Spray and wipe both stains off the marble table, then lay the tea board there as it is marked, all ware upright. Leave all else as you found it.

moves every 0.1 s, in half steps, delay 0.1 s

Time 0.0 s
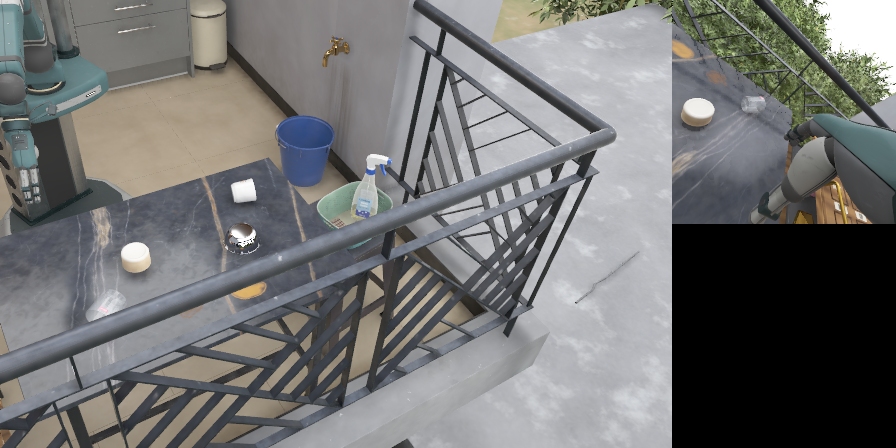C543 R334774557499600500531500405096t515488623i521606624m504606625e297696664

hold
R506504501497496501500
R517510502494488504500
R531518505489480508500
R543528508487472512500i500499500m500499500
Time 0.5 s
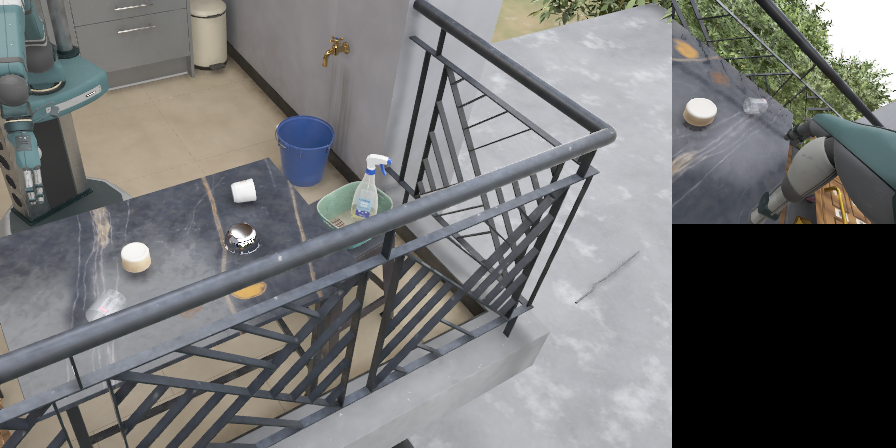C543 R336775557497600497536498407096t515488623i521606624m504606625e297696664

R551532510485468512500
R553534511482468513500t500501500
R554534509480468512500
R553534511479468514500m500499500
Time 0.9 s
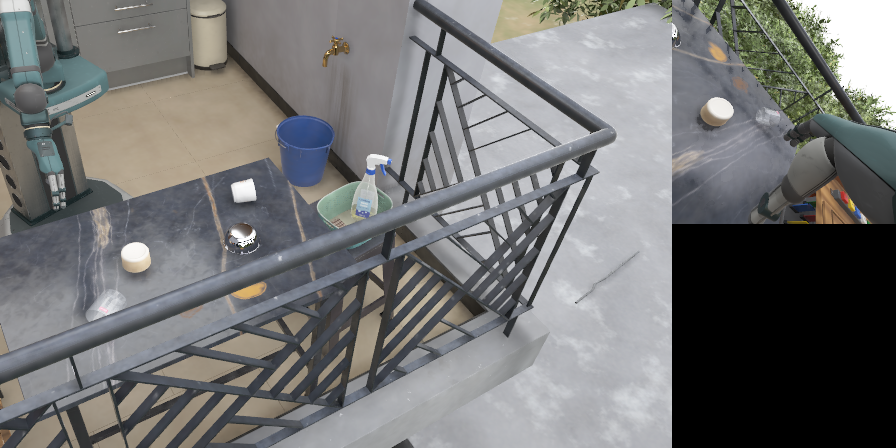C543 R346782558490598484556492417096t515489623i521604624m504606625e300697663

R554534509479468514500
R554534512479468514500t500502501i500498501m500498500
R554534509479470514500t500500501i500500501m500499500
R553534511479470514500t500502501i500498501m500498500
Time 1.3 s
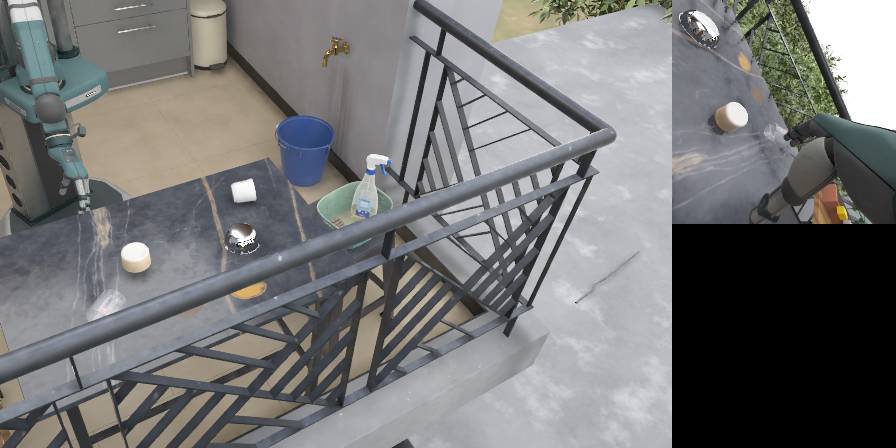C543 R356789559486593467574488434096t515490623i521604625m504604625e305699662

R554536512478470513500t500499500i500499500m500501500
R554538512478470513500t500500501m500499500
R554536512478472513500m500501500
R554536509477472515500m500499500
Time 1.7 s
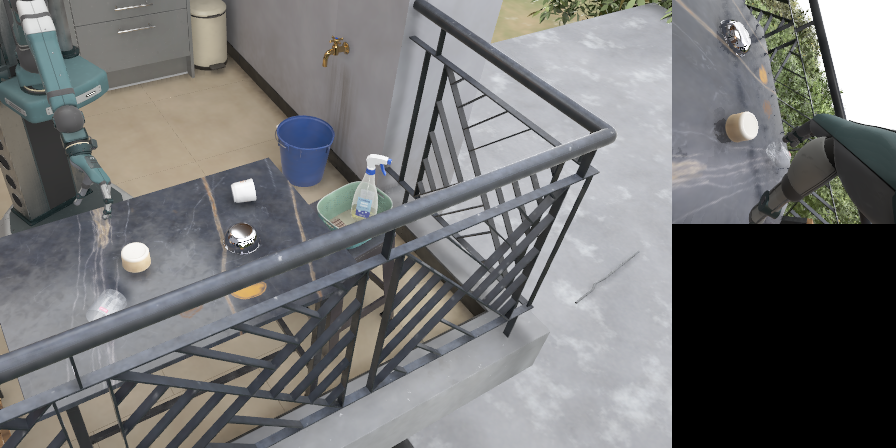C543 R367796561485585450587487453096t515490624i521600626m504604625e310702660

R555536510475472514500
R554538512475472514500i500504499
R554538512475474514500
R554540512473474513500t500501500
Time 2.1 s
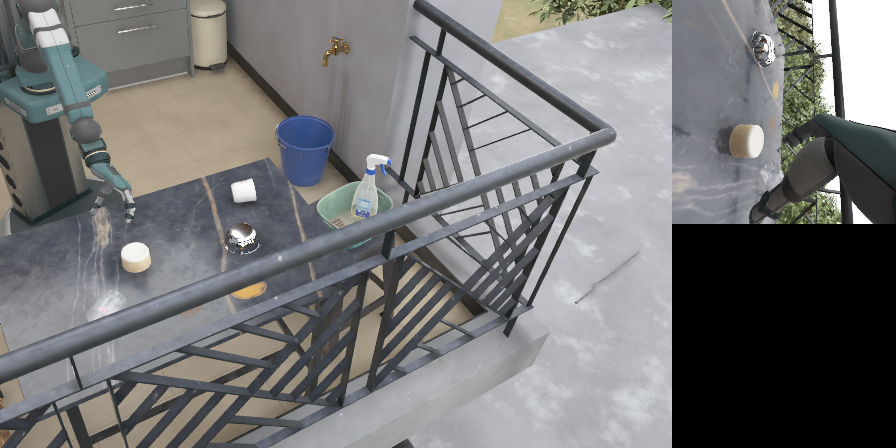C543 R378803562488574433596490473096t515490624i521600626m504603625e316706658

R555540510473474513500
R555540510472476515500
R549534509474478511500
R538528508479484510500
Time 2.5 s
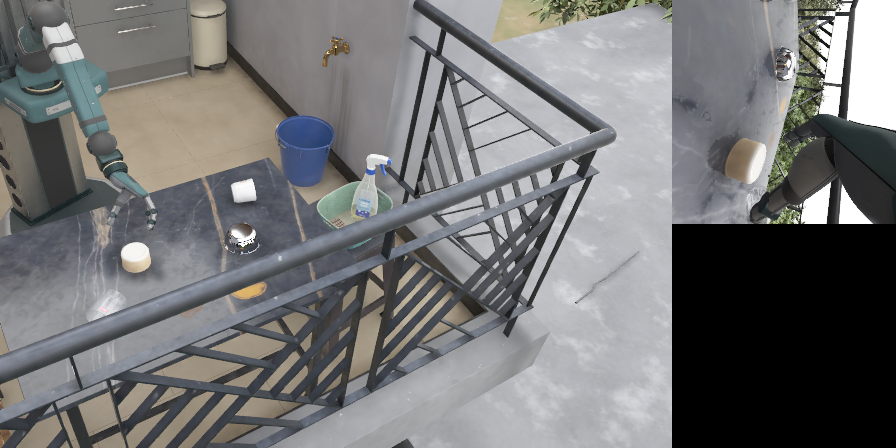C543 R389810563495558419600497491096t515491624i521603625m504603625e323713654

R524516506487490507500
hold
R504500502
hold
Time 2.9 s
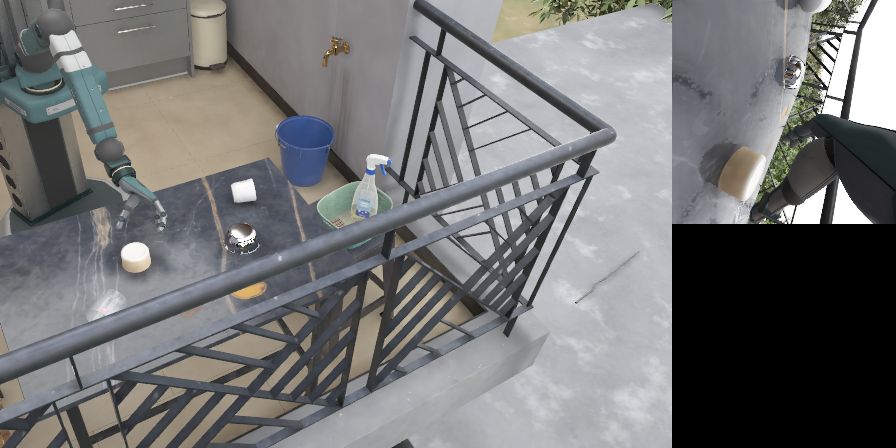C543 R393813564498552415600500498096t515491624i521603625m504603625e327717653

Rt500501500m500499500
R501508494i500499500m500498500
R499522484498502499500t500502500m500499500
R500536473t500504501m500499500
R499542466500504500500t500501500i500499500m500498500
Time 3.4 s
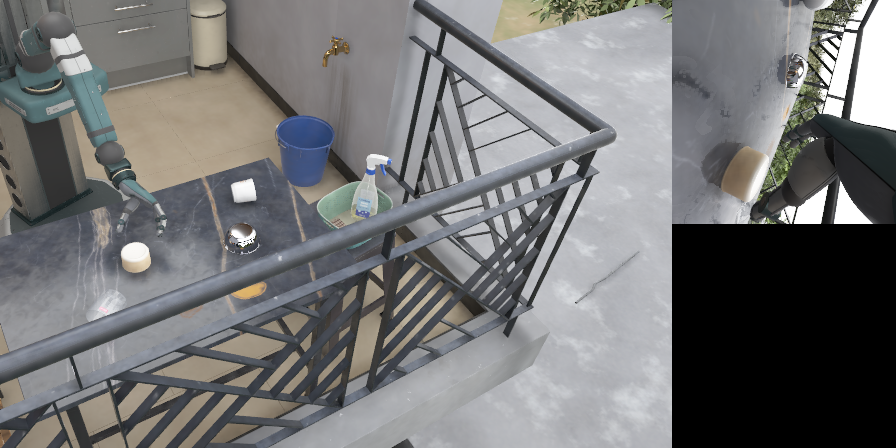C543 R393816562497552414600500497094t516493624i521602625m504602625e328719652

R499540462500504500500
R498538461500504500500m500499500
R498534465500504500500
R497528470500504500500
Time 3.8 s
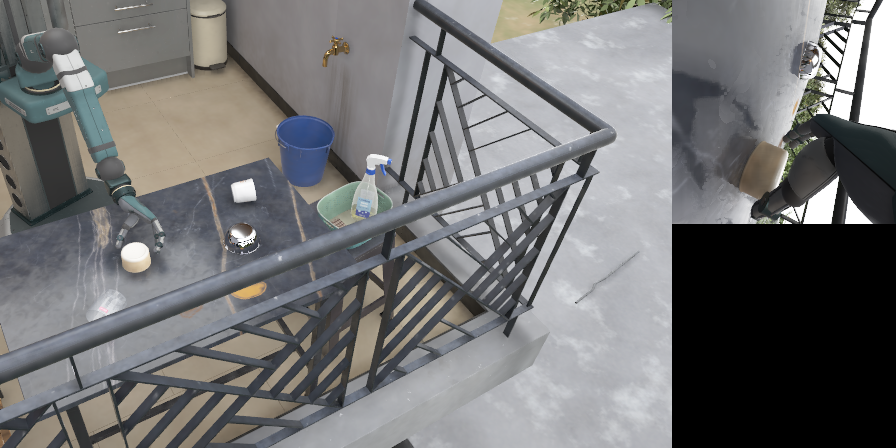C543 R393824554495552414600500494092t516494624i521600625m504600625e330727646

R497518479
R499508488
hold
hold
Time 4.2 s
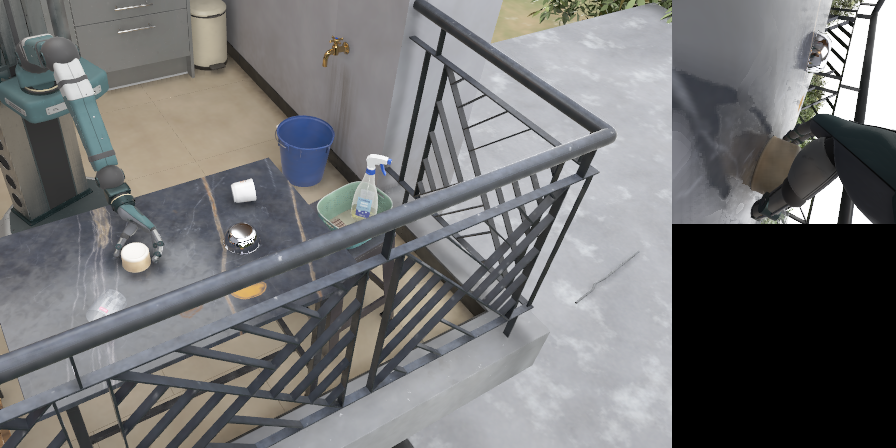C543 R393827550494552415600500493092t516494624i521600625m504600625e330732643

Rt499501500i500499500m500499500
Rt499507500i500495500m500495500
hold
Rt500506500i500496500m500495500
Rt500506500i500496500m500495500
Rt500507500i500496500m500495500
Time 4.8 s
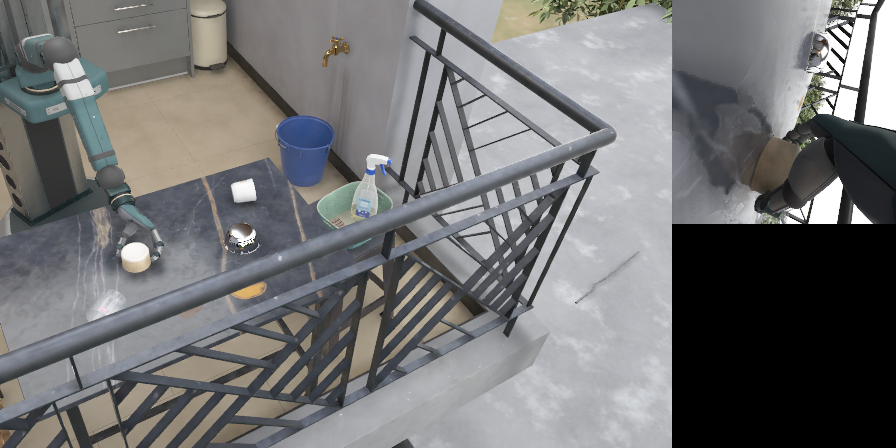C543 R393827550494552415600500493080t515501624i521595626m504596625e330732643

Rt500507500i500496500m500495500
Rt500506500i500496500m500495500
Rt500501500i501500500m500495500
Rt500505500i500498500m500499500
Rt500511500i500495500m500498500
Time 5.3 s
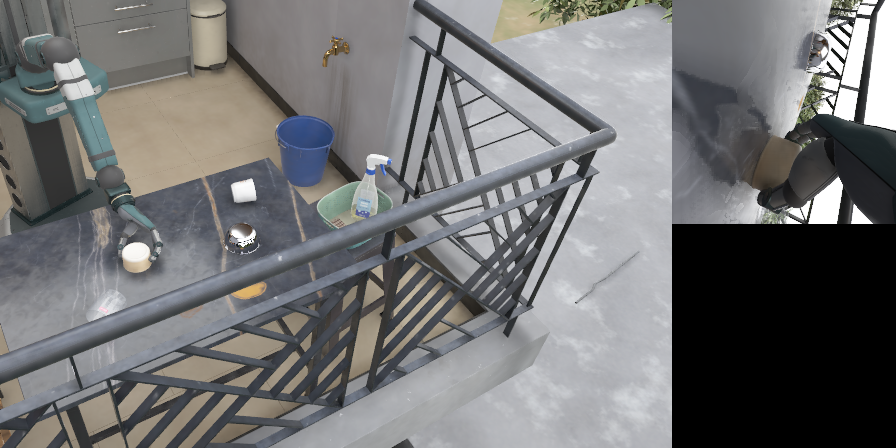C543 R393827550494552415600500493069t515507624i521591625m504590625e330732643

Rt501517500i500491501m500497500
Rm500495500
Rt501516499i500490500m500494499
Rm500493499
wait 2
R500496500
R500482500
R500464500
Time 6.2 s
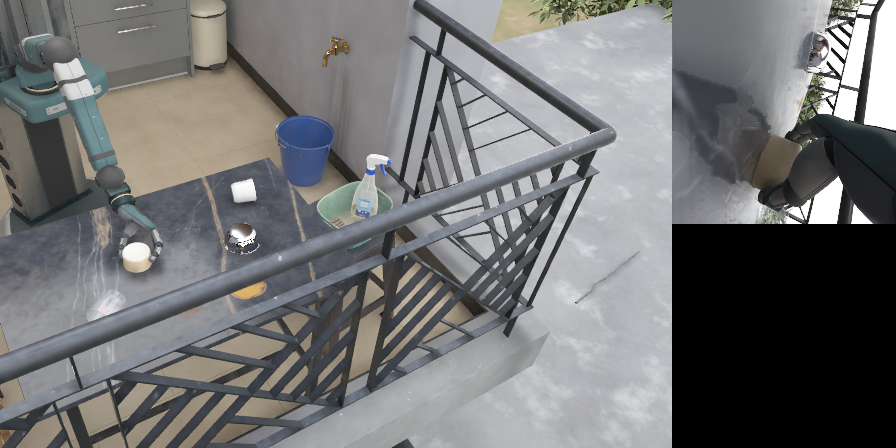C543 R393827550494552415600500493067t515508624i521591625m504590625e330732643

R501442503501502498500
R503432508504502493500
R508444520510506485500
R512466529517510475500
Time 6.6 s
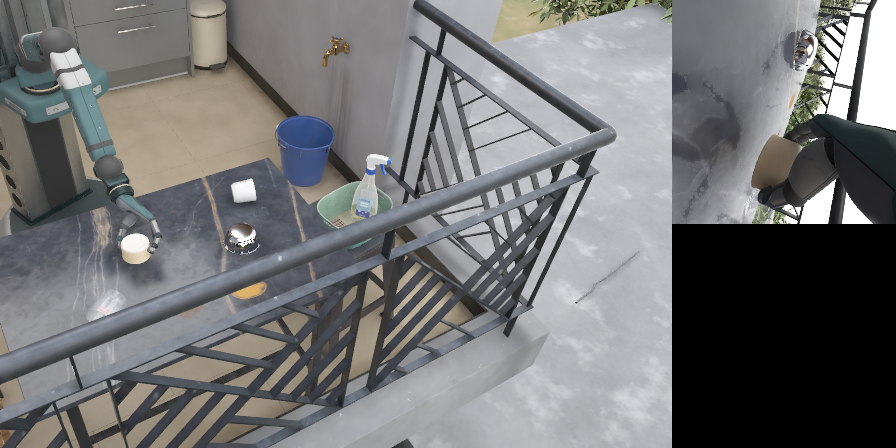C543 R393817551494552415600498492067t515508624i521591625m504590625e328725646

R517486533520512470500
R518492536521512468500
R518496536520512470500
R518496536520512470500
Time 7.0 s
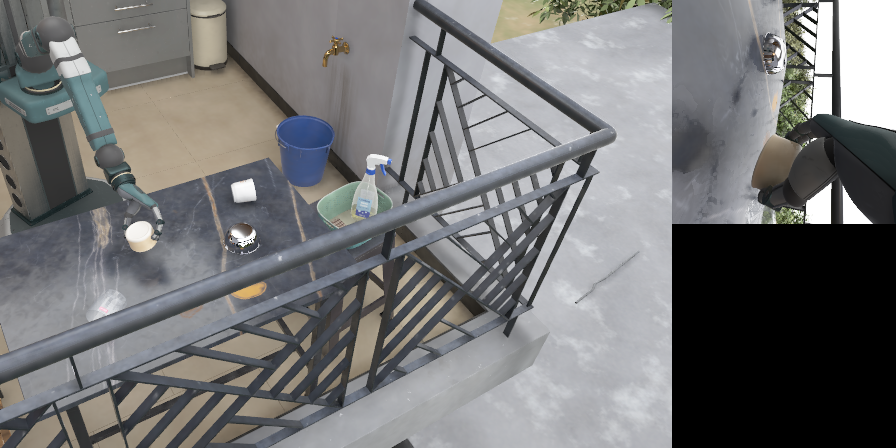C543 R396813558499564423597481483067t515508624i521591625m504590625e328721650

R516500535520510470500
R516500535521510468500
R518500536521510468500
R517500538523510469500
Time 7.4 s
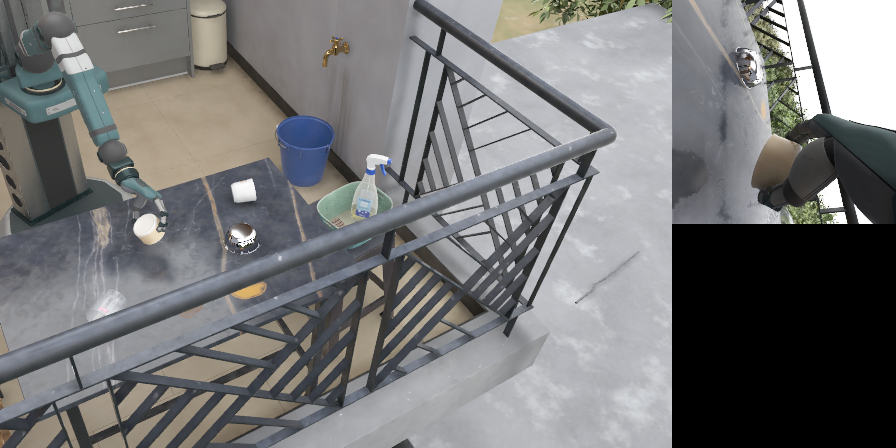C543 R400813565509573432589463472067t515508624i521591625m504590625e328719652

R516500535522510471500
R515502537522510471500
R516502535523510469500
R515502537524510470500
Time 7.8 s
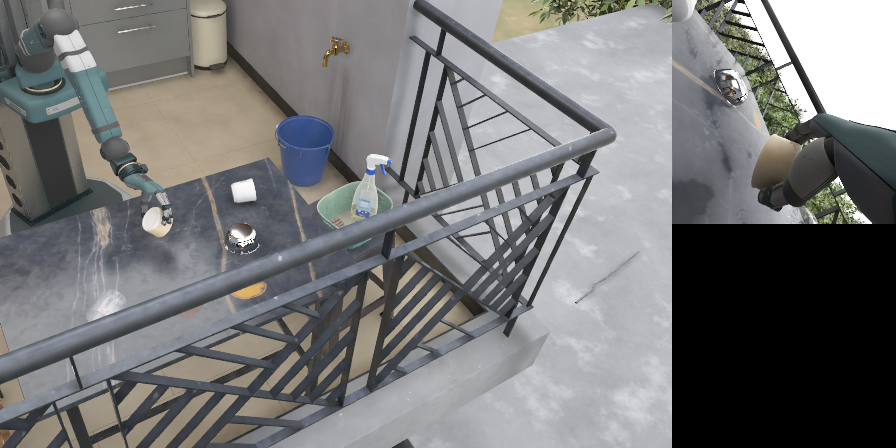C543 R403813573521580443577451459067t515508624i521591625m504590625e329717654

R516500535524508470500
R516500535522508471500
R516502535522508471500
R515502537524508470500t499515499
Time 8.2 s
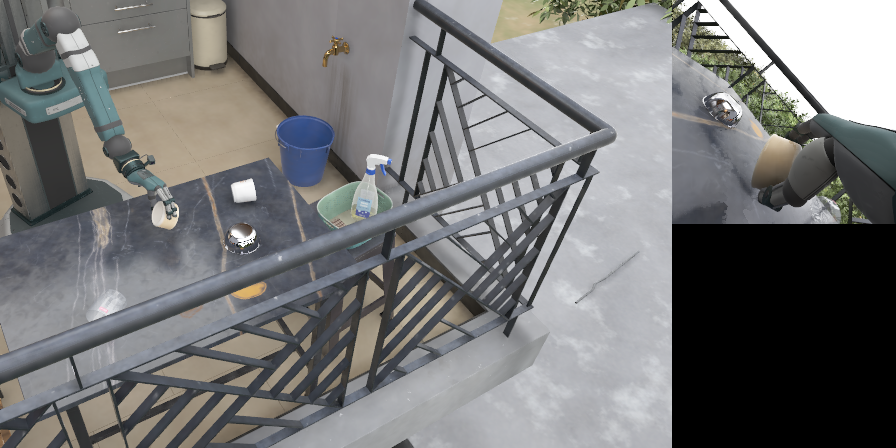C543 R407814581535582455562444446067t515508624i521591625m504590625e330717656

R516502535524508470500
R516502535523506472500
R516504535525506472500
R515504537526506471500
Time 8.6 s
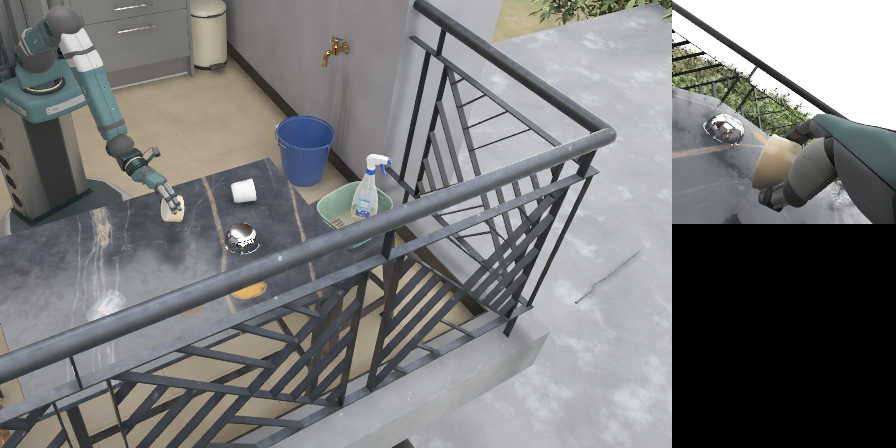C543 R411814588550580467547442433067t514508624i521590625m504590625e332717658

R513504536526506471500
R516504535526506471500
R516504535525504472500
R516506535525504472500t502516499
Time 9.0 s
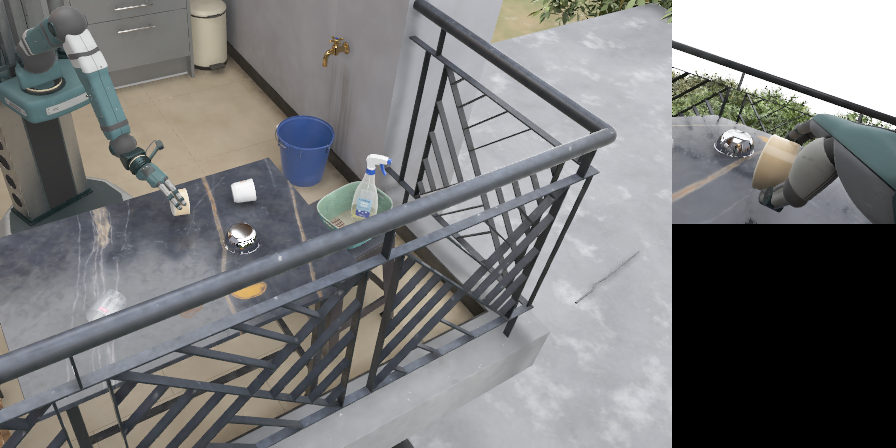C543 R414815596565573478532448421067t514508624i521590625m504590625e334718659

R516506535525504472500
R516504535528504472500
R515504537528504472500
R515504537528502472500
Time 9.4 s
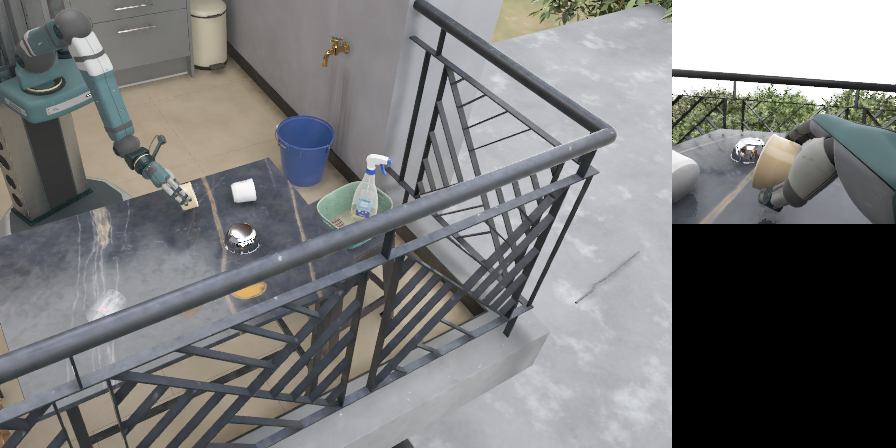C543 R418815603578562489520458411067t515508624i521590625m504590625e337719660

R517506538527502473500
R518506536527502473500
R516506535529502474500
R518506536529500474500
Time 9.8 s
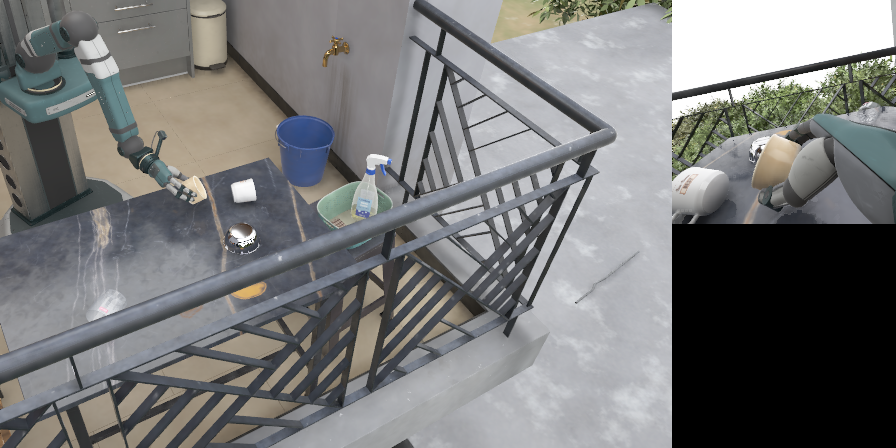C543 R421816611588547498512473404067t515508624i521590625m504590625e340722662

R518506536529500474500
R516506535528500476500
R514504530523500480500
R509504522519500485500
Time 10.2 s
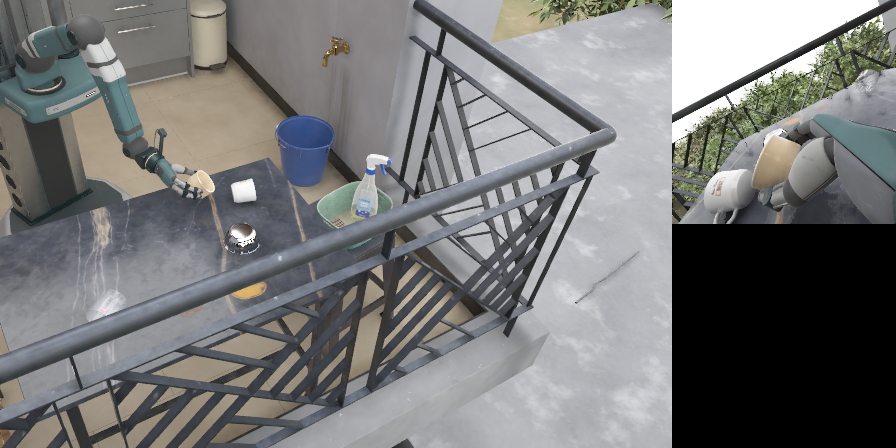C543 R425816619595530505508492401067t515508624i521590625m504590625e344725663

R505500512
R502500505504500497500
hold
hold
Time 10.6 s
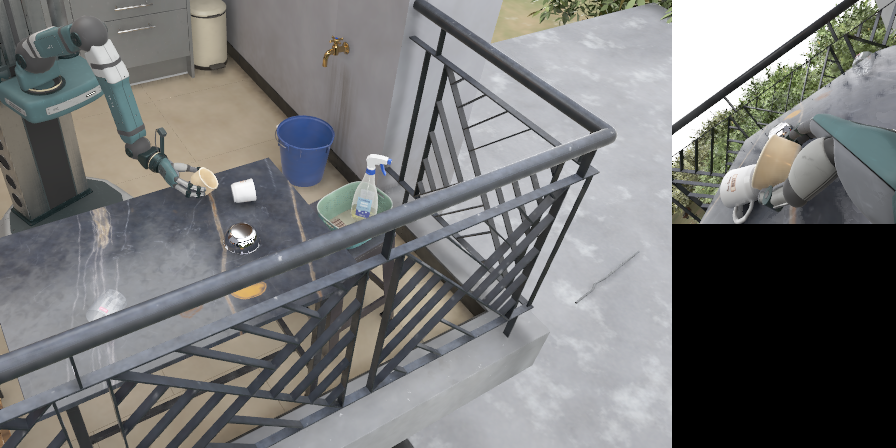C543 R426817622597523508508500400067t515508624i521590625m504590625e345726664

R504514500499500497500t501514499i499491501m500495500
R504526500500500496500t501513499i499492500
R502532501500500496500t501512500i499493501m500496500
R496524500t501510500
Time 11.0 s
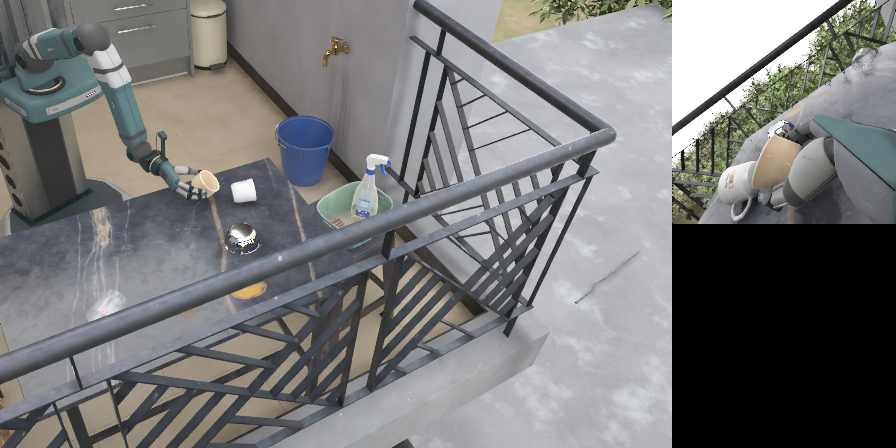C543 R427820622597521508508500400068t515508624i521591625m504590625e347729663

R487516500501502498500
R479510498t501510500i500493500
R476510499500502500500i500494500
R478512500500502500500t501509500
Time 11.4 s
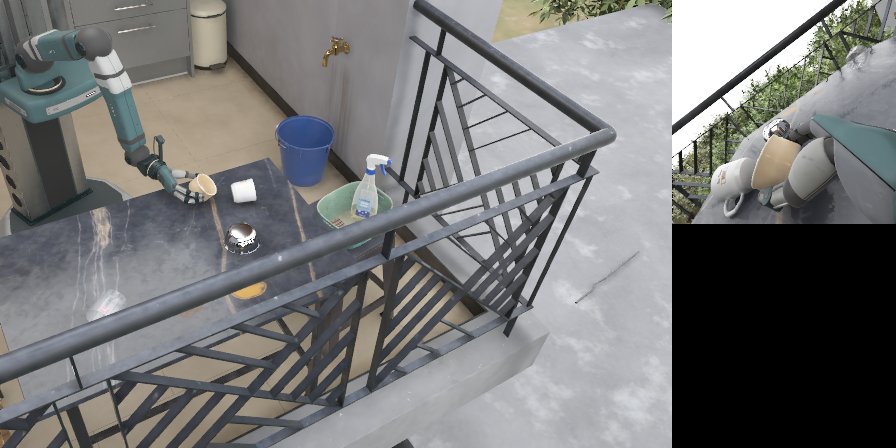C543 R424823622598520507507500400068t515507624i521591626m504590625e348732662

R480516499500502500500
R482518500
R488514501
Rt497509500m500497500
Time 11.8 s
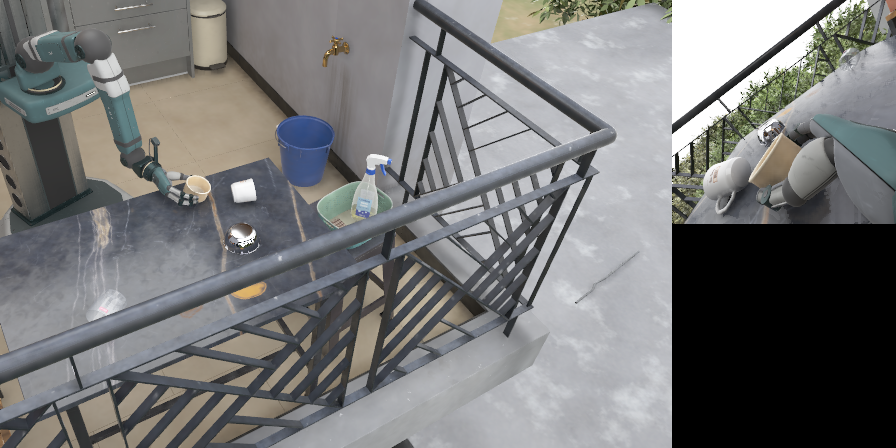C543 R420826622598519505505500400068t517507625i521591625m504590625e347733661

hold
hold
Rt499507500i500496501m500497500
Rt500502500i500499500m500499500
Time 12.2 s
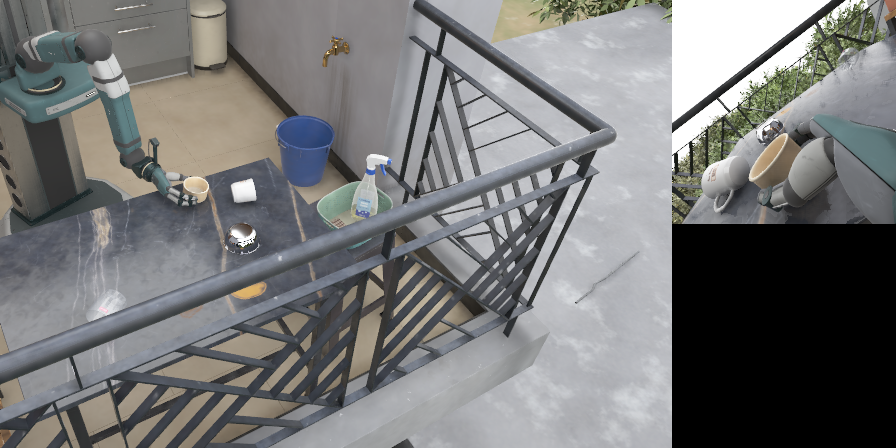C543 R420826622598520505505500400068t515507625i521591625m504590625e348734661

Rt501499500i500501500m500501500
Rt501497500i500503500m500503500
Rt501495500i500505500m500505500
Rt500486500i500510500m500511500
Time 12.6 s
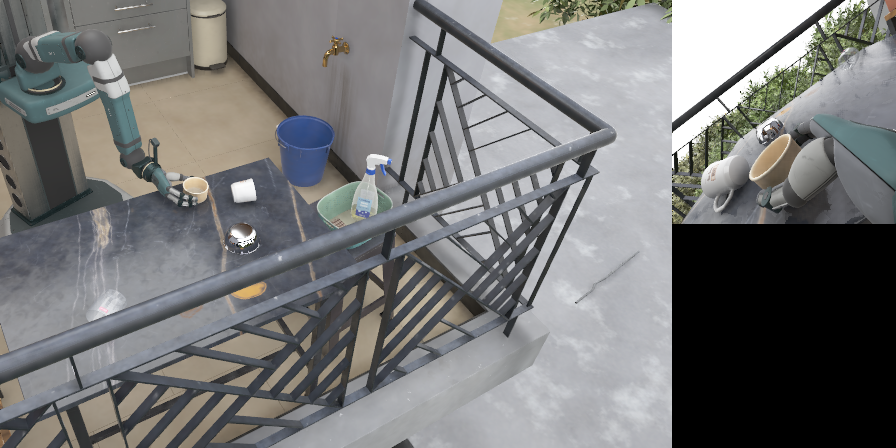C543 R420826622598520505505500400072t515505625i521593625m504592626e348734661

Rt500488500i500506500m500508500
Rt500493500
hold
R500500500500500500500
hold
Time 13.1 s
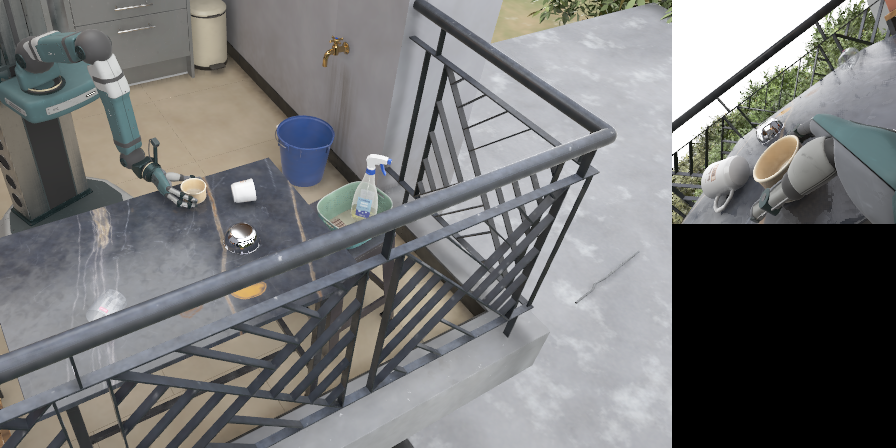C543 R420826622598520505505500400092t516494625i521600626m504601626e348734661

hold
R483496498500502500500
R465492498500504500500
R443482498500506500500
R432470497499508502500
R447452489495506509500
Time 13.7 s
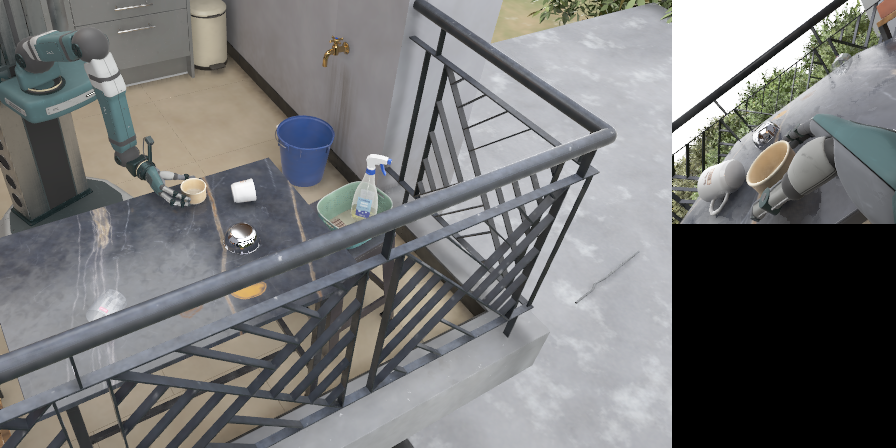C543 R414825621598520503503500400092t516494625i521600626m504601626e345731660

R474438480492504516500
R494442472487500525500
R497456467485500530500
R498464461483498534500
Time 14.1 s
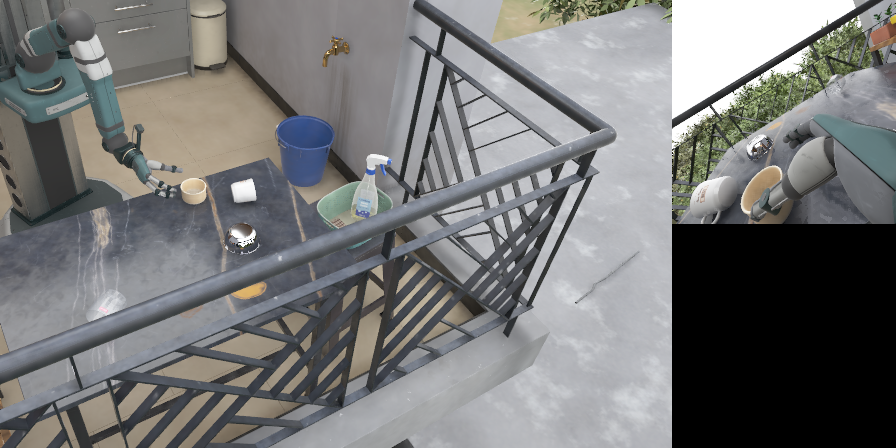C543 R406814618595530499500495400092t516494625i521600626m504601626e337718662

R498468461483496534500
R498470461485496535500
R499474462485494535500
R500474460485492535500
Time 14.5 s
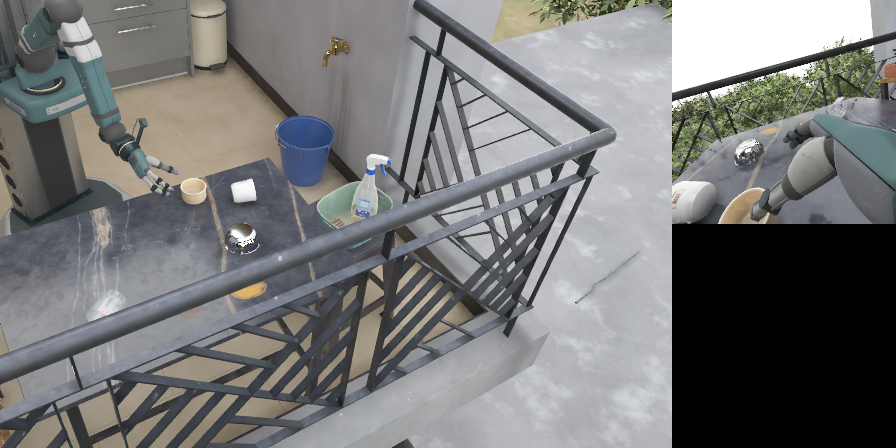C543 R406809610586551496505484401092t516494625i521600626m504601626e329709665

R498474459485492535500
R498472459486490536500
R498474461486490536500
R498474459487488534500
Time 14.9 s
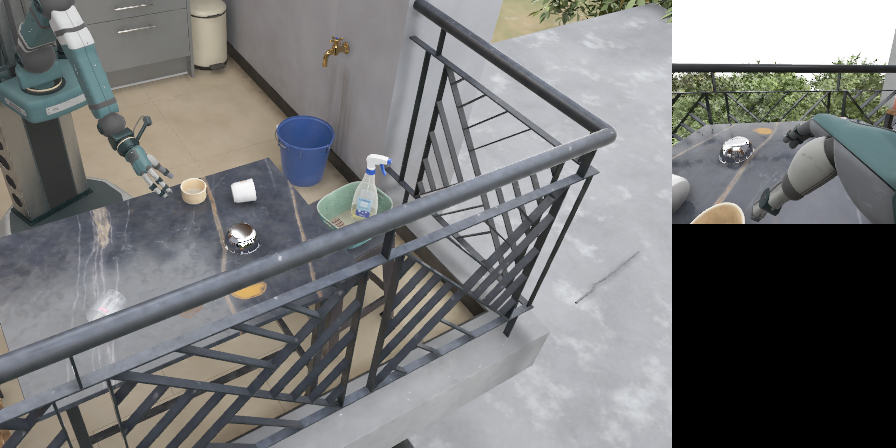C543 R405804602571570494516476404092t516494625i521600626m504601626e324705667

R498474459489488535500
R500474460489486535500
R498474461489484535500
R498476459490484533500
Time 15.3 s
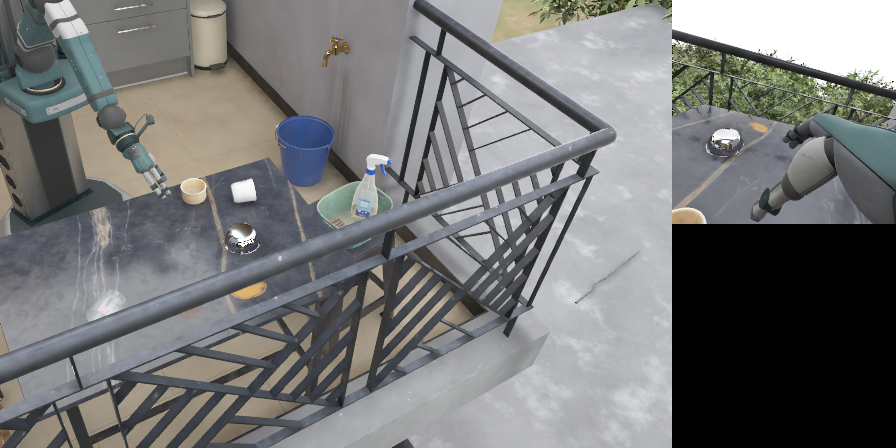C543 R405799594552585493531473409092t516494625i521600626m504601626e321703667

R498476459491484531500
R500478460491482531500
R500476460491480531500
R500476460493480532500
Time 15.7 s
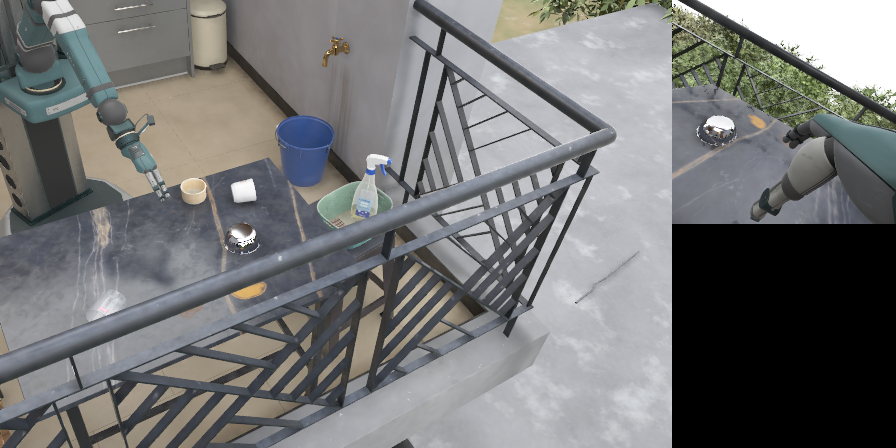C543 R404795585532594492547476415092t516494625i521600626m504601626e320703665

R499476462494480530500
R498482468494482524500
R499486475495486518500
hold
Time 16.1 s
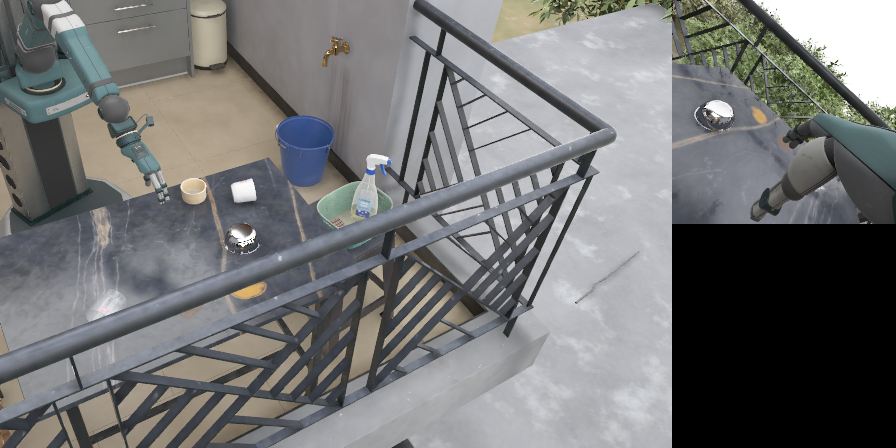C543 R403791578513599490563484424092t516494625i521600626m504601626e322706662

R500498496
R500498500500500500500
hold
hold
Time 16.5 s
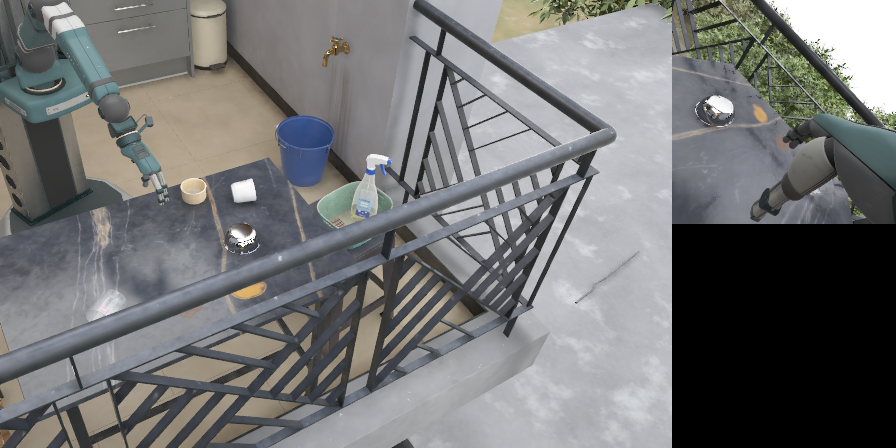C543 R403790576509599490566486426092t516494625i521600626m504601626e322707661

hold
B505500506
B514500516
B526501530
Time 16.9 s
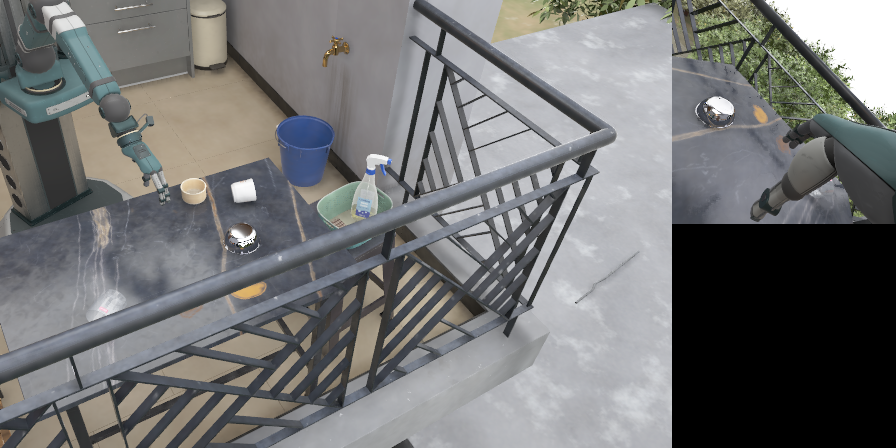C543 R405789577510599490566486427092t516494625i521600626m504601626e323707661

R504504500 B537501542
B546502552
B554503560
R502500501 B560504569
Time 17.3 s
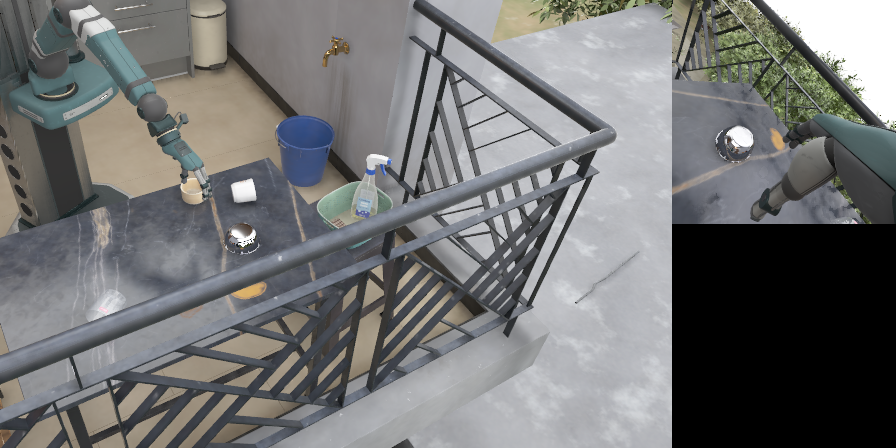C543 R434790586511599491575486435092t516494625i521600626m504601626e339707659

B566504575
R502500501 B570505579
B572505581
R501500503 B572506582
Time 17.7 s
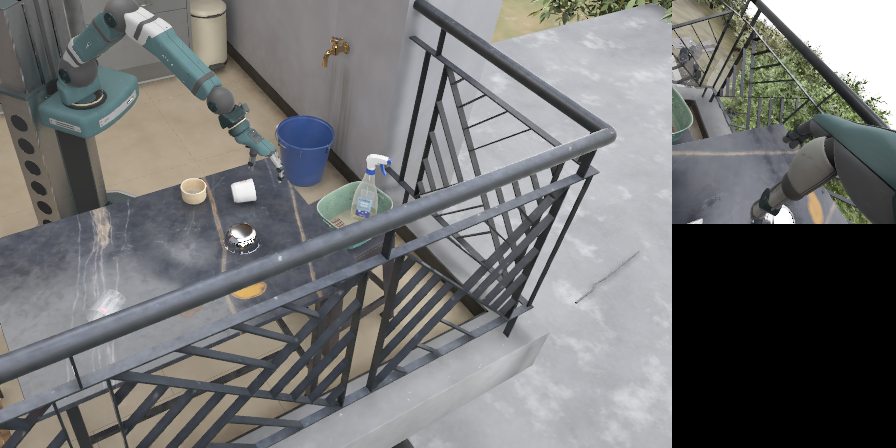C543 R481790610512599494587486453092t516494625i521600626m504601626e372707661

B571506580
B568505576
B563504569
B557504563
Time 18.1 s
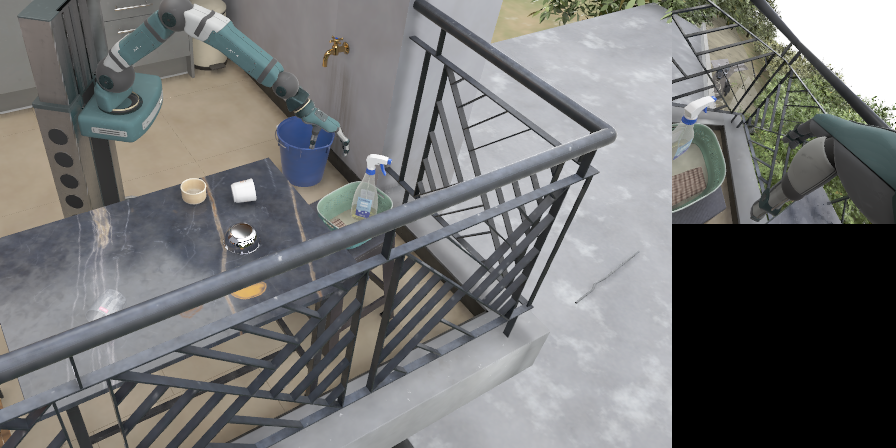C543 R524790645513599497596486474092t516494625i521600626m504601626e406707670

B550503557
R500500500 B540503545
B530502533
R496498498 B519501521
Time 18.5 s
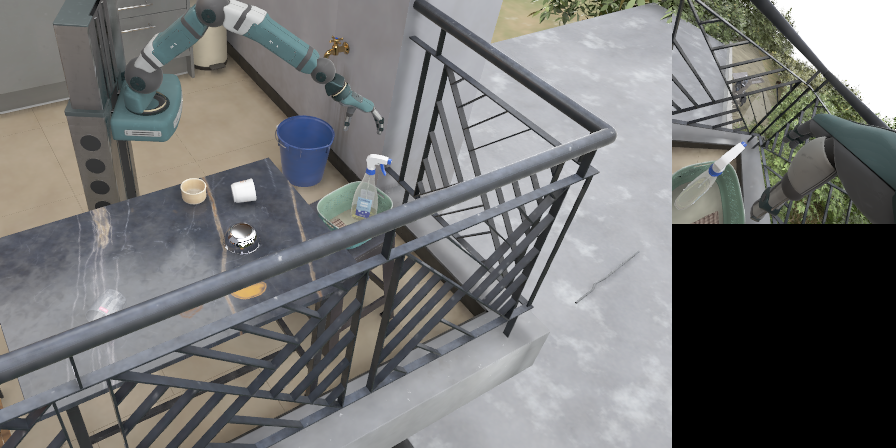C543 R548790674514599499598486489092t516494625i521600626m504601626e429707682

B509501508
R497498496
hold
hold
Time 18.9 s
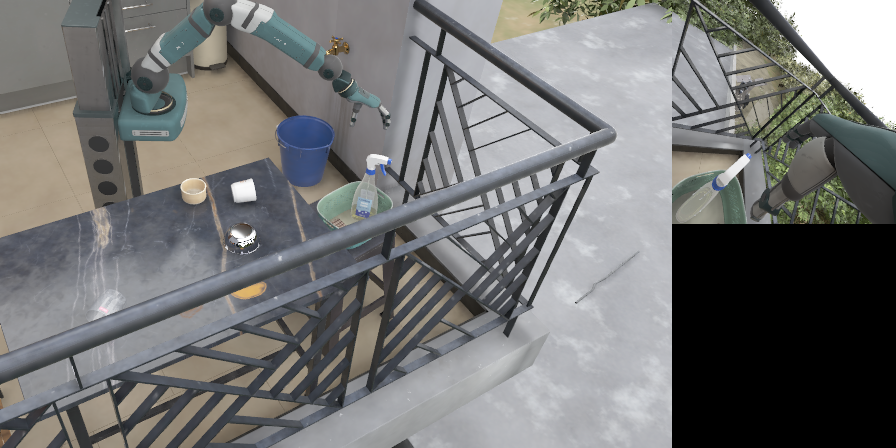C543 R551790678514599499599486491092t516494625i521600626m504601626e434707685

hold
hold
hold
hold
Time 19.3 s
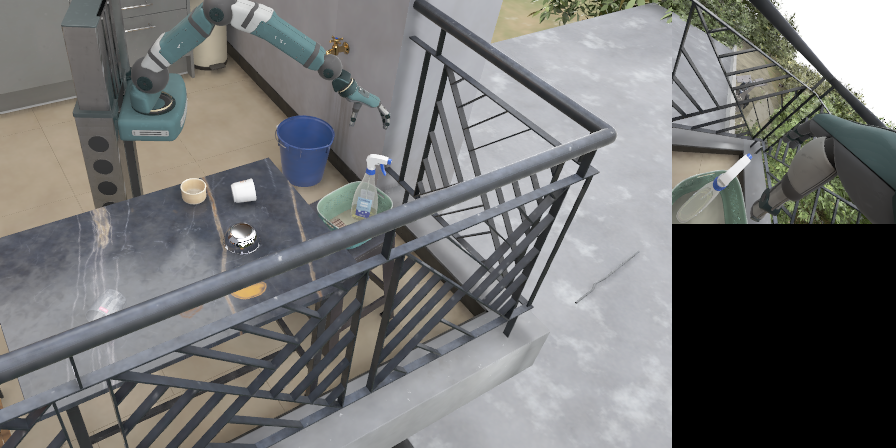C543 R551790678514599499599486491092t516494625i521600626m504601626e434707685

hold
R499504497495494502500t500499500 B500500500
R498510495489488504500t500503501i500498501m500499500
R498516490482482504500t499500500i500501500m500501500
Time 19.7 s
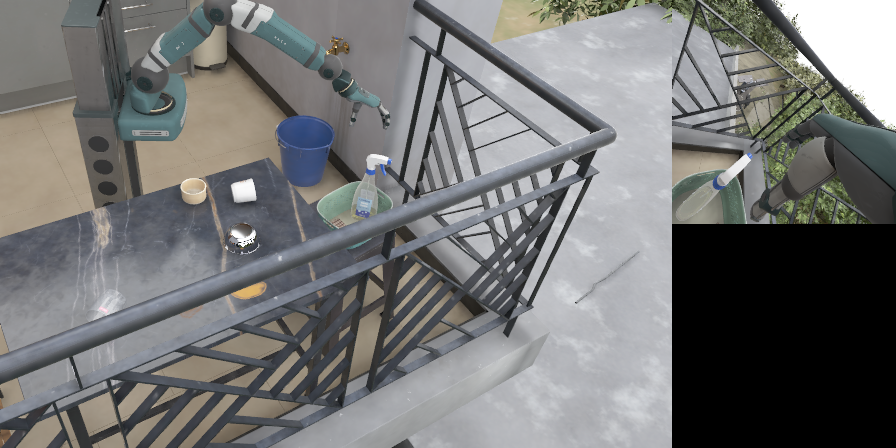C543 R551790678513599497599487494092t516493625i521600626m504601626e434707685

R497520487477478506500t500503501i500498501m500499500
R497524485474474507500t500500499i500499499
R497524485474472507500t500501500i500499500
R497522485474472507500t500499499i500500499m500498500
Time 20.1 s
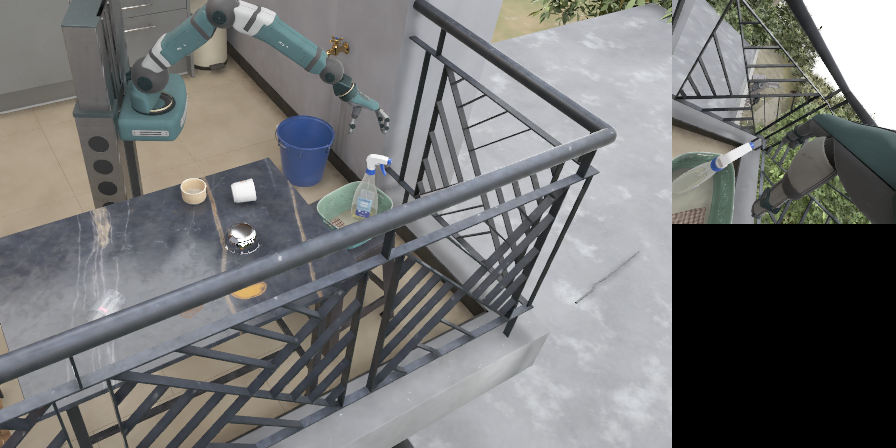C543 R550795675511598483599491512088t516496625i521598626m504600626e436709684

R496522487477474506500t500501500
R496520489481478506500t500499500i500501500m500501500
R497514492485484503500t500504501i500498501m500499500
R500506496t500499500i500499500
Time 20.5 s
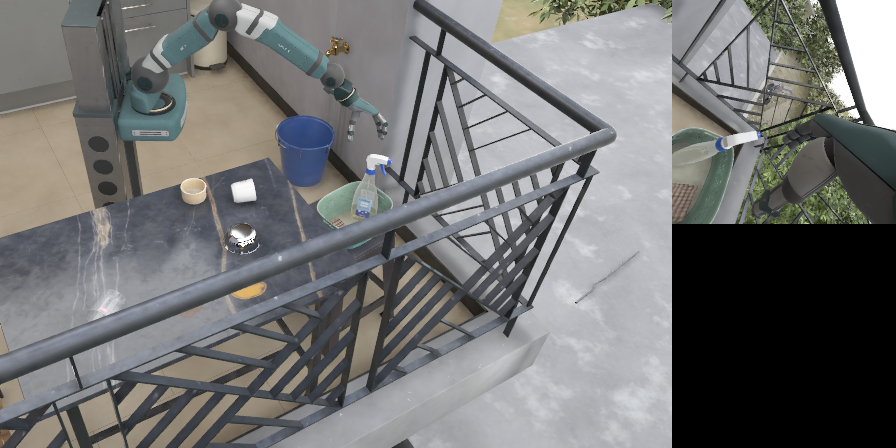C543 R550799672511595470595499530089t515495625i521599626m504599626e438711684

R499502497497498501500
hold
hold
R505504503504506500500i500501500m500501500
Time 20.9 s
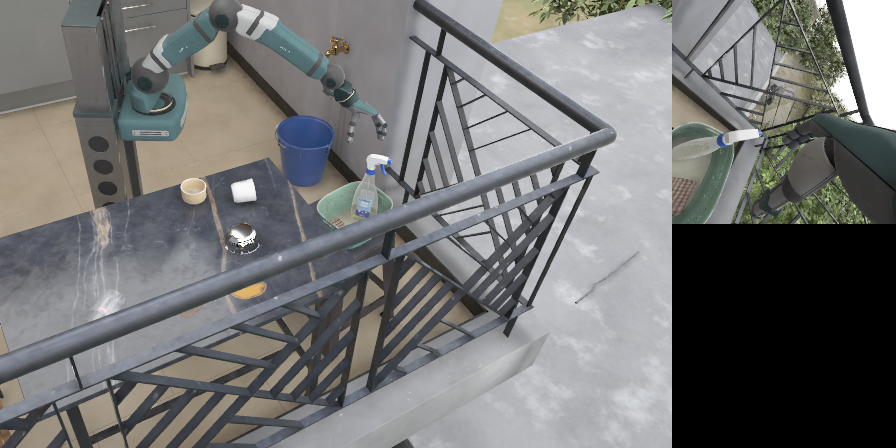C543 R550799672511594468595500532088t515495625i521598626m504598626e438711684

R512510504511512501500t500498500i500502500m500502500
R517516506515518501500
R523518507521524499500t500497500i500503500m500503500
R524520510523526498500
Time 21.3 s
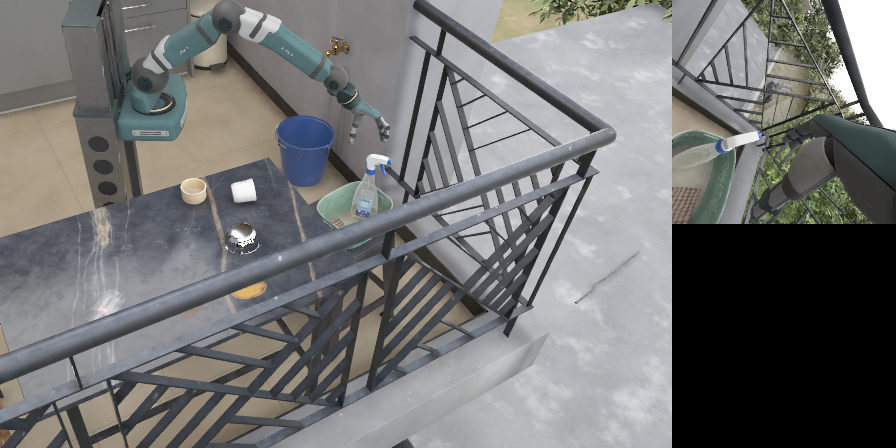C543 R552801673508596475597498523092t515493625i521600625m504600626e440713684

R526522511524528501500t500498500i500502500m500503500
R524522510524528501500
R525520508524528501500t500498499i500502499m500502499
R525520508522528500500m500502500
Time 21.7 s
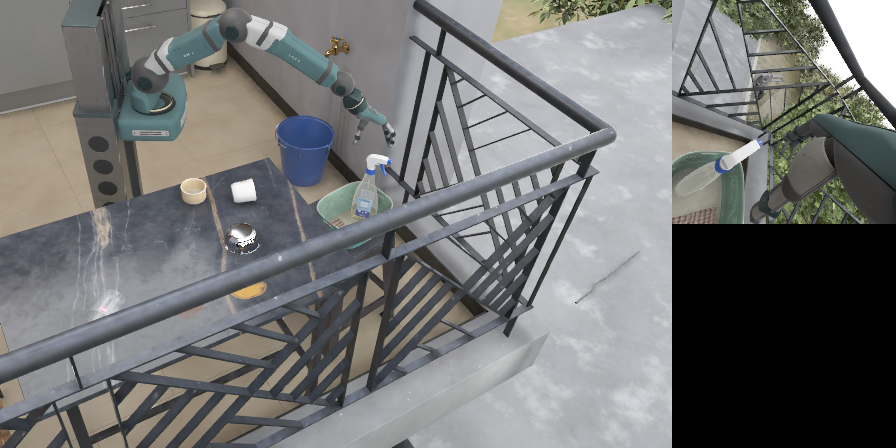C543 R557806675504599490600496503096t515492624i521603625m504603626e445719683

R524522510522528500500t500497499i500503499m500502500
R524522510523528498500m500502500
R524522510522528500500m500502500
R519518507518522500500t500499500
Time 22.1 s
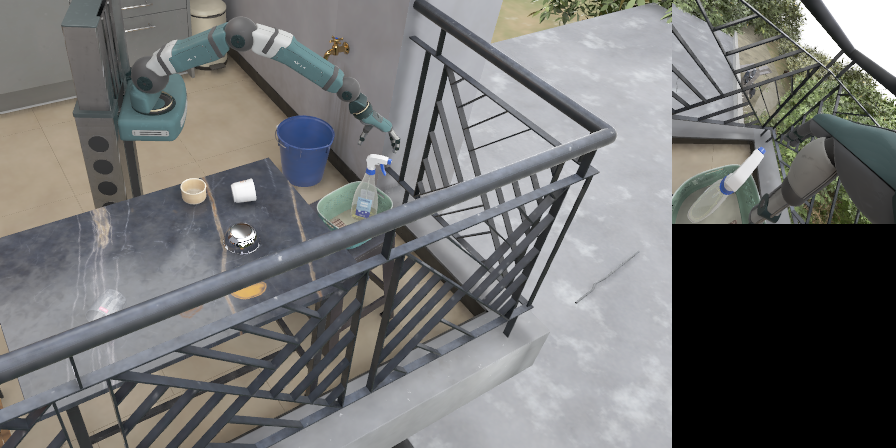C543 R562810678503600506598498482096t515489623i521604625m504605625e449725683

R515514505513516500500m500501500
hold
hold
hold
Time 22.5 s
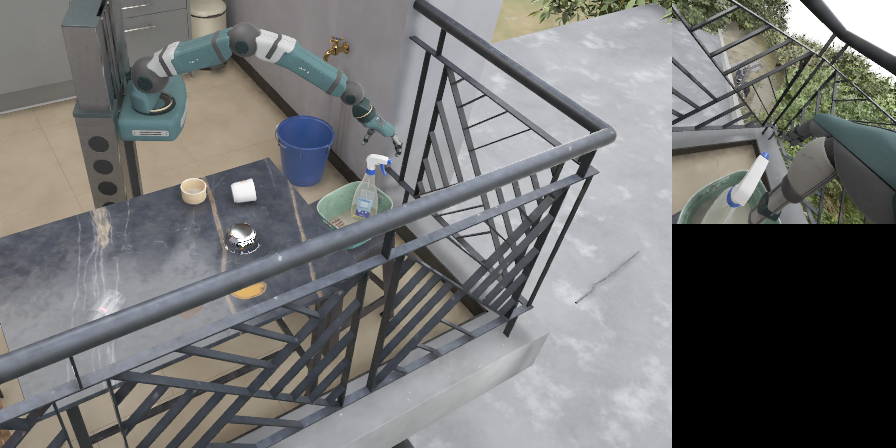C543 R565813679504599514596500473096t515488623i521605624m504606625e452729683

R501512503
R502526505
R501540507
R503546508
R501546507500498500500
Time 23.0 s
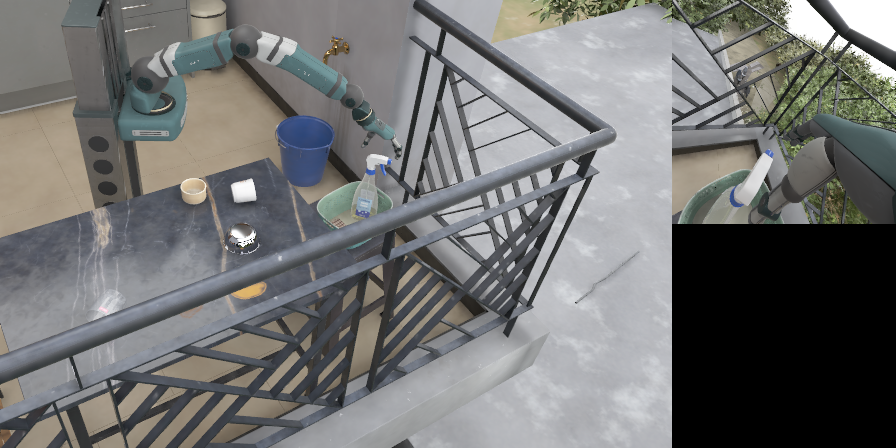C543 R565817680504599514596500473096t515488623i521605624m504606625e453731683

R504540506
R500534504
R501528503
R501518503
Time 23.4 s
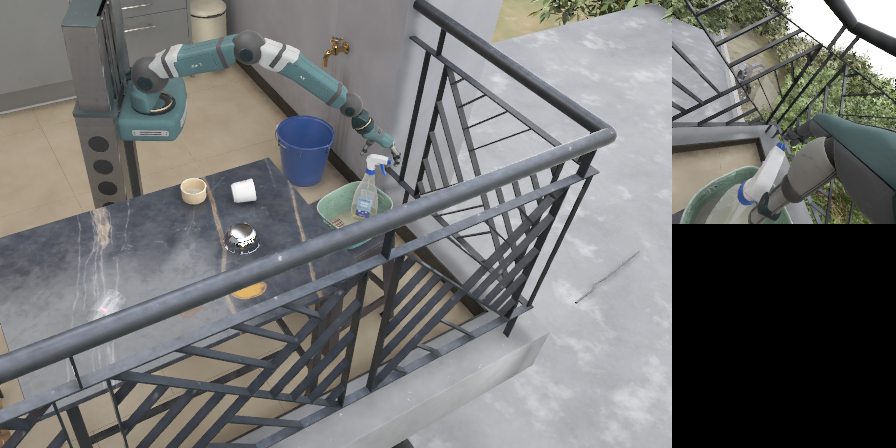C543 R565826681504599514597500474096t515488623i521605624m504606625e455736684

hold
R500500500
hold
Rt500505501i500495501m500494500
Rt500511501i500488501m500488500
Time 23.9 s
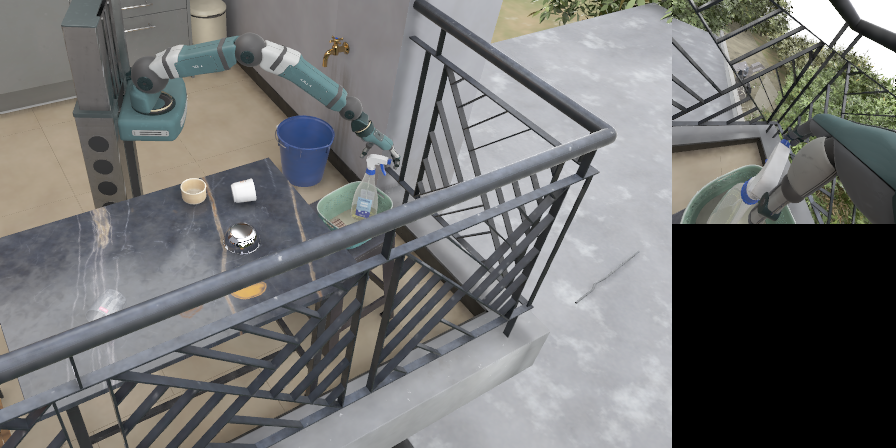C543 R565828681504599514597500474096t515488623i521605624m504606625e455737684

Rt500508501i500488501m500488500
Rt500506500m500495500
Rt500504500i500499499m500496500
Rt500503501i500502500m500499500
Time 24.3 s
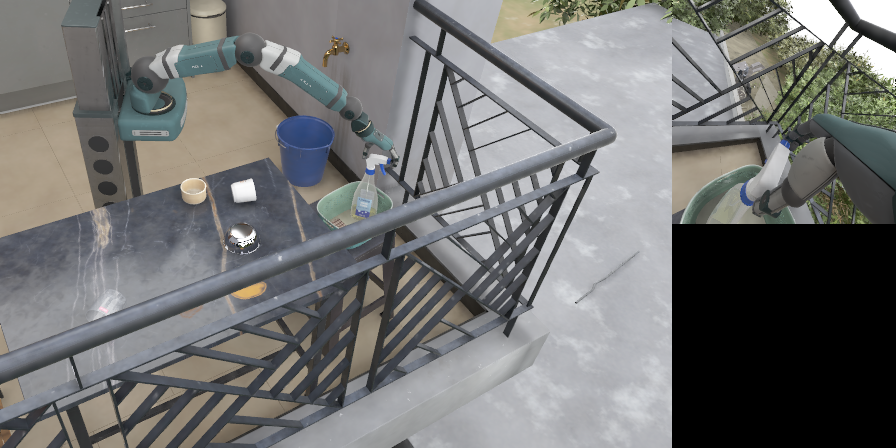C543 R565828681504599514597500474082t516497624i521593626m504595625e455737684

Rt500506501i500499501m500498500
Rt500507501i500496501
Rt500507501m500498500
hold
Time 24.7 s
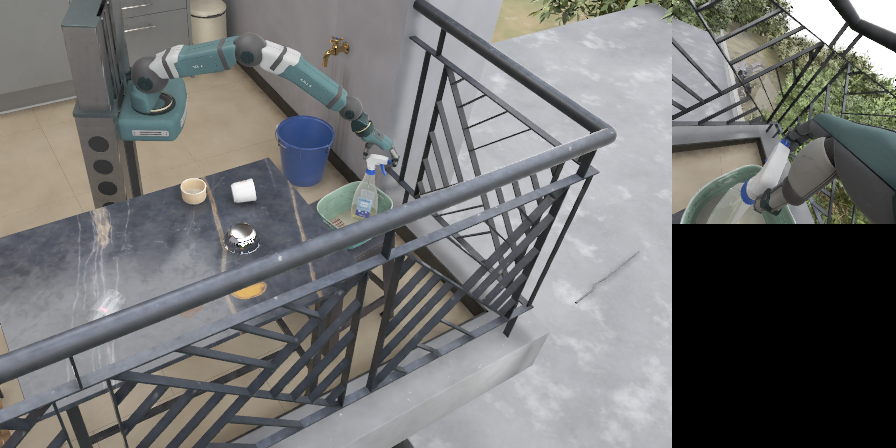C543 R565828681504599514597500474078t516500625i521595626m504593625e455737684

hold
Rt500506500
hold
hold
R502500501496494500500
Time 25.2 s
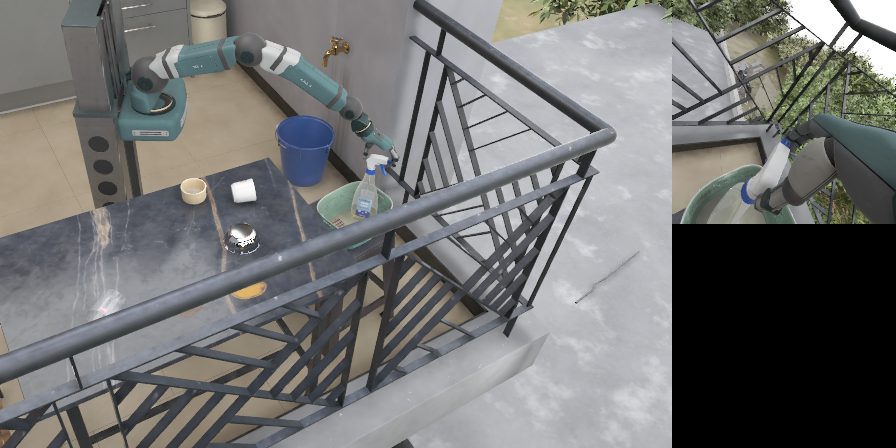C543 R565828681503599514597500474077t515501625i521594626m504592625e455737684

R501500503490486502500t500506500i500494500m500499500
R502500505484478501500
R503498508481472502500
R503498508479470503500t500508501m500498500
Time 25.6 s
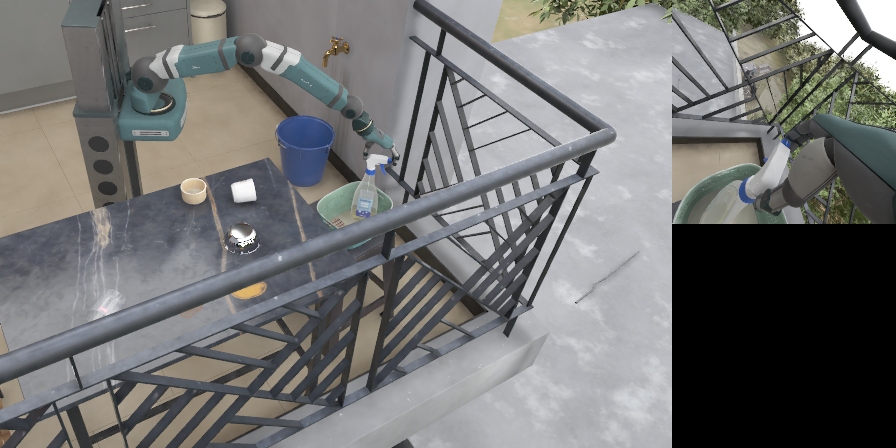C543 R565828682502600506599499485077t516501624i521594626m504591625e456738684

R500500509479470501500t500506501m500499500
R500500509479470498500t500504500i500497500
R500500509479468498500t500503500m500501500
R500500509479470498500
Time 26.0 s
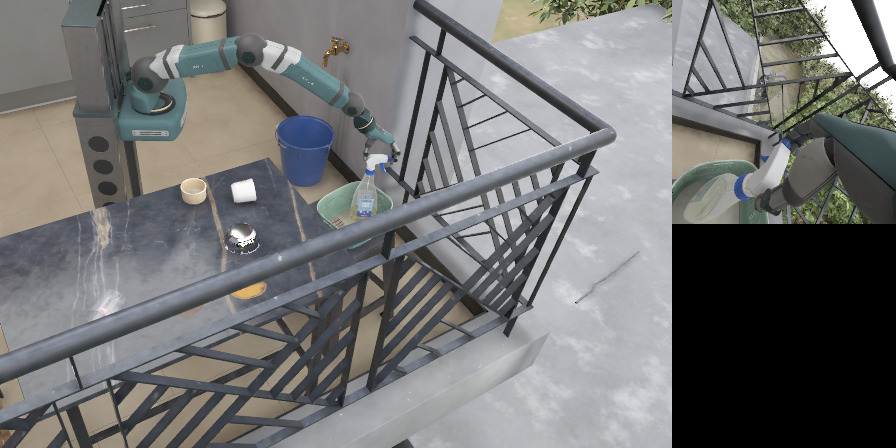C543 R566828683501600491600499506076t515501625i521594625m504590625e456738686

R499500511479470498500t500502500i500498500
R497500510478470495500
R497500510477470493500
R496500507478472491500t500502500i500499500
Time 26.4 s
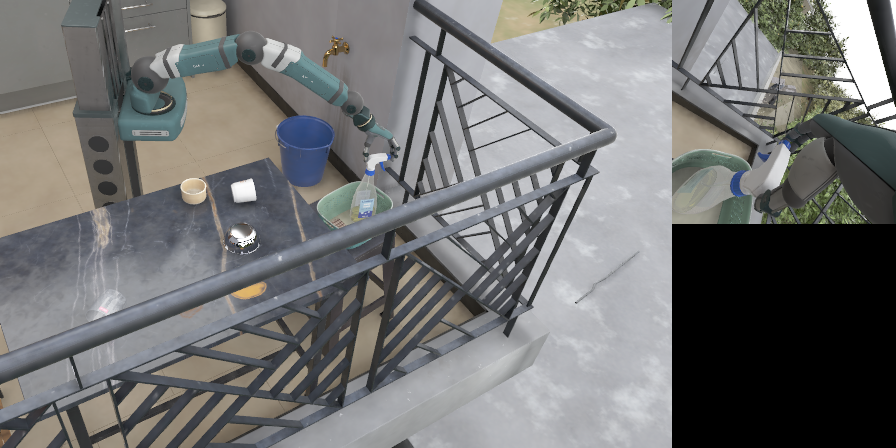C543 R565828684507597476596500528077t515500624i521594625m504591625e456738687

R495500509478472491500m500501500
R494500508476472490500t500501500
R494500508477472488500
R494500508478474486500
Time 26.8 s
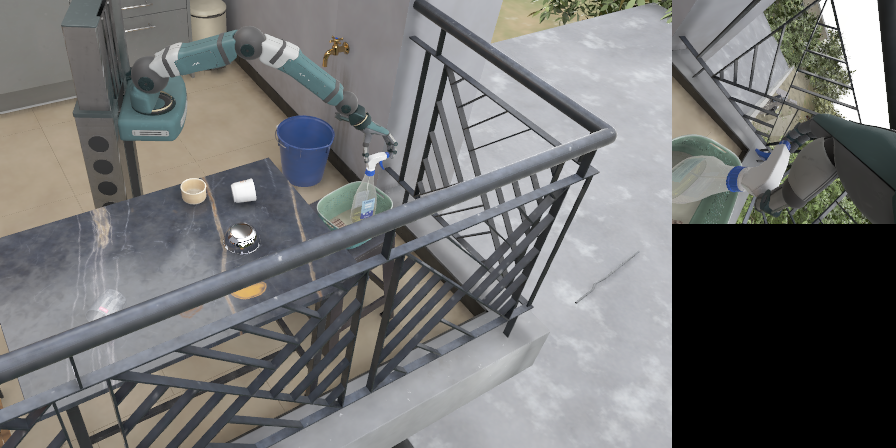C543 R565827685520591464588500547077t515501624i521594625m504591625e454734689

R492502507476476486500
R493502505477476484500
R493502505475478483500
R493504505476480481500
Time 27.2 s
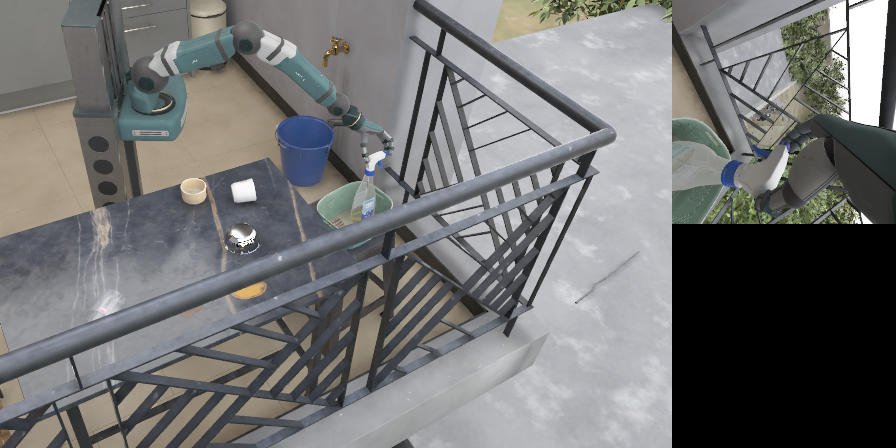C543 R564827686536581454579499561077t515501624i521593625m504592625e453731690

R491504504477480479500t500502500i500498500m500499500
R491504504476482477500
R492504503476484477500
R495504502480488481500
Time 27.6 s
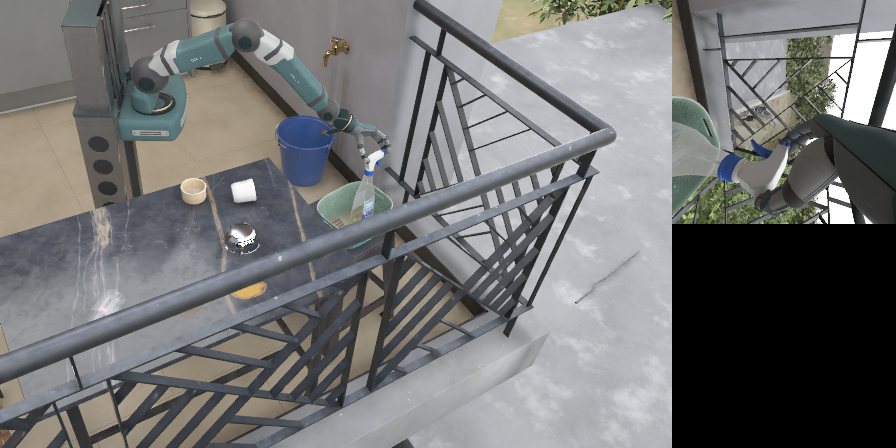C543 R563827687554566448570499572076t515501624i521593625m504591625e452730691

R496502503487492487500
R497502501493496492500
hold
hold
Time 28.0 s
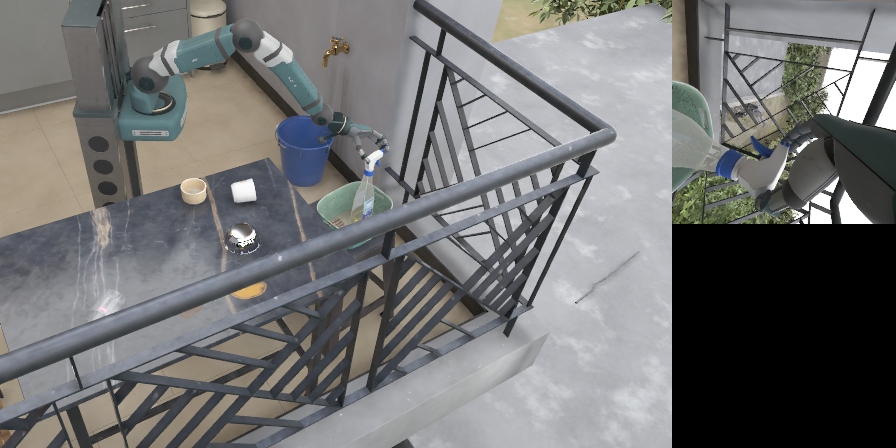C543 R563827687562556445566500575076t515501624i521592625m504591625e452730691

hold
Rt500501500
Rt501500500i500499500
Rt500498500i500502500m500502500
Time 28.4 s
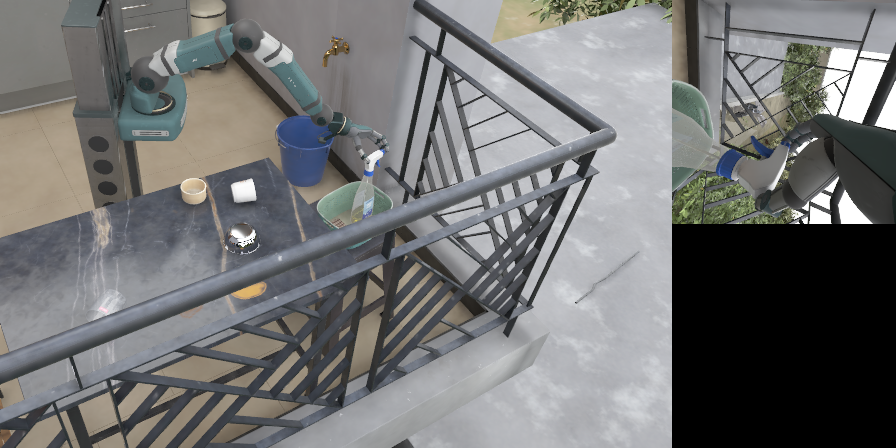C543 R563827687562556445566500575076t515501624i521592625m504591625e452730691

Rt500495500i500505500m500505500
Rt500489500i500511500m500512500
Rt500490500i500510500m500511500
hold
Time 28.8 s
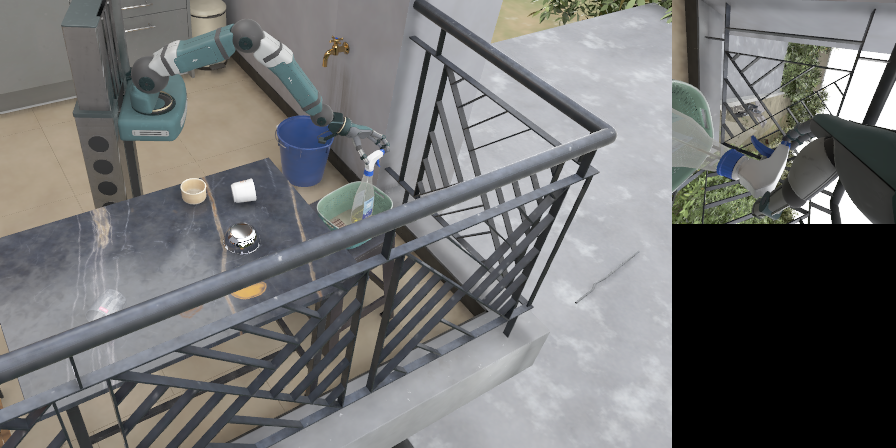C543 R563827687562556445566500575092t515493624i521601625m504599626e452730691

hold
hold
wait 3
R491490509500498500500
R479482519500496500500t500501501i500499501m500499500
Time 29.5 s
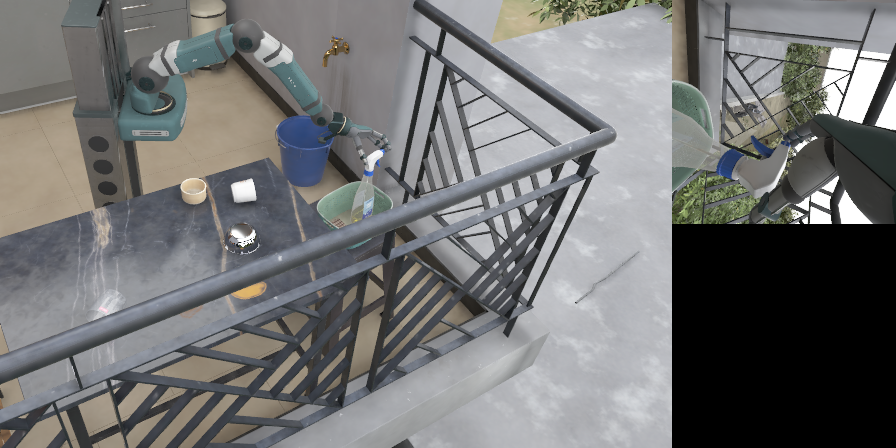C543 R563827687562556445566500575096t515489624i521604625m504604625e452730691

R462478530498494499500
R450488537498492499500t500504501i500496501m500496500
R450506537498492499500t500506502i500498501m500499500
R456524529499494497500t500505501i500497500m500496500
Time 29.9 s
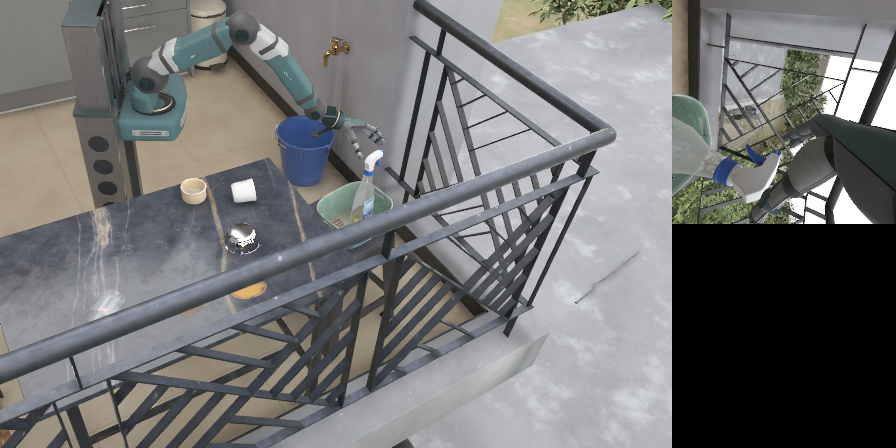C543 R556824692565555447563500578096t515491624i521602625m504603625e449724693

R467532521497494496500t500502501i500498500m500499500
R473526518t500505501i500496501m500498500
R484514510t500501500i500500499m500498500
R494506504i500499500m500499500
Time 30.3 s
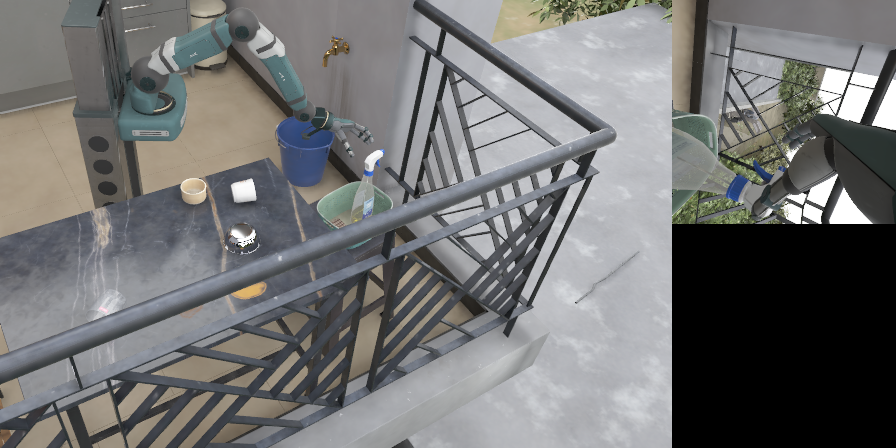C543 R549829698568553449560500580089t515495625i521599626m504600625e448724696

R500502500500500500500t500502501i500497500m500498500
Rt500499499i500501500m500499500
R501502498t500498500i500499500
R510508489503504504500t500502500i500497500m500498500
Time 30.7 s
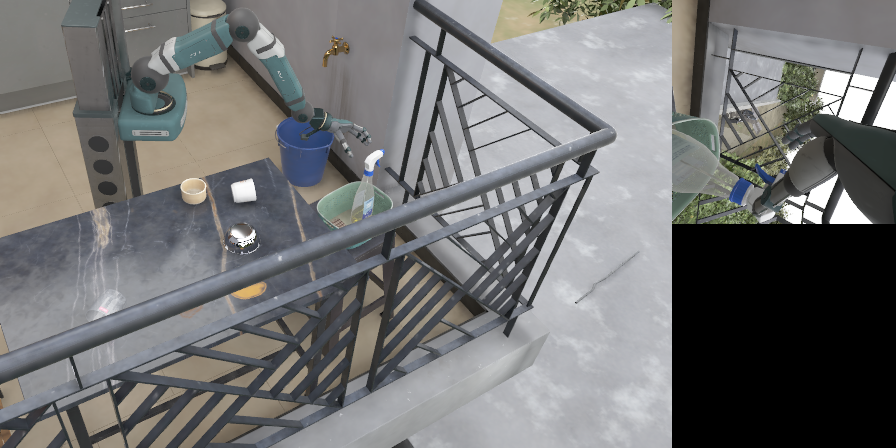C543 R548830698568553449560500580084t515498626i521596626m504598625e449724696

R521514481507508508500t500498499i500501500m500501500
R531520473510510512500t500501500i500501500m500499500
R536522469508510511500t500497499i500503500m500501500
R535524466505510507500i500501499
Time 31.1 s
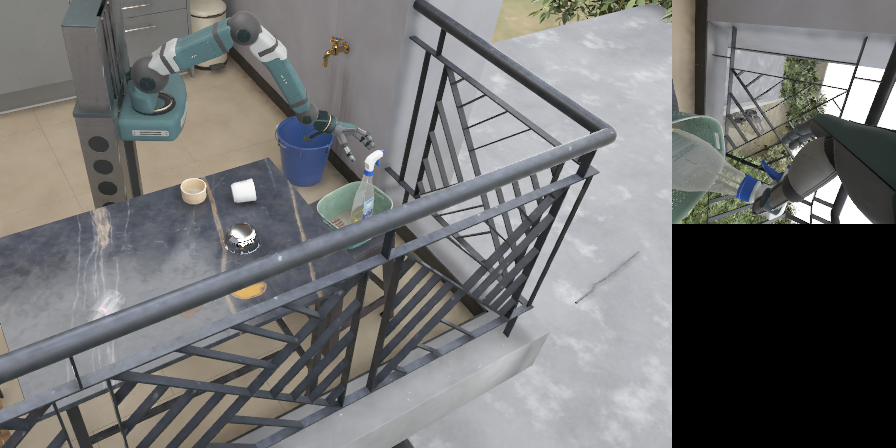C543 R551832695563558449563500578086t515497625i521597626m504598625e450727694

R533522470
R529518474502504501500
R524514479500504500500i500501500
R513508487
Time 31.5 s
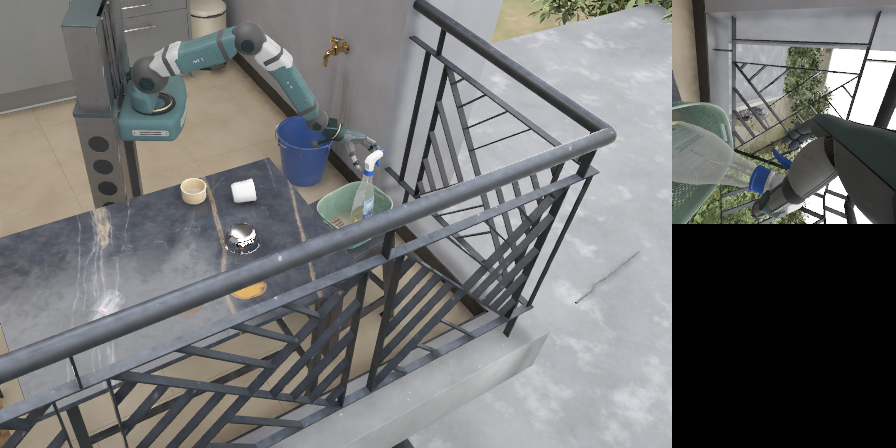C543 R558837689558562447567500574088t515495625i521598625m504598625e454733692

hold
hold
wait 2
R501500498t500504500i500495500m500495500
hold
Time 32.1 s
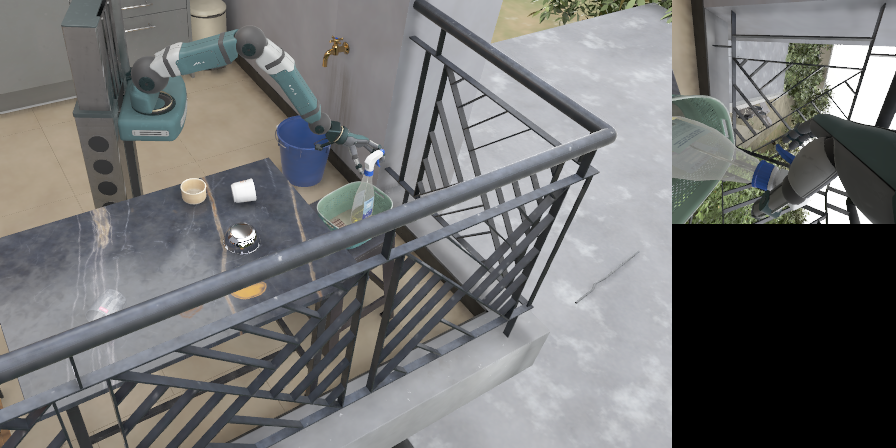C543 R560838687558561446568500574088t515495625i521599625m504598625e455735691

Rt500504500i500495500m500495500
Rt500504500i500495500m500495500
Rt500504500i500495500m500495500
Ri500495500m500495500
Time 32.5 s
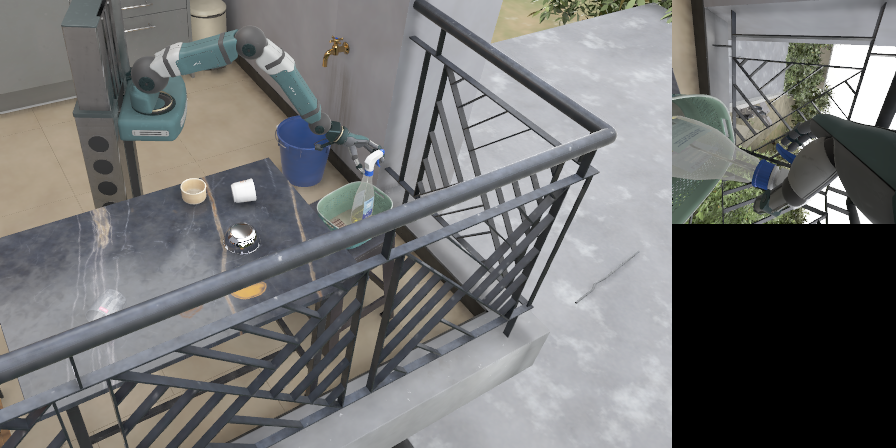C543 R560838687558561446568500573078t515500625i521592625m504592625e455735691

Rt500503500i500495500m500495500
Rt500503500i500499500m500495500
R498500499t500503500m500495500
Rt500503500m500495500
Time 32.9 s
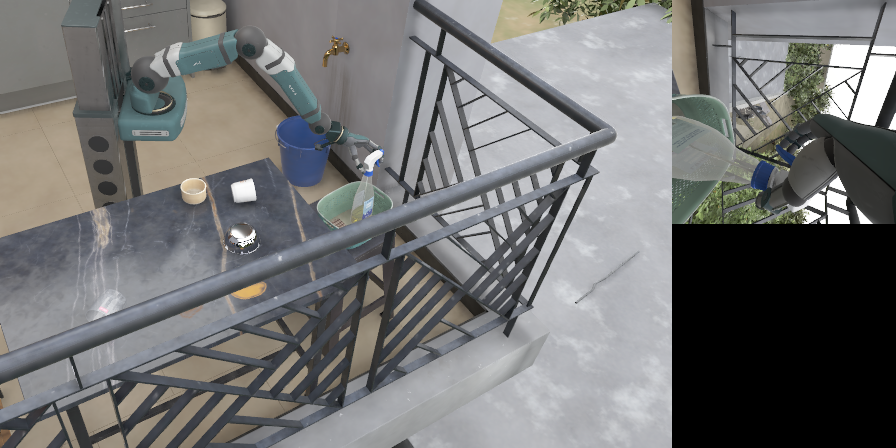C543 R560838687558561446568500573068t515504625i521587625m504586625e455735691

Rt500503500m500495500
Rt500503500m500499500
Rt500499500i500499500
Rt500503500i500496500m500498499
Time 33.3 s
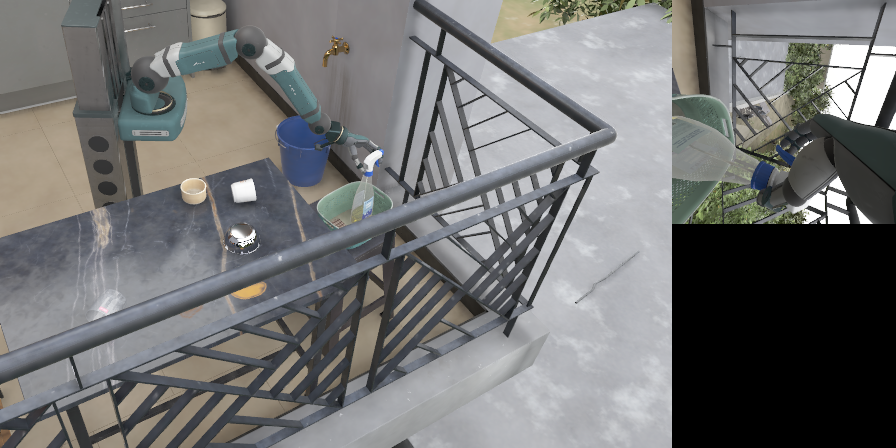C543 R560838687558561446568500573064t515506625i521588625m504582626e455735691

Rt500507500i500494500m500496499
hold
Rt500508500i500495500m500496500
hold
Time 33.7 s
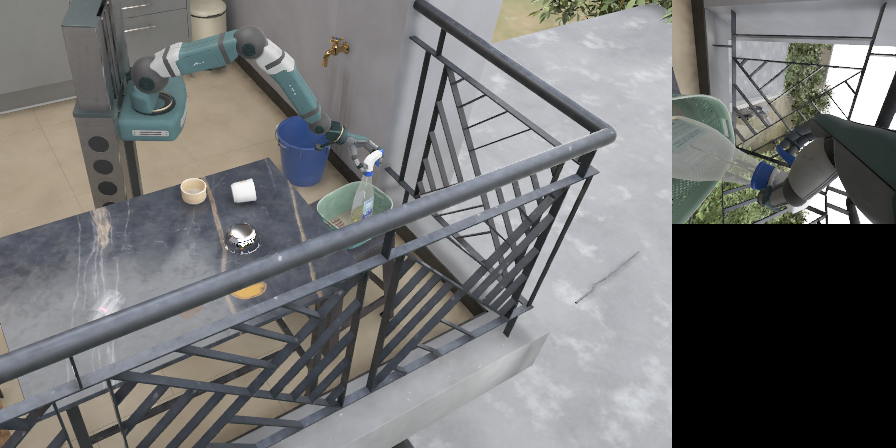C543 R560838687558561446568500573062t515507625i521586625m504582625e455735691

hold
R500488500
R500472500
R500444500
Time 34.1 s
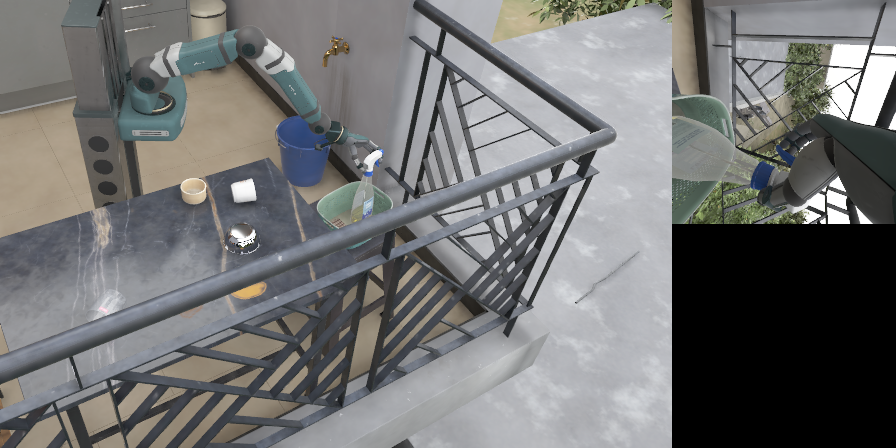C543 R560838687558562446568500573062t516507625i521586625m504582625e455735691

R500422500t499507499i500495500m500495499
R500406500
R500402500t498507499
R500402500
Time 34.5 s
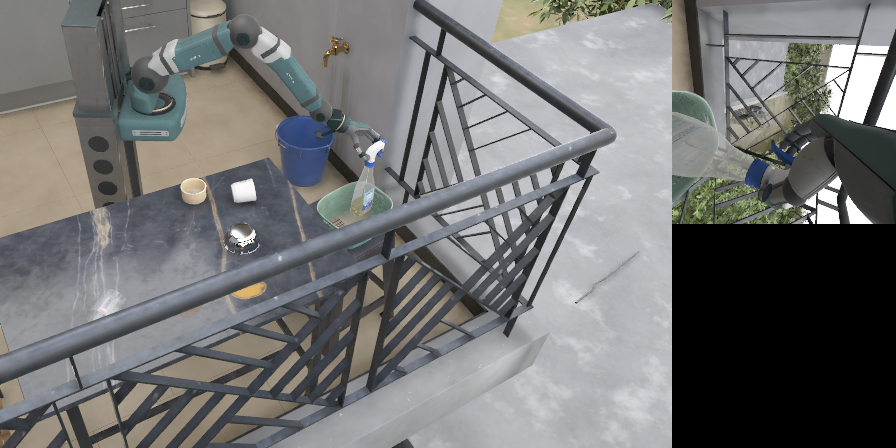C543 R560824687558561446568500573058t517509624i521584625m504580625e450725691

R501402498
R499398497
R499388497
R498382499
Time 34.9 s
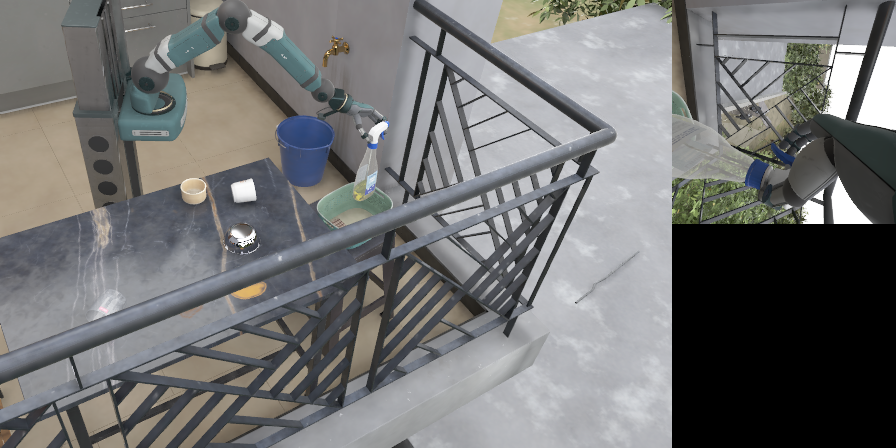C543 R560804687558561446568500573058t516509624i521584625m504579625e442715691

R498382499
R496384494
R492382485500502500500
R478392469499504502500
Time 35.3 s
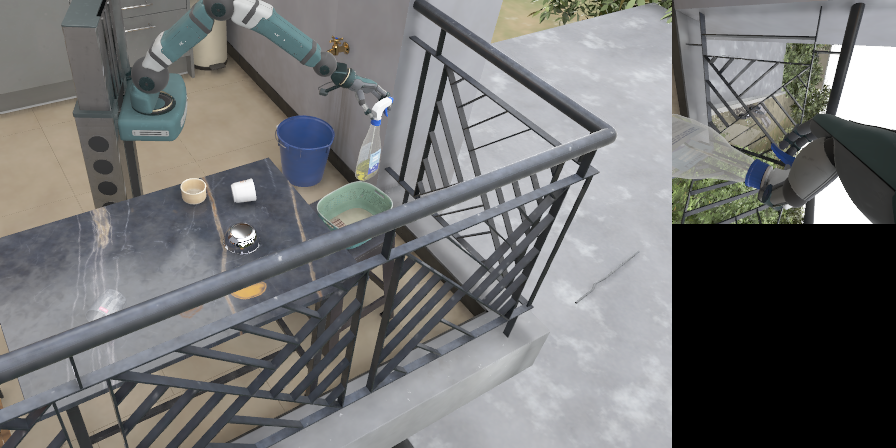C543 R559780687558561446568500573058t516509624i521584625m504579625e432705691

R465406449499506502500
R453428429496510503500
R444450416496512503500
R437470407496514504500
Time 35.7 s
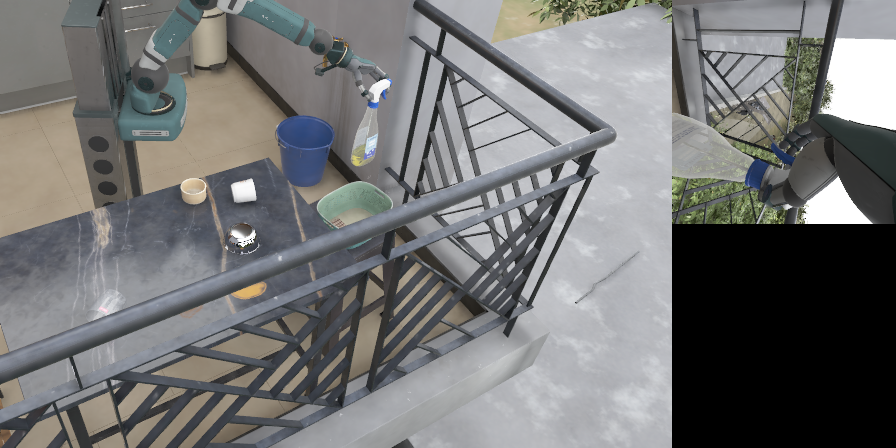C543 R553761677555561443571501570058t516509624i521584625m504579625e421697688

R435482402496514504500
R436488400496516504500
R436490400496516504500
R434488399496516504500
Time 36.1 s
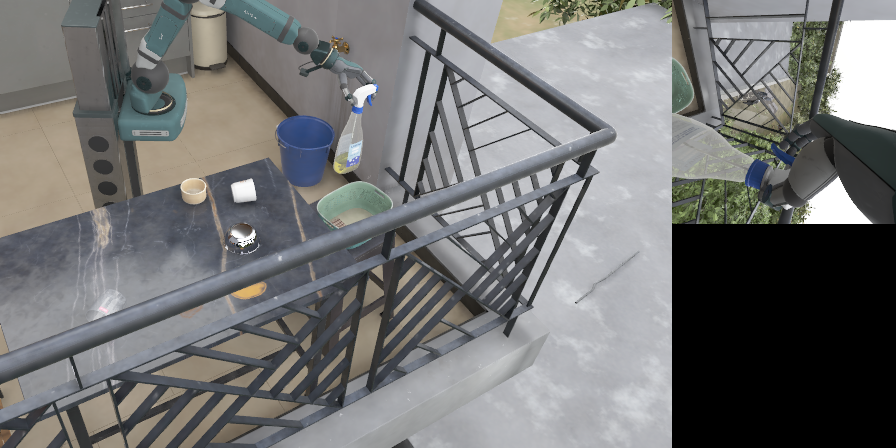C543 R540756659548561437578505563058t516509624i521584625m504579625e411692685

R434488401497516505500
R434488399497518505500t497508500m500497500
R434488399497518505500
R434488399497518505500
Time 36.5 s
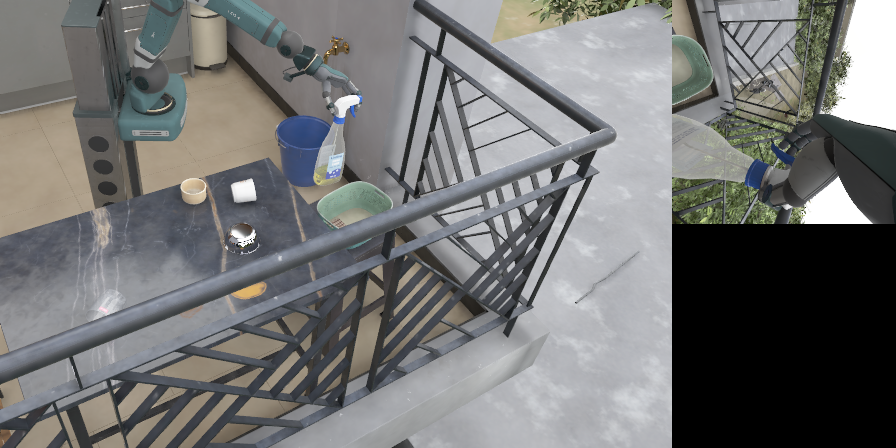C543 R527754639538561430584509553058t516509624i521584625m504580625e403689682

R434488399497518505500
R434488399497518505500
R433488399497518505500
R433488399497518505500
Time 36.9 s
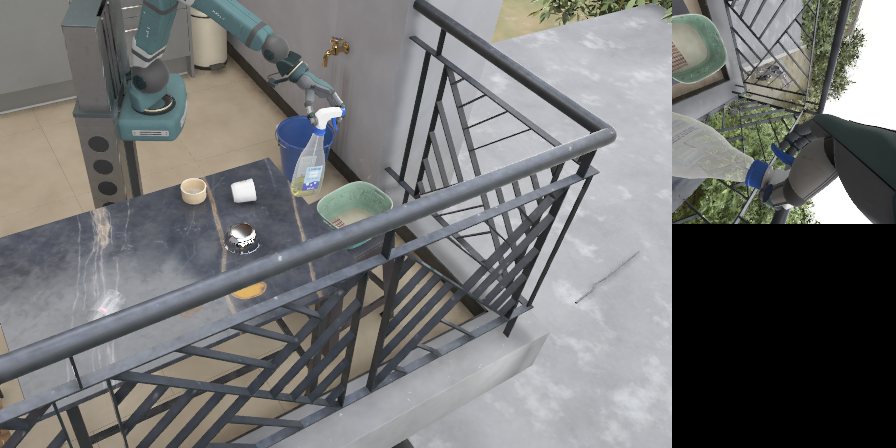C543 R514752620527560425590512542058t515509625i521584625m504580626e398688680

R433488399497520505500
R434488399497520505500
R432488400497518505500
R432488400498518508500
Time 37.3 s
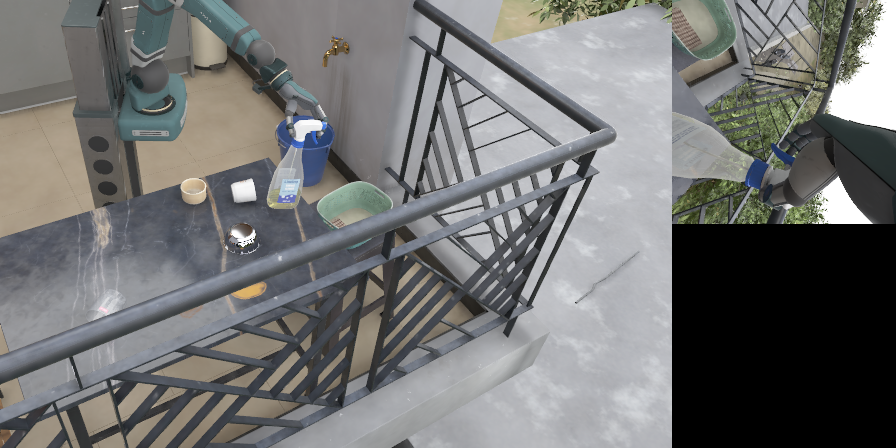C543 R500750600514560421594516529058t515509625i521584625m504580626e395688677

R433488399499518506500
R449492423498514504500
R471496460
R490496488499502502500
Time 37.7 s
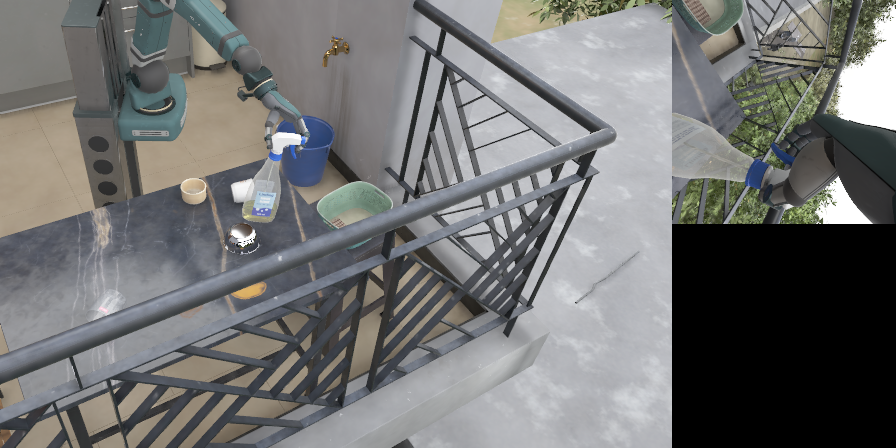C543 R488748581503560420596520518058t515509625i521584625m504580626e395688673

hold
hold
hold
hold
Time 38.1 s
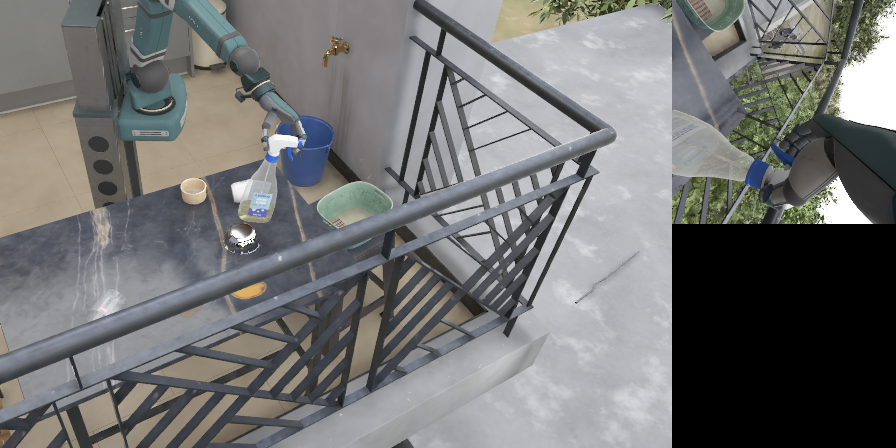C543 R487748580502560420597520517058t515509625i521584625m504580626e395688673

hold
R496498498
hold
hold
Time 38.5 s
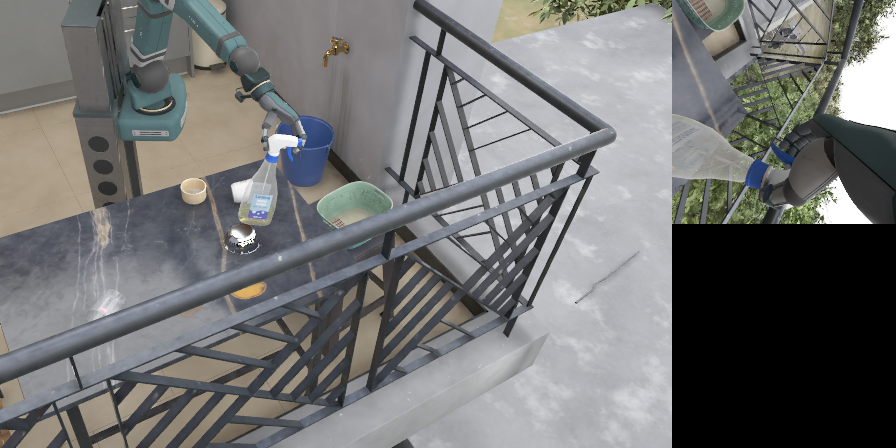C543 R487748580502559420597520517058t515509625i521584625m504580626e395688673

hold
R474496462500508504500
R449490425499514506500
R434488401499518506500
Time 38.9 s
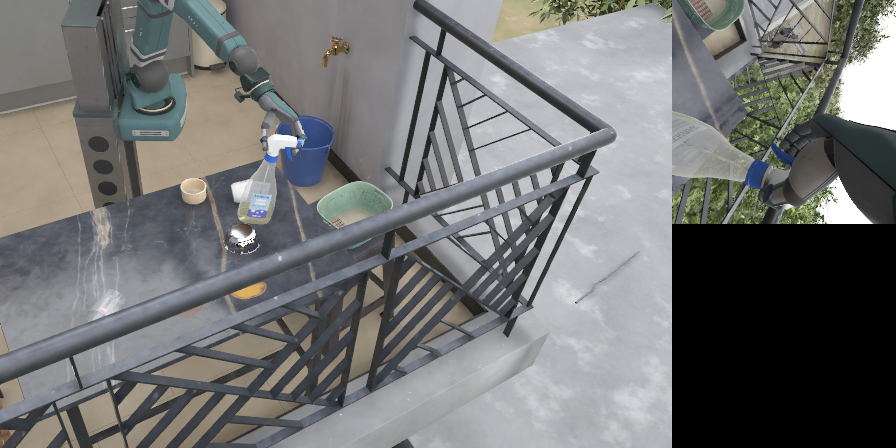C543 R485747578500559420597521515058t516509625i521584625m504580626e395689672

R432488400499518506500
R434488401499518506500
R432490400499516506500
R430488399499516506500
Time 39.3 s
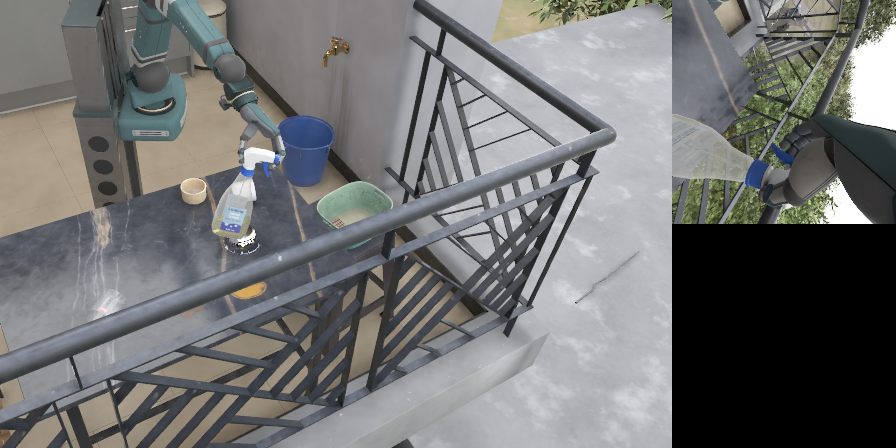C543 R472745558488559420597524504058t516509625i521584625m504580626e397691665

R431488402499516506500
R431488402499516506500
R430488399499514506500
R430488399499514506500
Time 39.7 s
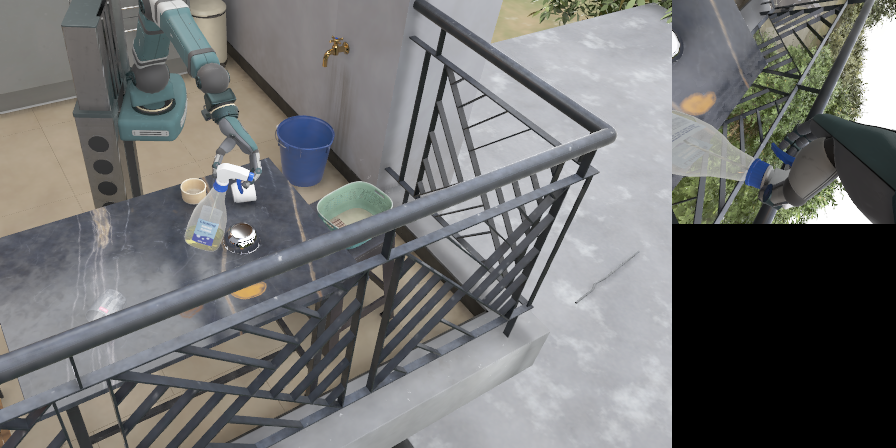C543 R459743538477559423596528493058t516509625i521584625m504580626e398695654

R429488401499514506500
R431494402500514504500
R432502405502512505500
R439528413501510507500
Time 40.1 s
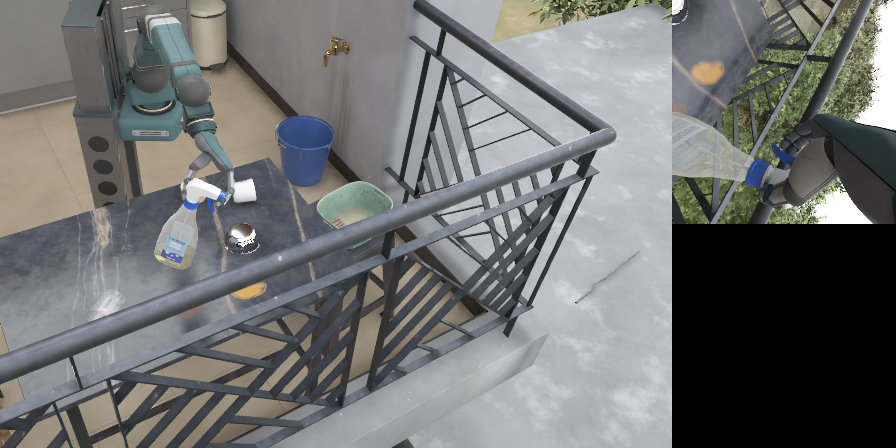C543 R445741519468559425594531484058t516509625i521584625m504580626e399704640

R449552429499506506500
R469570460499498511500
R485570486501488516500
R494552499502480523500
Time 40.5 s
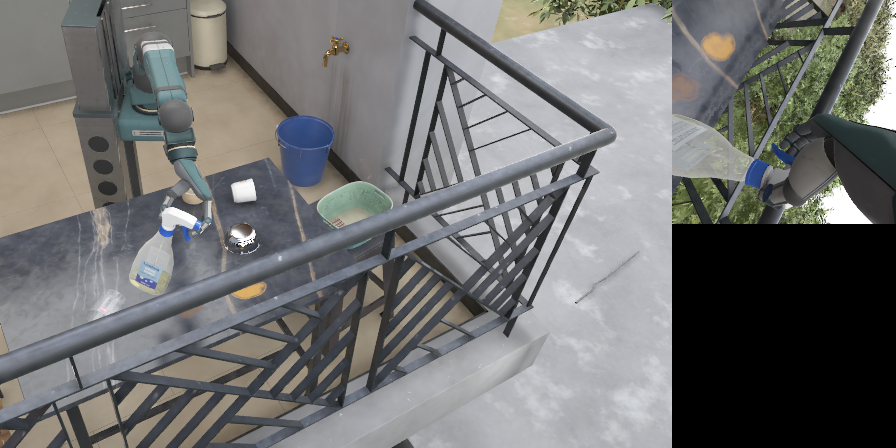C543 R436751504463558427592535481058t516509625i521584625m504580626e399715629

R495528502502476528500
R495514502503472530500
R495512502501472530500
R495518502499472529500
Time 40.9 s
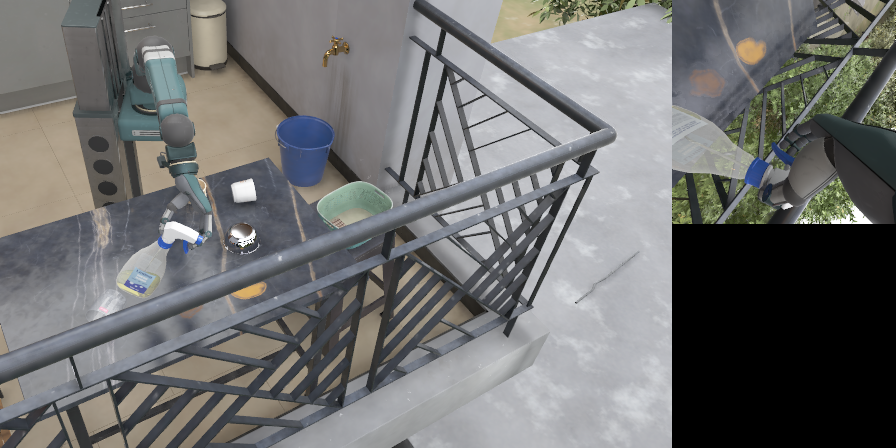C543 R435759504465552422586551496058t516510625i521584625m504580626e400717627

R494524504499472529500t495507499i500495500m501496499
R492528503497470528500
R491532500495470527500
R491532500495470527500
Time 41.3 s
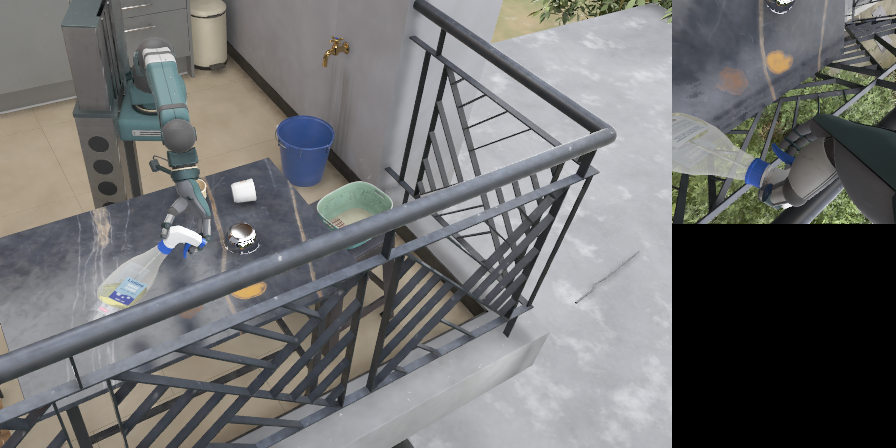C543 R435763505473545415574567512057t516510624i521584625m504580625e400717627

R491532500494470526500
R490532502491470527500
R488532501489470526500
R489532499487472525500
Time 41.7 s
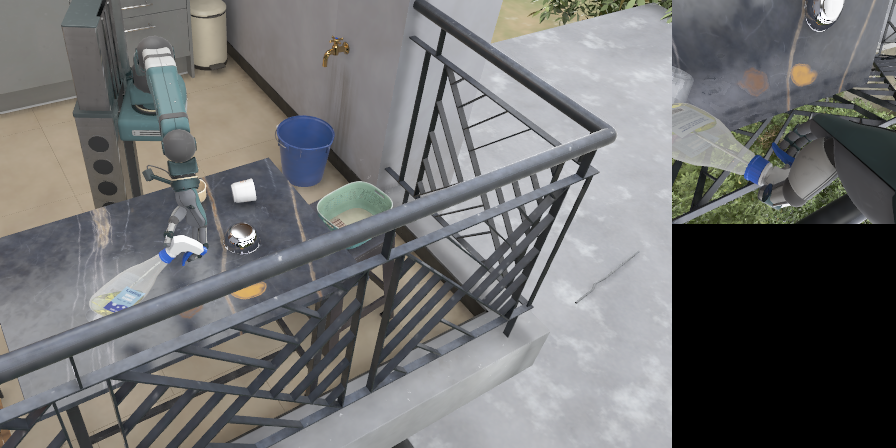C543 R435770505484537408557579522057t516510624i521584625m504580625e400716628

R489536499487472525500
R489536499486472527500
R487532500486472524500
R487526498487478520500
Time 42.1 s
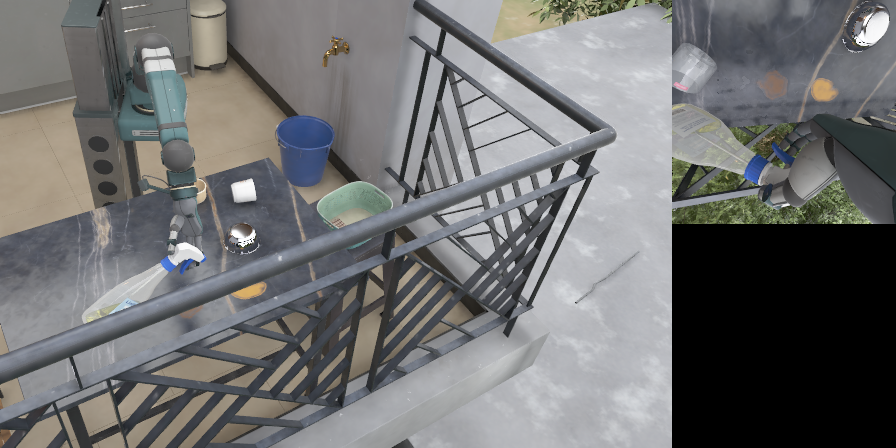C543 R435777505499528404538589525057t516510624i521584625m504580625e399715628

R489520499489484517500
R492510498495490511500
hold
hold
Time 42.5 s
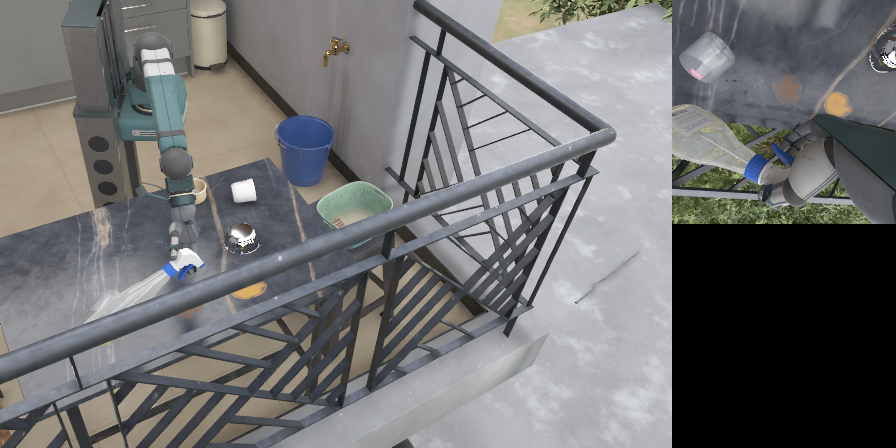C543 R435781505509522403526594523057t516510624i521584625m504580625e398715629

hold
R492498498496500503500
Rt495509499i501493500m500495499
Rt496519498i501487499m500492498
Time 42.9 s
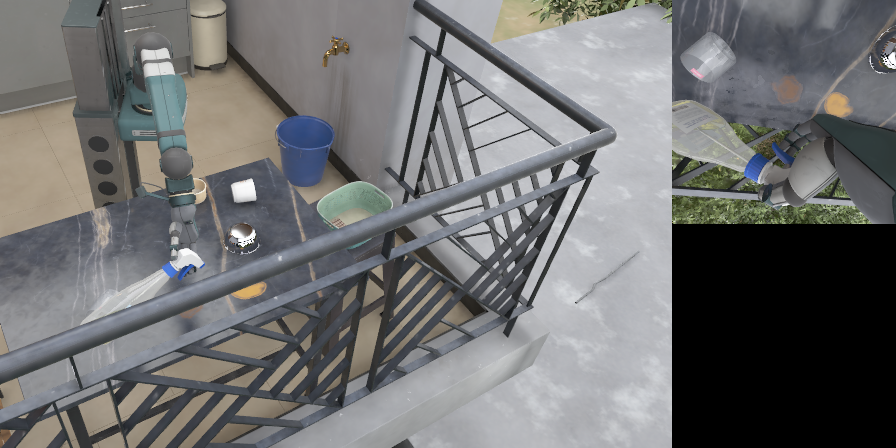C543 R435781505509522403525594523057t516510624i521584625m504580625e398715629

Rt497528495i500480497m501489497
hold
Rt496527494i500480497m501485497
hold
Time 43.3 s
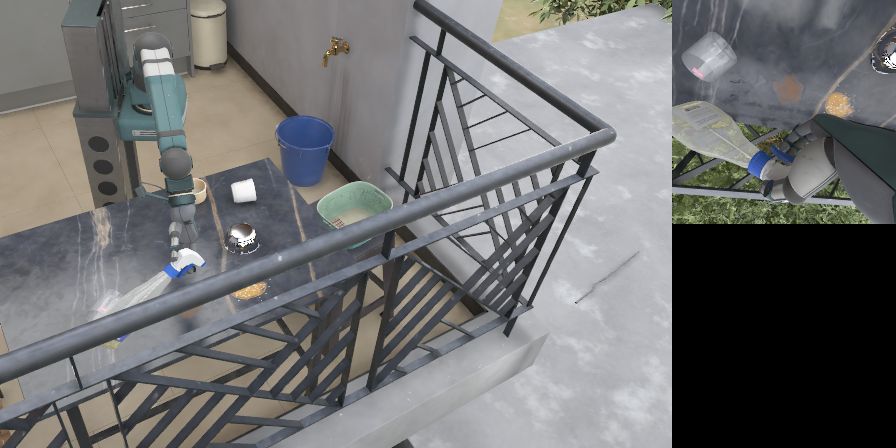C543 R435781505509521403525594523048t517516624i521580625m504578624e398714629

Rt496526494i500481497
Rt496527494
hold
R492500498
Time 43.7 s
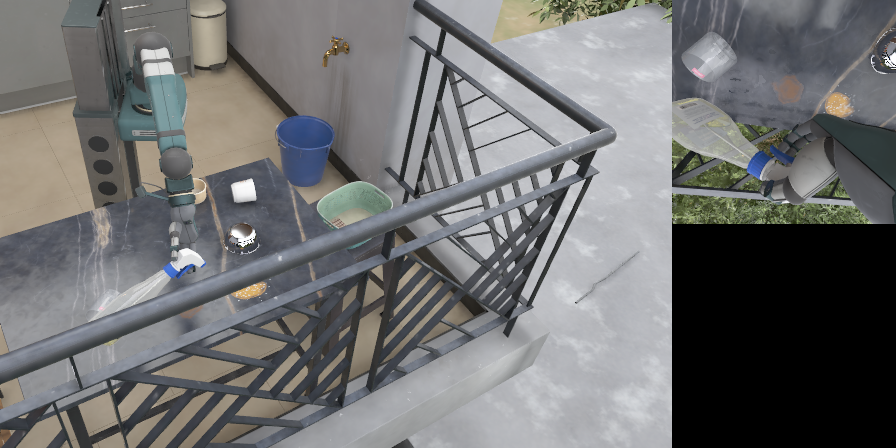C543 R435781505509521403525594523048t517515624i521579625m505577625e398714629

R488500496
hold
hold
hold
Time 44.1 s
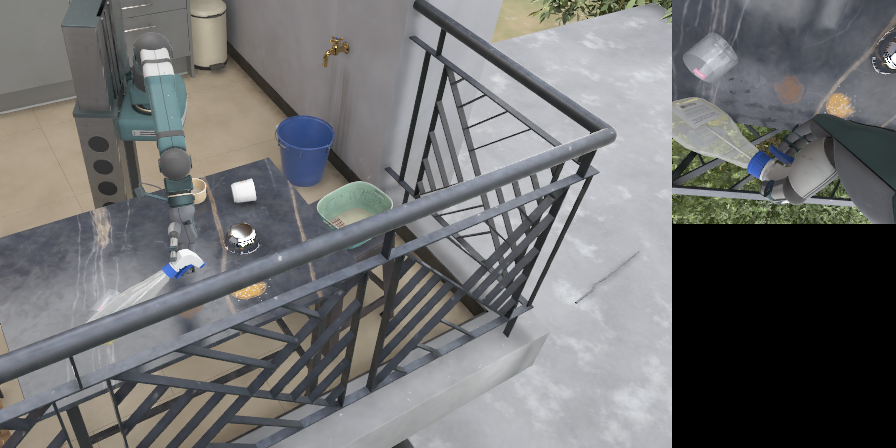C543 R434781504509521403525594523048t517515624i521579625m505577625e398715629

R496490500501506498500
R496482498505512491500
R499474497507520486500
R501470498511524483500
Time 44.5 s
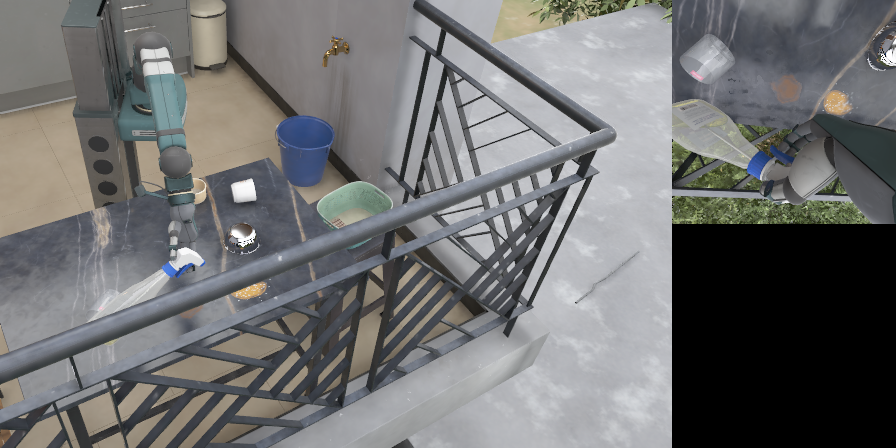C543 R434779505506523403529593524048t517515624i521579625m505577625e398714629

R501466498512526481500t495528493
R501462498512528481500
R501464498510530480500
R501466498508530479500
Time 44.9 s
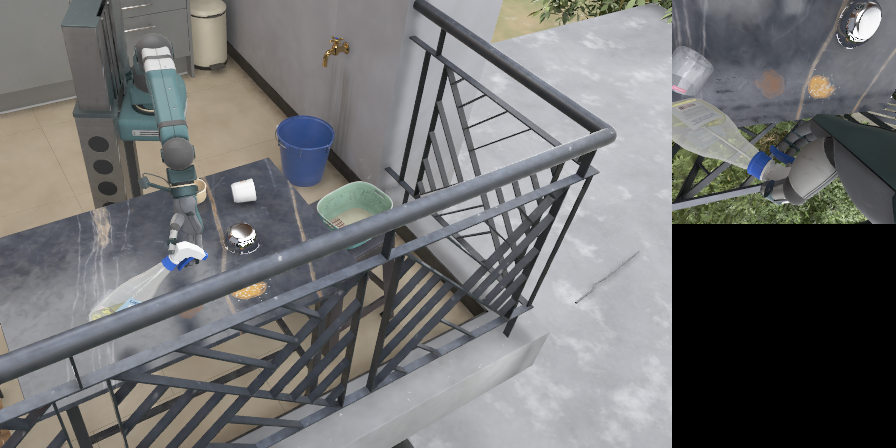C543 R435773505493532405546585525048t516515624i521579625m505577625e399715628

R499466497508528479500
R499464497506528479500
R499466497504528479500
R497466496504528479500
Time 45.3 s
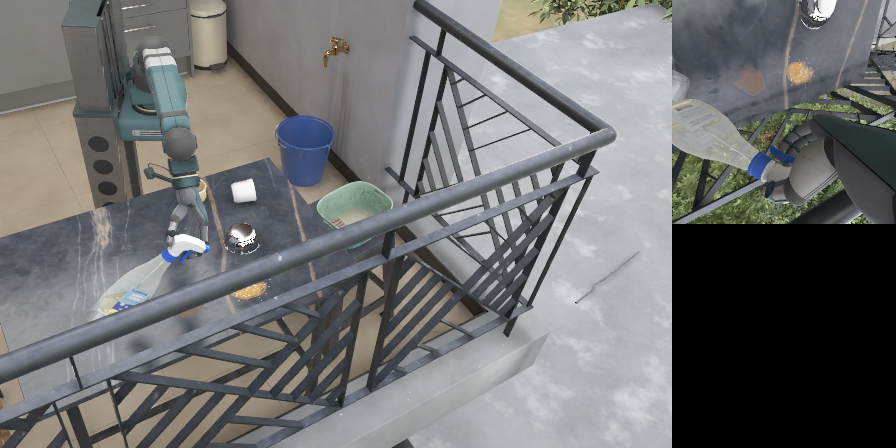C543 R436767505480540411564574519048t515515624i522579625m505577625e400717627

R497468496505528478500
R497470496503530477500
R499474497501528476500t499527494
R497476496500528478500
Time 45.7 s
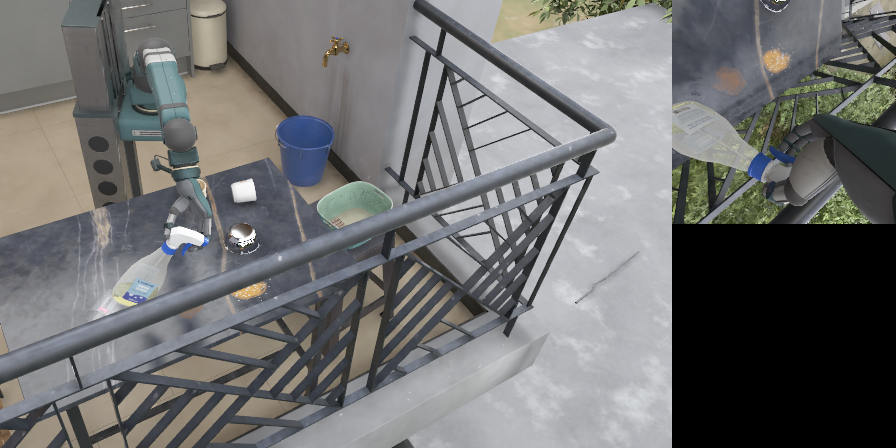C543 R436761504470548417578562507048t514515624i522578625m505577625e400717627

R496484498498526477500
R496490498497526476500
R495492493496526473500
R492496485496526473500
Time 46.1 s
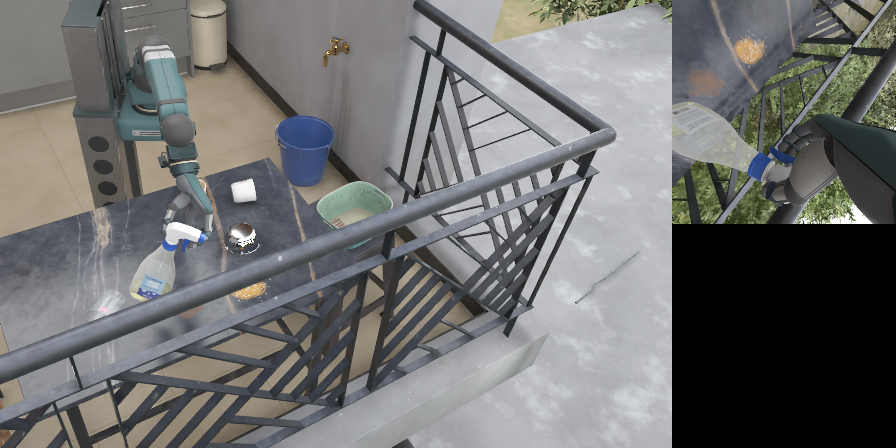C543 R436758504464553423588546491048t514515624i522578625m505577625e400716628

R484506469495526475500t501527494i499484497
R477512457492526476500
R470516444490526475500
R468518439489524477500
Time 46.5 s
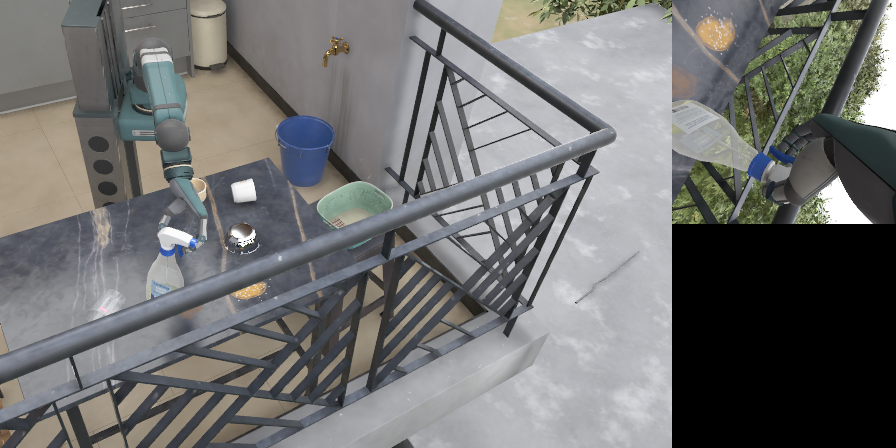C543 R433759499462558428592528473048t514515624i522578625m505577625e398718626

R472518445489520481500
R478514460491514487500
R489506478495508493500
hold
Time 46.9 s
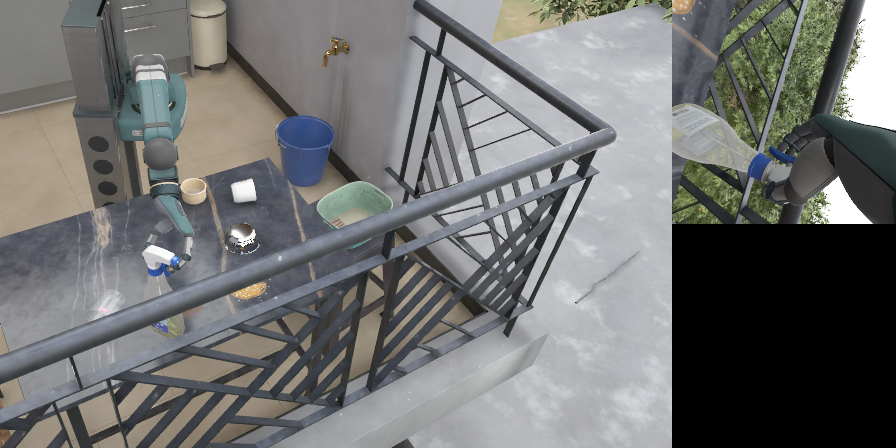C543 R428763488461560430591512459048t514515624i522578625m505577625e397726619

Rt502527494
R499496502
R499496502500500500500
hold
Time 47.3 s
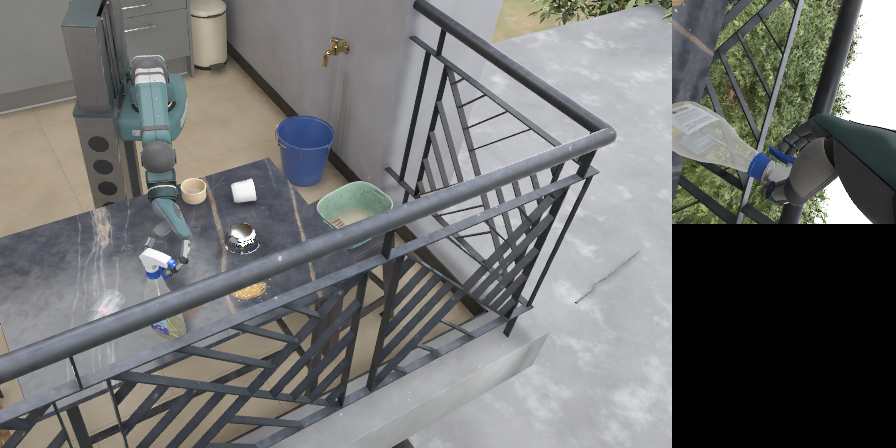C543 R427763487461560430590510458048t514515624i522578625m505577625e397727619

R501502503499500502500
R502508505496496504500t503527494m499486497
R501514507495494506500
R499520506495494506500
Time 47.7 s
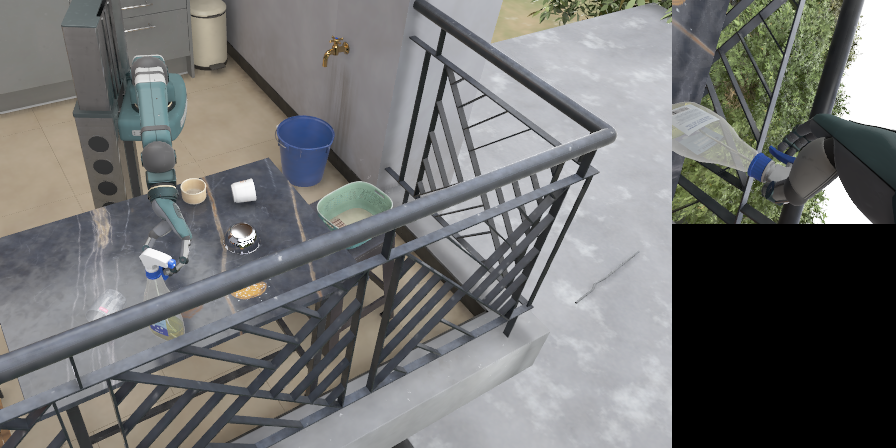C543 R427764487461559429591511459048t514515624i522578625m505577625e397726619

R500522504497496505500
R501524503
R502518501t500514498i500492499m500494498
R501510498t499500500i500499500m500499500
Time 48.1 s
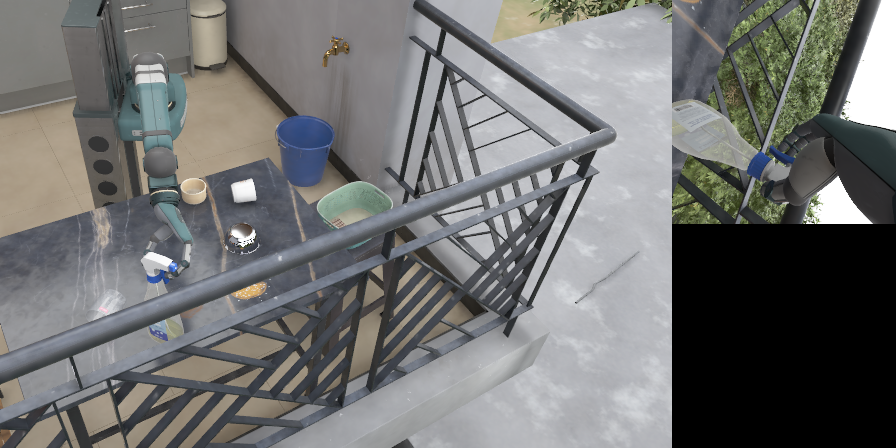C543 R427768488461555427591513461048t516515624i522578625m504576626e397725620

R501502498501500498500t500498500i500502500m500502500
R501504498t500498500i500503500m500504500
R500506500503500499500i501500500m500502500
R498508499504500500500t499498500i501502500m500507500
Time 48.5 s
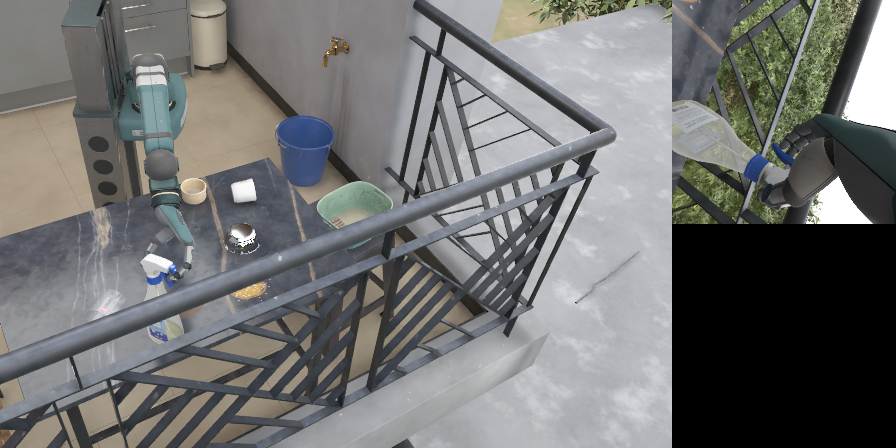C543 R428769488461555426591512461059t517508624i521585625m504580626e397725620

R498508499t498494500i501506501m501512500
R497508496503500499500t498494499i501507500m501513499
R497504496502502496500t498493499i501508500m500508499
R499502497501504494500t499497500i500506500m500502500
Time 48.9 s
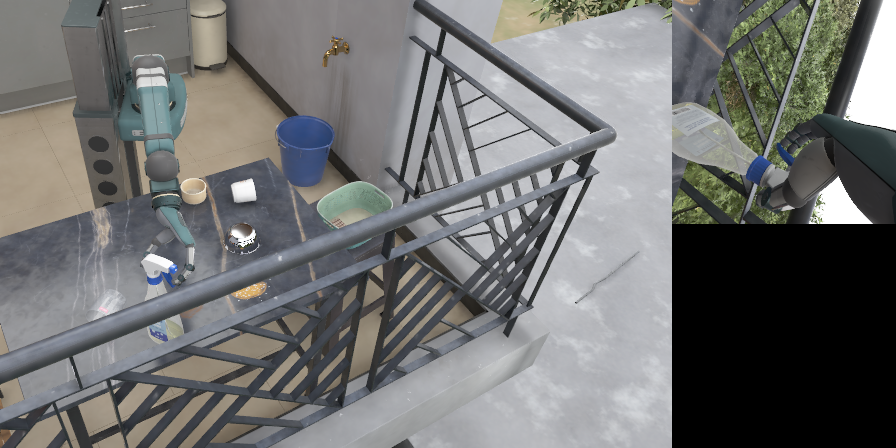C543 R428770487461557428591512461073t516503624i521592626m504591626e397726619

R499504497500506491500t500496500i500507499m500503500
R499504497499508488500i500505500
R499504497498508486500t501496500m500505500
R502504496498508486500i500498500m500503500
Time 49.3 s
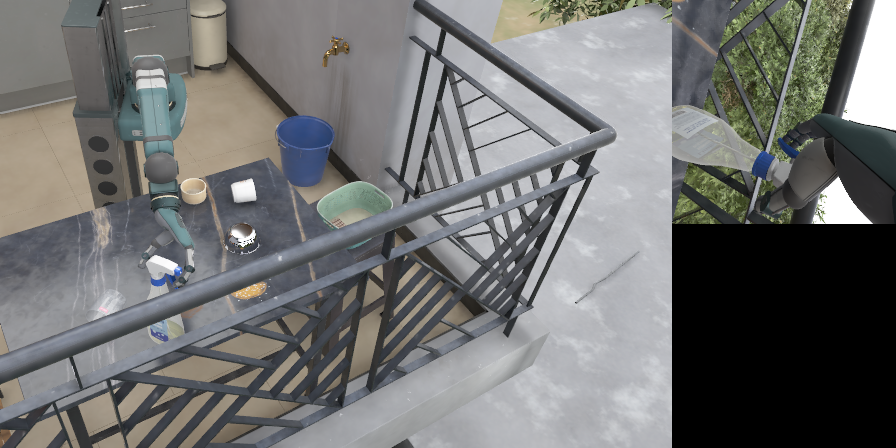C543 R428771487462559429590507457084t515499624i522600625m504595625e397727619

R501502498498506490500
Ri499497500
hold
hold
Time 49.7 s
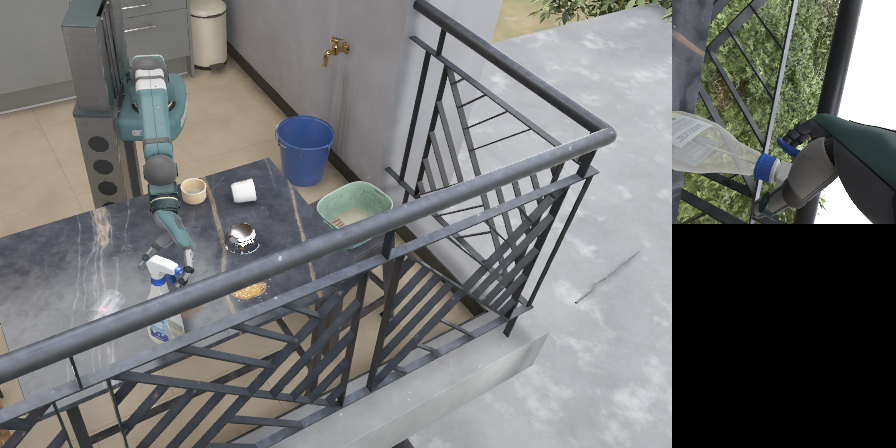C543 R428771486463561430588500453088t515496624i521598625m504598625e397727619

hold
hold
R502500501
R504502502
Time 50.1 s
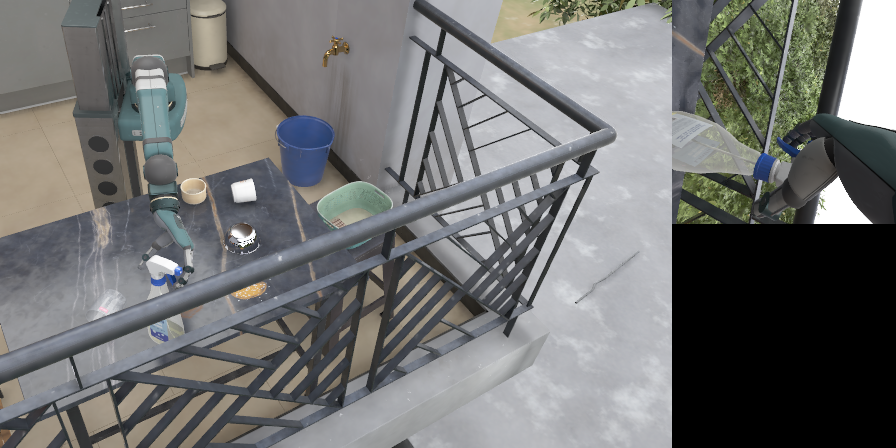C543 R428771486463561430588500453088t515496624i521598625m504598625e397727619

R506502501
R504500502500500500500
hold
hold
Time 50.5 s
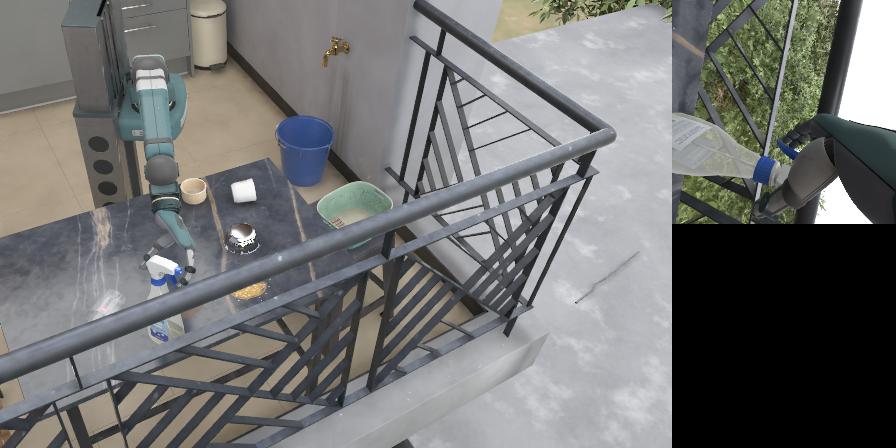C543 R429772487463561430589500454088t515496624i521598625m504598625e397727619

hold
R504502502494496504500
R504502504486494506500
R504502504482492509500
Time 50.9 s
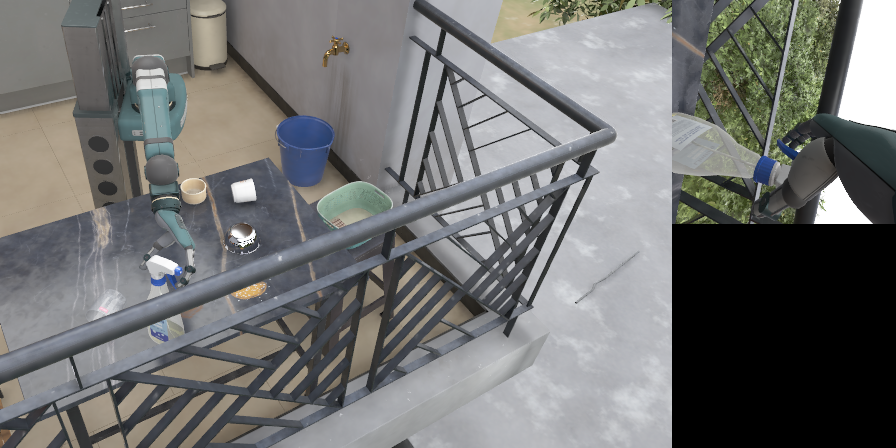C543 R429772487463560429589500454088t515496624i521598625m504598625e397726619

R504500504483492507500
R504502502488496505500
hold
hold
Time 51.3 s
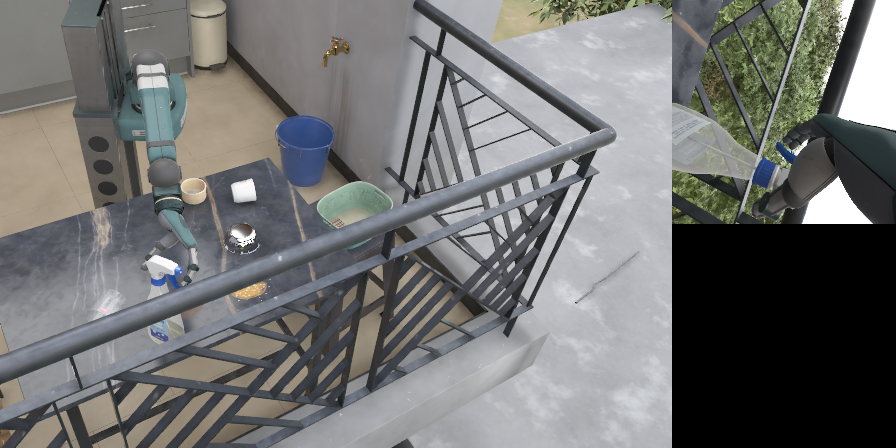C543 R430772487464550421591500459088t515496624i521598625m504598625e397723622

hold
Rt500507500i500494500m500495500
hold
Rt500507500i500494500m500495500
Rt499506500i500494500m500495500
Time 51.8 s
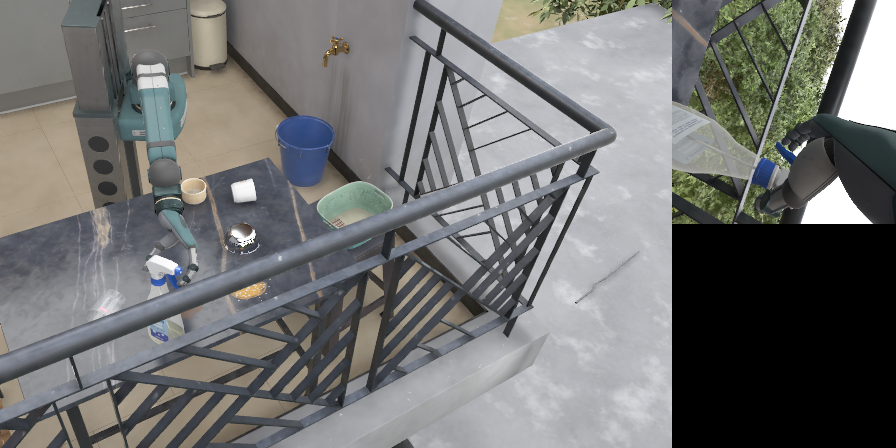C543 R430772487464550421591500459077t516501624i521593625m504594625e397723622

Rt499507500i500494500m500495500
Ri500494500m500495500
Rt500506500i501500500m500495500
R500500500t500501500m500495500
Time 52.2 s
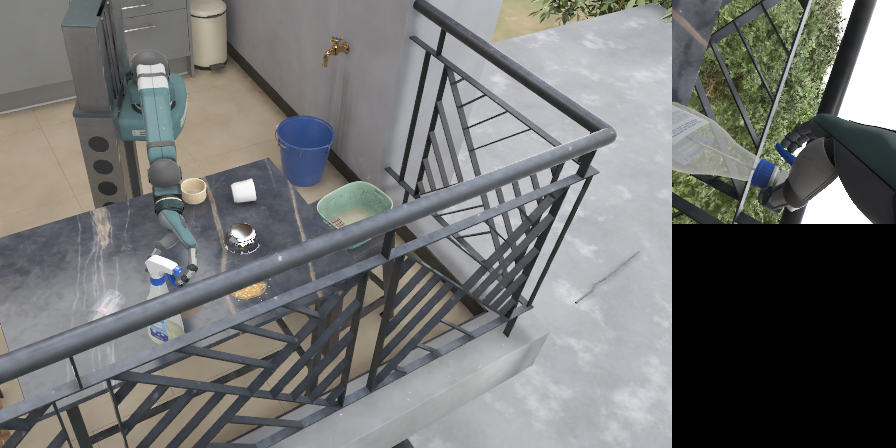C543 R430772487464550421591500459066t515508624i521588625m504588625e397723622

Rm500495500
Rt500499500m500495500
Rt500501500i500498500m499500500
Rt500506501i500495501m500499500
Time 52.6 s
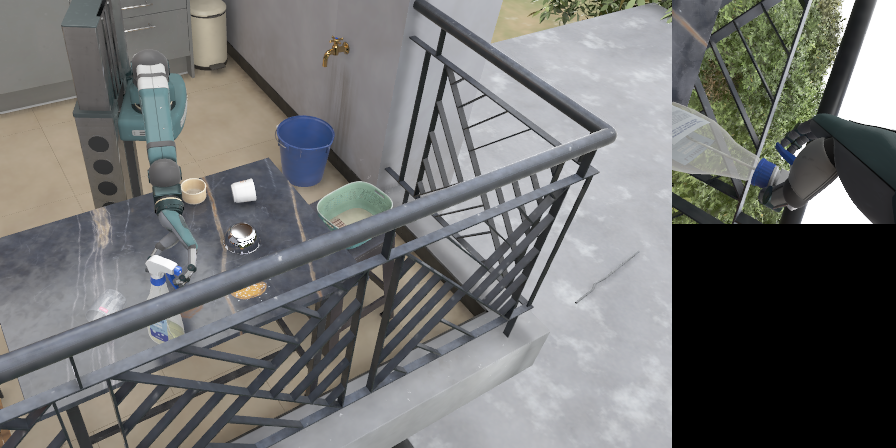C543 R430772487464550421591500459064t515508624i521589625m504584625e397723622

Rt501510500i499493501
Rm501498500
hold
Ri500494500m500497500
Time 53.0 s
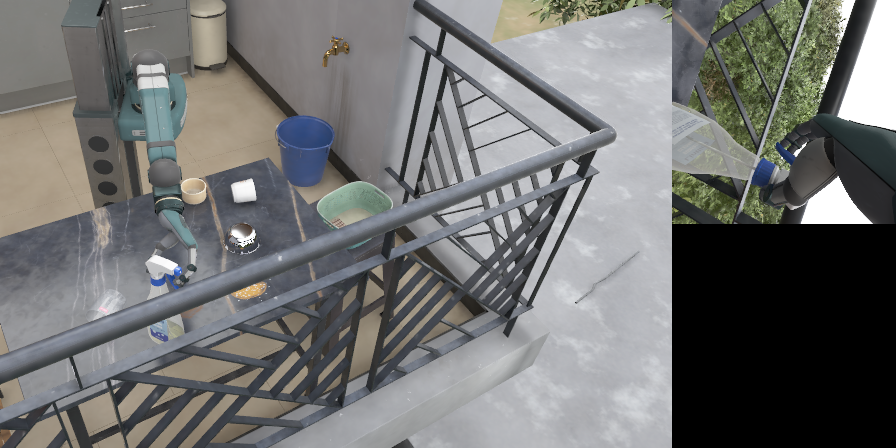C543 R430772487464550421591500459061t515510625i521588626m504585626e397723622

Rt500507500
hold
hold
R500484500
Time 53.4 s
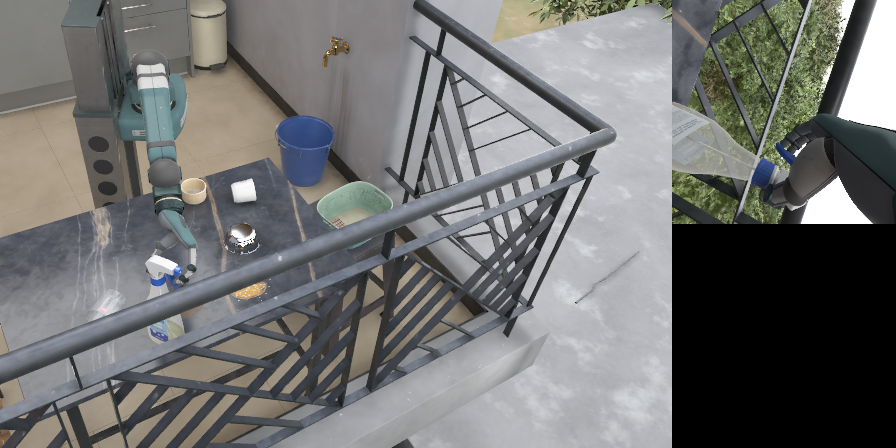C543 R430772487464550421591500459061t515510625i521588626m504584626e397723622

R500464500
R495432502
R486414506501500503500
R456416516504502509500
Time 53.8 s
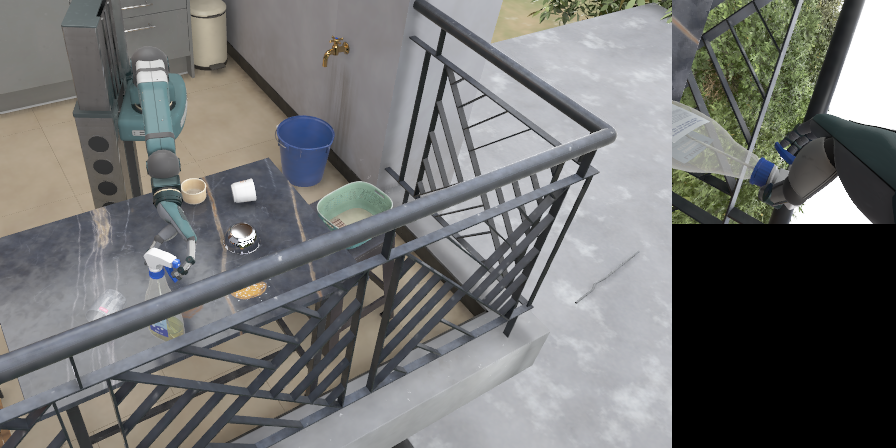C543 R430763487464550421591500458061t516510625i521588626m504584626e397721623

R427434526508502515500
R405450533508504520500
R400458534508504520500t497507499i500494500m500498499
R397462535510504521500
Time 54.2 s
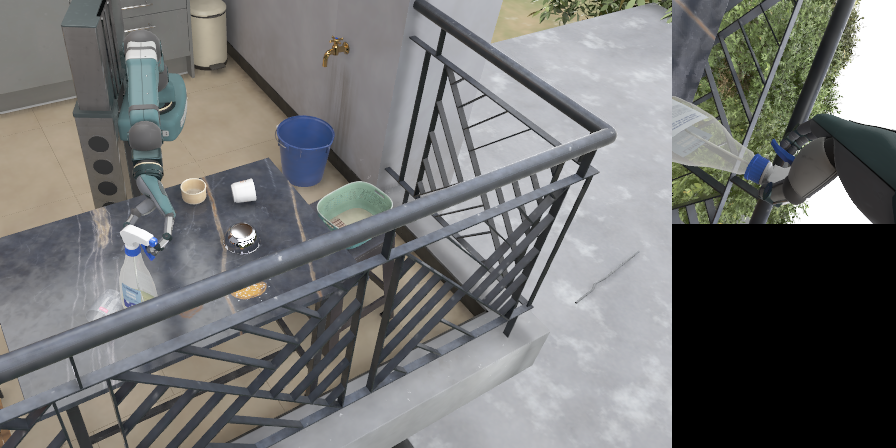C543 R415750493457549424590511457059t517512625i521587626m504583626e392713628

R397464535511504519500
R397464535512504520500
R401468533511502522500
R420478525512496524500
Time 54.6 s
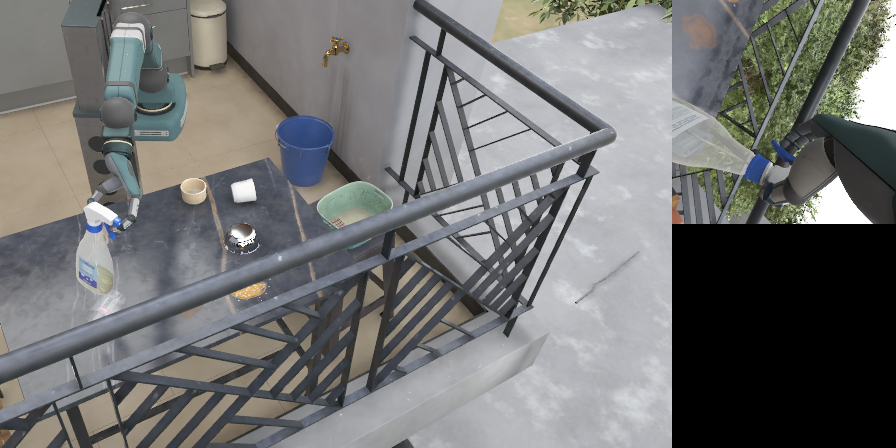C543 R394743500449548428586527457058t516512625i521587626m504583625e385705635

R446490518514488530500
R471504508513482531500
R485514503511478530500
R490524502511478530500
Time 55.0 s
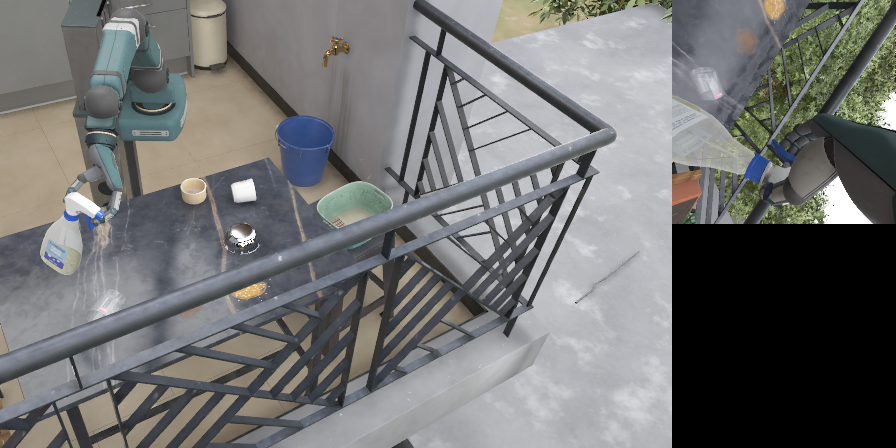C543 R385742503447544427582547468058t516512624i521587626m504583625e382704636

R493532501510476530500
R495544502508476529500t495507499
R494552504508476529500
R494558504505474530500
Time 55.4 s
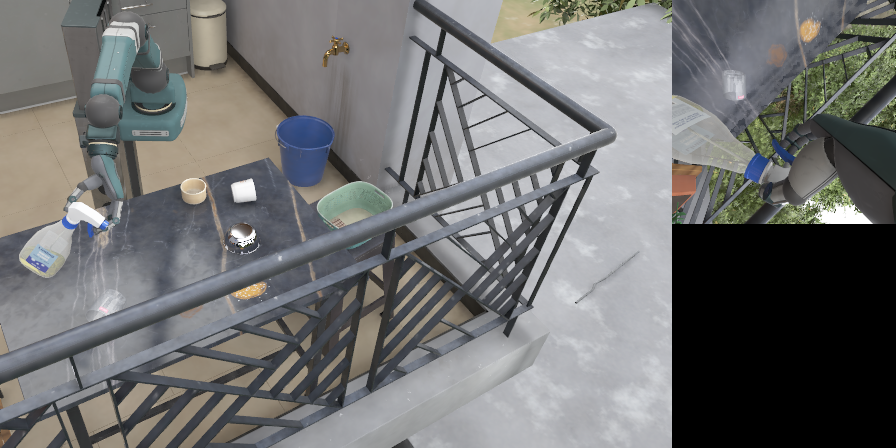C543 R385749503452538421575564485058t517512624i521587626m504583625e382705635

R492558503503474529500
R492558503503474530500
R490558502503474530500
R490560502501474530500
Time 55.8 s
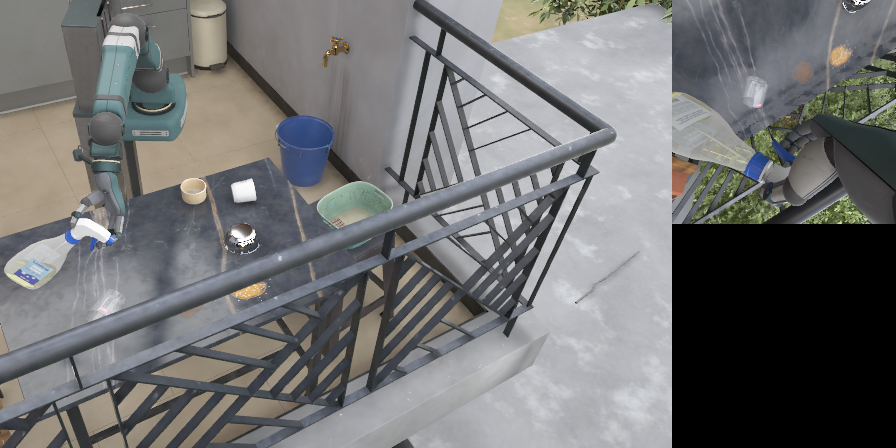C543 R385761503461531413563578499058t516512624i521587625m504583625e382706634

R490560502498474530500
R490558502496474529500
R490554502496474529500
R490544502497478523500
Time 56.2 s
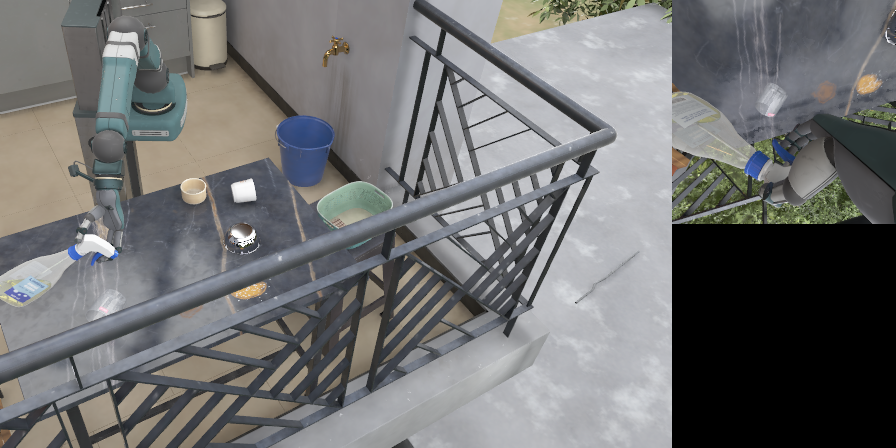C543 R385773503473523407546588509058t516512624i521588625m504583625e382707633

R490534502497484519500
R491518500499492511500
R493506501
hold
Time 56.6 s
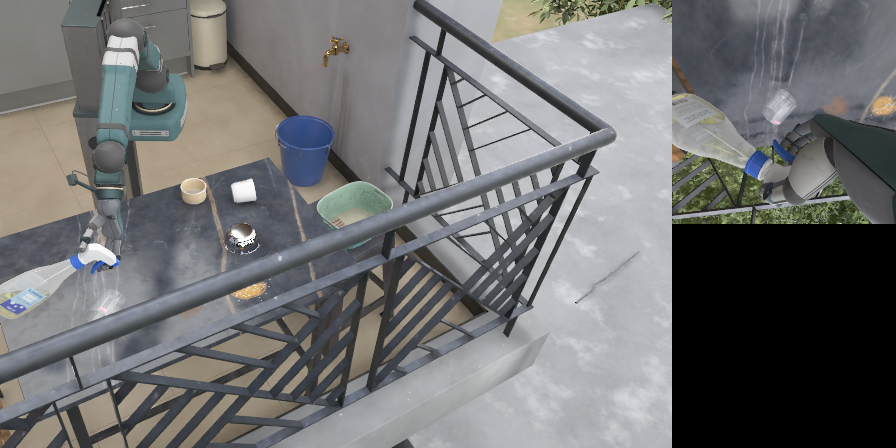C543 R385779503480520404536593512058t516512624i520588625m504583625e381708631

R493496501498500504500
hold
hold
hold
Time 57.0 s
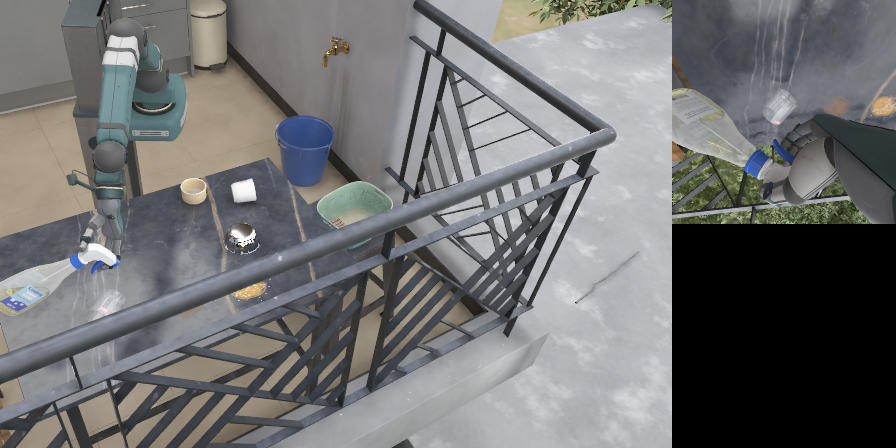C543 R385779503480520404536593511058t516512624i520588625m504583625e381708631

hold
R491500500
R489498499
R487498498
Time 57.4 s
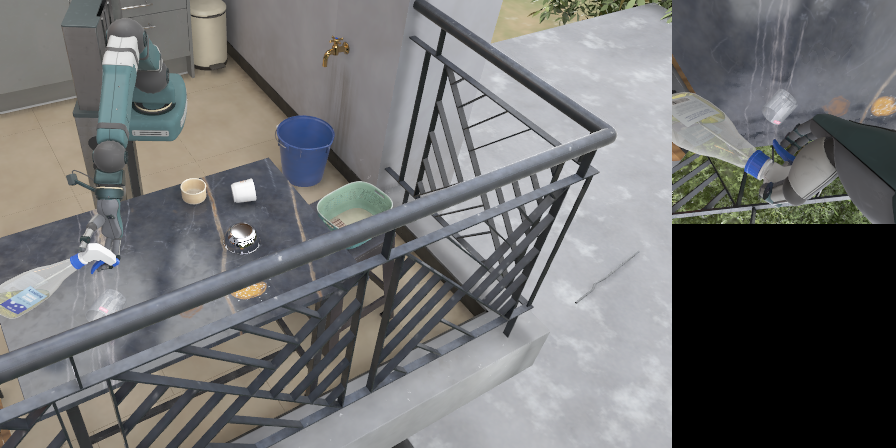C543 R384779503480520404536593511058t516512624i520588625m504583625e381708631

R489498499
hold
hold
Rt494507499i502492500m501498500
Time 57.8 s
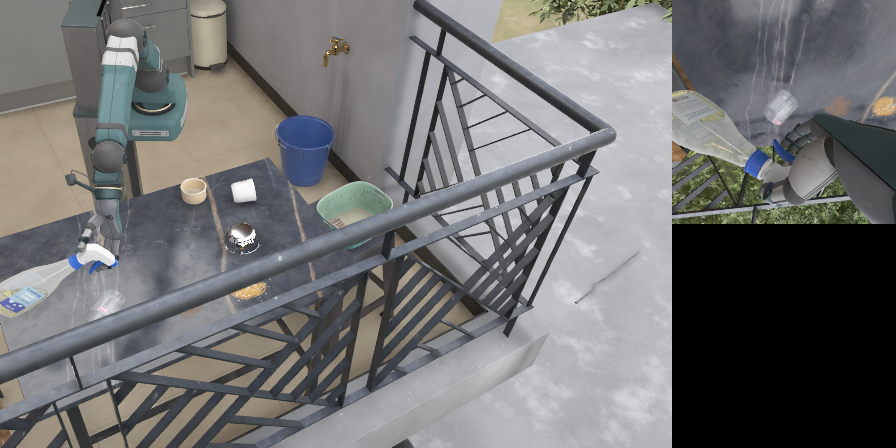C543 R384779503480520404536593511058t516512624i520588625m504583625e381708631

Rt495516498i501486500m501495500
Rt496526495i501479498m501492499
Rt496527494i500479498m501491499
Rt497527493i500479497m500488498
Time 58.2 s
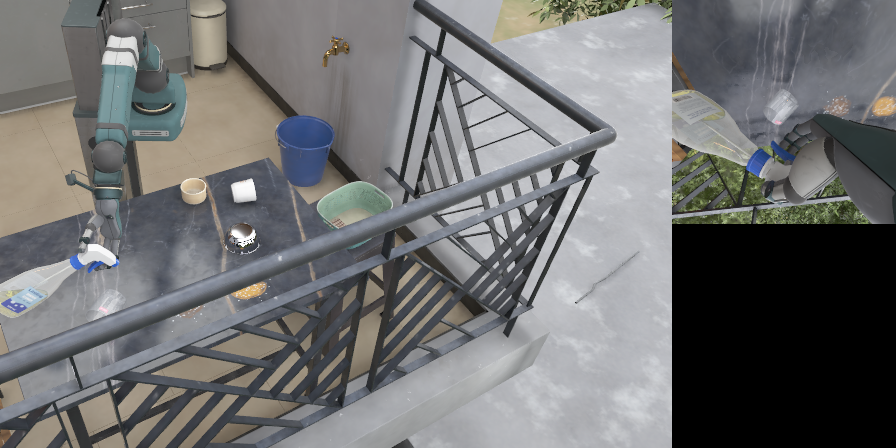C543 R384779503480519404536593511050t516517624i521583625m504582625e381708631

Rt496526493i500479497m500487498
Rt497525494
R493498501
R494488499499506497500
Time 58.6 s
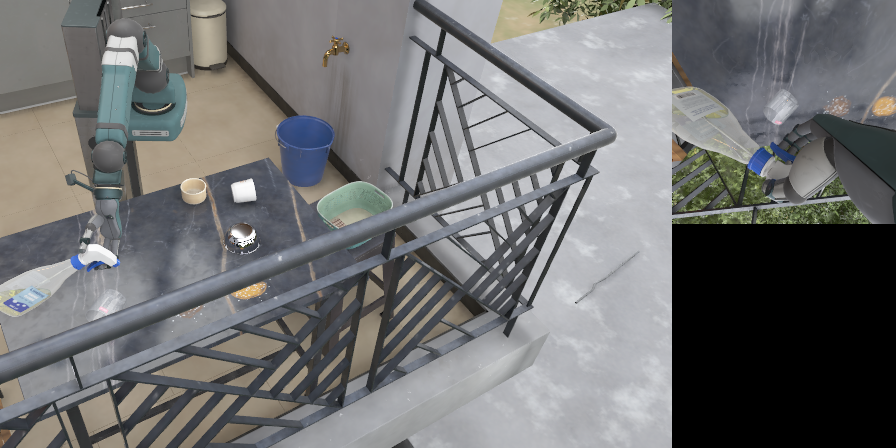C543 R384779503480519404536593511049t516517624i521582625m504580625e381708631

R496476500500512491500i500482497m501489498
R496458500501518485500t496524494m501490498
R496446500502524479500
R496438498503528477500t496523495i500483498m501490499
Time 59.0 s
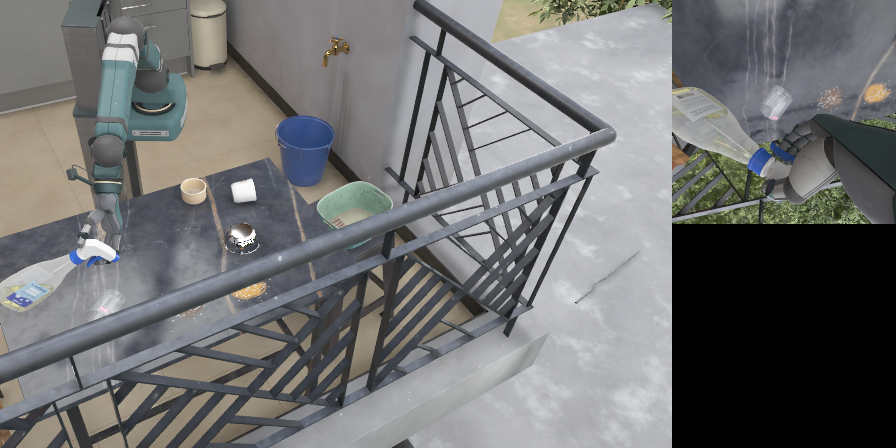C543 R384773503473522406545589508049t515517624i521582625m504580625e381707632

R498436499504528475500i500484498
R498436499502528474500t497522495
R496436498499530475500
R497436496497528474500
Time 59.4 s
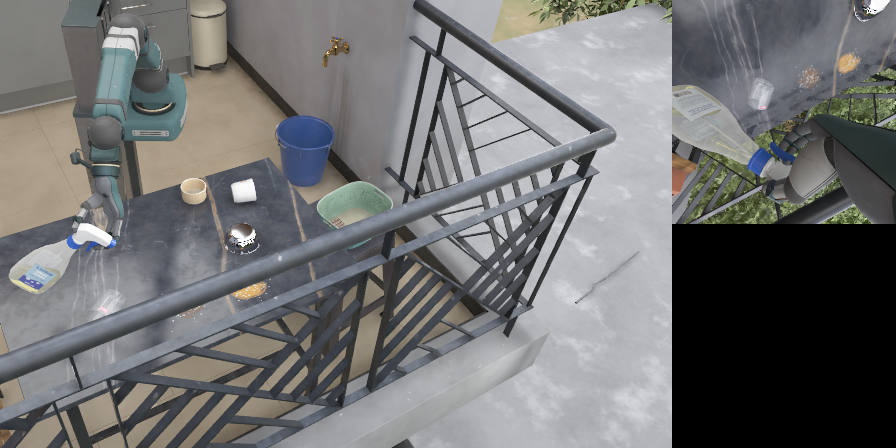C543 R384761503460531414563578499049t515517624i522582625m505580626e382706634

R497436496496528473500
R496438498493528474500
R496442498493528474500
R496450498493526474500
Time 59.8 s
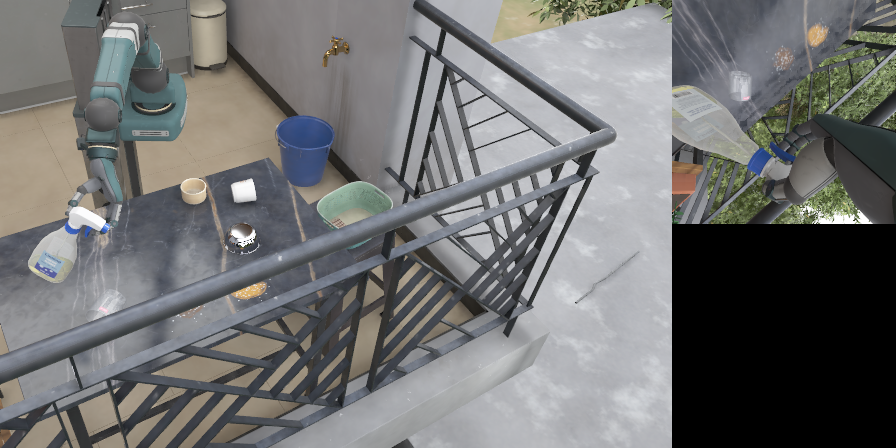C543 R384748503451538421576563484049t515517624i522582625m505580626e382705635

R498460499491526473500
R499470502489526472500
R503478504488524471500
R522488522489516477500
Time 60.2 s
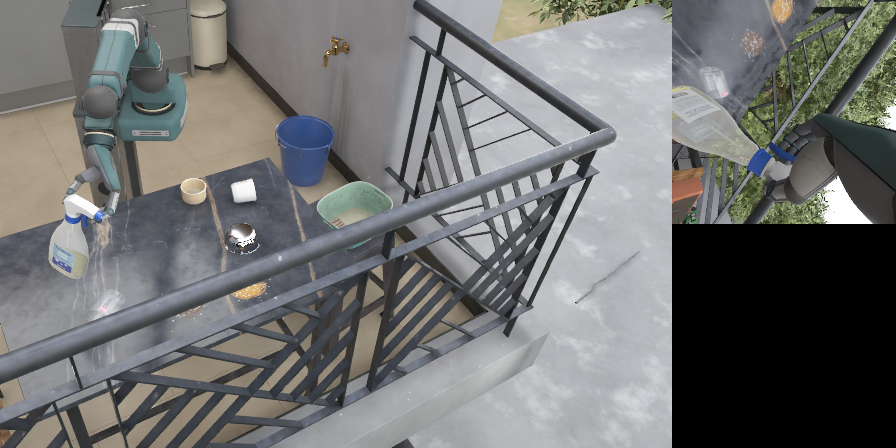C543 R384741503446544428583545466049t514517624i522582625m505581626e381704636

R545494548492508480500
R566498574495498488500
R575502583496492494500t500522495i499486498
R579506587499488497500
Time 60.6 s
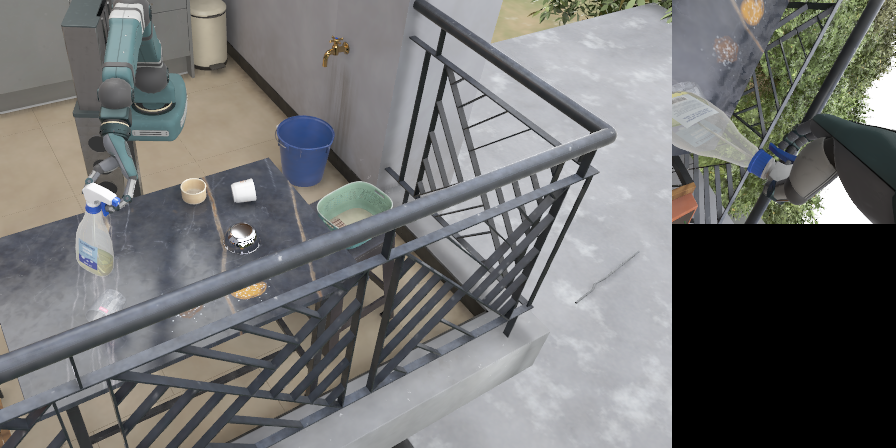C543 R394740513450546427586532461049t513517624i522581625m505581626e383697646

R581506588501486498500
R581506588500484500500t501521495m499490498
R582506586500484500500
R582506586501484498500
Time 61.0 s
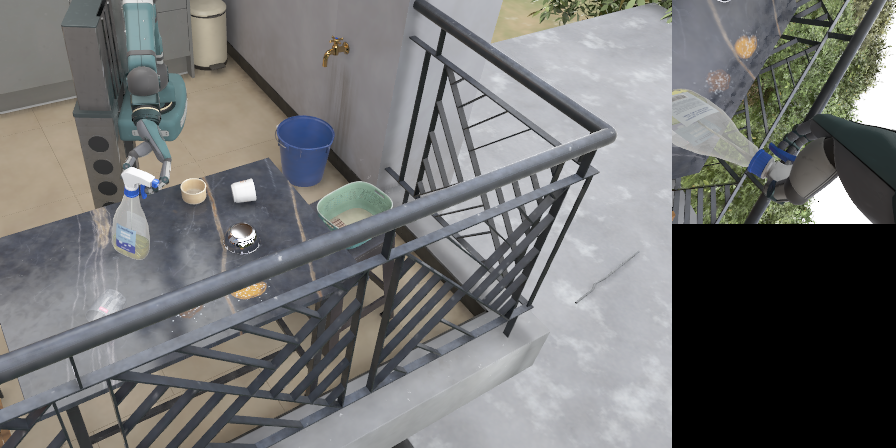C543 R410742531459546422591530470049t513517624i522581625m505581626e384690661

R584504587501484498500t502523495i499485498
R584506587501482498500
R582506586501480498500
R582506586501480498500
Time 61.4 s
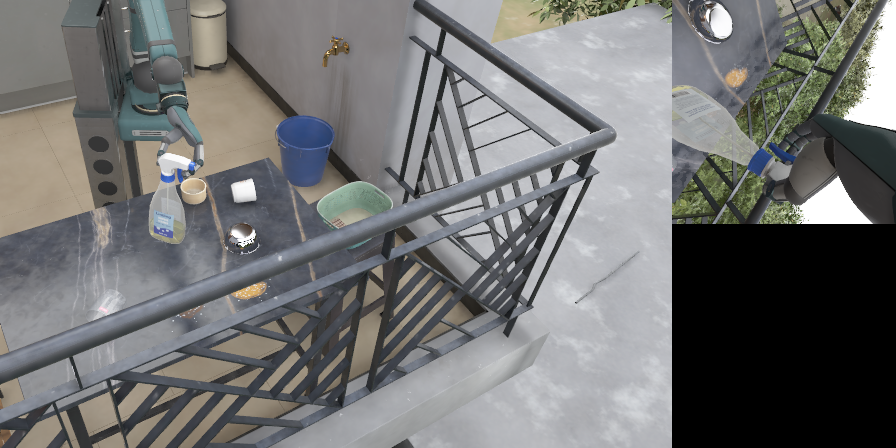C543 R427743548470547417594528481049t515517624i522581625m504580626e383687673

R584504587501480498500
R583504589501478498500
R584506587501478498500
R584506587499478497500
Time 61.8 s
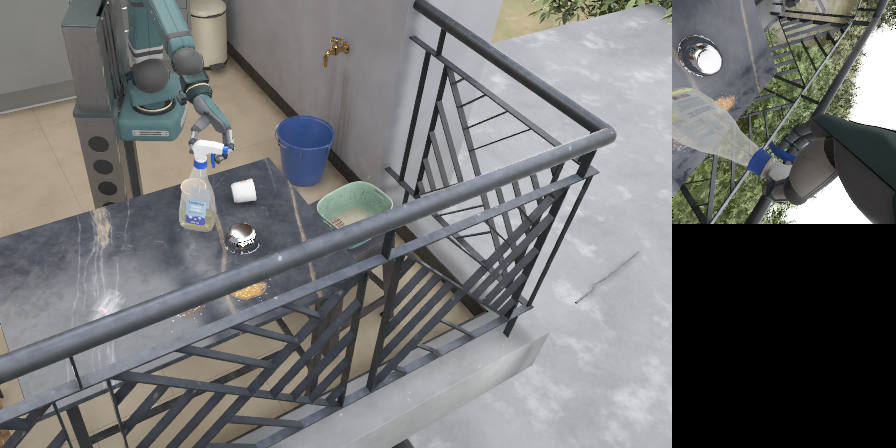C543 R443744566483547414596527495049t515517624i522581625m504580626e381685682

R582506586501478498500
R557502560501484498500
R528500528
hold
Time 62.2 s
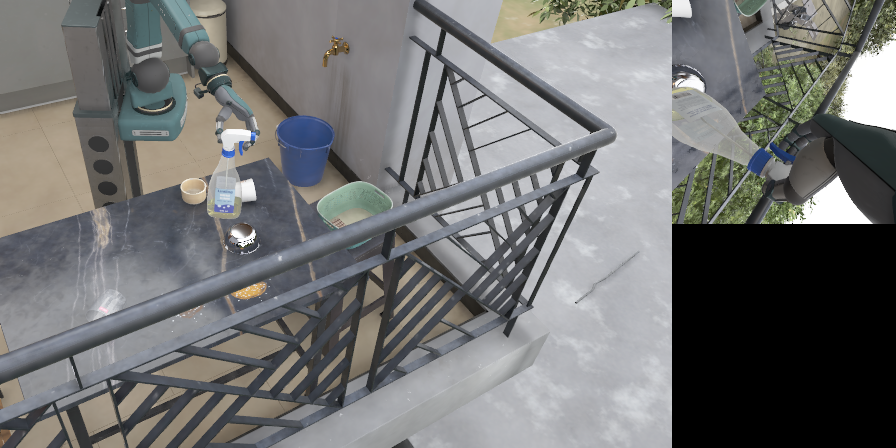C543 R457745580495547412596525508049t515517624i522581625m504580626e379685687

hold
hold
hold
hold
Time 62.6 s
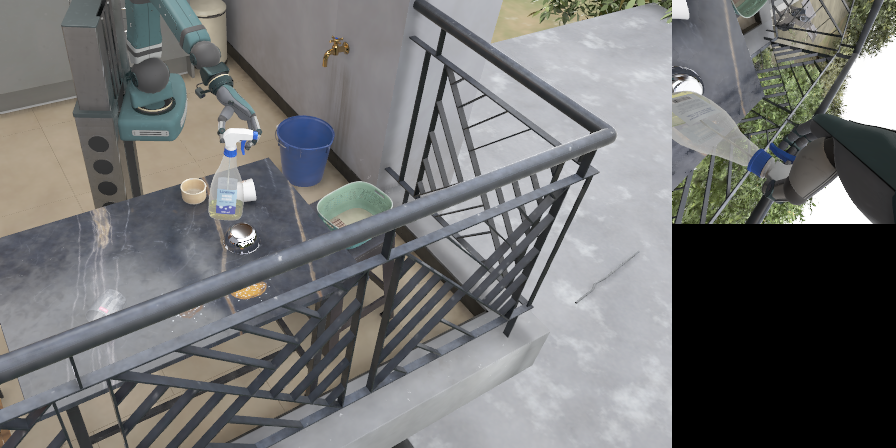C543 R457745580495548412596525508049t515517624i522581625m504580626e379685687

R503498499500500500500
R504498500
hold
hold
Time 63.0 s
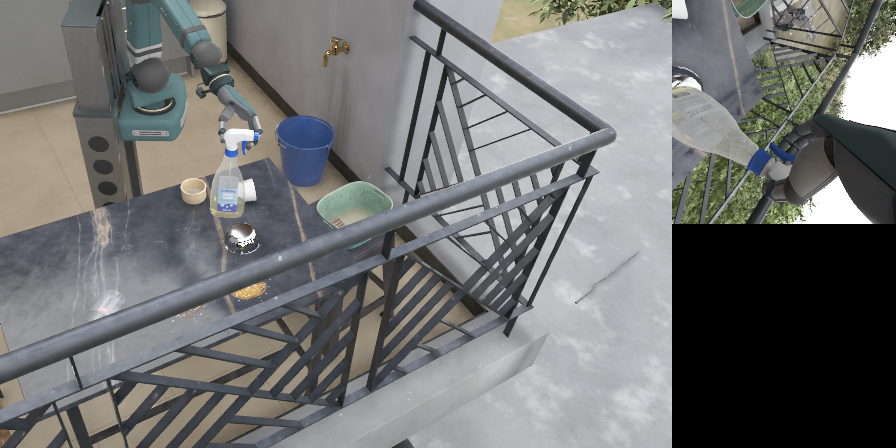C543 R458745580495548412597525508049t515517624i522581625m504580626e379685687

R504500504500498500500
R530502533500490500500
R560504564501482498500
R576504584500478496500
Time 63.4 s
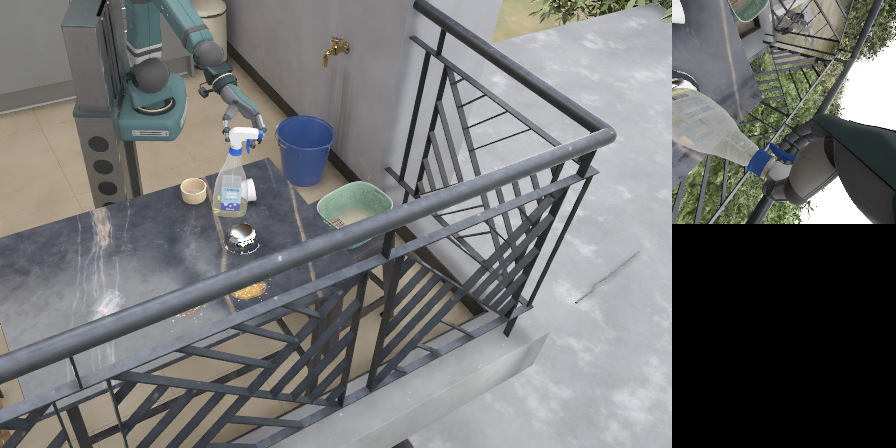C543 R462746584499548412596525512049t515517624i522581625m504580626e379685687

R581506588500476496500
R581506588501476498500
R583506589501476498500
R583508589501476498500
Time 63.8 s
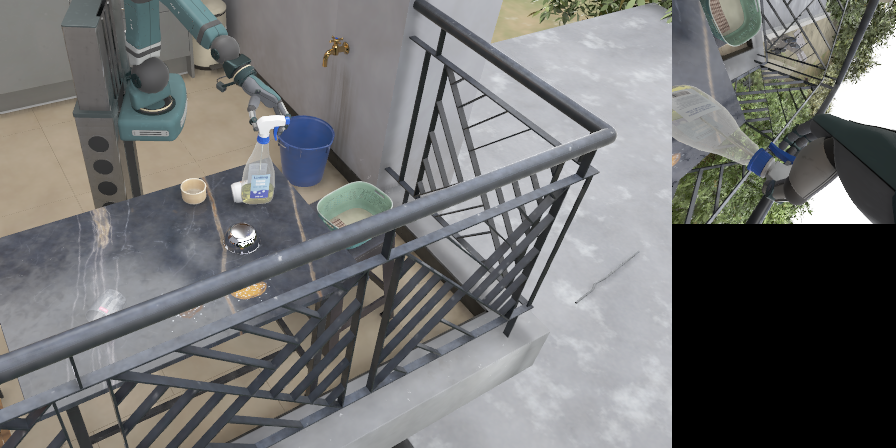C543 R478747601514548413593523528049t515517624i522581625m504580626e378685688

R582508591502476496500
R584506592502476496500
R584504592502476496500
R583506589501476498500
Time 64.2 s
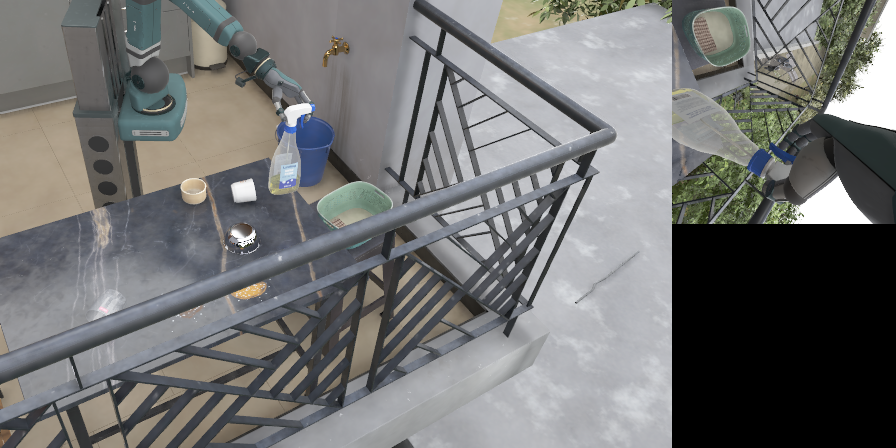C543 R495748619529548417588520543049t515517624i522581625m504580626e381685687

R583506589501478498500
R583506589502478496500
R584506592502480496500
R584506592504480497500
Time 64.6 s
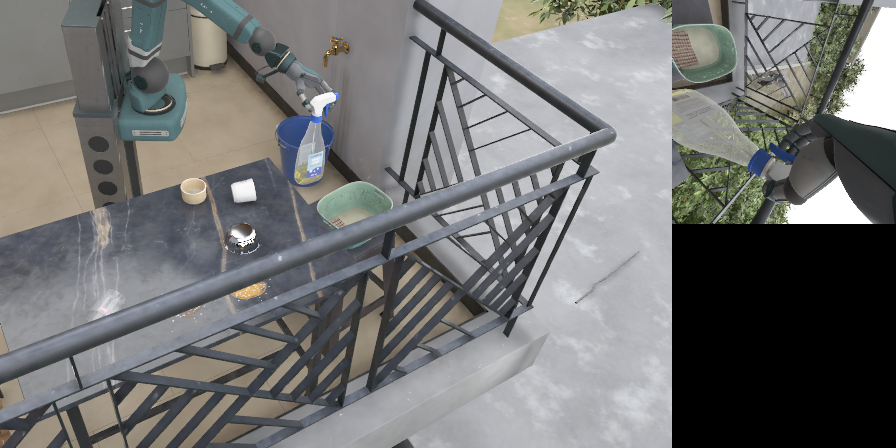C543 R512750636542548423581519556049t515517624i522581625m504580626e388686686

R582506591503480499500
R582506591501480498500
R582506591502482496500
R583506589502482496500
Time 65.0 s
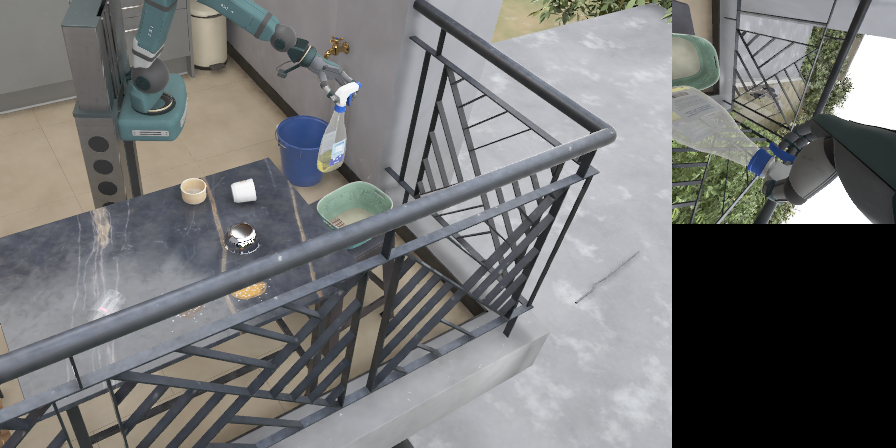C543 R529751654553548430573517566049t515517624i522581625m504580626e398688685

R583506589504484497500
R580512590503484499500
R579520587501484498500
R573540582502486496500
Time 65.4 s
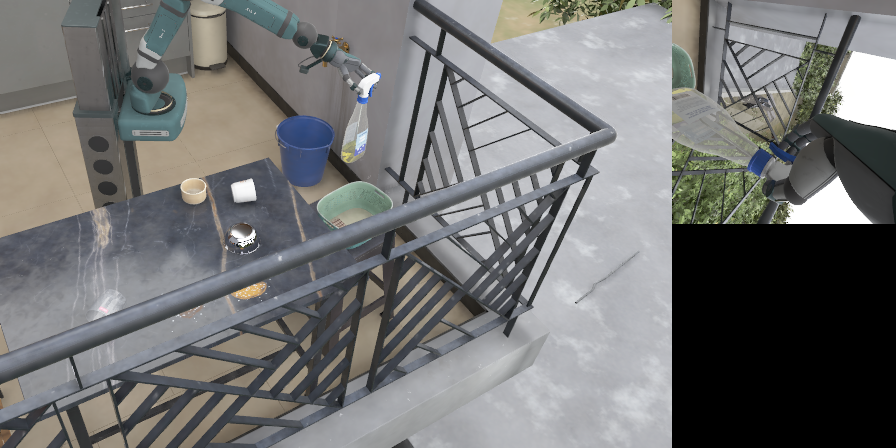C543 R545753671560549437565515574049t515517624i522581625m504580626e411692687

R565562571502490496500
R547586553501492498500
R529604535501494498500
R513616518
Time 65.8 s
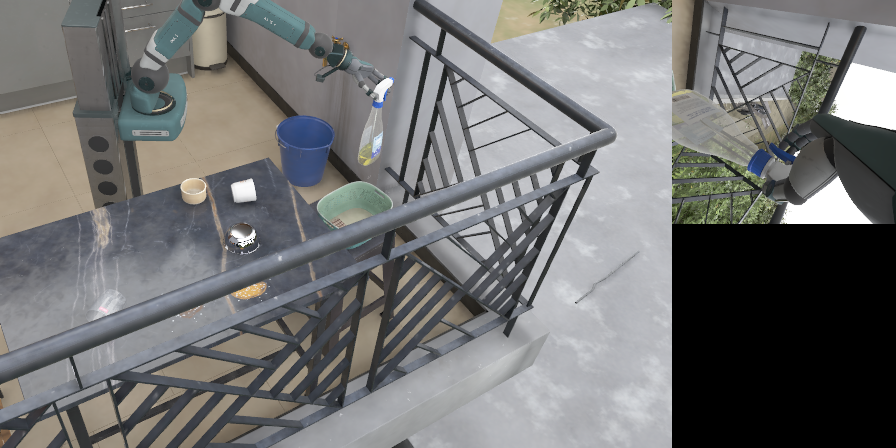C543 R557767683565548441560514578049t515517624i522581625m504580626e424699690

R504616509
R501612503
R499606502
R499582502
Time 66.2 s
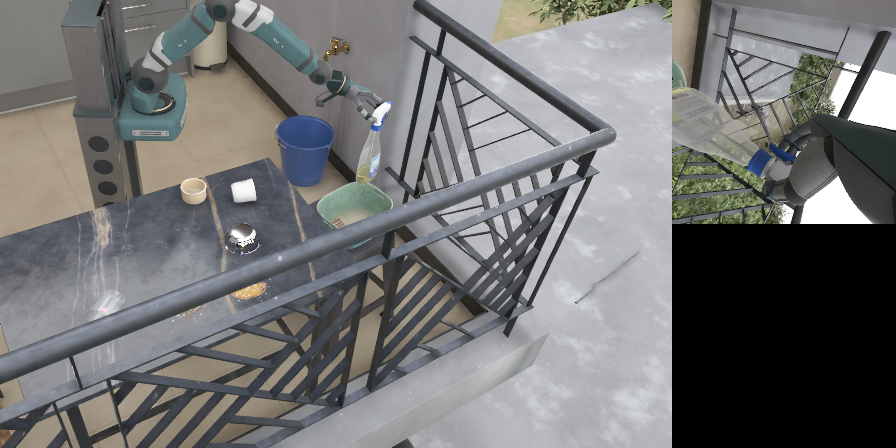C543 R558791685566548442560513579049t515517624i522581625m504580626e434707691

R497556501
R497526501
hold
hold
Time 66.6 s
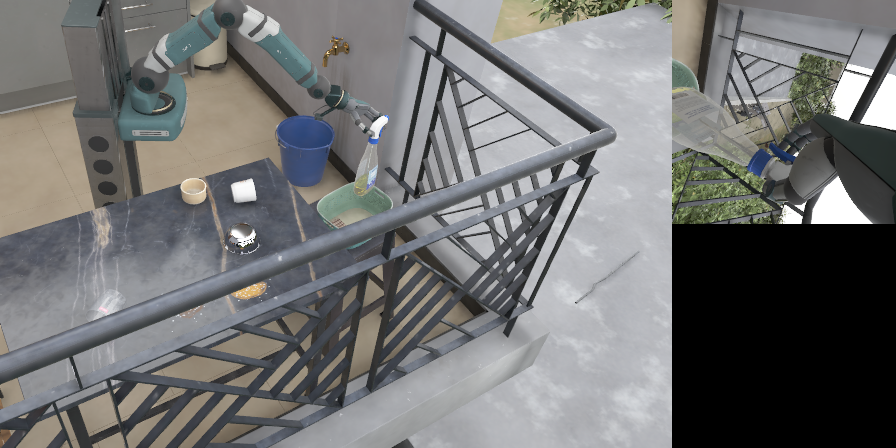C543 R558801685566548442560513579049t515517624i522581625m504580626e440712691

hold
R500498500
R500502500
R500514500
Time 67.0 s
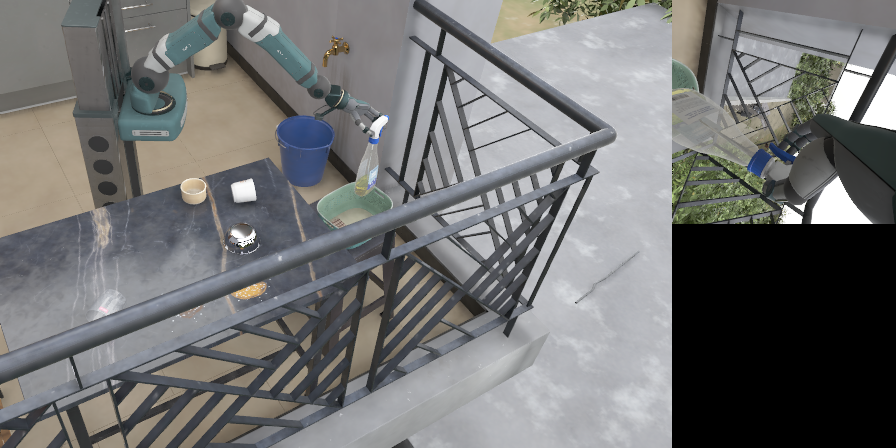C543 R558801685566548442560513579049t515517624i522581625m504580626e440712691

R498532499498498499500
R497556501496498498500t502523495
R496574500496498498500
R497582501496498498500
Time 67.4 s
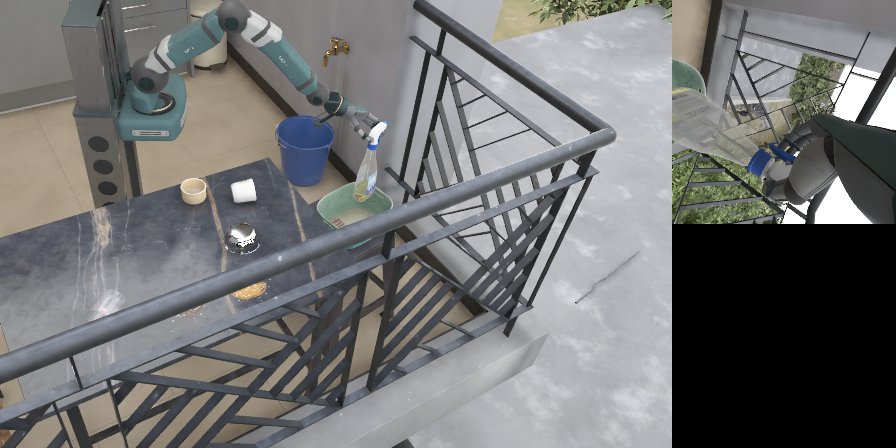C543 R558809685567547442559514579049t515517624i522581625m504580626e442716691

R497584501495498497500
R496580503495498497500
R496574503496498498500
R497554501
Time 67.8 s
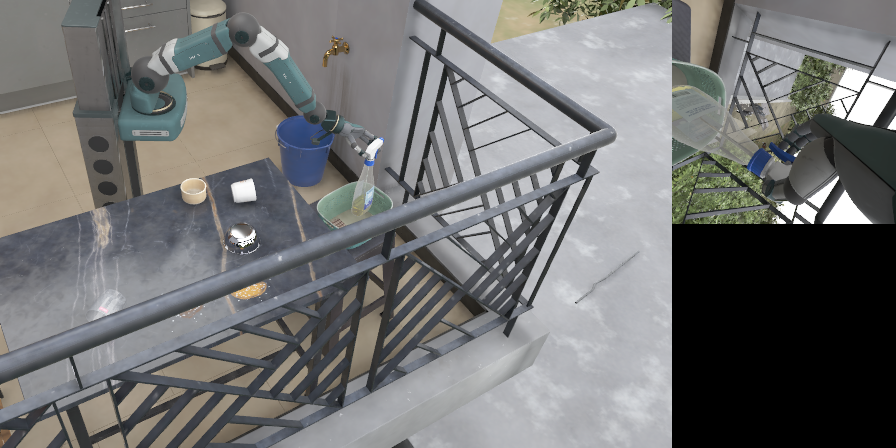C543 R557826685568544442558515580049t515517624i522581625m504580626e450726691

R498538499
R498528499
R499524502t501518497i499488499m500493499
R501516503t500506500i500496500m500498500
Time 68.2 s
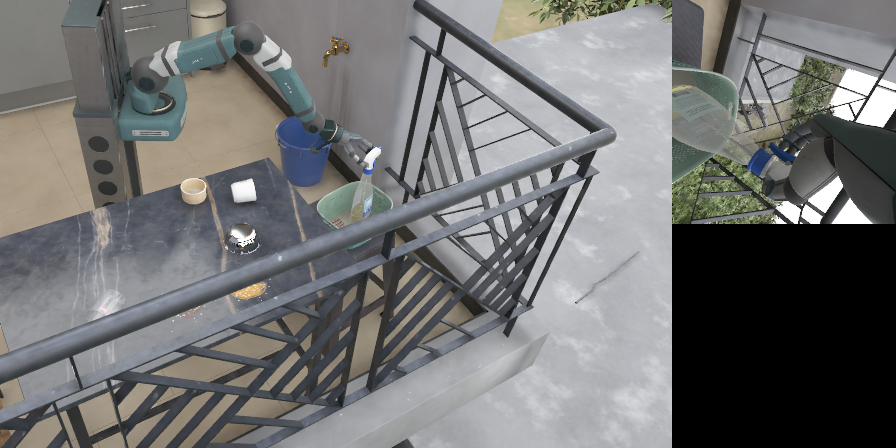C543 R557834685568544442558515580049t515517624i522581625m504580626e453732691

R503506504t500499500i500501500m500501500
R502502501499500502500t500498500i500502500m500503500
R502504501
R502506501501500503500t499501500i501500500m500503500
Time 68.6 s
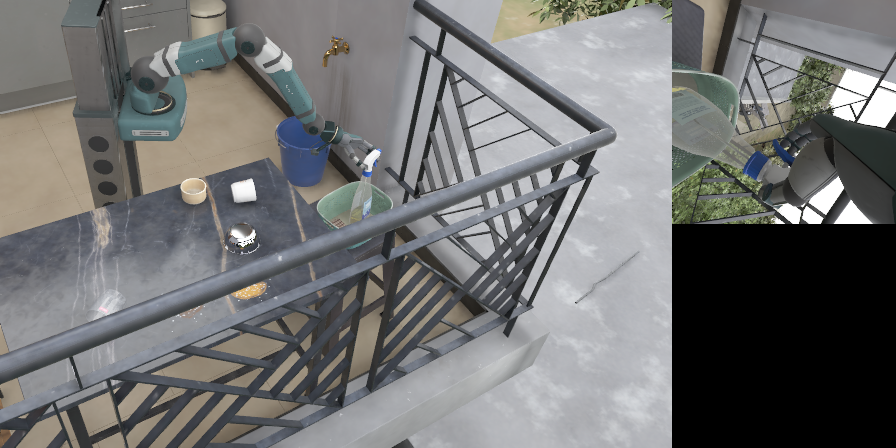C543 R558835686569544442558515580061t517510624i521588625m504583626e454734691

Rt498494499i501505500m500509499
R501506498t499492499i501507500
R503506499501500503500t499492499i501506500m500506499
R504502502504502502500t500494500i500502500m500503500
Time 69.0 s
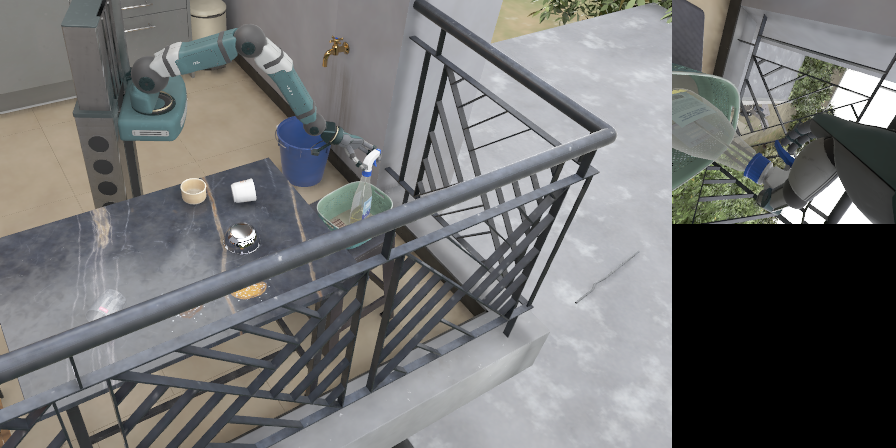C543 R558836686568545442558515580073t515504624i522594625m504591625e454734691

R502502501505502498500t500495501i500501500m500504500
R502502501509504496500t500497501
R502504501511506496500t500496500i499503500m500505500
R504504502512506495500
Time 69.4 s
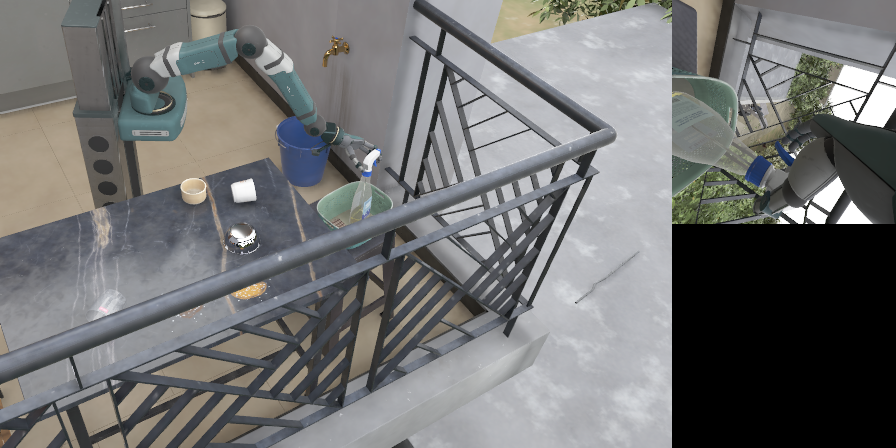C543 R559837686567547443560511579082t515498624i522595625m504595625e455735691

R502504501512506495500t500496500i500504500m500505500
R502504501512506495500i500503500
R502504501511506496500
hold
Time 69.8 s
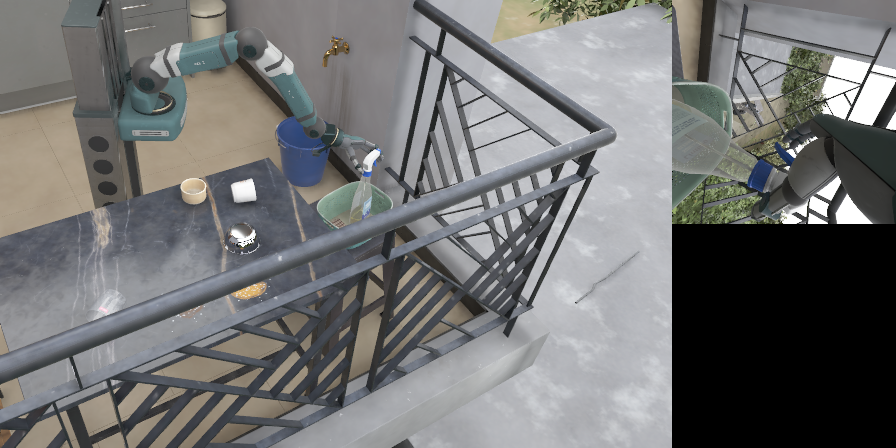C543 R559838687567549444563502577091t515494624i521600625m504600625e455736691

hold
R500500500501500498500
hold
R500500500500500500500
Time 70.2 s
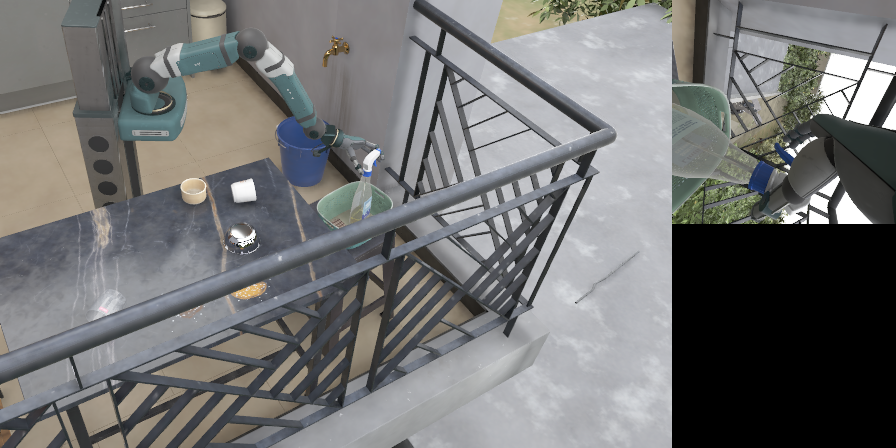C543 R559838687567550444564500577092t515493624i521600625m504600625e456737691

Rt500496499i500504499m500504500
hold
Ri500503500
hold
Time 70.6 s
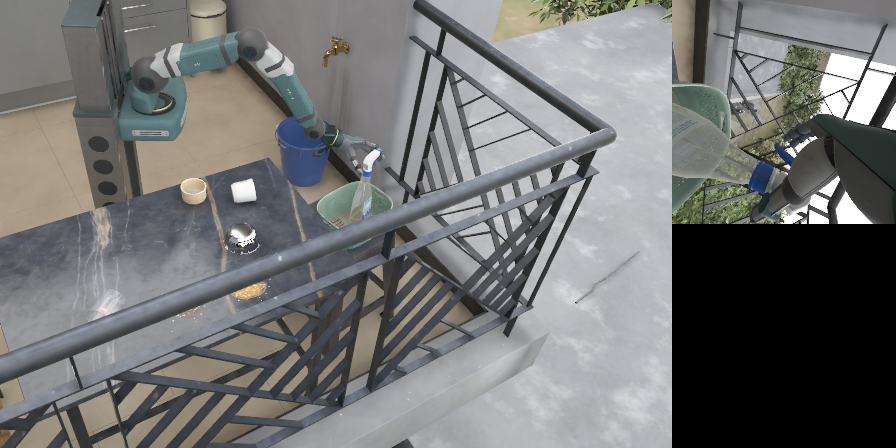C543 R559838687567550444564500577096t515490624i521604624m504603625e456737691

hold
hold
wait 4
R486496511500498500500
R470490523500496500500
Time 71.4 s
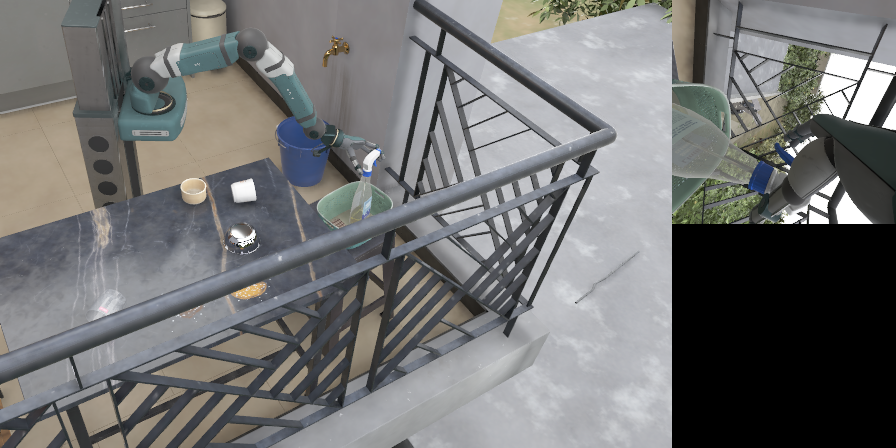C543 R559838687567550444564500577096t515490623i521604625m504604625e456737691

R458482535500494500500
R451476540500494500500
R454458537500494500500
R466438528502496501500t500501500i500499500m500499500
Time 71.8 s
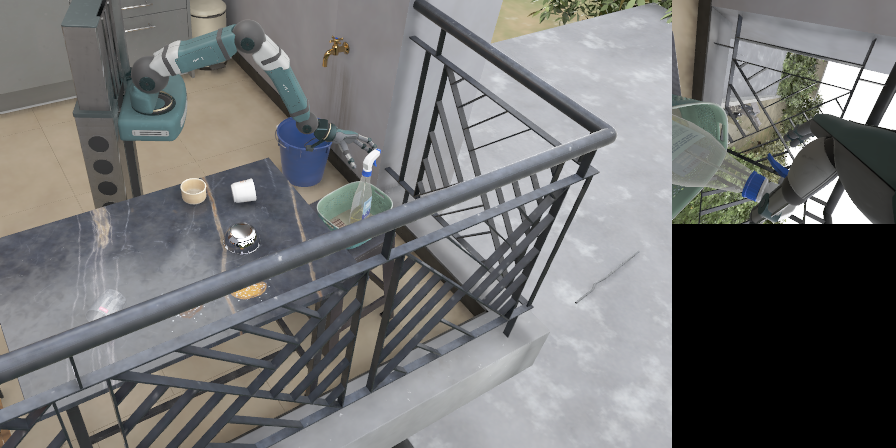C543 R552835693569550447561500579096t515490623i521604625m504604625e452731694

R481424506507502504500
R492422489514508507500t500502501i500498501m500498500
R497440476521516511500
R496462469527520514500t500503501i500498501m500499500
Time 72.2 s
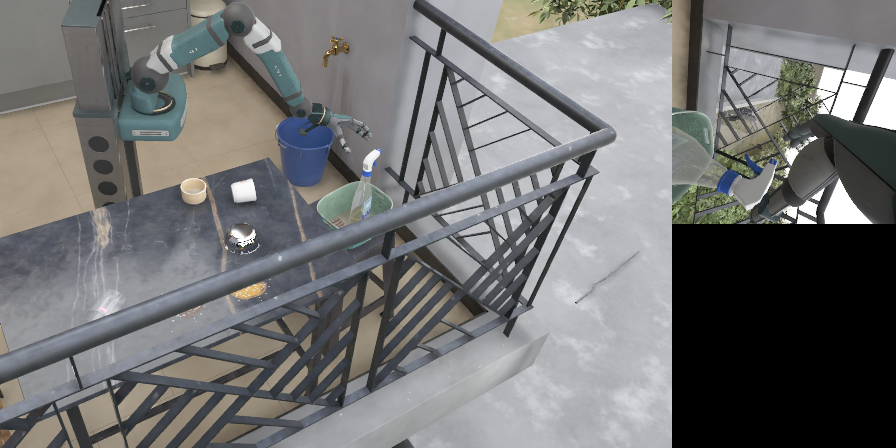C543 R547821696567554449562498579096t515491624i521603625m504603625e444718695

R496480464530522515500t500507501i500496501m500499500
R496486464530524515500t500504500i500496500m500496500
R497490467529524514500t500507502i500496501
R498492465527524514500t500500499i500499499m500496500
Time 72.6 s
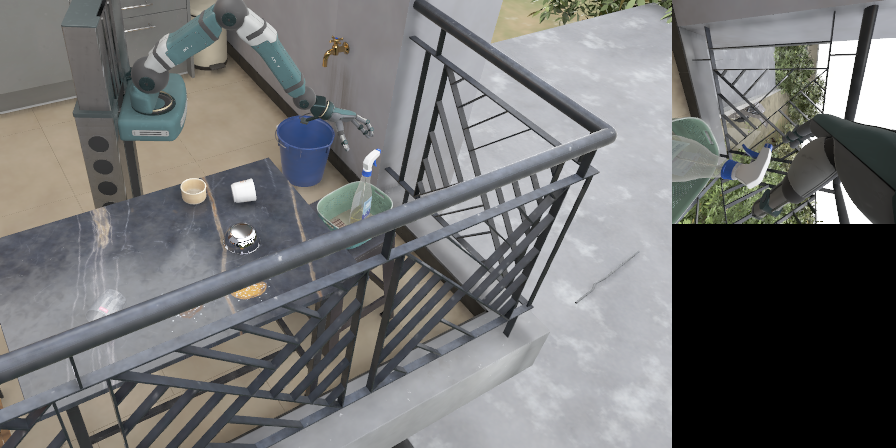C543 R545816689553570452574490567088t515496625i521598626m504601625e440713691

R498494465527524514500t500504500i500499500m500499500
R496494464528526512500t500511501i500494501m500497501
R496494464528526512500t500499500i500501500m500498500
R495496466528528512500t500506500i500495500m500495500
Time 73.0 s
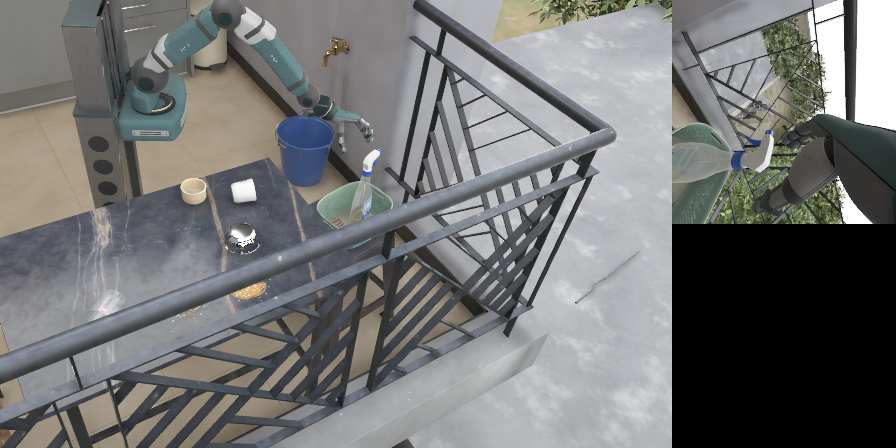C543 R544815683538583459585486551081t515501625i521596626m504598625e439711688

R496496464526528511500t500496499i500501499m500497500
R497496467526528511500i500499499m500496500
R496496464526528511500t500498499i500499499m500498500
R496498464524528510500t500502500i500499500
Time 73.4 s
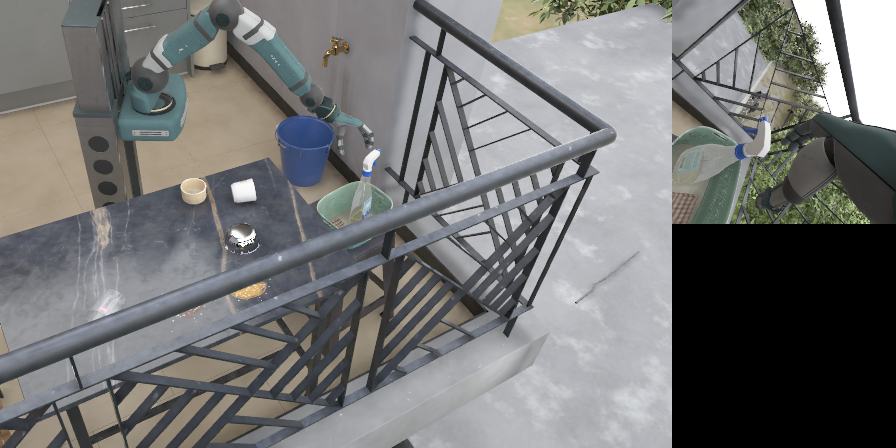C543 R543815676524592470594485530077t515502625i521594626m504593625e438711685

R496500464524528510500t500501500i500497500m500498500
R496504464524530510500t500503500i500497500m500497500
R495510466524530510500t501512500i500491500m500494499
R495518466522530509500t500502500i500496500m500496500
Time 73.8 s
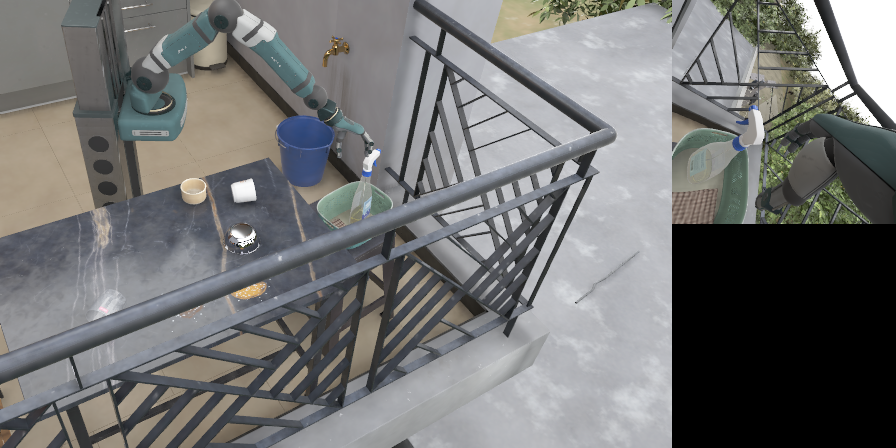C543 R541815670512598483599489508073t515503625i521591626m504591625e438711682

R493534465522530509500t500501499m500498500
R495550466521530508500t500501500i500498500m500498501
R495576470519526507500t500500499i500500499m500499500
R497598479513520505500t500503500i500497500m500498500
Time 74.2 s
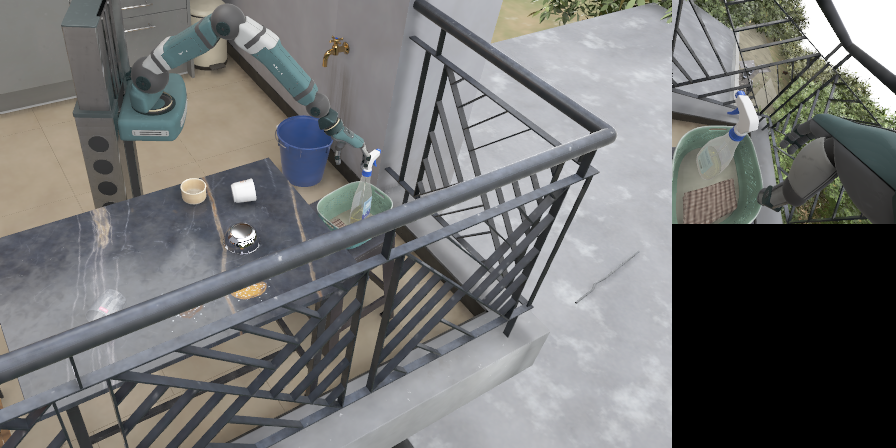C543 R540822664503600497599496485064t515507625i521586626m504587625e441715678

R498614486507510504500t500499500i500501500m500501500
R499616493502504501500m500501500
R499612497
R500602500
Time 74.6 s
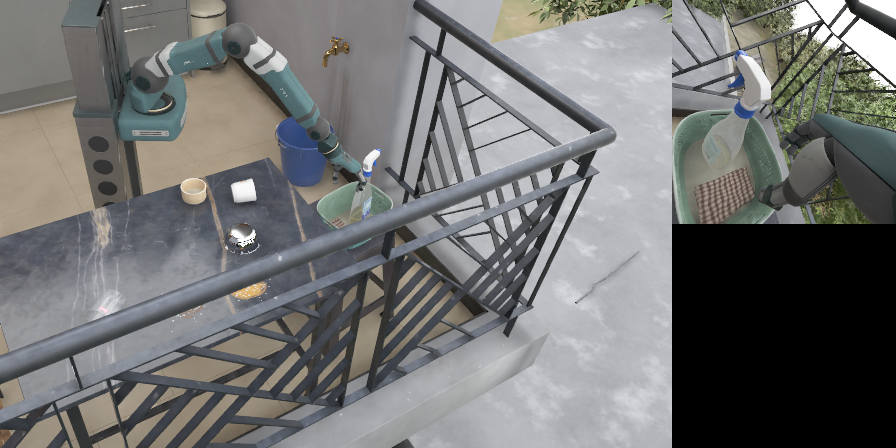C543 R539843661500600503597501476063t515508625i521585625m504586625e449728675

R500582500
R500554500
R498528499
hold
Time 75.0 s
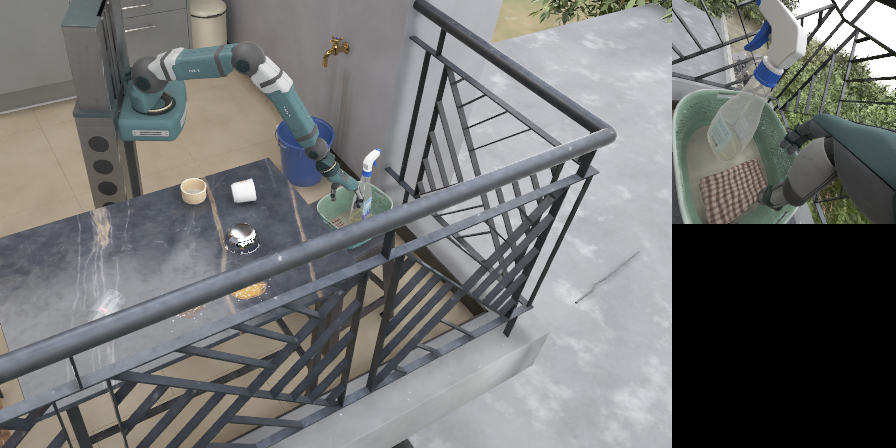C543 R539861661501600503597500476064t515508625i521586625m504587625e455740674

hold
hold
R502516501
R502538501
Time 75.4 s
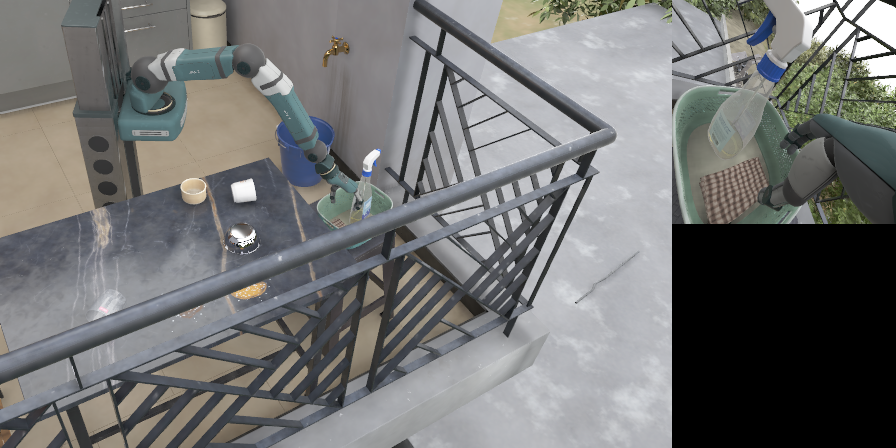C543 R539862661501600503597500476064t515508625i521586625m504587625e455741674

R499570502
R502588501
R500602500
R500596500
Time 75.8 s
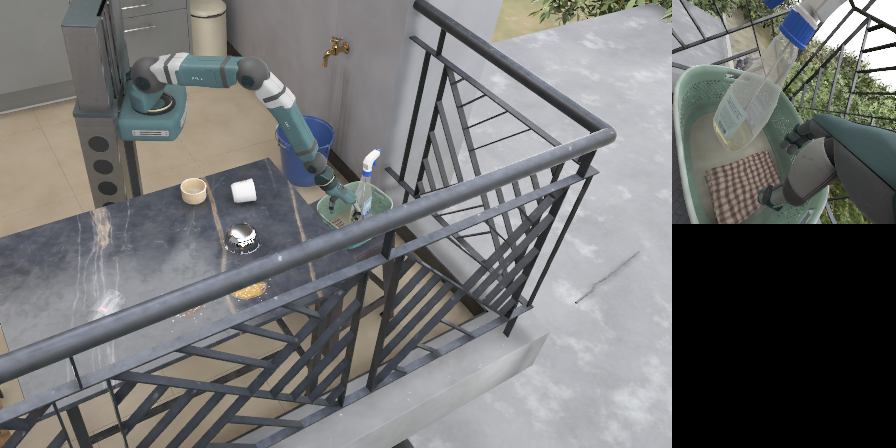C543 R539877661501600503597500476064t515508625i521586625m504587625e458751673

R500578500
R500558500
R500544500
R498536499
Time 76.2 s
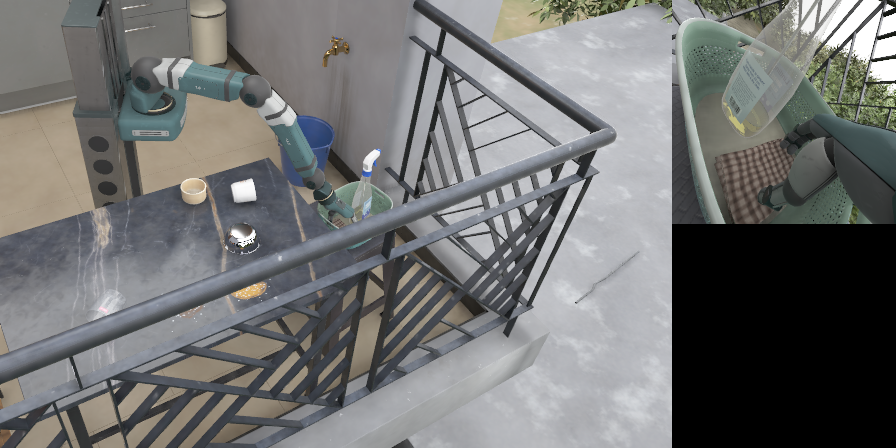C543 R539892661501600503597500476064t515508625i521586625m504587625e460766673

R500522500
R500506500
hold
hold
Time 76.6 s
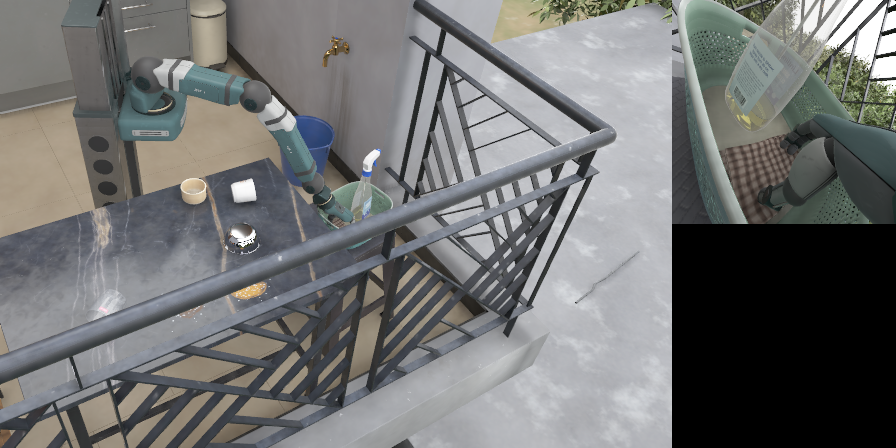C543 R539895661501600503597500476064t515508625i521586625m504587625e460771673

hold
Rt500504500i500495500m500495500
hold
Rm500495500
Rt500504500i500495500m500495500
Rt500504500i500495500m500495500
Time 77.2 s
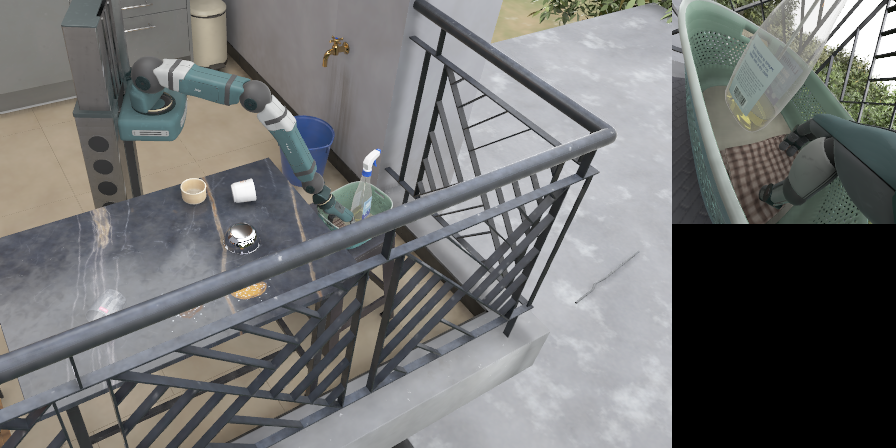C543 R539895661501600503597500476056t515511625i521581625m504582625e460771673

Ri500495500m500495500
Rt500504500i500495500m500495500
Rt500504500i500495500m500495500
Rt500504500i500495500m500495500
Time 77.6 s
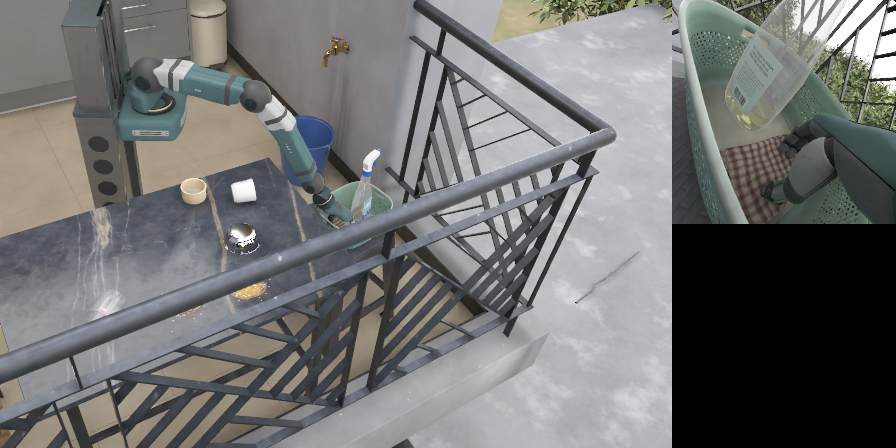C543 R539895661501600503597500476047t516515625i521576626m504577625e460771673

Rt500505500i500495500m500495500
Rt500505500i500494500m500495500
Rt500505500i500494500m500495500
Rt499505500i500494500m500495500
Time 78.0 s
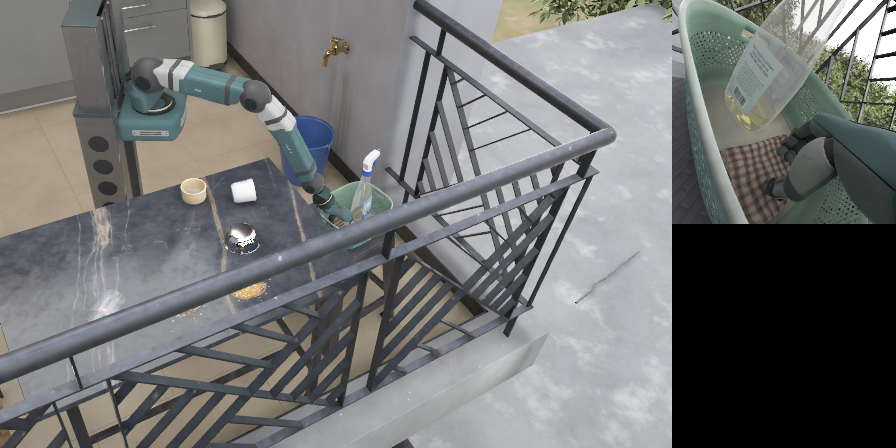C543 R539895661501600503597500476035t516520625i521570626m504571625e460771673

Rt499505500i500494500m500495500
Rt500506500i500494500m500495500
Rt500506500i500494500m500495500
Rt500506500i500494500m500495500
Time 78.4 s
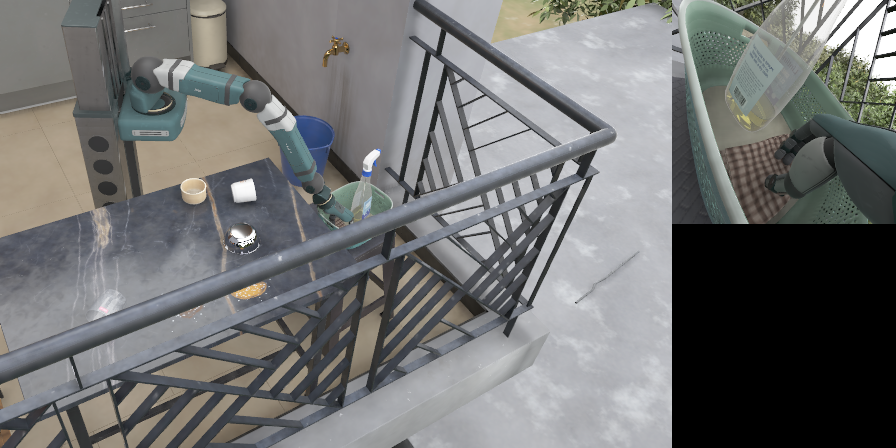C543 R539895661501600503597500476023t515525625i521562626m504565625e460771673

Rt500506500i500494500m500495500
Rt500506500i500494500m500495500
Rt500506500i500494500m500495500
Rt500506499i500493499m500494499
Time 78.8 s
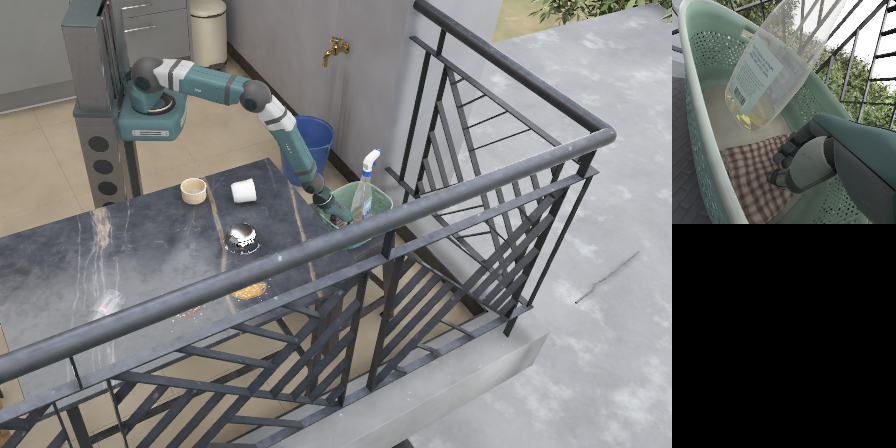C543 R539895661501600503597500476010t515532625i521556626m504559626e460771673

Rt500506500i500493499m500494500
Rt500506500m500495500
Rt500505500i500497499m500495500
Rt500507499m500495500
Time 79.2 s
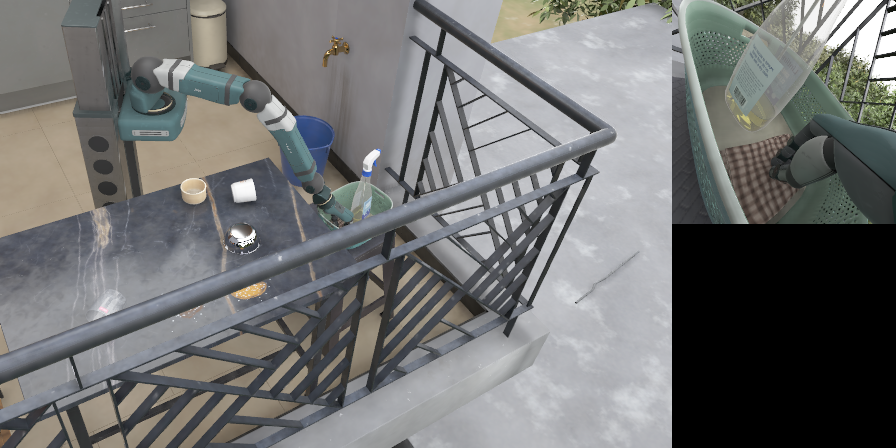C543 R539895661501600503597500476000t515538625i521549625m504552626e460771673

Rt500508499m500495500
Rt500508499
Rm500499500
Rt502518493i499489496m500495497
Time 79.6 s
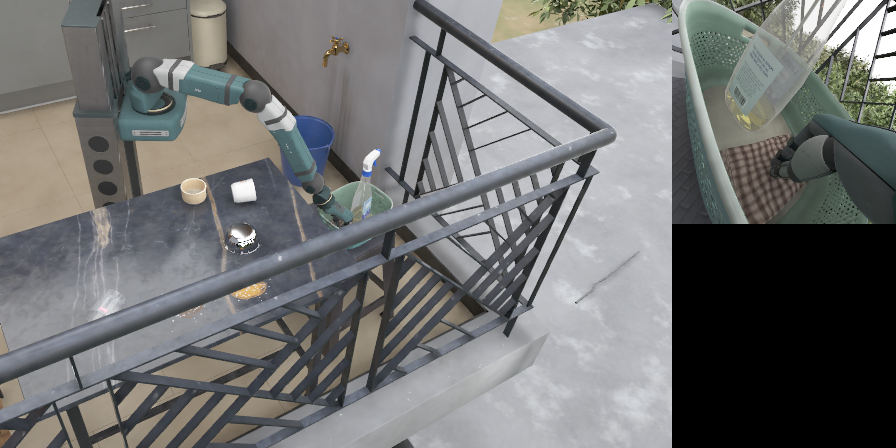C543 R539895661501600503597500476000t514540626i521549625m504547626e460771673

Rt504532485i497480490m501490494
Rt506543477i496473485m502486491
hold
Ri495476486
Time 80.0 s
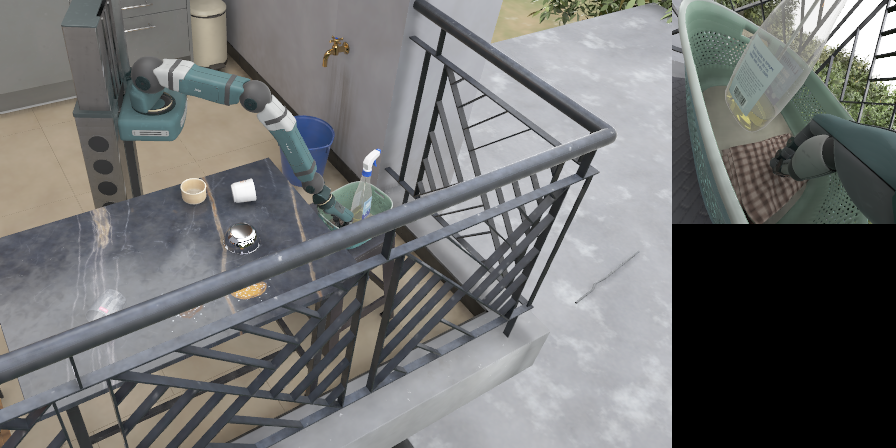C543 R539895661501600503597500476000t513546624i522547625m504546625e460771673

Rt507536480
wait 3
R500484500
R500462500
R500432500
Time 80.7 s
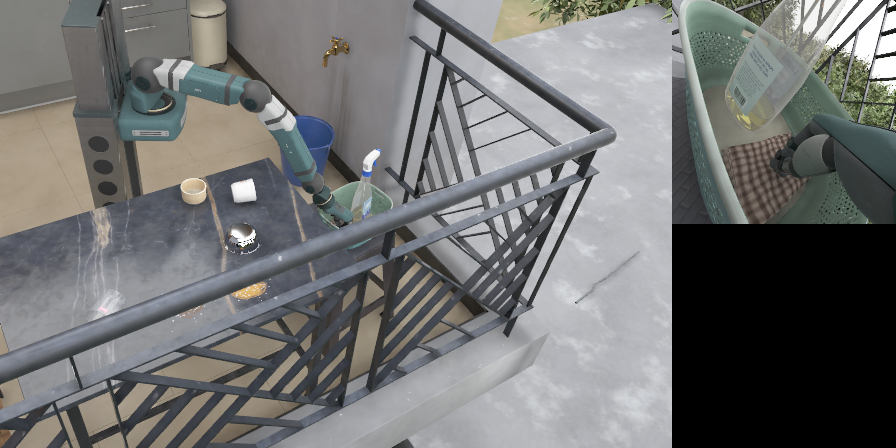C543 R539895661501600503597500476000t513547624i522546624m503546625e460770673

R500410500
R500392500
R500386500t502496500i499504501m501504500
R500384500t501495500i500504501m500505501
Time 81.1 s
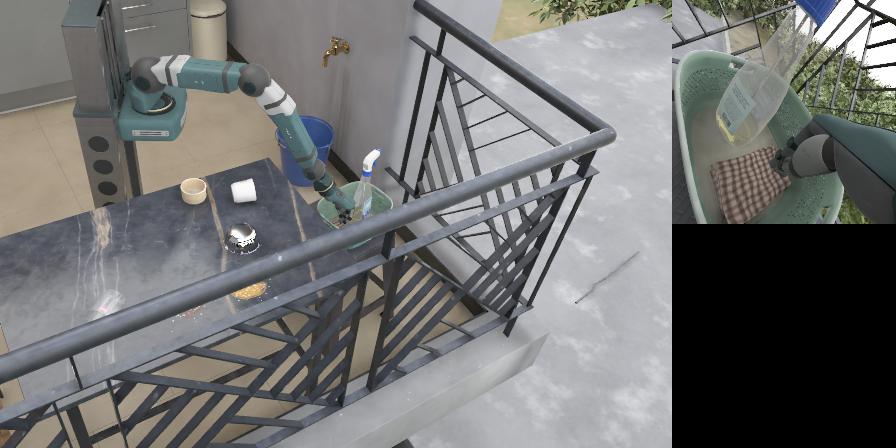C543 R539878661501600503597499476000t513547624i522546624m503546625e459754673

R500384500i500503501
R500386500t500503498i500497499m499501500
R502386501t500502499i500498499
R502384501
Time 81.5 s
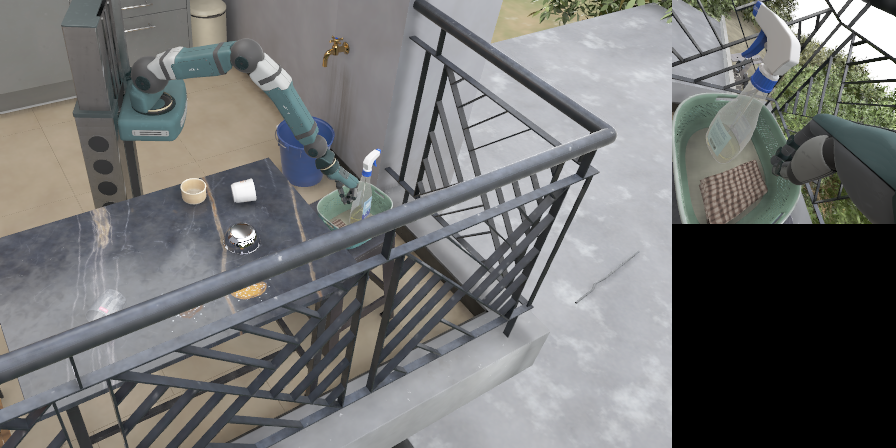C543 R539854661501600503597499476000t514543624i522551626m503550626e453735674

R499384502
R496384496t500503499
R488388487499502502500m501500500
R475396469500506500500
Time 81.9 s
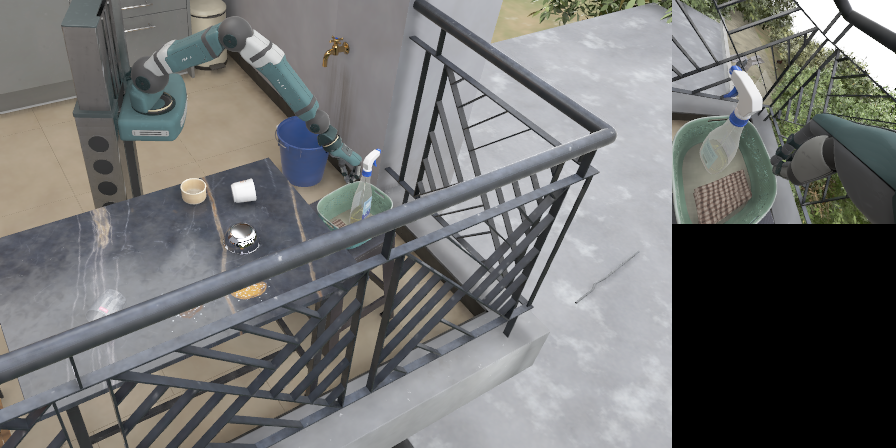C543 R539831661501600503597499476000t513544623i522551626m503550625e444720676

R462412451500510500500
R447434433499514502500m500499500
R437454421499516502500
R430474413499518502500
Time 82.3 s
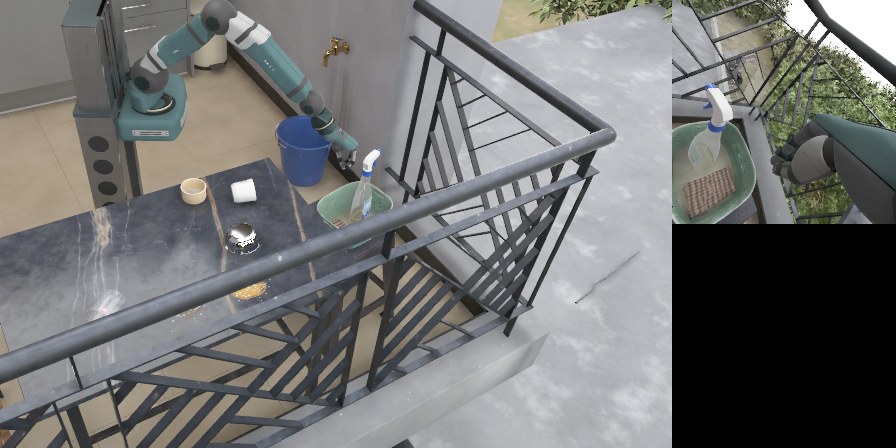C543 R532812652502600503595499470000t513544623i522551626m504551626e433708674

R427486409499520502500
R426492407499520502500
R427492405499520502500
R426492407499520502500
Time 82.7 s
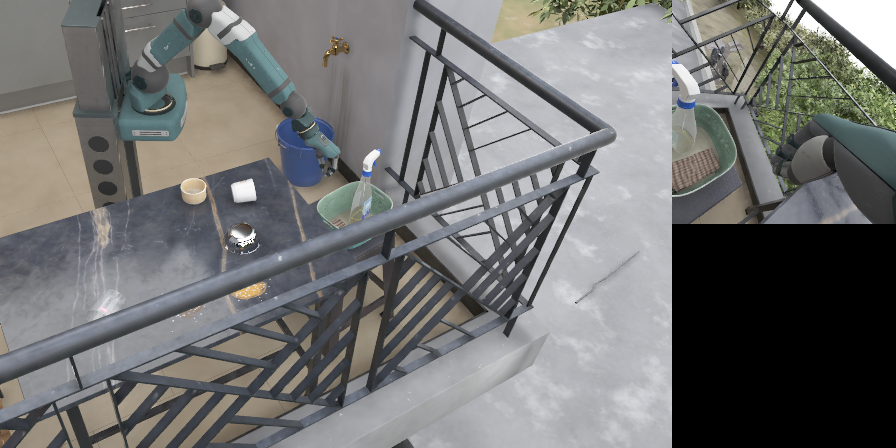C543 R518808634501600503590500457000t513544623i522551626m503550626e424702670

R426492407500522500500
R426494407500522500500
R426492407499522502500
R425494406499520502500
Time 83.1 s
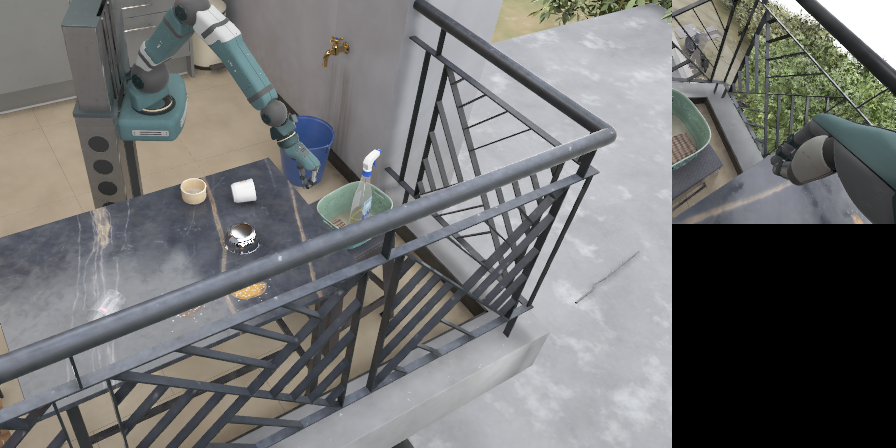C543 R503806616502600502583500444000t513544623i522551626m503550626e417699665

R425492406497522501500
R425492406497522501500
R424492407499522502500
R425492406499522502500
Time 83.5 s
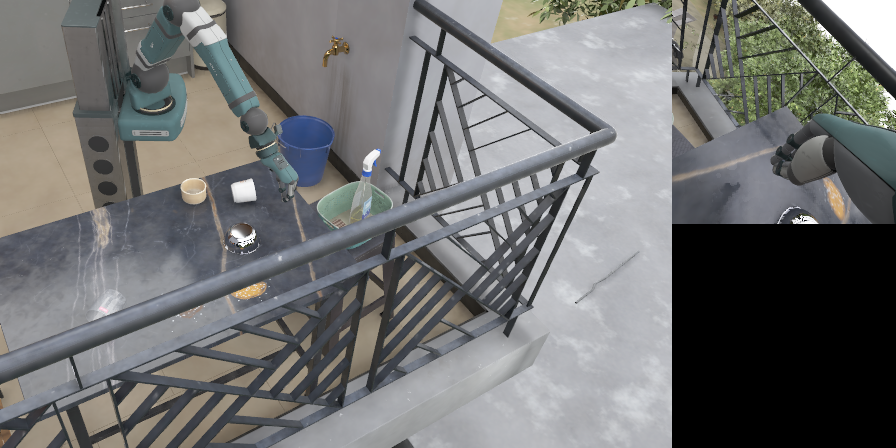C543 R489805598502600501573500432000t513544623i522551626m503550626e411698660

R425492406499522502500
R425492406499522502500
R424494407499520502500
R424492407497520501500
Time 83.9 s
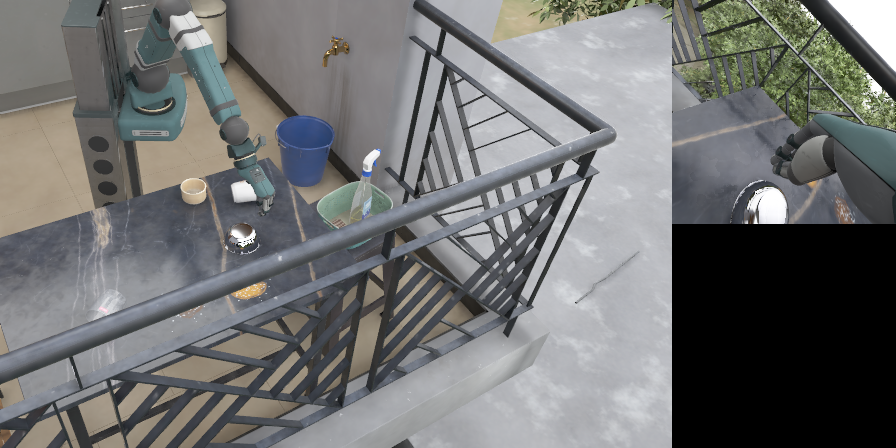C543 R474804579501600501562500422000t513544623i522551626m503550626e407699654

R425492408498520499500
R423492409500520500500m501499499
R424492407499520502500
R424492407499518502500
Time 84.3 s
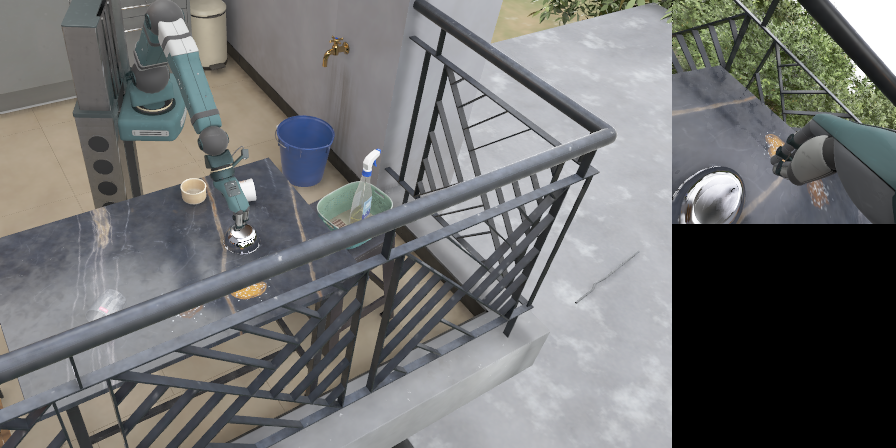C543 R459802561501600501550500413000t513544623i522551626m503550626e403701647

R424492407497518501500
R425494410497518501500
R425494410499518502500
R423498409499516502500
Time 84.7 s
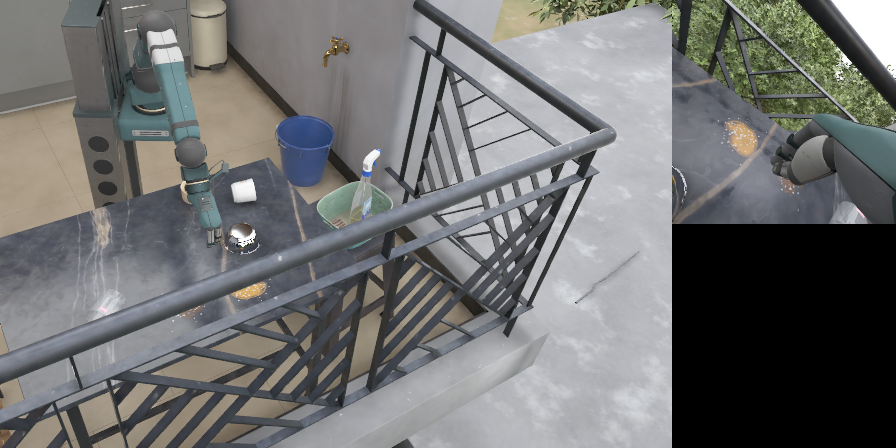C543 R445800542501600500539500408000t514544623i522551626m504550625e399706638

R425506410499516502500
R434530422497514501500
R446556434498510499500t501502499
R468586461
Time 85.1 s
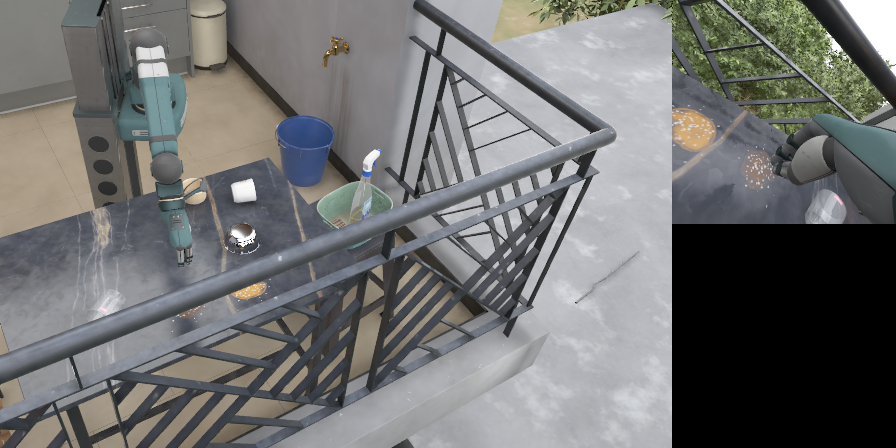C543 R430802525500600500528500404000t514544623i522551626m504550625e395714628

R486600484500502500500m500499500
R498592499t500502499
R499572502
R499550502m500499499
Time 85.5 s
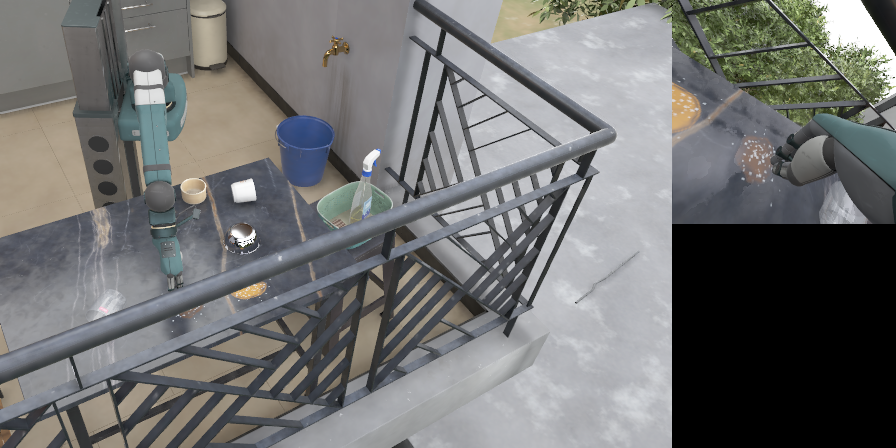C543 R426821519500600501526501403000t514543623i522551626m504550626e395724620

R499536502
R500518500
R500506500
hold
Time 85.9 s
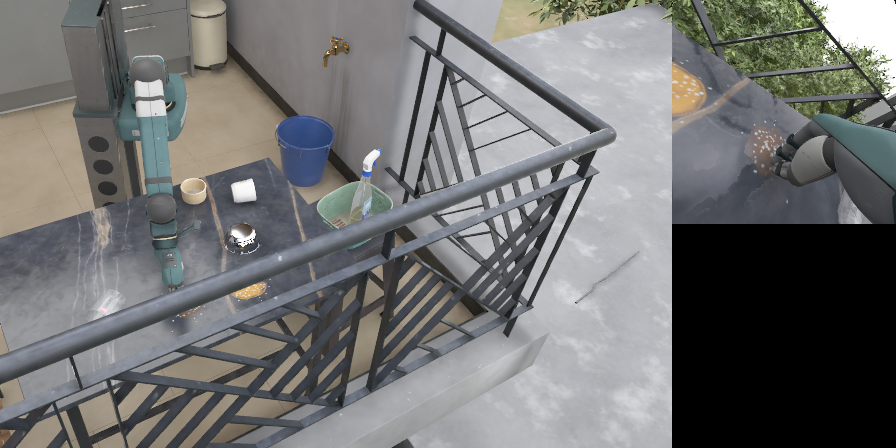C543 R426829520500600500526500403000t514543623i522551626m504550625e396728618

hold
R500502500
R500504500
hold
hold
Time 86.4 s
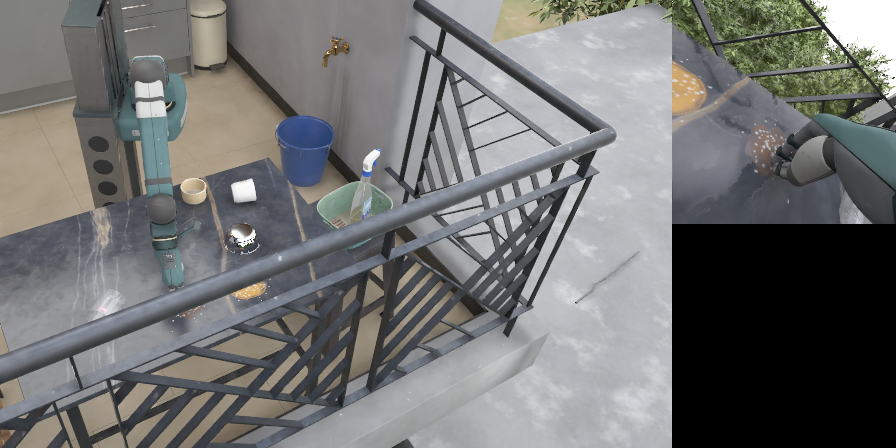C543 R426829520500600500526500403000t514543623i522551626m504550625e396728618

hold
R500502500
R500504500
hold
Rm500498500
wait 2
R495502484500502500500m500499499
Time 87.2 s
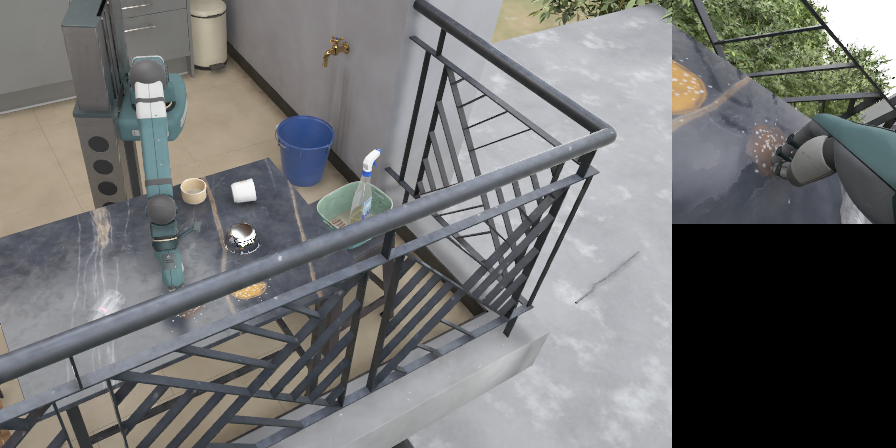C543 R426830519500600500526500403000t514543623i522551625m504550625e396729618

R493504465
R508504448
R528502445500498500500i500499500
R552502464500494500500
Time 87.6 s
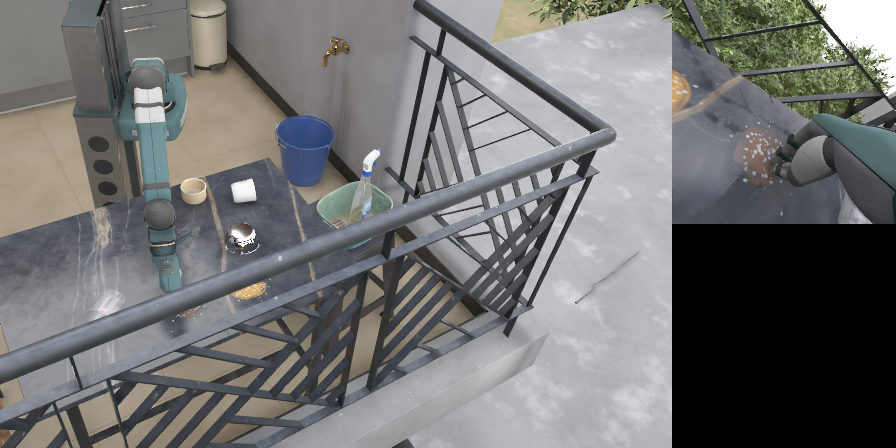C543 R426830514500600500525500403000t514543623i522550625m504549625e396734615

R563502491498490499500
R558502527498490499500
R538502553498492499500
R505502565500496500500
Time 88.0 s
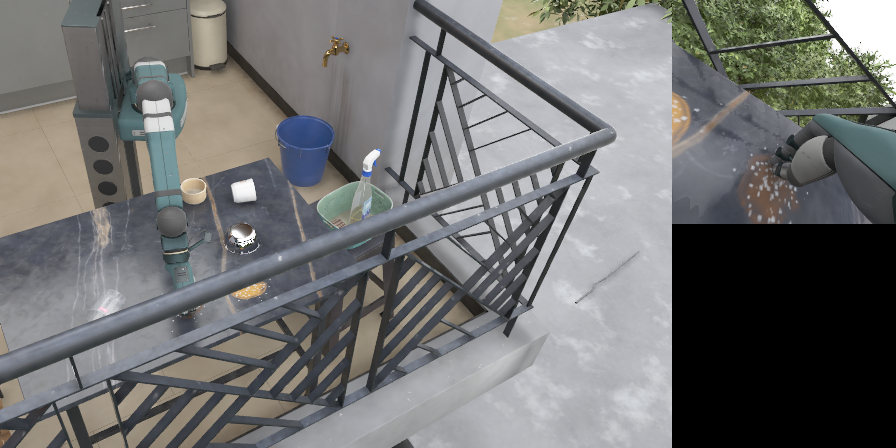C543 R437830511500600500530500405000t514543623i522550626m504550625e400740614

R472504560500502500500
R445504533502506501500
R436504501502510501500
R447504467502510501500
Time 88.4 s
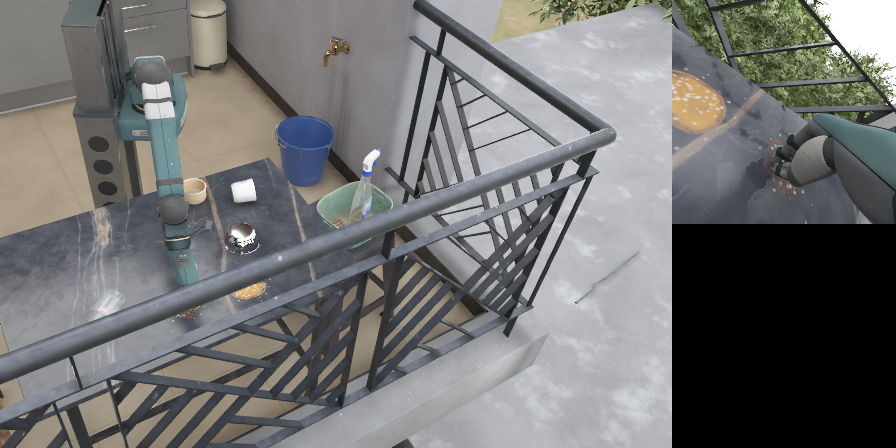C543 R433830521500600499530499405000t514543623i523551626m504550625e399729618

R468504443
R503502437
R534502446500498500500
R557502475500494500500
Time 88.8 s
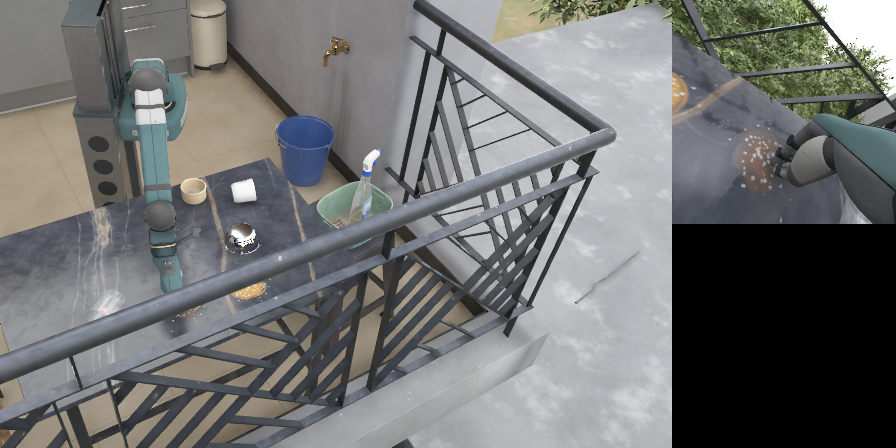C543 R427830512500600500525500403000t513543623i522550625m504550625e396735614

R562502507500490500500t500502499
R549502541500490500500
R525502562
R488504563i500499500
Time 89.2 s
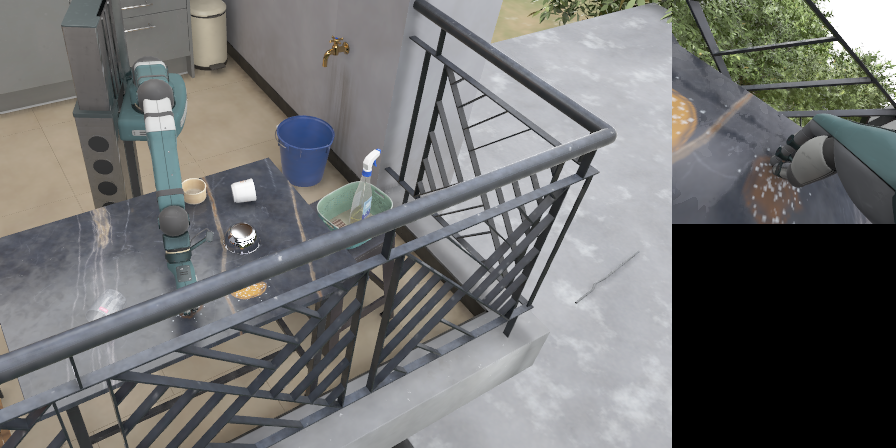C543 R438830512500600500531500405000t513543623i522550626m504550625e401739614

R459504551500504500500
R439504518500508500500
R437504486502510501500
R456502453502508501500
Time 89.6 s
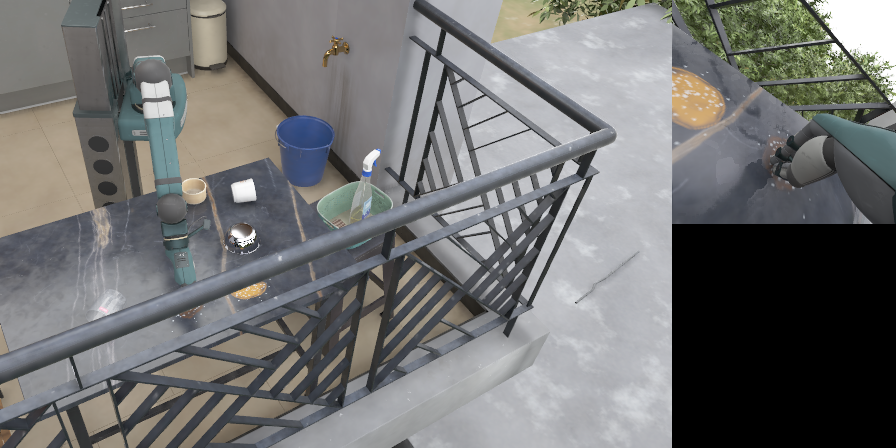C543 R432830521500600499529499404000t514543623i523551626m504550625e398728619

R481502436
R516502441500500500500
R544502457500496500500
R558502496500492500500
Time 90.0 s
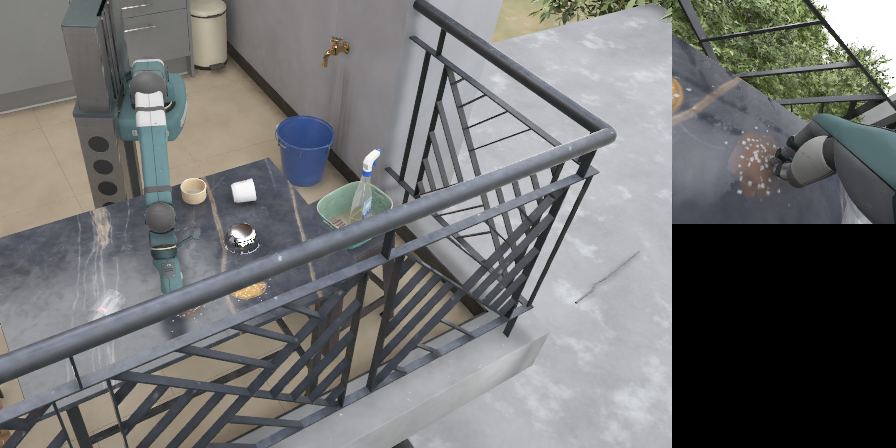C543 R428830511500600500526500403000t513542623i523550626m504550625e397737614

R550502530498492499500
R515502550
R483502547500500500500
R466502514502504501500
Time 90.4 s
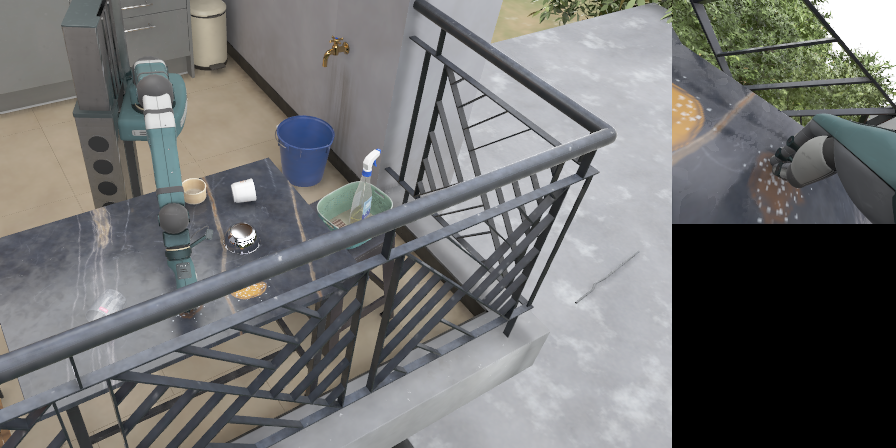C543 R436830514500600500530499405000t514543623i523551626m504550625e400736615

R469502482500506500500
R497502485500502500500i500498499
R519502507500496500500
R508502515500498500500
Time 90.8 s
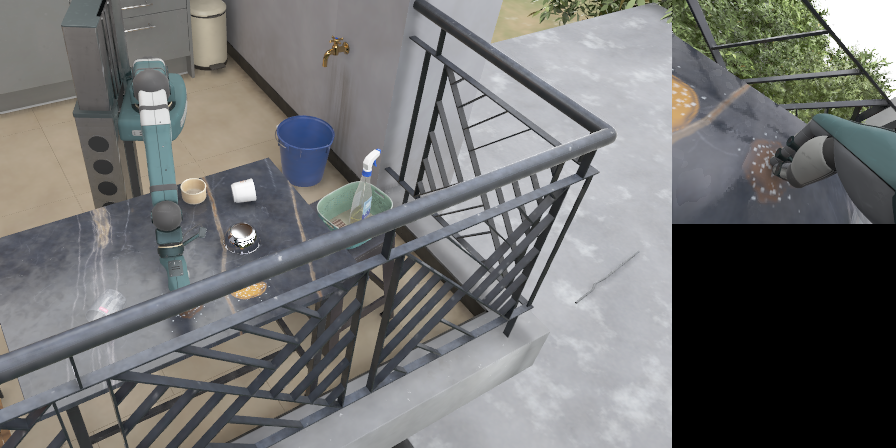C543 R431830514500600500527500404000t514543623i523550626m504550625e398734615

R484502510500502500500
R478502504
hold
hold
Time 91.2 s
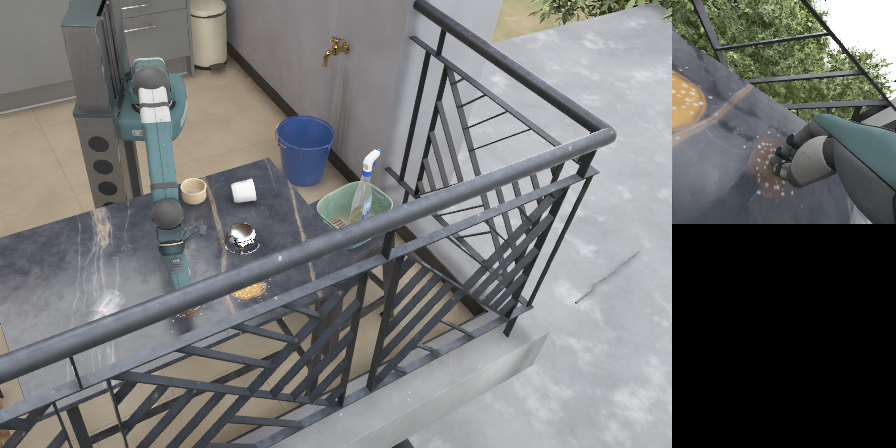C543 R431830516500600499528499404000t514543623i523550625m504550625e398732616

hold
R498488499
R500472500i499498499
R513450502500498500500
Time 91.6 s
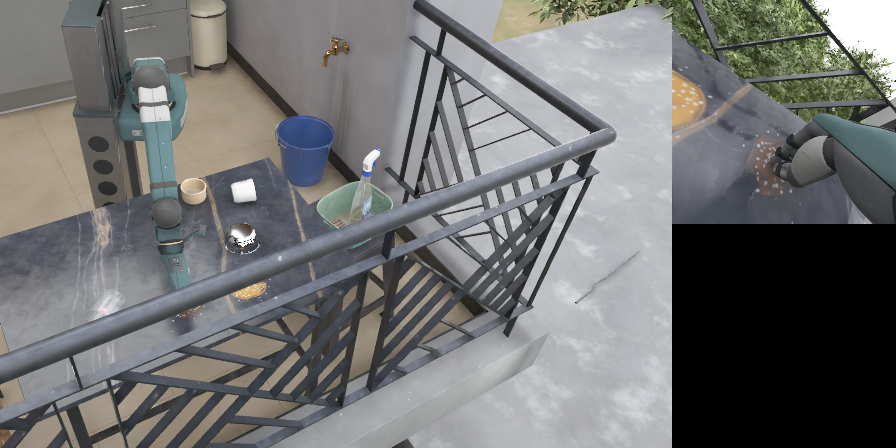C543 R431828516500600500528500404000t514543623i523550625m504550625e398732617

R532442507500494500500
R564452510500490500500
R589476514500486500500
R603492519500484500500
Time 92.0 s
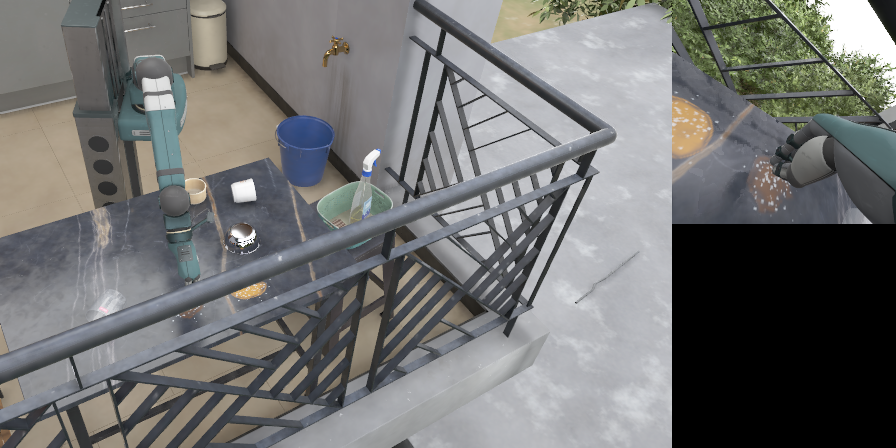C543 R439819518500600500532500405000t514543623i523550625m504550625e400728619

R605496519500484500500t500503500
R607498519500484500500
R607500519500484500500
R596516518500486500500t500502499
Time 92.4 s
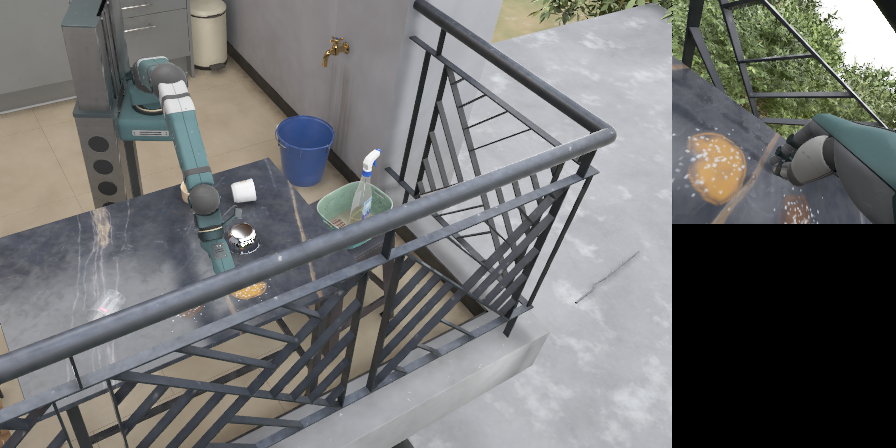C543 R460818521500600500543500410000t514543623i523551625m504550625e408732620

R580530516500490500500
R547546508500494500500
R521548504
R504542502
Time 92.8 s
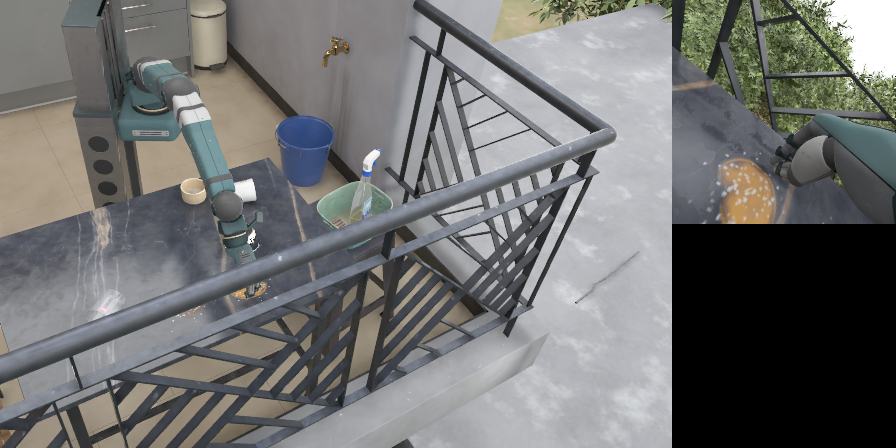C543 R474825524499600500549500413000t514543623i523551625m504550625e416740620

R502530501
R500516500
hold
hold
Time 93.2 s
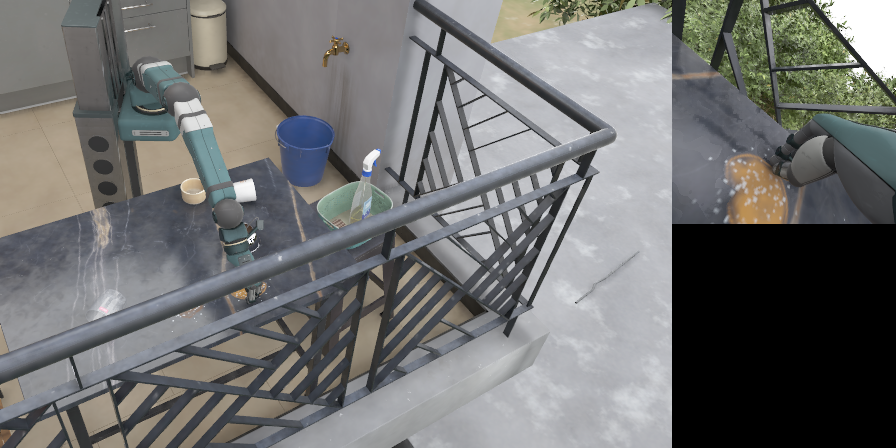C543 R474830524500600500549500413000t514543623i523551625m504550625e416744619

R513502513500498500500
R527504527500494500500
R531504549500492500500
R522502563500492500500
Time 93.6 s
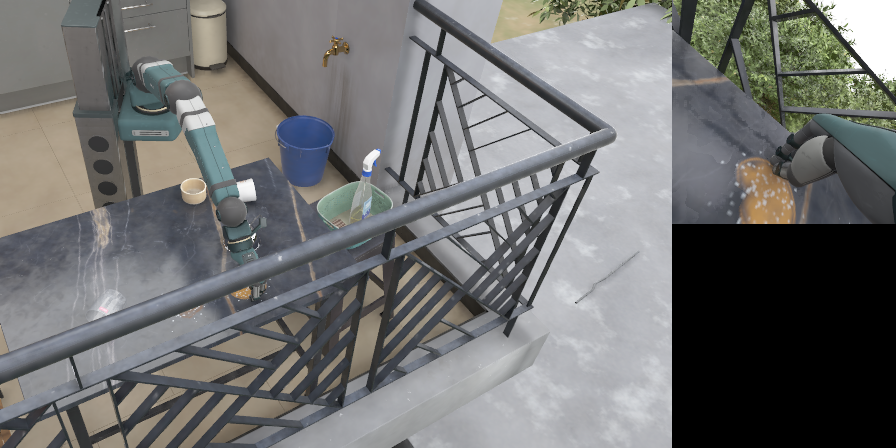C543 R477830527500600499551500414000t514543623i523550625m504550625e417743620

R498502571
R475504568
R450504551502504501500
R435504527502506501500
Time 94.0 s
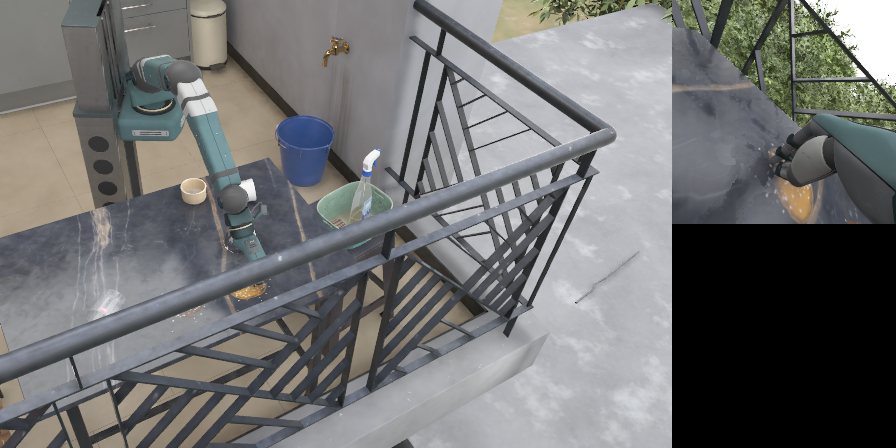C543 R475830540501600499553499415000t514543623i523551625m504550625e417731625

R429504493502510501500
R435504469502512501500
R454504445502510501500
R476502432502508501500
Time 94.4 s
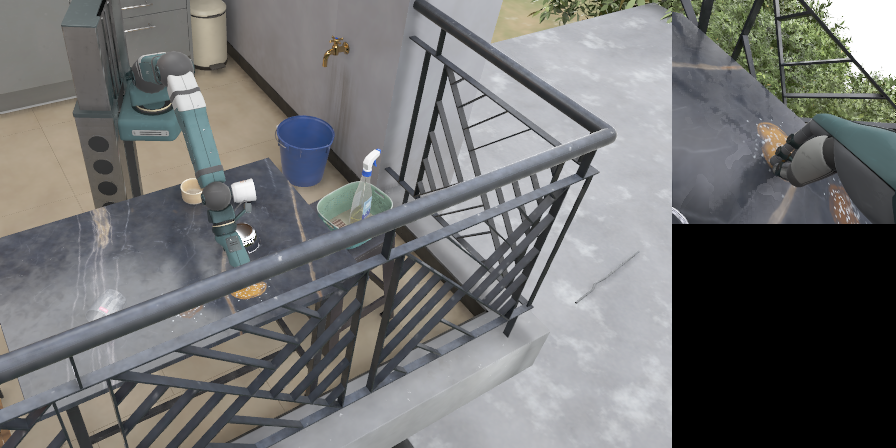C543 R463830538501600500547499412000t514543623i523550625m504550625e412726626

R505502428
R530502437500500500500
R553502457500494500500
R567502483498492499500
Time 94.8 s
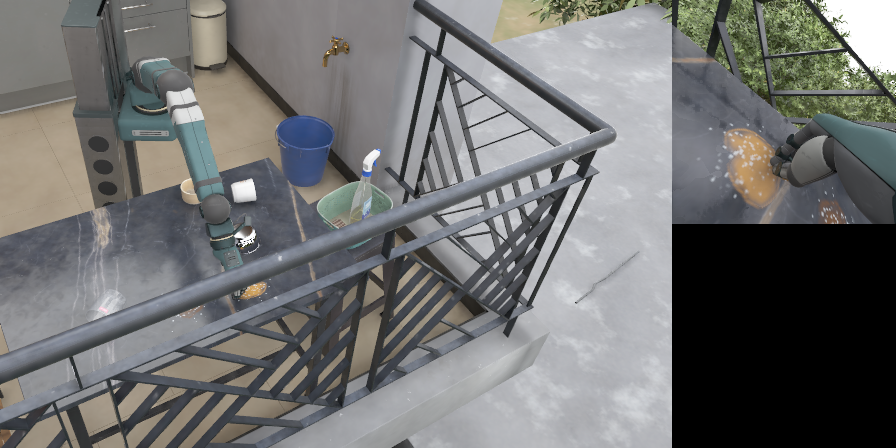C543 R466830526500600500546500411000t513543623i523550625m504550625e412736620

R567502514498490499500
R559502539498490499500
R537502559500490500500
R514502570500492500500
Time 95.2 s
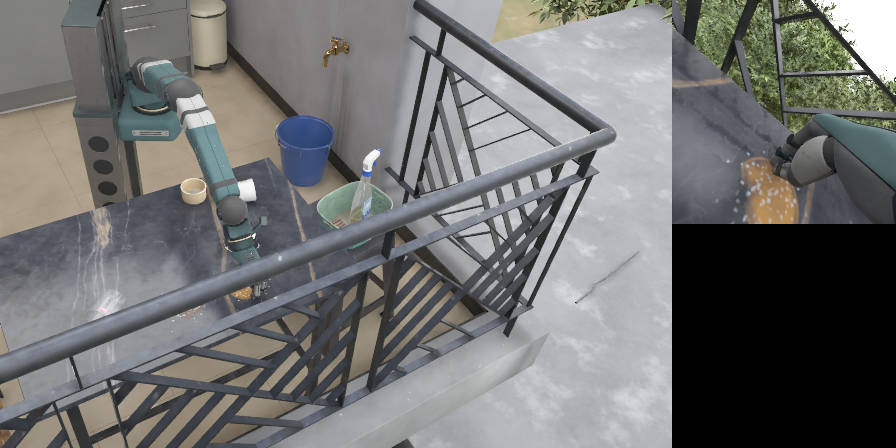C543 R478830529500600500552500414000t513543623i523550625m504550625e418742620

R483502570
R458502557500502500500
R438504534502506501500
R430504509502510501500
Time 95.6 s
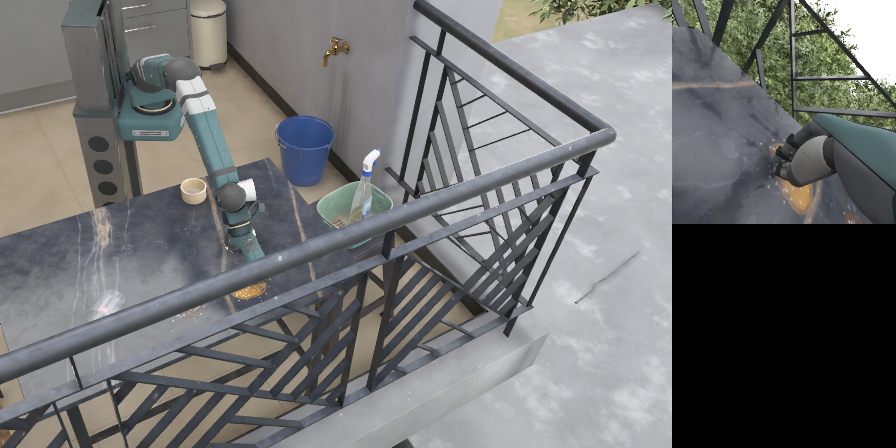C543 R473830541500600499553499415000t513543623i523550625m504550625e417729626

R435504478502512501500
R445504454502512501500
R468502435502508501500
R494502428500506500500
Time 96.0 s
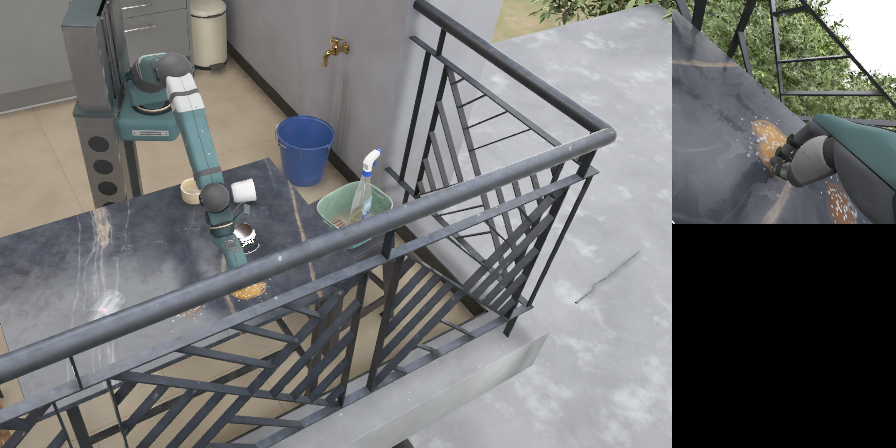C543 R462830536500600500546500411000t513543623i523550625m504550625e411726625

R525502434500500500500t499502499
R546502449500496500500i500499500
R562502475500492500500t501509497i499495498m500497499
R569502501498490499500t503523490i497487494m501493497
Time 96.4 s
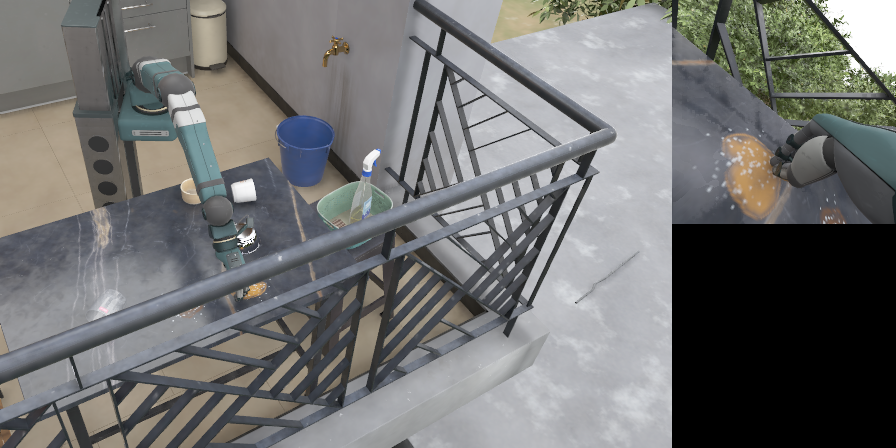C543 R468830525500600500546501411000t513542623i523549625m504550625e413738620

R563502530498490499500t505535481i497479488m501489493
R547502553500490500500t506534481i497478488
R521502569500492500500i497478488m500488493
R495504572
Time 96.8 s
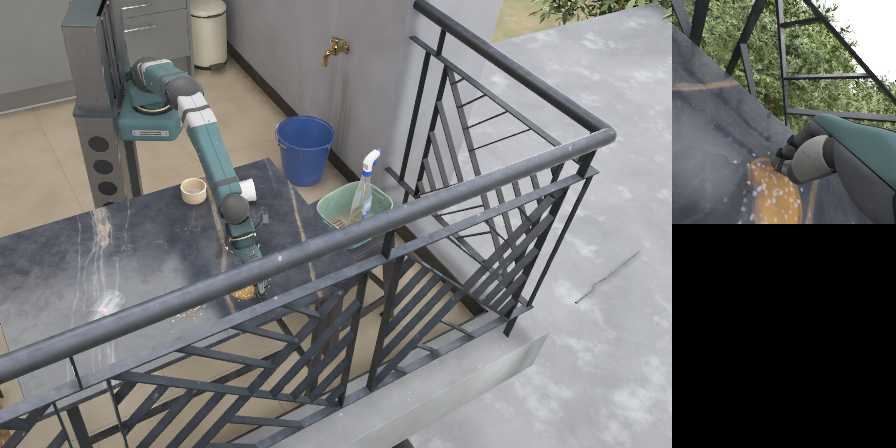C543 R478829531500600500553500415000t514547622i521549625m509552626e418740621

R467506562t505528484i498479489m496487493
R446506544502504501500t505520489i499486493m497490495
R435506509502510501500t504512493i500492496m498493496
R440504476502512501500t503503497i502498499m501497499
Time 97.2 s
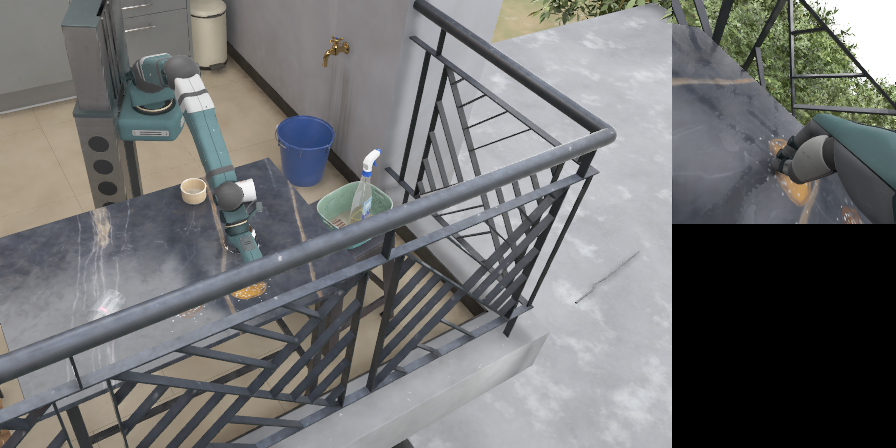C543 R471830542500600499552499415000t511549621i519547624m503552625e416728626

R465504449502510501500t503497500i504503502m500500501
R495504439t501496500
R528502454500500500500
R547502479500494500500
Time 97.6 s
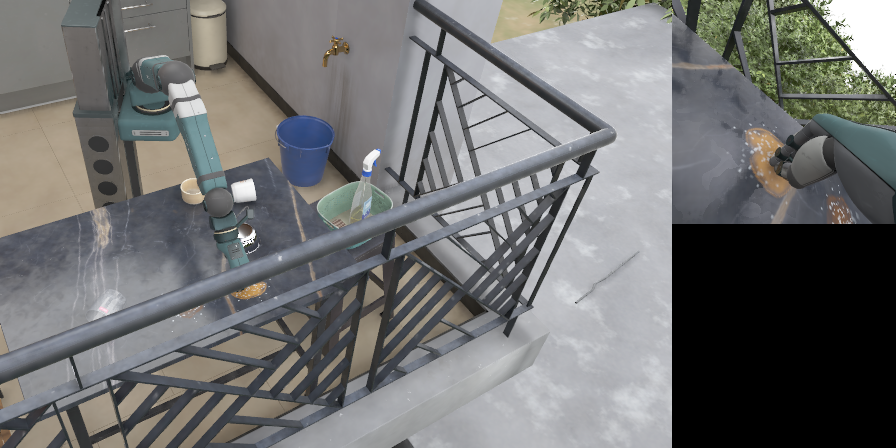C543 R466830532500600500548500412000t513545621i523549625m503550625e413731623

R534504517t501499500m499503501
R505504538
R478504520500502500500i500501500
R471504486500504500500m500500501
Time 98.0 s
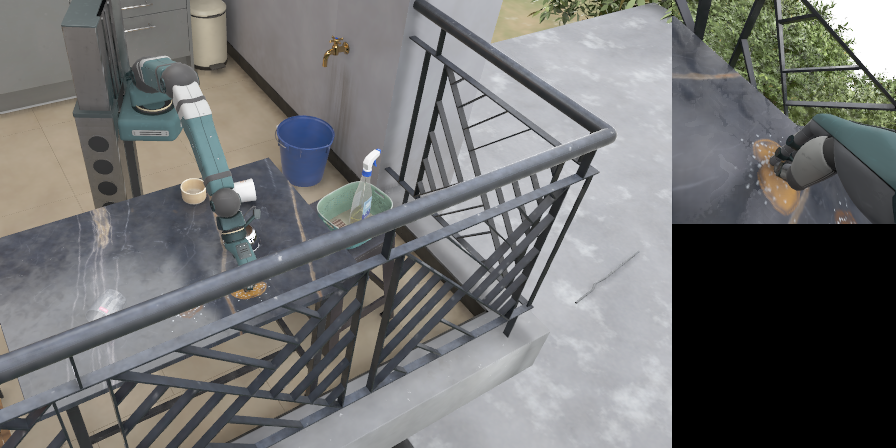C543 R471829535500600500550500413000t513544621i524550626m503552626e415733623

R492504471
R517504480500500500500m500501501
R522504489
hold
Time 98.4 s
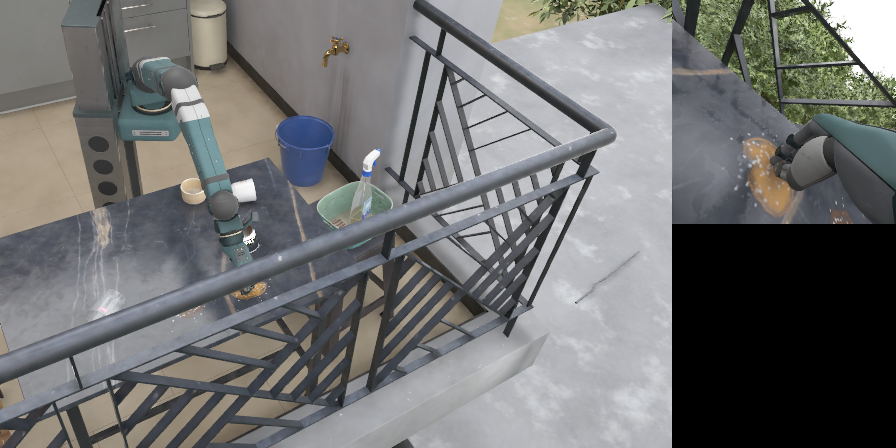C543 R470830531500600500549500413000t513544621i523550625m503549625e415735622

hold
hold
R502488501i500500501
R502468501499498502500
R504442502497492505500t501501500
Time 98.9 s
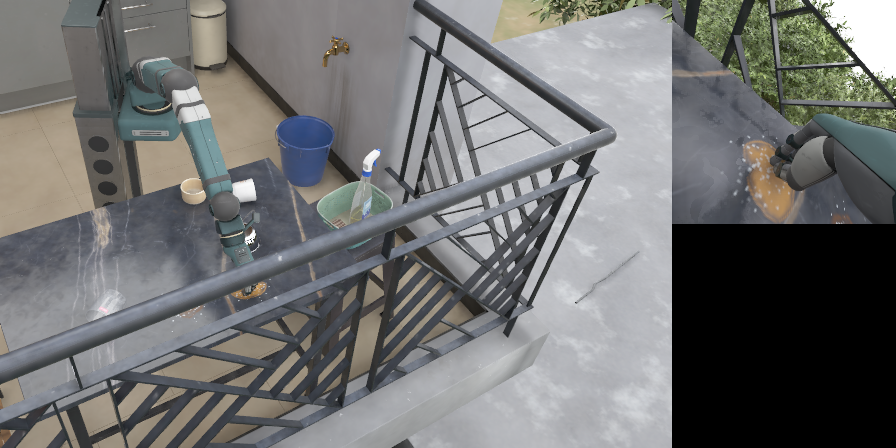C543 R471829531500600500549500413000t513544621i524551626m503551626e415735622

R504428506495486509500t501507498i499495498m501497498
R506434510492478512500t501501501i500499500m501499500
R508450511490472515500t501501500
R508464511491470518500m500499500
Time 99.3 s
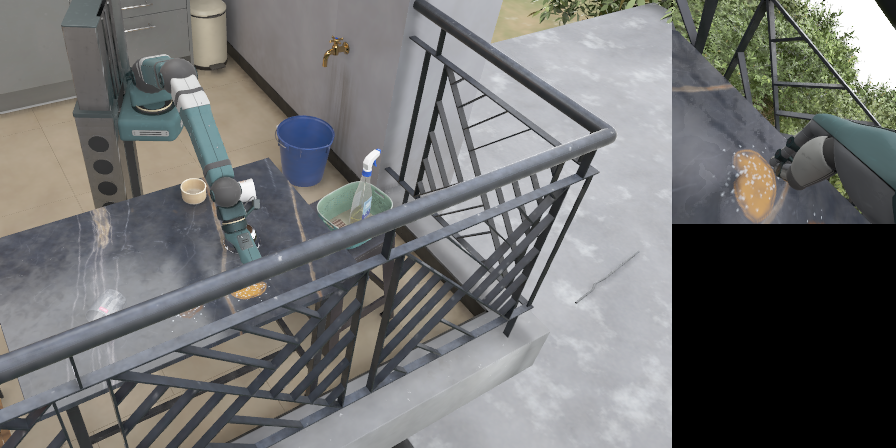C543 R472817531495600496557500418000t513544621i523548625m503551626e414729625

R508466511490470520500i500501500
R507468513488468519500
R508468515488468519500m501499499
R509468513489470517500
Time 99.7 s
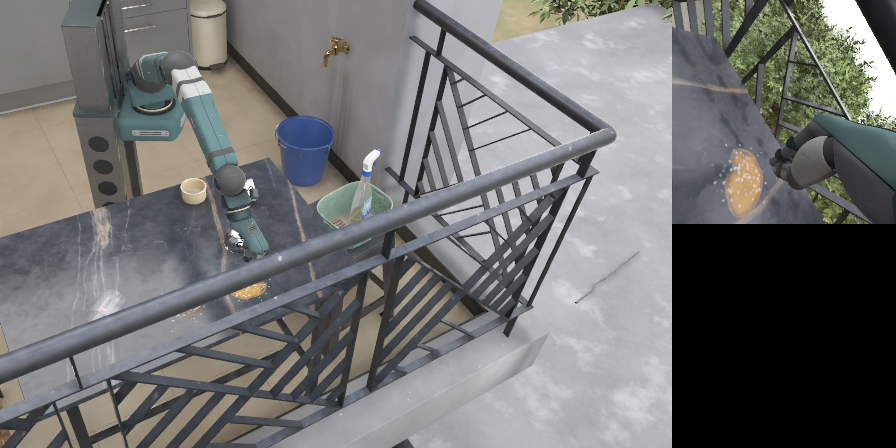C543 R473809533484598486573503432000t513543622i523549625m503551626e414725628

R507468513491470518500m501499499
R507468513491470518500
R506470514489470517500m500498499
R507470513489470517500
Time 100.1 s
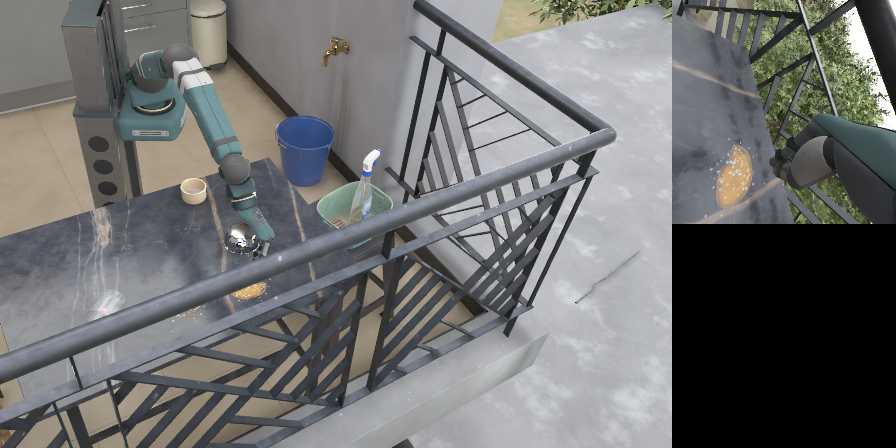C543 R474803535476594475586508449000t513543622i523548625m504551626e415721631

R505470512489470517500
R504476509491476513500t500501499
R503482508493482510500
R502490505497490505500
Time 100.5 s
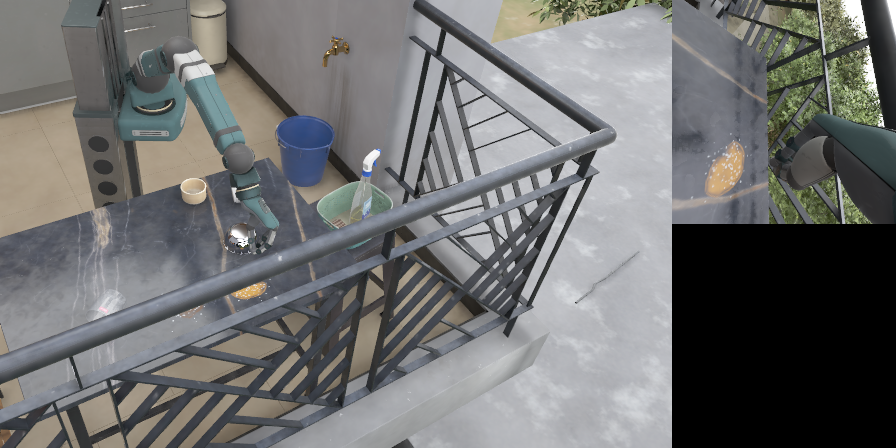C543 R475797537472588462593515466000t513543622i523548625m504550625e414718634

hold
hold
R500500500500500500500
R501500503
R507504513501500498500
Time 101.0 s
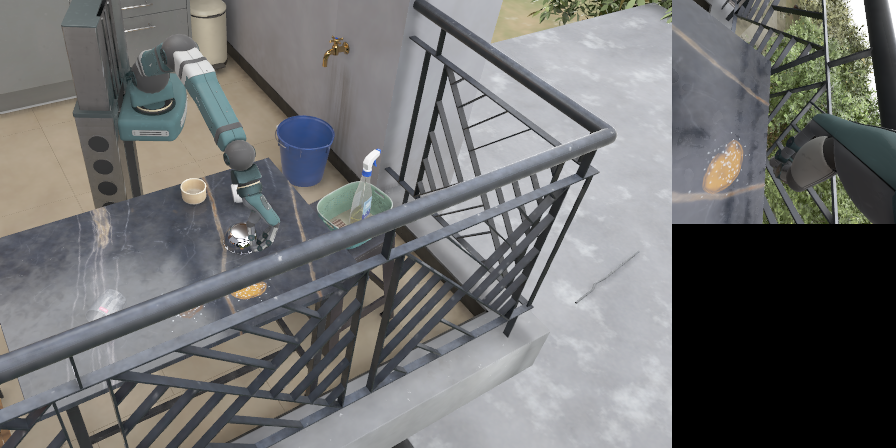C543 R475796538472587460594517470000t513542621i523548625m504550625e414717634

R516508531502502496500i501503501
R528516555505502494500t500499501i502505502m500501500
R540520576506502492500t500492501i501510502m500506500
R547526589507502490500t500488501i501513502m500510501
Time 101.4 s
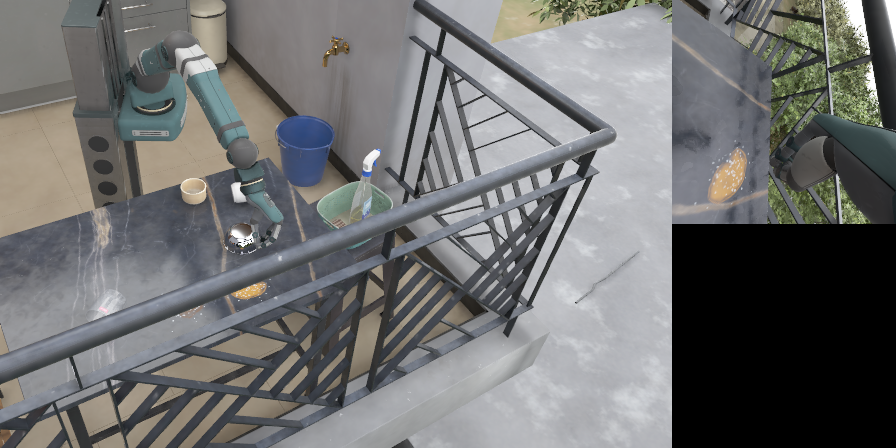C543 R478797544473588462594515470000t513542621i524549625m504550625e415715637

R550526595508502488500t500490501i499509500m500508500
R551528598510502489500t501492501i499509500m500508500
R553528599510502489500t501494501i499506499m500507499
R553528599510502489500i499505500
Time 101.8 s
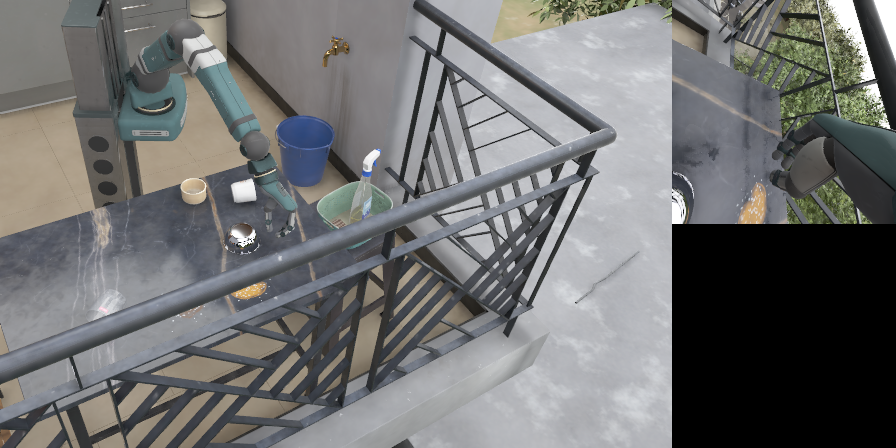C543 R488803563479592467595510469014t513532623i523561626m504560626e417710644

R553528599512502490500t501495501i499505500m500506500
R554528597512500490500i499503500
R555528600512500490500t501495500i499505499m500505500
R553528599511500492500t500497500
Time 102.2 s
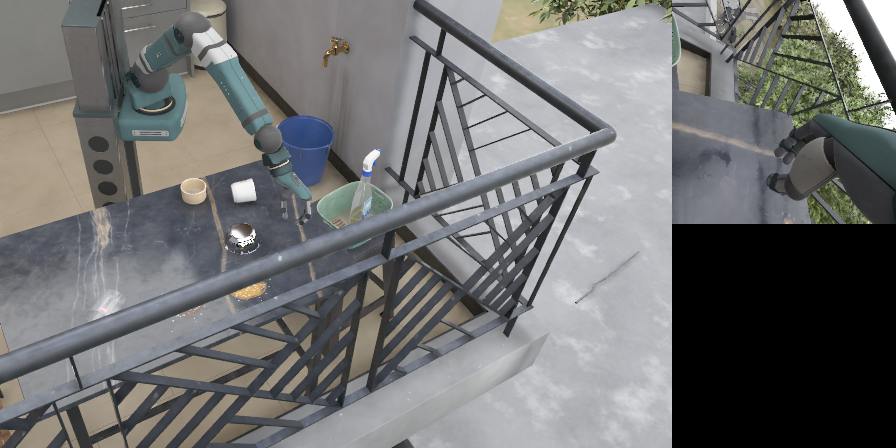C543 R498809582486595474595506469026t514526624i522567626m504567625e421708651

R553528599511500492500t501496500i499505499m500505500
R553528599511500492500
R553528599513500493500t501495501i500505500m500505500
R553528599513500493500i500503500
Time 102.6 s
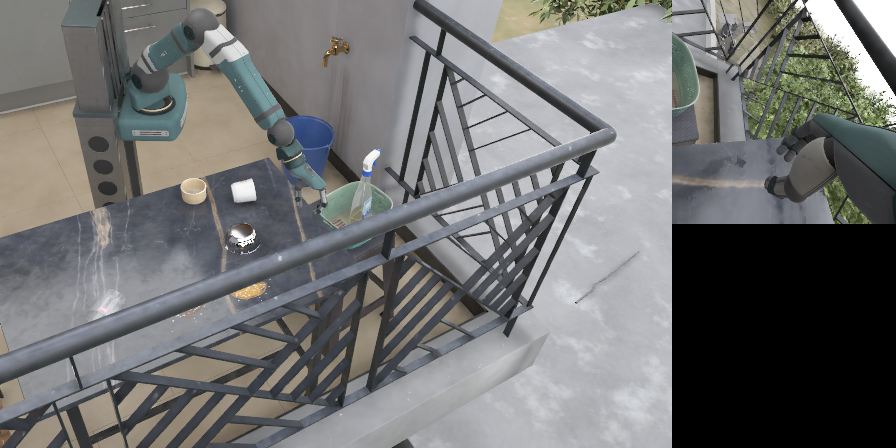C543 R509815602491598481595503469035t515522624i521572625m504572625e426709657

R552530600513500493500t500494500i500505500m500505500
R552530600513500493500t500496500
R553528599513500493500t500495500i500505500m500505500
R553526599513500493500
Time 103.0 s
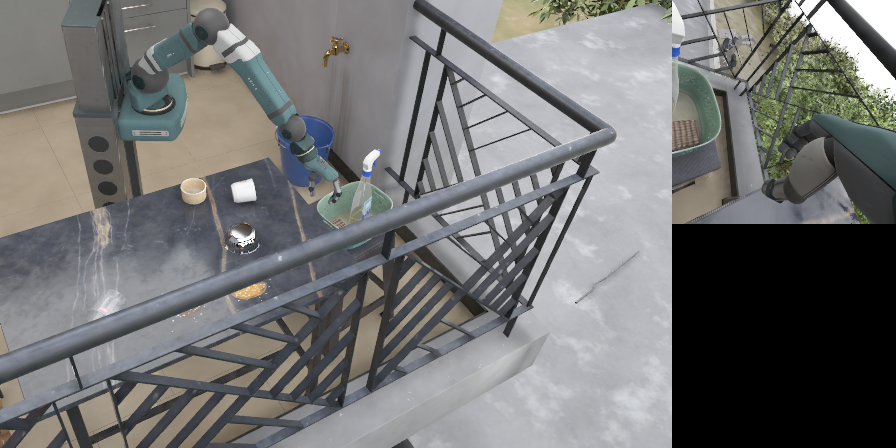C543 R519821622496599490595501469046t515516624i521577625m504577625e432711663

R553528599512500495500t500495500i500505500m500505500
R553532599513500496500
R551538598513500496500t500495500i500505500m500504500
R548550592512500495500i500503500m500503500
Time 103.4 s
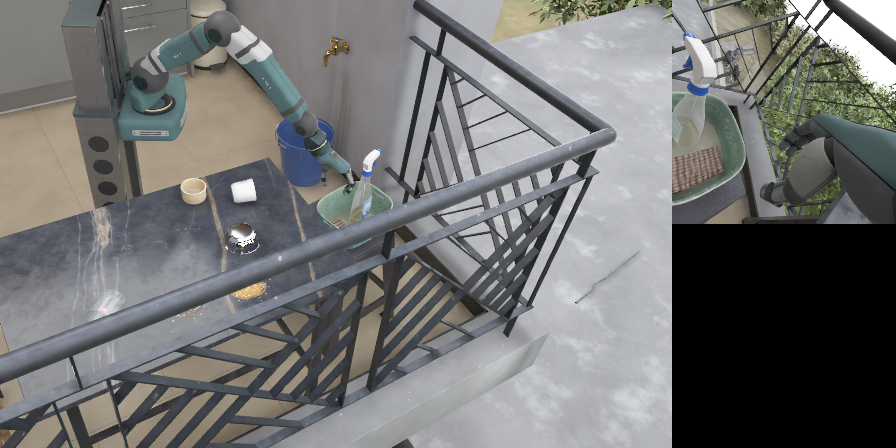C543 R530826642500600499595500470055t515512624i521582625m504582625e439715669

R542564580511500496500t500497500i500503500m500503500
R533584564508500497500t500498500
R526598547506500496500
R515602528504500497500
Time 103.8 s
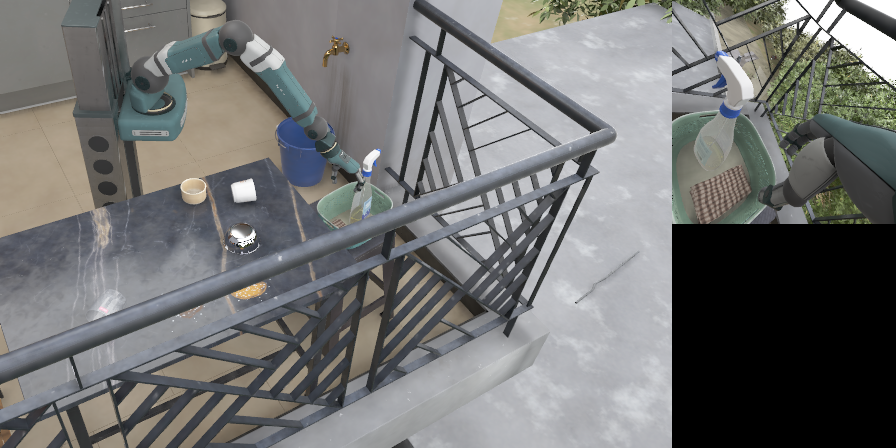C543 R539839658502600506595500470062t515508624i521586625m504586625e448725674

R508598515
R502576505
R499554502
R500526500
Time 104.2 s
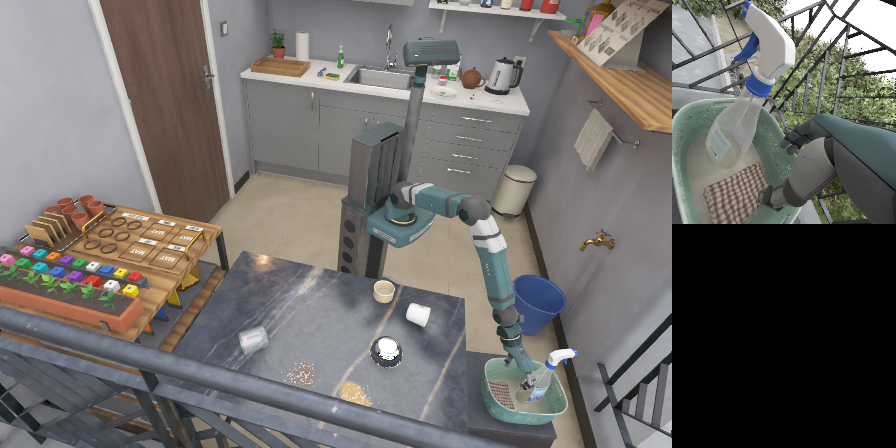C538 R672791421507600504542500409063t515508624i521586625m504586625e623671492

hold
hold
R498500501
R498502501
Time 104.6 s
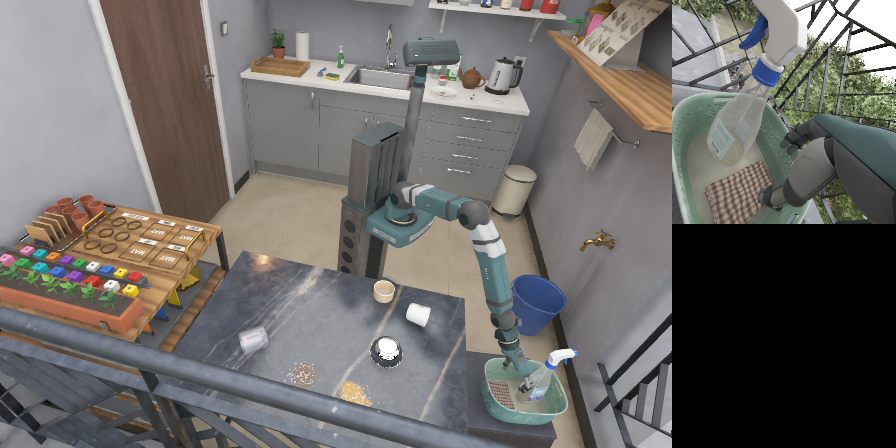C538 R672794421508600503542500409063t515508624i521586625m504586625e623674491

R499514498
R501528497
R501552497
R499572498
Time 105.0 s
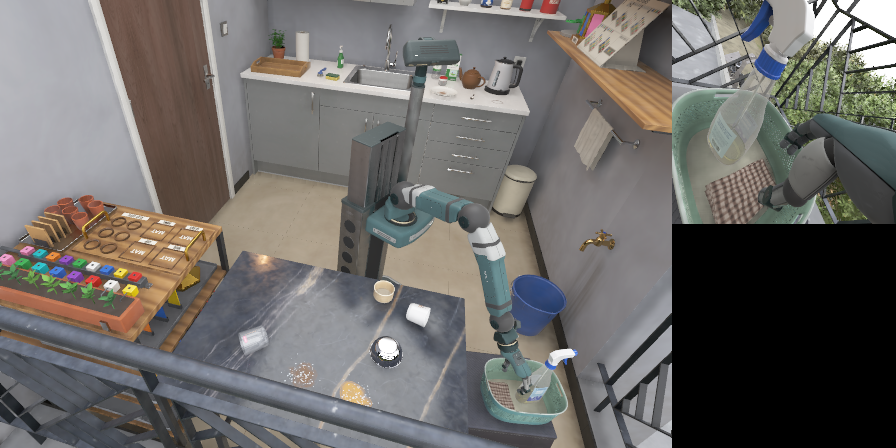C538 R672798420508600503542500409063t515508624i521586625m504586625e624676491

R500588496
R501592497499500498500
R500580500
R498564501
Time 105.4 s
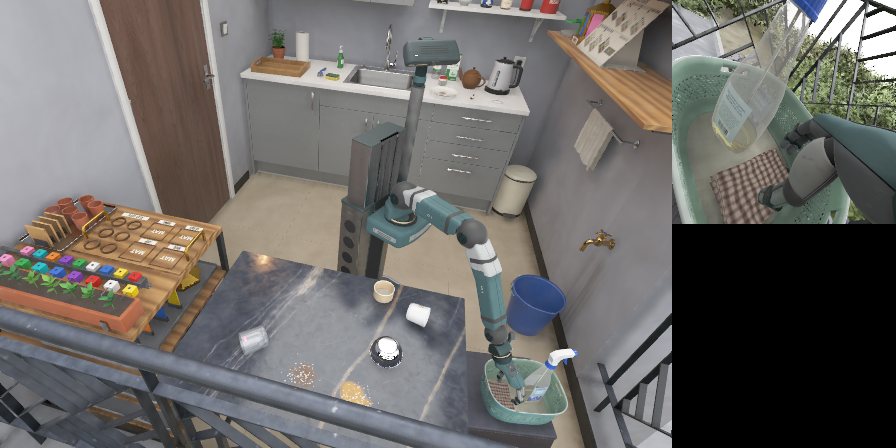C538 R672815420508600503541500409063t515508624i521586625m504586625e625690488

R499546498
R499538498
R500530500
R498526501
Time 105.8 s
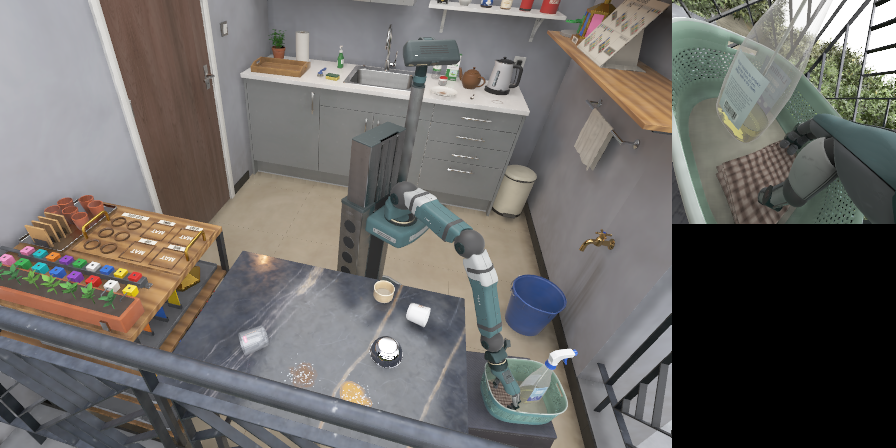C538 R672825420508600503541500409063t515508624i521586625m504586625e626701487

R498516501
R500506500
R500502500500500500500
hold
Rt500501500i500499500
hold
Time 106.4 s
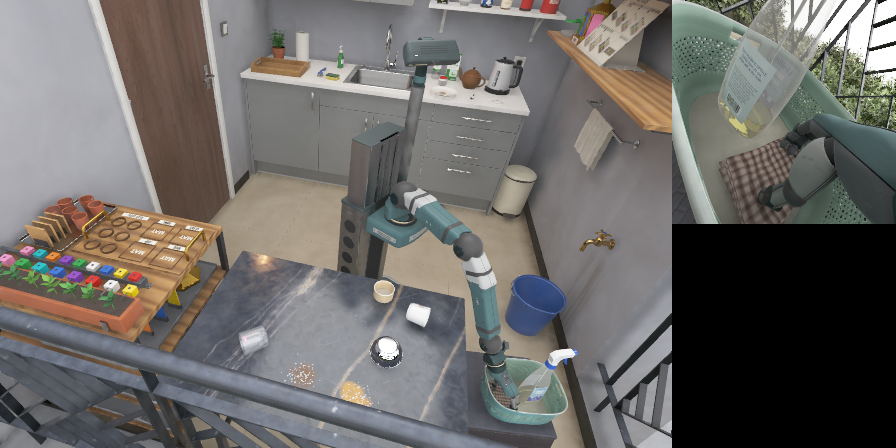C538 R672828420508600503541499409063t515508624i521586625m504586625e626704487

R500504500t500506500i500493500m500494500
Rt500512500i500487500m500488500
Rm500488500
Rt500511500i500488500m500488500
Rt500510500i500488500m500488500
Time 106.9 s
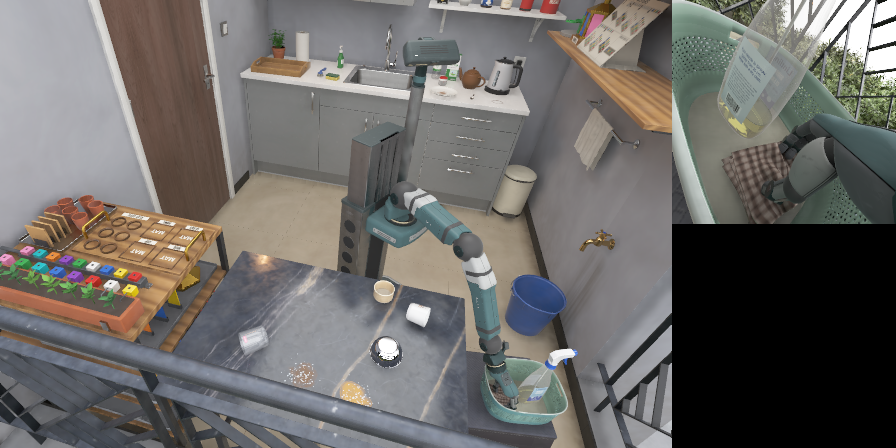C538 R672828420508600503541499409043t515517625i521574625m504575625e625704487

Rt500510500m500490500
Rt500510500i500495500m500496500
Rt500504500i500497500m500497500
Ri500499500m500500501
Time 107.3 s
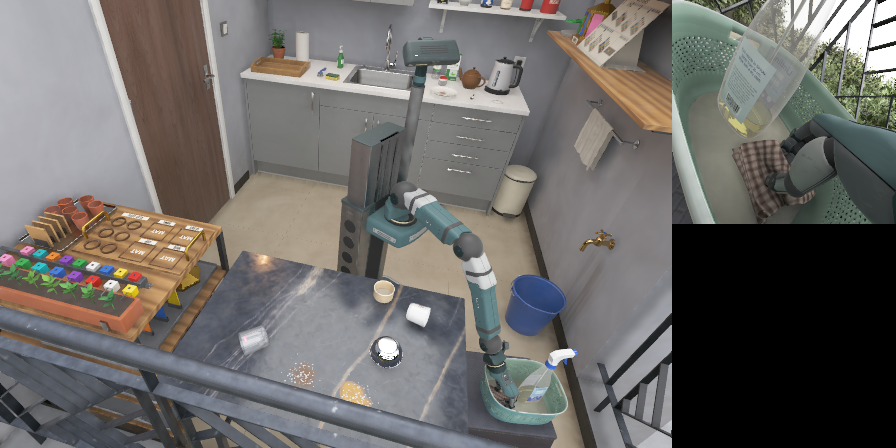C538 R672828420508600503541499409023t515527625i521565625m504565625e625704487

Rt501512496i499491497m500495499
Rt502524492i499484495m500492497
Rt502523492i499485495m500492497
Rt501511496i500492498m500496499
Rt501505498i500495499m500498500
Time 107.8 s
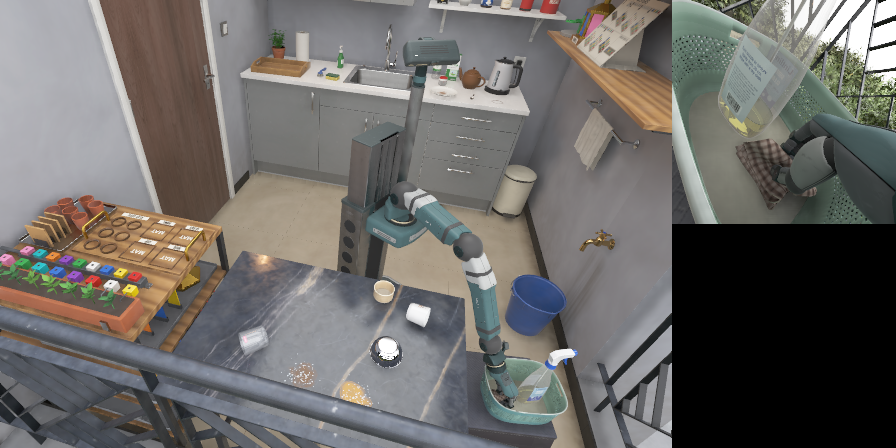C538 R672828420508600503541499409004t516539622i521556623m504559623e625704487

Rt500502500i500497500m500500501
Rt500500501i500499500
Rt500499501
hold
Rt501505499i500497499m500498500
Rt501513496i499492498m500496499
Rt502518493i499488496m500494498
Rt502518493i499487495m501494498
Rt502518493m501493498
hold
Rt502519492i499487495
hold
Rt502520492
Rm500494497
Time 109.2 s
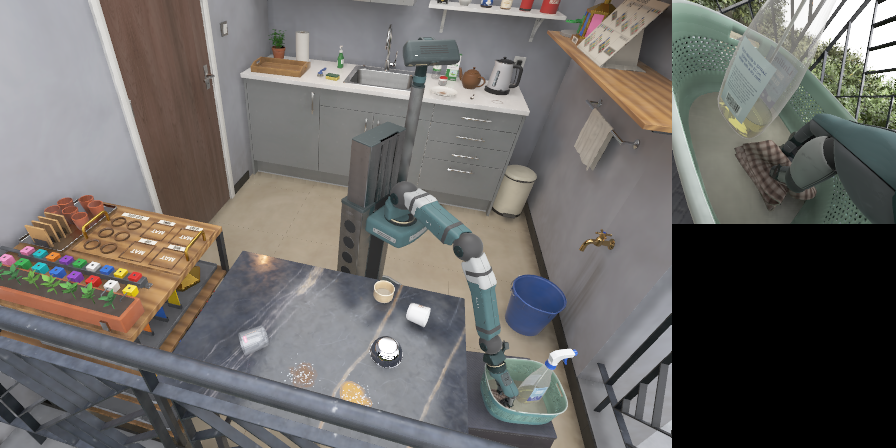C538 R672828420508600503541499409003t515537623i520555625m505556624e625704487

R501494502i500486494
R501480502
R500456500m500494498
R499428498
R499408498
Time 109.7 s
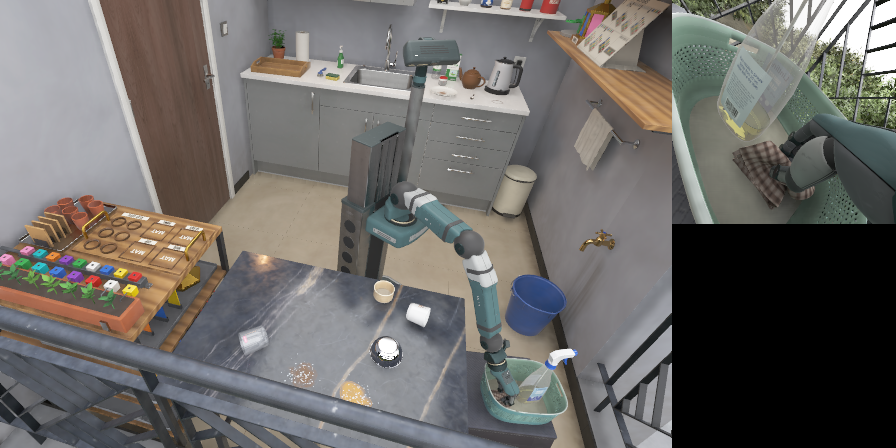C538 R672824420508600503541499409003t515537623i521554625m504556624e626700487

R502396499m500493497
R500396500t502521492
R501402502
R500418500
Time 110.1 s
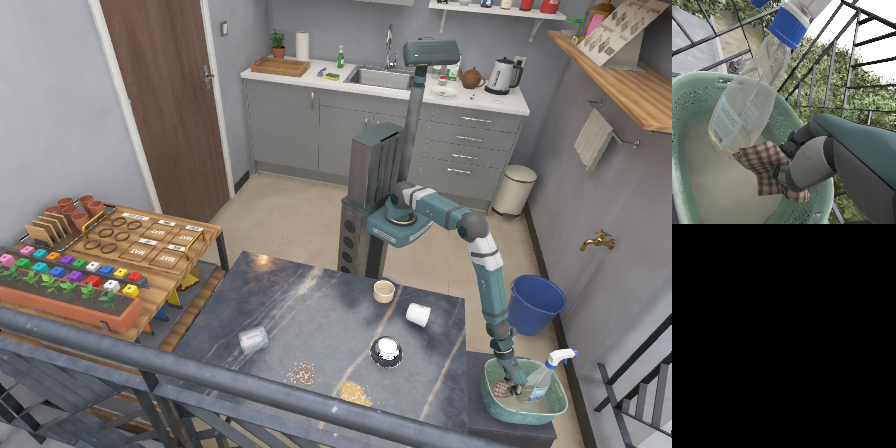C538 R672804420508600503541499409003t515537623i522554625m504556624e624682489

R502440499
R500466500
R500484500
hold
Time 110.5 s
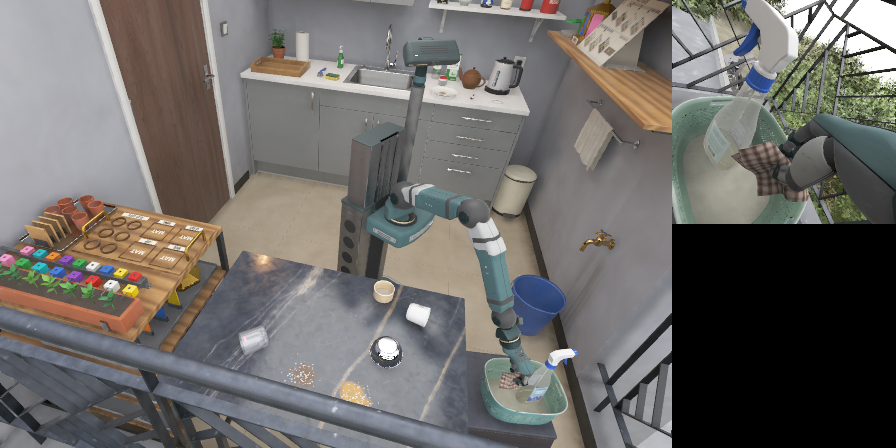C538 R672791420508600503541499409003t515537624i522554625m504556624e623672492

hold
hold
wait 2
R503502501
hold
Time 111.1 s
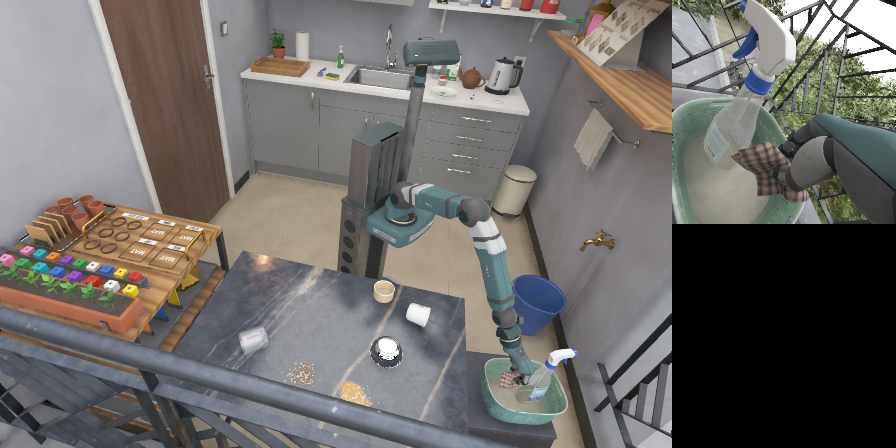C538 R671790420508600503541499409003t515537624i522554625m504556624e623671492

hold
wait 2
R500482500t503524490i498484494m501492497
R500462500t503525489i498483493
R500432500t503526488m501491496
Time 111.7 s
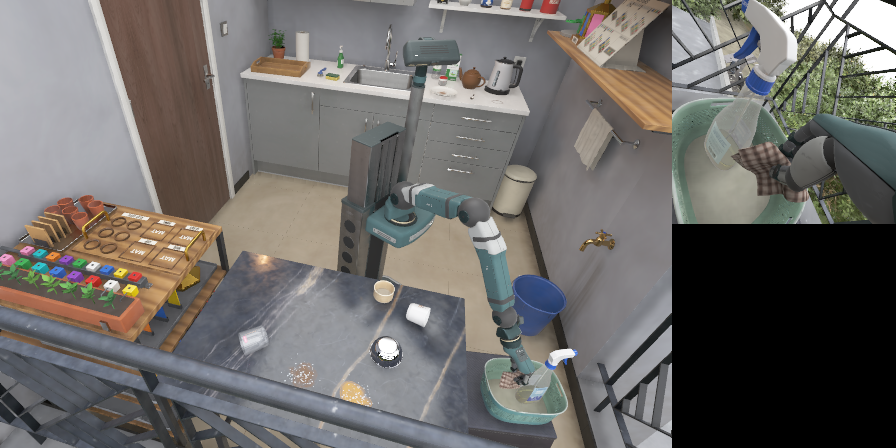C538 R672789420508600503541499409003t515537624i521555625m504555625e623671492

R500410500t503527488i500482492
R500392500
R498386501
R489386500500502500500i502482492
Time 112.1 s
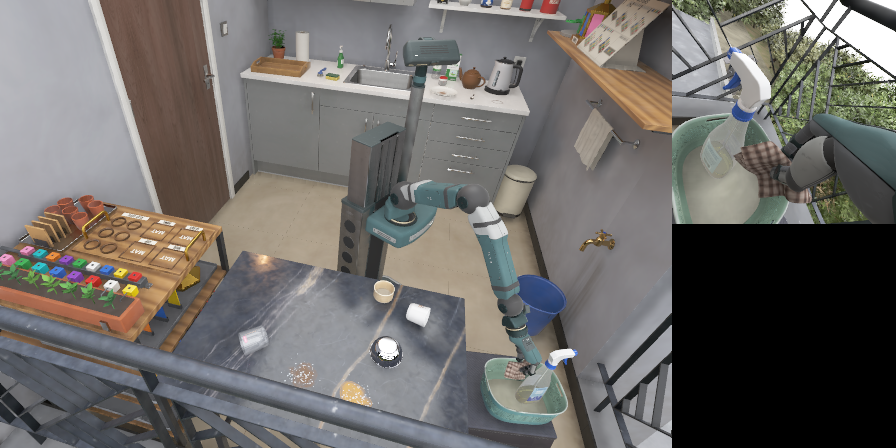C538 R672773420508600503541499409002t514537624i518554625m504555625e620659497

R476390499500504500500
R452402497501506502500
R430418497501510502500
R409440496501514502500
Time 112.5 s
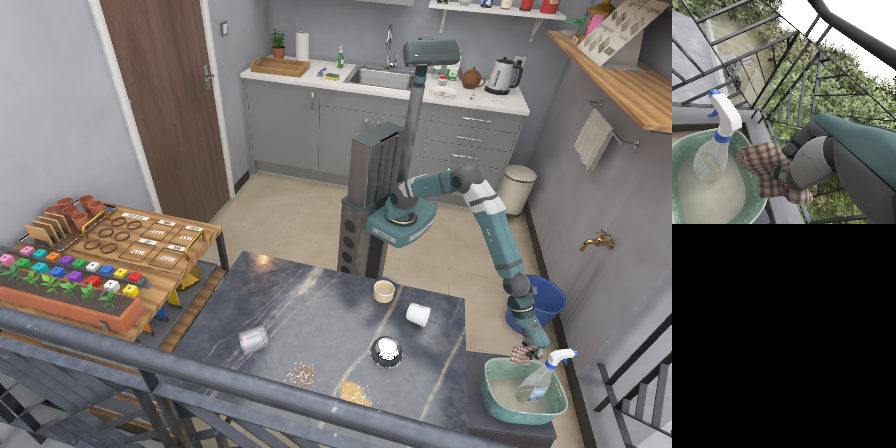C538 R667750420508600502539499408002t514537624i517554625m504555625e613645505

R395462495501516502500
R388480493501516502500
R383490491499518503500
R381492492499518503500
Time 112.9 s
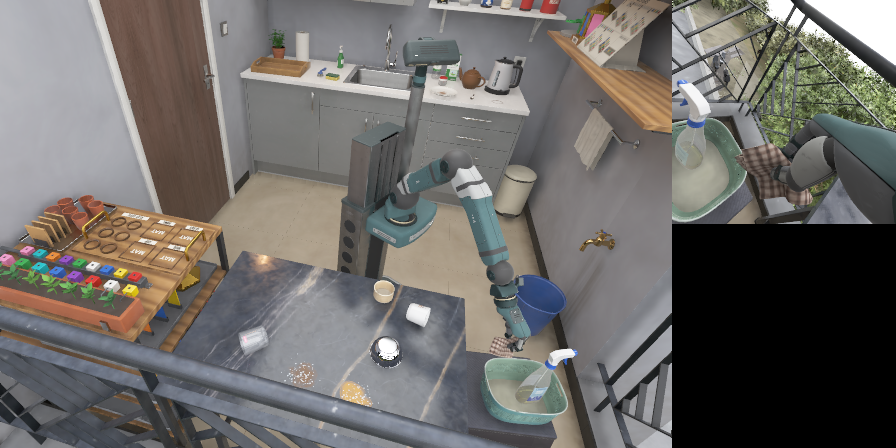C538 R647741419508600501529499404002t513537624i517554625m504555625e603637510

R382492494501518502500
R382492494501520502500
R381492492501520502500
R381494492501520502500m500491496
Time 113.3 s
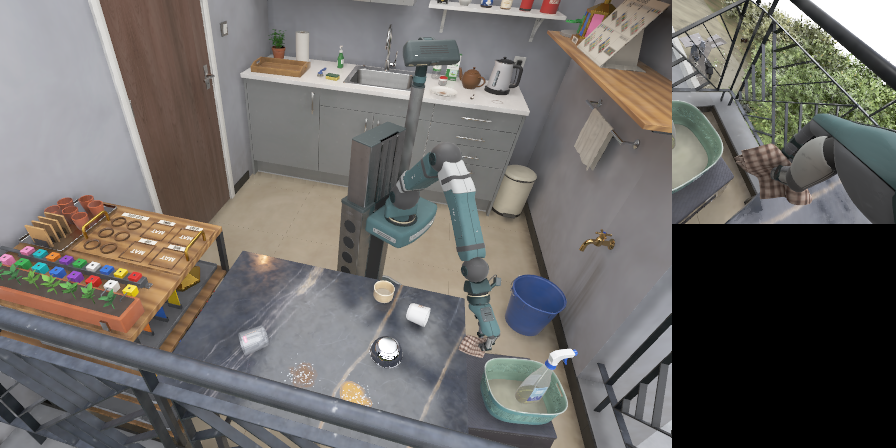C538 R624740417507600500516499401002t513537624i517554625m504555625e594633512

R381494492501520504500
R380494494501520504500
R380492494499520503500m501491496
R380492494499520503500i502482492
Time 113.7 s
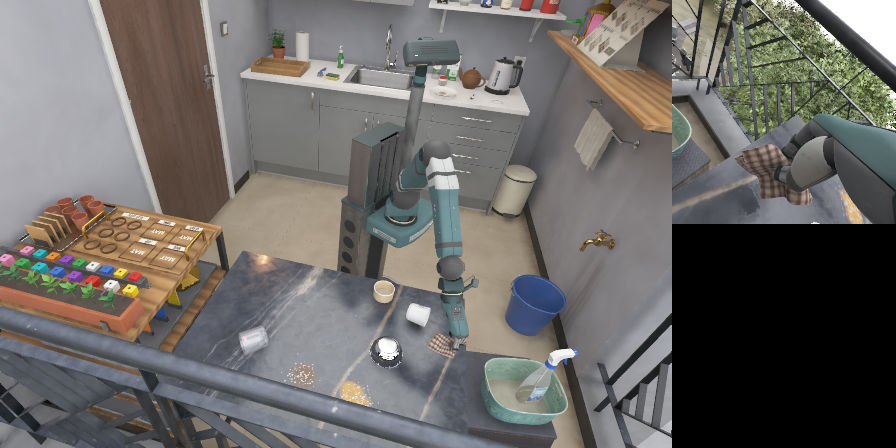C538 R600738416506600500502500400002t513537624i517554625m503555625e586631513

R380492494501520502500
R379492493501520502500t505528488
R379492493501520502500m501490495
R380492494501520502500i493485493
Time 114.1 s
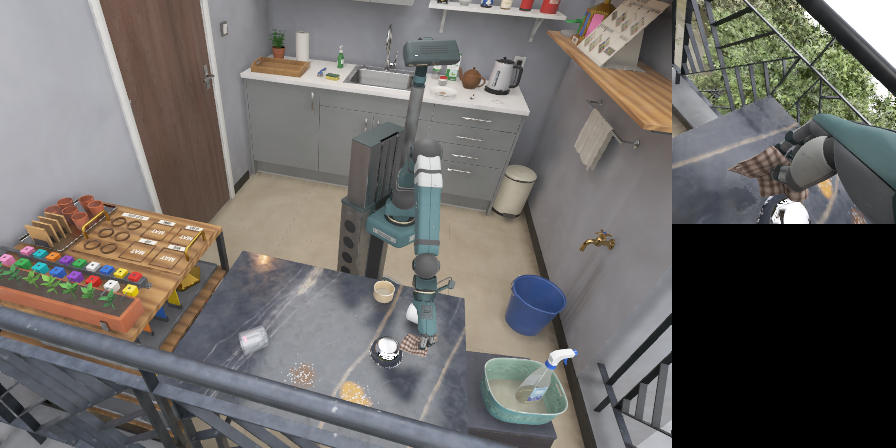C538 R577737415504600499488499401002t514537624i527551624m504555625e579630514

R381492496501520502500
R380492494499518503500
R381494496501518502500i497482492
R380494494501518502500
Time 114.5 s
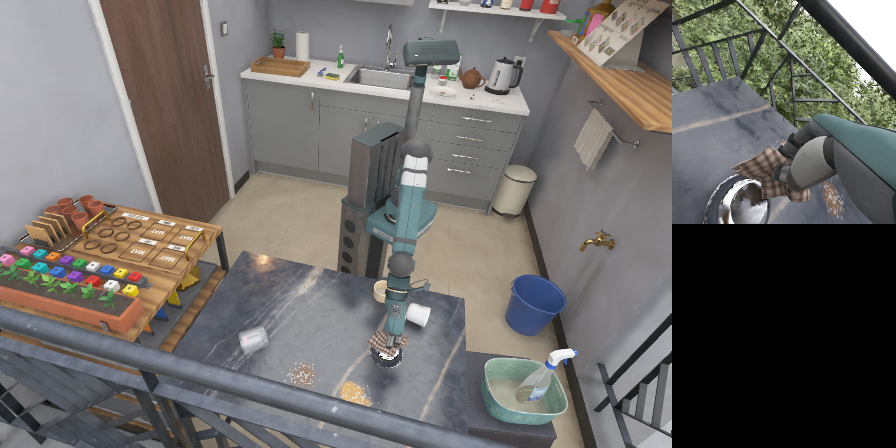C538 R553735413503600499474500403002t512537624i520553625m504555625e571632513

R380492494501518502500
R380492494501516502500m501489495
R381492496501516502500t506529487
R381492496501516502500i495484492
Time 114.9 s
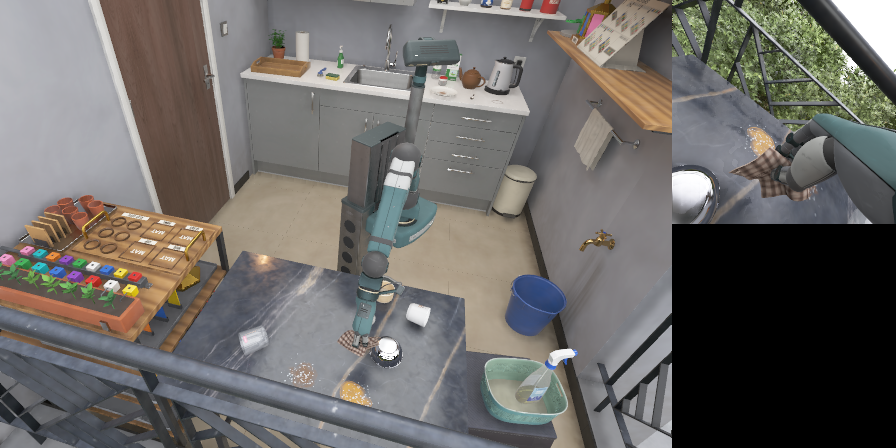C538 R530734412502600499462500408002t512536624i524551625m504555625e563635511

R383494496499516503500
R383498496499514503500
R385506497501514502500
R398530496501512502500
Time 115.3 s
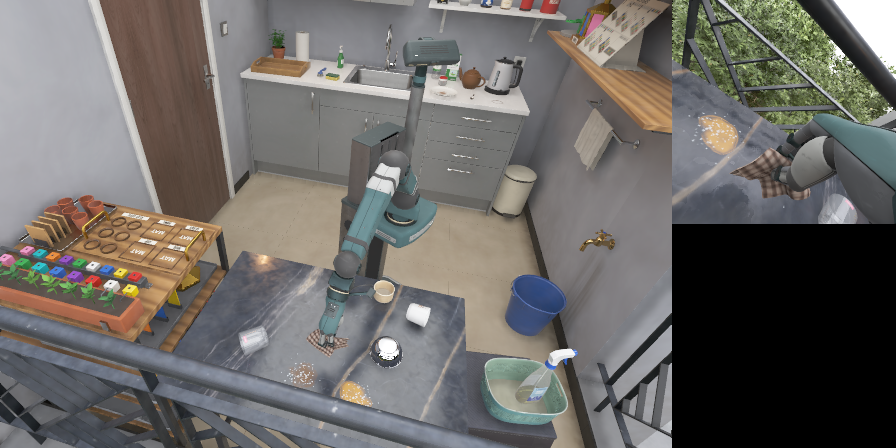C538 R506733410501600499452500412002t512537624i523551625m505556626e554641508

R416558498501510502500
R451586500
R479600502
R498590501
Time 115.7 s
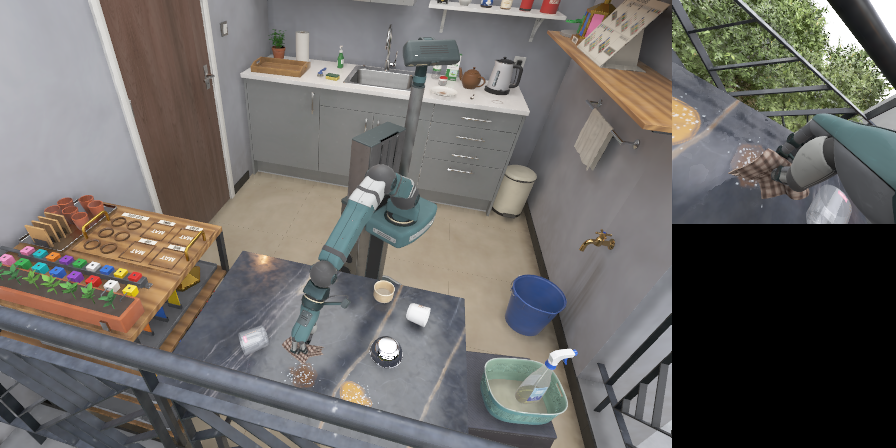C538 R489743410501600500446501416002t512537624i522551625m505556626e545652503

R500572500
R500550500
R500536500
R501520502
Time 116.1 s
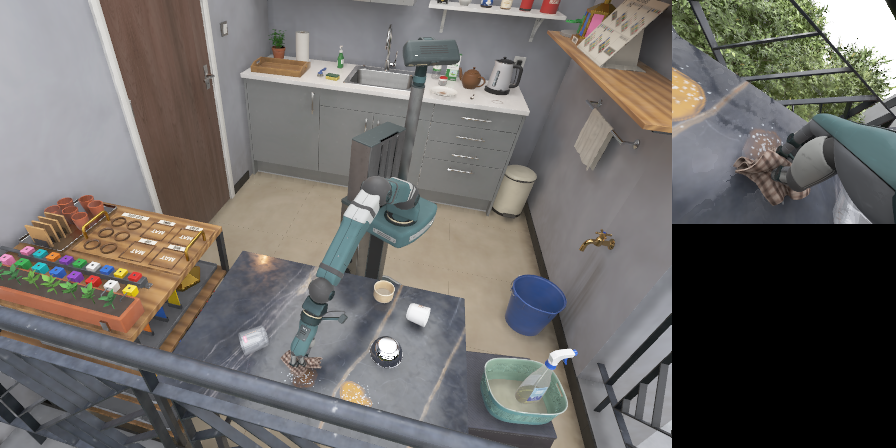C538 R489759410500600500446500416002t512537624i522551625m505556626e542659499

R501508502
hold
hold
R485506493500502500500
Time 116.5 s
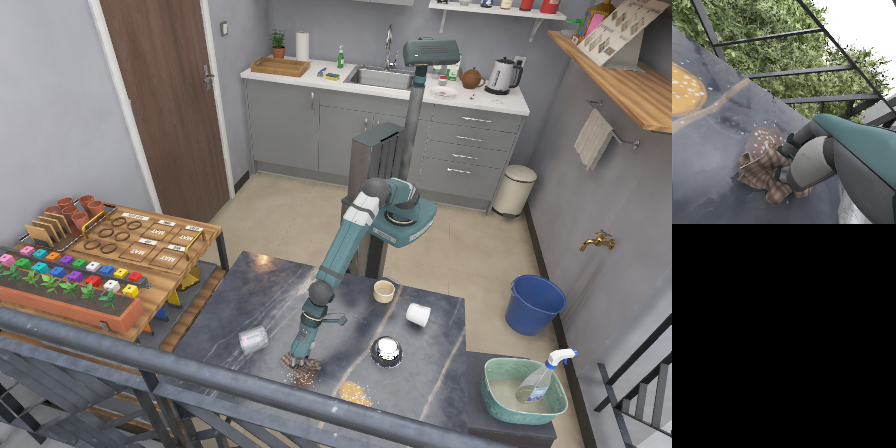C538 R489760410500600500446500416002t511537624i522551625m505556626e542660498

R469506482
R465506460
R478504442500498500500
R508506437500494500500
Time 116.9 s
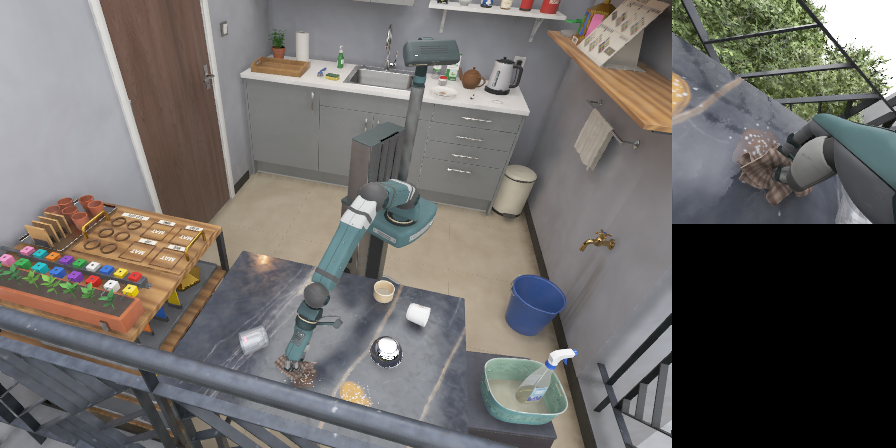C538 R484760406500600500445500416002t511537624i522551625m505556626e540665496

R538506447500492500500
R560504477500490500500
R565504507500492500500
R552506540
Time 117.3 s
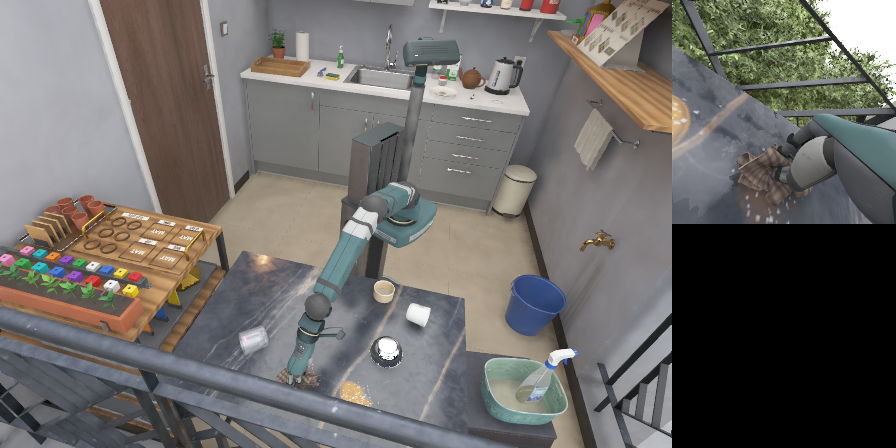C538 R489760396500600500449500414002t511537624i522551625m505556626e541671492

R527506558500502500500
R489506562502506499500
R461506549502510499500
R441506518502510499500
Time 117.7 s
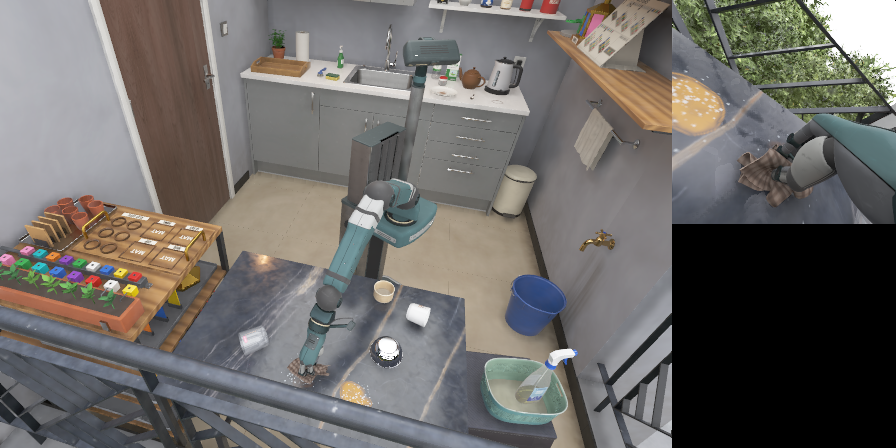C538 R495760405499600499449499414002t512537624i522551625m505556626e544660496

R437504488502508499500
R456506457502502499500
R483506440500498500500
R520506441500492500500
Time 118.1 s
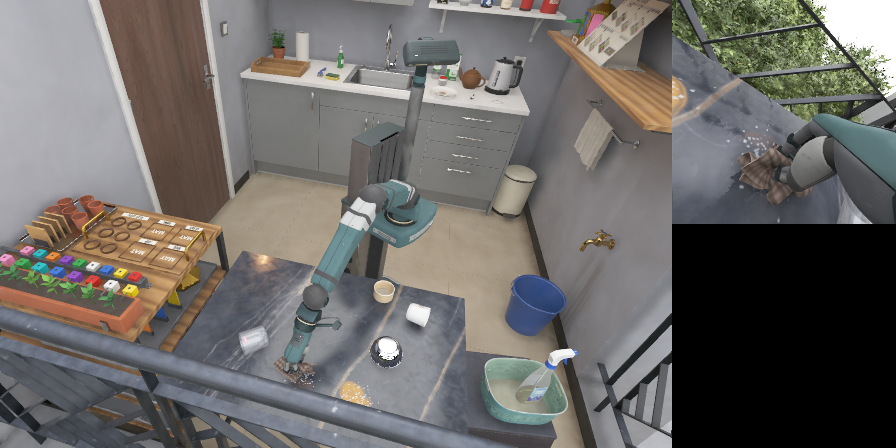C538 R484760404500600500445500416002t511537624i522551625m505556626e539666496

R548504458500490500500
R565504490500490500500
R564504523
R541506551
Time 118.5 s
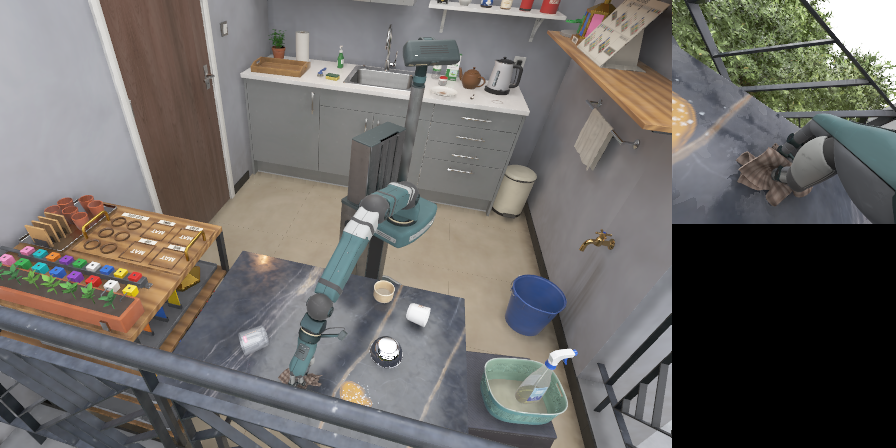C538 R491760396500600500450500413002t511537624i522551625m505556626e542670492

R510506565500504500500
R475504557500508500500
R449506539502510499500
R437506503502510499500
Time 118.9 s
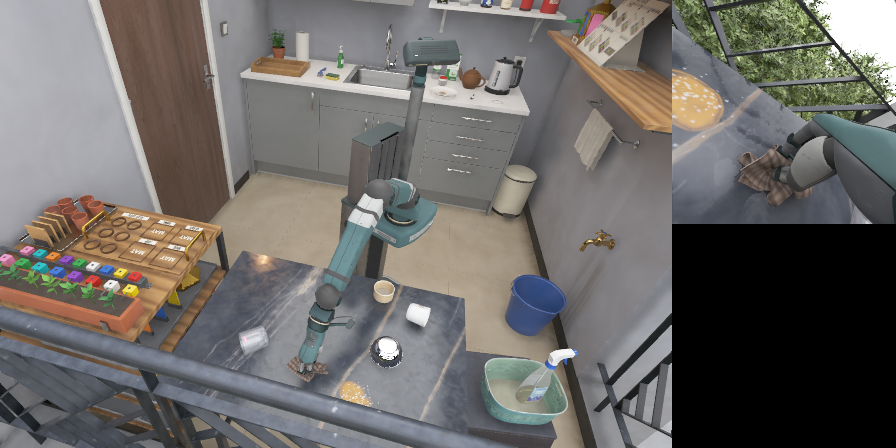C538 R494760407499600499449499414002t512537624i522551625m505556626e544660497

R442504473
R469506448500500500500
R500506438500494500500
R536504454500492500500
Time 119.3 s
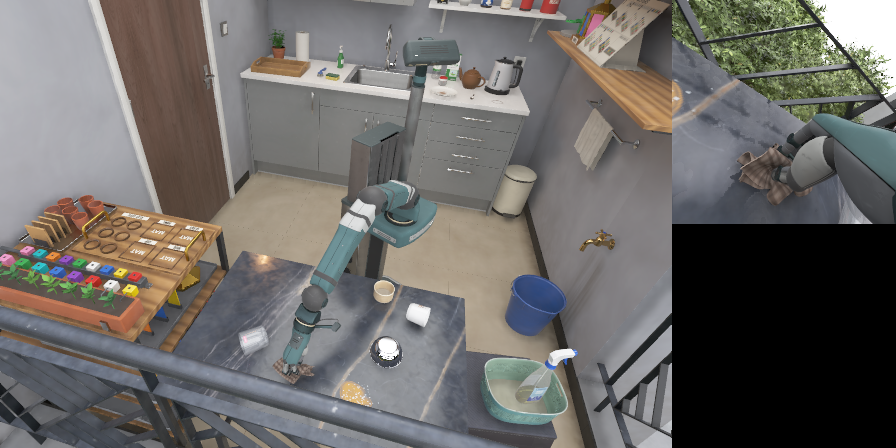C538 R484760403500600500445500416002t511537624i522551625m505556626e539668495

R555506481500492500500
R549504522
R526506546500500500500
R491506538502504499500
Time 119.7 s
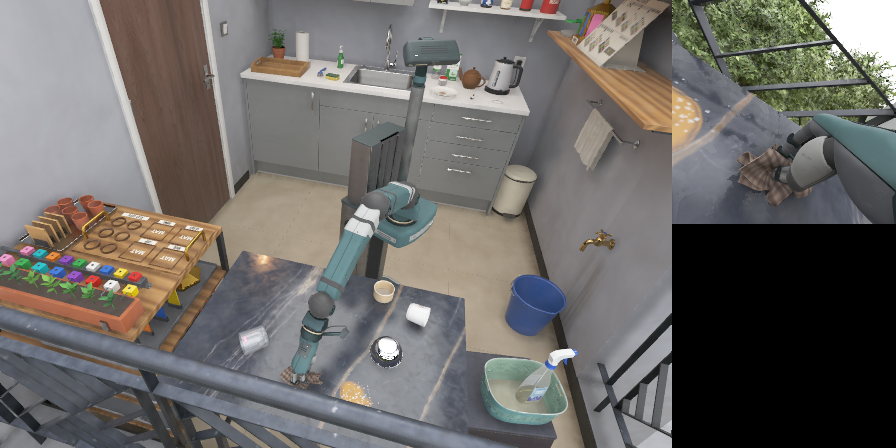C538 R491760398500600500449499414002t511537624i522551625m505556626e542667493

R468506512502506499500
R486506492502502499500
R518504491500496500500
R517504504500498500500
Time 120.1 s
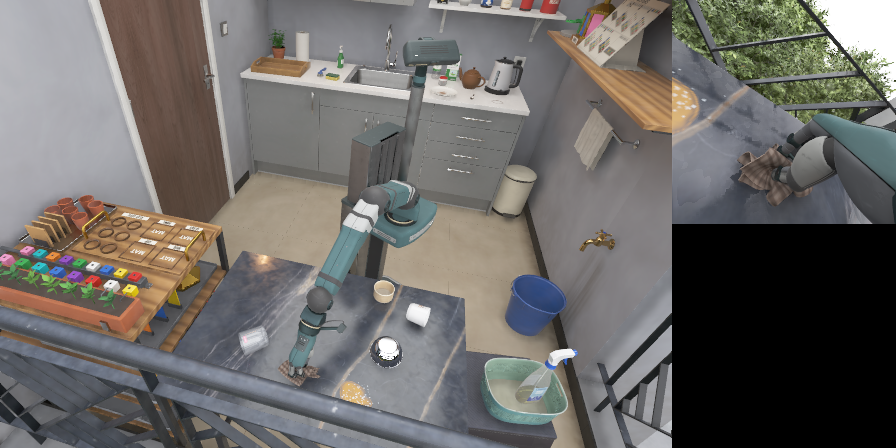C538 R489760402500600500447500415002t511537624i522551625m505556626e541666495

R498506518500502500500
R490506519
R495504510
hold
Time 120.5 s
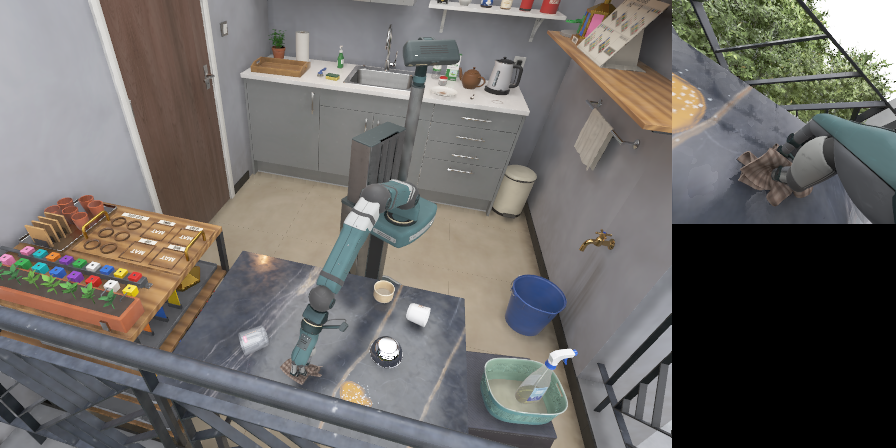C538 R490760404500600499448499415002t511537624i522551625m505556626e542663496

hold
R499490503
R502474499
R512452491500498500500
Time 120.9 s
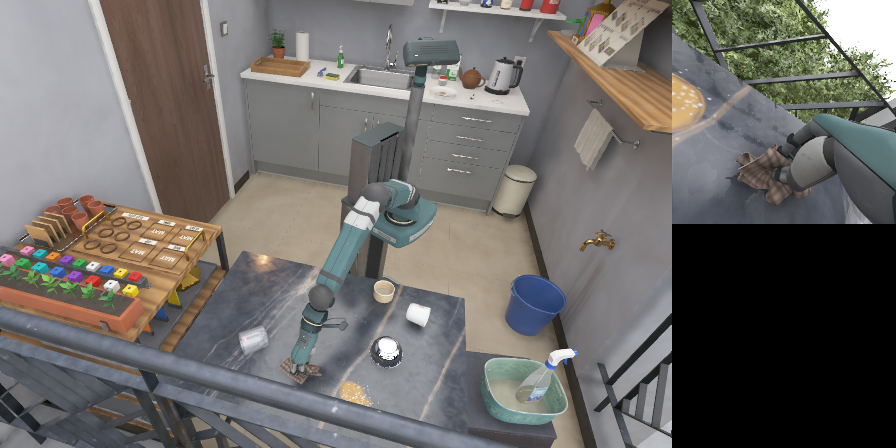C538 R490759404500600500447500415002t511537624i522551625m505556626e542663496

R526440479500494500500
R551454461500490500500
R571476445500486500500
R583494436502484499500
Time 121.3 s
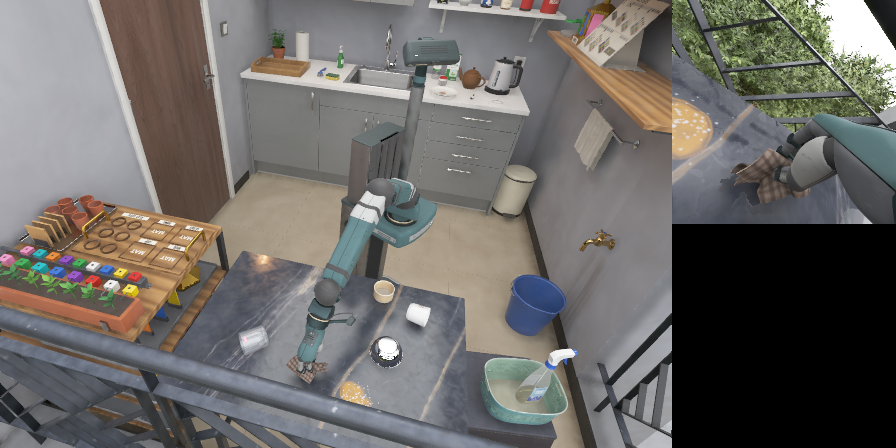C538 R497750399500600500452499412002t512537624i522551625m505556626e545659496

R584496434502484499500
R586496433500484500500
R584500434498486501500
R578516440500486500500
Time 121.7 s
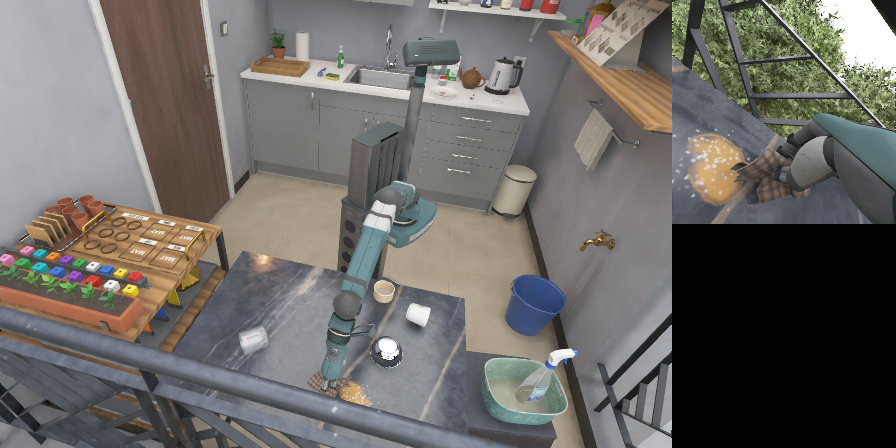C538 R513749386500600500462500407002t512537624i522551625m505556626e552663491

R565532452500490500500
R540544470500494500500
R517548487
R504540499
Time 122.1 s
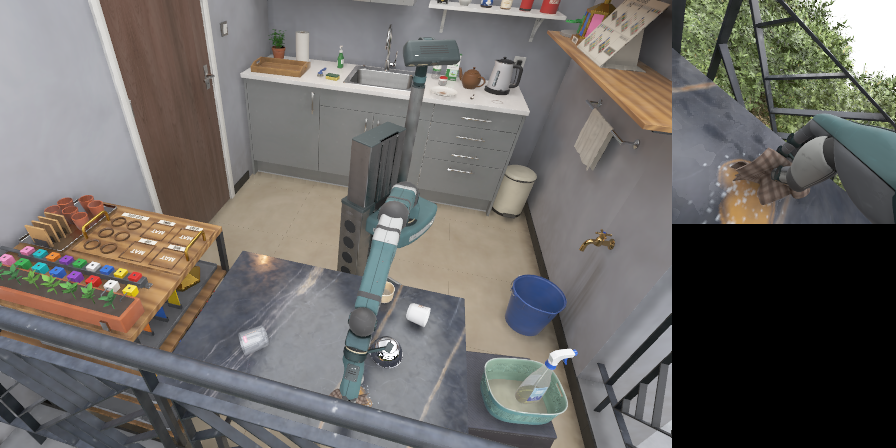C538 R524756377500600501468501405002t512537624i522551625m505556626e556672485

R503532501
R502516499498500501500
R500508500
hold
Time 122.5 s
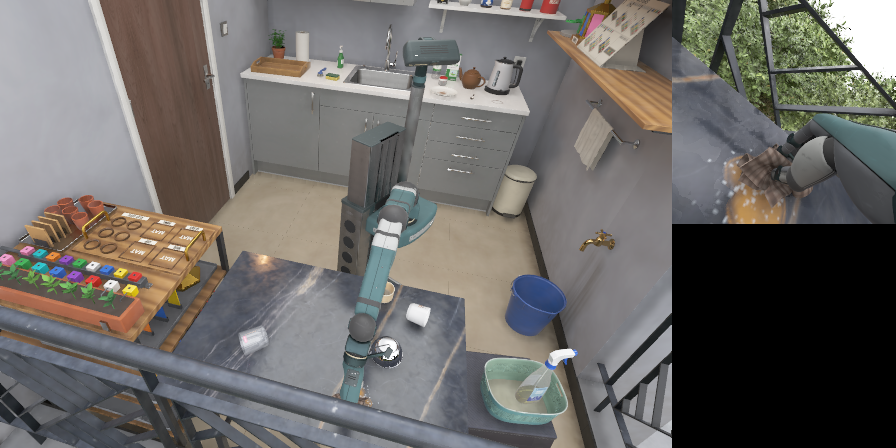C538 R524760377500600499468499405002t512537624i522551625m505556626e556675484

hold
R519506499502498499500
R538506498502494499500
R556504511500492500500
R562504528500492500500
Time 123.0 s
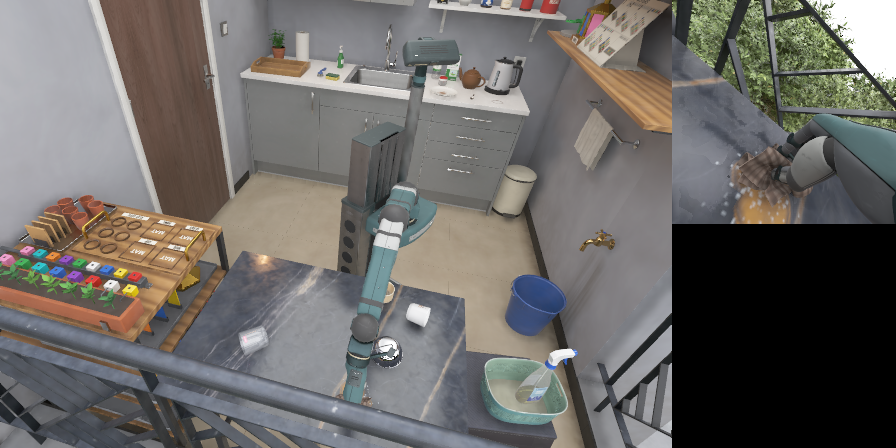C538 R528760377500600500470500405002t512537624i522551625m505556626e557674484

R553504550
R533506564
R501506570502502499500
R476506567502506499500
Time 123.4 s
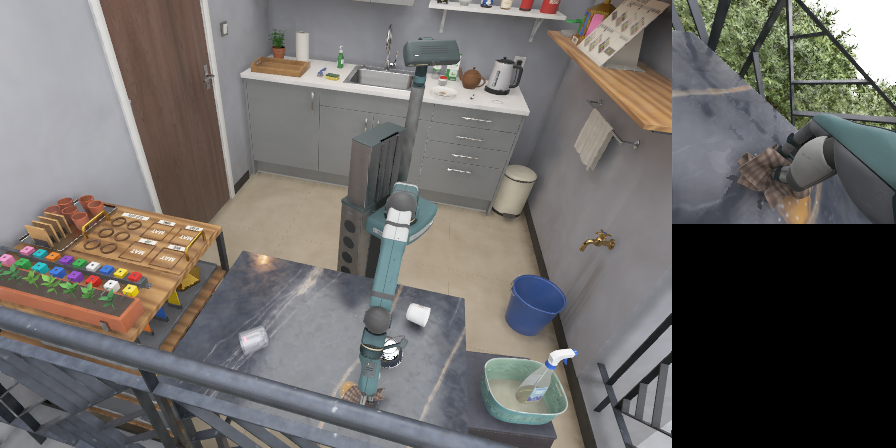C538 R537760385500600499473499404002t512537624i522551625m505556626e562663488

R451506551502510499500
R434506529502512499500
R429506499502510499500
R434504472500508500500
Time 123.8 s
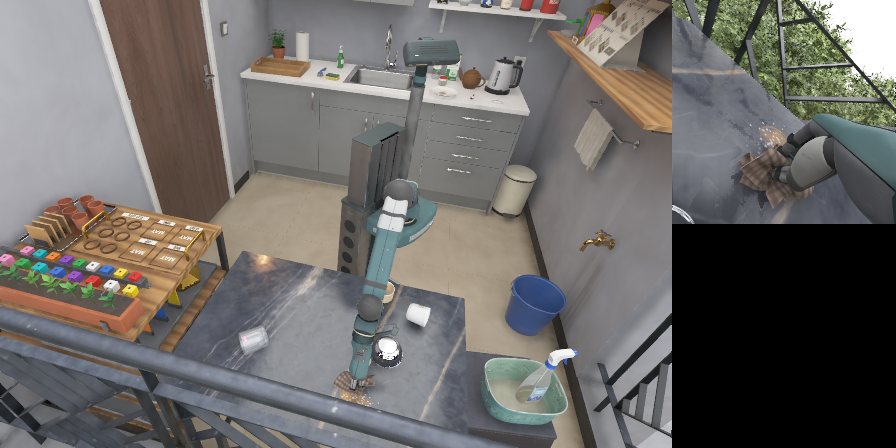C538 R529760395500600499468499405002t512537624i522551625m505556626e558657492

R453504449500504500500
R473504435500500500500
R504504432500496500500
R532504438500492500500
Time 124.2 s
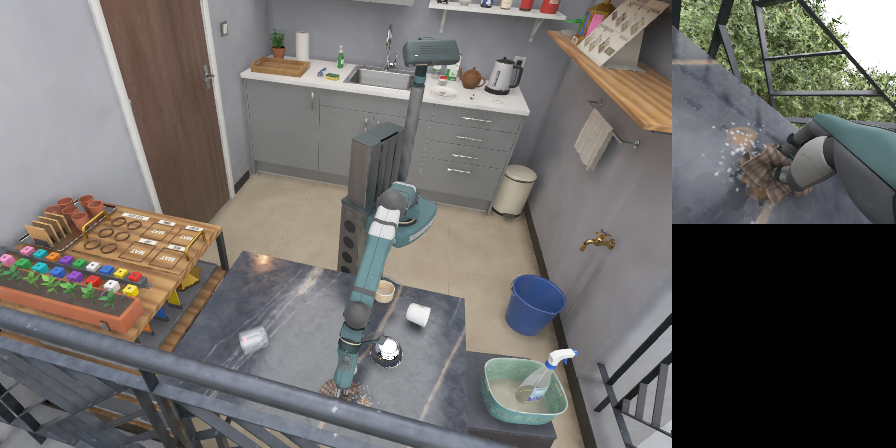C538 R520760386500600500464500407002t512537624i522551625m505556626e554667488

R555504460500490500500
R568504482500488500500
R570504514498490501500
R562504538500492500500
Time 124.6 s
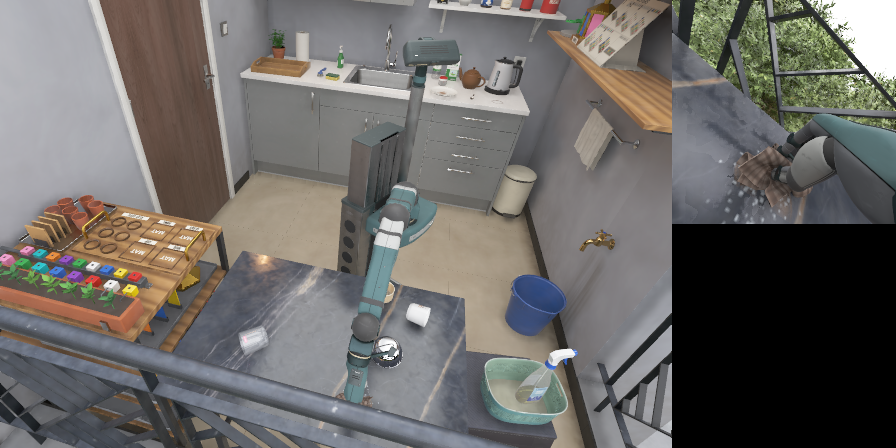C538 R529760378500600500470500405002t512537624i522551625m505556626e558673484

R540504560
R516506569502502499500
R483504568500506500500
R459504561500510500500
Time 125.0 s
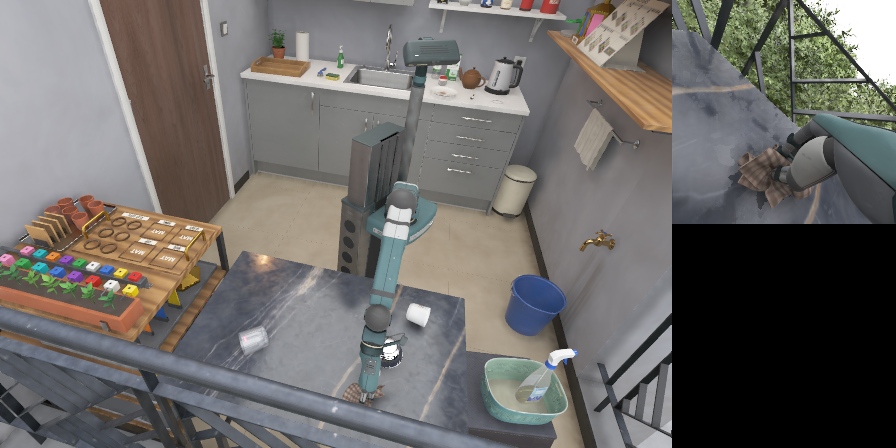C538 R537760387500600500473499404002t512537624i522551625m505556626e562661488

R439506536502512499500
R429504510502512499500
R433506481502508499500
R443504458
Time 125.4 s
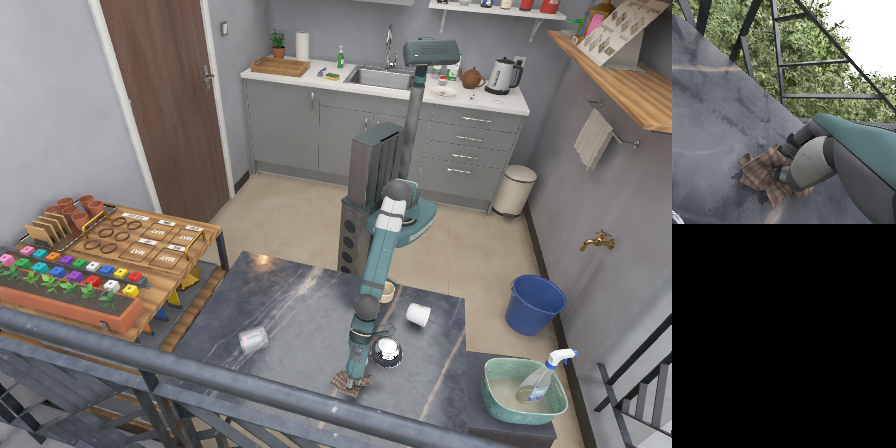C538 R527760395500600499466499406002t512537624i522551625m505556626e557658492

R468504439
R493504432500498500500
R523504438500494500500
R547504450498490501500
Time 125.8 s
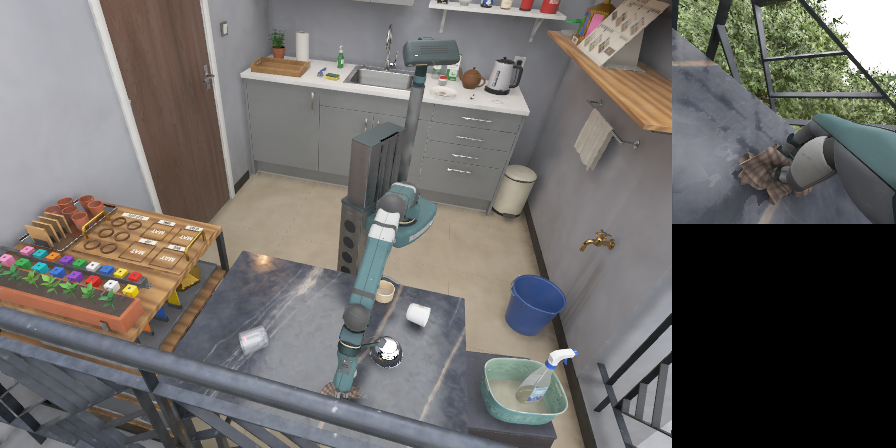C538 R520760384500600500465500406002t512537624i522551625m505556626e554669487

R565504475498488501500
R571504501500490500500
R565504529500492500500
R548504552
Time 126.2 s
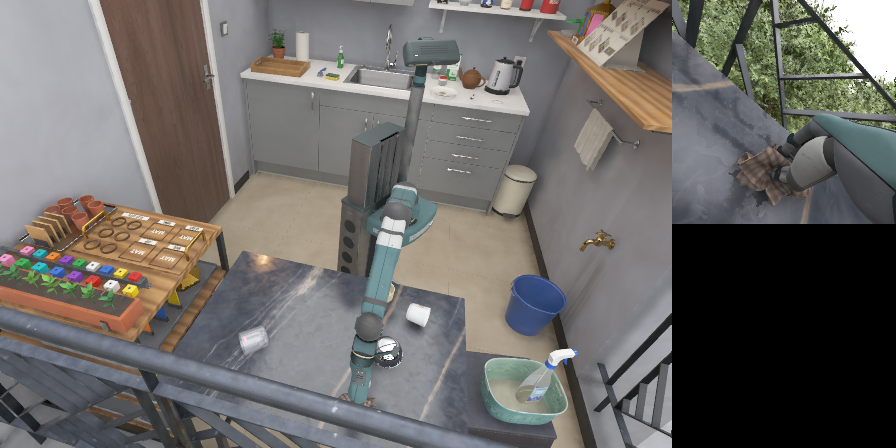C538 R531760378500600500471500404002t512537624i522551625m505556626e559671484

R521504567
R494504569502504499500
R462506553502508499500
R440504529502510499500
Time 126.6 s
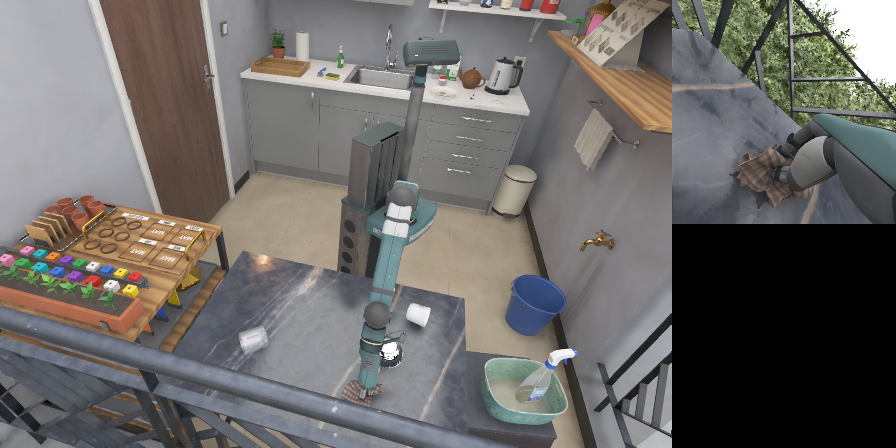C538 R536760389500600499472499404002t512537624i522551625m505556626e561659489

R438506494502508499500
R450506464502506499500
R484504448500500500500
R518504452500494500500
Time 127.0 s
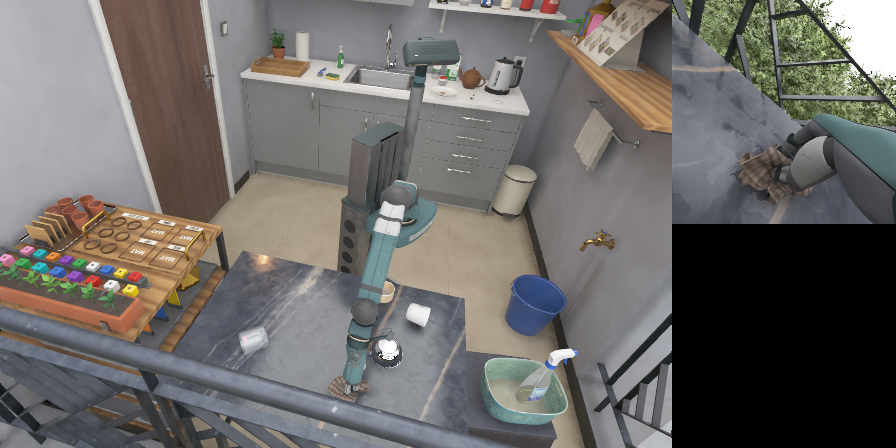C538 R526760389500600500467500406002t512537624i522551625m505556626e557662489

R536504488
R531504525
R498504529500502500500
R468504510500504500500
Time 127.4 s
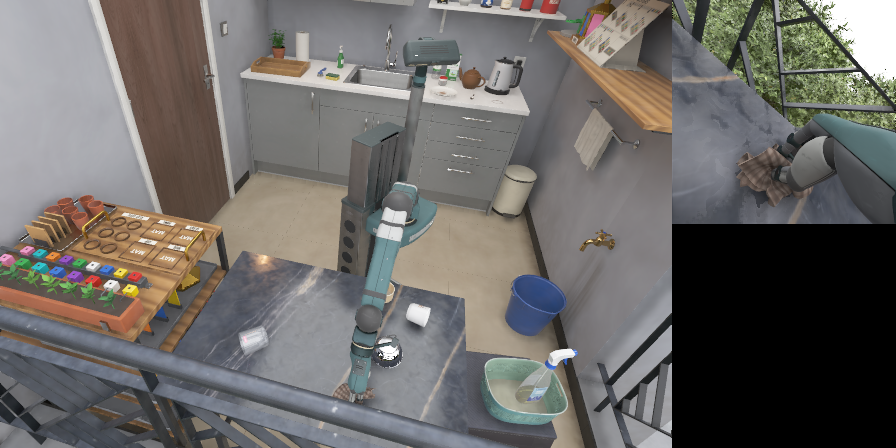C538 R530760386500600500469500405002t512537624i522551625m505556626e559664488

R471506485
R494504474
R507504478500498500500
hold
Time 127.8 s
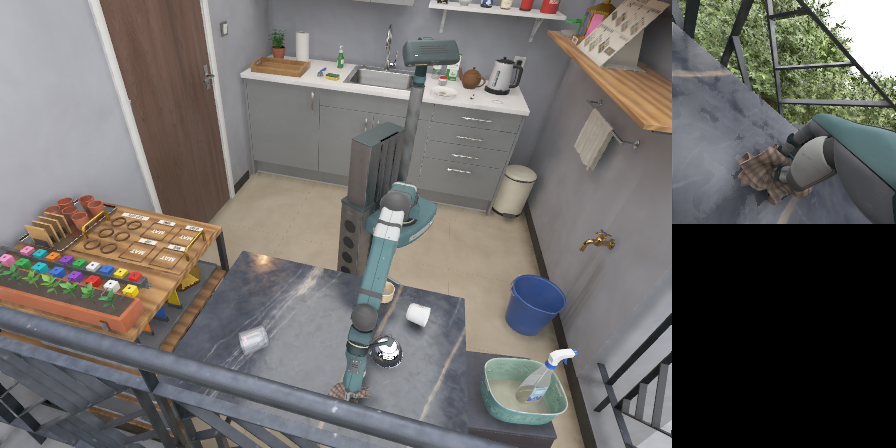C538 R527760385500600500468500405002t512537624i522551625m505556626e557666487

hold
hold
R500490500
R500472500
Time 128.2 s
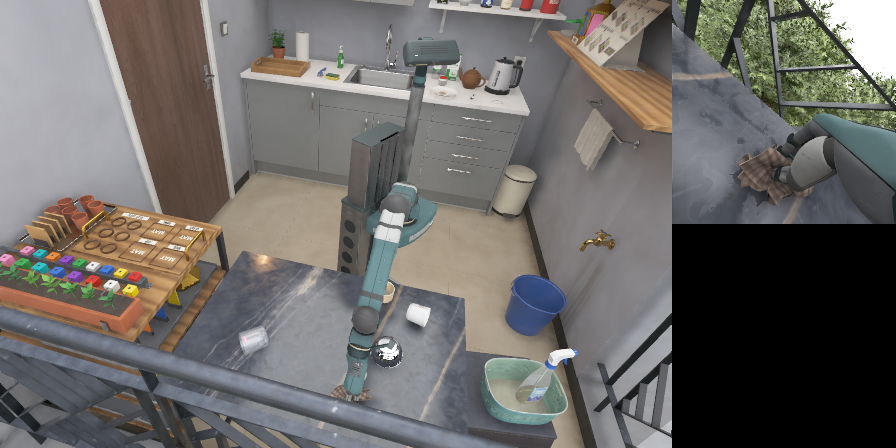C538 R527760384500600500468500405002t512537624i522551625m505556626e557667487

R504446500501496502500
R510428503502490506500
R514422503504480511500
R519426504506474515500
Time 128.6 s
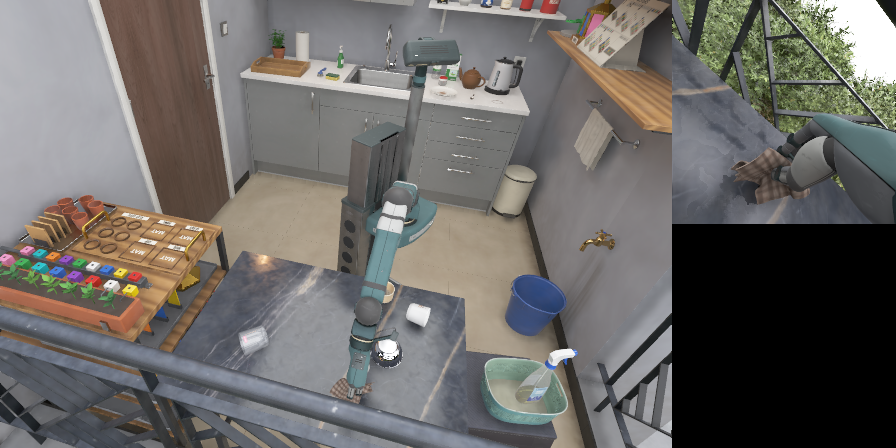C538 R528749384497600500473500404002t512537624i522551625m505556626e558662489

R523432504506472517500
R524436506507470519500
R524440506505470519500
R523444504505472518500
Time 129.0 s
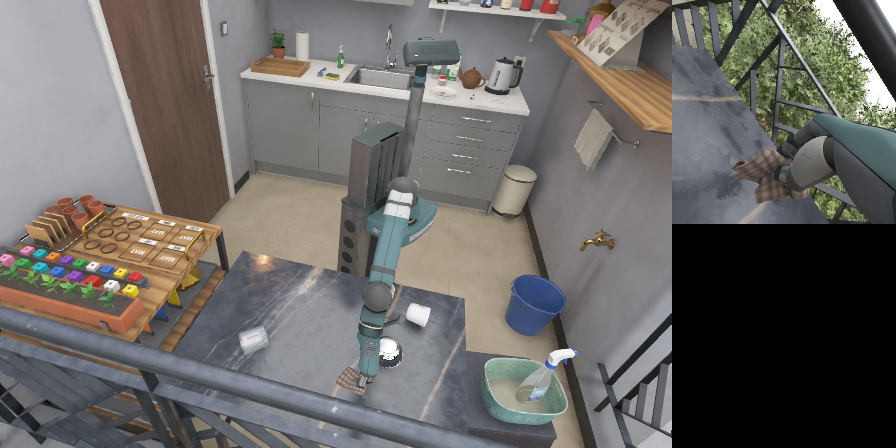C538 R532735385484599503493502400002t512537624i522551625m505556626e562654493

R520454503505476513500
R514468503504482511500
R507482502
hold
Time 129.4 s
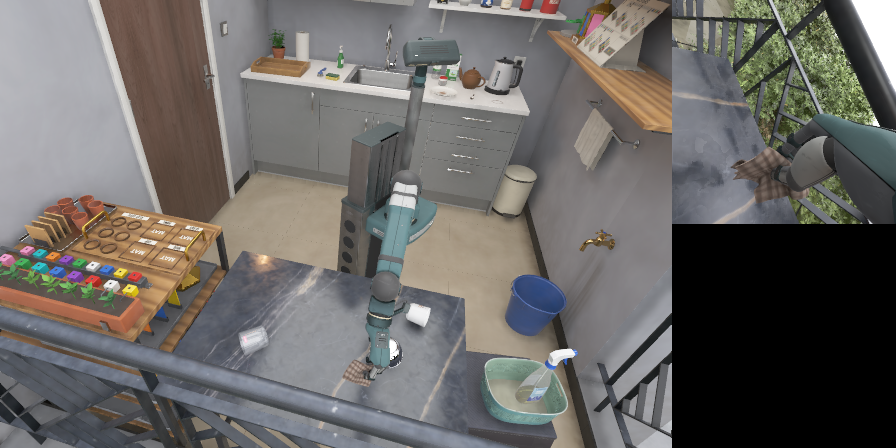C538 R535727386474597502508504400002t513537624i522551625m505556626e564650495

hold
hold
hold
R517504504500498500500
R535508508499498498500
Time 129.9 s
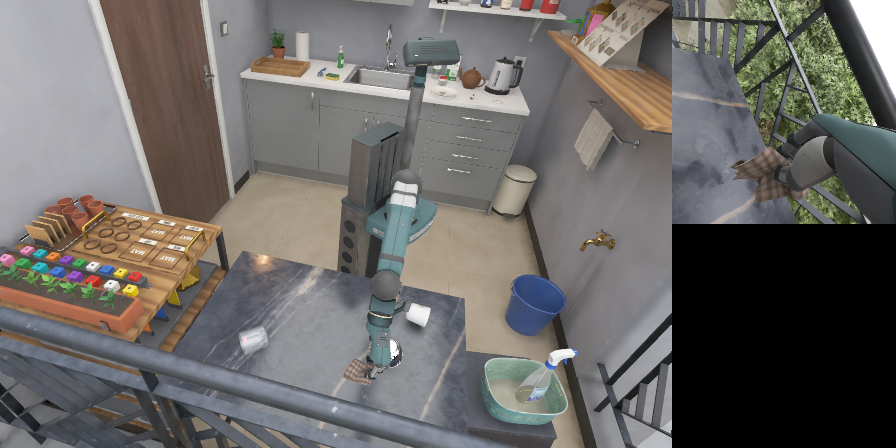C538 R535726386474597502508504400002t513537624i522551625m505556626e564649496

R564512516500496496500
R583516522500496494500
R600522526500494494500
R606524526498492494500
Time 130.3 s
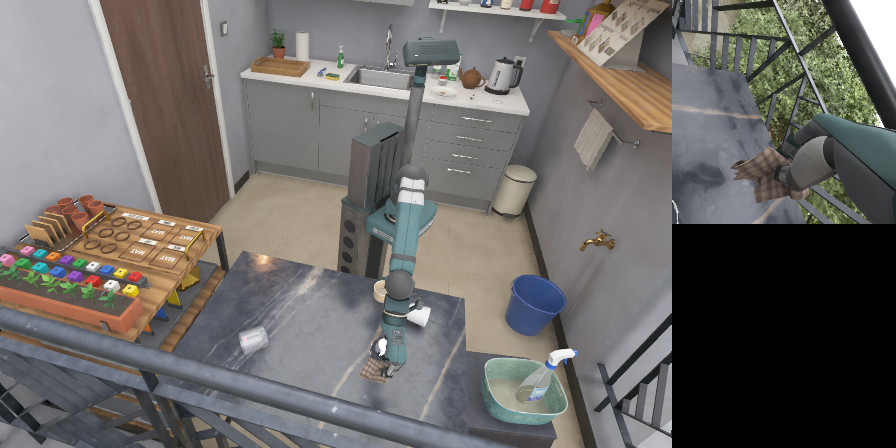C538 R549729389477597501511504401002t513537624i522551625m505556626e569646498

R611524526500492494500
R611524528499492492500
R611522528499492492500
R611524528500490494500
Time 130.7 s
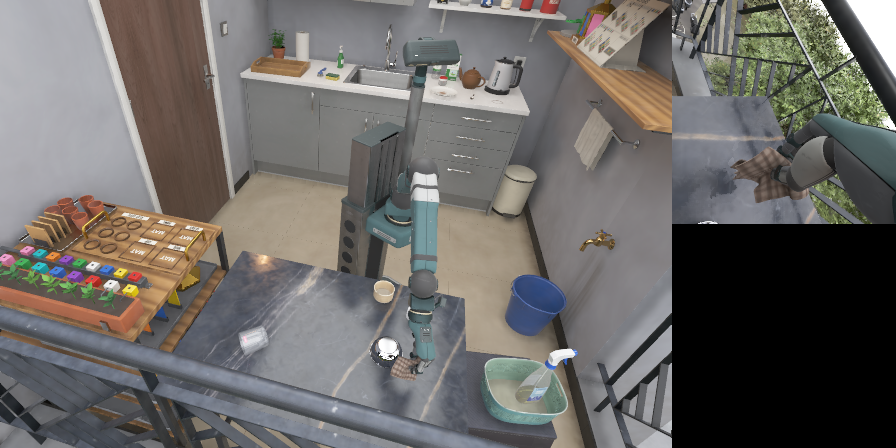C538 R571734395482598499517502401002t513537624i522551625m505556626e577641501

R613524527502490493500
R613524527502490493500
R611522526502490493500
R611524526502490493500
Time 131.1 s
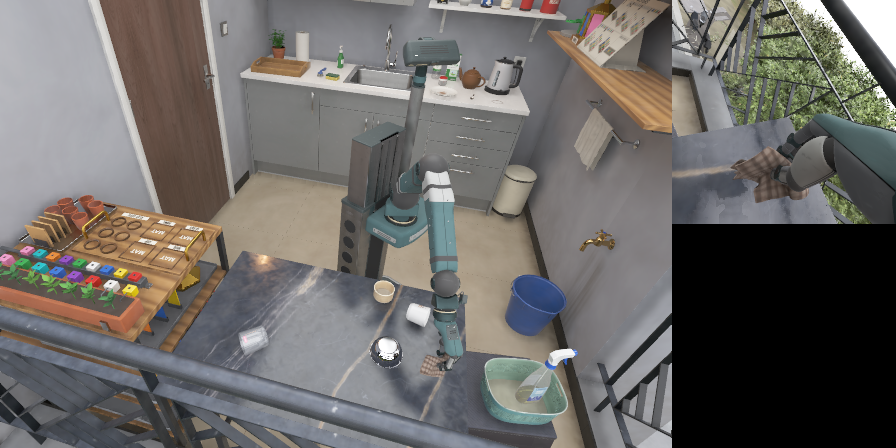C538 R593739401486599498524501403002t513537624i522552625m505556626e584639503

R613524527502490493500
R613524527501490491500
R611522528502490493500
R611524528502490493500
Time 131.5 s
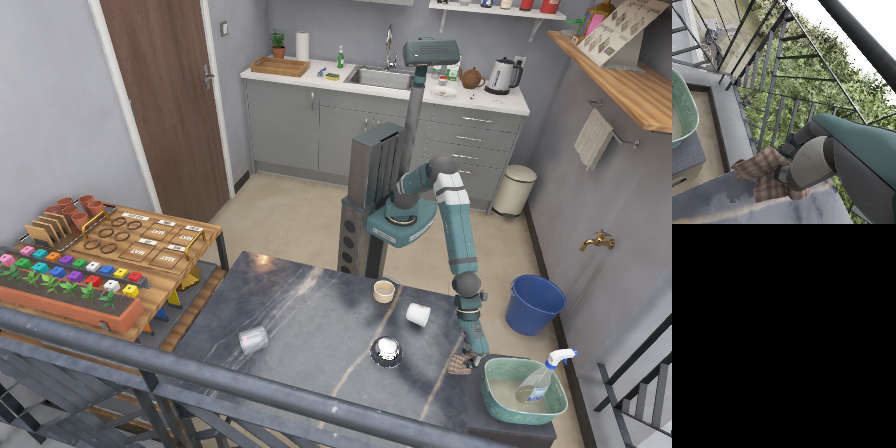C538 R615744406492600498530500405002t513537624i522552625m505556626e592639504

R612524530502488493500
R611524528502488493500
R613524527502490493500
R613526527502490493500
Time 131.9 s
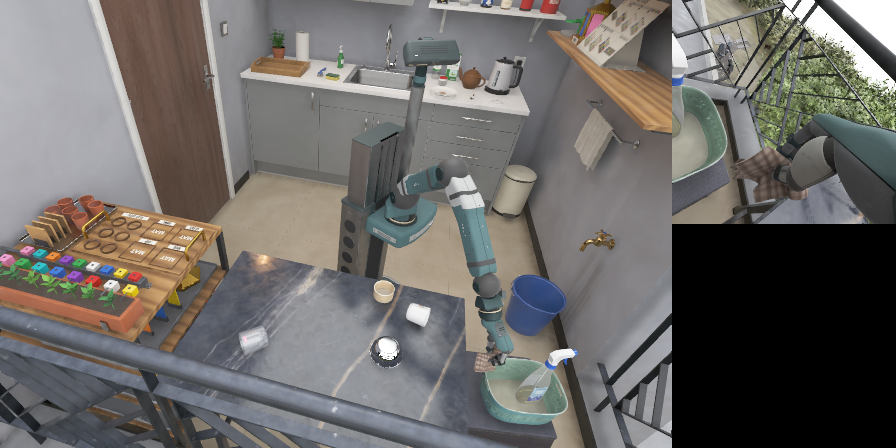C538 R637749412496600499538500408002t513537624i522552625m505555626e601641503

R611528528502490493500
R607534528502490493500
R600550526502492495500
R588568522502492495500
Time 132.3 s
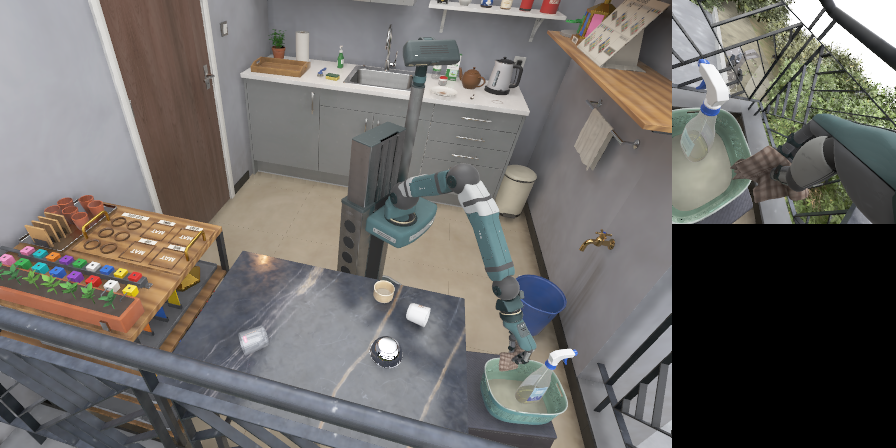C538 R659756417501600500544500410002t513537624i523552625m505555626e610646502

R562588517
R536602510501498497500
R515610505
R507614502
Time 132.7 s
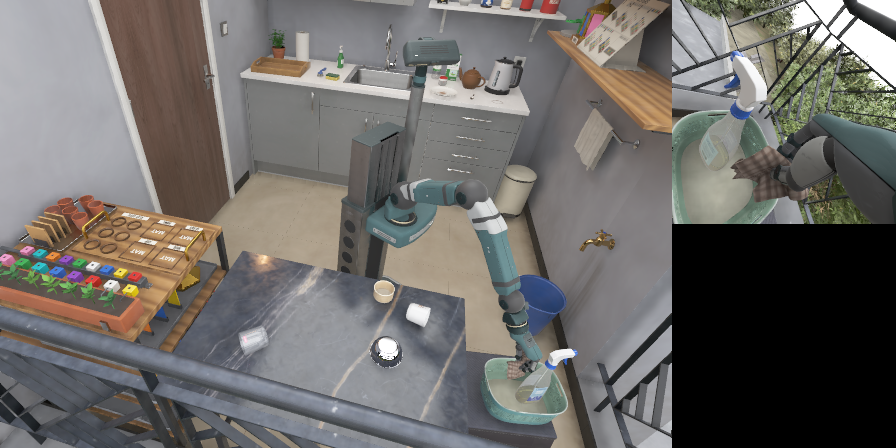C538 R670774420503600502547501412002t513537624i523552625m505555626e619658498

R503614501
R501614502
R500614500
R500612500
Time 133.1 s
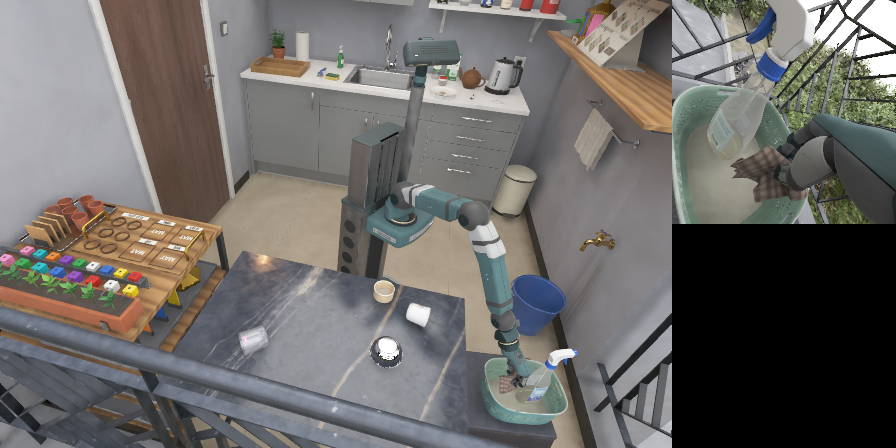C538 R670797420503600502547501412002t513537624i523552625m505555626e623674491

R500600500
R500584500
R500562500
R500548500
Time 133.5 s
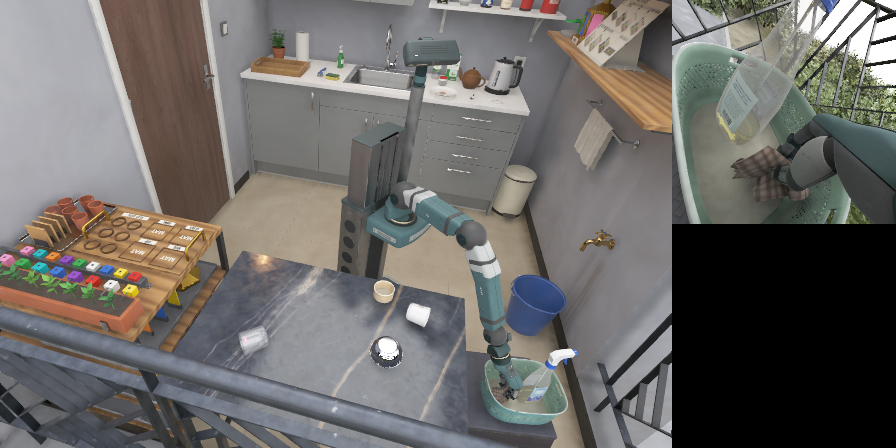C538 R670817420503600502547501412002t513537624i523552625m505555626e625692488

R500538500
R500534500
R500520500
hold
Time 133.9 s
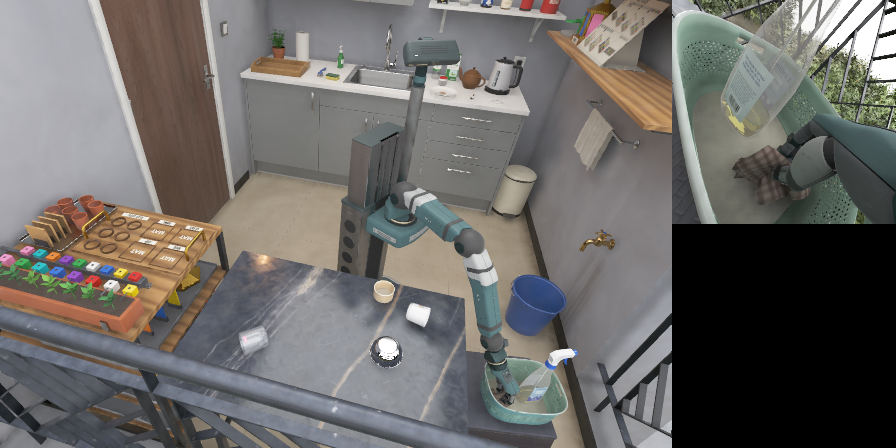C538 R670825420503600502547500412002t513537624i523552625m505555626e625700487

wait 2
R500500500t505529488
Rt504519492i498492495m500496497
Rt502500498i499508499m499508499
Rt502486500i499518500m500514499
Rt501482501i499519500m500516500
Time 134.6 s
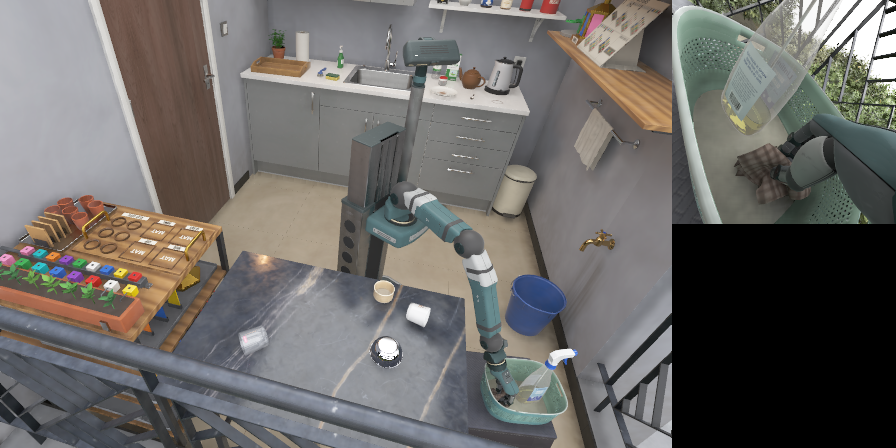C538 R670825420503600502547500412003t514538623i522555625m504557625e625701487

Rt501482502i499516501
Rt500492500i499506500
Rt500499500i500501500m500501500
hold
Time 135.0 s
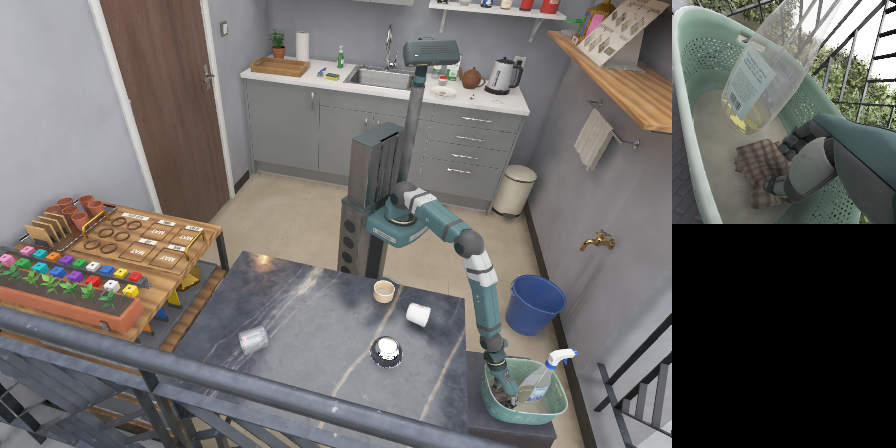C538 R670825420503600502547500412038t515520624i521574625m504573625e625701487

hold
Ri500499500
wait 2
R500482500t500498500i500502500m500502500
R500462500t500495500i500505500m500505500
R500442500
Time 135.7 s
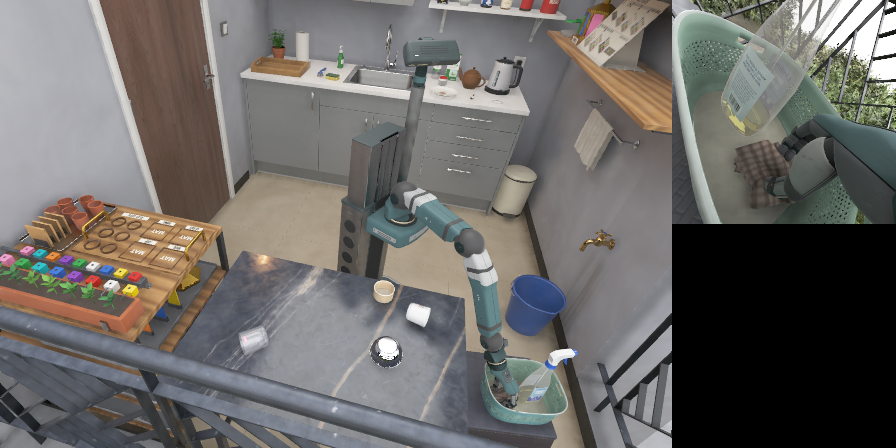C538 R670823420503600502547500412038t515521624i521573625m504573625e625700487

R500434500t500494500i500505500m500505500
R500428500i500504500m500504500
R500426500t500495500i500505500m500505500
R500428500t500495500i500505500m500504500
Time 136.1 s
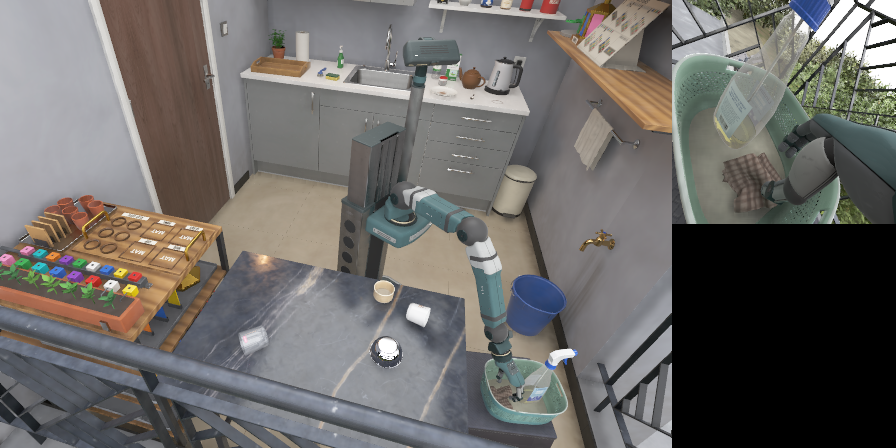C538 R670809420503600501547500412050t515515624i521579625m504579625e625688488

R500424500t500495500i500505500m500504500
R493416503504504500500t500495500i500504500m500504500
R482406505508510499500i500503500m500504500
R468402506516518498500i500502500
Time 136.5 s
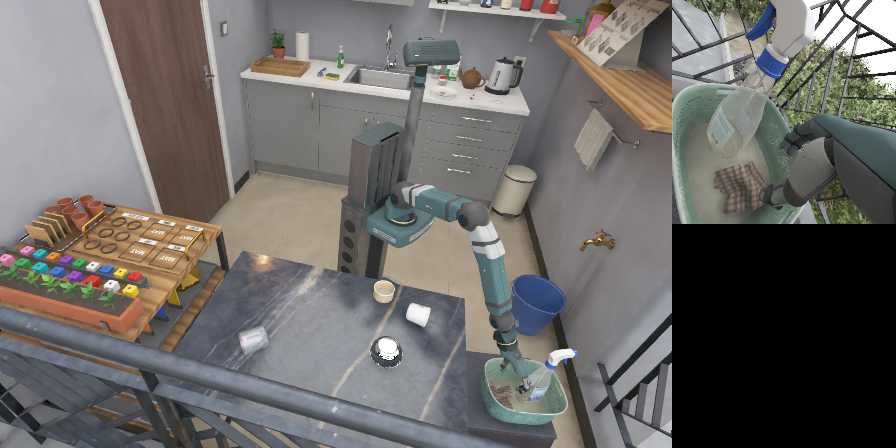C538 R669793420503600503545501411061t515509624i521585625m504584625e623674491

R456402508523524498500
R448404509525528499500
R446408510525530499500
R446412510525532499500
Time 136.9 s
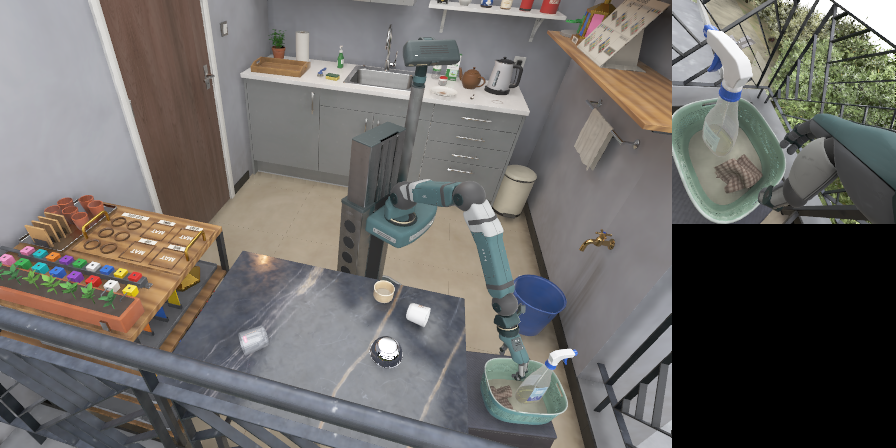C538 R660773423507598516530514405063t515508624i521586625m504586625e616658496

R446412510526534501500
R446412510526532501500
R446412510524534501500
R446414510524534501500
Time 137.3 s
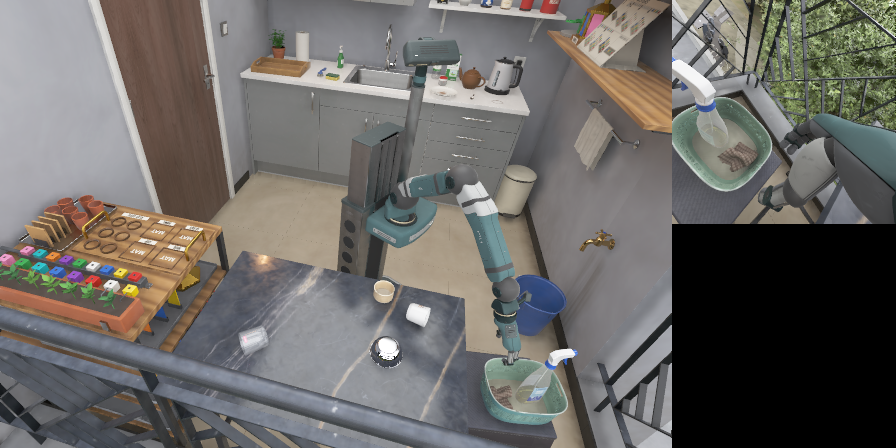C538 R650755426512594531508530405064t515508624i521586625m504586625e609647501

R444414511524534501500
R446414510522534502500
R446414510522534502500
R447416512522534502500
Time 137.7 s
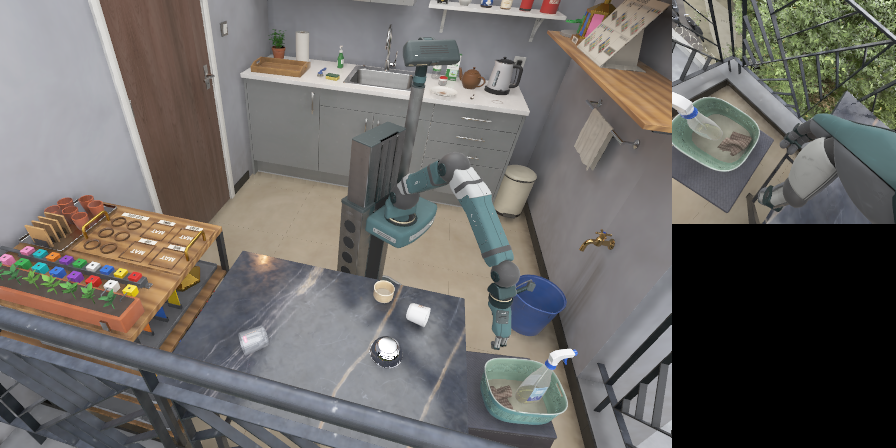C538 R639737428521589541485544412064t515508624i521586625m504586625e602639507

R447416512522534502500
R449416511521534505500
R450420510521532505500
R460436507517526504500
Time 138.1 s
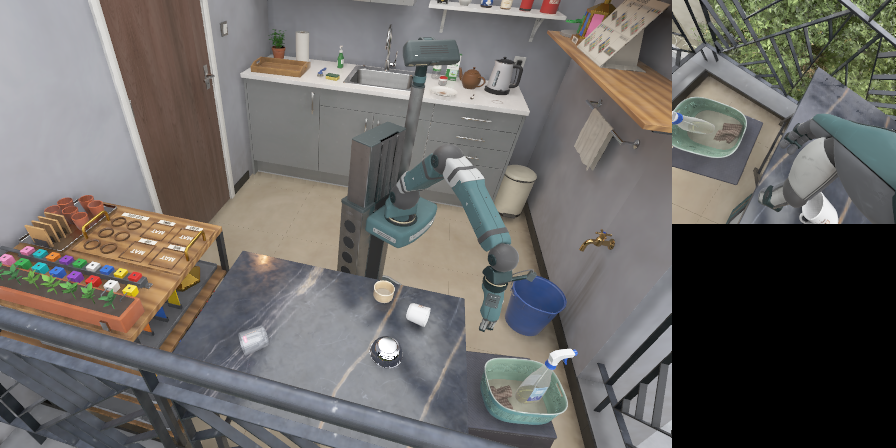C538 R629720431530583547464556425064t515508624i521586625m504586625e597634511

R470454505511520502500
R484476504507510502500
hold
hold
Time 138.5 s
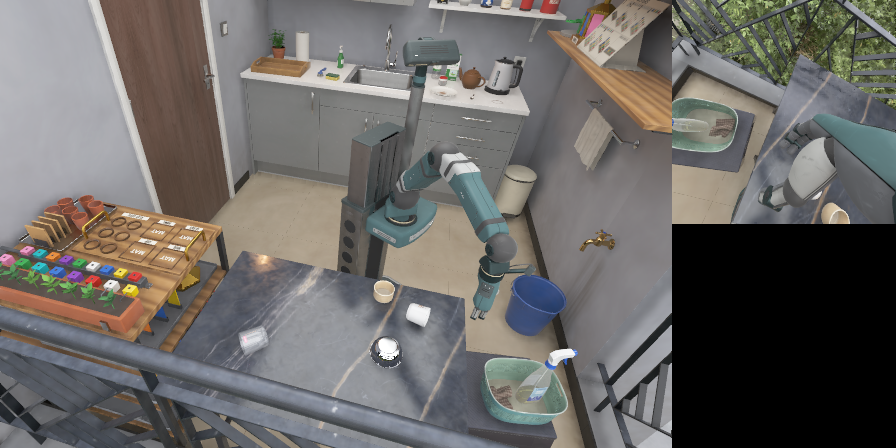C538 R624711432534580549455560434064t515508624i521586625m504586625e594633512

hold
hold
R500492500e500492500
R500478500e500478500
R500460500e500464500
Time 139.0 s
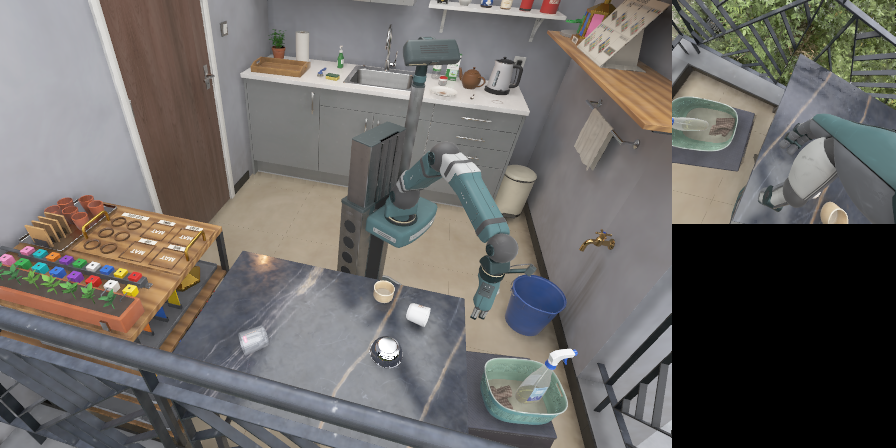C538 R624710432534580550455560434064t515508624i521586625m504586625e594633512

R500448500e500458500
R500448500e500456500
R500452500e500456500
R500456500e500456500
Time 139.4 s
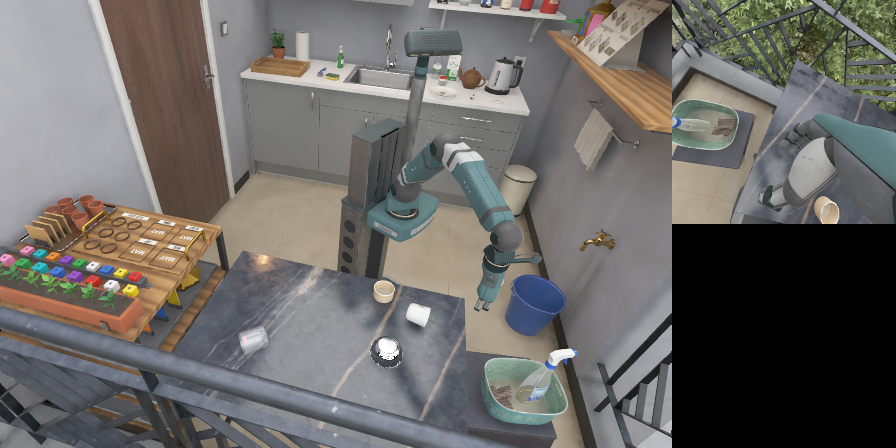C538 R624700432534580550455560434064t515508624i521586625m504586625e594625512

R500460500e499458498
R500458500e500458500
R500458500e500458500
R500458500e500458500
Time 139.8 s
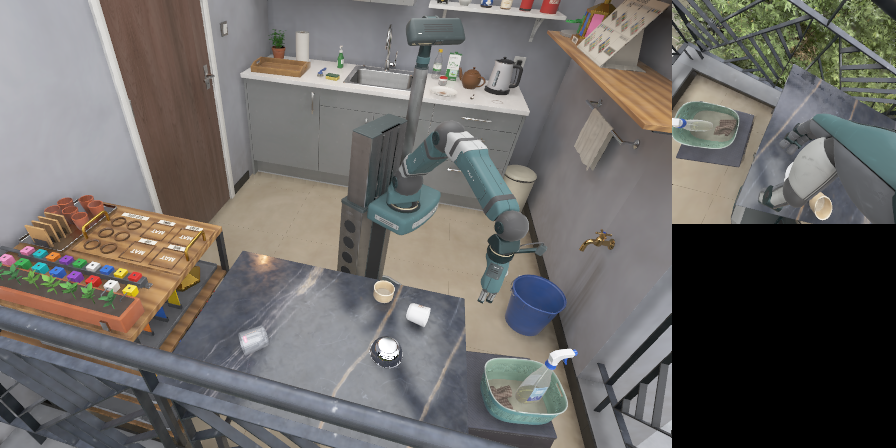C538 R624691432534580550455560434064t515508624i521586625m504586625e594616512

R500462500e499458498
R500470500e501458497
R500484500e501472497
R500496500
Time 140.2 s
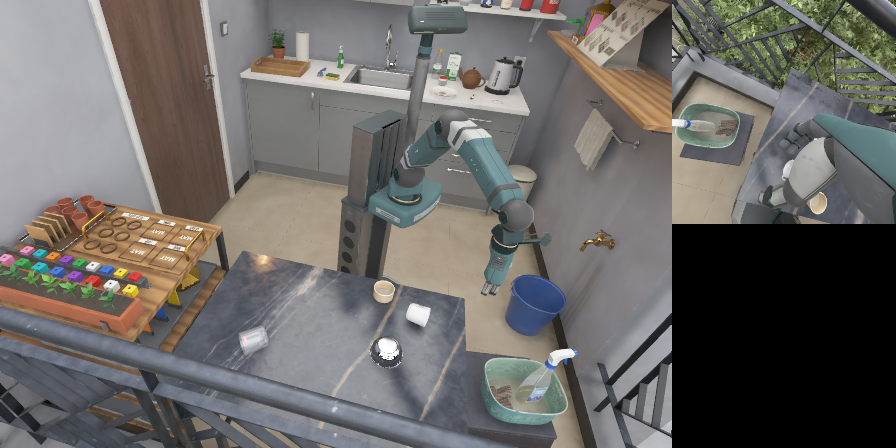C538 R624684432534580550455560434064t515508624i521586625m504586625e594607512

hold
hold
hold
hold
B496500504
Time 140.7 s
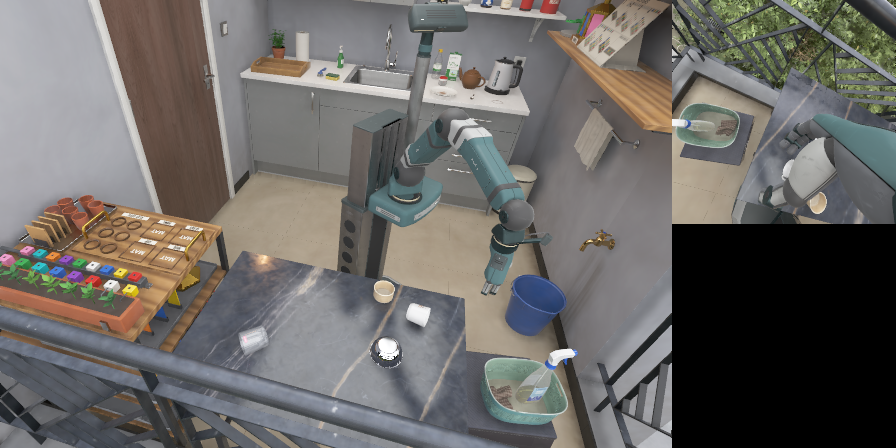C538 R624684432534580550455560434064t515508624i521586625m504586625e594606512

B489500514
B479499527
B469499539
R501498502 B460498549
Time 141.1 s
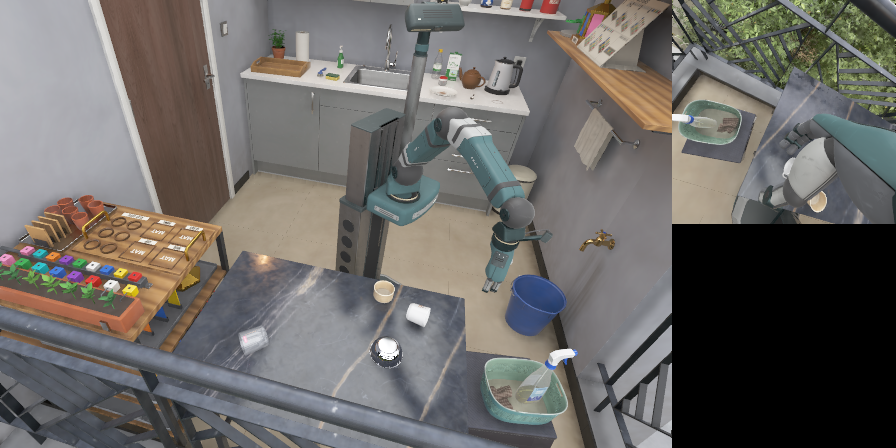C538 R626684437532580551457560432064t515508624i521586625m504586625e594606515

R501498502 B453498559
B447497568
B441496574
R499498503 B437495580
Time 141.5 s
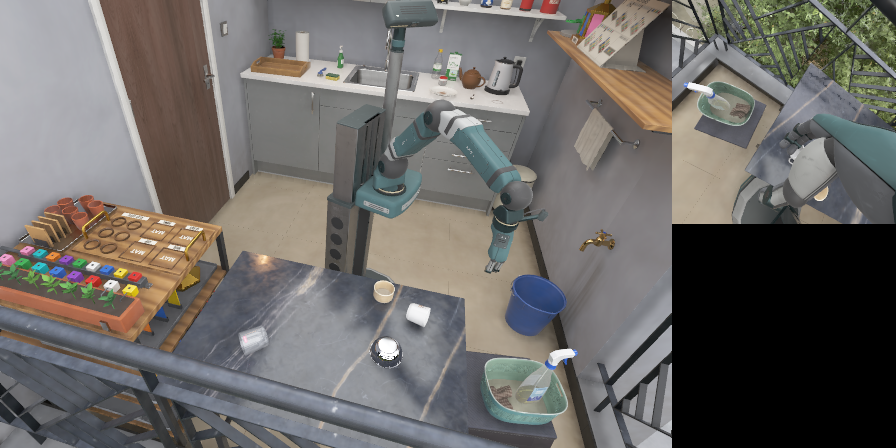C538 R633684459524580555469560427064t515508624i521586625m504586625e588606531

B435495581
R500500500 B434495582
B434495581
B437495578
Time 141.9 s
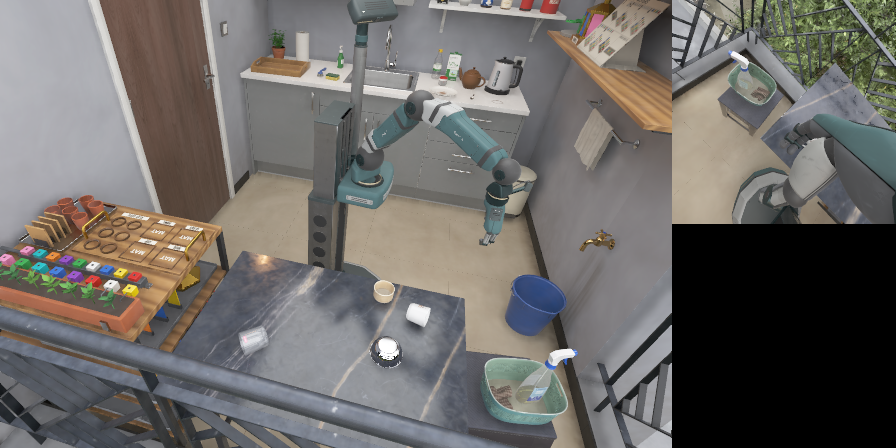C538 R635684492510580559487560421064t515508624i521586625m504586625e575606551

B441496573
B446496566
B453497558
B460498549
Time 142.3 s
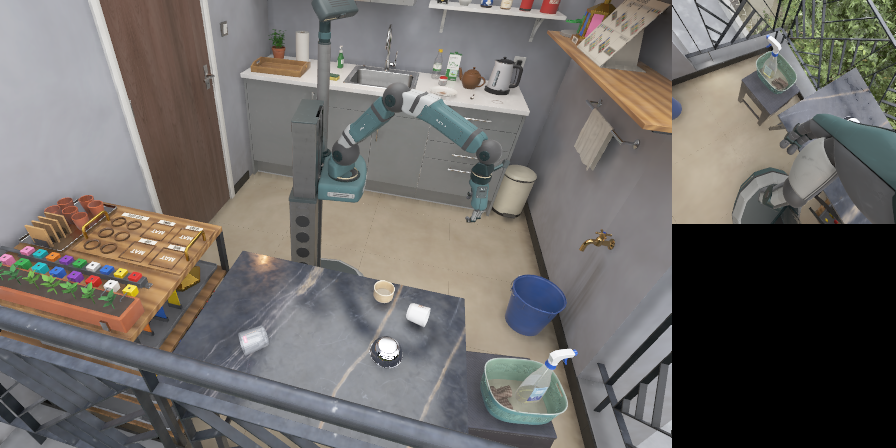C538 R630684521498580560504560420064t515508624i521586625m504586625e559606567

R501502497 B469498538
B478499527
R501500497 B488499514
R501500497 B496499503
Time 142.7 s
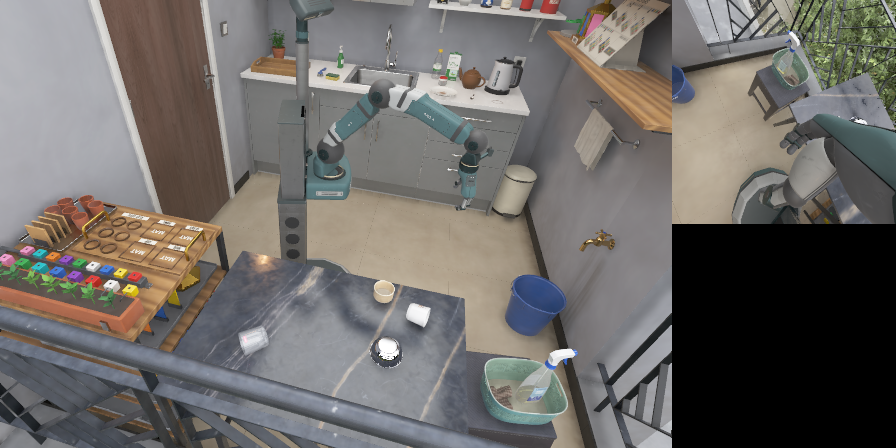C538 R625684537490580559513560421064t515508624i521586625m504586625e549606574

R501500497 B501499497
B501499491
B500499485
B500499478
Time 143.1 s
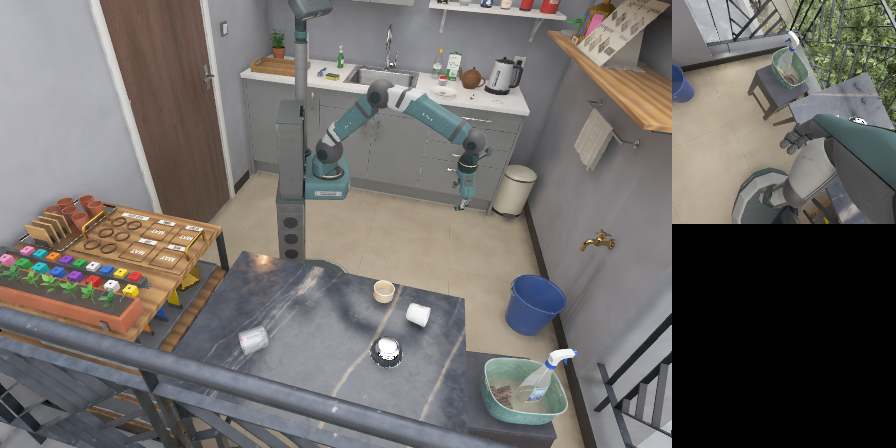C538 R624684536491580559512560421064t515508624i521586625m504586625e547606573

R499500498 B500499472
B500499466
R499500498 B500499461
B500499455
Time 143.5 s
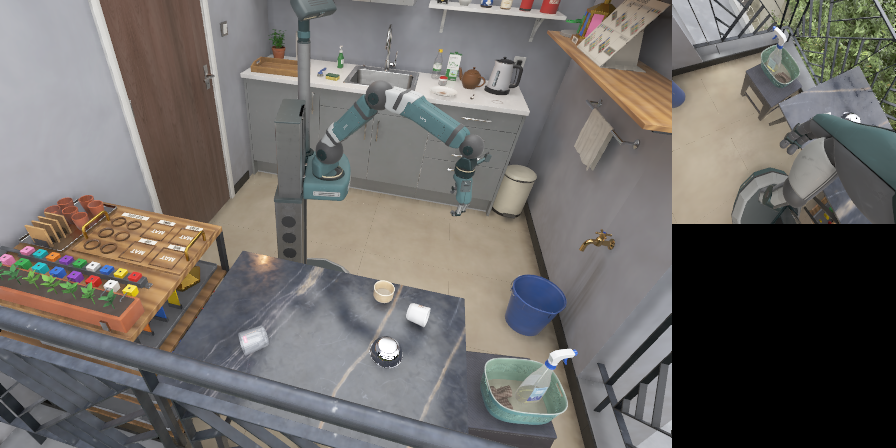C538 R619684526495580560506560420064t515508624i521586625m504586625e545606569

R499500498 B500499450
R500500500500502500500 B500499445
B500499440
R500500500 B499499436
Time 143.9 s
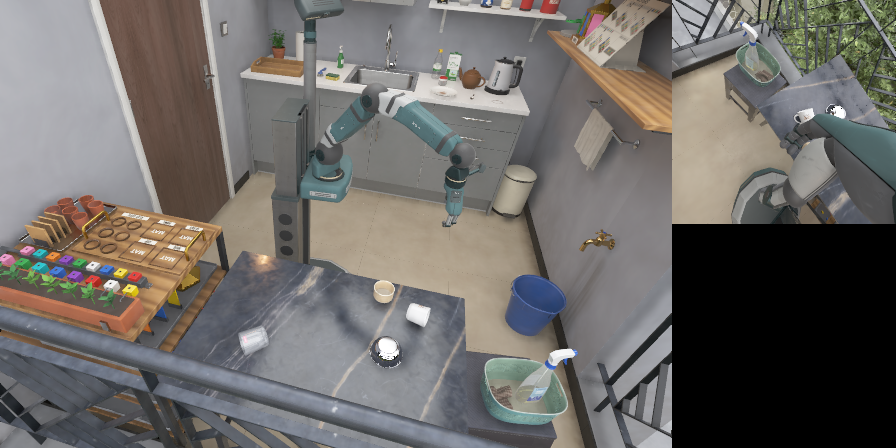C538 R607684508504580560495560420064t515508624i521586625m504586625e541606561

B499499432
R497500499 B499499428
B500499424
B500499420
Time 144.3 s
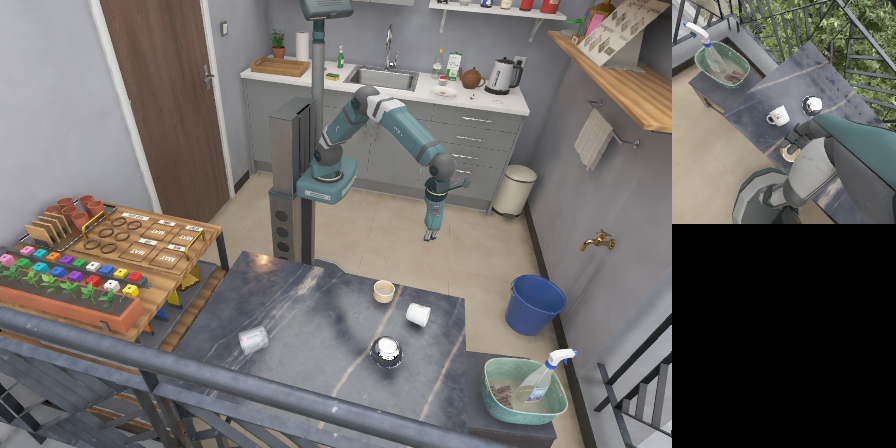C538 R587684488515580558480560423064t515508624i521586625m504586625e532606552

B500499418
B499499416
B499499414
B499499412
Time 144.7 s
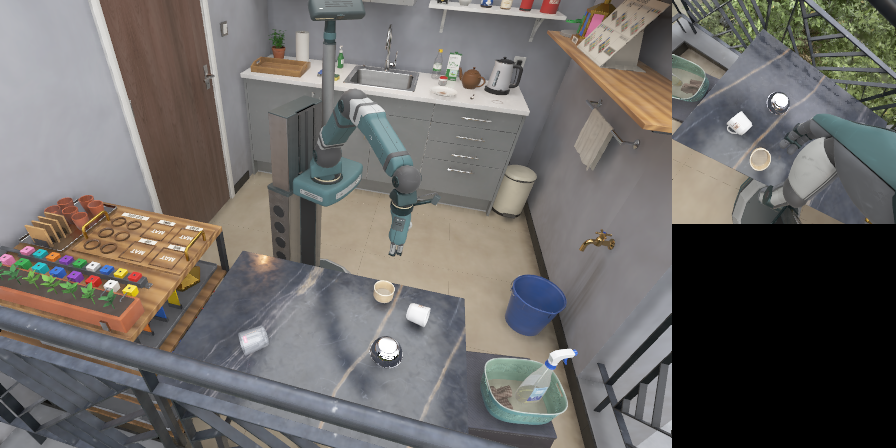C538 R559684468528580553462560430064t515508624i521586625m504586625e521606544

B499499410
B499499409
B499499408
B499499408
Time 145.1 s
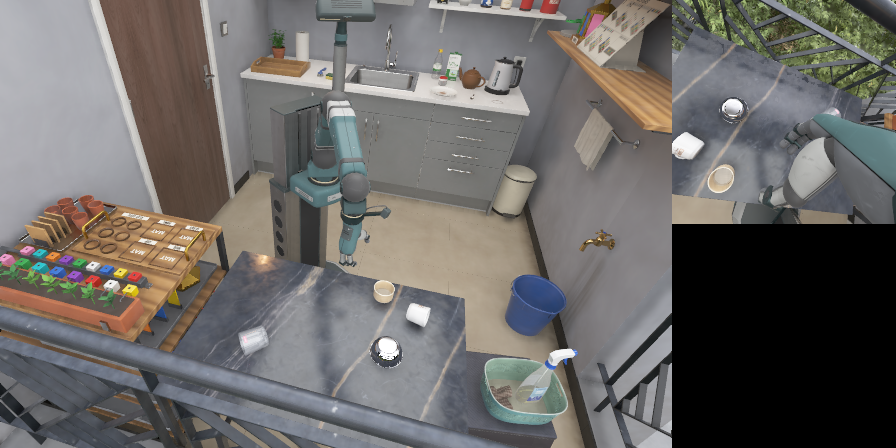C538 R524684455541580544446560441064t515508624i521586625m504586625e506606538

B499498408
B499498409
B498498409
B498498411
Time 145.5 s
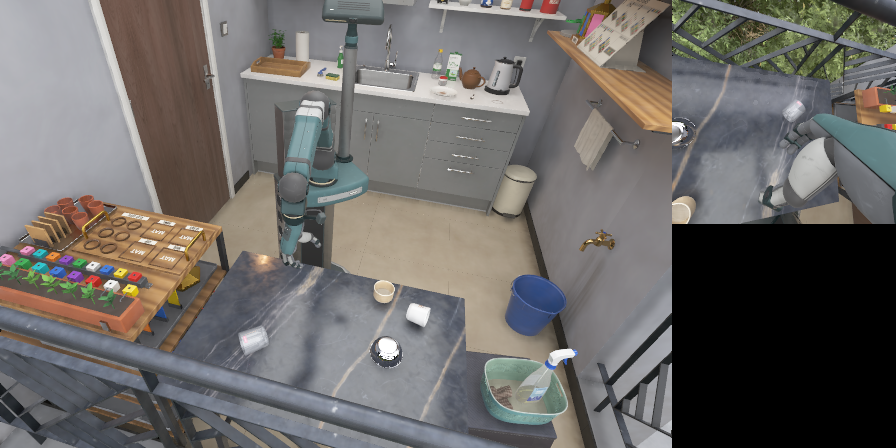C538 R485684451551580532432560457064t515508624i521586625m504586625e489606536

B499498412
B499498413
R499500498 B499498417
B498498421
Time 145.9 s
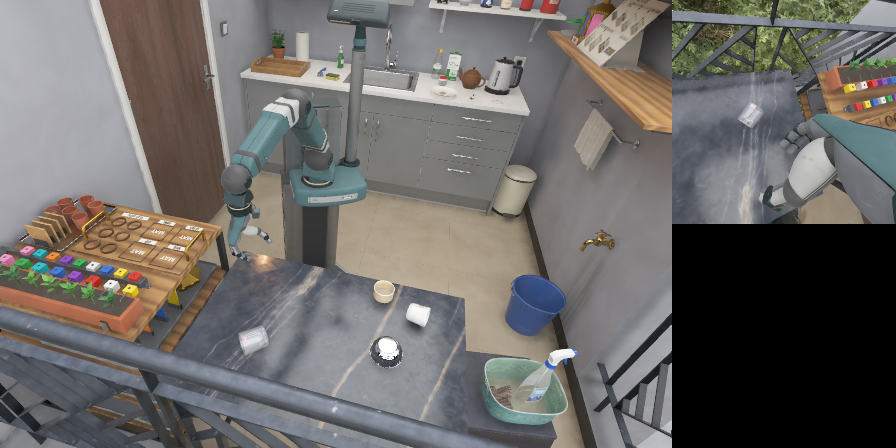C538 R449684456557580518424560476064t515508624i521586625m504586625e473606538

B498498424
B498498426
B498497429
B498497434
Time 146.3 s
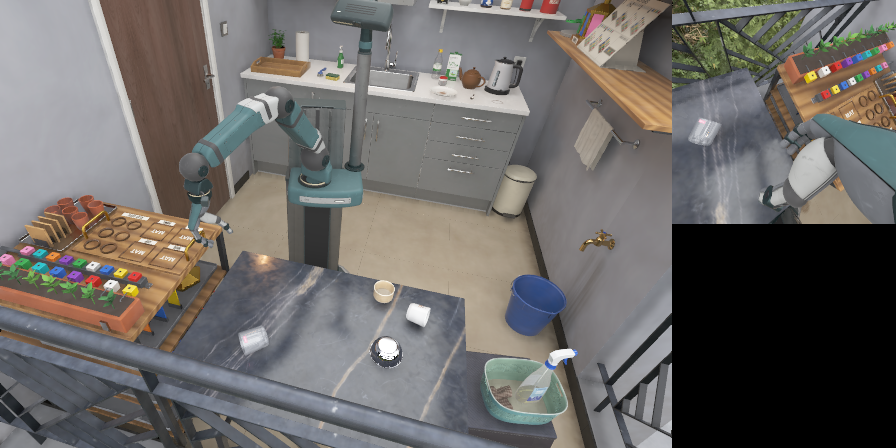C538 R418684469560580505420560493064t515508624i521586625m504586625e460606543

B498497438
B498497443
R502500499 B498497448
B498497453
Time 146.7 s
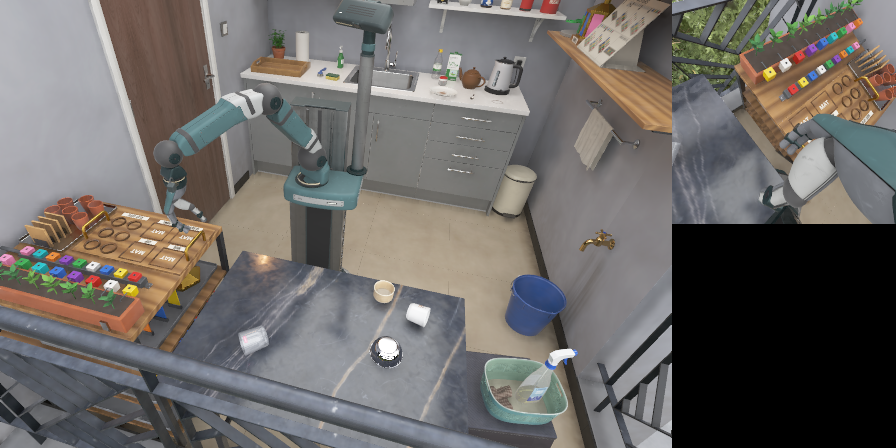C538 R396684484560580495420560507064t515508624i521586625m504586625e451606549

B499497457
B499497463
B499497469
R502500499 B499497475
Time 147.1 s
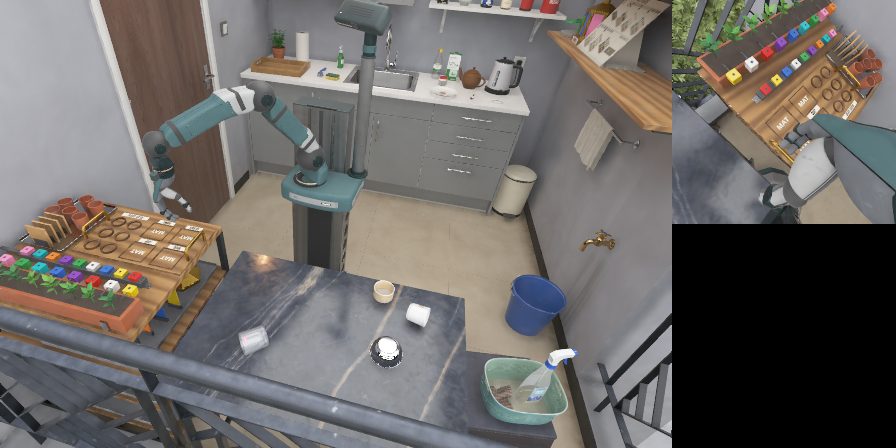C538 R383684496559580487422560517064t515508624i521586625m504586625e445606554

B499497480
B500497486
R501500497500498500500 B500497492
hold
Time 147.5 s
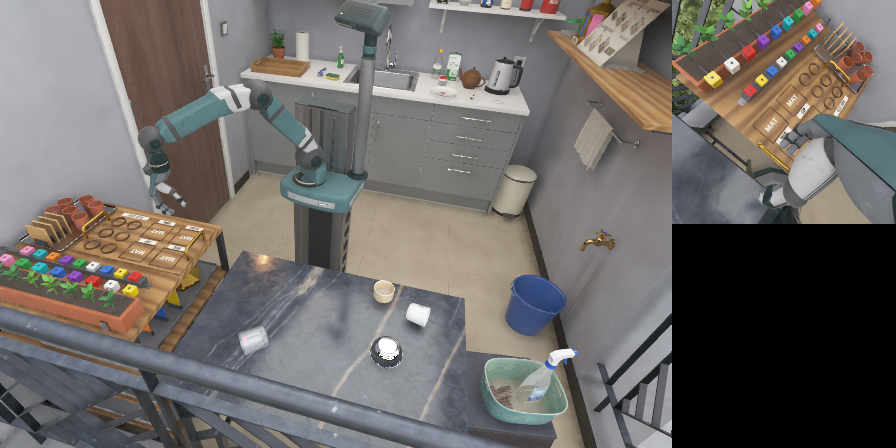C538 R377684503558580484423560522064t515508624i521586625m504586625e443606557

hold
hold
hold
R504512505 B500500500
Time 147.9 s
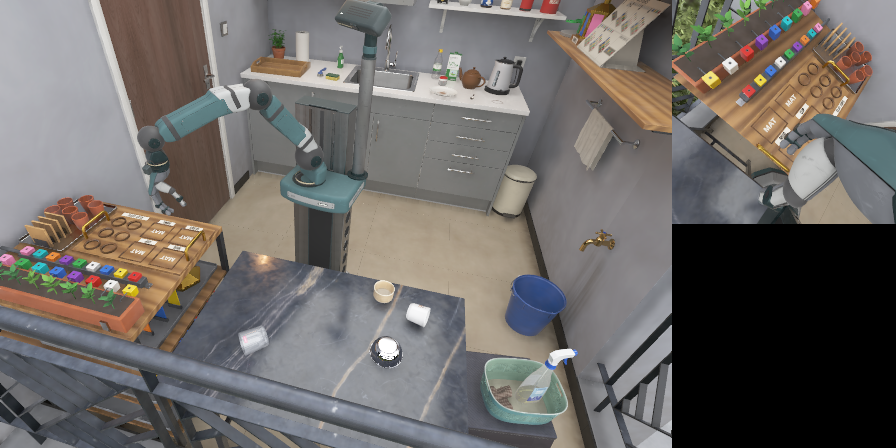C538 R377684503558580484423560521064t515508624i521586625m504586625e443606557

R509526512
R515546522
R520562529
R523570532500502500500
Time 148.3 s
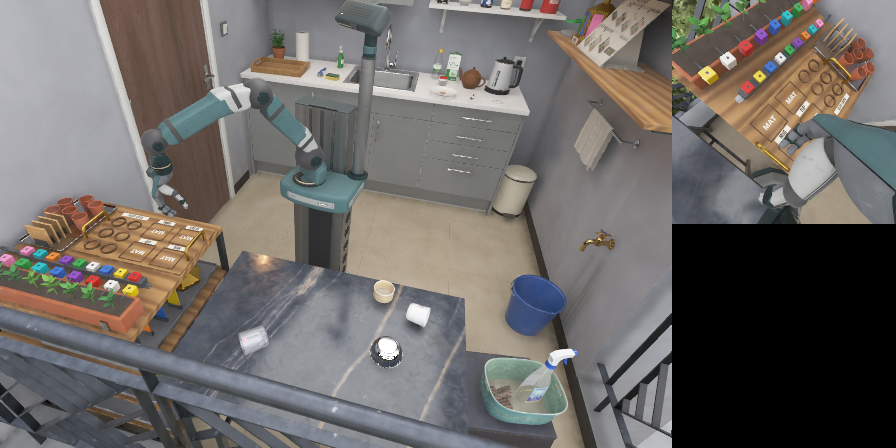C538 R379689506558580484423560521064t515508624i521586625m504586625e443605558

R523568532
R519554527
R513538518
R505520509
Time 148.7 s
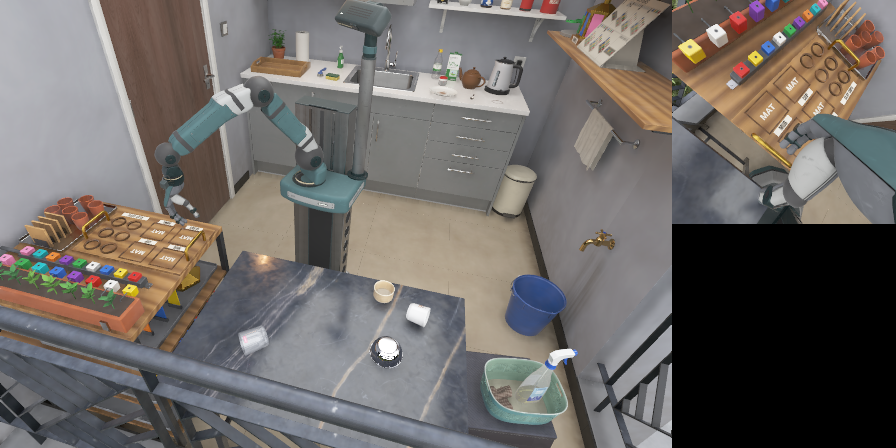C538 R383703512558580483423560522064t515508624i521586625m504586625e444604560

hold
hold
hold
Rt505502501i500504500
Rt531518499i501516498m500511501
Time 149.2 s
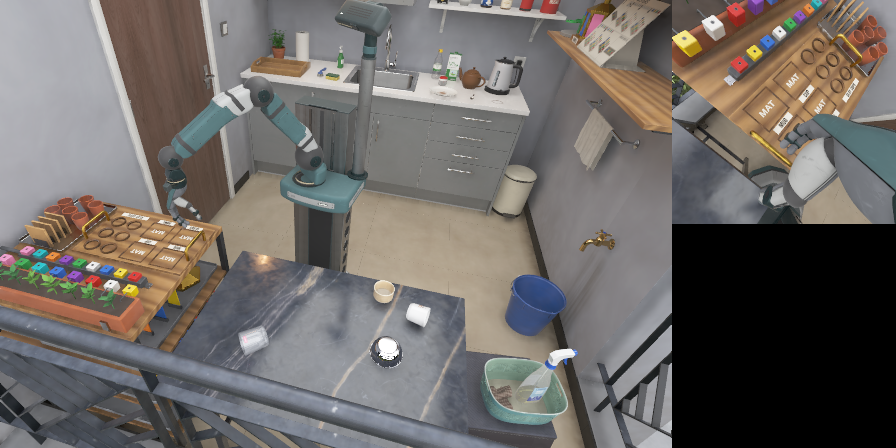C538 R384705513558580483423560522064t515508624i521586625m504586625e444604560

Rt552543487i503539487m500528501
Rt551566468i505548477m500550490
Rt521575454i504539476m500550481
Rt493560460i503519485m500538478
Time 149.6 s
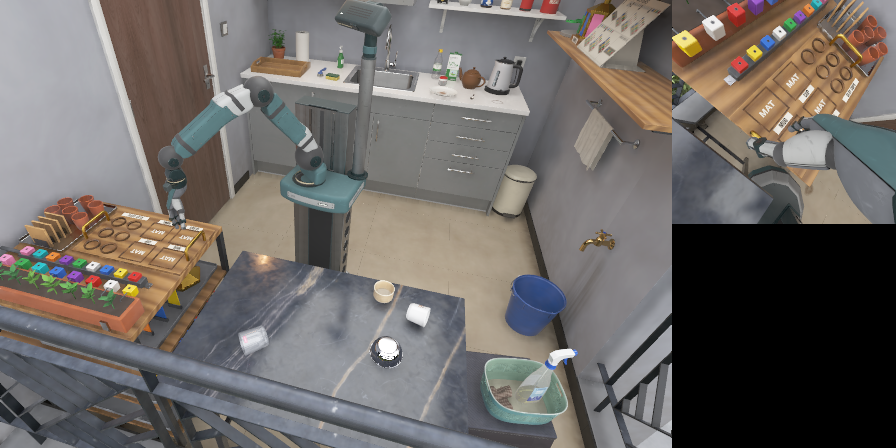C538 R384705513558580483423560522057t572555607i525629611m504624623e444604560

Rt484535475i501507493
Rt495511490i500499500m500507494
Rt496502500i499484510m500491506
Rt501498502i497460513m501466515
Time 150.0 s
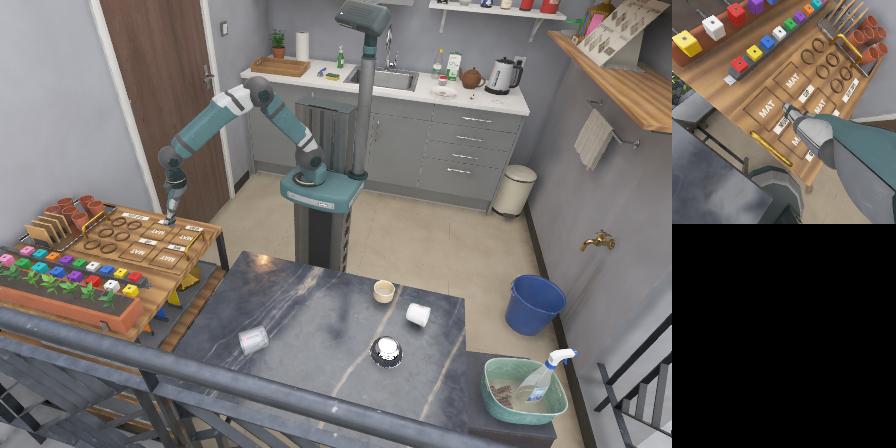C538 R384705513558580483423560522030t562601575i526639601m504651605e444604560

Rt501496504i497450505m501445510
Rt504496503i498458495m501448500
Rt503497503i499478494
Ri500491496m500487496
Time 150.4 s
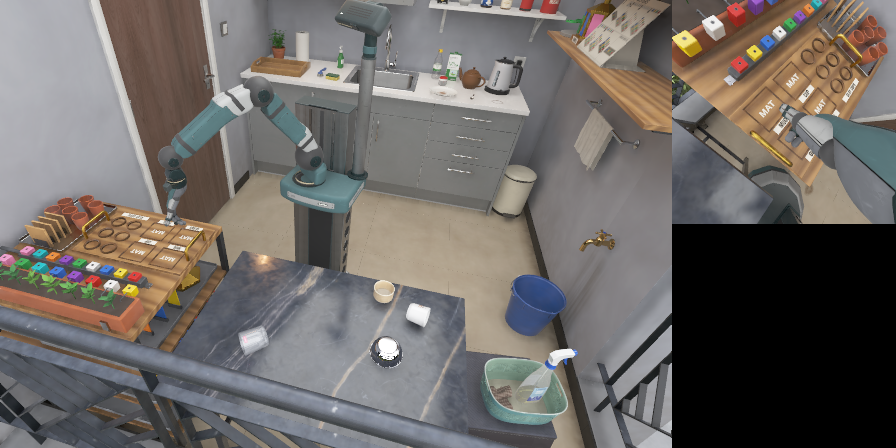C538 R384705513558580483423560522000t564597579i523586608m505594616e444604560

Ri500497498m500494497
Rt500499500
R500508500t501499500
R500524500t500499500m500499499
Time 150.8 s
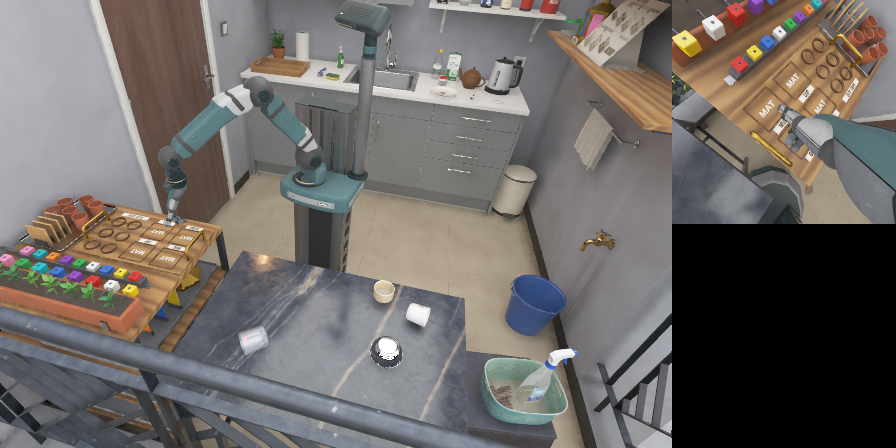C538 R384705513558580483423560522000t564596580i523581605m505585612e444604560

R501546502
R498568501500502500500t499500500
R499578503
R498574501
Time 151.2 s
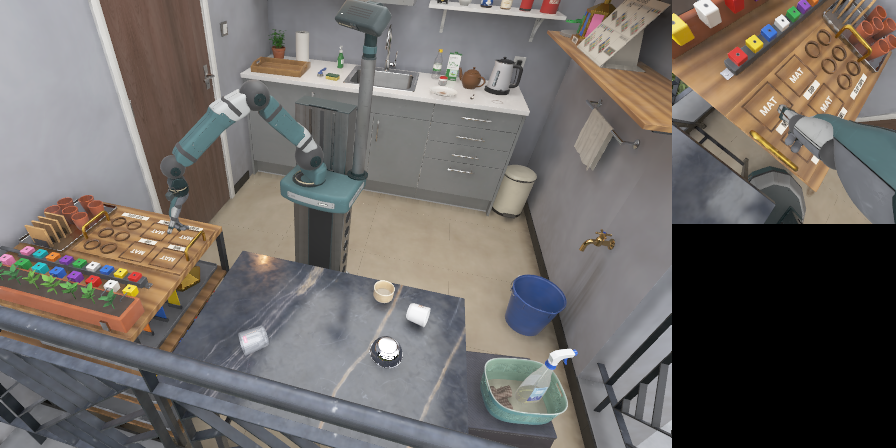C538 R383716513558580483423560523000t564595580i523581605m505584611e440607558

R500564500
R502558499
R510546498
R521526494
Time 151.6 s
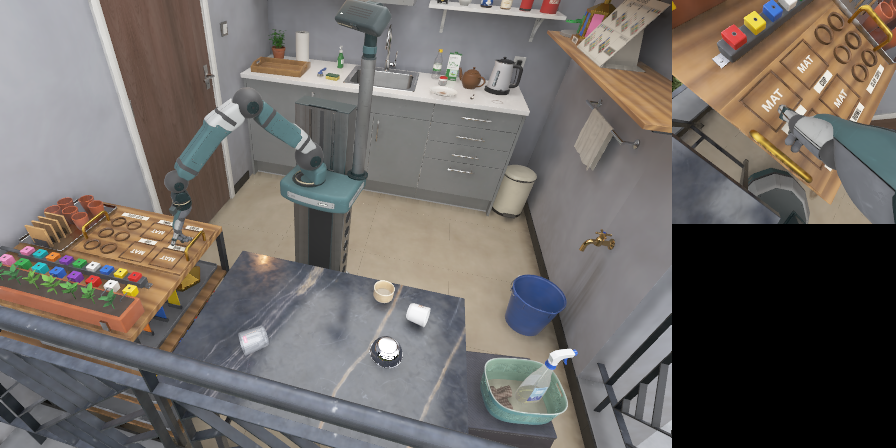C538 R384729513558580483424560523000t564595580i523581605m505584611e435612555

R533510492
R536500488
R531494490
R521486494
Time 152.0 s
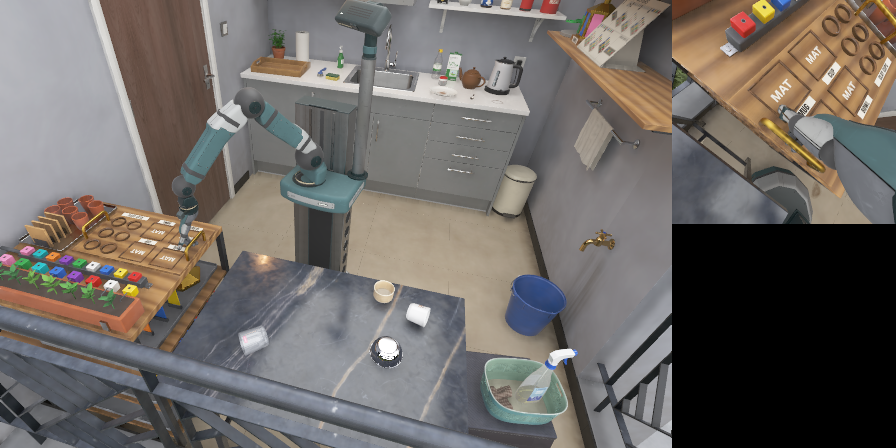C538 R390731511558580483423560523000t564595580i523581605m505584611e437612553

R510484498
hold
hold
Ri500497499
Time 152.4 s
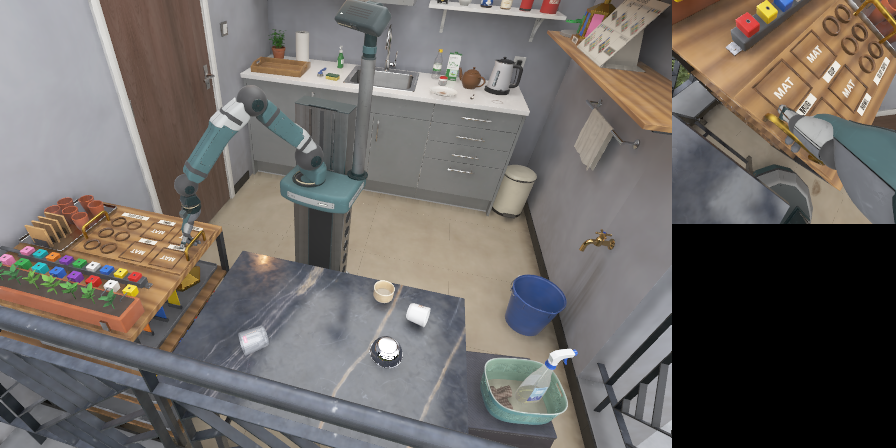C538 R392729511558580483424560523000t564595580i523582605m505584611e439610554

R500496500
R500492500m500486492
R500484500i500498500
R500474500m500486492
R500464500i500493495m500497498
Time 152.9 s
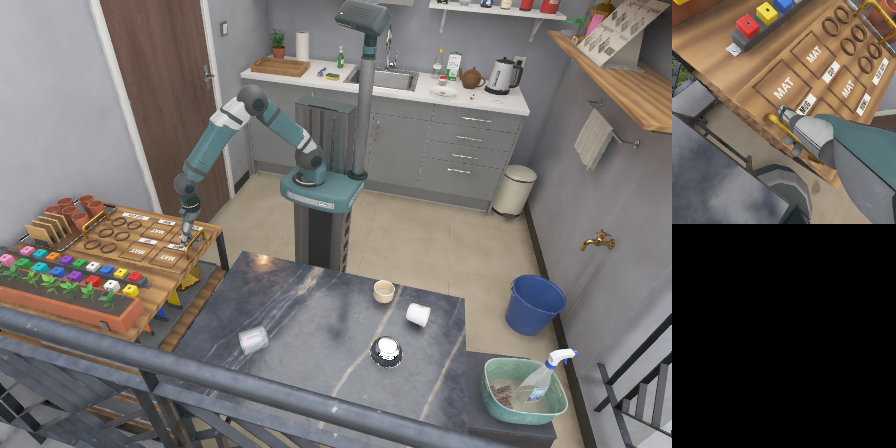C538 R392727511558580483424560523000t564595580i523582605m505573604e439609554

R500456500t500501500i500492495m500497498
R500446500500502500500t498501499i500492495m500496497
R498442501t496502499i499493497m500495496
R496444501t498501499i499493496m500494496
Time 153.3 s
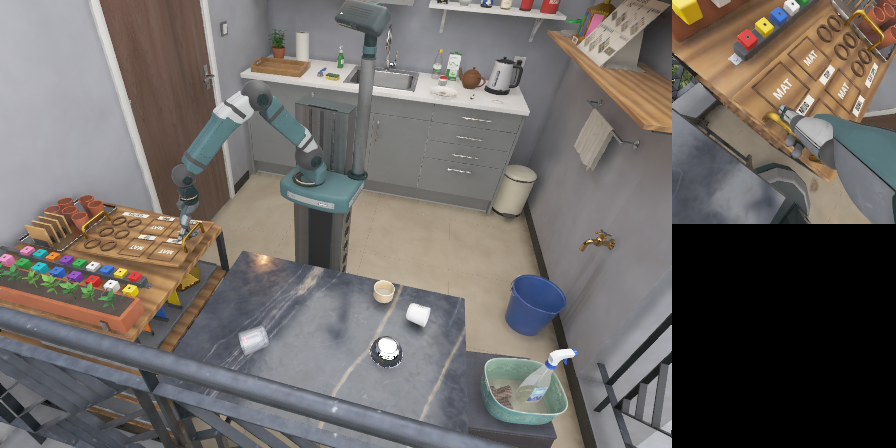C538 R392718511558580483424561524000t563596580i523575601m505569602e443606556

R496446501t495502499i499493496m500494495
R496446500t495502499i500493496m500495495
R494444500t494502499
R490440502t496502499i500496497m500497497
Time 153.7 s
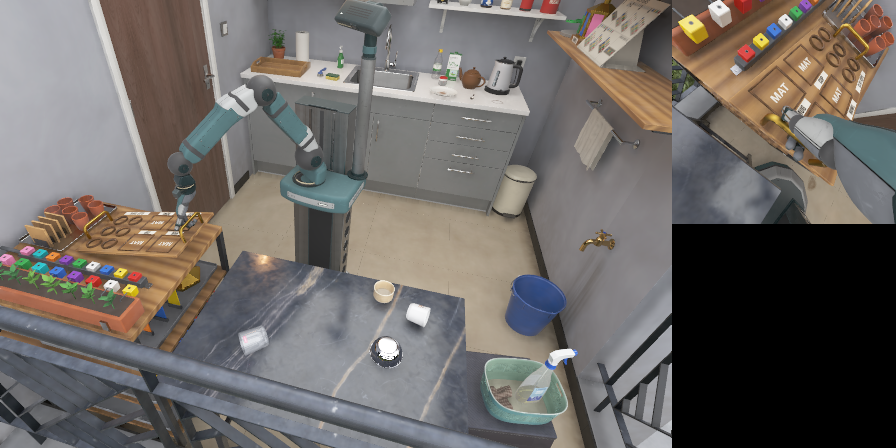C538 R391708511558580483424561524000t558598578i522568597m505563596e446603559

R487436505498502501500i500496497m500497496
R481428505t498501500m500497496
R477420507i500496497m500497496
R471414507500500500500i500496497m500497496
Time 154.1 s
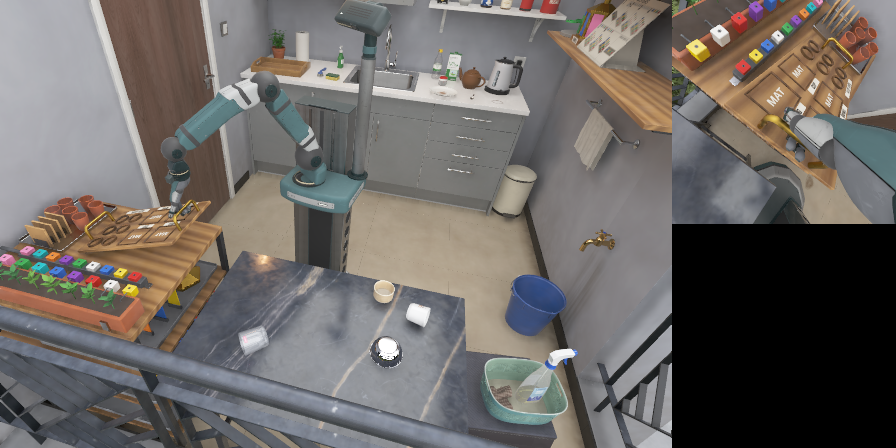C538 R388695512558580482424560524000t555600578i523566595m505560592e449601562

R469410510
R469408510i500497497m500497496
R469408508i500497497
R469408508i500497497m500498496
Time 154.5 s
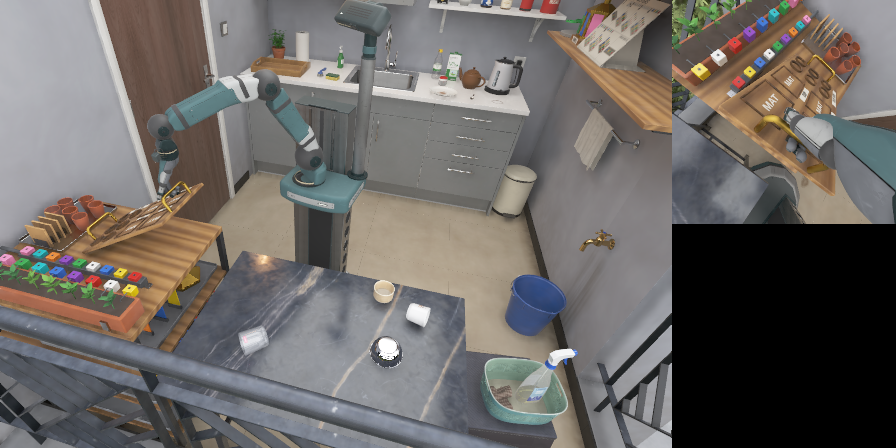C538 R381677513558580482424561525000t554600578i523563592m505558589e450600564

R469410508i500497497m500498496
R469410510i500497497m500498496
R477412507i500497497m500498496
R489416504i500497497m500498496
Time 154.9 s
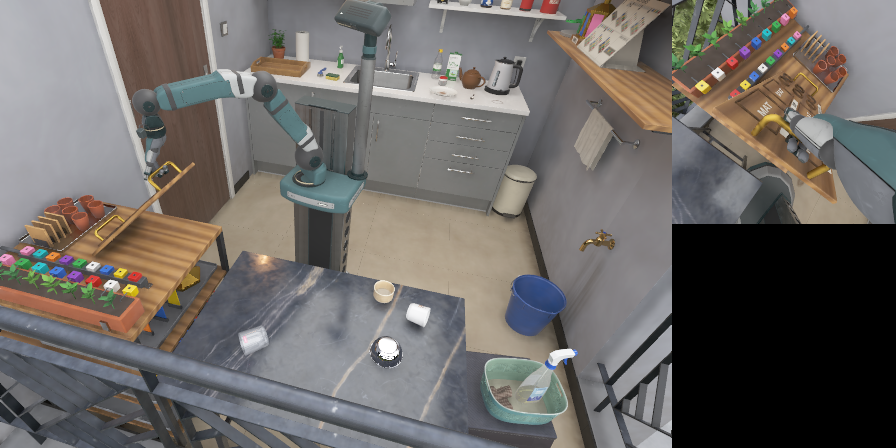C538 R375659515558580482424561525000t554600578i523561590m505556584e447601564

R506426498i500497497m500498496
R522436496i500497497m500498496
R535448491i499497497m500499496
R545456489i499498497m500499496
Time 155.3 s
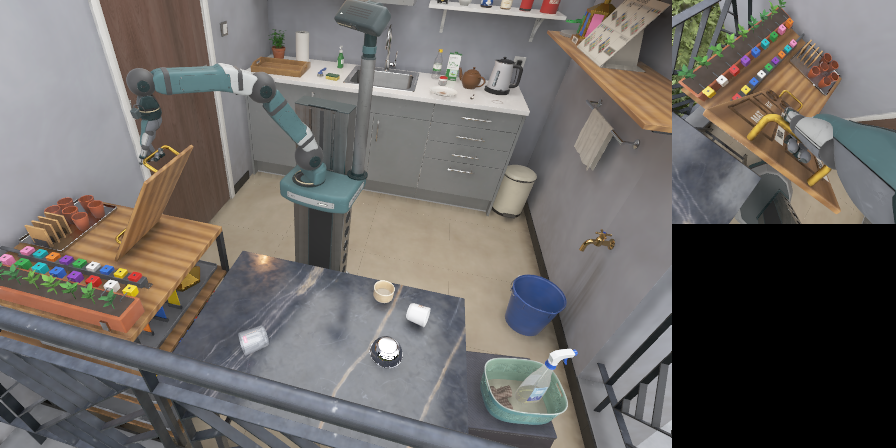C538 R377645514558579482424561525000t554600578i523558587m505554580e446602563

R551466487i500498497m500499496
R555470487i500498497
R557474487i500498497m500499496
R557474487499500503500t502499500i500498497
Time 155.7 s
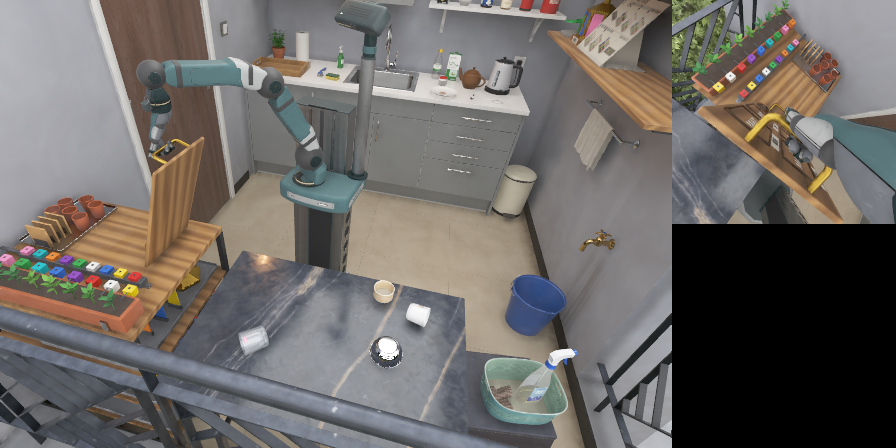C538 R387639512558579482424561525000t554600578i522556584m505554577e453598565

R554472486i500498497m500499496
R554468486t501499500i500498497
R557464487i500498497m500499497
R563460485i500498497m500499497
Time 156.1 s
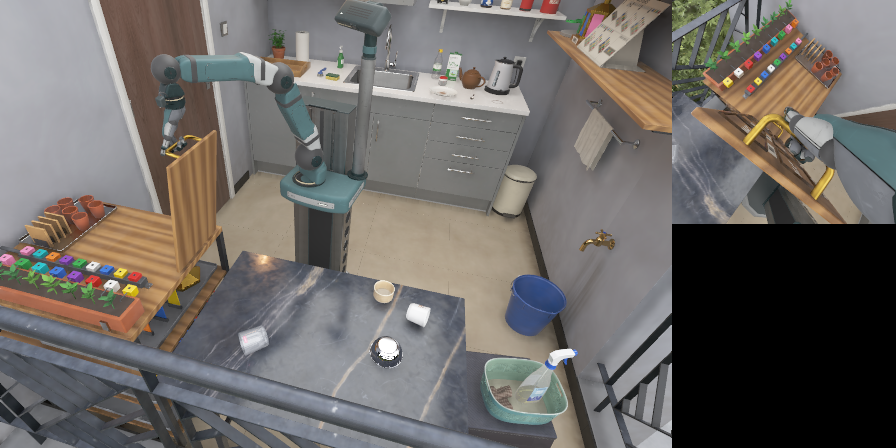C538 R399634509558580482424560525000t555600578i522554582m505553574e460595567

R568466482501502502500i500498497m500500497
R574476476501508502500i500498497m500500497
R575496471501514502500i500498497m500500497
R573516468501520502500i500499497m500500497
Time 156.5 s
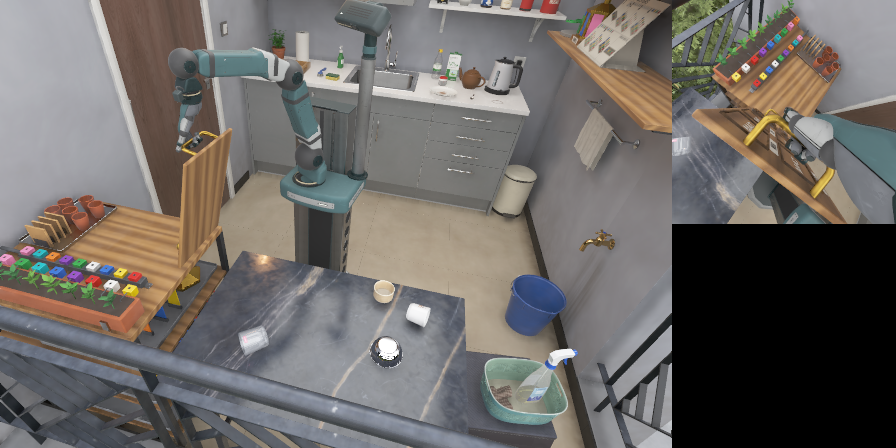C538 R413629504557580480425560527000t555599578i522553579m505553572e468592570

R571530467501524502500t499501500i500499497m500500497
R572534464501524502500i500499497m500500497
R570536465499524503500i500499497m500500497
R565538469499522503500i500499497m500500497
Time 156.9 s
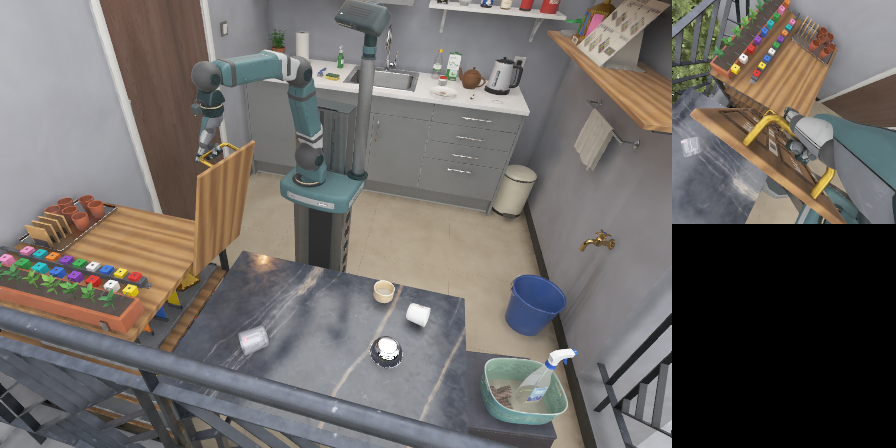C538 R428636496553580471430560539000t554600578i522552577m505554570e475591573

R555538475500518500500i500499497m500500497
R545536478500514500500i500499497m500500497
R534536483500512500500i500499497m500500497
R522534490500508500500i500499497m500500497
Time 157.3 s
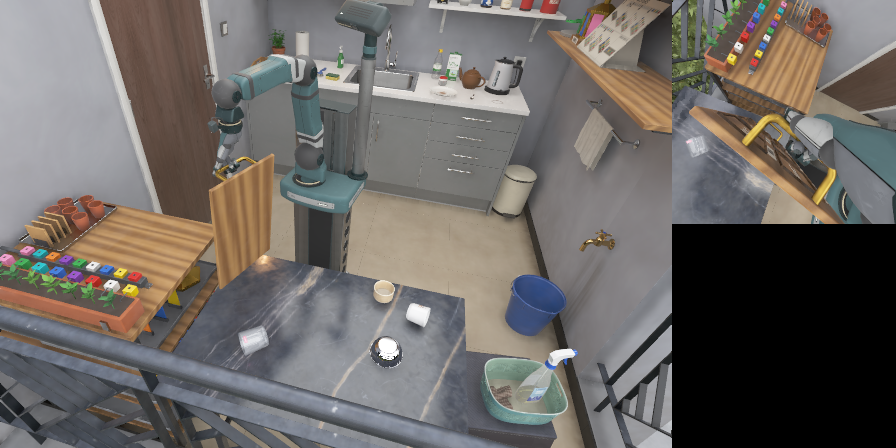C538 R439645490549580464435560547000t554600578i522552575m505553568e479590576

R511530496i500499497m500500497
R504522500500502500500i500499497m500500497
R501512502i500499497m500500497
R501502502i500499497m500500497
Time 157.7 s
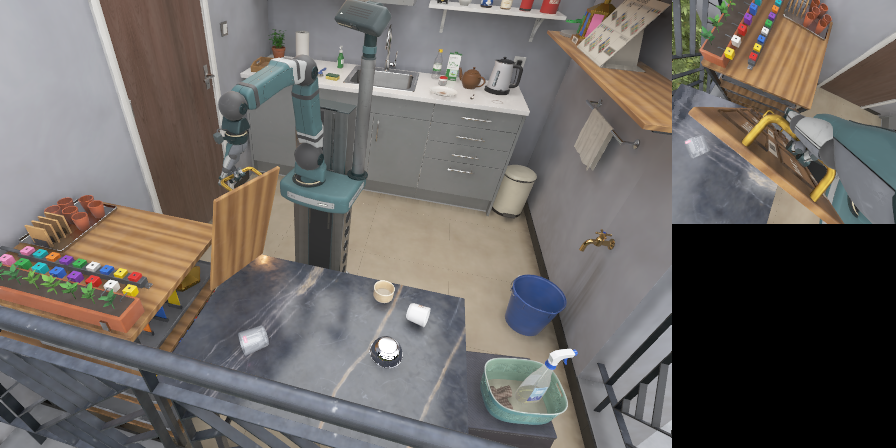C538 R441652489547580463437560549000t554600578i522551572m505553567e480590576

Ri500499497m500500497
Ri500500497m500500497
R499494503i500500497m500500497
Ri500500497m500500497
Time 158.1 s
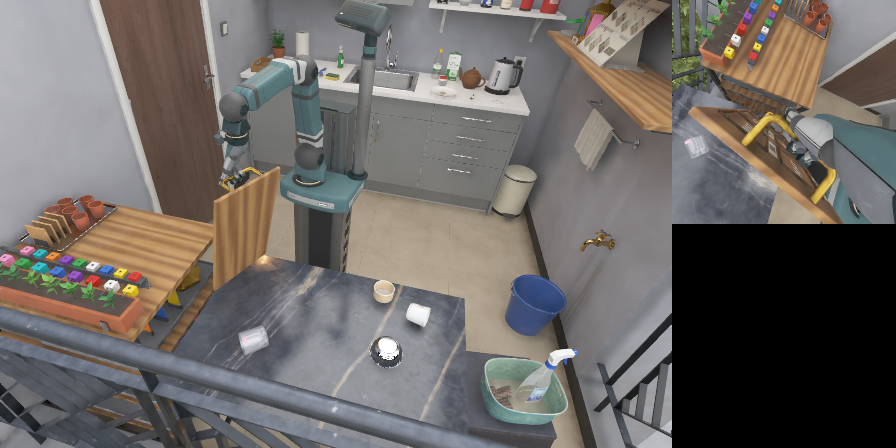C538 R442652489547580463437560549000t554600578i522551570m505552566e480590576

Ri500500497m500500497
R499494503t503499501i500500497m500500497
Rt506497501
Rt508496502i500500497m500500497
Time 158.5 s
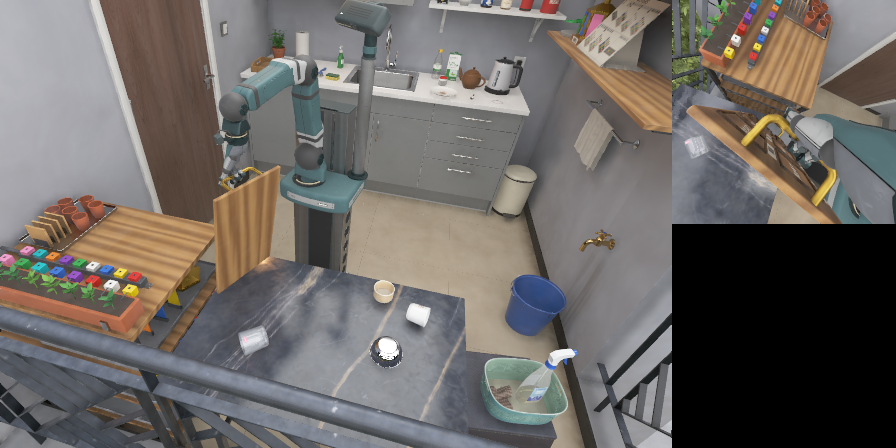C538 R441652489547580463437560549000t555600578i522551568m505551565e480590576

R499494503t509496502
Ri500500497m500500497
R499496503
R499508503t501499500i501500497m500501497
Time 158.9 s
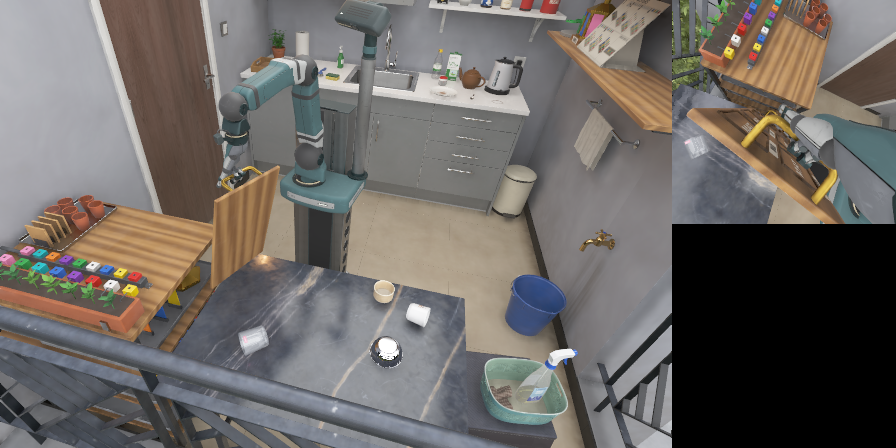C538 R441652489547580463437560549000t564596580i522551567m505550564e480590576

R499522503500498500500m500501497
R500534500i500500497
R507538495i500500497m500501497
R531530480
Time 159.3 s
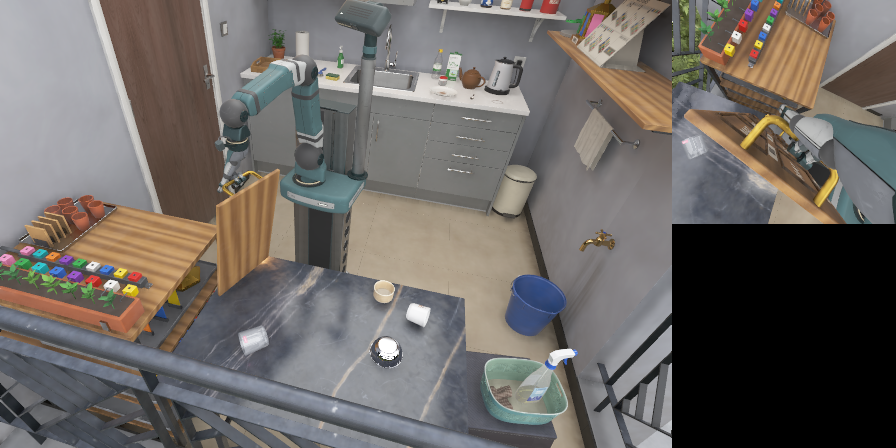C538 R441658489548580463436560548000t563597579i523551566m505550563e480590576

R555518464i500500497m500501497
R572512453
R579518448i500500497m500501497
R580524446503498501500m500501497
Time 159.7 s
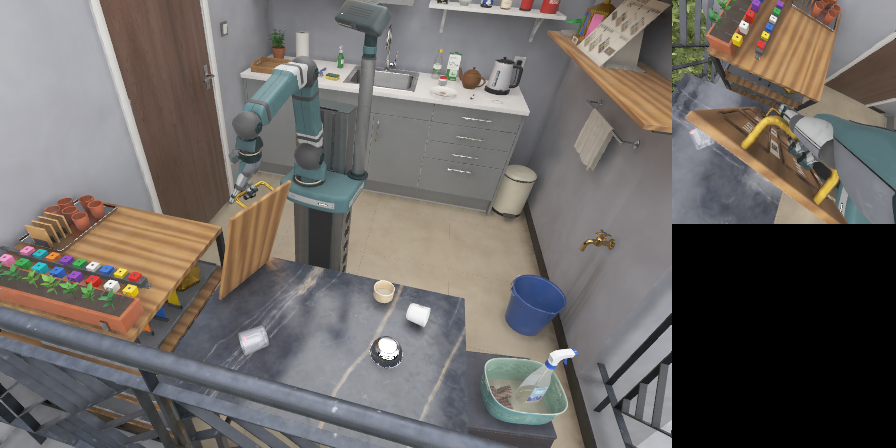C538 R453663481548580463436560548000t564596579i523550564m505549562e480590573

R580528446m500501497
R578532447i500500497m500501497
R577538449m500501497
R575542450m500501497
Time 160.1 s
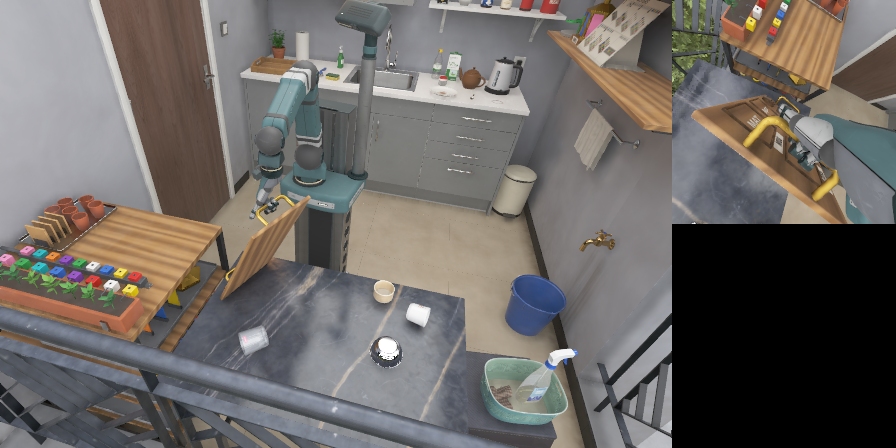C538 R470669471548580464436560548000t564596579i523549562m505548561e481592566

R573546451i500501497m500501497
R571550451m500501497
R569554452i501501497m500501497
R566558453m500501497
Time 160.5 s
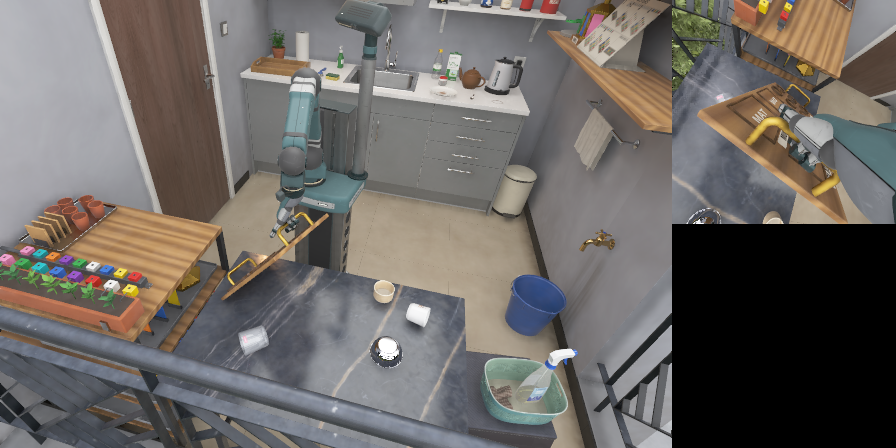C538 R485678461548580464436560548000t564596579i522548560m505547559e483595556

R565562456m500501497
R563566457i500501497m500501497
R560568460498500501500m500501497
R557570463m500501497
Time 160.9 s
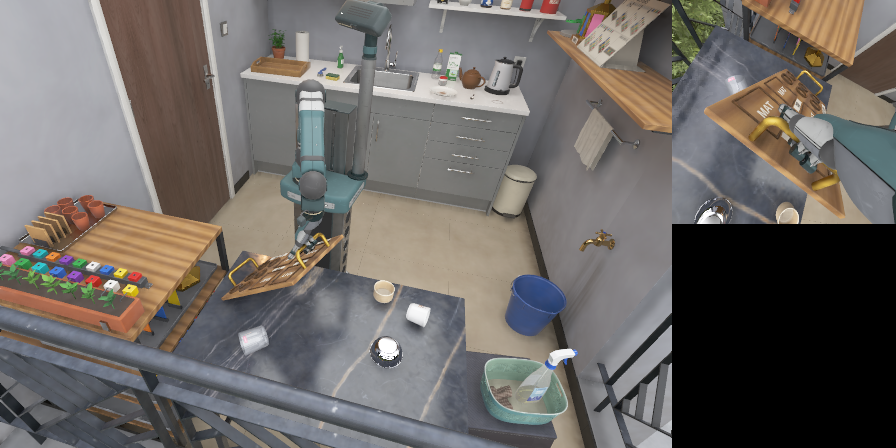C538 R499691451548580464436560549000t564596579i523547559m505546557e487600544

R555572464i500501497m500501497
R553576465m500501497
R551578466
R548580469m500501497
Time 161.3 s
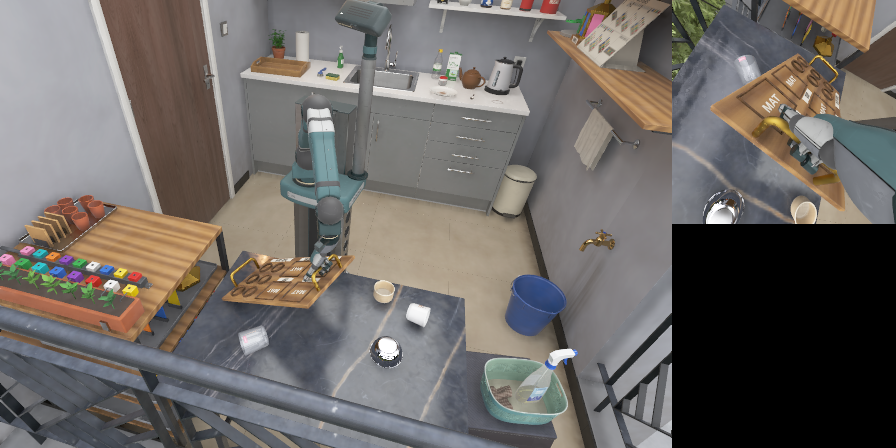C538 R511706444548580464436560548000t564596579i523547557m505545555e493608533

R545582472
R543584473
R541586472
R533580475
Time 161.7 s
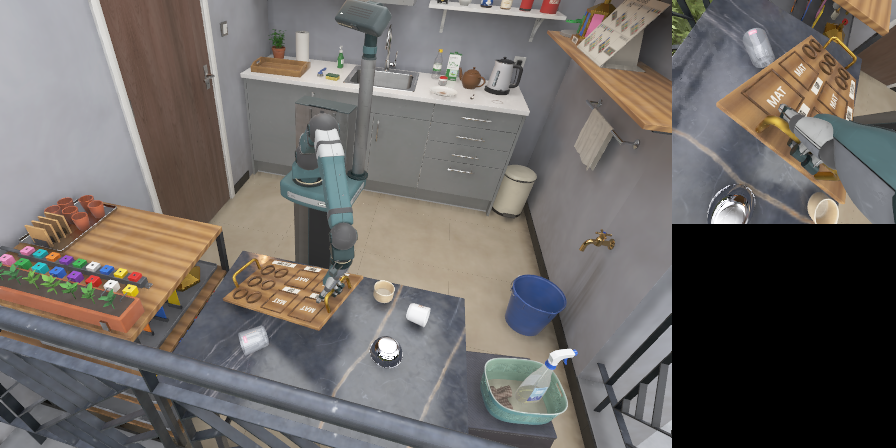C538 R520723438548580464436560548000t564596579i523547557m505545554e498618522

R529572480
R522564485
R518558487
R514548491
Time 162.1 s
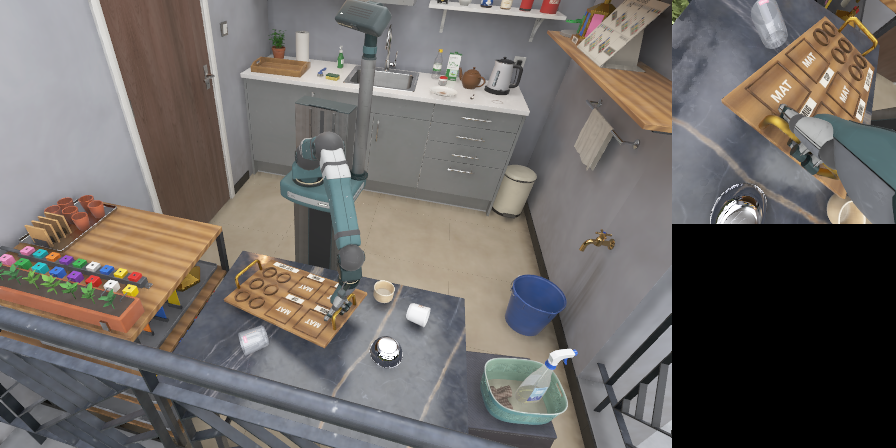C538 R526738433548580464436560548000t564596579i523547557m505545554e503630515

R510540492500500500500i500501498
R509532495i500499509m500498510
R507528495i499508532m500506536
R506524498i500530545m500535555
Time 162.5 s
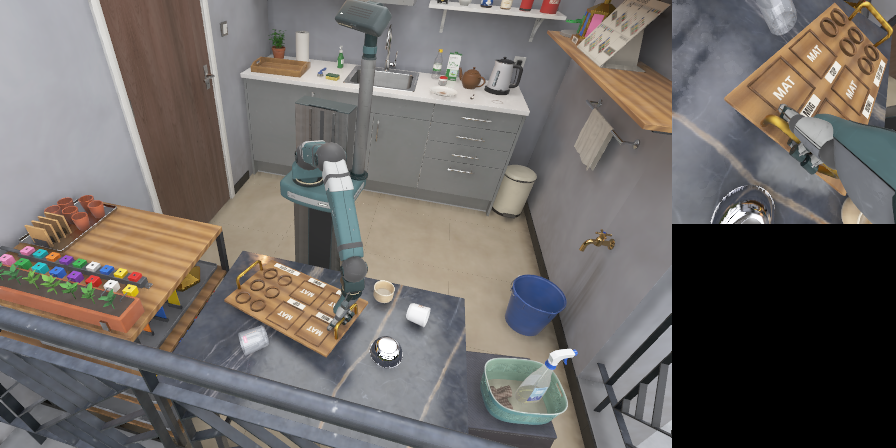C538 R529747432548580463436560548000t564596579i523545561m505544558e505637511

R502520499i500537538m500541546
R500510500i501537520m500540525
Ri503524506m500518506
R499500503i501509501m500505501
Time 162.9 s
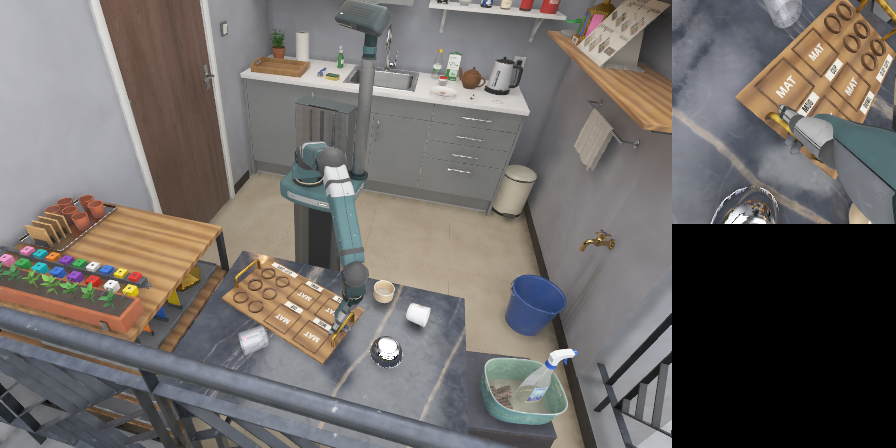C538 R530750431548580463436561548000t564596579i523583606m505583611e505641510

Ri500497499
Ri499492498m500499499
Ri499493499
hold
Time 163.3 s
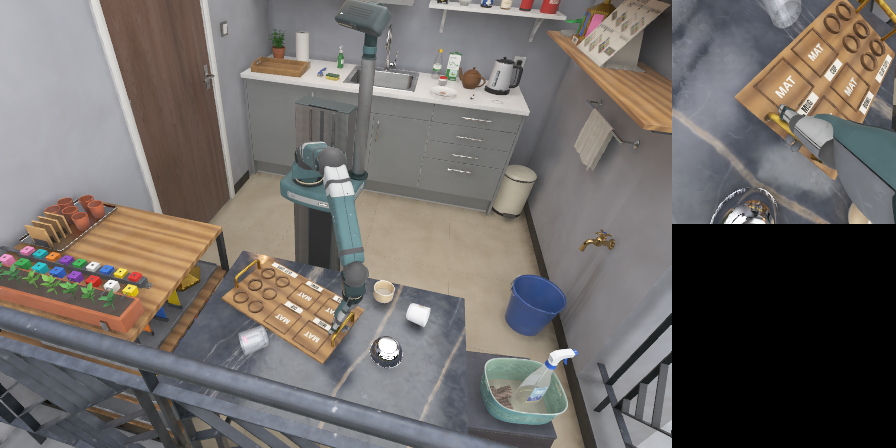C538 R529750431548580464436560548000t564596579i523583605m505585611e505641510

Ri500498500
R500500500
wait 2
R488502509
R477504517
R466502524
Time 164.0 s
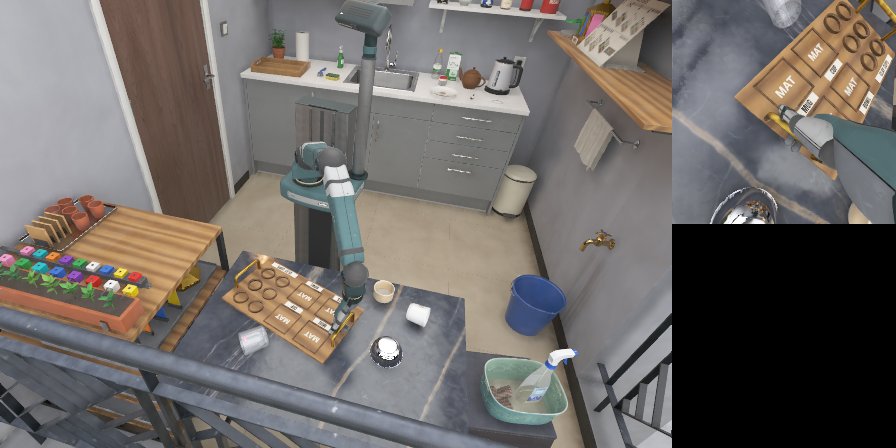C538 R529751432548580464436560548000t564596579i523580605m505584611e505640510

R467494525
R472474521
R482450513
R491426505
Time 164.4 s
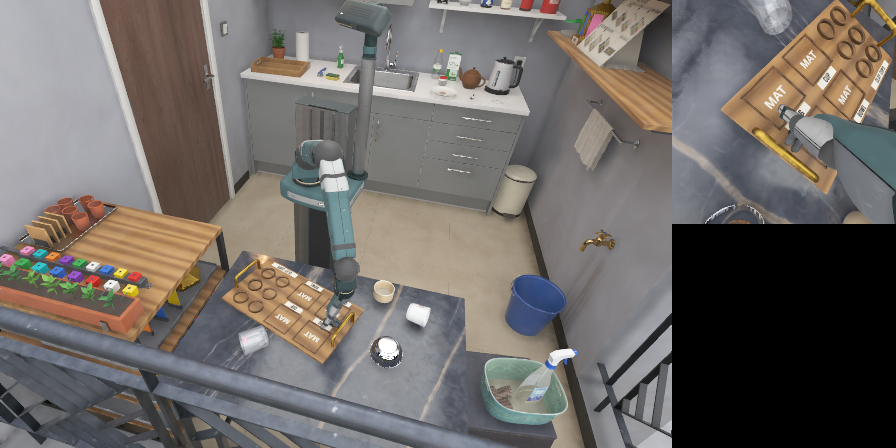C538 R523749436548580463436560548000t564596579i523580605m505584611e502634512

R499418503
R500428500
R500450500
R499474498
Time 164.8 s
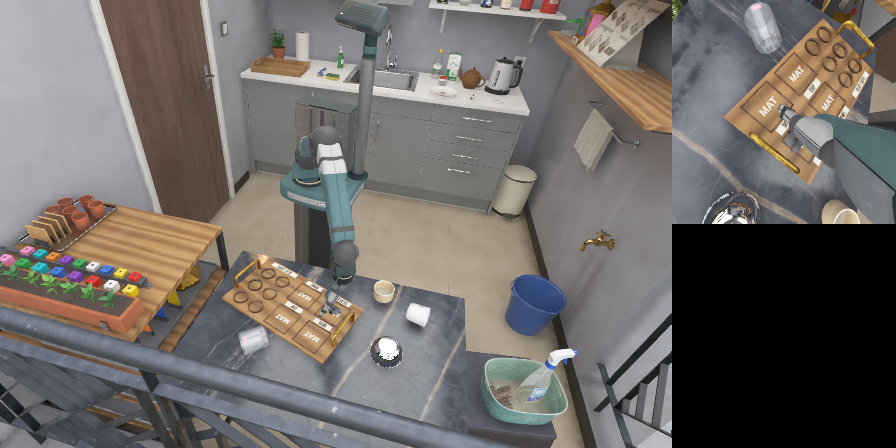C538 R521734437548580463436560548000t564596579i523580605m505584611e500625517

hold
hold
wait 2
Rt507491506i500503506m500501501
Rt512463525i499510516m500506506
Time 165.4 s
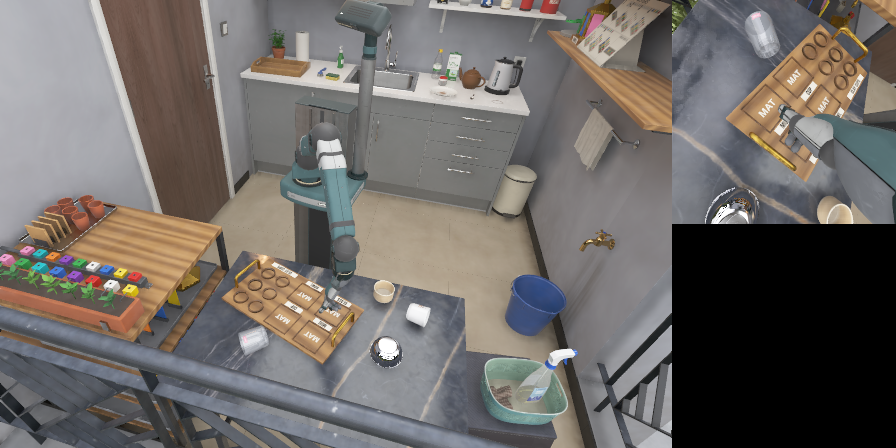C538 R521731437548580464436560548000t564596579i523580605m505584611e500624518

Rt495431540i499521518m499513511
Rt458410540i498522512m499519512
Rt443424523i499513504m499513507
Rt456453506m500506503
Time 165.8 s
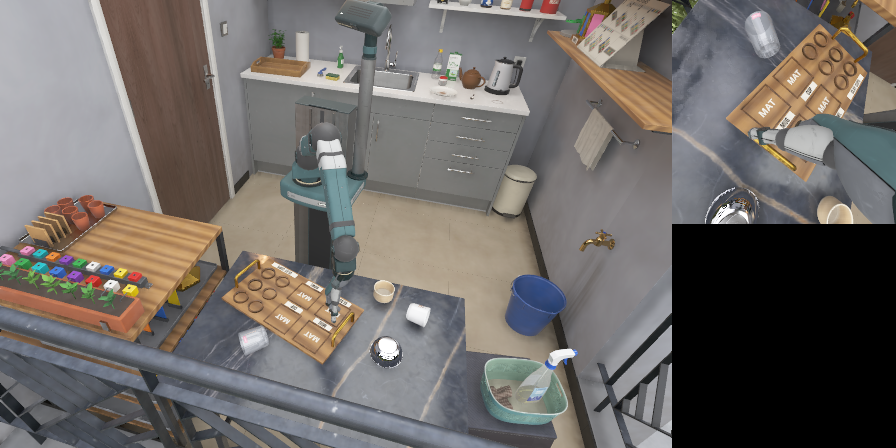C538 R521731437548580464436560548048t565536618i522602624m504597622e500624518

Rt480477497i500499500m500504501
Rt491491497m500503501
Rt494496499
R499498503i500504499
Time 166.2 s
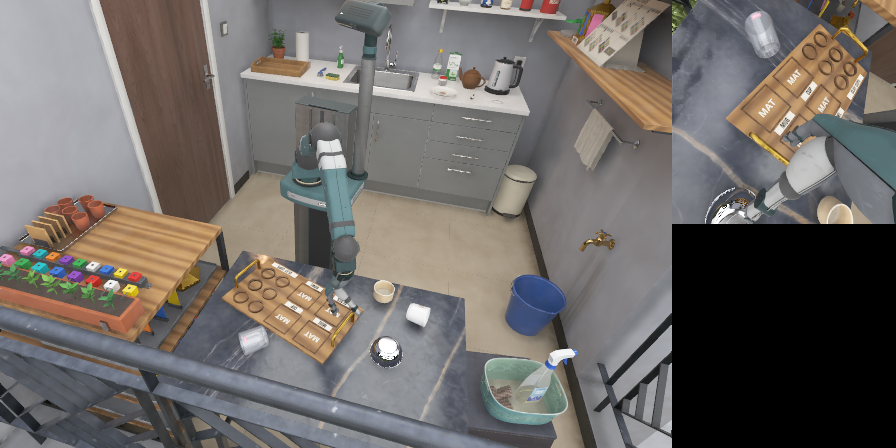C538 R521731437548580464436560548096t520488623i521602626m504606625e500624518

R486496508497494499500
R469492514493486498500t499500500
R449486524489476500500
R435484531487468499500
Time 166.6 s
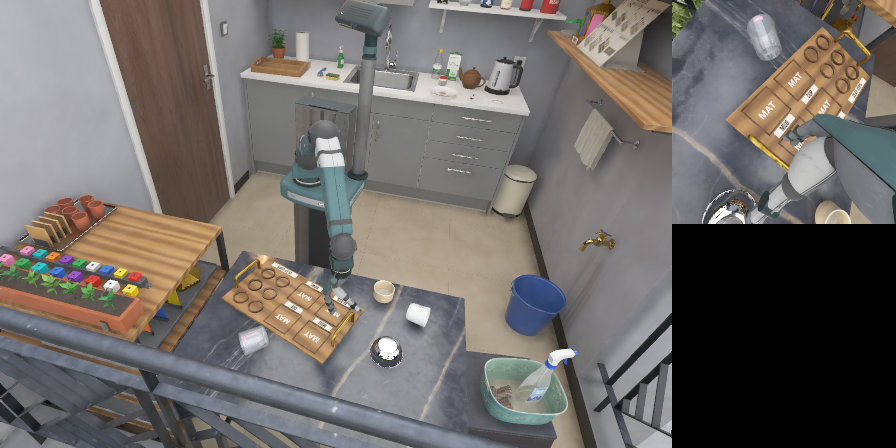C538 R519730438550579464434562544096t516488623i521604625m504607625e498622520

R428482536484466502500
R426480537484466504500
R426480535483466506500
R424480536484466508500
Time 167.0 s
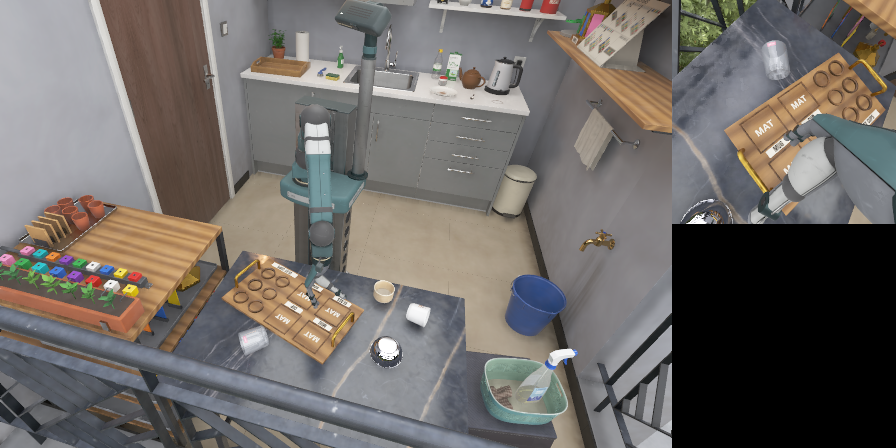C538 R505727445557576468426564521096t516488623i521604625m504607625e491612527

R424480536485468510500
R424480536485468510500
R424480536483468513500
R424480536484468515500
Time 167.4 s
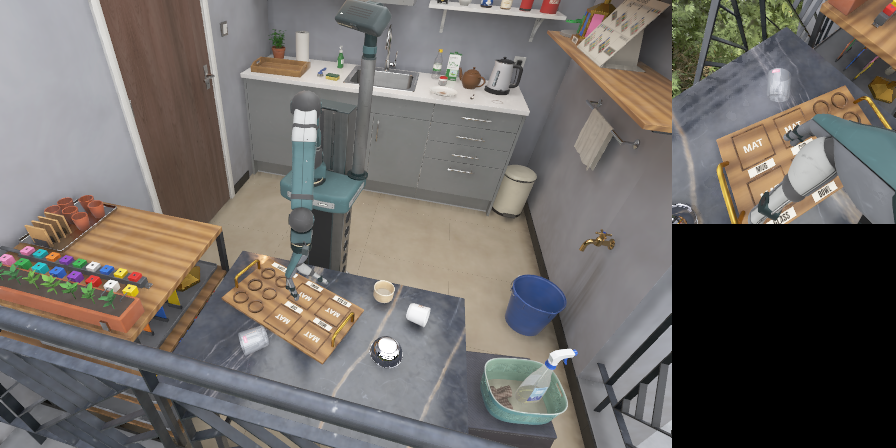C538 R490722452559576473421561495096t515488623i521604625m504607625e484605536

R426480535485470516500
R426480535488470520500
R426480537489472521500
R426478537487472522500
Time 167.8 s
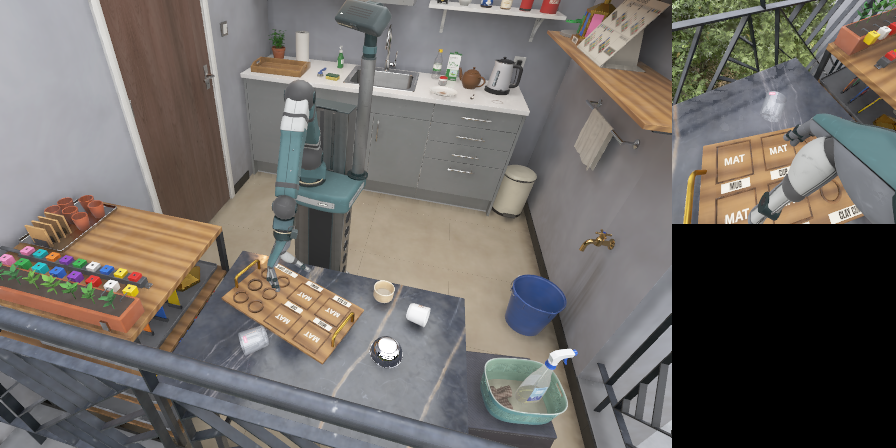C538 R475718460556580477418549472096t515488623i521604625m504607625e479600544

R428480536488472524500
R428480536490472525500
R430480535493474526500
R429480533494476528500
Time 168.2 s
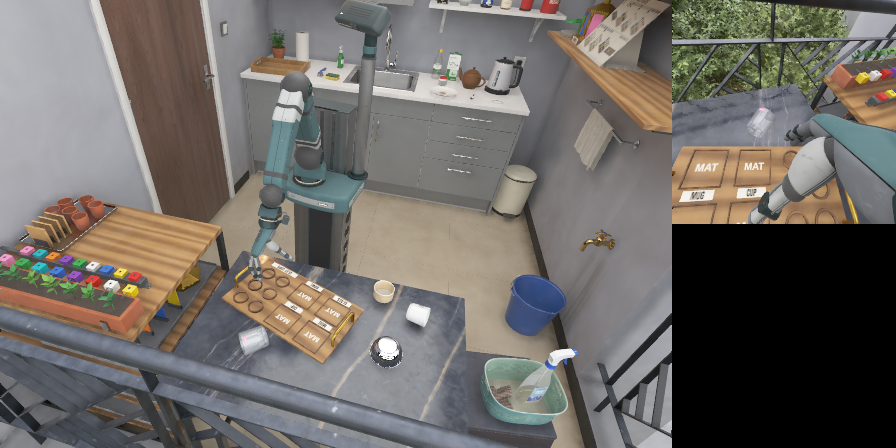C538 R461715467546587481418532452096t515488623i521604625m504607625e475596552

R431480533494476528500
R432482535496476529500
R434480534497476531500
R434480536499478530500
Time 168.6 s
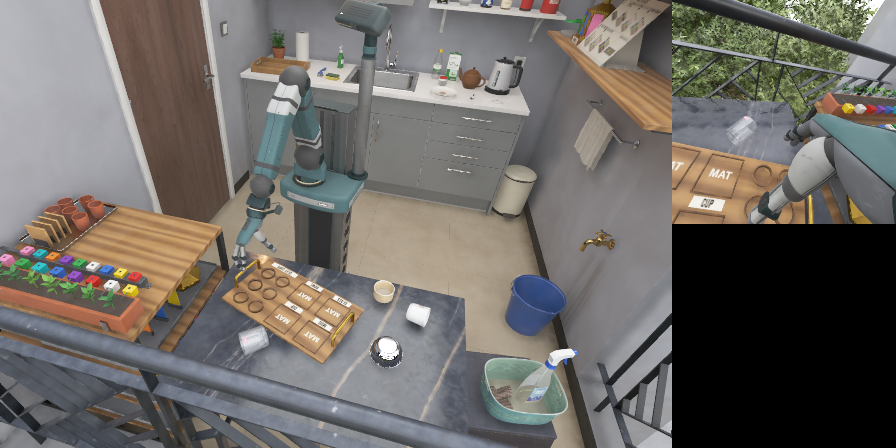C538 R446711474531594483424514437096t515488623i521604625m504607625e474594559

R436480533499480532500
R436482533501480532500
R437482532502480533500
R439484532504482533500
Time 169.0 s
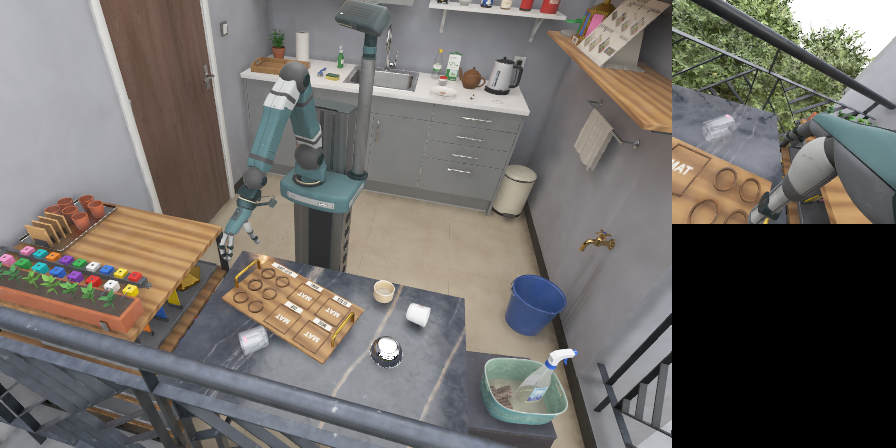C538 R433707480511598486433497426096t515488623i521604625m504607625e473593565

R451488527504486526500
R463490521503490520500
R479494512502494512500
R491498505
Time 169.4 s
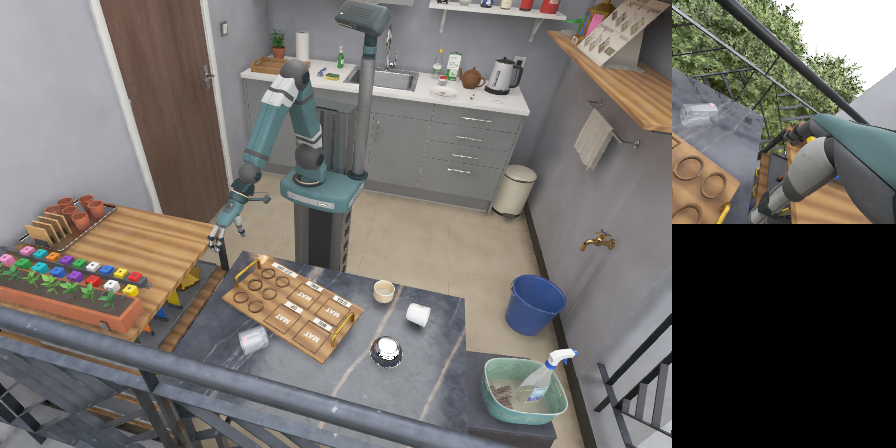C538 R423704486494599488443487419096t515488623i521604625m504607625e473592568

hold
hold
hold
B500500497
B500500491
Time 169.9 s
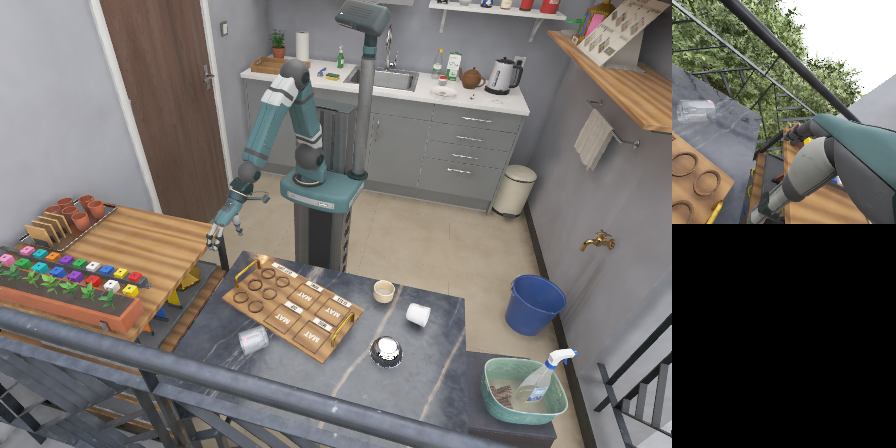C538 R421704486492599489444486418096t515488623i521604625m504607625e473592568

B500500484
B500500477
R498500501 B500500470
B500500464
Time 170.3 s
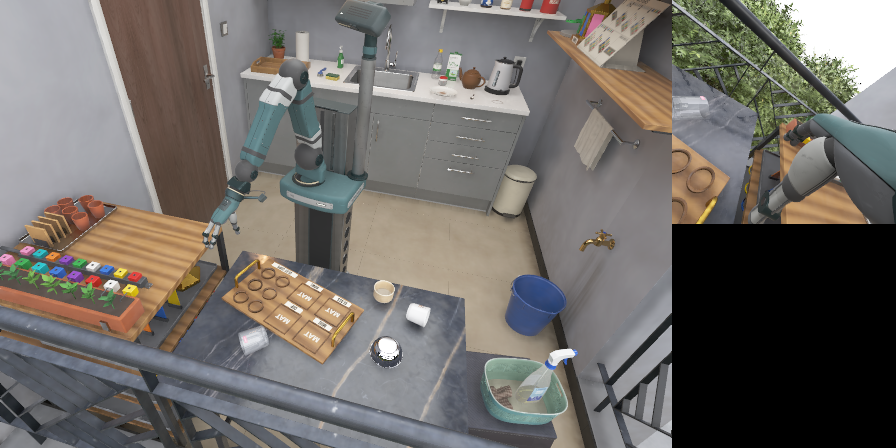C538 R417704489492599489441486421096t515488623i521604625m504607625e472592569

B500500458
B500500452
B500500446
B500500441
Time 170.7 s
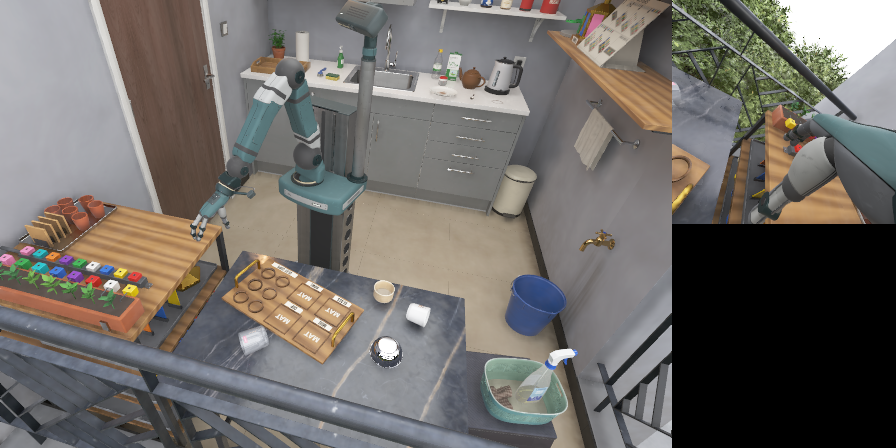C538 R405704498490599490432486428096t515488623i521604625m504607625e469592571

R498500501 B500500436
B500500431
B500500426
B500500424
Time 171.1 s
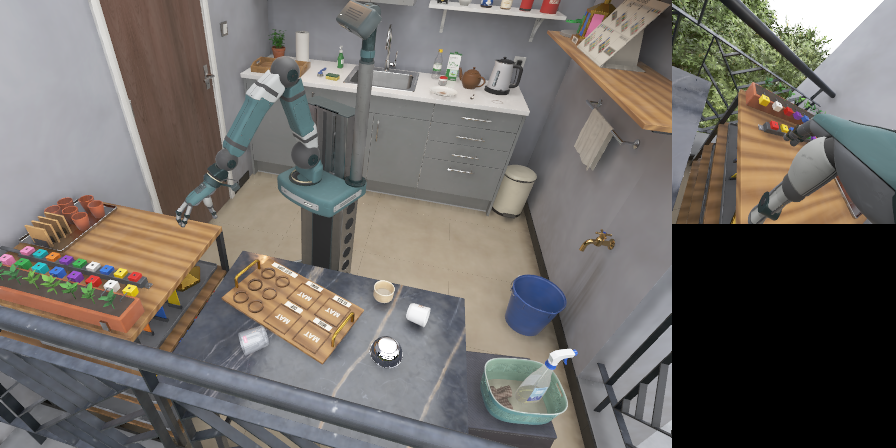C538 R388704515489599492420486441096t515488623i521604625m504607625e464592576

B500500420
B500500417
B500500414
B500500413
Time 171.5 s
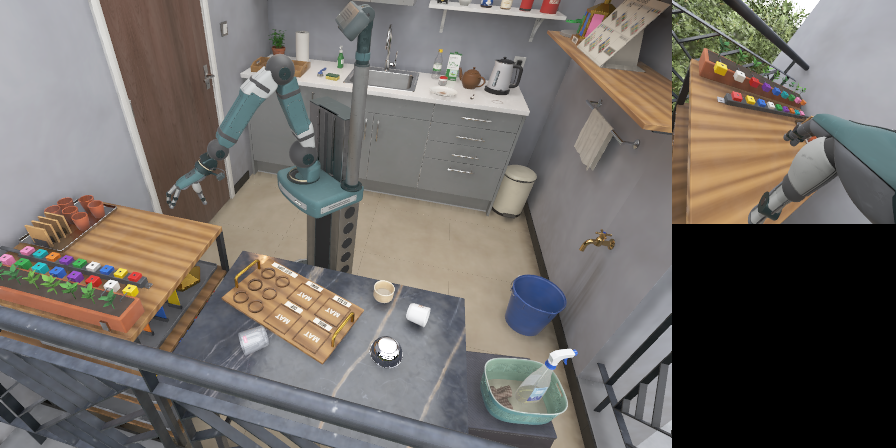C538 R372704540487599495409486461096t515488623i521604625m504607625e459592582

R501500502 B500500411
B500500409
B500500409
B500500409
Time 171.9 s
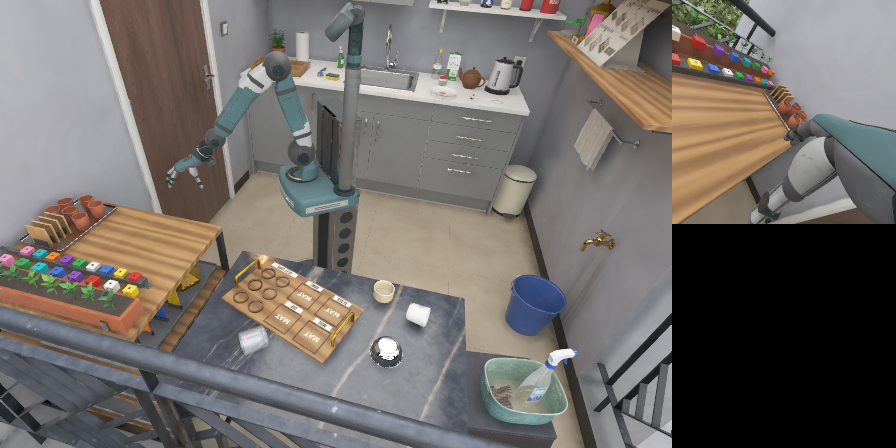C538 R361704572486599498402486485096t515488623i521604625m504607625e456592590

B500500409
B500500410
B500500412
B500500414
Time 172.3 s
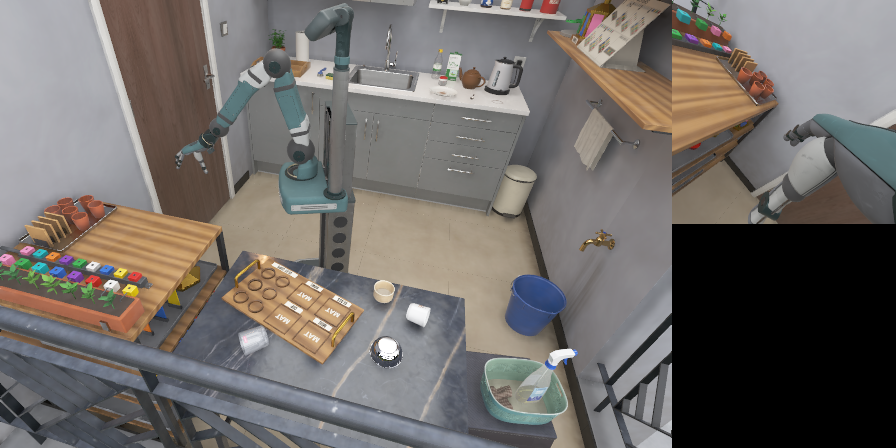C538 R359704606486599502401486510096t515488623i521604625m504607625e455592599

B500500417
B500500420
B500500423
B500500427
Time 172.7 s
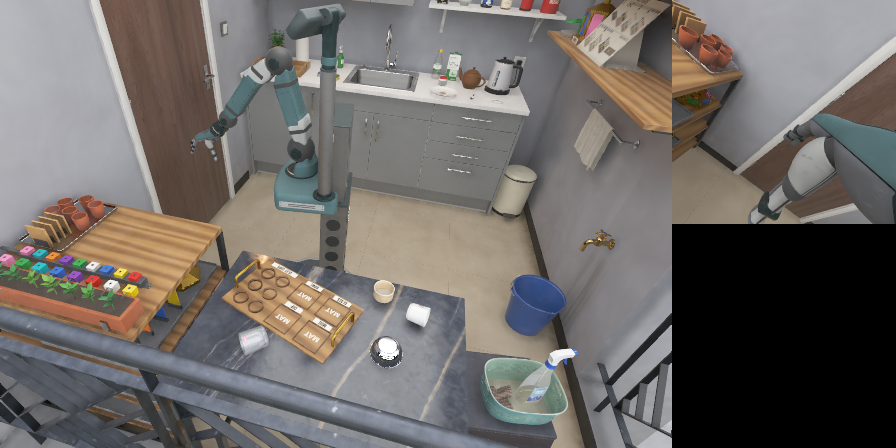C538 R364704637487599505407486533096t515488623i521604625m504607625e456592608

B500500432
B500500436
B500500441
R500500500 B500500446
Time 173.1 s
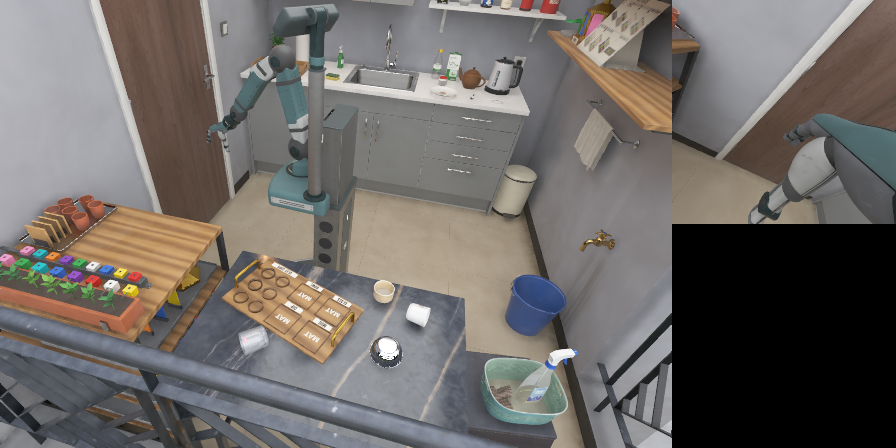C538 R374704661488599507415486551096t515488623i521604625m504607625e459592614

B500500452
B500500458
B500500465
R500500500 B500500471
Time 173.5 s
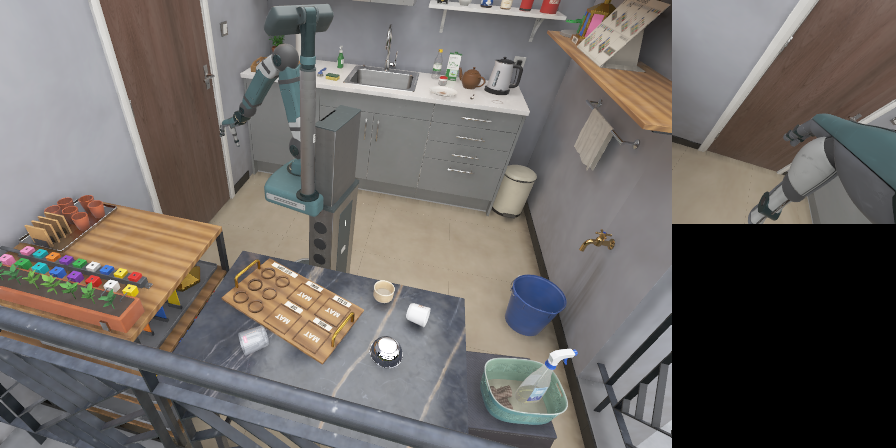C538 R384704677489599509423486562096t515488623i521604625m504607625e461592619

B500500478
B500500484
R499500498 B500500492
hold
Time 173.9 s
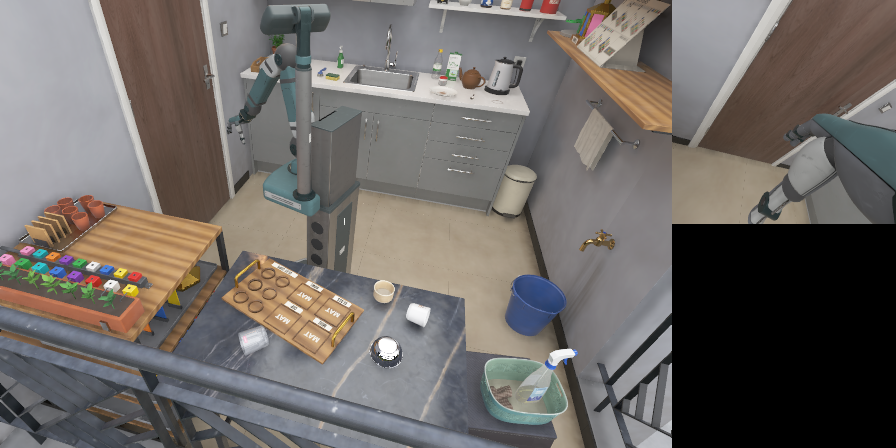C538 R389704684490599510427486567096t515488623i521604625m504607625e463592621

hold
hold
B502500500
B509500500
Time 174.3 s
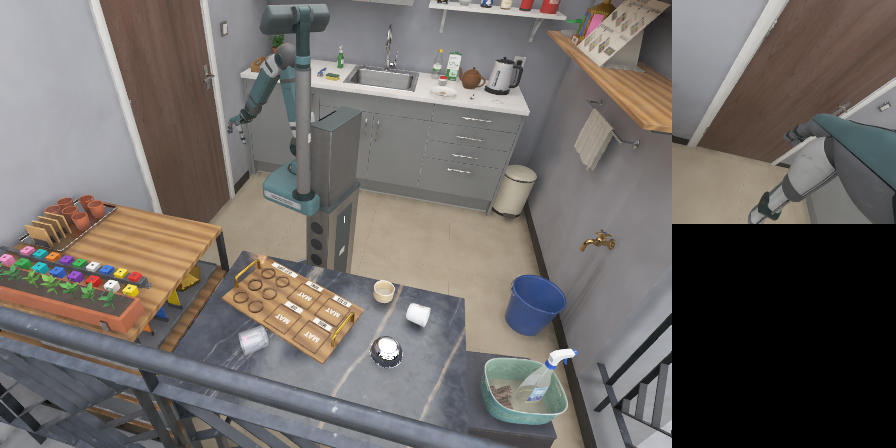C538 R390704684490599510428486568096t515488623i521604625m504607625e463592621

B520500501
B532500502
B543500502
B553500502
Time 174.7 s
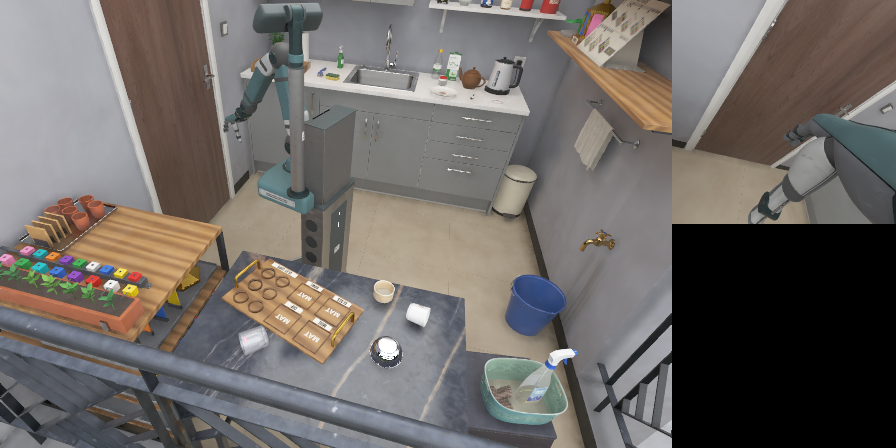C538 R382704688490599510428486567096t515488623i521604625m504607625e457592624

B560500503
B566500504
B570500504
B571500504
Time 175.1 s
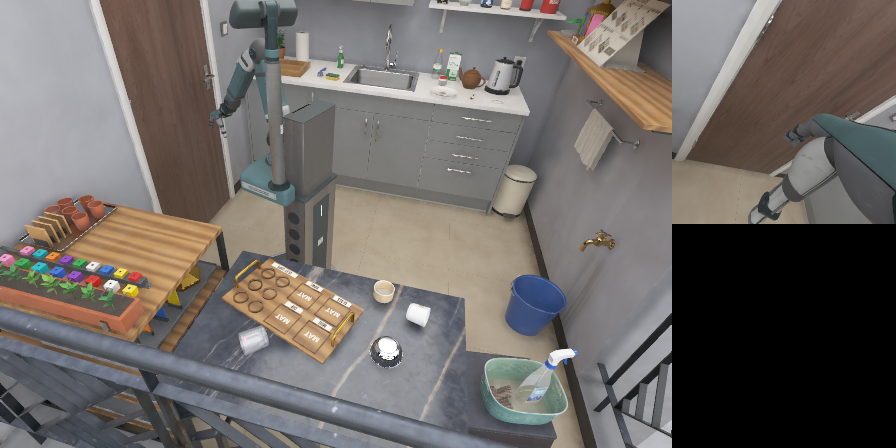C538 R360704701490599509427486567096t515488623i521604625m504607625e436592636

B570500504
B568500503
B563500503
B556500503
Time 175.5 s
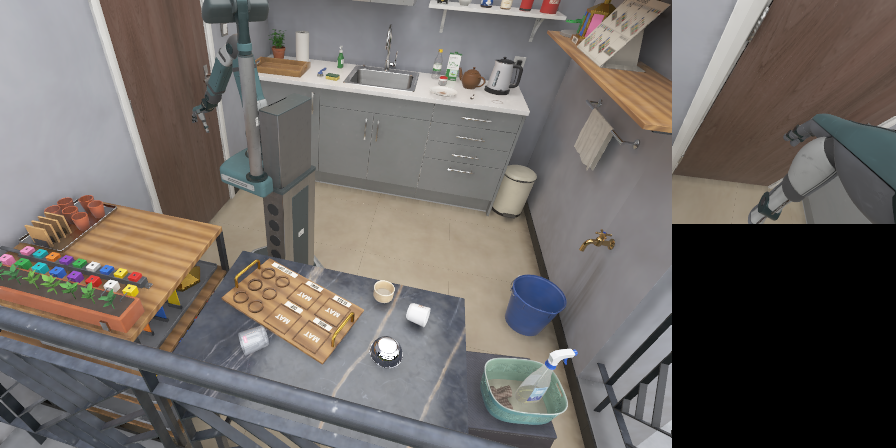C538 R334704714490599509426486566096t515488623i521604625m504607625e411592651

B548500503
B538500502
B528500501
B515500501
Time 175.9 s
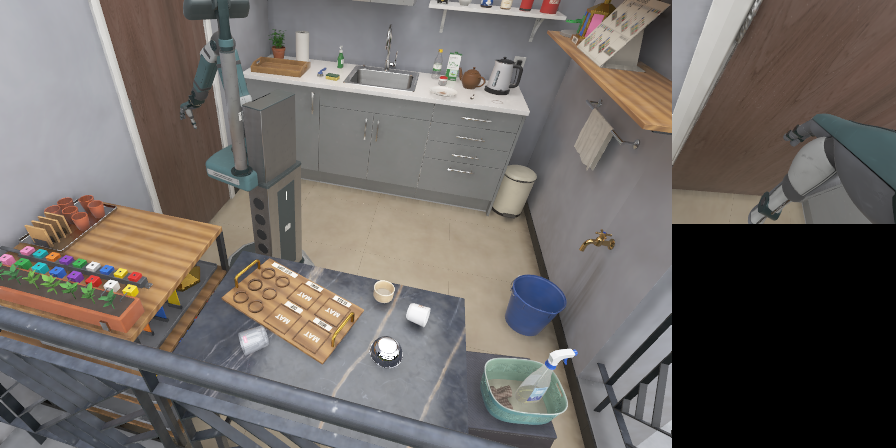C538 R317704723490599509426486566096t515488623i521604625m504607625e394592661

B506500502
B500500507
B499500515
B499500525
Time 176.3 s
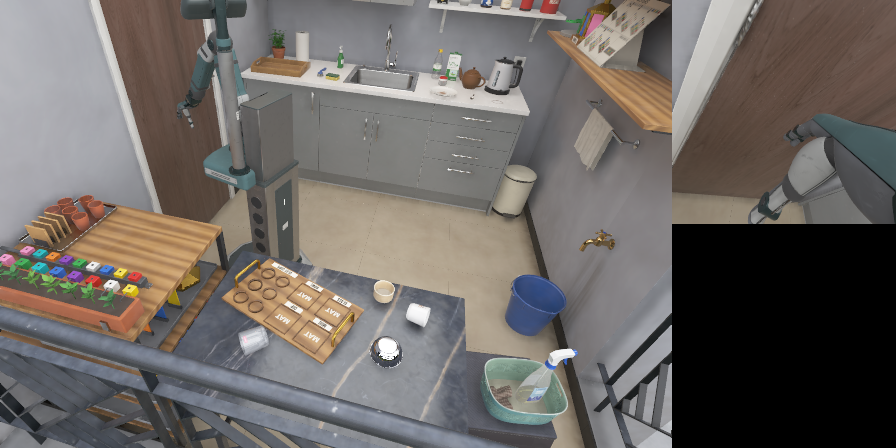C538 R314704722490599509425486565096t515488623i521604625m504607625e390592662

R499500498 B500500534
R499500498 B500500543
B500500551
B500500559
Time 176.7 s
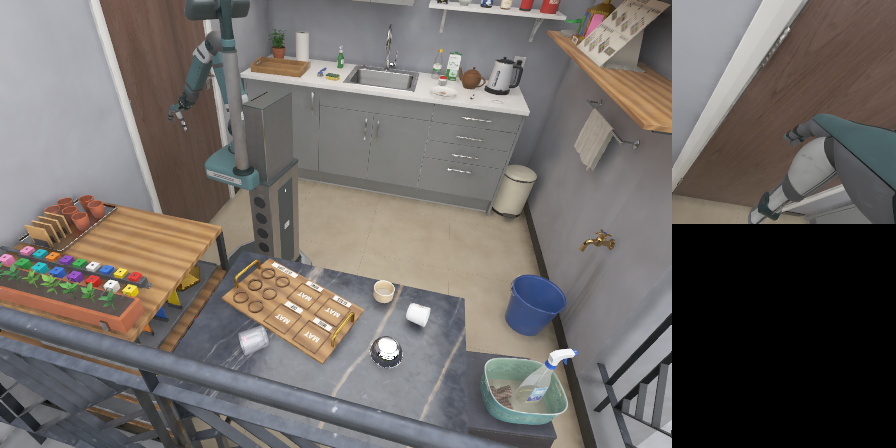C538 R307704711489599508419486557096t515488623i521604625m504607625e388592660

B500500566
R499500498 B500500572
B500500576
B500500581
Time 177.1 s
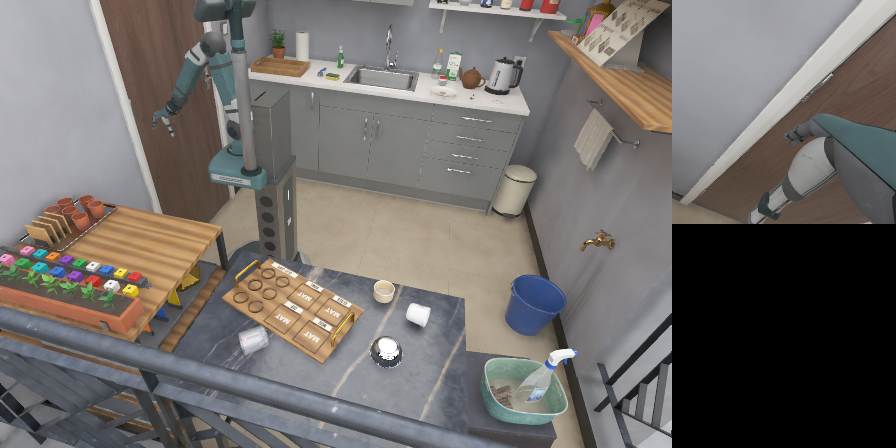C538 R295704688487599505409486540096t515488623i521604625m504607625e386592654

B500500584
B500500586
B501500587
B501500588
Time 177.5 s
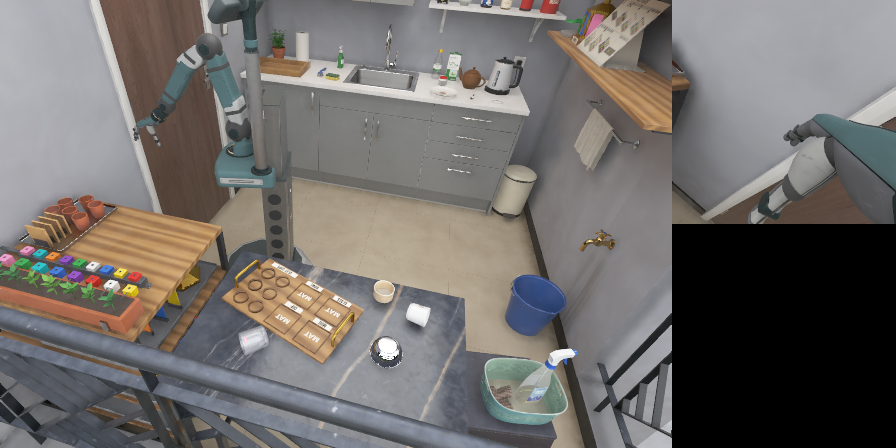C538 R288704658486599502403486518096t515488623i521604625m504607625e384592646

R499500498 B500500588
B500500586
B500500583
R500500500500500500500 B500500578
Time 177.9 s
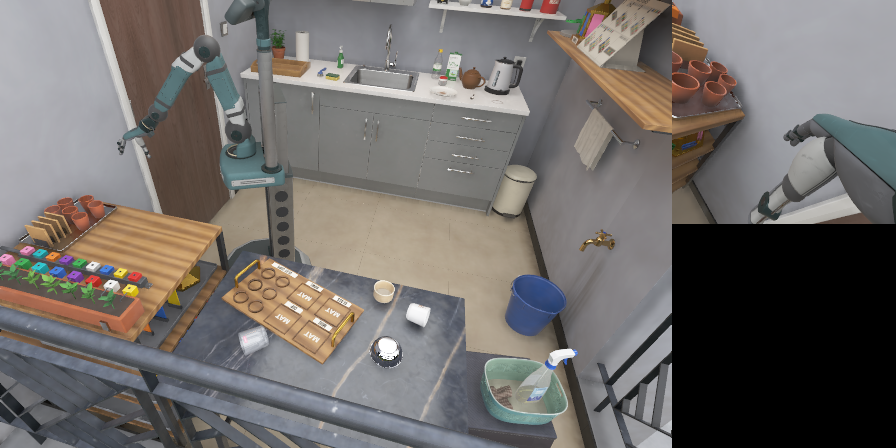C538 R288704625486599499401486493096t515488623i521604625m504607625e383592637

B500500573
B500500568
B500500562
R498500501 B500500555
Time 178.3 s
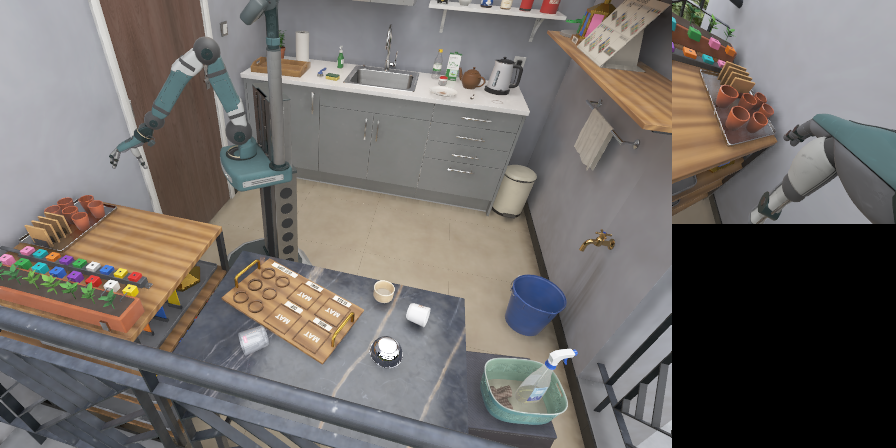C538 R294704599487599496405486473096t515488623i521604625m504607625e385592630

B500500547
B500500538
B500500530
R501500502 B500500521
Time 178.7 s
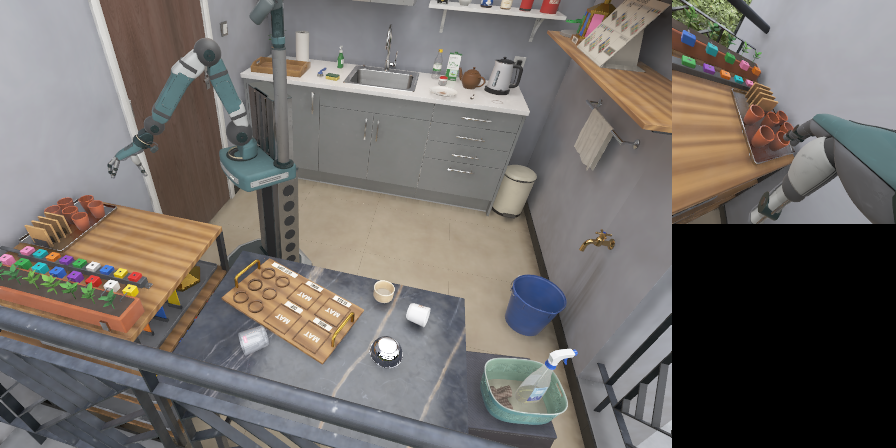C538 R300704583487599495409486461096t515488623i521604625m504607625e387592625

B500500511
R499500503
hold
hold
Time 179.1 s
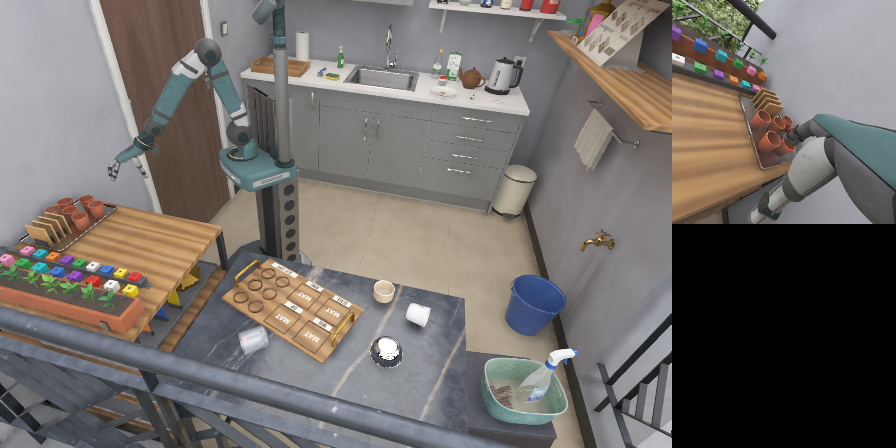C538 R302704580487599494410486459096t515488623i521604625m504607625e388592624

hold
R485498499500502500500t500502501i500499500m500498500
R468498499499502503500t500505501i500497501m500495500
R455496500498504505500t500508502i500496501m500497500
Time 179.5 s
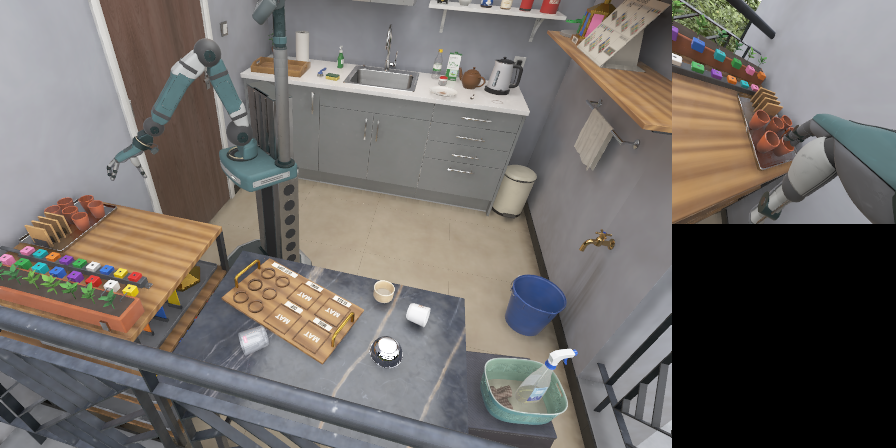C538 R300704580487599494410486459096t515489623i521603625m504606625e387592624

R452496499498504505500t500505501i500499500m500495500
R451494500498504505500i500499499m500495500
R449496500498504505500t500504500m500495500
R449496500498504505500m500495500
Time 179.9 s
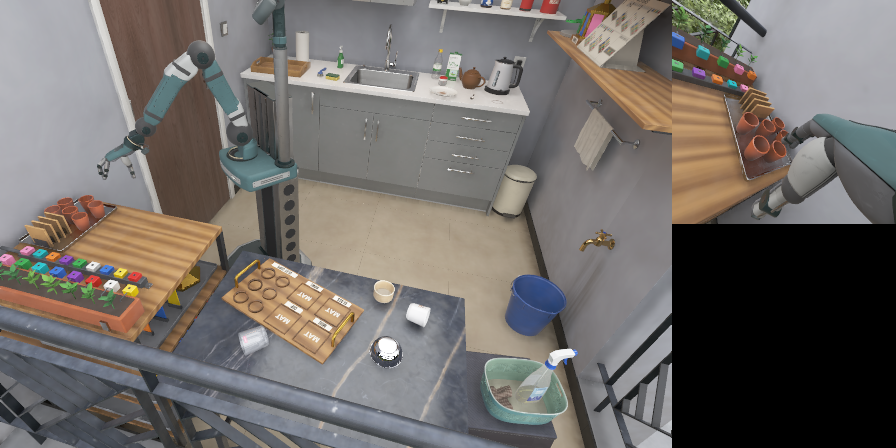C538 R290703580484598493409482462088t516495625i521596627m504599625e382594622

R451496500498504505500t500504499i500498498m500495500
R451494500t500503499i500497498m500495500
R449496500500504504500t500503500i500505498m500498500
R449494500498504505500t500514501i500499501m500493500
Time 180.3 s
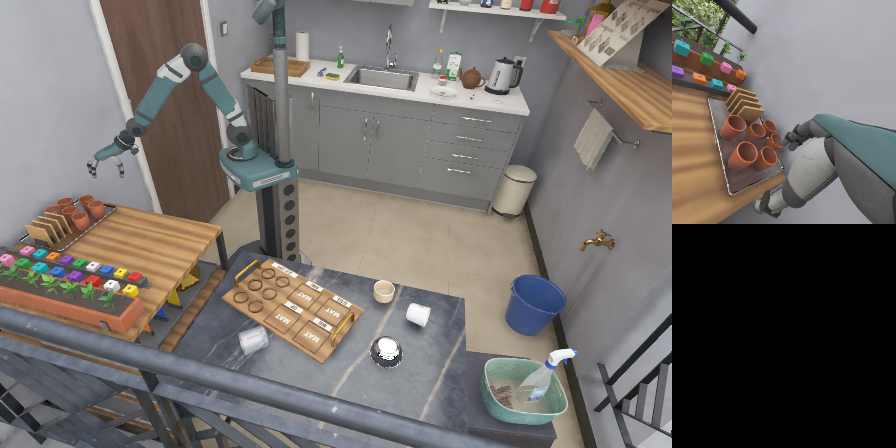C538 R279702580481598493409480465078t516500624i521592626m504594625e376596620

R451496500498504505500t499506500i500497499m500495500
R455496500i500490500m500495500
R461496500500502504500t500503499i500500499
R477498500499502503500t500499500i500499500
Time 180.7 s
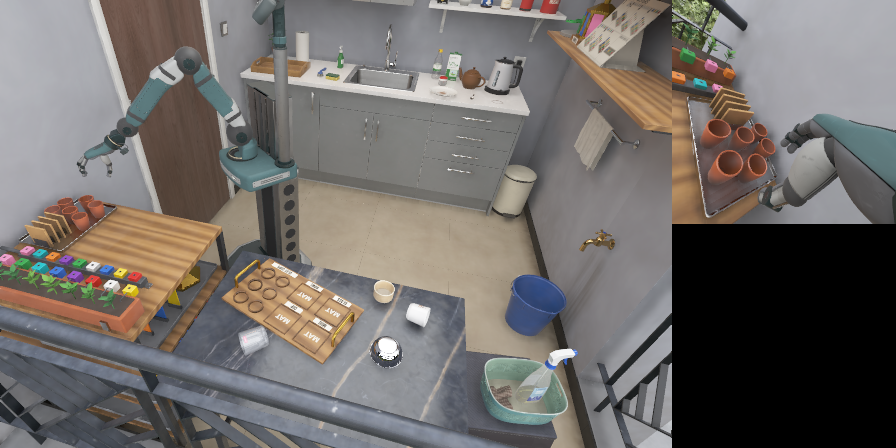C538 R270701579478597492408477467067t515507624i521589626m504589625e370599619

Ri500498499m500499500
R498500501
Ri500498500
R499502498
R499508492501498497500
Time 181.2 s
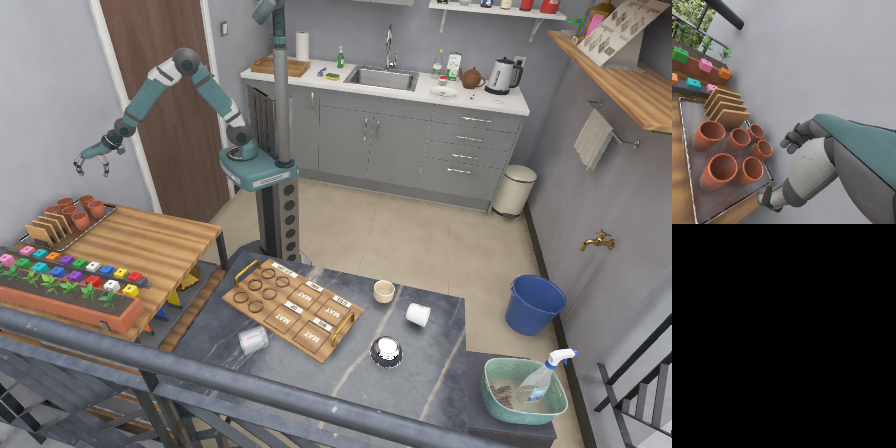C538 R267701579477597492408476468066t515507624i521588625m504588625e368600619

R497520482503496492500
R494536468505494485500
R492548456507494480500
R493556449509492477500
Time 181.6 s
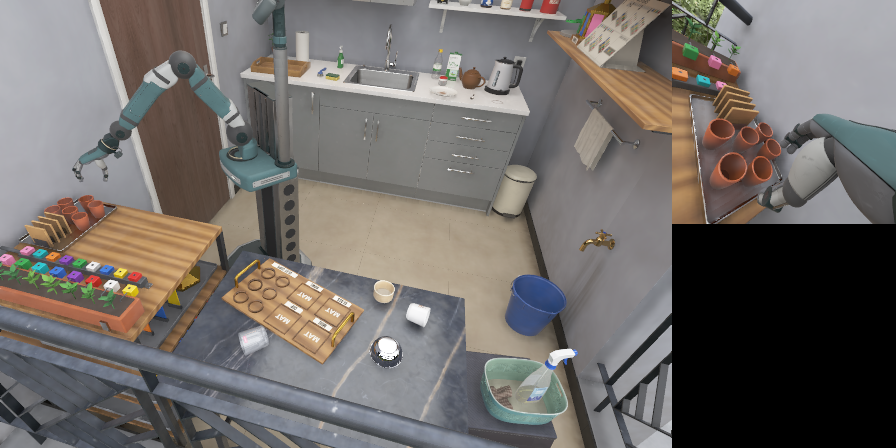C538 R267706575485599494408483465066t515507624i521588626m504588625e365602617

R493556449509492479500
R495544459507494485500
R496530472505496490500
R499514485502498495500
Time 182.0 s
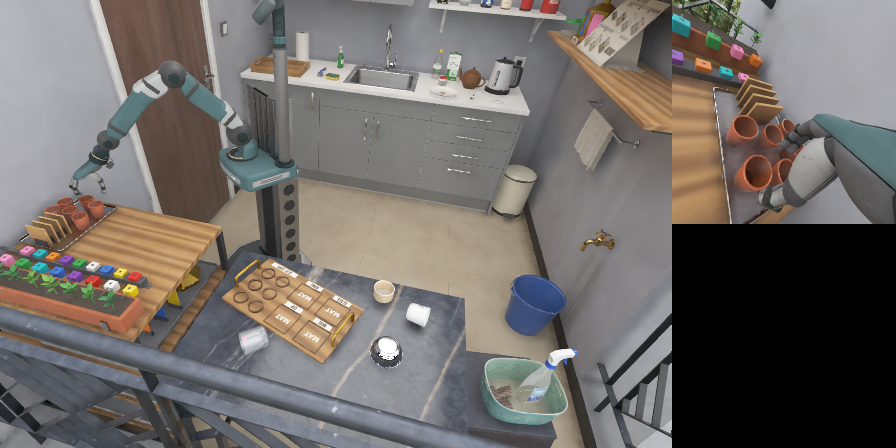C538 R266717566498600499409498460066t515507624i521588626m504588625e356609610

R500504494
hold
R500498500500500500500
R500500500
R500502500
R500516500
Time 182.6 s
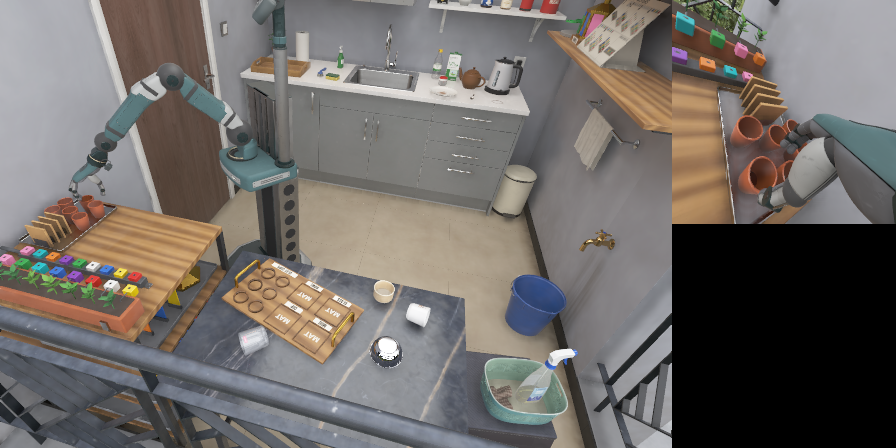C538 R266718565500600500409500459066t515507624i521588626m504588625e355611609

R500532500
R500544500
R502548499
R502544499
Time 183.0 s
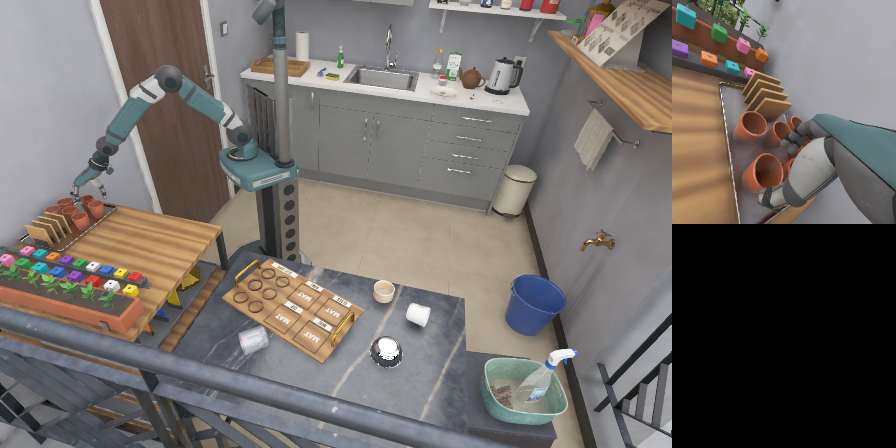C538 R266723565500600500409500459066t515507624i521588626m504588625e352614608

R500538500
R498522501
R500508500
hold
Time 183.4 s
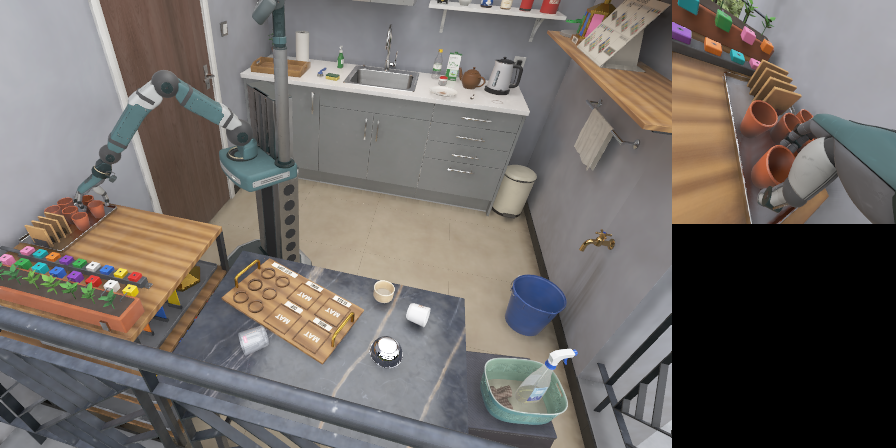C538 R266731565500600500409500459066t515507624i521588626m504588625e349617607

hold
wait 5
Rt500505500i500496500m500495500
hold
Ri500496500m500495500
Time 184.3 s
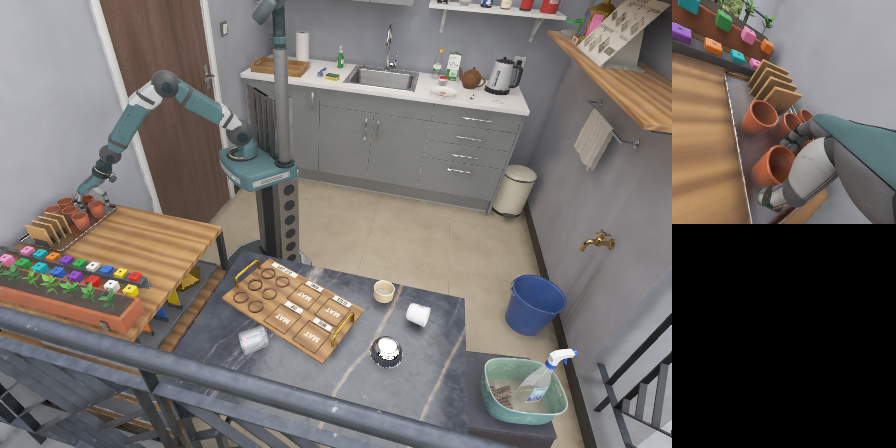C538 R266731565500600500409500459065t515507624i521587626m504587625e349617606

Rt500504500i500496500m500495500
Rt500504500i500496500m500495500
Rt500504500i500495500m500495500
Rt500504500i500495500m500495500
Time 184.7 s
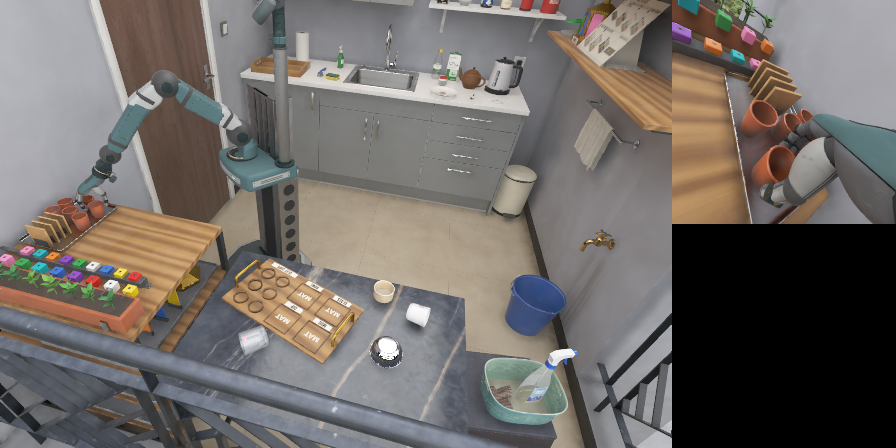C538 R266731565500600500409500459053t515513624i521582626m504580625e349617606

Rt500504500i500495500m500495500
Rt500499500i500495500m499500500
Rt500501500i500499500m499500500
Rt500505499i500498499m500499499
Rt500510499i500496499m500497499
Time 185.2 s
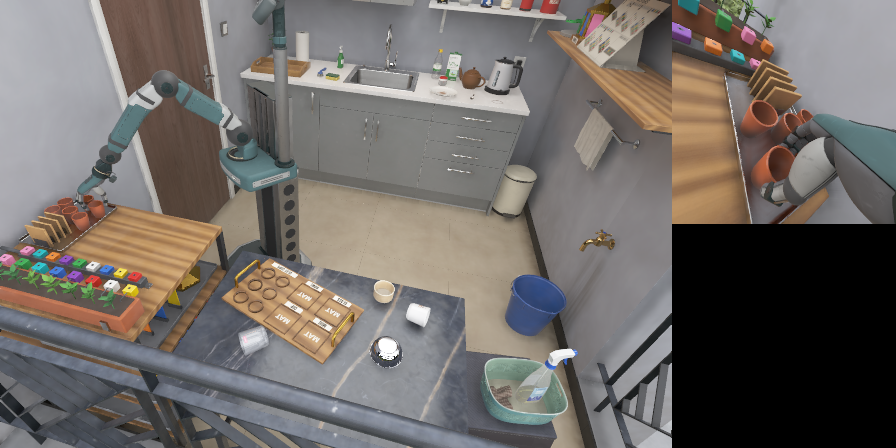C538 R266731565500600500409500459048t515513625i521577626m504577625e349617606

hold
Ri500495500m500497500
hold
Ri500494499
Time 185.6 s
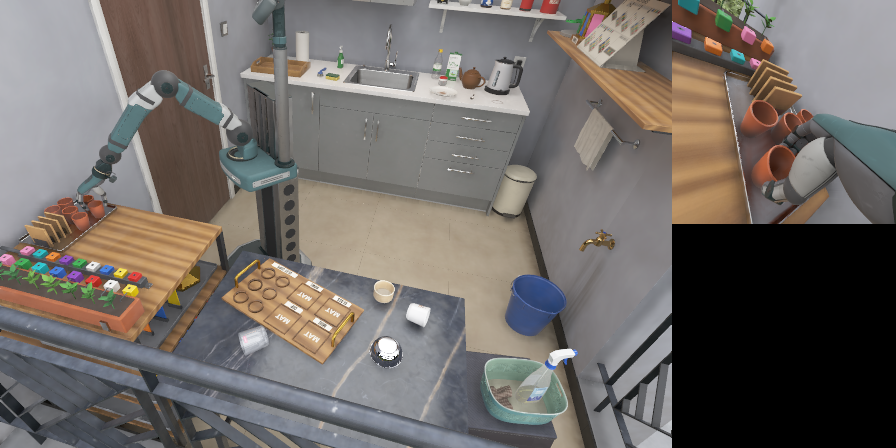C538 R266731565500600500409500459046t515516624i521577625m504576625e349617606

Rt501508499
hold
hold
R500480500
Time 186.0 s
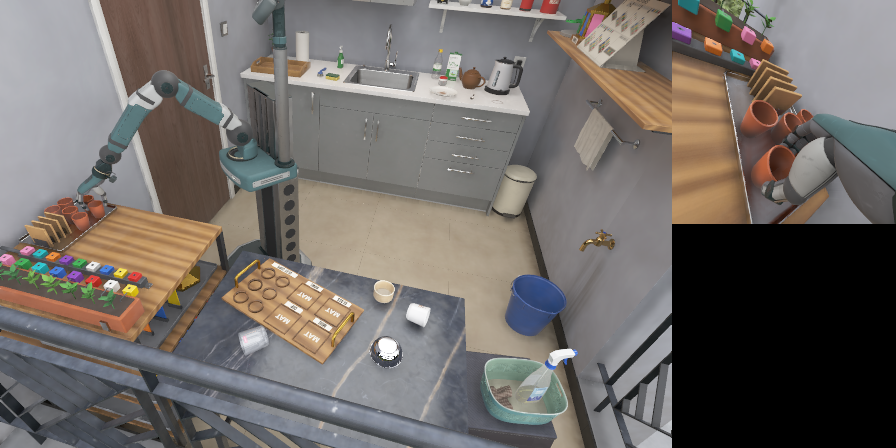C538 R266731565500600500409500459046t515516624i521576625m504576625e349617606

R502460499
R511442496500498500500
R526438490500496500500
R559456480500492500500
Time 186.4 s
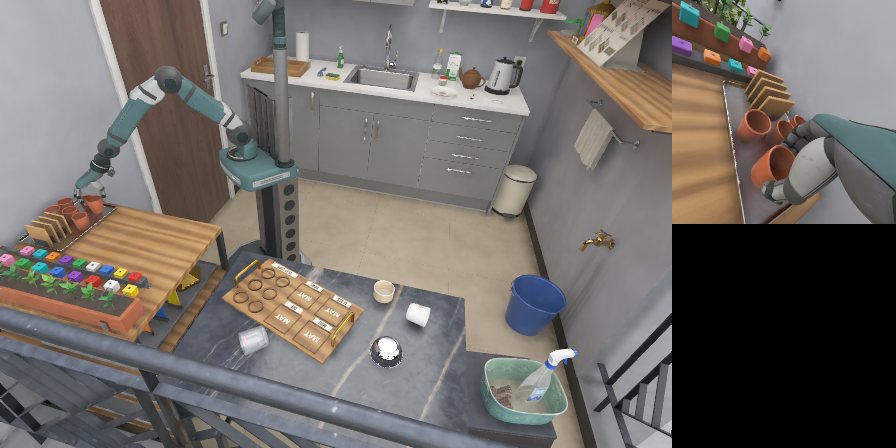C538 R267722564500600500409500458046t515516624i521576625m504576625e352614608

R591480469500488500500
R610498462500484500500
R613502459501482497500
R615504458501480497500
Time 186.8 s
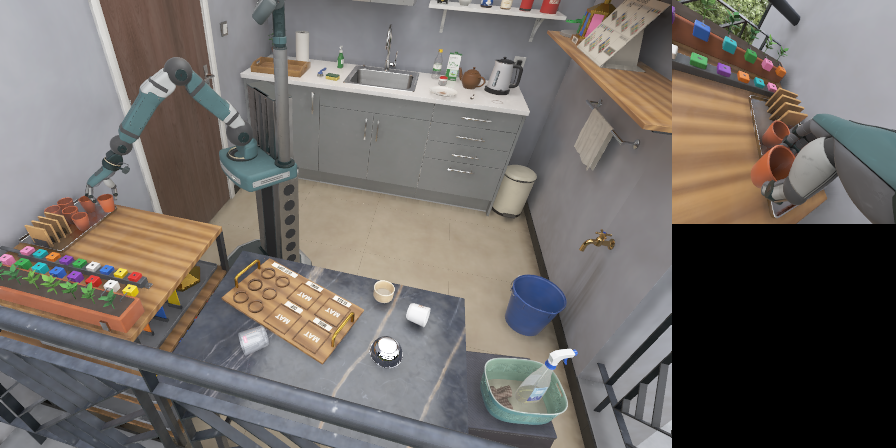C538 R285718558499600500413499450046t515516624i521576625m504576625e363606608

R615504458499480498500
R615502458500480500500
R617502458499478498500
R617502458499476498500
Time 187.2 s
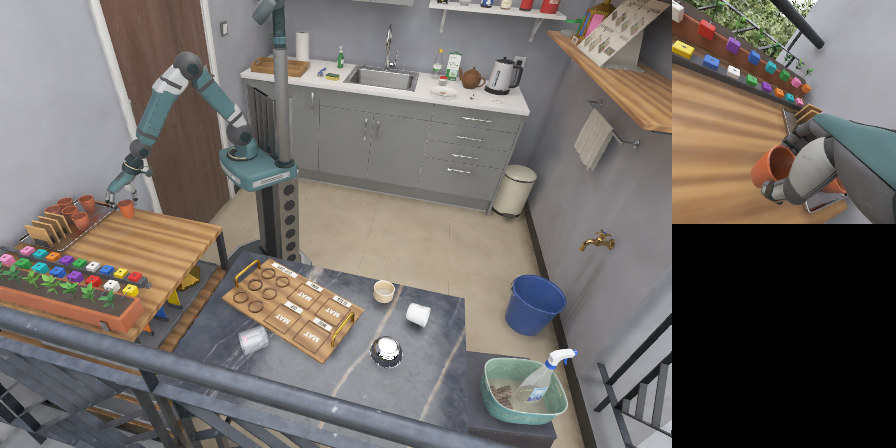C538 R308719551499600500422499438046t515516624i521576625m504576625e373600607

R616502456499476498500
R616502456499474498500
R618502455500472500500
R618504457500472500500
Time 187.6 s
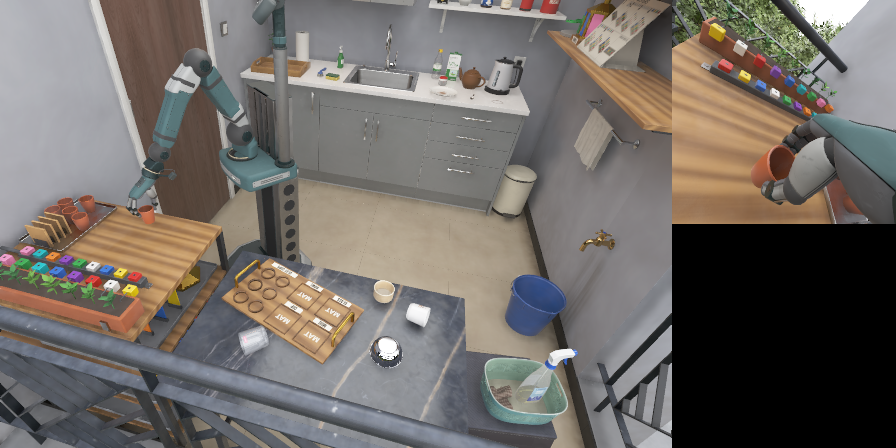C538 R331720543499600500433500425046t515516624i521576625m504576625e382597607

R618504457499472498500
R618502457501470497500
R618500455501468497500
R620502456499468498500
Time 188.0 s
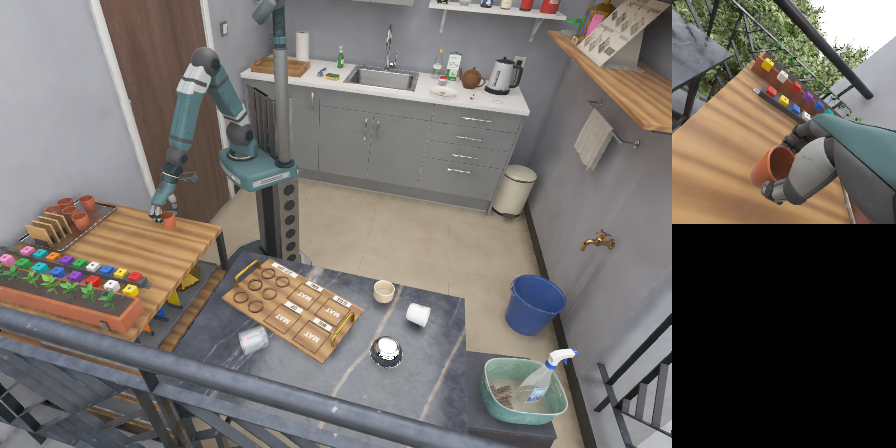C538 R354720535499600500450500413046t515516624i521576625m504576625e390595606

R620502456499468498500
R620502456499468498500
R620502456499468498500
R620502456499470498500
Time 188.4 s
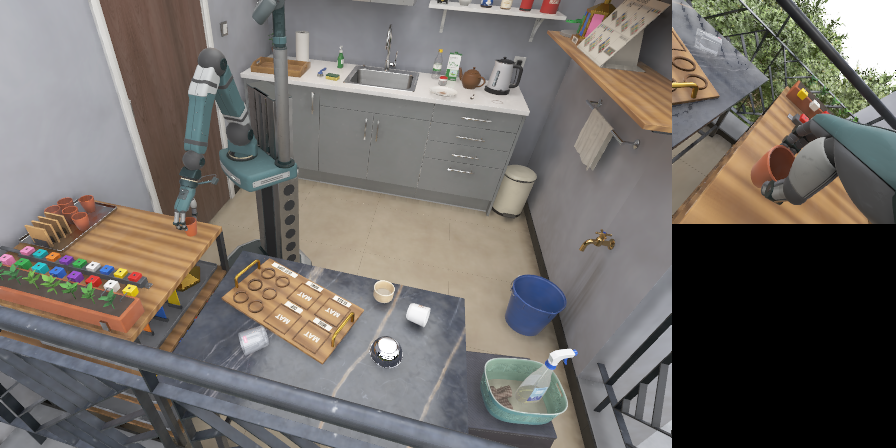C538 R377721527499600500471500404046t515516624i521576625m504576625e396595604

R621502458499470498500
R623502457499470498500
R623502457499470498500
R621502458499470498500
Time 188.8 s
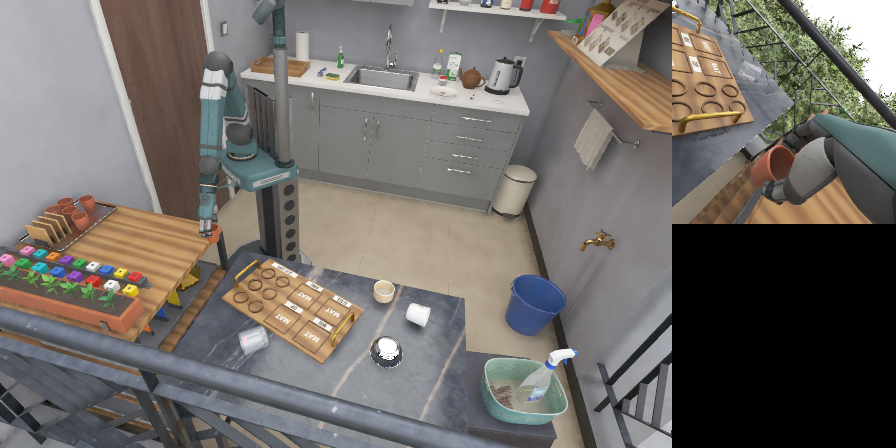C538 R400721519500600500492500400046t515516624i521576625m504576625e403596600

R621502458499472498500
R621502458499472498500
R621502458499474498500
R622502460499474498500
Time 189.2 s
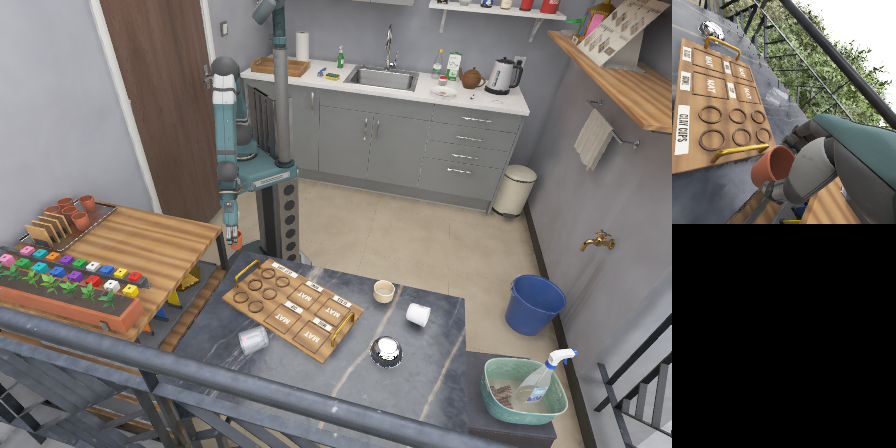C538 R423722511499600500511500401046t515516624i521576625m504576625e410599594

R622502460499476498500
R622504460499478498500
R619508459499480498500
R612520462500480500500
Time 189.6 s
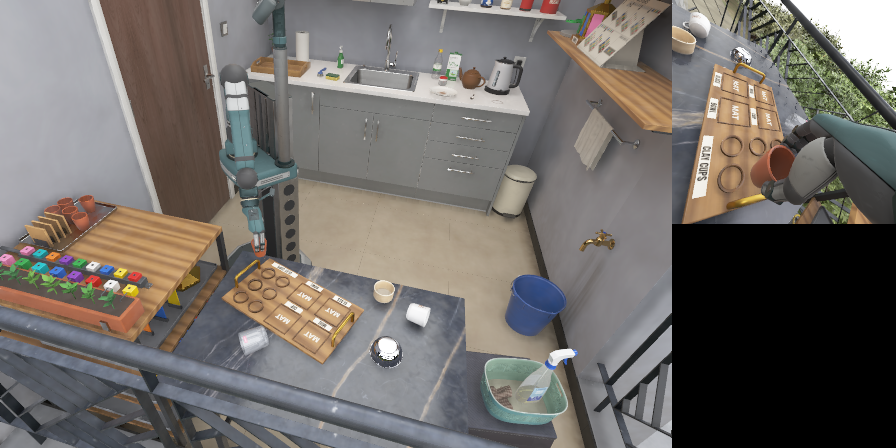C538 R447722503500600500527500404046t515516624i521576625m504576625e418603588

R599532467500484500500
R569540478499490498500i499495500m501496499
R537540490
R514526497497498499500
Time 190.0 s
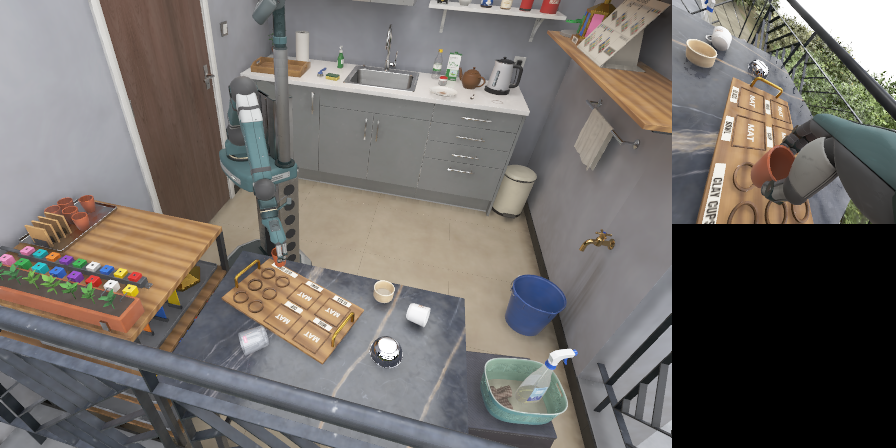C538 R463729498500600500537501407046t515516624i521576625m504576625e427611580

hold
hold
hold
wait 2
R500510496
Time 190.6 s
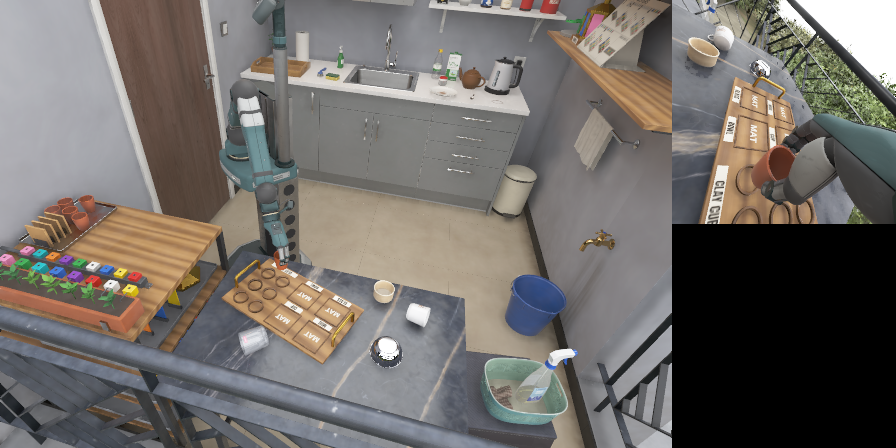C538 R464731497500600500537500407046t516516624i521576626m504576625e428613578

R501524491
R499540487
R501550485500502500500
R499548487
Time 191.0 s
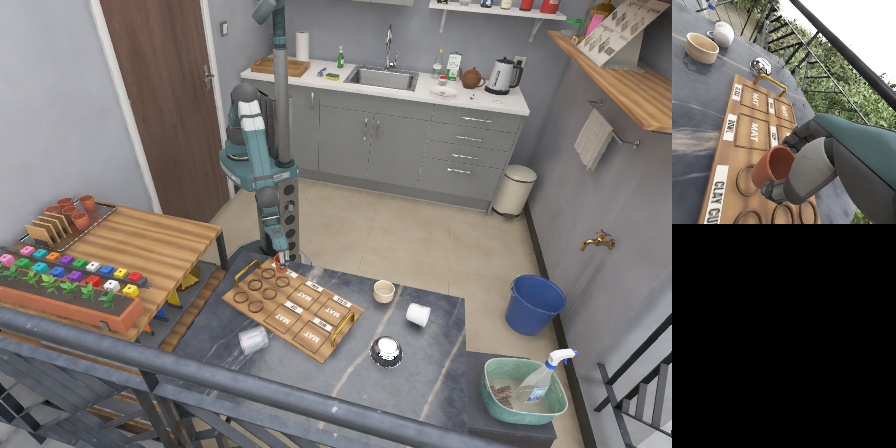C538 R464736496500600500537500407046t516516624i521576626m504576625e429616575

R500542494
R499532498500500500500
R500528500
R500522500
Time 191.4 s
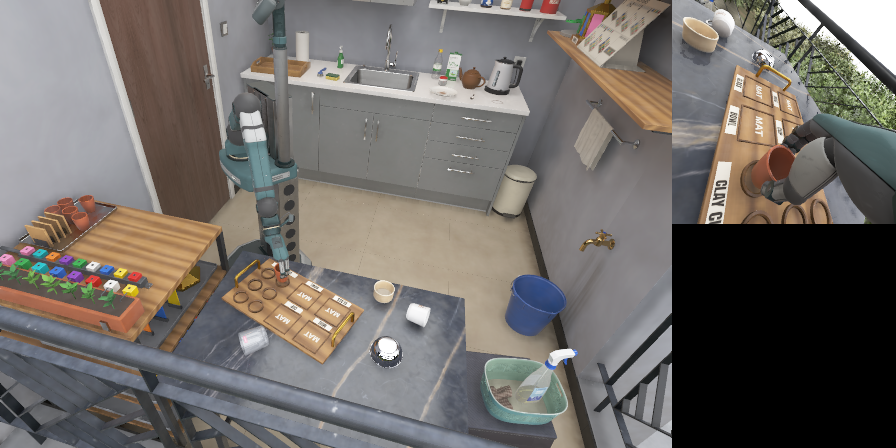C538 R465745494500600500536500407046t516516624i521576626m504576625e431622570

R501518502
R500510500
hold
R498500501
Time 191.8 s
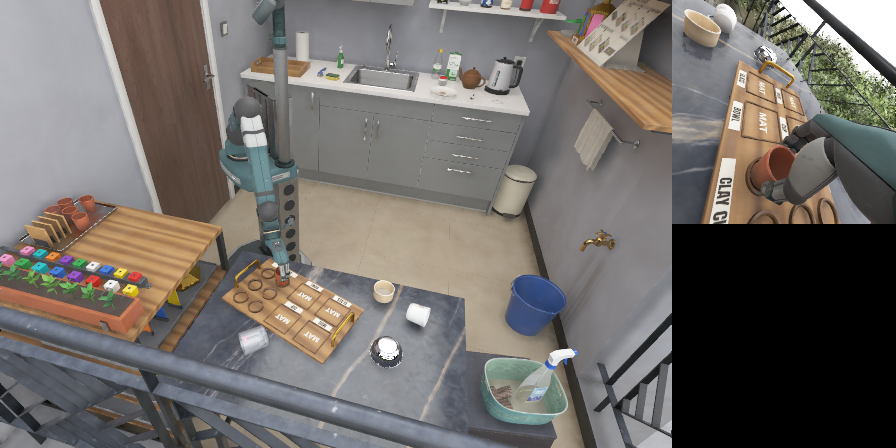C538 R465749494500600500537500407046t516516624i521576626m504576625e432625568

hold
Rt501506499i500496499m500497499
Rt500502500i500499500m500499500
Rt500499500i500501500m500501500
Rt500497500i500504500m500504500
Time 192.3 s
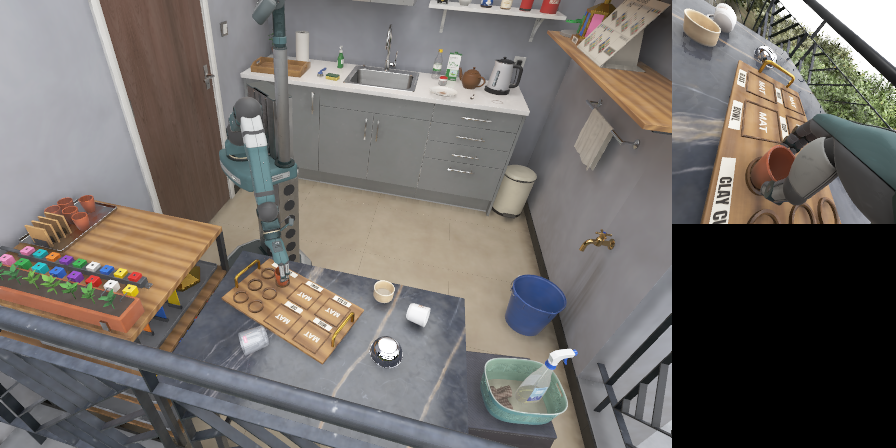C538 R464749494500600500536500407046t516515624i521576625m504576625e432625568

Rt500495500i500505500m500506500
Rt500493500i500508500m500508500
Rt500496500i500505500m500505500
Rt500499500
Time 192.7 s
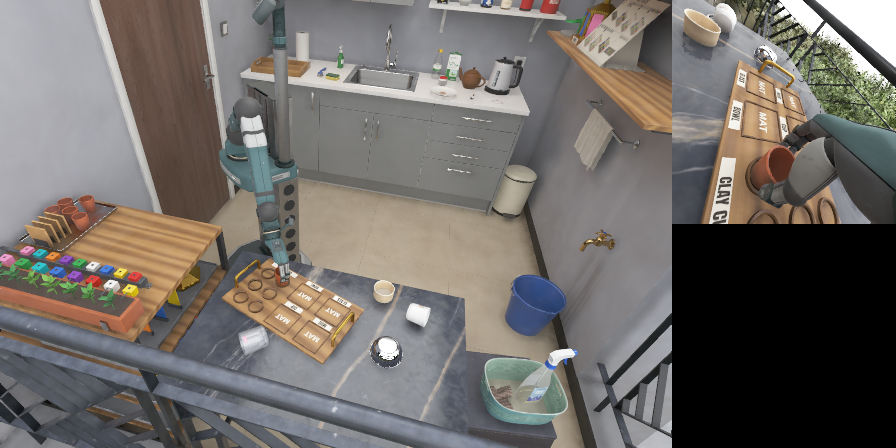C538 R464749494500600500536500407056t516510624i521582626m504582625e432625568

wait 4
R501500502
hold
hold
hold
R500482500t499499500i500501500m500501500
R500462500t499498500i500502500m500502500
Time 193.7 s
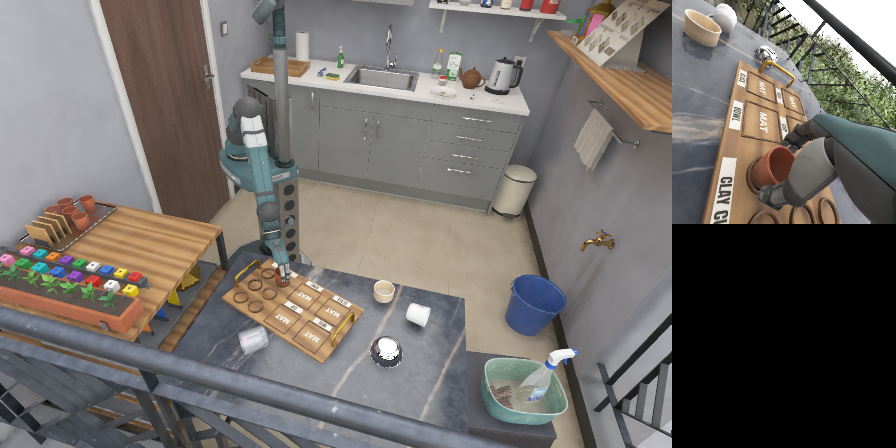C538 R465749494500600500537500407060t516509624i521585626m504584625e432625568

R496436501
R489422504500502500500t500499500
R455430517500512496500
R418454531500520494500
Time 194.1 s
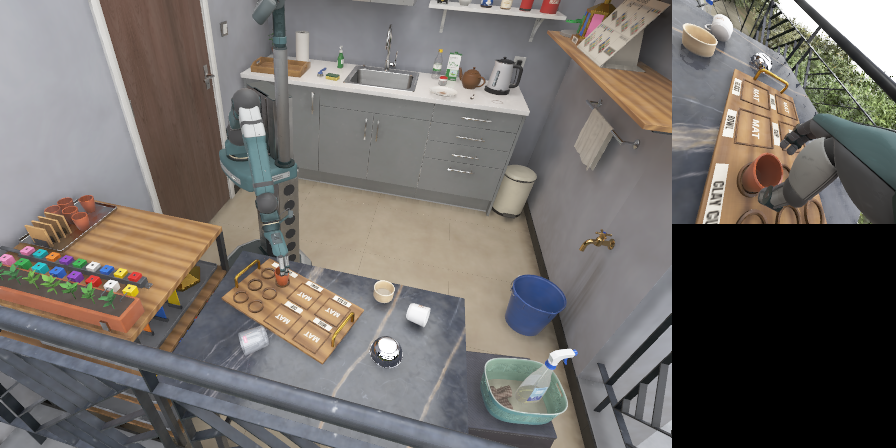C538 R464737495500600500536500407063t515508624i521586626m504586625e429617573

R395474540500526494500
R389486540502528493500
R387492541502530493500
R387494541500530494500
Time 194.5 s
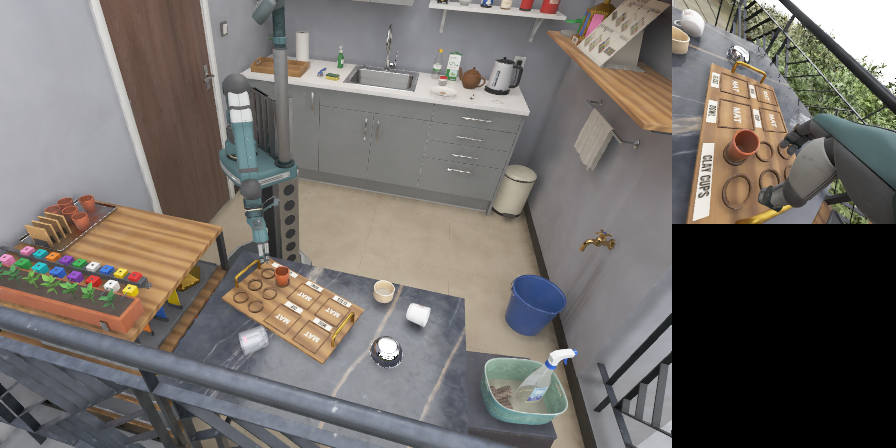C538 R446731502505600499520498402064t515508624i521586626m504586625e420608581

R387494541500532494500
R387494541500534494500m500501500
R385492542498534494500
R383492542498534494500
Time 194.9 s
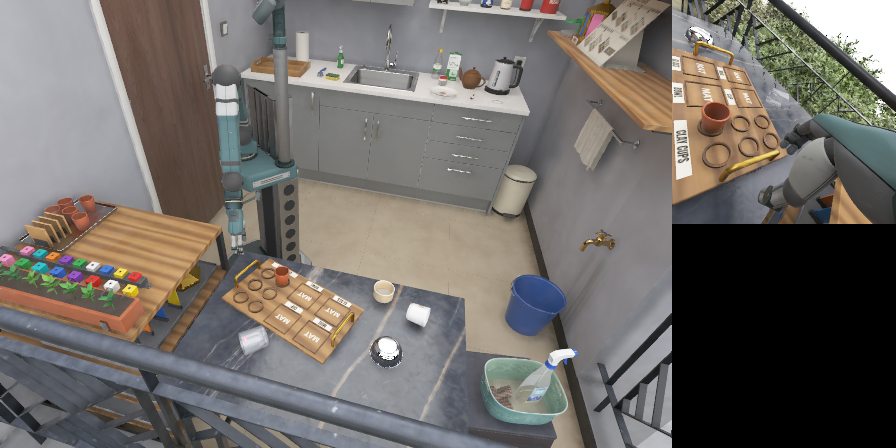C538 R424729510510599497497497400064t515508624i521586626m504586625e411603587

R383494542498536494500
R383494542498538494500
R385494542498538494500
R385494542498538494500
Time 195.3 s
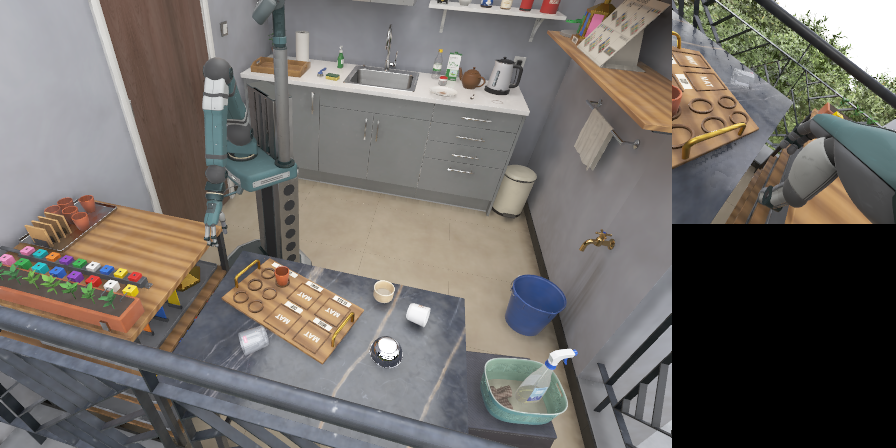C538 R402728518513599492473496404064t515508624i521586626m504587625e403599593

R385494542498538494500
R385494542496540495500
R386492544496540495500
R388494543496540495500t500499500
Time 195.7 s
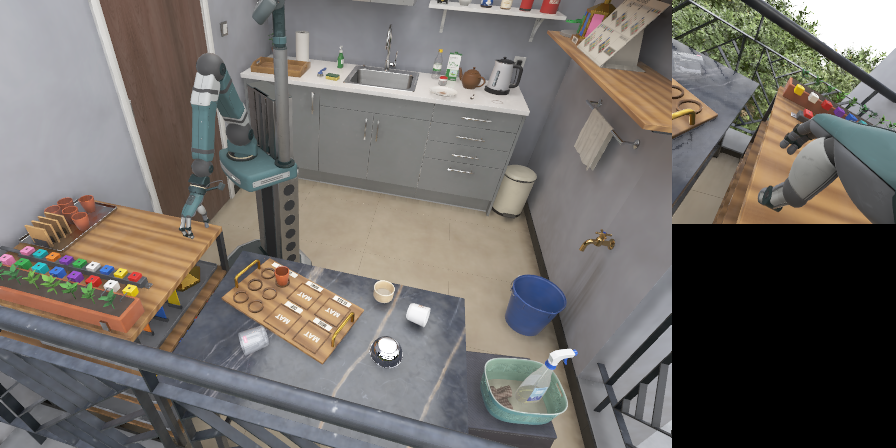C538 R380726526515598486448496415064t515508624i521586626m504587625e396598598

R388494543494538496500
R386494544495538498500
R386492544494538496500
R384492544494538496500
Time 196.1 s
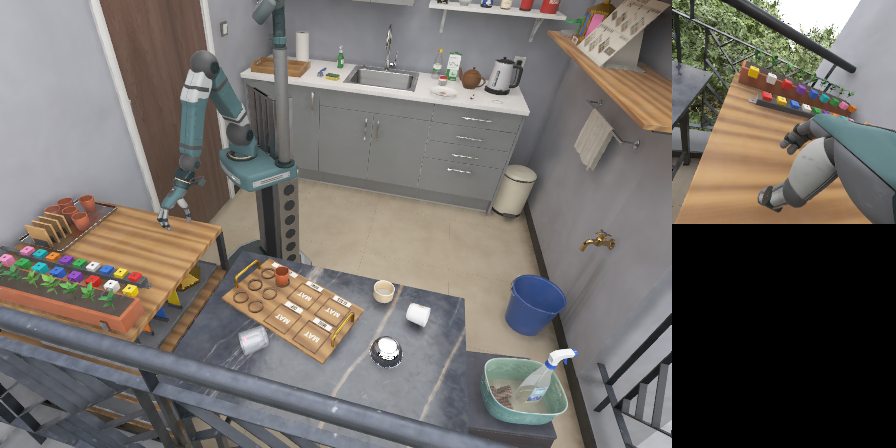C538 R359725535514597478426496432065t515507624i521586626m504587625e389597602

R385494546494538496500
R383494547494538496500
R383494547495536498500
R385492546493536498500
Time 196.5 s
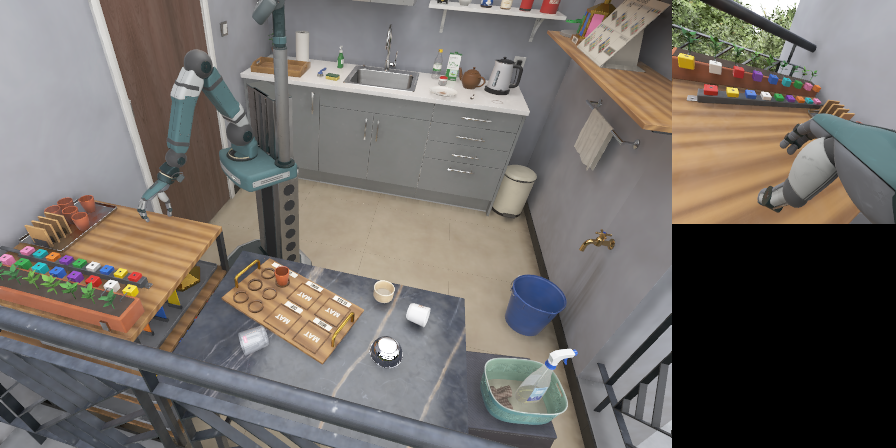C538 R337723543511595471411496455065t515507624i521586626m504587625e382598605

R386492548493534498500
R387494547493532498500i500501500
R386494548493532498500
R385494546493532498500
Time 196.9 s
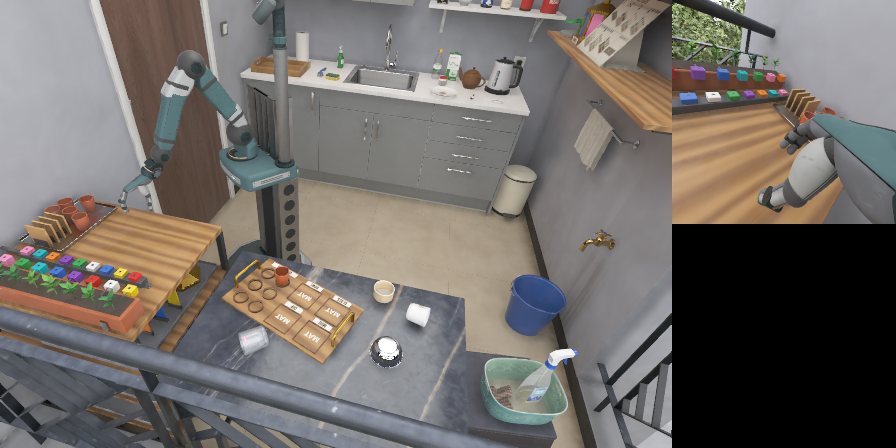C538 R315722551505593464403497477065t515507624i521586626m504587625e375599608

R387494547493530498500
R387494547493528498500
R387492547494526500500
R389494547492526501500
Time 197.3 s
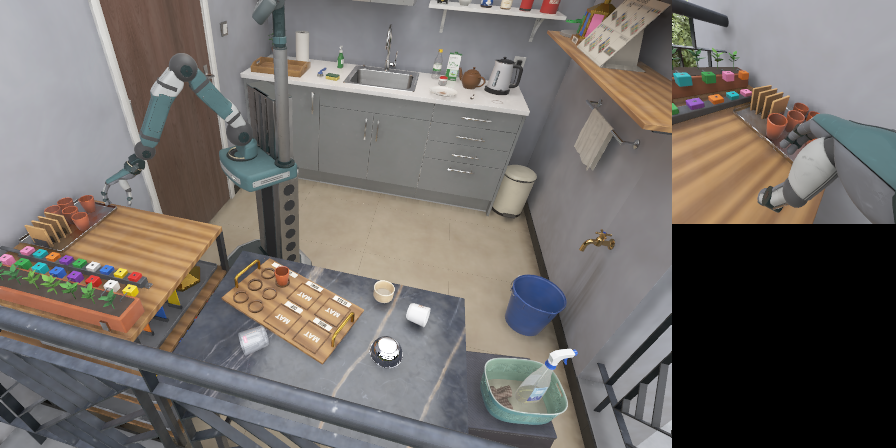C538 R292720559499591459400498498065t515507624i521587626m504587625e366603610

R389492547492526501500
R391494546491524499500
R393494545492522501500
R402494542494520500500
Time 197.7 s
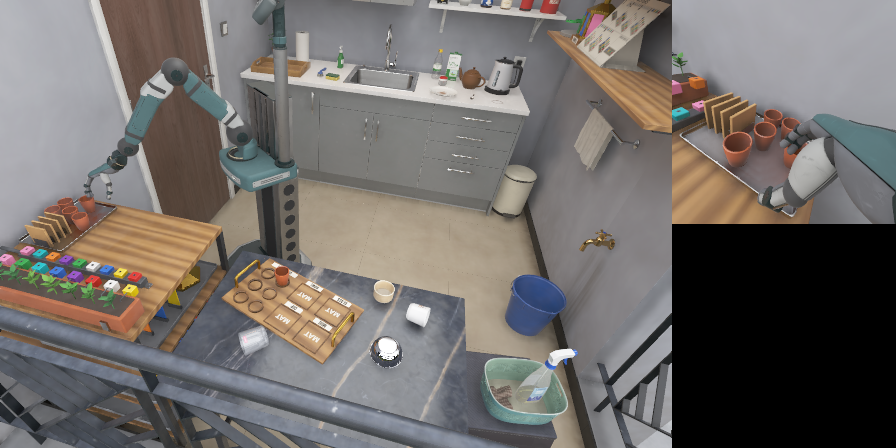C538 R270719568492589454401499516065t515507624i521587626m504587625e357608612

R425496533494516500500
R449496524496510501500
R473498514
hold
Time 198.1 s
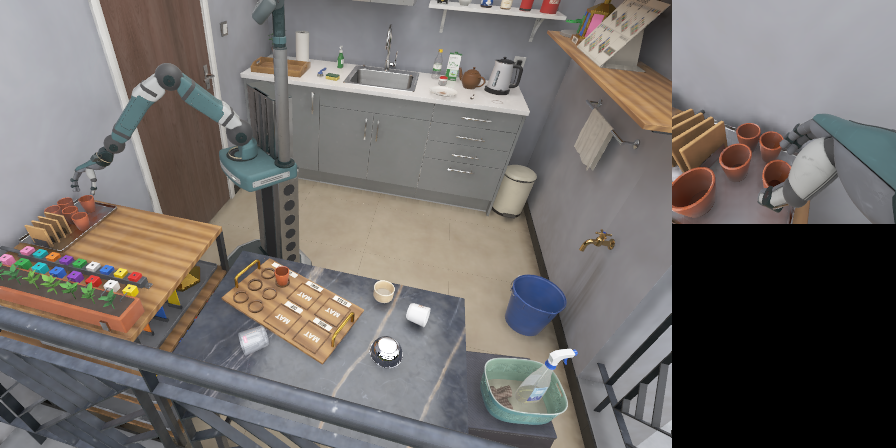C538 R254718574487587452404500527065t515507624i521587626m504587625e350613614

hold
hold
R499516503
R498532501
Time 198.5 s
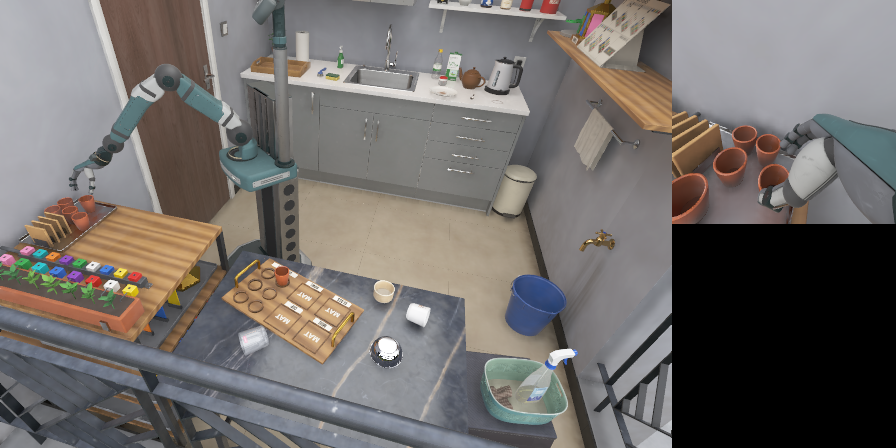C538 R253718574486587452404500527065t515507624i521587626m504587625e350614614

R498546501
R498548501
R501544502
R500536500
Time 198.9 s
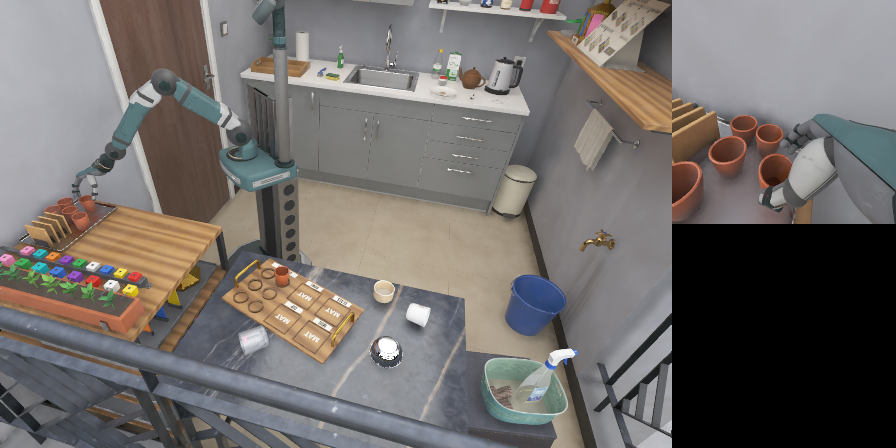C538 R252727575486587452404500527065t515507624i521587626m504587625e346618613

R500522500
hold
hold
hold
Rt500505500i500496500m500495500
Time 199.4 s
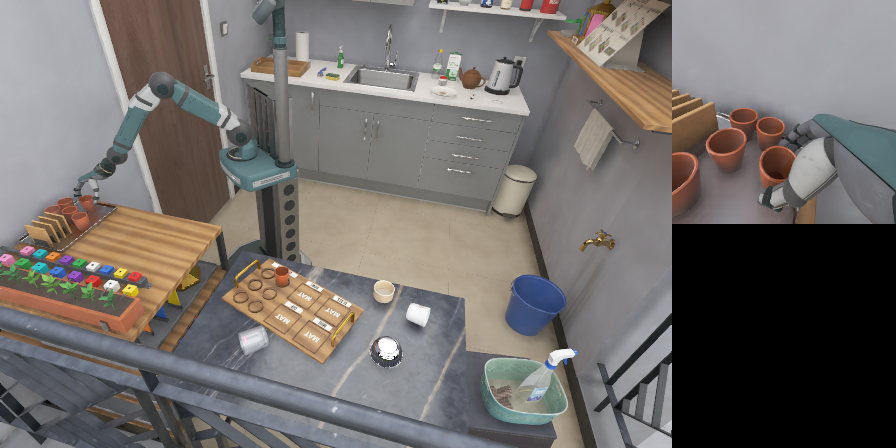C538 R252731575486587452404500527065t515507624i521587626m504587625e344621613

hold
Rt500505500i500496500m500495500
Rt500504500i500496500m500495500
Rt500504500i500495500m500495500
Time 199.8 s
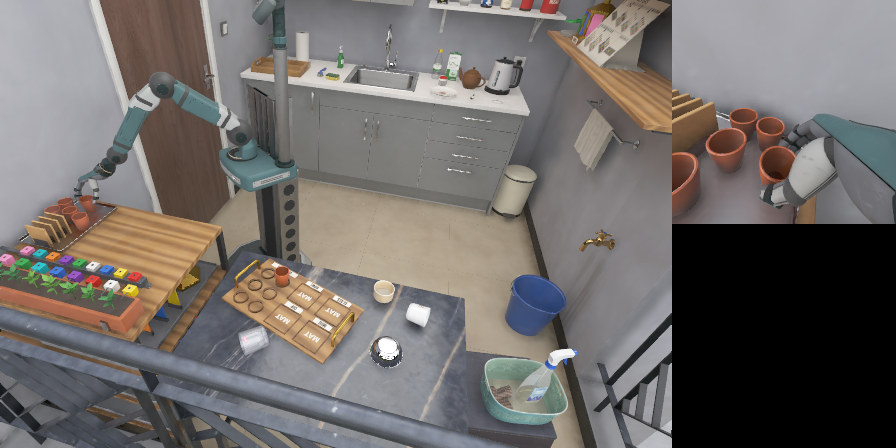C538 R252731575486587452404500527056t515511624i521583626m504582625e344621613

Rt500504500m500495500
Rt500504500i500495500m500495500
Rt500504500i500495500m500495500
Rt500499500i500498500m500500499
Rt500504500m500500499
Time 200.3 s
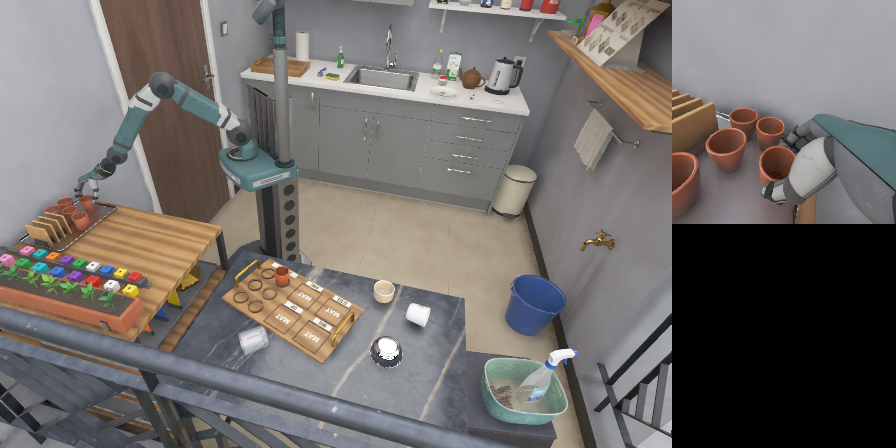C538 R252731575486587452404500527047t515514625i521577626m504576626e344621613

Rt500509499i500497499m500499499
Ri500496499m500498500
Ri500494499m500496500
hold
hold
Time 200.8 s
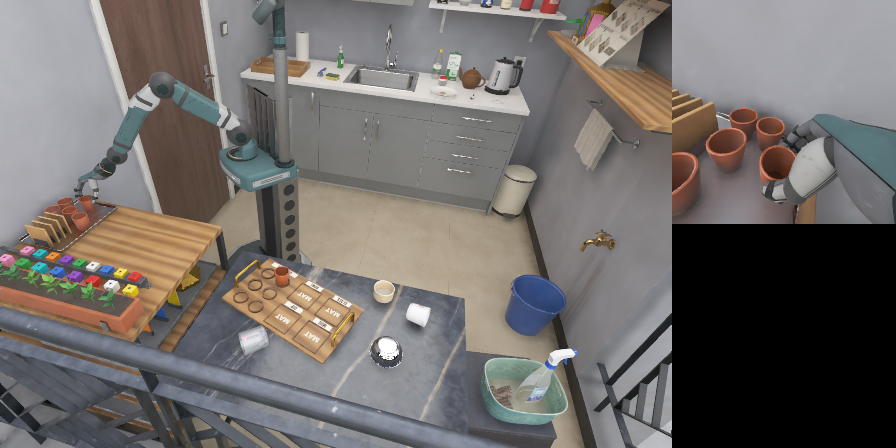C538 R252731575486587452404500527046t515516624i521578625m504576625e344621613

Rt501508499
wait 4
R499500498
hold
hold
hold
R500482500
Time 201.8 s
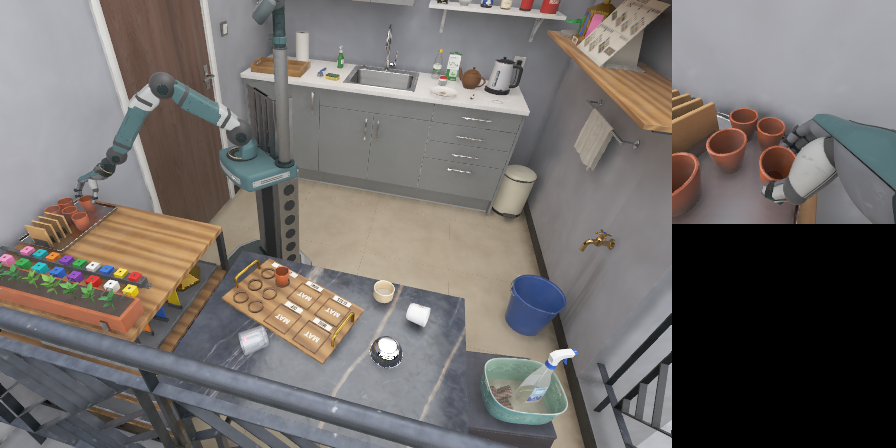C538 R252731574486587452404500527046t515516624i521577625m504576625e343621612

R502464499
R507442497
R521436492
R552452478500494500500
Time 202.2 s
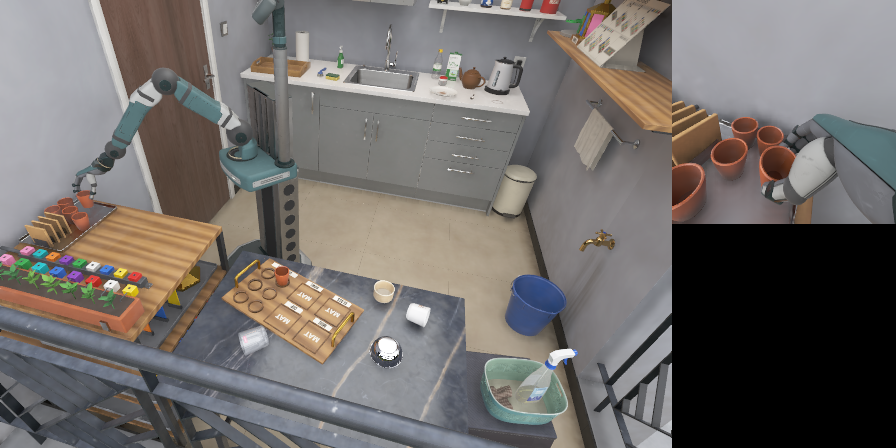C538 R253723574486587452404500527046t515516624i521577625m504576625e347617613

R583474464500490500500
R601492455500486500500
R604496454500484500500
R606498451499484498500
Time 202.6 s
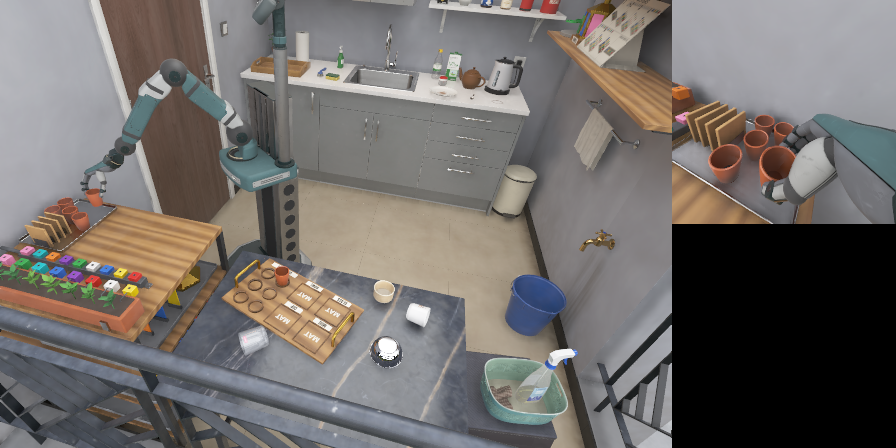C538 R270718567490586451402499520046t515516624i521577625m504576625e356608613

R607496450499482498500
R607498450499482498500
R607498450500480500500
R607498449500478500500
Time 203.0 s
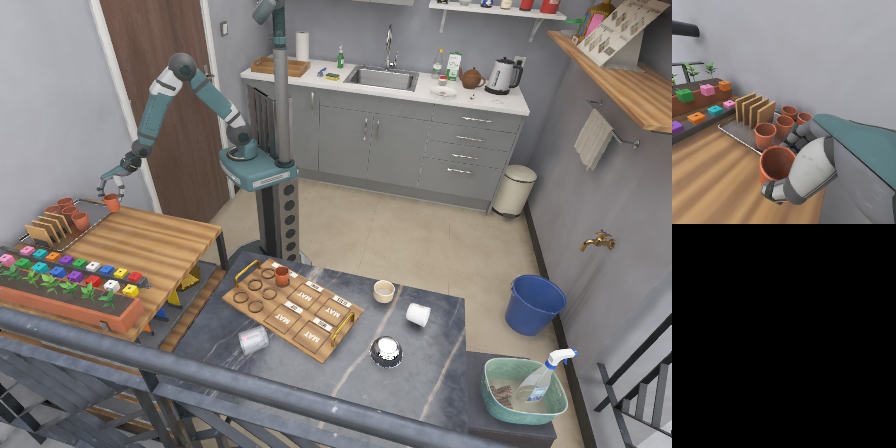C538 R291717559496586450400500508046t515516624i521577625m504576625e366602611

R607496449499478498500
R609496450499478498500
R609496450499476498500
R609496450500474500500
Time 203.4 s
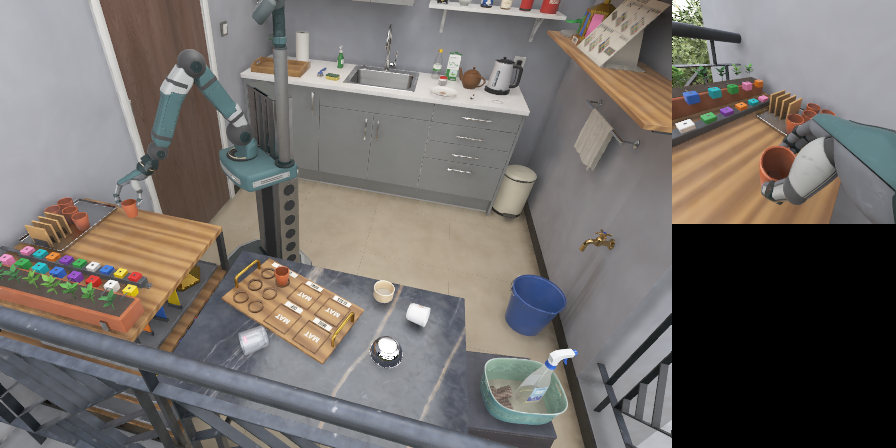C538 R313717549503586450400499493046t515516624i521577625m504576625e376599610

R609496450500474500500
R610498452499474498500
R610496452499474498500
R611496453499472498500
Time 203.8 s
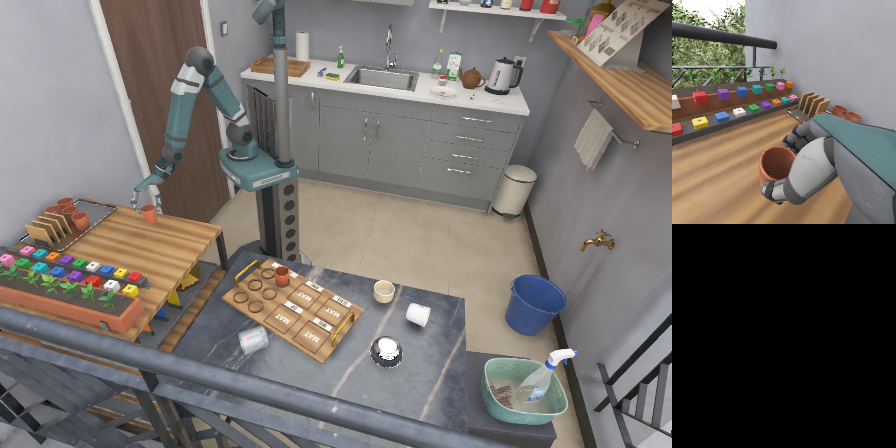C538 R335716541512587451403500475046t515516624i521577625m504576625e384596609

R613496453500470500500
R613496455500470500500
R613496455499470498500
R614498456499470498500
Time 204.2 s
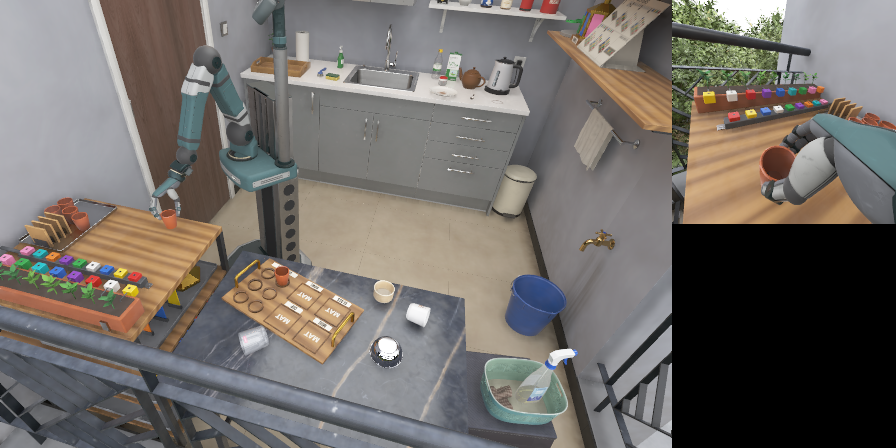C538 R357715532521587455410499456046t515516624i521577625m504576625e391594608

R616498456499468498500
R614496456499468498500
R615496458499470498500
R615496460499470498500
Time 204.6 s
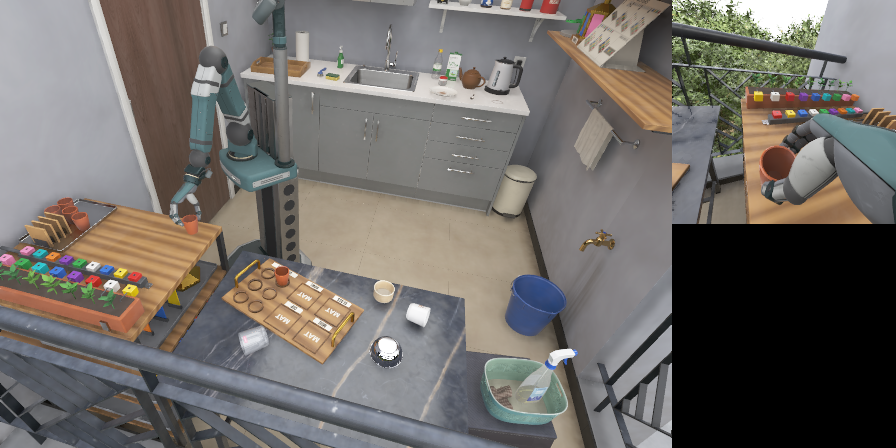C538 R379715525530587460421499438046t515516624i521577625m504576625e397594606

R618496461500468500500
R618496461500470500500
R618496461499470498500
R619496463499472498500
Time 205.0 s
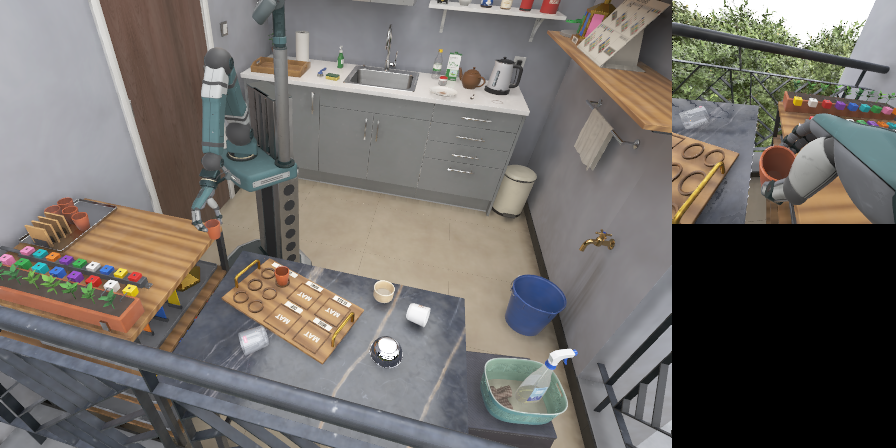C538 R402714518538587468436500423046t515516624i521577625m504576625e402594604

R617496464499472498500
R617496464500472500500
R617500464500474500500m500496498
R615514465499476498500
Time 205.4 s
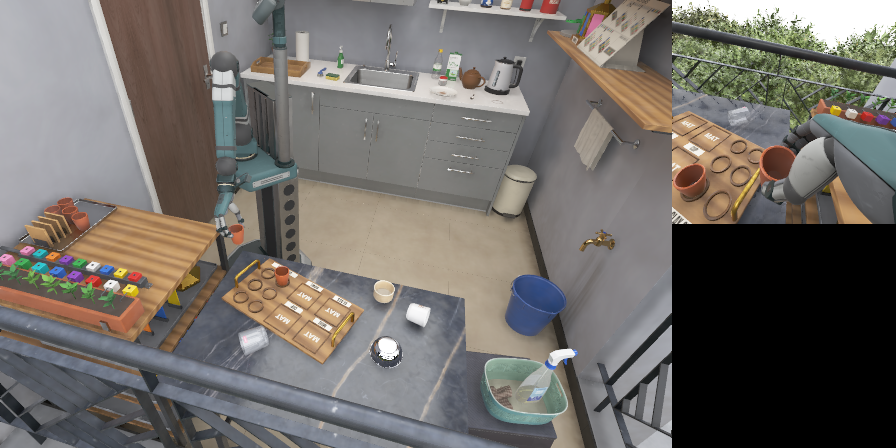C538 R425714511543587476452500412046t515516624i521577625m504576625e408596600

R609534467499478498500
R591562474500482500500
R569586480500486500500
R543600488
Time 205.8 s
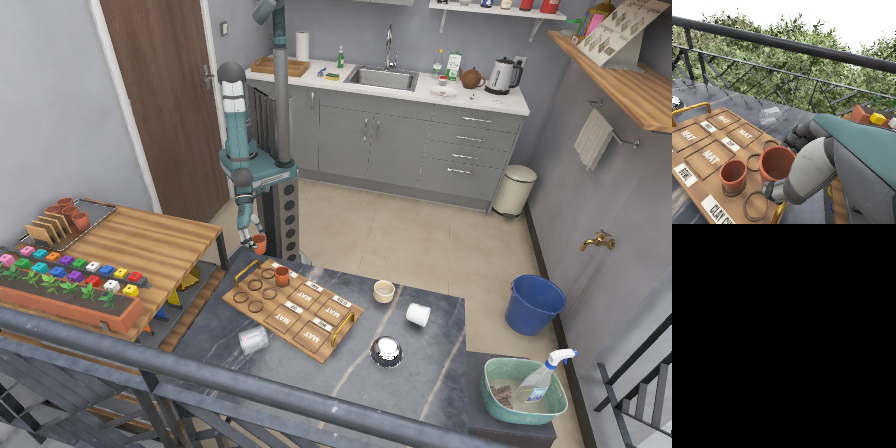C538 R444723506546587483465500406046t515515624i521577625m504575624e416602589

R521600494
R506582498499500498500
R502556499
R500528500
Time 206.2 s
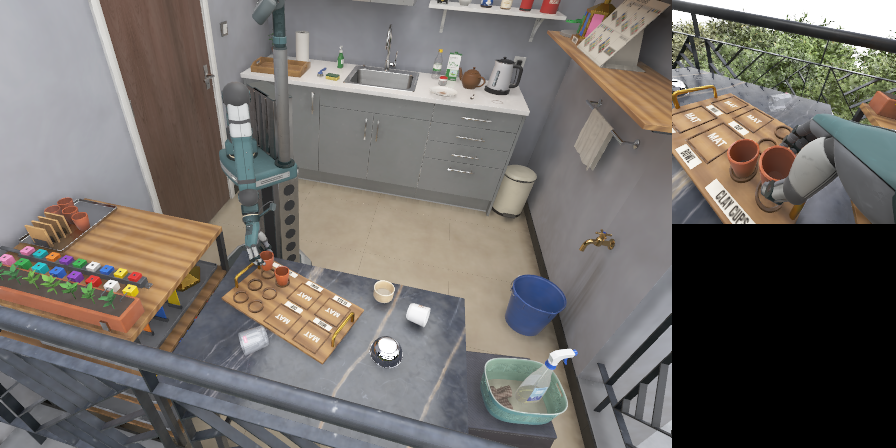C538 R448741504547587484467500406046t515515624i521577625m504575624e421614574

hold
hold
hold
hold
R498508501
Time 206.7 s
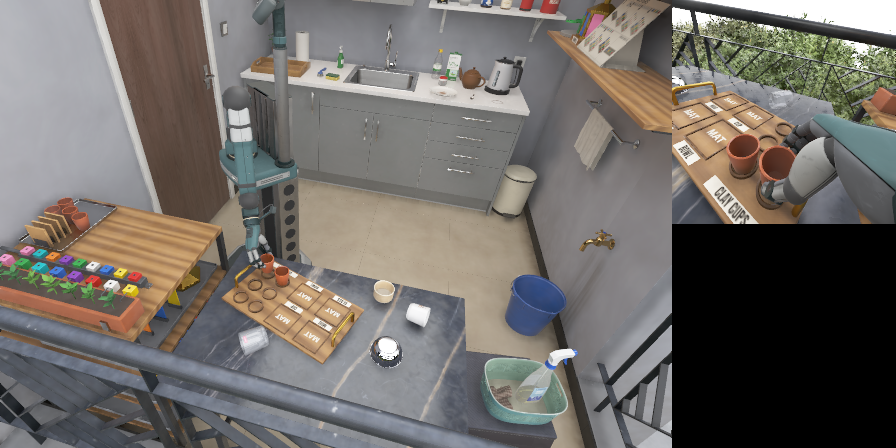C538 R448743504547586483467500406046t515515624i521577625m504575624e422617572

R496518501
R498522501
R498518501
R498516501
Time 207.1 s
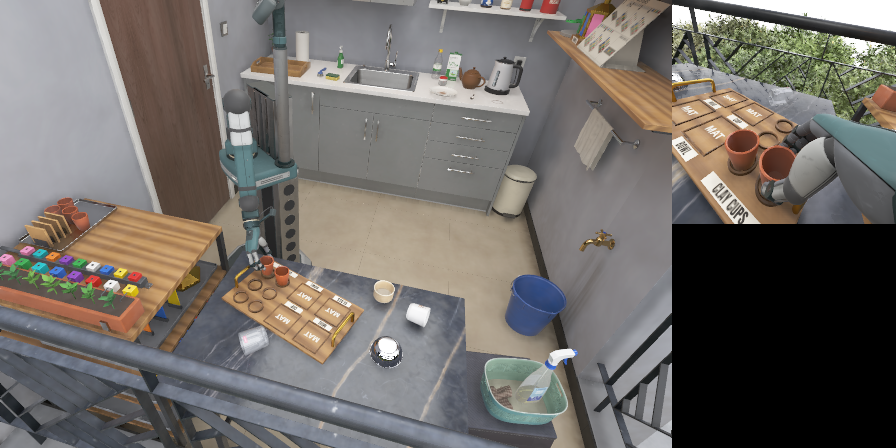C538 R448746505547587483467500406046t515515624i521577625m504575624e422619570

R498514501
hold
hold
R500500500
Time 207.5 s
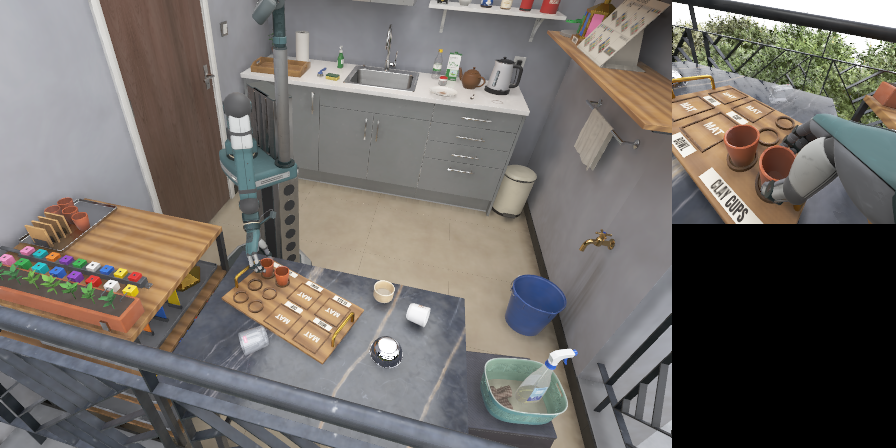C538 R448749505547587483467500406046t515515624i521577625m504575624e423621568

R500500500
hold
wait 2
R499498503
hold
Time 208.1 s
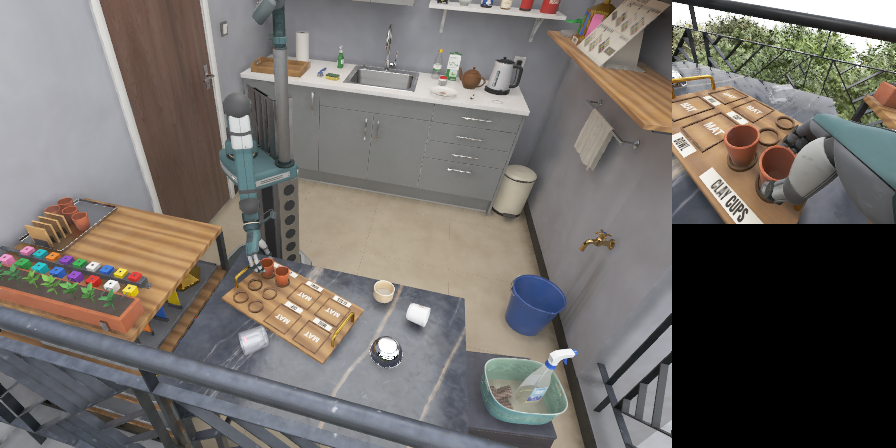C538 R448749505547587483467500406046t515515624i521577625m504575624e423621568

hold
R500500500
hold
Rt500504500i500498500m500498500
Rt501500500i500499500m500499500
Rt500498500i500502500m500502500
Rt500496500i500504500m500504500
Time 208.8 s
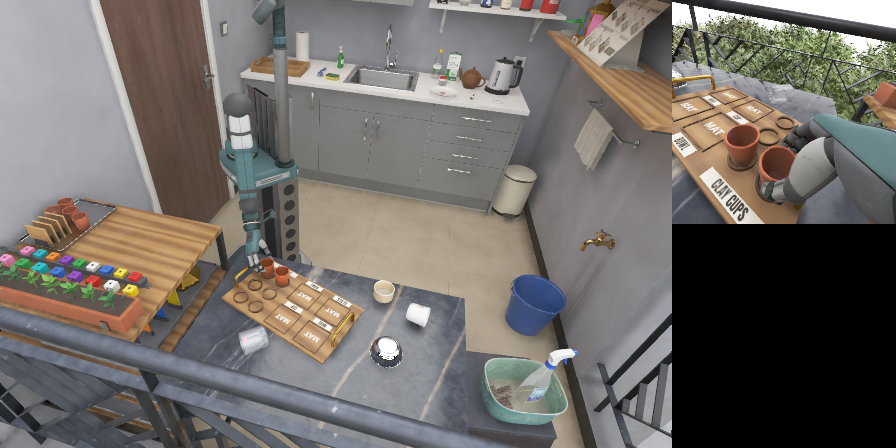C538 R448749505547587483467500406047t515515624i521577625m504576625e423621568

Rt500494500i500507500m500508500
hold
Rt500498500
Ri500501500m500502501
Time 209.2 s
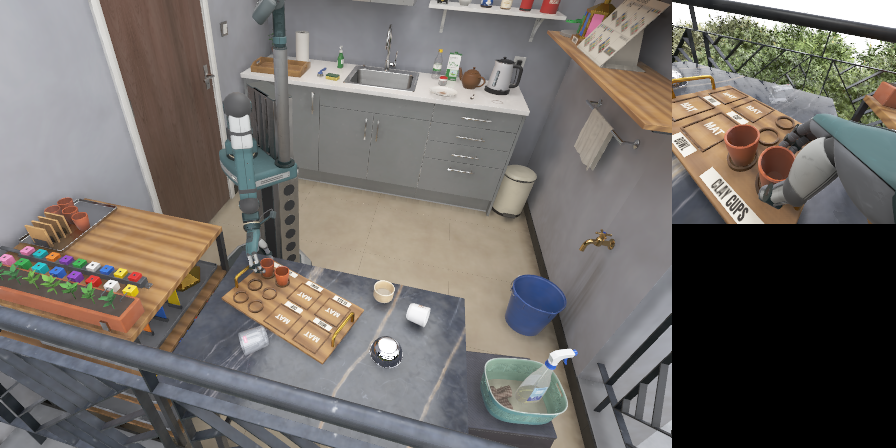C538 R448749505547587483467500406059t516509624i521583625m504582625e423621568

hold
hold
R500482500t500499500i500501500m500501500
R500462500t500498500i500502500m500502500
R496436501
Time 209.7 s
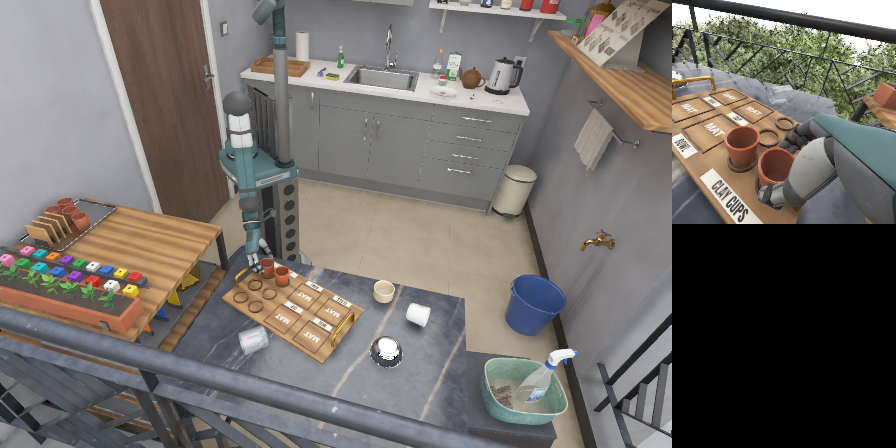C538 R448746505547587483467500406061t516509624i521585625m504585625e423620569

R489422504501500502500
R456430513500504504500
R418450521499508509500
R396470525500512511500
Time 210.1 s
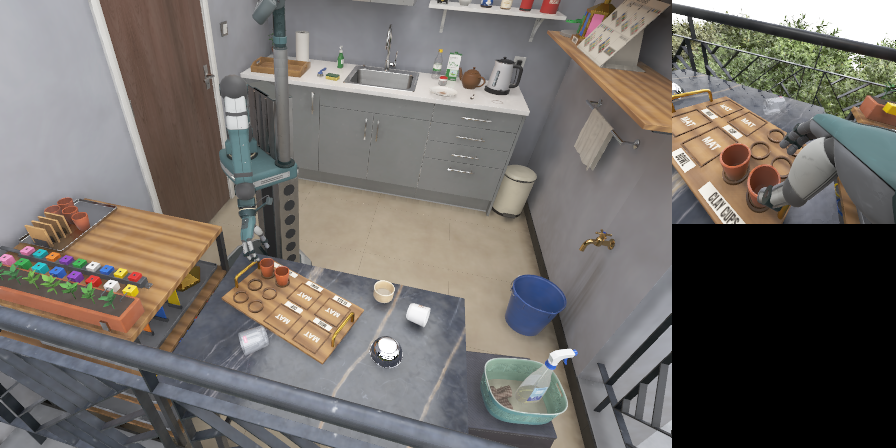C538 R442733506545587482465499406064t516508624i521586625m504586625e419610579

R390480525502514512500
R388486526502514512500
R386488526502514512500
R386488526502516512500
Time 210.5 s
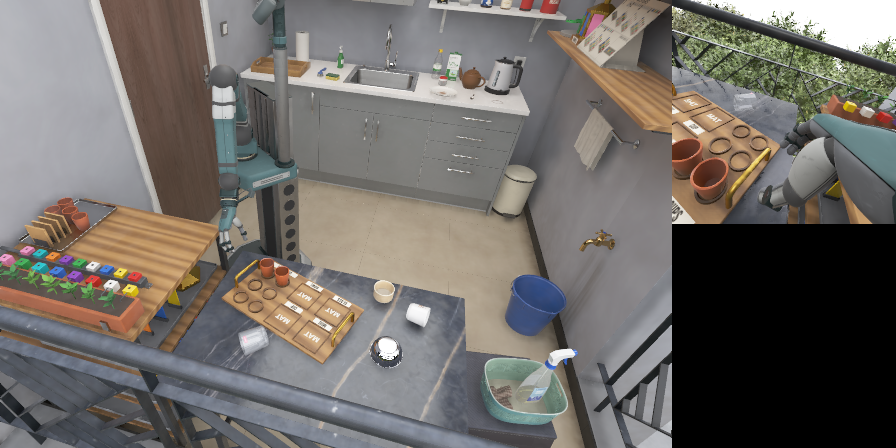C538 R420729511536591479457497410064t516508624i521586625m504586625e410604585

R386488526502516512500
R383488525502516512500
R383490525504516511500
R383488525504518511500
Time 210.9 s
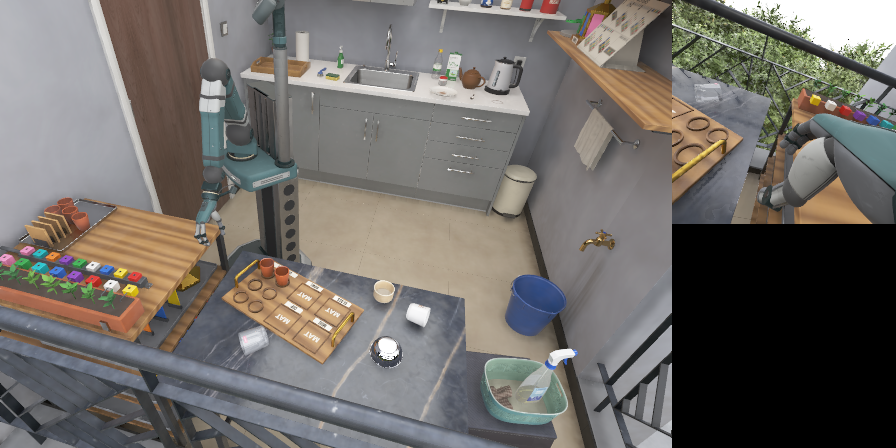C538 R397726516527594477448494415064t516508624i521586625m504586625e401600591

R382488528504518511500
R382488528506518510500
R381488526506516510500
R381488526506516510500
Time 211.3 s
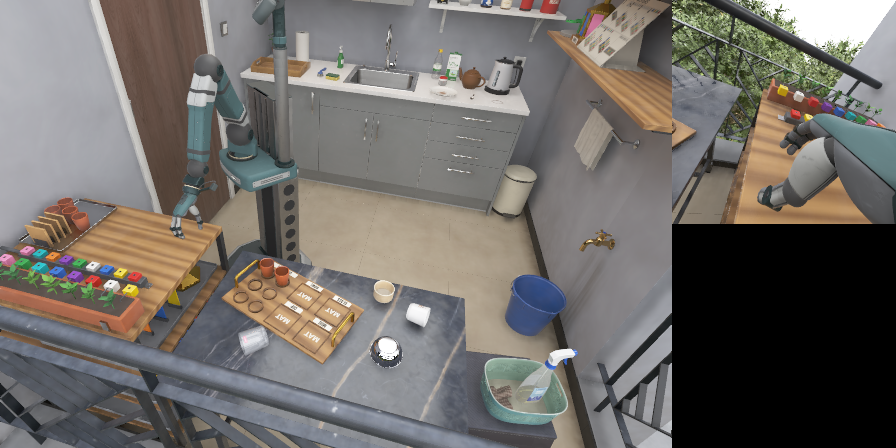C538 R374724522518596478438494422064t516508624i521586625m504586625e394598596

R381488526506516510500m500501500
R382488528508516510500
R381488526508514510500
R382488528508514510500
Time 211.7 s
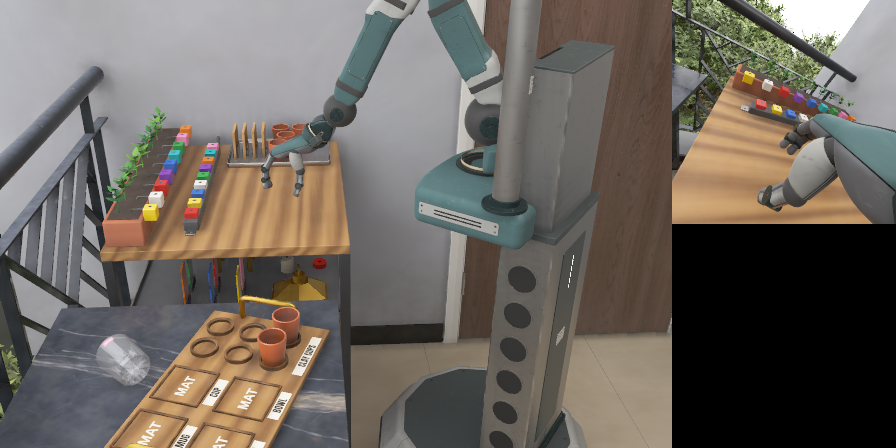C528 R466673635485598485411493544064t516507624i521586625m504587625e547550623

R490488621510512496500
R490488621510512496500
R490488621510512494500
R490486621510510494500
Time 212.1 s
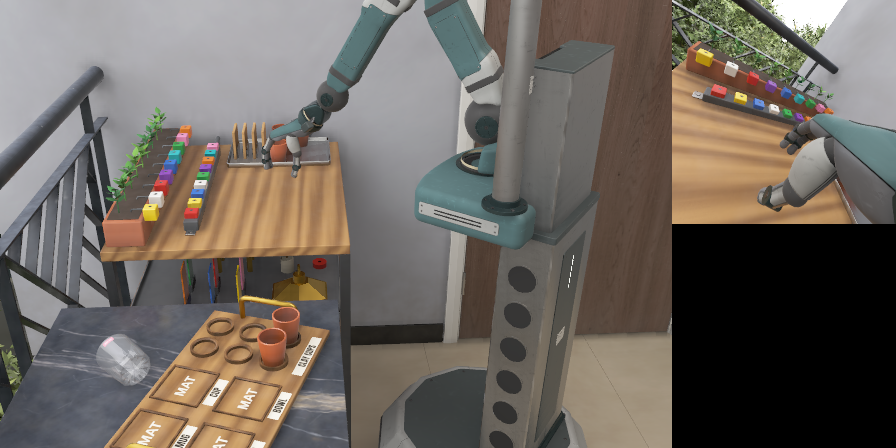C528 R464671659487599493414493551064t516507624i521586625m504587625e547551630

R490488621510508494500
R490488619510508494500
R492488619510508494500t500499500i500501500
R492486619510506494500
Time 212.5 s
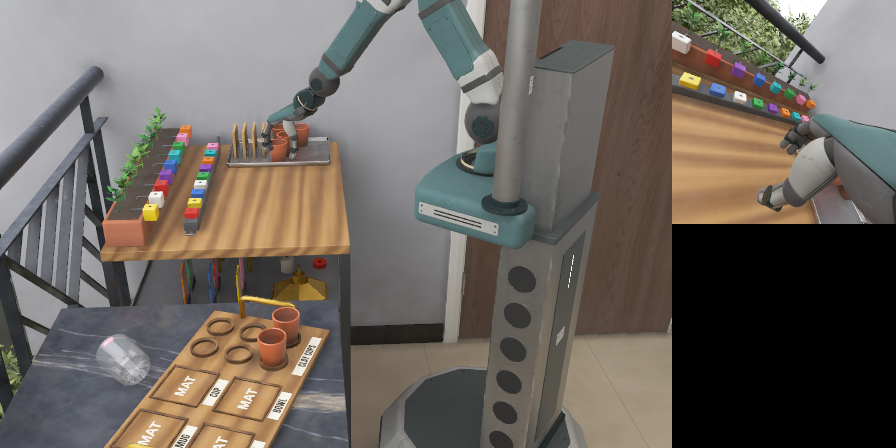C528 R461668682492600499417494556064t516507624i521586625m504587625e544554638

R492488617508504494500
R490488617508504494500
R490488617508504494500
R492488617508502494500
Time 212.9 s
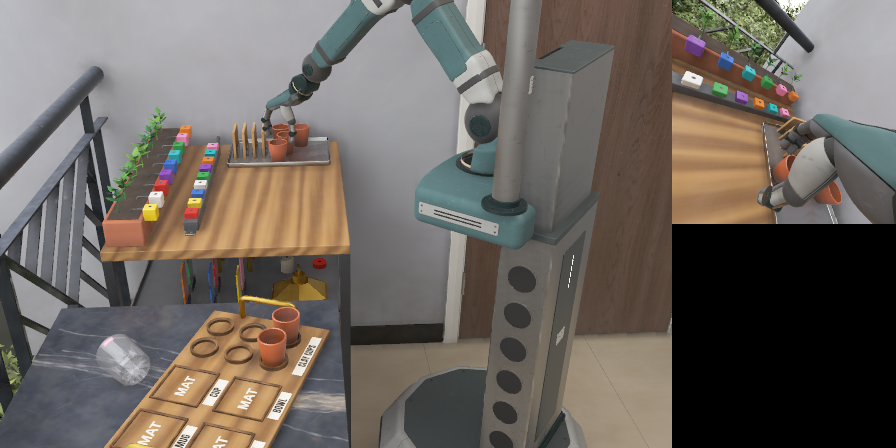C528 R459666706497600505419495558065t515507624i521587625m504587625e542559647

R492488617508502492500
R490488617508500492500
R490488617508500492500
R490492617506500494500
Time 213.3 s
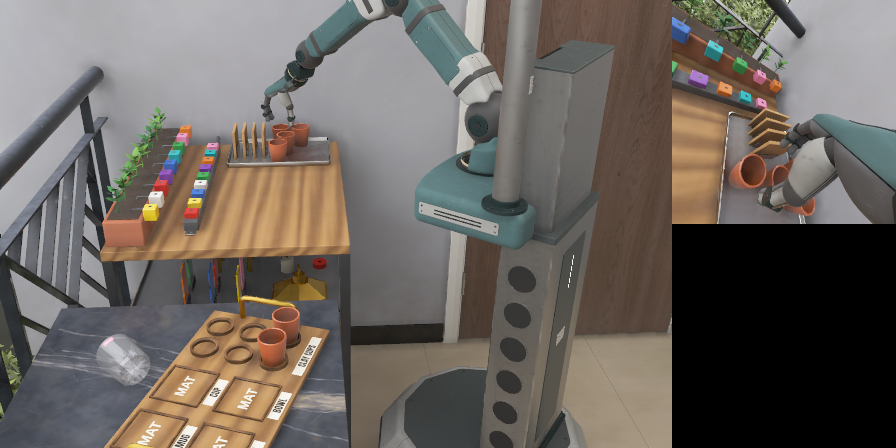C528 R457664730503600509419497559065t515507624i521587625m504587625e538568657

R490496615506500494500
R492508611506498494500
R493520596506498494500
R495530564
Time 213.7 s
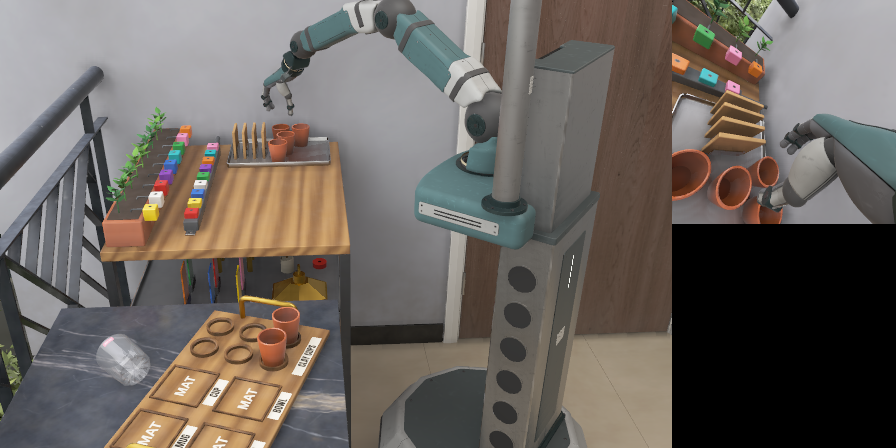C528 R455664752509599512419500558065t515507624i521587625m504587625e534582669

R498532532504500500500
R499522510
R500508504
hold
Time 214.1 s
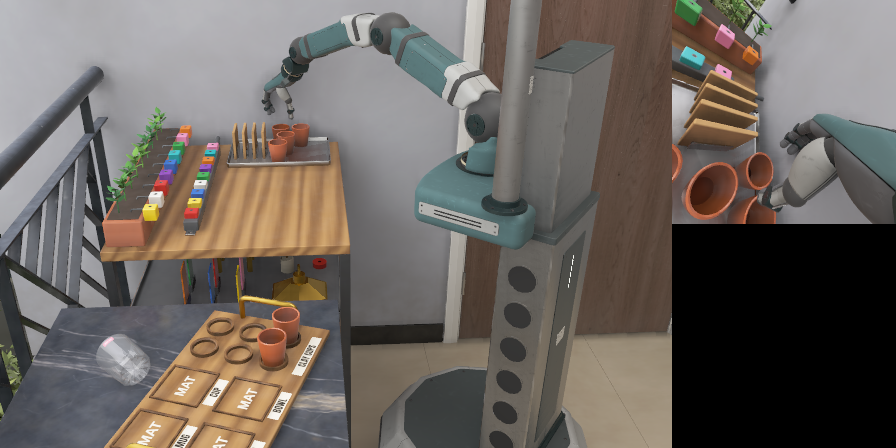C528 R454669759510599514419500558065t515507624i521587625m504587625e532593674

hold
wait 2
R498500498
hold
hold
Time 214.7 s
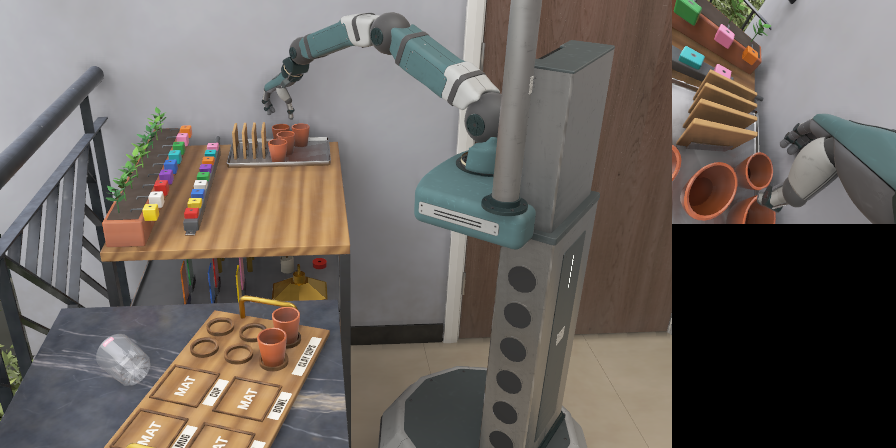C528 R454669759509599514419499558065t515507624i521587625m504587625e532593674

hold
R498516500
R496532498500498500500
R496546498
R498548498
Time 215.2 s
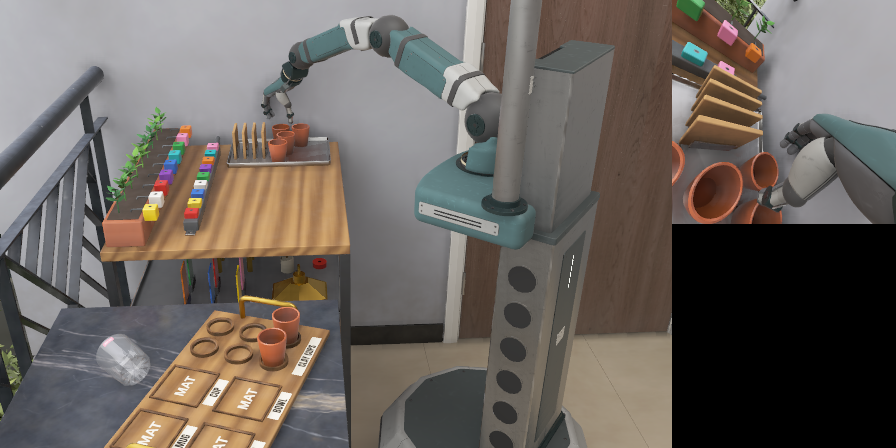C528 R454674758510598514418500558065t515507624i521587625m504587625e531594674

R500544498
R500536498
R500522500500500500500
hold
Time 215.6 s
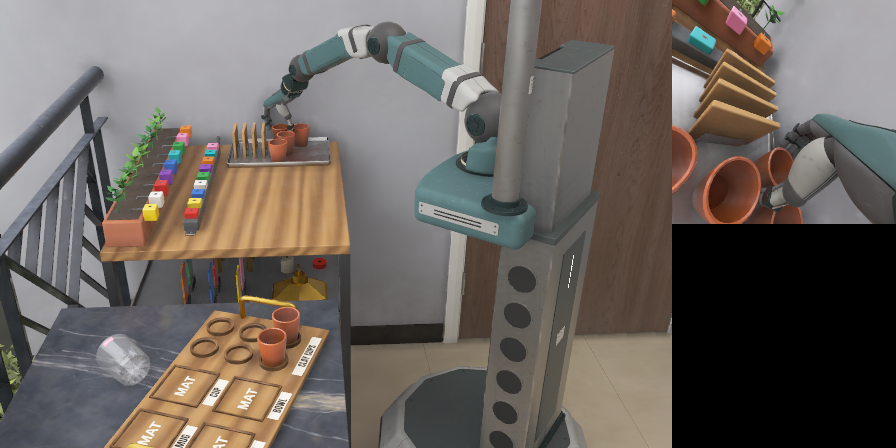C528 R453682758510598514418500558065t515507624i521587625m504587625e530598675

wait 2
Rt500505500i500495500m500495500
hold
Ri500495500m500495500
Rt500504500i500495500m500495500
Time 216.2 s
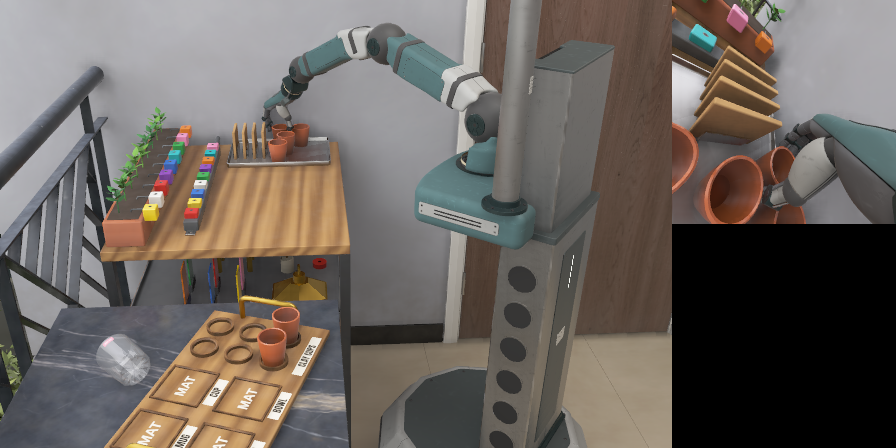C528 R453682758510598514418500558059t516510624i521584625m504584625e530599676

Rt499504500i500495500m500495500
Ri500495500m500495500
Rt500504500i500495500m500495500
Rt500504500i500495500m500495500
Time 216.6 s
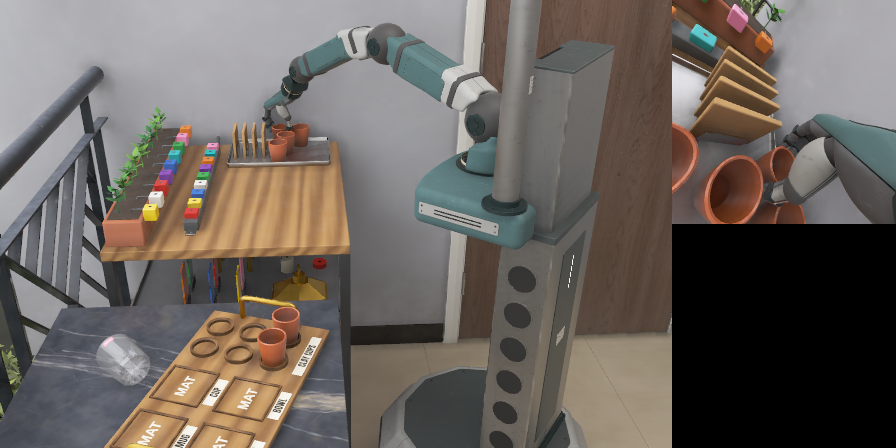C528 R453682758510598514418500558049t515514625i521578625m504578626e530599676

Rt500499500i500495500m501500500
Rt500503500i500499500m500499500
Rt500508499i500497499m500498499
Rt501510499m500497499
Rt501510499i500495499m500496499
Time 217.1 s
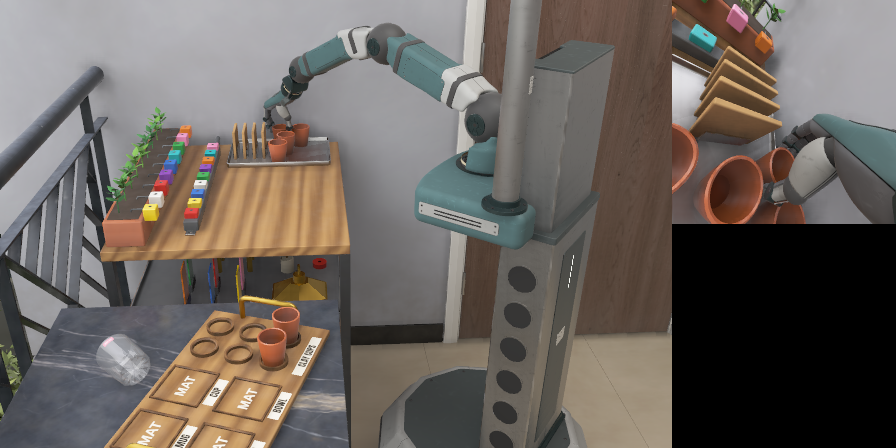C528 R453682758510598514418500558047t515514625i521575626m504576626e530599676

hold
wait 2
R500482500
R500462500
R500440500
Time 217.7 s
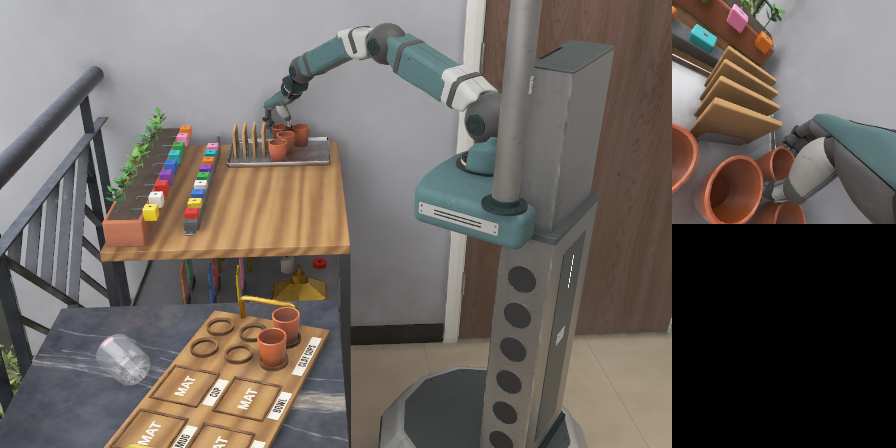C528 R453682758510598514418500558046t515515624i522575625m504576625e530599675

R502426498
R500408498
R500404490
R496420458500496500500
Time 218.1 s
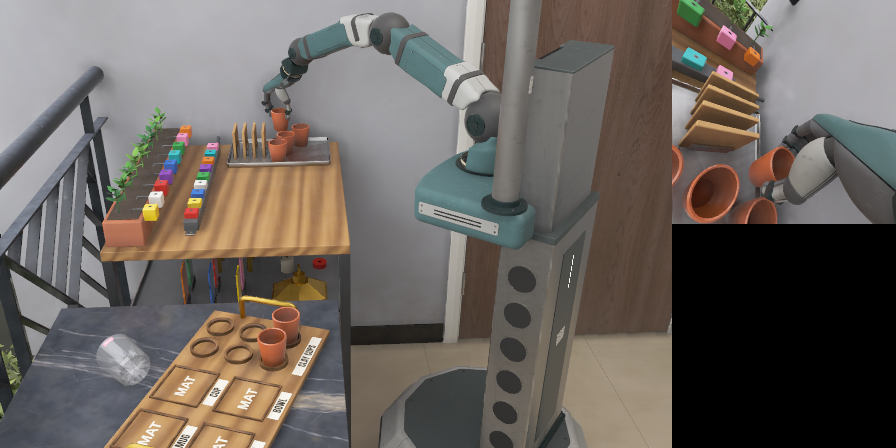C528 R454667758510598514418500558046t515515624i522575625m504576625e532592673

R494446422500490498500
R493474396500488498500
R490496386500486500500
R490512384498486500500
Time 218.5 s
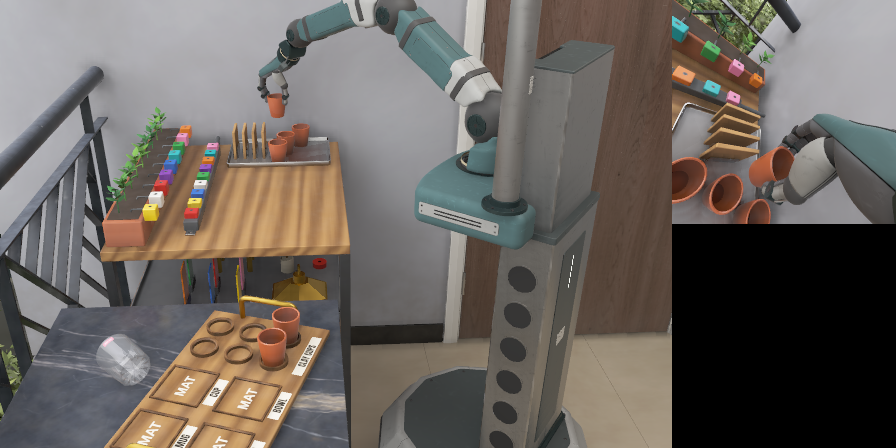C528 R452655745509598515415500553046t515515624i522575625m504576625e534577665

R490516384498486500500
R490516384498484500500
R488516384498484498500t499508499m501496499
R488516384498484498500
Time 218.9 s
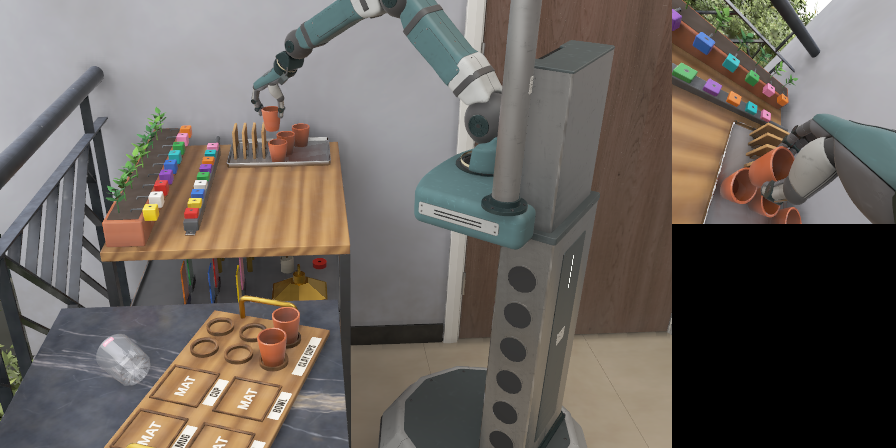C528 R451658722507598516410499544046t515515624i522575625m504576625e537567654

R488518382500482500500
R490516382500482500500
R490516382498482500500
R488516382498482500500
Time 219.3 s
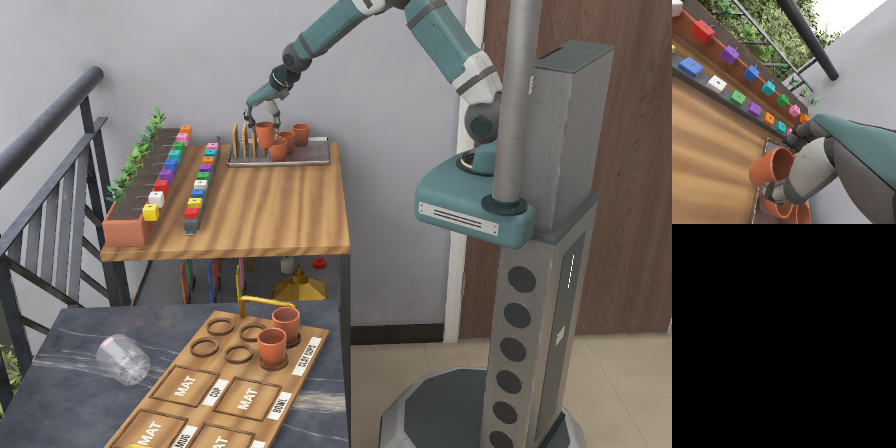C528 R449661698505598517405499532046t515515624i522575625m504576625e538561644

R488516382500480500500
R488516382500478498500
R488516382500478498500
R488516382498480500500
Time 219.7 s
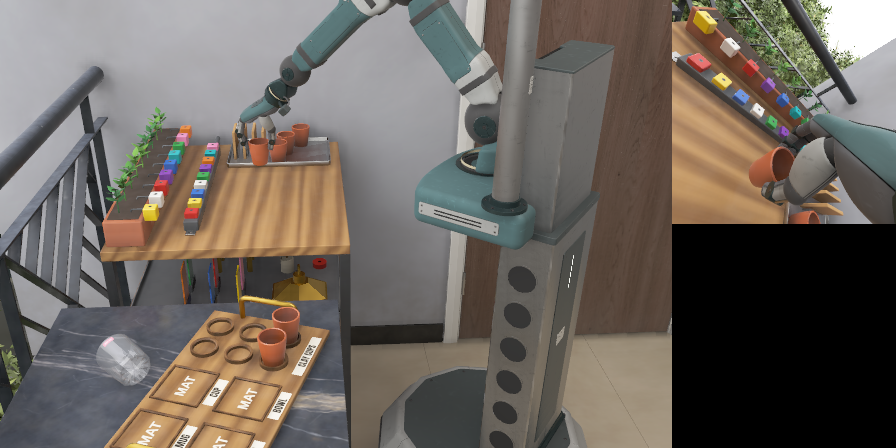C528 R447664675503598518402500519046t515515624i522575625m504576625e538557636

R490516382498480500500
R490516382498478500500t501509499
R490516382500476500500
R490516380500476500500
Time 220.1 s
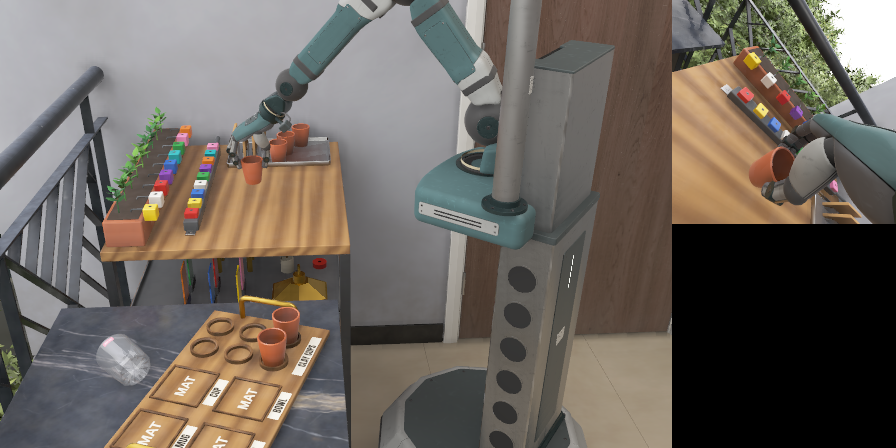C528 R445668652501598518400500504046t515515624i522575625m504576625e537556628

R490516380498478500500
R490516380498478500500
R490516382500476500500
R490516382500476500500
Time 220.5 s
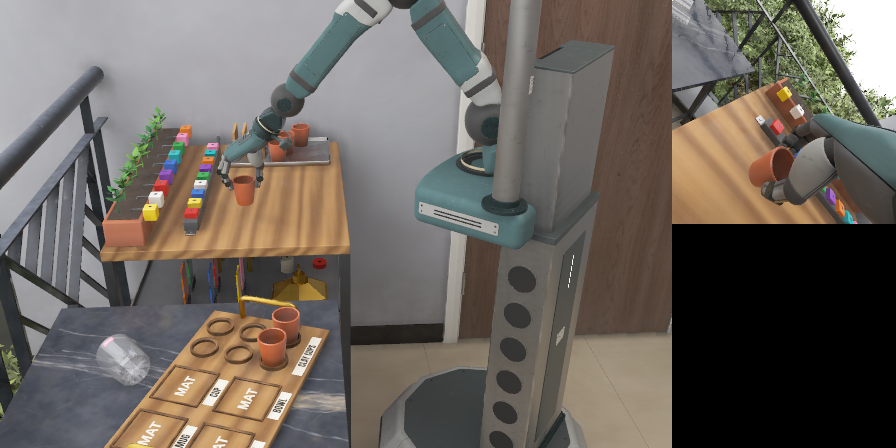C528 R443671629498598517401500488046t515515624i522575625m504576625e535557621

R490516382498478500500
R490516380498478500500
R490516380500478500500
R492516380500478500500
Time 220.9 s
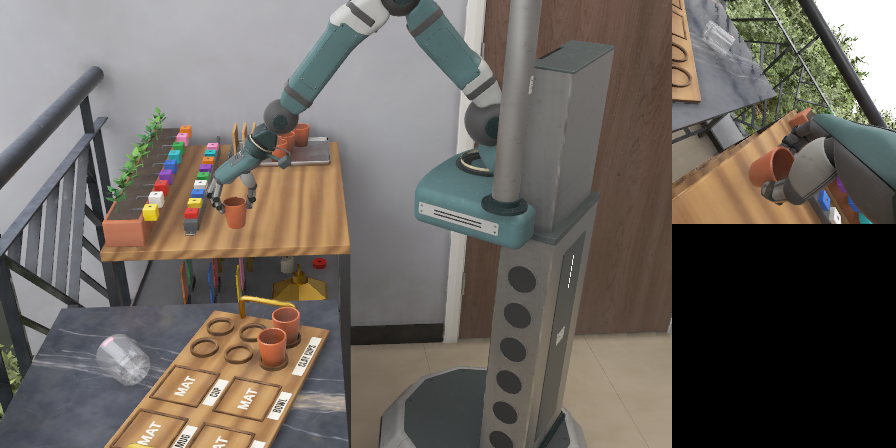C528 R441675606495598517404500472046t515515624i522575625m504576625e532559612

R492516380500478500500
R492514382500478500500
R492516382500480500500
R492516382498480500500
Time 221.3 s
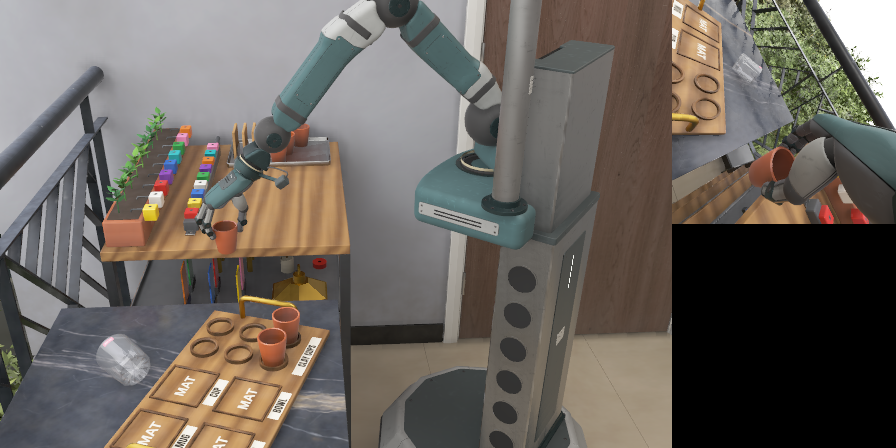C528 R439678582493598516410500457046t515515624i522575625m504576625e528563603

R492516382498480502500
R492516382498480502500
R492516382500482500500
R492518382500482500500
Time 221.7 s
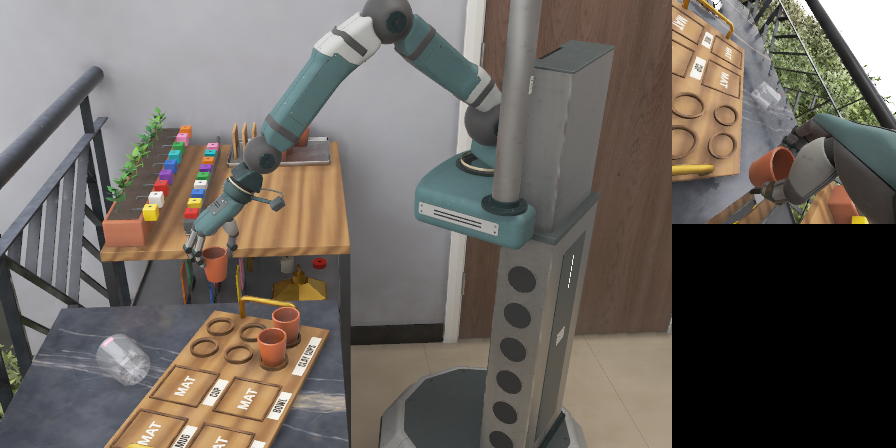C528 R437681559490598515417500444046t515515624i522575625m504576625e525569593

R494524386500482500500
R495534396498484500500
R495542408498488502500
R497544440498492502500
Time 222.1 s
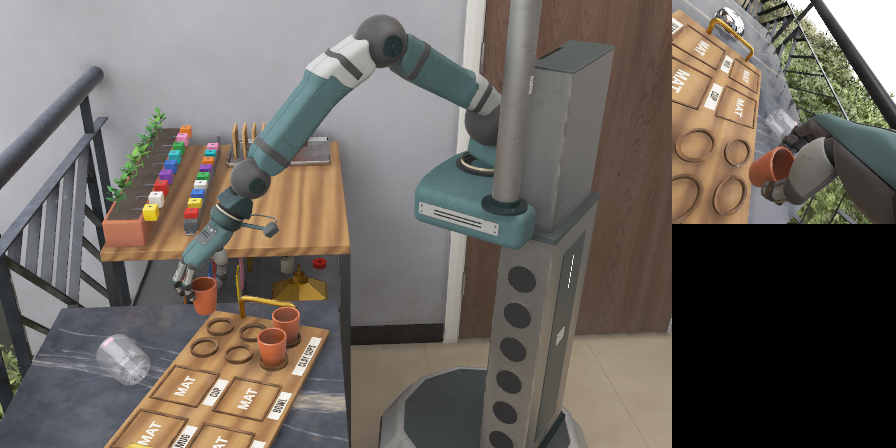C528 R435687536489598514424501435046t515515624i522575625m504576625e521578583

R499540470
R502524492
R502510498500500500500
hold
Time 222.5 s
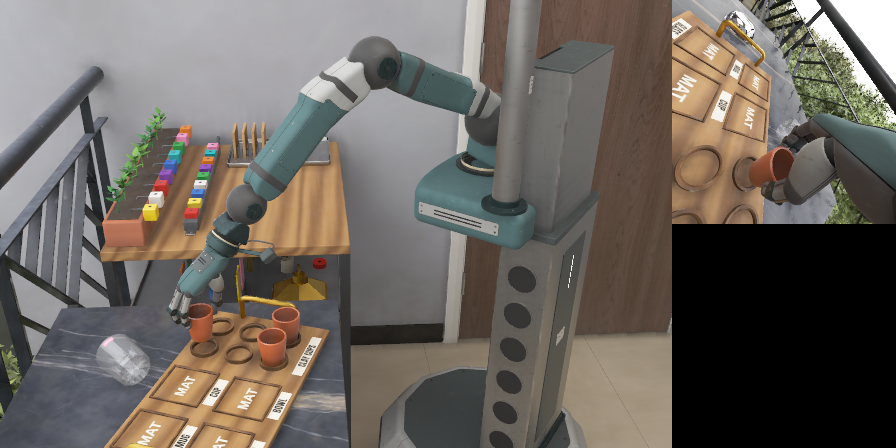C528 R435694528488598513427500432046t515515624i522575625m504576625e519586578

hold
hold
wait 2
R502498502t502509499i499495499
hold
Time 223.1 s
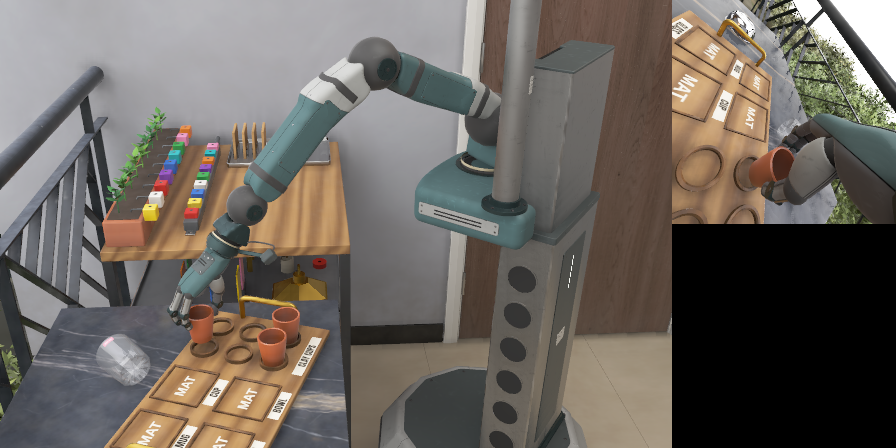C528 R435695528488598513427500432046t515515624i522575625m504576625e519586578

hold
hold
R502508498
R504516496
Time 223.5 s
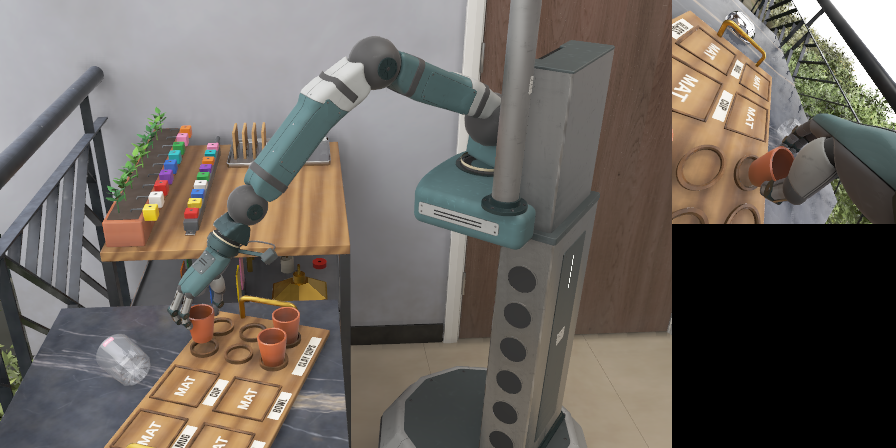C528 R435695528488598513427500432046t517515624i521575625m504576625e519586578

R504520496t499509499
R502516498
R502516500
R500514500
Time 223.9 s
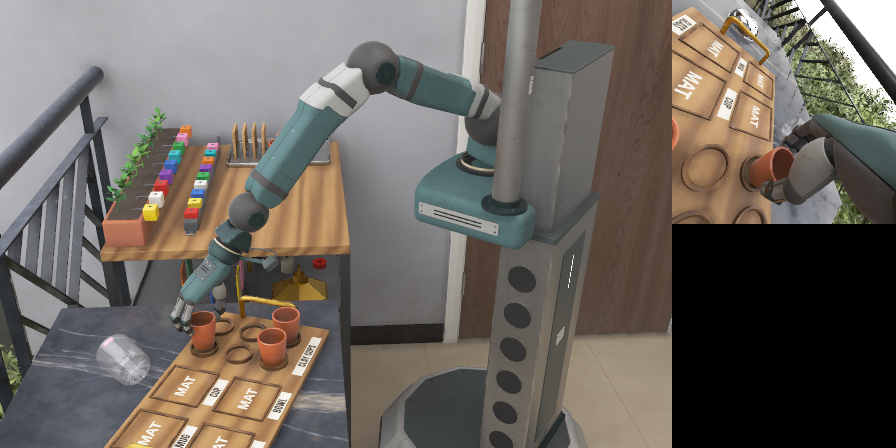C528 R436698528488599513427500432046t516515624i521575625m504576625e518588577

hold
R500502500
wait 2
Rt500506500i500496500m500497500
Rt500502500i500499500m500499500
Rt500499500i500501500m500501500
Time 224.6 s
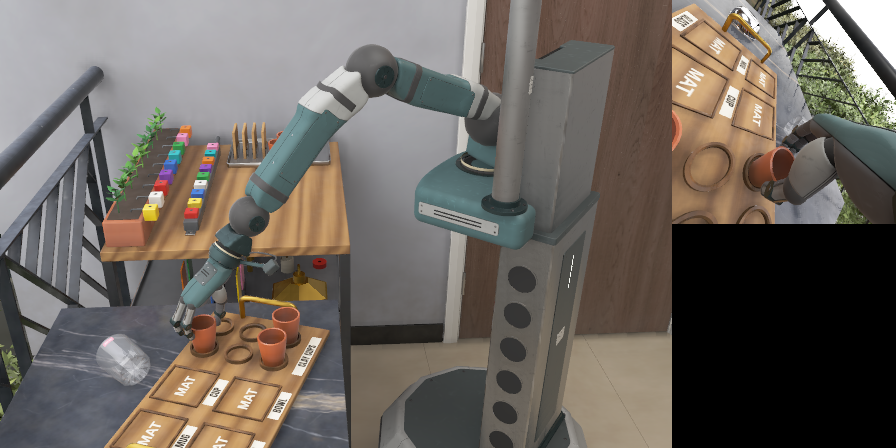C528 R436700528488599513427500432046t516515625i521575625m504576626e517589577

Rt500497500i500503500m500503500
Rt500495500i500505500m500505500
Rt500494500i500508500m500508500
Rt500497500m500506500
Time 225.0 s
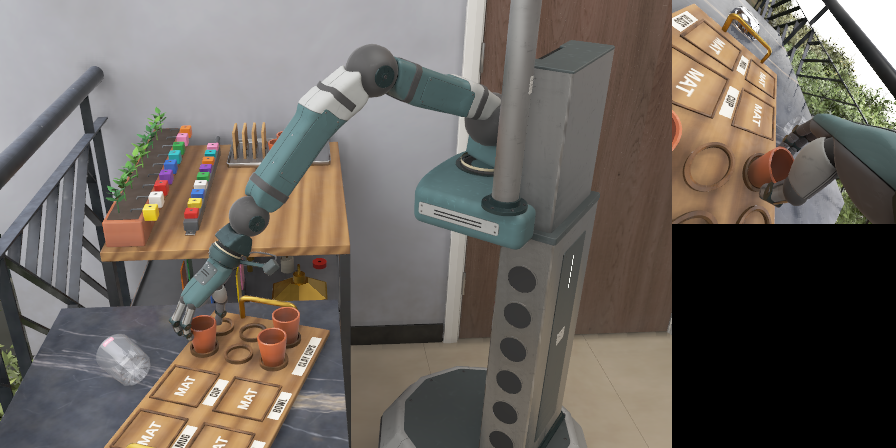C528 R436700528488599513427500432054t516511625i521579625m504580626e518589577

R500500500500500500500i500504500
hold
Rt499501500
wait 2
R500482500t500499500i500501500m500501500
R500460500t500498500i500502500m500502500
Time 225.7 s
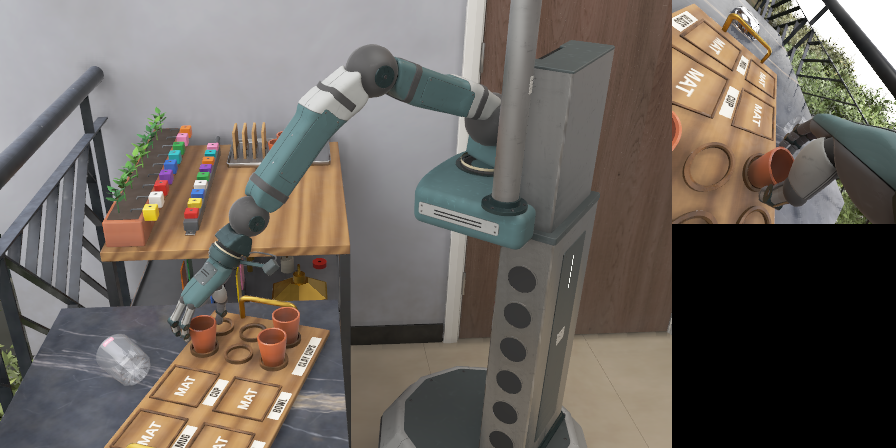C528 R436700527488599513427500432060t515509625i521584625m504585626e517589577

R500434500
R502418504
R503408522500502500500
R508412546502504500500
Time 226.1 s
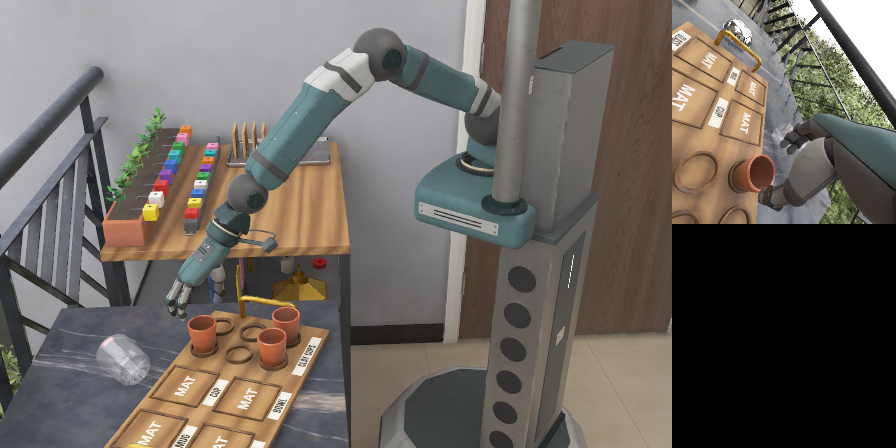C528 R436686528488598512427500432063t515508625i521586625m504586626e521582579

R512434578502508500500
R515462599502512502500
R516484613502514502500
R516494615502514502500
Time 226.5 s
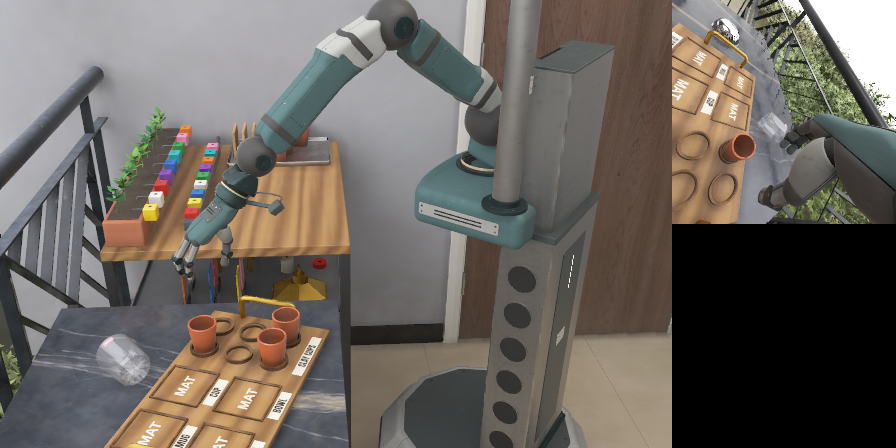C528 R438674544488598514423499436064t515508625i521586625m504586626e527569587

R516496617502516500500
R516498617502516500500
R516498617502516500500
R516498617504516500500
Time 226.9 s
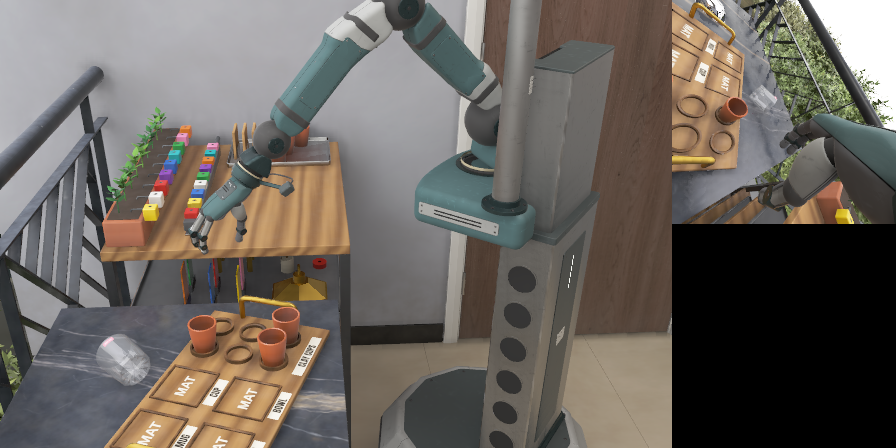C528 R442674567488598516416499445064t515508625i521586625m504586626e531562597

R514496617504518500500
R514496619502518502500
R516498619502520502500
R516498619502520502500
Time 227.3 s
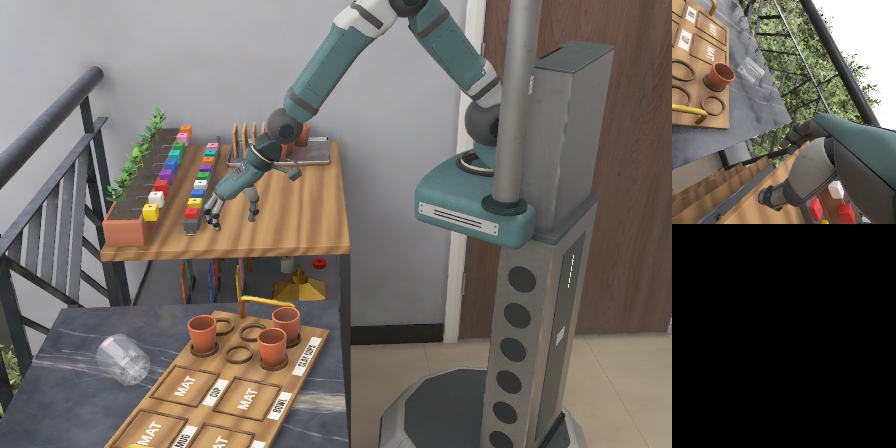C528 R445673590490598519410499456064t515508625i521586625m504586626e534558606

R516498619504520500500
R516498619504520500500
R516498621504522500500
R516498621504522500500t500499500i500501500
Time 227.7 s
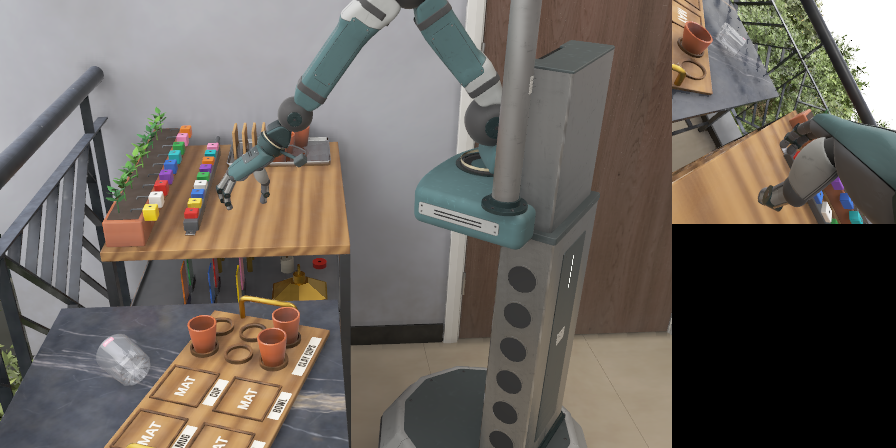C528 R448673614492597522405499470064t515508625i521586625m504586626e537555614

R516496619504522500500
R516498619504522500500
R516498619504522500500
R516498619504522500500
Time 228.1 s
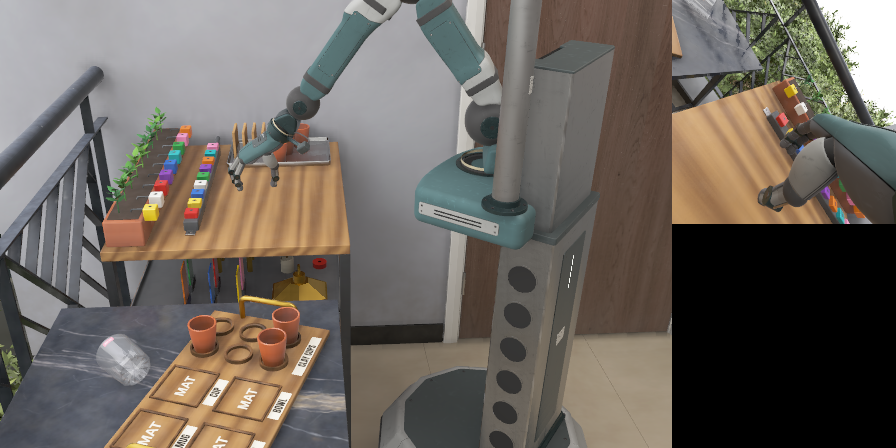C528 R451672637496597525401500485065t515507625i521587625m504586626e539554622

R518496619504522500500
R518496619504522500500
R518498621504522500500
R518498621504520500500
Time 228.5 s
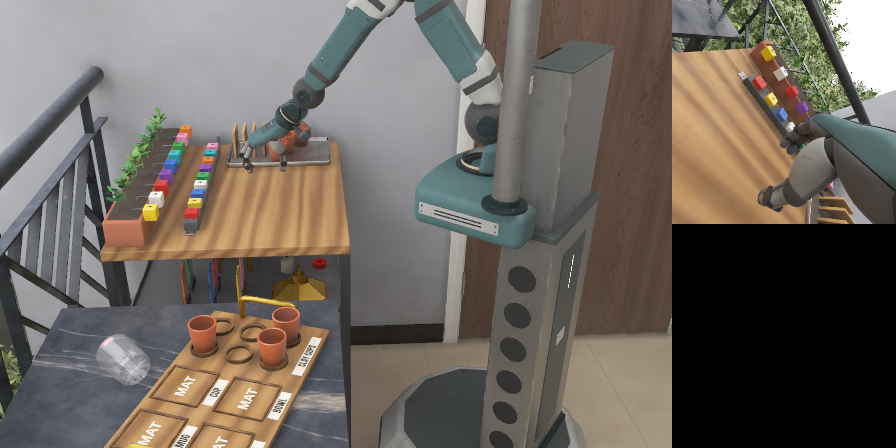C528 R455671661500596527400500500065t515507625i521587625m504586626e540555630

R518496619504520500500
R518496619504520500500
R518498619504518500500
R518498619504518500500
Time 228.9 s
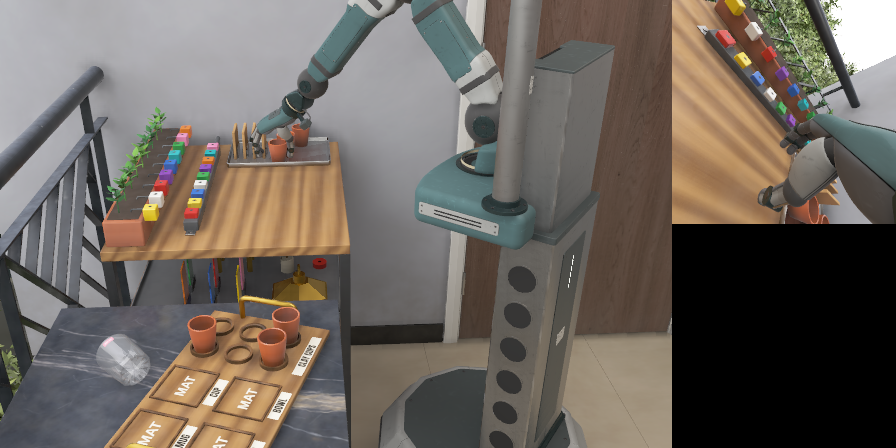C528 R458671684504596528401500514065t515507625i521587625m504586626e540557638

R518498619504518500500
R518496619504518500500
R518496617504516500500
R520498615504516500500
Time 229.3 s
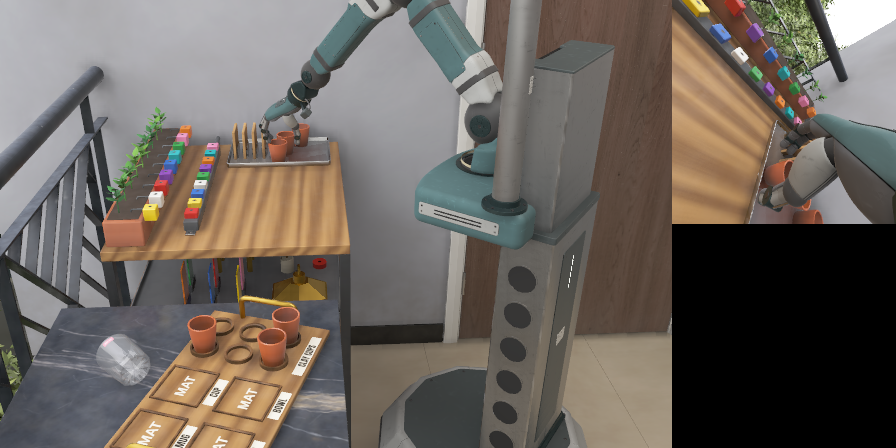C528 R461671708508595529404500526065t515507625i521587625m504586626e540561648

R520498617504514500500
R518498617504514498500
R518496617502512498500
R518496615504512500500
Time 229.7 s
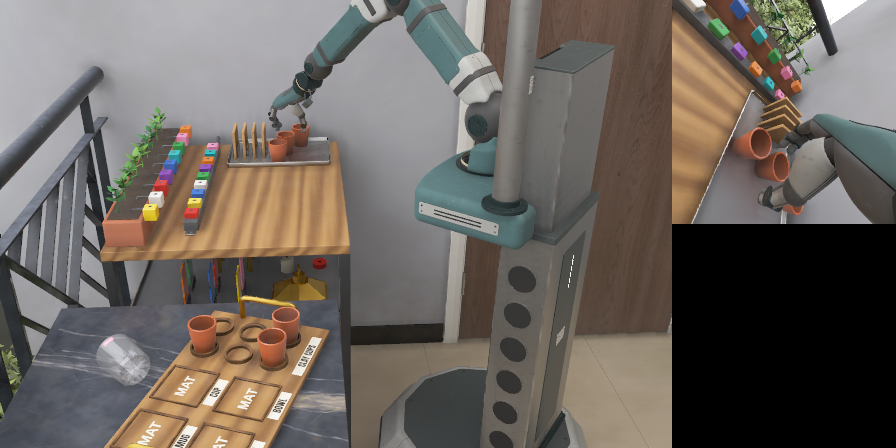C528 R465670731512595530407500536065t515507625i521587625m504586626e539567658

R518496611504512500500
R517498603502510500500t500499500m500501500
R514498581502508500500
R511498556502504500500
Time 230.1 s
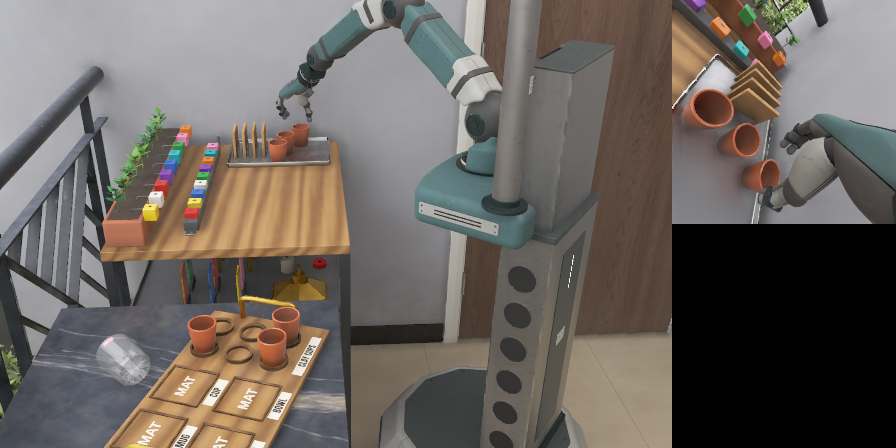C528 R468670753515594530410500543065t515507625i521587625m504587626e538576668

R505498528502502500500
hold
hold
hold
hold
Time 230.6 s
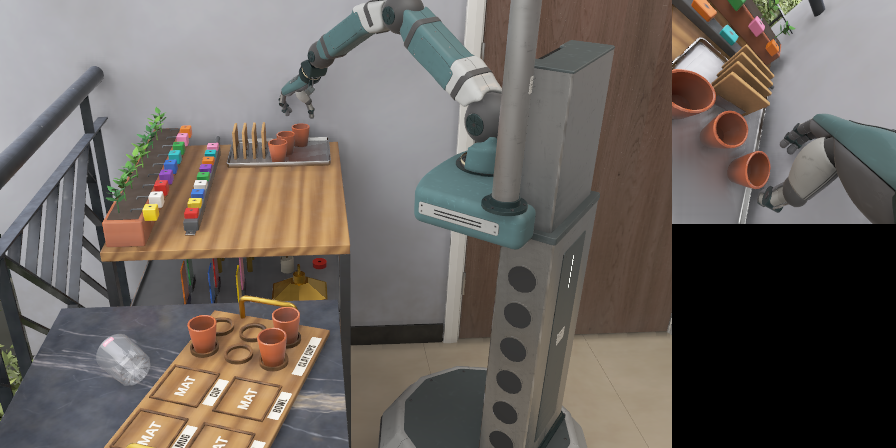C528 R469669758515594530410500545066t515506625i521587625m504587626e538580671

hold
hold
R498500500
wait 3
R500516500
R500534500
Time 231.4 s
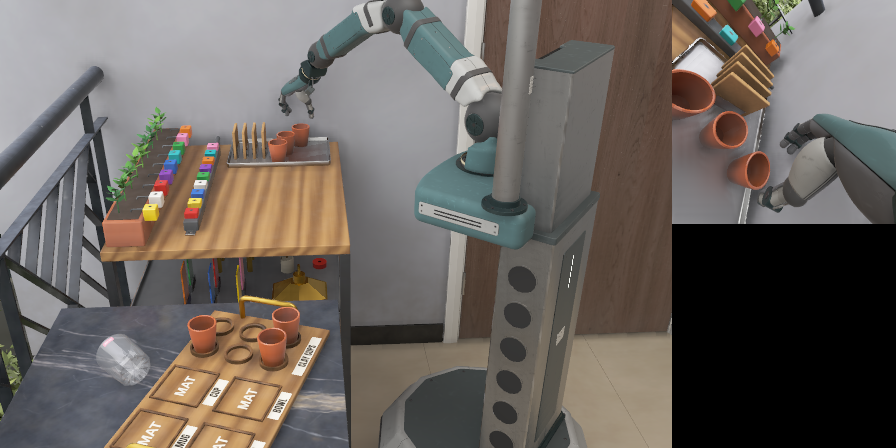C528 R468669758515594530410500545066t515506625i521587625m504587626e538580671

R500548502
R502548502
R502544500
R500536498
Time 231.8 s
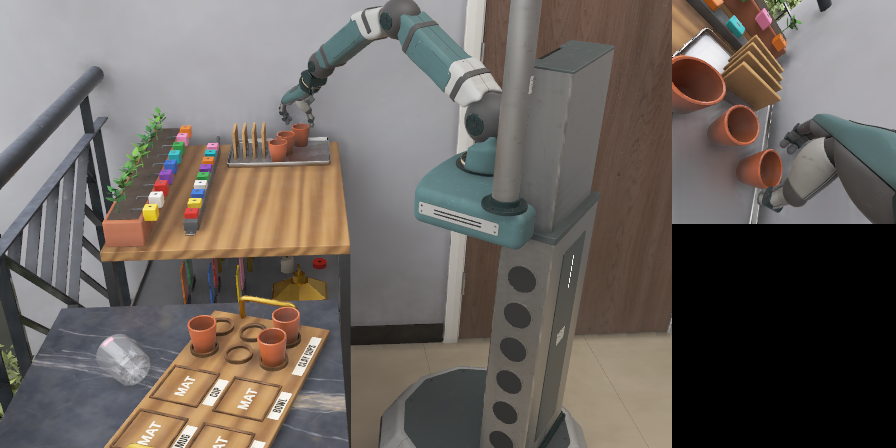C528 R469678759515594530410500545066t515506625i521587625m504587626e537584673

R500522500
R500508500
hold
hold
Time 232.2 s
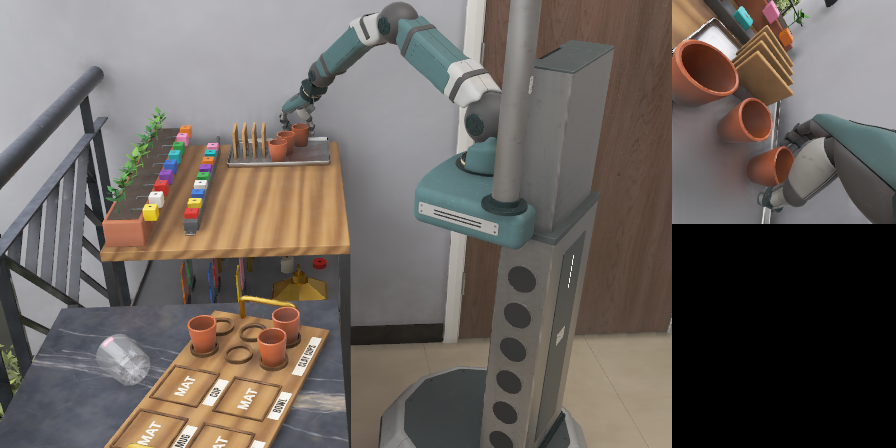C528 R469683759515594530410500545066t515506625i521587625m504587626e536587674

Rt500504500i500495500m500495500
hold
Ri500495500m500495500
Rt500504500i500495500m500495500
Rt500504500i500495500m500494500
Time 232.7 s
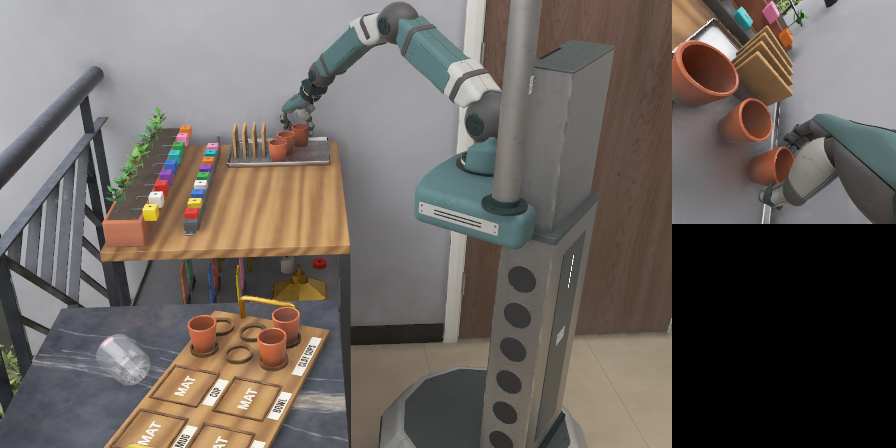C528 R469683759515594530410500545058t515510625i521582625m504583626e536587674

Ri500495500
Rt500504500i500495500m500494500
Rt500504500i500495500m500494500
Rt500499500i500495500m500497500
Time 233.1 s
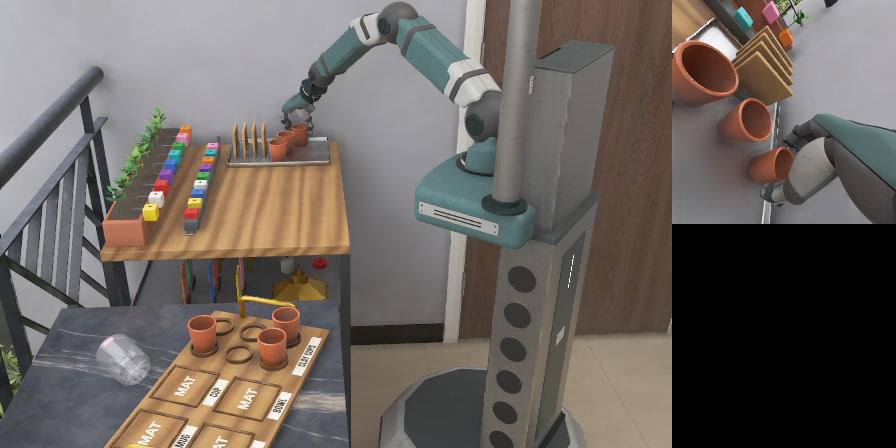C528 R469683759515594530410500545049t515513625i521577625m504577626e536587674

Rt500503500i500499500m500499499
Rt501508499i500498500m500499499
Rt501510499i500498499
Rt501510499i499495499m500497499
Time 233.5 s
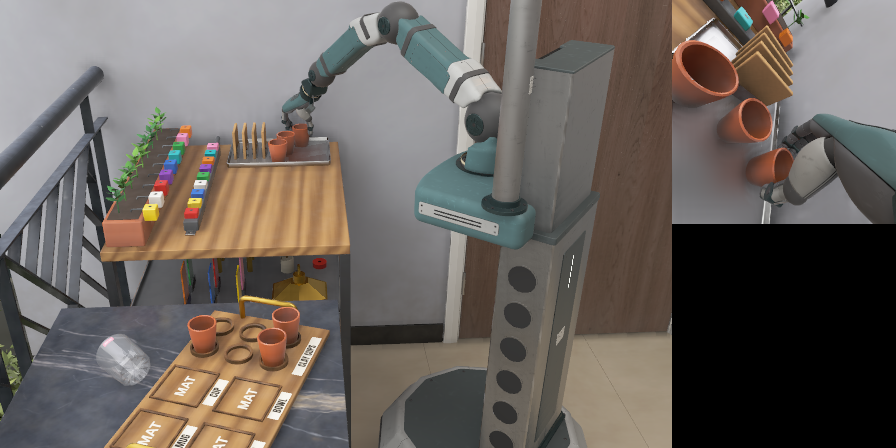C528 R469683759515594530410500545047t515513625i521575626m504575625e536587674

Rt500509499m500495499
hold
hold
R500482500
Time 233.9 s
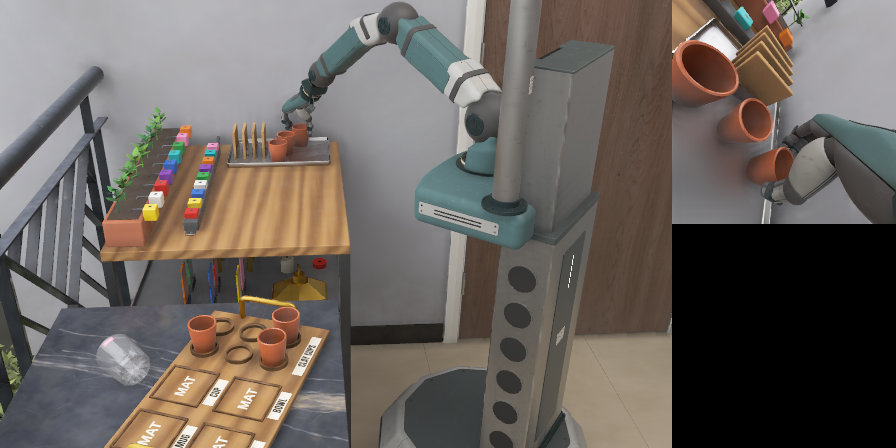C528 R469683759515594530410500545046t515514624i521575625m504575625e536587674

R500462500
R500440500
R500426500
R500408500
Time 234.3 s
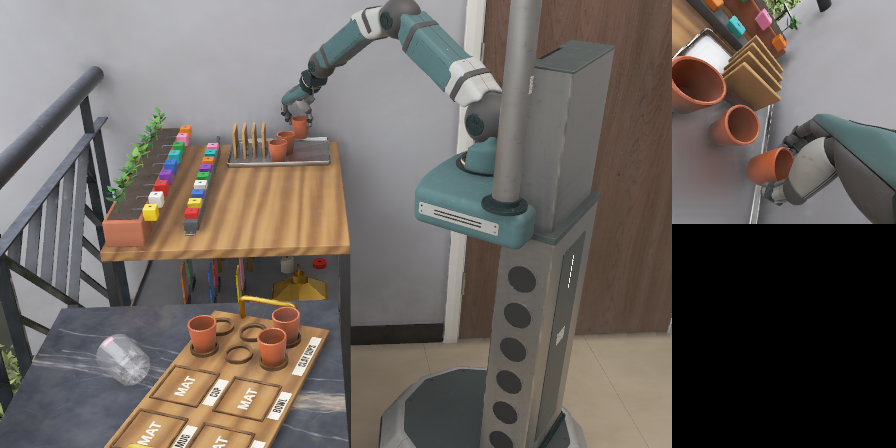C528 R469674759515594531410500545046t515514624i521575625m504575625e537583673

R500402490
R498418458500496500500
R496444422500492500500
R493472396500488500500
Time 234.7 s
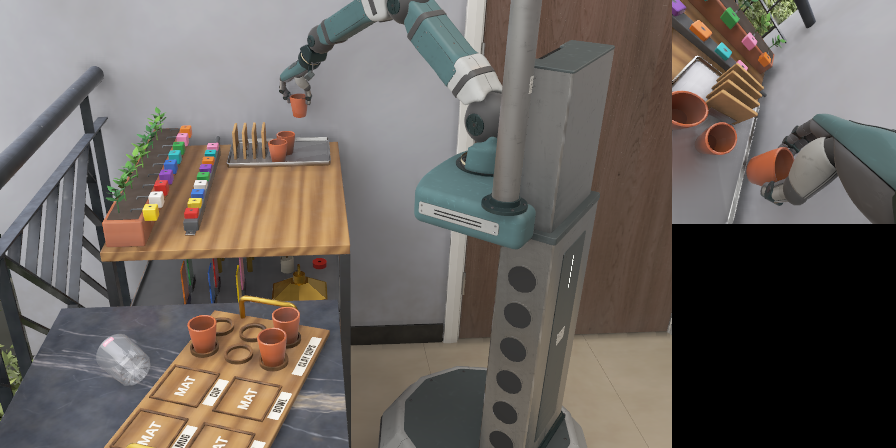C528 R468657753514594531410500543046t515514624i521575625m504575625e541574667

R492492388500486500500
R492506384500486498500
R492512384498486498500
R492512382498484500500
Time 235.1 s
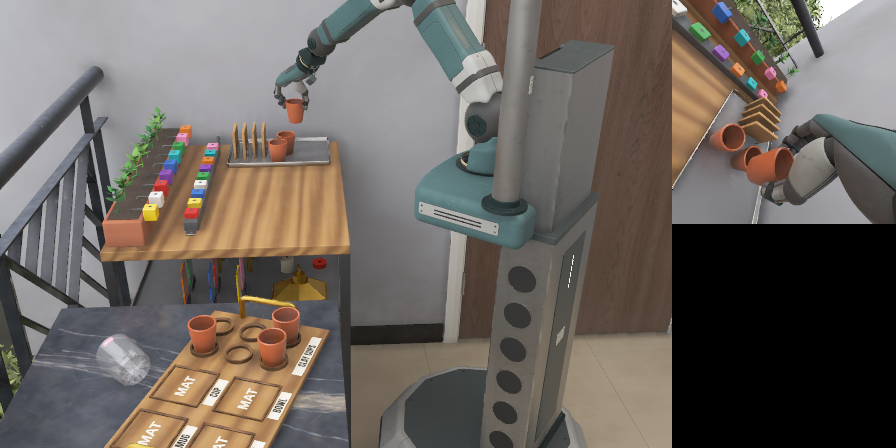C528 R467655731511594533406500534046t515514624i521575625m504575625e544562655

R490512384500484500500t499509499i500494499
R490512384500482500500
R490512382498482498500
R490512382498482498500
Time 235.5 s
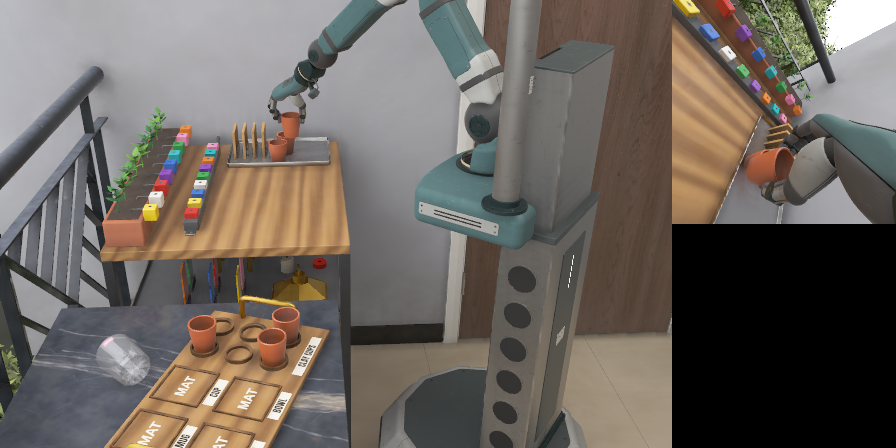C528 R465658708507594534403499522046t515514624i521575625m504575625e547555645

R490512382498480500500
R490512384500480500500
R490512382500478500500
R490512382498478500500
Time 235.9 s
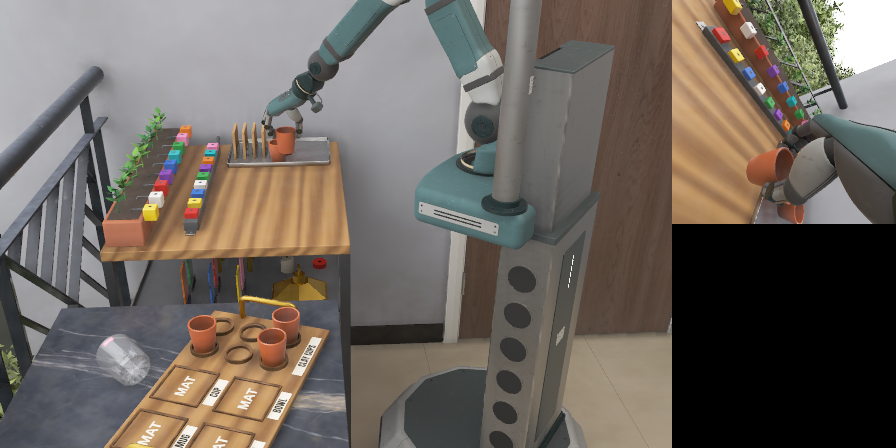C528 R464660684503594535400500508046t514514624i521575625m504575625e549551636

R490512380498478500500
R492512382498476500500
R492512382500476500500
R492512380498474500500
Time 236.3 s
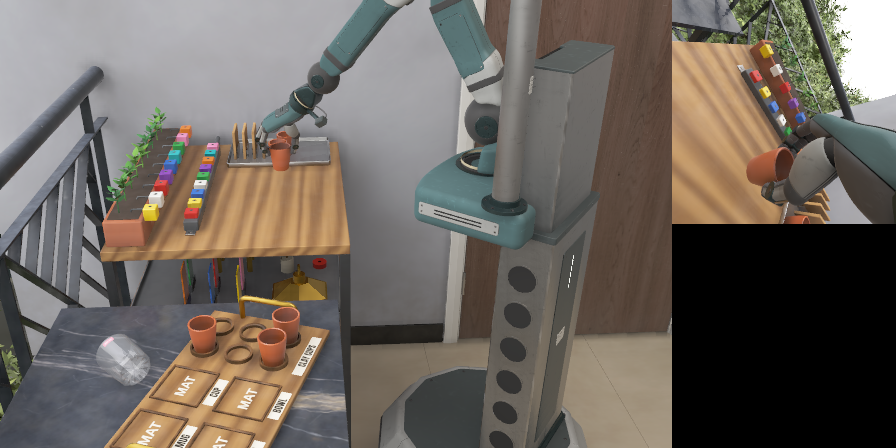C528 R462663661497594535400500492046t514514624i521575625m504575625e550549629

R490510380498474500500
R490510382498474500500
R492512380498474500500
R492512380498474500500
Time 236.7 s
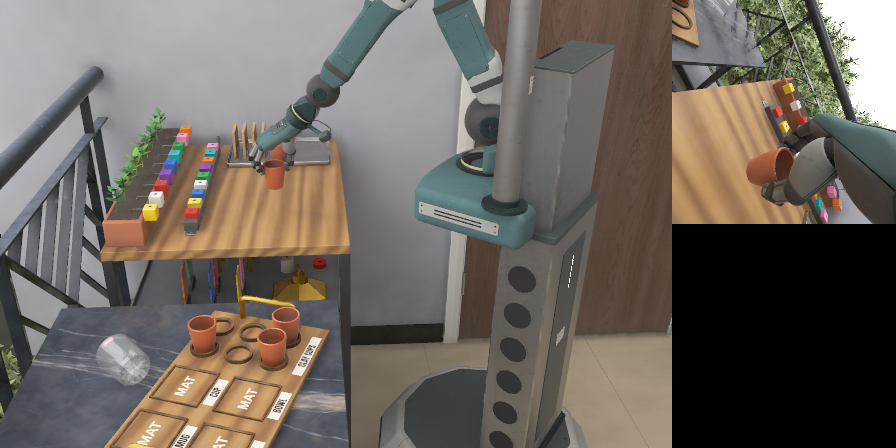C528 R461665638491594533403500474046t514514624i521575625m504575625e550548622

R490512380500474500500
R492512380500474500500
R492512380500474500500
R492512378498474500500
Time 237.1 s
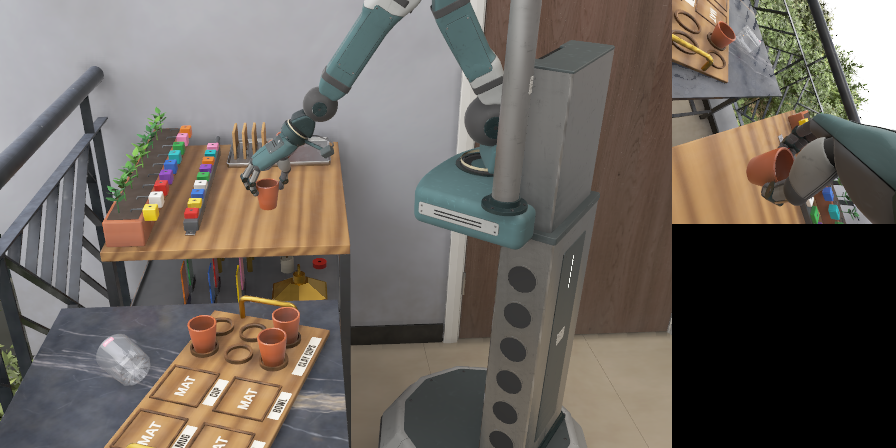C528 R459668615485594531410500457046t514514624i521575625m504575625e548549616

R492512378500474500500
R492512380500474500500
R492512380500474500500
R492512378498476500500
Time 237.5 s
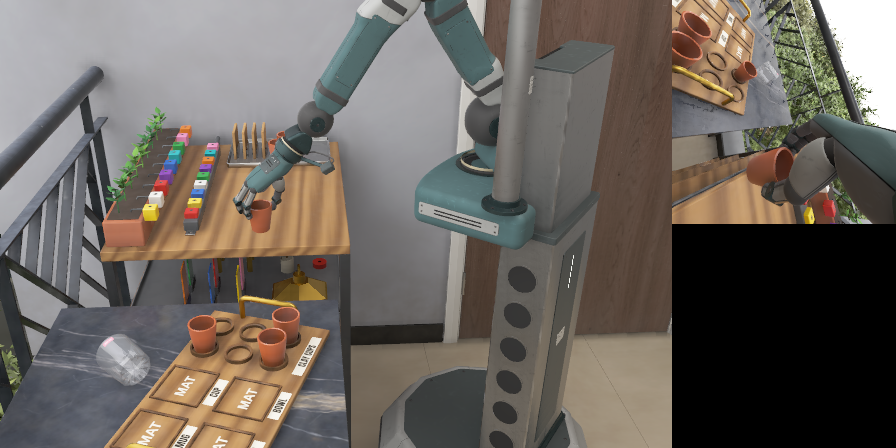C528 R458670591480594528419500441046t514514624i521575625m504575625e545551609

R492510380498478500500
R492510380498478500500
R494512380500478500500
R494512380500478500500
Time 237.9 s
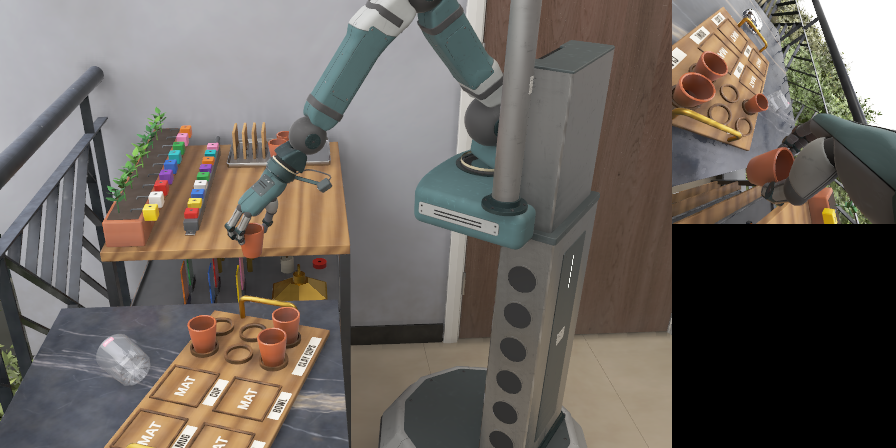C528 R456672568476594524430500429046t514514624i521575625m504575625e541554600

R494510380500478500500
R494512382498480500500
R494516382498482500500
R494530386498482500500
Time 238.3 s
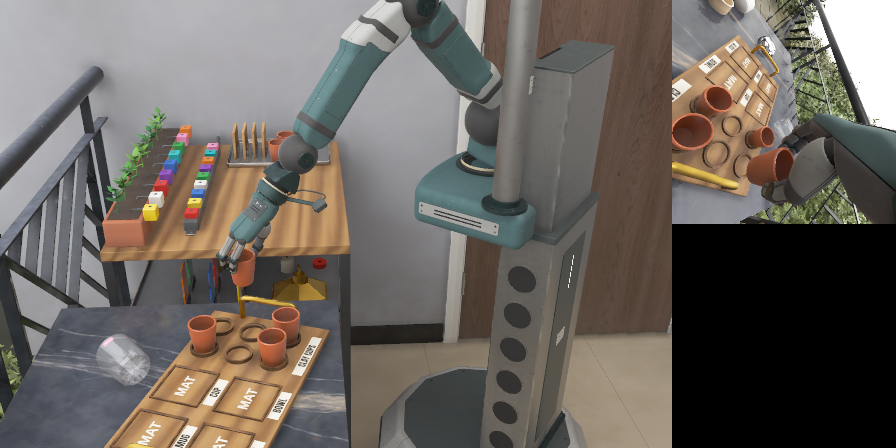C528 R454675544473594521441500419046t514514624i521575625m504575625e537560590

R495544396498484500500
R498564418498488500500
R499576442498492500500
R500570468
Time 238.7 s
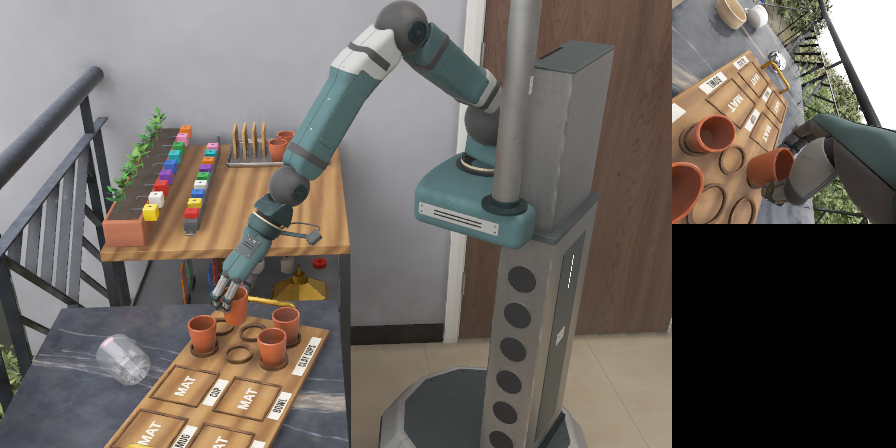C528 R453685525471594518449501414046t514514624i521575625m504575625e531570579

R499552486498498502500
R500526498
hold
R502500500500500500500
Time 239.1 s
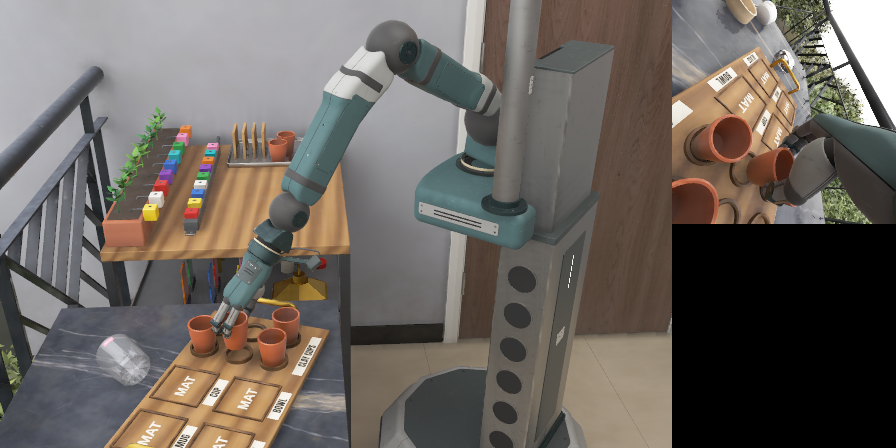C528 R453695523470594517450500413046t514514624i521575625m504575625e527578575

hold
hold
R502506500t501509499m500496499
R504516500
R506520500
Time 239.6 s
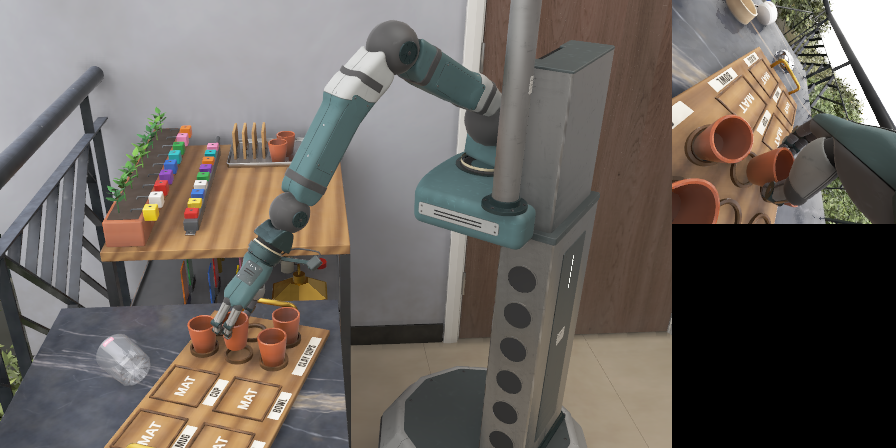C528 R453695522470594517450500413046t514514624i521575625m504575625e527578574

R504520500
R502518500
R500514500
R500508500
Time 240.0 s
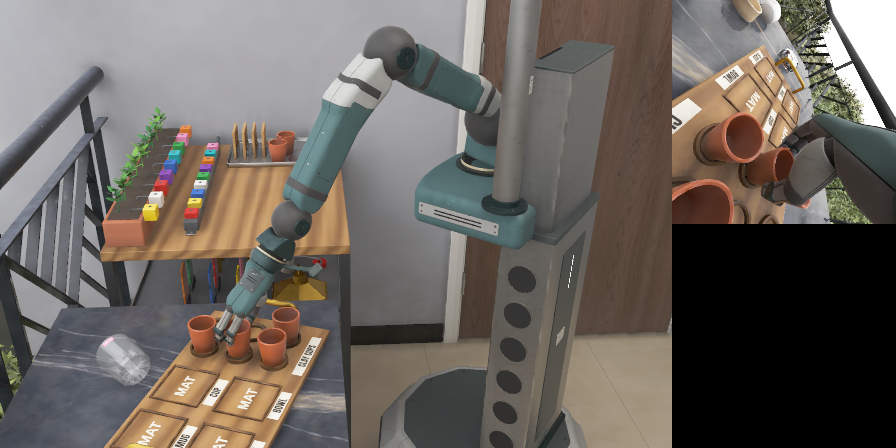C528 R454699522470594517450500413046t515514624i521575625m504575625e526580573

hold
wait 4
R504498500
hold
R502500500
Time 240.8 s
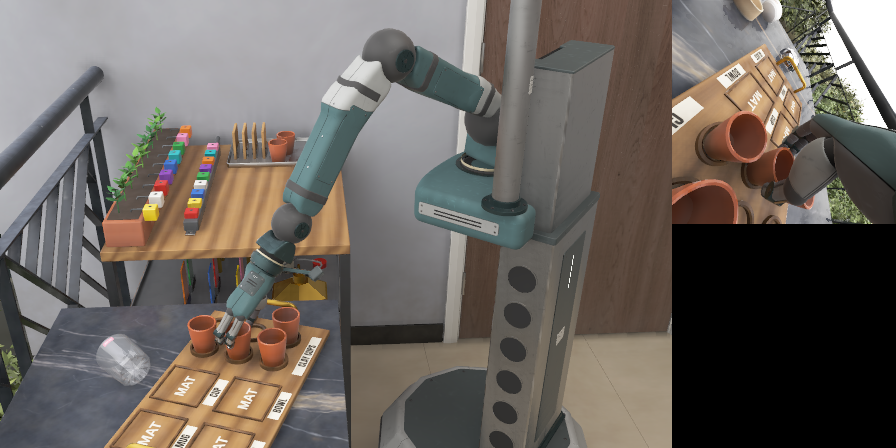C528 R454700522470594517450500413046t515514624i521575625m504575625e525581573

hold
hold
Rt500507500i500496500m500497500
Rt500502500i500499500m500499500
Rt500499500i500501500m500501500
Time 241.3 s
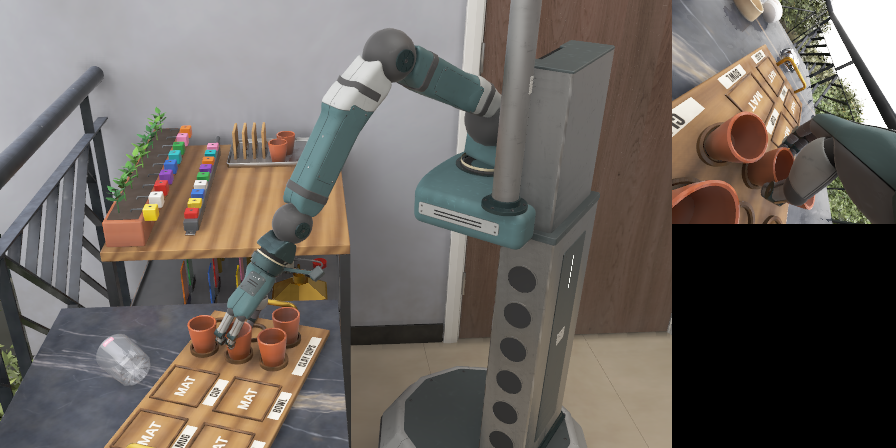C528 R454700522470594517450500413046t515514624i521575625m504575626e525581573

Rt500497500i500503500m500503500
Rt500495500i500505500m500505500
Rt500494500i500508500m500509500
Rt500497500m500507500
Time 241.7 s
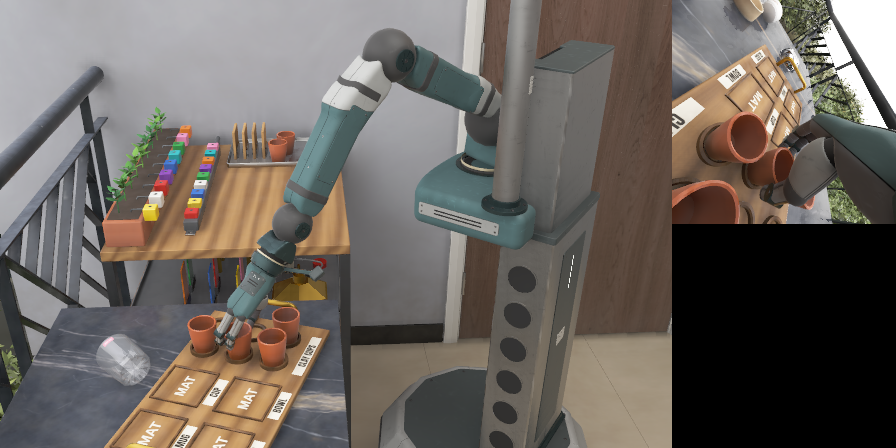C528 R454700522470594517450500413054t515510625i521579625m504579626e525581573

Rt501500500
Rm500501500
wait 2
R500482500t500499500i500501500m500501500
R500462500t500498500i500502500m500502500
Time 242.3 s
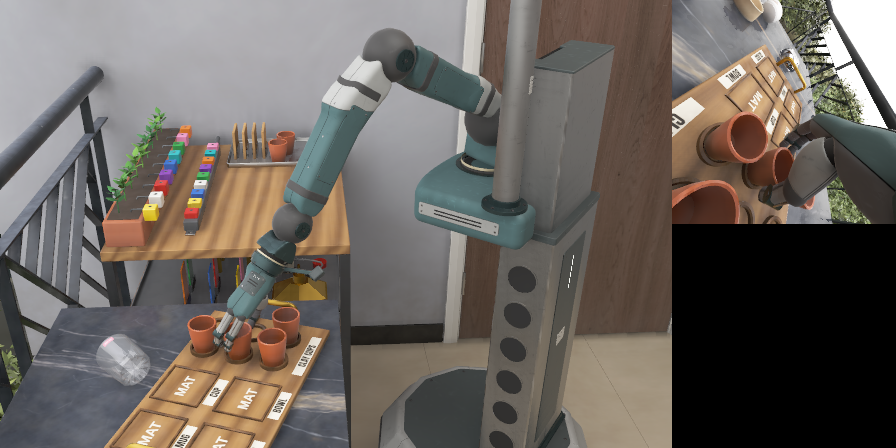C528 R454700522470594517450500413060t515509624i521584625m504585626e525581573

R500436502
R500422510500502500500
R500430546498510498500
R502450584496520496500
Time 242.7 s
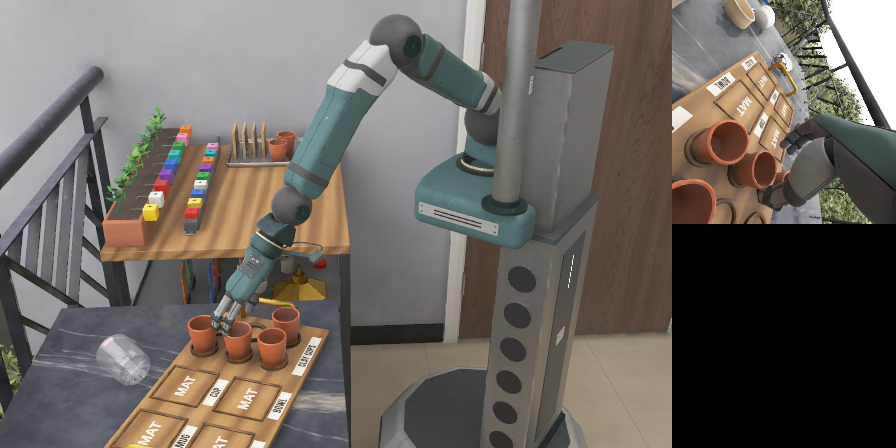C528 R454689523470594517450500413064t515508625i521586625m504586626e529574576

R501470608494526494500
R502480614494528494500
R500486616494528494500
R500486616494530496500
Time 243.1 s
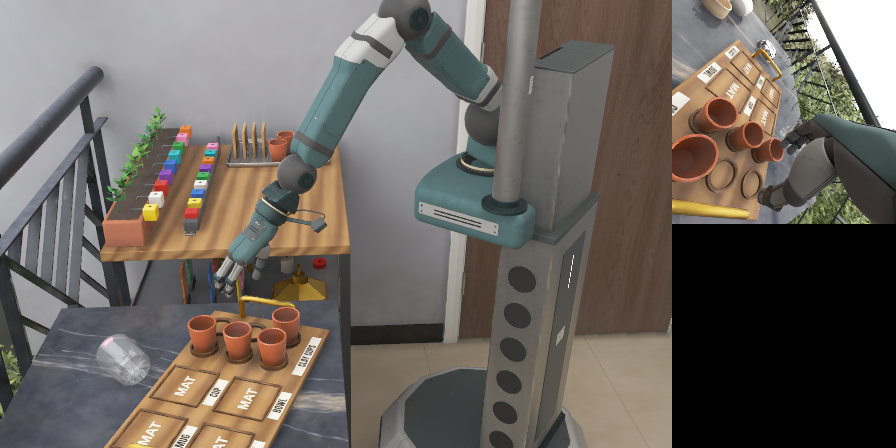C528 R455682542476596517437498423064t515507625i521586625m504586626e533564586

R500488618494530494500
R500488620494532496500
R498488620494532496500
R500488618494532496500
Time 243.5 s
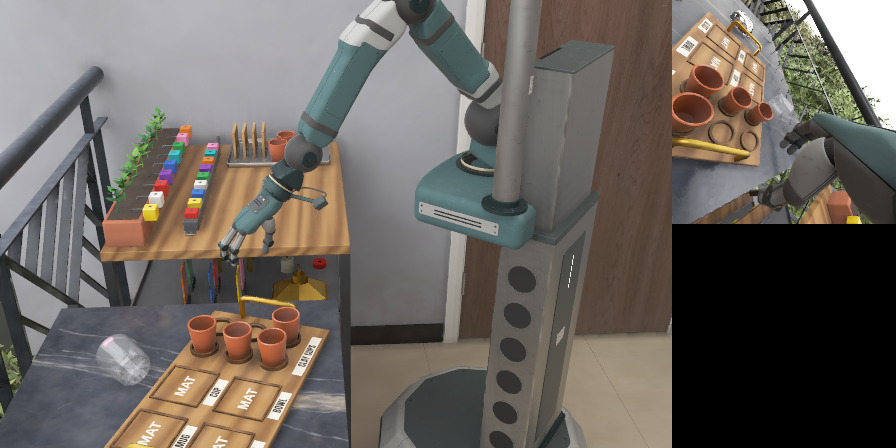C528 R455679565482597517421496438064t515507624i521586625m504586626e536559597

R500486620494534496500
R500486620494534496500
R500488620494534496500
R500488620494536498500
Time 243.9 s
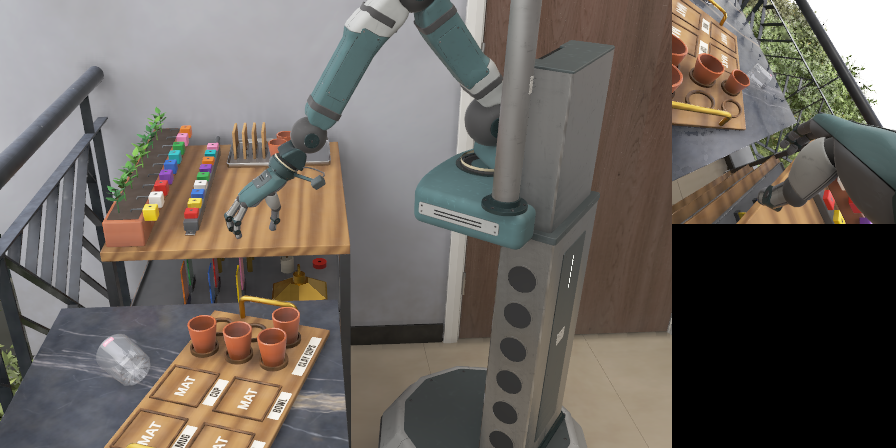C528 R456677588489598515409496458064t515507624i521586625m504586626e538555606

R500488622492536498500
R502488622494536498500i500501500
R502488622494536498500
R502488620494536500500
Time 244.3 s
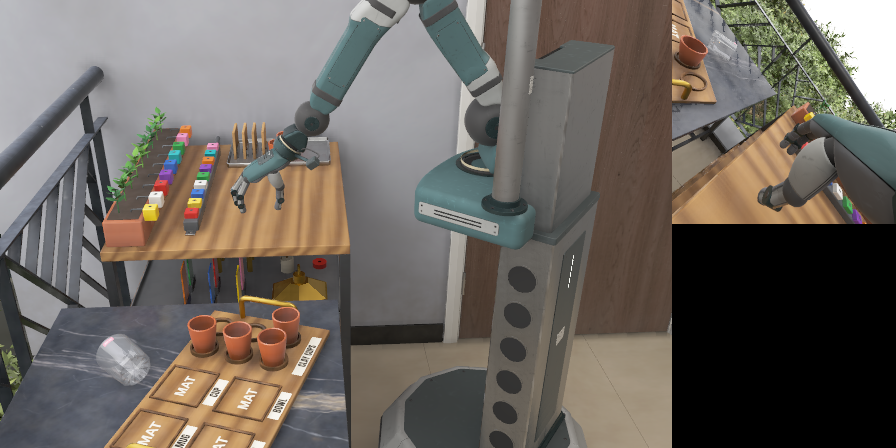C528 R456674611494599512402496483064t515507625i521586625m504586626e541553615

R502488622494536500500
R504488622494536500500
R504488622492536500500
R502486622494536500500
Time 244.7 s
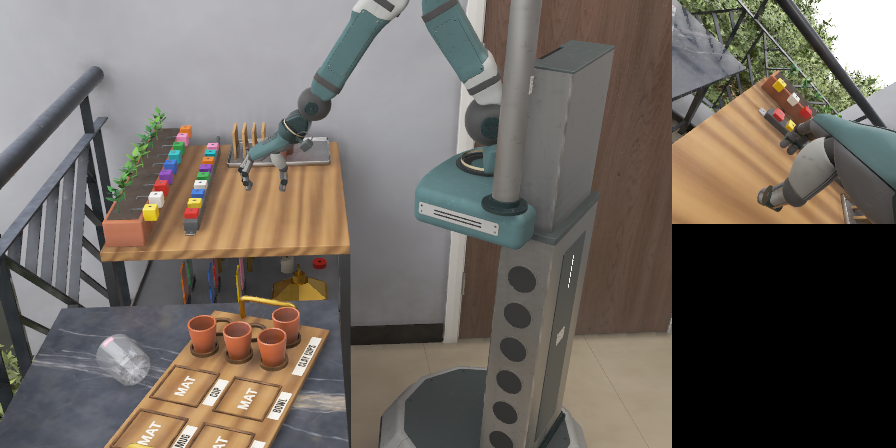C528 R457672635496600507400496508064t515507625i521587625m504586626e543552623

R502486622494534502500
R504488622494534502500
R506488620494534502500
R506488620494532502500t500499500
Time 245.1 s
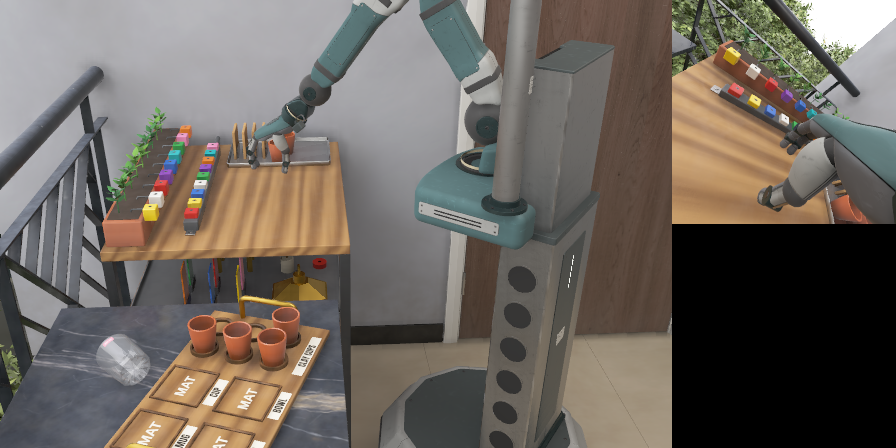C528 R457669658496600503406496533064t515507625i521587625m504586626e543553630

R506488622494532502500
R506488622494532502500
R506488620494530502500
R506488618494528504500
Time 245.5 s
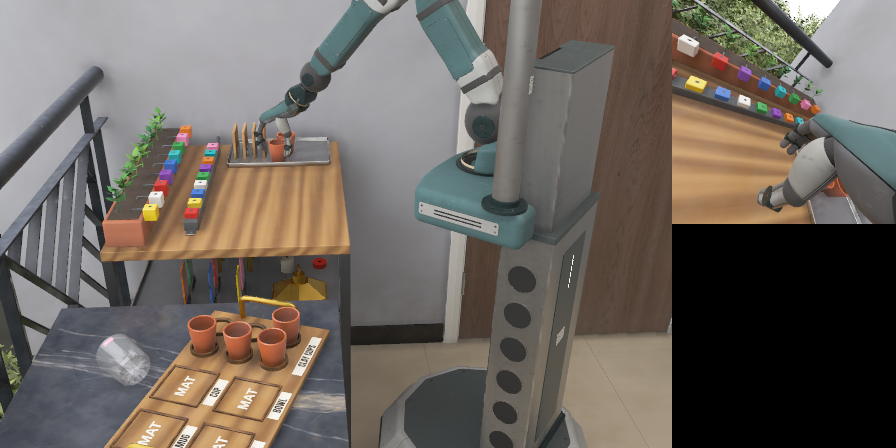C528 R458667682495600498416497554065t515507625i521587625m504586626e543555639

R506488618494528504500
R508488620494528504500
R508488618494528504500
R508488618494526504500
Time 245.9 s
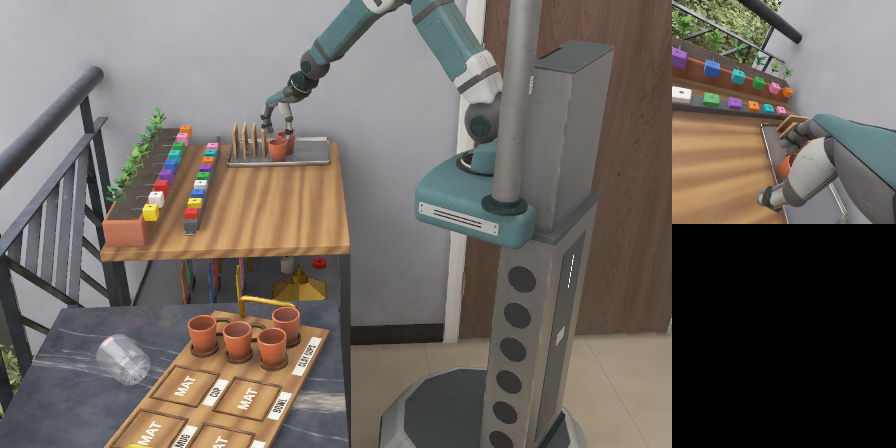C528 R458664705492600495428498570065t515507625i521587625m504586626e542560648

R506492618494526504500
R506496618496524506500m500501500
R507508610496522506500
R507520598496520504500
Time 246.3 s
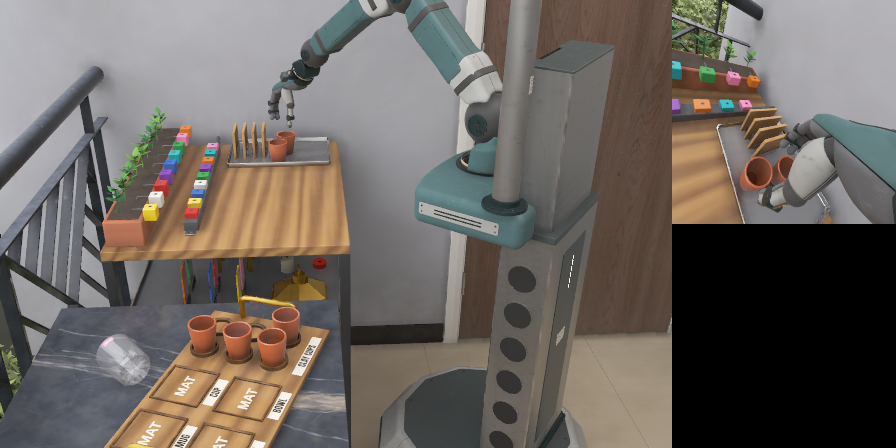C528 R459663728488599492442500582065t515507625i521587625m504587626e540567658

R505532566498514504500
R504536534
R502524510
R502508502500500500500
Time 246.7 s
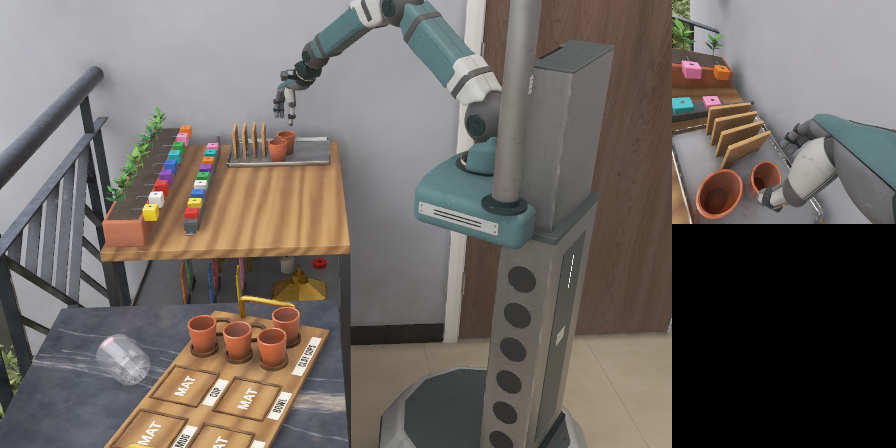C528 R459668742485598491451500587065t515507625i521587625m504587626e537575666

hold
hold
R500516500
R500532500
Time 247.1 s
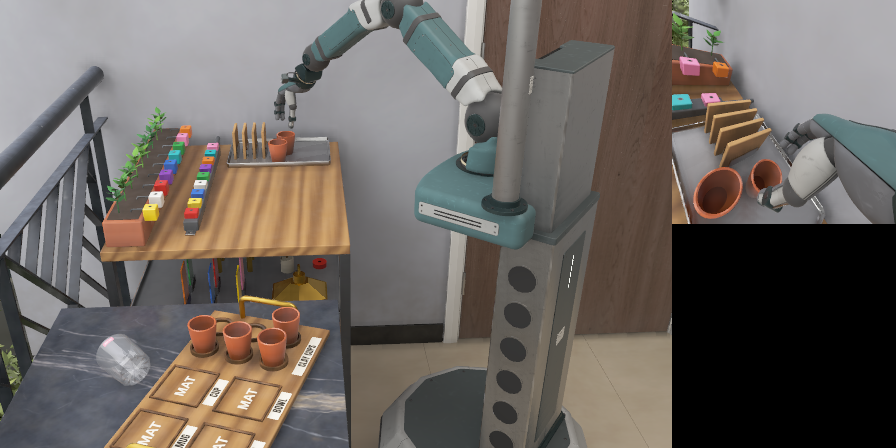C528 R459669743485598491451500587065t515507625i521587625m504587626e537576666

R500546502
R500548502
R502544500
R500536500
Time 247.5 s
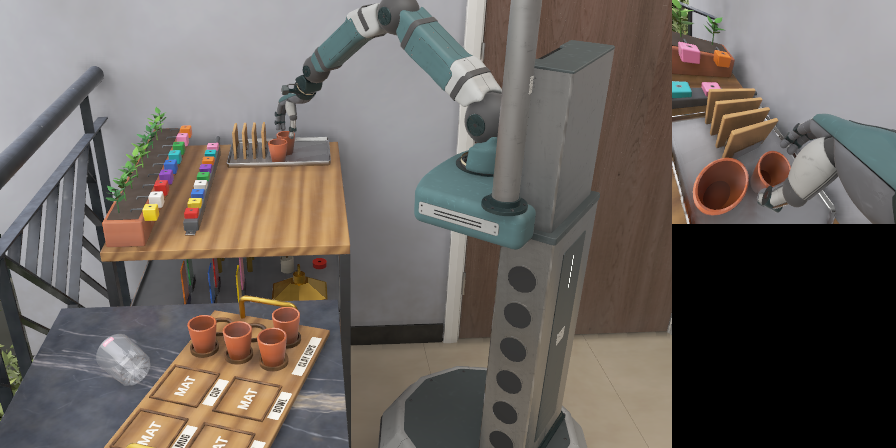C528 R459679743485598491451500587065t515507625i521587625m504587626e536580668

R500522500
hold
hold
hold
Rt500505500i500495500m500495500
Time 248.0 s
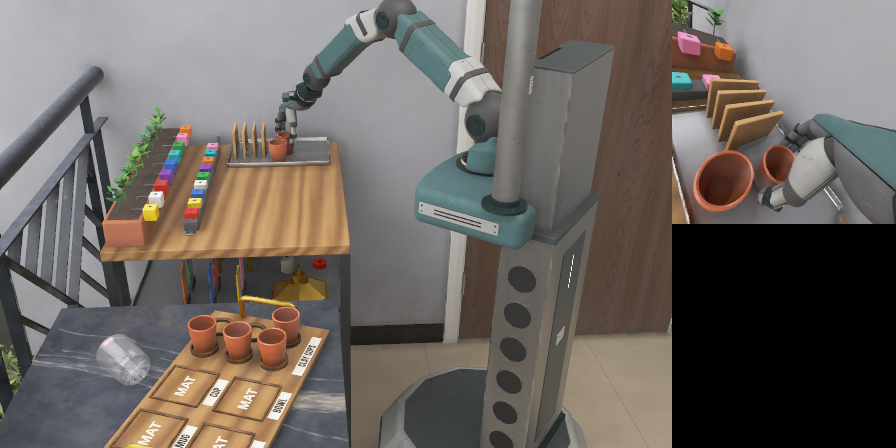C528 R459682743485598491451500587065t515507625i521587625m504587626e535582669

hold
Ri500495500m500495500
Rt500504500i500495500m500495500
Rt500504500i500495500m500494500
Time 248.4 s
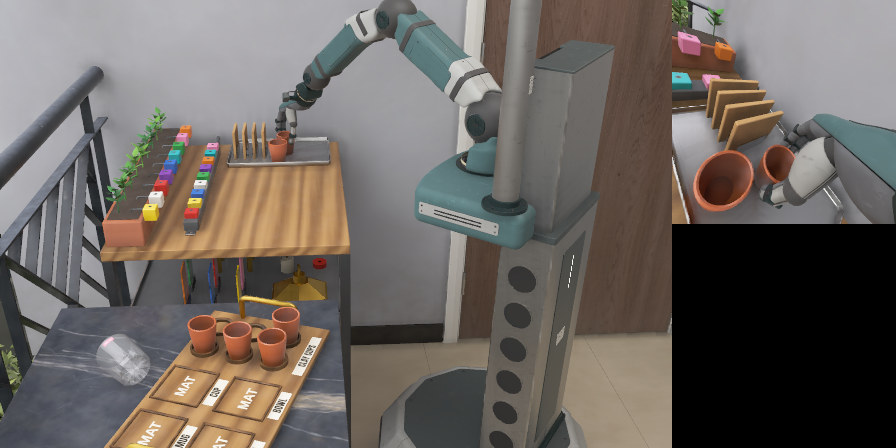C528 R459682743485598491451500587056t515511625i521582625m504582626e535582669

Rt500504500i500495500m500494500
Rt500504500i500495500m500494500
Rt500499500i500499500m500494500
Ri500501500m500494500
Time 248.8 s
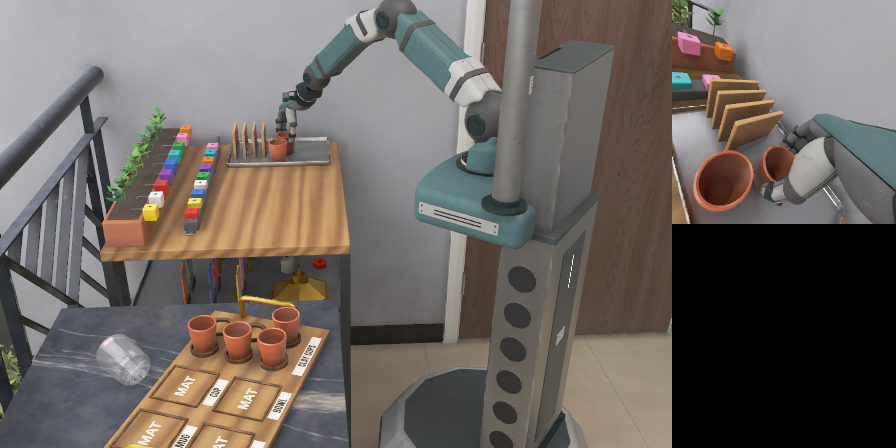C528 R459682743485598491451500587048t515514625i521577625m504576626e535582669

Rt500503500i500498500m500499500
Rt500509499i500495499m500500499
Rt500511499i500494499m500500499
Rt500510499m500497499
Ri500494500
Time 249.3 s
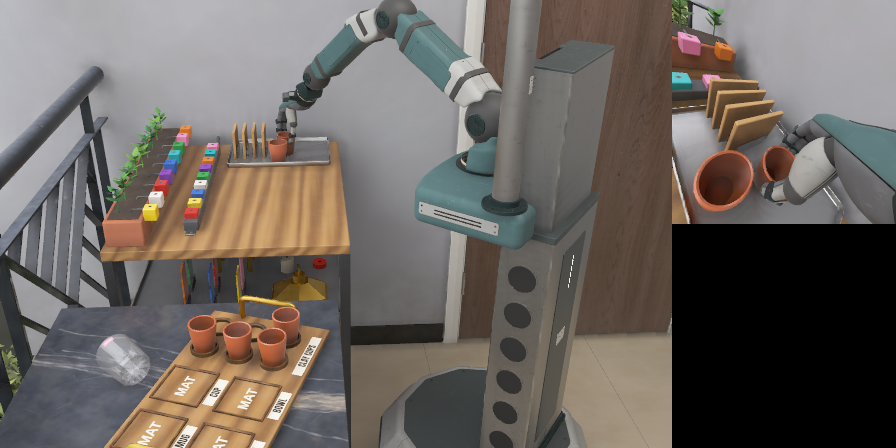C528 R459682743485598491451500587046t515514624i521576625m504575626e535582669

hold
hold
hold
hold
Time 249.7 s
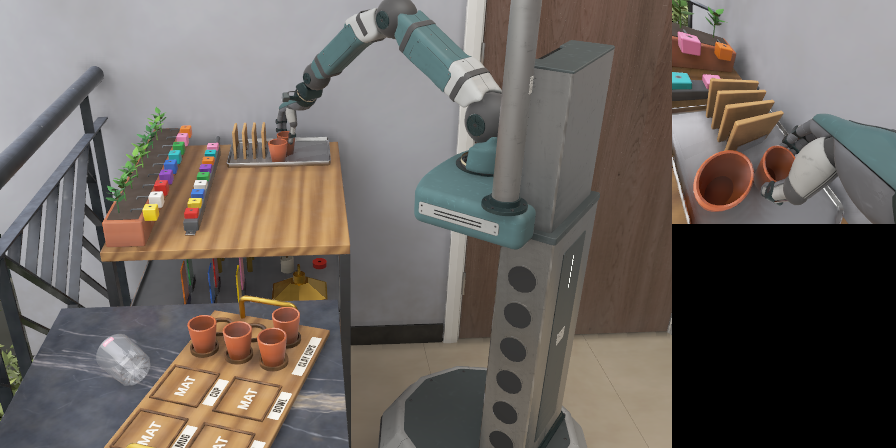C528 R459682743485598491451500587046t515515624i522576626m504574626e535582669

hold
R498500500
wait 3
R502484500
R502464500
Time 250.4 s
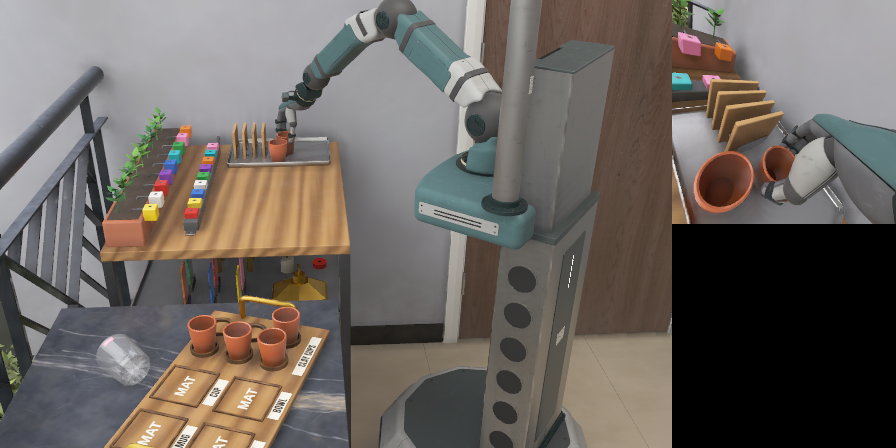C528 R459682743485598491451500587046t515515624i522576626m504574626e534583669

R500440500
R500424500
R500410498
R502404492
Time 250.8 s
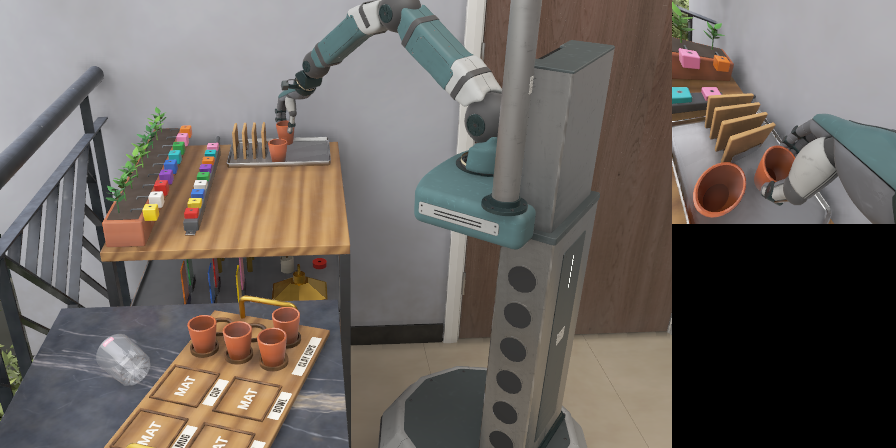C528 R459672743485598492451500587046t515515624i522576626m504574626e537577667

R500416460500496500500
R498438424500490500500
R497466398500488500500
R496486388500486500500
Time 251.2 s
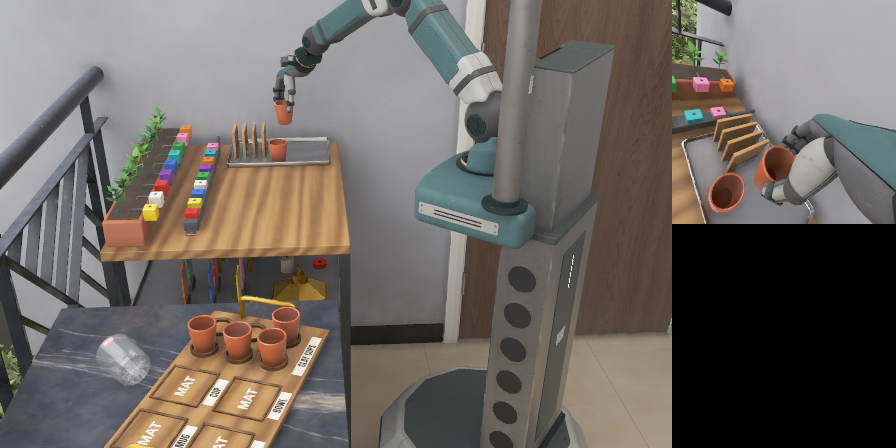C528 R459655735485598491448500586046t515515624i522576626m504574626e541567659

R498502384498484498500
R498506384498484498500
R496506382498484500500
R494506382500482500500
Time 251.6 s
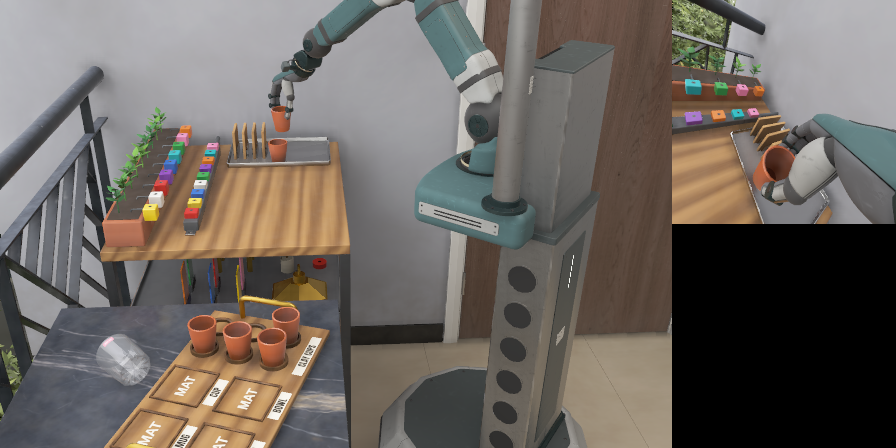C528 R459654713486599490440500580046t515515624i522576626m504574626e545558648

R496506382500482500500t502509499i499494499m501497499
R496508382498482500500
R496506382498480500500
R494506382498480498500
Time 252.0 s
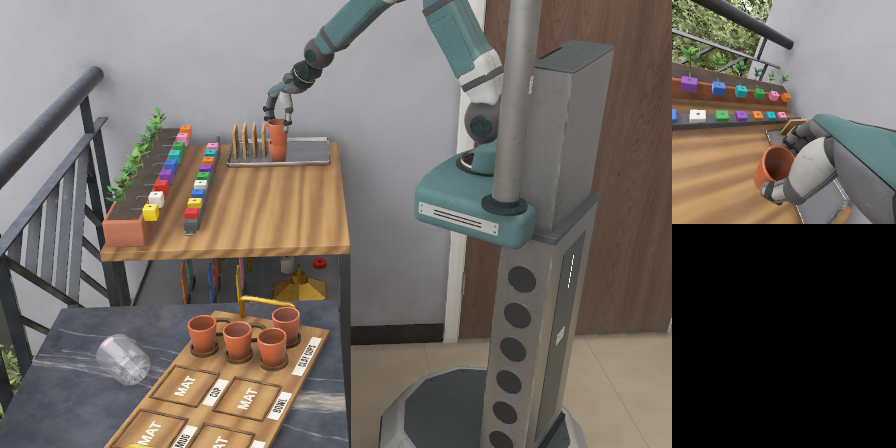C528 R459656689487598488431499572046t516515624i521576626m504574625e549552638

R494506382500478498500
R496508382500478500500
R496506382500478500500
R496506380498478500500
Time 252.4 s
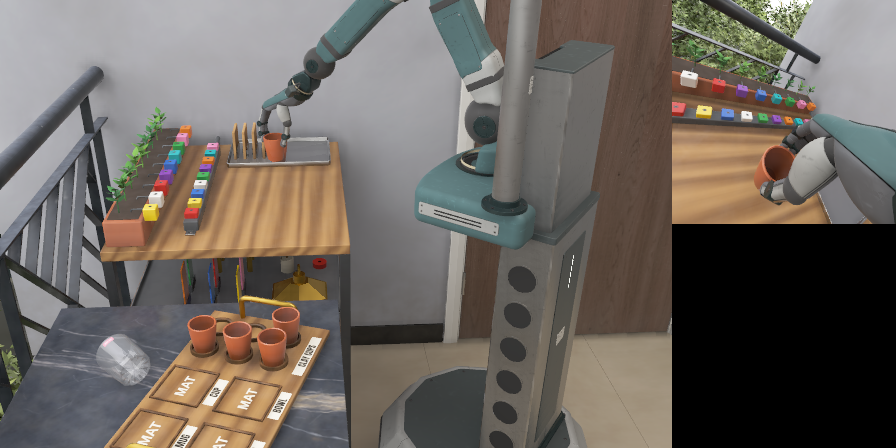C528 R459657666489599487420499560046t516514624i521576626m504574625e551549630

R494506380498476500500
R496508380498476500500
R496506380500474500500t499509499
R496506380500474500500
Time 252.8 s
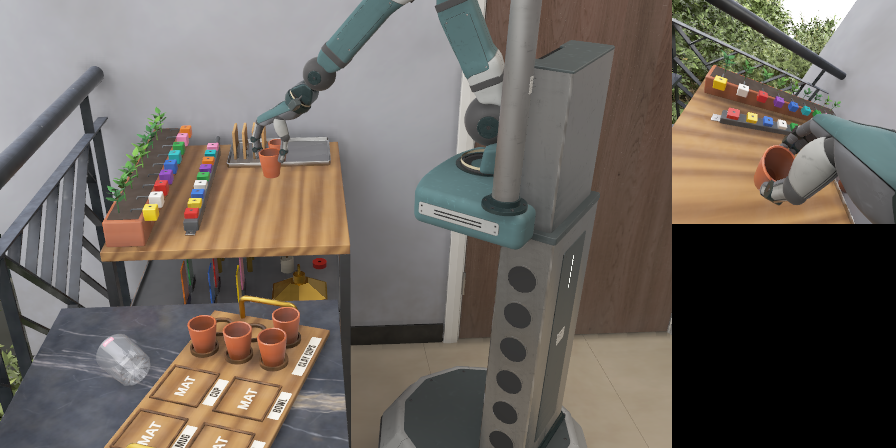C528 R459658643492599485412500547046t516514624i521576626m504574625e553547624

R496506378498474498500
R496506378498474498500
R496506380498474500500
R496508380498474500500
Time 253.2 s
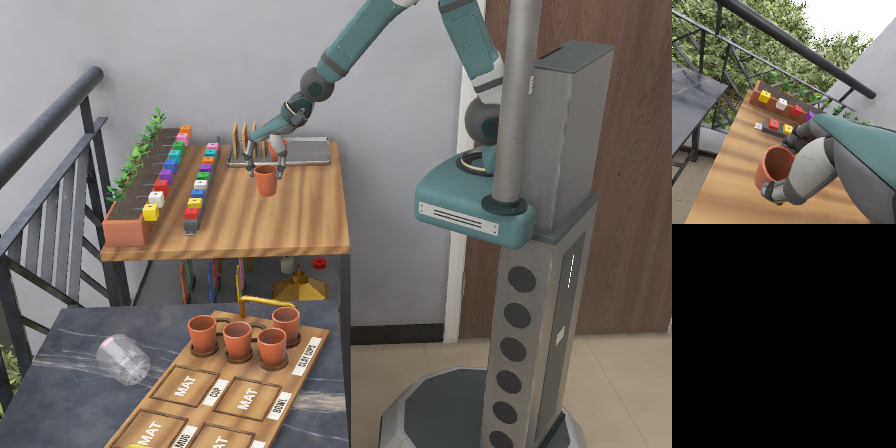C528 R458660619495599484404500530046t515515624i521576626m504574625e553547618

R496508380498474500500
R496506378500474500500
R498504378500474500500
R498506378498474500500
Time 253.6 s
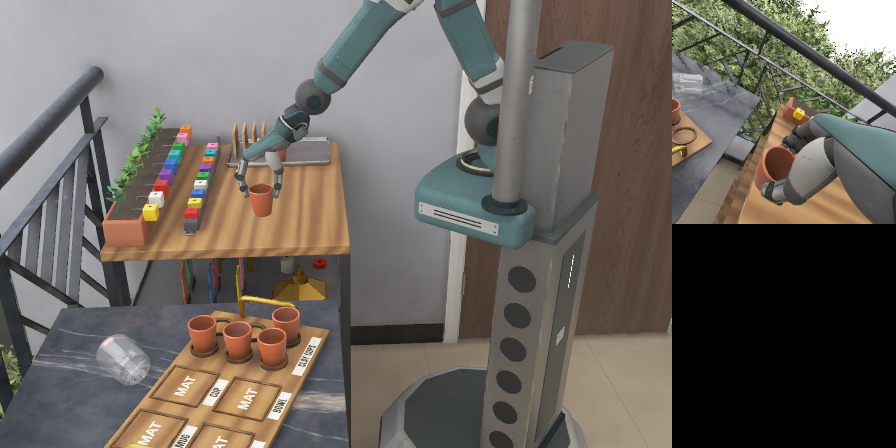C528 R458661596498599483401500512046t515515624i521576626m504575625e550548612

R498506378498476500500
R498506378498476500500
R498508380500476500500
R498512380500476500500
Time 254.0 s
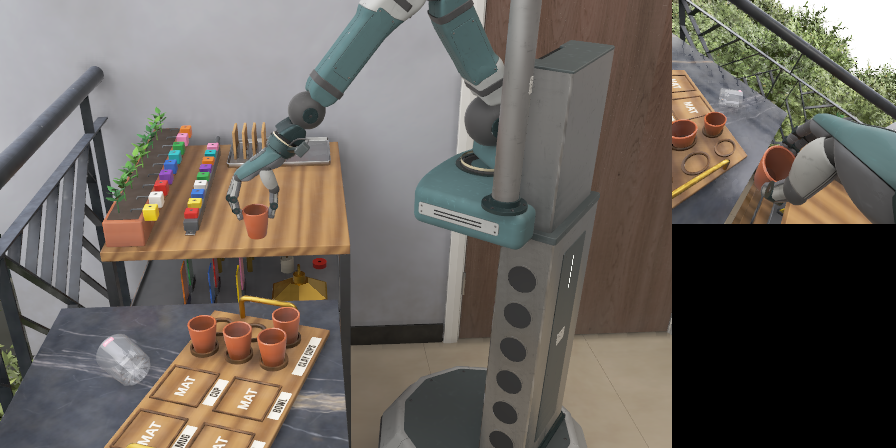C528 R458663572501599483400500494046t515515624i521576626m504575625e547550605

R498528384498478500500
R499546394498482500500t502509499
R500570414498486500500
R499588436498490502500
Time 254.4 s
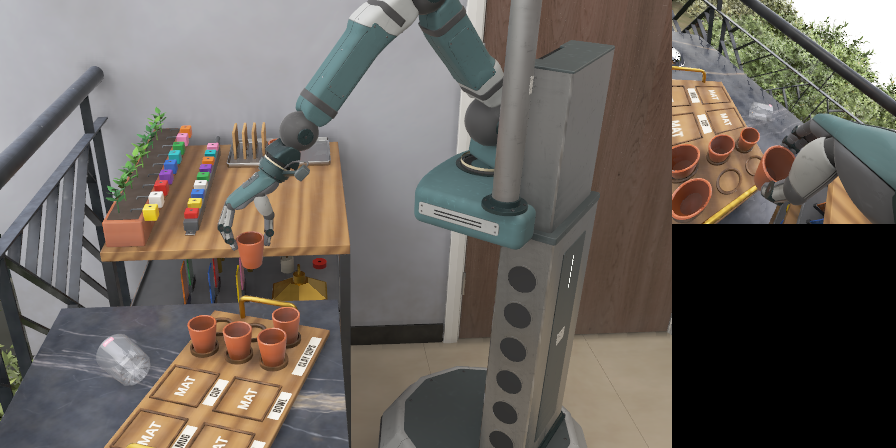C528 R458668550504599484402501479046t515515624i521576626m504574625e541556595

R500600462498494502500
R499600482
R500578494
R500554498500500500500
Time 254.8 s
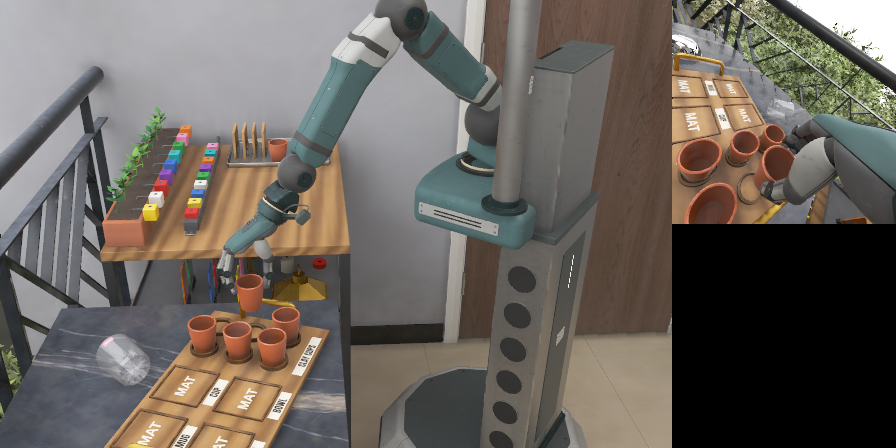C528 R457687541504599483404500474046t516515624i521576626m504574625e530567587

R502528500
Rt500508499
R500500502
hold
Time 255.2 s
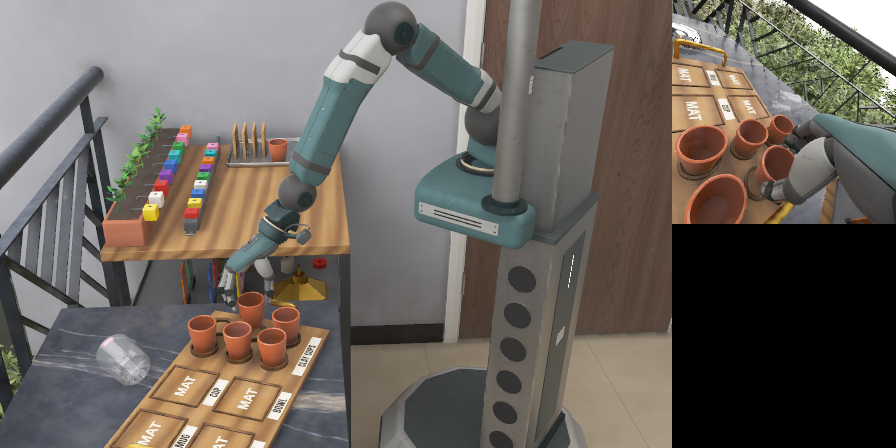C528 R458695541505598483404500473046t516514624i521576626m504574625e527571585

hold
hold
R498508500
R498516500
R498520500
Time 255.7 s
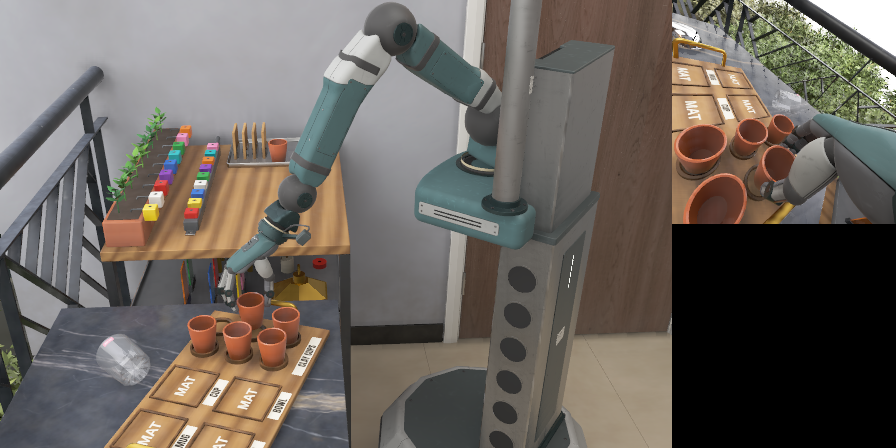C528 R457696541505598483404500474046t516514624i521576626m504574625e526571585

R498518500
R500516500
R500514502
hold
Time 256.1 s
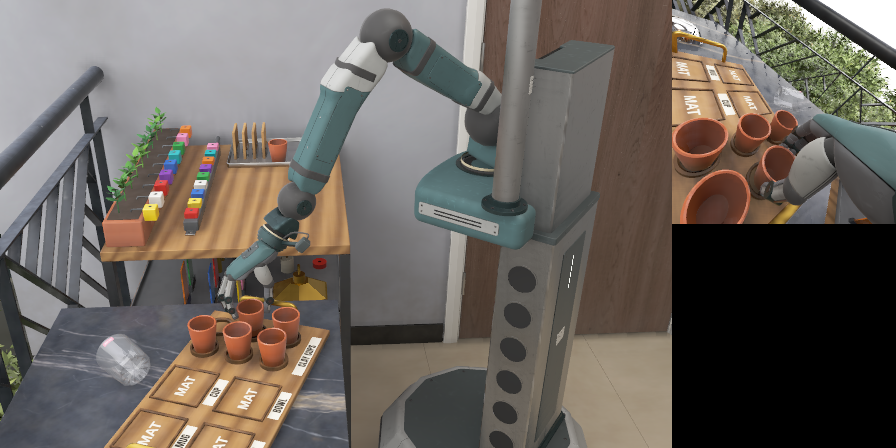C528 R457699541504598483404500474046t516514624i521576626m504574625e524574584

R500502500t499509499
R500500500
hold
Rt500506500i500496500m500498500
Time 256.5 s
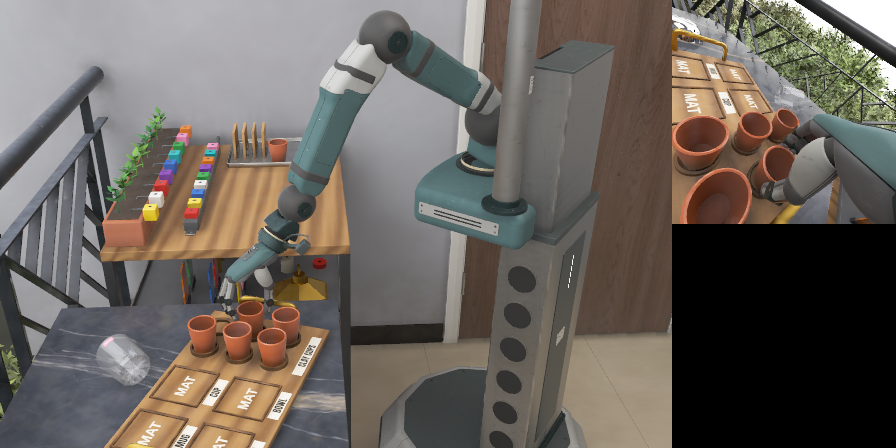C528 R457700541504598483404500474046t515514624i521576626m504574625e524575583

Rt500502500i500499500m500499500
Rt500499500i500501500m500501500
Rt500497500i500503500m500503500
Rt500495500i500505500m500505500
Rt500493500i500508500m500509500
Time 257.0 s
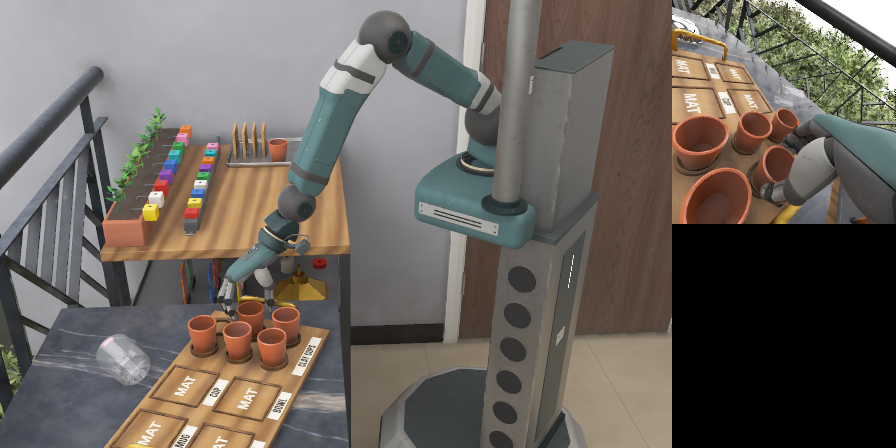C528 R457700541504599483404500474050t515512624i521578626m504576626e524575583

Rt500496500
Rt500499500i500503500
Rt500502500
hold
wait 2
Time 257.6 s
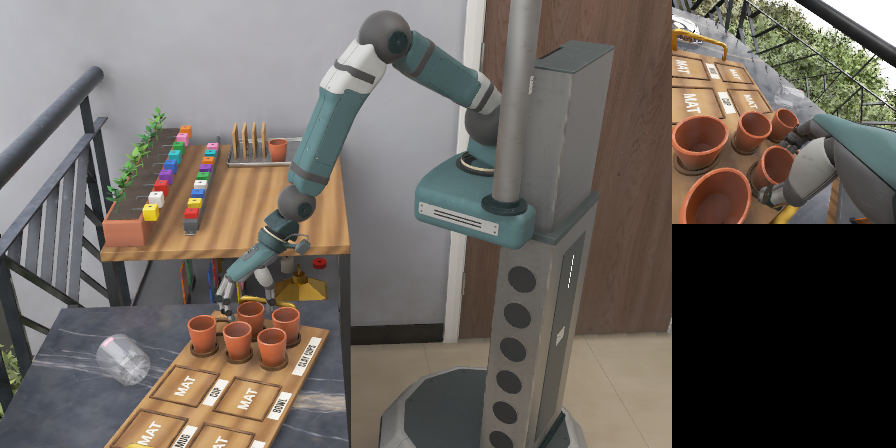C528 R457700541504599483404500474060t515509624i521584626m504585626e524575583

hold
R502500500
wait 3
R500482500t500499500i500501500m500501500
R500462500t500498500i500502500m500502500
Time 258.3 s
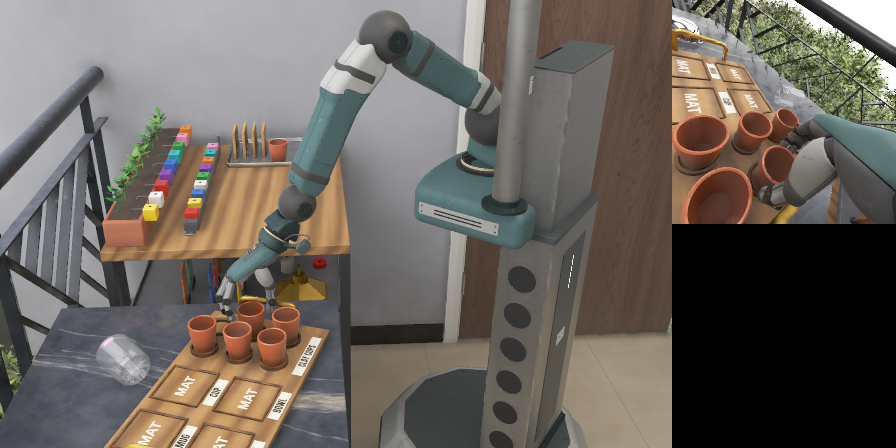C528 R457700541505598483404500474060t515509624i521584626m504585626e524575583

R500436502
R501422512500502500500
R500430546500510500500
R500448584498516500500
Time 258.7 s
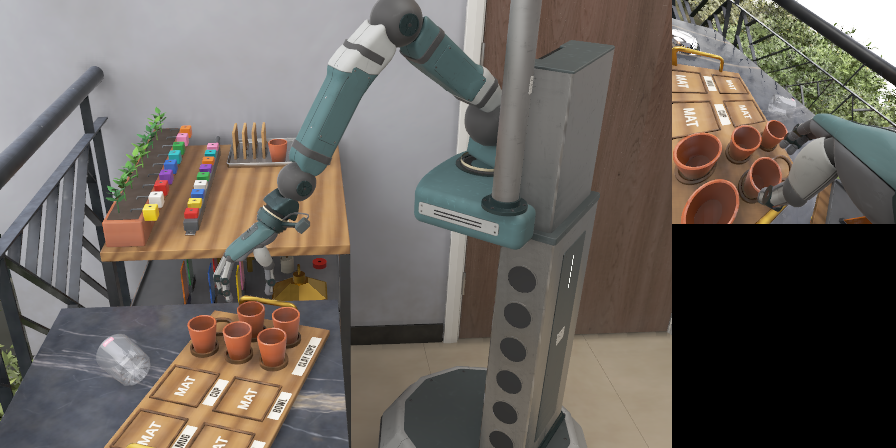C528 R457687542504598483403500475063t515508624i521586626m504586626e529568586

R501468606498522500500
R500478614500524498500
R500484616500524498500
R498486618500524500500
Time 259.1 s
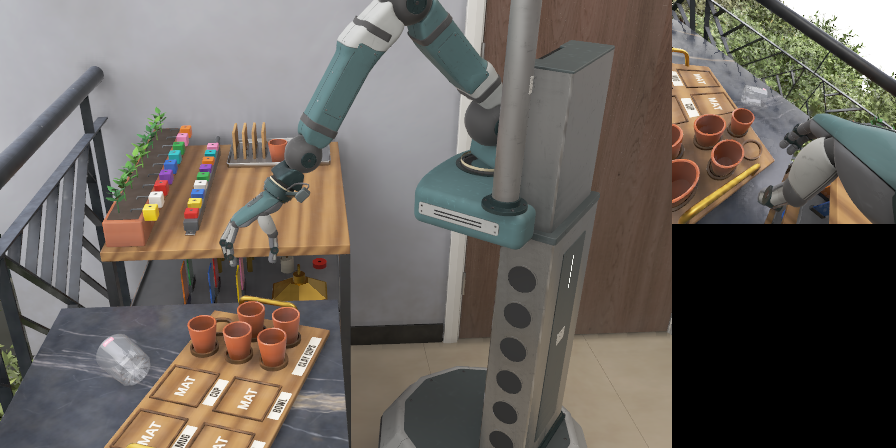C528 R457680563502598481401500490064t515508624i521586626m504586626e534560597

R500488618498526500500
R498488618498526500500
R498486618500526500500
R500486620500526500500
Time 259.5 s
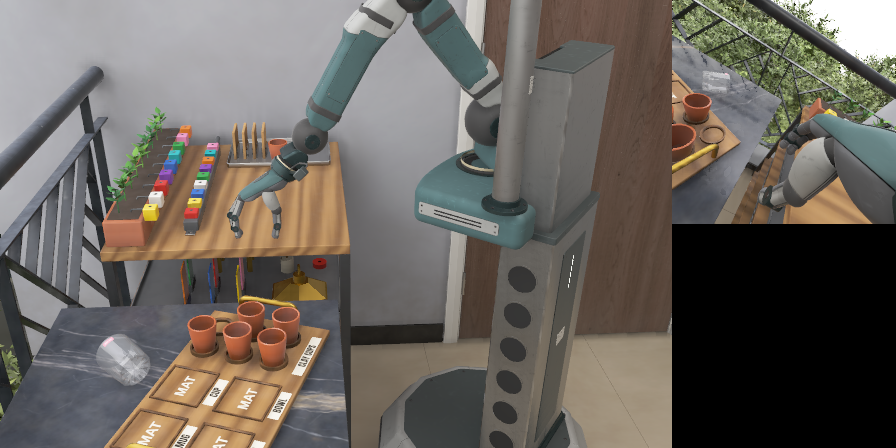C528 R457678586498598480400499508064t515508624i521586626m504586626e537556606

R500486620500528500500
R500488620500528500500
R498486620500528500500
R500486620500528500500t500499500i500501500
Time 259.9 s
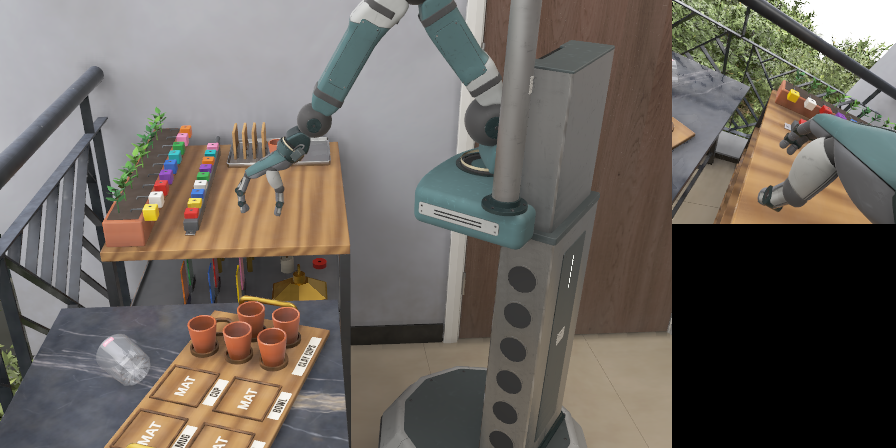C528 R456675609494598480404500527064t515508624i521586626m504586626e540553615

R500486620500528500500
R500486622500528500500
R500486622500528500500
R500486620500526500500
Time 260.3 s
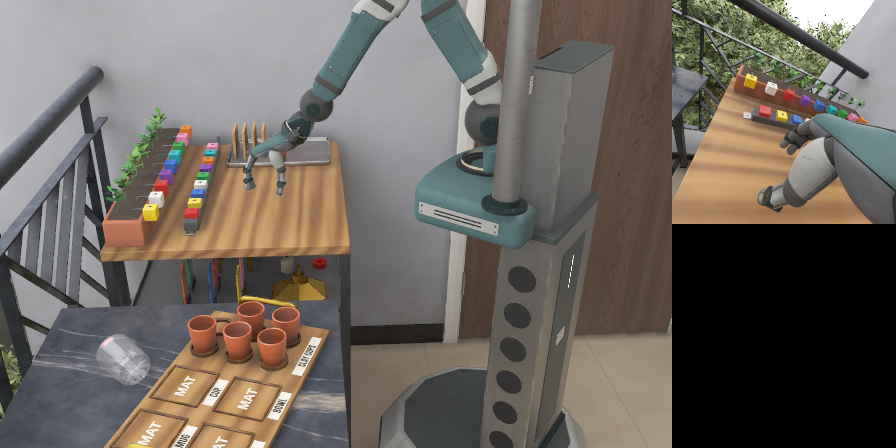C528 R456672633490598480411500545065t515507624i521587626m504586626e542552622

R500486620500526502500
R500486620500526502500
R502486618500526502500
R502486618500524500500m500501500
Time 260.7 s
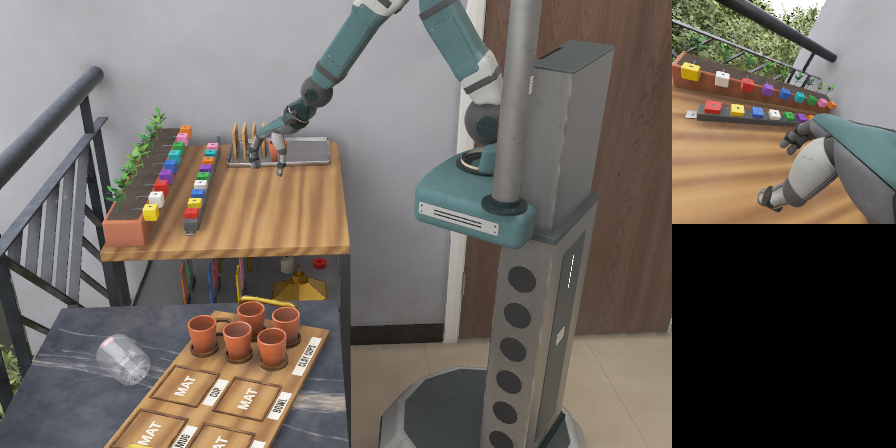C528 R456669656486597482421500561065t515507624i521587626m504586626e543553630

R502486618500522500500
R502486620500522500500
R504486620500522502500
R504486618500522502500
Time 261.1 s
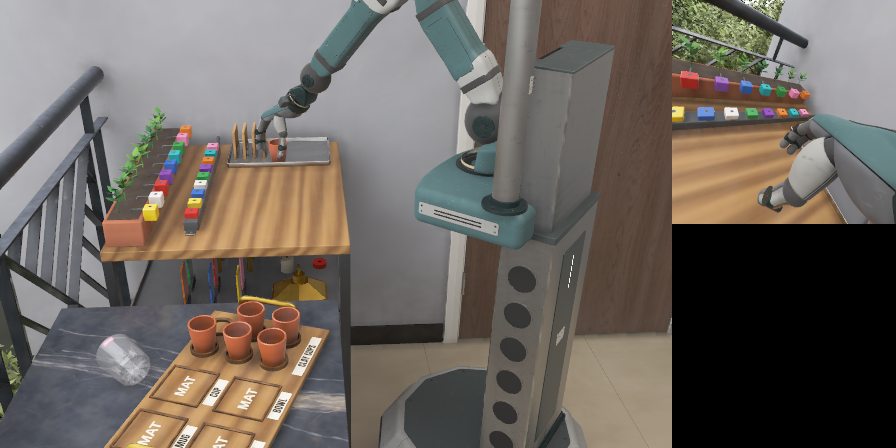C528 R455666680483597483432500573065t515507624i521587626m504587626e543555637

R502486618500520502500
R502486618500520502500
R502488618500520502500
R504492616500518502500
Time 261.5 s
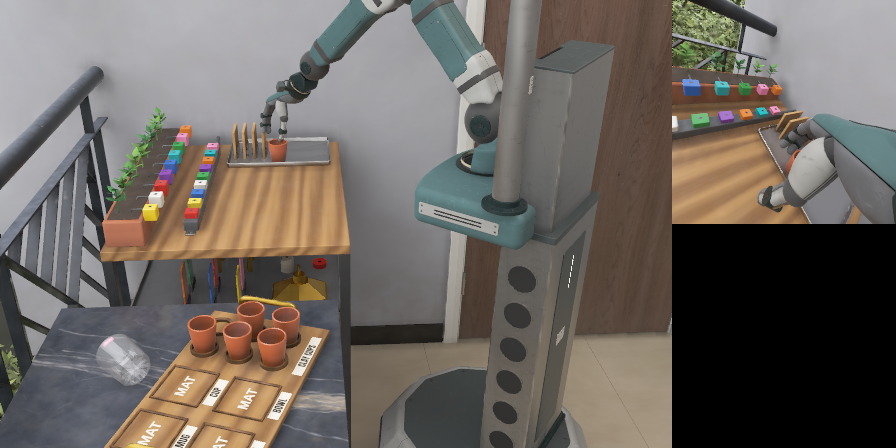C528 R455663703479597486443500582065t515507624i521587626m504587626e542559646

R503506610500516502500
R503520598500514502500
R501530566
R502534534500504500500
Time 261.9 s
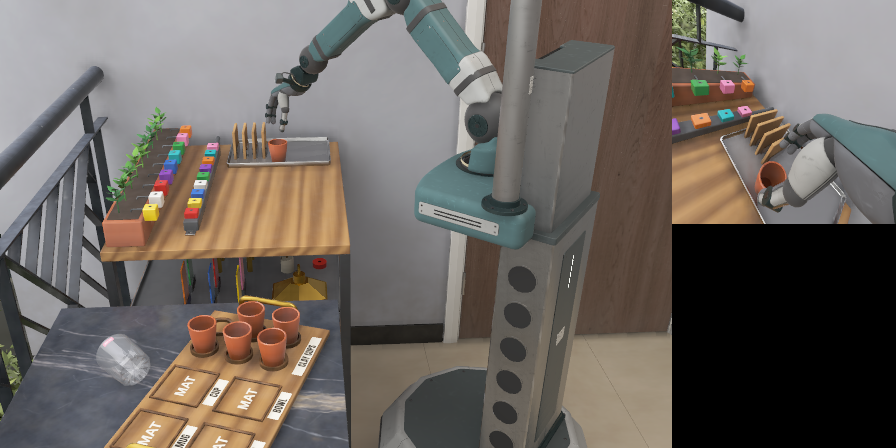C528 R455665724477597487452500588065t515507624i521587626m504587626e539566656

R503522512
hold
hold
hold
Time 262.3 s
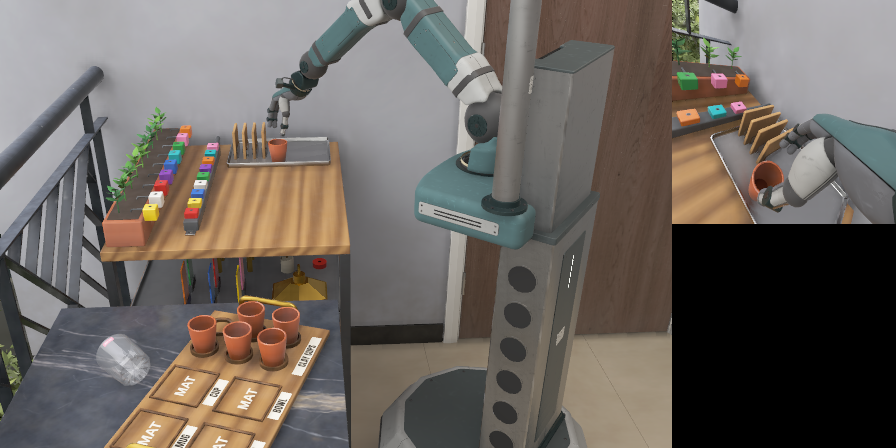C528 R455669726477597488453500588065t515507624i521587626m504587626e537570659

R500518498
R500534498
R500546500
R500546500
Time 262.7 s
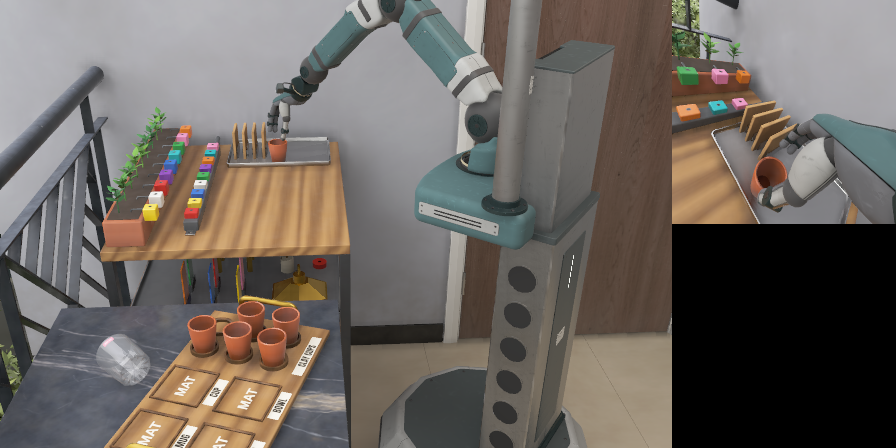C528 R455674726477597488453500588065t515507624i521587626m504587626e536571660

R500544500
R500538500
R500522500
hold
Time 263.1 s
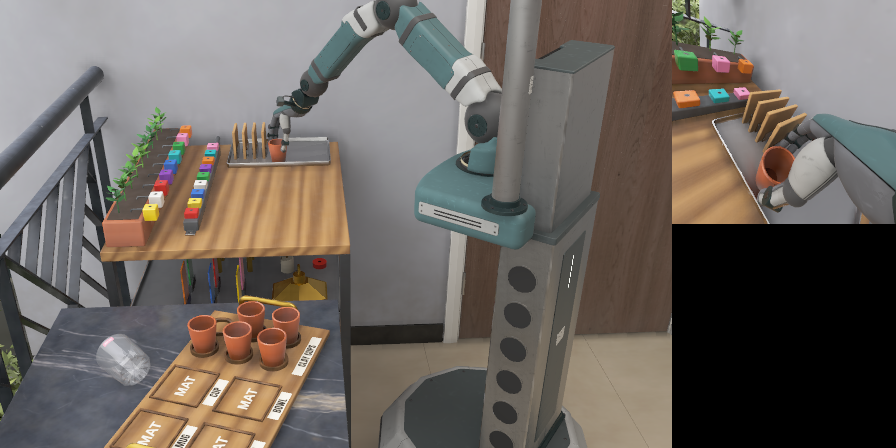C528 R455682726477597488453500588065t515507624i521587626m504587626e534576662

hold
Rt500505500i500497500m500495500
hold
Ri500497500m500495500
Rt500504500i500496500m500495500
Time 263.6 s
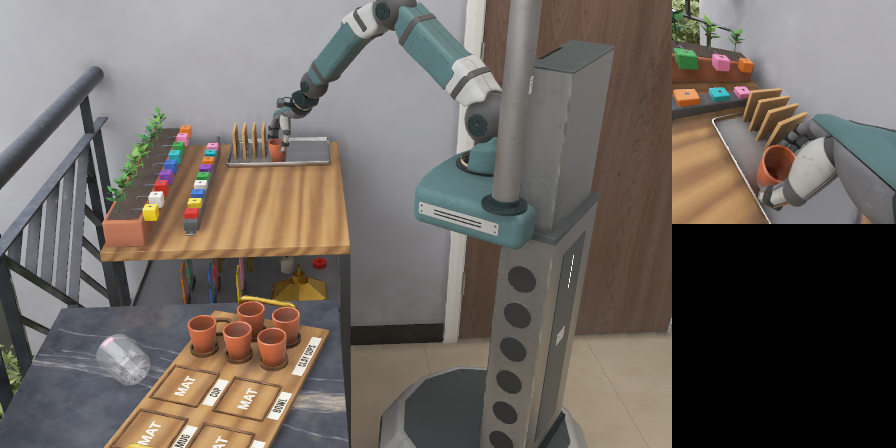C528 R455682726477597488453500588060t515510625i521585626m504584626e533576663

Rt500504500m500495500
Rt500504500i500496500m500494500
Rt500504500i500495500m500494500
Rt500504500i500495500m500494500
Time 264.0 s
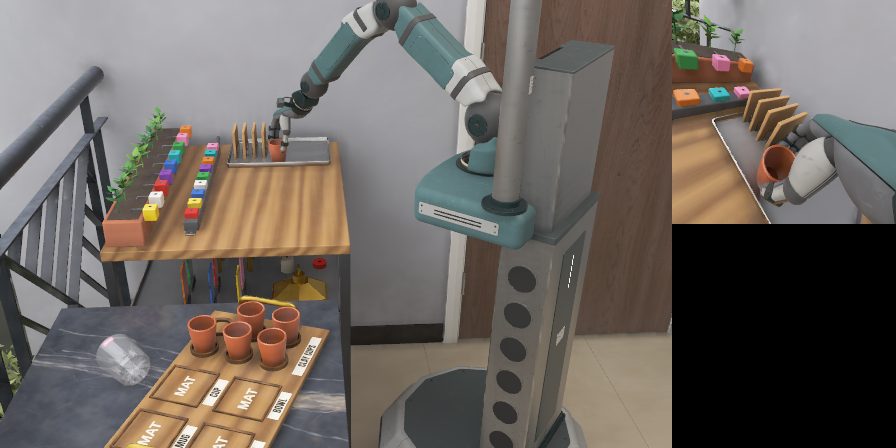C528 R455682726477597488453500588051t515514625i521581626m504578626e533576663

Rt500499500i500494500m500500499
Ri500494500
Rt500503499i500498499m500497499
Rt500509499i500497499m500495500
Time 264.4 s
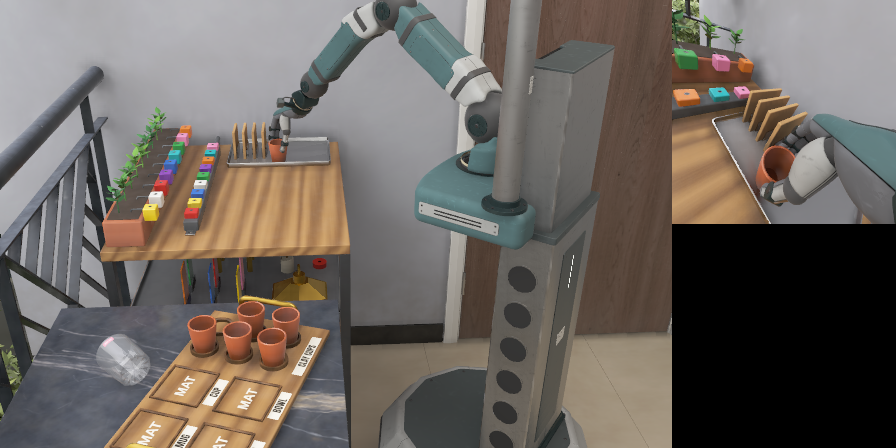C528 R455682726477597488453500588048t515513625i521576626m504576625e533576663

Rt501512499i500497499m500495500
Rt501510499
Ri500495499
Rm500496499
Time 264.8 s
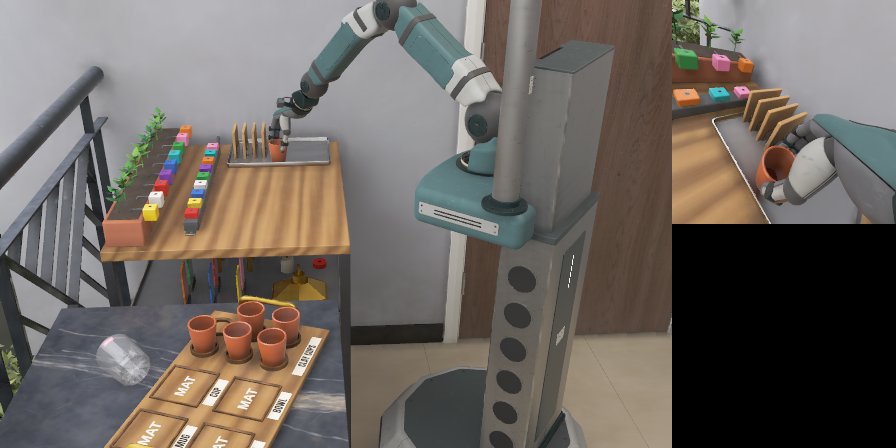C528 R455682726477597488453500588046t516515624i521576625m504575626e533576663

Rt500508499
hold
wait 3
R498500500
hold
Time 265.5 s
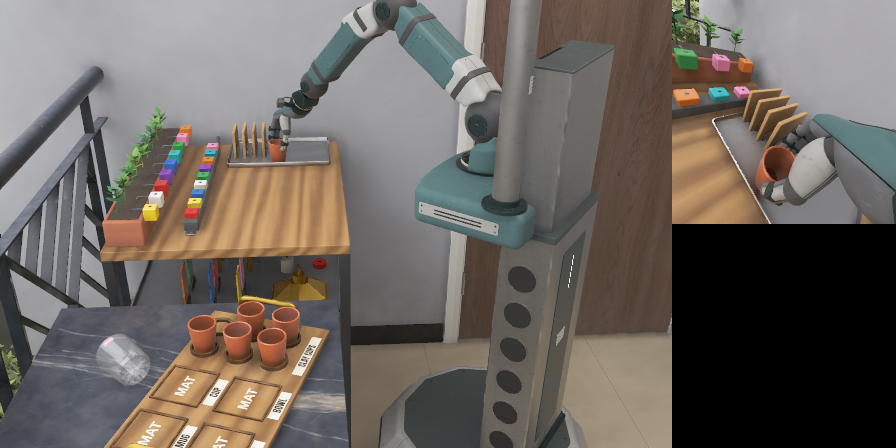C528 R455682726477597488453500588046t516514624i522575625m504575625e533576663

hold
hold
R500482500
R500462500
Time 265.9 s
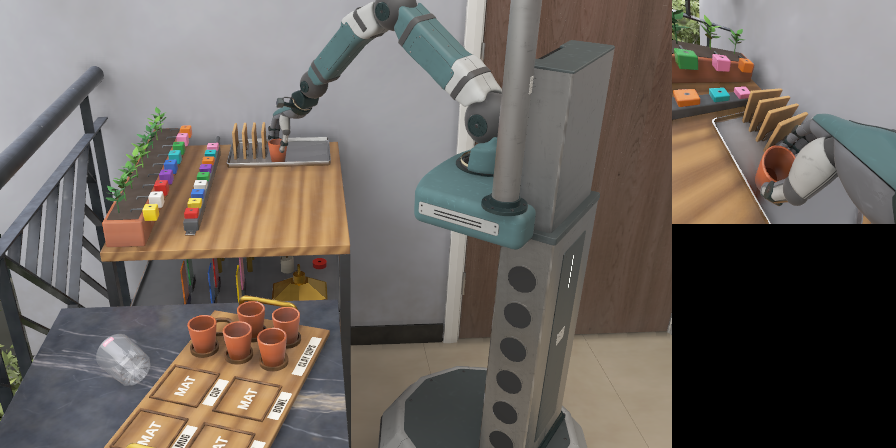C528 R455682726477597488453500588046t516514624i522575625m504575625e533576663

R500438500
R500424496
R499422476500496500500
R495434448500492500500
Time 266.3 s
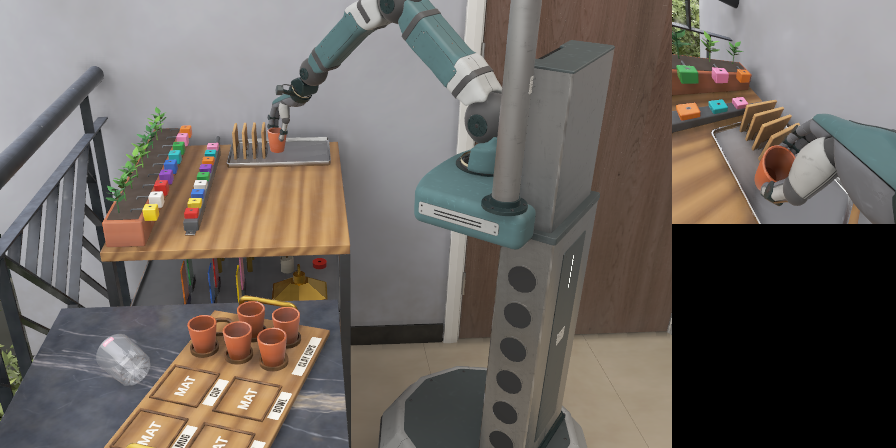C528 R455672726477597488453500588046t516514624i522575625m504575625e536571660

R492460416500488500500
R491486394500486500500
R488504382500482500500
R486508381500482500500
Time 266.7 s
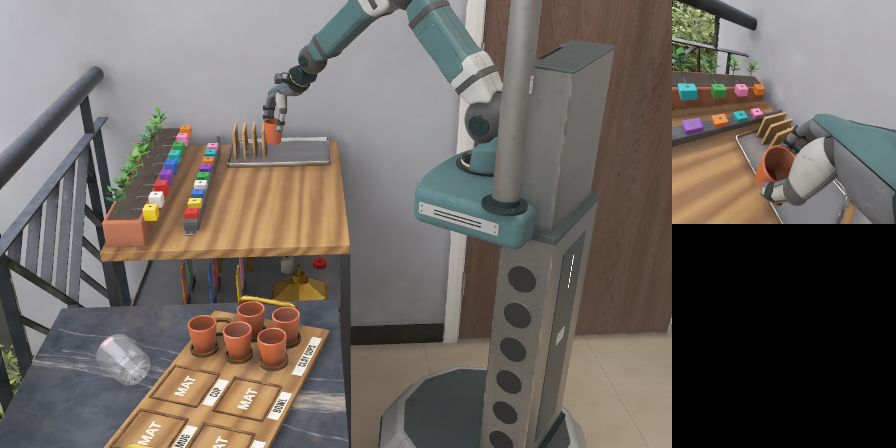C528 R454663711478597486447500585046t516514624i522575625m504575625e540562651

R486510379500480500500
R486510379498480500500
R486510379498480500500
R486510379498478500500
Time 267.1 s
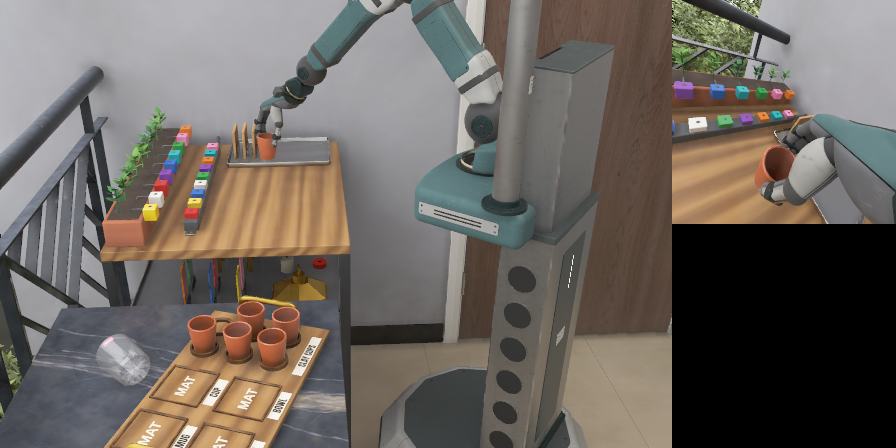C528 R452665687480597484436499577046t516514624i522575625m504575625e541557641

R486510379500478500500
R488510376500476500500
R486510379498476498500
R486510377498476498500
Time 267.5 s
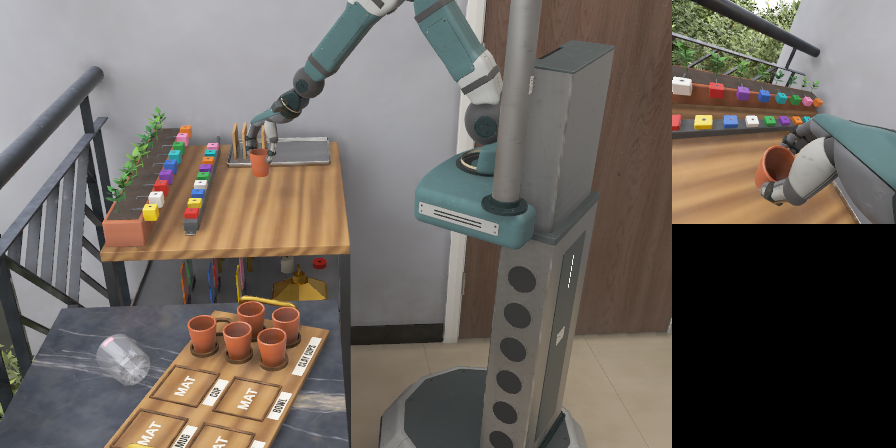C528 R450667663482597481425499566046t516514624i522575625m504575625e541555633

R486510377498476500500
R488510378500476500500
R488510376500476500500
R488510376498476500500
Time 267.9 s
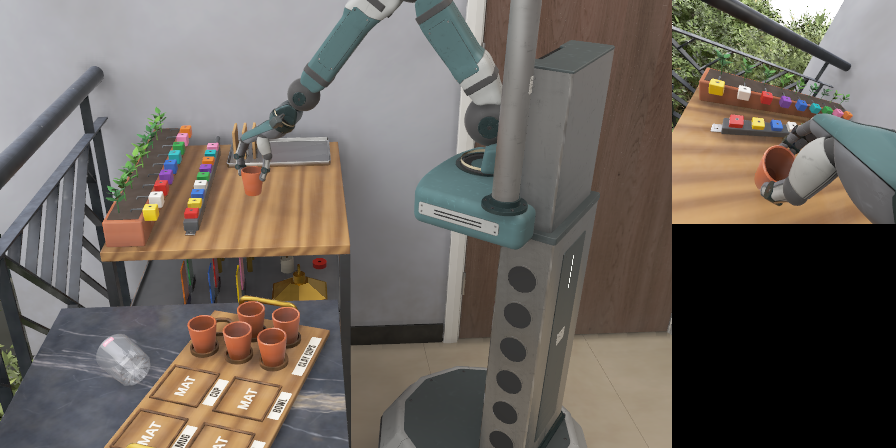C528 R447669639487597478415500552046t516514624i522575625m504575625e540554625

R486510377498476500500t499509500i499496500m500495499
R488510376500476500500
R488510376500474500500
R488508376500476500500
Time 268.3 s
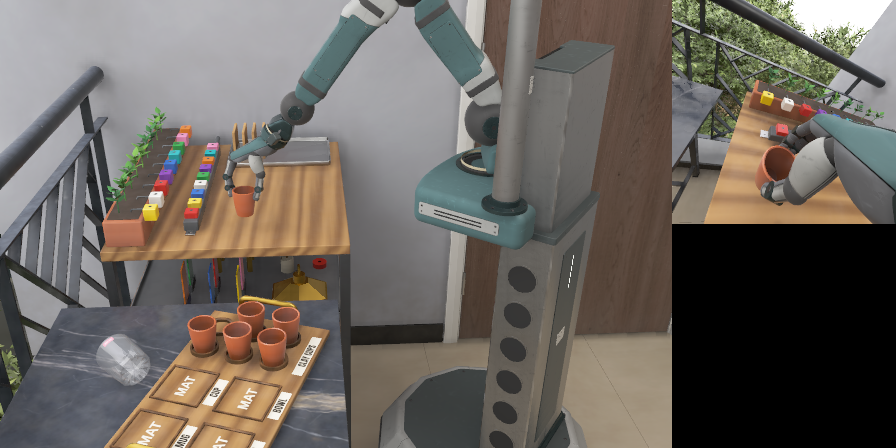C528 R445671615491597476407500537046t515514625i521576625m504575625e537555618

R488508376498476500500
R488510376498476500500
R490510376500476500500
R490510378498478500500
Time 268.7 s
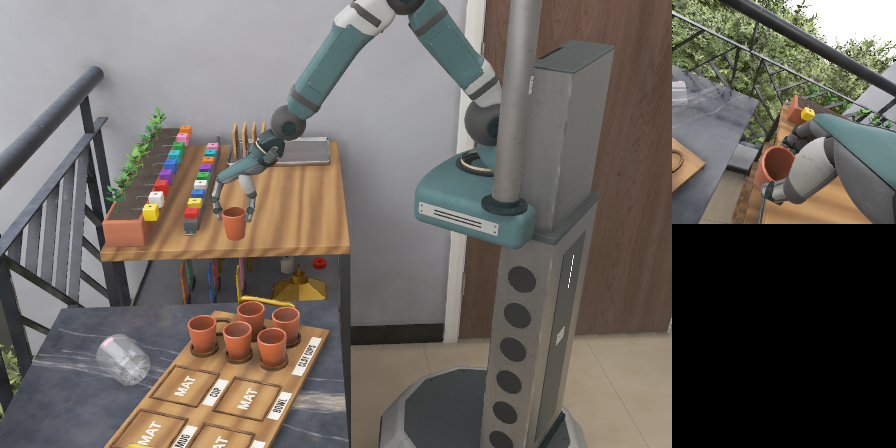C528 R443673591495597475402500520046t515514625i521576626m504575625e533558609

R488510376498478502500
R490514378498478502500
R490524382500480500500
R491538390500482500500
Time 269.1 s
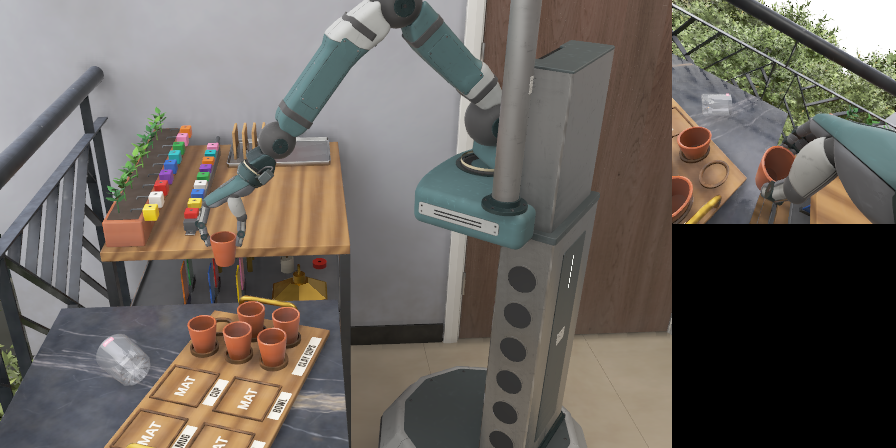C528 R441676566499597474400500504046t515514625i521576626m504575625e530562600

R492562410498486500500
R495578434498490500500
R498572464
R501554486
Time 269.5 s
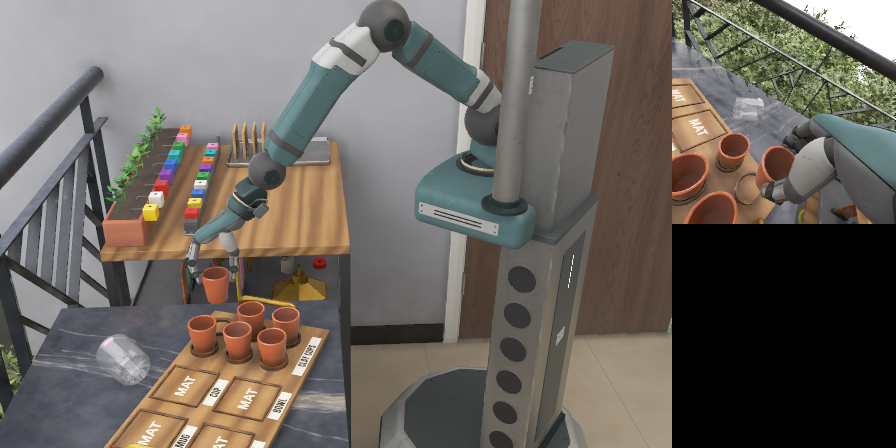C528 R439687548502597475400501494046t515514625i521576626m504575625e523573590

R502528498
hold
R498500502500500502500
R500500502
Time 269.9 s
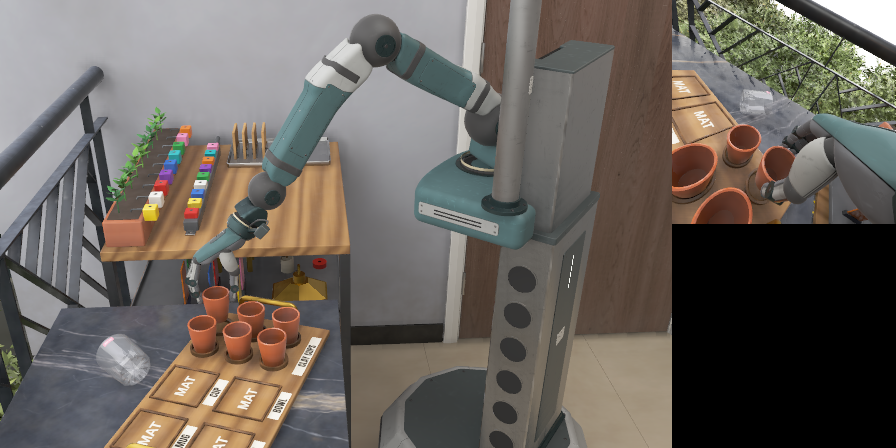C528 R439694546502597474400500493046t515514625i521576626m504575625e520577588

hold
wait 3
R502498500
hold
hold
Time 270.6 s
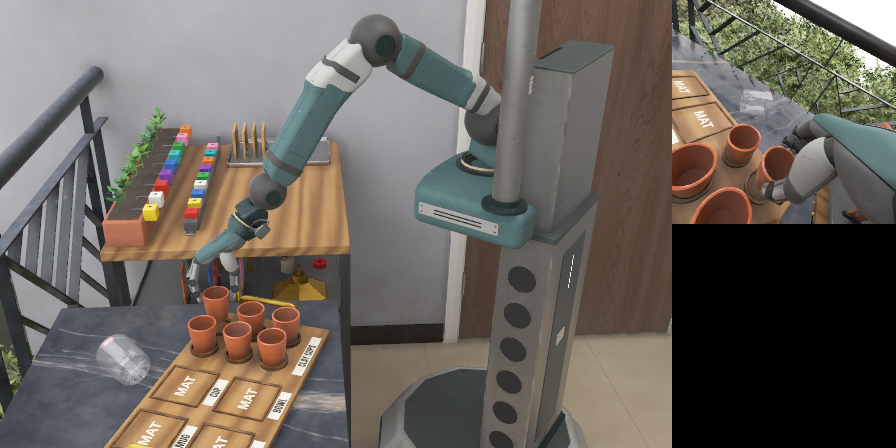C528 R439694546502597474400500493046t515514625i521576626m504575625e519577588

hold
R502508500
R502516500
R502522500
R502520500
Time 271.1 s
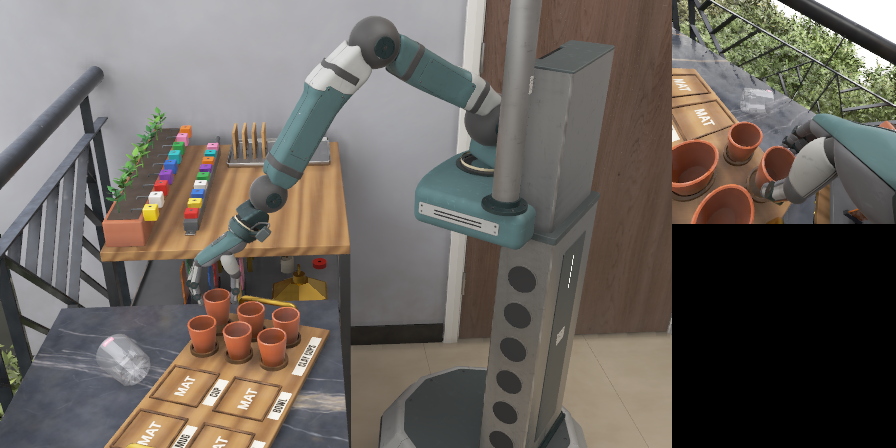C528 R440696546502597474400500493046t515514625i521576626m504575625e519578588

R502518500
R500512500
R500508500
hold
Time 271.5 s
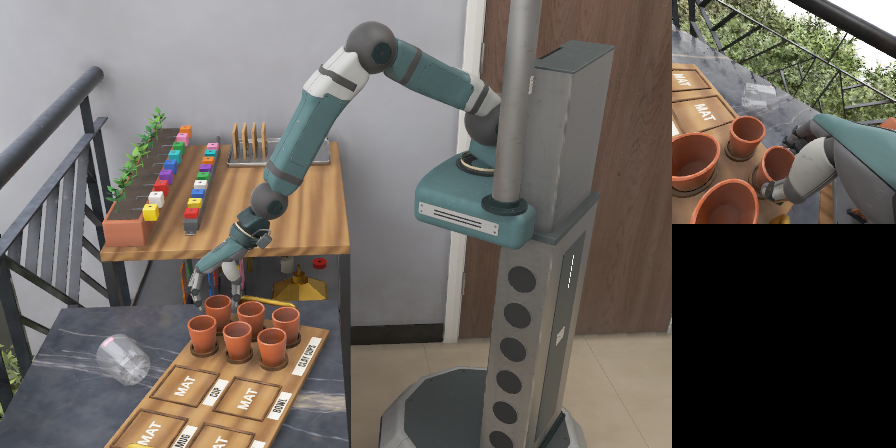C528 R440700546502597474400500493046t515514625i521576626m504575625e518581587

hold
R500500502t500507499i500497500m500497499
Rt500502500i500499500m500499500
Rt500499500i500501500m500501500
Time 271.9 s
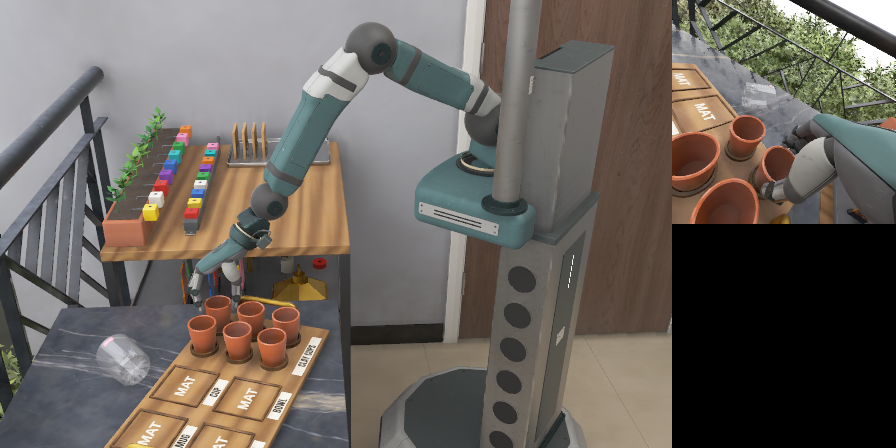C528 R440700546502597474400500493046t515514625i521576626m504575625e517581587

Rt500497500i500503500m500503500
Rt500495500i500505500m500505500
Rt500493500i500508500m500510500
Rt500496500m500507500
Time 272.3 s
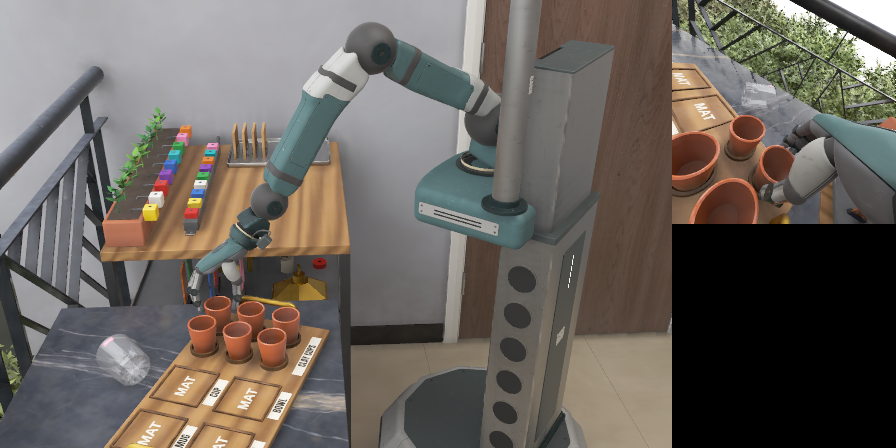C528 R440700546502597474400500493054t515510625i521580626m504579626e517581587

Rt500499500i500504500
Rt500502500
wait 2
R500482500t500499500i500501500m500501500
R500464504t500497500i500502500m500503500
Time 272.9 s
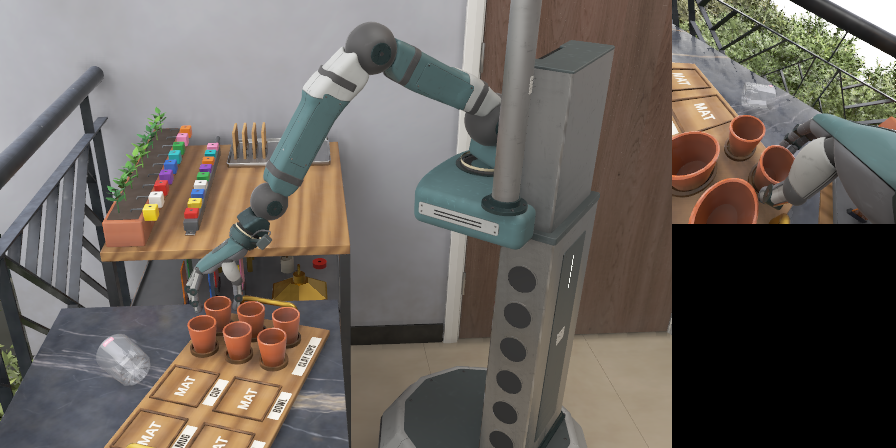C528 R440700546502597474400500493060t515509625i521585626m504584626e517581587

R503452530498506500500
R505454562496514500500t500497500i500503500m500503500
R507464592494522500500
R507474608494526502500t500497500i500503500m501502500
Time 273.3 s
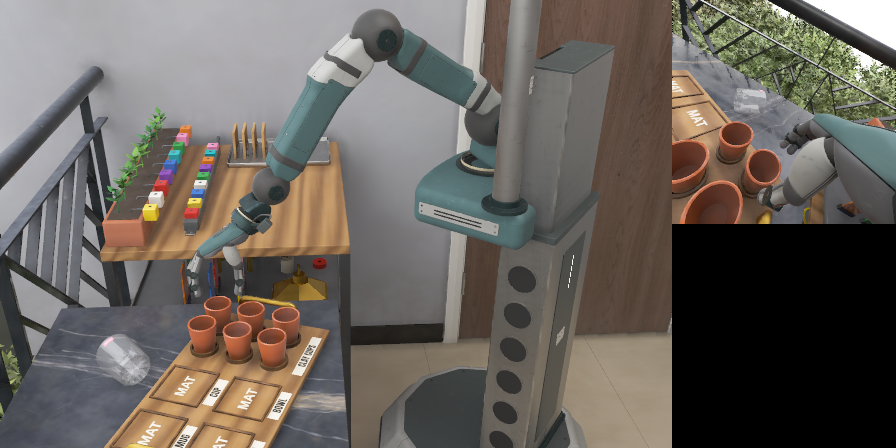C528 R440692552500596473400499497065t515507625i521587626m504587626e521574591

R508480616494528502500
R508480618494528502500t500497500i500502500m500503500
R508480620494530502500
R508480620494530502500t500498500i500502500m500503500
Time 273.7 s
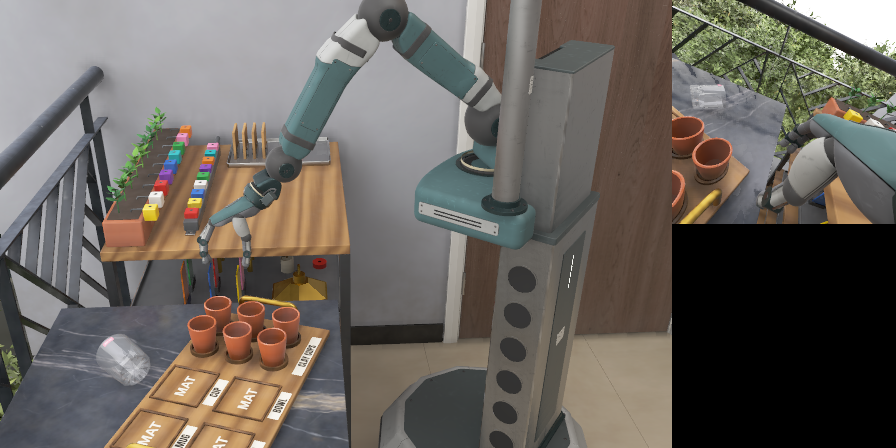C528 R441687574493595468401498516070t515504625i521589626m504589626e524567601

R508480622494530502500
R508480620494530502500t500498500i500503500m500502500
R510480622494530504500
R510480622494530504500t500497500i500503500m500502500
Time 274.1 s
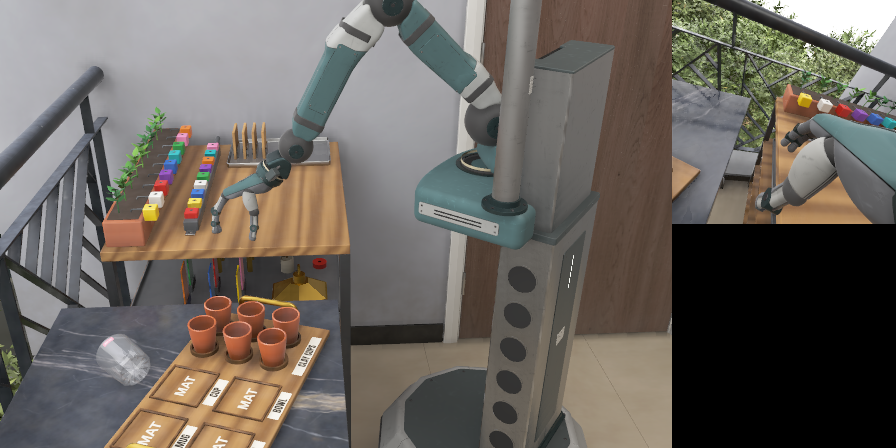C528 R443683598484593466407498537075t515502625i521591626m504592626e527562612

R510480620494532504500
R508480620494532504500t500497500i500502500m500503500
R508480620494530504500
R510480620496530504500t500498500i500502500m500503500
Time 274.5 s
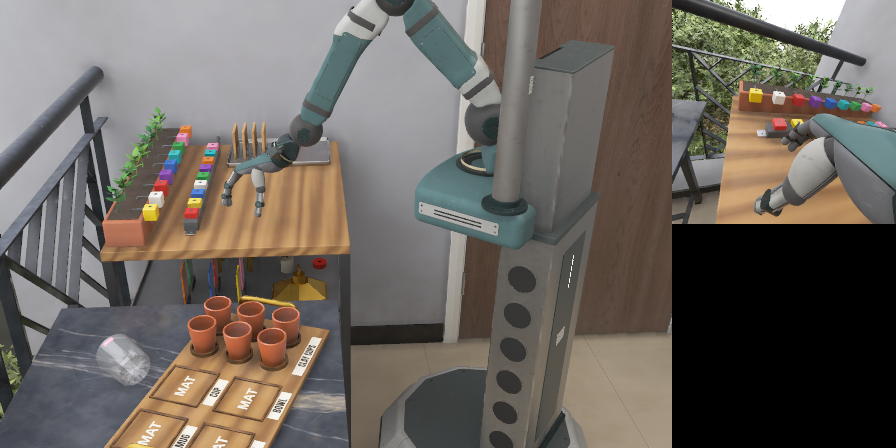C528 R444679621474590466418497556080t515499625i521594626m504594626e531559621

R510480622494530504500
R510480622494530506500t500498500i500503500m500502500
R510480620496530506500
R510480620496530506500t501498500i500502500m500502500
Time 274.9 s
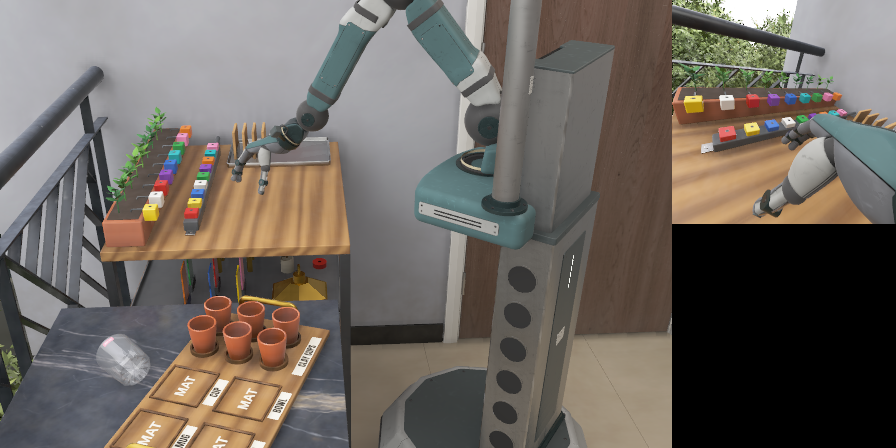C528 R445674645464588469432497573085t515497625i521597626m504597626e535558629

R510480620496528506500
R510480620496528506500t500498500i500502500m500503500
R512480620496528506500
R512480620496528508500t500498500i500502500m500503500
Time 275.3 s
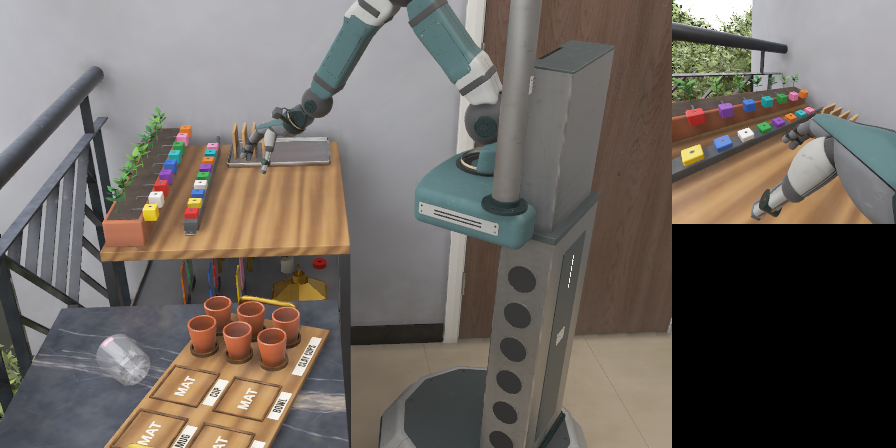C528 R446670669455585475448497585090t515494625i521599626m504599626e537558637

R512480620496526508500
R510482618496526508500t500498500i500502500m500502500
R510480620496524506500
R512480620496524508500t500497499i500502499m500502499
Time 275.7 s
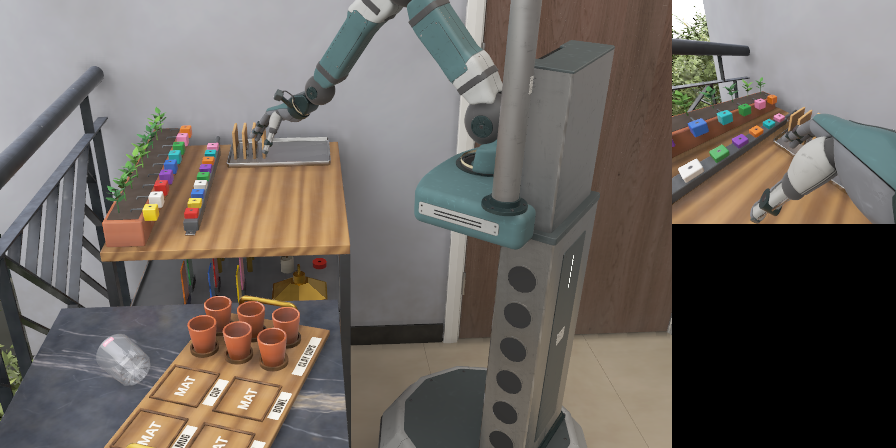C528 R448666692446582481465498594094t515492624i521602626m504602626e539560644

R512480618498524508500
R512480618498522508500i500504499m500503500
R512482618498522508500
R512486618498522508500t500498499i500506498m500502500
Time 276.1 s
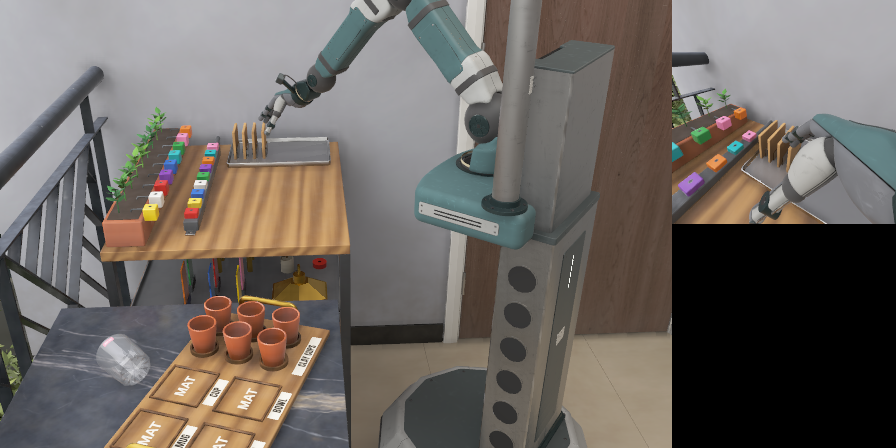C528 R449662716439579489481499598096t515490624i521600626m504604625e539564652

R512500614498520508500m500501500
R509514602498518508500
R507528570498512506500
R506532536
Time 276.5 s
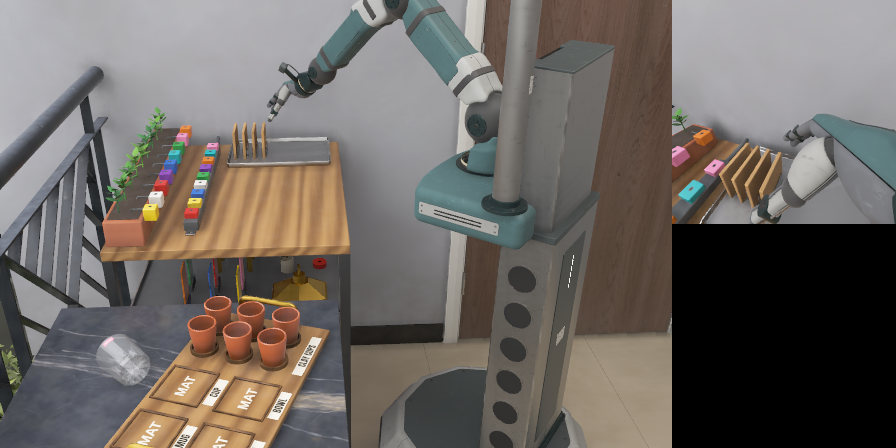C528 R450661739434575496495500600096t515488623i521604625m504606625e538571662

R505522512
R502510504
hold
R502500500500500500500
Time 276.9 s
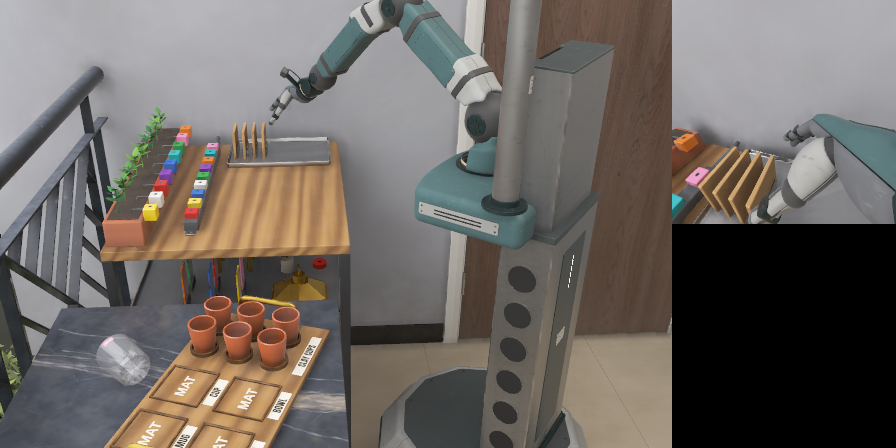C528 R451666743433574498497500600096t515488623i521604625m504606625e537575665

hold
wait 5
R490510500
R480524499500498500500
R470538499500496500500
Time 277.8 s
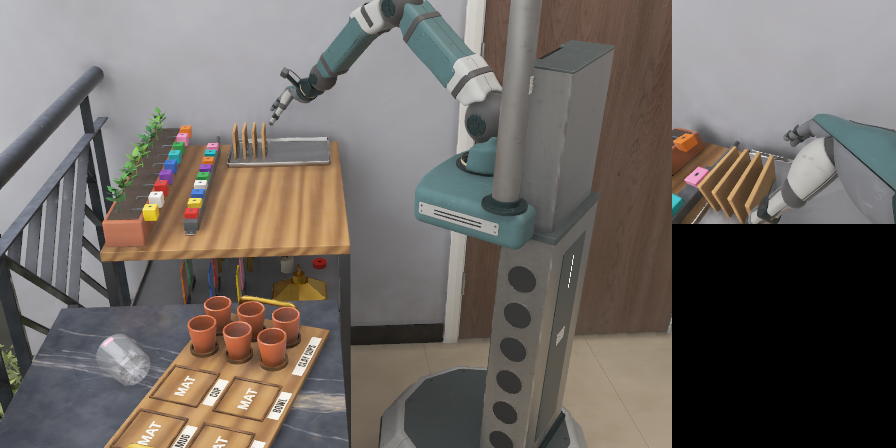C528 R450666743433574498497500600096t515488623i521604625m504606625e537575665

R468544500
R474544499500498502500
R482542499
R488538501502498500500
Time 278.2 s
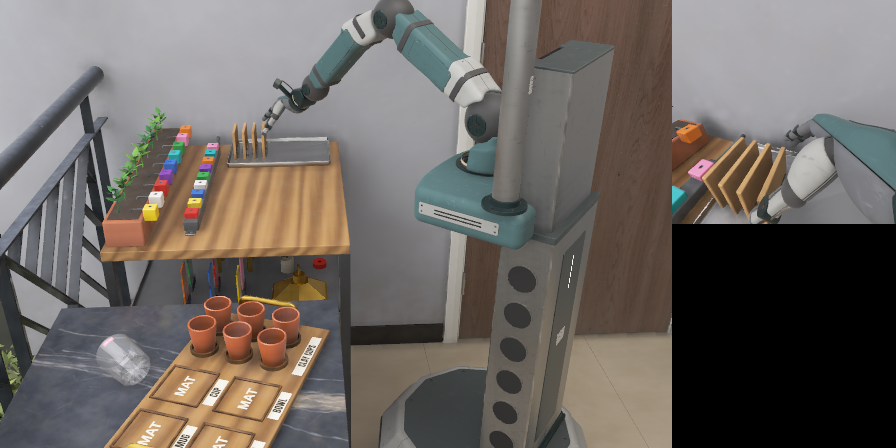C528 R445675743433574496495500600096t515488623i521604625m504606625e532583668

R490532500
R494520500500500500500
hold
hold
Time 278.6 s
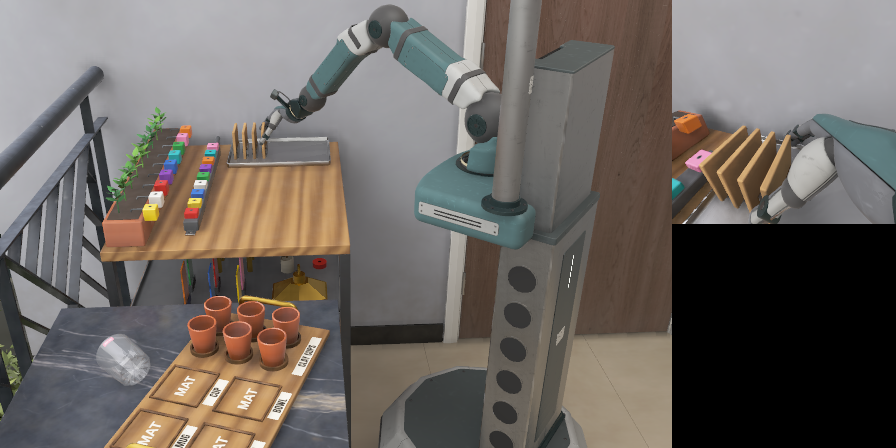C528 R442681743433574496494500600096t515488623i521604625m504606625e530588669

hold
hold
Rt500510502i500495501m500494500
Rt500511502i500488501m500488500
Rm500488500
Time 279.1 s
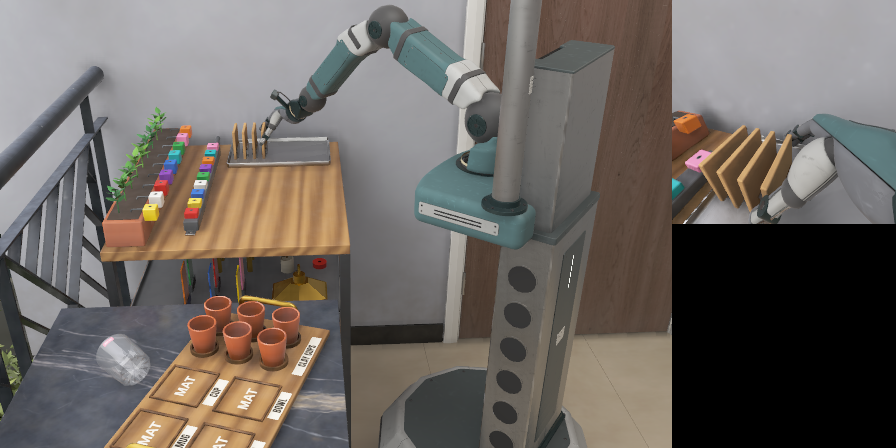C528 R442681743433574496494500600096t515489623i521603625m504605625e530588669

Rt500504501i500501499m500501500
Rt500509501i500504500m500503500
Rt501515502i500500502m500502501
Rt501515501i499492502m500497500
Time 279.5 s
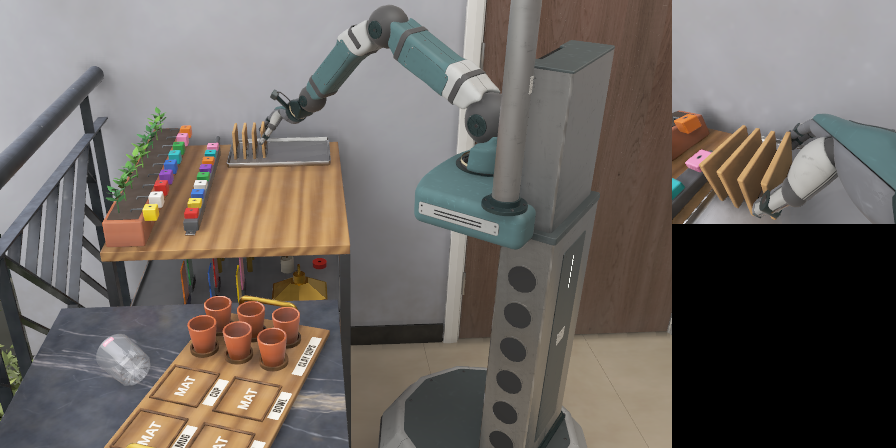C528 R442681743433574496494500600087t515497625i521599626m504599625e530588669

Rt500514501i499487503m500495500
R500500500
Ri500488502m500497500
Rt500515501i500489502m500498500
hold
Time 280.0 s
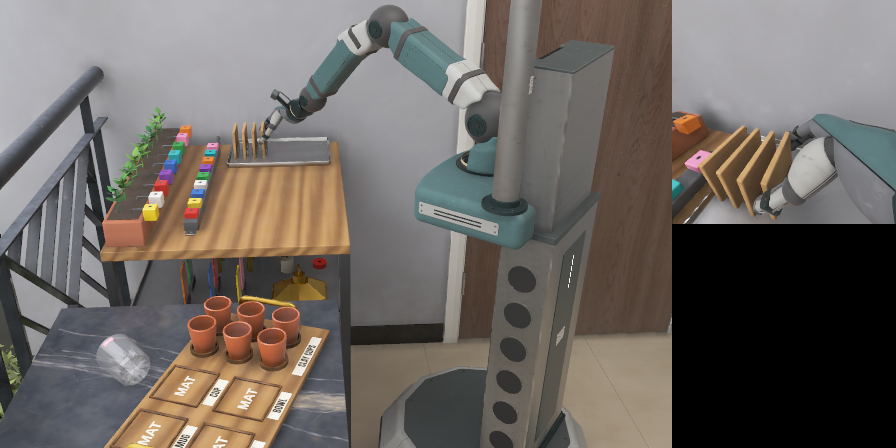C528 R443681743433574496494500600083t515499625i521599626m504596626e530588669

Ri500490502
hold
hold
hold
R498502498
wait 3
R498484498
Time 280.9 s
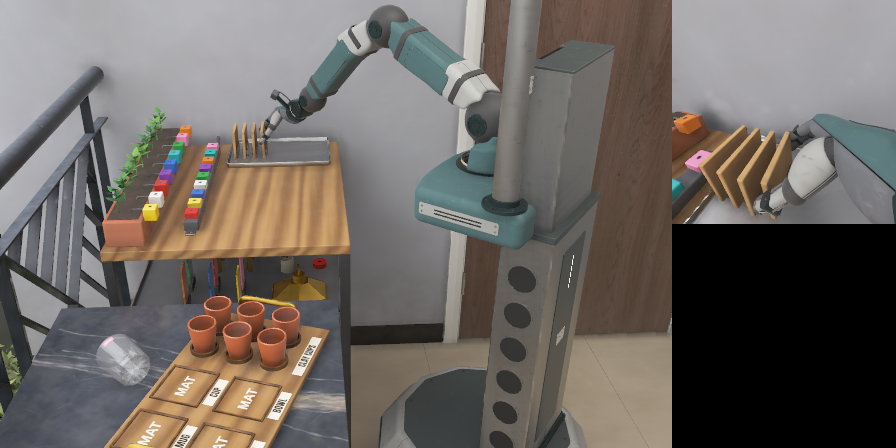C528 R442681743433574496494500600083t515499625i521599626m504596625e530588669

R496464498
R496442498
R500428500
R500414500
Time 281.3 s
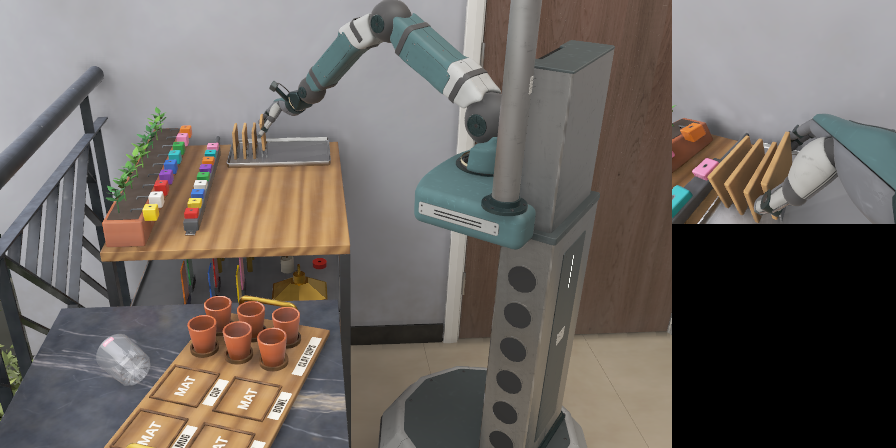C528 R442673743433574496494500600083t514499625i521598626m504596625e531584668

R500402498
R500392490502498498500
R499392476504494496500
R497416444506486492500
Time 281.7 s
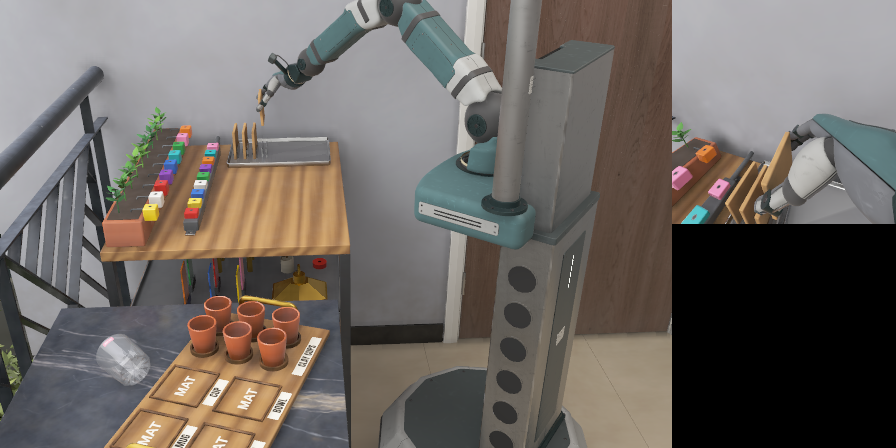C528 R442653742433574496493499600083t514499625i521598626m504596625e536574663

R496448412509478490500
R493480392513472487500t502515501
R492500384513470485500
R492514382513470485500
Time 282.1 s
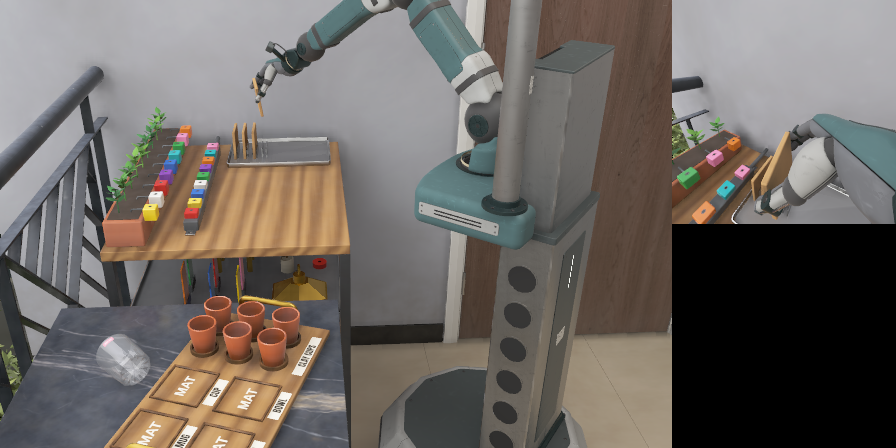C528 R442644724440580492477493597083t514499625i521598626m504596625e541563653

R492520382513470487500
R490520382513468487500
R490520382513468487500
R490520380515466487500
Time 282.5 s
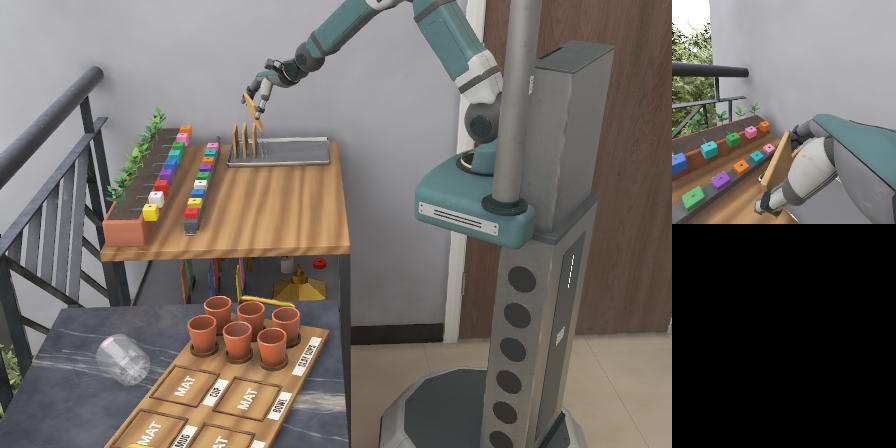C528 R441648701450586488456486589083t515499625i521598626m504596625e542557644

R492520380515466489500
R492520382515466489500
R492520382515464489500
R490520382515464489500
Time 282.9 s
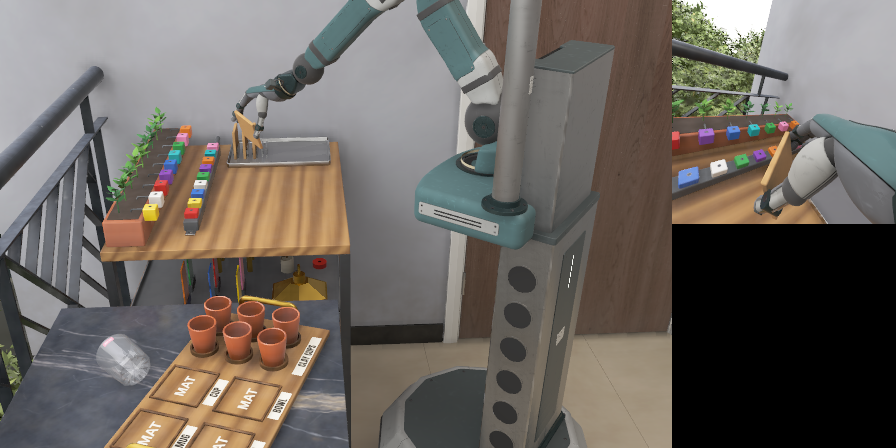C528 R441652677460591488435481574083t515499625i521598626m504596625e543554636

R490520384516464491500
R492518386516466493500
R494518386516464493500
R494518386516464493500
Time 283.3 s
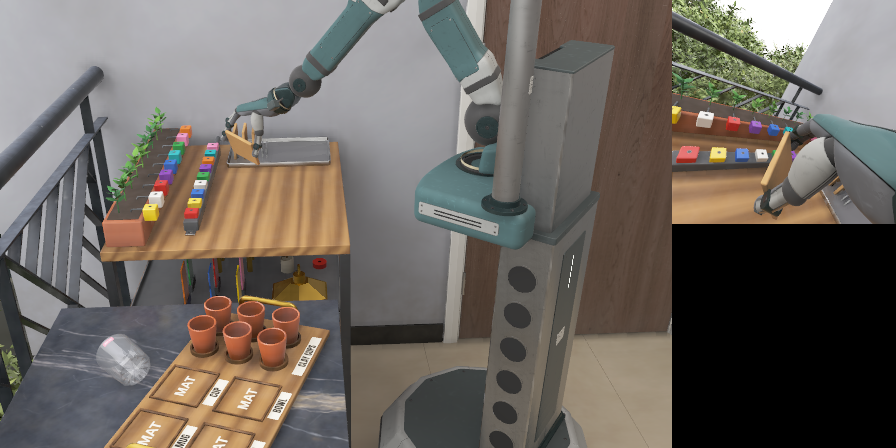C528 R440656655468594490418478553083t515499625i521598626m504596625e543553629

R492520386514464493500
R492518388514464495500
R494520388516464495500
R497518390516464497500t502514501
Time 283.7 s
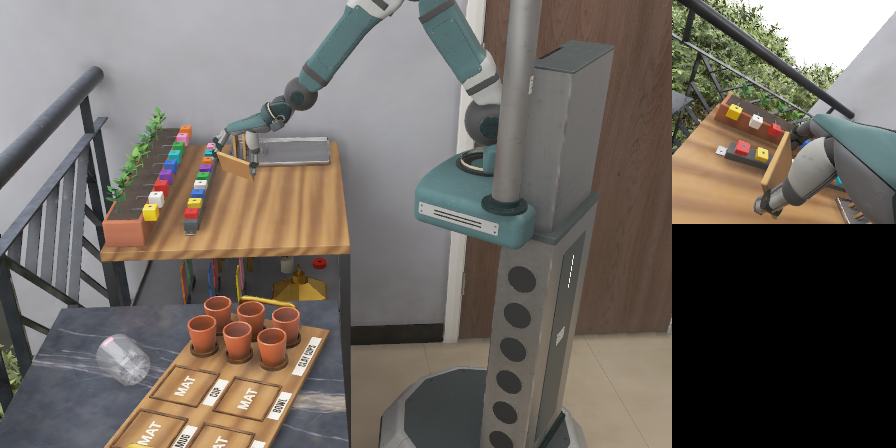C528 R439660633474596494407477528083t515499625i521598626m504596625e541553623

R497518390516464497500
R495518390516464497500
R495518390516464499500
R497520390516464499500
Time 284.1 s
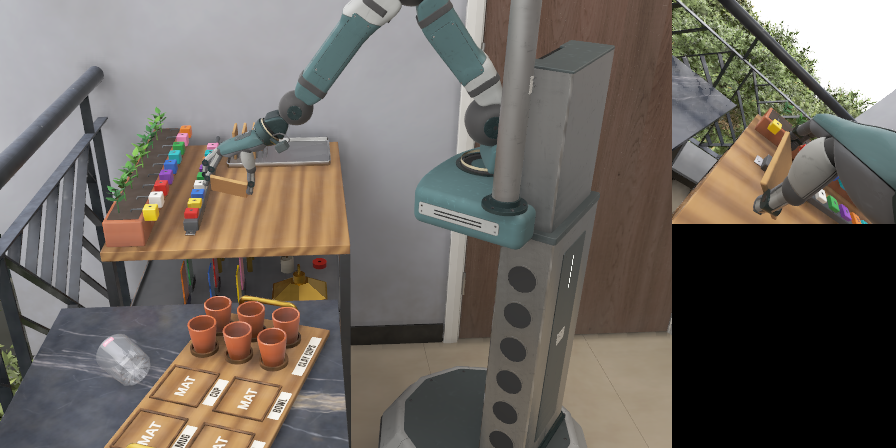C528 R438664612477597500403477500083t515499625i521598626m504596625e538554616

R496518388516464499500
R496518388516464501500
R499520390514464501500
R498520388514464501500
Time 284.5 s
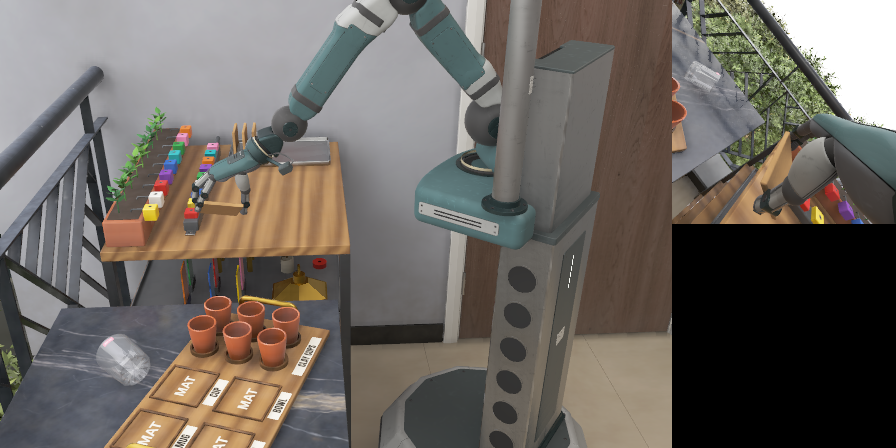C528 R437668590476597506406479473083t515499625i521598626m504596625e535557609

R498518388516464501500
R498518386516464503500
R500520386516464505500
R500520386516464505500
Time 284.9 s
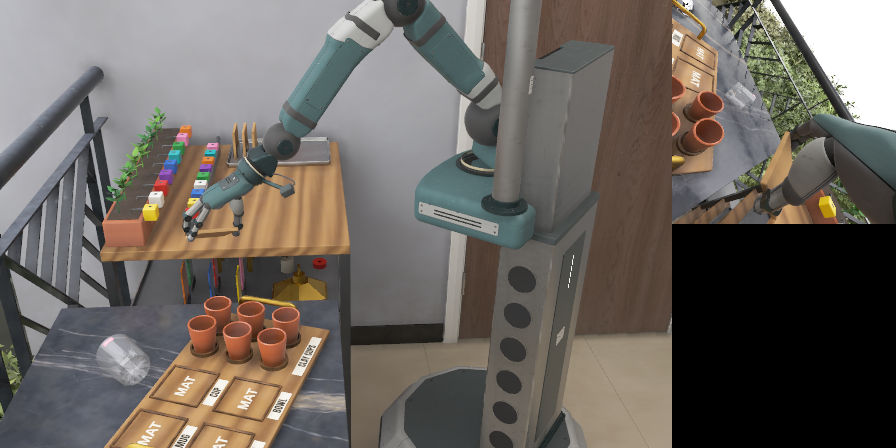C528 R437672568473596511416482448083t515499625i521598626m504596625e531561600

R500520384516464505500
R500520382516464505500
R500522382514466505500
R500522382514466507500
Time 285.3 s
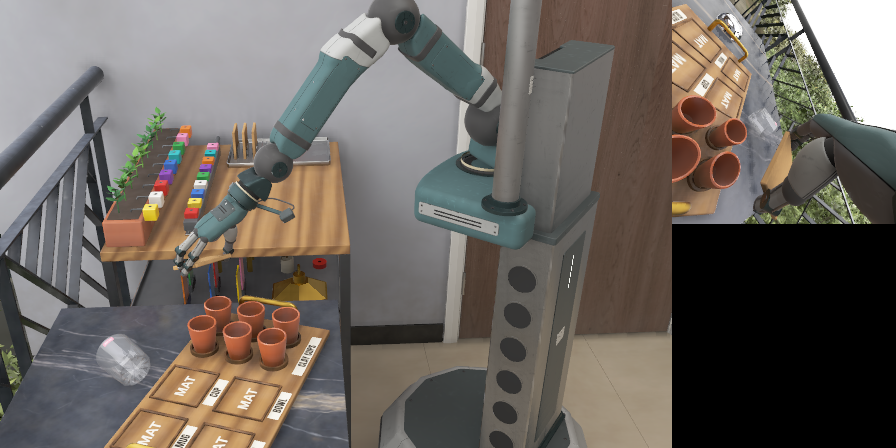C528 R436676545466593515433487427083t515499625i521598626m504596625e528567590

R500522382514466507500
R500522382516466509500
R500526384514466509500
R500538388514468509500
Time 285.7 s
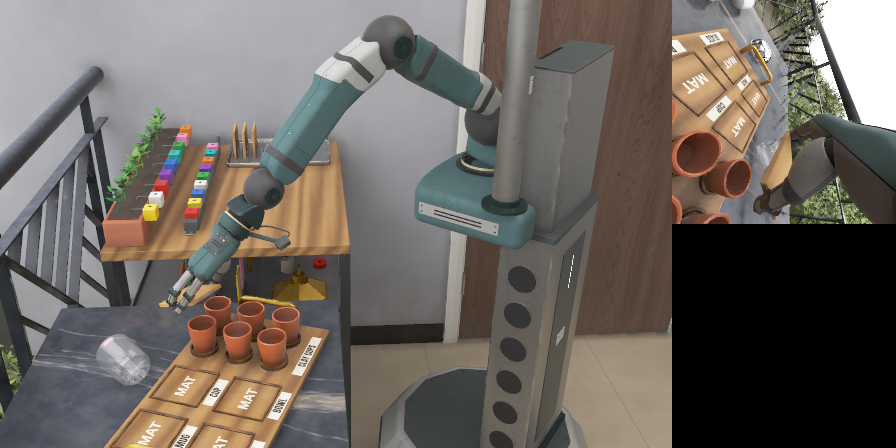C528 R435681522458589516453494412083t515499625i521598626m504596625e525576579

R501552396512472507500
R502570418508478506500
R503580442506484506500
R502572468
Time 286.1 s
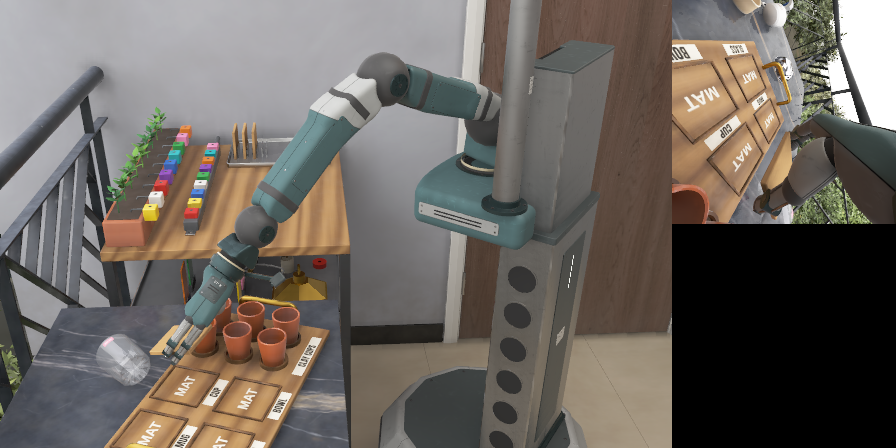C528 R435693503451586516470500405083t515499625i521598626m504596625e522591568

R501552486
R502528498
R502510500t500514501m500498501
hold
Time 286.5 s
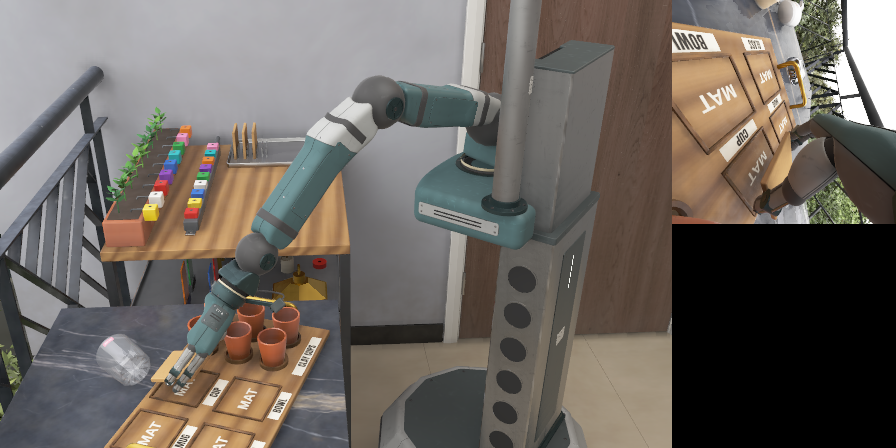C528 R435702500450585515472500404083t515499625i521598626m504596625e520600565

hold
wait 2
R502498502
hold
hold
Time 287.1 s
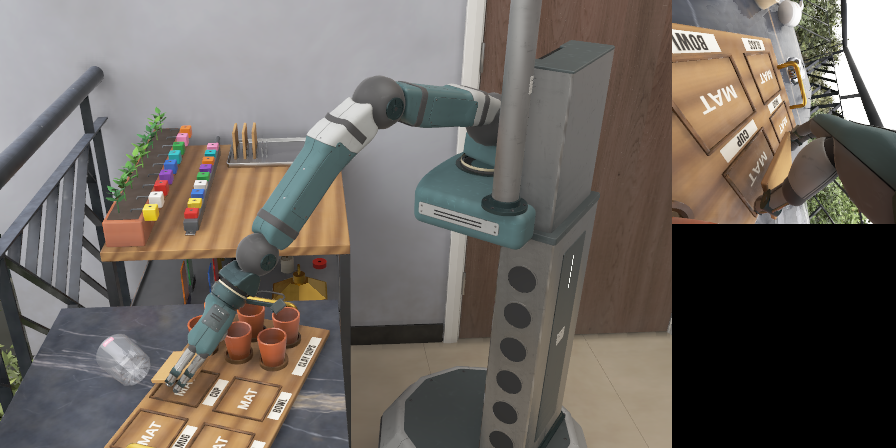C528 R435702500450585515472500404083t515499625i521598626m504596626e520600564

hold
R502512500
R502524500
R500528498
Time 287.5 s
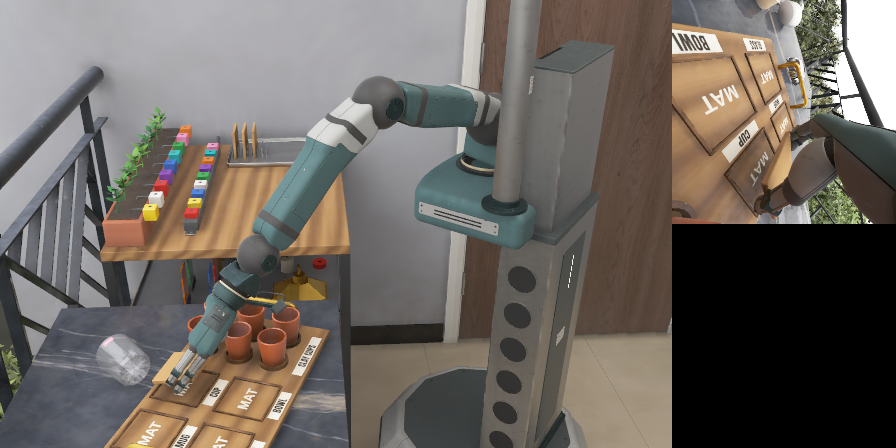C528 R436703500450585515472500404083t515499625i521598626m504596626e520601564

R498522498
R496514502
R492508504500500502500
R492502502
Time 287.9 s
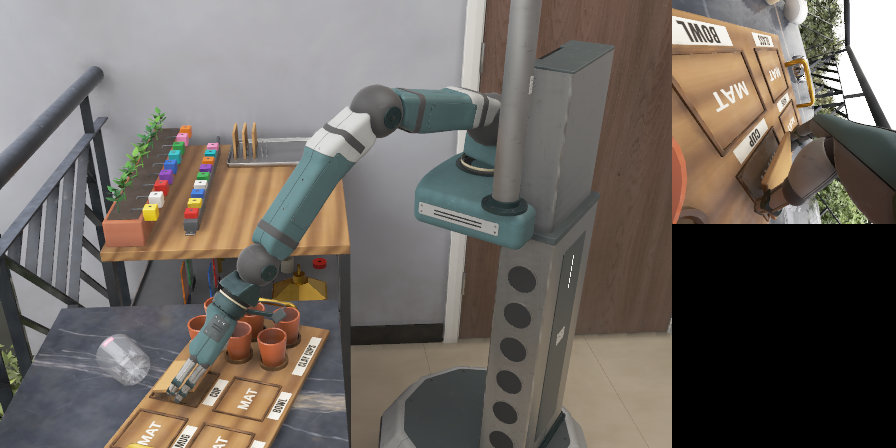C528 R435708500450585515472500404083t515499625i521598626m504596626e519604564

hold
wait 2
Rt501507501i500495501m500499500
Rt501500500i500499500m500499500
Rt500498500i500502500m500502500
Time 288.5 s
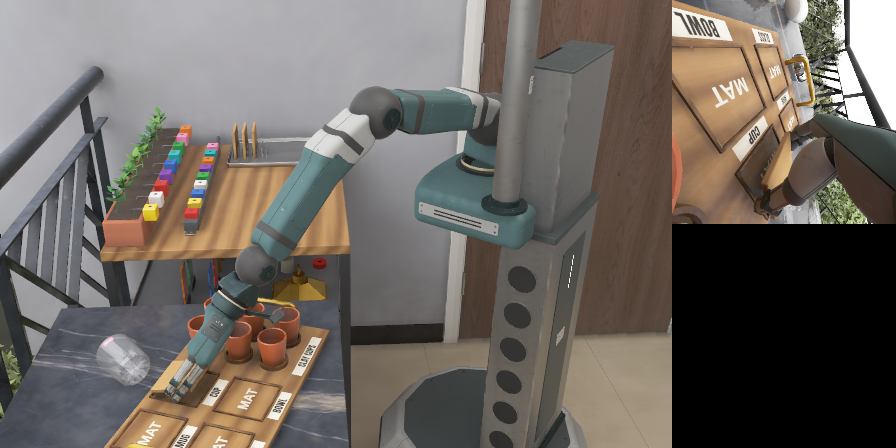C528 R434708500449585515472500404083t515499625i521598626m504596626e519605564

Rt500497500i500503499m500504500
hold
Rt500497500i500501500m500503500
Rt500497500i500499500m500502499
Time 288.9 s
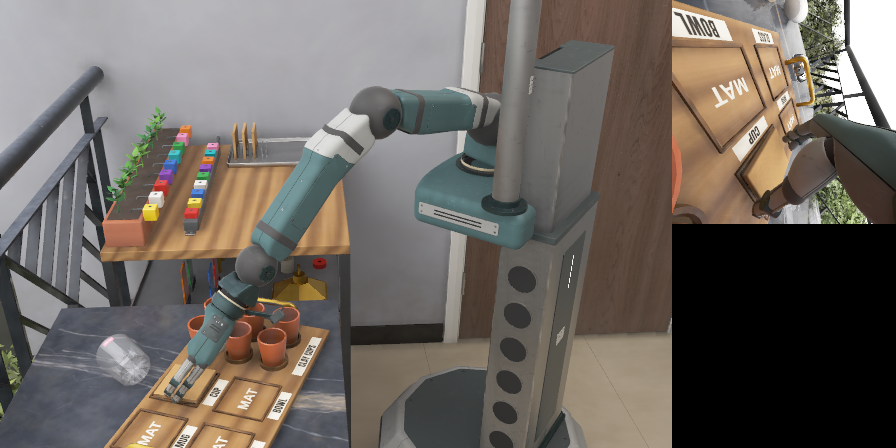C528 R434708500449585515472500404089t515495625i521601626m504599626e519605564

Ri500499500m500502499
Ri499500500
Ri500502500
Rt500499500
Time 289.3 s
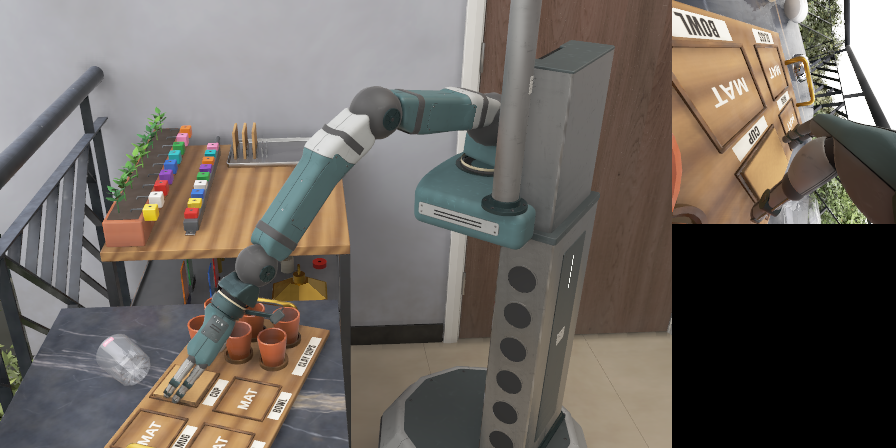C528 R434708500449585515472500404093t515493624i521600626m504601625e519605564

hold
hold
R500484500t500498499i500502499m500503500
R500464500t500496499i500504499m500505500
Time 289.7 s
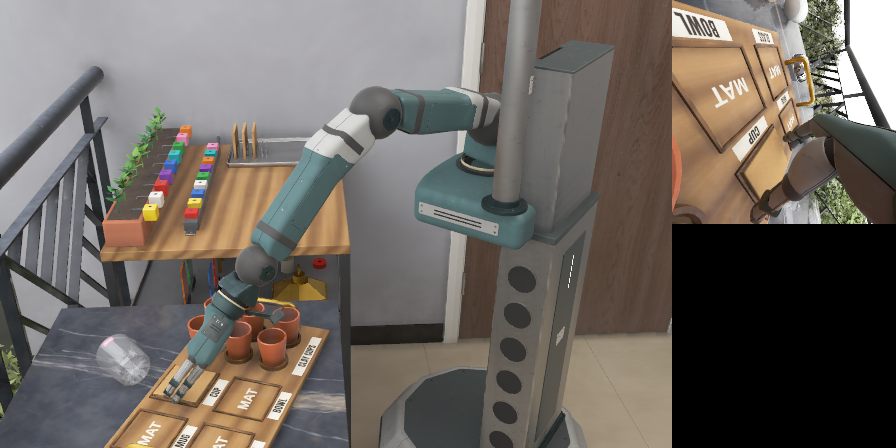C528 R434708500449585515472500404095t515492624i521602626m504601625e519605564

R500438500
R500420504
R501406516498504498500
R502404536496510496500
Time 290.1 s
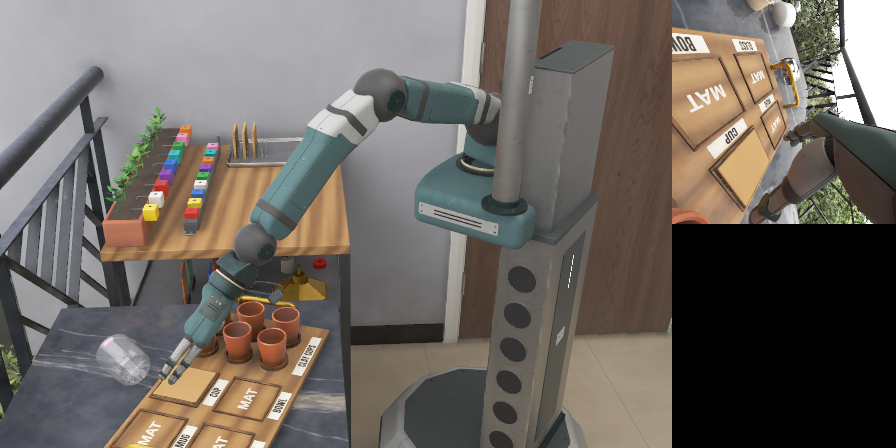C528 R434695501449585515472500404096t515488623i521604625m504606625e521597565

R501422568492518494500
R501446596488526493500
R502470616484532491500
R502480620484534491500
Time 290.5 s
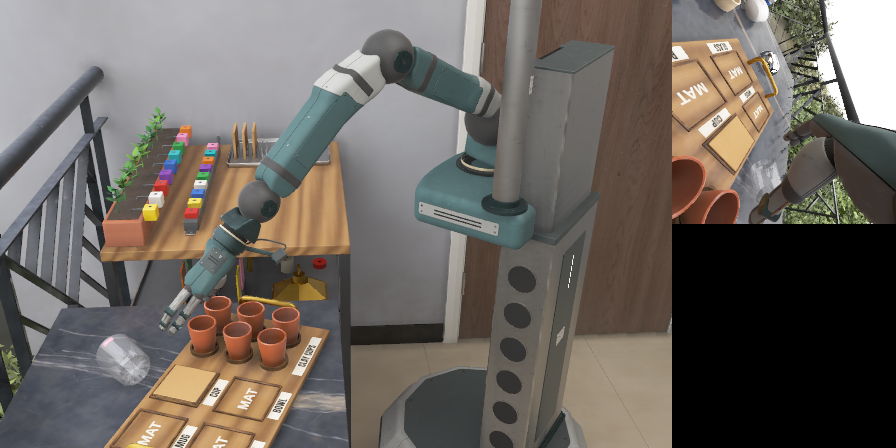C528 R435680515455588515458494409096t515488623i521604625m504606625e525581573

R502486622484536491500
R502488620484536491500
R502488620484536493500
R502488618484536493500
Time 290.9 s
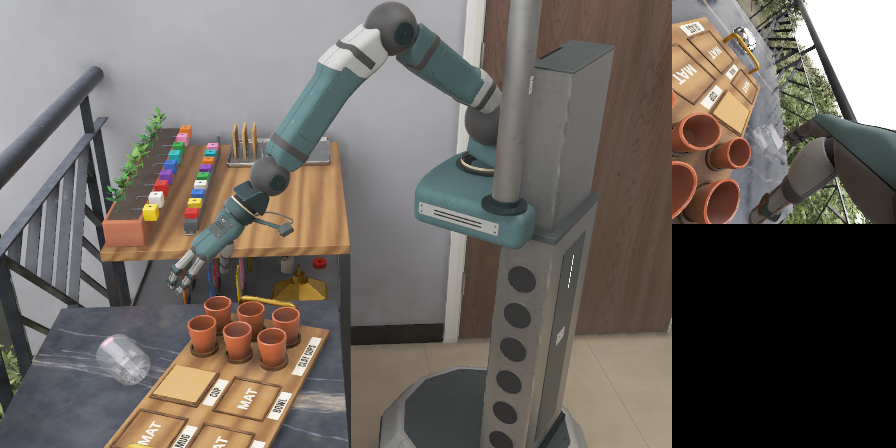C528 R436678539464592514437487424096t515488623i521604625m504606625e527571584

R502488618484536495500
R502488616484536495500
R500488616484536495500
R502488614484536495500
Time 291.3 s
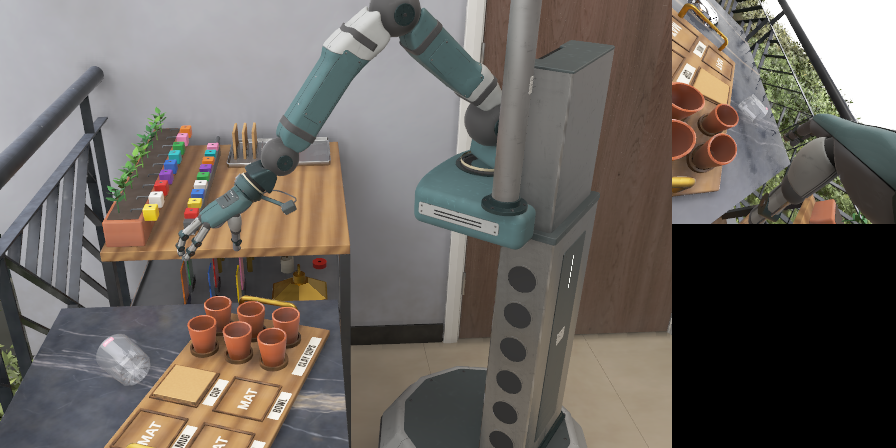C528 R437675562471595510419481444096t515488623i521604625m504606625e529565595

R502490614484536497500
R504490612484536499500
R502488612484536499500
R504490612484536499500
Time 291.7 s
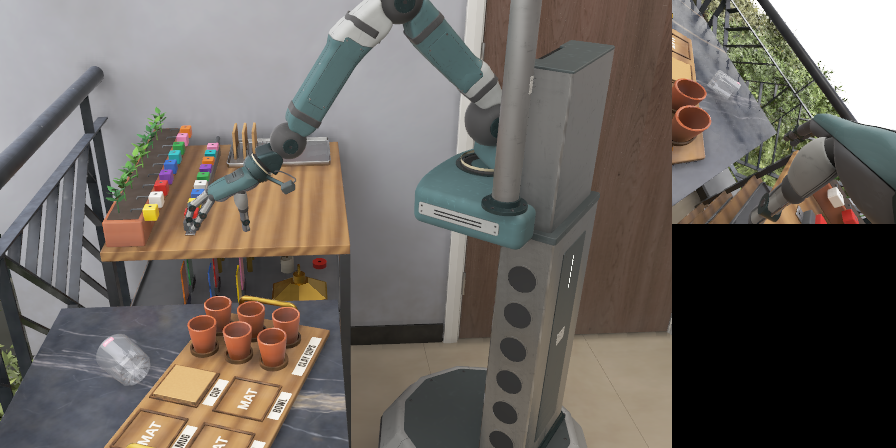C528 R438673584475597505408477469096t515488623i521604625m504606625e531560604

R504488612484536499500
R505490610482536501500
R503490610482536501500
R506490612484536501500
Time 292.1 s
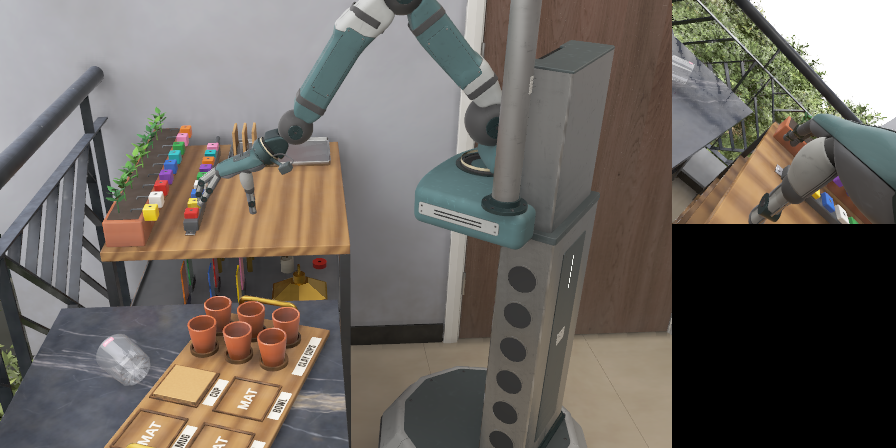C528 R438671605475597499403475496096t515488623i521604625m504606625e533558612

R503490610484536503500
R505490610484536503500
R505490610484536503500
R508490612484536505500
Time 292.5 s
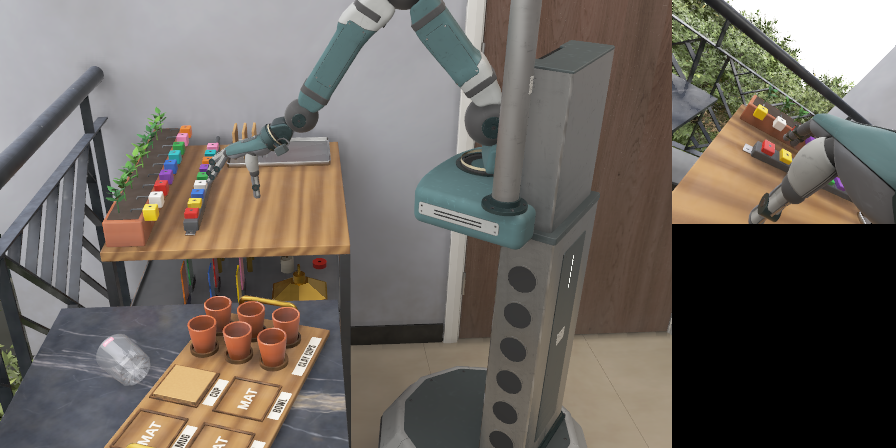C528 R439669627473596493406475524096t515488623i521604625m504606625e535557620

R508490612484536505500
R508490612482536505500
R508490614482536507500
R508490614484536509500
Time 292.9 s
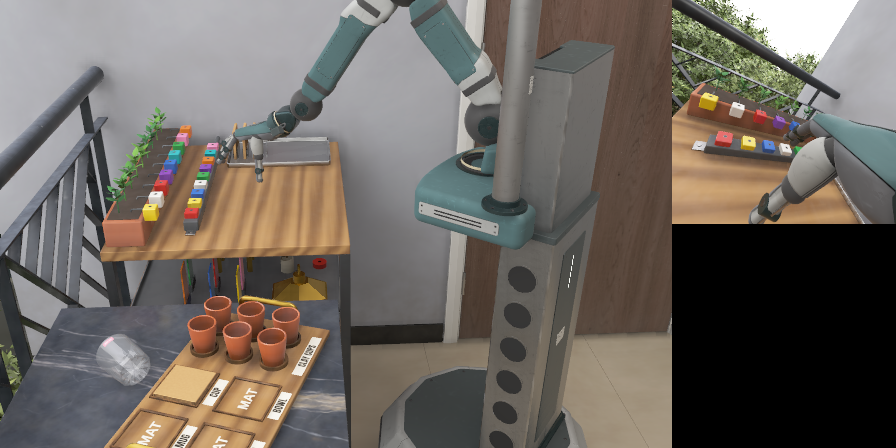C528 R440667648468594489416477550096t515488623i521604625m504606625e536556628

R508490614484534509500
R508490616484536509500
R510490618484536509500
R510490618484534509500
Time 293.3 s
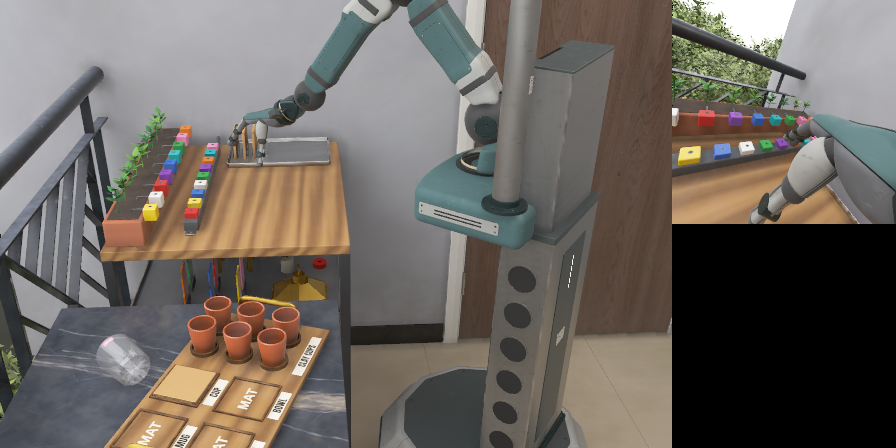C528 R441665671459590487433480571096t515488623i521604625m504606625e537558635

R510488618485534511500
R510488620485536513500
R510490622485534513500
R510490622485534513500
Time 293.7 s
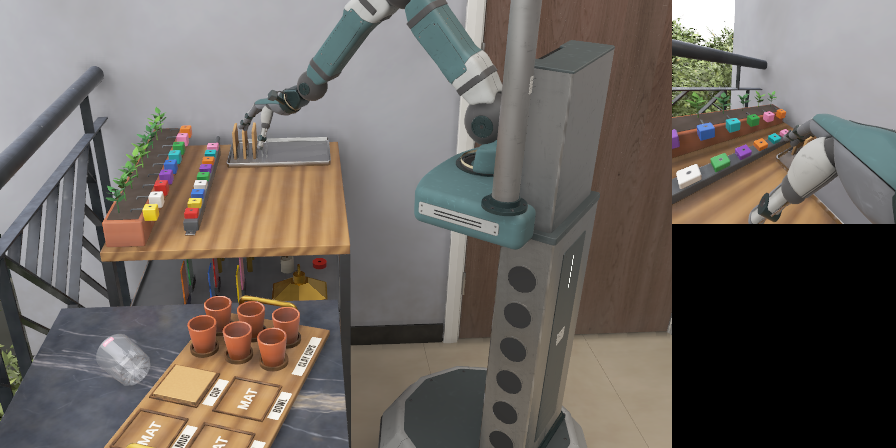C528 R442662694449585488454485587096t515488623i521604625m504606625e537560643

R510490622485534515500
R512490622487532515500
R512492622487532515500
R510496620487530515500
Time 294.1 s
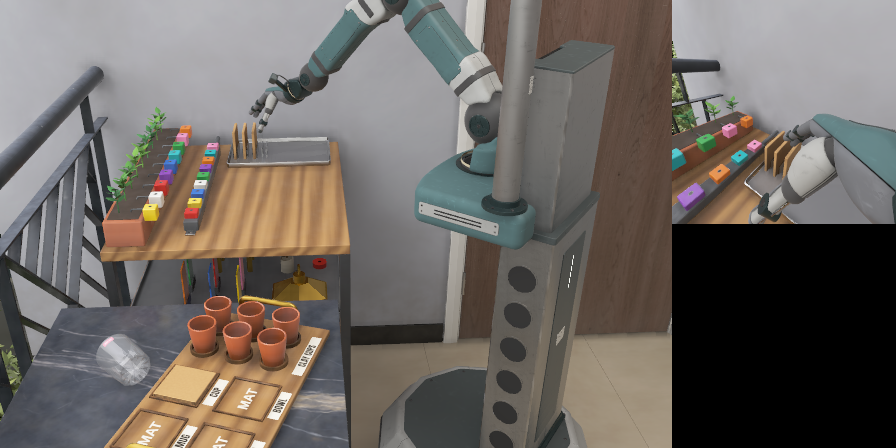C528 R443660719439579492476492597096t515488623i521604625m504606625e537565652

R510508614487528515500
R509522602489524515500
R509532570493516510500
R506536538498508506500
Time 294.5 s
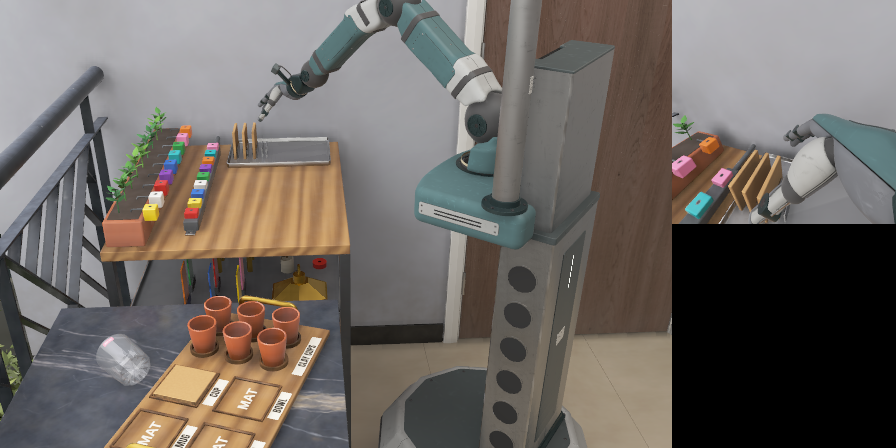C528 R443662740430572497495500600096t515488623i521604625m504606625e535574662

R505524512500502502500
R502510504
R502500502500500500500
hold
R500502500
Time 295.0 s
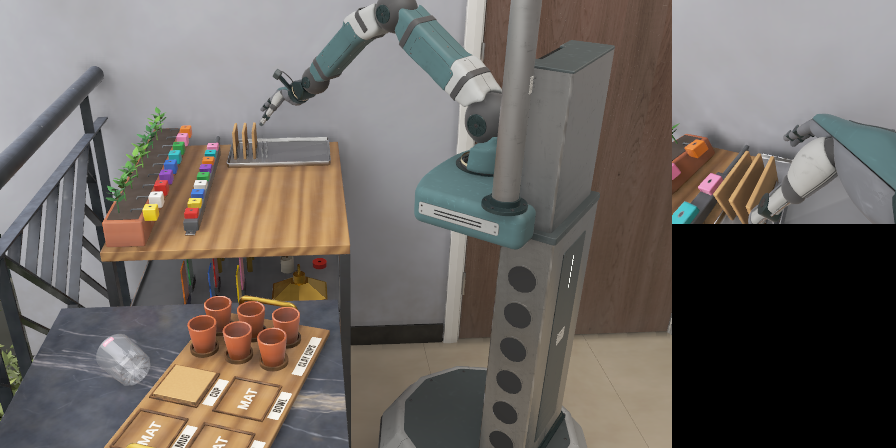C528 R444666743429571498497500600096t515488623i521604625m504606625e534578665

R490512499
R480522499500498500500
R470536499500496500500
R468542500
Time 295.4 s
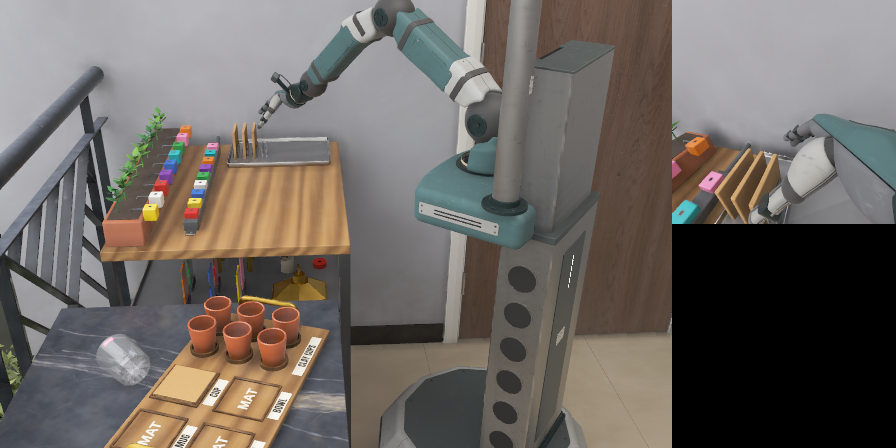C528 R441669743429571497496500600096t515488623i521604625m504606625e533580666

R474544499
R482540499500498500500
R488536499
R490532500
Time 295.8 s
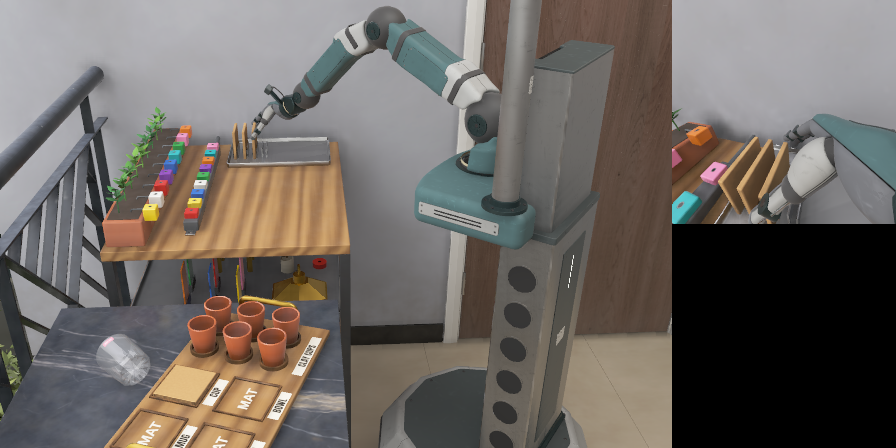C528 R436678743429571496494500600096t515488623i521604625m504606625e529588668

R494518500
hold
R500498500
hold
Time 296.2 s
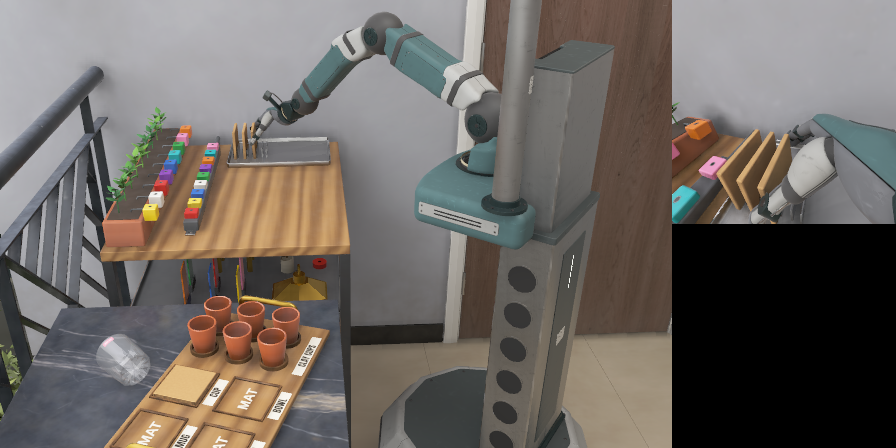C528 R435681743429571496494500600096t515488623i521604625m504606625e527592669

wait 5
Rt500514502i500488501m500488500
hold
Rt500507501i500489500m500489500
Ri500503500m500502500
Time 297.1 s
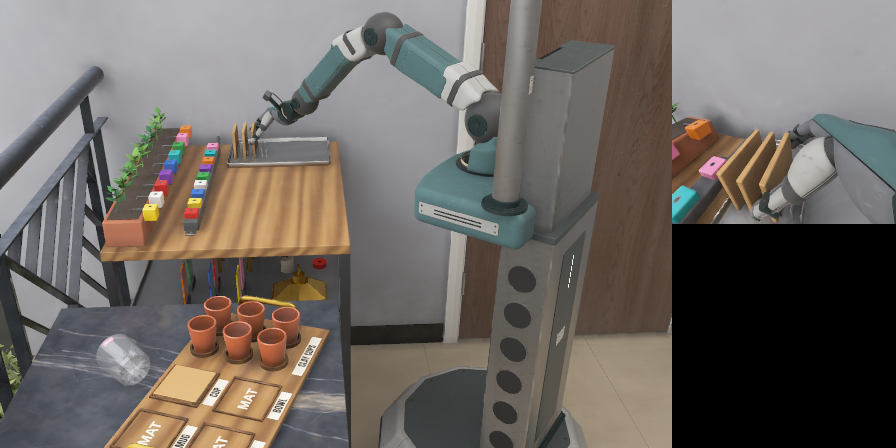C528 R435681743429571496494500600085t515497625i521595626m504598625e527592669

Rt501506501i500500501m500502500
Rt501514502i500496501m500499500
Rt501515502i500491501
Rt500514501i499489501m500495500
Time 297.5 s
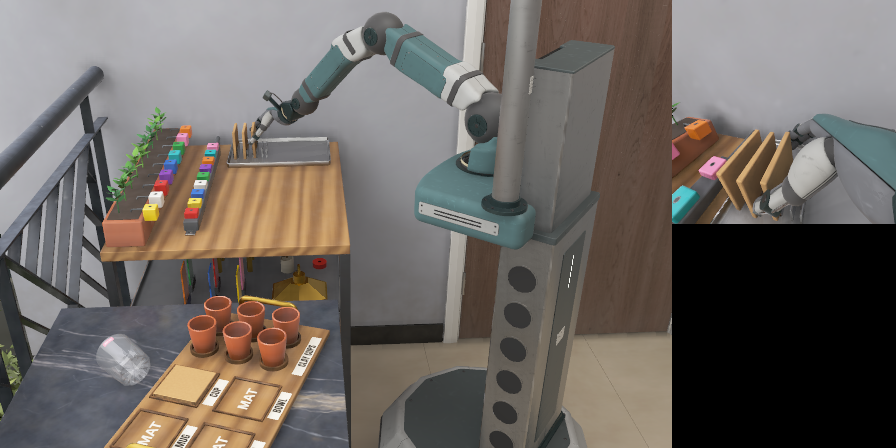C528 R435681743429571496494500600083t515499625i521597626m504597625e527592669

Rt500514501i499489501m500495500
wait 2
R500484500i500491501
R500464500
R500442500
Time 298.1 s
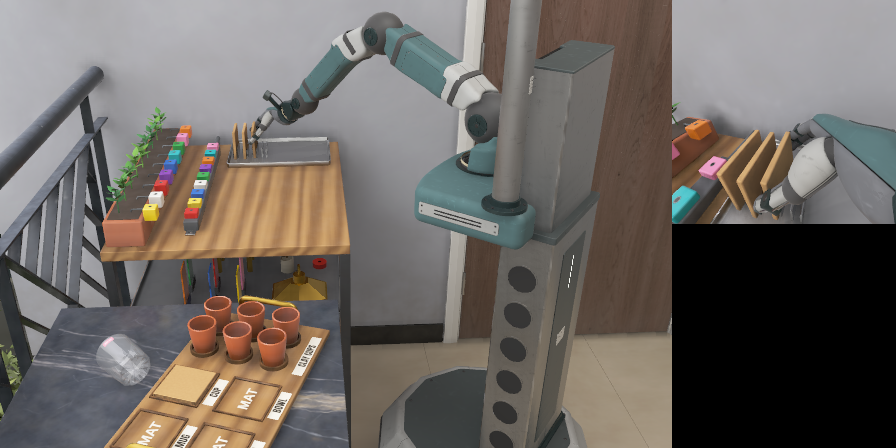C528 R435680743429571496494500600080t515500625i521594626m504596625e527591669

R500432498500500500500
R500416498
R501410490502498498500
R504420458504490494500
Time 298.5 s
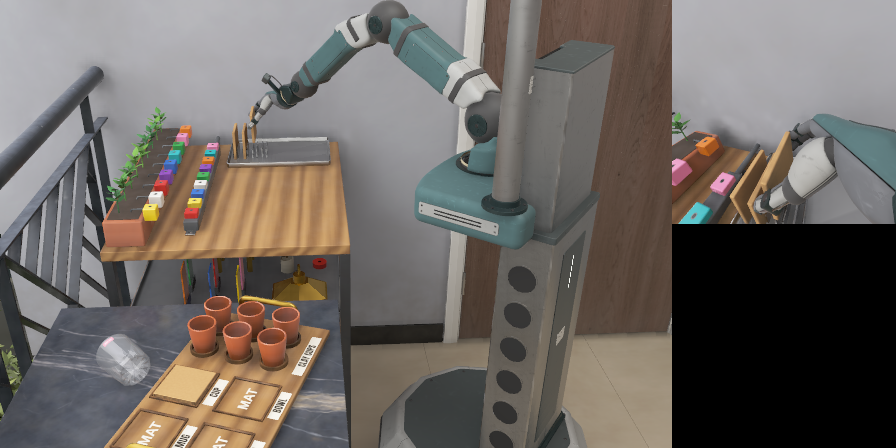C528 R435667743429570496494500600080t515500625i521594626m504596625e530583666

R506444422507484490500
R509474395509478488500
R510496387511476487500
R508508383511474485500
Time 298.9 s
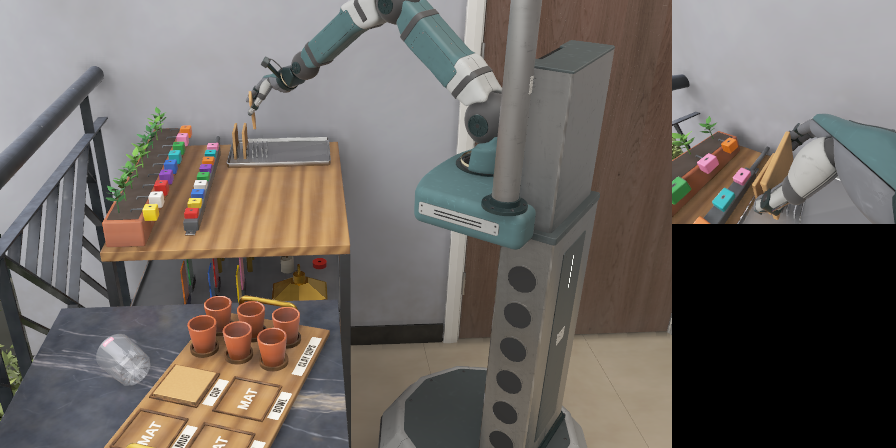C528 R437655729434575493484496599080t515500625i521594626m504596625e535570657

R508512381511472485500
R508514381511472487500
R508514381511472487500
R508514381511470487500
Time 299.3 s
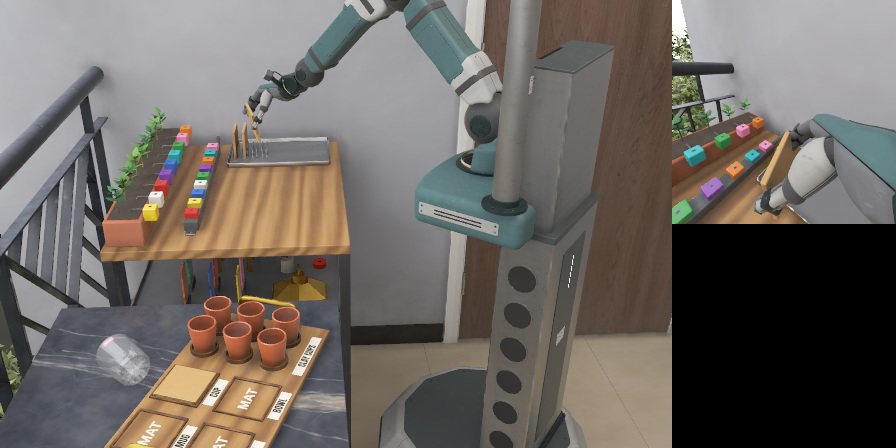C528 R440657706443581488466490593080t515500625i521594626m504596625e538562648

R508514381513470487500
R508514381513468489500
R508514381511468489500
R508514381511468489500
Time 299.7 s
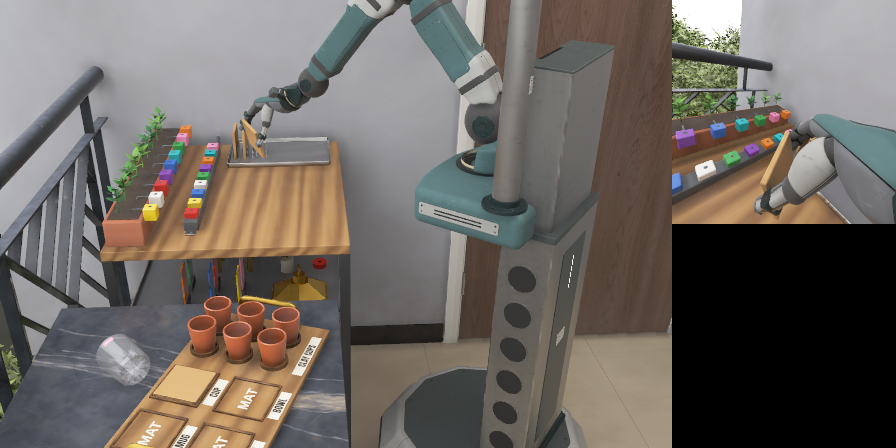C528 R443660683453587485446485583080t515500625i521594626m504596625e540557639

R508512379513466489500
R508514379513466489500
R508514381514464491500
R508514381514464491500
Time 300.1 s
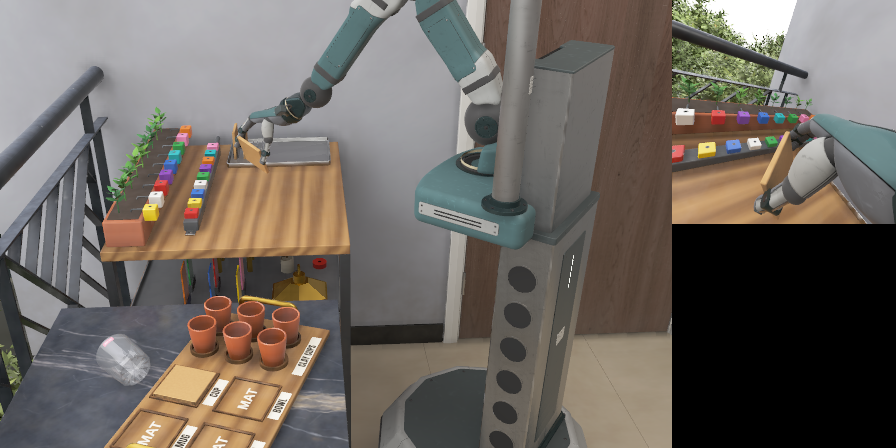C528 R445663659463591484428482567080t515500625i521594626m504596625e542554631

R508512383514464493500
R508512383514464493500
R508512385514464493500
R508512385514464493500
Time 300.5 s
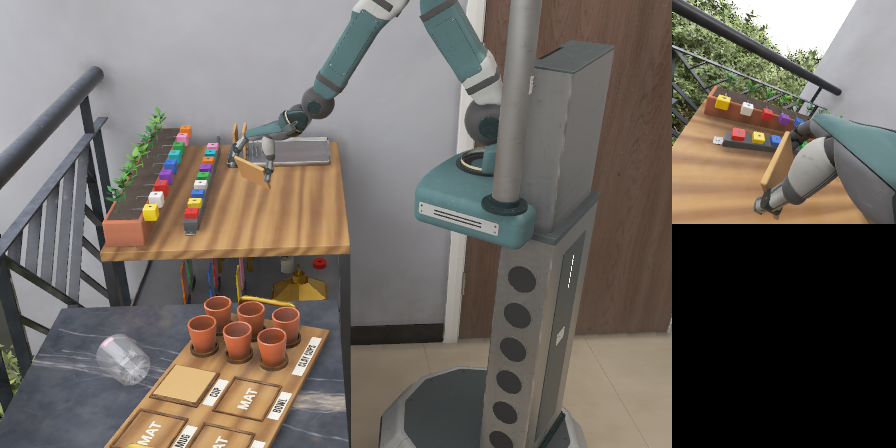C528 R448666637471595486413480544080t515500625i521594626m504596625e542552624

R508512387514464495500
R510514387514464497500
R510514387514464497500
R510512389514464497500
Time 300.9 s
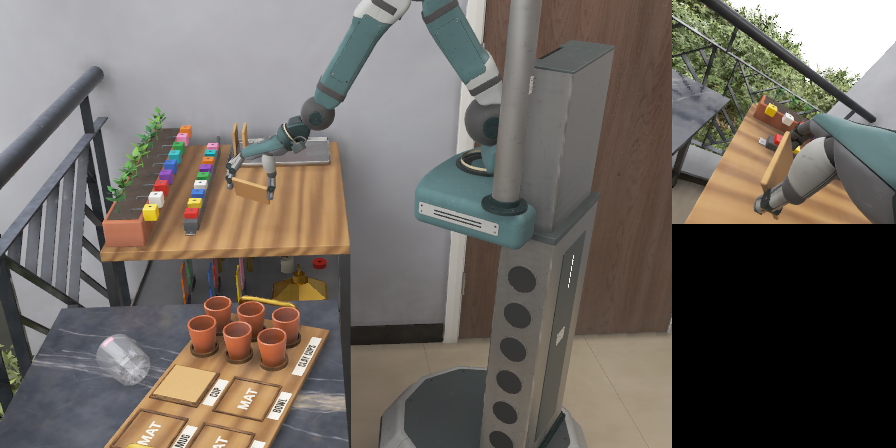C528 R450668615478597490404480518080t515500625i521594626m504596625e542552617

R510510389514464497500
R510512389514464499500
R511512391514464499500
R513514391514464499500
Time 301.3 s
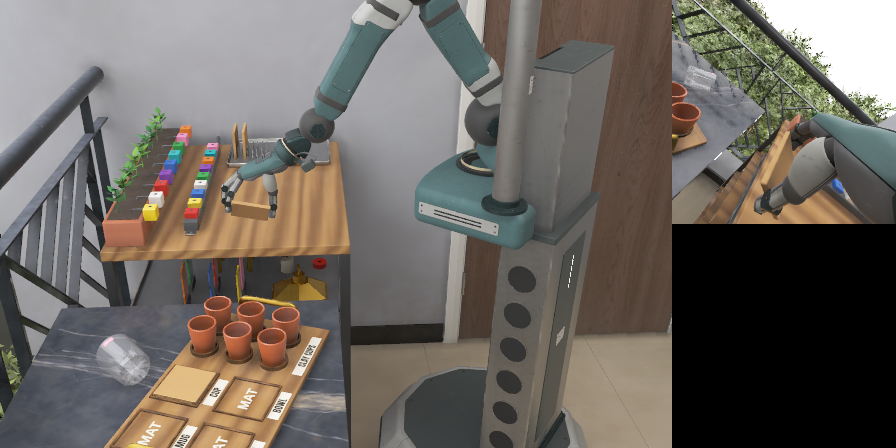C528 R453671594481598494402481491080t515500625i521594626m504596625e541553610

R512512389514464499500
R512512389512464501500
R514512389512464501500
R514512387514462501500
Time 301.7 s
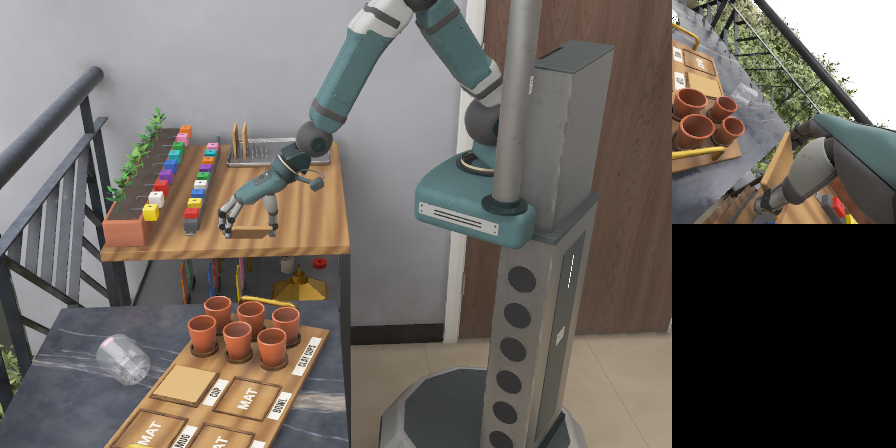C528 R455674572482598500408483465080t515500625i521594626m504596625e539555602

R514514387514462503500
R514514387512464503500
R516514385512464503500
R516512383512464505500
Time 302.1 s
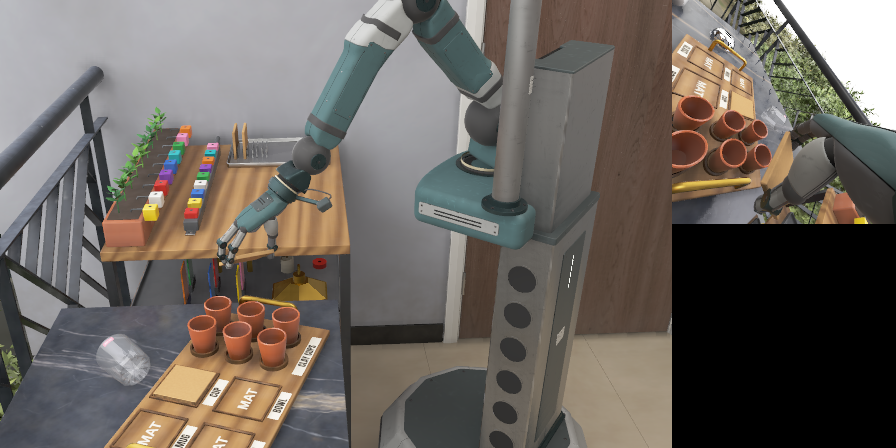C528 R457677551480598505421487440080t515500625i521594626m504596625e537559592

R516514383512464505500
R518514383512464505500
R518514381512464505500
R518516381512464507500
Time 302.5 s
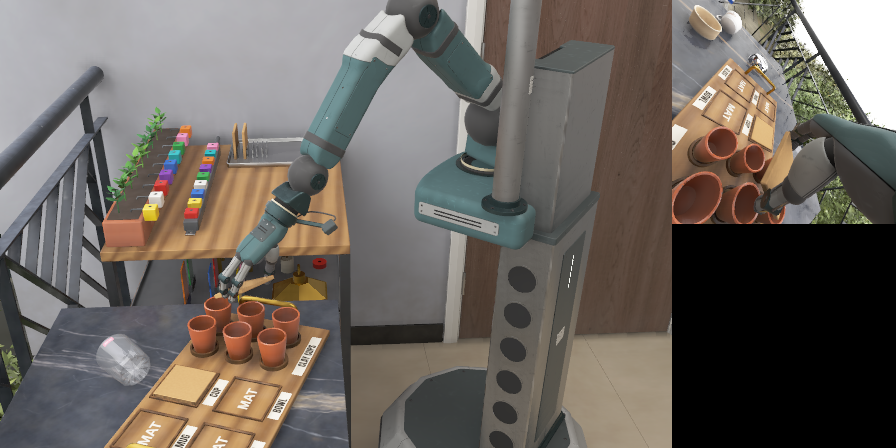C528 R460679528475596509439491421080t515500625i521594626m504596625e536564582

R516520383512466507500
R516532387512468507500
R517546397510470507500
R514566417508476506500
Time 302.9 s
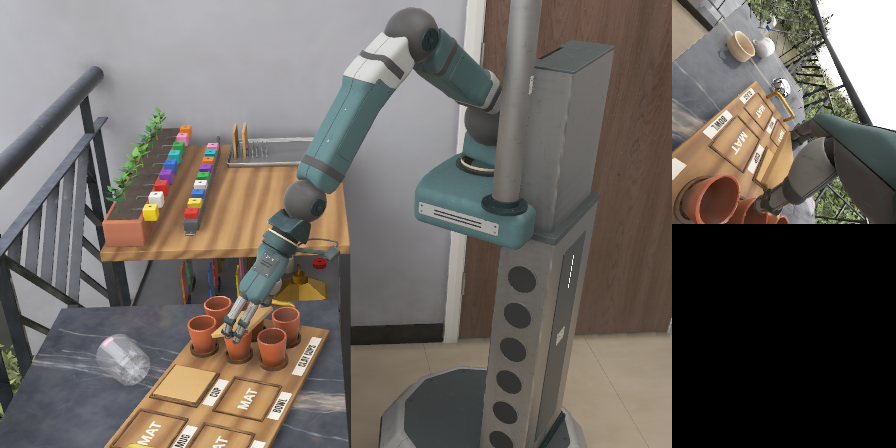C528 R463684504468594511460497408080t515500625i521594626m504596625e535573570

R511578441504484504500
R506570468
R503552488
R502526498
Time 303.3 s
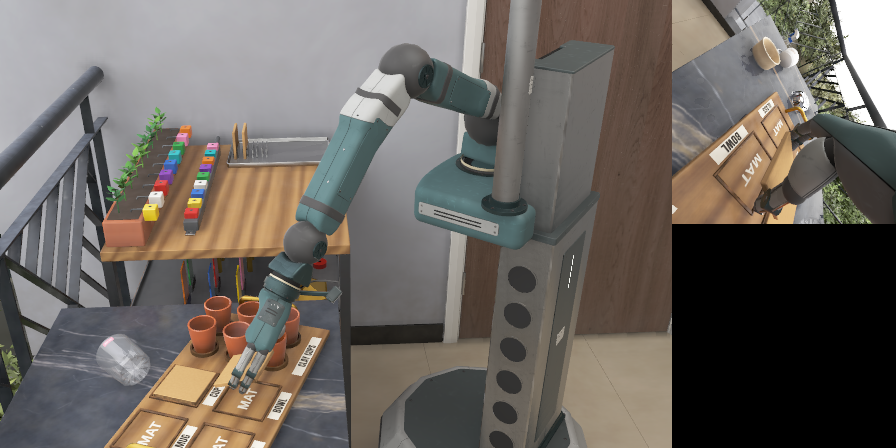C528 R465698492464592511472501404080t515500625i521594626m504596625e532586561

R502510500
hold
hold
hold
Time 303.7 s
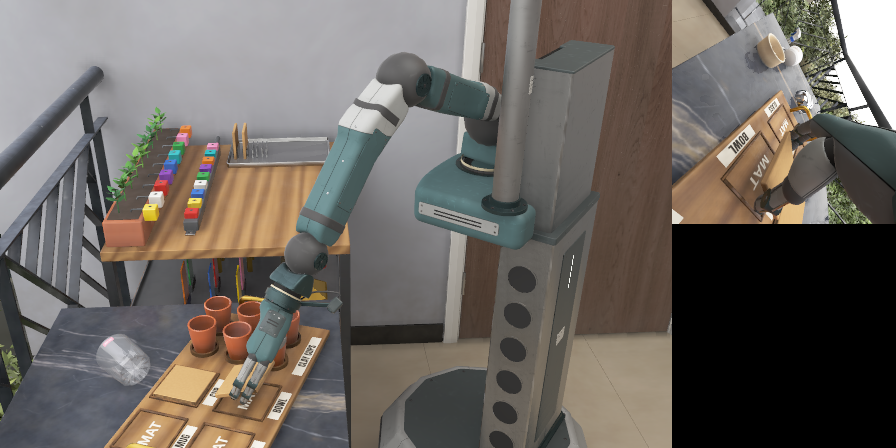C528 R465701491464593511472500404080t515500625i521594626m504596625e531589560

hold
hold
hold
Rt501513500i499490501
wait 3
R500512500500498502500
R500524498
R502530498
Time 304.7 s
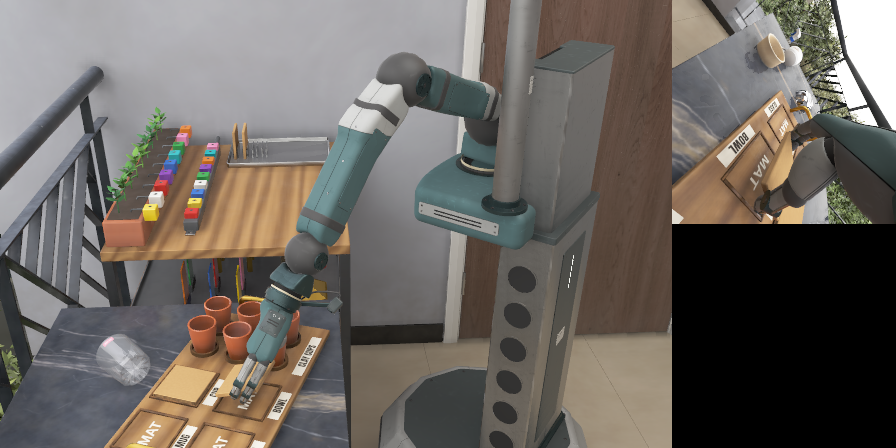C528 R465702491463592511472500404080t515499624i521593626m504595625e531589560

R500526498
R496518502
R492510502
R494504502
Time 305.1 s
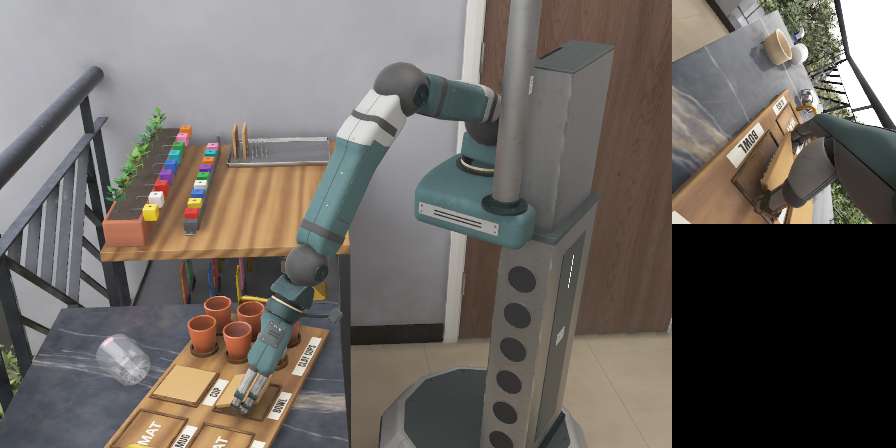C528 R465707491463592510472500404080t515499624i521593626m504595625e530593558

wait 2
Rt500507501i500496501m500499500
Rt499500500i500499500m500499500
Rt500498500i500502500m500502500
Rt500496500i500504500m500504500
Rt500494500m500507500
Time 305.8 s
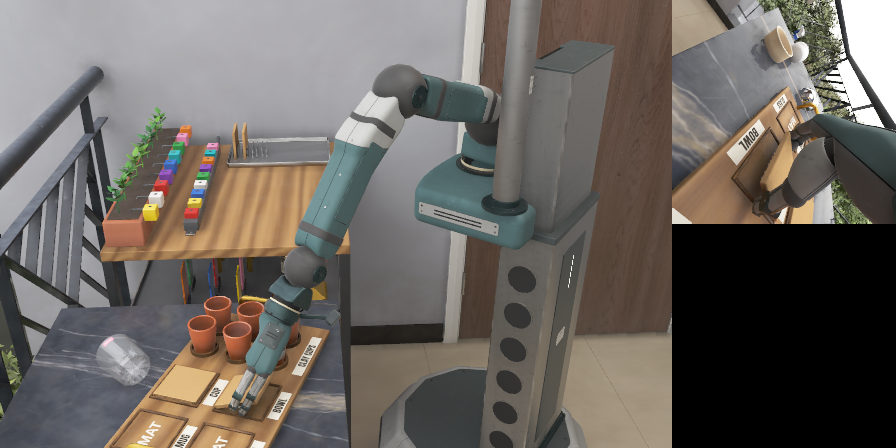C528 R464708491463592511472500404084t516497624i521595626m504596625e530593558

R500500500i500506500
R500500500t499497500i500503500m500503500
Ri500502500
hold
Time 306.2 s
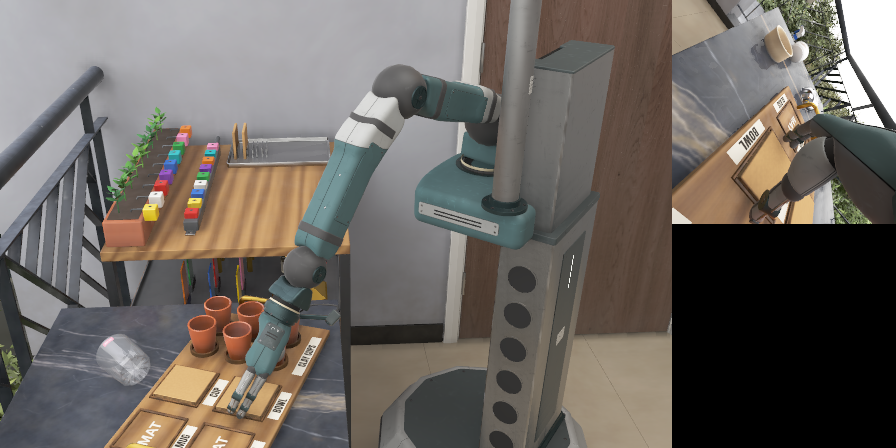C528 R464708491463592511472500404096t516491624i521602625m504602625e529594558

Rt500501500
R502500500
hold
hold
R500482500t500498499i500502499m500502500
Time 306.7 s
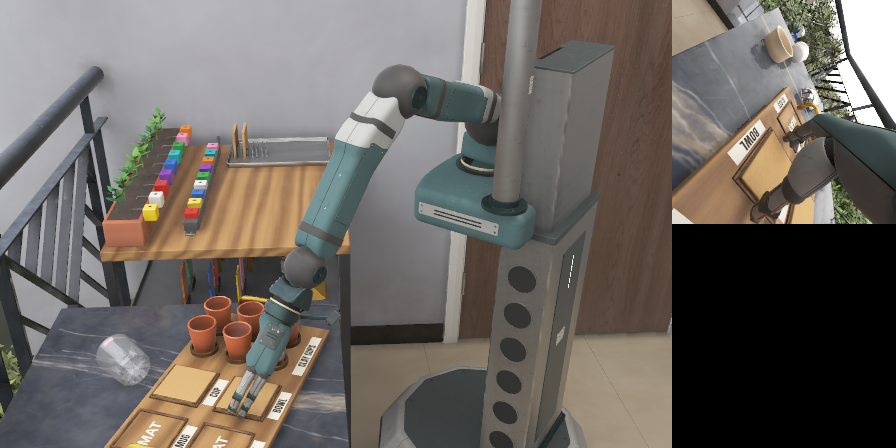C528 R464708491463592511472500404095t515492624i521601626m504602625e530594558

R500462500t500496499i500504499m500505500
R498438502t500496499m500504500
R500422502
R500402502
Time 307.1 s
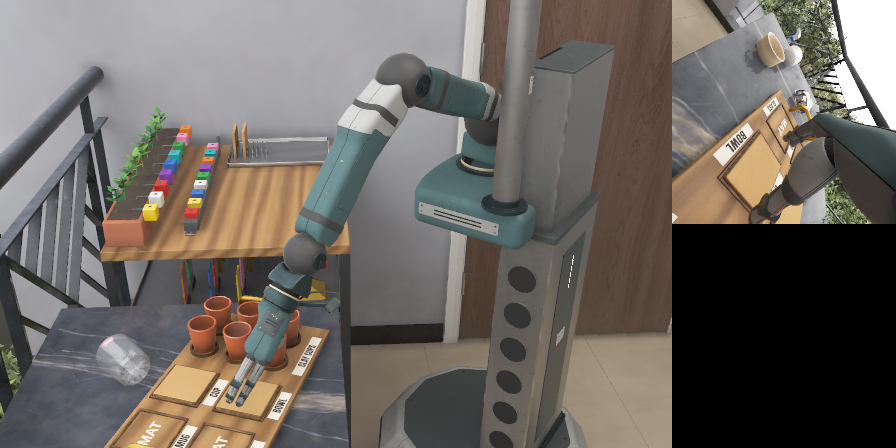C528 R464699491462592511472500404096t515488623i521603625m504606625e531589560

R500388500
R500382500i500502499
R500380500
R500380500
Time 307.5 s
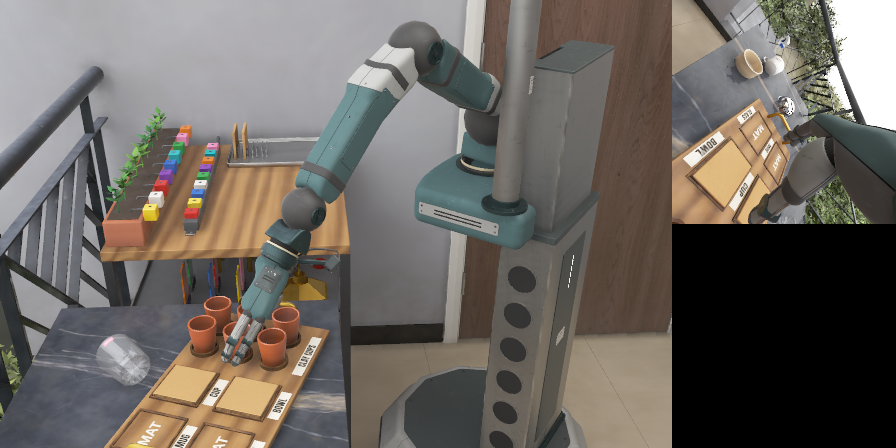C528 R464677491462592510472500404096t515488623i521603625m504606625e536576565

R500382502
R498382502
R494382506500502500500
R483390523500506500500
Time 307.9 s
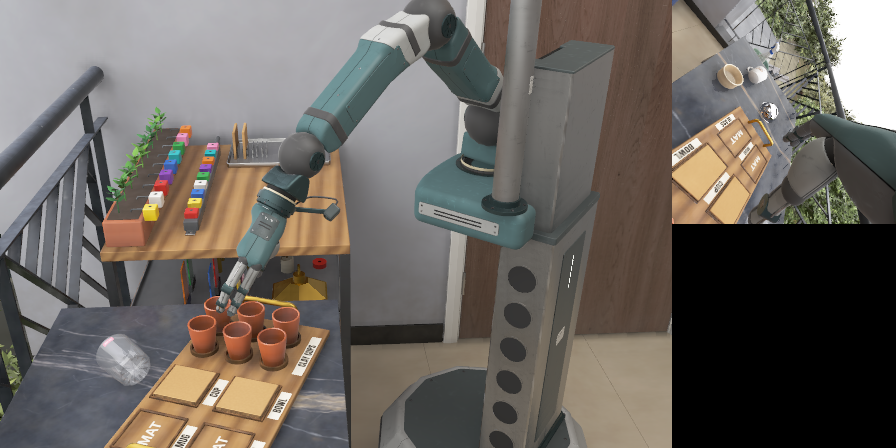C528 R464652491462592510472500404096t515488623i521602626m504606625e542566572

R468400544500510498500
R453422566500516498500
R442442581498520498500
R434466591498522498500
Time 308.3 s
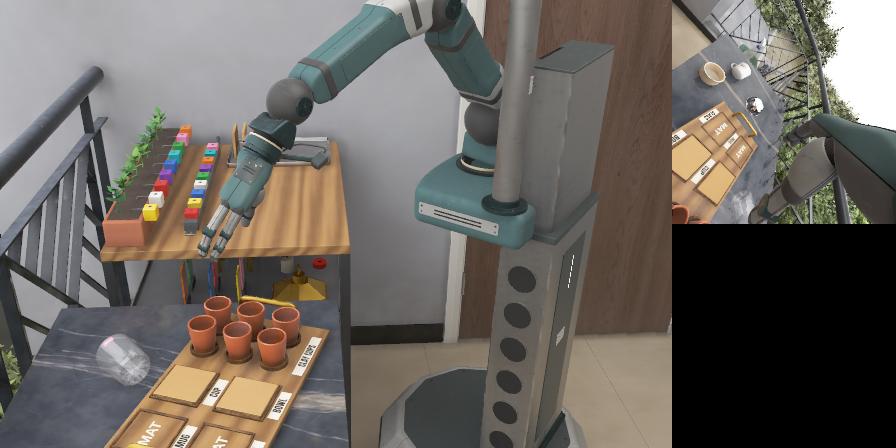C528 R457634501464593513464499407096t515488623i521602626m504606625e545559579

R431482596498522498500
R431494600498524498500
R435500603498524500500
R441504607498524500500
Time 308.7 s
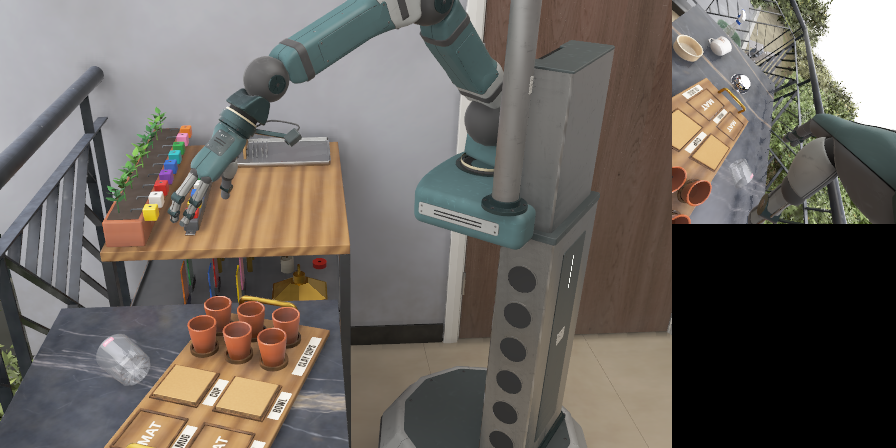C528 R444630520468593517449498414096t515488623i521602626m504606625e543558586

R445504611498524500500
R450504613498524498500
R454504614498524498500
R460502616498524500500
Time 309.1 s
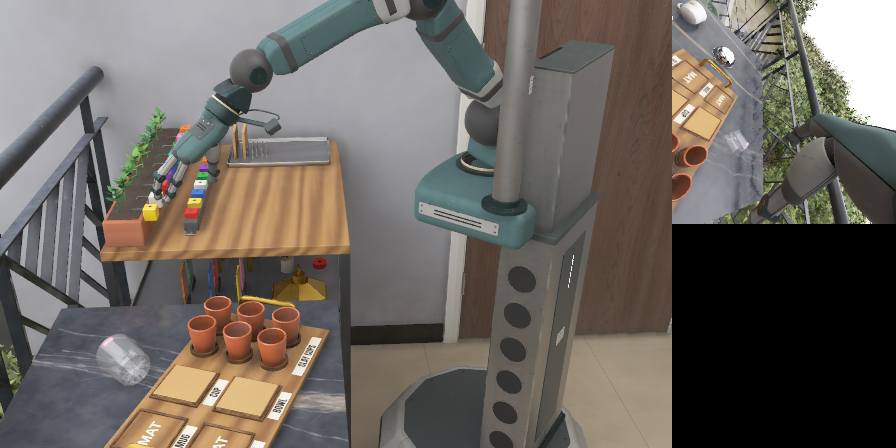C528 R433631542472594520436497423096t515488623i521602626m504606625e540557593

R464502618498524500500
R468504618498524500500
R470506620498524500500
R476504621498524500500
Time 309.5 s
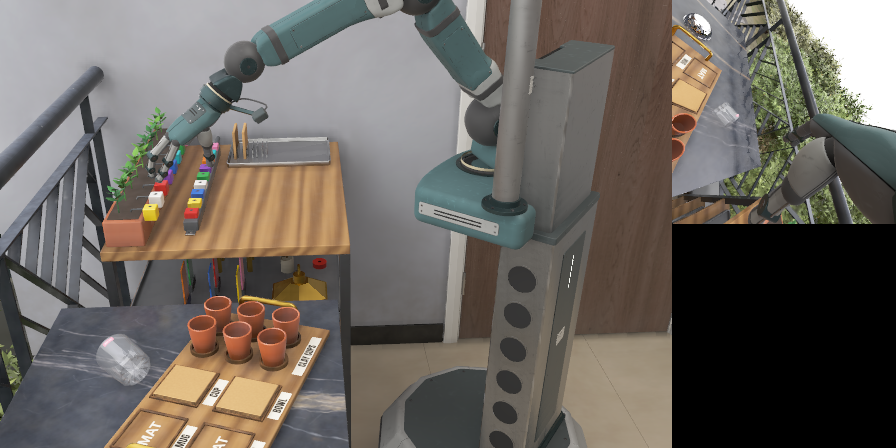C528 R426632565476594522424496435096t515488623i521602626m504606625e539556600

R480502621496524500500
R486502621496526500500
R490506623498524498500
R494504624498524500500
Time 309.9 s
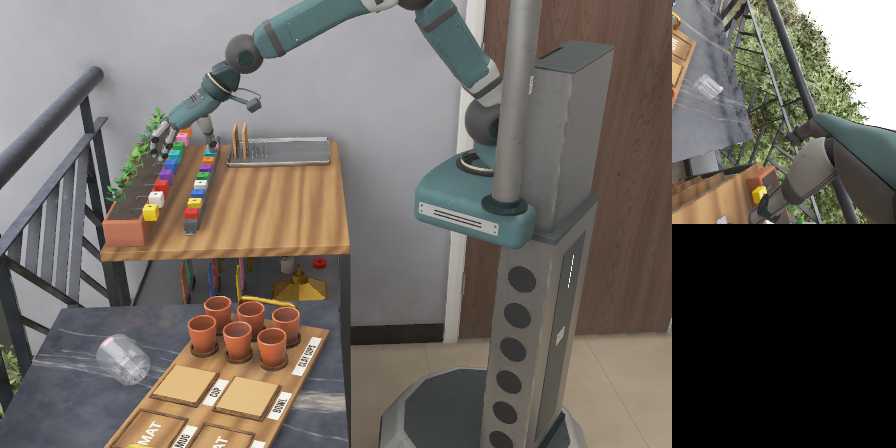C528 R423633589480595524414494450096t515488623i521602626m504606625e539554607

R498504624498524500500
R502504624496526500500
R506504622498526500500
R512504622498524500500
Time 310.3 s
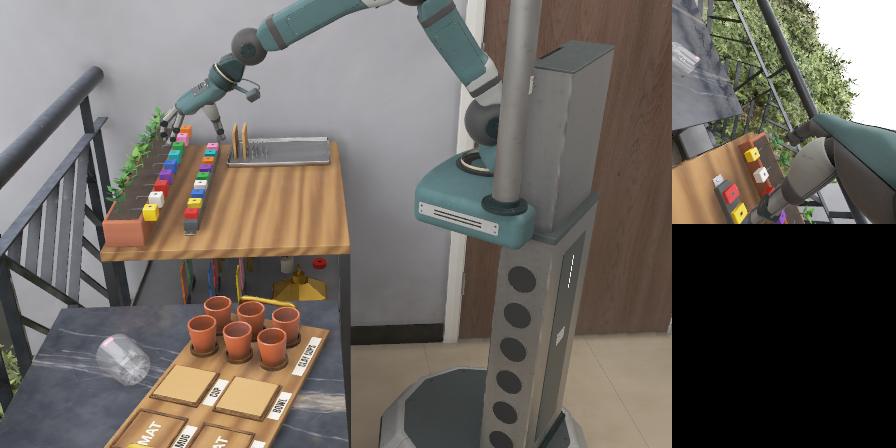C528 R423634613485596524406494466096t515488623i521602626m504606625e539554614

R518504623498524500500
R522504621498526500500
R526504621498526500500
R532504619498526502500
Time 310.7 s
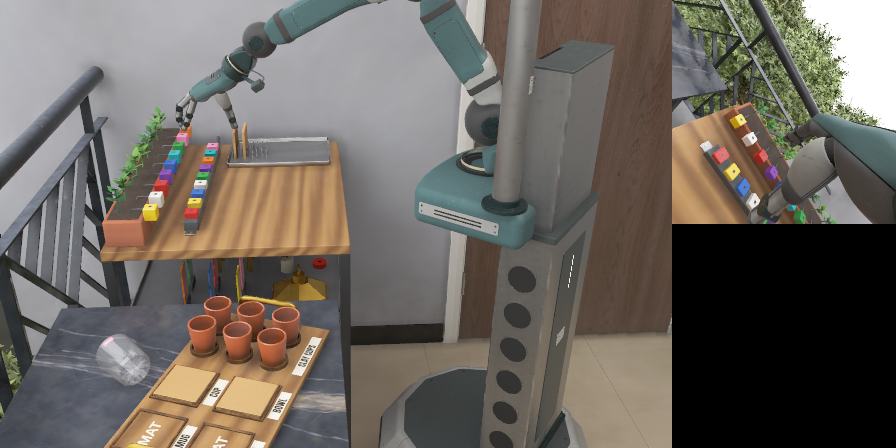C528 R426635637489596525402493483096t515488623i521602626m504606625e541553621

R534502612498524502500
R524502573498516500500
hold
R500500506
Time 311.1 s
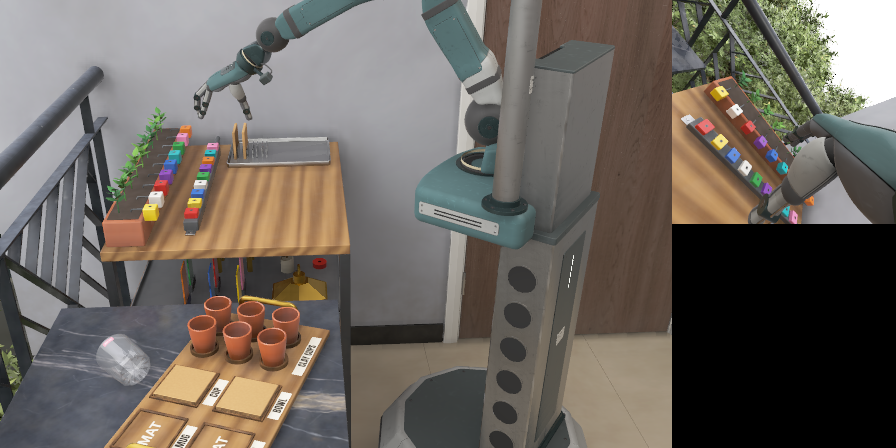C528 R432636655491597524400492497096t515488623i521602626m504606625e544552626

hold
hold
hold
R518502543500510500500
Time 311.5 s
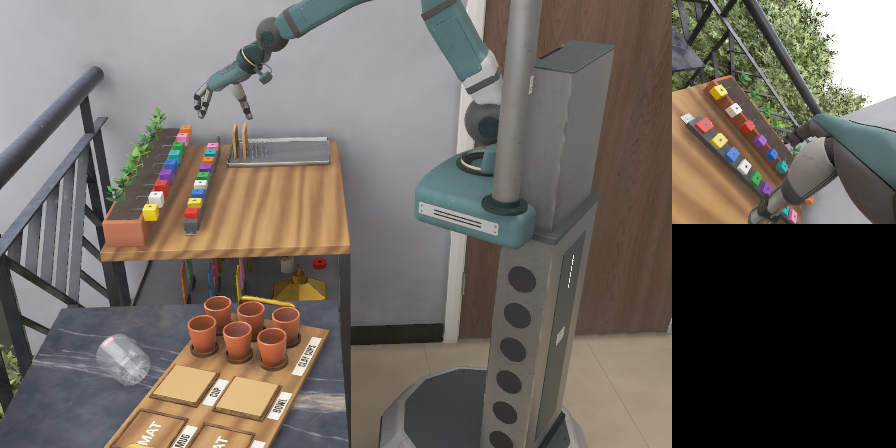C528 R431636655492597524400492497096t515488623i521602626m504606625e544552626

R536504586498520502500
R548504612496526502500
R552504610498526502500
R557506605498526500500
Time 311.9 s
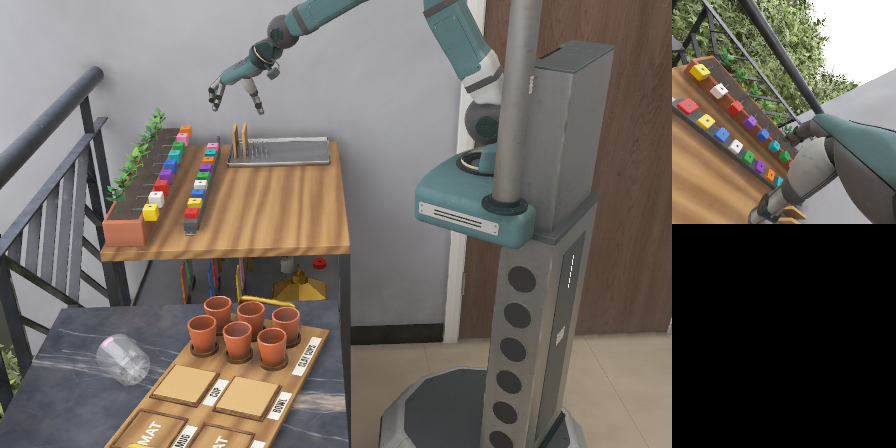C528 R438636671494597523401491511096t515488623i521602626m504606625e546551629

R561504605498526500500
R567504605498526502500
R569504603498526502500
R573504598498526502500
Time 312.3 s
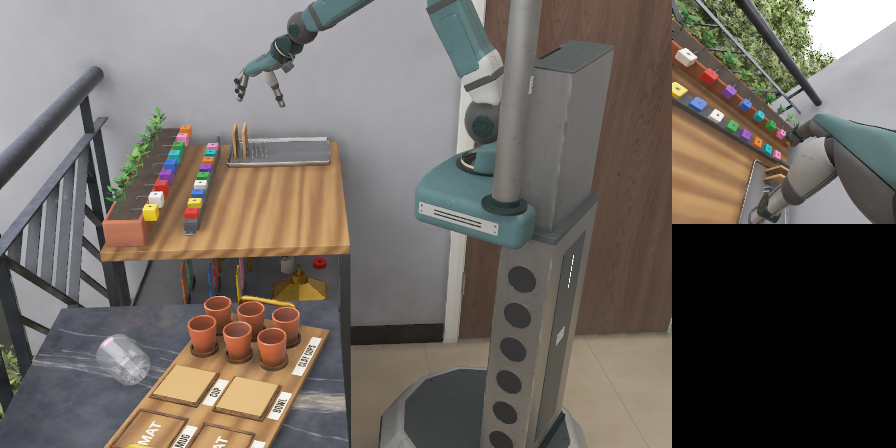C528 R451637692497597522405490528096t515488623i521602626m504606625e550551634

R577506596498526502500
R583506594498526502500
R587504590498526502500
R588504586498526502500
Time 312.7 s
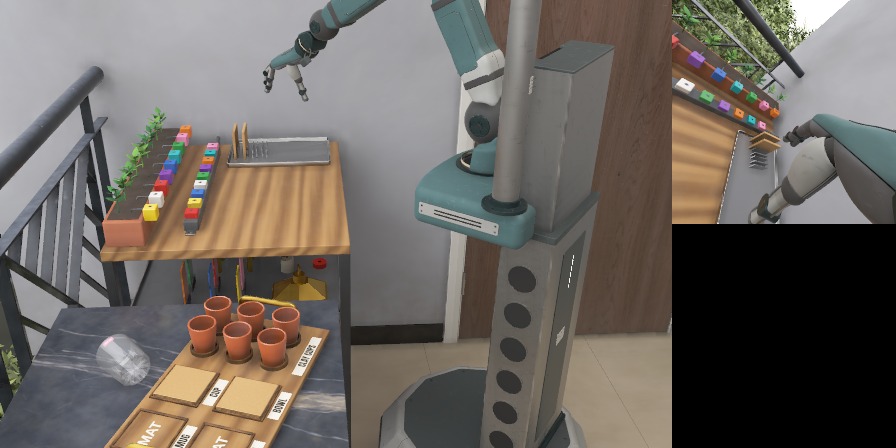C528 R466638710499598521412489546096t515488623i521602626m504606625e554550639

R592504582498526502500
R596504579498526502500
R600504575498526502500
R602504571498528502500
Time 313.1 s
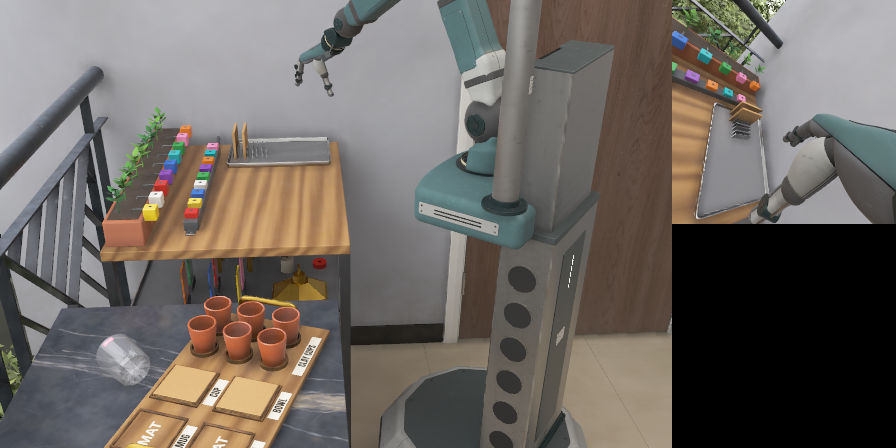C528 R484639726501598519422489562096t515488623i521602626m504606625e559549642

R603506565498528502500
R607506561498528502500
R609504557500526502500
R613504554500528502500
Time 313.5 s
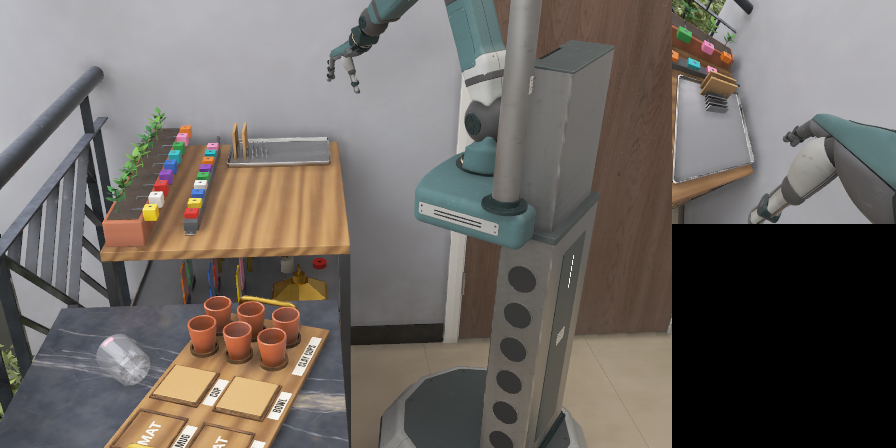C528 R505640739502598517436488576096t515488623i521602626m504606625e565548645

R615506548498528502500
R616506544498528502500
R618504538500528502500
R618504532500528502500
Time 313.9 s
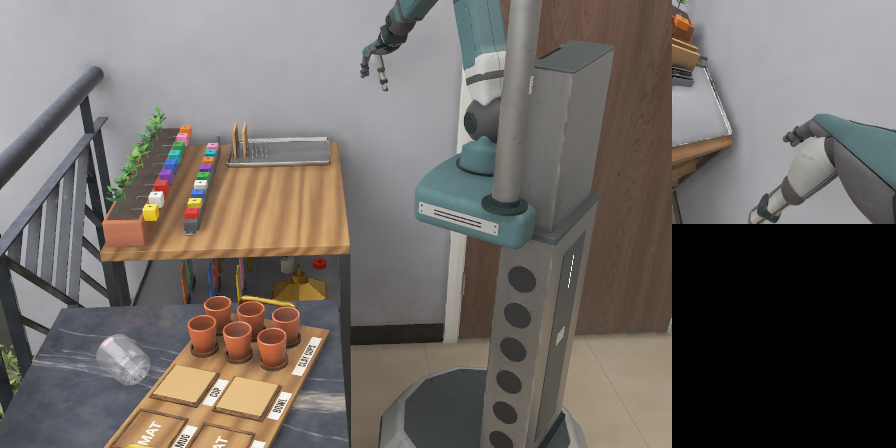C528 R527642748503599516452488587096t515488623i521602626m504606625e571548646

R620504528500528502500
R621506524500528502500
R623506518500528502500
R623506512500528504500
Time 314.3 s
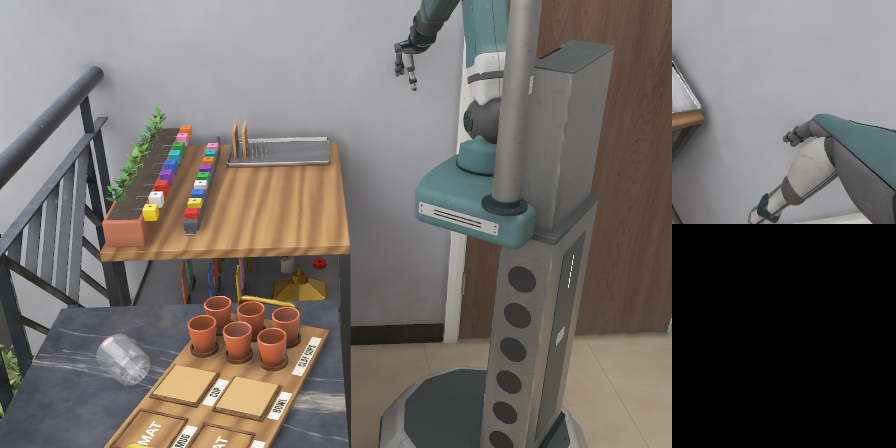C528 R551643753504599515470487595096t515488623i521602626m504606625e576547646

R625504508500528504500
R624506502500528502500
R624504498500528502500
R624506490500530504500
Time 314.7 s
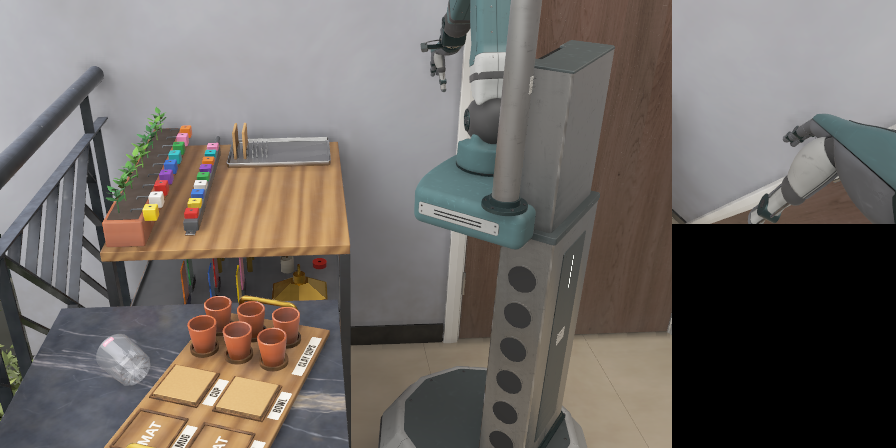C528 R575644754504599514490487599096t515488623i521602626m504606625e582547646

R623506486500530504500
R623504480500528502500
R621504476500528502500
R617506470500528502500
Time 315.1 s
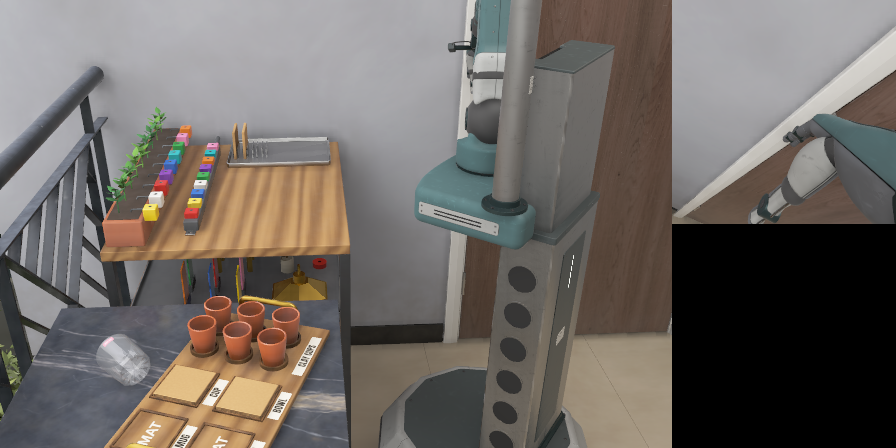C528 R599645751504599513511486598096t515488623i521602626m504606625e587546644

R607506469502526502500
R585504474502522502500
R559502479500514502500
R533500488500508500500
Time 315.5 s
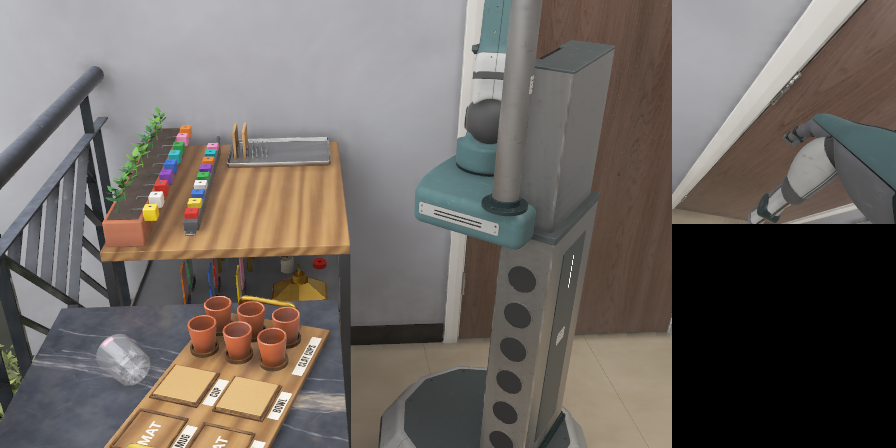C528 R617646746504599514528486595096t515488623i521602626m504606625e591546642

hold
hold
hold
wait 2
B500500503
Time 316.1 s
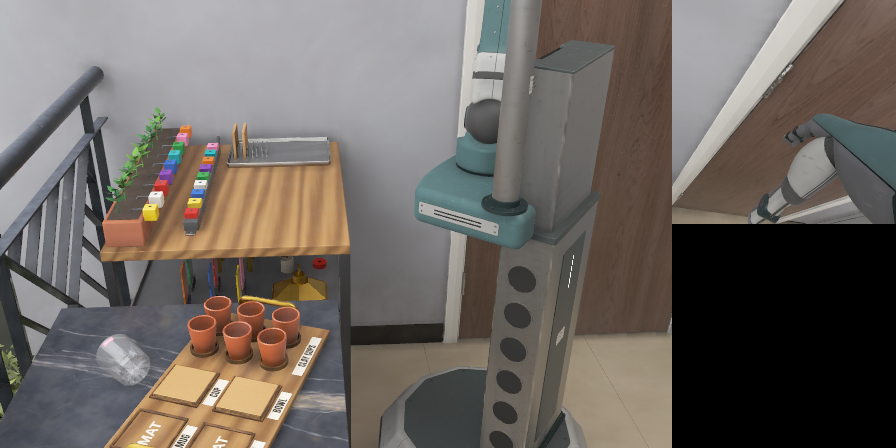C528 R620646745504599514530486594096t515488623i521602626m504606625e592546642

B500500511
B500500523
R498500500 B500500536
B500500547
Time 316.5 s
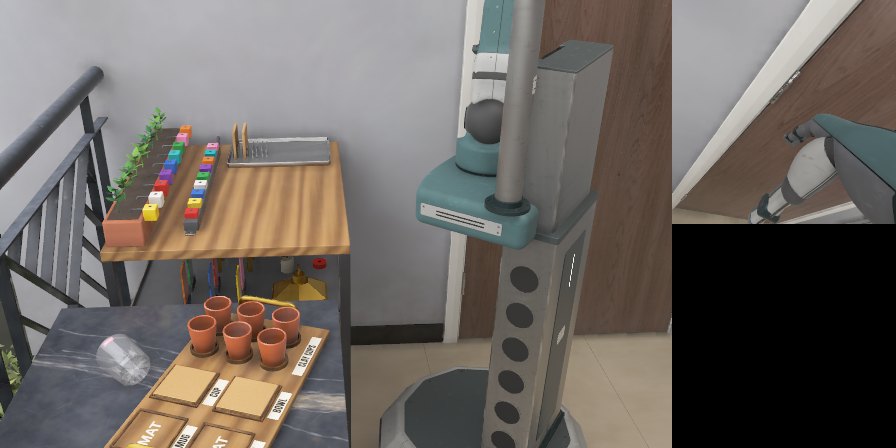C528 R614646746503599514526486596096t515488623i521602626m504606625e591546641

B500500557
R498500500 B500500565
B500500573
B500500578
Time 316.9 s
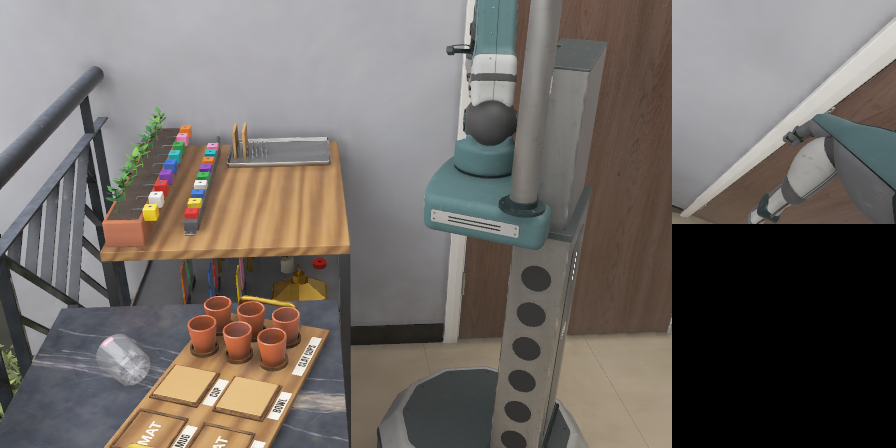C528 R591646747501599514509486599096t515488623i521602626m504606625e586546640

B500500582
B500500582
B500500583
B500500580
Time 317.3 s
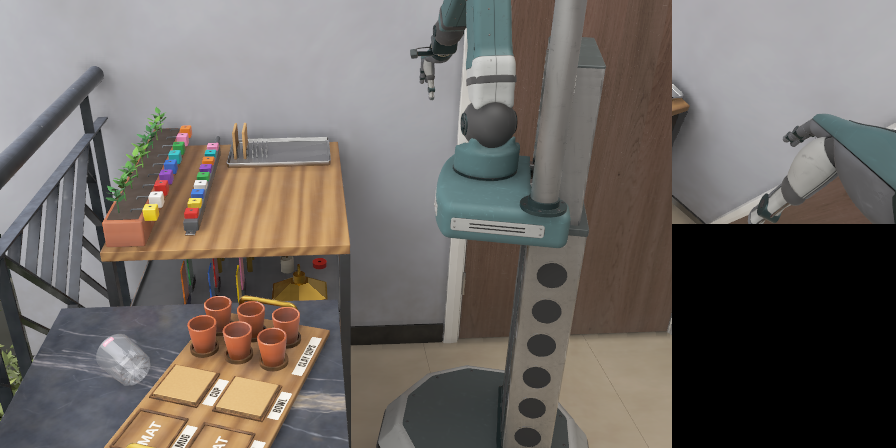C528 R559646742498599514486486598096t515488623i521602626m504606625e578546637

B500500576
B500500570
B500500563
B500500553
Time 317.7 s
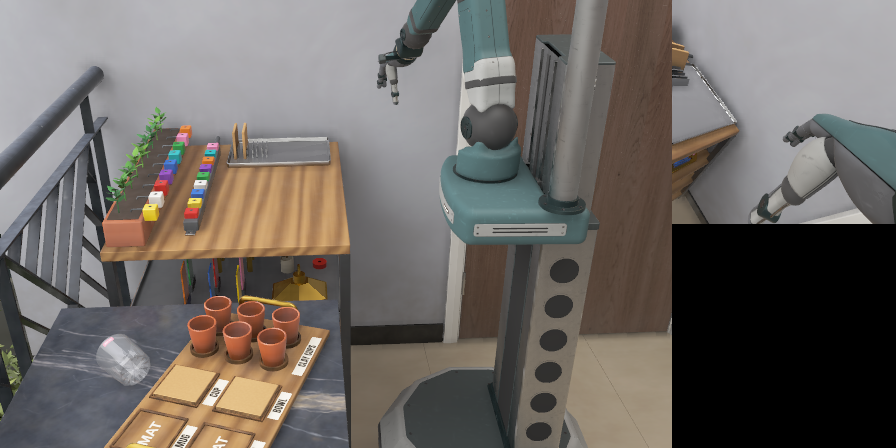C528 R531646731495599513466486593096t515488623i521602626m504606625e572546633

R500500500 B500500543
B500500531
R500500500 B500500519
R500500500 B500500509
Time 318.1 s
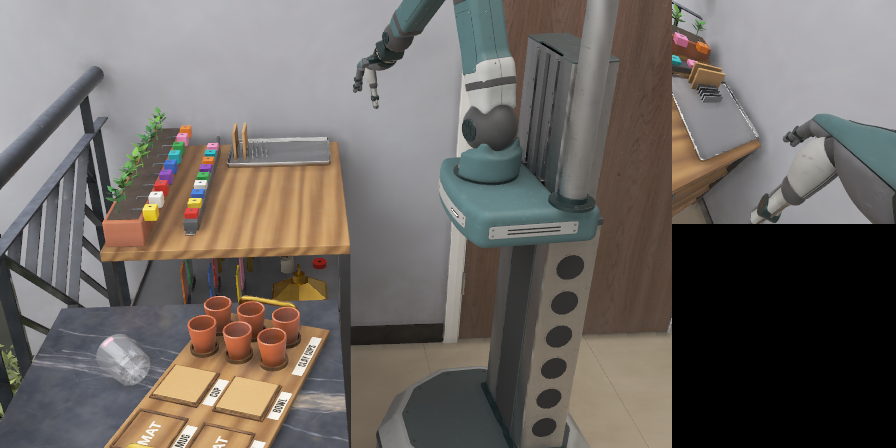C528 R517646723493599513456486589096t515488623i521602626m504606625e569546629

R502500502 B502500513
B504500528
R498500498 B506500547
B508500561
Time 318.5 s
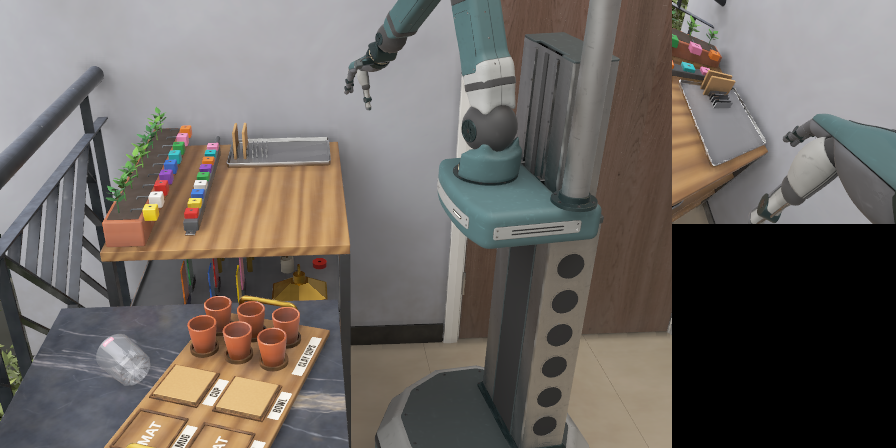C528 R510646719493599512451486586096t515488623i521602626m504606625e567546628

B509501568
R498500498 B510501570
B509501565
R500500500 B507500554
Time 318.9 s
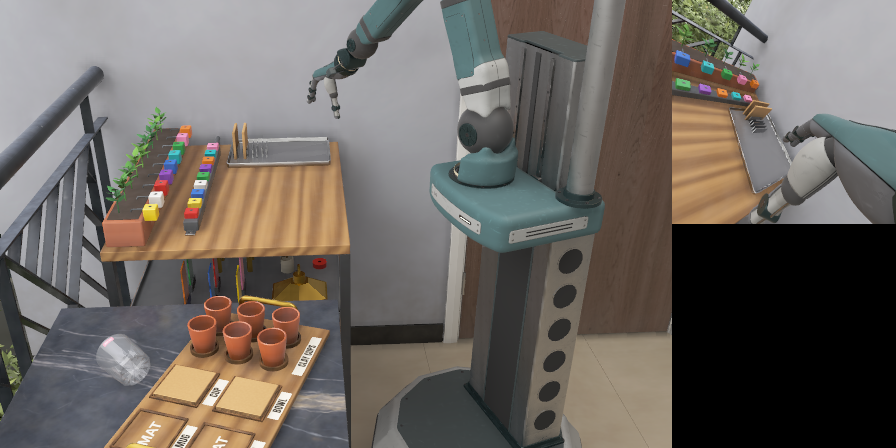C528 R486646699491599510435486575096t515488623i521602626m504606625e561546621

B505500538
R502498502 B503500519
hold
R500500502
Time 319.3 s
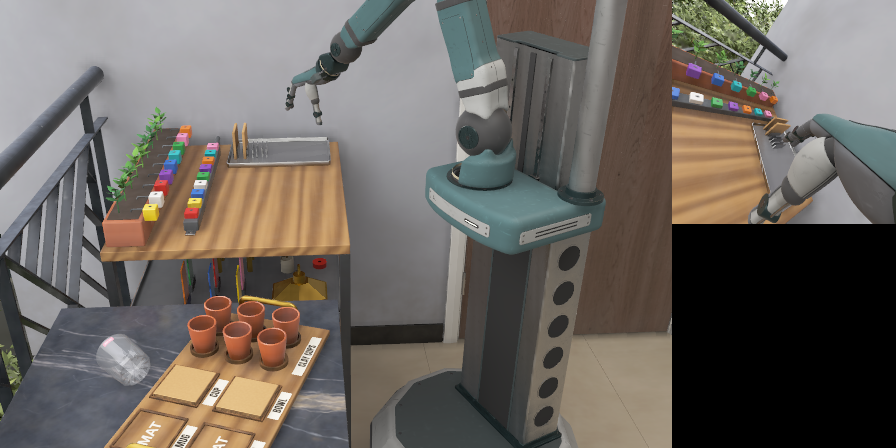C528 R477646688490599510429486569096t515488623i521602626m504606625e557546617

hold
hold
hold
hold
hold
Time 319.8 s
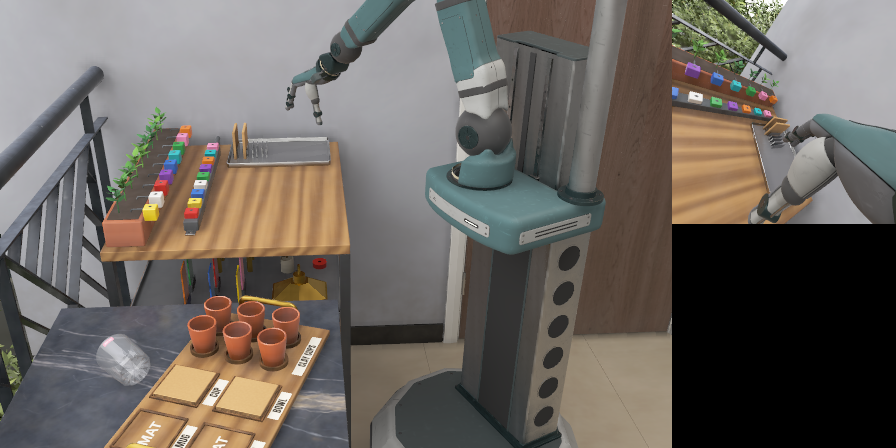C528 R477646688490599510429486569096t515488623i521602626m504606625e557546617

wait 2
R500508500e500510500
R500524500e500526500
R500540500e500540500
R500544500e500546500
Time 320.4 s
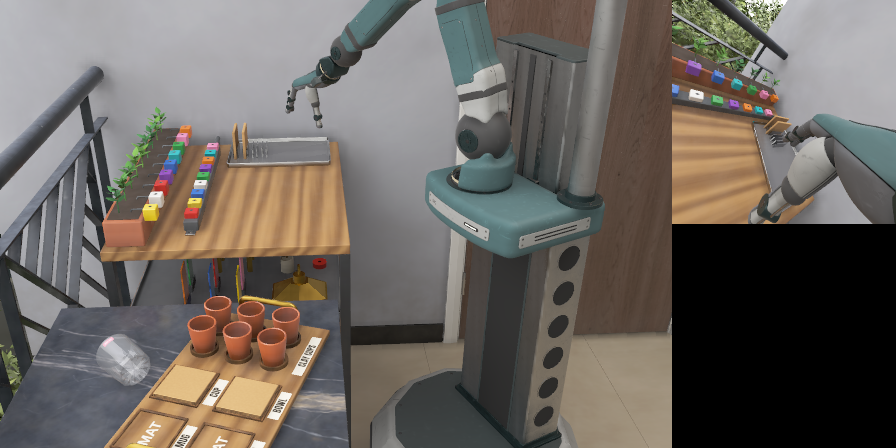C528 R477649688490599510429486569096t515488623i521602626m504606625e557548617

R500538500e502540500
R500522500e502524500
hold
hold
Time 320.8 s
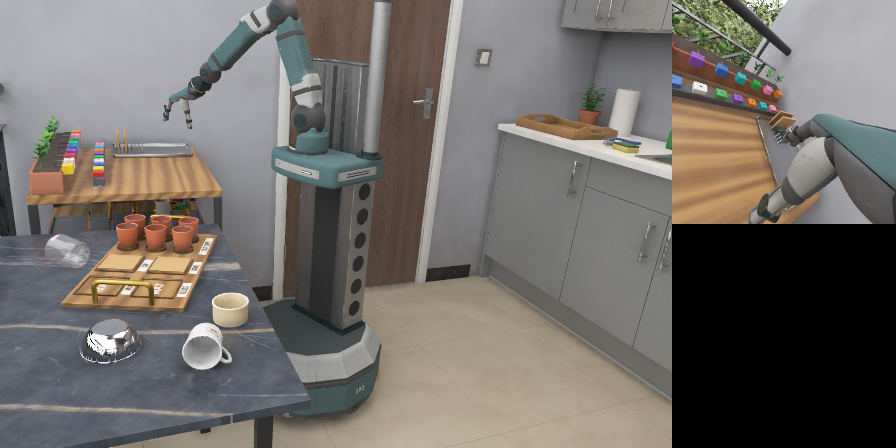C519 R357589754487599506411486543096t515488623i521602626m504606625e455489711

hold
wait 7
R498500501
R487496509
R474492520501502502500
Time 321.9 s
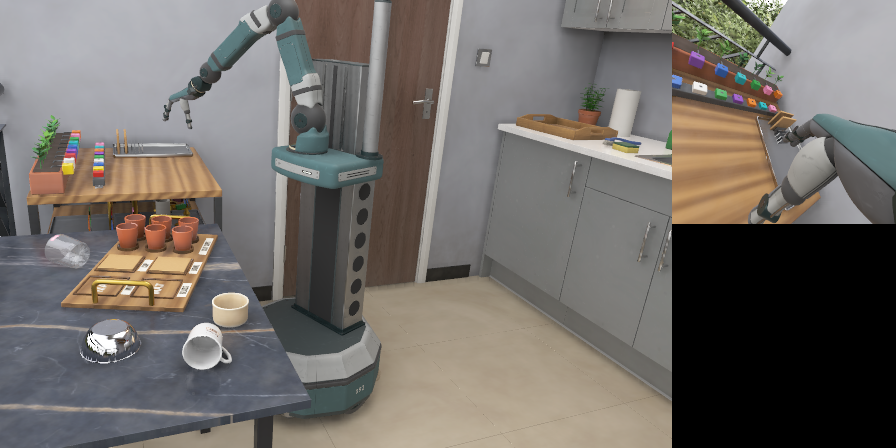C519 R357589754487599506411486543096t515488623i521602626m504606625e455489711

R453486535503502505500
R435480549503502505500
R422474558504502507500
R419474561504504507500
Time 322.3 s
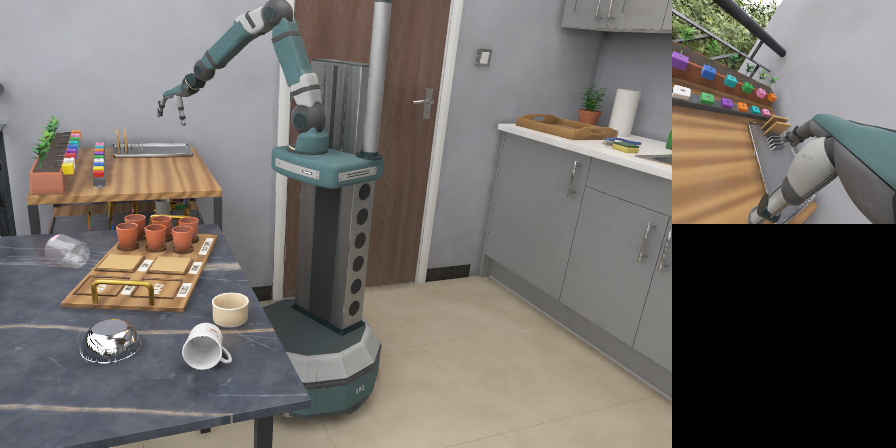C519 R348586760485599507412483544096t515488623i521601626m504606625e449491714

R422474560504504507500
R427476557504502507500
R442482544504502507500
R461488529
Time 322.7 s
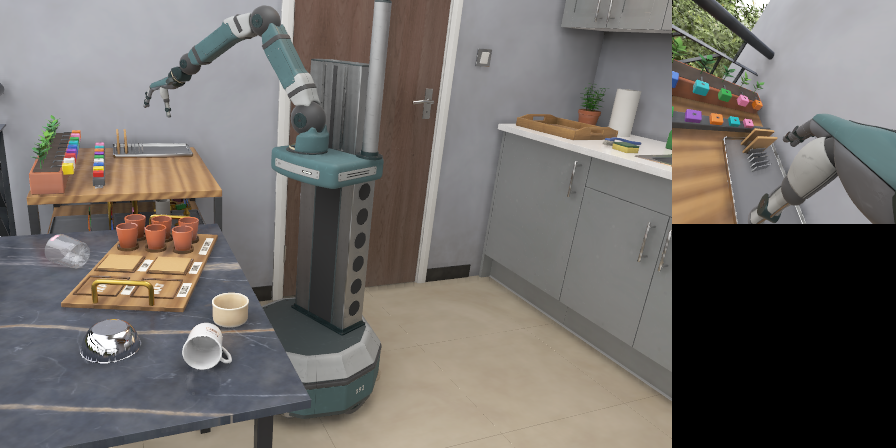C519 R332581772481598510414479545096t515488623i521601626m504606625e439498720

R481492516
R494496507501500502500
R500500500
hold
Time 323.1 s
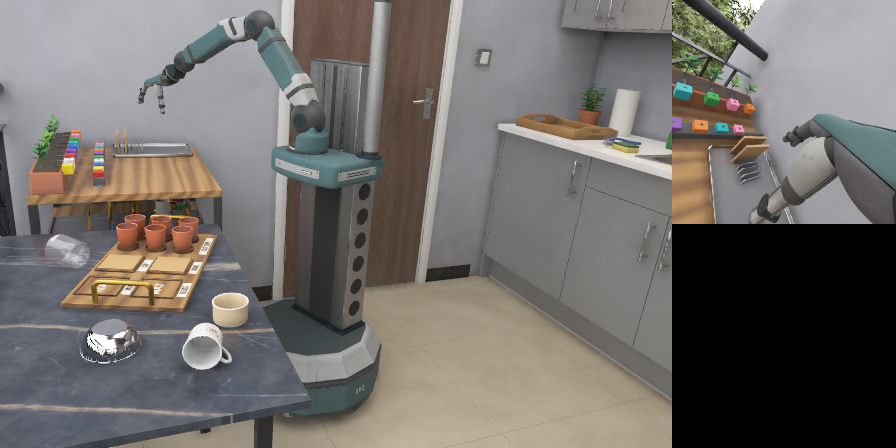C519 R326579777479597511414476546096t515488623i521601626m504606625e435500722

hold
hold
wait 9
R493506504495506503500
R485514510490510506500
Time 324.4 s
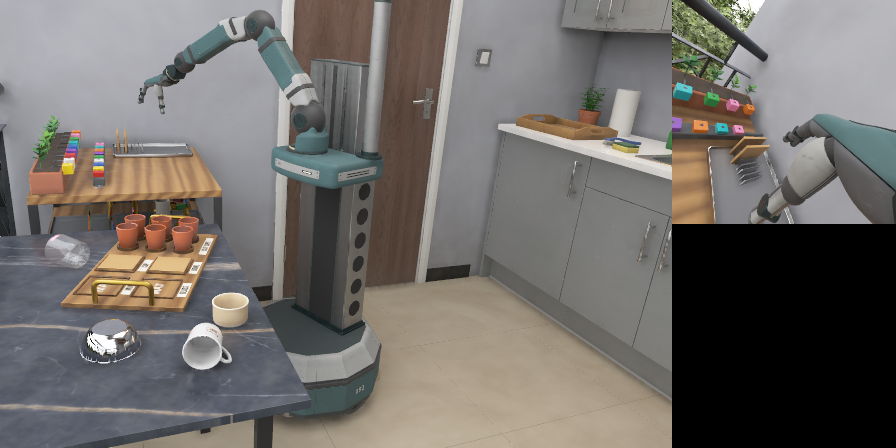C519 R326579776479597511414476546096t515488623i521601626m504606625e436500722

R476522518483518510500
R471524523478522513500
R468528525475524514500
R468530525475524514500
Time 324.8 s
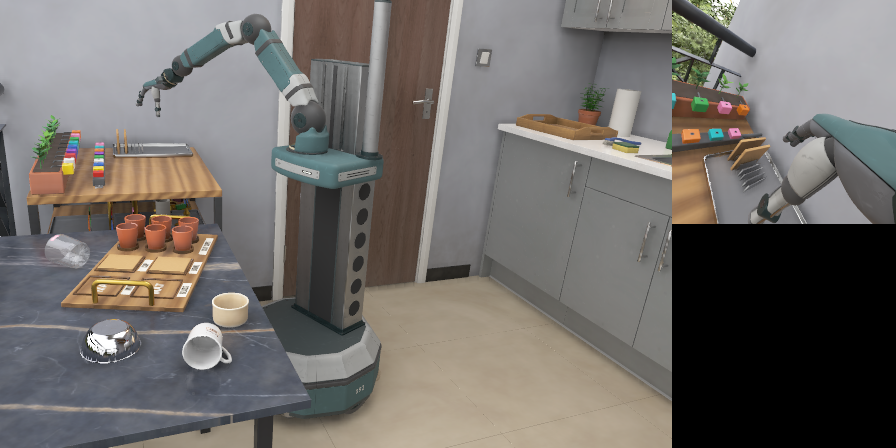C519 R322583779474596503422477557096t515488623i521602626m504606625e431504725

R468530527475526514500
R468528527475526514500
R468530527475524514500
R468530525475524514500
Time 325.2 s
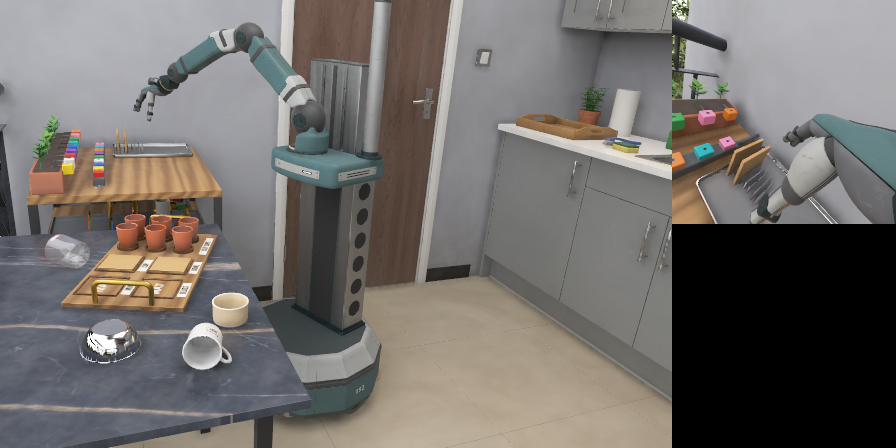C519 R315589784464593492435482574096t515488623i521601626m504606625e425511729

R468530525475524514500
R468530525477524517500
R468530527477524517500
R470530525477524515500
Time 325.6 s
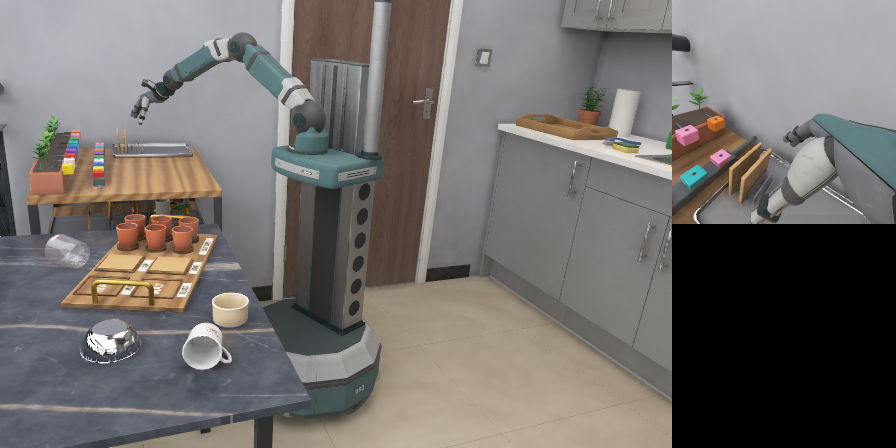C519 R307595788453587483451490586096t515488623i521601626m504606625e420520733

R476524520480520511500
R484518514485514508500
R492508508492508506500
R497502503
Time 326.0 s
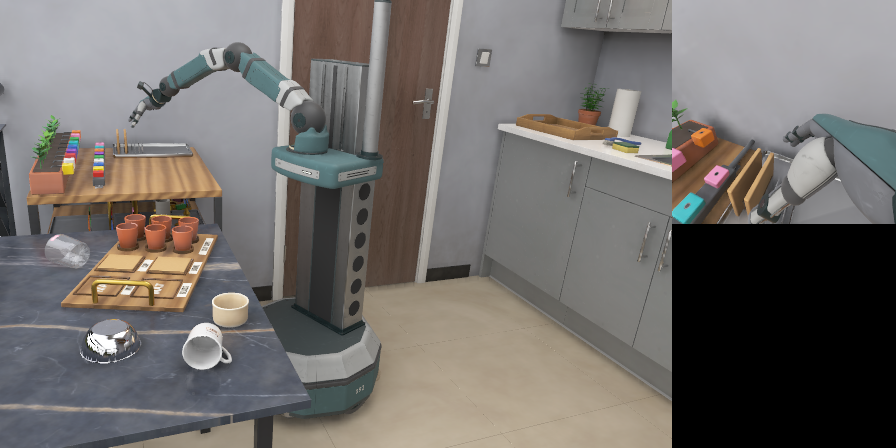C519 R302600792444580479464500593096t515488623i521601626m504606625e416527736

hold
hold
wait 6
R490512497
R483524493
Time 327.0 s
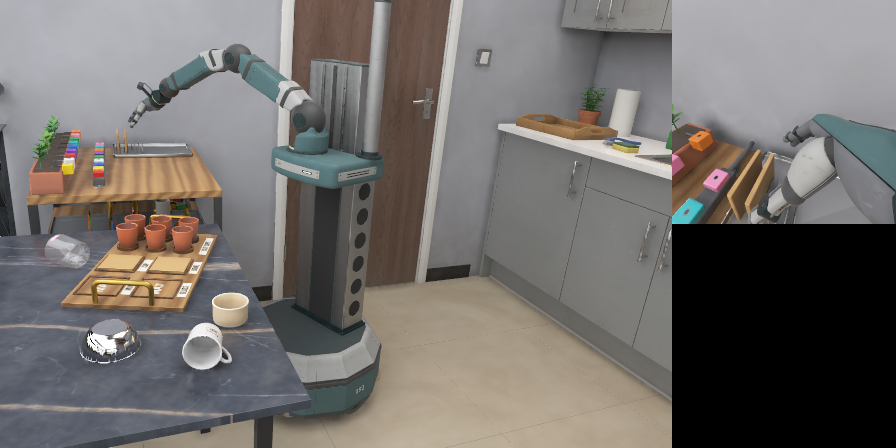C519 R301600793442579478465500594096t515488623i521601626m504606625e415528736

R474538491499498502500
R474540489
R478542490499498502500
R485540494
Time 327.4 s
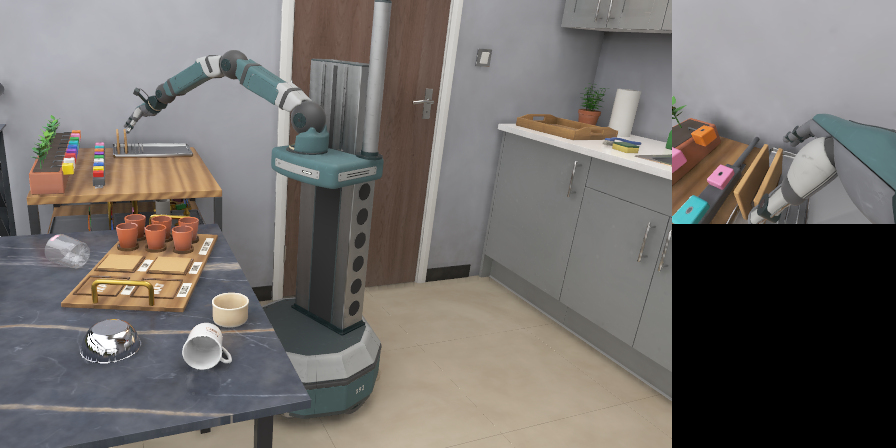C519 R297606791442578477464500593096t515488623i521601626m504606625e412534737

R490538497500498500500
R492532498
R494520498
hold
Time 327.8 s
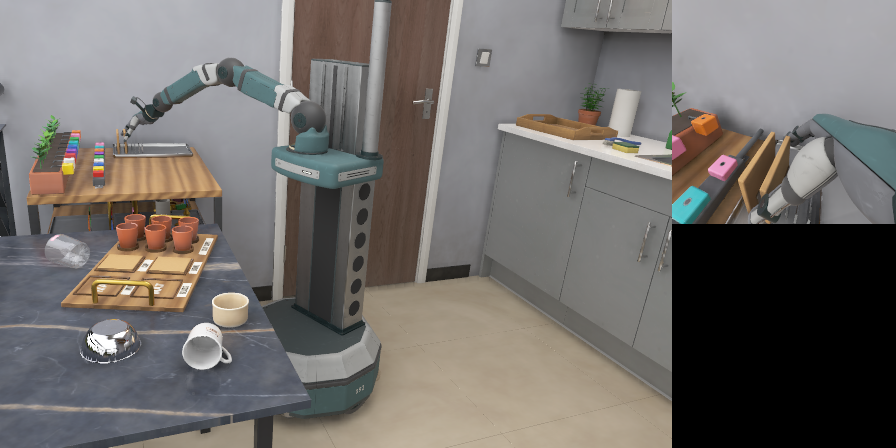C519 R294614790442578477463500593096t515488623i521602626m504606625e409540737

Ri500505498
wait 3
Rt500505502i500490500m500488500
hold
Rm500489500
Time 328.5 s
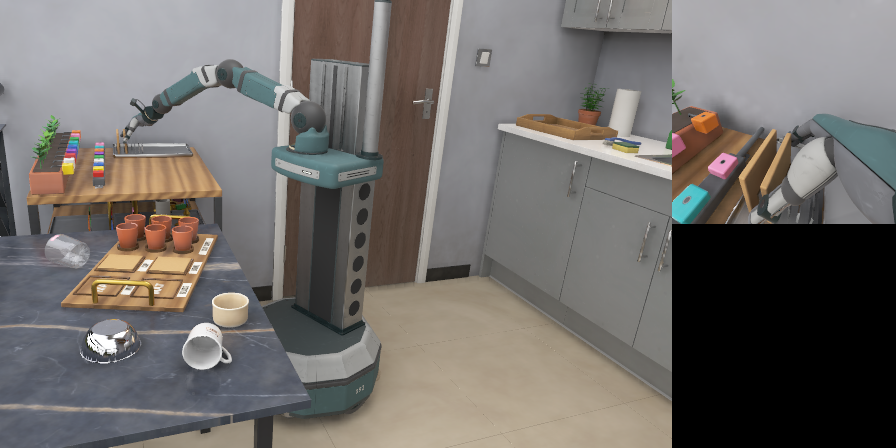C519 R294615790442578477463500593096t515488623i521601626m504604625e409541737

Rt500503501i501505500m500504500
Rt500508502i500502501m500504500
Rt500513503i500496502m500501500
Rt500513503i500491502
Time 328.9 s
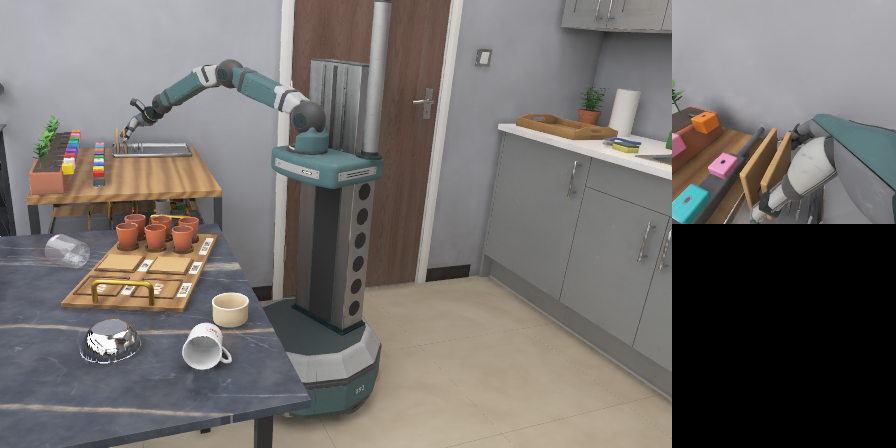C519 R294615790442578477463500593092t515492624i521598626m504599626e409541737

Rt501513502i500489501m500494500
hold
hold
Rt501512502i499491500
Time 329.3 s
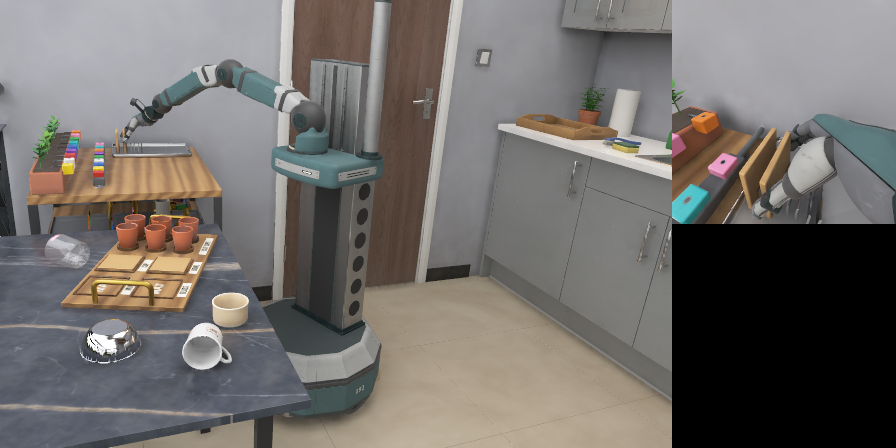C519 R294615790442578477463500593083t515496625i521594626m504595625e409541737

R502500501
hold
hold
R500482500
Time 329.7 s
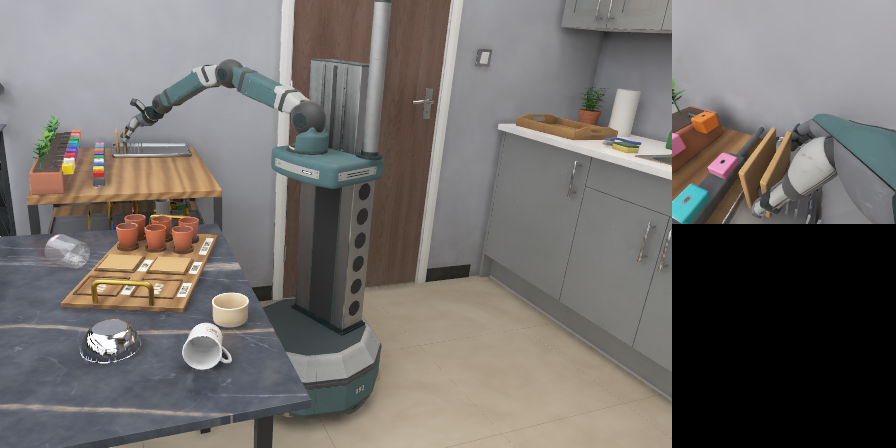C519 R294615790442578477463500593082t515497625i521593626m504594625e409541737

R500462500
R500442500
R500432500
R500416500
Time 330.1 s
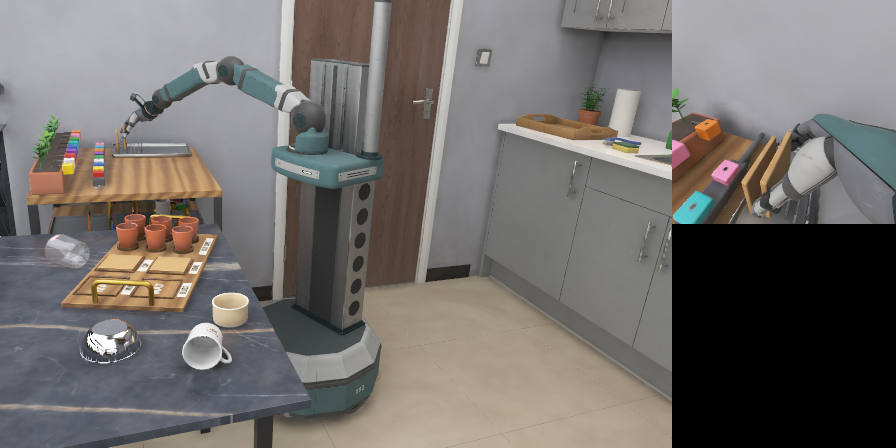C519 R294609790442578477463500593082t515497625i521593626m504594625e410538737

R501402498
R505392491501498498500
R508394479502496499500
R514418448507488496500
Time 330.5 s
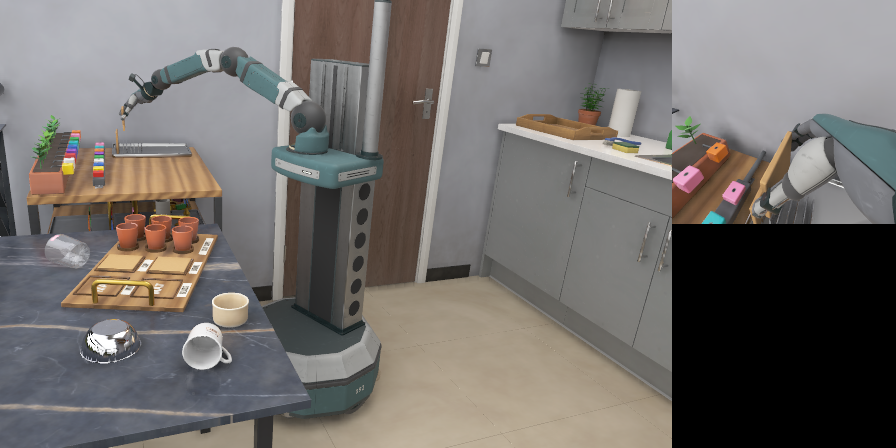C519 R294590789443578477463500593082t515497625i521593626m504594625e414530735

R523446417510482494500
R528478396512476493500
R532500391513474491500
R530516388513474491500
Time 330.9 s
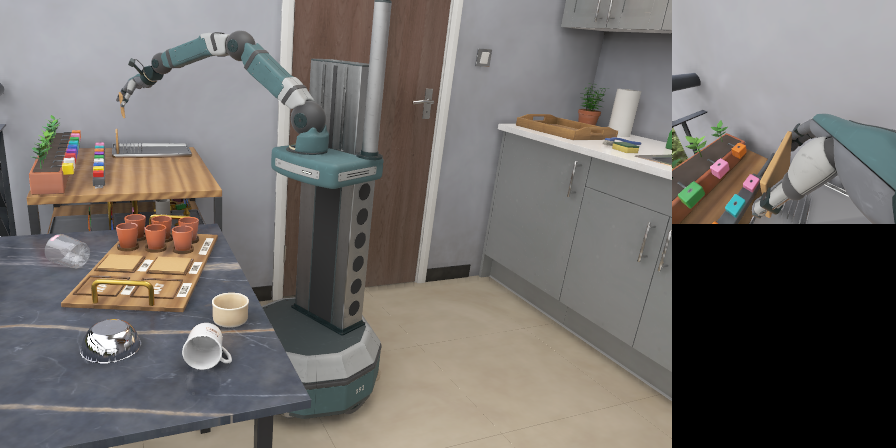C519 R299577775447582476452495588082t515497625i521593626m504594625e420516727

R530520388513474491500
R531522386515472492500
R531522386514472494500
R531522386514472494500
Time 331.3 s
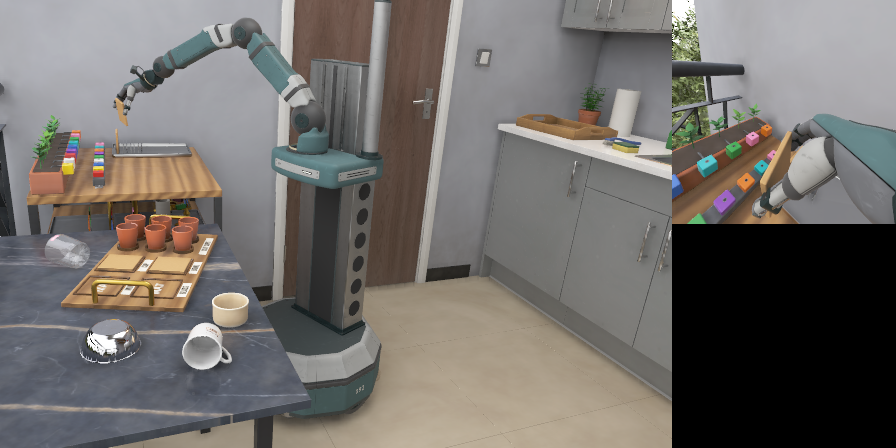C519 R306581753457587475436490577082t515497625i521593626m504594625e426506718

R531522386512470493500
R529522386514470494500t500511502i500493501m500497500
R529522386514470494500
R531520386514470495500
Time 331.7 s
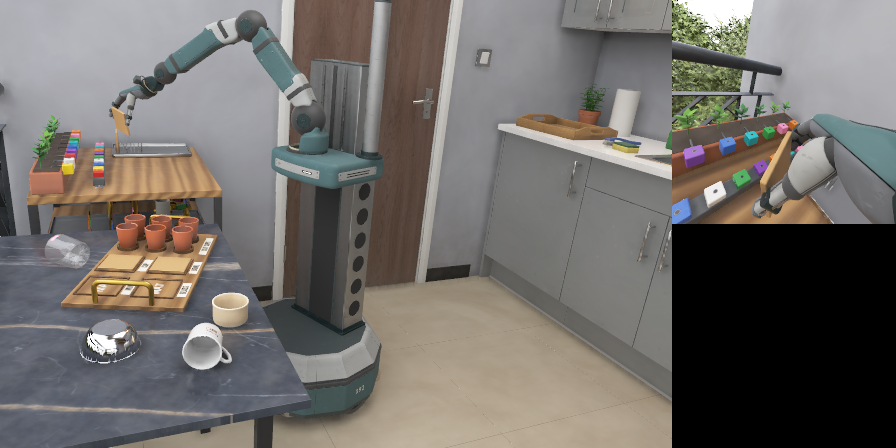C519 R313586731465591477422486561082t515496625i521593626m504594625e431501710

R531520386514468495500
R531522386514468495500
R532522384514466495500
R532522384515466498500
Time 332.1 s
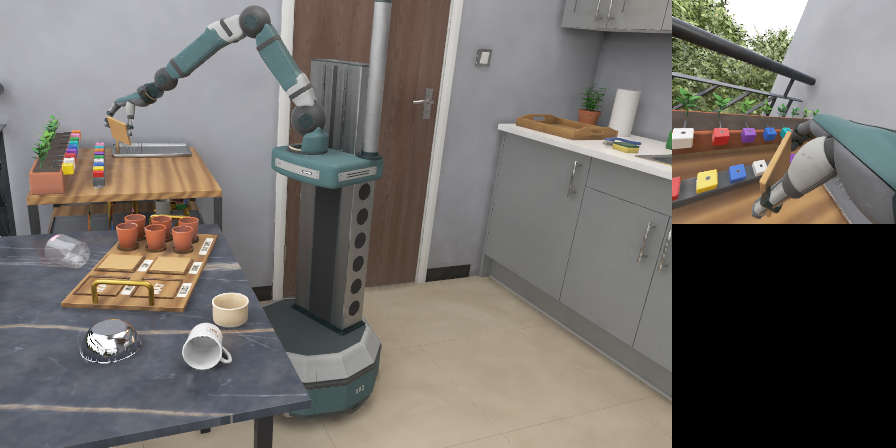C519 R320590708473594480410483540083t515496625i521593626m504594625e434498703

R532522384515466498500
R531522386513466499500
R533520385513466499500
R533520385515464500500
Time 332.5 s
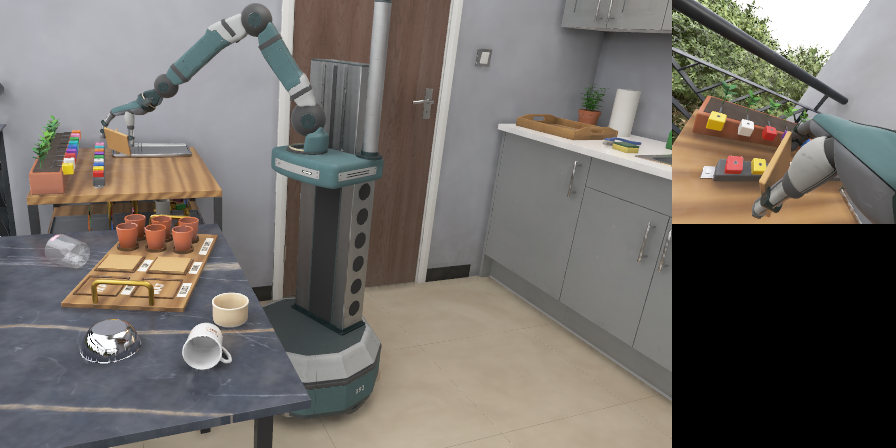C519 R327595686479596484403481516083t515496625i521593626m504594625e436496697

R533522385515464500500t499510501i500492501
R534524383515464500500
R533522385514464502500
R535522385514464502500t500512501i500490500m500495500
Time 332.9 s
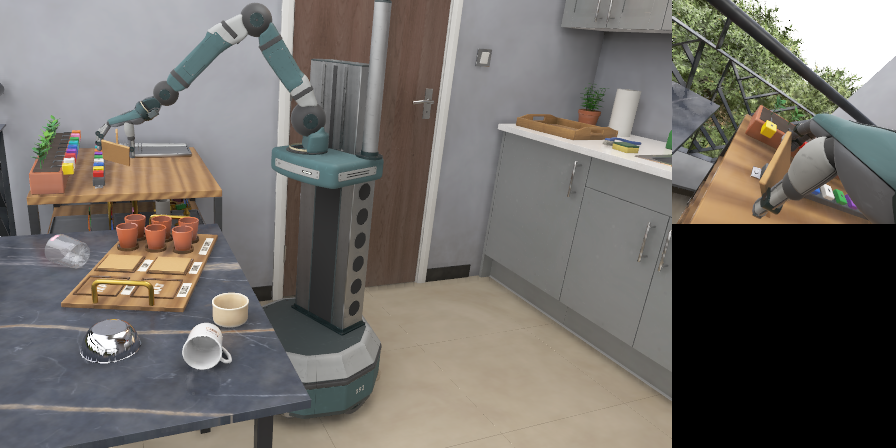C519 R333600664482598490403481489082t514497625i521593626m504594625e436496690

R535522385514464504500
R536522383514464504500t501513501
R535522385514464504500
R536522383514464504500
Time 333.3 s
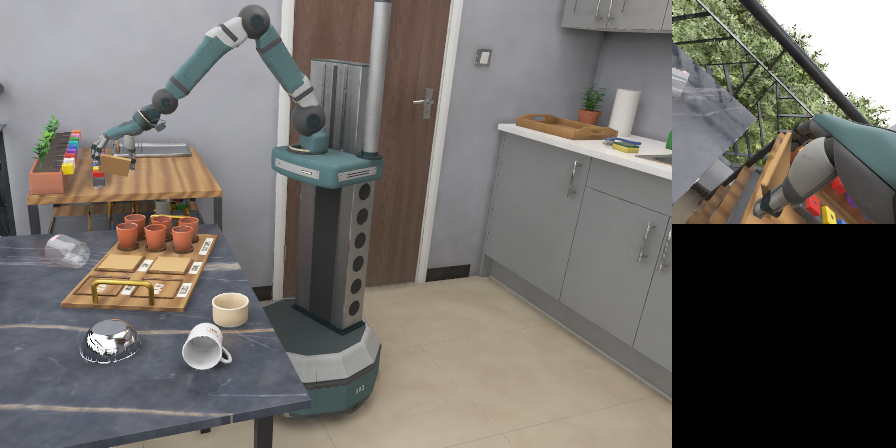C519 R340604642481598495409481463080t514497625i521590626m504593625e436498682

R535522385513464506500
R537522386513464506500
R537522386511466505500
R537522386511466507500
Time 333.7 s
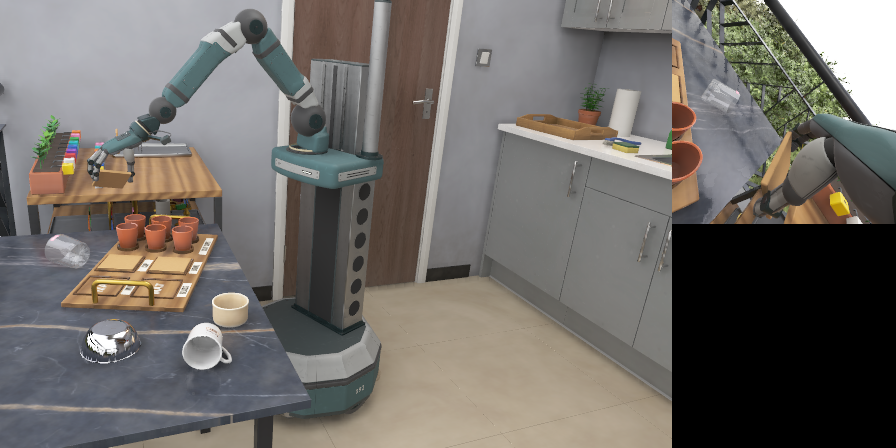C519 R347609619479598500423483439080t514497625i521591626m504593625e435502673

R537522386511466507500
R537522386512466508500t502513502
R537522386512466509500
R539522386510466509500
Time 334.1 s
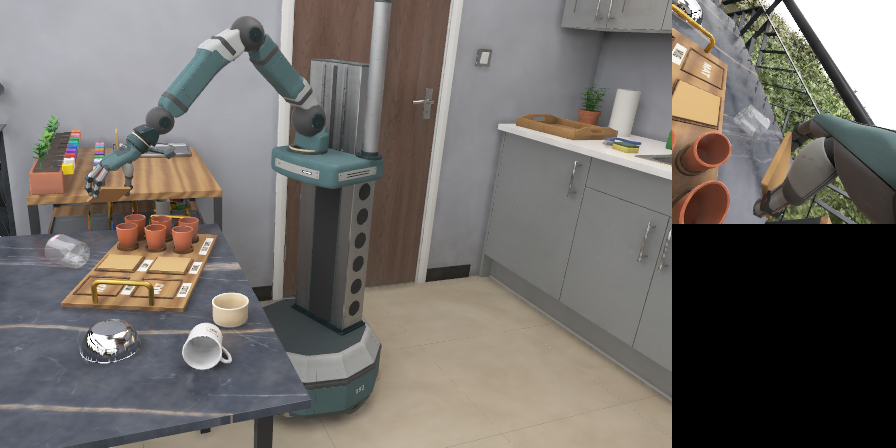C519 R354613597474596503440486421080t514497625i521591626m504593625e434507662

R539522388510468509500
R539522388510468509500
R539522388510468509500
R539522388509468511500
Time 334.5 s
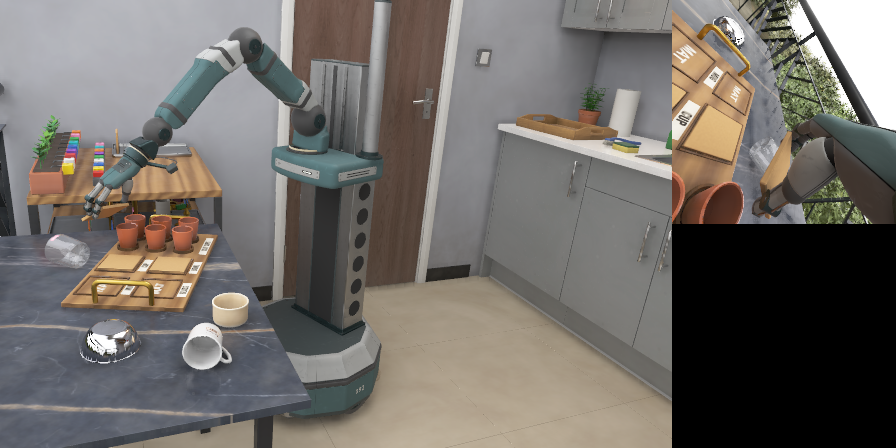C519 R361618574467594504461490408080t516497625i521591626m504593625e434515651

R539522388508470510500
R538524390508470510500
R538522390508470510500
R537522394508472510500
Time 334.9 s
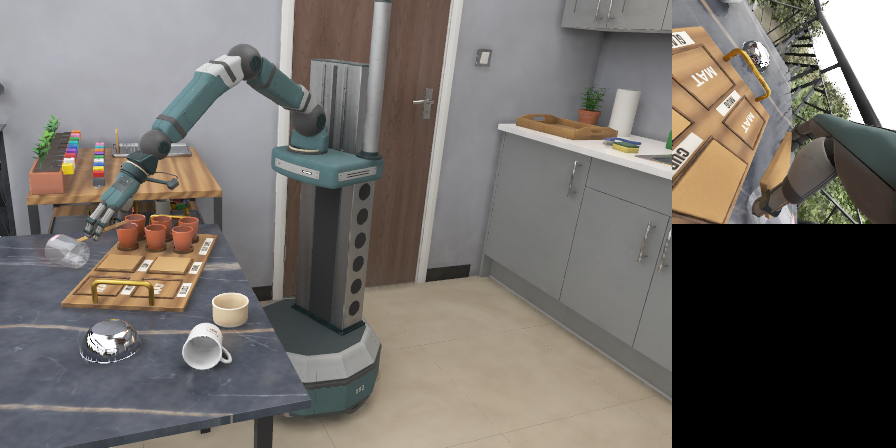C519 R368622552460591502483495402080t516497625i521591626m504593625e436526639

R535520404506476510500
R527516424504480507500
R519510447502486507500
R512504472
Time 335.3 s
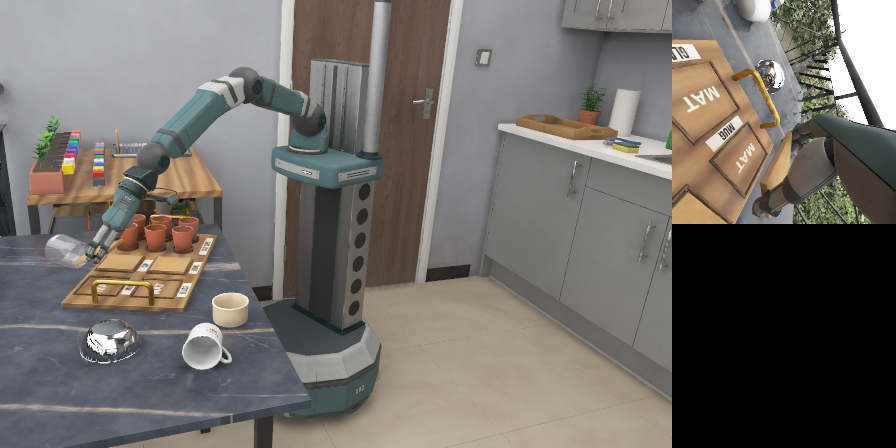C519 R375626533453588500500500400080t516497625i521591626m504593625e438541630

hold
hold
R500498500500500500500
Rt499513501i499492501m501496500
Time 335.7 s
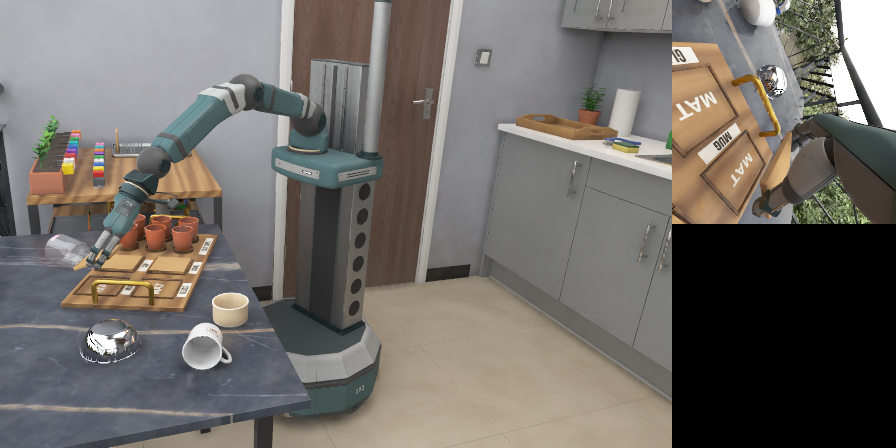C519 R376627529452588498503500400080t516497625i521591626m504593625e438544629

hold
R500502500
R500512500
R502524501
R504534501
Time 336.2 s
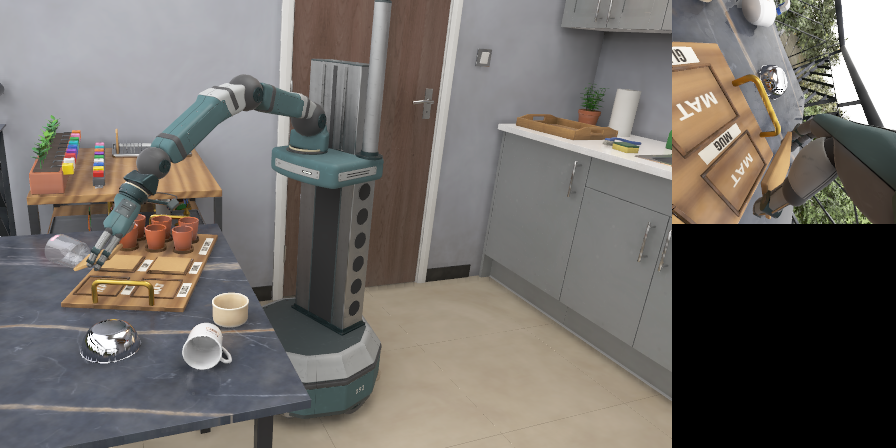C519 R376628529452588498503500400080t515497625i521591626m504593625e438544628

R504540501
R504542501
R504540501
R504534501
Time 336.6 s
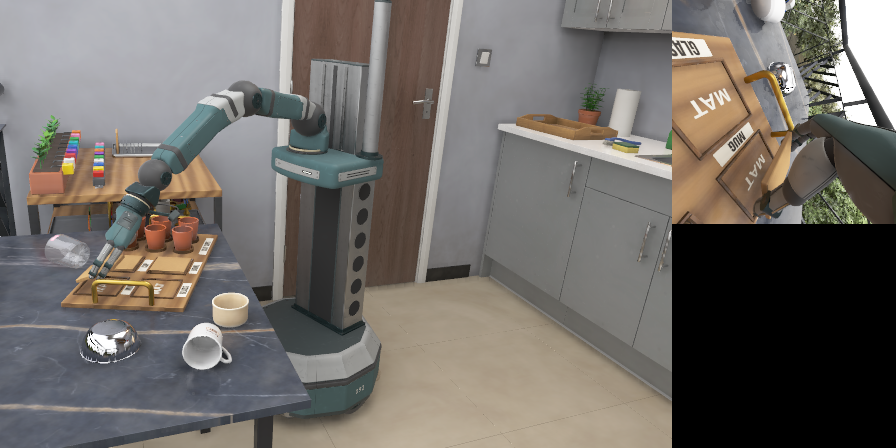C519 R377635529452588498503500400080t515497625i521591626m504593625e438549627

R502524501
R498516499t501513502i500491501
R494510500499500502500
R492504500
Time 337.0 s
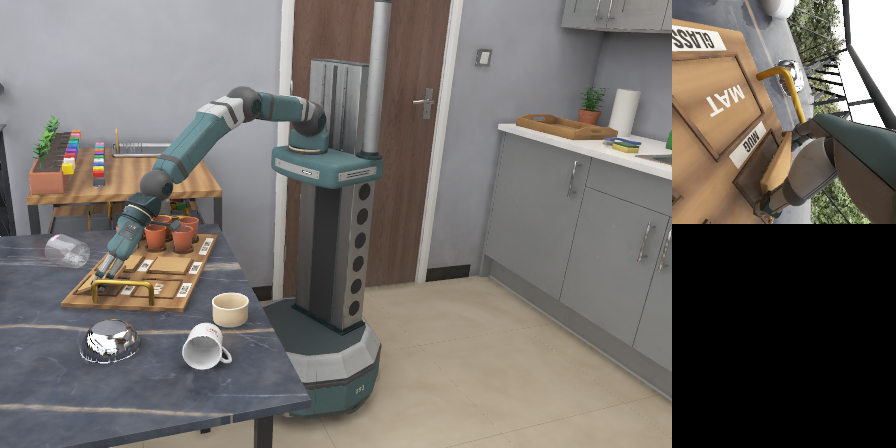C519 R377641529452588498503500400080t514497625i521591626m504593625e437552627

hold
hold
hold
hold
Rt501510501i499493500m500497500
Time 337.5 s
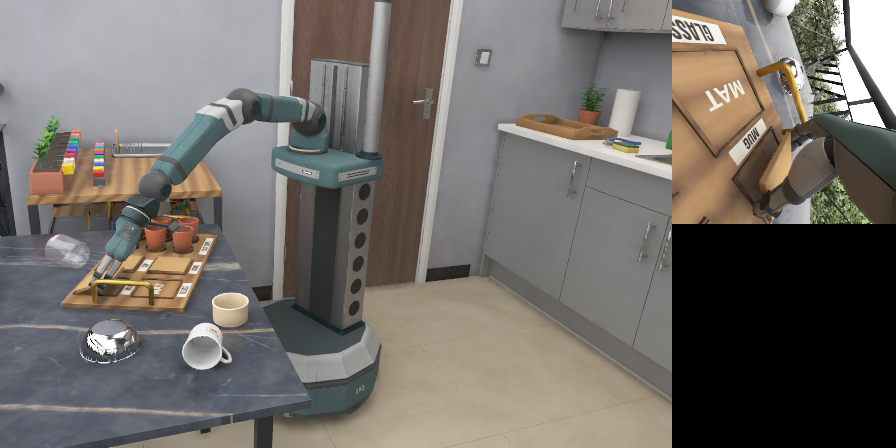C519 R376641529451587498503500400081t515496625i521591626m504593625e437553627

Rt500503500i500498500m500499500
Rt500499500i500501500m500501500
Rt500497500i500504500m500503500
Rt500496500i500505501m500505500
hold
Ri500503500m500505500
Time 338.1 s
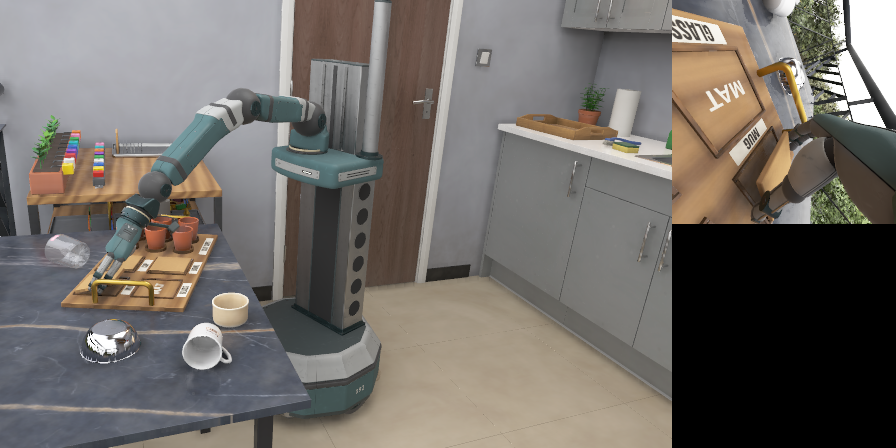C519 R376642529452587498503500400089t514492624i521596626m504597625e437553627

Rt500501500i500503499m500505500
hold
Ri500503500
Rm500503499
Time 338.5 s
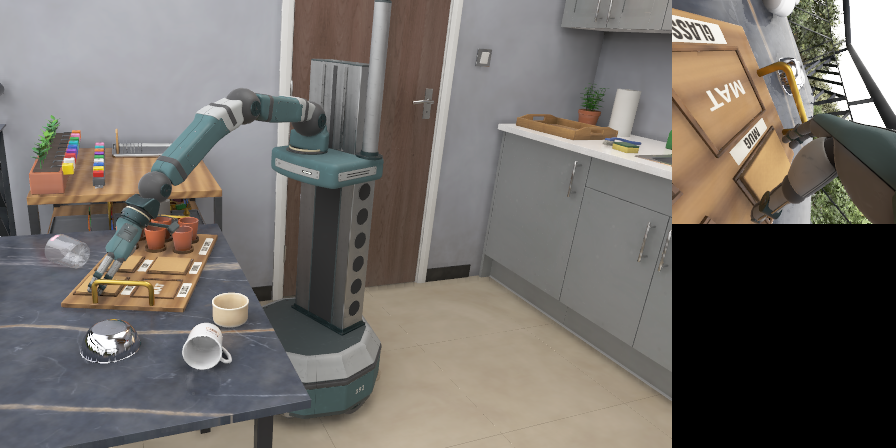C519 R376642529452587498503500400092t514493624i521599626m504601626e437553627

hold
hold
Rm500502500
hold
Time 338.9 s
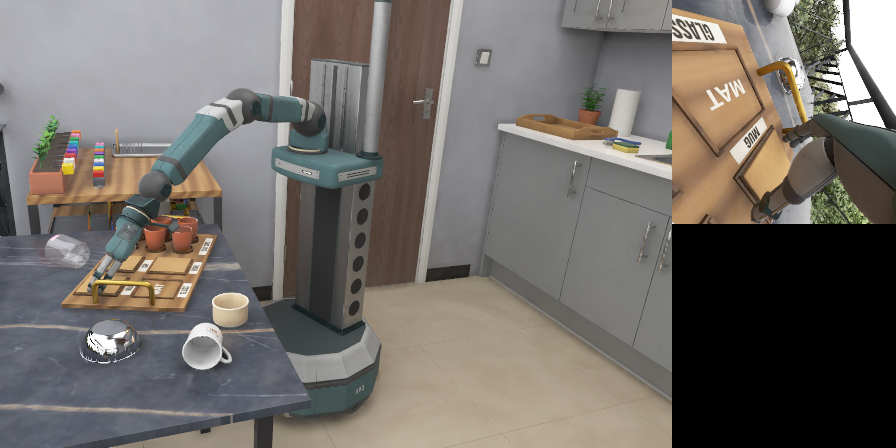C519 R376642529452587498503500400094t514493624i521601626m504602625e437553627

hold
hold
R500484500t501498499i500502499m500502500
R500464500t501495499i500505498m500503500
R500440500
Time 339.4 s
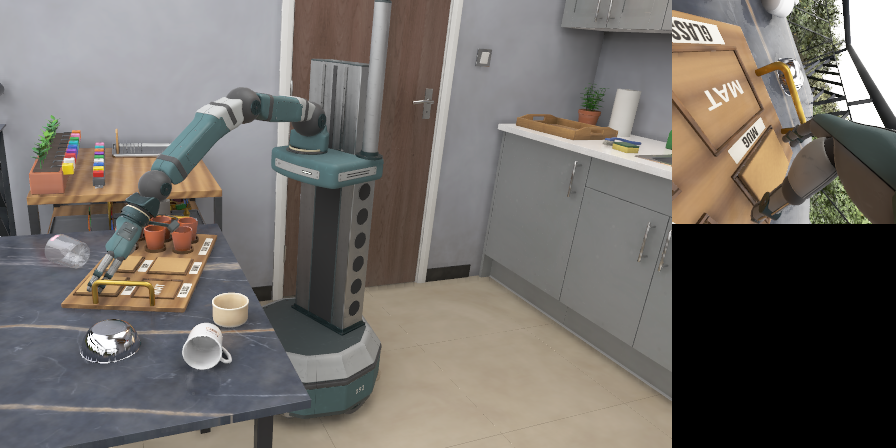C519 R376640529452587498503500400096t515492624i521601626m504604625e437552627

R498426506
R488428536497508495500
R476440572494518492500
R467458599493526488500
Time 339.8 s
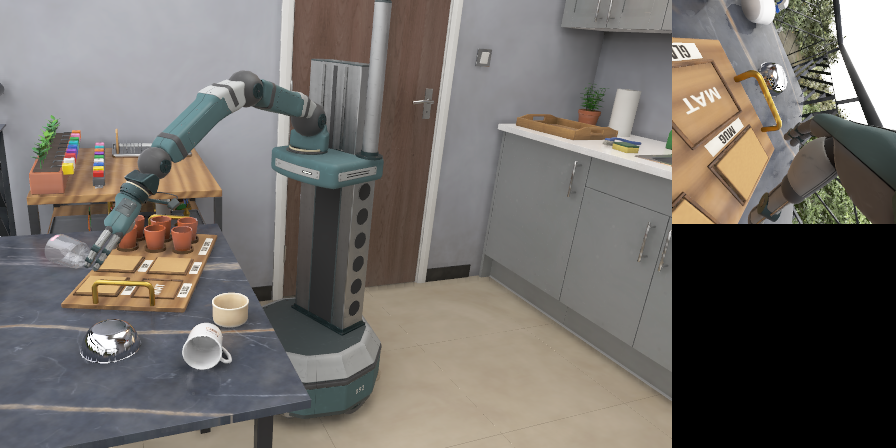C519 R375626534453588499500498400096t515488623i522605624m504606625e438542630

R464472608491528487500
R463482612491530487500
R462486616491532489500
R461486614491532489500
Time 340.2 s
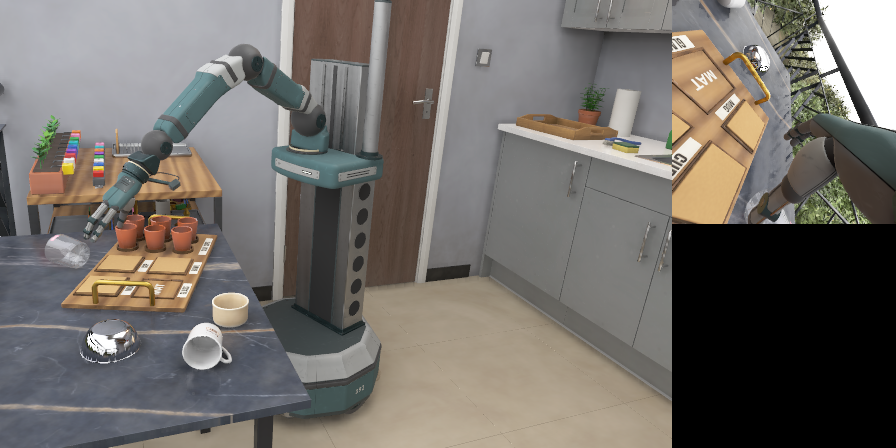C519 R368621556460592501479492403096t515488623i522605624m504606625e436525640

R461486614491532489500
R460484616491532489500
R460486616488534491500
R460486616488534491500
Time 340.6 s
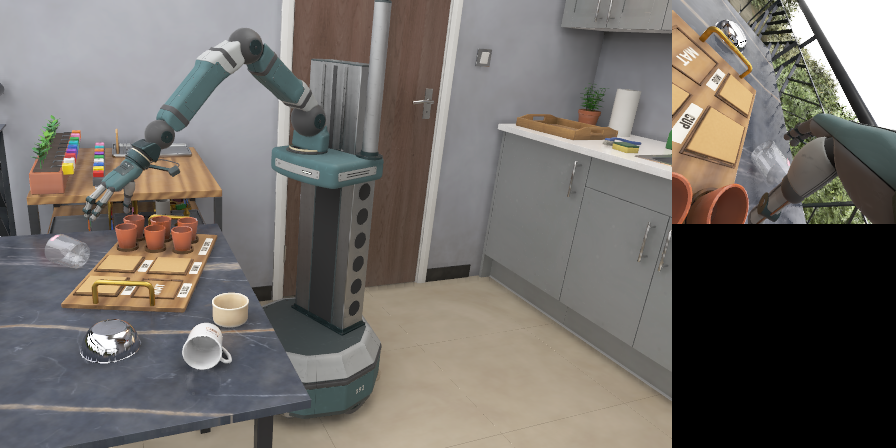C519 R361618578468595502457487411096t515488623i522605624m504606625e435514651

R460486616488534491500
R460484618488534491500
R460486618488536491500
R462486616488536492500
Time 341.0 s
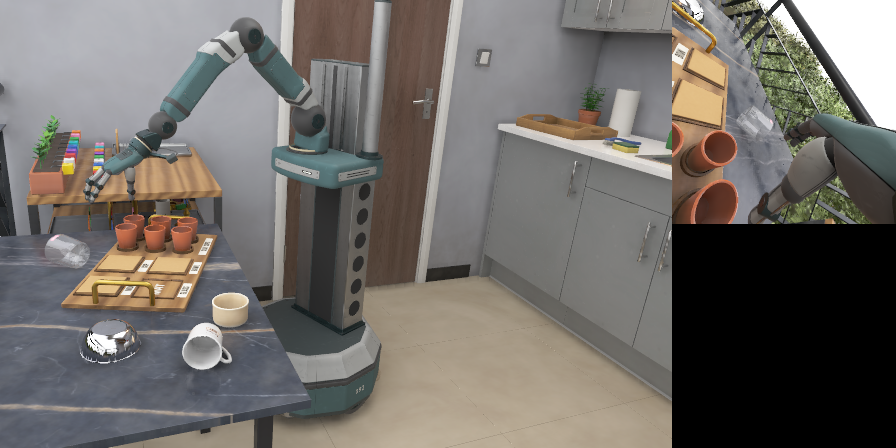C519 R354615601474597500436483425096t515488623i522605624m504606625e434507662

R462486616488536492500
R462486618488536492500
R460486616487536494500
R462486616486536496500
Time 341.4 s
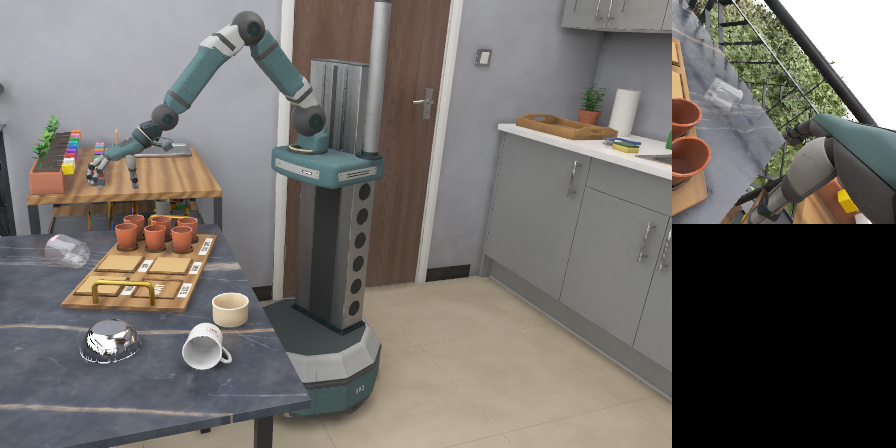C519 R347612624479598497418481446096t515488623i522605624m504606625e433503672

R465486615486536496500
R465486615485538496500
R464486617485538496500
R464486617486536496500
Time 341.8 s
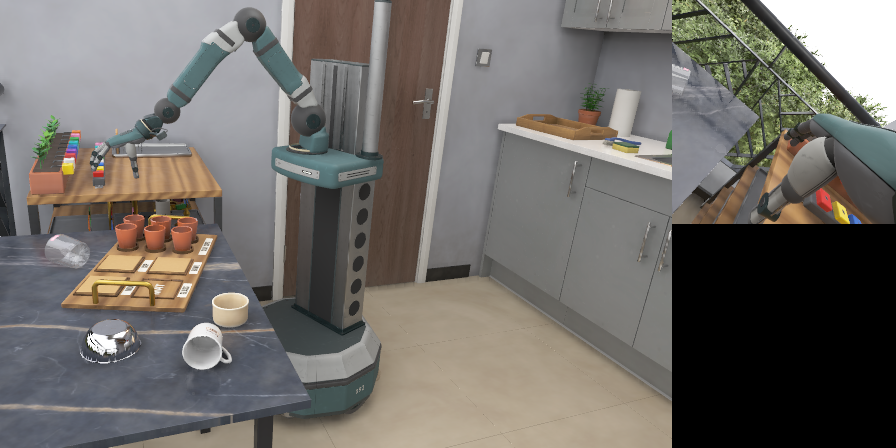C519 R339609646481598491407479471096t515488623i522605624m504606625e433500682

R464486617486536496500
R464486617486536498500
R466486617485536500500
R466486619485536500500
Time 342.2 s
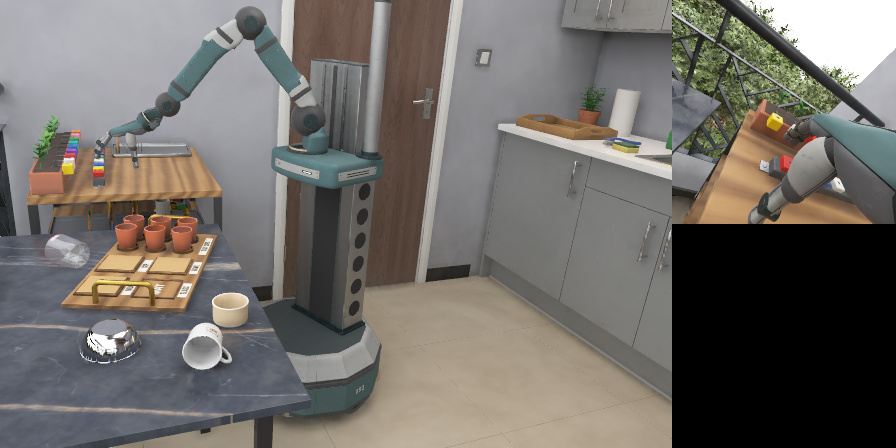C519 R332606669480597486402479498096t515488623i522605624m504606625e432499690

R466486619484536500500
R466488619484536500500
R467488620485536502500
R467486620484534504500
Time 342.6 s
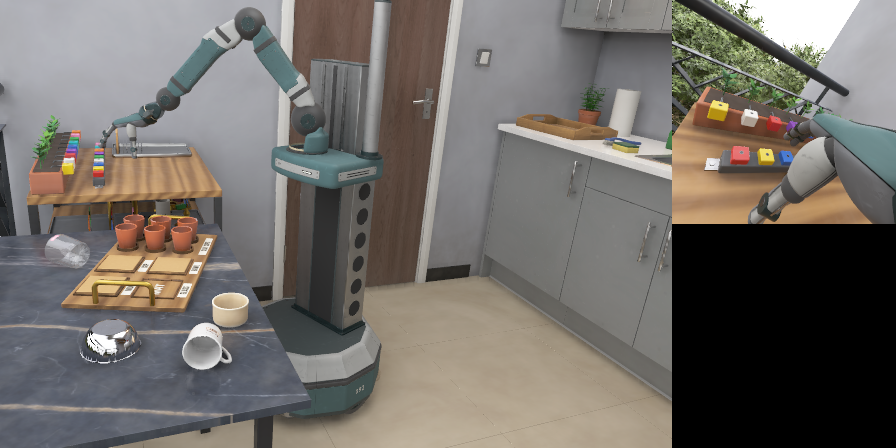C519 R325604692476595480405481526096t515488623i522605624m504606625e431500698

R467486620484534504500
R468486618484534504500
R468486618484534504500
R468486618484532504500
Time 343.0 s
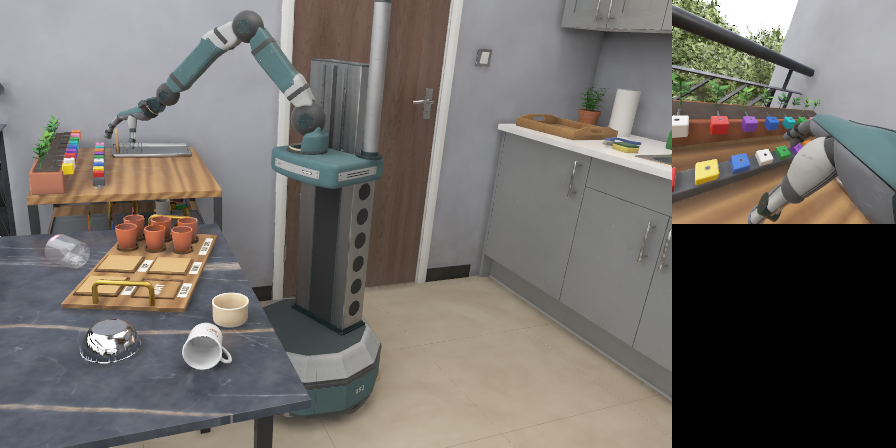C519 R318601715468592476415483550096t515488623i522605624m504606625e428502705

R468488618486532505500
R468486618486530506500
R470486618486530506500
R470486616486530506500
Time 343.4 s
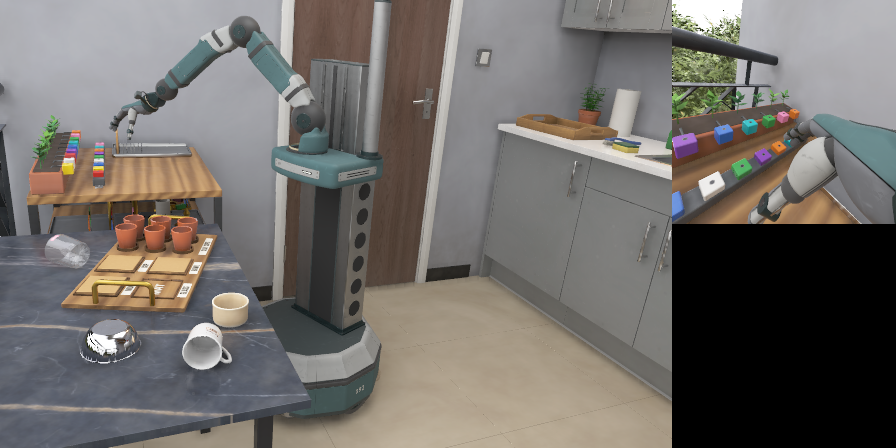C519 R311598738460588475429487569096t515488623i522605624m504606625e425506713

R470488616485530508500
R468488616485528508500
R468488616487528509500
R468488616487526509500
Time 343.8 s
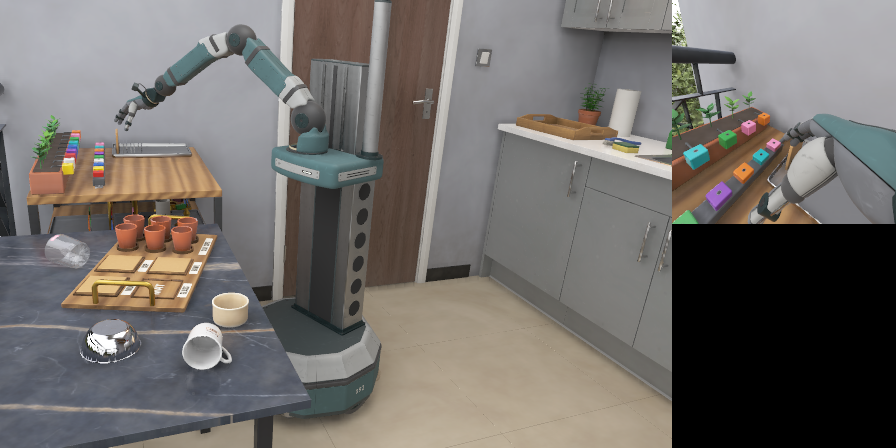C519 R304595761450583474445493583096t515488623i522605624m504606625e421512722

R470492616487526509500
R472504611487524509500
R475520599489522509500
R484532566492514506500
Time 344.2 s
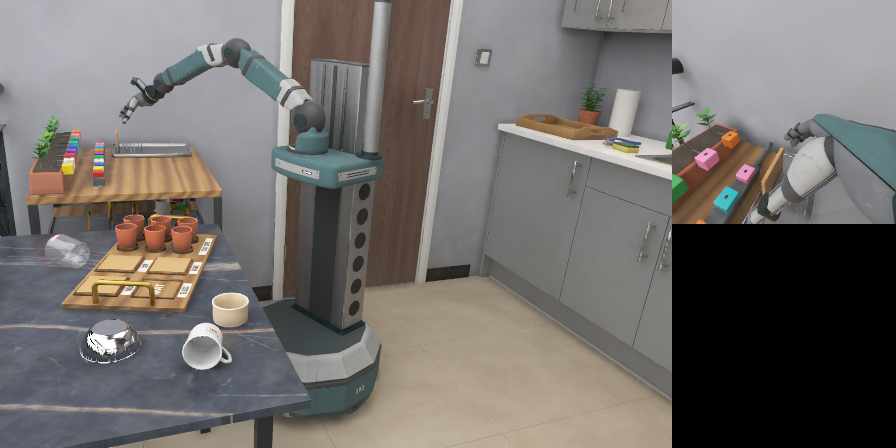C519 R297594783442578476461499592096t515488623i522605624m504606625e416524731

R492536535497508503500
R499524512
hold
hold
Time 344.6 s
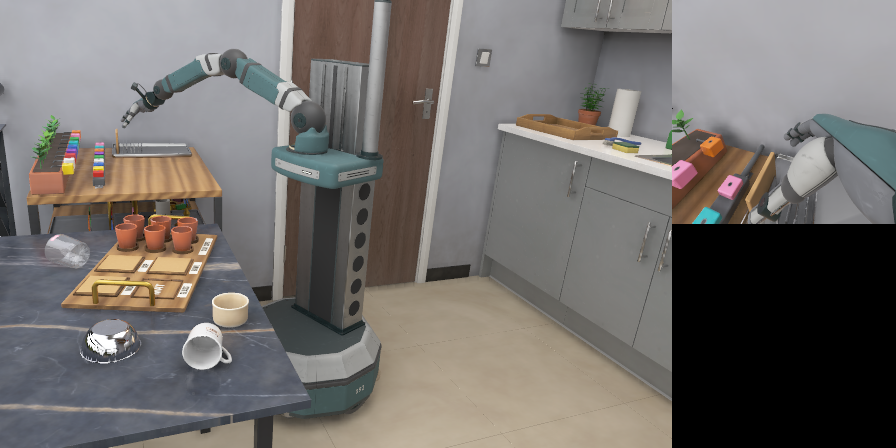C519 R295600790439576477465500594096t515488623i522605624m504606625e412532736

hold
R490510497499500502500
R479522494499500504500
R471538492498500506500
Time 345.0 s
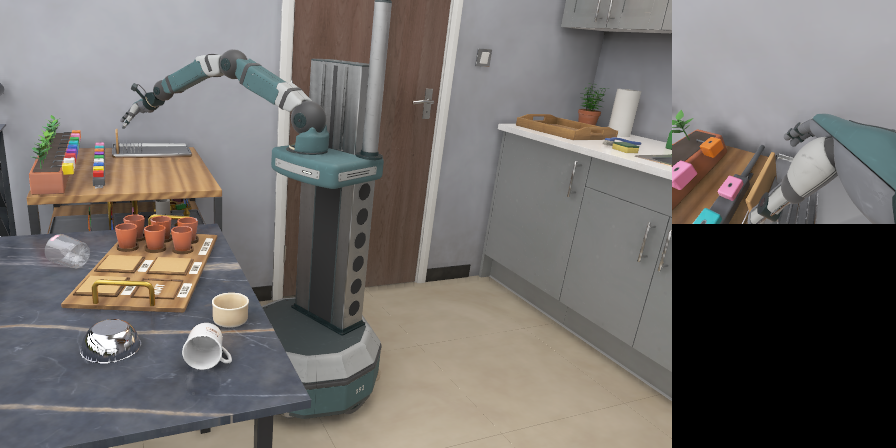C519 R294601790438575477466500594096t515488623i522605624m504606625e412533736

R467542493498500506500
R473544493
R481542495
R488536497
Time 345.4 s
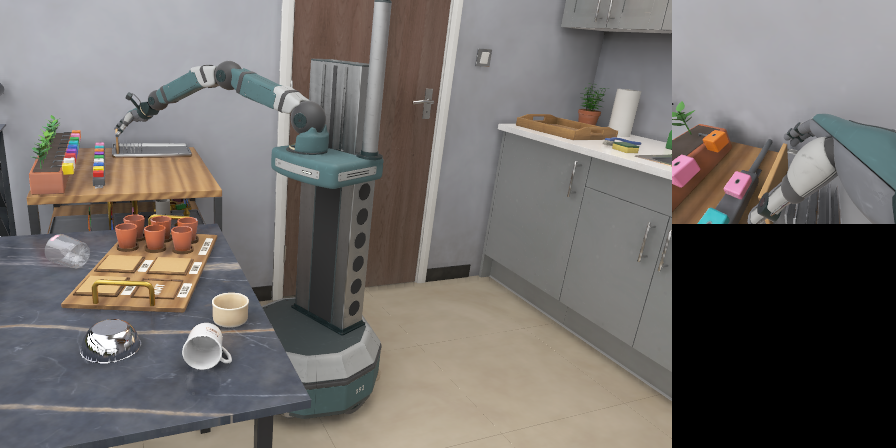C519 R288610788436573476465500594096t515488623i522605624m504606625e408543736

R490532497500500500500
R495520496
hold
hold
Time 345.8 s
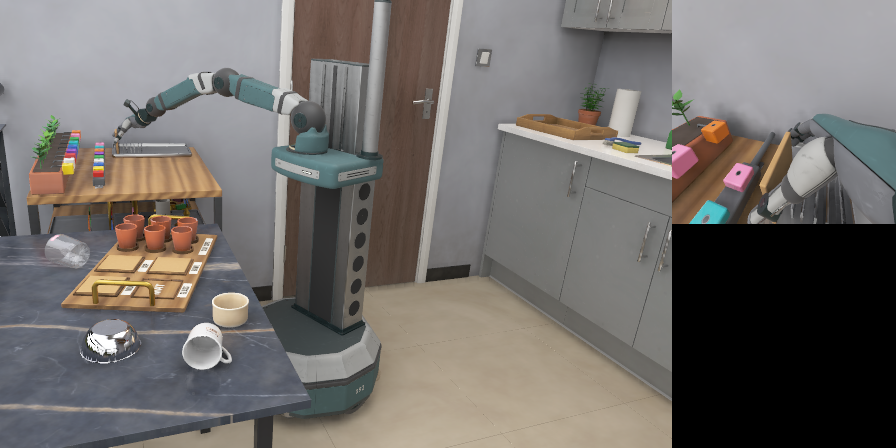C519 R286615788436573476465500594096t515487623i522605624m504606625e406549736

hold
Ri500492501m500494500
Ri500490501m500488500
Rm500488500
Ri500493500m500495500
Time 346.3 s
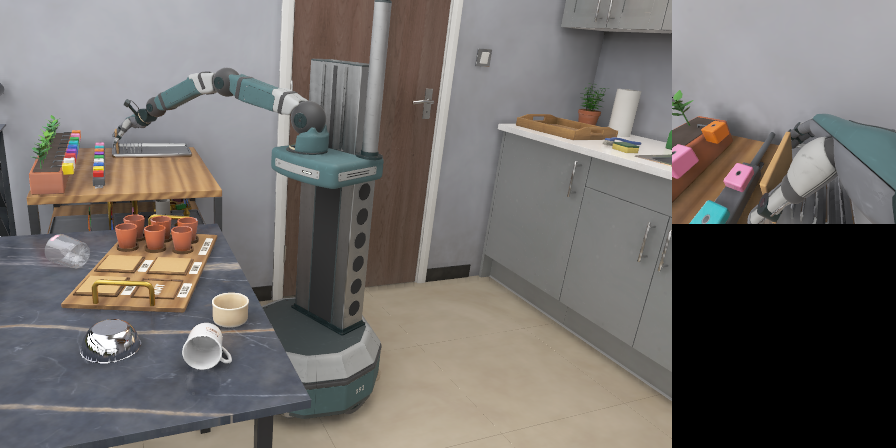C519 R286615788436573476465500594095t515487623i521597625m504598625e406548736

Rm500495500
Rt500505502i500496501m500499500
Rt500511503i500495501m500498500
Rt500516504i499492501m500497500
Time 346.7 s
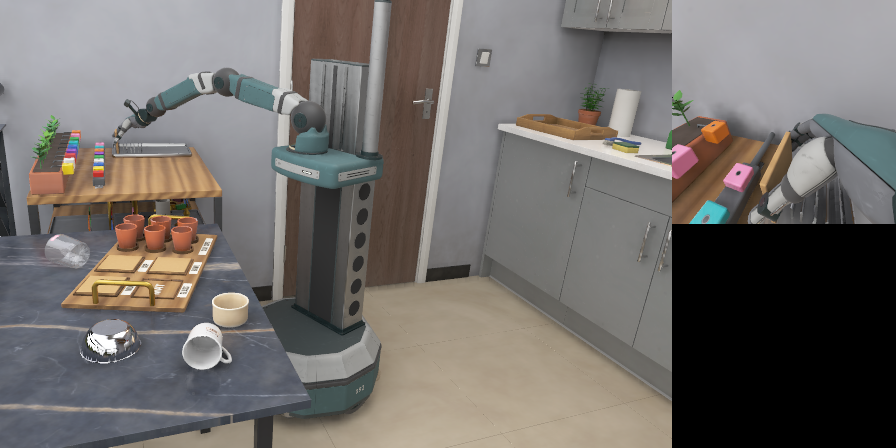C519 R286615788436573476465500594089t515489623i521592625m504593625e406548736

Rt500515503i499491500m500496500
Rt501515503i499488500m500492500
hold
hold
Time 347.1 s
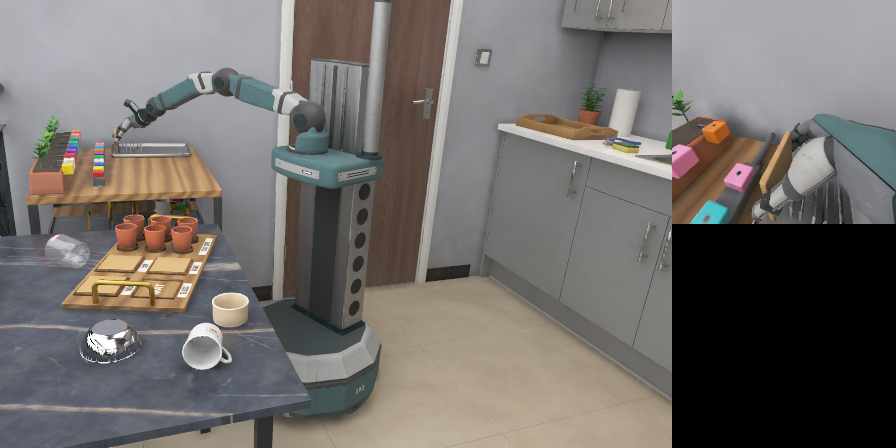C519 R286615788436573476465500594082t514494625i521590625m504592625e406548736

hold
Rt502514502
R501500502
hold
R501500502
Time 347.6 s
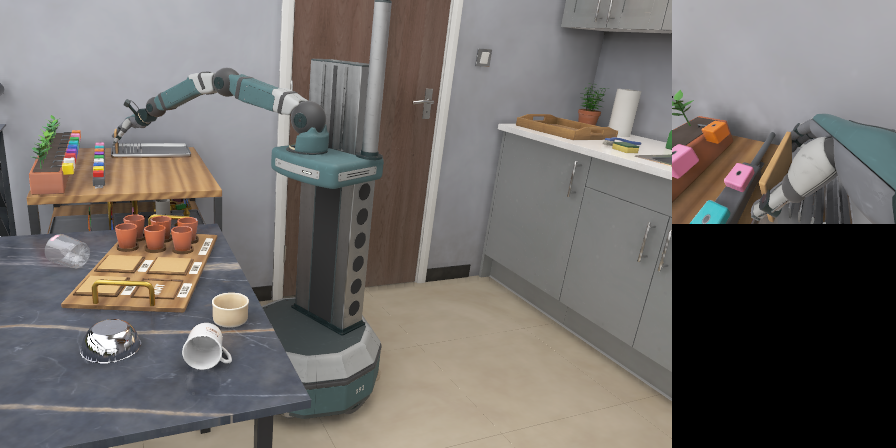C519 R286615788436573476465500594080t515495625i521589625m504591625e406548736

hold
hold
R500482500
R501464498
R504446493502498501500t499512502
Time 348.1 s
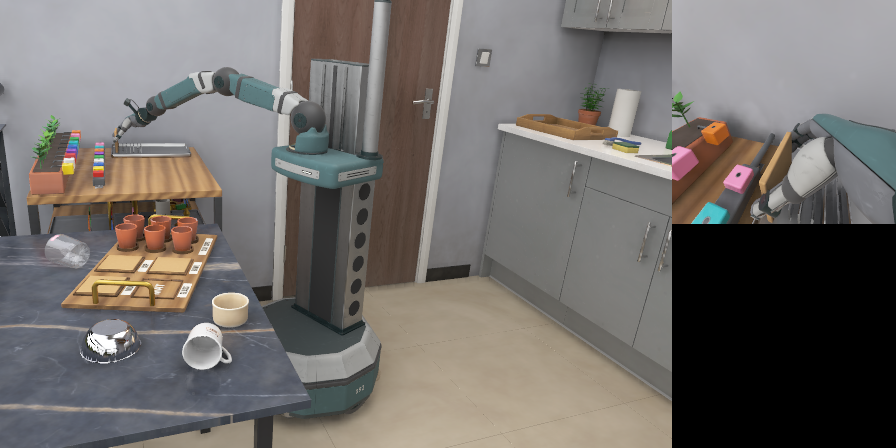C519 R286613788436573476465500594080t516495625i521589625m504591626e406548736

R512444478502496499500
R524462449505490495500
R537486417510484492500
R544500398513478491500
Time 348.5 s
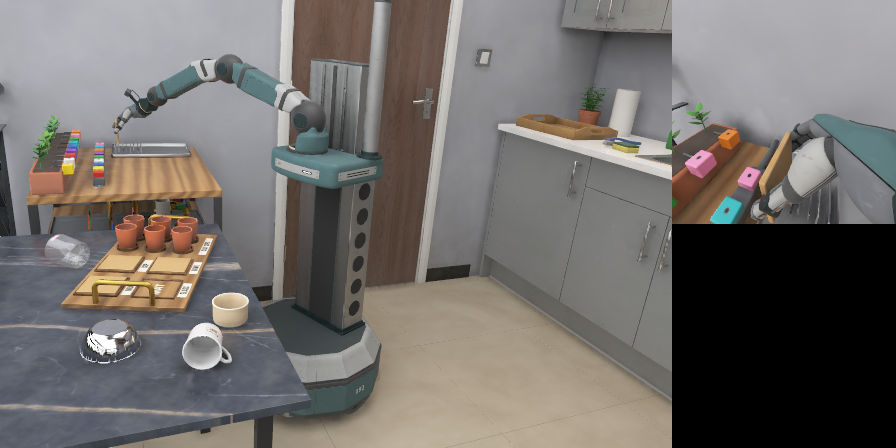C519 R290605781439575475461498592080t515494625i521588625m504591625e409537734

R546502390513478491500
R546504390511476491500
R547506388513476491500
R547504388513474491500
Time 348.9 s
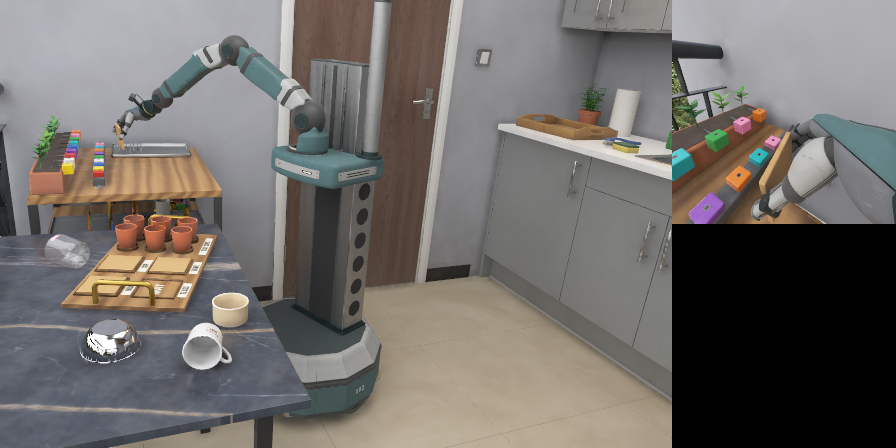C519 R300605760447581473446493584080t515494625i521588625m504591625e415521725

R547504386513474491500
R546504386513474491500
R545504388513472491500
R546504386512472493500
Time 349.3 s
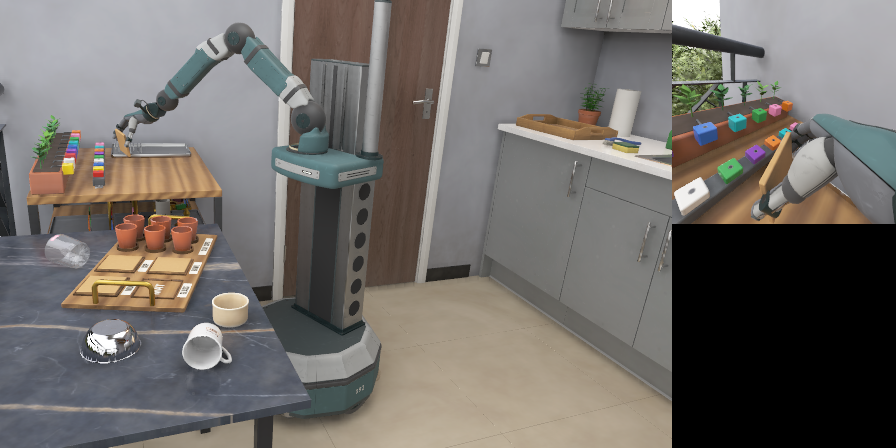C519 R311606738456586473432488572080t515494625i521588625m504591625e420511716

R546504386512472493500
R546504386512470493500
R547504386514470494500
R547504386514468495500
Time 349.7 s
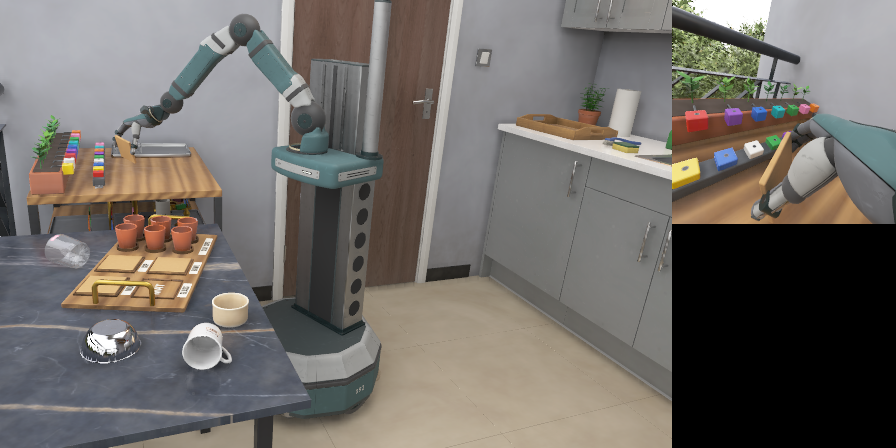C519 R321607716466590473418485556080t515494625i521588625m504591625e425504708

R548506385514468495500
R546506384514468495500
R546504386514466495500
R548504385514466495500
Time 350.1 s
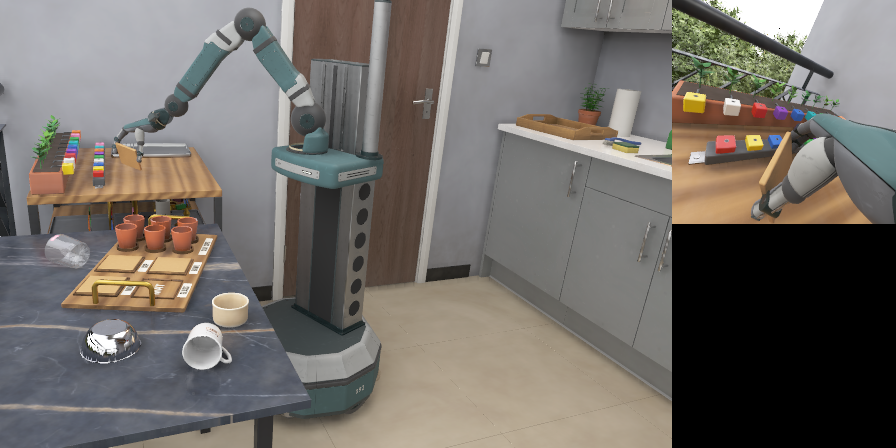C519 R331609694474593476408483534080t515494625i521588625m504591625e430500700

R548504385513466497500t499512502i500491500
R548504385513464497500
R550504385513464499500
R550504385513462499500
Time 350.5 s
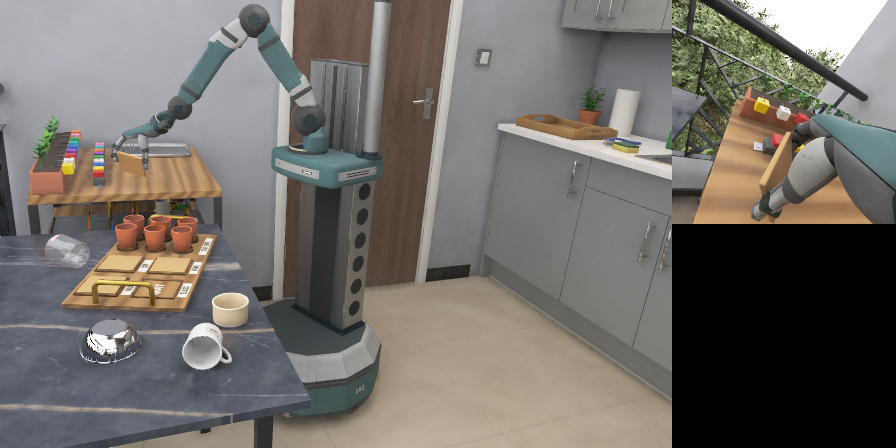C519 R341610672481596480402483508080t515494625i521588625m504591625e435497693

R549506387513462499500
R547504386513462499500
R549506387512462501500
R551504388512462501500
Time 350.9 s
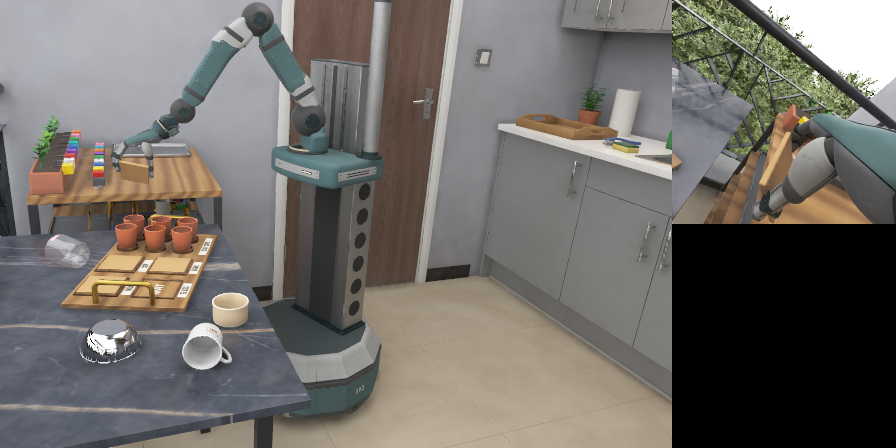C519 R351611650486598485403483481080t515494625i521588625m504591625e438496686

R552506386512462501500
R550504385512462503500
R549506387512462503500
R551504388511462505500
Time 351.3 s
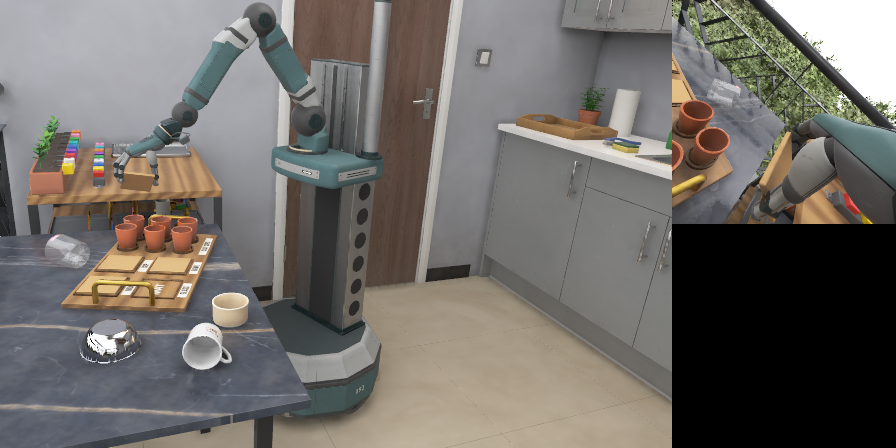C519 R361612629487599491412484454080t515494625i521588625m504591625e441496678

R554504386511462505500
R554504386511462505500
R554506386511462505500
R554504386511462507500
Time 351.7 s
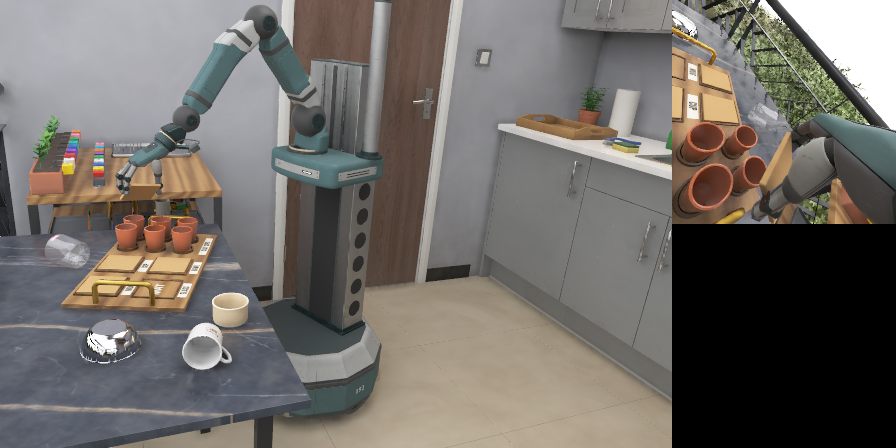C519 R372613607485599496429486431080t515494625i521588625m504591625e443498670

R553506388511464507500
R554504386511464507500
R556506387511464507500
R555504389508466508500
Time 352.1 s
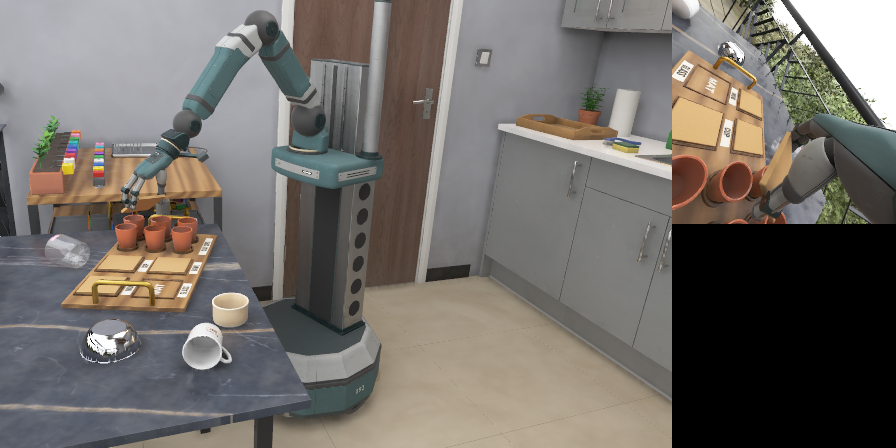C519 R382614585481598499450490414080t515494625i521588625m504591625e444502660

R555504389508466508500
R555504389508466508500
R555506389508468508500
R555508391508468508500t500511503
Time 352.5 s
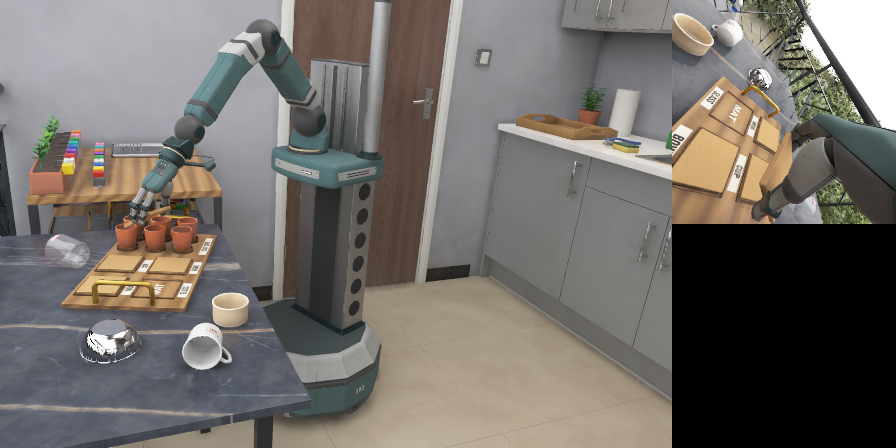C519 R392615562475597501472493404080t515494625i521588625m504591625e447508649

R554510392508468510500
R554520394506470510500
R552536400506472510500
R541560418504478507500
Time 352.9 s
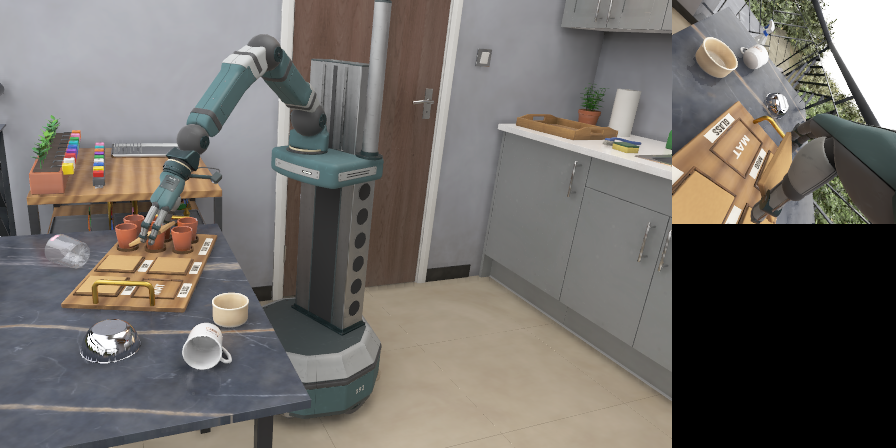C519 R403618541468595500494498400082t515492624i521588625m504591625e449518638

R530576442503484505500
R517570469
R508554488
R503528497
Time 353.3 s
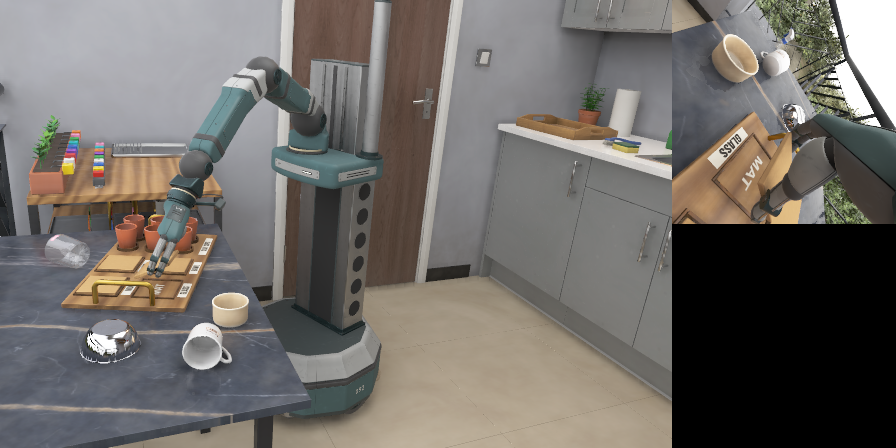C519 R408632530465594499503501400082t515493624i521588625m504591625e450531628

R502510501
hold
hold
hold
hold
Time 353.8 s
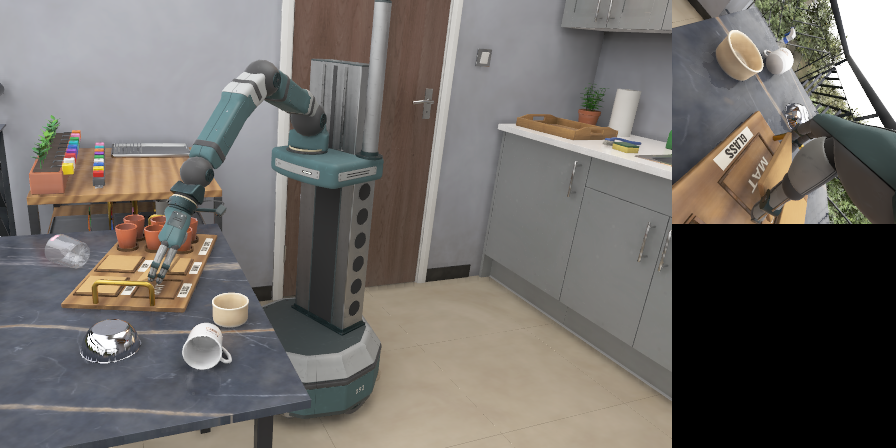C519 R408634530465594499503500400082t515493624i521588625m504591625e450534627

hold
R498500499
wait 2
R500498500
hold
R501504498t501512503m499495500
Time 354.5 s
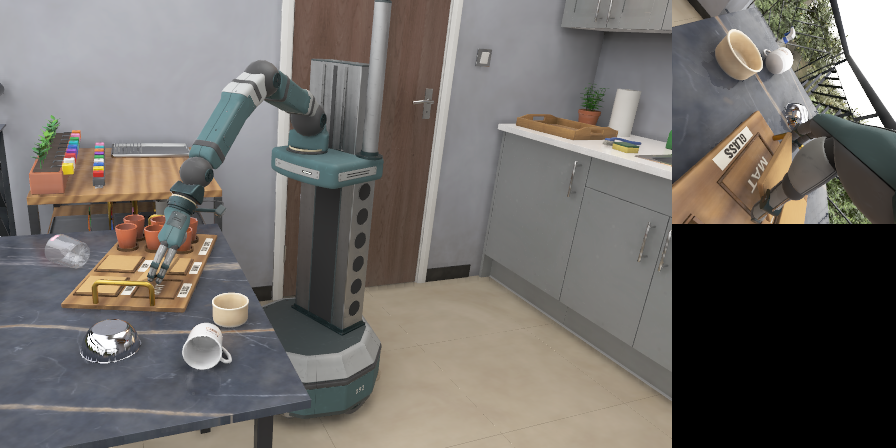C519 R408634530465594499503500400081t515493624i521587625m504591625e450534627

R501516496
R504526495500498500500t501516502i500494500m500496499
R503528497t500512500
R502524499t500491497i500511500m501505500
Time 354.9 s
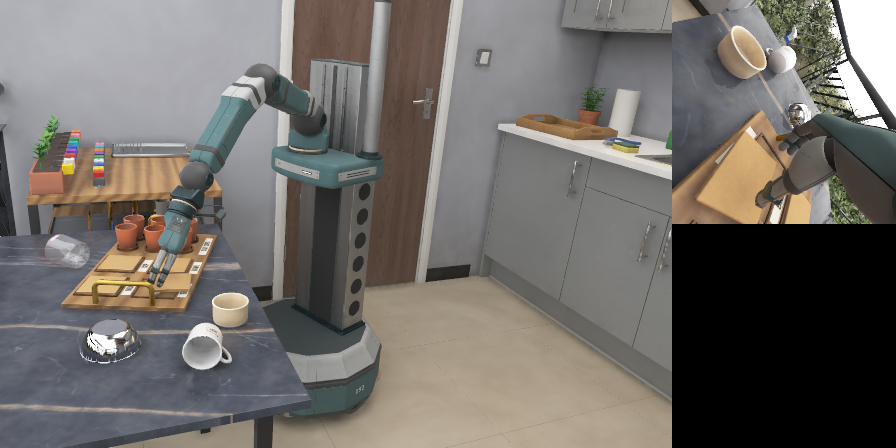C519 R408638529465594499504500400061t516507627i521580625m504586625e449536626

R501514498t499489497
Rt500491498i500510500
Rt500499499m500502500
Rt500502500i500499500m500499500
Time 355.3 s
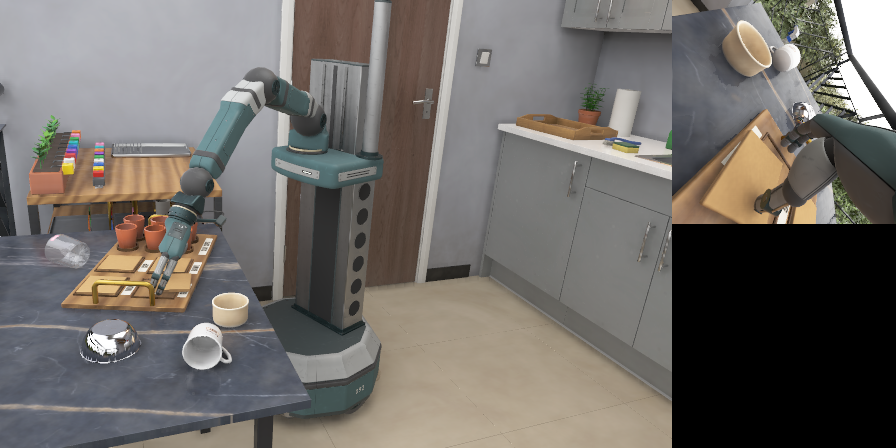C519 R408640529465594499504500400075t515501625i521591626m504591625e449538625

R501500504499498502500t500501500m500499500
R503498511498492508500t500499500i500501500m500502500
R507498519496488514500t500495500i500507500m500507500
R510498523496484515500t500494500i500508500m500508500
R510498523497484518500t500493500i500508500m500508500
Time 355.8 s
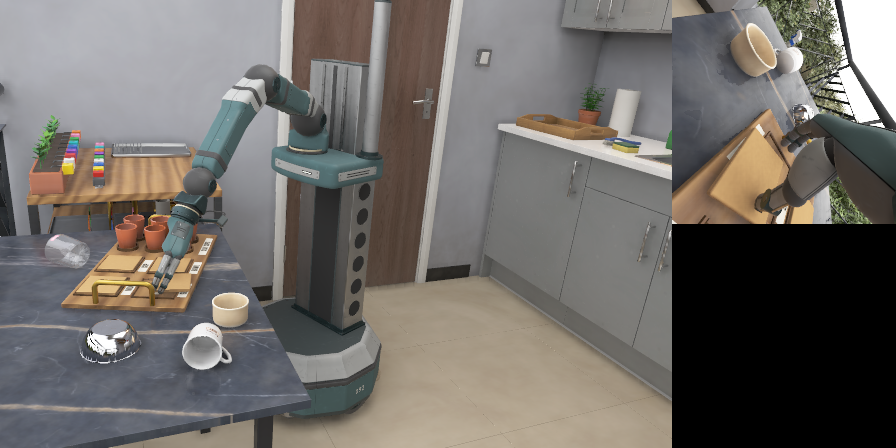C519 R409640531461592496509499400077t515500625i521592626m504592625e450536626

R508498523497486518500i500505500
R505502518496490514500
R504510509498494508500
R501516502
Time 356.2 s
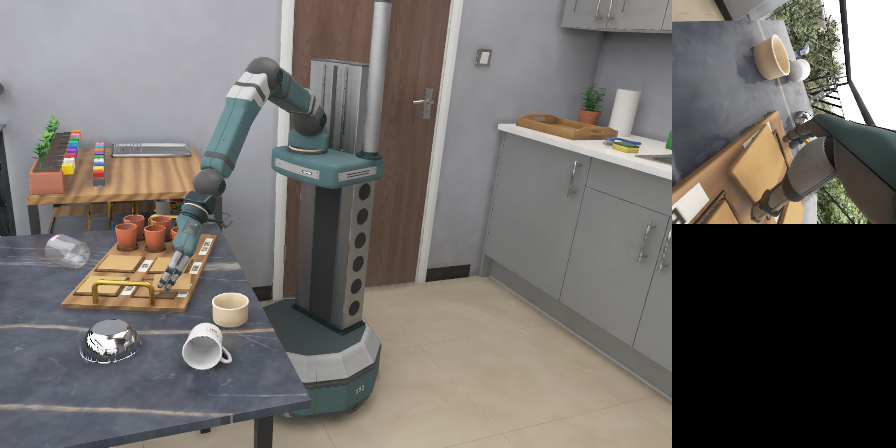C519 R410640535451587489519498402092t515493625i521601626m504600625e451531628

R499518502
R499514502
hold
hold
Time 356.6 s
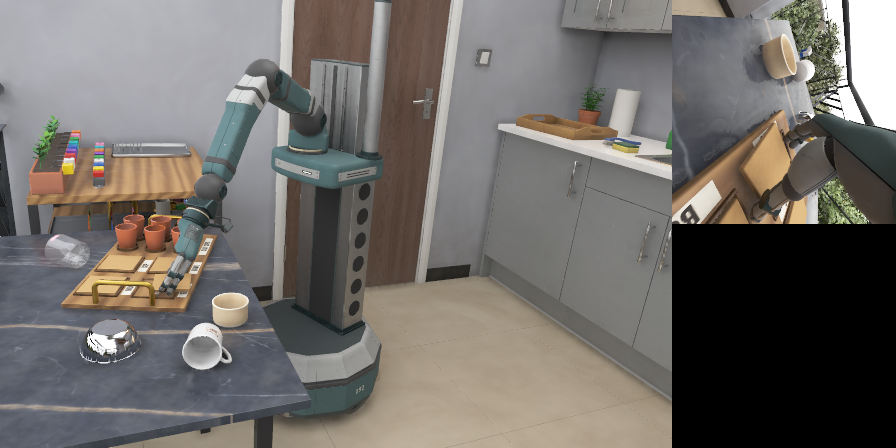C519 R410643535450586488520498402093t515493625i521601626m504600625e451533627

hold
Rt500509500i500491500m500495500
R499500502
Rt501506500i500497500m500495500
Rt501497500i500504500m500495500
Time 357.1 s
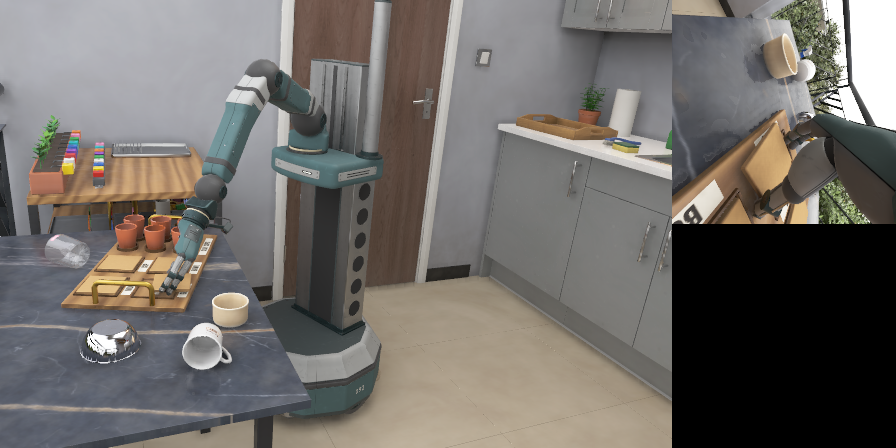C519 R410643536450586488520498402083t515498625i521595626m504597625e451533627

R500500500t500503500i500497500m500499500
Rt500511501i500491501m500498500
Rt501520501i500486501m500496500
Rt501519501i499487501
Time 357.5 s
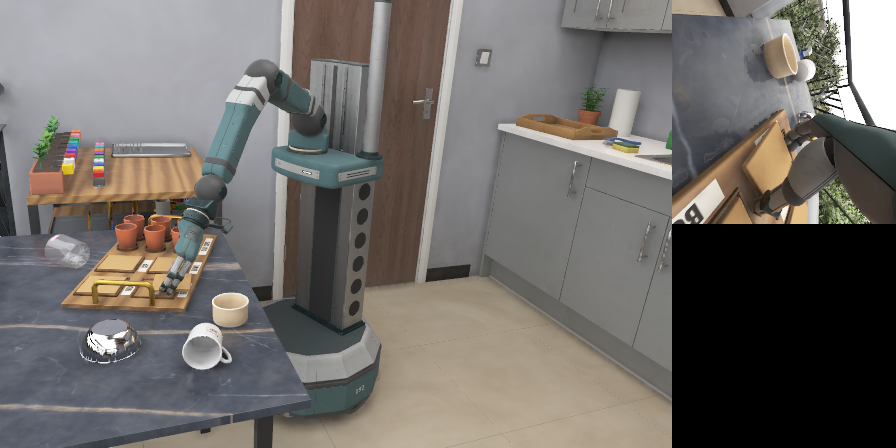C519 R410643536450586488520498402081t515499625i521595626m504594625e451533627

R500498500t501519501i499486501m500495500
R499492498i499485500
R497484497501502498500t502519500
R486486490500508492500
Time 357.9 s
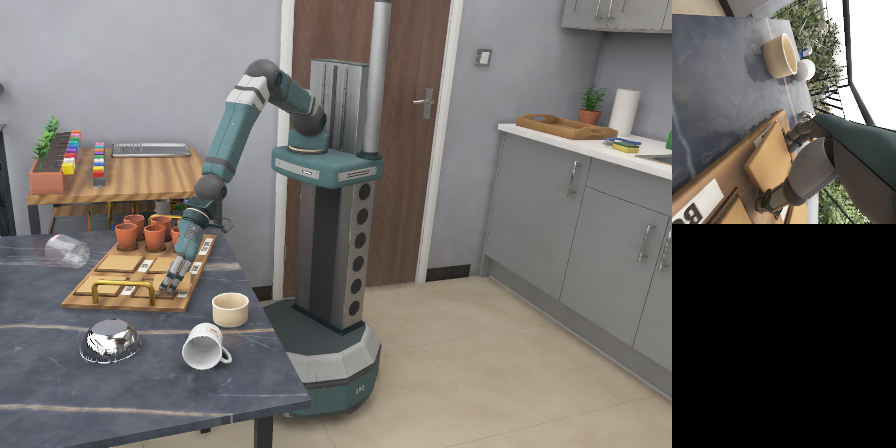C519 R410642536450586488520498402077t514501625i521595626m504591625e451533627

R478492482500516485500
R471498476498518483500
R473500478498518485500
R481504485499512489500
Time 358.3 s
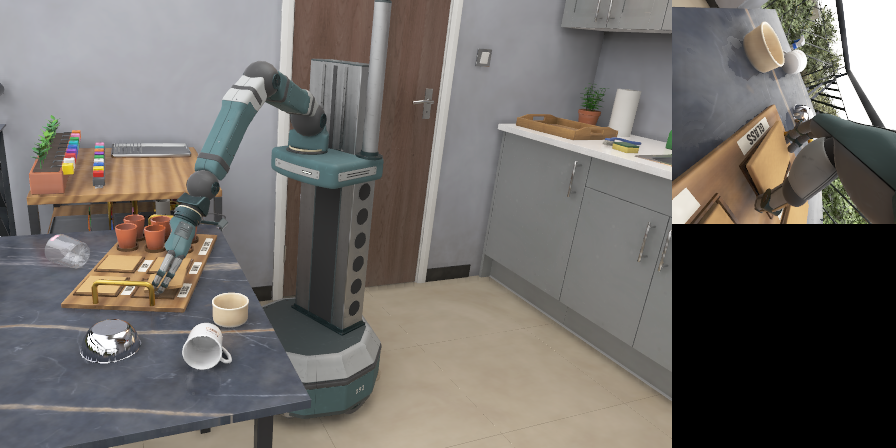C519 R407641533457590492511497401077t515501625i521595625m504591625e449535627

R490508491500508494500t501517500i499485501
R493506496
R490504499499500502500
Rt501517501i499487501m500499500
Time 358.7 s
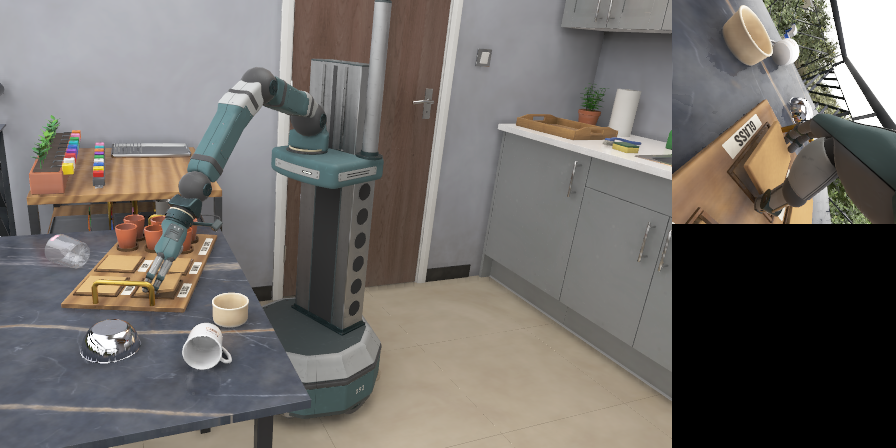C519 R404642531461592495504496400077t515500625i521595625m504590625e448539626

Rt501516501i499488501
Rt501515501
Rt501514501
Rt501512501i499490501
Rt500504500i500497500m500499500
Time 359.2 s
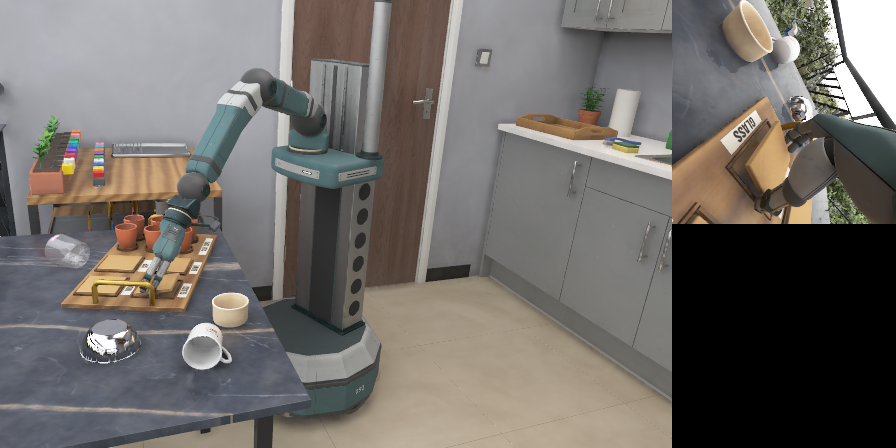C519 R403642531461592495505496400078t515500625i521595625m504591625e447539626

Rt500499500i500501500m500501500
Rt500497500i500503500m500504500
Rt500495500i500505500m500506500
hold
R500500500t500498500i500501500m500506500
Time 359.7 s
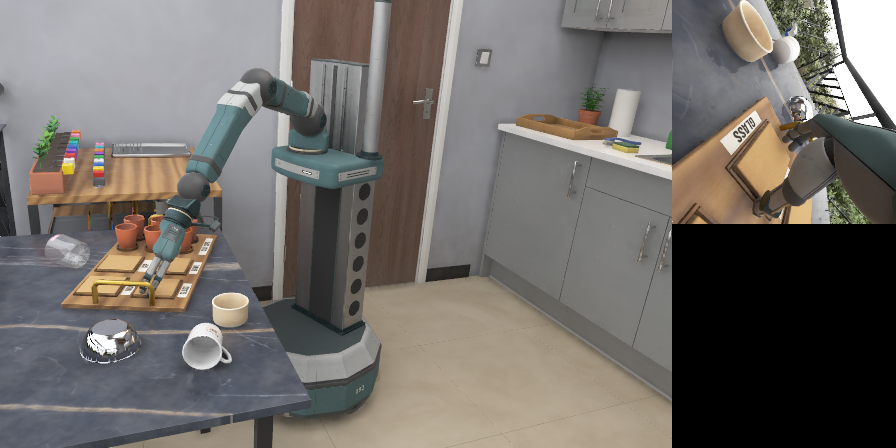C519 R403642530461592494505496400086t515496625i521600625m504595625e447539626

Rm500504500
hold
hold
R499486502t500499500
R498470506t500496499i500503500m500503500
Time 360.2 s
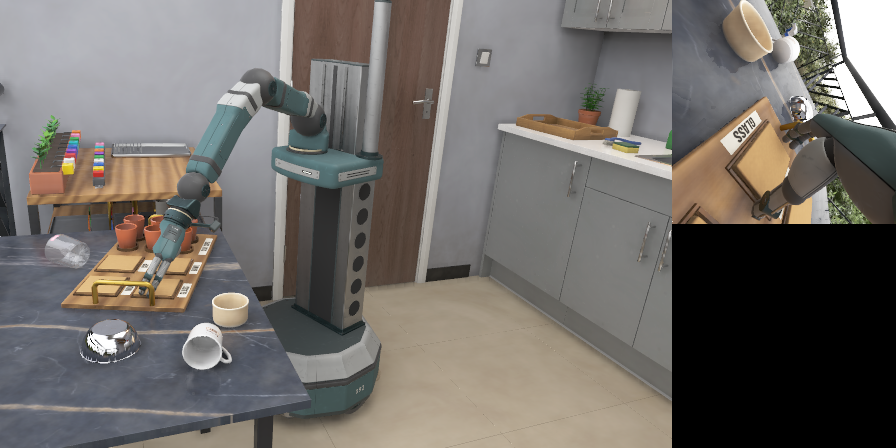C519 R403642530461592494505496400090t515495625i521600625m504599625e447539626

R496456515500502500500
R489454526501504498500t500497500
R460458533501510496500
R432468537502516494500
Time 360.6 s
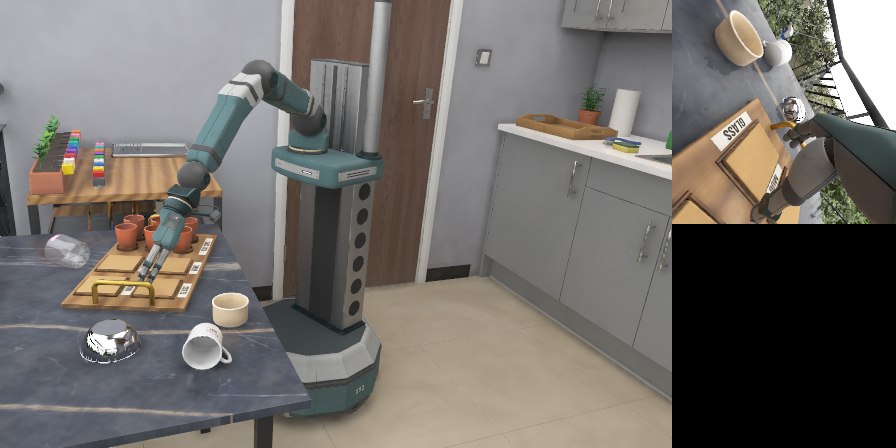C519 R402635533461592495503496400096t515491624i522603625m504602625e448533629

R410476540504520493500t500501500
R404480540504522493500i500499500
R402480542504522493500t500501500
R399482543502522492500m500499500
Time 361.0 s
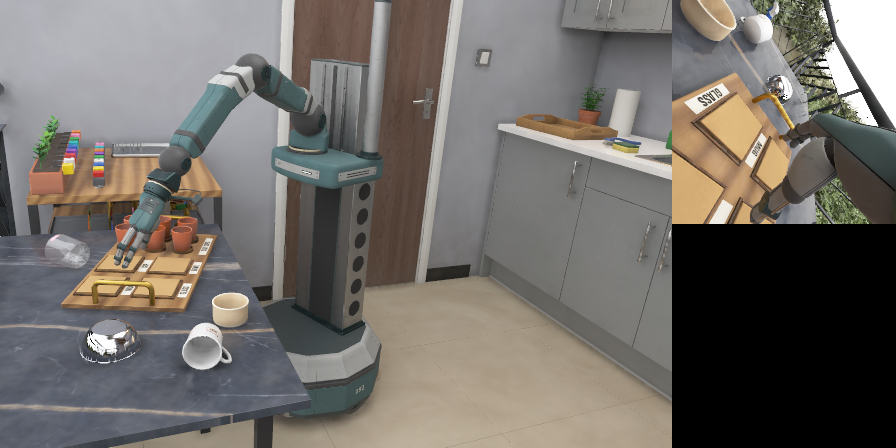C519 R386629541464593501490498401096t515491624i522602625m504602625e441530633

R399480543502522492500
R399480543502522492500t500501500i500499500
R399480543502522492500
R401482544502522492500m500499500
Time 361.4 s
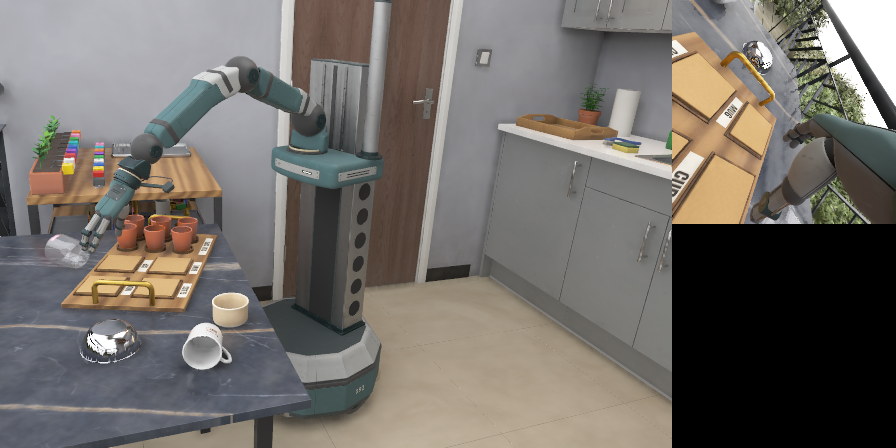C519 R367625549471595508474501403094t515492624i521601625m504601625e433533637

R404480540502520494500
R413482537502518494500
R434488528501514496500
R455492521501510498500
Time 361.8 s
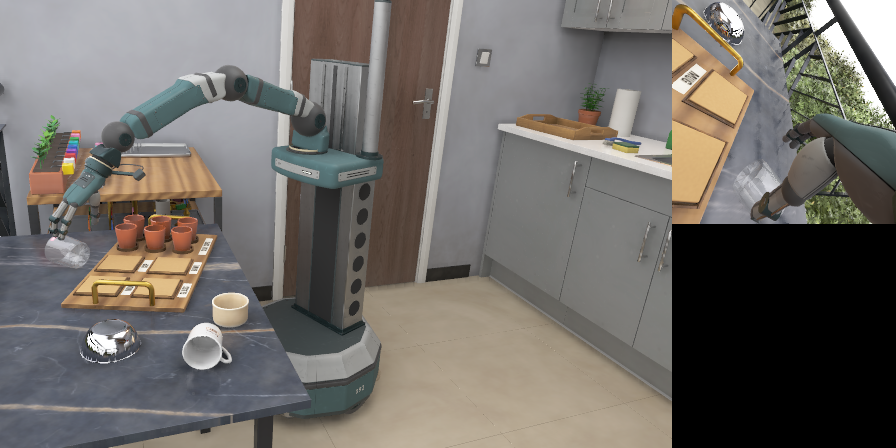C519 R348621558477596514461504408093t515493624i521601625m504601625e425541640

R476494512
hold
R498500501500500500500
hold
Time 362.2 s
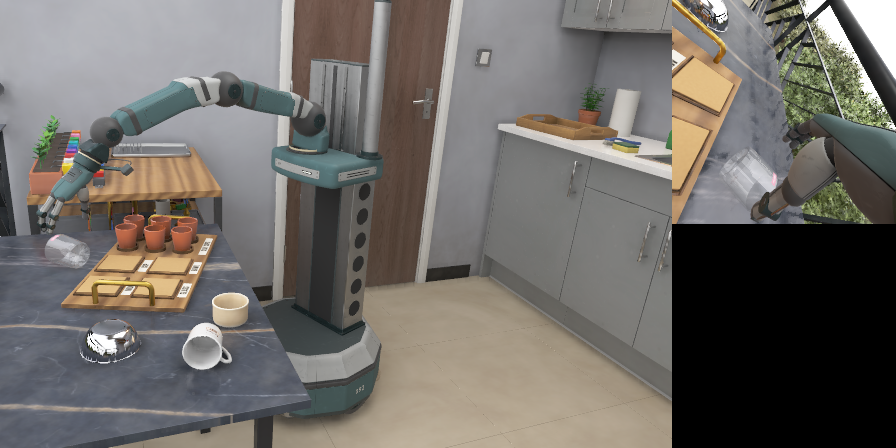C519 R342620560479597515457504410093t515493624i521601625m504601625e422544641

hold
R499516502500502500500t500501500i500499500m500499500
R497532503498504499500t500502500i500498500
R495550505499504498500t500507501i500496501m500498500
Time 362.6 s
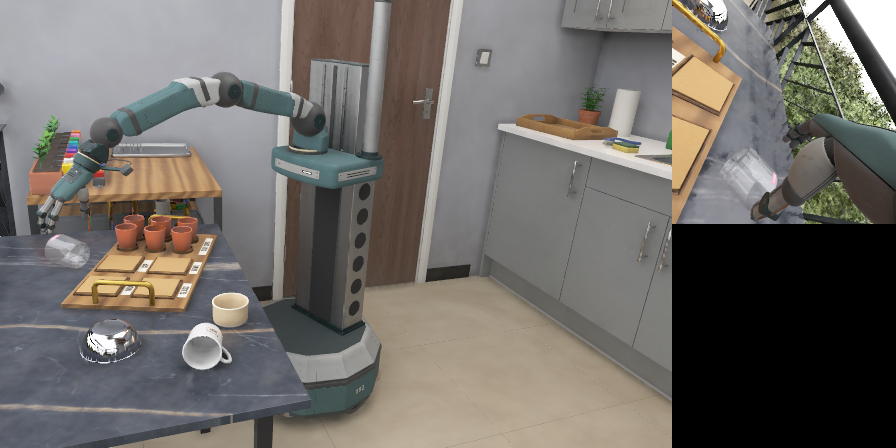C519 R342621560479597515457504410092t515493624i521600625m504601625e422545641

R494556507499504498500t500502500i500499500
R494554507498504499500
R492550506t500498500
R493544504500502500500
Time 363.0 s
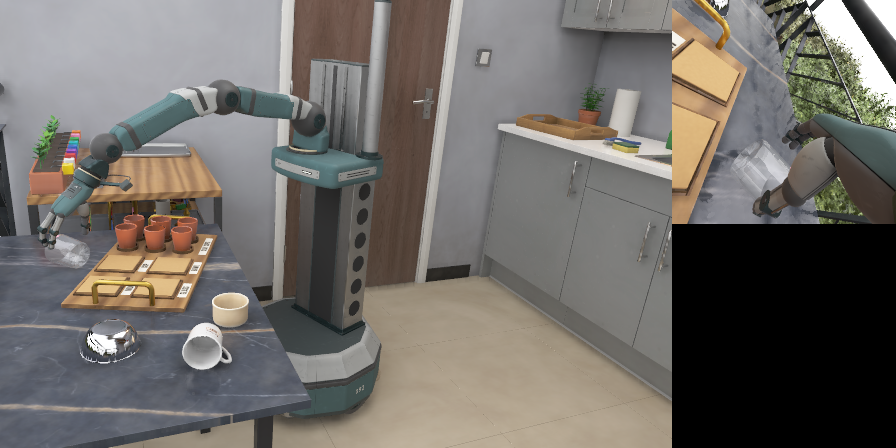C519 R341632562481597514454504411087t515497624i521598625m504599625e420550640

R495538505
R497522503
hold
R500500500
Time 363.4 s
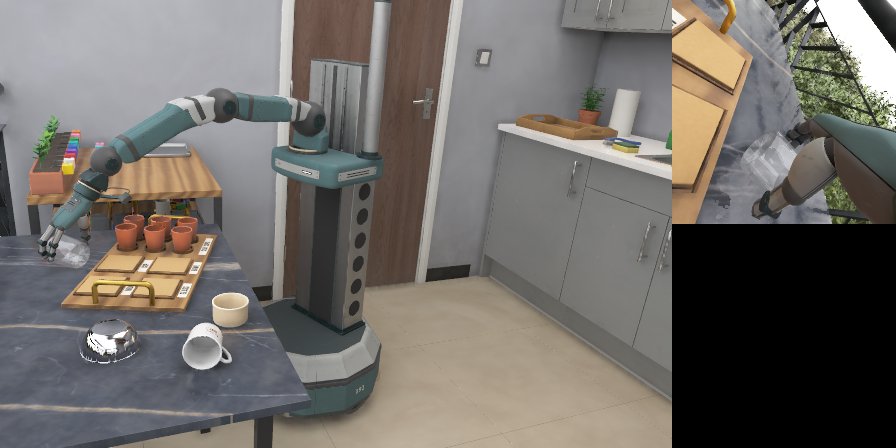C519 R340639563481597514453504412088t515495624i521598625m504599625e419556640

hold
Rt500505500i500494500m500495500
hold
Ri500494500m500495500
Rt500504500i500494500m500495500
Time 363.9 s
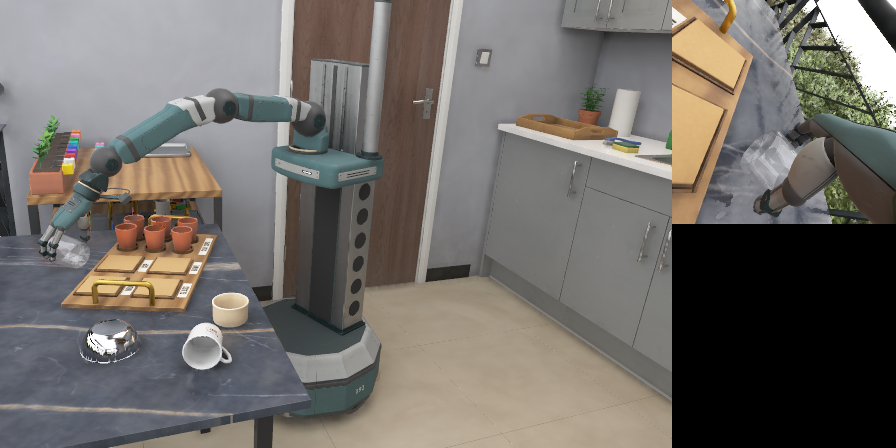C519 R340639562481597514453504412078t515500625i521593625m504594625e419556640

Rt500504500i500494500m500495500
Rt500504500i500494500m500495500
Rt500504500i500494500m500495500
Rt500504500i500494500m500495500
Rt500499500i500499500m500495500
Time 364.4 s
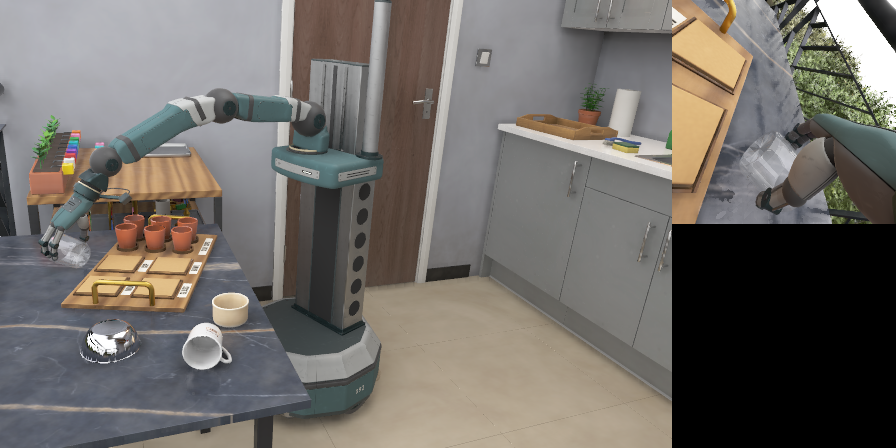C519 R340639562481597514453504412069t515504625i521586625m504588625e419556640

Rt500503500i500498500m500499500
Rt500510500i500495500m500499500
Rt500516500i499491500m500498500
Rt501516500m500496500
Rt501516499i499489499m500494499
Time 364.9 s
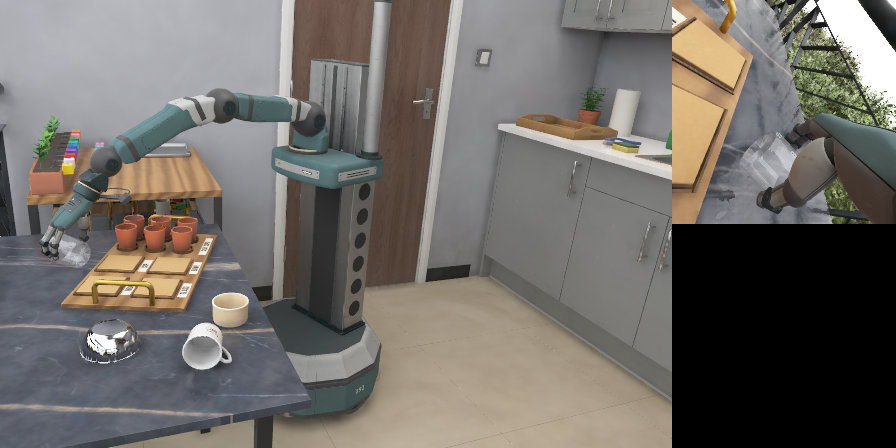C519 R340639563481597514453504412066t515505624i521585625m504587625e419556640

hold
hold
Rt501516500
hold
hold
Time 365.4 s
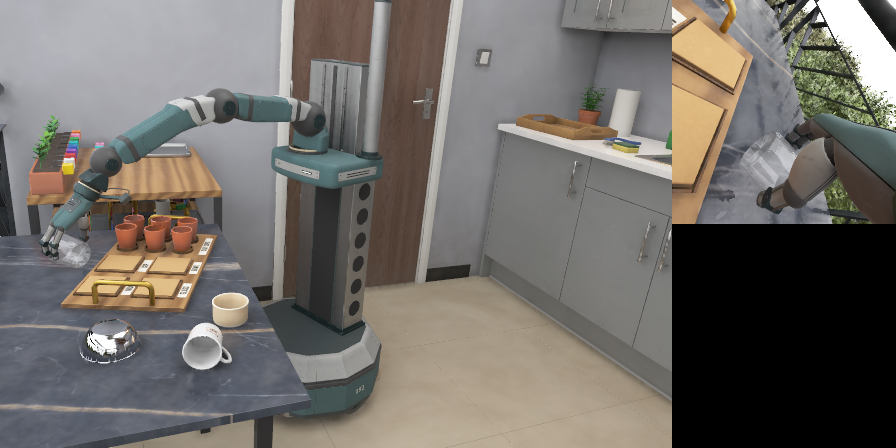C519 R340639562481597514453504412065t515505624i521584625m504586625e419556640

R500482500
R502462501
R505438497499498502500
R512430495499494504500
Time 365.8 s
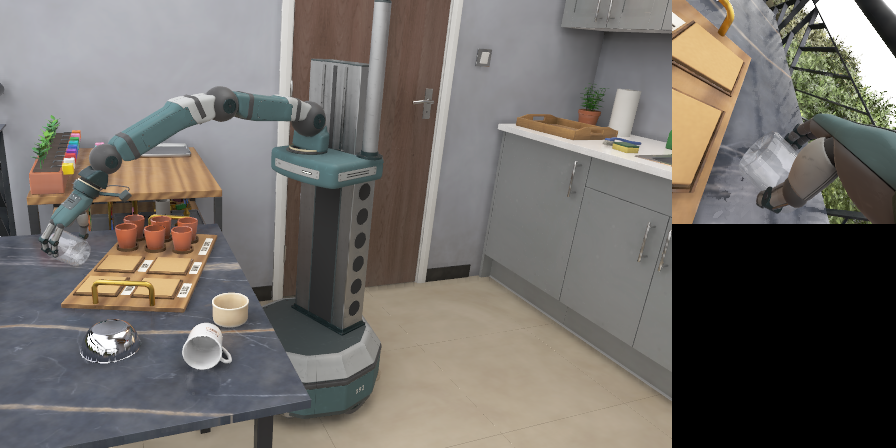C519 R340636562481597514453504412065t515505625i521584625m504586625e420553640

R529444483499486510500
R551468474499476518500
R563486467500470523500
R563494465499470525500
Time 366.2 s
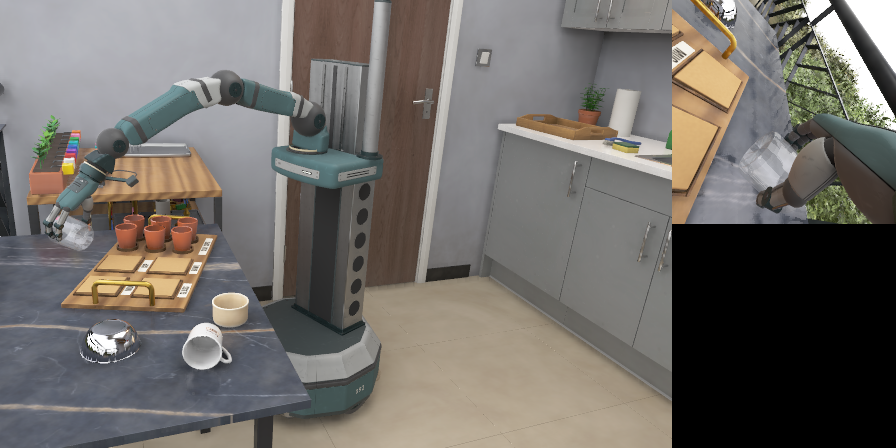C519 R345626559473596512462500408065t515505625i521584625m504586625e424541641

R563498465499470525500
R565500466499470525500
R565500466499470525500
R565502466499472525500
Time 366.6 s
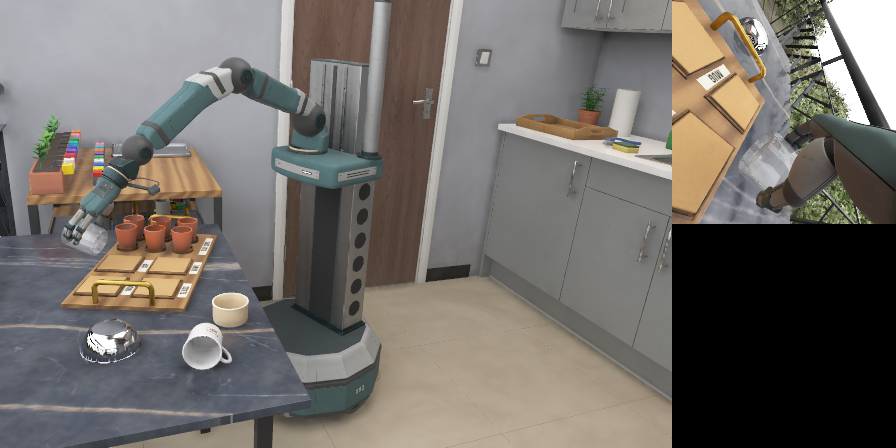C519 R357625552455589503483495402065t515505625i521584625m504586625e431533639

R565502466499472525500
R565502466497472526500
R563504465497472528500
R565504466497472528500
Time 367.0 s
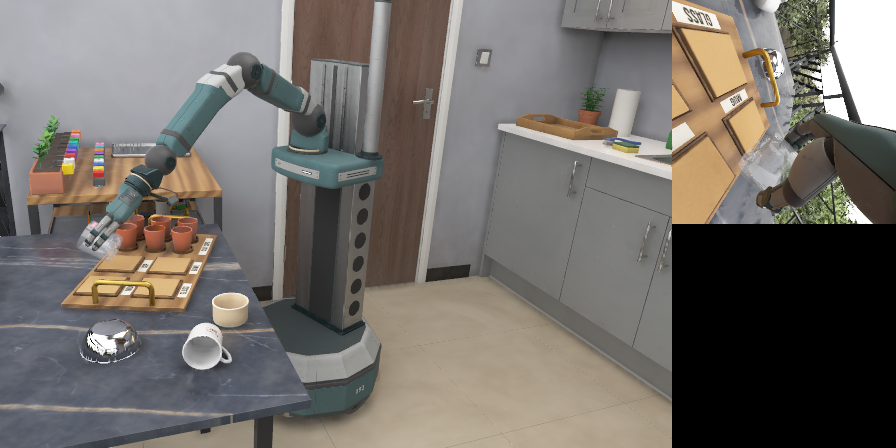C519 R369625545439579492504493400065t516505625i521584625m504586625e437530636

R565504466497474528500t499516499i500490500
R565502466497474528500
R565504466497474528500
R565504466496476530500
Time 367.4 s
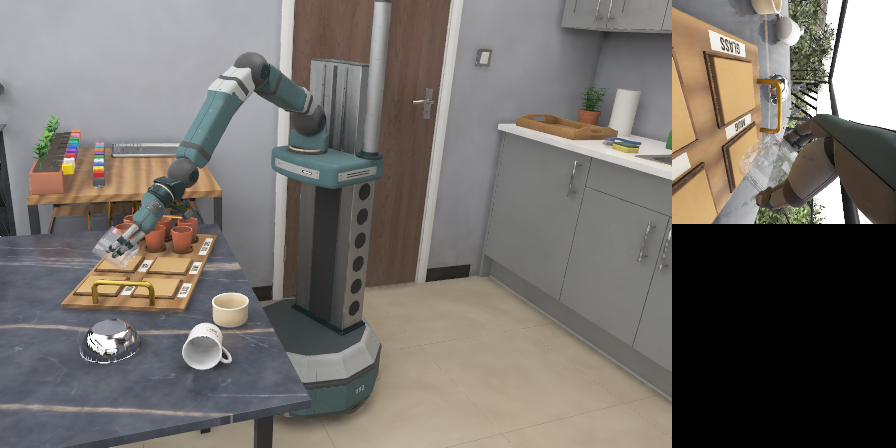C519 R382625538427565477524493403065t515505624i521584625m504586625e442530633

R563504465496476530500
R563506465496478530500
R553504471495482526500
R539502479495486519500
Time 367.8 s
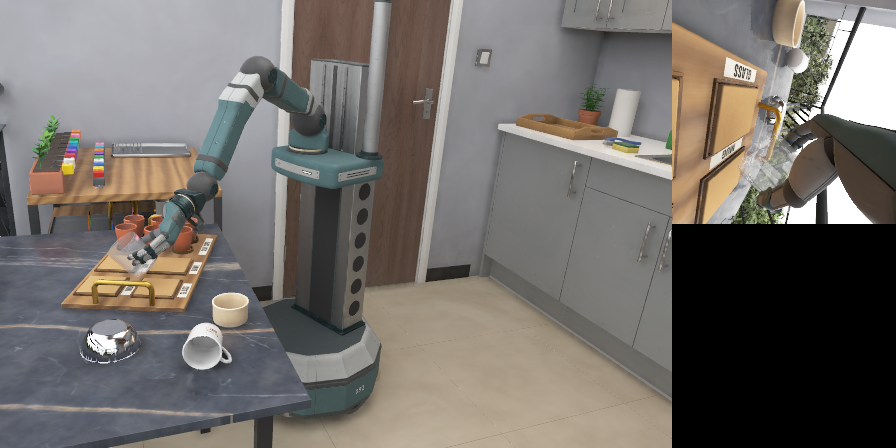C519 R394626530420548463541498409065t515505624i521584626m504586625e447532629

R522502489
R509502496
hold
hold
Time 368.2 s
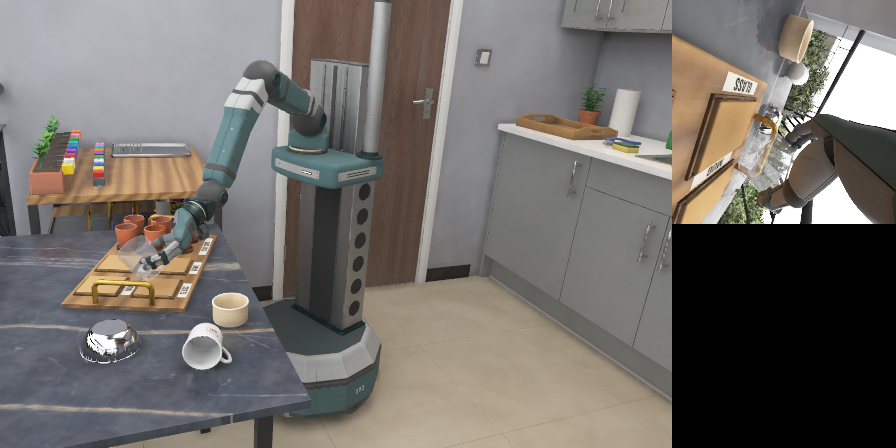C519 R400626527419540457546500411065t515505624i521584626m504586625e449534627

R501512502t500515500i500491499m500496500
R501524502t500513500i500492499m500497500
R503530505t500512500
R505524505t500511500i500493500
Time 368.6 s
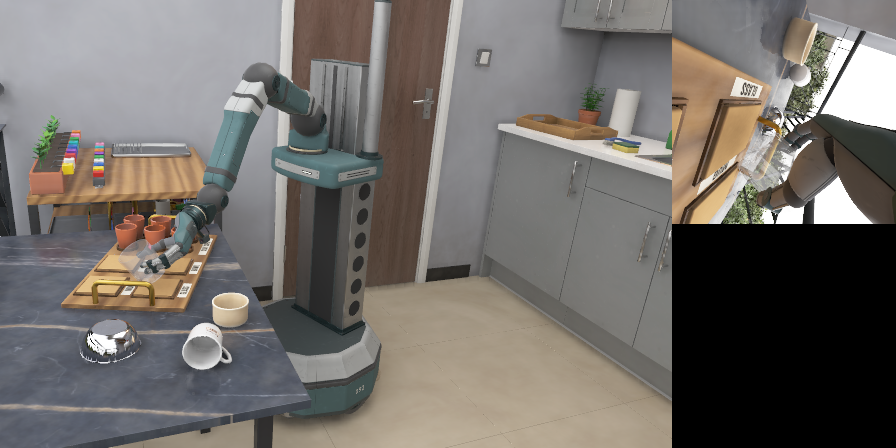C519 R400629527419540457546499411065t515505624i521584625m504586625e449535626

R511516507499498502500t500510500
R518506509i500494500m500497500
R522508512502498501500
R522508512t501509500
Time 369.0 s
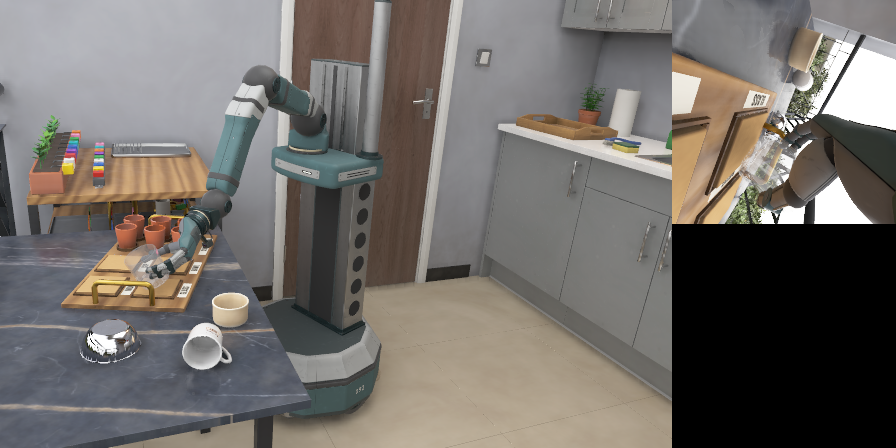C519 R403632529419539456547500412066t514505624i521584625m504586625e450537626

R520510512500498500500
R518510511500498500500
hold
Rm500498500
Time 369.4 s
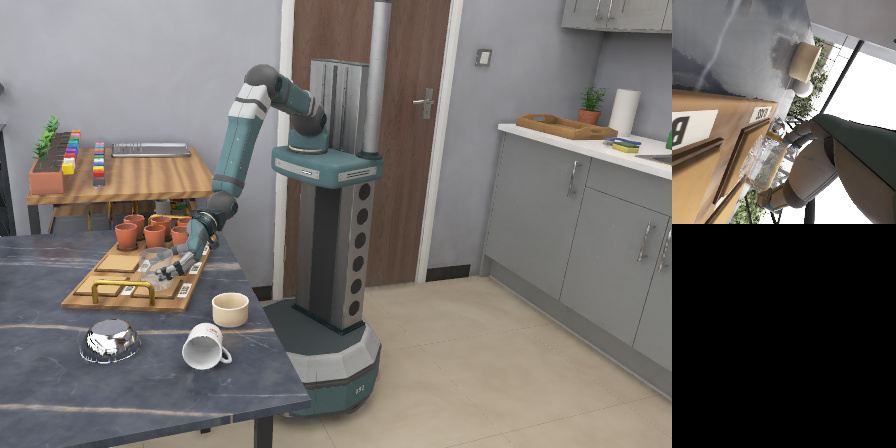C519 R406634531420539455549500413065t515505624i522584625m504586625e451536625

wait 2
Rt500505500i500497500m500499500
Rt501500500i500499500m500499500
Rt500498500i500502500m500502500
Rt500496500i500504500m500505500
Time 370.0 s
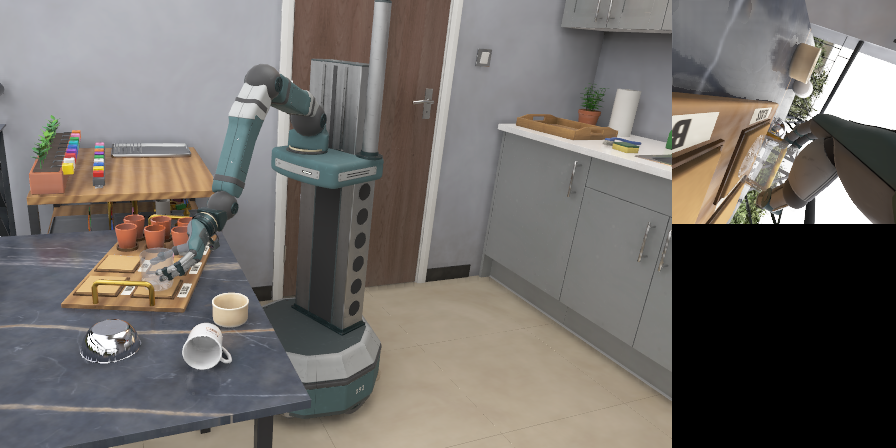C519 R406634531420539455549500413067t515503624i522585625m504586625e451536625

Rt499490500i500514500m500512500
Rt500490500
Rt500496500i499509500
hold
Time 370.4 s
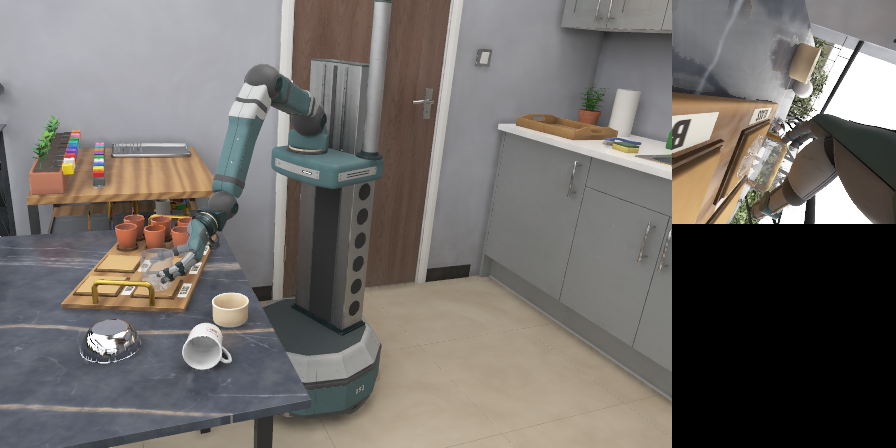C519 R406634531420539455549500413089t515493624i522597626m504596625e451536625

hold
Rt500501500i500499500
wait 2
R514494508500498500500
R531486517500496500500
R552476522501494498500
R567470520502492494500t500499500i500501500m500502500
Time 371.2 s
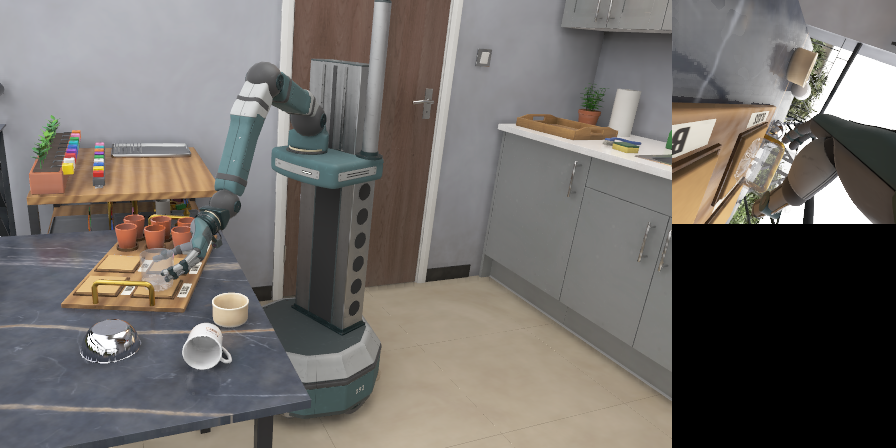C519 R409633533420540454550500413087t515495624i521598626m504598625e452534626

R580472495506492485500
R588476466513492475500t500498500i500502500m500502500
R590480444517494469500
R592482436517496467500t500498500i500502500m501502500
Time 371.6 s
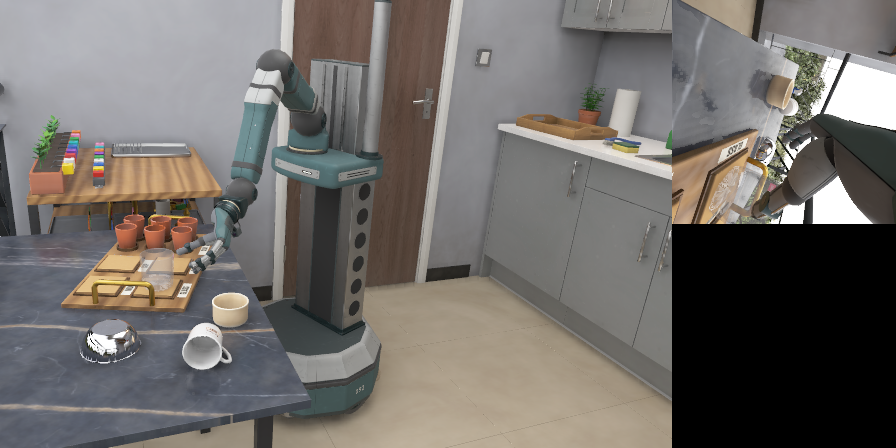C519 R425628532427549452554499416090t515494624i521599626m504599625e459526628

R593482432519498468500
R593482432521500470500t500498500i500502500m500502500
R590484435520500472500
R584486442519502476500i500501500m500502500
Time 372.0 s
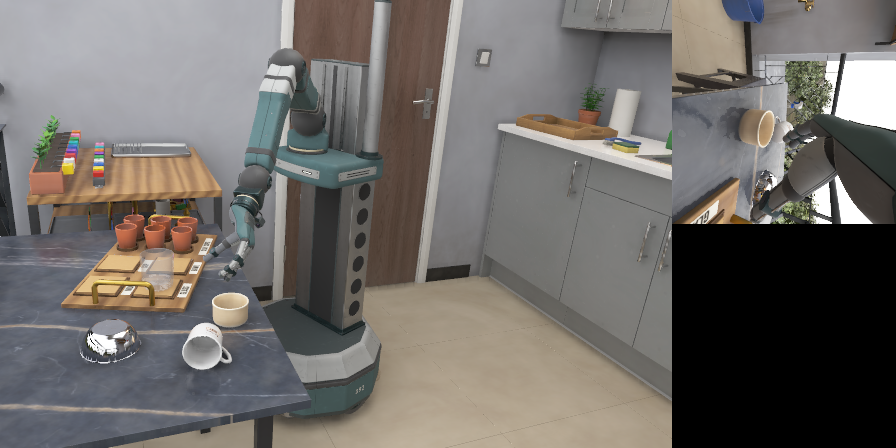C519 R443625519440569459555498417094t515492624i521601625m504601625e467525626

R566490454515502481500m500501500
R548492468509502488500
R527496485
R510498494501500498500
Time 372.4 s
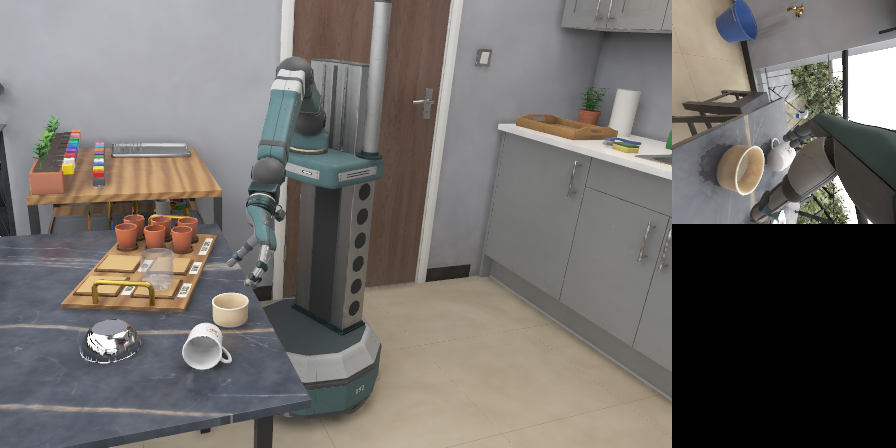C519 R457623510450581468554500416096t515491624i521602625m504602625e472530623

R502500501
hold
R500502500t500501500
R496516501t500506501i500499500m500499500
R492532500500502500500t500502500i500498500m500498500
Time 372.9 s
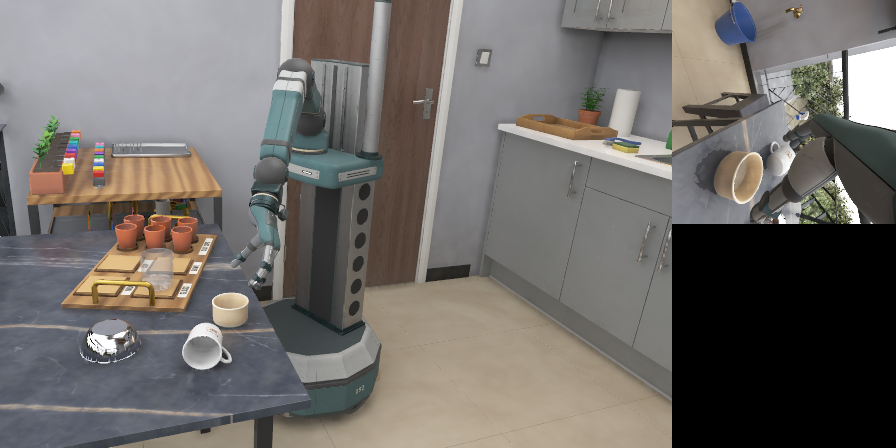C519 R458623509451581469554500416096t515491624i521602625m504602625e473531623

R486546498t500504501i500499500
R481550495500502500500t500498500
R479550492500504500500
R480546490
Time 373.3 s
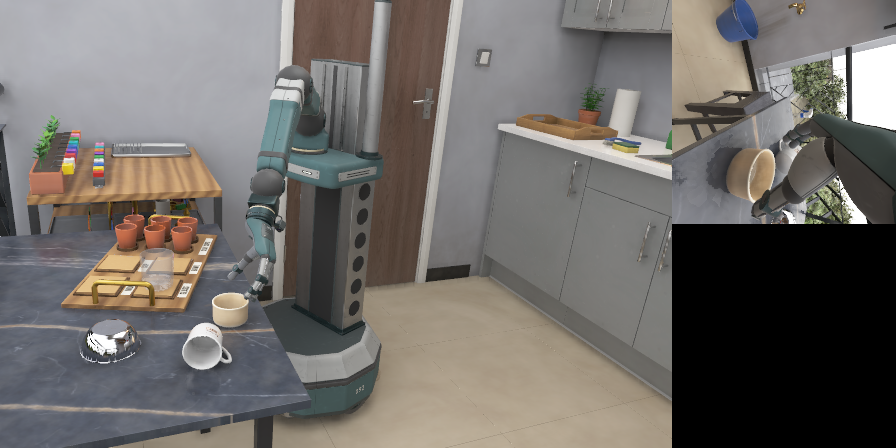C519 R456631509450581469553500415091t515495625i521601625m504601625e471536620

R482540489500502500500
R484532491500502500500
R489518495
hold
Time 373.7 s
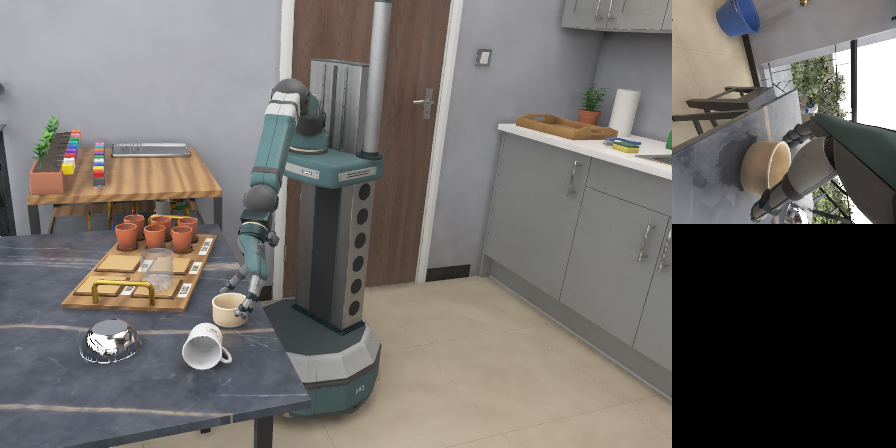C519 R452640507450581471551500414093t515493625i521601625m504601625e470544618

R500500500
hold
Rt500503500i500495500m500495500
hold
Rt500503500m500495500
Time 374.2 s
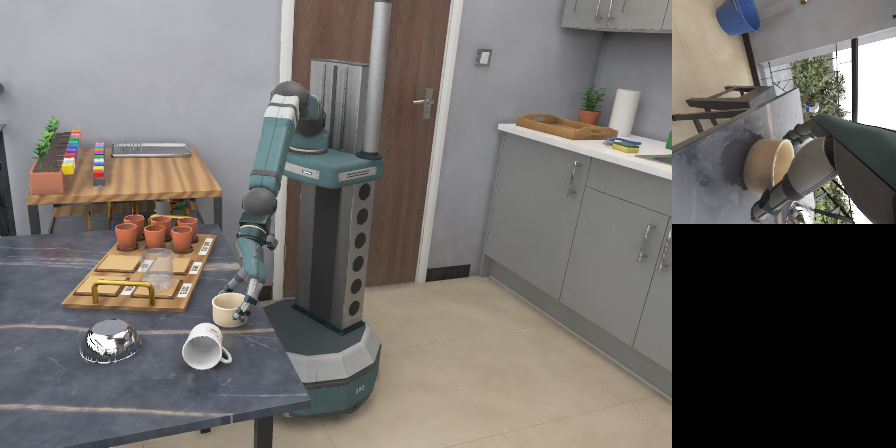C519 R452640506450581471551500414091t515494625i521600626m504600625e469545617

Rt500503500i500496500m500495500
Rt500503500i500496500m500495500
Rt500503500i500496500m500495500
Rt500503500i500496500m500495500
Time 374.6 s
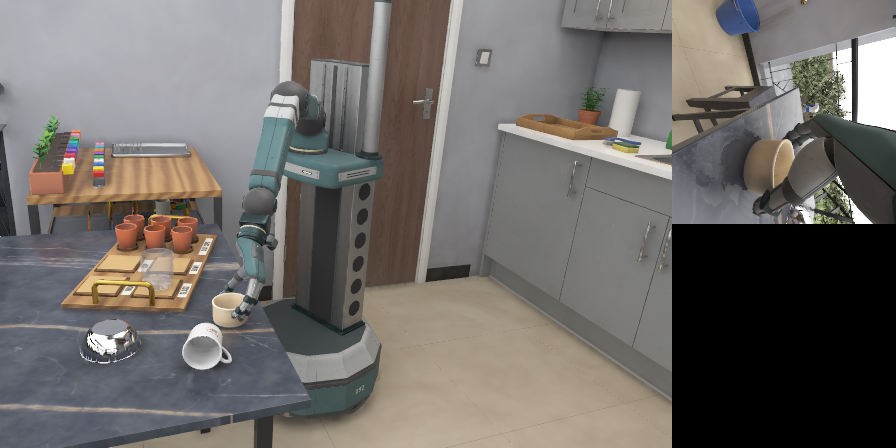C519 R452640506450581471551500414080t515498625i521594626m504593625e469545617

Rt500503500i500496500m500495500
Ri500496500m500495500
Rt500503500i500496500m500495500
Rt500498500i500496500m500501500
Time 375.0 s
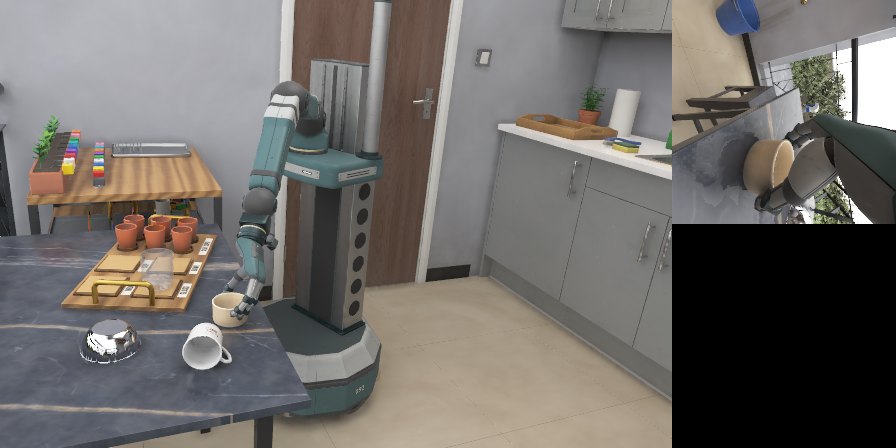C519 R452640506450581471551500414072t515501625i521589625m504588625e469545617

Ri500495500m500501500
Rt500503500i500499500m500499500
Rt500511500i500497500m500496499
Rt501517500i500494500m500494499
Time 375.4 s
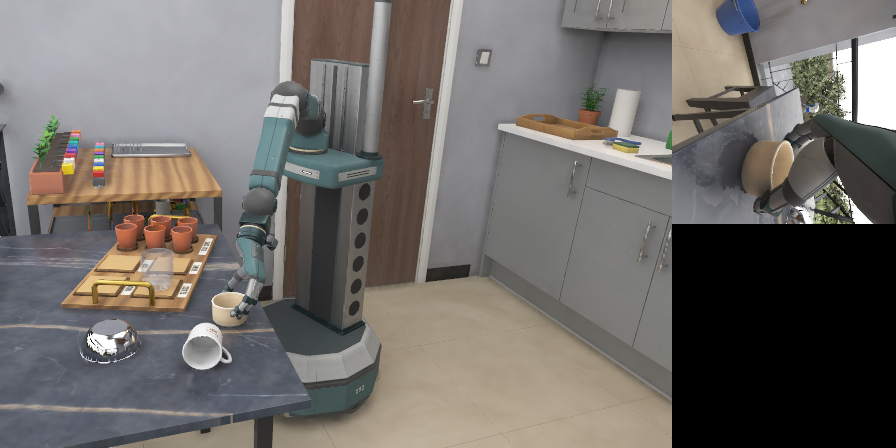C519 R452641506450581471551500414073t515499625i521586625m504588625e469545617

Ri500492500
Rt500515500i500489500m500493500
hold
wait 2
R500482500
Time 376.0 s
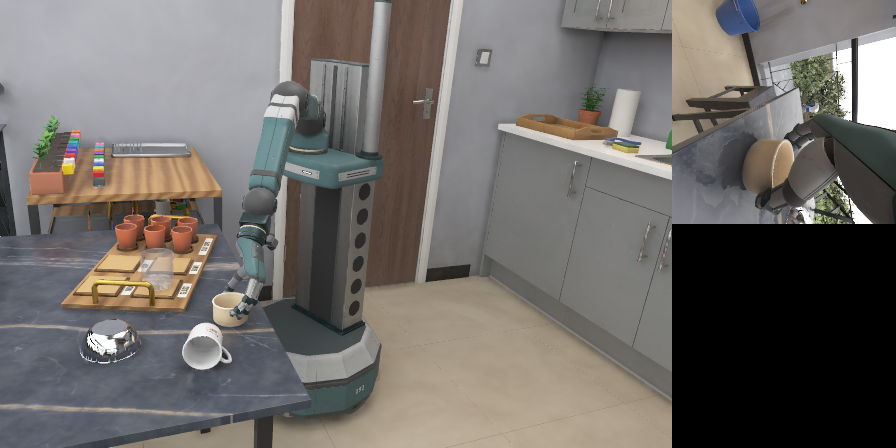C519 R452640506450581471551500414068t516503625i521586626m504586626e469545617

R500462500
R500436500
R498418499
R498400501
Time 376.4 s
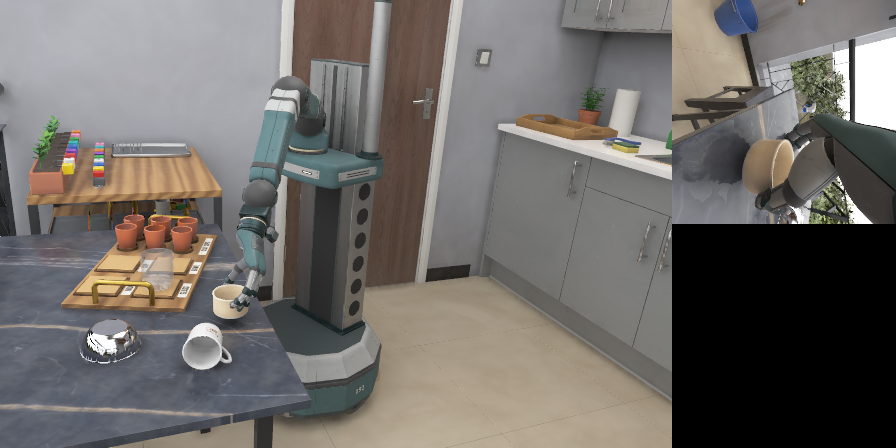C519 R452634506450581471551500414068t516503625i521586626m504586626e470541619

R492390506500502500500
R472398519500504500500
R446416537500508500500
R424448552500514500500
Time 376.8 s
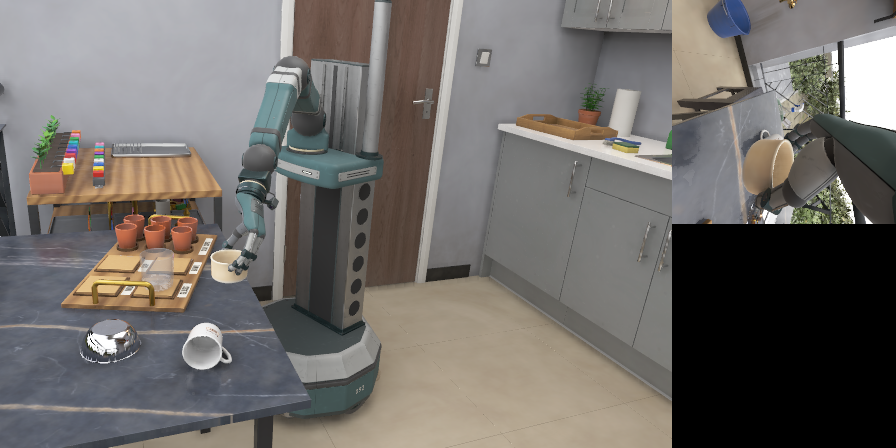C519 R450613508449581471550500413068t516503625i521586626m504586626e470528625

R411474561501516498500
R405496565500516500500
R404504565500516500500
R403508567502518501500
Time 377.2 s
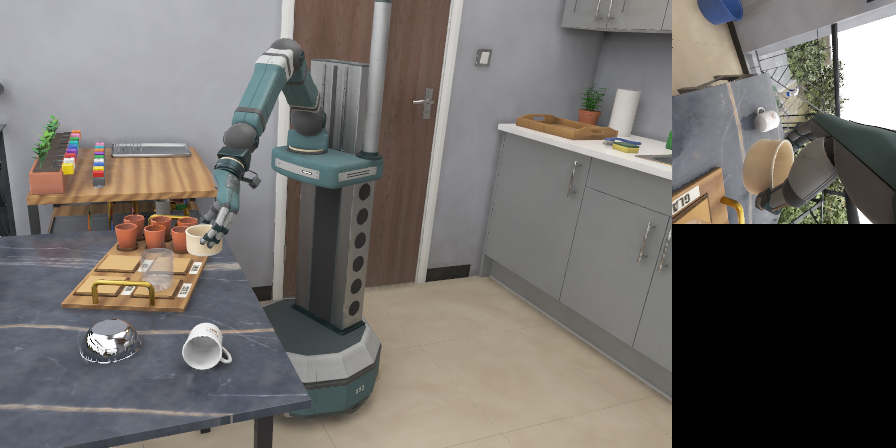C519 R433606519447581476541500409068t516503625i521586626m504586626e464518632

R401508566502518499500
R401508566500518500500
R401510566500518500500
R401510566500520500500
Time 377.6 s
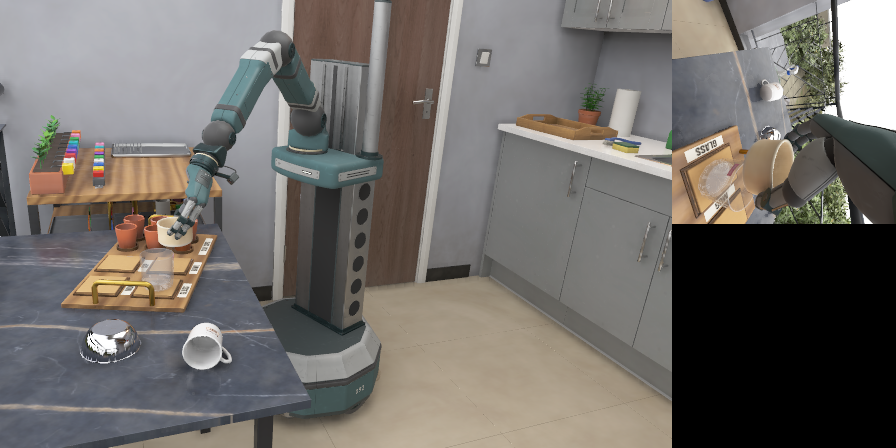C519 R414608533445582483529500404068t516503625i521586626m504586626e457514638

R401510566500520500500
R403510567500520500500
R403514567502518501500
R405526565502518501500
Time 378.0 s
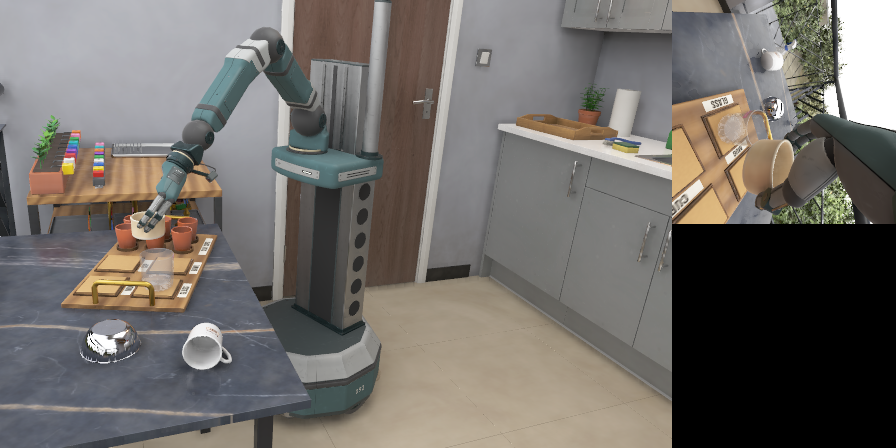C519 R394610546443582490516499401068t516503625i521586626m504586626e450513642

R413542559500518500500
R429562547500514500500
R449576534500510500500
R472570519
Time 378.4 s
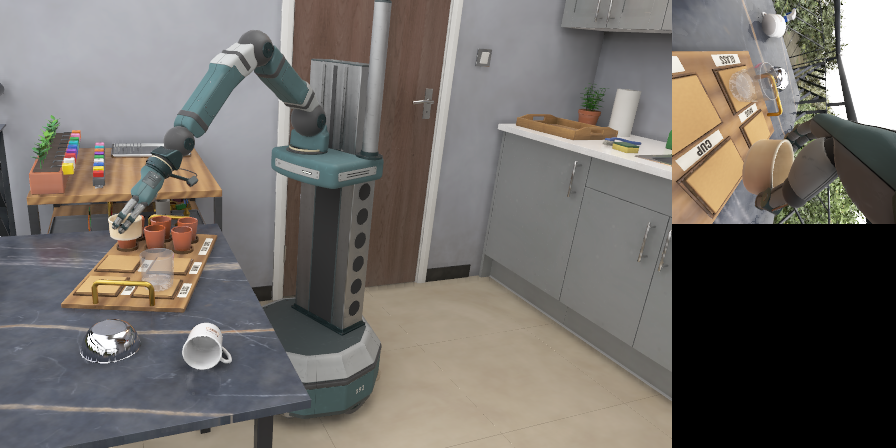C519 R377619558443582497504500400068t516503625i521586626m504586626e442516644

R489552509
R497526503
R499510502500500500500
hold
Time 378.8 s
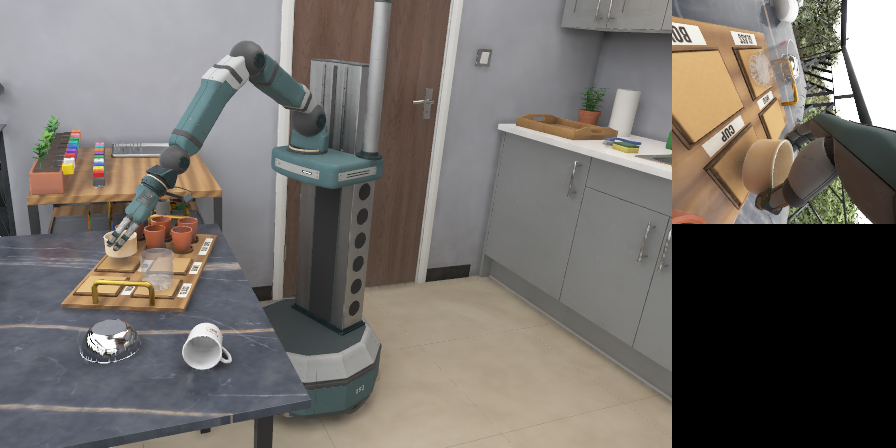C519 R374630561442582499502500400068t516503625i521586626m504586626e437523641

hold
R498510499501502498500t499513500i499492500
R496522501t499512500m501495499
R496528501501502498500t499510501i499493500
R498524499
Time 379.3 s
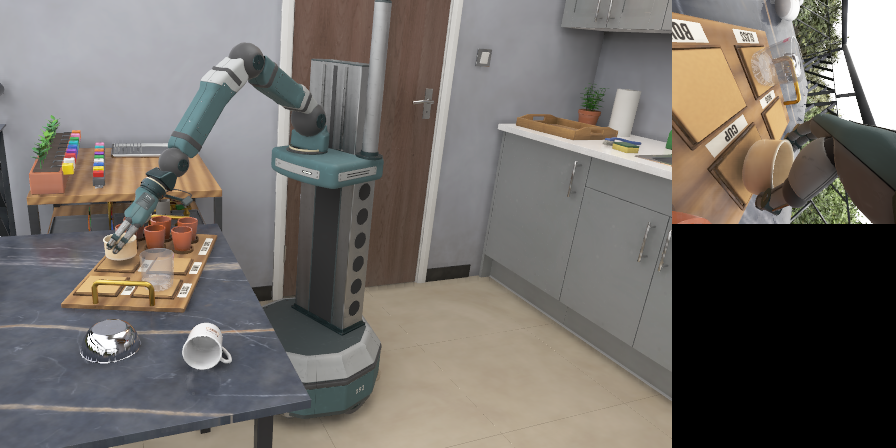C519 R373632561443582500501500400068t515503624i521586626m504586626e437524640

Rt500510501i499494500
R500506500t500510500m500496499
R500500500
Rt500509500i500495500m500497500
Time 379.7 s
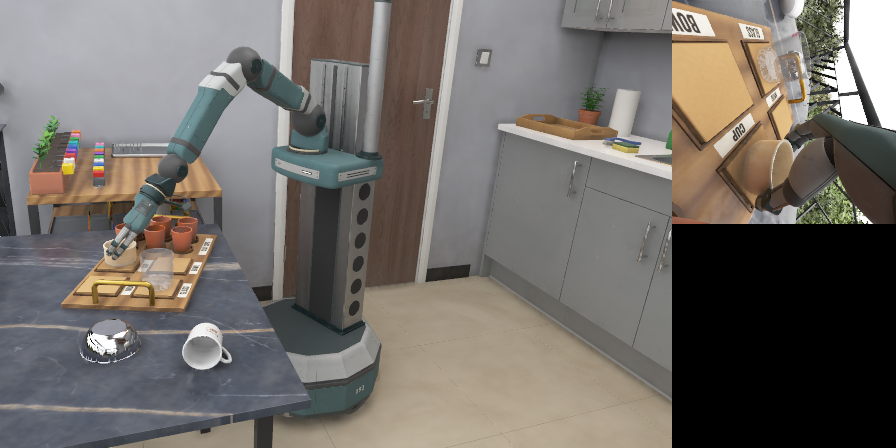C519 R373635561444583500501500400069t515502625i521586626m505585625e436527639

Rt500507501i500496500
Rt500502500i500499500m500499500
Rt500499500i500501500m500501500
Rt500497500i500503500m500503500
Rt500495500i500505500m500505500
Rt500489499i500513500m500515500
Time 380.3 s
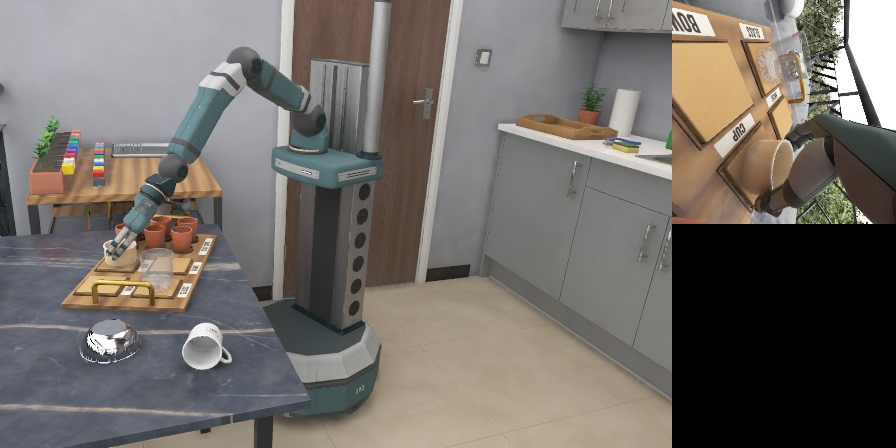C519 R373635561444583500501500400072t515500624i521588626m504587625e436527639

Rt500493500m500513500
Rt500498500m500509500
hold
hold
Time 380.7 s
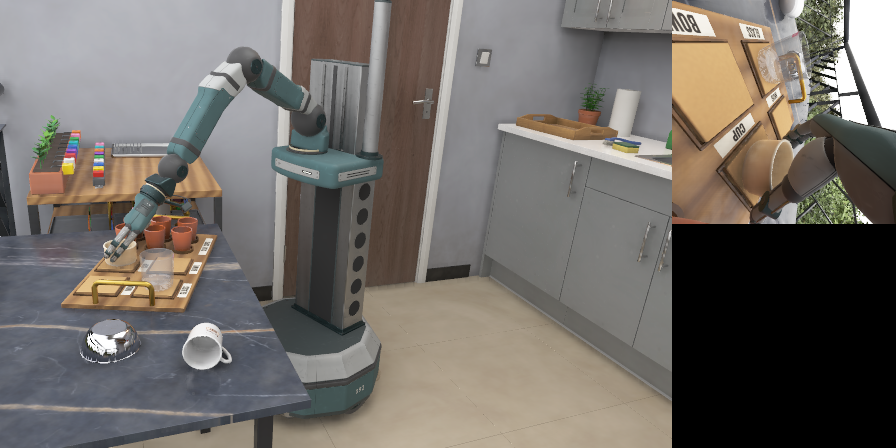C519 R373635561444583500501500400092t515493624i521601626m504601626e436527639

hold
R508486500
R518472501500498500500
R531452506501498498500
R538440514499500496500
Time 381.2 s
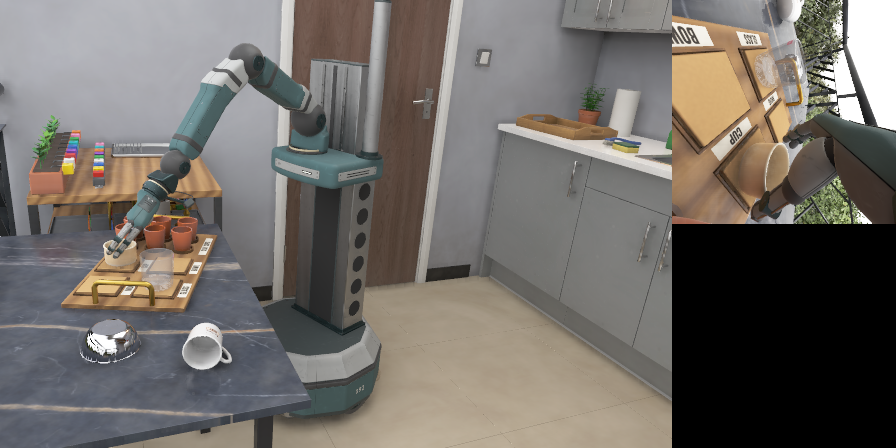C519 R376632561444583499502500400092t515493624i521601626m504601626e437524640

R531444539501508488500
R520456565503518480500
R507468581502526476500
R502474583502528476500
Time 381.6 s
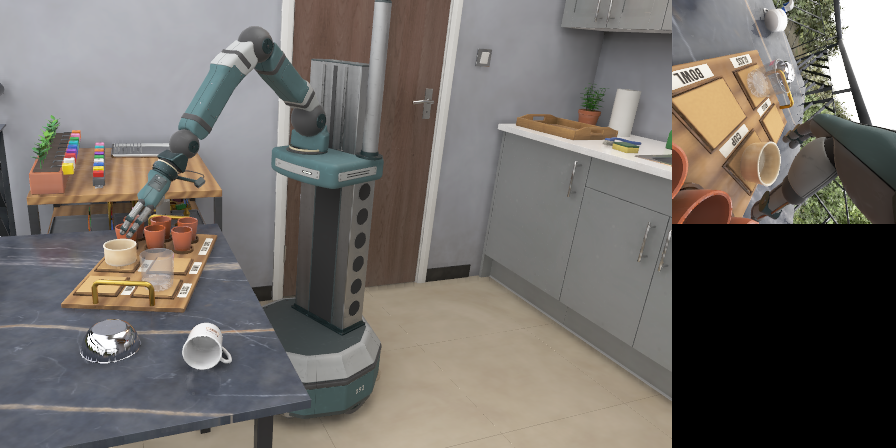C519 R381622570452588504494501400092t515493624i521601626m504601626e442513647

R500478583504528476500
R500478583504530476500
R498478582502530476500
R499478581502530478500
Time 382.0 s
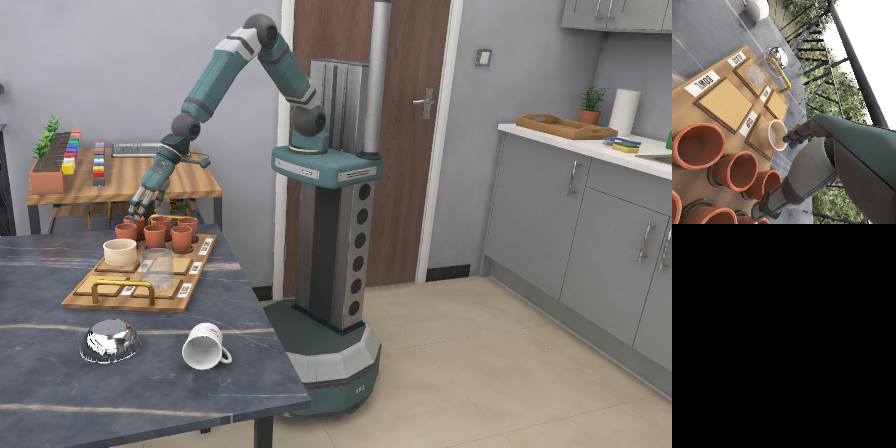C519 R383617587469594513474505404092t515493624i521601626m504601626e444504656

R499478581503530480500
R499480581503532480500
R497480578503532480500
R498480576503532480500
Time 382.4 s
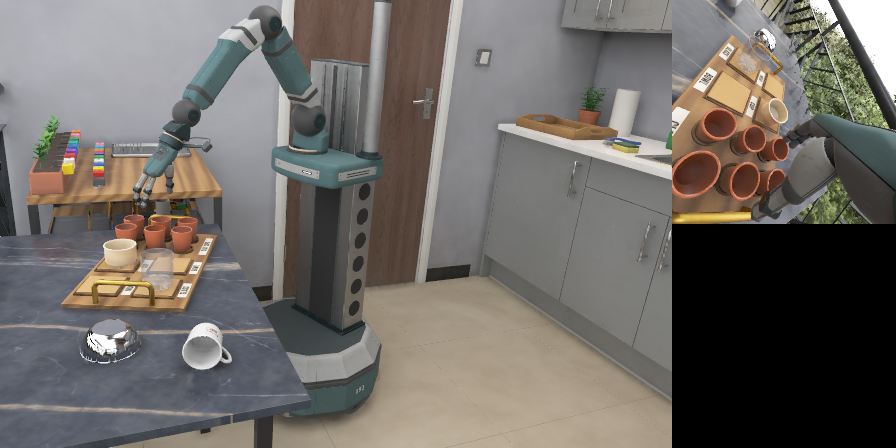C519 R384613603486597520455512412092t515493624i521601626m504601626e446498665

R498480576503532482500
R498482576503532482500
R498482574503532482500
R500484570502532484500
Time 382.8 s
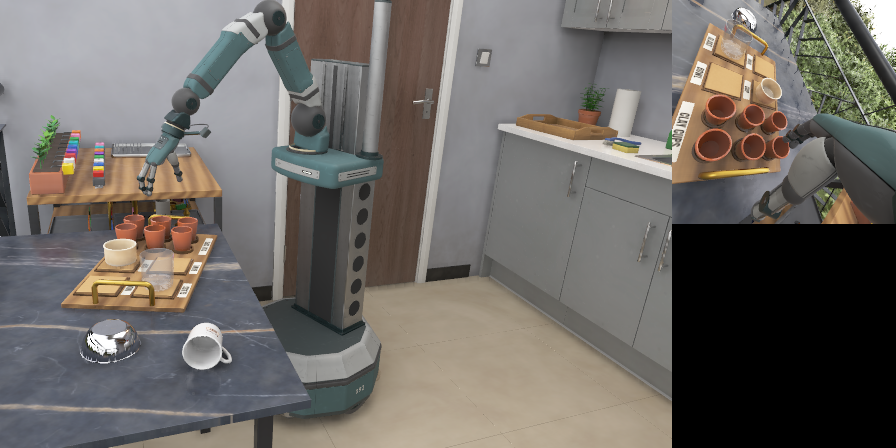C519 R384609619504597522438520424092t515493624i521601626m504601626e449494673

R499486558501526488500
R497488543501518490500
R498494524502510494500
hold
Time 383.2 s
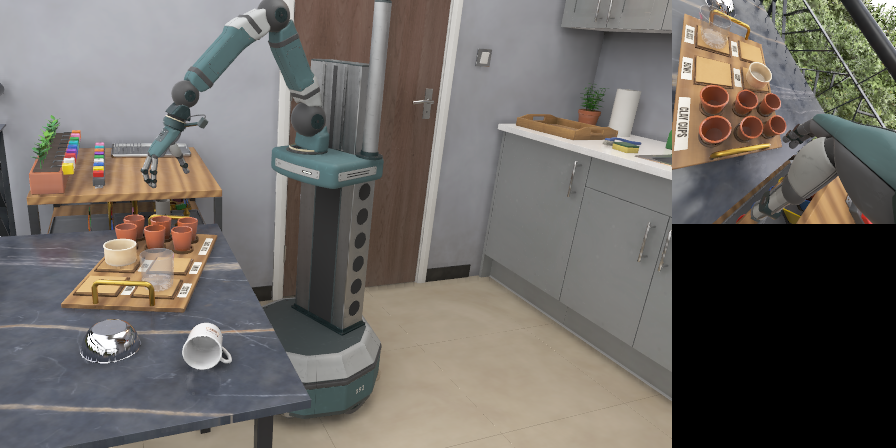C519 R385606629516596521428526436092t515493624i521601626m504601626e451492678

hold
hold
hold
B500500496
B500500490
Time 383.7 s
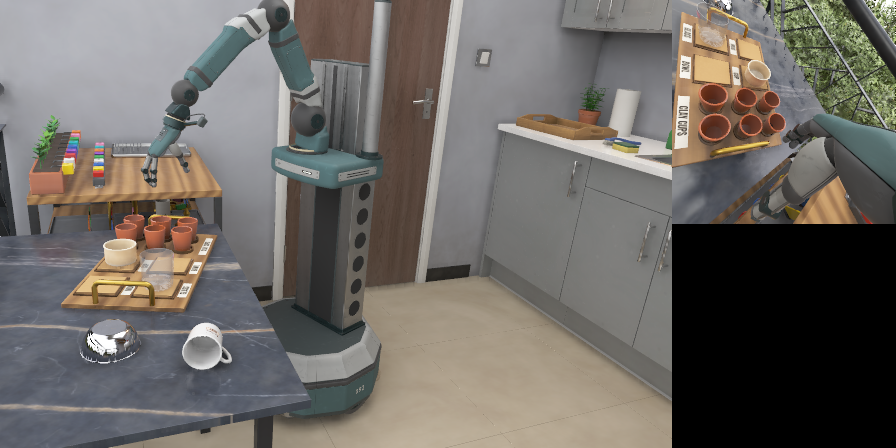C519 R385606630516596522428526436092t515493624i521601626m504601626e451492678

B500500481
B500500473
R499500502 B500500465
B500500458
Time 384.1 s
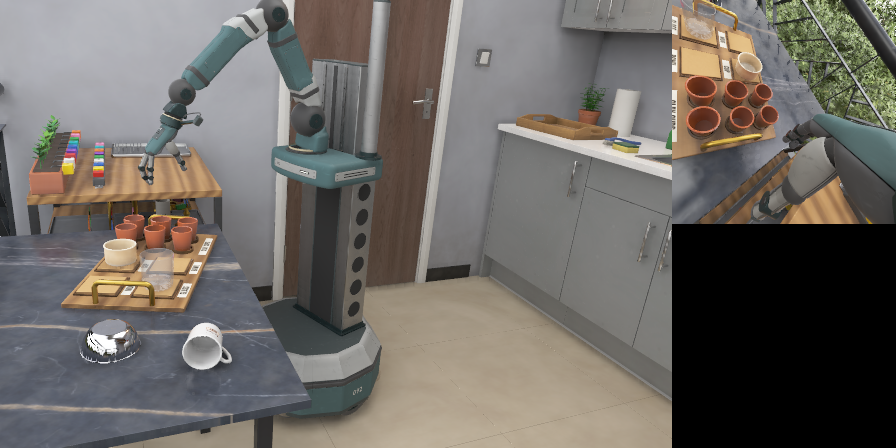C519 R380606636517596521424526440092t515493624i521601626m504601626e449492680

B500500451
B500500444
R498500501 B500500438
B500500433
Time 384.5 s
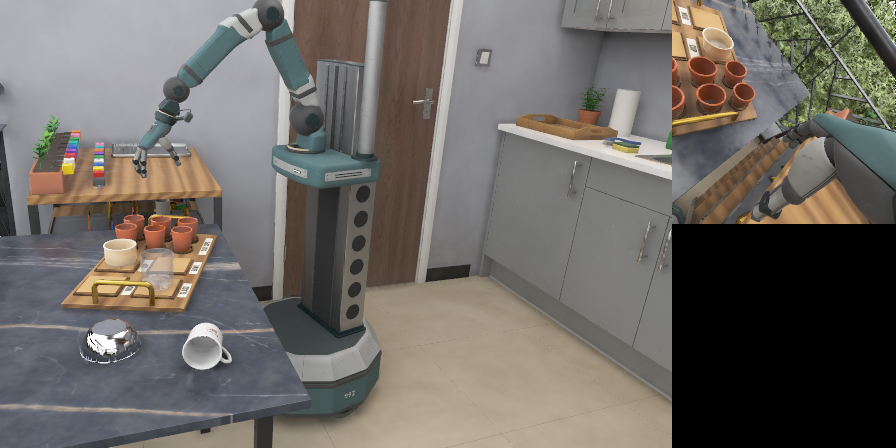C519 R371606653520596518416526452092t515493624i521601626m504601626e446492686

B500500429
B500500423
B500500420
B500500416
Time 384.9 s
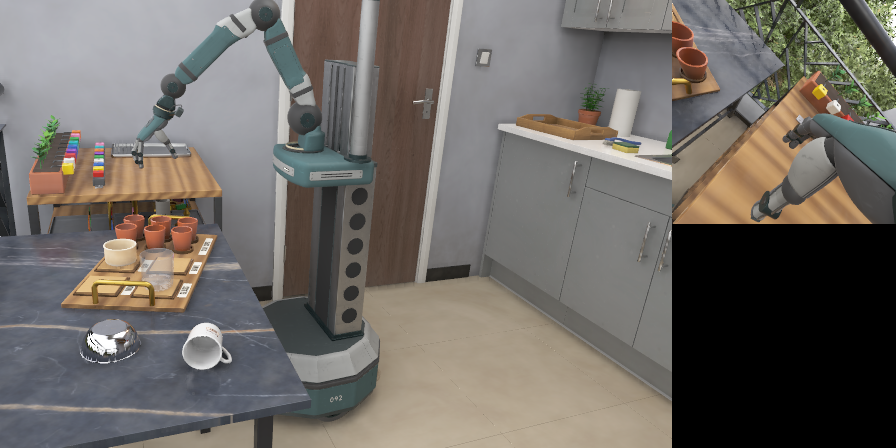C519 R361606678523596514408526470092t515493624i521601626m504601626e442492695

B500500413
B500500411
R501500502500502500500 B500500410
B500500410
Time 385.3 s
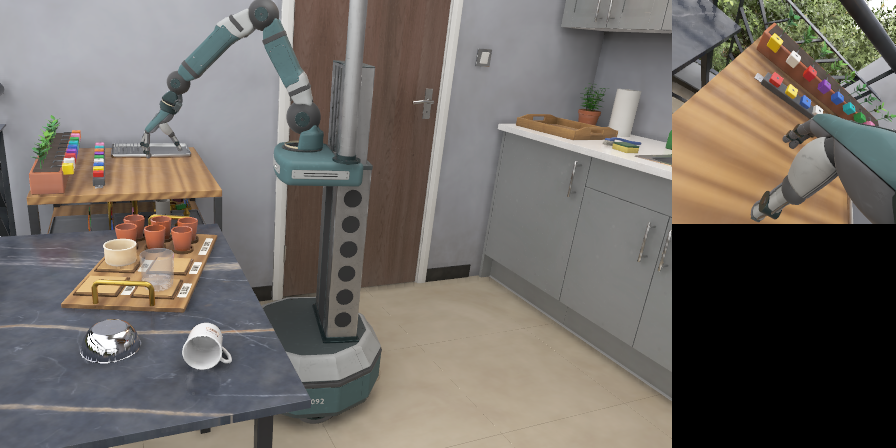C519 R358606711526596507404526493092t515493624i521601626m504601626e440492707

B500500410
B499500412
B499500414
B500500416
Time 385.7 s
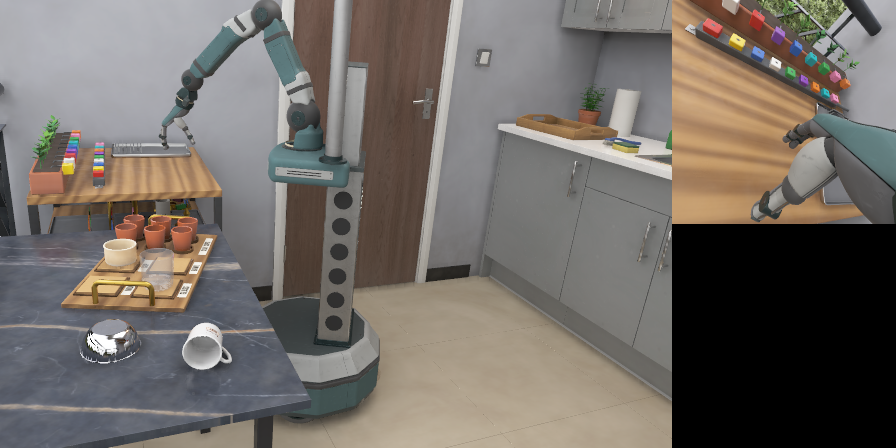C519 R363606744527596500405526518092t515493624i521601626m504601626e441492720

B500500418
R498500499 B500500423
B500500428
B500500433
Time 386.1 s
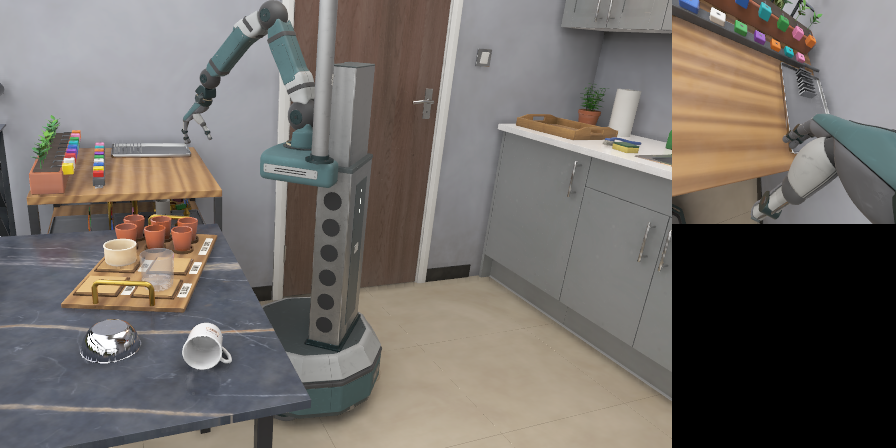C519 R374606772526596494412526539092t515493624i521601626m504601626e445492731

B500500438
B500500444
B500500451
B500500458
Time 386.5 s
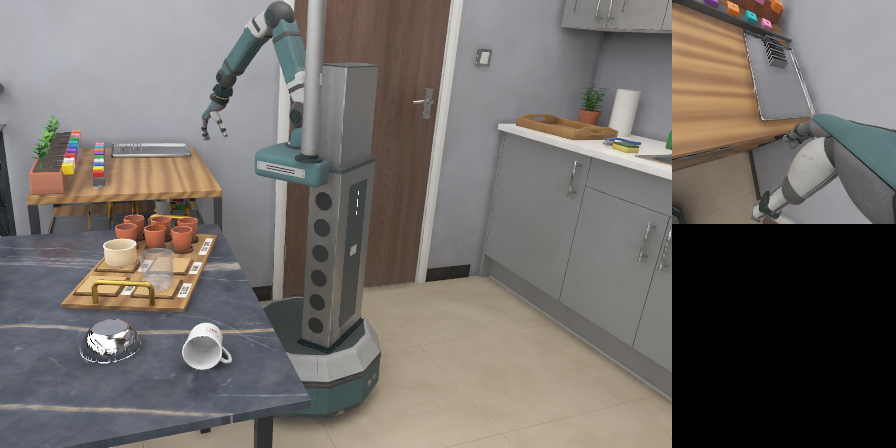C519 R386606791525596490420526554092t515493624i521601626m504601626e450492739

R500500500 B500500466
R500500500500498500500 B500500473
R499500498 B500500481
B500500489
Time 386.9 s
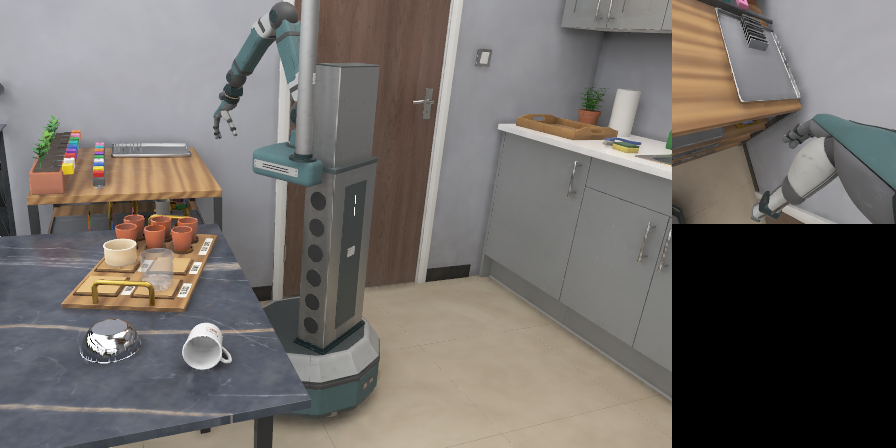C519 R394606800524596488425526561092t515493624i521601626m504601626e453492743

hold
hold
hold
R500500500 B499500500
B497500498
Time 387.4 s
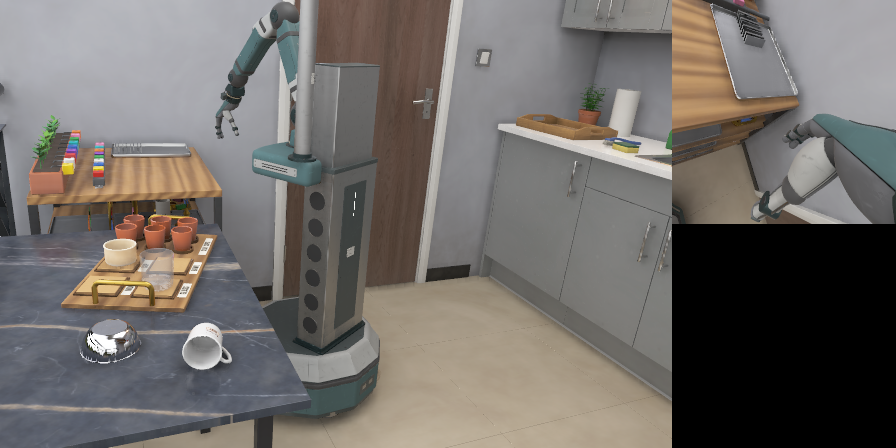C519 R395606801524596487426526561092t515493624i521601626m504601626e454492744

B492500496
B487500493
B482500490
B477500487
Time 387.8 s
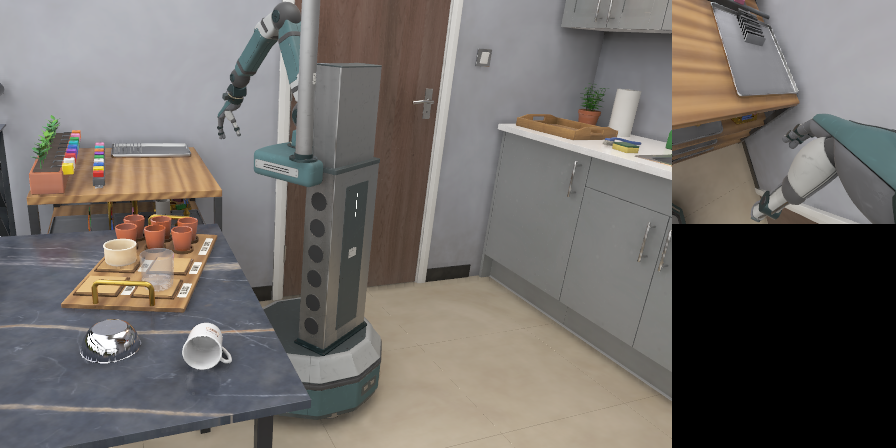C519 R398606800524596487426527562092t515493624i521601626m504601626e456492742

B472500484
B468501482
B464501479
B459501478
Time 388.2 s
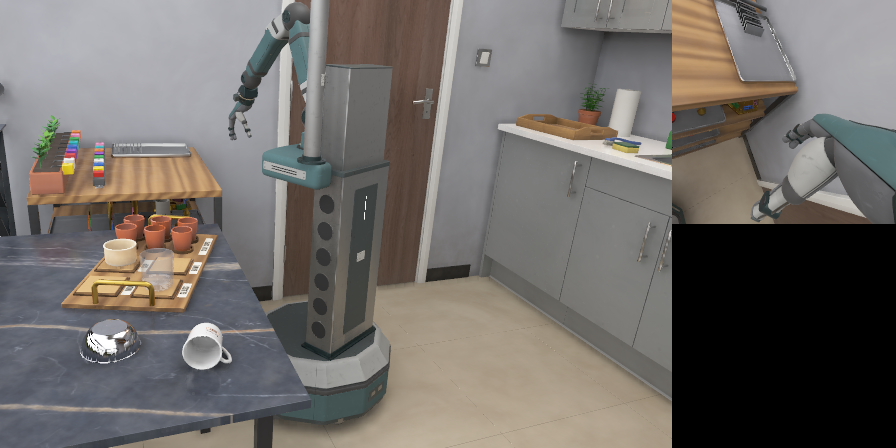C519 R411606798523596486429526565092t515493624i521601626m504601626e466492737

B455501478
B451501475
R502500501 B447501472
B443502470
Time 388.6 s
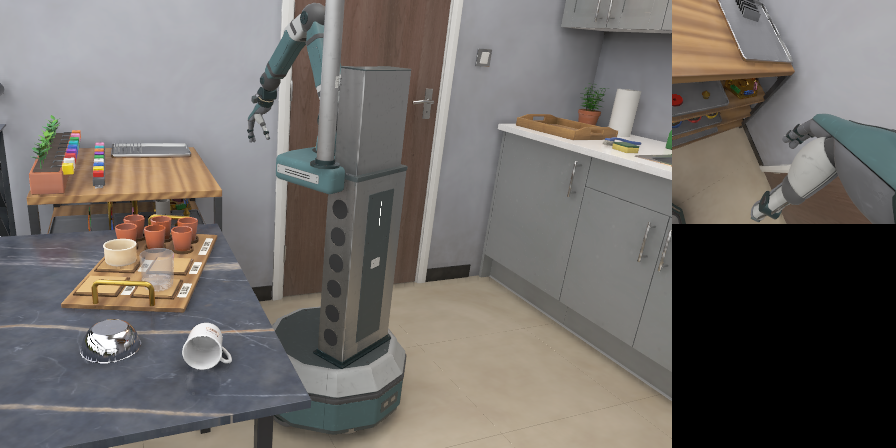C519 R431606792522596485433526570092t515493624i521601626m504601626e482492728

B439502468
B436502467
B433502466
B431502464
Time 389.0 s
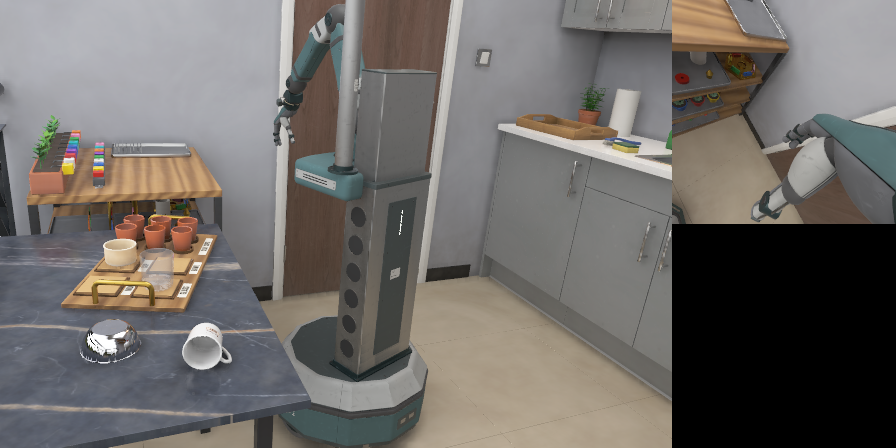C519 R458606782521596483440527575092t515493624i521601626m504601626e503492714

B429503463
B426503461
R502498501 B425503461
B423503461
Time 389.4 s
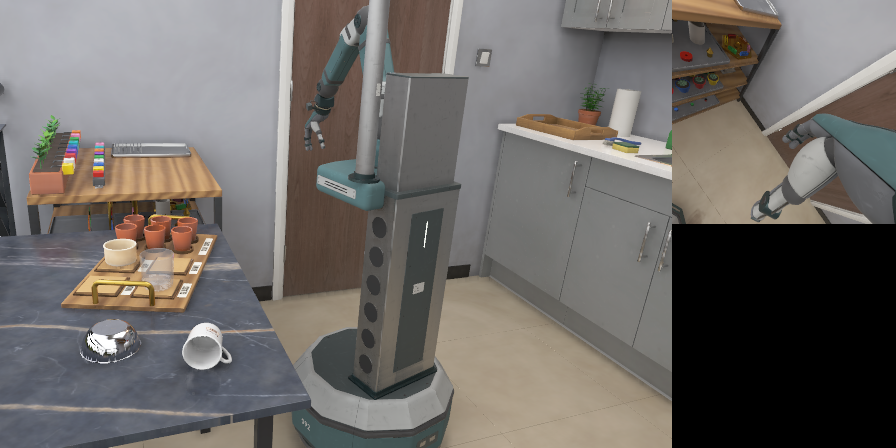C519 R489606767519596481448526581092t515493624i521601626m504601626e527492695

B422503459
B421503459
B420503459
B419503458
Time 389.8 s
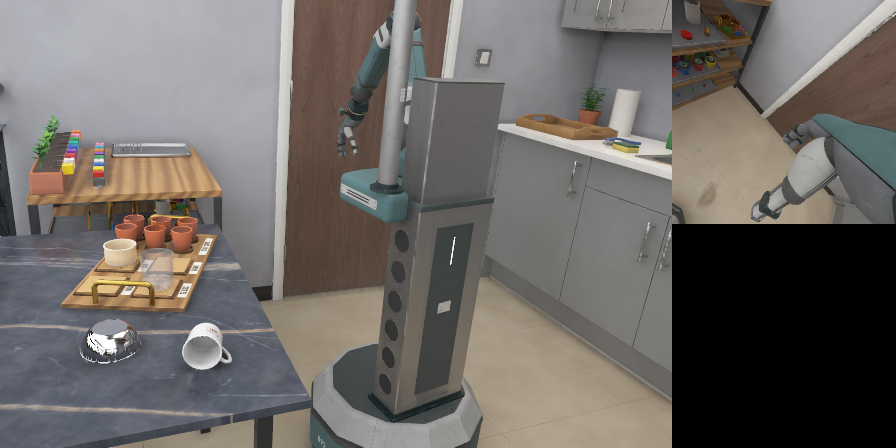C519 R521606748517596479458526587092t515493624i521601626m504601626e550492671

B419503458
B420504458
B421504458
B422503460
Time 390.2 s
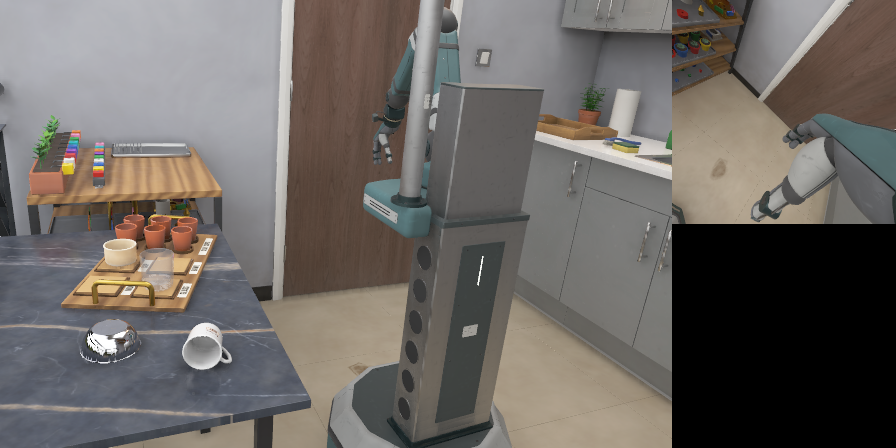C519 R551606723514596477469526591092t515493624i521601626m504601626e570492643

B422503462
B424503462
B425503461
B428503463
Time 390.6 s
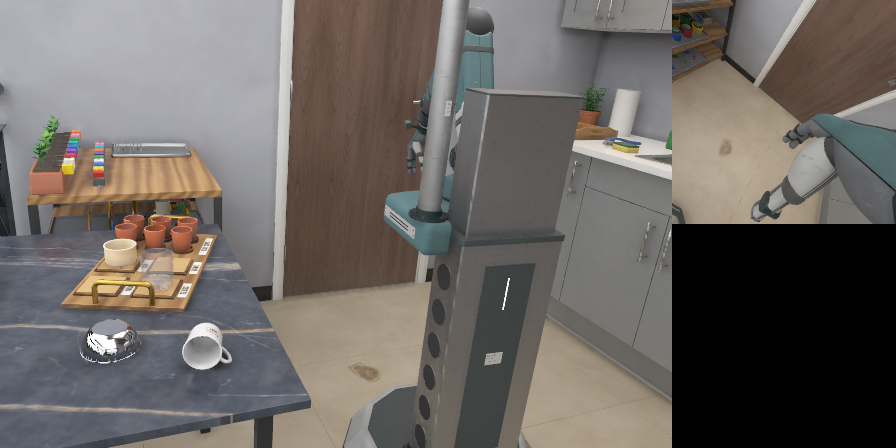C519 R577606696511596475480526594092t515493624i521601626m504601626e587492614

B430503464
B433503466
R500500500 B436502468
B439502469
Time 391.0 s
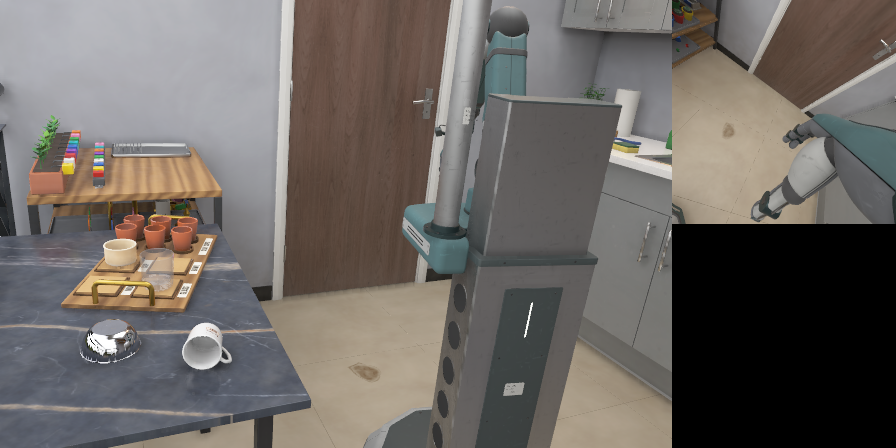C519 R598606669508596474490526596092t515493624i521601626m504601626e599492587

B442502470
B446502472
B450502475
B453502477
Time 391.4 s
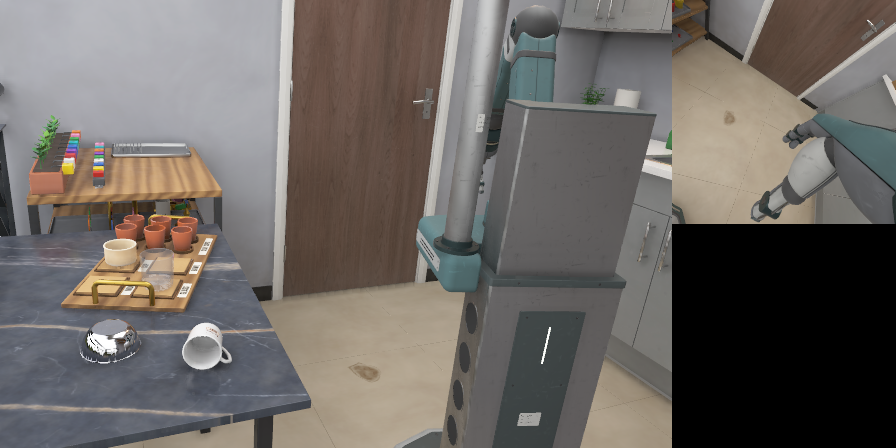C519 R613606645506596474498526596092t515493624i521601626m504601626e607492563

B458501480
B462501483
R498500501 B466501485
B470501486
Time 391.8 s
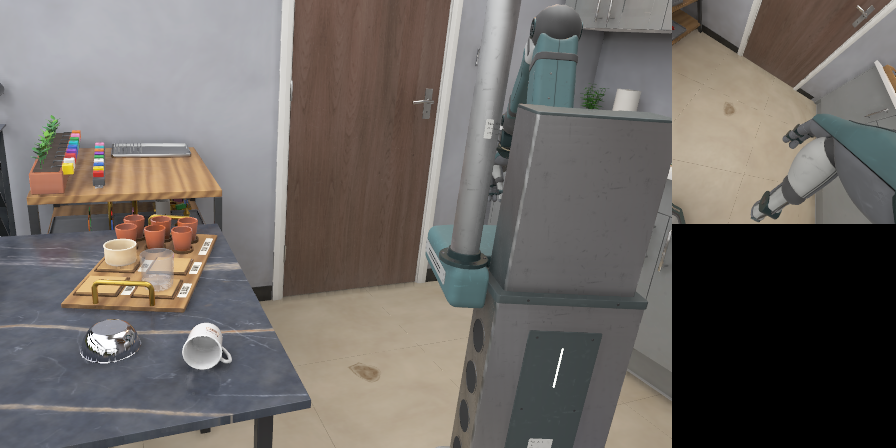C519 R622606626504596473505526596092t515493624i521601626m504601626e611492545

B476501490
B481500493
B486500495
B490500495
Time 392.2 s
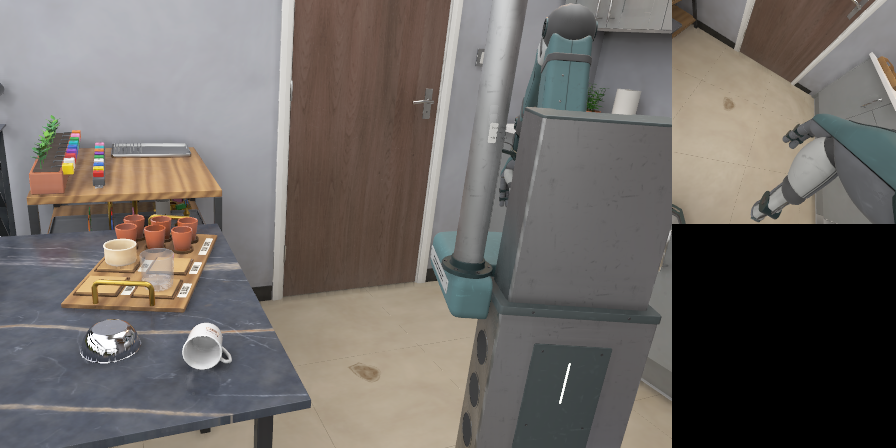C519 R627606615503596473508526596092t515493624i521601626m504601626e613492534

hold
B498500499
B500500504
B500500511
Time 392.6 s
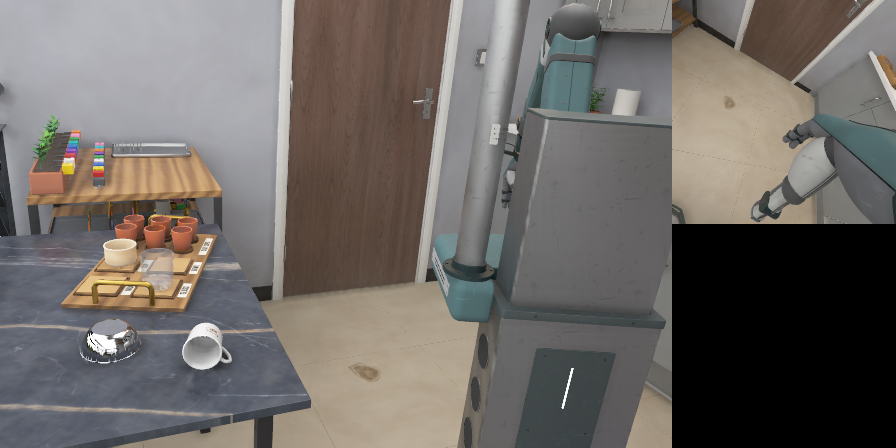C519 R628606612503596473509526596092t515493624i521601626m504601626e613492531

B500500518
B500500524
B500500530
R498500499 B500500537
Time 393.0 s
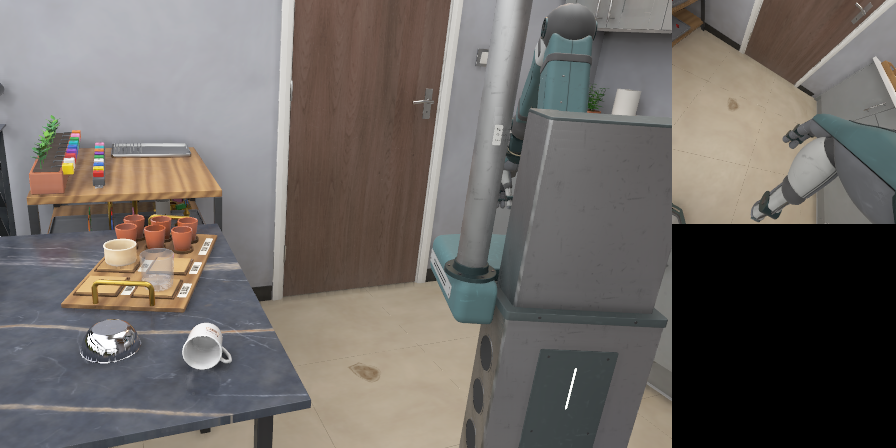C519 R622606613504596473504526596092t515493624i521601626m504601626e611492532

B500500543
B500500548
B500500553
B500500558
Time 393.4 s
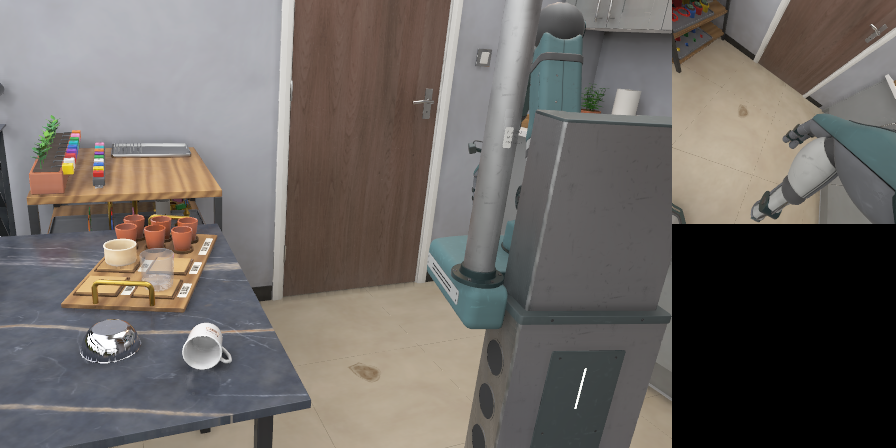C519 R606606614507596474493526596092t515493624i521601626m504601626e605492532

B500500562
B500500567
R498500499 B500500571
R498500499 B499500575
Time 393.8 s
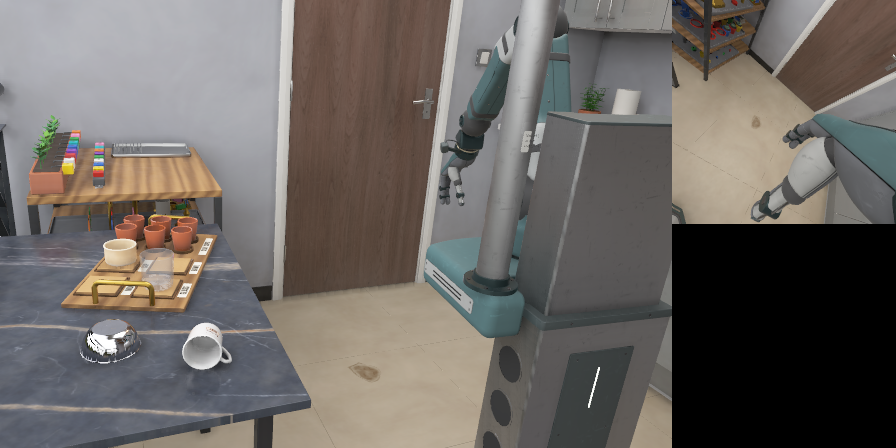C519 R583606612512596476477526594092t515493624i521601626m504601626e596492531

B499500579
B500500582
B500500584
B500500586
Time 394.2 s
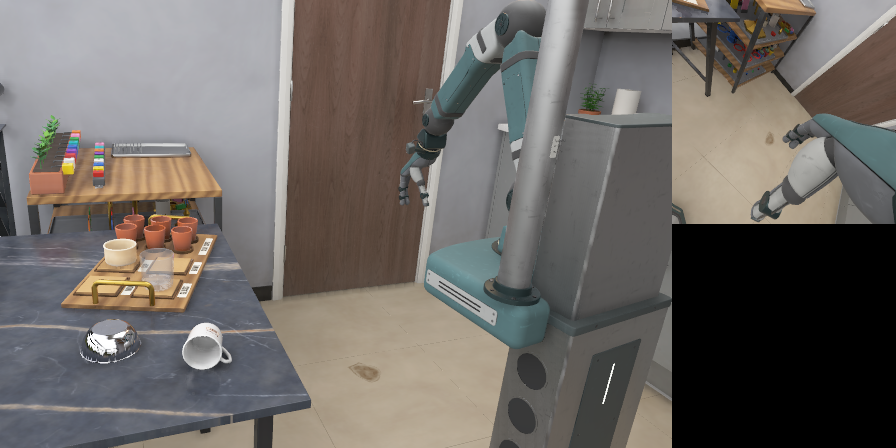C519 R555606604517596479456526586092t515493624i521601626m504601626e586492528

B499500588
B500500590
B500501591
B500501592
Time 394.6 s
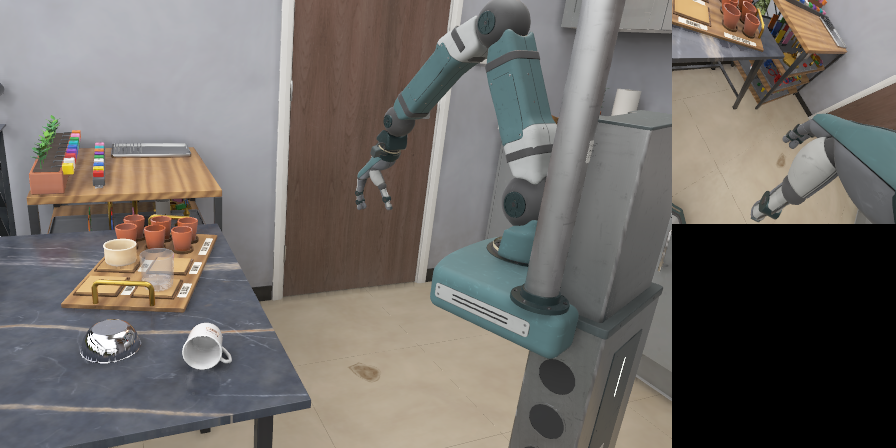C519 R526606588521596484437526573092t515493624i521601626m504601626e575492522

B499501591
B499501591
B500501591
B500501591
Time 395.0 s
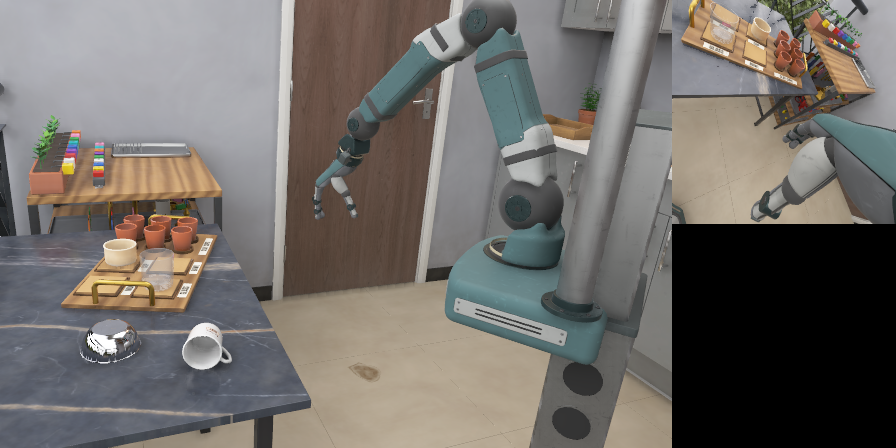C519 R502606564525596490420526554092t515493624i521601626m504601626e566492512

B500501589
B499501587
B499501585
B499501581
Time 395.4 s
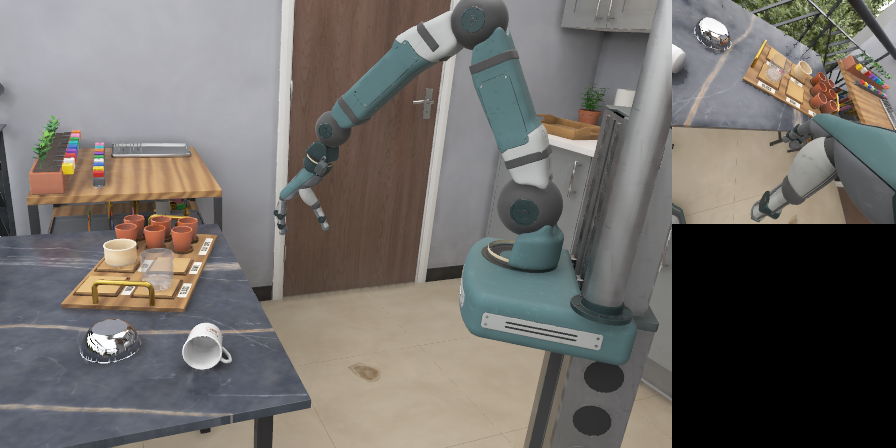C519 R484606535527596496409526532092t515493624i521601626m504601626e559492502

B500501578
B500501575
B499501571
B499501567
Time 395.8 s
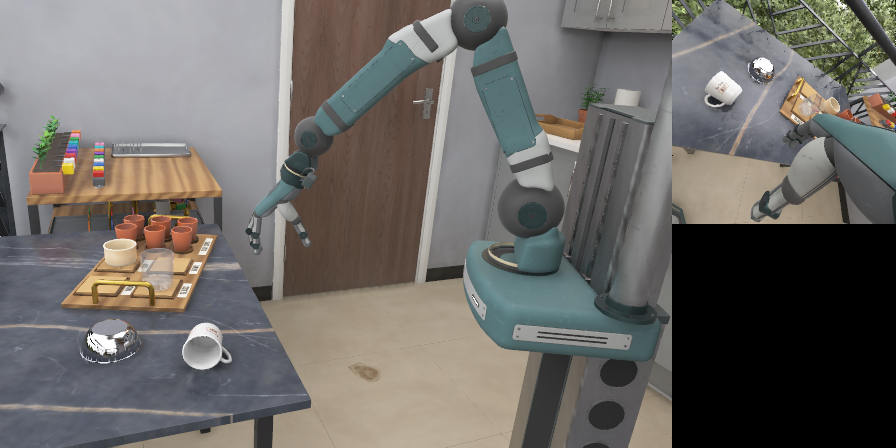C519 R475606507527596502404526511092t515493624i521601626m504601626e556492491

B499501563
B500501558
B499501552
B499501547
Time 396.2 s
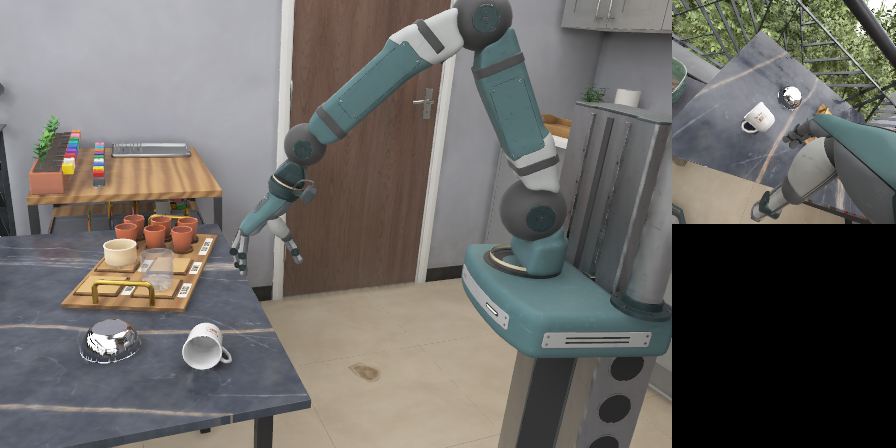C519 R473606483526596507404526493092t515493624i521601626m504601626e555492482

B499501542
R500500500 B500501537
R499500502 B500501530
B499501524
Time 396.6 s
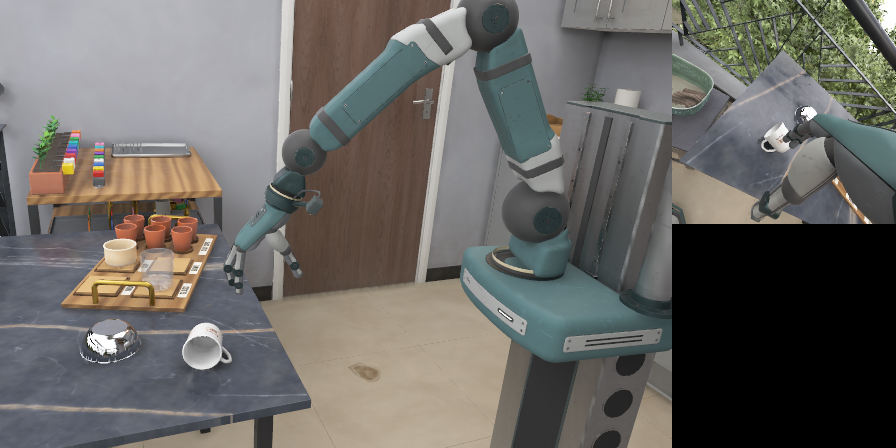C519 R474606466525596510405526481092t515493624i521601626m504601626e556492475

B499501518
B499501513
B500501507
R499500502 B506501502
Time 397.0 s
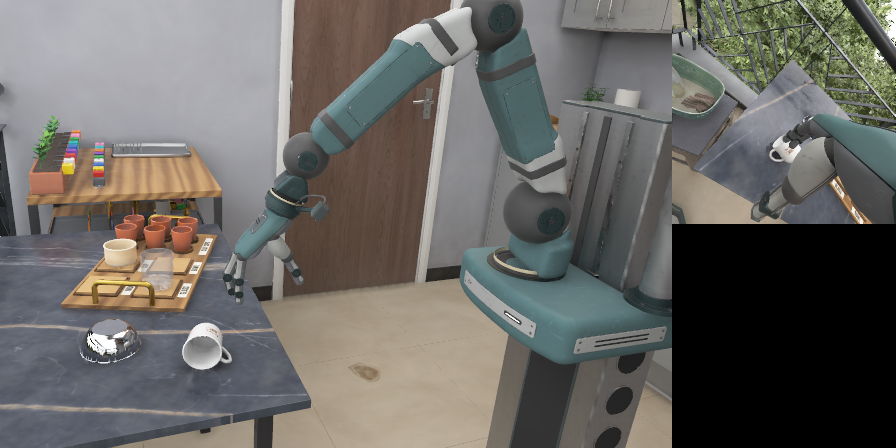C519 R475606459524596512407526476092t515493624i521601626m504601626e556492473

R499500502 B520501500
B535501496
B541500489
B535500487
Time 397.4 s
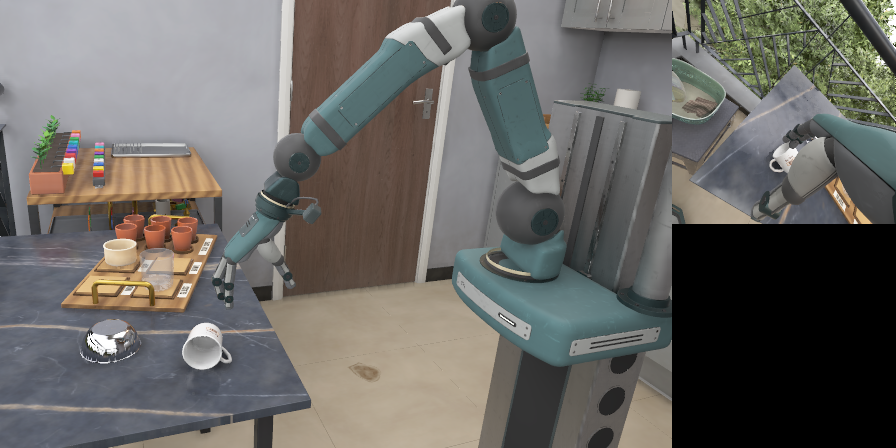C519 R469606454524596512407526474092t515493624i521601626m504601626e550492469

B520500489
hold
hold
hold
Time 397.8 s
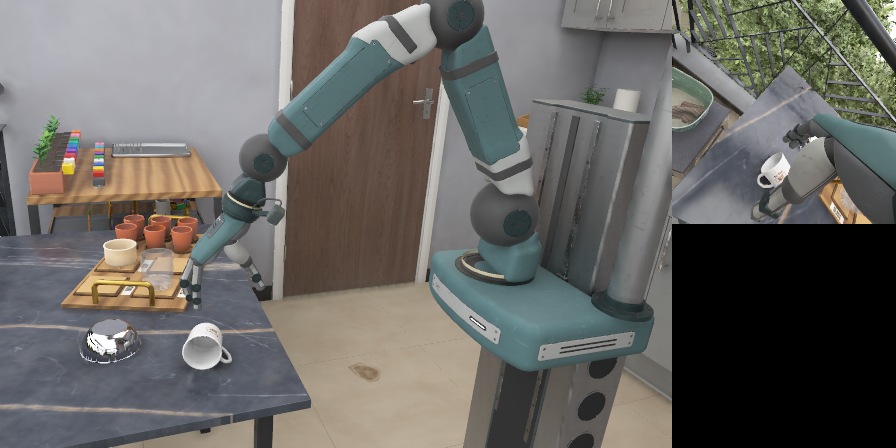C519 R459606454524596512407527476092t515493624i521601626m504601626e540492467

hold
hold
hold
hold
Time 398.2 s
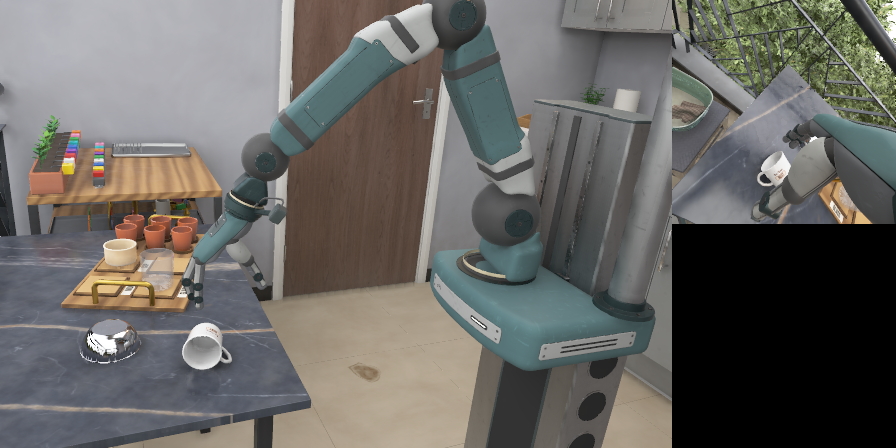C519 R459606454524596512407526476092t515493624i521601626m504601626e541492467

hold
hold
R490508508500502500500
R476518518500504500500t500501500
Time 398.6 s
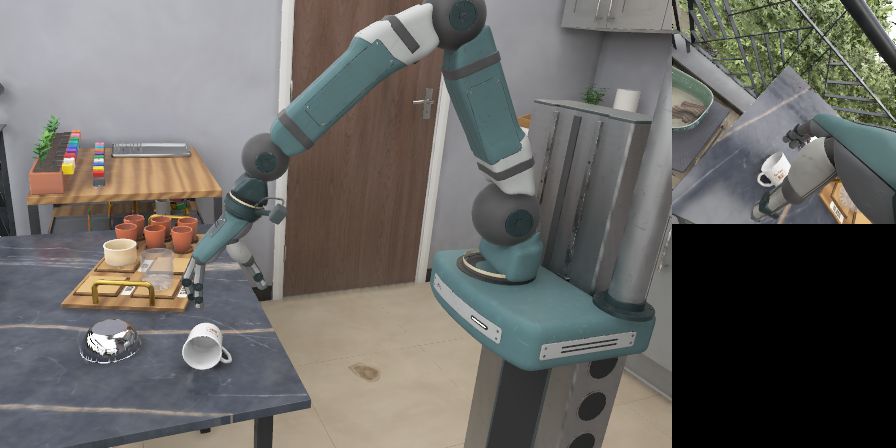C519 R460606454524596512407526476092t515493624i521601626m504601626e541492467

R458534534500508500500t500505501i500497501m500499500
R444544545500512500500t500501500i500499500m500501500
R437552549500512500500t500504501i500498501m500499500
R439550550499512502500t500499500i500500499m500498500
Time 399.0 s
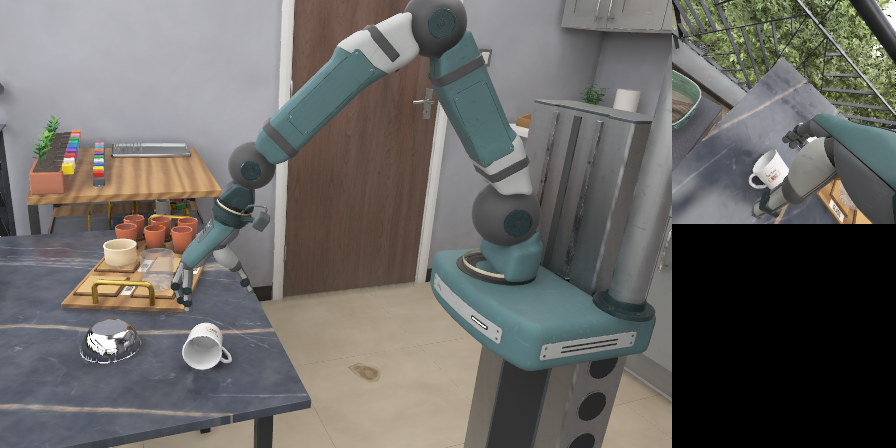C519 R452612459525596511406527481089t515496625i521599626m504600626e532496468

R452540541499508502500t500503500m500499500
R467526528499506502500t500506501i500496501m500498500
R483514516t500507501
hold
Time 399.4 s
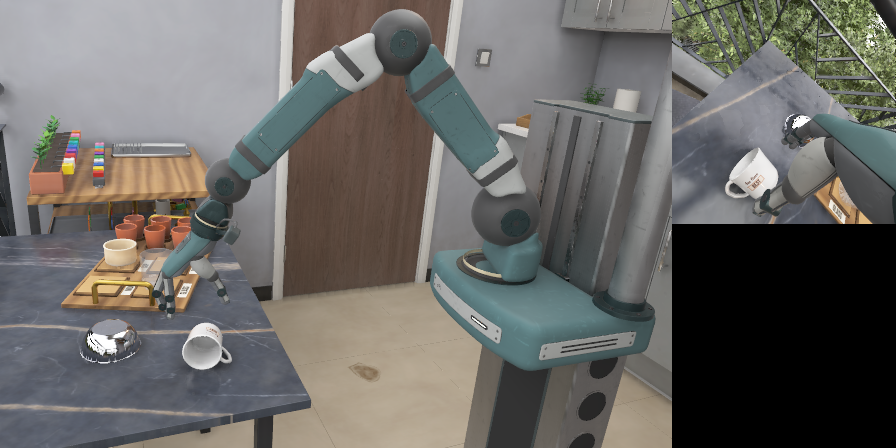C519 R442621467526596509404527487084t515499625i521595627m504599626e522503471

hold
hold
R504516499499500502500t500493499i500505498m500499500
R509532498501500504500t500494499i500505498m500498500
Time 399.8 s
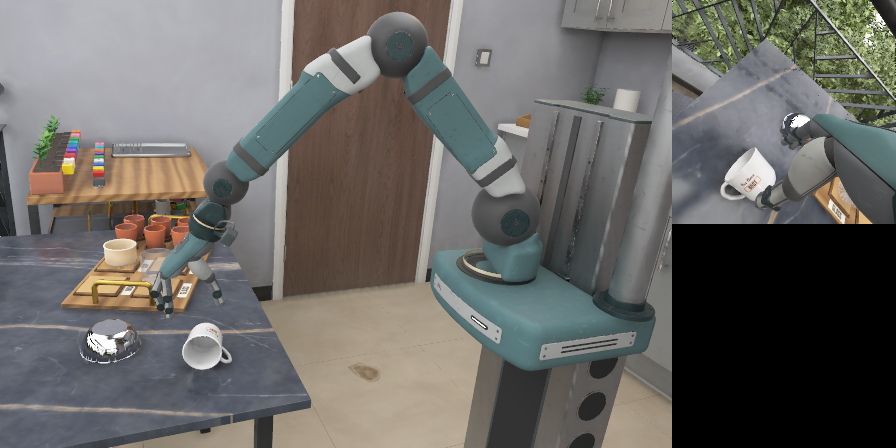C519 R441621468525596509404526488078t515503626i521594628m504598626e521504471

R511546497500498506500i500505498
R511552497500500508500t500498499
R513554499
R510550501t500498500i500507498
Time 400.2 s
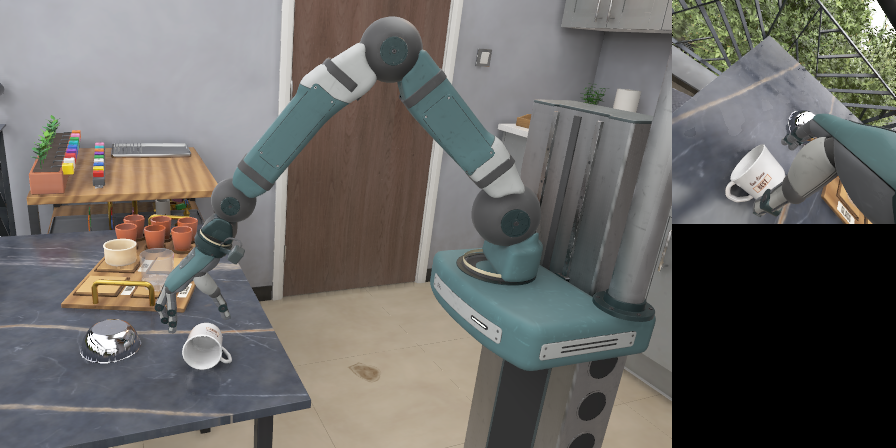C519 R443630467521597509403522487083t515497625i521595627m504596626e518506471

R508544502t500503501i500505499m500498500
R506536502t500501500m500500499
R504522501i501502499
R502508501t500499499m500501500
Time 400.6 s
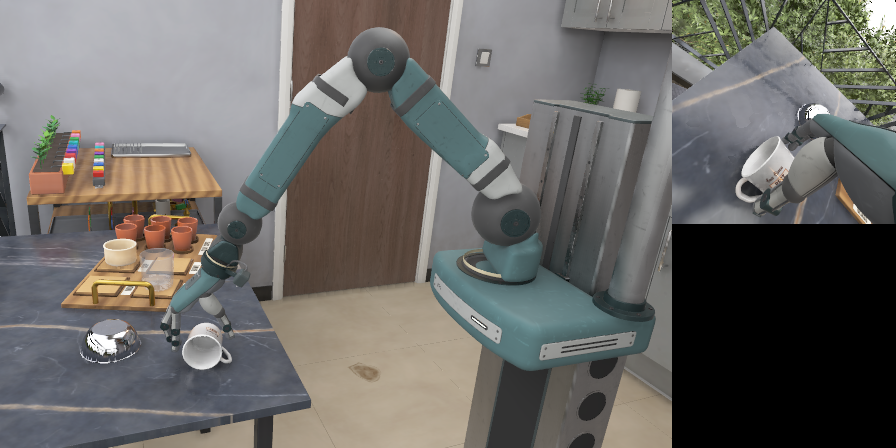C519 R445639468521597509403522488084t515498625i521599626m504595625e514510471

Ri500499499
hold
Rt500504500i500499500m500497500
Rt500505500i500495500m500495500
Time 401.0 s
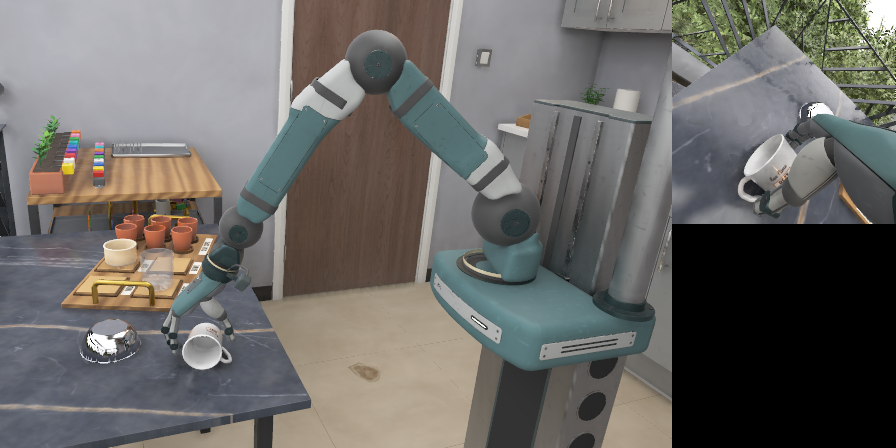C519 R445640468520598509403521488085t515497624i521598626m504596625e514511471

Rt500505500m500495500
Rt500505500m500495500
Rt500505500i500496500m500495500
Rt500505500i500496500m500495500
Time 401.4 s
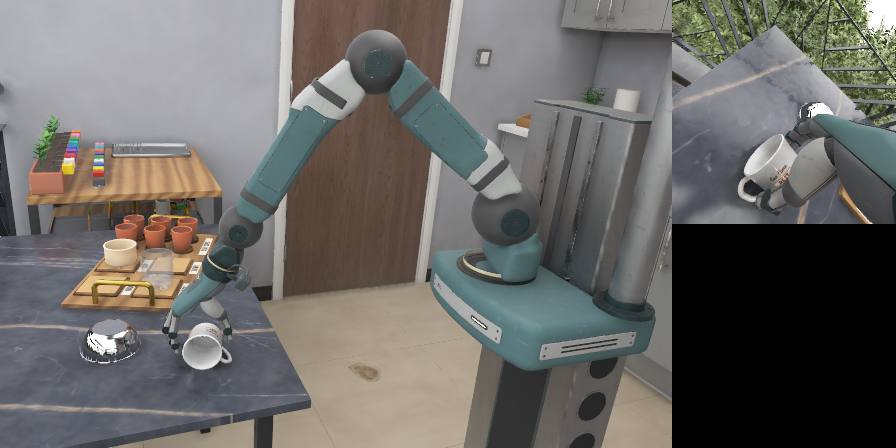C519 R445640468520597509403521488074t515503624i521593626m504591625e514511471

Rt500504500i500496500m500495500
Rt500504500i500496500m500495500
Rt500504500i500496500m500495500
Rt500504500i500496500m500495500
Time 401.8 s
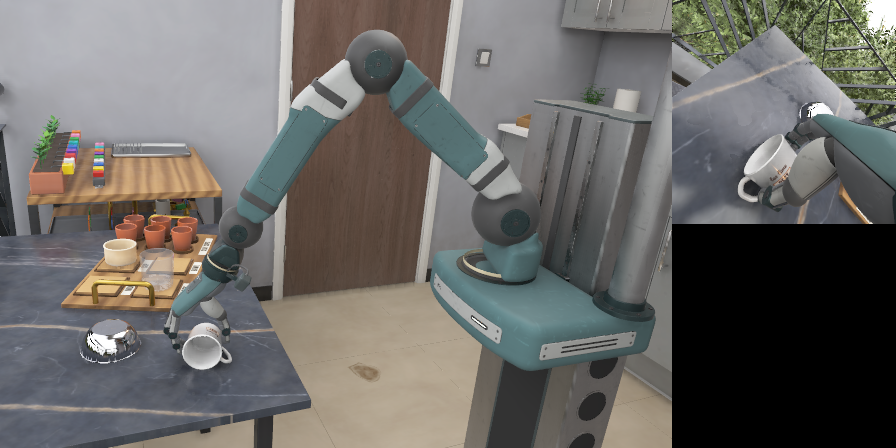C519 R445640468520597509403521488064t515508624i521589626m504585625e514511471

Rt500499500i500496500m499500500
Ri500496500m500501500
Rt500502500i500499500m500499500
Rt500509500i500497500m500496500
Rt500516499i500494500m500495499
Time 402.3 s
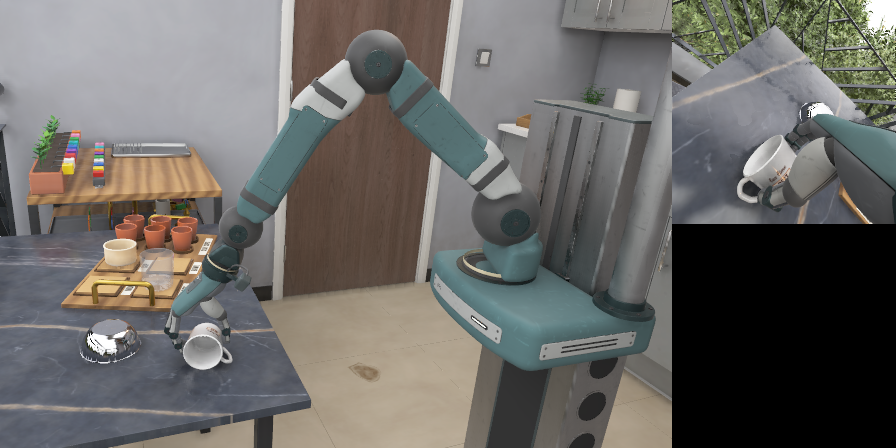C519 R445640468520597509403521488062t515507624i521585626m504584625e514511471

Rt500516499i500492500m500495499
Rt501516499i500491500m500494499
Rm500493499
Ri500490499
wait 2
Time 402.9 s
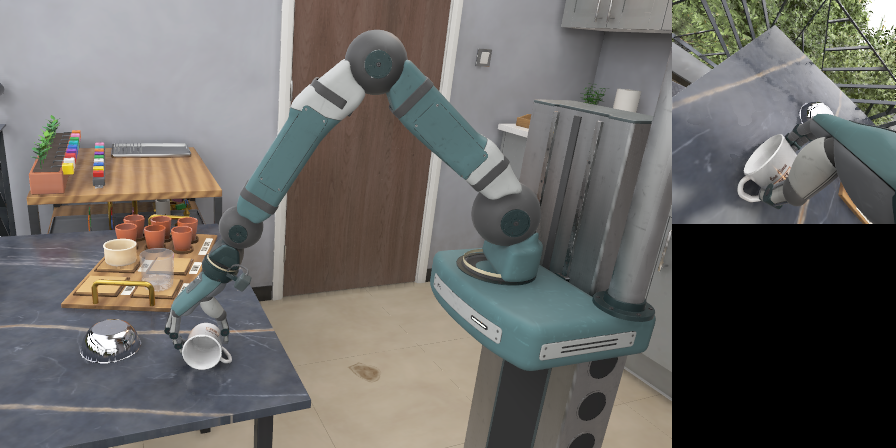C519 R445640468520597509403521488059t515510625i521584626m504583625e514511471

R500482500
R499462502
R495440505499502502500
R489428509497506503500
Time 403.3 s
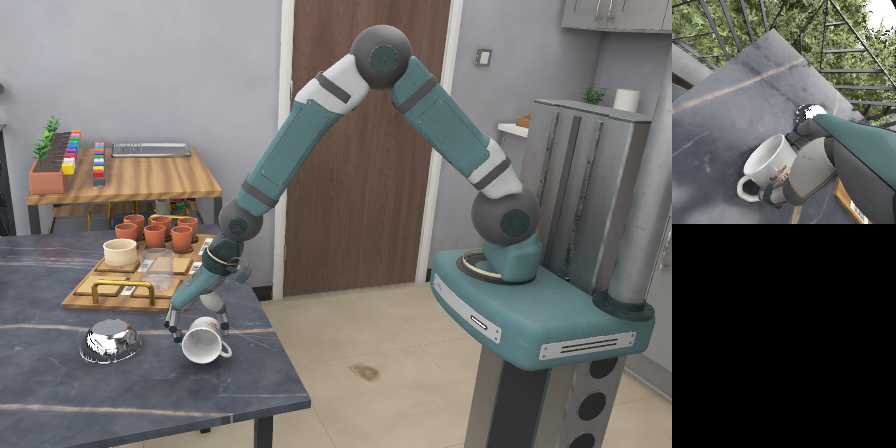C519 R445635468520598509403521488059t516510625i521584625m504583625e515509471

R470436525494518507500
R452456541491528510500
R438472552489534511500
R438480554488536513500
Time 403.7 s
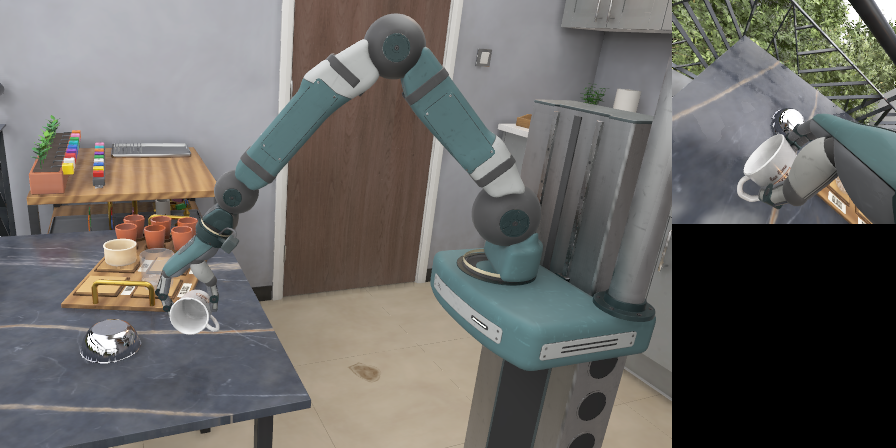C519 R437624473516599502401516501059t516510625i521584625m504583625e520504473

R438482554486536513500
R437486555486534513500
R435486555488534515500
R437486557487532517500
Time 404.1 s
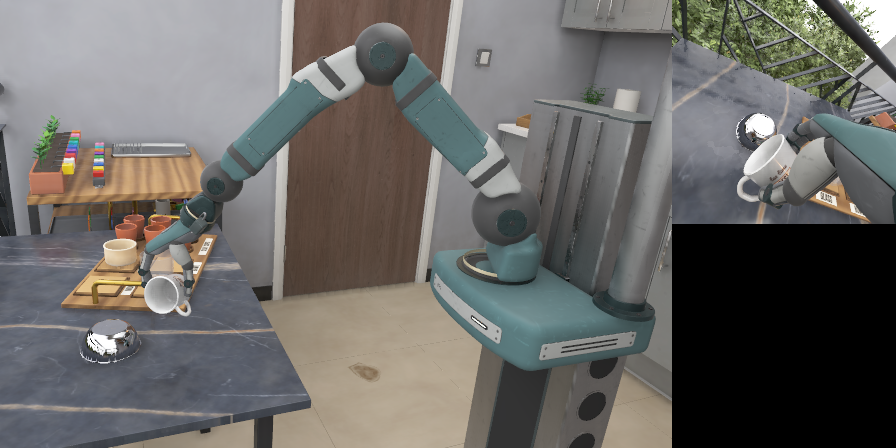C519 R424621483506599489403509524059t516510625i521584625m504583625e517508478

R437486557487532517500
R434486559485532517500
R435486557485532519500
R435486557485532519500
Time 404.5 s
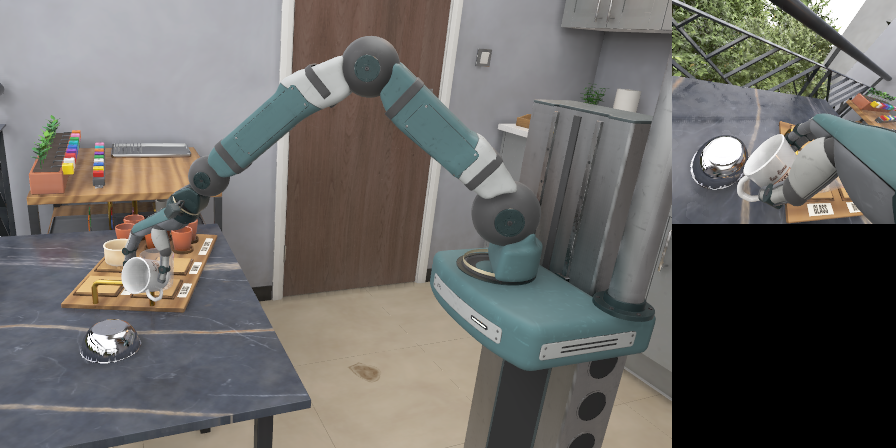C519 R410618494491597479411502545059t516510625i521584625m504583625e512513482

R434484559483532518500
R432486560483530518500
R432486558482530520500
R432486558482528520500
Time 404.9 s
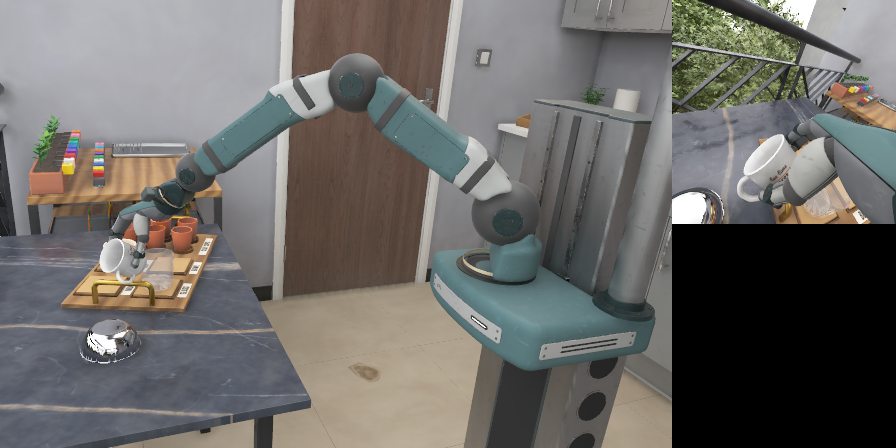C519 R395615505474592471423498564059t516510625i521584625m504583625e507521487

R429486562482528522500
R429492562482528522500
R429502562482528522500
R432516558482526522500
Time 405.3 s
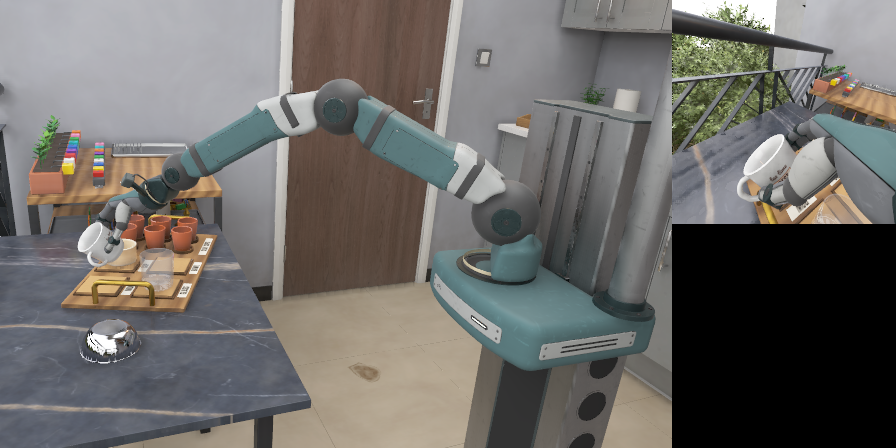C519 R380613517455583467438498578059t516510625i521584625m504583625e502532492

R441544550484522521500
R454566539488516515500
R473568524493510511500
R491552510
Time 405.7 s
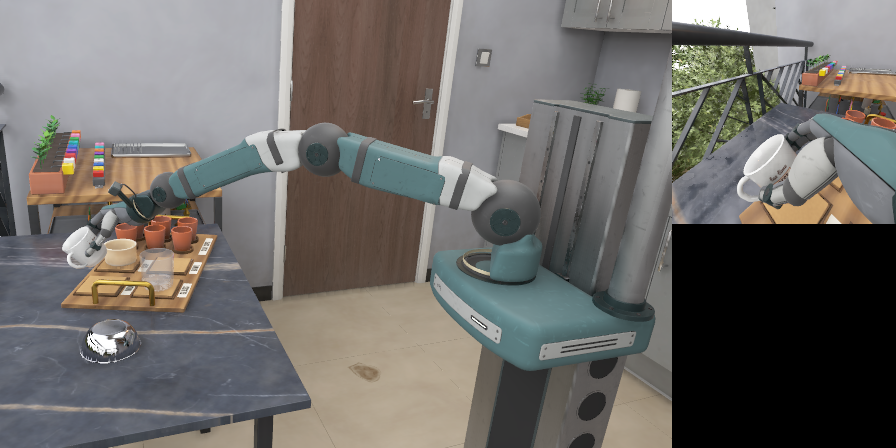C519 R368622526442573465449500586059t516510625i521584625m504583625e496552496

R499528502
hold
hold
hold
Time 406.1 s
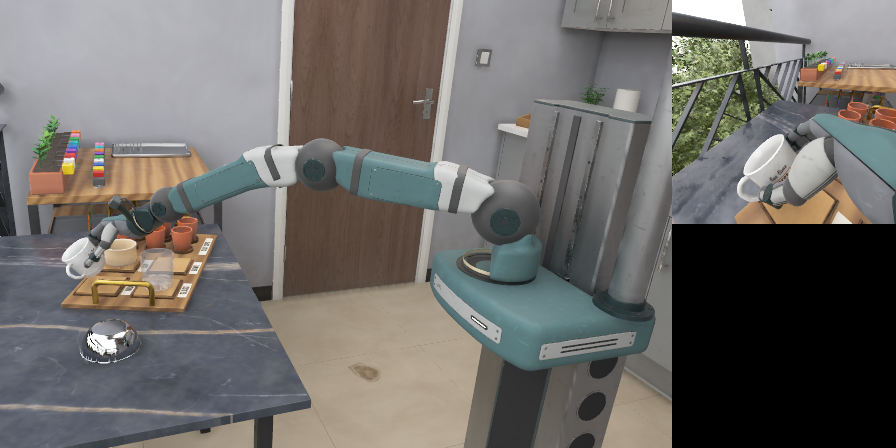C519 R368627527440572465450500587059t516510625i521584625m504583625e495560497

R504510501t500514499i499492500
R508522500t500513499i499493500m501494499
R508530500t500511499m501495499
R506524502i500494500
R509516505t500510499
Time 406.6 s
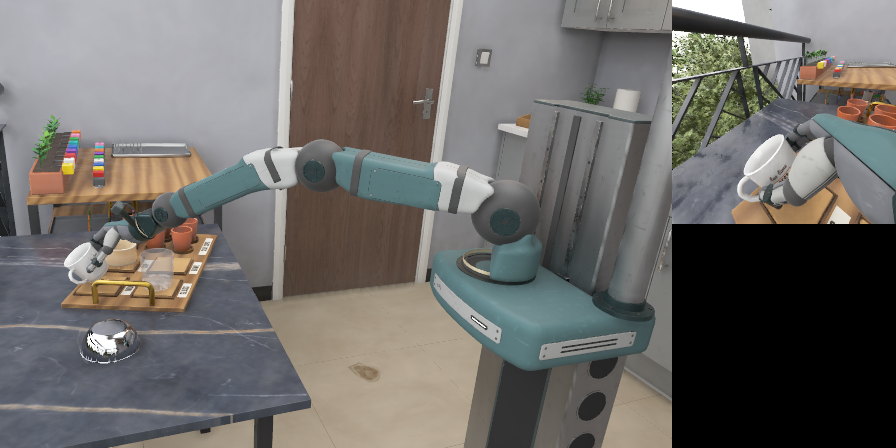C519 R369630527440572465450500587059t515510625i520585625m504583625e495560497

R515510506500502500500i500495500
R520506510t500509500m500496500
R520508510499502498500
R518510511499502498500
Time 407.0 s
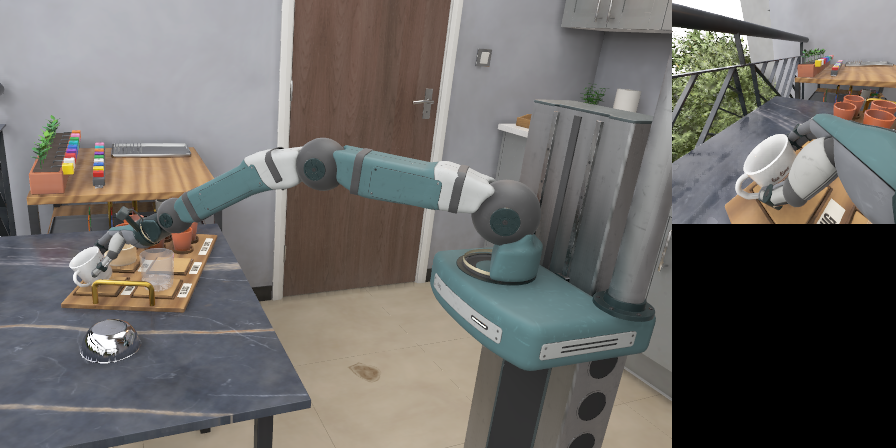C519 R371633528439572466451499587059t515510624i521585625m505583625e495559498

R516512509500502500500
hold
R504504501m500496499
hold
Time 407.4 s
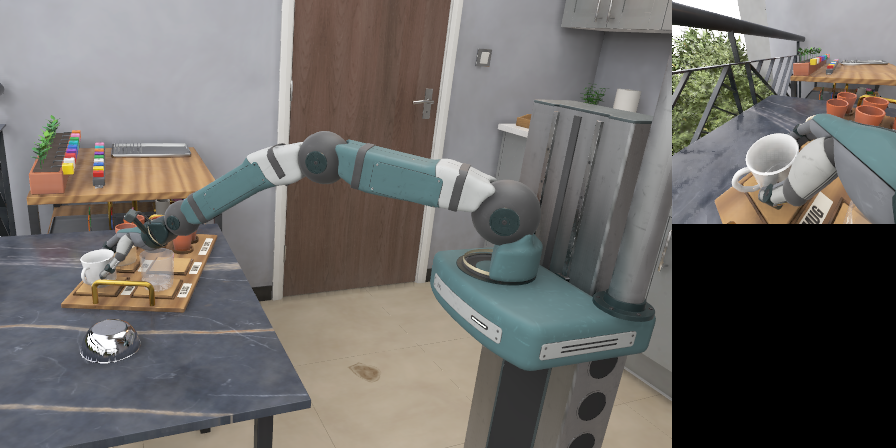C519 R374634530439572467452500588059t515510625i521585625m505583626e496556499

hold
Rt500506500i500496500m500497500
Rt500502500i500499500m500499500
Rt500499500i500501500m500501500
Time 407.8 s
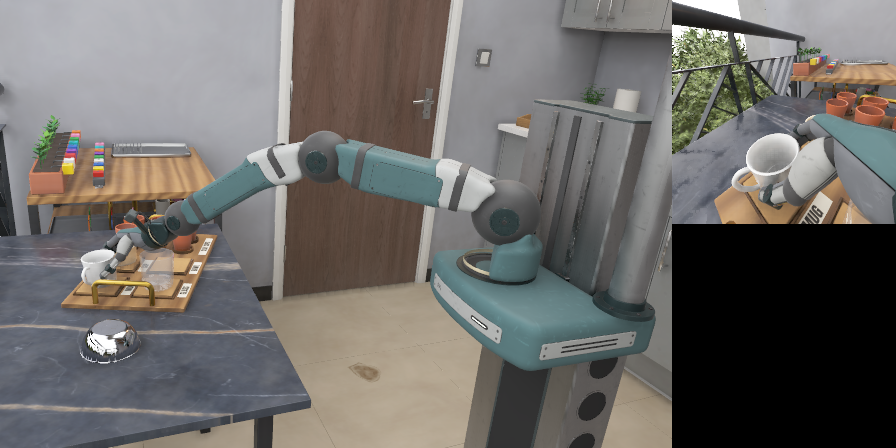C519 R374635530439572467452500588060t515509625i521585625m505583626e496556499

Rt500497500i500503500m500503500
Rt500495500i500505500m500505500
Rt500488500i500512500m500513500
Rt500490500i500509500m500511500
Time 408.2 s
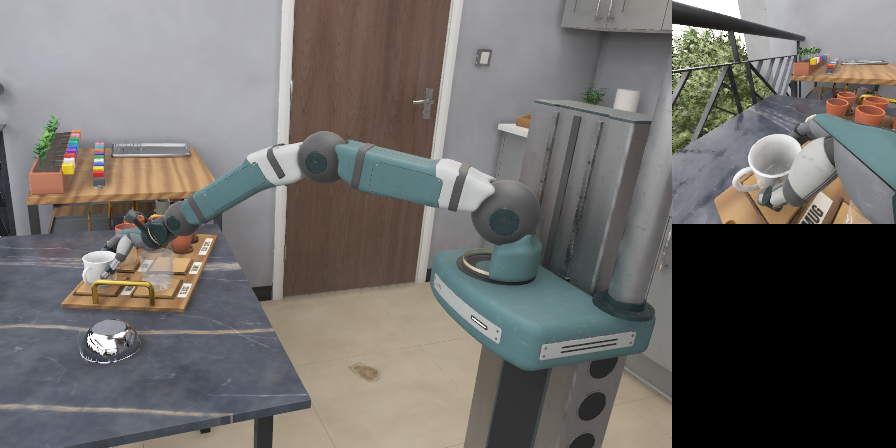C519 R374635530439572467452500588067t515506625i521589625m505587626e496556499

hold
Rt500499500m500502499
hold
hold
R509484506
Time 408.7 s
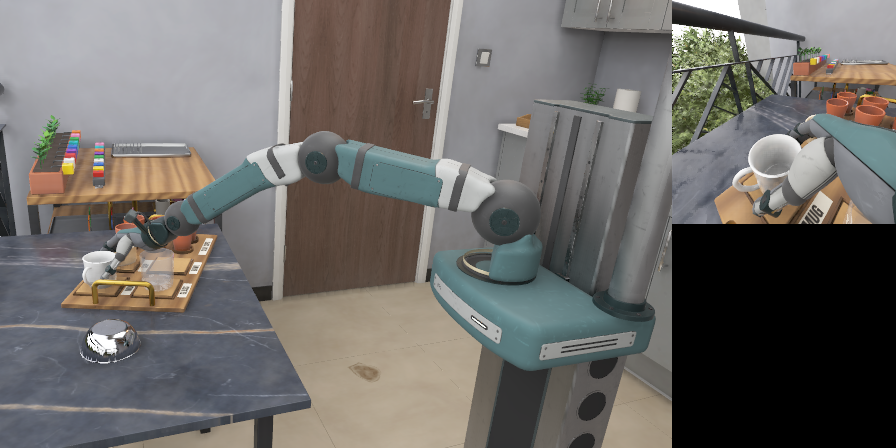C519 R374635530439572467452500588084t515497625i521596626m505596625e496556499

R518466511500502500500
R527442516500504500500
R532428513
R527426501507496498500
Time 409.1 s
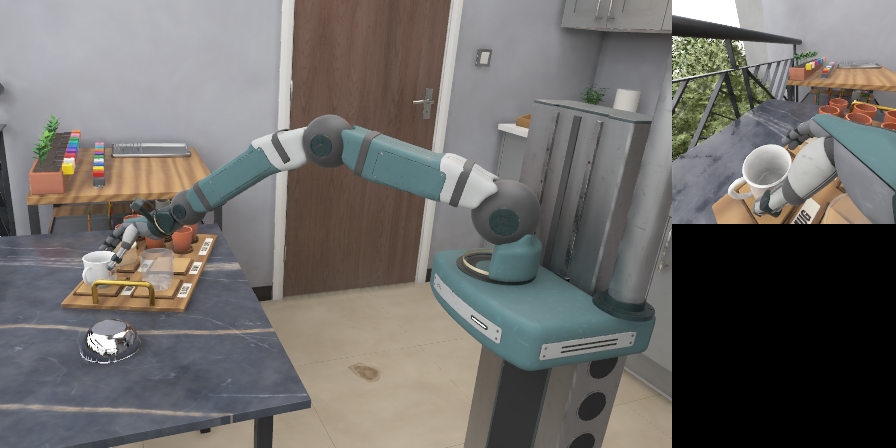C519 R378627532438572468453500588084t515498625i521596626m505596625e497549499

R520438487514490495500t500499500i500501500m500501500
R514462471521482493500
R515484461527476493500t500498500
R516498455529474493500
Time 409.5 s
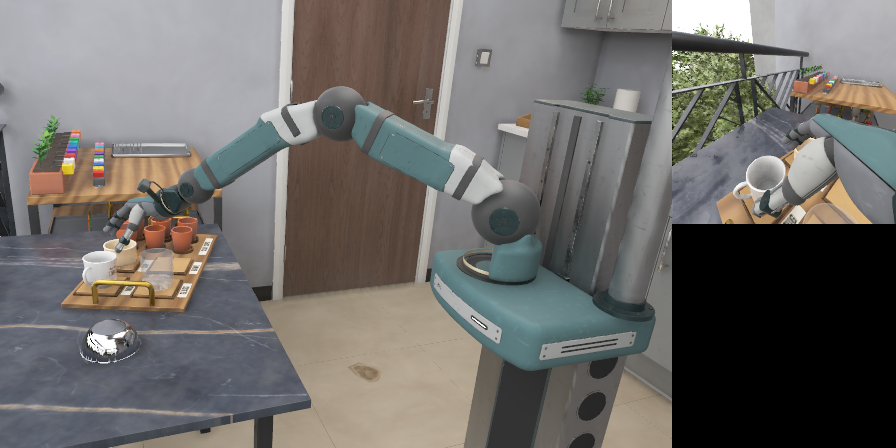C519 R383616529443577471446492584086t515497625i521597625m505597625e502536498

R516502455529474493500i500501500m500501500
R516504457529474493500
R515504454531474494500t500499500m500502500
R515508454531474494500
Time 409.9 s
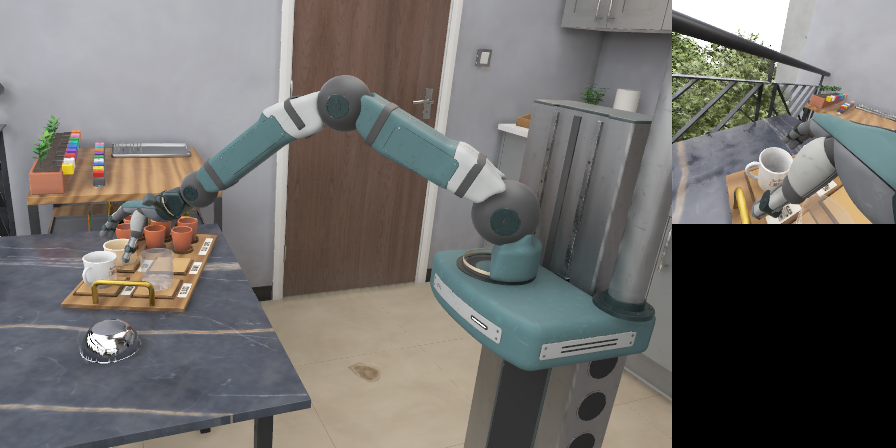C519 R387617521451585478431478569088t515495625i521598625m505598625e503530494

R515506454529474493500i500501500
R516508455529474493500
R517508453530474496500t500499500i500501500m500501500
R516508455530474496500
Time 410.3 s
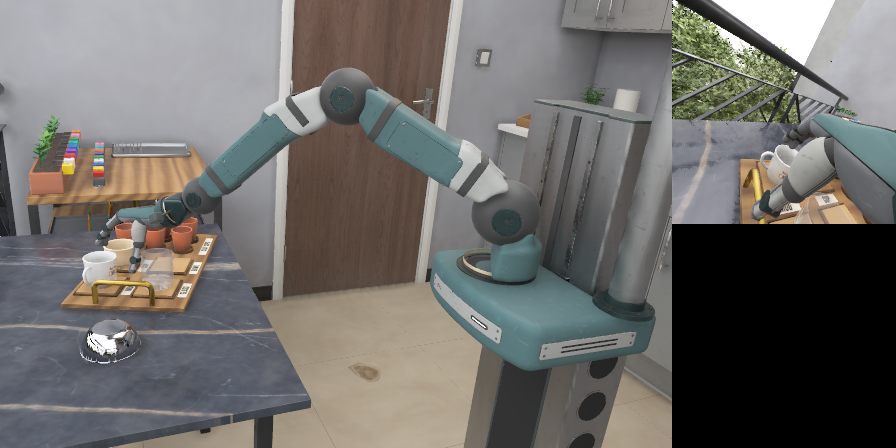C519 R390619512458590489419469549090t515494625i521600625m505599625e504527490

R516508455530474496500t500499500i500501500m500502500
R516508455530476496500
R516508455530476498500t500499500i500501500
R516508455530476498500
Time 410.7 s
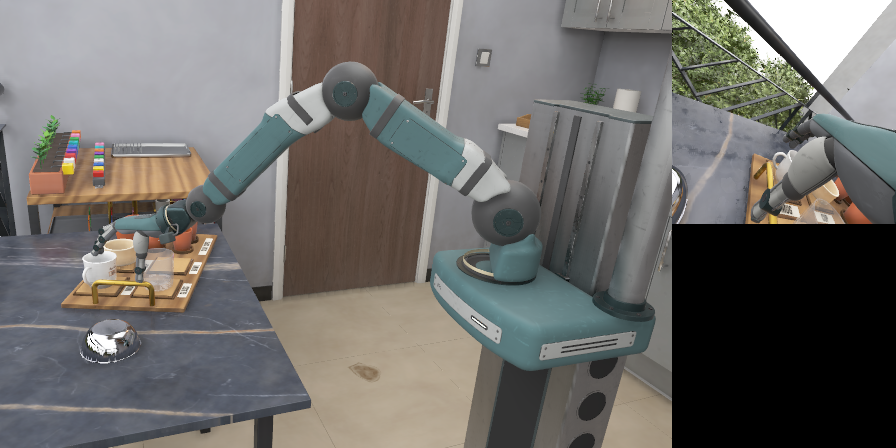C519 R394620504461592502411462526093t515493625i521601625m505601625e505524487

R518510455530476496500t500499500i500501500m500501500
R518508455530474496500
R518508455530474498500t500499500i500501500m500501500
R518508455529476500500
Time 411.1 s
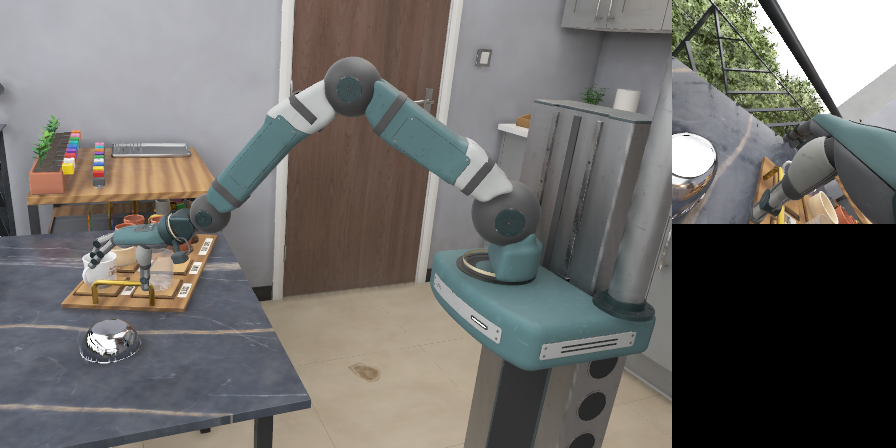C519 R398622495461591515408461501095t515492624i521602625m505602625e506522483

R518510455531476500500t500499500i500501500m500501500
R518510455532476498500
R518510455532474498500t500499500i500501500m500502500
R518510455531476500500
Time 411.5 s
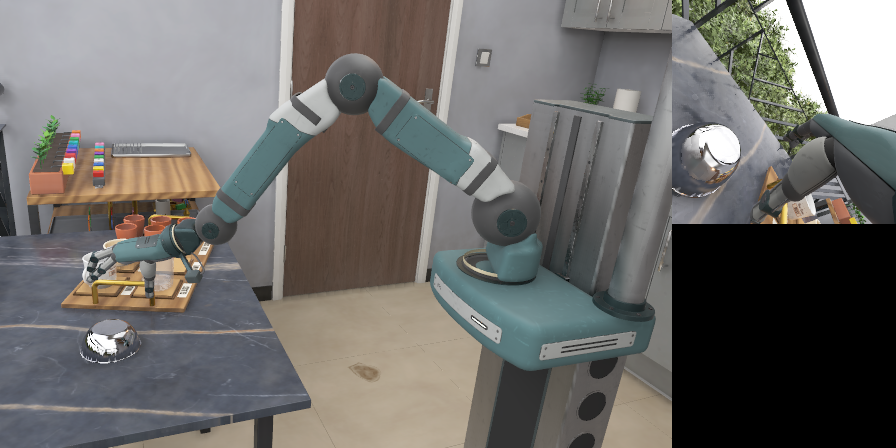C519 R401624487458587527410464477096t515491624i521603625m505602625e506520478

R518510455531476502500t501498500i500501500
R520510458531476502500
R520510458531476500500m500501500
R520510458531476502500t500499500
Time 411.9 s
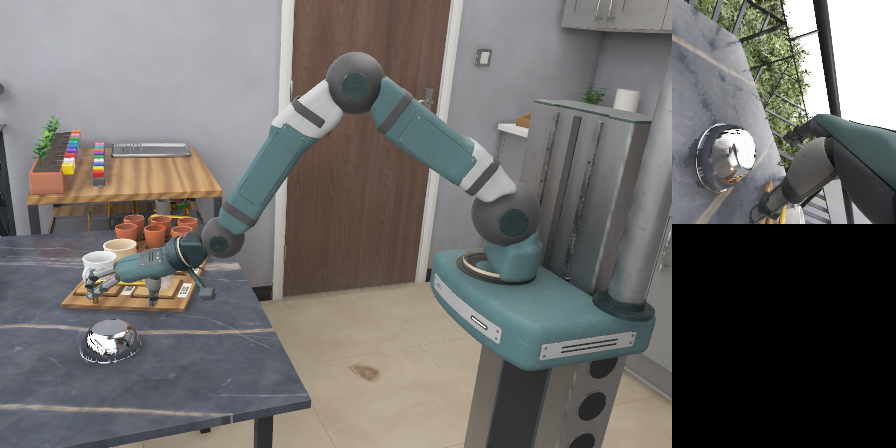C519 R405625479451579538416470454096t515490624i521604625m505604625e506520474

R520512456531476502500t500499500i500501500m500502500
R520512458531476502500
R518510457532476503500t500499500i500501500
R520512458532476505500
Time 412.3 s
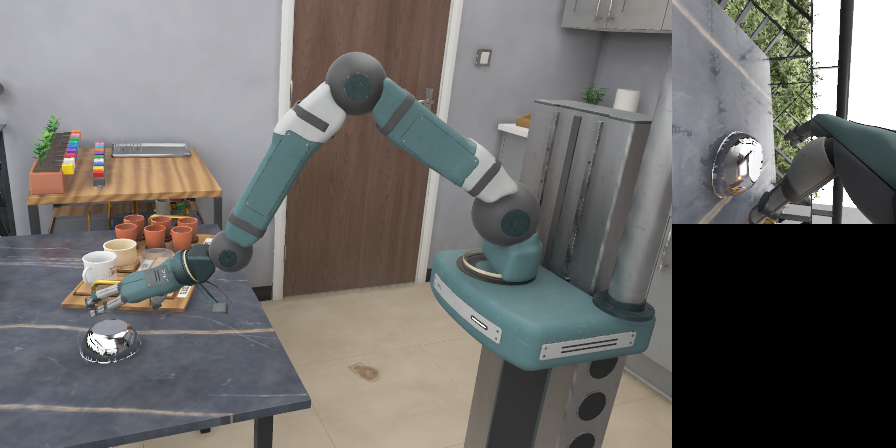C519 R409627471443568545426481435096t515489623i521604625m505606625e506519470

R519512460530478504500
R517510467524482504500t500499500i500501500
R511506474518486503500
R506504485510492501500
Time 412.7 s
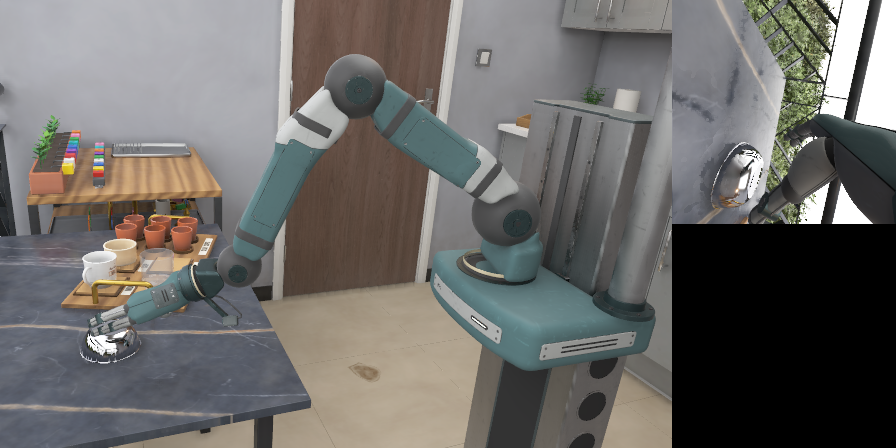C519 R412629463434557549437493423096t515488623i521606624m505606625e506520466

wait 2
Ri500502499
Rt500497499i500506498m500502499
Rt499489495i500514493m500509496
Rt498482490i500522487m500513492
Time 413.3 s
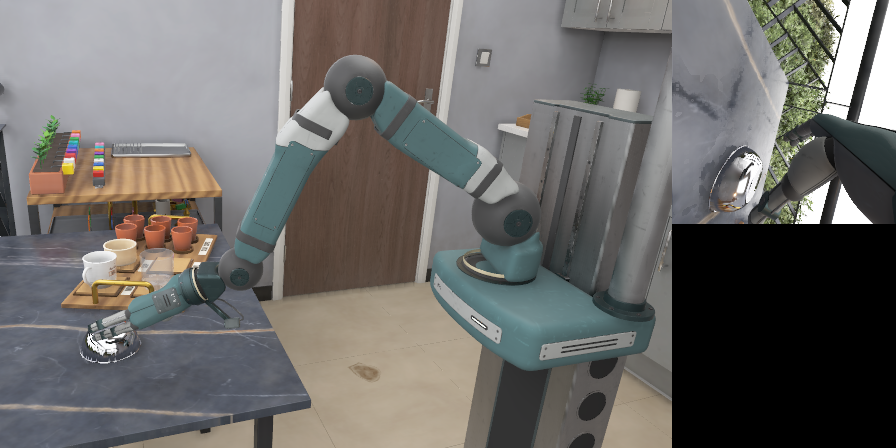C519 R412629462433556549439496421096t515487623i521604625m505606625e506520465

Rt500480486i500521485m500520486
Rt502485488i500516488m500514489
Rt502492492i500510490m500512490
Rt499497496i500504495
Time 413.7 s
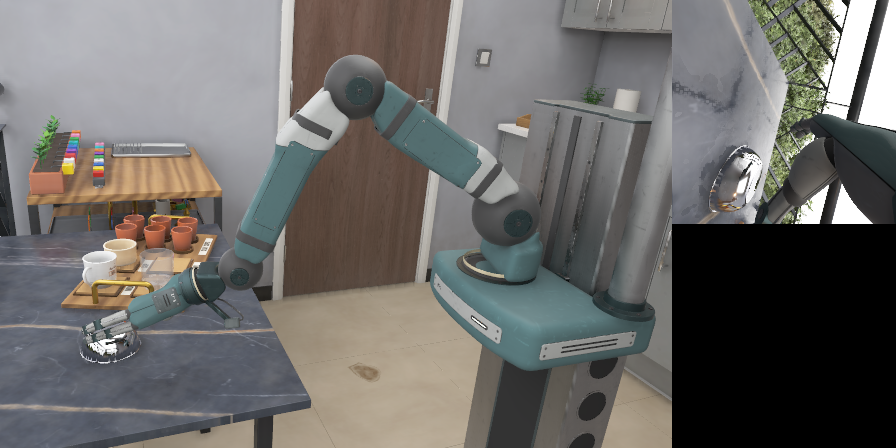C519 R412629462433556549439495421096t515467610i521626612m504625613e506520465

hold
Rt499501500i500497502m500501500
R499504502t500502501i500495503m500498501
R499508504t501503503i500495504m500495504
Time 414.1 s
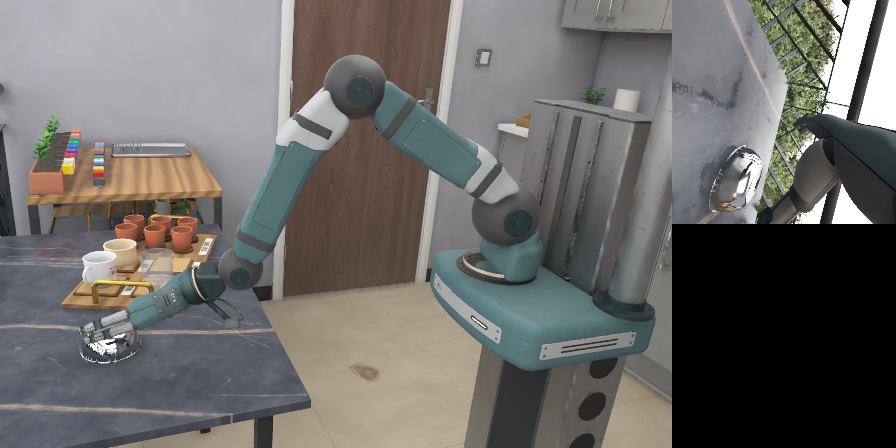C519 R412629462433556549439495421096t515464607i521630608m504630608e506520465

R497510503t500504504m500495504
R497510503i500496504m500496504
R496510505499500502500t500503503m500496504
R496510505t500503503i500495504m500496504
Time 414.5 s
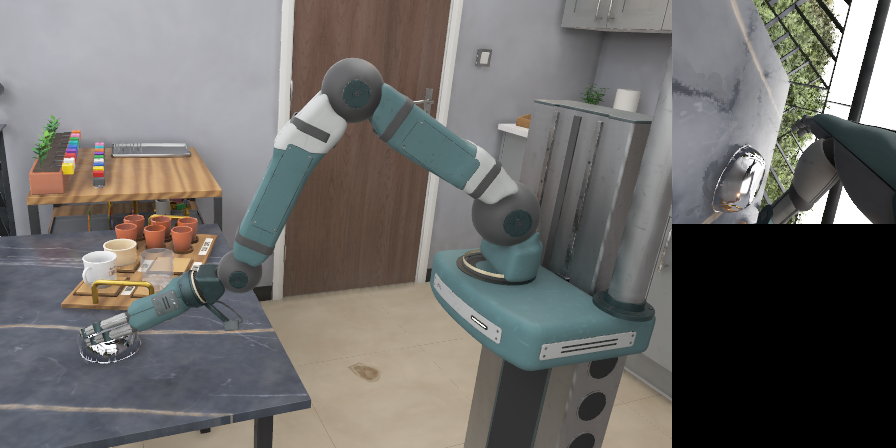C519 R412631463433556549439496421096t515468610i521624612m504625612e505522465

R496512505500500500500t500503503i500496503m500495504
R495512505t500503502i500494504m500495504
R494512507500502500500t500503502m500495504
R494514507t500505503i500495504m500495504
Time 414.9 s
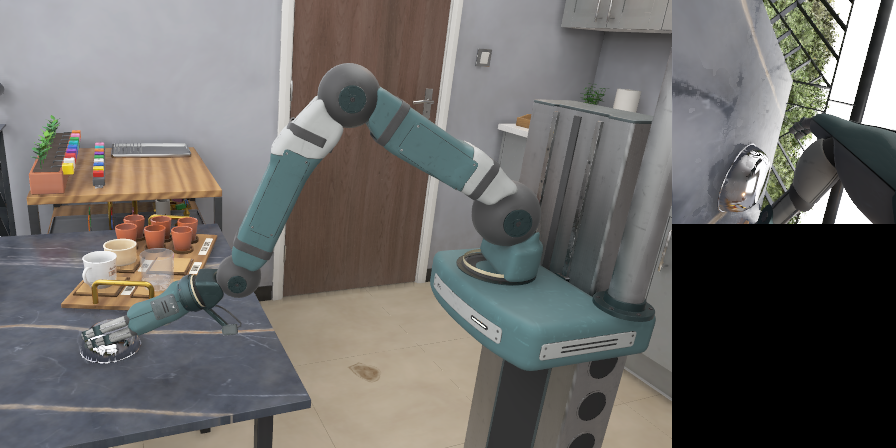C519 R411633464433555550438495422096t515472614i521619616m504620617e504524466

R494516507m500496502
R492518508500502500500i501496502m500495502
R484524514t500503501
R478528519500504500500t500503502
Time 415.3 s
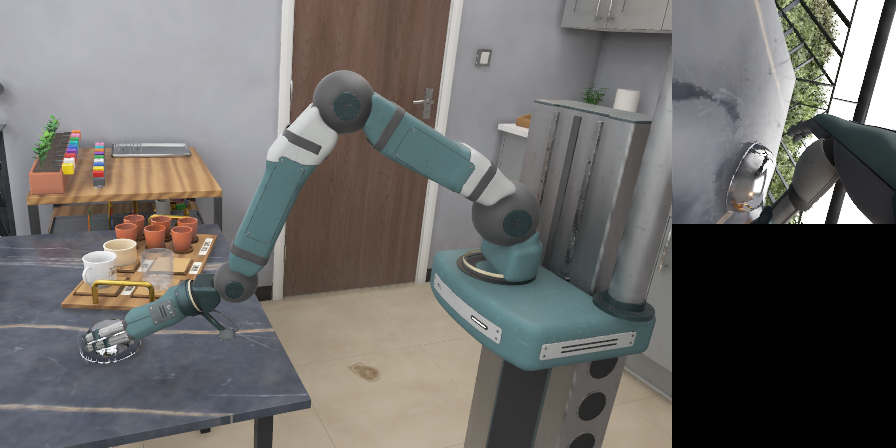C519 R410637465433555550437495422096t515477617i521614620m504615621e502527466

R473532522500504500500t500504502
R473532522500504500500t500501501i500498501
R476530520500504500500i499500500
R479524517t500501500
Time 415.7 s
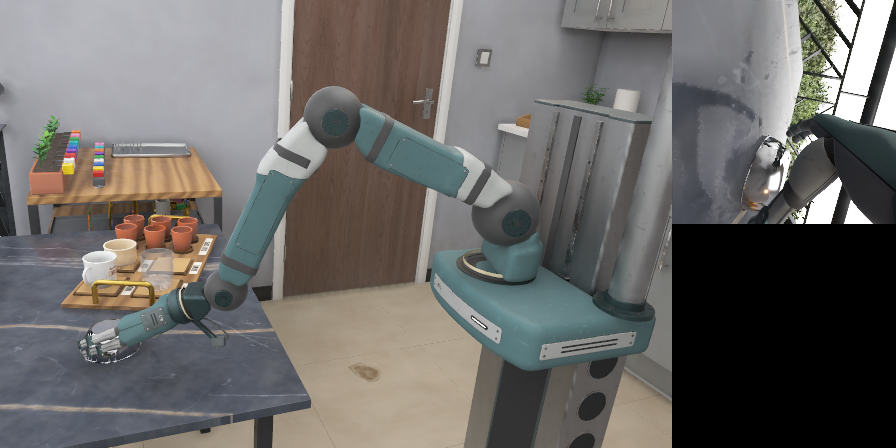C519 R405643470435555552435495424096t515480619i522612620m504612622e498534468

R487514509t500506502i500497501m500498501
Rt500503501i501500500m499500500
R500500500500500500500t500505502i500498501m500499500
Rt500498500i500502500m500501500
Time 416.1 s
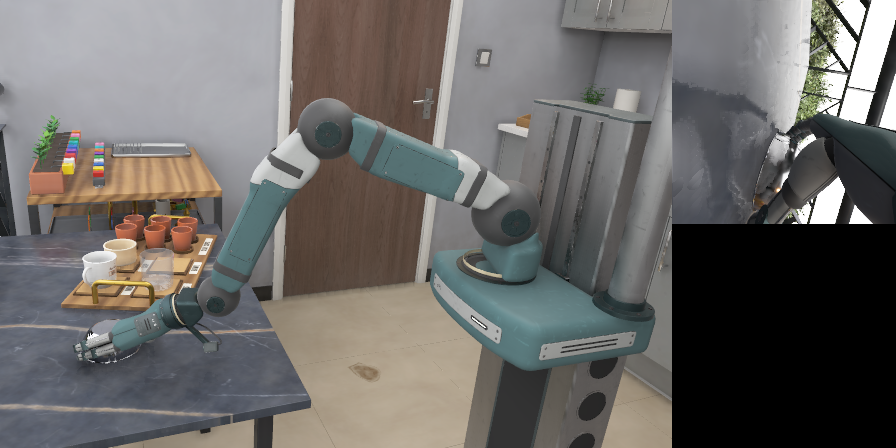C519 R402646472436555553434495425096t515484620i521610621m504611622e496538469

Rt500501502i500498502m500496503
Rt500502502i500497502
Rt500505503i500494503m500495503
Rt500507503i500494503m500495502
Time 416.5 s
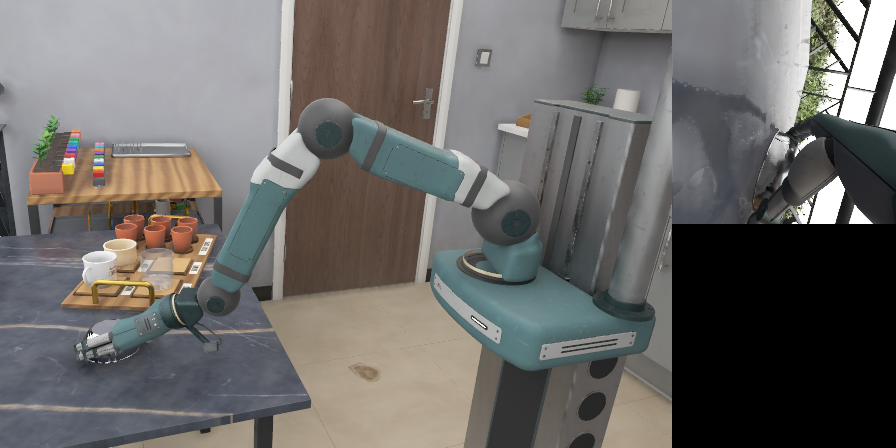C519 R402646472436555553434495425096t515485622i521609623m504609624e496538469

Ri500495502m500495501
Rt500505501i500495501m500495500
Rt500502501i500501500m500496500
Rm500496500
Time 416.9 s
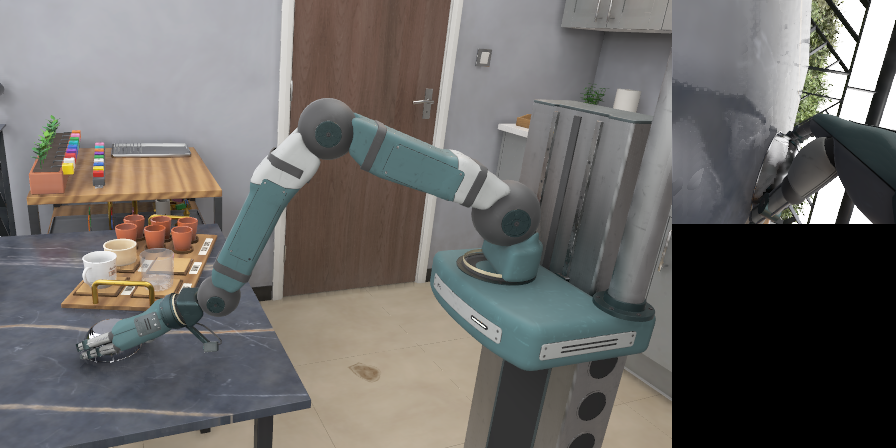C519 R402646472436555553434495425096t515489623i521602625m504603625e496538469

Rm500495500
hold
Rm500500499
Rt500508502i500497501m500499500
Rt500514503i500493502m500497500
Rt501518504i500490503m500495501
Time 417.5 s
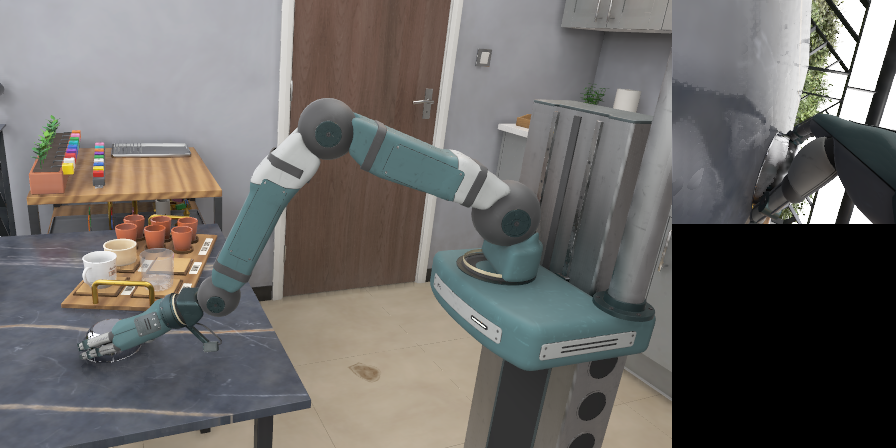C519 R402646472436555553434495425096t515491624i521603625m504600625e496538469

Rm500494501
Rt501516503
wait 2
R500482500
R500462500
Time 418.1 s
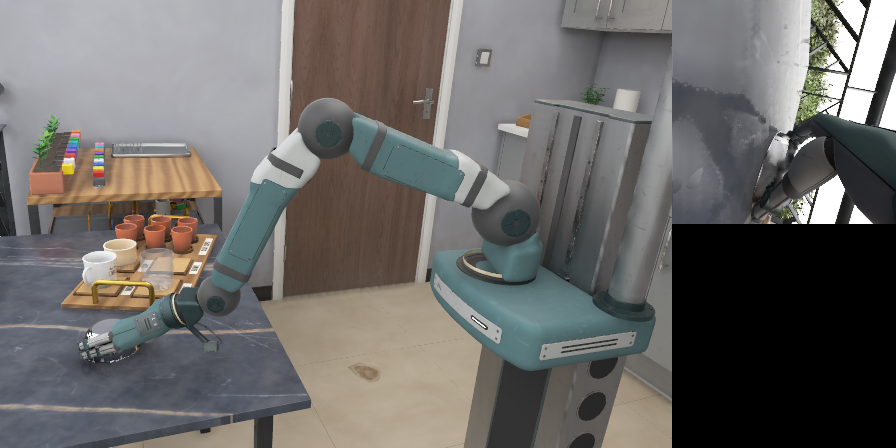C519 R402646472436555553434495425093t514493625i521603625m504600625e496538469

R500432500
R500414500
R499396502498502499500
R500388508496504501500
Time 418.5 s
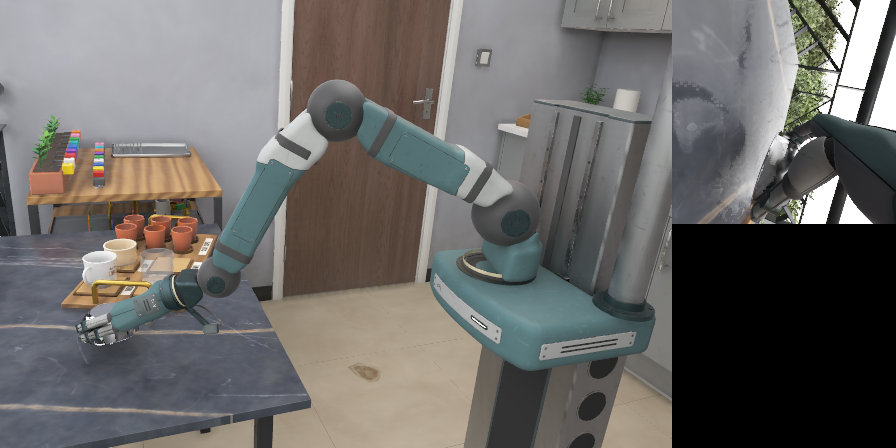C519 R402634472436555553434495425093t515493625i522603625m504599626e501529469

R499398520485510502500
R497416532475518501500
R495442542468522502500
R494460544468522504500
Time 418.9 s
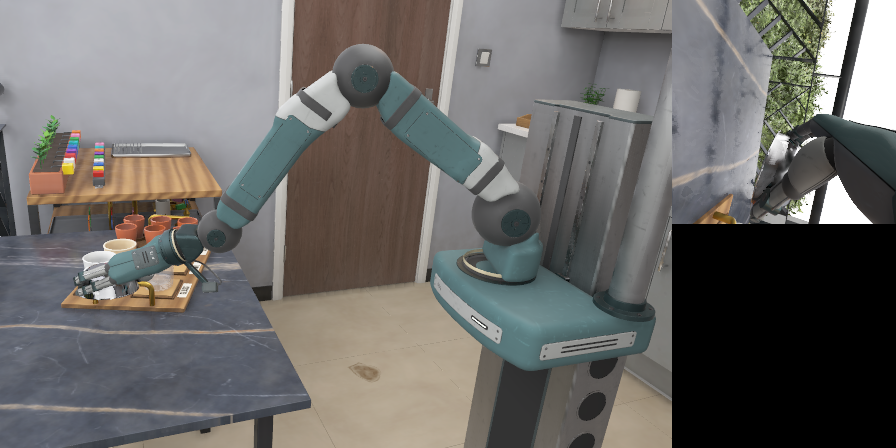C519 R402614475439560551429488430093t515493625i522603625m504599626e510515471

R496474545467522506500
R498482545467522506500t500514502i498490502m501494500
R498486547467522506500
R496490546467522506500
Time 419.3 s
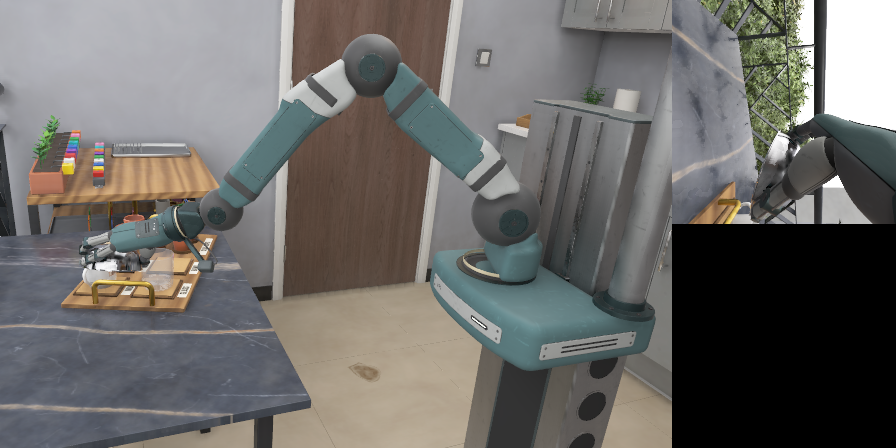C519 R401608484445570546420471447093t515493625i522603625m504599626e512512475

R496490546467522508500
R498492545467522508500
R498492545467522508500
R498492545469522508500
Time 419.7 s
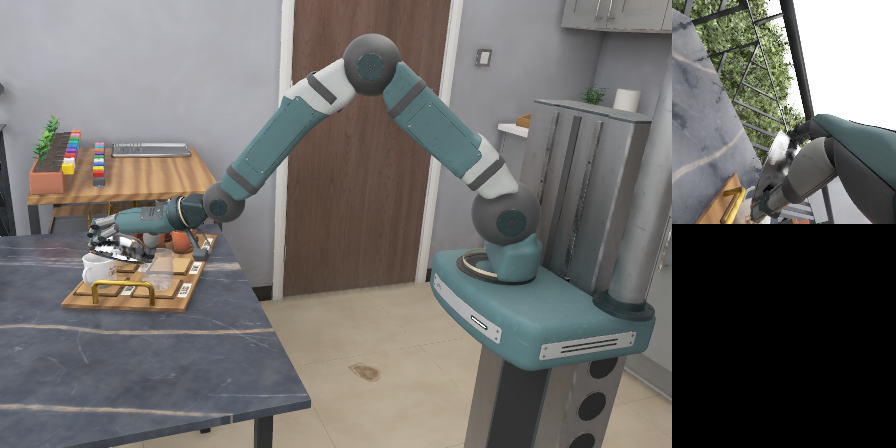C519 R401606492448577537415457469093t515493624i520602625m504599625e513512479

R498492547469522508500
R499492548468522510500
R499492548468522510500
R500494546468520510500
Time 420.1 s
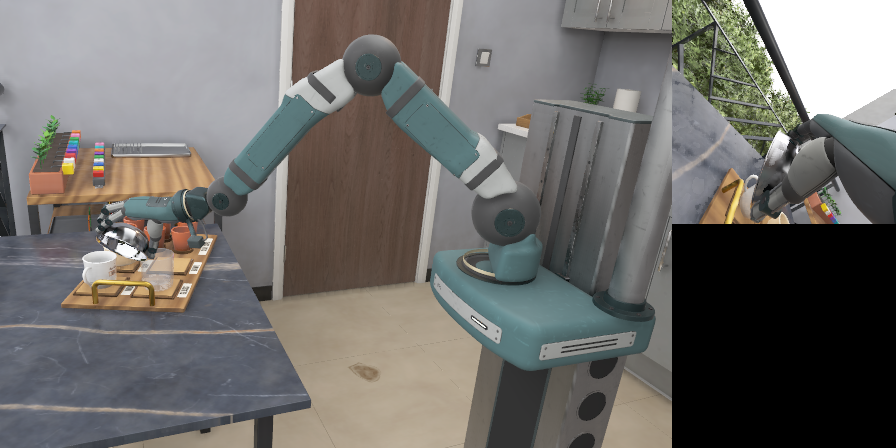C519 R400605501448581526415448493092t515493624i520602625m505598625e513513483

R500494546468520510500
R500494546468520512500
R499494548468520512500
R499494548467520514500t499515502i501492502
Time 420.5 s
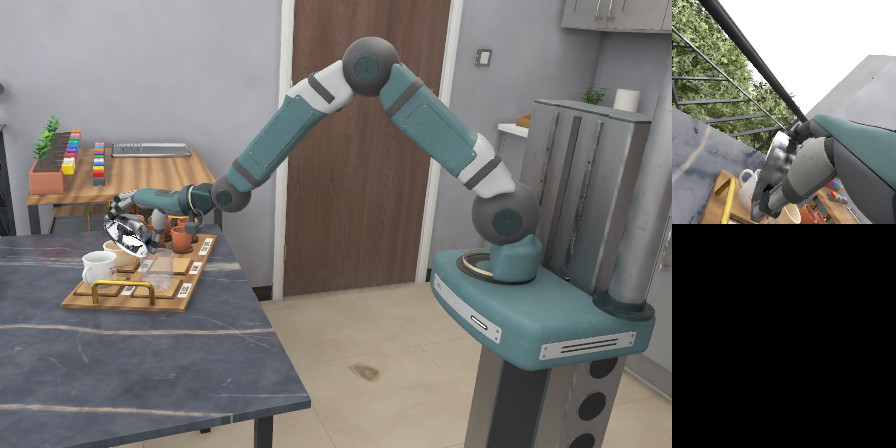C519 R400604510445582514420443518092t515493624i520602625m505598625e513514487

R499492548467520514500
R499492548467520514500
R500494546467518514500
R499496548467518514500
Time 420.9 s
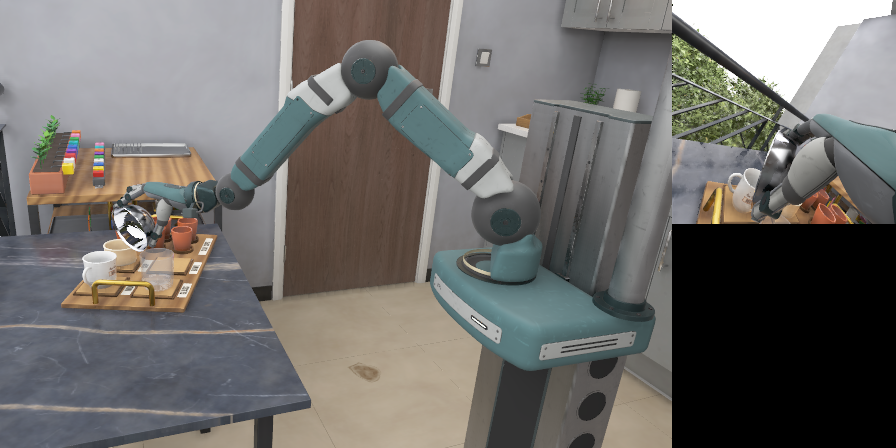C519 R399602519439579503429443542092t514493624i522602625m505598625e513515491

R500496546469518514500
R501494548469518516500
R501494548469518516500
R501496548467518516500t501514502m499495500
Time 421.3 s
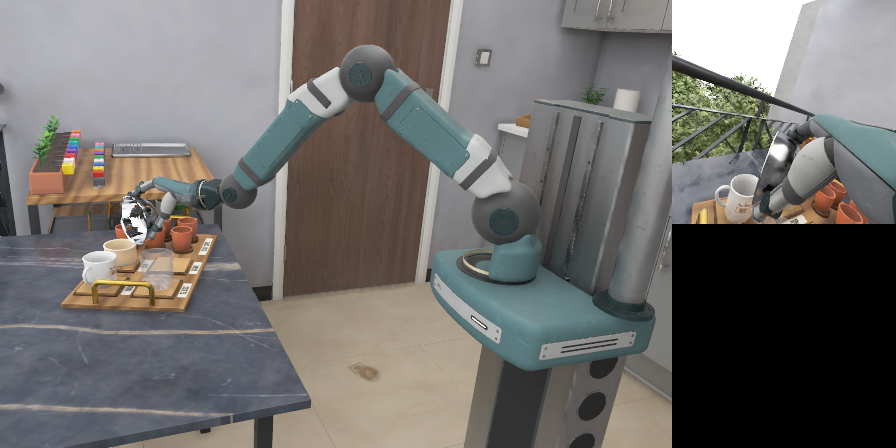C519 R399601528431572494441449563092t514493624i522602625m505598625e512517495

R501496548467518516500
R502496546468516518500
R500496546468516518500
R500496546468516518500
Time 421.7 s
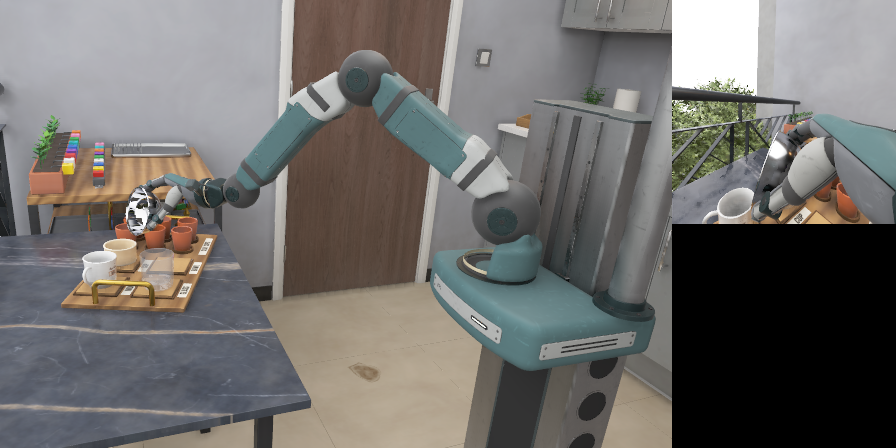C519 R398600537422561487455460580092t514493624i522602625m504598625e512520499

R501496548468516518500
R501496548470516519500
R500500546469514521500
R500504546469514521500
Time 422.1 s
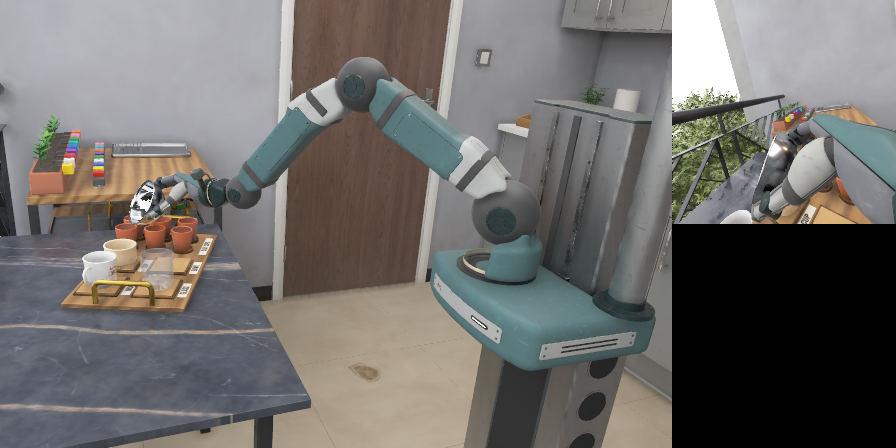C519 R398599546413546483469475592092t514493624i522602625m504598625e511523502

R502518546468514520500
R500528546468514520500
R501556544470512519500
R500578539474510518500t502514503i499491503m501496501
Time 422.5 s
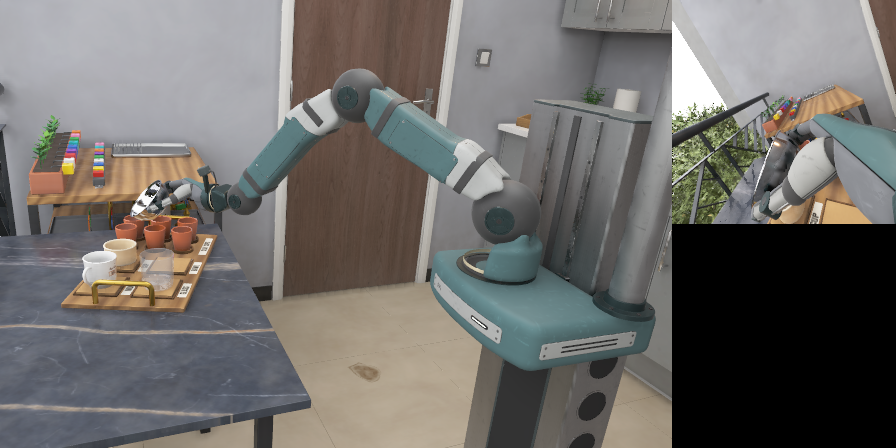C519 R397601555406529483481493598092t514493624i522602625m504598625e509529507

R501598527482508512500
R502600515492504508500
R502582507497502503500
R503558505
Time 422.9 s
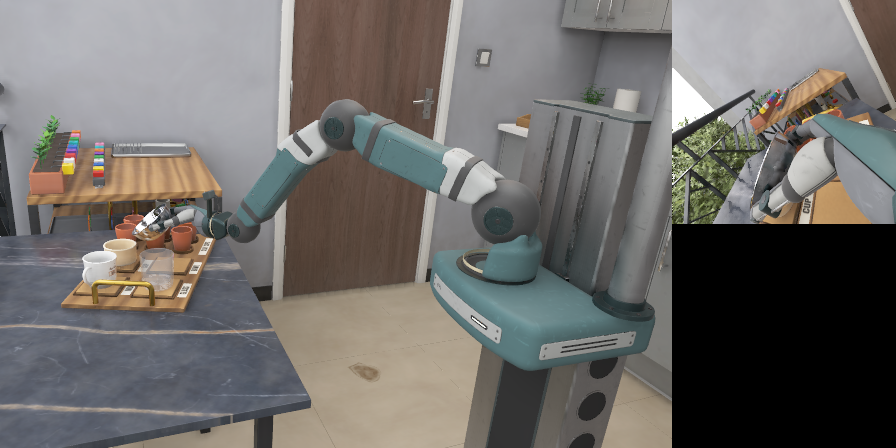C519 R397619560403518485486505599092t515492624i521601626m504597626e504545511

R501528502
hold
hold
hold
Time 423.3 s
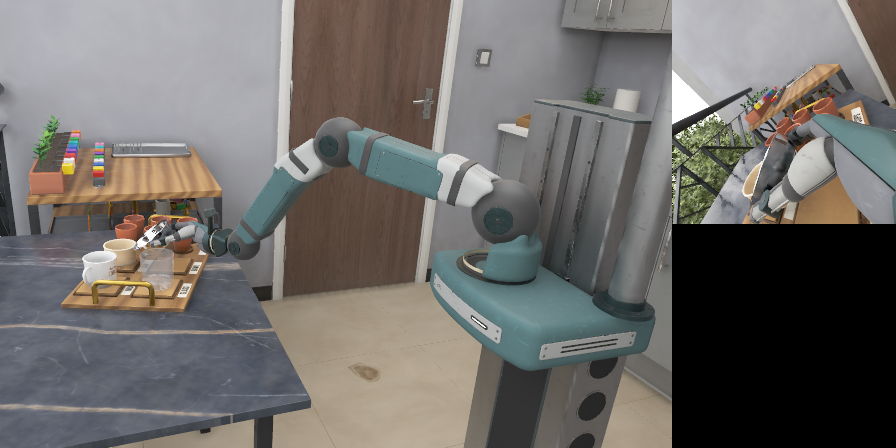C519 R397627561403518485486505599092t515492624i521601626m504597626e503552512

R502512501t500513503i499494502m500498500
R504524501t500512502i499495501m500499500
R504530501t500511502i499496501
R504524501t500509502
R510516503m501497500
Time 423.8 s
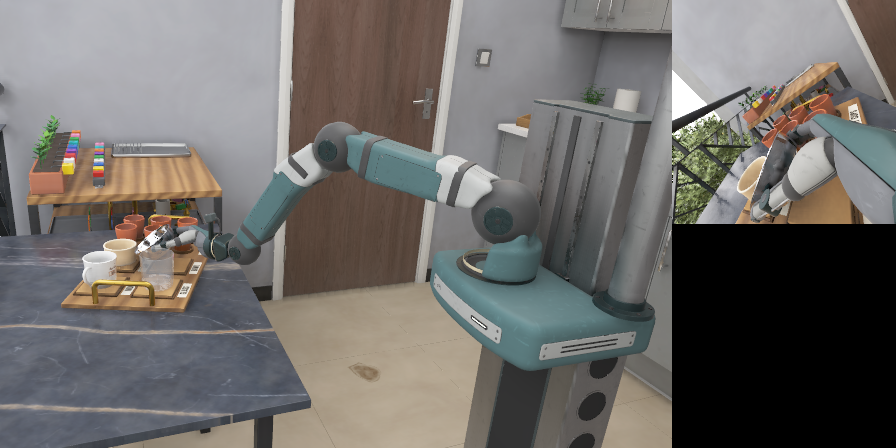C519 R398630561403518486486505599092t515493625i521603625m504598626e502554513

R518508503500502500500t500507502
R522506502m501498500
R522504502500502500500i499495501
R520508501
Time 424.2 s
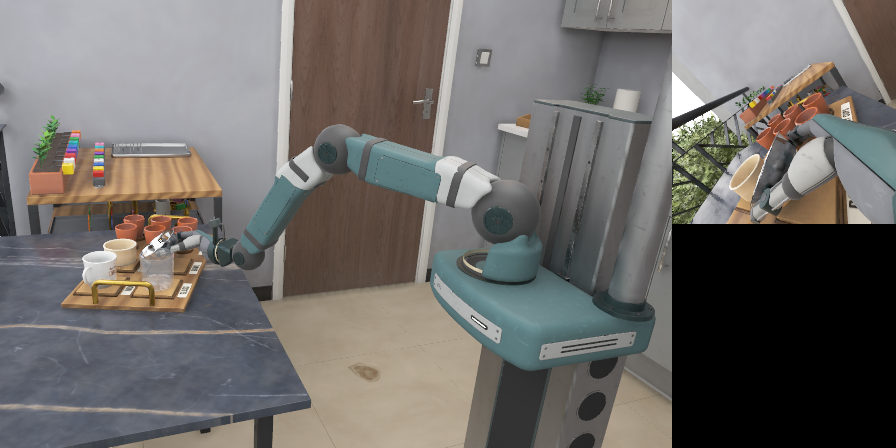C519 R401633562403518487487505599093t515492624i521602625m504598626e503555513

R520508501500502500500
R518512501t500507501
R516510502
R510508501
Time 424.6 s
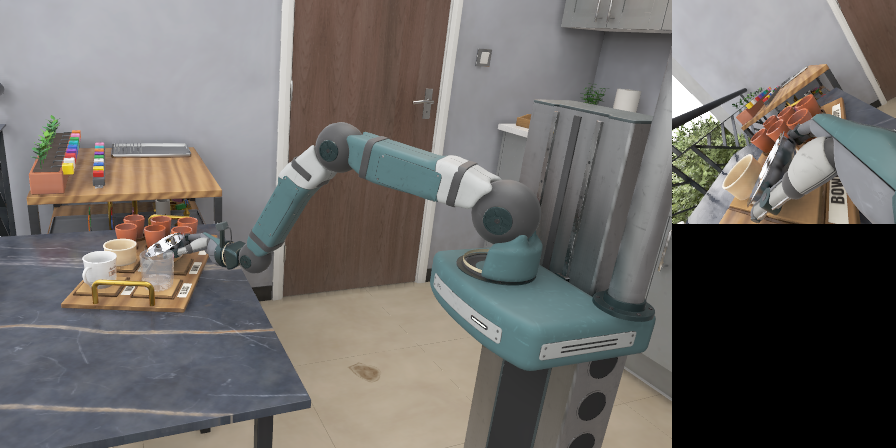C519 R405635562402518488488505599092t515493625i520602625m505598626e503554514

R504504501500500500500
hold
Rt500508501i500494502m500497500
Rt500506501i500495501m500498500
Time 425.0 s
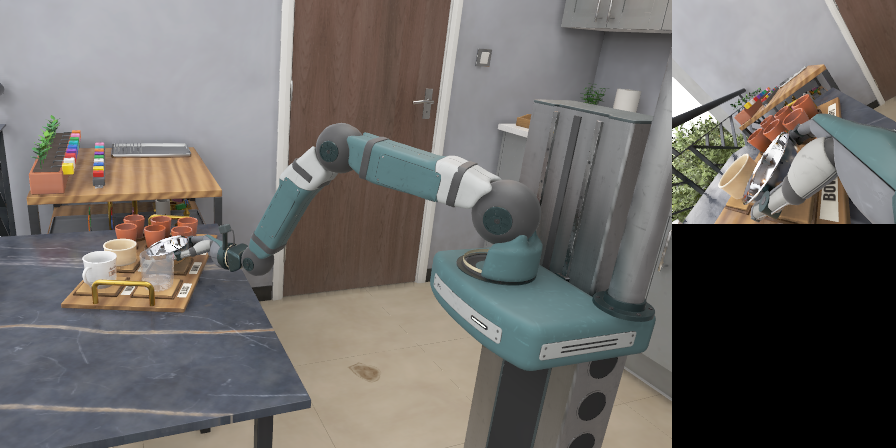C519 R406636562402518488489505599092t515493624i520602625m505597626e503555515

Rt500502500i500498500m500499500
Rt500499500i500501500m500502500
Rt500497500i500503499m500504500
Rt500495499i500505498m500506500
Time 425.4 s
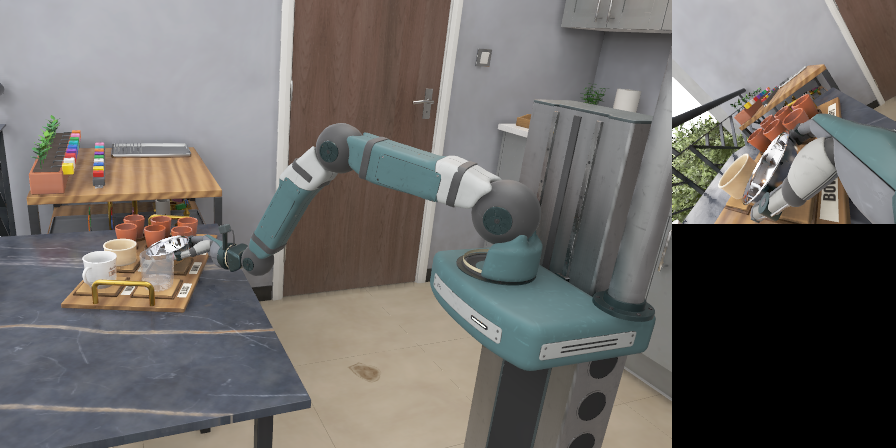C519 R406636562402518488489505599093t515493624i521603625m505597626e503555515

Rt500489495i500510494m500514496
Ri500509495
Rt500494497i500505498
hold
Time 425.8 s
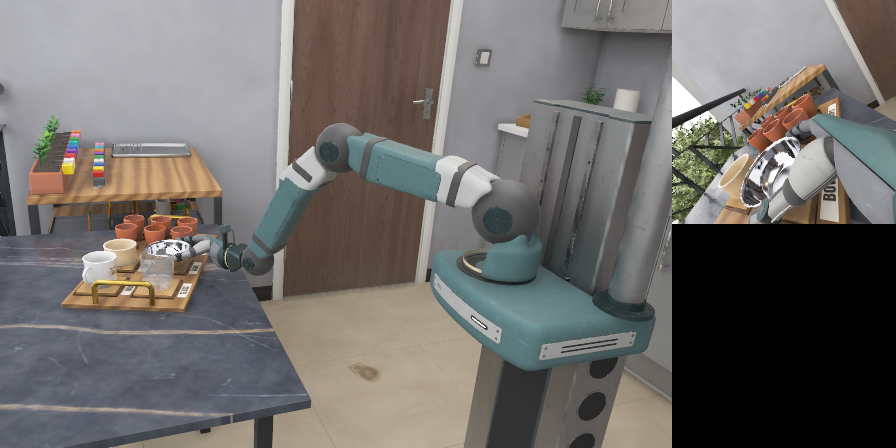C519 R406636562402518488489505599096t515484621i521612620m505609623e503555515

hold
hold
Ri501499500
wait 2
R516496502500502500500
R536492504500504500500
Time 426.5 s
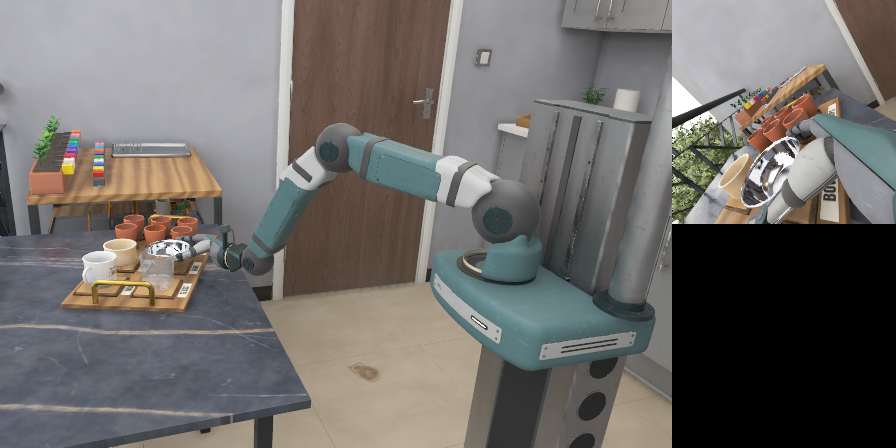C519 R406636562402518488489505599096t515482620i521612621m505613622e503555515

R559484504500506500500
R575476500500506500500
R578454488500506500500
R575434477
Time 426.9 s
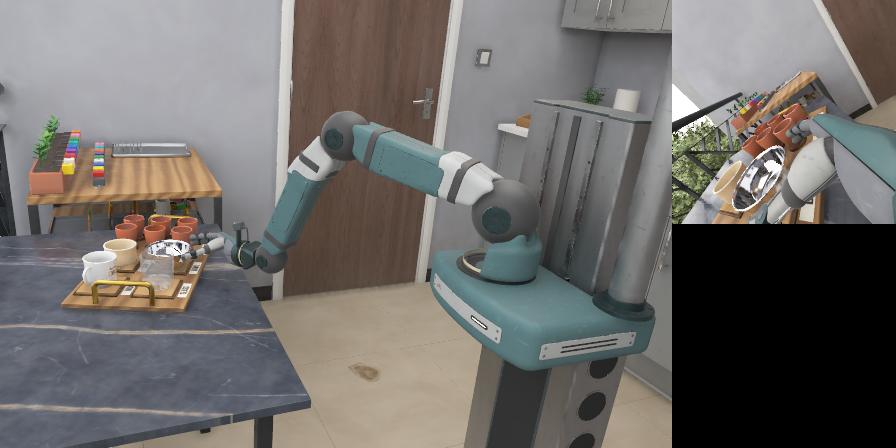C519 R417633563402518491492505600096t515482620i521612621m505613622e506547516

R566422470500502500500
R558424468
R545440473
R531458479
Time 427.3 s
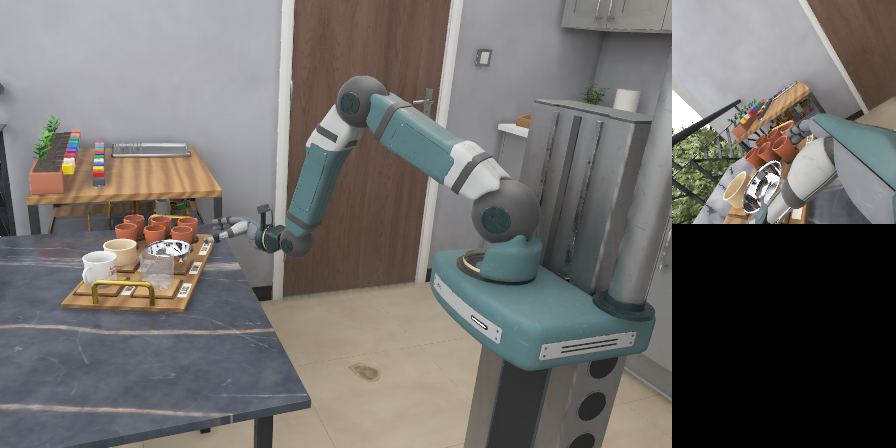C519 R431619558402519494494505600096t515482620i521612621m505613622e513529514

R513480489
hold
hold
hold
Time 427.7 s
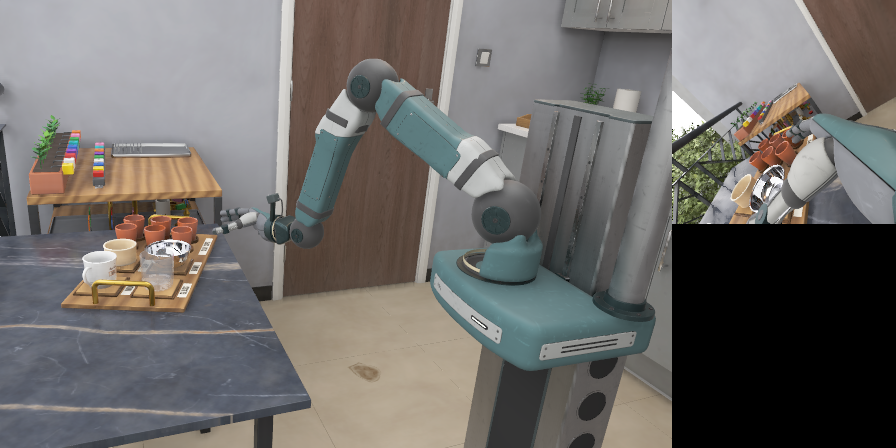C519 R435613556402518494495505600096t515482620i521612621m505613622e516523512

hold
R500498500500500500500
hold
R500500500
hold
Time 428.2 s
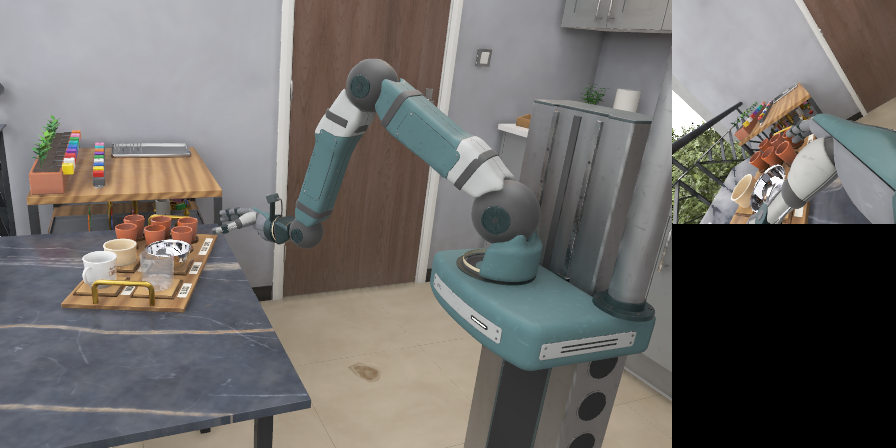C519 R435613556402518494495505600096t515482620i521612621m505613622e516523512

hold
hold
hold
hold
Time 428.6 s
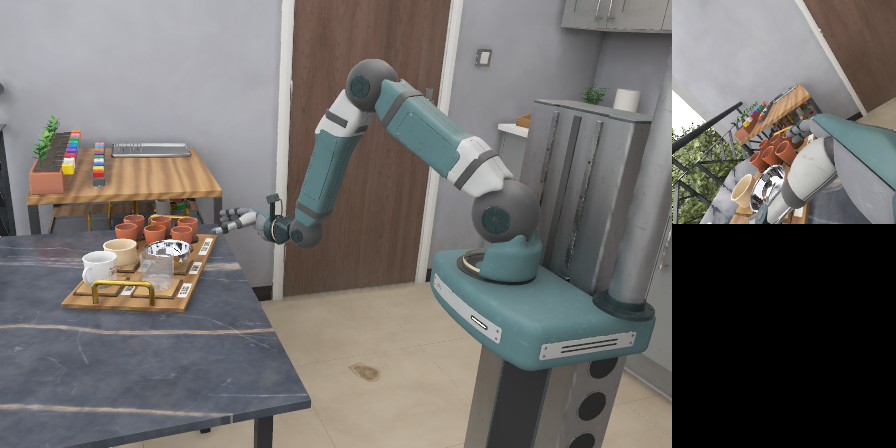C519 R435613556402518494495505600096t515482620i521612621m505613622e516523512

hold
hold
hold
hold
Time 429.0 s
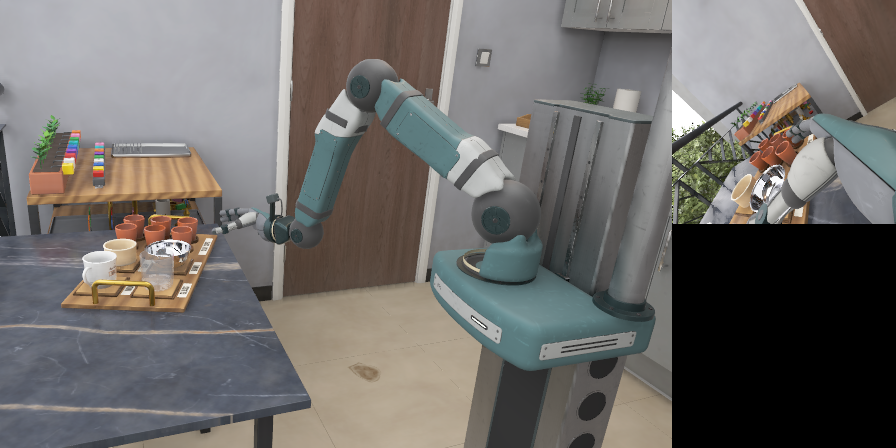C519 R435613556402518494495505600096t515482620i521612621m505613622e516523512

done
